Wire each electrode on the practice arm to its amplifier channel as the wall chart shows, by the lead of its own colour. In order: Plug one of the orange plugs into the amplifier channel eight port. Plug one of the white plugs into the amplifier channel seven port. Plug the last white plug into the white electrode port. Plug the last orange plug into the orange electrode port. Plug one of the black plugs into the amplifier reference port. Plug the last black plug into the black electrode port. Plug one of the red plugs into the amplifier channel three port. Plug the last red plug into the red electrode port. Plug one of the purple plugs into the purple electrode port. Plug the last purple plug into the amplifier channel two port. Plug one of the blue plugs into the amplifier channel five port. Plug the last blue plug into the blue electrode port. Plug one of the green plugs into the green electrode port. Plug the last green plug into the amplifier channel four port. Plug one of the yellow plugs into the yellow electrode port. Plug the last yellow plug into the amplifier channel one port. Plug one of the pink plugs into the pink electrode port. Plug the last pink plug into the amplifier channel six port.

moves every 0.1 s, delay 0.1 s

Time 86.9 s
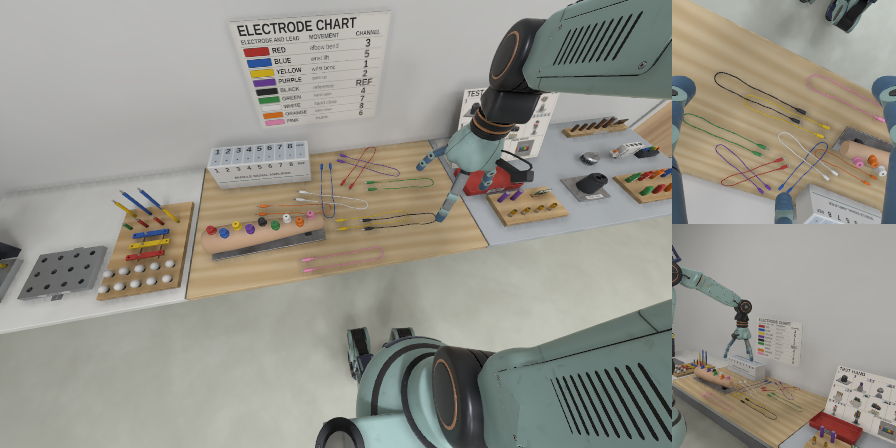C559 R566596335500600499400499491142t500418647i571541647m429541647e555503255

hold
B500501500
B501504501
B503509502
B505513502
B507518503
B508521504
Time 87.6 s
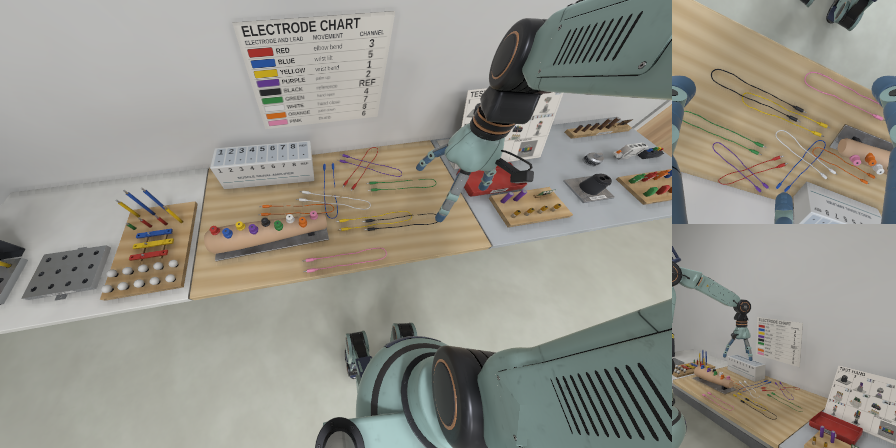C559 R566596335499600499400499491142t500418647i571541647m429541647e554503255

B508524504
B509528504
B510531505
B511533506
B512535506
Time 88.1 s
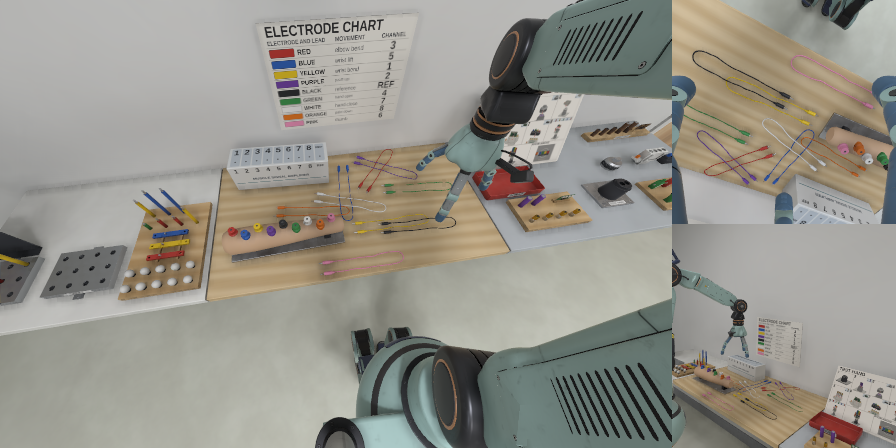C559 R566596335499600499400499491142t500418647i571541647m429541647e555503255

B513537506
B513538507
B513538507
B513538507
B513537506
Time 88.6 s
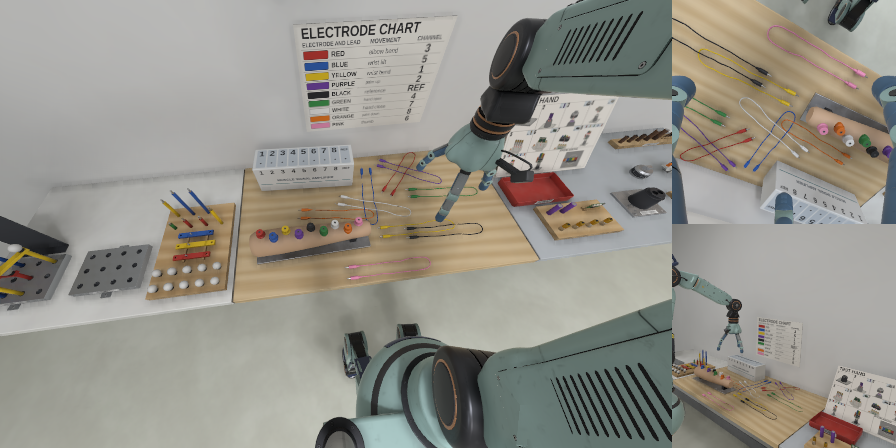C559 R566596335500600499400499491142t500418647i571541647m429541647e555503255

B513537506
B512535506
B511533506
B510530505
B510527505
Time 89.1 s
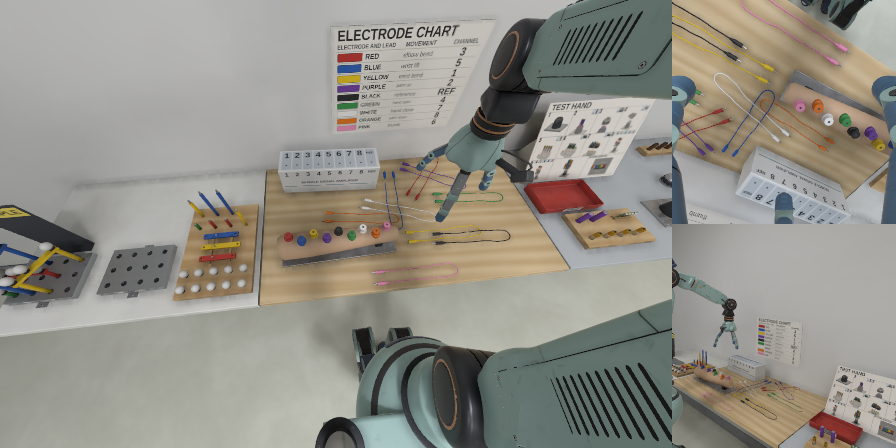C559 R566596335500600499400500491142t500418647i571541647m429541647e555503255

B509524504
B507520503
B505517503
B504513503
B503508502
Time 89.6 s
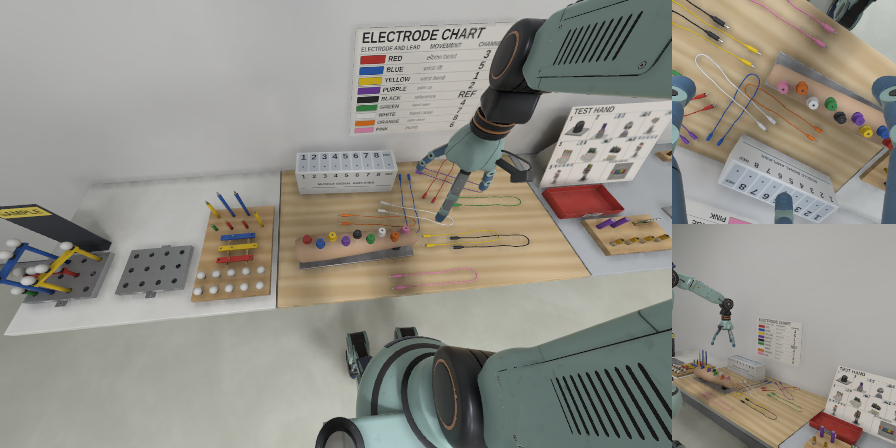C559 R566596335500600499400500491142t500418647i571541647m429541647e555503255

B502504500
hold
hold
hold
hold
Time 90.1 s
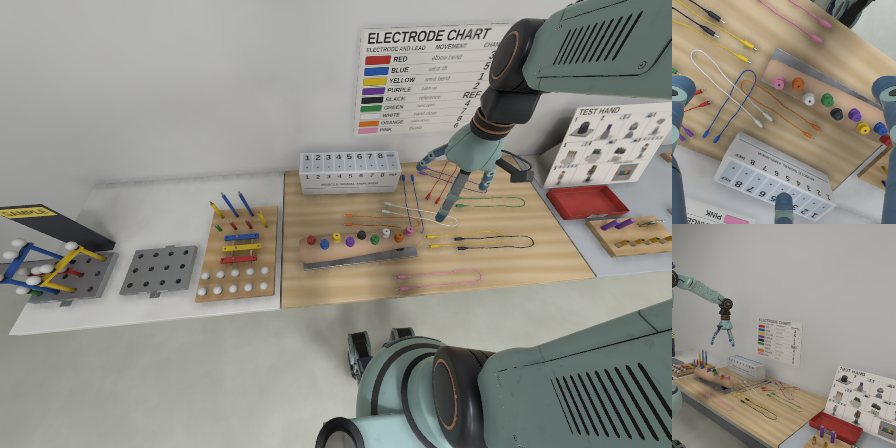C559 R566596335500600499400499491142t500418647i571541647m429541647e555503255

R499503501499504501500t500502500i498499500m502499500
R497506503499508502500t500512500i490494500m510494500
R496509504498511504500i490494500m510494500
R496511505497513505500t500510499i491495499m509495499
R495513505497515505500t500507499i491495499m509495499
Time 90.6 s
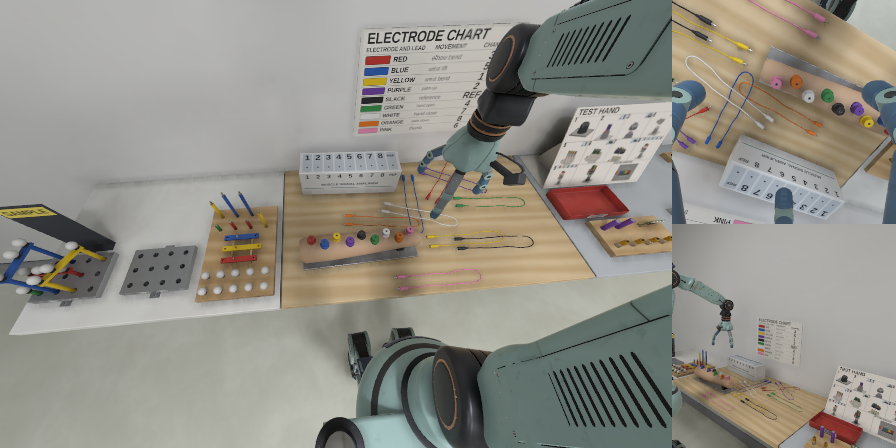C559 R565598336496600497400496501128t500428647i562536647m438536647e555503258

R495514505497516505500t500506500i490495500m510495500
R495514505496517505500t500506500i489494500m511494500
R494514506496517505500t500506500i489494500m511494500
R494514506496517505500t500507500i490494500m510494500
R494514505496517504500t500508500i490494500m510494500
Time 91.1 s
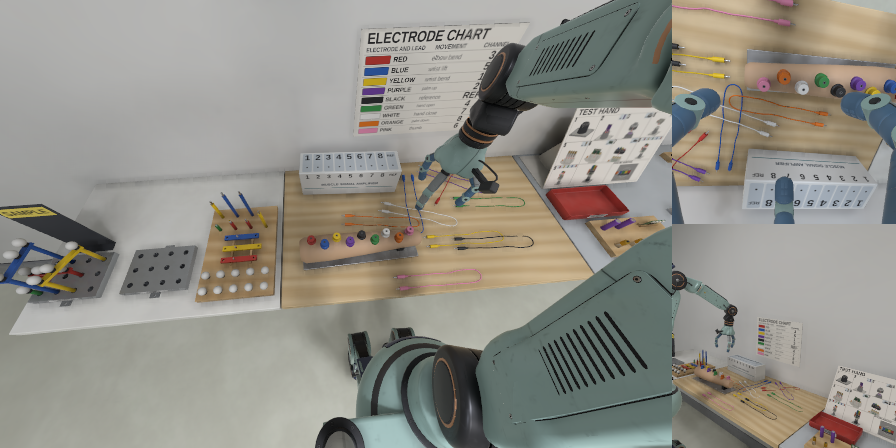C559 R562605339486599493406489532100t500438646i548528647m452528647e557505267

R494514505495517504500t500508500i490494500m510494500
R494514506495517505500t500509500i490494500m510494500
R495514506495517505500t500509500i490494500m510494500
R495514505494517504500t500511500i490494500m510494500
R494514505494517504500t500512500i490494500m510494500
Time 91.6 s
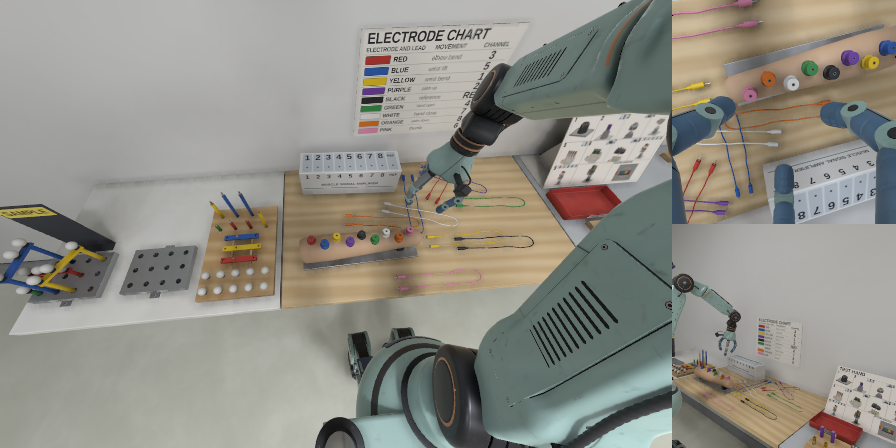C559 R558613342475596490422486561069t500451646i534520647m466520647e558508275

R494515506494518504500t500512500i490494500m510494500
R494514506494517504500t500512500i490494500m510494500
R494514506493517504500t500512500i491495500m509495500
R494514505493517503500t500512500i495497500m505497500
R495514505493517503500t500512500i496498500m504498500
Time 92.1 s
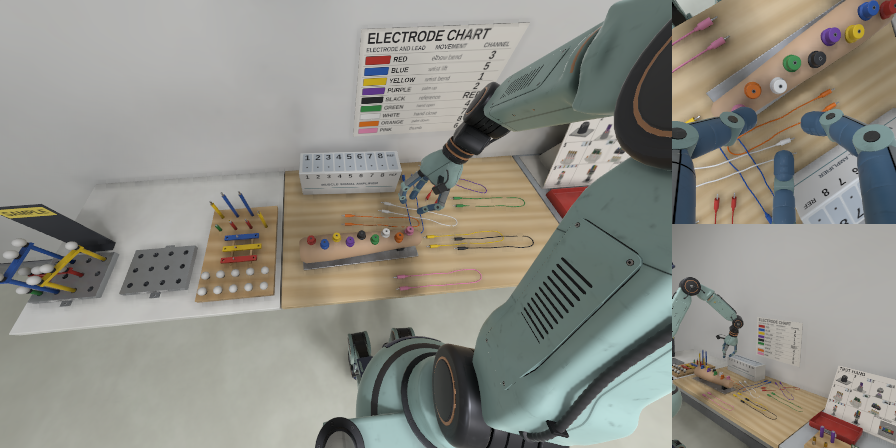C559 R555620345465593488447491584035t500469647i520511647m480511647e561511284

R494514505493517504500t500503499i494497498m505497498
R494515505493516504500t500510496i484491492m516491492
R495514505492516503500t500503499i496497498m504497498
R495514505492517503500t500511496i490494494m510494494
R494514505492517503500t500499502i509505504m492505504
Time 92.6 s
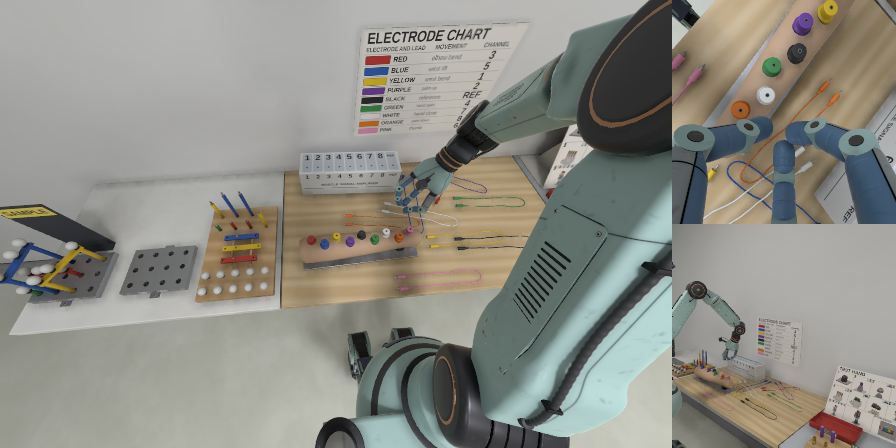C559 R551628348456589487476502597007t500483644i507504642m492504642e563516292

R494514505492516503500i508505504
R494514506492516503500
R494515506491516503500
R494514505491516503500t500499501
R494514505491516502500
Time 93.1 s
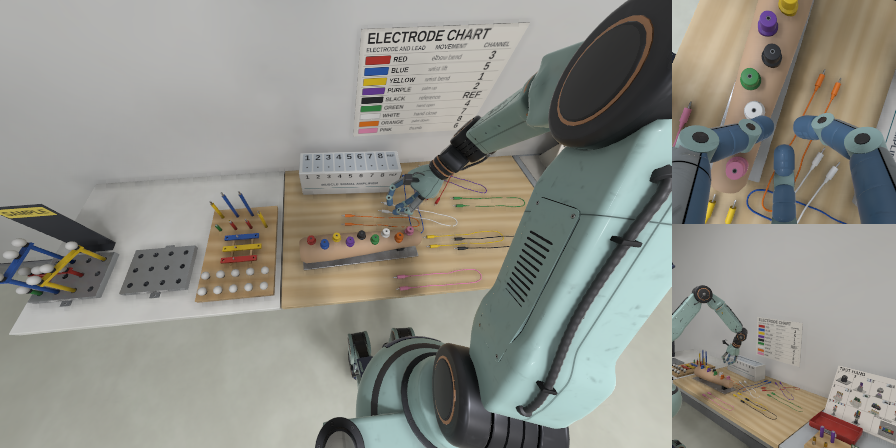C559 R548636351447584488506518598019t500482646i515509646m485509646e565521300

R494514505491516502500
R494514505491516503500
R495514505490516503500
R495514505490516503500
R494514505490516502500
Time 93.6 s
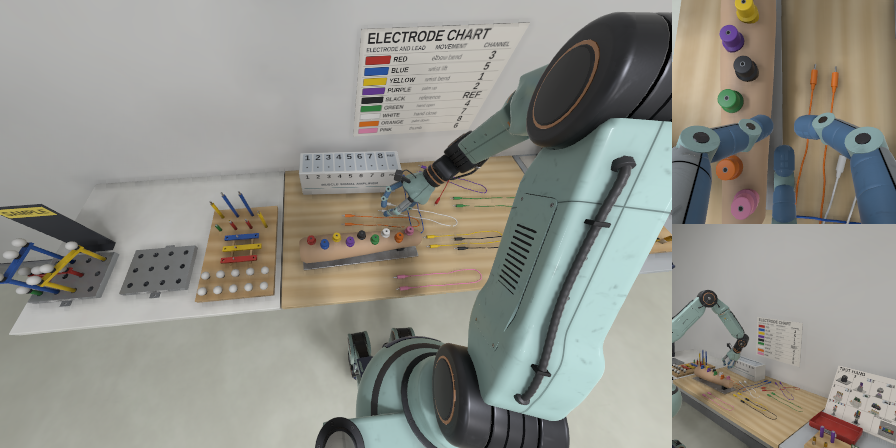C559 R544643354440580490533536587021t500481647i516509646m485509646e567527306

R493515505490515502500
R493514505490515502500
R494514505490515503500
R494514505490515503500
R494514505490515502500
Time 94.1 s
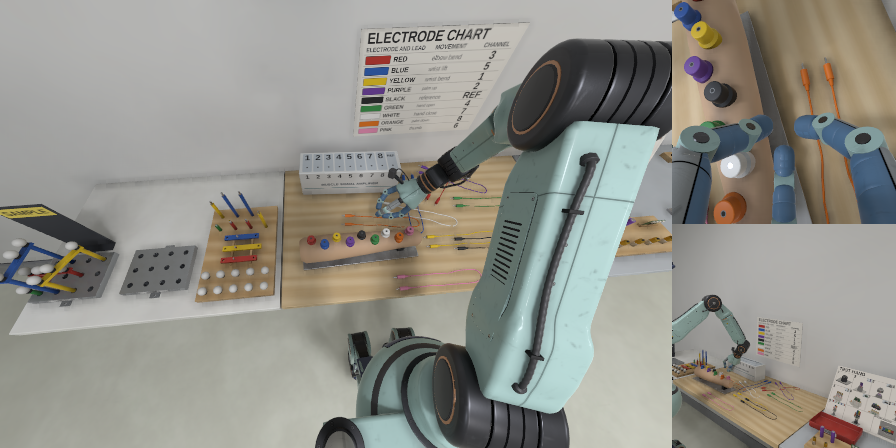C559 R541651357434575492553553566021t500481647i516509646m485509646e568533312

R494514504489515502500
R494514504489514502500
R494515504489514502500
R493514504489515503500
R493514503489514503500
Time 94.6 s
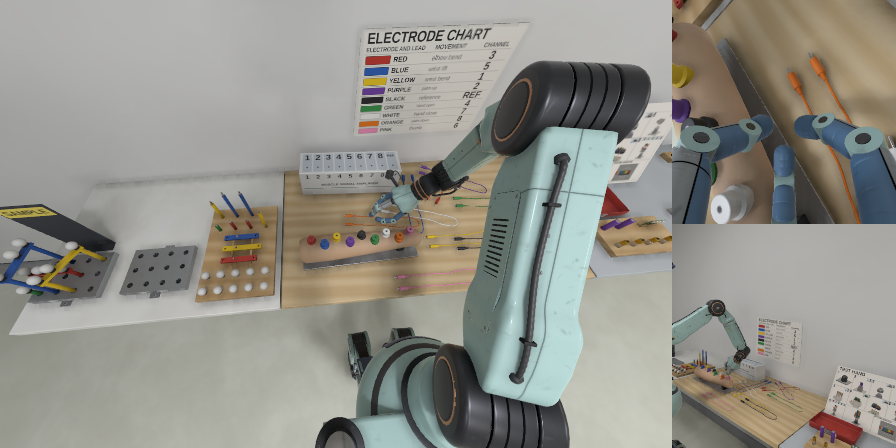C559 R537658359430571496565566537021t500481647i516509646m485509646e569540318

R493514502489514502500
R493514502489514502500
R492514502489513502500
R493513502492509502500
R494512501
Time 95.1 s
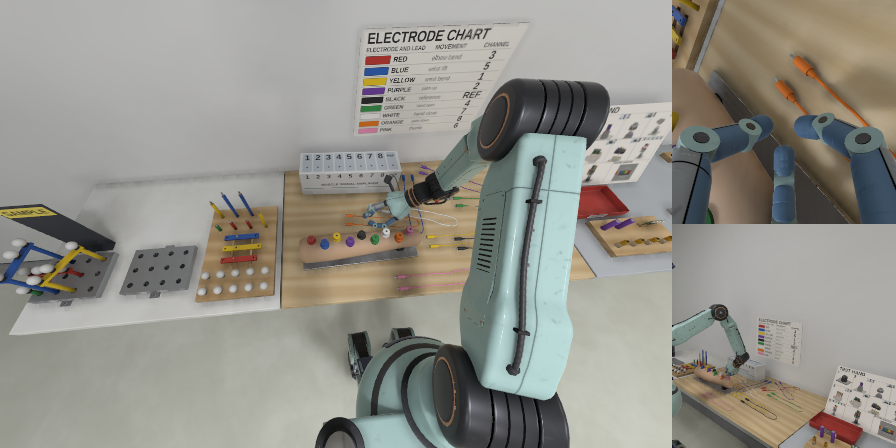C559 R533666361426567500567574504021t500481647i516509646m485509646e569547322

R495509500500501500500
R496507500
hold
R499501500
hold
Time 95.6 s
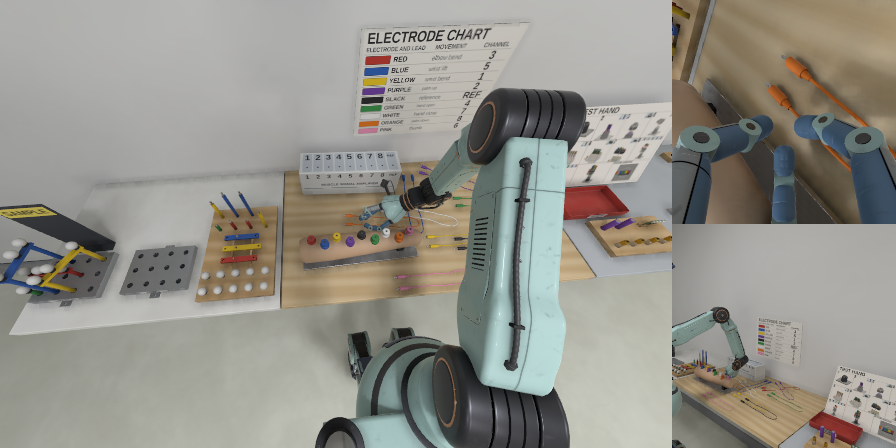C559 R531670361426567500567574500021t500481647i516509646m485509646e568550324

hold
R487501501
R475503503
R469506503
R471508503
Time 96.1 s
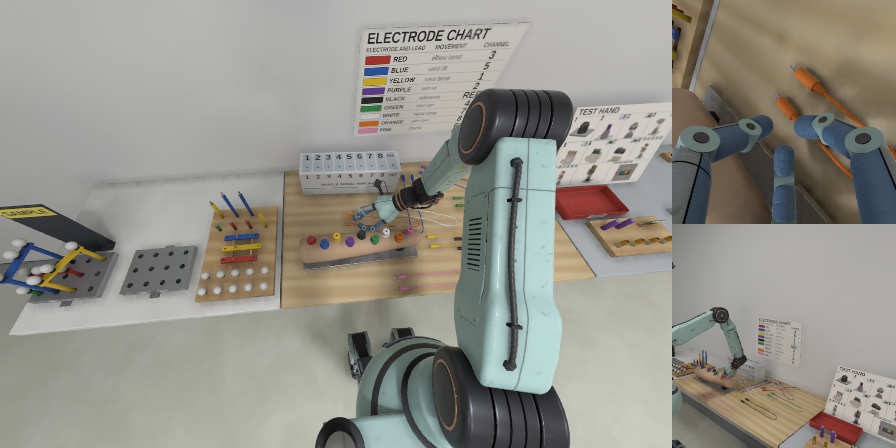C559 R524671362426567500567574500021t500481647i516509646m485509646e565551325

R482510501
R495512500
R500512500
R501510500
R500508500
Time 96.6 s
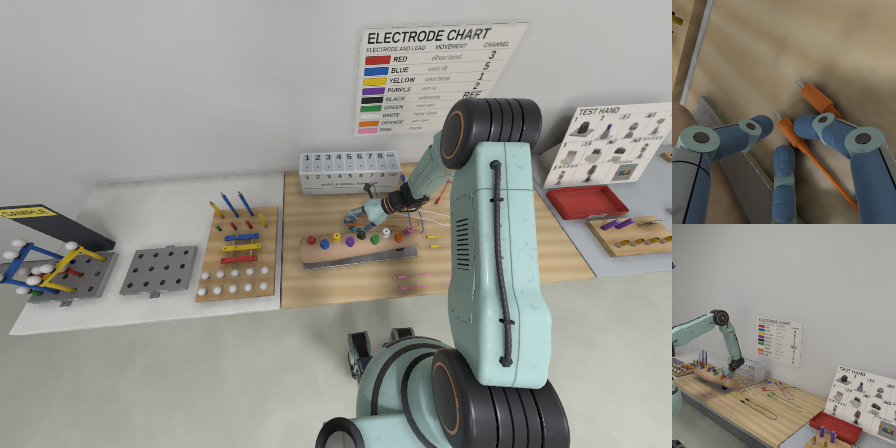C559 R517677362426567500567574500021t500481647i516509646m485509646e560555328

R500506500t500501499i500501500m500501500
R499507500t500505498i496500499m504500499
R499508500t500508497i491498497m508499497
R499508500t500510496i487497495m513497495
R499507500t500506497i492500497m508501497
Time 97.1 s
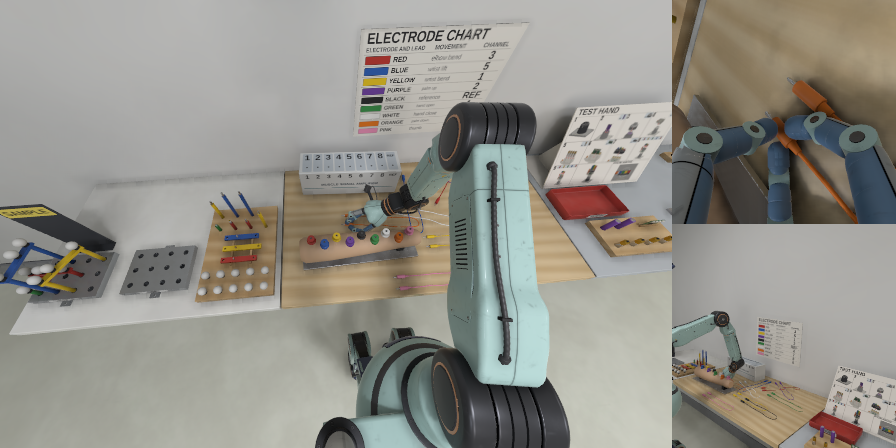C559 R518679363426567501567574500009t500487645i512501643m488501643e560557329

Rt500507496i490500496m510501496
hold
Ri490501497m510502497
hold
R499501499
R498498499
R499494500i490501496
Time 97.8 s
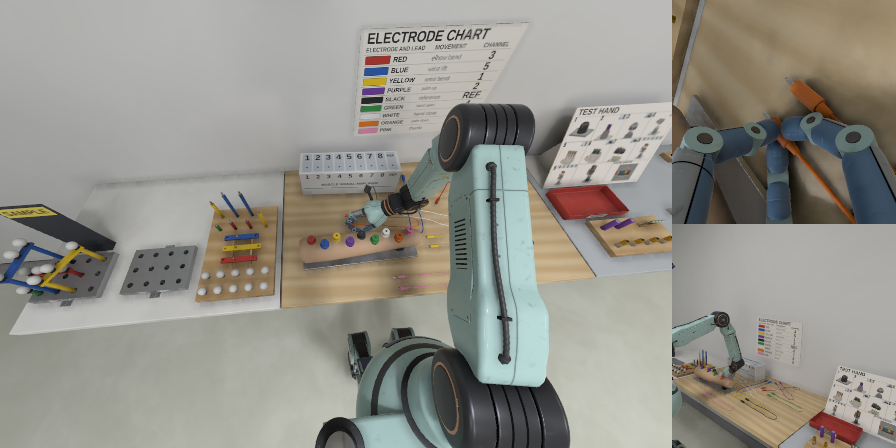C559 R518679363425567501567575500007t500488644i511500643m489501643e560558329

R499489500t500503499i489499494m510498495
R500485500t500500501i489497493m511497494
R500483500i488497493
R500480500
R500478500i489498494m512498494
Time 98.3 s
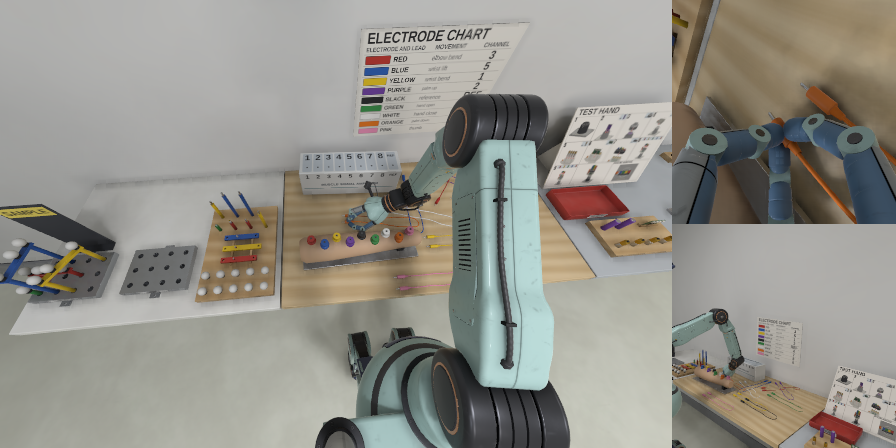C559 R517673362426567500567574500004t500491643i511502643m489502643e560552326

R500480500
R500485500
R500492500i488498494
hold
hold
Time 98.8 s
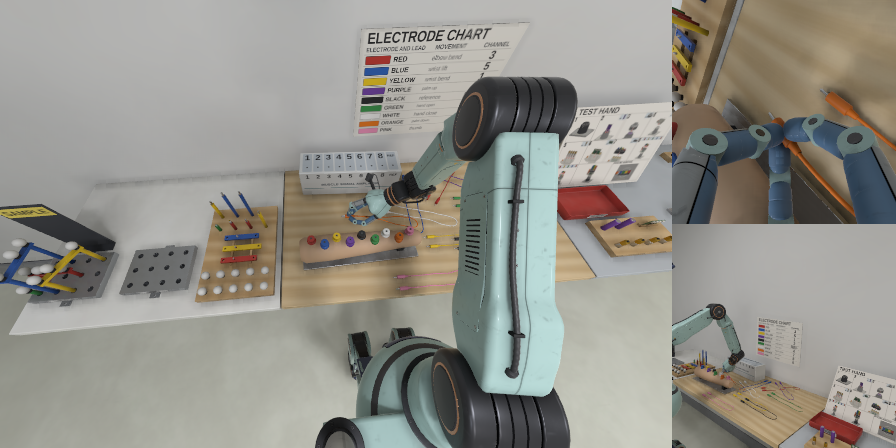C559 R517664362426567500567574500004t500492643i511502643m489502643e560545322

Rt500499501
R500498500
R501486500501499500500m513498493
R502471500503498499500i488499494
R504457500509493497500
R506448501516488495500
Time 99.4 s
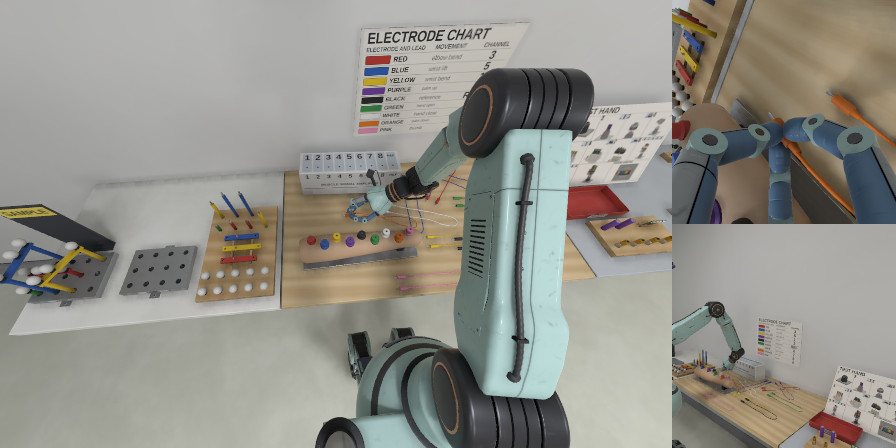C559 R518658362426567501567574503005t500491643i511502643m489502643e559540319

R509441502521485493500
R511436502523482491500
R512434502523481489500i487499494
R512435502524481488500
R512434503524480487500m513499493
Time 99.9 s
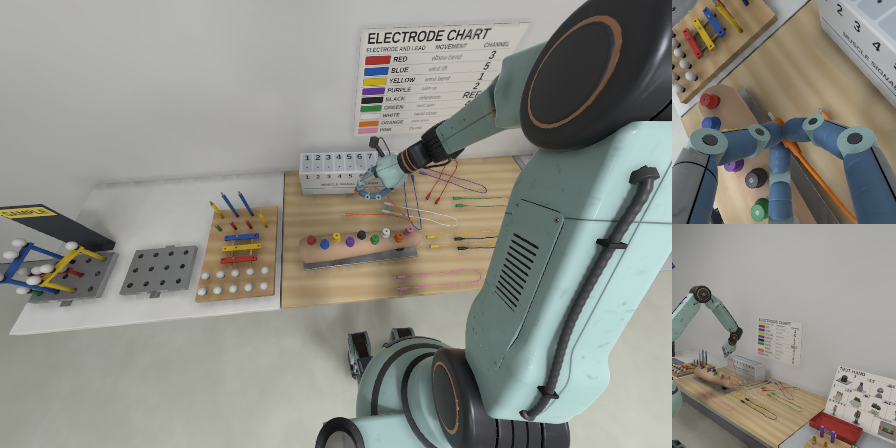C559 R523627363435576508570554547005t500491643i511502643m489502643e558518296

R512435502524480486500
R512434502524481485500i487498493
R512434502524481484500
R512436502522482484500
R513435502522483483500
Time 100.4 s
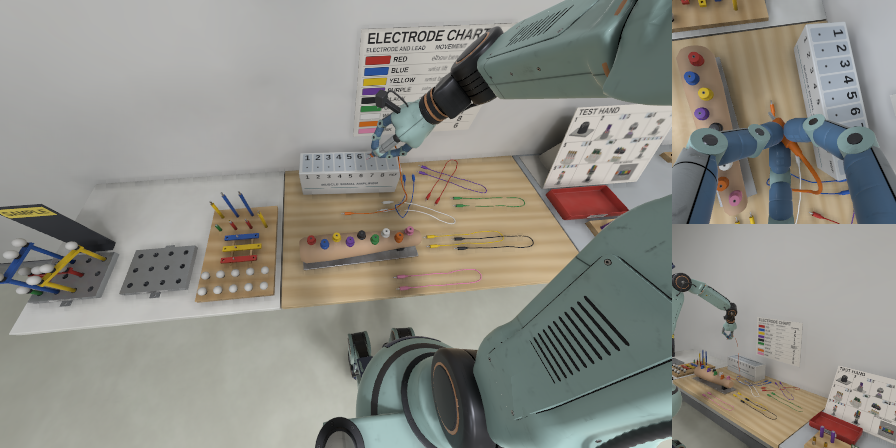C559 R530591365451584525553506585005t500491644i510503643m489502643e556505269

R512435502522485483500t500499500
R512435501521486483500m514499493
R512436501520487483500
R512436502519489483500
R512436502518490483500
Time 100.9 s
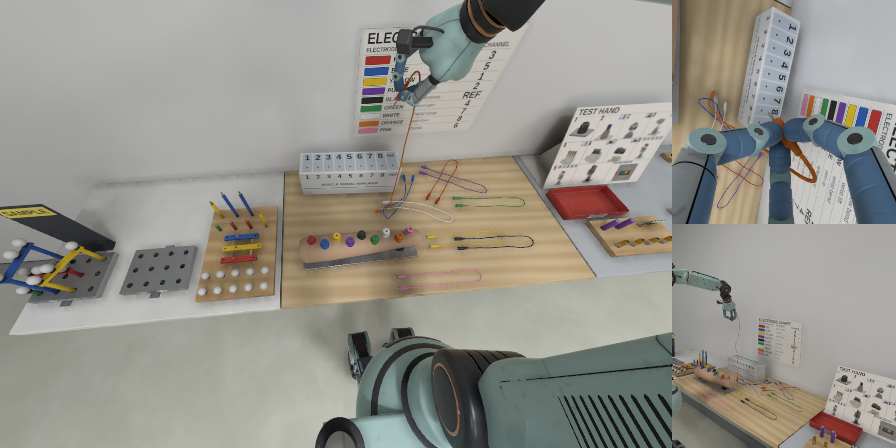C559 R538556366468582547521457588005t500490643i510503643m489502643e555502250

R513436502518491483500
R518442501516494485500
R523451501513497486500
R527466500509500488500t500504498i490498496m510498496
R530483500505503491500
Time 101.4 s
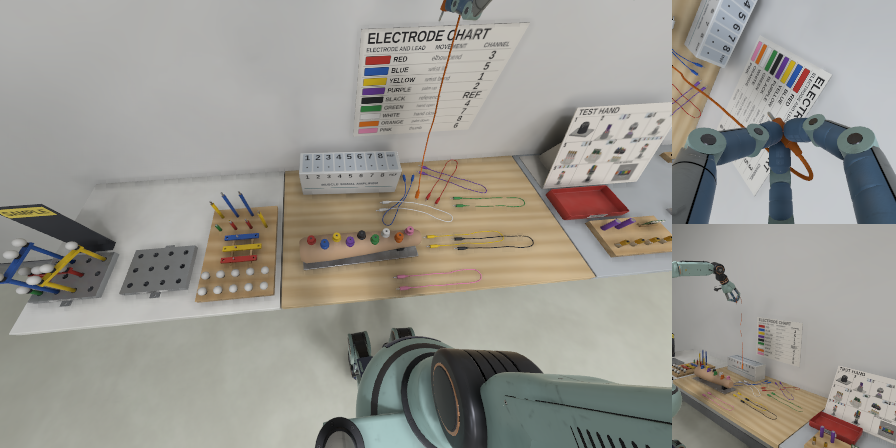C559 R547524368483572567492431572005t500490643i510503643m489502643e554502242

R535494499502505491500i490498495
R540501499500506491500m511498494
R548507499498507490500t500501499
R558510498496508489500i489498494
R562511498496508489500
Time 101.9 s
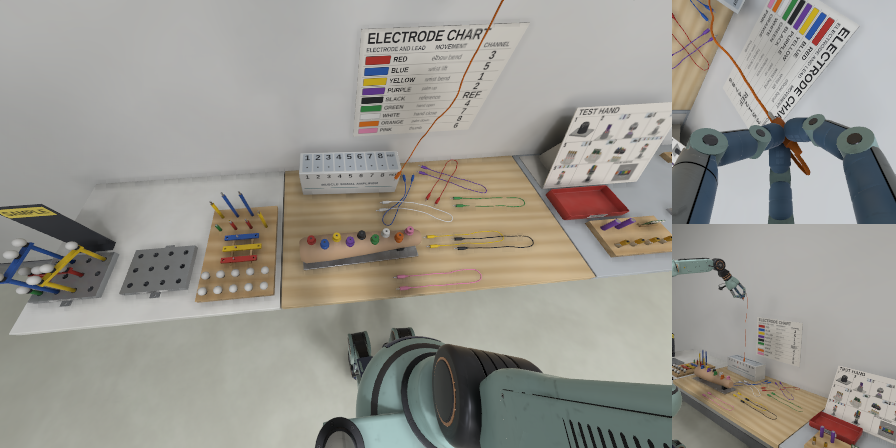C559 R568520367501571570486431571004t500492642i511503644m489502644e552502242

R564512498496508490500t500501500
R563512498495508491500
R562512498495508493500
R553510498497507495500m512499494
R543508498498506496500
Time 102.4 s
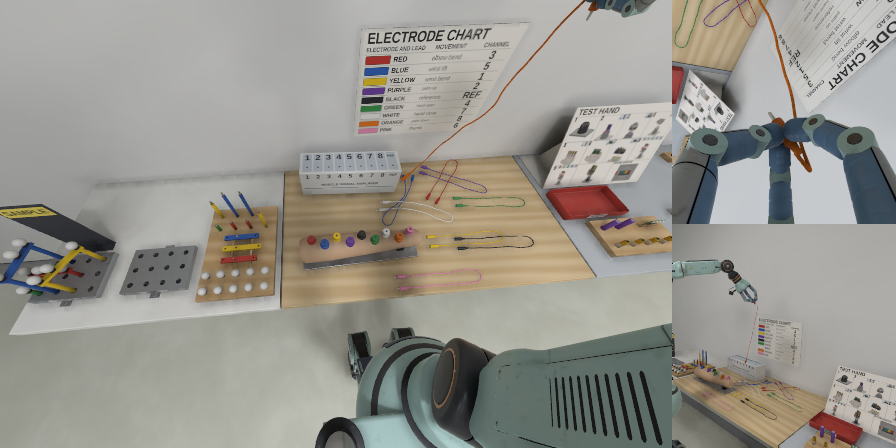C559 R602526366522575563485439578004t500492643i511503644m489502643e552502251

R535507499498505497500
R533508500498504497500
R532512500498503498500
R531518499498502500500i488499494
R528532500496501502500
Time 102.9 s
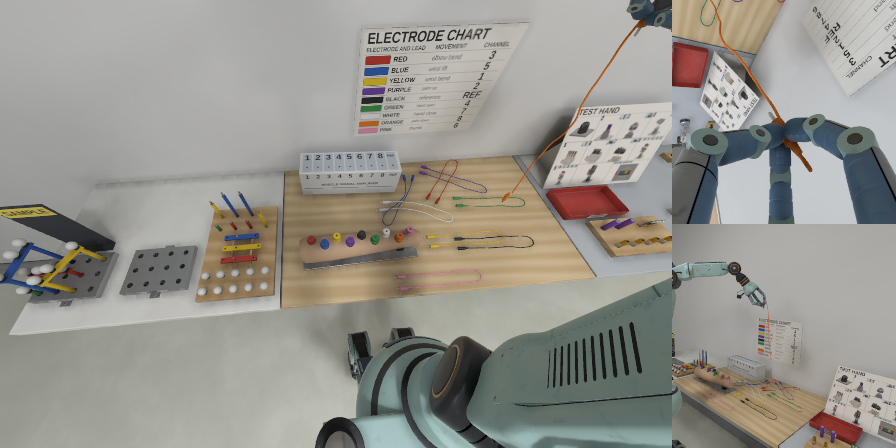C559 R623531365530576558488443581004t500492643i511503644m489503643e556503259

R522543501494500503500
R512531501495499502500
R504511500498500501500t500499500
hold
hold
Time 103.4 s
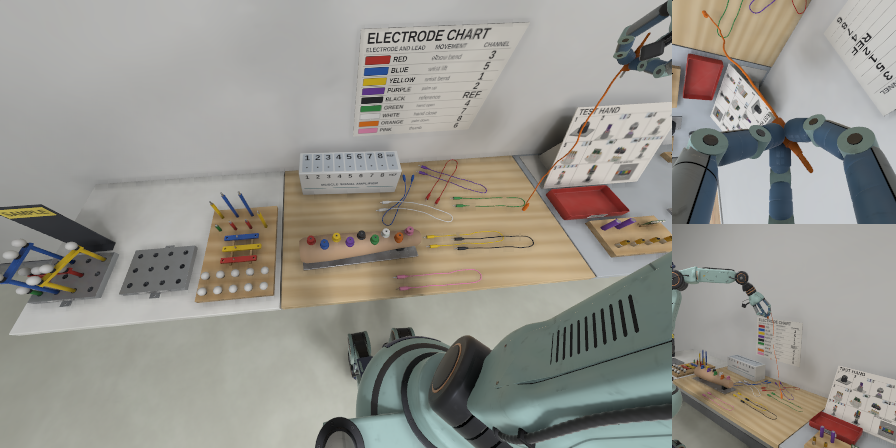C559 R632545365527581552490448585004t500492643i511503644m489503643e561504264

hold
R499521502498498503500t500501500
R497544503495496506500m513499494
R494556505494495508500t500503499i490498495m510498495
R488559507495494509500
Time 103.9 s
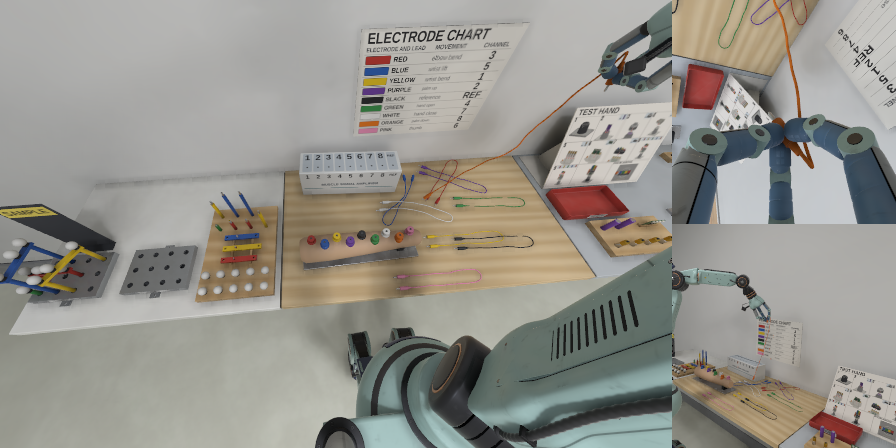C559 R631554366522584550490451586004t500491643i511503644m489503643e563505267

R477555512497492508500t500502499
R466548517498490508500
R458540521500489507500
R453535524501488507500
R451531524502488506500
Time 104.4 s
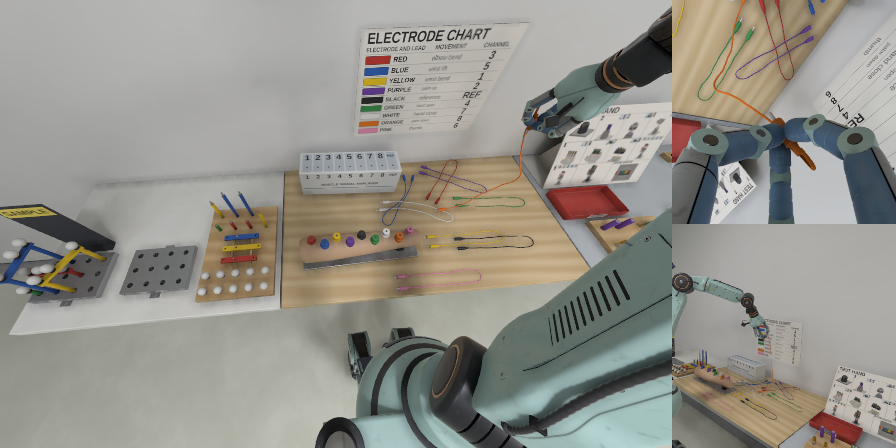C559 R616583373502588547483454587004t500492642i511503644m489503644e567508274

R451530524503489506500
R450531525503489506500
R450531526503490505500
R450530526503490505500
R450531525503490504500
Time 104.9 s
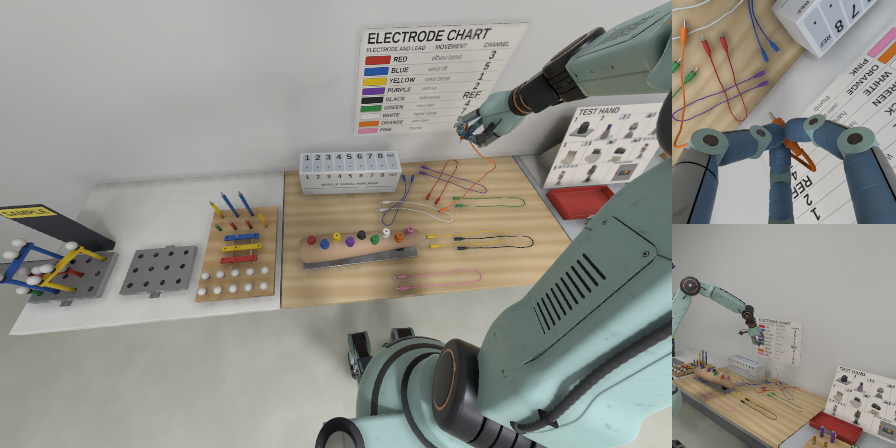C559 R589599386484585549471448580004t500492642i511503644m489503644e566511283

R450531525503491503500
R450531526503491502500
R450531526503491502500m511499495
R451533524503491501500
R459535521502491500500
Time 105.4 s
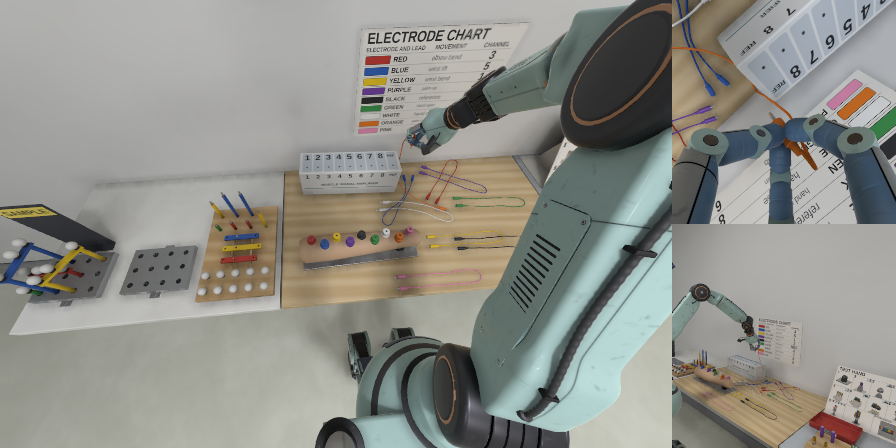C559 R562617400471582549461443572004t500492642i511503644m489503644e564519297

R470536516501493499500
R483533510501496499500i489498495
R493528504
R498516501500499500500t500501499
hold
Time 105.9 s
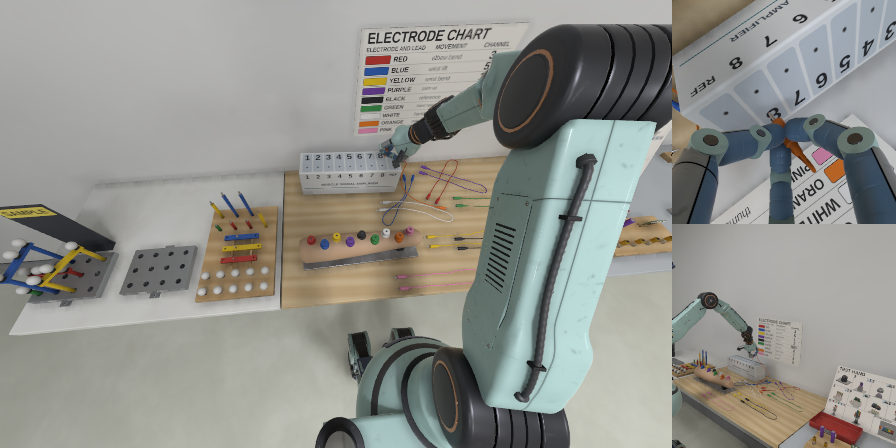C559 R548635407467582547453443567004t500492642i511503644m489503644e560530310

hold
Ri489499494
hold
R500503500501500501500
R501509500502500503500
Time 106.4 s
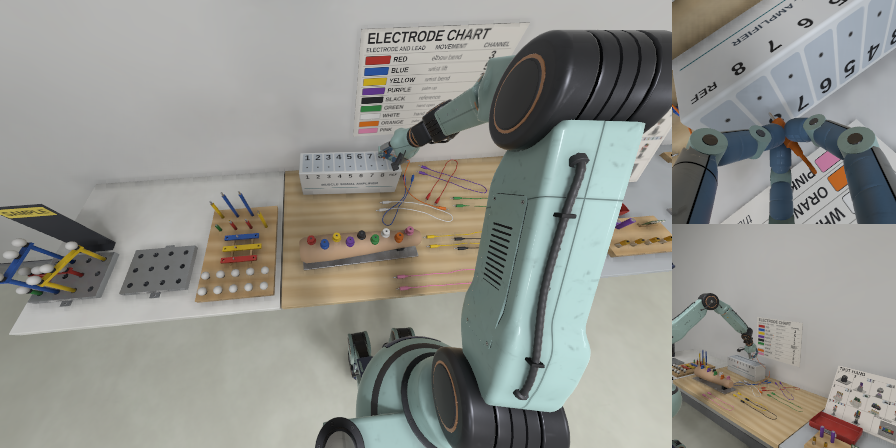C559 R548636407467582546452443567004t500492642i511503644m489503644e561530310

R501512500502500503500
R501511500
R500509500
R500508500
R500506500
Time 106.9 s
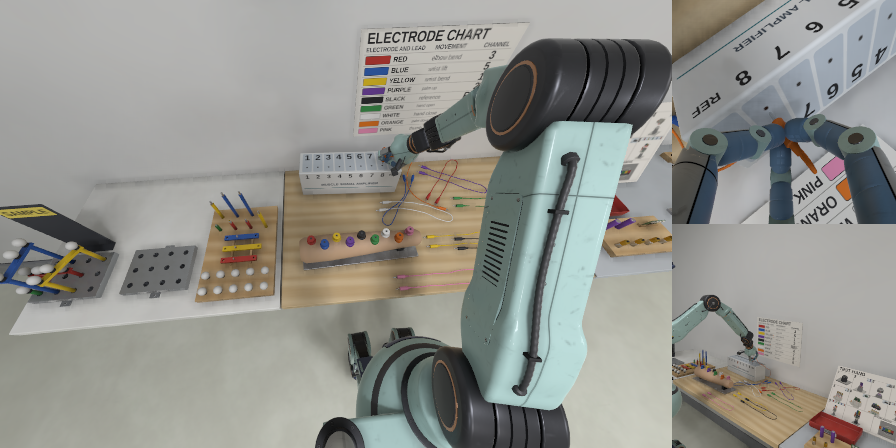C559 R548641407464580548454440566004t500492642i511503643m489503644e562533313

R500505500
R500504500
Ri488499495
hold
hold
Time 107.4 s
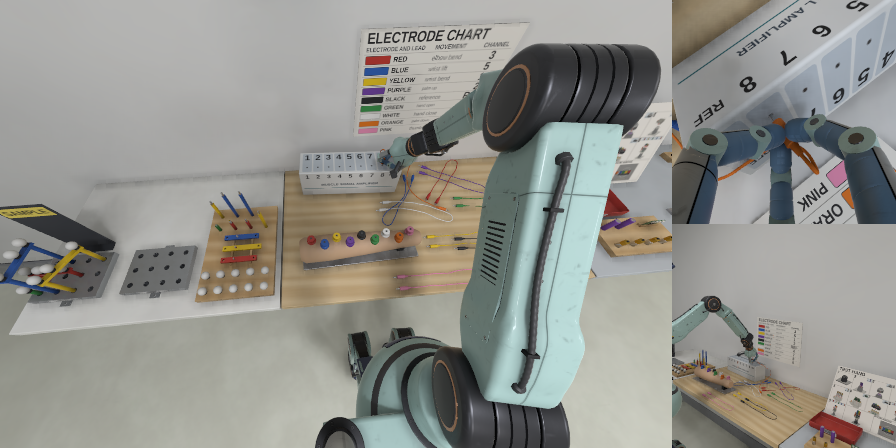C559 R548643407464580548454440565004t500492642i511503643m489503644e562534314

R500503500
R500505500i490497495m510497495
R500506500
R500505501
hold
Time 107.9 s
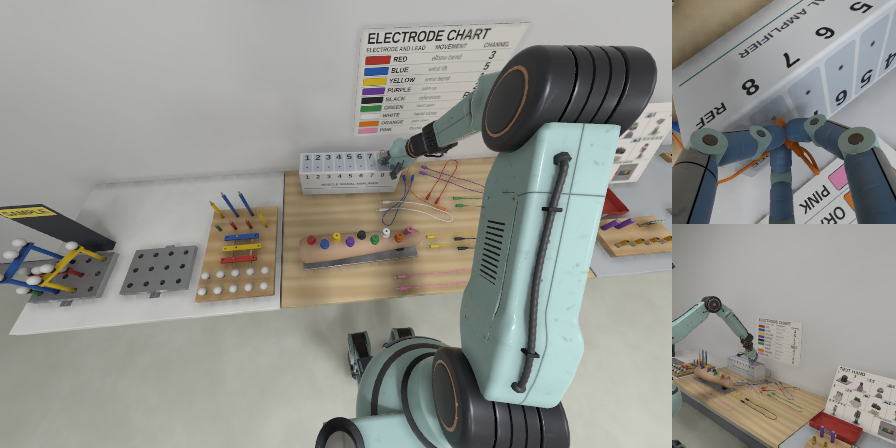C559 R548644407464580548454440565004t500493642i511504644m489503644e562535314

R499503500i492498496m507498496
R499502500i497499499m503499499
R500501501t500499500i501501500m499501500
R500500501t500496500i503502500m497502500
hold
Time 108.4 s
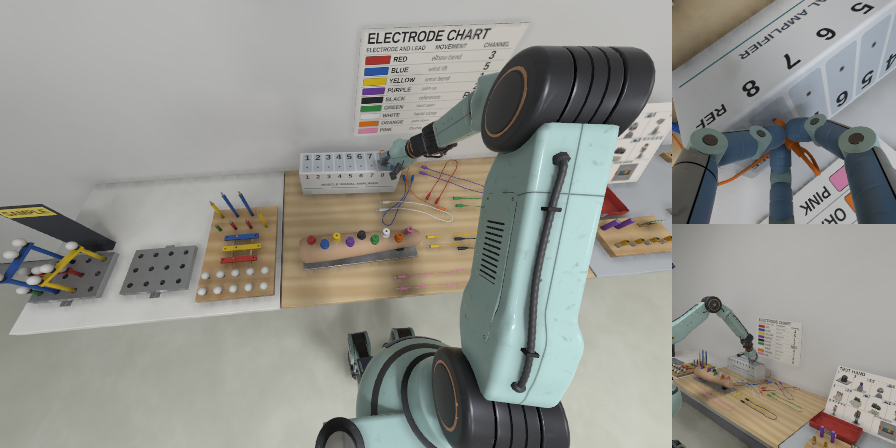C559 R548645407464580548454440565005t500493642i512504644m488503644e562535314

R498499501497500498500
R498497501494500495500
R498496502491500493500t500499501i501501501m500501501
R498495503489500492500t500498501m500501501
R498495503486500490500t500498502i501501501m499501501
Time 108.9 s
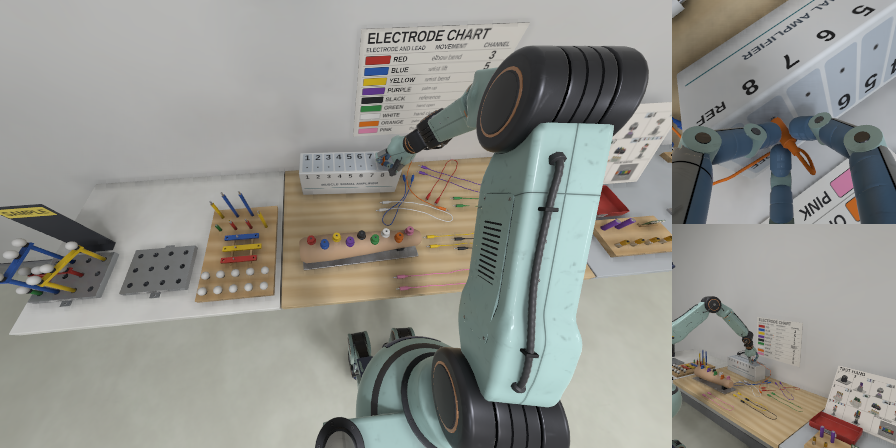C559 R547644407469586542451448570012t500489642i514505644m486505644e560535315

R498494503483500488500t500496502i502502501m498502501
R498494504481500486500t500496502
R498494504480500485500t500496502i502503501m498503501
R499495504483501486500t500496502m498503501
R499497502487501489500i502502501m498502501
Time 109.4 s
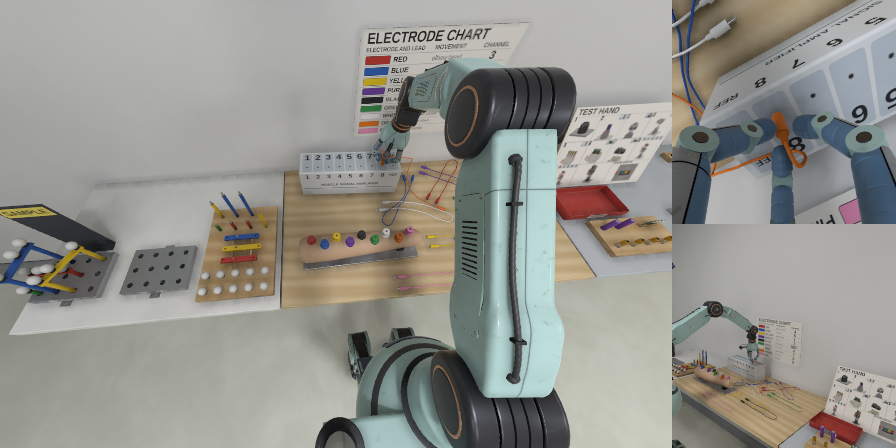C559 R547641408490599512442484580018t500484645i516508645m484507645e554544321

R499499501493500494500t500497501
Ri501501501m499501501
hold
hold
R500501499t500501500m501500500
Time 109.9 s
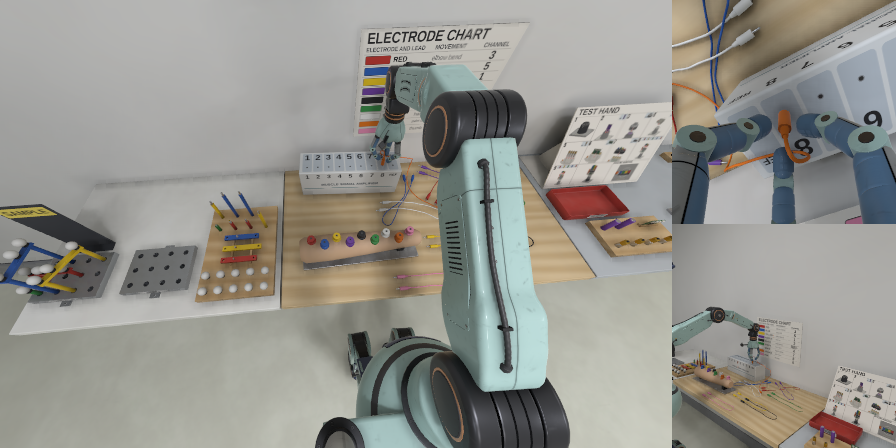C559 R547640409500600500442500581025t500480646i518510646m482510646e551551326

R500501498t500503499i495497498m505498498
Rt500504500i496498500m504498500
R500500500t500504500i496498500m504498500
Rt500503501i497499501
Rt500504500i496498500m503498500
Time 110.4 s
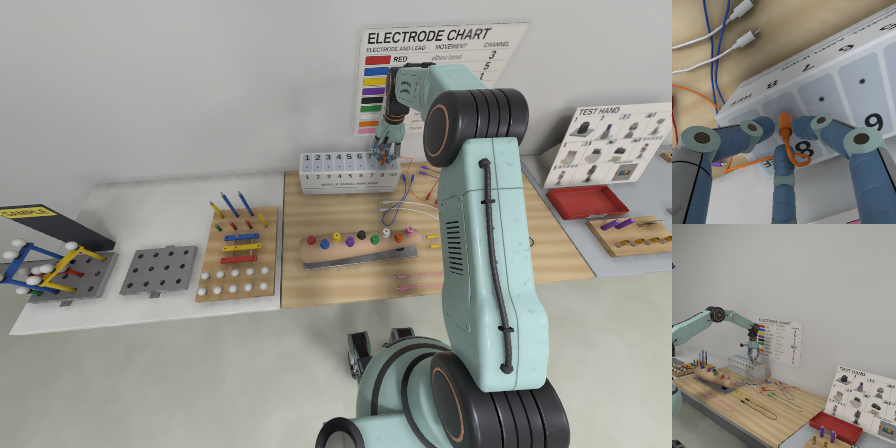C559 R547640408500600500442500581017t500483646i514508646m486508646e551551325

Rt500504500i496498500m504498500
Rt500505500i496497500m504498500
Rt500504500i496497500m504498500
Rt500504500i496497500m504498500
Rt500505500i499500500m504497500
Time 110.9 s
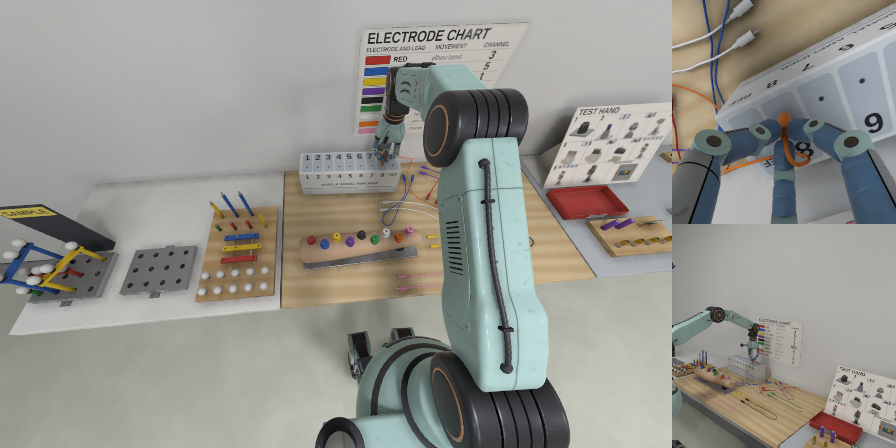C559 R547640408500600500442500581006t500490647i510505647m490506646e551551325

Rt500502499i496498498m503498499
Rt500507496i489494493m510494494
Rt500510494i485491490m513492491
Rt500511494i484491491m514492491
hold
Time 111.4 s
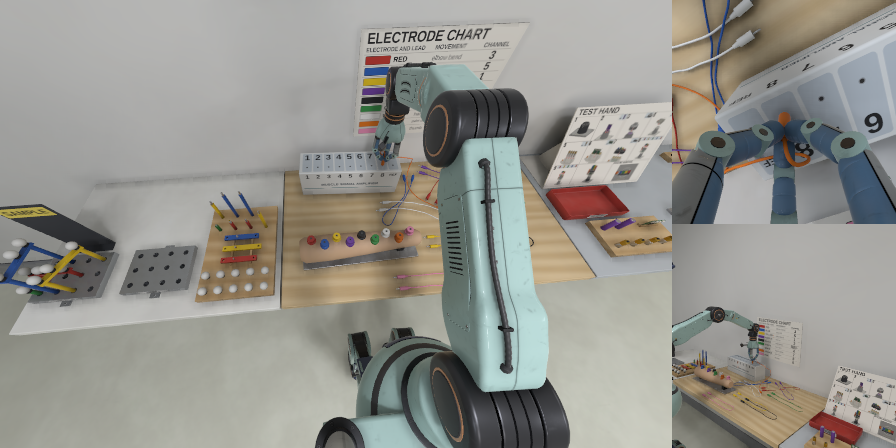C559 R547640408500600500442500581001t500492646i508504646m492504646e551551325

R500503500
R500506500
R500508500t500512494i485491490m514492491
R500510500t500513493i483490489m516491489
R501510500t500514492i481490487m518490488
R501509500t500515491i480489486m519489487
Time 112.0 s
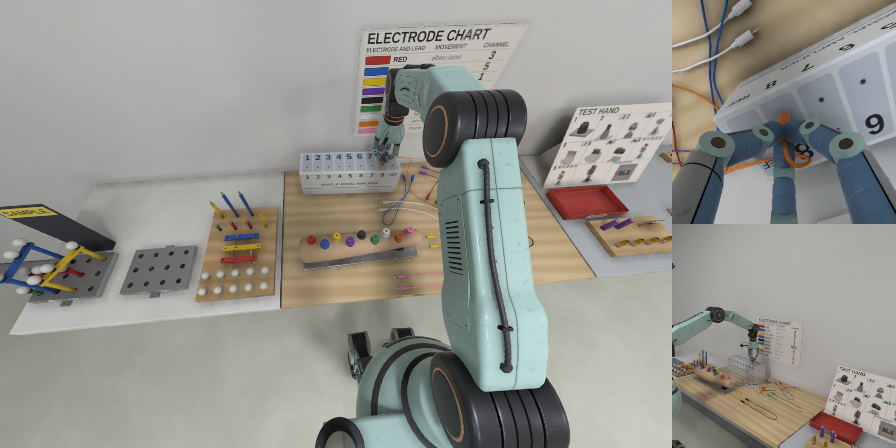C559 R547642408500600501442500581001t500492646i507504646m492504646e551551326

hold
Rt500515492i481489487m518490488
R501505500t500508495i488493492m512493492
R501502500t500496499i501501498m499500498
R500500500t500488500i510506500m490506500
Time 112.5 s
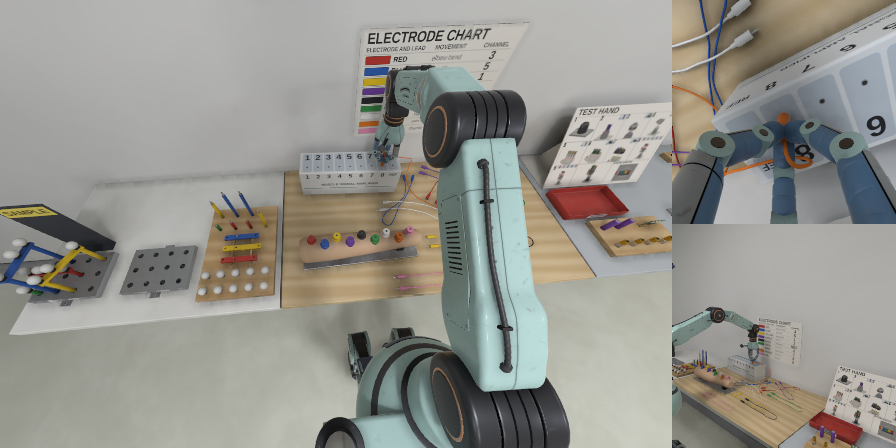C559 R547642408500600501442499581001t500491646i508504646m492504646e551551326

R500498500t500487501i511507501m489507501
R500495499i511507501m489506501
R500493499t500496501i505503501m495503501
R500492500i501501500
R500492501t500501500m501500500
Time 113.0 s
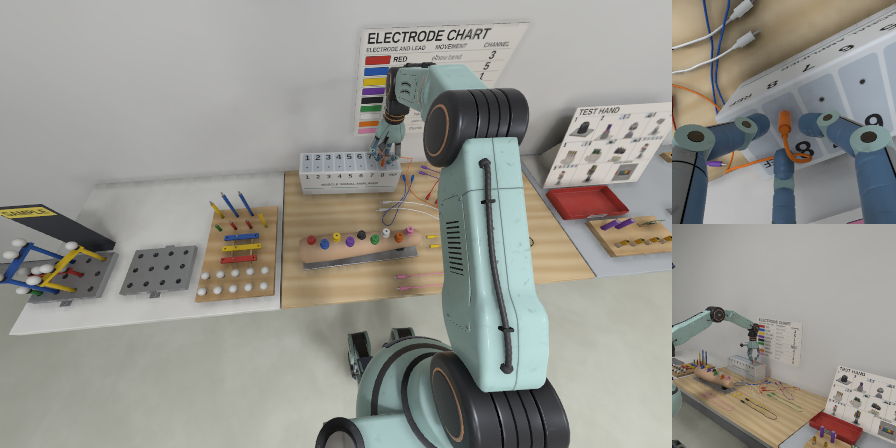C559 R547640408500600500442500581028t500478647i519511647m481511646e551551325

R500495500
hold
hold
hold
R501488500
R502477498500502501500
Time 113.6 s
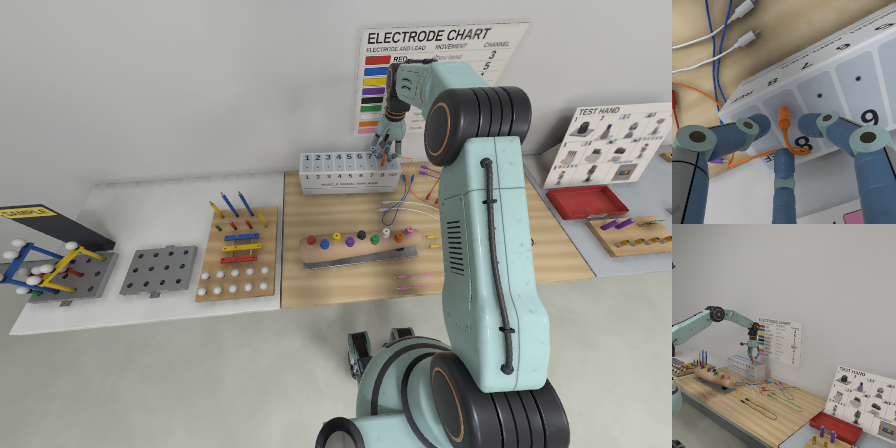C559 R547638408500600500442500581026t500479647i519511647m482511646e551550325

R508474492499512505500
R515479484497524510500
R522489477494533513500
R526501472491538514500
R527509471489540514500
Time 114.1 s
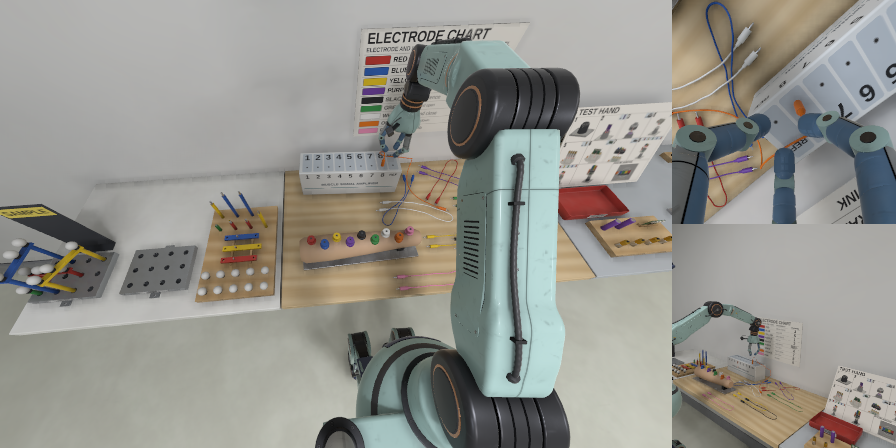C559 R553628402488599498470498595026t500479647i519511647m482511646e557541320

R526512472488539514500
R525516473486539514500
R523519474485539514500
R521523477484538514500
R518527480484538514500
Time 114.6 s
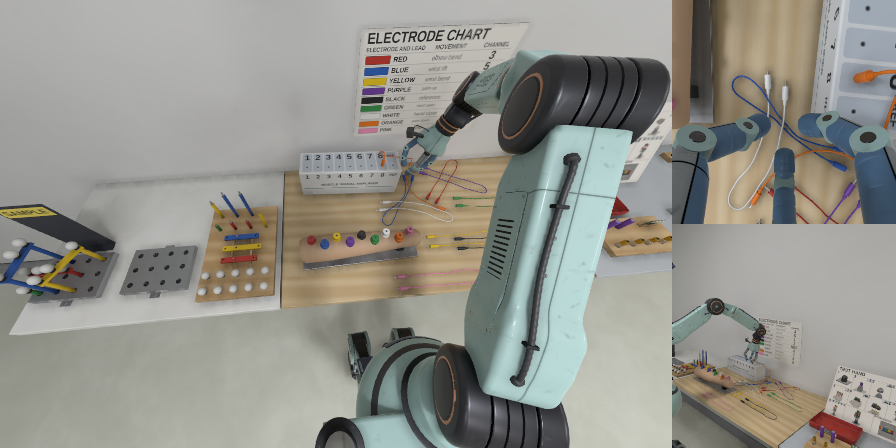C559 R565635387460591495540522589026t500479647i518511647m482511646e570537315

R513533485483537514500
R509537490482536514500
R504540495480536515500
R500541499480535515500
R496539501482531514500
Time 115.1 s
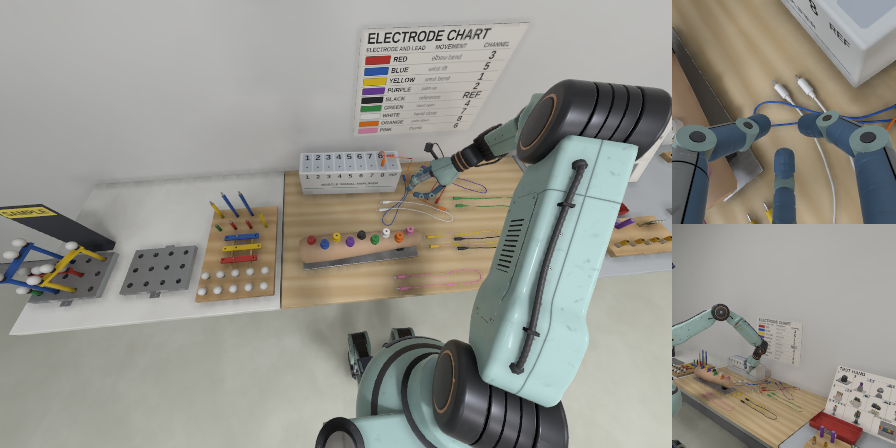C559 R571652380436577504574560531026t500479647i518511647m482511646e583547319

R494535502484527512500
R491529504490516507500
R490523505
R493513503500501500500
hold
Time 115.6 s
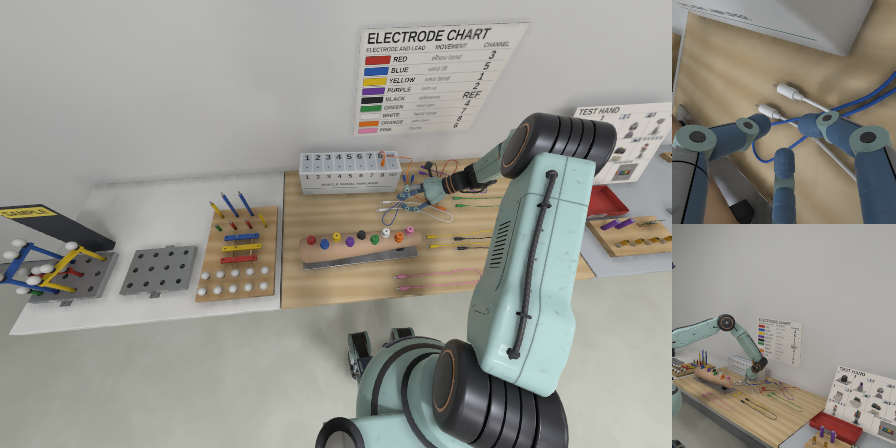C559 R567669382427567513565575487026t500479647i518511647m482511646e587561325

R500500500
hold
R498500501
R489501506
R479503511
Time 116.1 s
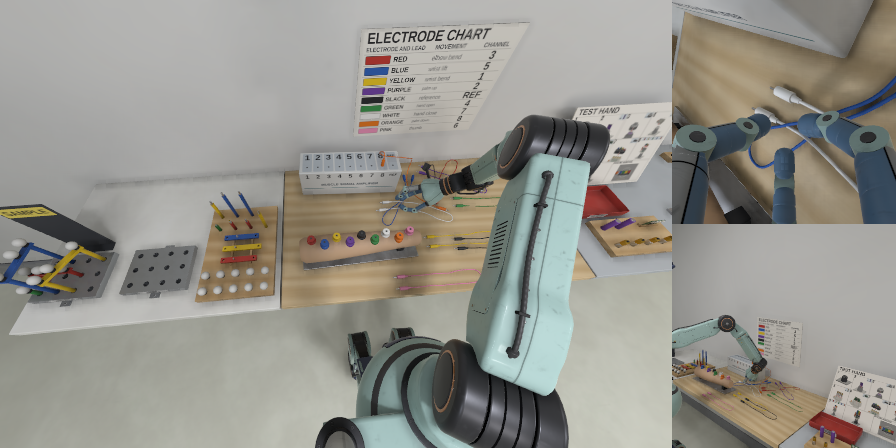C559 R566670382427567514566574487026t500479647i518511647m482511646e587561325

R474506513
R476508512
R485510507
R495512503
R500511500
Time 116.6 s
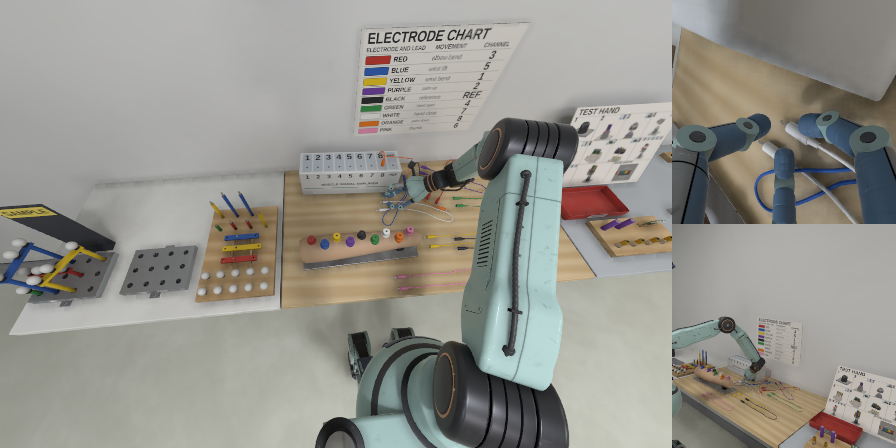C559 R555674388427567513566574487026t500479647i518511647m482511646e581565328

R501510500t500501500
R500508500t500505498i495497498m504497498
R500507500t500504500i496498500m503499500
R499507500t500503499i497500499m503500499
R499507500t500505498i494499498m507499498
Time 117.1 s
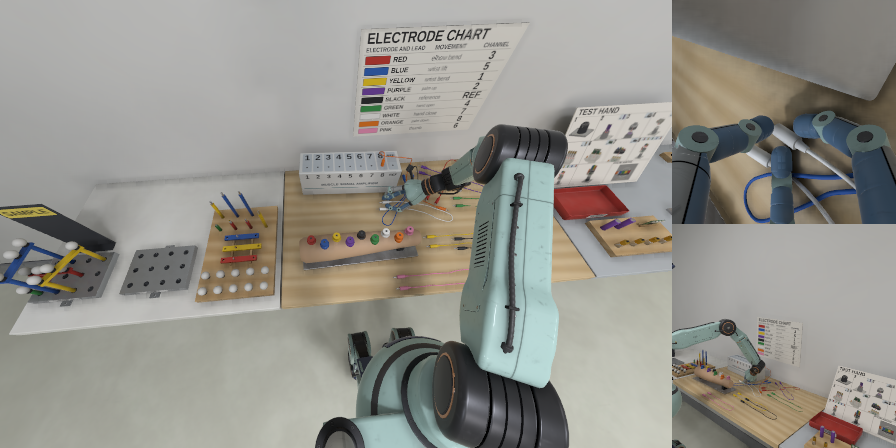C559 R555678388427567514566574487019t500483646i516507645m483506645e581568330

R499507500t500509496i489497495m512497495
R499507500t500506498i492500498m509500498
Rt500505498i492500497m509501497
R498505501t500505498i492500497m510501497
R498505501m511501497
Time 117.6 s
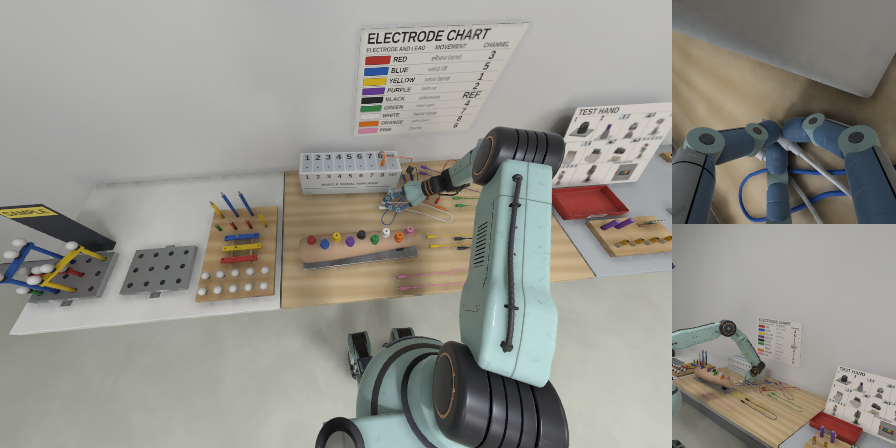C559 R555679388427567513566574487008t500488644i511502643m487500643e581569330

hold
R498502500t500506498
R498498500i492500497
R498493501i491499497m511501496
R499489501t500504498m511500496
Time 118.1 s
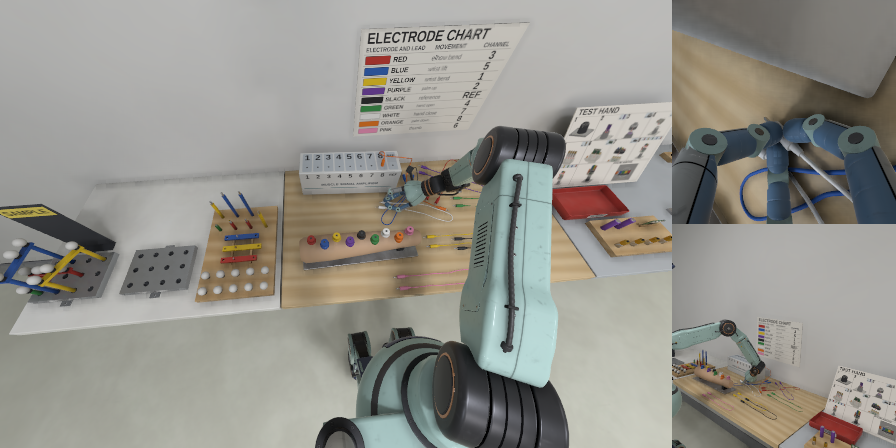C559 R555679388427567513566574487004t500491643i510502643m488501643e581569330

R500486500i491497497
R500484499t500503499i491497496
R500480500
R500477500
R501479500m511498495
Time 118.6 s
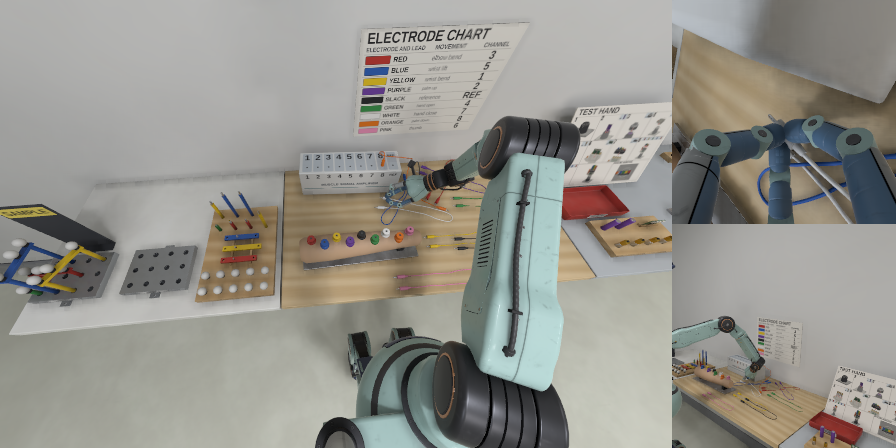C559 R555671388427567514566574487003t500493643i509503644m489502644e580562328

R501485500
R500492500
hold
hold
hold
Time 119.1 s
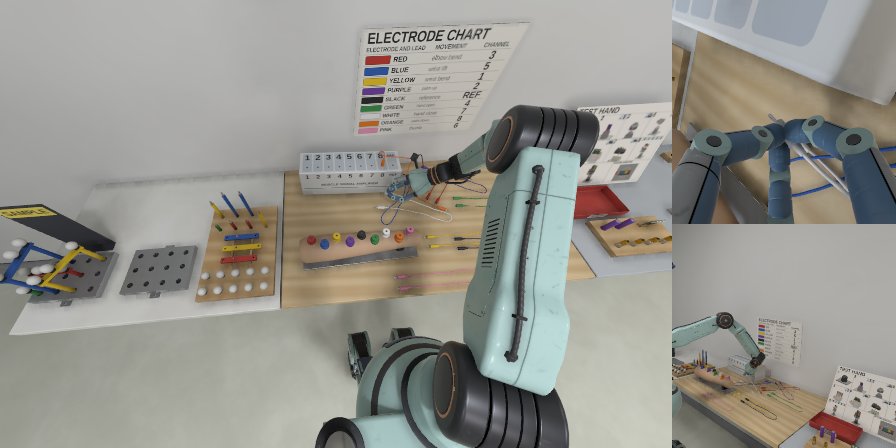C559 R555664388427567514566574487002t500493643i510503644m489502644e580557326

R487504495
R474508490
R468509488
R468509487
R469509487
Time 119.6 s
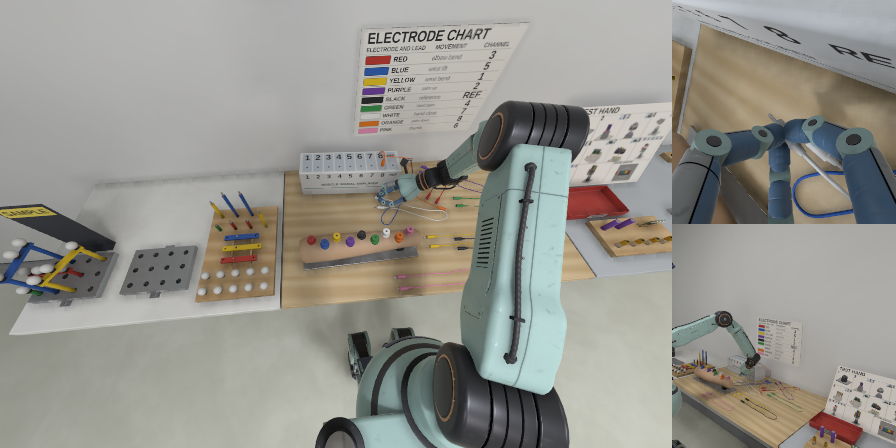C559 R544667384427567514566574487002t500493643i510503644m489502644e575556326

R469509488
R468510488
R471510489
R483514493
R495519497
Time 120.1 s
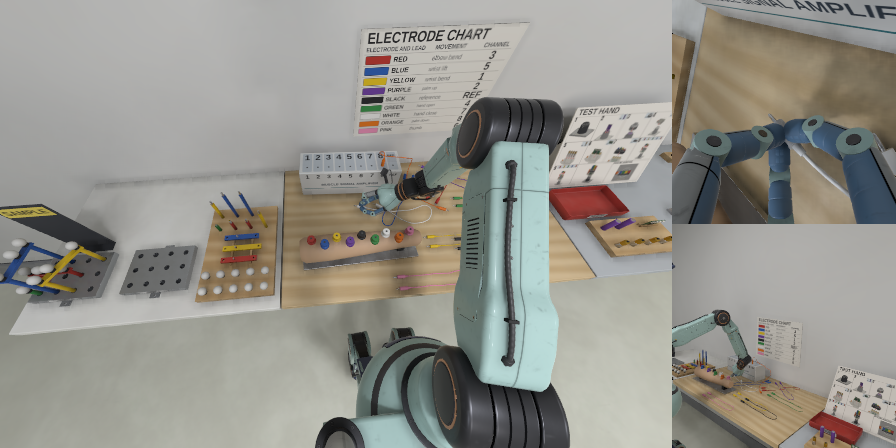C559 R528673378427567514566574488002t500493643i510503644m489502644e566555327

R499516500
R500509500m510498495
R500504500t500499500i495500498m506500497
Rt500491502i503504501m498505500
Rt500487503i508508503m493508502
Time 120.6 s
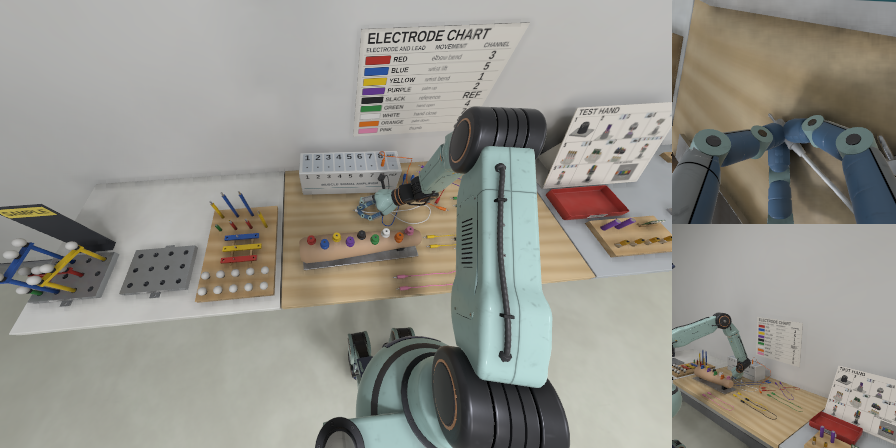C559 R528678377427567514566574488003t500492644i510502644m489501644e566559329

Rt500488503i509509503m492509503
Ri508508503m492509503
Ri508508503
Ri507508503m494508503
R500501500i507508503
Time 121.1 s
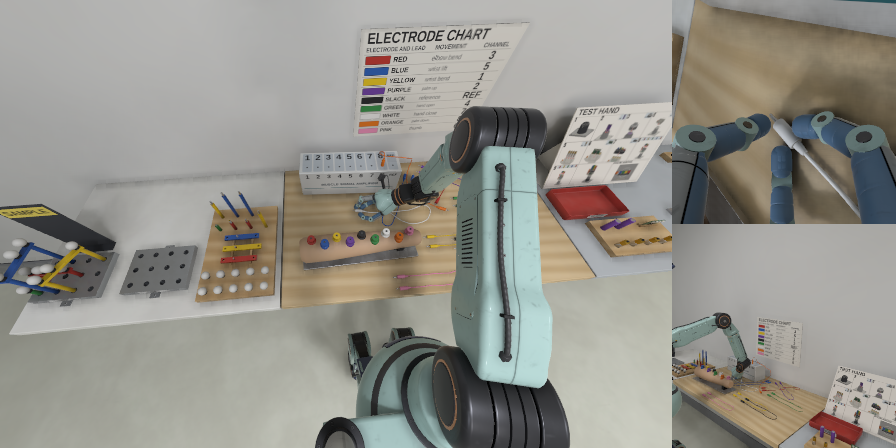C559 R528678378427567514566574488022t500479647i516507645m483507645e566559329

R500496500i507508503m495508503
R501491499i506508503m495508503
R505488497500499500500i504506502m496506502
R510486495i499500500m500499500
R512487494500499500500i496496499m503496499
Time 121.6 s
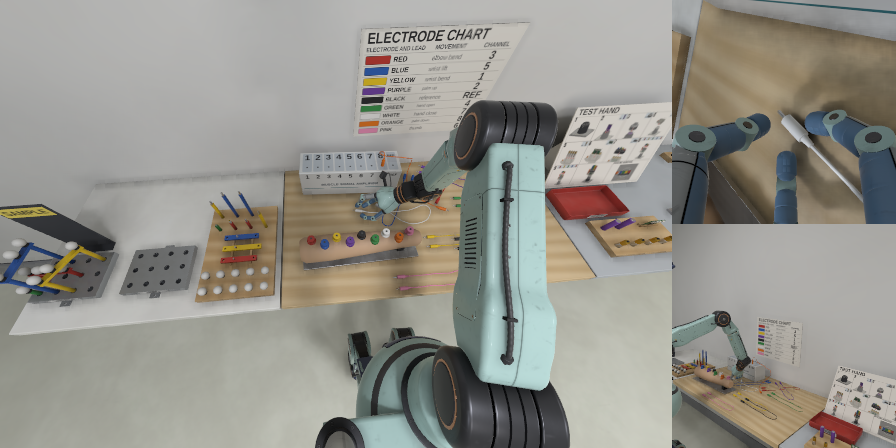C559 R529674376427567513566574488034t500479647i523516648m478515648e566556328

R511488495500498500500
R507492496i497496499m503497499
hold
hold
hold
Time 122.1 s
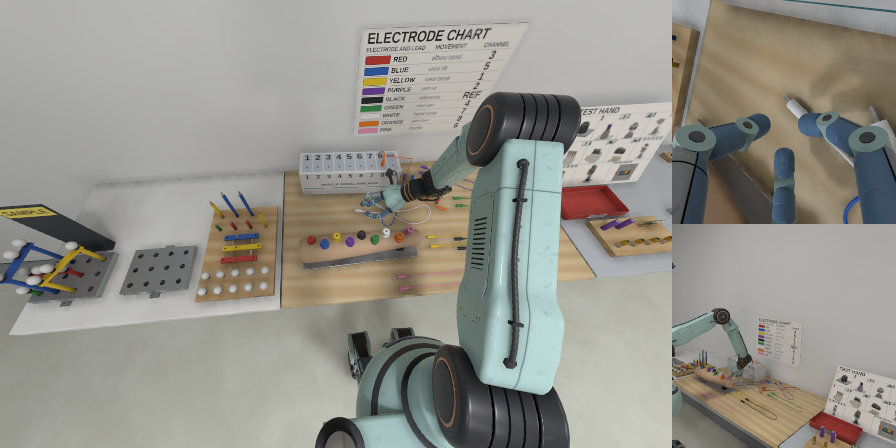C559 R533669374427567512566574489027t500479647i519511647m482511647e568552325

R490507506
R481514510500499500500
R484515508
R495513503
R500511500
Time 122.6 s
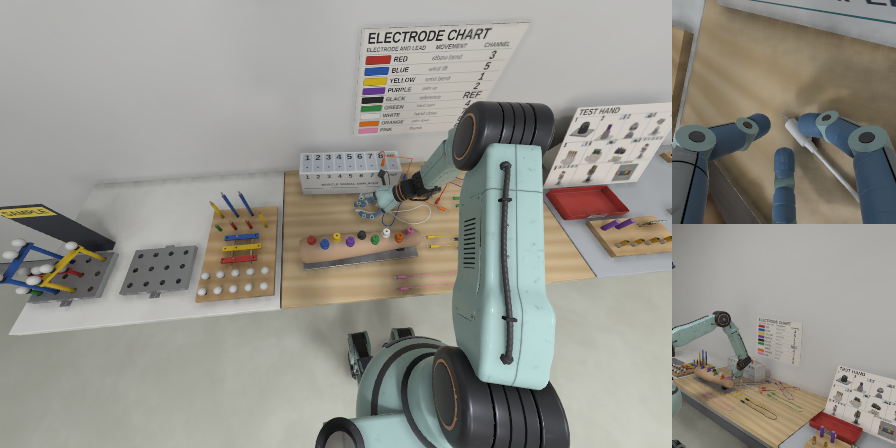C559 R528675377427567511566574490026t500479647i519511647m482511647e566557328

R500510500t500501499i498499499m502499499
R500508500t500505498i494497497m506496497
R500507500t500508497i490495496m510495496
R500507500t500510496i487494494m513494494
R500507499t500506498i492498497m508498497
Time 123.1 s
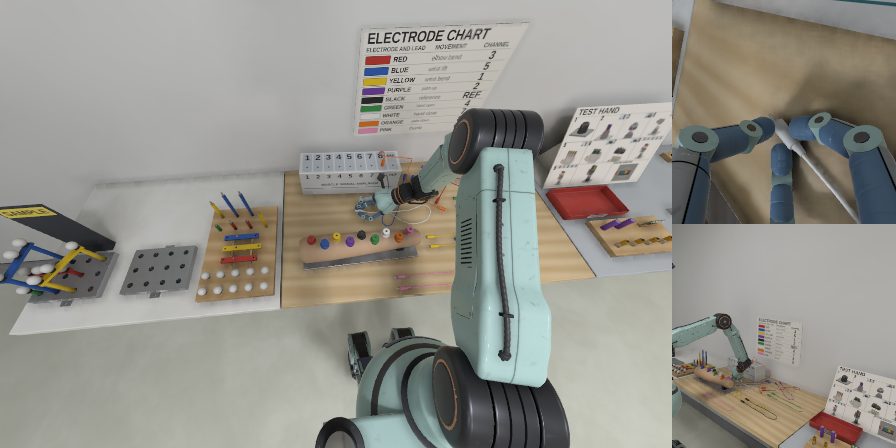C559 R528679378426567511566574490012t500485644i512504644m488504643e566560330

R499506499t500504498i492499497m508499497
R499505500t500504499i491500497m509500497
Rt500504498
R499505500m508502497
Ri491502497
hold
R498503500
R498500500
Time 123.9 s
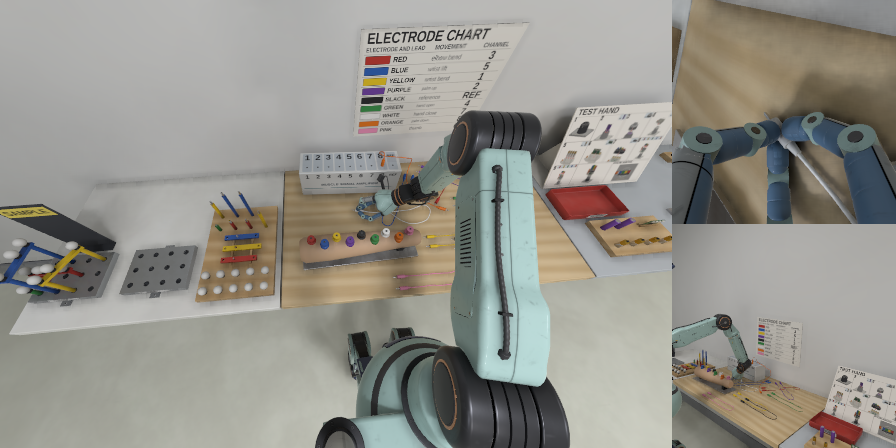C559 R528680378426567512566575490007t500488643i511500642m489500642e566562330

R499495500
R499491499m509501497
R499487499i491499496m509499496
R500485500
R500482501
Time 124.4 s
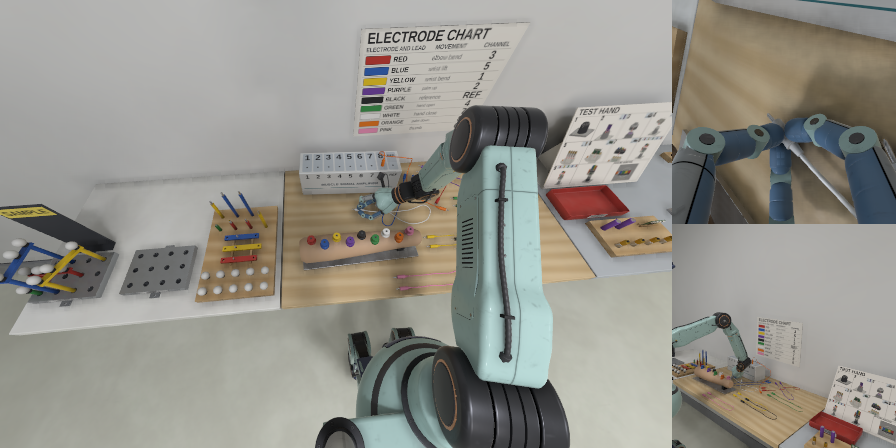C559 R528676377427567511566574490005t500491642i511503643m489503643e566558329

R500478500
R500478500
R500482500
R500488500
hold
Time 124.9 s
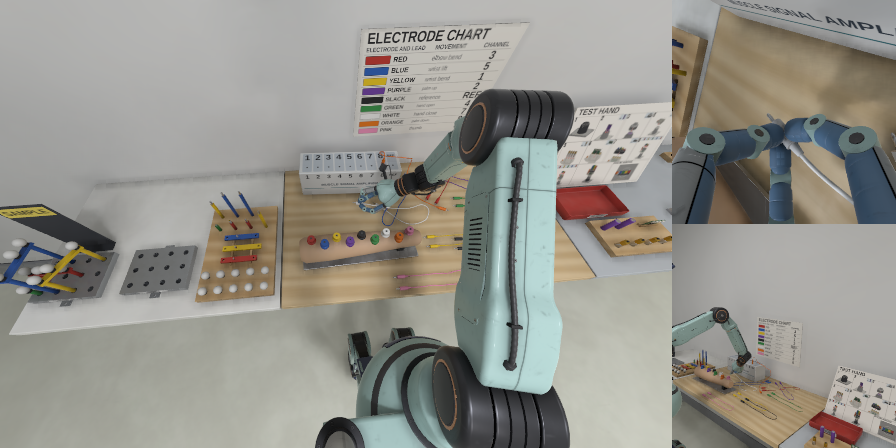C559 R528666377427567511566574490005t500491642i511503643m489503643e565550325

hold
hold
hold
R501486500501498499500
R502471501502495497500
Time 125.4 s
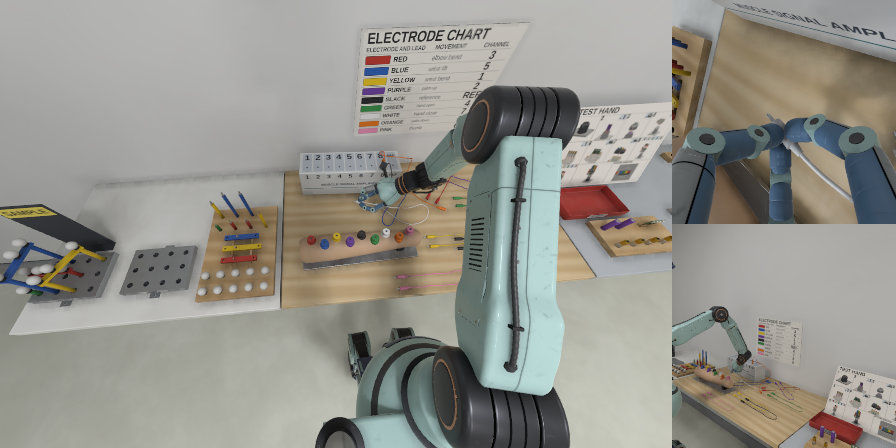C559 R528664377427567511566574490005t500491642i511503643m489503643e565549324

R505457501505488493500
R508448501509482489500
R512440502511481486500
R514436502511482485500
R516435502511484484500
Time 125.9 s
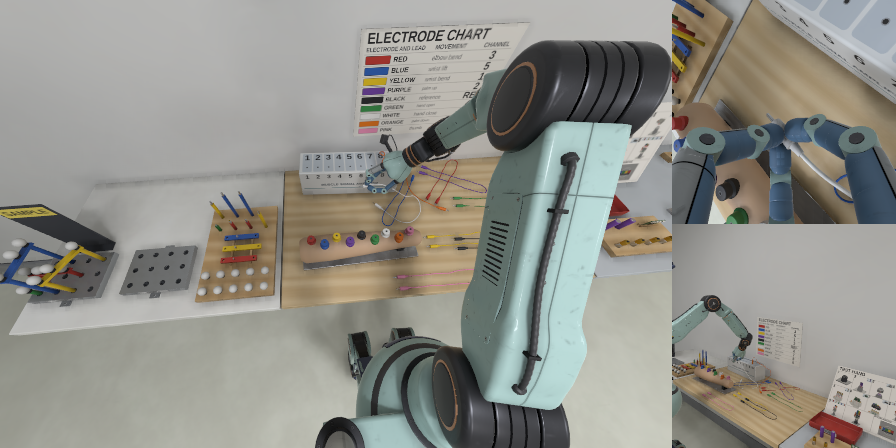C559 R532638378438578504577561519005t500491642i511503643m489503643e562533313

R516434502511487483500
R516436502510490484500
R516435502510491484500
R516435501511494485500
R516435501511496486500
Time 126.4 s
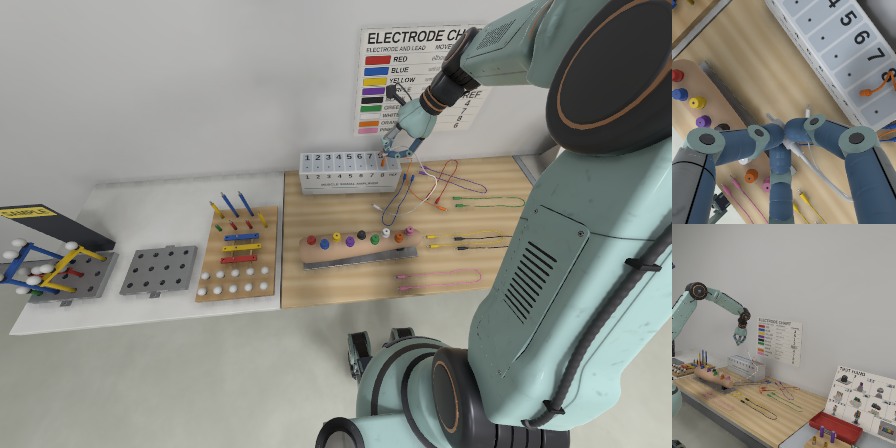C559 R542603379462592511584530545005t500491642i511503643m489503643e558516293

R516435501511498487500
R516436501511500488500
R516436500512502490500
R516438500512504491500
R516437500512505492500
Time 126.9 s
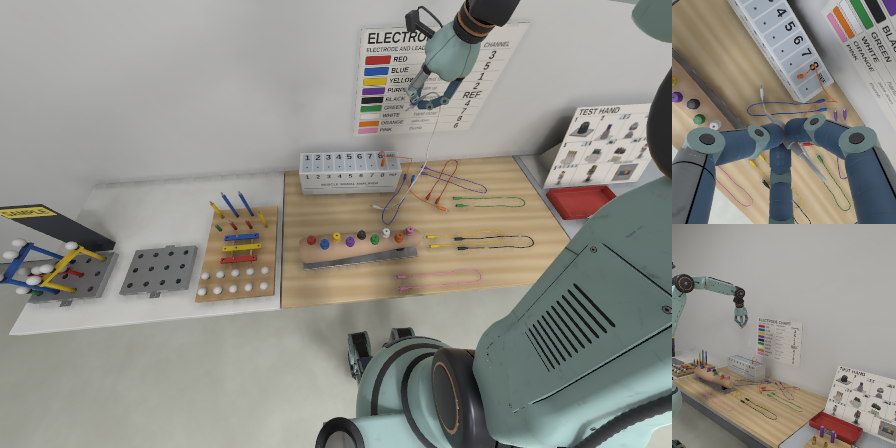C559 R551569380482593531588501548005t500491642i511503643m489503643e556507275

R516438501512505493500
R517437501513506494500
R517438500513507495500
R520440499513509496500
R523447498512510497500
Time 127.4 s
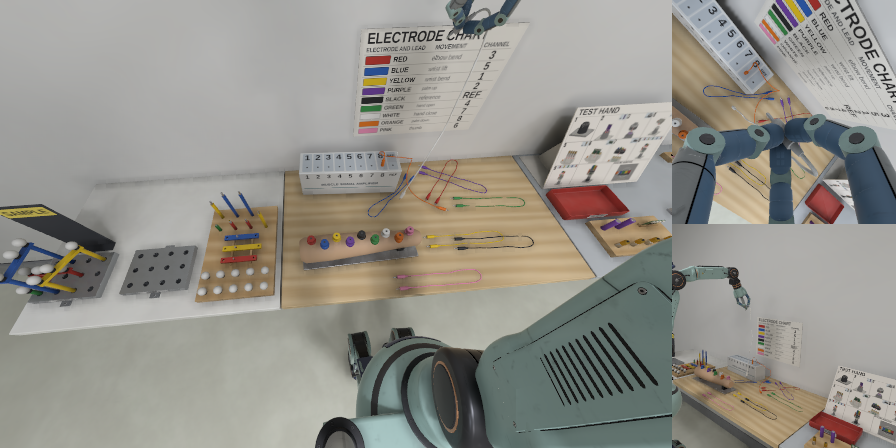C559 R561535380497585553591481536005t500491642i511503643m489503643e556504264

R526462496508509498500
R530478494504510498500
R538492491501513499500
R546502488498515500500
R554508484496517500500
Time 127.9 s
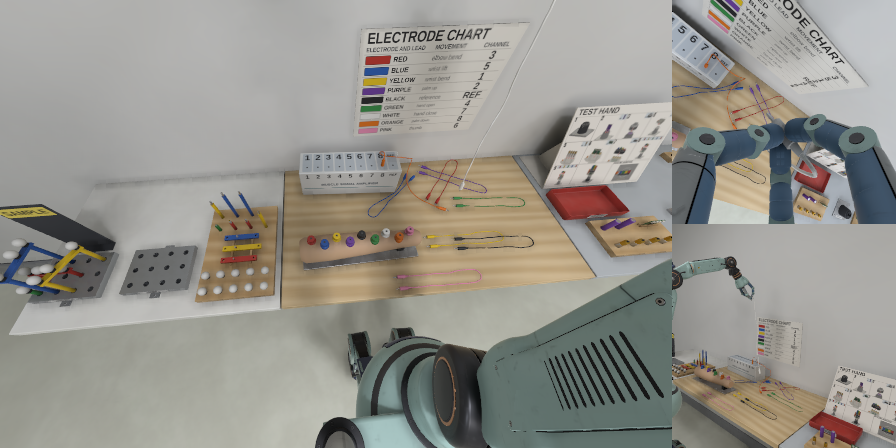C559 R578520377511579560596476514005t500491642i511503643m489503643e556503261

R557512483496519500500
R557514484497519500500
R552513485498517500500
R543511487498514500500
R535509490499512500500
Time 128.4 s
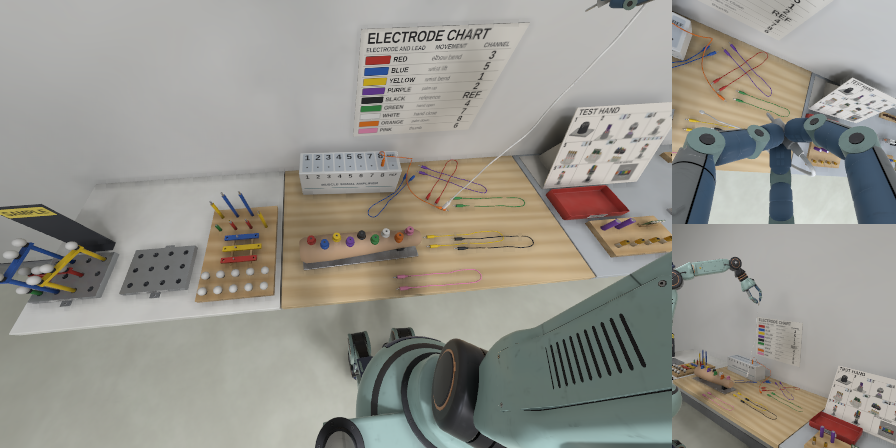C559 R607526368528583549596477484005t500491642i511503643m489503643e557504262

R531508492499510500500
R530510492499510500500
R530516492498510501500
R529525492497510502500
R522540495494509504500
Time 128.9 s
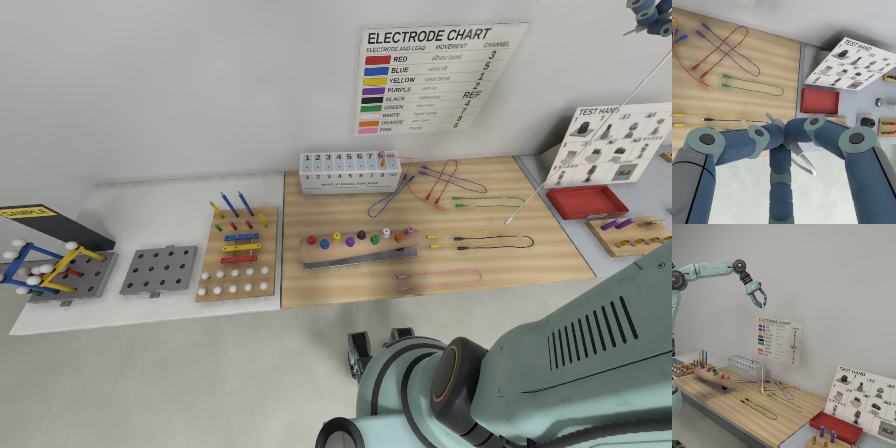C559 R624533363535584541592478467005t500491642i511503643m489503643e560505265

R513555498491507505500
R504562502489505506500
R495564505489503506500
R485562509489501505500
R476556513490498504500
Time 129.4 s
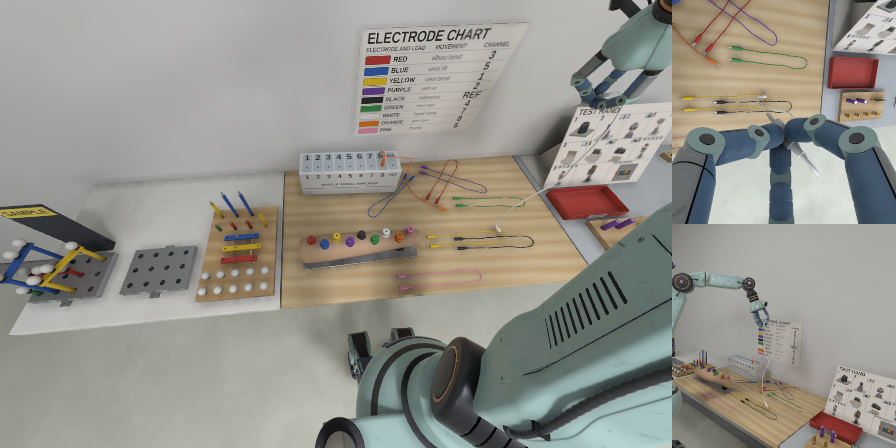C559 R628564363529593522590481461005t500491642i511503643m489503643e565507273

R464548518491494503500
R454539522493491501500
R449532524496490499500
R447529525497488497500
R446530525497487496500
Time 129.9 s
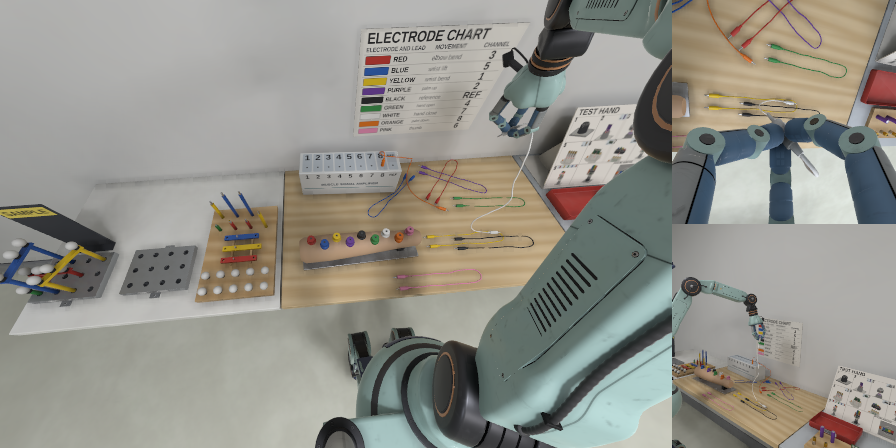C559 R605587374526596513595478477005t500491642i511503643m489503643e564511283

R447529526498486495500
R447529525499485494500
R446529525500484493500
R445530525500483493500
R447529524500483492500
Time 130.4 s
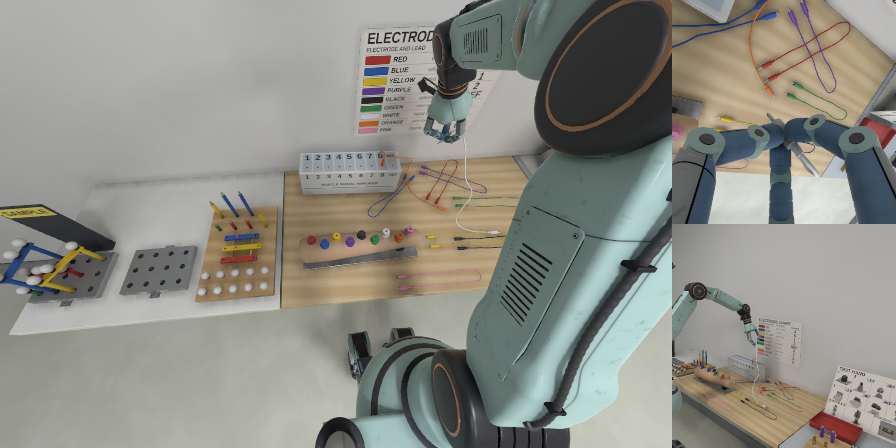C559 R576603388533593518594465505005t500491642i511503643m489503643e556516293

R447529524501482490500
R446530524502480489500
R446531524503479488500
R448532524503479488500
R457534520502480487500
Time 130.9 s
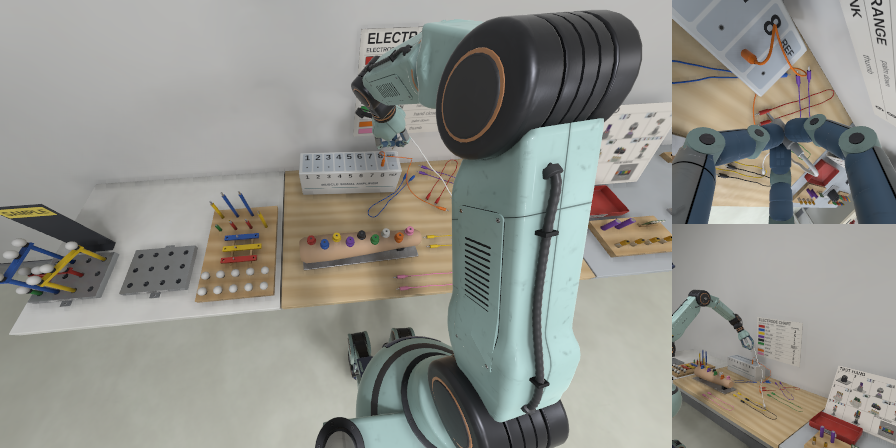C559 R548619401543584533577447535005t500491642i511503643m489503643e543526305

R467538515501482487500
R481535508500488491500
R492529503500494495500
R499516501
hold
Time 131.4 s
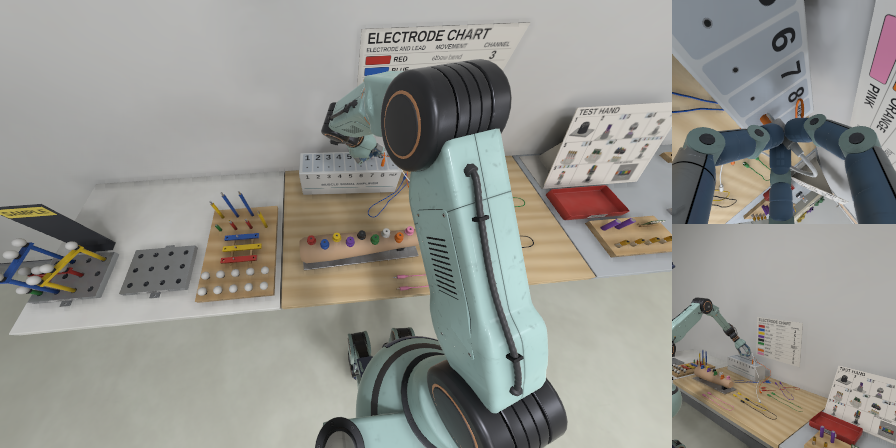C559 R536636407548576543558436550005t500491642i511503643m489503643e532538313

R501501500
hold
R500500500i492498496
hold
R500501500
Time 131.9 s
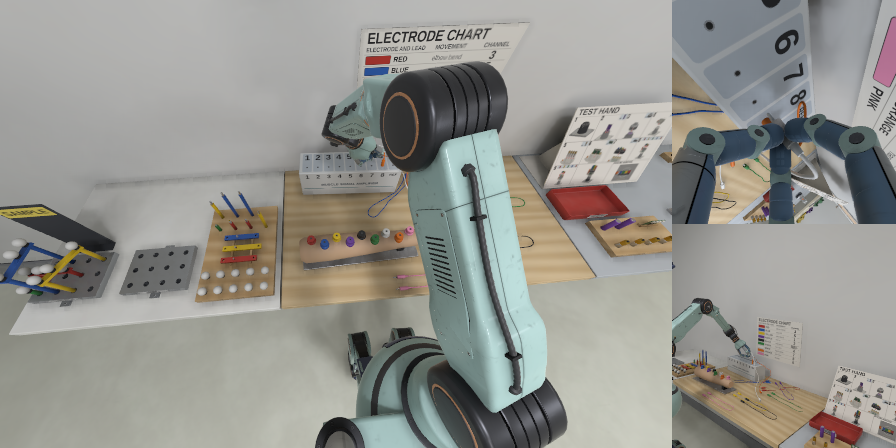C559 R536637407547576544558436550005t500491642i511503643m489503643e532539314

R502506499
R504511498500500499500
R503512499
R501510499
R500507500
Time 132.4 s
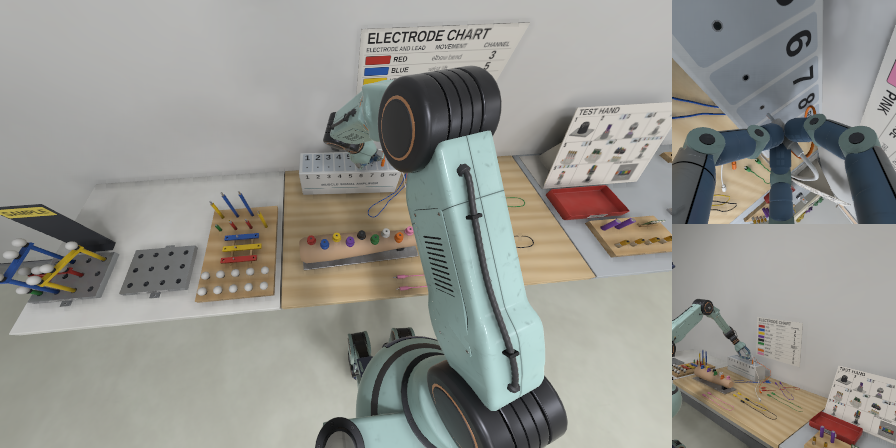C559 R537641407548576544557435550005t500491642i511503643m489503643e532540315

R500506500
R500506500
R500505500
R500503500
Ri491498496
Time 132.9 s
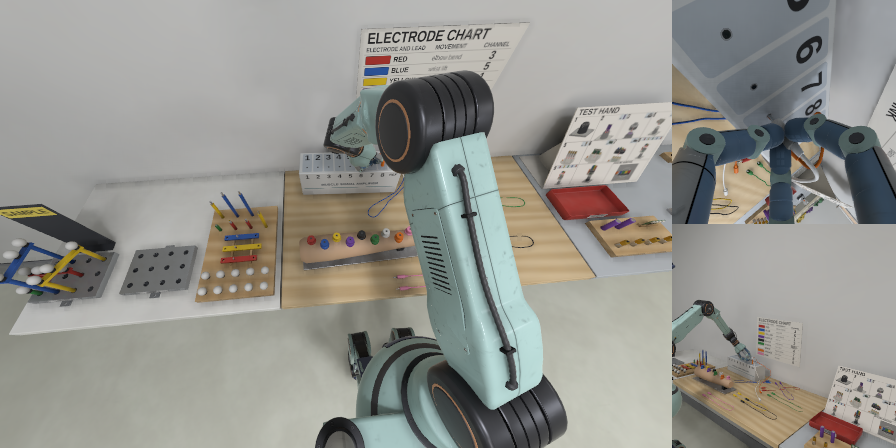C559 R537644407548576544557435550005t500491641i511503643m489503643e532542316

hold
hold
R500503500
R500505500t500500501
R500505500
hold
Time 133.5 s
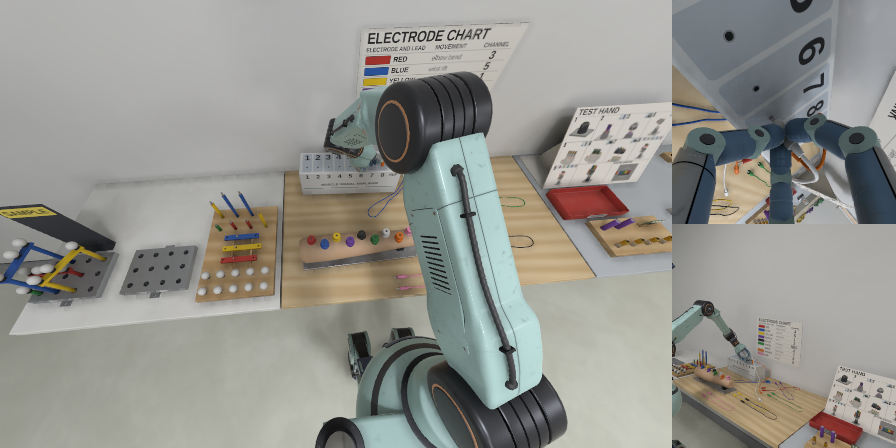C559 R537645407548576544557435550005t500492641i511503643m489503643e531542316

hold
R501502501i493498497m507499497
Ri498499499m502500499
R501500500t500499500i501501500m499500500
Rt500497500i502501500m498501500
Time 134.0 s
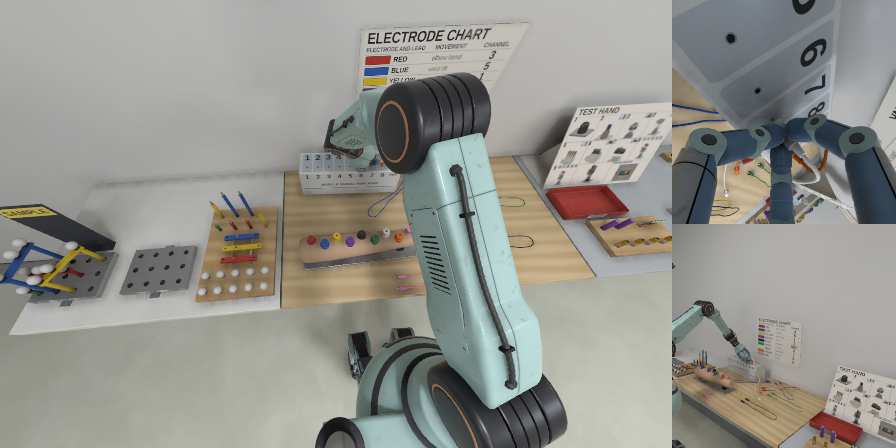C559 R537645407548576544557435550005t500492642i511503643m489504643e531543317

R501499501499500501500
R501498501496500504500
R502496501492500508500i500501500
R503495502490500511500
R503495503488500513500
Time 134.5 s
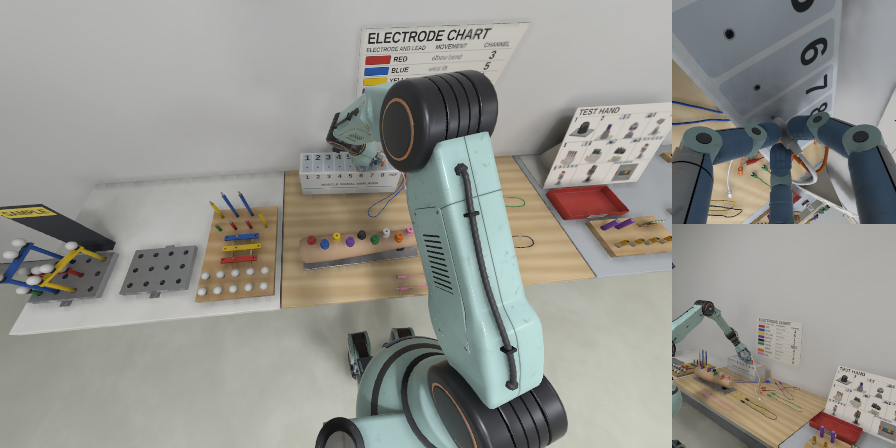C559 R537644407544581539561442554010t500489642i514504643m487504643e533542316

R503495502487500514500
R504495502486500515500
R504495503485500517500
R503495503484500518500t500501500
R503495502485500516500
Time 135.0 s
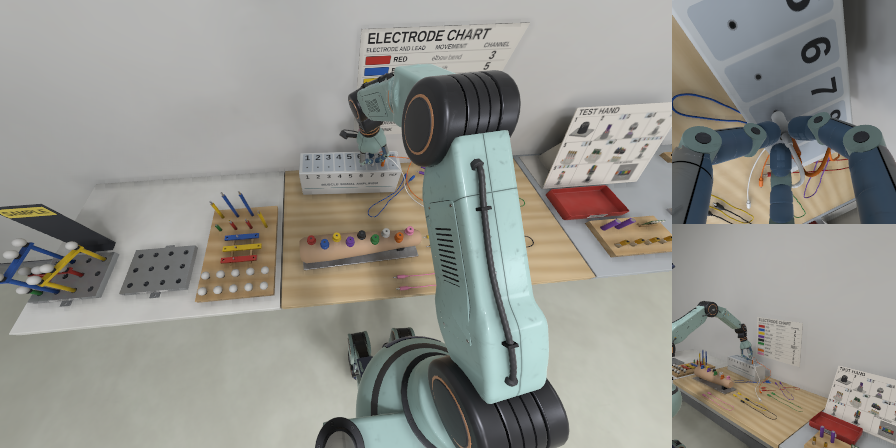C559 R538642407519597517573474564011t500488642i514505644m487505643e541544320

R502496502488499513500t500499500
R501499501493499508500t500495503i502503502m498503502
R501500500t500493503i503504502m497504502
Rt500493503i503504502m497504502
Ri503503502m497503502
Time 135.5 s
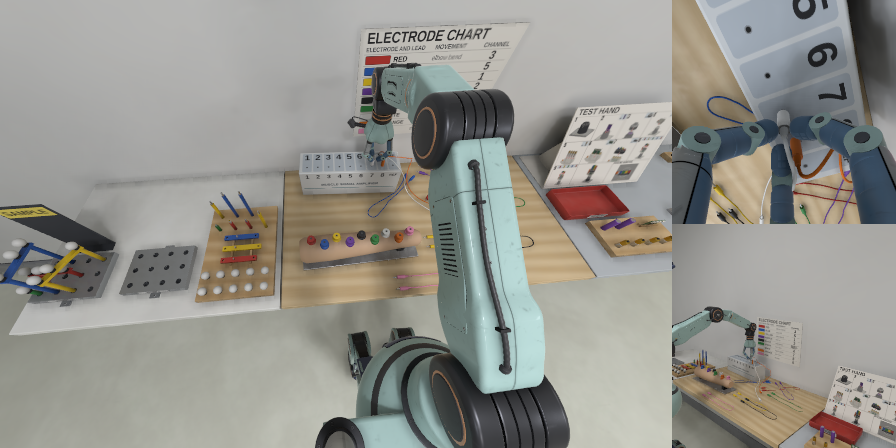C559 R538640408500600500575500567016t500485644i515507645m485507645e547551325

Rt500498501
R498500499t500503500i496498499m504499499
R497499499t500503501i496498501m503499501
Rt500504500i496498500m504498500
R499499500t500504501i497499501
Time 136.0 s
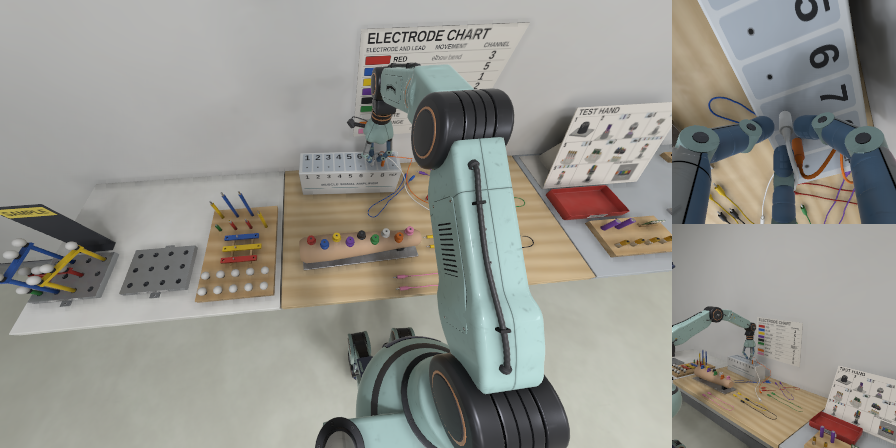C559 R537640407500600500575500567017t500483646i515508646m485508646e547551325

Rt500504500i495498500m504498500
Rt500504500i495498500m504498500
Rt500505500i495497500m504498500
Rt500505500i495497500m504498500
Rt500505500i497498500m504498500
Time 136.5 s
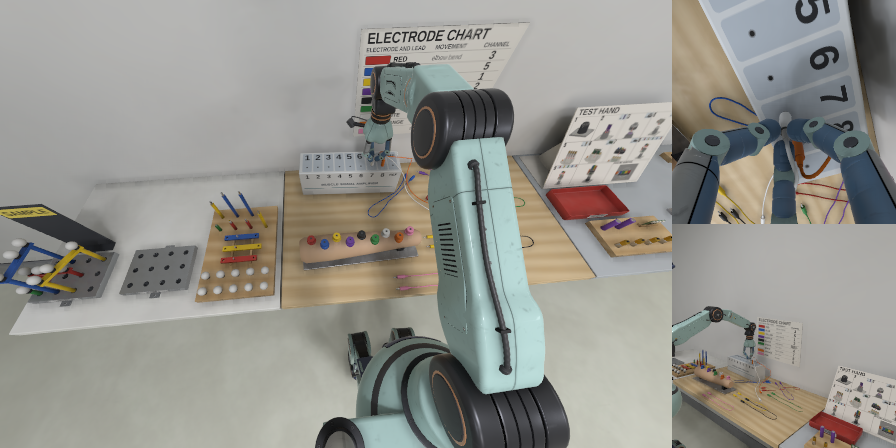C559 R537640407500600500575500567007t500489646i509506647m490506647e546551325

Rt500505500i500500499m500500499
Rt500504498i493496496m505497497
Rt500509494i485492491m513493492
Rt500511493i483490490m516491491
R500501500
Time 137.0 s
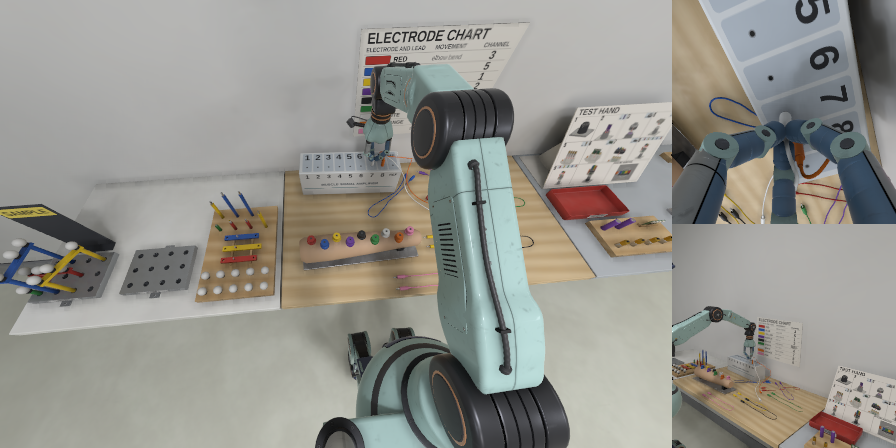C559 R537640407500600500575500567001t500493646i508504647m491505646e546551325

R500504500
R500507500
R500509500t500512494i482490489m516491490
R501511499t500513493i481489488m518490489
R501512499t500514492i479488486m520489487
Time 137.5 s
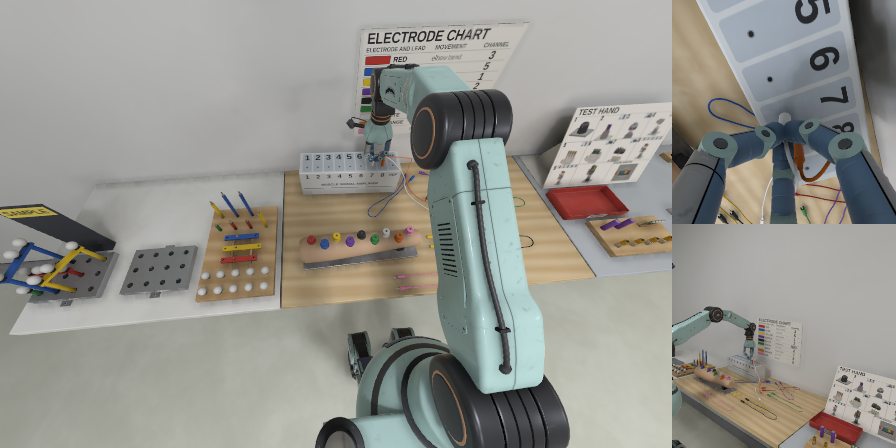C559 R537641408500600500575500567000t500493646i507504647m491504646e546551326

R500511500
hold
Ri479489486
R501506499t500507495i486494491m513493492
R501504499t500495499i500502497m500500498
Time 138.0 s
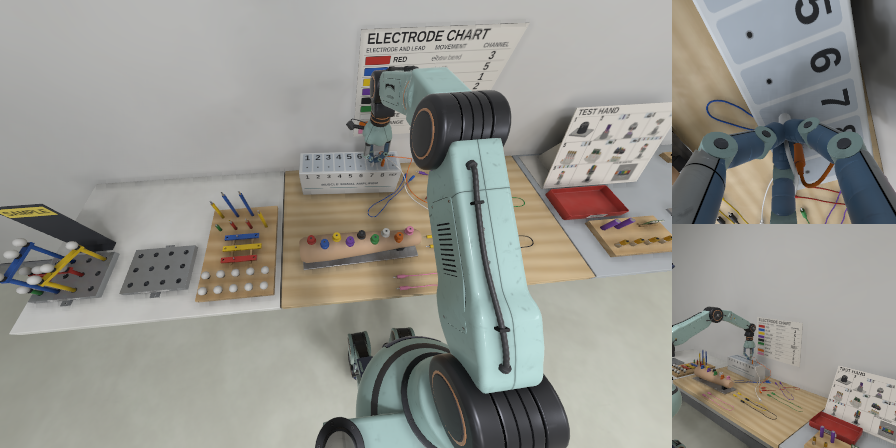C559 R537642408500600501575499567000t500494646i508502647m491504646e546552326

R501502499t500486501i509507500m491506501
R500500500t500485501i511509500m490507501
R500496500i511509501m490507502
R500493500t500496501i505504501m495503501
R500492500i501501500m499501500
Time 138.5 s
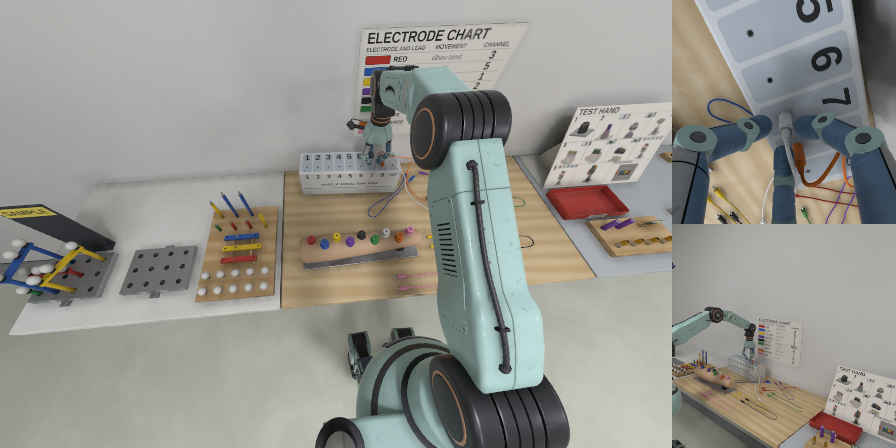C559 R537641407500600500575500567024t500479646i517510646m483510647e546551325

R500492500t500501500i499499500
R500495500
hold
R500500500
hold
R500498500
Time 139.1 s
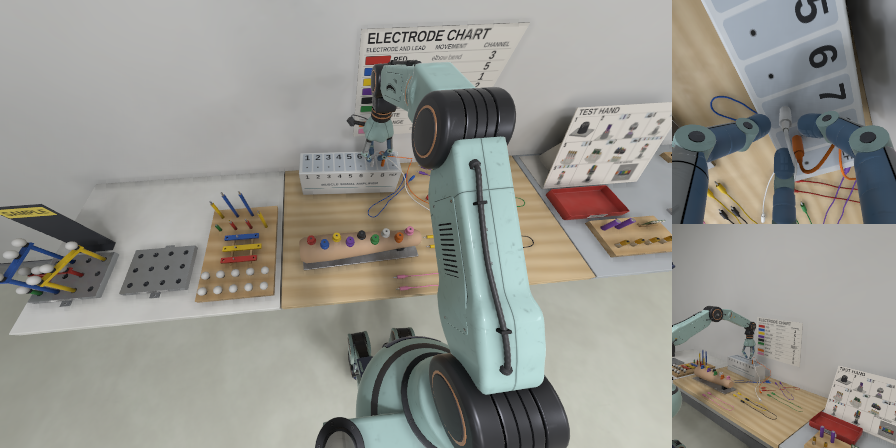C559 R537638407500600500575500567026t500479646i518511646m482511647e547550325

R500488500
R503477499499499500500
R512471495496493499500
R523472491492485499500
R536485486488478498500
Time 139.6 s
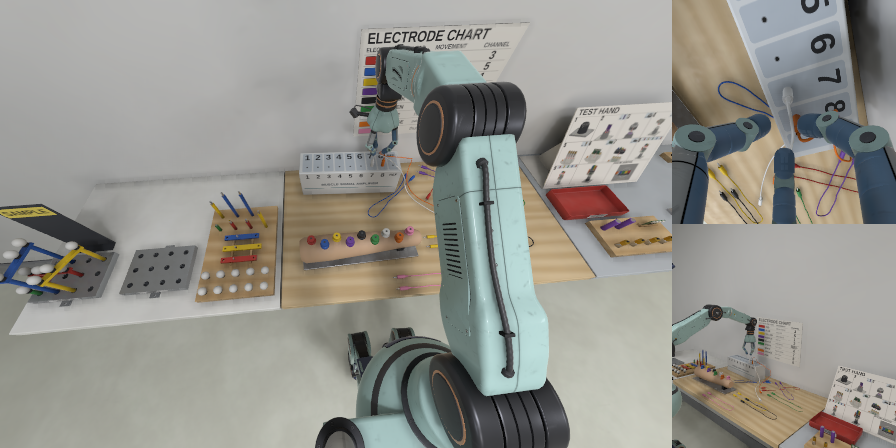C559 R541628406501600496569502572026t500479646i518511646m482511647e548548324

R546499481485473497500
R551506479484470497500
R550506479484470497500
R550505478483470496500
R550505478483470496500
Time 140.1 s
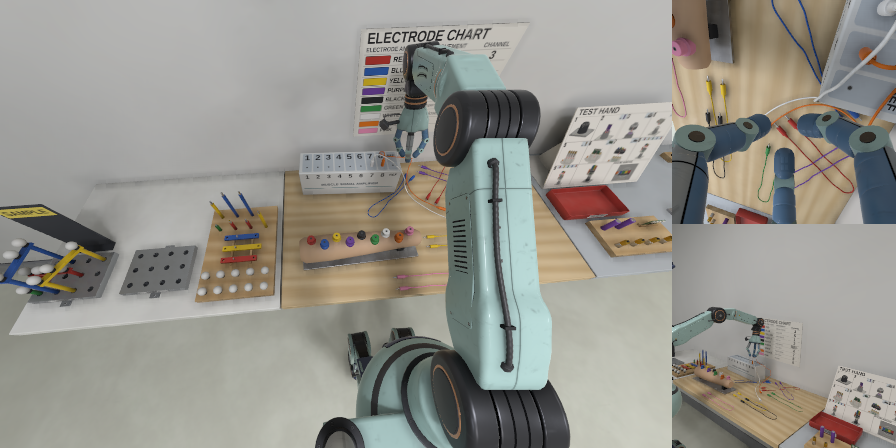C559 R566627395513596473526523594026t500479646i518511646m482511647e555551326

R550509478484470497500
R548514479484470497500
R545522480484469496500
R541532482484470496500
R536540484484469496500
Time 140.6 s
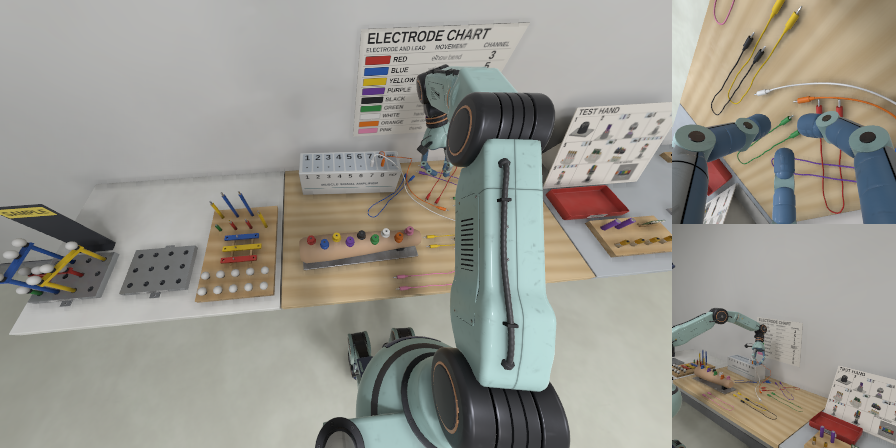C559 R592635383537584461476549584026t500479646i518511646m482511647e561552326

R532544486484469496500
R529546486484469497500
R527547486485470497500
R524544486486473497500
R520539487489477497500
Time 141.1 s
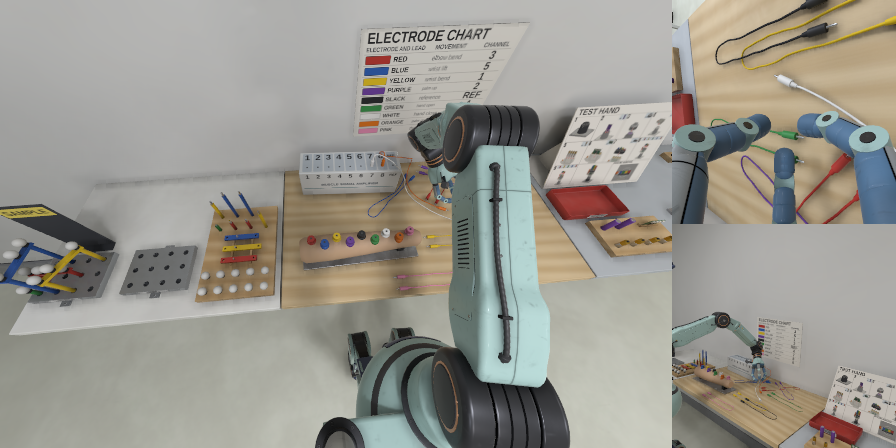C559 R609657375562571465443570542026t500479646i518511646m482511647e562558329

R516533489493486499500
R511525491
R506514495500499500500
hold
hold
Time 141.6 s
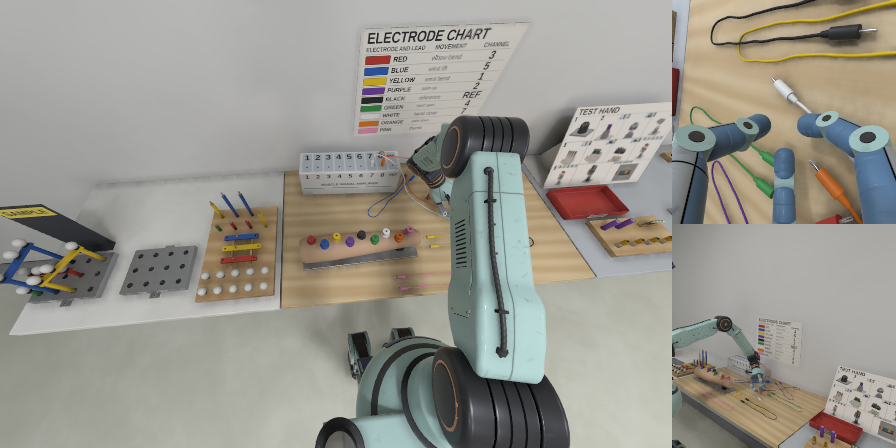C559 R616670371568567470438574526026t500479646i518511646m482511647e564564331

hold
R510502492
R520504484
R524506480
R522508481
R514511488
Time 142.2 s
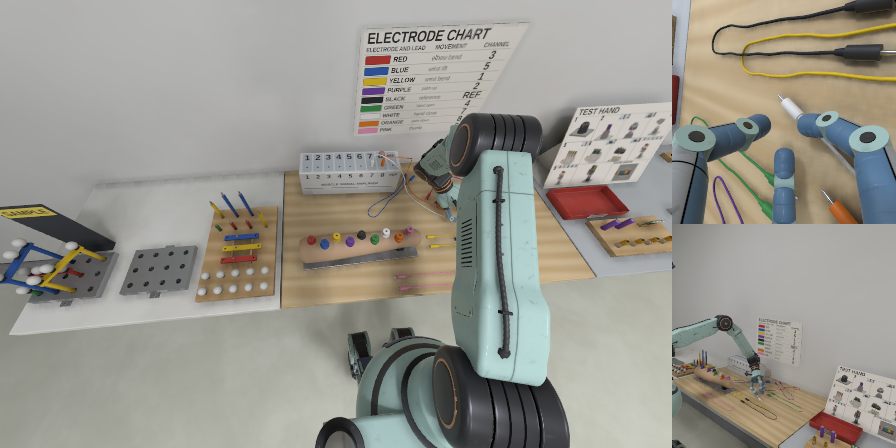C559 R622672366568567471438574526026t500479646i518511646m482511647e568563330

R505513496
R500512500
R499510501m501499500
R500508500t500504499i495497498m505497498
R500506500t500507497i490496496m509495496
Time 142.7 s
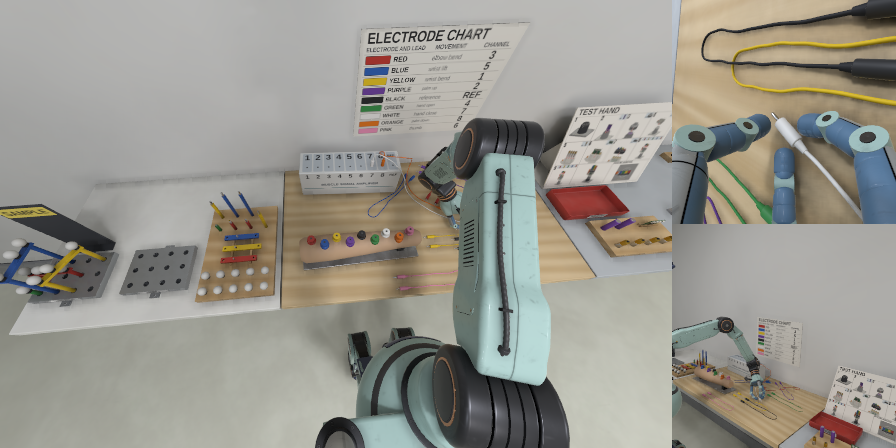C559 R626677363568567470439574526025t500479646i518509646m482510646e571566331

R501507500t500511496i487495494m513494494
R501506500t500507498i492498497m508498497
R501505500t500505498i492498497m508498497
R500505499t500503498i491499497m509499496
R501505499i491500497m509500497
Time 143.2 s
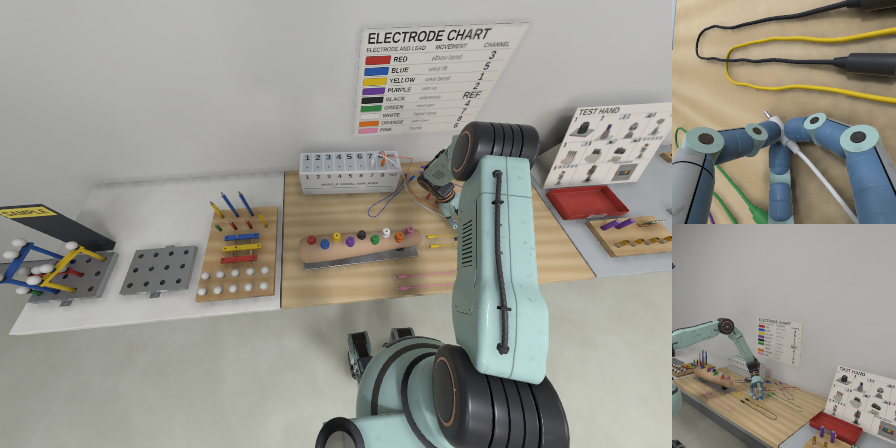C559 R626679363568567471439574526007t500488643i512502642m489502642e571568332

Rt500504498
hold
Ri492502497
R501503499m508502497
R501499499
R501495499
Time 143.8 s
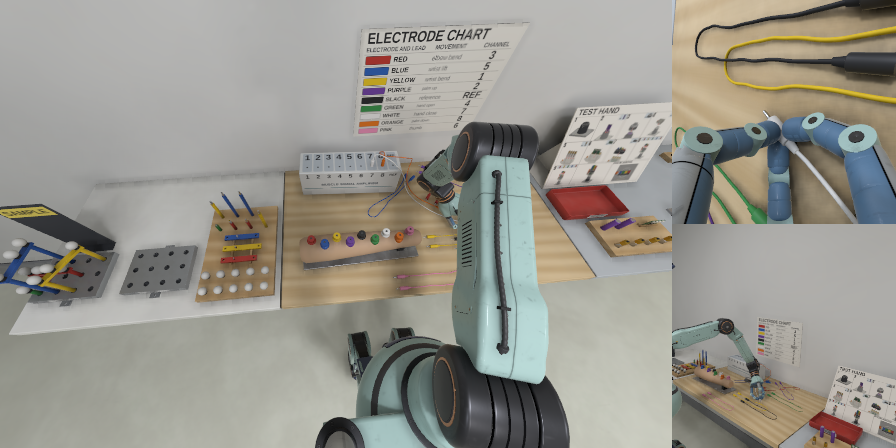C559 R626680363568567471439574526007t500488643i511501642m489501642e571568332

R501491500m509500497
R500487500t500501500i491498496m509498496
R500484500t500499500
R500482500i490498496m510498495
R500478500
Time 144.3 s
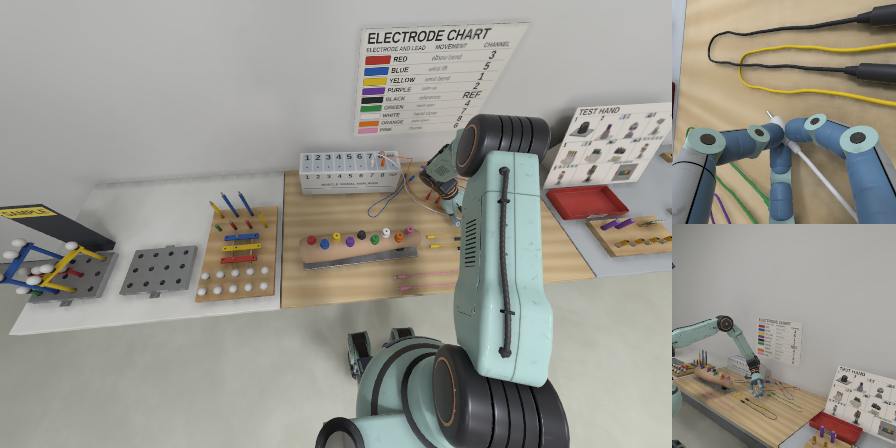C559 R626673363568567471438574526005t500491642i511503643m489503643e571563330

R500478500t500501500i492499496m509499496
R500481500
R500489500
R500495500
hold
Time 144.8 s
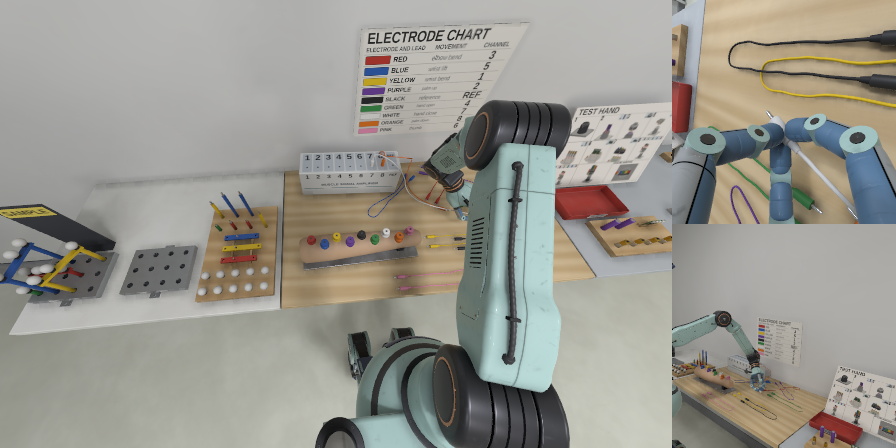C559 R626664363568567471438574526005t500491642i511503643m489503643e570556327

hold
hold
R493491504
R486482507
R478473508501499502500
R472469508502499506500
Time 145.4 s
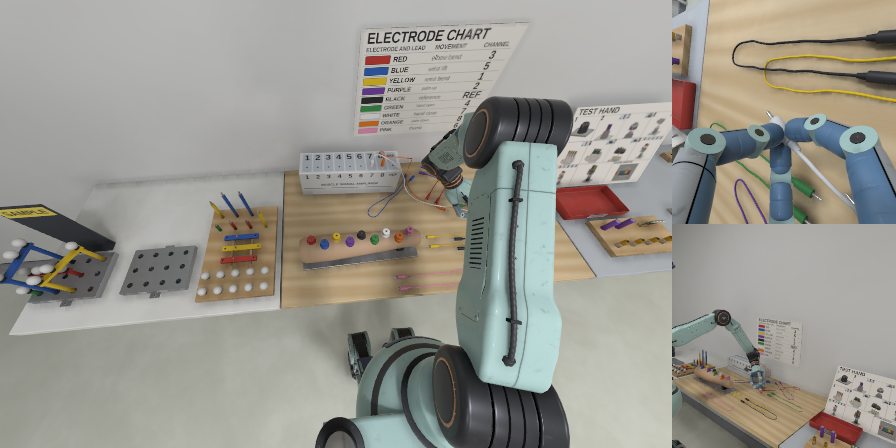C559 R623660364568567471438574526005t500491642i511503643m489503643e568554326

R465466504504498515500
R460469497505497524500
R456472490507496528500
R455478485507495529500
R454483481507495530500
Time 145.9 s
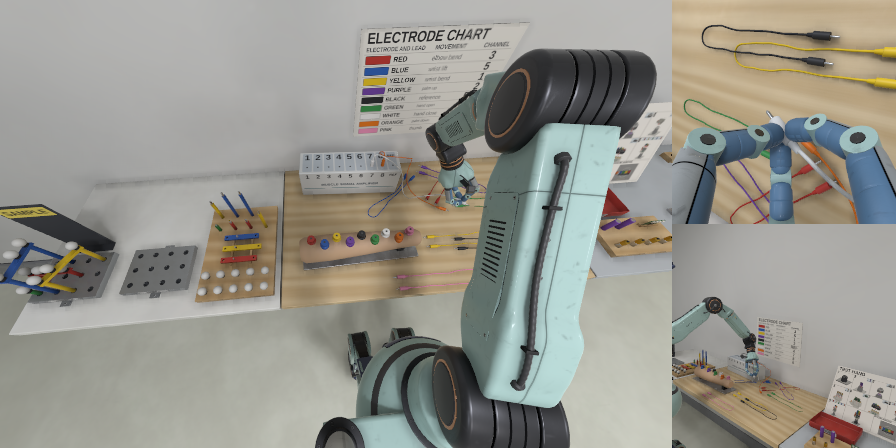C559 R603645365546587480418550528005t500491642i511503643m489503643e563533313

R455486478507496531500
R456487478507496530500
R456487479507496529500
R456488479507496529500
R456489478507496530500
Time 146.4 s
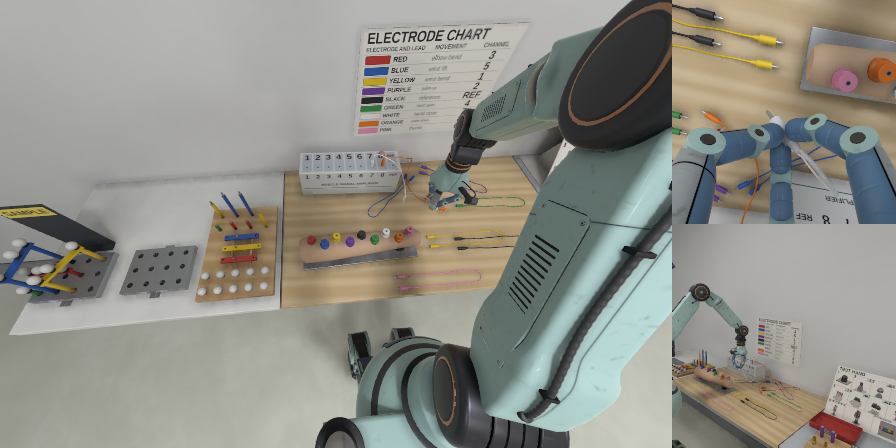C559 R577637354496600495403497523005t500491642i511503643m489503643e563517294

R455490478507495530500
R454493479507495530500
R459502481506496527500
R467512485505497522500
R480519491503498513500
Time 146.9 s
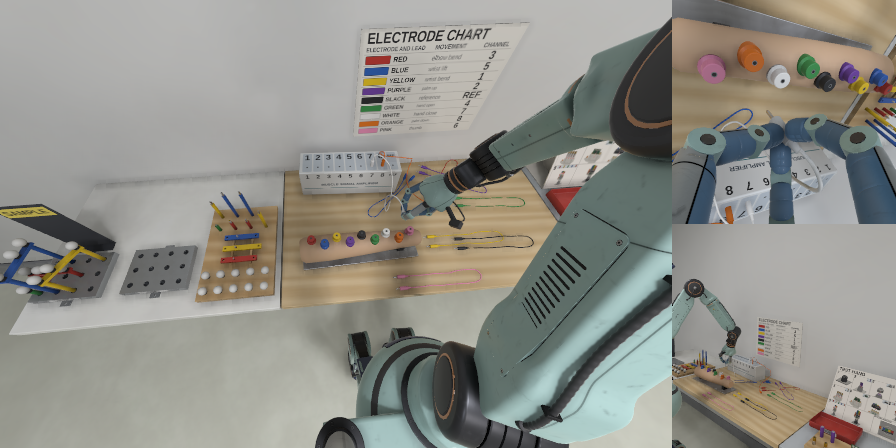C559 R552633343447585505416447512005t500491642i511503643m489503643e565513288

R492521496
R498515498500500502500
R500506499
hold
hold
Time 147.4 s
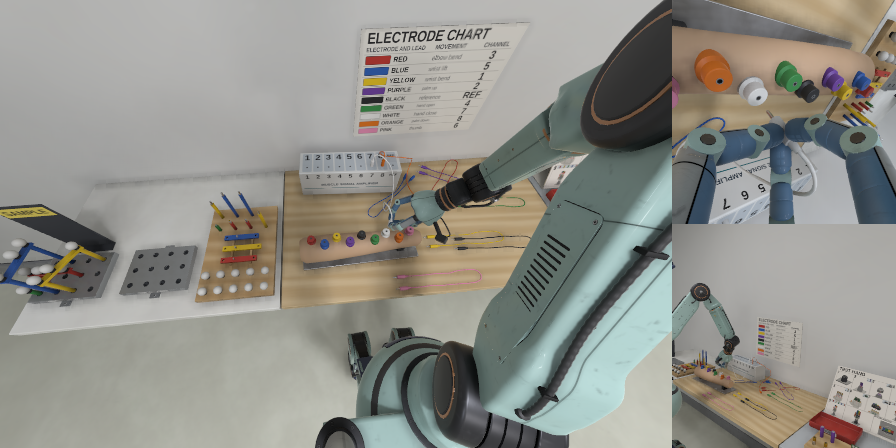C559 R546640341437578507423437509005t500491642i511503643m489503643e567518294

hold
hold
hold
hold
hold
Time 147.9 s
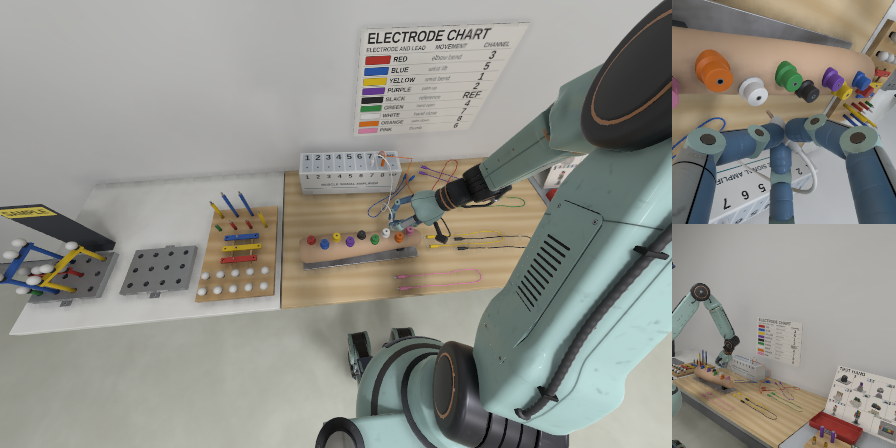C559 R546640341437578507423437509005t500491642i511503643m489503643e567518294

hold
hold
hold
hold
R499504500501500500500
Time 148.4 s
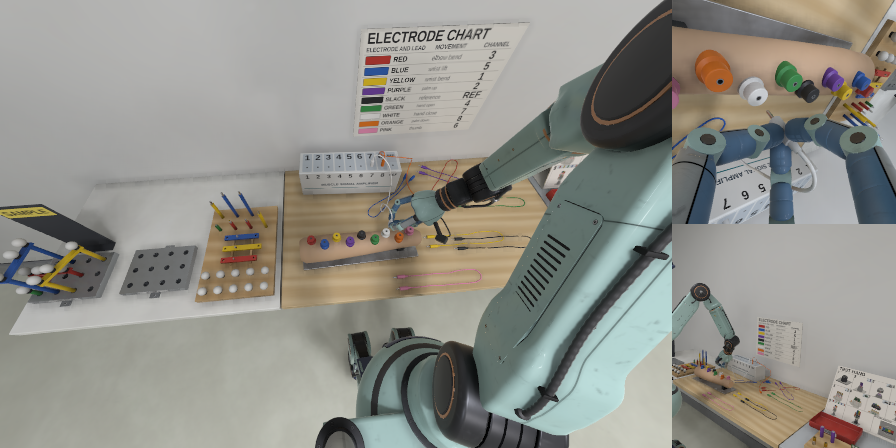C559 R546640341437578507423437509005t500491642i511503643m489503643e567518294

R498509500
R498510500
R499509500
R500507500
R500506500
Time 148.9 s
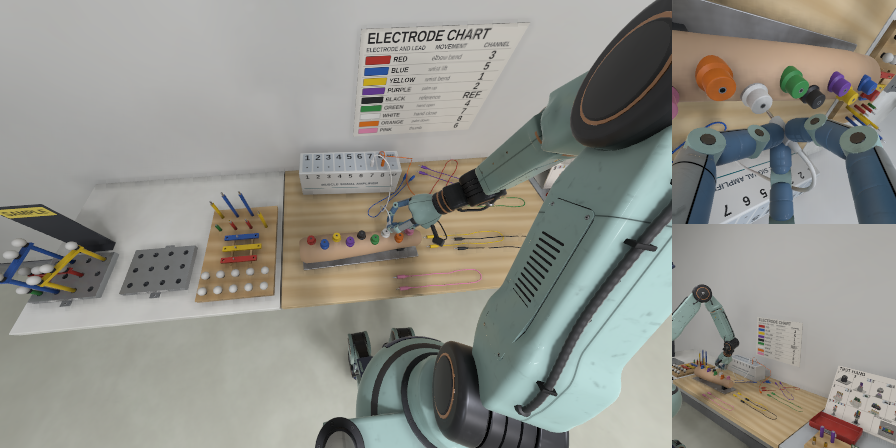C559 R545644341437578507423437508005t500491642i511503643m489503643e568520297

R500506500
R500505500
R500503500
hold
hold
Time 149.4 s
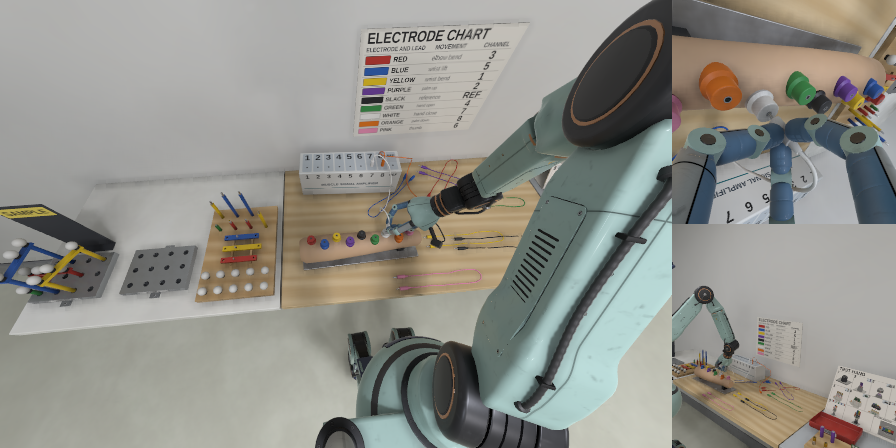C559 R545647341437578507423437508005t500491642i511503643m489503643e569521299

R500503500
R500505500
R500505500
R499504500
R499503500
Rm508498496
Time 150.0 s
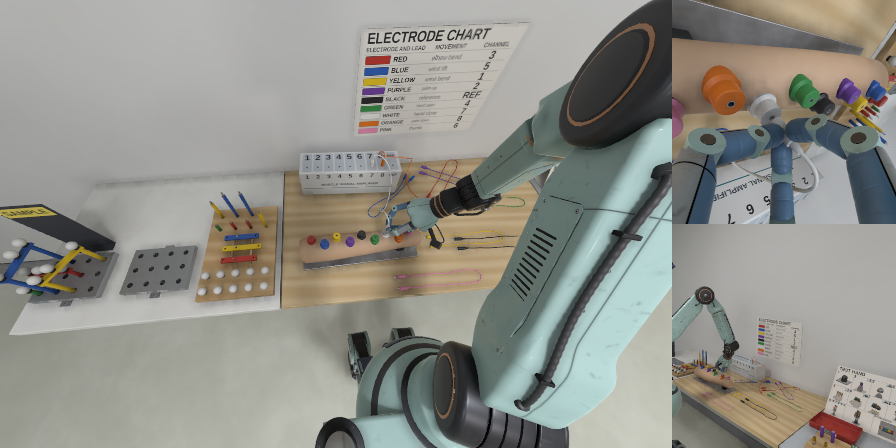C559 R545648341437578507423437508005t500491642i511504643m489504643e569522300

Rt500497501i495500499m505500498
R500500500t500492503i501504502m498503501
Rt500489505i506506504m494506504
R499499500500500499500t500491504i507506504m493506504
R498497501499500493500t500495502i507506503m494506503
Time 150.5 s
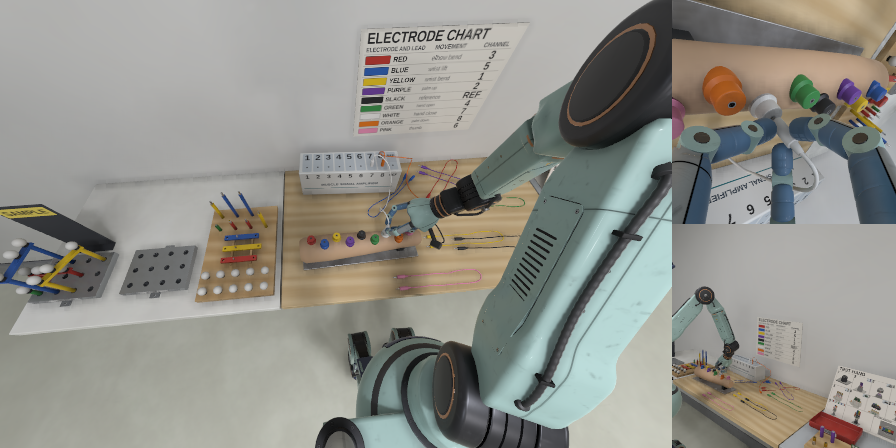C559 R545648341438578507423437508017t500483646i514507645m486507645e569522300

R497495501498500485500i503502501m497502501
R496494500498500479500i500501500m499501500
R495493500498500476500
R495493502498501477500
R496495502498501480500
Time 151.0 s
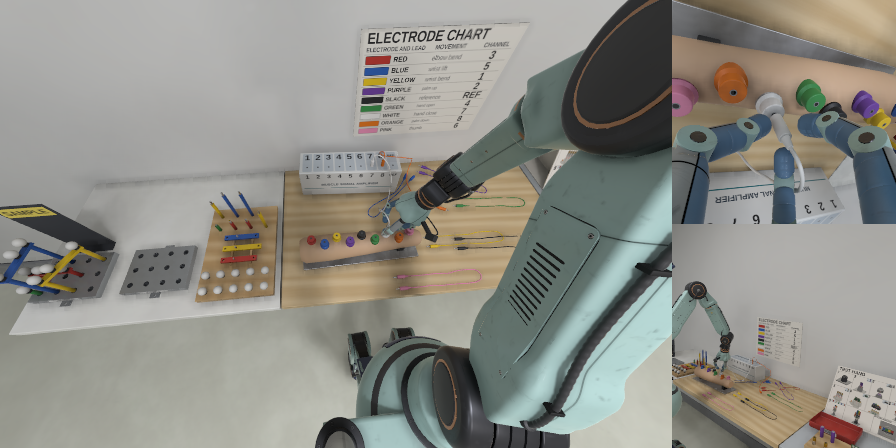C559 R544646341466594504407466510026t500480647i518511647m482511647e560515292

R497496501498500483500
R497496501498500484500i500499500
R497496501498500486500
R497497501498501488500
R499499501499501492500
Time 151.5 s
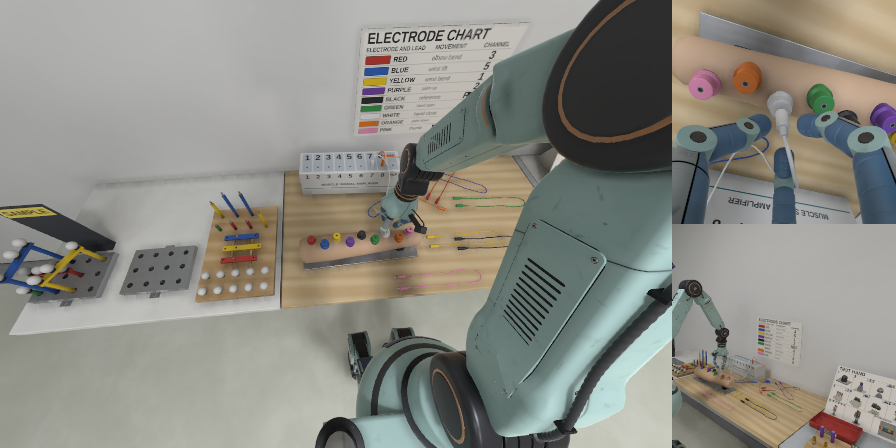C559 R544644341495600500401495511025t500480647i518510647m482511647e552513287

R500500500
hold
hold
hold
R501501500t500502499i497498499m503498499
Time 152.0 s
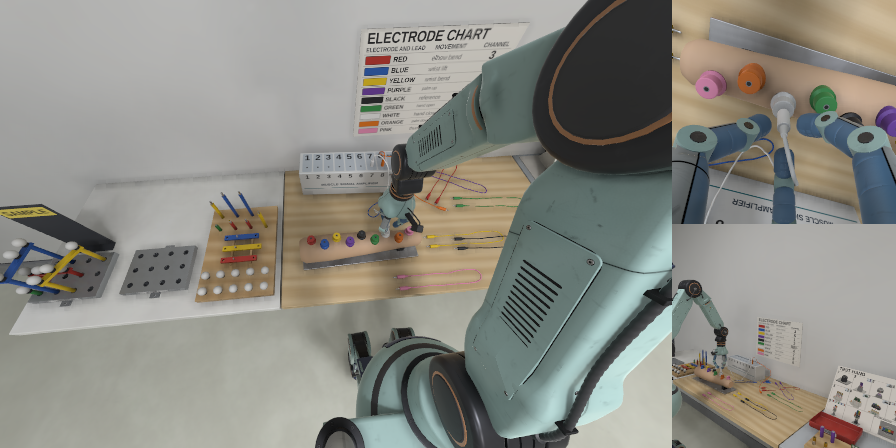C559 R544644341500600500401500512025t500480647i518510647m482511647e551513288

R502501499t500506497i492495496m508495496
Rt500505500i495497500m505497500
Rt500503501
Rt500501502i499500502m501500502
Rt500504500i496498500m503498500
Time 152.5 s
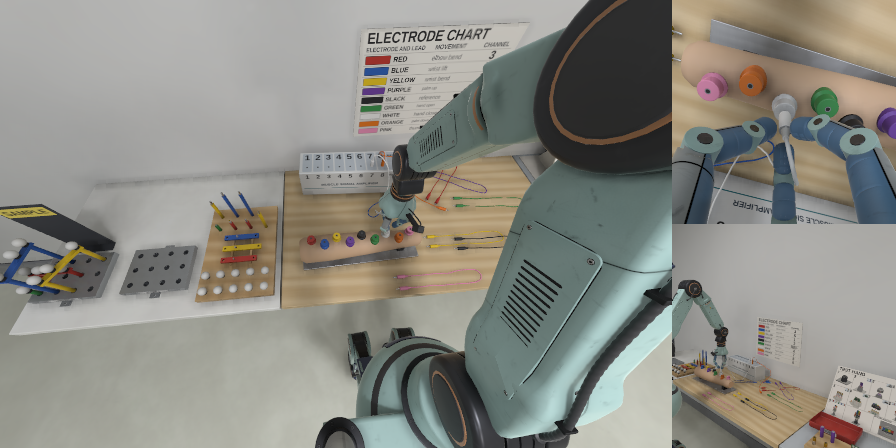C559 R544644341500600500401500512014t500485646i513507647m487508646e551513288

Rt500505500i495498500m505497500
Rt500505500i495497500
Rt500505500i495497500m504498500
Rt500505500i497498500m505497500
Rt500502499i497498498m503499498
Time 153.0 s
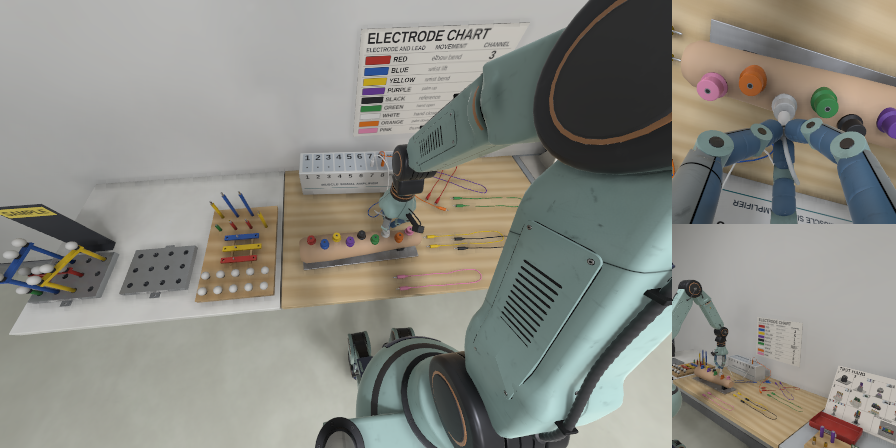C559 R544644341500600500401500512004t500490647i508505648m491505647e551513288

Rt500508496i489494494m511494494
R500501500t500514492i482490488m517490488
R500501500t500512494i483491490m516491491
R500503500
R500506500
R500509500t500513493i482490489m517490489
R500510500t500515492i481489487m519489487
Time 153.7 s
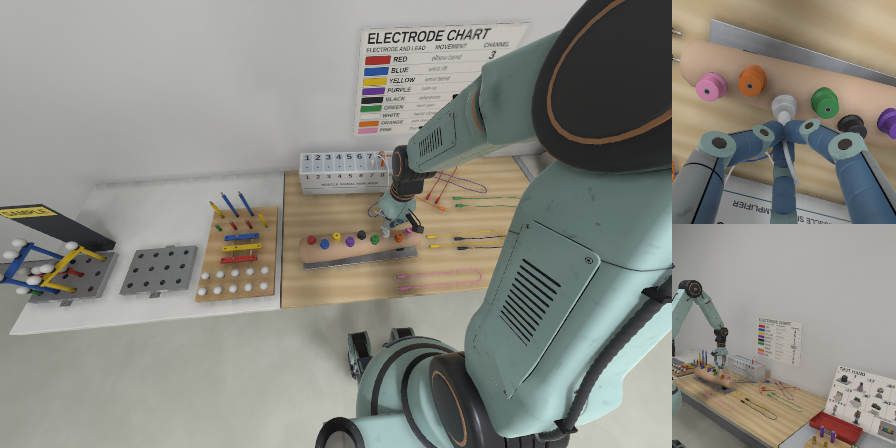C559 R544645341500600500401500512001t500492647i507504647m492504647e551513288

R500509500t500516491i479488485m520488486
R500508500m520489486
hold
Ri479489486m520489487
R500505500t500509494i486493491m513493491
R500502500t500497498i500501497m500501497
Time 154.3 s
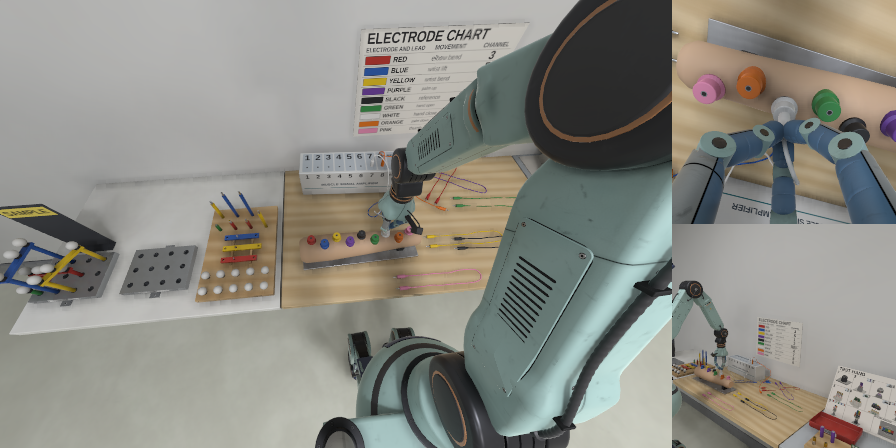C559 R544646341500600500401500512000t500492647i507503647m493504646e551514289

R500501500t500488500i510506500m491506500
R500499500t500487501i512507501m489507501
R500495500i511507501m488507501
R500492500t500496501i505504501m494503501
R500492501i501501500m499501500
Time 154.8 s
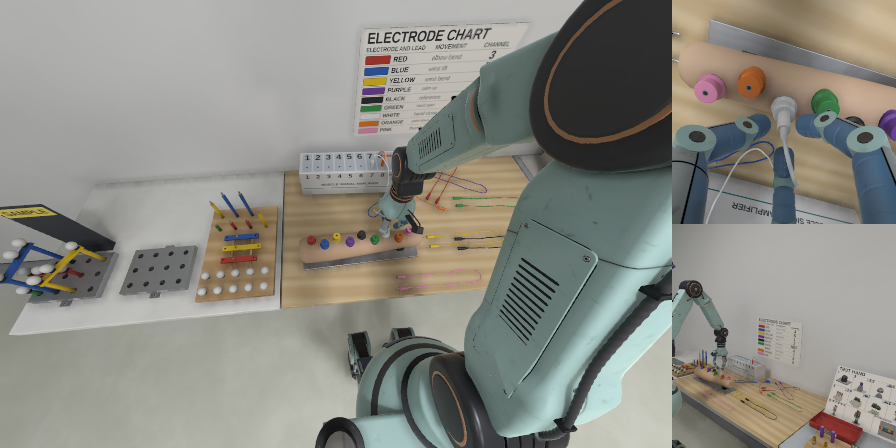C559 R544645341500600500401500512026t500478647i518510646m482510646e551514288

R500492501t500501500
hold
hold
hold
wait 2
R501488500
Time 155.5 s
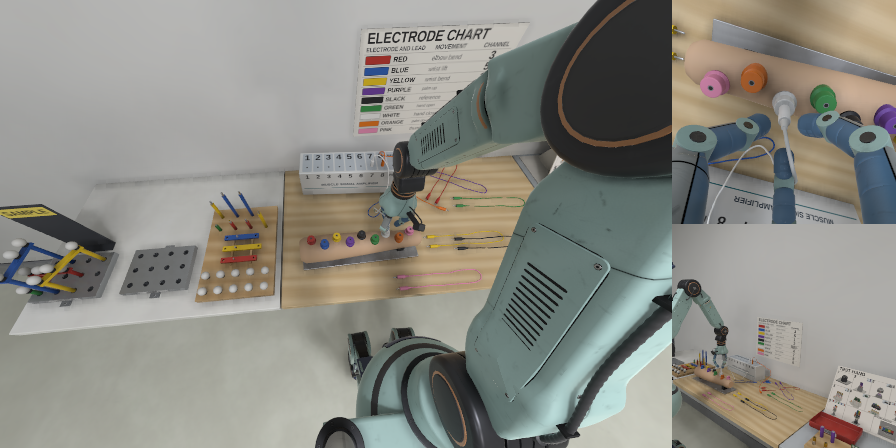C559 R544642341500600500401500512026t500479647i518511647m482511646e551512286

R503476500500502500500
R511474503499515502500
R521479508498530503500
R530491512495539504500
R535503514492544504500
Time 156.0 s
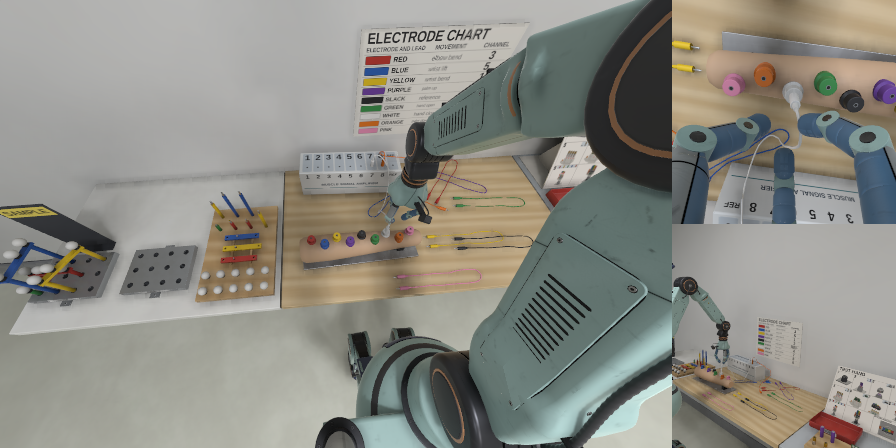C559 R549632343498600499406498534026t500479647i518511647m482511646e554510281

R537512514490546504500
R538515514489546505500
R538516513489545505500
R537516513489544505500
R538517513488544506500
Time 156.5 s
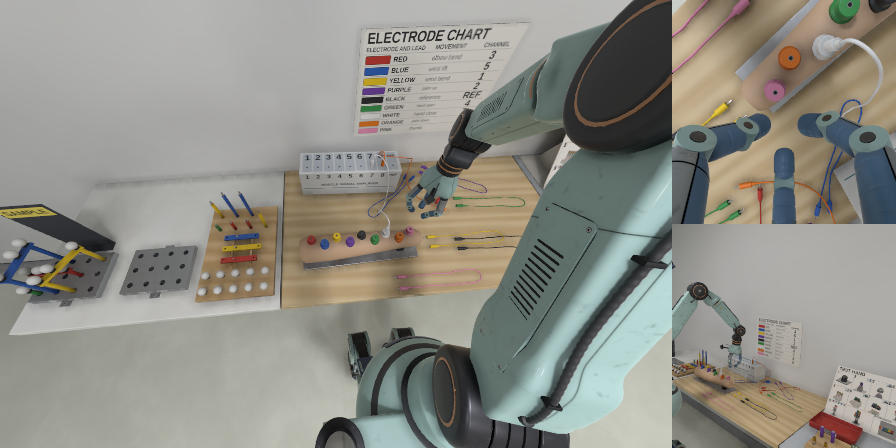C559 R568637350483598488463505593026t500479647i518511647m482511646e563518295

R539517513488544506500
R539517514488544506500
R539517513487543507500
R540517513487542509500
R541518513487542510500
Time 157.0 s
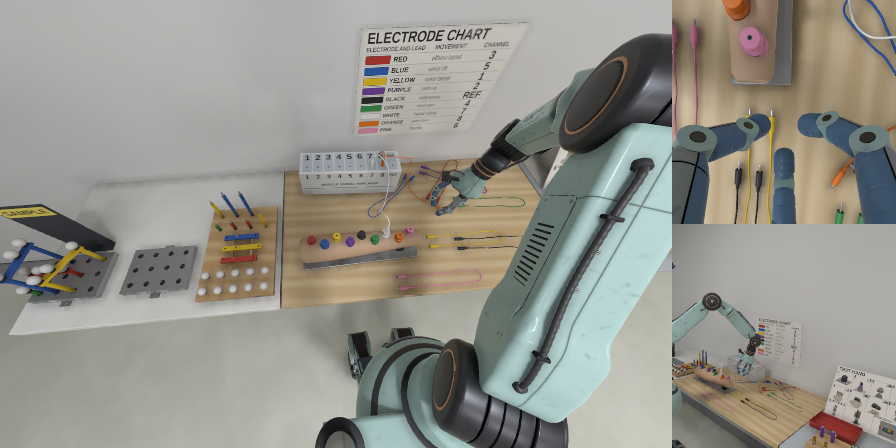C559 R588646357461591488541529587026t500479647i518511647m482511646e581532307

R541518514486541511500
R542519514486541512500
R542521514486540513500
R542523514485538514500
R535526515486533515500
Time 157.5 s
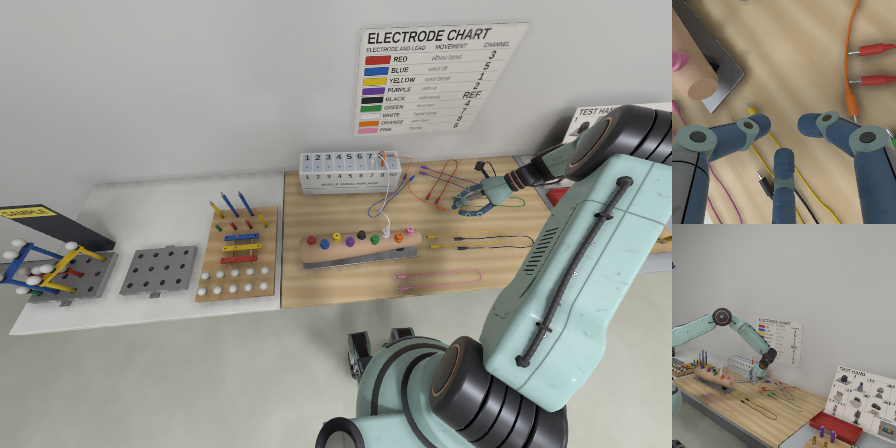C559 R610655365438579504577559526026t500479647i518511647m482511646e603552312

R525529515488527514500
R510528513493516509500
R498524509497507504500
R495514505
hold
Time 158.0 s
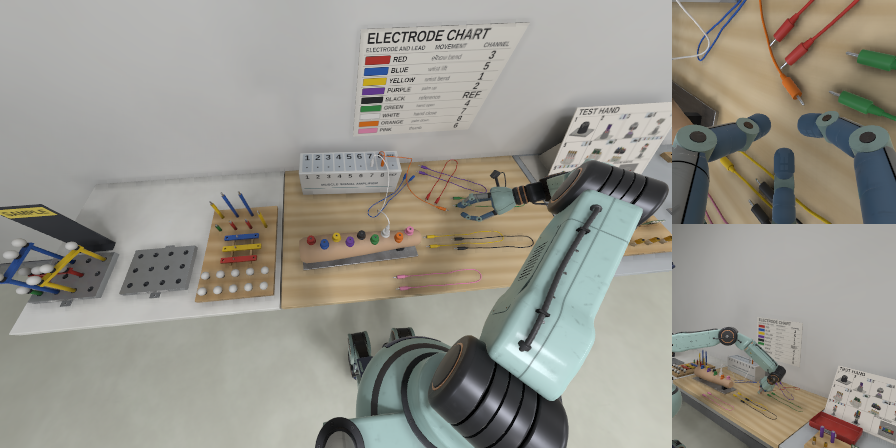C559 R620669372428567517565574484026t500479647i518511647m482511646e615576313

hold
hold
R489501507
R479502514
R475505516
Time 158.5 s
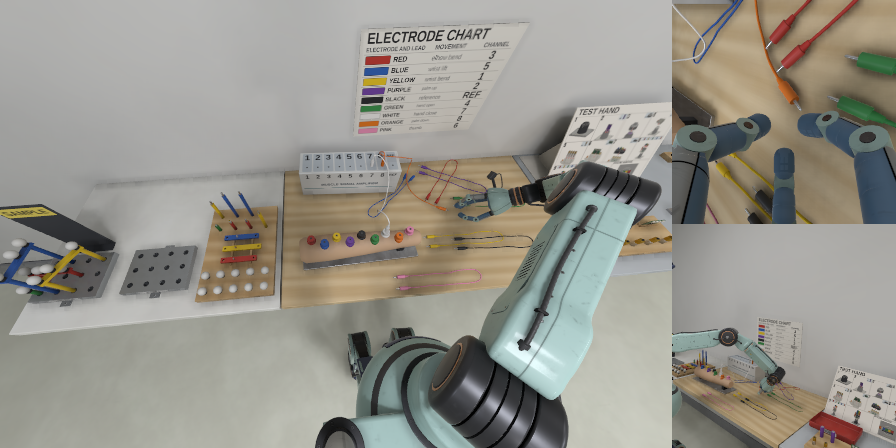C559 R618670374428567518565574484026t500479647i518511647m482511646e614576315

R477508515
R486511509
R495512503
R500511500
R500510500t500501500
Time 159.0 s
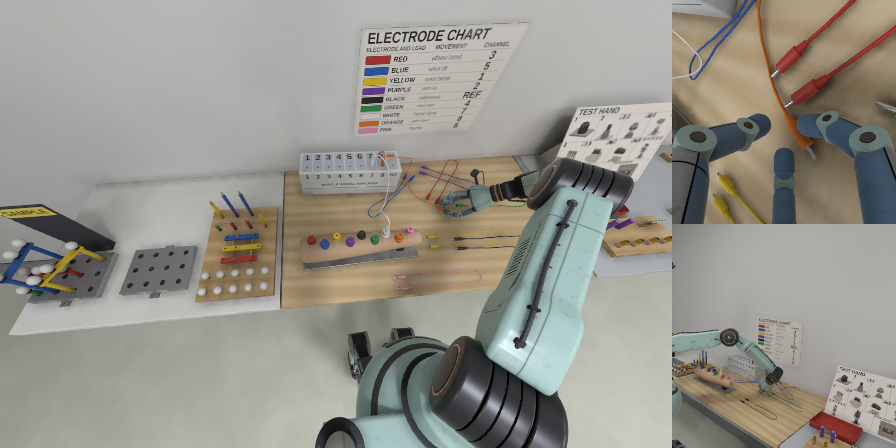C559 R609675380428567517565574484026t500479647i518511647m482511646e610578318

R500508500t500505498i495497498m504498498
R500506500t500504500i496498500m503498500
R500507500t500503499i497500499m503500499
R500507500t500505498i494499498m506499498
R499507500t500509496i490498496m510498496
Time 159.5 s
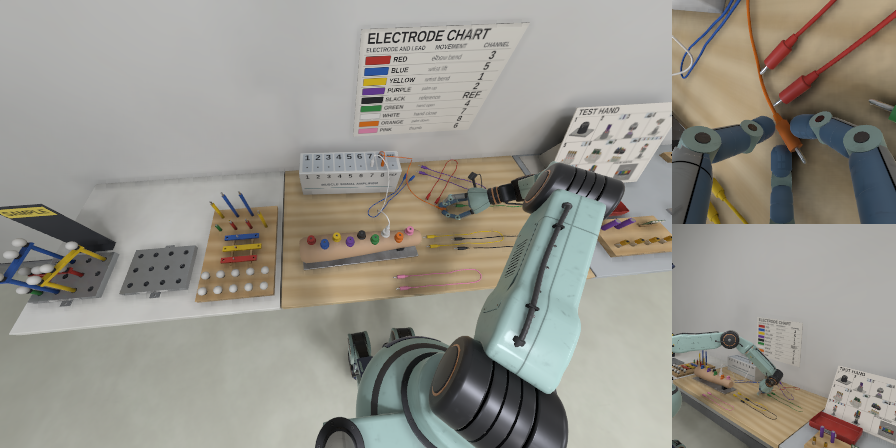C559 R609678380428567518565574484017t500483646i515505645m484505645e610581319

R499506500t500505498i493501499m507501499
R499505500t500504498i493501498m507501498
Rt500504498i493501497m507501498
hold
Ri493501498
R499501500
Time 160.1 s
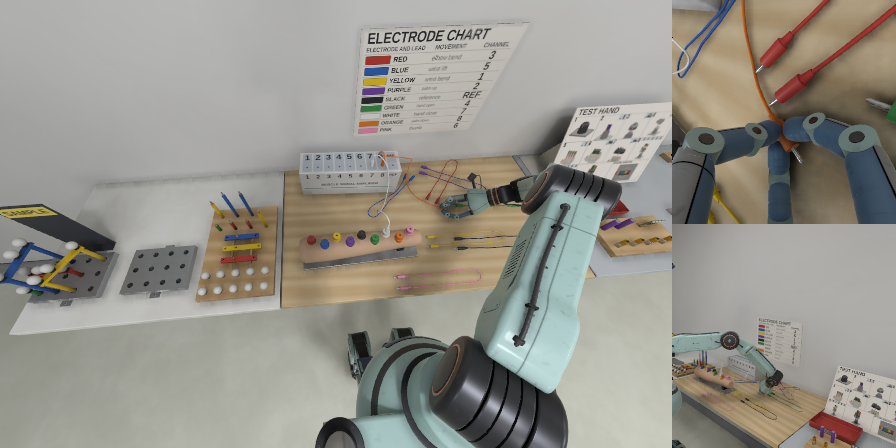C559 R609679380428567518565574484007t500488644i511502642m488502642e610582319

R499497500
R499493500m507501498
R500489500t500501500i492499496m507499497
R500487500t500501500i492499497
R500488500
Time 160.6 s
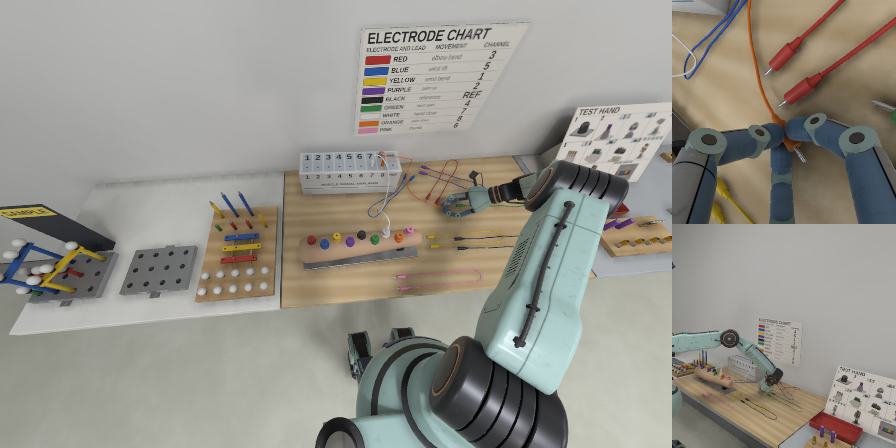C559 R609676380428567518565574484006t500491643i512503644m489504643e610579319

R500493500
Rm507499497
hold
Ri492499496
R501500498
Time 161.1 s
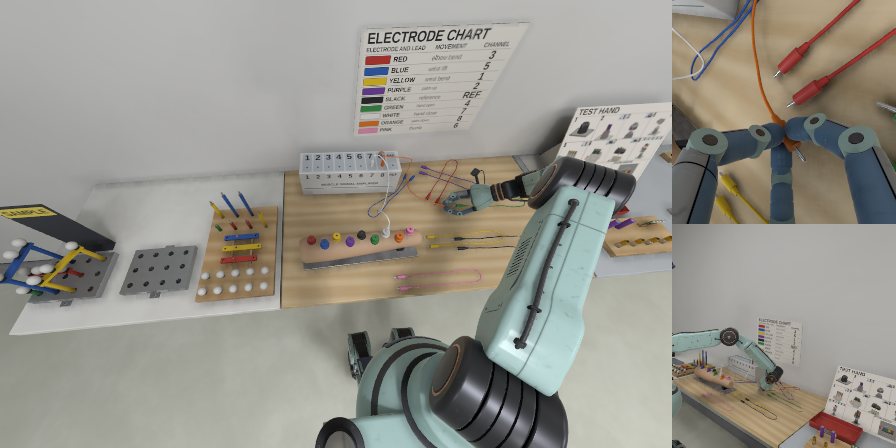C559 R609673380428567517565574484006t500492643i512503644m489504643e609577318

R505499491500504501500
R512499483500509501500
R520499470500516500500
R525500462500520500500
R521504467500516500500
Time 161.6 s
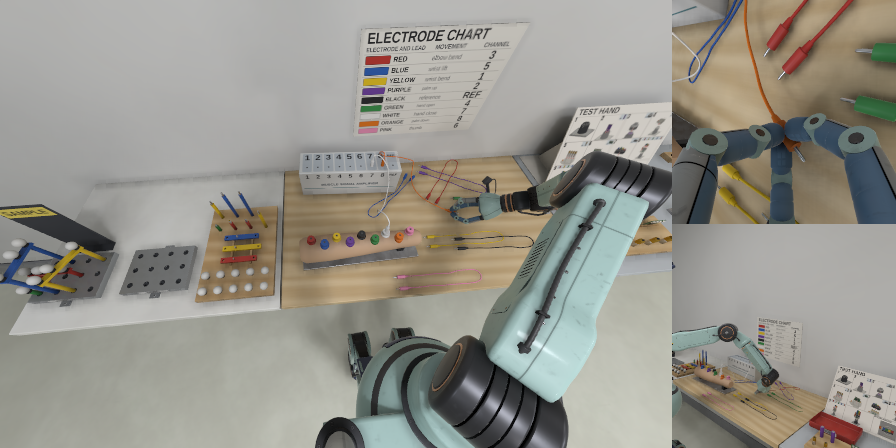C559 R615673371432567530561575473005t500492643i511503644m489504643e613570314

R513510479500509499500
R506510491499504499500
R502506498i494500498m505499498
R500503500500500500500i498500499m502500499
Rt500499500i501501500m499501500
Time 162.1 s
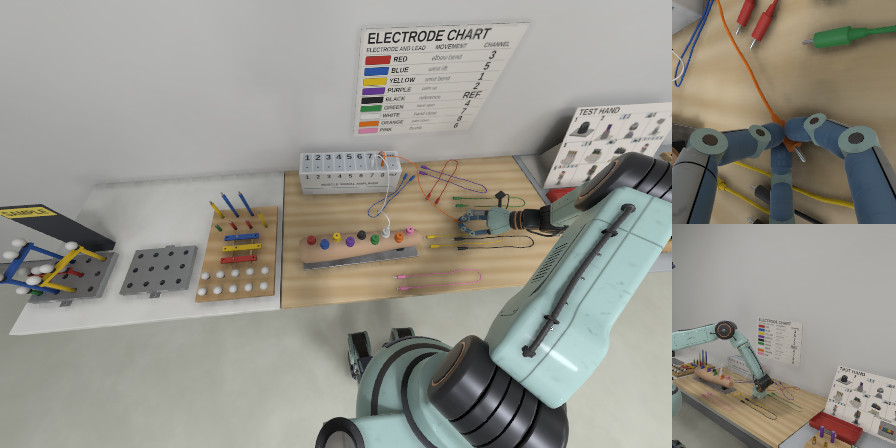C559 R621677363436567538557574465006t500492643i512503644m488504643e617566308

Rt500496500i503502500m497502500
hold
hold
R500499500t500495502i502503501m498502501
R500493500t500493503i503504502m497503502
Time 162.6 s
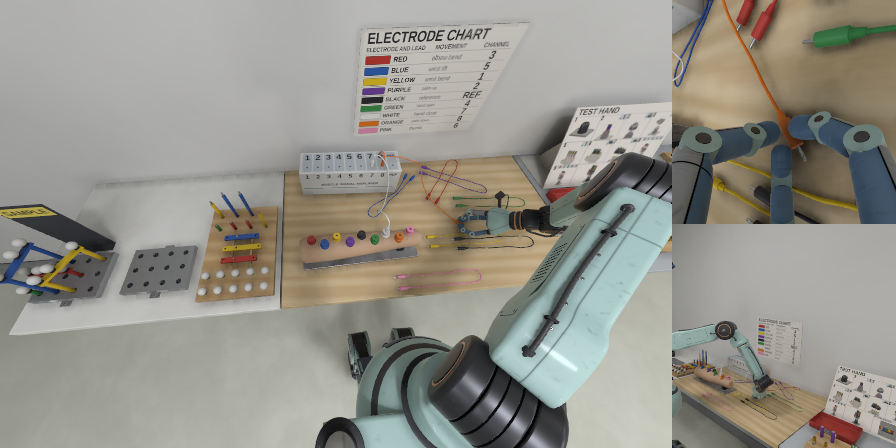C559 R621677363436567539557574465013t500488643i515505644m486506643e617566308

R500487500t500493503i503504502m497504502
R500478500t500495502i502503502m498503502
R500473501i502502501
R500481500m499501501
Ri501501500
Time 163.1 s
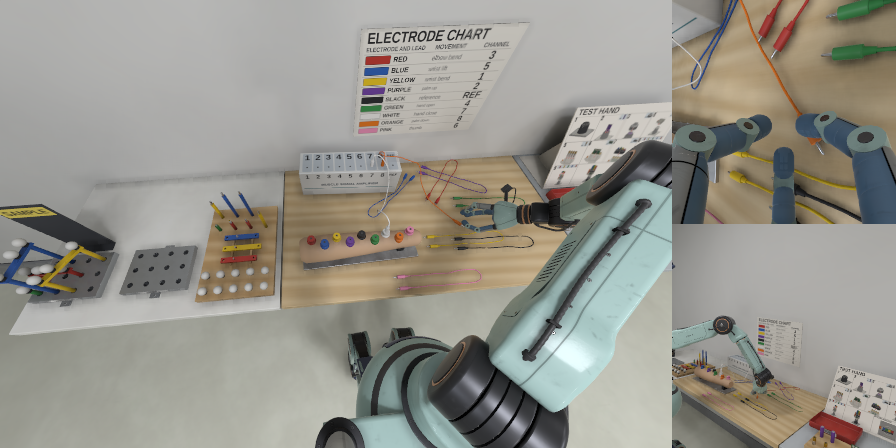C559 R621667363437567539557574465024t500480646i518509646m482510646e615559307

hold
hold
hold
R499489502500499499500
R498480503501495497500
R497483505504483493500
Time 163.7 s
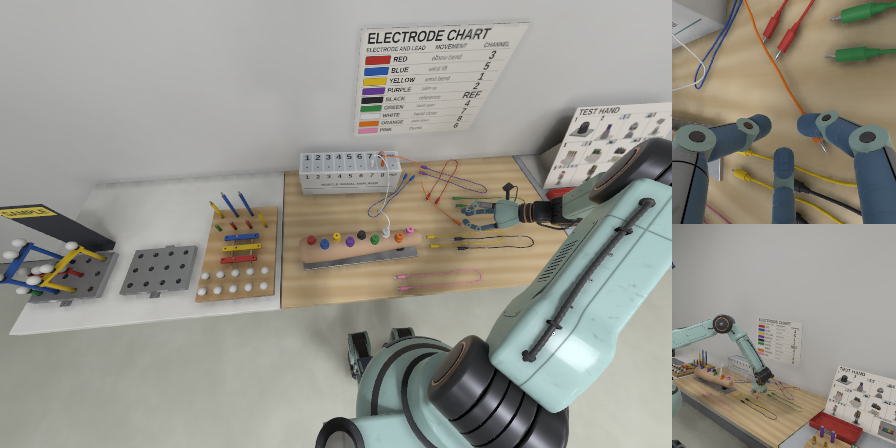C559 R620665363437567538558574465025t500480646i518510646m482510646e614557306

R497491507507472488500
R496495509508465485500
R495495509508461485500
R494497510507459485500
R494499510506459486500
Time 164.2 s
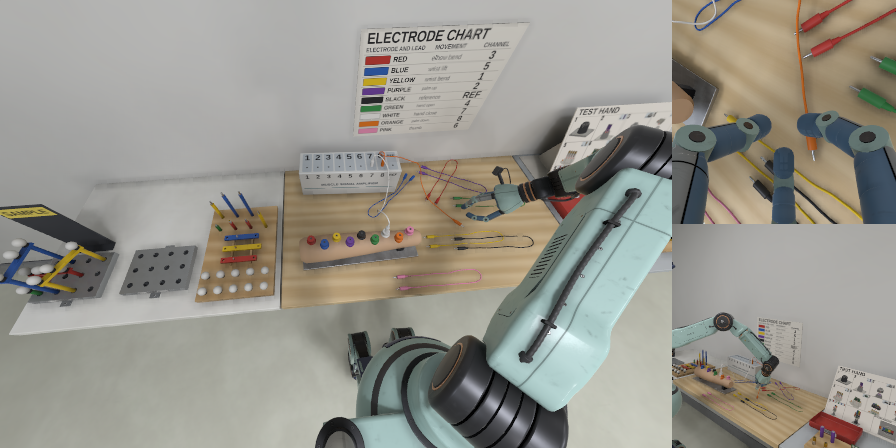C559 R619659366439578514579560511025t500480646i518510646m482510646e608556310

R494499511504460487500
R493499511503460488500
R492500510501459489500
R493501510499460490500
R493501510497461490500
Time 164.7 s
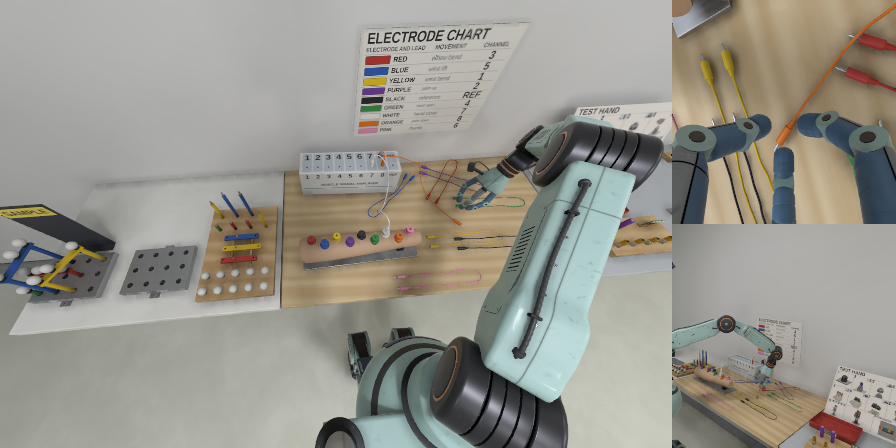C559 R616659371461590481558540571025t500480646i518510646m482510646e598561320

R492502510496460491500
R491503510493460491500
R492503509491462491500
R492504509489463492500
R492505509487463492500
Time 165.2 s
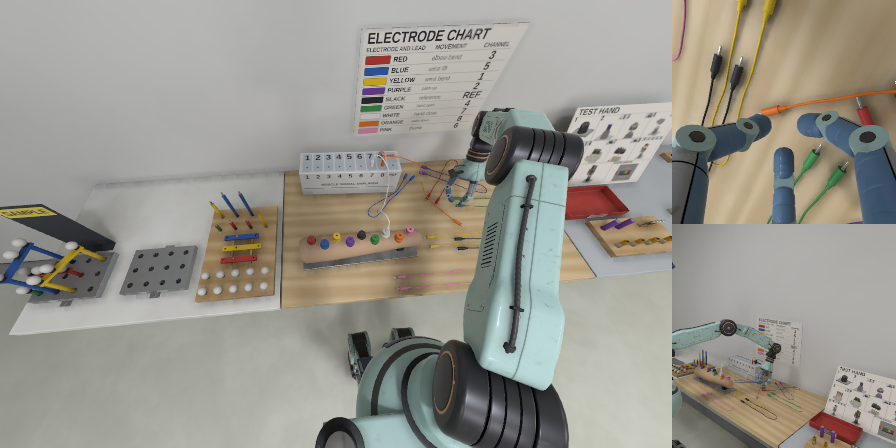C559 R613660375500590457502543590025t500480646i518510646m482510646e584568328

R492507508485464492500
R493508506483465492500
R494509504482469493500
R496511501484475494500
R500517496490486496500
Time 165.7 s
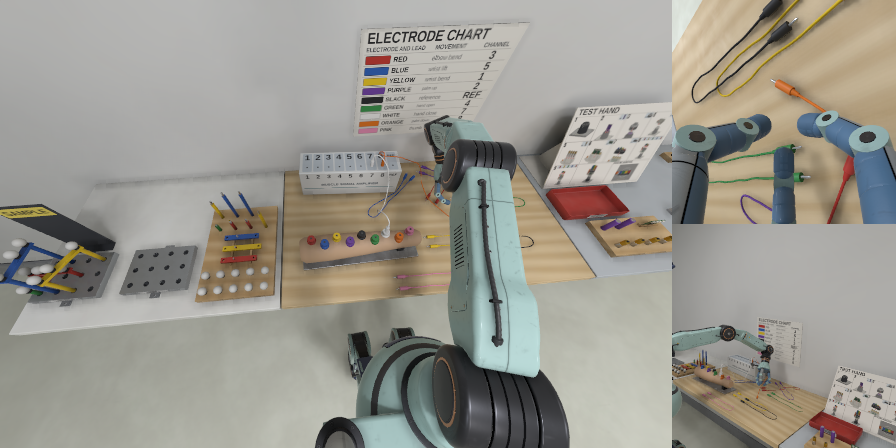C559 R611663379543573447457568559025t500480646i518510646m482510646e570580335

R503520492496495498500
R503514494
R501505498
hold
hold
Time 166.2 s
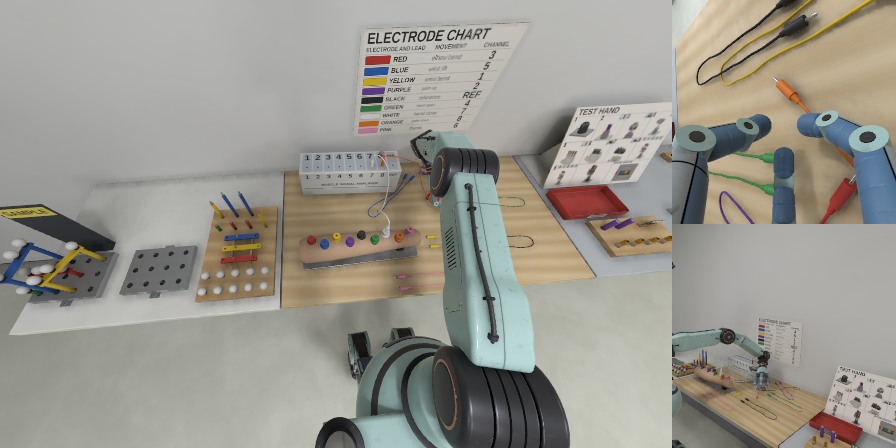C559 R612670377552567447453575547025t500480646i518510646m482510646e568584336

R505502489
R511504478
R514506474
R513509475
R507511485
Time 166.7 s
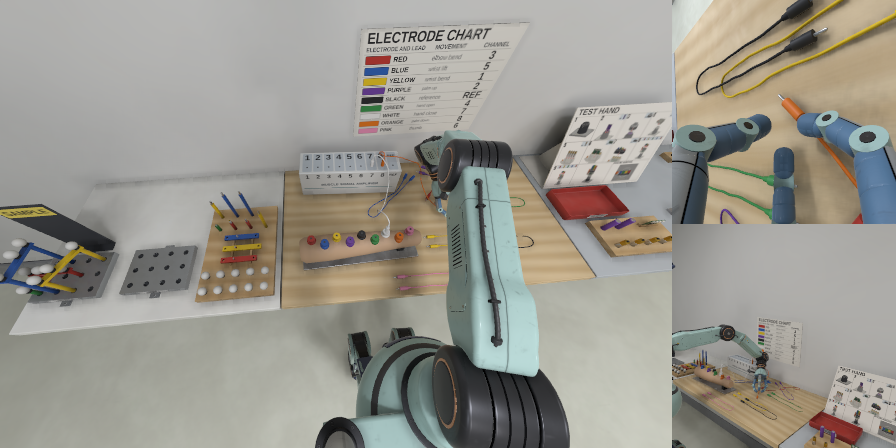C559 R616672369553567447453575547025t500480646i518510646m482510646e570578334

R502511495
R500511500
R500510500i499500500
R500508500t500503499i495497498m505497498
R500507500t500507497i490496496m509495496
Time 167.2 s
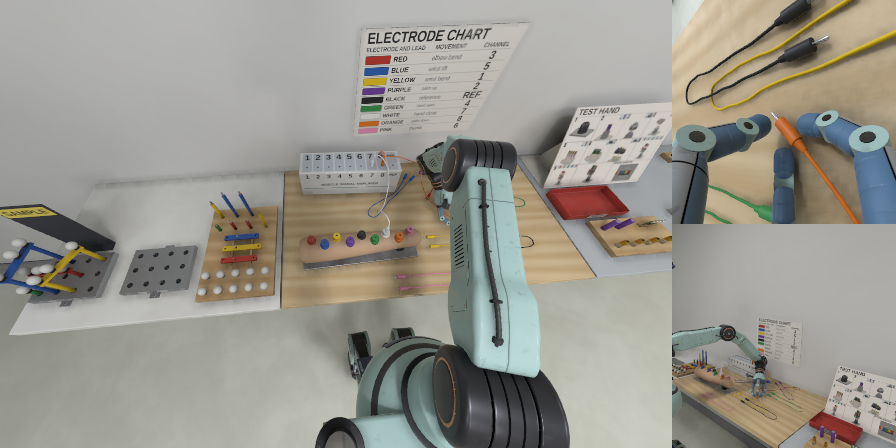C559 R618677365552567447453575547025t500480646i518509646m482510646e571579334

R500507500t500510496i487495494m513494494
R500506500t500507498i492498497m508498497
R500505499t500505498i492499497m508499497
R501505499t500504499i491500497m509500497
R501505499t500504498
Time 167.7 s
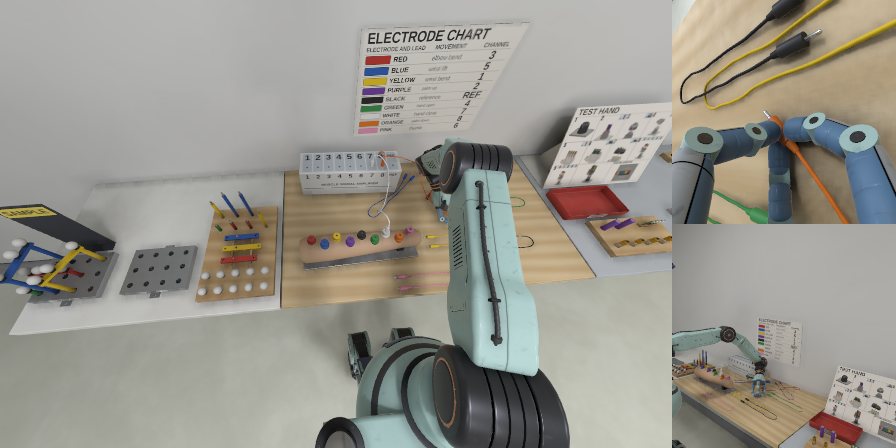C559 R617680365552567447453574547007t500488643i511502642m488502642e571581335

hold
R501505499
hold
R501504499i492502497
R501501499
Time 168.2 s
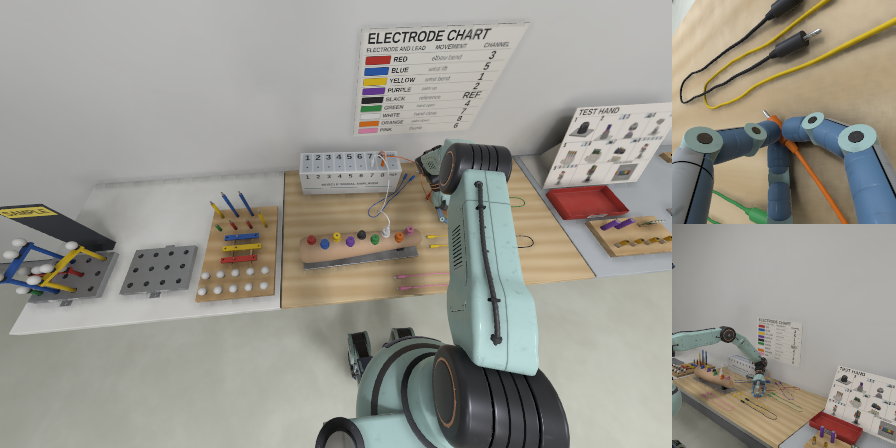C559 R617680366553567447453575547007t500488643i511501642m489501642e571581335

R501498499
R501493499
R500489499t500502499i491500497
R500485500i491499496m509498495
R500483500i490498496
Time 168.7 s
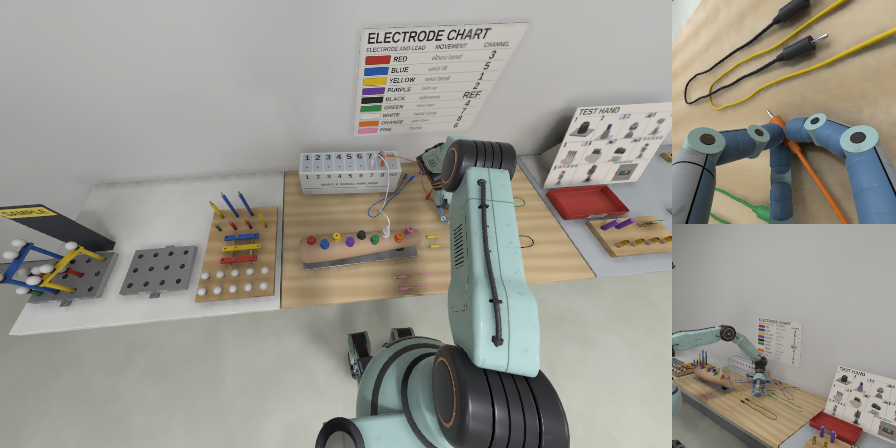C559 R617677365552567447453574547005t500491642i511503643m489503643e571578334

R500480500i491499496m508498496
R500478500
R500480500
R500484500
R500492500
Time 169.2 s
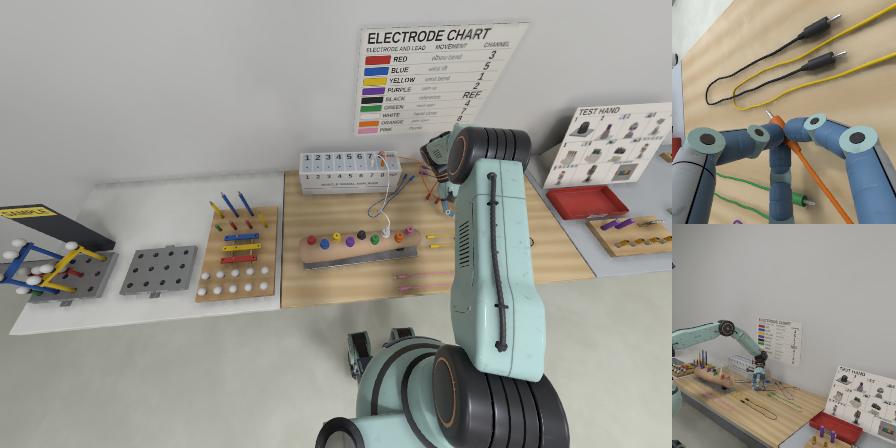C559 R617666365552567447453574547005t500491642i511503643m489503643e571570332

hold
R500500500
hold
R500498500
R500486500
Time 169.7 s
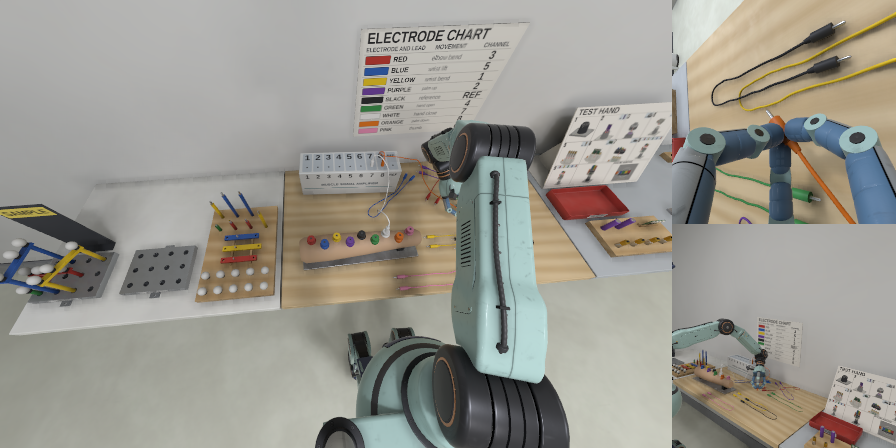C559 R617664365552567447453574547005t500491642i511503643m489503643e570568332

R499472500501500502500
R495458500503499508500
R489450499505498515500
R482443500507495520500
R475441500508493521500
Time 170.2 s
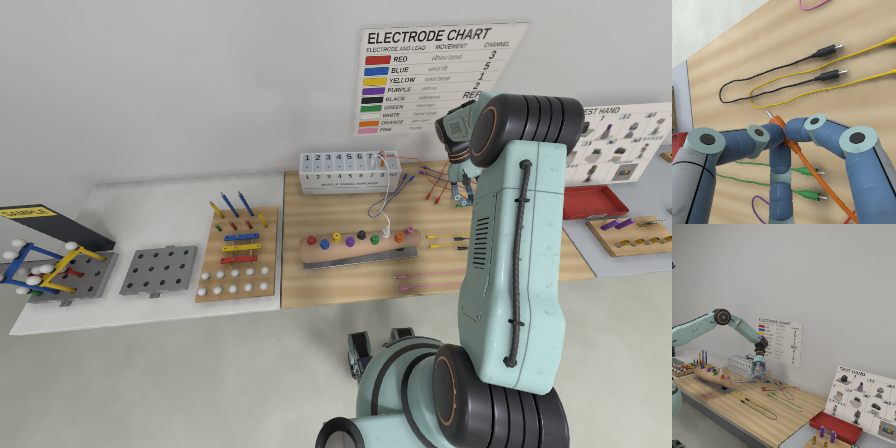C559 R614645365543577453441563550005t500491642i511503643m489503643e570553325

R471441500510491520500
R469442499512490520500
R469442499513489519500
R469441499514487518500
R468441499516486517500
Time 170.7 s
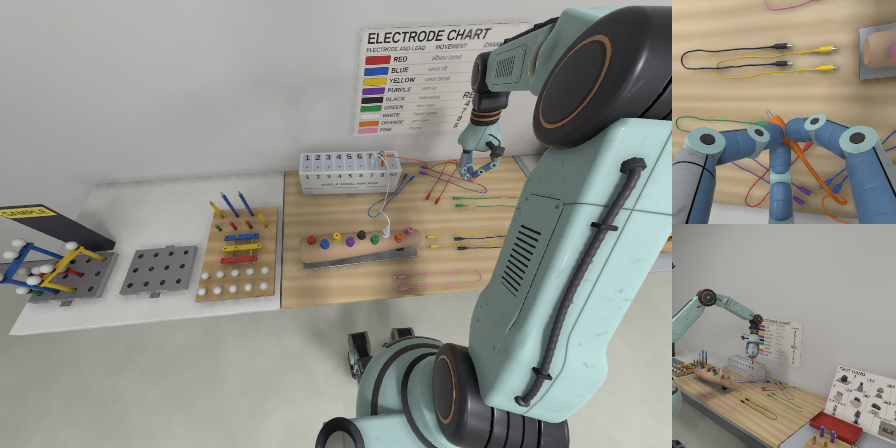C559 R597614366518596478415527546005t500491642i511503643m489503643e567525304

R468443500517486515500
R468443500518485513500
R468444499518484512500
R465448495518483511500
R463460490517483511500
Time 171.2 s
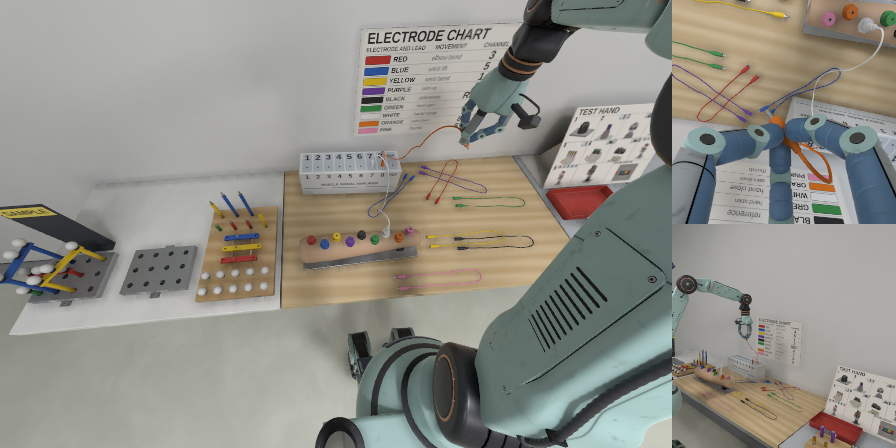C559 R579584366495599512403493522005t500491642i511503643m489503643e561509278

R468497481508486513500
R476534474499490515500
R483553473495492516500
R487557472495494515500
R488557471495497515500
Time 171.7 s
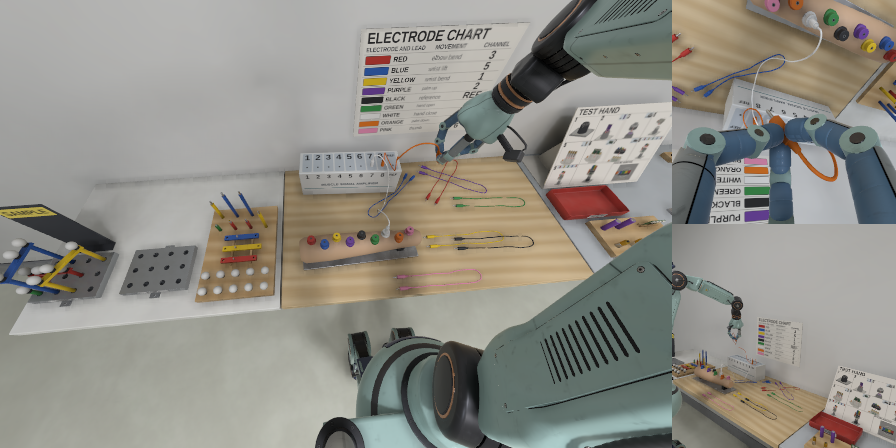C559 R564593354467593516406467501005t500491642i511503643m489503643e558505267

R488557471495499515500
R489558473495500515500
R490560475495501515500
R493556482495503512500
R495551488496503510500
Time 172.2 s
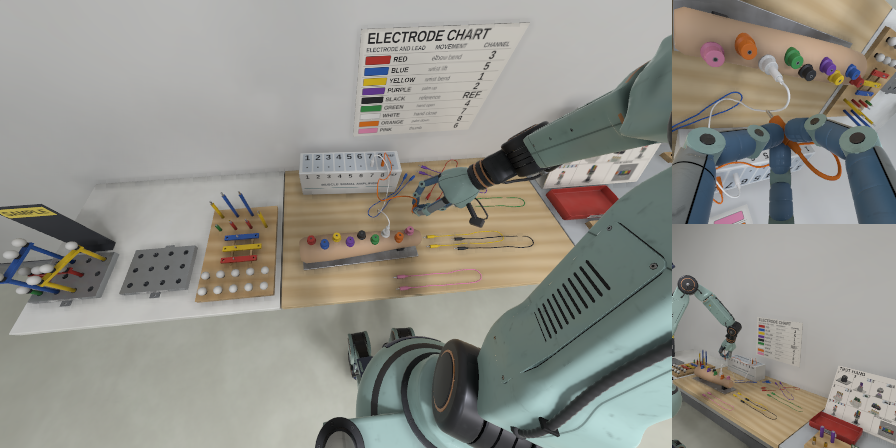C559 R557624340443581508419442505005t500491642i511503643m489503643e565509279

R497542493
R499532497
R500517499
hold
R500500500500501500500
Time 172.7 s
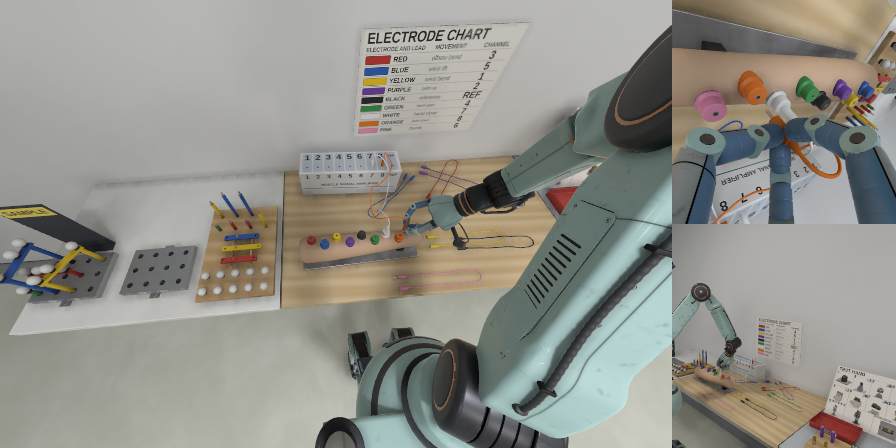C559 R556641337437578508423437508005t500491642i511503643m489503643e572518294

hold
hold
hold
R499505500500500501500
R498509501501500502500
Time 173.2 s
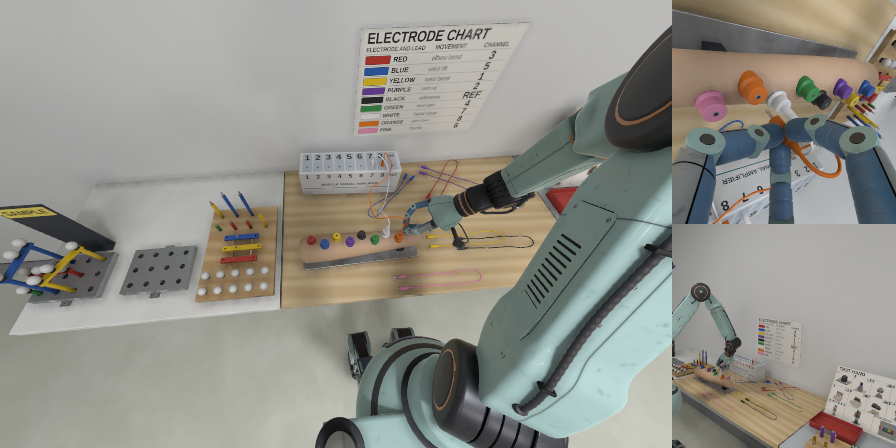C559 R556641338437577508423437508005t500491642i511503643m489503643e572518294

R498510501
R499509500
R500507499
R500506500
R500506500
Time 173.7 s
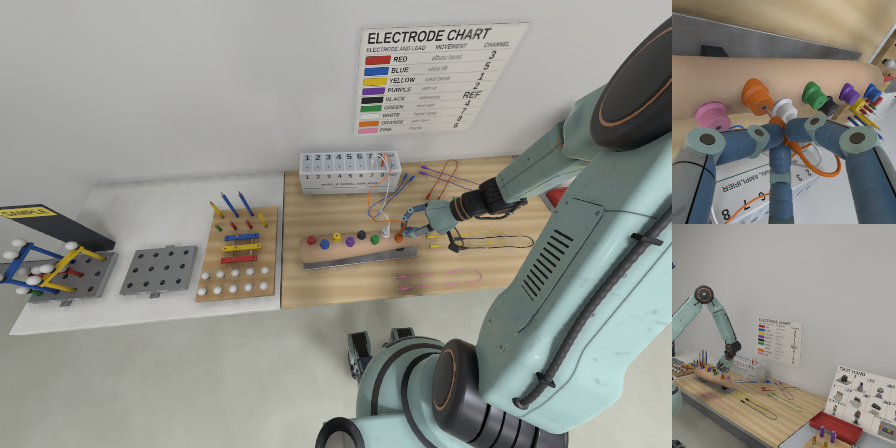C559 R556646338436576509424435508005t500491642i511503643m489503643e574521297

R500505500
R500503500
Ri492498496
hold
hold
R500503500
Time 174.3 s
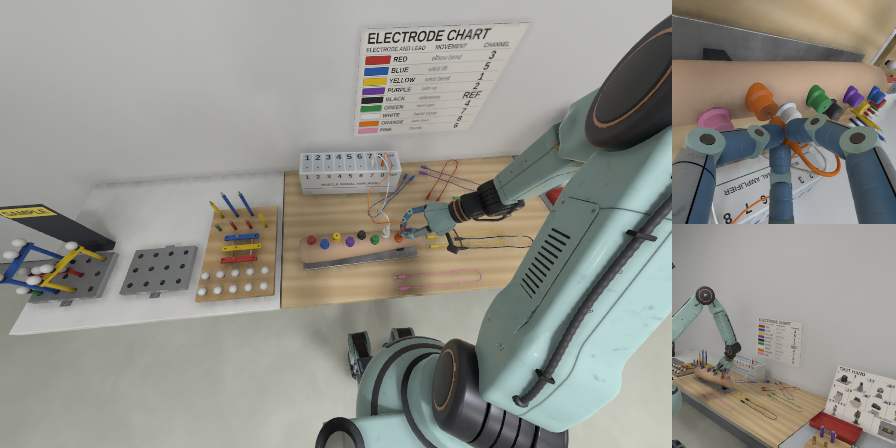C559 R556647338436576509424435508005t500491642i511503643m489503643e575522299

R500504500
R500505500
R500504500
R500503500
Rm508499496
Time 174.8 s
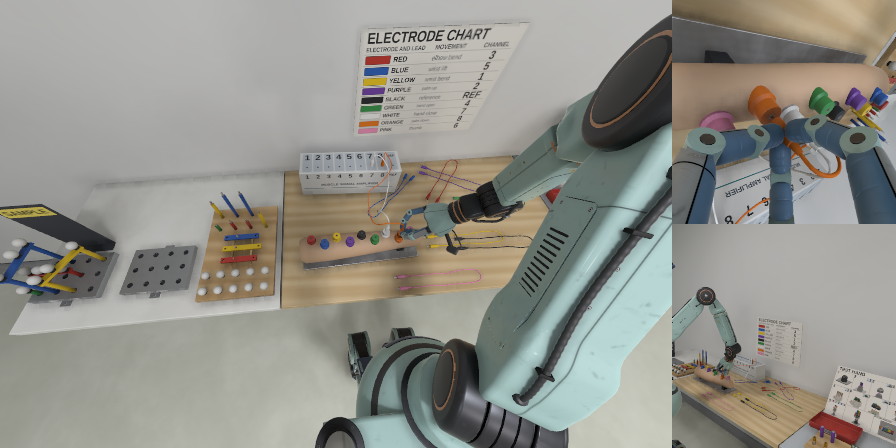C559 R556649338436576509424435508005t500491642i511504643m489503643e575523300

R499501500t500497501i496500498m505501498
R499500500t500492504i502504502m498505502
Rt500489505i506506504m494507504
R499499500500499499500i507507504m493507504
R498497500499499493500i506506503m493507503
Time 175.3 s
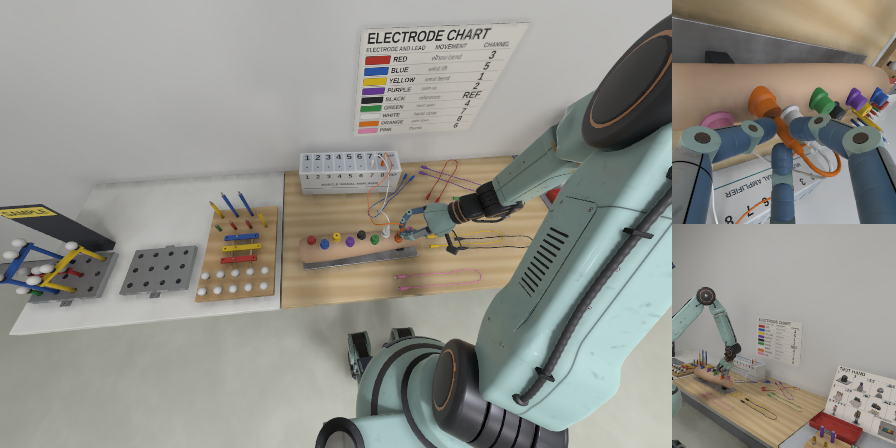C559 R556649338436576509424436508017t500483646i514507645m486507645e575523300

R497495501498500485500i503502501m497502501
R496494501497501479500t500499500
R496494501497501475500i500499500
R496494501497500476500
R496494502497500478500
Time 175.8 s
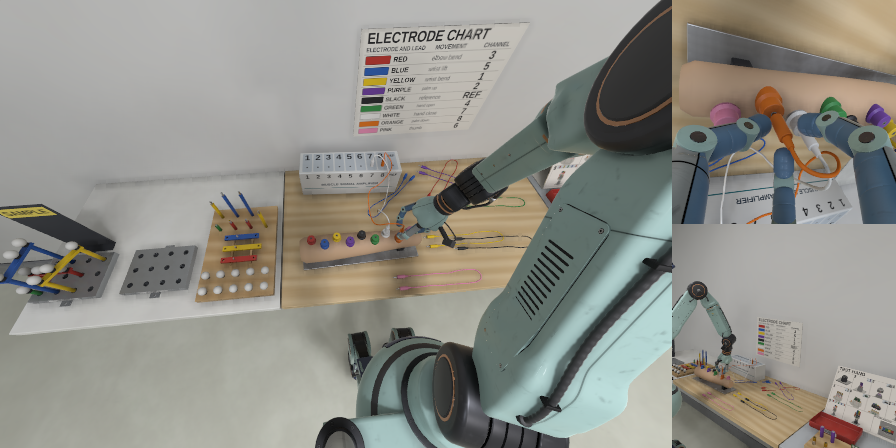C559 R555647338465594505407465510026t500480647i518510647m482510647e565516292

R497495502498500481500i499500500
R497495501498501483500
R497496501498501486500
R497498501498500488500
R499499500499500493500
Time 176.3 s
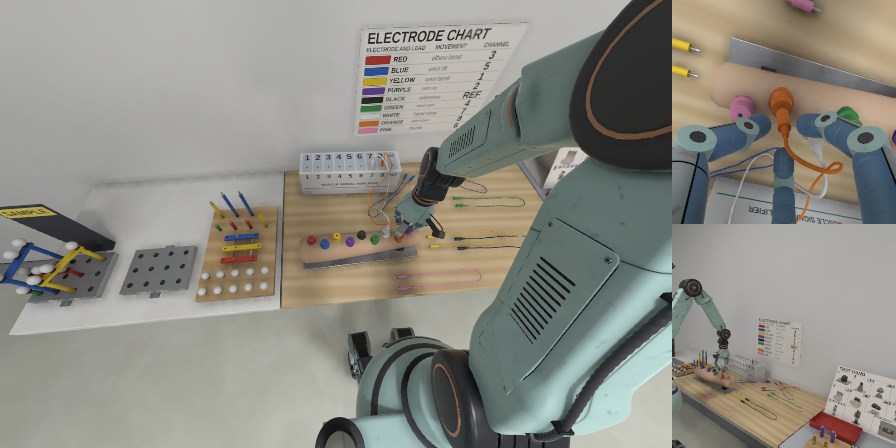C559 R554645338496600500401496511025t500479647i518510647m482510647e556512286

hold
hold
hold
R500501499t500501500i499499500m501500500
R501502499t500504499i494497498m506497498
Rt500505500i495497500m505497500
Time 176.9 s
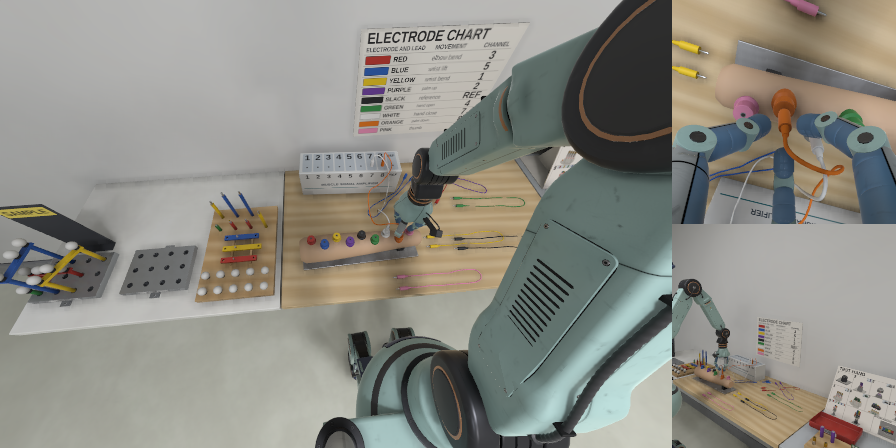C559 R554645338500600500401500511025t500480647i517510647m482510647e554512286

Rt500505500
Rt500504501i497498501m503498501
Rt500505500i496497500m504498500
Rt500505500i495497500m505497500
Rt500506500i495497500m505497500
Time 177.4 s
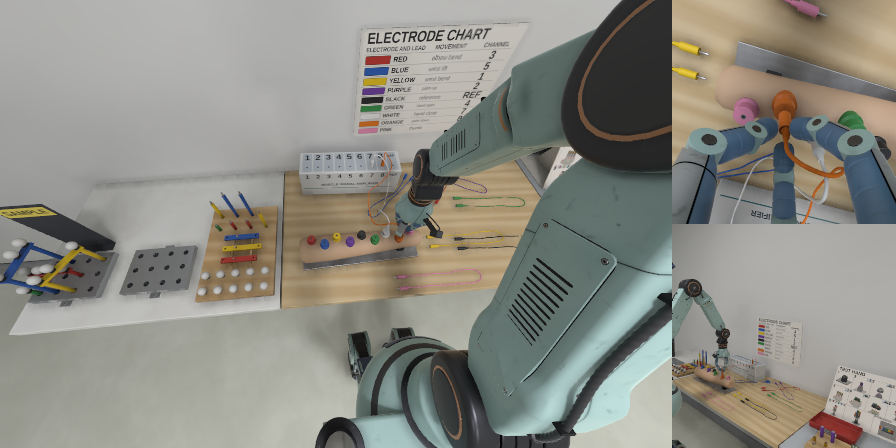C559 R555645338500600500401500511011t500487647i512507647m488507647e554512286

Rt500505500i495497500m505497500
Rt500501500i499500500m505497500
Rt500505497i493496495m507496496
Rt500510494i485492490m513492491
Rt500515492i480489487m518490487
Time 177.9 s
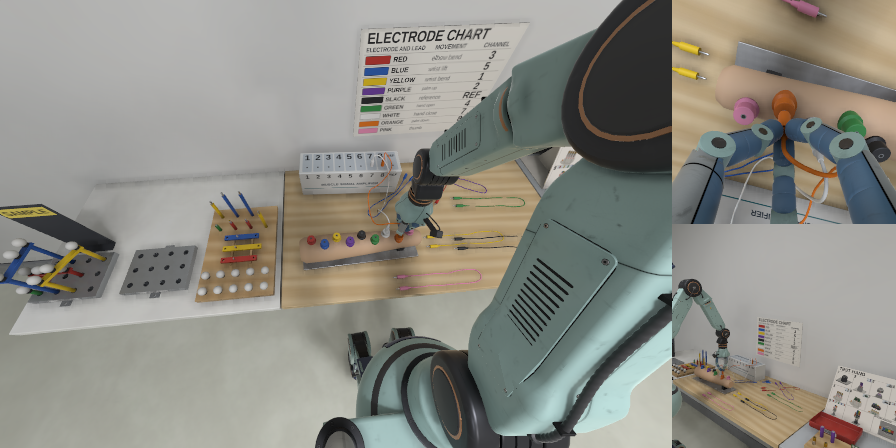C559 R555645338500600500401500511003t500490647i509505648m492505648e554512286

R500501500t500512494i484491490m515491490
R500503500t500512494i484491491
R500506500
R500508500t500513493i483490489m516491489
R500509500t500515492i481489487m518490487
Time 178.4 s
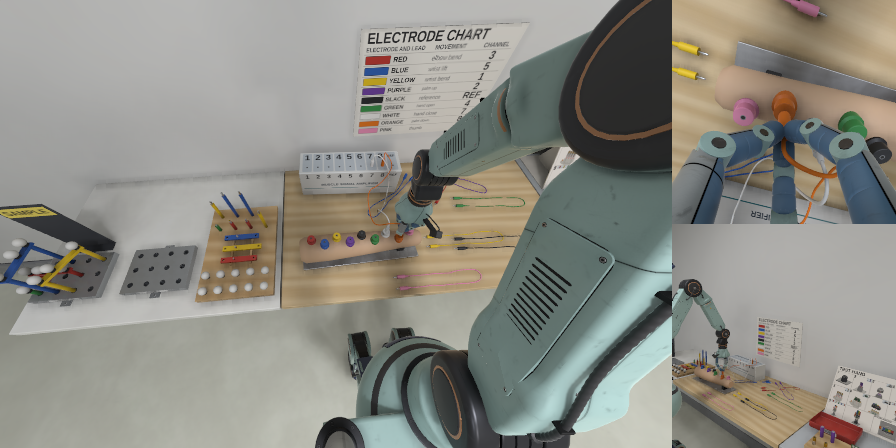C559 R555646338500600500401500511001t500492646i508504647m493504647e554513287

R500509500t500516491i479488486m520489486
R500508500
hold
Ri480489487
R500504501t500509494i487493491m513493491
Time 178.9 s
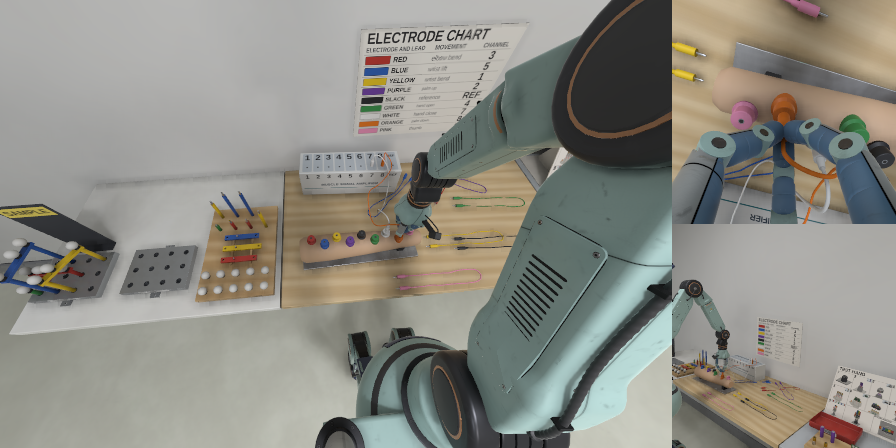C559 R555647338500600500401500511000t500492646i507504646m493504646e554513288

R500502501t500497498i500501497m500501497
R500500501t500488500i510506500m490506500
R500498500t500487501i511507501m489507501
R500495500i511507501m489506501
R500493500t500496501i505503501m495503501
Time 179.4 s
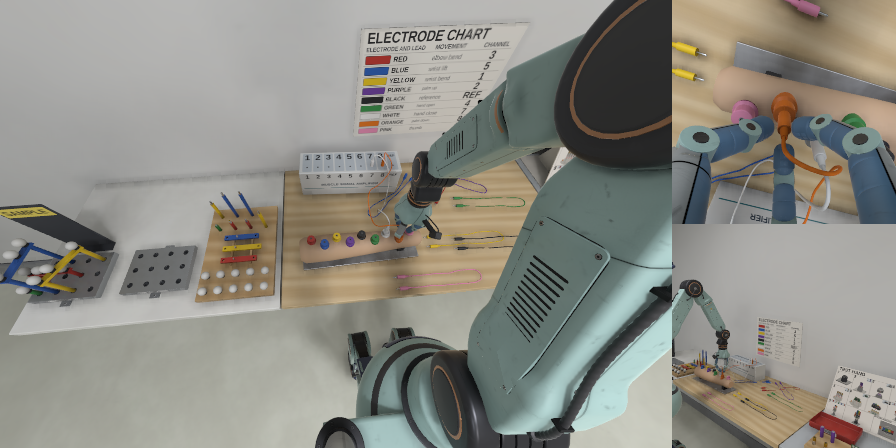C559 R555646338500600500401500511021t500480646i516509646m485509646e554513287

R500492500i501501500
R500492500t500501500
R500495500
hold
hold
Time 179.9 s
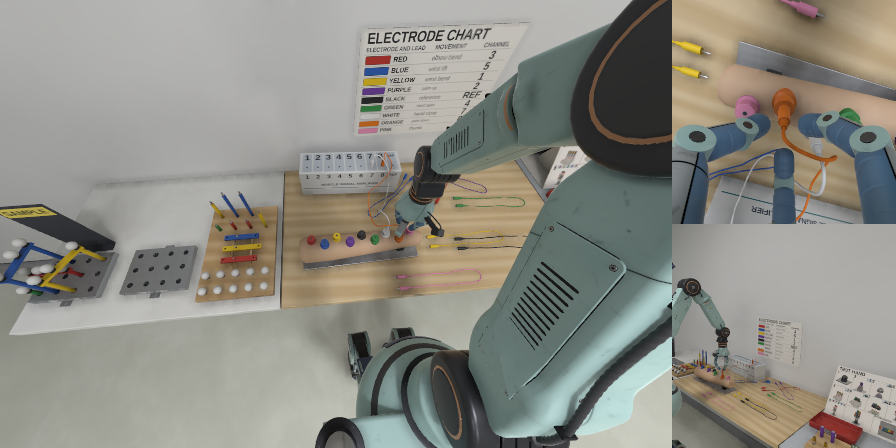C559 R555643338500600500401500511027t500479647i519511647m481511647e554511285

R501488500t500501500
R503477500500503500500t500505498i495497498m506497498
R512475499499515501500t500502500i498498500m503498500
R522479498497529502500t500505498i493496497m507496497
R531491498494538503500t500499501i501501501m499500501
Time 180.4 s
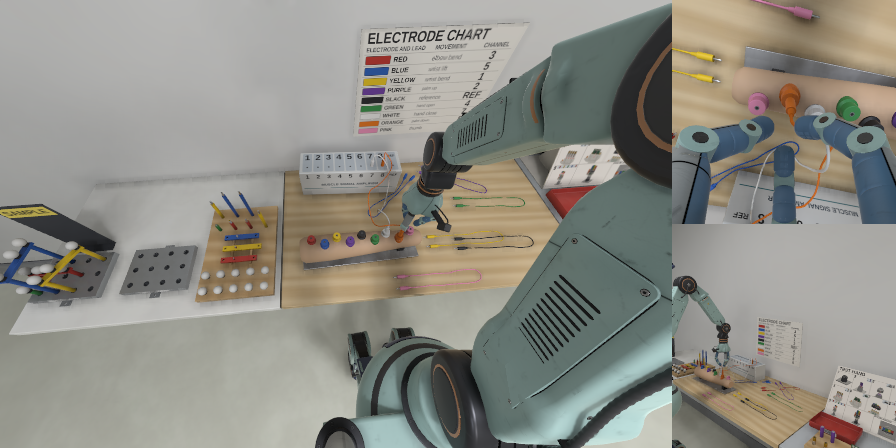C559 R558634338499600499404499526020t500482646i516509646m485509646e555509279

R536504498491542504500i501500501
R539512498488543504500t500498501i502501502
R538514498487543504500
R537515498487543503500
R537516497487542503500
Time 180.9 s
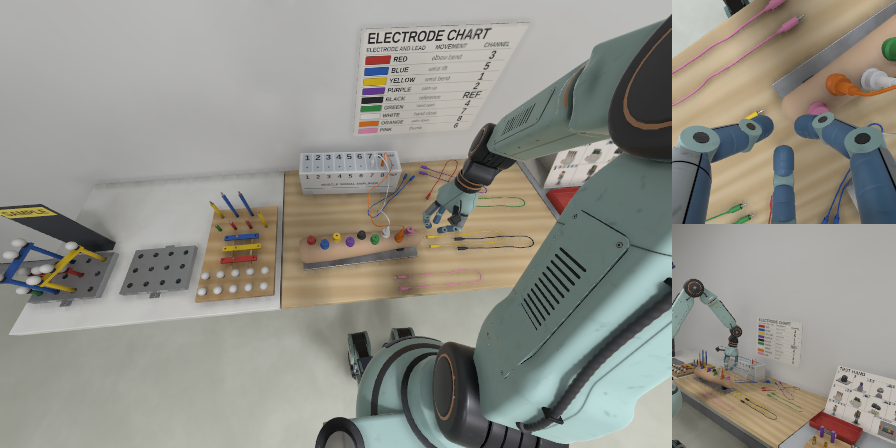C559 R577637336485598485451506587021t500481647i516509647m484509647e564513287

R538517496487542504500
R538516496487541504500
R538516496486540505500
R538517496486540505500
R539517496486540506500
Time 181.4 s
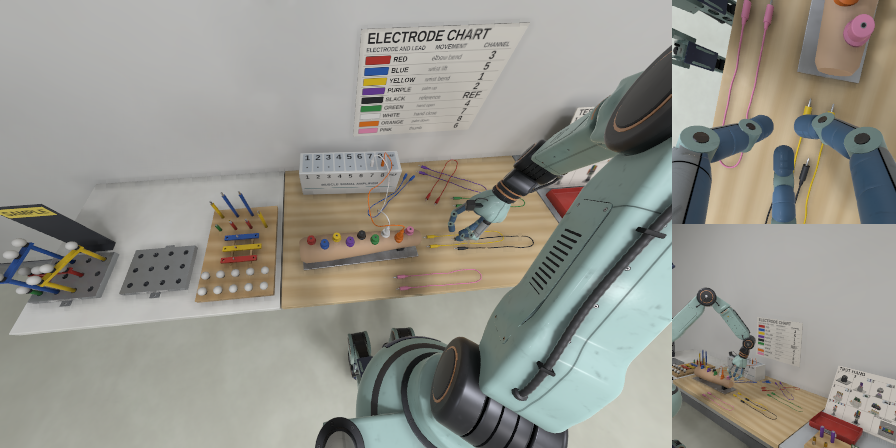C559 R597646334463591480524530592021t500481647i516509647m484509647e581524299

R539517496486540506500
R540518496485539507500
R540518495485539508500
R540520495485538510500
R539522496485536511500
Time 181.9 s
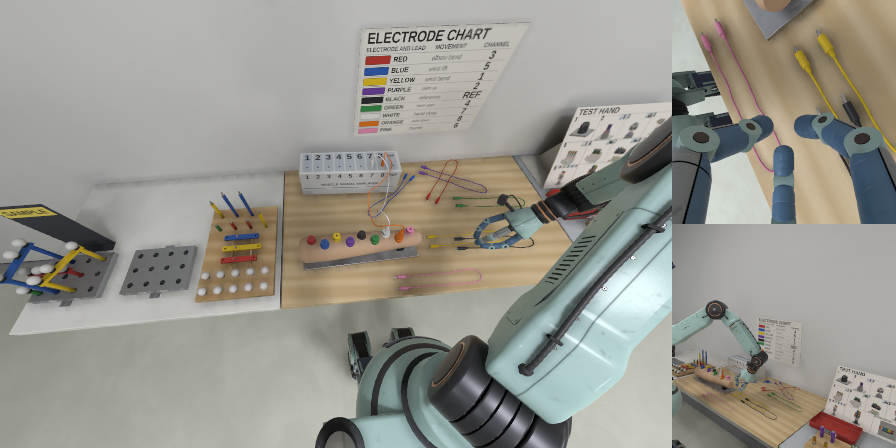C559 R617655332440579493570557542021t500481647i516509647m484509647e605540301

R533526497485533511500
R525528499486528511500
R510527502492517507500
R498523504497506503500
R494513503
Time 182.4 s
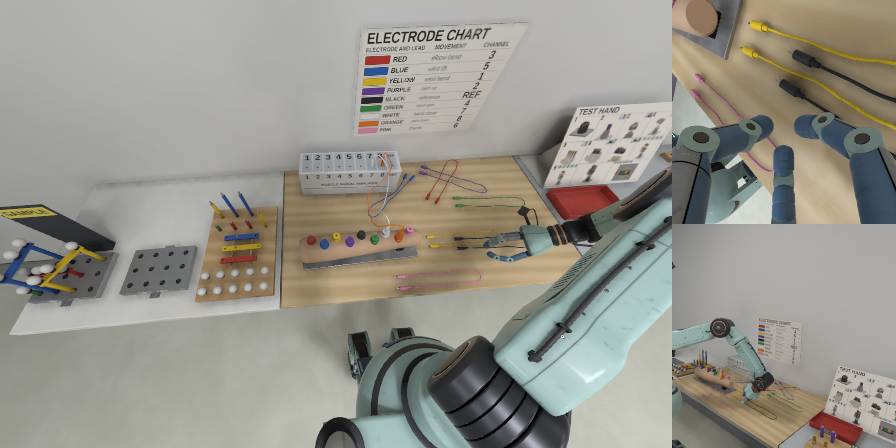C559 R629668332426567508567574493021t500481647i516509647m484509647e623561299

hold
hold
hold
R489502505500501500500
R477504510
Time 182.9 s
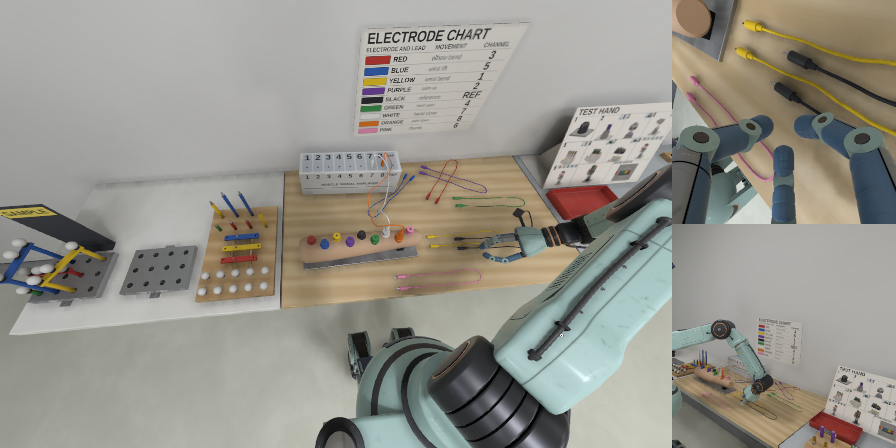C559 R628670333426567508566574493021t500481647i516509647m484509647e624564300

R472506512
R474509510
R484511506500501500500
R495512502
R500511500
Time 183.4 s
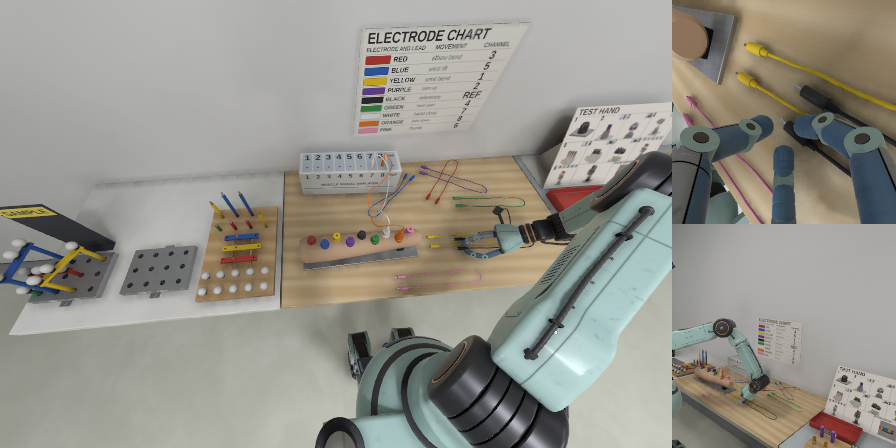C559 R617675338426567508566574492021t500481647i516509647m484509647e619563305

R500510500
R500508500
R500507500t500501500i499500500m501500500
R499508500t500504498i495500498m506500498
R498508500t500507497i491499496m510499496
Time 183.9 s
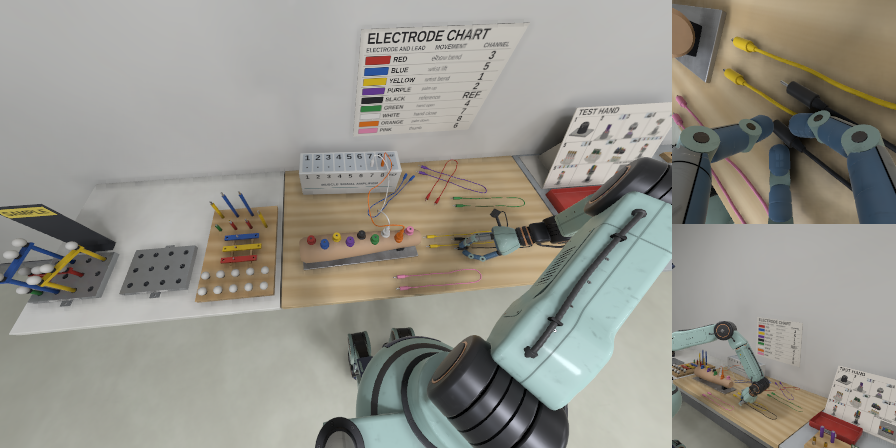C559 R617678338426567509566574492018t500482647i515504645m484504646e620566306

R498508500t500510495i487498494m514498494
R498507500t500506498i491501498m508501498
Rt500507497i488500496m511500496
hold
Rt500508497
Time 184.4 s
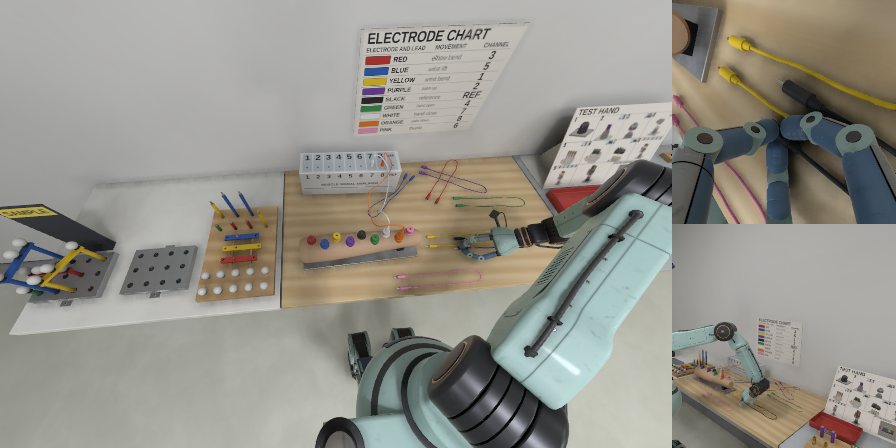C559 R617680338426567509566574492008t500486645i511499643m489500643e620567306

hold
R498502499
R498499499t500506498i491502498m508502498
R498494500
R499490500t500505498i490501497m509500497
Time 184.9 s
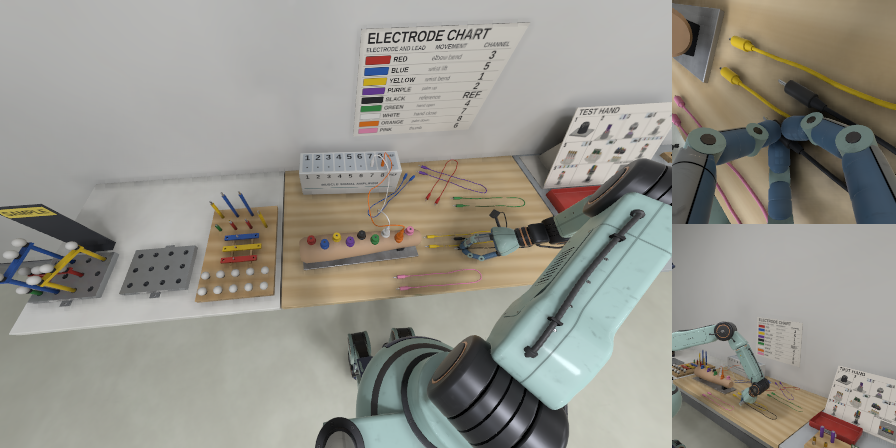C559 R617679338426567509566574492006t500489644i511501644m489502644e620567305

R499486500t500504499i490499496m510498496
R500484500t500504498i489497495m511497495
R500479500t500504498i488497494m512496494
R500477499
R500479500
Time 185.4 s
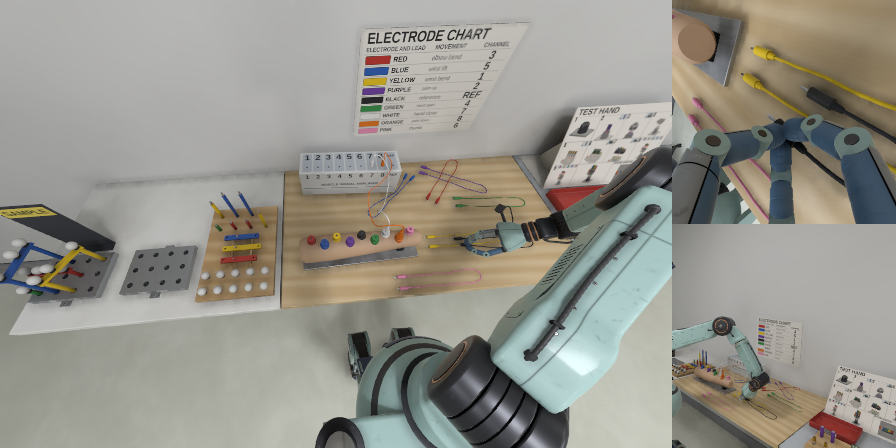C559 R617670338426567509566574492002t500493643i510502644m490503644e618560304

R500485500
R500492500t500501499i491499496m509498496
Rt500495502i499503500m501503500
hold
hold
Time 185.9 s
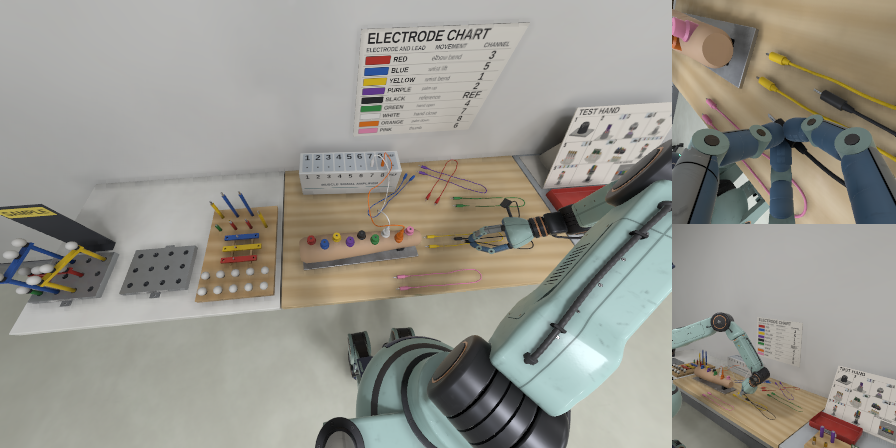C559 R617664338426567509566574492004t500491644i510503645m490504645e616555303

Rt500502499i493498497m506498497
Rt500507497i488495494m511494494
Rt500508496i488494493m512494493
R492505496
R480512491t500499500i493499497m507499497
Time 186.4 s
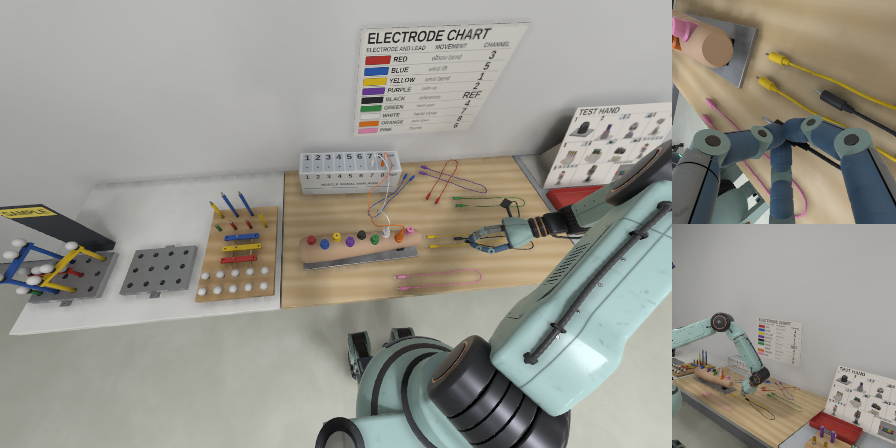C559 R616665338426567509566574492002t500493643i510502644m490503644e616555303

R473515488t500494502i499503500m501502500
R472516487
R480518491t500497502i498502500m502501500
R492520496t500504499i493498496m507497496
R499517499t500509496i488494493m512494493
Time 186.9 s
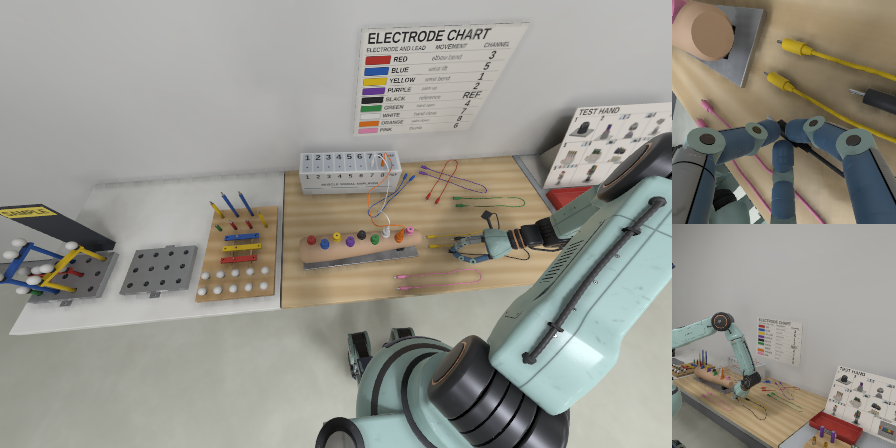C559 R605673332426567509566574492007t500488645i510504645m490505645e614555305

R500511500
R500506500t500502498i491497495m509497495
Rt500494502i499503499m501502499
Rt500488504i507508502m494507502
Rt500488504i509509503m492509503
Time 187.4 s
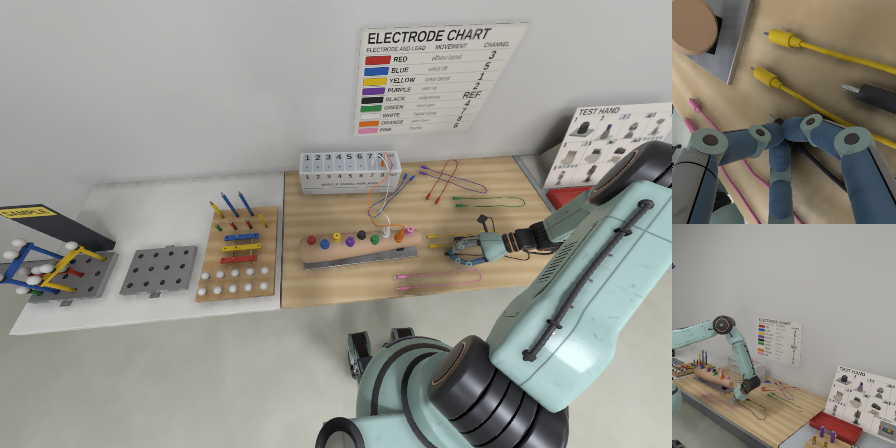C559 R604678332426567509566574492005t500490644i510502644m490502644e616559306

Rt500491502i509510503m491509503
Rm494505502
Rm495505502
Ri504505502m495505502
R500497500i504506502
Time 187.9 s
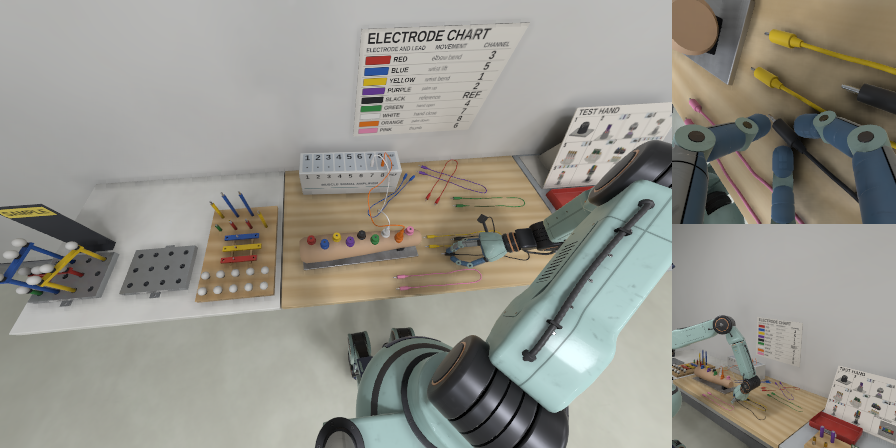C559 R604677332426567509566574492023t500479646i517508645m484508646e616559306

R500491500m495506502
R504488500500497500500m497504501
R510487499500492500500i499499500m501499500
R513488498500490500500i498497499
R513488498500489500500m502497499
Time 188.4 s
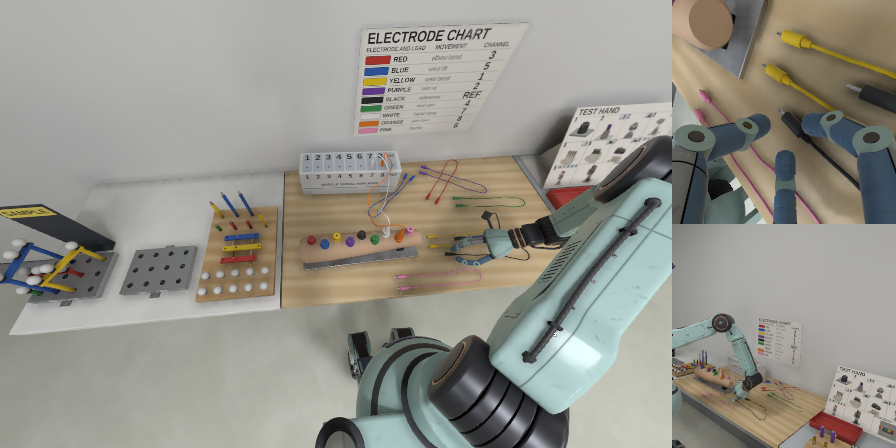C559 R607672332426567503567574497030t500479646i520513647m480513647e615557305

R509492499500492500500
hold
hold
R493504500500503500500
R487508501500505500500
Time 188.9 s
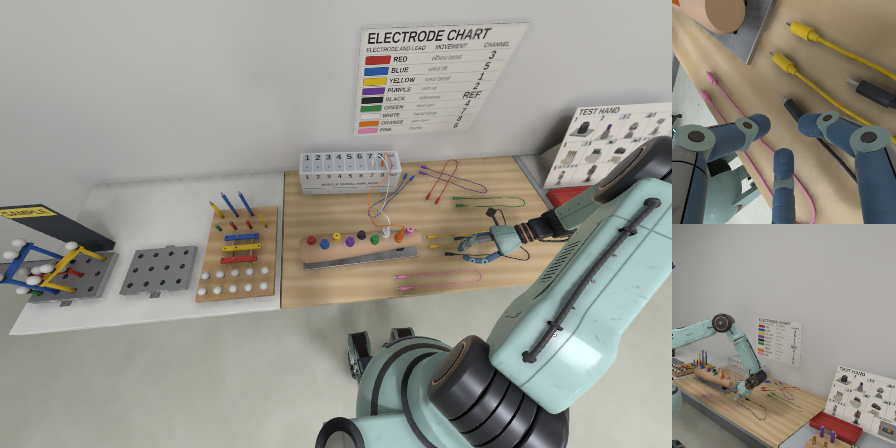C559 R610670331426567497567574502027t500479646i519511646m481511646e615557305

R484509501500506500500
R485509501500506500500
R491510500
R497512500
R499512500
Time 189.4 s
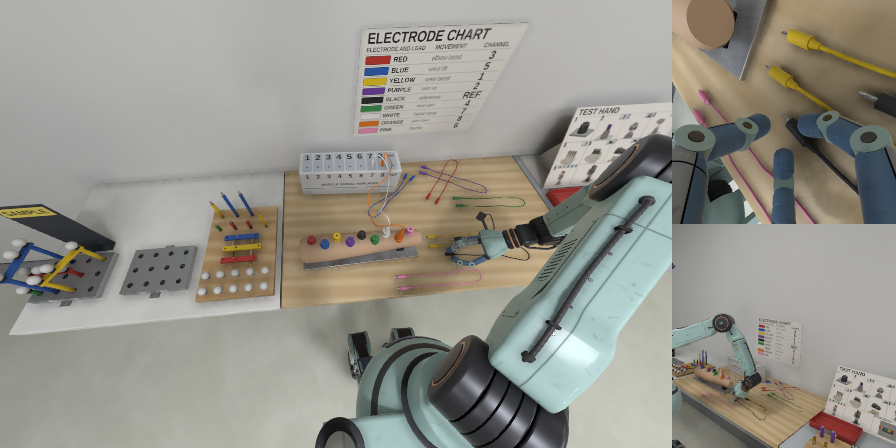C559 R603675332426567503567574497027t500479646i519511646m481511646e614557307

R500510500
R500508500t500504499i496498499m505498499
R499508500t500507497i491498497m509498497
R498509500t500511496i487497495m513497495
R499508500t500507497i491500497m509500497
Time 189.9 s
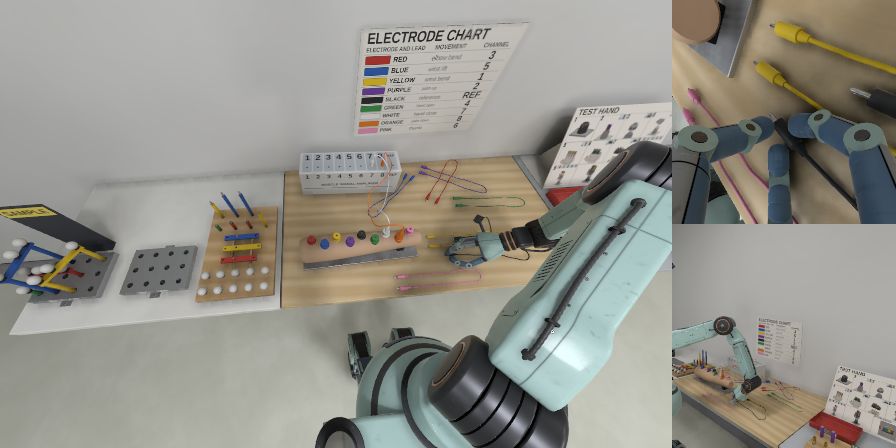C559 R603679332426567504567574497013t500484645i514503643m486502643e615560308

R499507500t500506498i492501498m508501498
R499507500m508502498
Rt500503499i496504500m504505500
Rt500503499i497505501
Rt500501500i500507502m501507502
hold
R498503500
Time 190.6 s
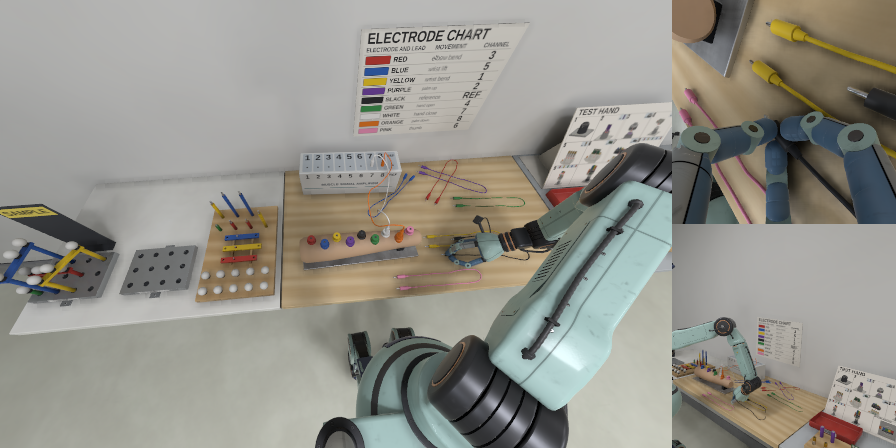C559 R604680332426567504567574497009t500485644i511499641m488499641e615562308

R498500500
R499495500
R499491500i497503501m502504501
R500487500t500503499i495501499m505501499
R500483500t500504499i493498498m506498498
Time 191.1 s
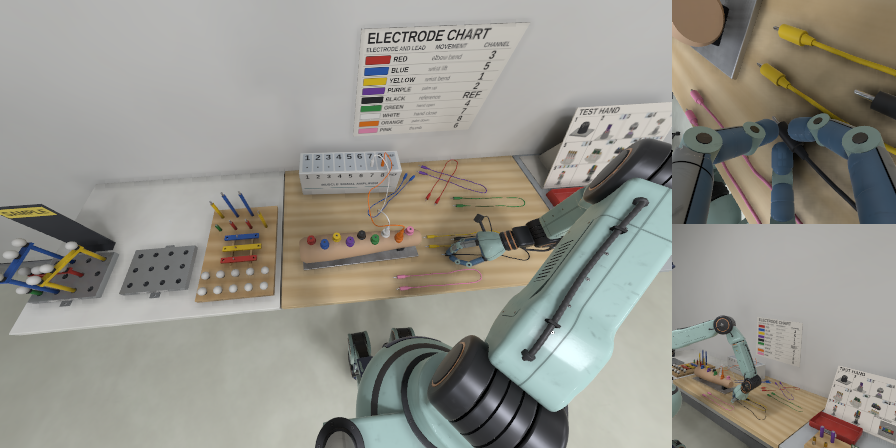C559 R603677332426567503567574497011t500486644i512505644m488505644e614559307

R500479500t500504499i492497497m508497497
R500477500t500504498i491497496m509497496
R500480500t500504498i490496495m510496495
R500488500i489496495m511496495
Rt500503499
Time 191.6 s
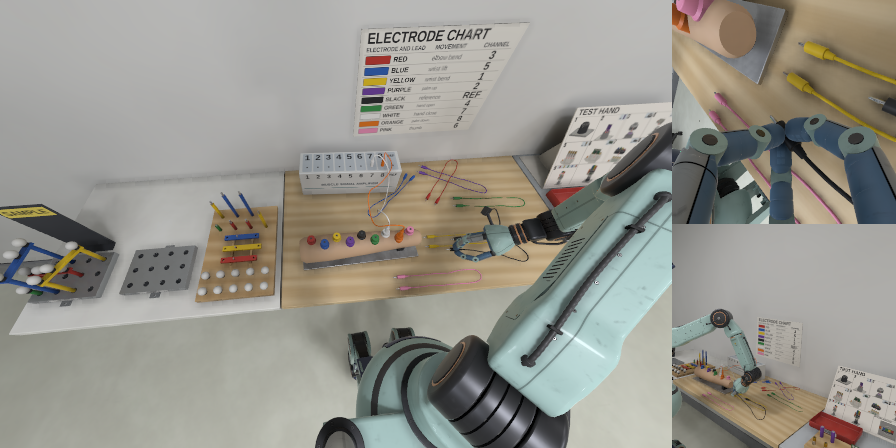C559 R603666332426567504567574497004t500492642i511503644m489503644e611551305

Rm511497495
hold
R500499500i489498494
R500497500
R501497499m511498494
hold
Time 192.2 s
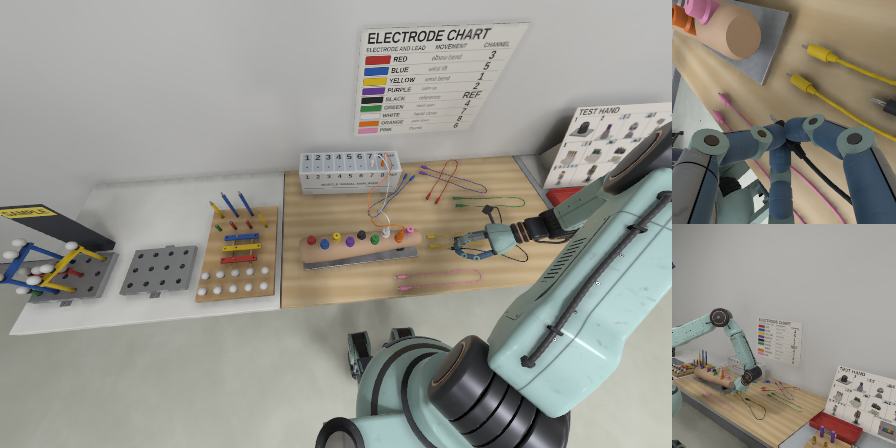C559 R603665332426567503567574497003t500493642i511503644m489502644e611550304

R500500500
hold
hold
hold
R500516500
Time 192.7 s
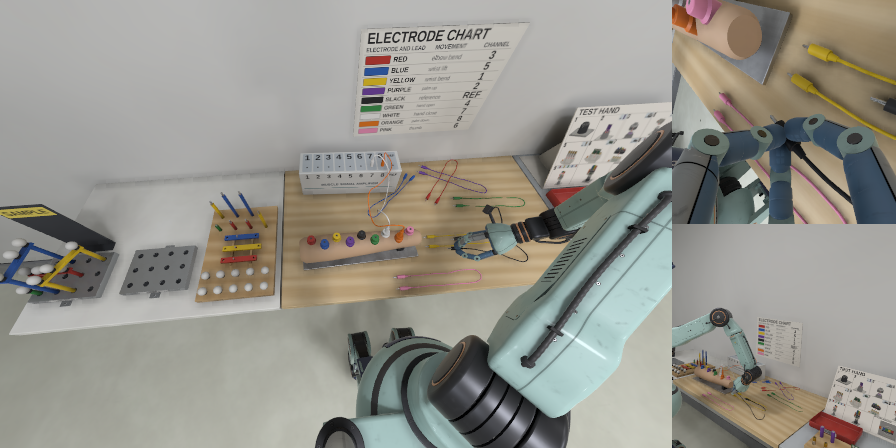C559 R603665332426567503567574497003t500493642i511503644m489503644e611550304

R500531500
R500532500
R500524500
R500516500
R500509500t500501499i491498496m509499496
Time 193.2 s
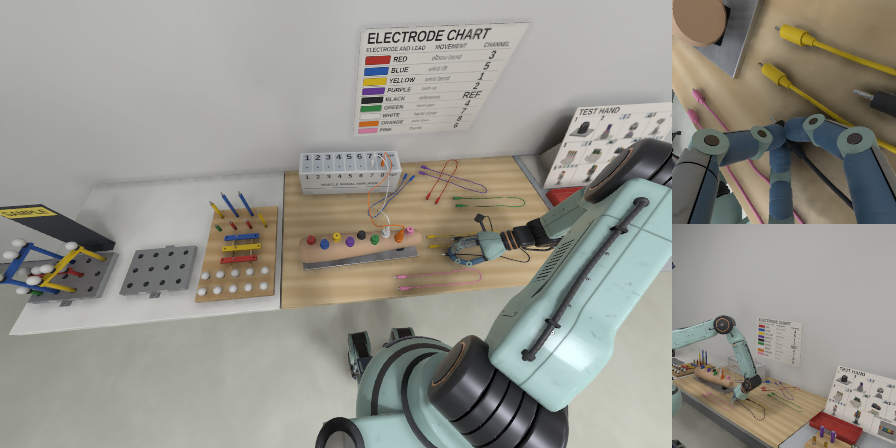C559 R603678331426567503567574497003t500493642i511503644m489502644e614559307

R500504500t500501500i497499499m503500499
Rt500499500i501501500m499501500
Rt500498500i503503500m497503500
Rt500496500i503504500m497504500
Rt500497500
Ri503504501m497504501
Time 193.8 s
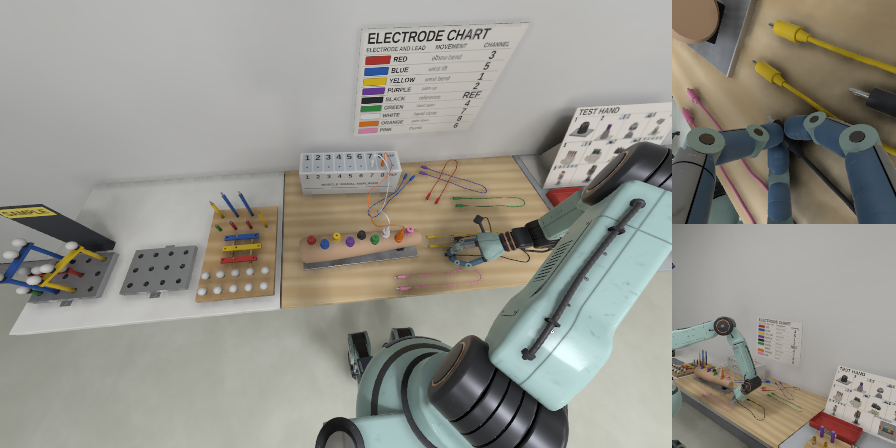C559 R603679332426567503567574497008t500490642i513502643m487502643e615561308

Rm497504502
R500501500i504505502m497505502
R500496500i504506503m496505503
R501490500i504506503m496506503
R506486499
R511485497500498500500t500496502
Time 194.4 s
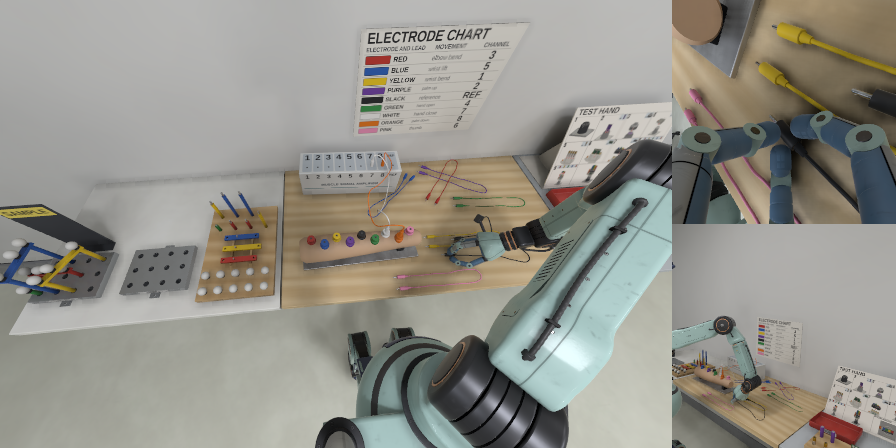C559 R603677331426567503567574497015t500488642i516507645m484506645e614559307

R513486496t500494503i501501501m499502501
R513487496500498500500t500493503i501502501m499502501
R508492497t500495502m499502501
R503498499t500497502
Rt500498501
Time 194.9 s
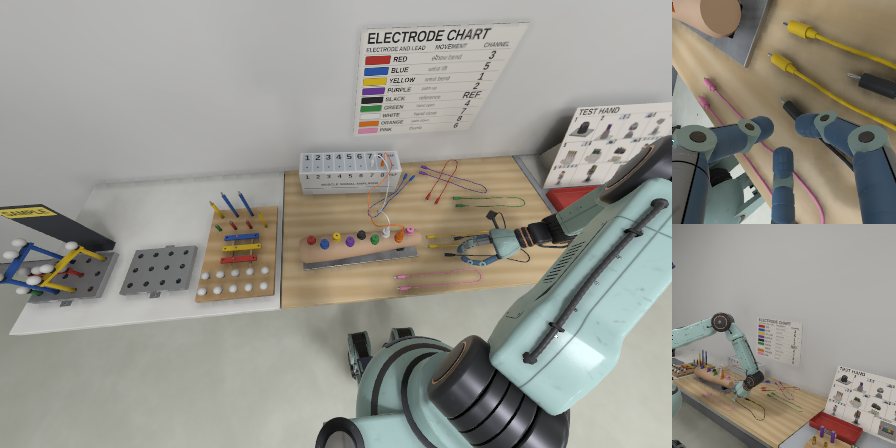C559 R609670330426567502567574499023t500481645i518509646m483509646e615555304

hold
R498501500
R488506502
R479512505500501500500
R483514504
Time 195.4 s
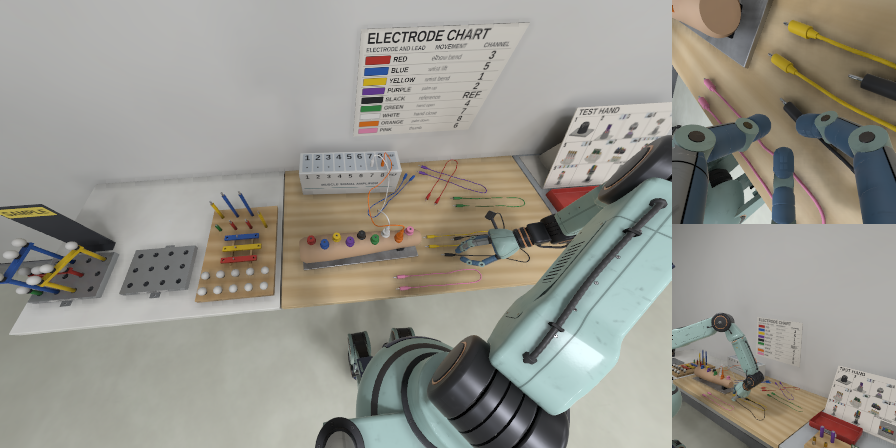C559 R607672330426567502567574499025t500479646i518510646m482510646e615556305

R494513501500501500500
R500511499
R500510500
R500508500t500504499i496498499m505498499
R499508500t500507497i491498497m509498497
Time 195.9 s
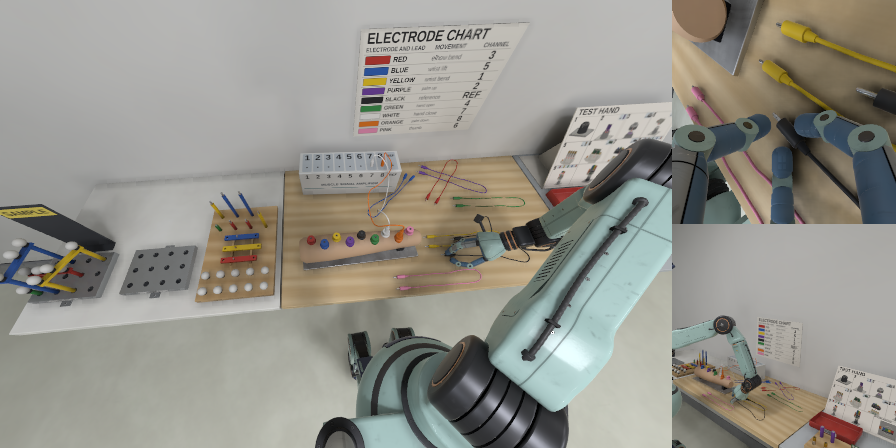C559 R603678331426567502567574498023t500479646i517507645m482507645e614560308

R498508500t500511496i487497495m513497495
R498508500t500507497i491500497m509500497
R499507500t500505498i492501498m508501498
R499507500t500506498i491502498m509502498
Rm509502497
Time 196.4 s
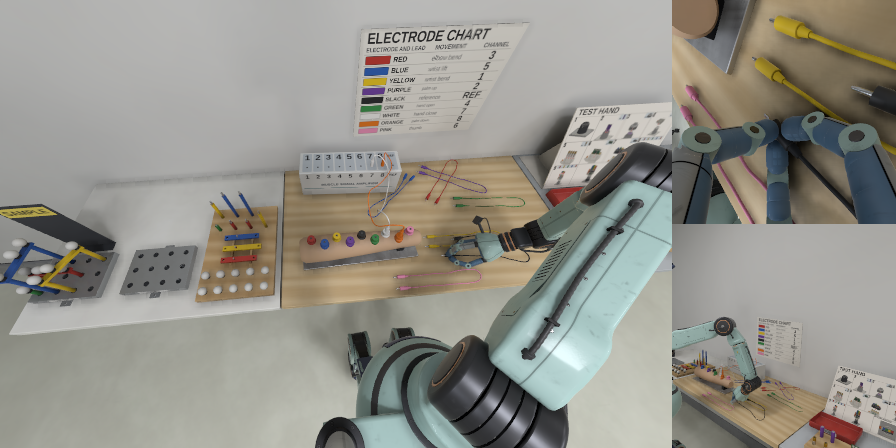C559 R603680331426567502567574498008t500486644i512500642m489499642e615561308

R498507500
Rt500506497
Rt500502500i497506501m503506501
R498504500t500501500i499507502m501507502
R498500500
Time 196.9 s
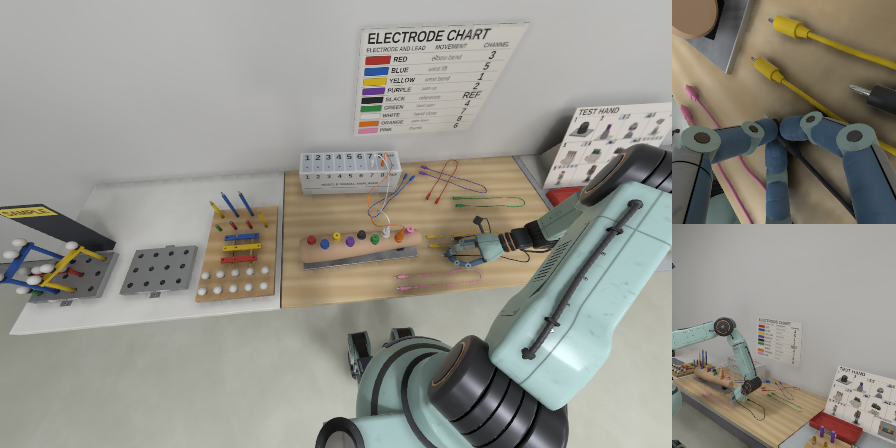C559 R604680331425567503567575498009t500485644i511499642m489499642e615562308

R498495500t500501500
R498491500i497504500m503504500
R499487500t500503499i494501498m506500498
R500483500t500504498i493498497m507498497
R500479500t500505498i492497496m508497496
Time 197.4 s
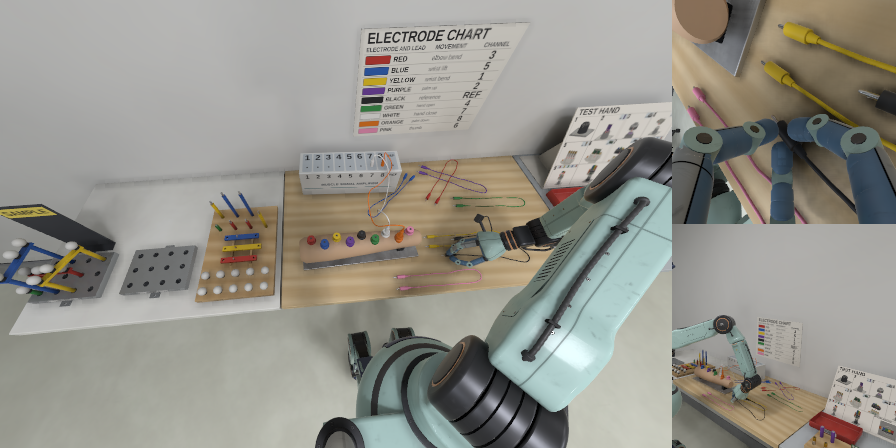C559 R603676331426567502567574498010t500487644i512505644m488505644e614558307

R500477500t500504499i491497496m509497496
R500480500t500503499i490497496m510497496
R500485500t500503499i489497495m511497495
R500492500i489496495
hold
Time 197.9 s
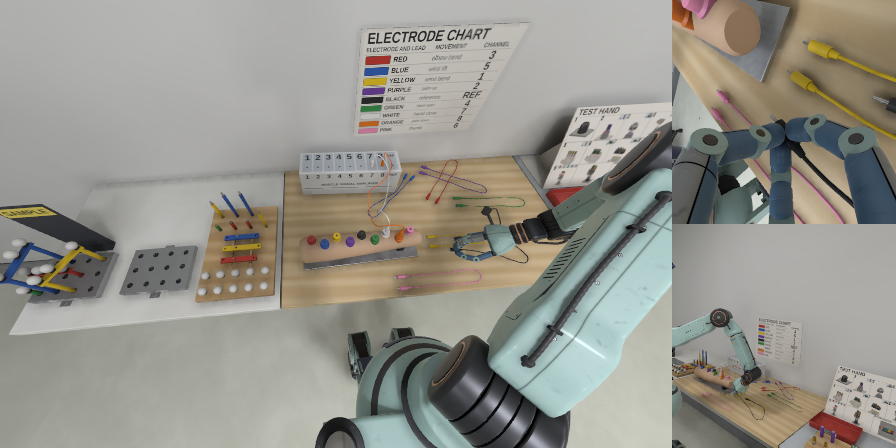C559 R603666331426567502567574498004t500492642i511504644m489503644e611550304

hold
R501486501500499499500i489498494
R501471501500497496500
R501457503501492491500
R501448505501488486500
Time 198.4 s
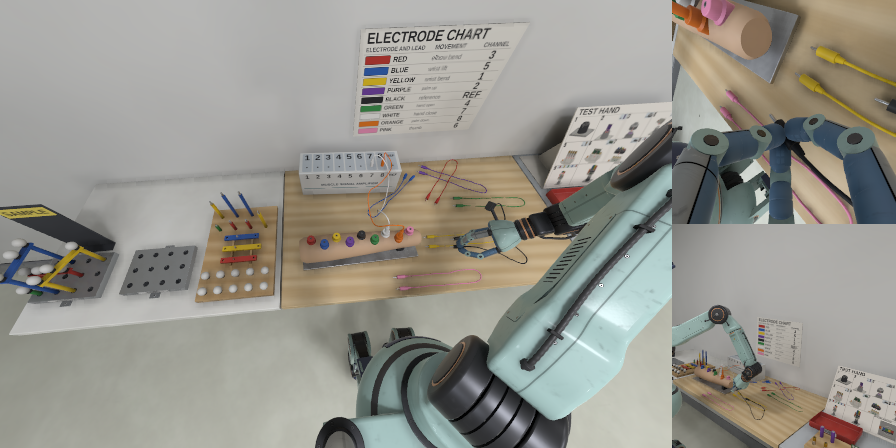C559 R603659331428569501569572499004t500492642i511503644m489503644e608544302

R502441507501486483500
R503437508501486481500
R504435509502486480500
R504436509503488481500
R504436509503491482500
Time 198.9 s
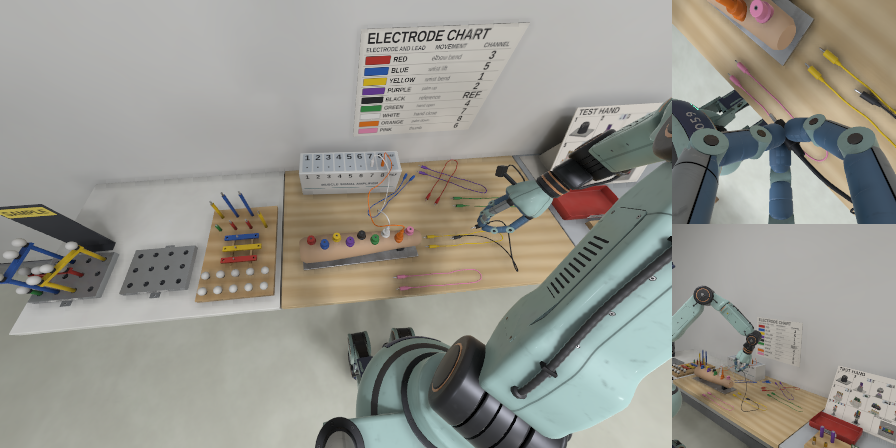C559 R606628334455589489586546520004t500493642i511503644m489503644e585520291

R504435509503493482500
R504435508504495483500
R503437507505497484500
R504436508506499485500
R504436508507501486500
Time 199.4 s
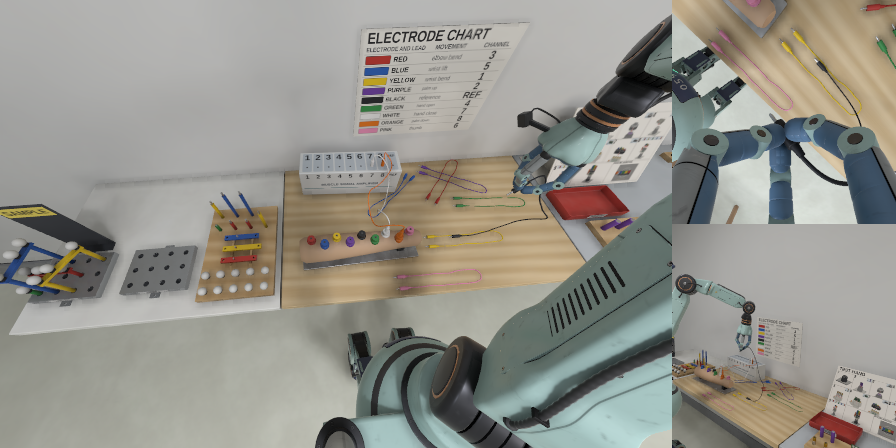C559 R609593339488599493593514533004t500493642i511503644m489503644e568508275

R505437507508503487500
R504438507509505488500
R504437507510506489500i489498495
R505438507511506490500
R508441509511507491500
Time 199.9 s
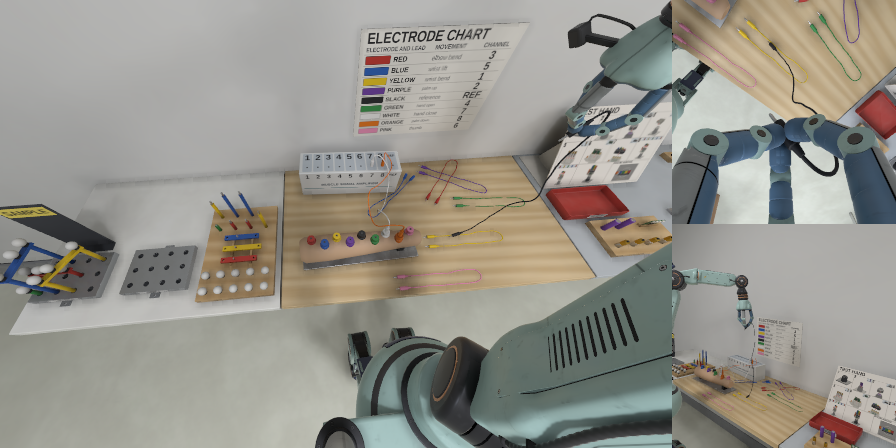C559 R612559343512599509595486527004t500493642i511503644m489503644e559504264

R512447511511508492500
R516462513509507495500
R519475515507506496500
R521487515504505497500
R520493515503505498500
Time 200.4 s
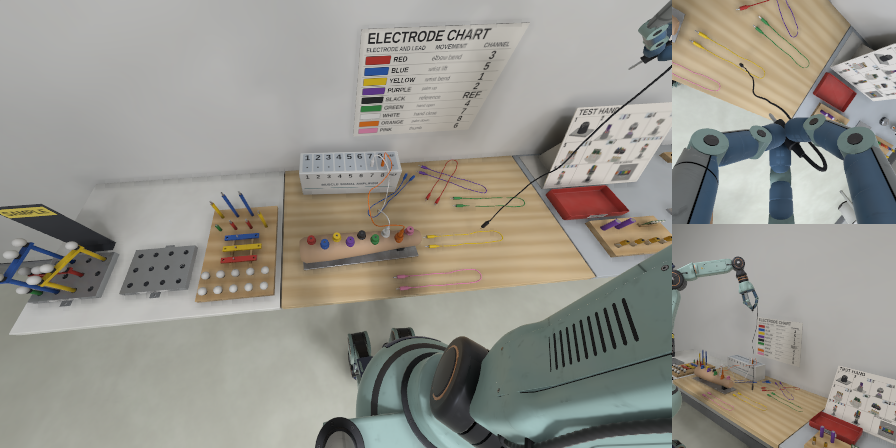C559 R619534350526594523595471511004t500493642i511503644m489503644e561505266

R520497514503505499500
R521499514503505499500
R520501514502505499500
R520502515502505499500m511498494
R520505515502504499500
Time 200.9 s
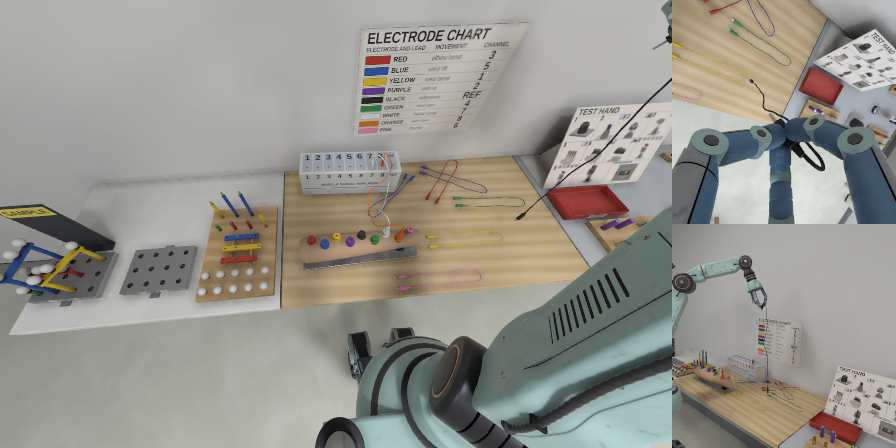C559 R630532358530592525595469500004t500493642i511503644m489503644e568508275

R520510514501504499500
R519522515499505501500
R516536515497506503500
R508550511494506505500
R500559507492506505500
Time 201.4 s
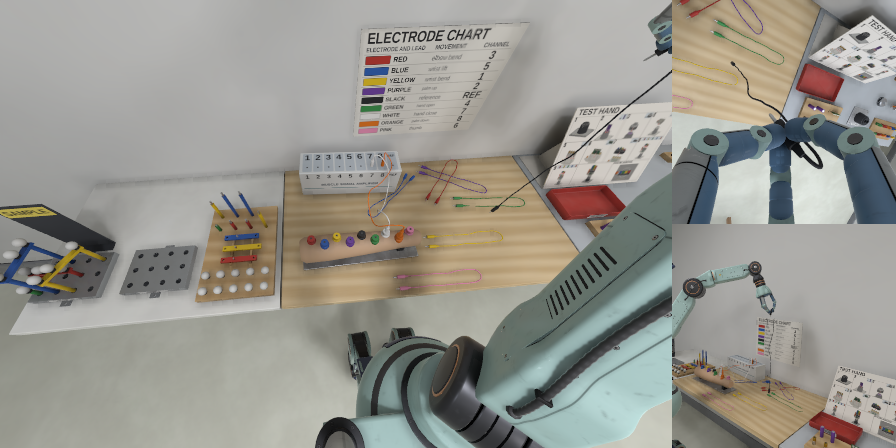C559 R640542365531593521595471492004t500493642i511503644m489502644e576514285

R492562506491505504500
R485561508491503503500
R475554513493499501500
R464548518494496499500
R455540521496493497500
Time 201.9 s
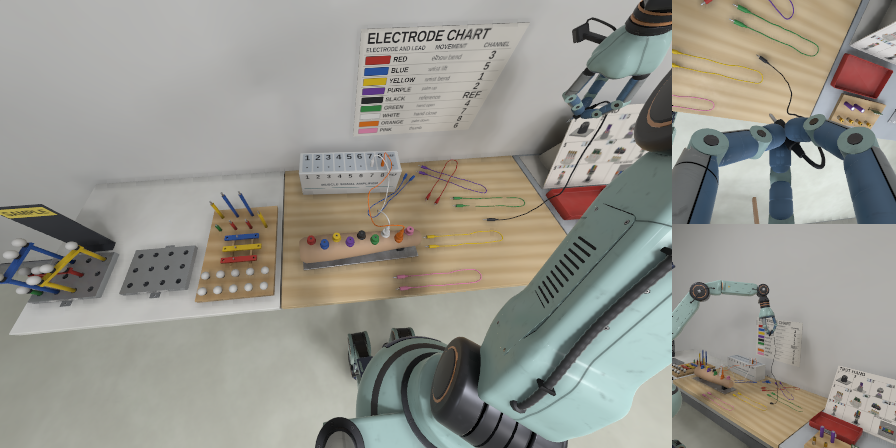C559 R634574370525597504596475490004t500493642i511503644m489502644e576518291

R450534523498490495500m511498495
R448531524500487493500
R448531524500486492500
R448531524501484491500
R448531523503482491500
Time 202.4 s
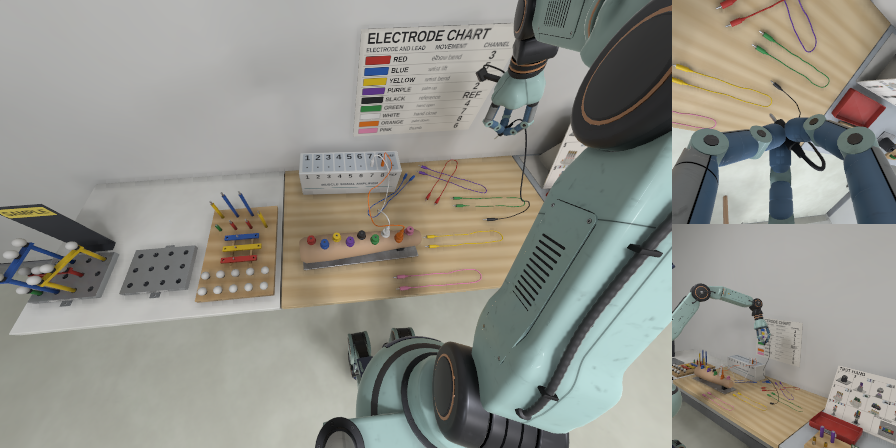C559 R609593382535593506593464509004t500493642i511503644m489503644e565519296

R448532523504480491500
R448532523504479491500
R449531523505477492500
R449532522505476493500
R449533522505476494500i489498494
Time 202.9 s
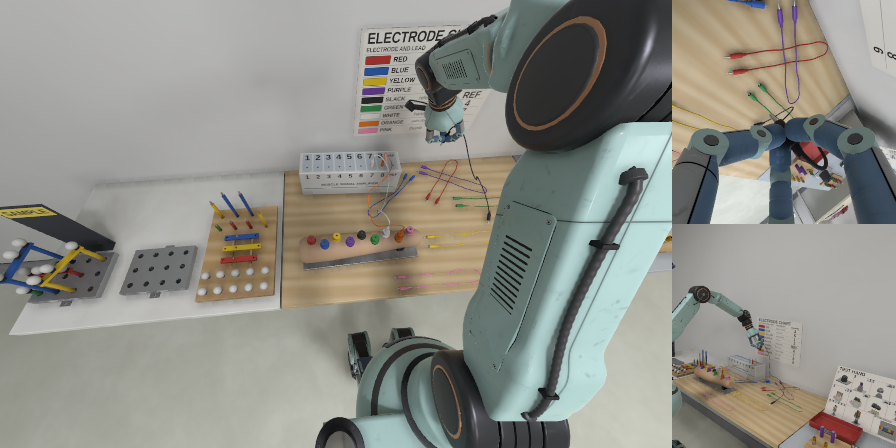C559 R581610395545585526576448539004t500493642i511503644m489503644e554521299

R451534522505476495500
R460536518503479497500
R470538514502483498500
R484534508501489499500
R494528503
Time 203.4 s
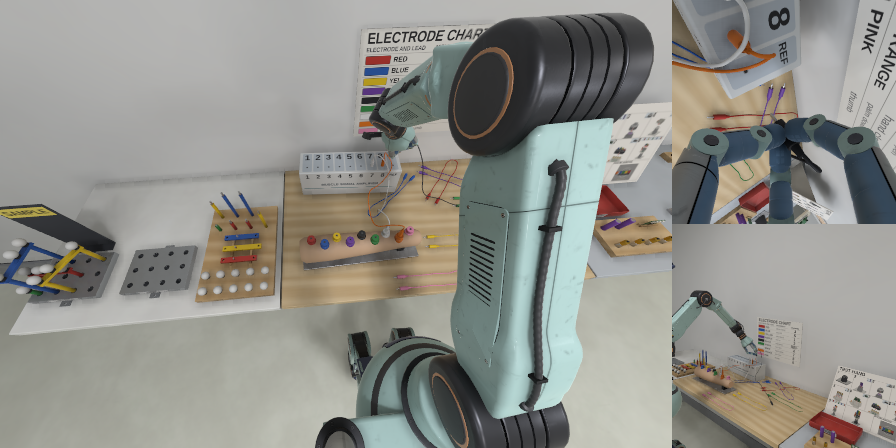C559 R558629406538579548551439561004t500493642i511503644m489502644e546528307

R500517501500498500500m512499494
hold
R501500500
hold
hold
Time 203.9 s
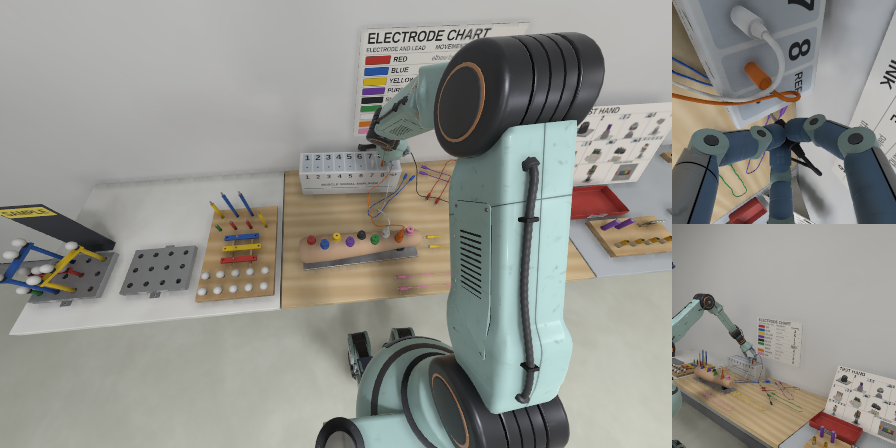C559 R556637407535579550547439563004t500493642i511503644m489503644e545531310

Ri489499495
hold
hold
hold
hold
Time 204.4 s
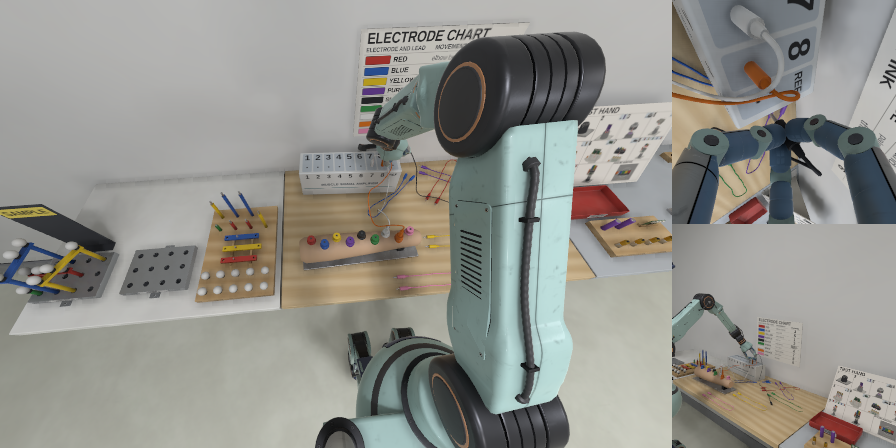C559 R556637407535579550548439563004t500493642i511504644m489503644e545531310

hold
hold
R501506500499500499500
R503512500499500498500
R502512500
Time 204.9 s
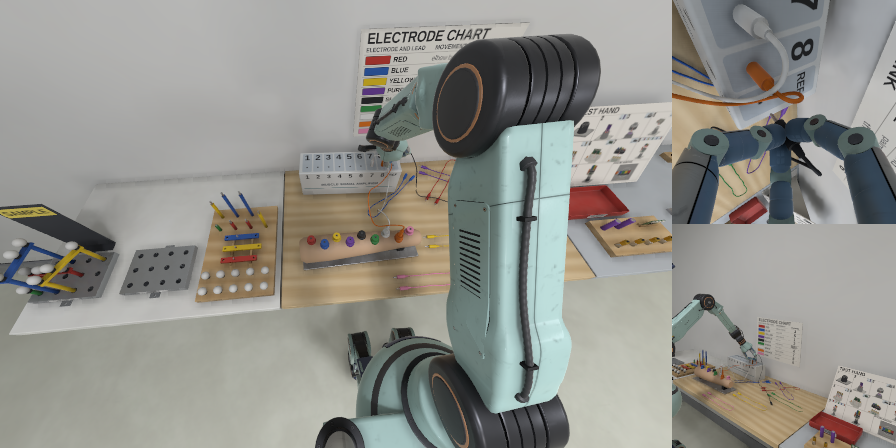C559 R556638407536579549547439564004t500493642i511504644m489503644e545532311

R501510500
R500508500
R500506500
R500505500
R500505500i489498494
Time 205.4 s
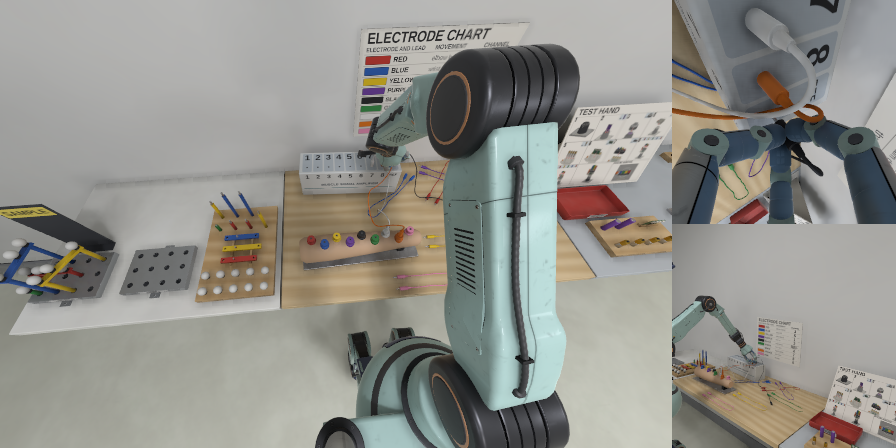C559 R557643407537579549546438564004t500493642i511504644m489503644e545534313

R500504500
hold
Rt500503499i488496494m512496494
hold
hold
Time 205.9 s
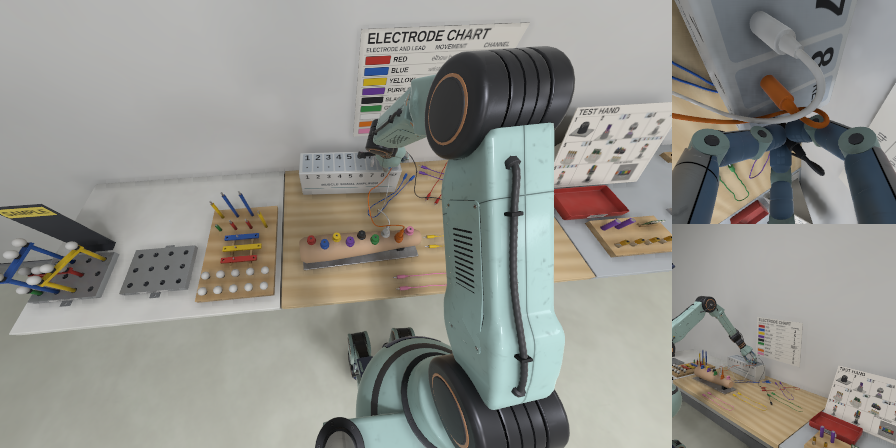C559 R557644407537579550546438563003t500494642i511504644m489503644e545535314

R500503500
R500504500
R500504500i488495494
hold
hold
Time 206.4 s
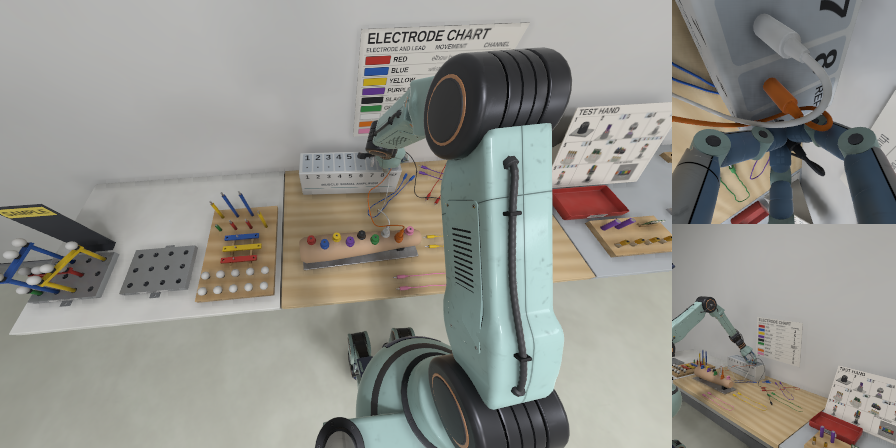C559 R557645407537579550547438563003t500494642i511504644m490502644e545535314

hold
Rt500498501i492498497m508499497
R501500501t500491503i501503500m499504500
R501499501t500486504i506506502m494507502
R501499501499500500500i507507503m493508503
R501498501496500502500t500493502i507507503m493508503
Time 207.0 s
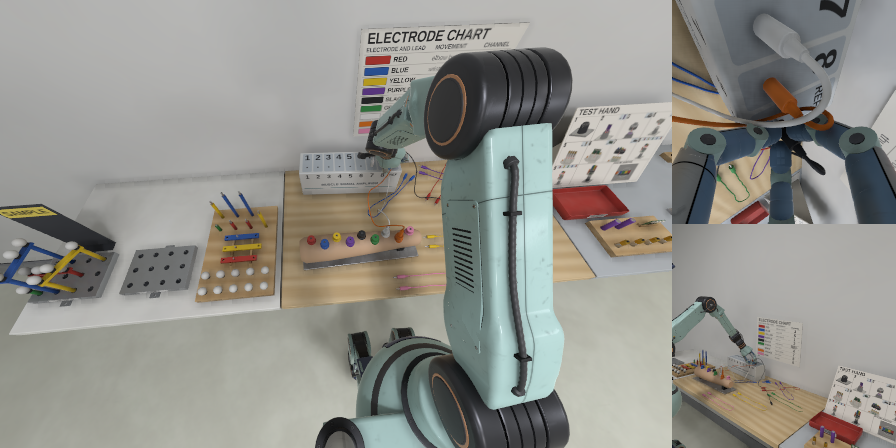C559 R557645407537579549547438564011t500486645i513505645m488505644e545535314

R501497501493501505500i504503501m496503501
R502495502491501507500i501501500m499501500
R503495502489500509500
R503495503486500510500i499499500m501499500
R503495504483500512500
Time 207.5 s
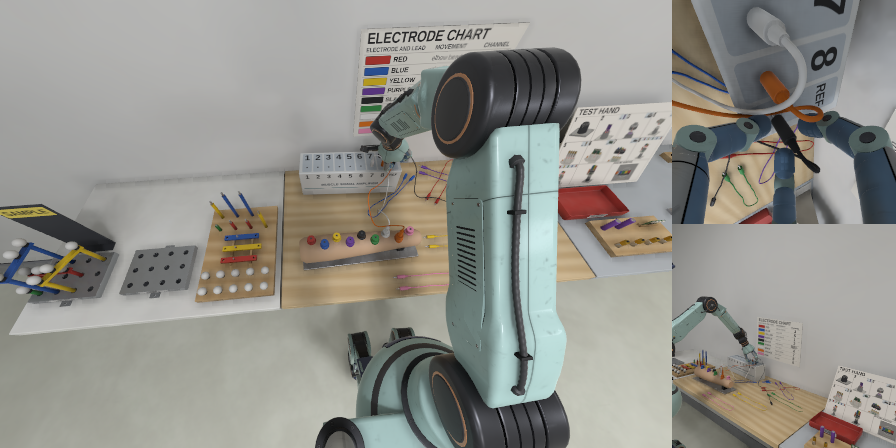C559 R558643407529588538552452570026t500479647i518511647m482511647e548536315

R503495504481500514500
R503495504480500516500
R502495503482500514500
R502497502487500510500
R501498501493500506500
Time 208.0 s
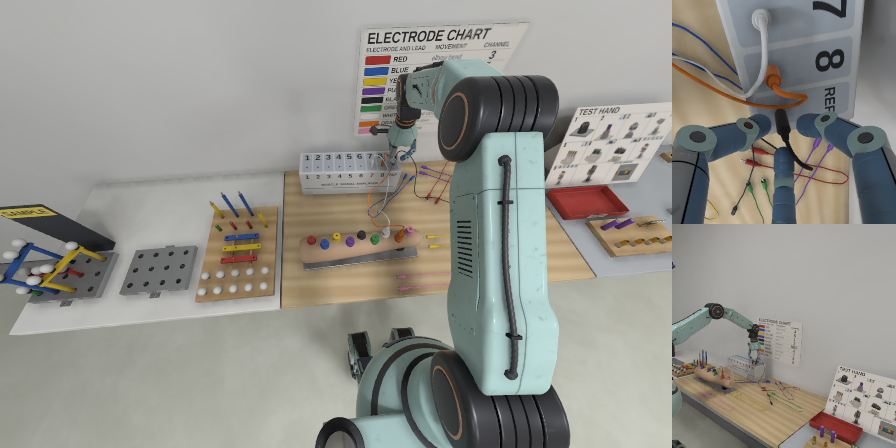C559 R558641408505600507560491580025t500479647i518510647m483510647e554547323

hold
R500500499
hold
Rt500501500i499500500
R499500500t500505498i494497497m506497497
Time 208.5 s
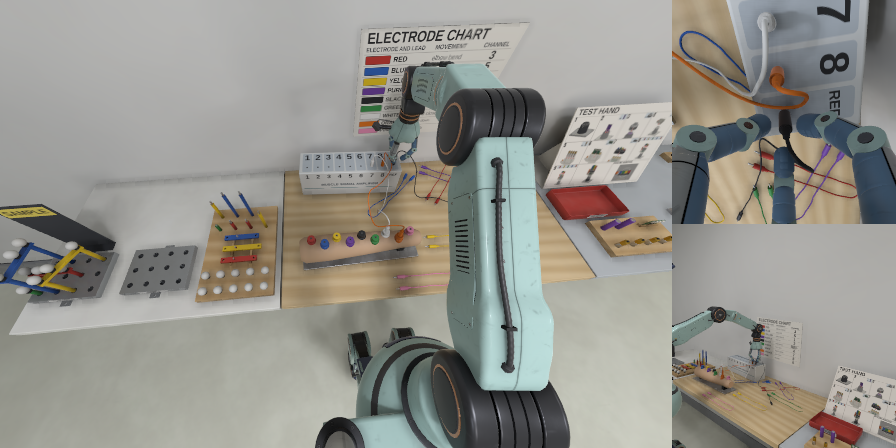C559 R558640408500600501560500580025t500479647i518510647m483510647e556550325

R498500500t500505500i495497500m504497500
R498500500t500504500
Rt500503501i498499501m502499501
Rt500504500i496498500m504498500
Rt500504500i496497500m504498500
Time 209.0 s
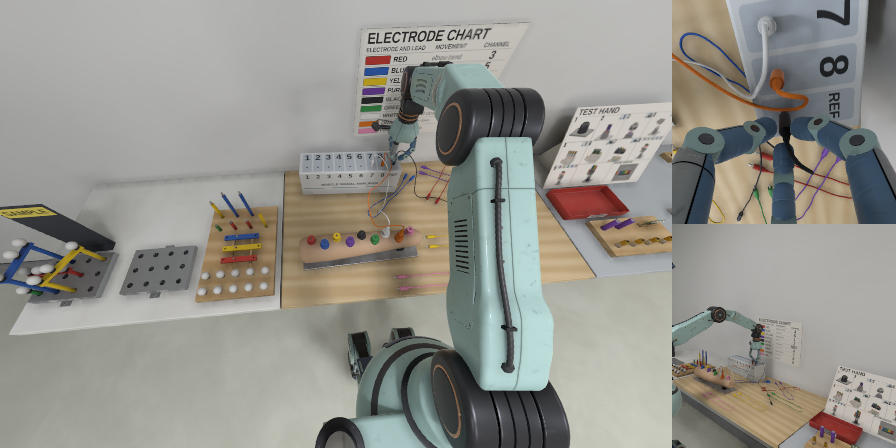C559 R557640408500600501560499580013t500485646i513507647m487507646e556550325

Rt500505500i496497500m504498500
Rt500504500i496497500m504498500
Rt500505500i495497500m504498500
Rt500501499i498499499m501499499
Rt500506497i491496495m508495495
Rt500511493i485492489m515491490
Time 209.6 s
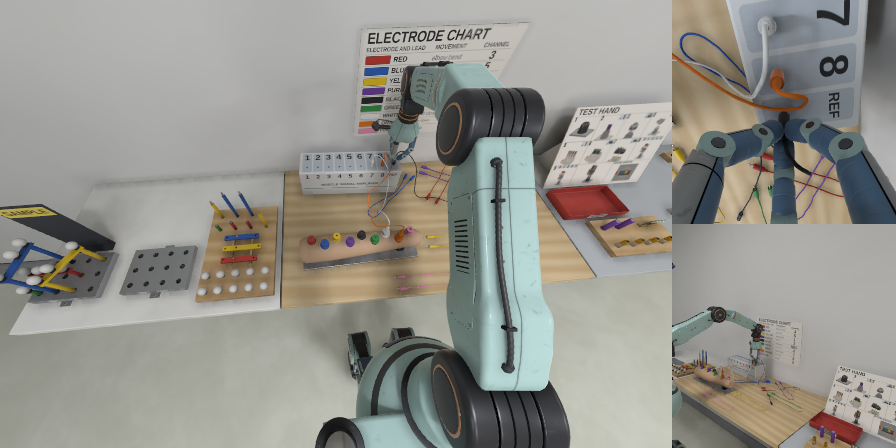C559 R557640408500600501560499580004t500491647i508504648m491505647e556550325

Rt500515492i480489486m520489487
Rt500515492
R500503499t500514492
R500506499
R500508500499500500500
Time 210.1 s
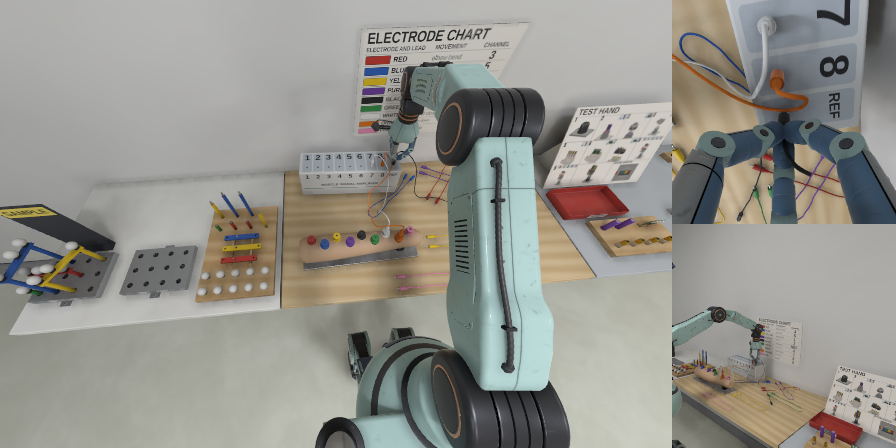C559 R557640408500600501560499580001t500492646i507504646m492505646e556550325

R500510500
R500511500
R500511499
hold
Ri482490488m518490488
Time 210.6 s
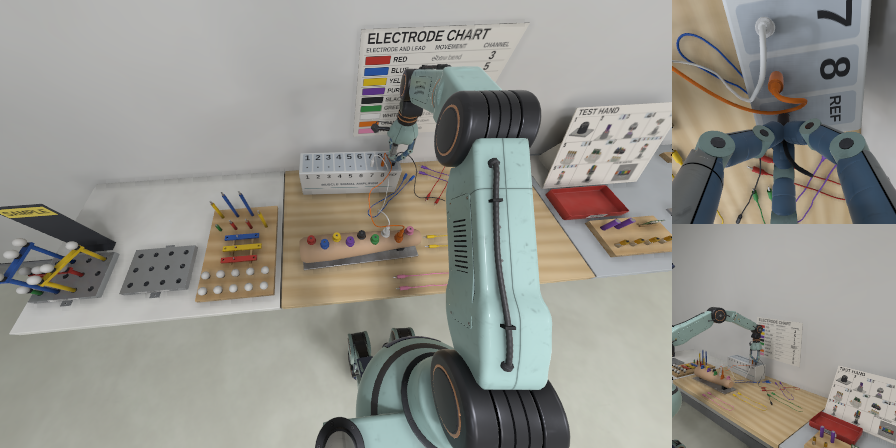C559 R557642409500600501560499580001t500492646i507504646m492505646e556551326

R500505499t500507495i489494492m512493492
R500502499t500496499i501501498m500500498
R500501499t500488501i510506501m491505501
R500499499t500487501i511507501m489506501
R500495500i511507501m489506501
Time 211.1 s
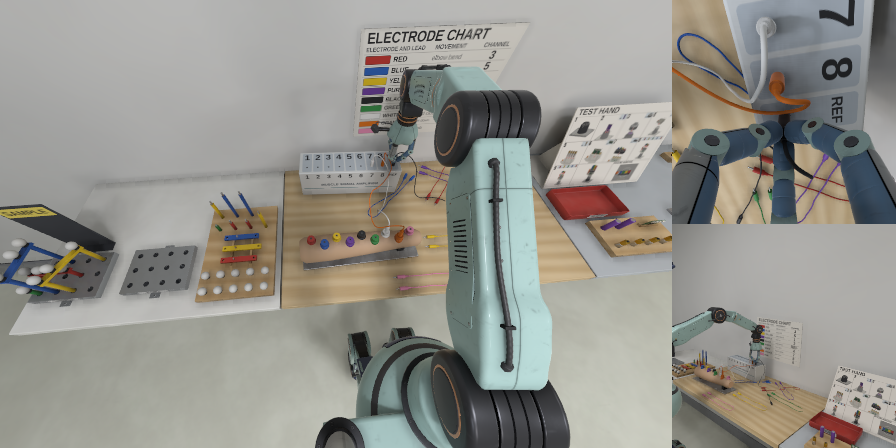C559 R557642408500600500560500580006t500488645i510505645m490505645e556551326

R500492500t500496501i505503501m495503501
R500491500m499501500
R500492500
Rt500501500i499500500
hold
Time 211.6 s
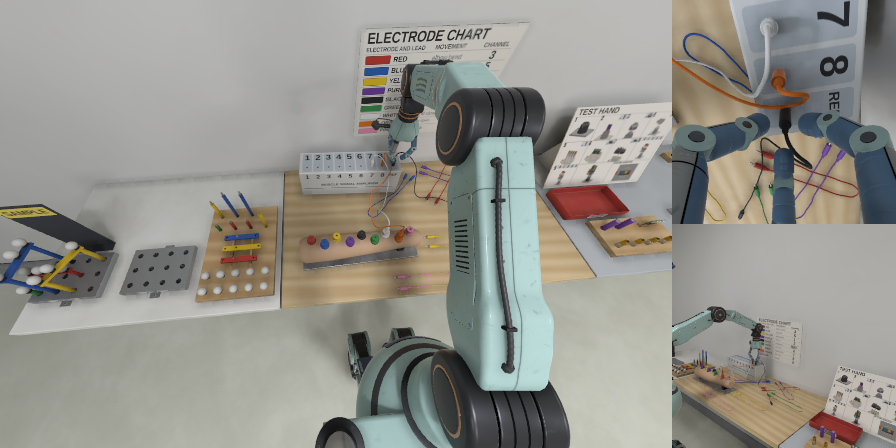C559 R557639408500600500560500580027t500478647i519511647m481511647e556550325

hold
R501488500
R504477499500498499500
R515475494499491496500
R528482489497483492500
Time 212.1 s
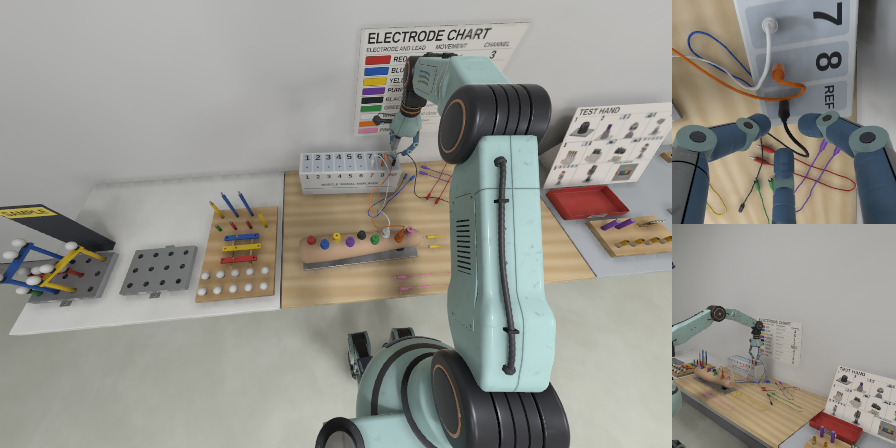C559 R558633408501600500559499581026t500479647i518511647m482511647e556548324

R539498487494477489500
R546513485491473488500
R547523484488473488500
R547525484486473488500
R548526484483472489500
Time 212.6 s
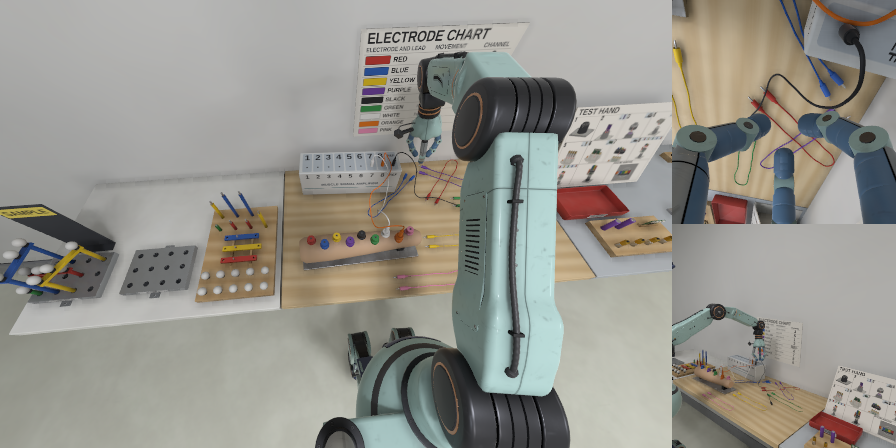C559 R579634401520598492520504598026t500479647i518511647m482511647e560546323

R548525484482473490500
R547526484481474491500
R547526483480473492500
R548526484479474494500
R547526484478475495500
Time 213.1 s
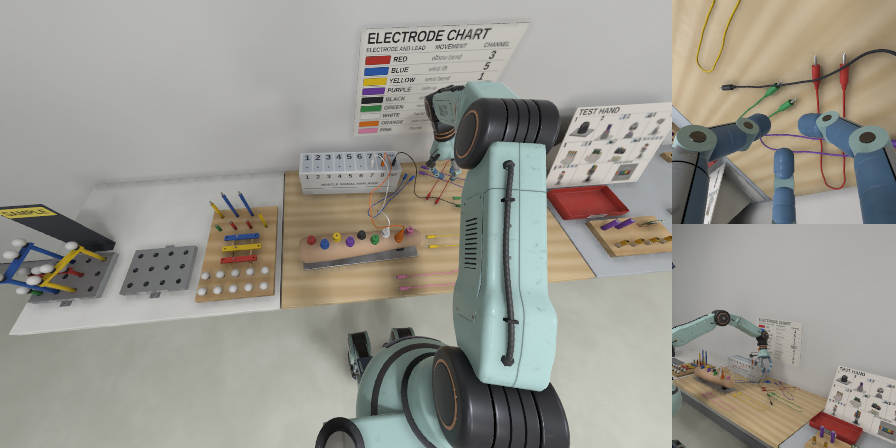C559 R605647391543587477474536589026t500479647i518511647m482511647e566556328

R547528484477476495500
R546529483476476496500
R540529484477478497500
R533529485479481498500
R522527487486488499500
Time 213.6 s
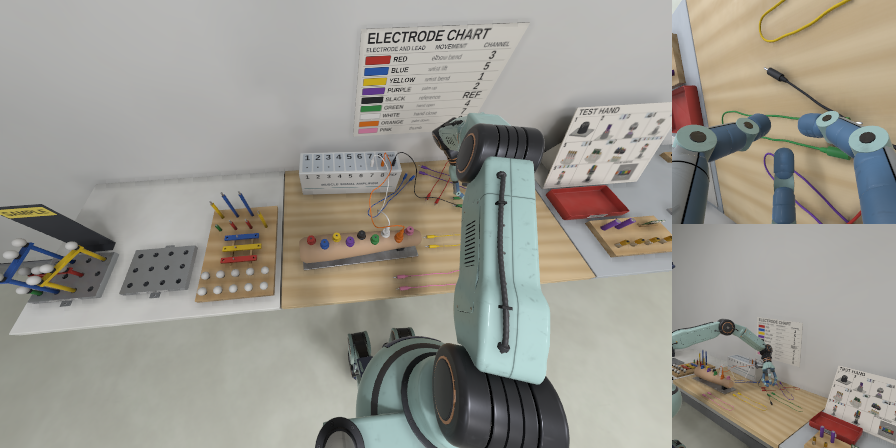C559 R630661382561572466445569548026t500479647i518511647m482511647e574570332

R513522490494495499500
R506513494
R502505498
hold
hold
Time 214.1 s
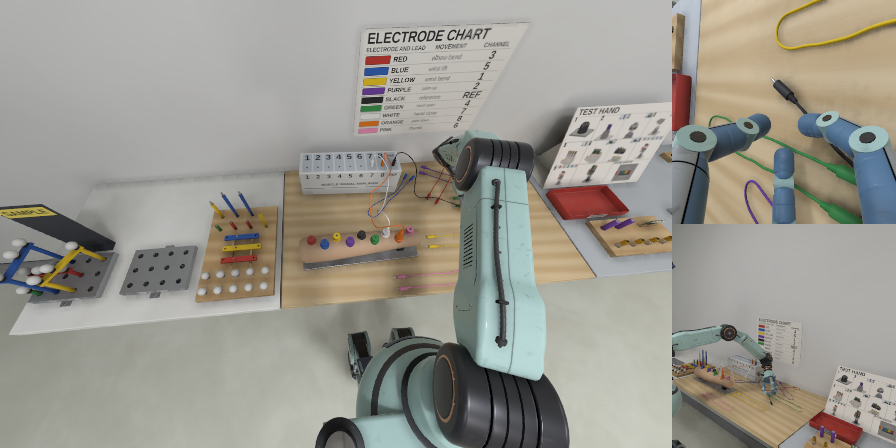C559 R637670378565567464441574532026t500479647i518511647m482511647e577577333

R510502491
R520504482
R524507479
R521510481
R513512488
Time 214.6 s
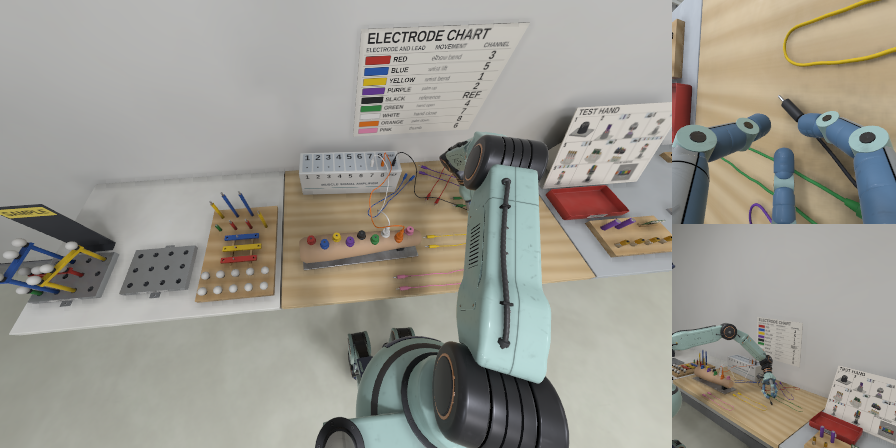C559 R644672372565567464441574532026t500479647i518511647m482511647e581574331

R505512496
R500511500
R499510500t500501500i499499500
R500508500t500505498i494496498m505497498
R500508500t500509497i490496496m510495496
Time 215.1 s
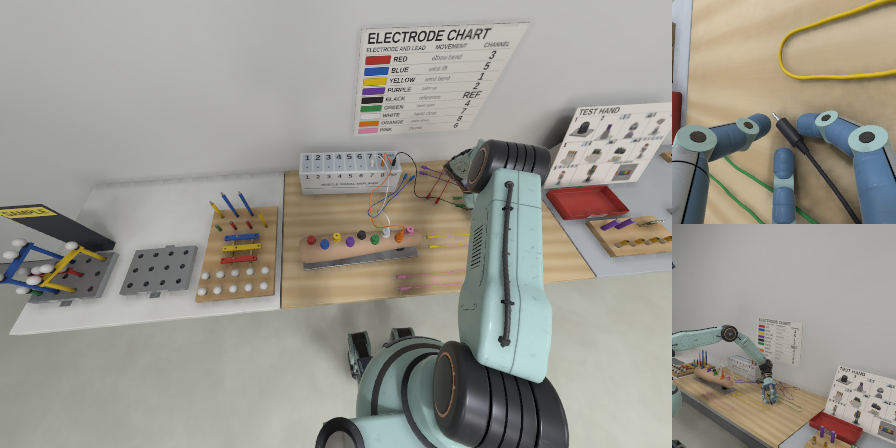C559 R647678369565567464442574532025t500479647i518509646m482510646e583577331

R501508500t500511495i486495494m514494494
R500507499t500507498i492498497m509498497
R500506499t500505498i492499497m508499497
R501506499t500505498i491500496m509500496
R501506499
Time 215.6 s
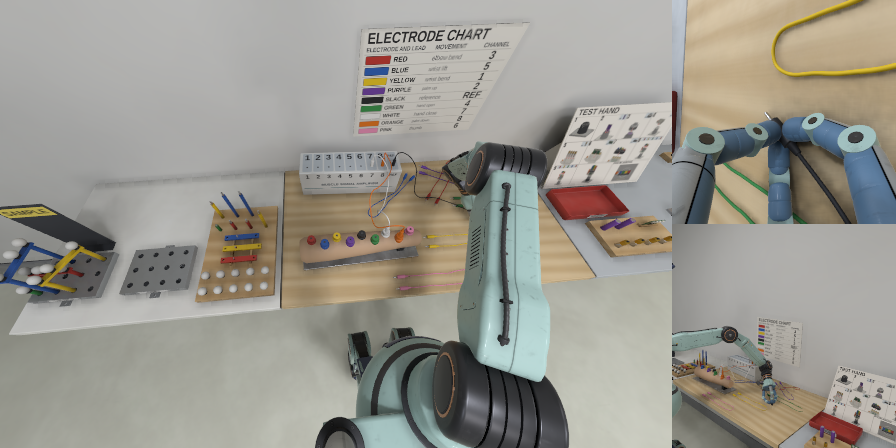C559 R647680369565567464442574533007t500488644i511501643m488502643e583579332

Ri491501497m509501497
R501506499
hold
R501504499
R501501499
R501497499
R501492499m510500496
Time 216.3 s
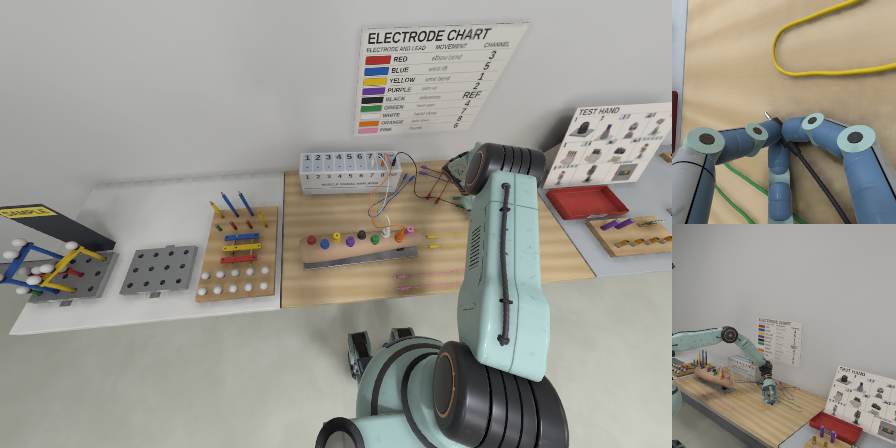C559 R647679369565567464442575532006t500489643i511501643m489502643e583579332

R500488499t500502499i490499495
R500485500m510498495
R500481501
R500478500500501500500t500500499
R500478500t500499500m511498495
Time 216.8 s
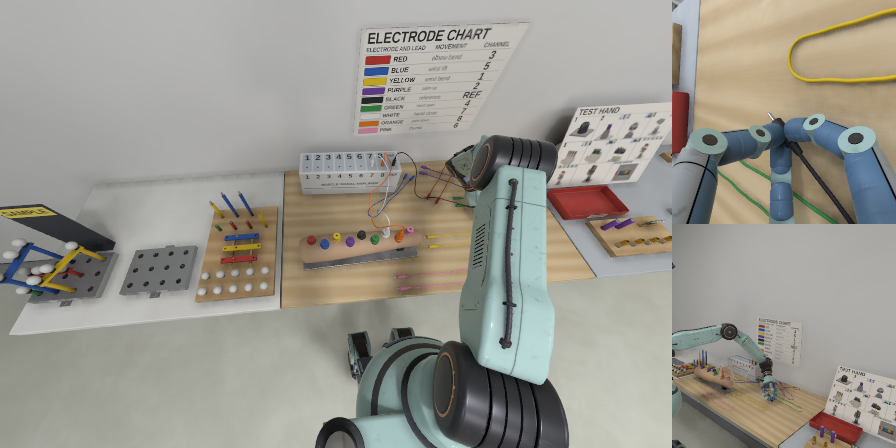C559 R648673368565567464441574532005t500492642i511503643m489503643e583573330

R500482500i489499495
R500488500
Rt500502499i491498495m509498495
R500499500
hold
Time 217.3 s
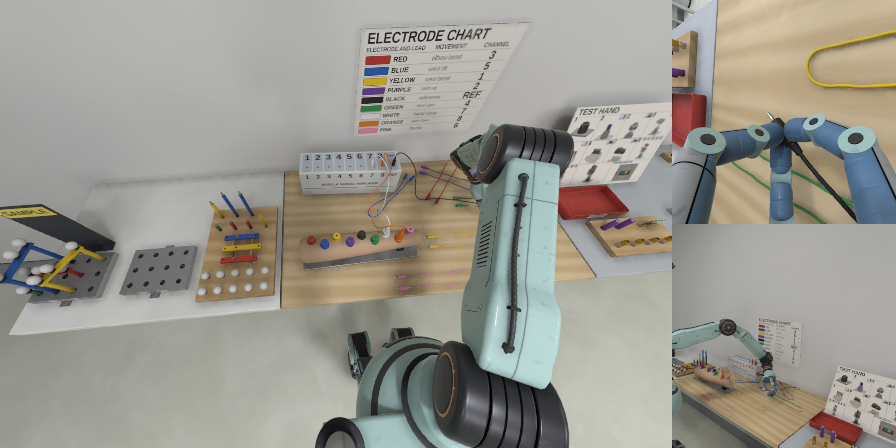C559 R647665369565567464442574533005t500491642i511503643m489503643e582567329

Rm509498496
R496494501t500501500
R490483504
R484470507501501499500
R479460509503502499500i491499496
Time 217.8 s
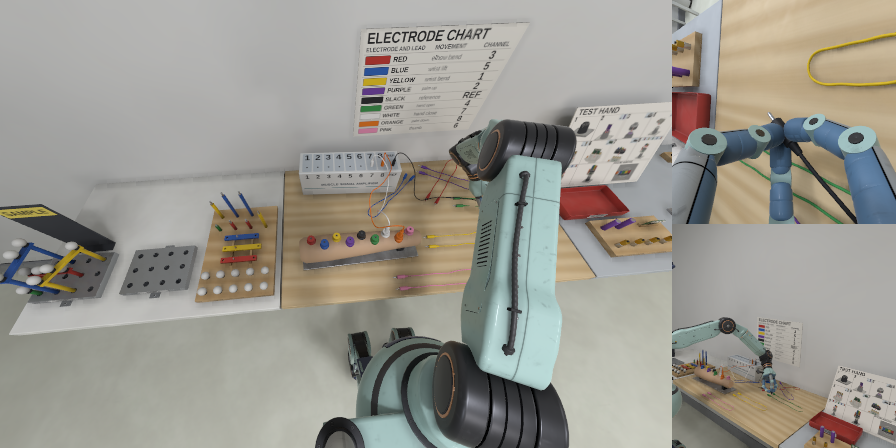C559 R645660370565567464442574533005t500492642i511503643m489503643e581565328

R475452511510506497500
R472446512519512493500
R471444512525516492500
R471444511527517493500
R472443511528518493500
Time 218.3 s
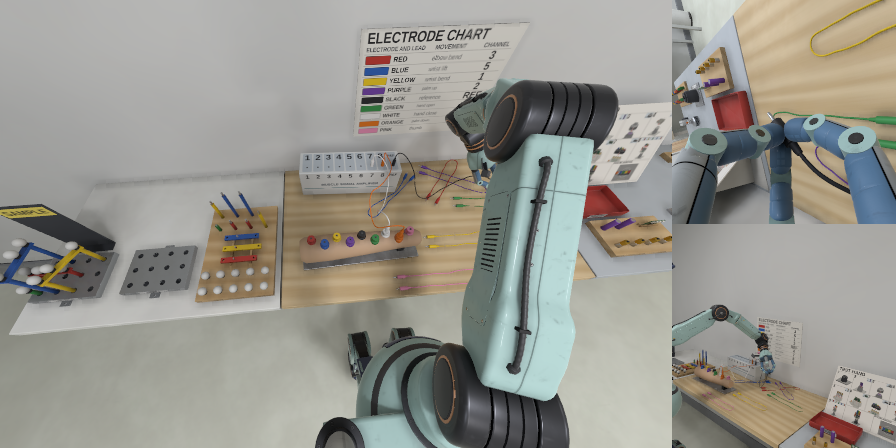C559 R630632376566570473458564564005t500492642i511503643m489503643e572547322

R473443511529518494500
R472443511530518496500
R472443511531518497500
R472442512532518498500
R473443511532518500500m510499495
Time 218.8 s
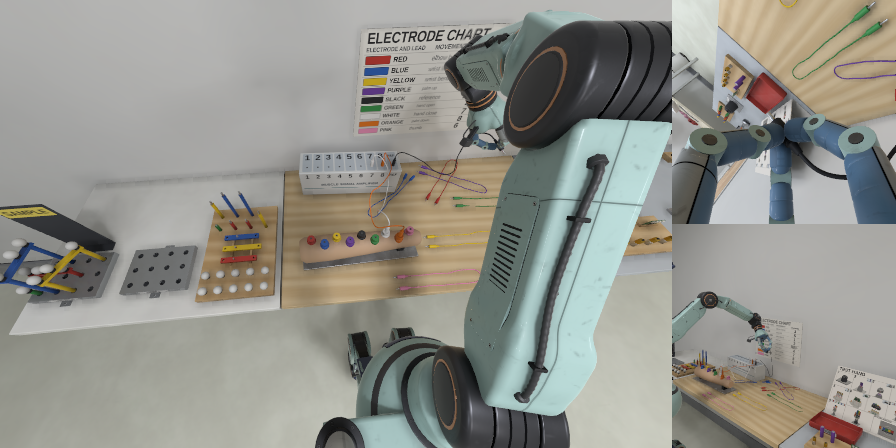C559 R615601383567574492491519598005t500492642i511503643m489503643e562528308

R472444510532517502500
R470445510531517503500
R463451506529516505500
R453461500527514507500i490499495
R445474493523513509500
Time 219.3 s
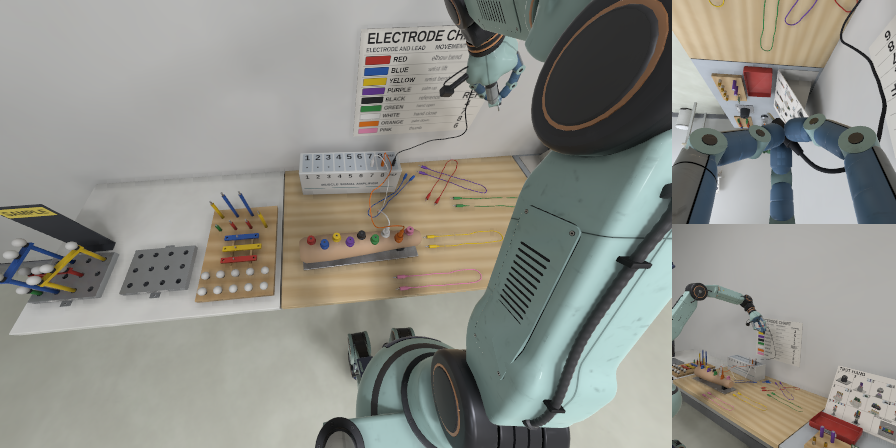C559 R597573388564576514523464590005t500492642i511503643m489504643e556517294

R441487488519512510500
R440497485516511511500
R438500483514510511500
R438502482513510512500
R439504481512510513500
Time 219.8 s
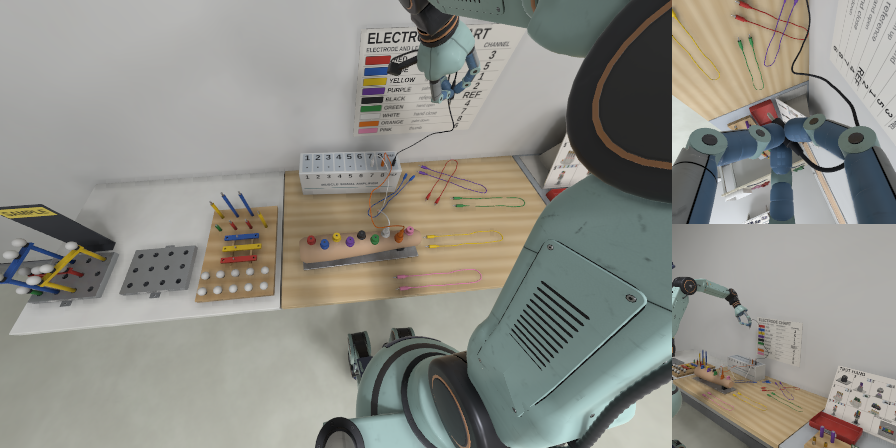C559 R564568381555579528548443567005t500492642i511503643m489504643e550510280

R443511479510511512500
R449523474506513511500
R460537471503515509500
R472547469500516506500
R480552468498518503500
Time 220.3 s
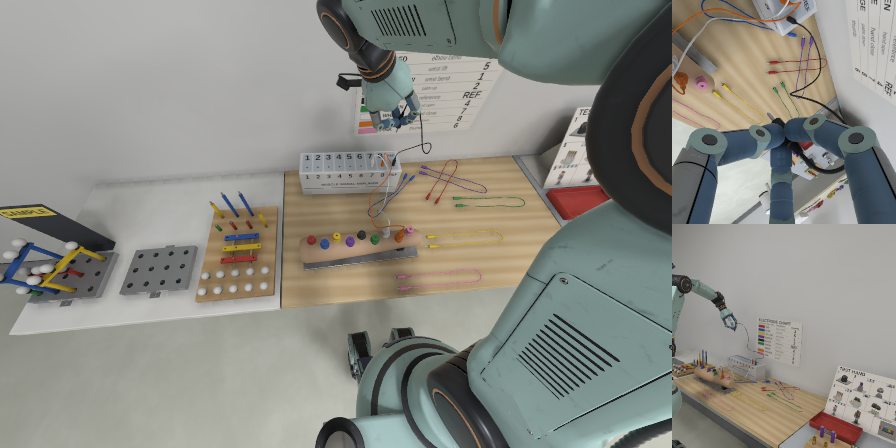C559 R538580368547584528572446543005t500492642i511503643m489504643e547508274

R482554467498519502500
R482554467498519500500
R483553467499519498500
R483554469500519497500
R484555470500519495500
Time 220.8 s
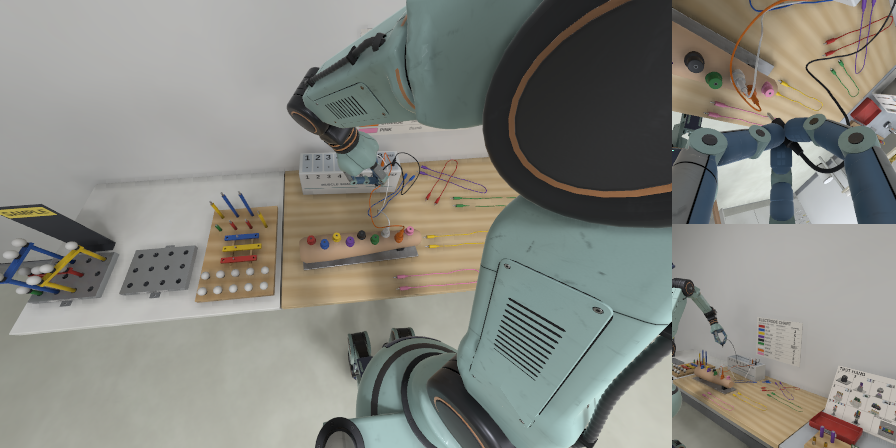C559 R529608349554584509582445517005t500492642i511503643m489504643e539512281

R487555475501519494500
R490552484502518493500i490500495
R494546491502514495500
R498537496
R500524499
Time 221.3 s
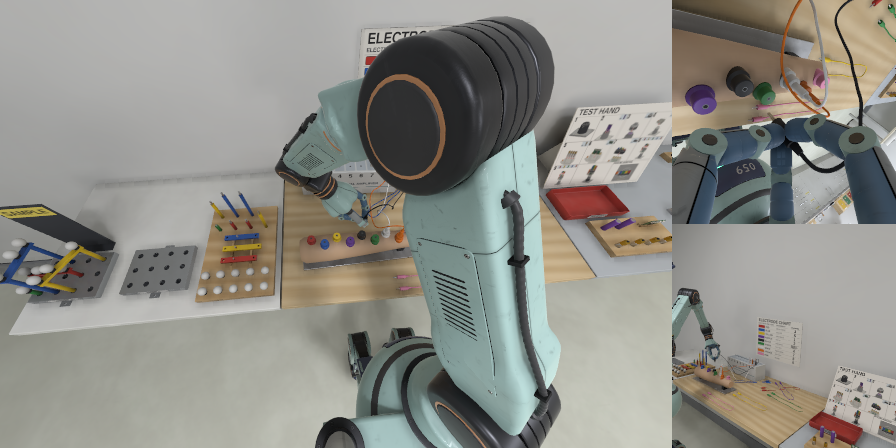C559 R524635339564577493576436491005t500492642i511503643m489504643e524525295

hold
R500502500
hold
hold
R500504498
R499508497
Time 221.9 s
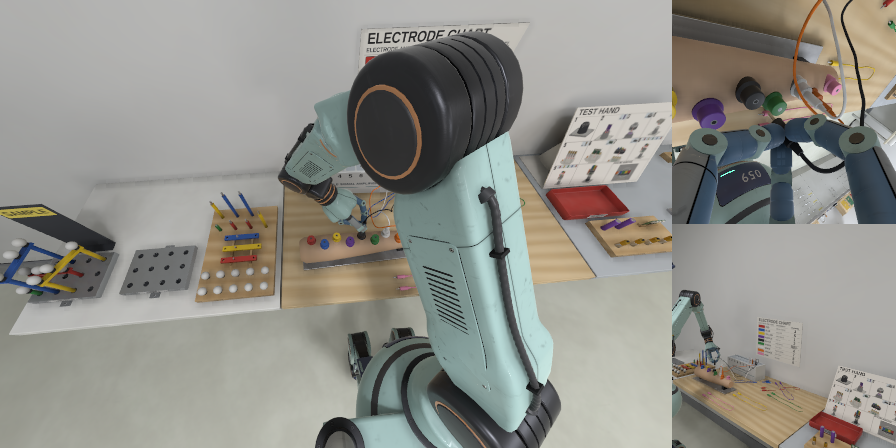C559 R523640339563577493577437491005t500492642i511503643m489504643e522528298

R499510498
R500509500
R500508500
R500506500
R500505500
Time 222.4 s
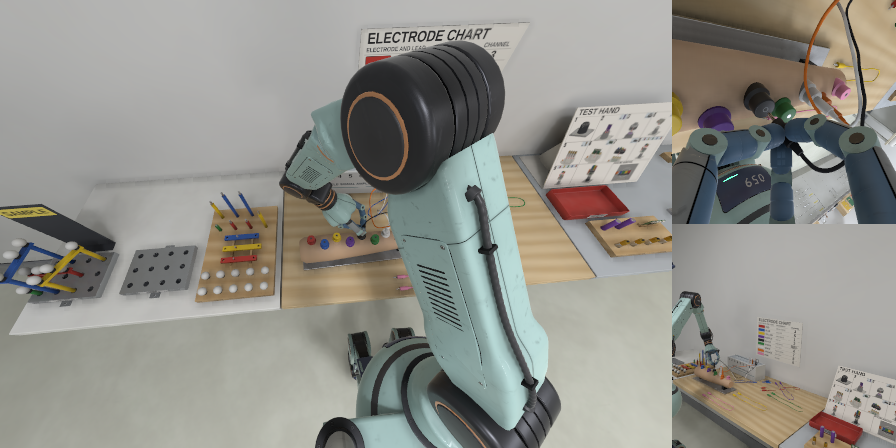C559 R523644338563577493577437491005t500492642i511503643m489504643e521530300

R500505500
hold
hold
hold
R500503500
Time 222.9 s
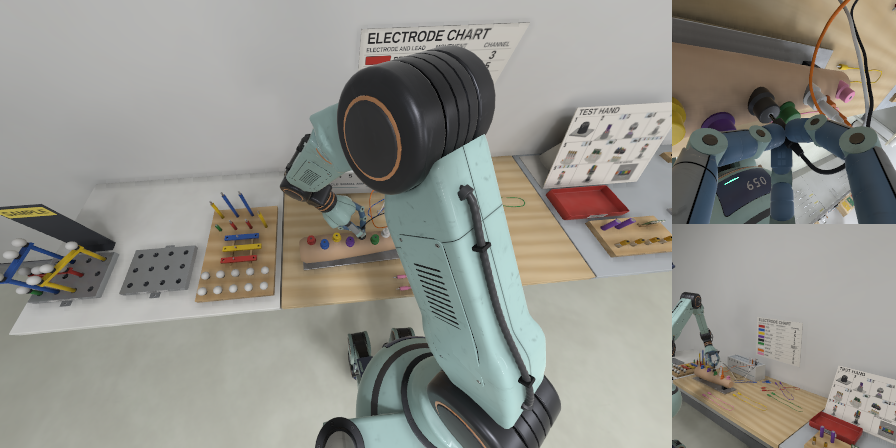C559 R523646338563577493577437491005t500492642i511504643m489504643e520531301

R500505500
R500505500
R500504500i490498496
R500503500
Ri492498497m507498497
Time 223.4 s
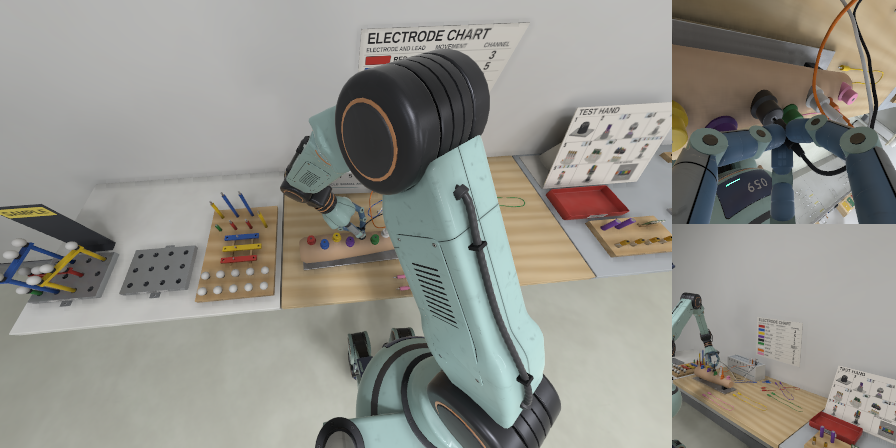C559 R523647338563577493577437491005t500493642i511504643m489505643e520532301

R501501500i497499499m502499499
R501500500t500499500i501500500m499500500
Rt500497500i502501500m498502500
R501499500
R502497500501500507500
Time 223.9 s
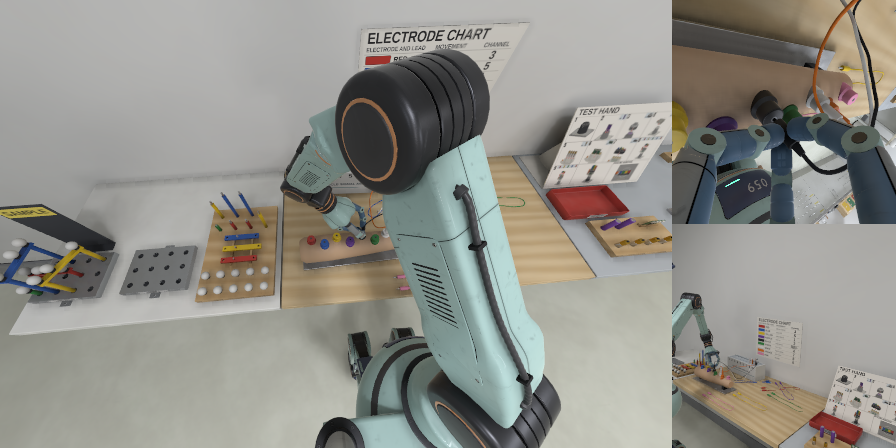C559 R523647338563577493577437491008t500491642i513505644m487505643e520531301

R503495499502500516500m499501500
R505492499502500523500
R505492499502500526500
R505492499503500528500m501499500
R505492499503500527500
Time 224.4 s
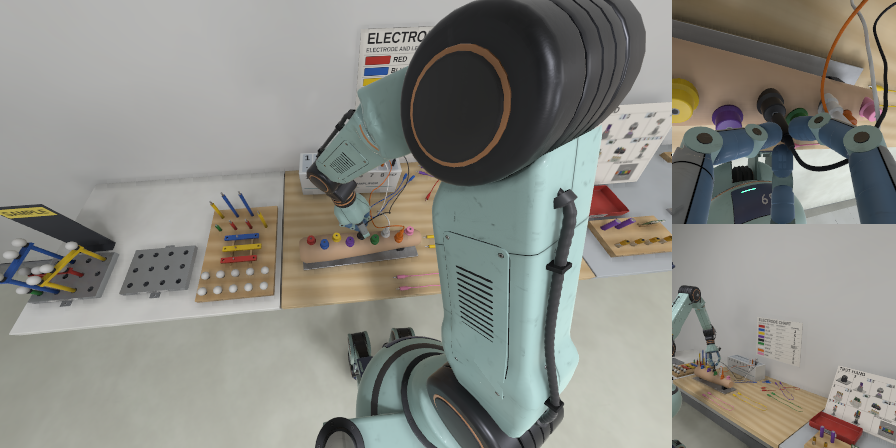C559 R524645338532595496594468489011t500489642i514505644m486506643e532521294

R505493500502500523500t500499501
R504495501502500518500t500495503i502502502m498502502
R502497501501500511500t500493503i503503502m497503502
Rt500493503i503504502m496504502
R500500500t500495502i503503501m497503502
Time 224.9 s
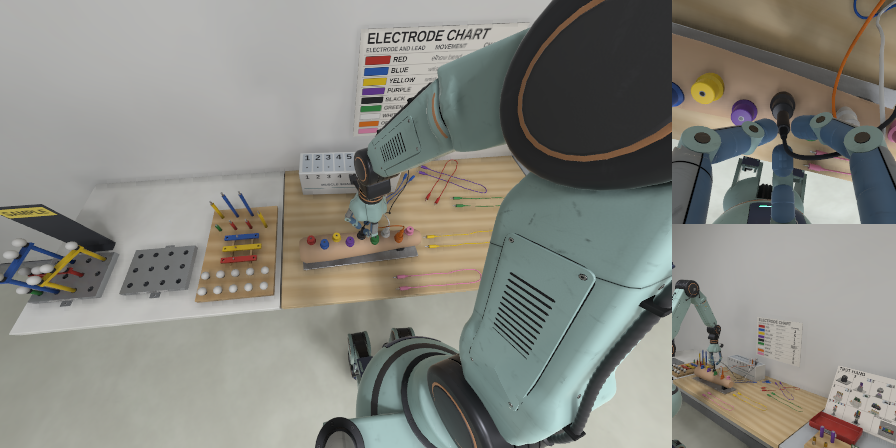C559 R525643338500600500599500489017t500484645i515507645m485507645e544513286

Ri502502501
Ri501501501
R499501500t500503499i495498498m504498498
R499502500t500504500i496498500m504498500
hold
Rt500503501i498499501m502499501
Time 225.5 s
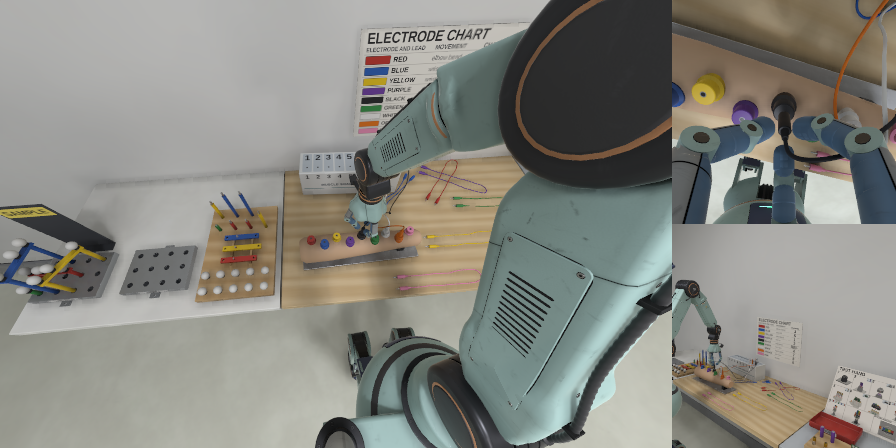C559 R525643338500600500599500489017t500484646i514508646m486508646e544513286

Rt500504501i497498501m504498501
Rt500504500i496498500m504498500
Rt500505500i496498500m505497500
Rt500505500i495497500m505497500
Rt500505500m505497500
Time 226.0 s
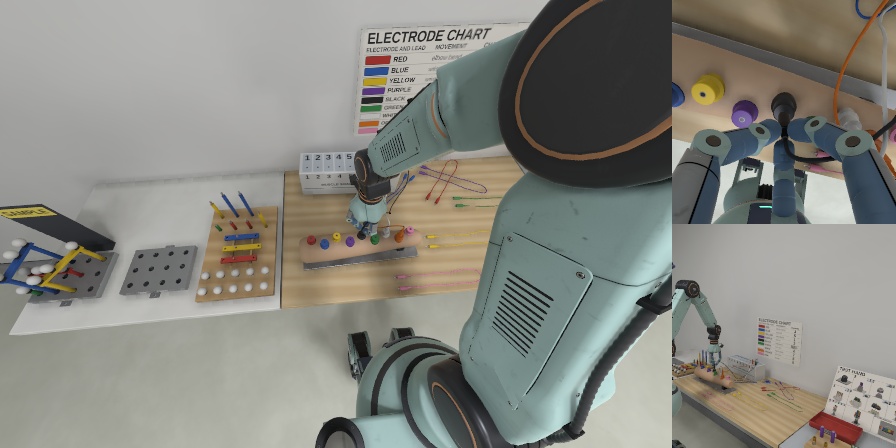C559 R525643338500600500599500489006t500489647i510506647m490506647e544513286

Rt500501500i499500500m503498500
Rt500505497i493496495m508495495
Rt500511493i486492490m514492489
Rt500517491i479488486m521488485
Rm520489486
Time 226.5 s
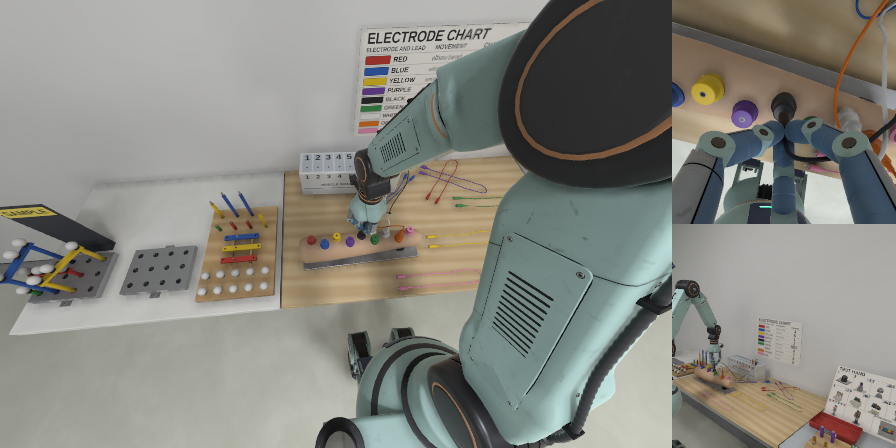C559 R525643338500600500599500489001t500492646i508505646m493504646e544513286

R500503500i481489487
R500506500
R500508500
R500509500500500500500
R500509499
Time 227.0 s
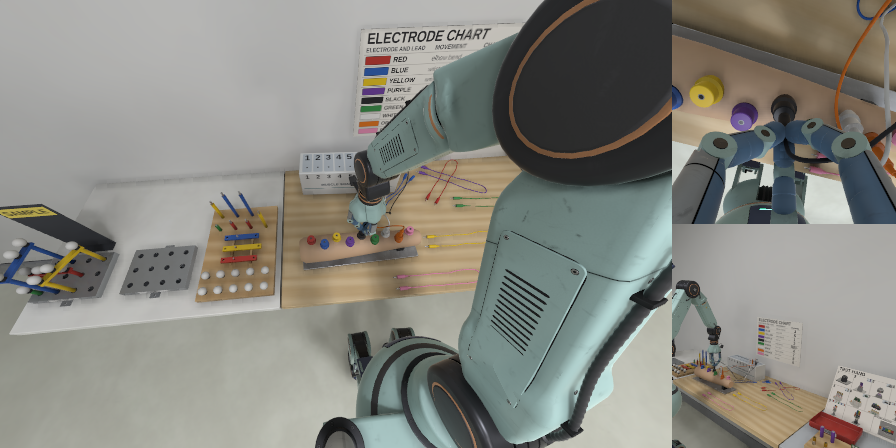C559 R525644338500600500599500489000t500493646i508505646m493504646e544514287

R500508499
hold
Rt500514492m519489487
R500504499t500508495i488492492m512493492
R500502499t500496499i500500498m499500498
R500500500t500488500i509505500m490506500
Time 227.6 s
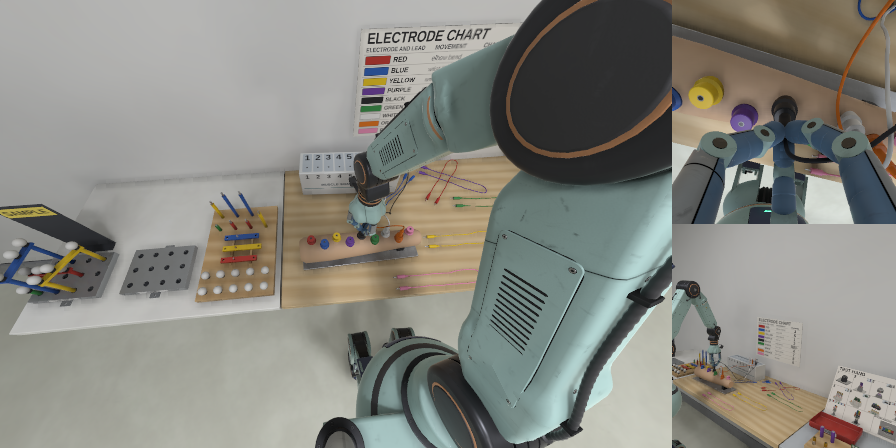C559 R524645338500600500599500488001t500492646i508505646m493504646e544514288

R500498500t500487501i511506501m488507501
R500495500t500489501i511506501m489507501
R501493499t500496500i505503501m495503501
R500492500
R500492500i499500500
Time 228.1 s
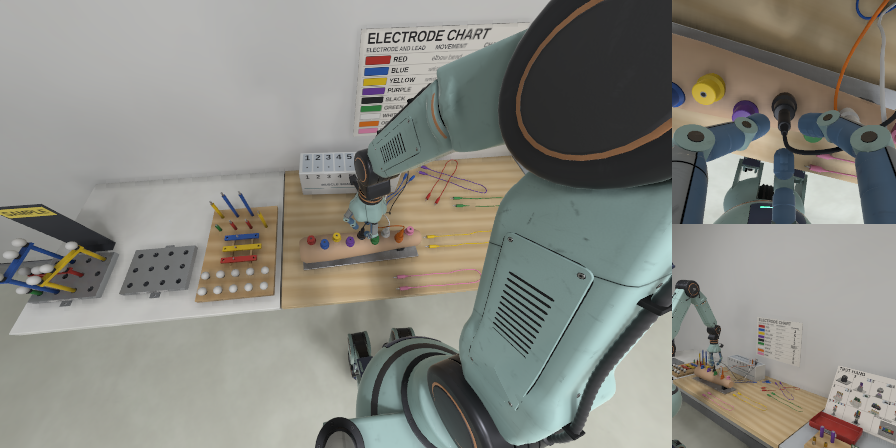C559 R525643338500600500599500489027t500479646i519511646m481511646e544513286

hold
hold
hold
hold
R500488500
R502476501500501501500
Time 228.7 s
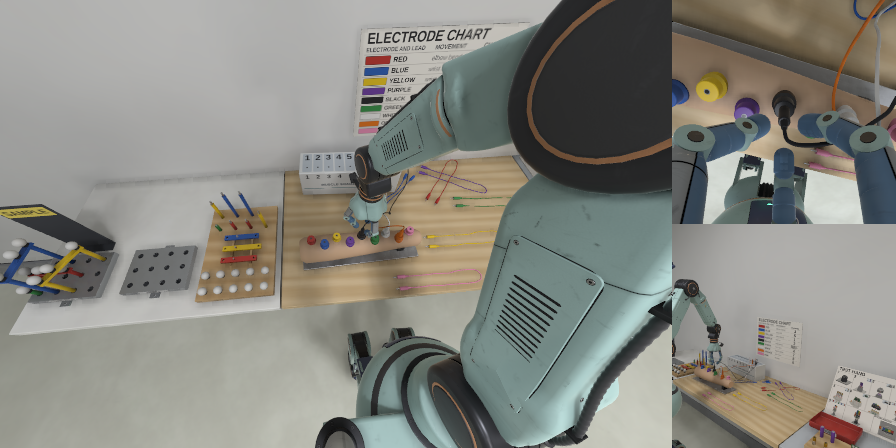C559 R525641338500600500599500489027t500479646i518511646m481511647e545512285

R510470504501507506500
R520471508501514512500
R530480512501520516500
R537491516500523517500
R541499518501525518500
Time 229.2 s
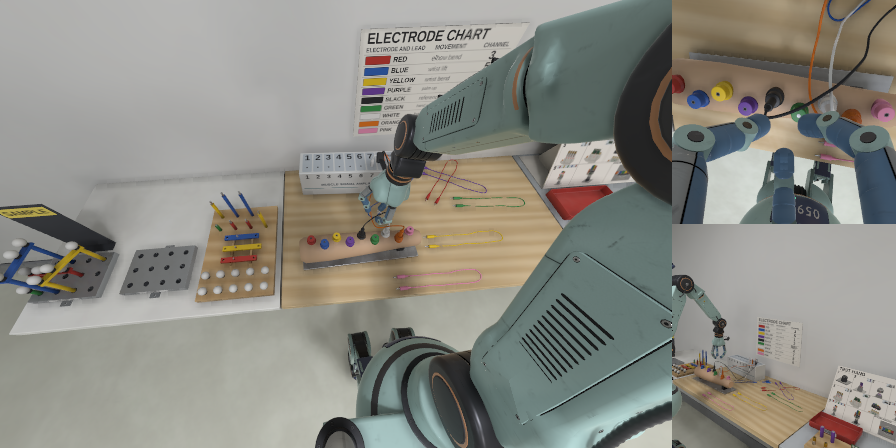C559 R534627342481598504592519466027t500479646i518511646m481511647e552508276

R543503518503526518500
R546503518505528518500
R547503519508528517500
R547504519511528515500
R546505520512527513500
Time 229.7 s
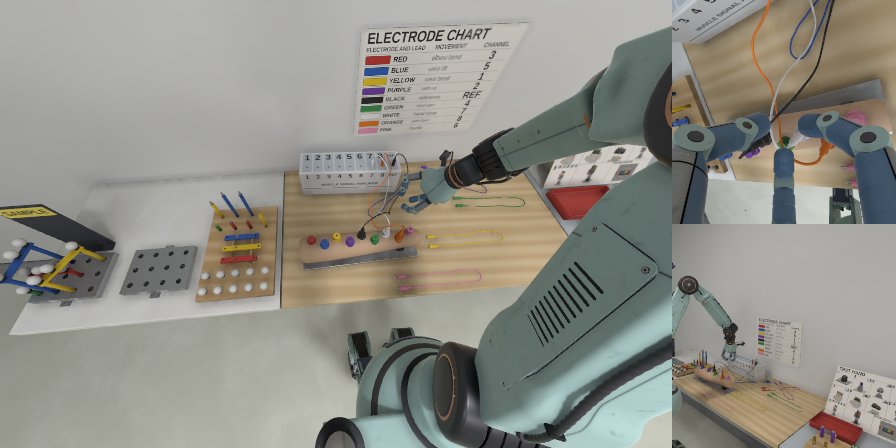C559 R557628353457586529553550432027t500479646i518511646m481511647e562510280

R544510519512526510500
R542517518511525508500
R538526517510524505500
R534533516508523503500
R529537514506521500500
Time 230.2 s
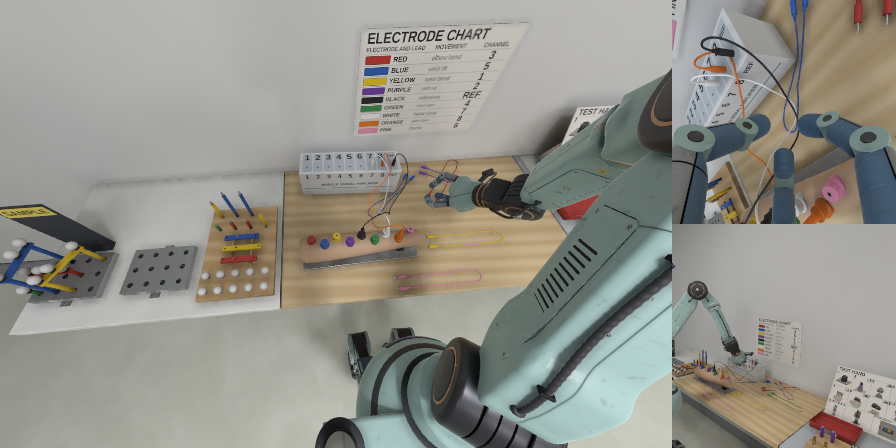C559 R581636364466570564510570429027t500479646i518511646m481511647e574516289

R526541513504519497500
R523543513503518494500
R521543514502517492500
R517541514501514490500
R513536514500511490500
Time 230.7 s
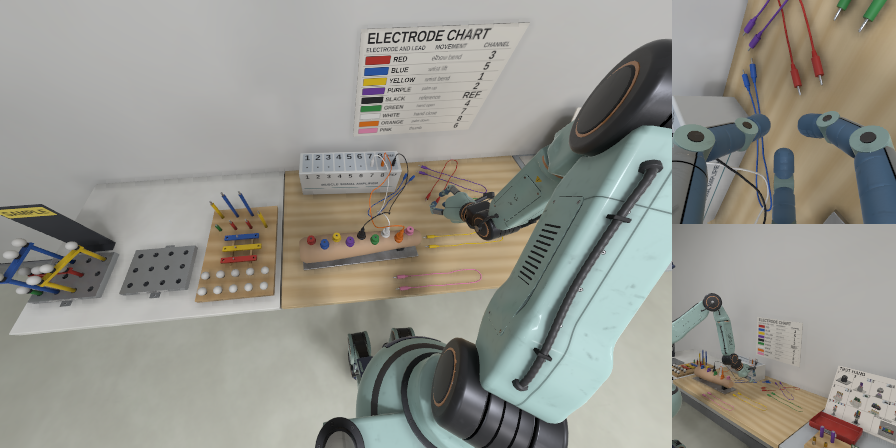C559 R596658372496567574493574433027t500479646i518511646m481511647e582531306

R508530513499507494500
R503523512
R500513507500500499500
hold
hold
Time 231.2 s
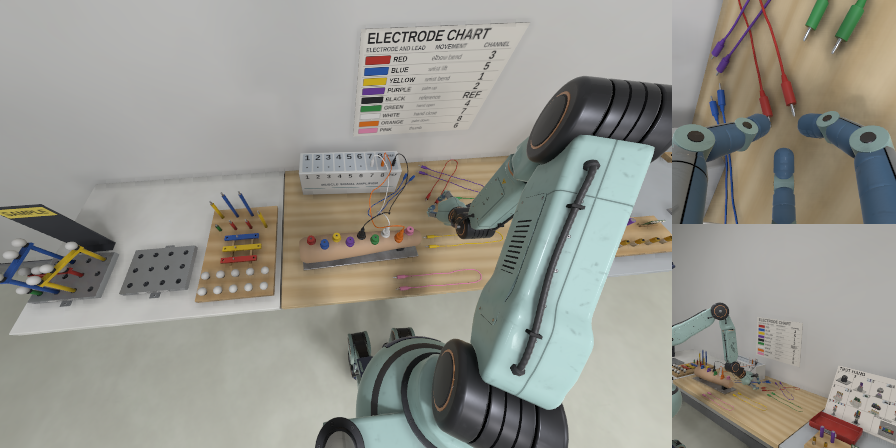C559 R601670377507567574494574433027t500479646i518511646m481511647e583543316

hold
hold
hold
R504502512
R509504524500501500500
R511507529500502500500
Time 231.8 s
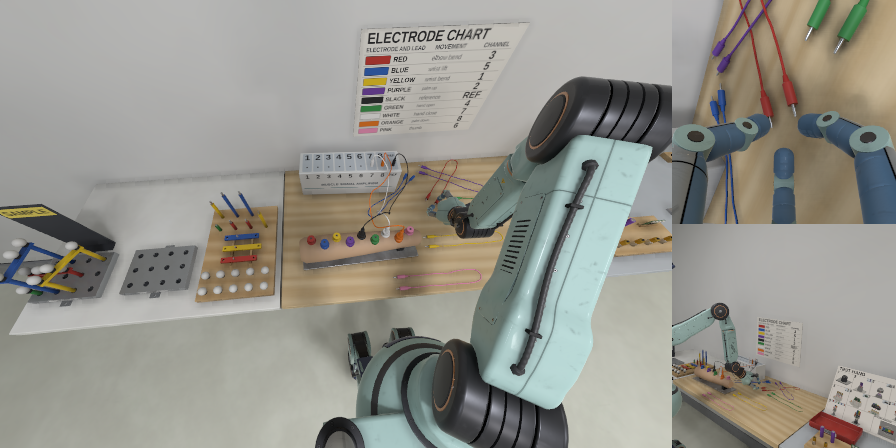C559 R601670379507567574494574433027t500479646i518511646m481511647e583544317

R510509526500502500500
R506511516
R502512505
R500511500
R500510499m501500500
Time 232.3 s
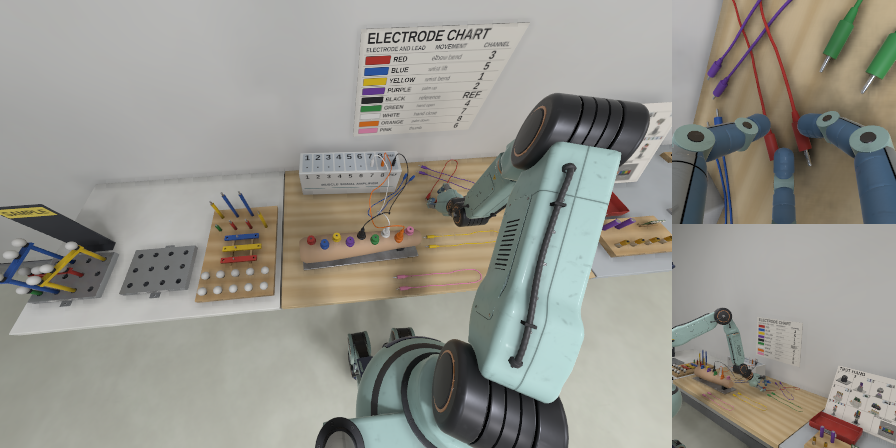C559 R605676389508567574492574433027t500479646i518511646m481511647e584551321

R500508500t500503499i496497498m505497498
R500507500t500506498i492496497m509496497
R500507501t500509497i489496496m511496495
R500507500t500505498i494499498m506500498
R500506500t500504498i494500498m506500498
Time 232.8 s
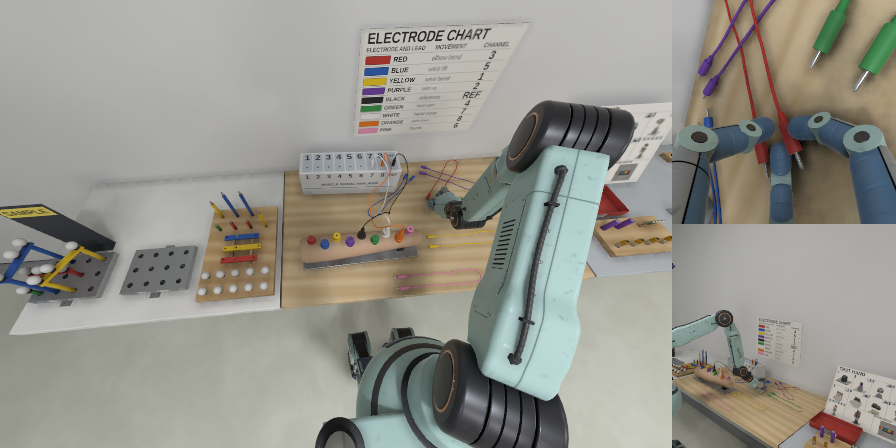C559 R605679389509567574492574434012t500484645i513504643m488504643e585554322

R500506500t500502499i494501498m506501498
Rt500503499i492501498m508501498
Ri493502499
Ri493503499
Rt500503499m507503499
R499503501
R499500501
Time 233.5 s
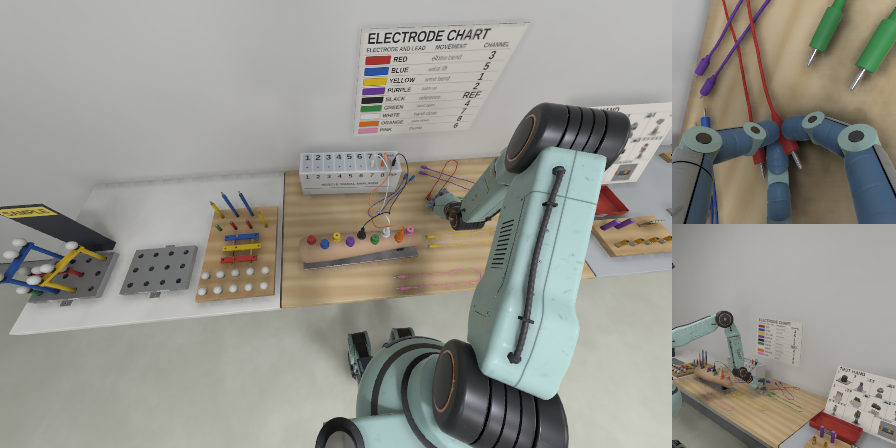C559 R605680389509567574492575434008t500487644i512500642m488500642e585555323

R500496501
R500491500i492501497m507501497
R500488500m507500497
R500488500m507499497
R500491500
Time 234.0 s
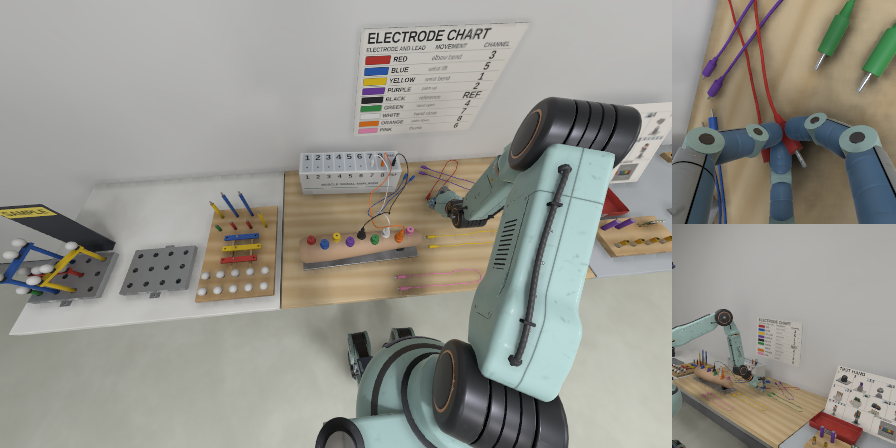C559 R605676389509567574492574434007t500490643i512503644m489503643e584552321

R500495500
hold
R500500500
hold
R500500499500499500500
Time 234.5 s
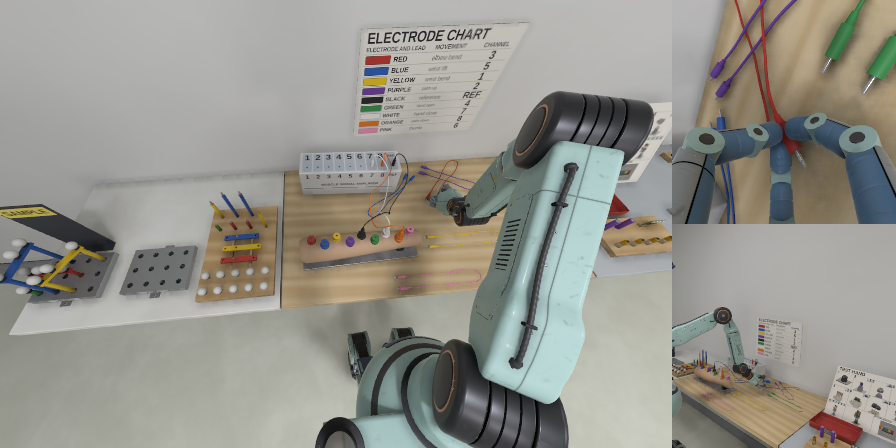C559 R605674389509567574492574434007t500490643i512503644m489503644e584550320

R501498493500495500500
R503497485500491500500
R505496477500487500500
R507494473500483500500
R509495468500479500500
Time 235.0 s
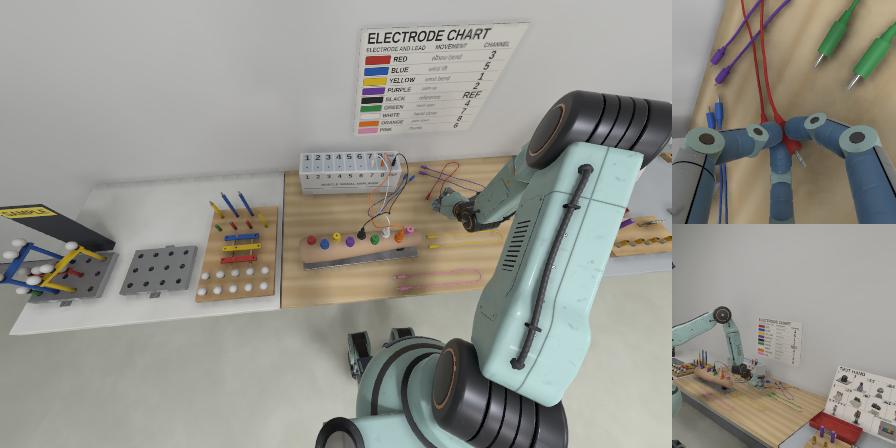C559 R606673383500567574501574433007t500490643i512503644m489503644e589548317

R511496465500477500500
R514497465500477501500
R517498465499476501500i493500497
R521500466499475500500
R524500468500475500500
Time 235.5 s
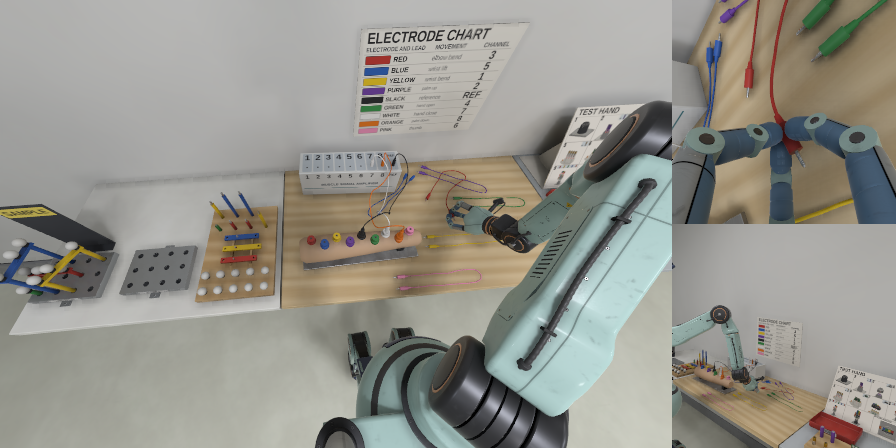C559 R611670365470567568527574439007t500490643i512503644m489504644e604547307

R530501475500476500500
R534503484499476500500
R534504495499478500500
R530505504499481500500
R526505509500483500500
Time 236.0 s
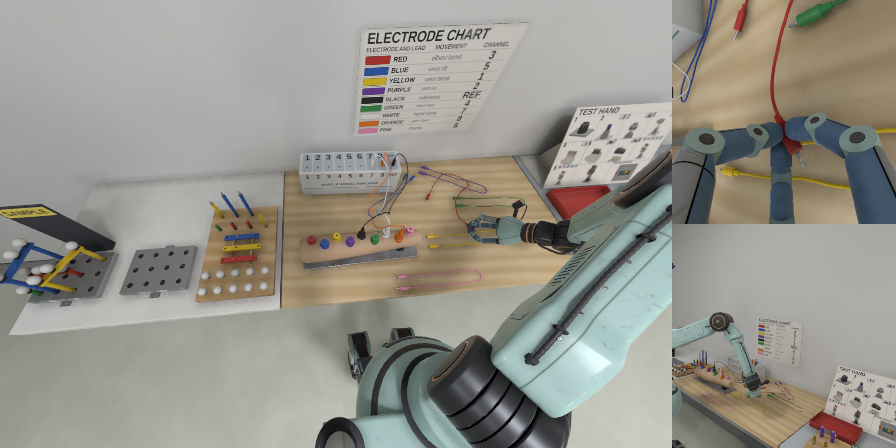C559 R626671354444567549551574456007t500490643i512503644m489504644e619556301

R524506511500485500500
R521508513500489500500
R518509514500493500500
R515508513
R511507510
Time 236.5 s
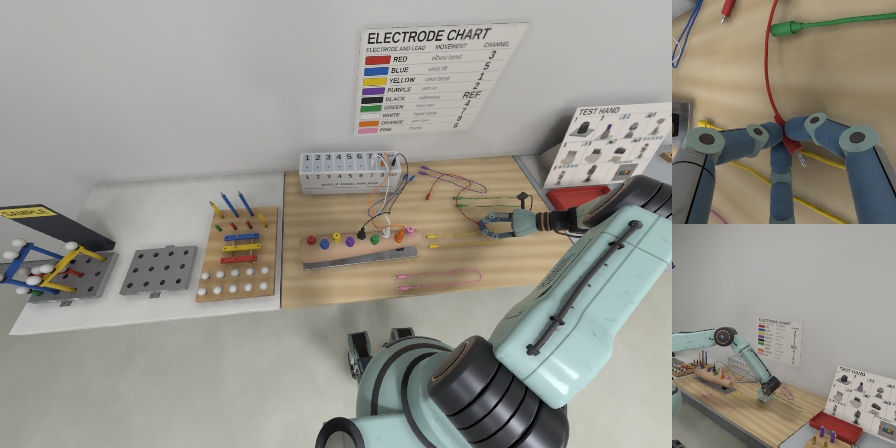C559 R638675359434567533560574469007t500490643i512503644m489504644e625575303

R506505506501500500500
R502504502
Rt500497501i496501499m504501499
R500501500t500493503i502505501m498504501
Rt500490504i506507503m494506503
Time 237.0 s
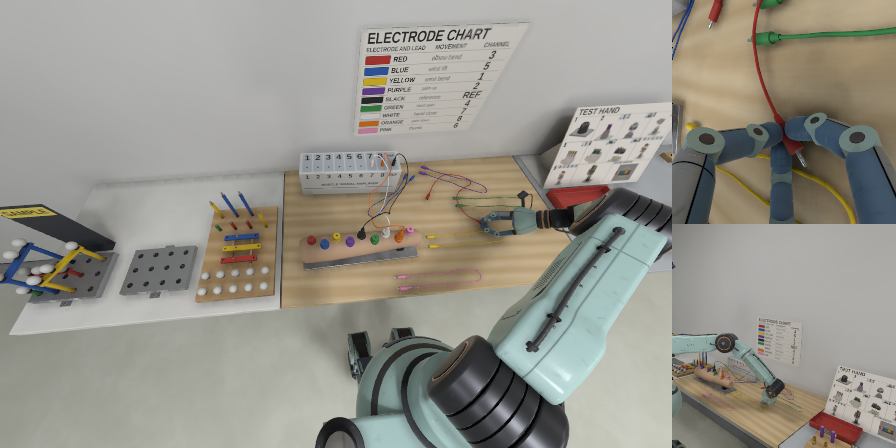C559 R641677362433567533560574470007t500490643i512503644m489504644e626581304

Rt500492503i506507503m493506503
Rm494504502
R500499500i502502501m497502501
R500494500
R500487500m498501500
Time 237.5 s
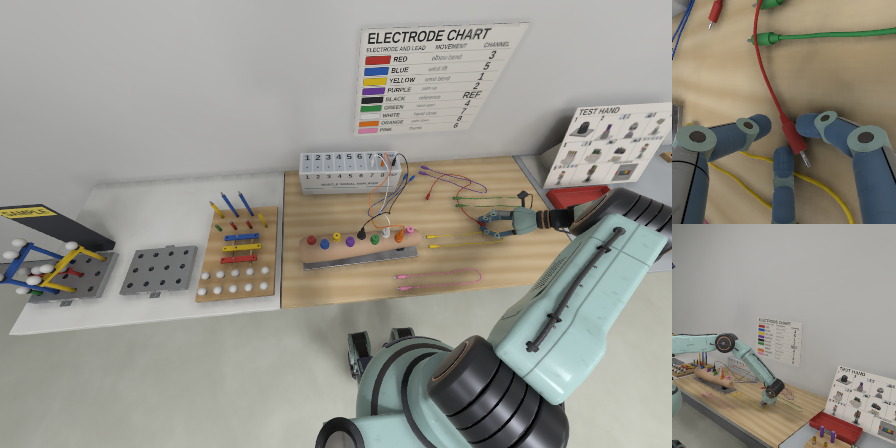C559 R641677362433567533560574470024t500479647i518510647m483510646e627581304

R500478500m499500500
R500474500
R500481500m501500500
hold
hold
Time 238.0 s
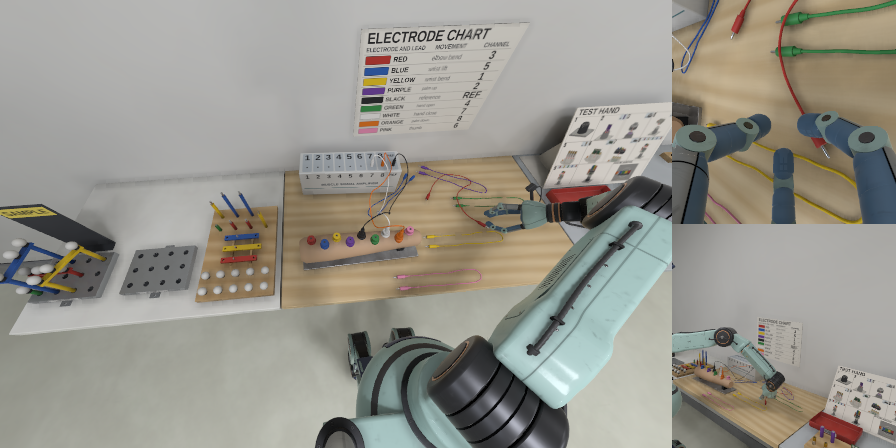C559 R641667362434567534560574471026t500479647i518511647m481510647e625573303

hold
R499490501500498499500
R498481502501495497500
R498483504503485491500
R497491506505475485500
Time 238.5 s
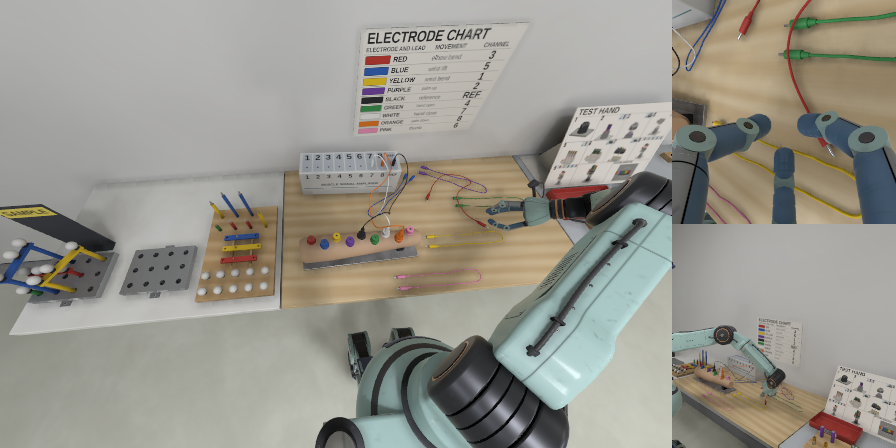C559 R641663363434568532563573473026t500479647i518511647m482511647e624570303

R496493508505468482500
R494494509505464482500
R494496509504461483500
R494497510503461484500
R494498510502461485500
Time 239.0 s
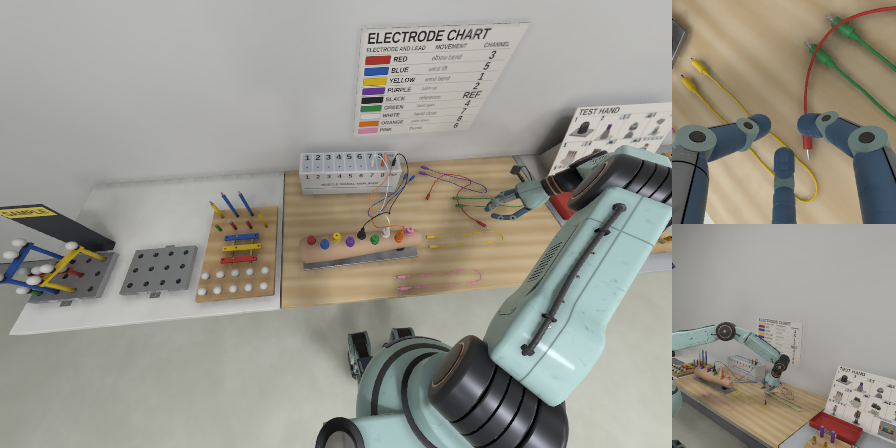C559 R639660366447585503583551525026t500479647i518511647m482511647e615568311

R493499510500460486500
R492500510498460487500
R492501510497460489500
R493501510495460491500
R493502509493461491500
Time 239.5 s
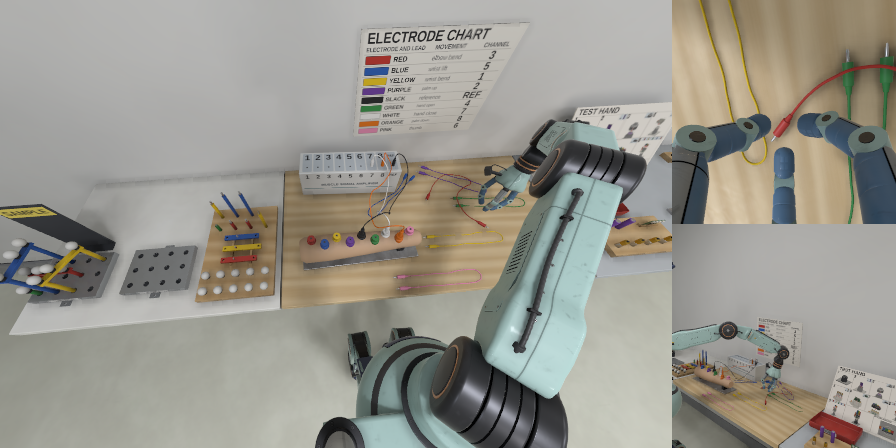C559 R636660370479594474552533579026t500479647i518511647m482511647e603569320

R492503509491461492500
R491503509489461493500
R492505508486461493500
R492506508484462494500
R493507507482463495500
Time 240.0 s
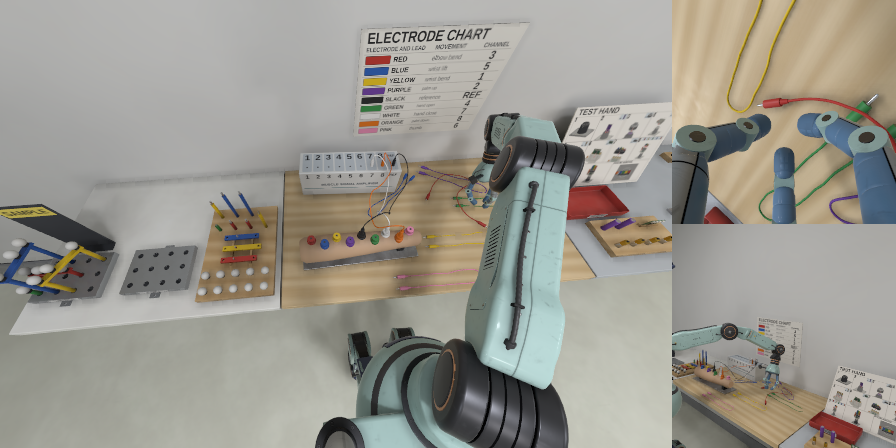C559 R634661374518588456492546589026t500479647i518511647m482511647e589573328

R494508505481464495500
R495509503481468496500
R497510501482473496500
R501516496488484497500
R504519493
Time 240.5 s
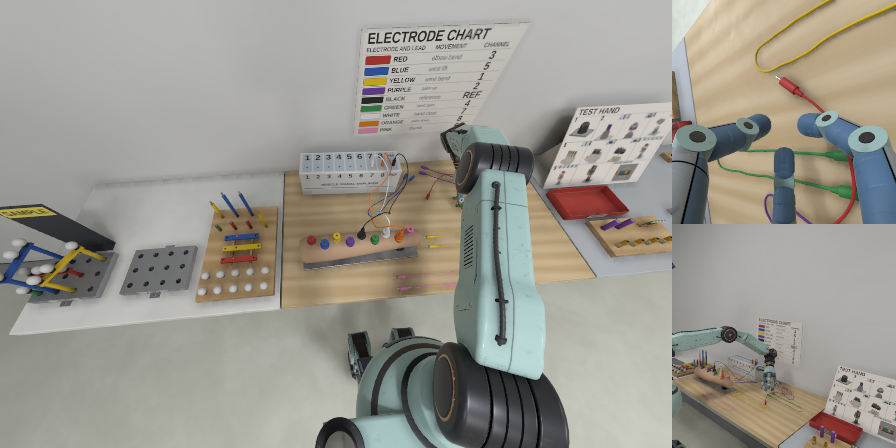C559 R632665376553569451451572549026t500479647i518511647m482511647e578580333

R504514494
hold
hold
hold
R506502490
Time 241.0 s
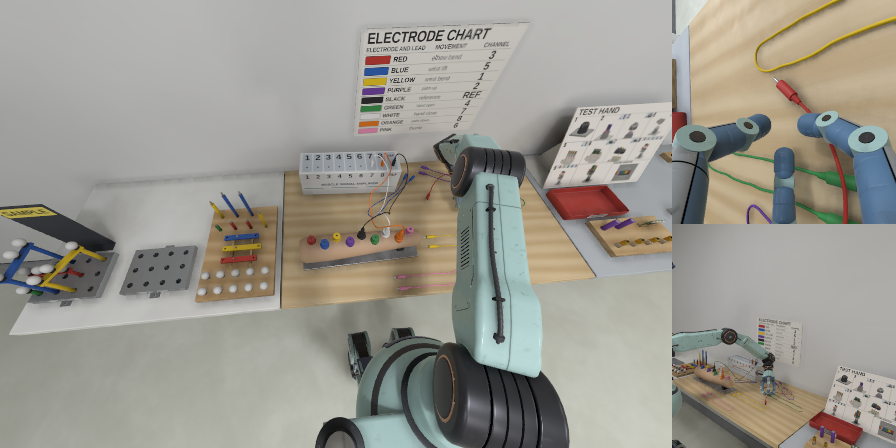C559 R633670374556567451450574544026t500479647i518511647m482511647e578583334

R512504479
R515506475
R514509477
R509511486
R503512496
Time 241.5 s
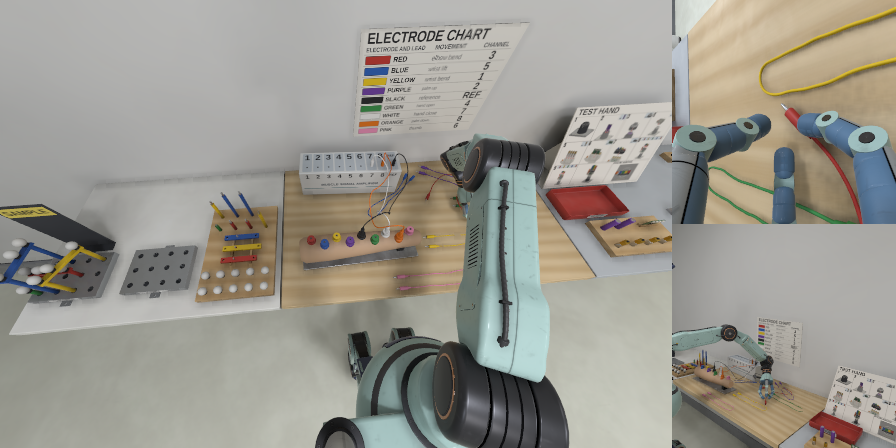C559 R639673365556567452450574544026t500479647i518511647m482511647e581576332

R500512500
R499510500t500501500i499499500m501499500
R499508500t500504499i494497498m505497498
R500507500t500508497i490495496m510495496
R501507499t500511495i486495493m514494493
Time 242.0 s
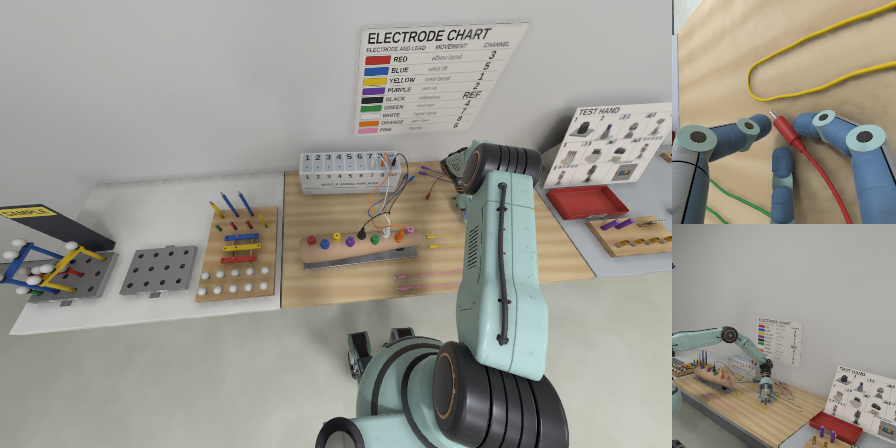C559 R640678364556567451450574544022t500480646i517507646m483508646e582580332

R501506499t500507497i491498496m509498496
R500506499t500505498i491499497m509498497
Rt500504498i490499496m510499496
R501505499i490500497
R501505499
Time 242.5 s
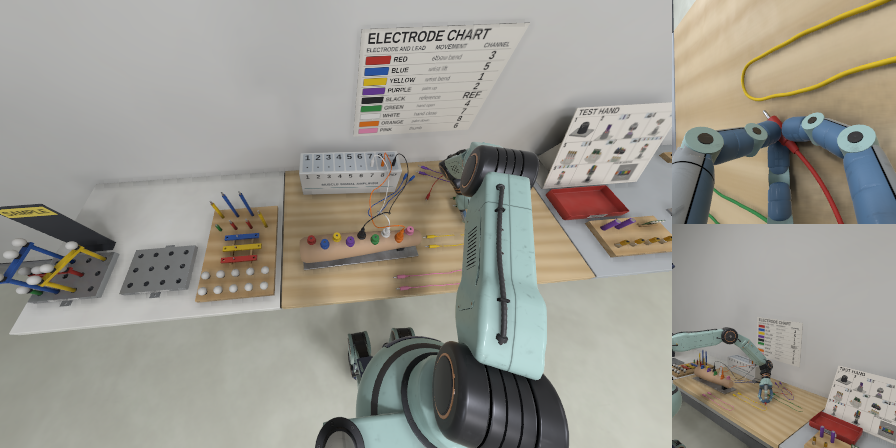C559 R640680364557567452450574544007t500488643i511501643m489501643e582581333

Ri490501497m509501497
R501505499
hold
R501502499
R501498499
R501493499
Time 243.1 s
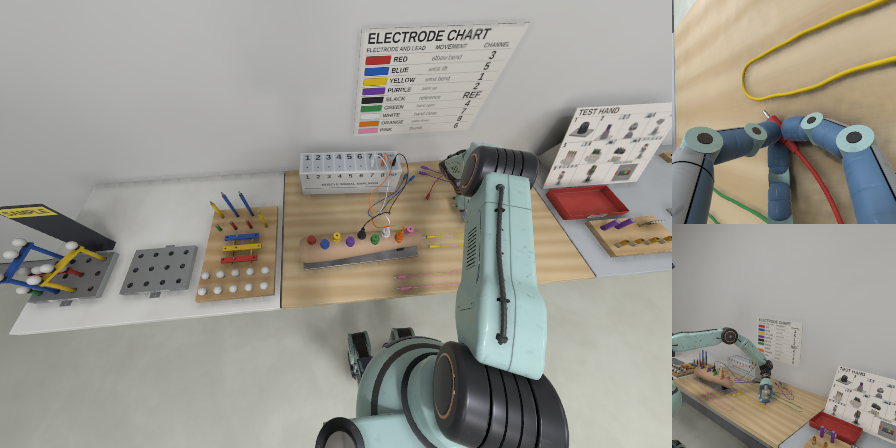C559 R640680364557567452450574544006t500488643i511501643m489501643e582581332

R500489499t500502499i490500495m510499495
R500485500i489499494
R500484500t500500501m511498495
R500480500
R500477500
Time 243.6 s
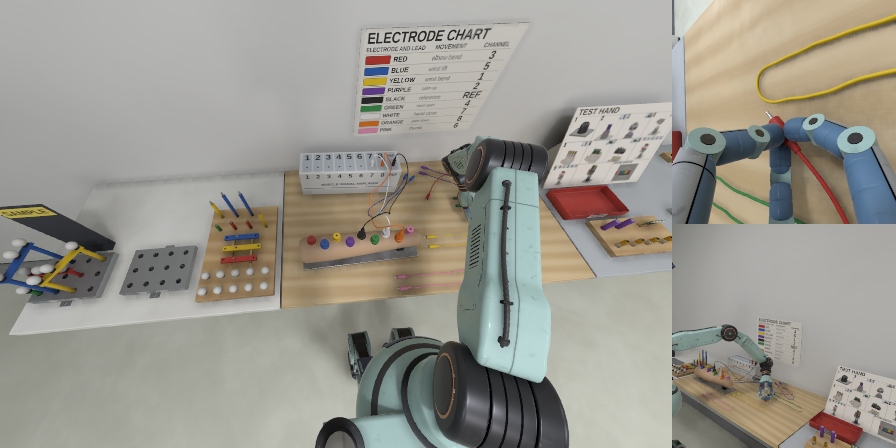C559 R640674364556567452450574544005t500491642i511502643m489503643e582576331

R500479500m511498494
R500485500499501500500
R500492500
Rt500499500i488499494m511499494
hold
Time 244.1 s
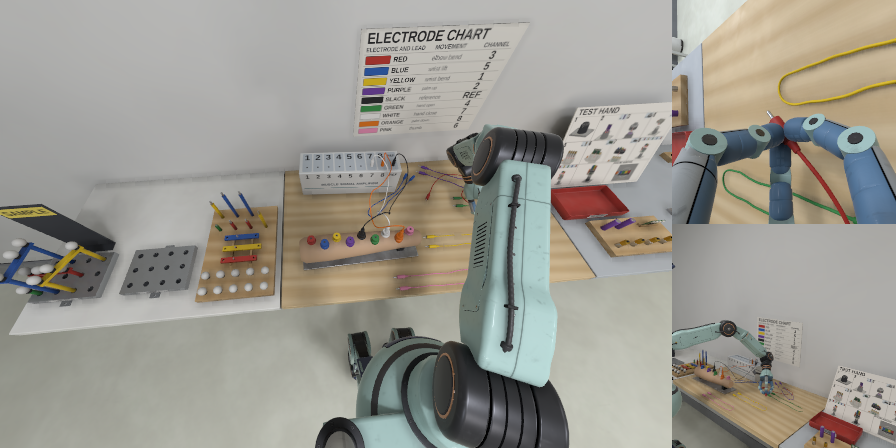C559 R640665363556567451450575544005t500492642i511502643m489503643e581570330

R500500500
hold
R500493501501500500500
R500480501502501499500
R498465503505502497500
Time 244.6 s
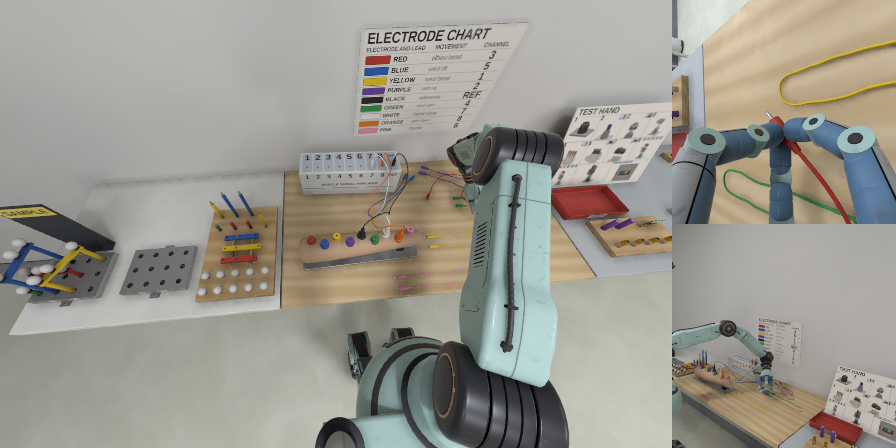C559 R640663364556567451450574544005t500491642i511503643m489503643e581569329

R495454506510503495500
R492445510514505494500m512499495
R489441512516506493500
R488439514518505492500
R488439515519505492500t500502499i491498495m509498495
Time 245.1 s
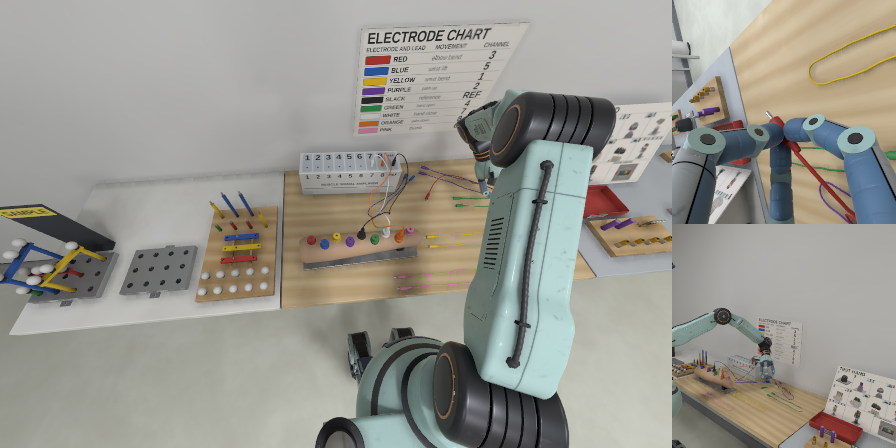C559 R637638368559570461461568562005t500491642i511503643m489503643e576549322

R488439515520506493500
R487438515521506494500
R487438515522505495500
R488439515522505495500
R488439515523506495500t500501500m510498496
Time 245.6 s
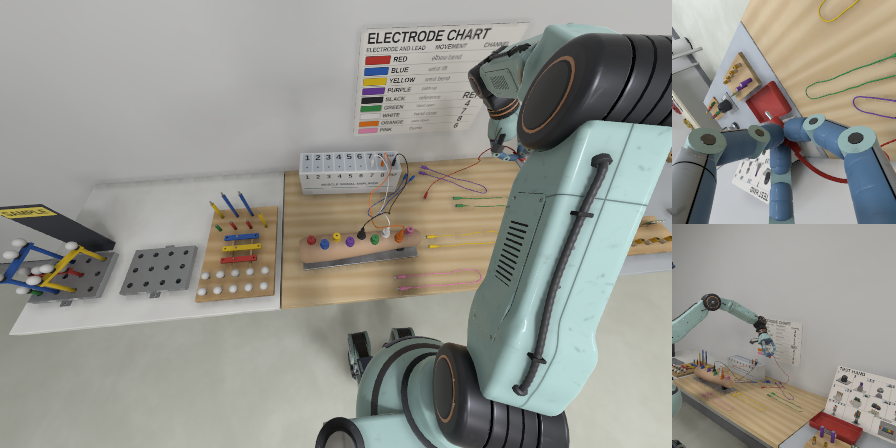C559 R630605377566573483475543587005t500491642i511502643m489503643e568529309

R488439515523506496500
R488439515524505497500
R488438515524505497500i490499495
R488438515525505498500
R488439515525505499500m510498495
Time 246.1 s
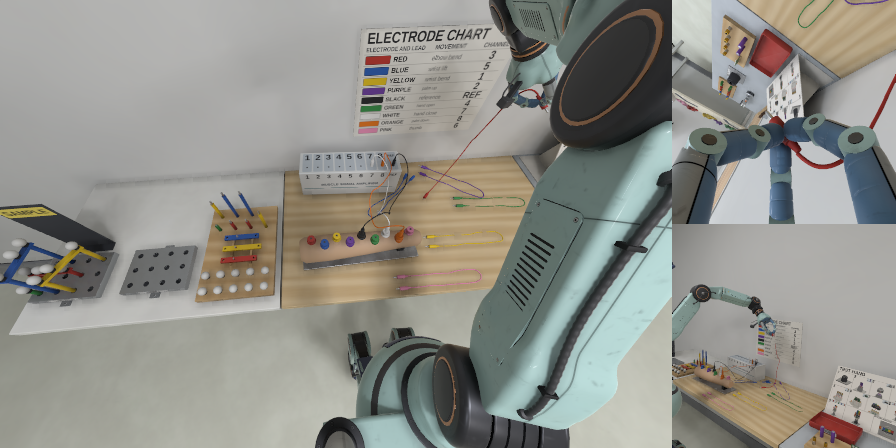C559 R624572386571570507487502599005t500491642i511502643m489503644e563519296

R489440514525505500500
R489440514525504500500
R488440514525504501500
R486440513526504502500
R485450506522503502500
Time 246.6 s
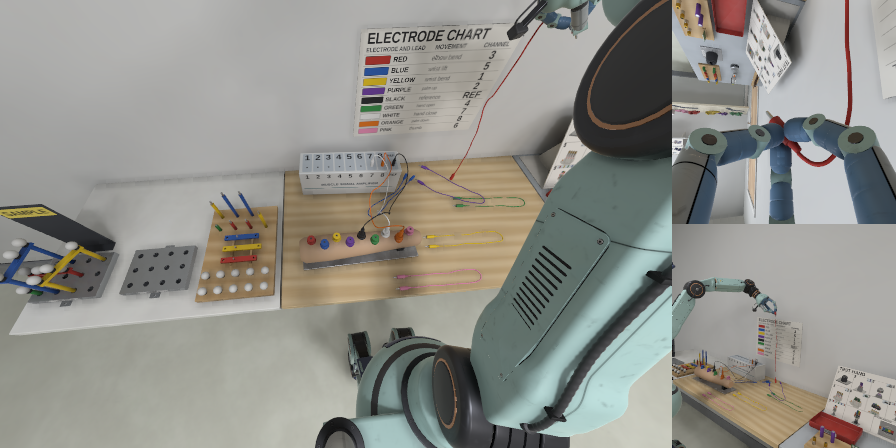C559 R617538394572561532496457590005t500492642i511502643m489503644e560514289

R482465495515501502500
R481481485509500502500
R483496479504500503500
R485506477501500503500
R486510476499500503500
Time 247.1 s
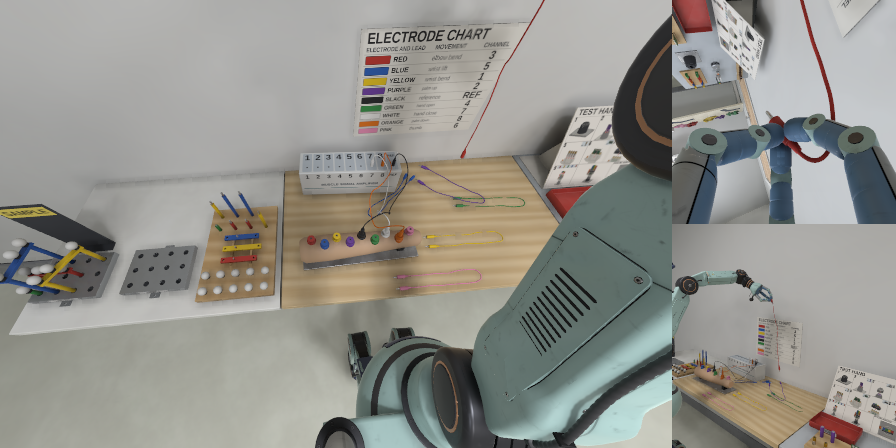C559 R608522391571554545502435576005t500492642i511502643m489503644e557509279

R486513476499500504500
R486515476499500504500
R486521476498501504500i490500495
R485530477497502505500
R486541482496503505500
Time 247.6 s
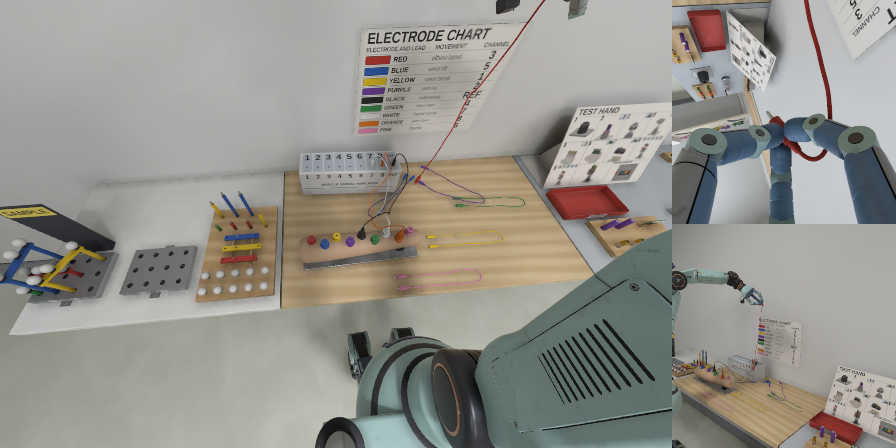C559 R600530378568559544506436577005t500492642i511502643m489503644e555504265

R489552489495504505500
R491561497494505505500
R492564502494506505500
R487561506495505505500
R477557508496503505500m511499495
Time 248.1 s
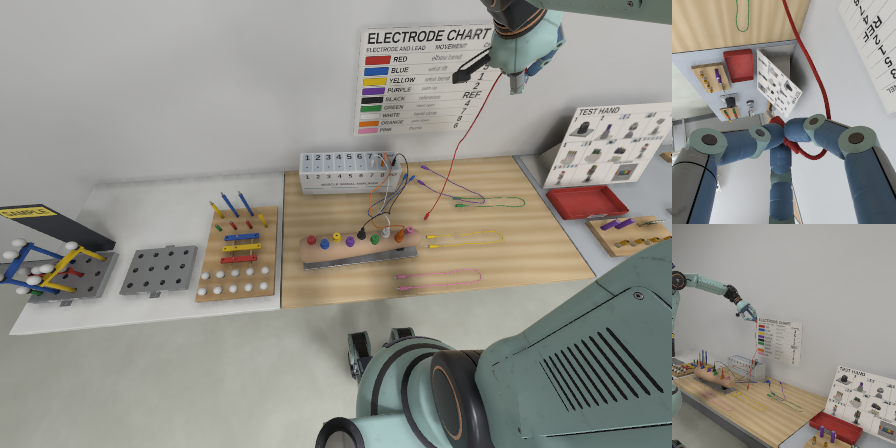C559 R594559373566568533517444581005t500492642i511503643m489503644e555505266

R465550511498501505500
R455541515501498506500
R449533517503497506500
R446530518504497506500
R445528518504498506500i489500496
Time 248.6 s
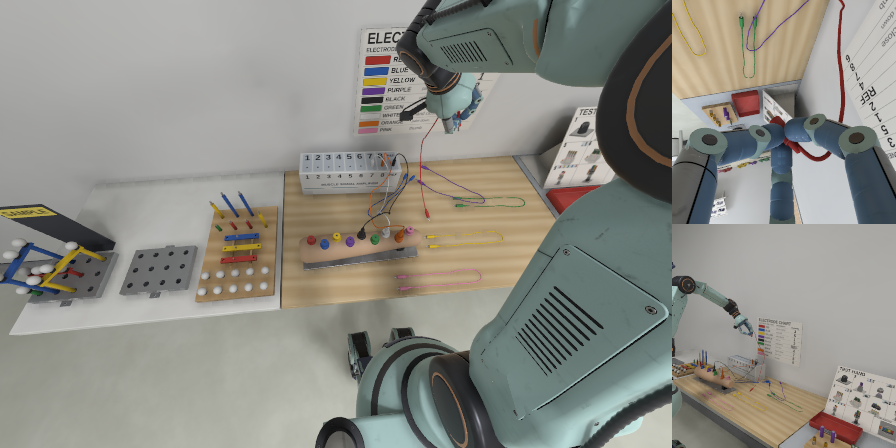C559 R575584379560574532523447581005t500492642i511503643m489504644e551509279

R445527518504498506500
R445528519505498507500
R445529519505499507500i490497495m509497495
R445529518505500507500
R446528518506500507500
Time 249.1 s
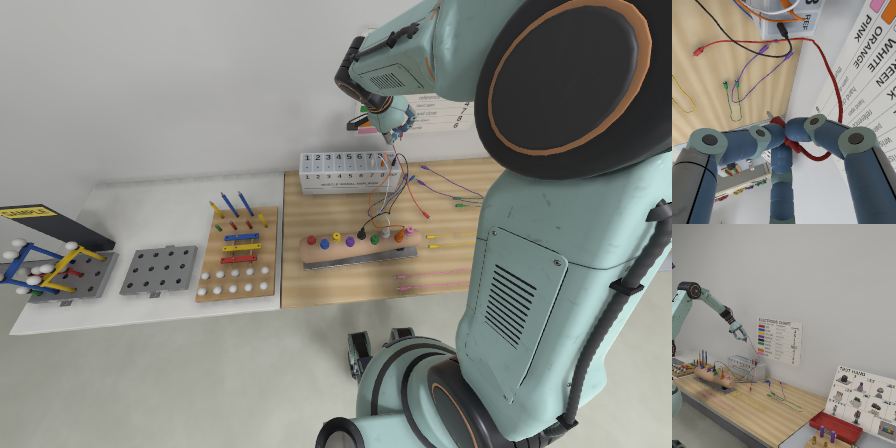C559 R545600389551577539527443578005t500492642i511503644m489504644e541516291

R446527518507500508500i490498495
R445528518507501508500
R446529518507502508500
R447529519507502509500
R451532517506502509500t500501499
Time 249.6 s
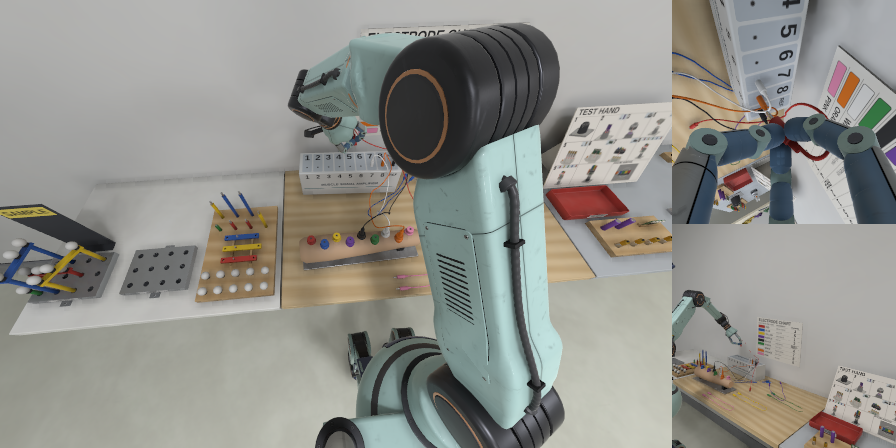C559 R515615399542578546537439570004t500492642i511503644m489503643e528529303

R461535513505503507500
R474535509503503505500
R487531505m509499496
R497522502501500501500
R500510501
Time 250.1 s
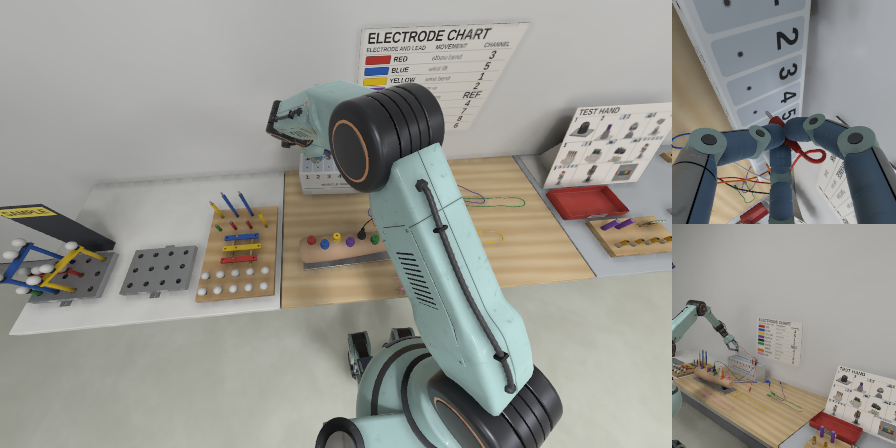C559 R497633405537579549547438563004t500492642i511503644m489503643e517544311

hold
hold
hold
hold
hold
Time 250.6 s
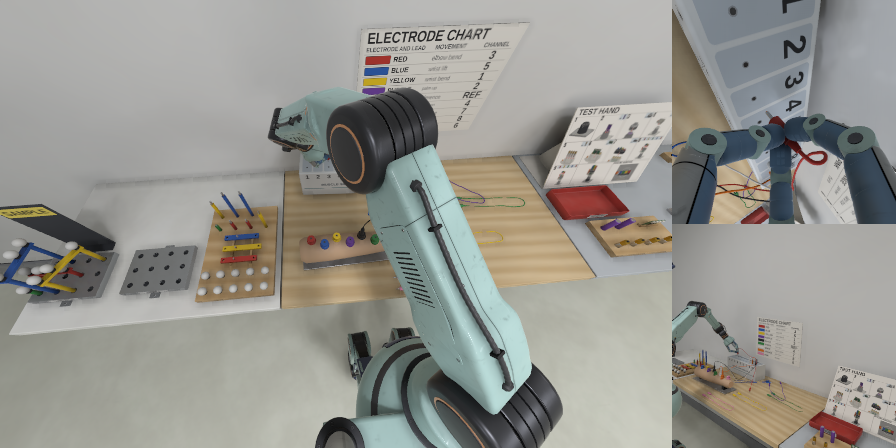C559 R497636406536579550547438563004t500492642i511503644m489503643e517545311

hold
R501506499502501500500
R501511498503501500500
R501512498503500500500
R500510499
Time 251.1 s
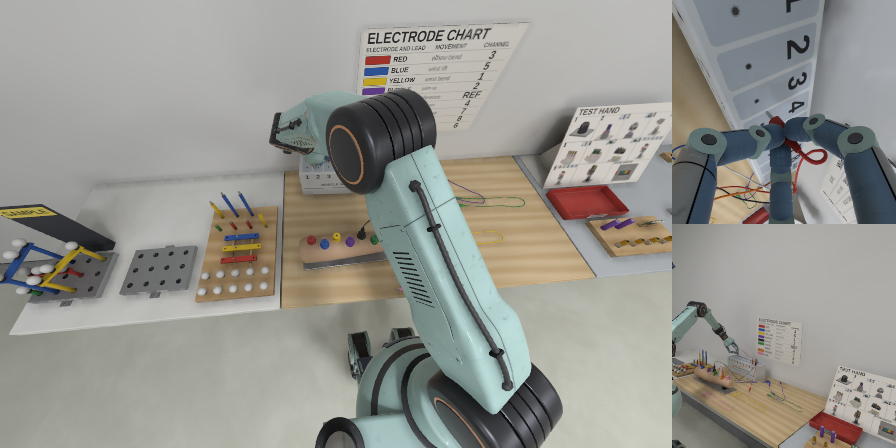C559 R497638405537577552547437561004t500492642i511503644m489503643e516545312

R500508499
R500506500
R500505500
R500505500
hold
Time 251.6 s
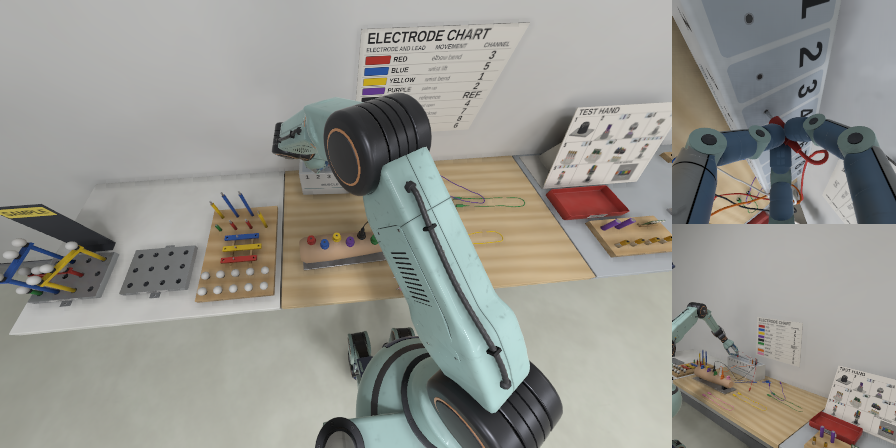C559 R497642405537577553547436560004t500492642i511503644m489503643e516547312

R500502500
hold
hold
hold
Rm510499496
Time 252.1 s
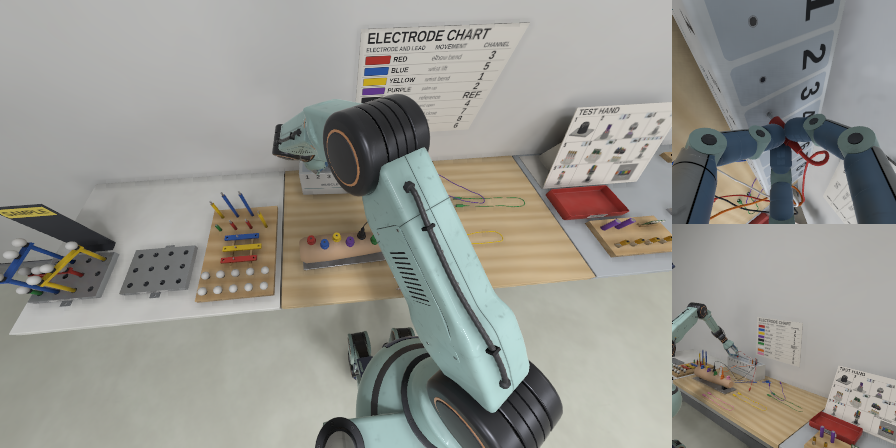C559 R497643405537576553547436560004t500492642i511503644m489503643e515547312

Rt500500501
R500502501
R500504501
R500505500
R500505500t500500499
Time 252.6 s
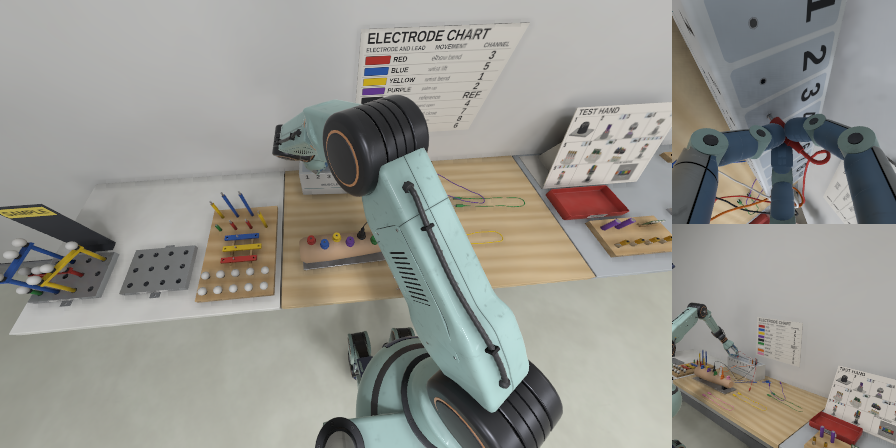C559 R497644405537576553547436560004t500492642i511503644m490504644e515547313

R500504500m509498495
hold
R501503500499500500500i495499498m504499498
R501501500t500500501i501500500m500500501
Rt500498501i502501500m498501500
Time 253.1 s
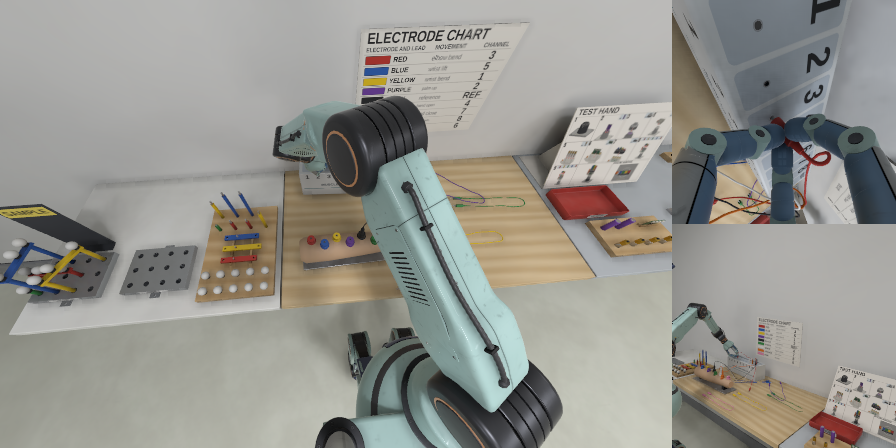C559 R497644405537577553547436561005t500492641i511503644m489504643e515548313

R501500501t500496501i503502500m497502500
R501499501497500502500
R502497502492500505500
R502496502488500508500m500500501
R502495503485500511500m501500500
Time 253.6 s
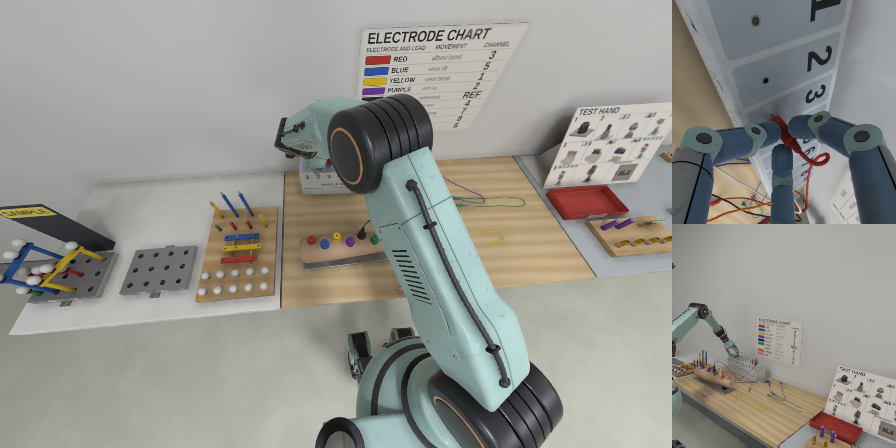C559 R497644405533582546550443565012t500488643i515504644m486506644e517547313

R503494504483500512500
R503494504481499513500
R503495503480499513500t500498501i500501501m499501501
R503496503481500513500
R502497503484500512500t500497501i501502501m498501501
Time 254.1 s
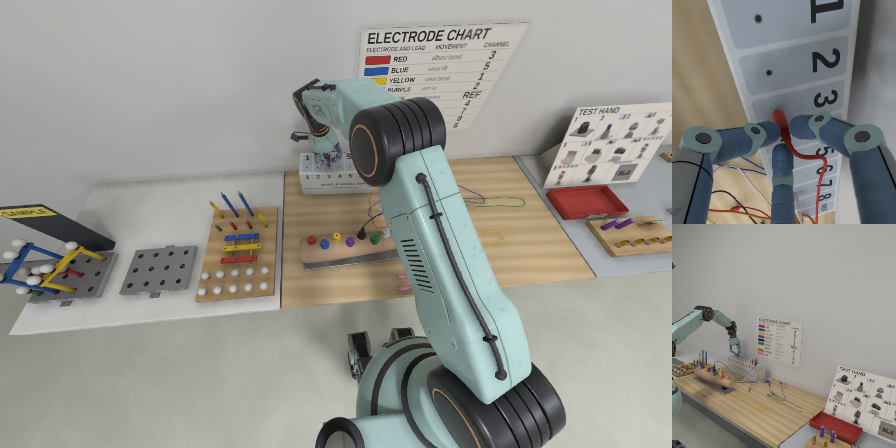C559 R498641406512598516559480578013t500487643i515505644m487507644e524552319

R502497502487499510500t500495502i502503501m497502501
R501498501492499506500t500495503i502503502m497503502
R500499500496500502500t500495502i502503501
R501500500m498502501
hold
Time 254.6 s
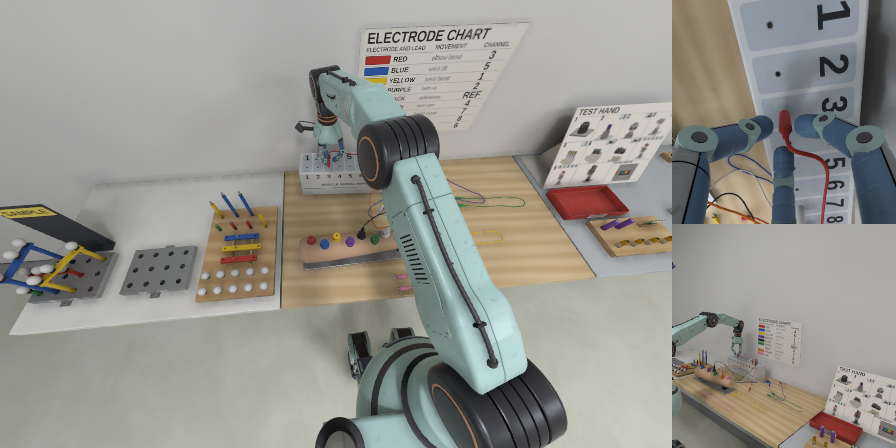C559 R498640406500600500559500581022t500481646i517509646m483509646e527562326

hold
Ri501501501
Ri500500501
R498501499t500503499i495498498m505497498
Rt500504501i495498500m504498500
Rt500503501i496498500
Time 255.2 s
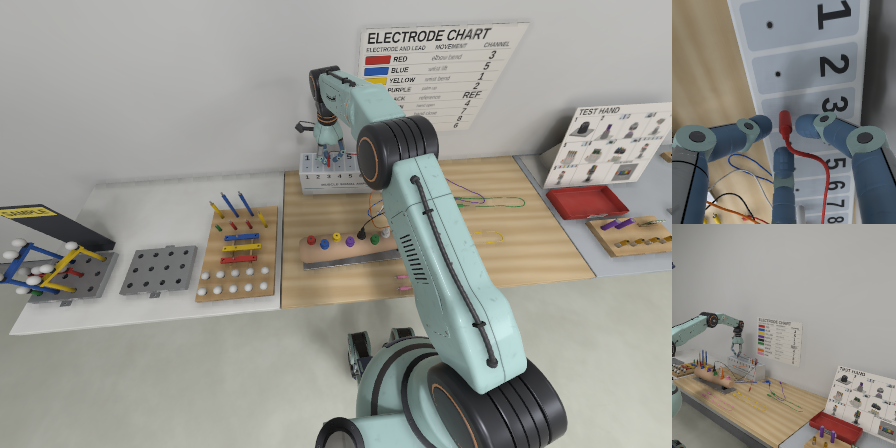C559 R498640406500600500559500580020t500481646i516509646m484509646e527562326

Rt500503501i498499501m502499501
R500500500t500505500i496498500m503498500
Rt500505500i496497500m504498500
Rt500505500i496497500m504498500
Rt500505500i496497500m504498500
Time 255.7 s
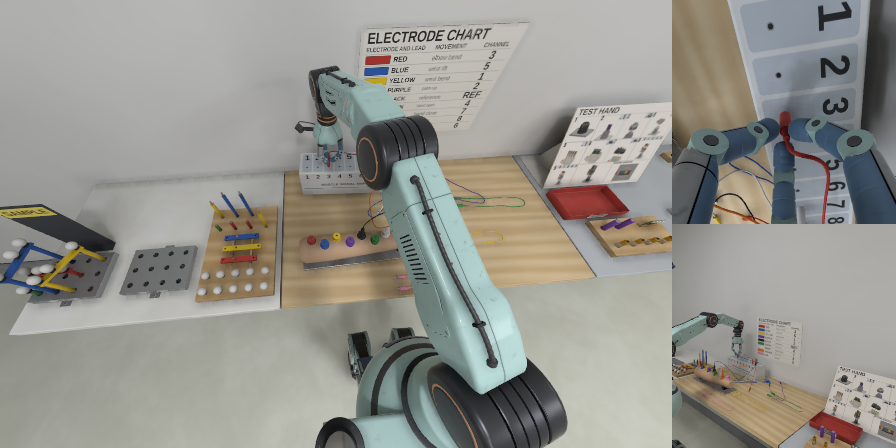C559 R498640406500600500559500580009t500488647i511506647m489507646e527562326

Rt500505500i495497500m504498500
Rt500505500i499500500m504498500
Rt500502499i497499498m502499499
Rt500507495i490494493m509495494
Rt500512492i483490488m515491489
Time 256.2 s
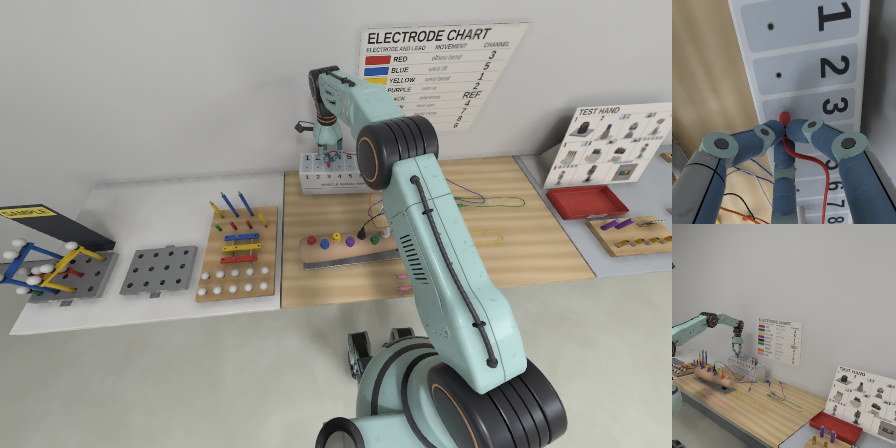C559 R498640406500600500559500580003t500491647i509505647m491506647e527562326

R500501500t500512494i484491491m514491491
R500503500
R500506500
R500509500t500512493i484491490m515491491
R500510500t500514493i483490489m517490490
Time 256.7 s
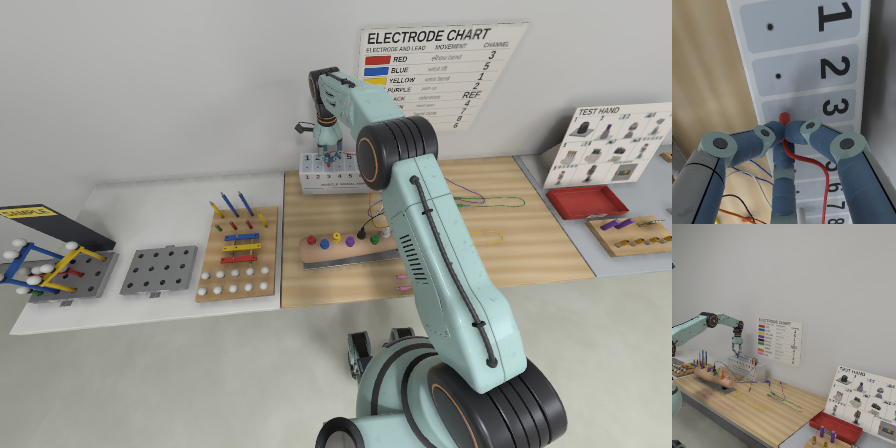C559 R497641406500600500559500580001t500492646i507505646m492505646e527562326

R500511500t500515491i481489487m518489488
R500510500t500516491i480488486m519489487
hold
Rt500515492i481489487m518489488
R500505500t500507495i488493492m511494492
R500502500t500495499i502501498m498501498
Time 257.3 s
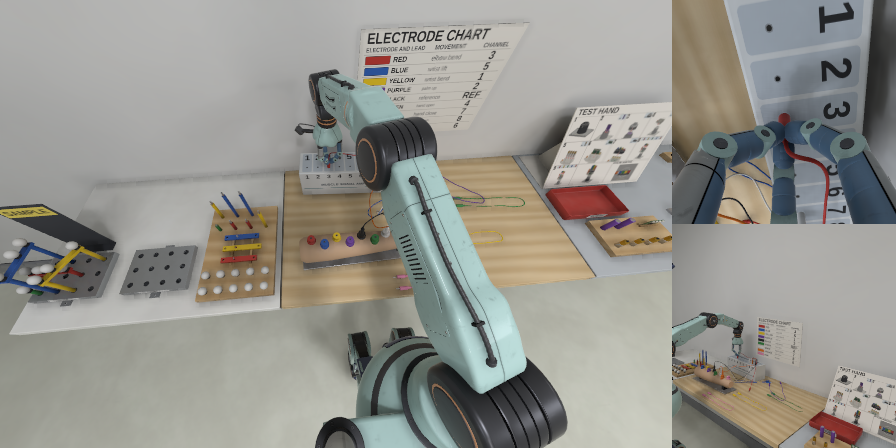C559 R497642406500600501559500580001t500493646i507504646m492504646e527563326

R501501500t500487500i510506500m490506500
R501499499t500486501i511507501m489506501
R500494499i511506502m490506502
R499492500t500496500i505503501m496503501
R500492501i501500500m499501500
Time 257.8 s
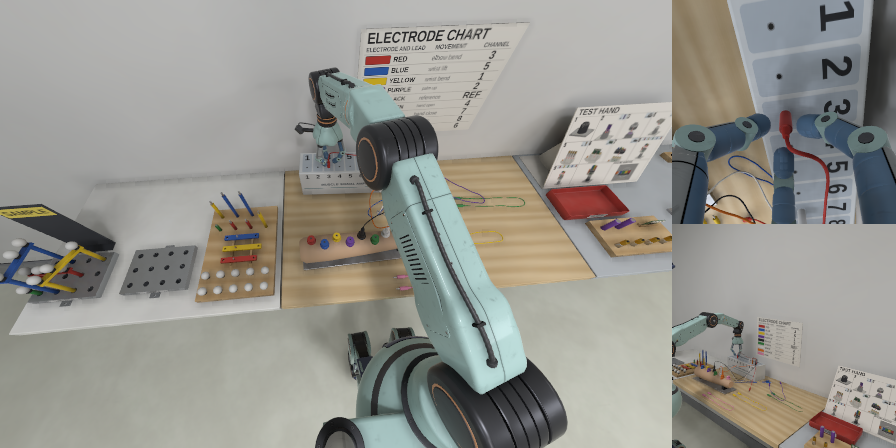C559 R497641406500600500559500580027t500478647i519511647m482510646e527562326

R500493500t500501500
hold
R500498500
hold
hold
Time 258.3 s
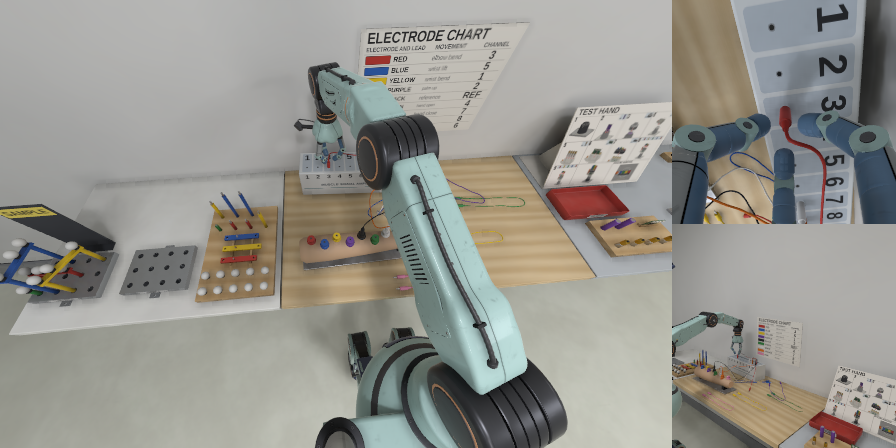C559 R498638406500600500559500580026t500479647i519511647m482511646e527561326

R500488500
R503475498500501501500
R513466493499502506500
R525466488496505511500
R539472481494508514500
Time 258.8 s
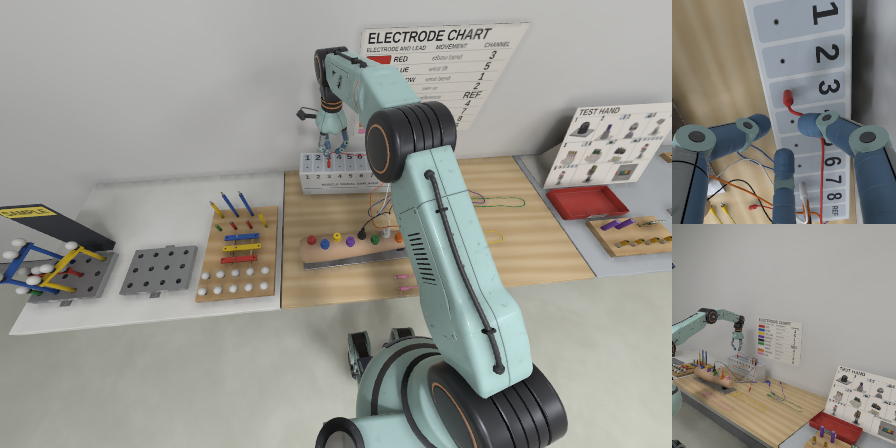C559 R501627404494600499561504579026t500479647i519511647m481511646e530555324

R549482476492511516500
R554488473492513516500
R554493472493515516500
R554496472494518515500
R555498471495520515500
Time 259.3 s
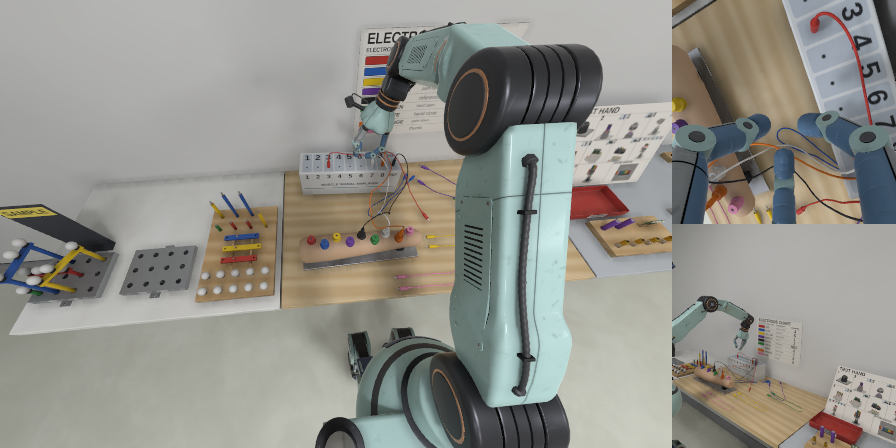C559 R526619390465593493573532561026t500479647i519510647m481511646e550534314

R555499471496521515500
R555500470497523514500
R554503470498525513500
R552507471498526512500
R551515472498527512500
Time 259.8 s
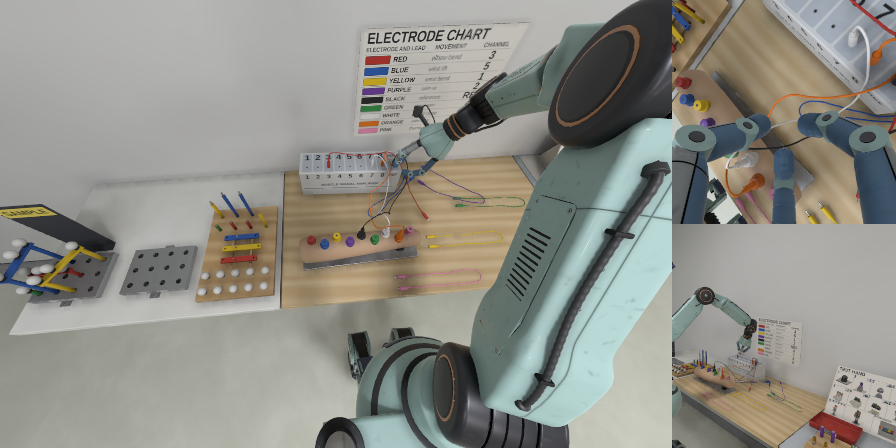C559 R555619375441580510580555524026t500479647i519510647m481511646e567523301

R548524473497527512500
R543533476496526511500
R538540478496526510500
R535545479495526509500
R532546481495525508500
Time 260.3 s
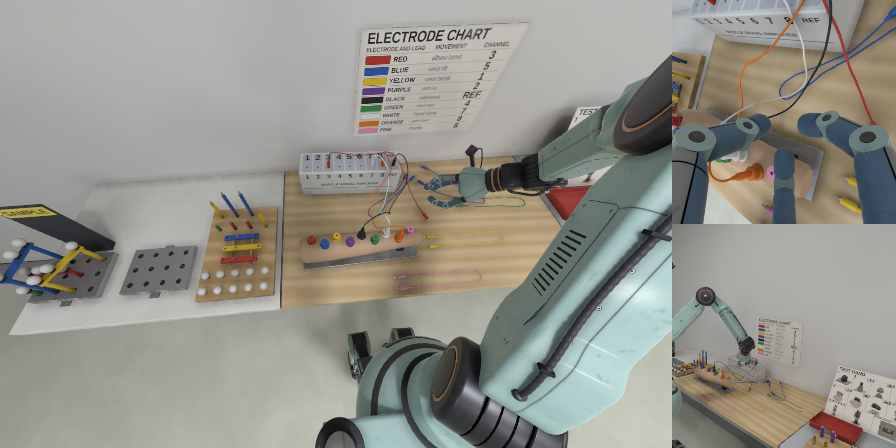C559 R579635363437568538567572482026t500479647i519510647m481511646e582523297

R531547482495524506500
R529548483495523505500
R523546489496520503500
R517543496496515501500
R508536503497509500500
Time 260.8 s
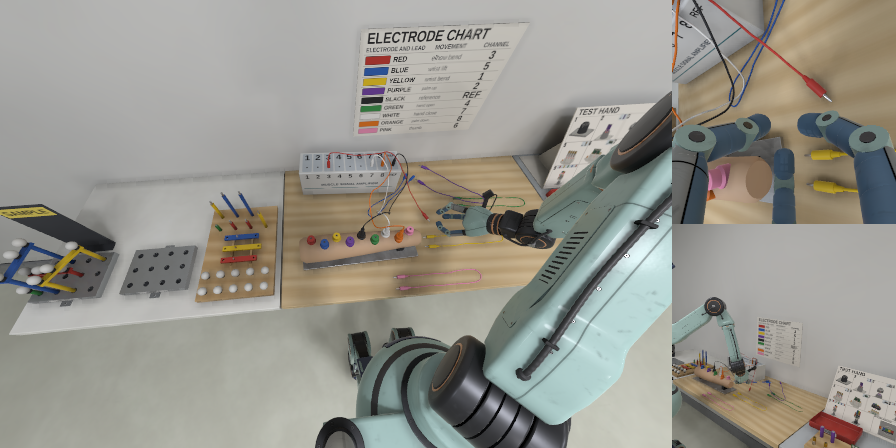C559 R594660355449566556545575452026t500479647i519510647m481511646e598536303

R501527507499505500500
R498514506
hold
hold
hold
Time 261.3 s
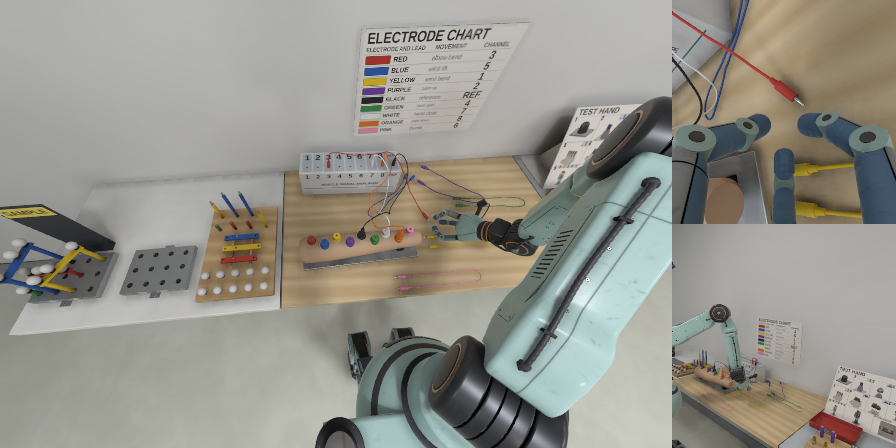C559 R595669358453567558542575448026t500479647i519510647m481511646e602545308

R495502512
R490505524
R488509528500501500500
R490511526
R494512516
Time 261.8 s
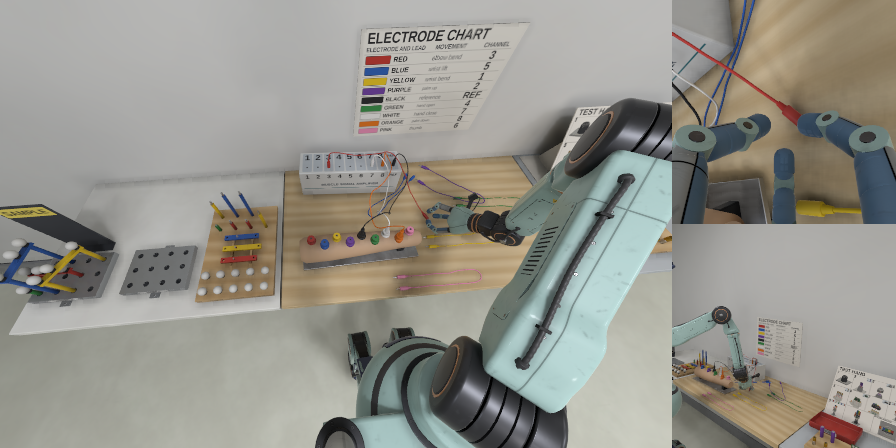C559 R591672367453567558542574448026t500479647i519510647m481511646e599548312

R498512506
R500511500
R500510499
R500508500t500504499i495497498m504498499
R500507501t500507497i491497496m508497497
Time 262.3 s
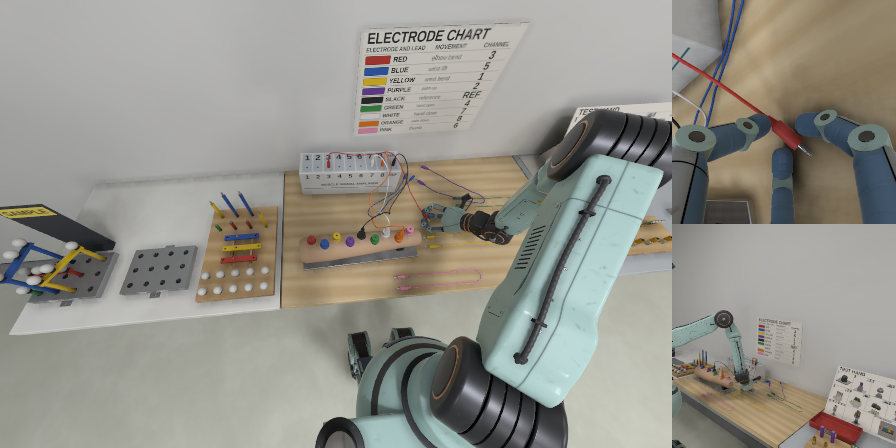C559 R590678370453567558542575448024t500479647i518508646m482508645e598553316

R499508501t500509496i489497495m511497496
R499507500t500505498i494500498m506501498
R500506500i496501500m504502500
R500506500t500502500i495502500m504503500
Rt500504499i494503500m506504500
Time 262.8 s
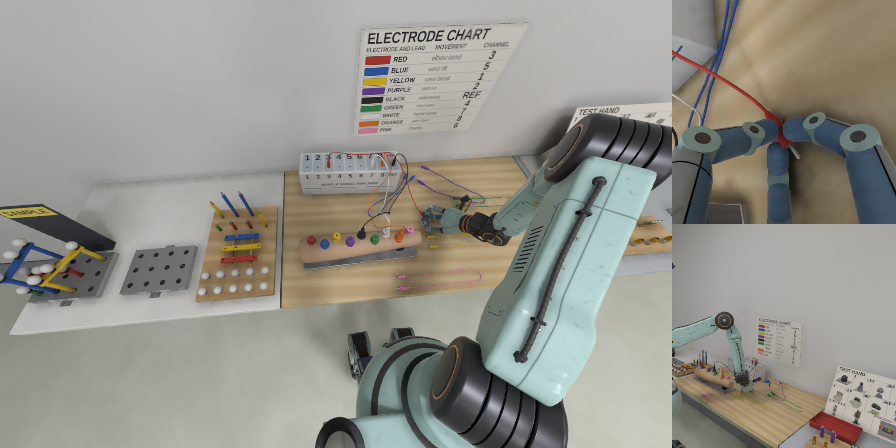C559 R591680370453566558542575448009t500486644i511501642m488501642e599555317

R499506501t500506498i493504499m507504499
hold
R499505501i493502499m507503499
R499502501
R499498501
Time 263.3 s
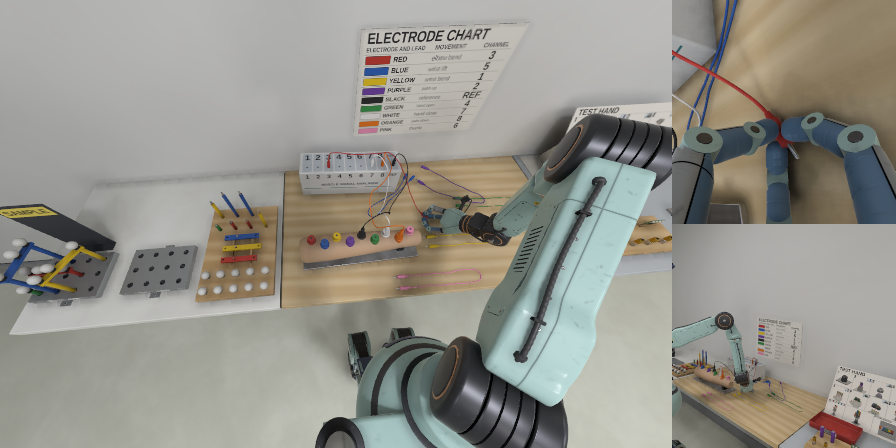C559 R591680370453566559542575448008t500486645i511500642m488500642e599556317

R499494501i493501498
R499490500t500502499i492499497m508500497
R500488499i491498495m508498496
R500489500t500499500
R500493500t500501500i493499497m507500497
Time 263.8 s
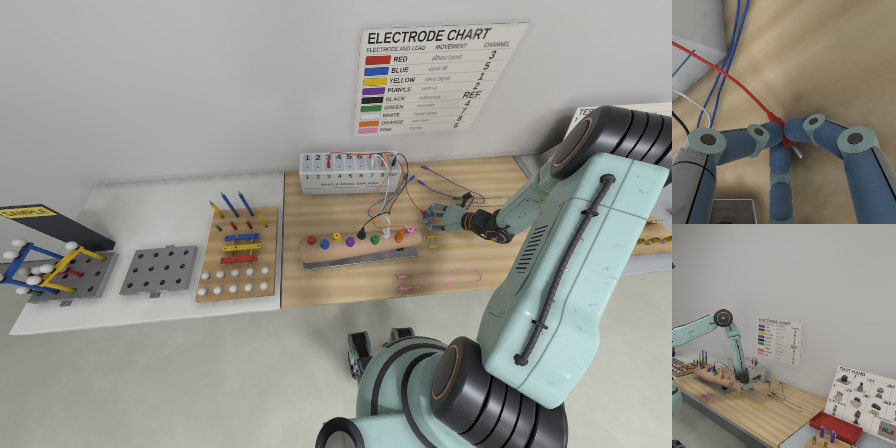C559 R590675370454567558542575448006t500490643i511503644m488503643e598552315

hold
hold
hold
R501490508
R502479516
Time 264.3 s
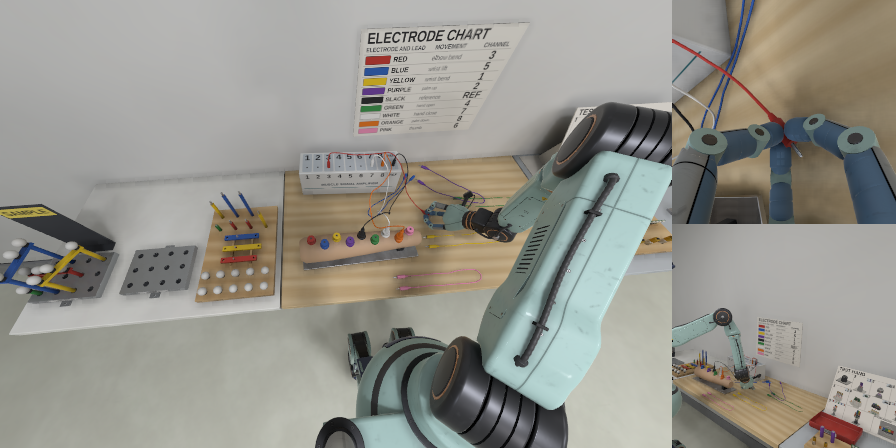C559 R590674370453567558542575448006t500491643i511503644m488503643e597550314

R503470523
R504464528500498500500
R503458532
R502455534500498500500
R500453535500497500500
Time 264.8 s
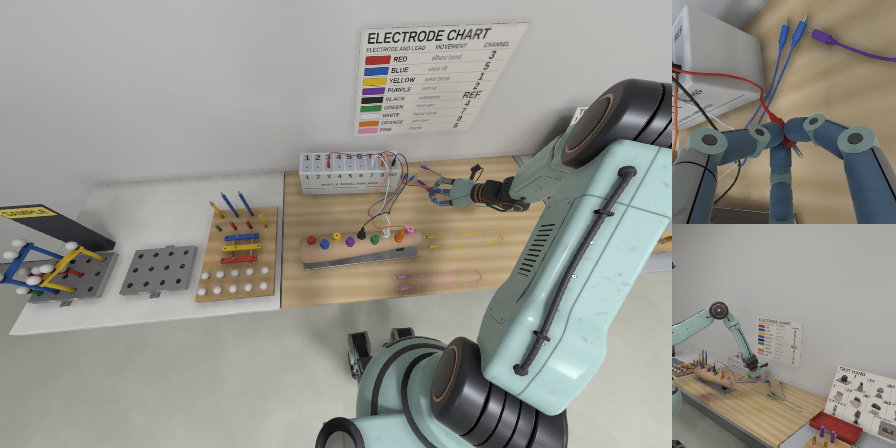C559 R592655384452567557543574449006t500491643i511503644m488503643e592542311

R498453536500497500500
R496454535501497500500
R495453534501497500500
R493452533
R491451532500498500500
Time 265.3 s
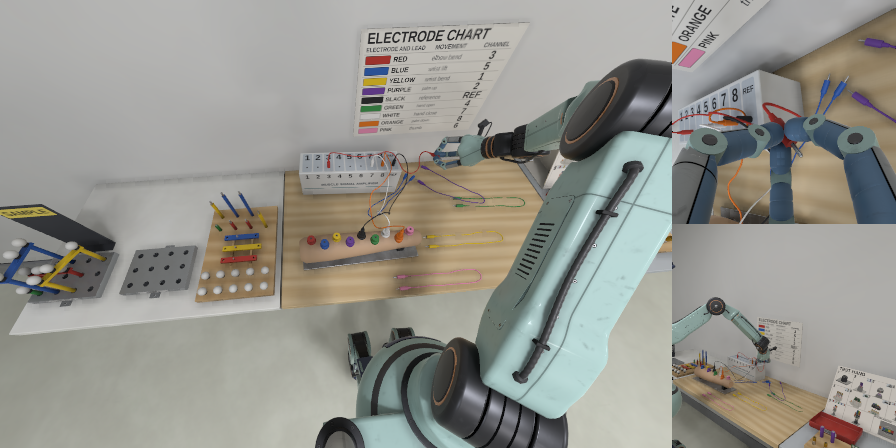C559 R590629403449567554546574451006t500491643i511503644m488503643e586536310

R489450528500497500500
R487450522501497500500
R484447515501497501500
R481445508501497501500
R480447500500498500500
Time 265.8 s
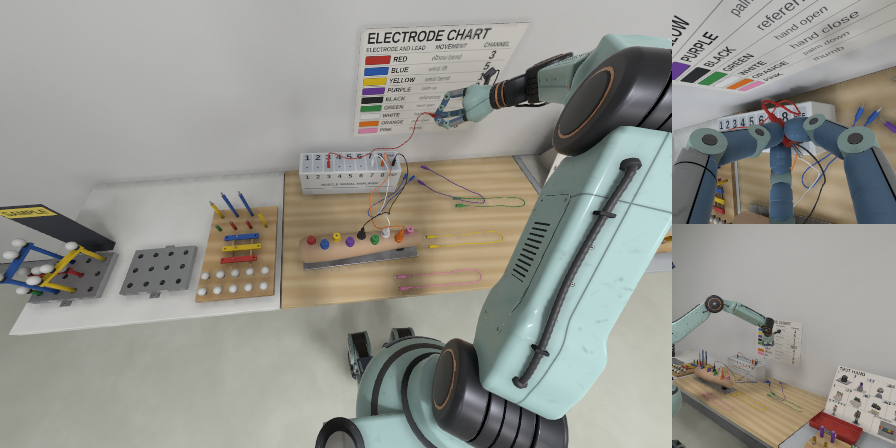C559 R583602415446567551548574454006t500491643i511503644m488503643e581533309

R478447493500498500500
R475451484500497500500
R474454477500497500500
R475461468500497501500
R476470460500496501500
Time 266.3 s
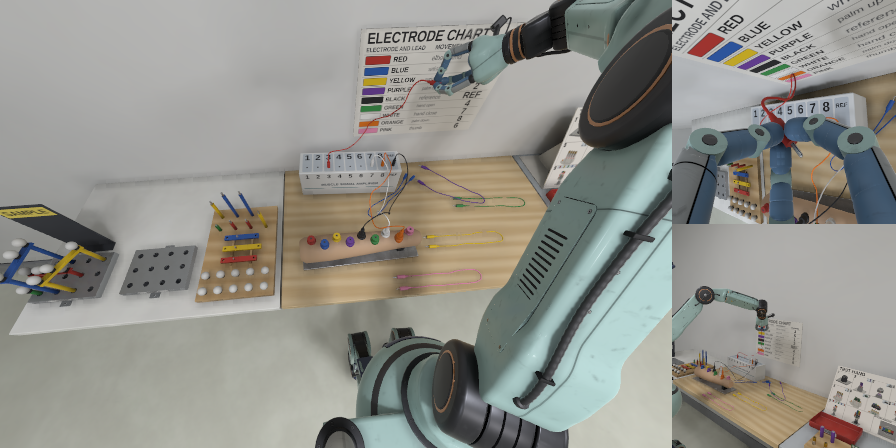C559 R570575407444567549551574456006t500491643i511503644m488503643e573522299

R477480453500496500500
R479489449500497500500
R483500447499497500500
R489512447499496500500
R498526453499496500500
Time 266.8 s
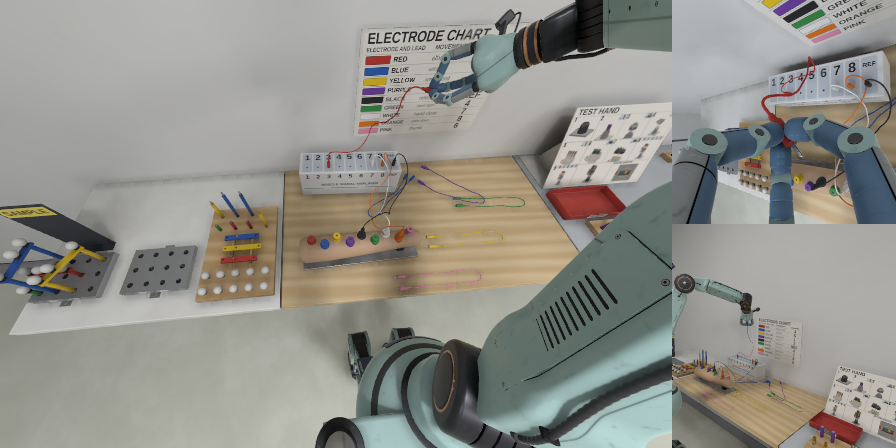C559 R559568381442567546553575459006t500491643i511503644m488503643e563508276

R506538461499496500500
R514547475499496500500
R521552486499497500500
R525555492499497500500
R525554494499497499500
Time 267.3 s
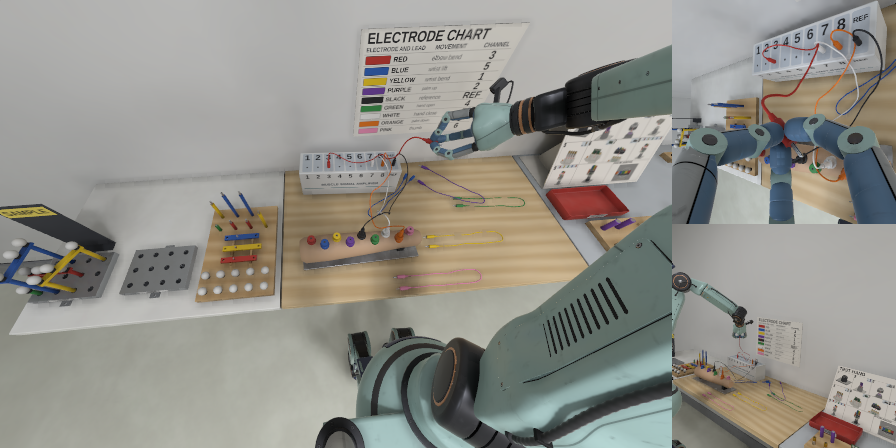C559 R565591365438566543554575462006t500491643i511503644m488503643e563507272

R524553495499497499500
R524554495500497499500
R524553496500497500500
R524553496500497500500
R524554497500497499500
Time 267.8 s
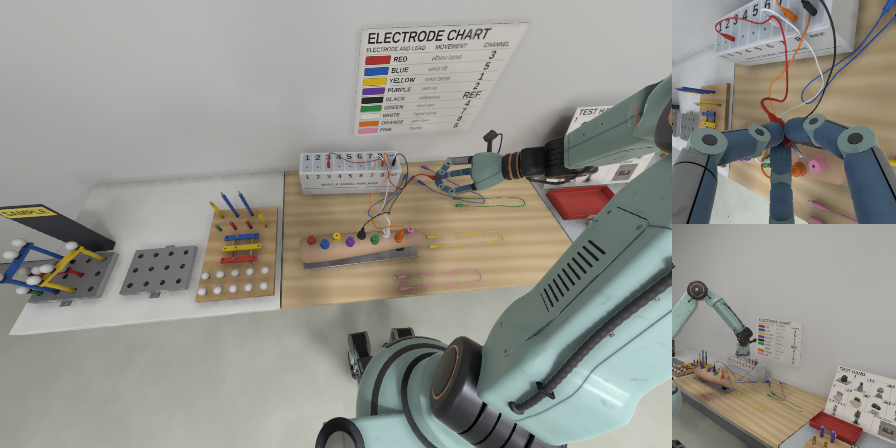C559 R578620362436566539557575466006t500491643i511503644m488503643e577516288

R522554499500498499500
R520555501499498499500
R518555504500497499500
R515556507500497500500
R512554510500498500500
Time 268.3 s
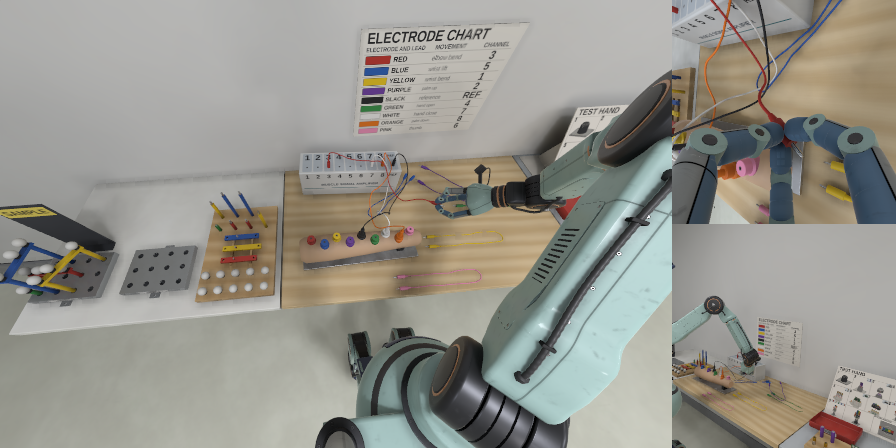C559 R589650363434566535559575469006t500491643i511503644m488503643e593535304

R509552510500498499500
R507546508
R504537504
R502528502
R500517501
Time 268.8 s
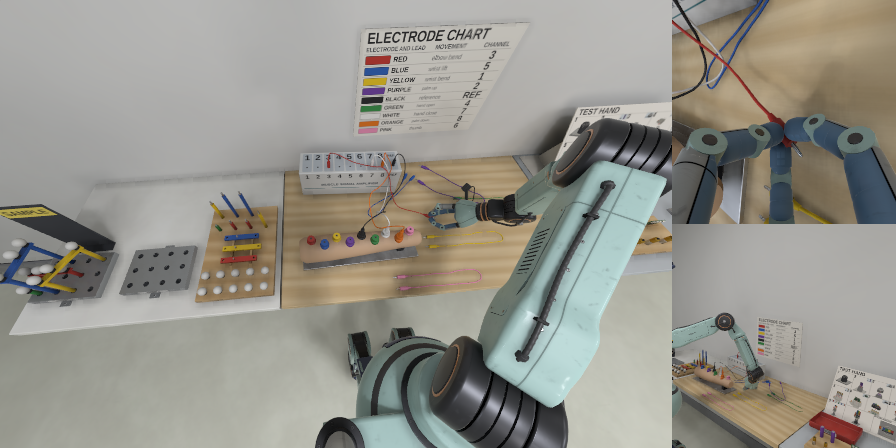C559 R593674367433567533560575470006t500491643i511503644m488503643e603556315

R500508500i494500498m505499498
R500502500i498500499m502500499
R500501500500500500500t500499500i501500500m499501500
R500500500t500496500i503501500m497502500
Ri503502500m497502500
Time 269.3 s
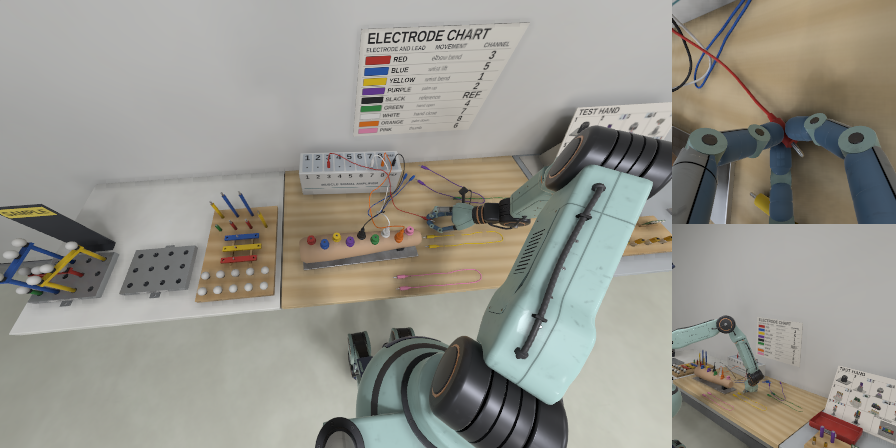C559 R593678367433567533560574470008t500491643i512503644m487504644e604560316

Rt500496500
Rt500495502i503504501m498503501
Rt500494503i503504502m498504502
R500499500t500494503i503504502m498504502
R500494500i502503502m498503502
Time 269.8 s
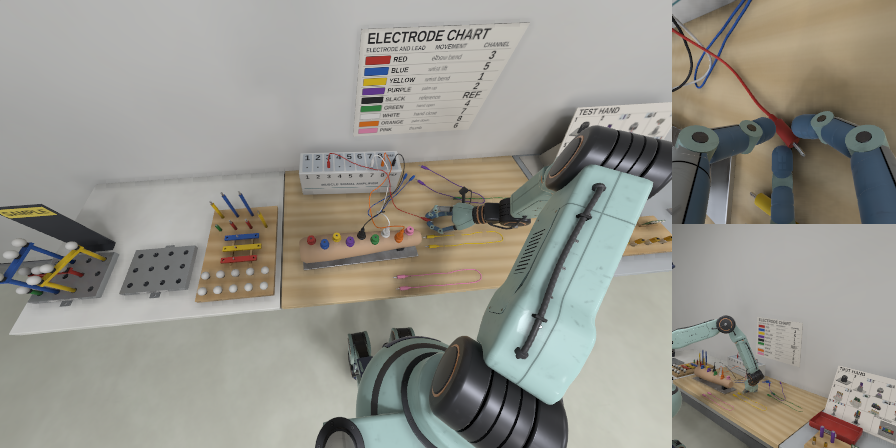C559 R593677367433567533560574470019t500483645i516507645m484508645e604560316

R500487500
R500478500m499501501
R500473500t500499500i501501500
R500481500
hold
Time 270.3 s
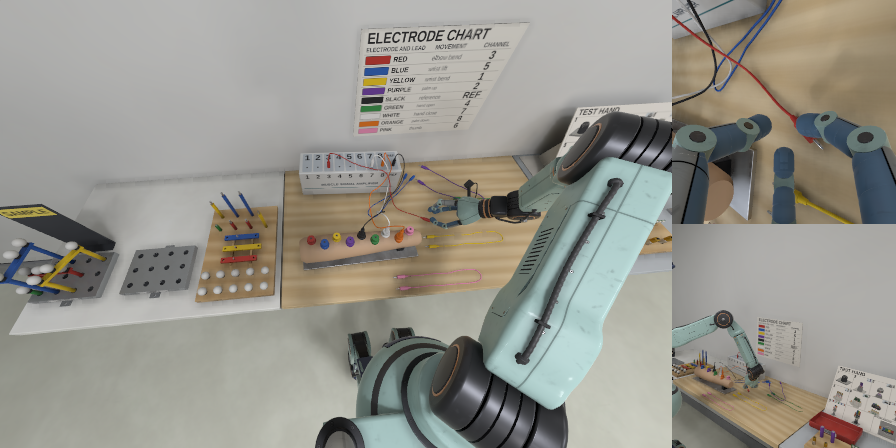C559 R593668367434567534560574470025t500480646i518510647m482510647e602553314

hold
hold
R498490500500499499500
R497481501501496498500
R496483502504485494500
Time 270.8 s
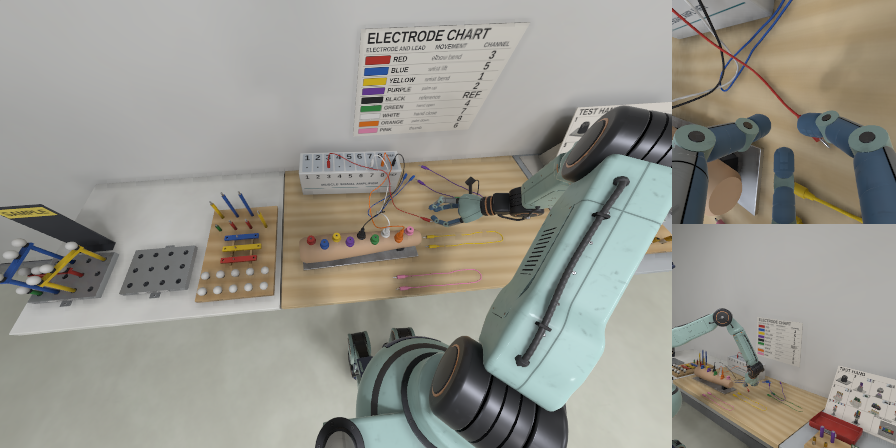C559 R592664367434567533561574471026t500479646i519510647m482510647e600551313

R496491503507474489500
R495495504509468486500
R493495504509464486500
R492496504508463486500
R491498505506463487500
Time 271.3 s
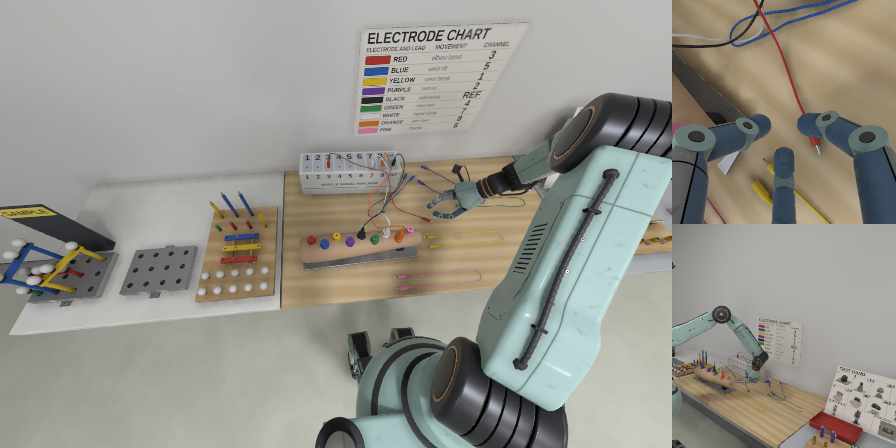C559 R590660368439579508578559519026t500479646i519510647m482510647e594547314

R491498505505463487500
R491499504505463487500
R490499504504462488500
R490500504502463489500
R490500504500463489500
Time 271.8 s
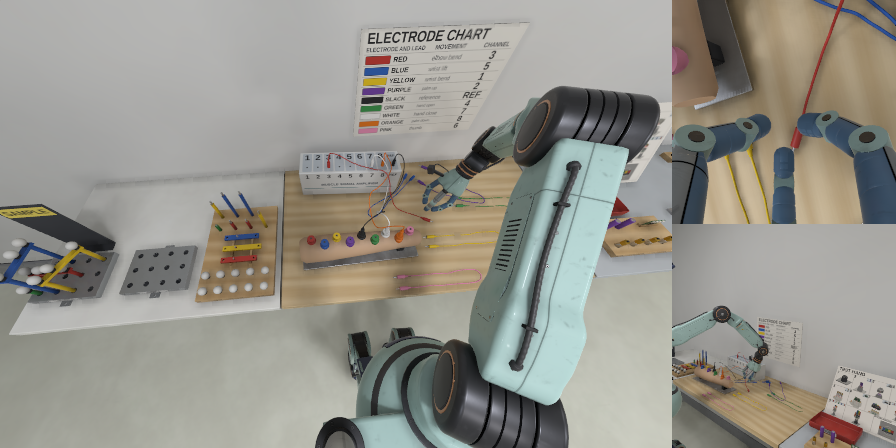C559 R585660369463591481555538574026t500479646i519510647m482510647e583548319

R490500504500463489500
R489501504498463490500
R489502503497463490500
R490502503495463490500
R490502503494463491500
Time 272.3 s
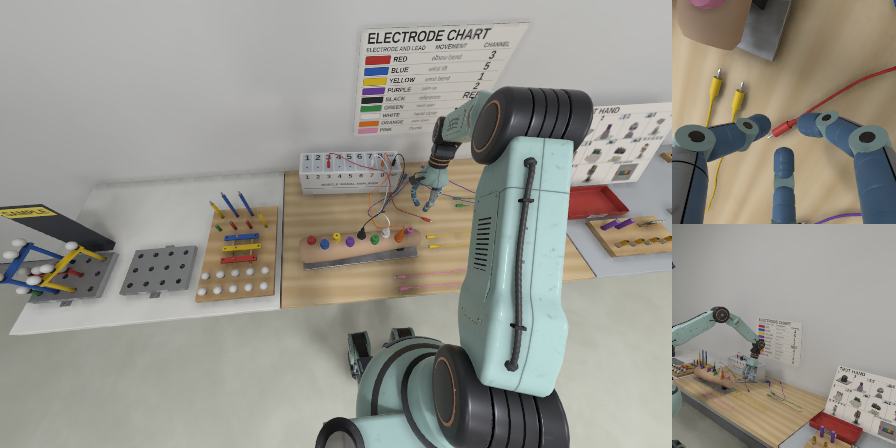C559 R581661370501594465500535594026t500479646i519510647m482510647e569549324

R490503503493464491500
R490503502492464490500
R490504502490464490500
R490505501488466490500
R491506501487466489500
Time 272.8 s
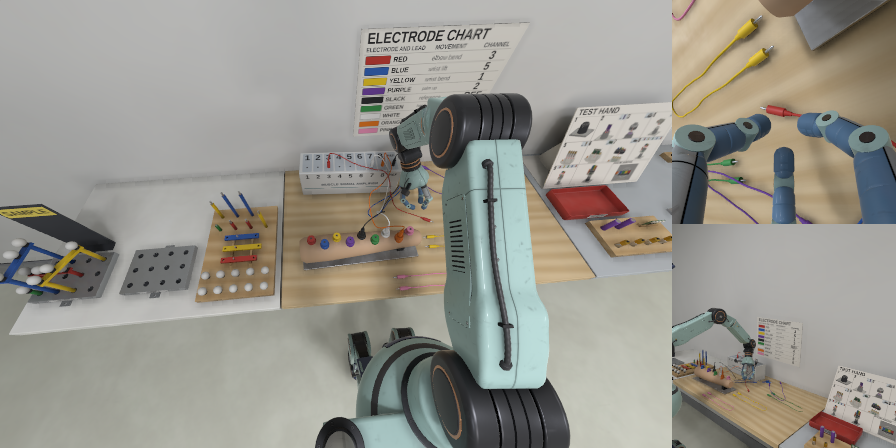C559 R577662372541584465450553569026t500479646i519510647m482510647e555553327

R493507501487466489500
R495508500487470490500
R497510499488476491500
R502516498492486494500
R507519497
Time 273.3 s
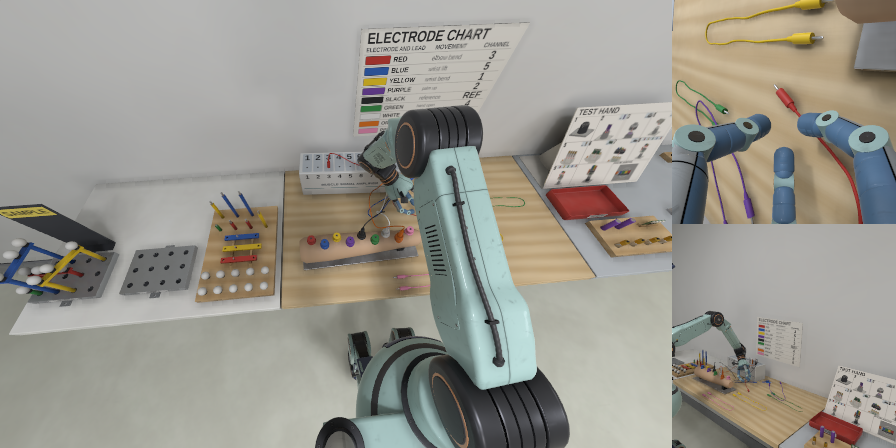C559 R576666372570568477436574522026t500479646i519510647m482510647e543559328

R507513498500499500500
hold
hold
hold
R511501496
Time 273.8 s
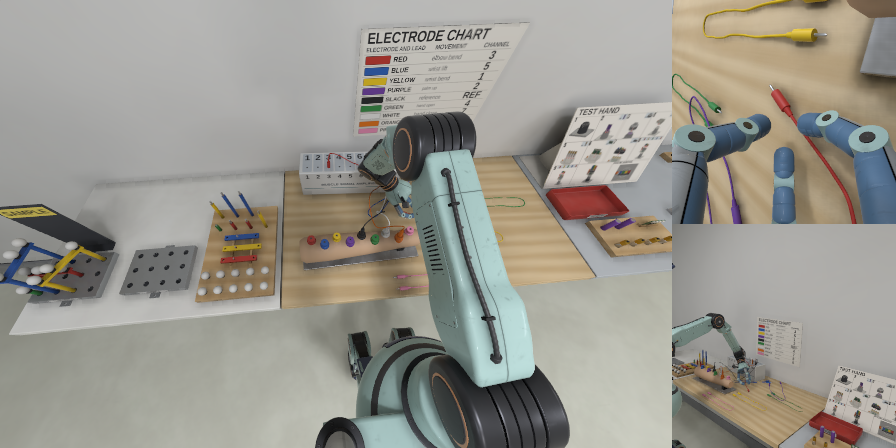C559 R578670372571567478436574520026t500479646i519510647m482510647e542562330

R522503493
R526506491
R524509492
R514511495
R506512498
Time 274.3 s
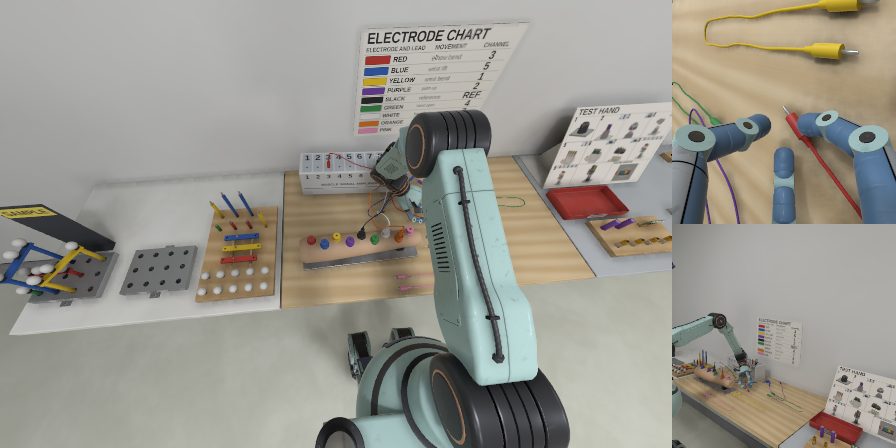C559 R588673368571567478436574520026t500479646i519510647m482510647e548561330

R500512500
R499510500i499500500m501499500
R500507500t500503499i494497498m505497498
R500507500t500507497i490496495m510495495
R501507500t500511495i486495493m514494493
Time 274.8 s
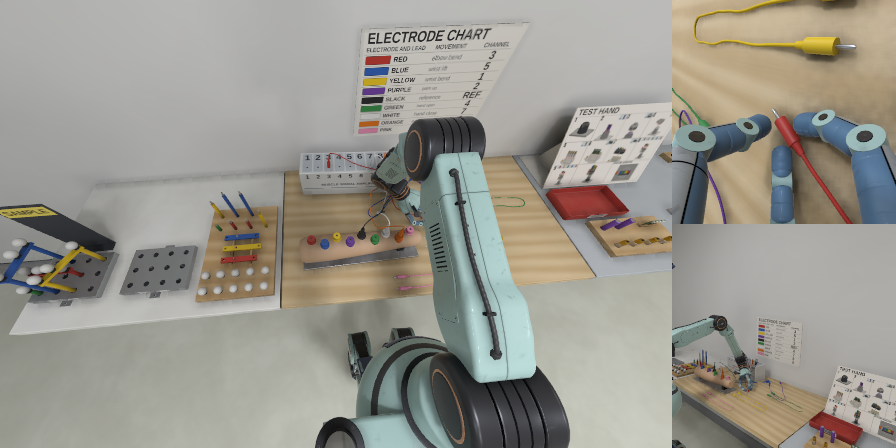C559 R589678368571567478436574520020t500481646i516506645m484507645e548565332

R500507500t500507498i492498497m508498497
R500506500t500505498i492499497m508499497
R501505499t500503499i491500497m509500497
Rt500504498i491502497
R501505499
Rm508502497
hold
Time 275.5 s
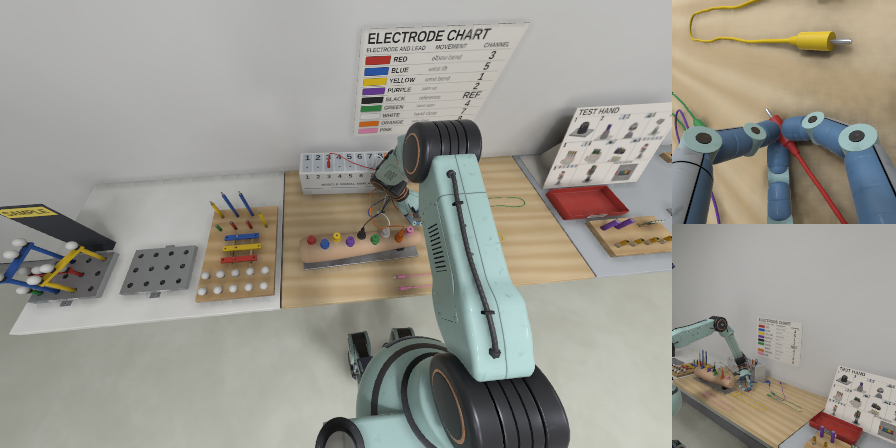C559 R589680368571567478436574520007t500487643i512500642m489500642e548567332

R501503499
R501500499
R501495500
R501491500m509501497
R501487500i491499497m509499497
R500485499m509498496
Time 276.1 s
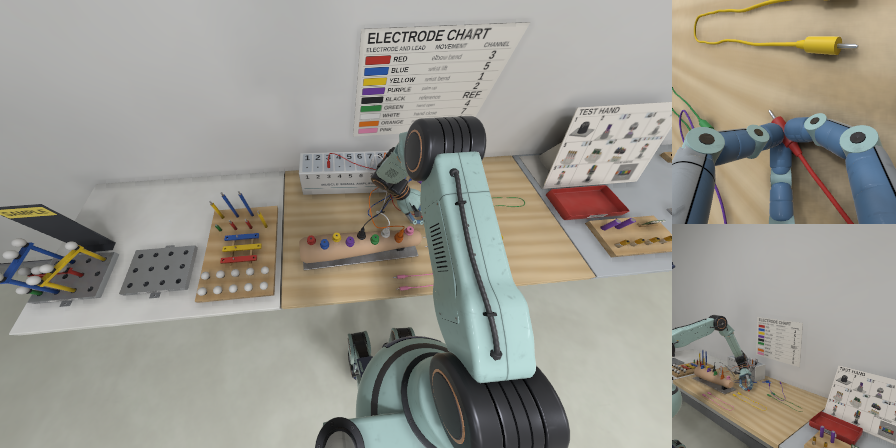C559 R589677368571567478436574520005t500491642i511503643m489503643e548565331

R500481500
R500478500
R500478500
R500482500
R500488500
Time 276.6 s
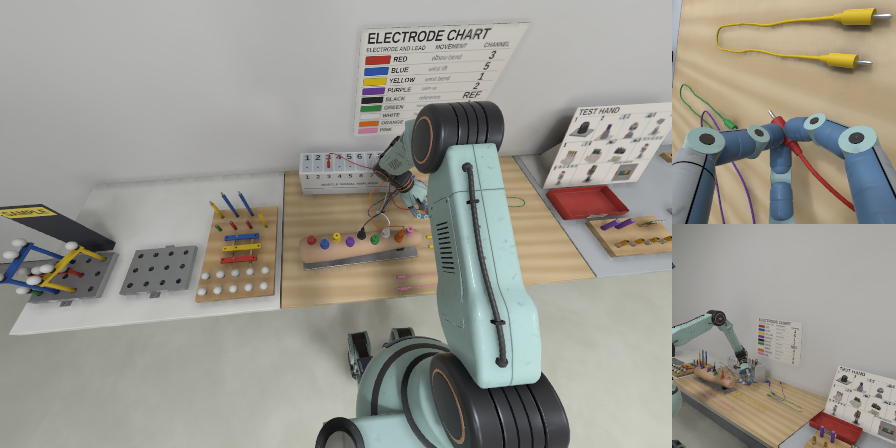C559 R589667368571567478436574520005t500491641i511503644m489503643e549557328

hold
hold
hold
R493491503
R484480506501501499500
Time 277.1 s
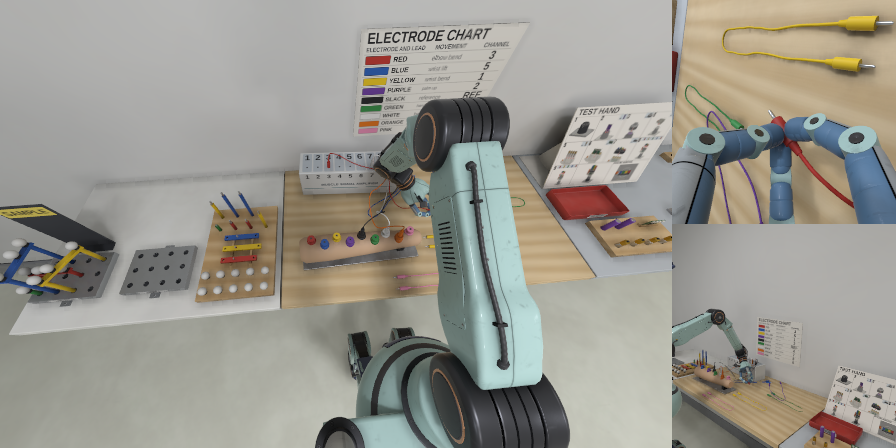C559 R589664368571567478436574520005t500491641i511503644m489503643e549555327

R477470508504504499500
R473464507510508499500
R468459504521518497500
R465455499530527495500
R464455493533531496500
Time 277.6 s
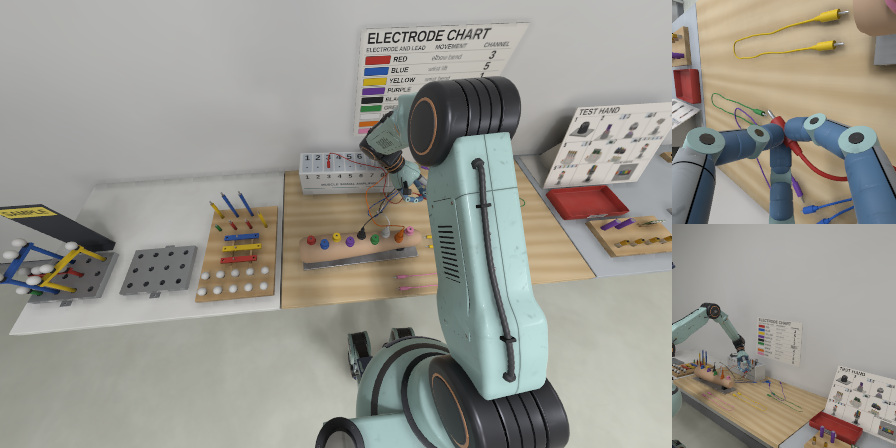C559 R574646371569569480446568548005t500491641i511503644m489503643e543545321

R465456489534532497500
R465456486533533497500
R463457484532533498500
R460462482530533499500
R457469480528531500500
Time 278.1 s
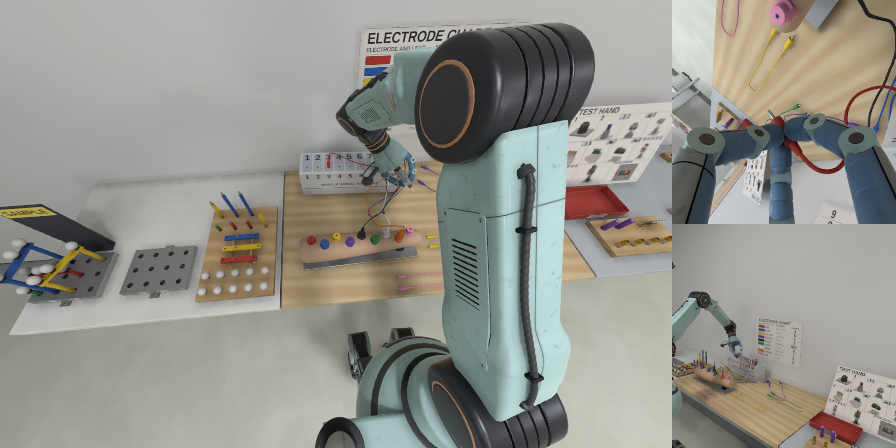C559 R554622364564576486495522597005t500491641i511503644m489503643e539528306

R453477479526530500500
R450485478524530499500
R447493477522530499500
R446499477521530499500
R447504477520530499500
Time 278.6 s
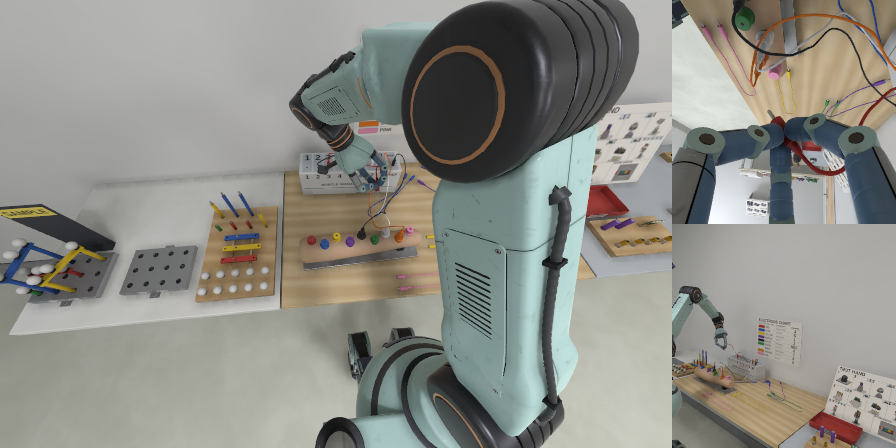C559 R528613353558580489548477585005t500491641i511503644m489503643e532521295

R448509477518530498500
R447514477518531497500
R448518479518532495500
R450523479517532494500
R454528481516532493500
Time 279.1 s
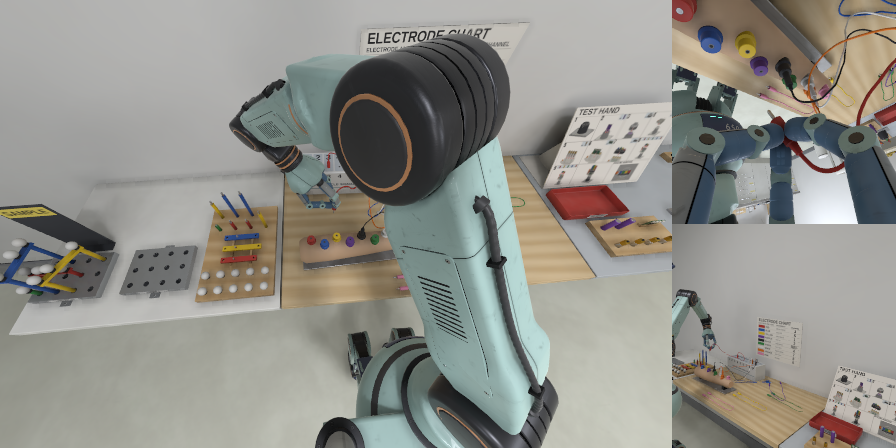C559 R499619341557580485580449533005t500491641i511503644m489503643e519527295

R462533484516531492500
R471535488514528492500
R484532493509520494500
R494527497504511496500
R500516500502505499500
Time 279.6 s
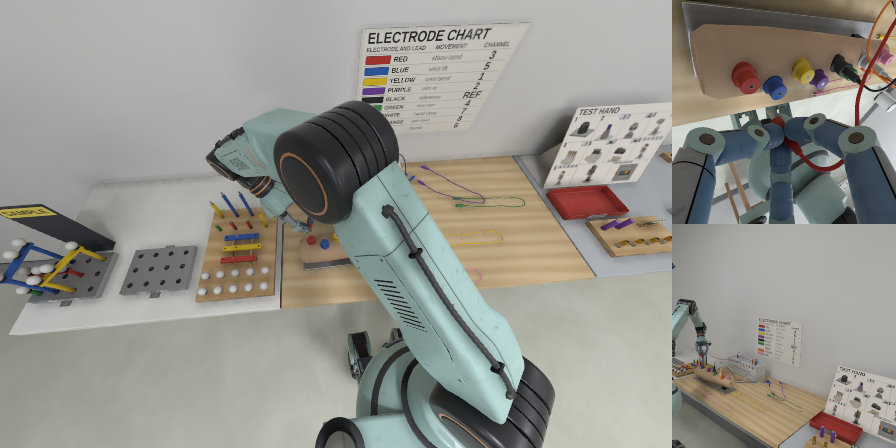C559 R484636334560577476575436482005t500491641i511503644m489503643e504542300

R500505500
hold
R500500500
hold
R500502500500500499500
R499506499501500498500
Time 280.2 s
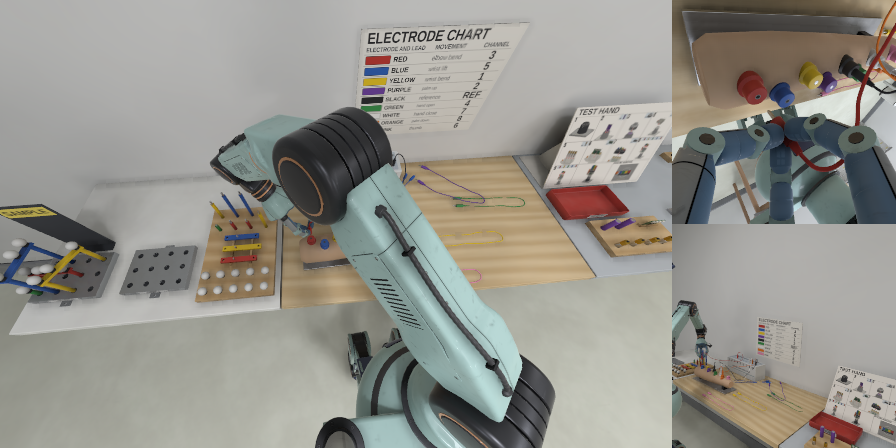C559 R484639334559577475574436480005t500491641i511503644m489503643e503545301

R499509500
R499509500501500499500
R500508500
R500507500
R500505500
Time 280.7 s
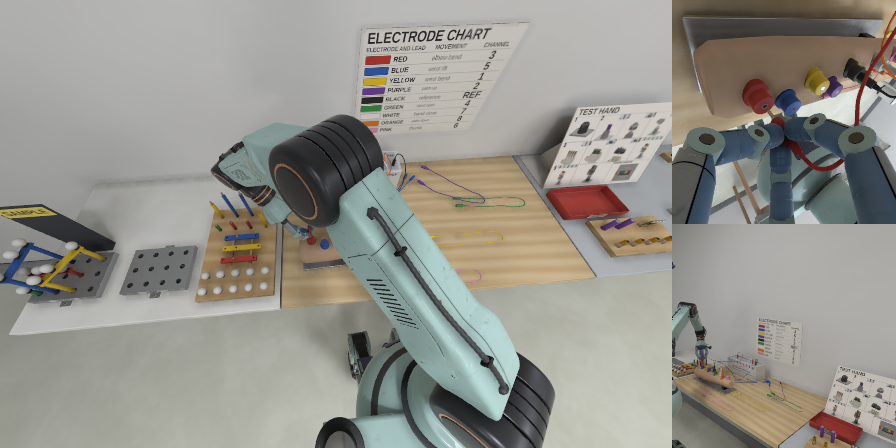C559 R484643334561576476573435479005t500491641i511503644m489503643e501547302

R500505500
R500504500
R500503500
hold
hold
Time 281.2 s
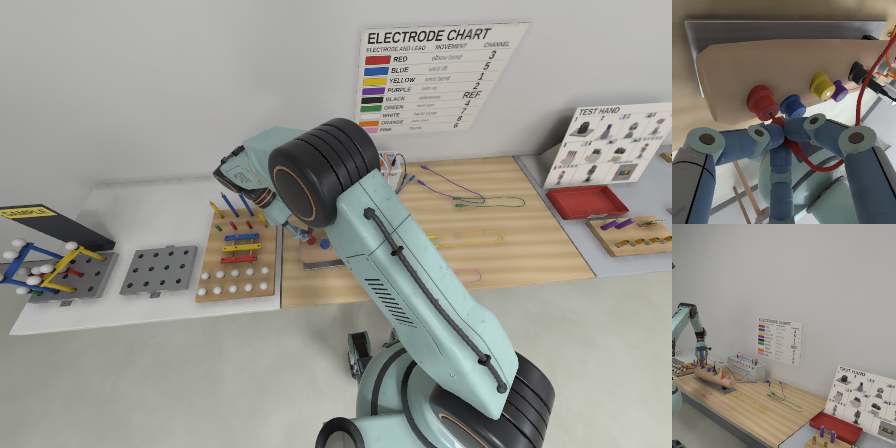C559 R484645334561576476573435479005t500491641i511503643m489503643e500549302

hold
R500502500
R500504500
R500505500
R501505500
hold
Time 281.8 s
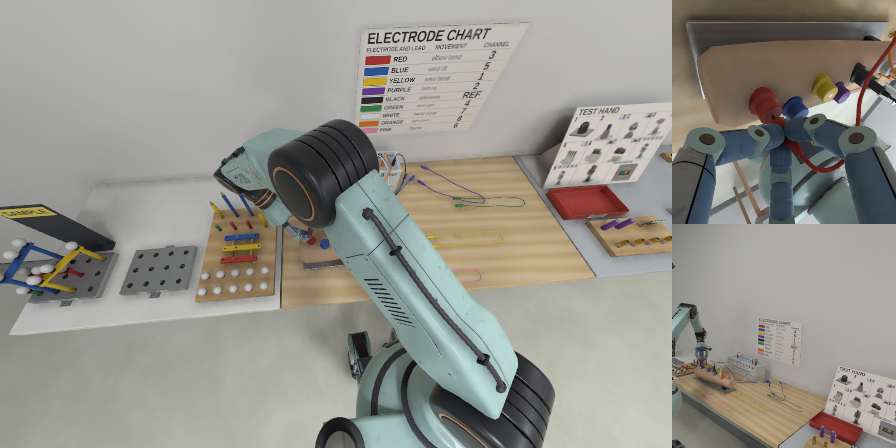C559 R483646334561576476573435479005t500491641i511503644m489503643e500549303

R500502500t500499501
R500501500t500497502i495500498m505500498
R500500500t500492504i501504501m498504502
R500499500t500489504i506506503m494507503
R501499500501500502500t500491503i506506503m493507503
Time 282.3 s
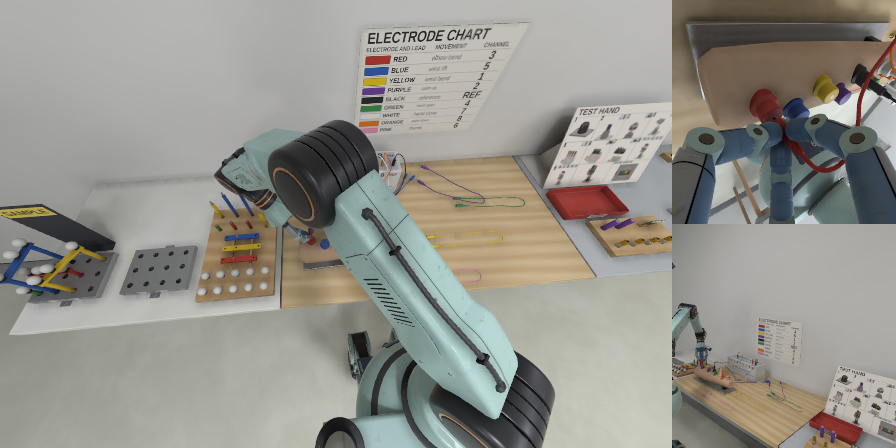C559 R483646334561576476573435479008t500488643i512504644m489504643e500549303

R502497499503500508500i506506503m493506503
R503494499506500515500i503503501m497502501
R503492499508501521500i501501500
R504492498509501524500
R505492499510500526500
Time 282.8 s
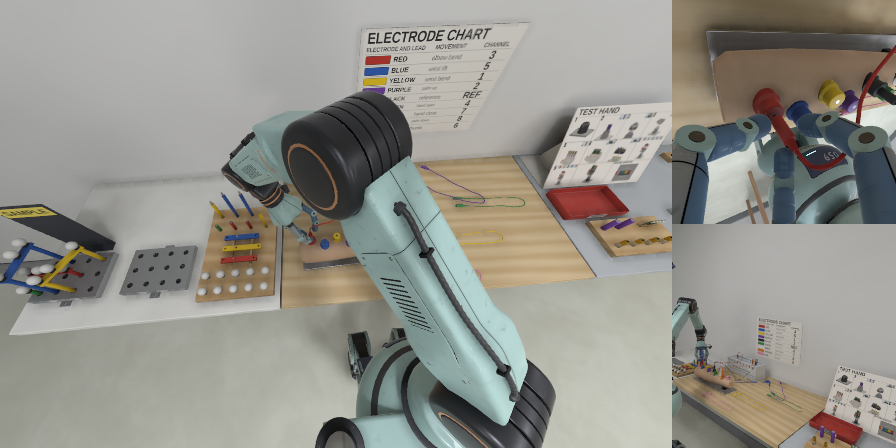C559 R484645333544588482584452474026t500479646i518511647m482511647e508537299

R505492498510500526500
R504493499509501523500
R503494499508501519500
R502497500505501511500
hold
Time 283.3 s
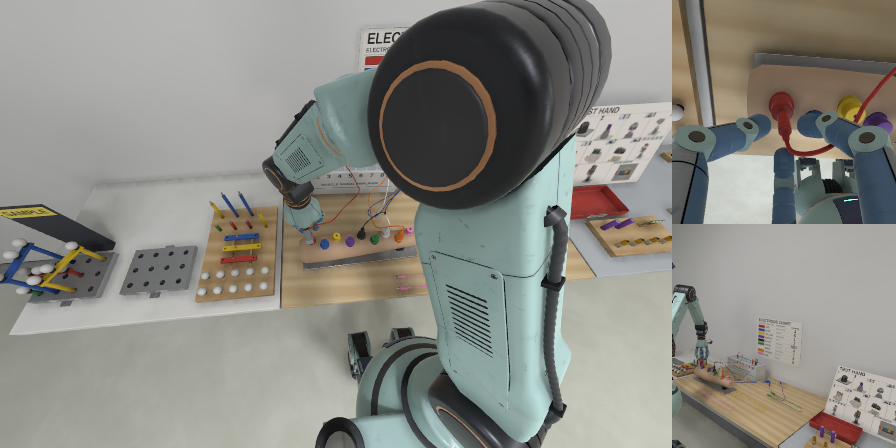C559 R485642333503600499595496468026t500479646i518511647m482511647e526519289

hold
hold
hold
R500501499t500502500i497498499m503498499
R499502499t500506498i492495497m508495497
Rt500504500i496497500m504498500
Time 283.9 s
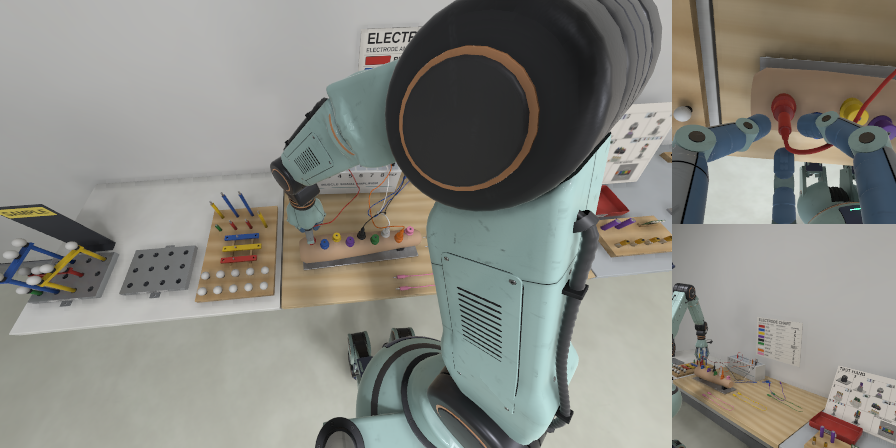C559 R485642333500600500595500468025t500480646i518510647m482510646e528518288

Rt500504501i497498501m503498501
Ri498499501m501499501
Rt500504501i497498501m503498501
Rt500505500i496498500m504498500
Rt500506500i496498500m504498500
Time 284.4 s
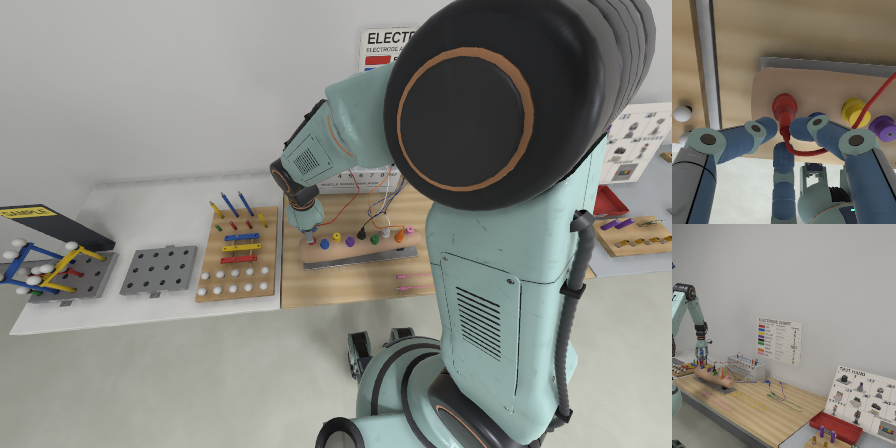C559 R485642333500600500595500468012t500486647i512507647m488507646e528518288

Rt500506500i495497500m505497500
Rt500506500i495497500m505497500
Rt500502499i498499499m502499499
Rt500509496i489494494m510494494
Rt500515492i482490488m518490489
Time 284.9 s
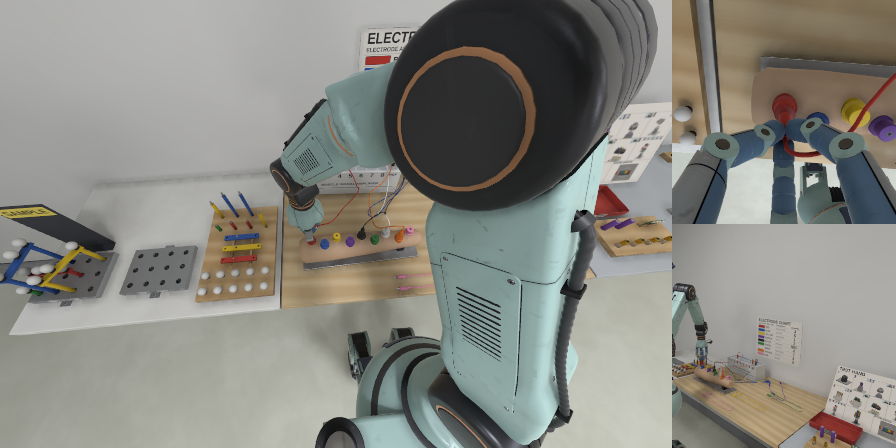C559 R485642333500600500595500468003t500492648i509505648m491505648e528518288

R500501500t500518490i478487485m522488486
R500503500m521488486
R500506500
R500508500
R500509500
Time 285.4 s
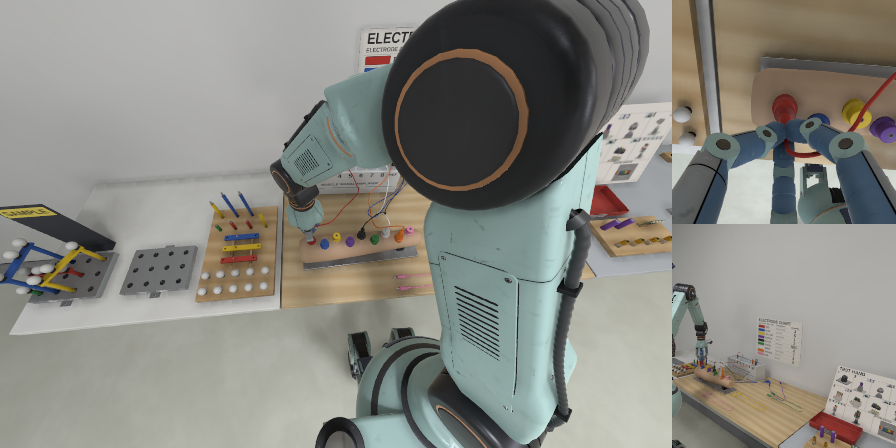C559 R485643333500600500595500468000t500494647i508504647m492504647e527519289

R500509500
R500508500
hold
R500507500499499500500i479489486
R500504500t500509494i486493491m513492491
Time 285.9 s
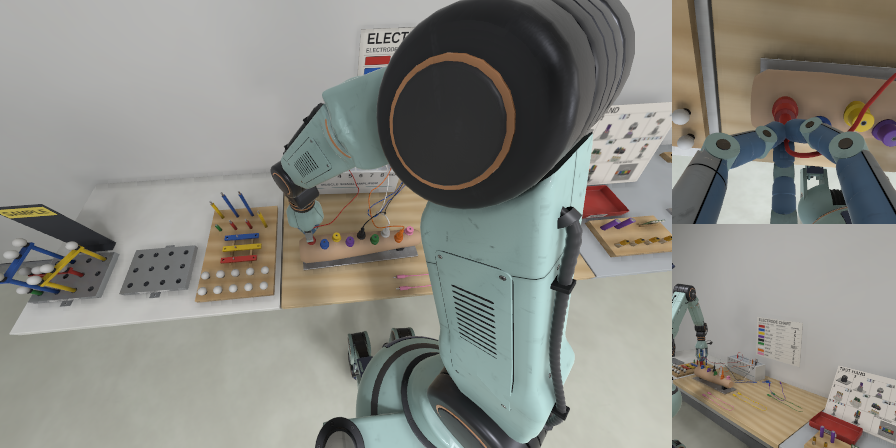C559 R485644333500600501595500468000t500494647i508504647m492504647e527519289

R500502499t500496498i499500497m500500497
R500500499500500500500t500487499i509506499m491506499
R500498500t500486500i510507500m489507500
R500495500t500488501i511507500m489507501
R500493500t500495501i505503501m495503501
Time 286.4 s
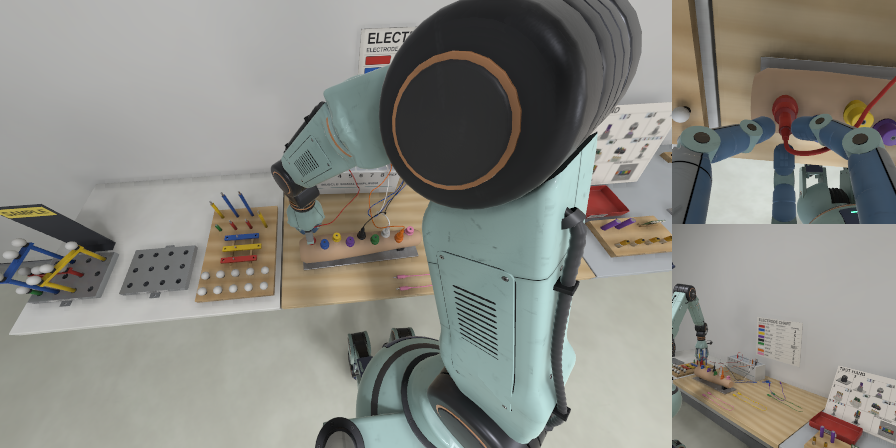C559 R485643333500600500595500468020t500481646i516509646m485509646e527519289

R500492500
R500492500t500501500
R500495500
Ri499500500
hold
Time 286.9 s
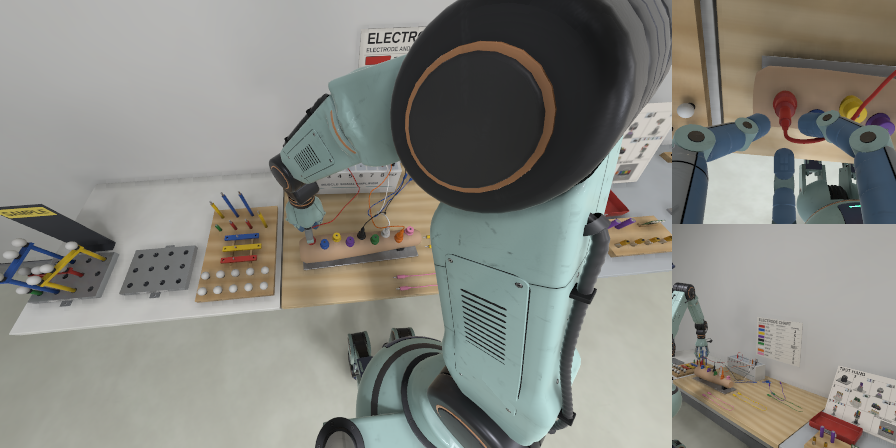C559 R485640333500600500595500468027t500479646i519511647m481511646e528517287

hold
hold
R501488500
R503475501
R512467506501502502500
R523467512503503504500
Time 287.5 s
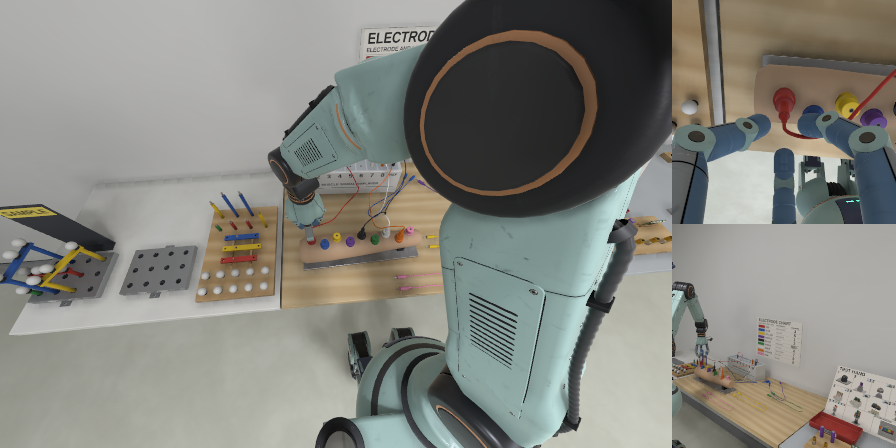C559 R486634333500600500595500469026t500479646i518511647m481511646e531515285

R536472518504504506500
R546480523504505507500
R550488526505505507500
R550492527505505507500
R552494527505505507500
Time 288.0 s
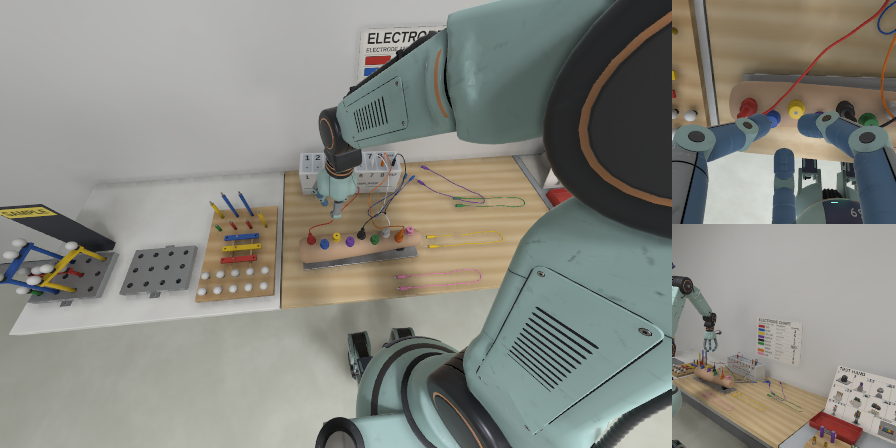C559 R505622344488599508591514462026t500479646i518511647m481511646e545509277

R552495527505505507500
R553497526505505506500
R551499526505505506500
R551500526505505507500
R552500526505505507500
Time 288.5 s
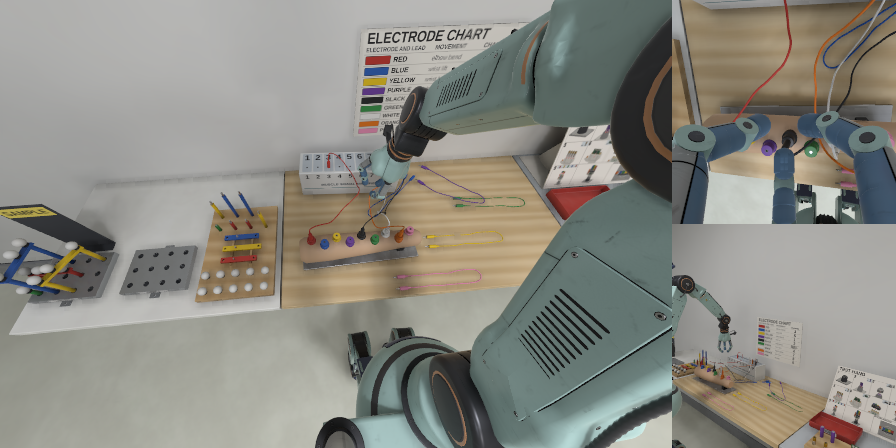C559 R532619358476595518584530455026t500479646i518511647m481511646e553508277

R552501526505505506500
R551503526505505506500
R550508526505505507500
R549514525505505507500
R546523523505505507500
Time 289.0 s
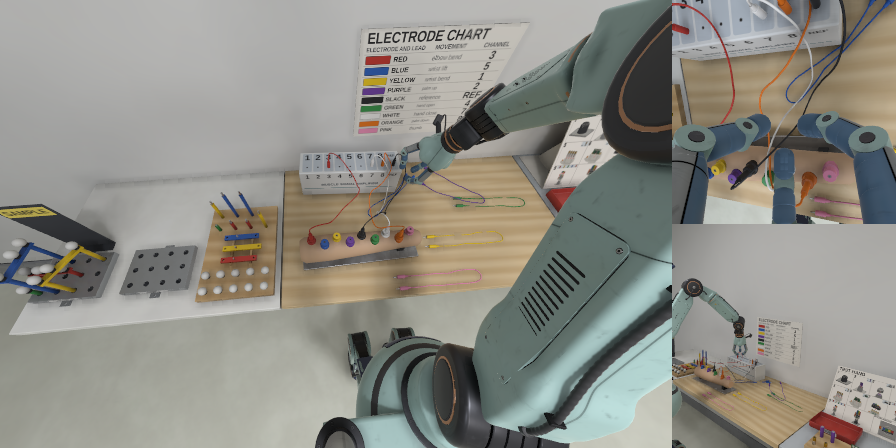C559 R560620373465589529575545451026t500479646i518511647m482511646e563513287

R543530522506505507500
R539536520506505507500
R537541519505505507500
R536543518505505507500
R535543518505505507500
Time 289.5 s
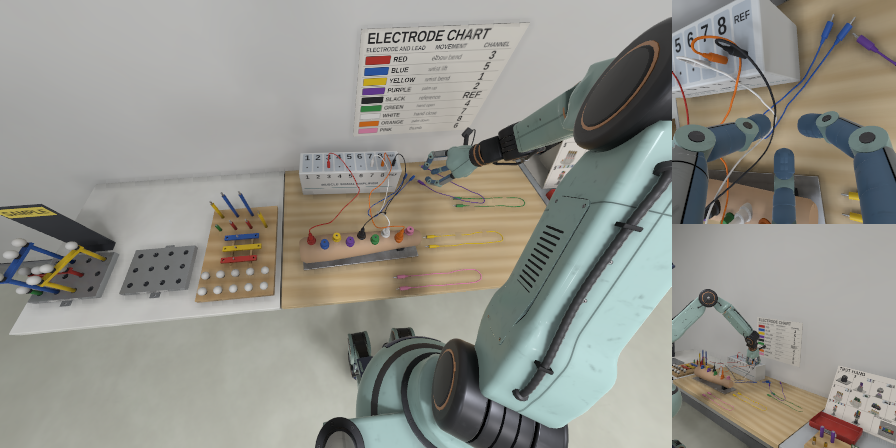C559 R582636385456580540563560450026t500479646i518511647m482511646e579528304

R533544518505506508500
R530544518505506508500
R523543518505505506500
R516540518504504505500
R506533515503502503500
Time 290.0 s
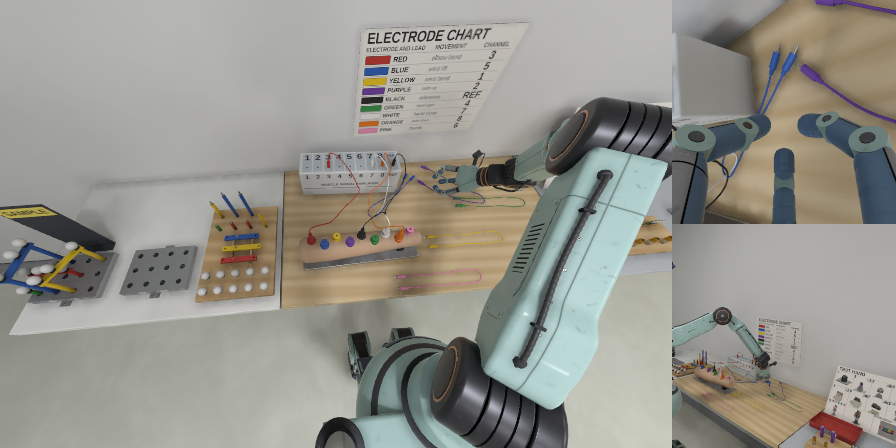C559 R599659395450570551549572450026t500479646i518511647m482511646e595552316

R499525512
R496513507501501500500
R497504503
hold
hold
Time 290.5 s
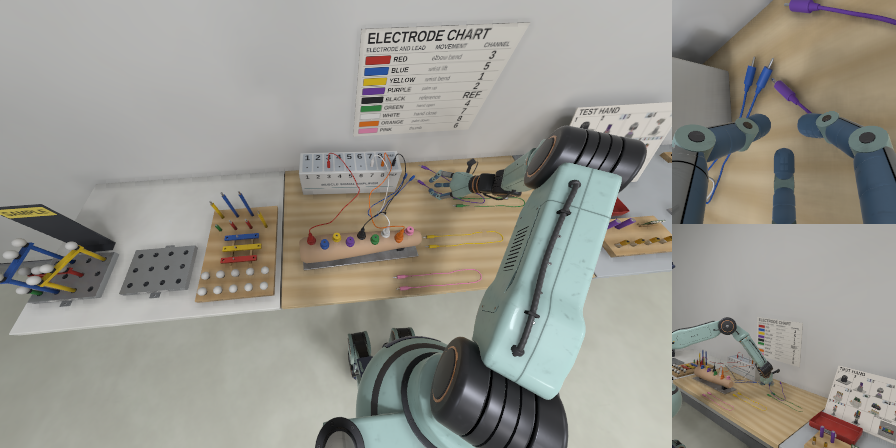C559 R601670401449567554546575452026t500479646i518511647m482511646e598563320

R494502511
R488503523500499500500
R486506528500498500500
R487509525
R492511515
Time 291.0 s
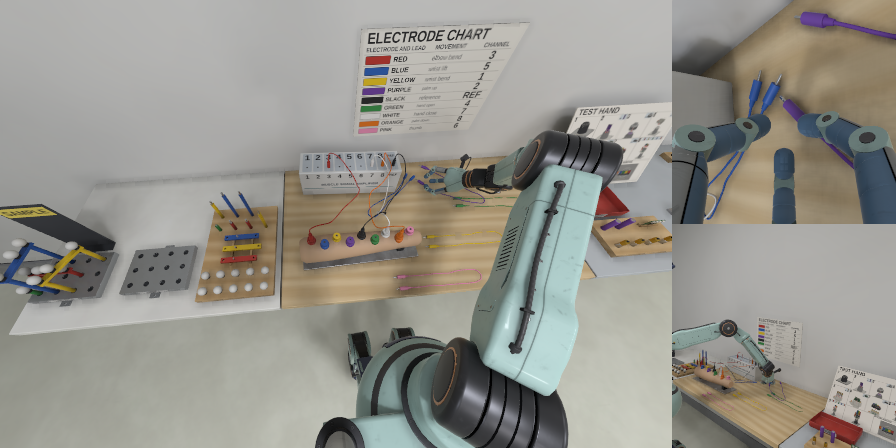C559 R597671408448567553547574452026t500479646i518511647m482511646e596568324

R497511505
R501511500
R501510500
R501508500t500503499i495497498m504497498
R500507500t500504500i497498500m504498500
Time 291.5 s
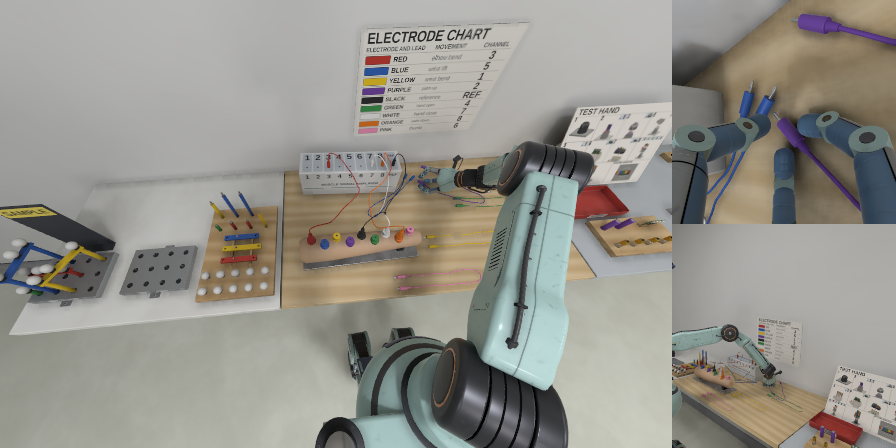C559 R595677412448567553547575452026t500479646i518510647m482510646e595575326

R499507500t500502499i497499499m503500499
R499507500t500505498i493499498m506499498
R499507501t500509496i489497495m511497496
R499507501t500507498i491499497m509499498
Rt500506497i491499496m509500497
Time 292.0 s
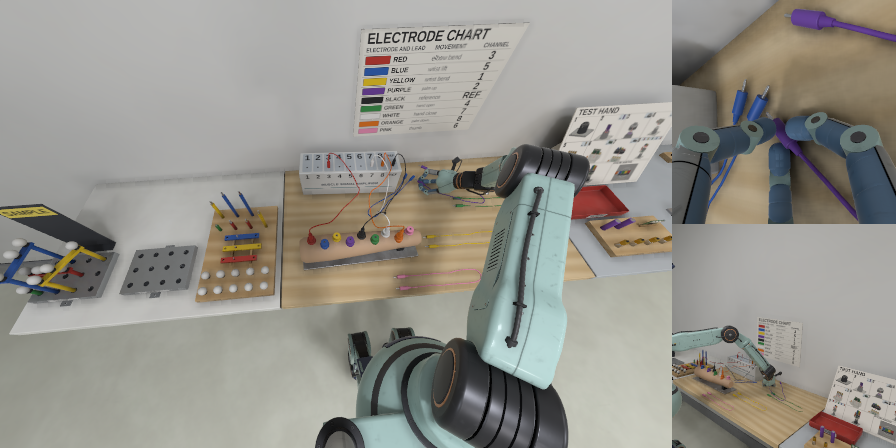C559 R595679413448567554547575453010t500486644i511502643m488502643e596576326

Rt500505498i490500497m510500497
Ri490500496
hold
R499501500m509501496
R499497500
R499493500
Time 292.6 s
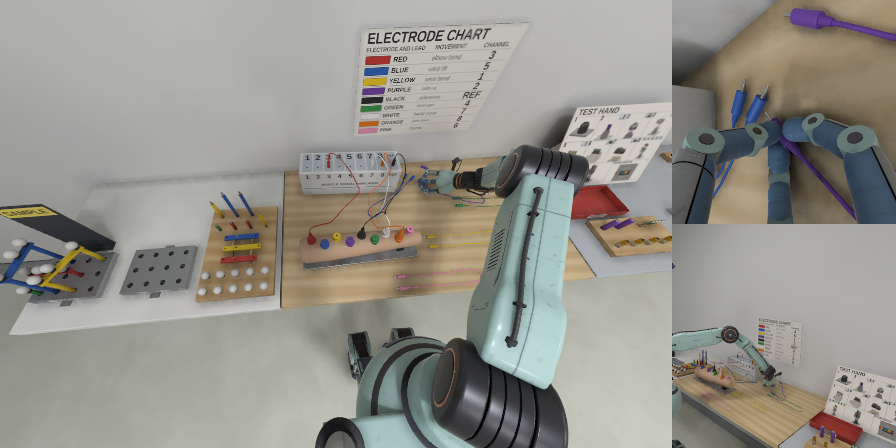C559 R595679412448567554547575452006t500489643i511502643m489502643e596576326

R500488500t500502499i490498495m510499495
R500485500
R500484500i489498495m511498495
R500480500
R501477500t500500499
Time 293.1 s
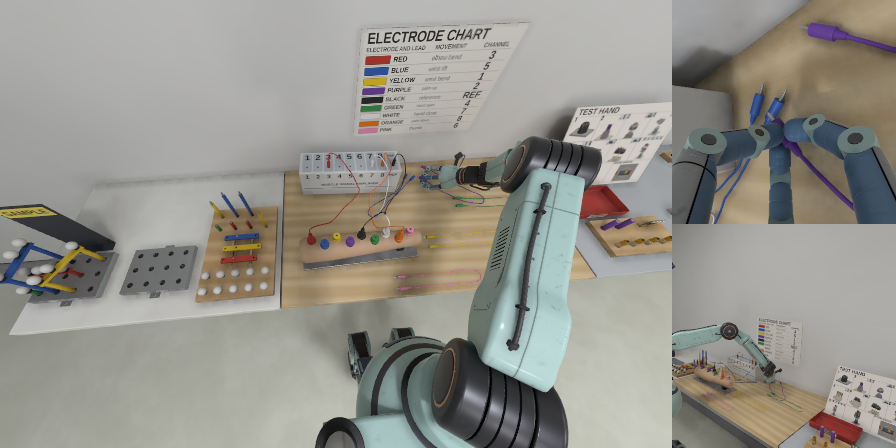C559 R595672412448567554547575452005t500491642i511503643m489503643e595571325

R500479500t500499500i489498494
R500486500
R500492500
hold
hold
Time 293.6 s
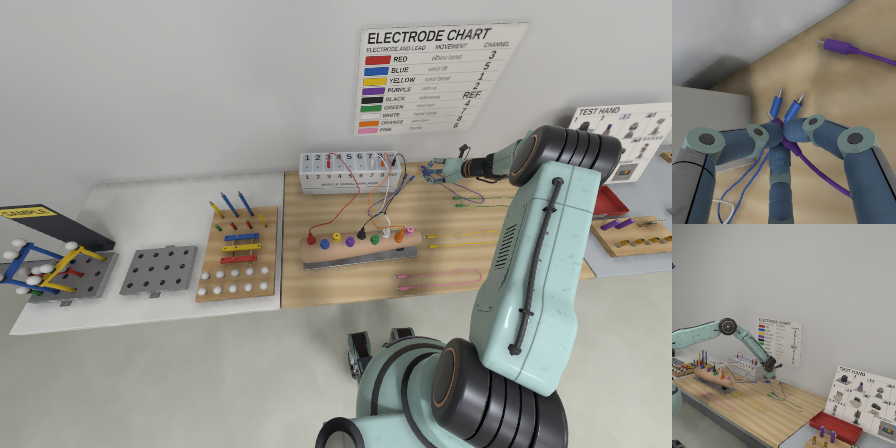C559 R595664412448567553547574452005t500490642i510502643m489502643e594565323

hold
R500486501500499499500i489499494m511499494
R500470501500497496500
R501456501500494491500t500502499i491498496m509499496
R501448502500492486500
R502439503500491481500
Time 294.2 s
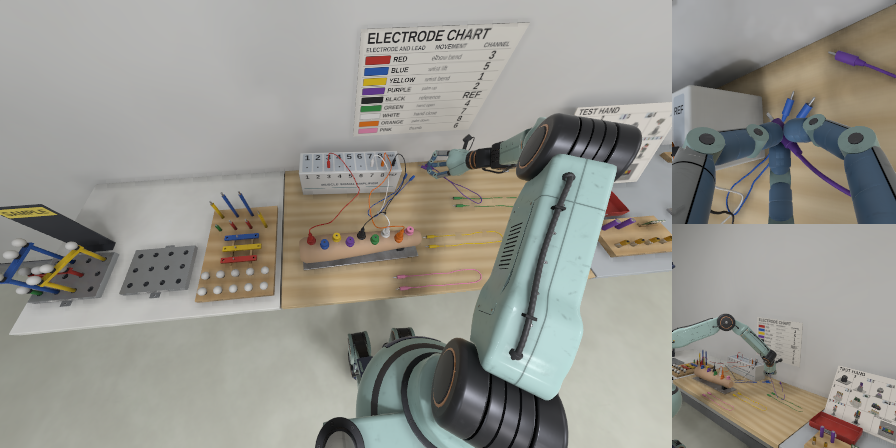C559 R595653413450570551554571455005t500490642i511503643m489502643e591557321

R503435503501491478500i490498495
R503433503503492477500
R502434503504493477500t500501500
R502433503504495477500
R502434504505497478500
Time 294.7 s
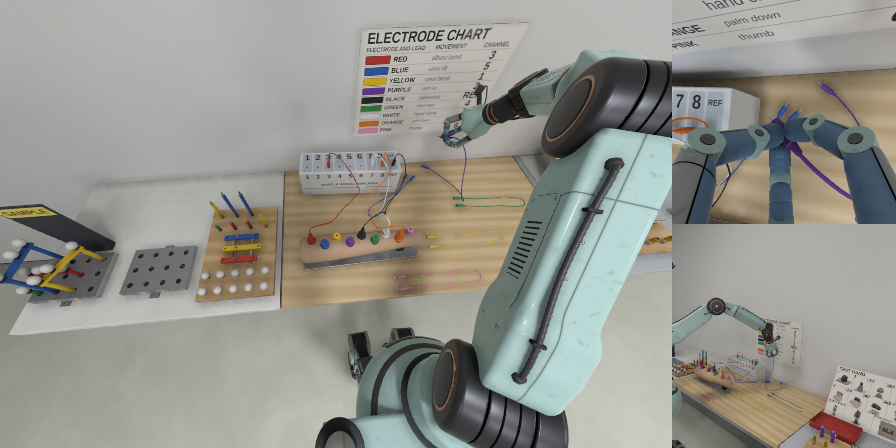C559 R597619414473583548583546468005t500491642i511503643m488503643e580535310

R503434503507499480500m510499496
R503434503508500483500
R503435502509501485500
R502435503511503486500
R503435503512504489500
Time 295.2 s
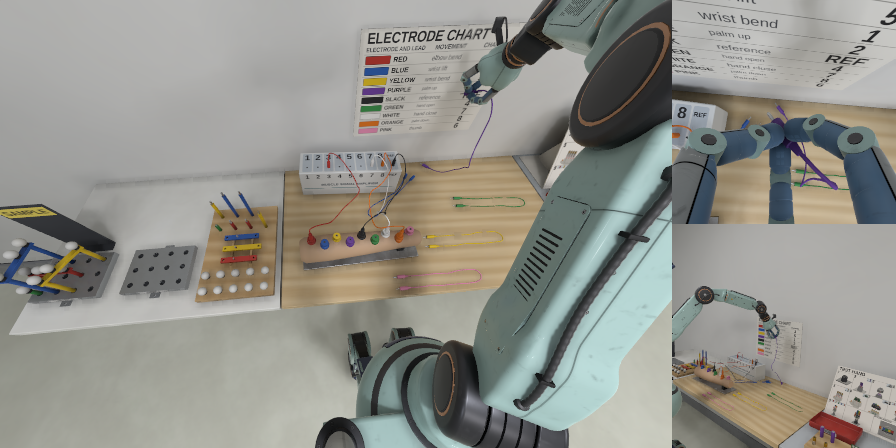C559 R600583416502581559595518473005t500491642i511503643m489503643e570521298

R503435502512504491500
R503435502513504493500i489498495
R503438501513505495500m510499495
R502443495512505497500
R499453488510505498500
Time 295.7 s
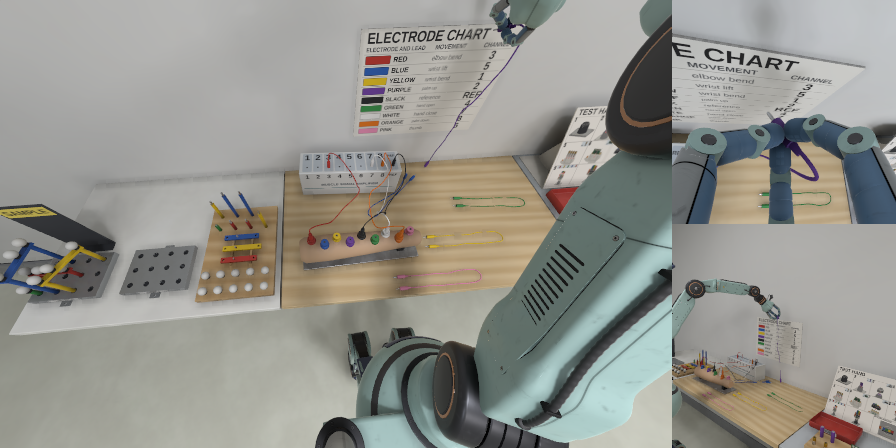C559 R602548417518564575594509469005t500491642i510503644m488503643e565513288

R497469483506504499500
R496483482503502501500
R496492482501501502500
R496495482500502501500
R495498481499502501500
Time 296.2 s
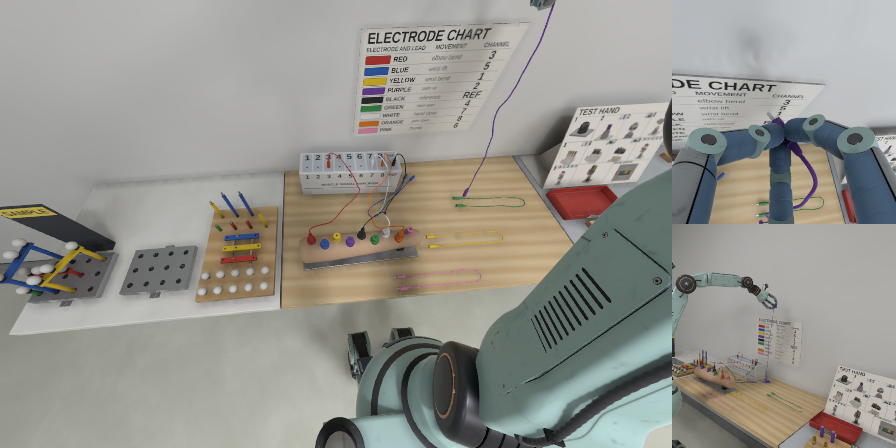C559 R601533409523555580593513464005t500491642i511503644m489503643e561508276

R494501481499502502500
R495503482499502502500
R495505483498502502500i489499494
R495509482497502503500
R495514482497502504500
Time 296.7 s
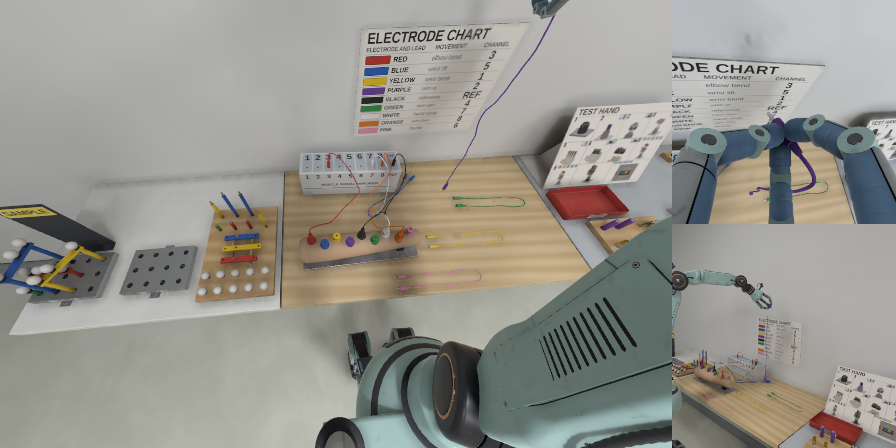C559 R598533399525557578591515461005t500491642i510503644m488503643e558505267

R494527484495502505500m511499495
R494541487492504507500
R494554492489505509500
R494561495487505509500
R490563493486505509500
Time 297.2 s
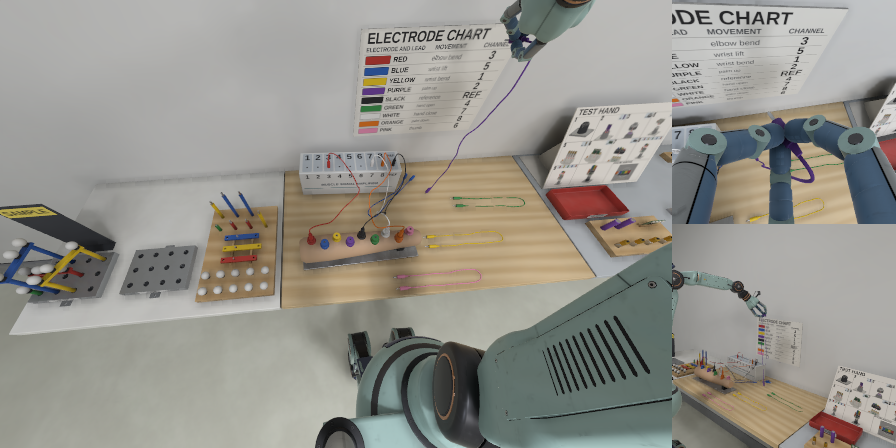C559 R595551391522568569586520453005t500492642i510503643m488503643e557504264

R482559488487504509500t500499500
R471551480487502508500
R463542473486500506500
R457536470486498504500t500502499i491498495m509498495
R454533468486497503500
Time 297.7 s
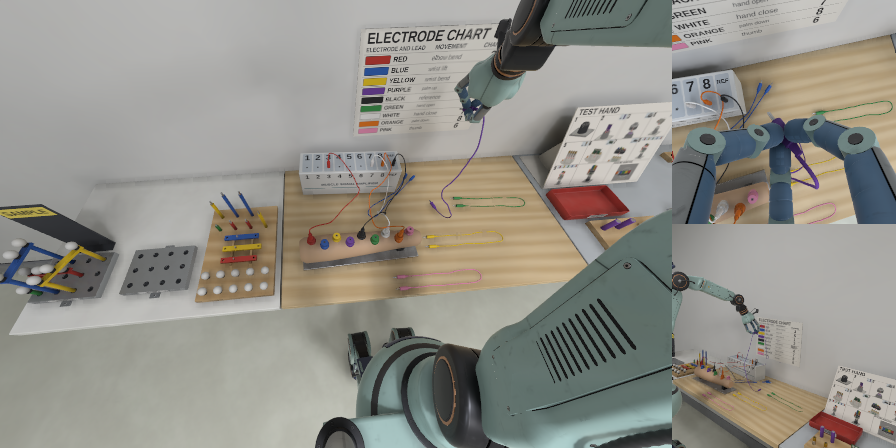C559 R582581382515586549580519444005t500491642i510503643m488503643e557505269

R453531467486495501500
R453531467485493499500t500501500
R452531468484491496500
R452532468484488493500
R452531468485486490500m510499496
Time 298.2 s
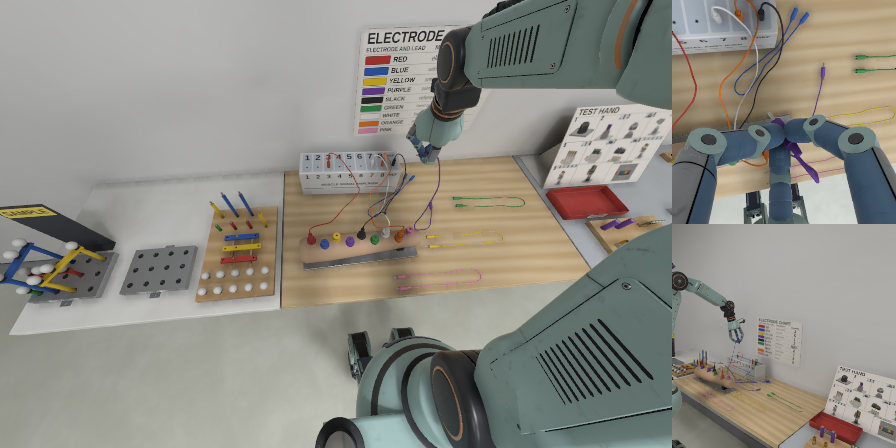C559 R557599363512596526586503449005t500492642i510503643m488503643e554505267

R452531468486484488500
R451532467487481485500
R451533467488478483500
R451533467490475481500
R453534468492474479500
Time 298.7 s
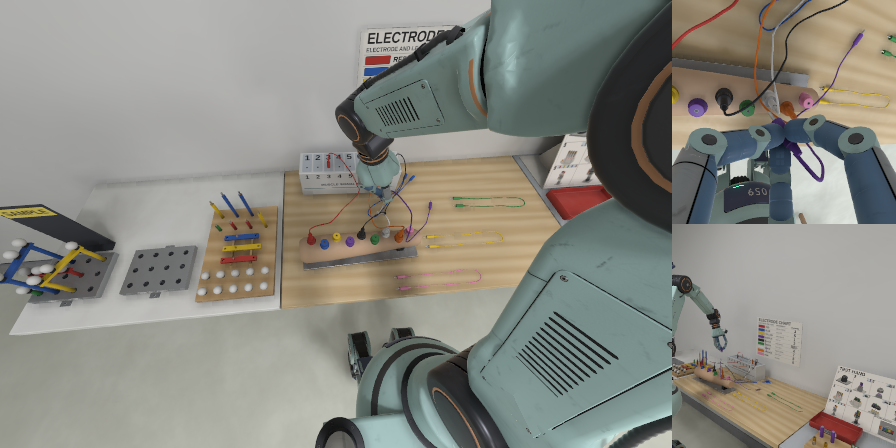C559 R532616345532594510594470482005t500492642i510503643m488503643e545508276

R462537472494476479500
R470540478495480481500
R482536487497487488500
R493529495499494494500
R499517499
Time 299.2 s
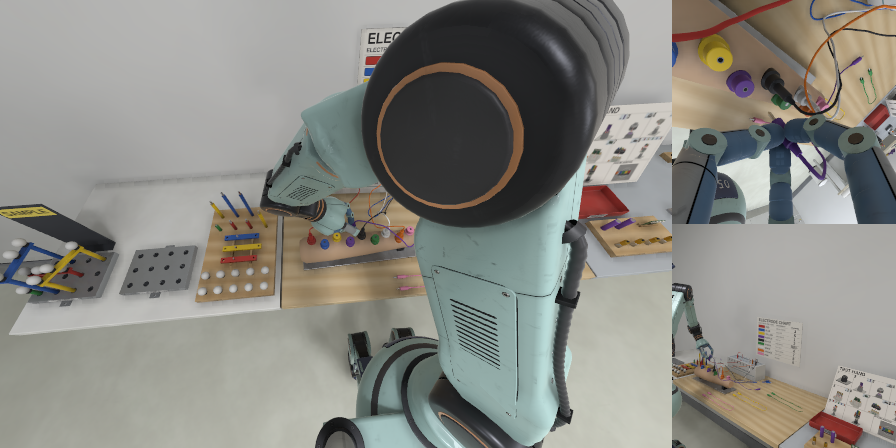C559 R515635333558579518576439521005t500492642i510503643m488503643e523519286

R500506500500499500500
hold
hold
hold
Rt500501499
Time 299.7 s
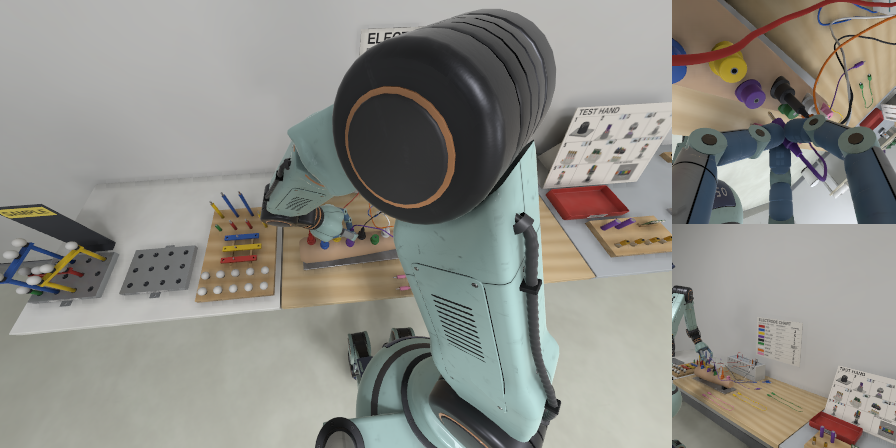C559 R514639332559578520574437523005t500492642i510503643m488503643e520522288

hold
hold
hold
hold
R500504499498500499500
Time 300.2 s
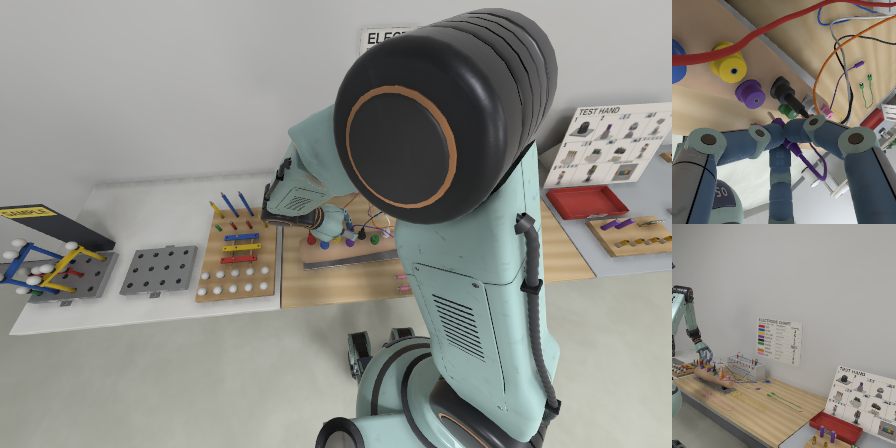C559 R514639332559578520575438523005t500492642i510503643m488503643e520522288

R500508499496500499500
R500510500497500499500i490499496
R500510500
R500508500
R500506500i490498495
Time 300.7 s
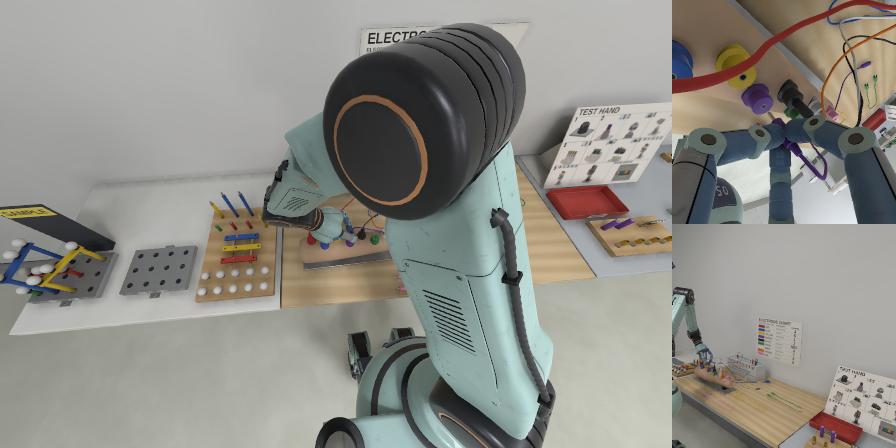C559 R514643332560578517574437525005t500492642i510503643m488503643e518524290

R500505500
R500505500
hold
Ri491497495
hold
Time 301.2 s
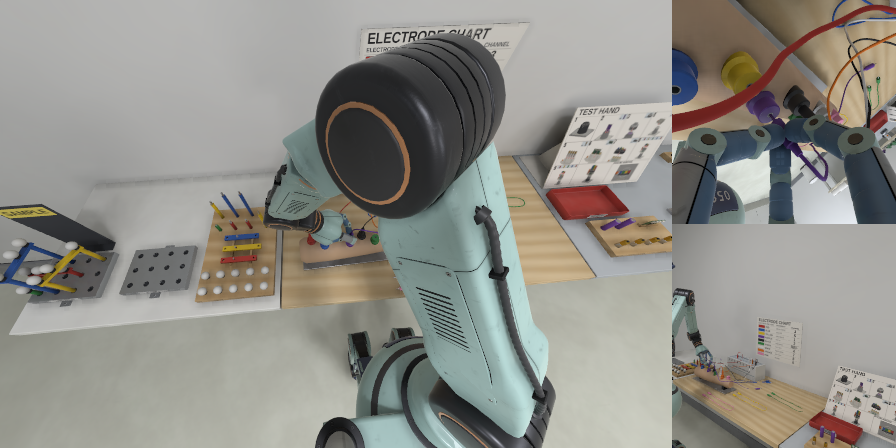C559 R514645332560578517574437525004t500492641i510503643m488503643e516526292

R500501500
Ri491498495
R500503500
R500504500
R500505500m509498495
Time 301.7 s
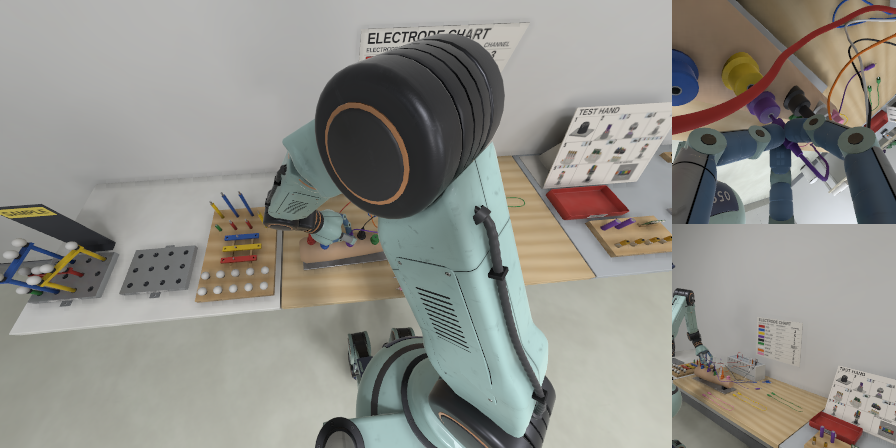C559 R514646332560578517574437525004t500492641i510503643m489503643e516526292

R501505500
hold
Ri493498497m507498497
R500501500i498499499m502499499
R500500500t500499500i501500500m499501500
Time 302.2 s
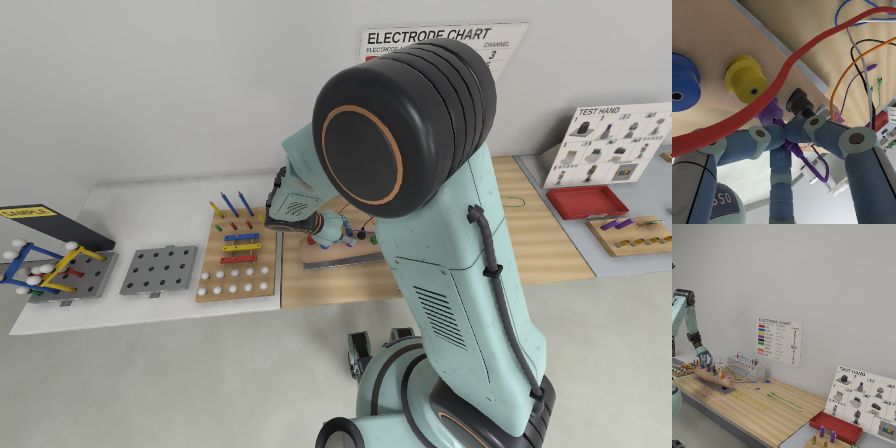C559 R514647332560578517574437525004t500492641i511503643m489503643e516527292

Rt500497500i502501500m498501500
R501499500499500501500
R502497501498500508500
R503494501496500516500
R505492501494500522500
R505492501492501526500
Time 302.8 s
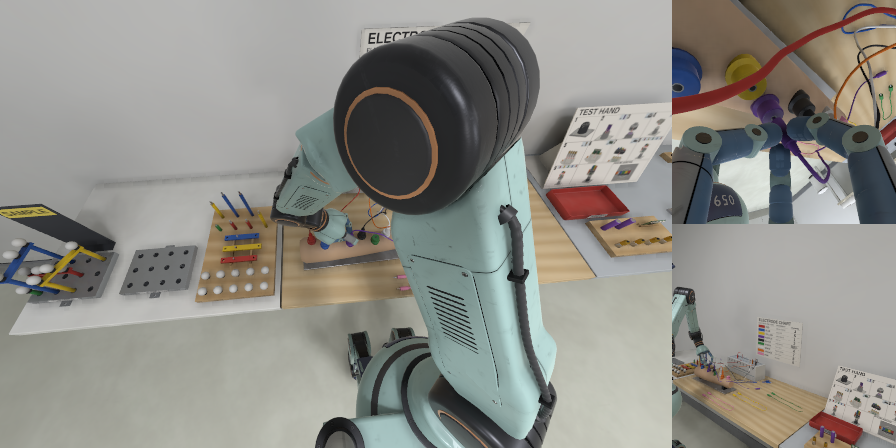C559 R515646332551585514580447527010t500489641i513504643m486504643e522522290

R505492501492501527500
R505493501493500525500
R505494502495500521500t500497502i501502501m499502501
R504495502496500516500t500494503i503504502m498504502
R502498501498500509500t500493504i504504503m497505503
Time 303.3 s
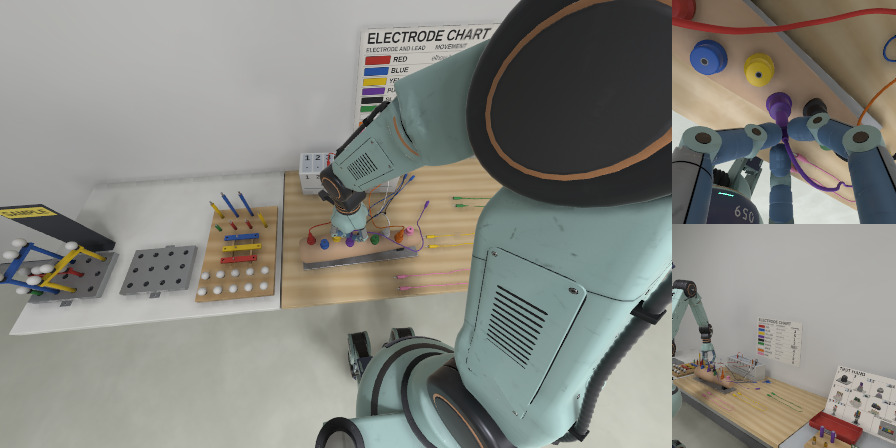C559 R516643332508600502595492530010t500489642i513505643m486504643e539513284

Rt500494503i504504502
R499500500t500496502m498502501
Rt500497501i501502501m498501501
Rt500499501m499501501
R499501499t500503499i495498498m505498498
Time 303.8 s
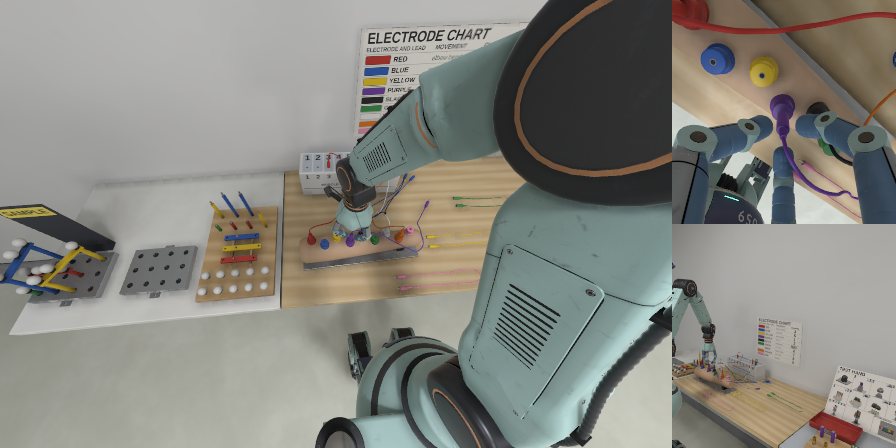C559 R516642332500600500595500530023t500480646i517510646m483509646e542512284

Rt500504500i496498500m504498500
R499501499t500504500i496498500m504498500
Rt500503501i498499501m502499501
Rt500504501i497498501m503498501
Rt500504500i496498500m504498500
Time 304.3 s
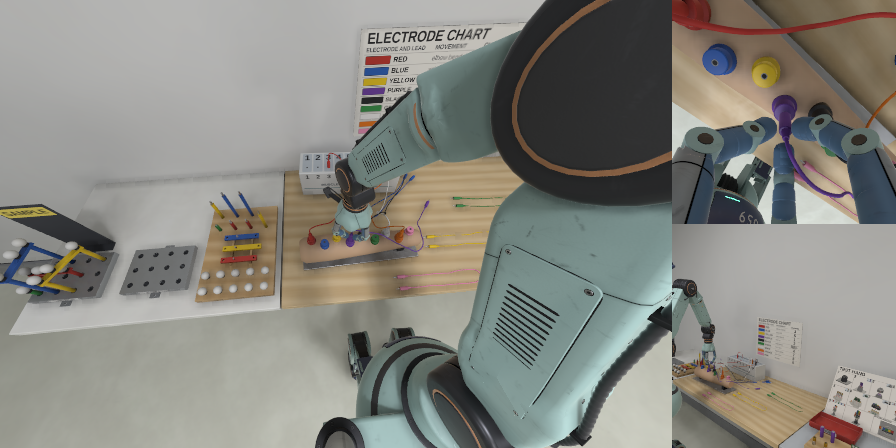C559 R515642332500600500595500530014t500485646i513508646m487508646e542512284

Rt500505500i496497500m504497500
Rt500505500i495497500m505497500
Rt500505500i496497500m505497500
Rt500505500i499500500m505497500
Rt500503498i495497497m505497497
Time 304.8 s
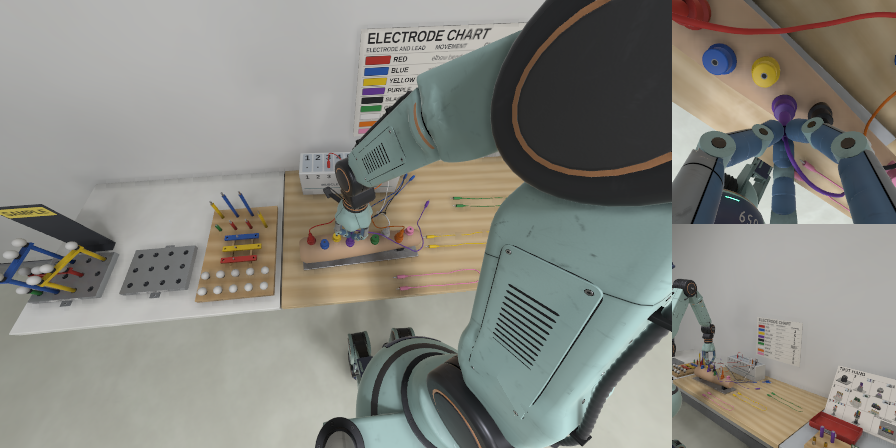C559 R515642332500600500595500530003t500491647i509505648m491505648e542512284

Rt500511494i486492491m514492491
Rt500515492i480488488m519489487
Rt500512494i483491491m516491490
R500503500t500512494i484491491
R500506500i484491490
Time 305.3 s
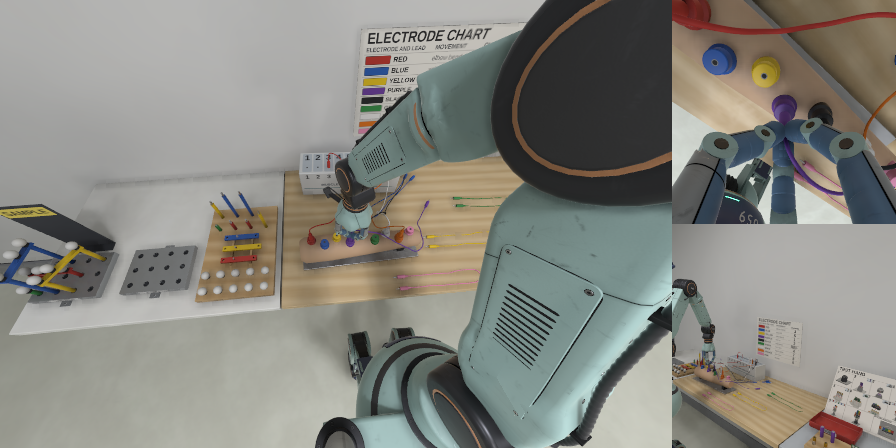C559 R515642332500600500595500530001t500493647i508504647m492504647e542512284

R500508500t500513493i482490489m517491489
R500509500t500514492i481489487m519490487
R500509500t500516491i479488486m521489486
R500508500
Rm521489486
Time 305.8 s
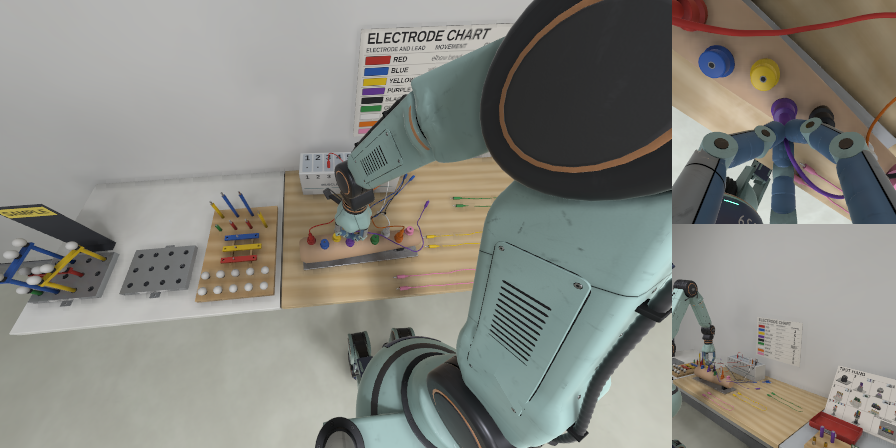C559 R515644332500600501595500530000t500493647i508504647m493504647e541513285

Rt500515491m520489486
R501504500t500509494i486493490m513493490
R501502500t500496498i499500497m500501497
R500500500t500487500i509506500m490507500
R500498500t500486501i511507501m489508501
R500495500i511507501m489507502
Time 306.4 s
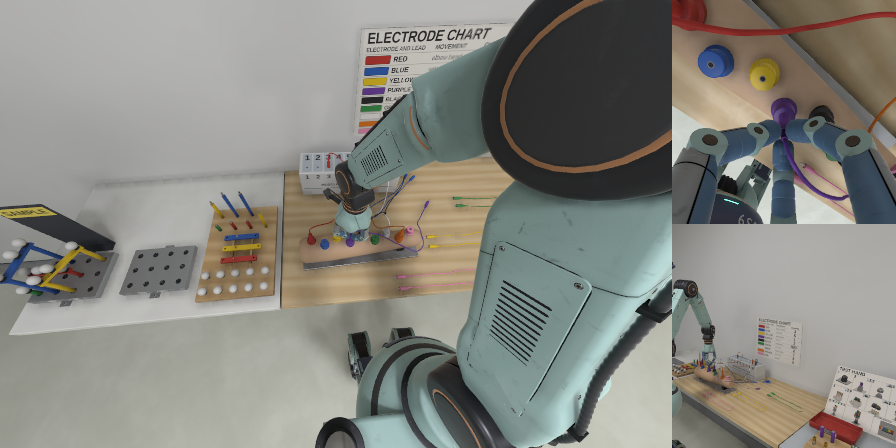C559 R515644332500600500595500530011t500485646i512506646m489506645e541513285

R500493500t500496501i505503501m495503501
R500492500i501501500
R500492500t500501500
R500495500
hold
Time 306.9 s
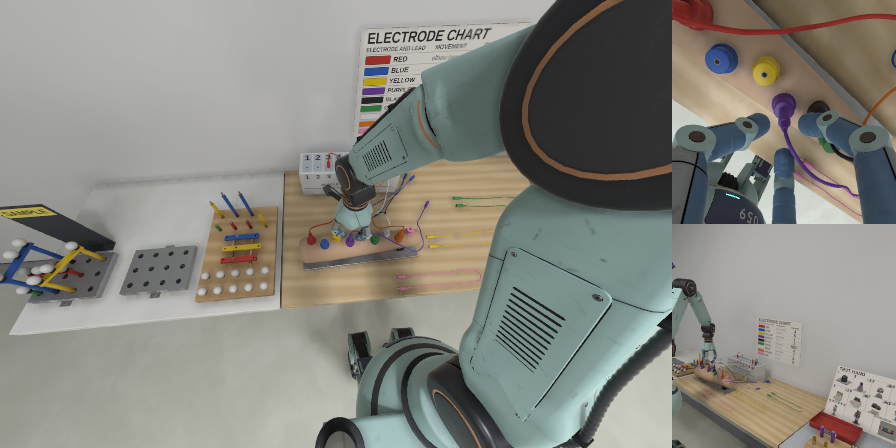C559 R515640332500600500595500530027t500479647i519511647m481511647e542512283

hold
R500488500
R502476501500498500500
R508471504503489497500
R514473508507479493500
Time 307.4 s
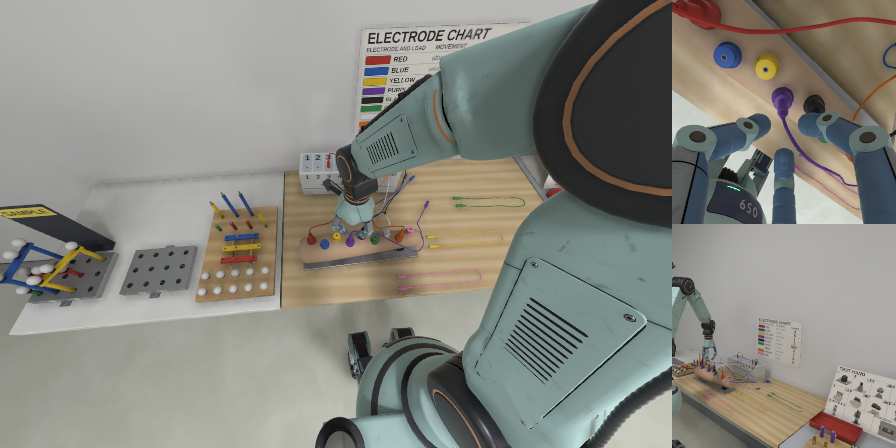C559 R516634333500600501594499533027t500479647i519511647m481511647e544510279

R522480513508470488500
R529488517507464484500
R533494521505461480500
R534498522503462478500
R534501522501462477500
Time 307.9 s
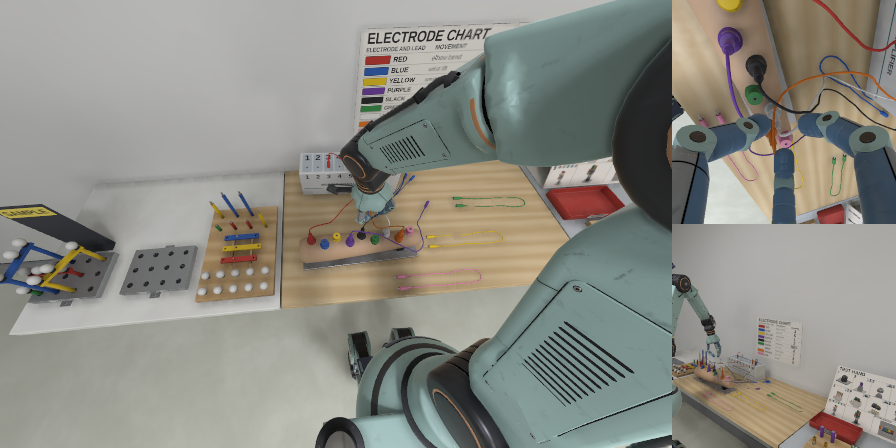C559 R531626342520596519554473580027t500479647i519511647m481511647e547507272

R534502522499462476500
R536502522497463475500
R537503522495463474500
R537503522493464473500
R537502523492464472500
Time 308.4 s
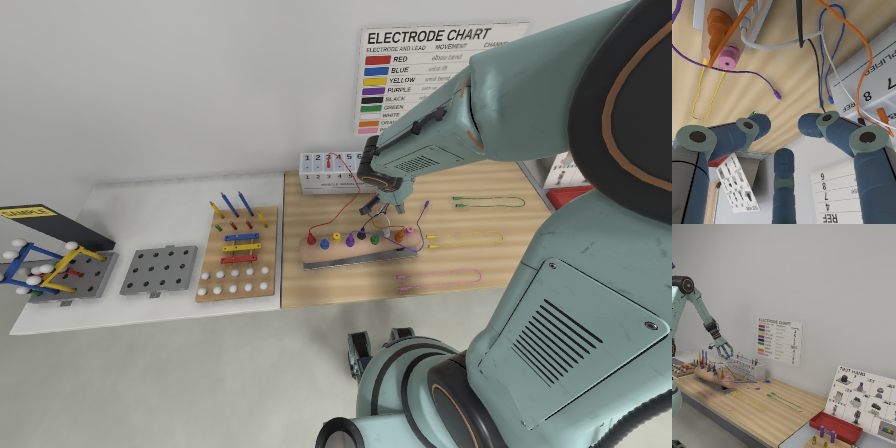C559 R551626354541584536477472593027t500479647i519511647m481511647e547509277

R538502524490464471500
R538504523488465471500
R539509523486466471500
R537515522485466471500
R531524519482466472500
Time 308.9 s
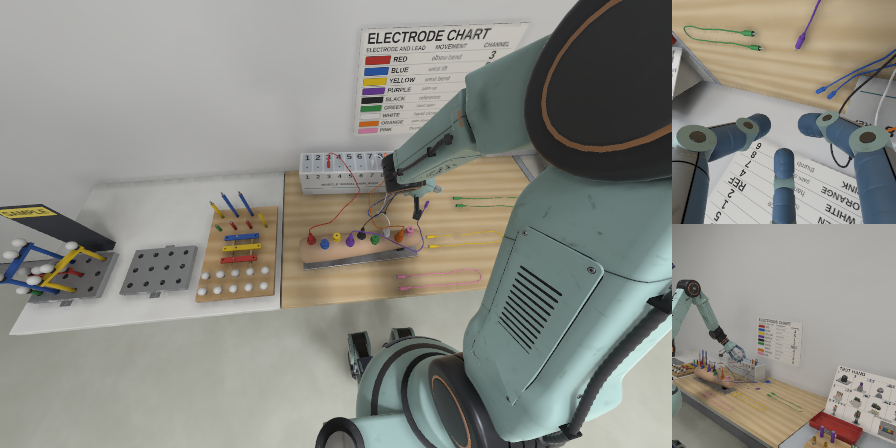C559 R572628367552569550421518558027t500479647i519511647m481511647e549513286

R524533514479465473500
R515540508479465475500
R507543503479464477500
R503545501479463478500
R504545501479464479500
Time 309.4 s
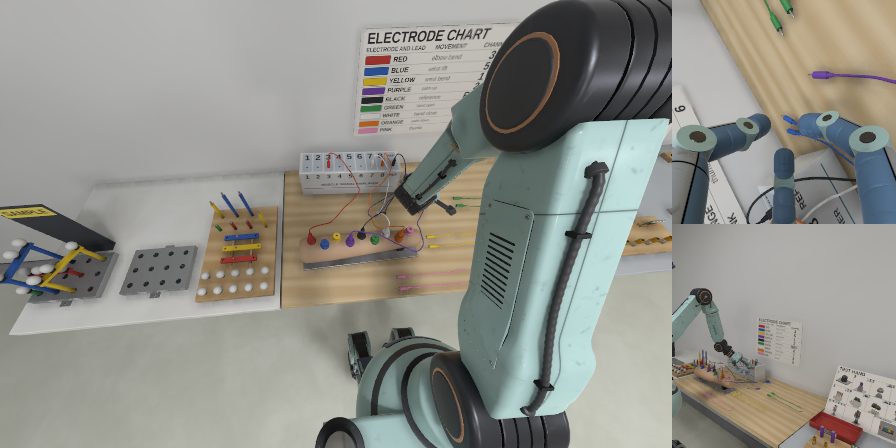C559 R581647373547566558426566486027t500479647i519511647m481511647e552524303

R505543502481465481500
R506538504485470485500
R507531505492482492500
R508525505497494497500
R505514504
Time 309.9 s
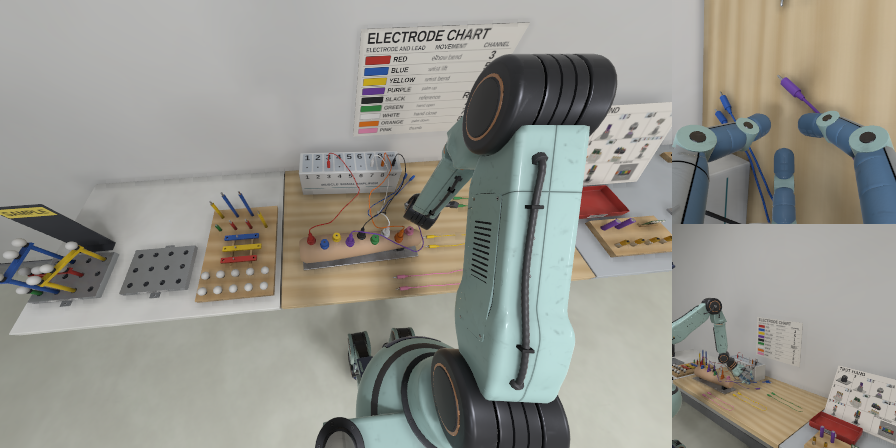C559 R584667375536571561464571439027t500479647i519511647m481511647e558537317

hold
hold
hold
R509502508
R518505516
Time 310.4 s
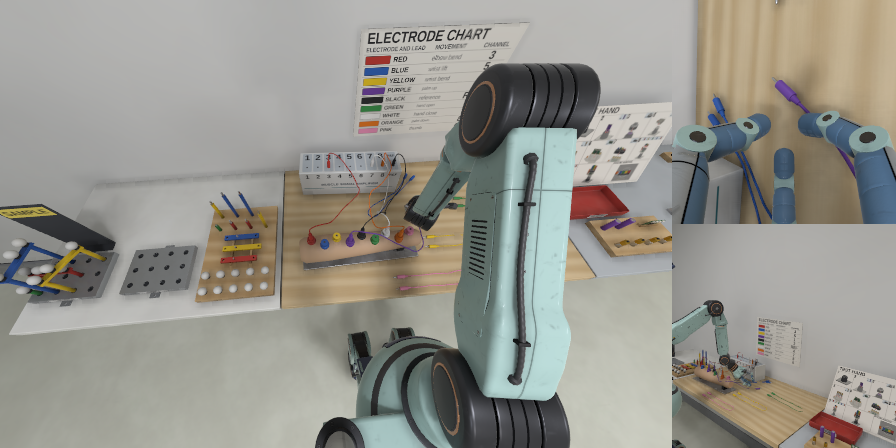C559 R585670376536571561464571439027t500479647i519511647m481511647e559540319

R522509519
R521511517
R513511511
R504512503
R499512500
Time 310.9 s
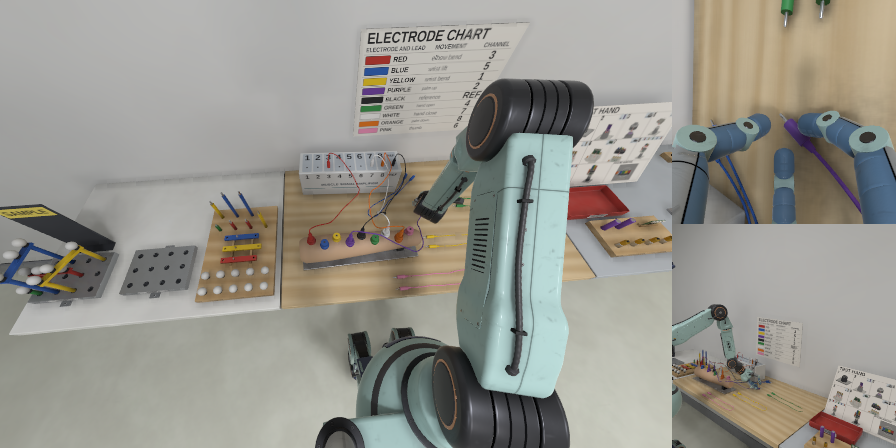C559 R594675384536571560464571439027t500479647i519511647m481511647e565546322

R499510500t500501499i499499499m501499499
R500507500t500505498i494497497m506497497
R500507500t500508497i490496496m510496496
R500507500t500510496i488495495m512495495
R500507500t500505498i494499498m506499498
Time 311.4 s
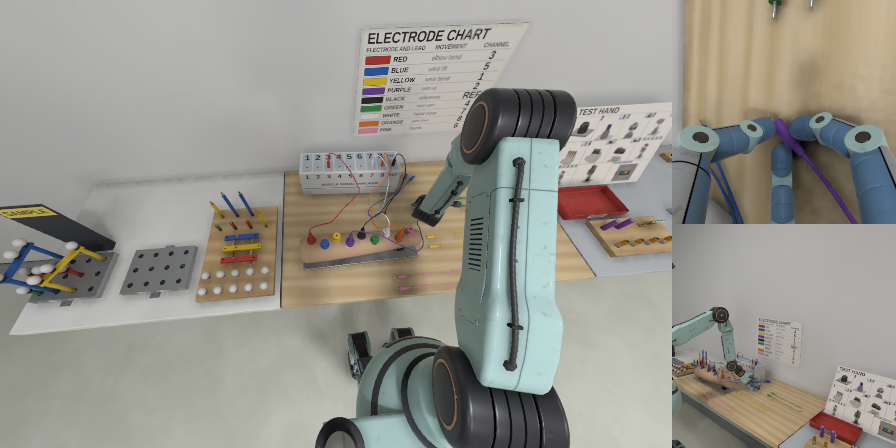C559 R594679384536571561464571439012t500485645i512505643m487505643e565550325

R500506500t500504498i494499498m506499498
R500506500t500503499i493500498m507500498
Ri493501498m507501498
R501506501
Rt500504498i493502498
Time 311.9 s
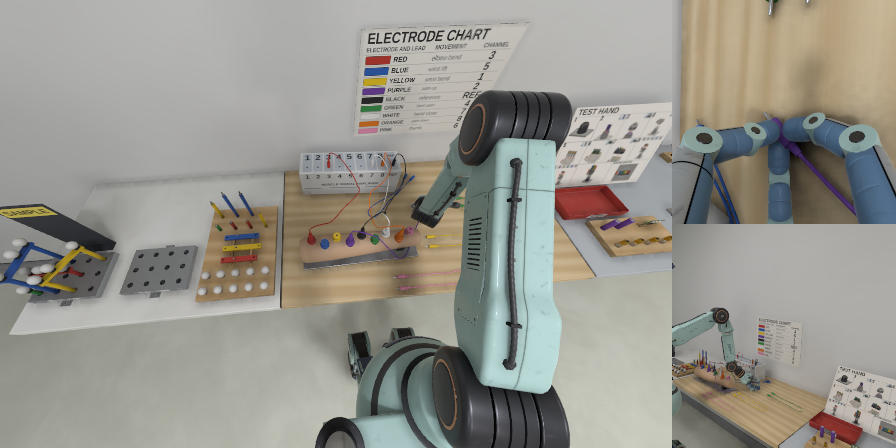C559 R594680384537570561464571440008t500487644i511501642m489501642e565551326

R501505501
R501502501
R501498501
R500494501
R500489500i493500497m508500497
R500485500i493499497m507499497
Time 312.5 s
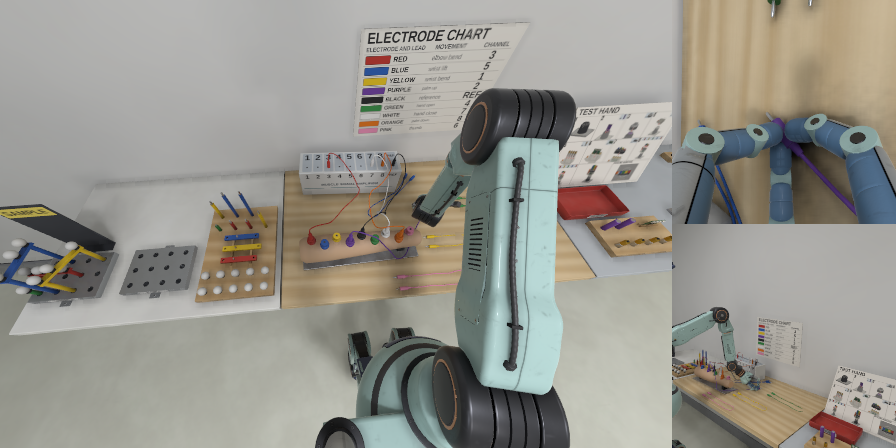C559 R594678384536571561464571439006t500490642i511503643m489503643e565550325

R500483500
R500480500
R500478499
R500480500
R500485500
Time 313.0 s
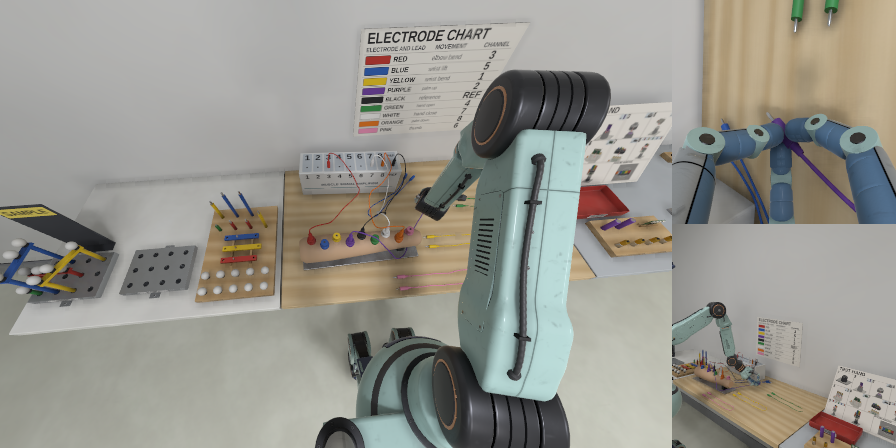C559 R594669384536571561464571439006t500491642i511504643m489504643e564542320

R500492500
hold
hold
R495487497
R490474493501501500500
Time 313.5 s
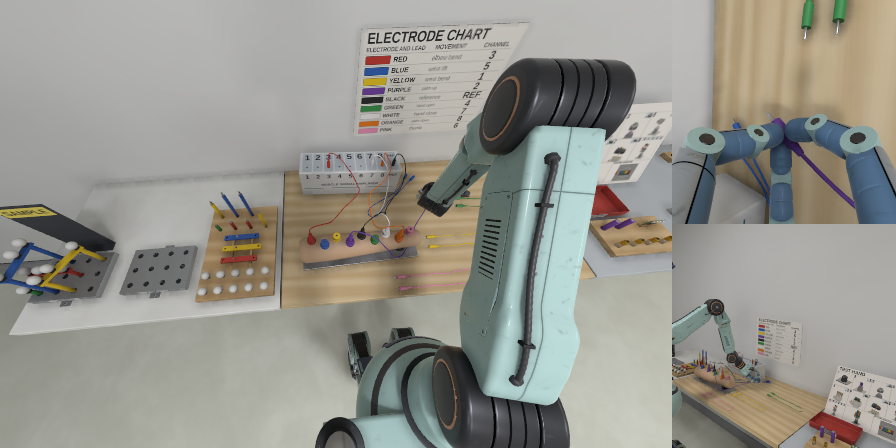C559 R594665384536571561464571439006t500491642i511504643m489504643e564539317

R486462488505508503500
R486456483510518507500
R489454476515529510500
R493457470517536512500
R498461466517539513500
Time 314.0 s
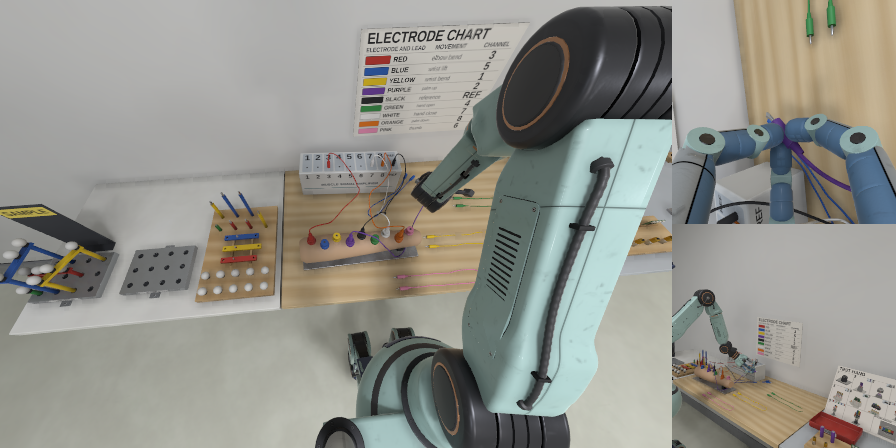C559 R588644376545566560445574461006t500491642i511504643m489504643e557524303

R501465464517540513500
R500465467518540514500
R496462470520540515500
R490459476521540518500
R486457481522538520500t500502500i492498497m508498497
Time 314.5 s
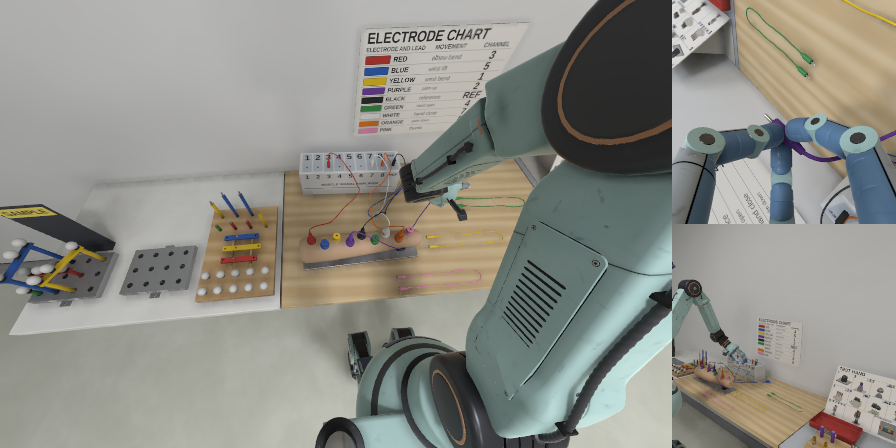C559 R587624358566563541425556535004t500491642i511503643m490504643e552512285

R484455484522537522500
R482456486521536523500
R482456487521534525500t500496505i503503505m496502505
R482456487520532525500m497502505
R489471491512520516500t500498504i501502504m498501504
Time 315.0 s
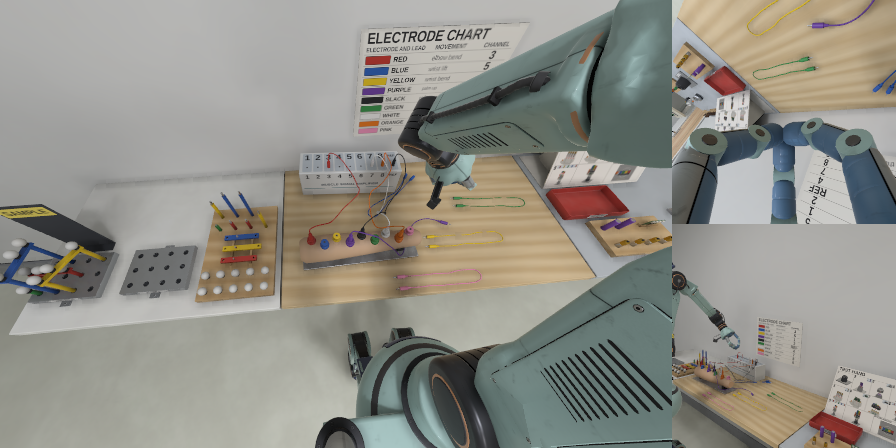C559 R578601348559576526457503590001t500491643i508503643m493504643e554504262

R496489497504508506500t500504501i497499501m502499501
Rt500506500i495497500m504498500
Rt500506500i495497500m505497500
Rt500503499i497498499m503498499
Rt500505498i494496497m505497497
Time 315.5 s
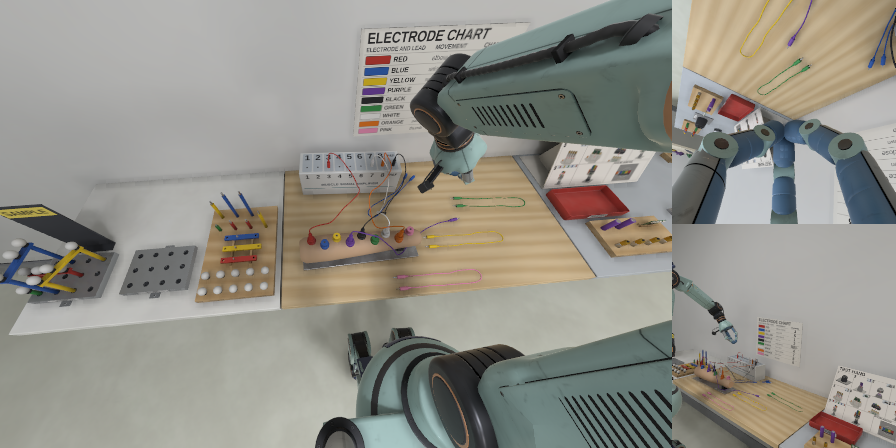C559 R575594346553581524474488596000t500492648i507504648m493504647e555502255

R502508503497496498500t500502498i497498497m503498497
R506519507492491496500t500495499i504502499m496502499
R510532511486486494500t500488499i510506499m490506500
R513540514483482492500t500487500i511506500m489506500
R515547516481479490500t500491500
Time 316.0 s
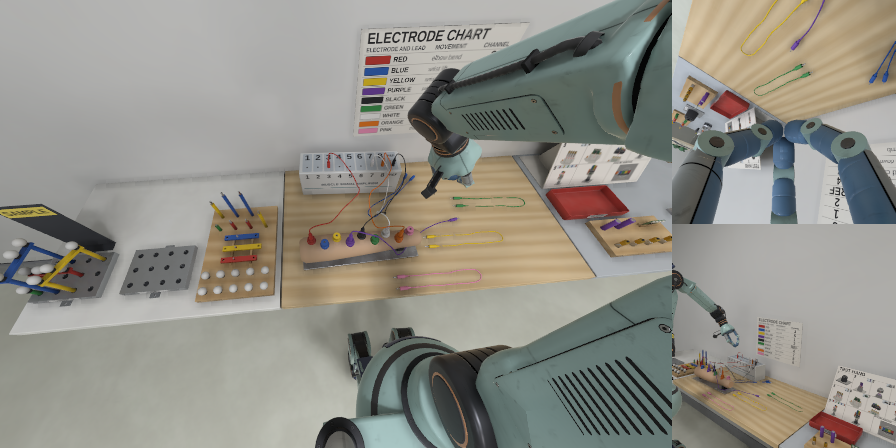C559 R578601348554581521462501593006t500488647i509505646m490506646e554504263

R516552518479477489500
R516554518478476489500
R516553518478475489500
R516553518478475489500
R516554518478475489500
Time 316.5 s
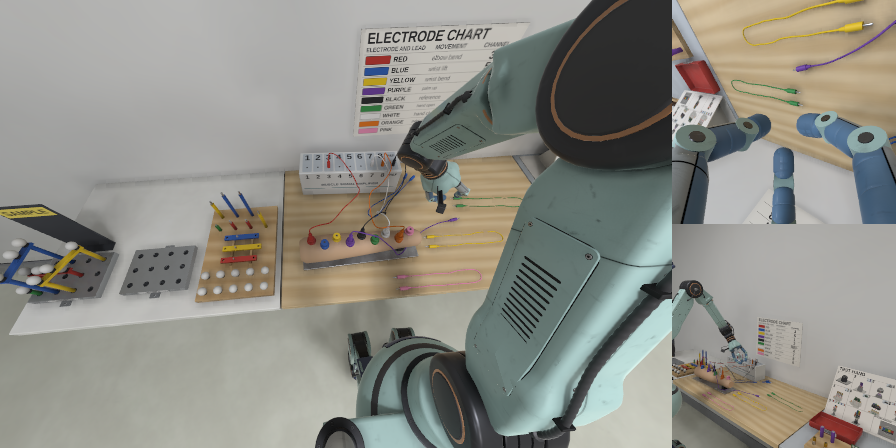C559 R587629357562577514433543561025t500479647i518510647m482510646e552515291

R517554518478475489500
R517554517478475488500
R517551514479476489500
R517545510482479491500
R516537505488486494500
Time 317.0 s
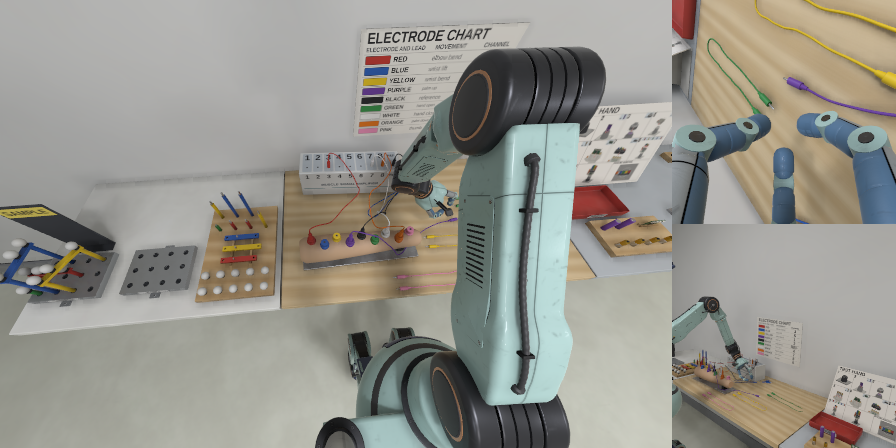C559 R596657366571569513430571504026t500479647i518510647m482510646e552537316

R514528502496494497500
R509517500
R504506500
hold
hold
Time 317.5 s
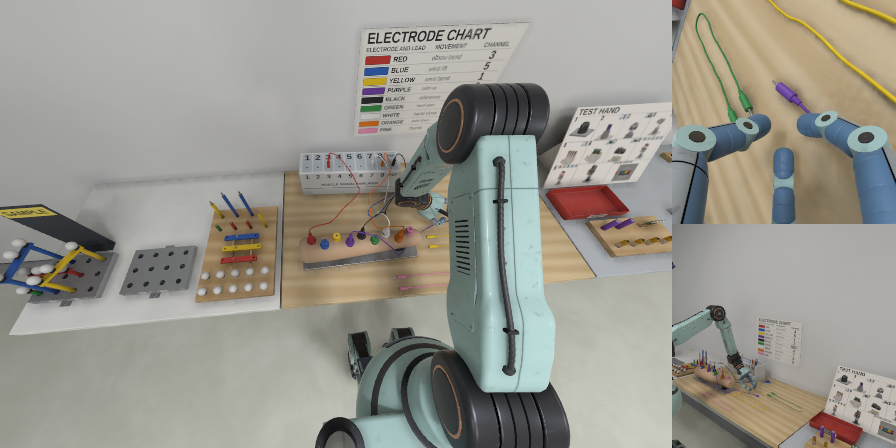C559 R602670368573567515434574487026t500479647i518510647m482510646e555548324

R512501499
R524503498
R529507497
R527509497
R516511498
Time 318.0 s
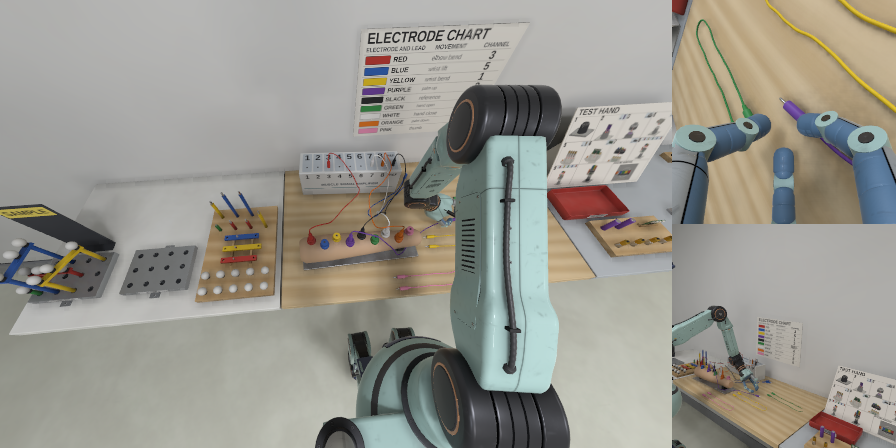C559 R610671367573567515434574487026t500479647i518510647m482510646e560549325

R506512499
R500511500
R499510500i498499499m501500500
R499508500t500504499i494497498m505497498
R500506500t500504500i497499500m503498500
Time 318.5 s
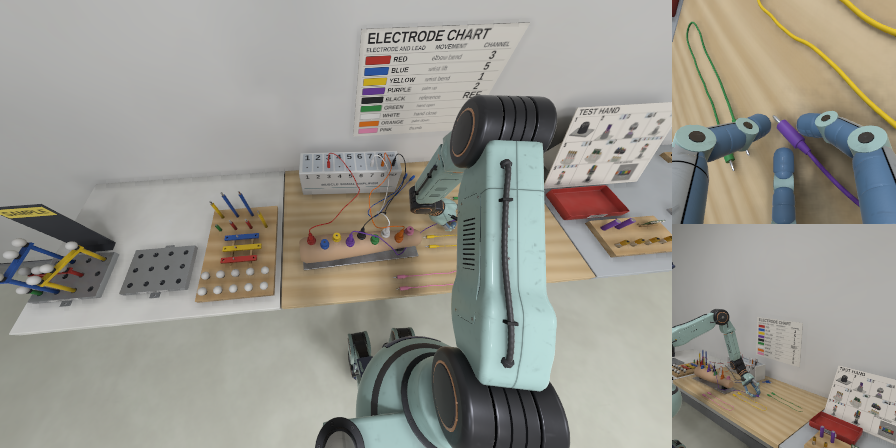C559 R615677366573567515434574487025t500479647i518510647m482510646e563554327

R501506500t500503499i496500499m504500499
R501506500t500506497i493498497m508498497
R501507500t500510496i488496495m512496495
R501506500t500507497i491499497m509499497
R500504500t500505498i491500497m509500497
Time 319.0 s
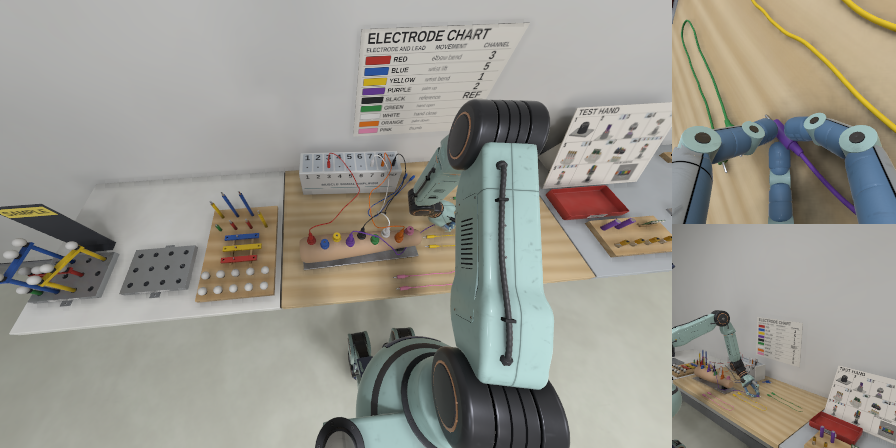C559 R615679366573567515435575487008t500487644i511501643m488502643e563556328

R500504500t500505498i490500496m510500496
hold
hold
R501501500
R501497500
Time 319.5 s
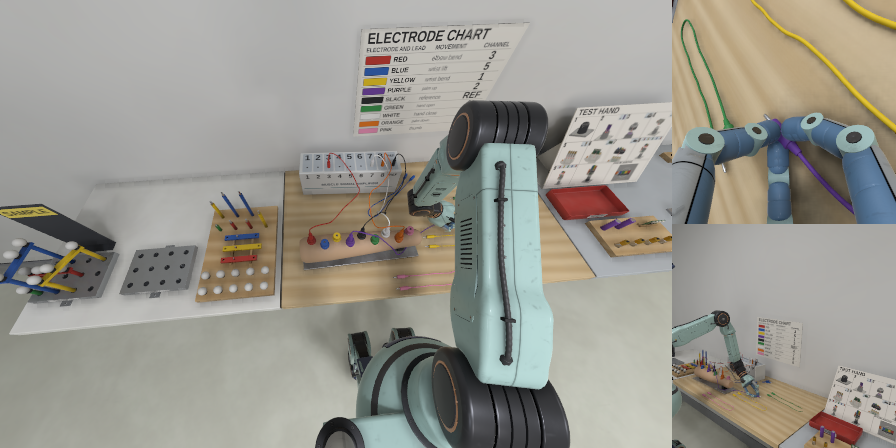C559 R615679367573566515435575488007t500488644i511500643m488501643e563556328

R501492500i489500496
R500488500i489499495m511499495
R500485500t500501499i489498494m511498494
R500484500
R500480500i488498494
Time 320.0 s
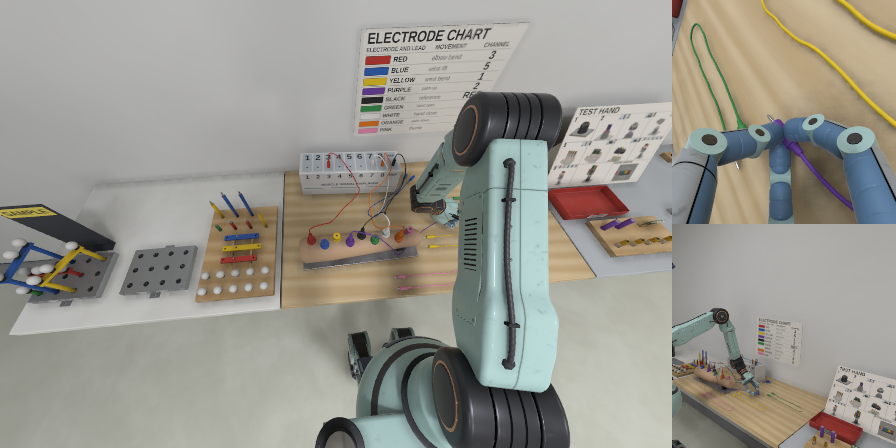C559 R615674366573567515434574487005t500491643i510502643m489503643e563552326

R500477500
R500479500t500501500m512498495
R500485500
R500492500
Rm512498494
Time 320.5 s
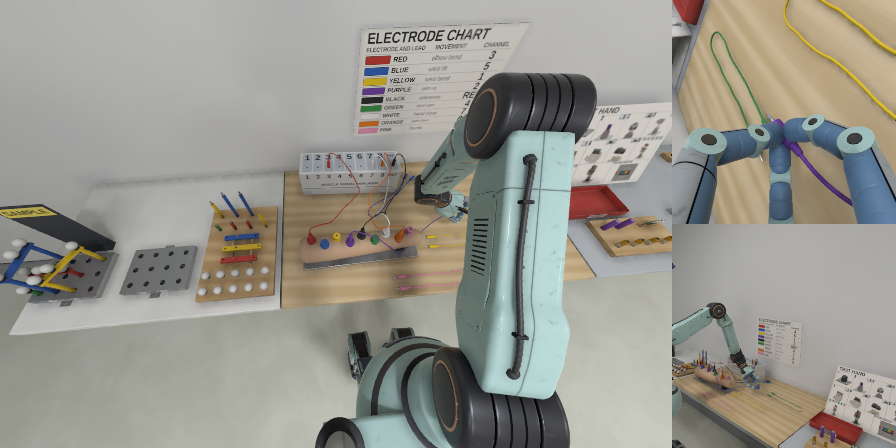C559 R615664366573567515434574487005t500491643i510502643m489503644e563544321

hold
hold
R501500488499504500500
R502499473499509500500m513498494
R502497460500513500500
R500497451500516500500t500500499m513499493
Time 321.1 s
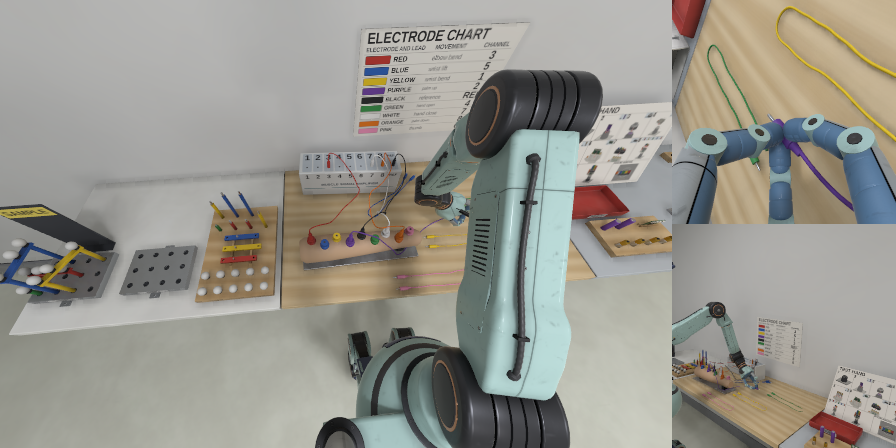C559 R615664360574567510434574491005t500491643i510502643m489503644e562542320

R496496444500518500500t500499500
R492495441500520500500i487499494
R488493440500521500500
R483489445501520499500t500503498i490498495m510498495
R476473462506519496500
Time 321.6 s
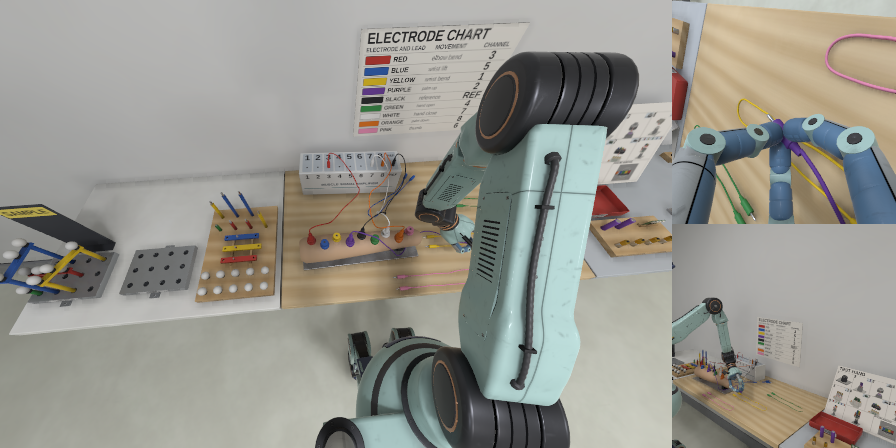C559 R612661331573567487434574514005t500490643i510502643m489503643e561536315

R470456480512519493500t500503499
R467447490517522492500t500501500
R467446494519524493500
R468445498522527496500
R469444502524530498500
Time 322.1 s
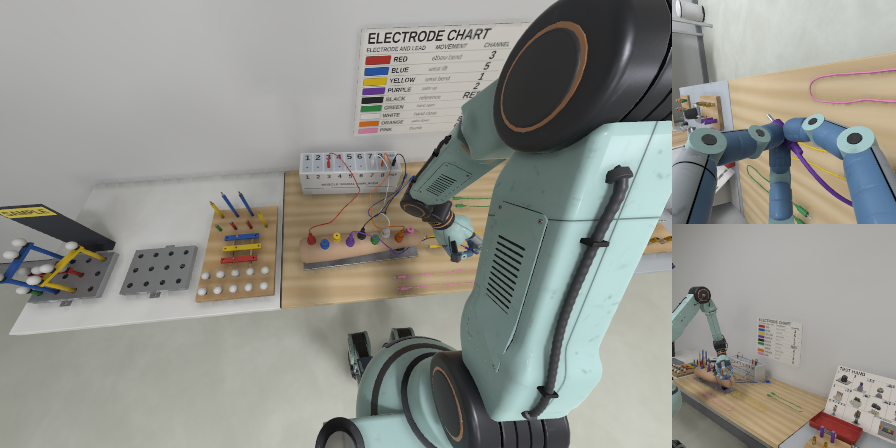C559 R596639318573564475455572553004t500492642i511502643m489503643e552519298

R470443505524532501500
R470444507524532503500
R470443507524532506500
R470443507523531508500
R471442506522528509500
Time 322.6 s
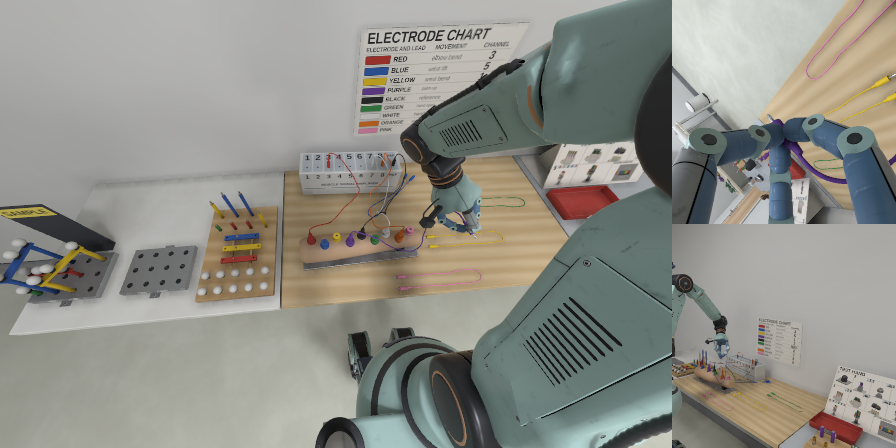C559 R579609320555578471497537593004t500492642i511502643m489503643e553506271

R471443506521525510500i489499495m511499495
R470443506520522511500
R469444507518519511500
R466447511517515511500
R462452516515512511500
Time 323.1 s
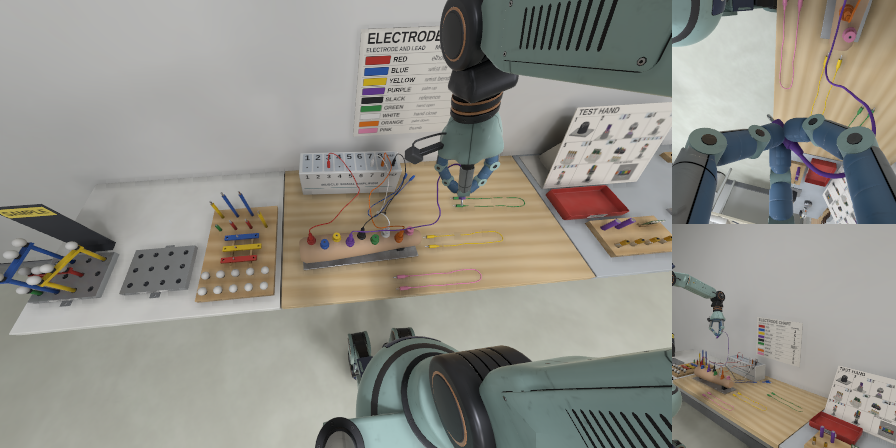C559 R562579324528595486536503593004t500492642i511502643m489503644e556502249

R458460522512508510500
R454466527511505509500
R451472532510504508500
R450475533509503506500
R450477534510503505500
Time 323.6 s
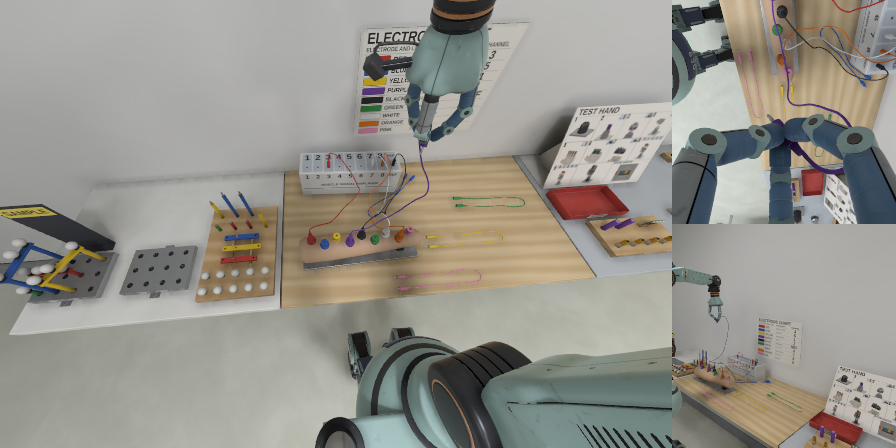C559 R539559337512599505550490586004t500492642i511502643m489503644e557502251

R451481535510503504500
R453494538509504502500
R456510541506505500500
R464528541504507496500
R472542539502508493500
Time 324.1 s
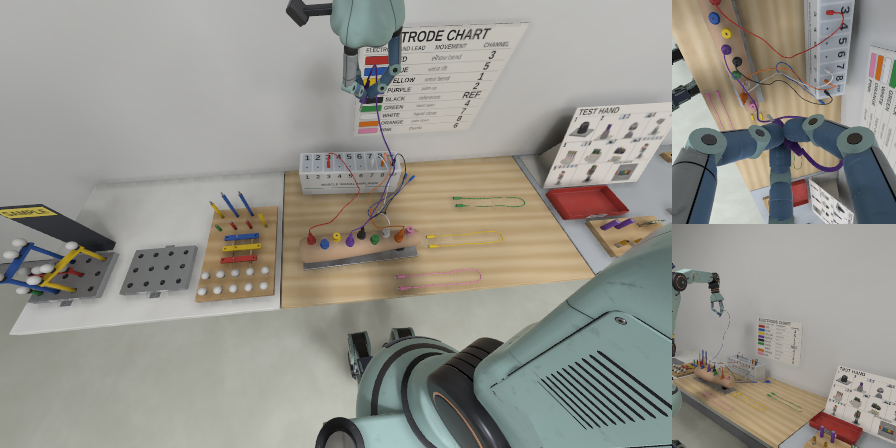C559 R514554356509598518556480580004t500492642i511502643m489503644e548506269

R477548537502508492500
R479550536503508491500
R480552536505507490500
R479552535507506490500i488499494
R480551534508507491500m512499494
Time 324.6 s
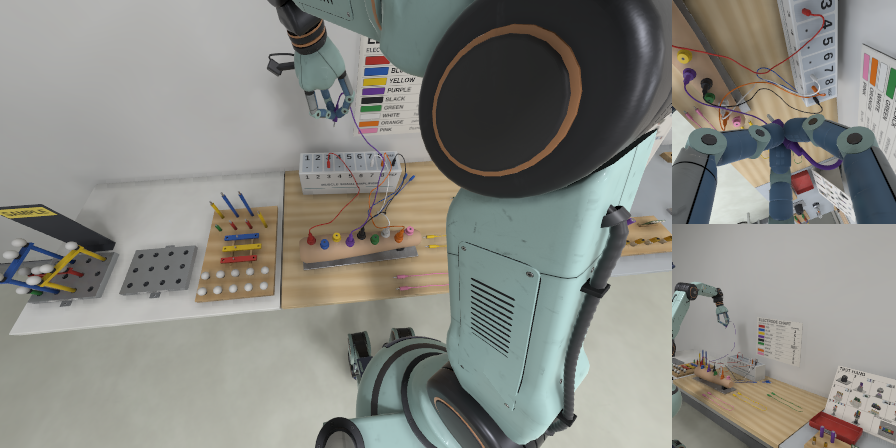C559 R502579376528594519563467570004t500492642i511502643m489503644e532519291

R480551534508507492500
R480551535509507493500
R480552535511507493500
R481553533512507495500
R482554530511508497500
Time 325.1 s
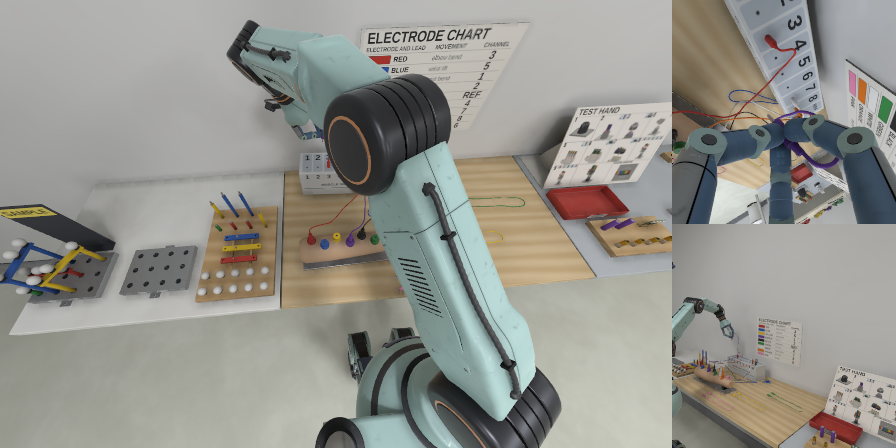C559 R492606395545585527566448554004t500492642i510503643m489503644e515542308

R487552523509508498500
R491550516507508498500
R496542508505505499500
R498532503
R500517501
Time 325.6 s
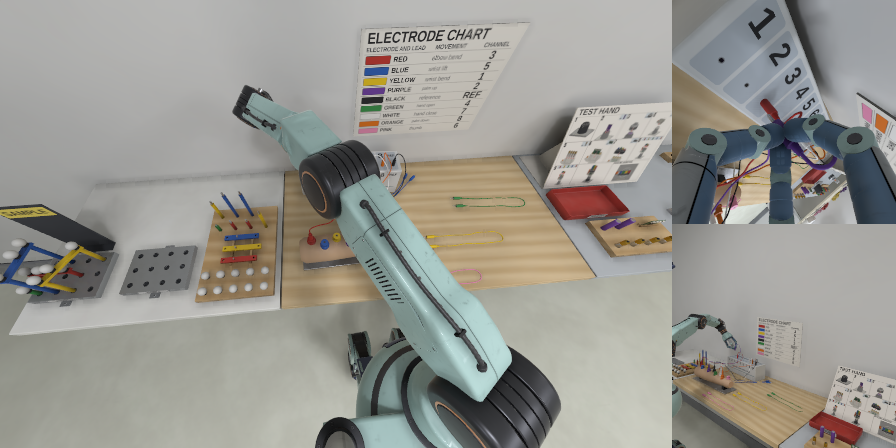C559 R487632405553579531570439537004t500492642i510503643m489503644e505568316

hold
hold
hold
R500506499501500501500
R500512499502500501500
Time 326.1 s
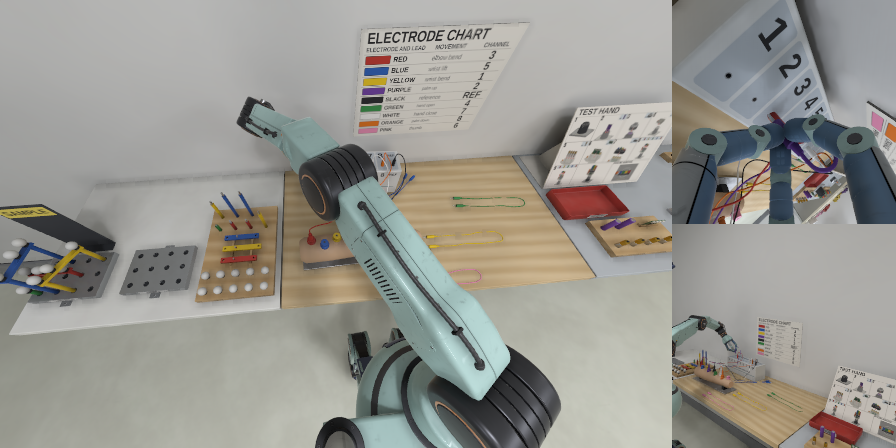C559 R487636406553579532570438537004t500492642i510503643m489503644e504569317

R500513499502500501500m512499494
R500511499
R500507500t500500501
R500506500
R500506500
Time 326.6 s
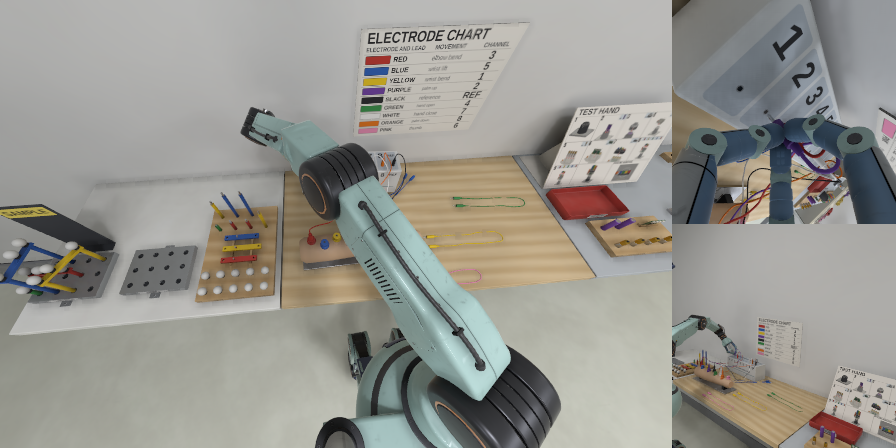C559 R487642405552579534570438535004t500492642i510503643m489503644e505569317

R500505500
R500503500t500500499
hold
hold
R500501501
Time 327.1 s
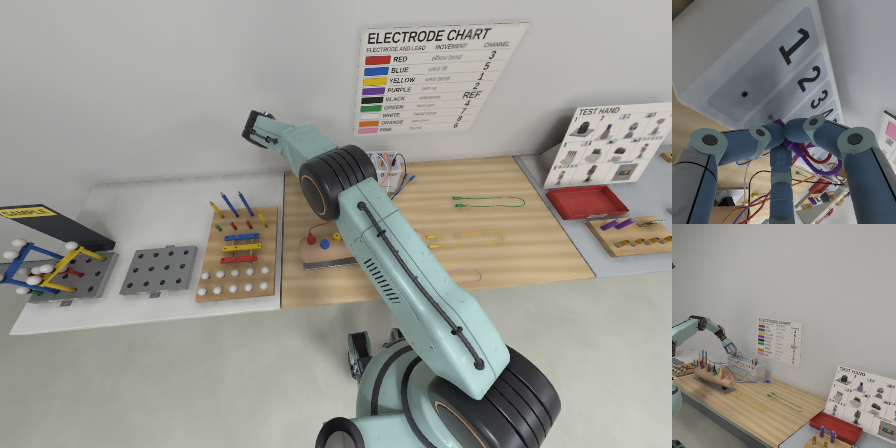C559 R486644405552579534570438535005t500492642i510503643m489503644e504570317

Rt500502499i490497495m510497495
R500501500
hold
R500503500
R500505500t500501500
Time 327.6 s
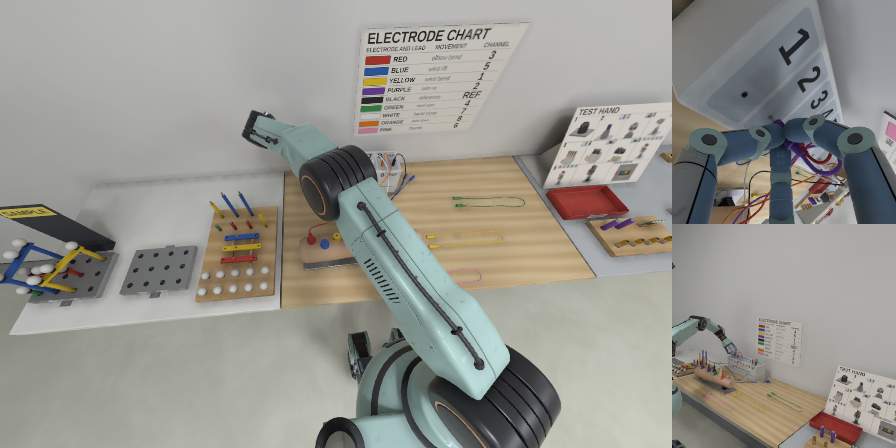C559 R486644405552579534570438535004t500492642i510503643m489503644e504570317

R500505500
R500504501
hold
Ri492498496m508498496
R501502500i497499499m503499499
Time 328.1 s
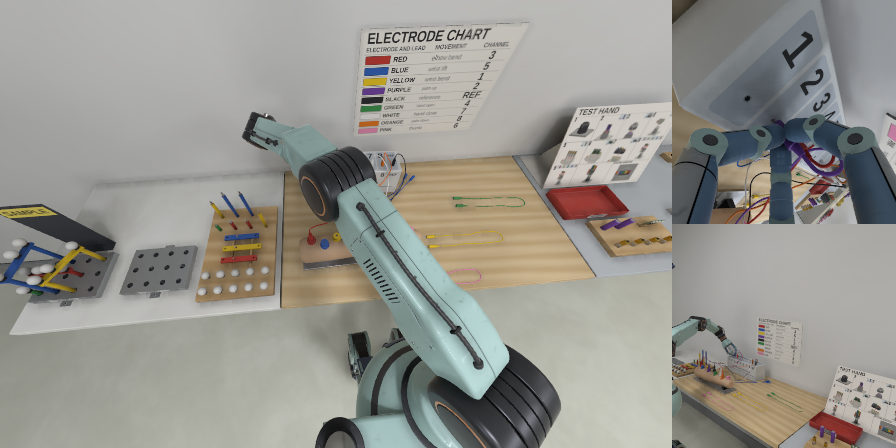C559 R486645405552578534570438535004t500492642i510503643m489503644e504571318

R501501500t500499500i501501500m499500500
Rt500496500i503502500m497502500
R501500501499500501500
R502497501495500506500
R503494501492499512500
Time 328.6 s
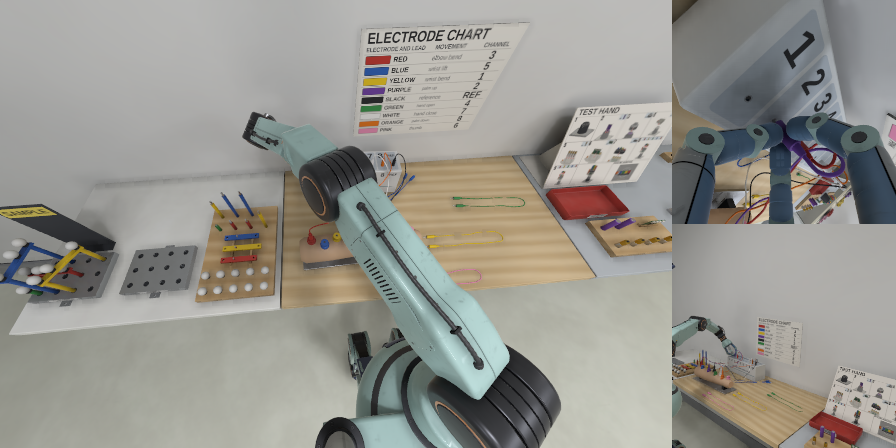C559 R487645405551579534571439536010t500490642i513504644m487504644e504571317

R504493502488499517500
R504493502486499521500t500498502i501501501m499501501
R504493503485499522500
R505493502485499522500t500498501i501501501
R504495502487499519500t500496501i502503501m499502501
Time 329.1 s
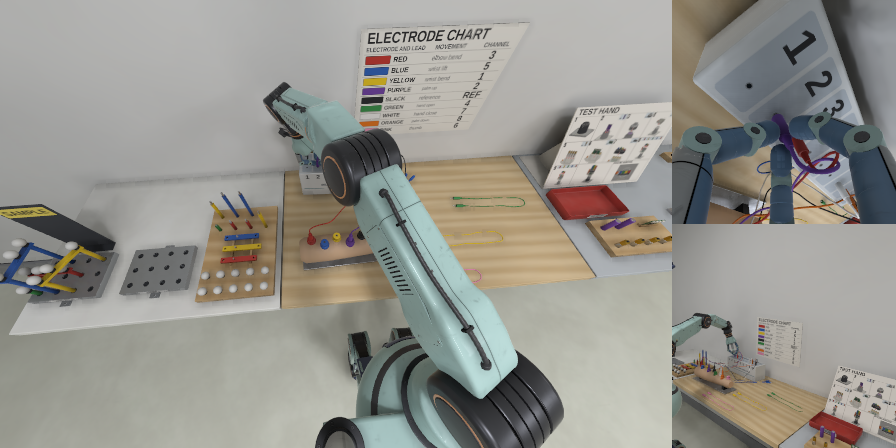C559 R487642406523596515584472546013t500487643i514505644m485506644e515565322

R503495502489499516500t500496501m498502501
R501497501493500510500t500495502i502503501m498503501
Ri502502501m498503501
R500500500t500497501m499502501
Rt500498501i501501501
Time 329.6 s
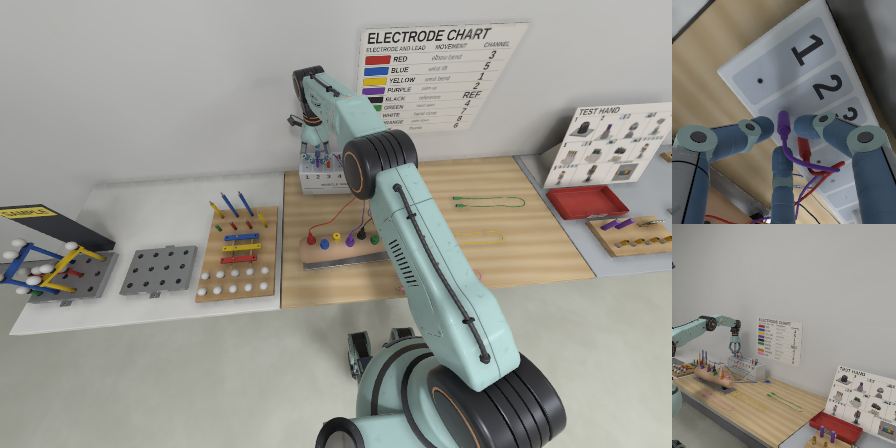C559 R488640406500600500587500549021t500482645i517509645m483509645e522569326

Rt500502501i498500501m502500501
R499500500t500502500i496499499m504498499
R498500500t500503500i497499500m503498500
Rt500504500i496498500m504498500
hold
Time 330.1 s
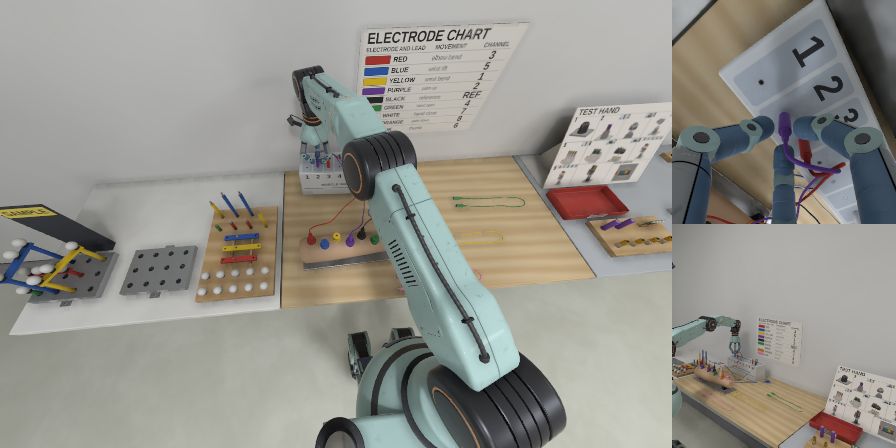C559 R487640406500600500587500549018t500483646i515509646m486508646e521570326

Rt500504500i497498500m503498500
Rt500504500i496498500m504498500
Rt500504500i496498500m504498500
Rt500504500i496498500m504498500
Rt500504500i496497500m504498500
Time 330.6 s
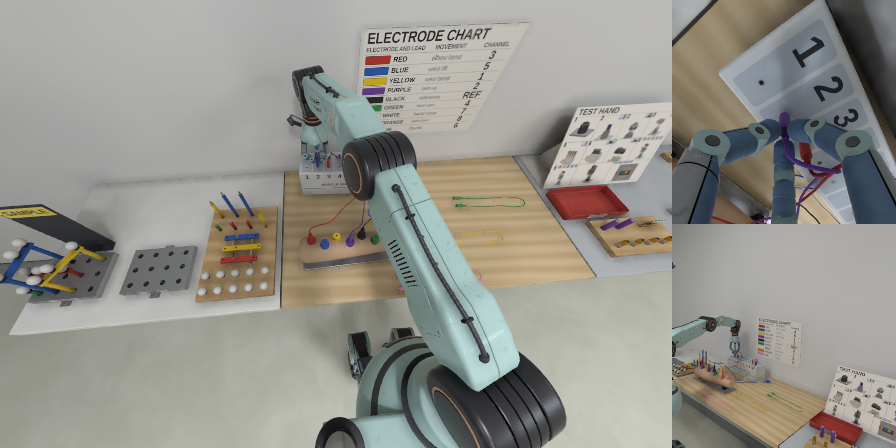C559 R487640406500600500587500549006t500489646i510506647m490506646e521570326

Rt500504500i500499500m500499500
Rt500501500i498499499m501499499
Rt500505497i491495495m509495495
Rt500510494i484491490m516491490
Rt500515491i480488486m520489486
R500503500m519489487
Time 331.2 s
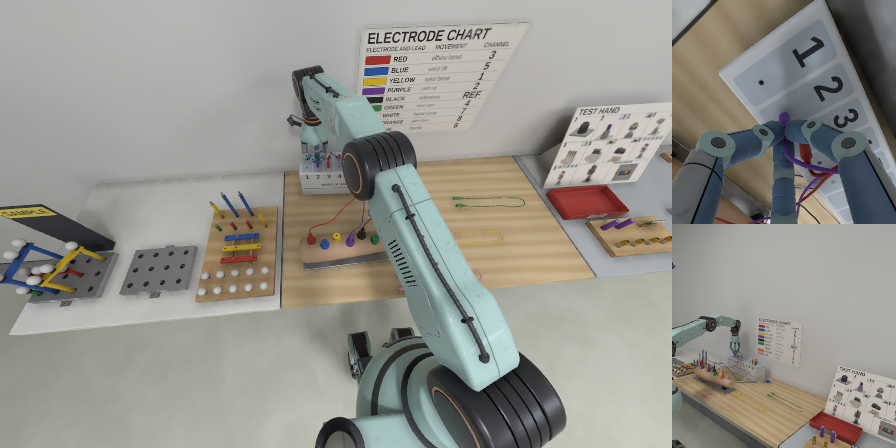C559 R487640406500600500587500549002t500492646i508504647m492504646e521570326

R500506500
R500508500i481490487
R500509500
R500510500
R500510500
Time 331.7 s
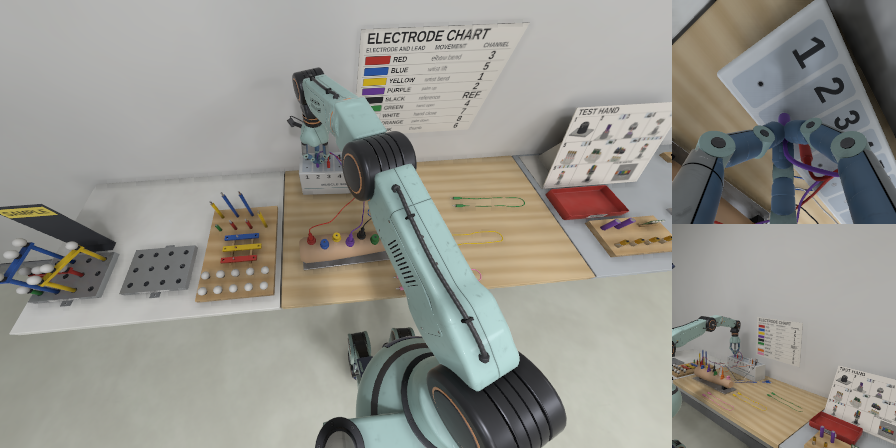C559 R487641406500600500587500549000t500493646i508504646m492504646e521570327

hold
Rt500513493i482490488
R500504500t500507495i488494492m512494492
R500501500t500496499i501501498m500501498
R500500500t500488501i509506501m491506501
R500498500t500487501i511507501m489507501
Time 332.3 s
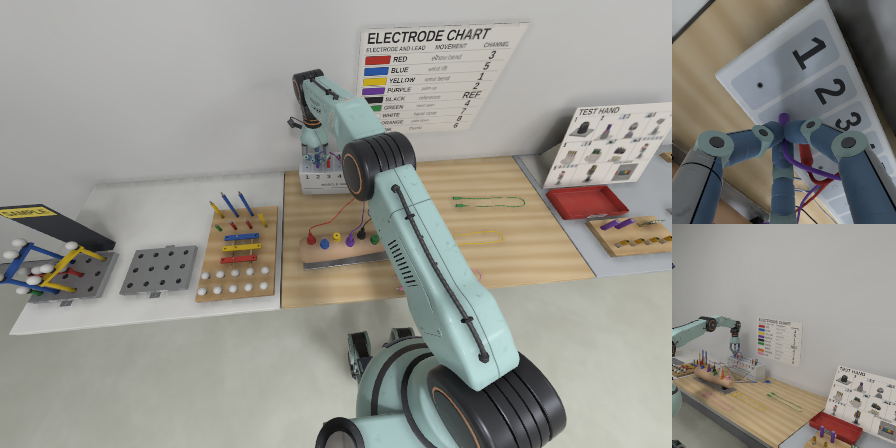C559 R487642406500600500587500549002t500491645i508504646m492504645e521570327

R500495500t500489502i510507502m489507502
R500492500t500496501i505503501m495503501
R500491500i501501500
R500492500t500501500
hold
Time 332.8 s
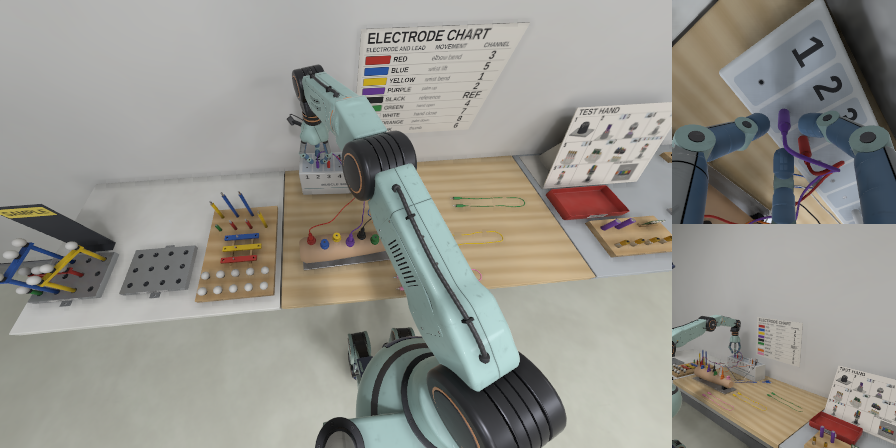C559 R487639406500600500587500549027t500478647i519511647m481511647e521569326

hold
hold
R500490500501500500500
R499478500502500501500
R499466500504500502500
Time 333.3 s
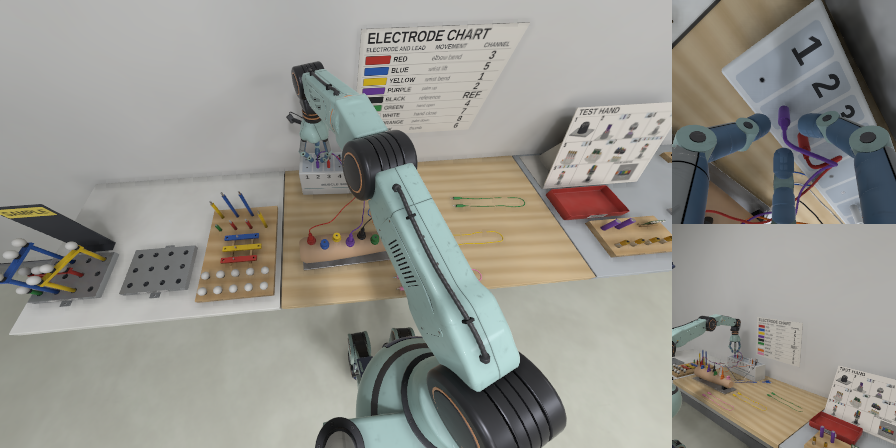C559 R487637406500600500587500549026t500479647i518511647m481510647e522568326

R500460500504500502500
R501464499503500501500
R501475499502500501500
R500488499
R500496500501500500500
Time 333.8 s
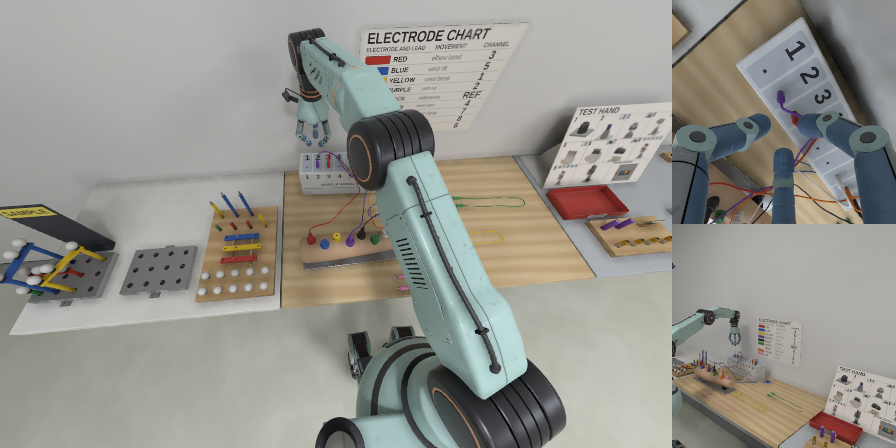C559 R487619406497600506587499549026t500479647i518511647m481510647e523557322

hold
hold
hold
B500495500
B501487500
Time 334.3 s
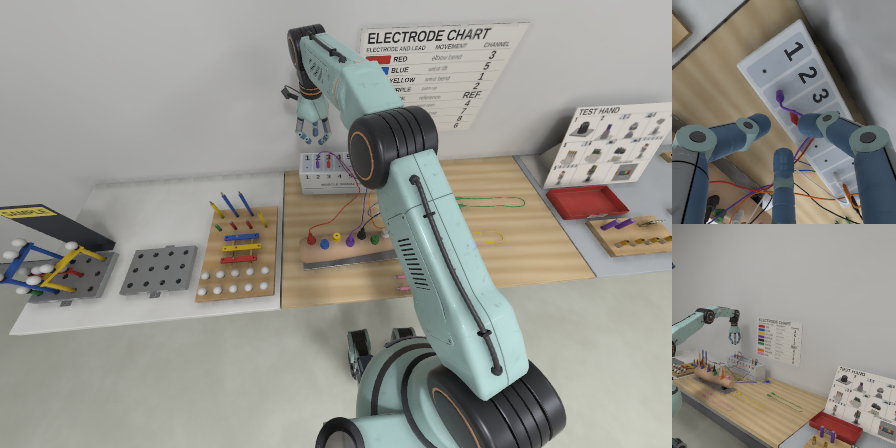C559 R487618406497600507587499549026t500479647i518511647m481510647e524556322

B501479500
B501474500
B501472500
B501473500
R500500500 B501478500
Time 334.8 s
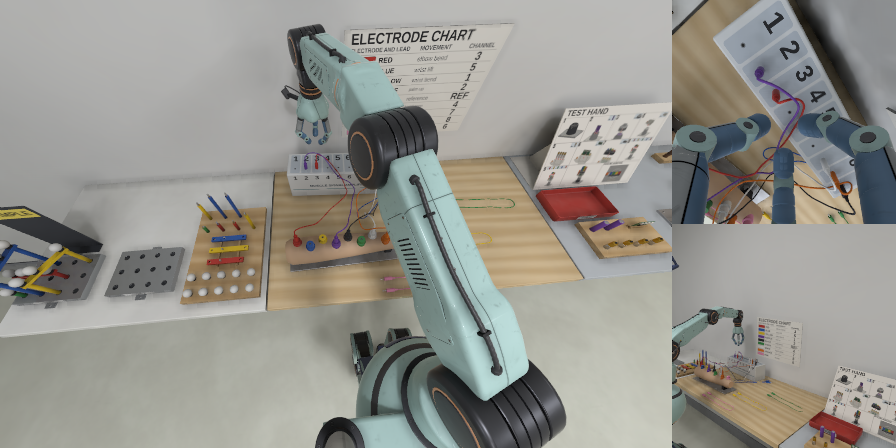C559 R487618406497600507587499549026t500479647i518511647m481510647e522556322

B501485500
hold
hold
hold
hold
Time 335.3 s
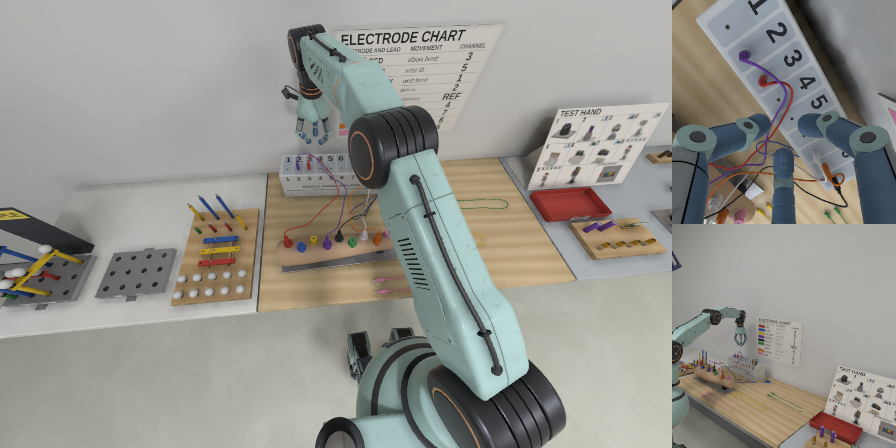C559 R487618406497600507587499549026t500479647i518511647m481510647e524556322

hold
hold
hold
hold
R512501502500492499500t500499500i501500500
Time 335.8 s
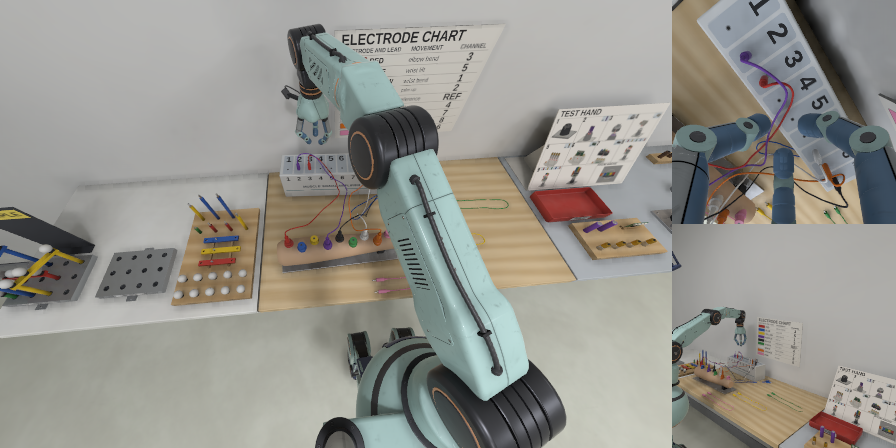C559 R487618406497600507587499549026t500479647i518511647m481510647e524556322

R526501503499482498500
R538501505499474497500
R546502506499468496500
R551503507499464496500
R555503507500461497500
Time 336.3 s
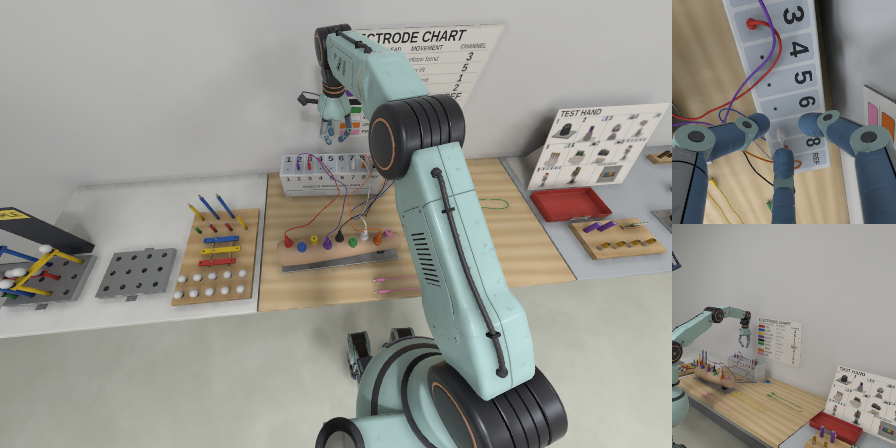C559 R505619408499600505558496581028t500478647i519511647m481510647e531552322

R557503507500460497500
R558502507500460496500
R558503507500460496500
R557503507501460496500
R558503507501460496500
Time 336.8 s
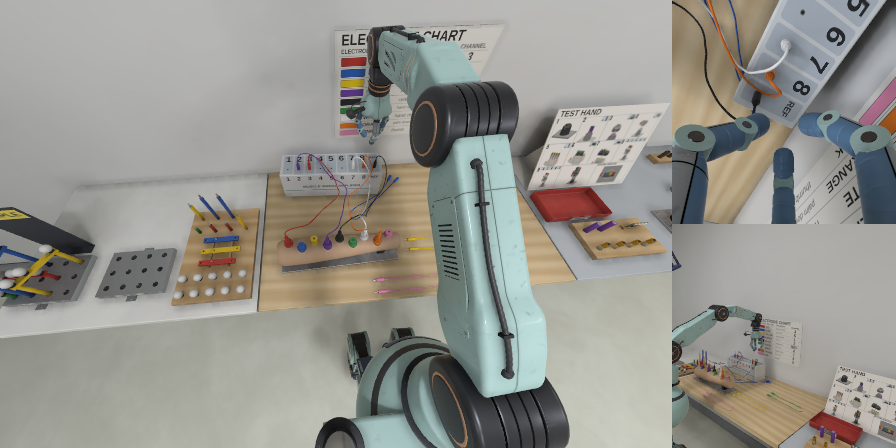C559 R536621412500600505488495599028t500478647i519511647m481510647e545548323

R557504507501460496500
R555511507501460495500
R550520506500459495500
R538535505498456496500
R524548504496455497500
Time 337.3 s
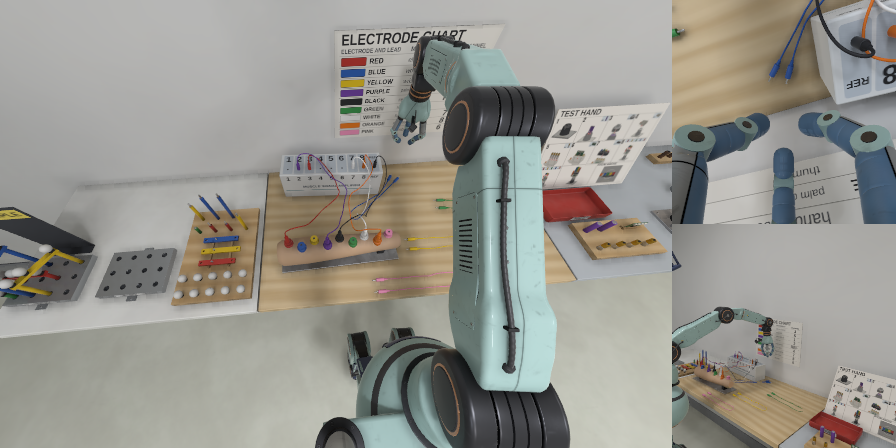C559 R565628416502600507423497563028t500478647i519511647m481510647e558550325

R512555502496453497500
R504556501496452498500
R501552500496455499500
R500547501498461500500
R499537500499477500500
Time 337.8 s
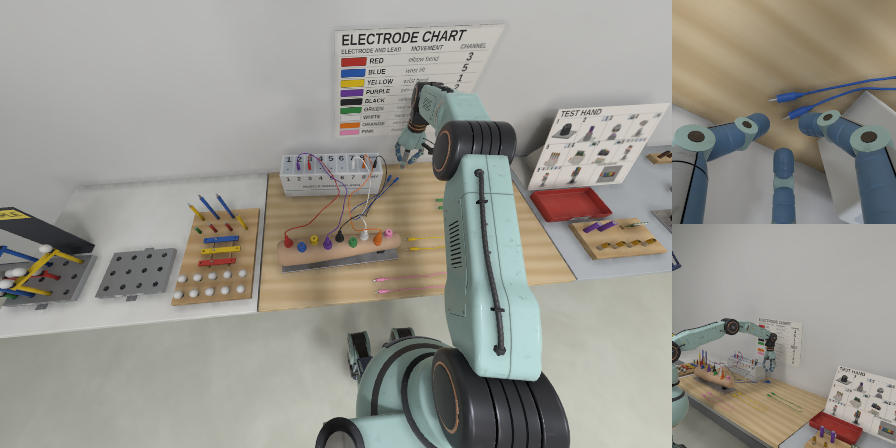C559 R570656416500600500401500484028t500478647i519511647m481510647e562567332

R499528499500492500500
R500515500
hold
R500500500500500500500
hold
hold
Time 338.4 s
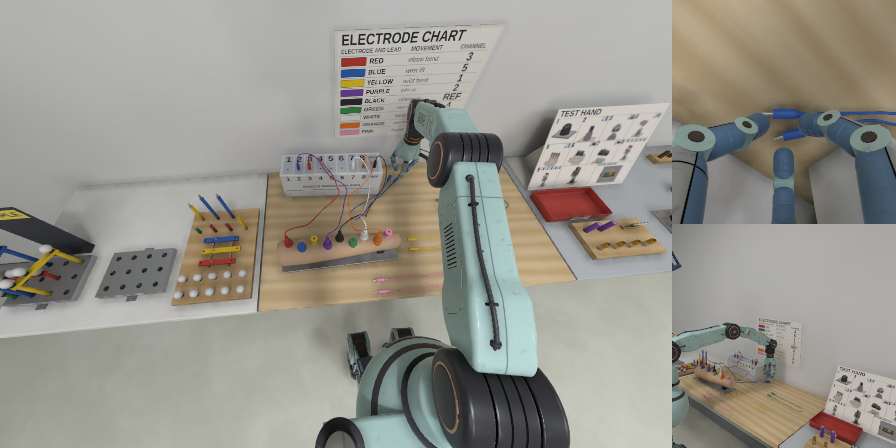C559 R569666416500600500405500470028t500478647i519511647m481510647e562574334

R499511502
R498522502
R498525501
R499519501
R500515500
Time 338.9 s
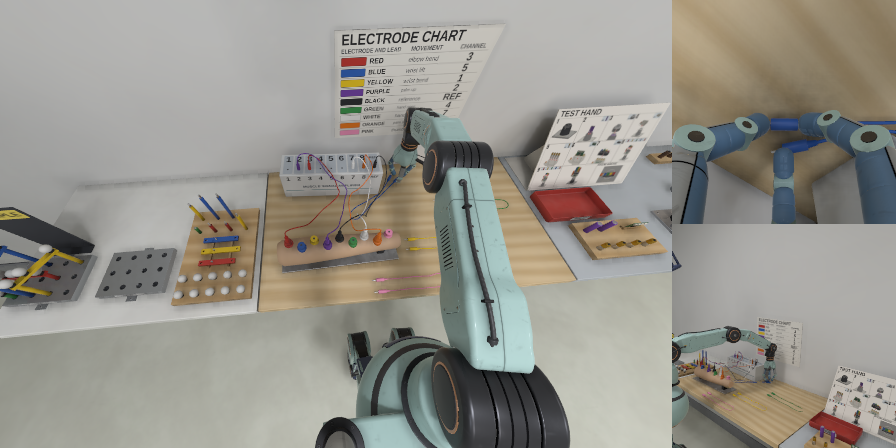C559 R569674416500600500405500470028t500478647i519511647m481510647e562580335

R500511500
R500507500
R500505500
Rm499501500
hold
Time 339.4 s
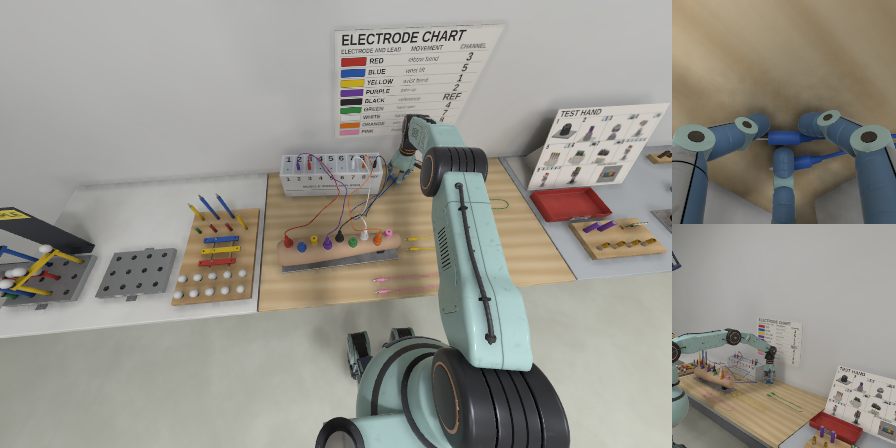C559 R569679417500600500405500470027t500478647i519511647m482510646e562584336

hold
Rt500506500i496498500m504498500
hold
Rt500506500i496498500
Rt500506500i496498500m504498500
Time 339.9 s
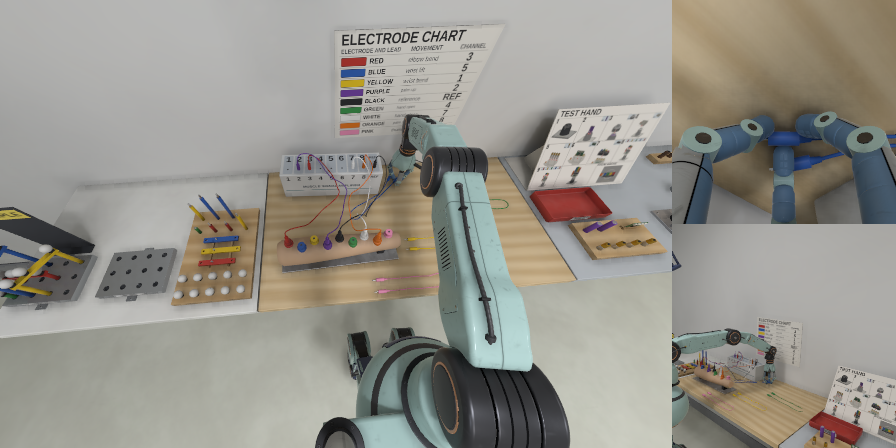C559 R569679417500600500405500470019t500483647i516509647m485508646e562584336

Rt500506500i496498500m504498500
Rt500501499i495497500m499500500
Rt500503498i497499498m503498498
Rt500506497i494497497m508495496
Rt500509496i491496495m513493494
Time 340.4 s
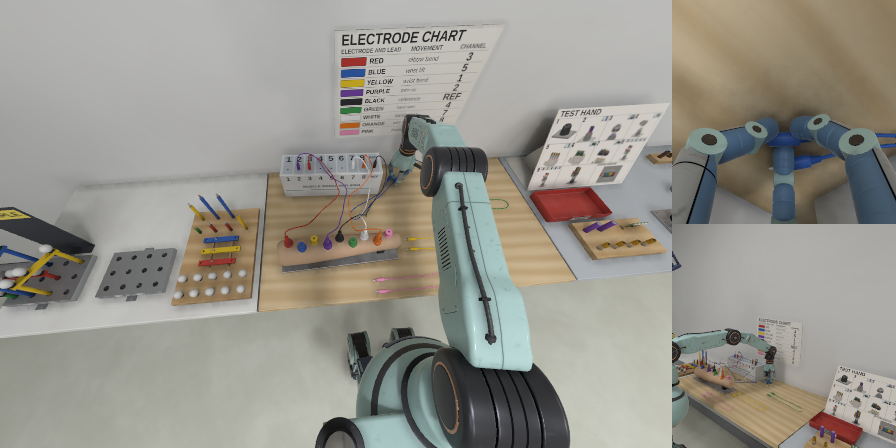C559 R569679417500600500405500470014t500487646i513507646m485508647e562584336

Rt500508496i491496495m514492493
R500501500i492498496
Ri495500498m512492493
Ri496502499
Rm511491493
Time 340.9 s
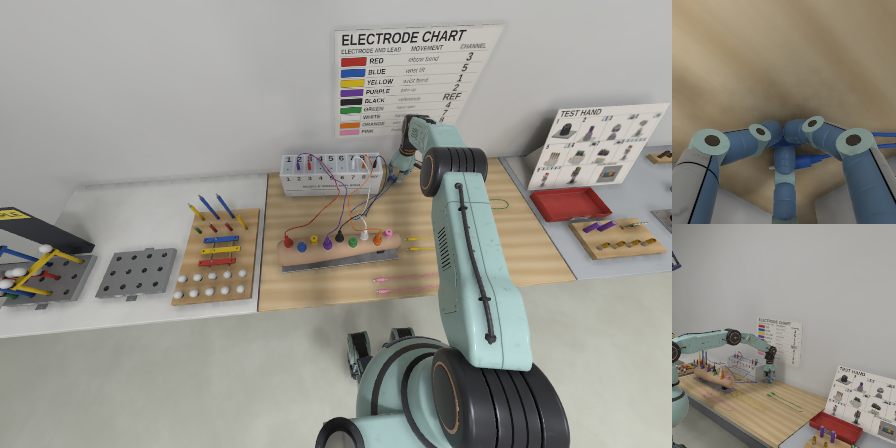C559 R569679417500600500405500470008t500490645i509503644m487509647e562584336

hold
Ri495503499m511490493
R500502500
R500503500500501500500t499505498i495504499
R502504497500505500500
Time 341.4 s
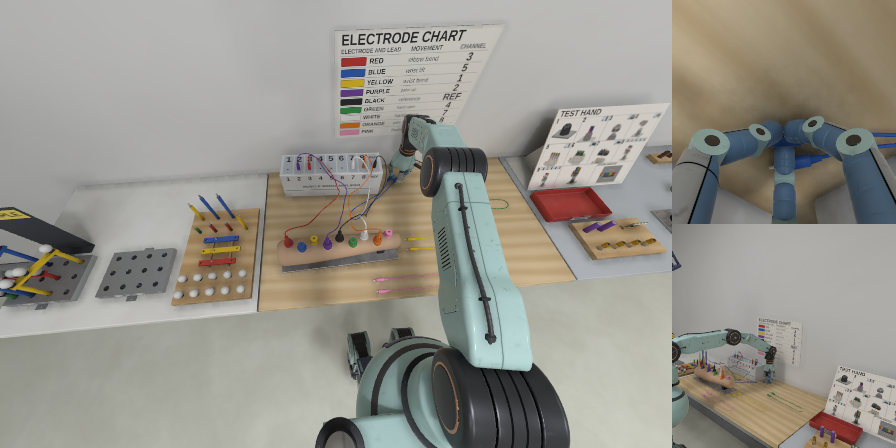C559 R569679417500600500405500470008t500490645i509503644m487508646e562584336

R504503493500510500500
R508503488500516500500t499505498i496505500m512489493
R511503483499522500500t500506497i495497497m512493494
R514503476499529500500
R516503472499534500500
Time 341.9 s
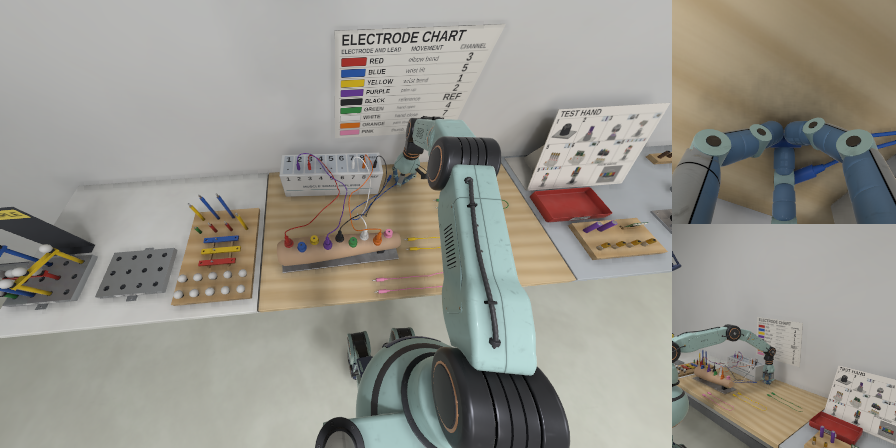C559 R572679411500600500400500498007t500491645i508504644m486509647e564577335

R515503470499533500500
R514503469499532500500i495500498m511491494
R513503468499530500500
R512503468499527500500
R511502467499525500500t500504498i496502499m508491495
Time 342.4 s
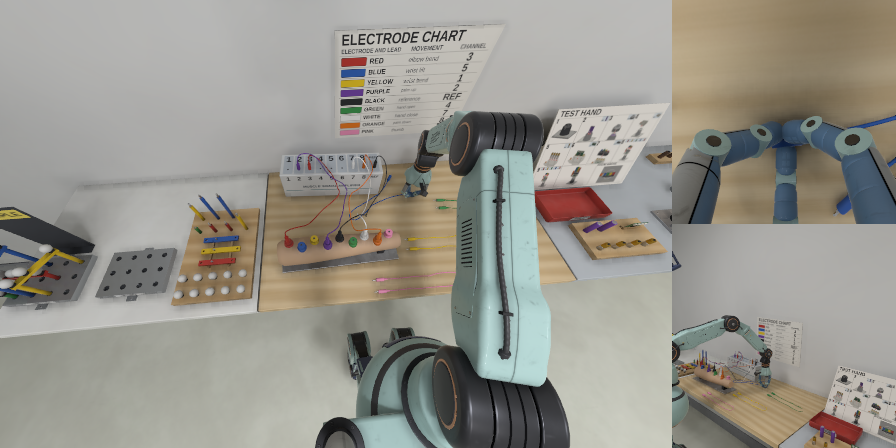C559 R579679396500600501416500553006t500491645i508502643m487510646e567562330

R511502467499522501500t500502499i498504500m506492497
R512502469499517501500
R514502470499513500500
R517502471
R520502473499502500500
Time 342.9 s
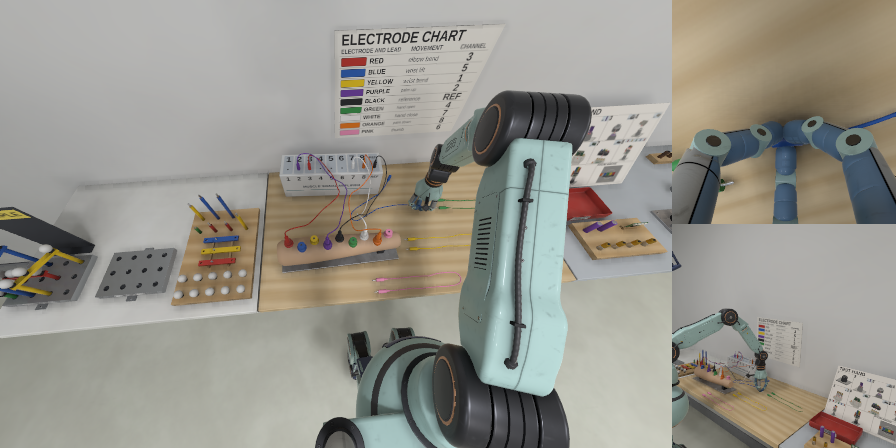C559 R586679380500600501437499578007t500491645i509503643m487510646e571551325

R524502475
R526502478
R527502481i497503500m506491496
R529502483
R528502486
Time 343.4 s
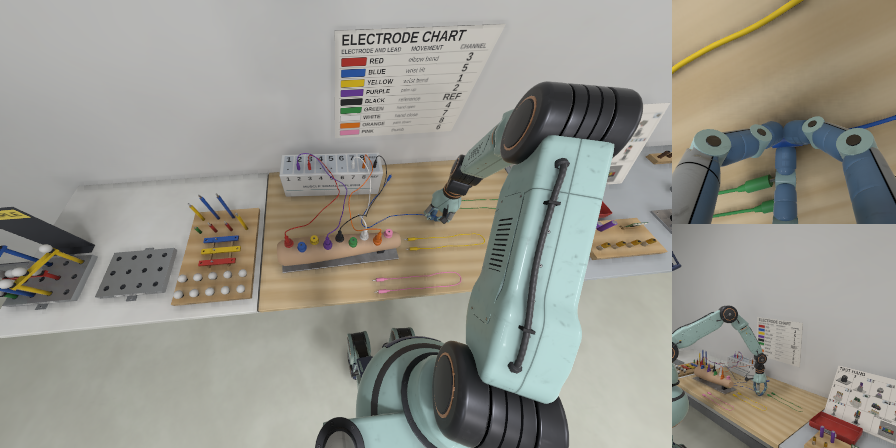C559 R599679368500600501437499578007t500491645i509503643m486510647e578547320

R526502488
R521502490
R516502492t500503499i497500499m510493495
R509501495t500504498i496499498m511492494
hold
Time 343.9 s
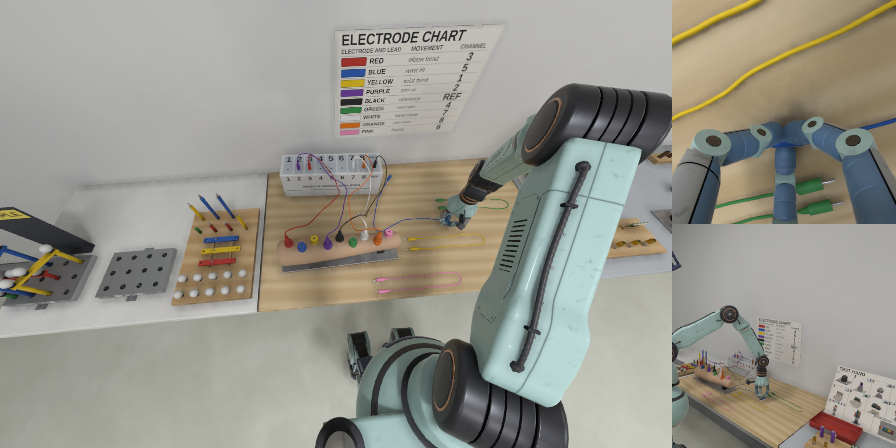C559 R609679363500600500437499578007t500491645i508503643m486510647e584546318

Rt500500499i499502499m507494496
R500500500t500492501i506506502m499499499
Rt500487502i511509503m494501500
Rt500486502i511509504m493502500
Ri510507503m493502501
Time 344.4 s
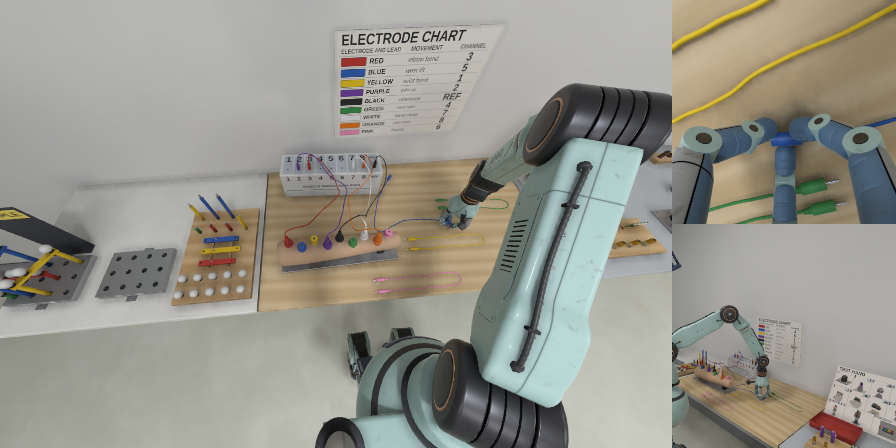C559 R610679363500600500437500578020t500482646i515508645m484510646e584546318

Rt500497500i504503501m497502500
Ri501501500
hold
R500495500
R500487500
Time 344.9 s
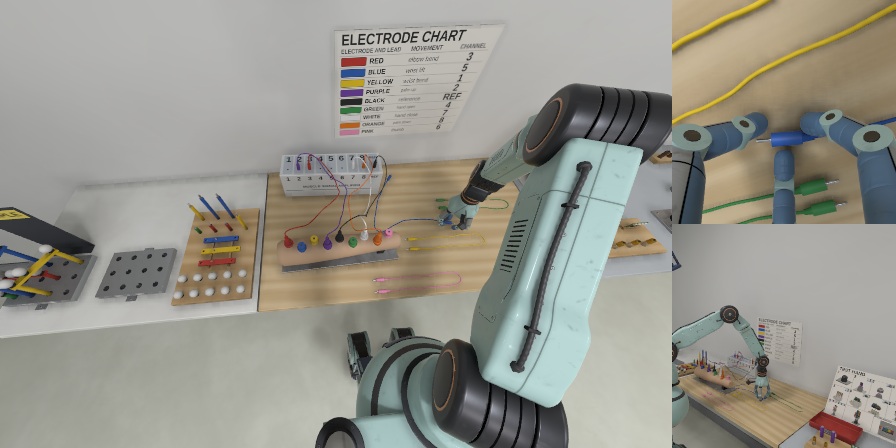C559 R609678363500600500437500578031t500476646i521512647m480512646e584546318

R500474499t500503499i495497498m504497499
R500467499t500502500i498498500m502499500
R500477500t500503499i496498499m503498499
Rt500499501i501501501m499501501
Rt500502499i497498499m503498499
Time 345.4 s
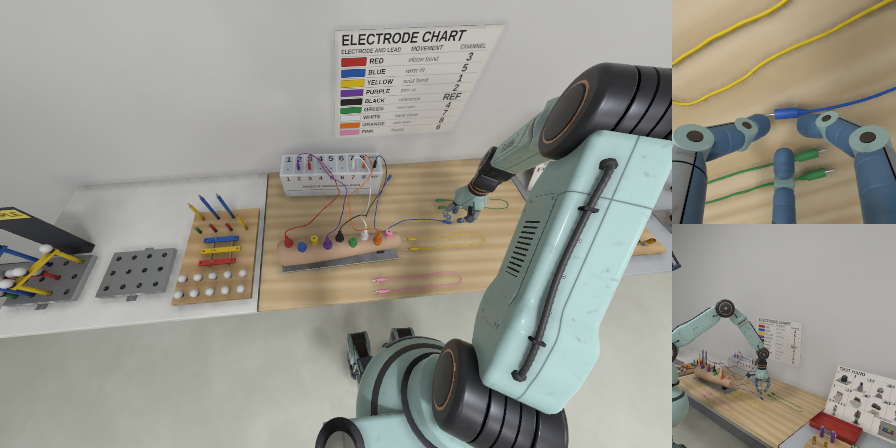C559 R610667363500600500437500578025t500479646i517510646m482510646e582538313

R500500500t500499501i501500501m499501501
R500498500t500503499i496498499m503498499
R499490501t500500501i502501501m499501501
R497482503499499498500
R491483506493492494500i502501501
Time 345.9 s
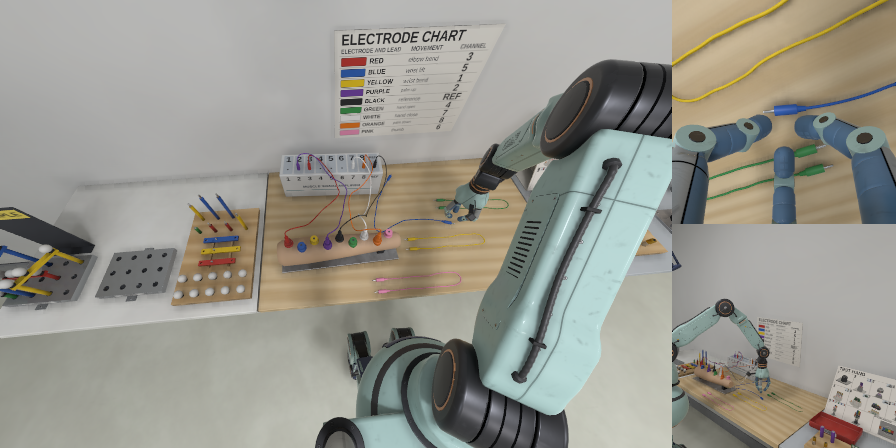C559 R609664363500600500437500578023t500480646i516510646m483510646e582537312

R485489510488484489500m499500500
R482496513485481485500
R480500514485481482500
R480503513486482479500
R481505512487483478500
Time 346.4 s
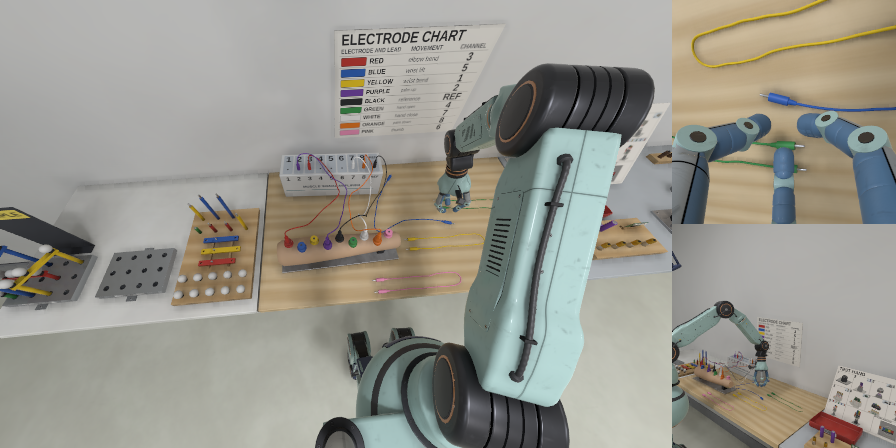C559 R602660368527594481422533553025t500479647i518510647m482510646e571540317

R482508511489484478500
R484511509491484478500
R489514506492486479500
R494516502494489482500
R501518499497494490500
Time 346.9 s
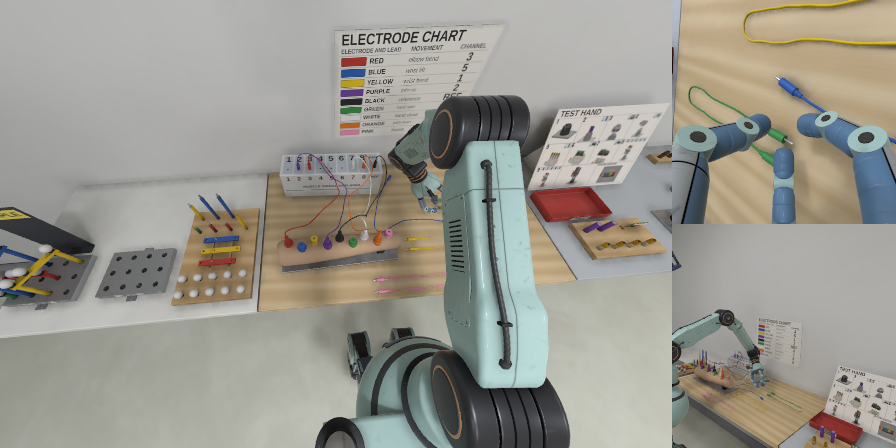C559 R595665373567571479432570522025t500479647i518510647m482510646e555554327

R505519496
R505512496
hold
hold
R500500500
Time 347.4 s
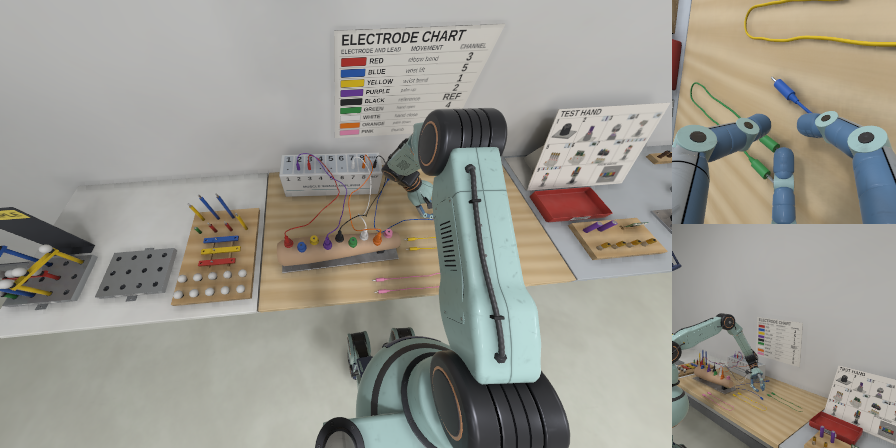C559 R597670372571567480435574518025t500479647i518510647m482510646e553560330

R502500499
R511501493
R520503487
R525506484
R524508485
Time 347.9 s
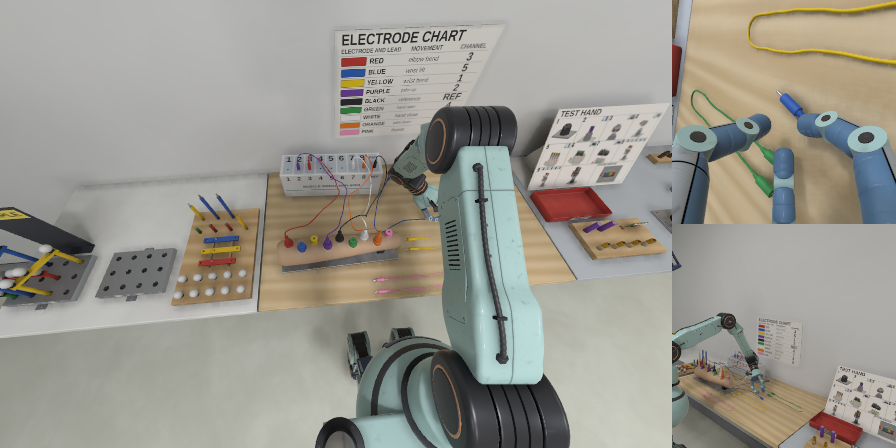C559 R603671368571567480435574518025t500479647i518510647m482510646e555559330

R514510491
R504512497
R500512500
R500510500t500501500i499499500
R500508500t500505498i494497497m505497498
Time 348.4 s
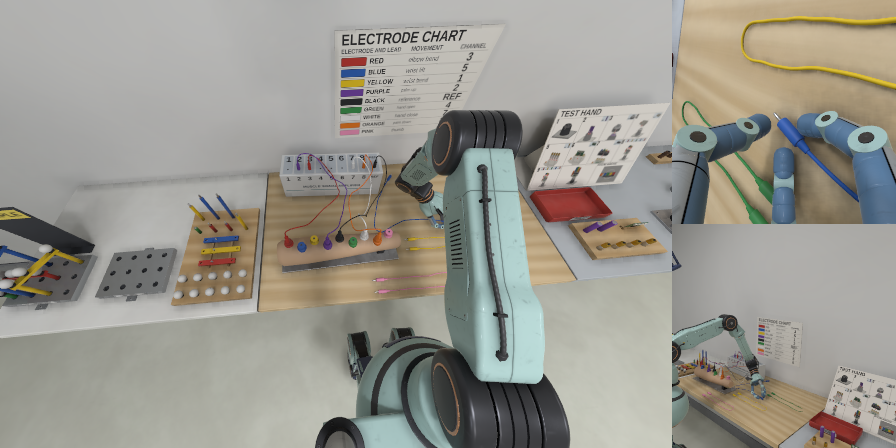C559 R608677364571567480435574518025t500479647i518510647m482510646e559561330

R500507500t500508497i490495496m509495496
R500507499t500511495i486495493m513494494
R501506499t500506498i492498497m508498497
R501505500t500505498i492499497m508499497
R501505500i491499497m509500497
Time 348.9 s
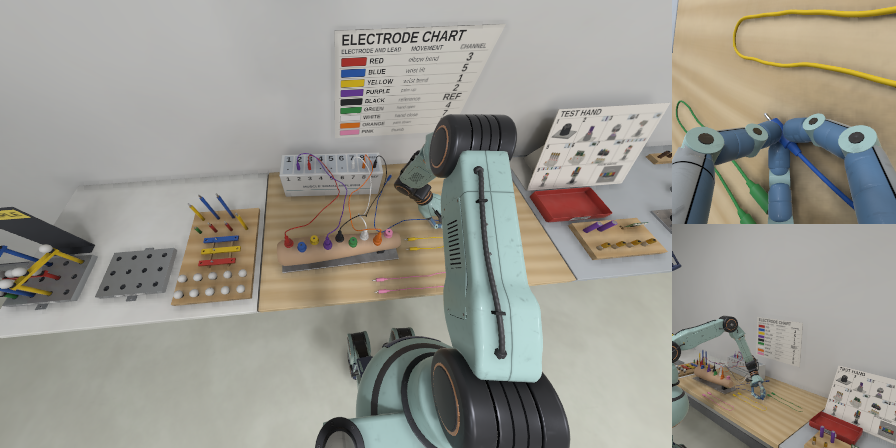C559 R608679365571567480436574519007t500489643i511502642m488502642e559564331

Rt500504498i491500497
R501505499
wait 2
R501503500i491502497
R501500500
R501495499
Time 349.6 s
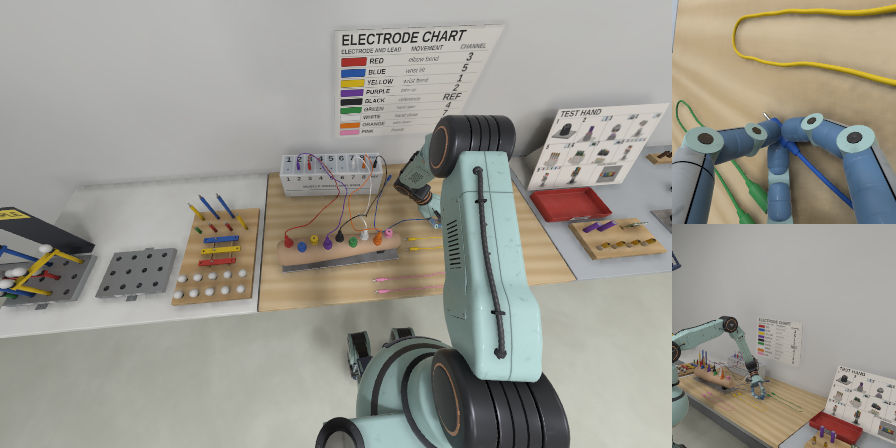C559 R608679365571567480436574519007t500488643i510501642m488501642e559564332

R501491499i491500496
R501487500m510499495
R500485500i490498495m510498495
R500481500t500501500
R500478500t500500501
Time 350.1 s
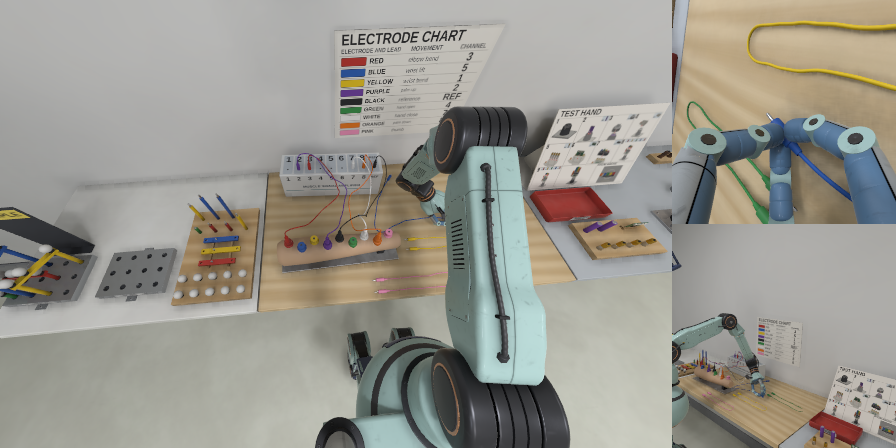C559 R608673364571567480435574519005t500491642i510503643m488503643e559559330

R500478500
R500482500
R500488500t500500499
Rm510499495
hold
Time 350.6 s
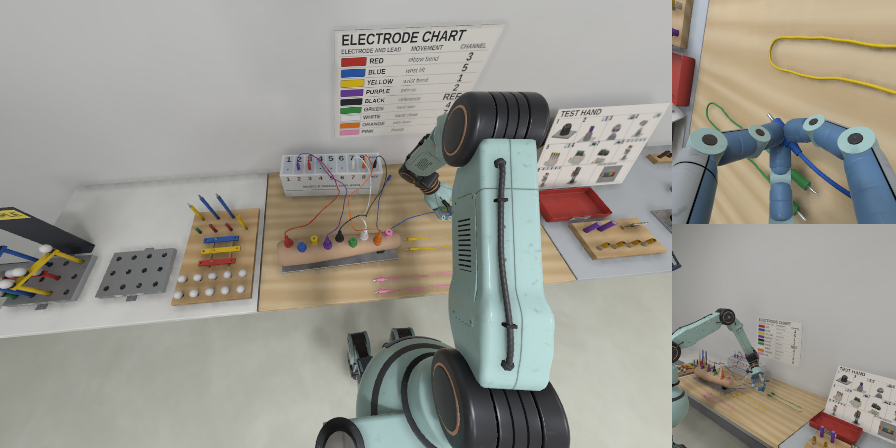C559 R608664364571567480435574518005t500491642i510503643m488503643e559552326

hold
hold
R499486501501500499500i489499494
R498471503504501499500
R494458506509503499500
R489450511515504499500t500500501m511499495
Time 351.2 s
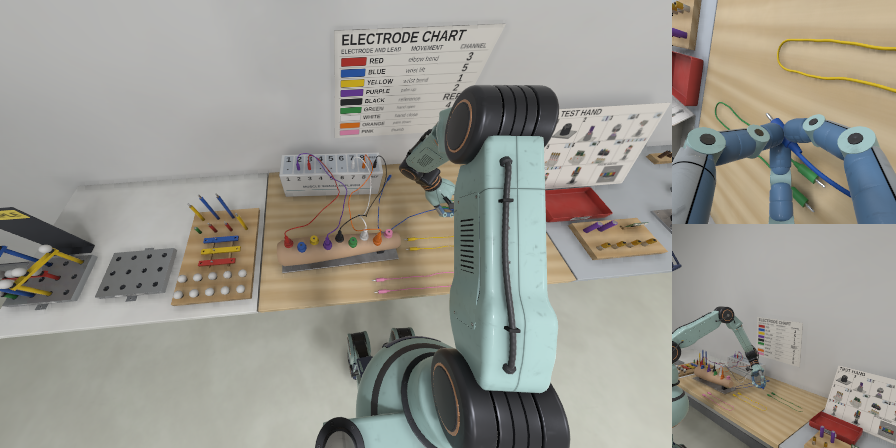C559 R608658365572567481436574521005t500491642i510503643m488503643e559548324

R484445515519505499500i489499495
R482442519521505500500
R481441520522505501500
R480441521523505501500
R480441521524505502500
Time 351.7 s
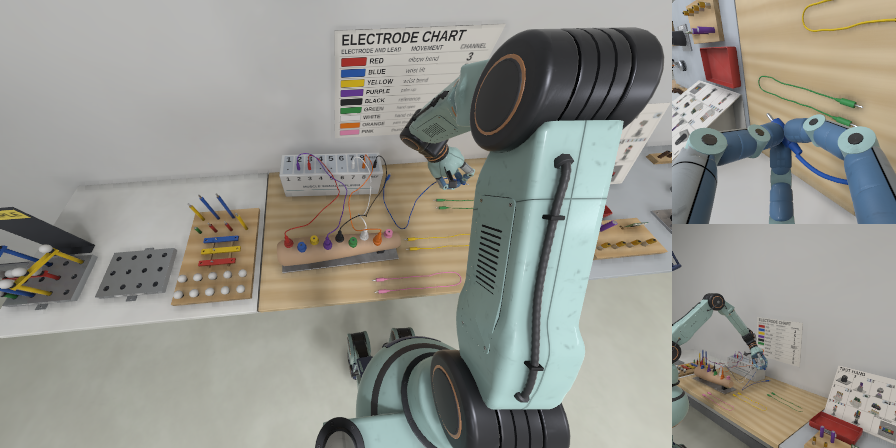C559 R599629374571570500439562550005t500491643i510503643m488503643e554528308

R480441521524505503500t500499500
R480441521524505504500i488499494
R480441521524505505500
R480441521524505506500
R480442520523505506500t500502499i491498496m509498496
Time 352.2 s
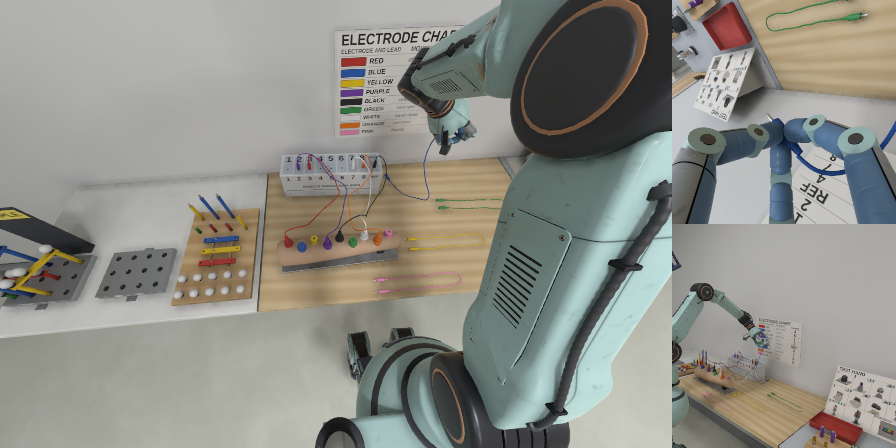C559 R588597386568569525443529577006t500490643i510503643m488504643e552516293

R481442521523505506500
R481442521523504507500
R480442521523504509500
R480442520524504510500i491498495
R481442520523504510500
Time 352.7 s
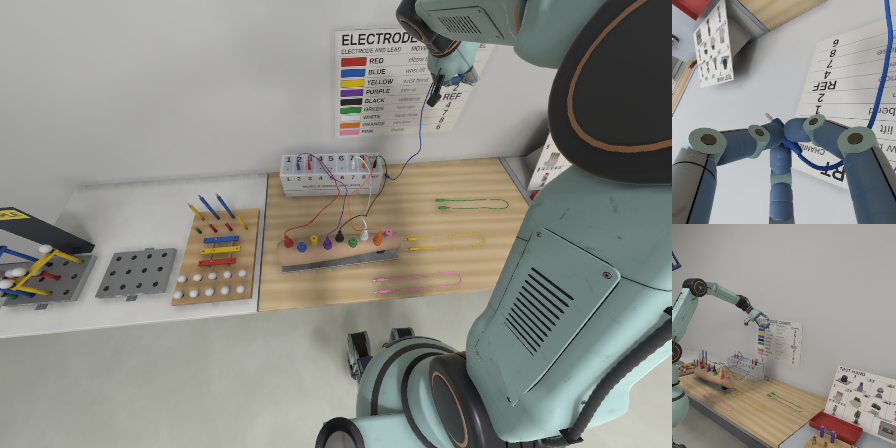C559 R577565398562562547450486585005t500491642i511503643m488503643e551511284

R482442518522504510500
R489447507520504509500
R496452494518504509500
R505469481512504507500i490499495
R512485472506505505500
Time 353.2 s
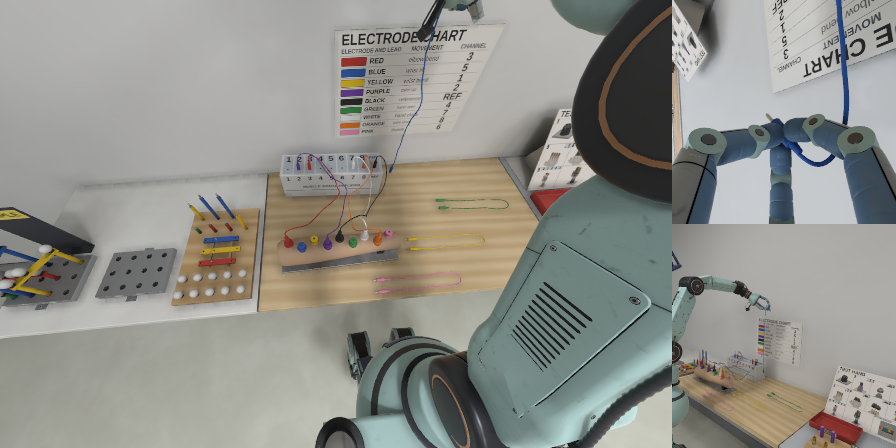C559 R570536404557552564463446576005t500491642i511502643m488503643e551509278

R519496462504507505500
R523499454504508505500
R522500456503508505500
R519500464503507505500
R516500471503506504500i490500495
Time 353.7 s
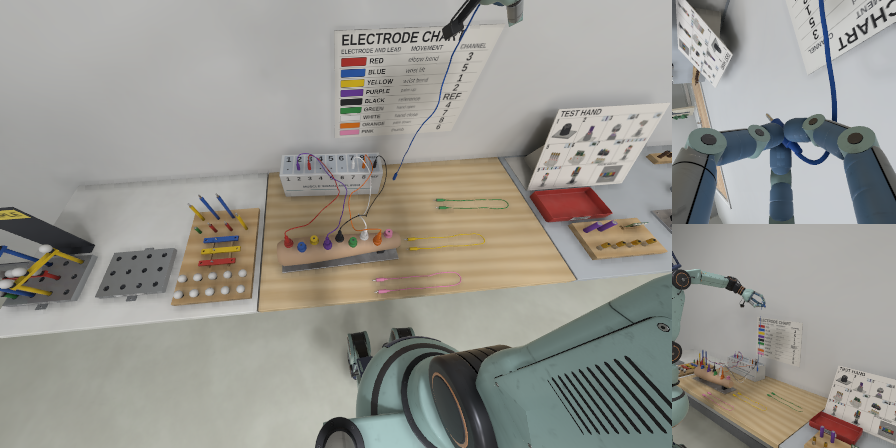C559 R579532384560551562478436573005t500491642i511502643m488503643e554503259

R514501472502506504500t500503499i489497495m511497495
R514502471502506504500
R514505472502507503500t500503499
R513514472501507503500t500503499
R511526475499507504500m511497495
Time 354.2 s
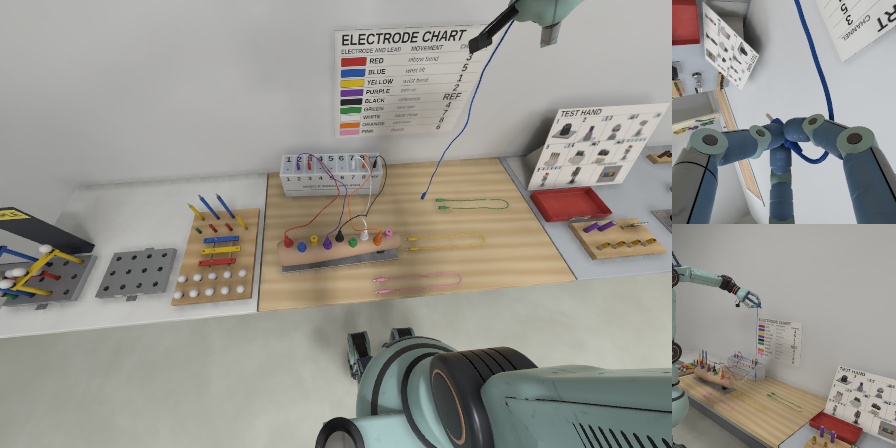C559 R588533368563551558491430571004t500492642i511502644m489503643e556502245

R506543484496507505500t500503499
R501557493493507506500i488497495
R495564501492507506500t500504499
R490564504492505506500i488497494m512496494
R480560504493503506500t500504498
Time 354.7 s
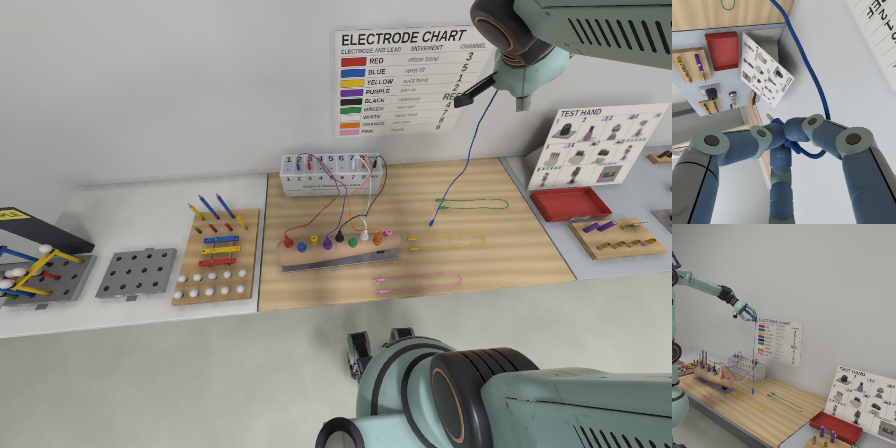C559 R590558360565561546506436576004t500493643i510502644m489503644e556502246

R469556504494500506500
R457549505496498506500
R450540506498496506500
R447537505499496506500
R447535506499496506500
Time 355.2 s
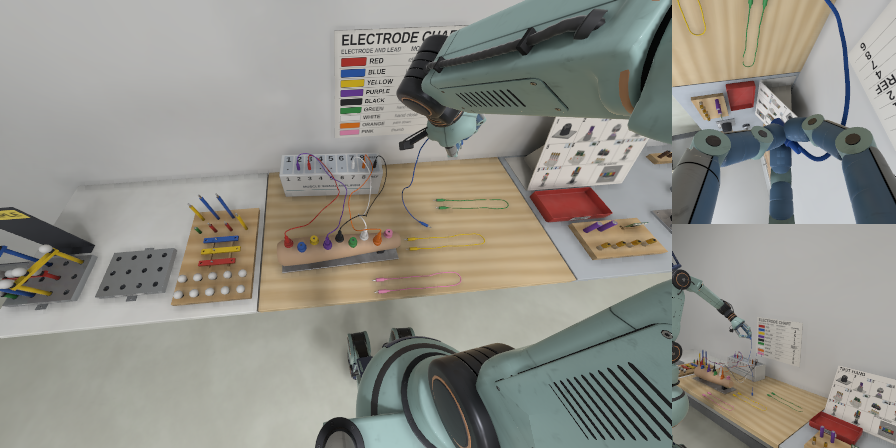C559 R571586362558571540512444582003t500493643i510502644m489503644e554504261

R445534508499496506500
R444532511500497506500
R443529515502498507500
R444525520504499508500
R444520525505501508500
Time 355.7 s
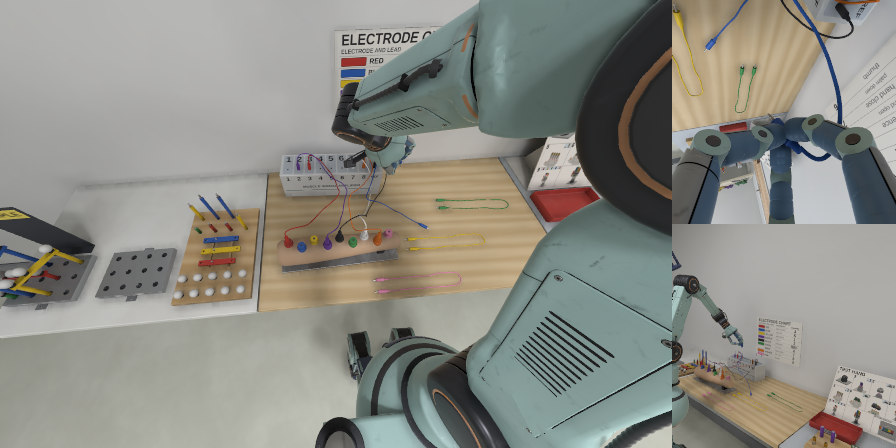C559 R541604368549576543513445582003t500493643i510502644m489503644e545509277

R443518529506502509500
R446518533508503510500
R450519537509505510500
R457522543509507510500
R465526547509508510500
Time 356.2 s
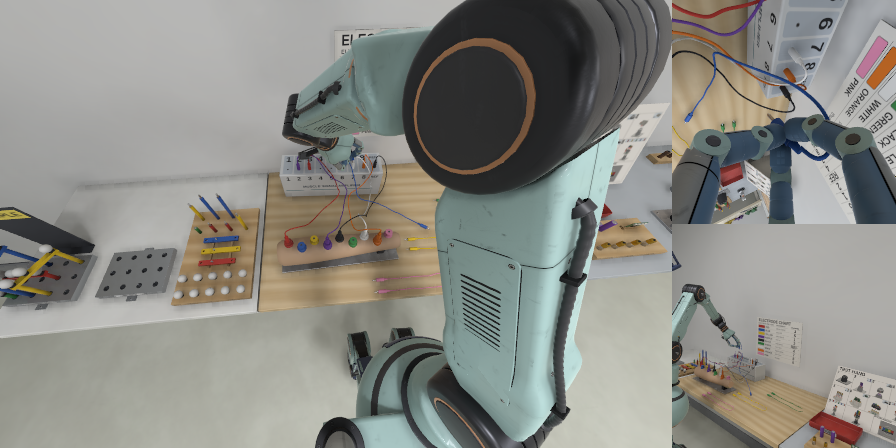C559 R512615384540577549527439574003t500493643i510502644m489503644e530521293

R474531543508509509500
R483534534506508508500
R491533520504505505500
R497527509502502502500
R500516503
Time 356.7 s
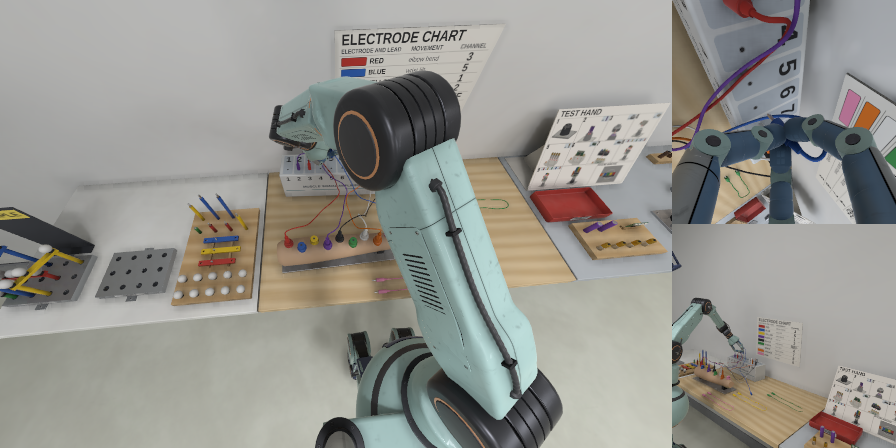C559 R499632402537577552546436562003t500493643i510502644m489503644e519540308

hold
hold
Ri487496493
R500501501500500501500
R501505501499500504500
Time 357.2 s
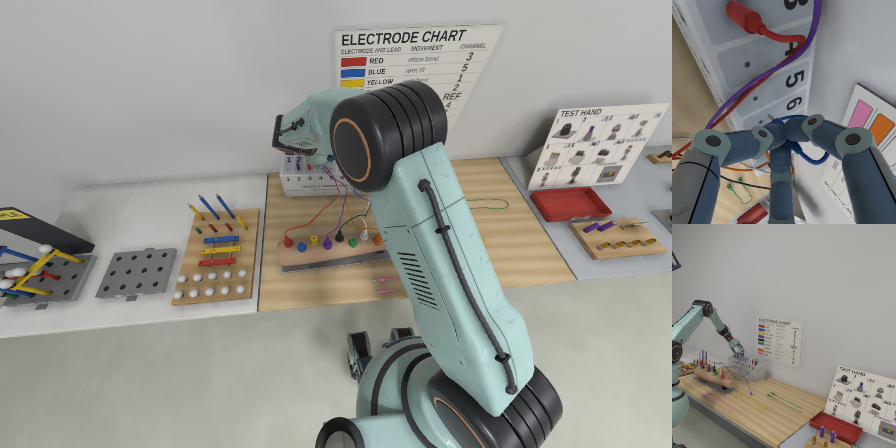C559 R499636403537577552547436561003t500493643i510502644m489503644e518542310

R502509500498500507500
R502510500
R500509500
R499508500
R500506500
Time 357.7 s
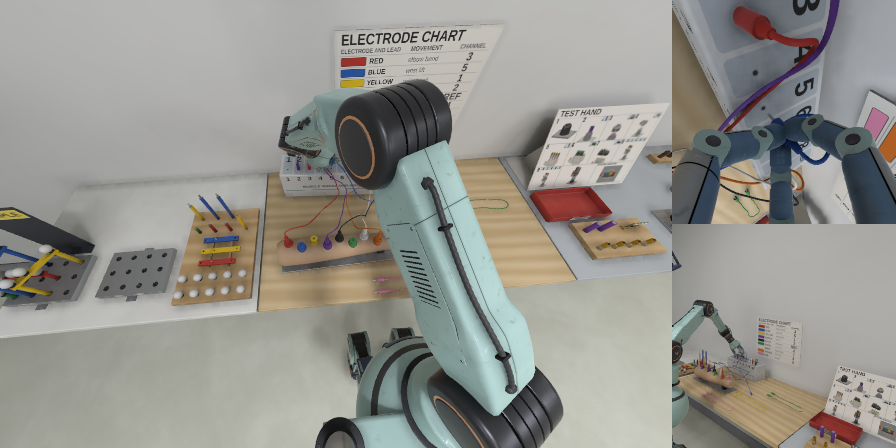C559 R499640403532580551551440562003t500493643i510502644m489503644e519542311

R500506500
R500505500
R500503500
hold
Rt500502499
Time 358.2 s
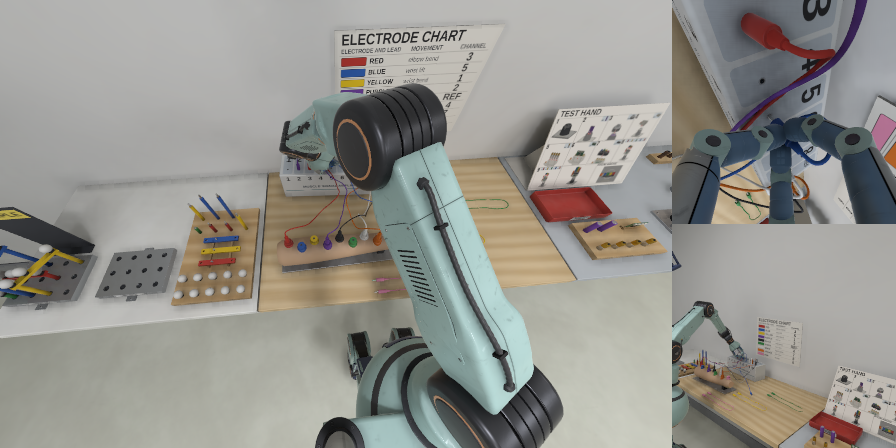C559 R499643403532580551551440562003t500494642i510502644m489503644e519544312

hold
Ri488497494
R500503500
R500505500
R500505501
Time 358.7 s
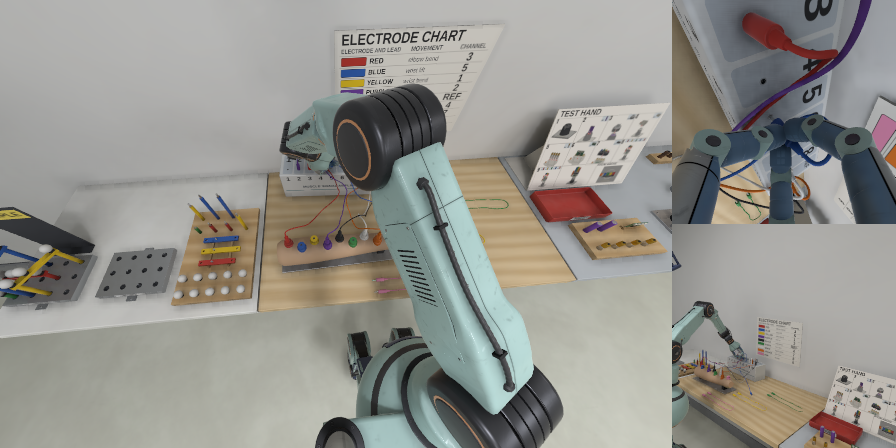C559 R499643403532580551551440562003t500494642i510502644m489503644e519544312

R500505501m512496494
hold
Ri491498495m509497495
R501501501t500501500i497499499m503499499
R501500501t500499500i501501500m498501500
Rt500496500i503502500m496502500
R501499501499500501500t500495500i504503500m495503500
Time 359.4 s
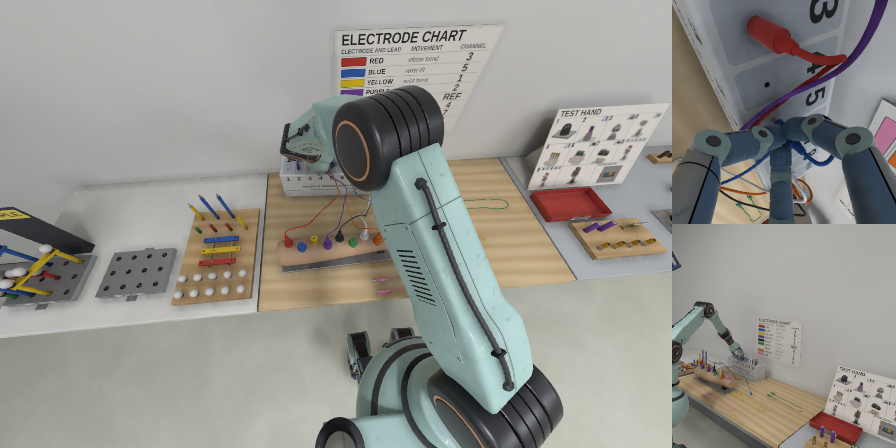C559 R499644403532580551551440562003t500493643i511502644m489503644e518544312

R502497502494500504500
R503495503489500507500m498501500
R503495503484500510500m501500500
R503494504480499512500
R503493505477499514500
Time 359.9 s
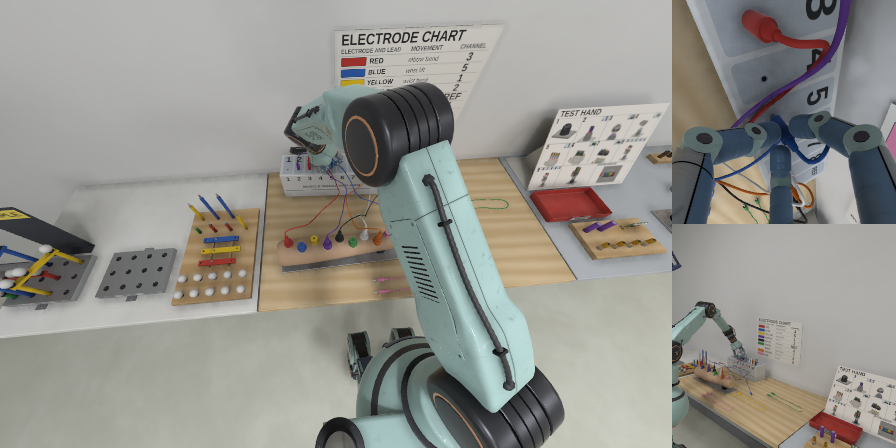C559 R500643404524589538556455570013t500488643i515505644m485505644e522544314

R504494505476499514500
R503495504479498513500
R501497502485498510500
R501498501491499505500t500496502i501502501m498502502
Rt500494503i502504502m497503503
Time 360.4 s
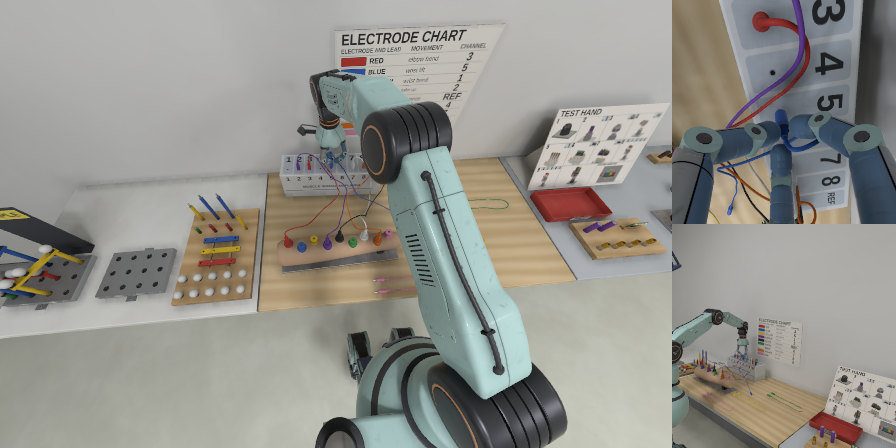C559 R500640405502600503559497580012t500488643i515505644m486505644e528556324

Rt500493503i502504502m497504502
Rt500495502i502504501m498503501
hold
hold
Rt500499500
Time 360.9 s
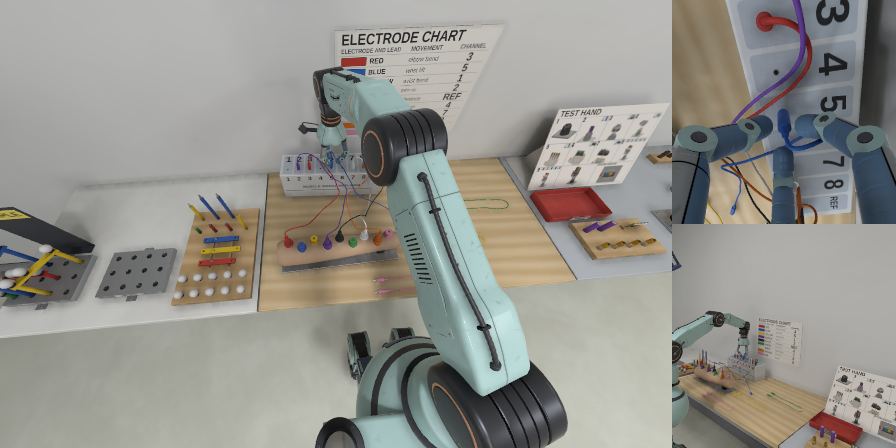C559 R501640405500600500559500581023t500481646i517510646m483509646e529558325

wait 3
R498500499m501500500
R497500498t500504499i495497498m505498498
Rt500504500i497498500m503498500
Rm503498501
Rt500503501i498499501m502499501
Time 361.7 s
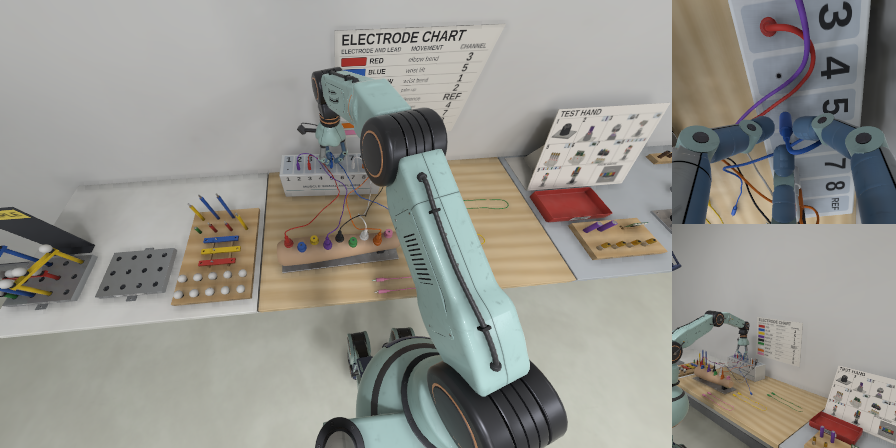C559 R500640404501600500559500581017t500483646i515508646m486508646e528558325

Rt500504501i497499501m503498501
Rt500504500i496498500m504498500
Rt500505500i496498500m504498500
Rt500505500i495497500m505497500
Rt500505500m505497500
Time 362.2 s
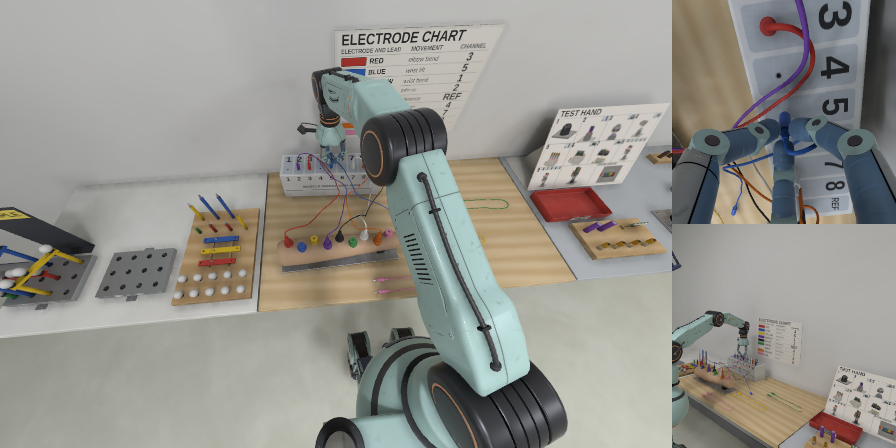C559 R500640404501600500559500581008t500489647i511506647m490506647e528558325

Rt500505500i495497500m505497500
Rt500502499i498499499m503499499
Rt500508496i490494494m511494494
Rt500514492i482490489m518489488
Rt500517491i479488486m522487485
Rt500515492i482490488m519489487
R500503500t500512494i485491491m516491490
R500507500
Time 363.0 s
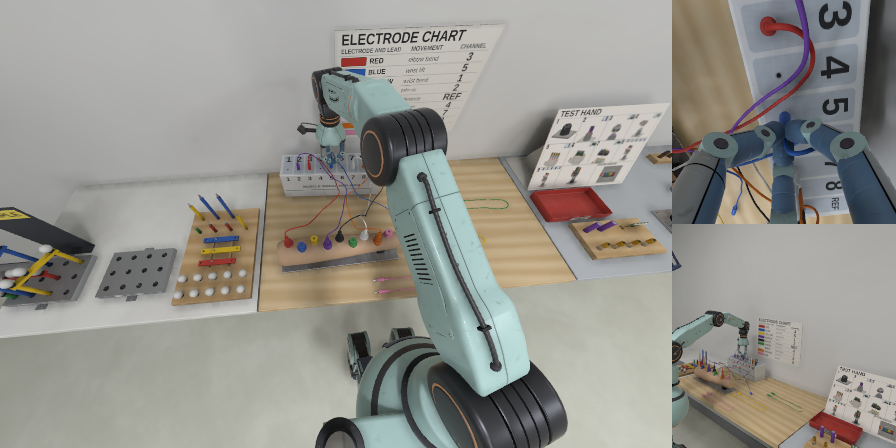C559 R500640404501600500559500581001t500493647i508505647m493504647e528558325

R500509500t500512493i484491490m517491489
R500510500t500514492i482490488m518490487
R500511500t500515491i480489487m520489486
R500510500t500516491i479488486m521488485
hold
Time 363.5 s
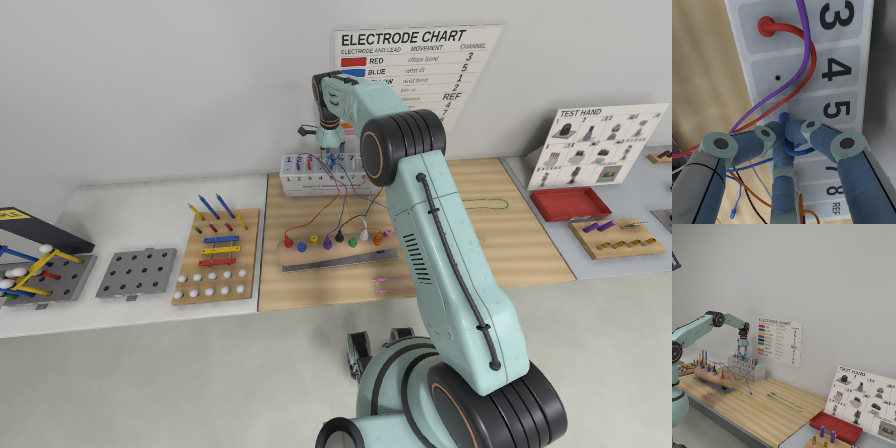C559 R500642405500600500559499581000t500493646i508504647m493504647e528559325

Ri480489486m521489486
R500506499t500509495i487493491m514493491
R500503499t500496498i500500497m500501497
R500501500t500487500i509505500m490506500
R500499500t500486500i510506500m488507500
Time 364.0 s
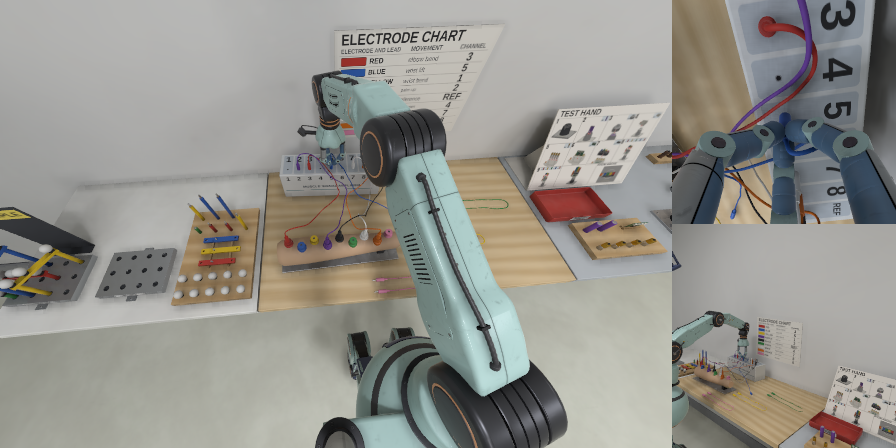C559 R500642404500600500559500581003t500491645i509505646m492505646e528559325

R500495500t500488501i510507501m489507501
R500493500t500496501i505503501m495503501
R500492500i501501500m499501500
R500492500
R500495500i499500500
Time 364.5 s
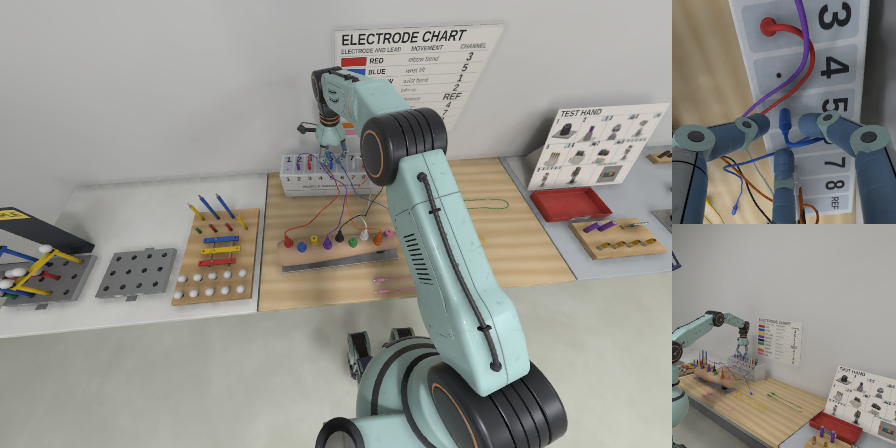C559 R500639404501600500559500581027t500478647i519511646m481511647e528558325

hold
hold
R501488500
R503476498500499500500
R513474493500491496500
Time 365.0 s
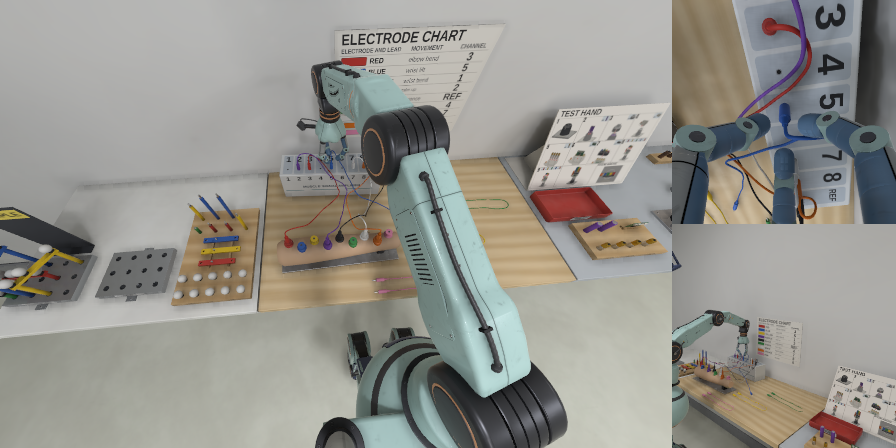C559 R500635404500600500559500581027t500479647i518511647m482511646e529557324

R525480488499481492500
R535497483495475488500
R543513480492472486500
R547518478489470485500
R548515477488470486500
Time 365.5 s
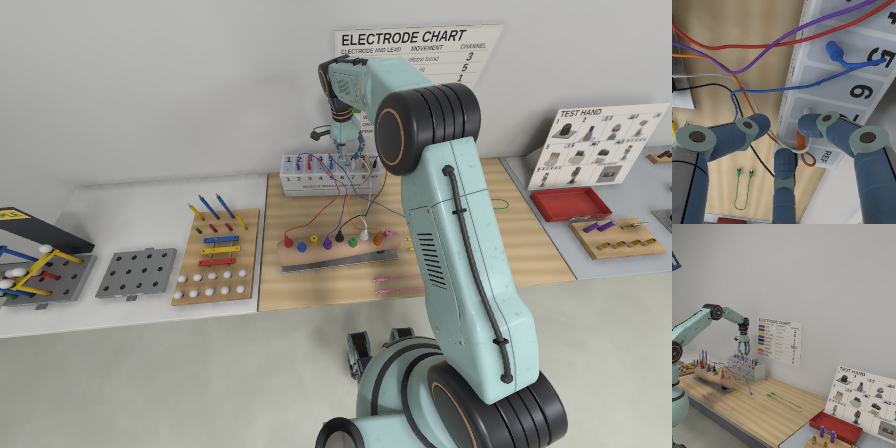C559 R518632396519598496522499597027t500479647i518511647m482511646e532547320

R549512476486470486500
R550510476485470487500
R548513477482471488500
R547519478480471488500
R543529480478471489500
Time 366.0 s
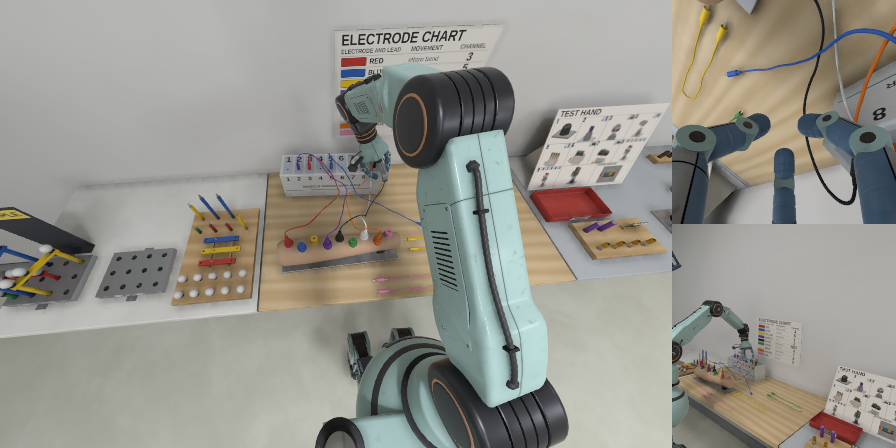C559 R544639383544589488470527591026t500479647i518511647m482511646e537541317

R539536482476471490500
R535540483474471492500
R533543484473470493500
R529542485474473494500
R525538487477477495500
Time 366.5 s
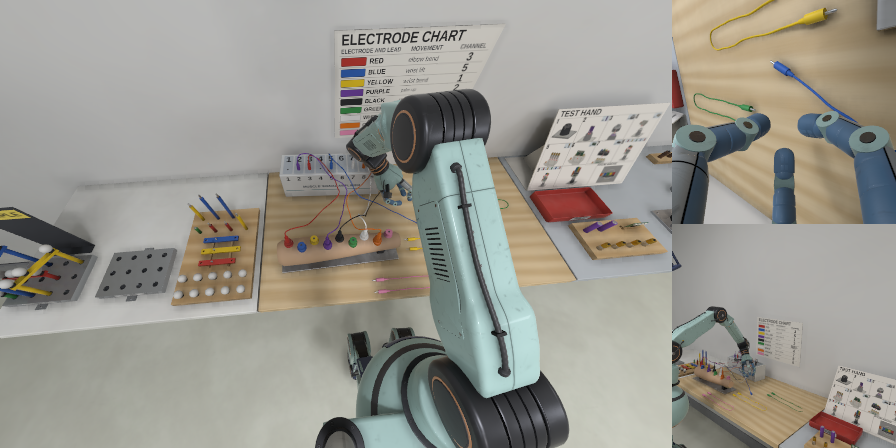C559 R565658373565573481438566542026t500479647i518511647m482511646e539551324

R518531489486486497500
R513524492494494499500
R507513496
hold
hold
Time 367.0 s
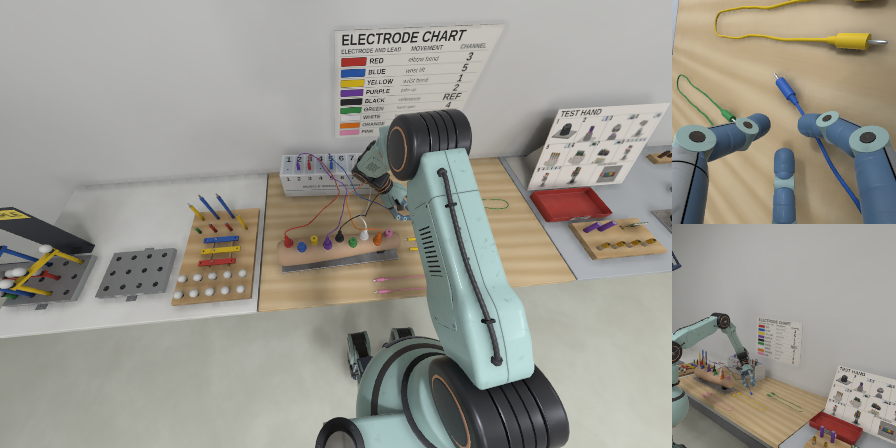C559 R573670369571567480435574518026t500479647i518511647m482511646e539561329

hold
R510501493
R521503486
R526506484
R524509485
R515511491
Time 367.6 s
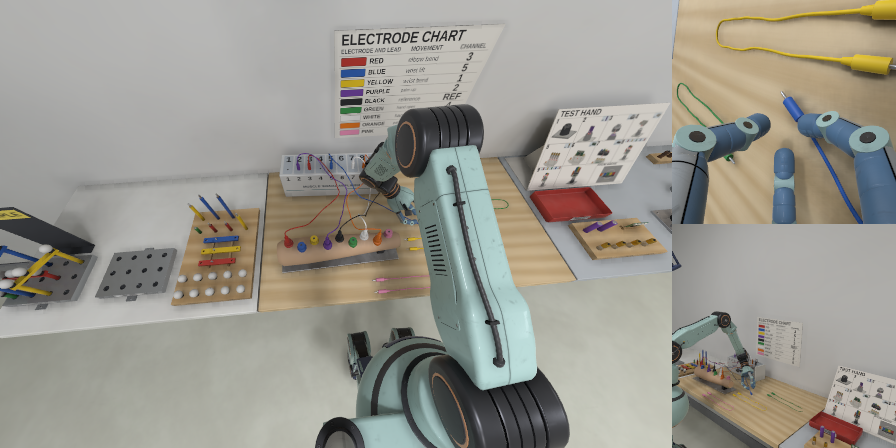C559 R580672365571567480435574518026t500479647i518511647m482511646e543558328

R505512496
R500512500
R499510500t500501500
R500508500t500505498i495497498m504497498
R500507500t500508496i491496496m509496496
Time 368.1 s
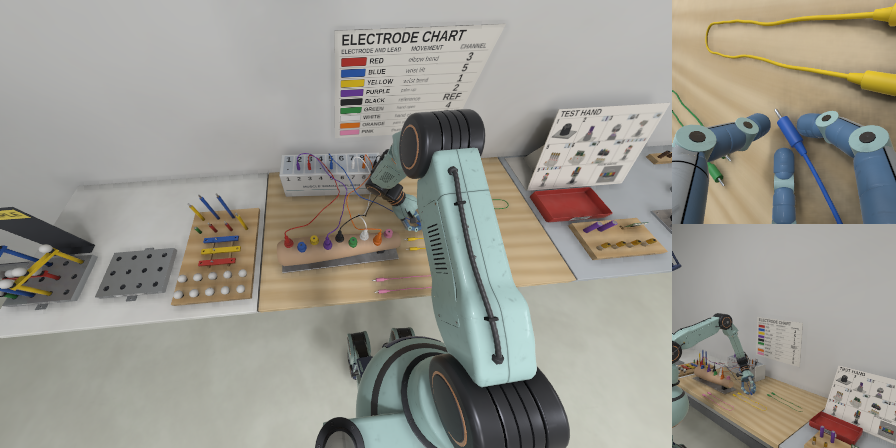C559 R584677362571567480435574518025t500479647i518509646m482510646e545561330

R501507500t500511495i487495494m513495494
R501507500t500506497i492499497m508498497
R501506500t500505499i493499498m507499498
R501505499t500503499i492500498m508500498
R501505499t500504498i492502498m508501498
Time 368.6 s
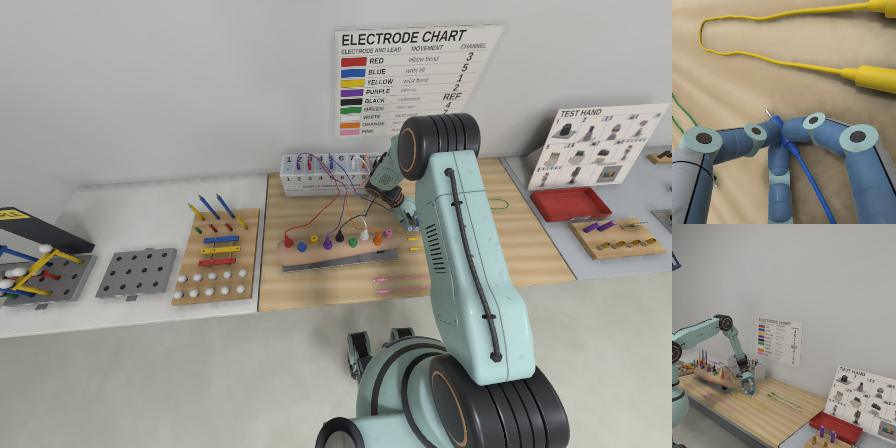C559 R584680362571567480435574518007t500488643i511501642m488502642e545563331

hold
Rt500505498m508502498
hold
R502501499
R502498499
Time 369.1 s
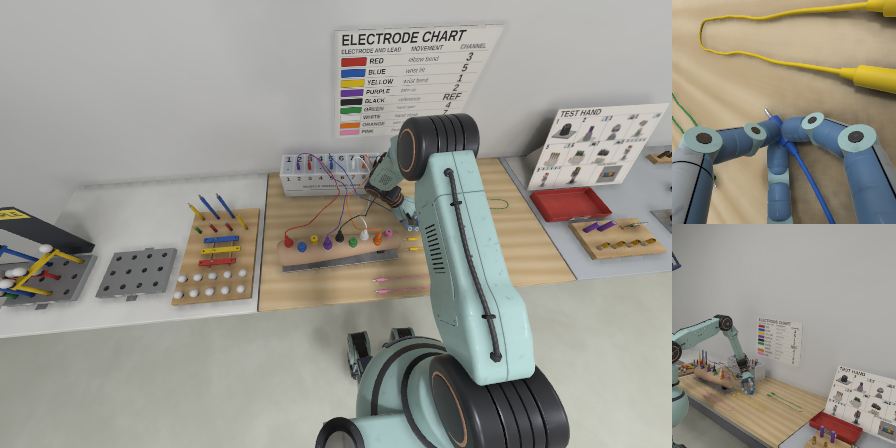C559 R583680362571567480436574518007t500488643i511501642m488501642e545563331

R502493500
R501489500t500502499i492499496m509499496
R500486500m508498496
R500484500
R500480500i492499496
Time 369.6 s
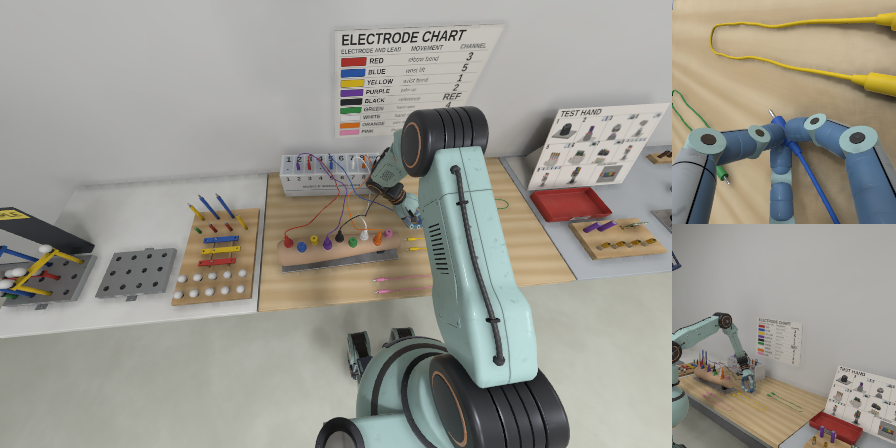C559 R584674362571567480435574519005t500492642i511503643m489503643e545559329

R500477500m508499496
R500480499
R500485500
R500491500
R500497500
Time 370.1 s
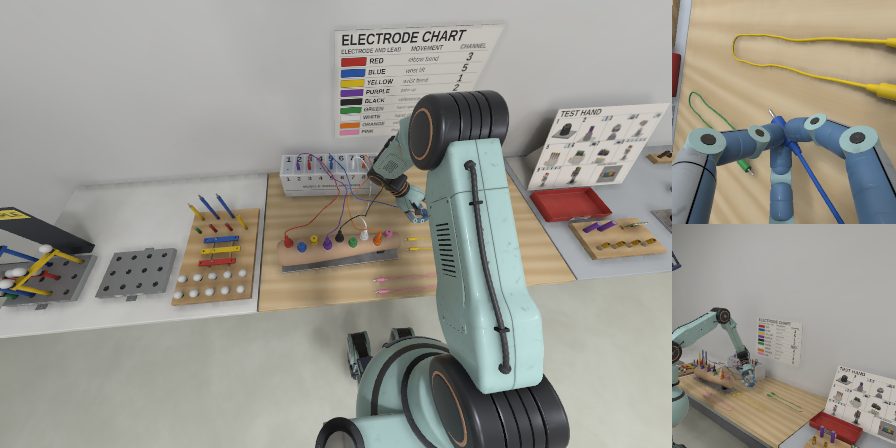C559 R584665362571567480435574518005t500492642i511503643m489503643e546552325

hold
hold
R495488503500500499500
R489475505
R484462506504500502500
R482455504508501505500
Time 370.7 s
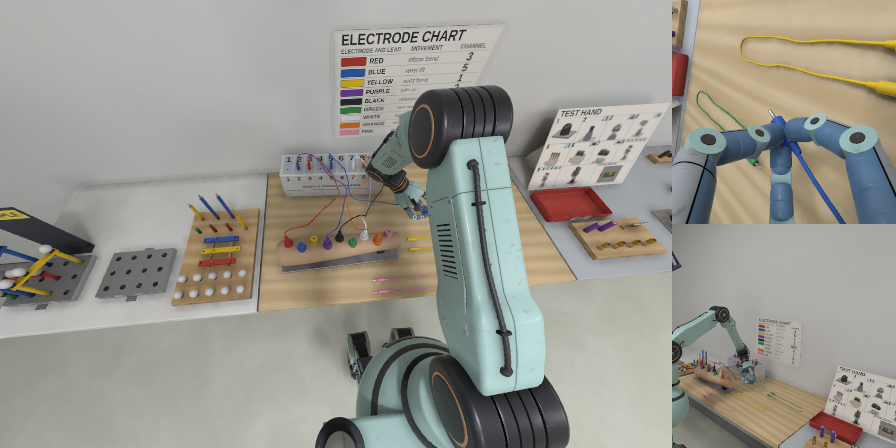C559 R582659363572567480436574519005t500492642i511503643m489503643e545548323

R479450500515505509500
R477447495521509513500
R476446490523513516500
R474445485523517518500
R472446483521519519500
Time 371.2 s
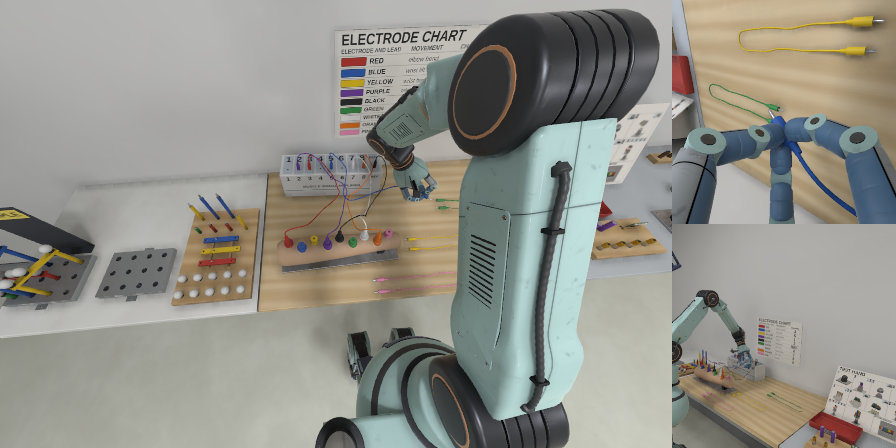C559 R570633363556582496428552546005t500492642i511503643m489503643e546523302

R469448482520520520500
R466450483517520520500
R463451484515519520500
R461454485512517519500
R459455485510514519500
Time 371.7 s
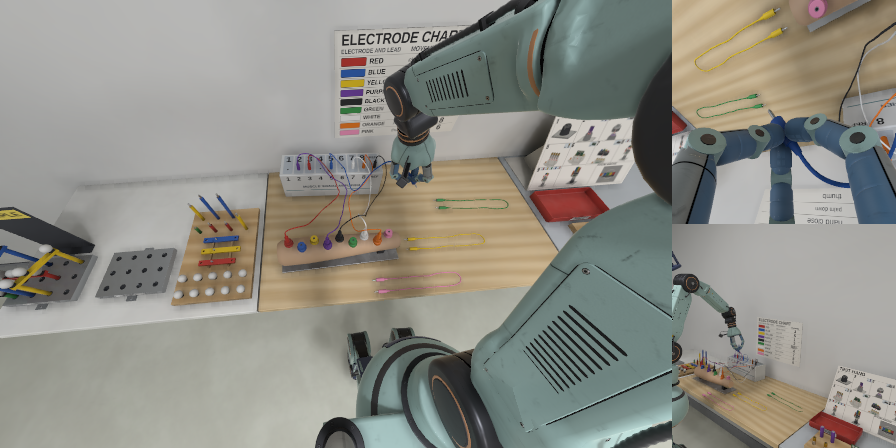C559 R551606354526596514441504581005t500492642i511503643m489503643e552506270

R459455486509511517500
R458455486509508516500
R458455485510503514500
R458457485512499511500
R455462484513494509500
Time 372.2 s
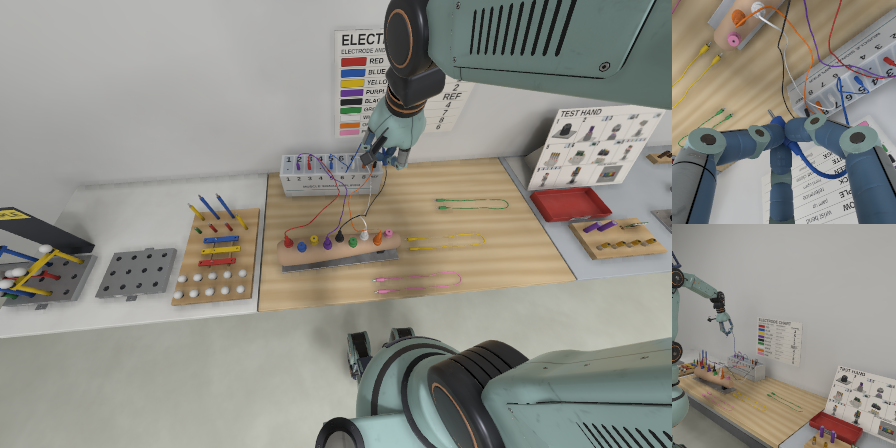C559 R529581347501595530460473587005t500492642i511503643m489503643e558502249

R452472482513489507500
R454500482511486502500
R458529483509483497500m507499497
R464547486508481495500
R469554487509479495500
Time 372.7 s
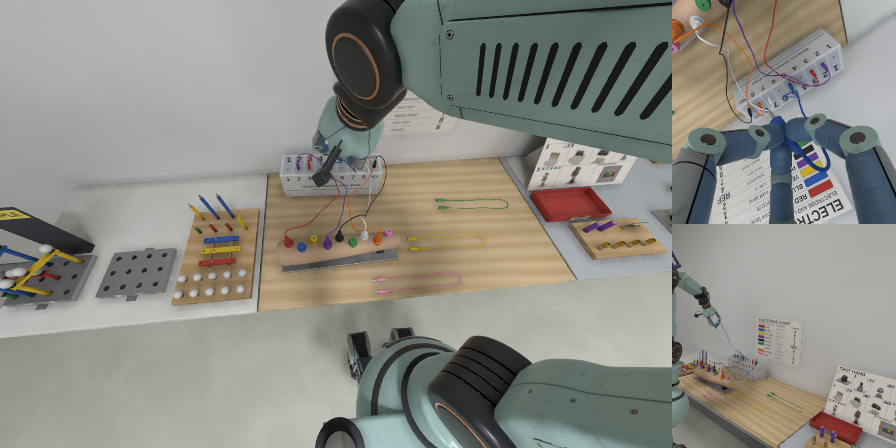C559 R505575338487587549446453570005t500492642i511503643m489503643e567502242

R472557487509477497500
R473557487507475500500m508498496
R474557487503474504500
R476554489500475506500
R484540492498483506500
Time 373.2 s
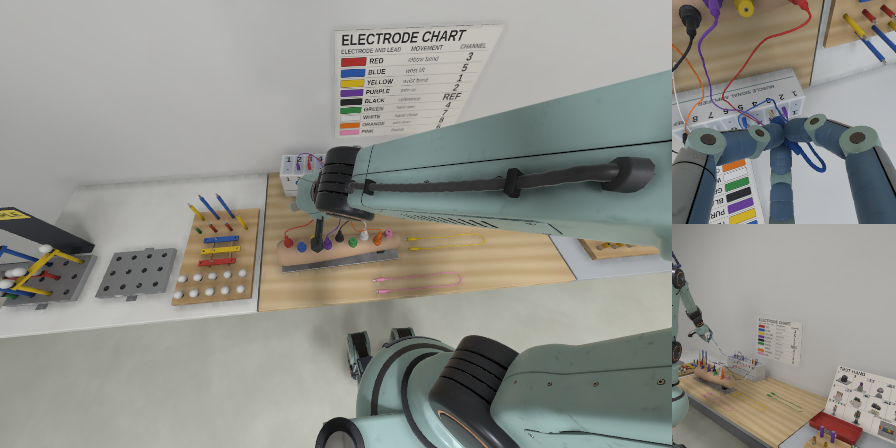C559 R489605331468580551423447535005t500492642i511503643m489503643e560502252

R491528494496490504500
R495520495495493503500
R495518497495494503500e489503517
R495516501495494503500e493508512
R496521496495495503500
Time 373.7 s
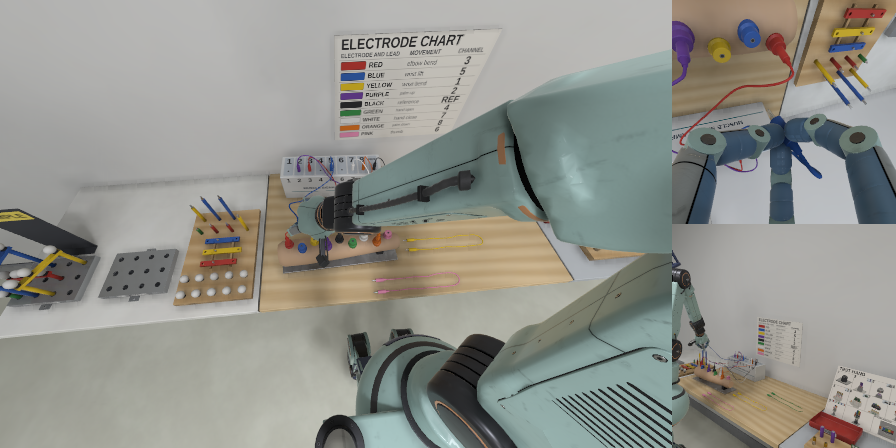C559 R483620329452579538421442522005t500492642i511503643m489503643e550504263

R496515496496495504500
R496526500494495504500
R496534501493496503500
R498531500496498502500
R499522499
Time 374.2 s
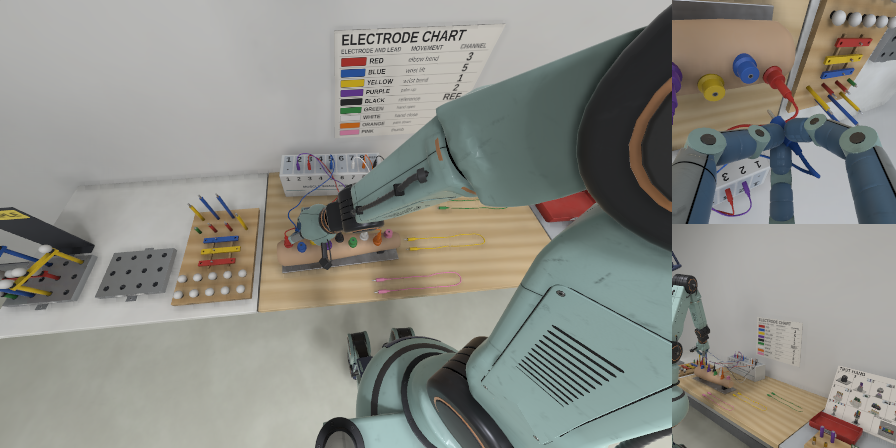C559 R480632327445580525423440522005t500492642i511503643m489503643e543508275

R500512499
hold
hold
hold
R500505500500500503500
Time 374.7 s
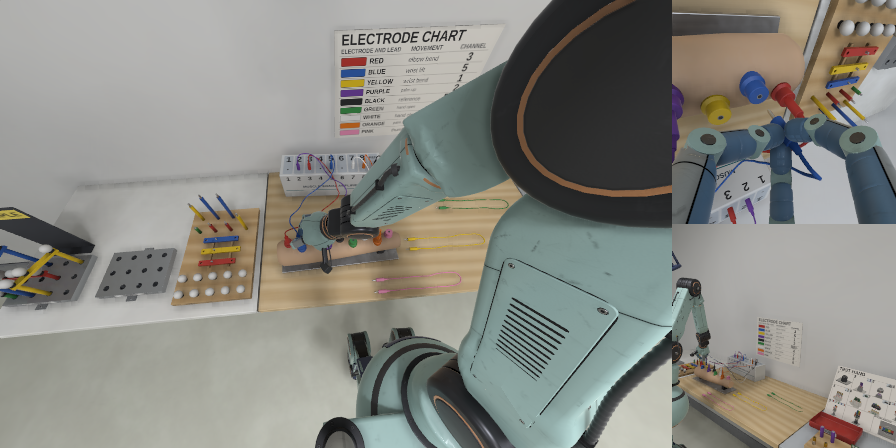C559 R480638327444579524424439521005t500492642i511503643m489503643e540511281

R500510502501500505500
R500511503501500504500
R500509501
R500508500
R500506500
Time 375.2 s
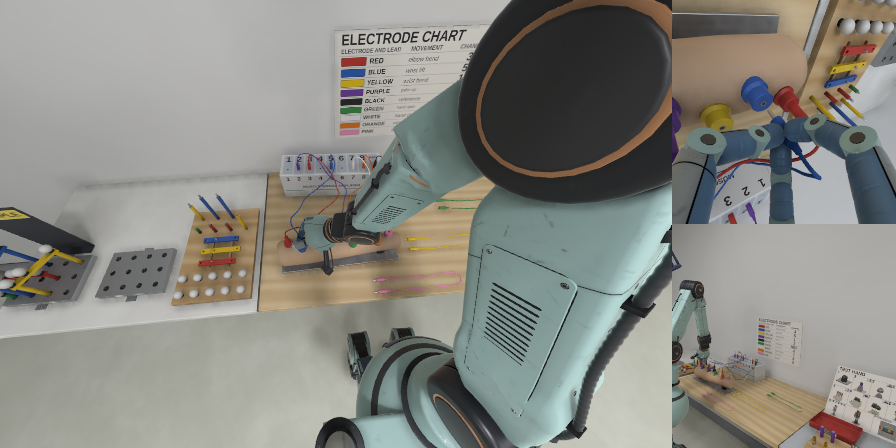C559 R480642327440576524427435521005t500492642i511503643m489503643e538514286

R500505500
R500505500
hold
R500501500
hold
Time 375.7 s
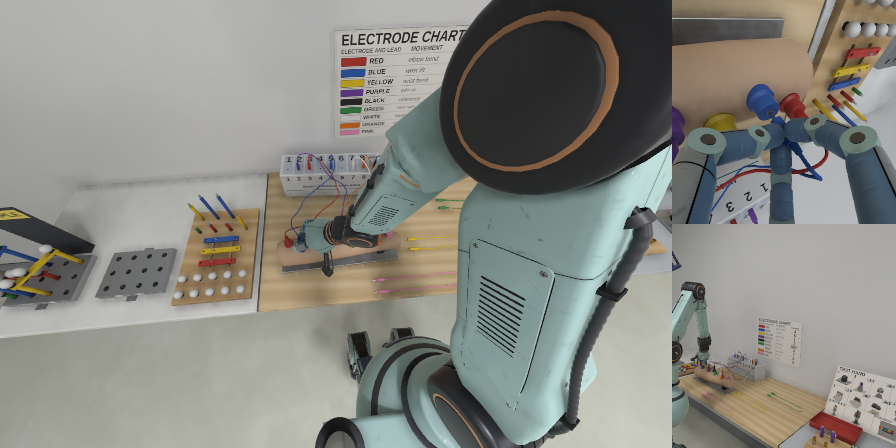C559 R480645327440576524427435521005t500492642i511503643m489503643e536516288

hold
R500503500
R500504500
R500505500
R500505500
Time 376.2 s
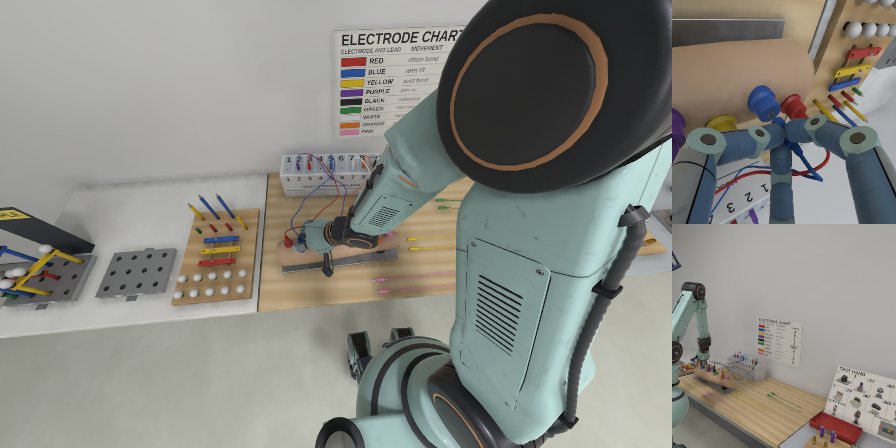C559 R480646327440576524427435521005t500492642i511503643m489503643e536516289

hold
Rm507499497
R500501500t500497502i496500499m504501499
R500500500t500492504i502504502m498504502
Rt500489505i506506504m494506504
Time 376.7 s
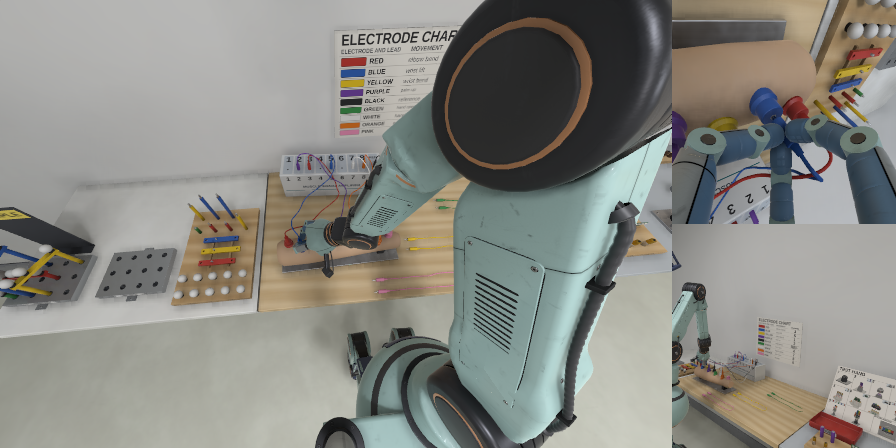C559 R480646327440576524427435521006t500490643i511504643m489504643e536517290

R499499501501500499500t500491503i507506503m493506503
R498498501501502493500i506505503m494506503
R498496500502504486500i503502501m497502501
R496495500503500480500t500499500m500501500
R496495500502495476500
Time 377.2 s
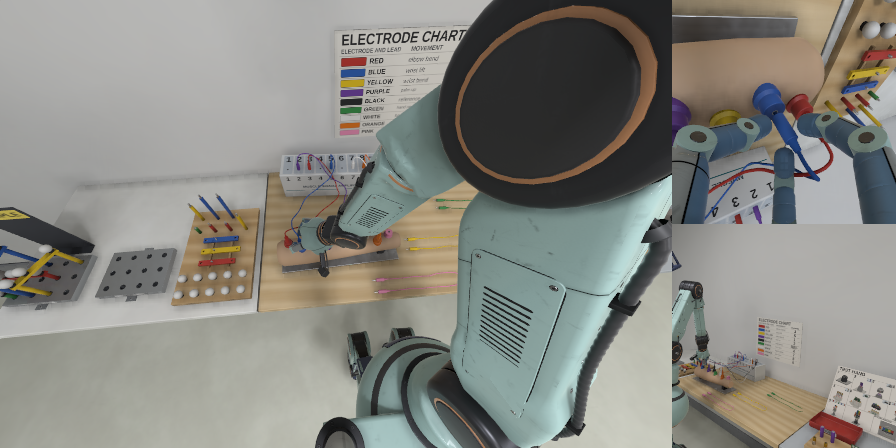C559 R480645328452583528419446522025t500480646i518511647m482511647e535515286

R496494502501491475500
R496494502499491475500
R496495502492499478500
R497495502486509482500
R498496502483513487500
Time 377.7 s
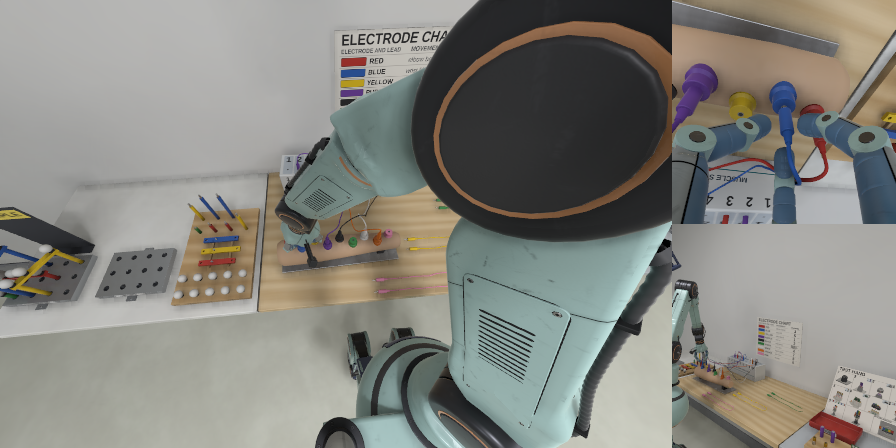C559 R479643328488598519402485516025t500480646i518511647m482511647e530514281

R498497502483513492500
R499499502489508496500
hold
hold
R501500499t500501500i499499500m500499500
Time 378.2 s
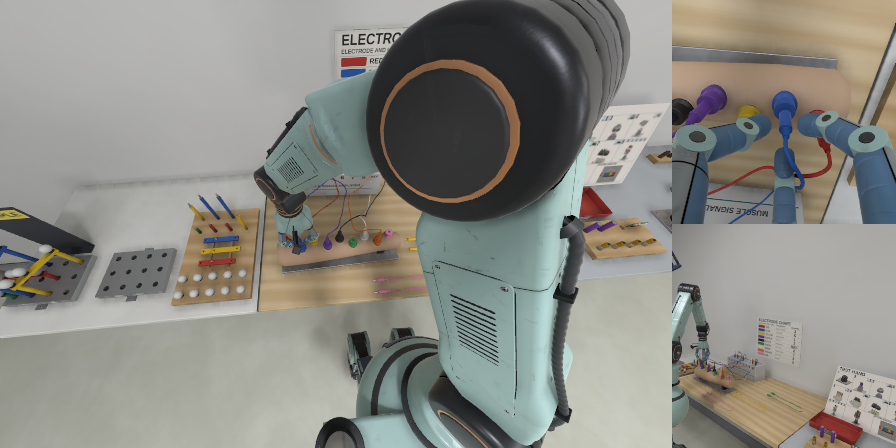C559 R478642328500600500405500532025t500480646i518511647m482511647e525519287

Rt500504499i495497498m505497498
Rt500504500i495497500m504497500
Rt500504500
Rt500503501i497498501m502498501
Rt500504500i496498500m504498500
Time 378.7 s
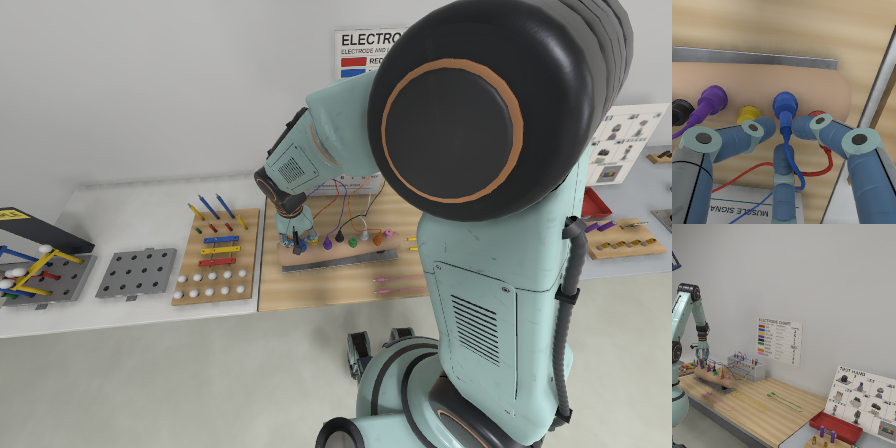C559 R479642328500600500405500532016t500484646i514508647m486508646e525518286

Rt500504500i495497500m504498500
Rt500505500i495497500m505498500
Rt500505500i495497500m504498500
Rt500505500i495497499m505497500
Rt500505500i499500499m501500500
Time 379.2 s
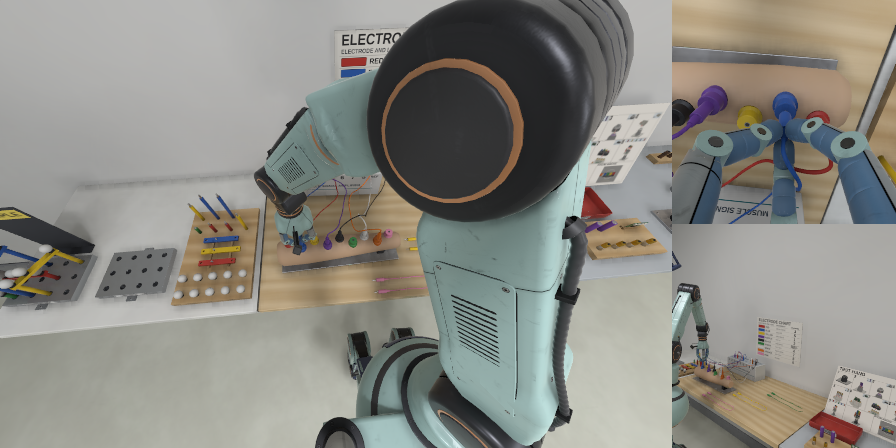C559 R479642328500600500405500532004t500490647i509505648m491505647e525518286

Rt500505498i492496496m507496497
R500501500t500511494i484491491m515492491
Rt500511493i483490490m516490490
R500504500
R501507500
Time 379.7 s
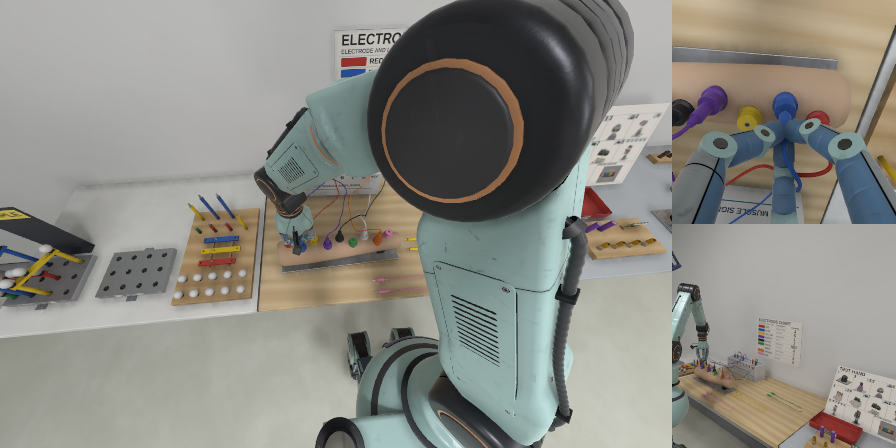C559 R478642328500600500405500532001t500492646i507504647m492504647e525518286

R501509500t500511494i483491490m516491490
R500510500t500513493i481490488m518490488
R500511500t500514492i480489486m520489487
R500509500t500515491i479488485m520489486
R501509500
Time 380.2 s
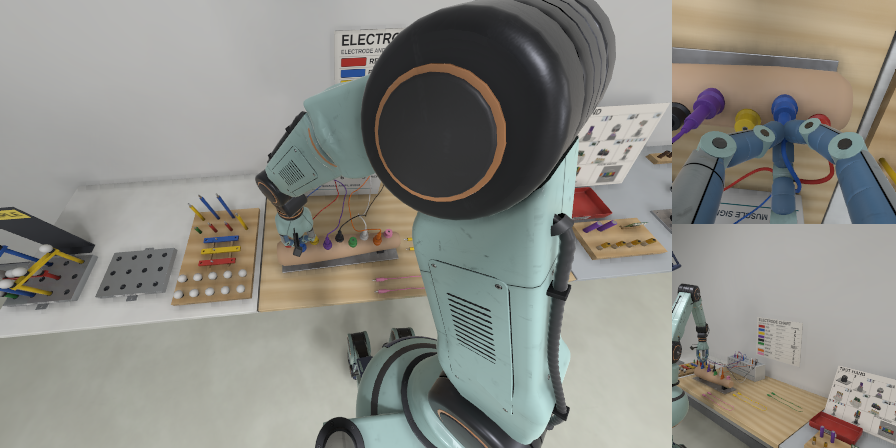C559 R478644328500600500405500532000t500492646i507503647m492504647e524519288

R501508500t500515492i480489487
R501505501t500508495i487493491m513493491
R501503501t500496499i500501497m500501497
R501501501t500487501i510506500m491506500
R501499500t500486501i511507501m489507501
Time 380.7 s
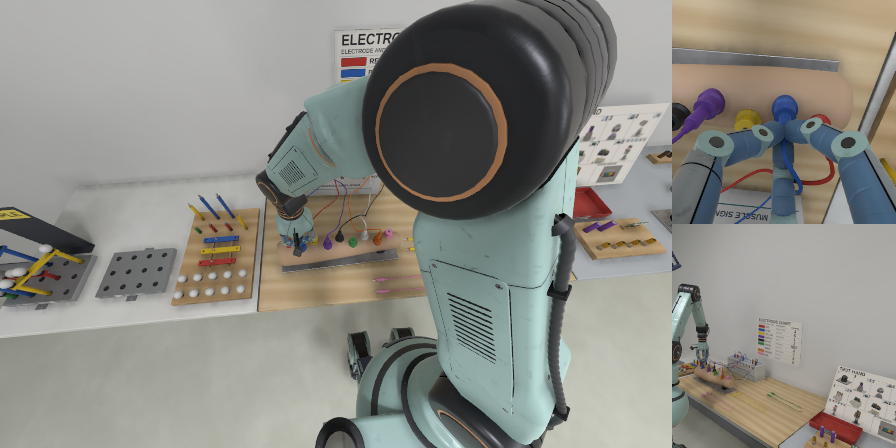C559 R479644328500600500405500532003t500491645i509504646m491505645e524519287

R500495500i511507501m489507501
R500493500t500496500i505503501m495503501
R500492500i501501500m499501500
R500492500t500501500
hold
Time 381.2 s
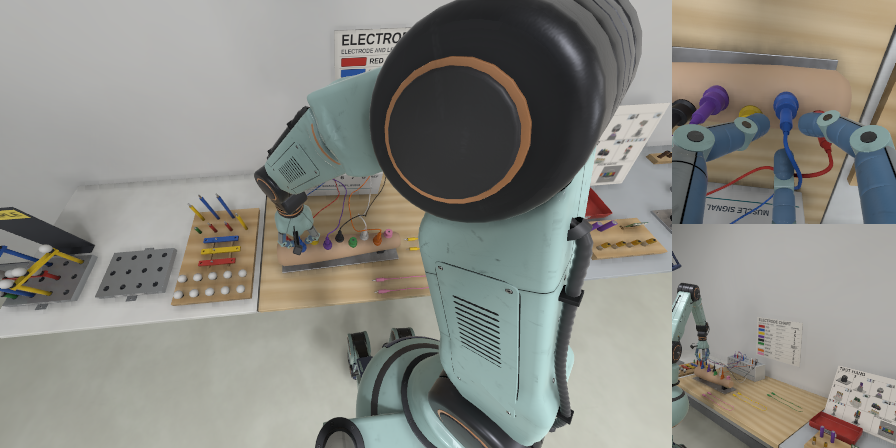C559 R479641328500600500405500532027t500478647i519511647m481511646e525518286

hold
hold
hold
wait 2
R501488500t500501499i498499499m501499499
R503475500499501500500t500506498i492495497m507496497
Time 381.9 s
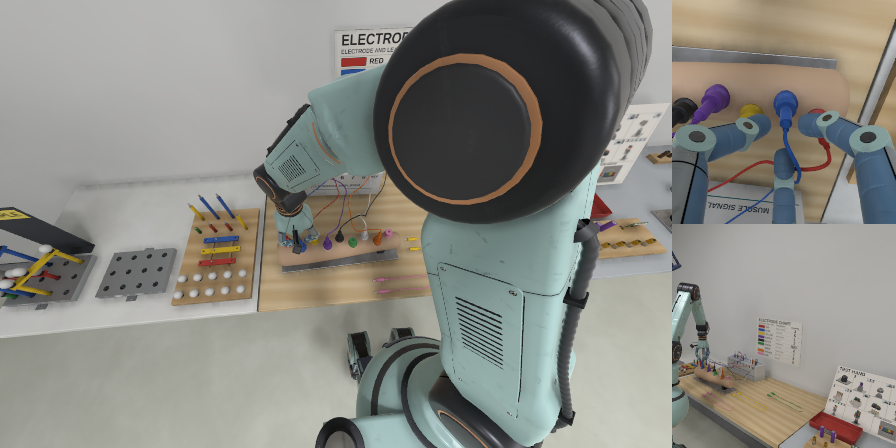C559 R479640328500600500405500532027t500479647i519511647m481511646e526518286

R515468501497507501500t500503499i497498499m503498499
R528469502494515502500t500507497i491495496m509495496
R543478503491521502500t500498502i502501502m499501502
R553489503488525502500t500502500i497498499m503498499
R558496504488527502500t500496502i504502503m495503503
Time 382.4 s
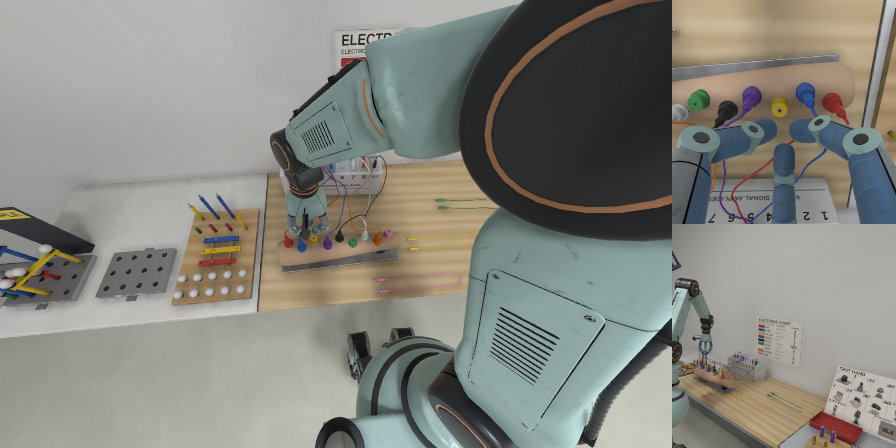C559 R490626328497600492413501549012t500485644i512507644m488507644e537511280

R558500503488526502500t500498501m497501502
R559501503488526502500
R559501503488526502500
R559501503488527502500i501501500
R559502503488527502500
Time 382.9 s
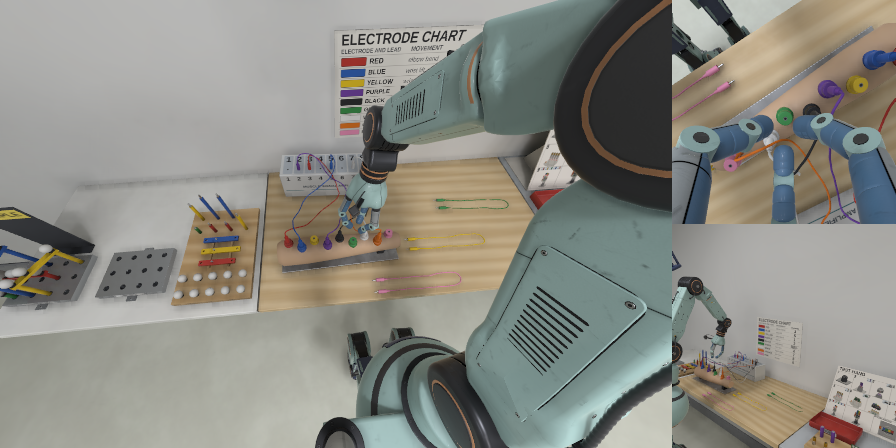C559 R521625329483595475447512584020t500481647i515508647m484509647e549510280

R559503504488527502500
R559505506488526502500
R558509510488526502500
R556513514488526501500
R553517519488527502500
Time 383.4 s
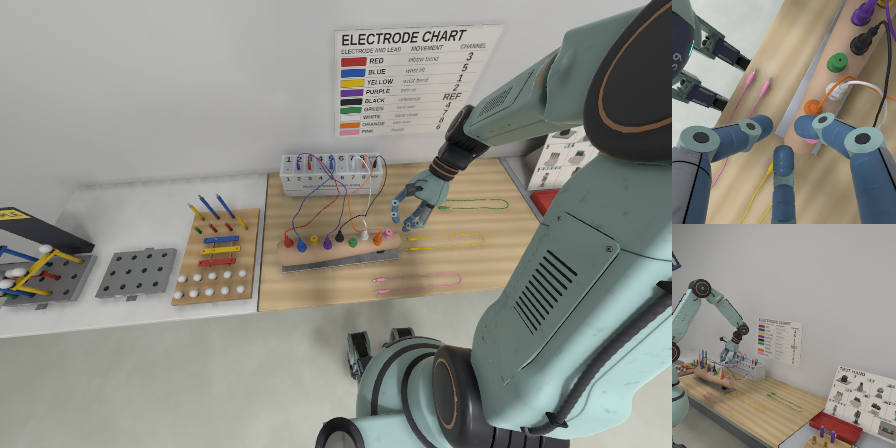C559 R552626332462587468492531595021t500481647i516509647m484509647e561514289

R550521522488527502500
R548524524488527502500
R547524526489527502500
R546524526489526502500
R546525526489526502500
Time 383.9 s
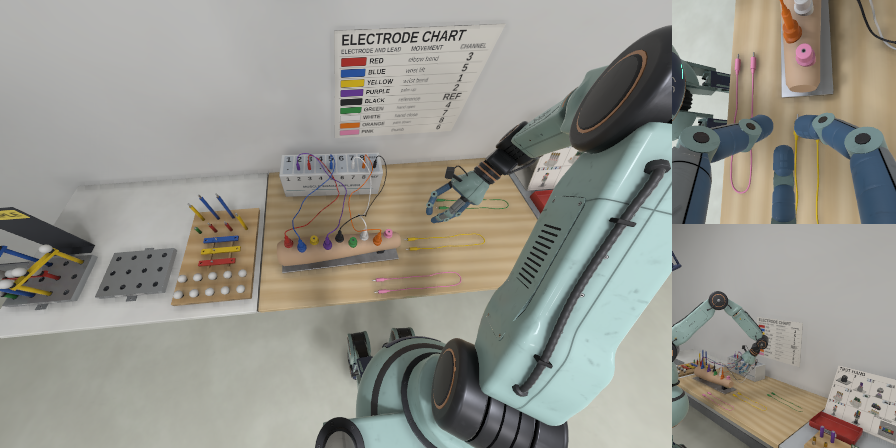C559 R578637344443578474535552578021t500481647i516509647m484509647e581530305

R545525526489527502500
R545524526489527502500
R545524525489527502500
R545525526489527502500
R544526526489528502500
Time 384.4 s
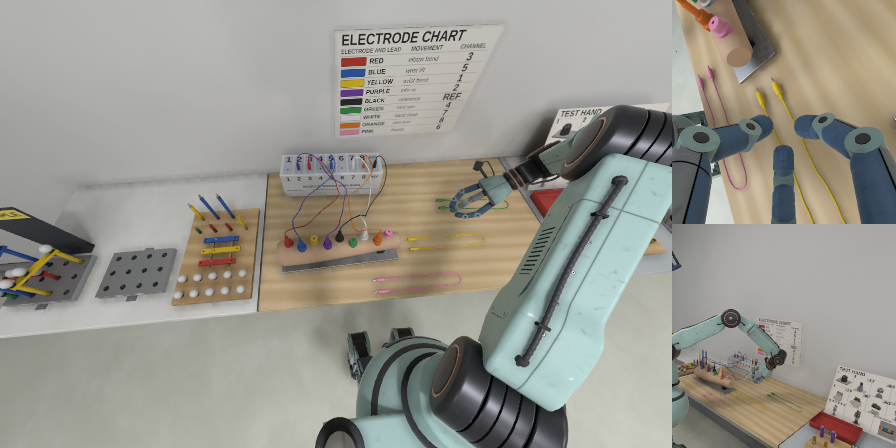C559 R603649359430570489562568539021t500481647i516509647m484509647e602553313

R542527526489527502500
R534529525490524502500
R523531523492520501500
R508528517496513500500
R497524511499506500500
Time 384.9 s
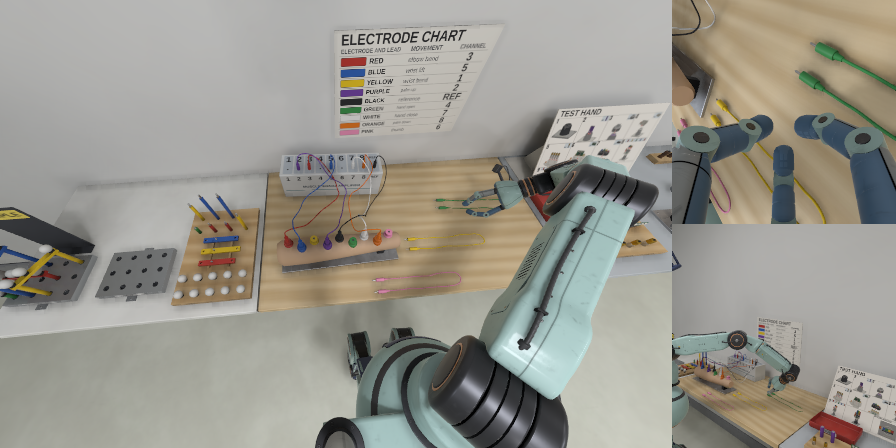C559 R623664372426567508567574495021t500481647i516509647m484509647e616579314

R495514506500502500500
hold
R499500501
hold
hold
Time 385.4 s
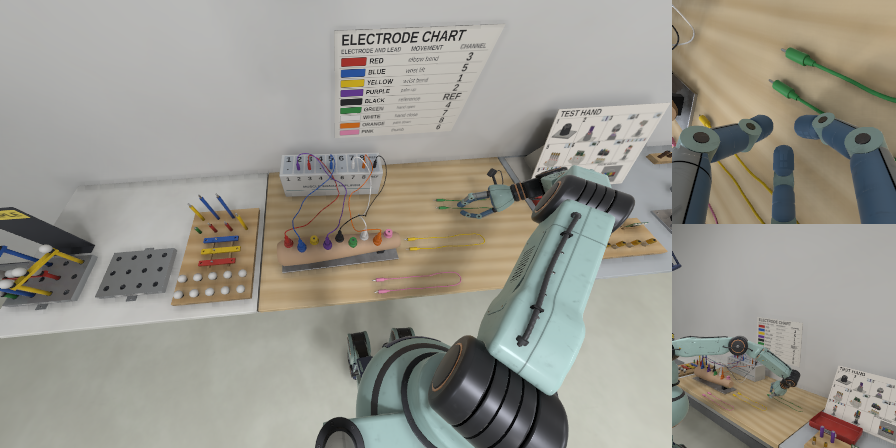C559 R622670375426567511566575490021t500481647i516509647m484509647e616585315

hold
R489502506
R477503511
R471506514
R473508513
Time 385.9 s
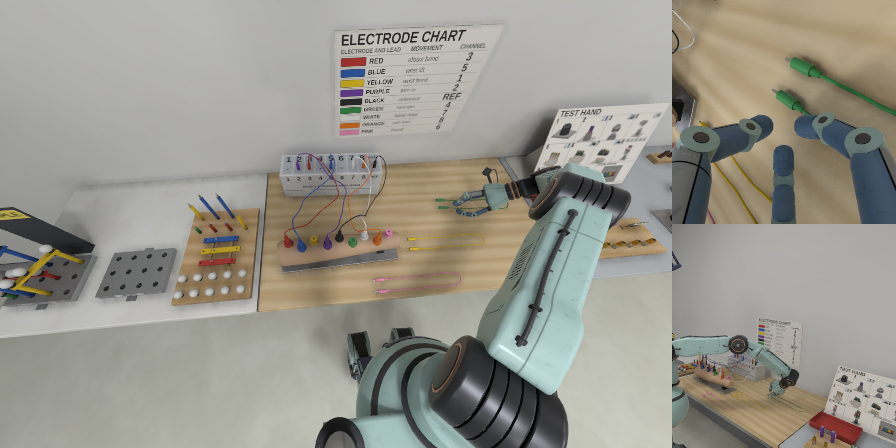C559 R617671378426567511566574490021t500481647i516509647m484509647e613584317

R484510508
R495511503
R500512501
R500511500
R500508500
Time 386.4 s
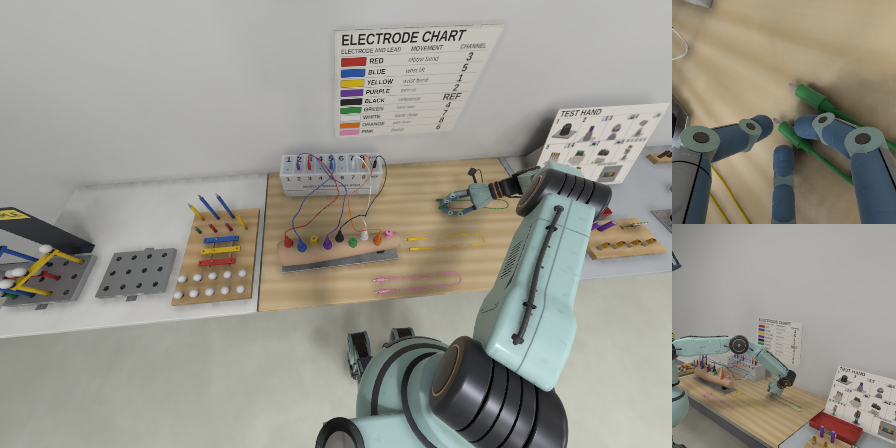C559 R610677381426567511566574490021t500481647i516509647m484509647e610586320

R500506500t500502500i499500500m502500500
R499507500t500505498i495499498m506499498
R499508500t500508497i491498497m510498496
R498508500t500511495i487496494m514497493
R499507499t500506497i492500497m509500497
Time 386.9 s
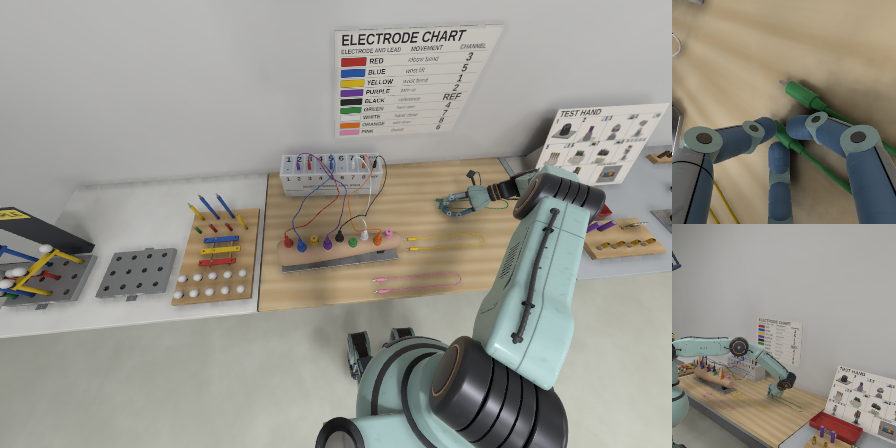C559 R611679382426567511566574490010t500486645i512502644m488502644e610589320

Rt500507496i489499495m512499495
R499506500i489500496m511500496
hold
R498505500i489501496
R498502500
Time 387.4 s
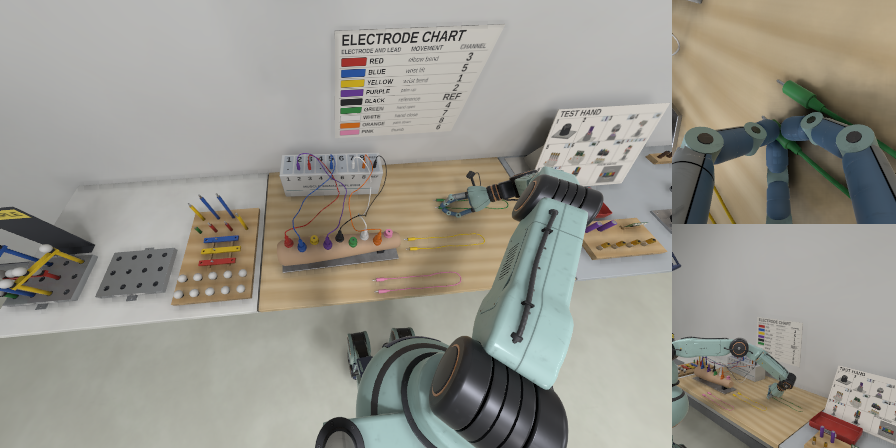C559 R611680382426567511566575490007t500487644i511500643m489500643e611589320

R498498500
R499494500t500507497
R499489499t500504499i489498495m512499495
R500485499t500501500i488497494m513497493
R500483500
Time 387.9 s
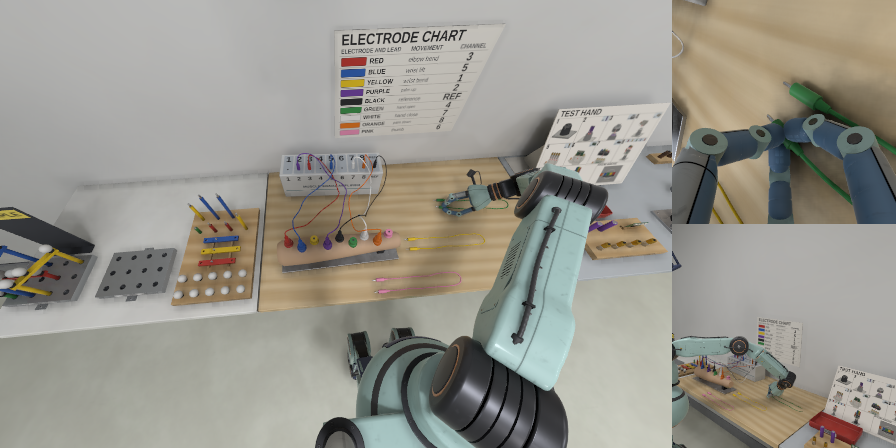C559 R610677381426567511566574490004t500492642i511503644m489502644e610586319

R500480500
R500477500
R500480500m513498493
R500485500m514498493
R500492500t500500501
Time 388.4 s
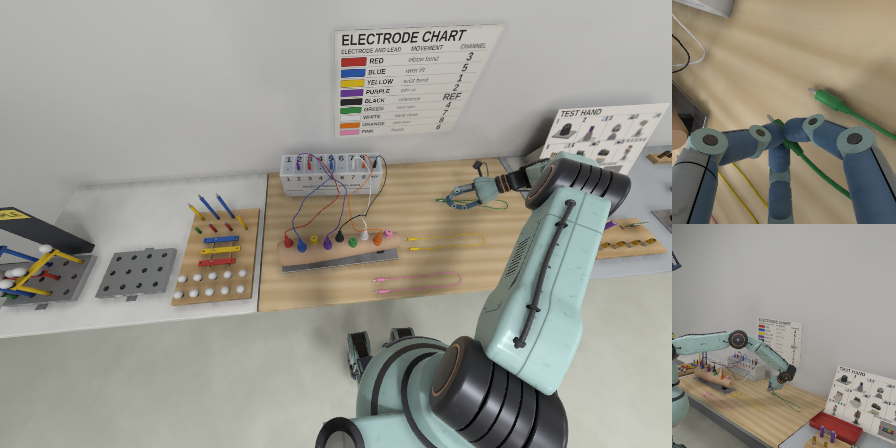C559 R610666381426567511566574490004t500492643i511502644m489502644e609577319

Ri487497493
hold
hold
R488508501i487498493
R476516502
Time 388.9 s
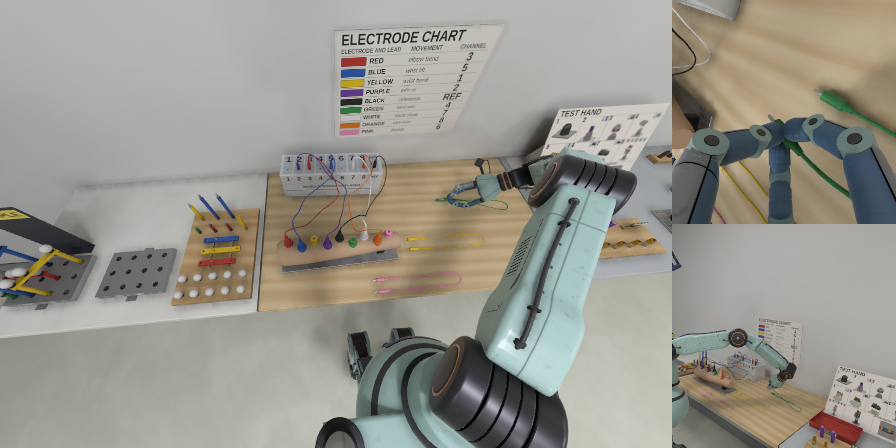C559 R610664381426567511566574490004t500492643i511502644m489502644e609576318

R471519502
R473519502
R484520501m515498493
R495520500t500499500
R500516500m515499492
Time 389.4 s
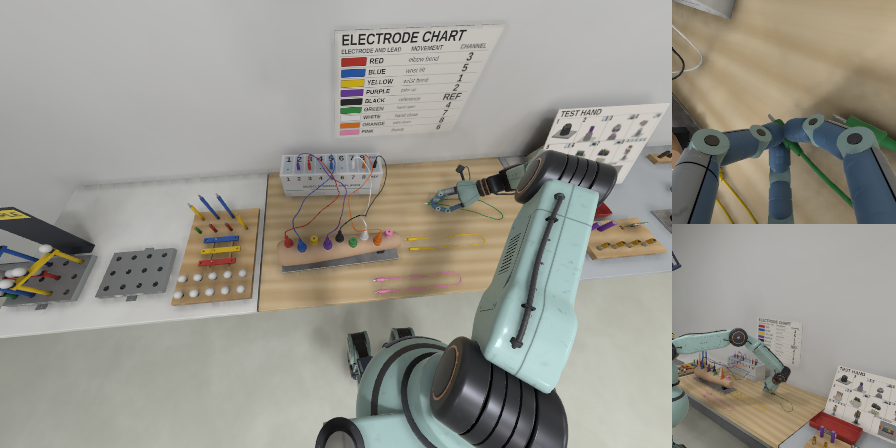C559 R598674382426567511566574490004t500492643i510503644m489502644e604577322

R500510500i490498495m511498494
Rt500501500i496499498m504500498
R500501500t500499500i501501500m499501500
Rt500497500i503502500m497502500
Rt500495500i504503500m496503500
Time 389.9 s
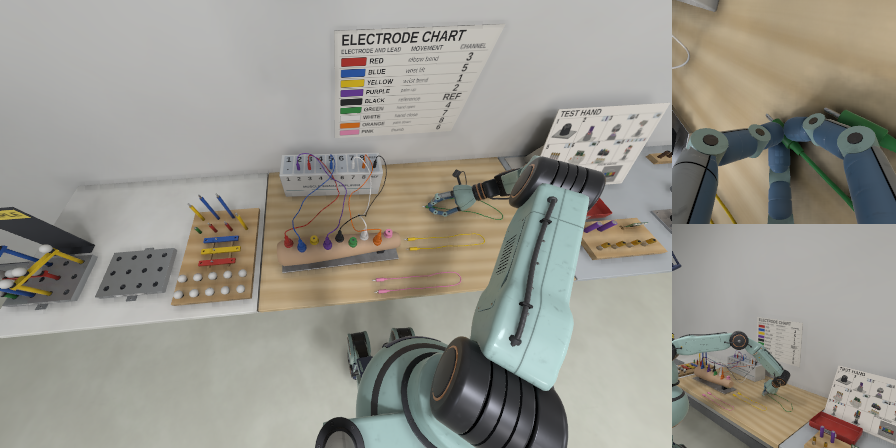C559 R598679382426567511566574490006t500491643i511502644m488502644e604581323

hold
hold
Ri503503501m497503501
R500500500
R500495500
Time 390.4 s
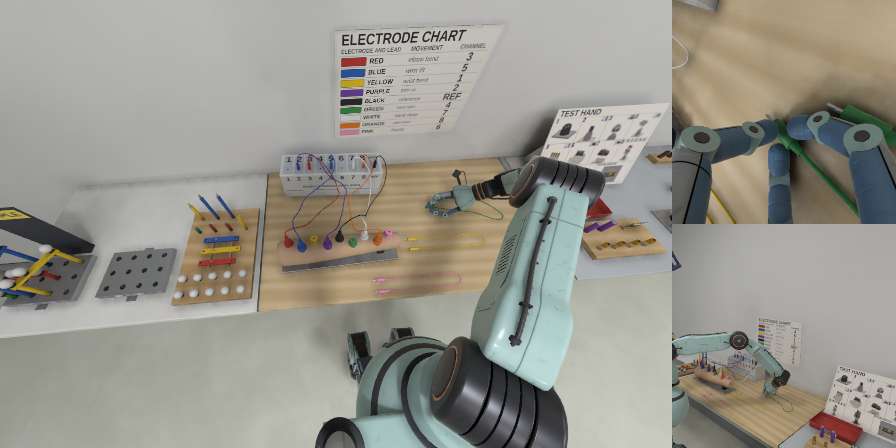C559 R598679382426567511566574490013t500486643i514504643m485503643e604581323

R501489500i502503502m498503502
R505486499500498500500t500498501
R510486497500495500500t500495502i501502502m499503502
R512485496500495500500t500495502i501503501m499503501
R511487496500495500500t500496502i501503501m499503501
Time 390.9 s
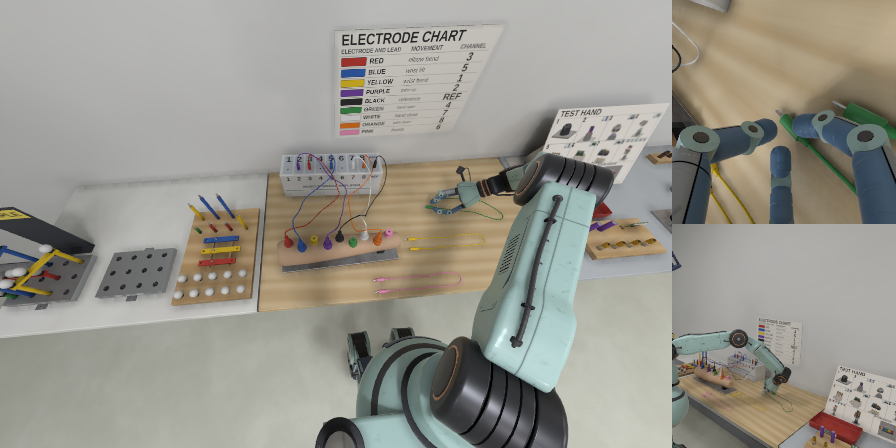C559 R600673381426567508567574492019t500484644i517507645m483507646e605578322

R507492497t500497502i501502501
R503498499t500498501
R501499500m500501500
hold
R498501500
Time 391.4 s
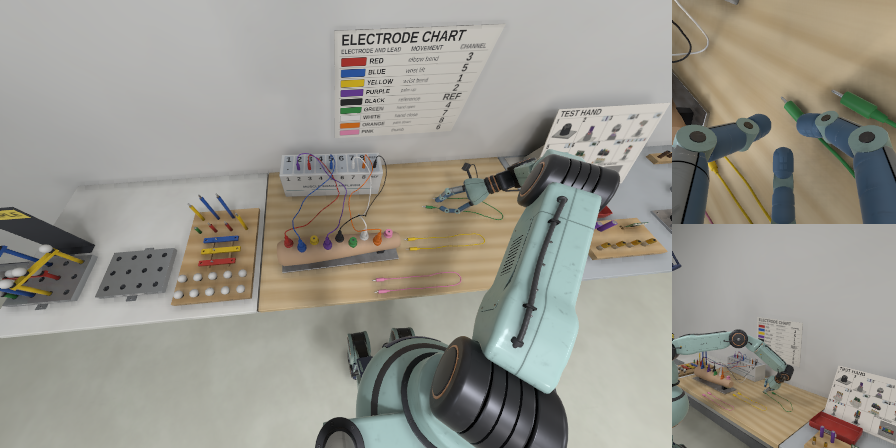C559 R603670380426567505567574495025t500479647i518510646m482510646e606578321

R488506503500501500500
R480512506500503500500
R485514505
R495513502
R500511500
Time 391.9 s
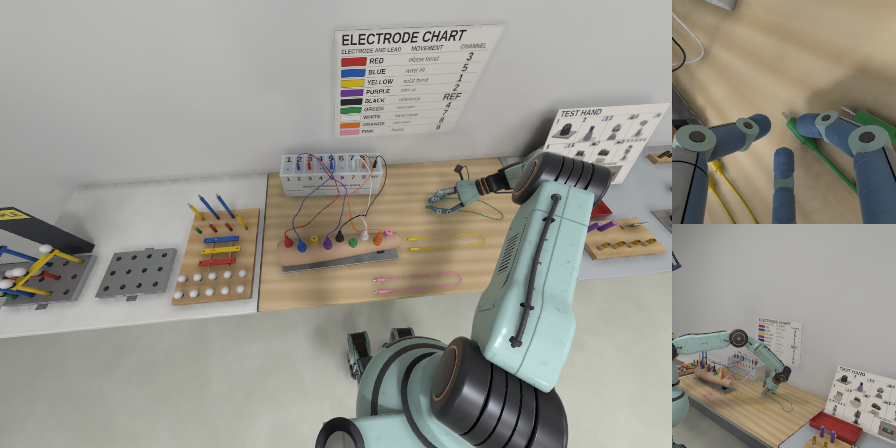C559 R597674382426567507567574493025t500479647i518510647m482510646e604578322

R501510500t500501500i499500500
R500508500t500504499i495497498m505497498
R500507500t500508497i490495496m509495496
R499507500t500511496i486494494m514494494
R499507500t500507497i491498497m509498497
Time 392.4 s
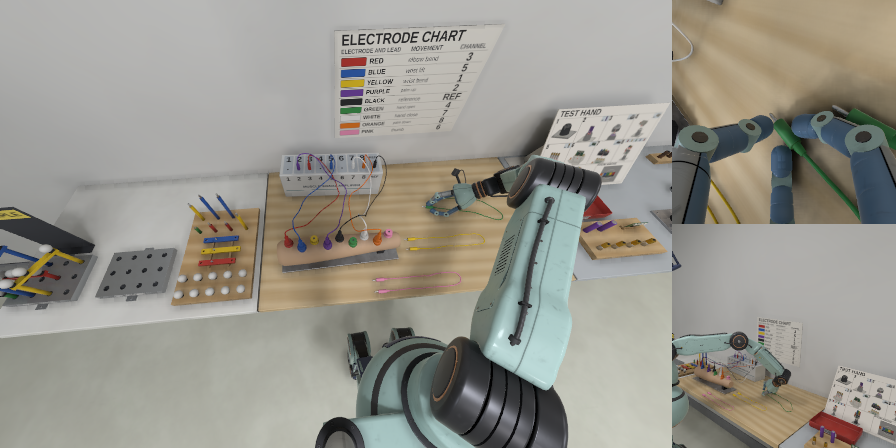C559 R597678382426567507567574494016t500483646i514506644m486506644e604582323

R500506499t500505498i492498497m508498497
R500505499t500504498i491499496m510500496
R499505500i491500496m509501497
R499505500
Ri491501497
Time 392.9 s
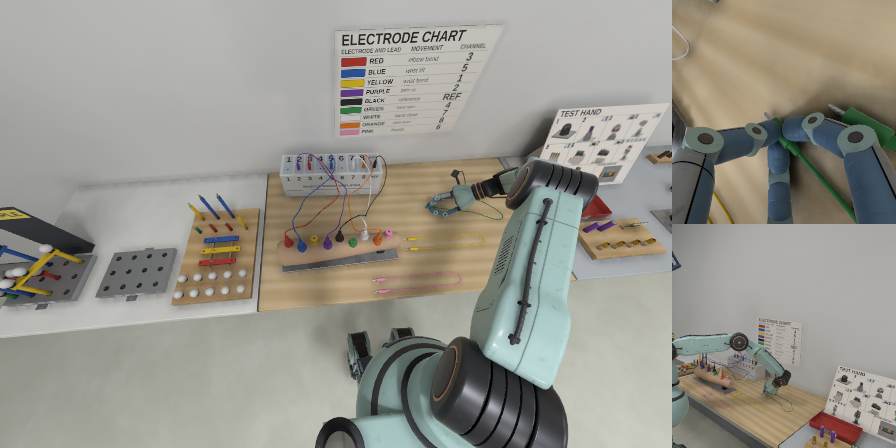C559 R598679382426567507567574494007t500488644i511501643m489501642e604583323

hold
R499503500
R499500500
R499496500
R499491499i490500496
R500487499t500501500i490499495m510499496
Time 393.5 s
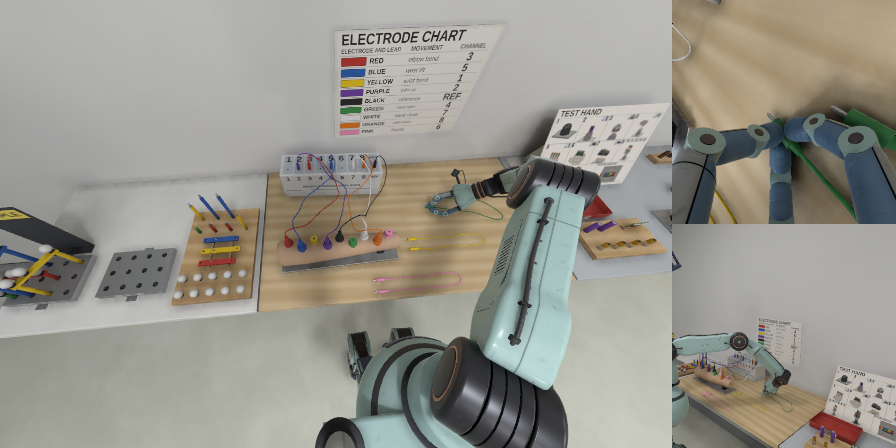C559 R597678382426567507567574493005t500491642i511503644m489503643e604582323

R500485500m510498495
R500482500i489498494
R500478500
R500478500
R500481500i489499495m511499495
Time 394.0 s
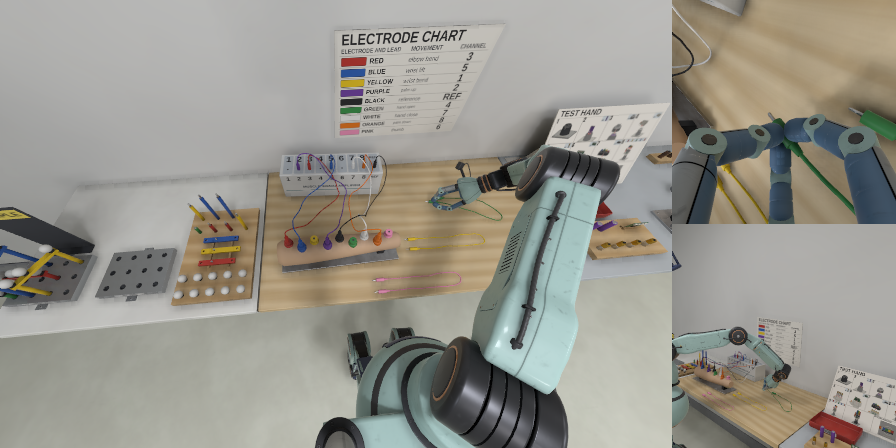C559 R597668382426567507567574494005t500491642i511503643m489503643e603574322

R500488500
Rt500499500
Rm511498494
hold
Rt500502499i491498495m509498495
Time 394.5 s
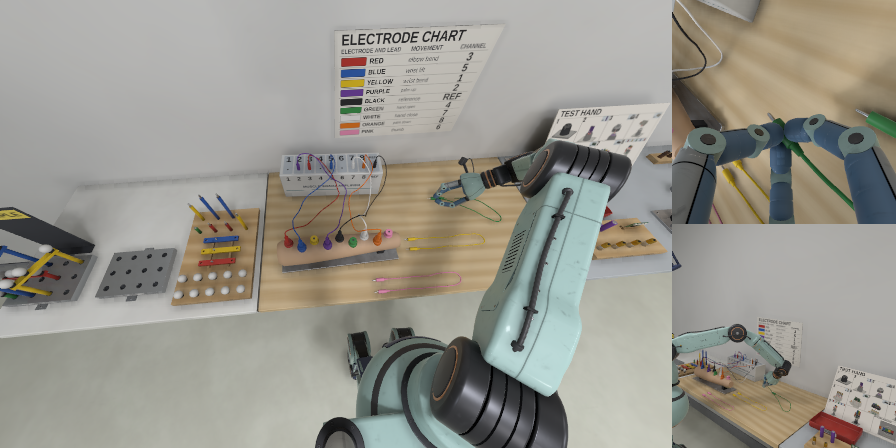C559 R597664382426567507567574493005t500491642i511503643m489503643e602571321

R500492500501500500500t500502499m509498496
R500480500503499500500
R500465501508497498500
R500454502514494496500
R500446504519492494500i491499496
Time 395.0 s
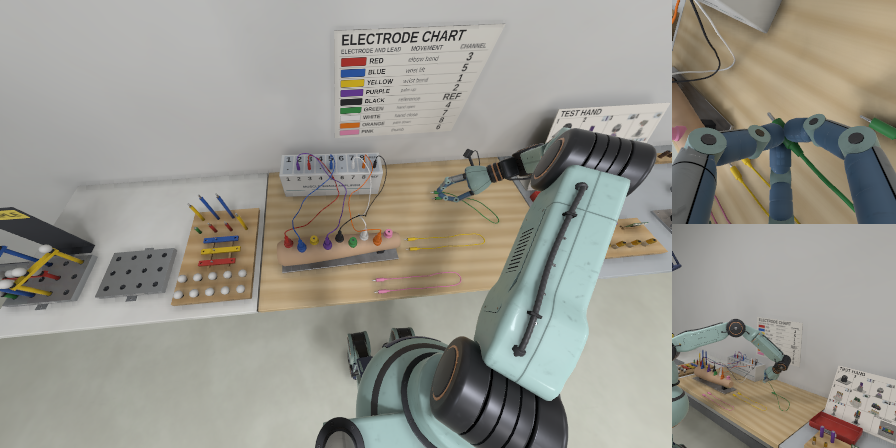C559 R597653382427568511568573502005t500492642i511503643m489503643e601563319

R500441505522491492500
R500437506523491491500
R500436505524490490500m510498495
R500437506524490489500
R499436506524490487500
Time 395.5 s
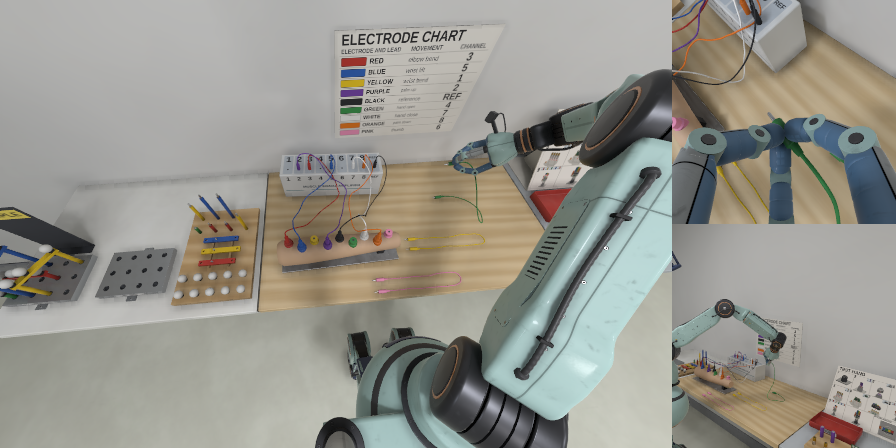C559 R598621386436571529575551542005t500492642i511503643m489503643e593538308

R499437506524490486500
R499436506525489485500
R499437506525489484500
R500438506524490483500
R500437506524490482500
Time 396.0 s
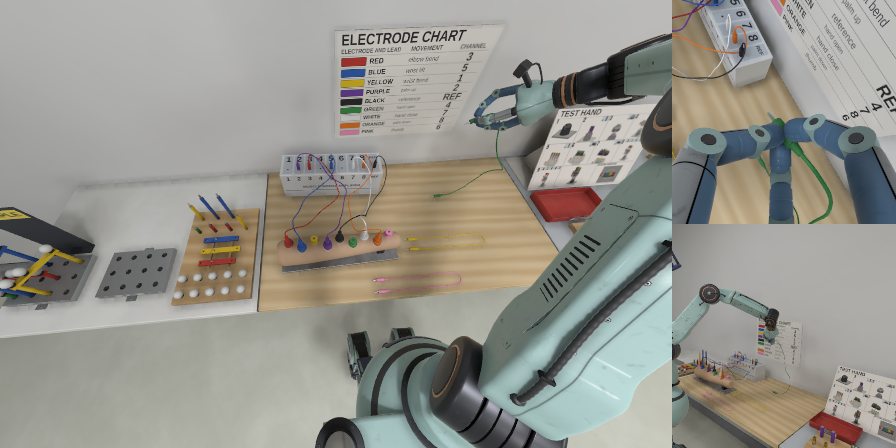C559 R598586390448569551572503569005t500492642i511503643m489503643e581520292

R500437506524490481500
R499437506524490480500
R500437506523491480500
R499447506521491481500
R497460506519491481500t500500501
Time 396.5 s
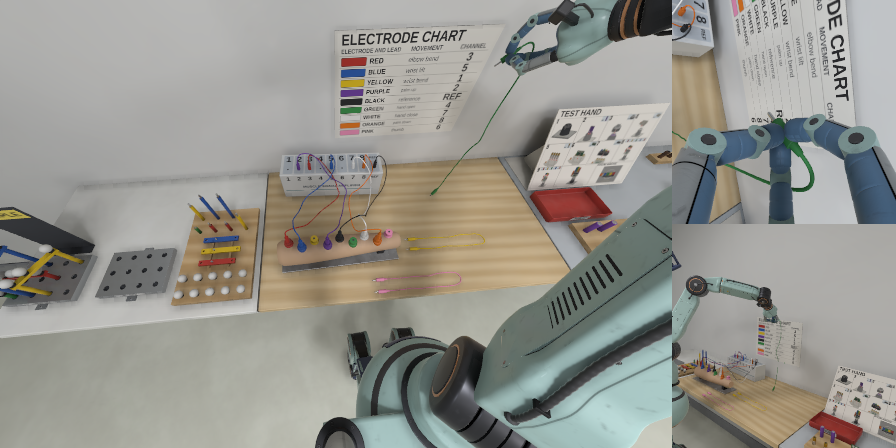C559 R598552393461559571549449570005t500492642i511503643m489503643e572511280

R496492504513491485500t500500501m510499495
R496530501505492491500t500500499
R495556498500493494500t500500499
R491563496498492495500
R482559492498491495500t500501500m509499496
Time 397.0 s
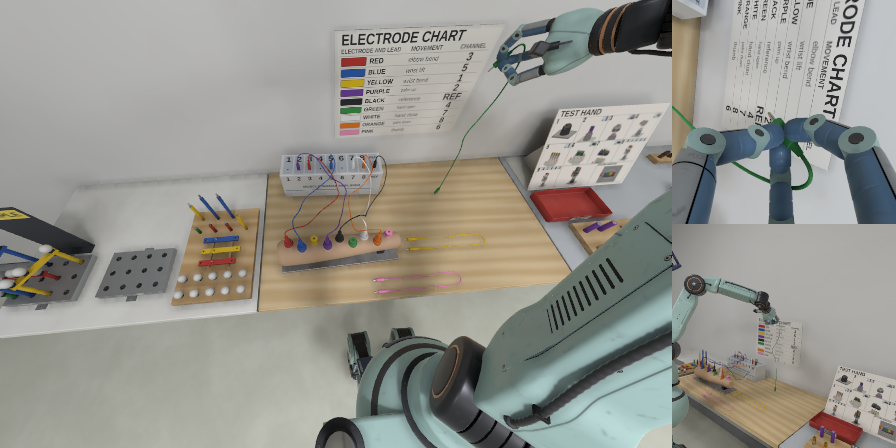C559 R595562394461556573526430567005t500491642i511503643m489503643e570510278

R472554488498489494500
R463546485499488493500
R456542483500486493500
R453538481501485493500
R452537481501484493500
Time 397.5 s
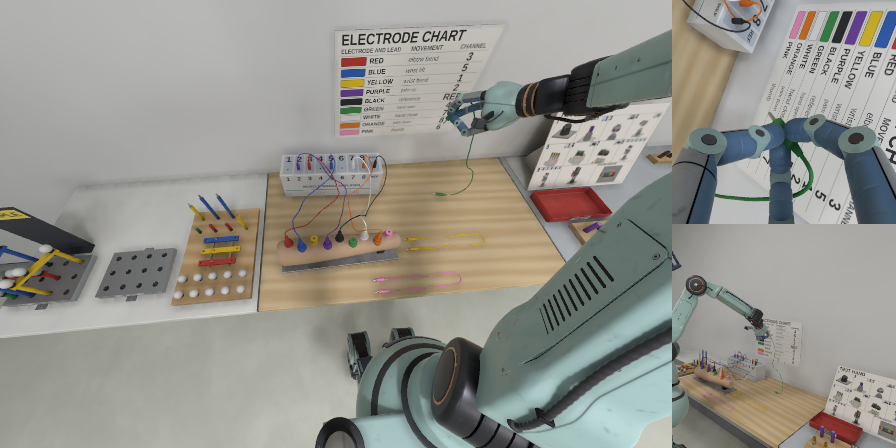C559 R577588386453562563502429570005t500492642i511503643m489503643e568510280

R452534480502484493500
R452532478502483493500
R452530475503482493500t500503499i489497495m511497495
R451527471503482493500
R452523468504482493500
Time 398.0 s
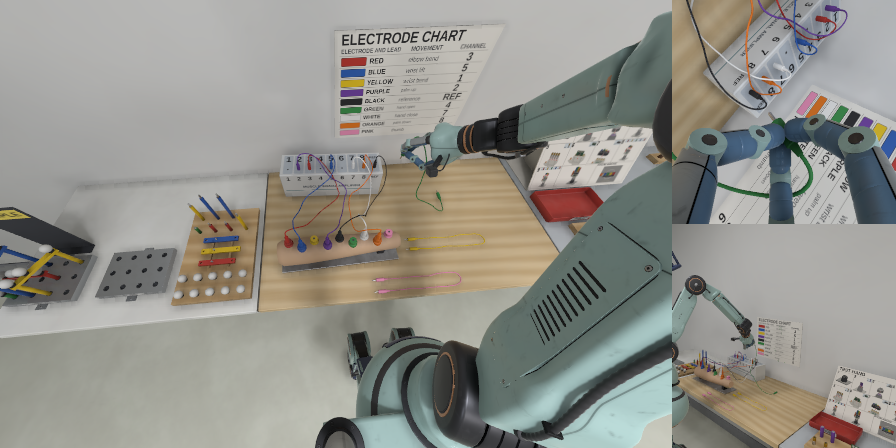C559 R550606374444566551471427562004t500492642i511503643m489503643e563510280

R452520466505481493500
R456521463505480493500t500503499m512497495
R460523458504481493500
R468525454503482493500
R477527450501483493500t500503499i488496494
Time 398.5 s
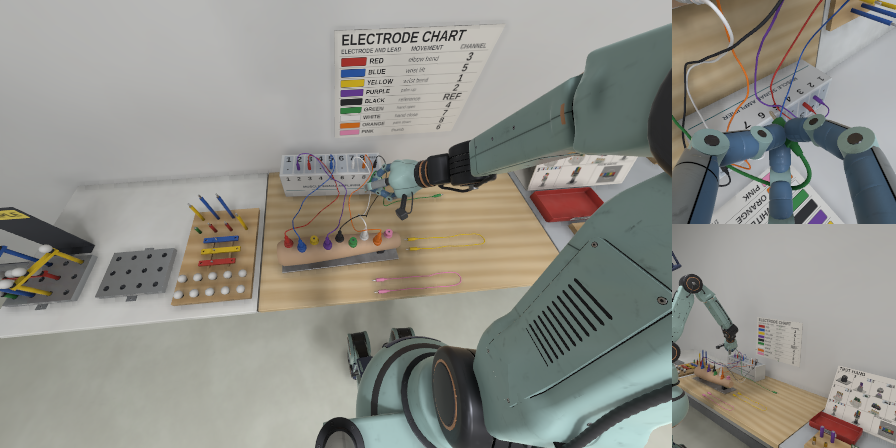C559 R526619353438570536443429541003t500493642i511503644m489502644e557508276

R485530453500485493500m512497494
R491534462499487494500
R494536474497490496500t500503499i487496494
R497533488497493497500
R499522497m513497494
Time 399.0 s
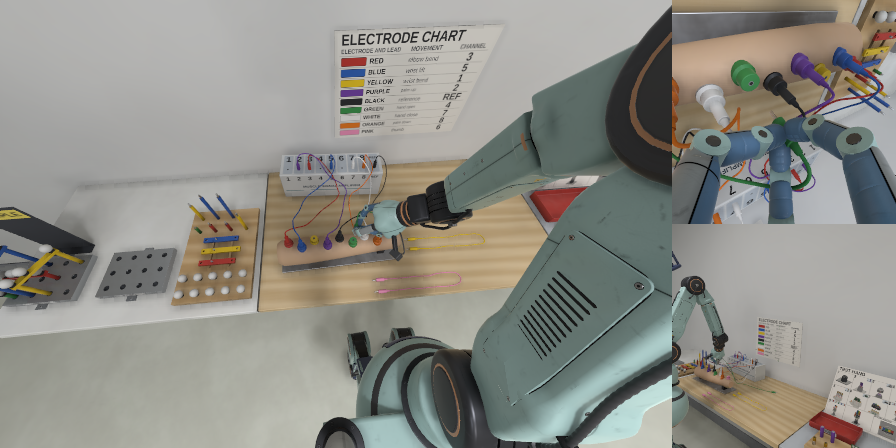C559 R520636333439576521428436526003t500494643i510502644m489502644e556509280

R500510499t500504498
Rm513497494
hold
hold
hold
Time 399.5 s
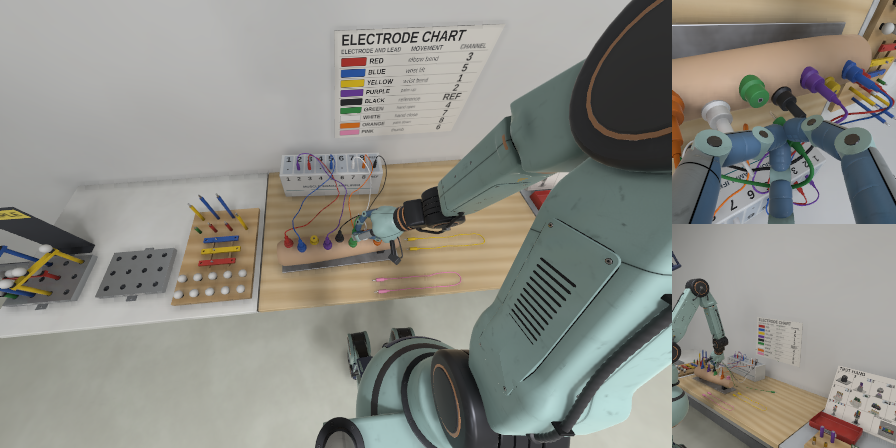C559 R520640332439577519427436525002t500494643i510502644m490502644e555512286

hold
hold
Rt500500501i492499497m508499497
Rt500495502i498502500m502503500
Rt500495502
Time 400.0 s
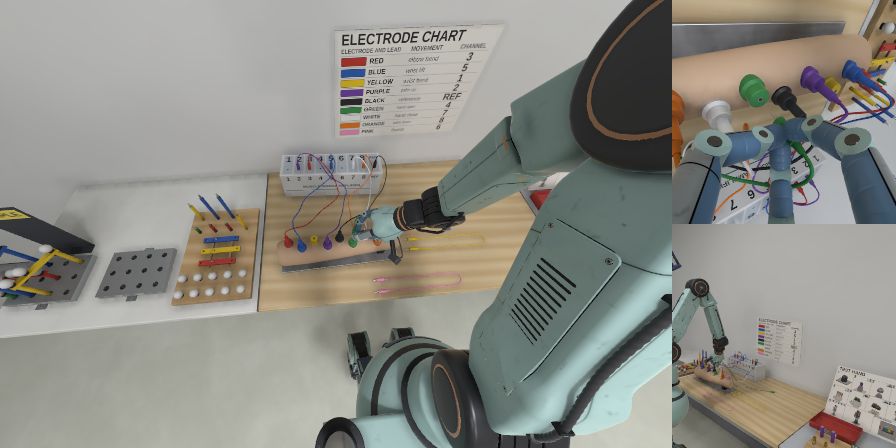C559 R520640332439577519427436525002t500493643i510503645m490502645e556512286

hold
Rt500502499i494498497m506499497
Rt500508496i488495493m512495493
Rt500509496i489494493m511494493
hold
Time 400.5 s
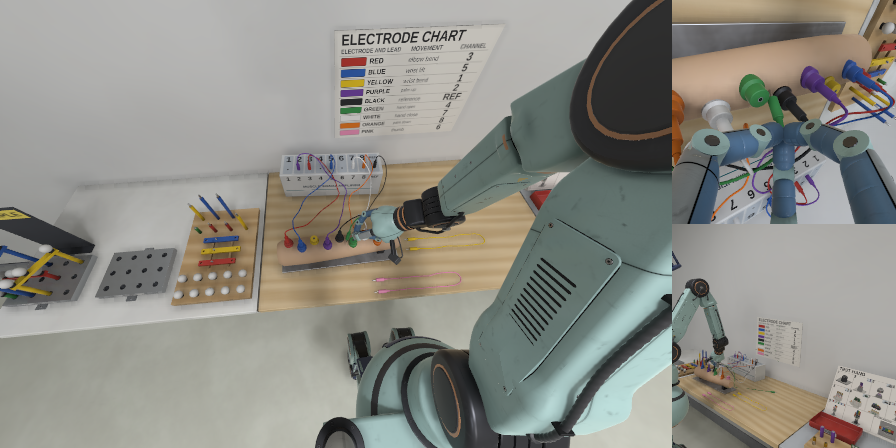C559 R520640332439577520427436525000t500492644i506503643m494503643e556512286

R500502500t500499503i501501503m499501503
R500505500502500500500t500499503
R500507500503500501500t500501502
R500507500503499501500t500504500i497499501m503499501
R500504500t500505500m503498501
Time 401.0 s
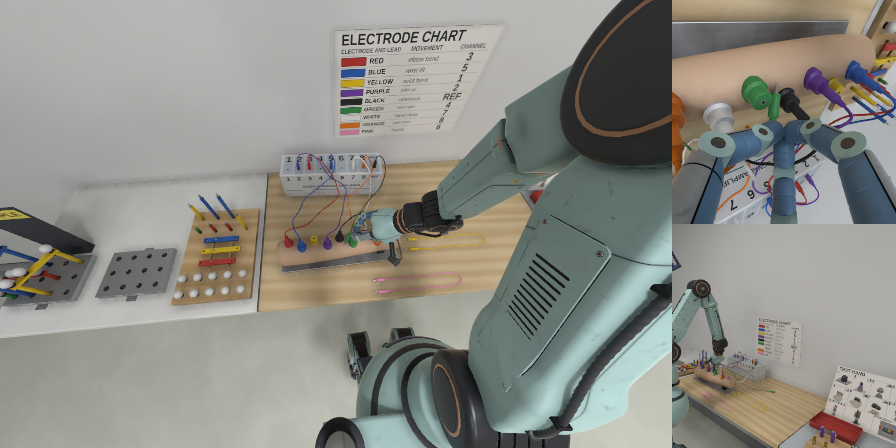C559 R520642332439576522428435523001t500491647i508504646m492505646e556513288

R499501499501500500500i496498500m504497500
Rt500505498i494496497m505496497
R500500500t500506497i493496496m506496496
hold
R500500500t500506497m506496496
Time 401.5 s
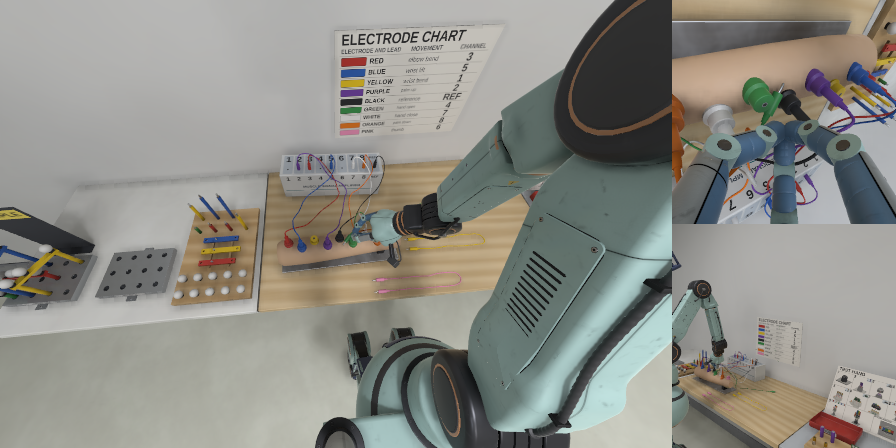C559 R520643332439576523428435522000t500493648i506504647m493504647e556514289

Rm506496497
hold
R500493500t500504498i496497497m504497497
R501481500t500496499i503501499m497501499
R506470502499502499500t500488499i510505499m490505499
R514463506498505498500t500486499i511506499m489506499
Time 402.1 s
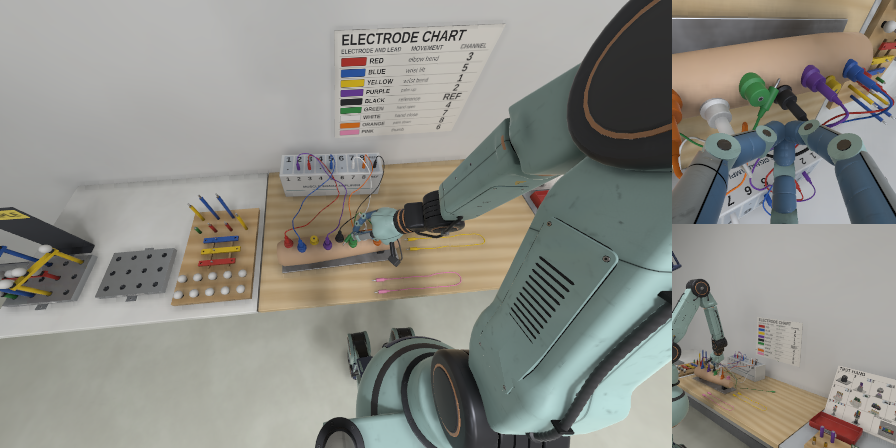C559 R520639332439576522428435522000t500493647i507504647m493504647e556512285

R527468511498508497500
R541480516497511496500t500495500
R549490520496512495500
R552495522496512495500
R553500521496513495500
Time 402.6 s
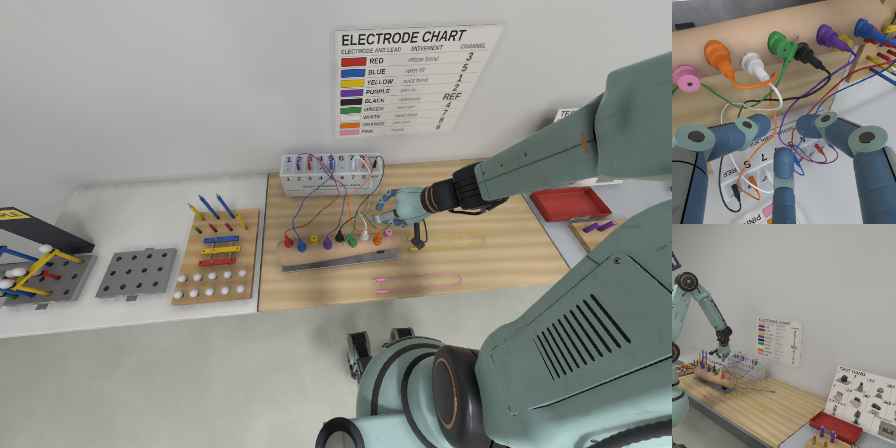C559 R537626339447580528428441537025t500479646i518510646m482510646e557506271

R553504521496513495500
R550511521496513494500
R548520520496513494500
R544525518496512495500
R538527516496511495500
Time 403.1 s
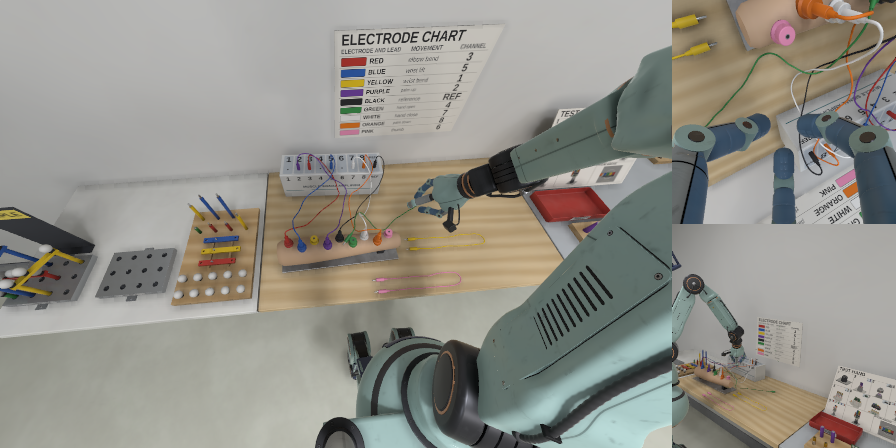C559 R564630350462587532435450557026t500479647i518510646m482510646e564509279

R530526512497509495500
R523522509498507496500
R514514505499505498500
R506506502
hold
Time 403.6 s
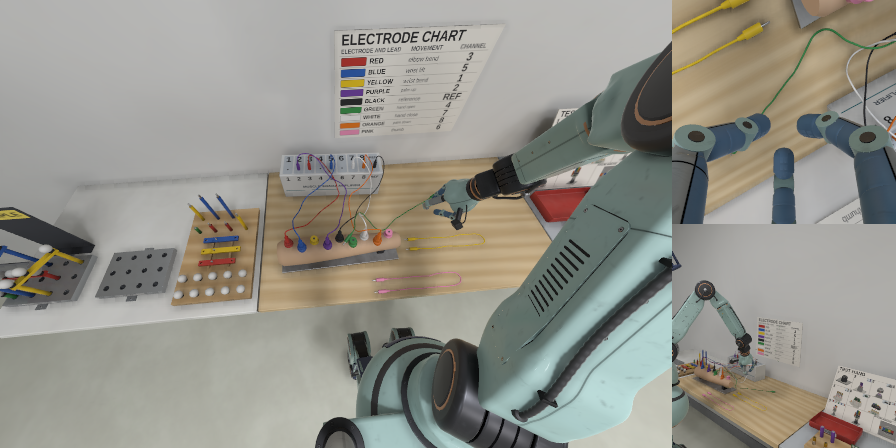C559 R579641356472590532441457569026t500479647i518510646m482510646e571516290

hold
R500498500
R500488500
R500476500
R500461500
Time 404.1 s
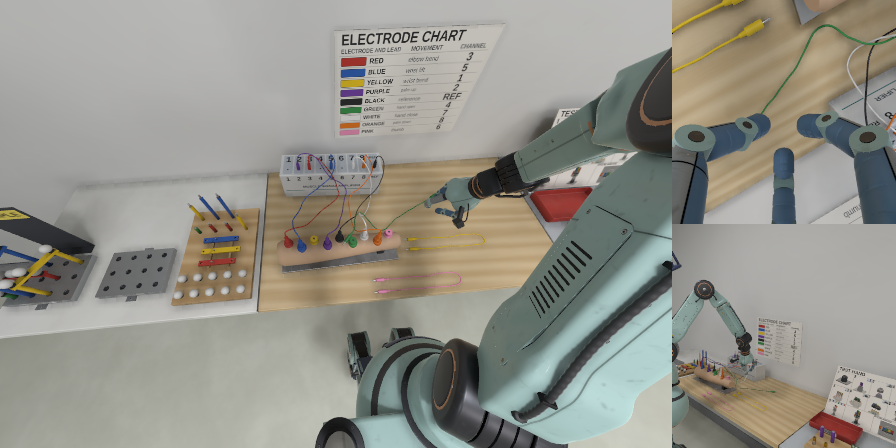C559 R580638356472591532441458569026t500479647i518510646m482510646e570515289

R500453500
R500458500
R500470500
R500485500
hold
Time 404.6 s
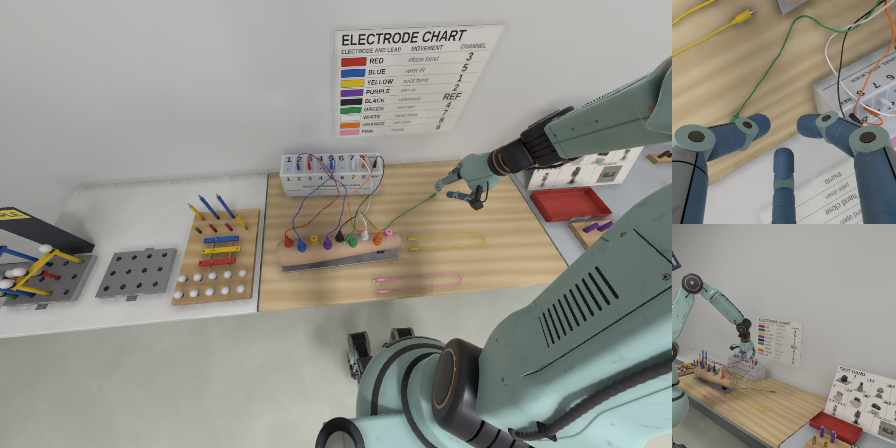C559 R580618356473591532441458569026t500479647i518510646m482510646e564508276

hold
hold
B500502500
B500506500
B500513500
B500521500
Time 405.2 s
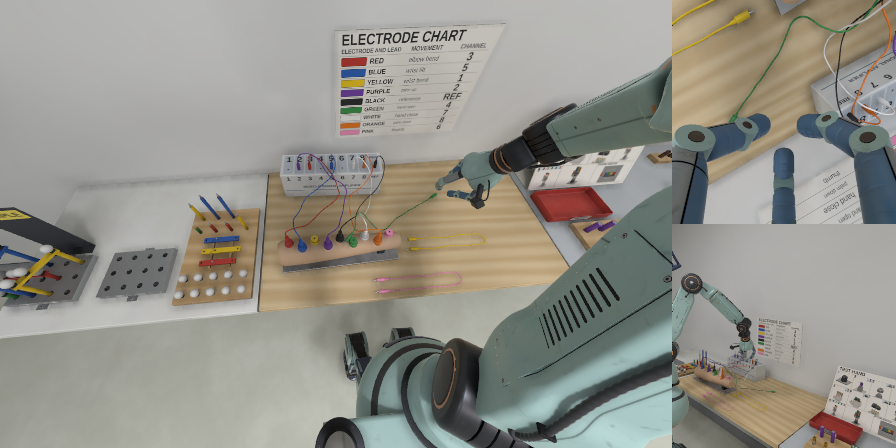C559 R580618356472591532441458569026t500479647i518510646m482510646e564508276

B501526500
B501530500
R500500501 B501533500
B501534500
B501533501
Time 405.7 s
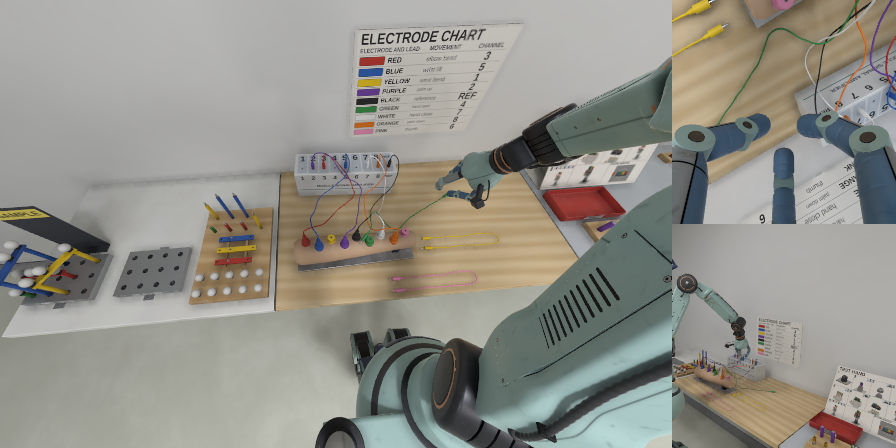C559 R580618356472591532441458569026t500479647i518510646m482510646e564508276

B500531501
B500527500
B500521500
B500515500
B500509500
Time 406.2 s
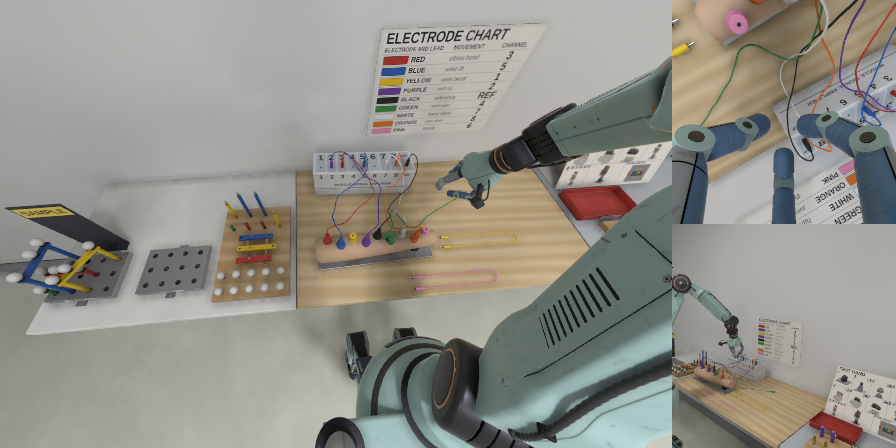C559 R580618356472591532441458569026t500479647i518510646m482510646e565508276

hold
hold
hold
R500500500
hold
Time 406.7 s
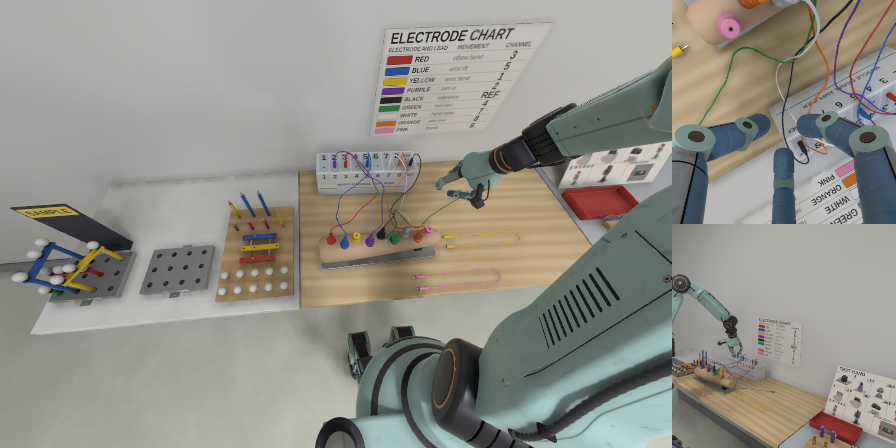C559 R580618356472591532441458569026t500479647i518510646m482510646e564508276

hold
hold
R505505505497495495500
R509511511494490489500
R513517516492486483500
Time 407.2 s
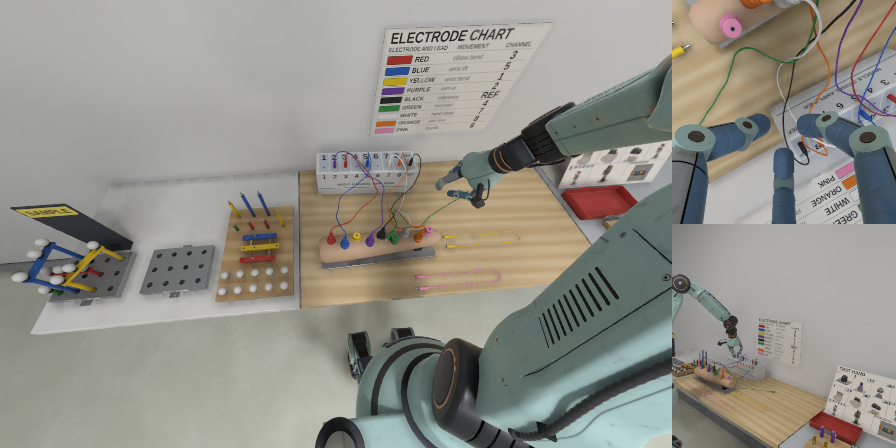C559 R581619357474592530438460568026t500479647i518510646m482510646e564509277

R516520519492483478500
R518523521492481475500
R519525522491480473500
R520526523492479473500
R520526523494479473500
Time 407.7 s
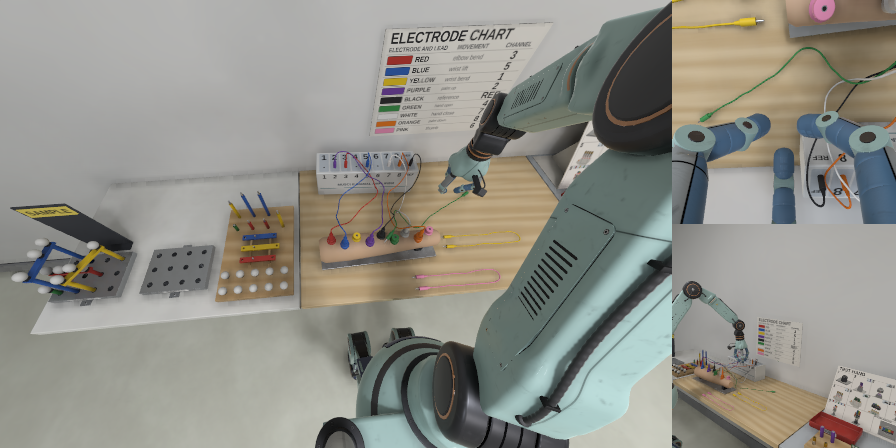C559 R591631366506599511411501546026t500479647i518510646m482510646e565516293

R520526522495479473500
R520526522496479474500
R520527521497479476500
R521528521497478477500
R521527520498477480500
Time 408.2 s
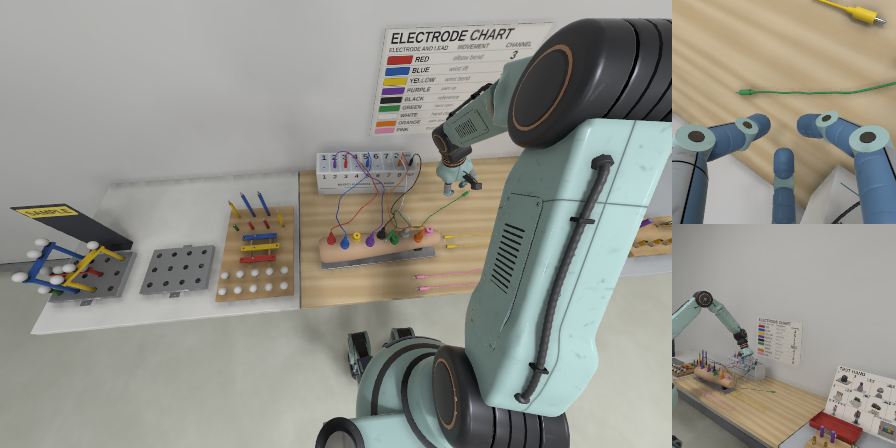C559 R603644377547587512412546507026t500479647i518510646m482510646e563529309

R522527520499477482500
R522528518499478485500
R522529517499478487500
R521528515499479490500
R519527511499482493500
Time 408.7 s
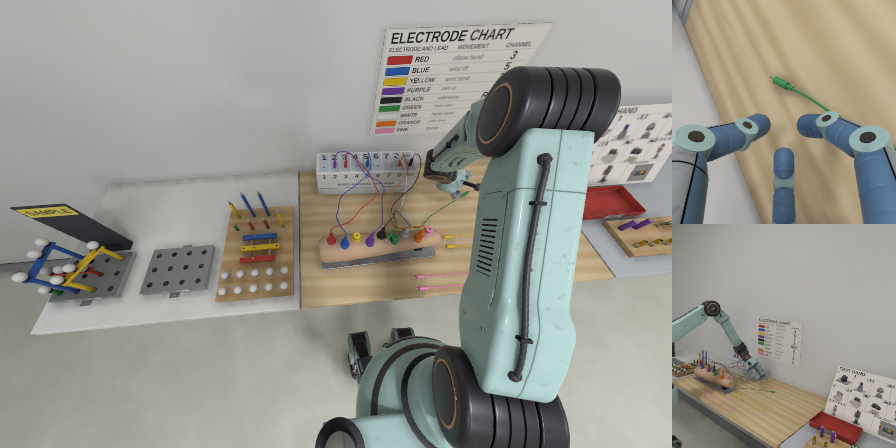C559 R615659389563571532434570473026t500479647i518510646m482510646e566543320

R516525507500489496500
R513522504
R508513502
hold
hold
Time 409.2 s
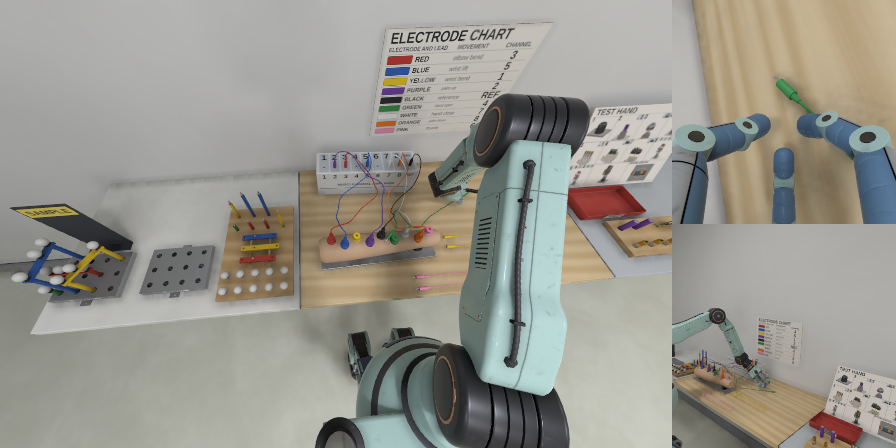C559 R623670393561567542445574462026t500479647i518510646m482510646e572553325

hold
R512502504
R524504507
R529507508500501500500
R527509508
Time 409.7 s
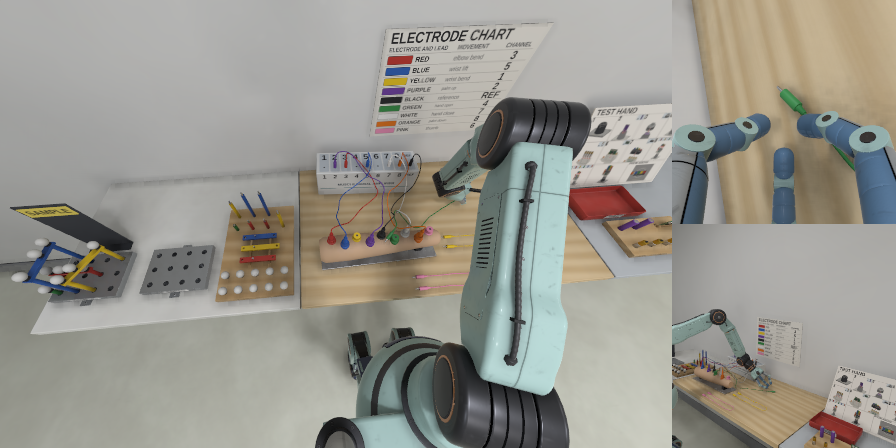C559 R628671395561567542445574462026t500479647i518510646m482510646e575555326

R517511505
R505511502
R500511500
R500510500i501500500
R500508500t500504499i496498499m504498499
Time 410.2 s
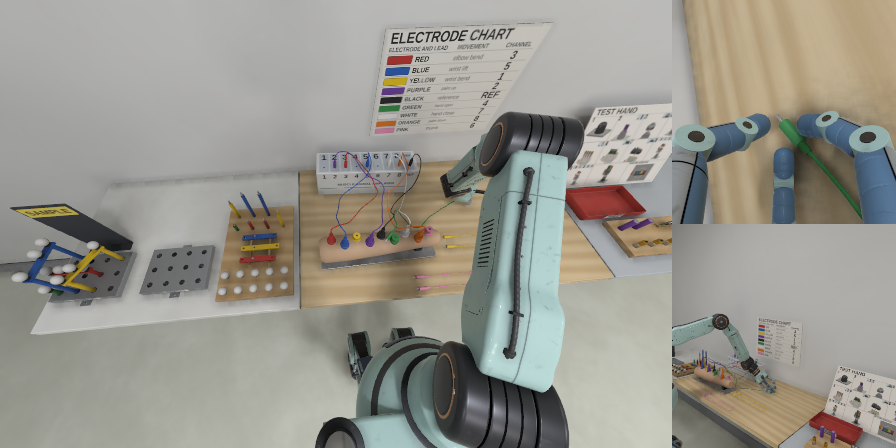C559 R635677397561567542444574462026t500479647i518510646m482510646e579561327

R500507500t500504500i497499501m503499501
R500507500t500503499i497500499m503500499
R500507500t500506497i493499497m507499497
R500508500t500510496i488497495m512497495
R500507500t500507497i491500497m509499497
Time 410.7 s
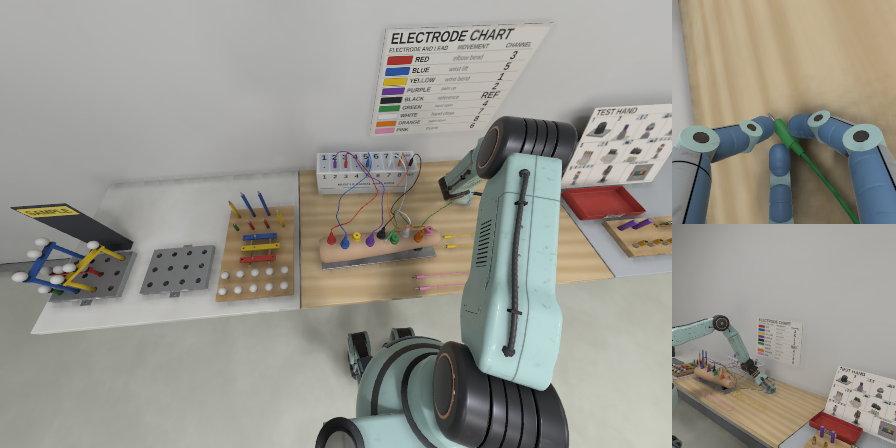C559 R635679397561567542444574463015t500483645i514504644m486504644e580563328

Rt500506498i491500498m509500498
R501505500i490500497m510500497
hold
hold
R500502500t500506497
R500498500
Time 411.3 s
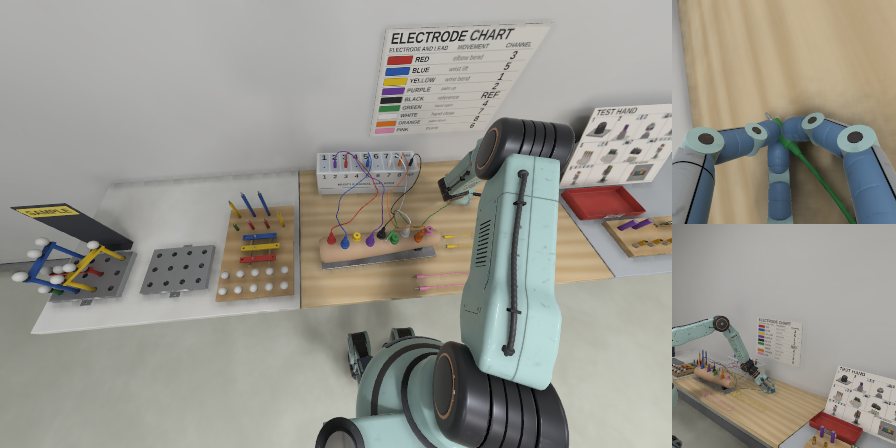C559 R635680397561567542445574463007t500488644i511501643m489501643e580564329

R501494500t500505498i490500496m510500496
R501489500t500502499i489499495m510498495
R500485500i489498494m511497494
R500483500
R500480500m511498494
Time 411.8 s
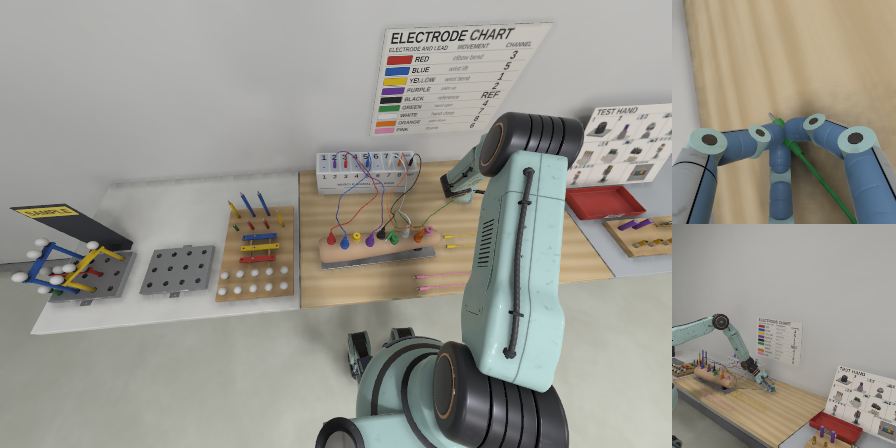C559 R635675397561567542444574462005t500492642i511503643m489502644e579560327

R500478500t500500501
R500480500
R500484500
R500492500m512499494
Ri488498494
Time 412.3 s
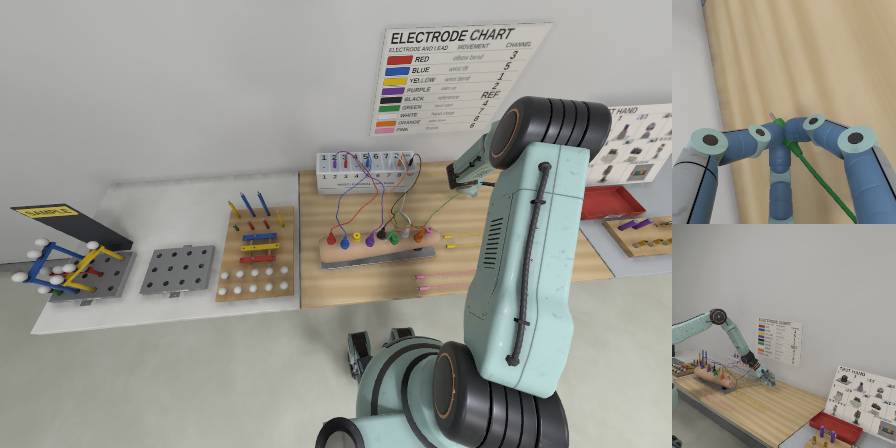C559 R635665397561567542444574462005t500491643i511502643m489502643e578553324

R500500500
hold
R500497500t500499500
R499486499501501500500
R496473497502502501500
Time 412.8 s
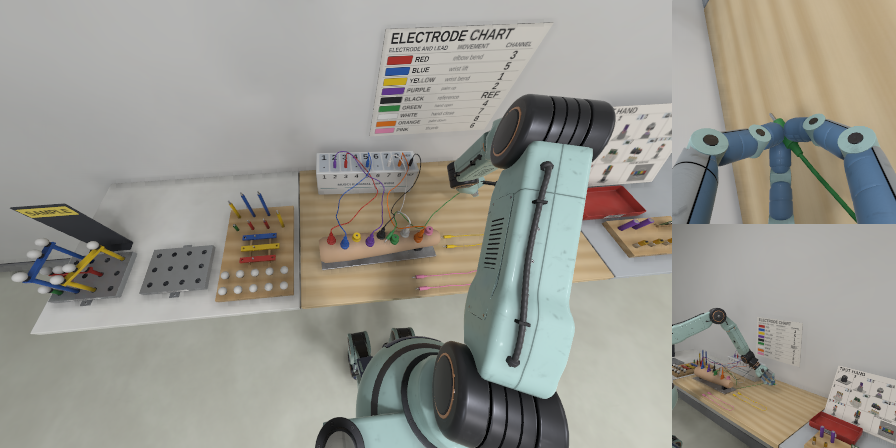C559 R635664397561567542444574462005t500491643i511502643m489503643e578552323

R487462492506507503500i488499494
R478456487510513506500
R469453482514517509500
R464453478515519510500
R462452476516521511500
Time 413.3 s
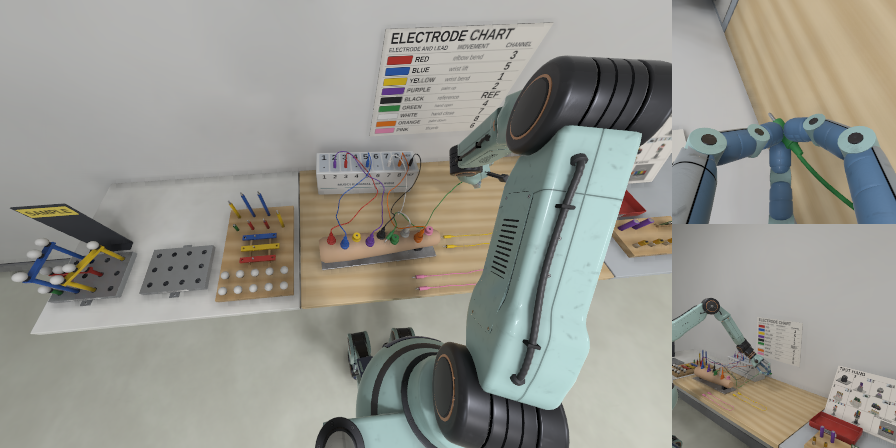C559 R627644392563566541434573484005t500490643i511503643m489503643e570535313

R461453476516522513500m513499493
R460453476517522514500
R461452476518522514500i487499493
R461452476519522515500
R461452476519521517500
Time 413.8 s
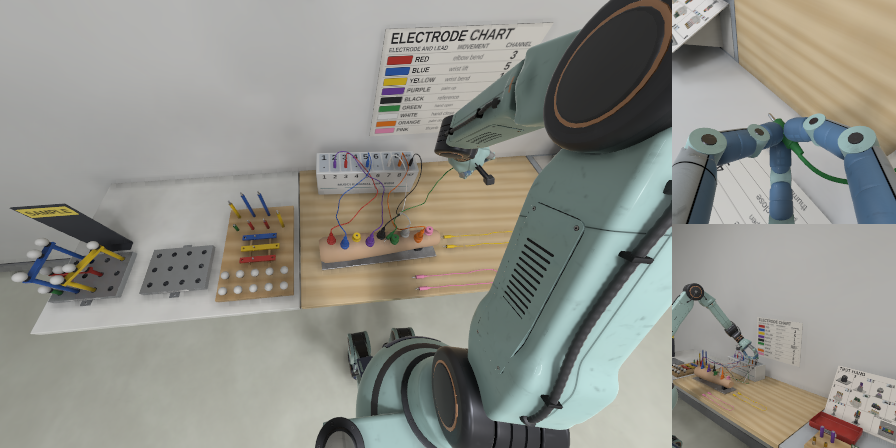C559 R606618379563568538422554533005t500490643i511503643m490503643e559516292

R461452475519521518500t500499501
R461452475519520519500
R461452476519520521500
R463451476519519522500m512500494
R467448479519518523500
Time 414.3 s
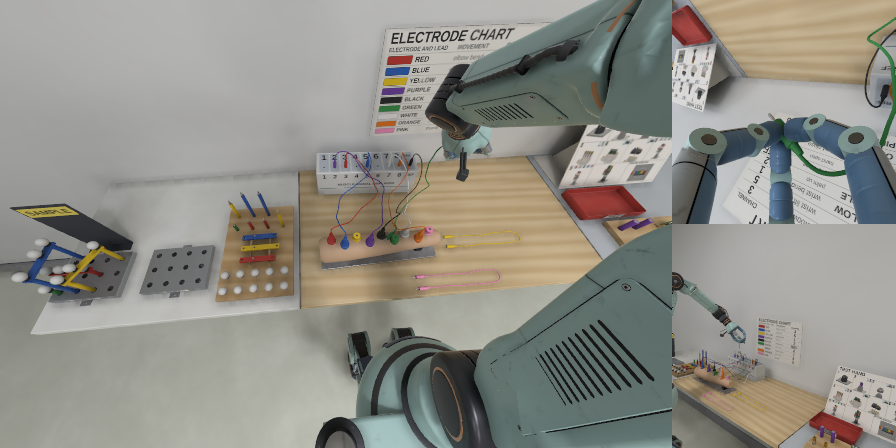C559 R585592365555573542433508574006t500490644i511503643m490503643e555504264

R471444481519518524500
R478440486520518524500m513499494
R485437490520519525500t500504497i491498496m509498496
R491436493520519525500
R493434495520518525500
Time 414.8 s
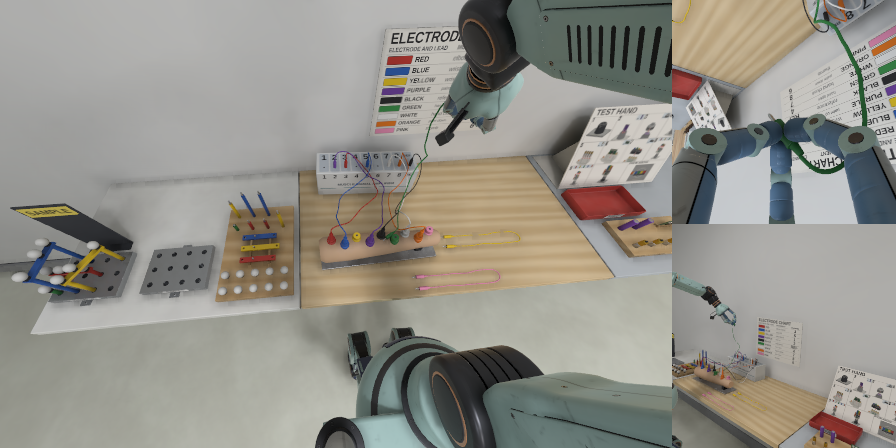C559 R570562357538575553469456584006t500490644i511503643m489503643e557502238

R493434496519516524500t500501500i490498495m510498495
R494435495518514522500t500503499i489498495m511497495
R494435495518513521500
R495435496518512521500i489497495
R500437500517511519500t500503499
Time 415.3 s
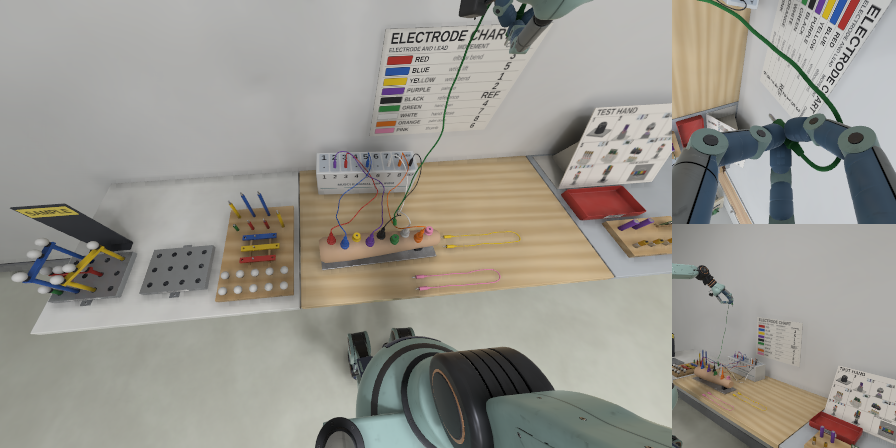C559 R566527354525567570518426565004t500493642i511503644m489503643e558503226

R506442504515512517500i488497495
R515458511512513513500m511497495
R523477516507513509500t500503499
R526490519504512507500i488497494m512496495
R528496520503512506500t500504498m512496494
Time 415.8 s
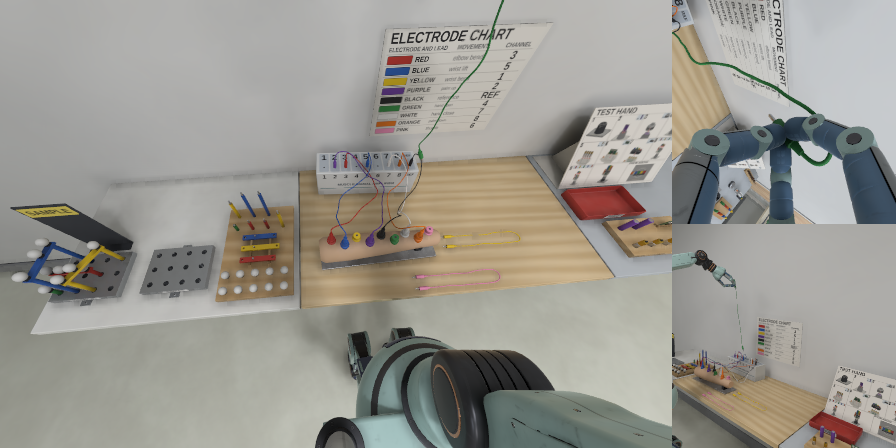C559 R571501358525557579552424538004t500493642i511503644m489503644e554503231

R535500524503514507500i487496494
R542504529503516508500m513496494
R548512533502518508500
R549520534501518508500
R545526531501516507500t500504499m513496493
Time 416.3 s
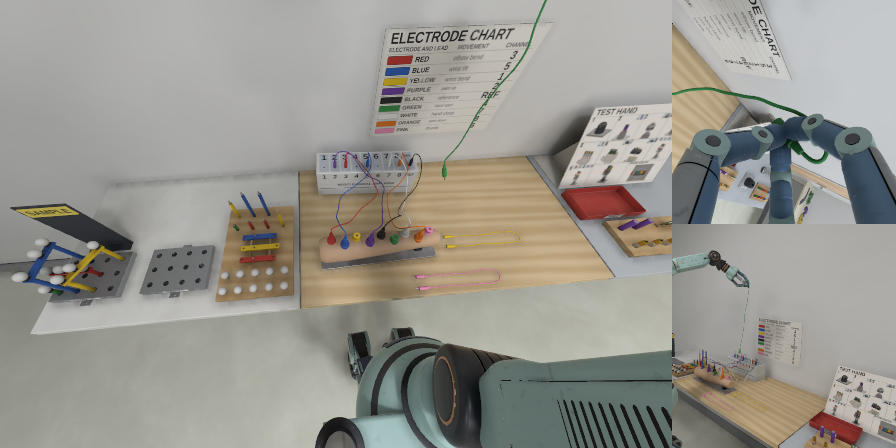C559 R592502372537558572571432518003t500494642i511502645m490503645e553502250

R539529527500514506500
R533528523500512505500i486497493
R527526520500510504500t500504498i487497493
R525524518500509502500
R525525518500508502500
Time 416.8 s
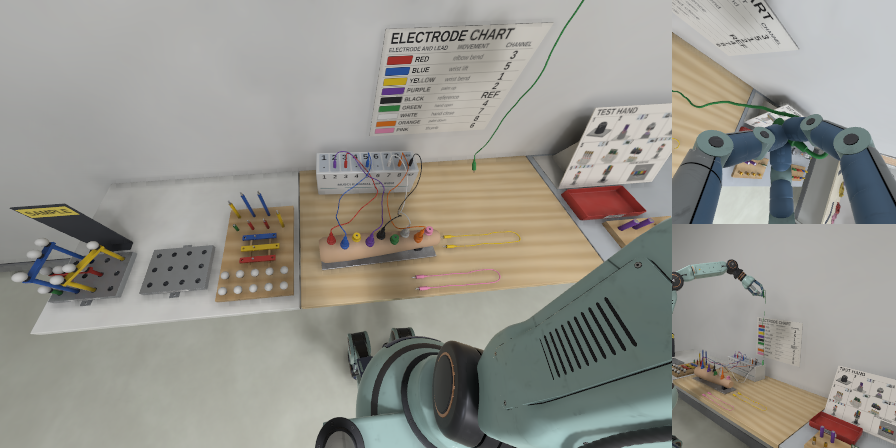C559 R612516386547564561581441499001t500495643i510501645m490502644e559505269

R526528519500508502500
R526533518499509502500
R522544516497509502500
R516550512496508502500t500501499i490499495m510498495
R508533507497505501500t500495503i498503500m502502500
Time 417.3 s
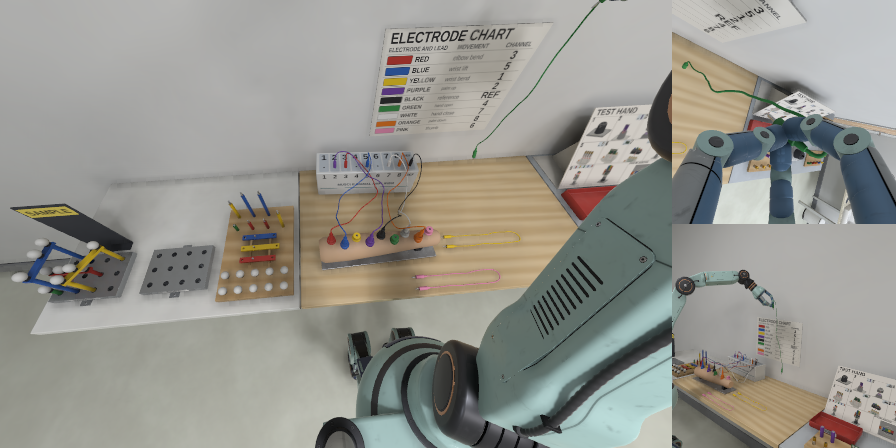C559 R626534395553567551582444488001t500495643i510501645m490502645e565511283

R502511502
R500500499t500496502
Rt500503499i493498497m507497497
Rt500509495i488494493m511494493
Rt500502501i499500502m501500502
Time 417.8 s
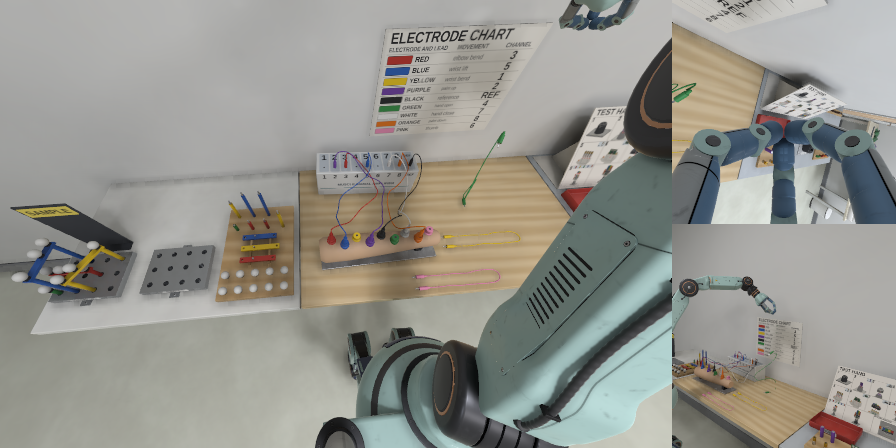C559 R628543397555569547582445485002t500491645i508504644m493504644e566513286

Rt500501502
Ri500500502
Rt500504501i497498501m503498501
R499508500499501500500t500502499i498499499m502499499
R499511500t500507496i492495495m508495495
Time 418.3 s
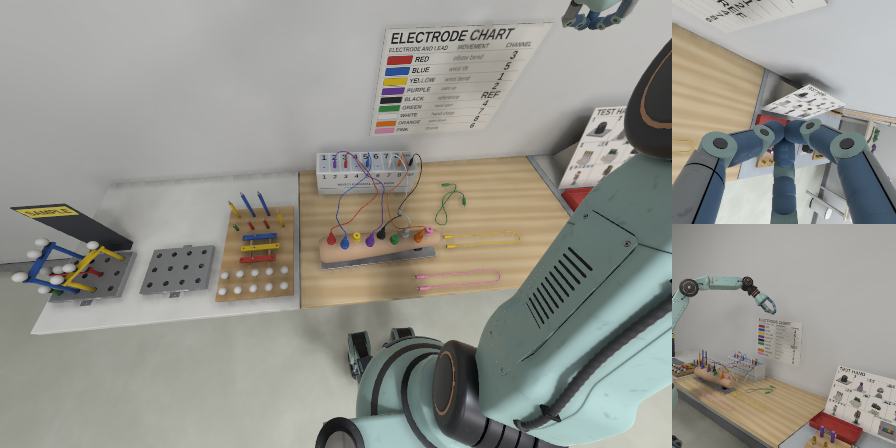C559 R628543397555569547582445486001t500492647i507504647m493504647e566513286

R500507500t500506497i494496496m506496496
Ri494497497
hold
R500500500
R500507499500500504500t500503498i497498498m504498498
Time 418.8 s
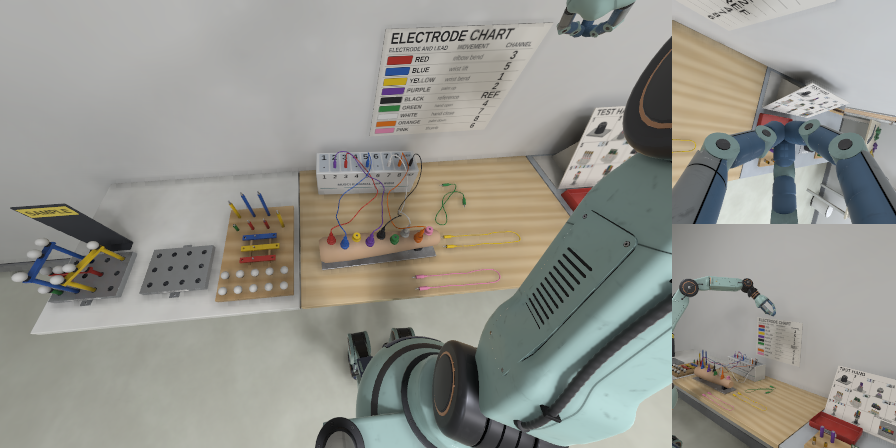C559 R628546397555569546582445485000t500493647i507504647m494504647e566513286

R500518496500500510500t500495499i503501499m497501499
R501530493501500517500t500488500i510505500m490505500
R501539491503501523500t500487500i511506500m489506500
R500546490504502527500
R500552488504504530500
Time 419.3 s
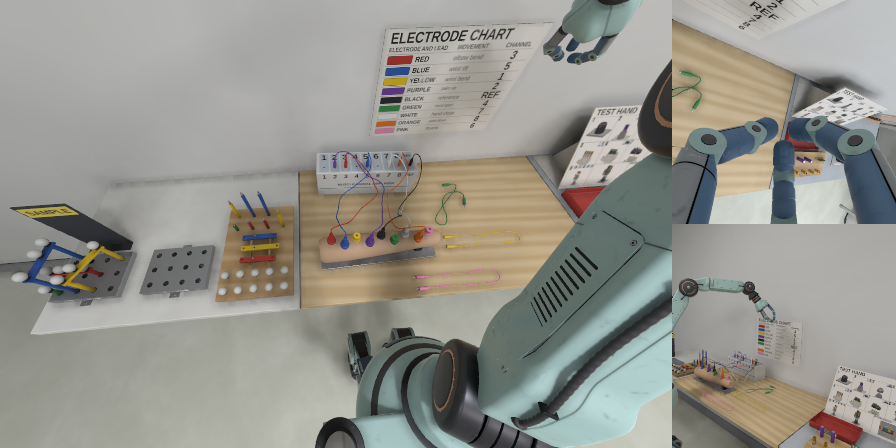C559 R628558394538579547592465484015t500483647i513507646m487507646e568513285

R501554488506506532500
R501555488507508532500
R500555487508510531500
R499555487509513531500
R499555487509516530500
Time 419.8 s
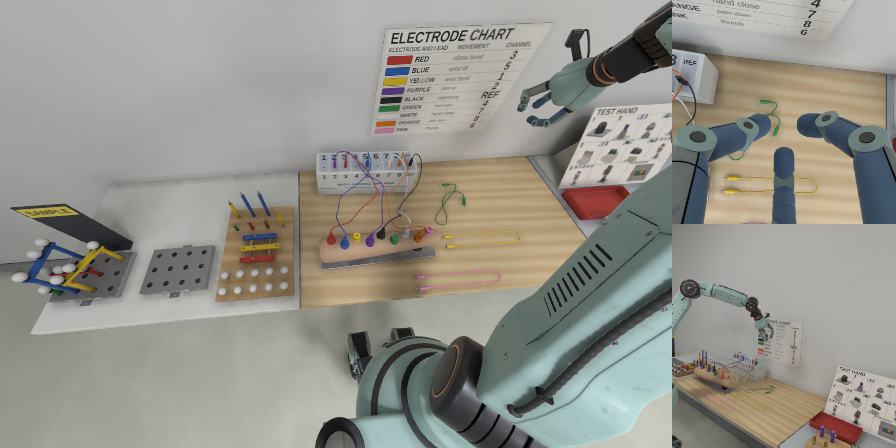C559 R626587388497583556593523470025t500479647i518510647m482510647e577515286

R499555487508519529500
R498555488508521526500
R497556488507522524500
R497555487505524522500
R497554488504525519500
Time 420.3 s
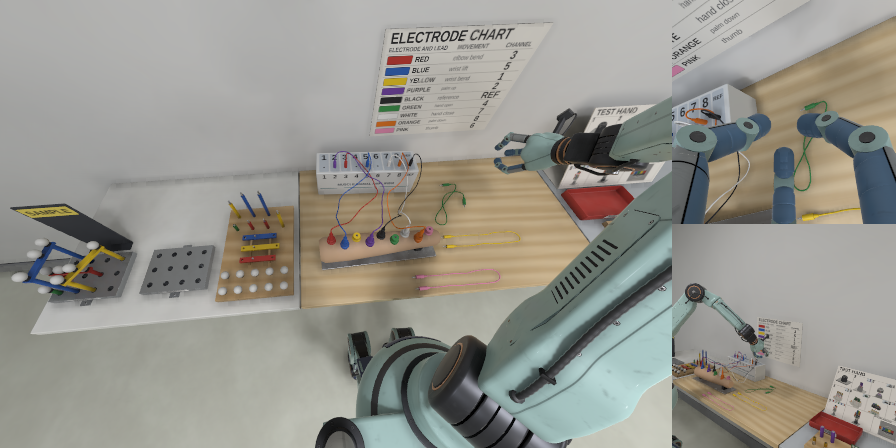C559 R625616381482567572554568450025t500479647i518510647m482510647e587520290

R496554488502525516500
R496553489500525513500
R497554490498525510500
R497554491496524508500
R498551494496522505500
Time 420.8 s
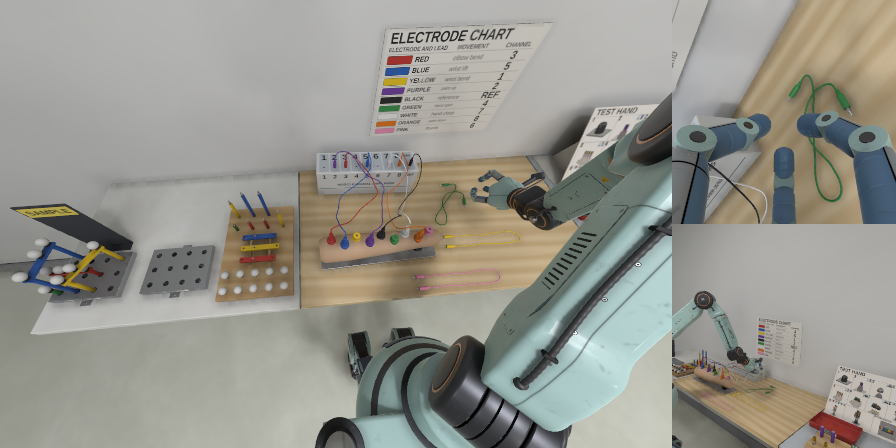C559 R624645375499562578506578438025t500479647i518510647m482510647e592530300

R501546499496518502500
R503538504497512501500
R504529508499506500500
R504517507
R502506504
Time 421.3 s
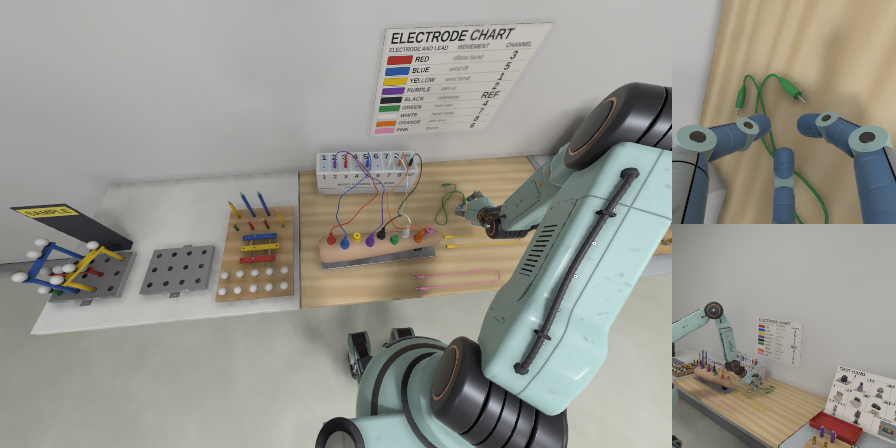C559 R625668375517567572485574435025t500479647i518510647m482510647e594544312

hold
hold
R501500502
R506502511
R512504521
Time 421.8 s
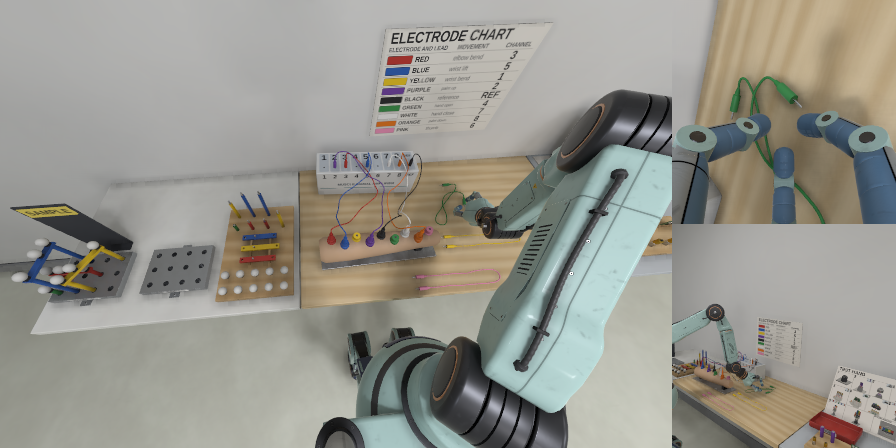C559 R626670376517567572485575435025t500479647i518510647m482510647e594546313

R514507526499501500500
R513510525
R508512515500501500500
R503512505
R501510500
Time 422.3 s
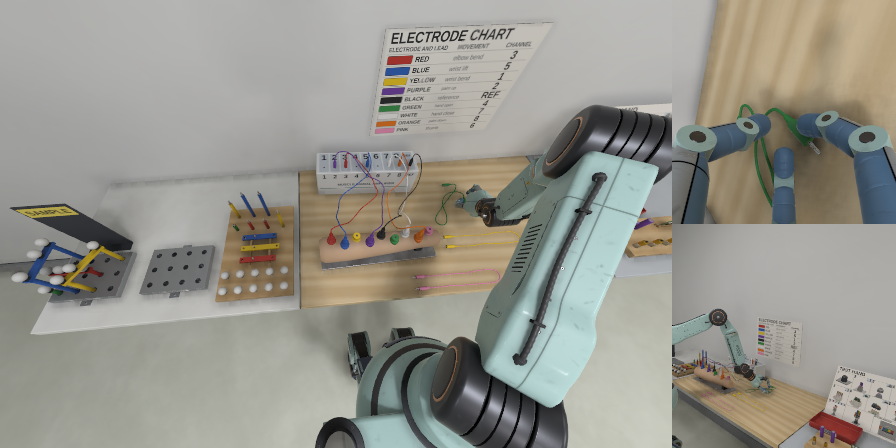C559 R632675387518567572484574435025t500479647i518510647m482510647e596553316

R500509500t500501500i499500500m501499500
R500508500t500505498i495497498m505497498
R500508500t500508497i492496497m509496497
R500508500t500509496i489496495m511496495
R500507500t500504498i494500498m506500498
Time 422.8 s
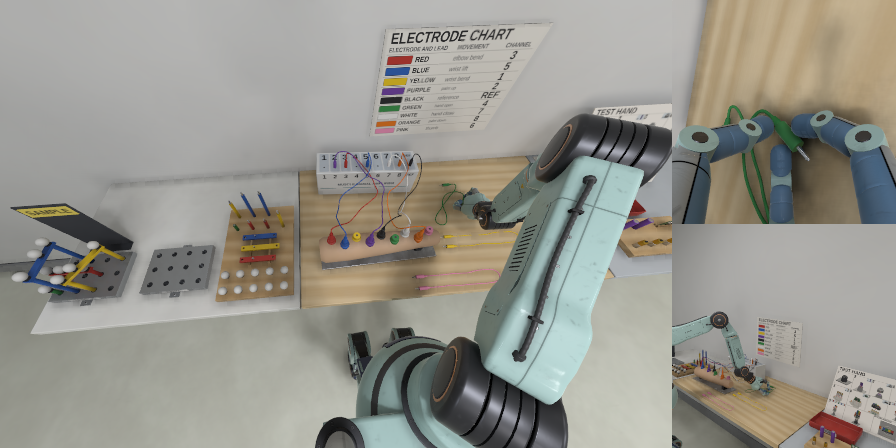C559 R632679388518567572484574435015t500483645i515505644m486505644e597557318

R500507500t500504499i493500498m506500498
Rt500503499i493501498m507501498
R500506500i493502499
Rt500504498m507503498
hold
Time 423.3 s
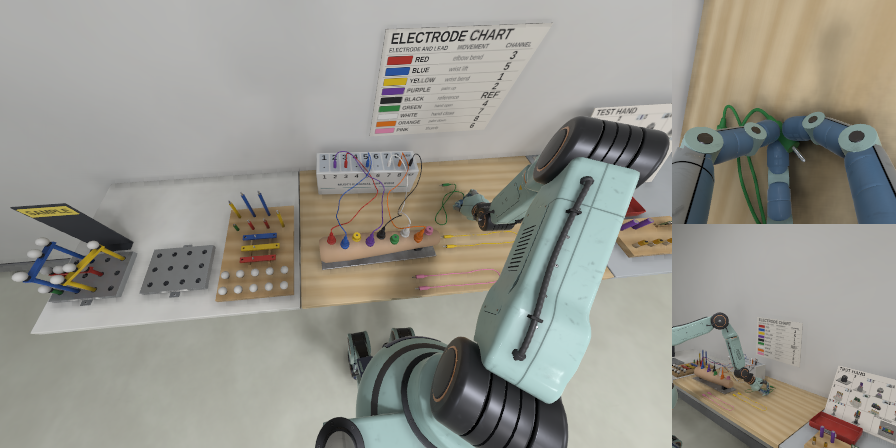C559 R632680388518567572484575435008t500487644i512501642m489500642e598558319

R499506501
R499504501
R500501500
R500497500
R500492500i493502498
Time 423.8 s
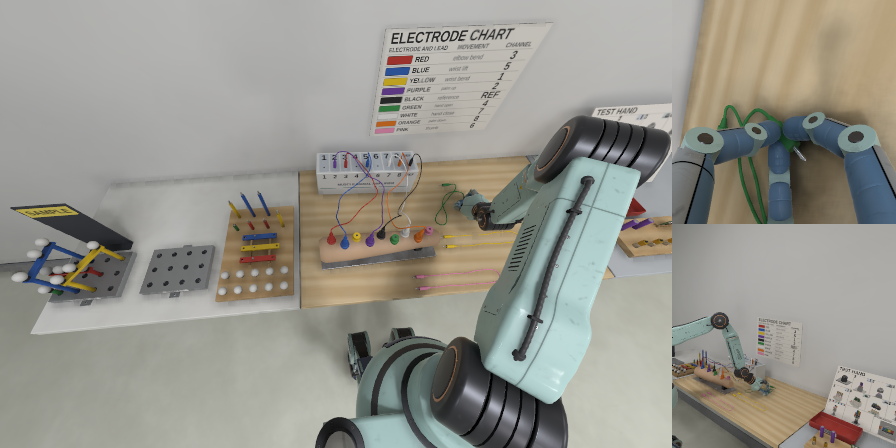C559 R632679387518567572484574435007t500489643i512502643m489502643e597557318

R500489500t500501500i493500497m507500498
R500487500m507499497
R500491500
R500495500
hold
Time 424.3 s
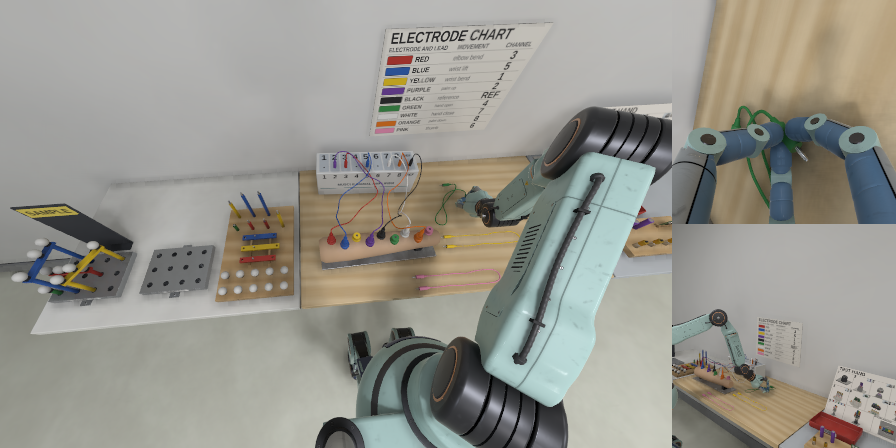C559 R632674387518567572484574435006t500490643i512503644m489504644e596553317

R500500500
hold
R500500498500497500500
R500499494500493500500
R500498489500488500500
R499497485500484500500
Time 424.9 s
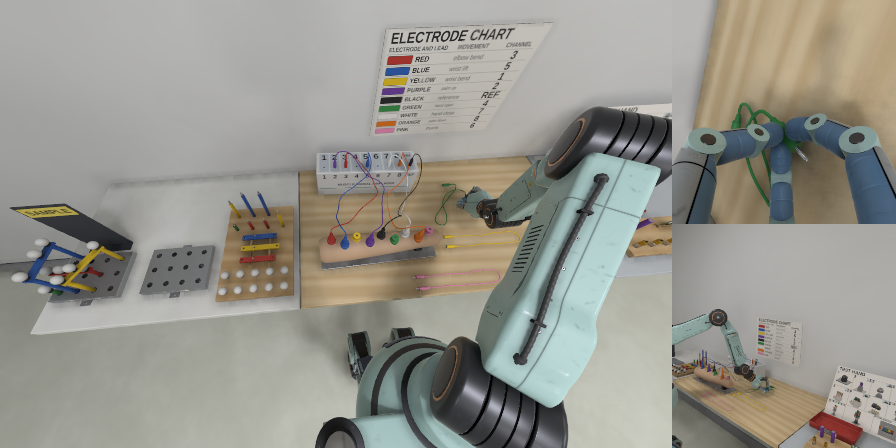C559 R632674386515567573487574434006t500490643i512503644m489503644e598553316

R500497481500480500500
R500497479500477500500
R500497477500474501500
R500497475500473501500
R501498473500471500500
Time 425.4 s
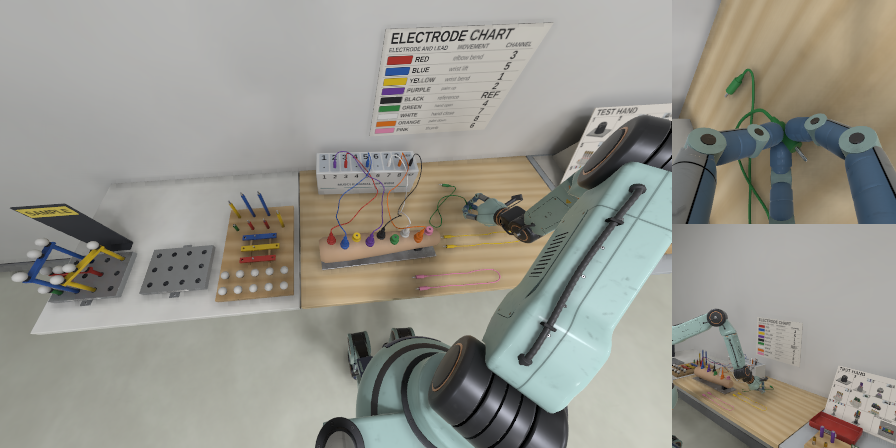C559 R631672376487567573513574434006t500490643i512503644m489503644e608552309

R502498472500469500500
R505500473499467501500
R510502474499467501500
R514505481499470501500
R517507492500474500500
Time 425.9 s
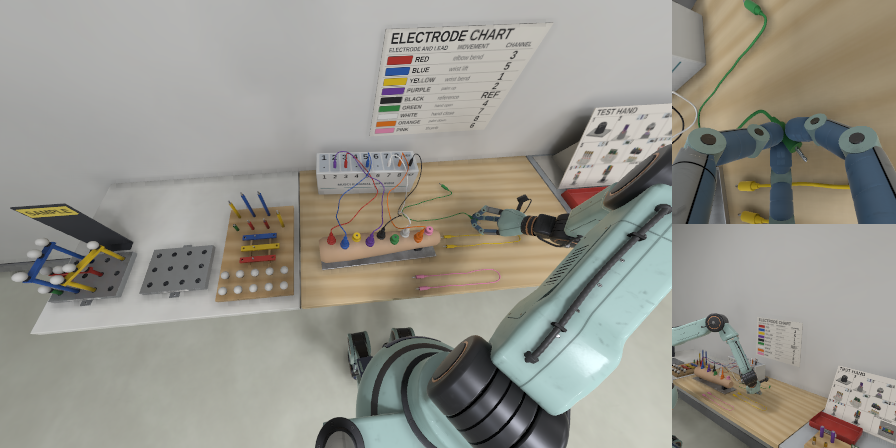C559 R631672362450567555546574451006t500490643i512503644m489503644e619559302

R517507501500480500500
R515507505500485500500
R513506506500490500500
R513506507
R510506506500499500500
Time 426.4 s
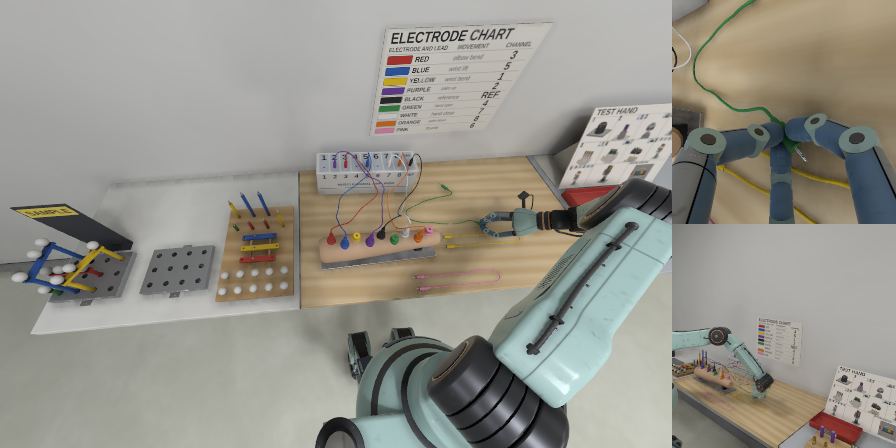C559 R639675360434567534560574470006t500490643i512503644m489503644e626576303

R505506503
R501504501t500499500i494500497m506500497
Rt500495502i499503500m501503500
Rt500490503i505506502m495506502
Rt500490504i506506503m493507503
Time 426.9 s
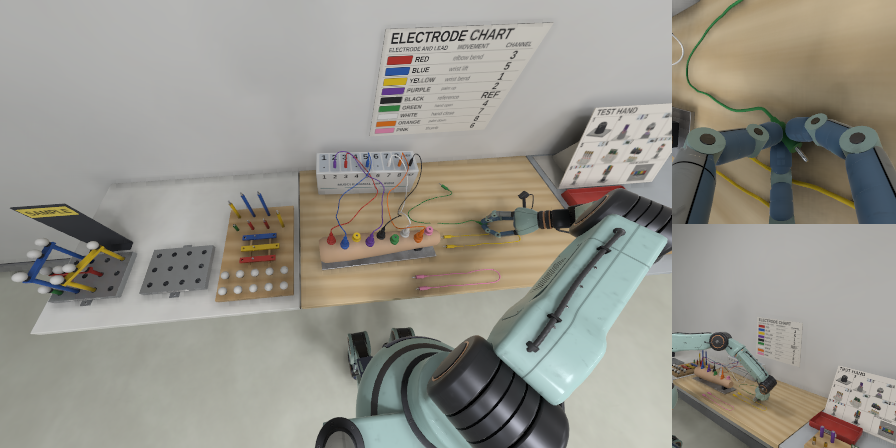C559 R642677362433567533560574470008t500489643i512504644m488504644e627582304

Rt500493502i506505503m493506503
Rm496503502
R500497500i502501500
R500491500
R500482500
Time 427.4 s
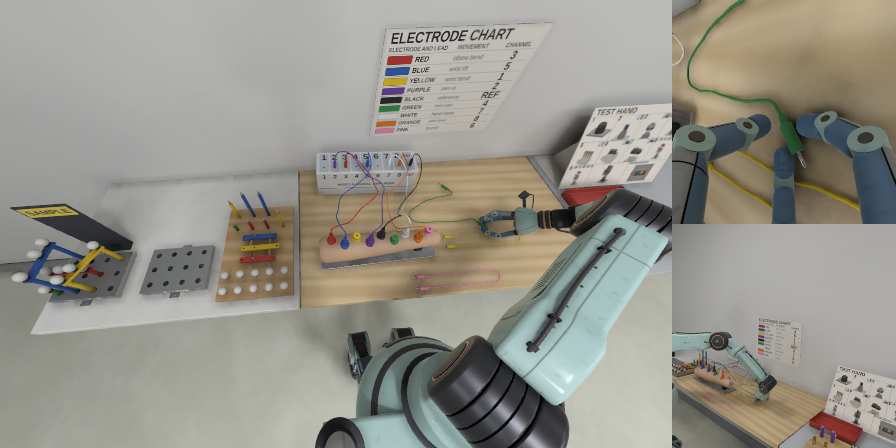C559 R642677362434567533560574470026t500479646i518510647m482511647e627581303

R500474500
R500477500
R500488500
R500497500
hold
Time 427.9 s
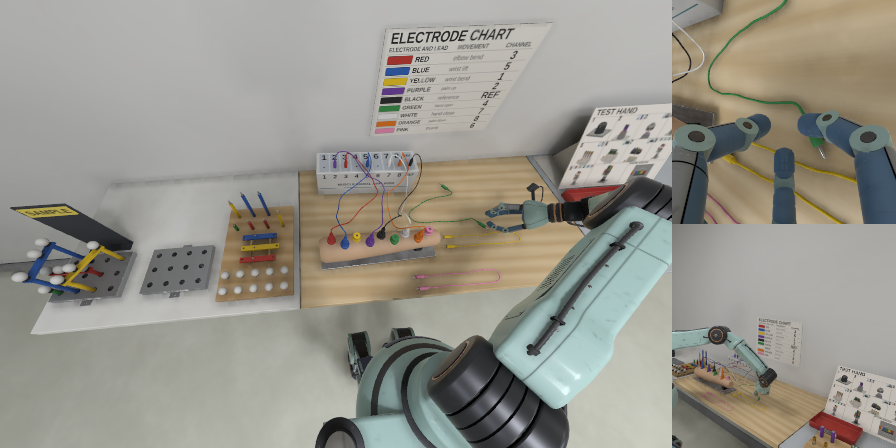C559 R642667362434567533560574470026t500479646i519510646m482511647e625573303

hold
R498489503500501500500
R495479508500503500500
R487481521500508500500
R478489535500513500500
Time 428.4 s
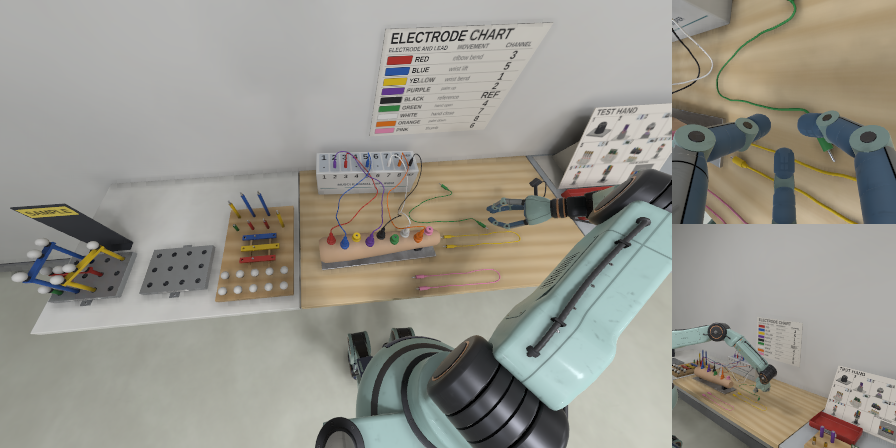C559 R641662365435567536559574468026t500479646i519511646m482511647e624569303

R472498544500517500500
R471505546500518500500
R473512543501518500500
R477518537501516500500
R484521527
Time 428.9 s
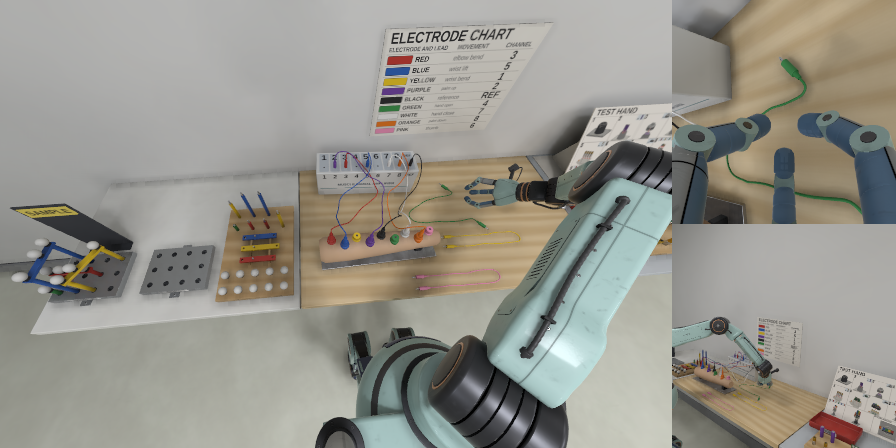C559 R627664388448567553546574452026t500479646i519511646m482511647e613563310

R491520517500503500500
R497513508
hold
R500500500
hold
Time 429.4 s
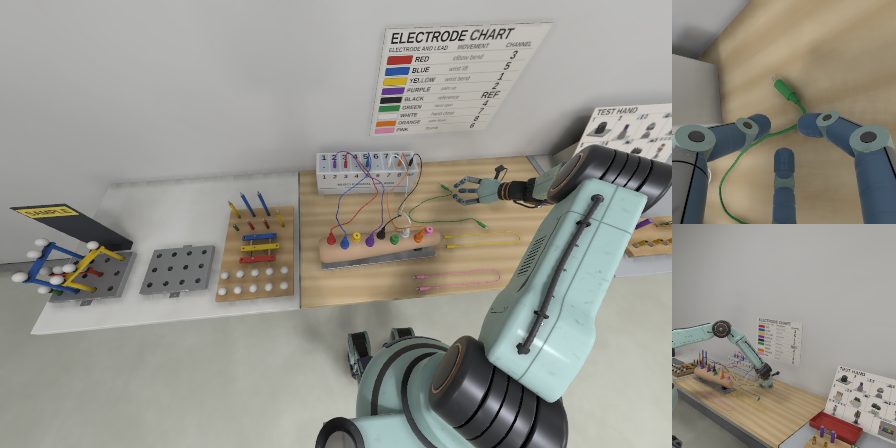C559 R623670394451567556544574449026t500479646i519511646m482511647e610568315

R499500502
R495501511
R490503522
R487507528
R488509526
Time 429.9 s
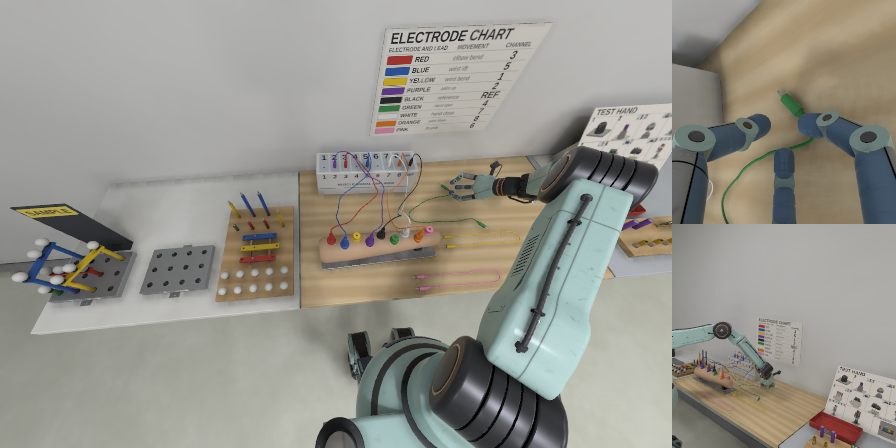C559 R620671401451567556544574449026t500479646i519511646m482511647e608570317

R493511516
R498512505
R500511500
R500510500m501499499
R500508500t500503499i495498499m506497498
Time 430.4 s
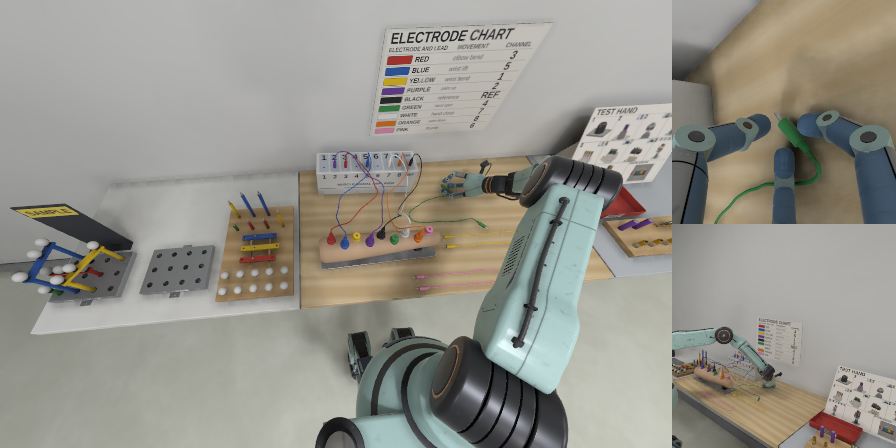C559 R618677406451567556544574449026t500479646i519511646m482511647e607578320

R499507500t500507497i491495496m510495496
R499507500t500511496i487494494m514494494
R499507500t500507497i491497496m509497496
R500506500t500506498i491498497m509498496
R500505500t500505498i490499496m510498496
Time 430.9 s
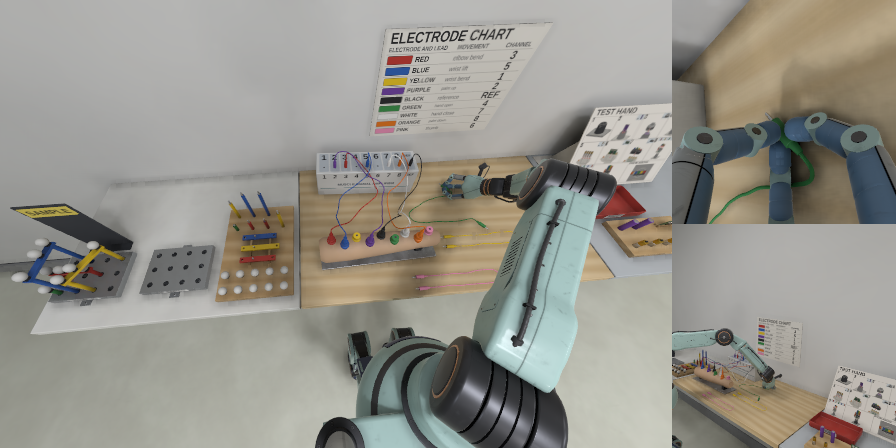C559 R618679406451567556544574449007t500488643i512502642m489502643e607580321

R499505500
hold
Ri490500497
hold
hold
R499503500
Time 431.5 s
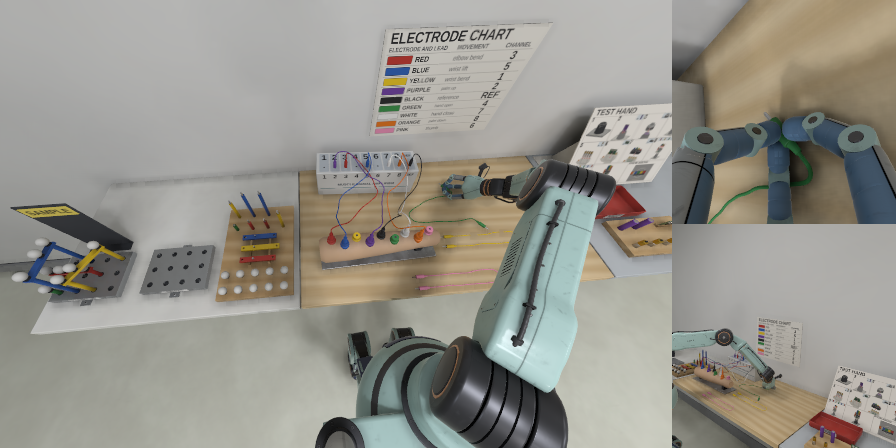C559 R618680406451567556544575450006t500488643i511501643m489501643e607581321

R499500500
R499496500t500505498i490500496m511499496
R499491500
R499487500t500504499i489498495
R500485500
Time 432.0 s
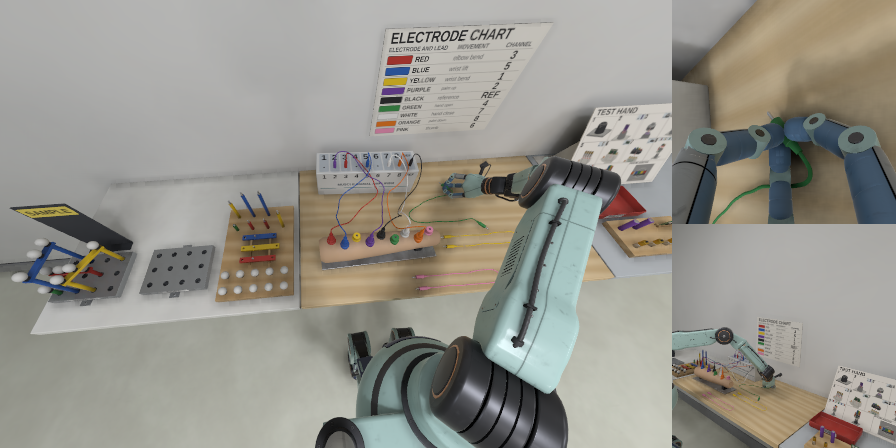C559 R618677406451567556544574449005t500492642i511502643m489502644e607579320

R500481500m512497494
R500478500
R500477500
R500482500
R500489500500500500500
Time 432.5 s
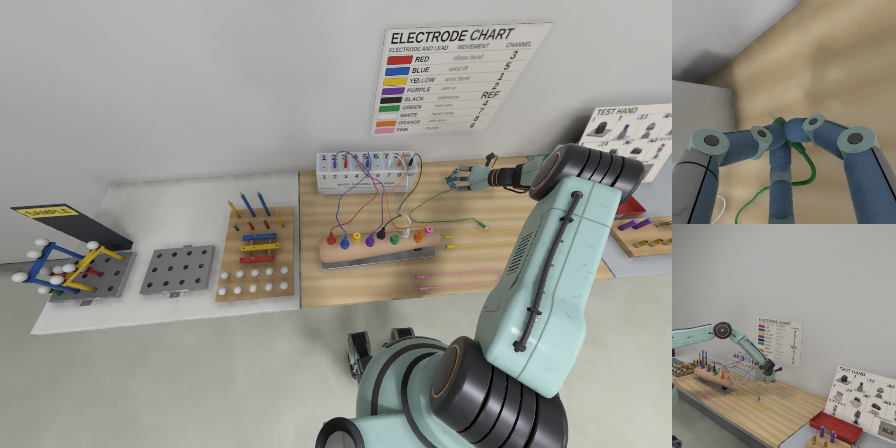C559 R618666406451567556544574449003t500493642i511503643m490502644e606571319

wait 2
R500500500
Rt500499500i493499497m508499496
Rt500493503i500504501m500504501
hold
R498502503t500496503i500503501m501503501
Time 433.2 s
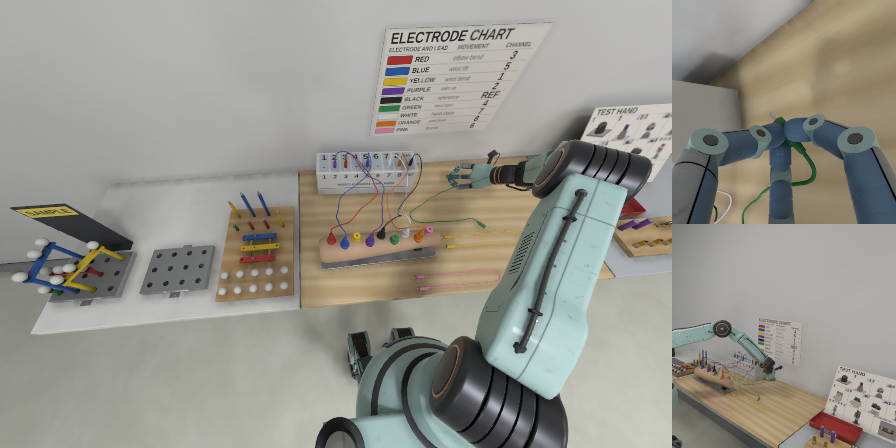C559 R618664406451567556544574449004t500491643i511503644m490503644e605568318

R491509511t500504499i494497497m507497497
R484515519t500509496i489494494m511494494
R480518522t500502501i500500502m500500502
R483518519i502502504m498501504
R491520510t500500502m499501503
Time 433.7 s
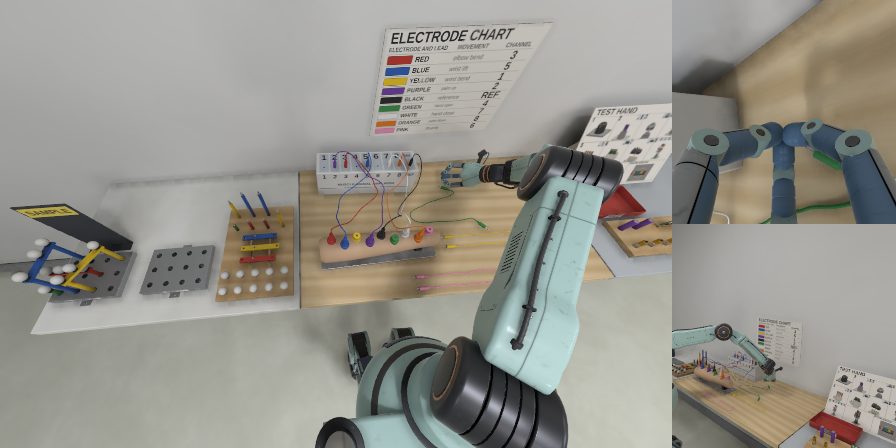C559 R612670413451567556544574449000t500491644i507503643m494503643e602575322

R497517503t500503501i498499501m502499501
R500509500i496498500m504498500
Rt500504500m504498500
Rt500504500i496497500
R500500500t500504498i496498498m505497497
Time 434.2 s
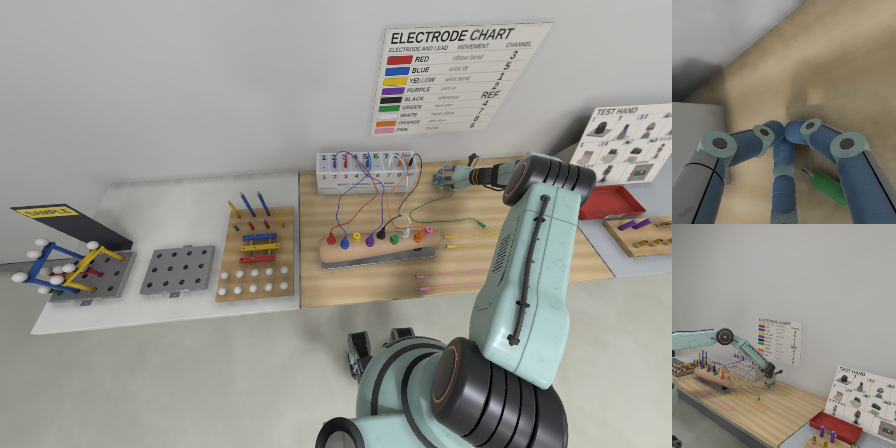C559 R610676415451567556544574449000t500492647i508505647m494504648e602581324

R501494499t500501498i498499498m503498497
R502484498t500495499i504502498m496502498
R508477490500497500500t500489499i509505499m490506499
R516476479500493500500t500488500i510506500m489506500
R524481470500490500500m491505501
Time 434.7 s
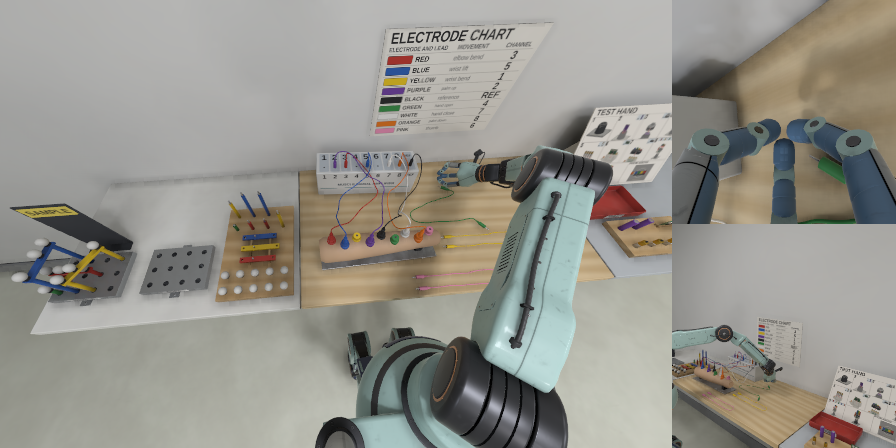C559 R612669412450567555545574451011t500486646i512507646m489507646e602576323

R529486464500488500500
R529494464499489500500
R525503468499490500500
R516512480500493500500
R504517495
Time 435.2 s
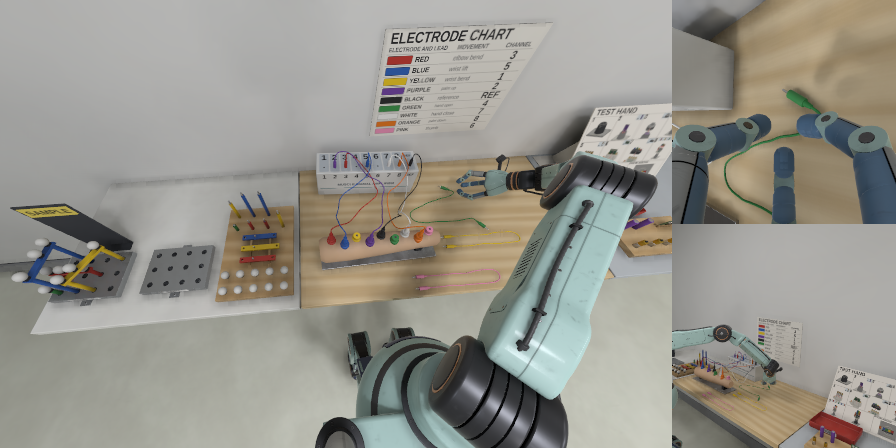C559 R626666395441567545554574460025t500479646i518510646m482510647e612574316

R497515503
R497507503
hold
hold
R499500502
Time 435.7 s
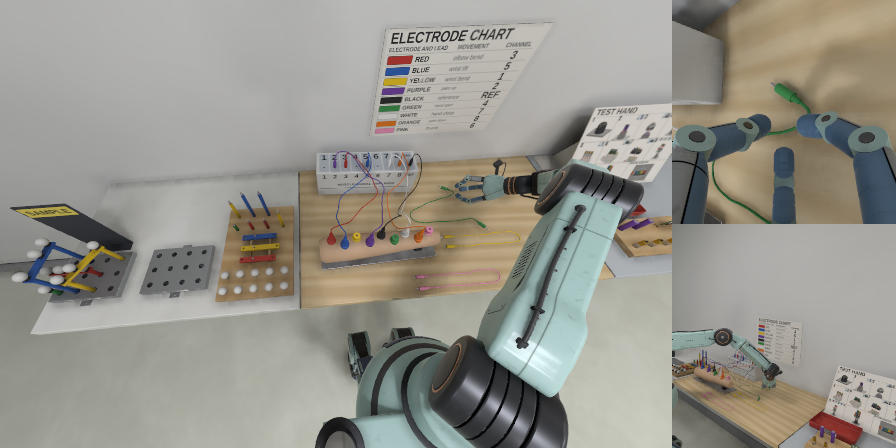C559 R625670395440567544554574461025t500479646i518510646m482510647e613579316

R493501510
R486503519
R483506523
R483509522
R489511514
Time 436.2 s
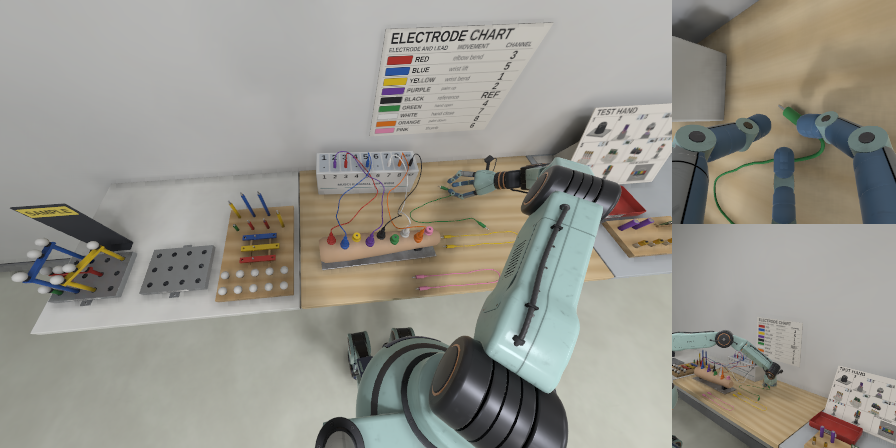C559 R620672403440567544554574461025t500479646i518510646m482510647e610583319

R496511505
R501511500
R501510499m501499499
R500508500t500504499i495497498m506497498
R500506500t500508497i490495496m510495496
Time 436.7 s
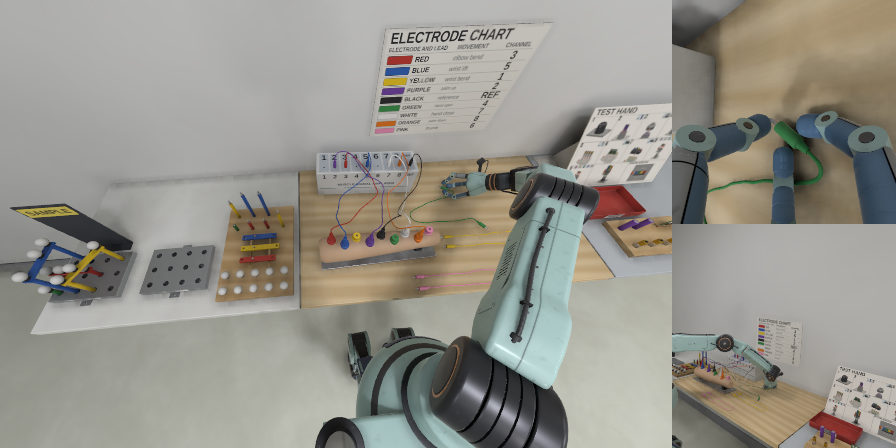C559 R618677405440567544554574461024t500479646i517509646m483509646e609589321

R500507500t500511496i487494494m514494494
R500507500t500507497i492497496m509497496
R500506500t500505498i491497496m510497496
R499505500t500504498i490498496m511498495
R499505500
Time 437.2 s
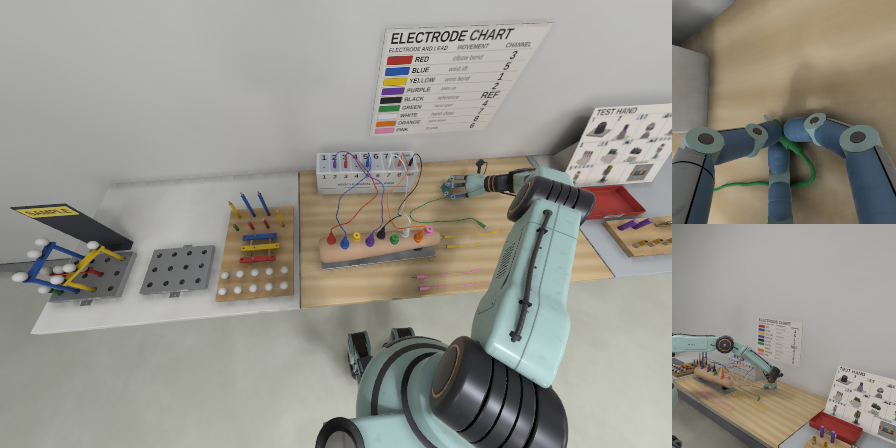C559 R618679406440567544554574461007t500489643i512502642m489501643e610591321

Rt500505498
Ri490499496
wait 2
R499503500
R499500500
R499496500
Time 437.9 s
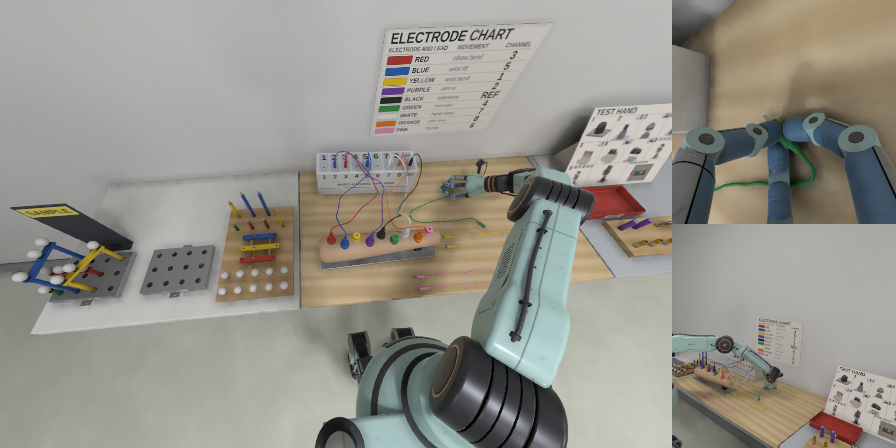C559 R618679405440567544554574461006t500489643i511502643m489501643e610591321

R499491500
R500486500i489498495m512498495
R500484500
R500482500
R500478501
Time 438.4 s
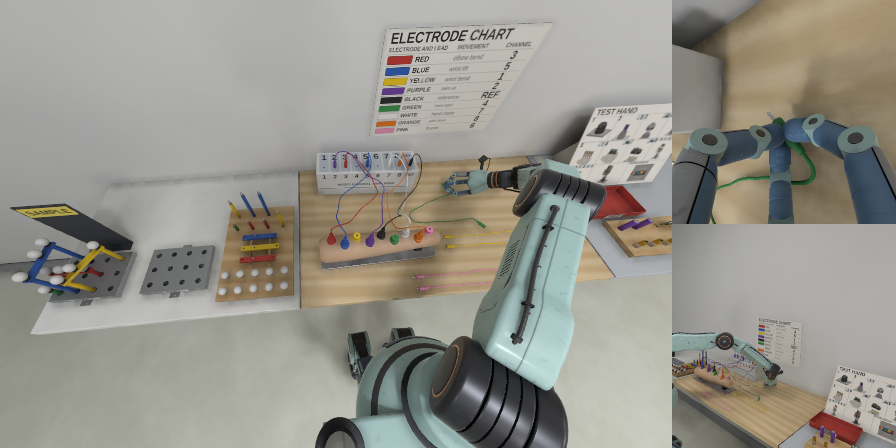C559 R618673405440567544554574461003t500492642i511502643m490502643e609586320

R500478500
R500482500
R500488500
Rt500500501i492500498m507500497
Rt500494503i500504501m500504501
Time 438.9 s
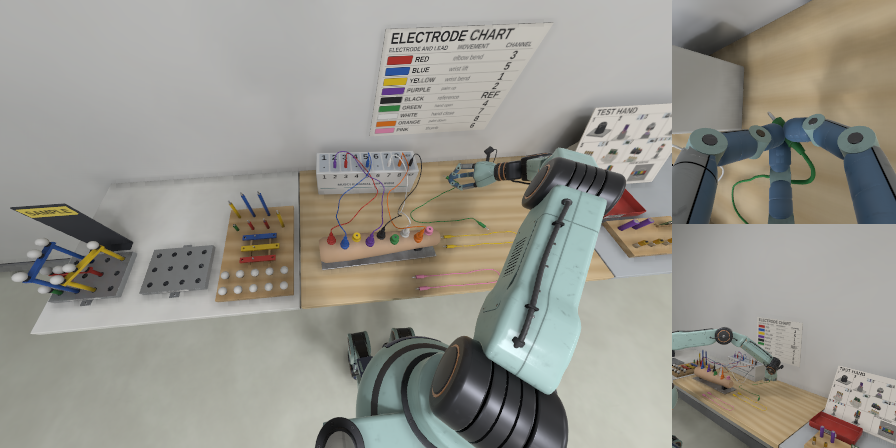C559 R618664405440567544554574461003t500492642i511502643m490502643e608578320

R500500500t500494503i500504501
Rt500497502i498502500m502502500
Rt500505498i492496496m508496496
Rt500509496i489494494m511494494
R498502501t500508496
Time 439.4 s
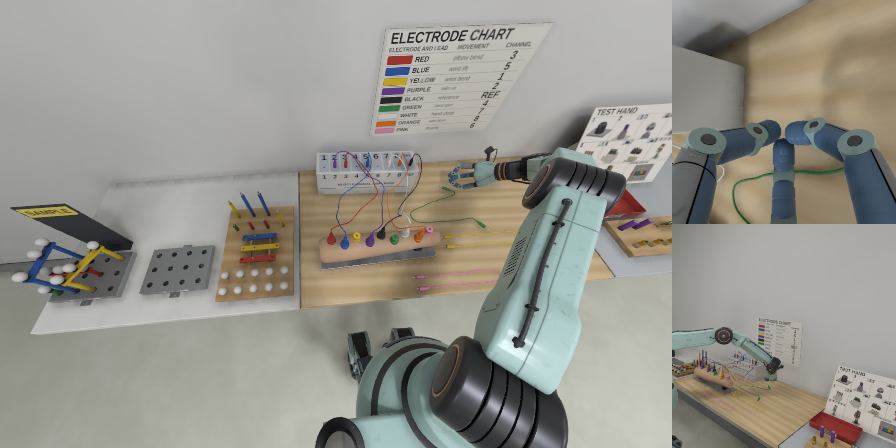C559 R618664405440567544554574461001t500490644i507504643m493503643e608578320

R491507507t500499503i502502504m498502504
R491507507
Rt500500502m499501503
R499500500t500503501i498499501m503499501
Rt500504500i496498500m504498500
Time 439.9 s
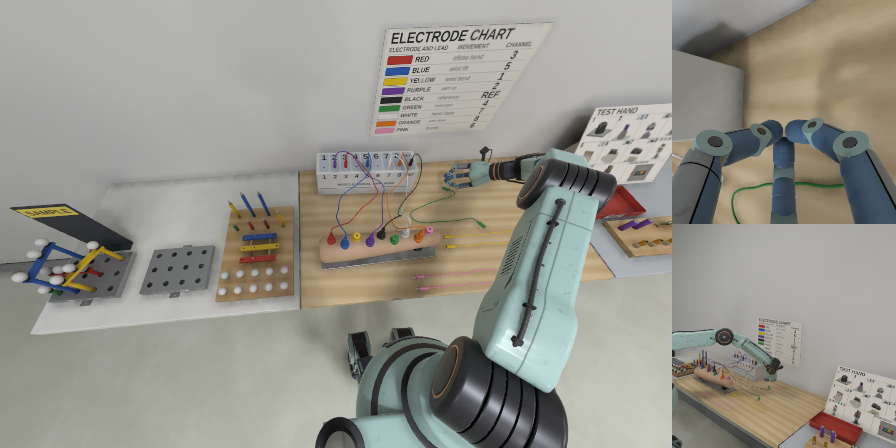C559 R615666407440567544554574461003t500490646i509505646m492504646e607580321

R500499500t500498500i503501500m498501500
R501492499t500487500i510506500m489506500
R503482496
R513482485i508505500m491505500
R525489472
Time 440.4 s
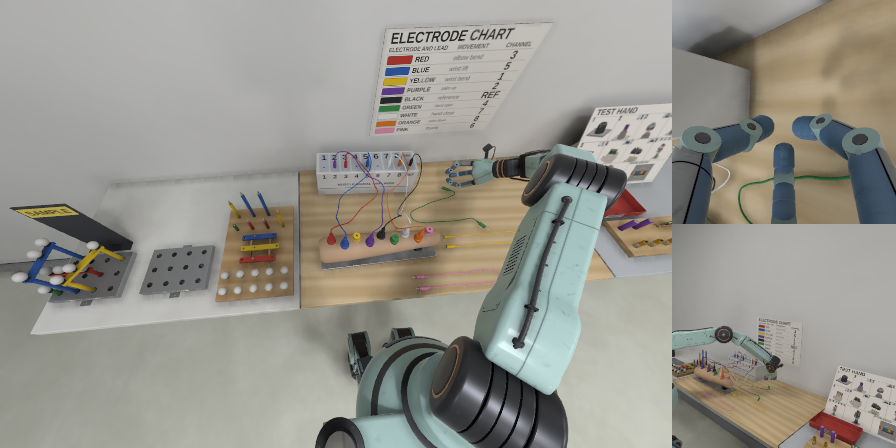C559 R616661406440567544554574461021t500480647i516509647m485509647e607577320

R529505467500501501500
R527519470
R515525484499500500500
R502522499
R496514505
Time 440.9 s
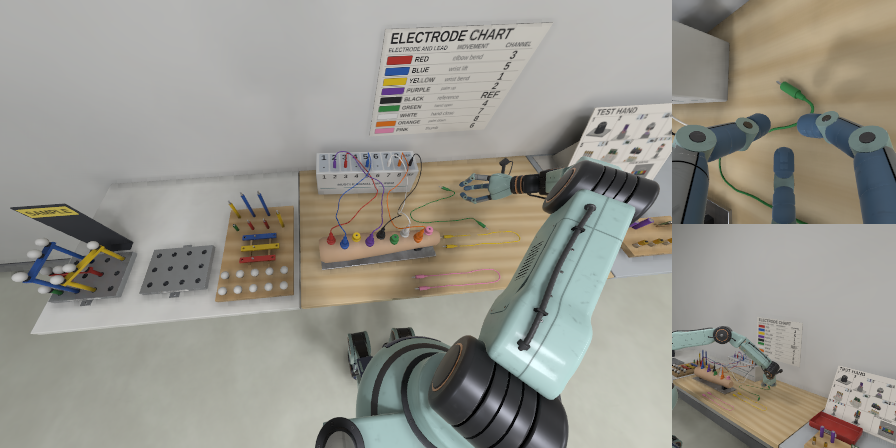C559 R627667393440567544554574460026t500479647i518511647m482510647e614576315

hold
hold
hold
R493502510
R485504520
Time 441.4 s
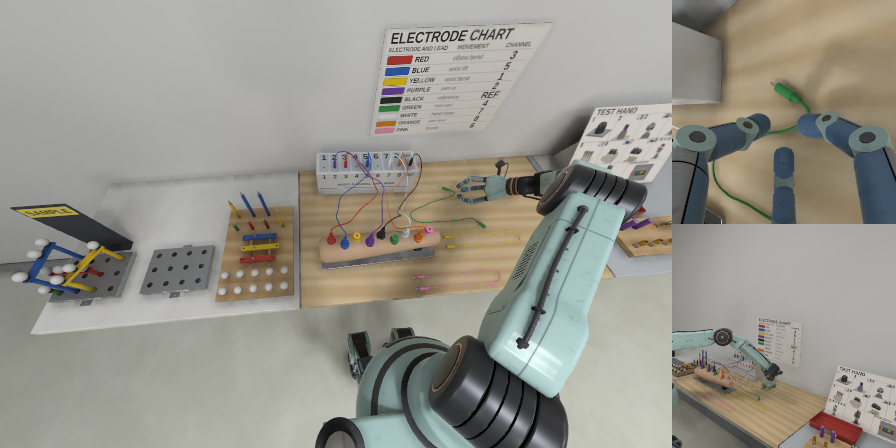C559 R626670395440567544554574460026t500479647i518511647m482510647e614579315

R481507524
R483509523
R489511514
R496512505
R500511500
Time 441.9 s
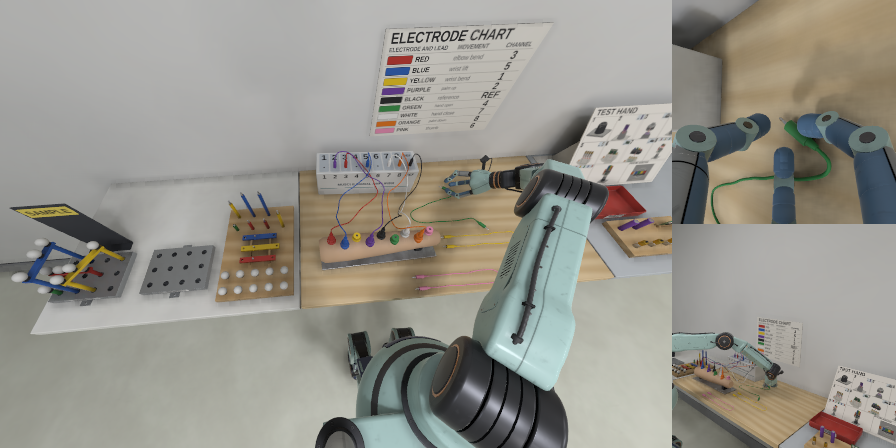C559 R619675405440567544554574460026t500479647i518511647m482510647e610586320

R501510500t500501500i499499500m501499500
R501508500t500505498i495497498m506497498
R500506500t500504500i497499500m503499500
R500507500t500504499i496500499m504500499
R500507500t500506498i493498497m507498497
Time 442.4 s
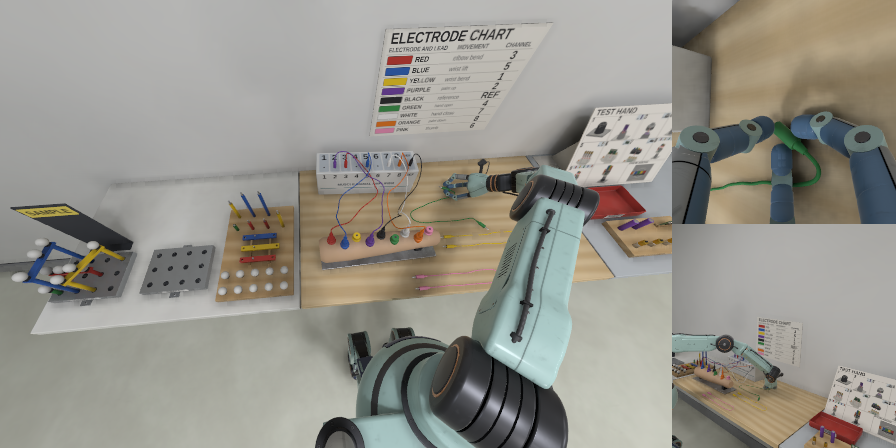C559 R619678405440567544554574460016t500483646i515506645m486506645e610590320

R499507500t500510495i488496494m513496494
R499507500t500507497i491499497m509499497
Rt500506497i490499496m510499496
R499505500m511499496
Rt500506497i489499496
hold
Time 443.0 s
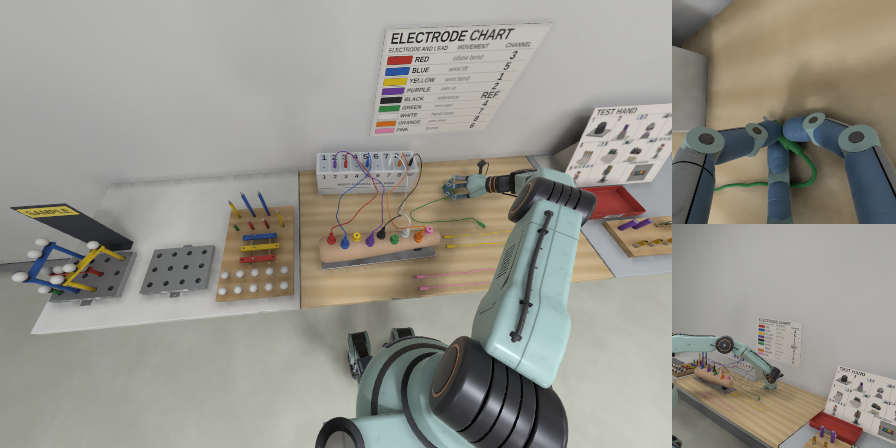C559 R619679405440567544554574460007t500488644i511501643m489501643e610592320

R499502500
R499498500t500507497
R499493500
R499489500i489498495m512498494
R500486500
R500483500
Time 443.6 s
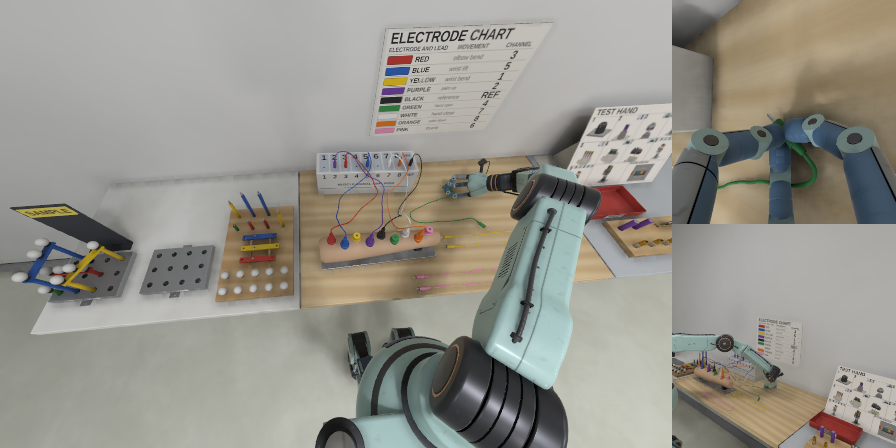C559 R619677405440567544554574460003t500493642i510502643m490502644e610588320

R500480500
R500477500
R500480499
R500484500
R500491500t500500501i493500498m508499497
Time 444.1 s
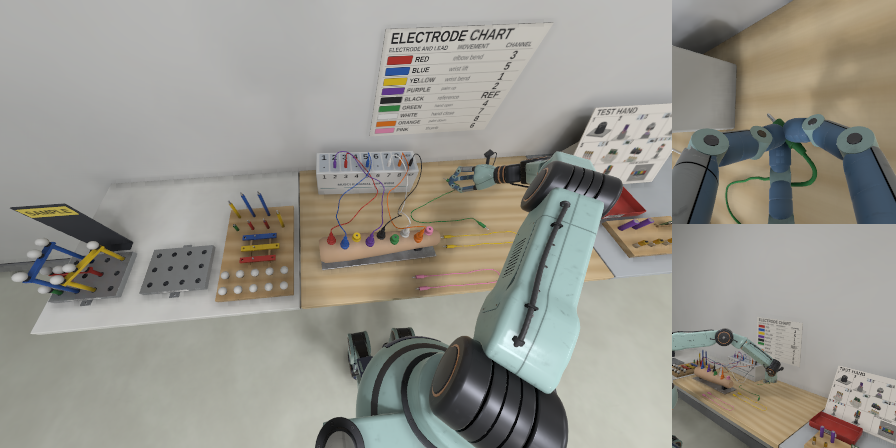C559 R619666405441567544554574460002t500493642i510502643m490502644e609580319

Rt500494503i500504501m500504501
Ri500504501
Rt500497501i498502499m503501499
Rt500505498i492496496m508496496
Rt500509496i489494494m511494494
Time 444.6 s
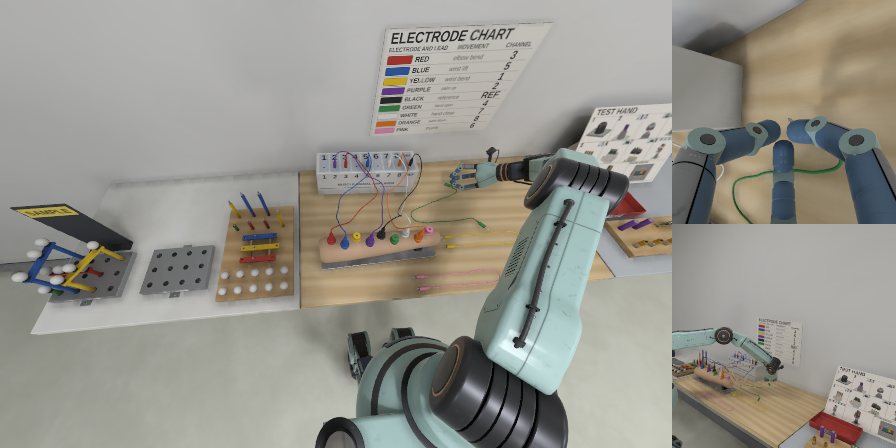C559 R619664405440567544554574460007t500488645i510506644m490505644e609578319

Rt500496502i505503503m496503503
Rt500499503i503502504m498502504
hold
Ri499500502m502499502
Rt500504500i497498500m504498500
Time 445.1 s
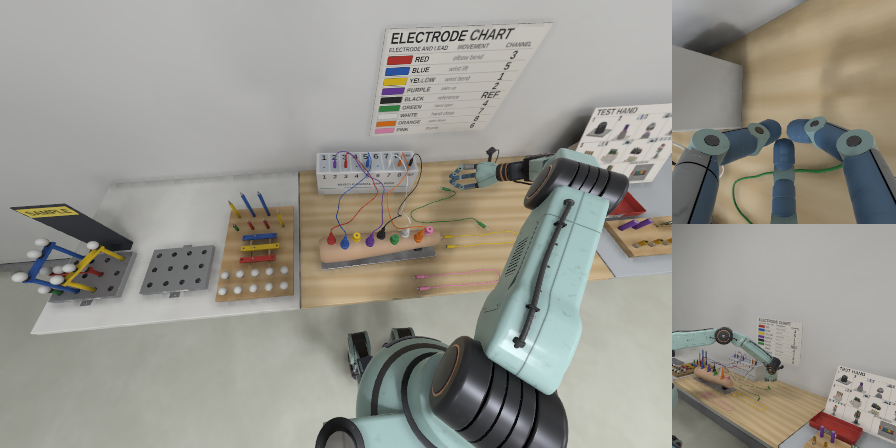C559 R619664405440567544554574460006t500489646i510506646m491505646e609578319

Rt500505500i496498500m505497500
R500498500500499500500t500492500i506503500m493504500
R501489499501498499500t500487500i510506500m488506499
R502482497502495496500m489506499
R503484494504485488500
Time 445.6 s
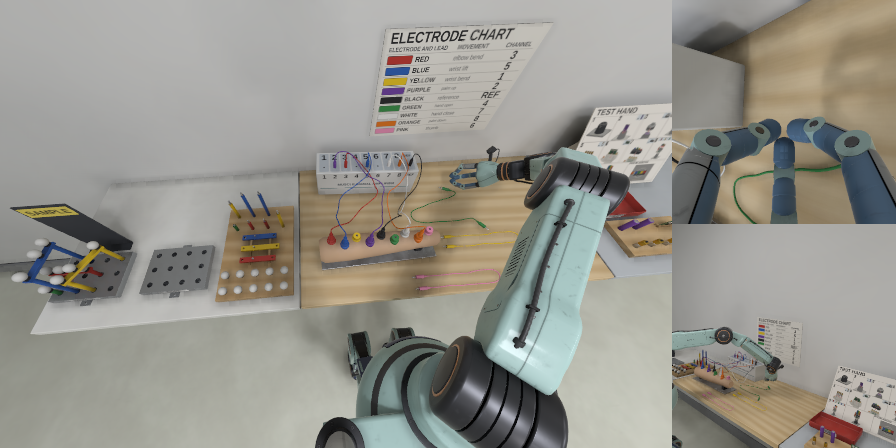C559 R619662404440567544555574461011t500485647i512507646m489506647e609577319

R503491492506475481500
R504495491506469478500
R504497490505466477500
R505498489504465478500
R504499489503463479500
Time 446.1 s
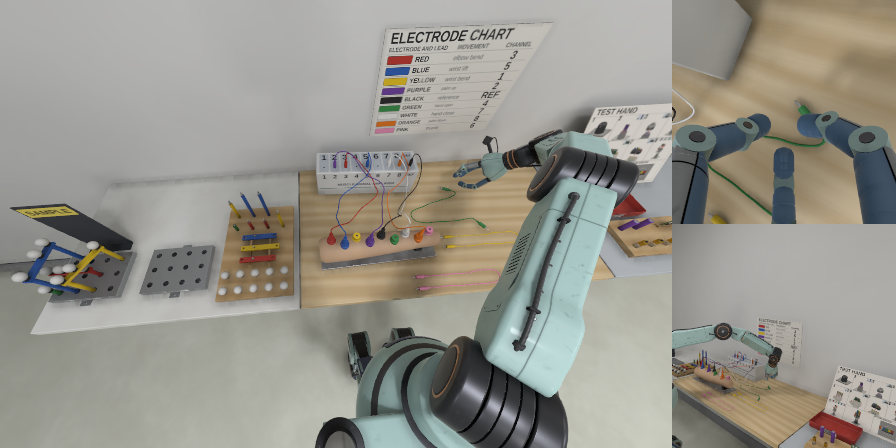C559 R621658399449582526585553501026t500479647i518511647m482510647e605572320

R504500489501463481500
R504501489499463482500
R504501489497462483500
R504502489495461484500
R504503489493462486500
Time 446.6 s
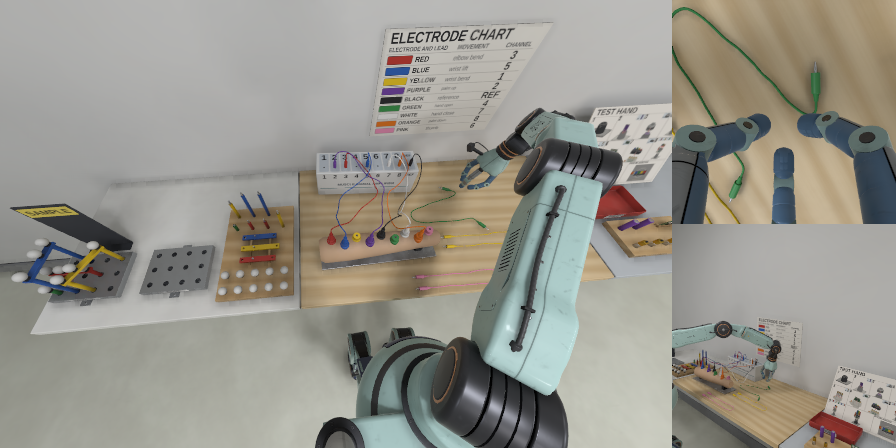C559 R624658392472596499576523561026t500479647i518511647m482510647e599570323

R503503489491462487500
R503504489489462488500
R503504490488463490500
R502505490485463491500
R502506489483463492500
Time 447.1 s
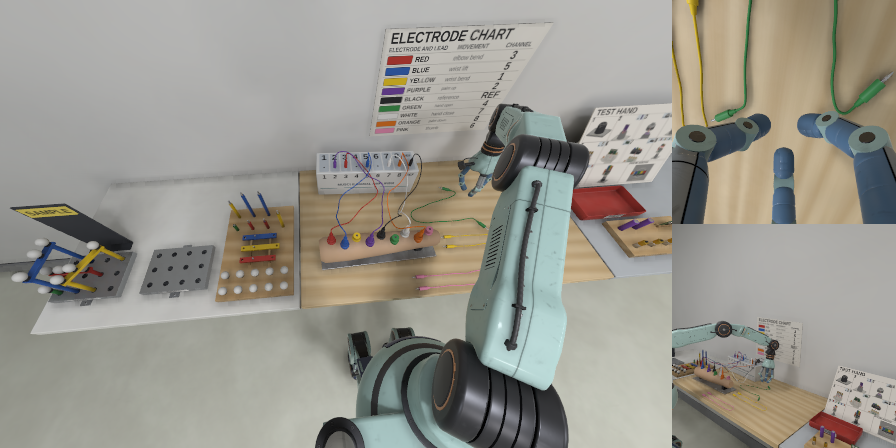C559 R628660386504597474522524594026t500479647i518511647m482510647e590572327

R503507489481464493500
R503507489479465494500
R502508490477466494500
R502509491477468495500
R502510491477472496500
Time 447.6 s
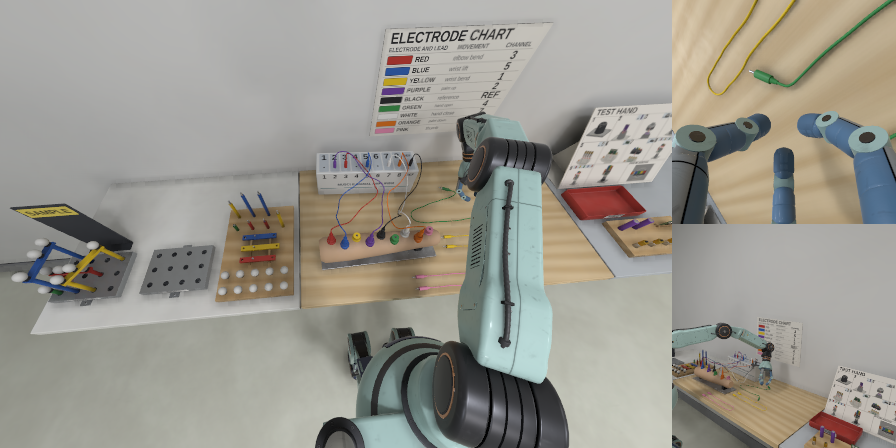C559 R630662380538581457466556576026t500479647i518511647m482510647e581576332

R502511491480478497500
R504516490489487498500
R506517489
R504511492
hold
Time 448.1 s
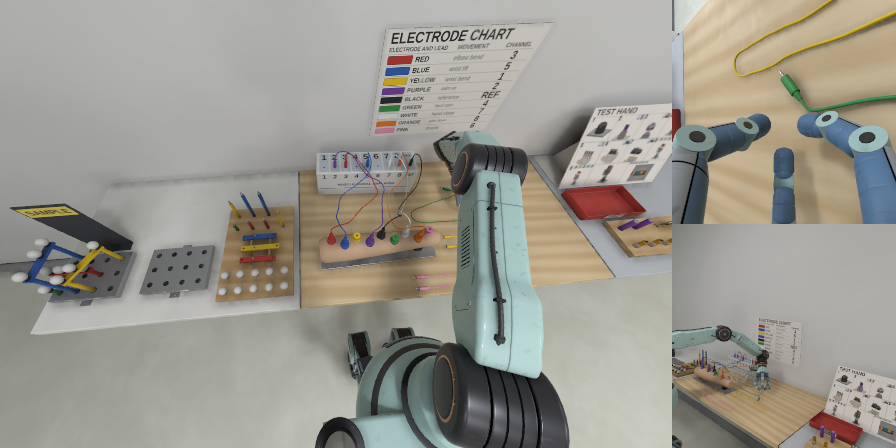C559 R633669374557567452449574543026t500479647i518511647m482510647e577581333

R500500500
R500500500499500500500
hold
R500500500500500500500
R502500498
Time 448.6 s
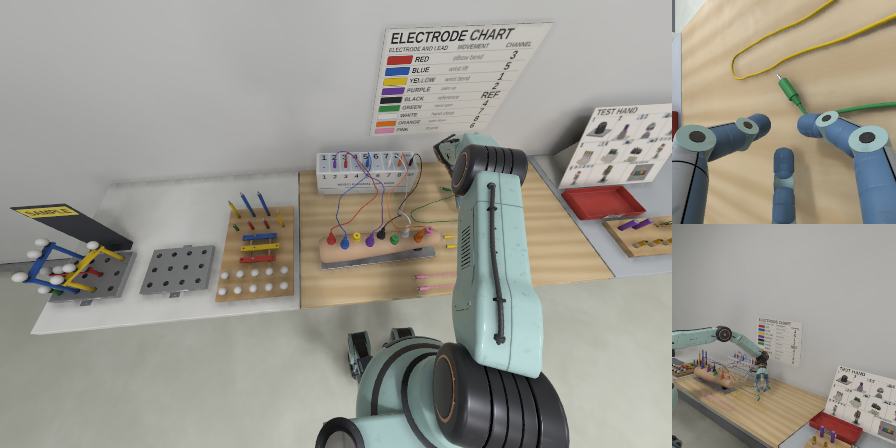C559 R633670374557567452449575543026t500479647i518511647m482510647e577581333

R507502489
R513504480500501500500
R515507476
R513510477500501500500
R508512487
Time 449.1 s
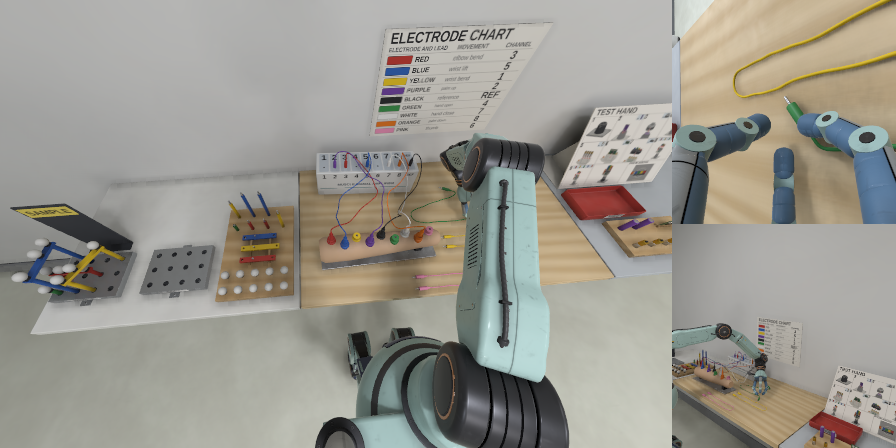C559 R639672365557567452449574543026t500479647i518511647m482510647e580577332

R502513496
R500511500
R500509500t500501500i499499500m501499500
R500508499t500505498i494497497m506497497
R500507499t500504500i497499500m503499500
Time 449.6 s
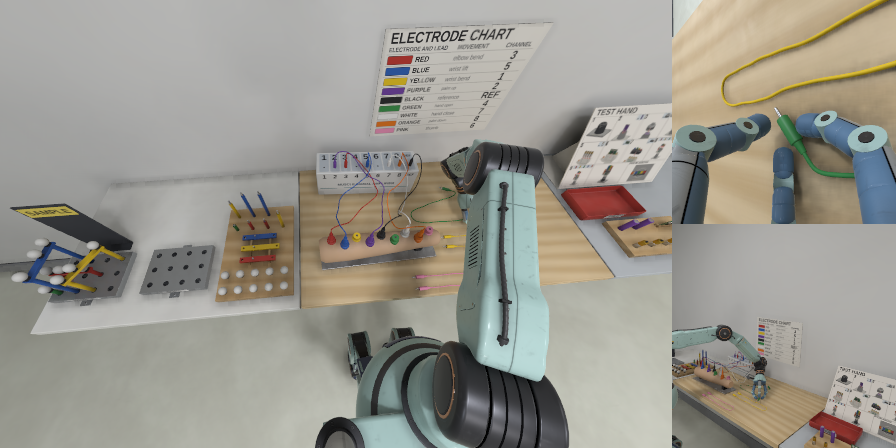C559 R640678363556567451450575544024t500479647i517508646m482509646e582579332

R500507500t500503499i496500499m504500499
R500507500t500505498i493499498m507499498
R501507499t500510495i488497495m512497495
R501506499t500506498i493501498m507500498
R501505499t500505498i491500497m509500497
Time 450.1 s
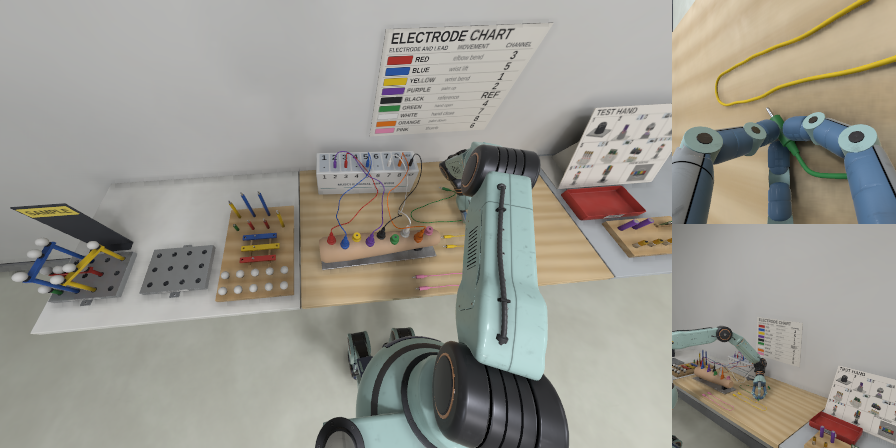C559 R640680363557567451450575544007t500488644i512501643m489501643e582581332

Rt500505498i490500496m510500496
R501505499
R501504499
R501501499
R501497499
R500492499i490500496
R500488500i489499495
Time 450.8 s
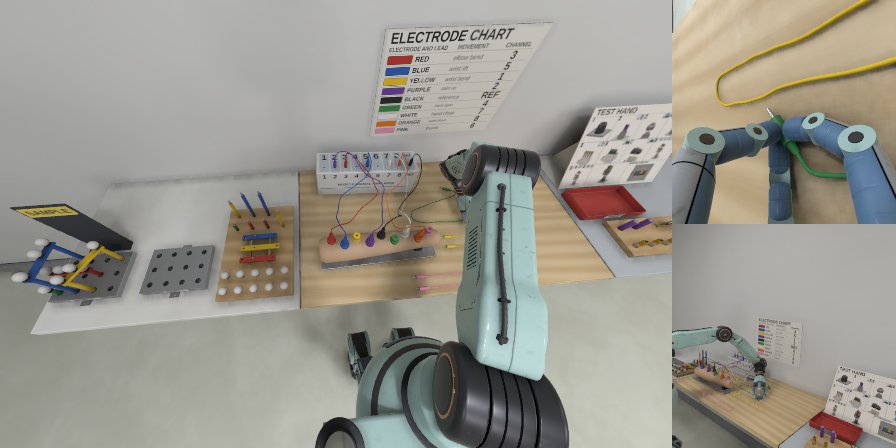C559 R640679363557567451450575544006t500490643i511502643m489502643e582580332

R500486500t500501499m510498495
R500484500i488498495
R500479500
R500477500i488499494
R500479500m511498495
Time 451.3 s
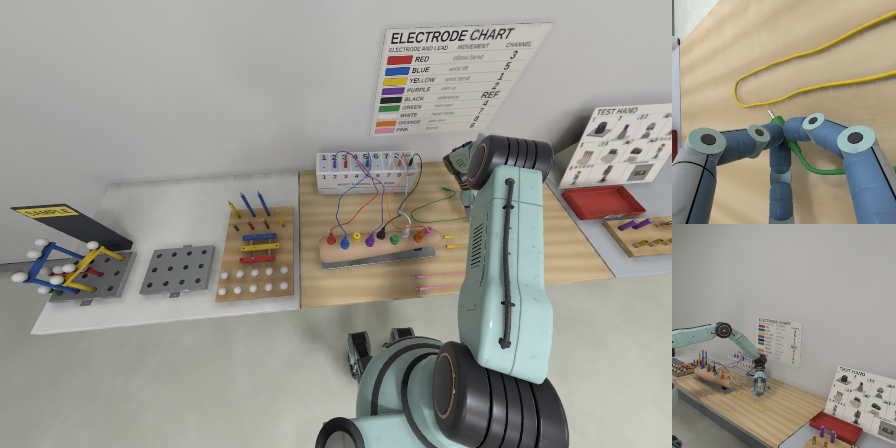C559 R640671363556567451450574544005t500491642i511502643m489503643e582573331

R500486500t500500501
R500493500
hold
hold
R500498500i488499494
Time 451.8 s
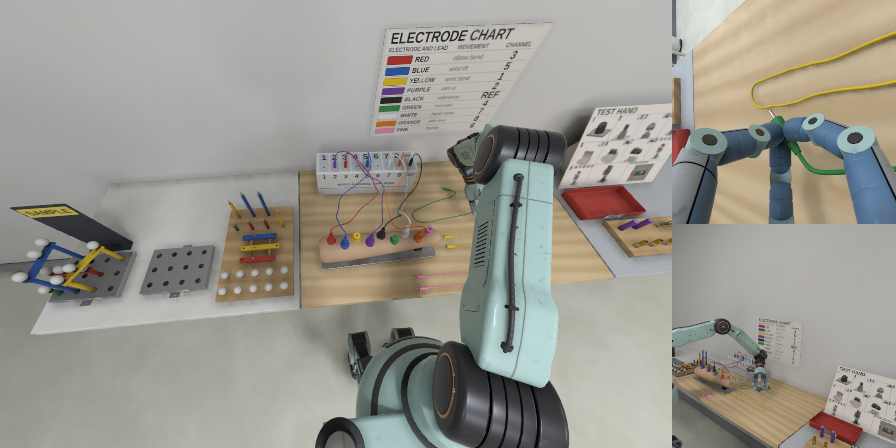C559 R640664363556567451450574544005t500491643i511502643m489503643e581568330

R499487501
R497475501503502498500
R488465503511506493500m512498494
R478459506519510487500i487500494
R468456509525511485500
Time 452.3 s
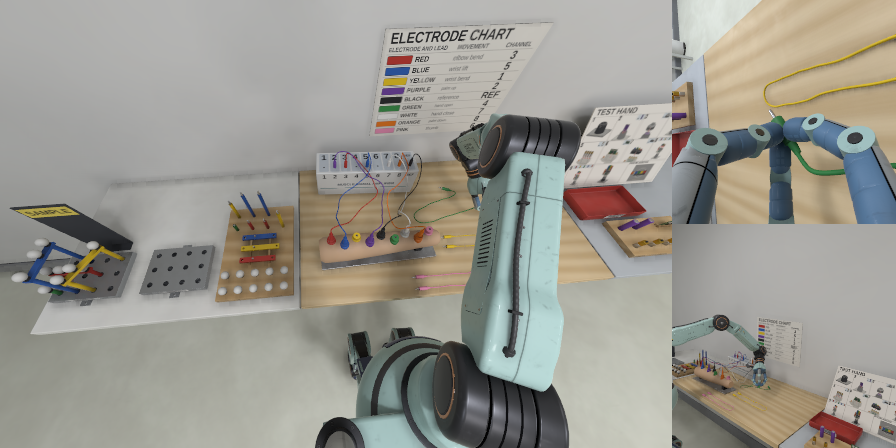C559 R638655364558567454455573551005t500491643i511502643m489503643e579560327

R463456511528512485500t500499500
R460456512530512487500
R460457512532512490500
R460456511534513492500t500503498i491498495m509498495
R460457511534513494500
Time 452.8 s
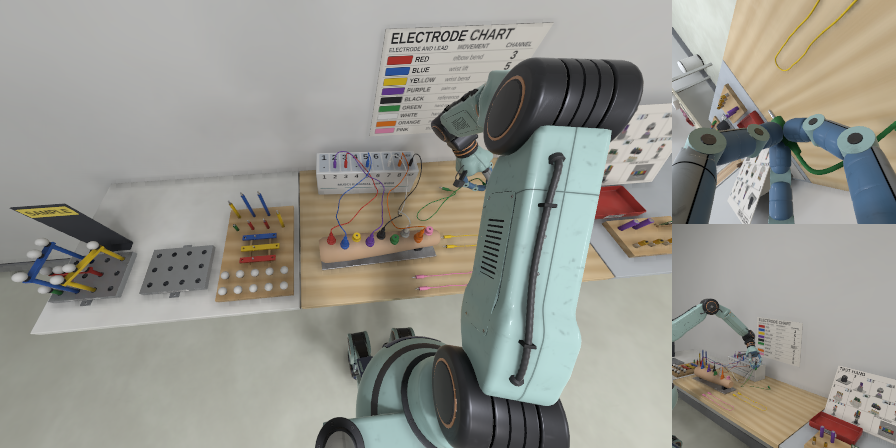C559 R619631370568570478486542590005t500490643i511502643m489503643e564536315

R458459510535512497500
R456462506535512500500
R451471497532511503500t500501500
R447483489529509505500
R446496480525509506500
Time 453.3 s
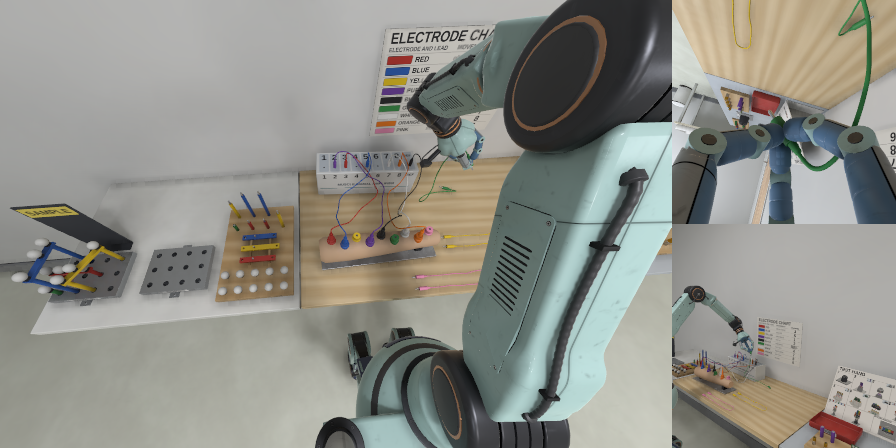C559 R595611374570571507509481598004t500492642i511502643m489503643e553519297

R448506474522509508500
R449511470520509511500i490499495
R452514467519509512500
R458518463517509512500
R463523459515510513500
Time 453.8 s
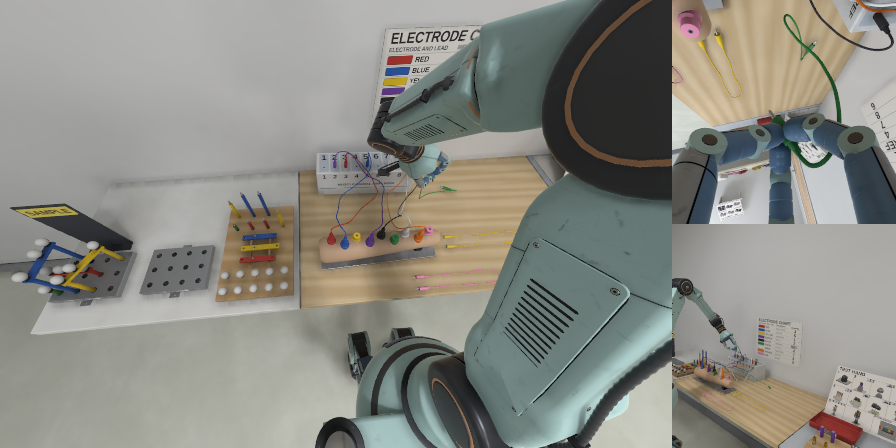C559 R567613361562573528529445578004t500492642i511502643m489503643e548510281

R470527456512512513500
R476530456510513513500
R483534462507513511500
R488537472504513508500m510499496
R493535484502509505500
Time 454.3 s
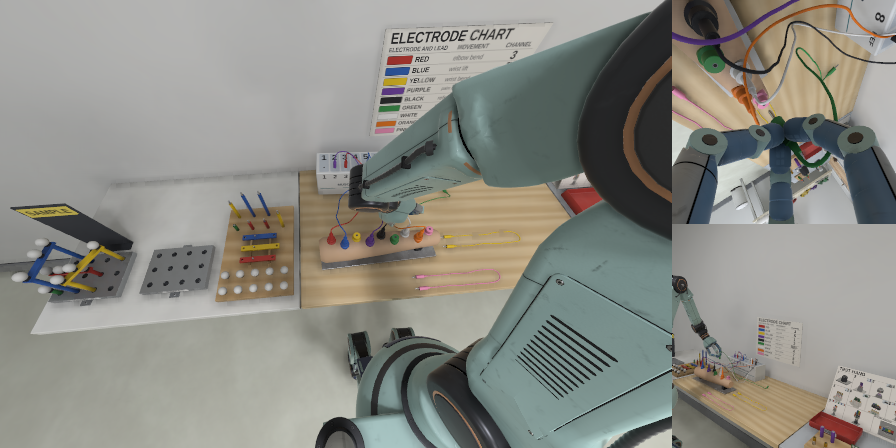C559 R552628339553578534556438555004t500492642i511502643m489503643e545508275

R497528494
R500517498t500501499
Ri490500495m510498495
hold
hold
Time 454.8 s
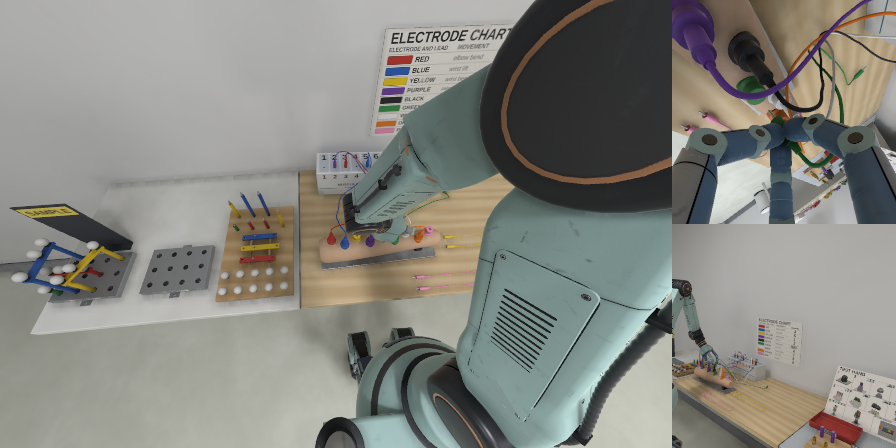C559 R550640335552579531563440549004t500492642i511502643m489503643e540512283

hold
R500505499501500499500i489499495
R500510497503500498500
R500511498
R500509499501500499500t500503499i489498495m511497495
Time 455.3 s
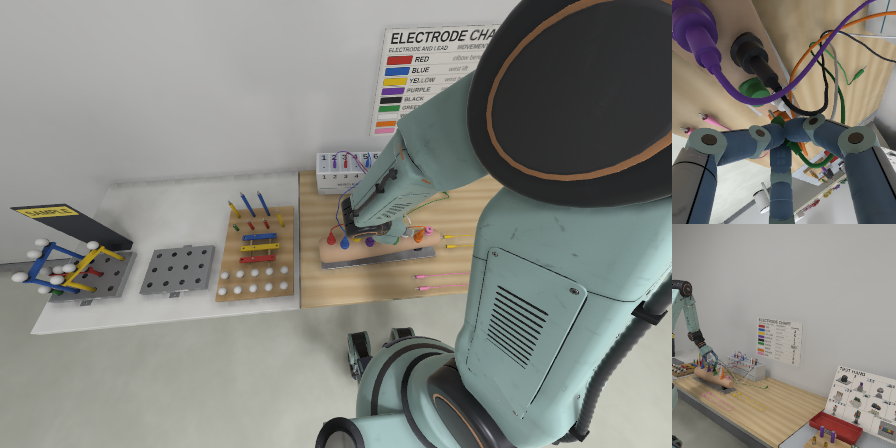C559 R550642334553578533562438548004t500492642i511502643m489503643e538514285

R500507499
R500506499
R500506500i489497495
R500505500
R500503500
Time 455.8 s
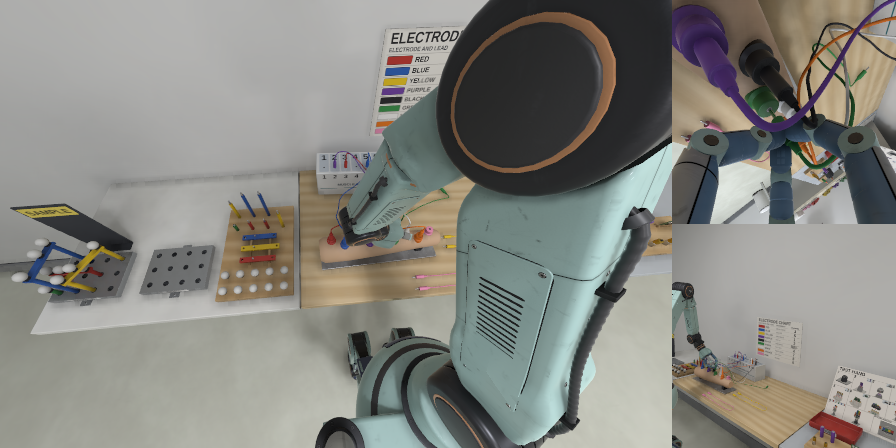C559 R550646334554577533561437548003t500493642i511503643m489503644e536516289

Ri488497495
R500501500
hold
Rt500503499
R500502500
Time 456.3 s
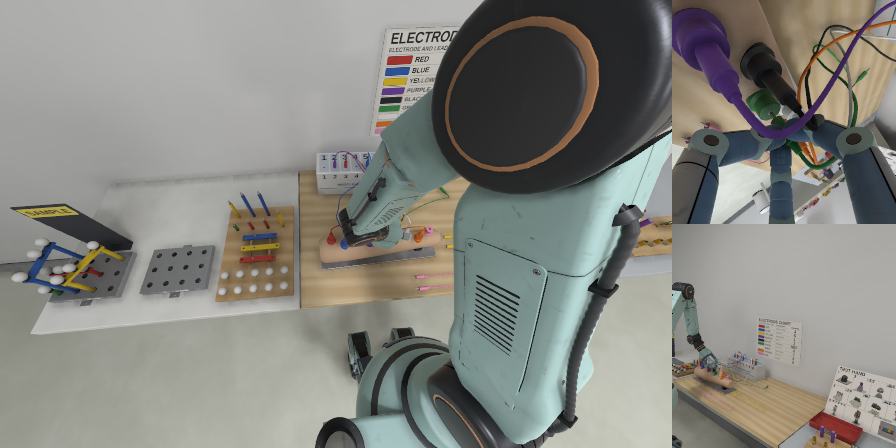C559 R550646334554577533561437547003t500493642i511502644m489503644e535516289

R500504500m512496494
R500505500
R500505500
R500504500i488495494
R500503500
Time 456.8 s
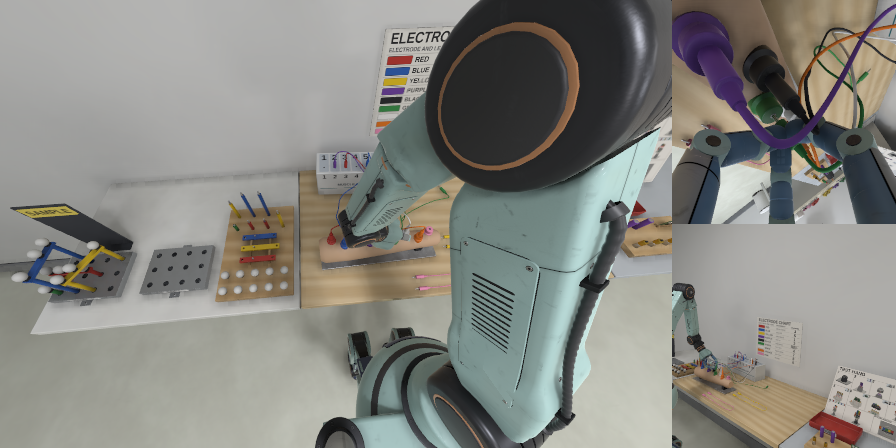C559 R550648334554577533561437547002t500494642i510504644m490503644e535517290

Rt500501500i490496494m510497495
R500501500t500495502i497500498m504501499
R500499500t500488504i505504501m496506502
Rt500486504i508506502m493508503
R502498501497500504500i509507503m491508503
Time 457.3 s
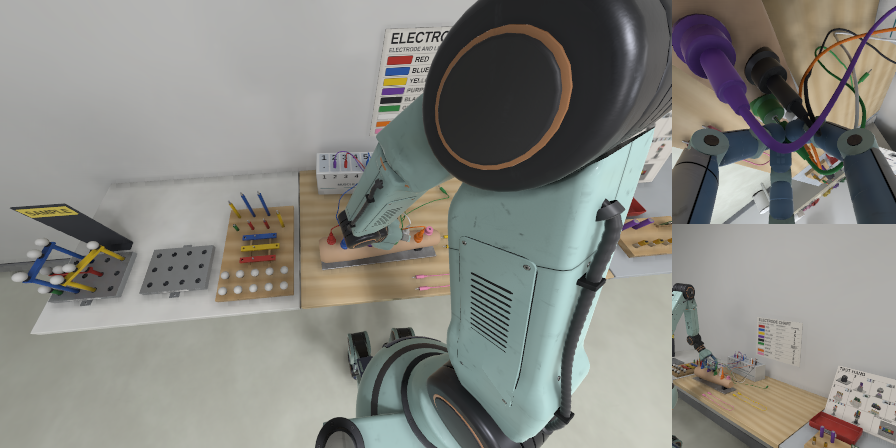C559 R550648334554577533561437548006t500490644i510505644m490503644e535517290

R503496501492500512500i508505502
R505494502489501517500i503502501m498502501
R505493503488501519500
R504494503489500519500i499499500m501499500
R503494503491500516500i499499500
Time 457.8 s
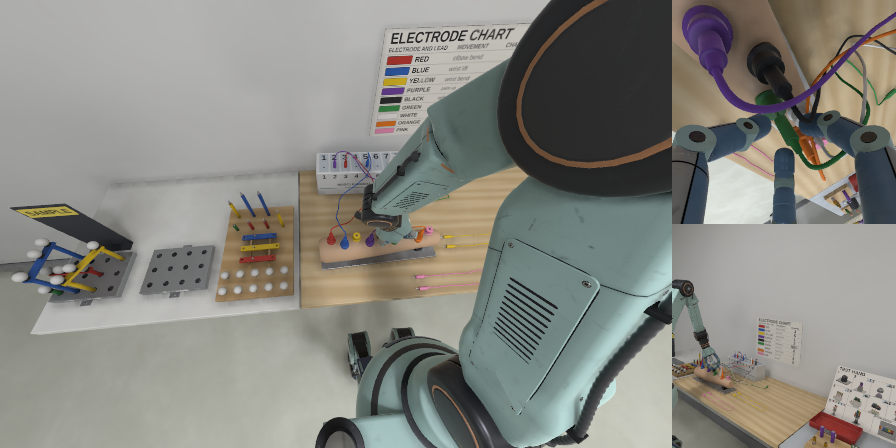C559 R551646334535591521573459554027t500480646i519511647m482511647e544512284

R503495503492500514500
R503496502491500514500
R503497501492500513500
R502498501492500512500
R501498501494500509500
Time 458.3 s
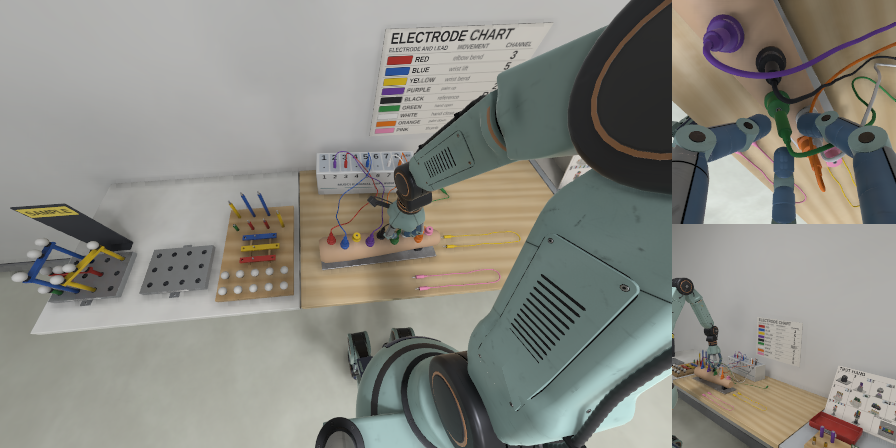C559 R551644335509599505581490558025t500480646i518510647m482510647e552510282

R500499501497500505500
hold
hold
hold
R500499499t500502500i497498499m503498499
R499498499t500506498i492495496m509495496
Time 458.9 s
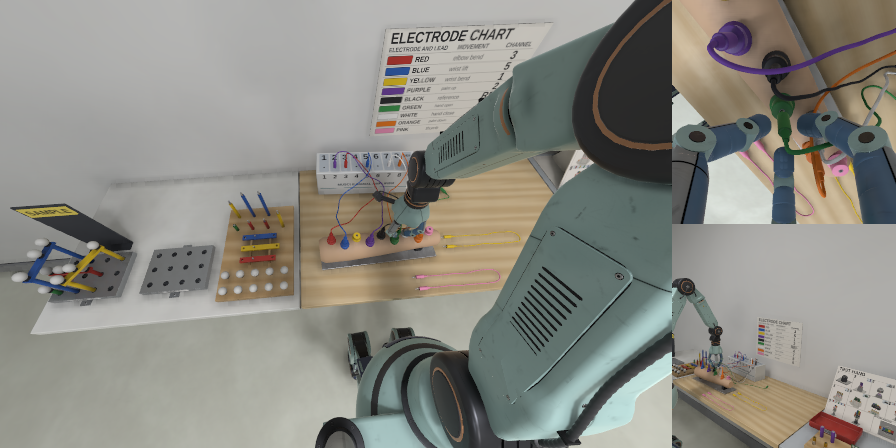C559 R551643335500600500581500558025t500480646i518510647m482510647e553511283

Rt500504500i495498500m505497500
Rt500504501i497499501
Rt500502501i499500502m501499502
Rt500504500i497498500m504498500
Rt500505500i496497500m505498500
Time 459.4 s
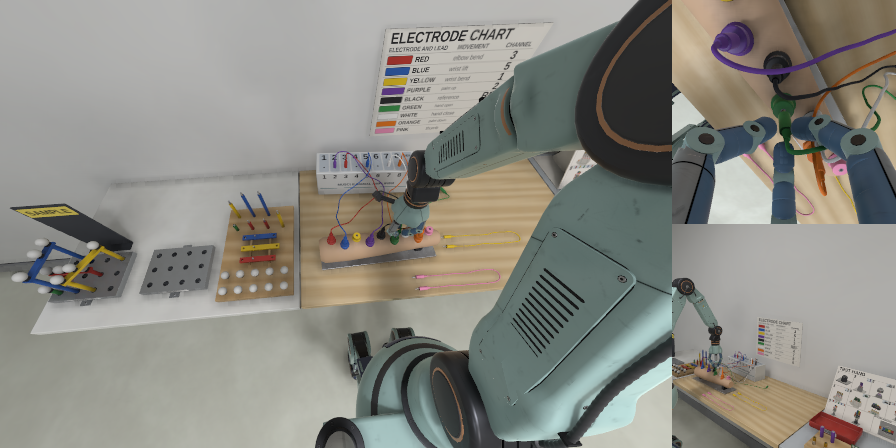C559 R551643335500600500581500558013t500485647i513508647m488507647e553511283

Rt500505500i496497500m505497500
Rt500505500i496498500m504497500
Rt500505500i499500500m501500500
Rt500501500i497499499m503499499
Rt500507496i489494494m511494494
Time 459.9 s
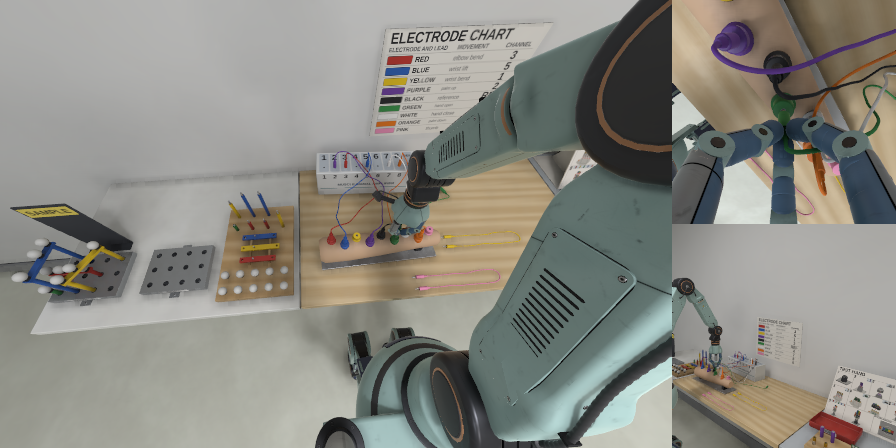C559 R551643335500600500581500558004t500491647i510505647m492504648e553511283

Rt500512493i482490489m518489489
Rt500516491i479488486m522488485
R500504499t500515491
R499508499
R499509500
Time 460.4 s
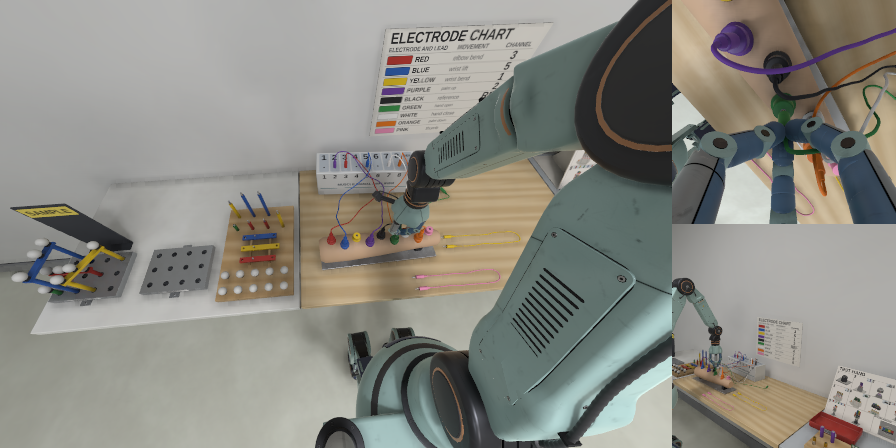C559 R551643335500600500581500558000t500493646i509504647m493503647e553511283

R500509500t500514492
R500510500
R500509500
R500507500
Rm520490487
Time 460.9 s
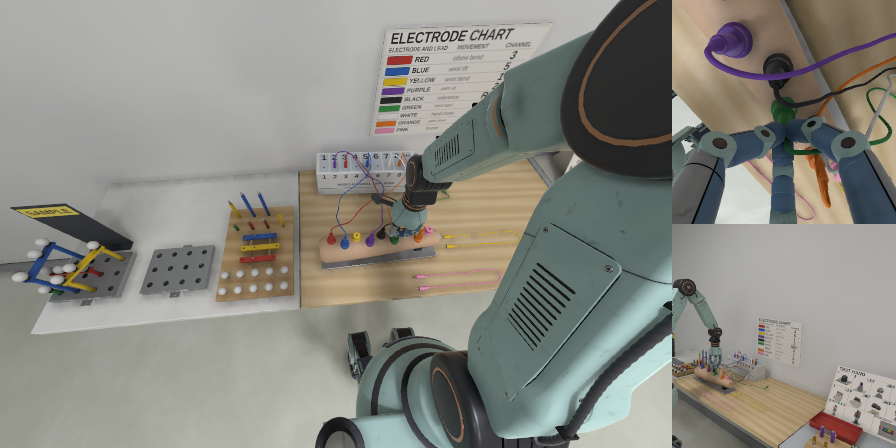C559 R551646335500600500581500558000t500493646i509504647m493503646e553512285

R500504500t500507495i486493491m513494491
R500501500t500495499i499500497m499502497
R500500500t500487501i508506500m490507500
R500498500t500487501i510507500m488508500
R500495500t500490501i510507501m489507501
R500493500t500496500i505503501m495503501
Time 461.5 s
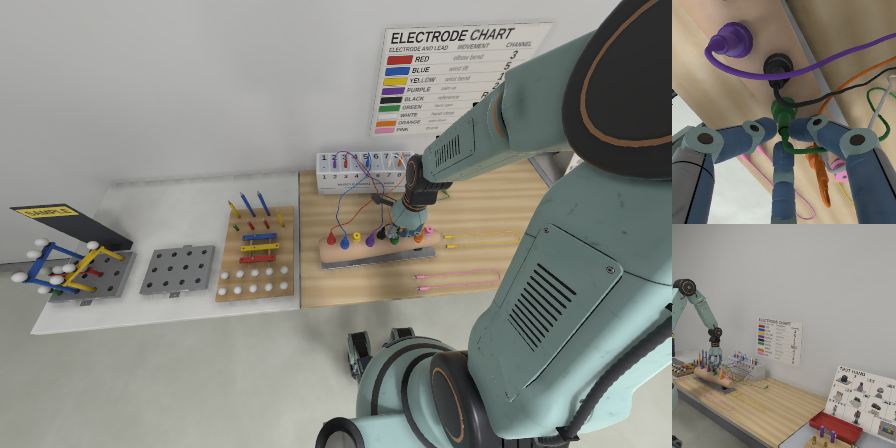C559 R551645334500600500581500558017t500482646i514508646m487507646e553511284

R500492500t500499500
R500492500i499500500
R500495500
Rt500501500
hold
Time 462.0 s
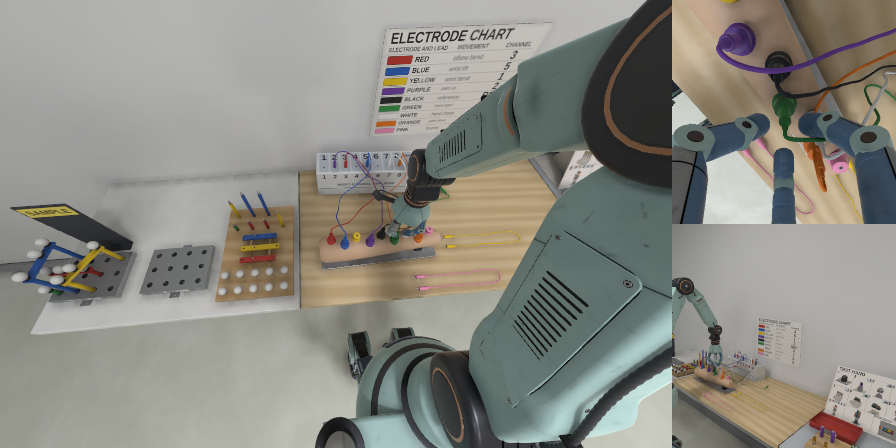C559 R551642334500600500581500558027t500478647i519511647m481510647e553510282

hold
R501488500
R503476501500501501500
R510468506501507504500
R520469514502514507500
R533480522503520511500
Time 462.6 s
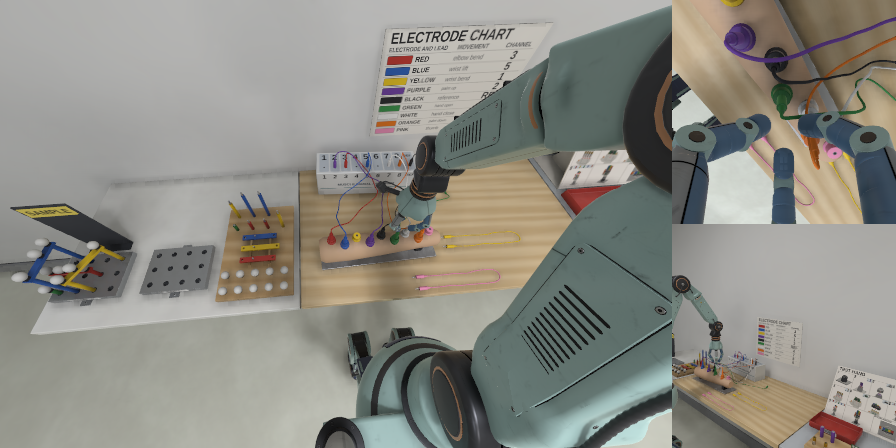C559 R553633336497600501584502554026t500479646i518511646m481510647e555507275

R543492529503524513500
R548499532503525514500
R547501532504526514500
R547502531505526514500
R547503531505526514500
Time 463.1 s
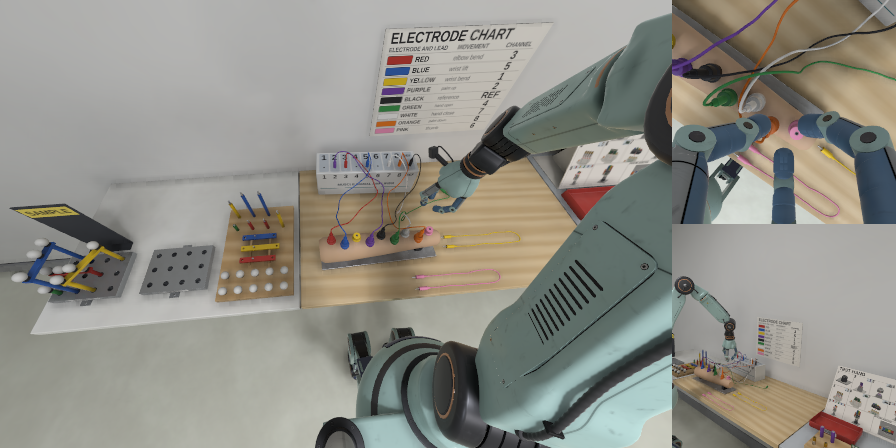C559 R573627351476596512596522515026t500479646i518511646m482510647e564511282

R546507531504526514500
R544513530504526514500
R541522528504526514500
R537531525504527514500
R532539523505527514500
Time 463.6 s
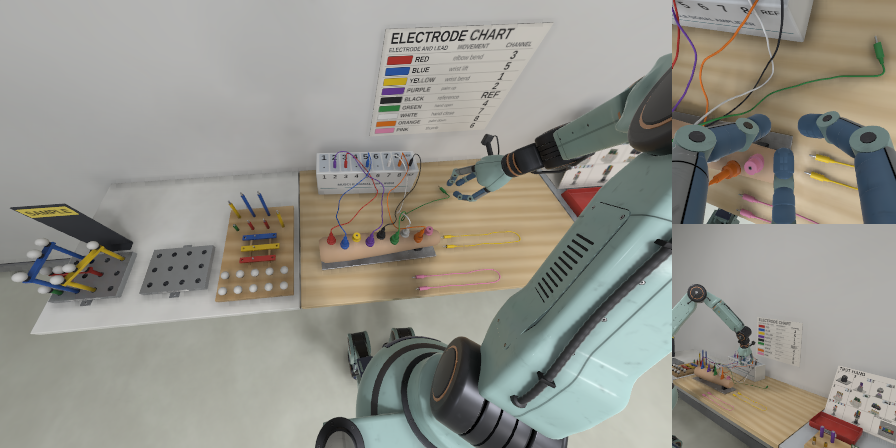C559 R597632368462586534584548473026t500479646i518511646m482510647e581521295

R528543520505526514500
R525546518504526514500
R522547518504526514500
R517545518504524512500
R511542517503521510500
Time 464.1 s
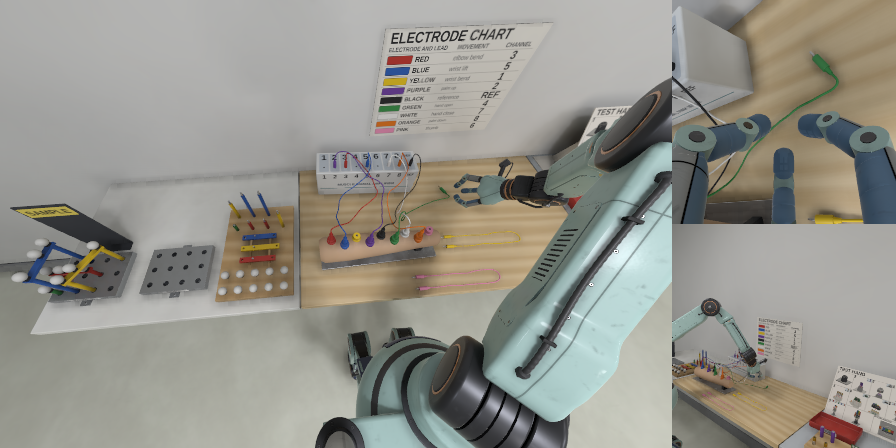C559 R613654380463572559547569444026t500479646i518511646m482510647e598540306

R504533515502512506500
R499525512
R498514508500501500500
hold
hold
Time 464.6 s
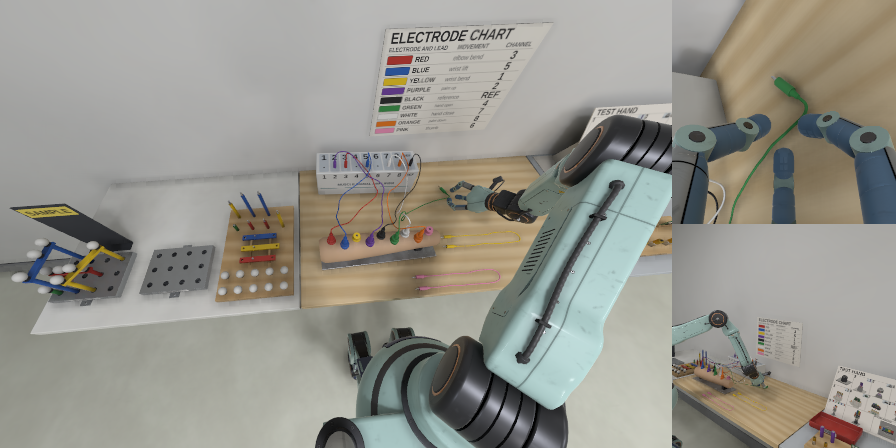C559 R617670388469567567528574439026t500479646i518511646m482510647e603554313

hold
R498502513500498500500
R497504527500496500500
R496507533500495500500
R496510530500495500500
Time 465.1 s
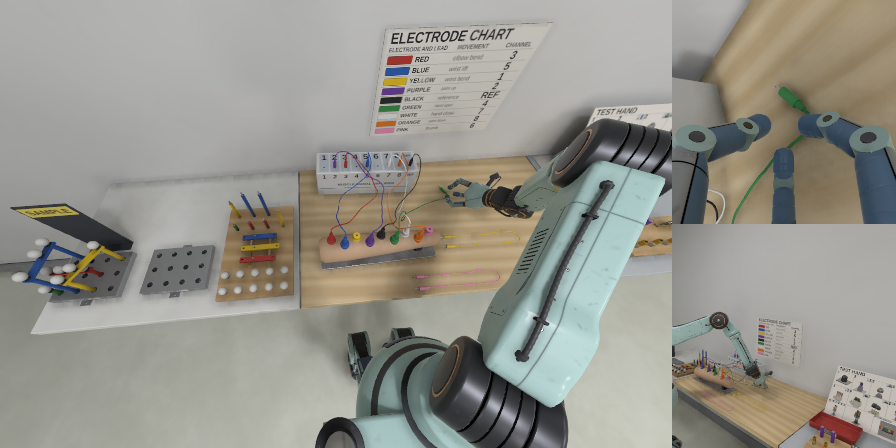C559 R616671394467567566529574440026t500479646i518511646m482510647e602558316

R498511518
R500512506501499500500
R500511501
R500510500
R500508500t500504499i496497498m505497498
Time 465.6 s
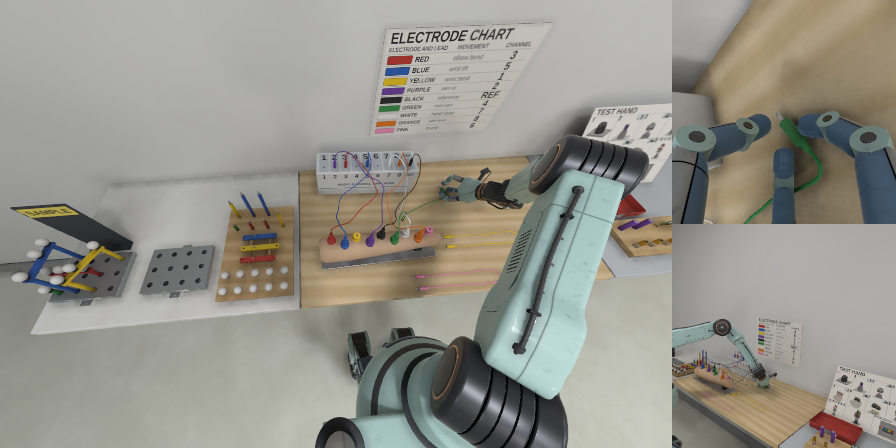C559 R615677402463567565532574441026t500479646i518511646m482510647e603567320

R500507499t500507497i491495496m510495496
R500507500t500511495i487494494m514494493
R500507500t500507497i492497497m509498497
R500506500t500506498i492498497m508498497
R499505500t500504499i491499497m509499497
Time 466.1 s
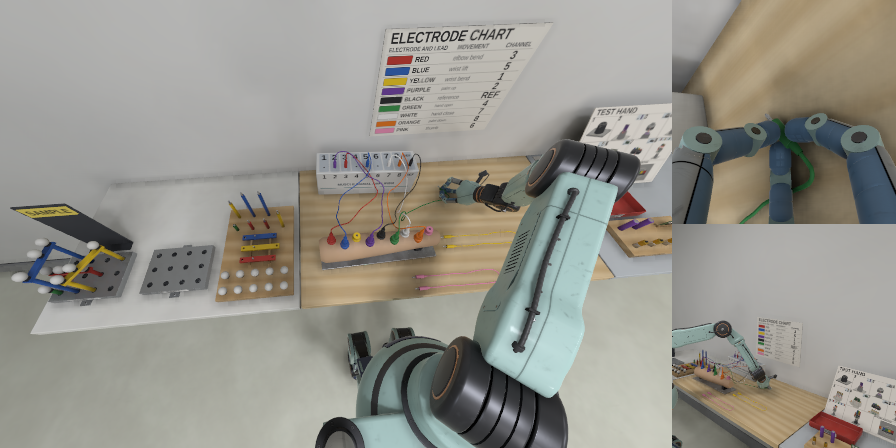C559 R615679402464567565532575442007t500489643i512502642m489502642e603569320

hold
Rt500505498i490500497m510500497
R499505501
hold
R499504501t500506498i490499496m510500496
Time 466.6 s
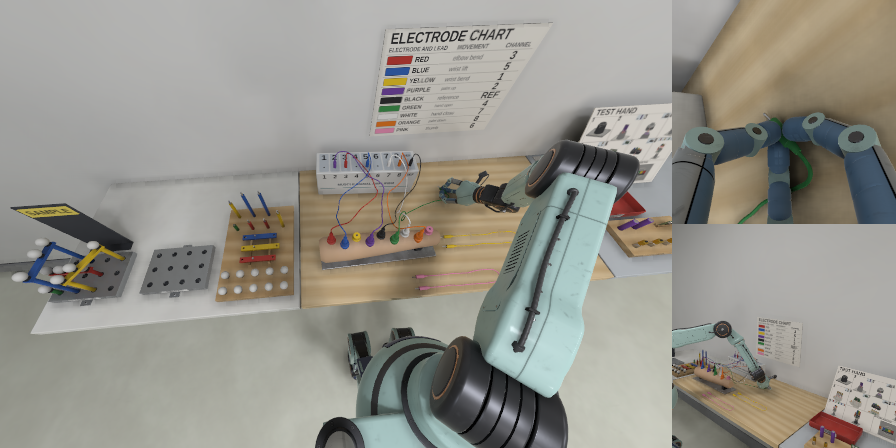C559 R615680402464566565532575442006t500488643i511501642m489501643e603570320

R499502501
R499498501
R499493501
R499489501t500505498i489498496m511498496
R500486500
R500484500m510497495
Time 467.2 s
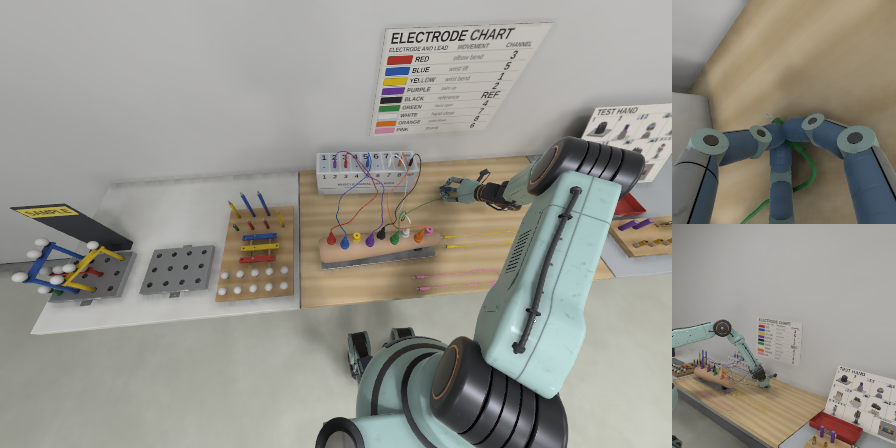C559 R615677402464567565532575442003t500492642i511502643m490502643e603567320

R500480500t500504499i488498495m511497495
R500477500t500504498
R500479500
R500485500m512497494
R500492500
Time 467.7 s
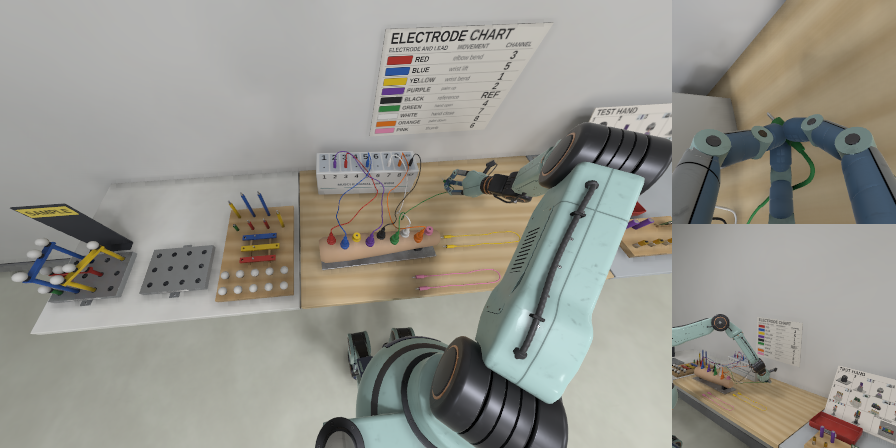C559 R615666402464567565532575442002t500493643i510502644m490502644e601559317

Ri488497494
hold
hold
hold
hold
R494508510
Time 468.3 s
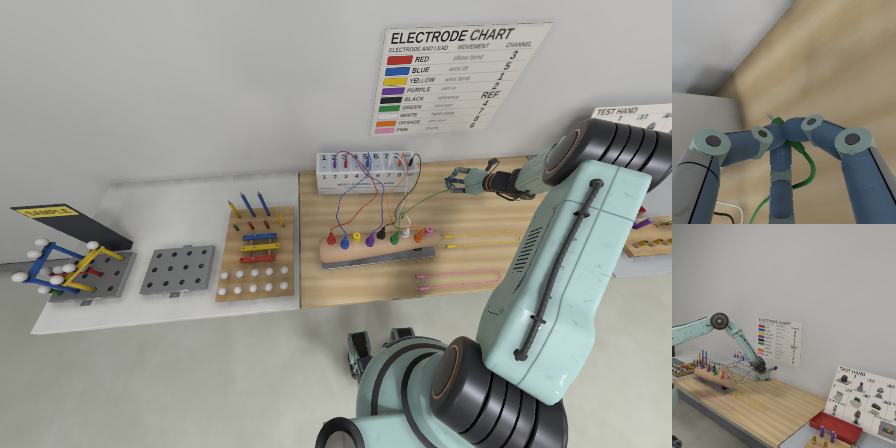C559 R615664402464567565532574442002t500493643i510502644m490502644e601558317

R487515520t500498501i496501498m505501498
R484519525t500495503i499504501m501503501
R486518523
R491520514t500499501i496501499m503500499
R497520505t500506497i491496495m509495495
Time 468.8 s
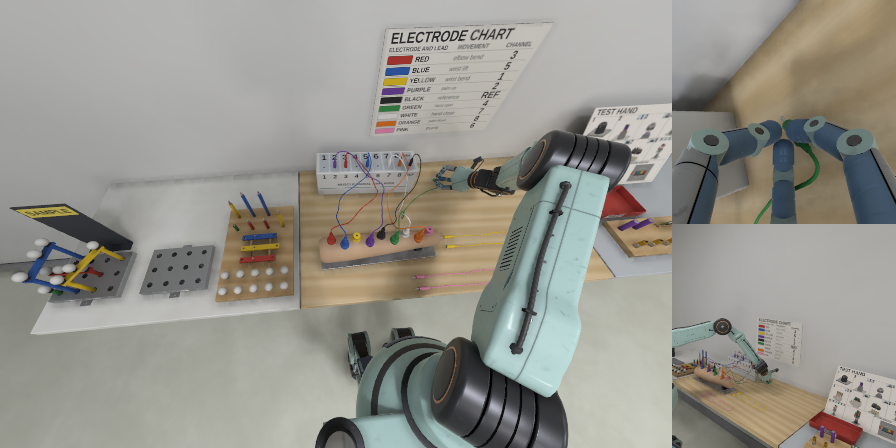C559 R609672412463567565532574441006t500489645i510505645m491505645e598566322

R500515500t500510495i488493493m512493493
R500509499t500508496
Rt500503498i496499498m504500498
R499505500t500495501i505505502m495506502
Rt500489502i511509504m488511504
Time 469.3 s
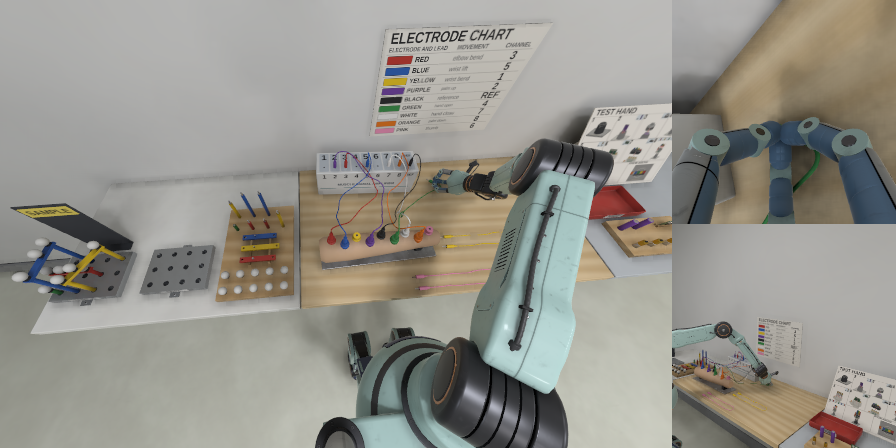C559 R609677413464566565532575442000t500490645i507501643m494500642e598571324

Rt500489502i512511504m486512505
Ri510508503m485514507
Rt500498500i504503501m485514507
Rm495506502
Ri502503501m496505502
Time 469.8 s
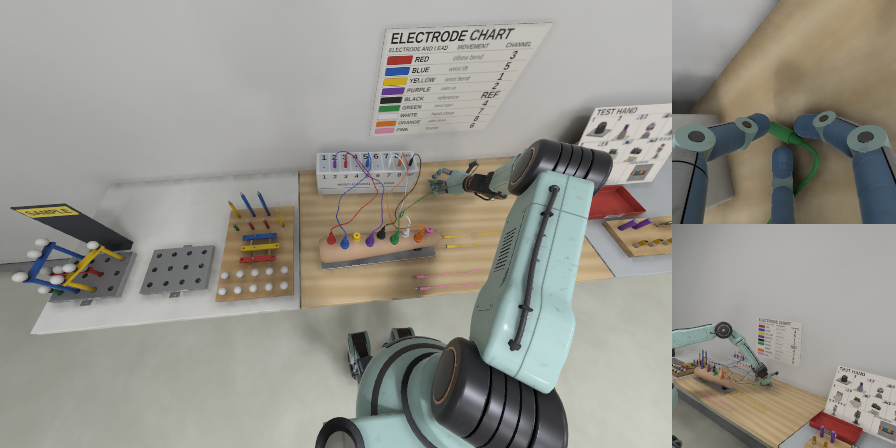C559 R608678412464567565532575442024t500479647i517509646m482508646e598572324

R499497500i503503502
R500491499i503504502m497506503
R501487495500498500500i501502501
R503486491500497500500i499500500m501499500
R503487489500496500500m502497498
R503488489500496500500
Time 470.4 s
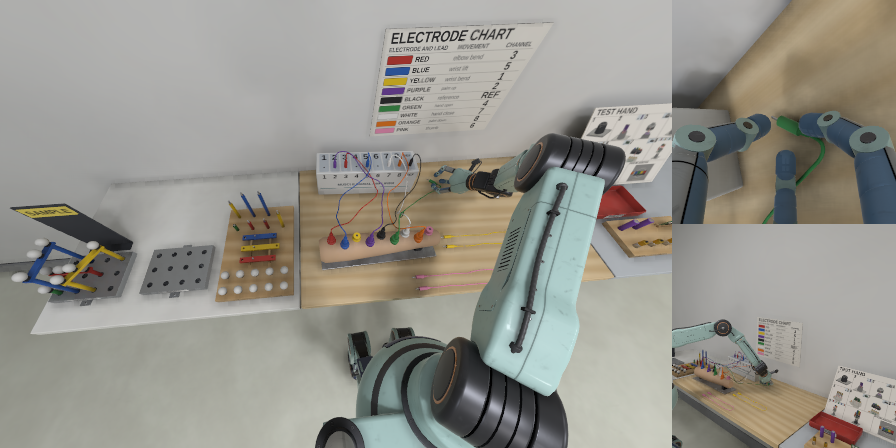C559 R609673410462567564534574442029t500479646i519512647m479514648e598567322

R502492493m502498499
hold
hold
hold
R499503505500494500500
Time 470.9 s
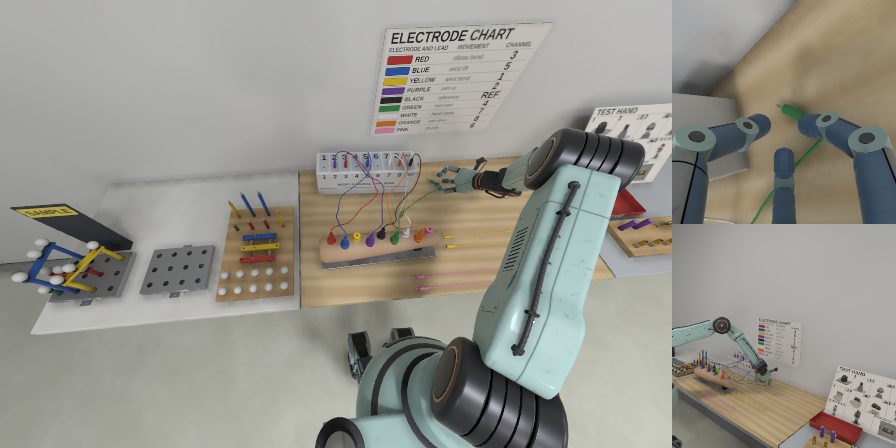C559 R610670407460567563536574444026t500479646i518511647m482511646e599564320

R497505509500487500500
R497507511500485500500
R497506511500485500500
R496506511500485500500
R497506509500487500500
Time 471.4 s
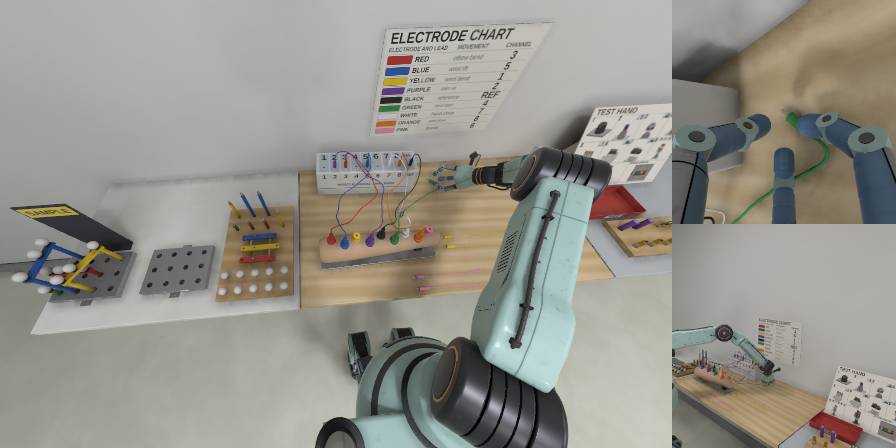C559 R608672412447567551548574453026t500479646i518511647m482510646e601575323

R498509505500492500500
R499511502
R500511501
R500510500i499498499
R500508500t500504499i494496498m505497498
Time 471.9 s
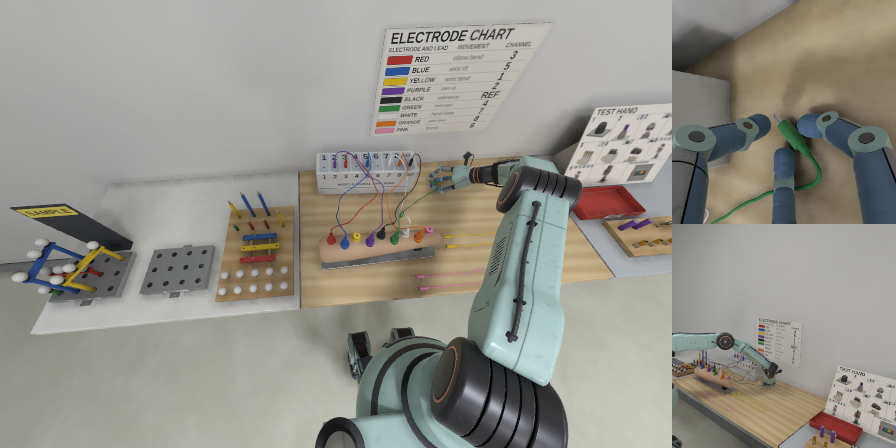C559 R607677414442567546553574458025t500479646i518510647m482510646e603588324

R500508500t500508497i490495496m510496496
R499508500t500511495i486495493m513495494
R499508500t500507497i491498496m509498497
R499507500t500505498i491499496m509499497
R499506500t500504499i490499497m510500497
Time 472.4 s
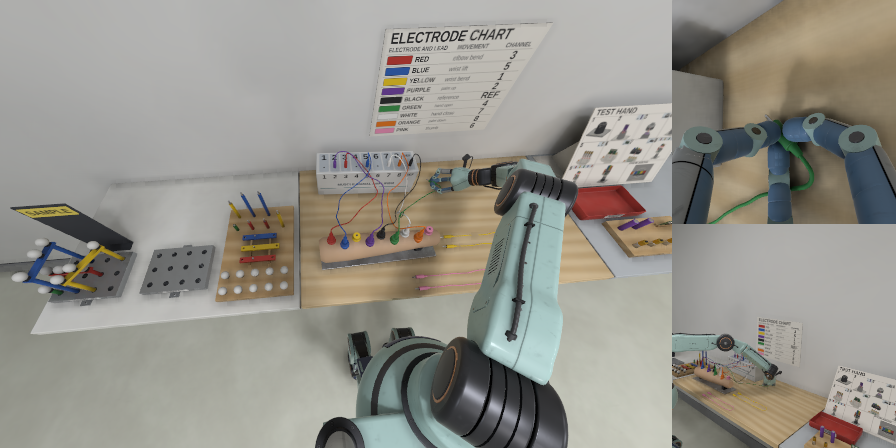C559 R607680414442567546553574459007t500488643i511501642m488501642e603590325

R499506501t500505498
Rm510500497
Rt500506498i489500496
hold
R498503501m511500496
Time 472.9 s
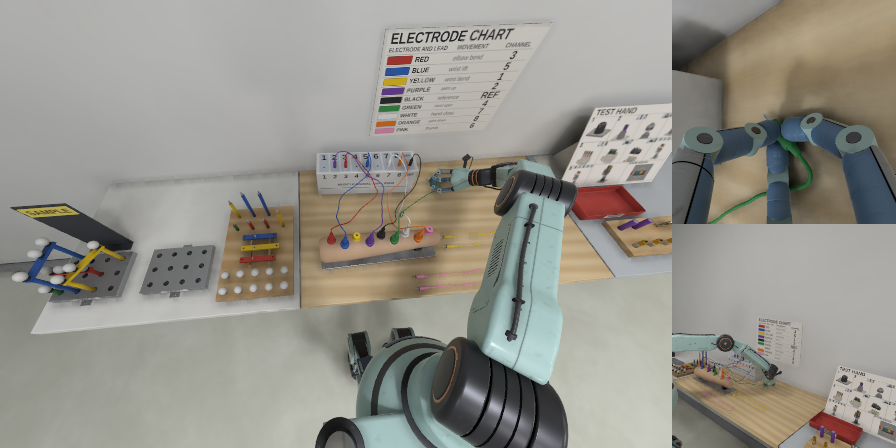C559 R607680414442567546553575459007t500488644i511500643m489500643e603591325

R498499501
R499495501
R499490500t500506498i488498495m512499495
R500486500m511498495
R500483500
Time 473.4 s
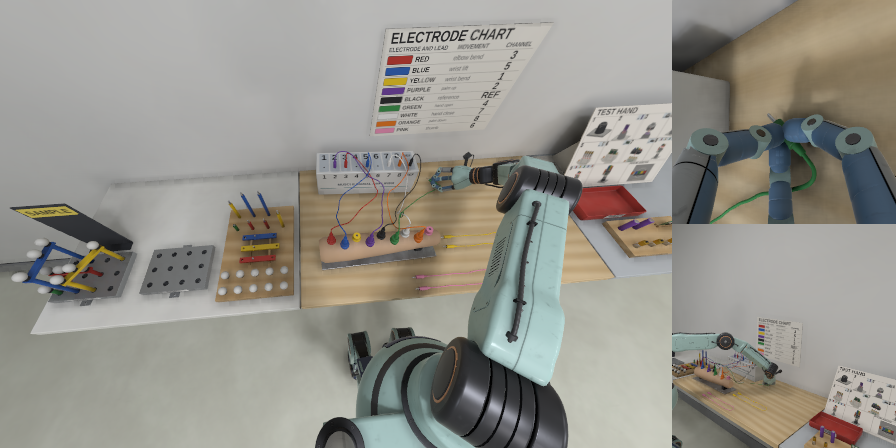C559 R607677414442567546553574458003t500492643i510502644m489502644e603588324

R500480500
R500477500
R500479500
R500484500
R500493500
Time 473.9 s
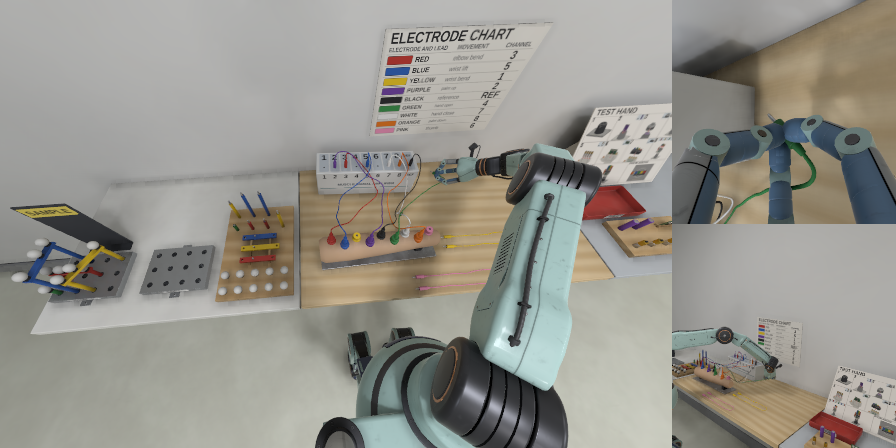C559 R607666414442567546553574458002t500493643i510502644m489502644e602579324

R500498500
R500500500
hold
R500500499500501500500
R502499496497506501500
R504498493494512501500
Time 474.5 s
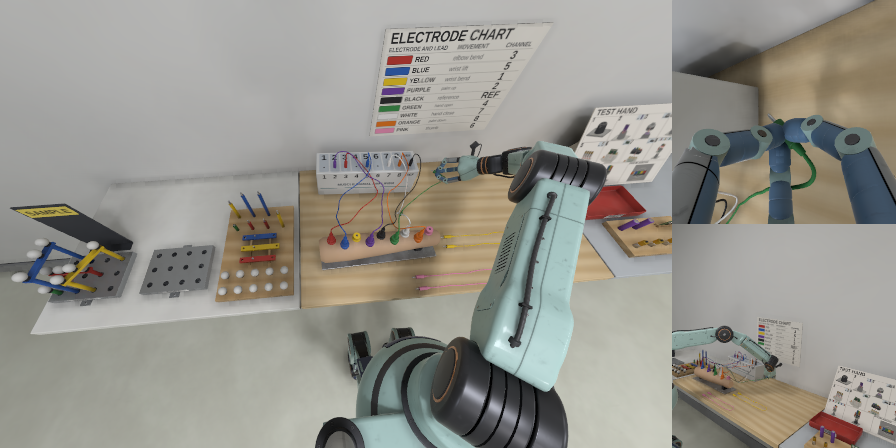C559 R607665413442567547552574457002t500493643i510502644m489502644e602577323

R507496489490520501500
R509495486488526502500
R511494482487531501500
R512494480487535500500
R513494479488537499500
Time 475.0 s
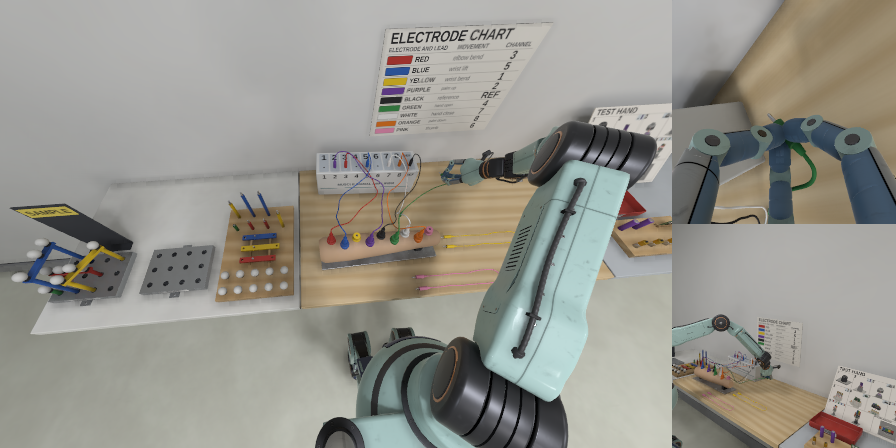C559 R612663406464576554522563426002t500493643i510502644m489502644e598561320

R514496479490537499500
R515497480492537498500
R516499481493536496500
R518501482495536494500
R519504484497534492500
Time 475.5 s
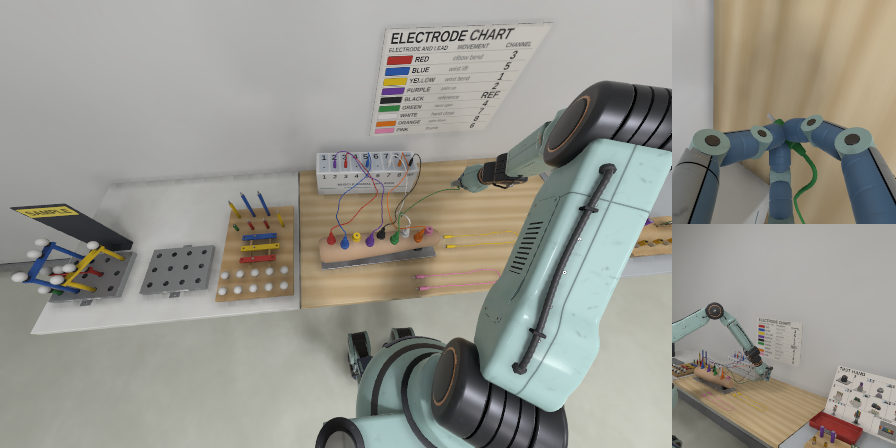C559 R622662395504585553469551420002t500493643i510502644m489502644e589544314

R517507487498528492500
R514508490499523492500
R513507493501520492500
R515510493503523491500
R518514492506528489500
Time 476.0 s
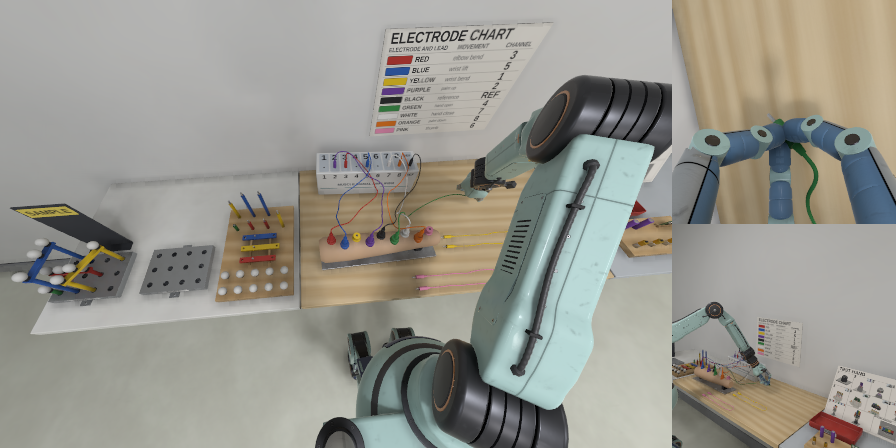C559 R631665389539582542442557442002t500493643i510502644m489502644e583543316

R518516492507530488500
R515517494508528489500
R510518496507521491500
R506520498505512494500
R503517500502505497500
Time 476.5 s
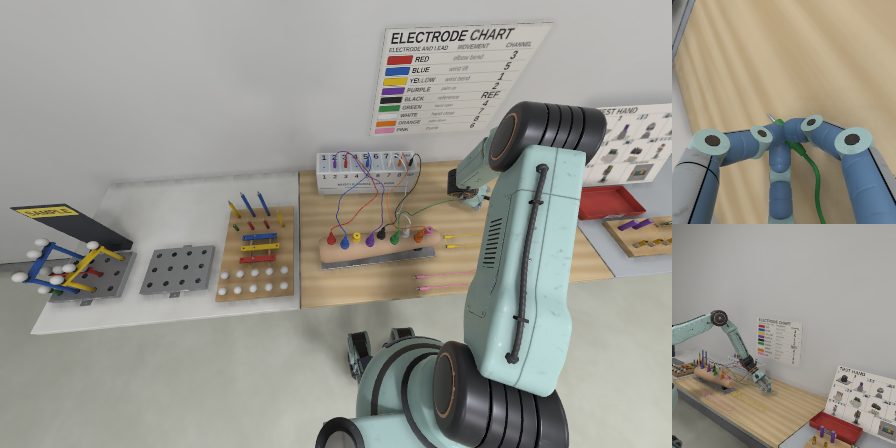C559 R640673384568569526435573479002t500493643i510502644m489502644e579555325

R501510500
R500504500t500501499i491498495m509499496
Rt500494501i498503499m502503499
Rt500488503i506507502m495507502
Rt500487504i508508503m492508503
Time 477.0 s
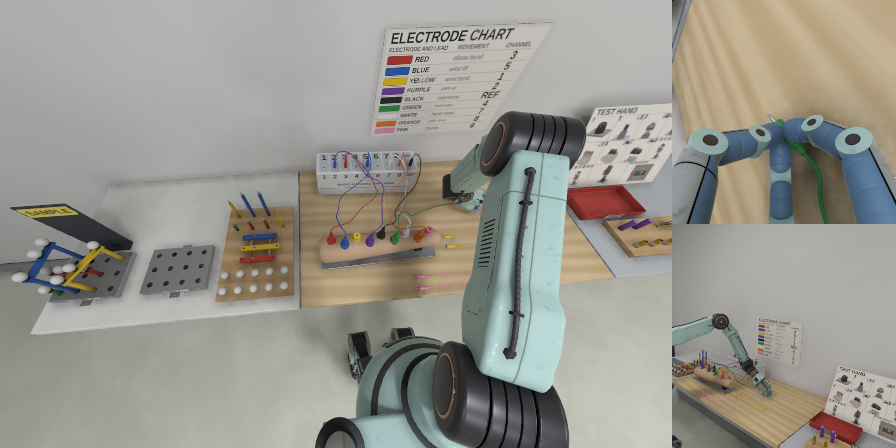C559 R641677384570567525435574481005t500490643i510503644m489504644e579561327

Ri509507503m492506503
hold
R500496500t500499500i502501500
R500490500
R491484500
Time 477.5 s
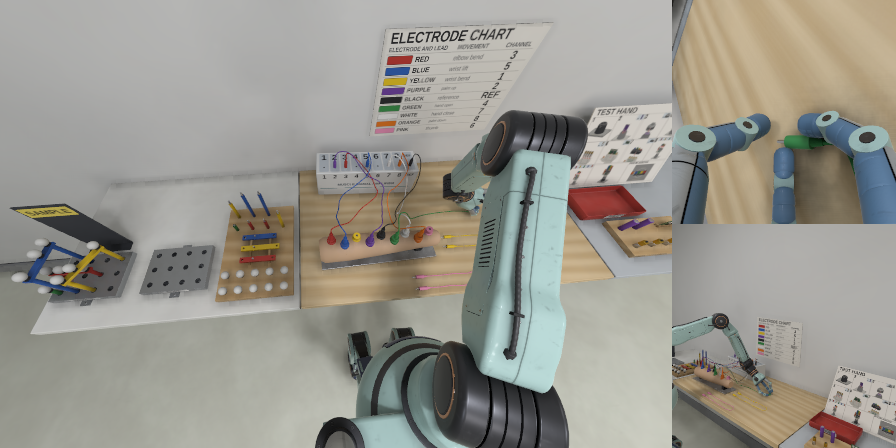C559 R641676384570567525435574481026t500479647i518511647m482511647e579560327

R477480499
R476484499
R488492500
R498499500500501500500
hold
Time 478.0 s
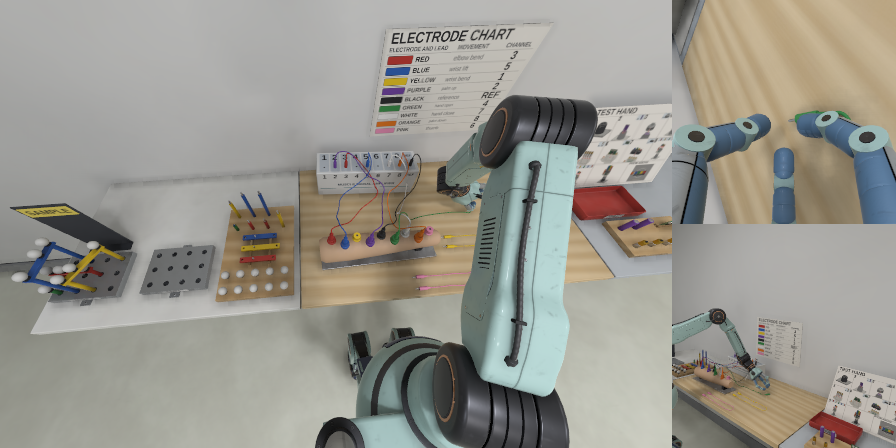C559 R633669384570567525435574481026t500479646i518510646m481511647e574553325

hold
R499490499
R500481498499499503500
R500482494496497511500
R500490491494493518500
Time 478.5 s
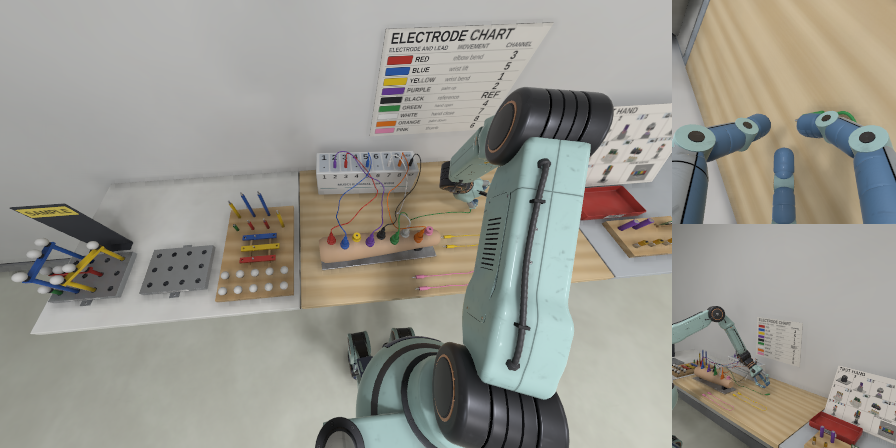C559 R633664383567570524433571480026t500479646i518510646m481511647e574549323

R500494491495487520500
R499498489497481518500
R499500489498474512500
R499501488498467505500
R498503489499469502500
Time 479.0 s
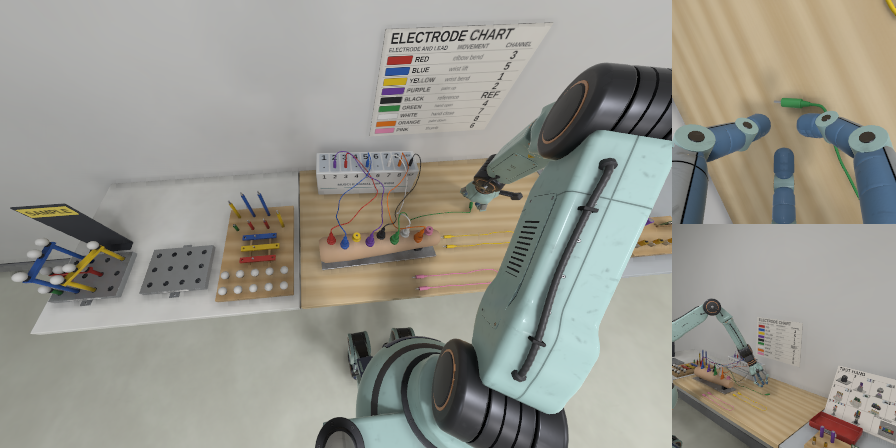C559 R631662379535587535429549450026t500479646i518510646m481511647e582538313

R498504492500480501500
R499503495502487499500
R500502496503490498500
R500502496503490498500
R499502496502490499500
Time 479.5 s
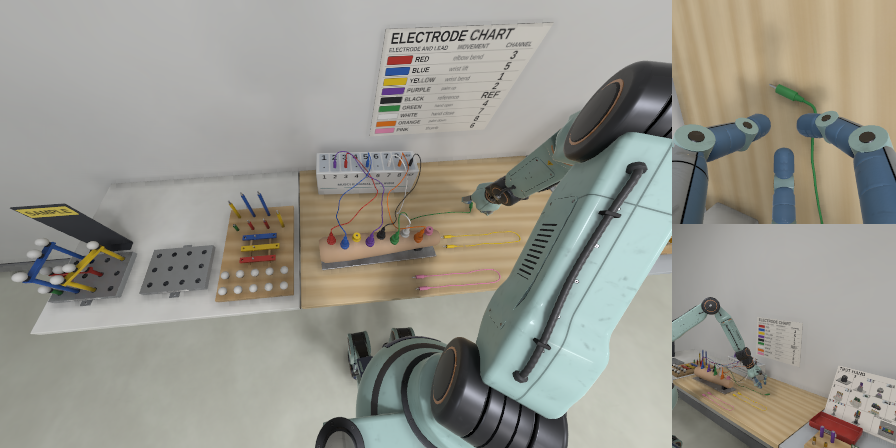C559 R631663376522586546449551431026t500479646i518510646m481511647e587537309

R499502496501490500500
R499502496502490499500
R498505492508489498500
R497507489513488496500
R498508490514490492500
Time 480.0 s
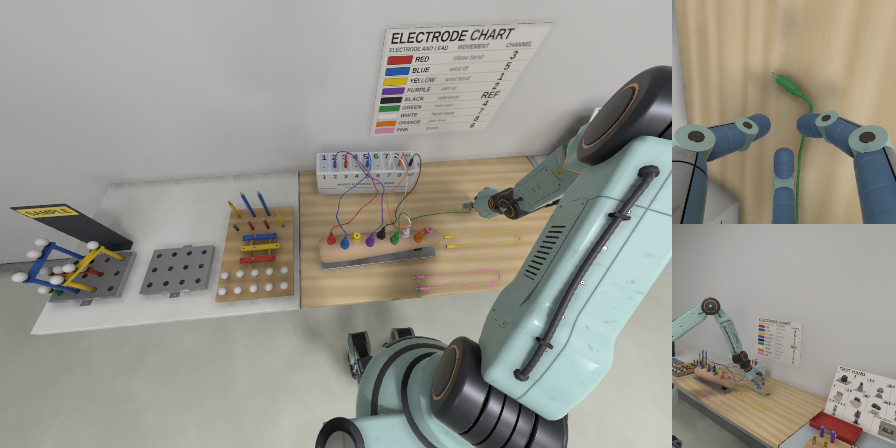C559 R630665373515581557464559427026t500479646i518510646m481511647e591537308

R499509492513494489500
R500511496509497490500
R502513500505499493500
R502509501
hold
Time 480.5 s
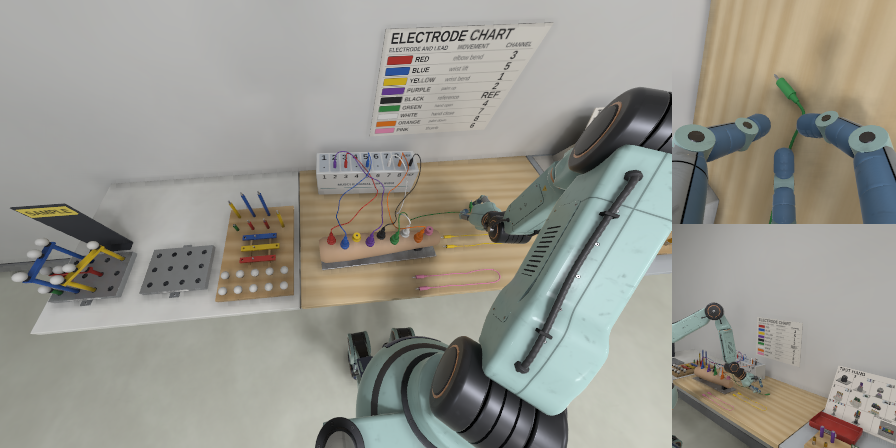C559 R630670371521567571480574436026t500479646i518510646m481511647e596544311

R500500500500500499500
hold
hold
R506502512500501500500
R513504523500502500500
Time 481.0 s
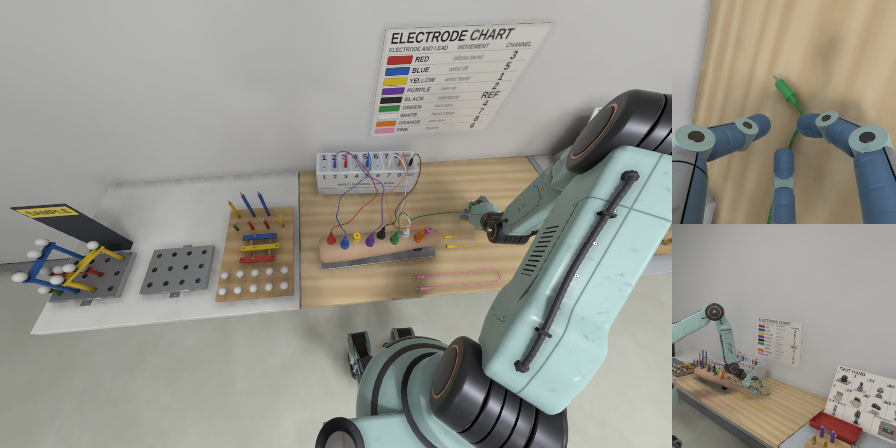C559 R630670371522567571481574436026t500479646i518510646m481511647e596545311

R517507527500502500500
R516510524500502500500
R510511515
R503512505500501500500
R500511500
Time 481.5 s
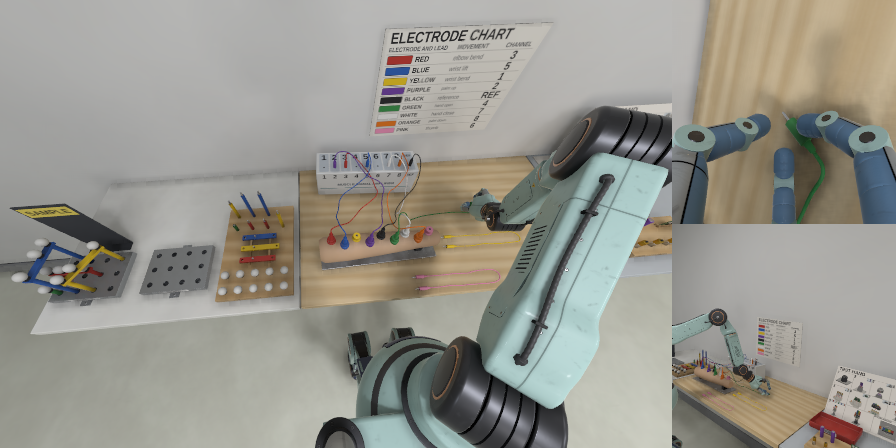C559 R637675383524567570479574436026t500479646i518510646m481511647e598552315

R500510500m501499499
R500508500t500504498i495498498m506497497
R500507500t500508497i491495496m510495496
R500507500t500510496i487495494m514495494
R500507500t500505498i492498497m508498497
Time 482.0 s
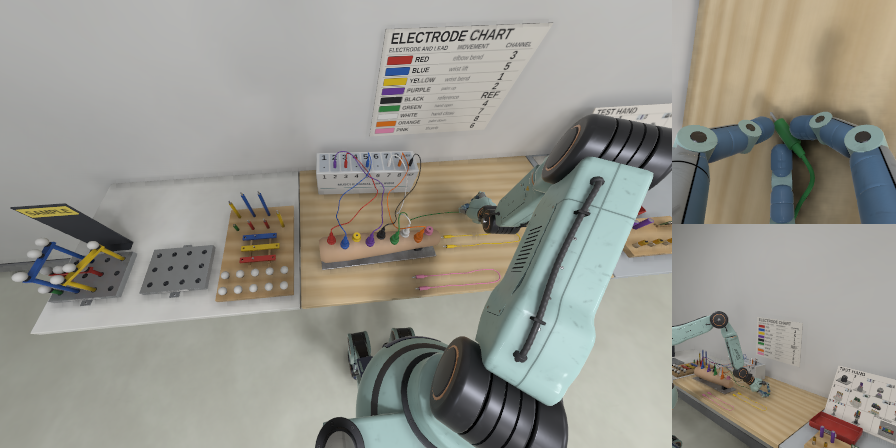C559 R637679383524567570479574437012t500484644i513505643m488505643e599556317

R500506500t500504498i492499497m508499497
Rt500503499i492500497m508500497
R500505501
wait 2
Ri492502498
R500503501m508502498
R500500501
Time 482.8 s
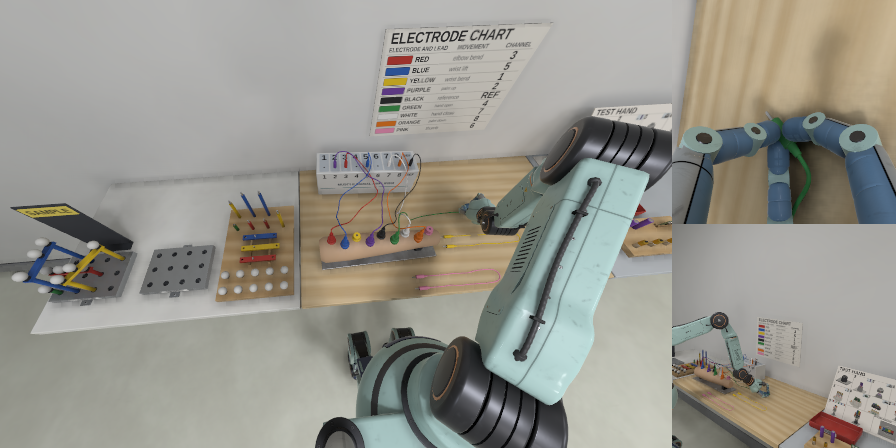C559 R638680383524567571479575437007t500488643i511501642m489501642e599557317

R500495501
R499491500i492500497m509500497
R500487500m508499496
R500485500
R500482500
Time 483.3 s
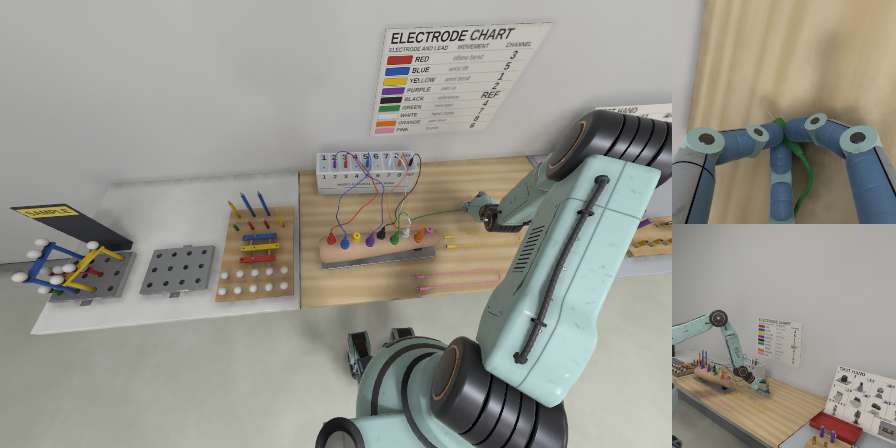C559 R637675383524567570479574437006t500490642i512503643m489503643e598554316

R500478500
R500478500
R500482500
R501488500
hold
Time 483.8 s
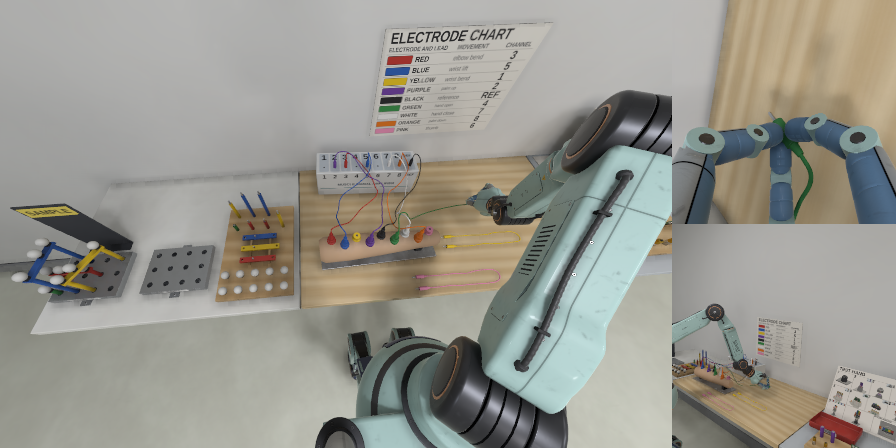C559 R637665383524567570479574437006t500490642i512503643m489503643e596545312

R500499500
hold
hold
R494489497
R487475493
R481463490500497498500
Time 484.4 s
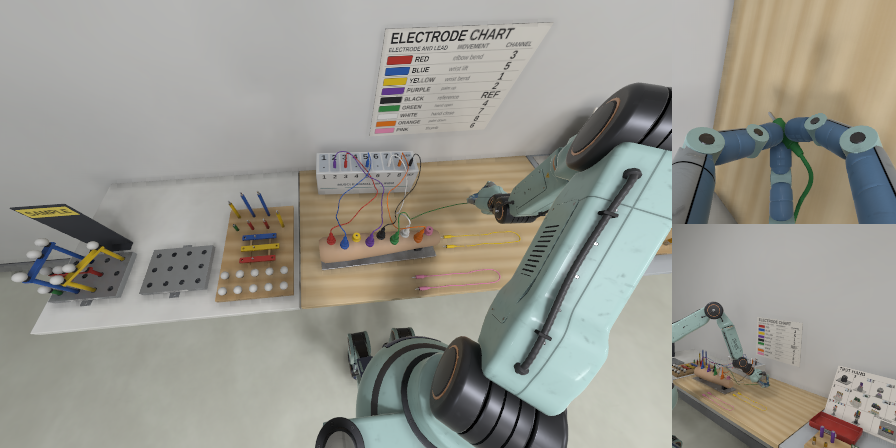C559 R635661382524567570479574437006t500490642i512503643m489503643e594543310

R477456489499492495500
R474449490498483487500
R472445493498475479500
R472443497499471475500
R472442501500470473500
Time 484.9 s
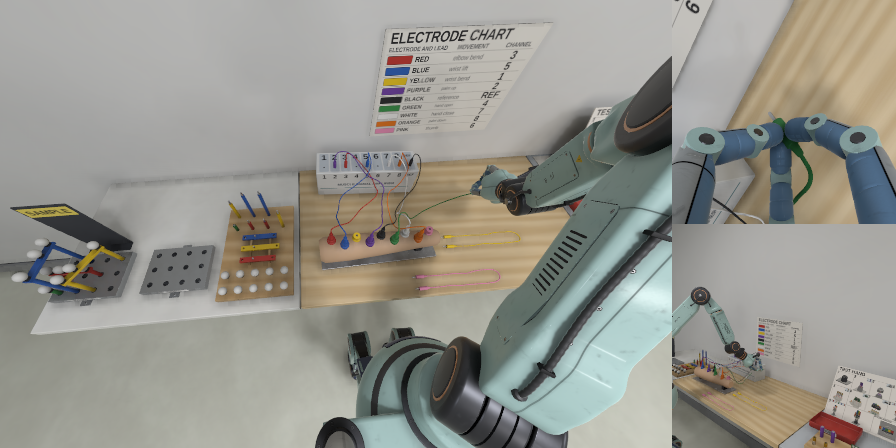C559 R622635377519563575515574434006t500490642i512503643m489503643e582523297

R471443503501470472500
R468445503502470472500
R463448502502469471500
R458451500503469470500
R454456499503469470500
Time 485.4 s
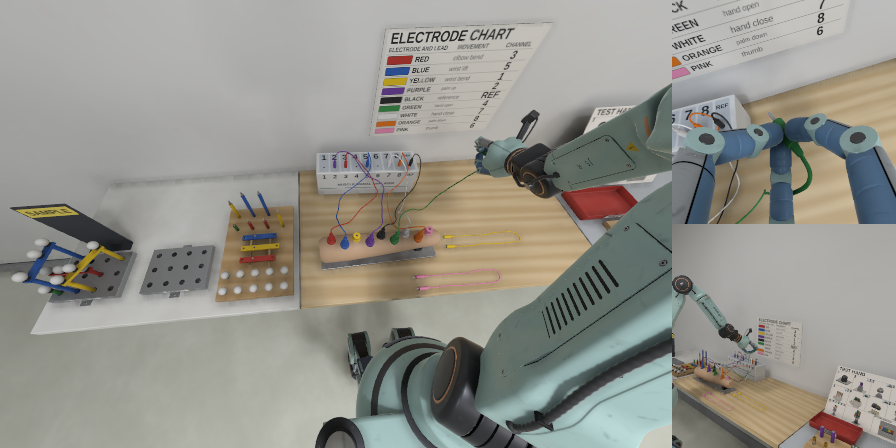C559 R604605378506555584579549463006t500490642i512503643m489503643e568509278

R451460498504468469500
R449462496505468469500
R448463496506469469500t500503500i490497496m510497496
R446463498507468468500
R446468500508467469500i489497496
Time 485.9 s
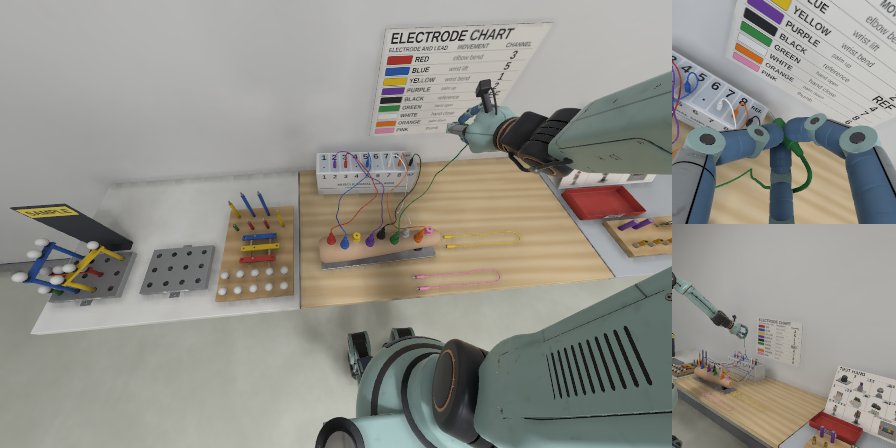C559 R577584376487549586598494518005t500491642i511503643m489503643e556503260

R445483508507466470500t500503499i488497495m512497495
R444500518505465471500t500504498
R448519527503466473500i488497494m512496494
R454531531503467474500m513496494
R458538531504467475500i487497494
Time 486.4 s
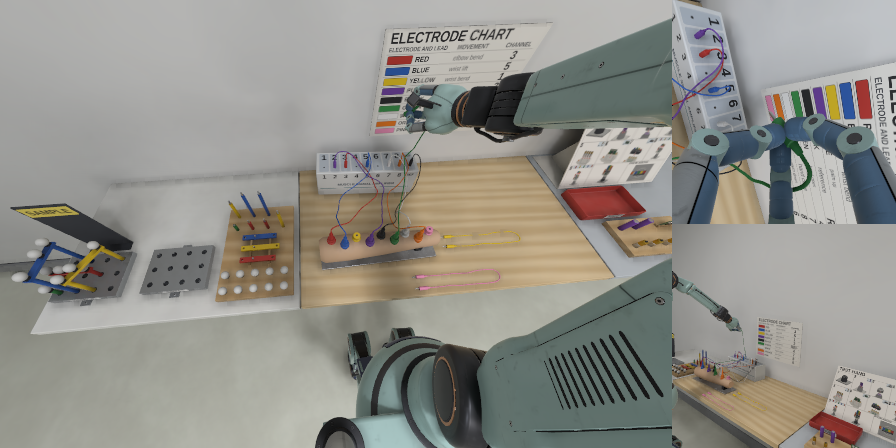C559 R548583384464555576555447565004t500493642i511503644m489503644e556503261

R460542531504467475500
R465546531505468475500
R472549531506469476500t500504499i487496494
R478554528506469477500
R483557525506470478500
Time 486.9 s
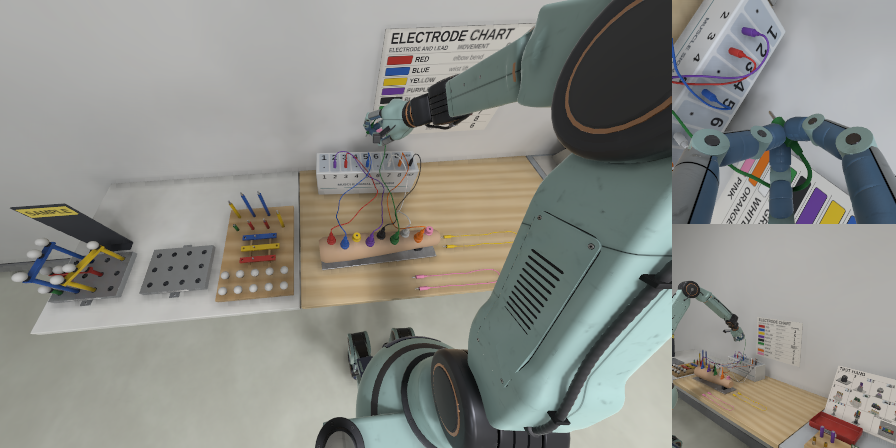C559 R529607400453569556483431571003t500493643i511502645m490502645e556514290

R488556519506474480500t500504498i486496493m514496493
R492552512505479484500
R497541505503488491500t500504498
R499531501
R500518500
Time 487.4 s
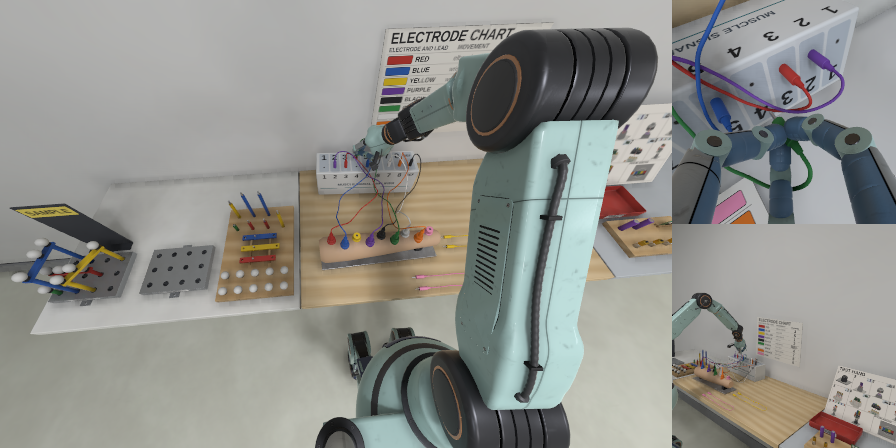C559 R525634406455578544442437551002t500494643i511502645m490502645e554530310

hold
Rt500504498m513496493
hold
hold
Ri486496493
hold
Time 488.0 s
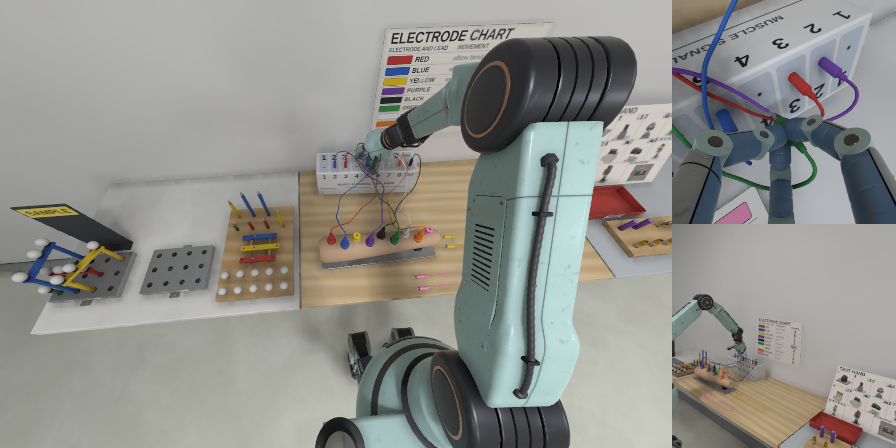C559 R525637406455577544442437551001t500494643i510502645m490502645e554532312

Rm514496493
hold
hold
hold
Ri486495492
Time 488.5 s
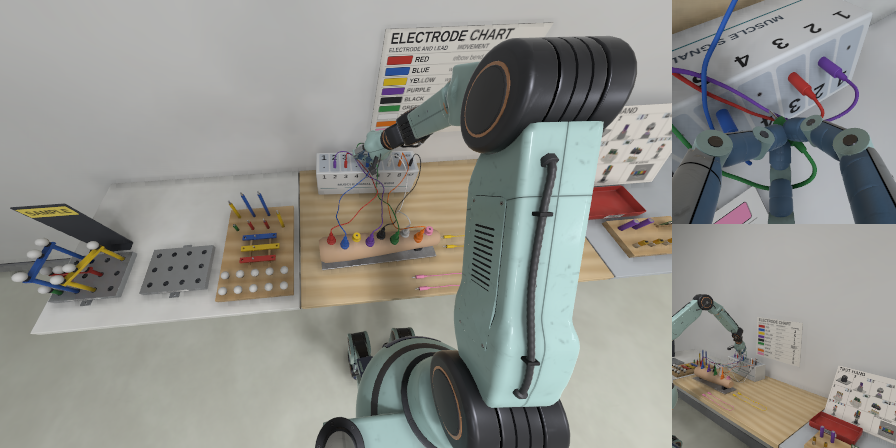C559 R525637406455577544442437551001t500494643i510502645m490502645e554532312

Rt500505498
hold
hold
R500504499503500502500m515495492
R500508497507499505500
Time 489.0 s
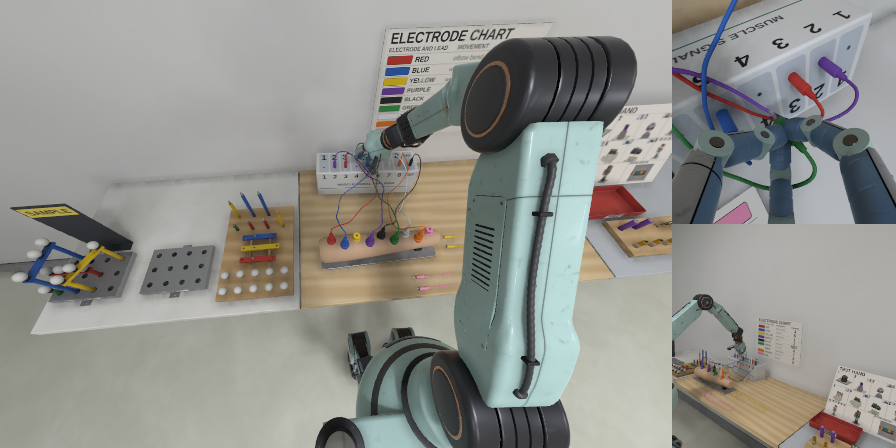C559 R525637406454577545442436551001t500495643i510502645m490502645e554532312

R501511496510499507500
R502511497510500507500
R502508499507500505500
R500505500
Rt500503499i489497495m512497494
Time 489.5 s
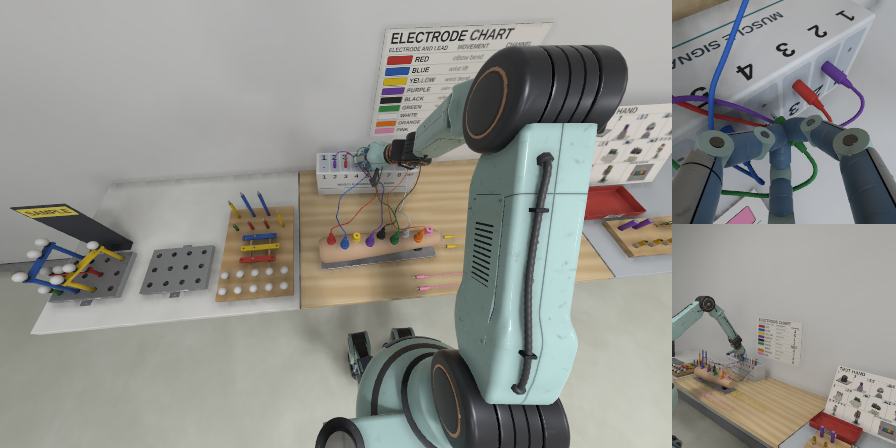C559 R525641406447565555449424540001t500495643i510502645m491502645e556535314

Rt500497502i496502499m504501499
hold
Rt500497501i496501499m504501499
Rt500501499i494498497m507498497
Rt500506497i489494494m511495494
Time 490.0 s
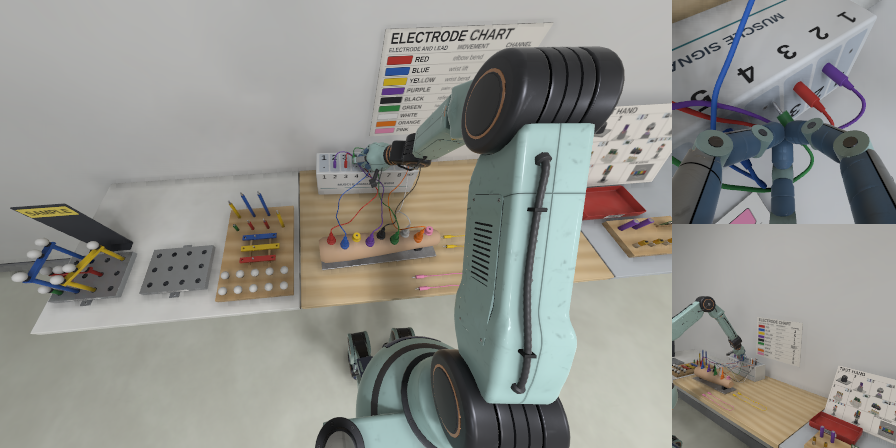C559 R525642406447565555449424540001t500492645i508504645m492504646e556535315

Rt500500502i500500502m501500501
Rt500501502i499500502m502500501
Rt500502501i498499501m503499501
R503494496t500503500m503499500
R505486490499499499500t500504498i495497497m506497497
R505485490497498496500t500504498i494496497
R504488493494496492500t500504498
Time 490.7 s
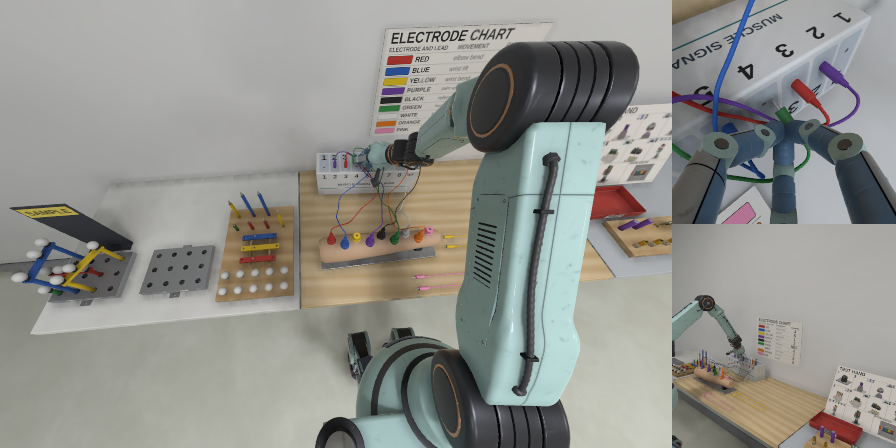C559 R526639403447565554448424540000t500492647i507504647m493504648e556532312

R502491497493495490500t500501499i498499498m502499498
R501491498493495489500t500492500i506504499m494504499
R499490500493495489500t500485500i513507500m488507500
R497489502492495489500t500485500i513508500m487508500
R496490504491494488500
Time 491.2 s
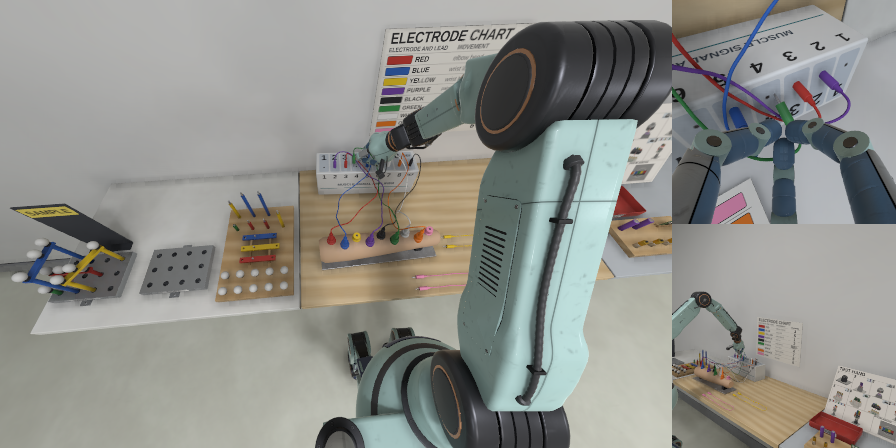C559 R527634401455579541433440543010t500486647i511506646m489506646e555528308

R494491506491494487500i505503500
R492491509490493485500
R491491510488492483500
R492493511488492483500
R492495512489493484500
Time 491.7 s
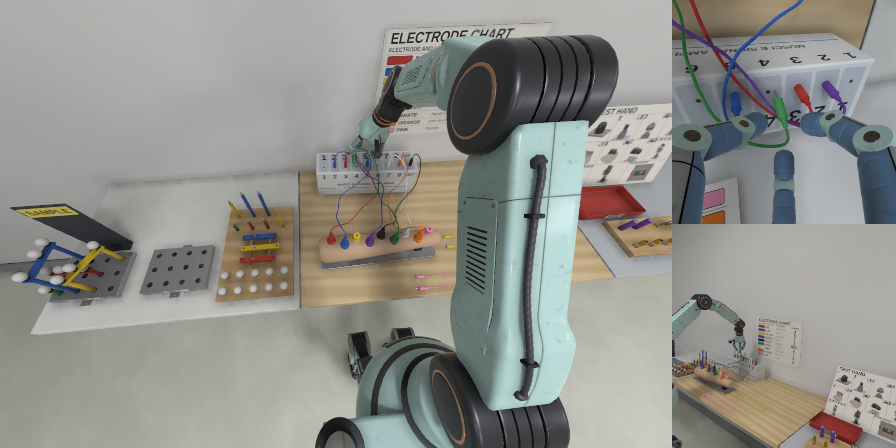C559 R524629404474594520415468542031t500476647i520512646m479512647e549533313

R493498511491494486500
R494500510492495488500
R496503509494496490500
R497506508496496493500
R499505505497498496500
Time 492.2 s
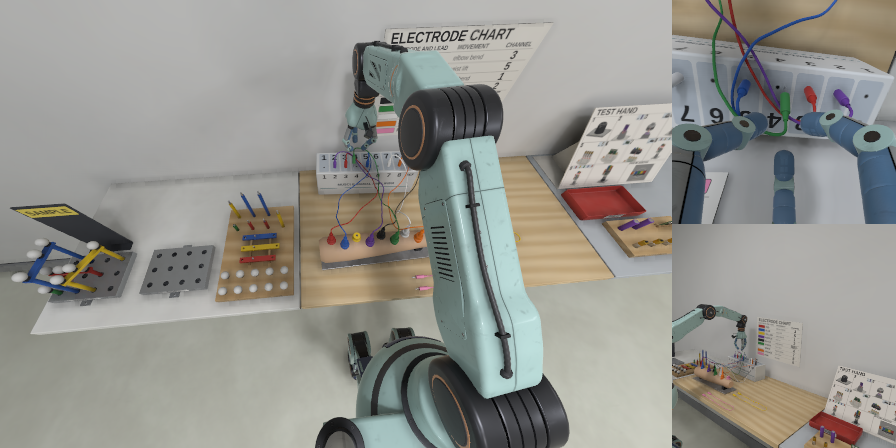C559 R521628409497600502406496535032t500476647i521512646m479512647e540550324

hold
hold
hold
R499508501
R499516503
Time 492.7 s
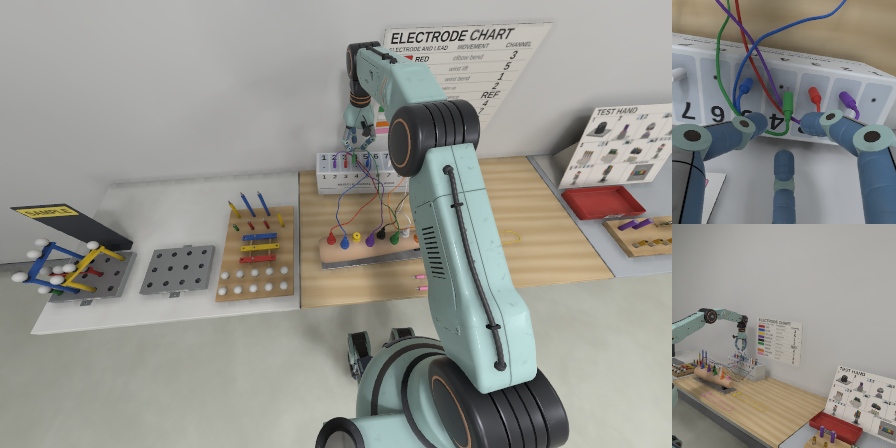C559 R521629410500600500406500534032t500476647i521512646m479512647e539556326

R499520502
R500520501t500501500m501499500
R500515499t500504499i495497498m505497498
R500511498t500504500i496498500m504498500
R500505496t500504499i495497498m505497498
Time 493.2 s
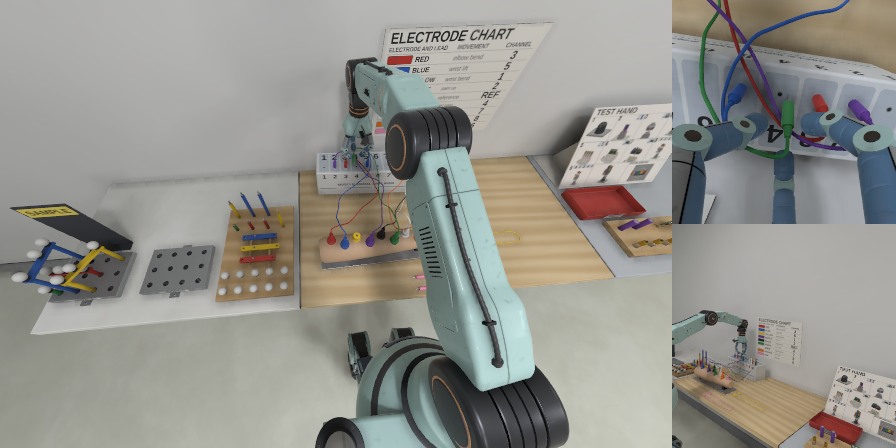C559 R521638411500600500406500534029t500477646i520512646m480511646e539559328

R500501495t500503501i498499501m502499501
R500499494t500499500i501500500m499500500
R499498493t500503499i496498499m504498499
R499498493t500505500i497498501m503498501
R499498495t500504501m503498501
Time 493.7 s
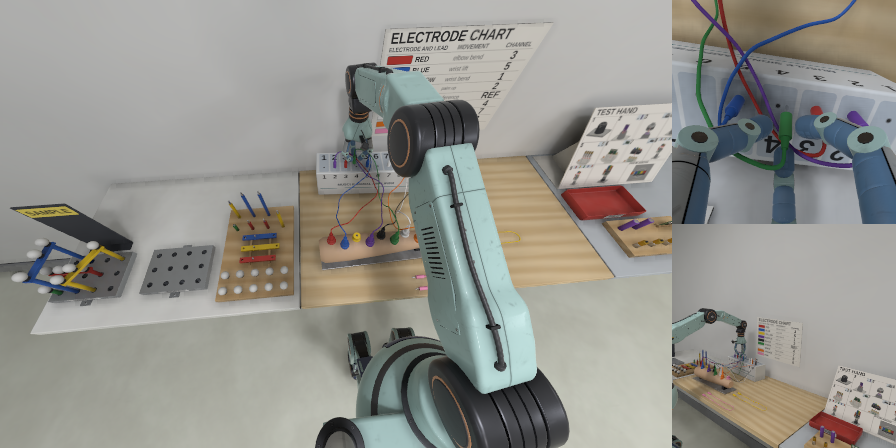C559 R521639408500600500406500534021t500481646i516509646m484509646e539555326

R499499497t500503501i498499501m502499501
R499499498t500505500i496498500m504497500
Rt500505500i495497500m505497500
Rt500505500m505497500
R500498500t500505500i496497500m505497500
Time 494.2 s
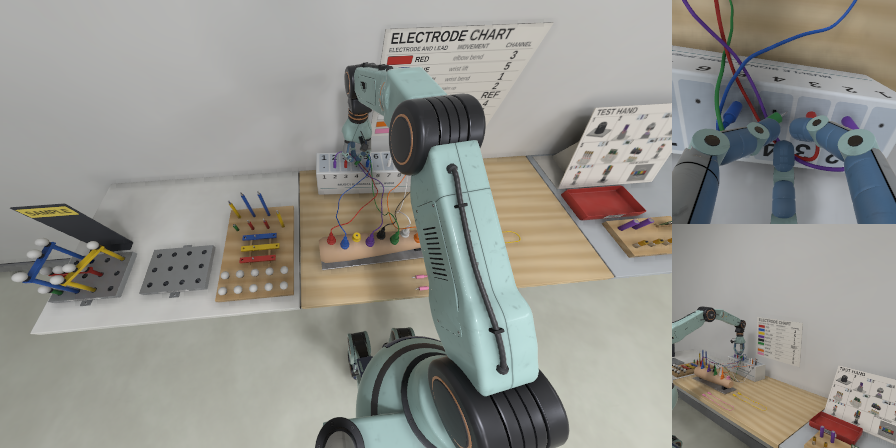C559 R520638406500600500406500534008t500489647i511507647m489506647e539553325

R500497500t500505500i495497500m505497500
Rt500505500i495497500m505498500
Rt500504498i495497497m506497497
Rt500506497i494496496m507496496
hold
R500499500500501500500i494496497m507496497
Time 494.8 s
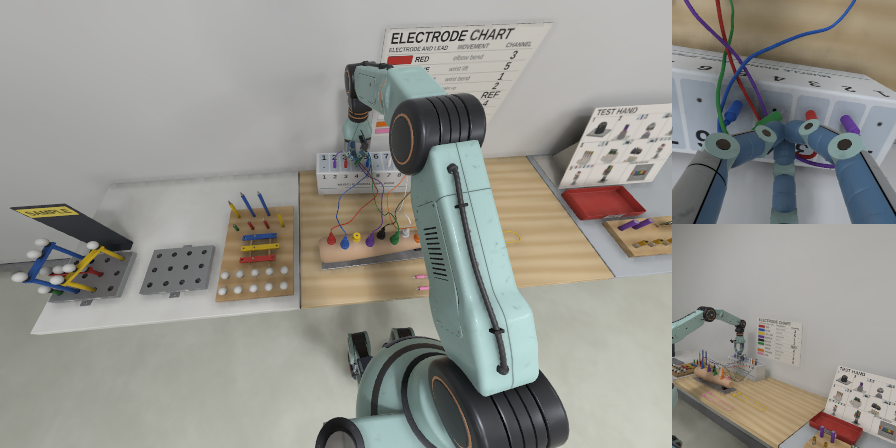C559 R520638406500600500406500534000t500493647i507504647m494504648e539552325

R500495500500507501500t500506498
R501492500500515501500m507496496
R501492500500526501500t500501498i498499498m502498497
R500495500500536501500t500492499i505503499m494503498
R500496500499543501500t500485499i511506499m488506499
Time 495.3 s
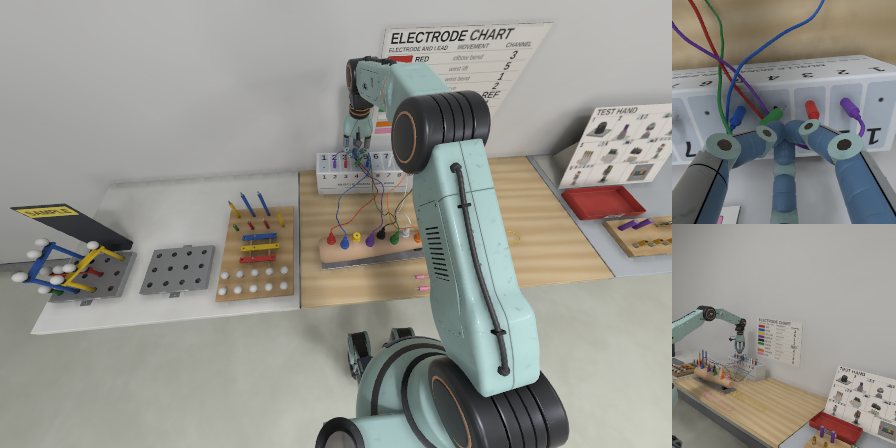C559 R520635406499600500420499560000t500493647i507504647m493504647e539551324

R501495500499547502500t500487500
R502495501499549502500
R503496501498549501500
R504497501498549501500
R504498502498549501500
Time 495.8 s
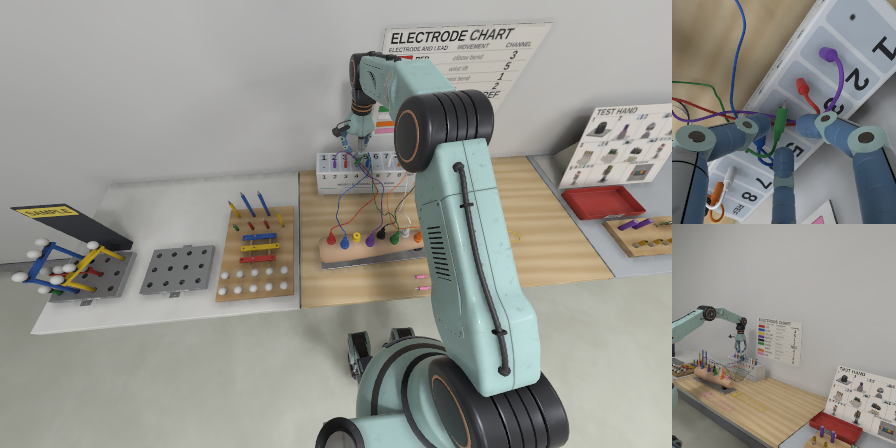C559 R521632407497600499495501600025t500479647i518510646m482510647e540551324

R505499502498549501500
R505500502498549501500
R505500501497548501500
R504501501497545501500
R503502501498539501500
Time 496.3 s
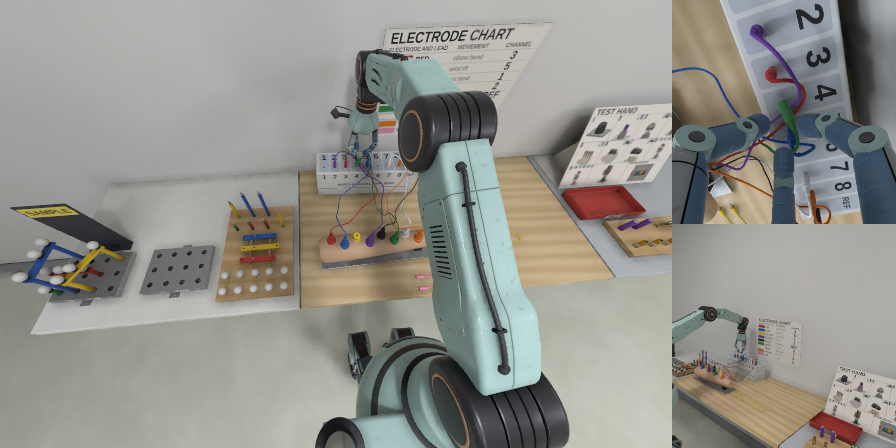C559 R524632407495600498576505565026t500479647i518510646m482510647e542552325

R502502501498530501500
R501501501499518500500
hold
hold
hold
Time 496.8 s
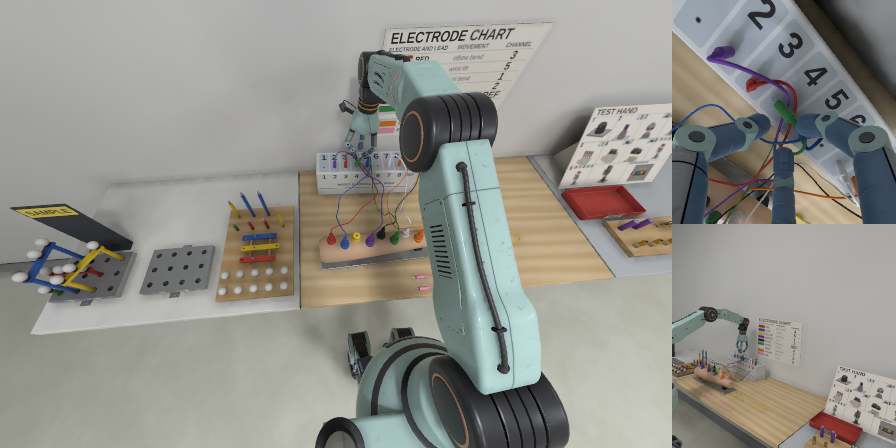C559 R524633408494600498594507533026t500479647i518510646m482510647e543552325

R499509499500499499500
R498518498500498498500
R498521498
R498518499
R499514500
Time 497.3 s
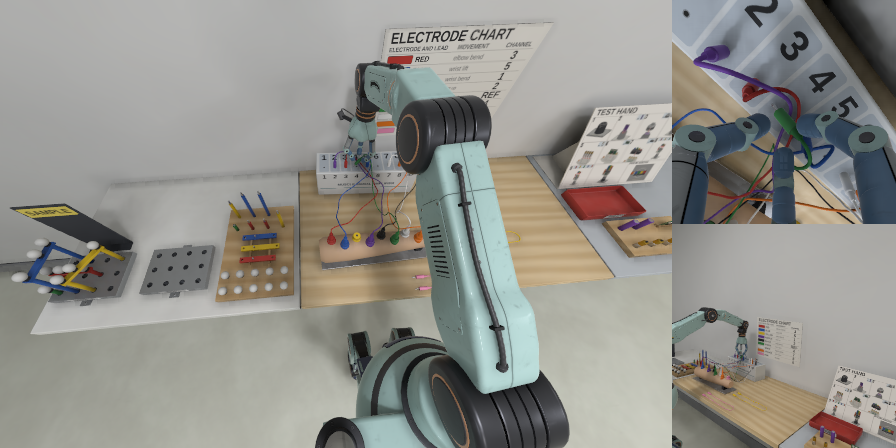C559 R524640407496600498594505535026t500479647i518510646m482510647e542554326

R500509500
R500504500
hold
Rt500505500i496498500m505497500
hold
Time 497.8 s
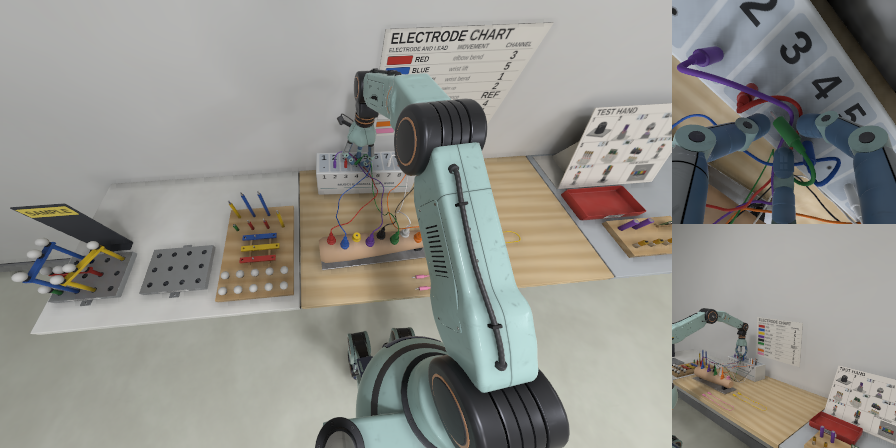C559 R524643407496600498594505535026t500479647i518510646m482510647e541555327

Rt500505500i496498500
Rt500505500i496498500m505497500
Rt500505500i496498500m505497500
Rt500505500i496497500m505497500
Rt500505500i500500499m501500499
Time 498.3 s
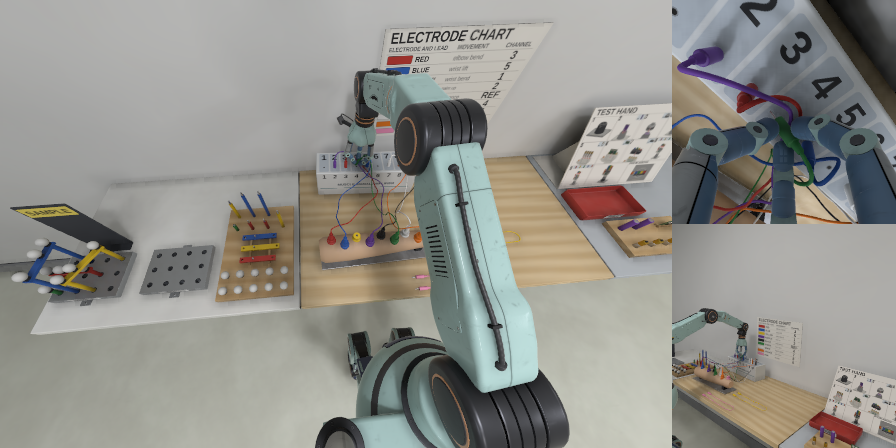C559 R524643407496600498594505535012t500487647i513507647m488506648e541555327

Rt500505500i500501499
Ri500501499
Rt500503498i492496497m509495497
Rt500505496i486492494m514492494
Rt500508494i483490491m517491491
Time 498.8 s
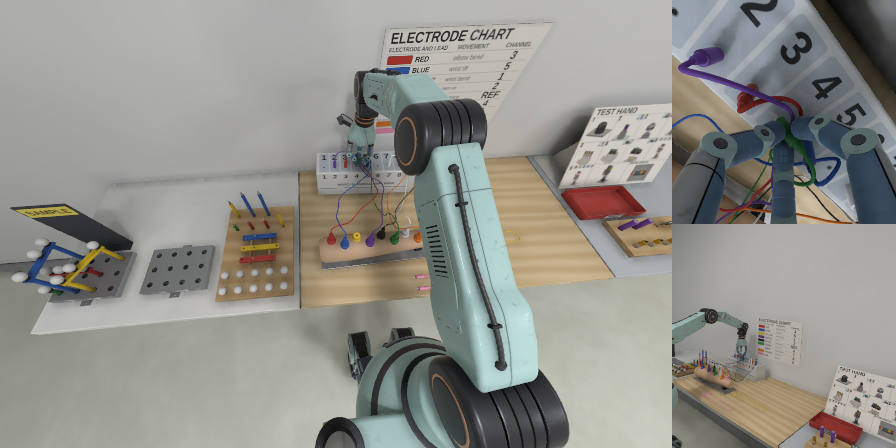C559 R524643407496600498594505535007t500492646i513507647m489505647e541555327

Ri484492491m516493491
Ri484494491m516495491
Rt500505497
R500499500t500505498i487495493m514495492
R500496500
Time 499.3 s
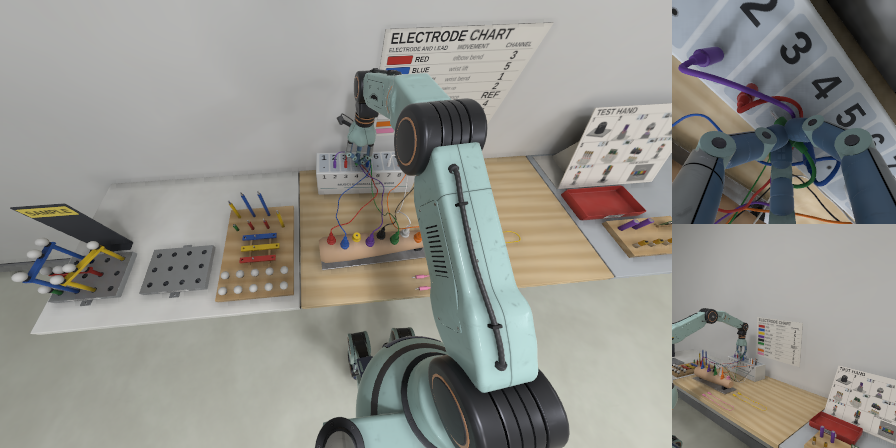C559 R524643407496600498594505535000t500495643i510503645m491503646e541555327

R500493500
R500492500t500505497
R500495500
hold
Rt500502499i490497495m511496494
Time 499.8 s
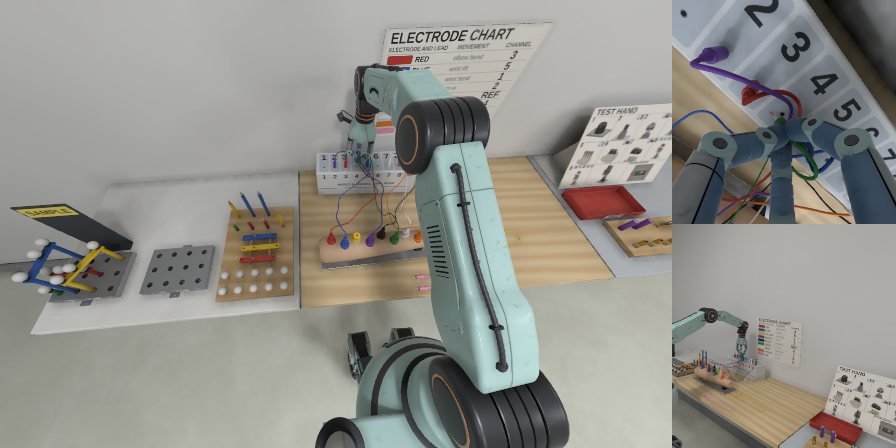C559 R524640407496600498594505535000t500496644i510503645m491503646e541554326

Rt500497501i497501499m505500498
R500500500501500499500m504500498
R499500499502499497500
R498500499504497494500i497500499m504500498
R497501499506495490500
R497501498507494487500t500500502i498499501m503500501
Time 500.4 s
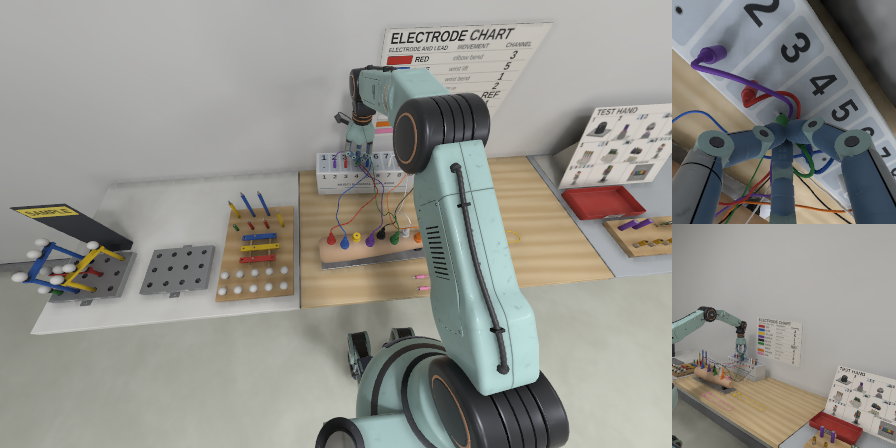C559 R523640407502600502593497538001t500493644i509505645m491503646e540552325

R496501497508494486500t500501502m504499500
R496501498508494486500t500502502i497499501m504498500
R497501497508493485500t500503500i496498500m505498499
R497501498506495489500t500501500m503499499
Rt500504498i494497497m508496496
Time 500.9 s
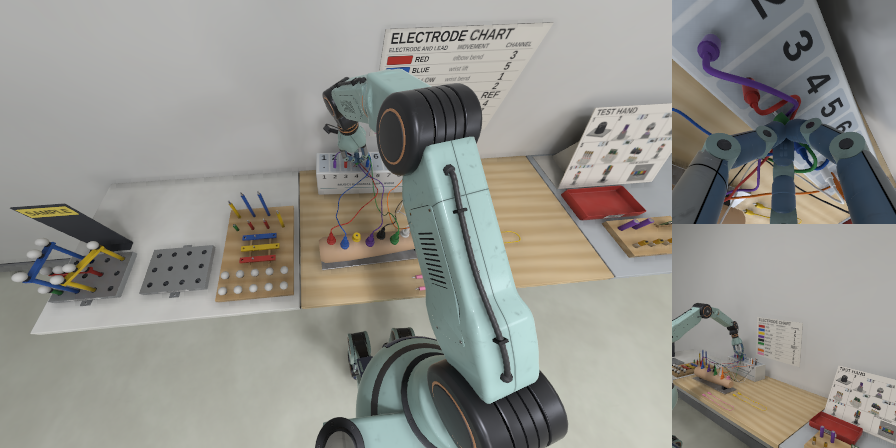C559 R522641406526595518583469546000t500494647i508505648m492504648e533547320

Rt500505498
hold
R500500500i495497497
hold
hold
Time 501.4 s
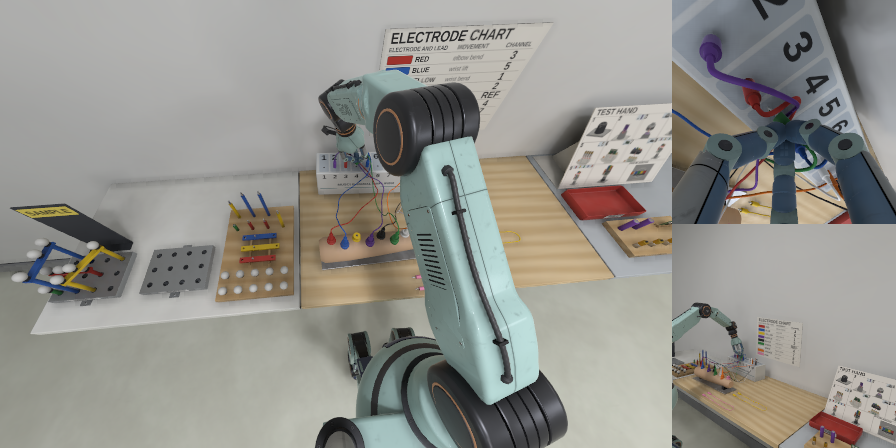C559 R522641406528594519582467546000t500494647i507505647m493504648e532547319

R500495500499502502500t500504498
R500488500498504505500
R503485501496509510500t500501498i497498497m504498497
R504486502493514516500t500493499i503502499m497502498
R507490503491517521500t500487500i509505500m490506499
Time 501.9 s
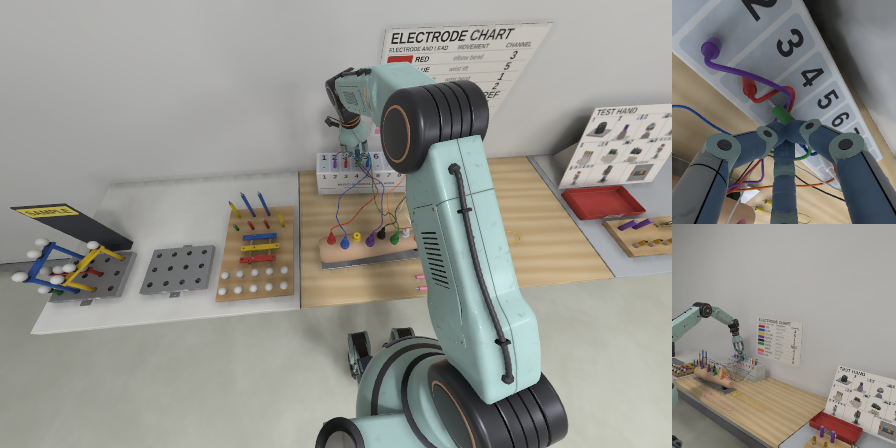C559 R523636406519597513590478538000t500494647i507505647m493504648e534546320

R512492505491520523500t500486500i510506500m489506499
R516495505491520524500
R516498505491520524500t500496500i504502500m496502500
R514502505491518521500t500500501
R510505504493514517500t500501500
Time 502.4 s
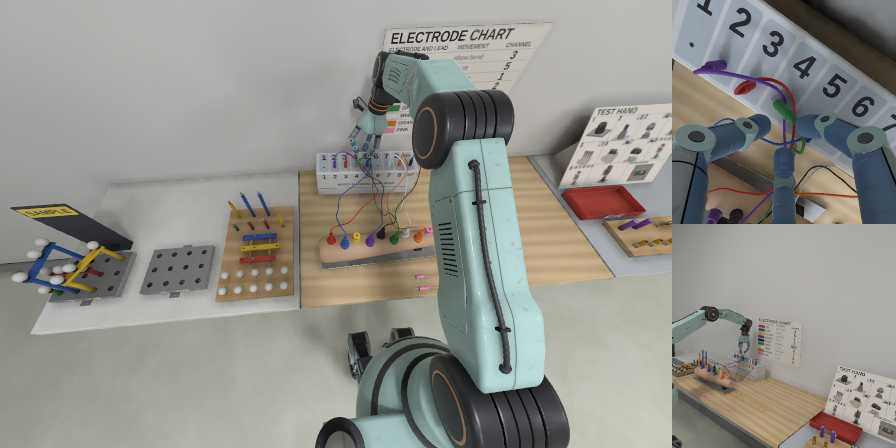C559 R528633408479598497598522504024t500479646i517510647m482510646e547551325

R505505502496509511500
R502502500498504505500
hold
hold
R496509499
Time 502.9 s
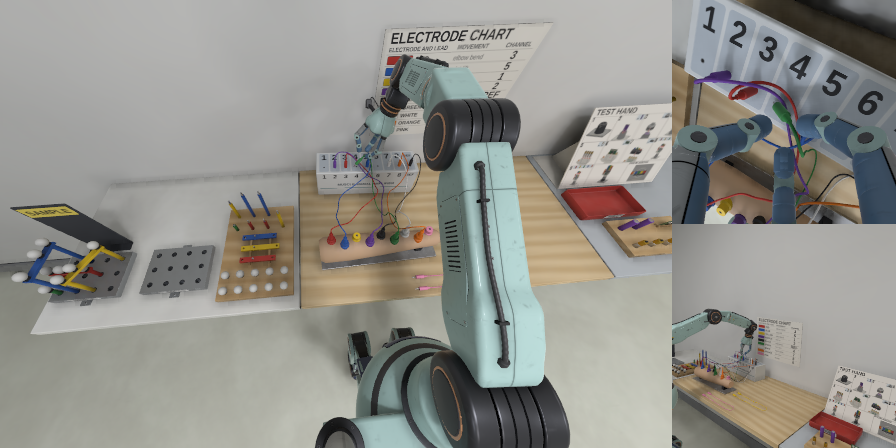C559 R529634409465594494594534492024t500480646i517510647m482510646e553555328

R493517497
R492519497
R494516499
R496513499
R497509499
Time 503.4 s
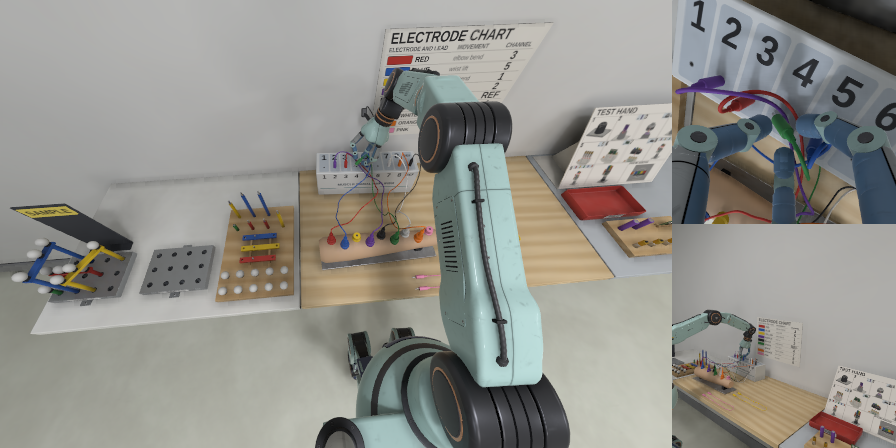C559 R526642408465594494594534492024t500480646i517510647m482510646e552557329

R498504500
hold
R500500500
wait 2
R500501500
Rt500504500i496498500m504498500
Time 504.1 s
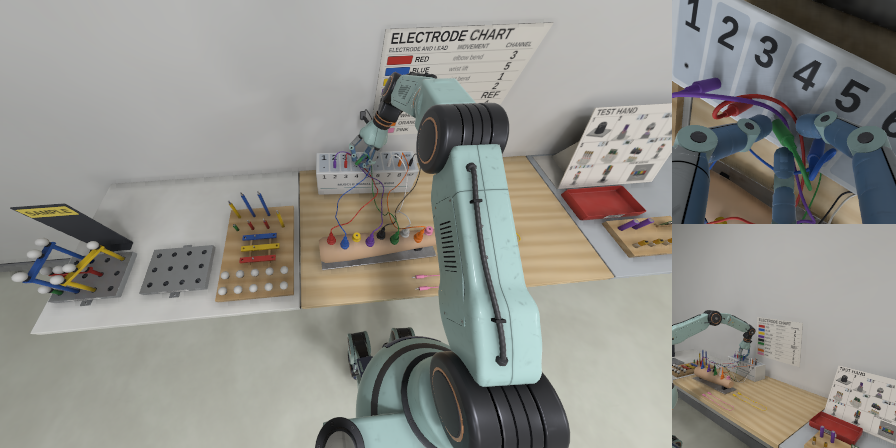C559 R526644408465594494594534492024t500480646i517510647m482510646e551558329

R500501500
Rt500504500i496498500m504498500
Rt500504500i495497500m504498500
Rt500504500m504498500
Rt500504500i495497500m504498500
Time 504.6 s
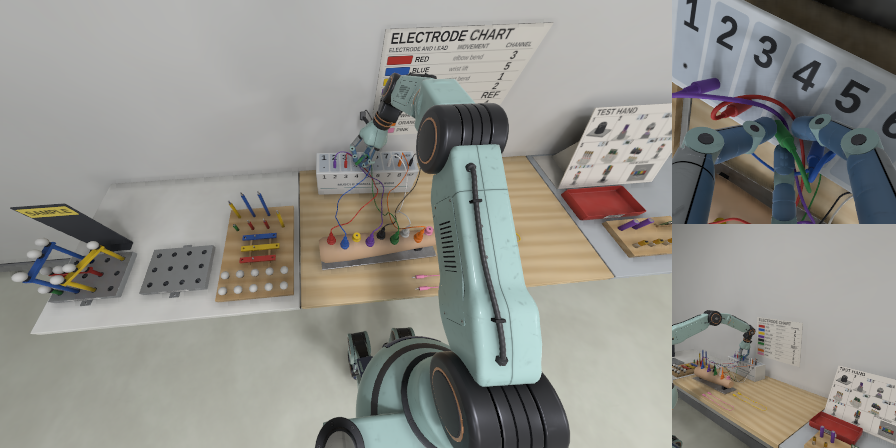C559 R526644408465594494594534492014t500485646i513508647m487508646e551558329

Ri495497500m504497500
Rt500503499i495497498m504497498
Rt500508496i489494493m510494494
Rt500513493i483490488m516491489
Rt500514492i483491488m517491489
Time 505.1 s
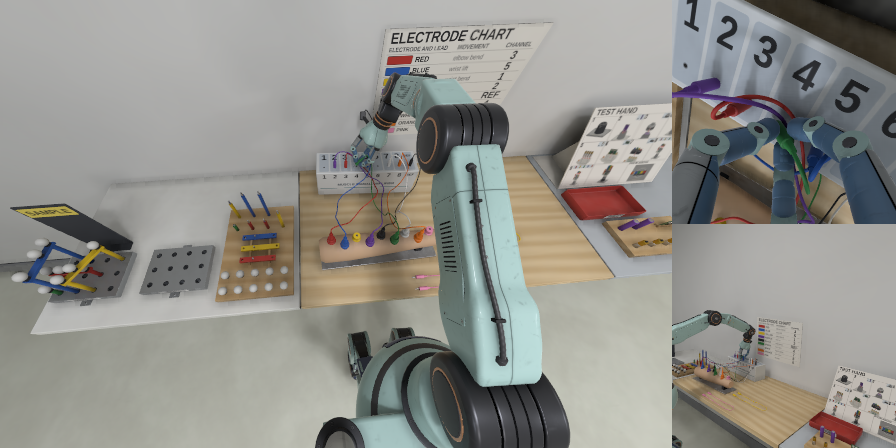C559 R526644408465594494594534492008t500487647i510505647m489506647e551558329

R500499500
R500497500
R500495500t500512493m516490489
R500494500
R500496500
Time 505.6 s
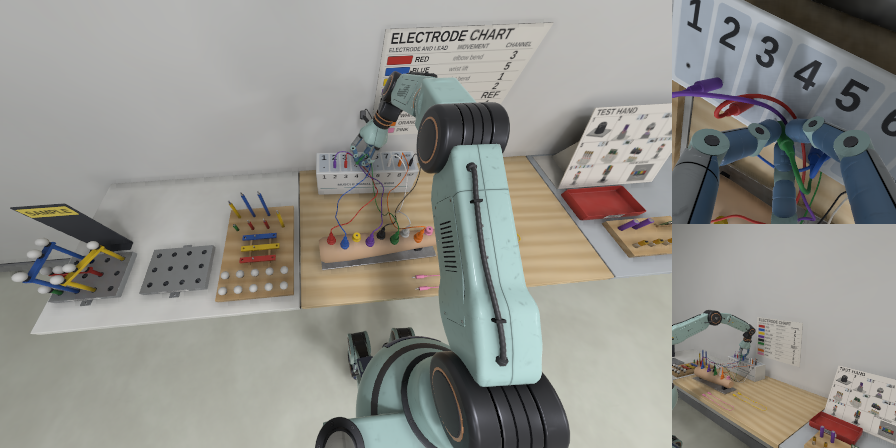C559 R526643408465594494594534492006t500489646i509505646m490506646e551557329

hold
hold
R500500500501496498500
R499500500503492497500
R498499501505487495500
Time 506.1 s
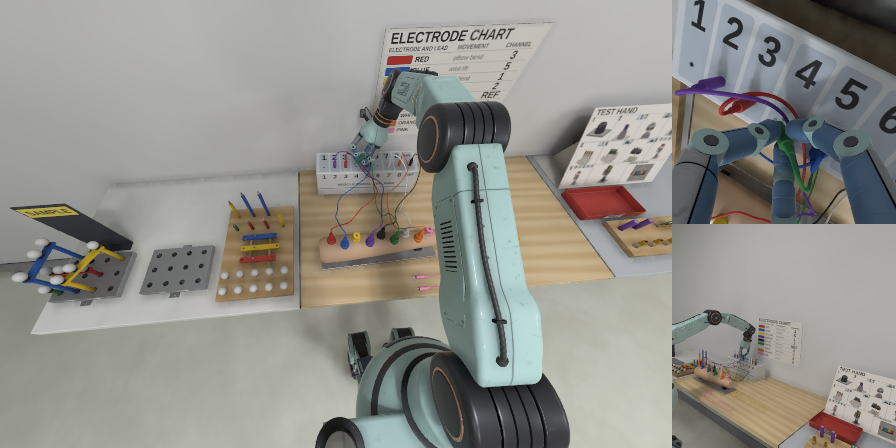C559 R526642408467594494594533494006t500488646i509505646m490506646e551557329

R498499501507484493500
R497499500508484493500
R497498500508484493500
R498498500507483492500
R498500499507483492500
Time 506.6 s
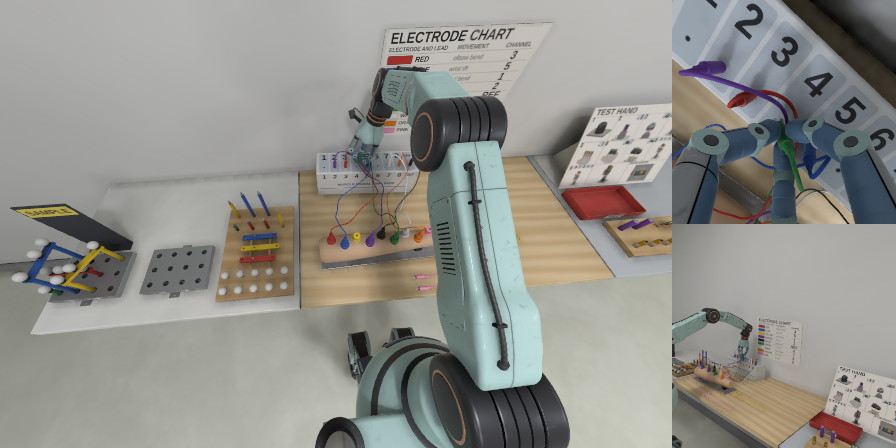C559 R525641408478598499595522524006t500488646i509505646m490506646e547554327

R497500499507483493500
R497499499507484493500
R498499499507484493500
R498499498508484493500
R498500498508483492500
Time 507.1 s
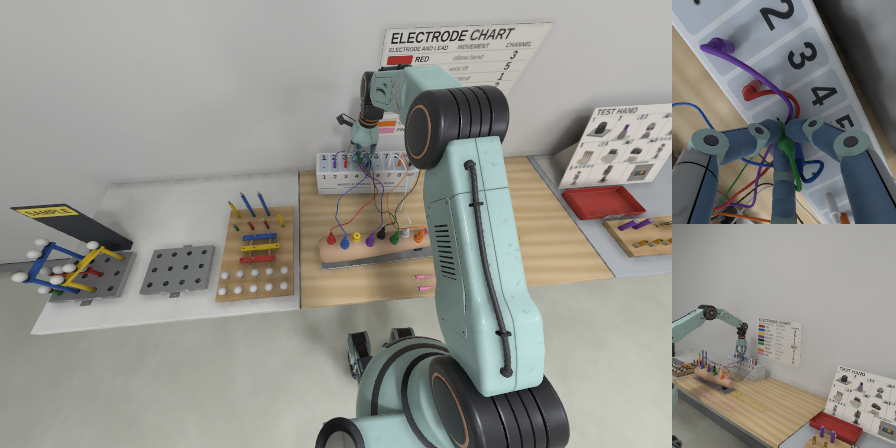C559 R524641408491599507584504554006t500488646i509505646m490506646e543549323

R497499498507483492500
R497500498507484493500
R498500498507484493500
R499500498507484493500
R500500499507485493500
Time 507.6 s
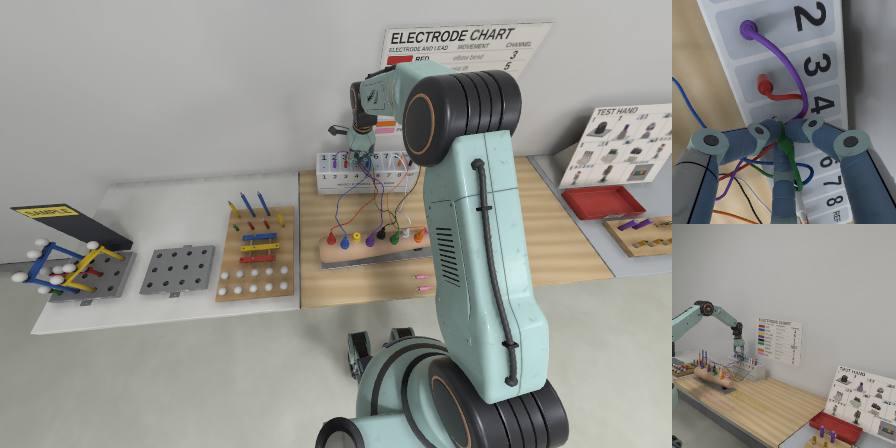C559 R523641407500598519563485576006t500488646i509505646m490506646e540542319

R503501501506487494500
R504500502504489496500
R505500503502494498500
R505500503501498499500
R501500500
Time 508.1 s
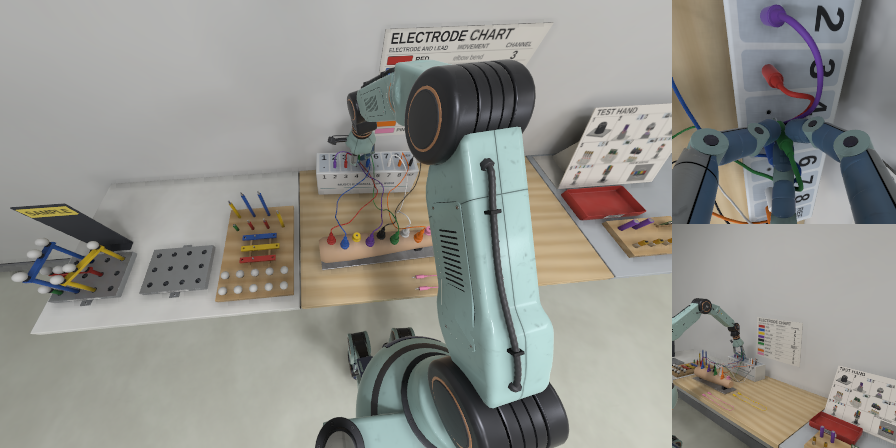C559 R525641408503596529543473586006t500488646i509504646m490505646e540539316

R496500497
R494499496
R494499496
R496500498
R498500499
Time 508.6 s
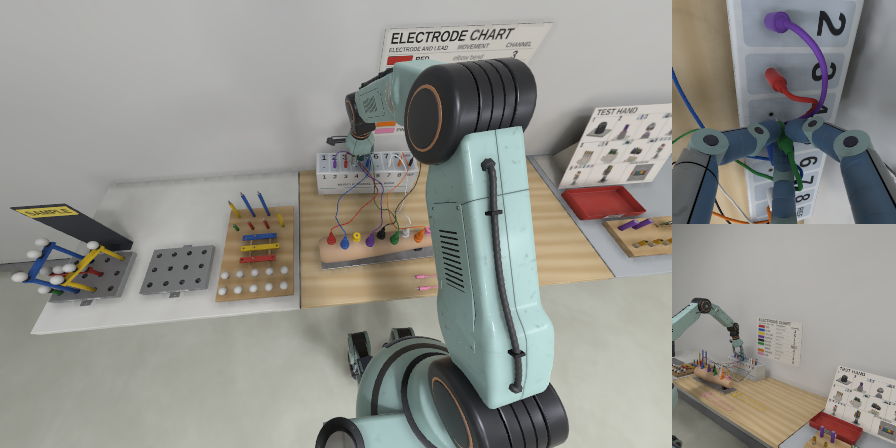C559 R523641407504596529543472586006t500488646i509504646m490506646e539538315

hold
hold
hold
hold
R501501500
R501503500
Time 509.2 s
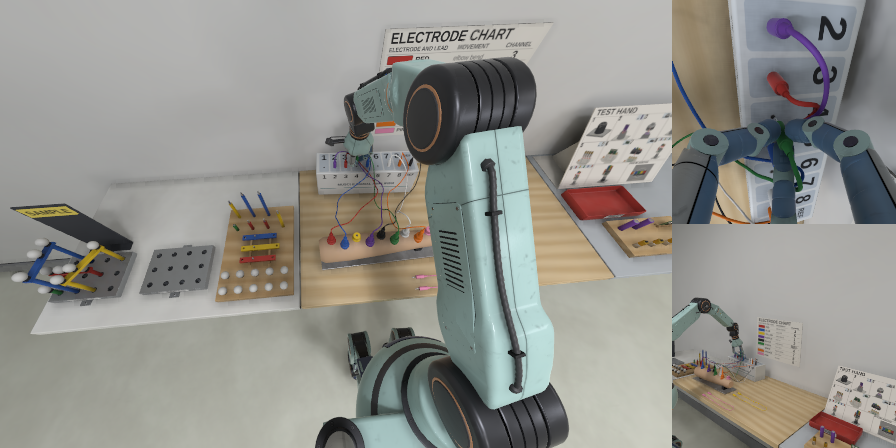C559 R523641406504596529543472586006t500488646i509504646m490506646e539538315

R501503500
R500503500
R500504500
R500505500
R500504500
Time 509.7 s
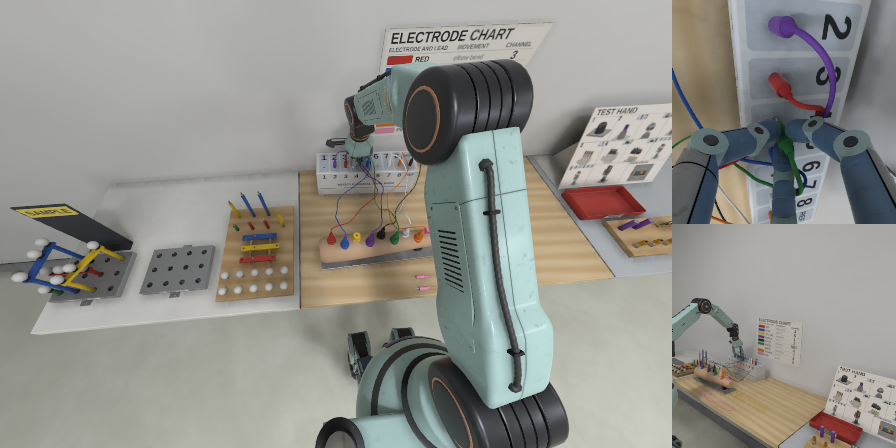C559 R523643407504596529543472586006t500488646i509504646m490506646e539539316

hold
hold
R500503500
R500505500
R500506500
R500507500
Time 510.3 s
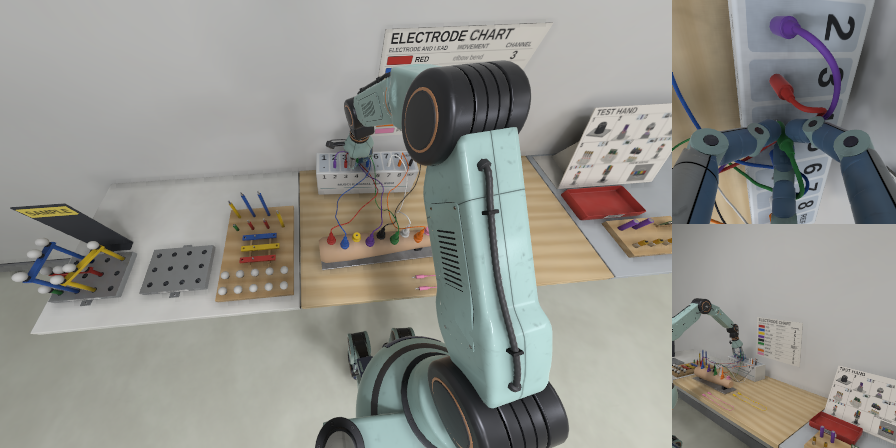C559 R523644407504596529543472586006t500488646i509505646m490506646e539539316

R500506500
R500507500
hold
Rt500512494
R500504501t500507496i489494493m510493493
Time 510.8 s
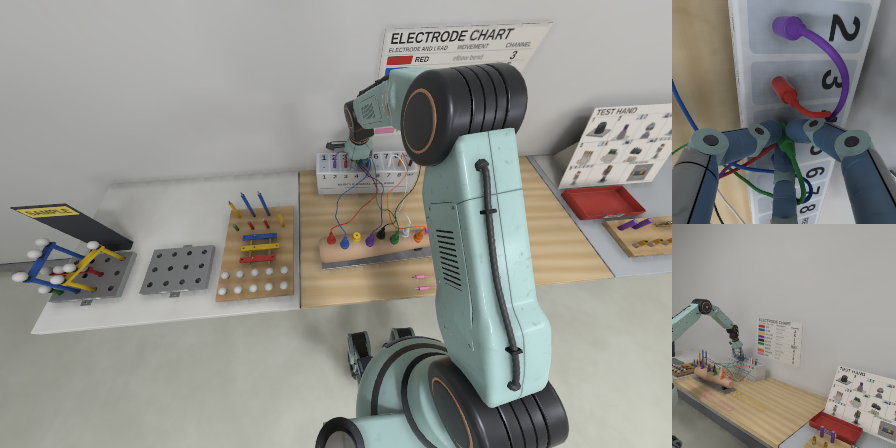C559 R523645407504596529543472586006t500489645i509505646m490506645e539540317

R500502501t500497499i500500498m500499498
Rt500491501i508505501m493504501
R501501500499500500500t500490502i509506502m492504502
R501497501495500501500t500492502i509506502m491505502
R502492502491501501500t500497501i505503501m490505502
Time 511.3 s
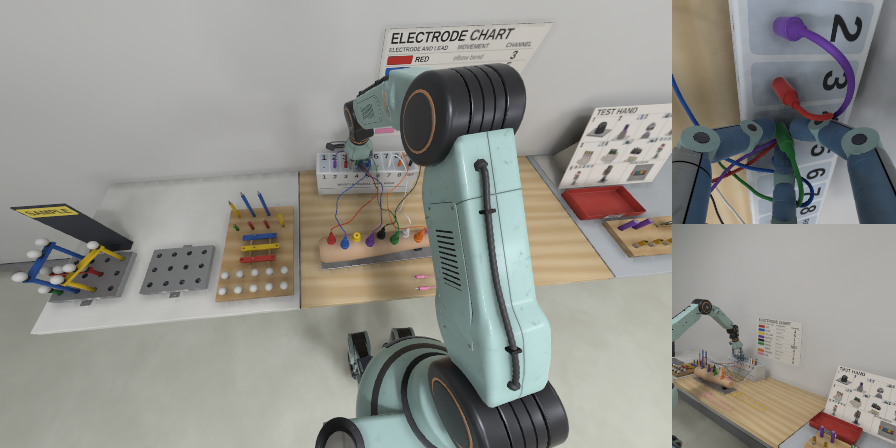C559 R523646406504596528543473586017t500482646i515508646m488507645e539540317

R502488503488501502500m491506502
R503488503486500502500i499500500
R503488503486500502500i499500500m494505502
R502488502487501502500
R501492501492501501500m497504502
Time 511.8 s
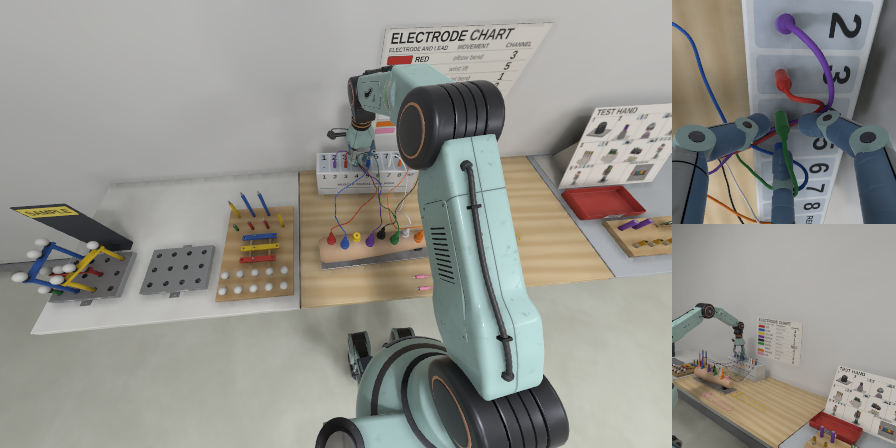C559 R523640407501600507544493589028t500478647i519511647m479511647e540548322

R500497500m500502501
R500499499499500500500
R500500500m502500500
Rm503498499
R500501500t500504500i497498500m507496499
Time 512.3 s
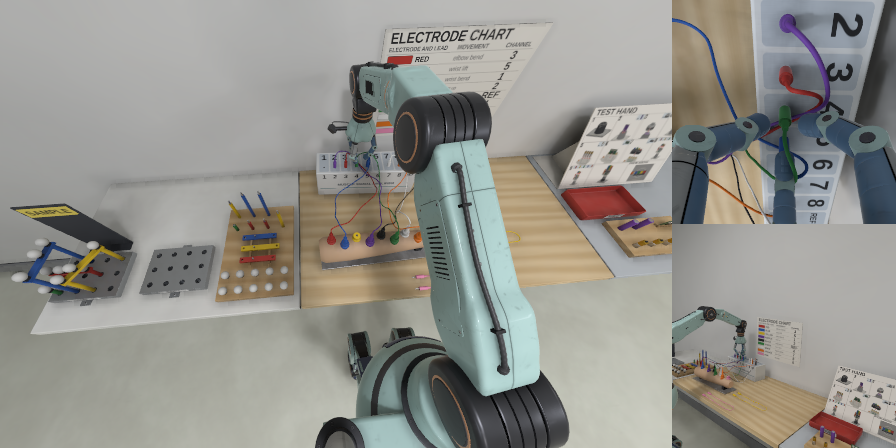C559 R523638407500600500545500589030t500478647i518511647m478514648e540552325

R499504499t500505498i495497498m507495497
R499508499t500503500i497498500m505497499
R499506500t500505498i494496497m507495497
Rt500499500i501500500m499500500
Rt500499501i501500501m499500501
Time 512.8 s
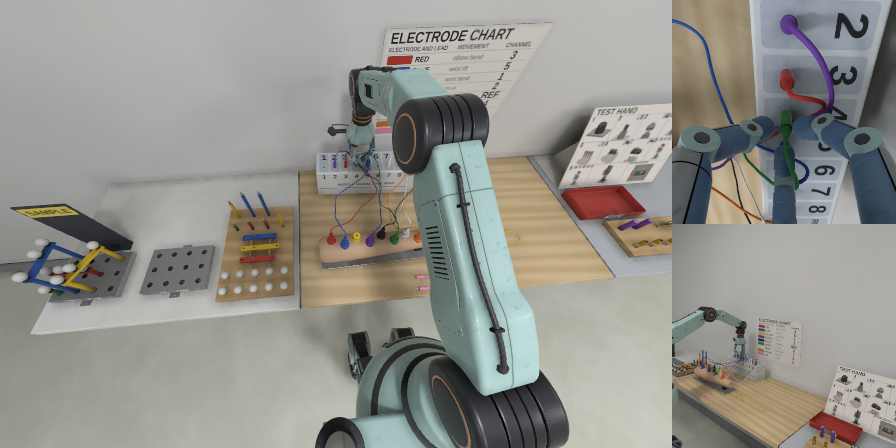C559 R523641406500600500545500589017t500483646i514508646m485509646e540553325

Rt500502501i499499501m502499501
Rm503499501
Rt500505500i496498500m504498500
R500501500t500505500i496498500m504498500
Rt500505500i496498500m505497500
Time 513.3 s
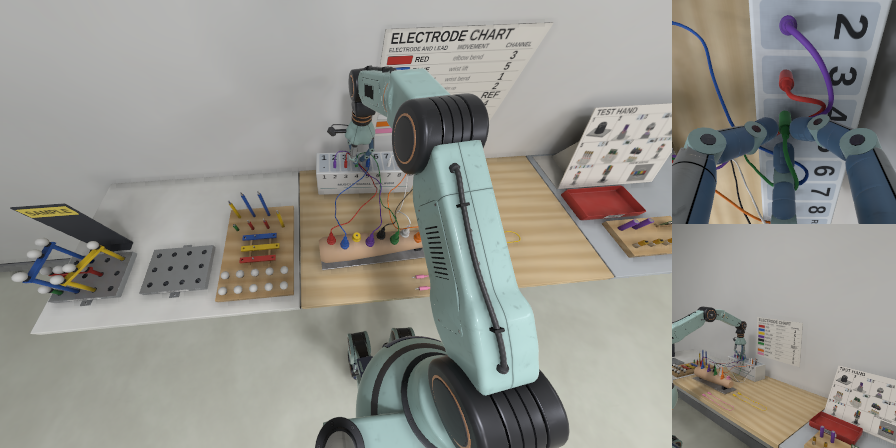C559 R523641406500600500545500589012t500486647i512507646m488507647e540553325

Rt500505500i496498500
Rt500505500i500500501m505497500
Rt500500499i501500500m505497500
Rt500504498i495497497m505497497
R500500500t500510495i487492493m512493492
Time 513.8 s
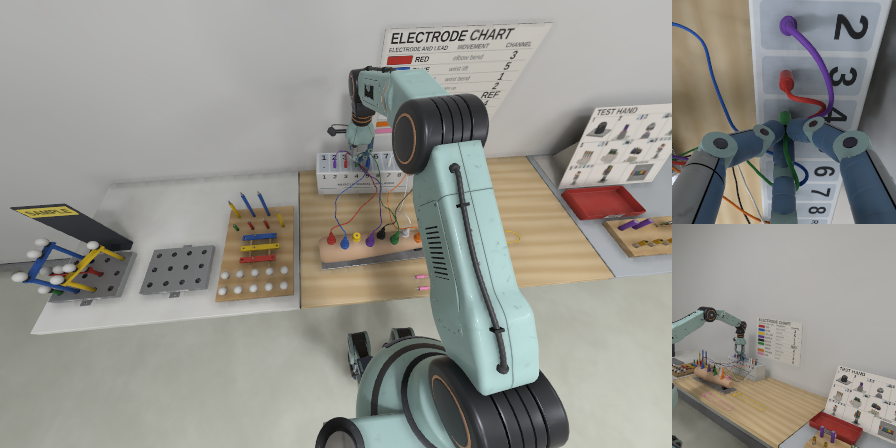C559 R523641406500600500545500589004t500491647i510506647m492504648e540553325

Rt500513494i483491491m515492490
R500501500m514492491
R500503500
R500505500
R500506500t500512493i483490489m516491489
R500508500t500514492i481489488m517490488
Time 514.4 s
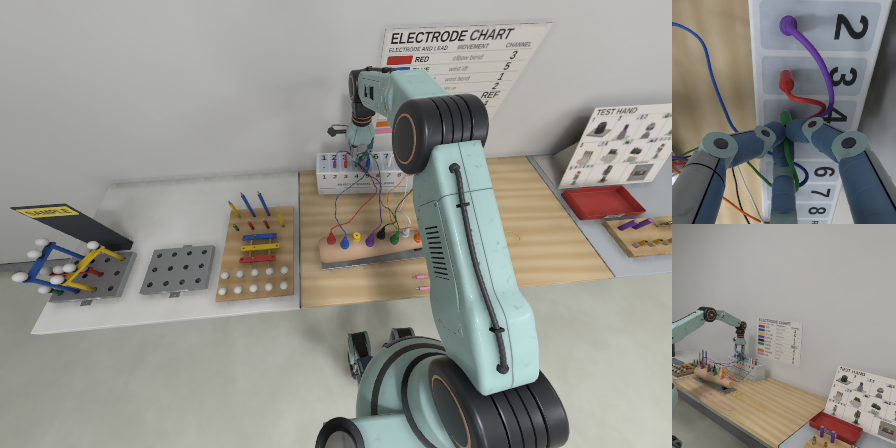C559 R523641407500600500545500589001t500493646i509505647m493503647e540553325

R500509500t500515491i480488486m519490486
R500509500
R500510500
R500510500m519490487
hold
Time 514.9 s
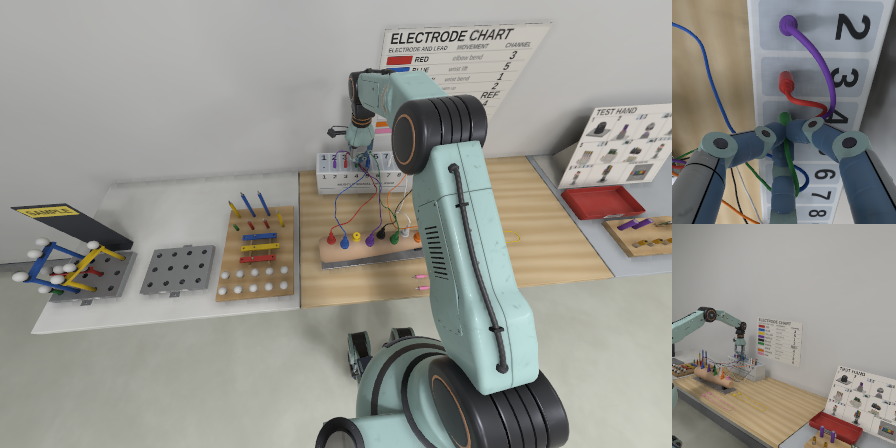C559 R523642407500600501545499589000t500494646i509505646m493503646e540553326

hold
R500509500t500514492i480488487
R500507500t500508495i487492492m512494492
R500504500t500495499i499499498m499502498
R500502500t500487500i508505500m489507500
R500500500t500486501i510506500m488508501
R500496500t500488502i510506501m488508502
R500493500t500496501i505503501
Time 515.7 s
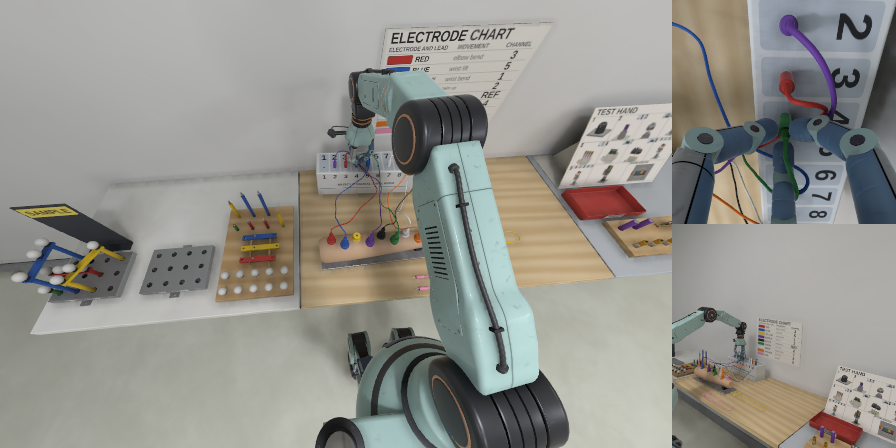C559 R523642406500600500545500589016t500483646i514508646m487507645e540553325

R501492500m495504501
R501492500
R500495500i499499500
Rm501500500
Rm502498500
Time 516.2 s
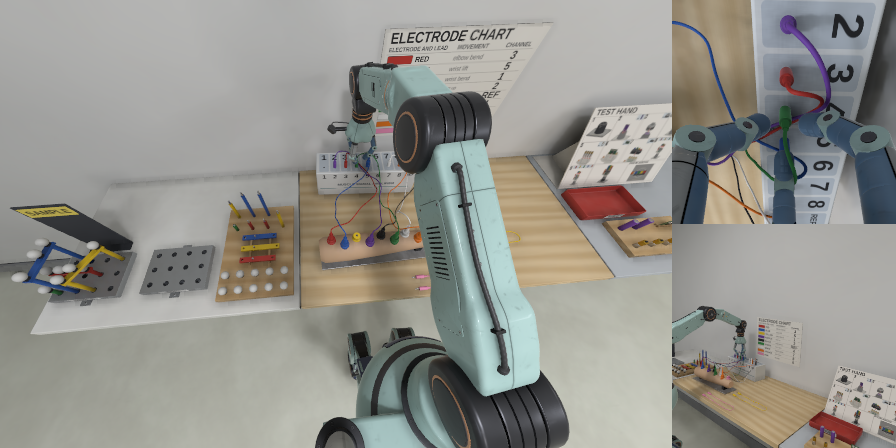C559 R523638406500600500545500589029t500479647i519511647m479512647e540552325

hold
R500498500m502499500
R500488500
R502477498500500501500m501500500
R510470490499503503500
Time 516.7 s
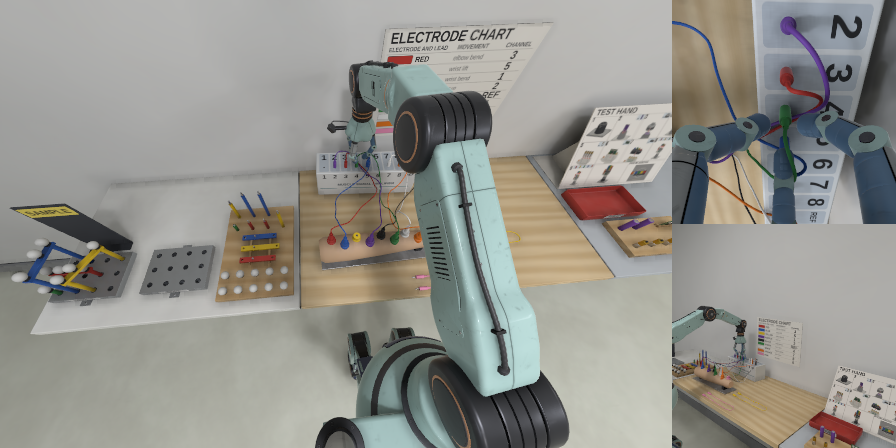C559 R523636406500600500545500589026t500479647i518510647m481511647e540551324

R519469480497507505500
R529477470496510507500
R536488463495512508500
R540495459494513509500
R540499458494513509500
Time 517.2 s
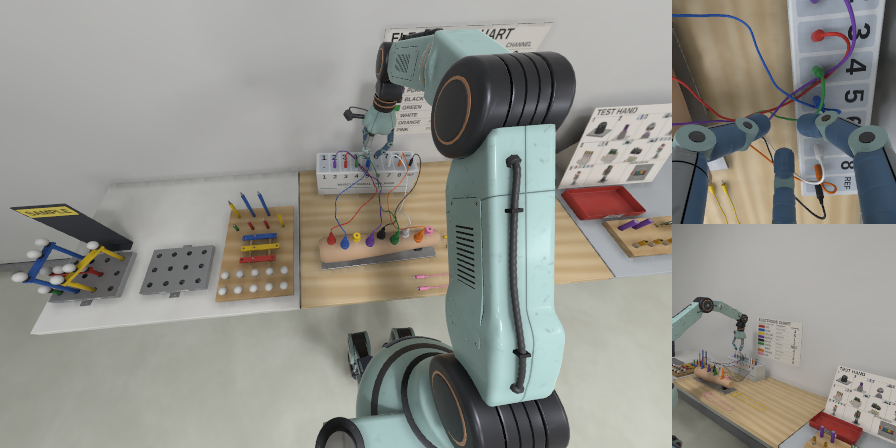C559 R534624394490599496557509582026t500479647i518510647m482511647e549535314

R541501458494513509500
R540501459494513509500
R540500458494513509500
R540501458494513509500
R541502459494513509500
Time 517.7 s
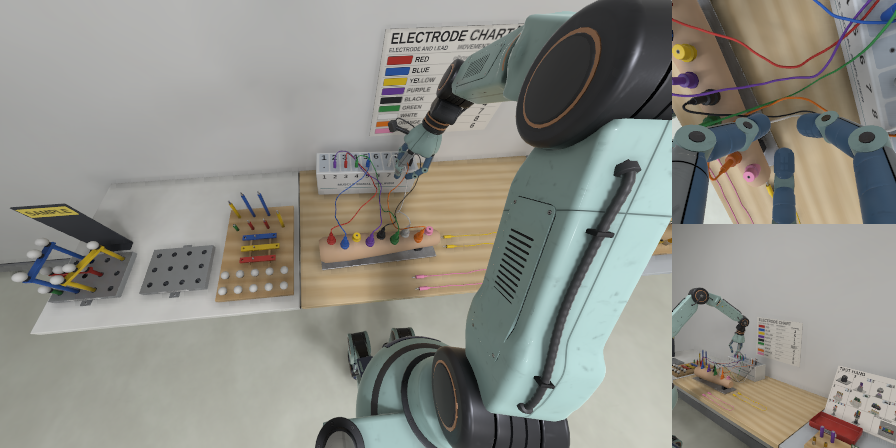C559 R555623371471595492572527564026t500479647i518510647m482511647e561522301

R542504460494513509500
R543510463494513509500
R544516466494513509500
R545523472494513509500
R545528477495513508500
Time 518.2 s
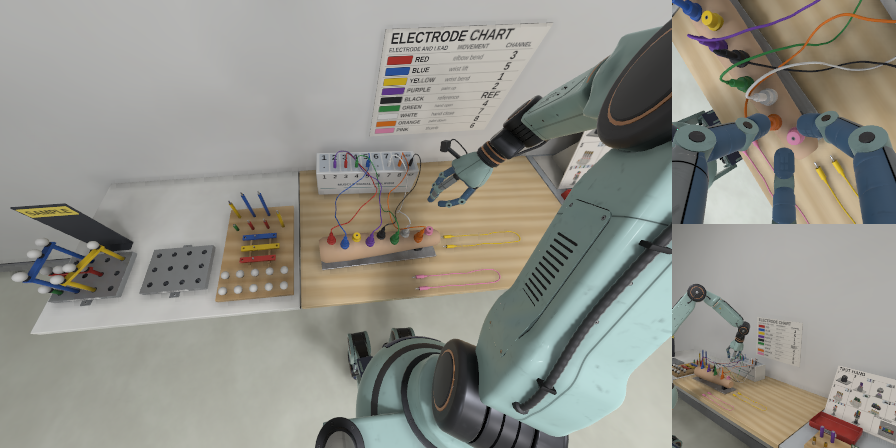C559 R577627351453588492579546541026t500479647i518510647m482511647e574519295

R545532481495513508500
R544533483494513509500
R544534485494513508500
R543535485495513508500
R542536484495513508500
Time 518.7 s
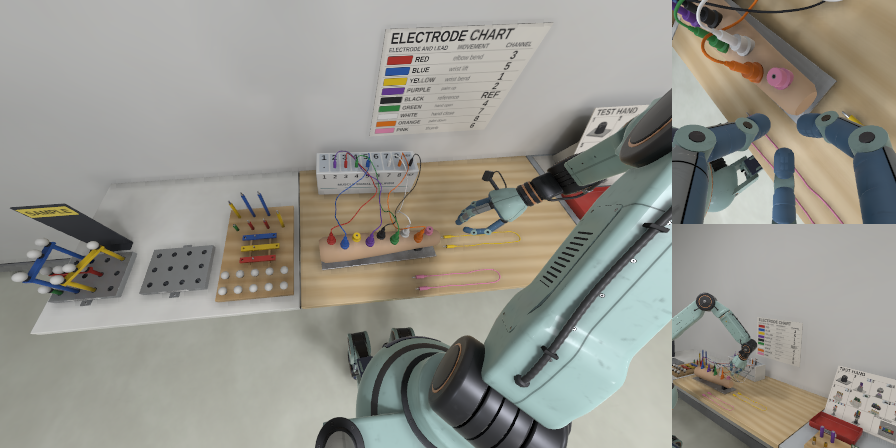C559 R601644340437578498577562516026t500479647i518510647m482511647e596533300

R541537485495513508500
R532538489496511507500
R522538492497509506500
R508533497498506503500
R497525502499503501500
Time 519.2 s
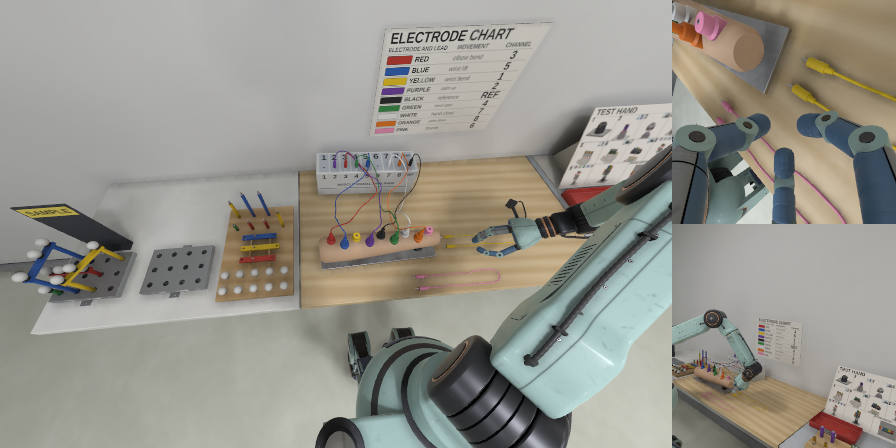C559 R620663334427568507567574495026t500479647i518510647m482511647e617555301

R495513503
R498504501
hold
hold
R489501505
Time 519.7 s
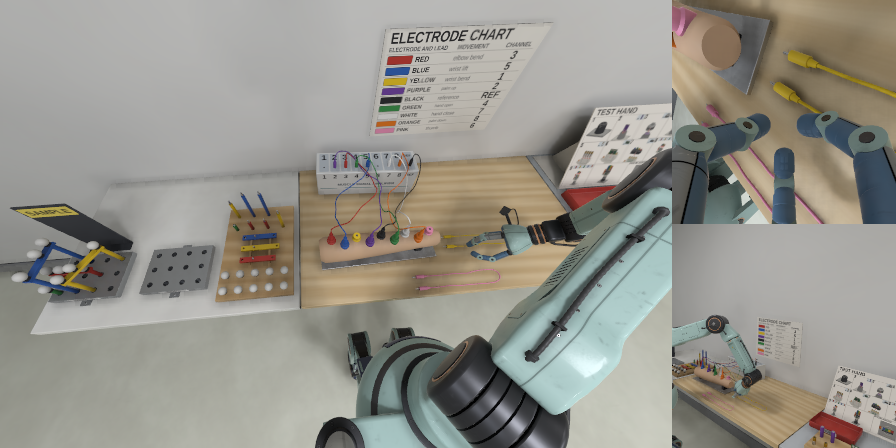C559 R619670335426567508567574493026t500479647i518510647m482511647e619559303

R477503510
R472505512
R474508511
R484511507
R495512502
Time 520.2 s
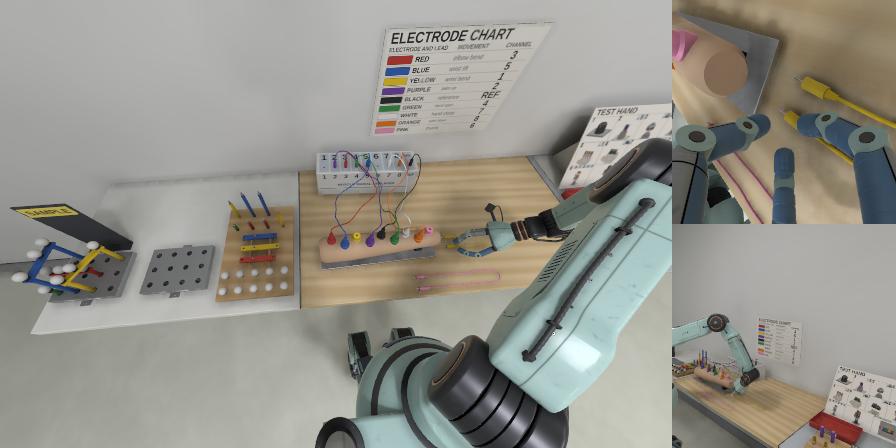C559 R608672339426567508567574493026t500479647i518510647m482511647e614558307

R500511501
R500510500t500501500i499500500m501499500
R500508500t500505499i495497498m506497498
R500506500t500508497i490495496m510495496
R500506500t500511495i486494493m514494493
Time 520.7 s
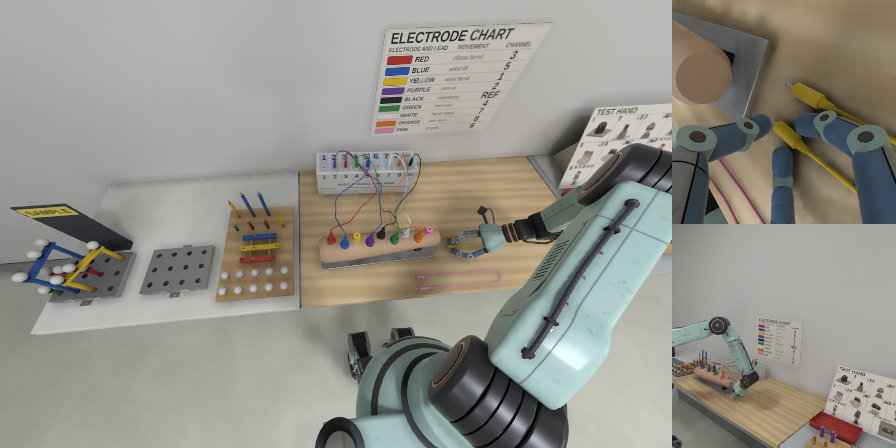C559 R607678340426567508567574493022t500480647i517508646m483508646e615562308

R500506500t500507497i491497496m509497496
R500505500t500506498i491498496m509498496
R499504500i490499496m510499496
R499504500t500504498i491500497
hold
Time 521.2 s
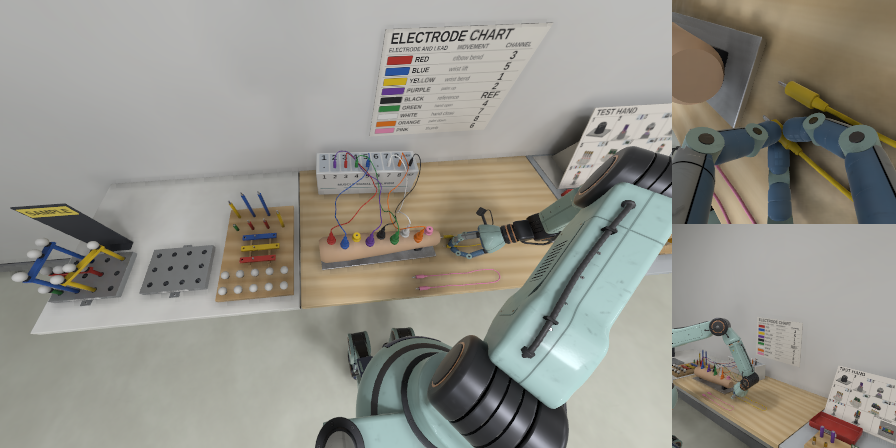C559 R607679340426567508567574493007t500489643i511502642m488501643e615564309

Rt500505498
R499504499m510501497
hold
R499503500
R498499500
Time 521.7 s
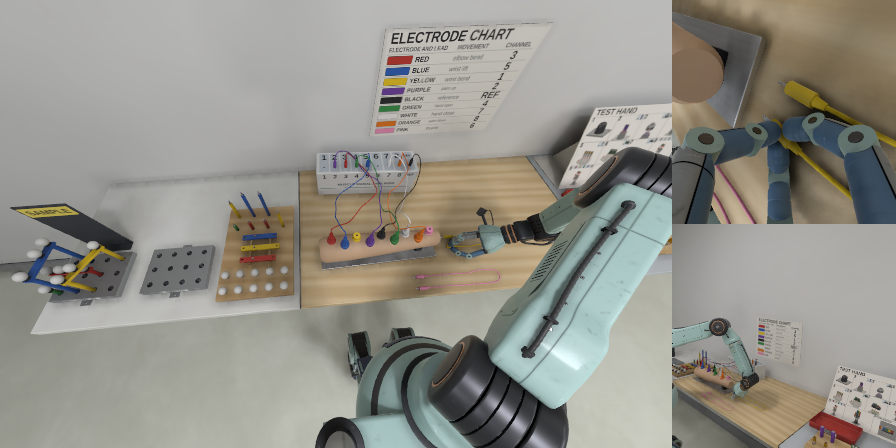C559 R607679340426567508566574493007t500488644i511501643m489501643e616564309

R498495500
R499491500i490499496m510500495
R500487500t500501499m511498494
R501484500
R500482499i489498495
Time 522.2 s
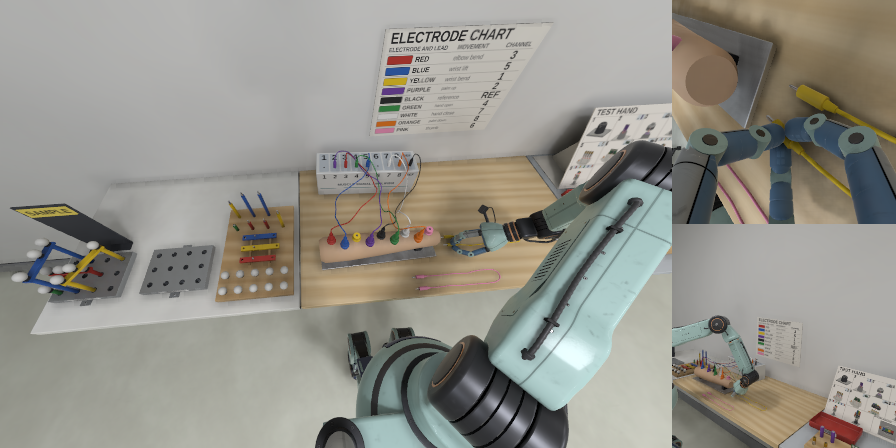C559 R607675340426567508567574493005t500492642i511503644m489503644e614561308

R500478500
R500478500
R500482500i489498494
R500488500
R500495500t500499500
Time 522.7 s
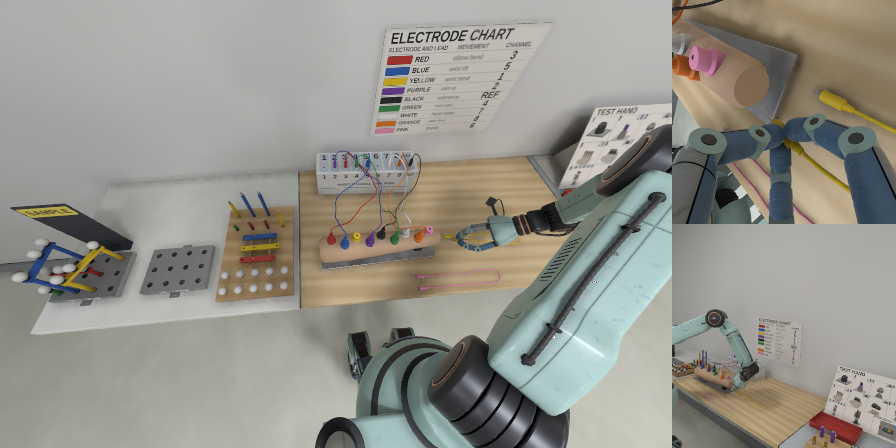C559 R607664340426567508567574493005t500492642i511503643m489503644e612553306

Rm511499494
Ri489499495
hold
R500493500
R500479501500500499500t500502500i491498496m510498496
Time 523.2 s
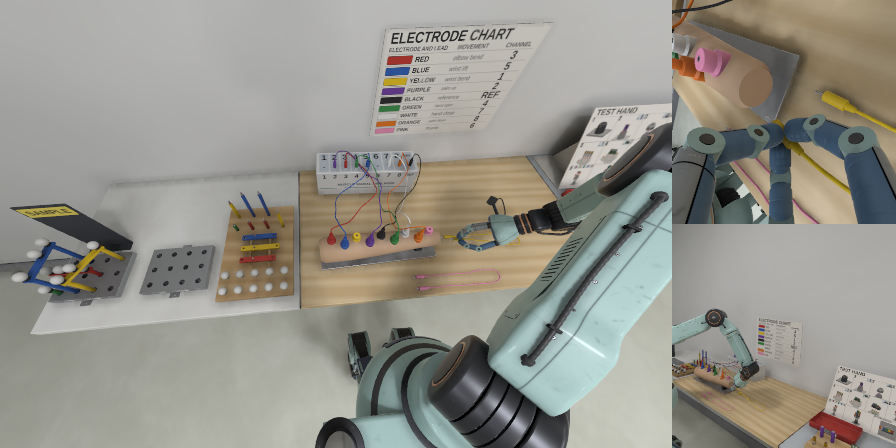C559 R607664340426567508567574493005t500491642i511503643m489503643e611552305

R501464502499501496500
R501453503498501493500
R502444505497501490500i490498495m510498495
R503438506498501488500
R503435507499502487500
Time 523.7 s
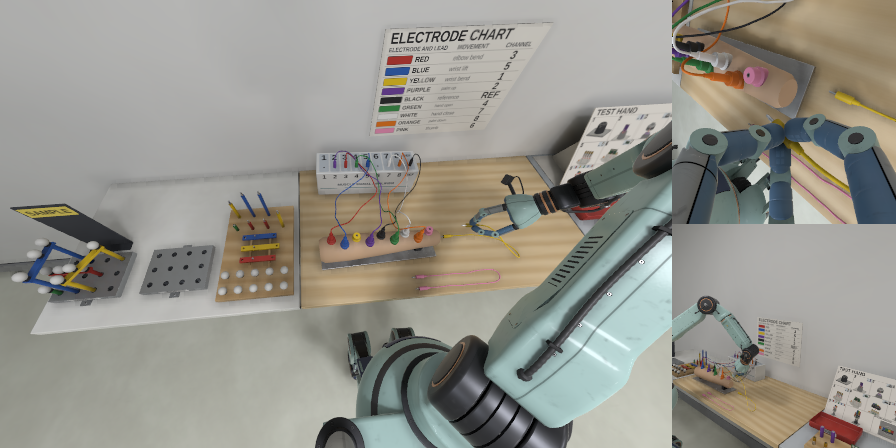C559 R608640341436576507575565489004t500492642i511503643m489503644e601535299

R504434508500503486500
R504435508501504486500
R503434508502504485500
R503434507503505485500
R503434507504506485500
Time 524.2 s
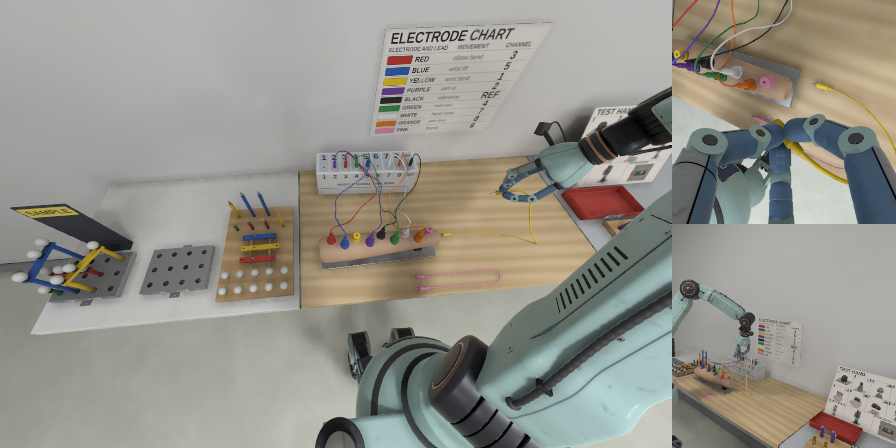C559 R611605346459590512589542485004t500492642i511503643m489503644e582515284

R504435507505507486500
R503436507506507486500
R503435508507508486500
R503435508507509486500m511498494
R504435507508509487500
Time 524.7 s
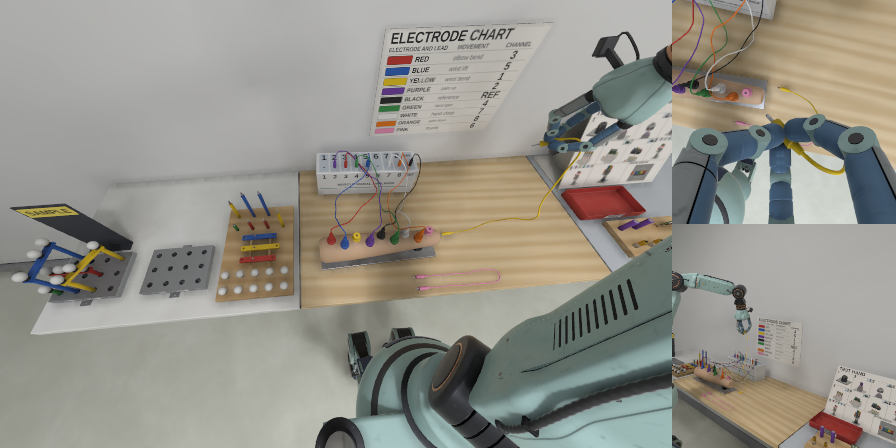C559 R613570350487596526595519475004t500492642i511503643m489503644e566506269

R504437507509509488500
R503441510509509489500i490499496m510499495
R503446514509508491500t500501499
R504458519508506493500
R505474522506504495500i490498495
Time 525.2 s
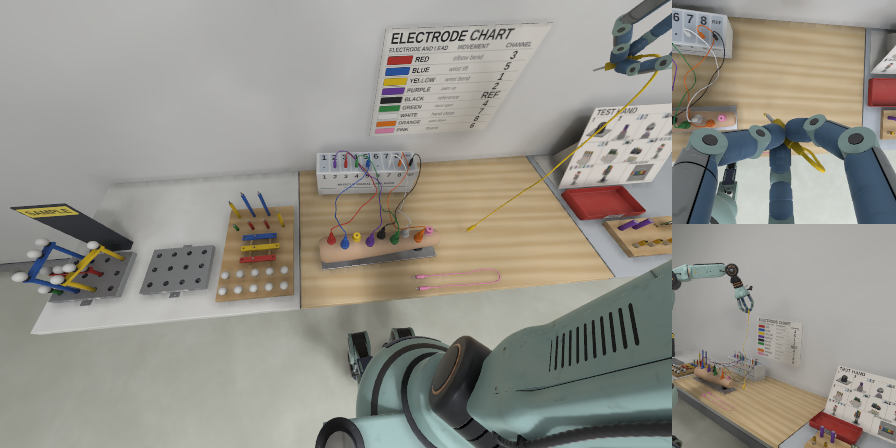C559 R616538356512591541592505461004t500492642i511504644m489503644e559504263

R504486523504502497500
R504492523503502499500
R504495523502502499500m511499495
R504498522502501499500
R503501523502501500500
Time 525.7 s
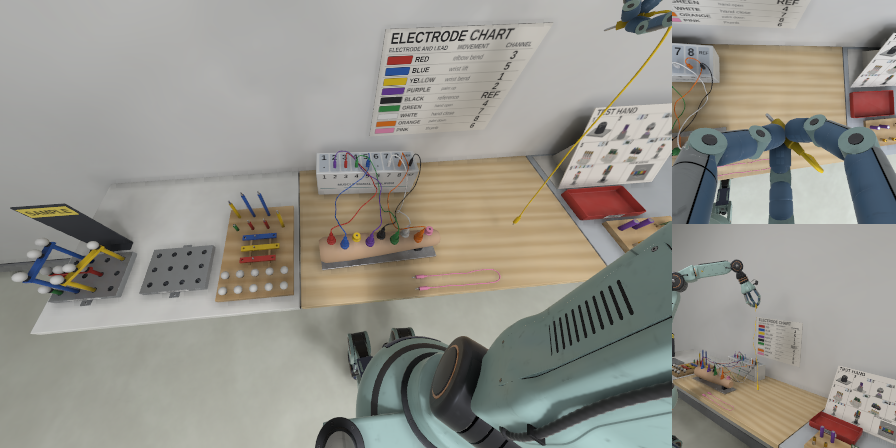C559 R618532368517588545590504458004t500492642i511504644m489503644e564506270

R502503523501502500500
R502506523501502500500
R503509523500502500500
R502520521498504502500m511500495
R500535519495506503500
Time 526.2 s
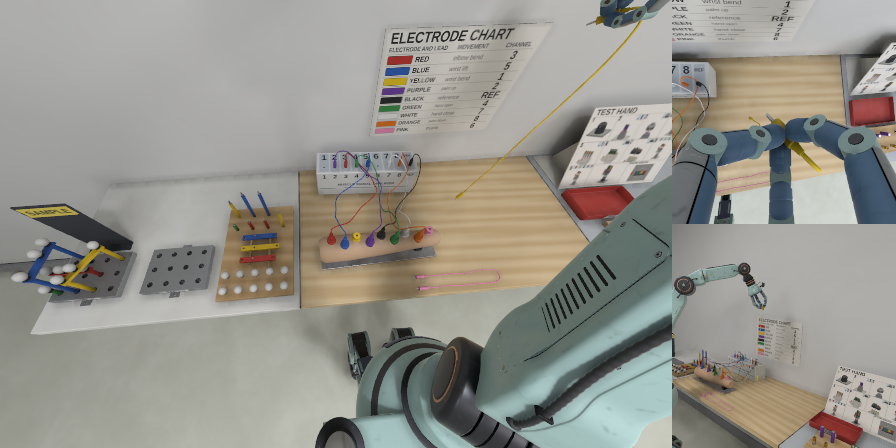C559 R620535381519588545589504454004t500492642i511504644m489503644e569510280

R498549514492508504500t500500501
R496559507489510505500
R492563500487510505500
R485562497486509505500
R474556494486508503500t500500499
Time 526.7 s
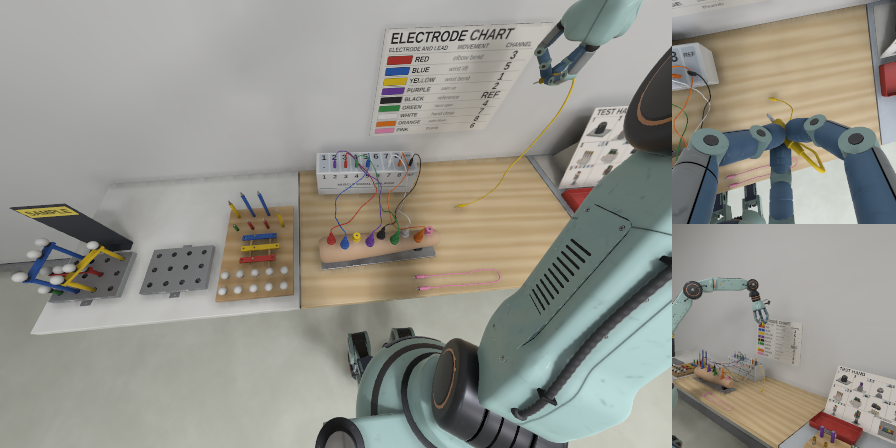C559 R617564384517596524580501440004t500492643i511504644m489503644e571516290

R463549491487506502500
R453541488488503501500
R449535487489501499500i491497495m509498495
R446533486489500498500
R445532485490499498500
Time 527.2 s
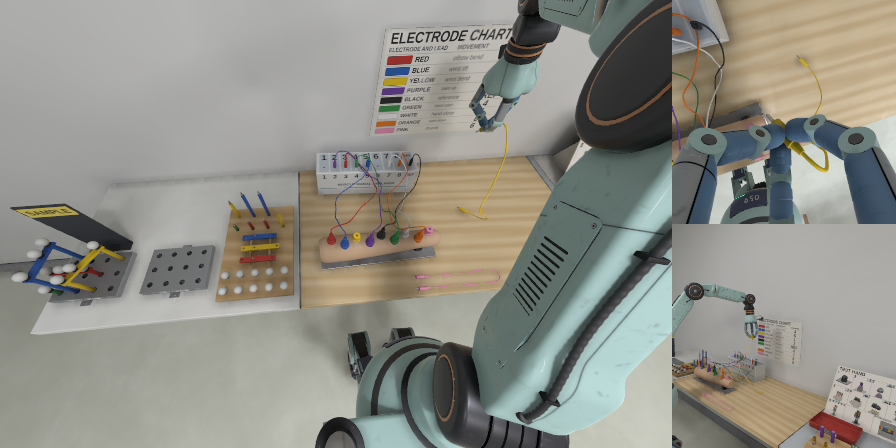C559 R594589378517599500575487435004t500492642i511503644m489503643e565517294

R445530484491498497500
R443527482492498495500
R441524480493496495500
R441522479494495495500
R442521478495494494500
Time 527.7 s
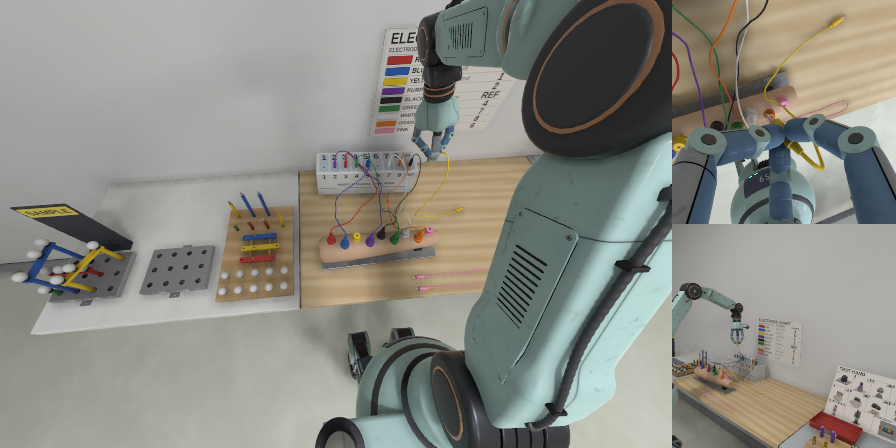C559 R564603368526596487576471442004t500492642i511503643m489502643e554517294

R442521477495493493500
R444522474496492492500
R447525470496492491500
R451528465496491491500
R456531461496491490500
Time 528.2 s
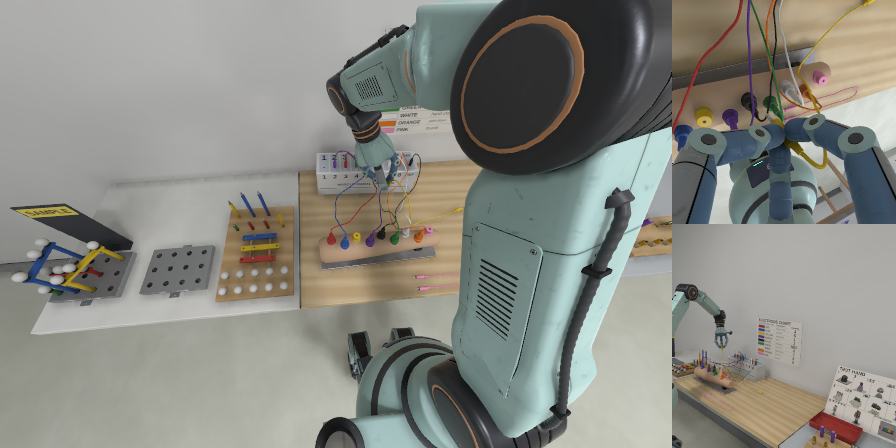C559 R535616353543589485577455456004t500492642i511503643m489502643e540518293

R464535462496492489500
R472538469496493489500
R481537479497495491500
R490533490498497495500
R497524496499499498500i491498496
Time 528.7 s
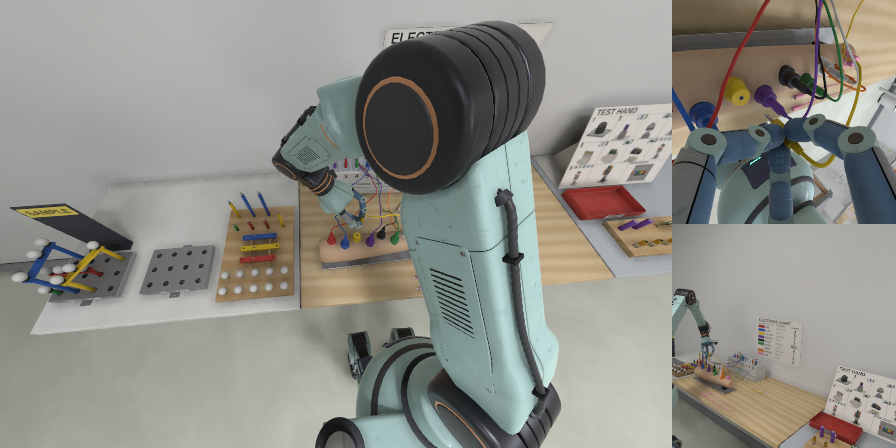C559 R520634337561578487572438469004t500492642i511503643m489502643e524525296

hold
R500502500t500503499i489497495m511498495
hold
hold
hold
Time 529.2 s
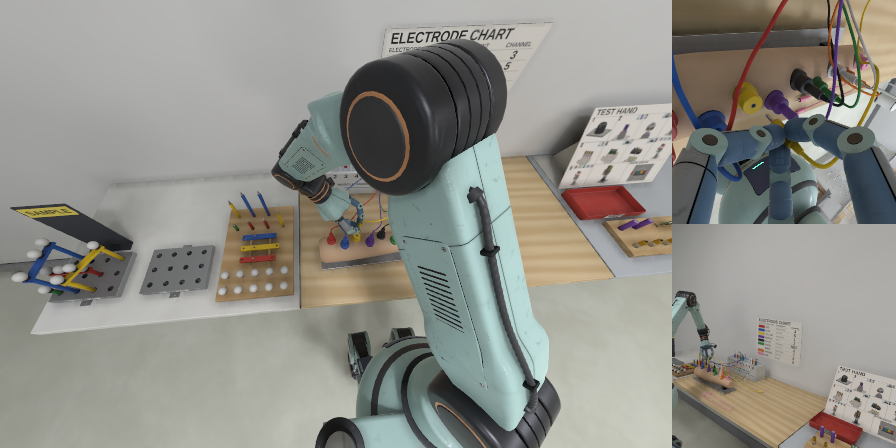C559 R520639337562577486571437470004t500493642i511503644m489502643e521529299

R499504498498500500500
R499509497497500499500
R499511499
R499509500
R500507500
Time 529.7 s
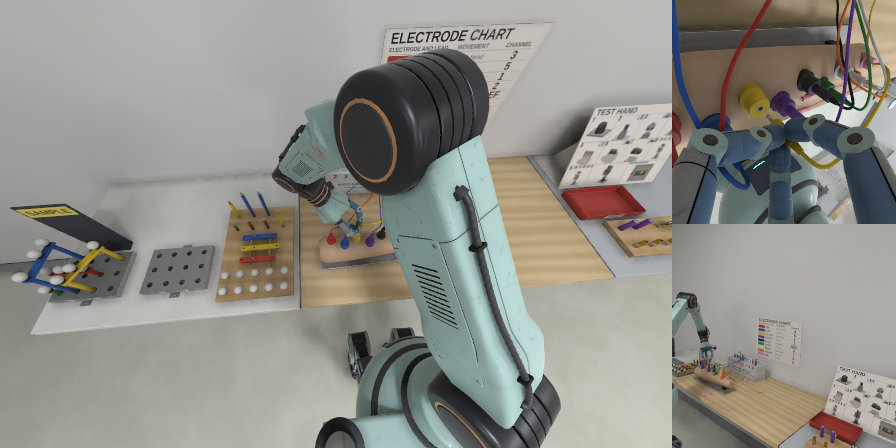C559 R519642336563576484571436471003t500493642i511503644m489502643e519531301

R500506500
R500506500
R500505500
R500503500
Rm512497495
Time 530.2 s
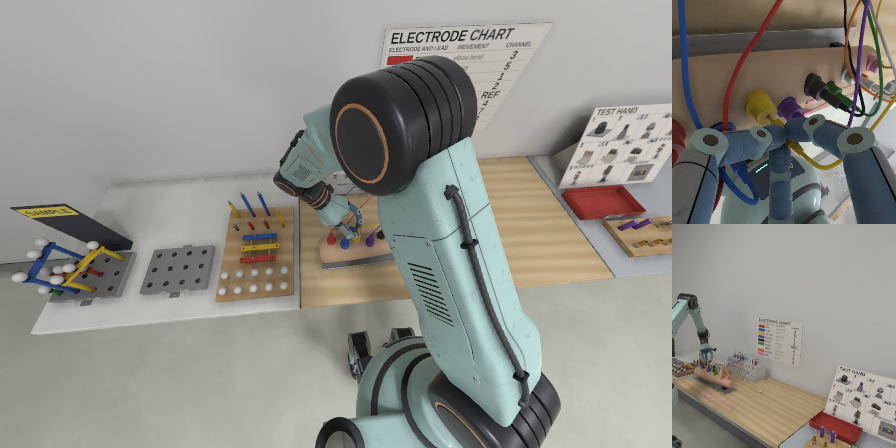C559 R519645336563576484571436471003t500493642i511503644m489502643e518533302

hold
Ri489497495
R500501500t500502499i488497494
R500503500
R500505500
R500505500t500502500i488496494
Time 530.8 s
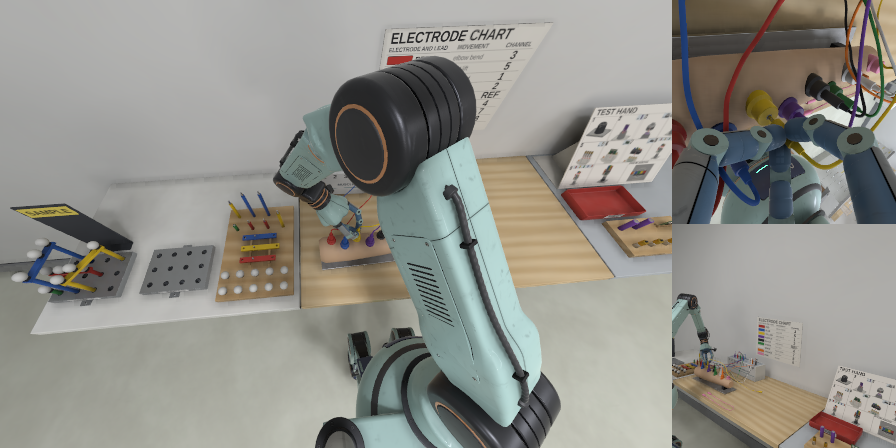C559 R519645336563576484571436471003t500493642i511503644m490502644e518533302

R501505500
hold
Rt500502499
R501501500t500498501i493500497m507499497
R501500500t500491503i501504501m499504501
R501499499t500486504i507508502m493507502
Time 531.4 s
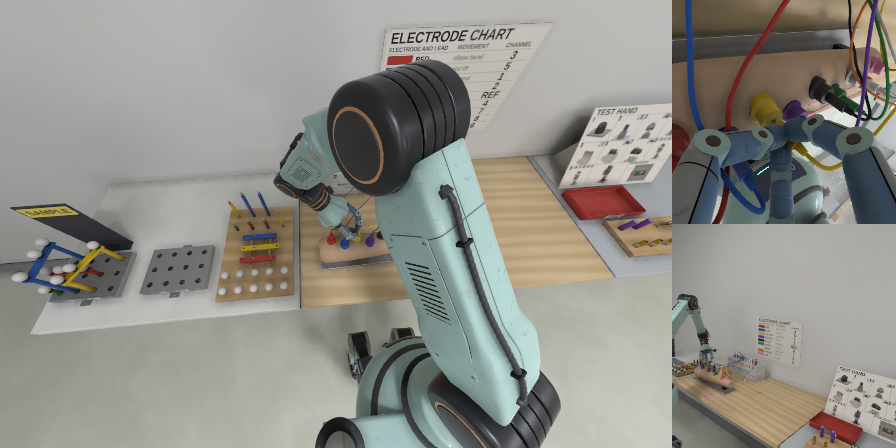C559 R519647336563576484571436471002t500494642i510502644m490503644e518534303

R502499499500500501500t500487504i508508503m492508503
R503497499502500508500t500490503i507508503m492508503
R503495499504500515500t500494501m496503501
R504492499505499521500t500498500i501501500m499501500
R504492499506499525500t500501500i499499500
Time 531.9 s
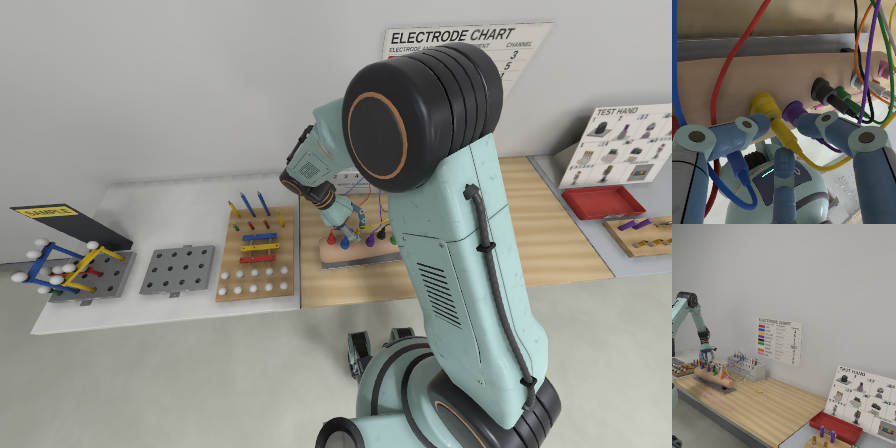C559 R520646336554583487578445470028t500477647i519511647m482511647e523529299

R505492498506499528500t500503500m501499500
R505492498506499527500
R505493499505499524500
R504495500504499520500
R502497500503499511500
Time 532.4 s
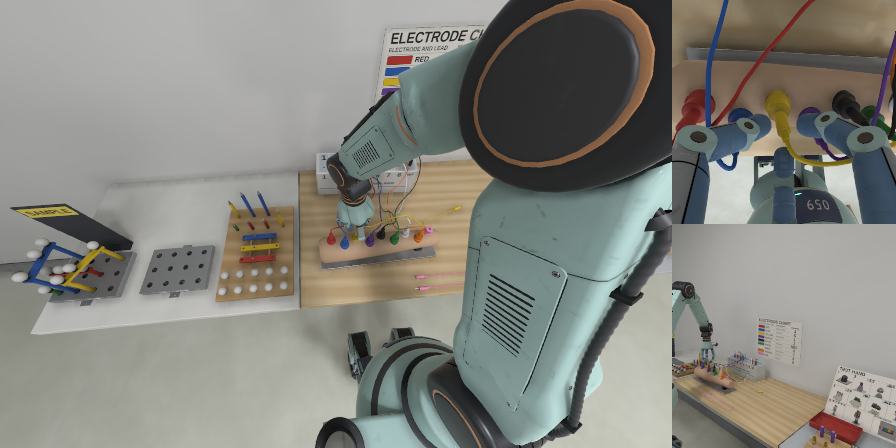C559 R520642335510599497594490468025t500480647i518510647m482510647e540514287

hold
hold
hold
hold
R500501500t500503499i496498499m504498499
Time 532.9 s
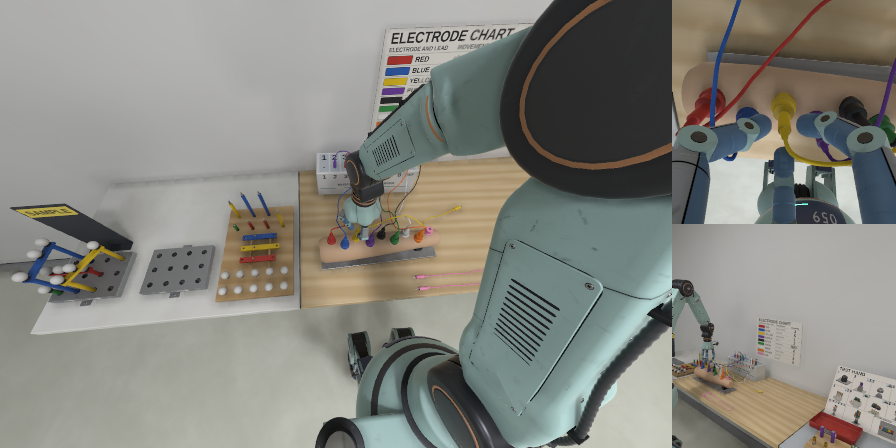C559 R521642335500600500595500468024t500480647i518510647m482510647e543512284

Rt500507497i491495496m509495496
R499501500t500505500i495497500m505497500
Rt500503501i497498501
Rt500502502i499499502m501499502
Rt500504500i496498500m503498500
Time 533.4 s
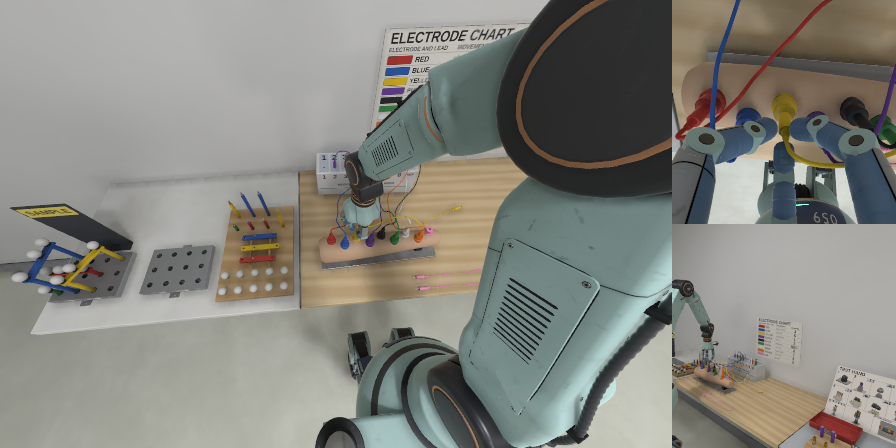C559 R520642335501600500595500468012t500485647i512507647m488507646e543513285

Rt500505500i495497500m504498500
Rt500506500i495497500m505498500
Rt500505500i497499500m504498500
Rt500501499i497499498m502499499
Rt500508496i489494494m510494494
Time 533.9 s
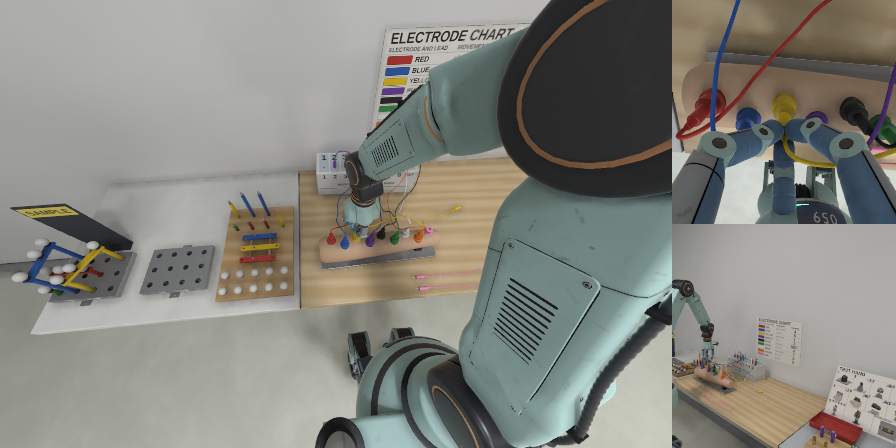C559 R520642335500600500595500468003t500491647i509505648m491505648e543513285

Rt500513493i482489489m517490489
Rt500517491i478488486m521488486
hold
R500503500
R500506500
R500508500
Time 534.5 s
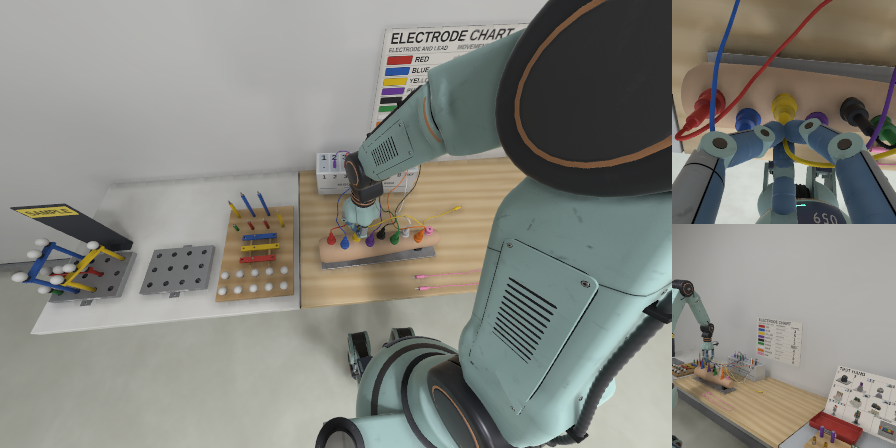C559 R520642336500600500595500468000t500492646i507504647m492504647e543513285

R500509500
R500509500
R500507500
R500507499
Rt500515492i480489486m519489487
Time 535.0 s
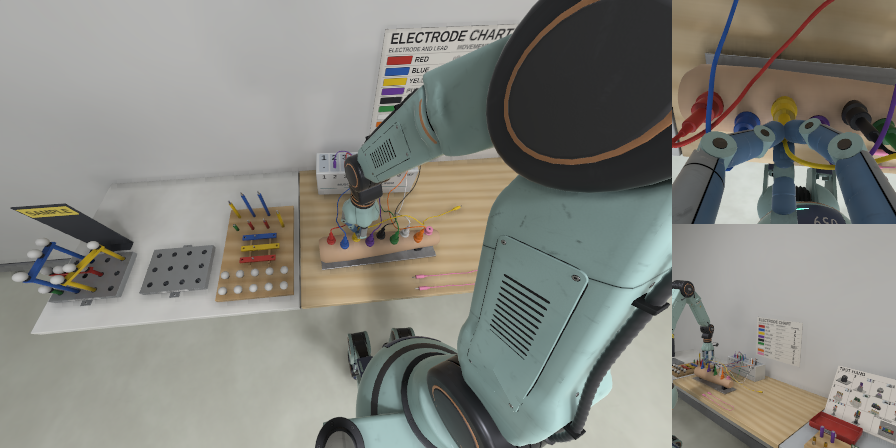C559 R520644336500600500595500468000t500492646i507504647m492504646e542513287

R500504499t500508494i486493490m513493491
R500502499t500496498i500501497m500500497
R500500499t500488500i510506499m490506500
R500498500t500487501i511507500m489507501
R500494500i511507501m489506502
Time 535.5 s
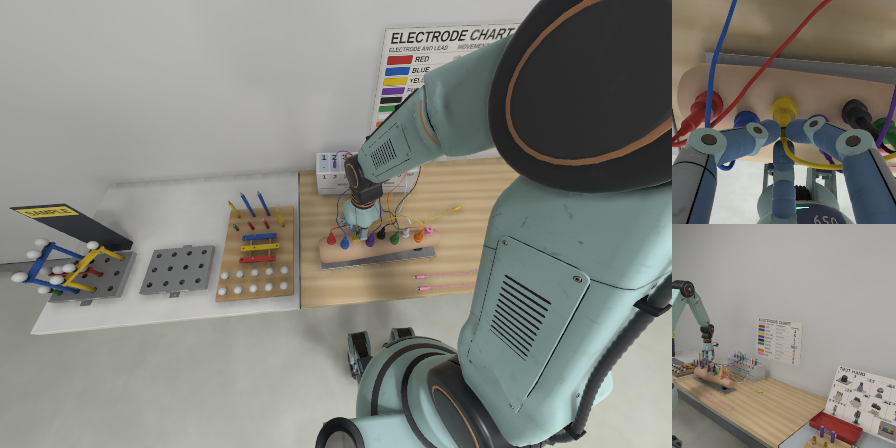C559 R520644335501600500595499468011t500485646i512506645m489506645e543513286

R500492500t500496501i505503501m495503501
R500492500
R500493500
Ri499500500m501500500
R500498500
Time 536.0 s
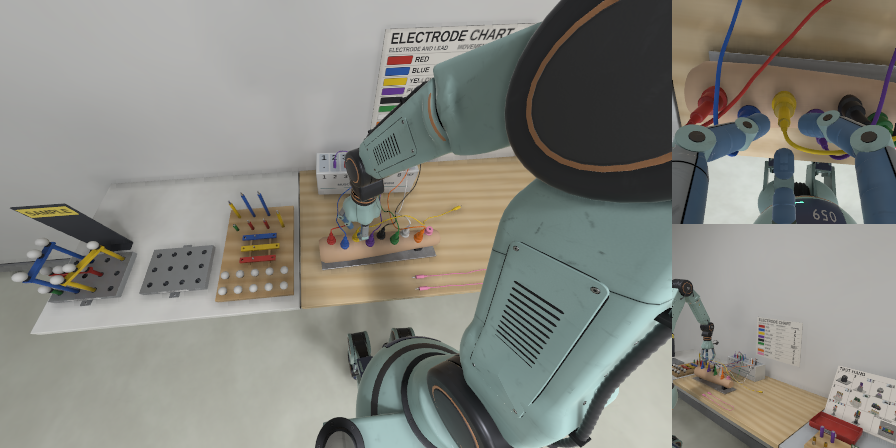C559 R520640335500600500595500468027t500478647i519511646m481511647e544512284

hold
hold
R500489500
R502477501500502501500
R508472503503509505500
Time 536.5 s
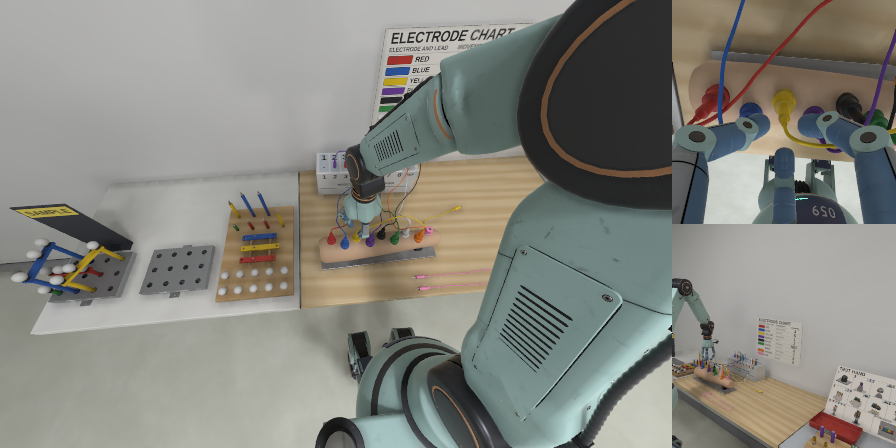C559 R521637335500600500595500468026t500478647i518511646m482511647e544511282

R515473507506518509500
R525480511507527512500
R532489514508535513500
R536497517508539513500
R538502518508540512500
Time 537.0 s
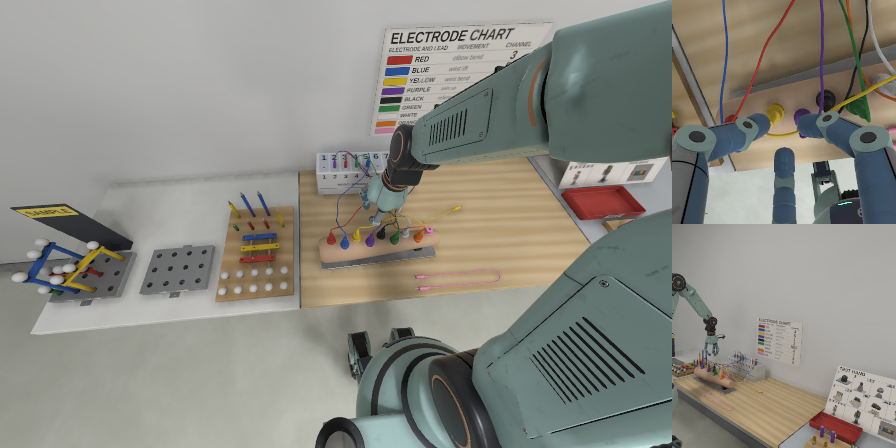C559 R532626341485598516569522431026t500479647i518511646m482511647e552506270

R541503520509541510500
R542503520509539508500
R545503521511535504500
R547503523512530499500
R547503524512525495500
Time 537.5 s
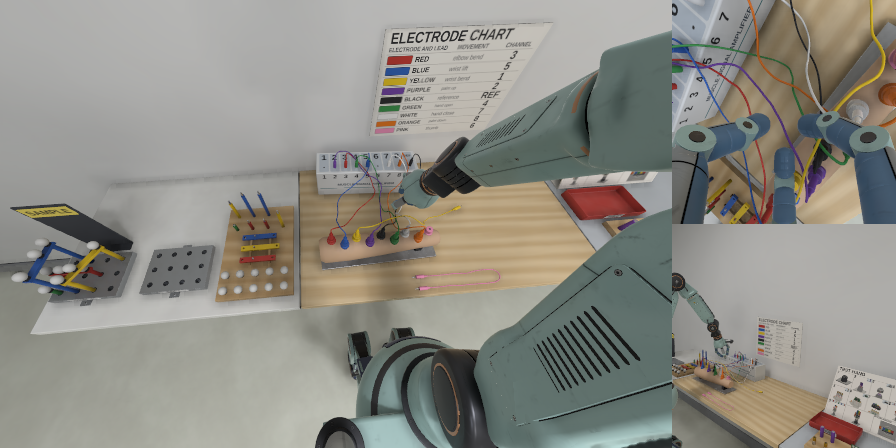C559 R555627353491590543504543410026t500479647i518511646m482511647e555505269

R546505525511520492500
R546511525509518491500
R544519524508517491500
R541527522507520492500
R536533521506524494500
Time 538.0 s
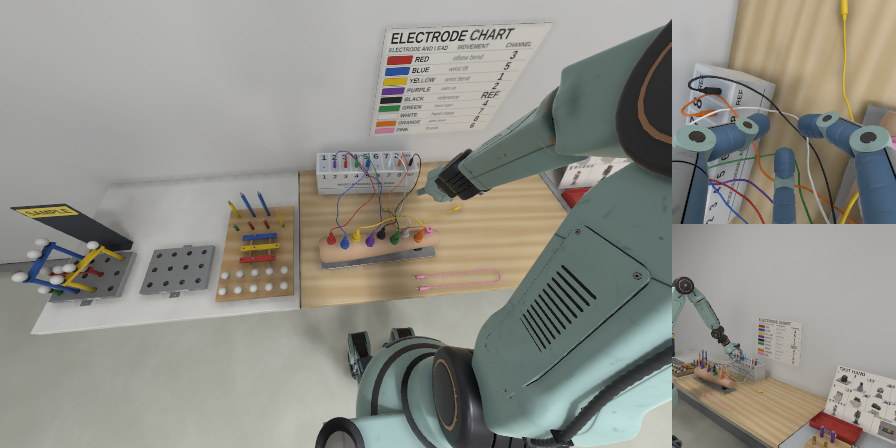C559 R580633366521581555479559422026t500479647i518511646m482511647e558510281

R532539520506529497500
R529543519507532497500
R528544518508535496500
R526544516508535496500
R523541513507532496500
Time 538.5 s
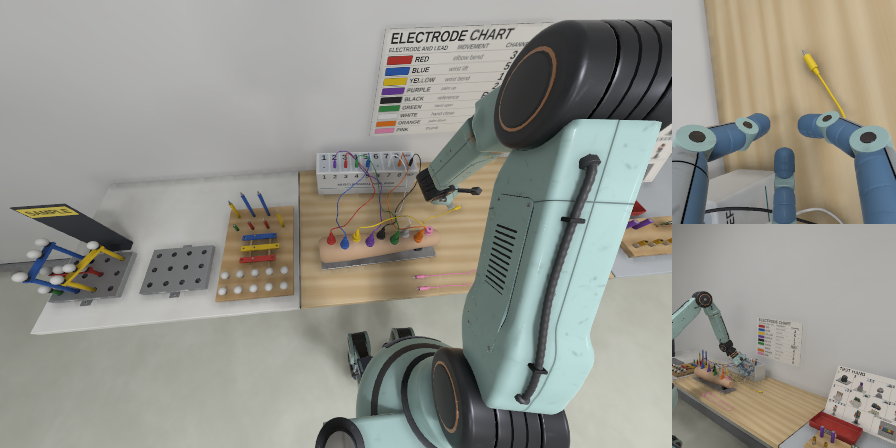C559 R599654376555573542446569452026t500479647i518511646m482511647e560528308

R520537510506527495500
R515530507504516497500
R511523504
R506513501
hold
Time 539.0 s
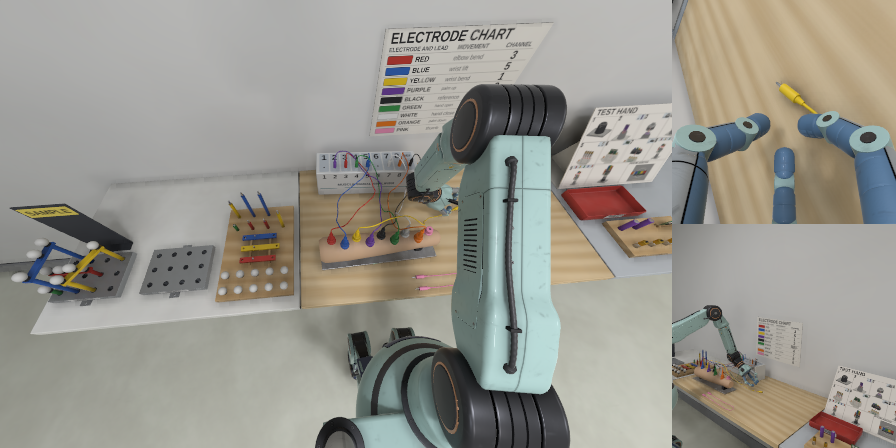C559 R609669379569567526437574476026t500479647i518511646m482511647e560549324

hold
R499500501
hold
hold
R512502501
R524504502500501499500
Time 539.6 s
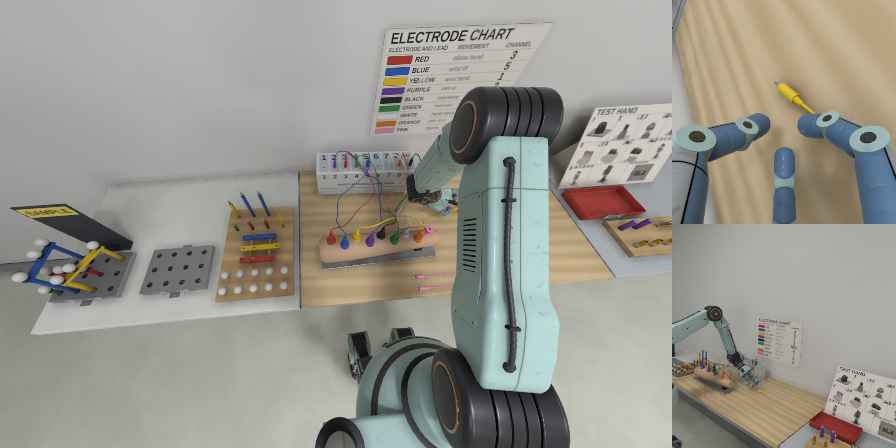C559 R610670379569567527437574476026t500479647i518511646m482511647e561550325

R529508502
R526511501
R516512501
R506512500
R500511500
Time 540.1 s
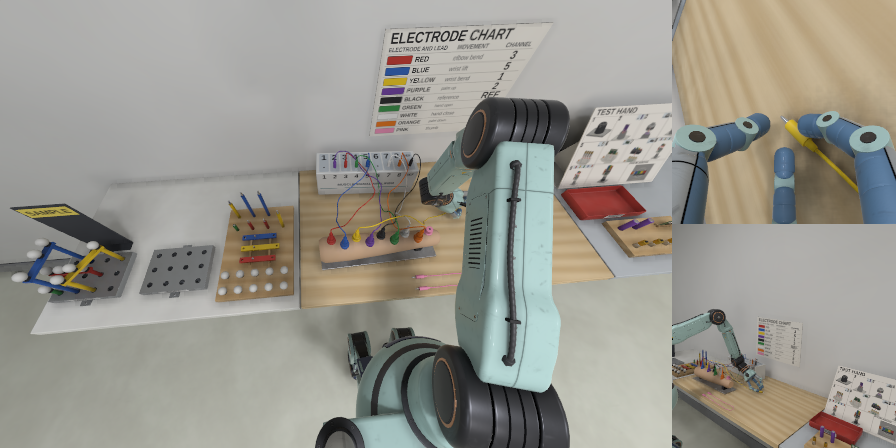C559 R621675380570567526438575477026t500479647i518511646m482511647e568555327

R499510500t500501500m500499500
R500508500t500505498i496497498m505497498
R500507500t500508497i491495497m509495496
R500507500t500511495i487495494m514494493
R500507500t500507497i492498497m509498496
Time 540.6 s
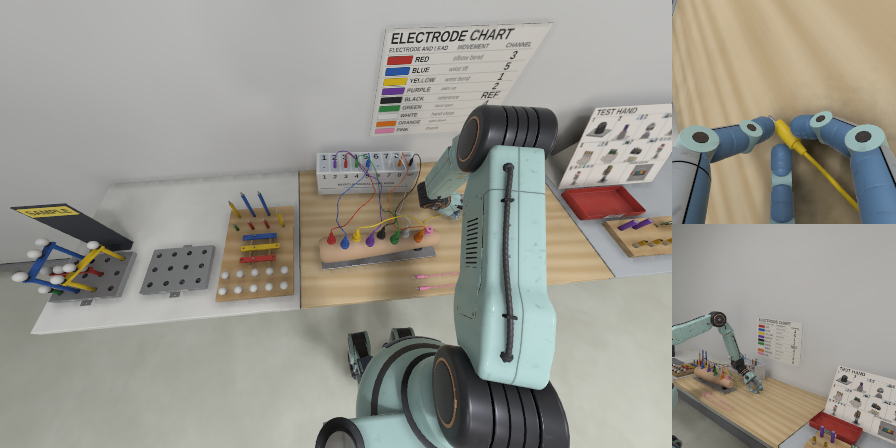C559 R621679380570566526438575477013t500484645i513505644m487505644e568558329

R500506500t500505498i492499497m508498497
R500505500t500504499i491500497m509499497
R501505500t500504498
Rm509501497
R501505500i491502497
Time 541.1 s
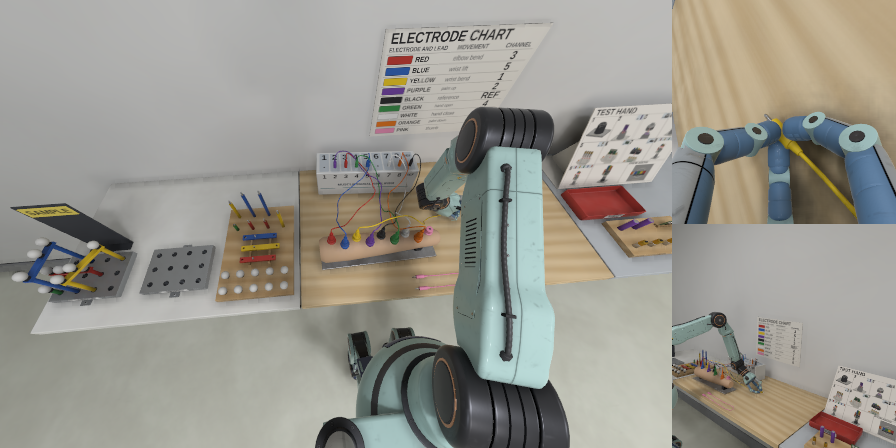C559 R621680380570566526438575477007t500488643i512501642m489501642e568559329

hold
R501503500
R501500500
R501496500
R501491500
R500487500t500501500i490499496m509499495
R500484500m510498495
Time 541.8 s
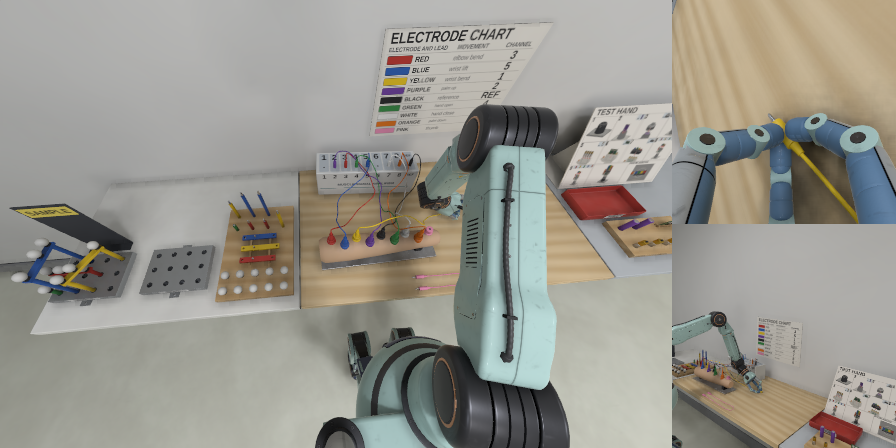C559 R621678380570567526438575477005t500491642i512503643m489503643e568558328

R500482500
R500478500i490498495
R500478499
R500481500m510499495
R500488500
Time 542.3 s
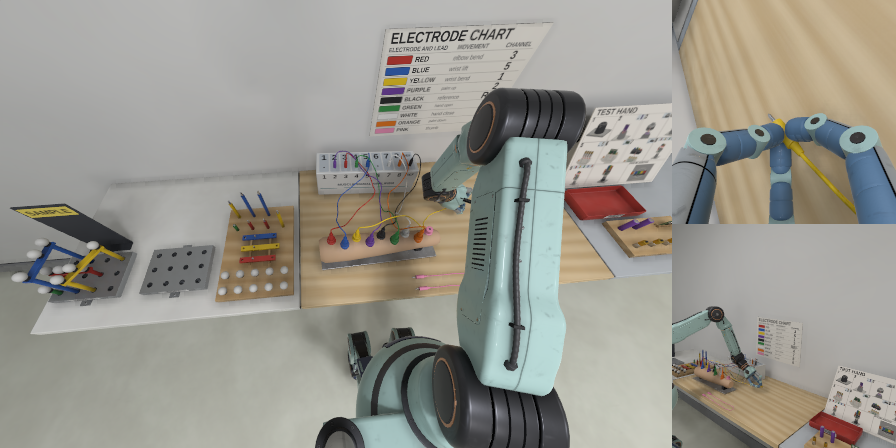C559 R621668380570567526438575477005t500491642i512503643m489503643e568549324

Rt500499500m511499495
hold
hold
R492489497t500502500i491499496m509498496
R483477493
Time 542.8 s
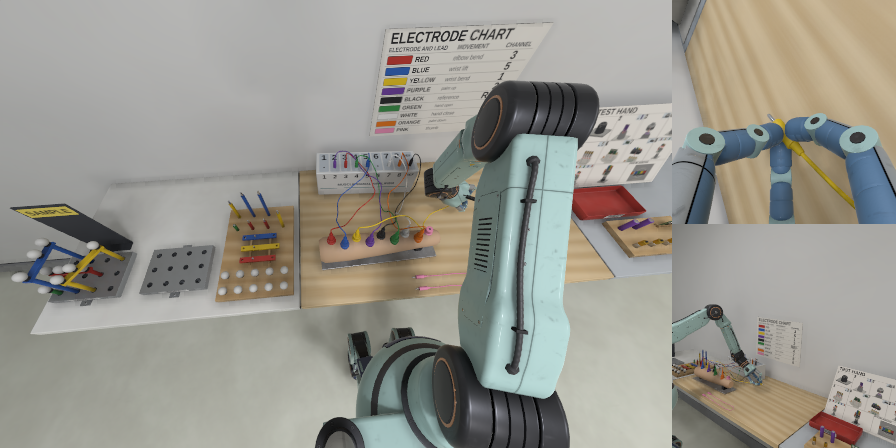C559 R621665380570567526438575477006t500491642i512503643m489503643e567547323

R474466489
R470460486499499501500
R468454485497487501500i491498496
R469450486496474500500
R475445490496466498500
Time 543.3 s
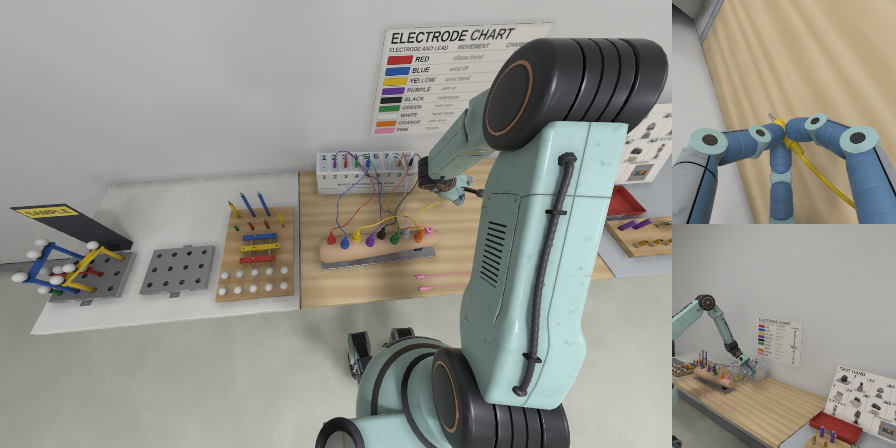C559 R608646374567567531439574471005t500492642i512503643m489503643e560530310

R479440494497463497500
R483437498498464494500
R483437502499466492500
R475443503499468493500
R463449502499470495500
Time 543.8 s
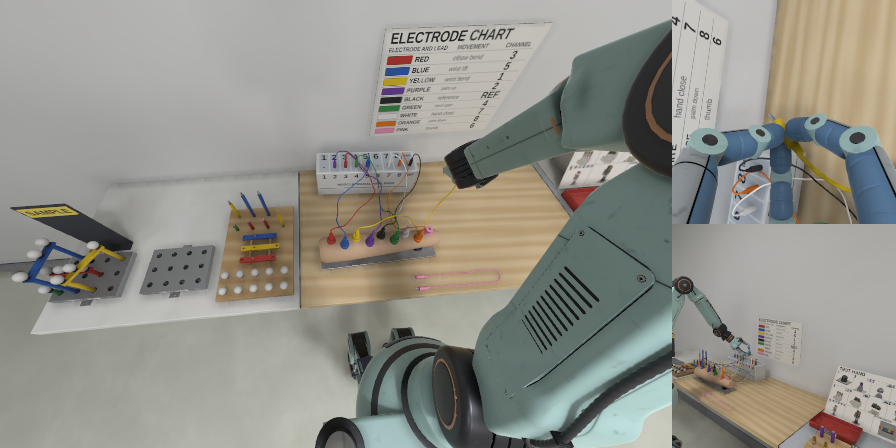C559 R595614373542565564476575439005t500492642i512503643m489503643e558508277

R452457500499473498500
R446464499498476500500
R443466499498477502500
R442467500498476502500
R440468500497473499500i491499496
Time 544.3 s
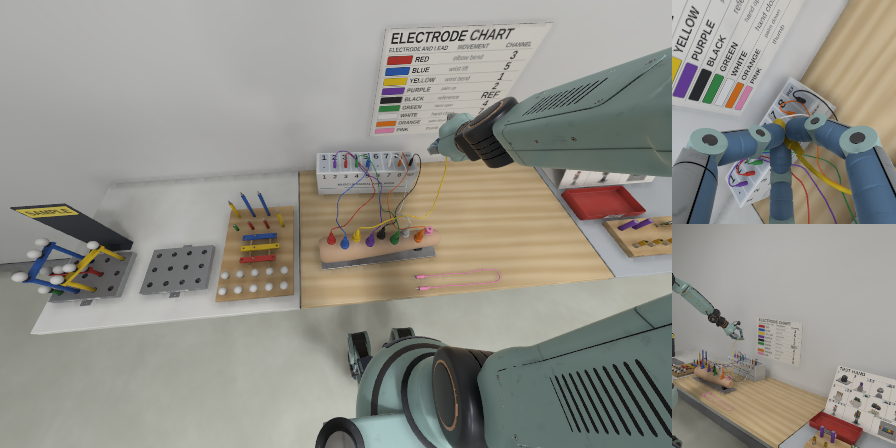C559 R570592373510565575511574434005t500492642i512503643m489503643e555502255

R440472502496471495500m510499495
R439483509495466488500
R440497516493463482500
R445511523491463478500
R449521526491463475500
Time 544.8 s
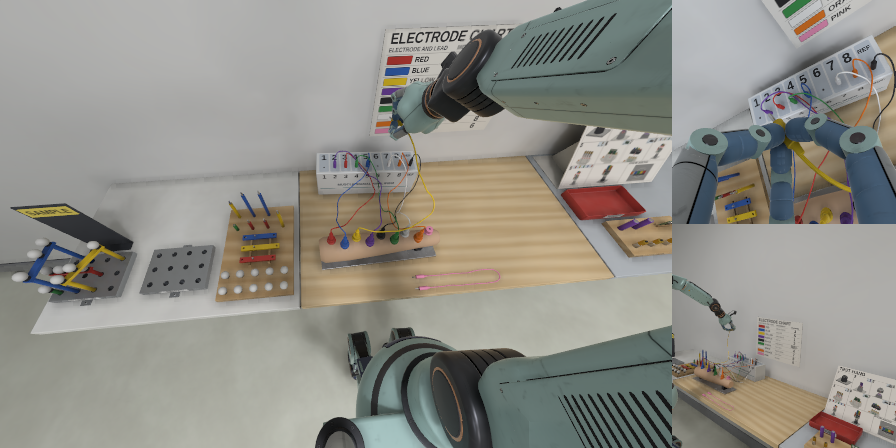C559 R537582376481573565558562447005t500492642i512503643m489503643e555503255

R451527527492464473500
R451530527494464471500
R453532527495466469500
R455534527496469468500
R459537527497472468500
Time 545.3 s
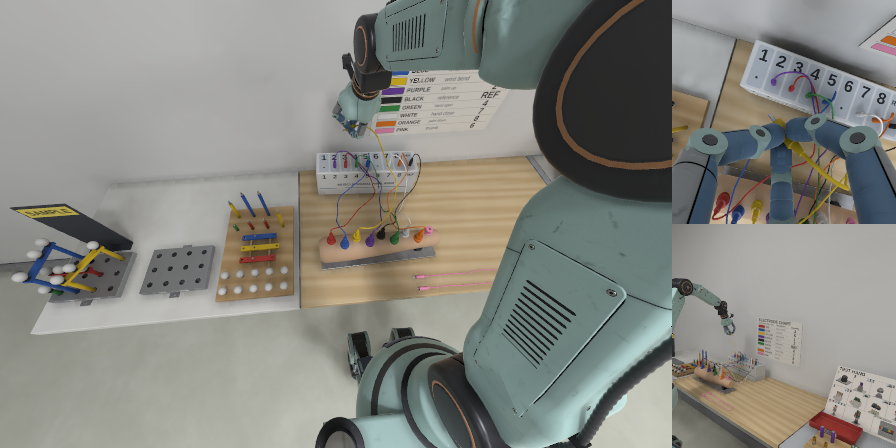C559 R512597389490591541599513496005t500492642i512503643m489503643e545513285

R464540527498474467500
R470544525499477466500
R475547522500480466500
R482547516500484469500
R488545509500488475500
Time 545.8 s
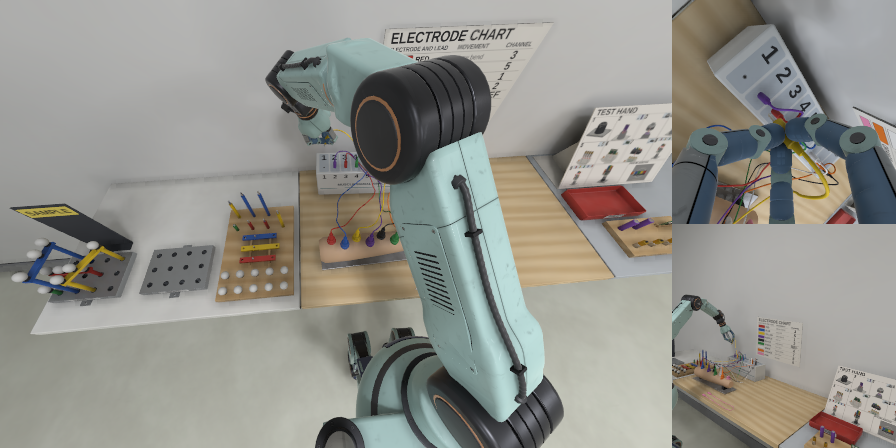C559 R495619403529587539579455542005t500492642i512504643m489503643e521538308

R495538504501493486500
R498531502
R501518500
R501506500500500500500
hold
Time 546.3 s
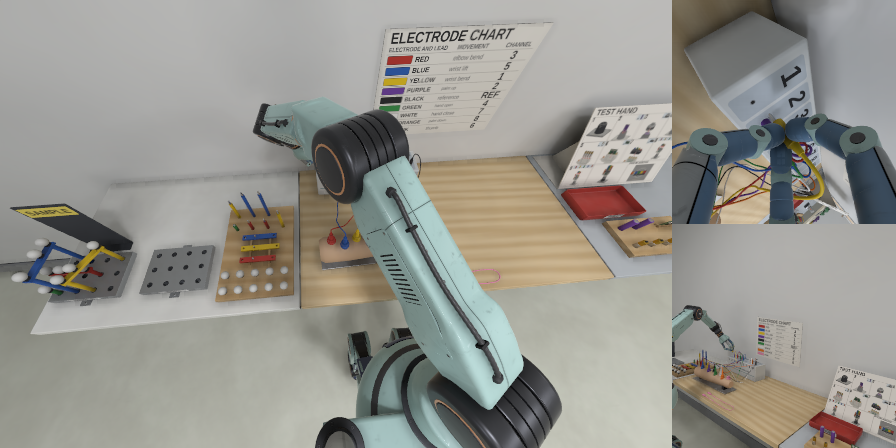C559 R492637405544579543561438550005t500492642i512504643m489503643e511553314

hold
R501506498
R501512496499500500500
R501512497
R500510499
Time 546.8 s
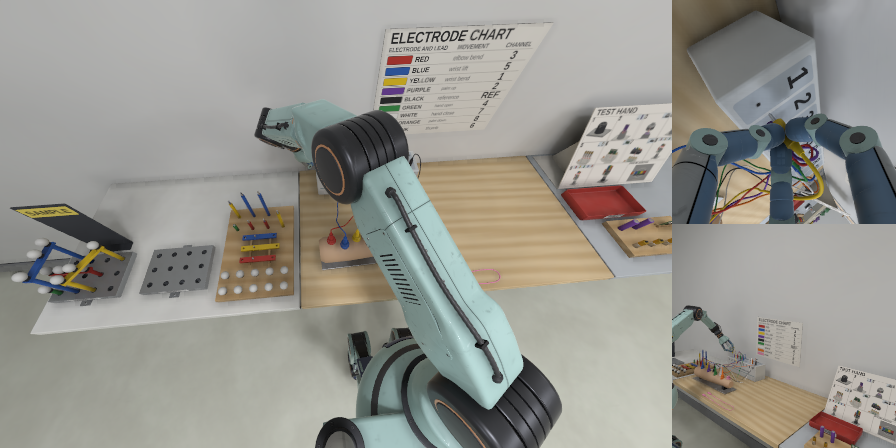C559 R492639405544579543561439550005t500492642i512504643m489503643e511553314

R500507500
R500506500m510499495
R500506500t500501499
R500505500
R500503500
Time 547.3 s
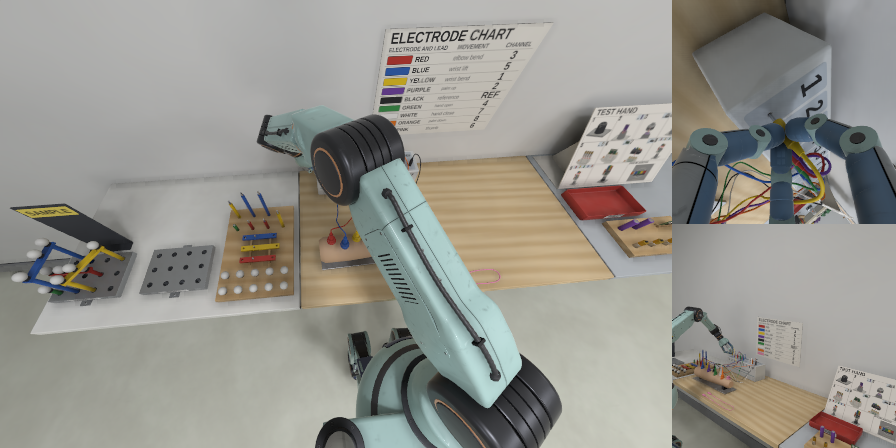C559 R492643404544579543561439550005t500492642i512504643m489503643e511555315

hold
hold
hold
R500503500
R500505500
R500506500t500499500
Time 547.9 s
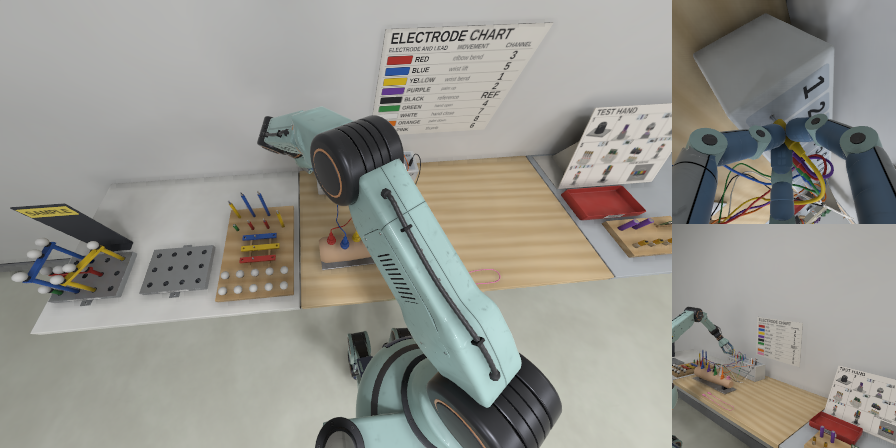C559 R492644404544579543561439550005t500492642i512504643m490504643e510556315

Rm508497496
R500503500
hold
Rt500498501i495499498m505500498
R501501501t500492503i501503501m498504501
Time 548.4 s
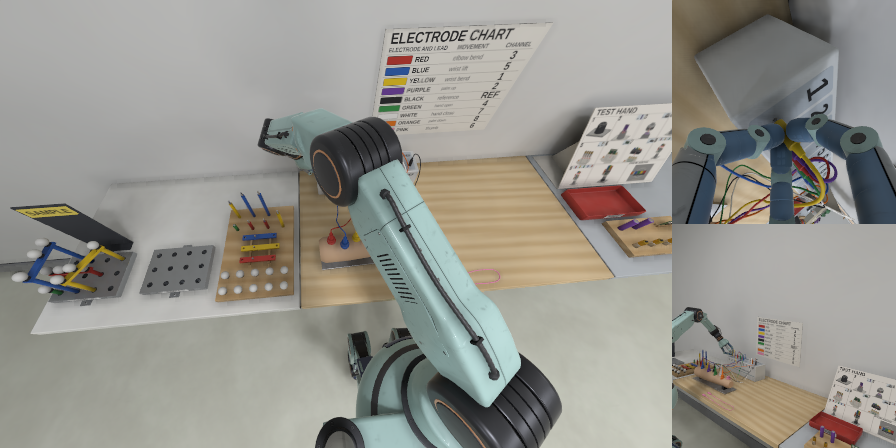C559 R492645404544579543561439550005t500491642i511504643m489503643e510556315

R501500501t500489505i506506503m494507503
R501499501499500500500t500490504i506506503m493507503
R502497501494500505500i506506503m493506503
R502495501489500511500i503502501m497502501
R503493503486500515500i501500500
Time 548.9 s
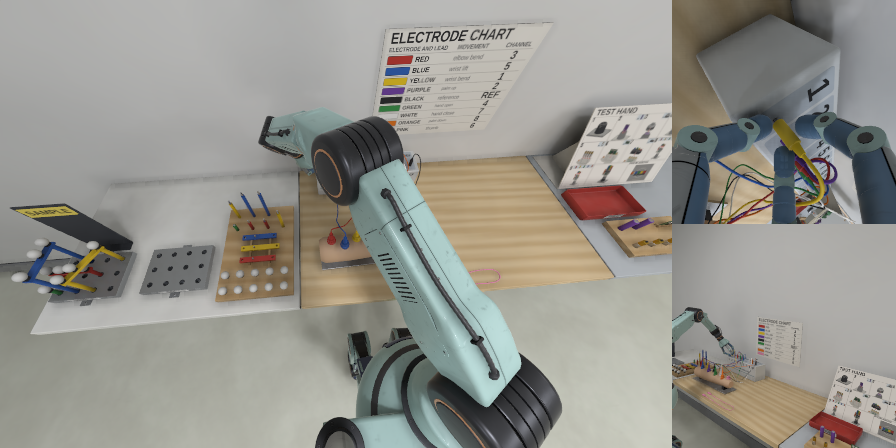C559 R493645404542582540562442553024t500480647i517510646m483510646e512556316

R504493504483500518500i499499500
R504492504481499519500
R504493504481499519500
R504494503484500517500
R503495502487500514500
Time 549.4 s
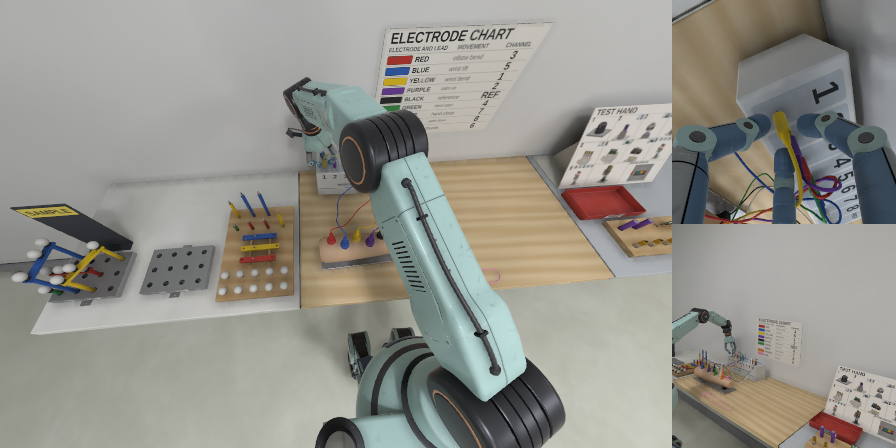C559 R493642405513598512574482565025t500479647i518510647m482511647e521558322

R501498501492499508500
R500500500
hold
hold
Rt500503500i498499500m503498500
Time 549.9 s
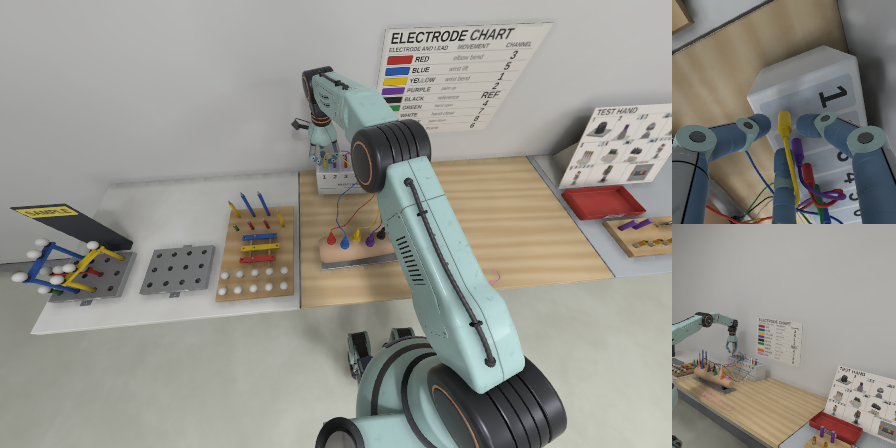C559 R494640405500600500575500566025t500479647i518510647m482511647e525564326

Rt500504498i494497497m505497498
Rt500503500i498499500m503498500
Rt500505498i493496497m506496497
Rt500503501i498499501m502499501
Rt500503501i497498501m502498501
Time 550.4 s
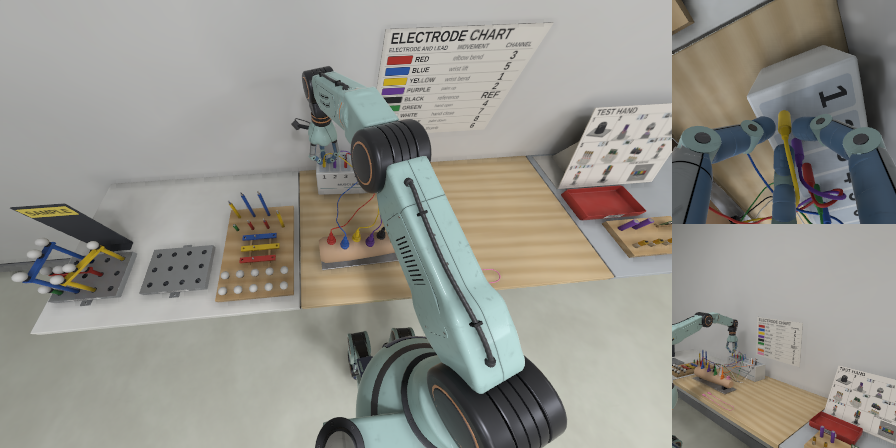C559 R494640405500600500575500566014t500484646i512507645m487508645e525564326

Rt500502501m501499502
Rt500504500i497498500m503498500
Rt500505500i496497500m505498500
Rt500505500i496498500m505498500
Rt500505500i498499500m504498500
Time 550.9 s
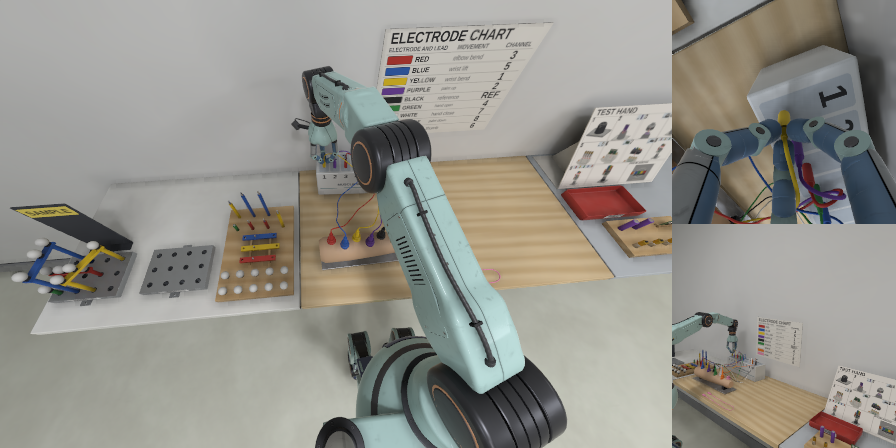C559 R494640405500600500575500566006t500489647i510505647m490506647e525564326

Rt500499500i500500499m505497500
Rt500504498i494497497m505497497
R500501500t500510495i487492493m512493493
Rt500513494i484491491m514492490
Rt500512494
R500501500
R500503500
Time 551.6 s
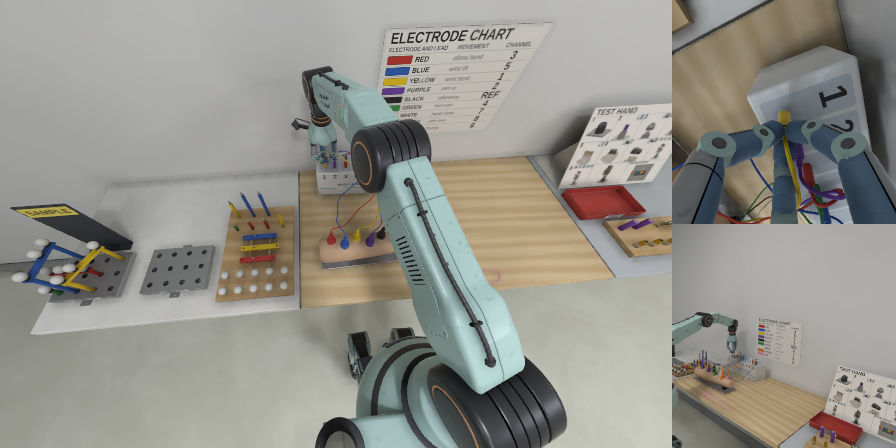C559 R494640405500600500575500566001t500492647i508505647m494504647e525564326

R500506500
R500509500t500513493i483490489m515491490
R500511500t500514492i481489488m516490488
R500511500t500516491i480488486m518489487
R500509500
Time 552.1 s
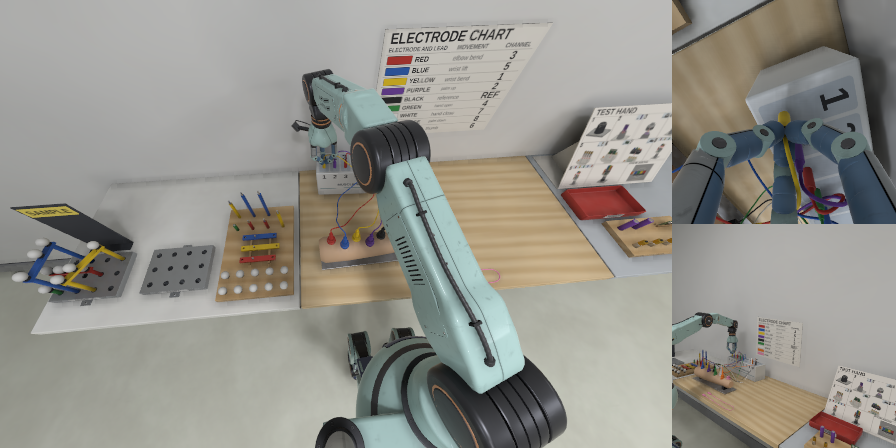C559 R493642406500600500575500566001t500492646i508505647m494504646e525564326

hold
Rt500515492i481488487
R501505500t500509494i487492491m511493492
R501503500t500497498i500499497m498501498
R500501500t500488500i509504500m489506500
R500499499t500487501i511506501m487507501
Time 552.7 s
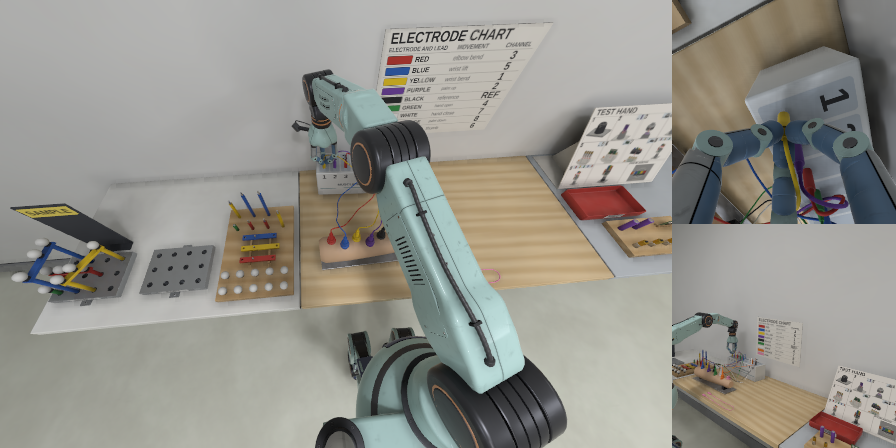C559 R494642406500600500575500566003t500490645i509505645m493504645e525564326

R500495499t500489501i511506501m488507502
R500493500t500496500i505503500m495503501
R500492500i501501500
R500492500t500501500
hold
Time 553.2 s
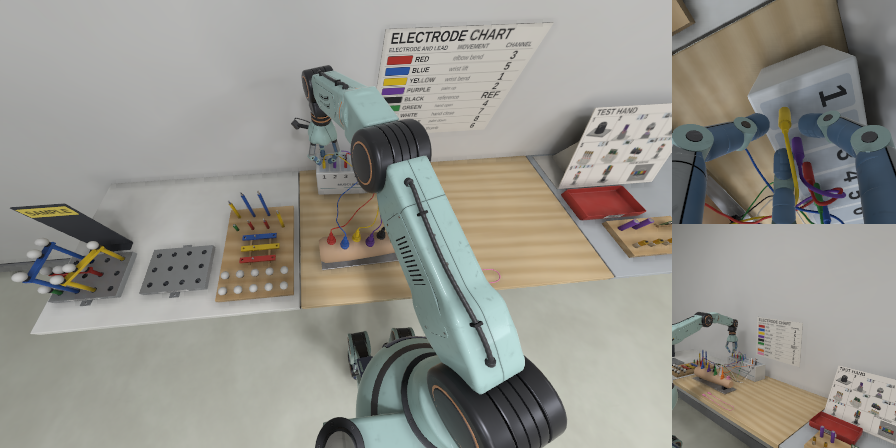C559 R494639405500600500575500566027t500478646i519511646m481511646e525563326

hold
R500500500
hold
R500498500
R501488500
R502477498
R509468490499499502500
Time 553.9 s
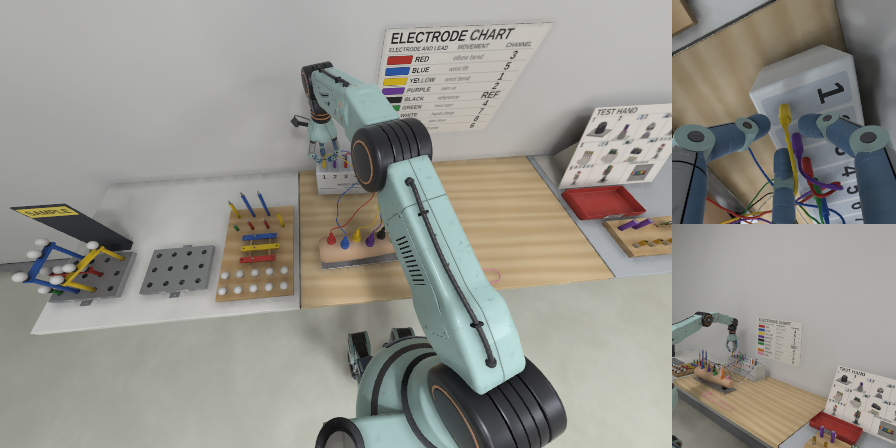C559 R494636405500600500575500566026t500479646i518511646m481511646e525562325

R518467481497497503500
R528473471494496504500
R534484464491496504500
R538490460490496504500
R539494459491497504500
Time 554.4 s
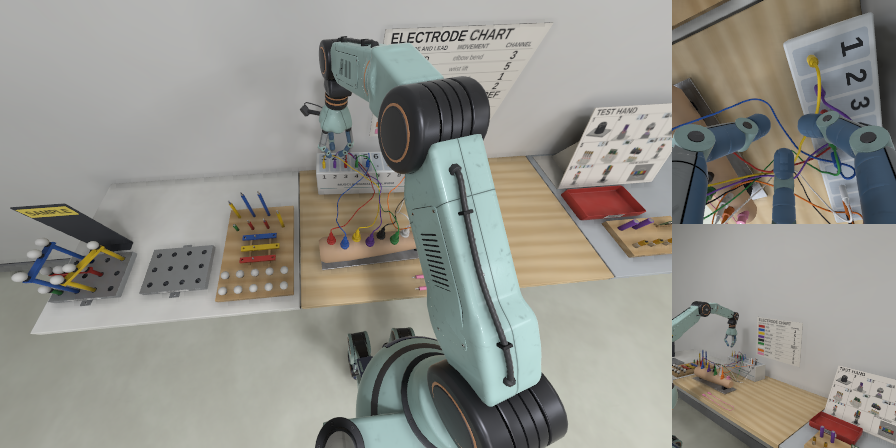C559 R504622393495600493571509570026t500479646i518511646m481511646e534542317

R539495458492499505500
R540496458492500506500
R540497459493501506500
R540499459494502506500
R540500458494503506500
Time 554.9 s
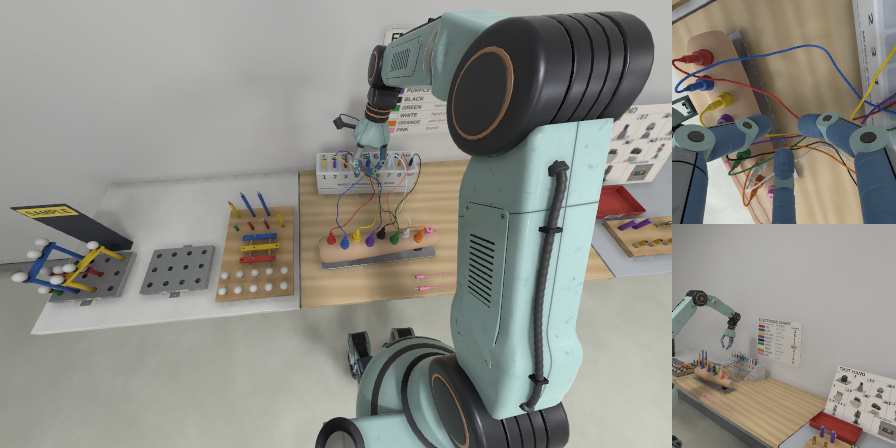C559 R525619371485597480568525569026t500479646i518511646m481511646e547525304

R540500457495504506500
R540500457496506506500
R540501457497507506500
R540502458498509506500
R540503458498511505500
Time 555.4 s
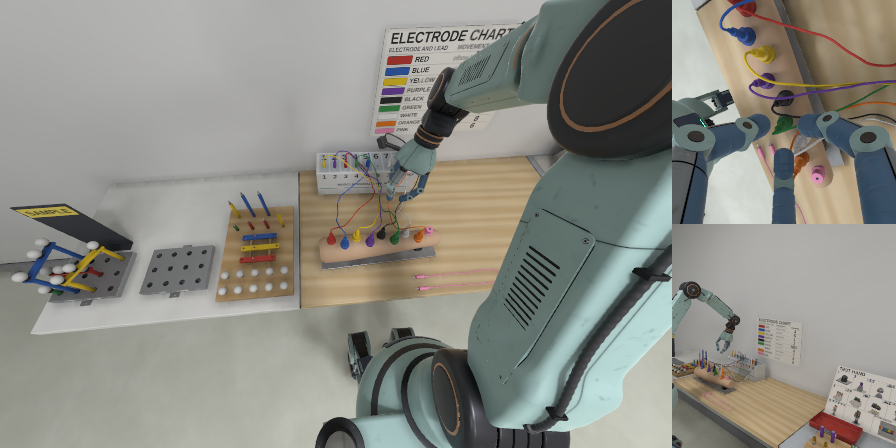C559 R546619347471593476570538561026t500479646i518511646m481511646e557514290

R539509459498512505500
R538516459497513506500
R536523462496514507500
R534530464495514507500
R532536466494514508500
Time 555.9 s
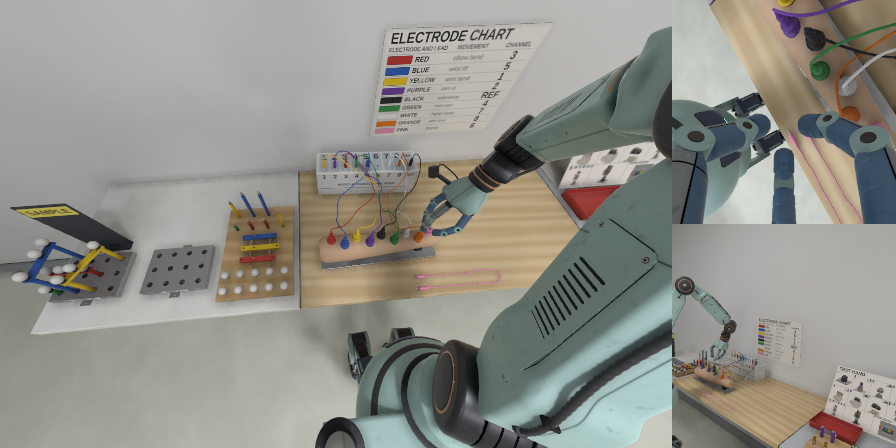C559 R566625326455587482577549541026t500479646i518511646m481511646e566510282

R531539468494515509500
R530540469495517509500
R529541468496517508500
R527542468497517508500
R525541470498517508500
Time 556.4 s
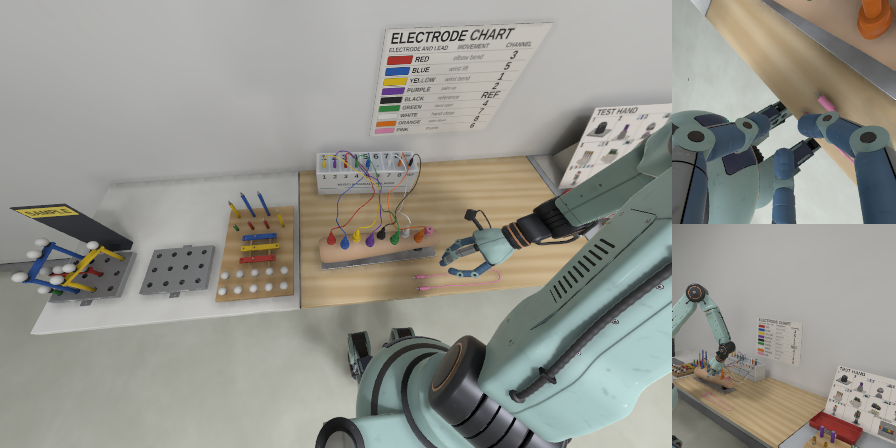C559 R582646308436576491575565513026t500479646i518511646m481511646e588521290

R519541475499514507500
R511540482499510506500
R501534492499505503500
R494526498500502501500
R494514501
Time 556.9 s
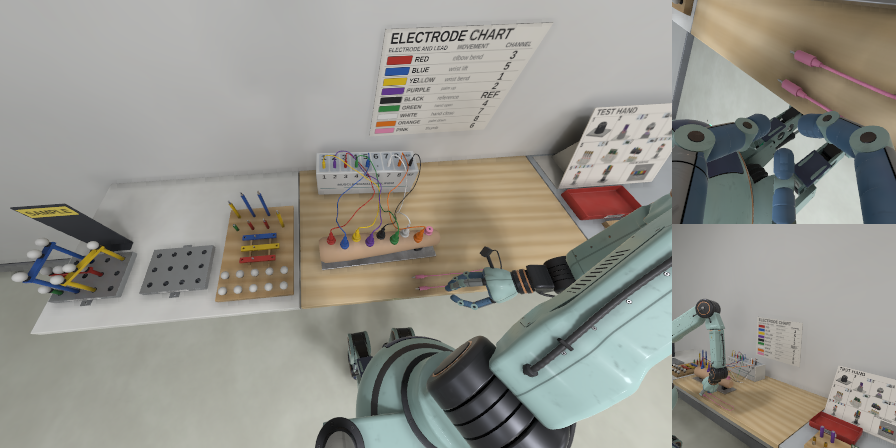C559 R589667298426567505567575495026t500479646i518511646m481511646e614541293

hold
hold
hold
R488501505
R476502510
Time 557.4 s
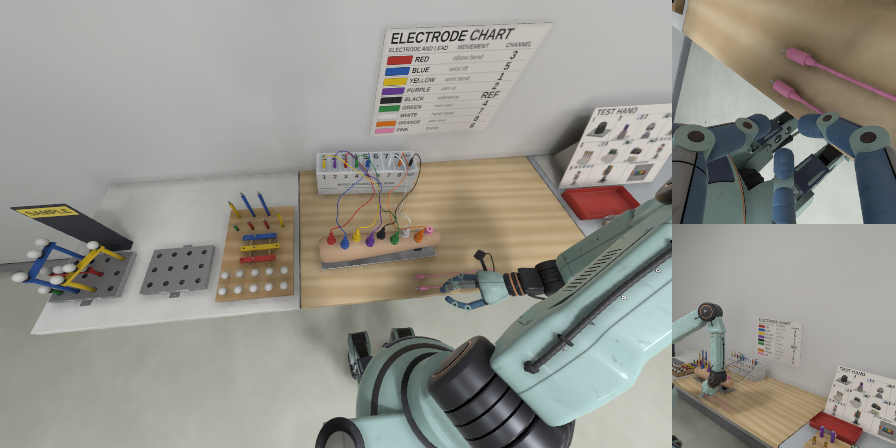C559 R588670298426567506567574495026t500479646i518511646m481511646e615544294

R471505513
R473508512
R483510506500499500500
R495511502
R500511500
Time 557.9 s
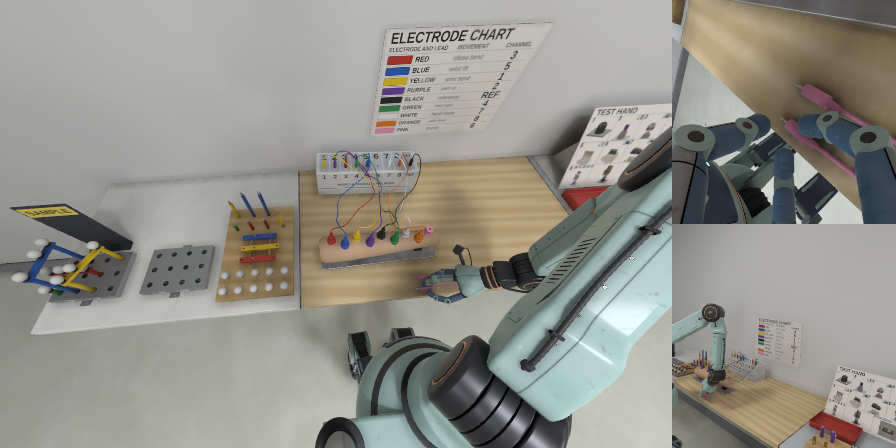C559 R576674303426567505567574495026t500479646i518511646m481511646e609546302

R501510500
R500508500t500503499i496497498m505497498
R500506500t500504500i497498500m504499500
R500507500t500503499i497500499m504500499
R500507500t500506498i493499498m507499498
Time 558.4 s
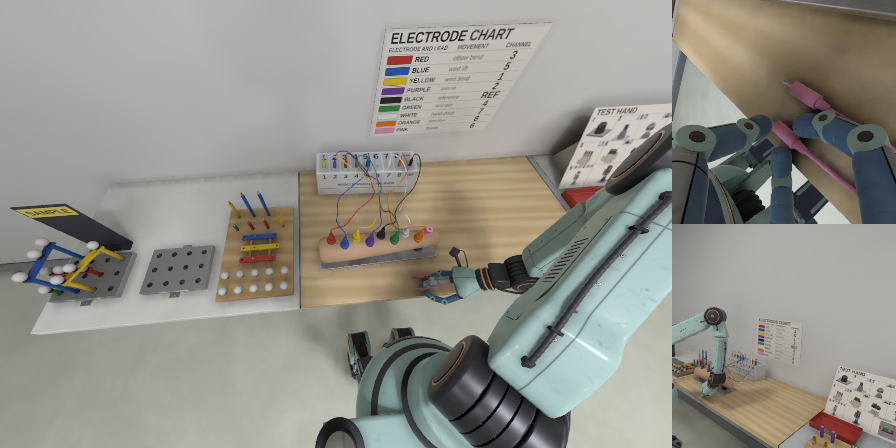C559 R576678303426567505567574496019t500481646i516506645m484506645e611550304

R499506500t500509496i488498496m512498496
R499506500t500506498i491501498m508501498
Rt500506497i491500497m509500497
Ri491501497m509501497
Rt500506497
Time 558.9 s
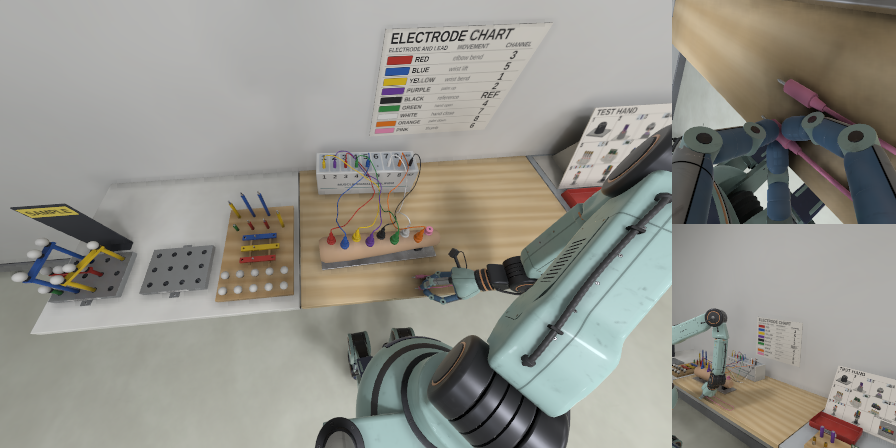C559 R576679303426567505567574496008t500487644i512500642m489500642e612551304

hold
R499500500m509502497
R499497500
R499492500t500504498i490501496m509501496
R500488500i490499495m510498495
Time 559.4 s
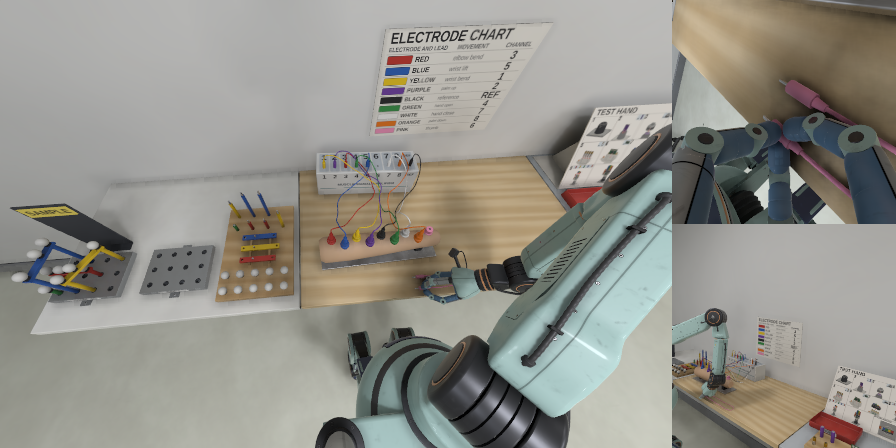C559 R576679303426567505567574496006t500490643i511502643m489502643e612551304

R500486500t500499501i490498495
R500484500m511498494
R500480500i490498495
R500477500
R500480500
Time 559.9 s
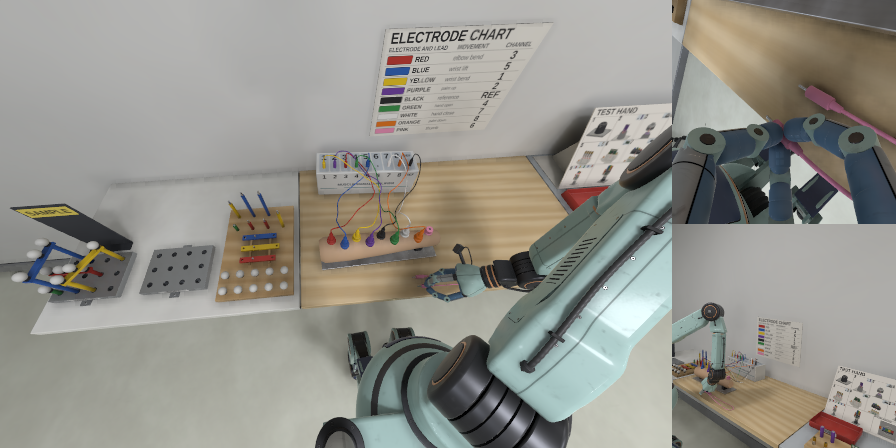C559 R576671303426567505567574496006t500490643i511502643m489502643e608543301

R500485500
R500492500m511499495
hold
Ri489498495
hold
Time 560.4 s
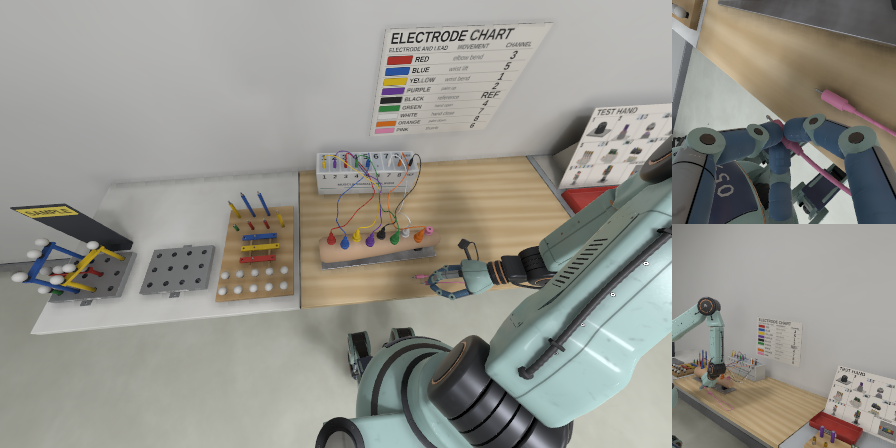C559 R576664303426567505567574496006t500490643i511502643m489502643e605537298

hold
R501486501500499500500
R502471502501497500500t500502499i491499496m509499496
R504458504502492497500
R508449506502487495500
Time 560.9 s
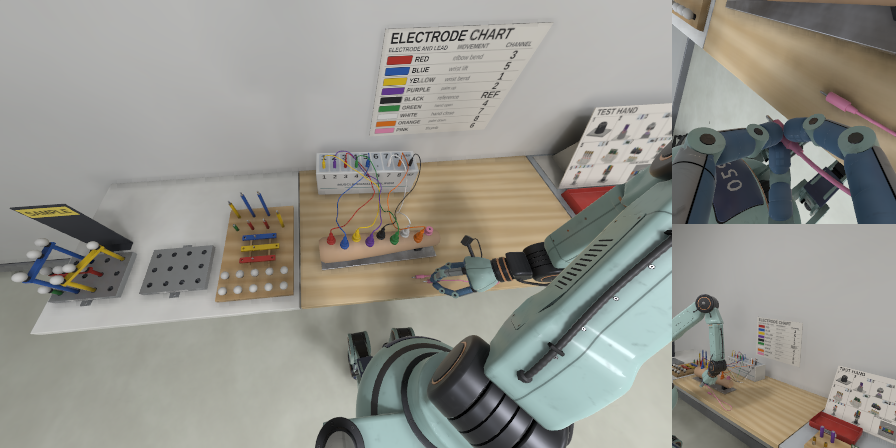C559 R576658303426567504567574497005t500490643i511502643m489502643e601532295

R512442509502485491500
R515438511501485488500
R516436512501487486500
R516436511501490485500
R516436511501493484500
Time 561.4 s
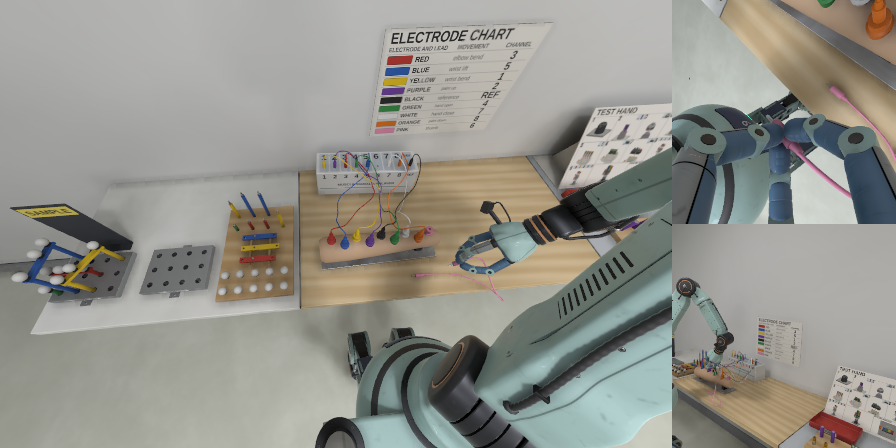C559 R583627307441580489578560518005t500491642i511503643m489502643e576511279

R516437511501495483500
R516436511502498483500m510499496
R516436511502501483500
R516437511503503483500m510499495
R517436511503505484500
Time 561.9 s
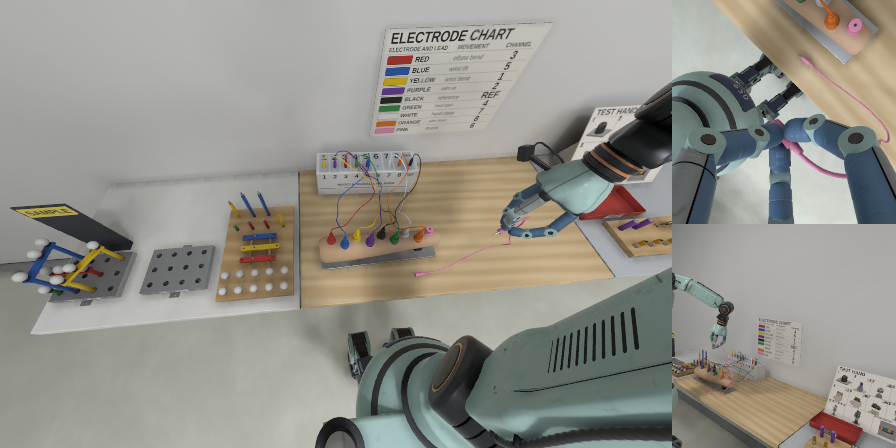C559 R593594313470595489591532525005t500491642i511503643m489502643e557503260

R516437510504508485500
R516437510506510485500
R517437510507511485500
R517438510508513486500
R518440512510514487500
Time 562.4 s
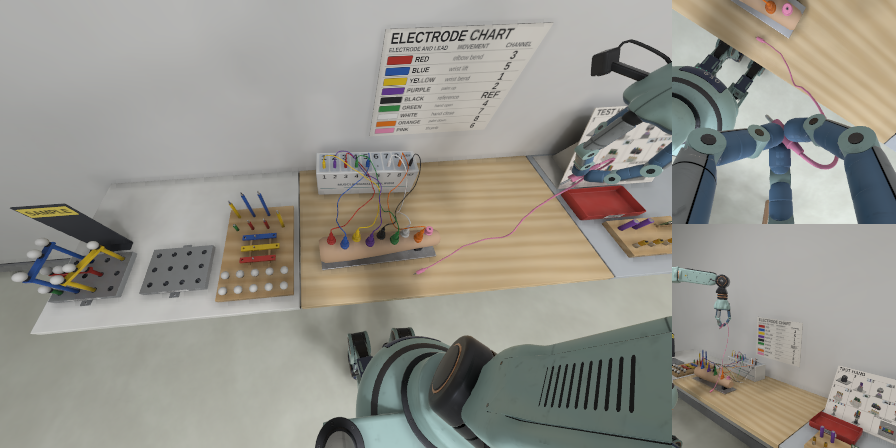C559 R602560318498600500599502512005t500491642i511503643m489502643e550502250

R520445514511513488500
R523458517510512490500
R524472519508511493500
R525484521506509495500
R526491523505508496500t500499500i490498495m510500495
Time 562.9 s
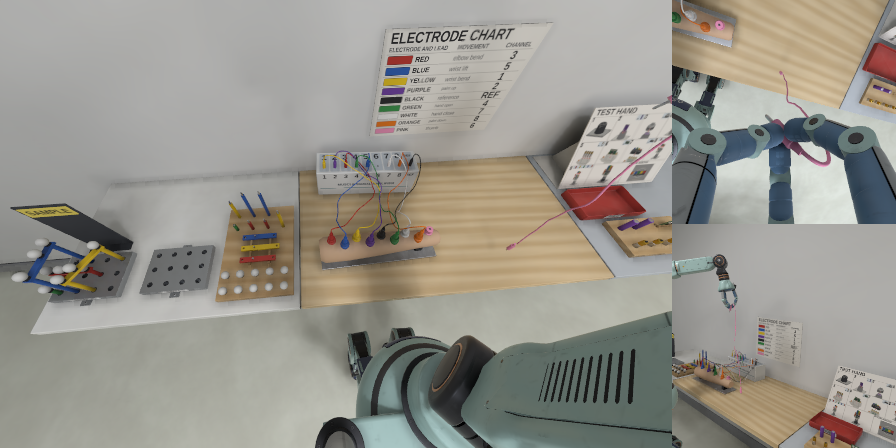C559 R613534327519597515598483487005t500491642i511503643m489502643e551502253

R533496529506510496500t500499500
R542499537508513495500
R546500541511513495500t500502499i491499496m509499496
R546501541513513494500
R544501539514512493500
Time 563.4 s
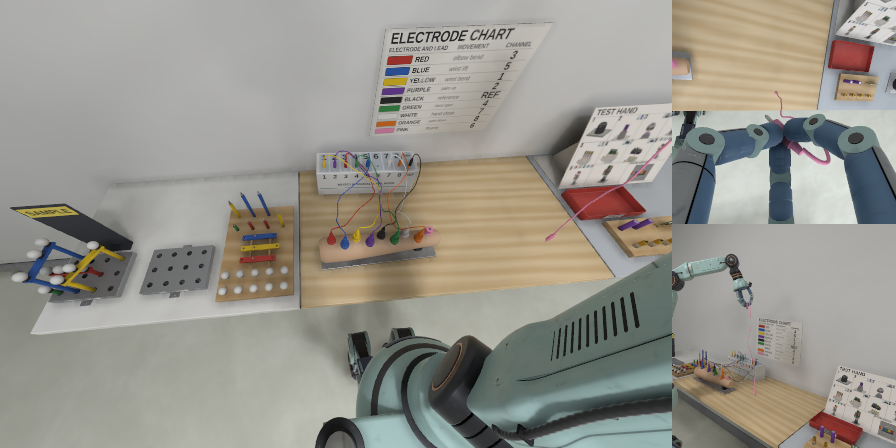C559 R633532344529593522591479465005t500490642i511503643m489502643e564505266

R541500536514510493500t500501500
R534500530513508494500
R527501524511507495500
R523501521509506496500
R523501521509505497500
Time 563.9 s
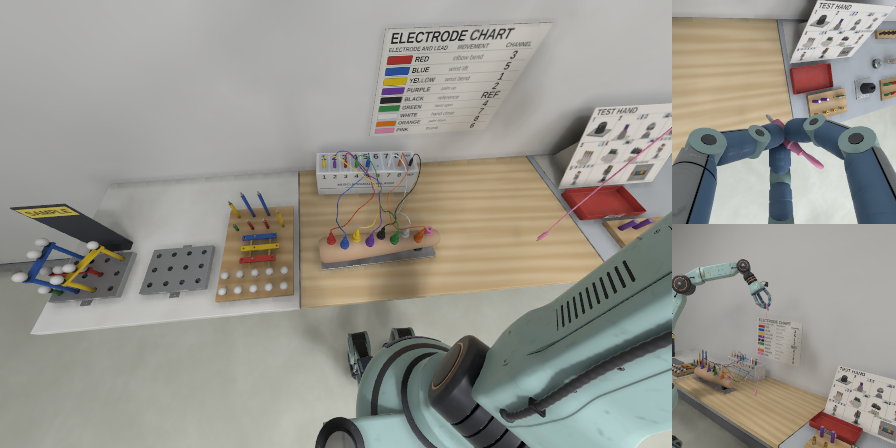C559 R653532361543583535581481444005t500492642i511503643m489502643e574510277

R524505521509505497500
R523511520508505498500
R519526519505506502500
R515542516503508505500
R507555510499510509500
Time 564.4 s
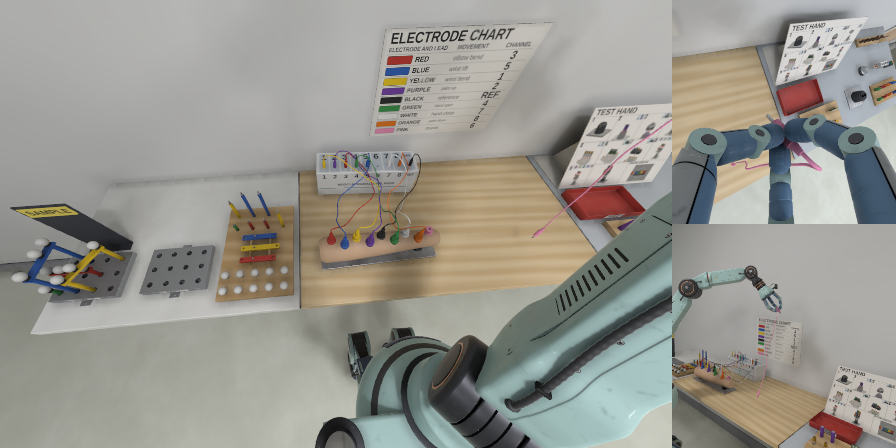C559 R666538373549577541574488434005t500492642i511503643m489502643e581515284

R498561503496511512500
R490563499494511513500
R482561496492510512500
R470554494490509512500m510499496
R459545492489508511500
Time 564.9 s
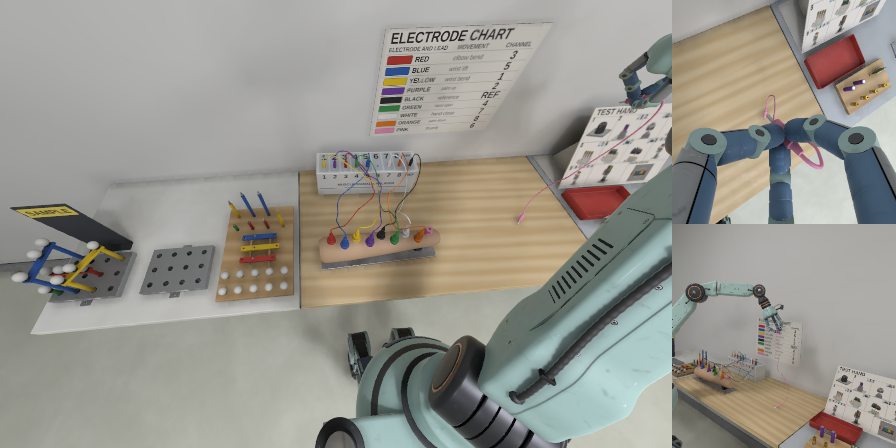C559 R663570374539589525561496421005t500492642i511503643m489502643e584520290

R451538490488506510500m510499495
R447534489488505508500
R445532489487504506500
R445532489487503504500
R445532488487501502500
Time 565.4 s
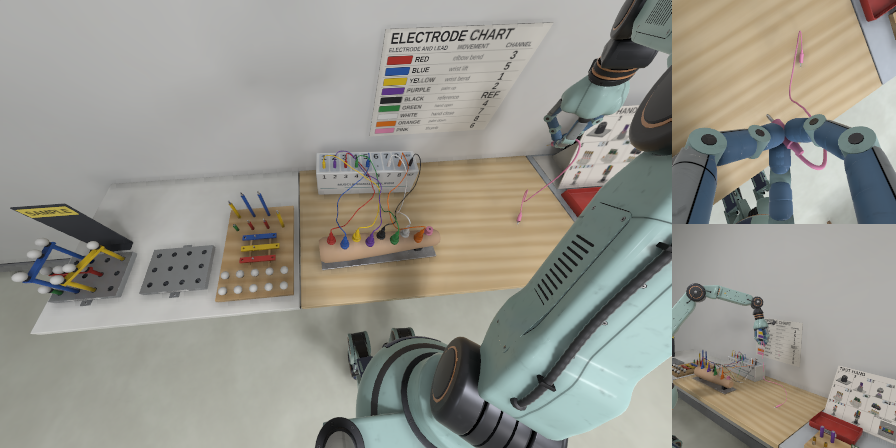C559 R637591368526597501553487416004t500492642i511503643m489502643e577519293

R445533485486500500500
R446533483486498498500
R447534481487496496500m510500495
R447534480488493494500
R447535479489490493500
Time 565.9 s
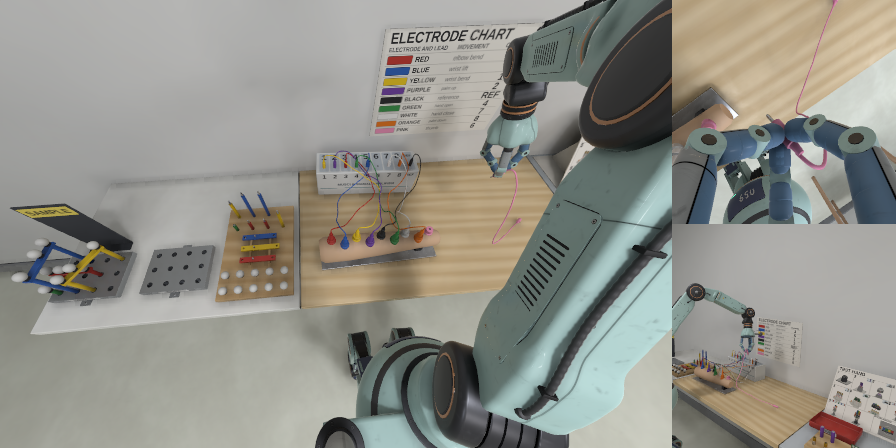C559 R608609358529593479554466423004t500492642i511503643m489502643e566518295

R448536478490487492500
R452538477491484491500
R461542480492484491500
R473543485494486493500
R485538492496490496500
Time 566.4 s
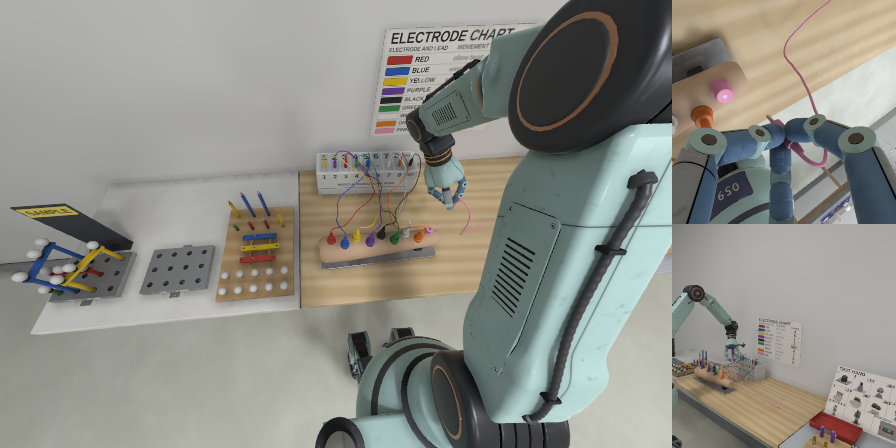C559 R583629347551582473562443446004t500492642i511503643m489503643e553520299

R495529497498495498500
R499517499
hold
hold
hold
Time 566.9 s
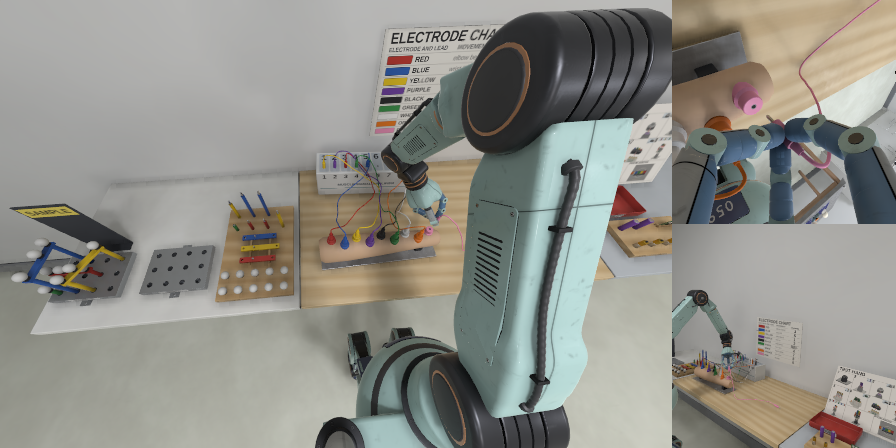C559 R579642344557578475564438455004t500492642i511503643m489503643e549526305

hold
R499505498
R498510497499500499500
R498511498
R499509500
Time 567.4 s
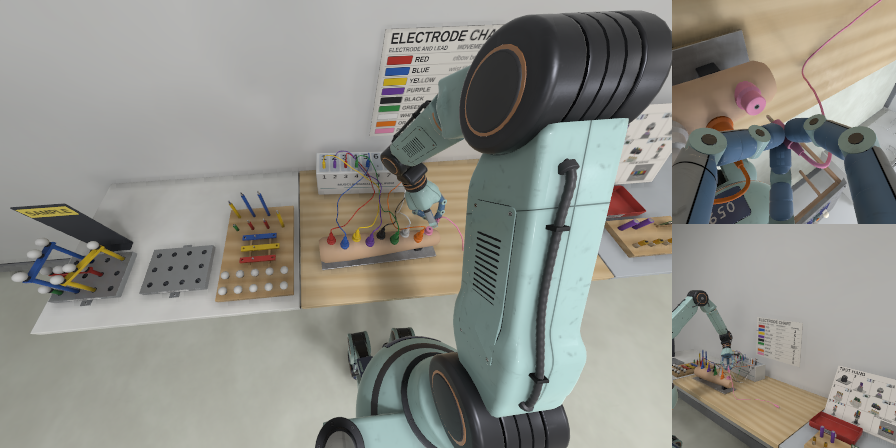C559 R579644344557578474564438455004t500492642i511503643m489503643e549527307

R500507500
R500506500m509498496
R500506500
R500505500
R500503500
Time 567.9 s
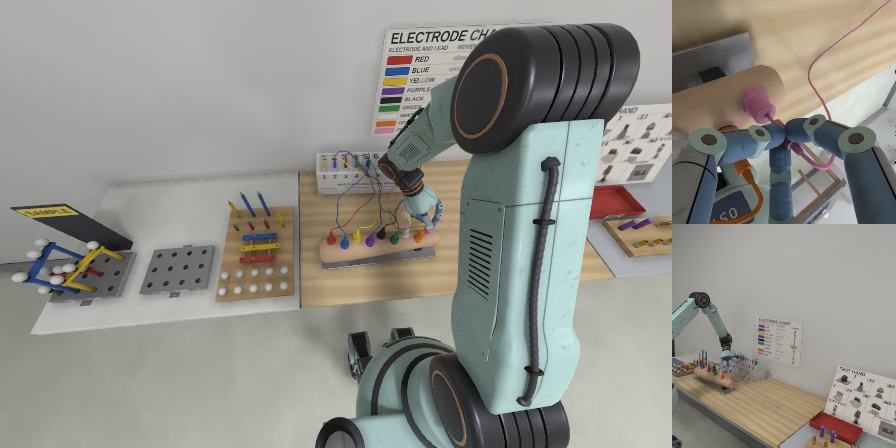C559 R579648343557578474564438455005t500492642i511503643m489503643e548529309

hold
hold
hold
hold
R500503500i492498496
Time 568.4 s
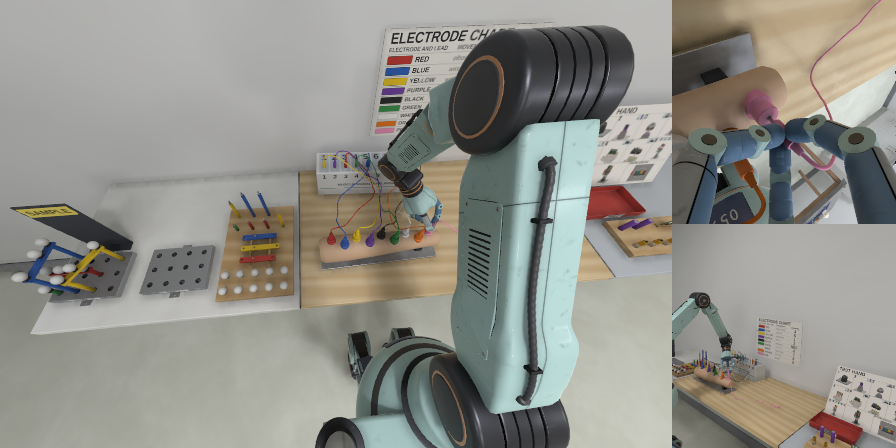C559 R579649344557578474564438455004t500492642i511503643m489503643e548530309

R500505500
R500505500
R501505500
hold
Ri494498497m507499497
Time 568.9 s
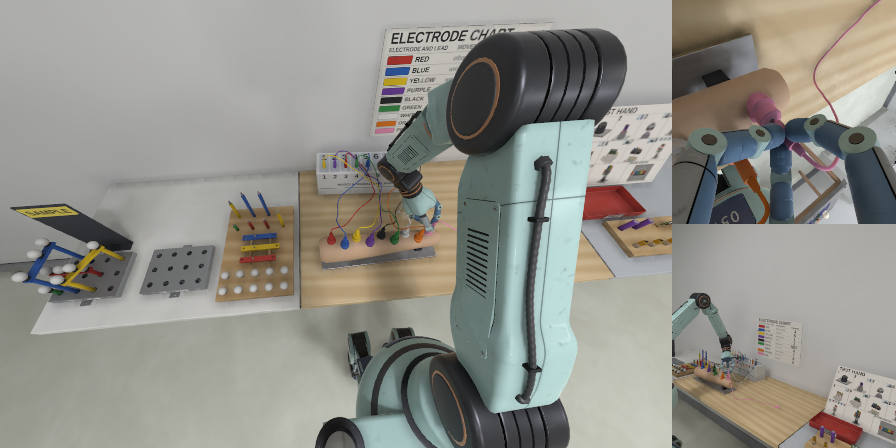C559 R579650344558578474564438455004t500492642i511503643m489503643e548530310

R501501499i498500499m502500499
R501500499t500499500i501501500m499501500
Rt500497500i502502500m497502500
R501499500500500501500
R502497499503500508500
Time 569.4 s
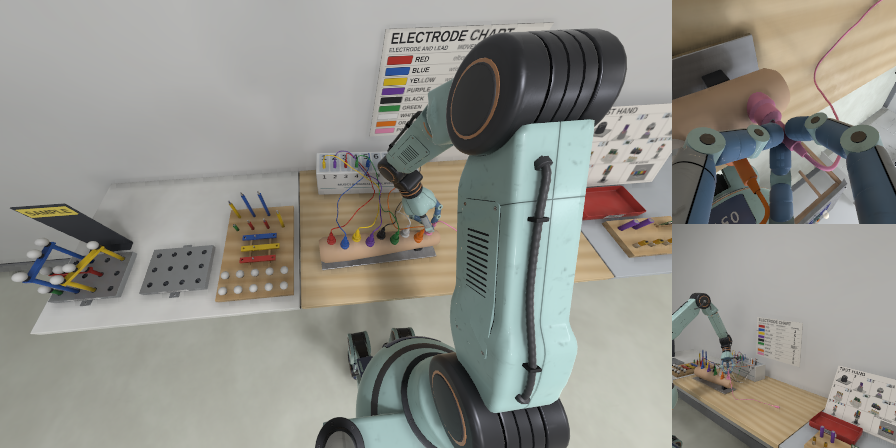C559 R579650343557578474564438455008t500490642i513503643m488504643e548530310

R503494498507499516500
R504492497509499522500i500501500
R504491497511499525500
R505492498511498526500m501500500
R505492498510498524500
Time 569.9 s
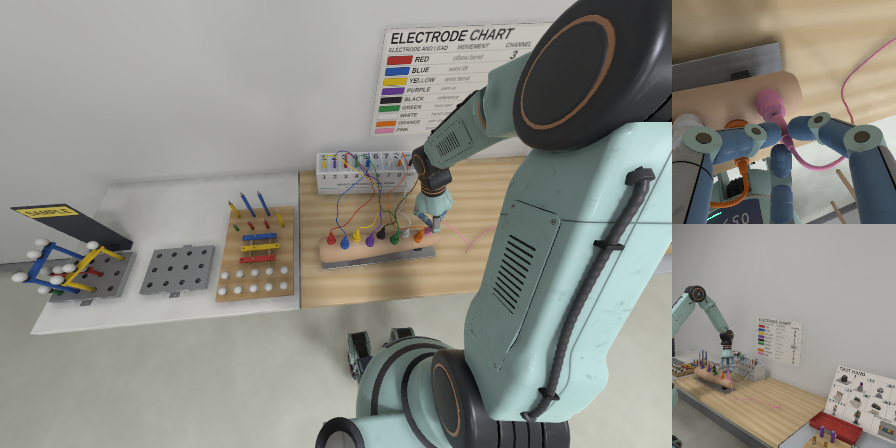C559 R579647343527595488581470450011t500489642i513505643m486505643e556520299

R505494499509499520500
R504495499507500515500t500498501i501501501m499501501
R502498500504500508500t500495503i502503502m497503502
R500499500501499503500t500494504i503504503m497503503
Rt500494503i503504502m497503502
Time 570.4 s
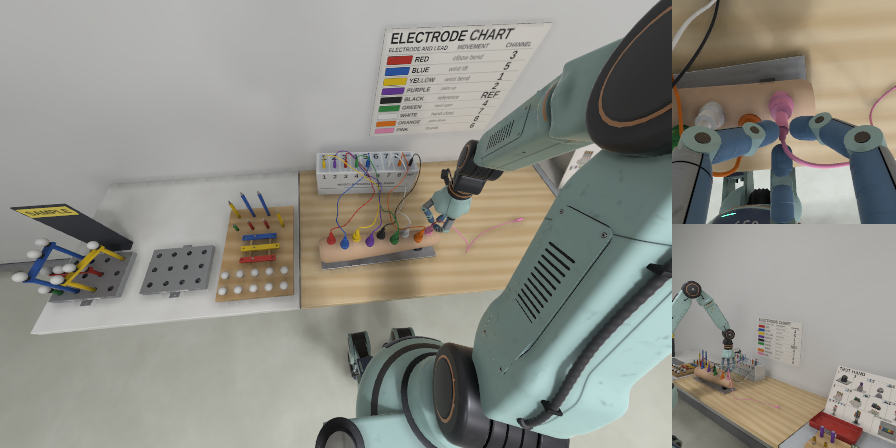C559 R580645343500600500586500449014t500486644i514506644m486506644e563515290

R500500500t500496502m498503502
Rt500498501
R499501500t500504499i495498499m504498499
Rt500504500i497499500m503498500
R499501500t500504500i497498501m504498500
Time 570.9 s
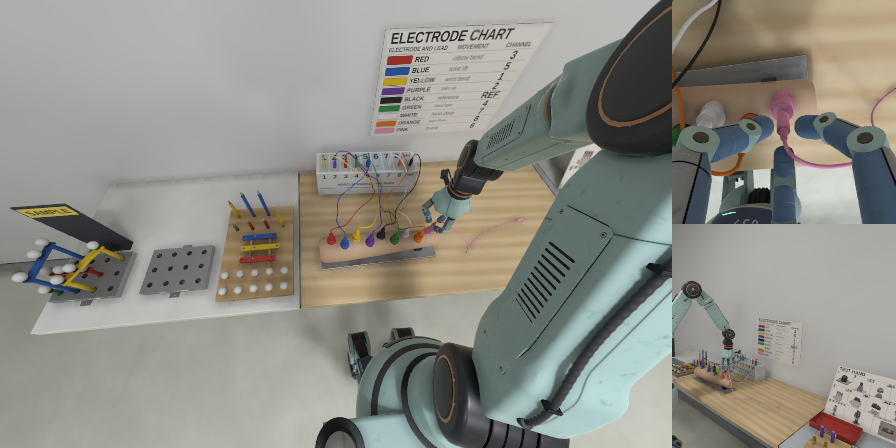C559 R580645343500600500586500449018t500483646i515509646m485509646e563515291

Rt500503501i498499501m503499501
Rt500504501i497498501m503498501
Rt500504500i496498500m504498500
Rt500505500i496497500m505497500
Rt500506500i495497500m505497500
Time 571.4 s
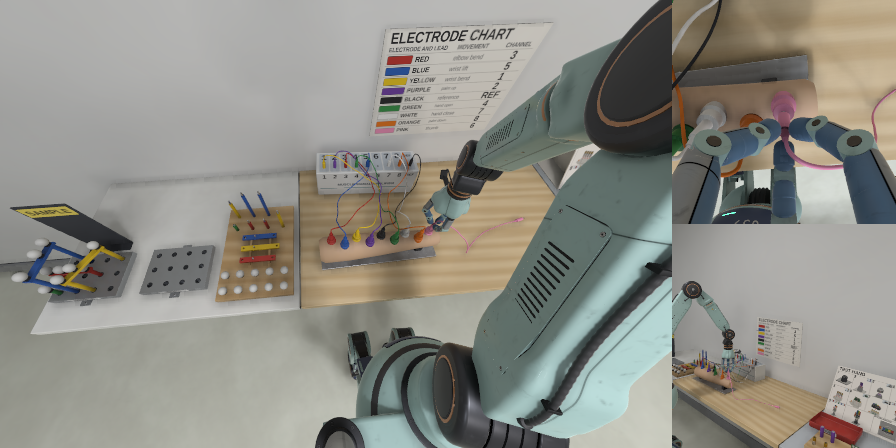C559 R579645343500600500586500449008t500489647i511506647m490506647e563515291

Rt500505500i495497500m505497500
Rt500503498i496498498m504498498
Rt500508495i489494493m511494493
Rt500513491i483490487m517490487
Rt500517491i479488486m521488486
hold
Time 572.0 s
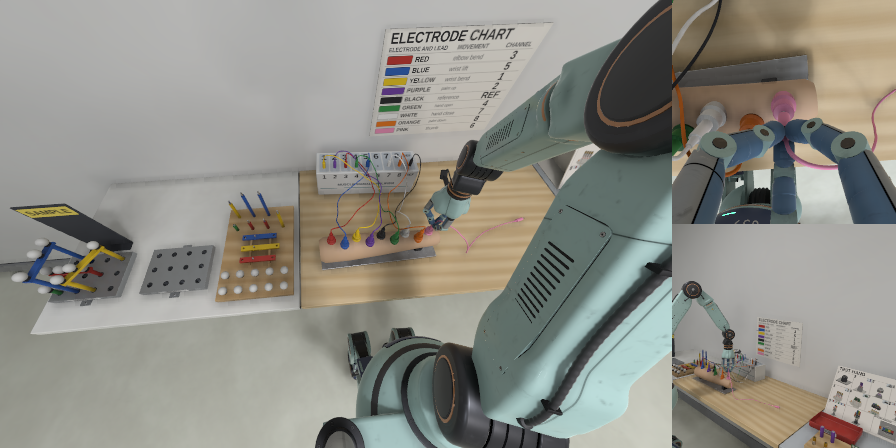C559 R579645343500600500586500449001t500492646i508505647m492504647e563515291

R500503500
R500506500
R500508500
R500510500
R500510500
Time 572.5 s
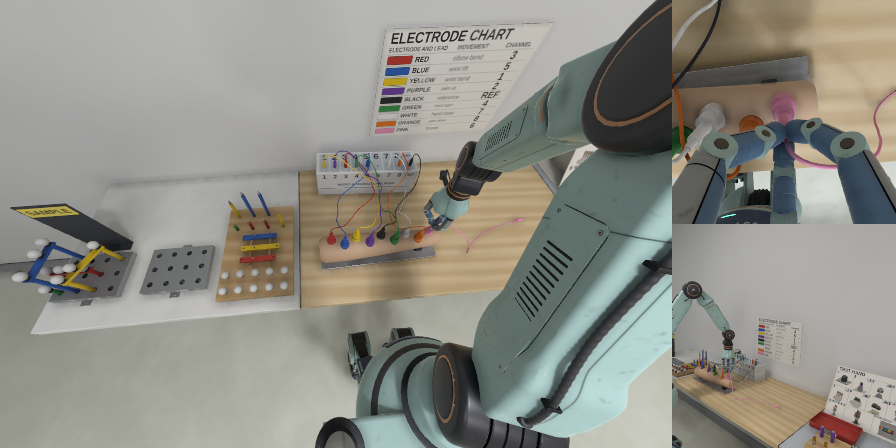C559 R580646343500600500586500449000t500493646i508504647m493504647e564516292

R500508500
R500507500
hold
R500505500t500509494i487493491m513493491
R500502499t500496498i500500497m500500497
R500500499t500487500i509505500m490506500
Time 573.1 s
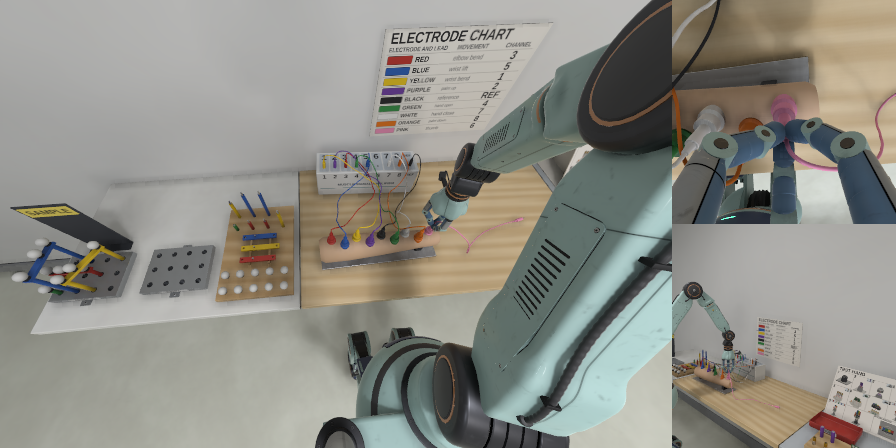C559 R579647343500600500586500449001t500493646i509504646m493504646e564516292

R500498500t500486501i510507501m489507501
R500495500t500489501i510507501m489507501
R500493500t500496501i505503501m495503501
R500492500i501501500
R500492500
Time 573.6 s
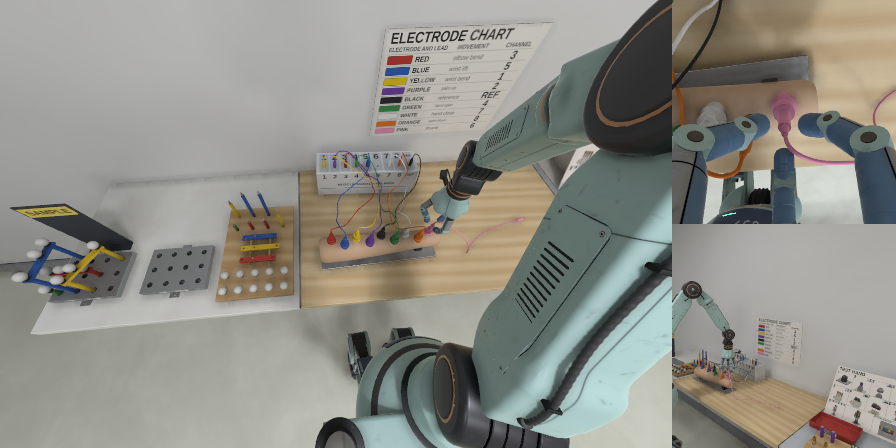C559 R579645343500600500586500449027t500478647i519511647m481511647e563515291

hold
hold
R500500500
hold
R500498500
R501488500
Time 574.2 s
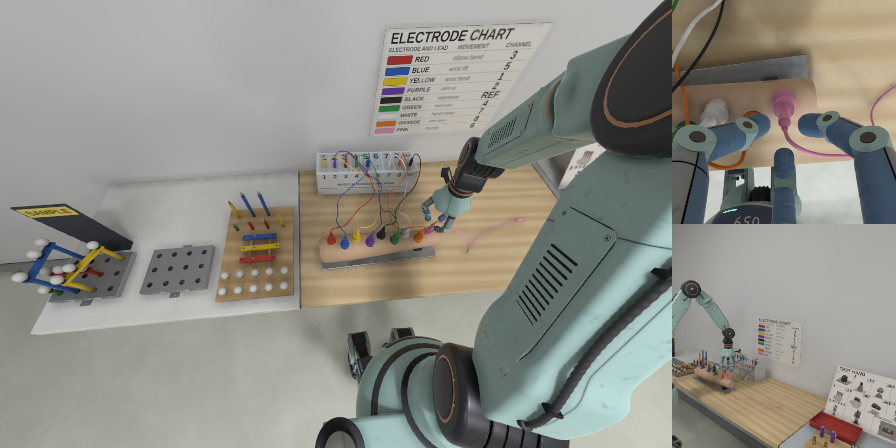C559 R579643343500600500586500449027t500479647i519511647m481511647e563514289

R503478501501502500500
R509475502506512501500
R517479503511523503500
R528490506513533505500
R535501509513539506500
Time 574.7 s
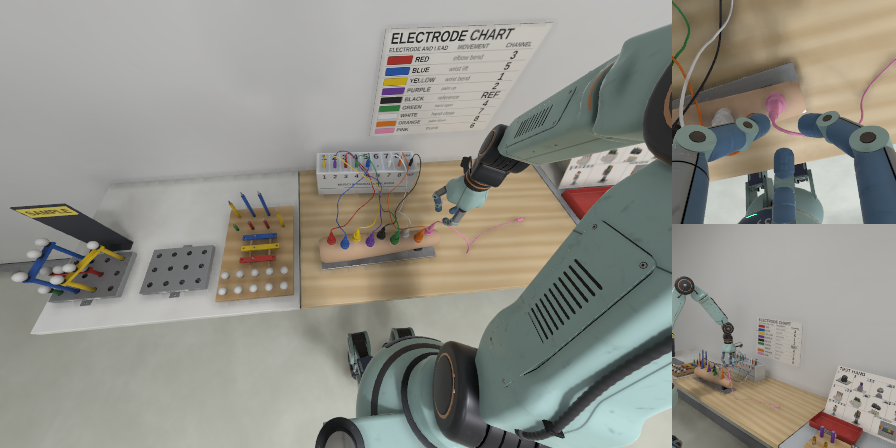C559 R585633345498599511572509431027t500479647i518511647m481511647e563510281

R540510511513542505500
R541515511513543504500
R543518511512542503500
R546520512511540500500
R547521514510534496500
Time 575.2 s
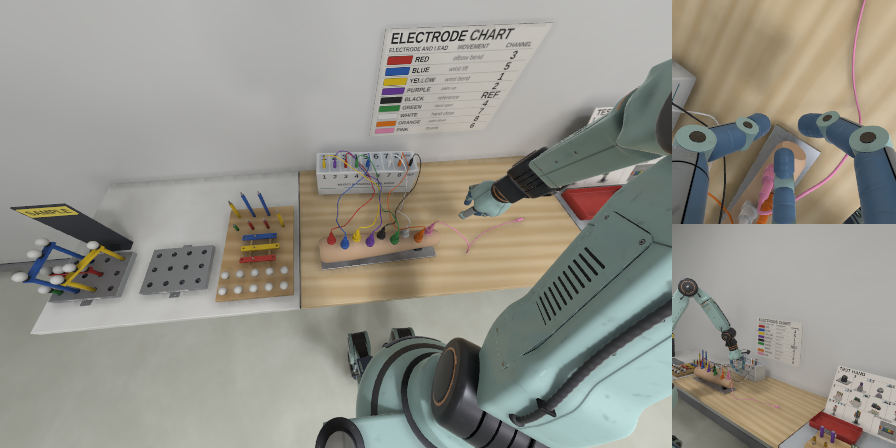C559 R607640351508594532502532405027t500479647i518511647m481511647e570512285

R547522514509528493500
R548522515509525491500
R548521515509523490500
R548522515511524490500
R547522516513526490500
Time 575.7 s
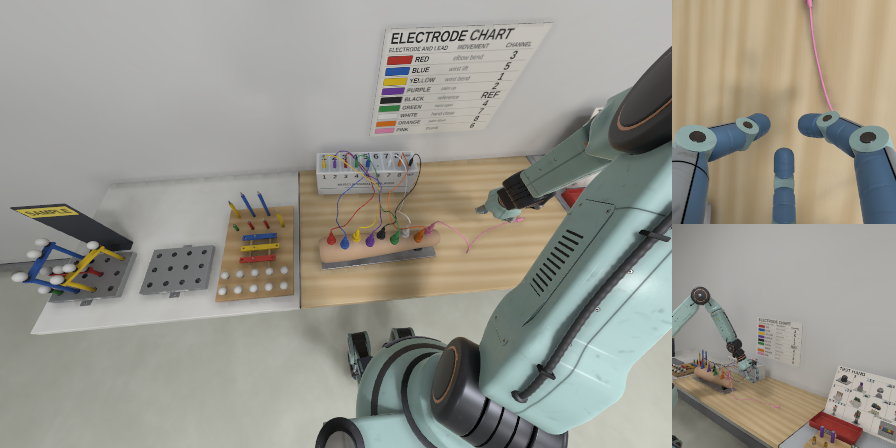C559 R634651359538585536462550422027t500479647i518511647m481511647e580523297

R545522516515530492500
R544524514516533493500
R538525512516532494500
R531525509514529494500
R522523506509518496500
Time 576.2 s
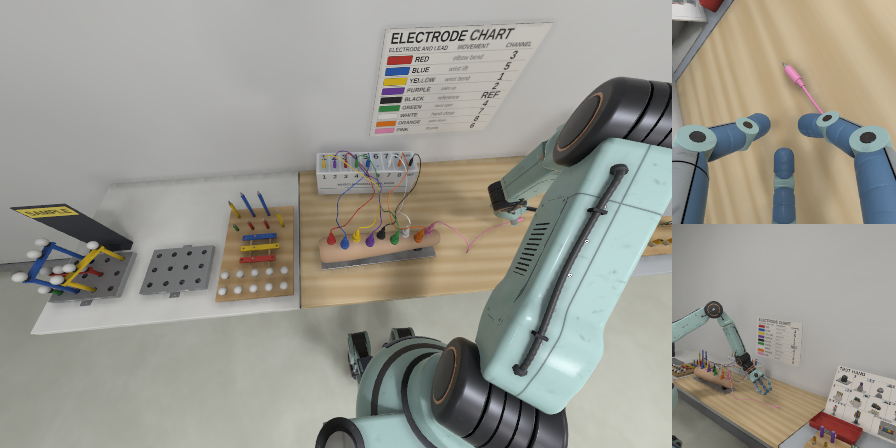C559 R659663365566570527437571468027t500479647i518511647m481511647e590542312

R514521504
R507513502501501499500
hold
hold
hold
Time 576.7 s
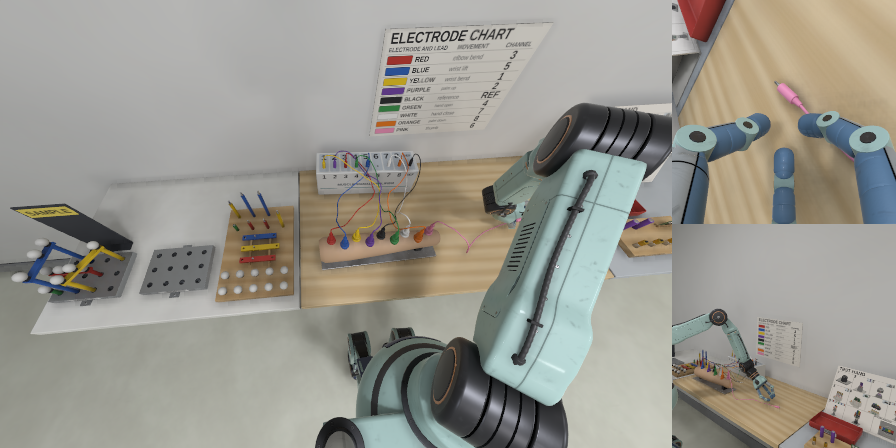C559 R664670366571567523436574479027t500479647i518511647m481511647e593553318

R512502500
R524505501500501500500
R529509501
R526511501
R517511500
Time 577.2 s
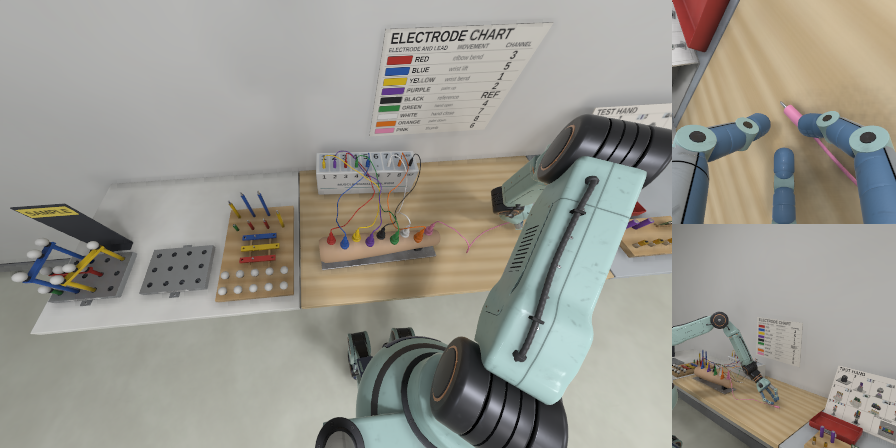C559 R674673366571567522436574480027t500479647i518511647m481511647e598556318

R506512500
R500511500
R499510500t500502499i499499499m502499499
R500508500t500505498i495497498m506496498
R500507500t500509497i490495496m510495496
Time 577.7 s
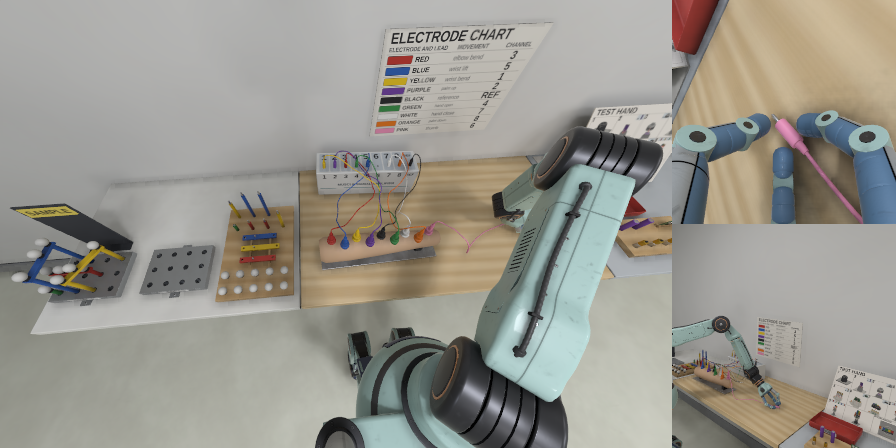C559 R677678367571567522436574480024t500480647i518509646m482509646e601562319

R500508500500501500500t500511495i487495494m513494493
R500507500t500507497i492498497m508498496
R500506500t500505498i492499497m508499497
R500505500t500504499i491500497m509499497
Rt500504498m509500497
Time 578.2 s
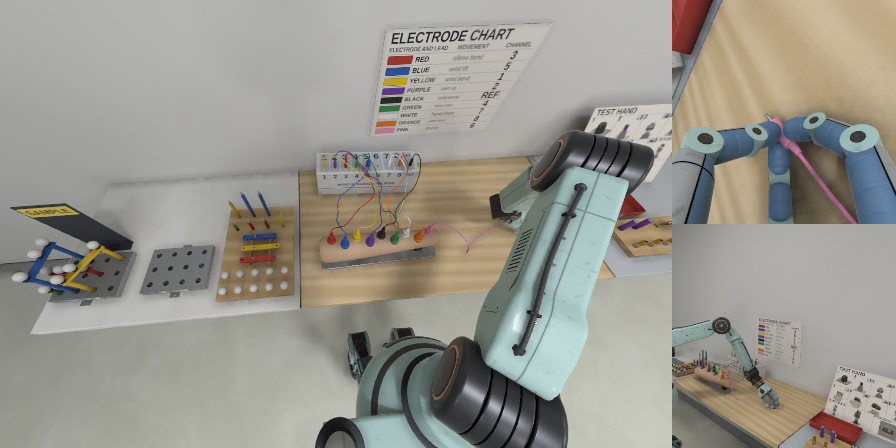C559 R677680367571567522436575480007t500489643i512501642m489501642e602564319

R501506500
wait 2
R501505500t500505498m509501497
R501502500
R501498500
R500494500t500504498
R500489500i491499496
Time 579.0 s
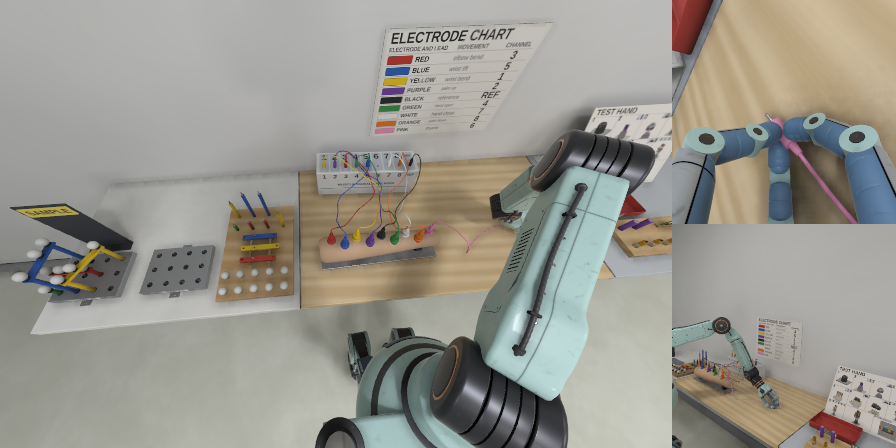C559 R677680366571567522436574480006t500490643i511502643m489502643e601564319

R500485500t500501500i490498495m510498495
R500483500t500500501
R500480500
R500478500
R500479500
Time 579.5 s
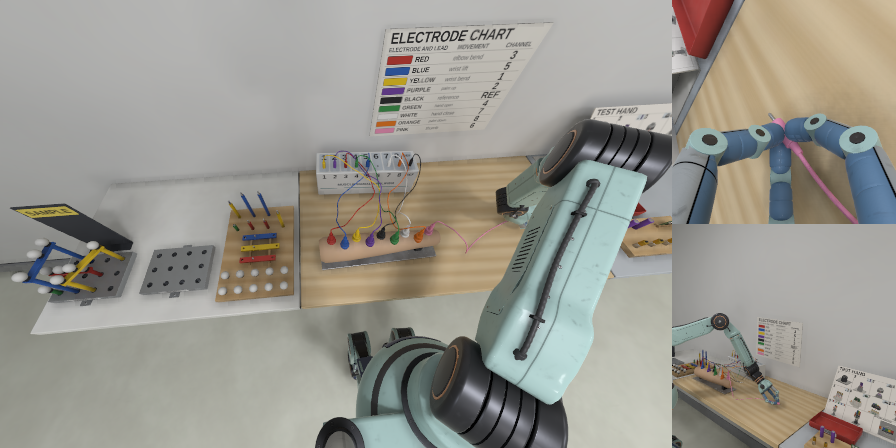C559 R676672366571567522436574480005t500492643i511503643m489503643e600557317

R500485500i490499495m511498494
R501493500
R501497500
Ri489499495m511499495
hold
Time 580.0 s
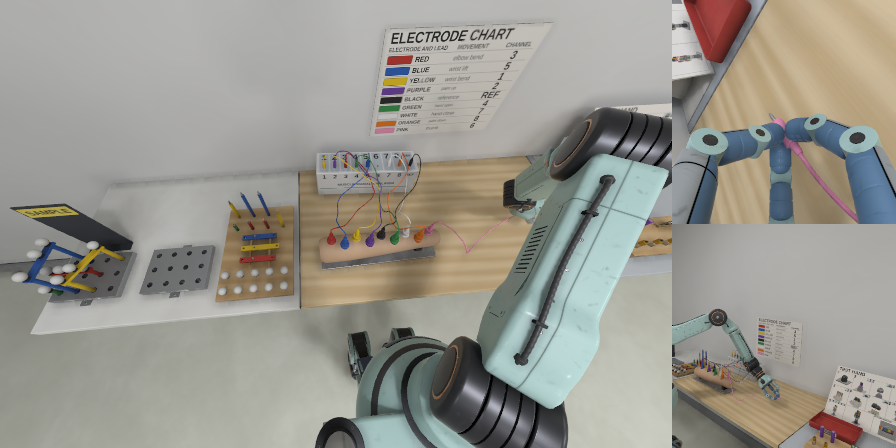C559 R677665367571567522436574480005t500492643i511503643m489503643e599552315

R499498500t500499500
R493489498m511499494
R485477497500499500500
R478464495498496499500
R474456494495491498500
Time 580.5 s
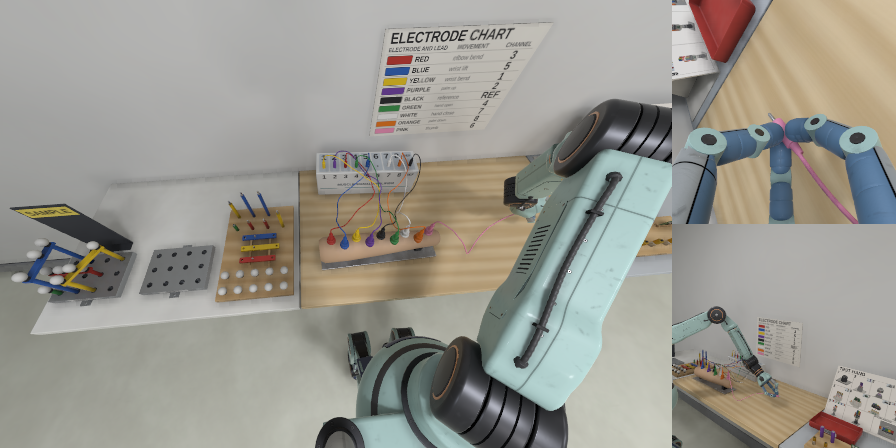C559 R673660366571567522436574480005t500491643i511503643m489503643e596547313

R471452494490479495500
R468449496485467492500
R466447498482461490500
R464447499483462489500
R463446501486464488500
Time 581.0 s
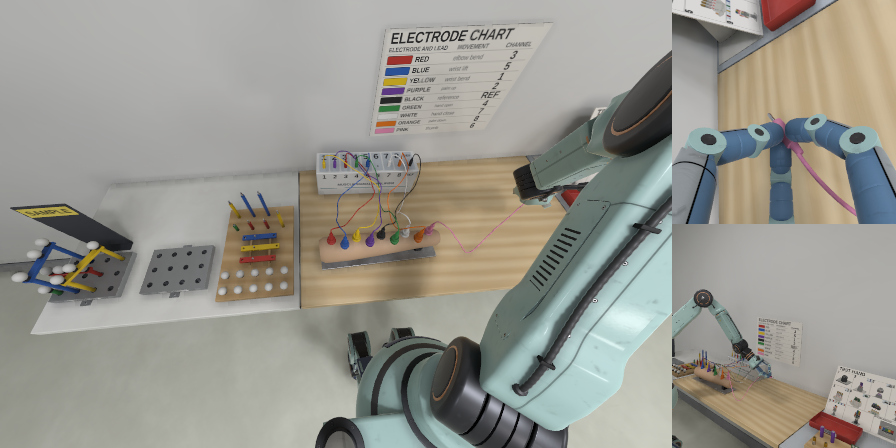C559 R657634364565565540463572442005t500491643i511503643m489503643e583524298

R462446503488468487500
R460448504490472488500
R457451505492474489500
R452456506494477491500
R448462507495479494500
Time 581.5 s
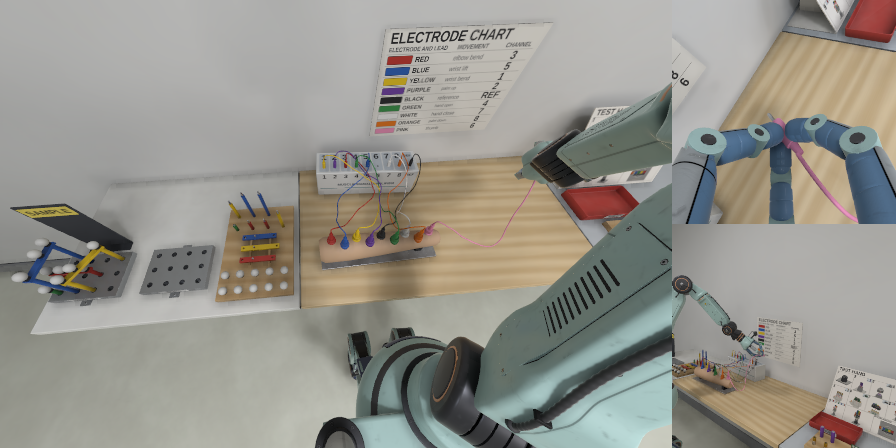C559 R636606366551562560519559422005t500491643i511503643m489503643e567508276

R444465509496479495500
R442469509496479495500m512500494
R440470510496479495500i489498494
R440472511497479495500
R438477514496477494500
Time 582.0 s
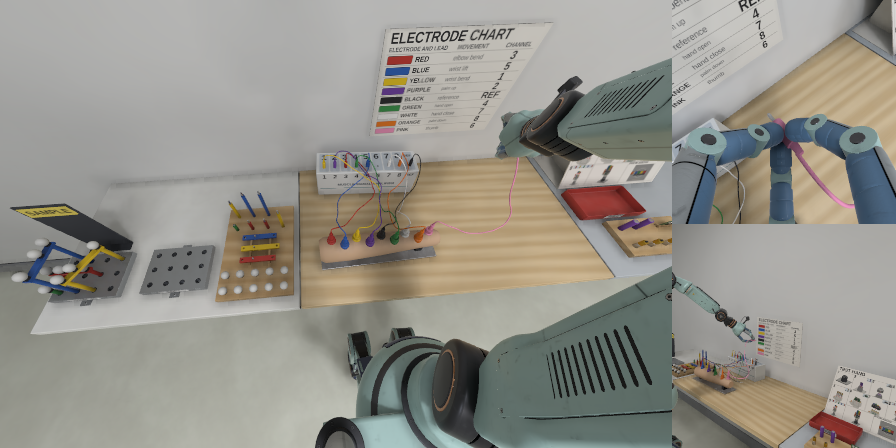C559 R606588370533563571554549431005t500491643i511503643m489503643e555503258

R437486518494476493500
R439501525491474491500t500499500
R443517531488472488500
R447528535486469483500t500502499i491498496m509498496
R451533534486467478500
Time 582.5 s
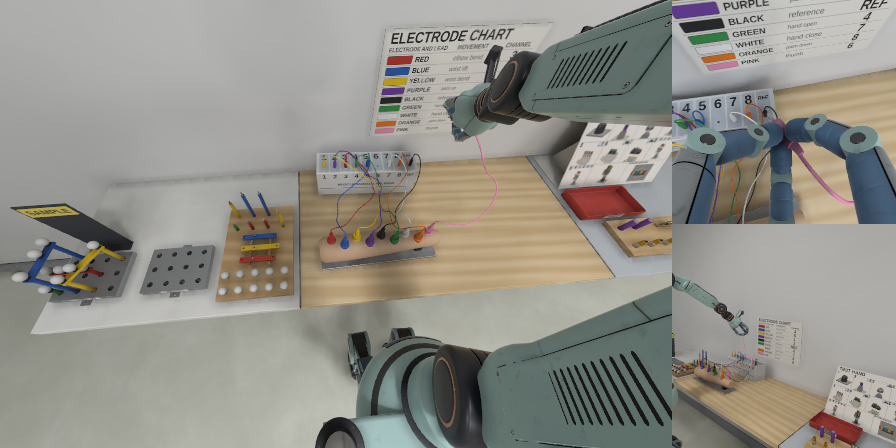C559 R575585381511570571586530458006t500490643i511503643m489503643e555503259

R453536533486465474500
R457537531487464471500
R463539529489464469500
R468541526490465467500
R474543523491467467500
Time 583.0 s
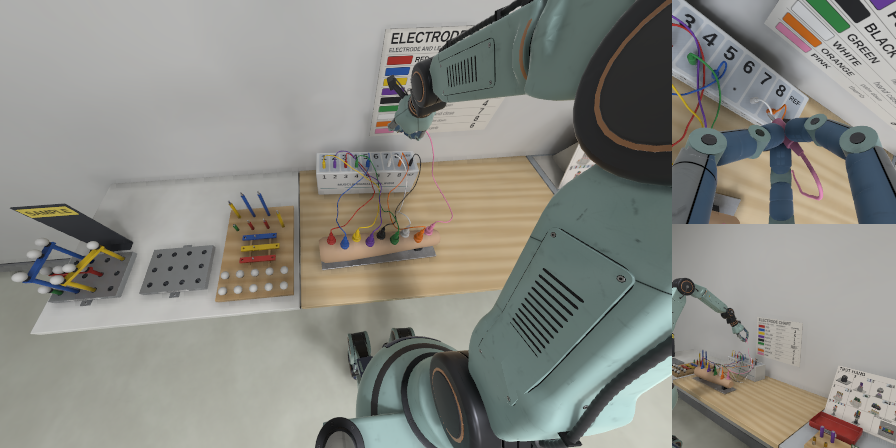C559 R552604397509582556596477518005t500492642i511503643m489503643e552512285

R480545520491469467500
R486546514491472470500
R490544509493478476500
R495538504497488486500
R499530501
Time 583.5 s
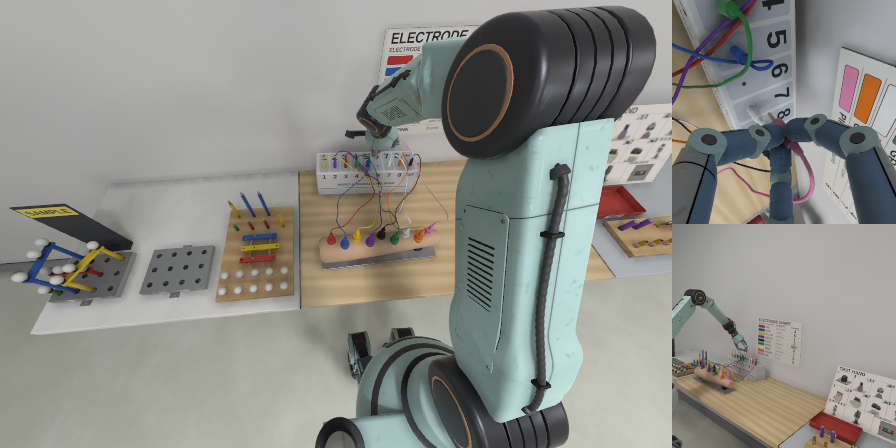C559 R543628406527582551547443567005t500492642i511503643m489503643e543527305

R500517499
R500506499500500501500
hold
hold
hold
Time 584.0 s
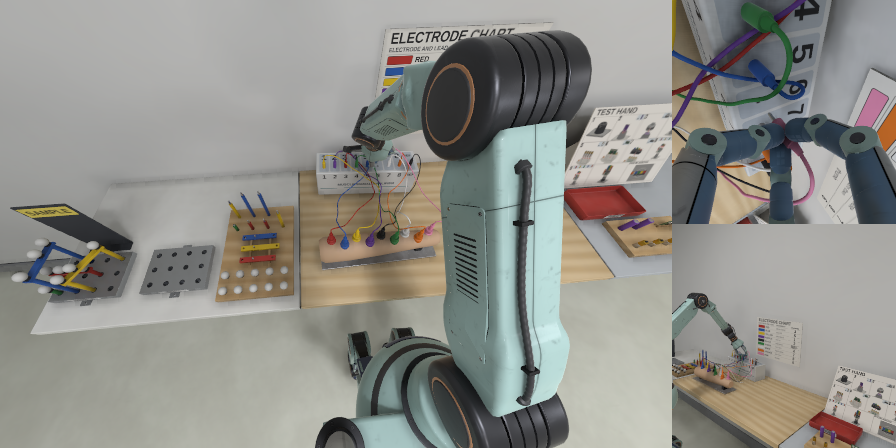C559 R542637406528581551543441569005t500492642i511503643m489503643e541531309

R501505500501500498500
R501511499503500496500m510499495
R500512499
R500509500
R500507500
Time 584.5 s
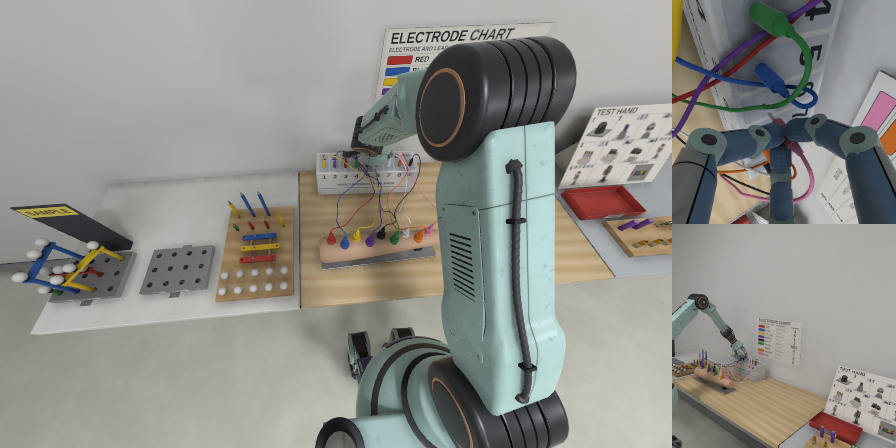C559 R543640406531579554541438567005t500492642i511503643m489503643e540532310

R500506500
R500506500
R500505500i490499495
R500503500
hold
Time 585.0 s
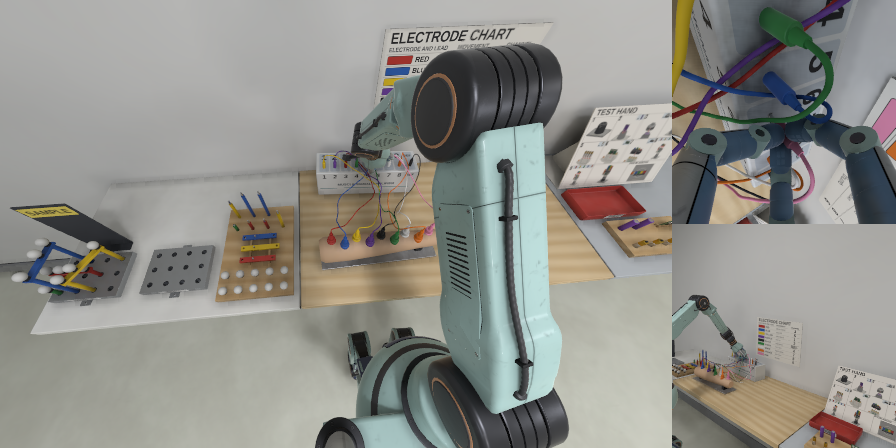C559 R543643406531579554541438567005t500492642i511504643m489503643e540534312

Rt500499500m511499495
hold
hold
R500503500t500501500i491498496m509498496
R500504500
R500505501
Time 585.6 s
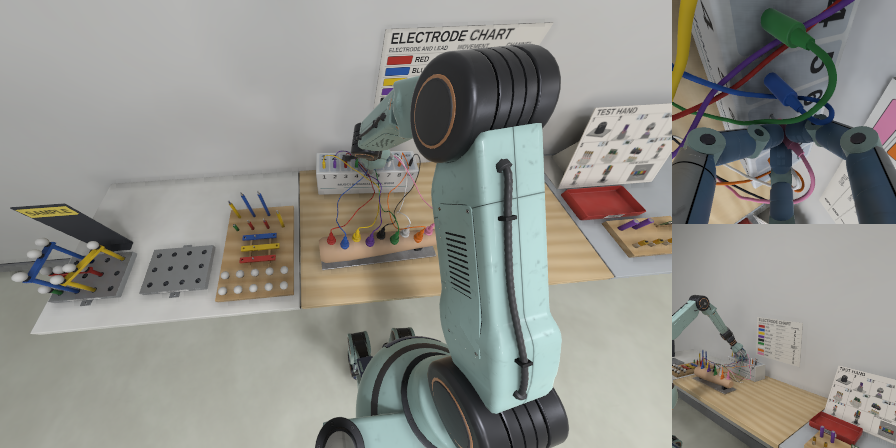C559 R543644406531579554541438567005t500491642i511504643m489503643e540534312

R500505501t500503499i490497495m510497495
R500504500m511497495
Ri490496496
R501502500t500498501i494498498m506499498
R501501501t500491503i501503501m499503501
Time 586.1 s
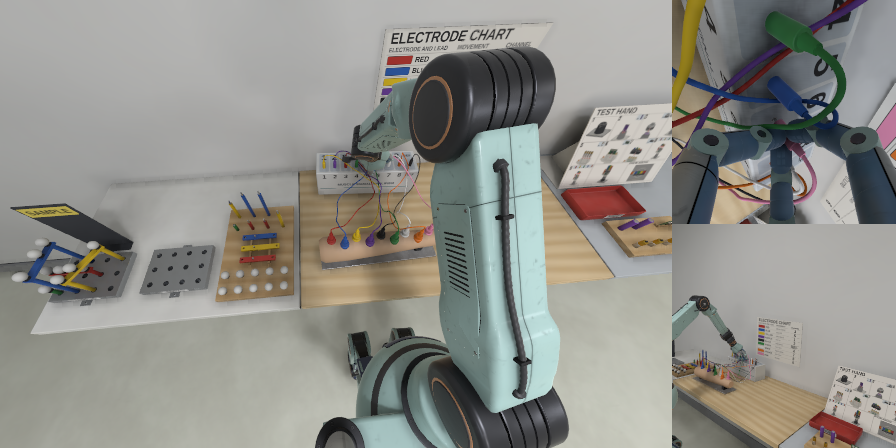C559 R543645406531578554541438567004t500493642i511504643m489503643e540535313

R500500501t500487505i506506503m494507503
Rt500489504i507506503m493507503
R501499501497500501500i507506503m493507503
R502498501494500503500i503502501m496503501
R502496502492500505500m499501500
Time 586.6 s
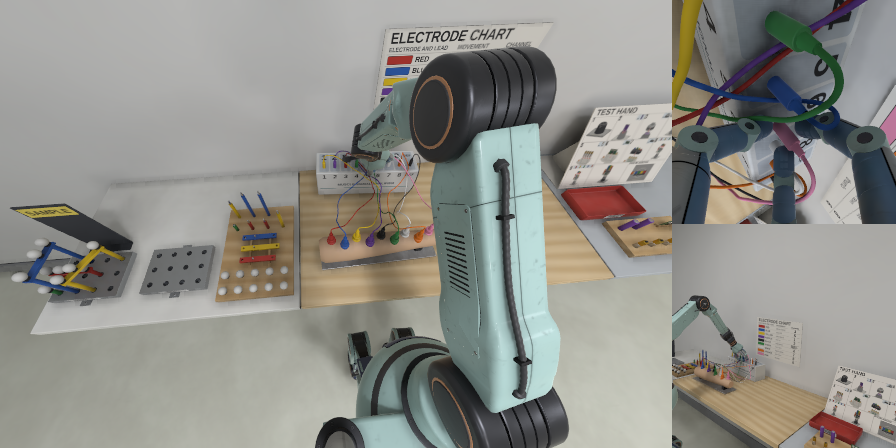C559 R543645406530580552541440568023t500480647i517510646m483510646e540535313

R502496502490500506500
R502496502489500506500m501499500
R502497502488500507500i499500500
R502496503485500508500
R502495503483500509500
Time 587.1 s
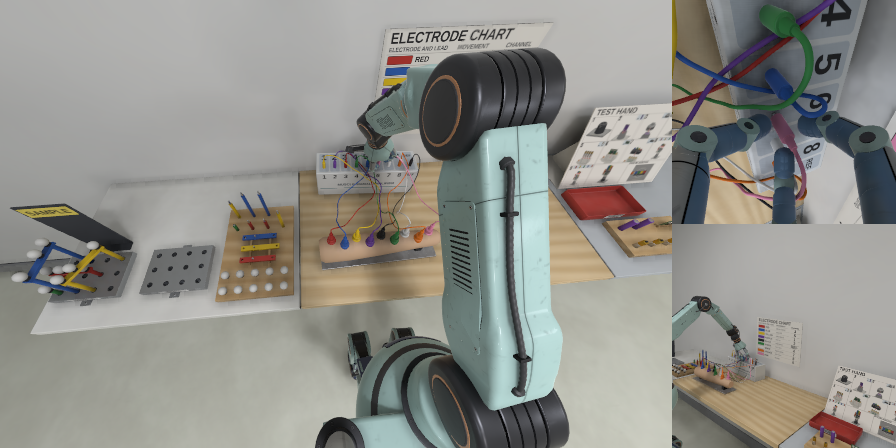C559 R544643406521591537547458578025t500480647i518511647m482510647e544536314

R502495503482500511500
R502495504481500511500
R502496503484499509500
R501497502488499507500m499501500
R501498501493500504500
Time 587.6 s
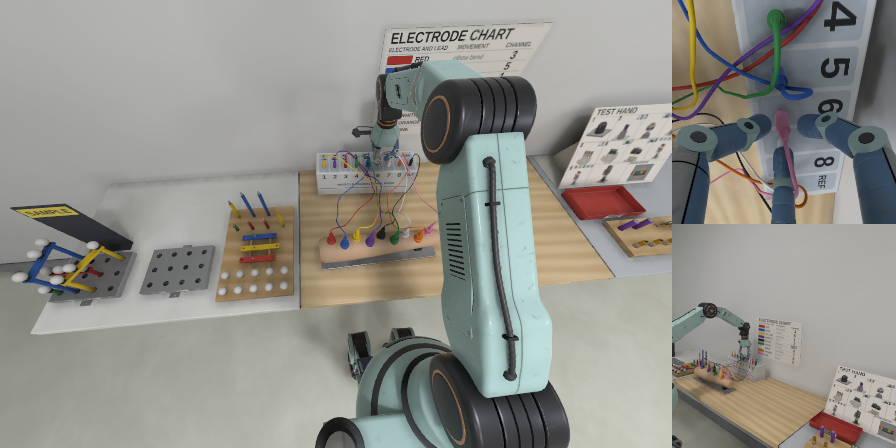C559 R544641407504600506551493586024t500480647i518511647m483509646e548547323

hold
hold
hold
R499500500t500503500i498498500m502500501
R498499499t500504498i496497498m504498498
Rt500505500i496497500m504498500
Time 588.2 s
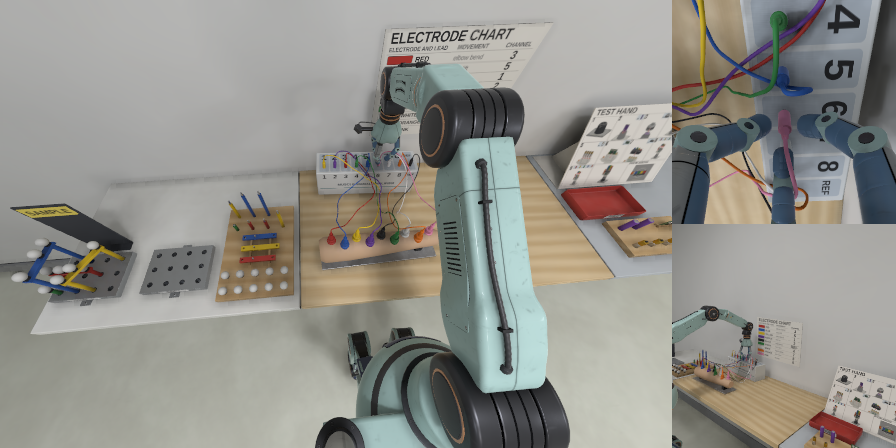C559 R544640407500600500551500586024t500480647i517510647m482510646e549550325

Rt500505500i496498500m505498500
Rt500503501m503499501
Rt500505500i496498500m504498500
Rt500505500i496498500m505497500
Rt500505500i496497500
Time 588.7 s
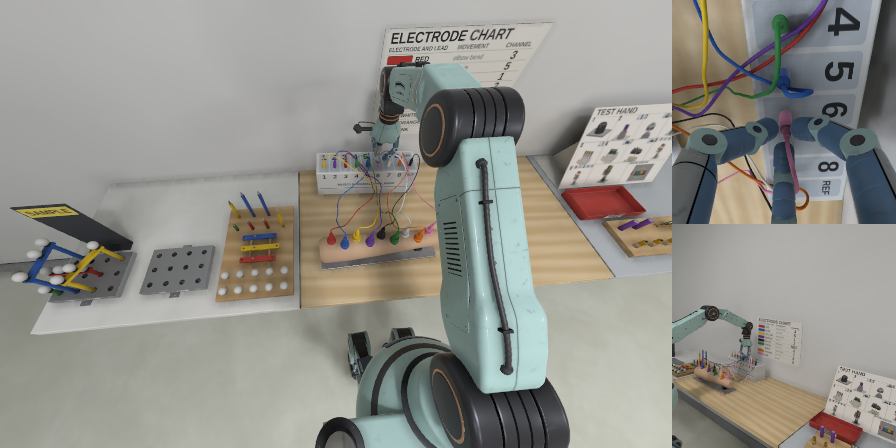C559 R543640407500600500551500586012t500487647i512507647m488507647e549550325

Rt500505500i496497500m505497500
Rt500505500i499500500m505497500
Rt500500499m505497500
Rt500507496i491495495m508495495
Rt500511494i485491492m514492491
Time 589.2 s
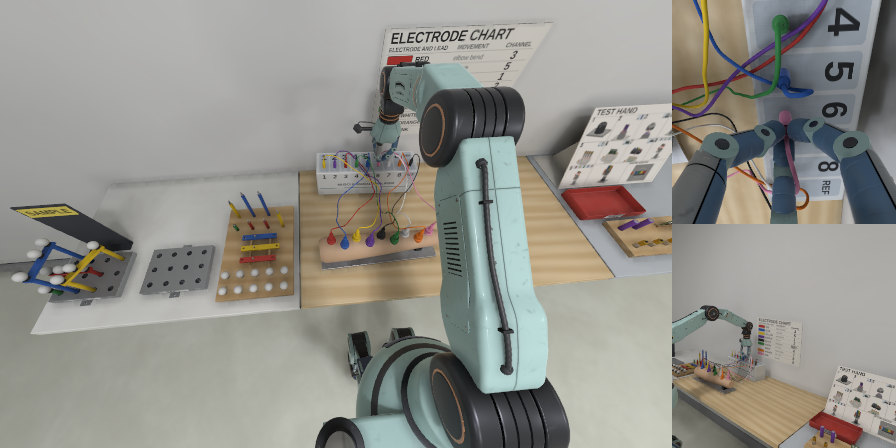C559 R543640407500600500551500586003t500492647i510506647m492504648e549550325

R500501500t500513494i483490491m515492490
R500504500
R500507500
R500510500t500513493i482489489m516491489
R500511500t500514492i481488487m517490487
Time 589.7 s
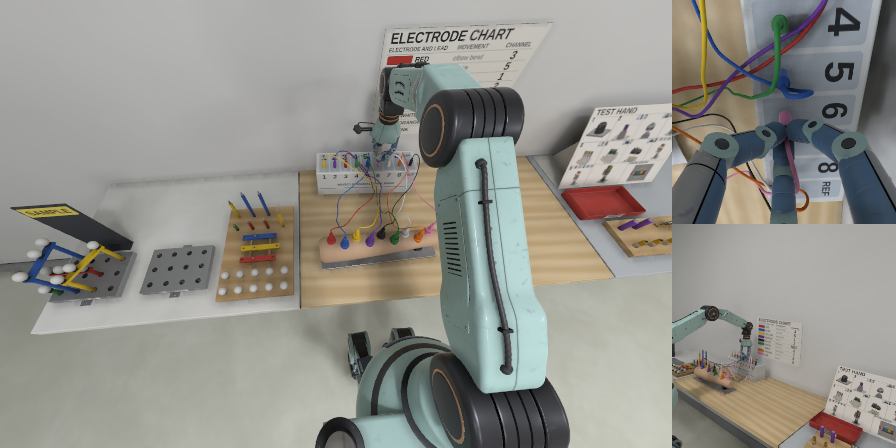C559 R543640407500600500551500586000t500493646i509506647m494503647e549550325

R500511500t500515491i479487486m519489486
R500510500
hold
Rm518490487
R500506500t500508495i486492491m512494492
R500504500t500495499i499499497m498501498
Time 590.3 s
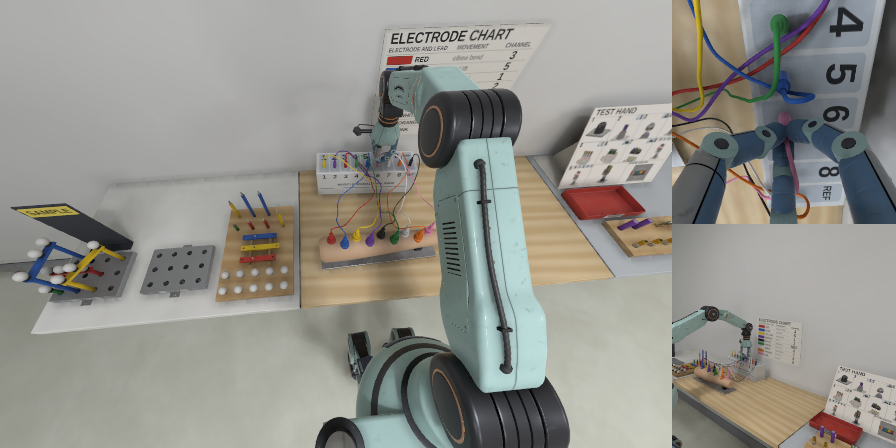C559 R543642408500600501551499586000t500494646i509505647m494503646e549551326

R500502500t500487500i508504499m489507500
R500500500t500486501i510505500m488508501
R500496500t500488501i511506501m488509501
R500493499t500495501i505503501m494504501
R501491500t500499500m496503501
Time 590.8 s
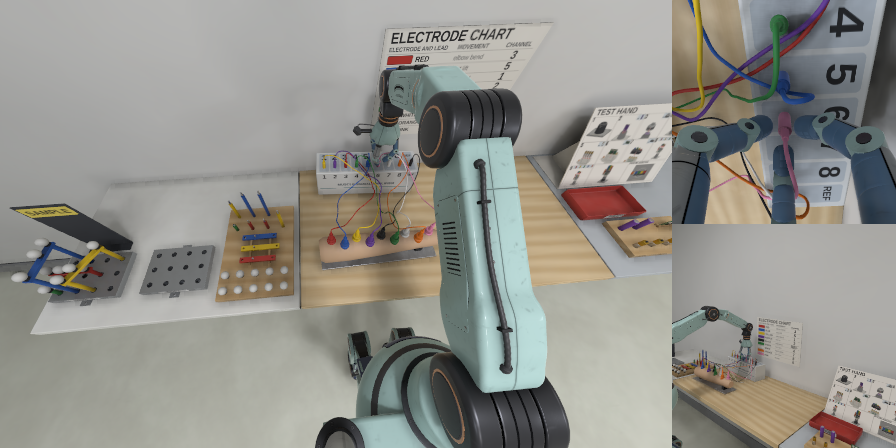C559 R543641407500600500551500586023t500479646i517510646m484509646e549551325

R501492500t500501500i499500500
R500495500
Rm501500500
Rm502499500
hold
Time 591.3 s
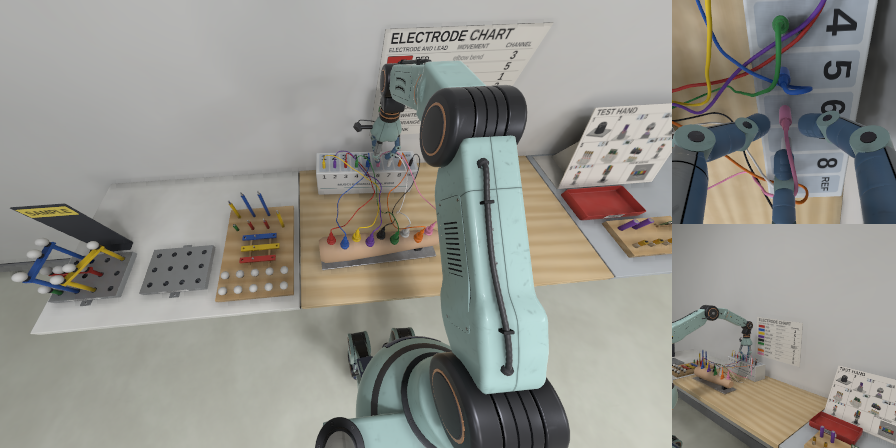C559 R543638407500600500551500586027t500479647i519511646m481511647e549549325

hold
hold
R500488500t500490500i508505500m492505500
R502475498t500478500i519510500m481511500
R509466490t500475500i522513500m478513500
R518464481
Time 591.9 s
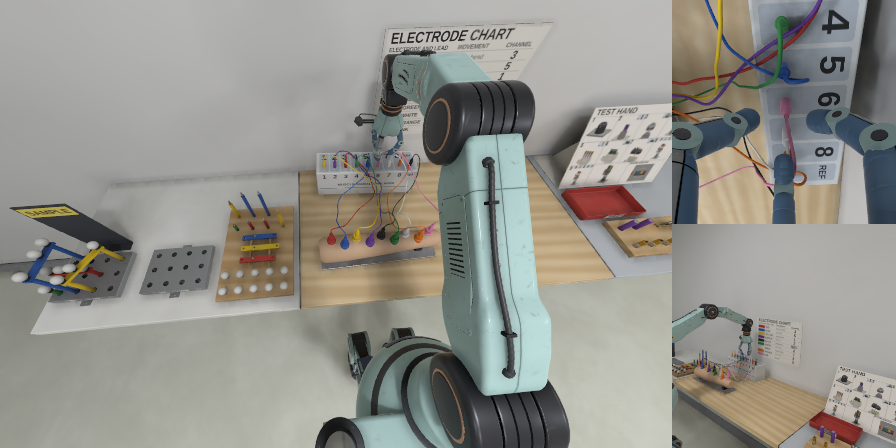C559 R544631406500600500551500586052t500464647i529517647m471517647e550547323

R529470471i509505500
R536478462
R540485458m498501500
R540488458
R541489457
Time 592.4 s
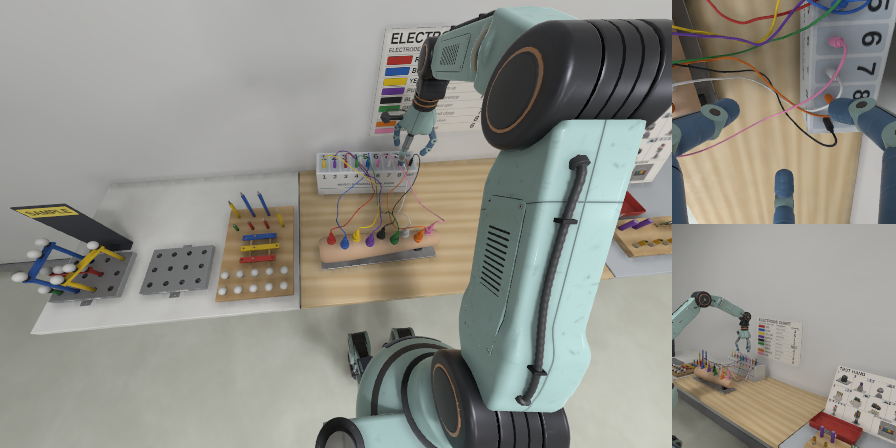C559 R561618388500600501551499586079t500452647i541524647m459524647e556528308

R541489457
R541489458
R541489458
R540489458
R540489458
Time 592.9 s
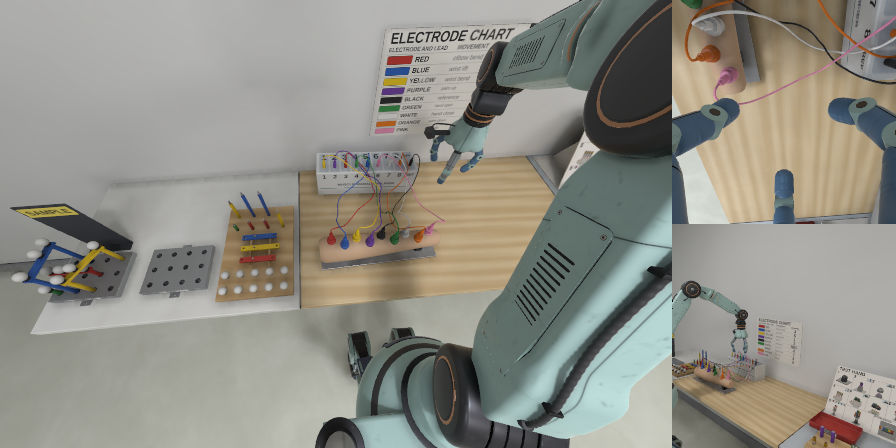C559 R583612365500600501551499586080t500452647i541524647m459524647e562515290

R538490461
R533491465
R526493473
R520495480
R511497489
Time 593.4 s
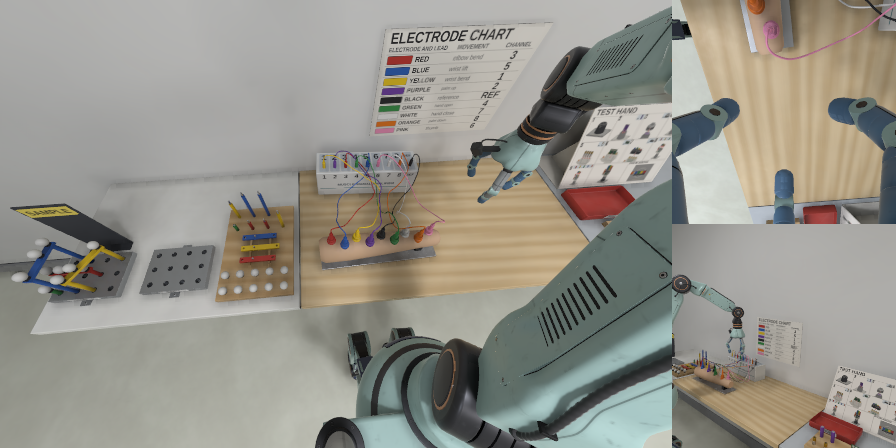C559 R600608347499600501551499586080t500452647i541524647m459524647e564508277

hold
R501500500
hold
hold
hold
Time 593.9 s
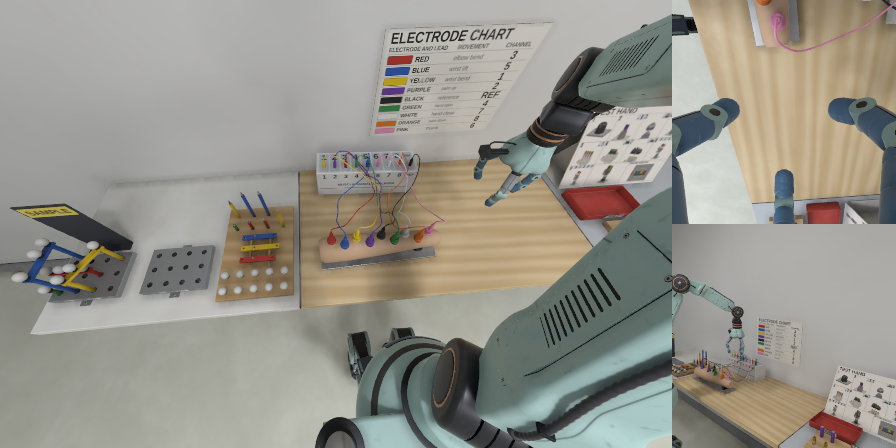C559 R602607345500600500551500586080t500452647i541524647m459524647e564508276

hold
hold
hold
hold
hold
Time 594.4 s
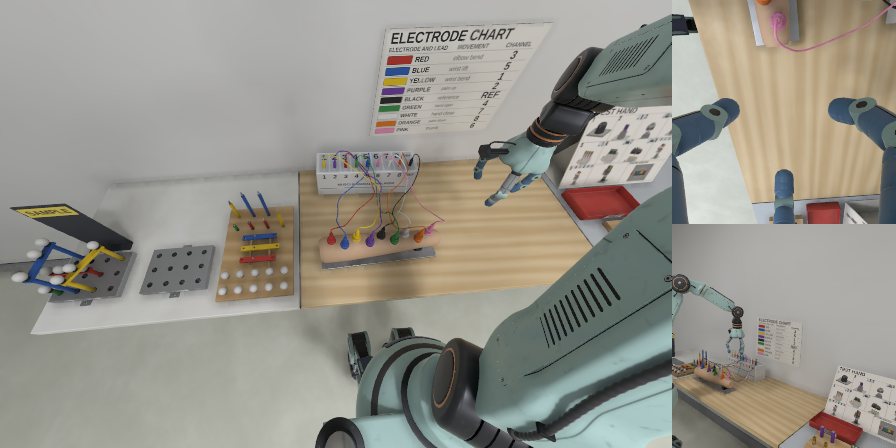C559 R602607345500600500551500586080t500452647i541524647m459524647e564508276

done
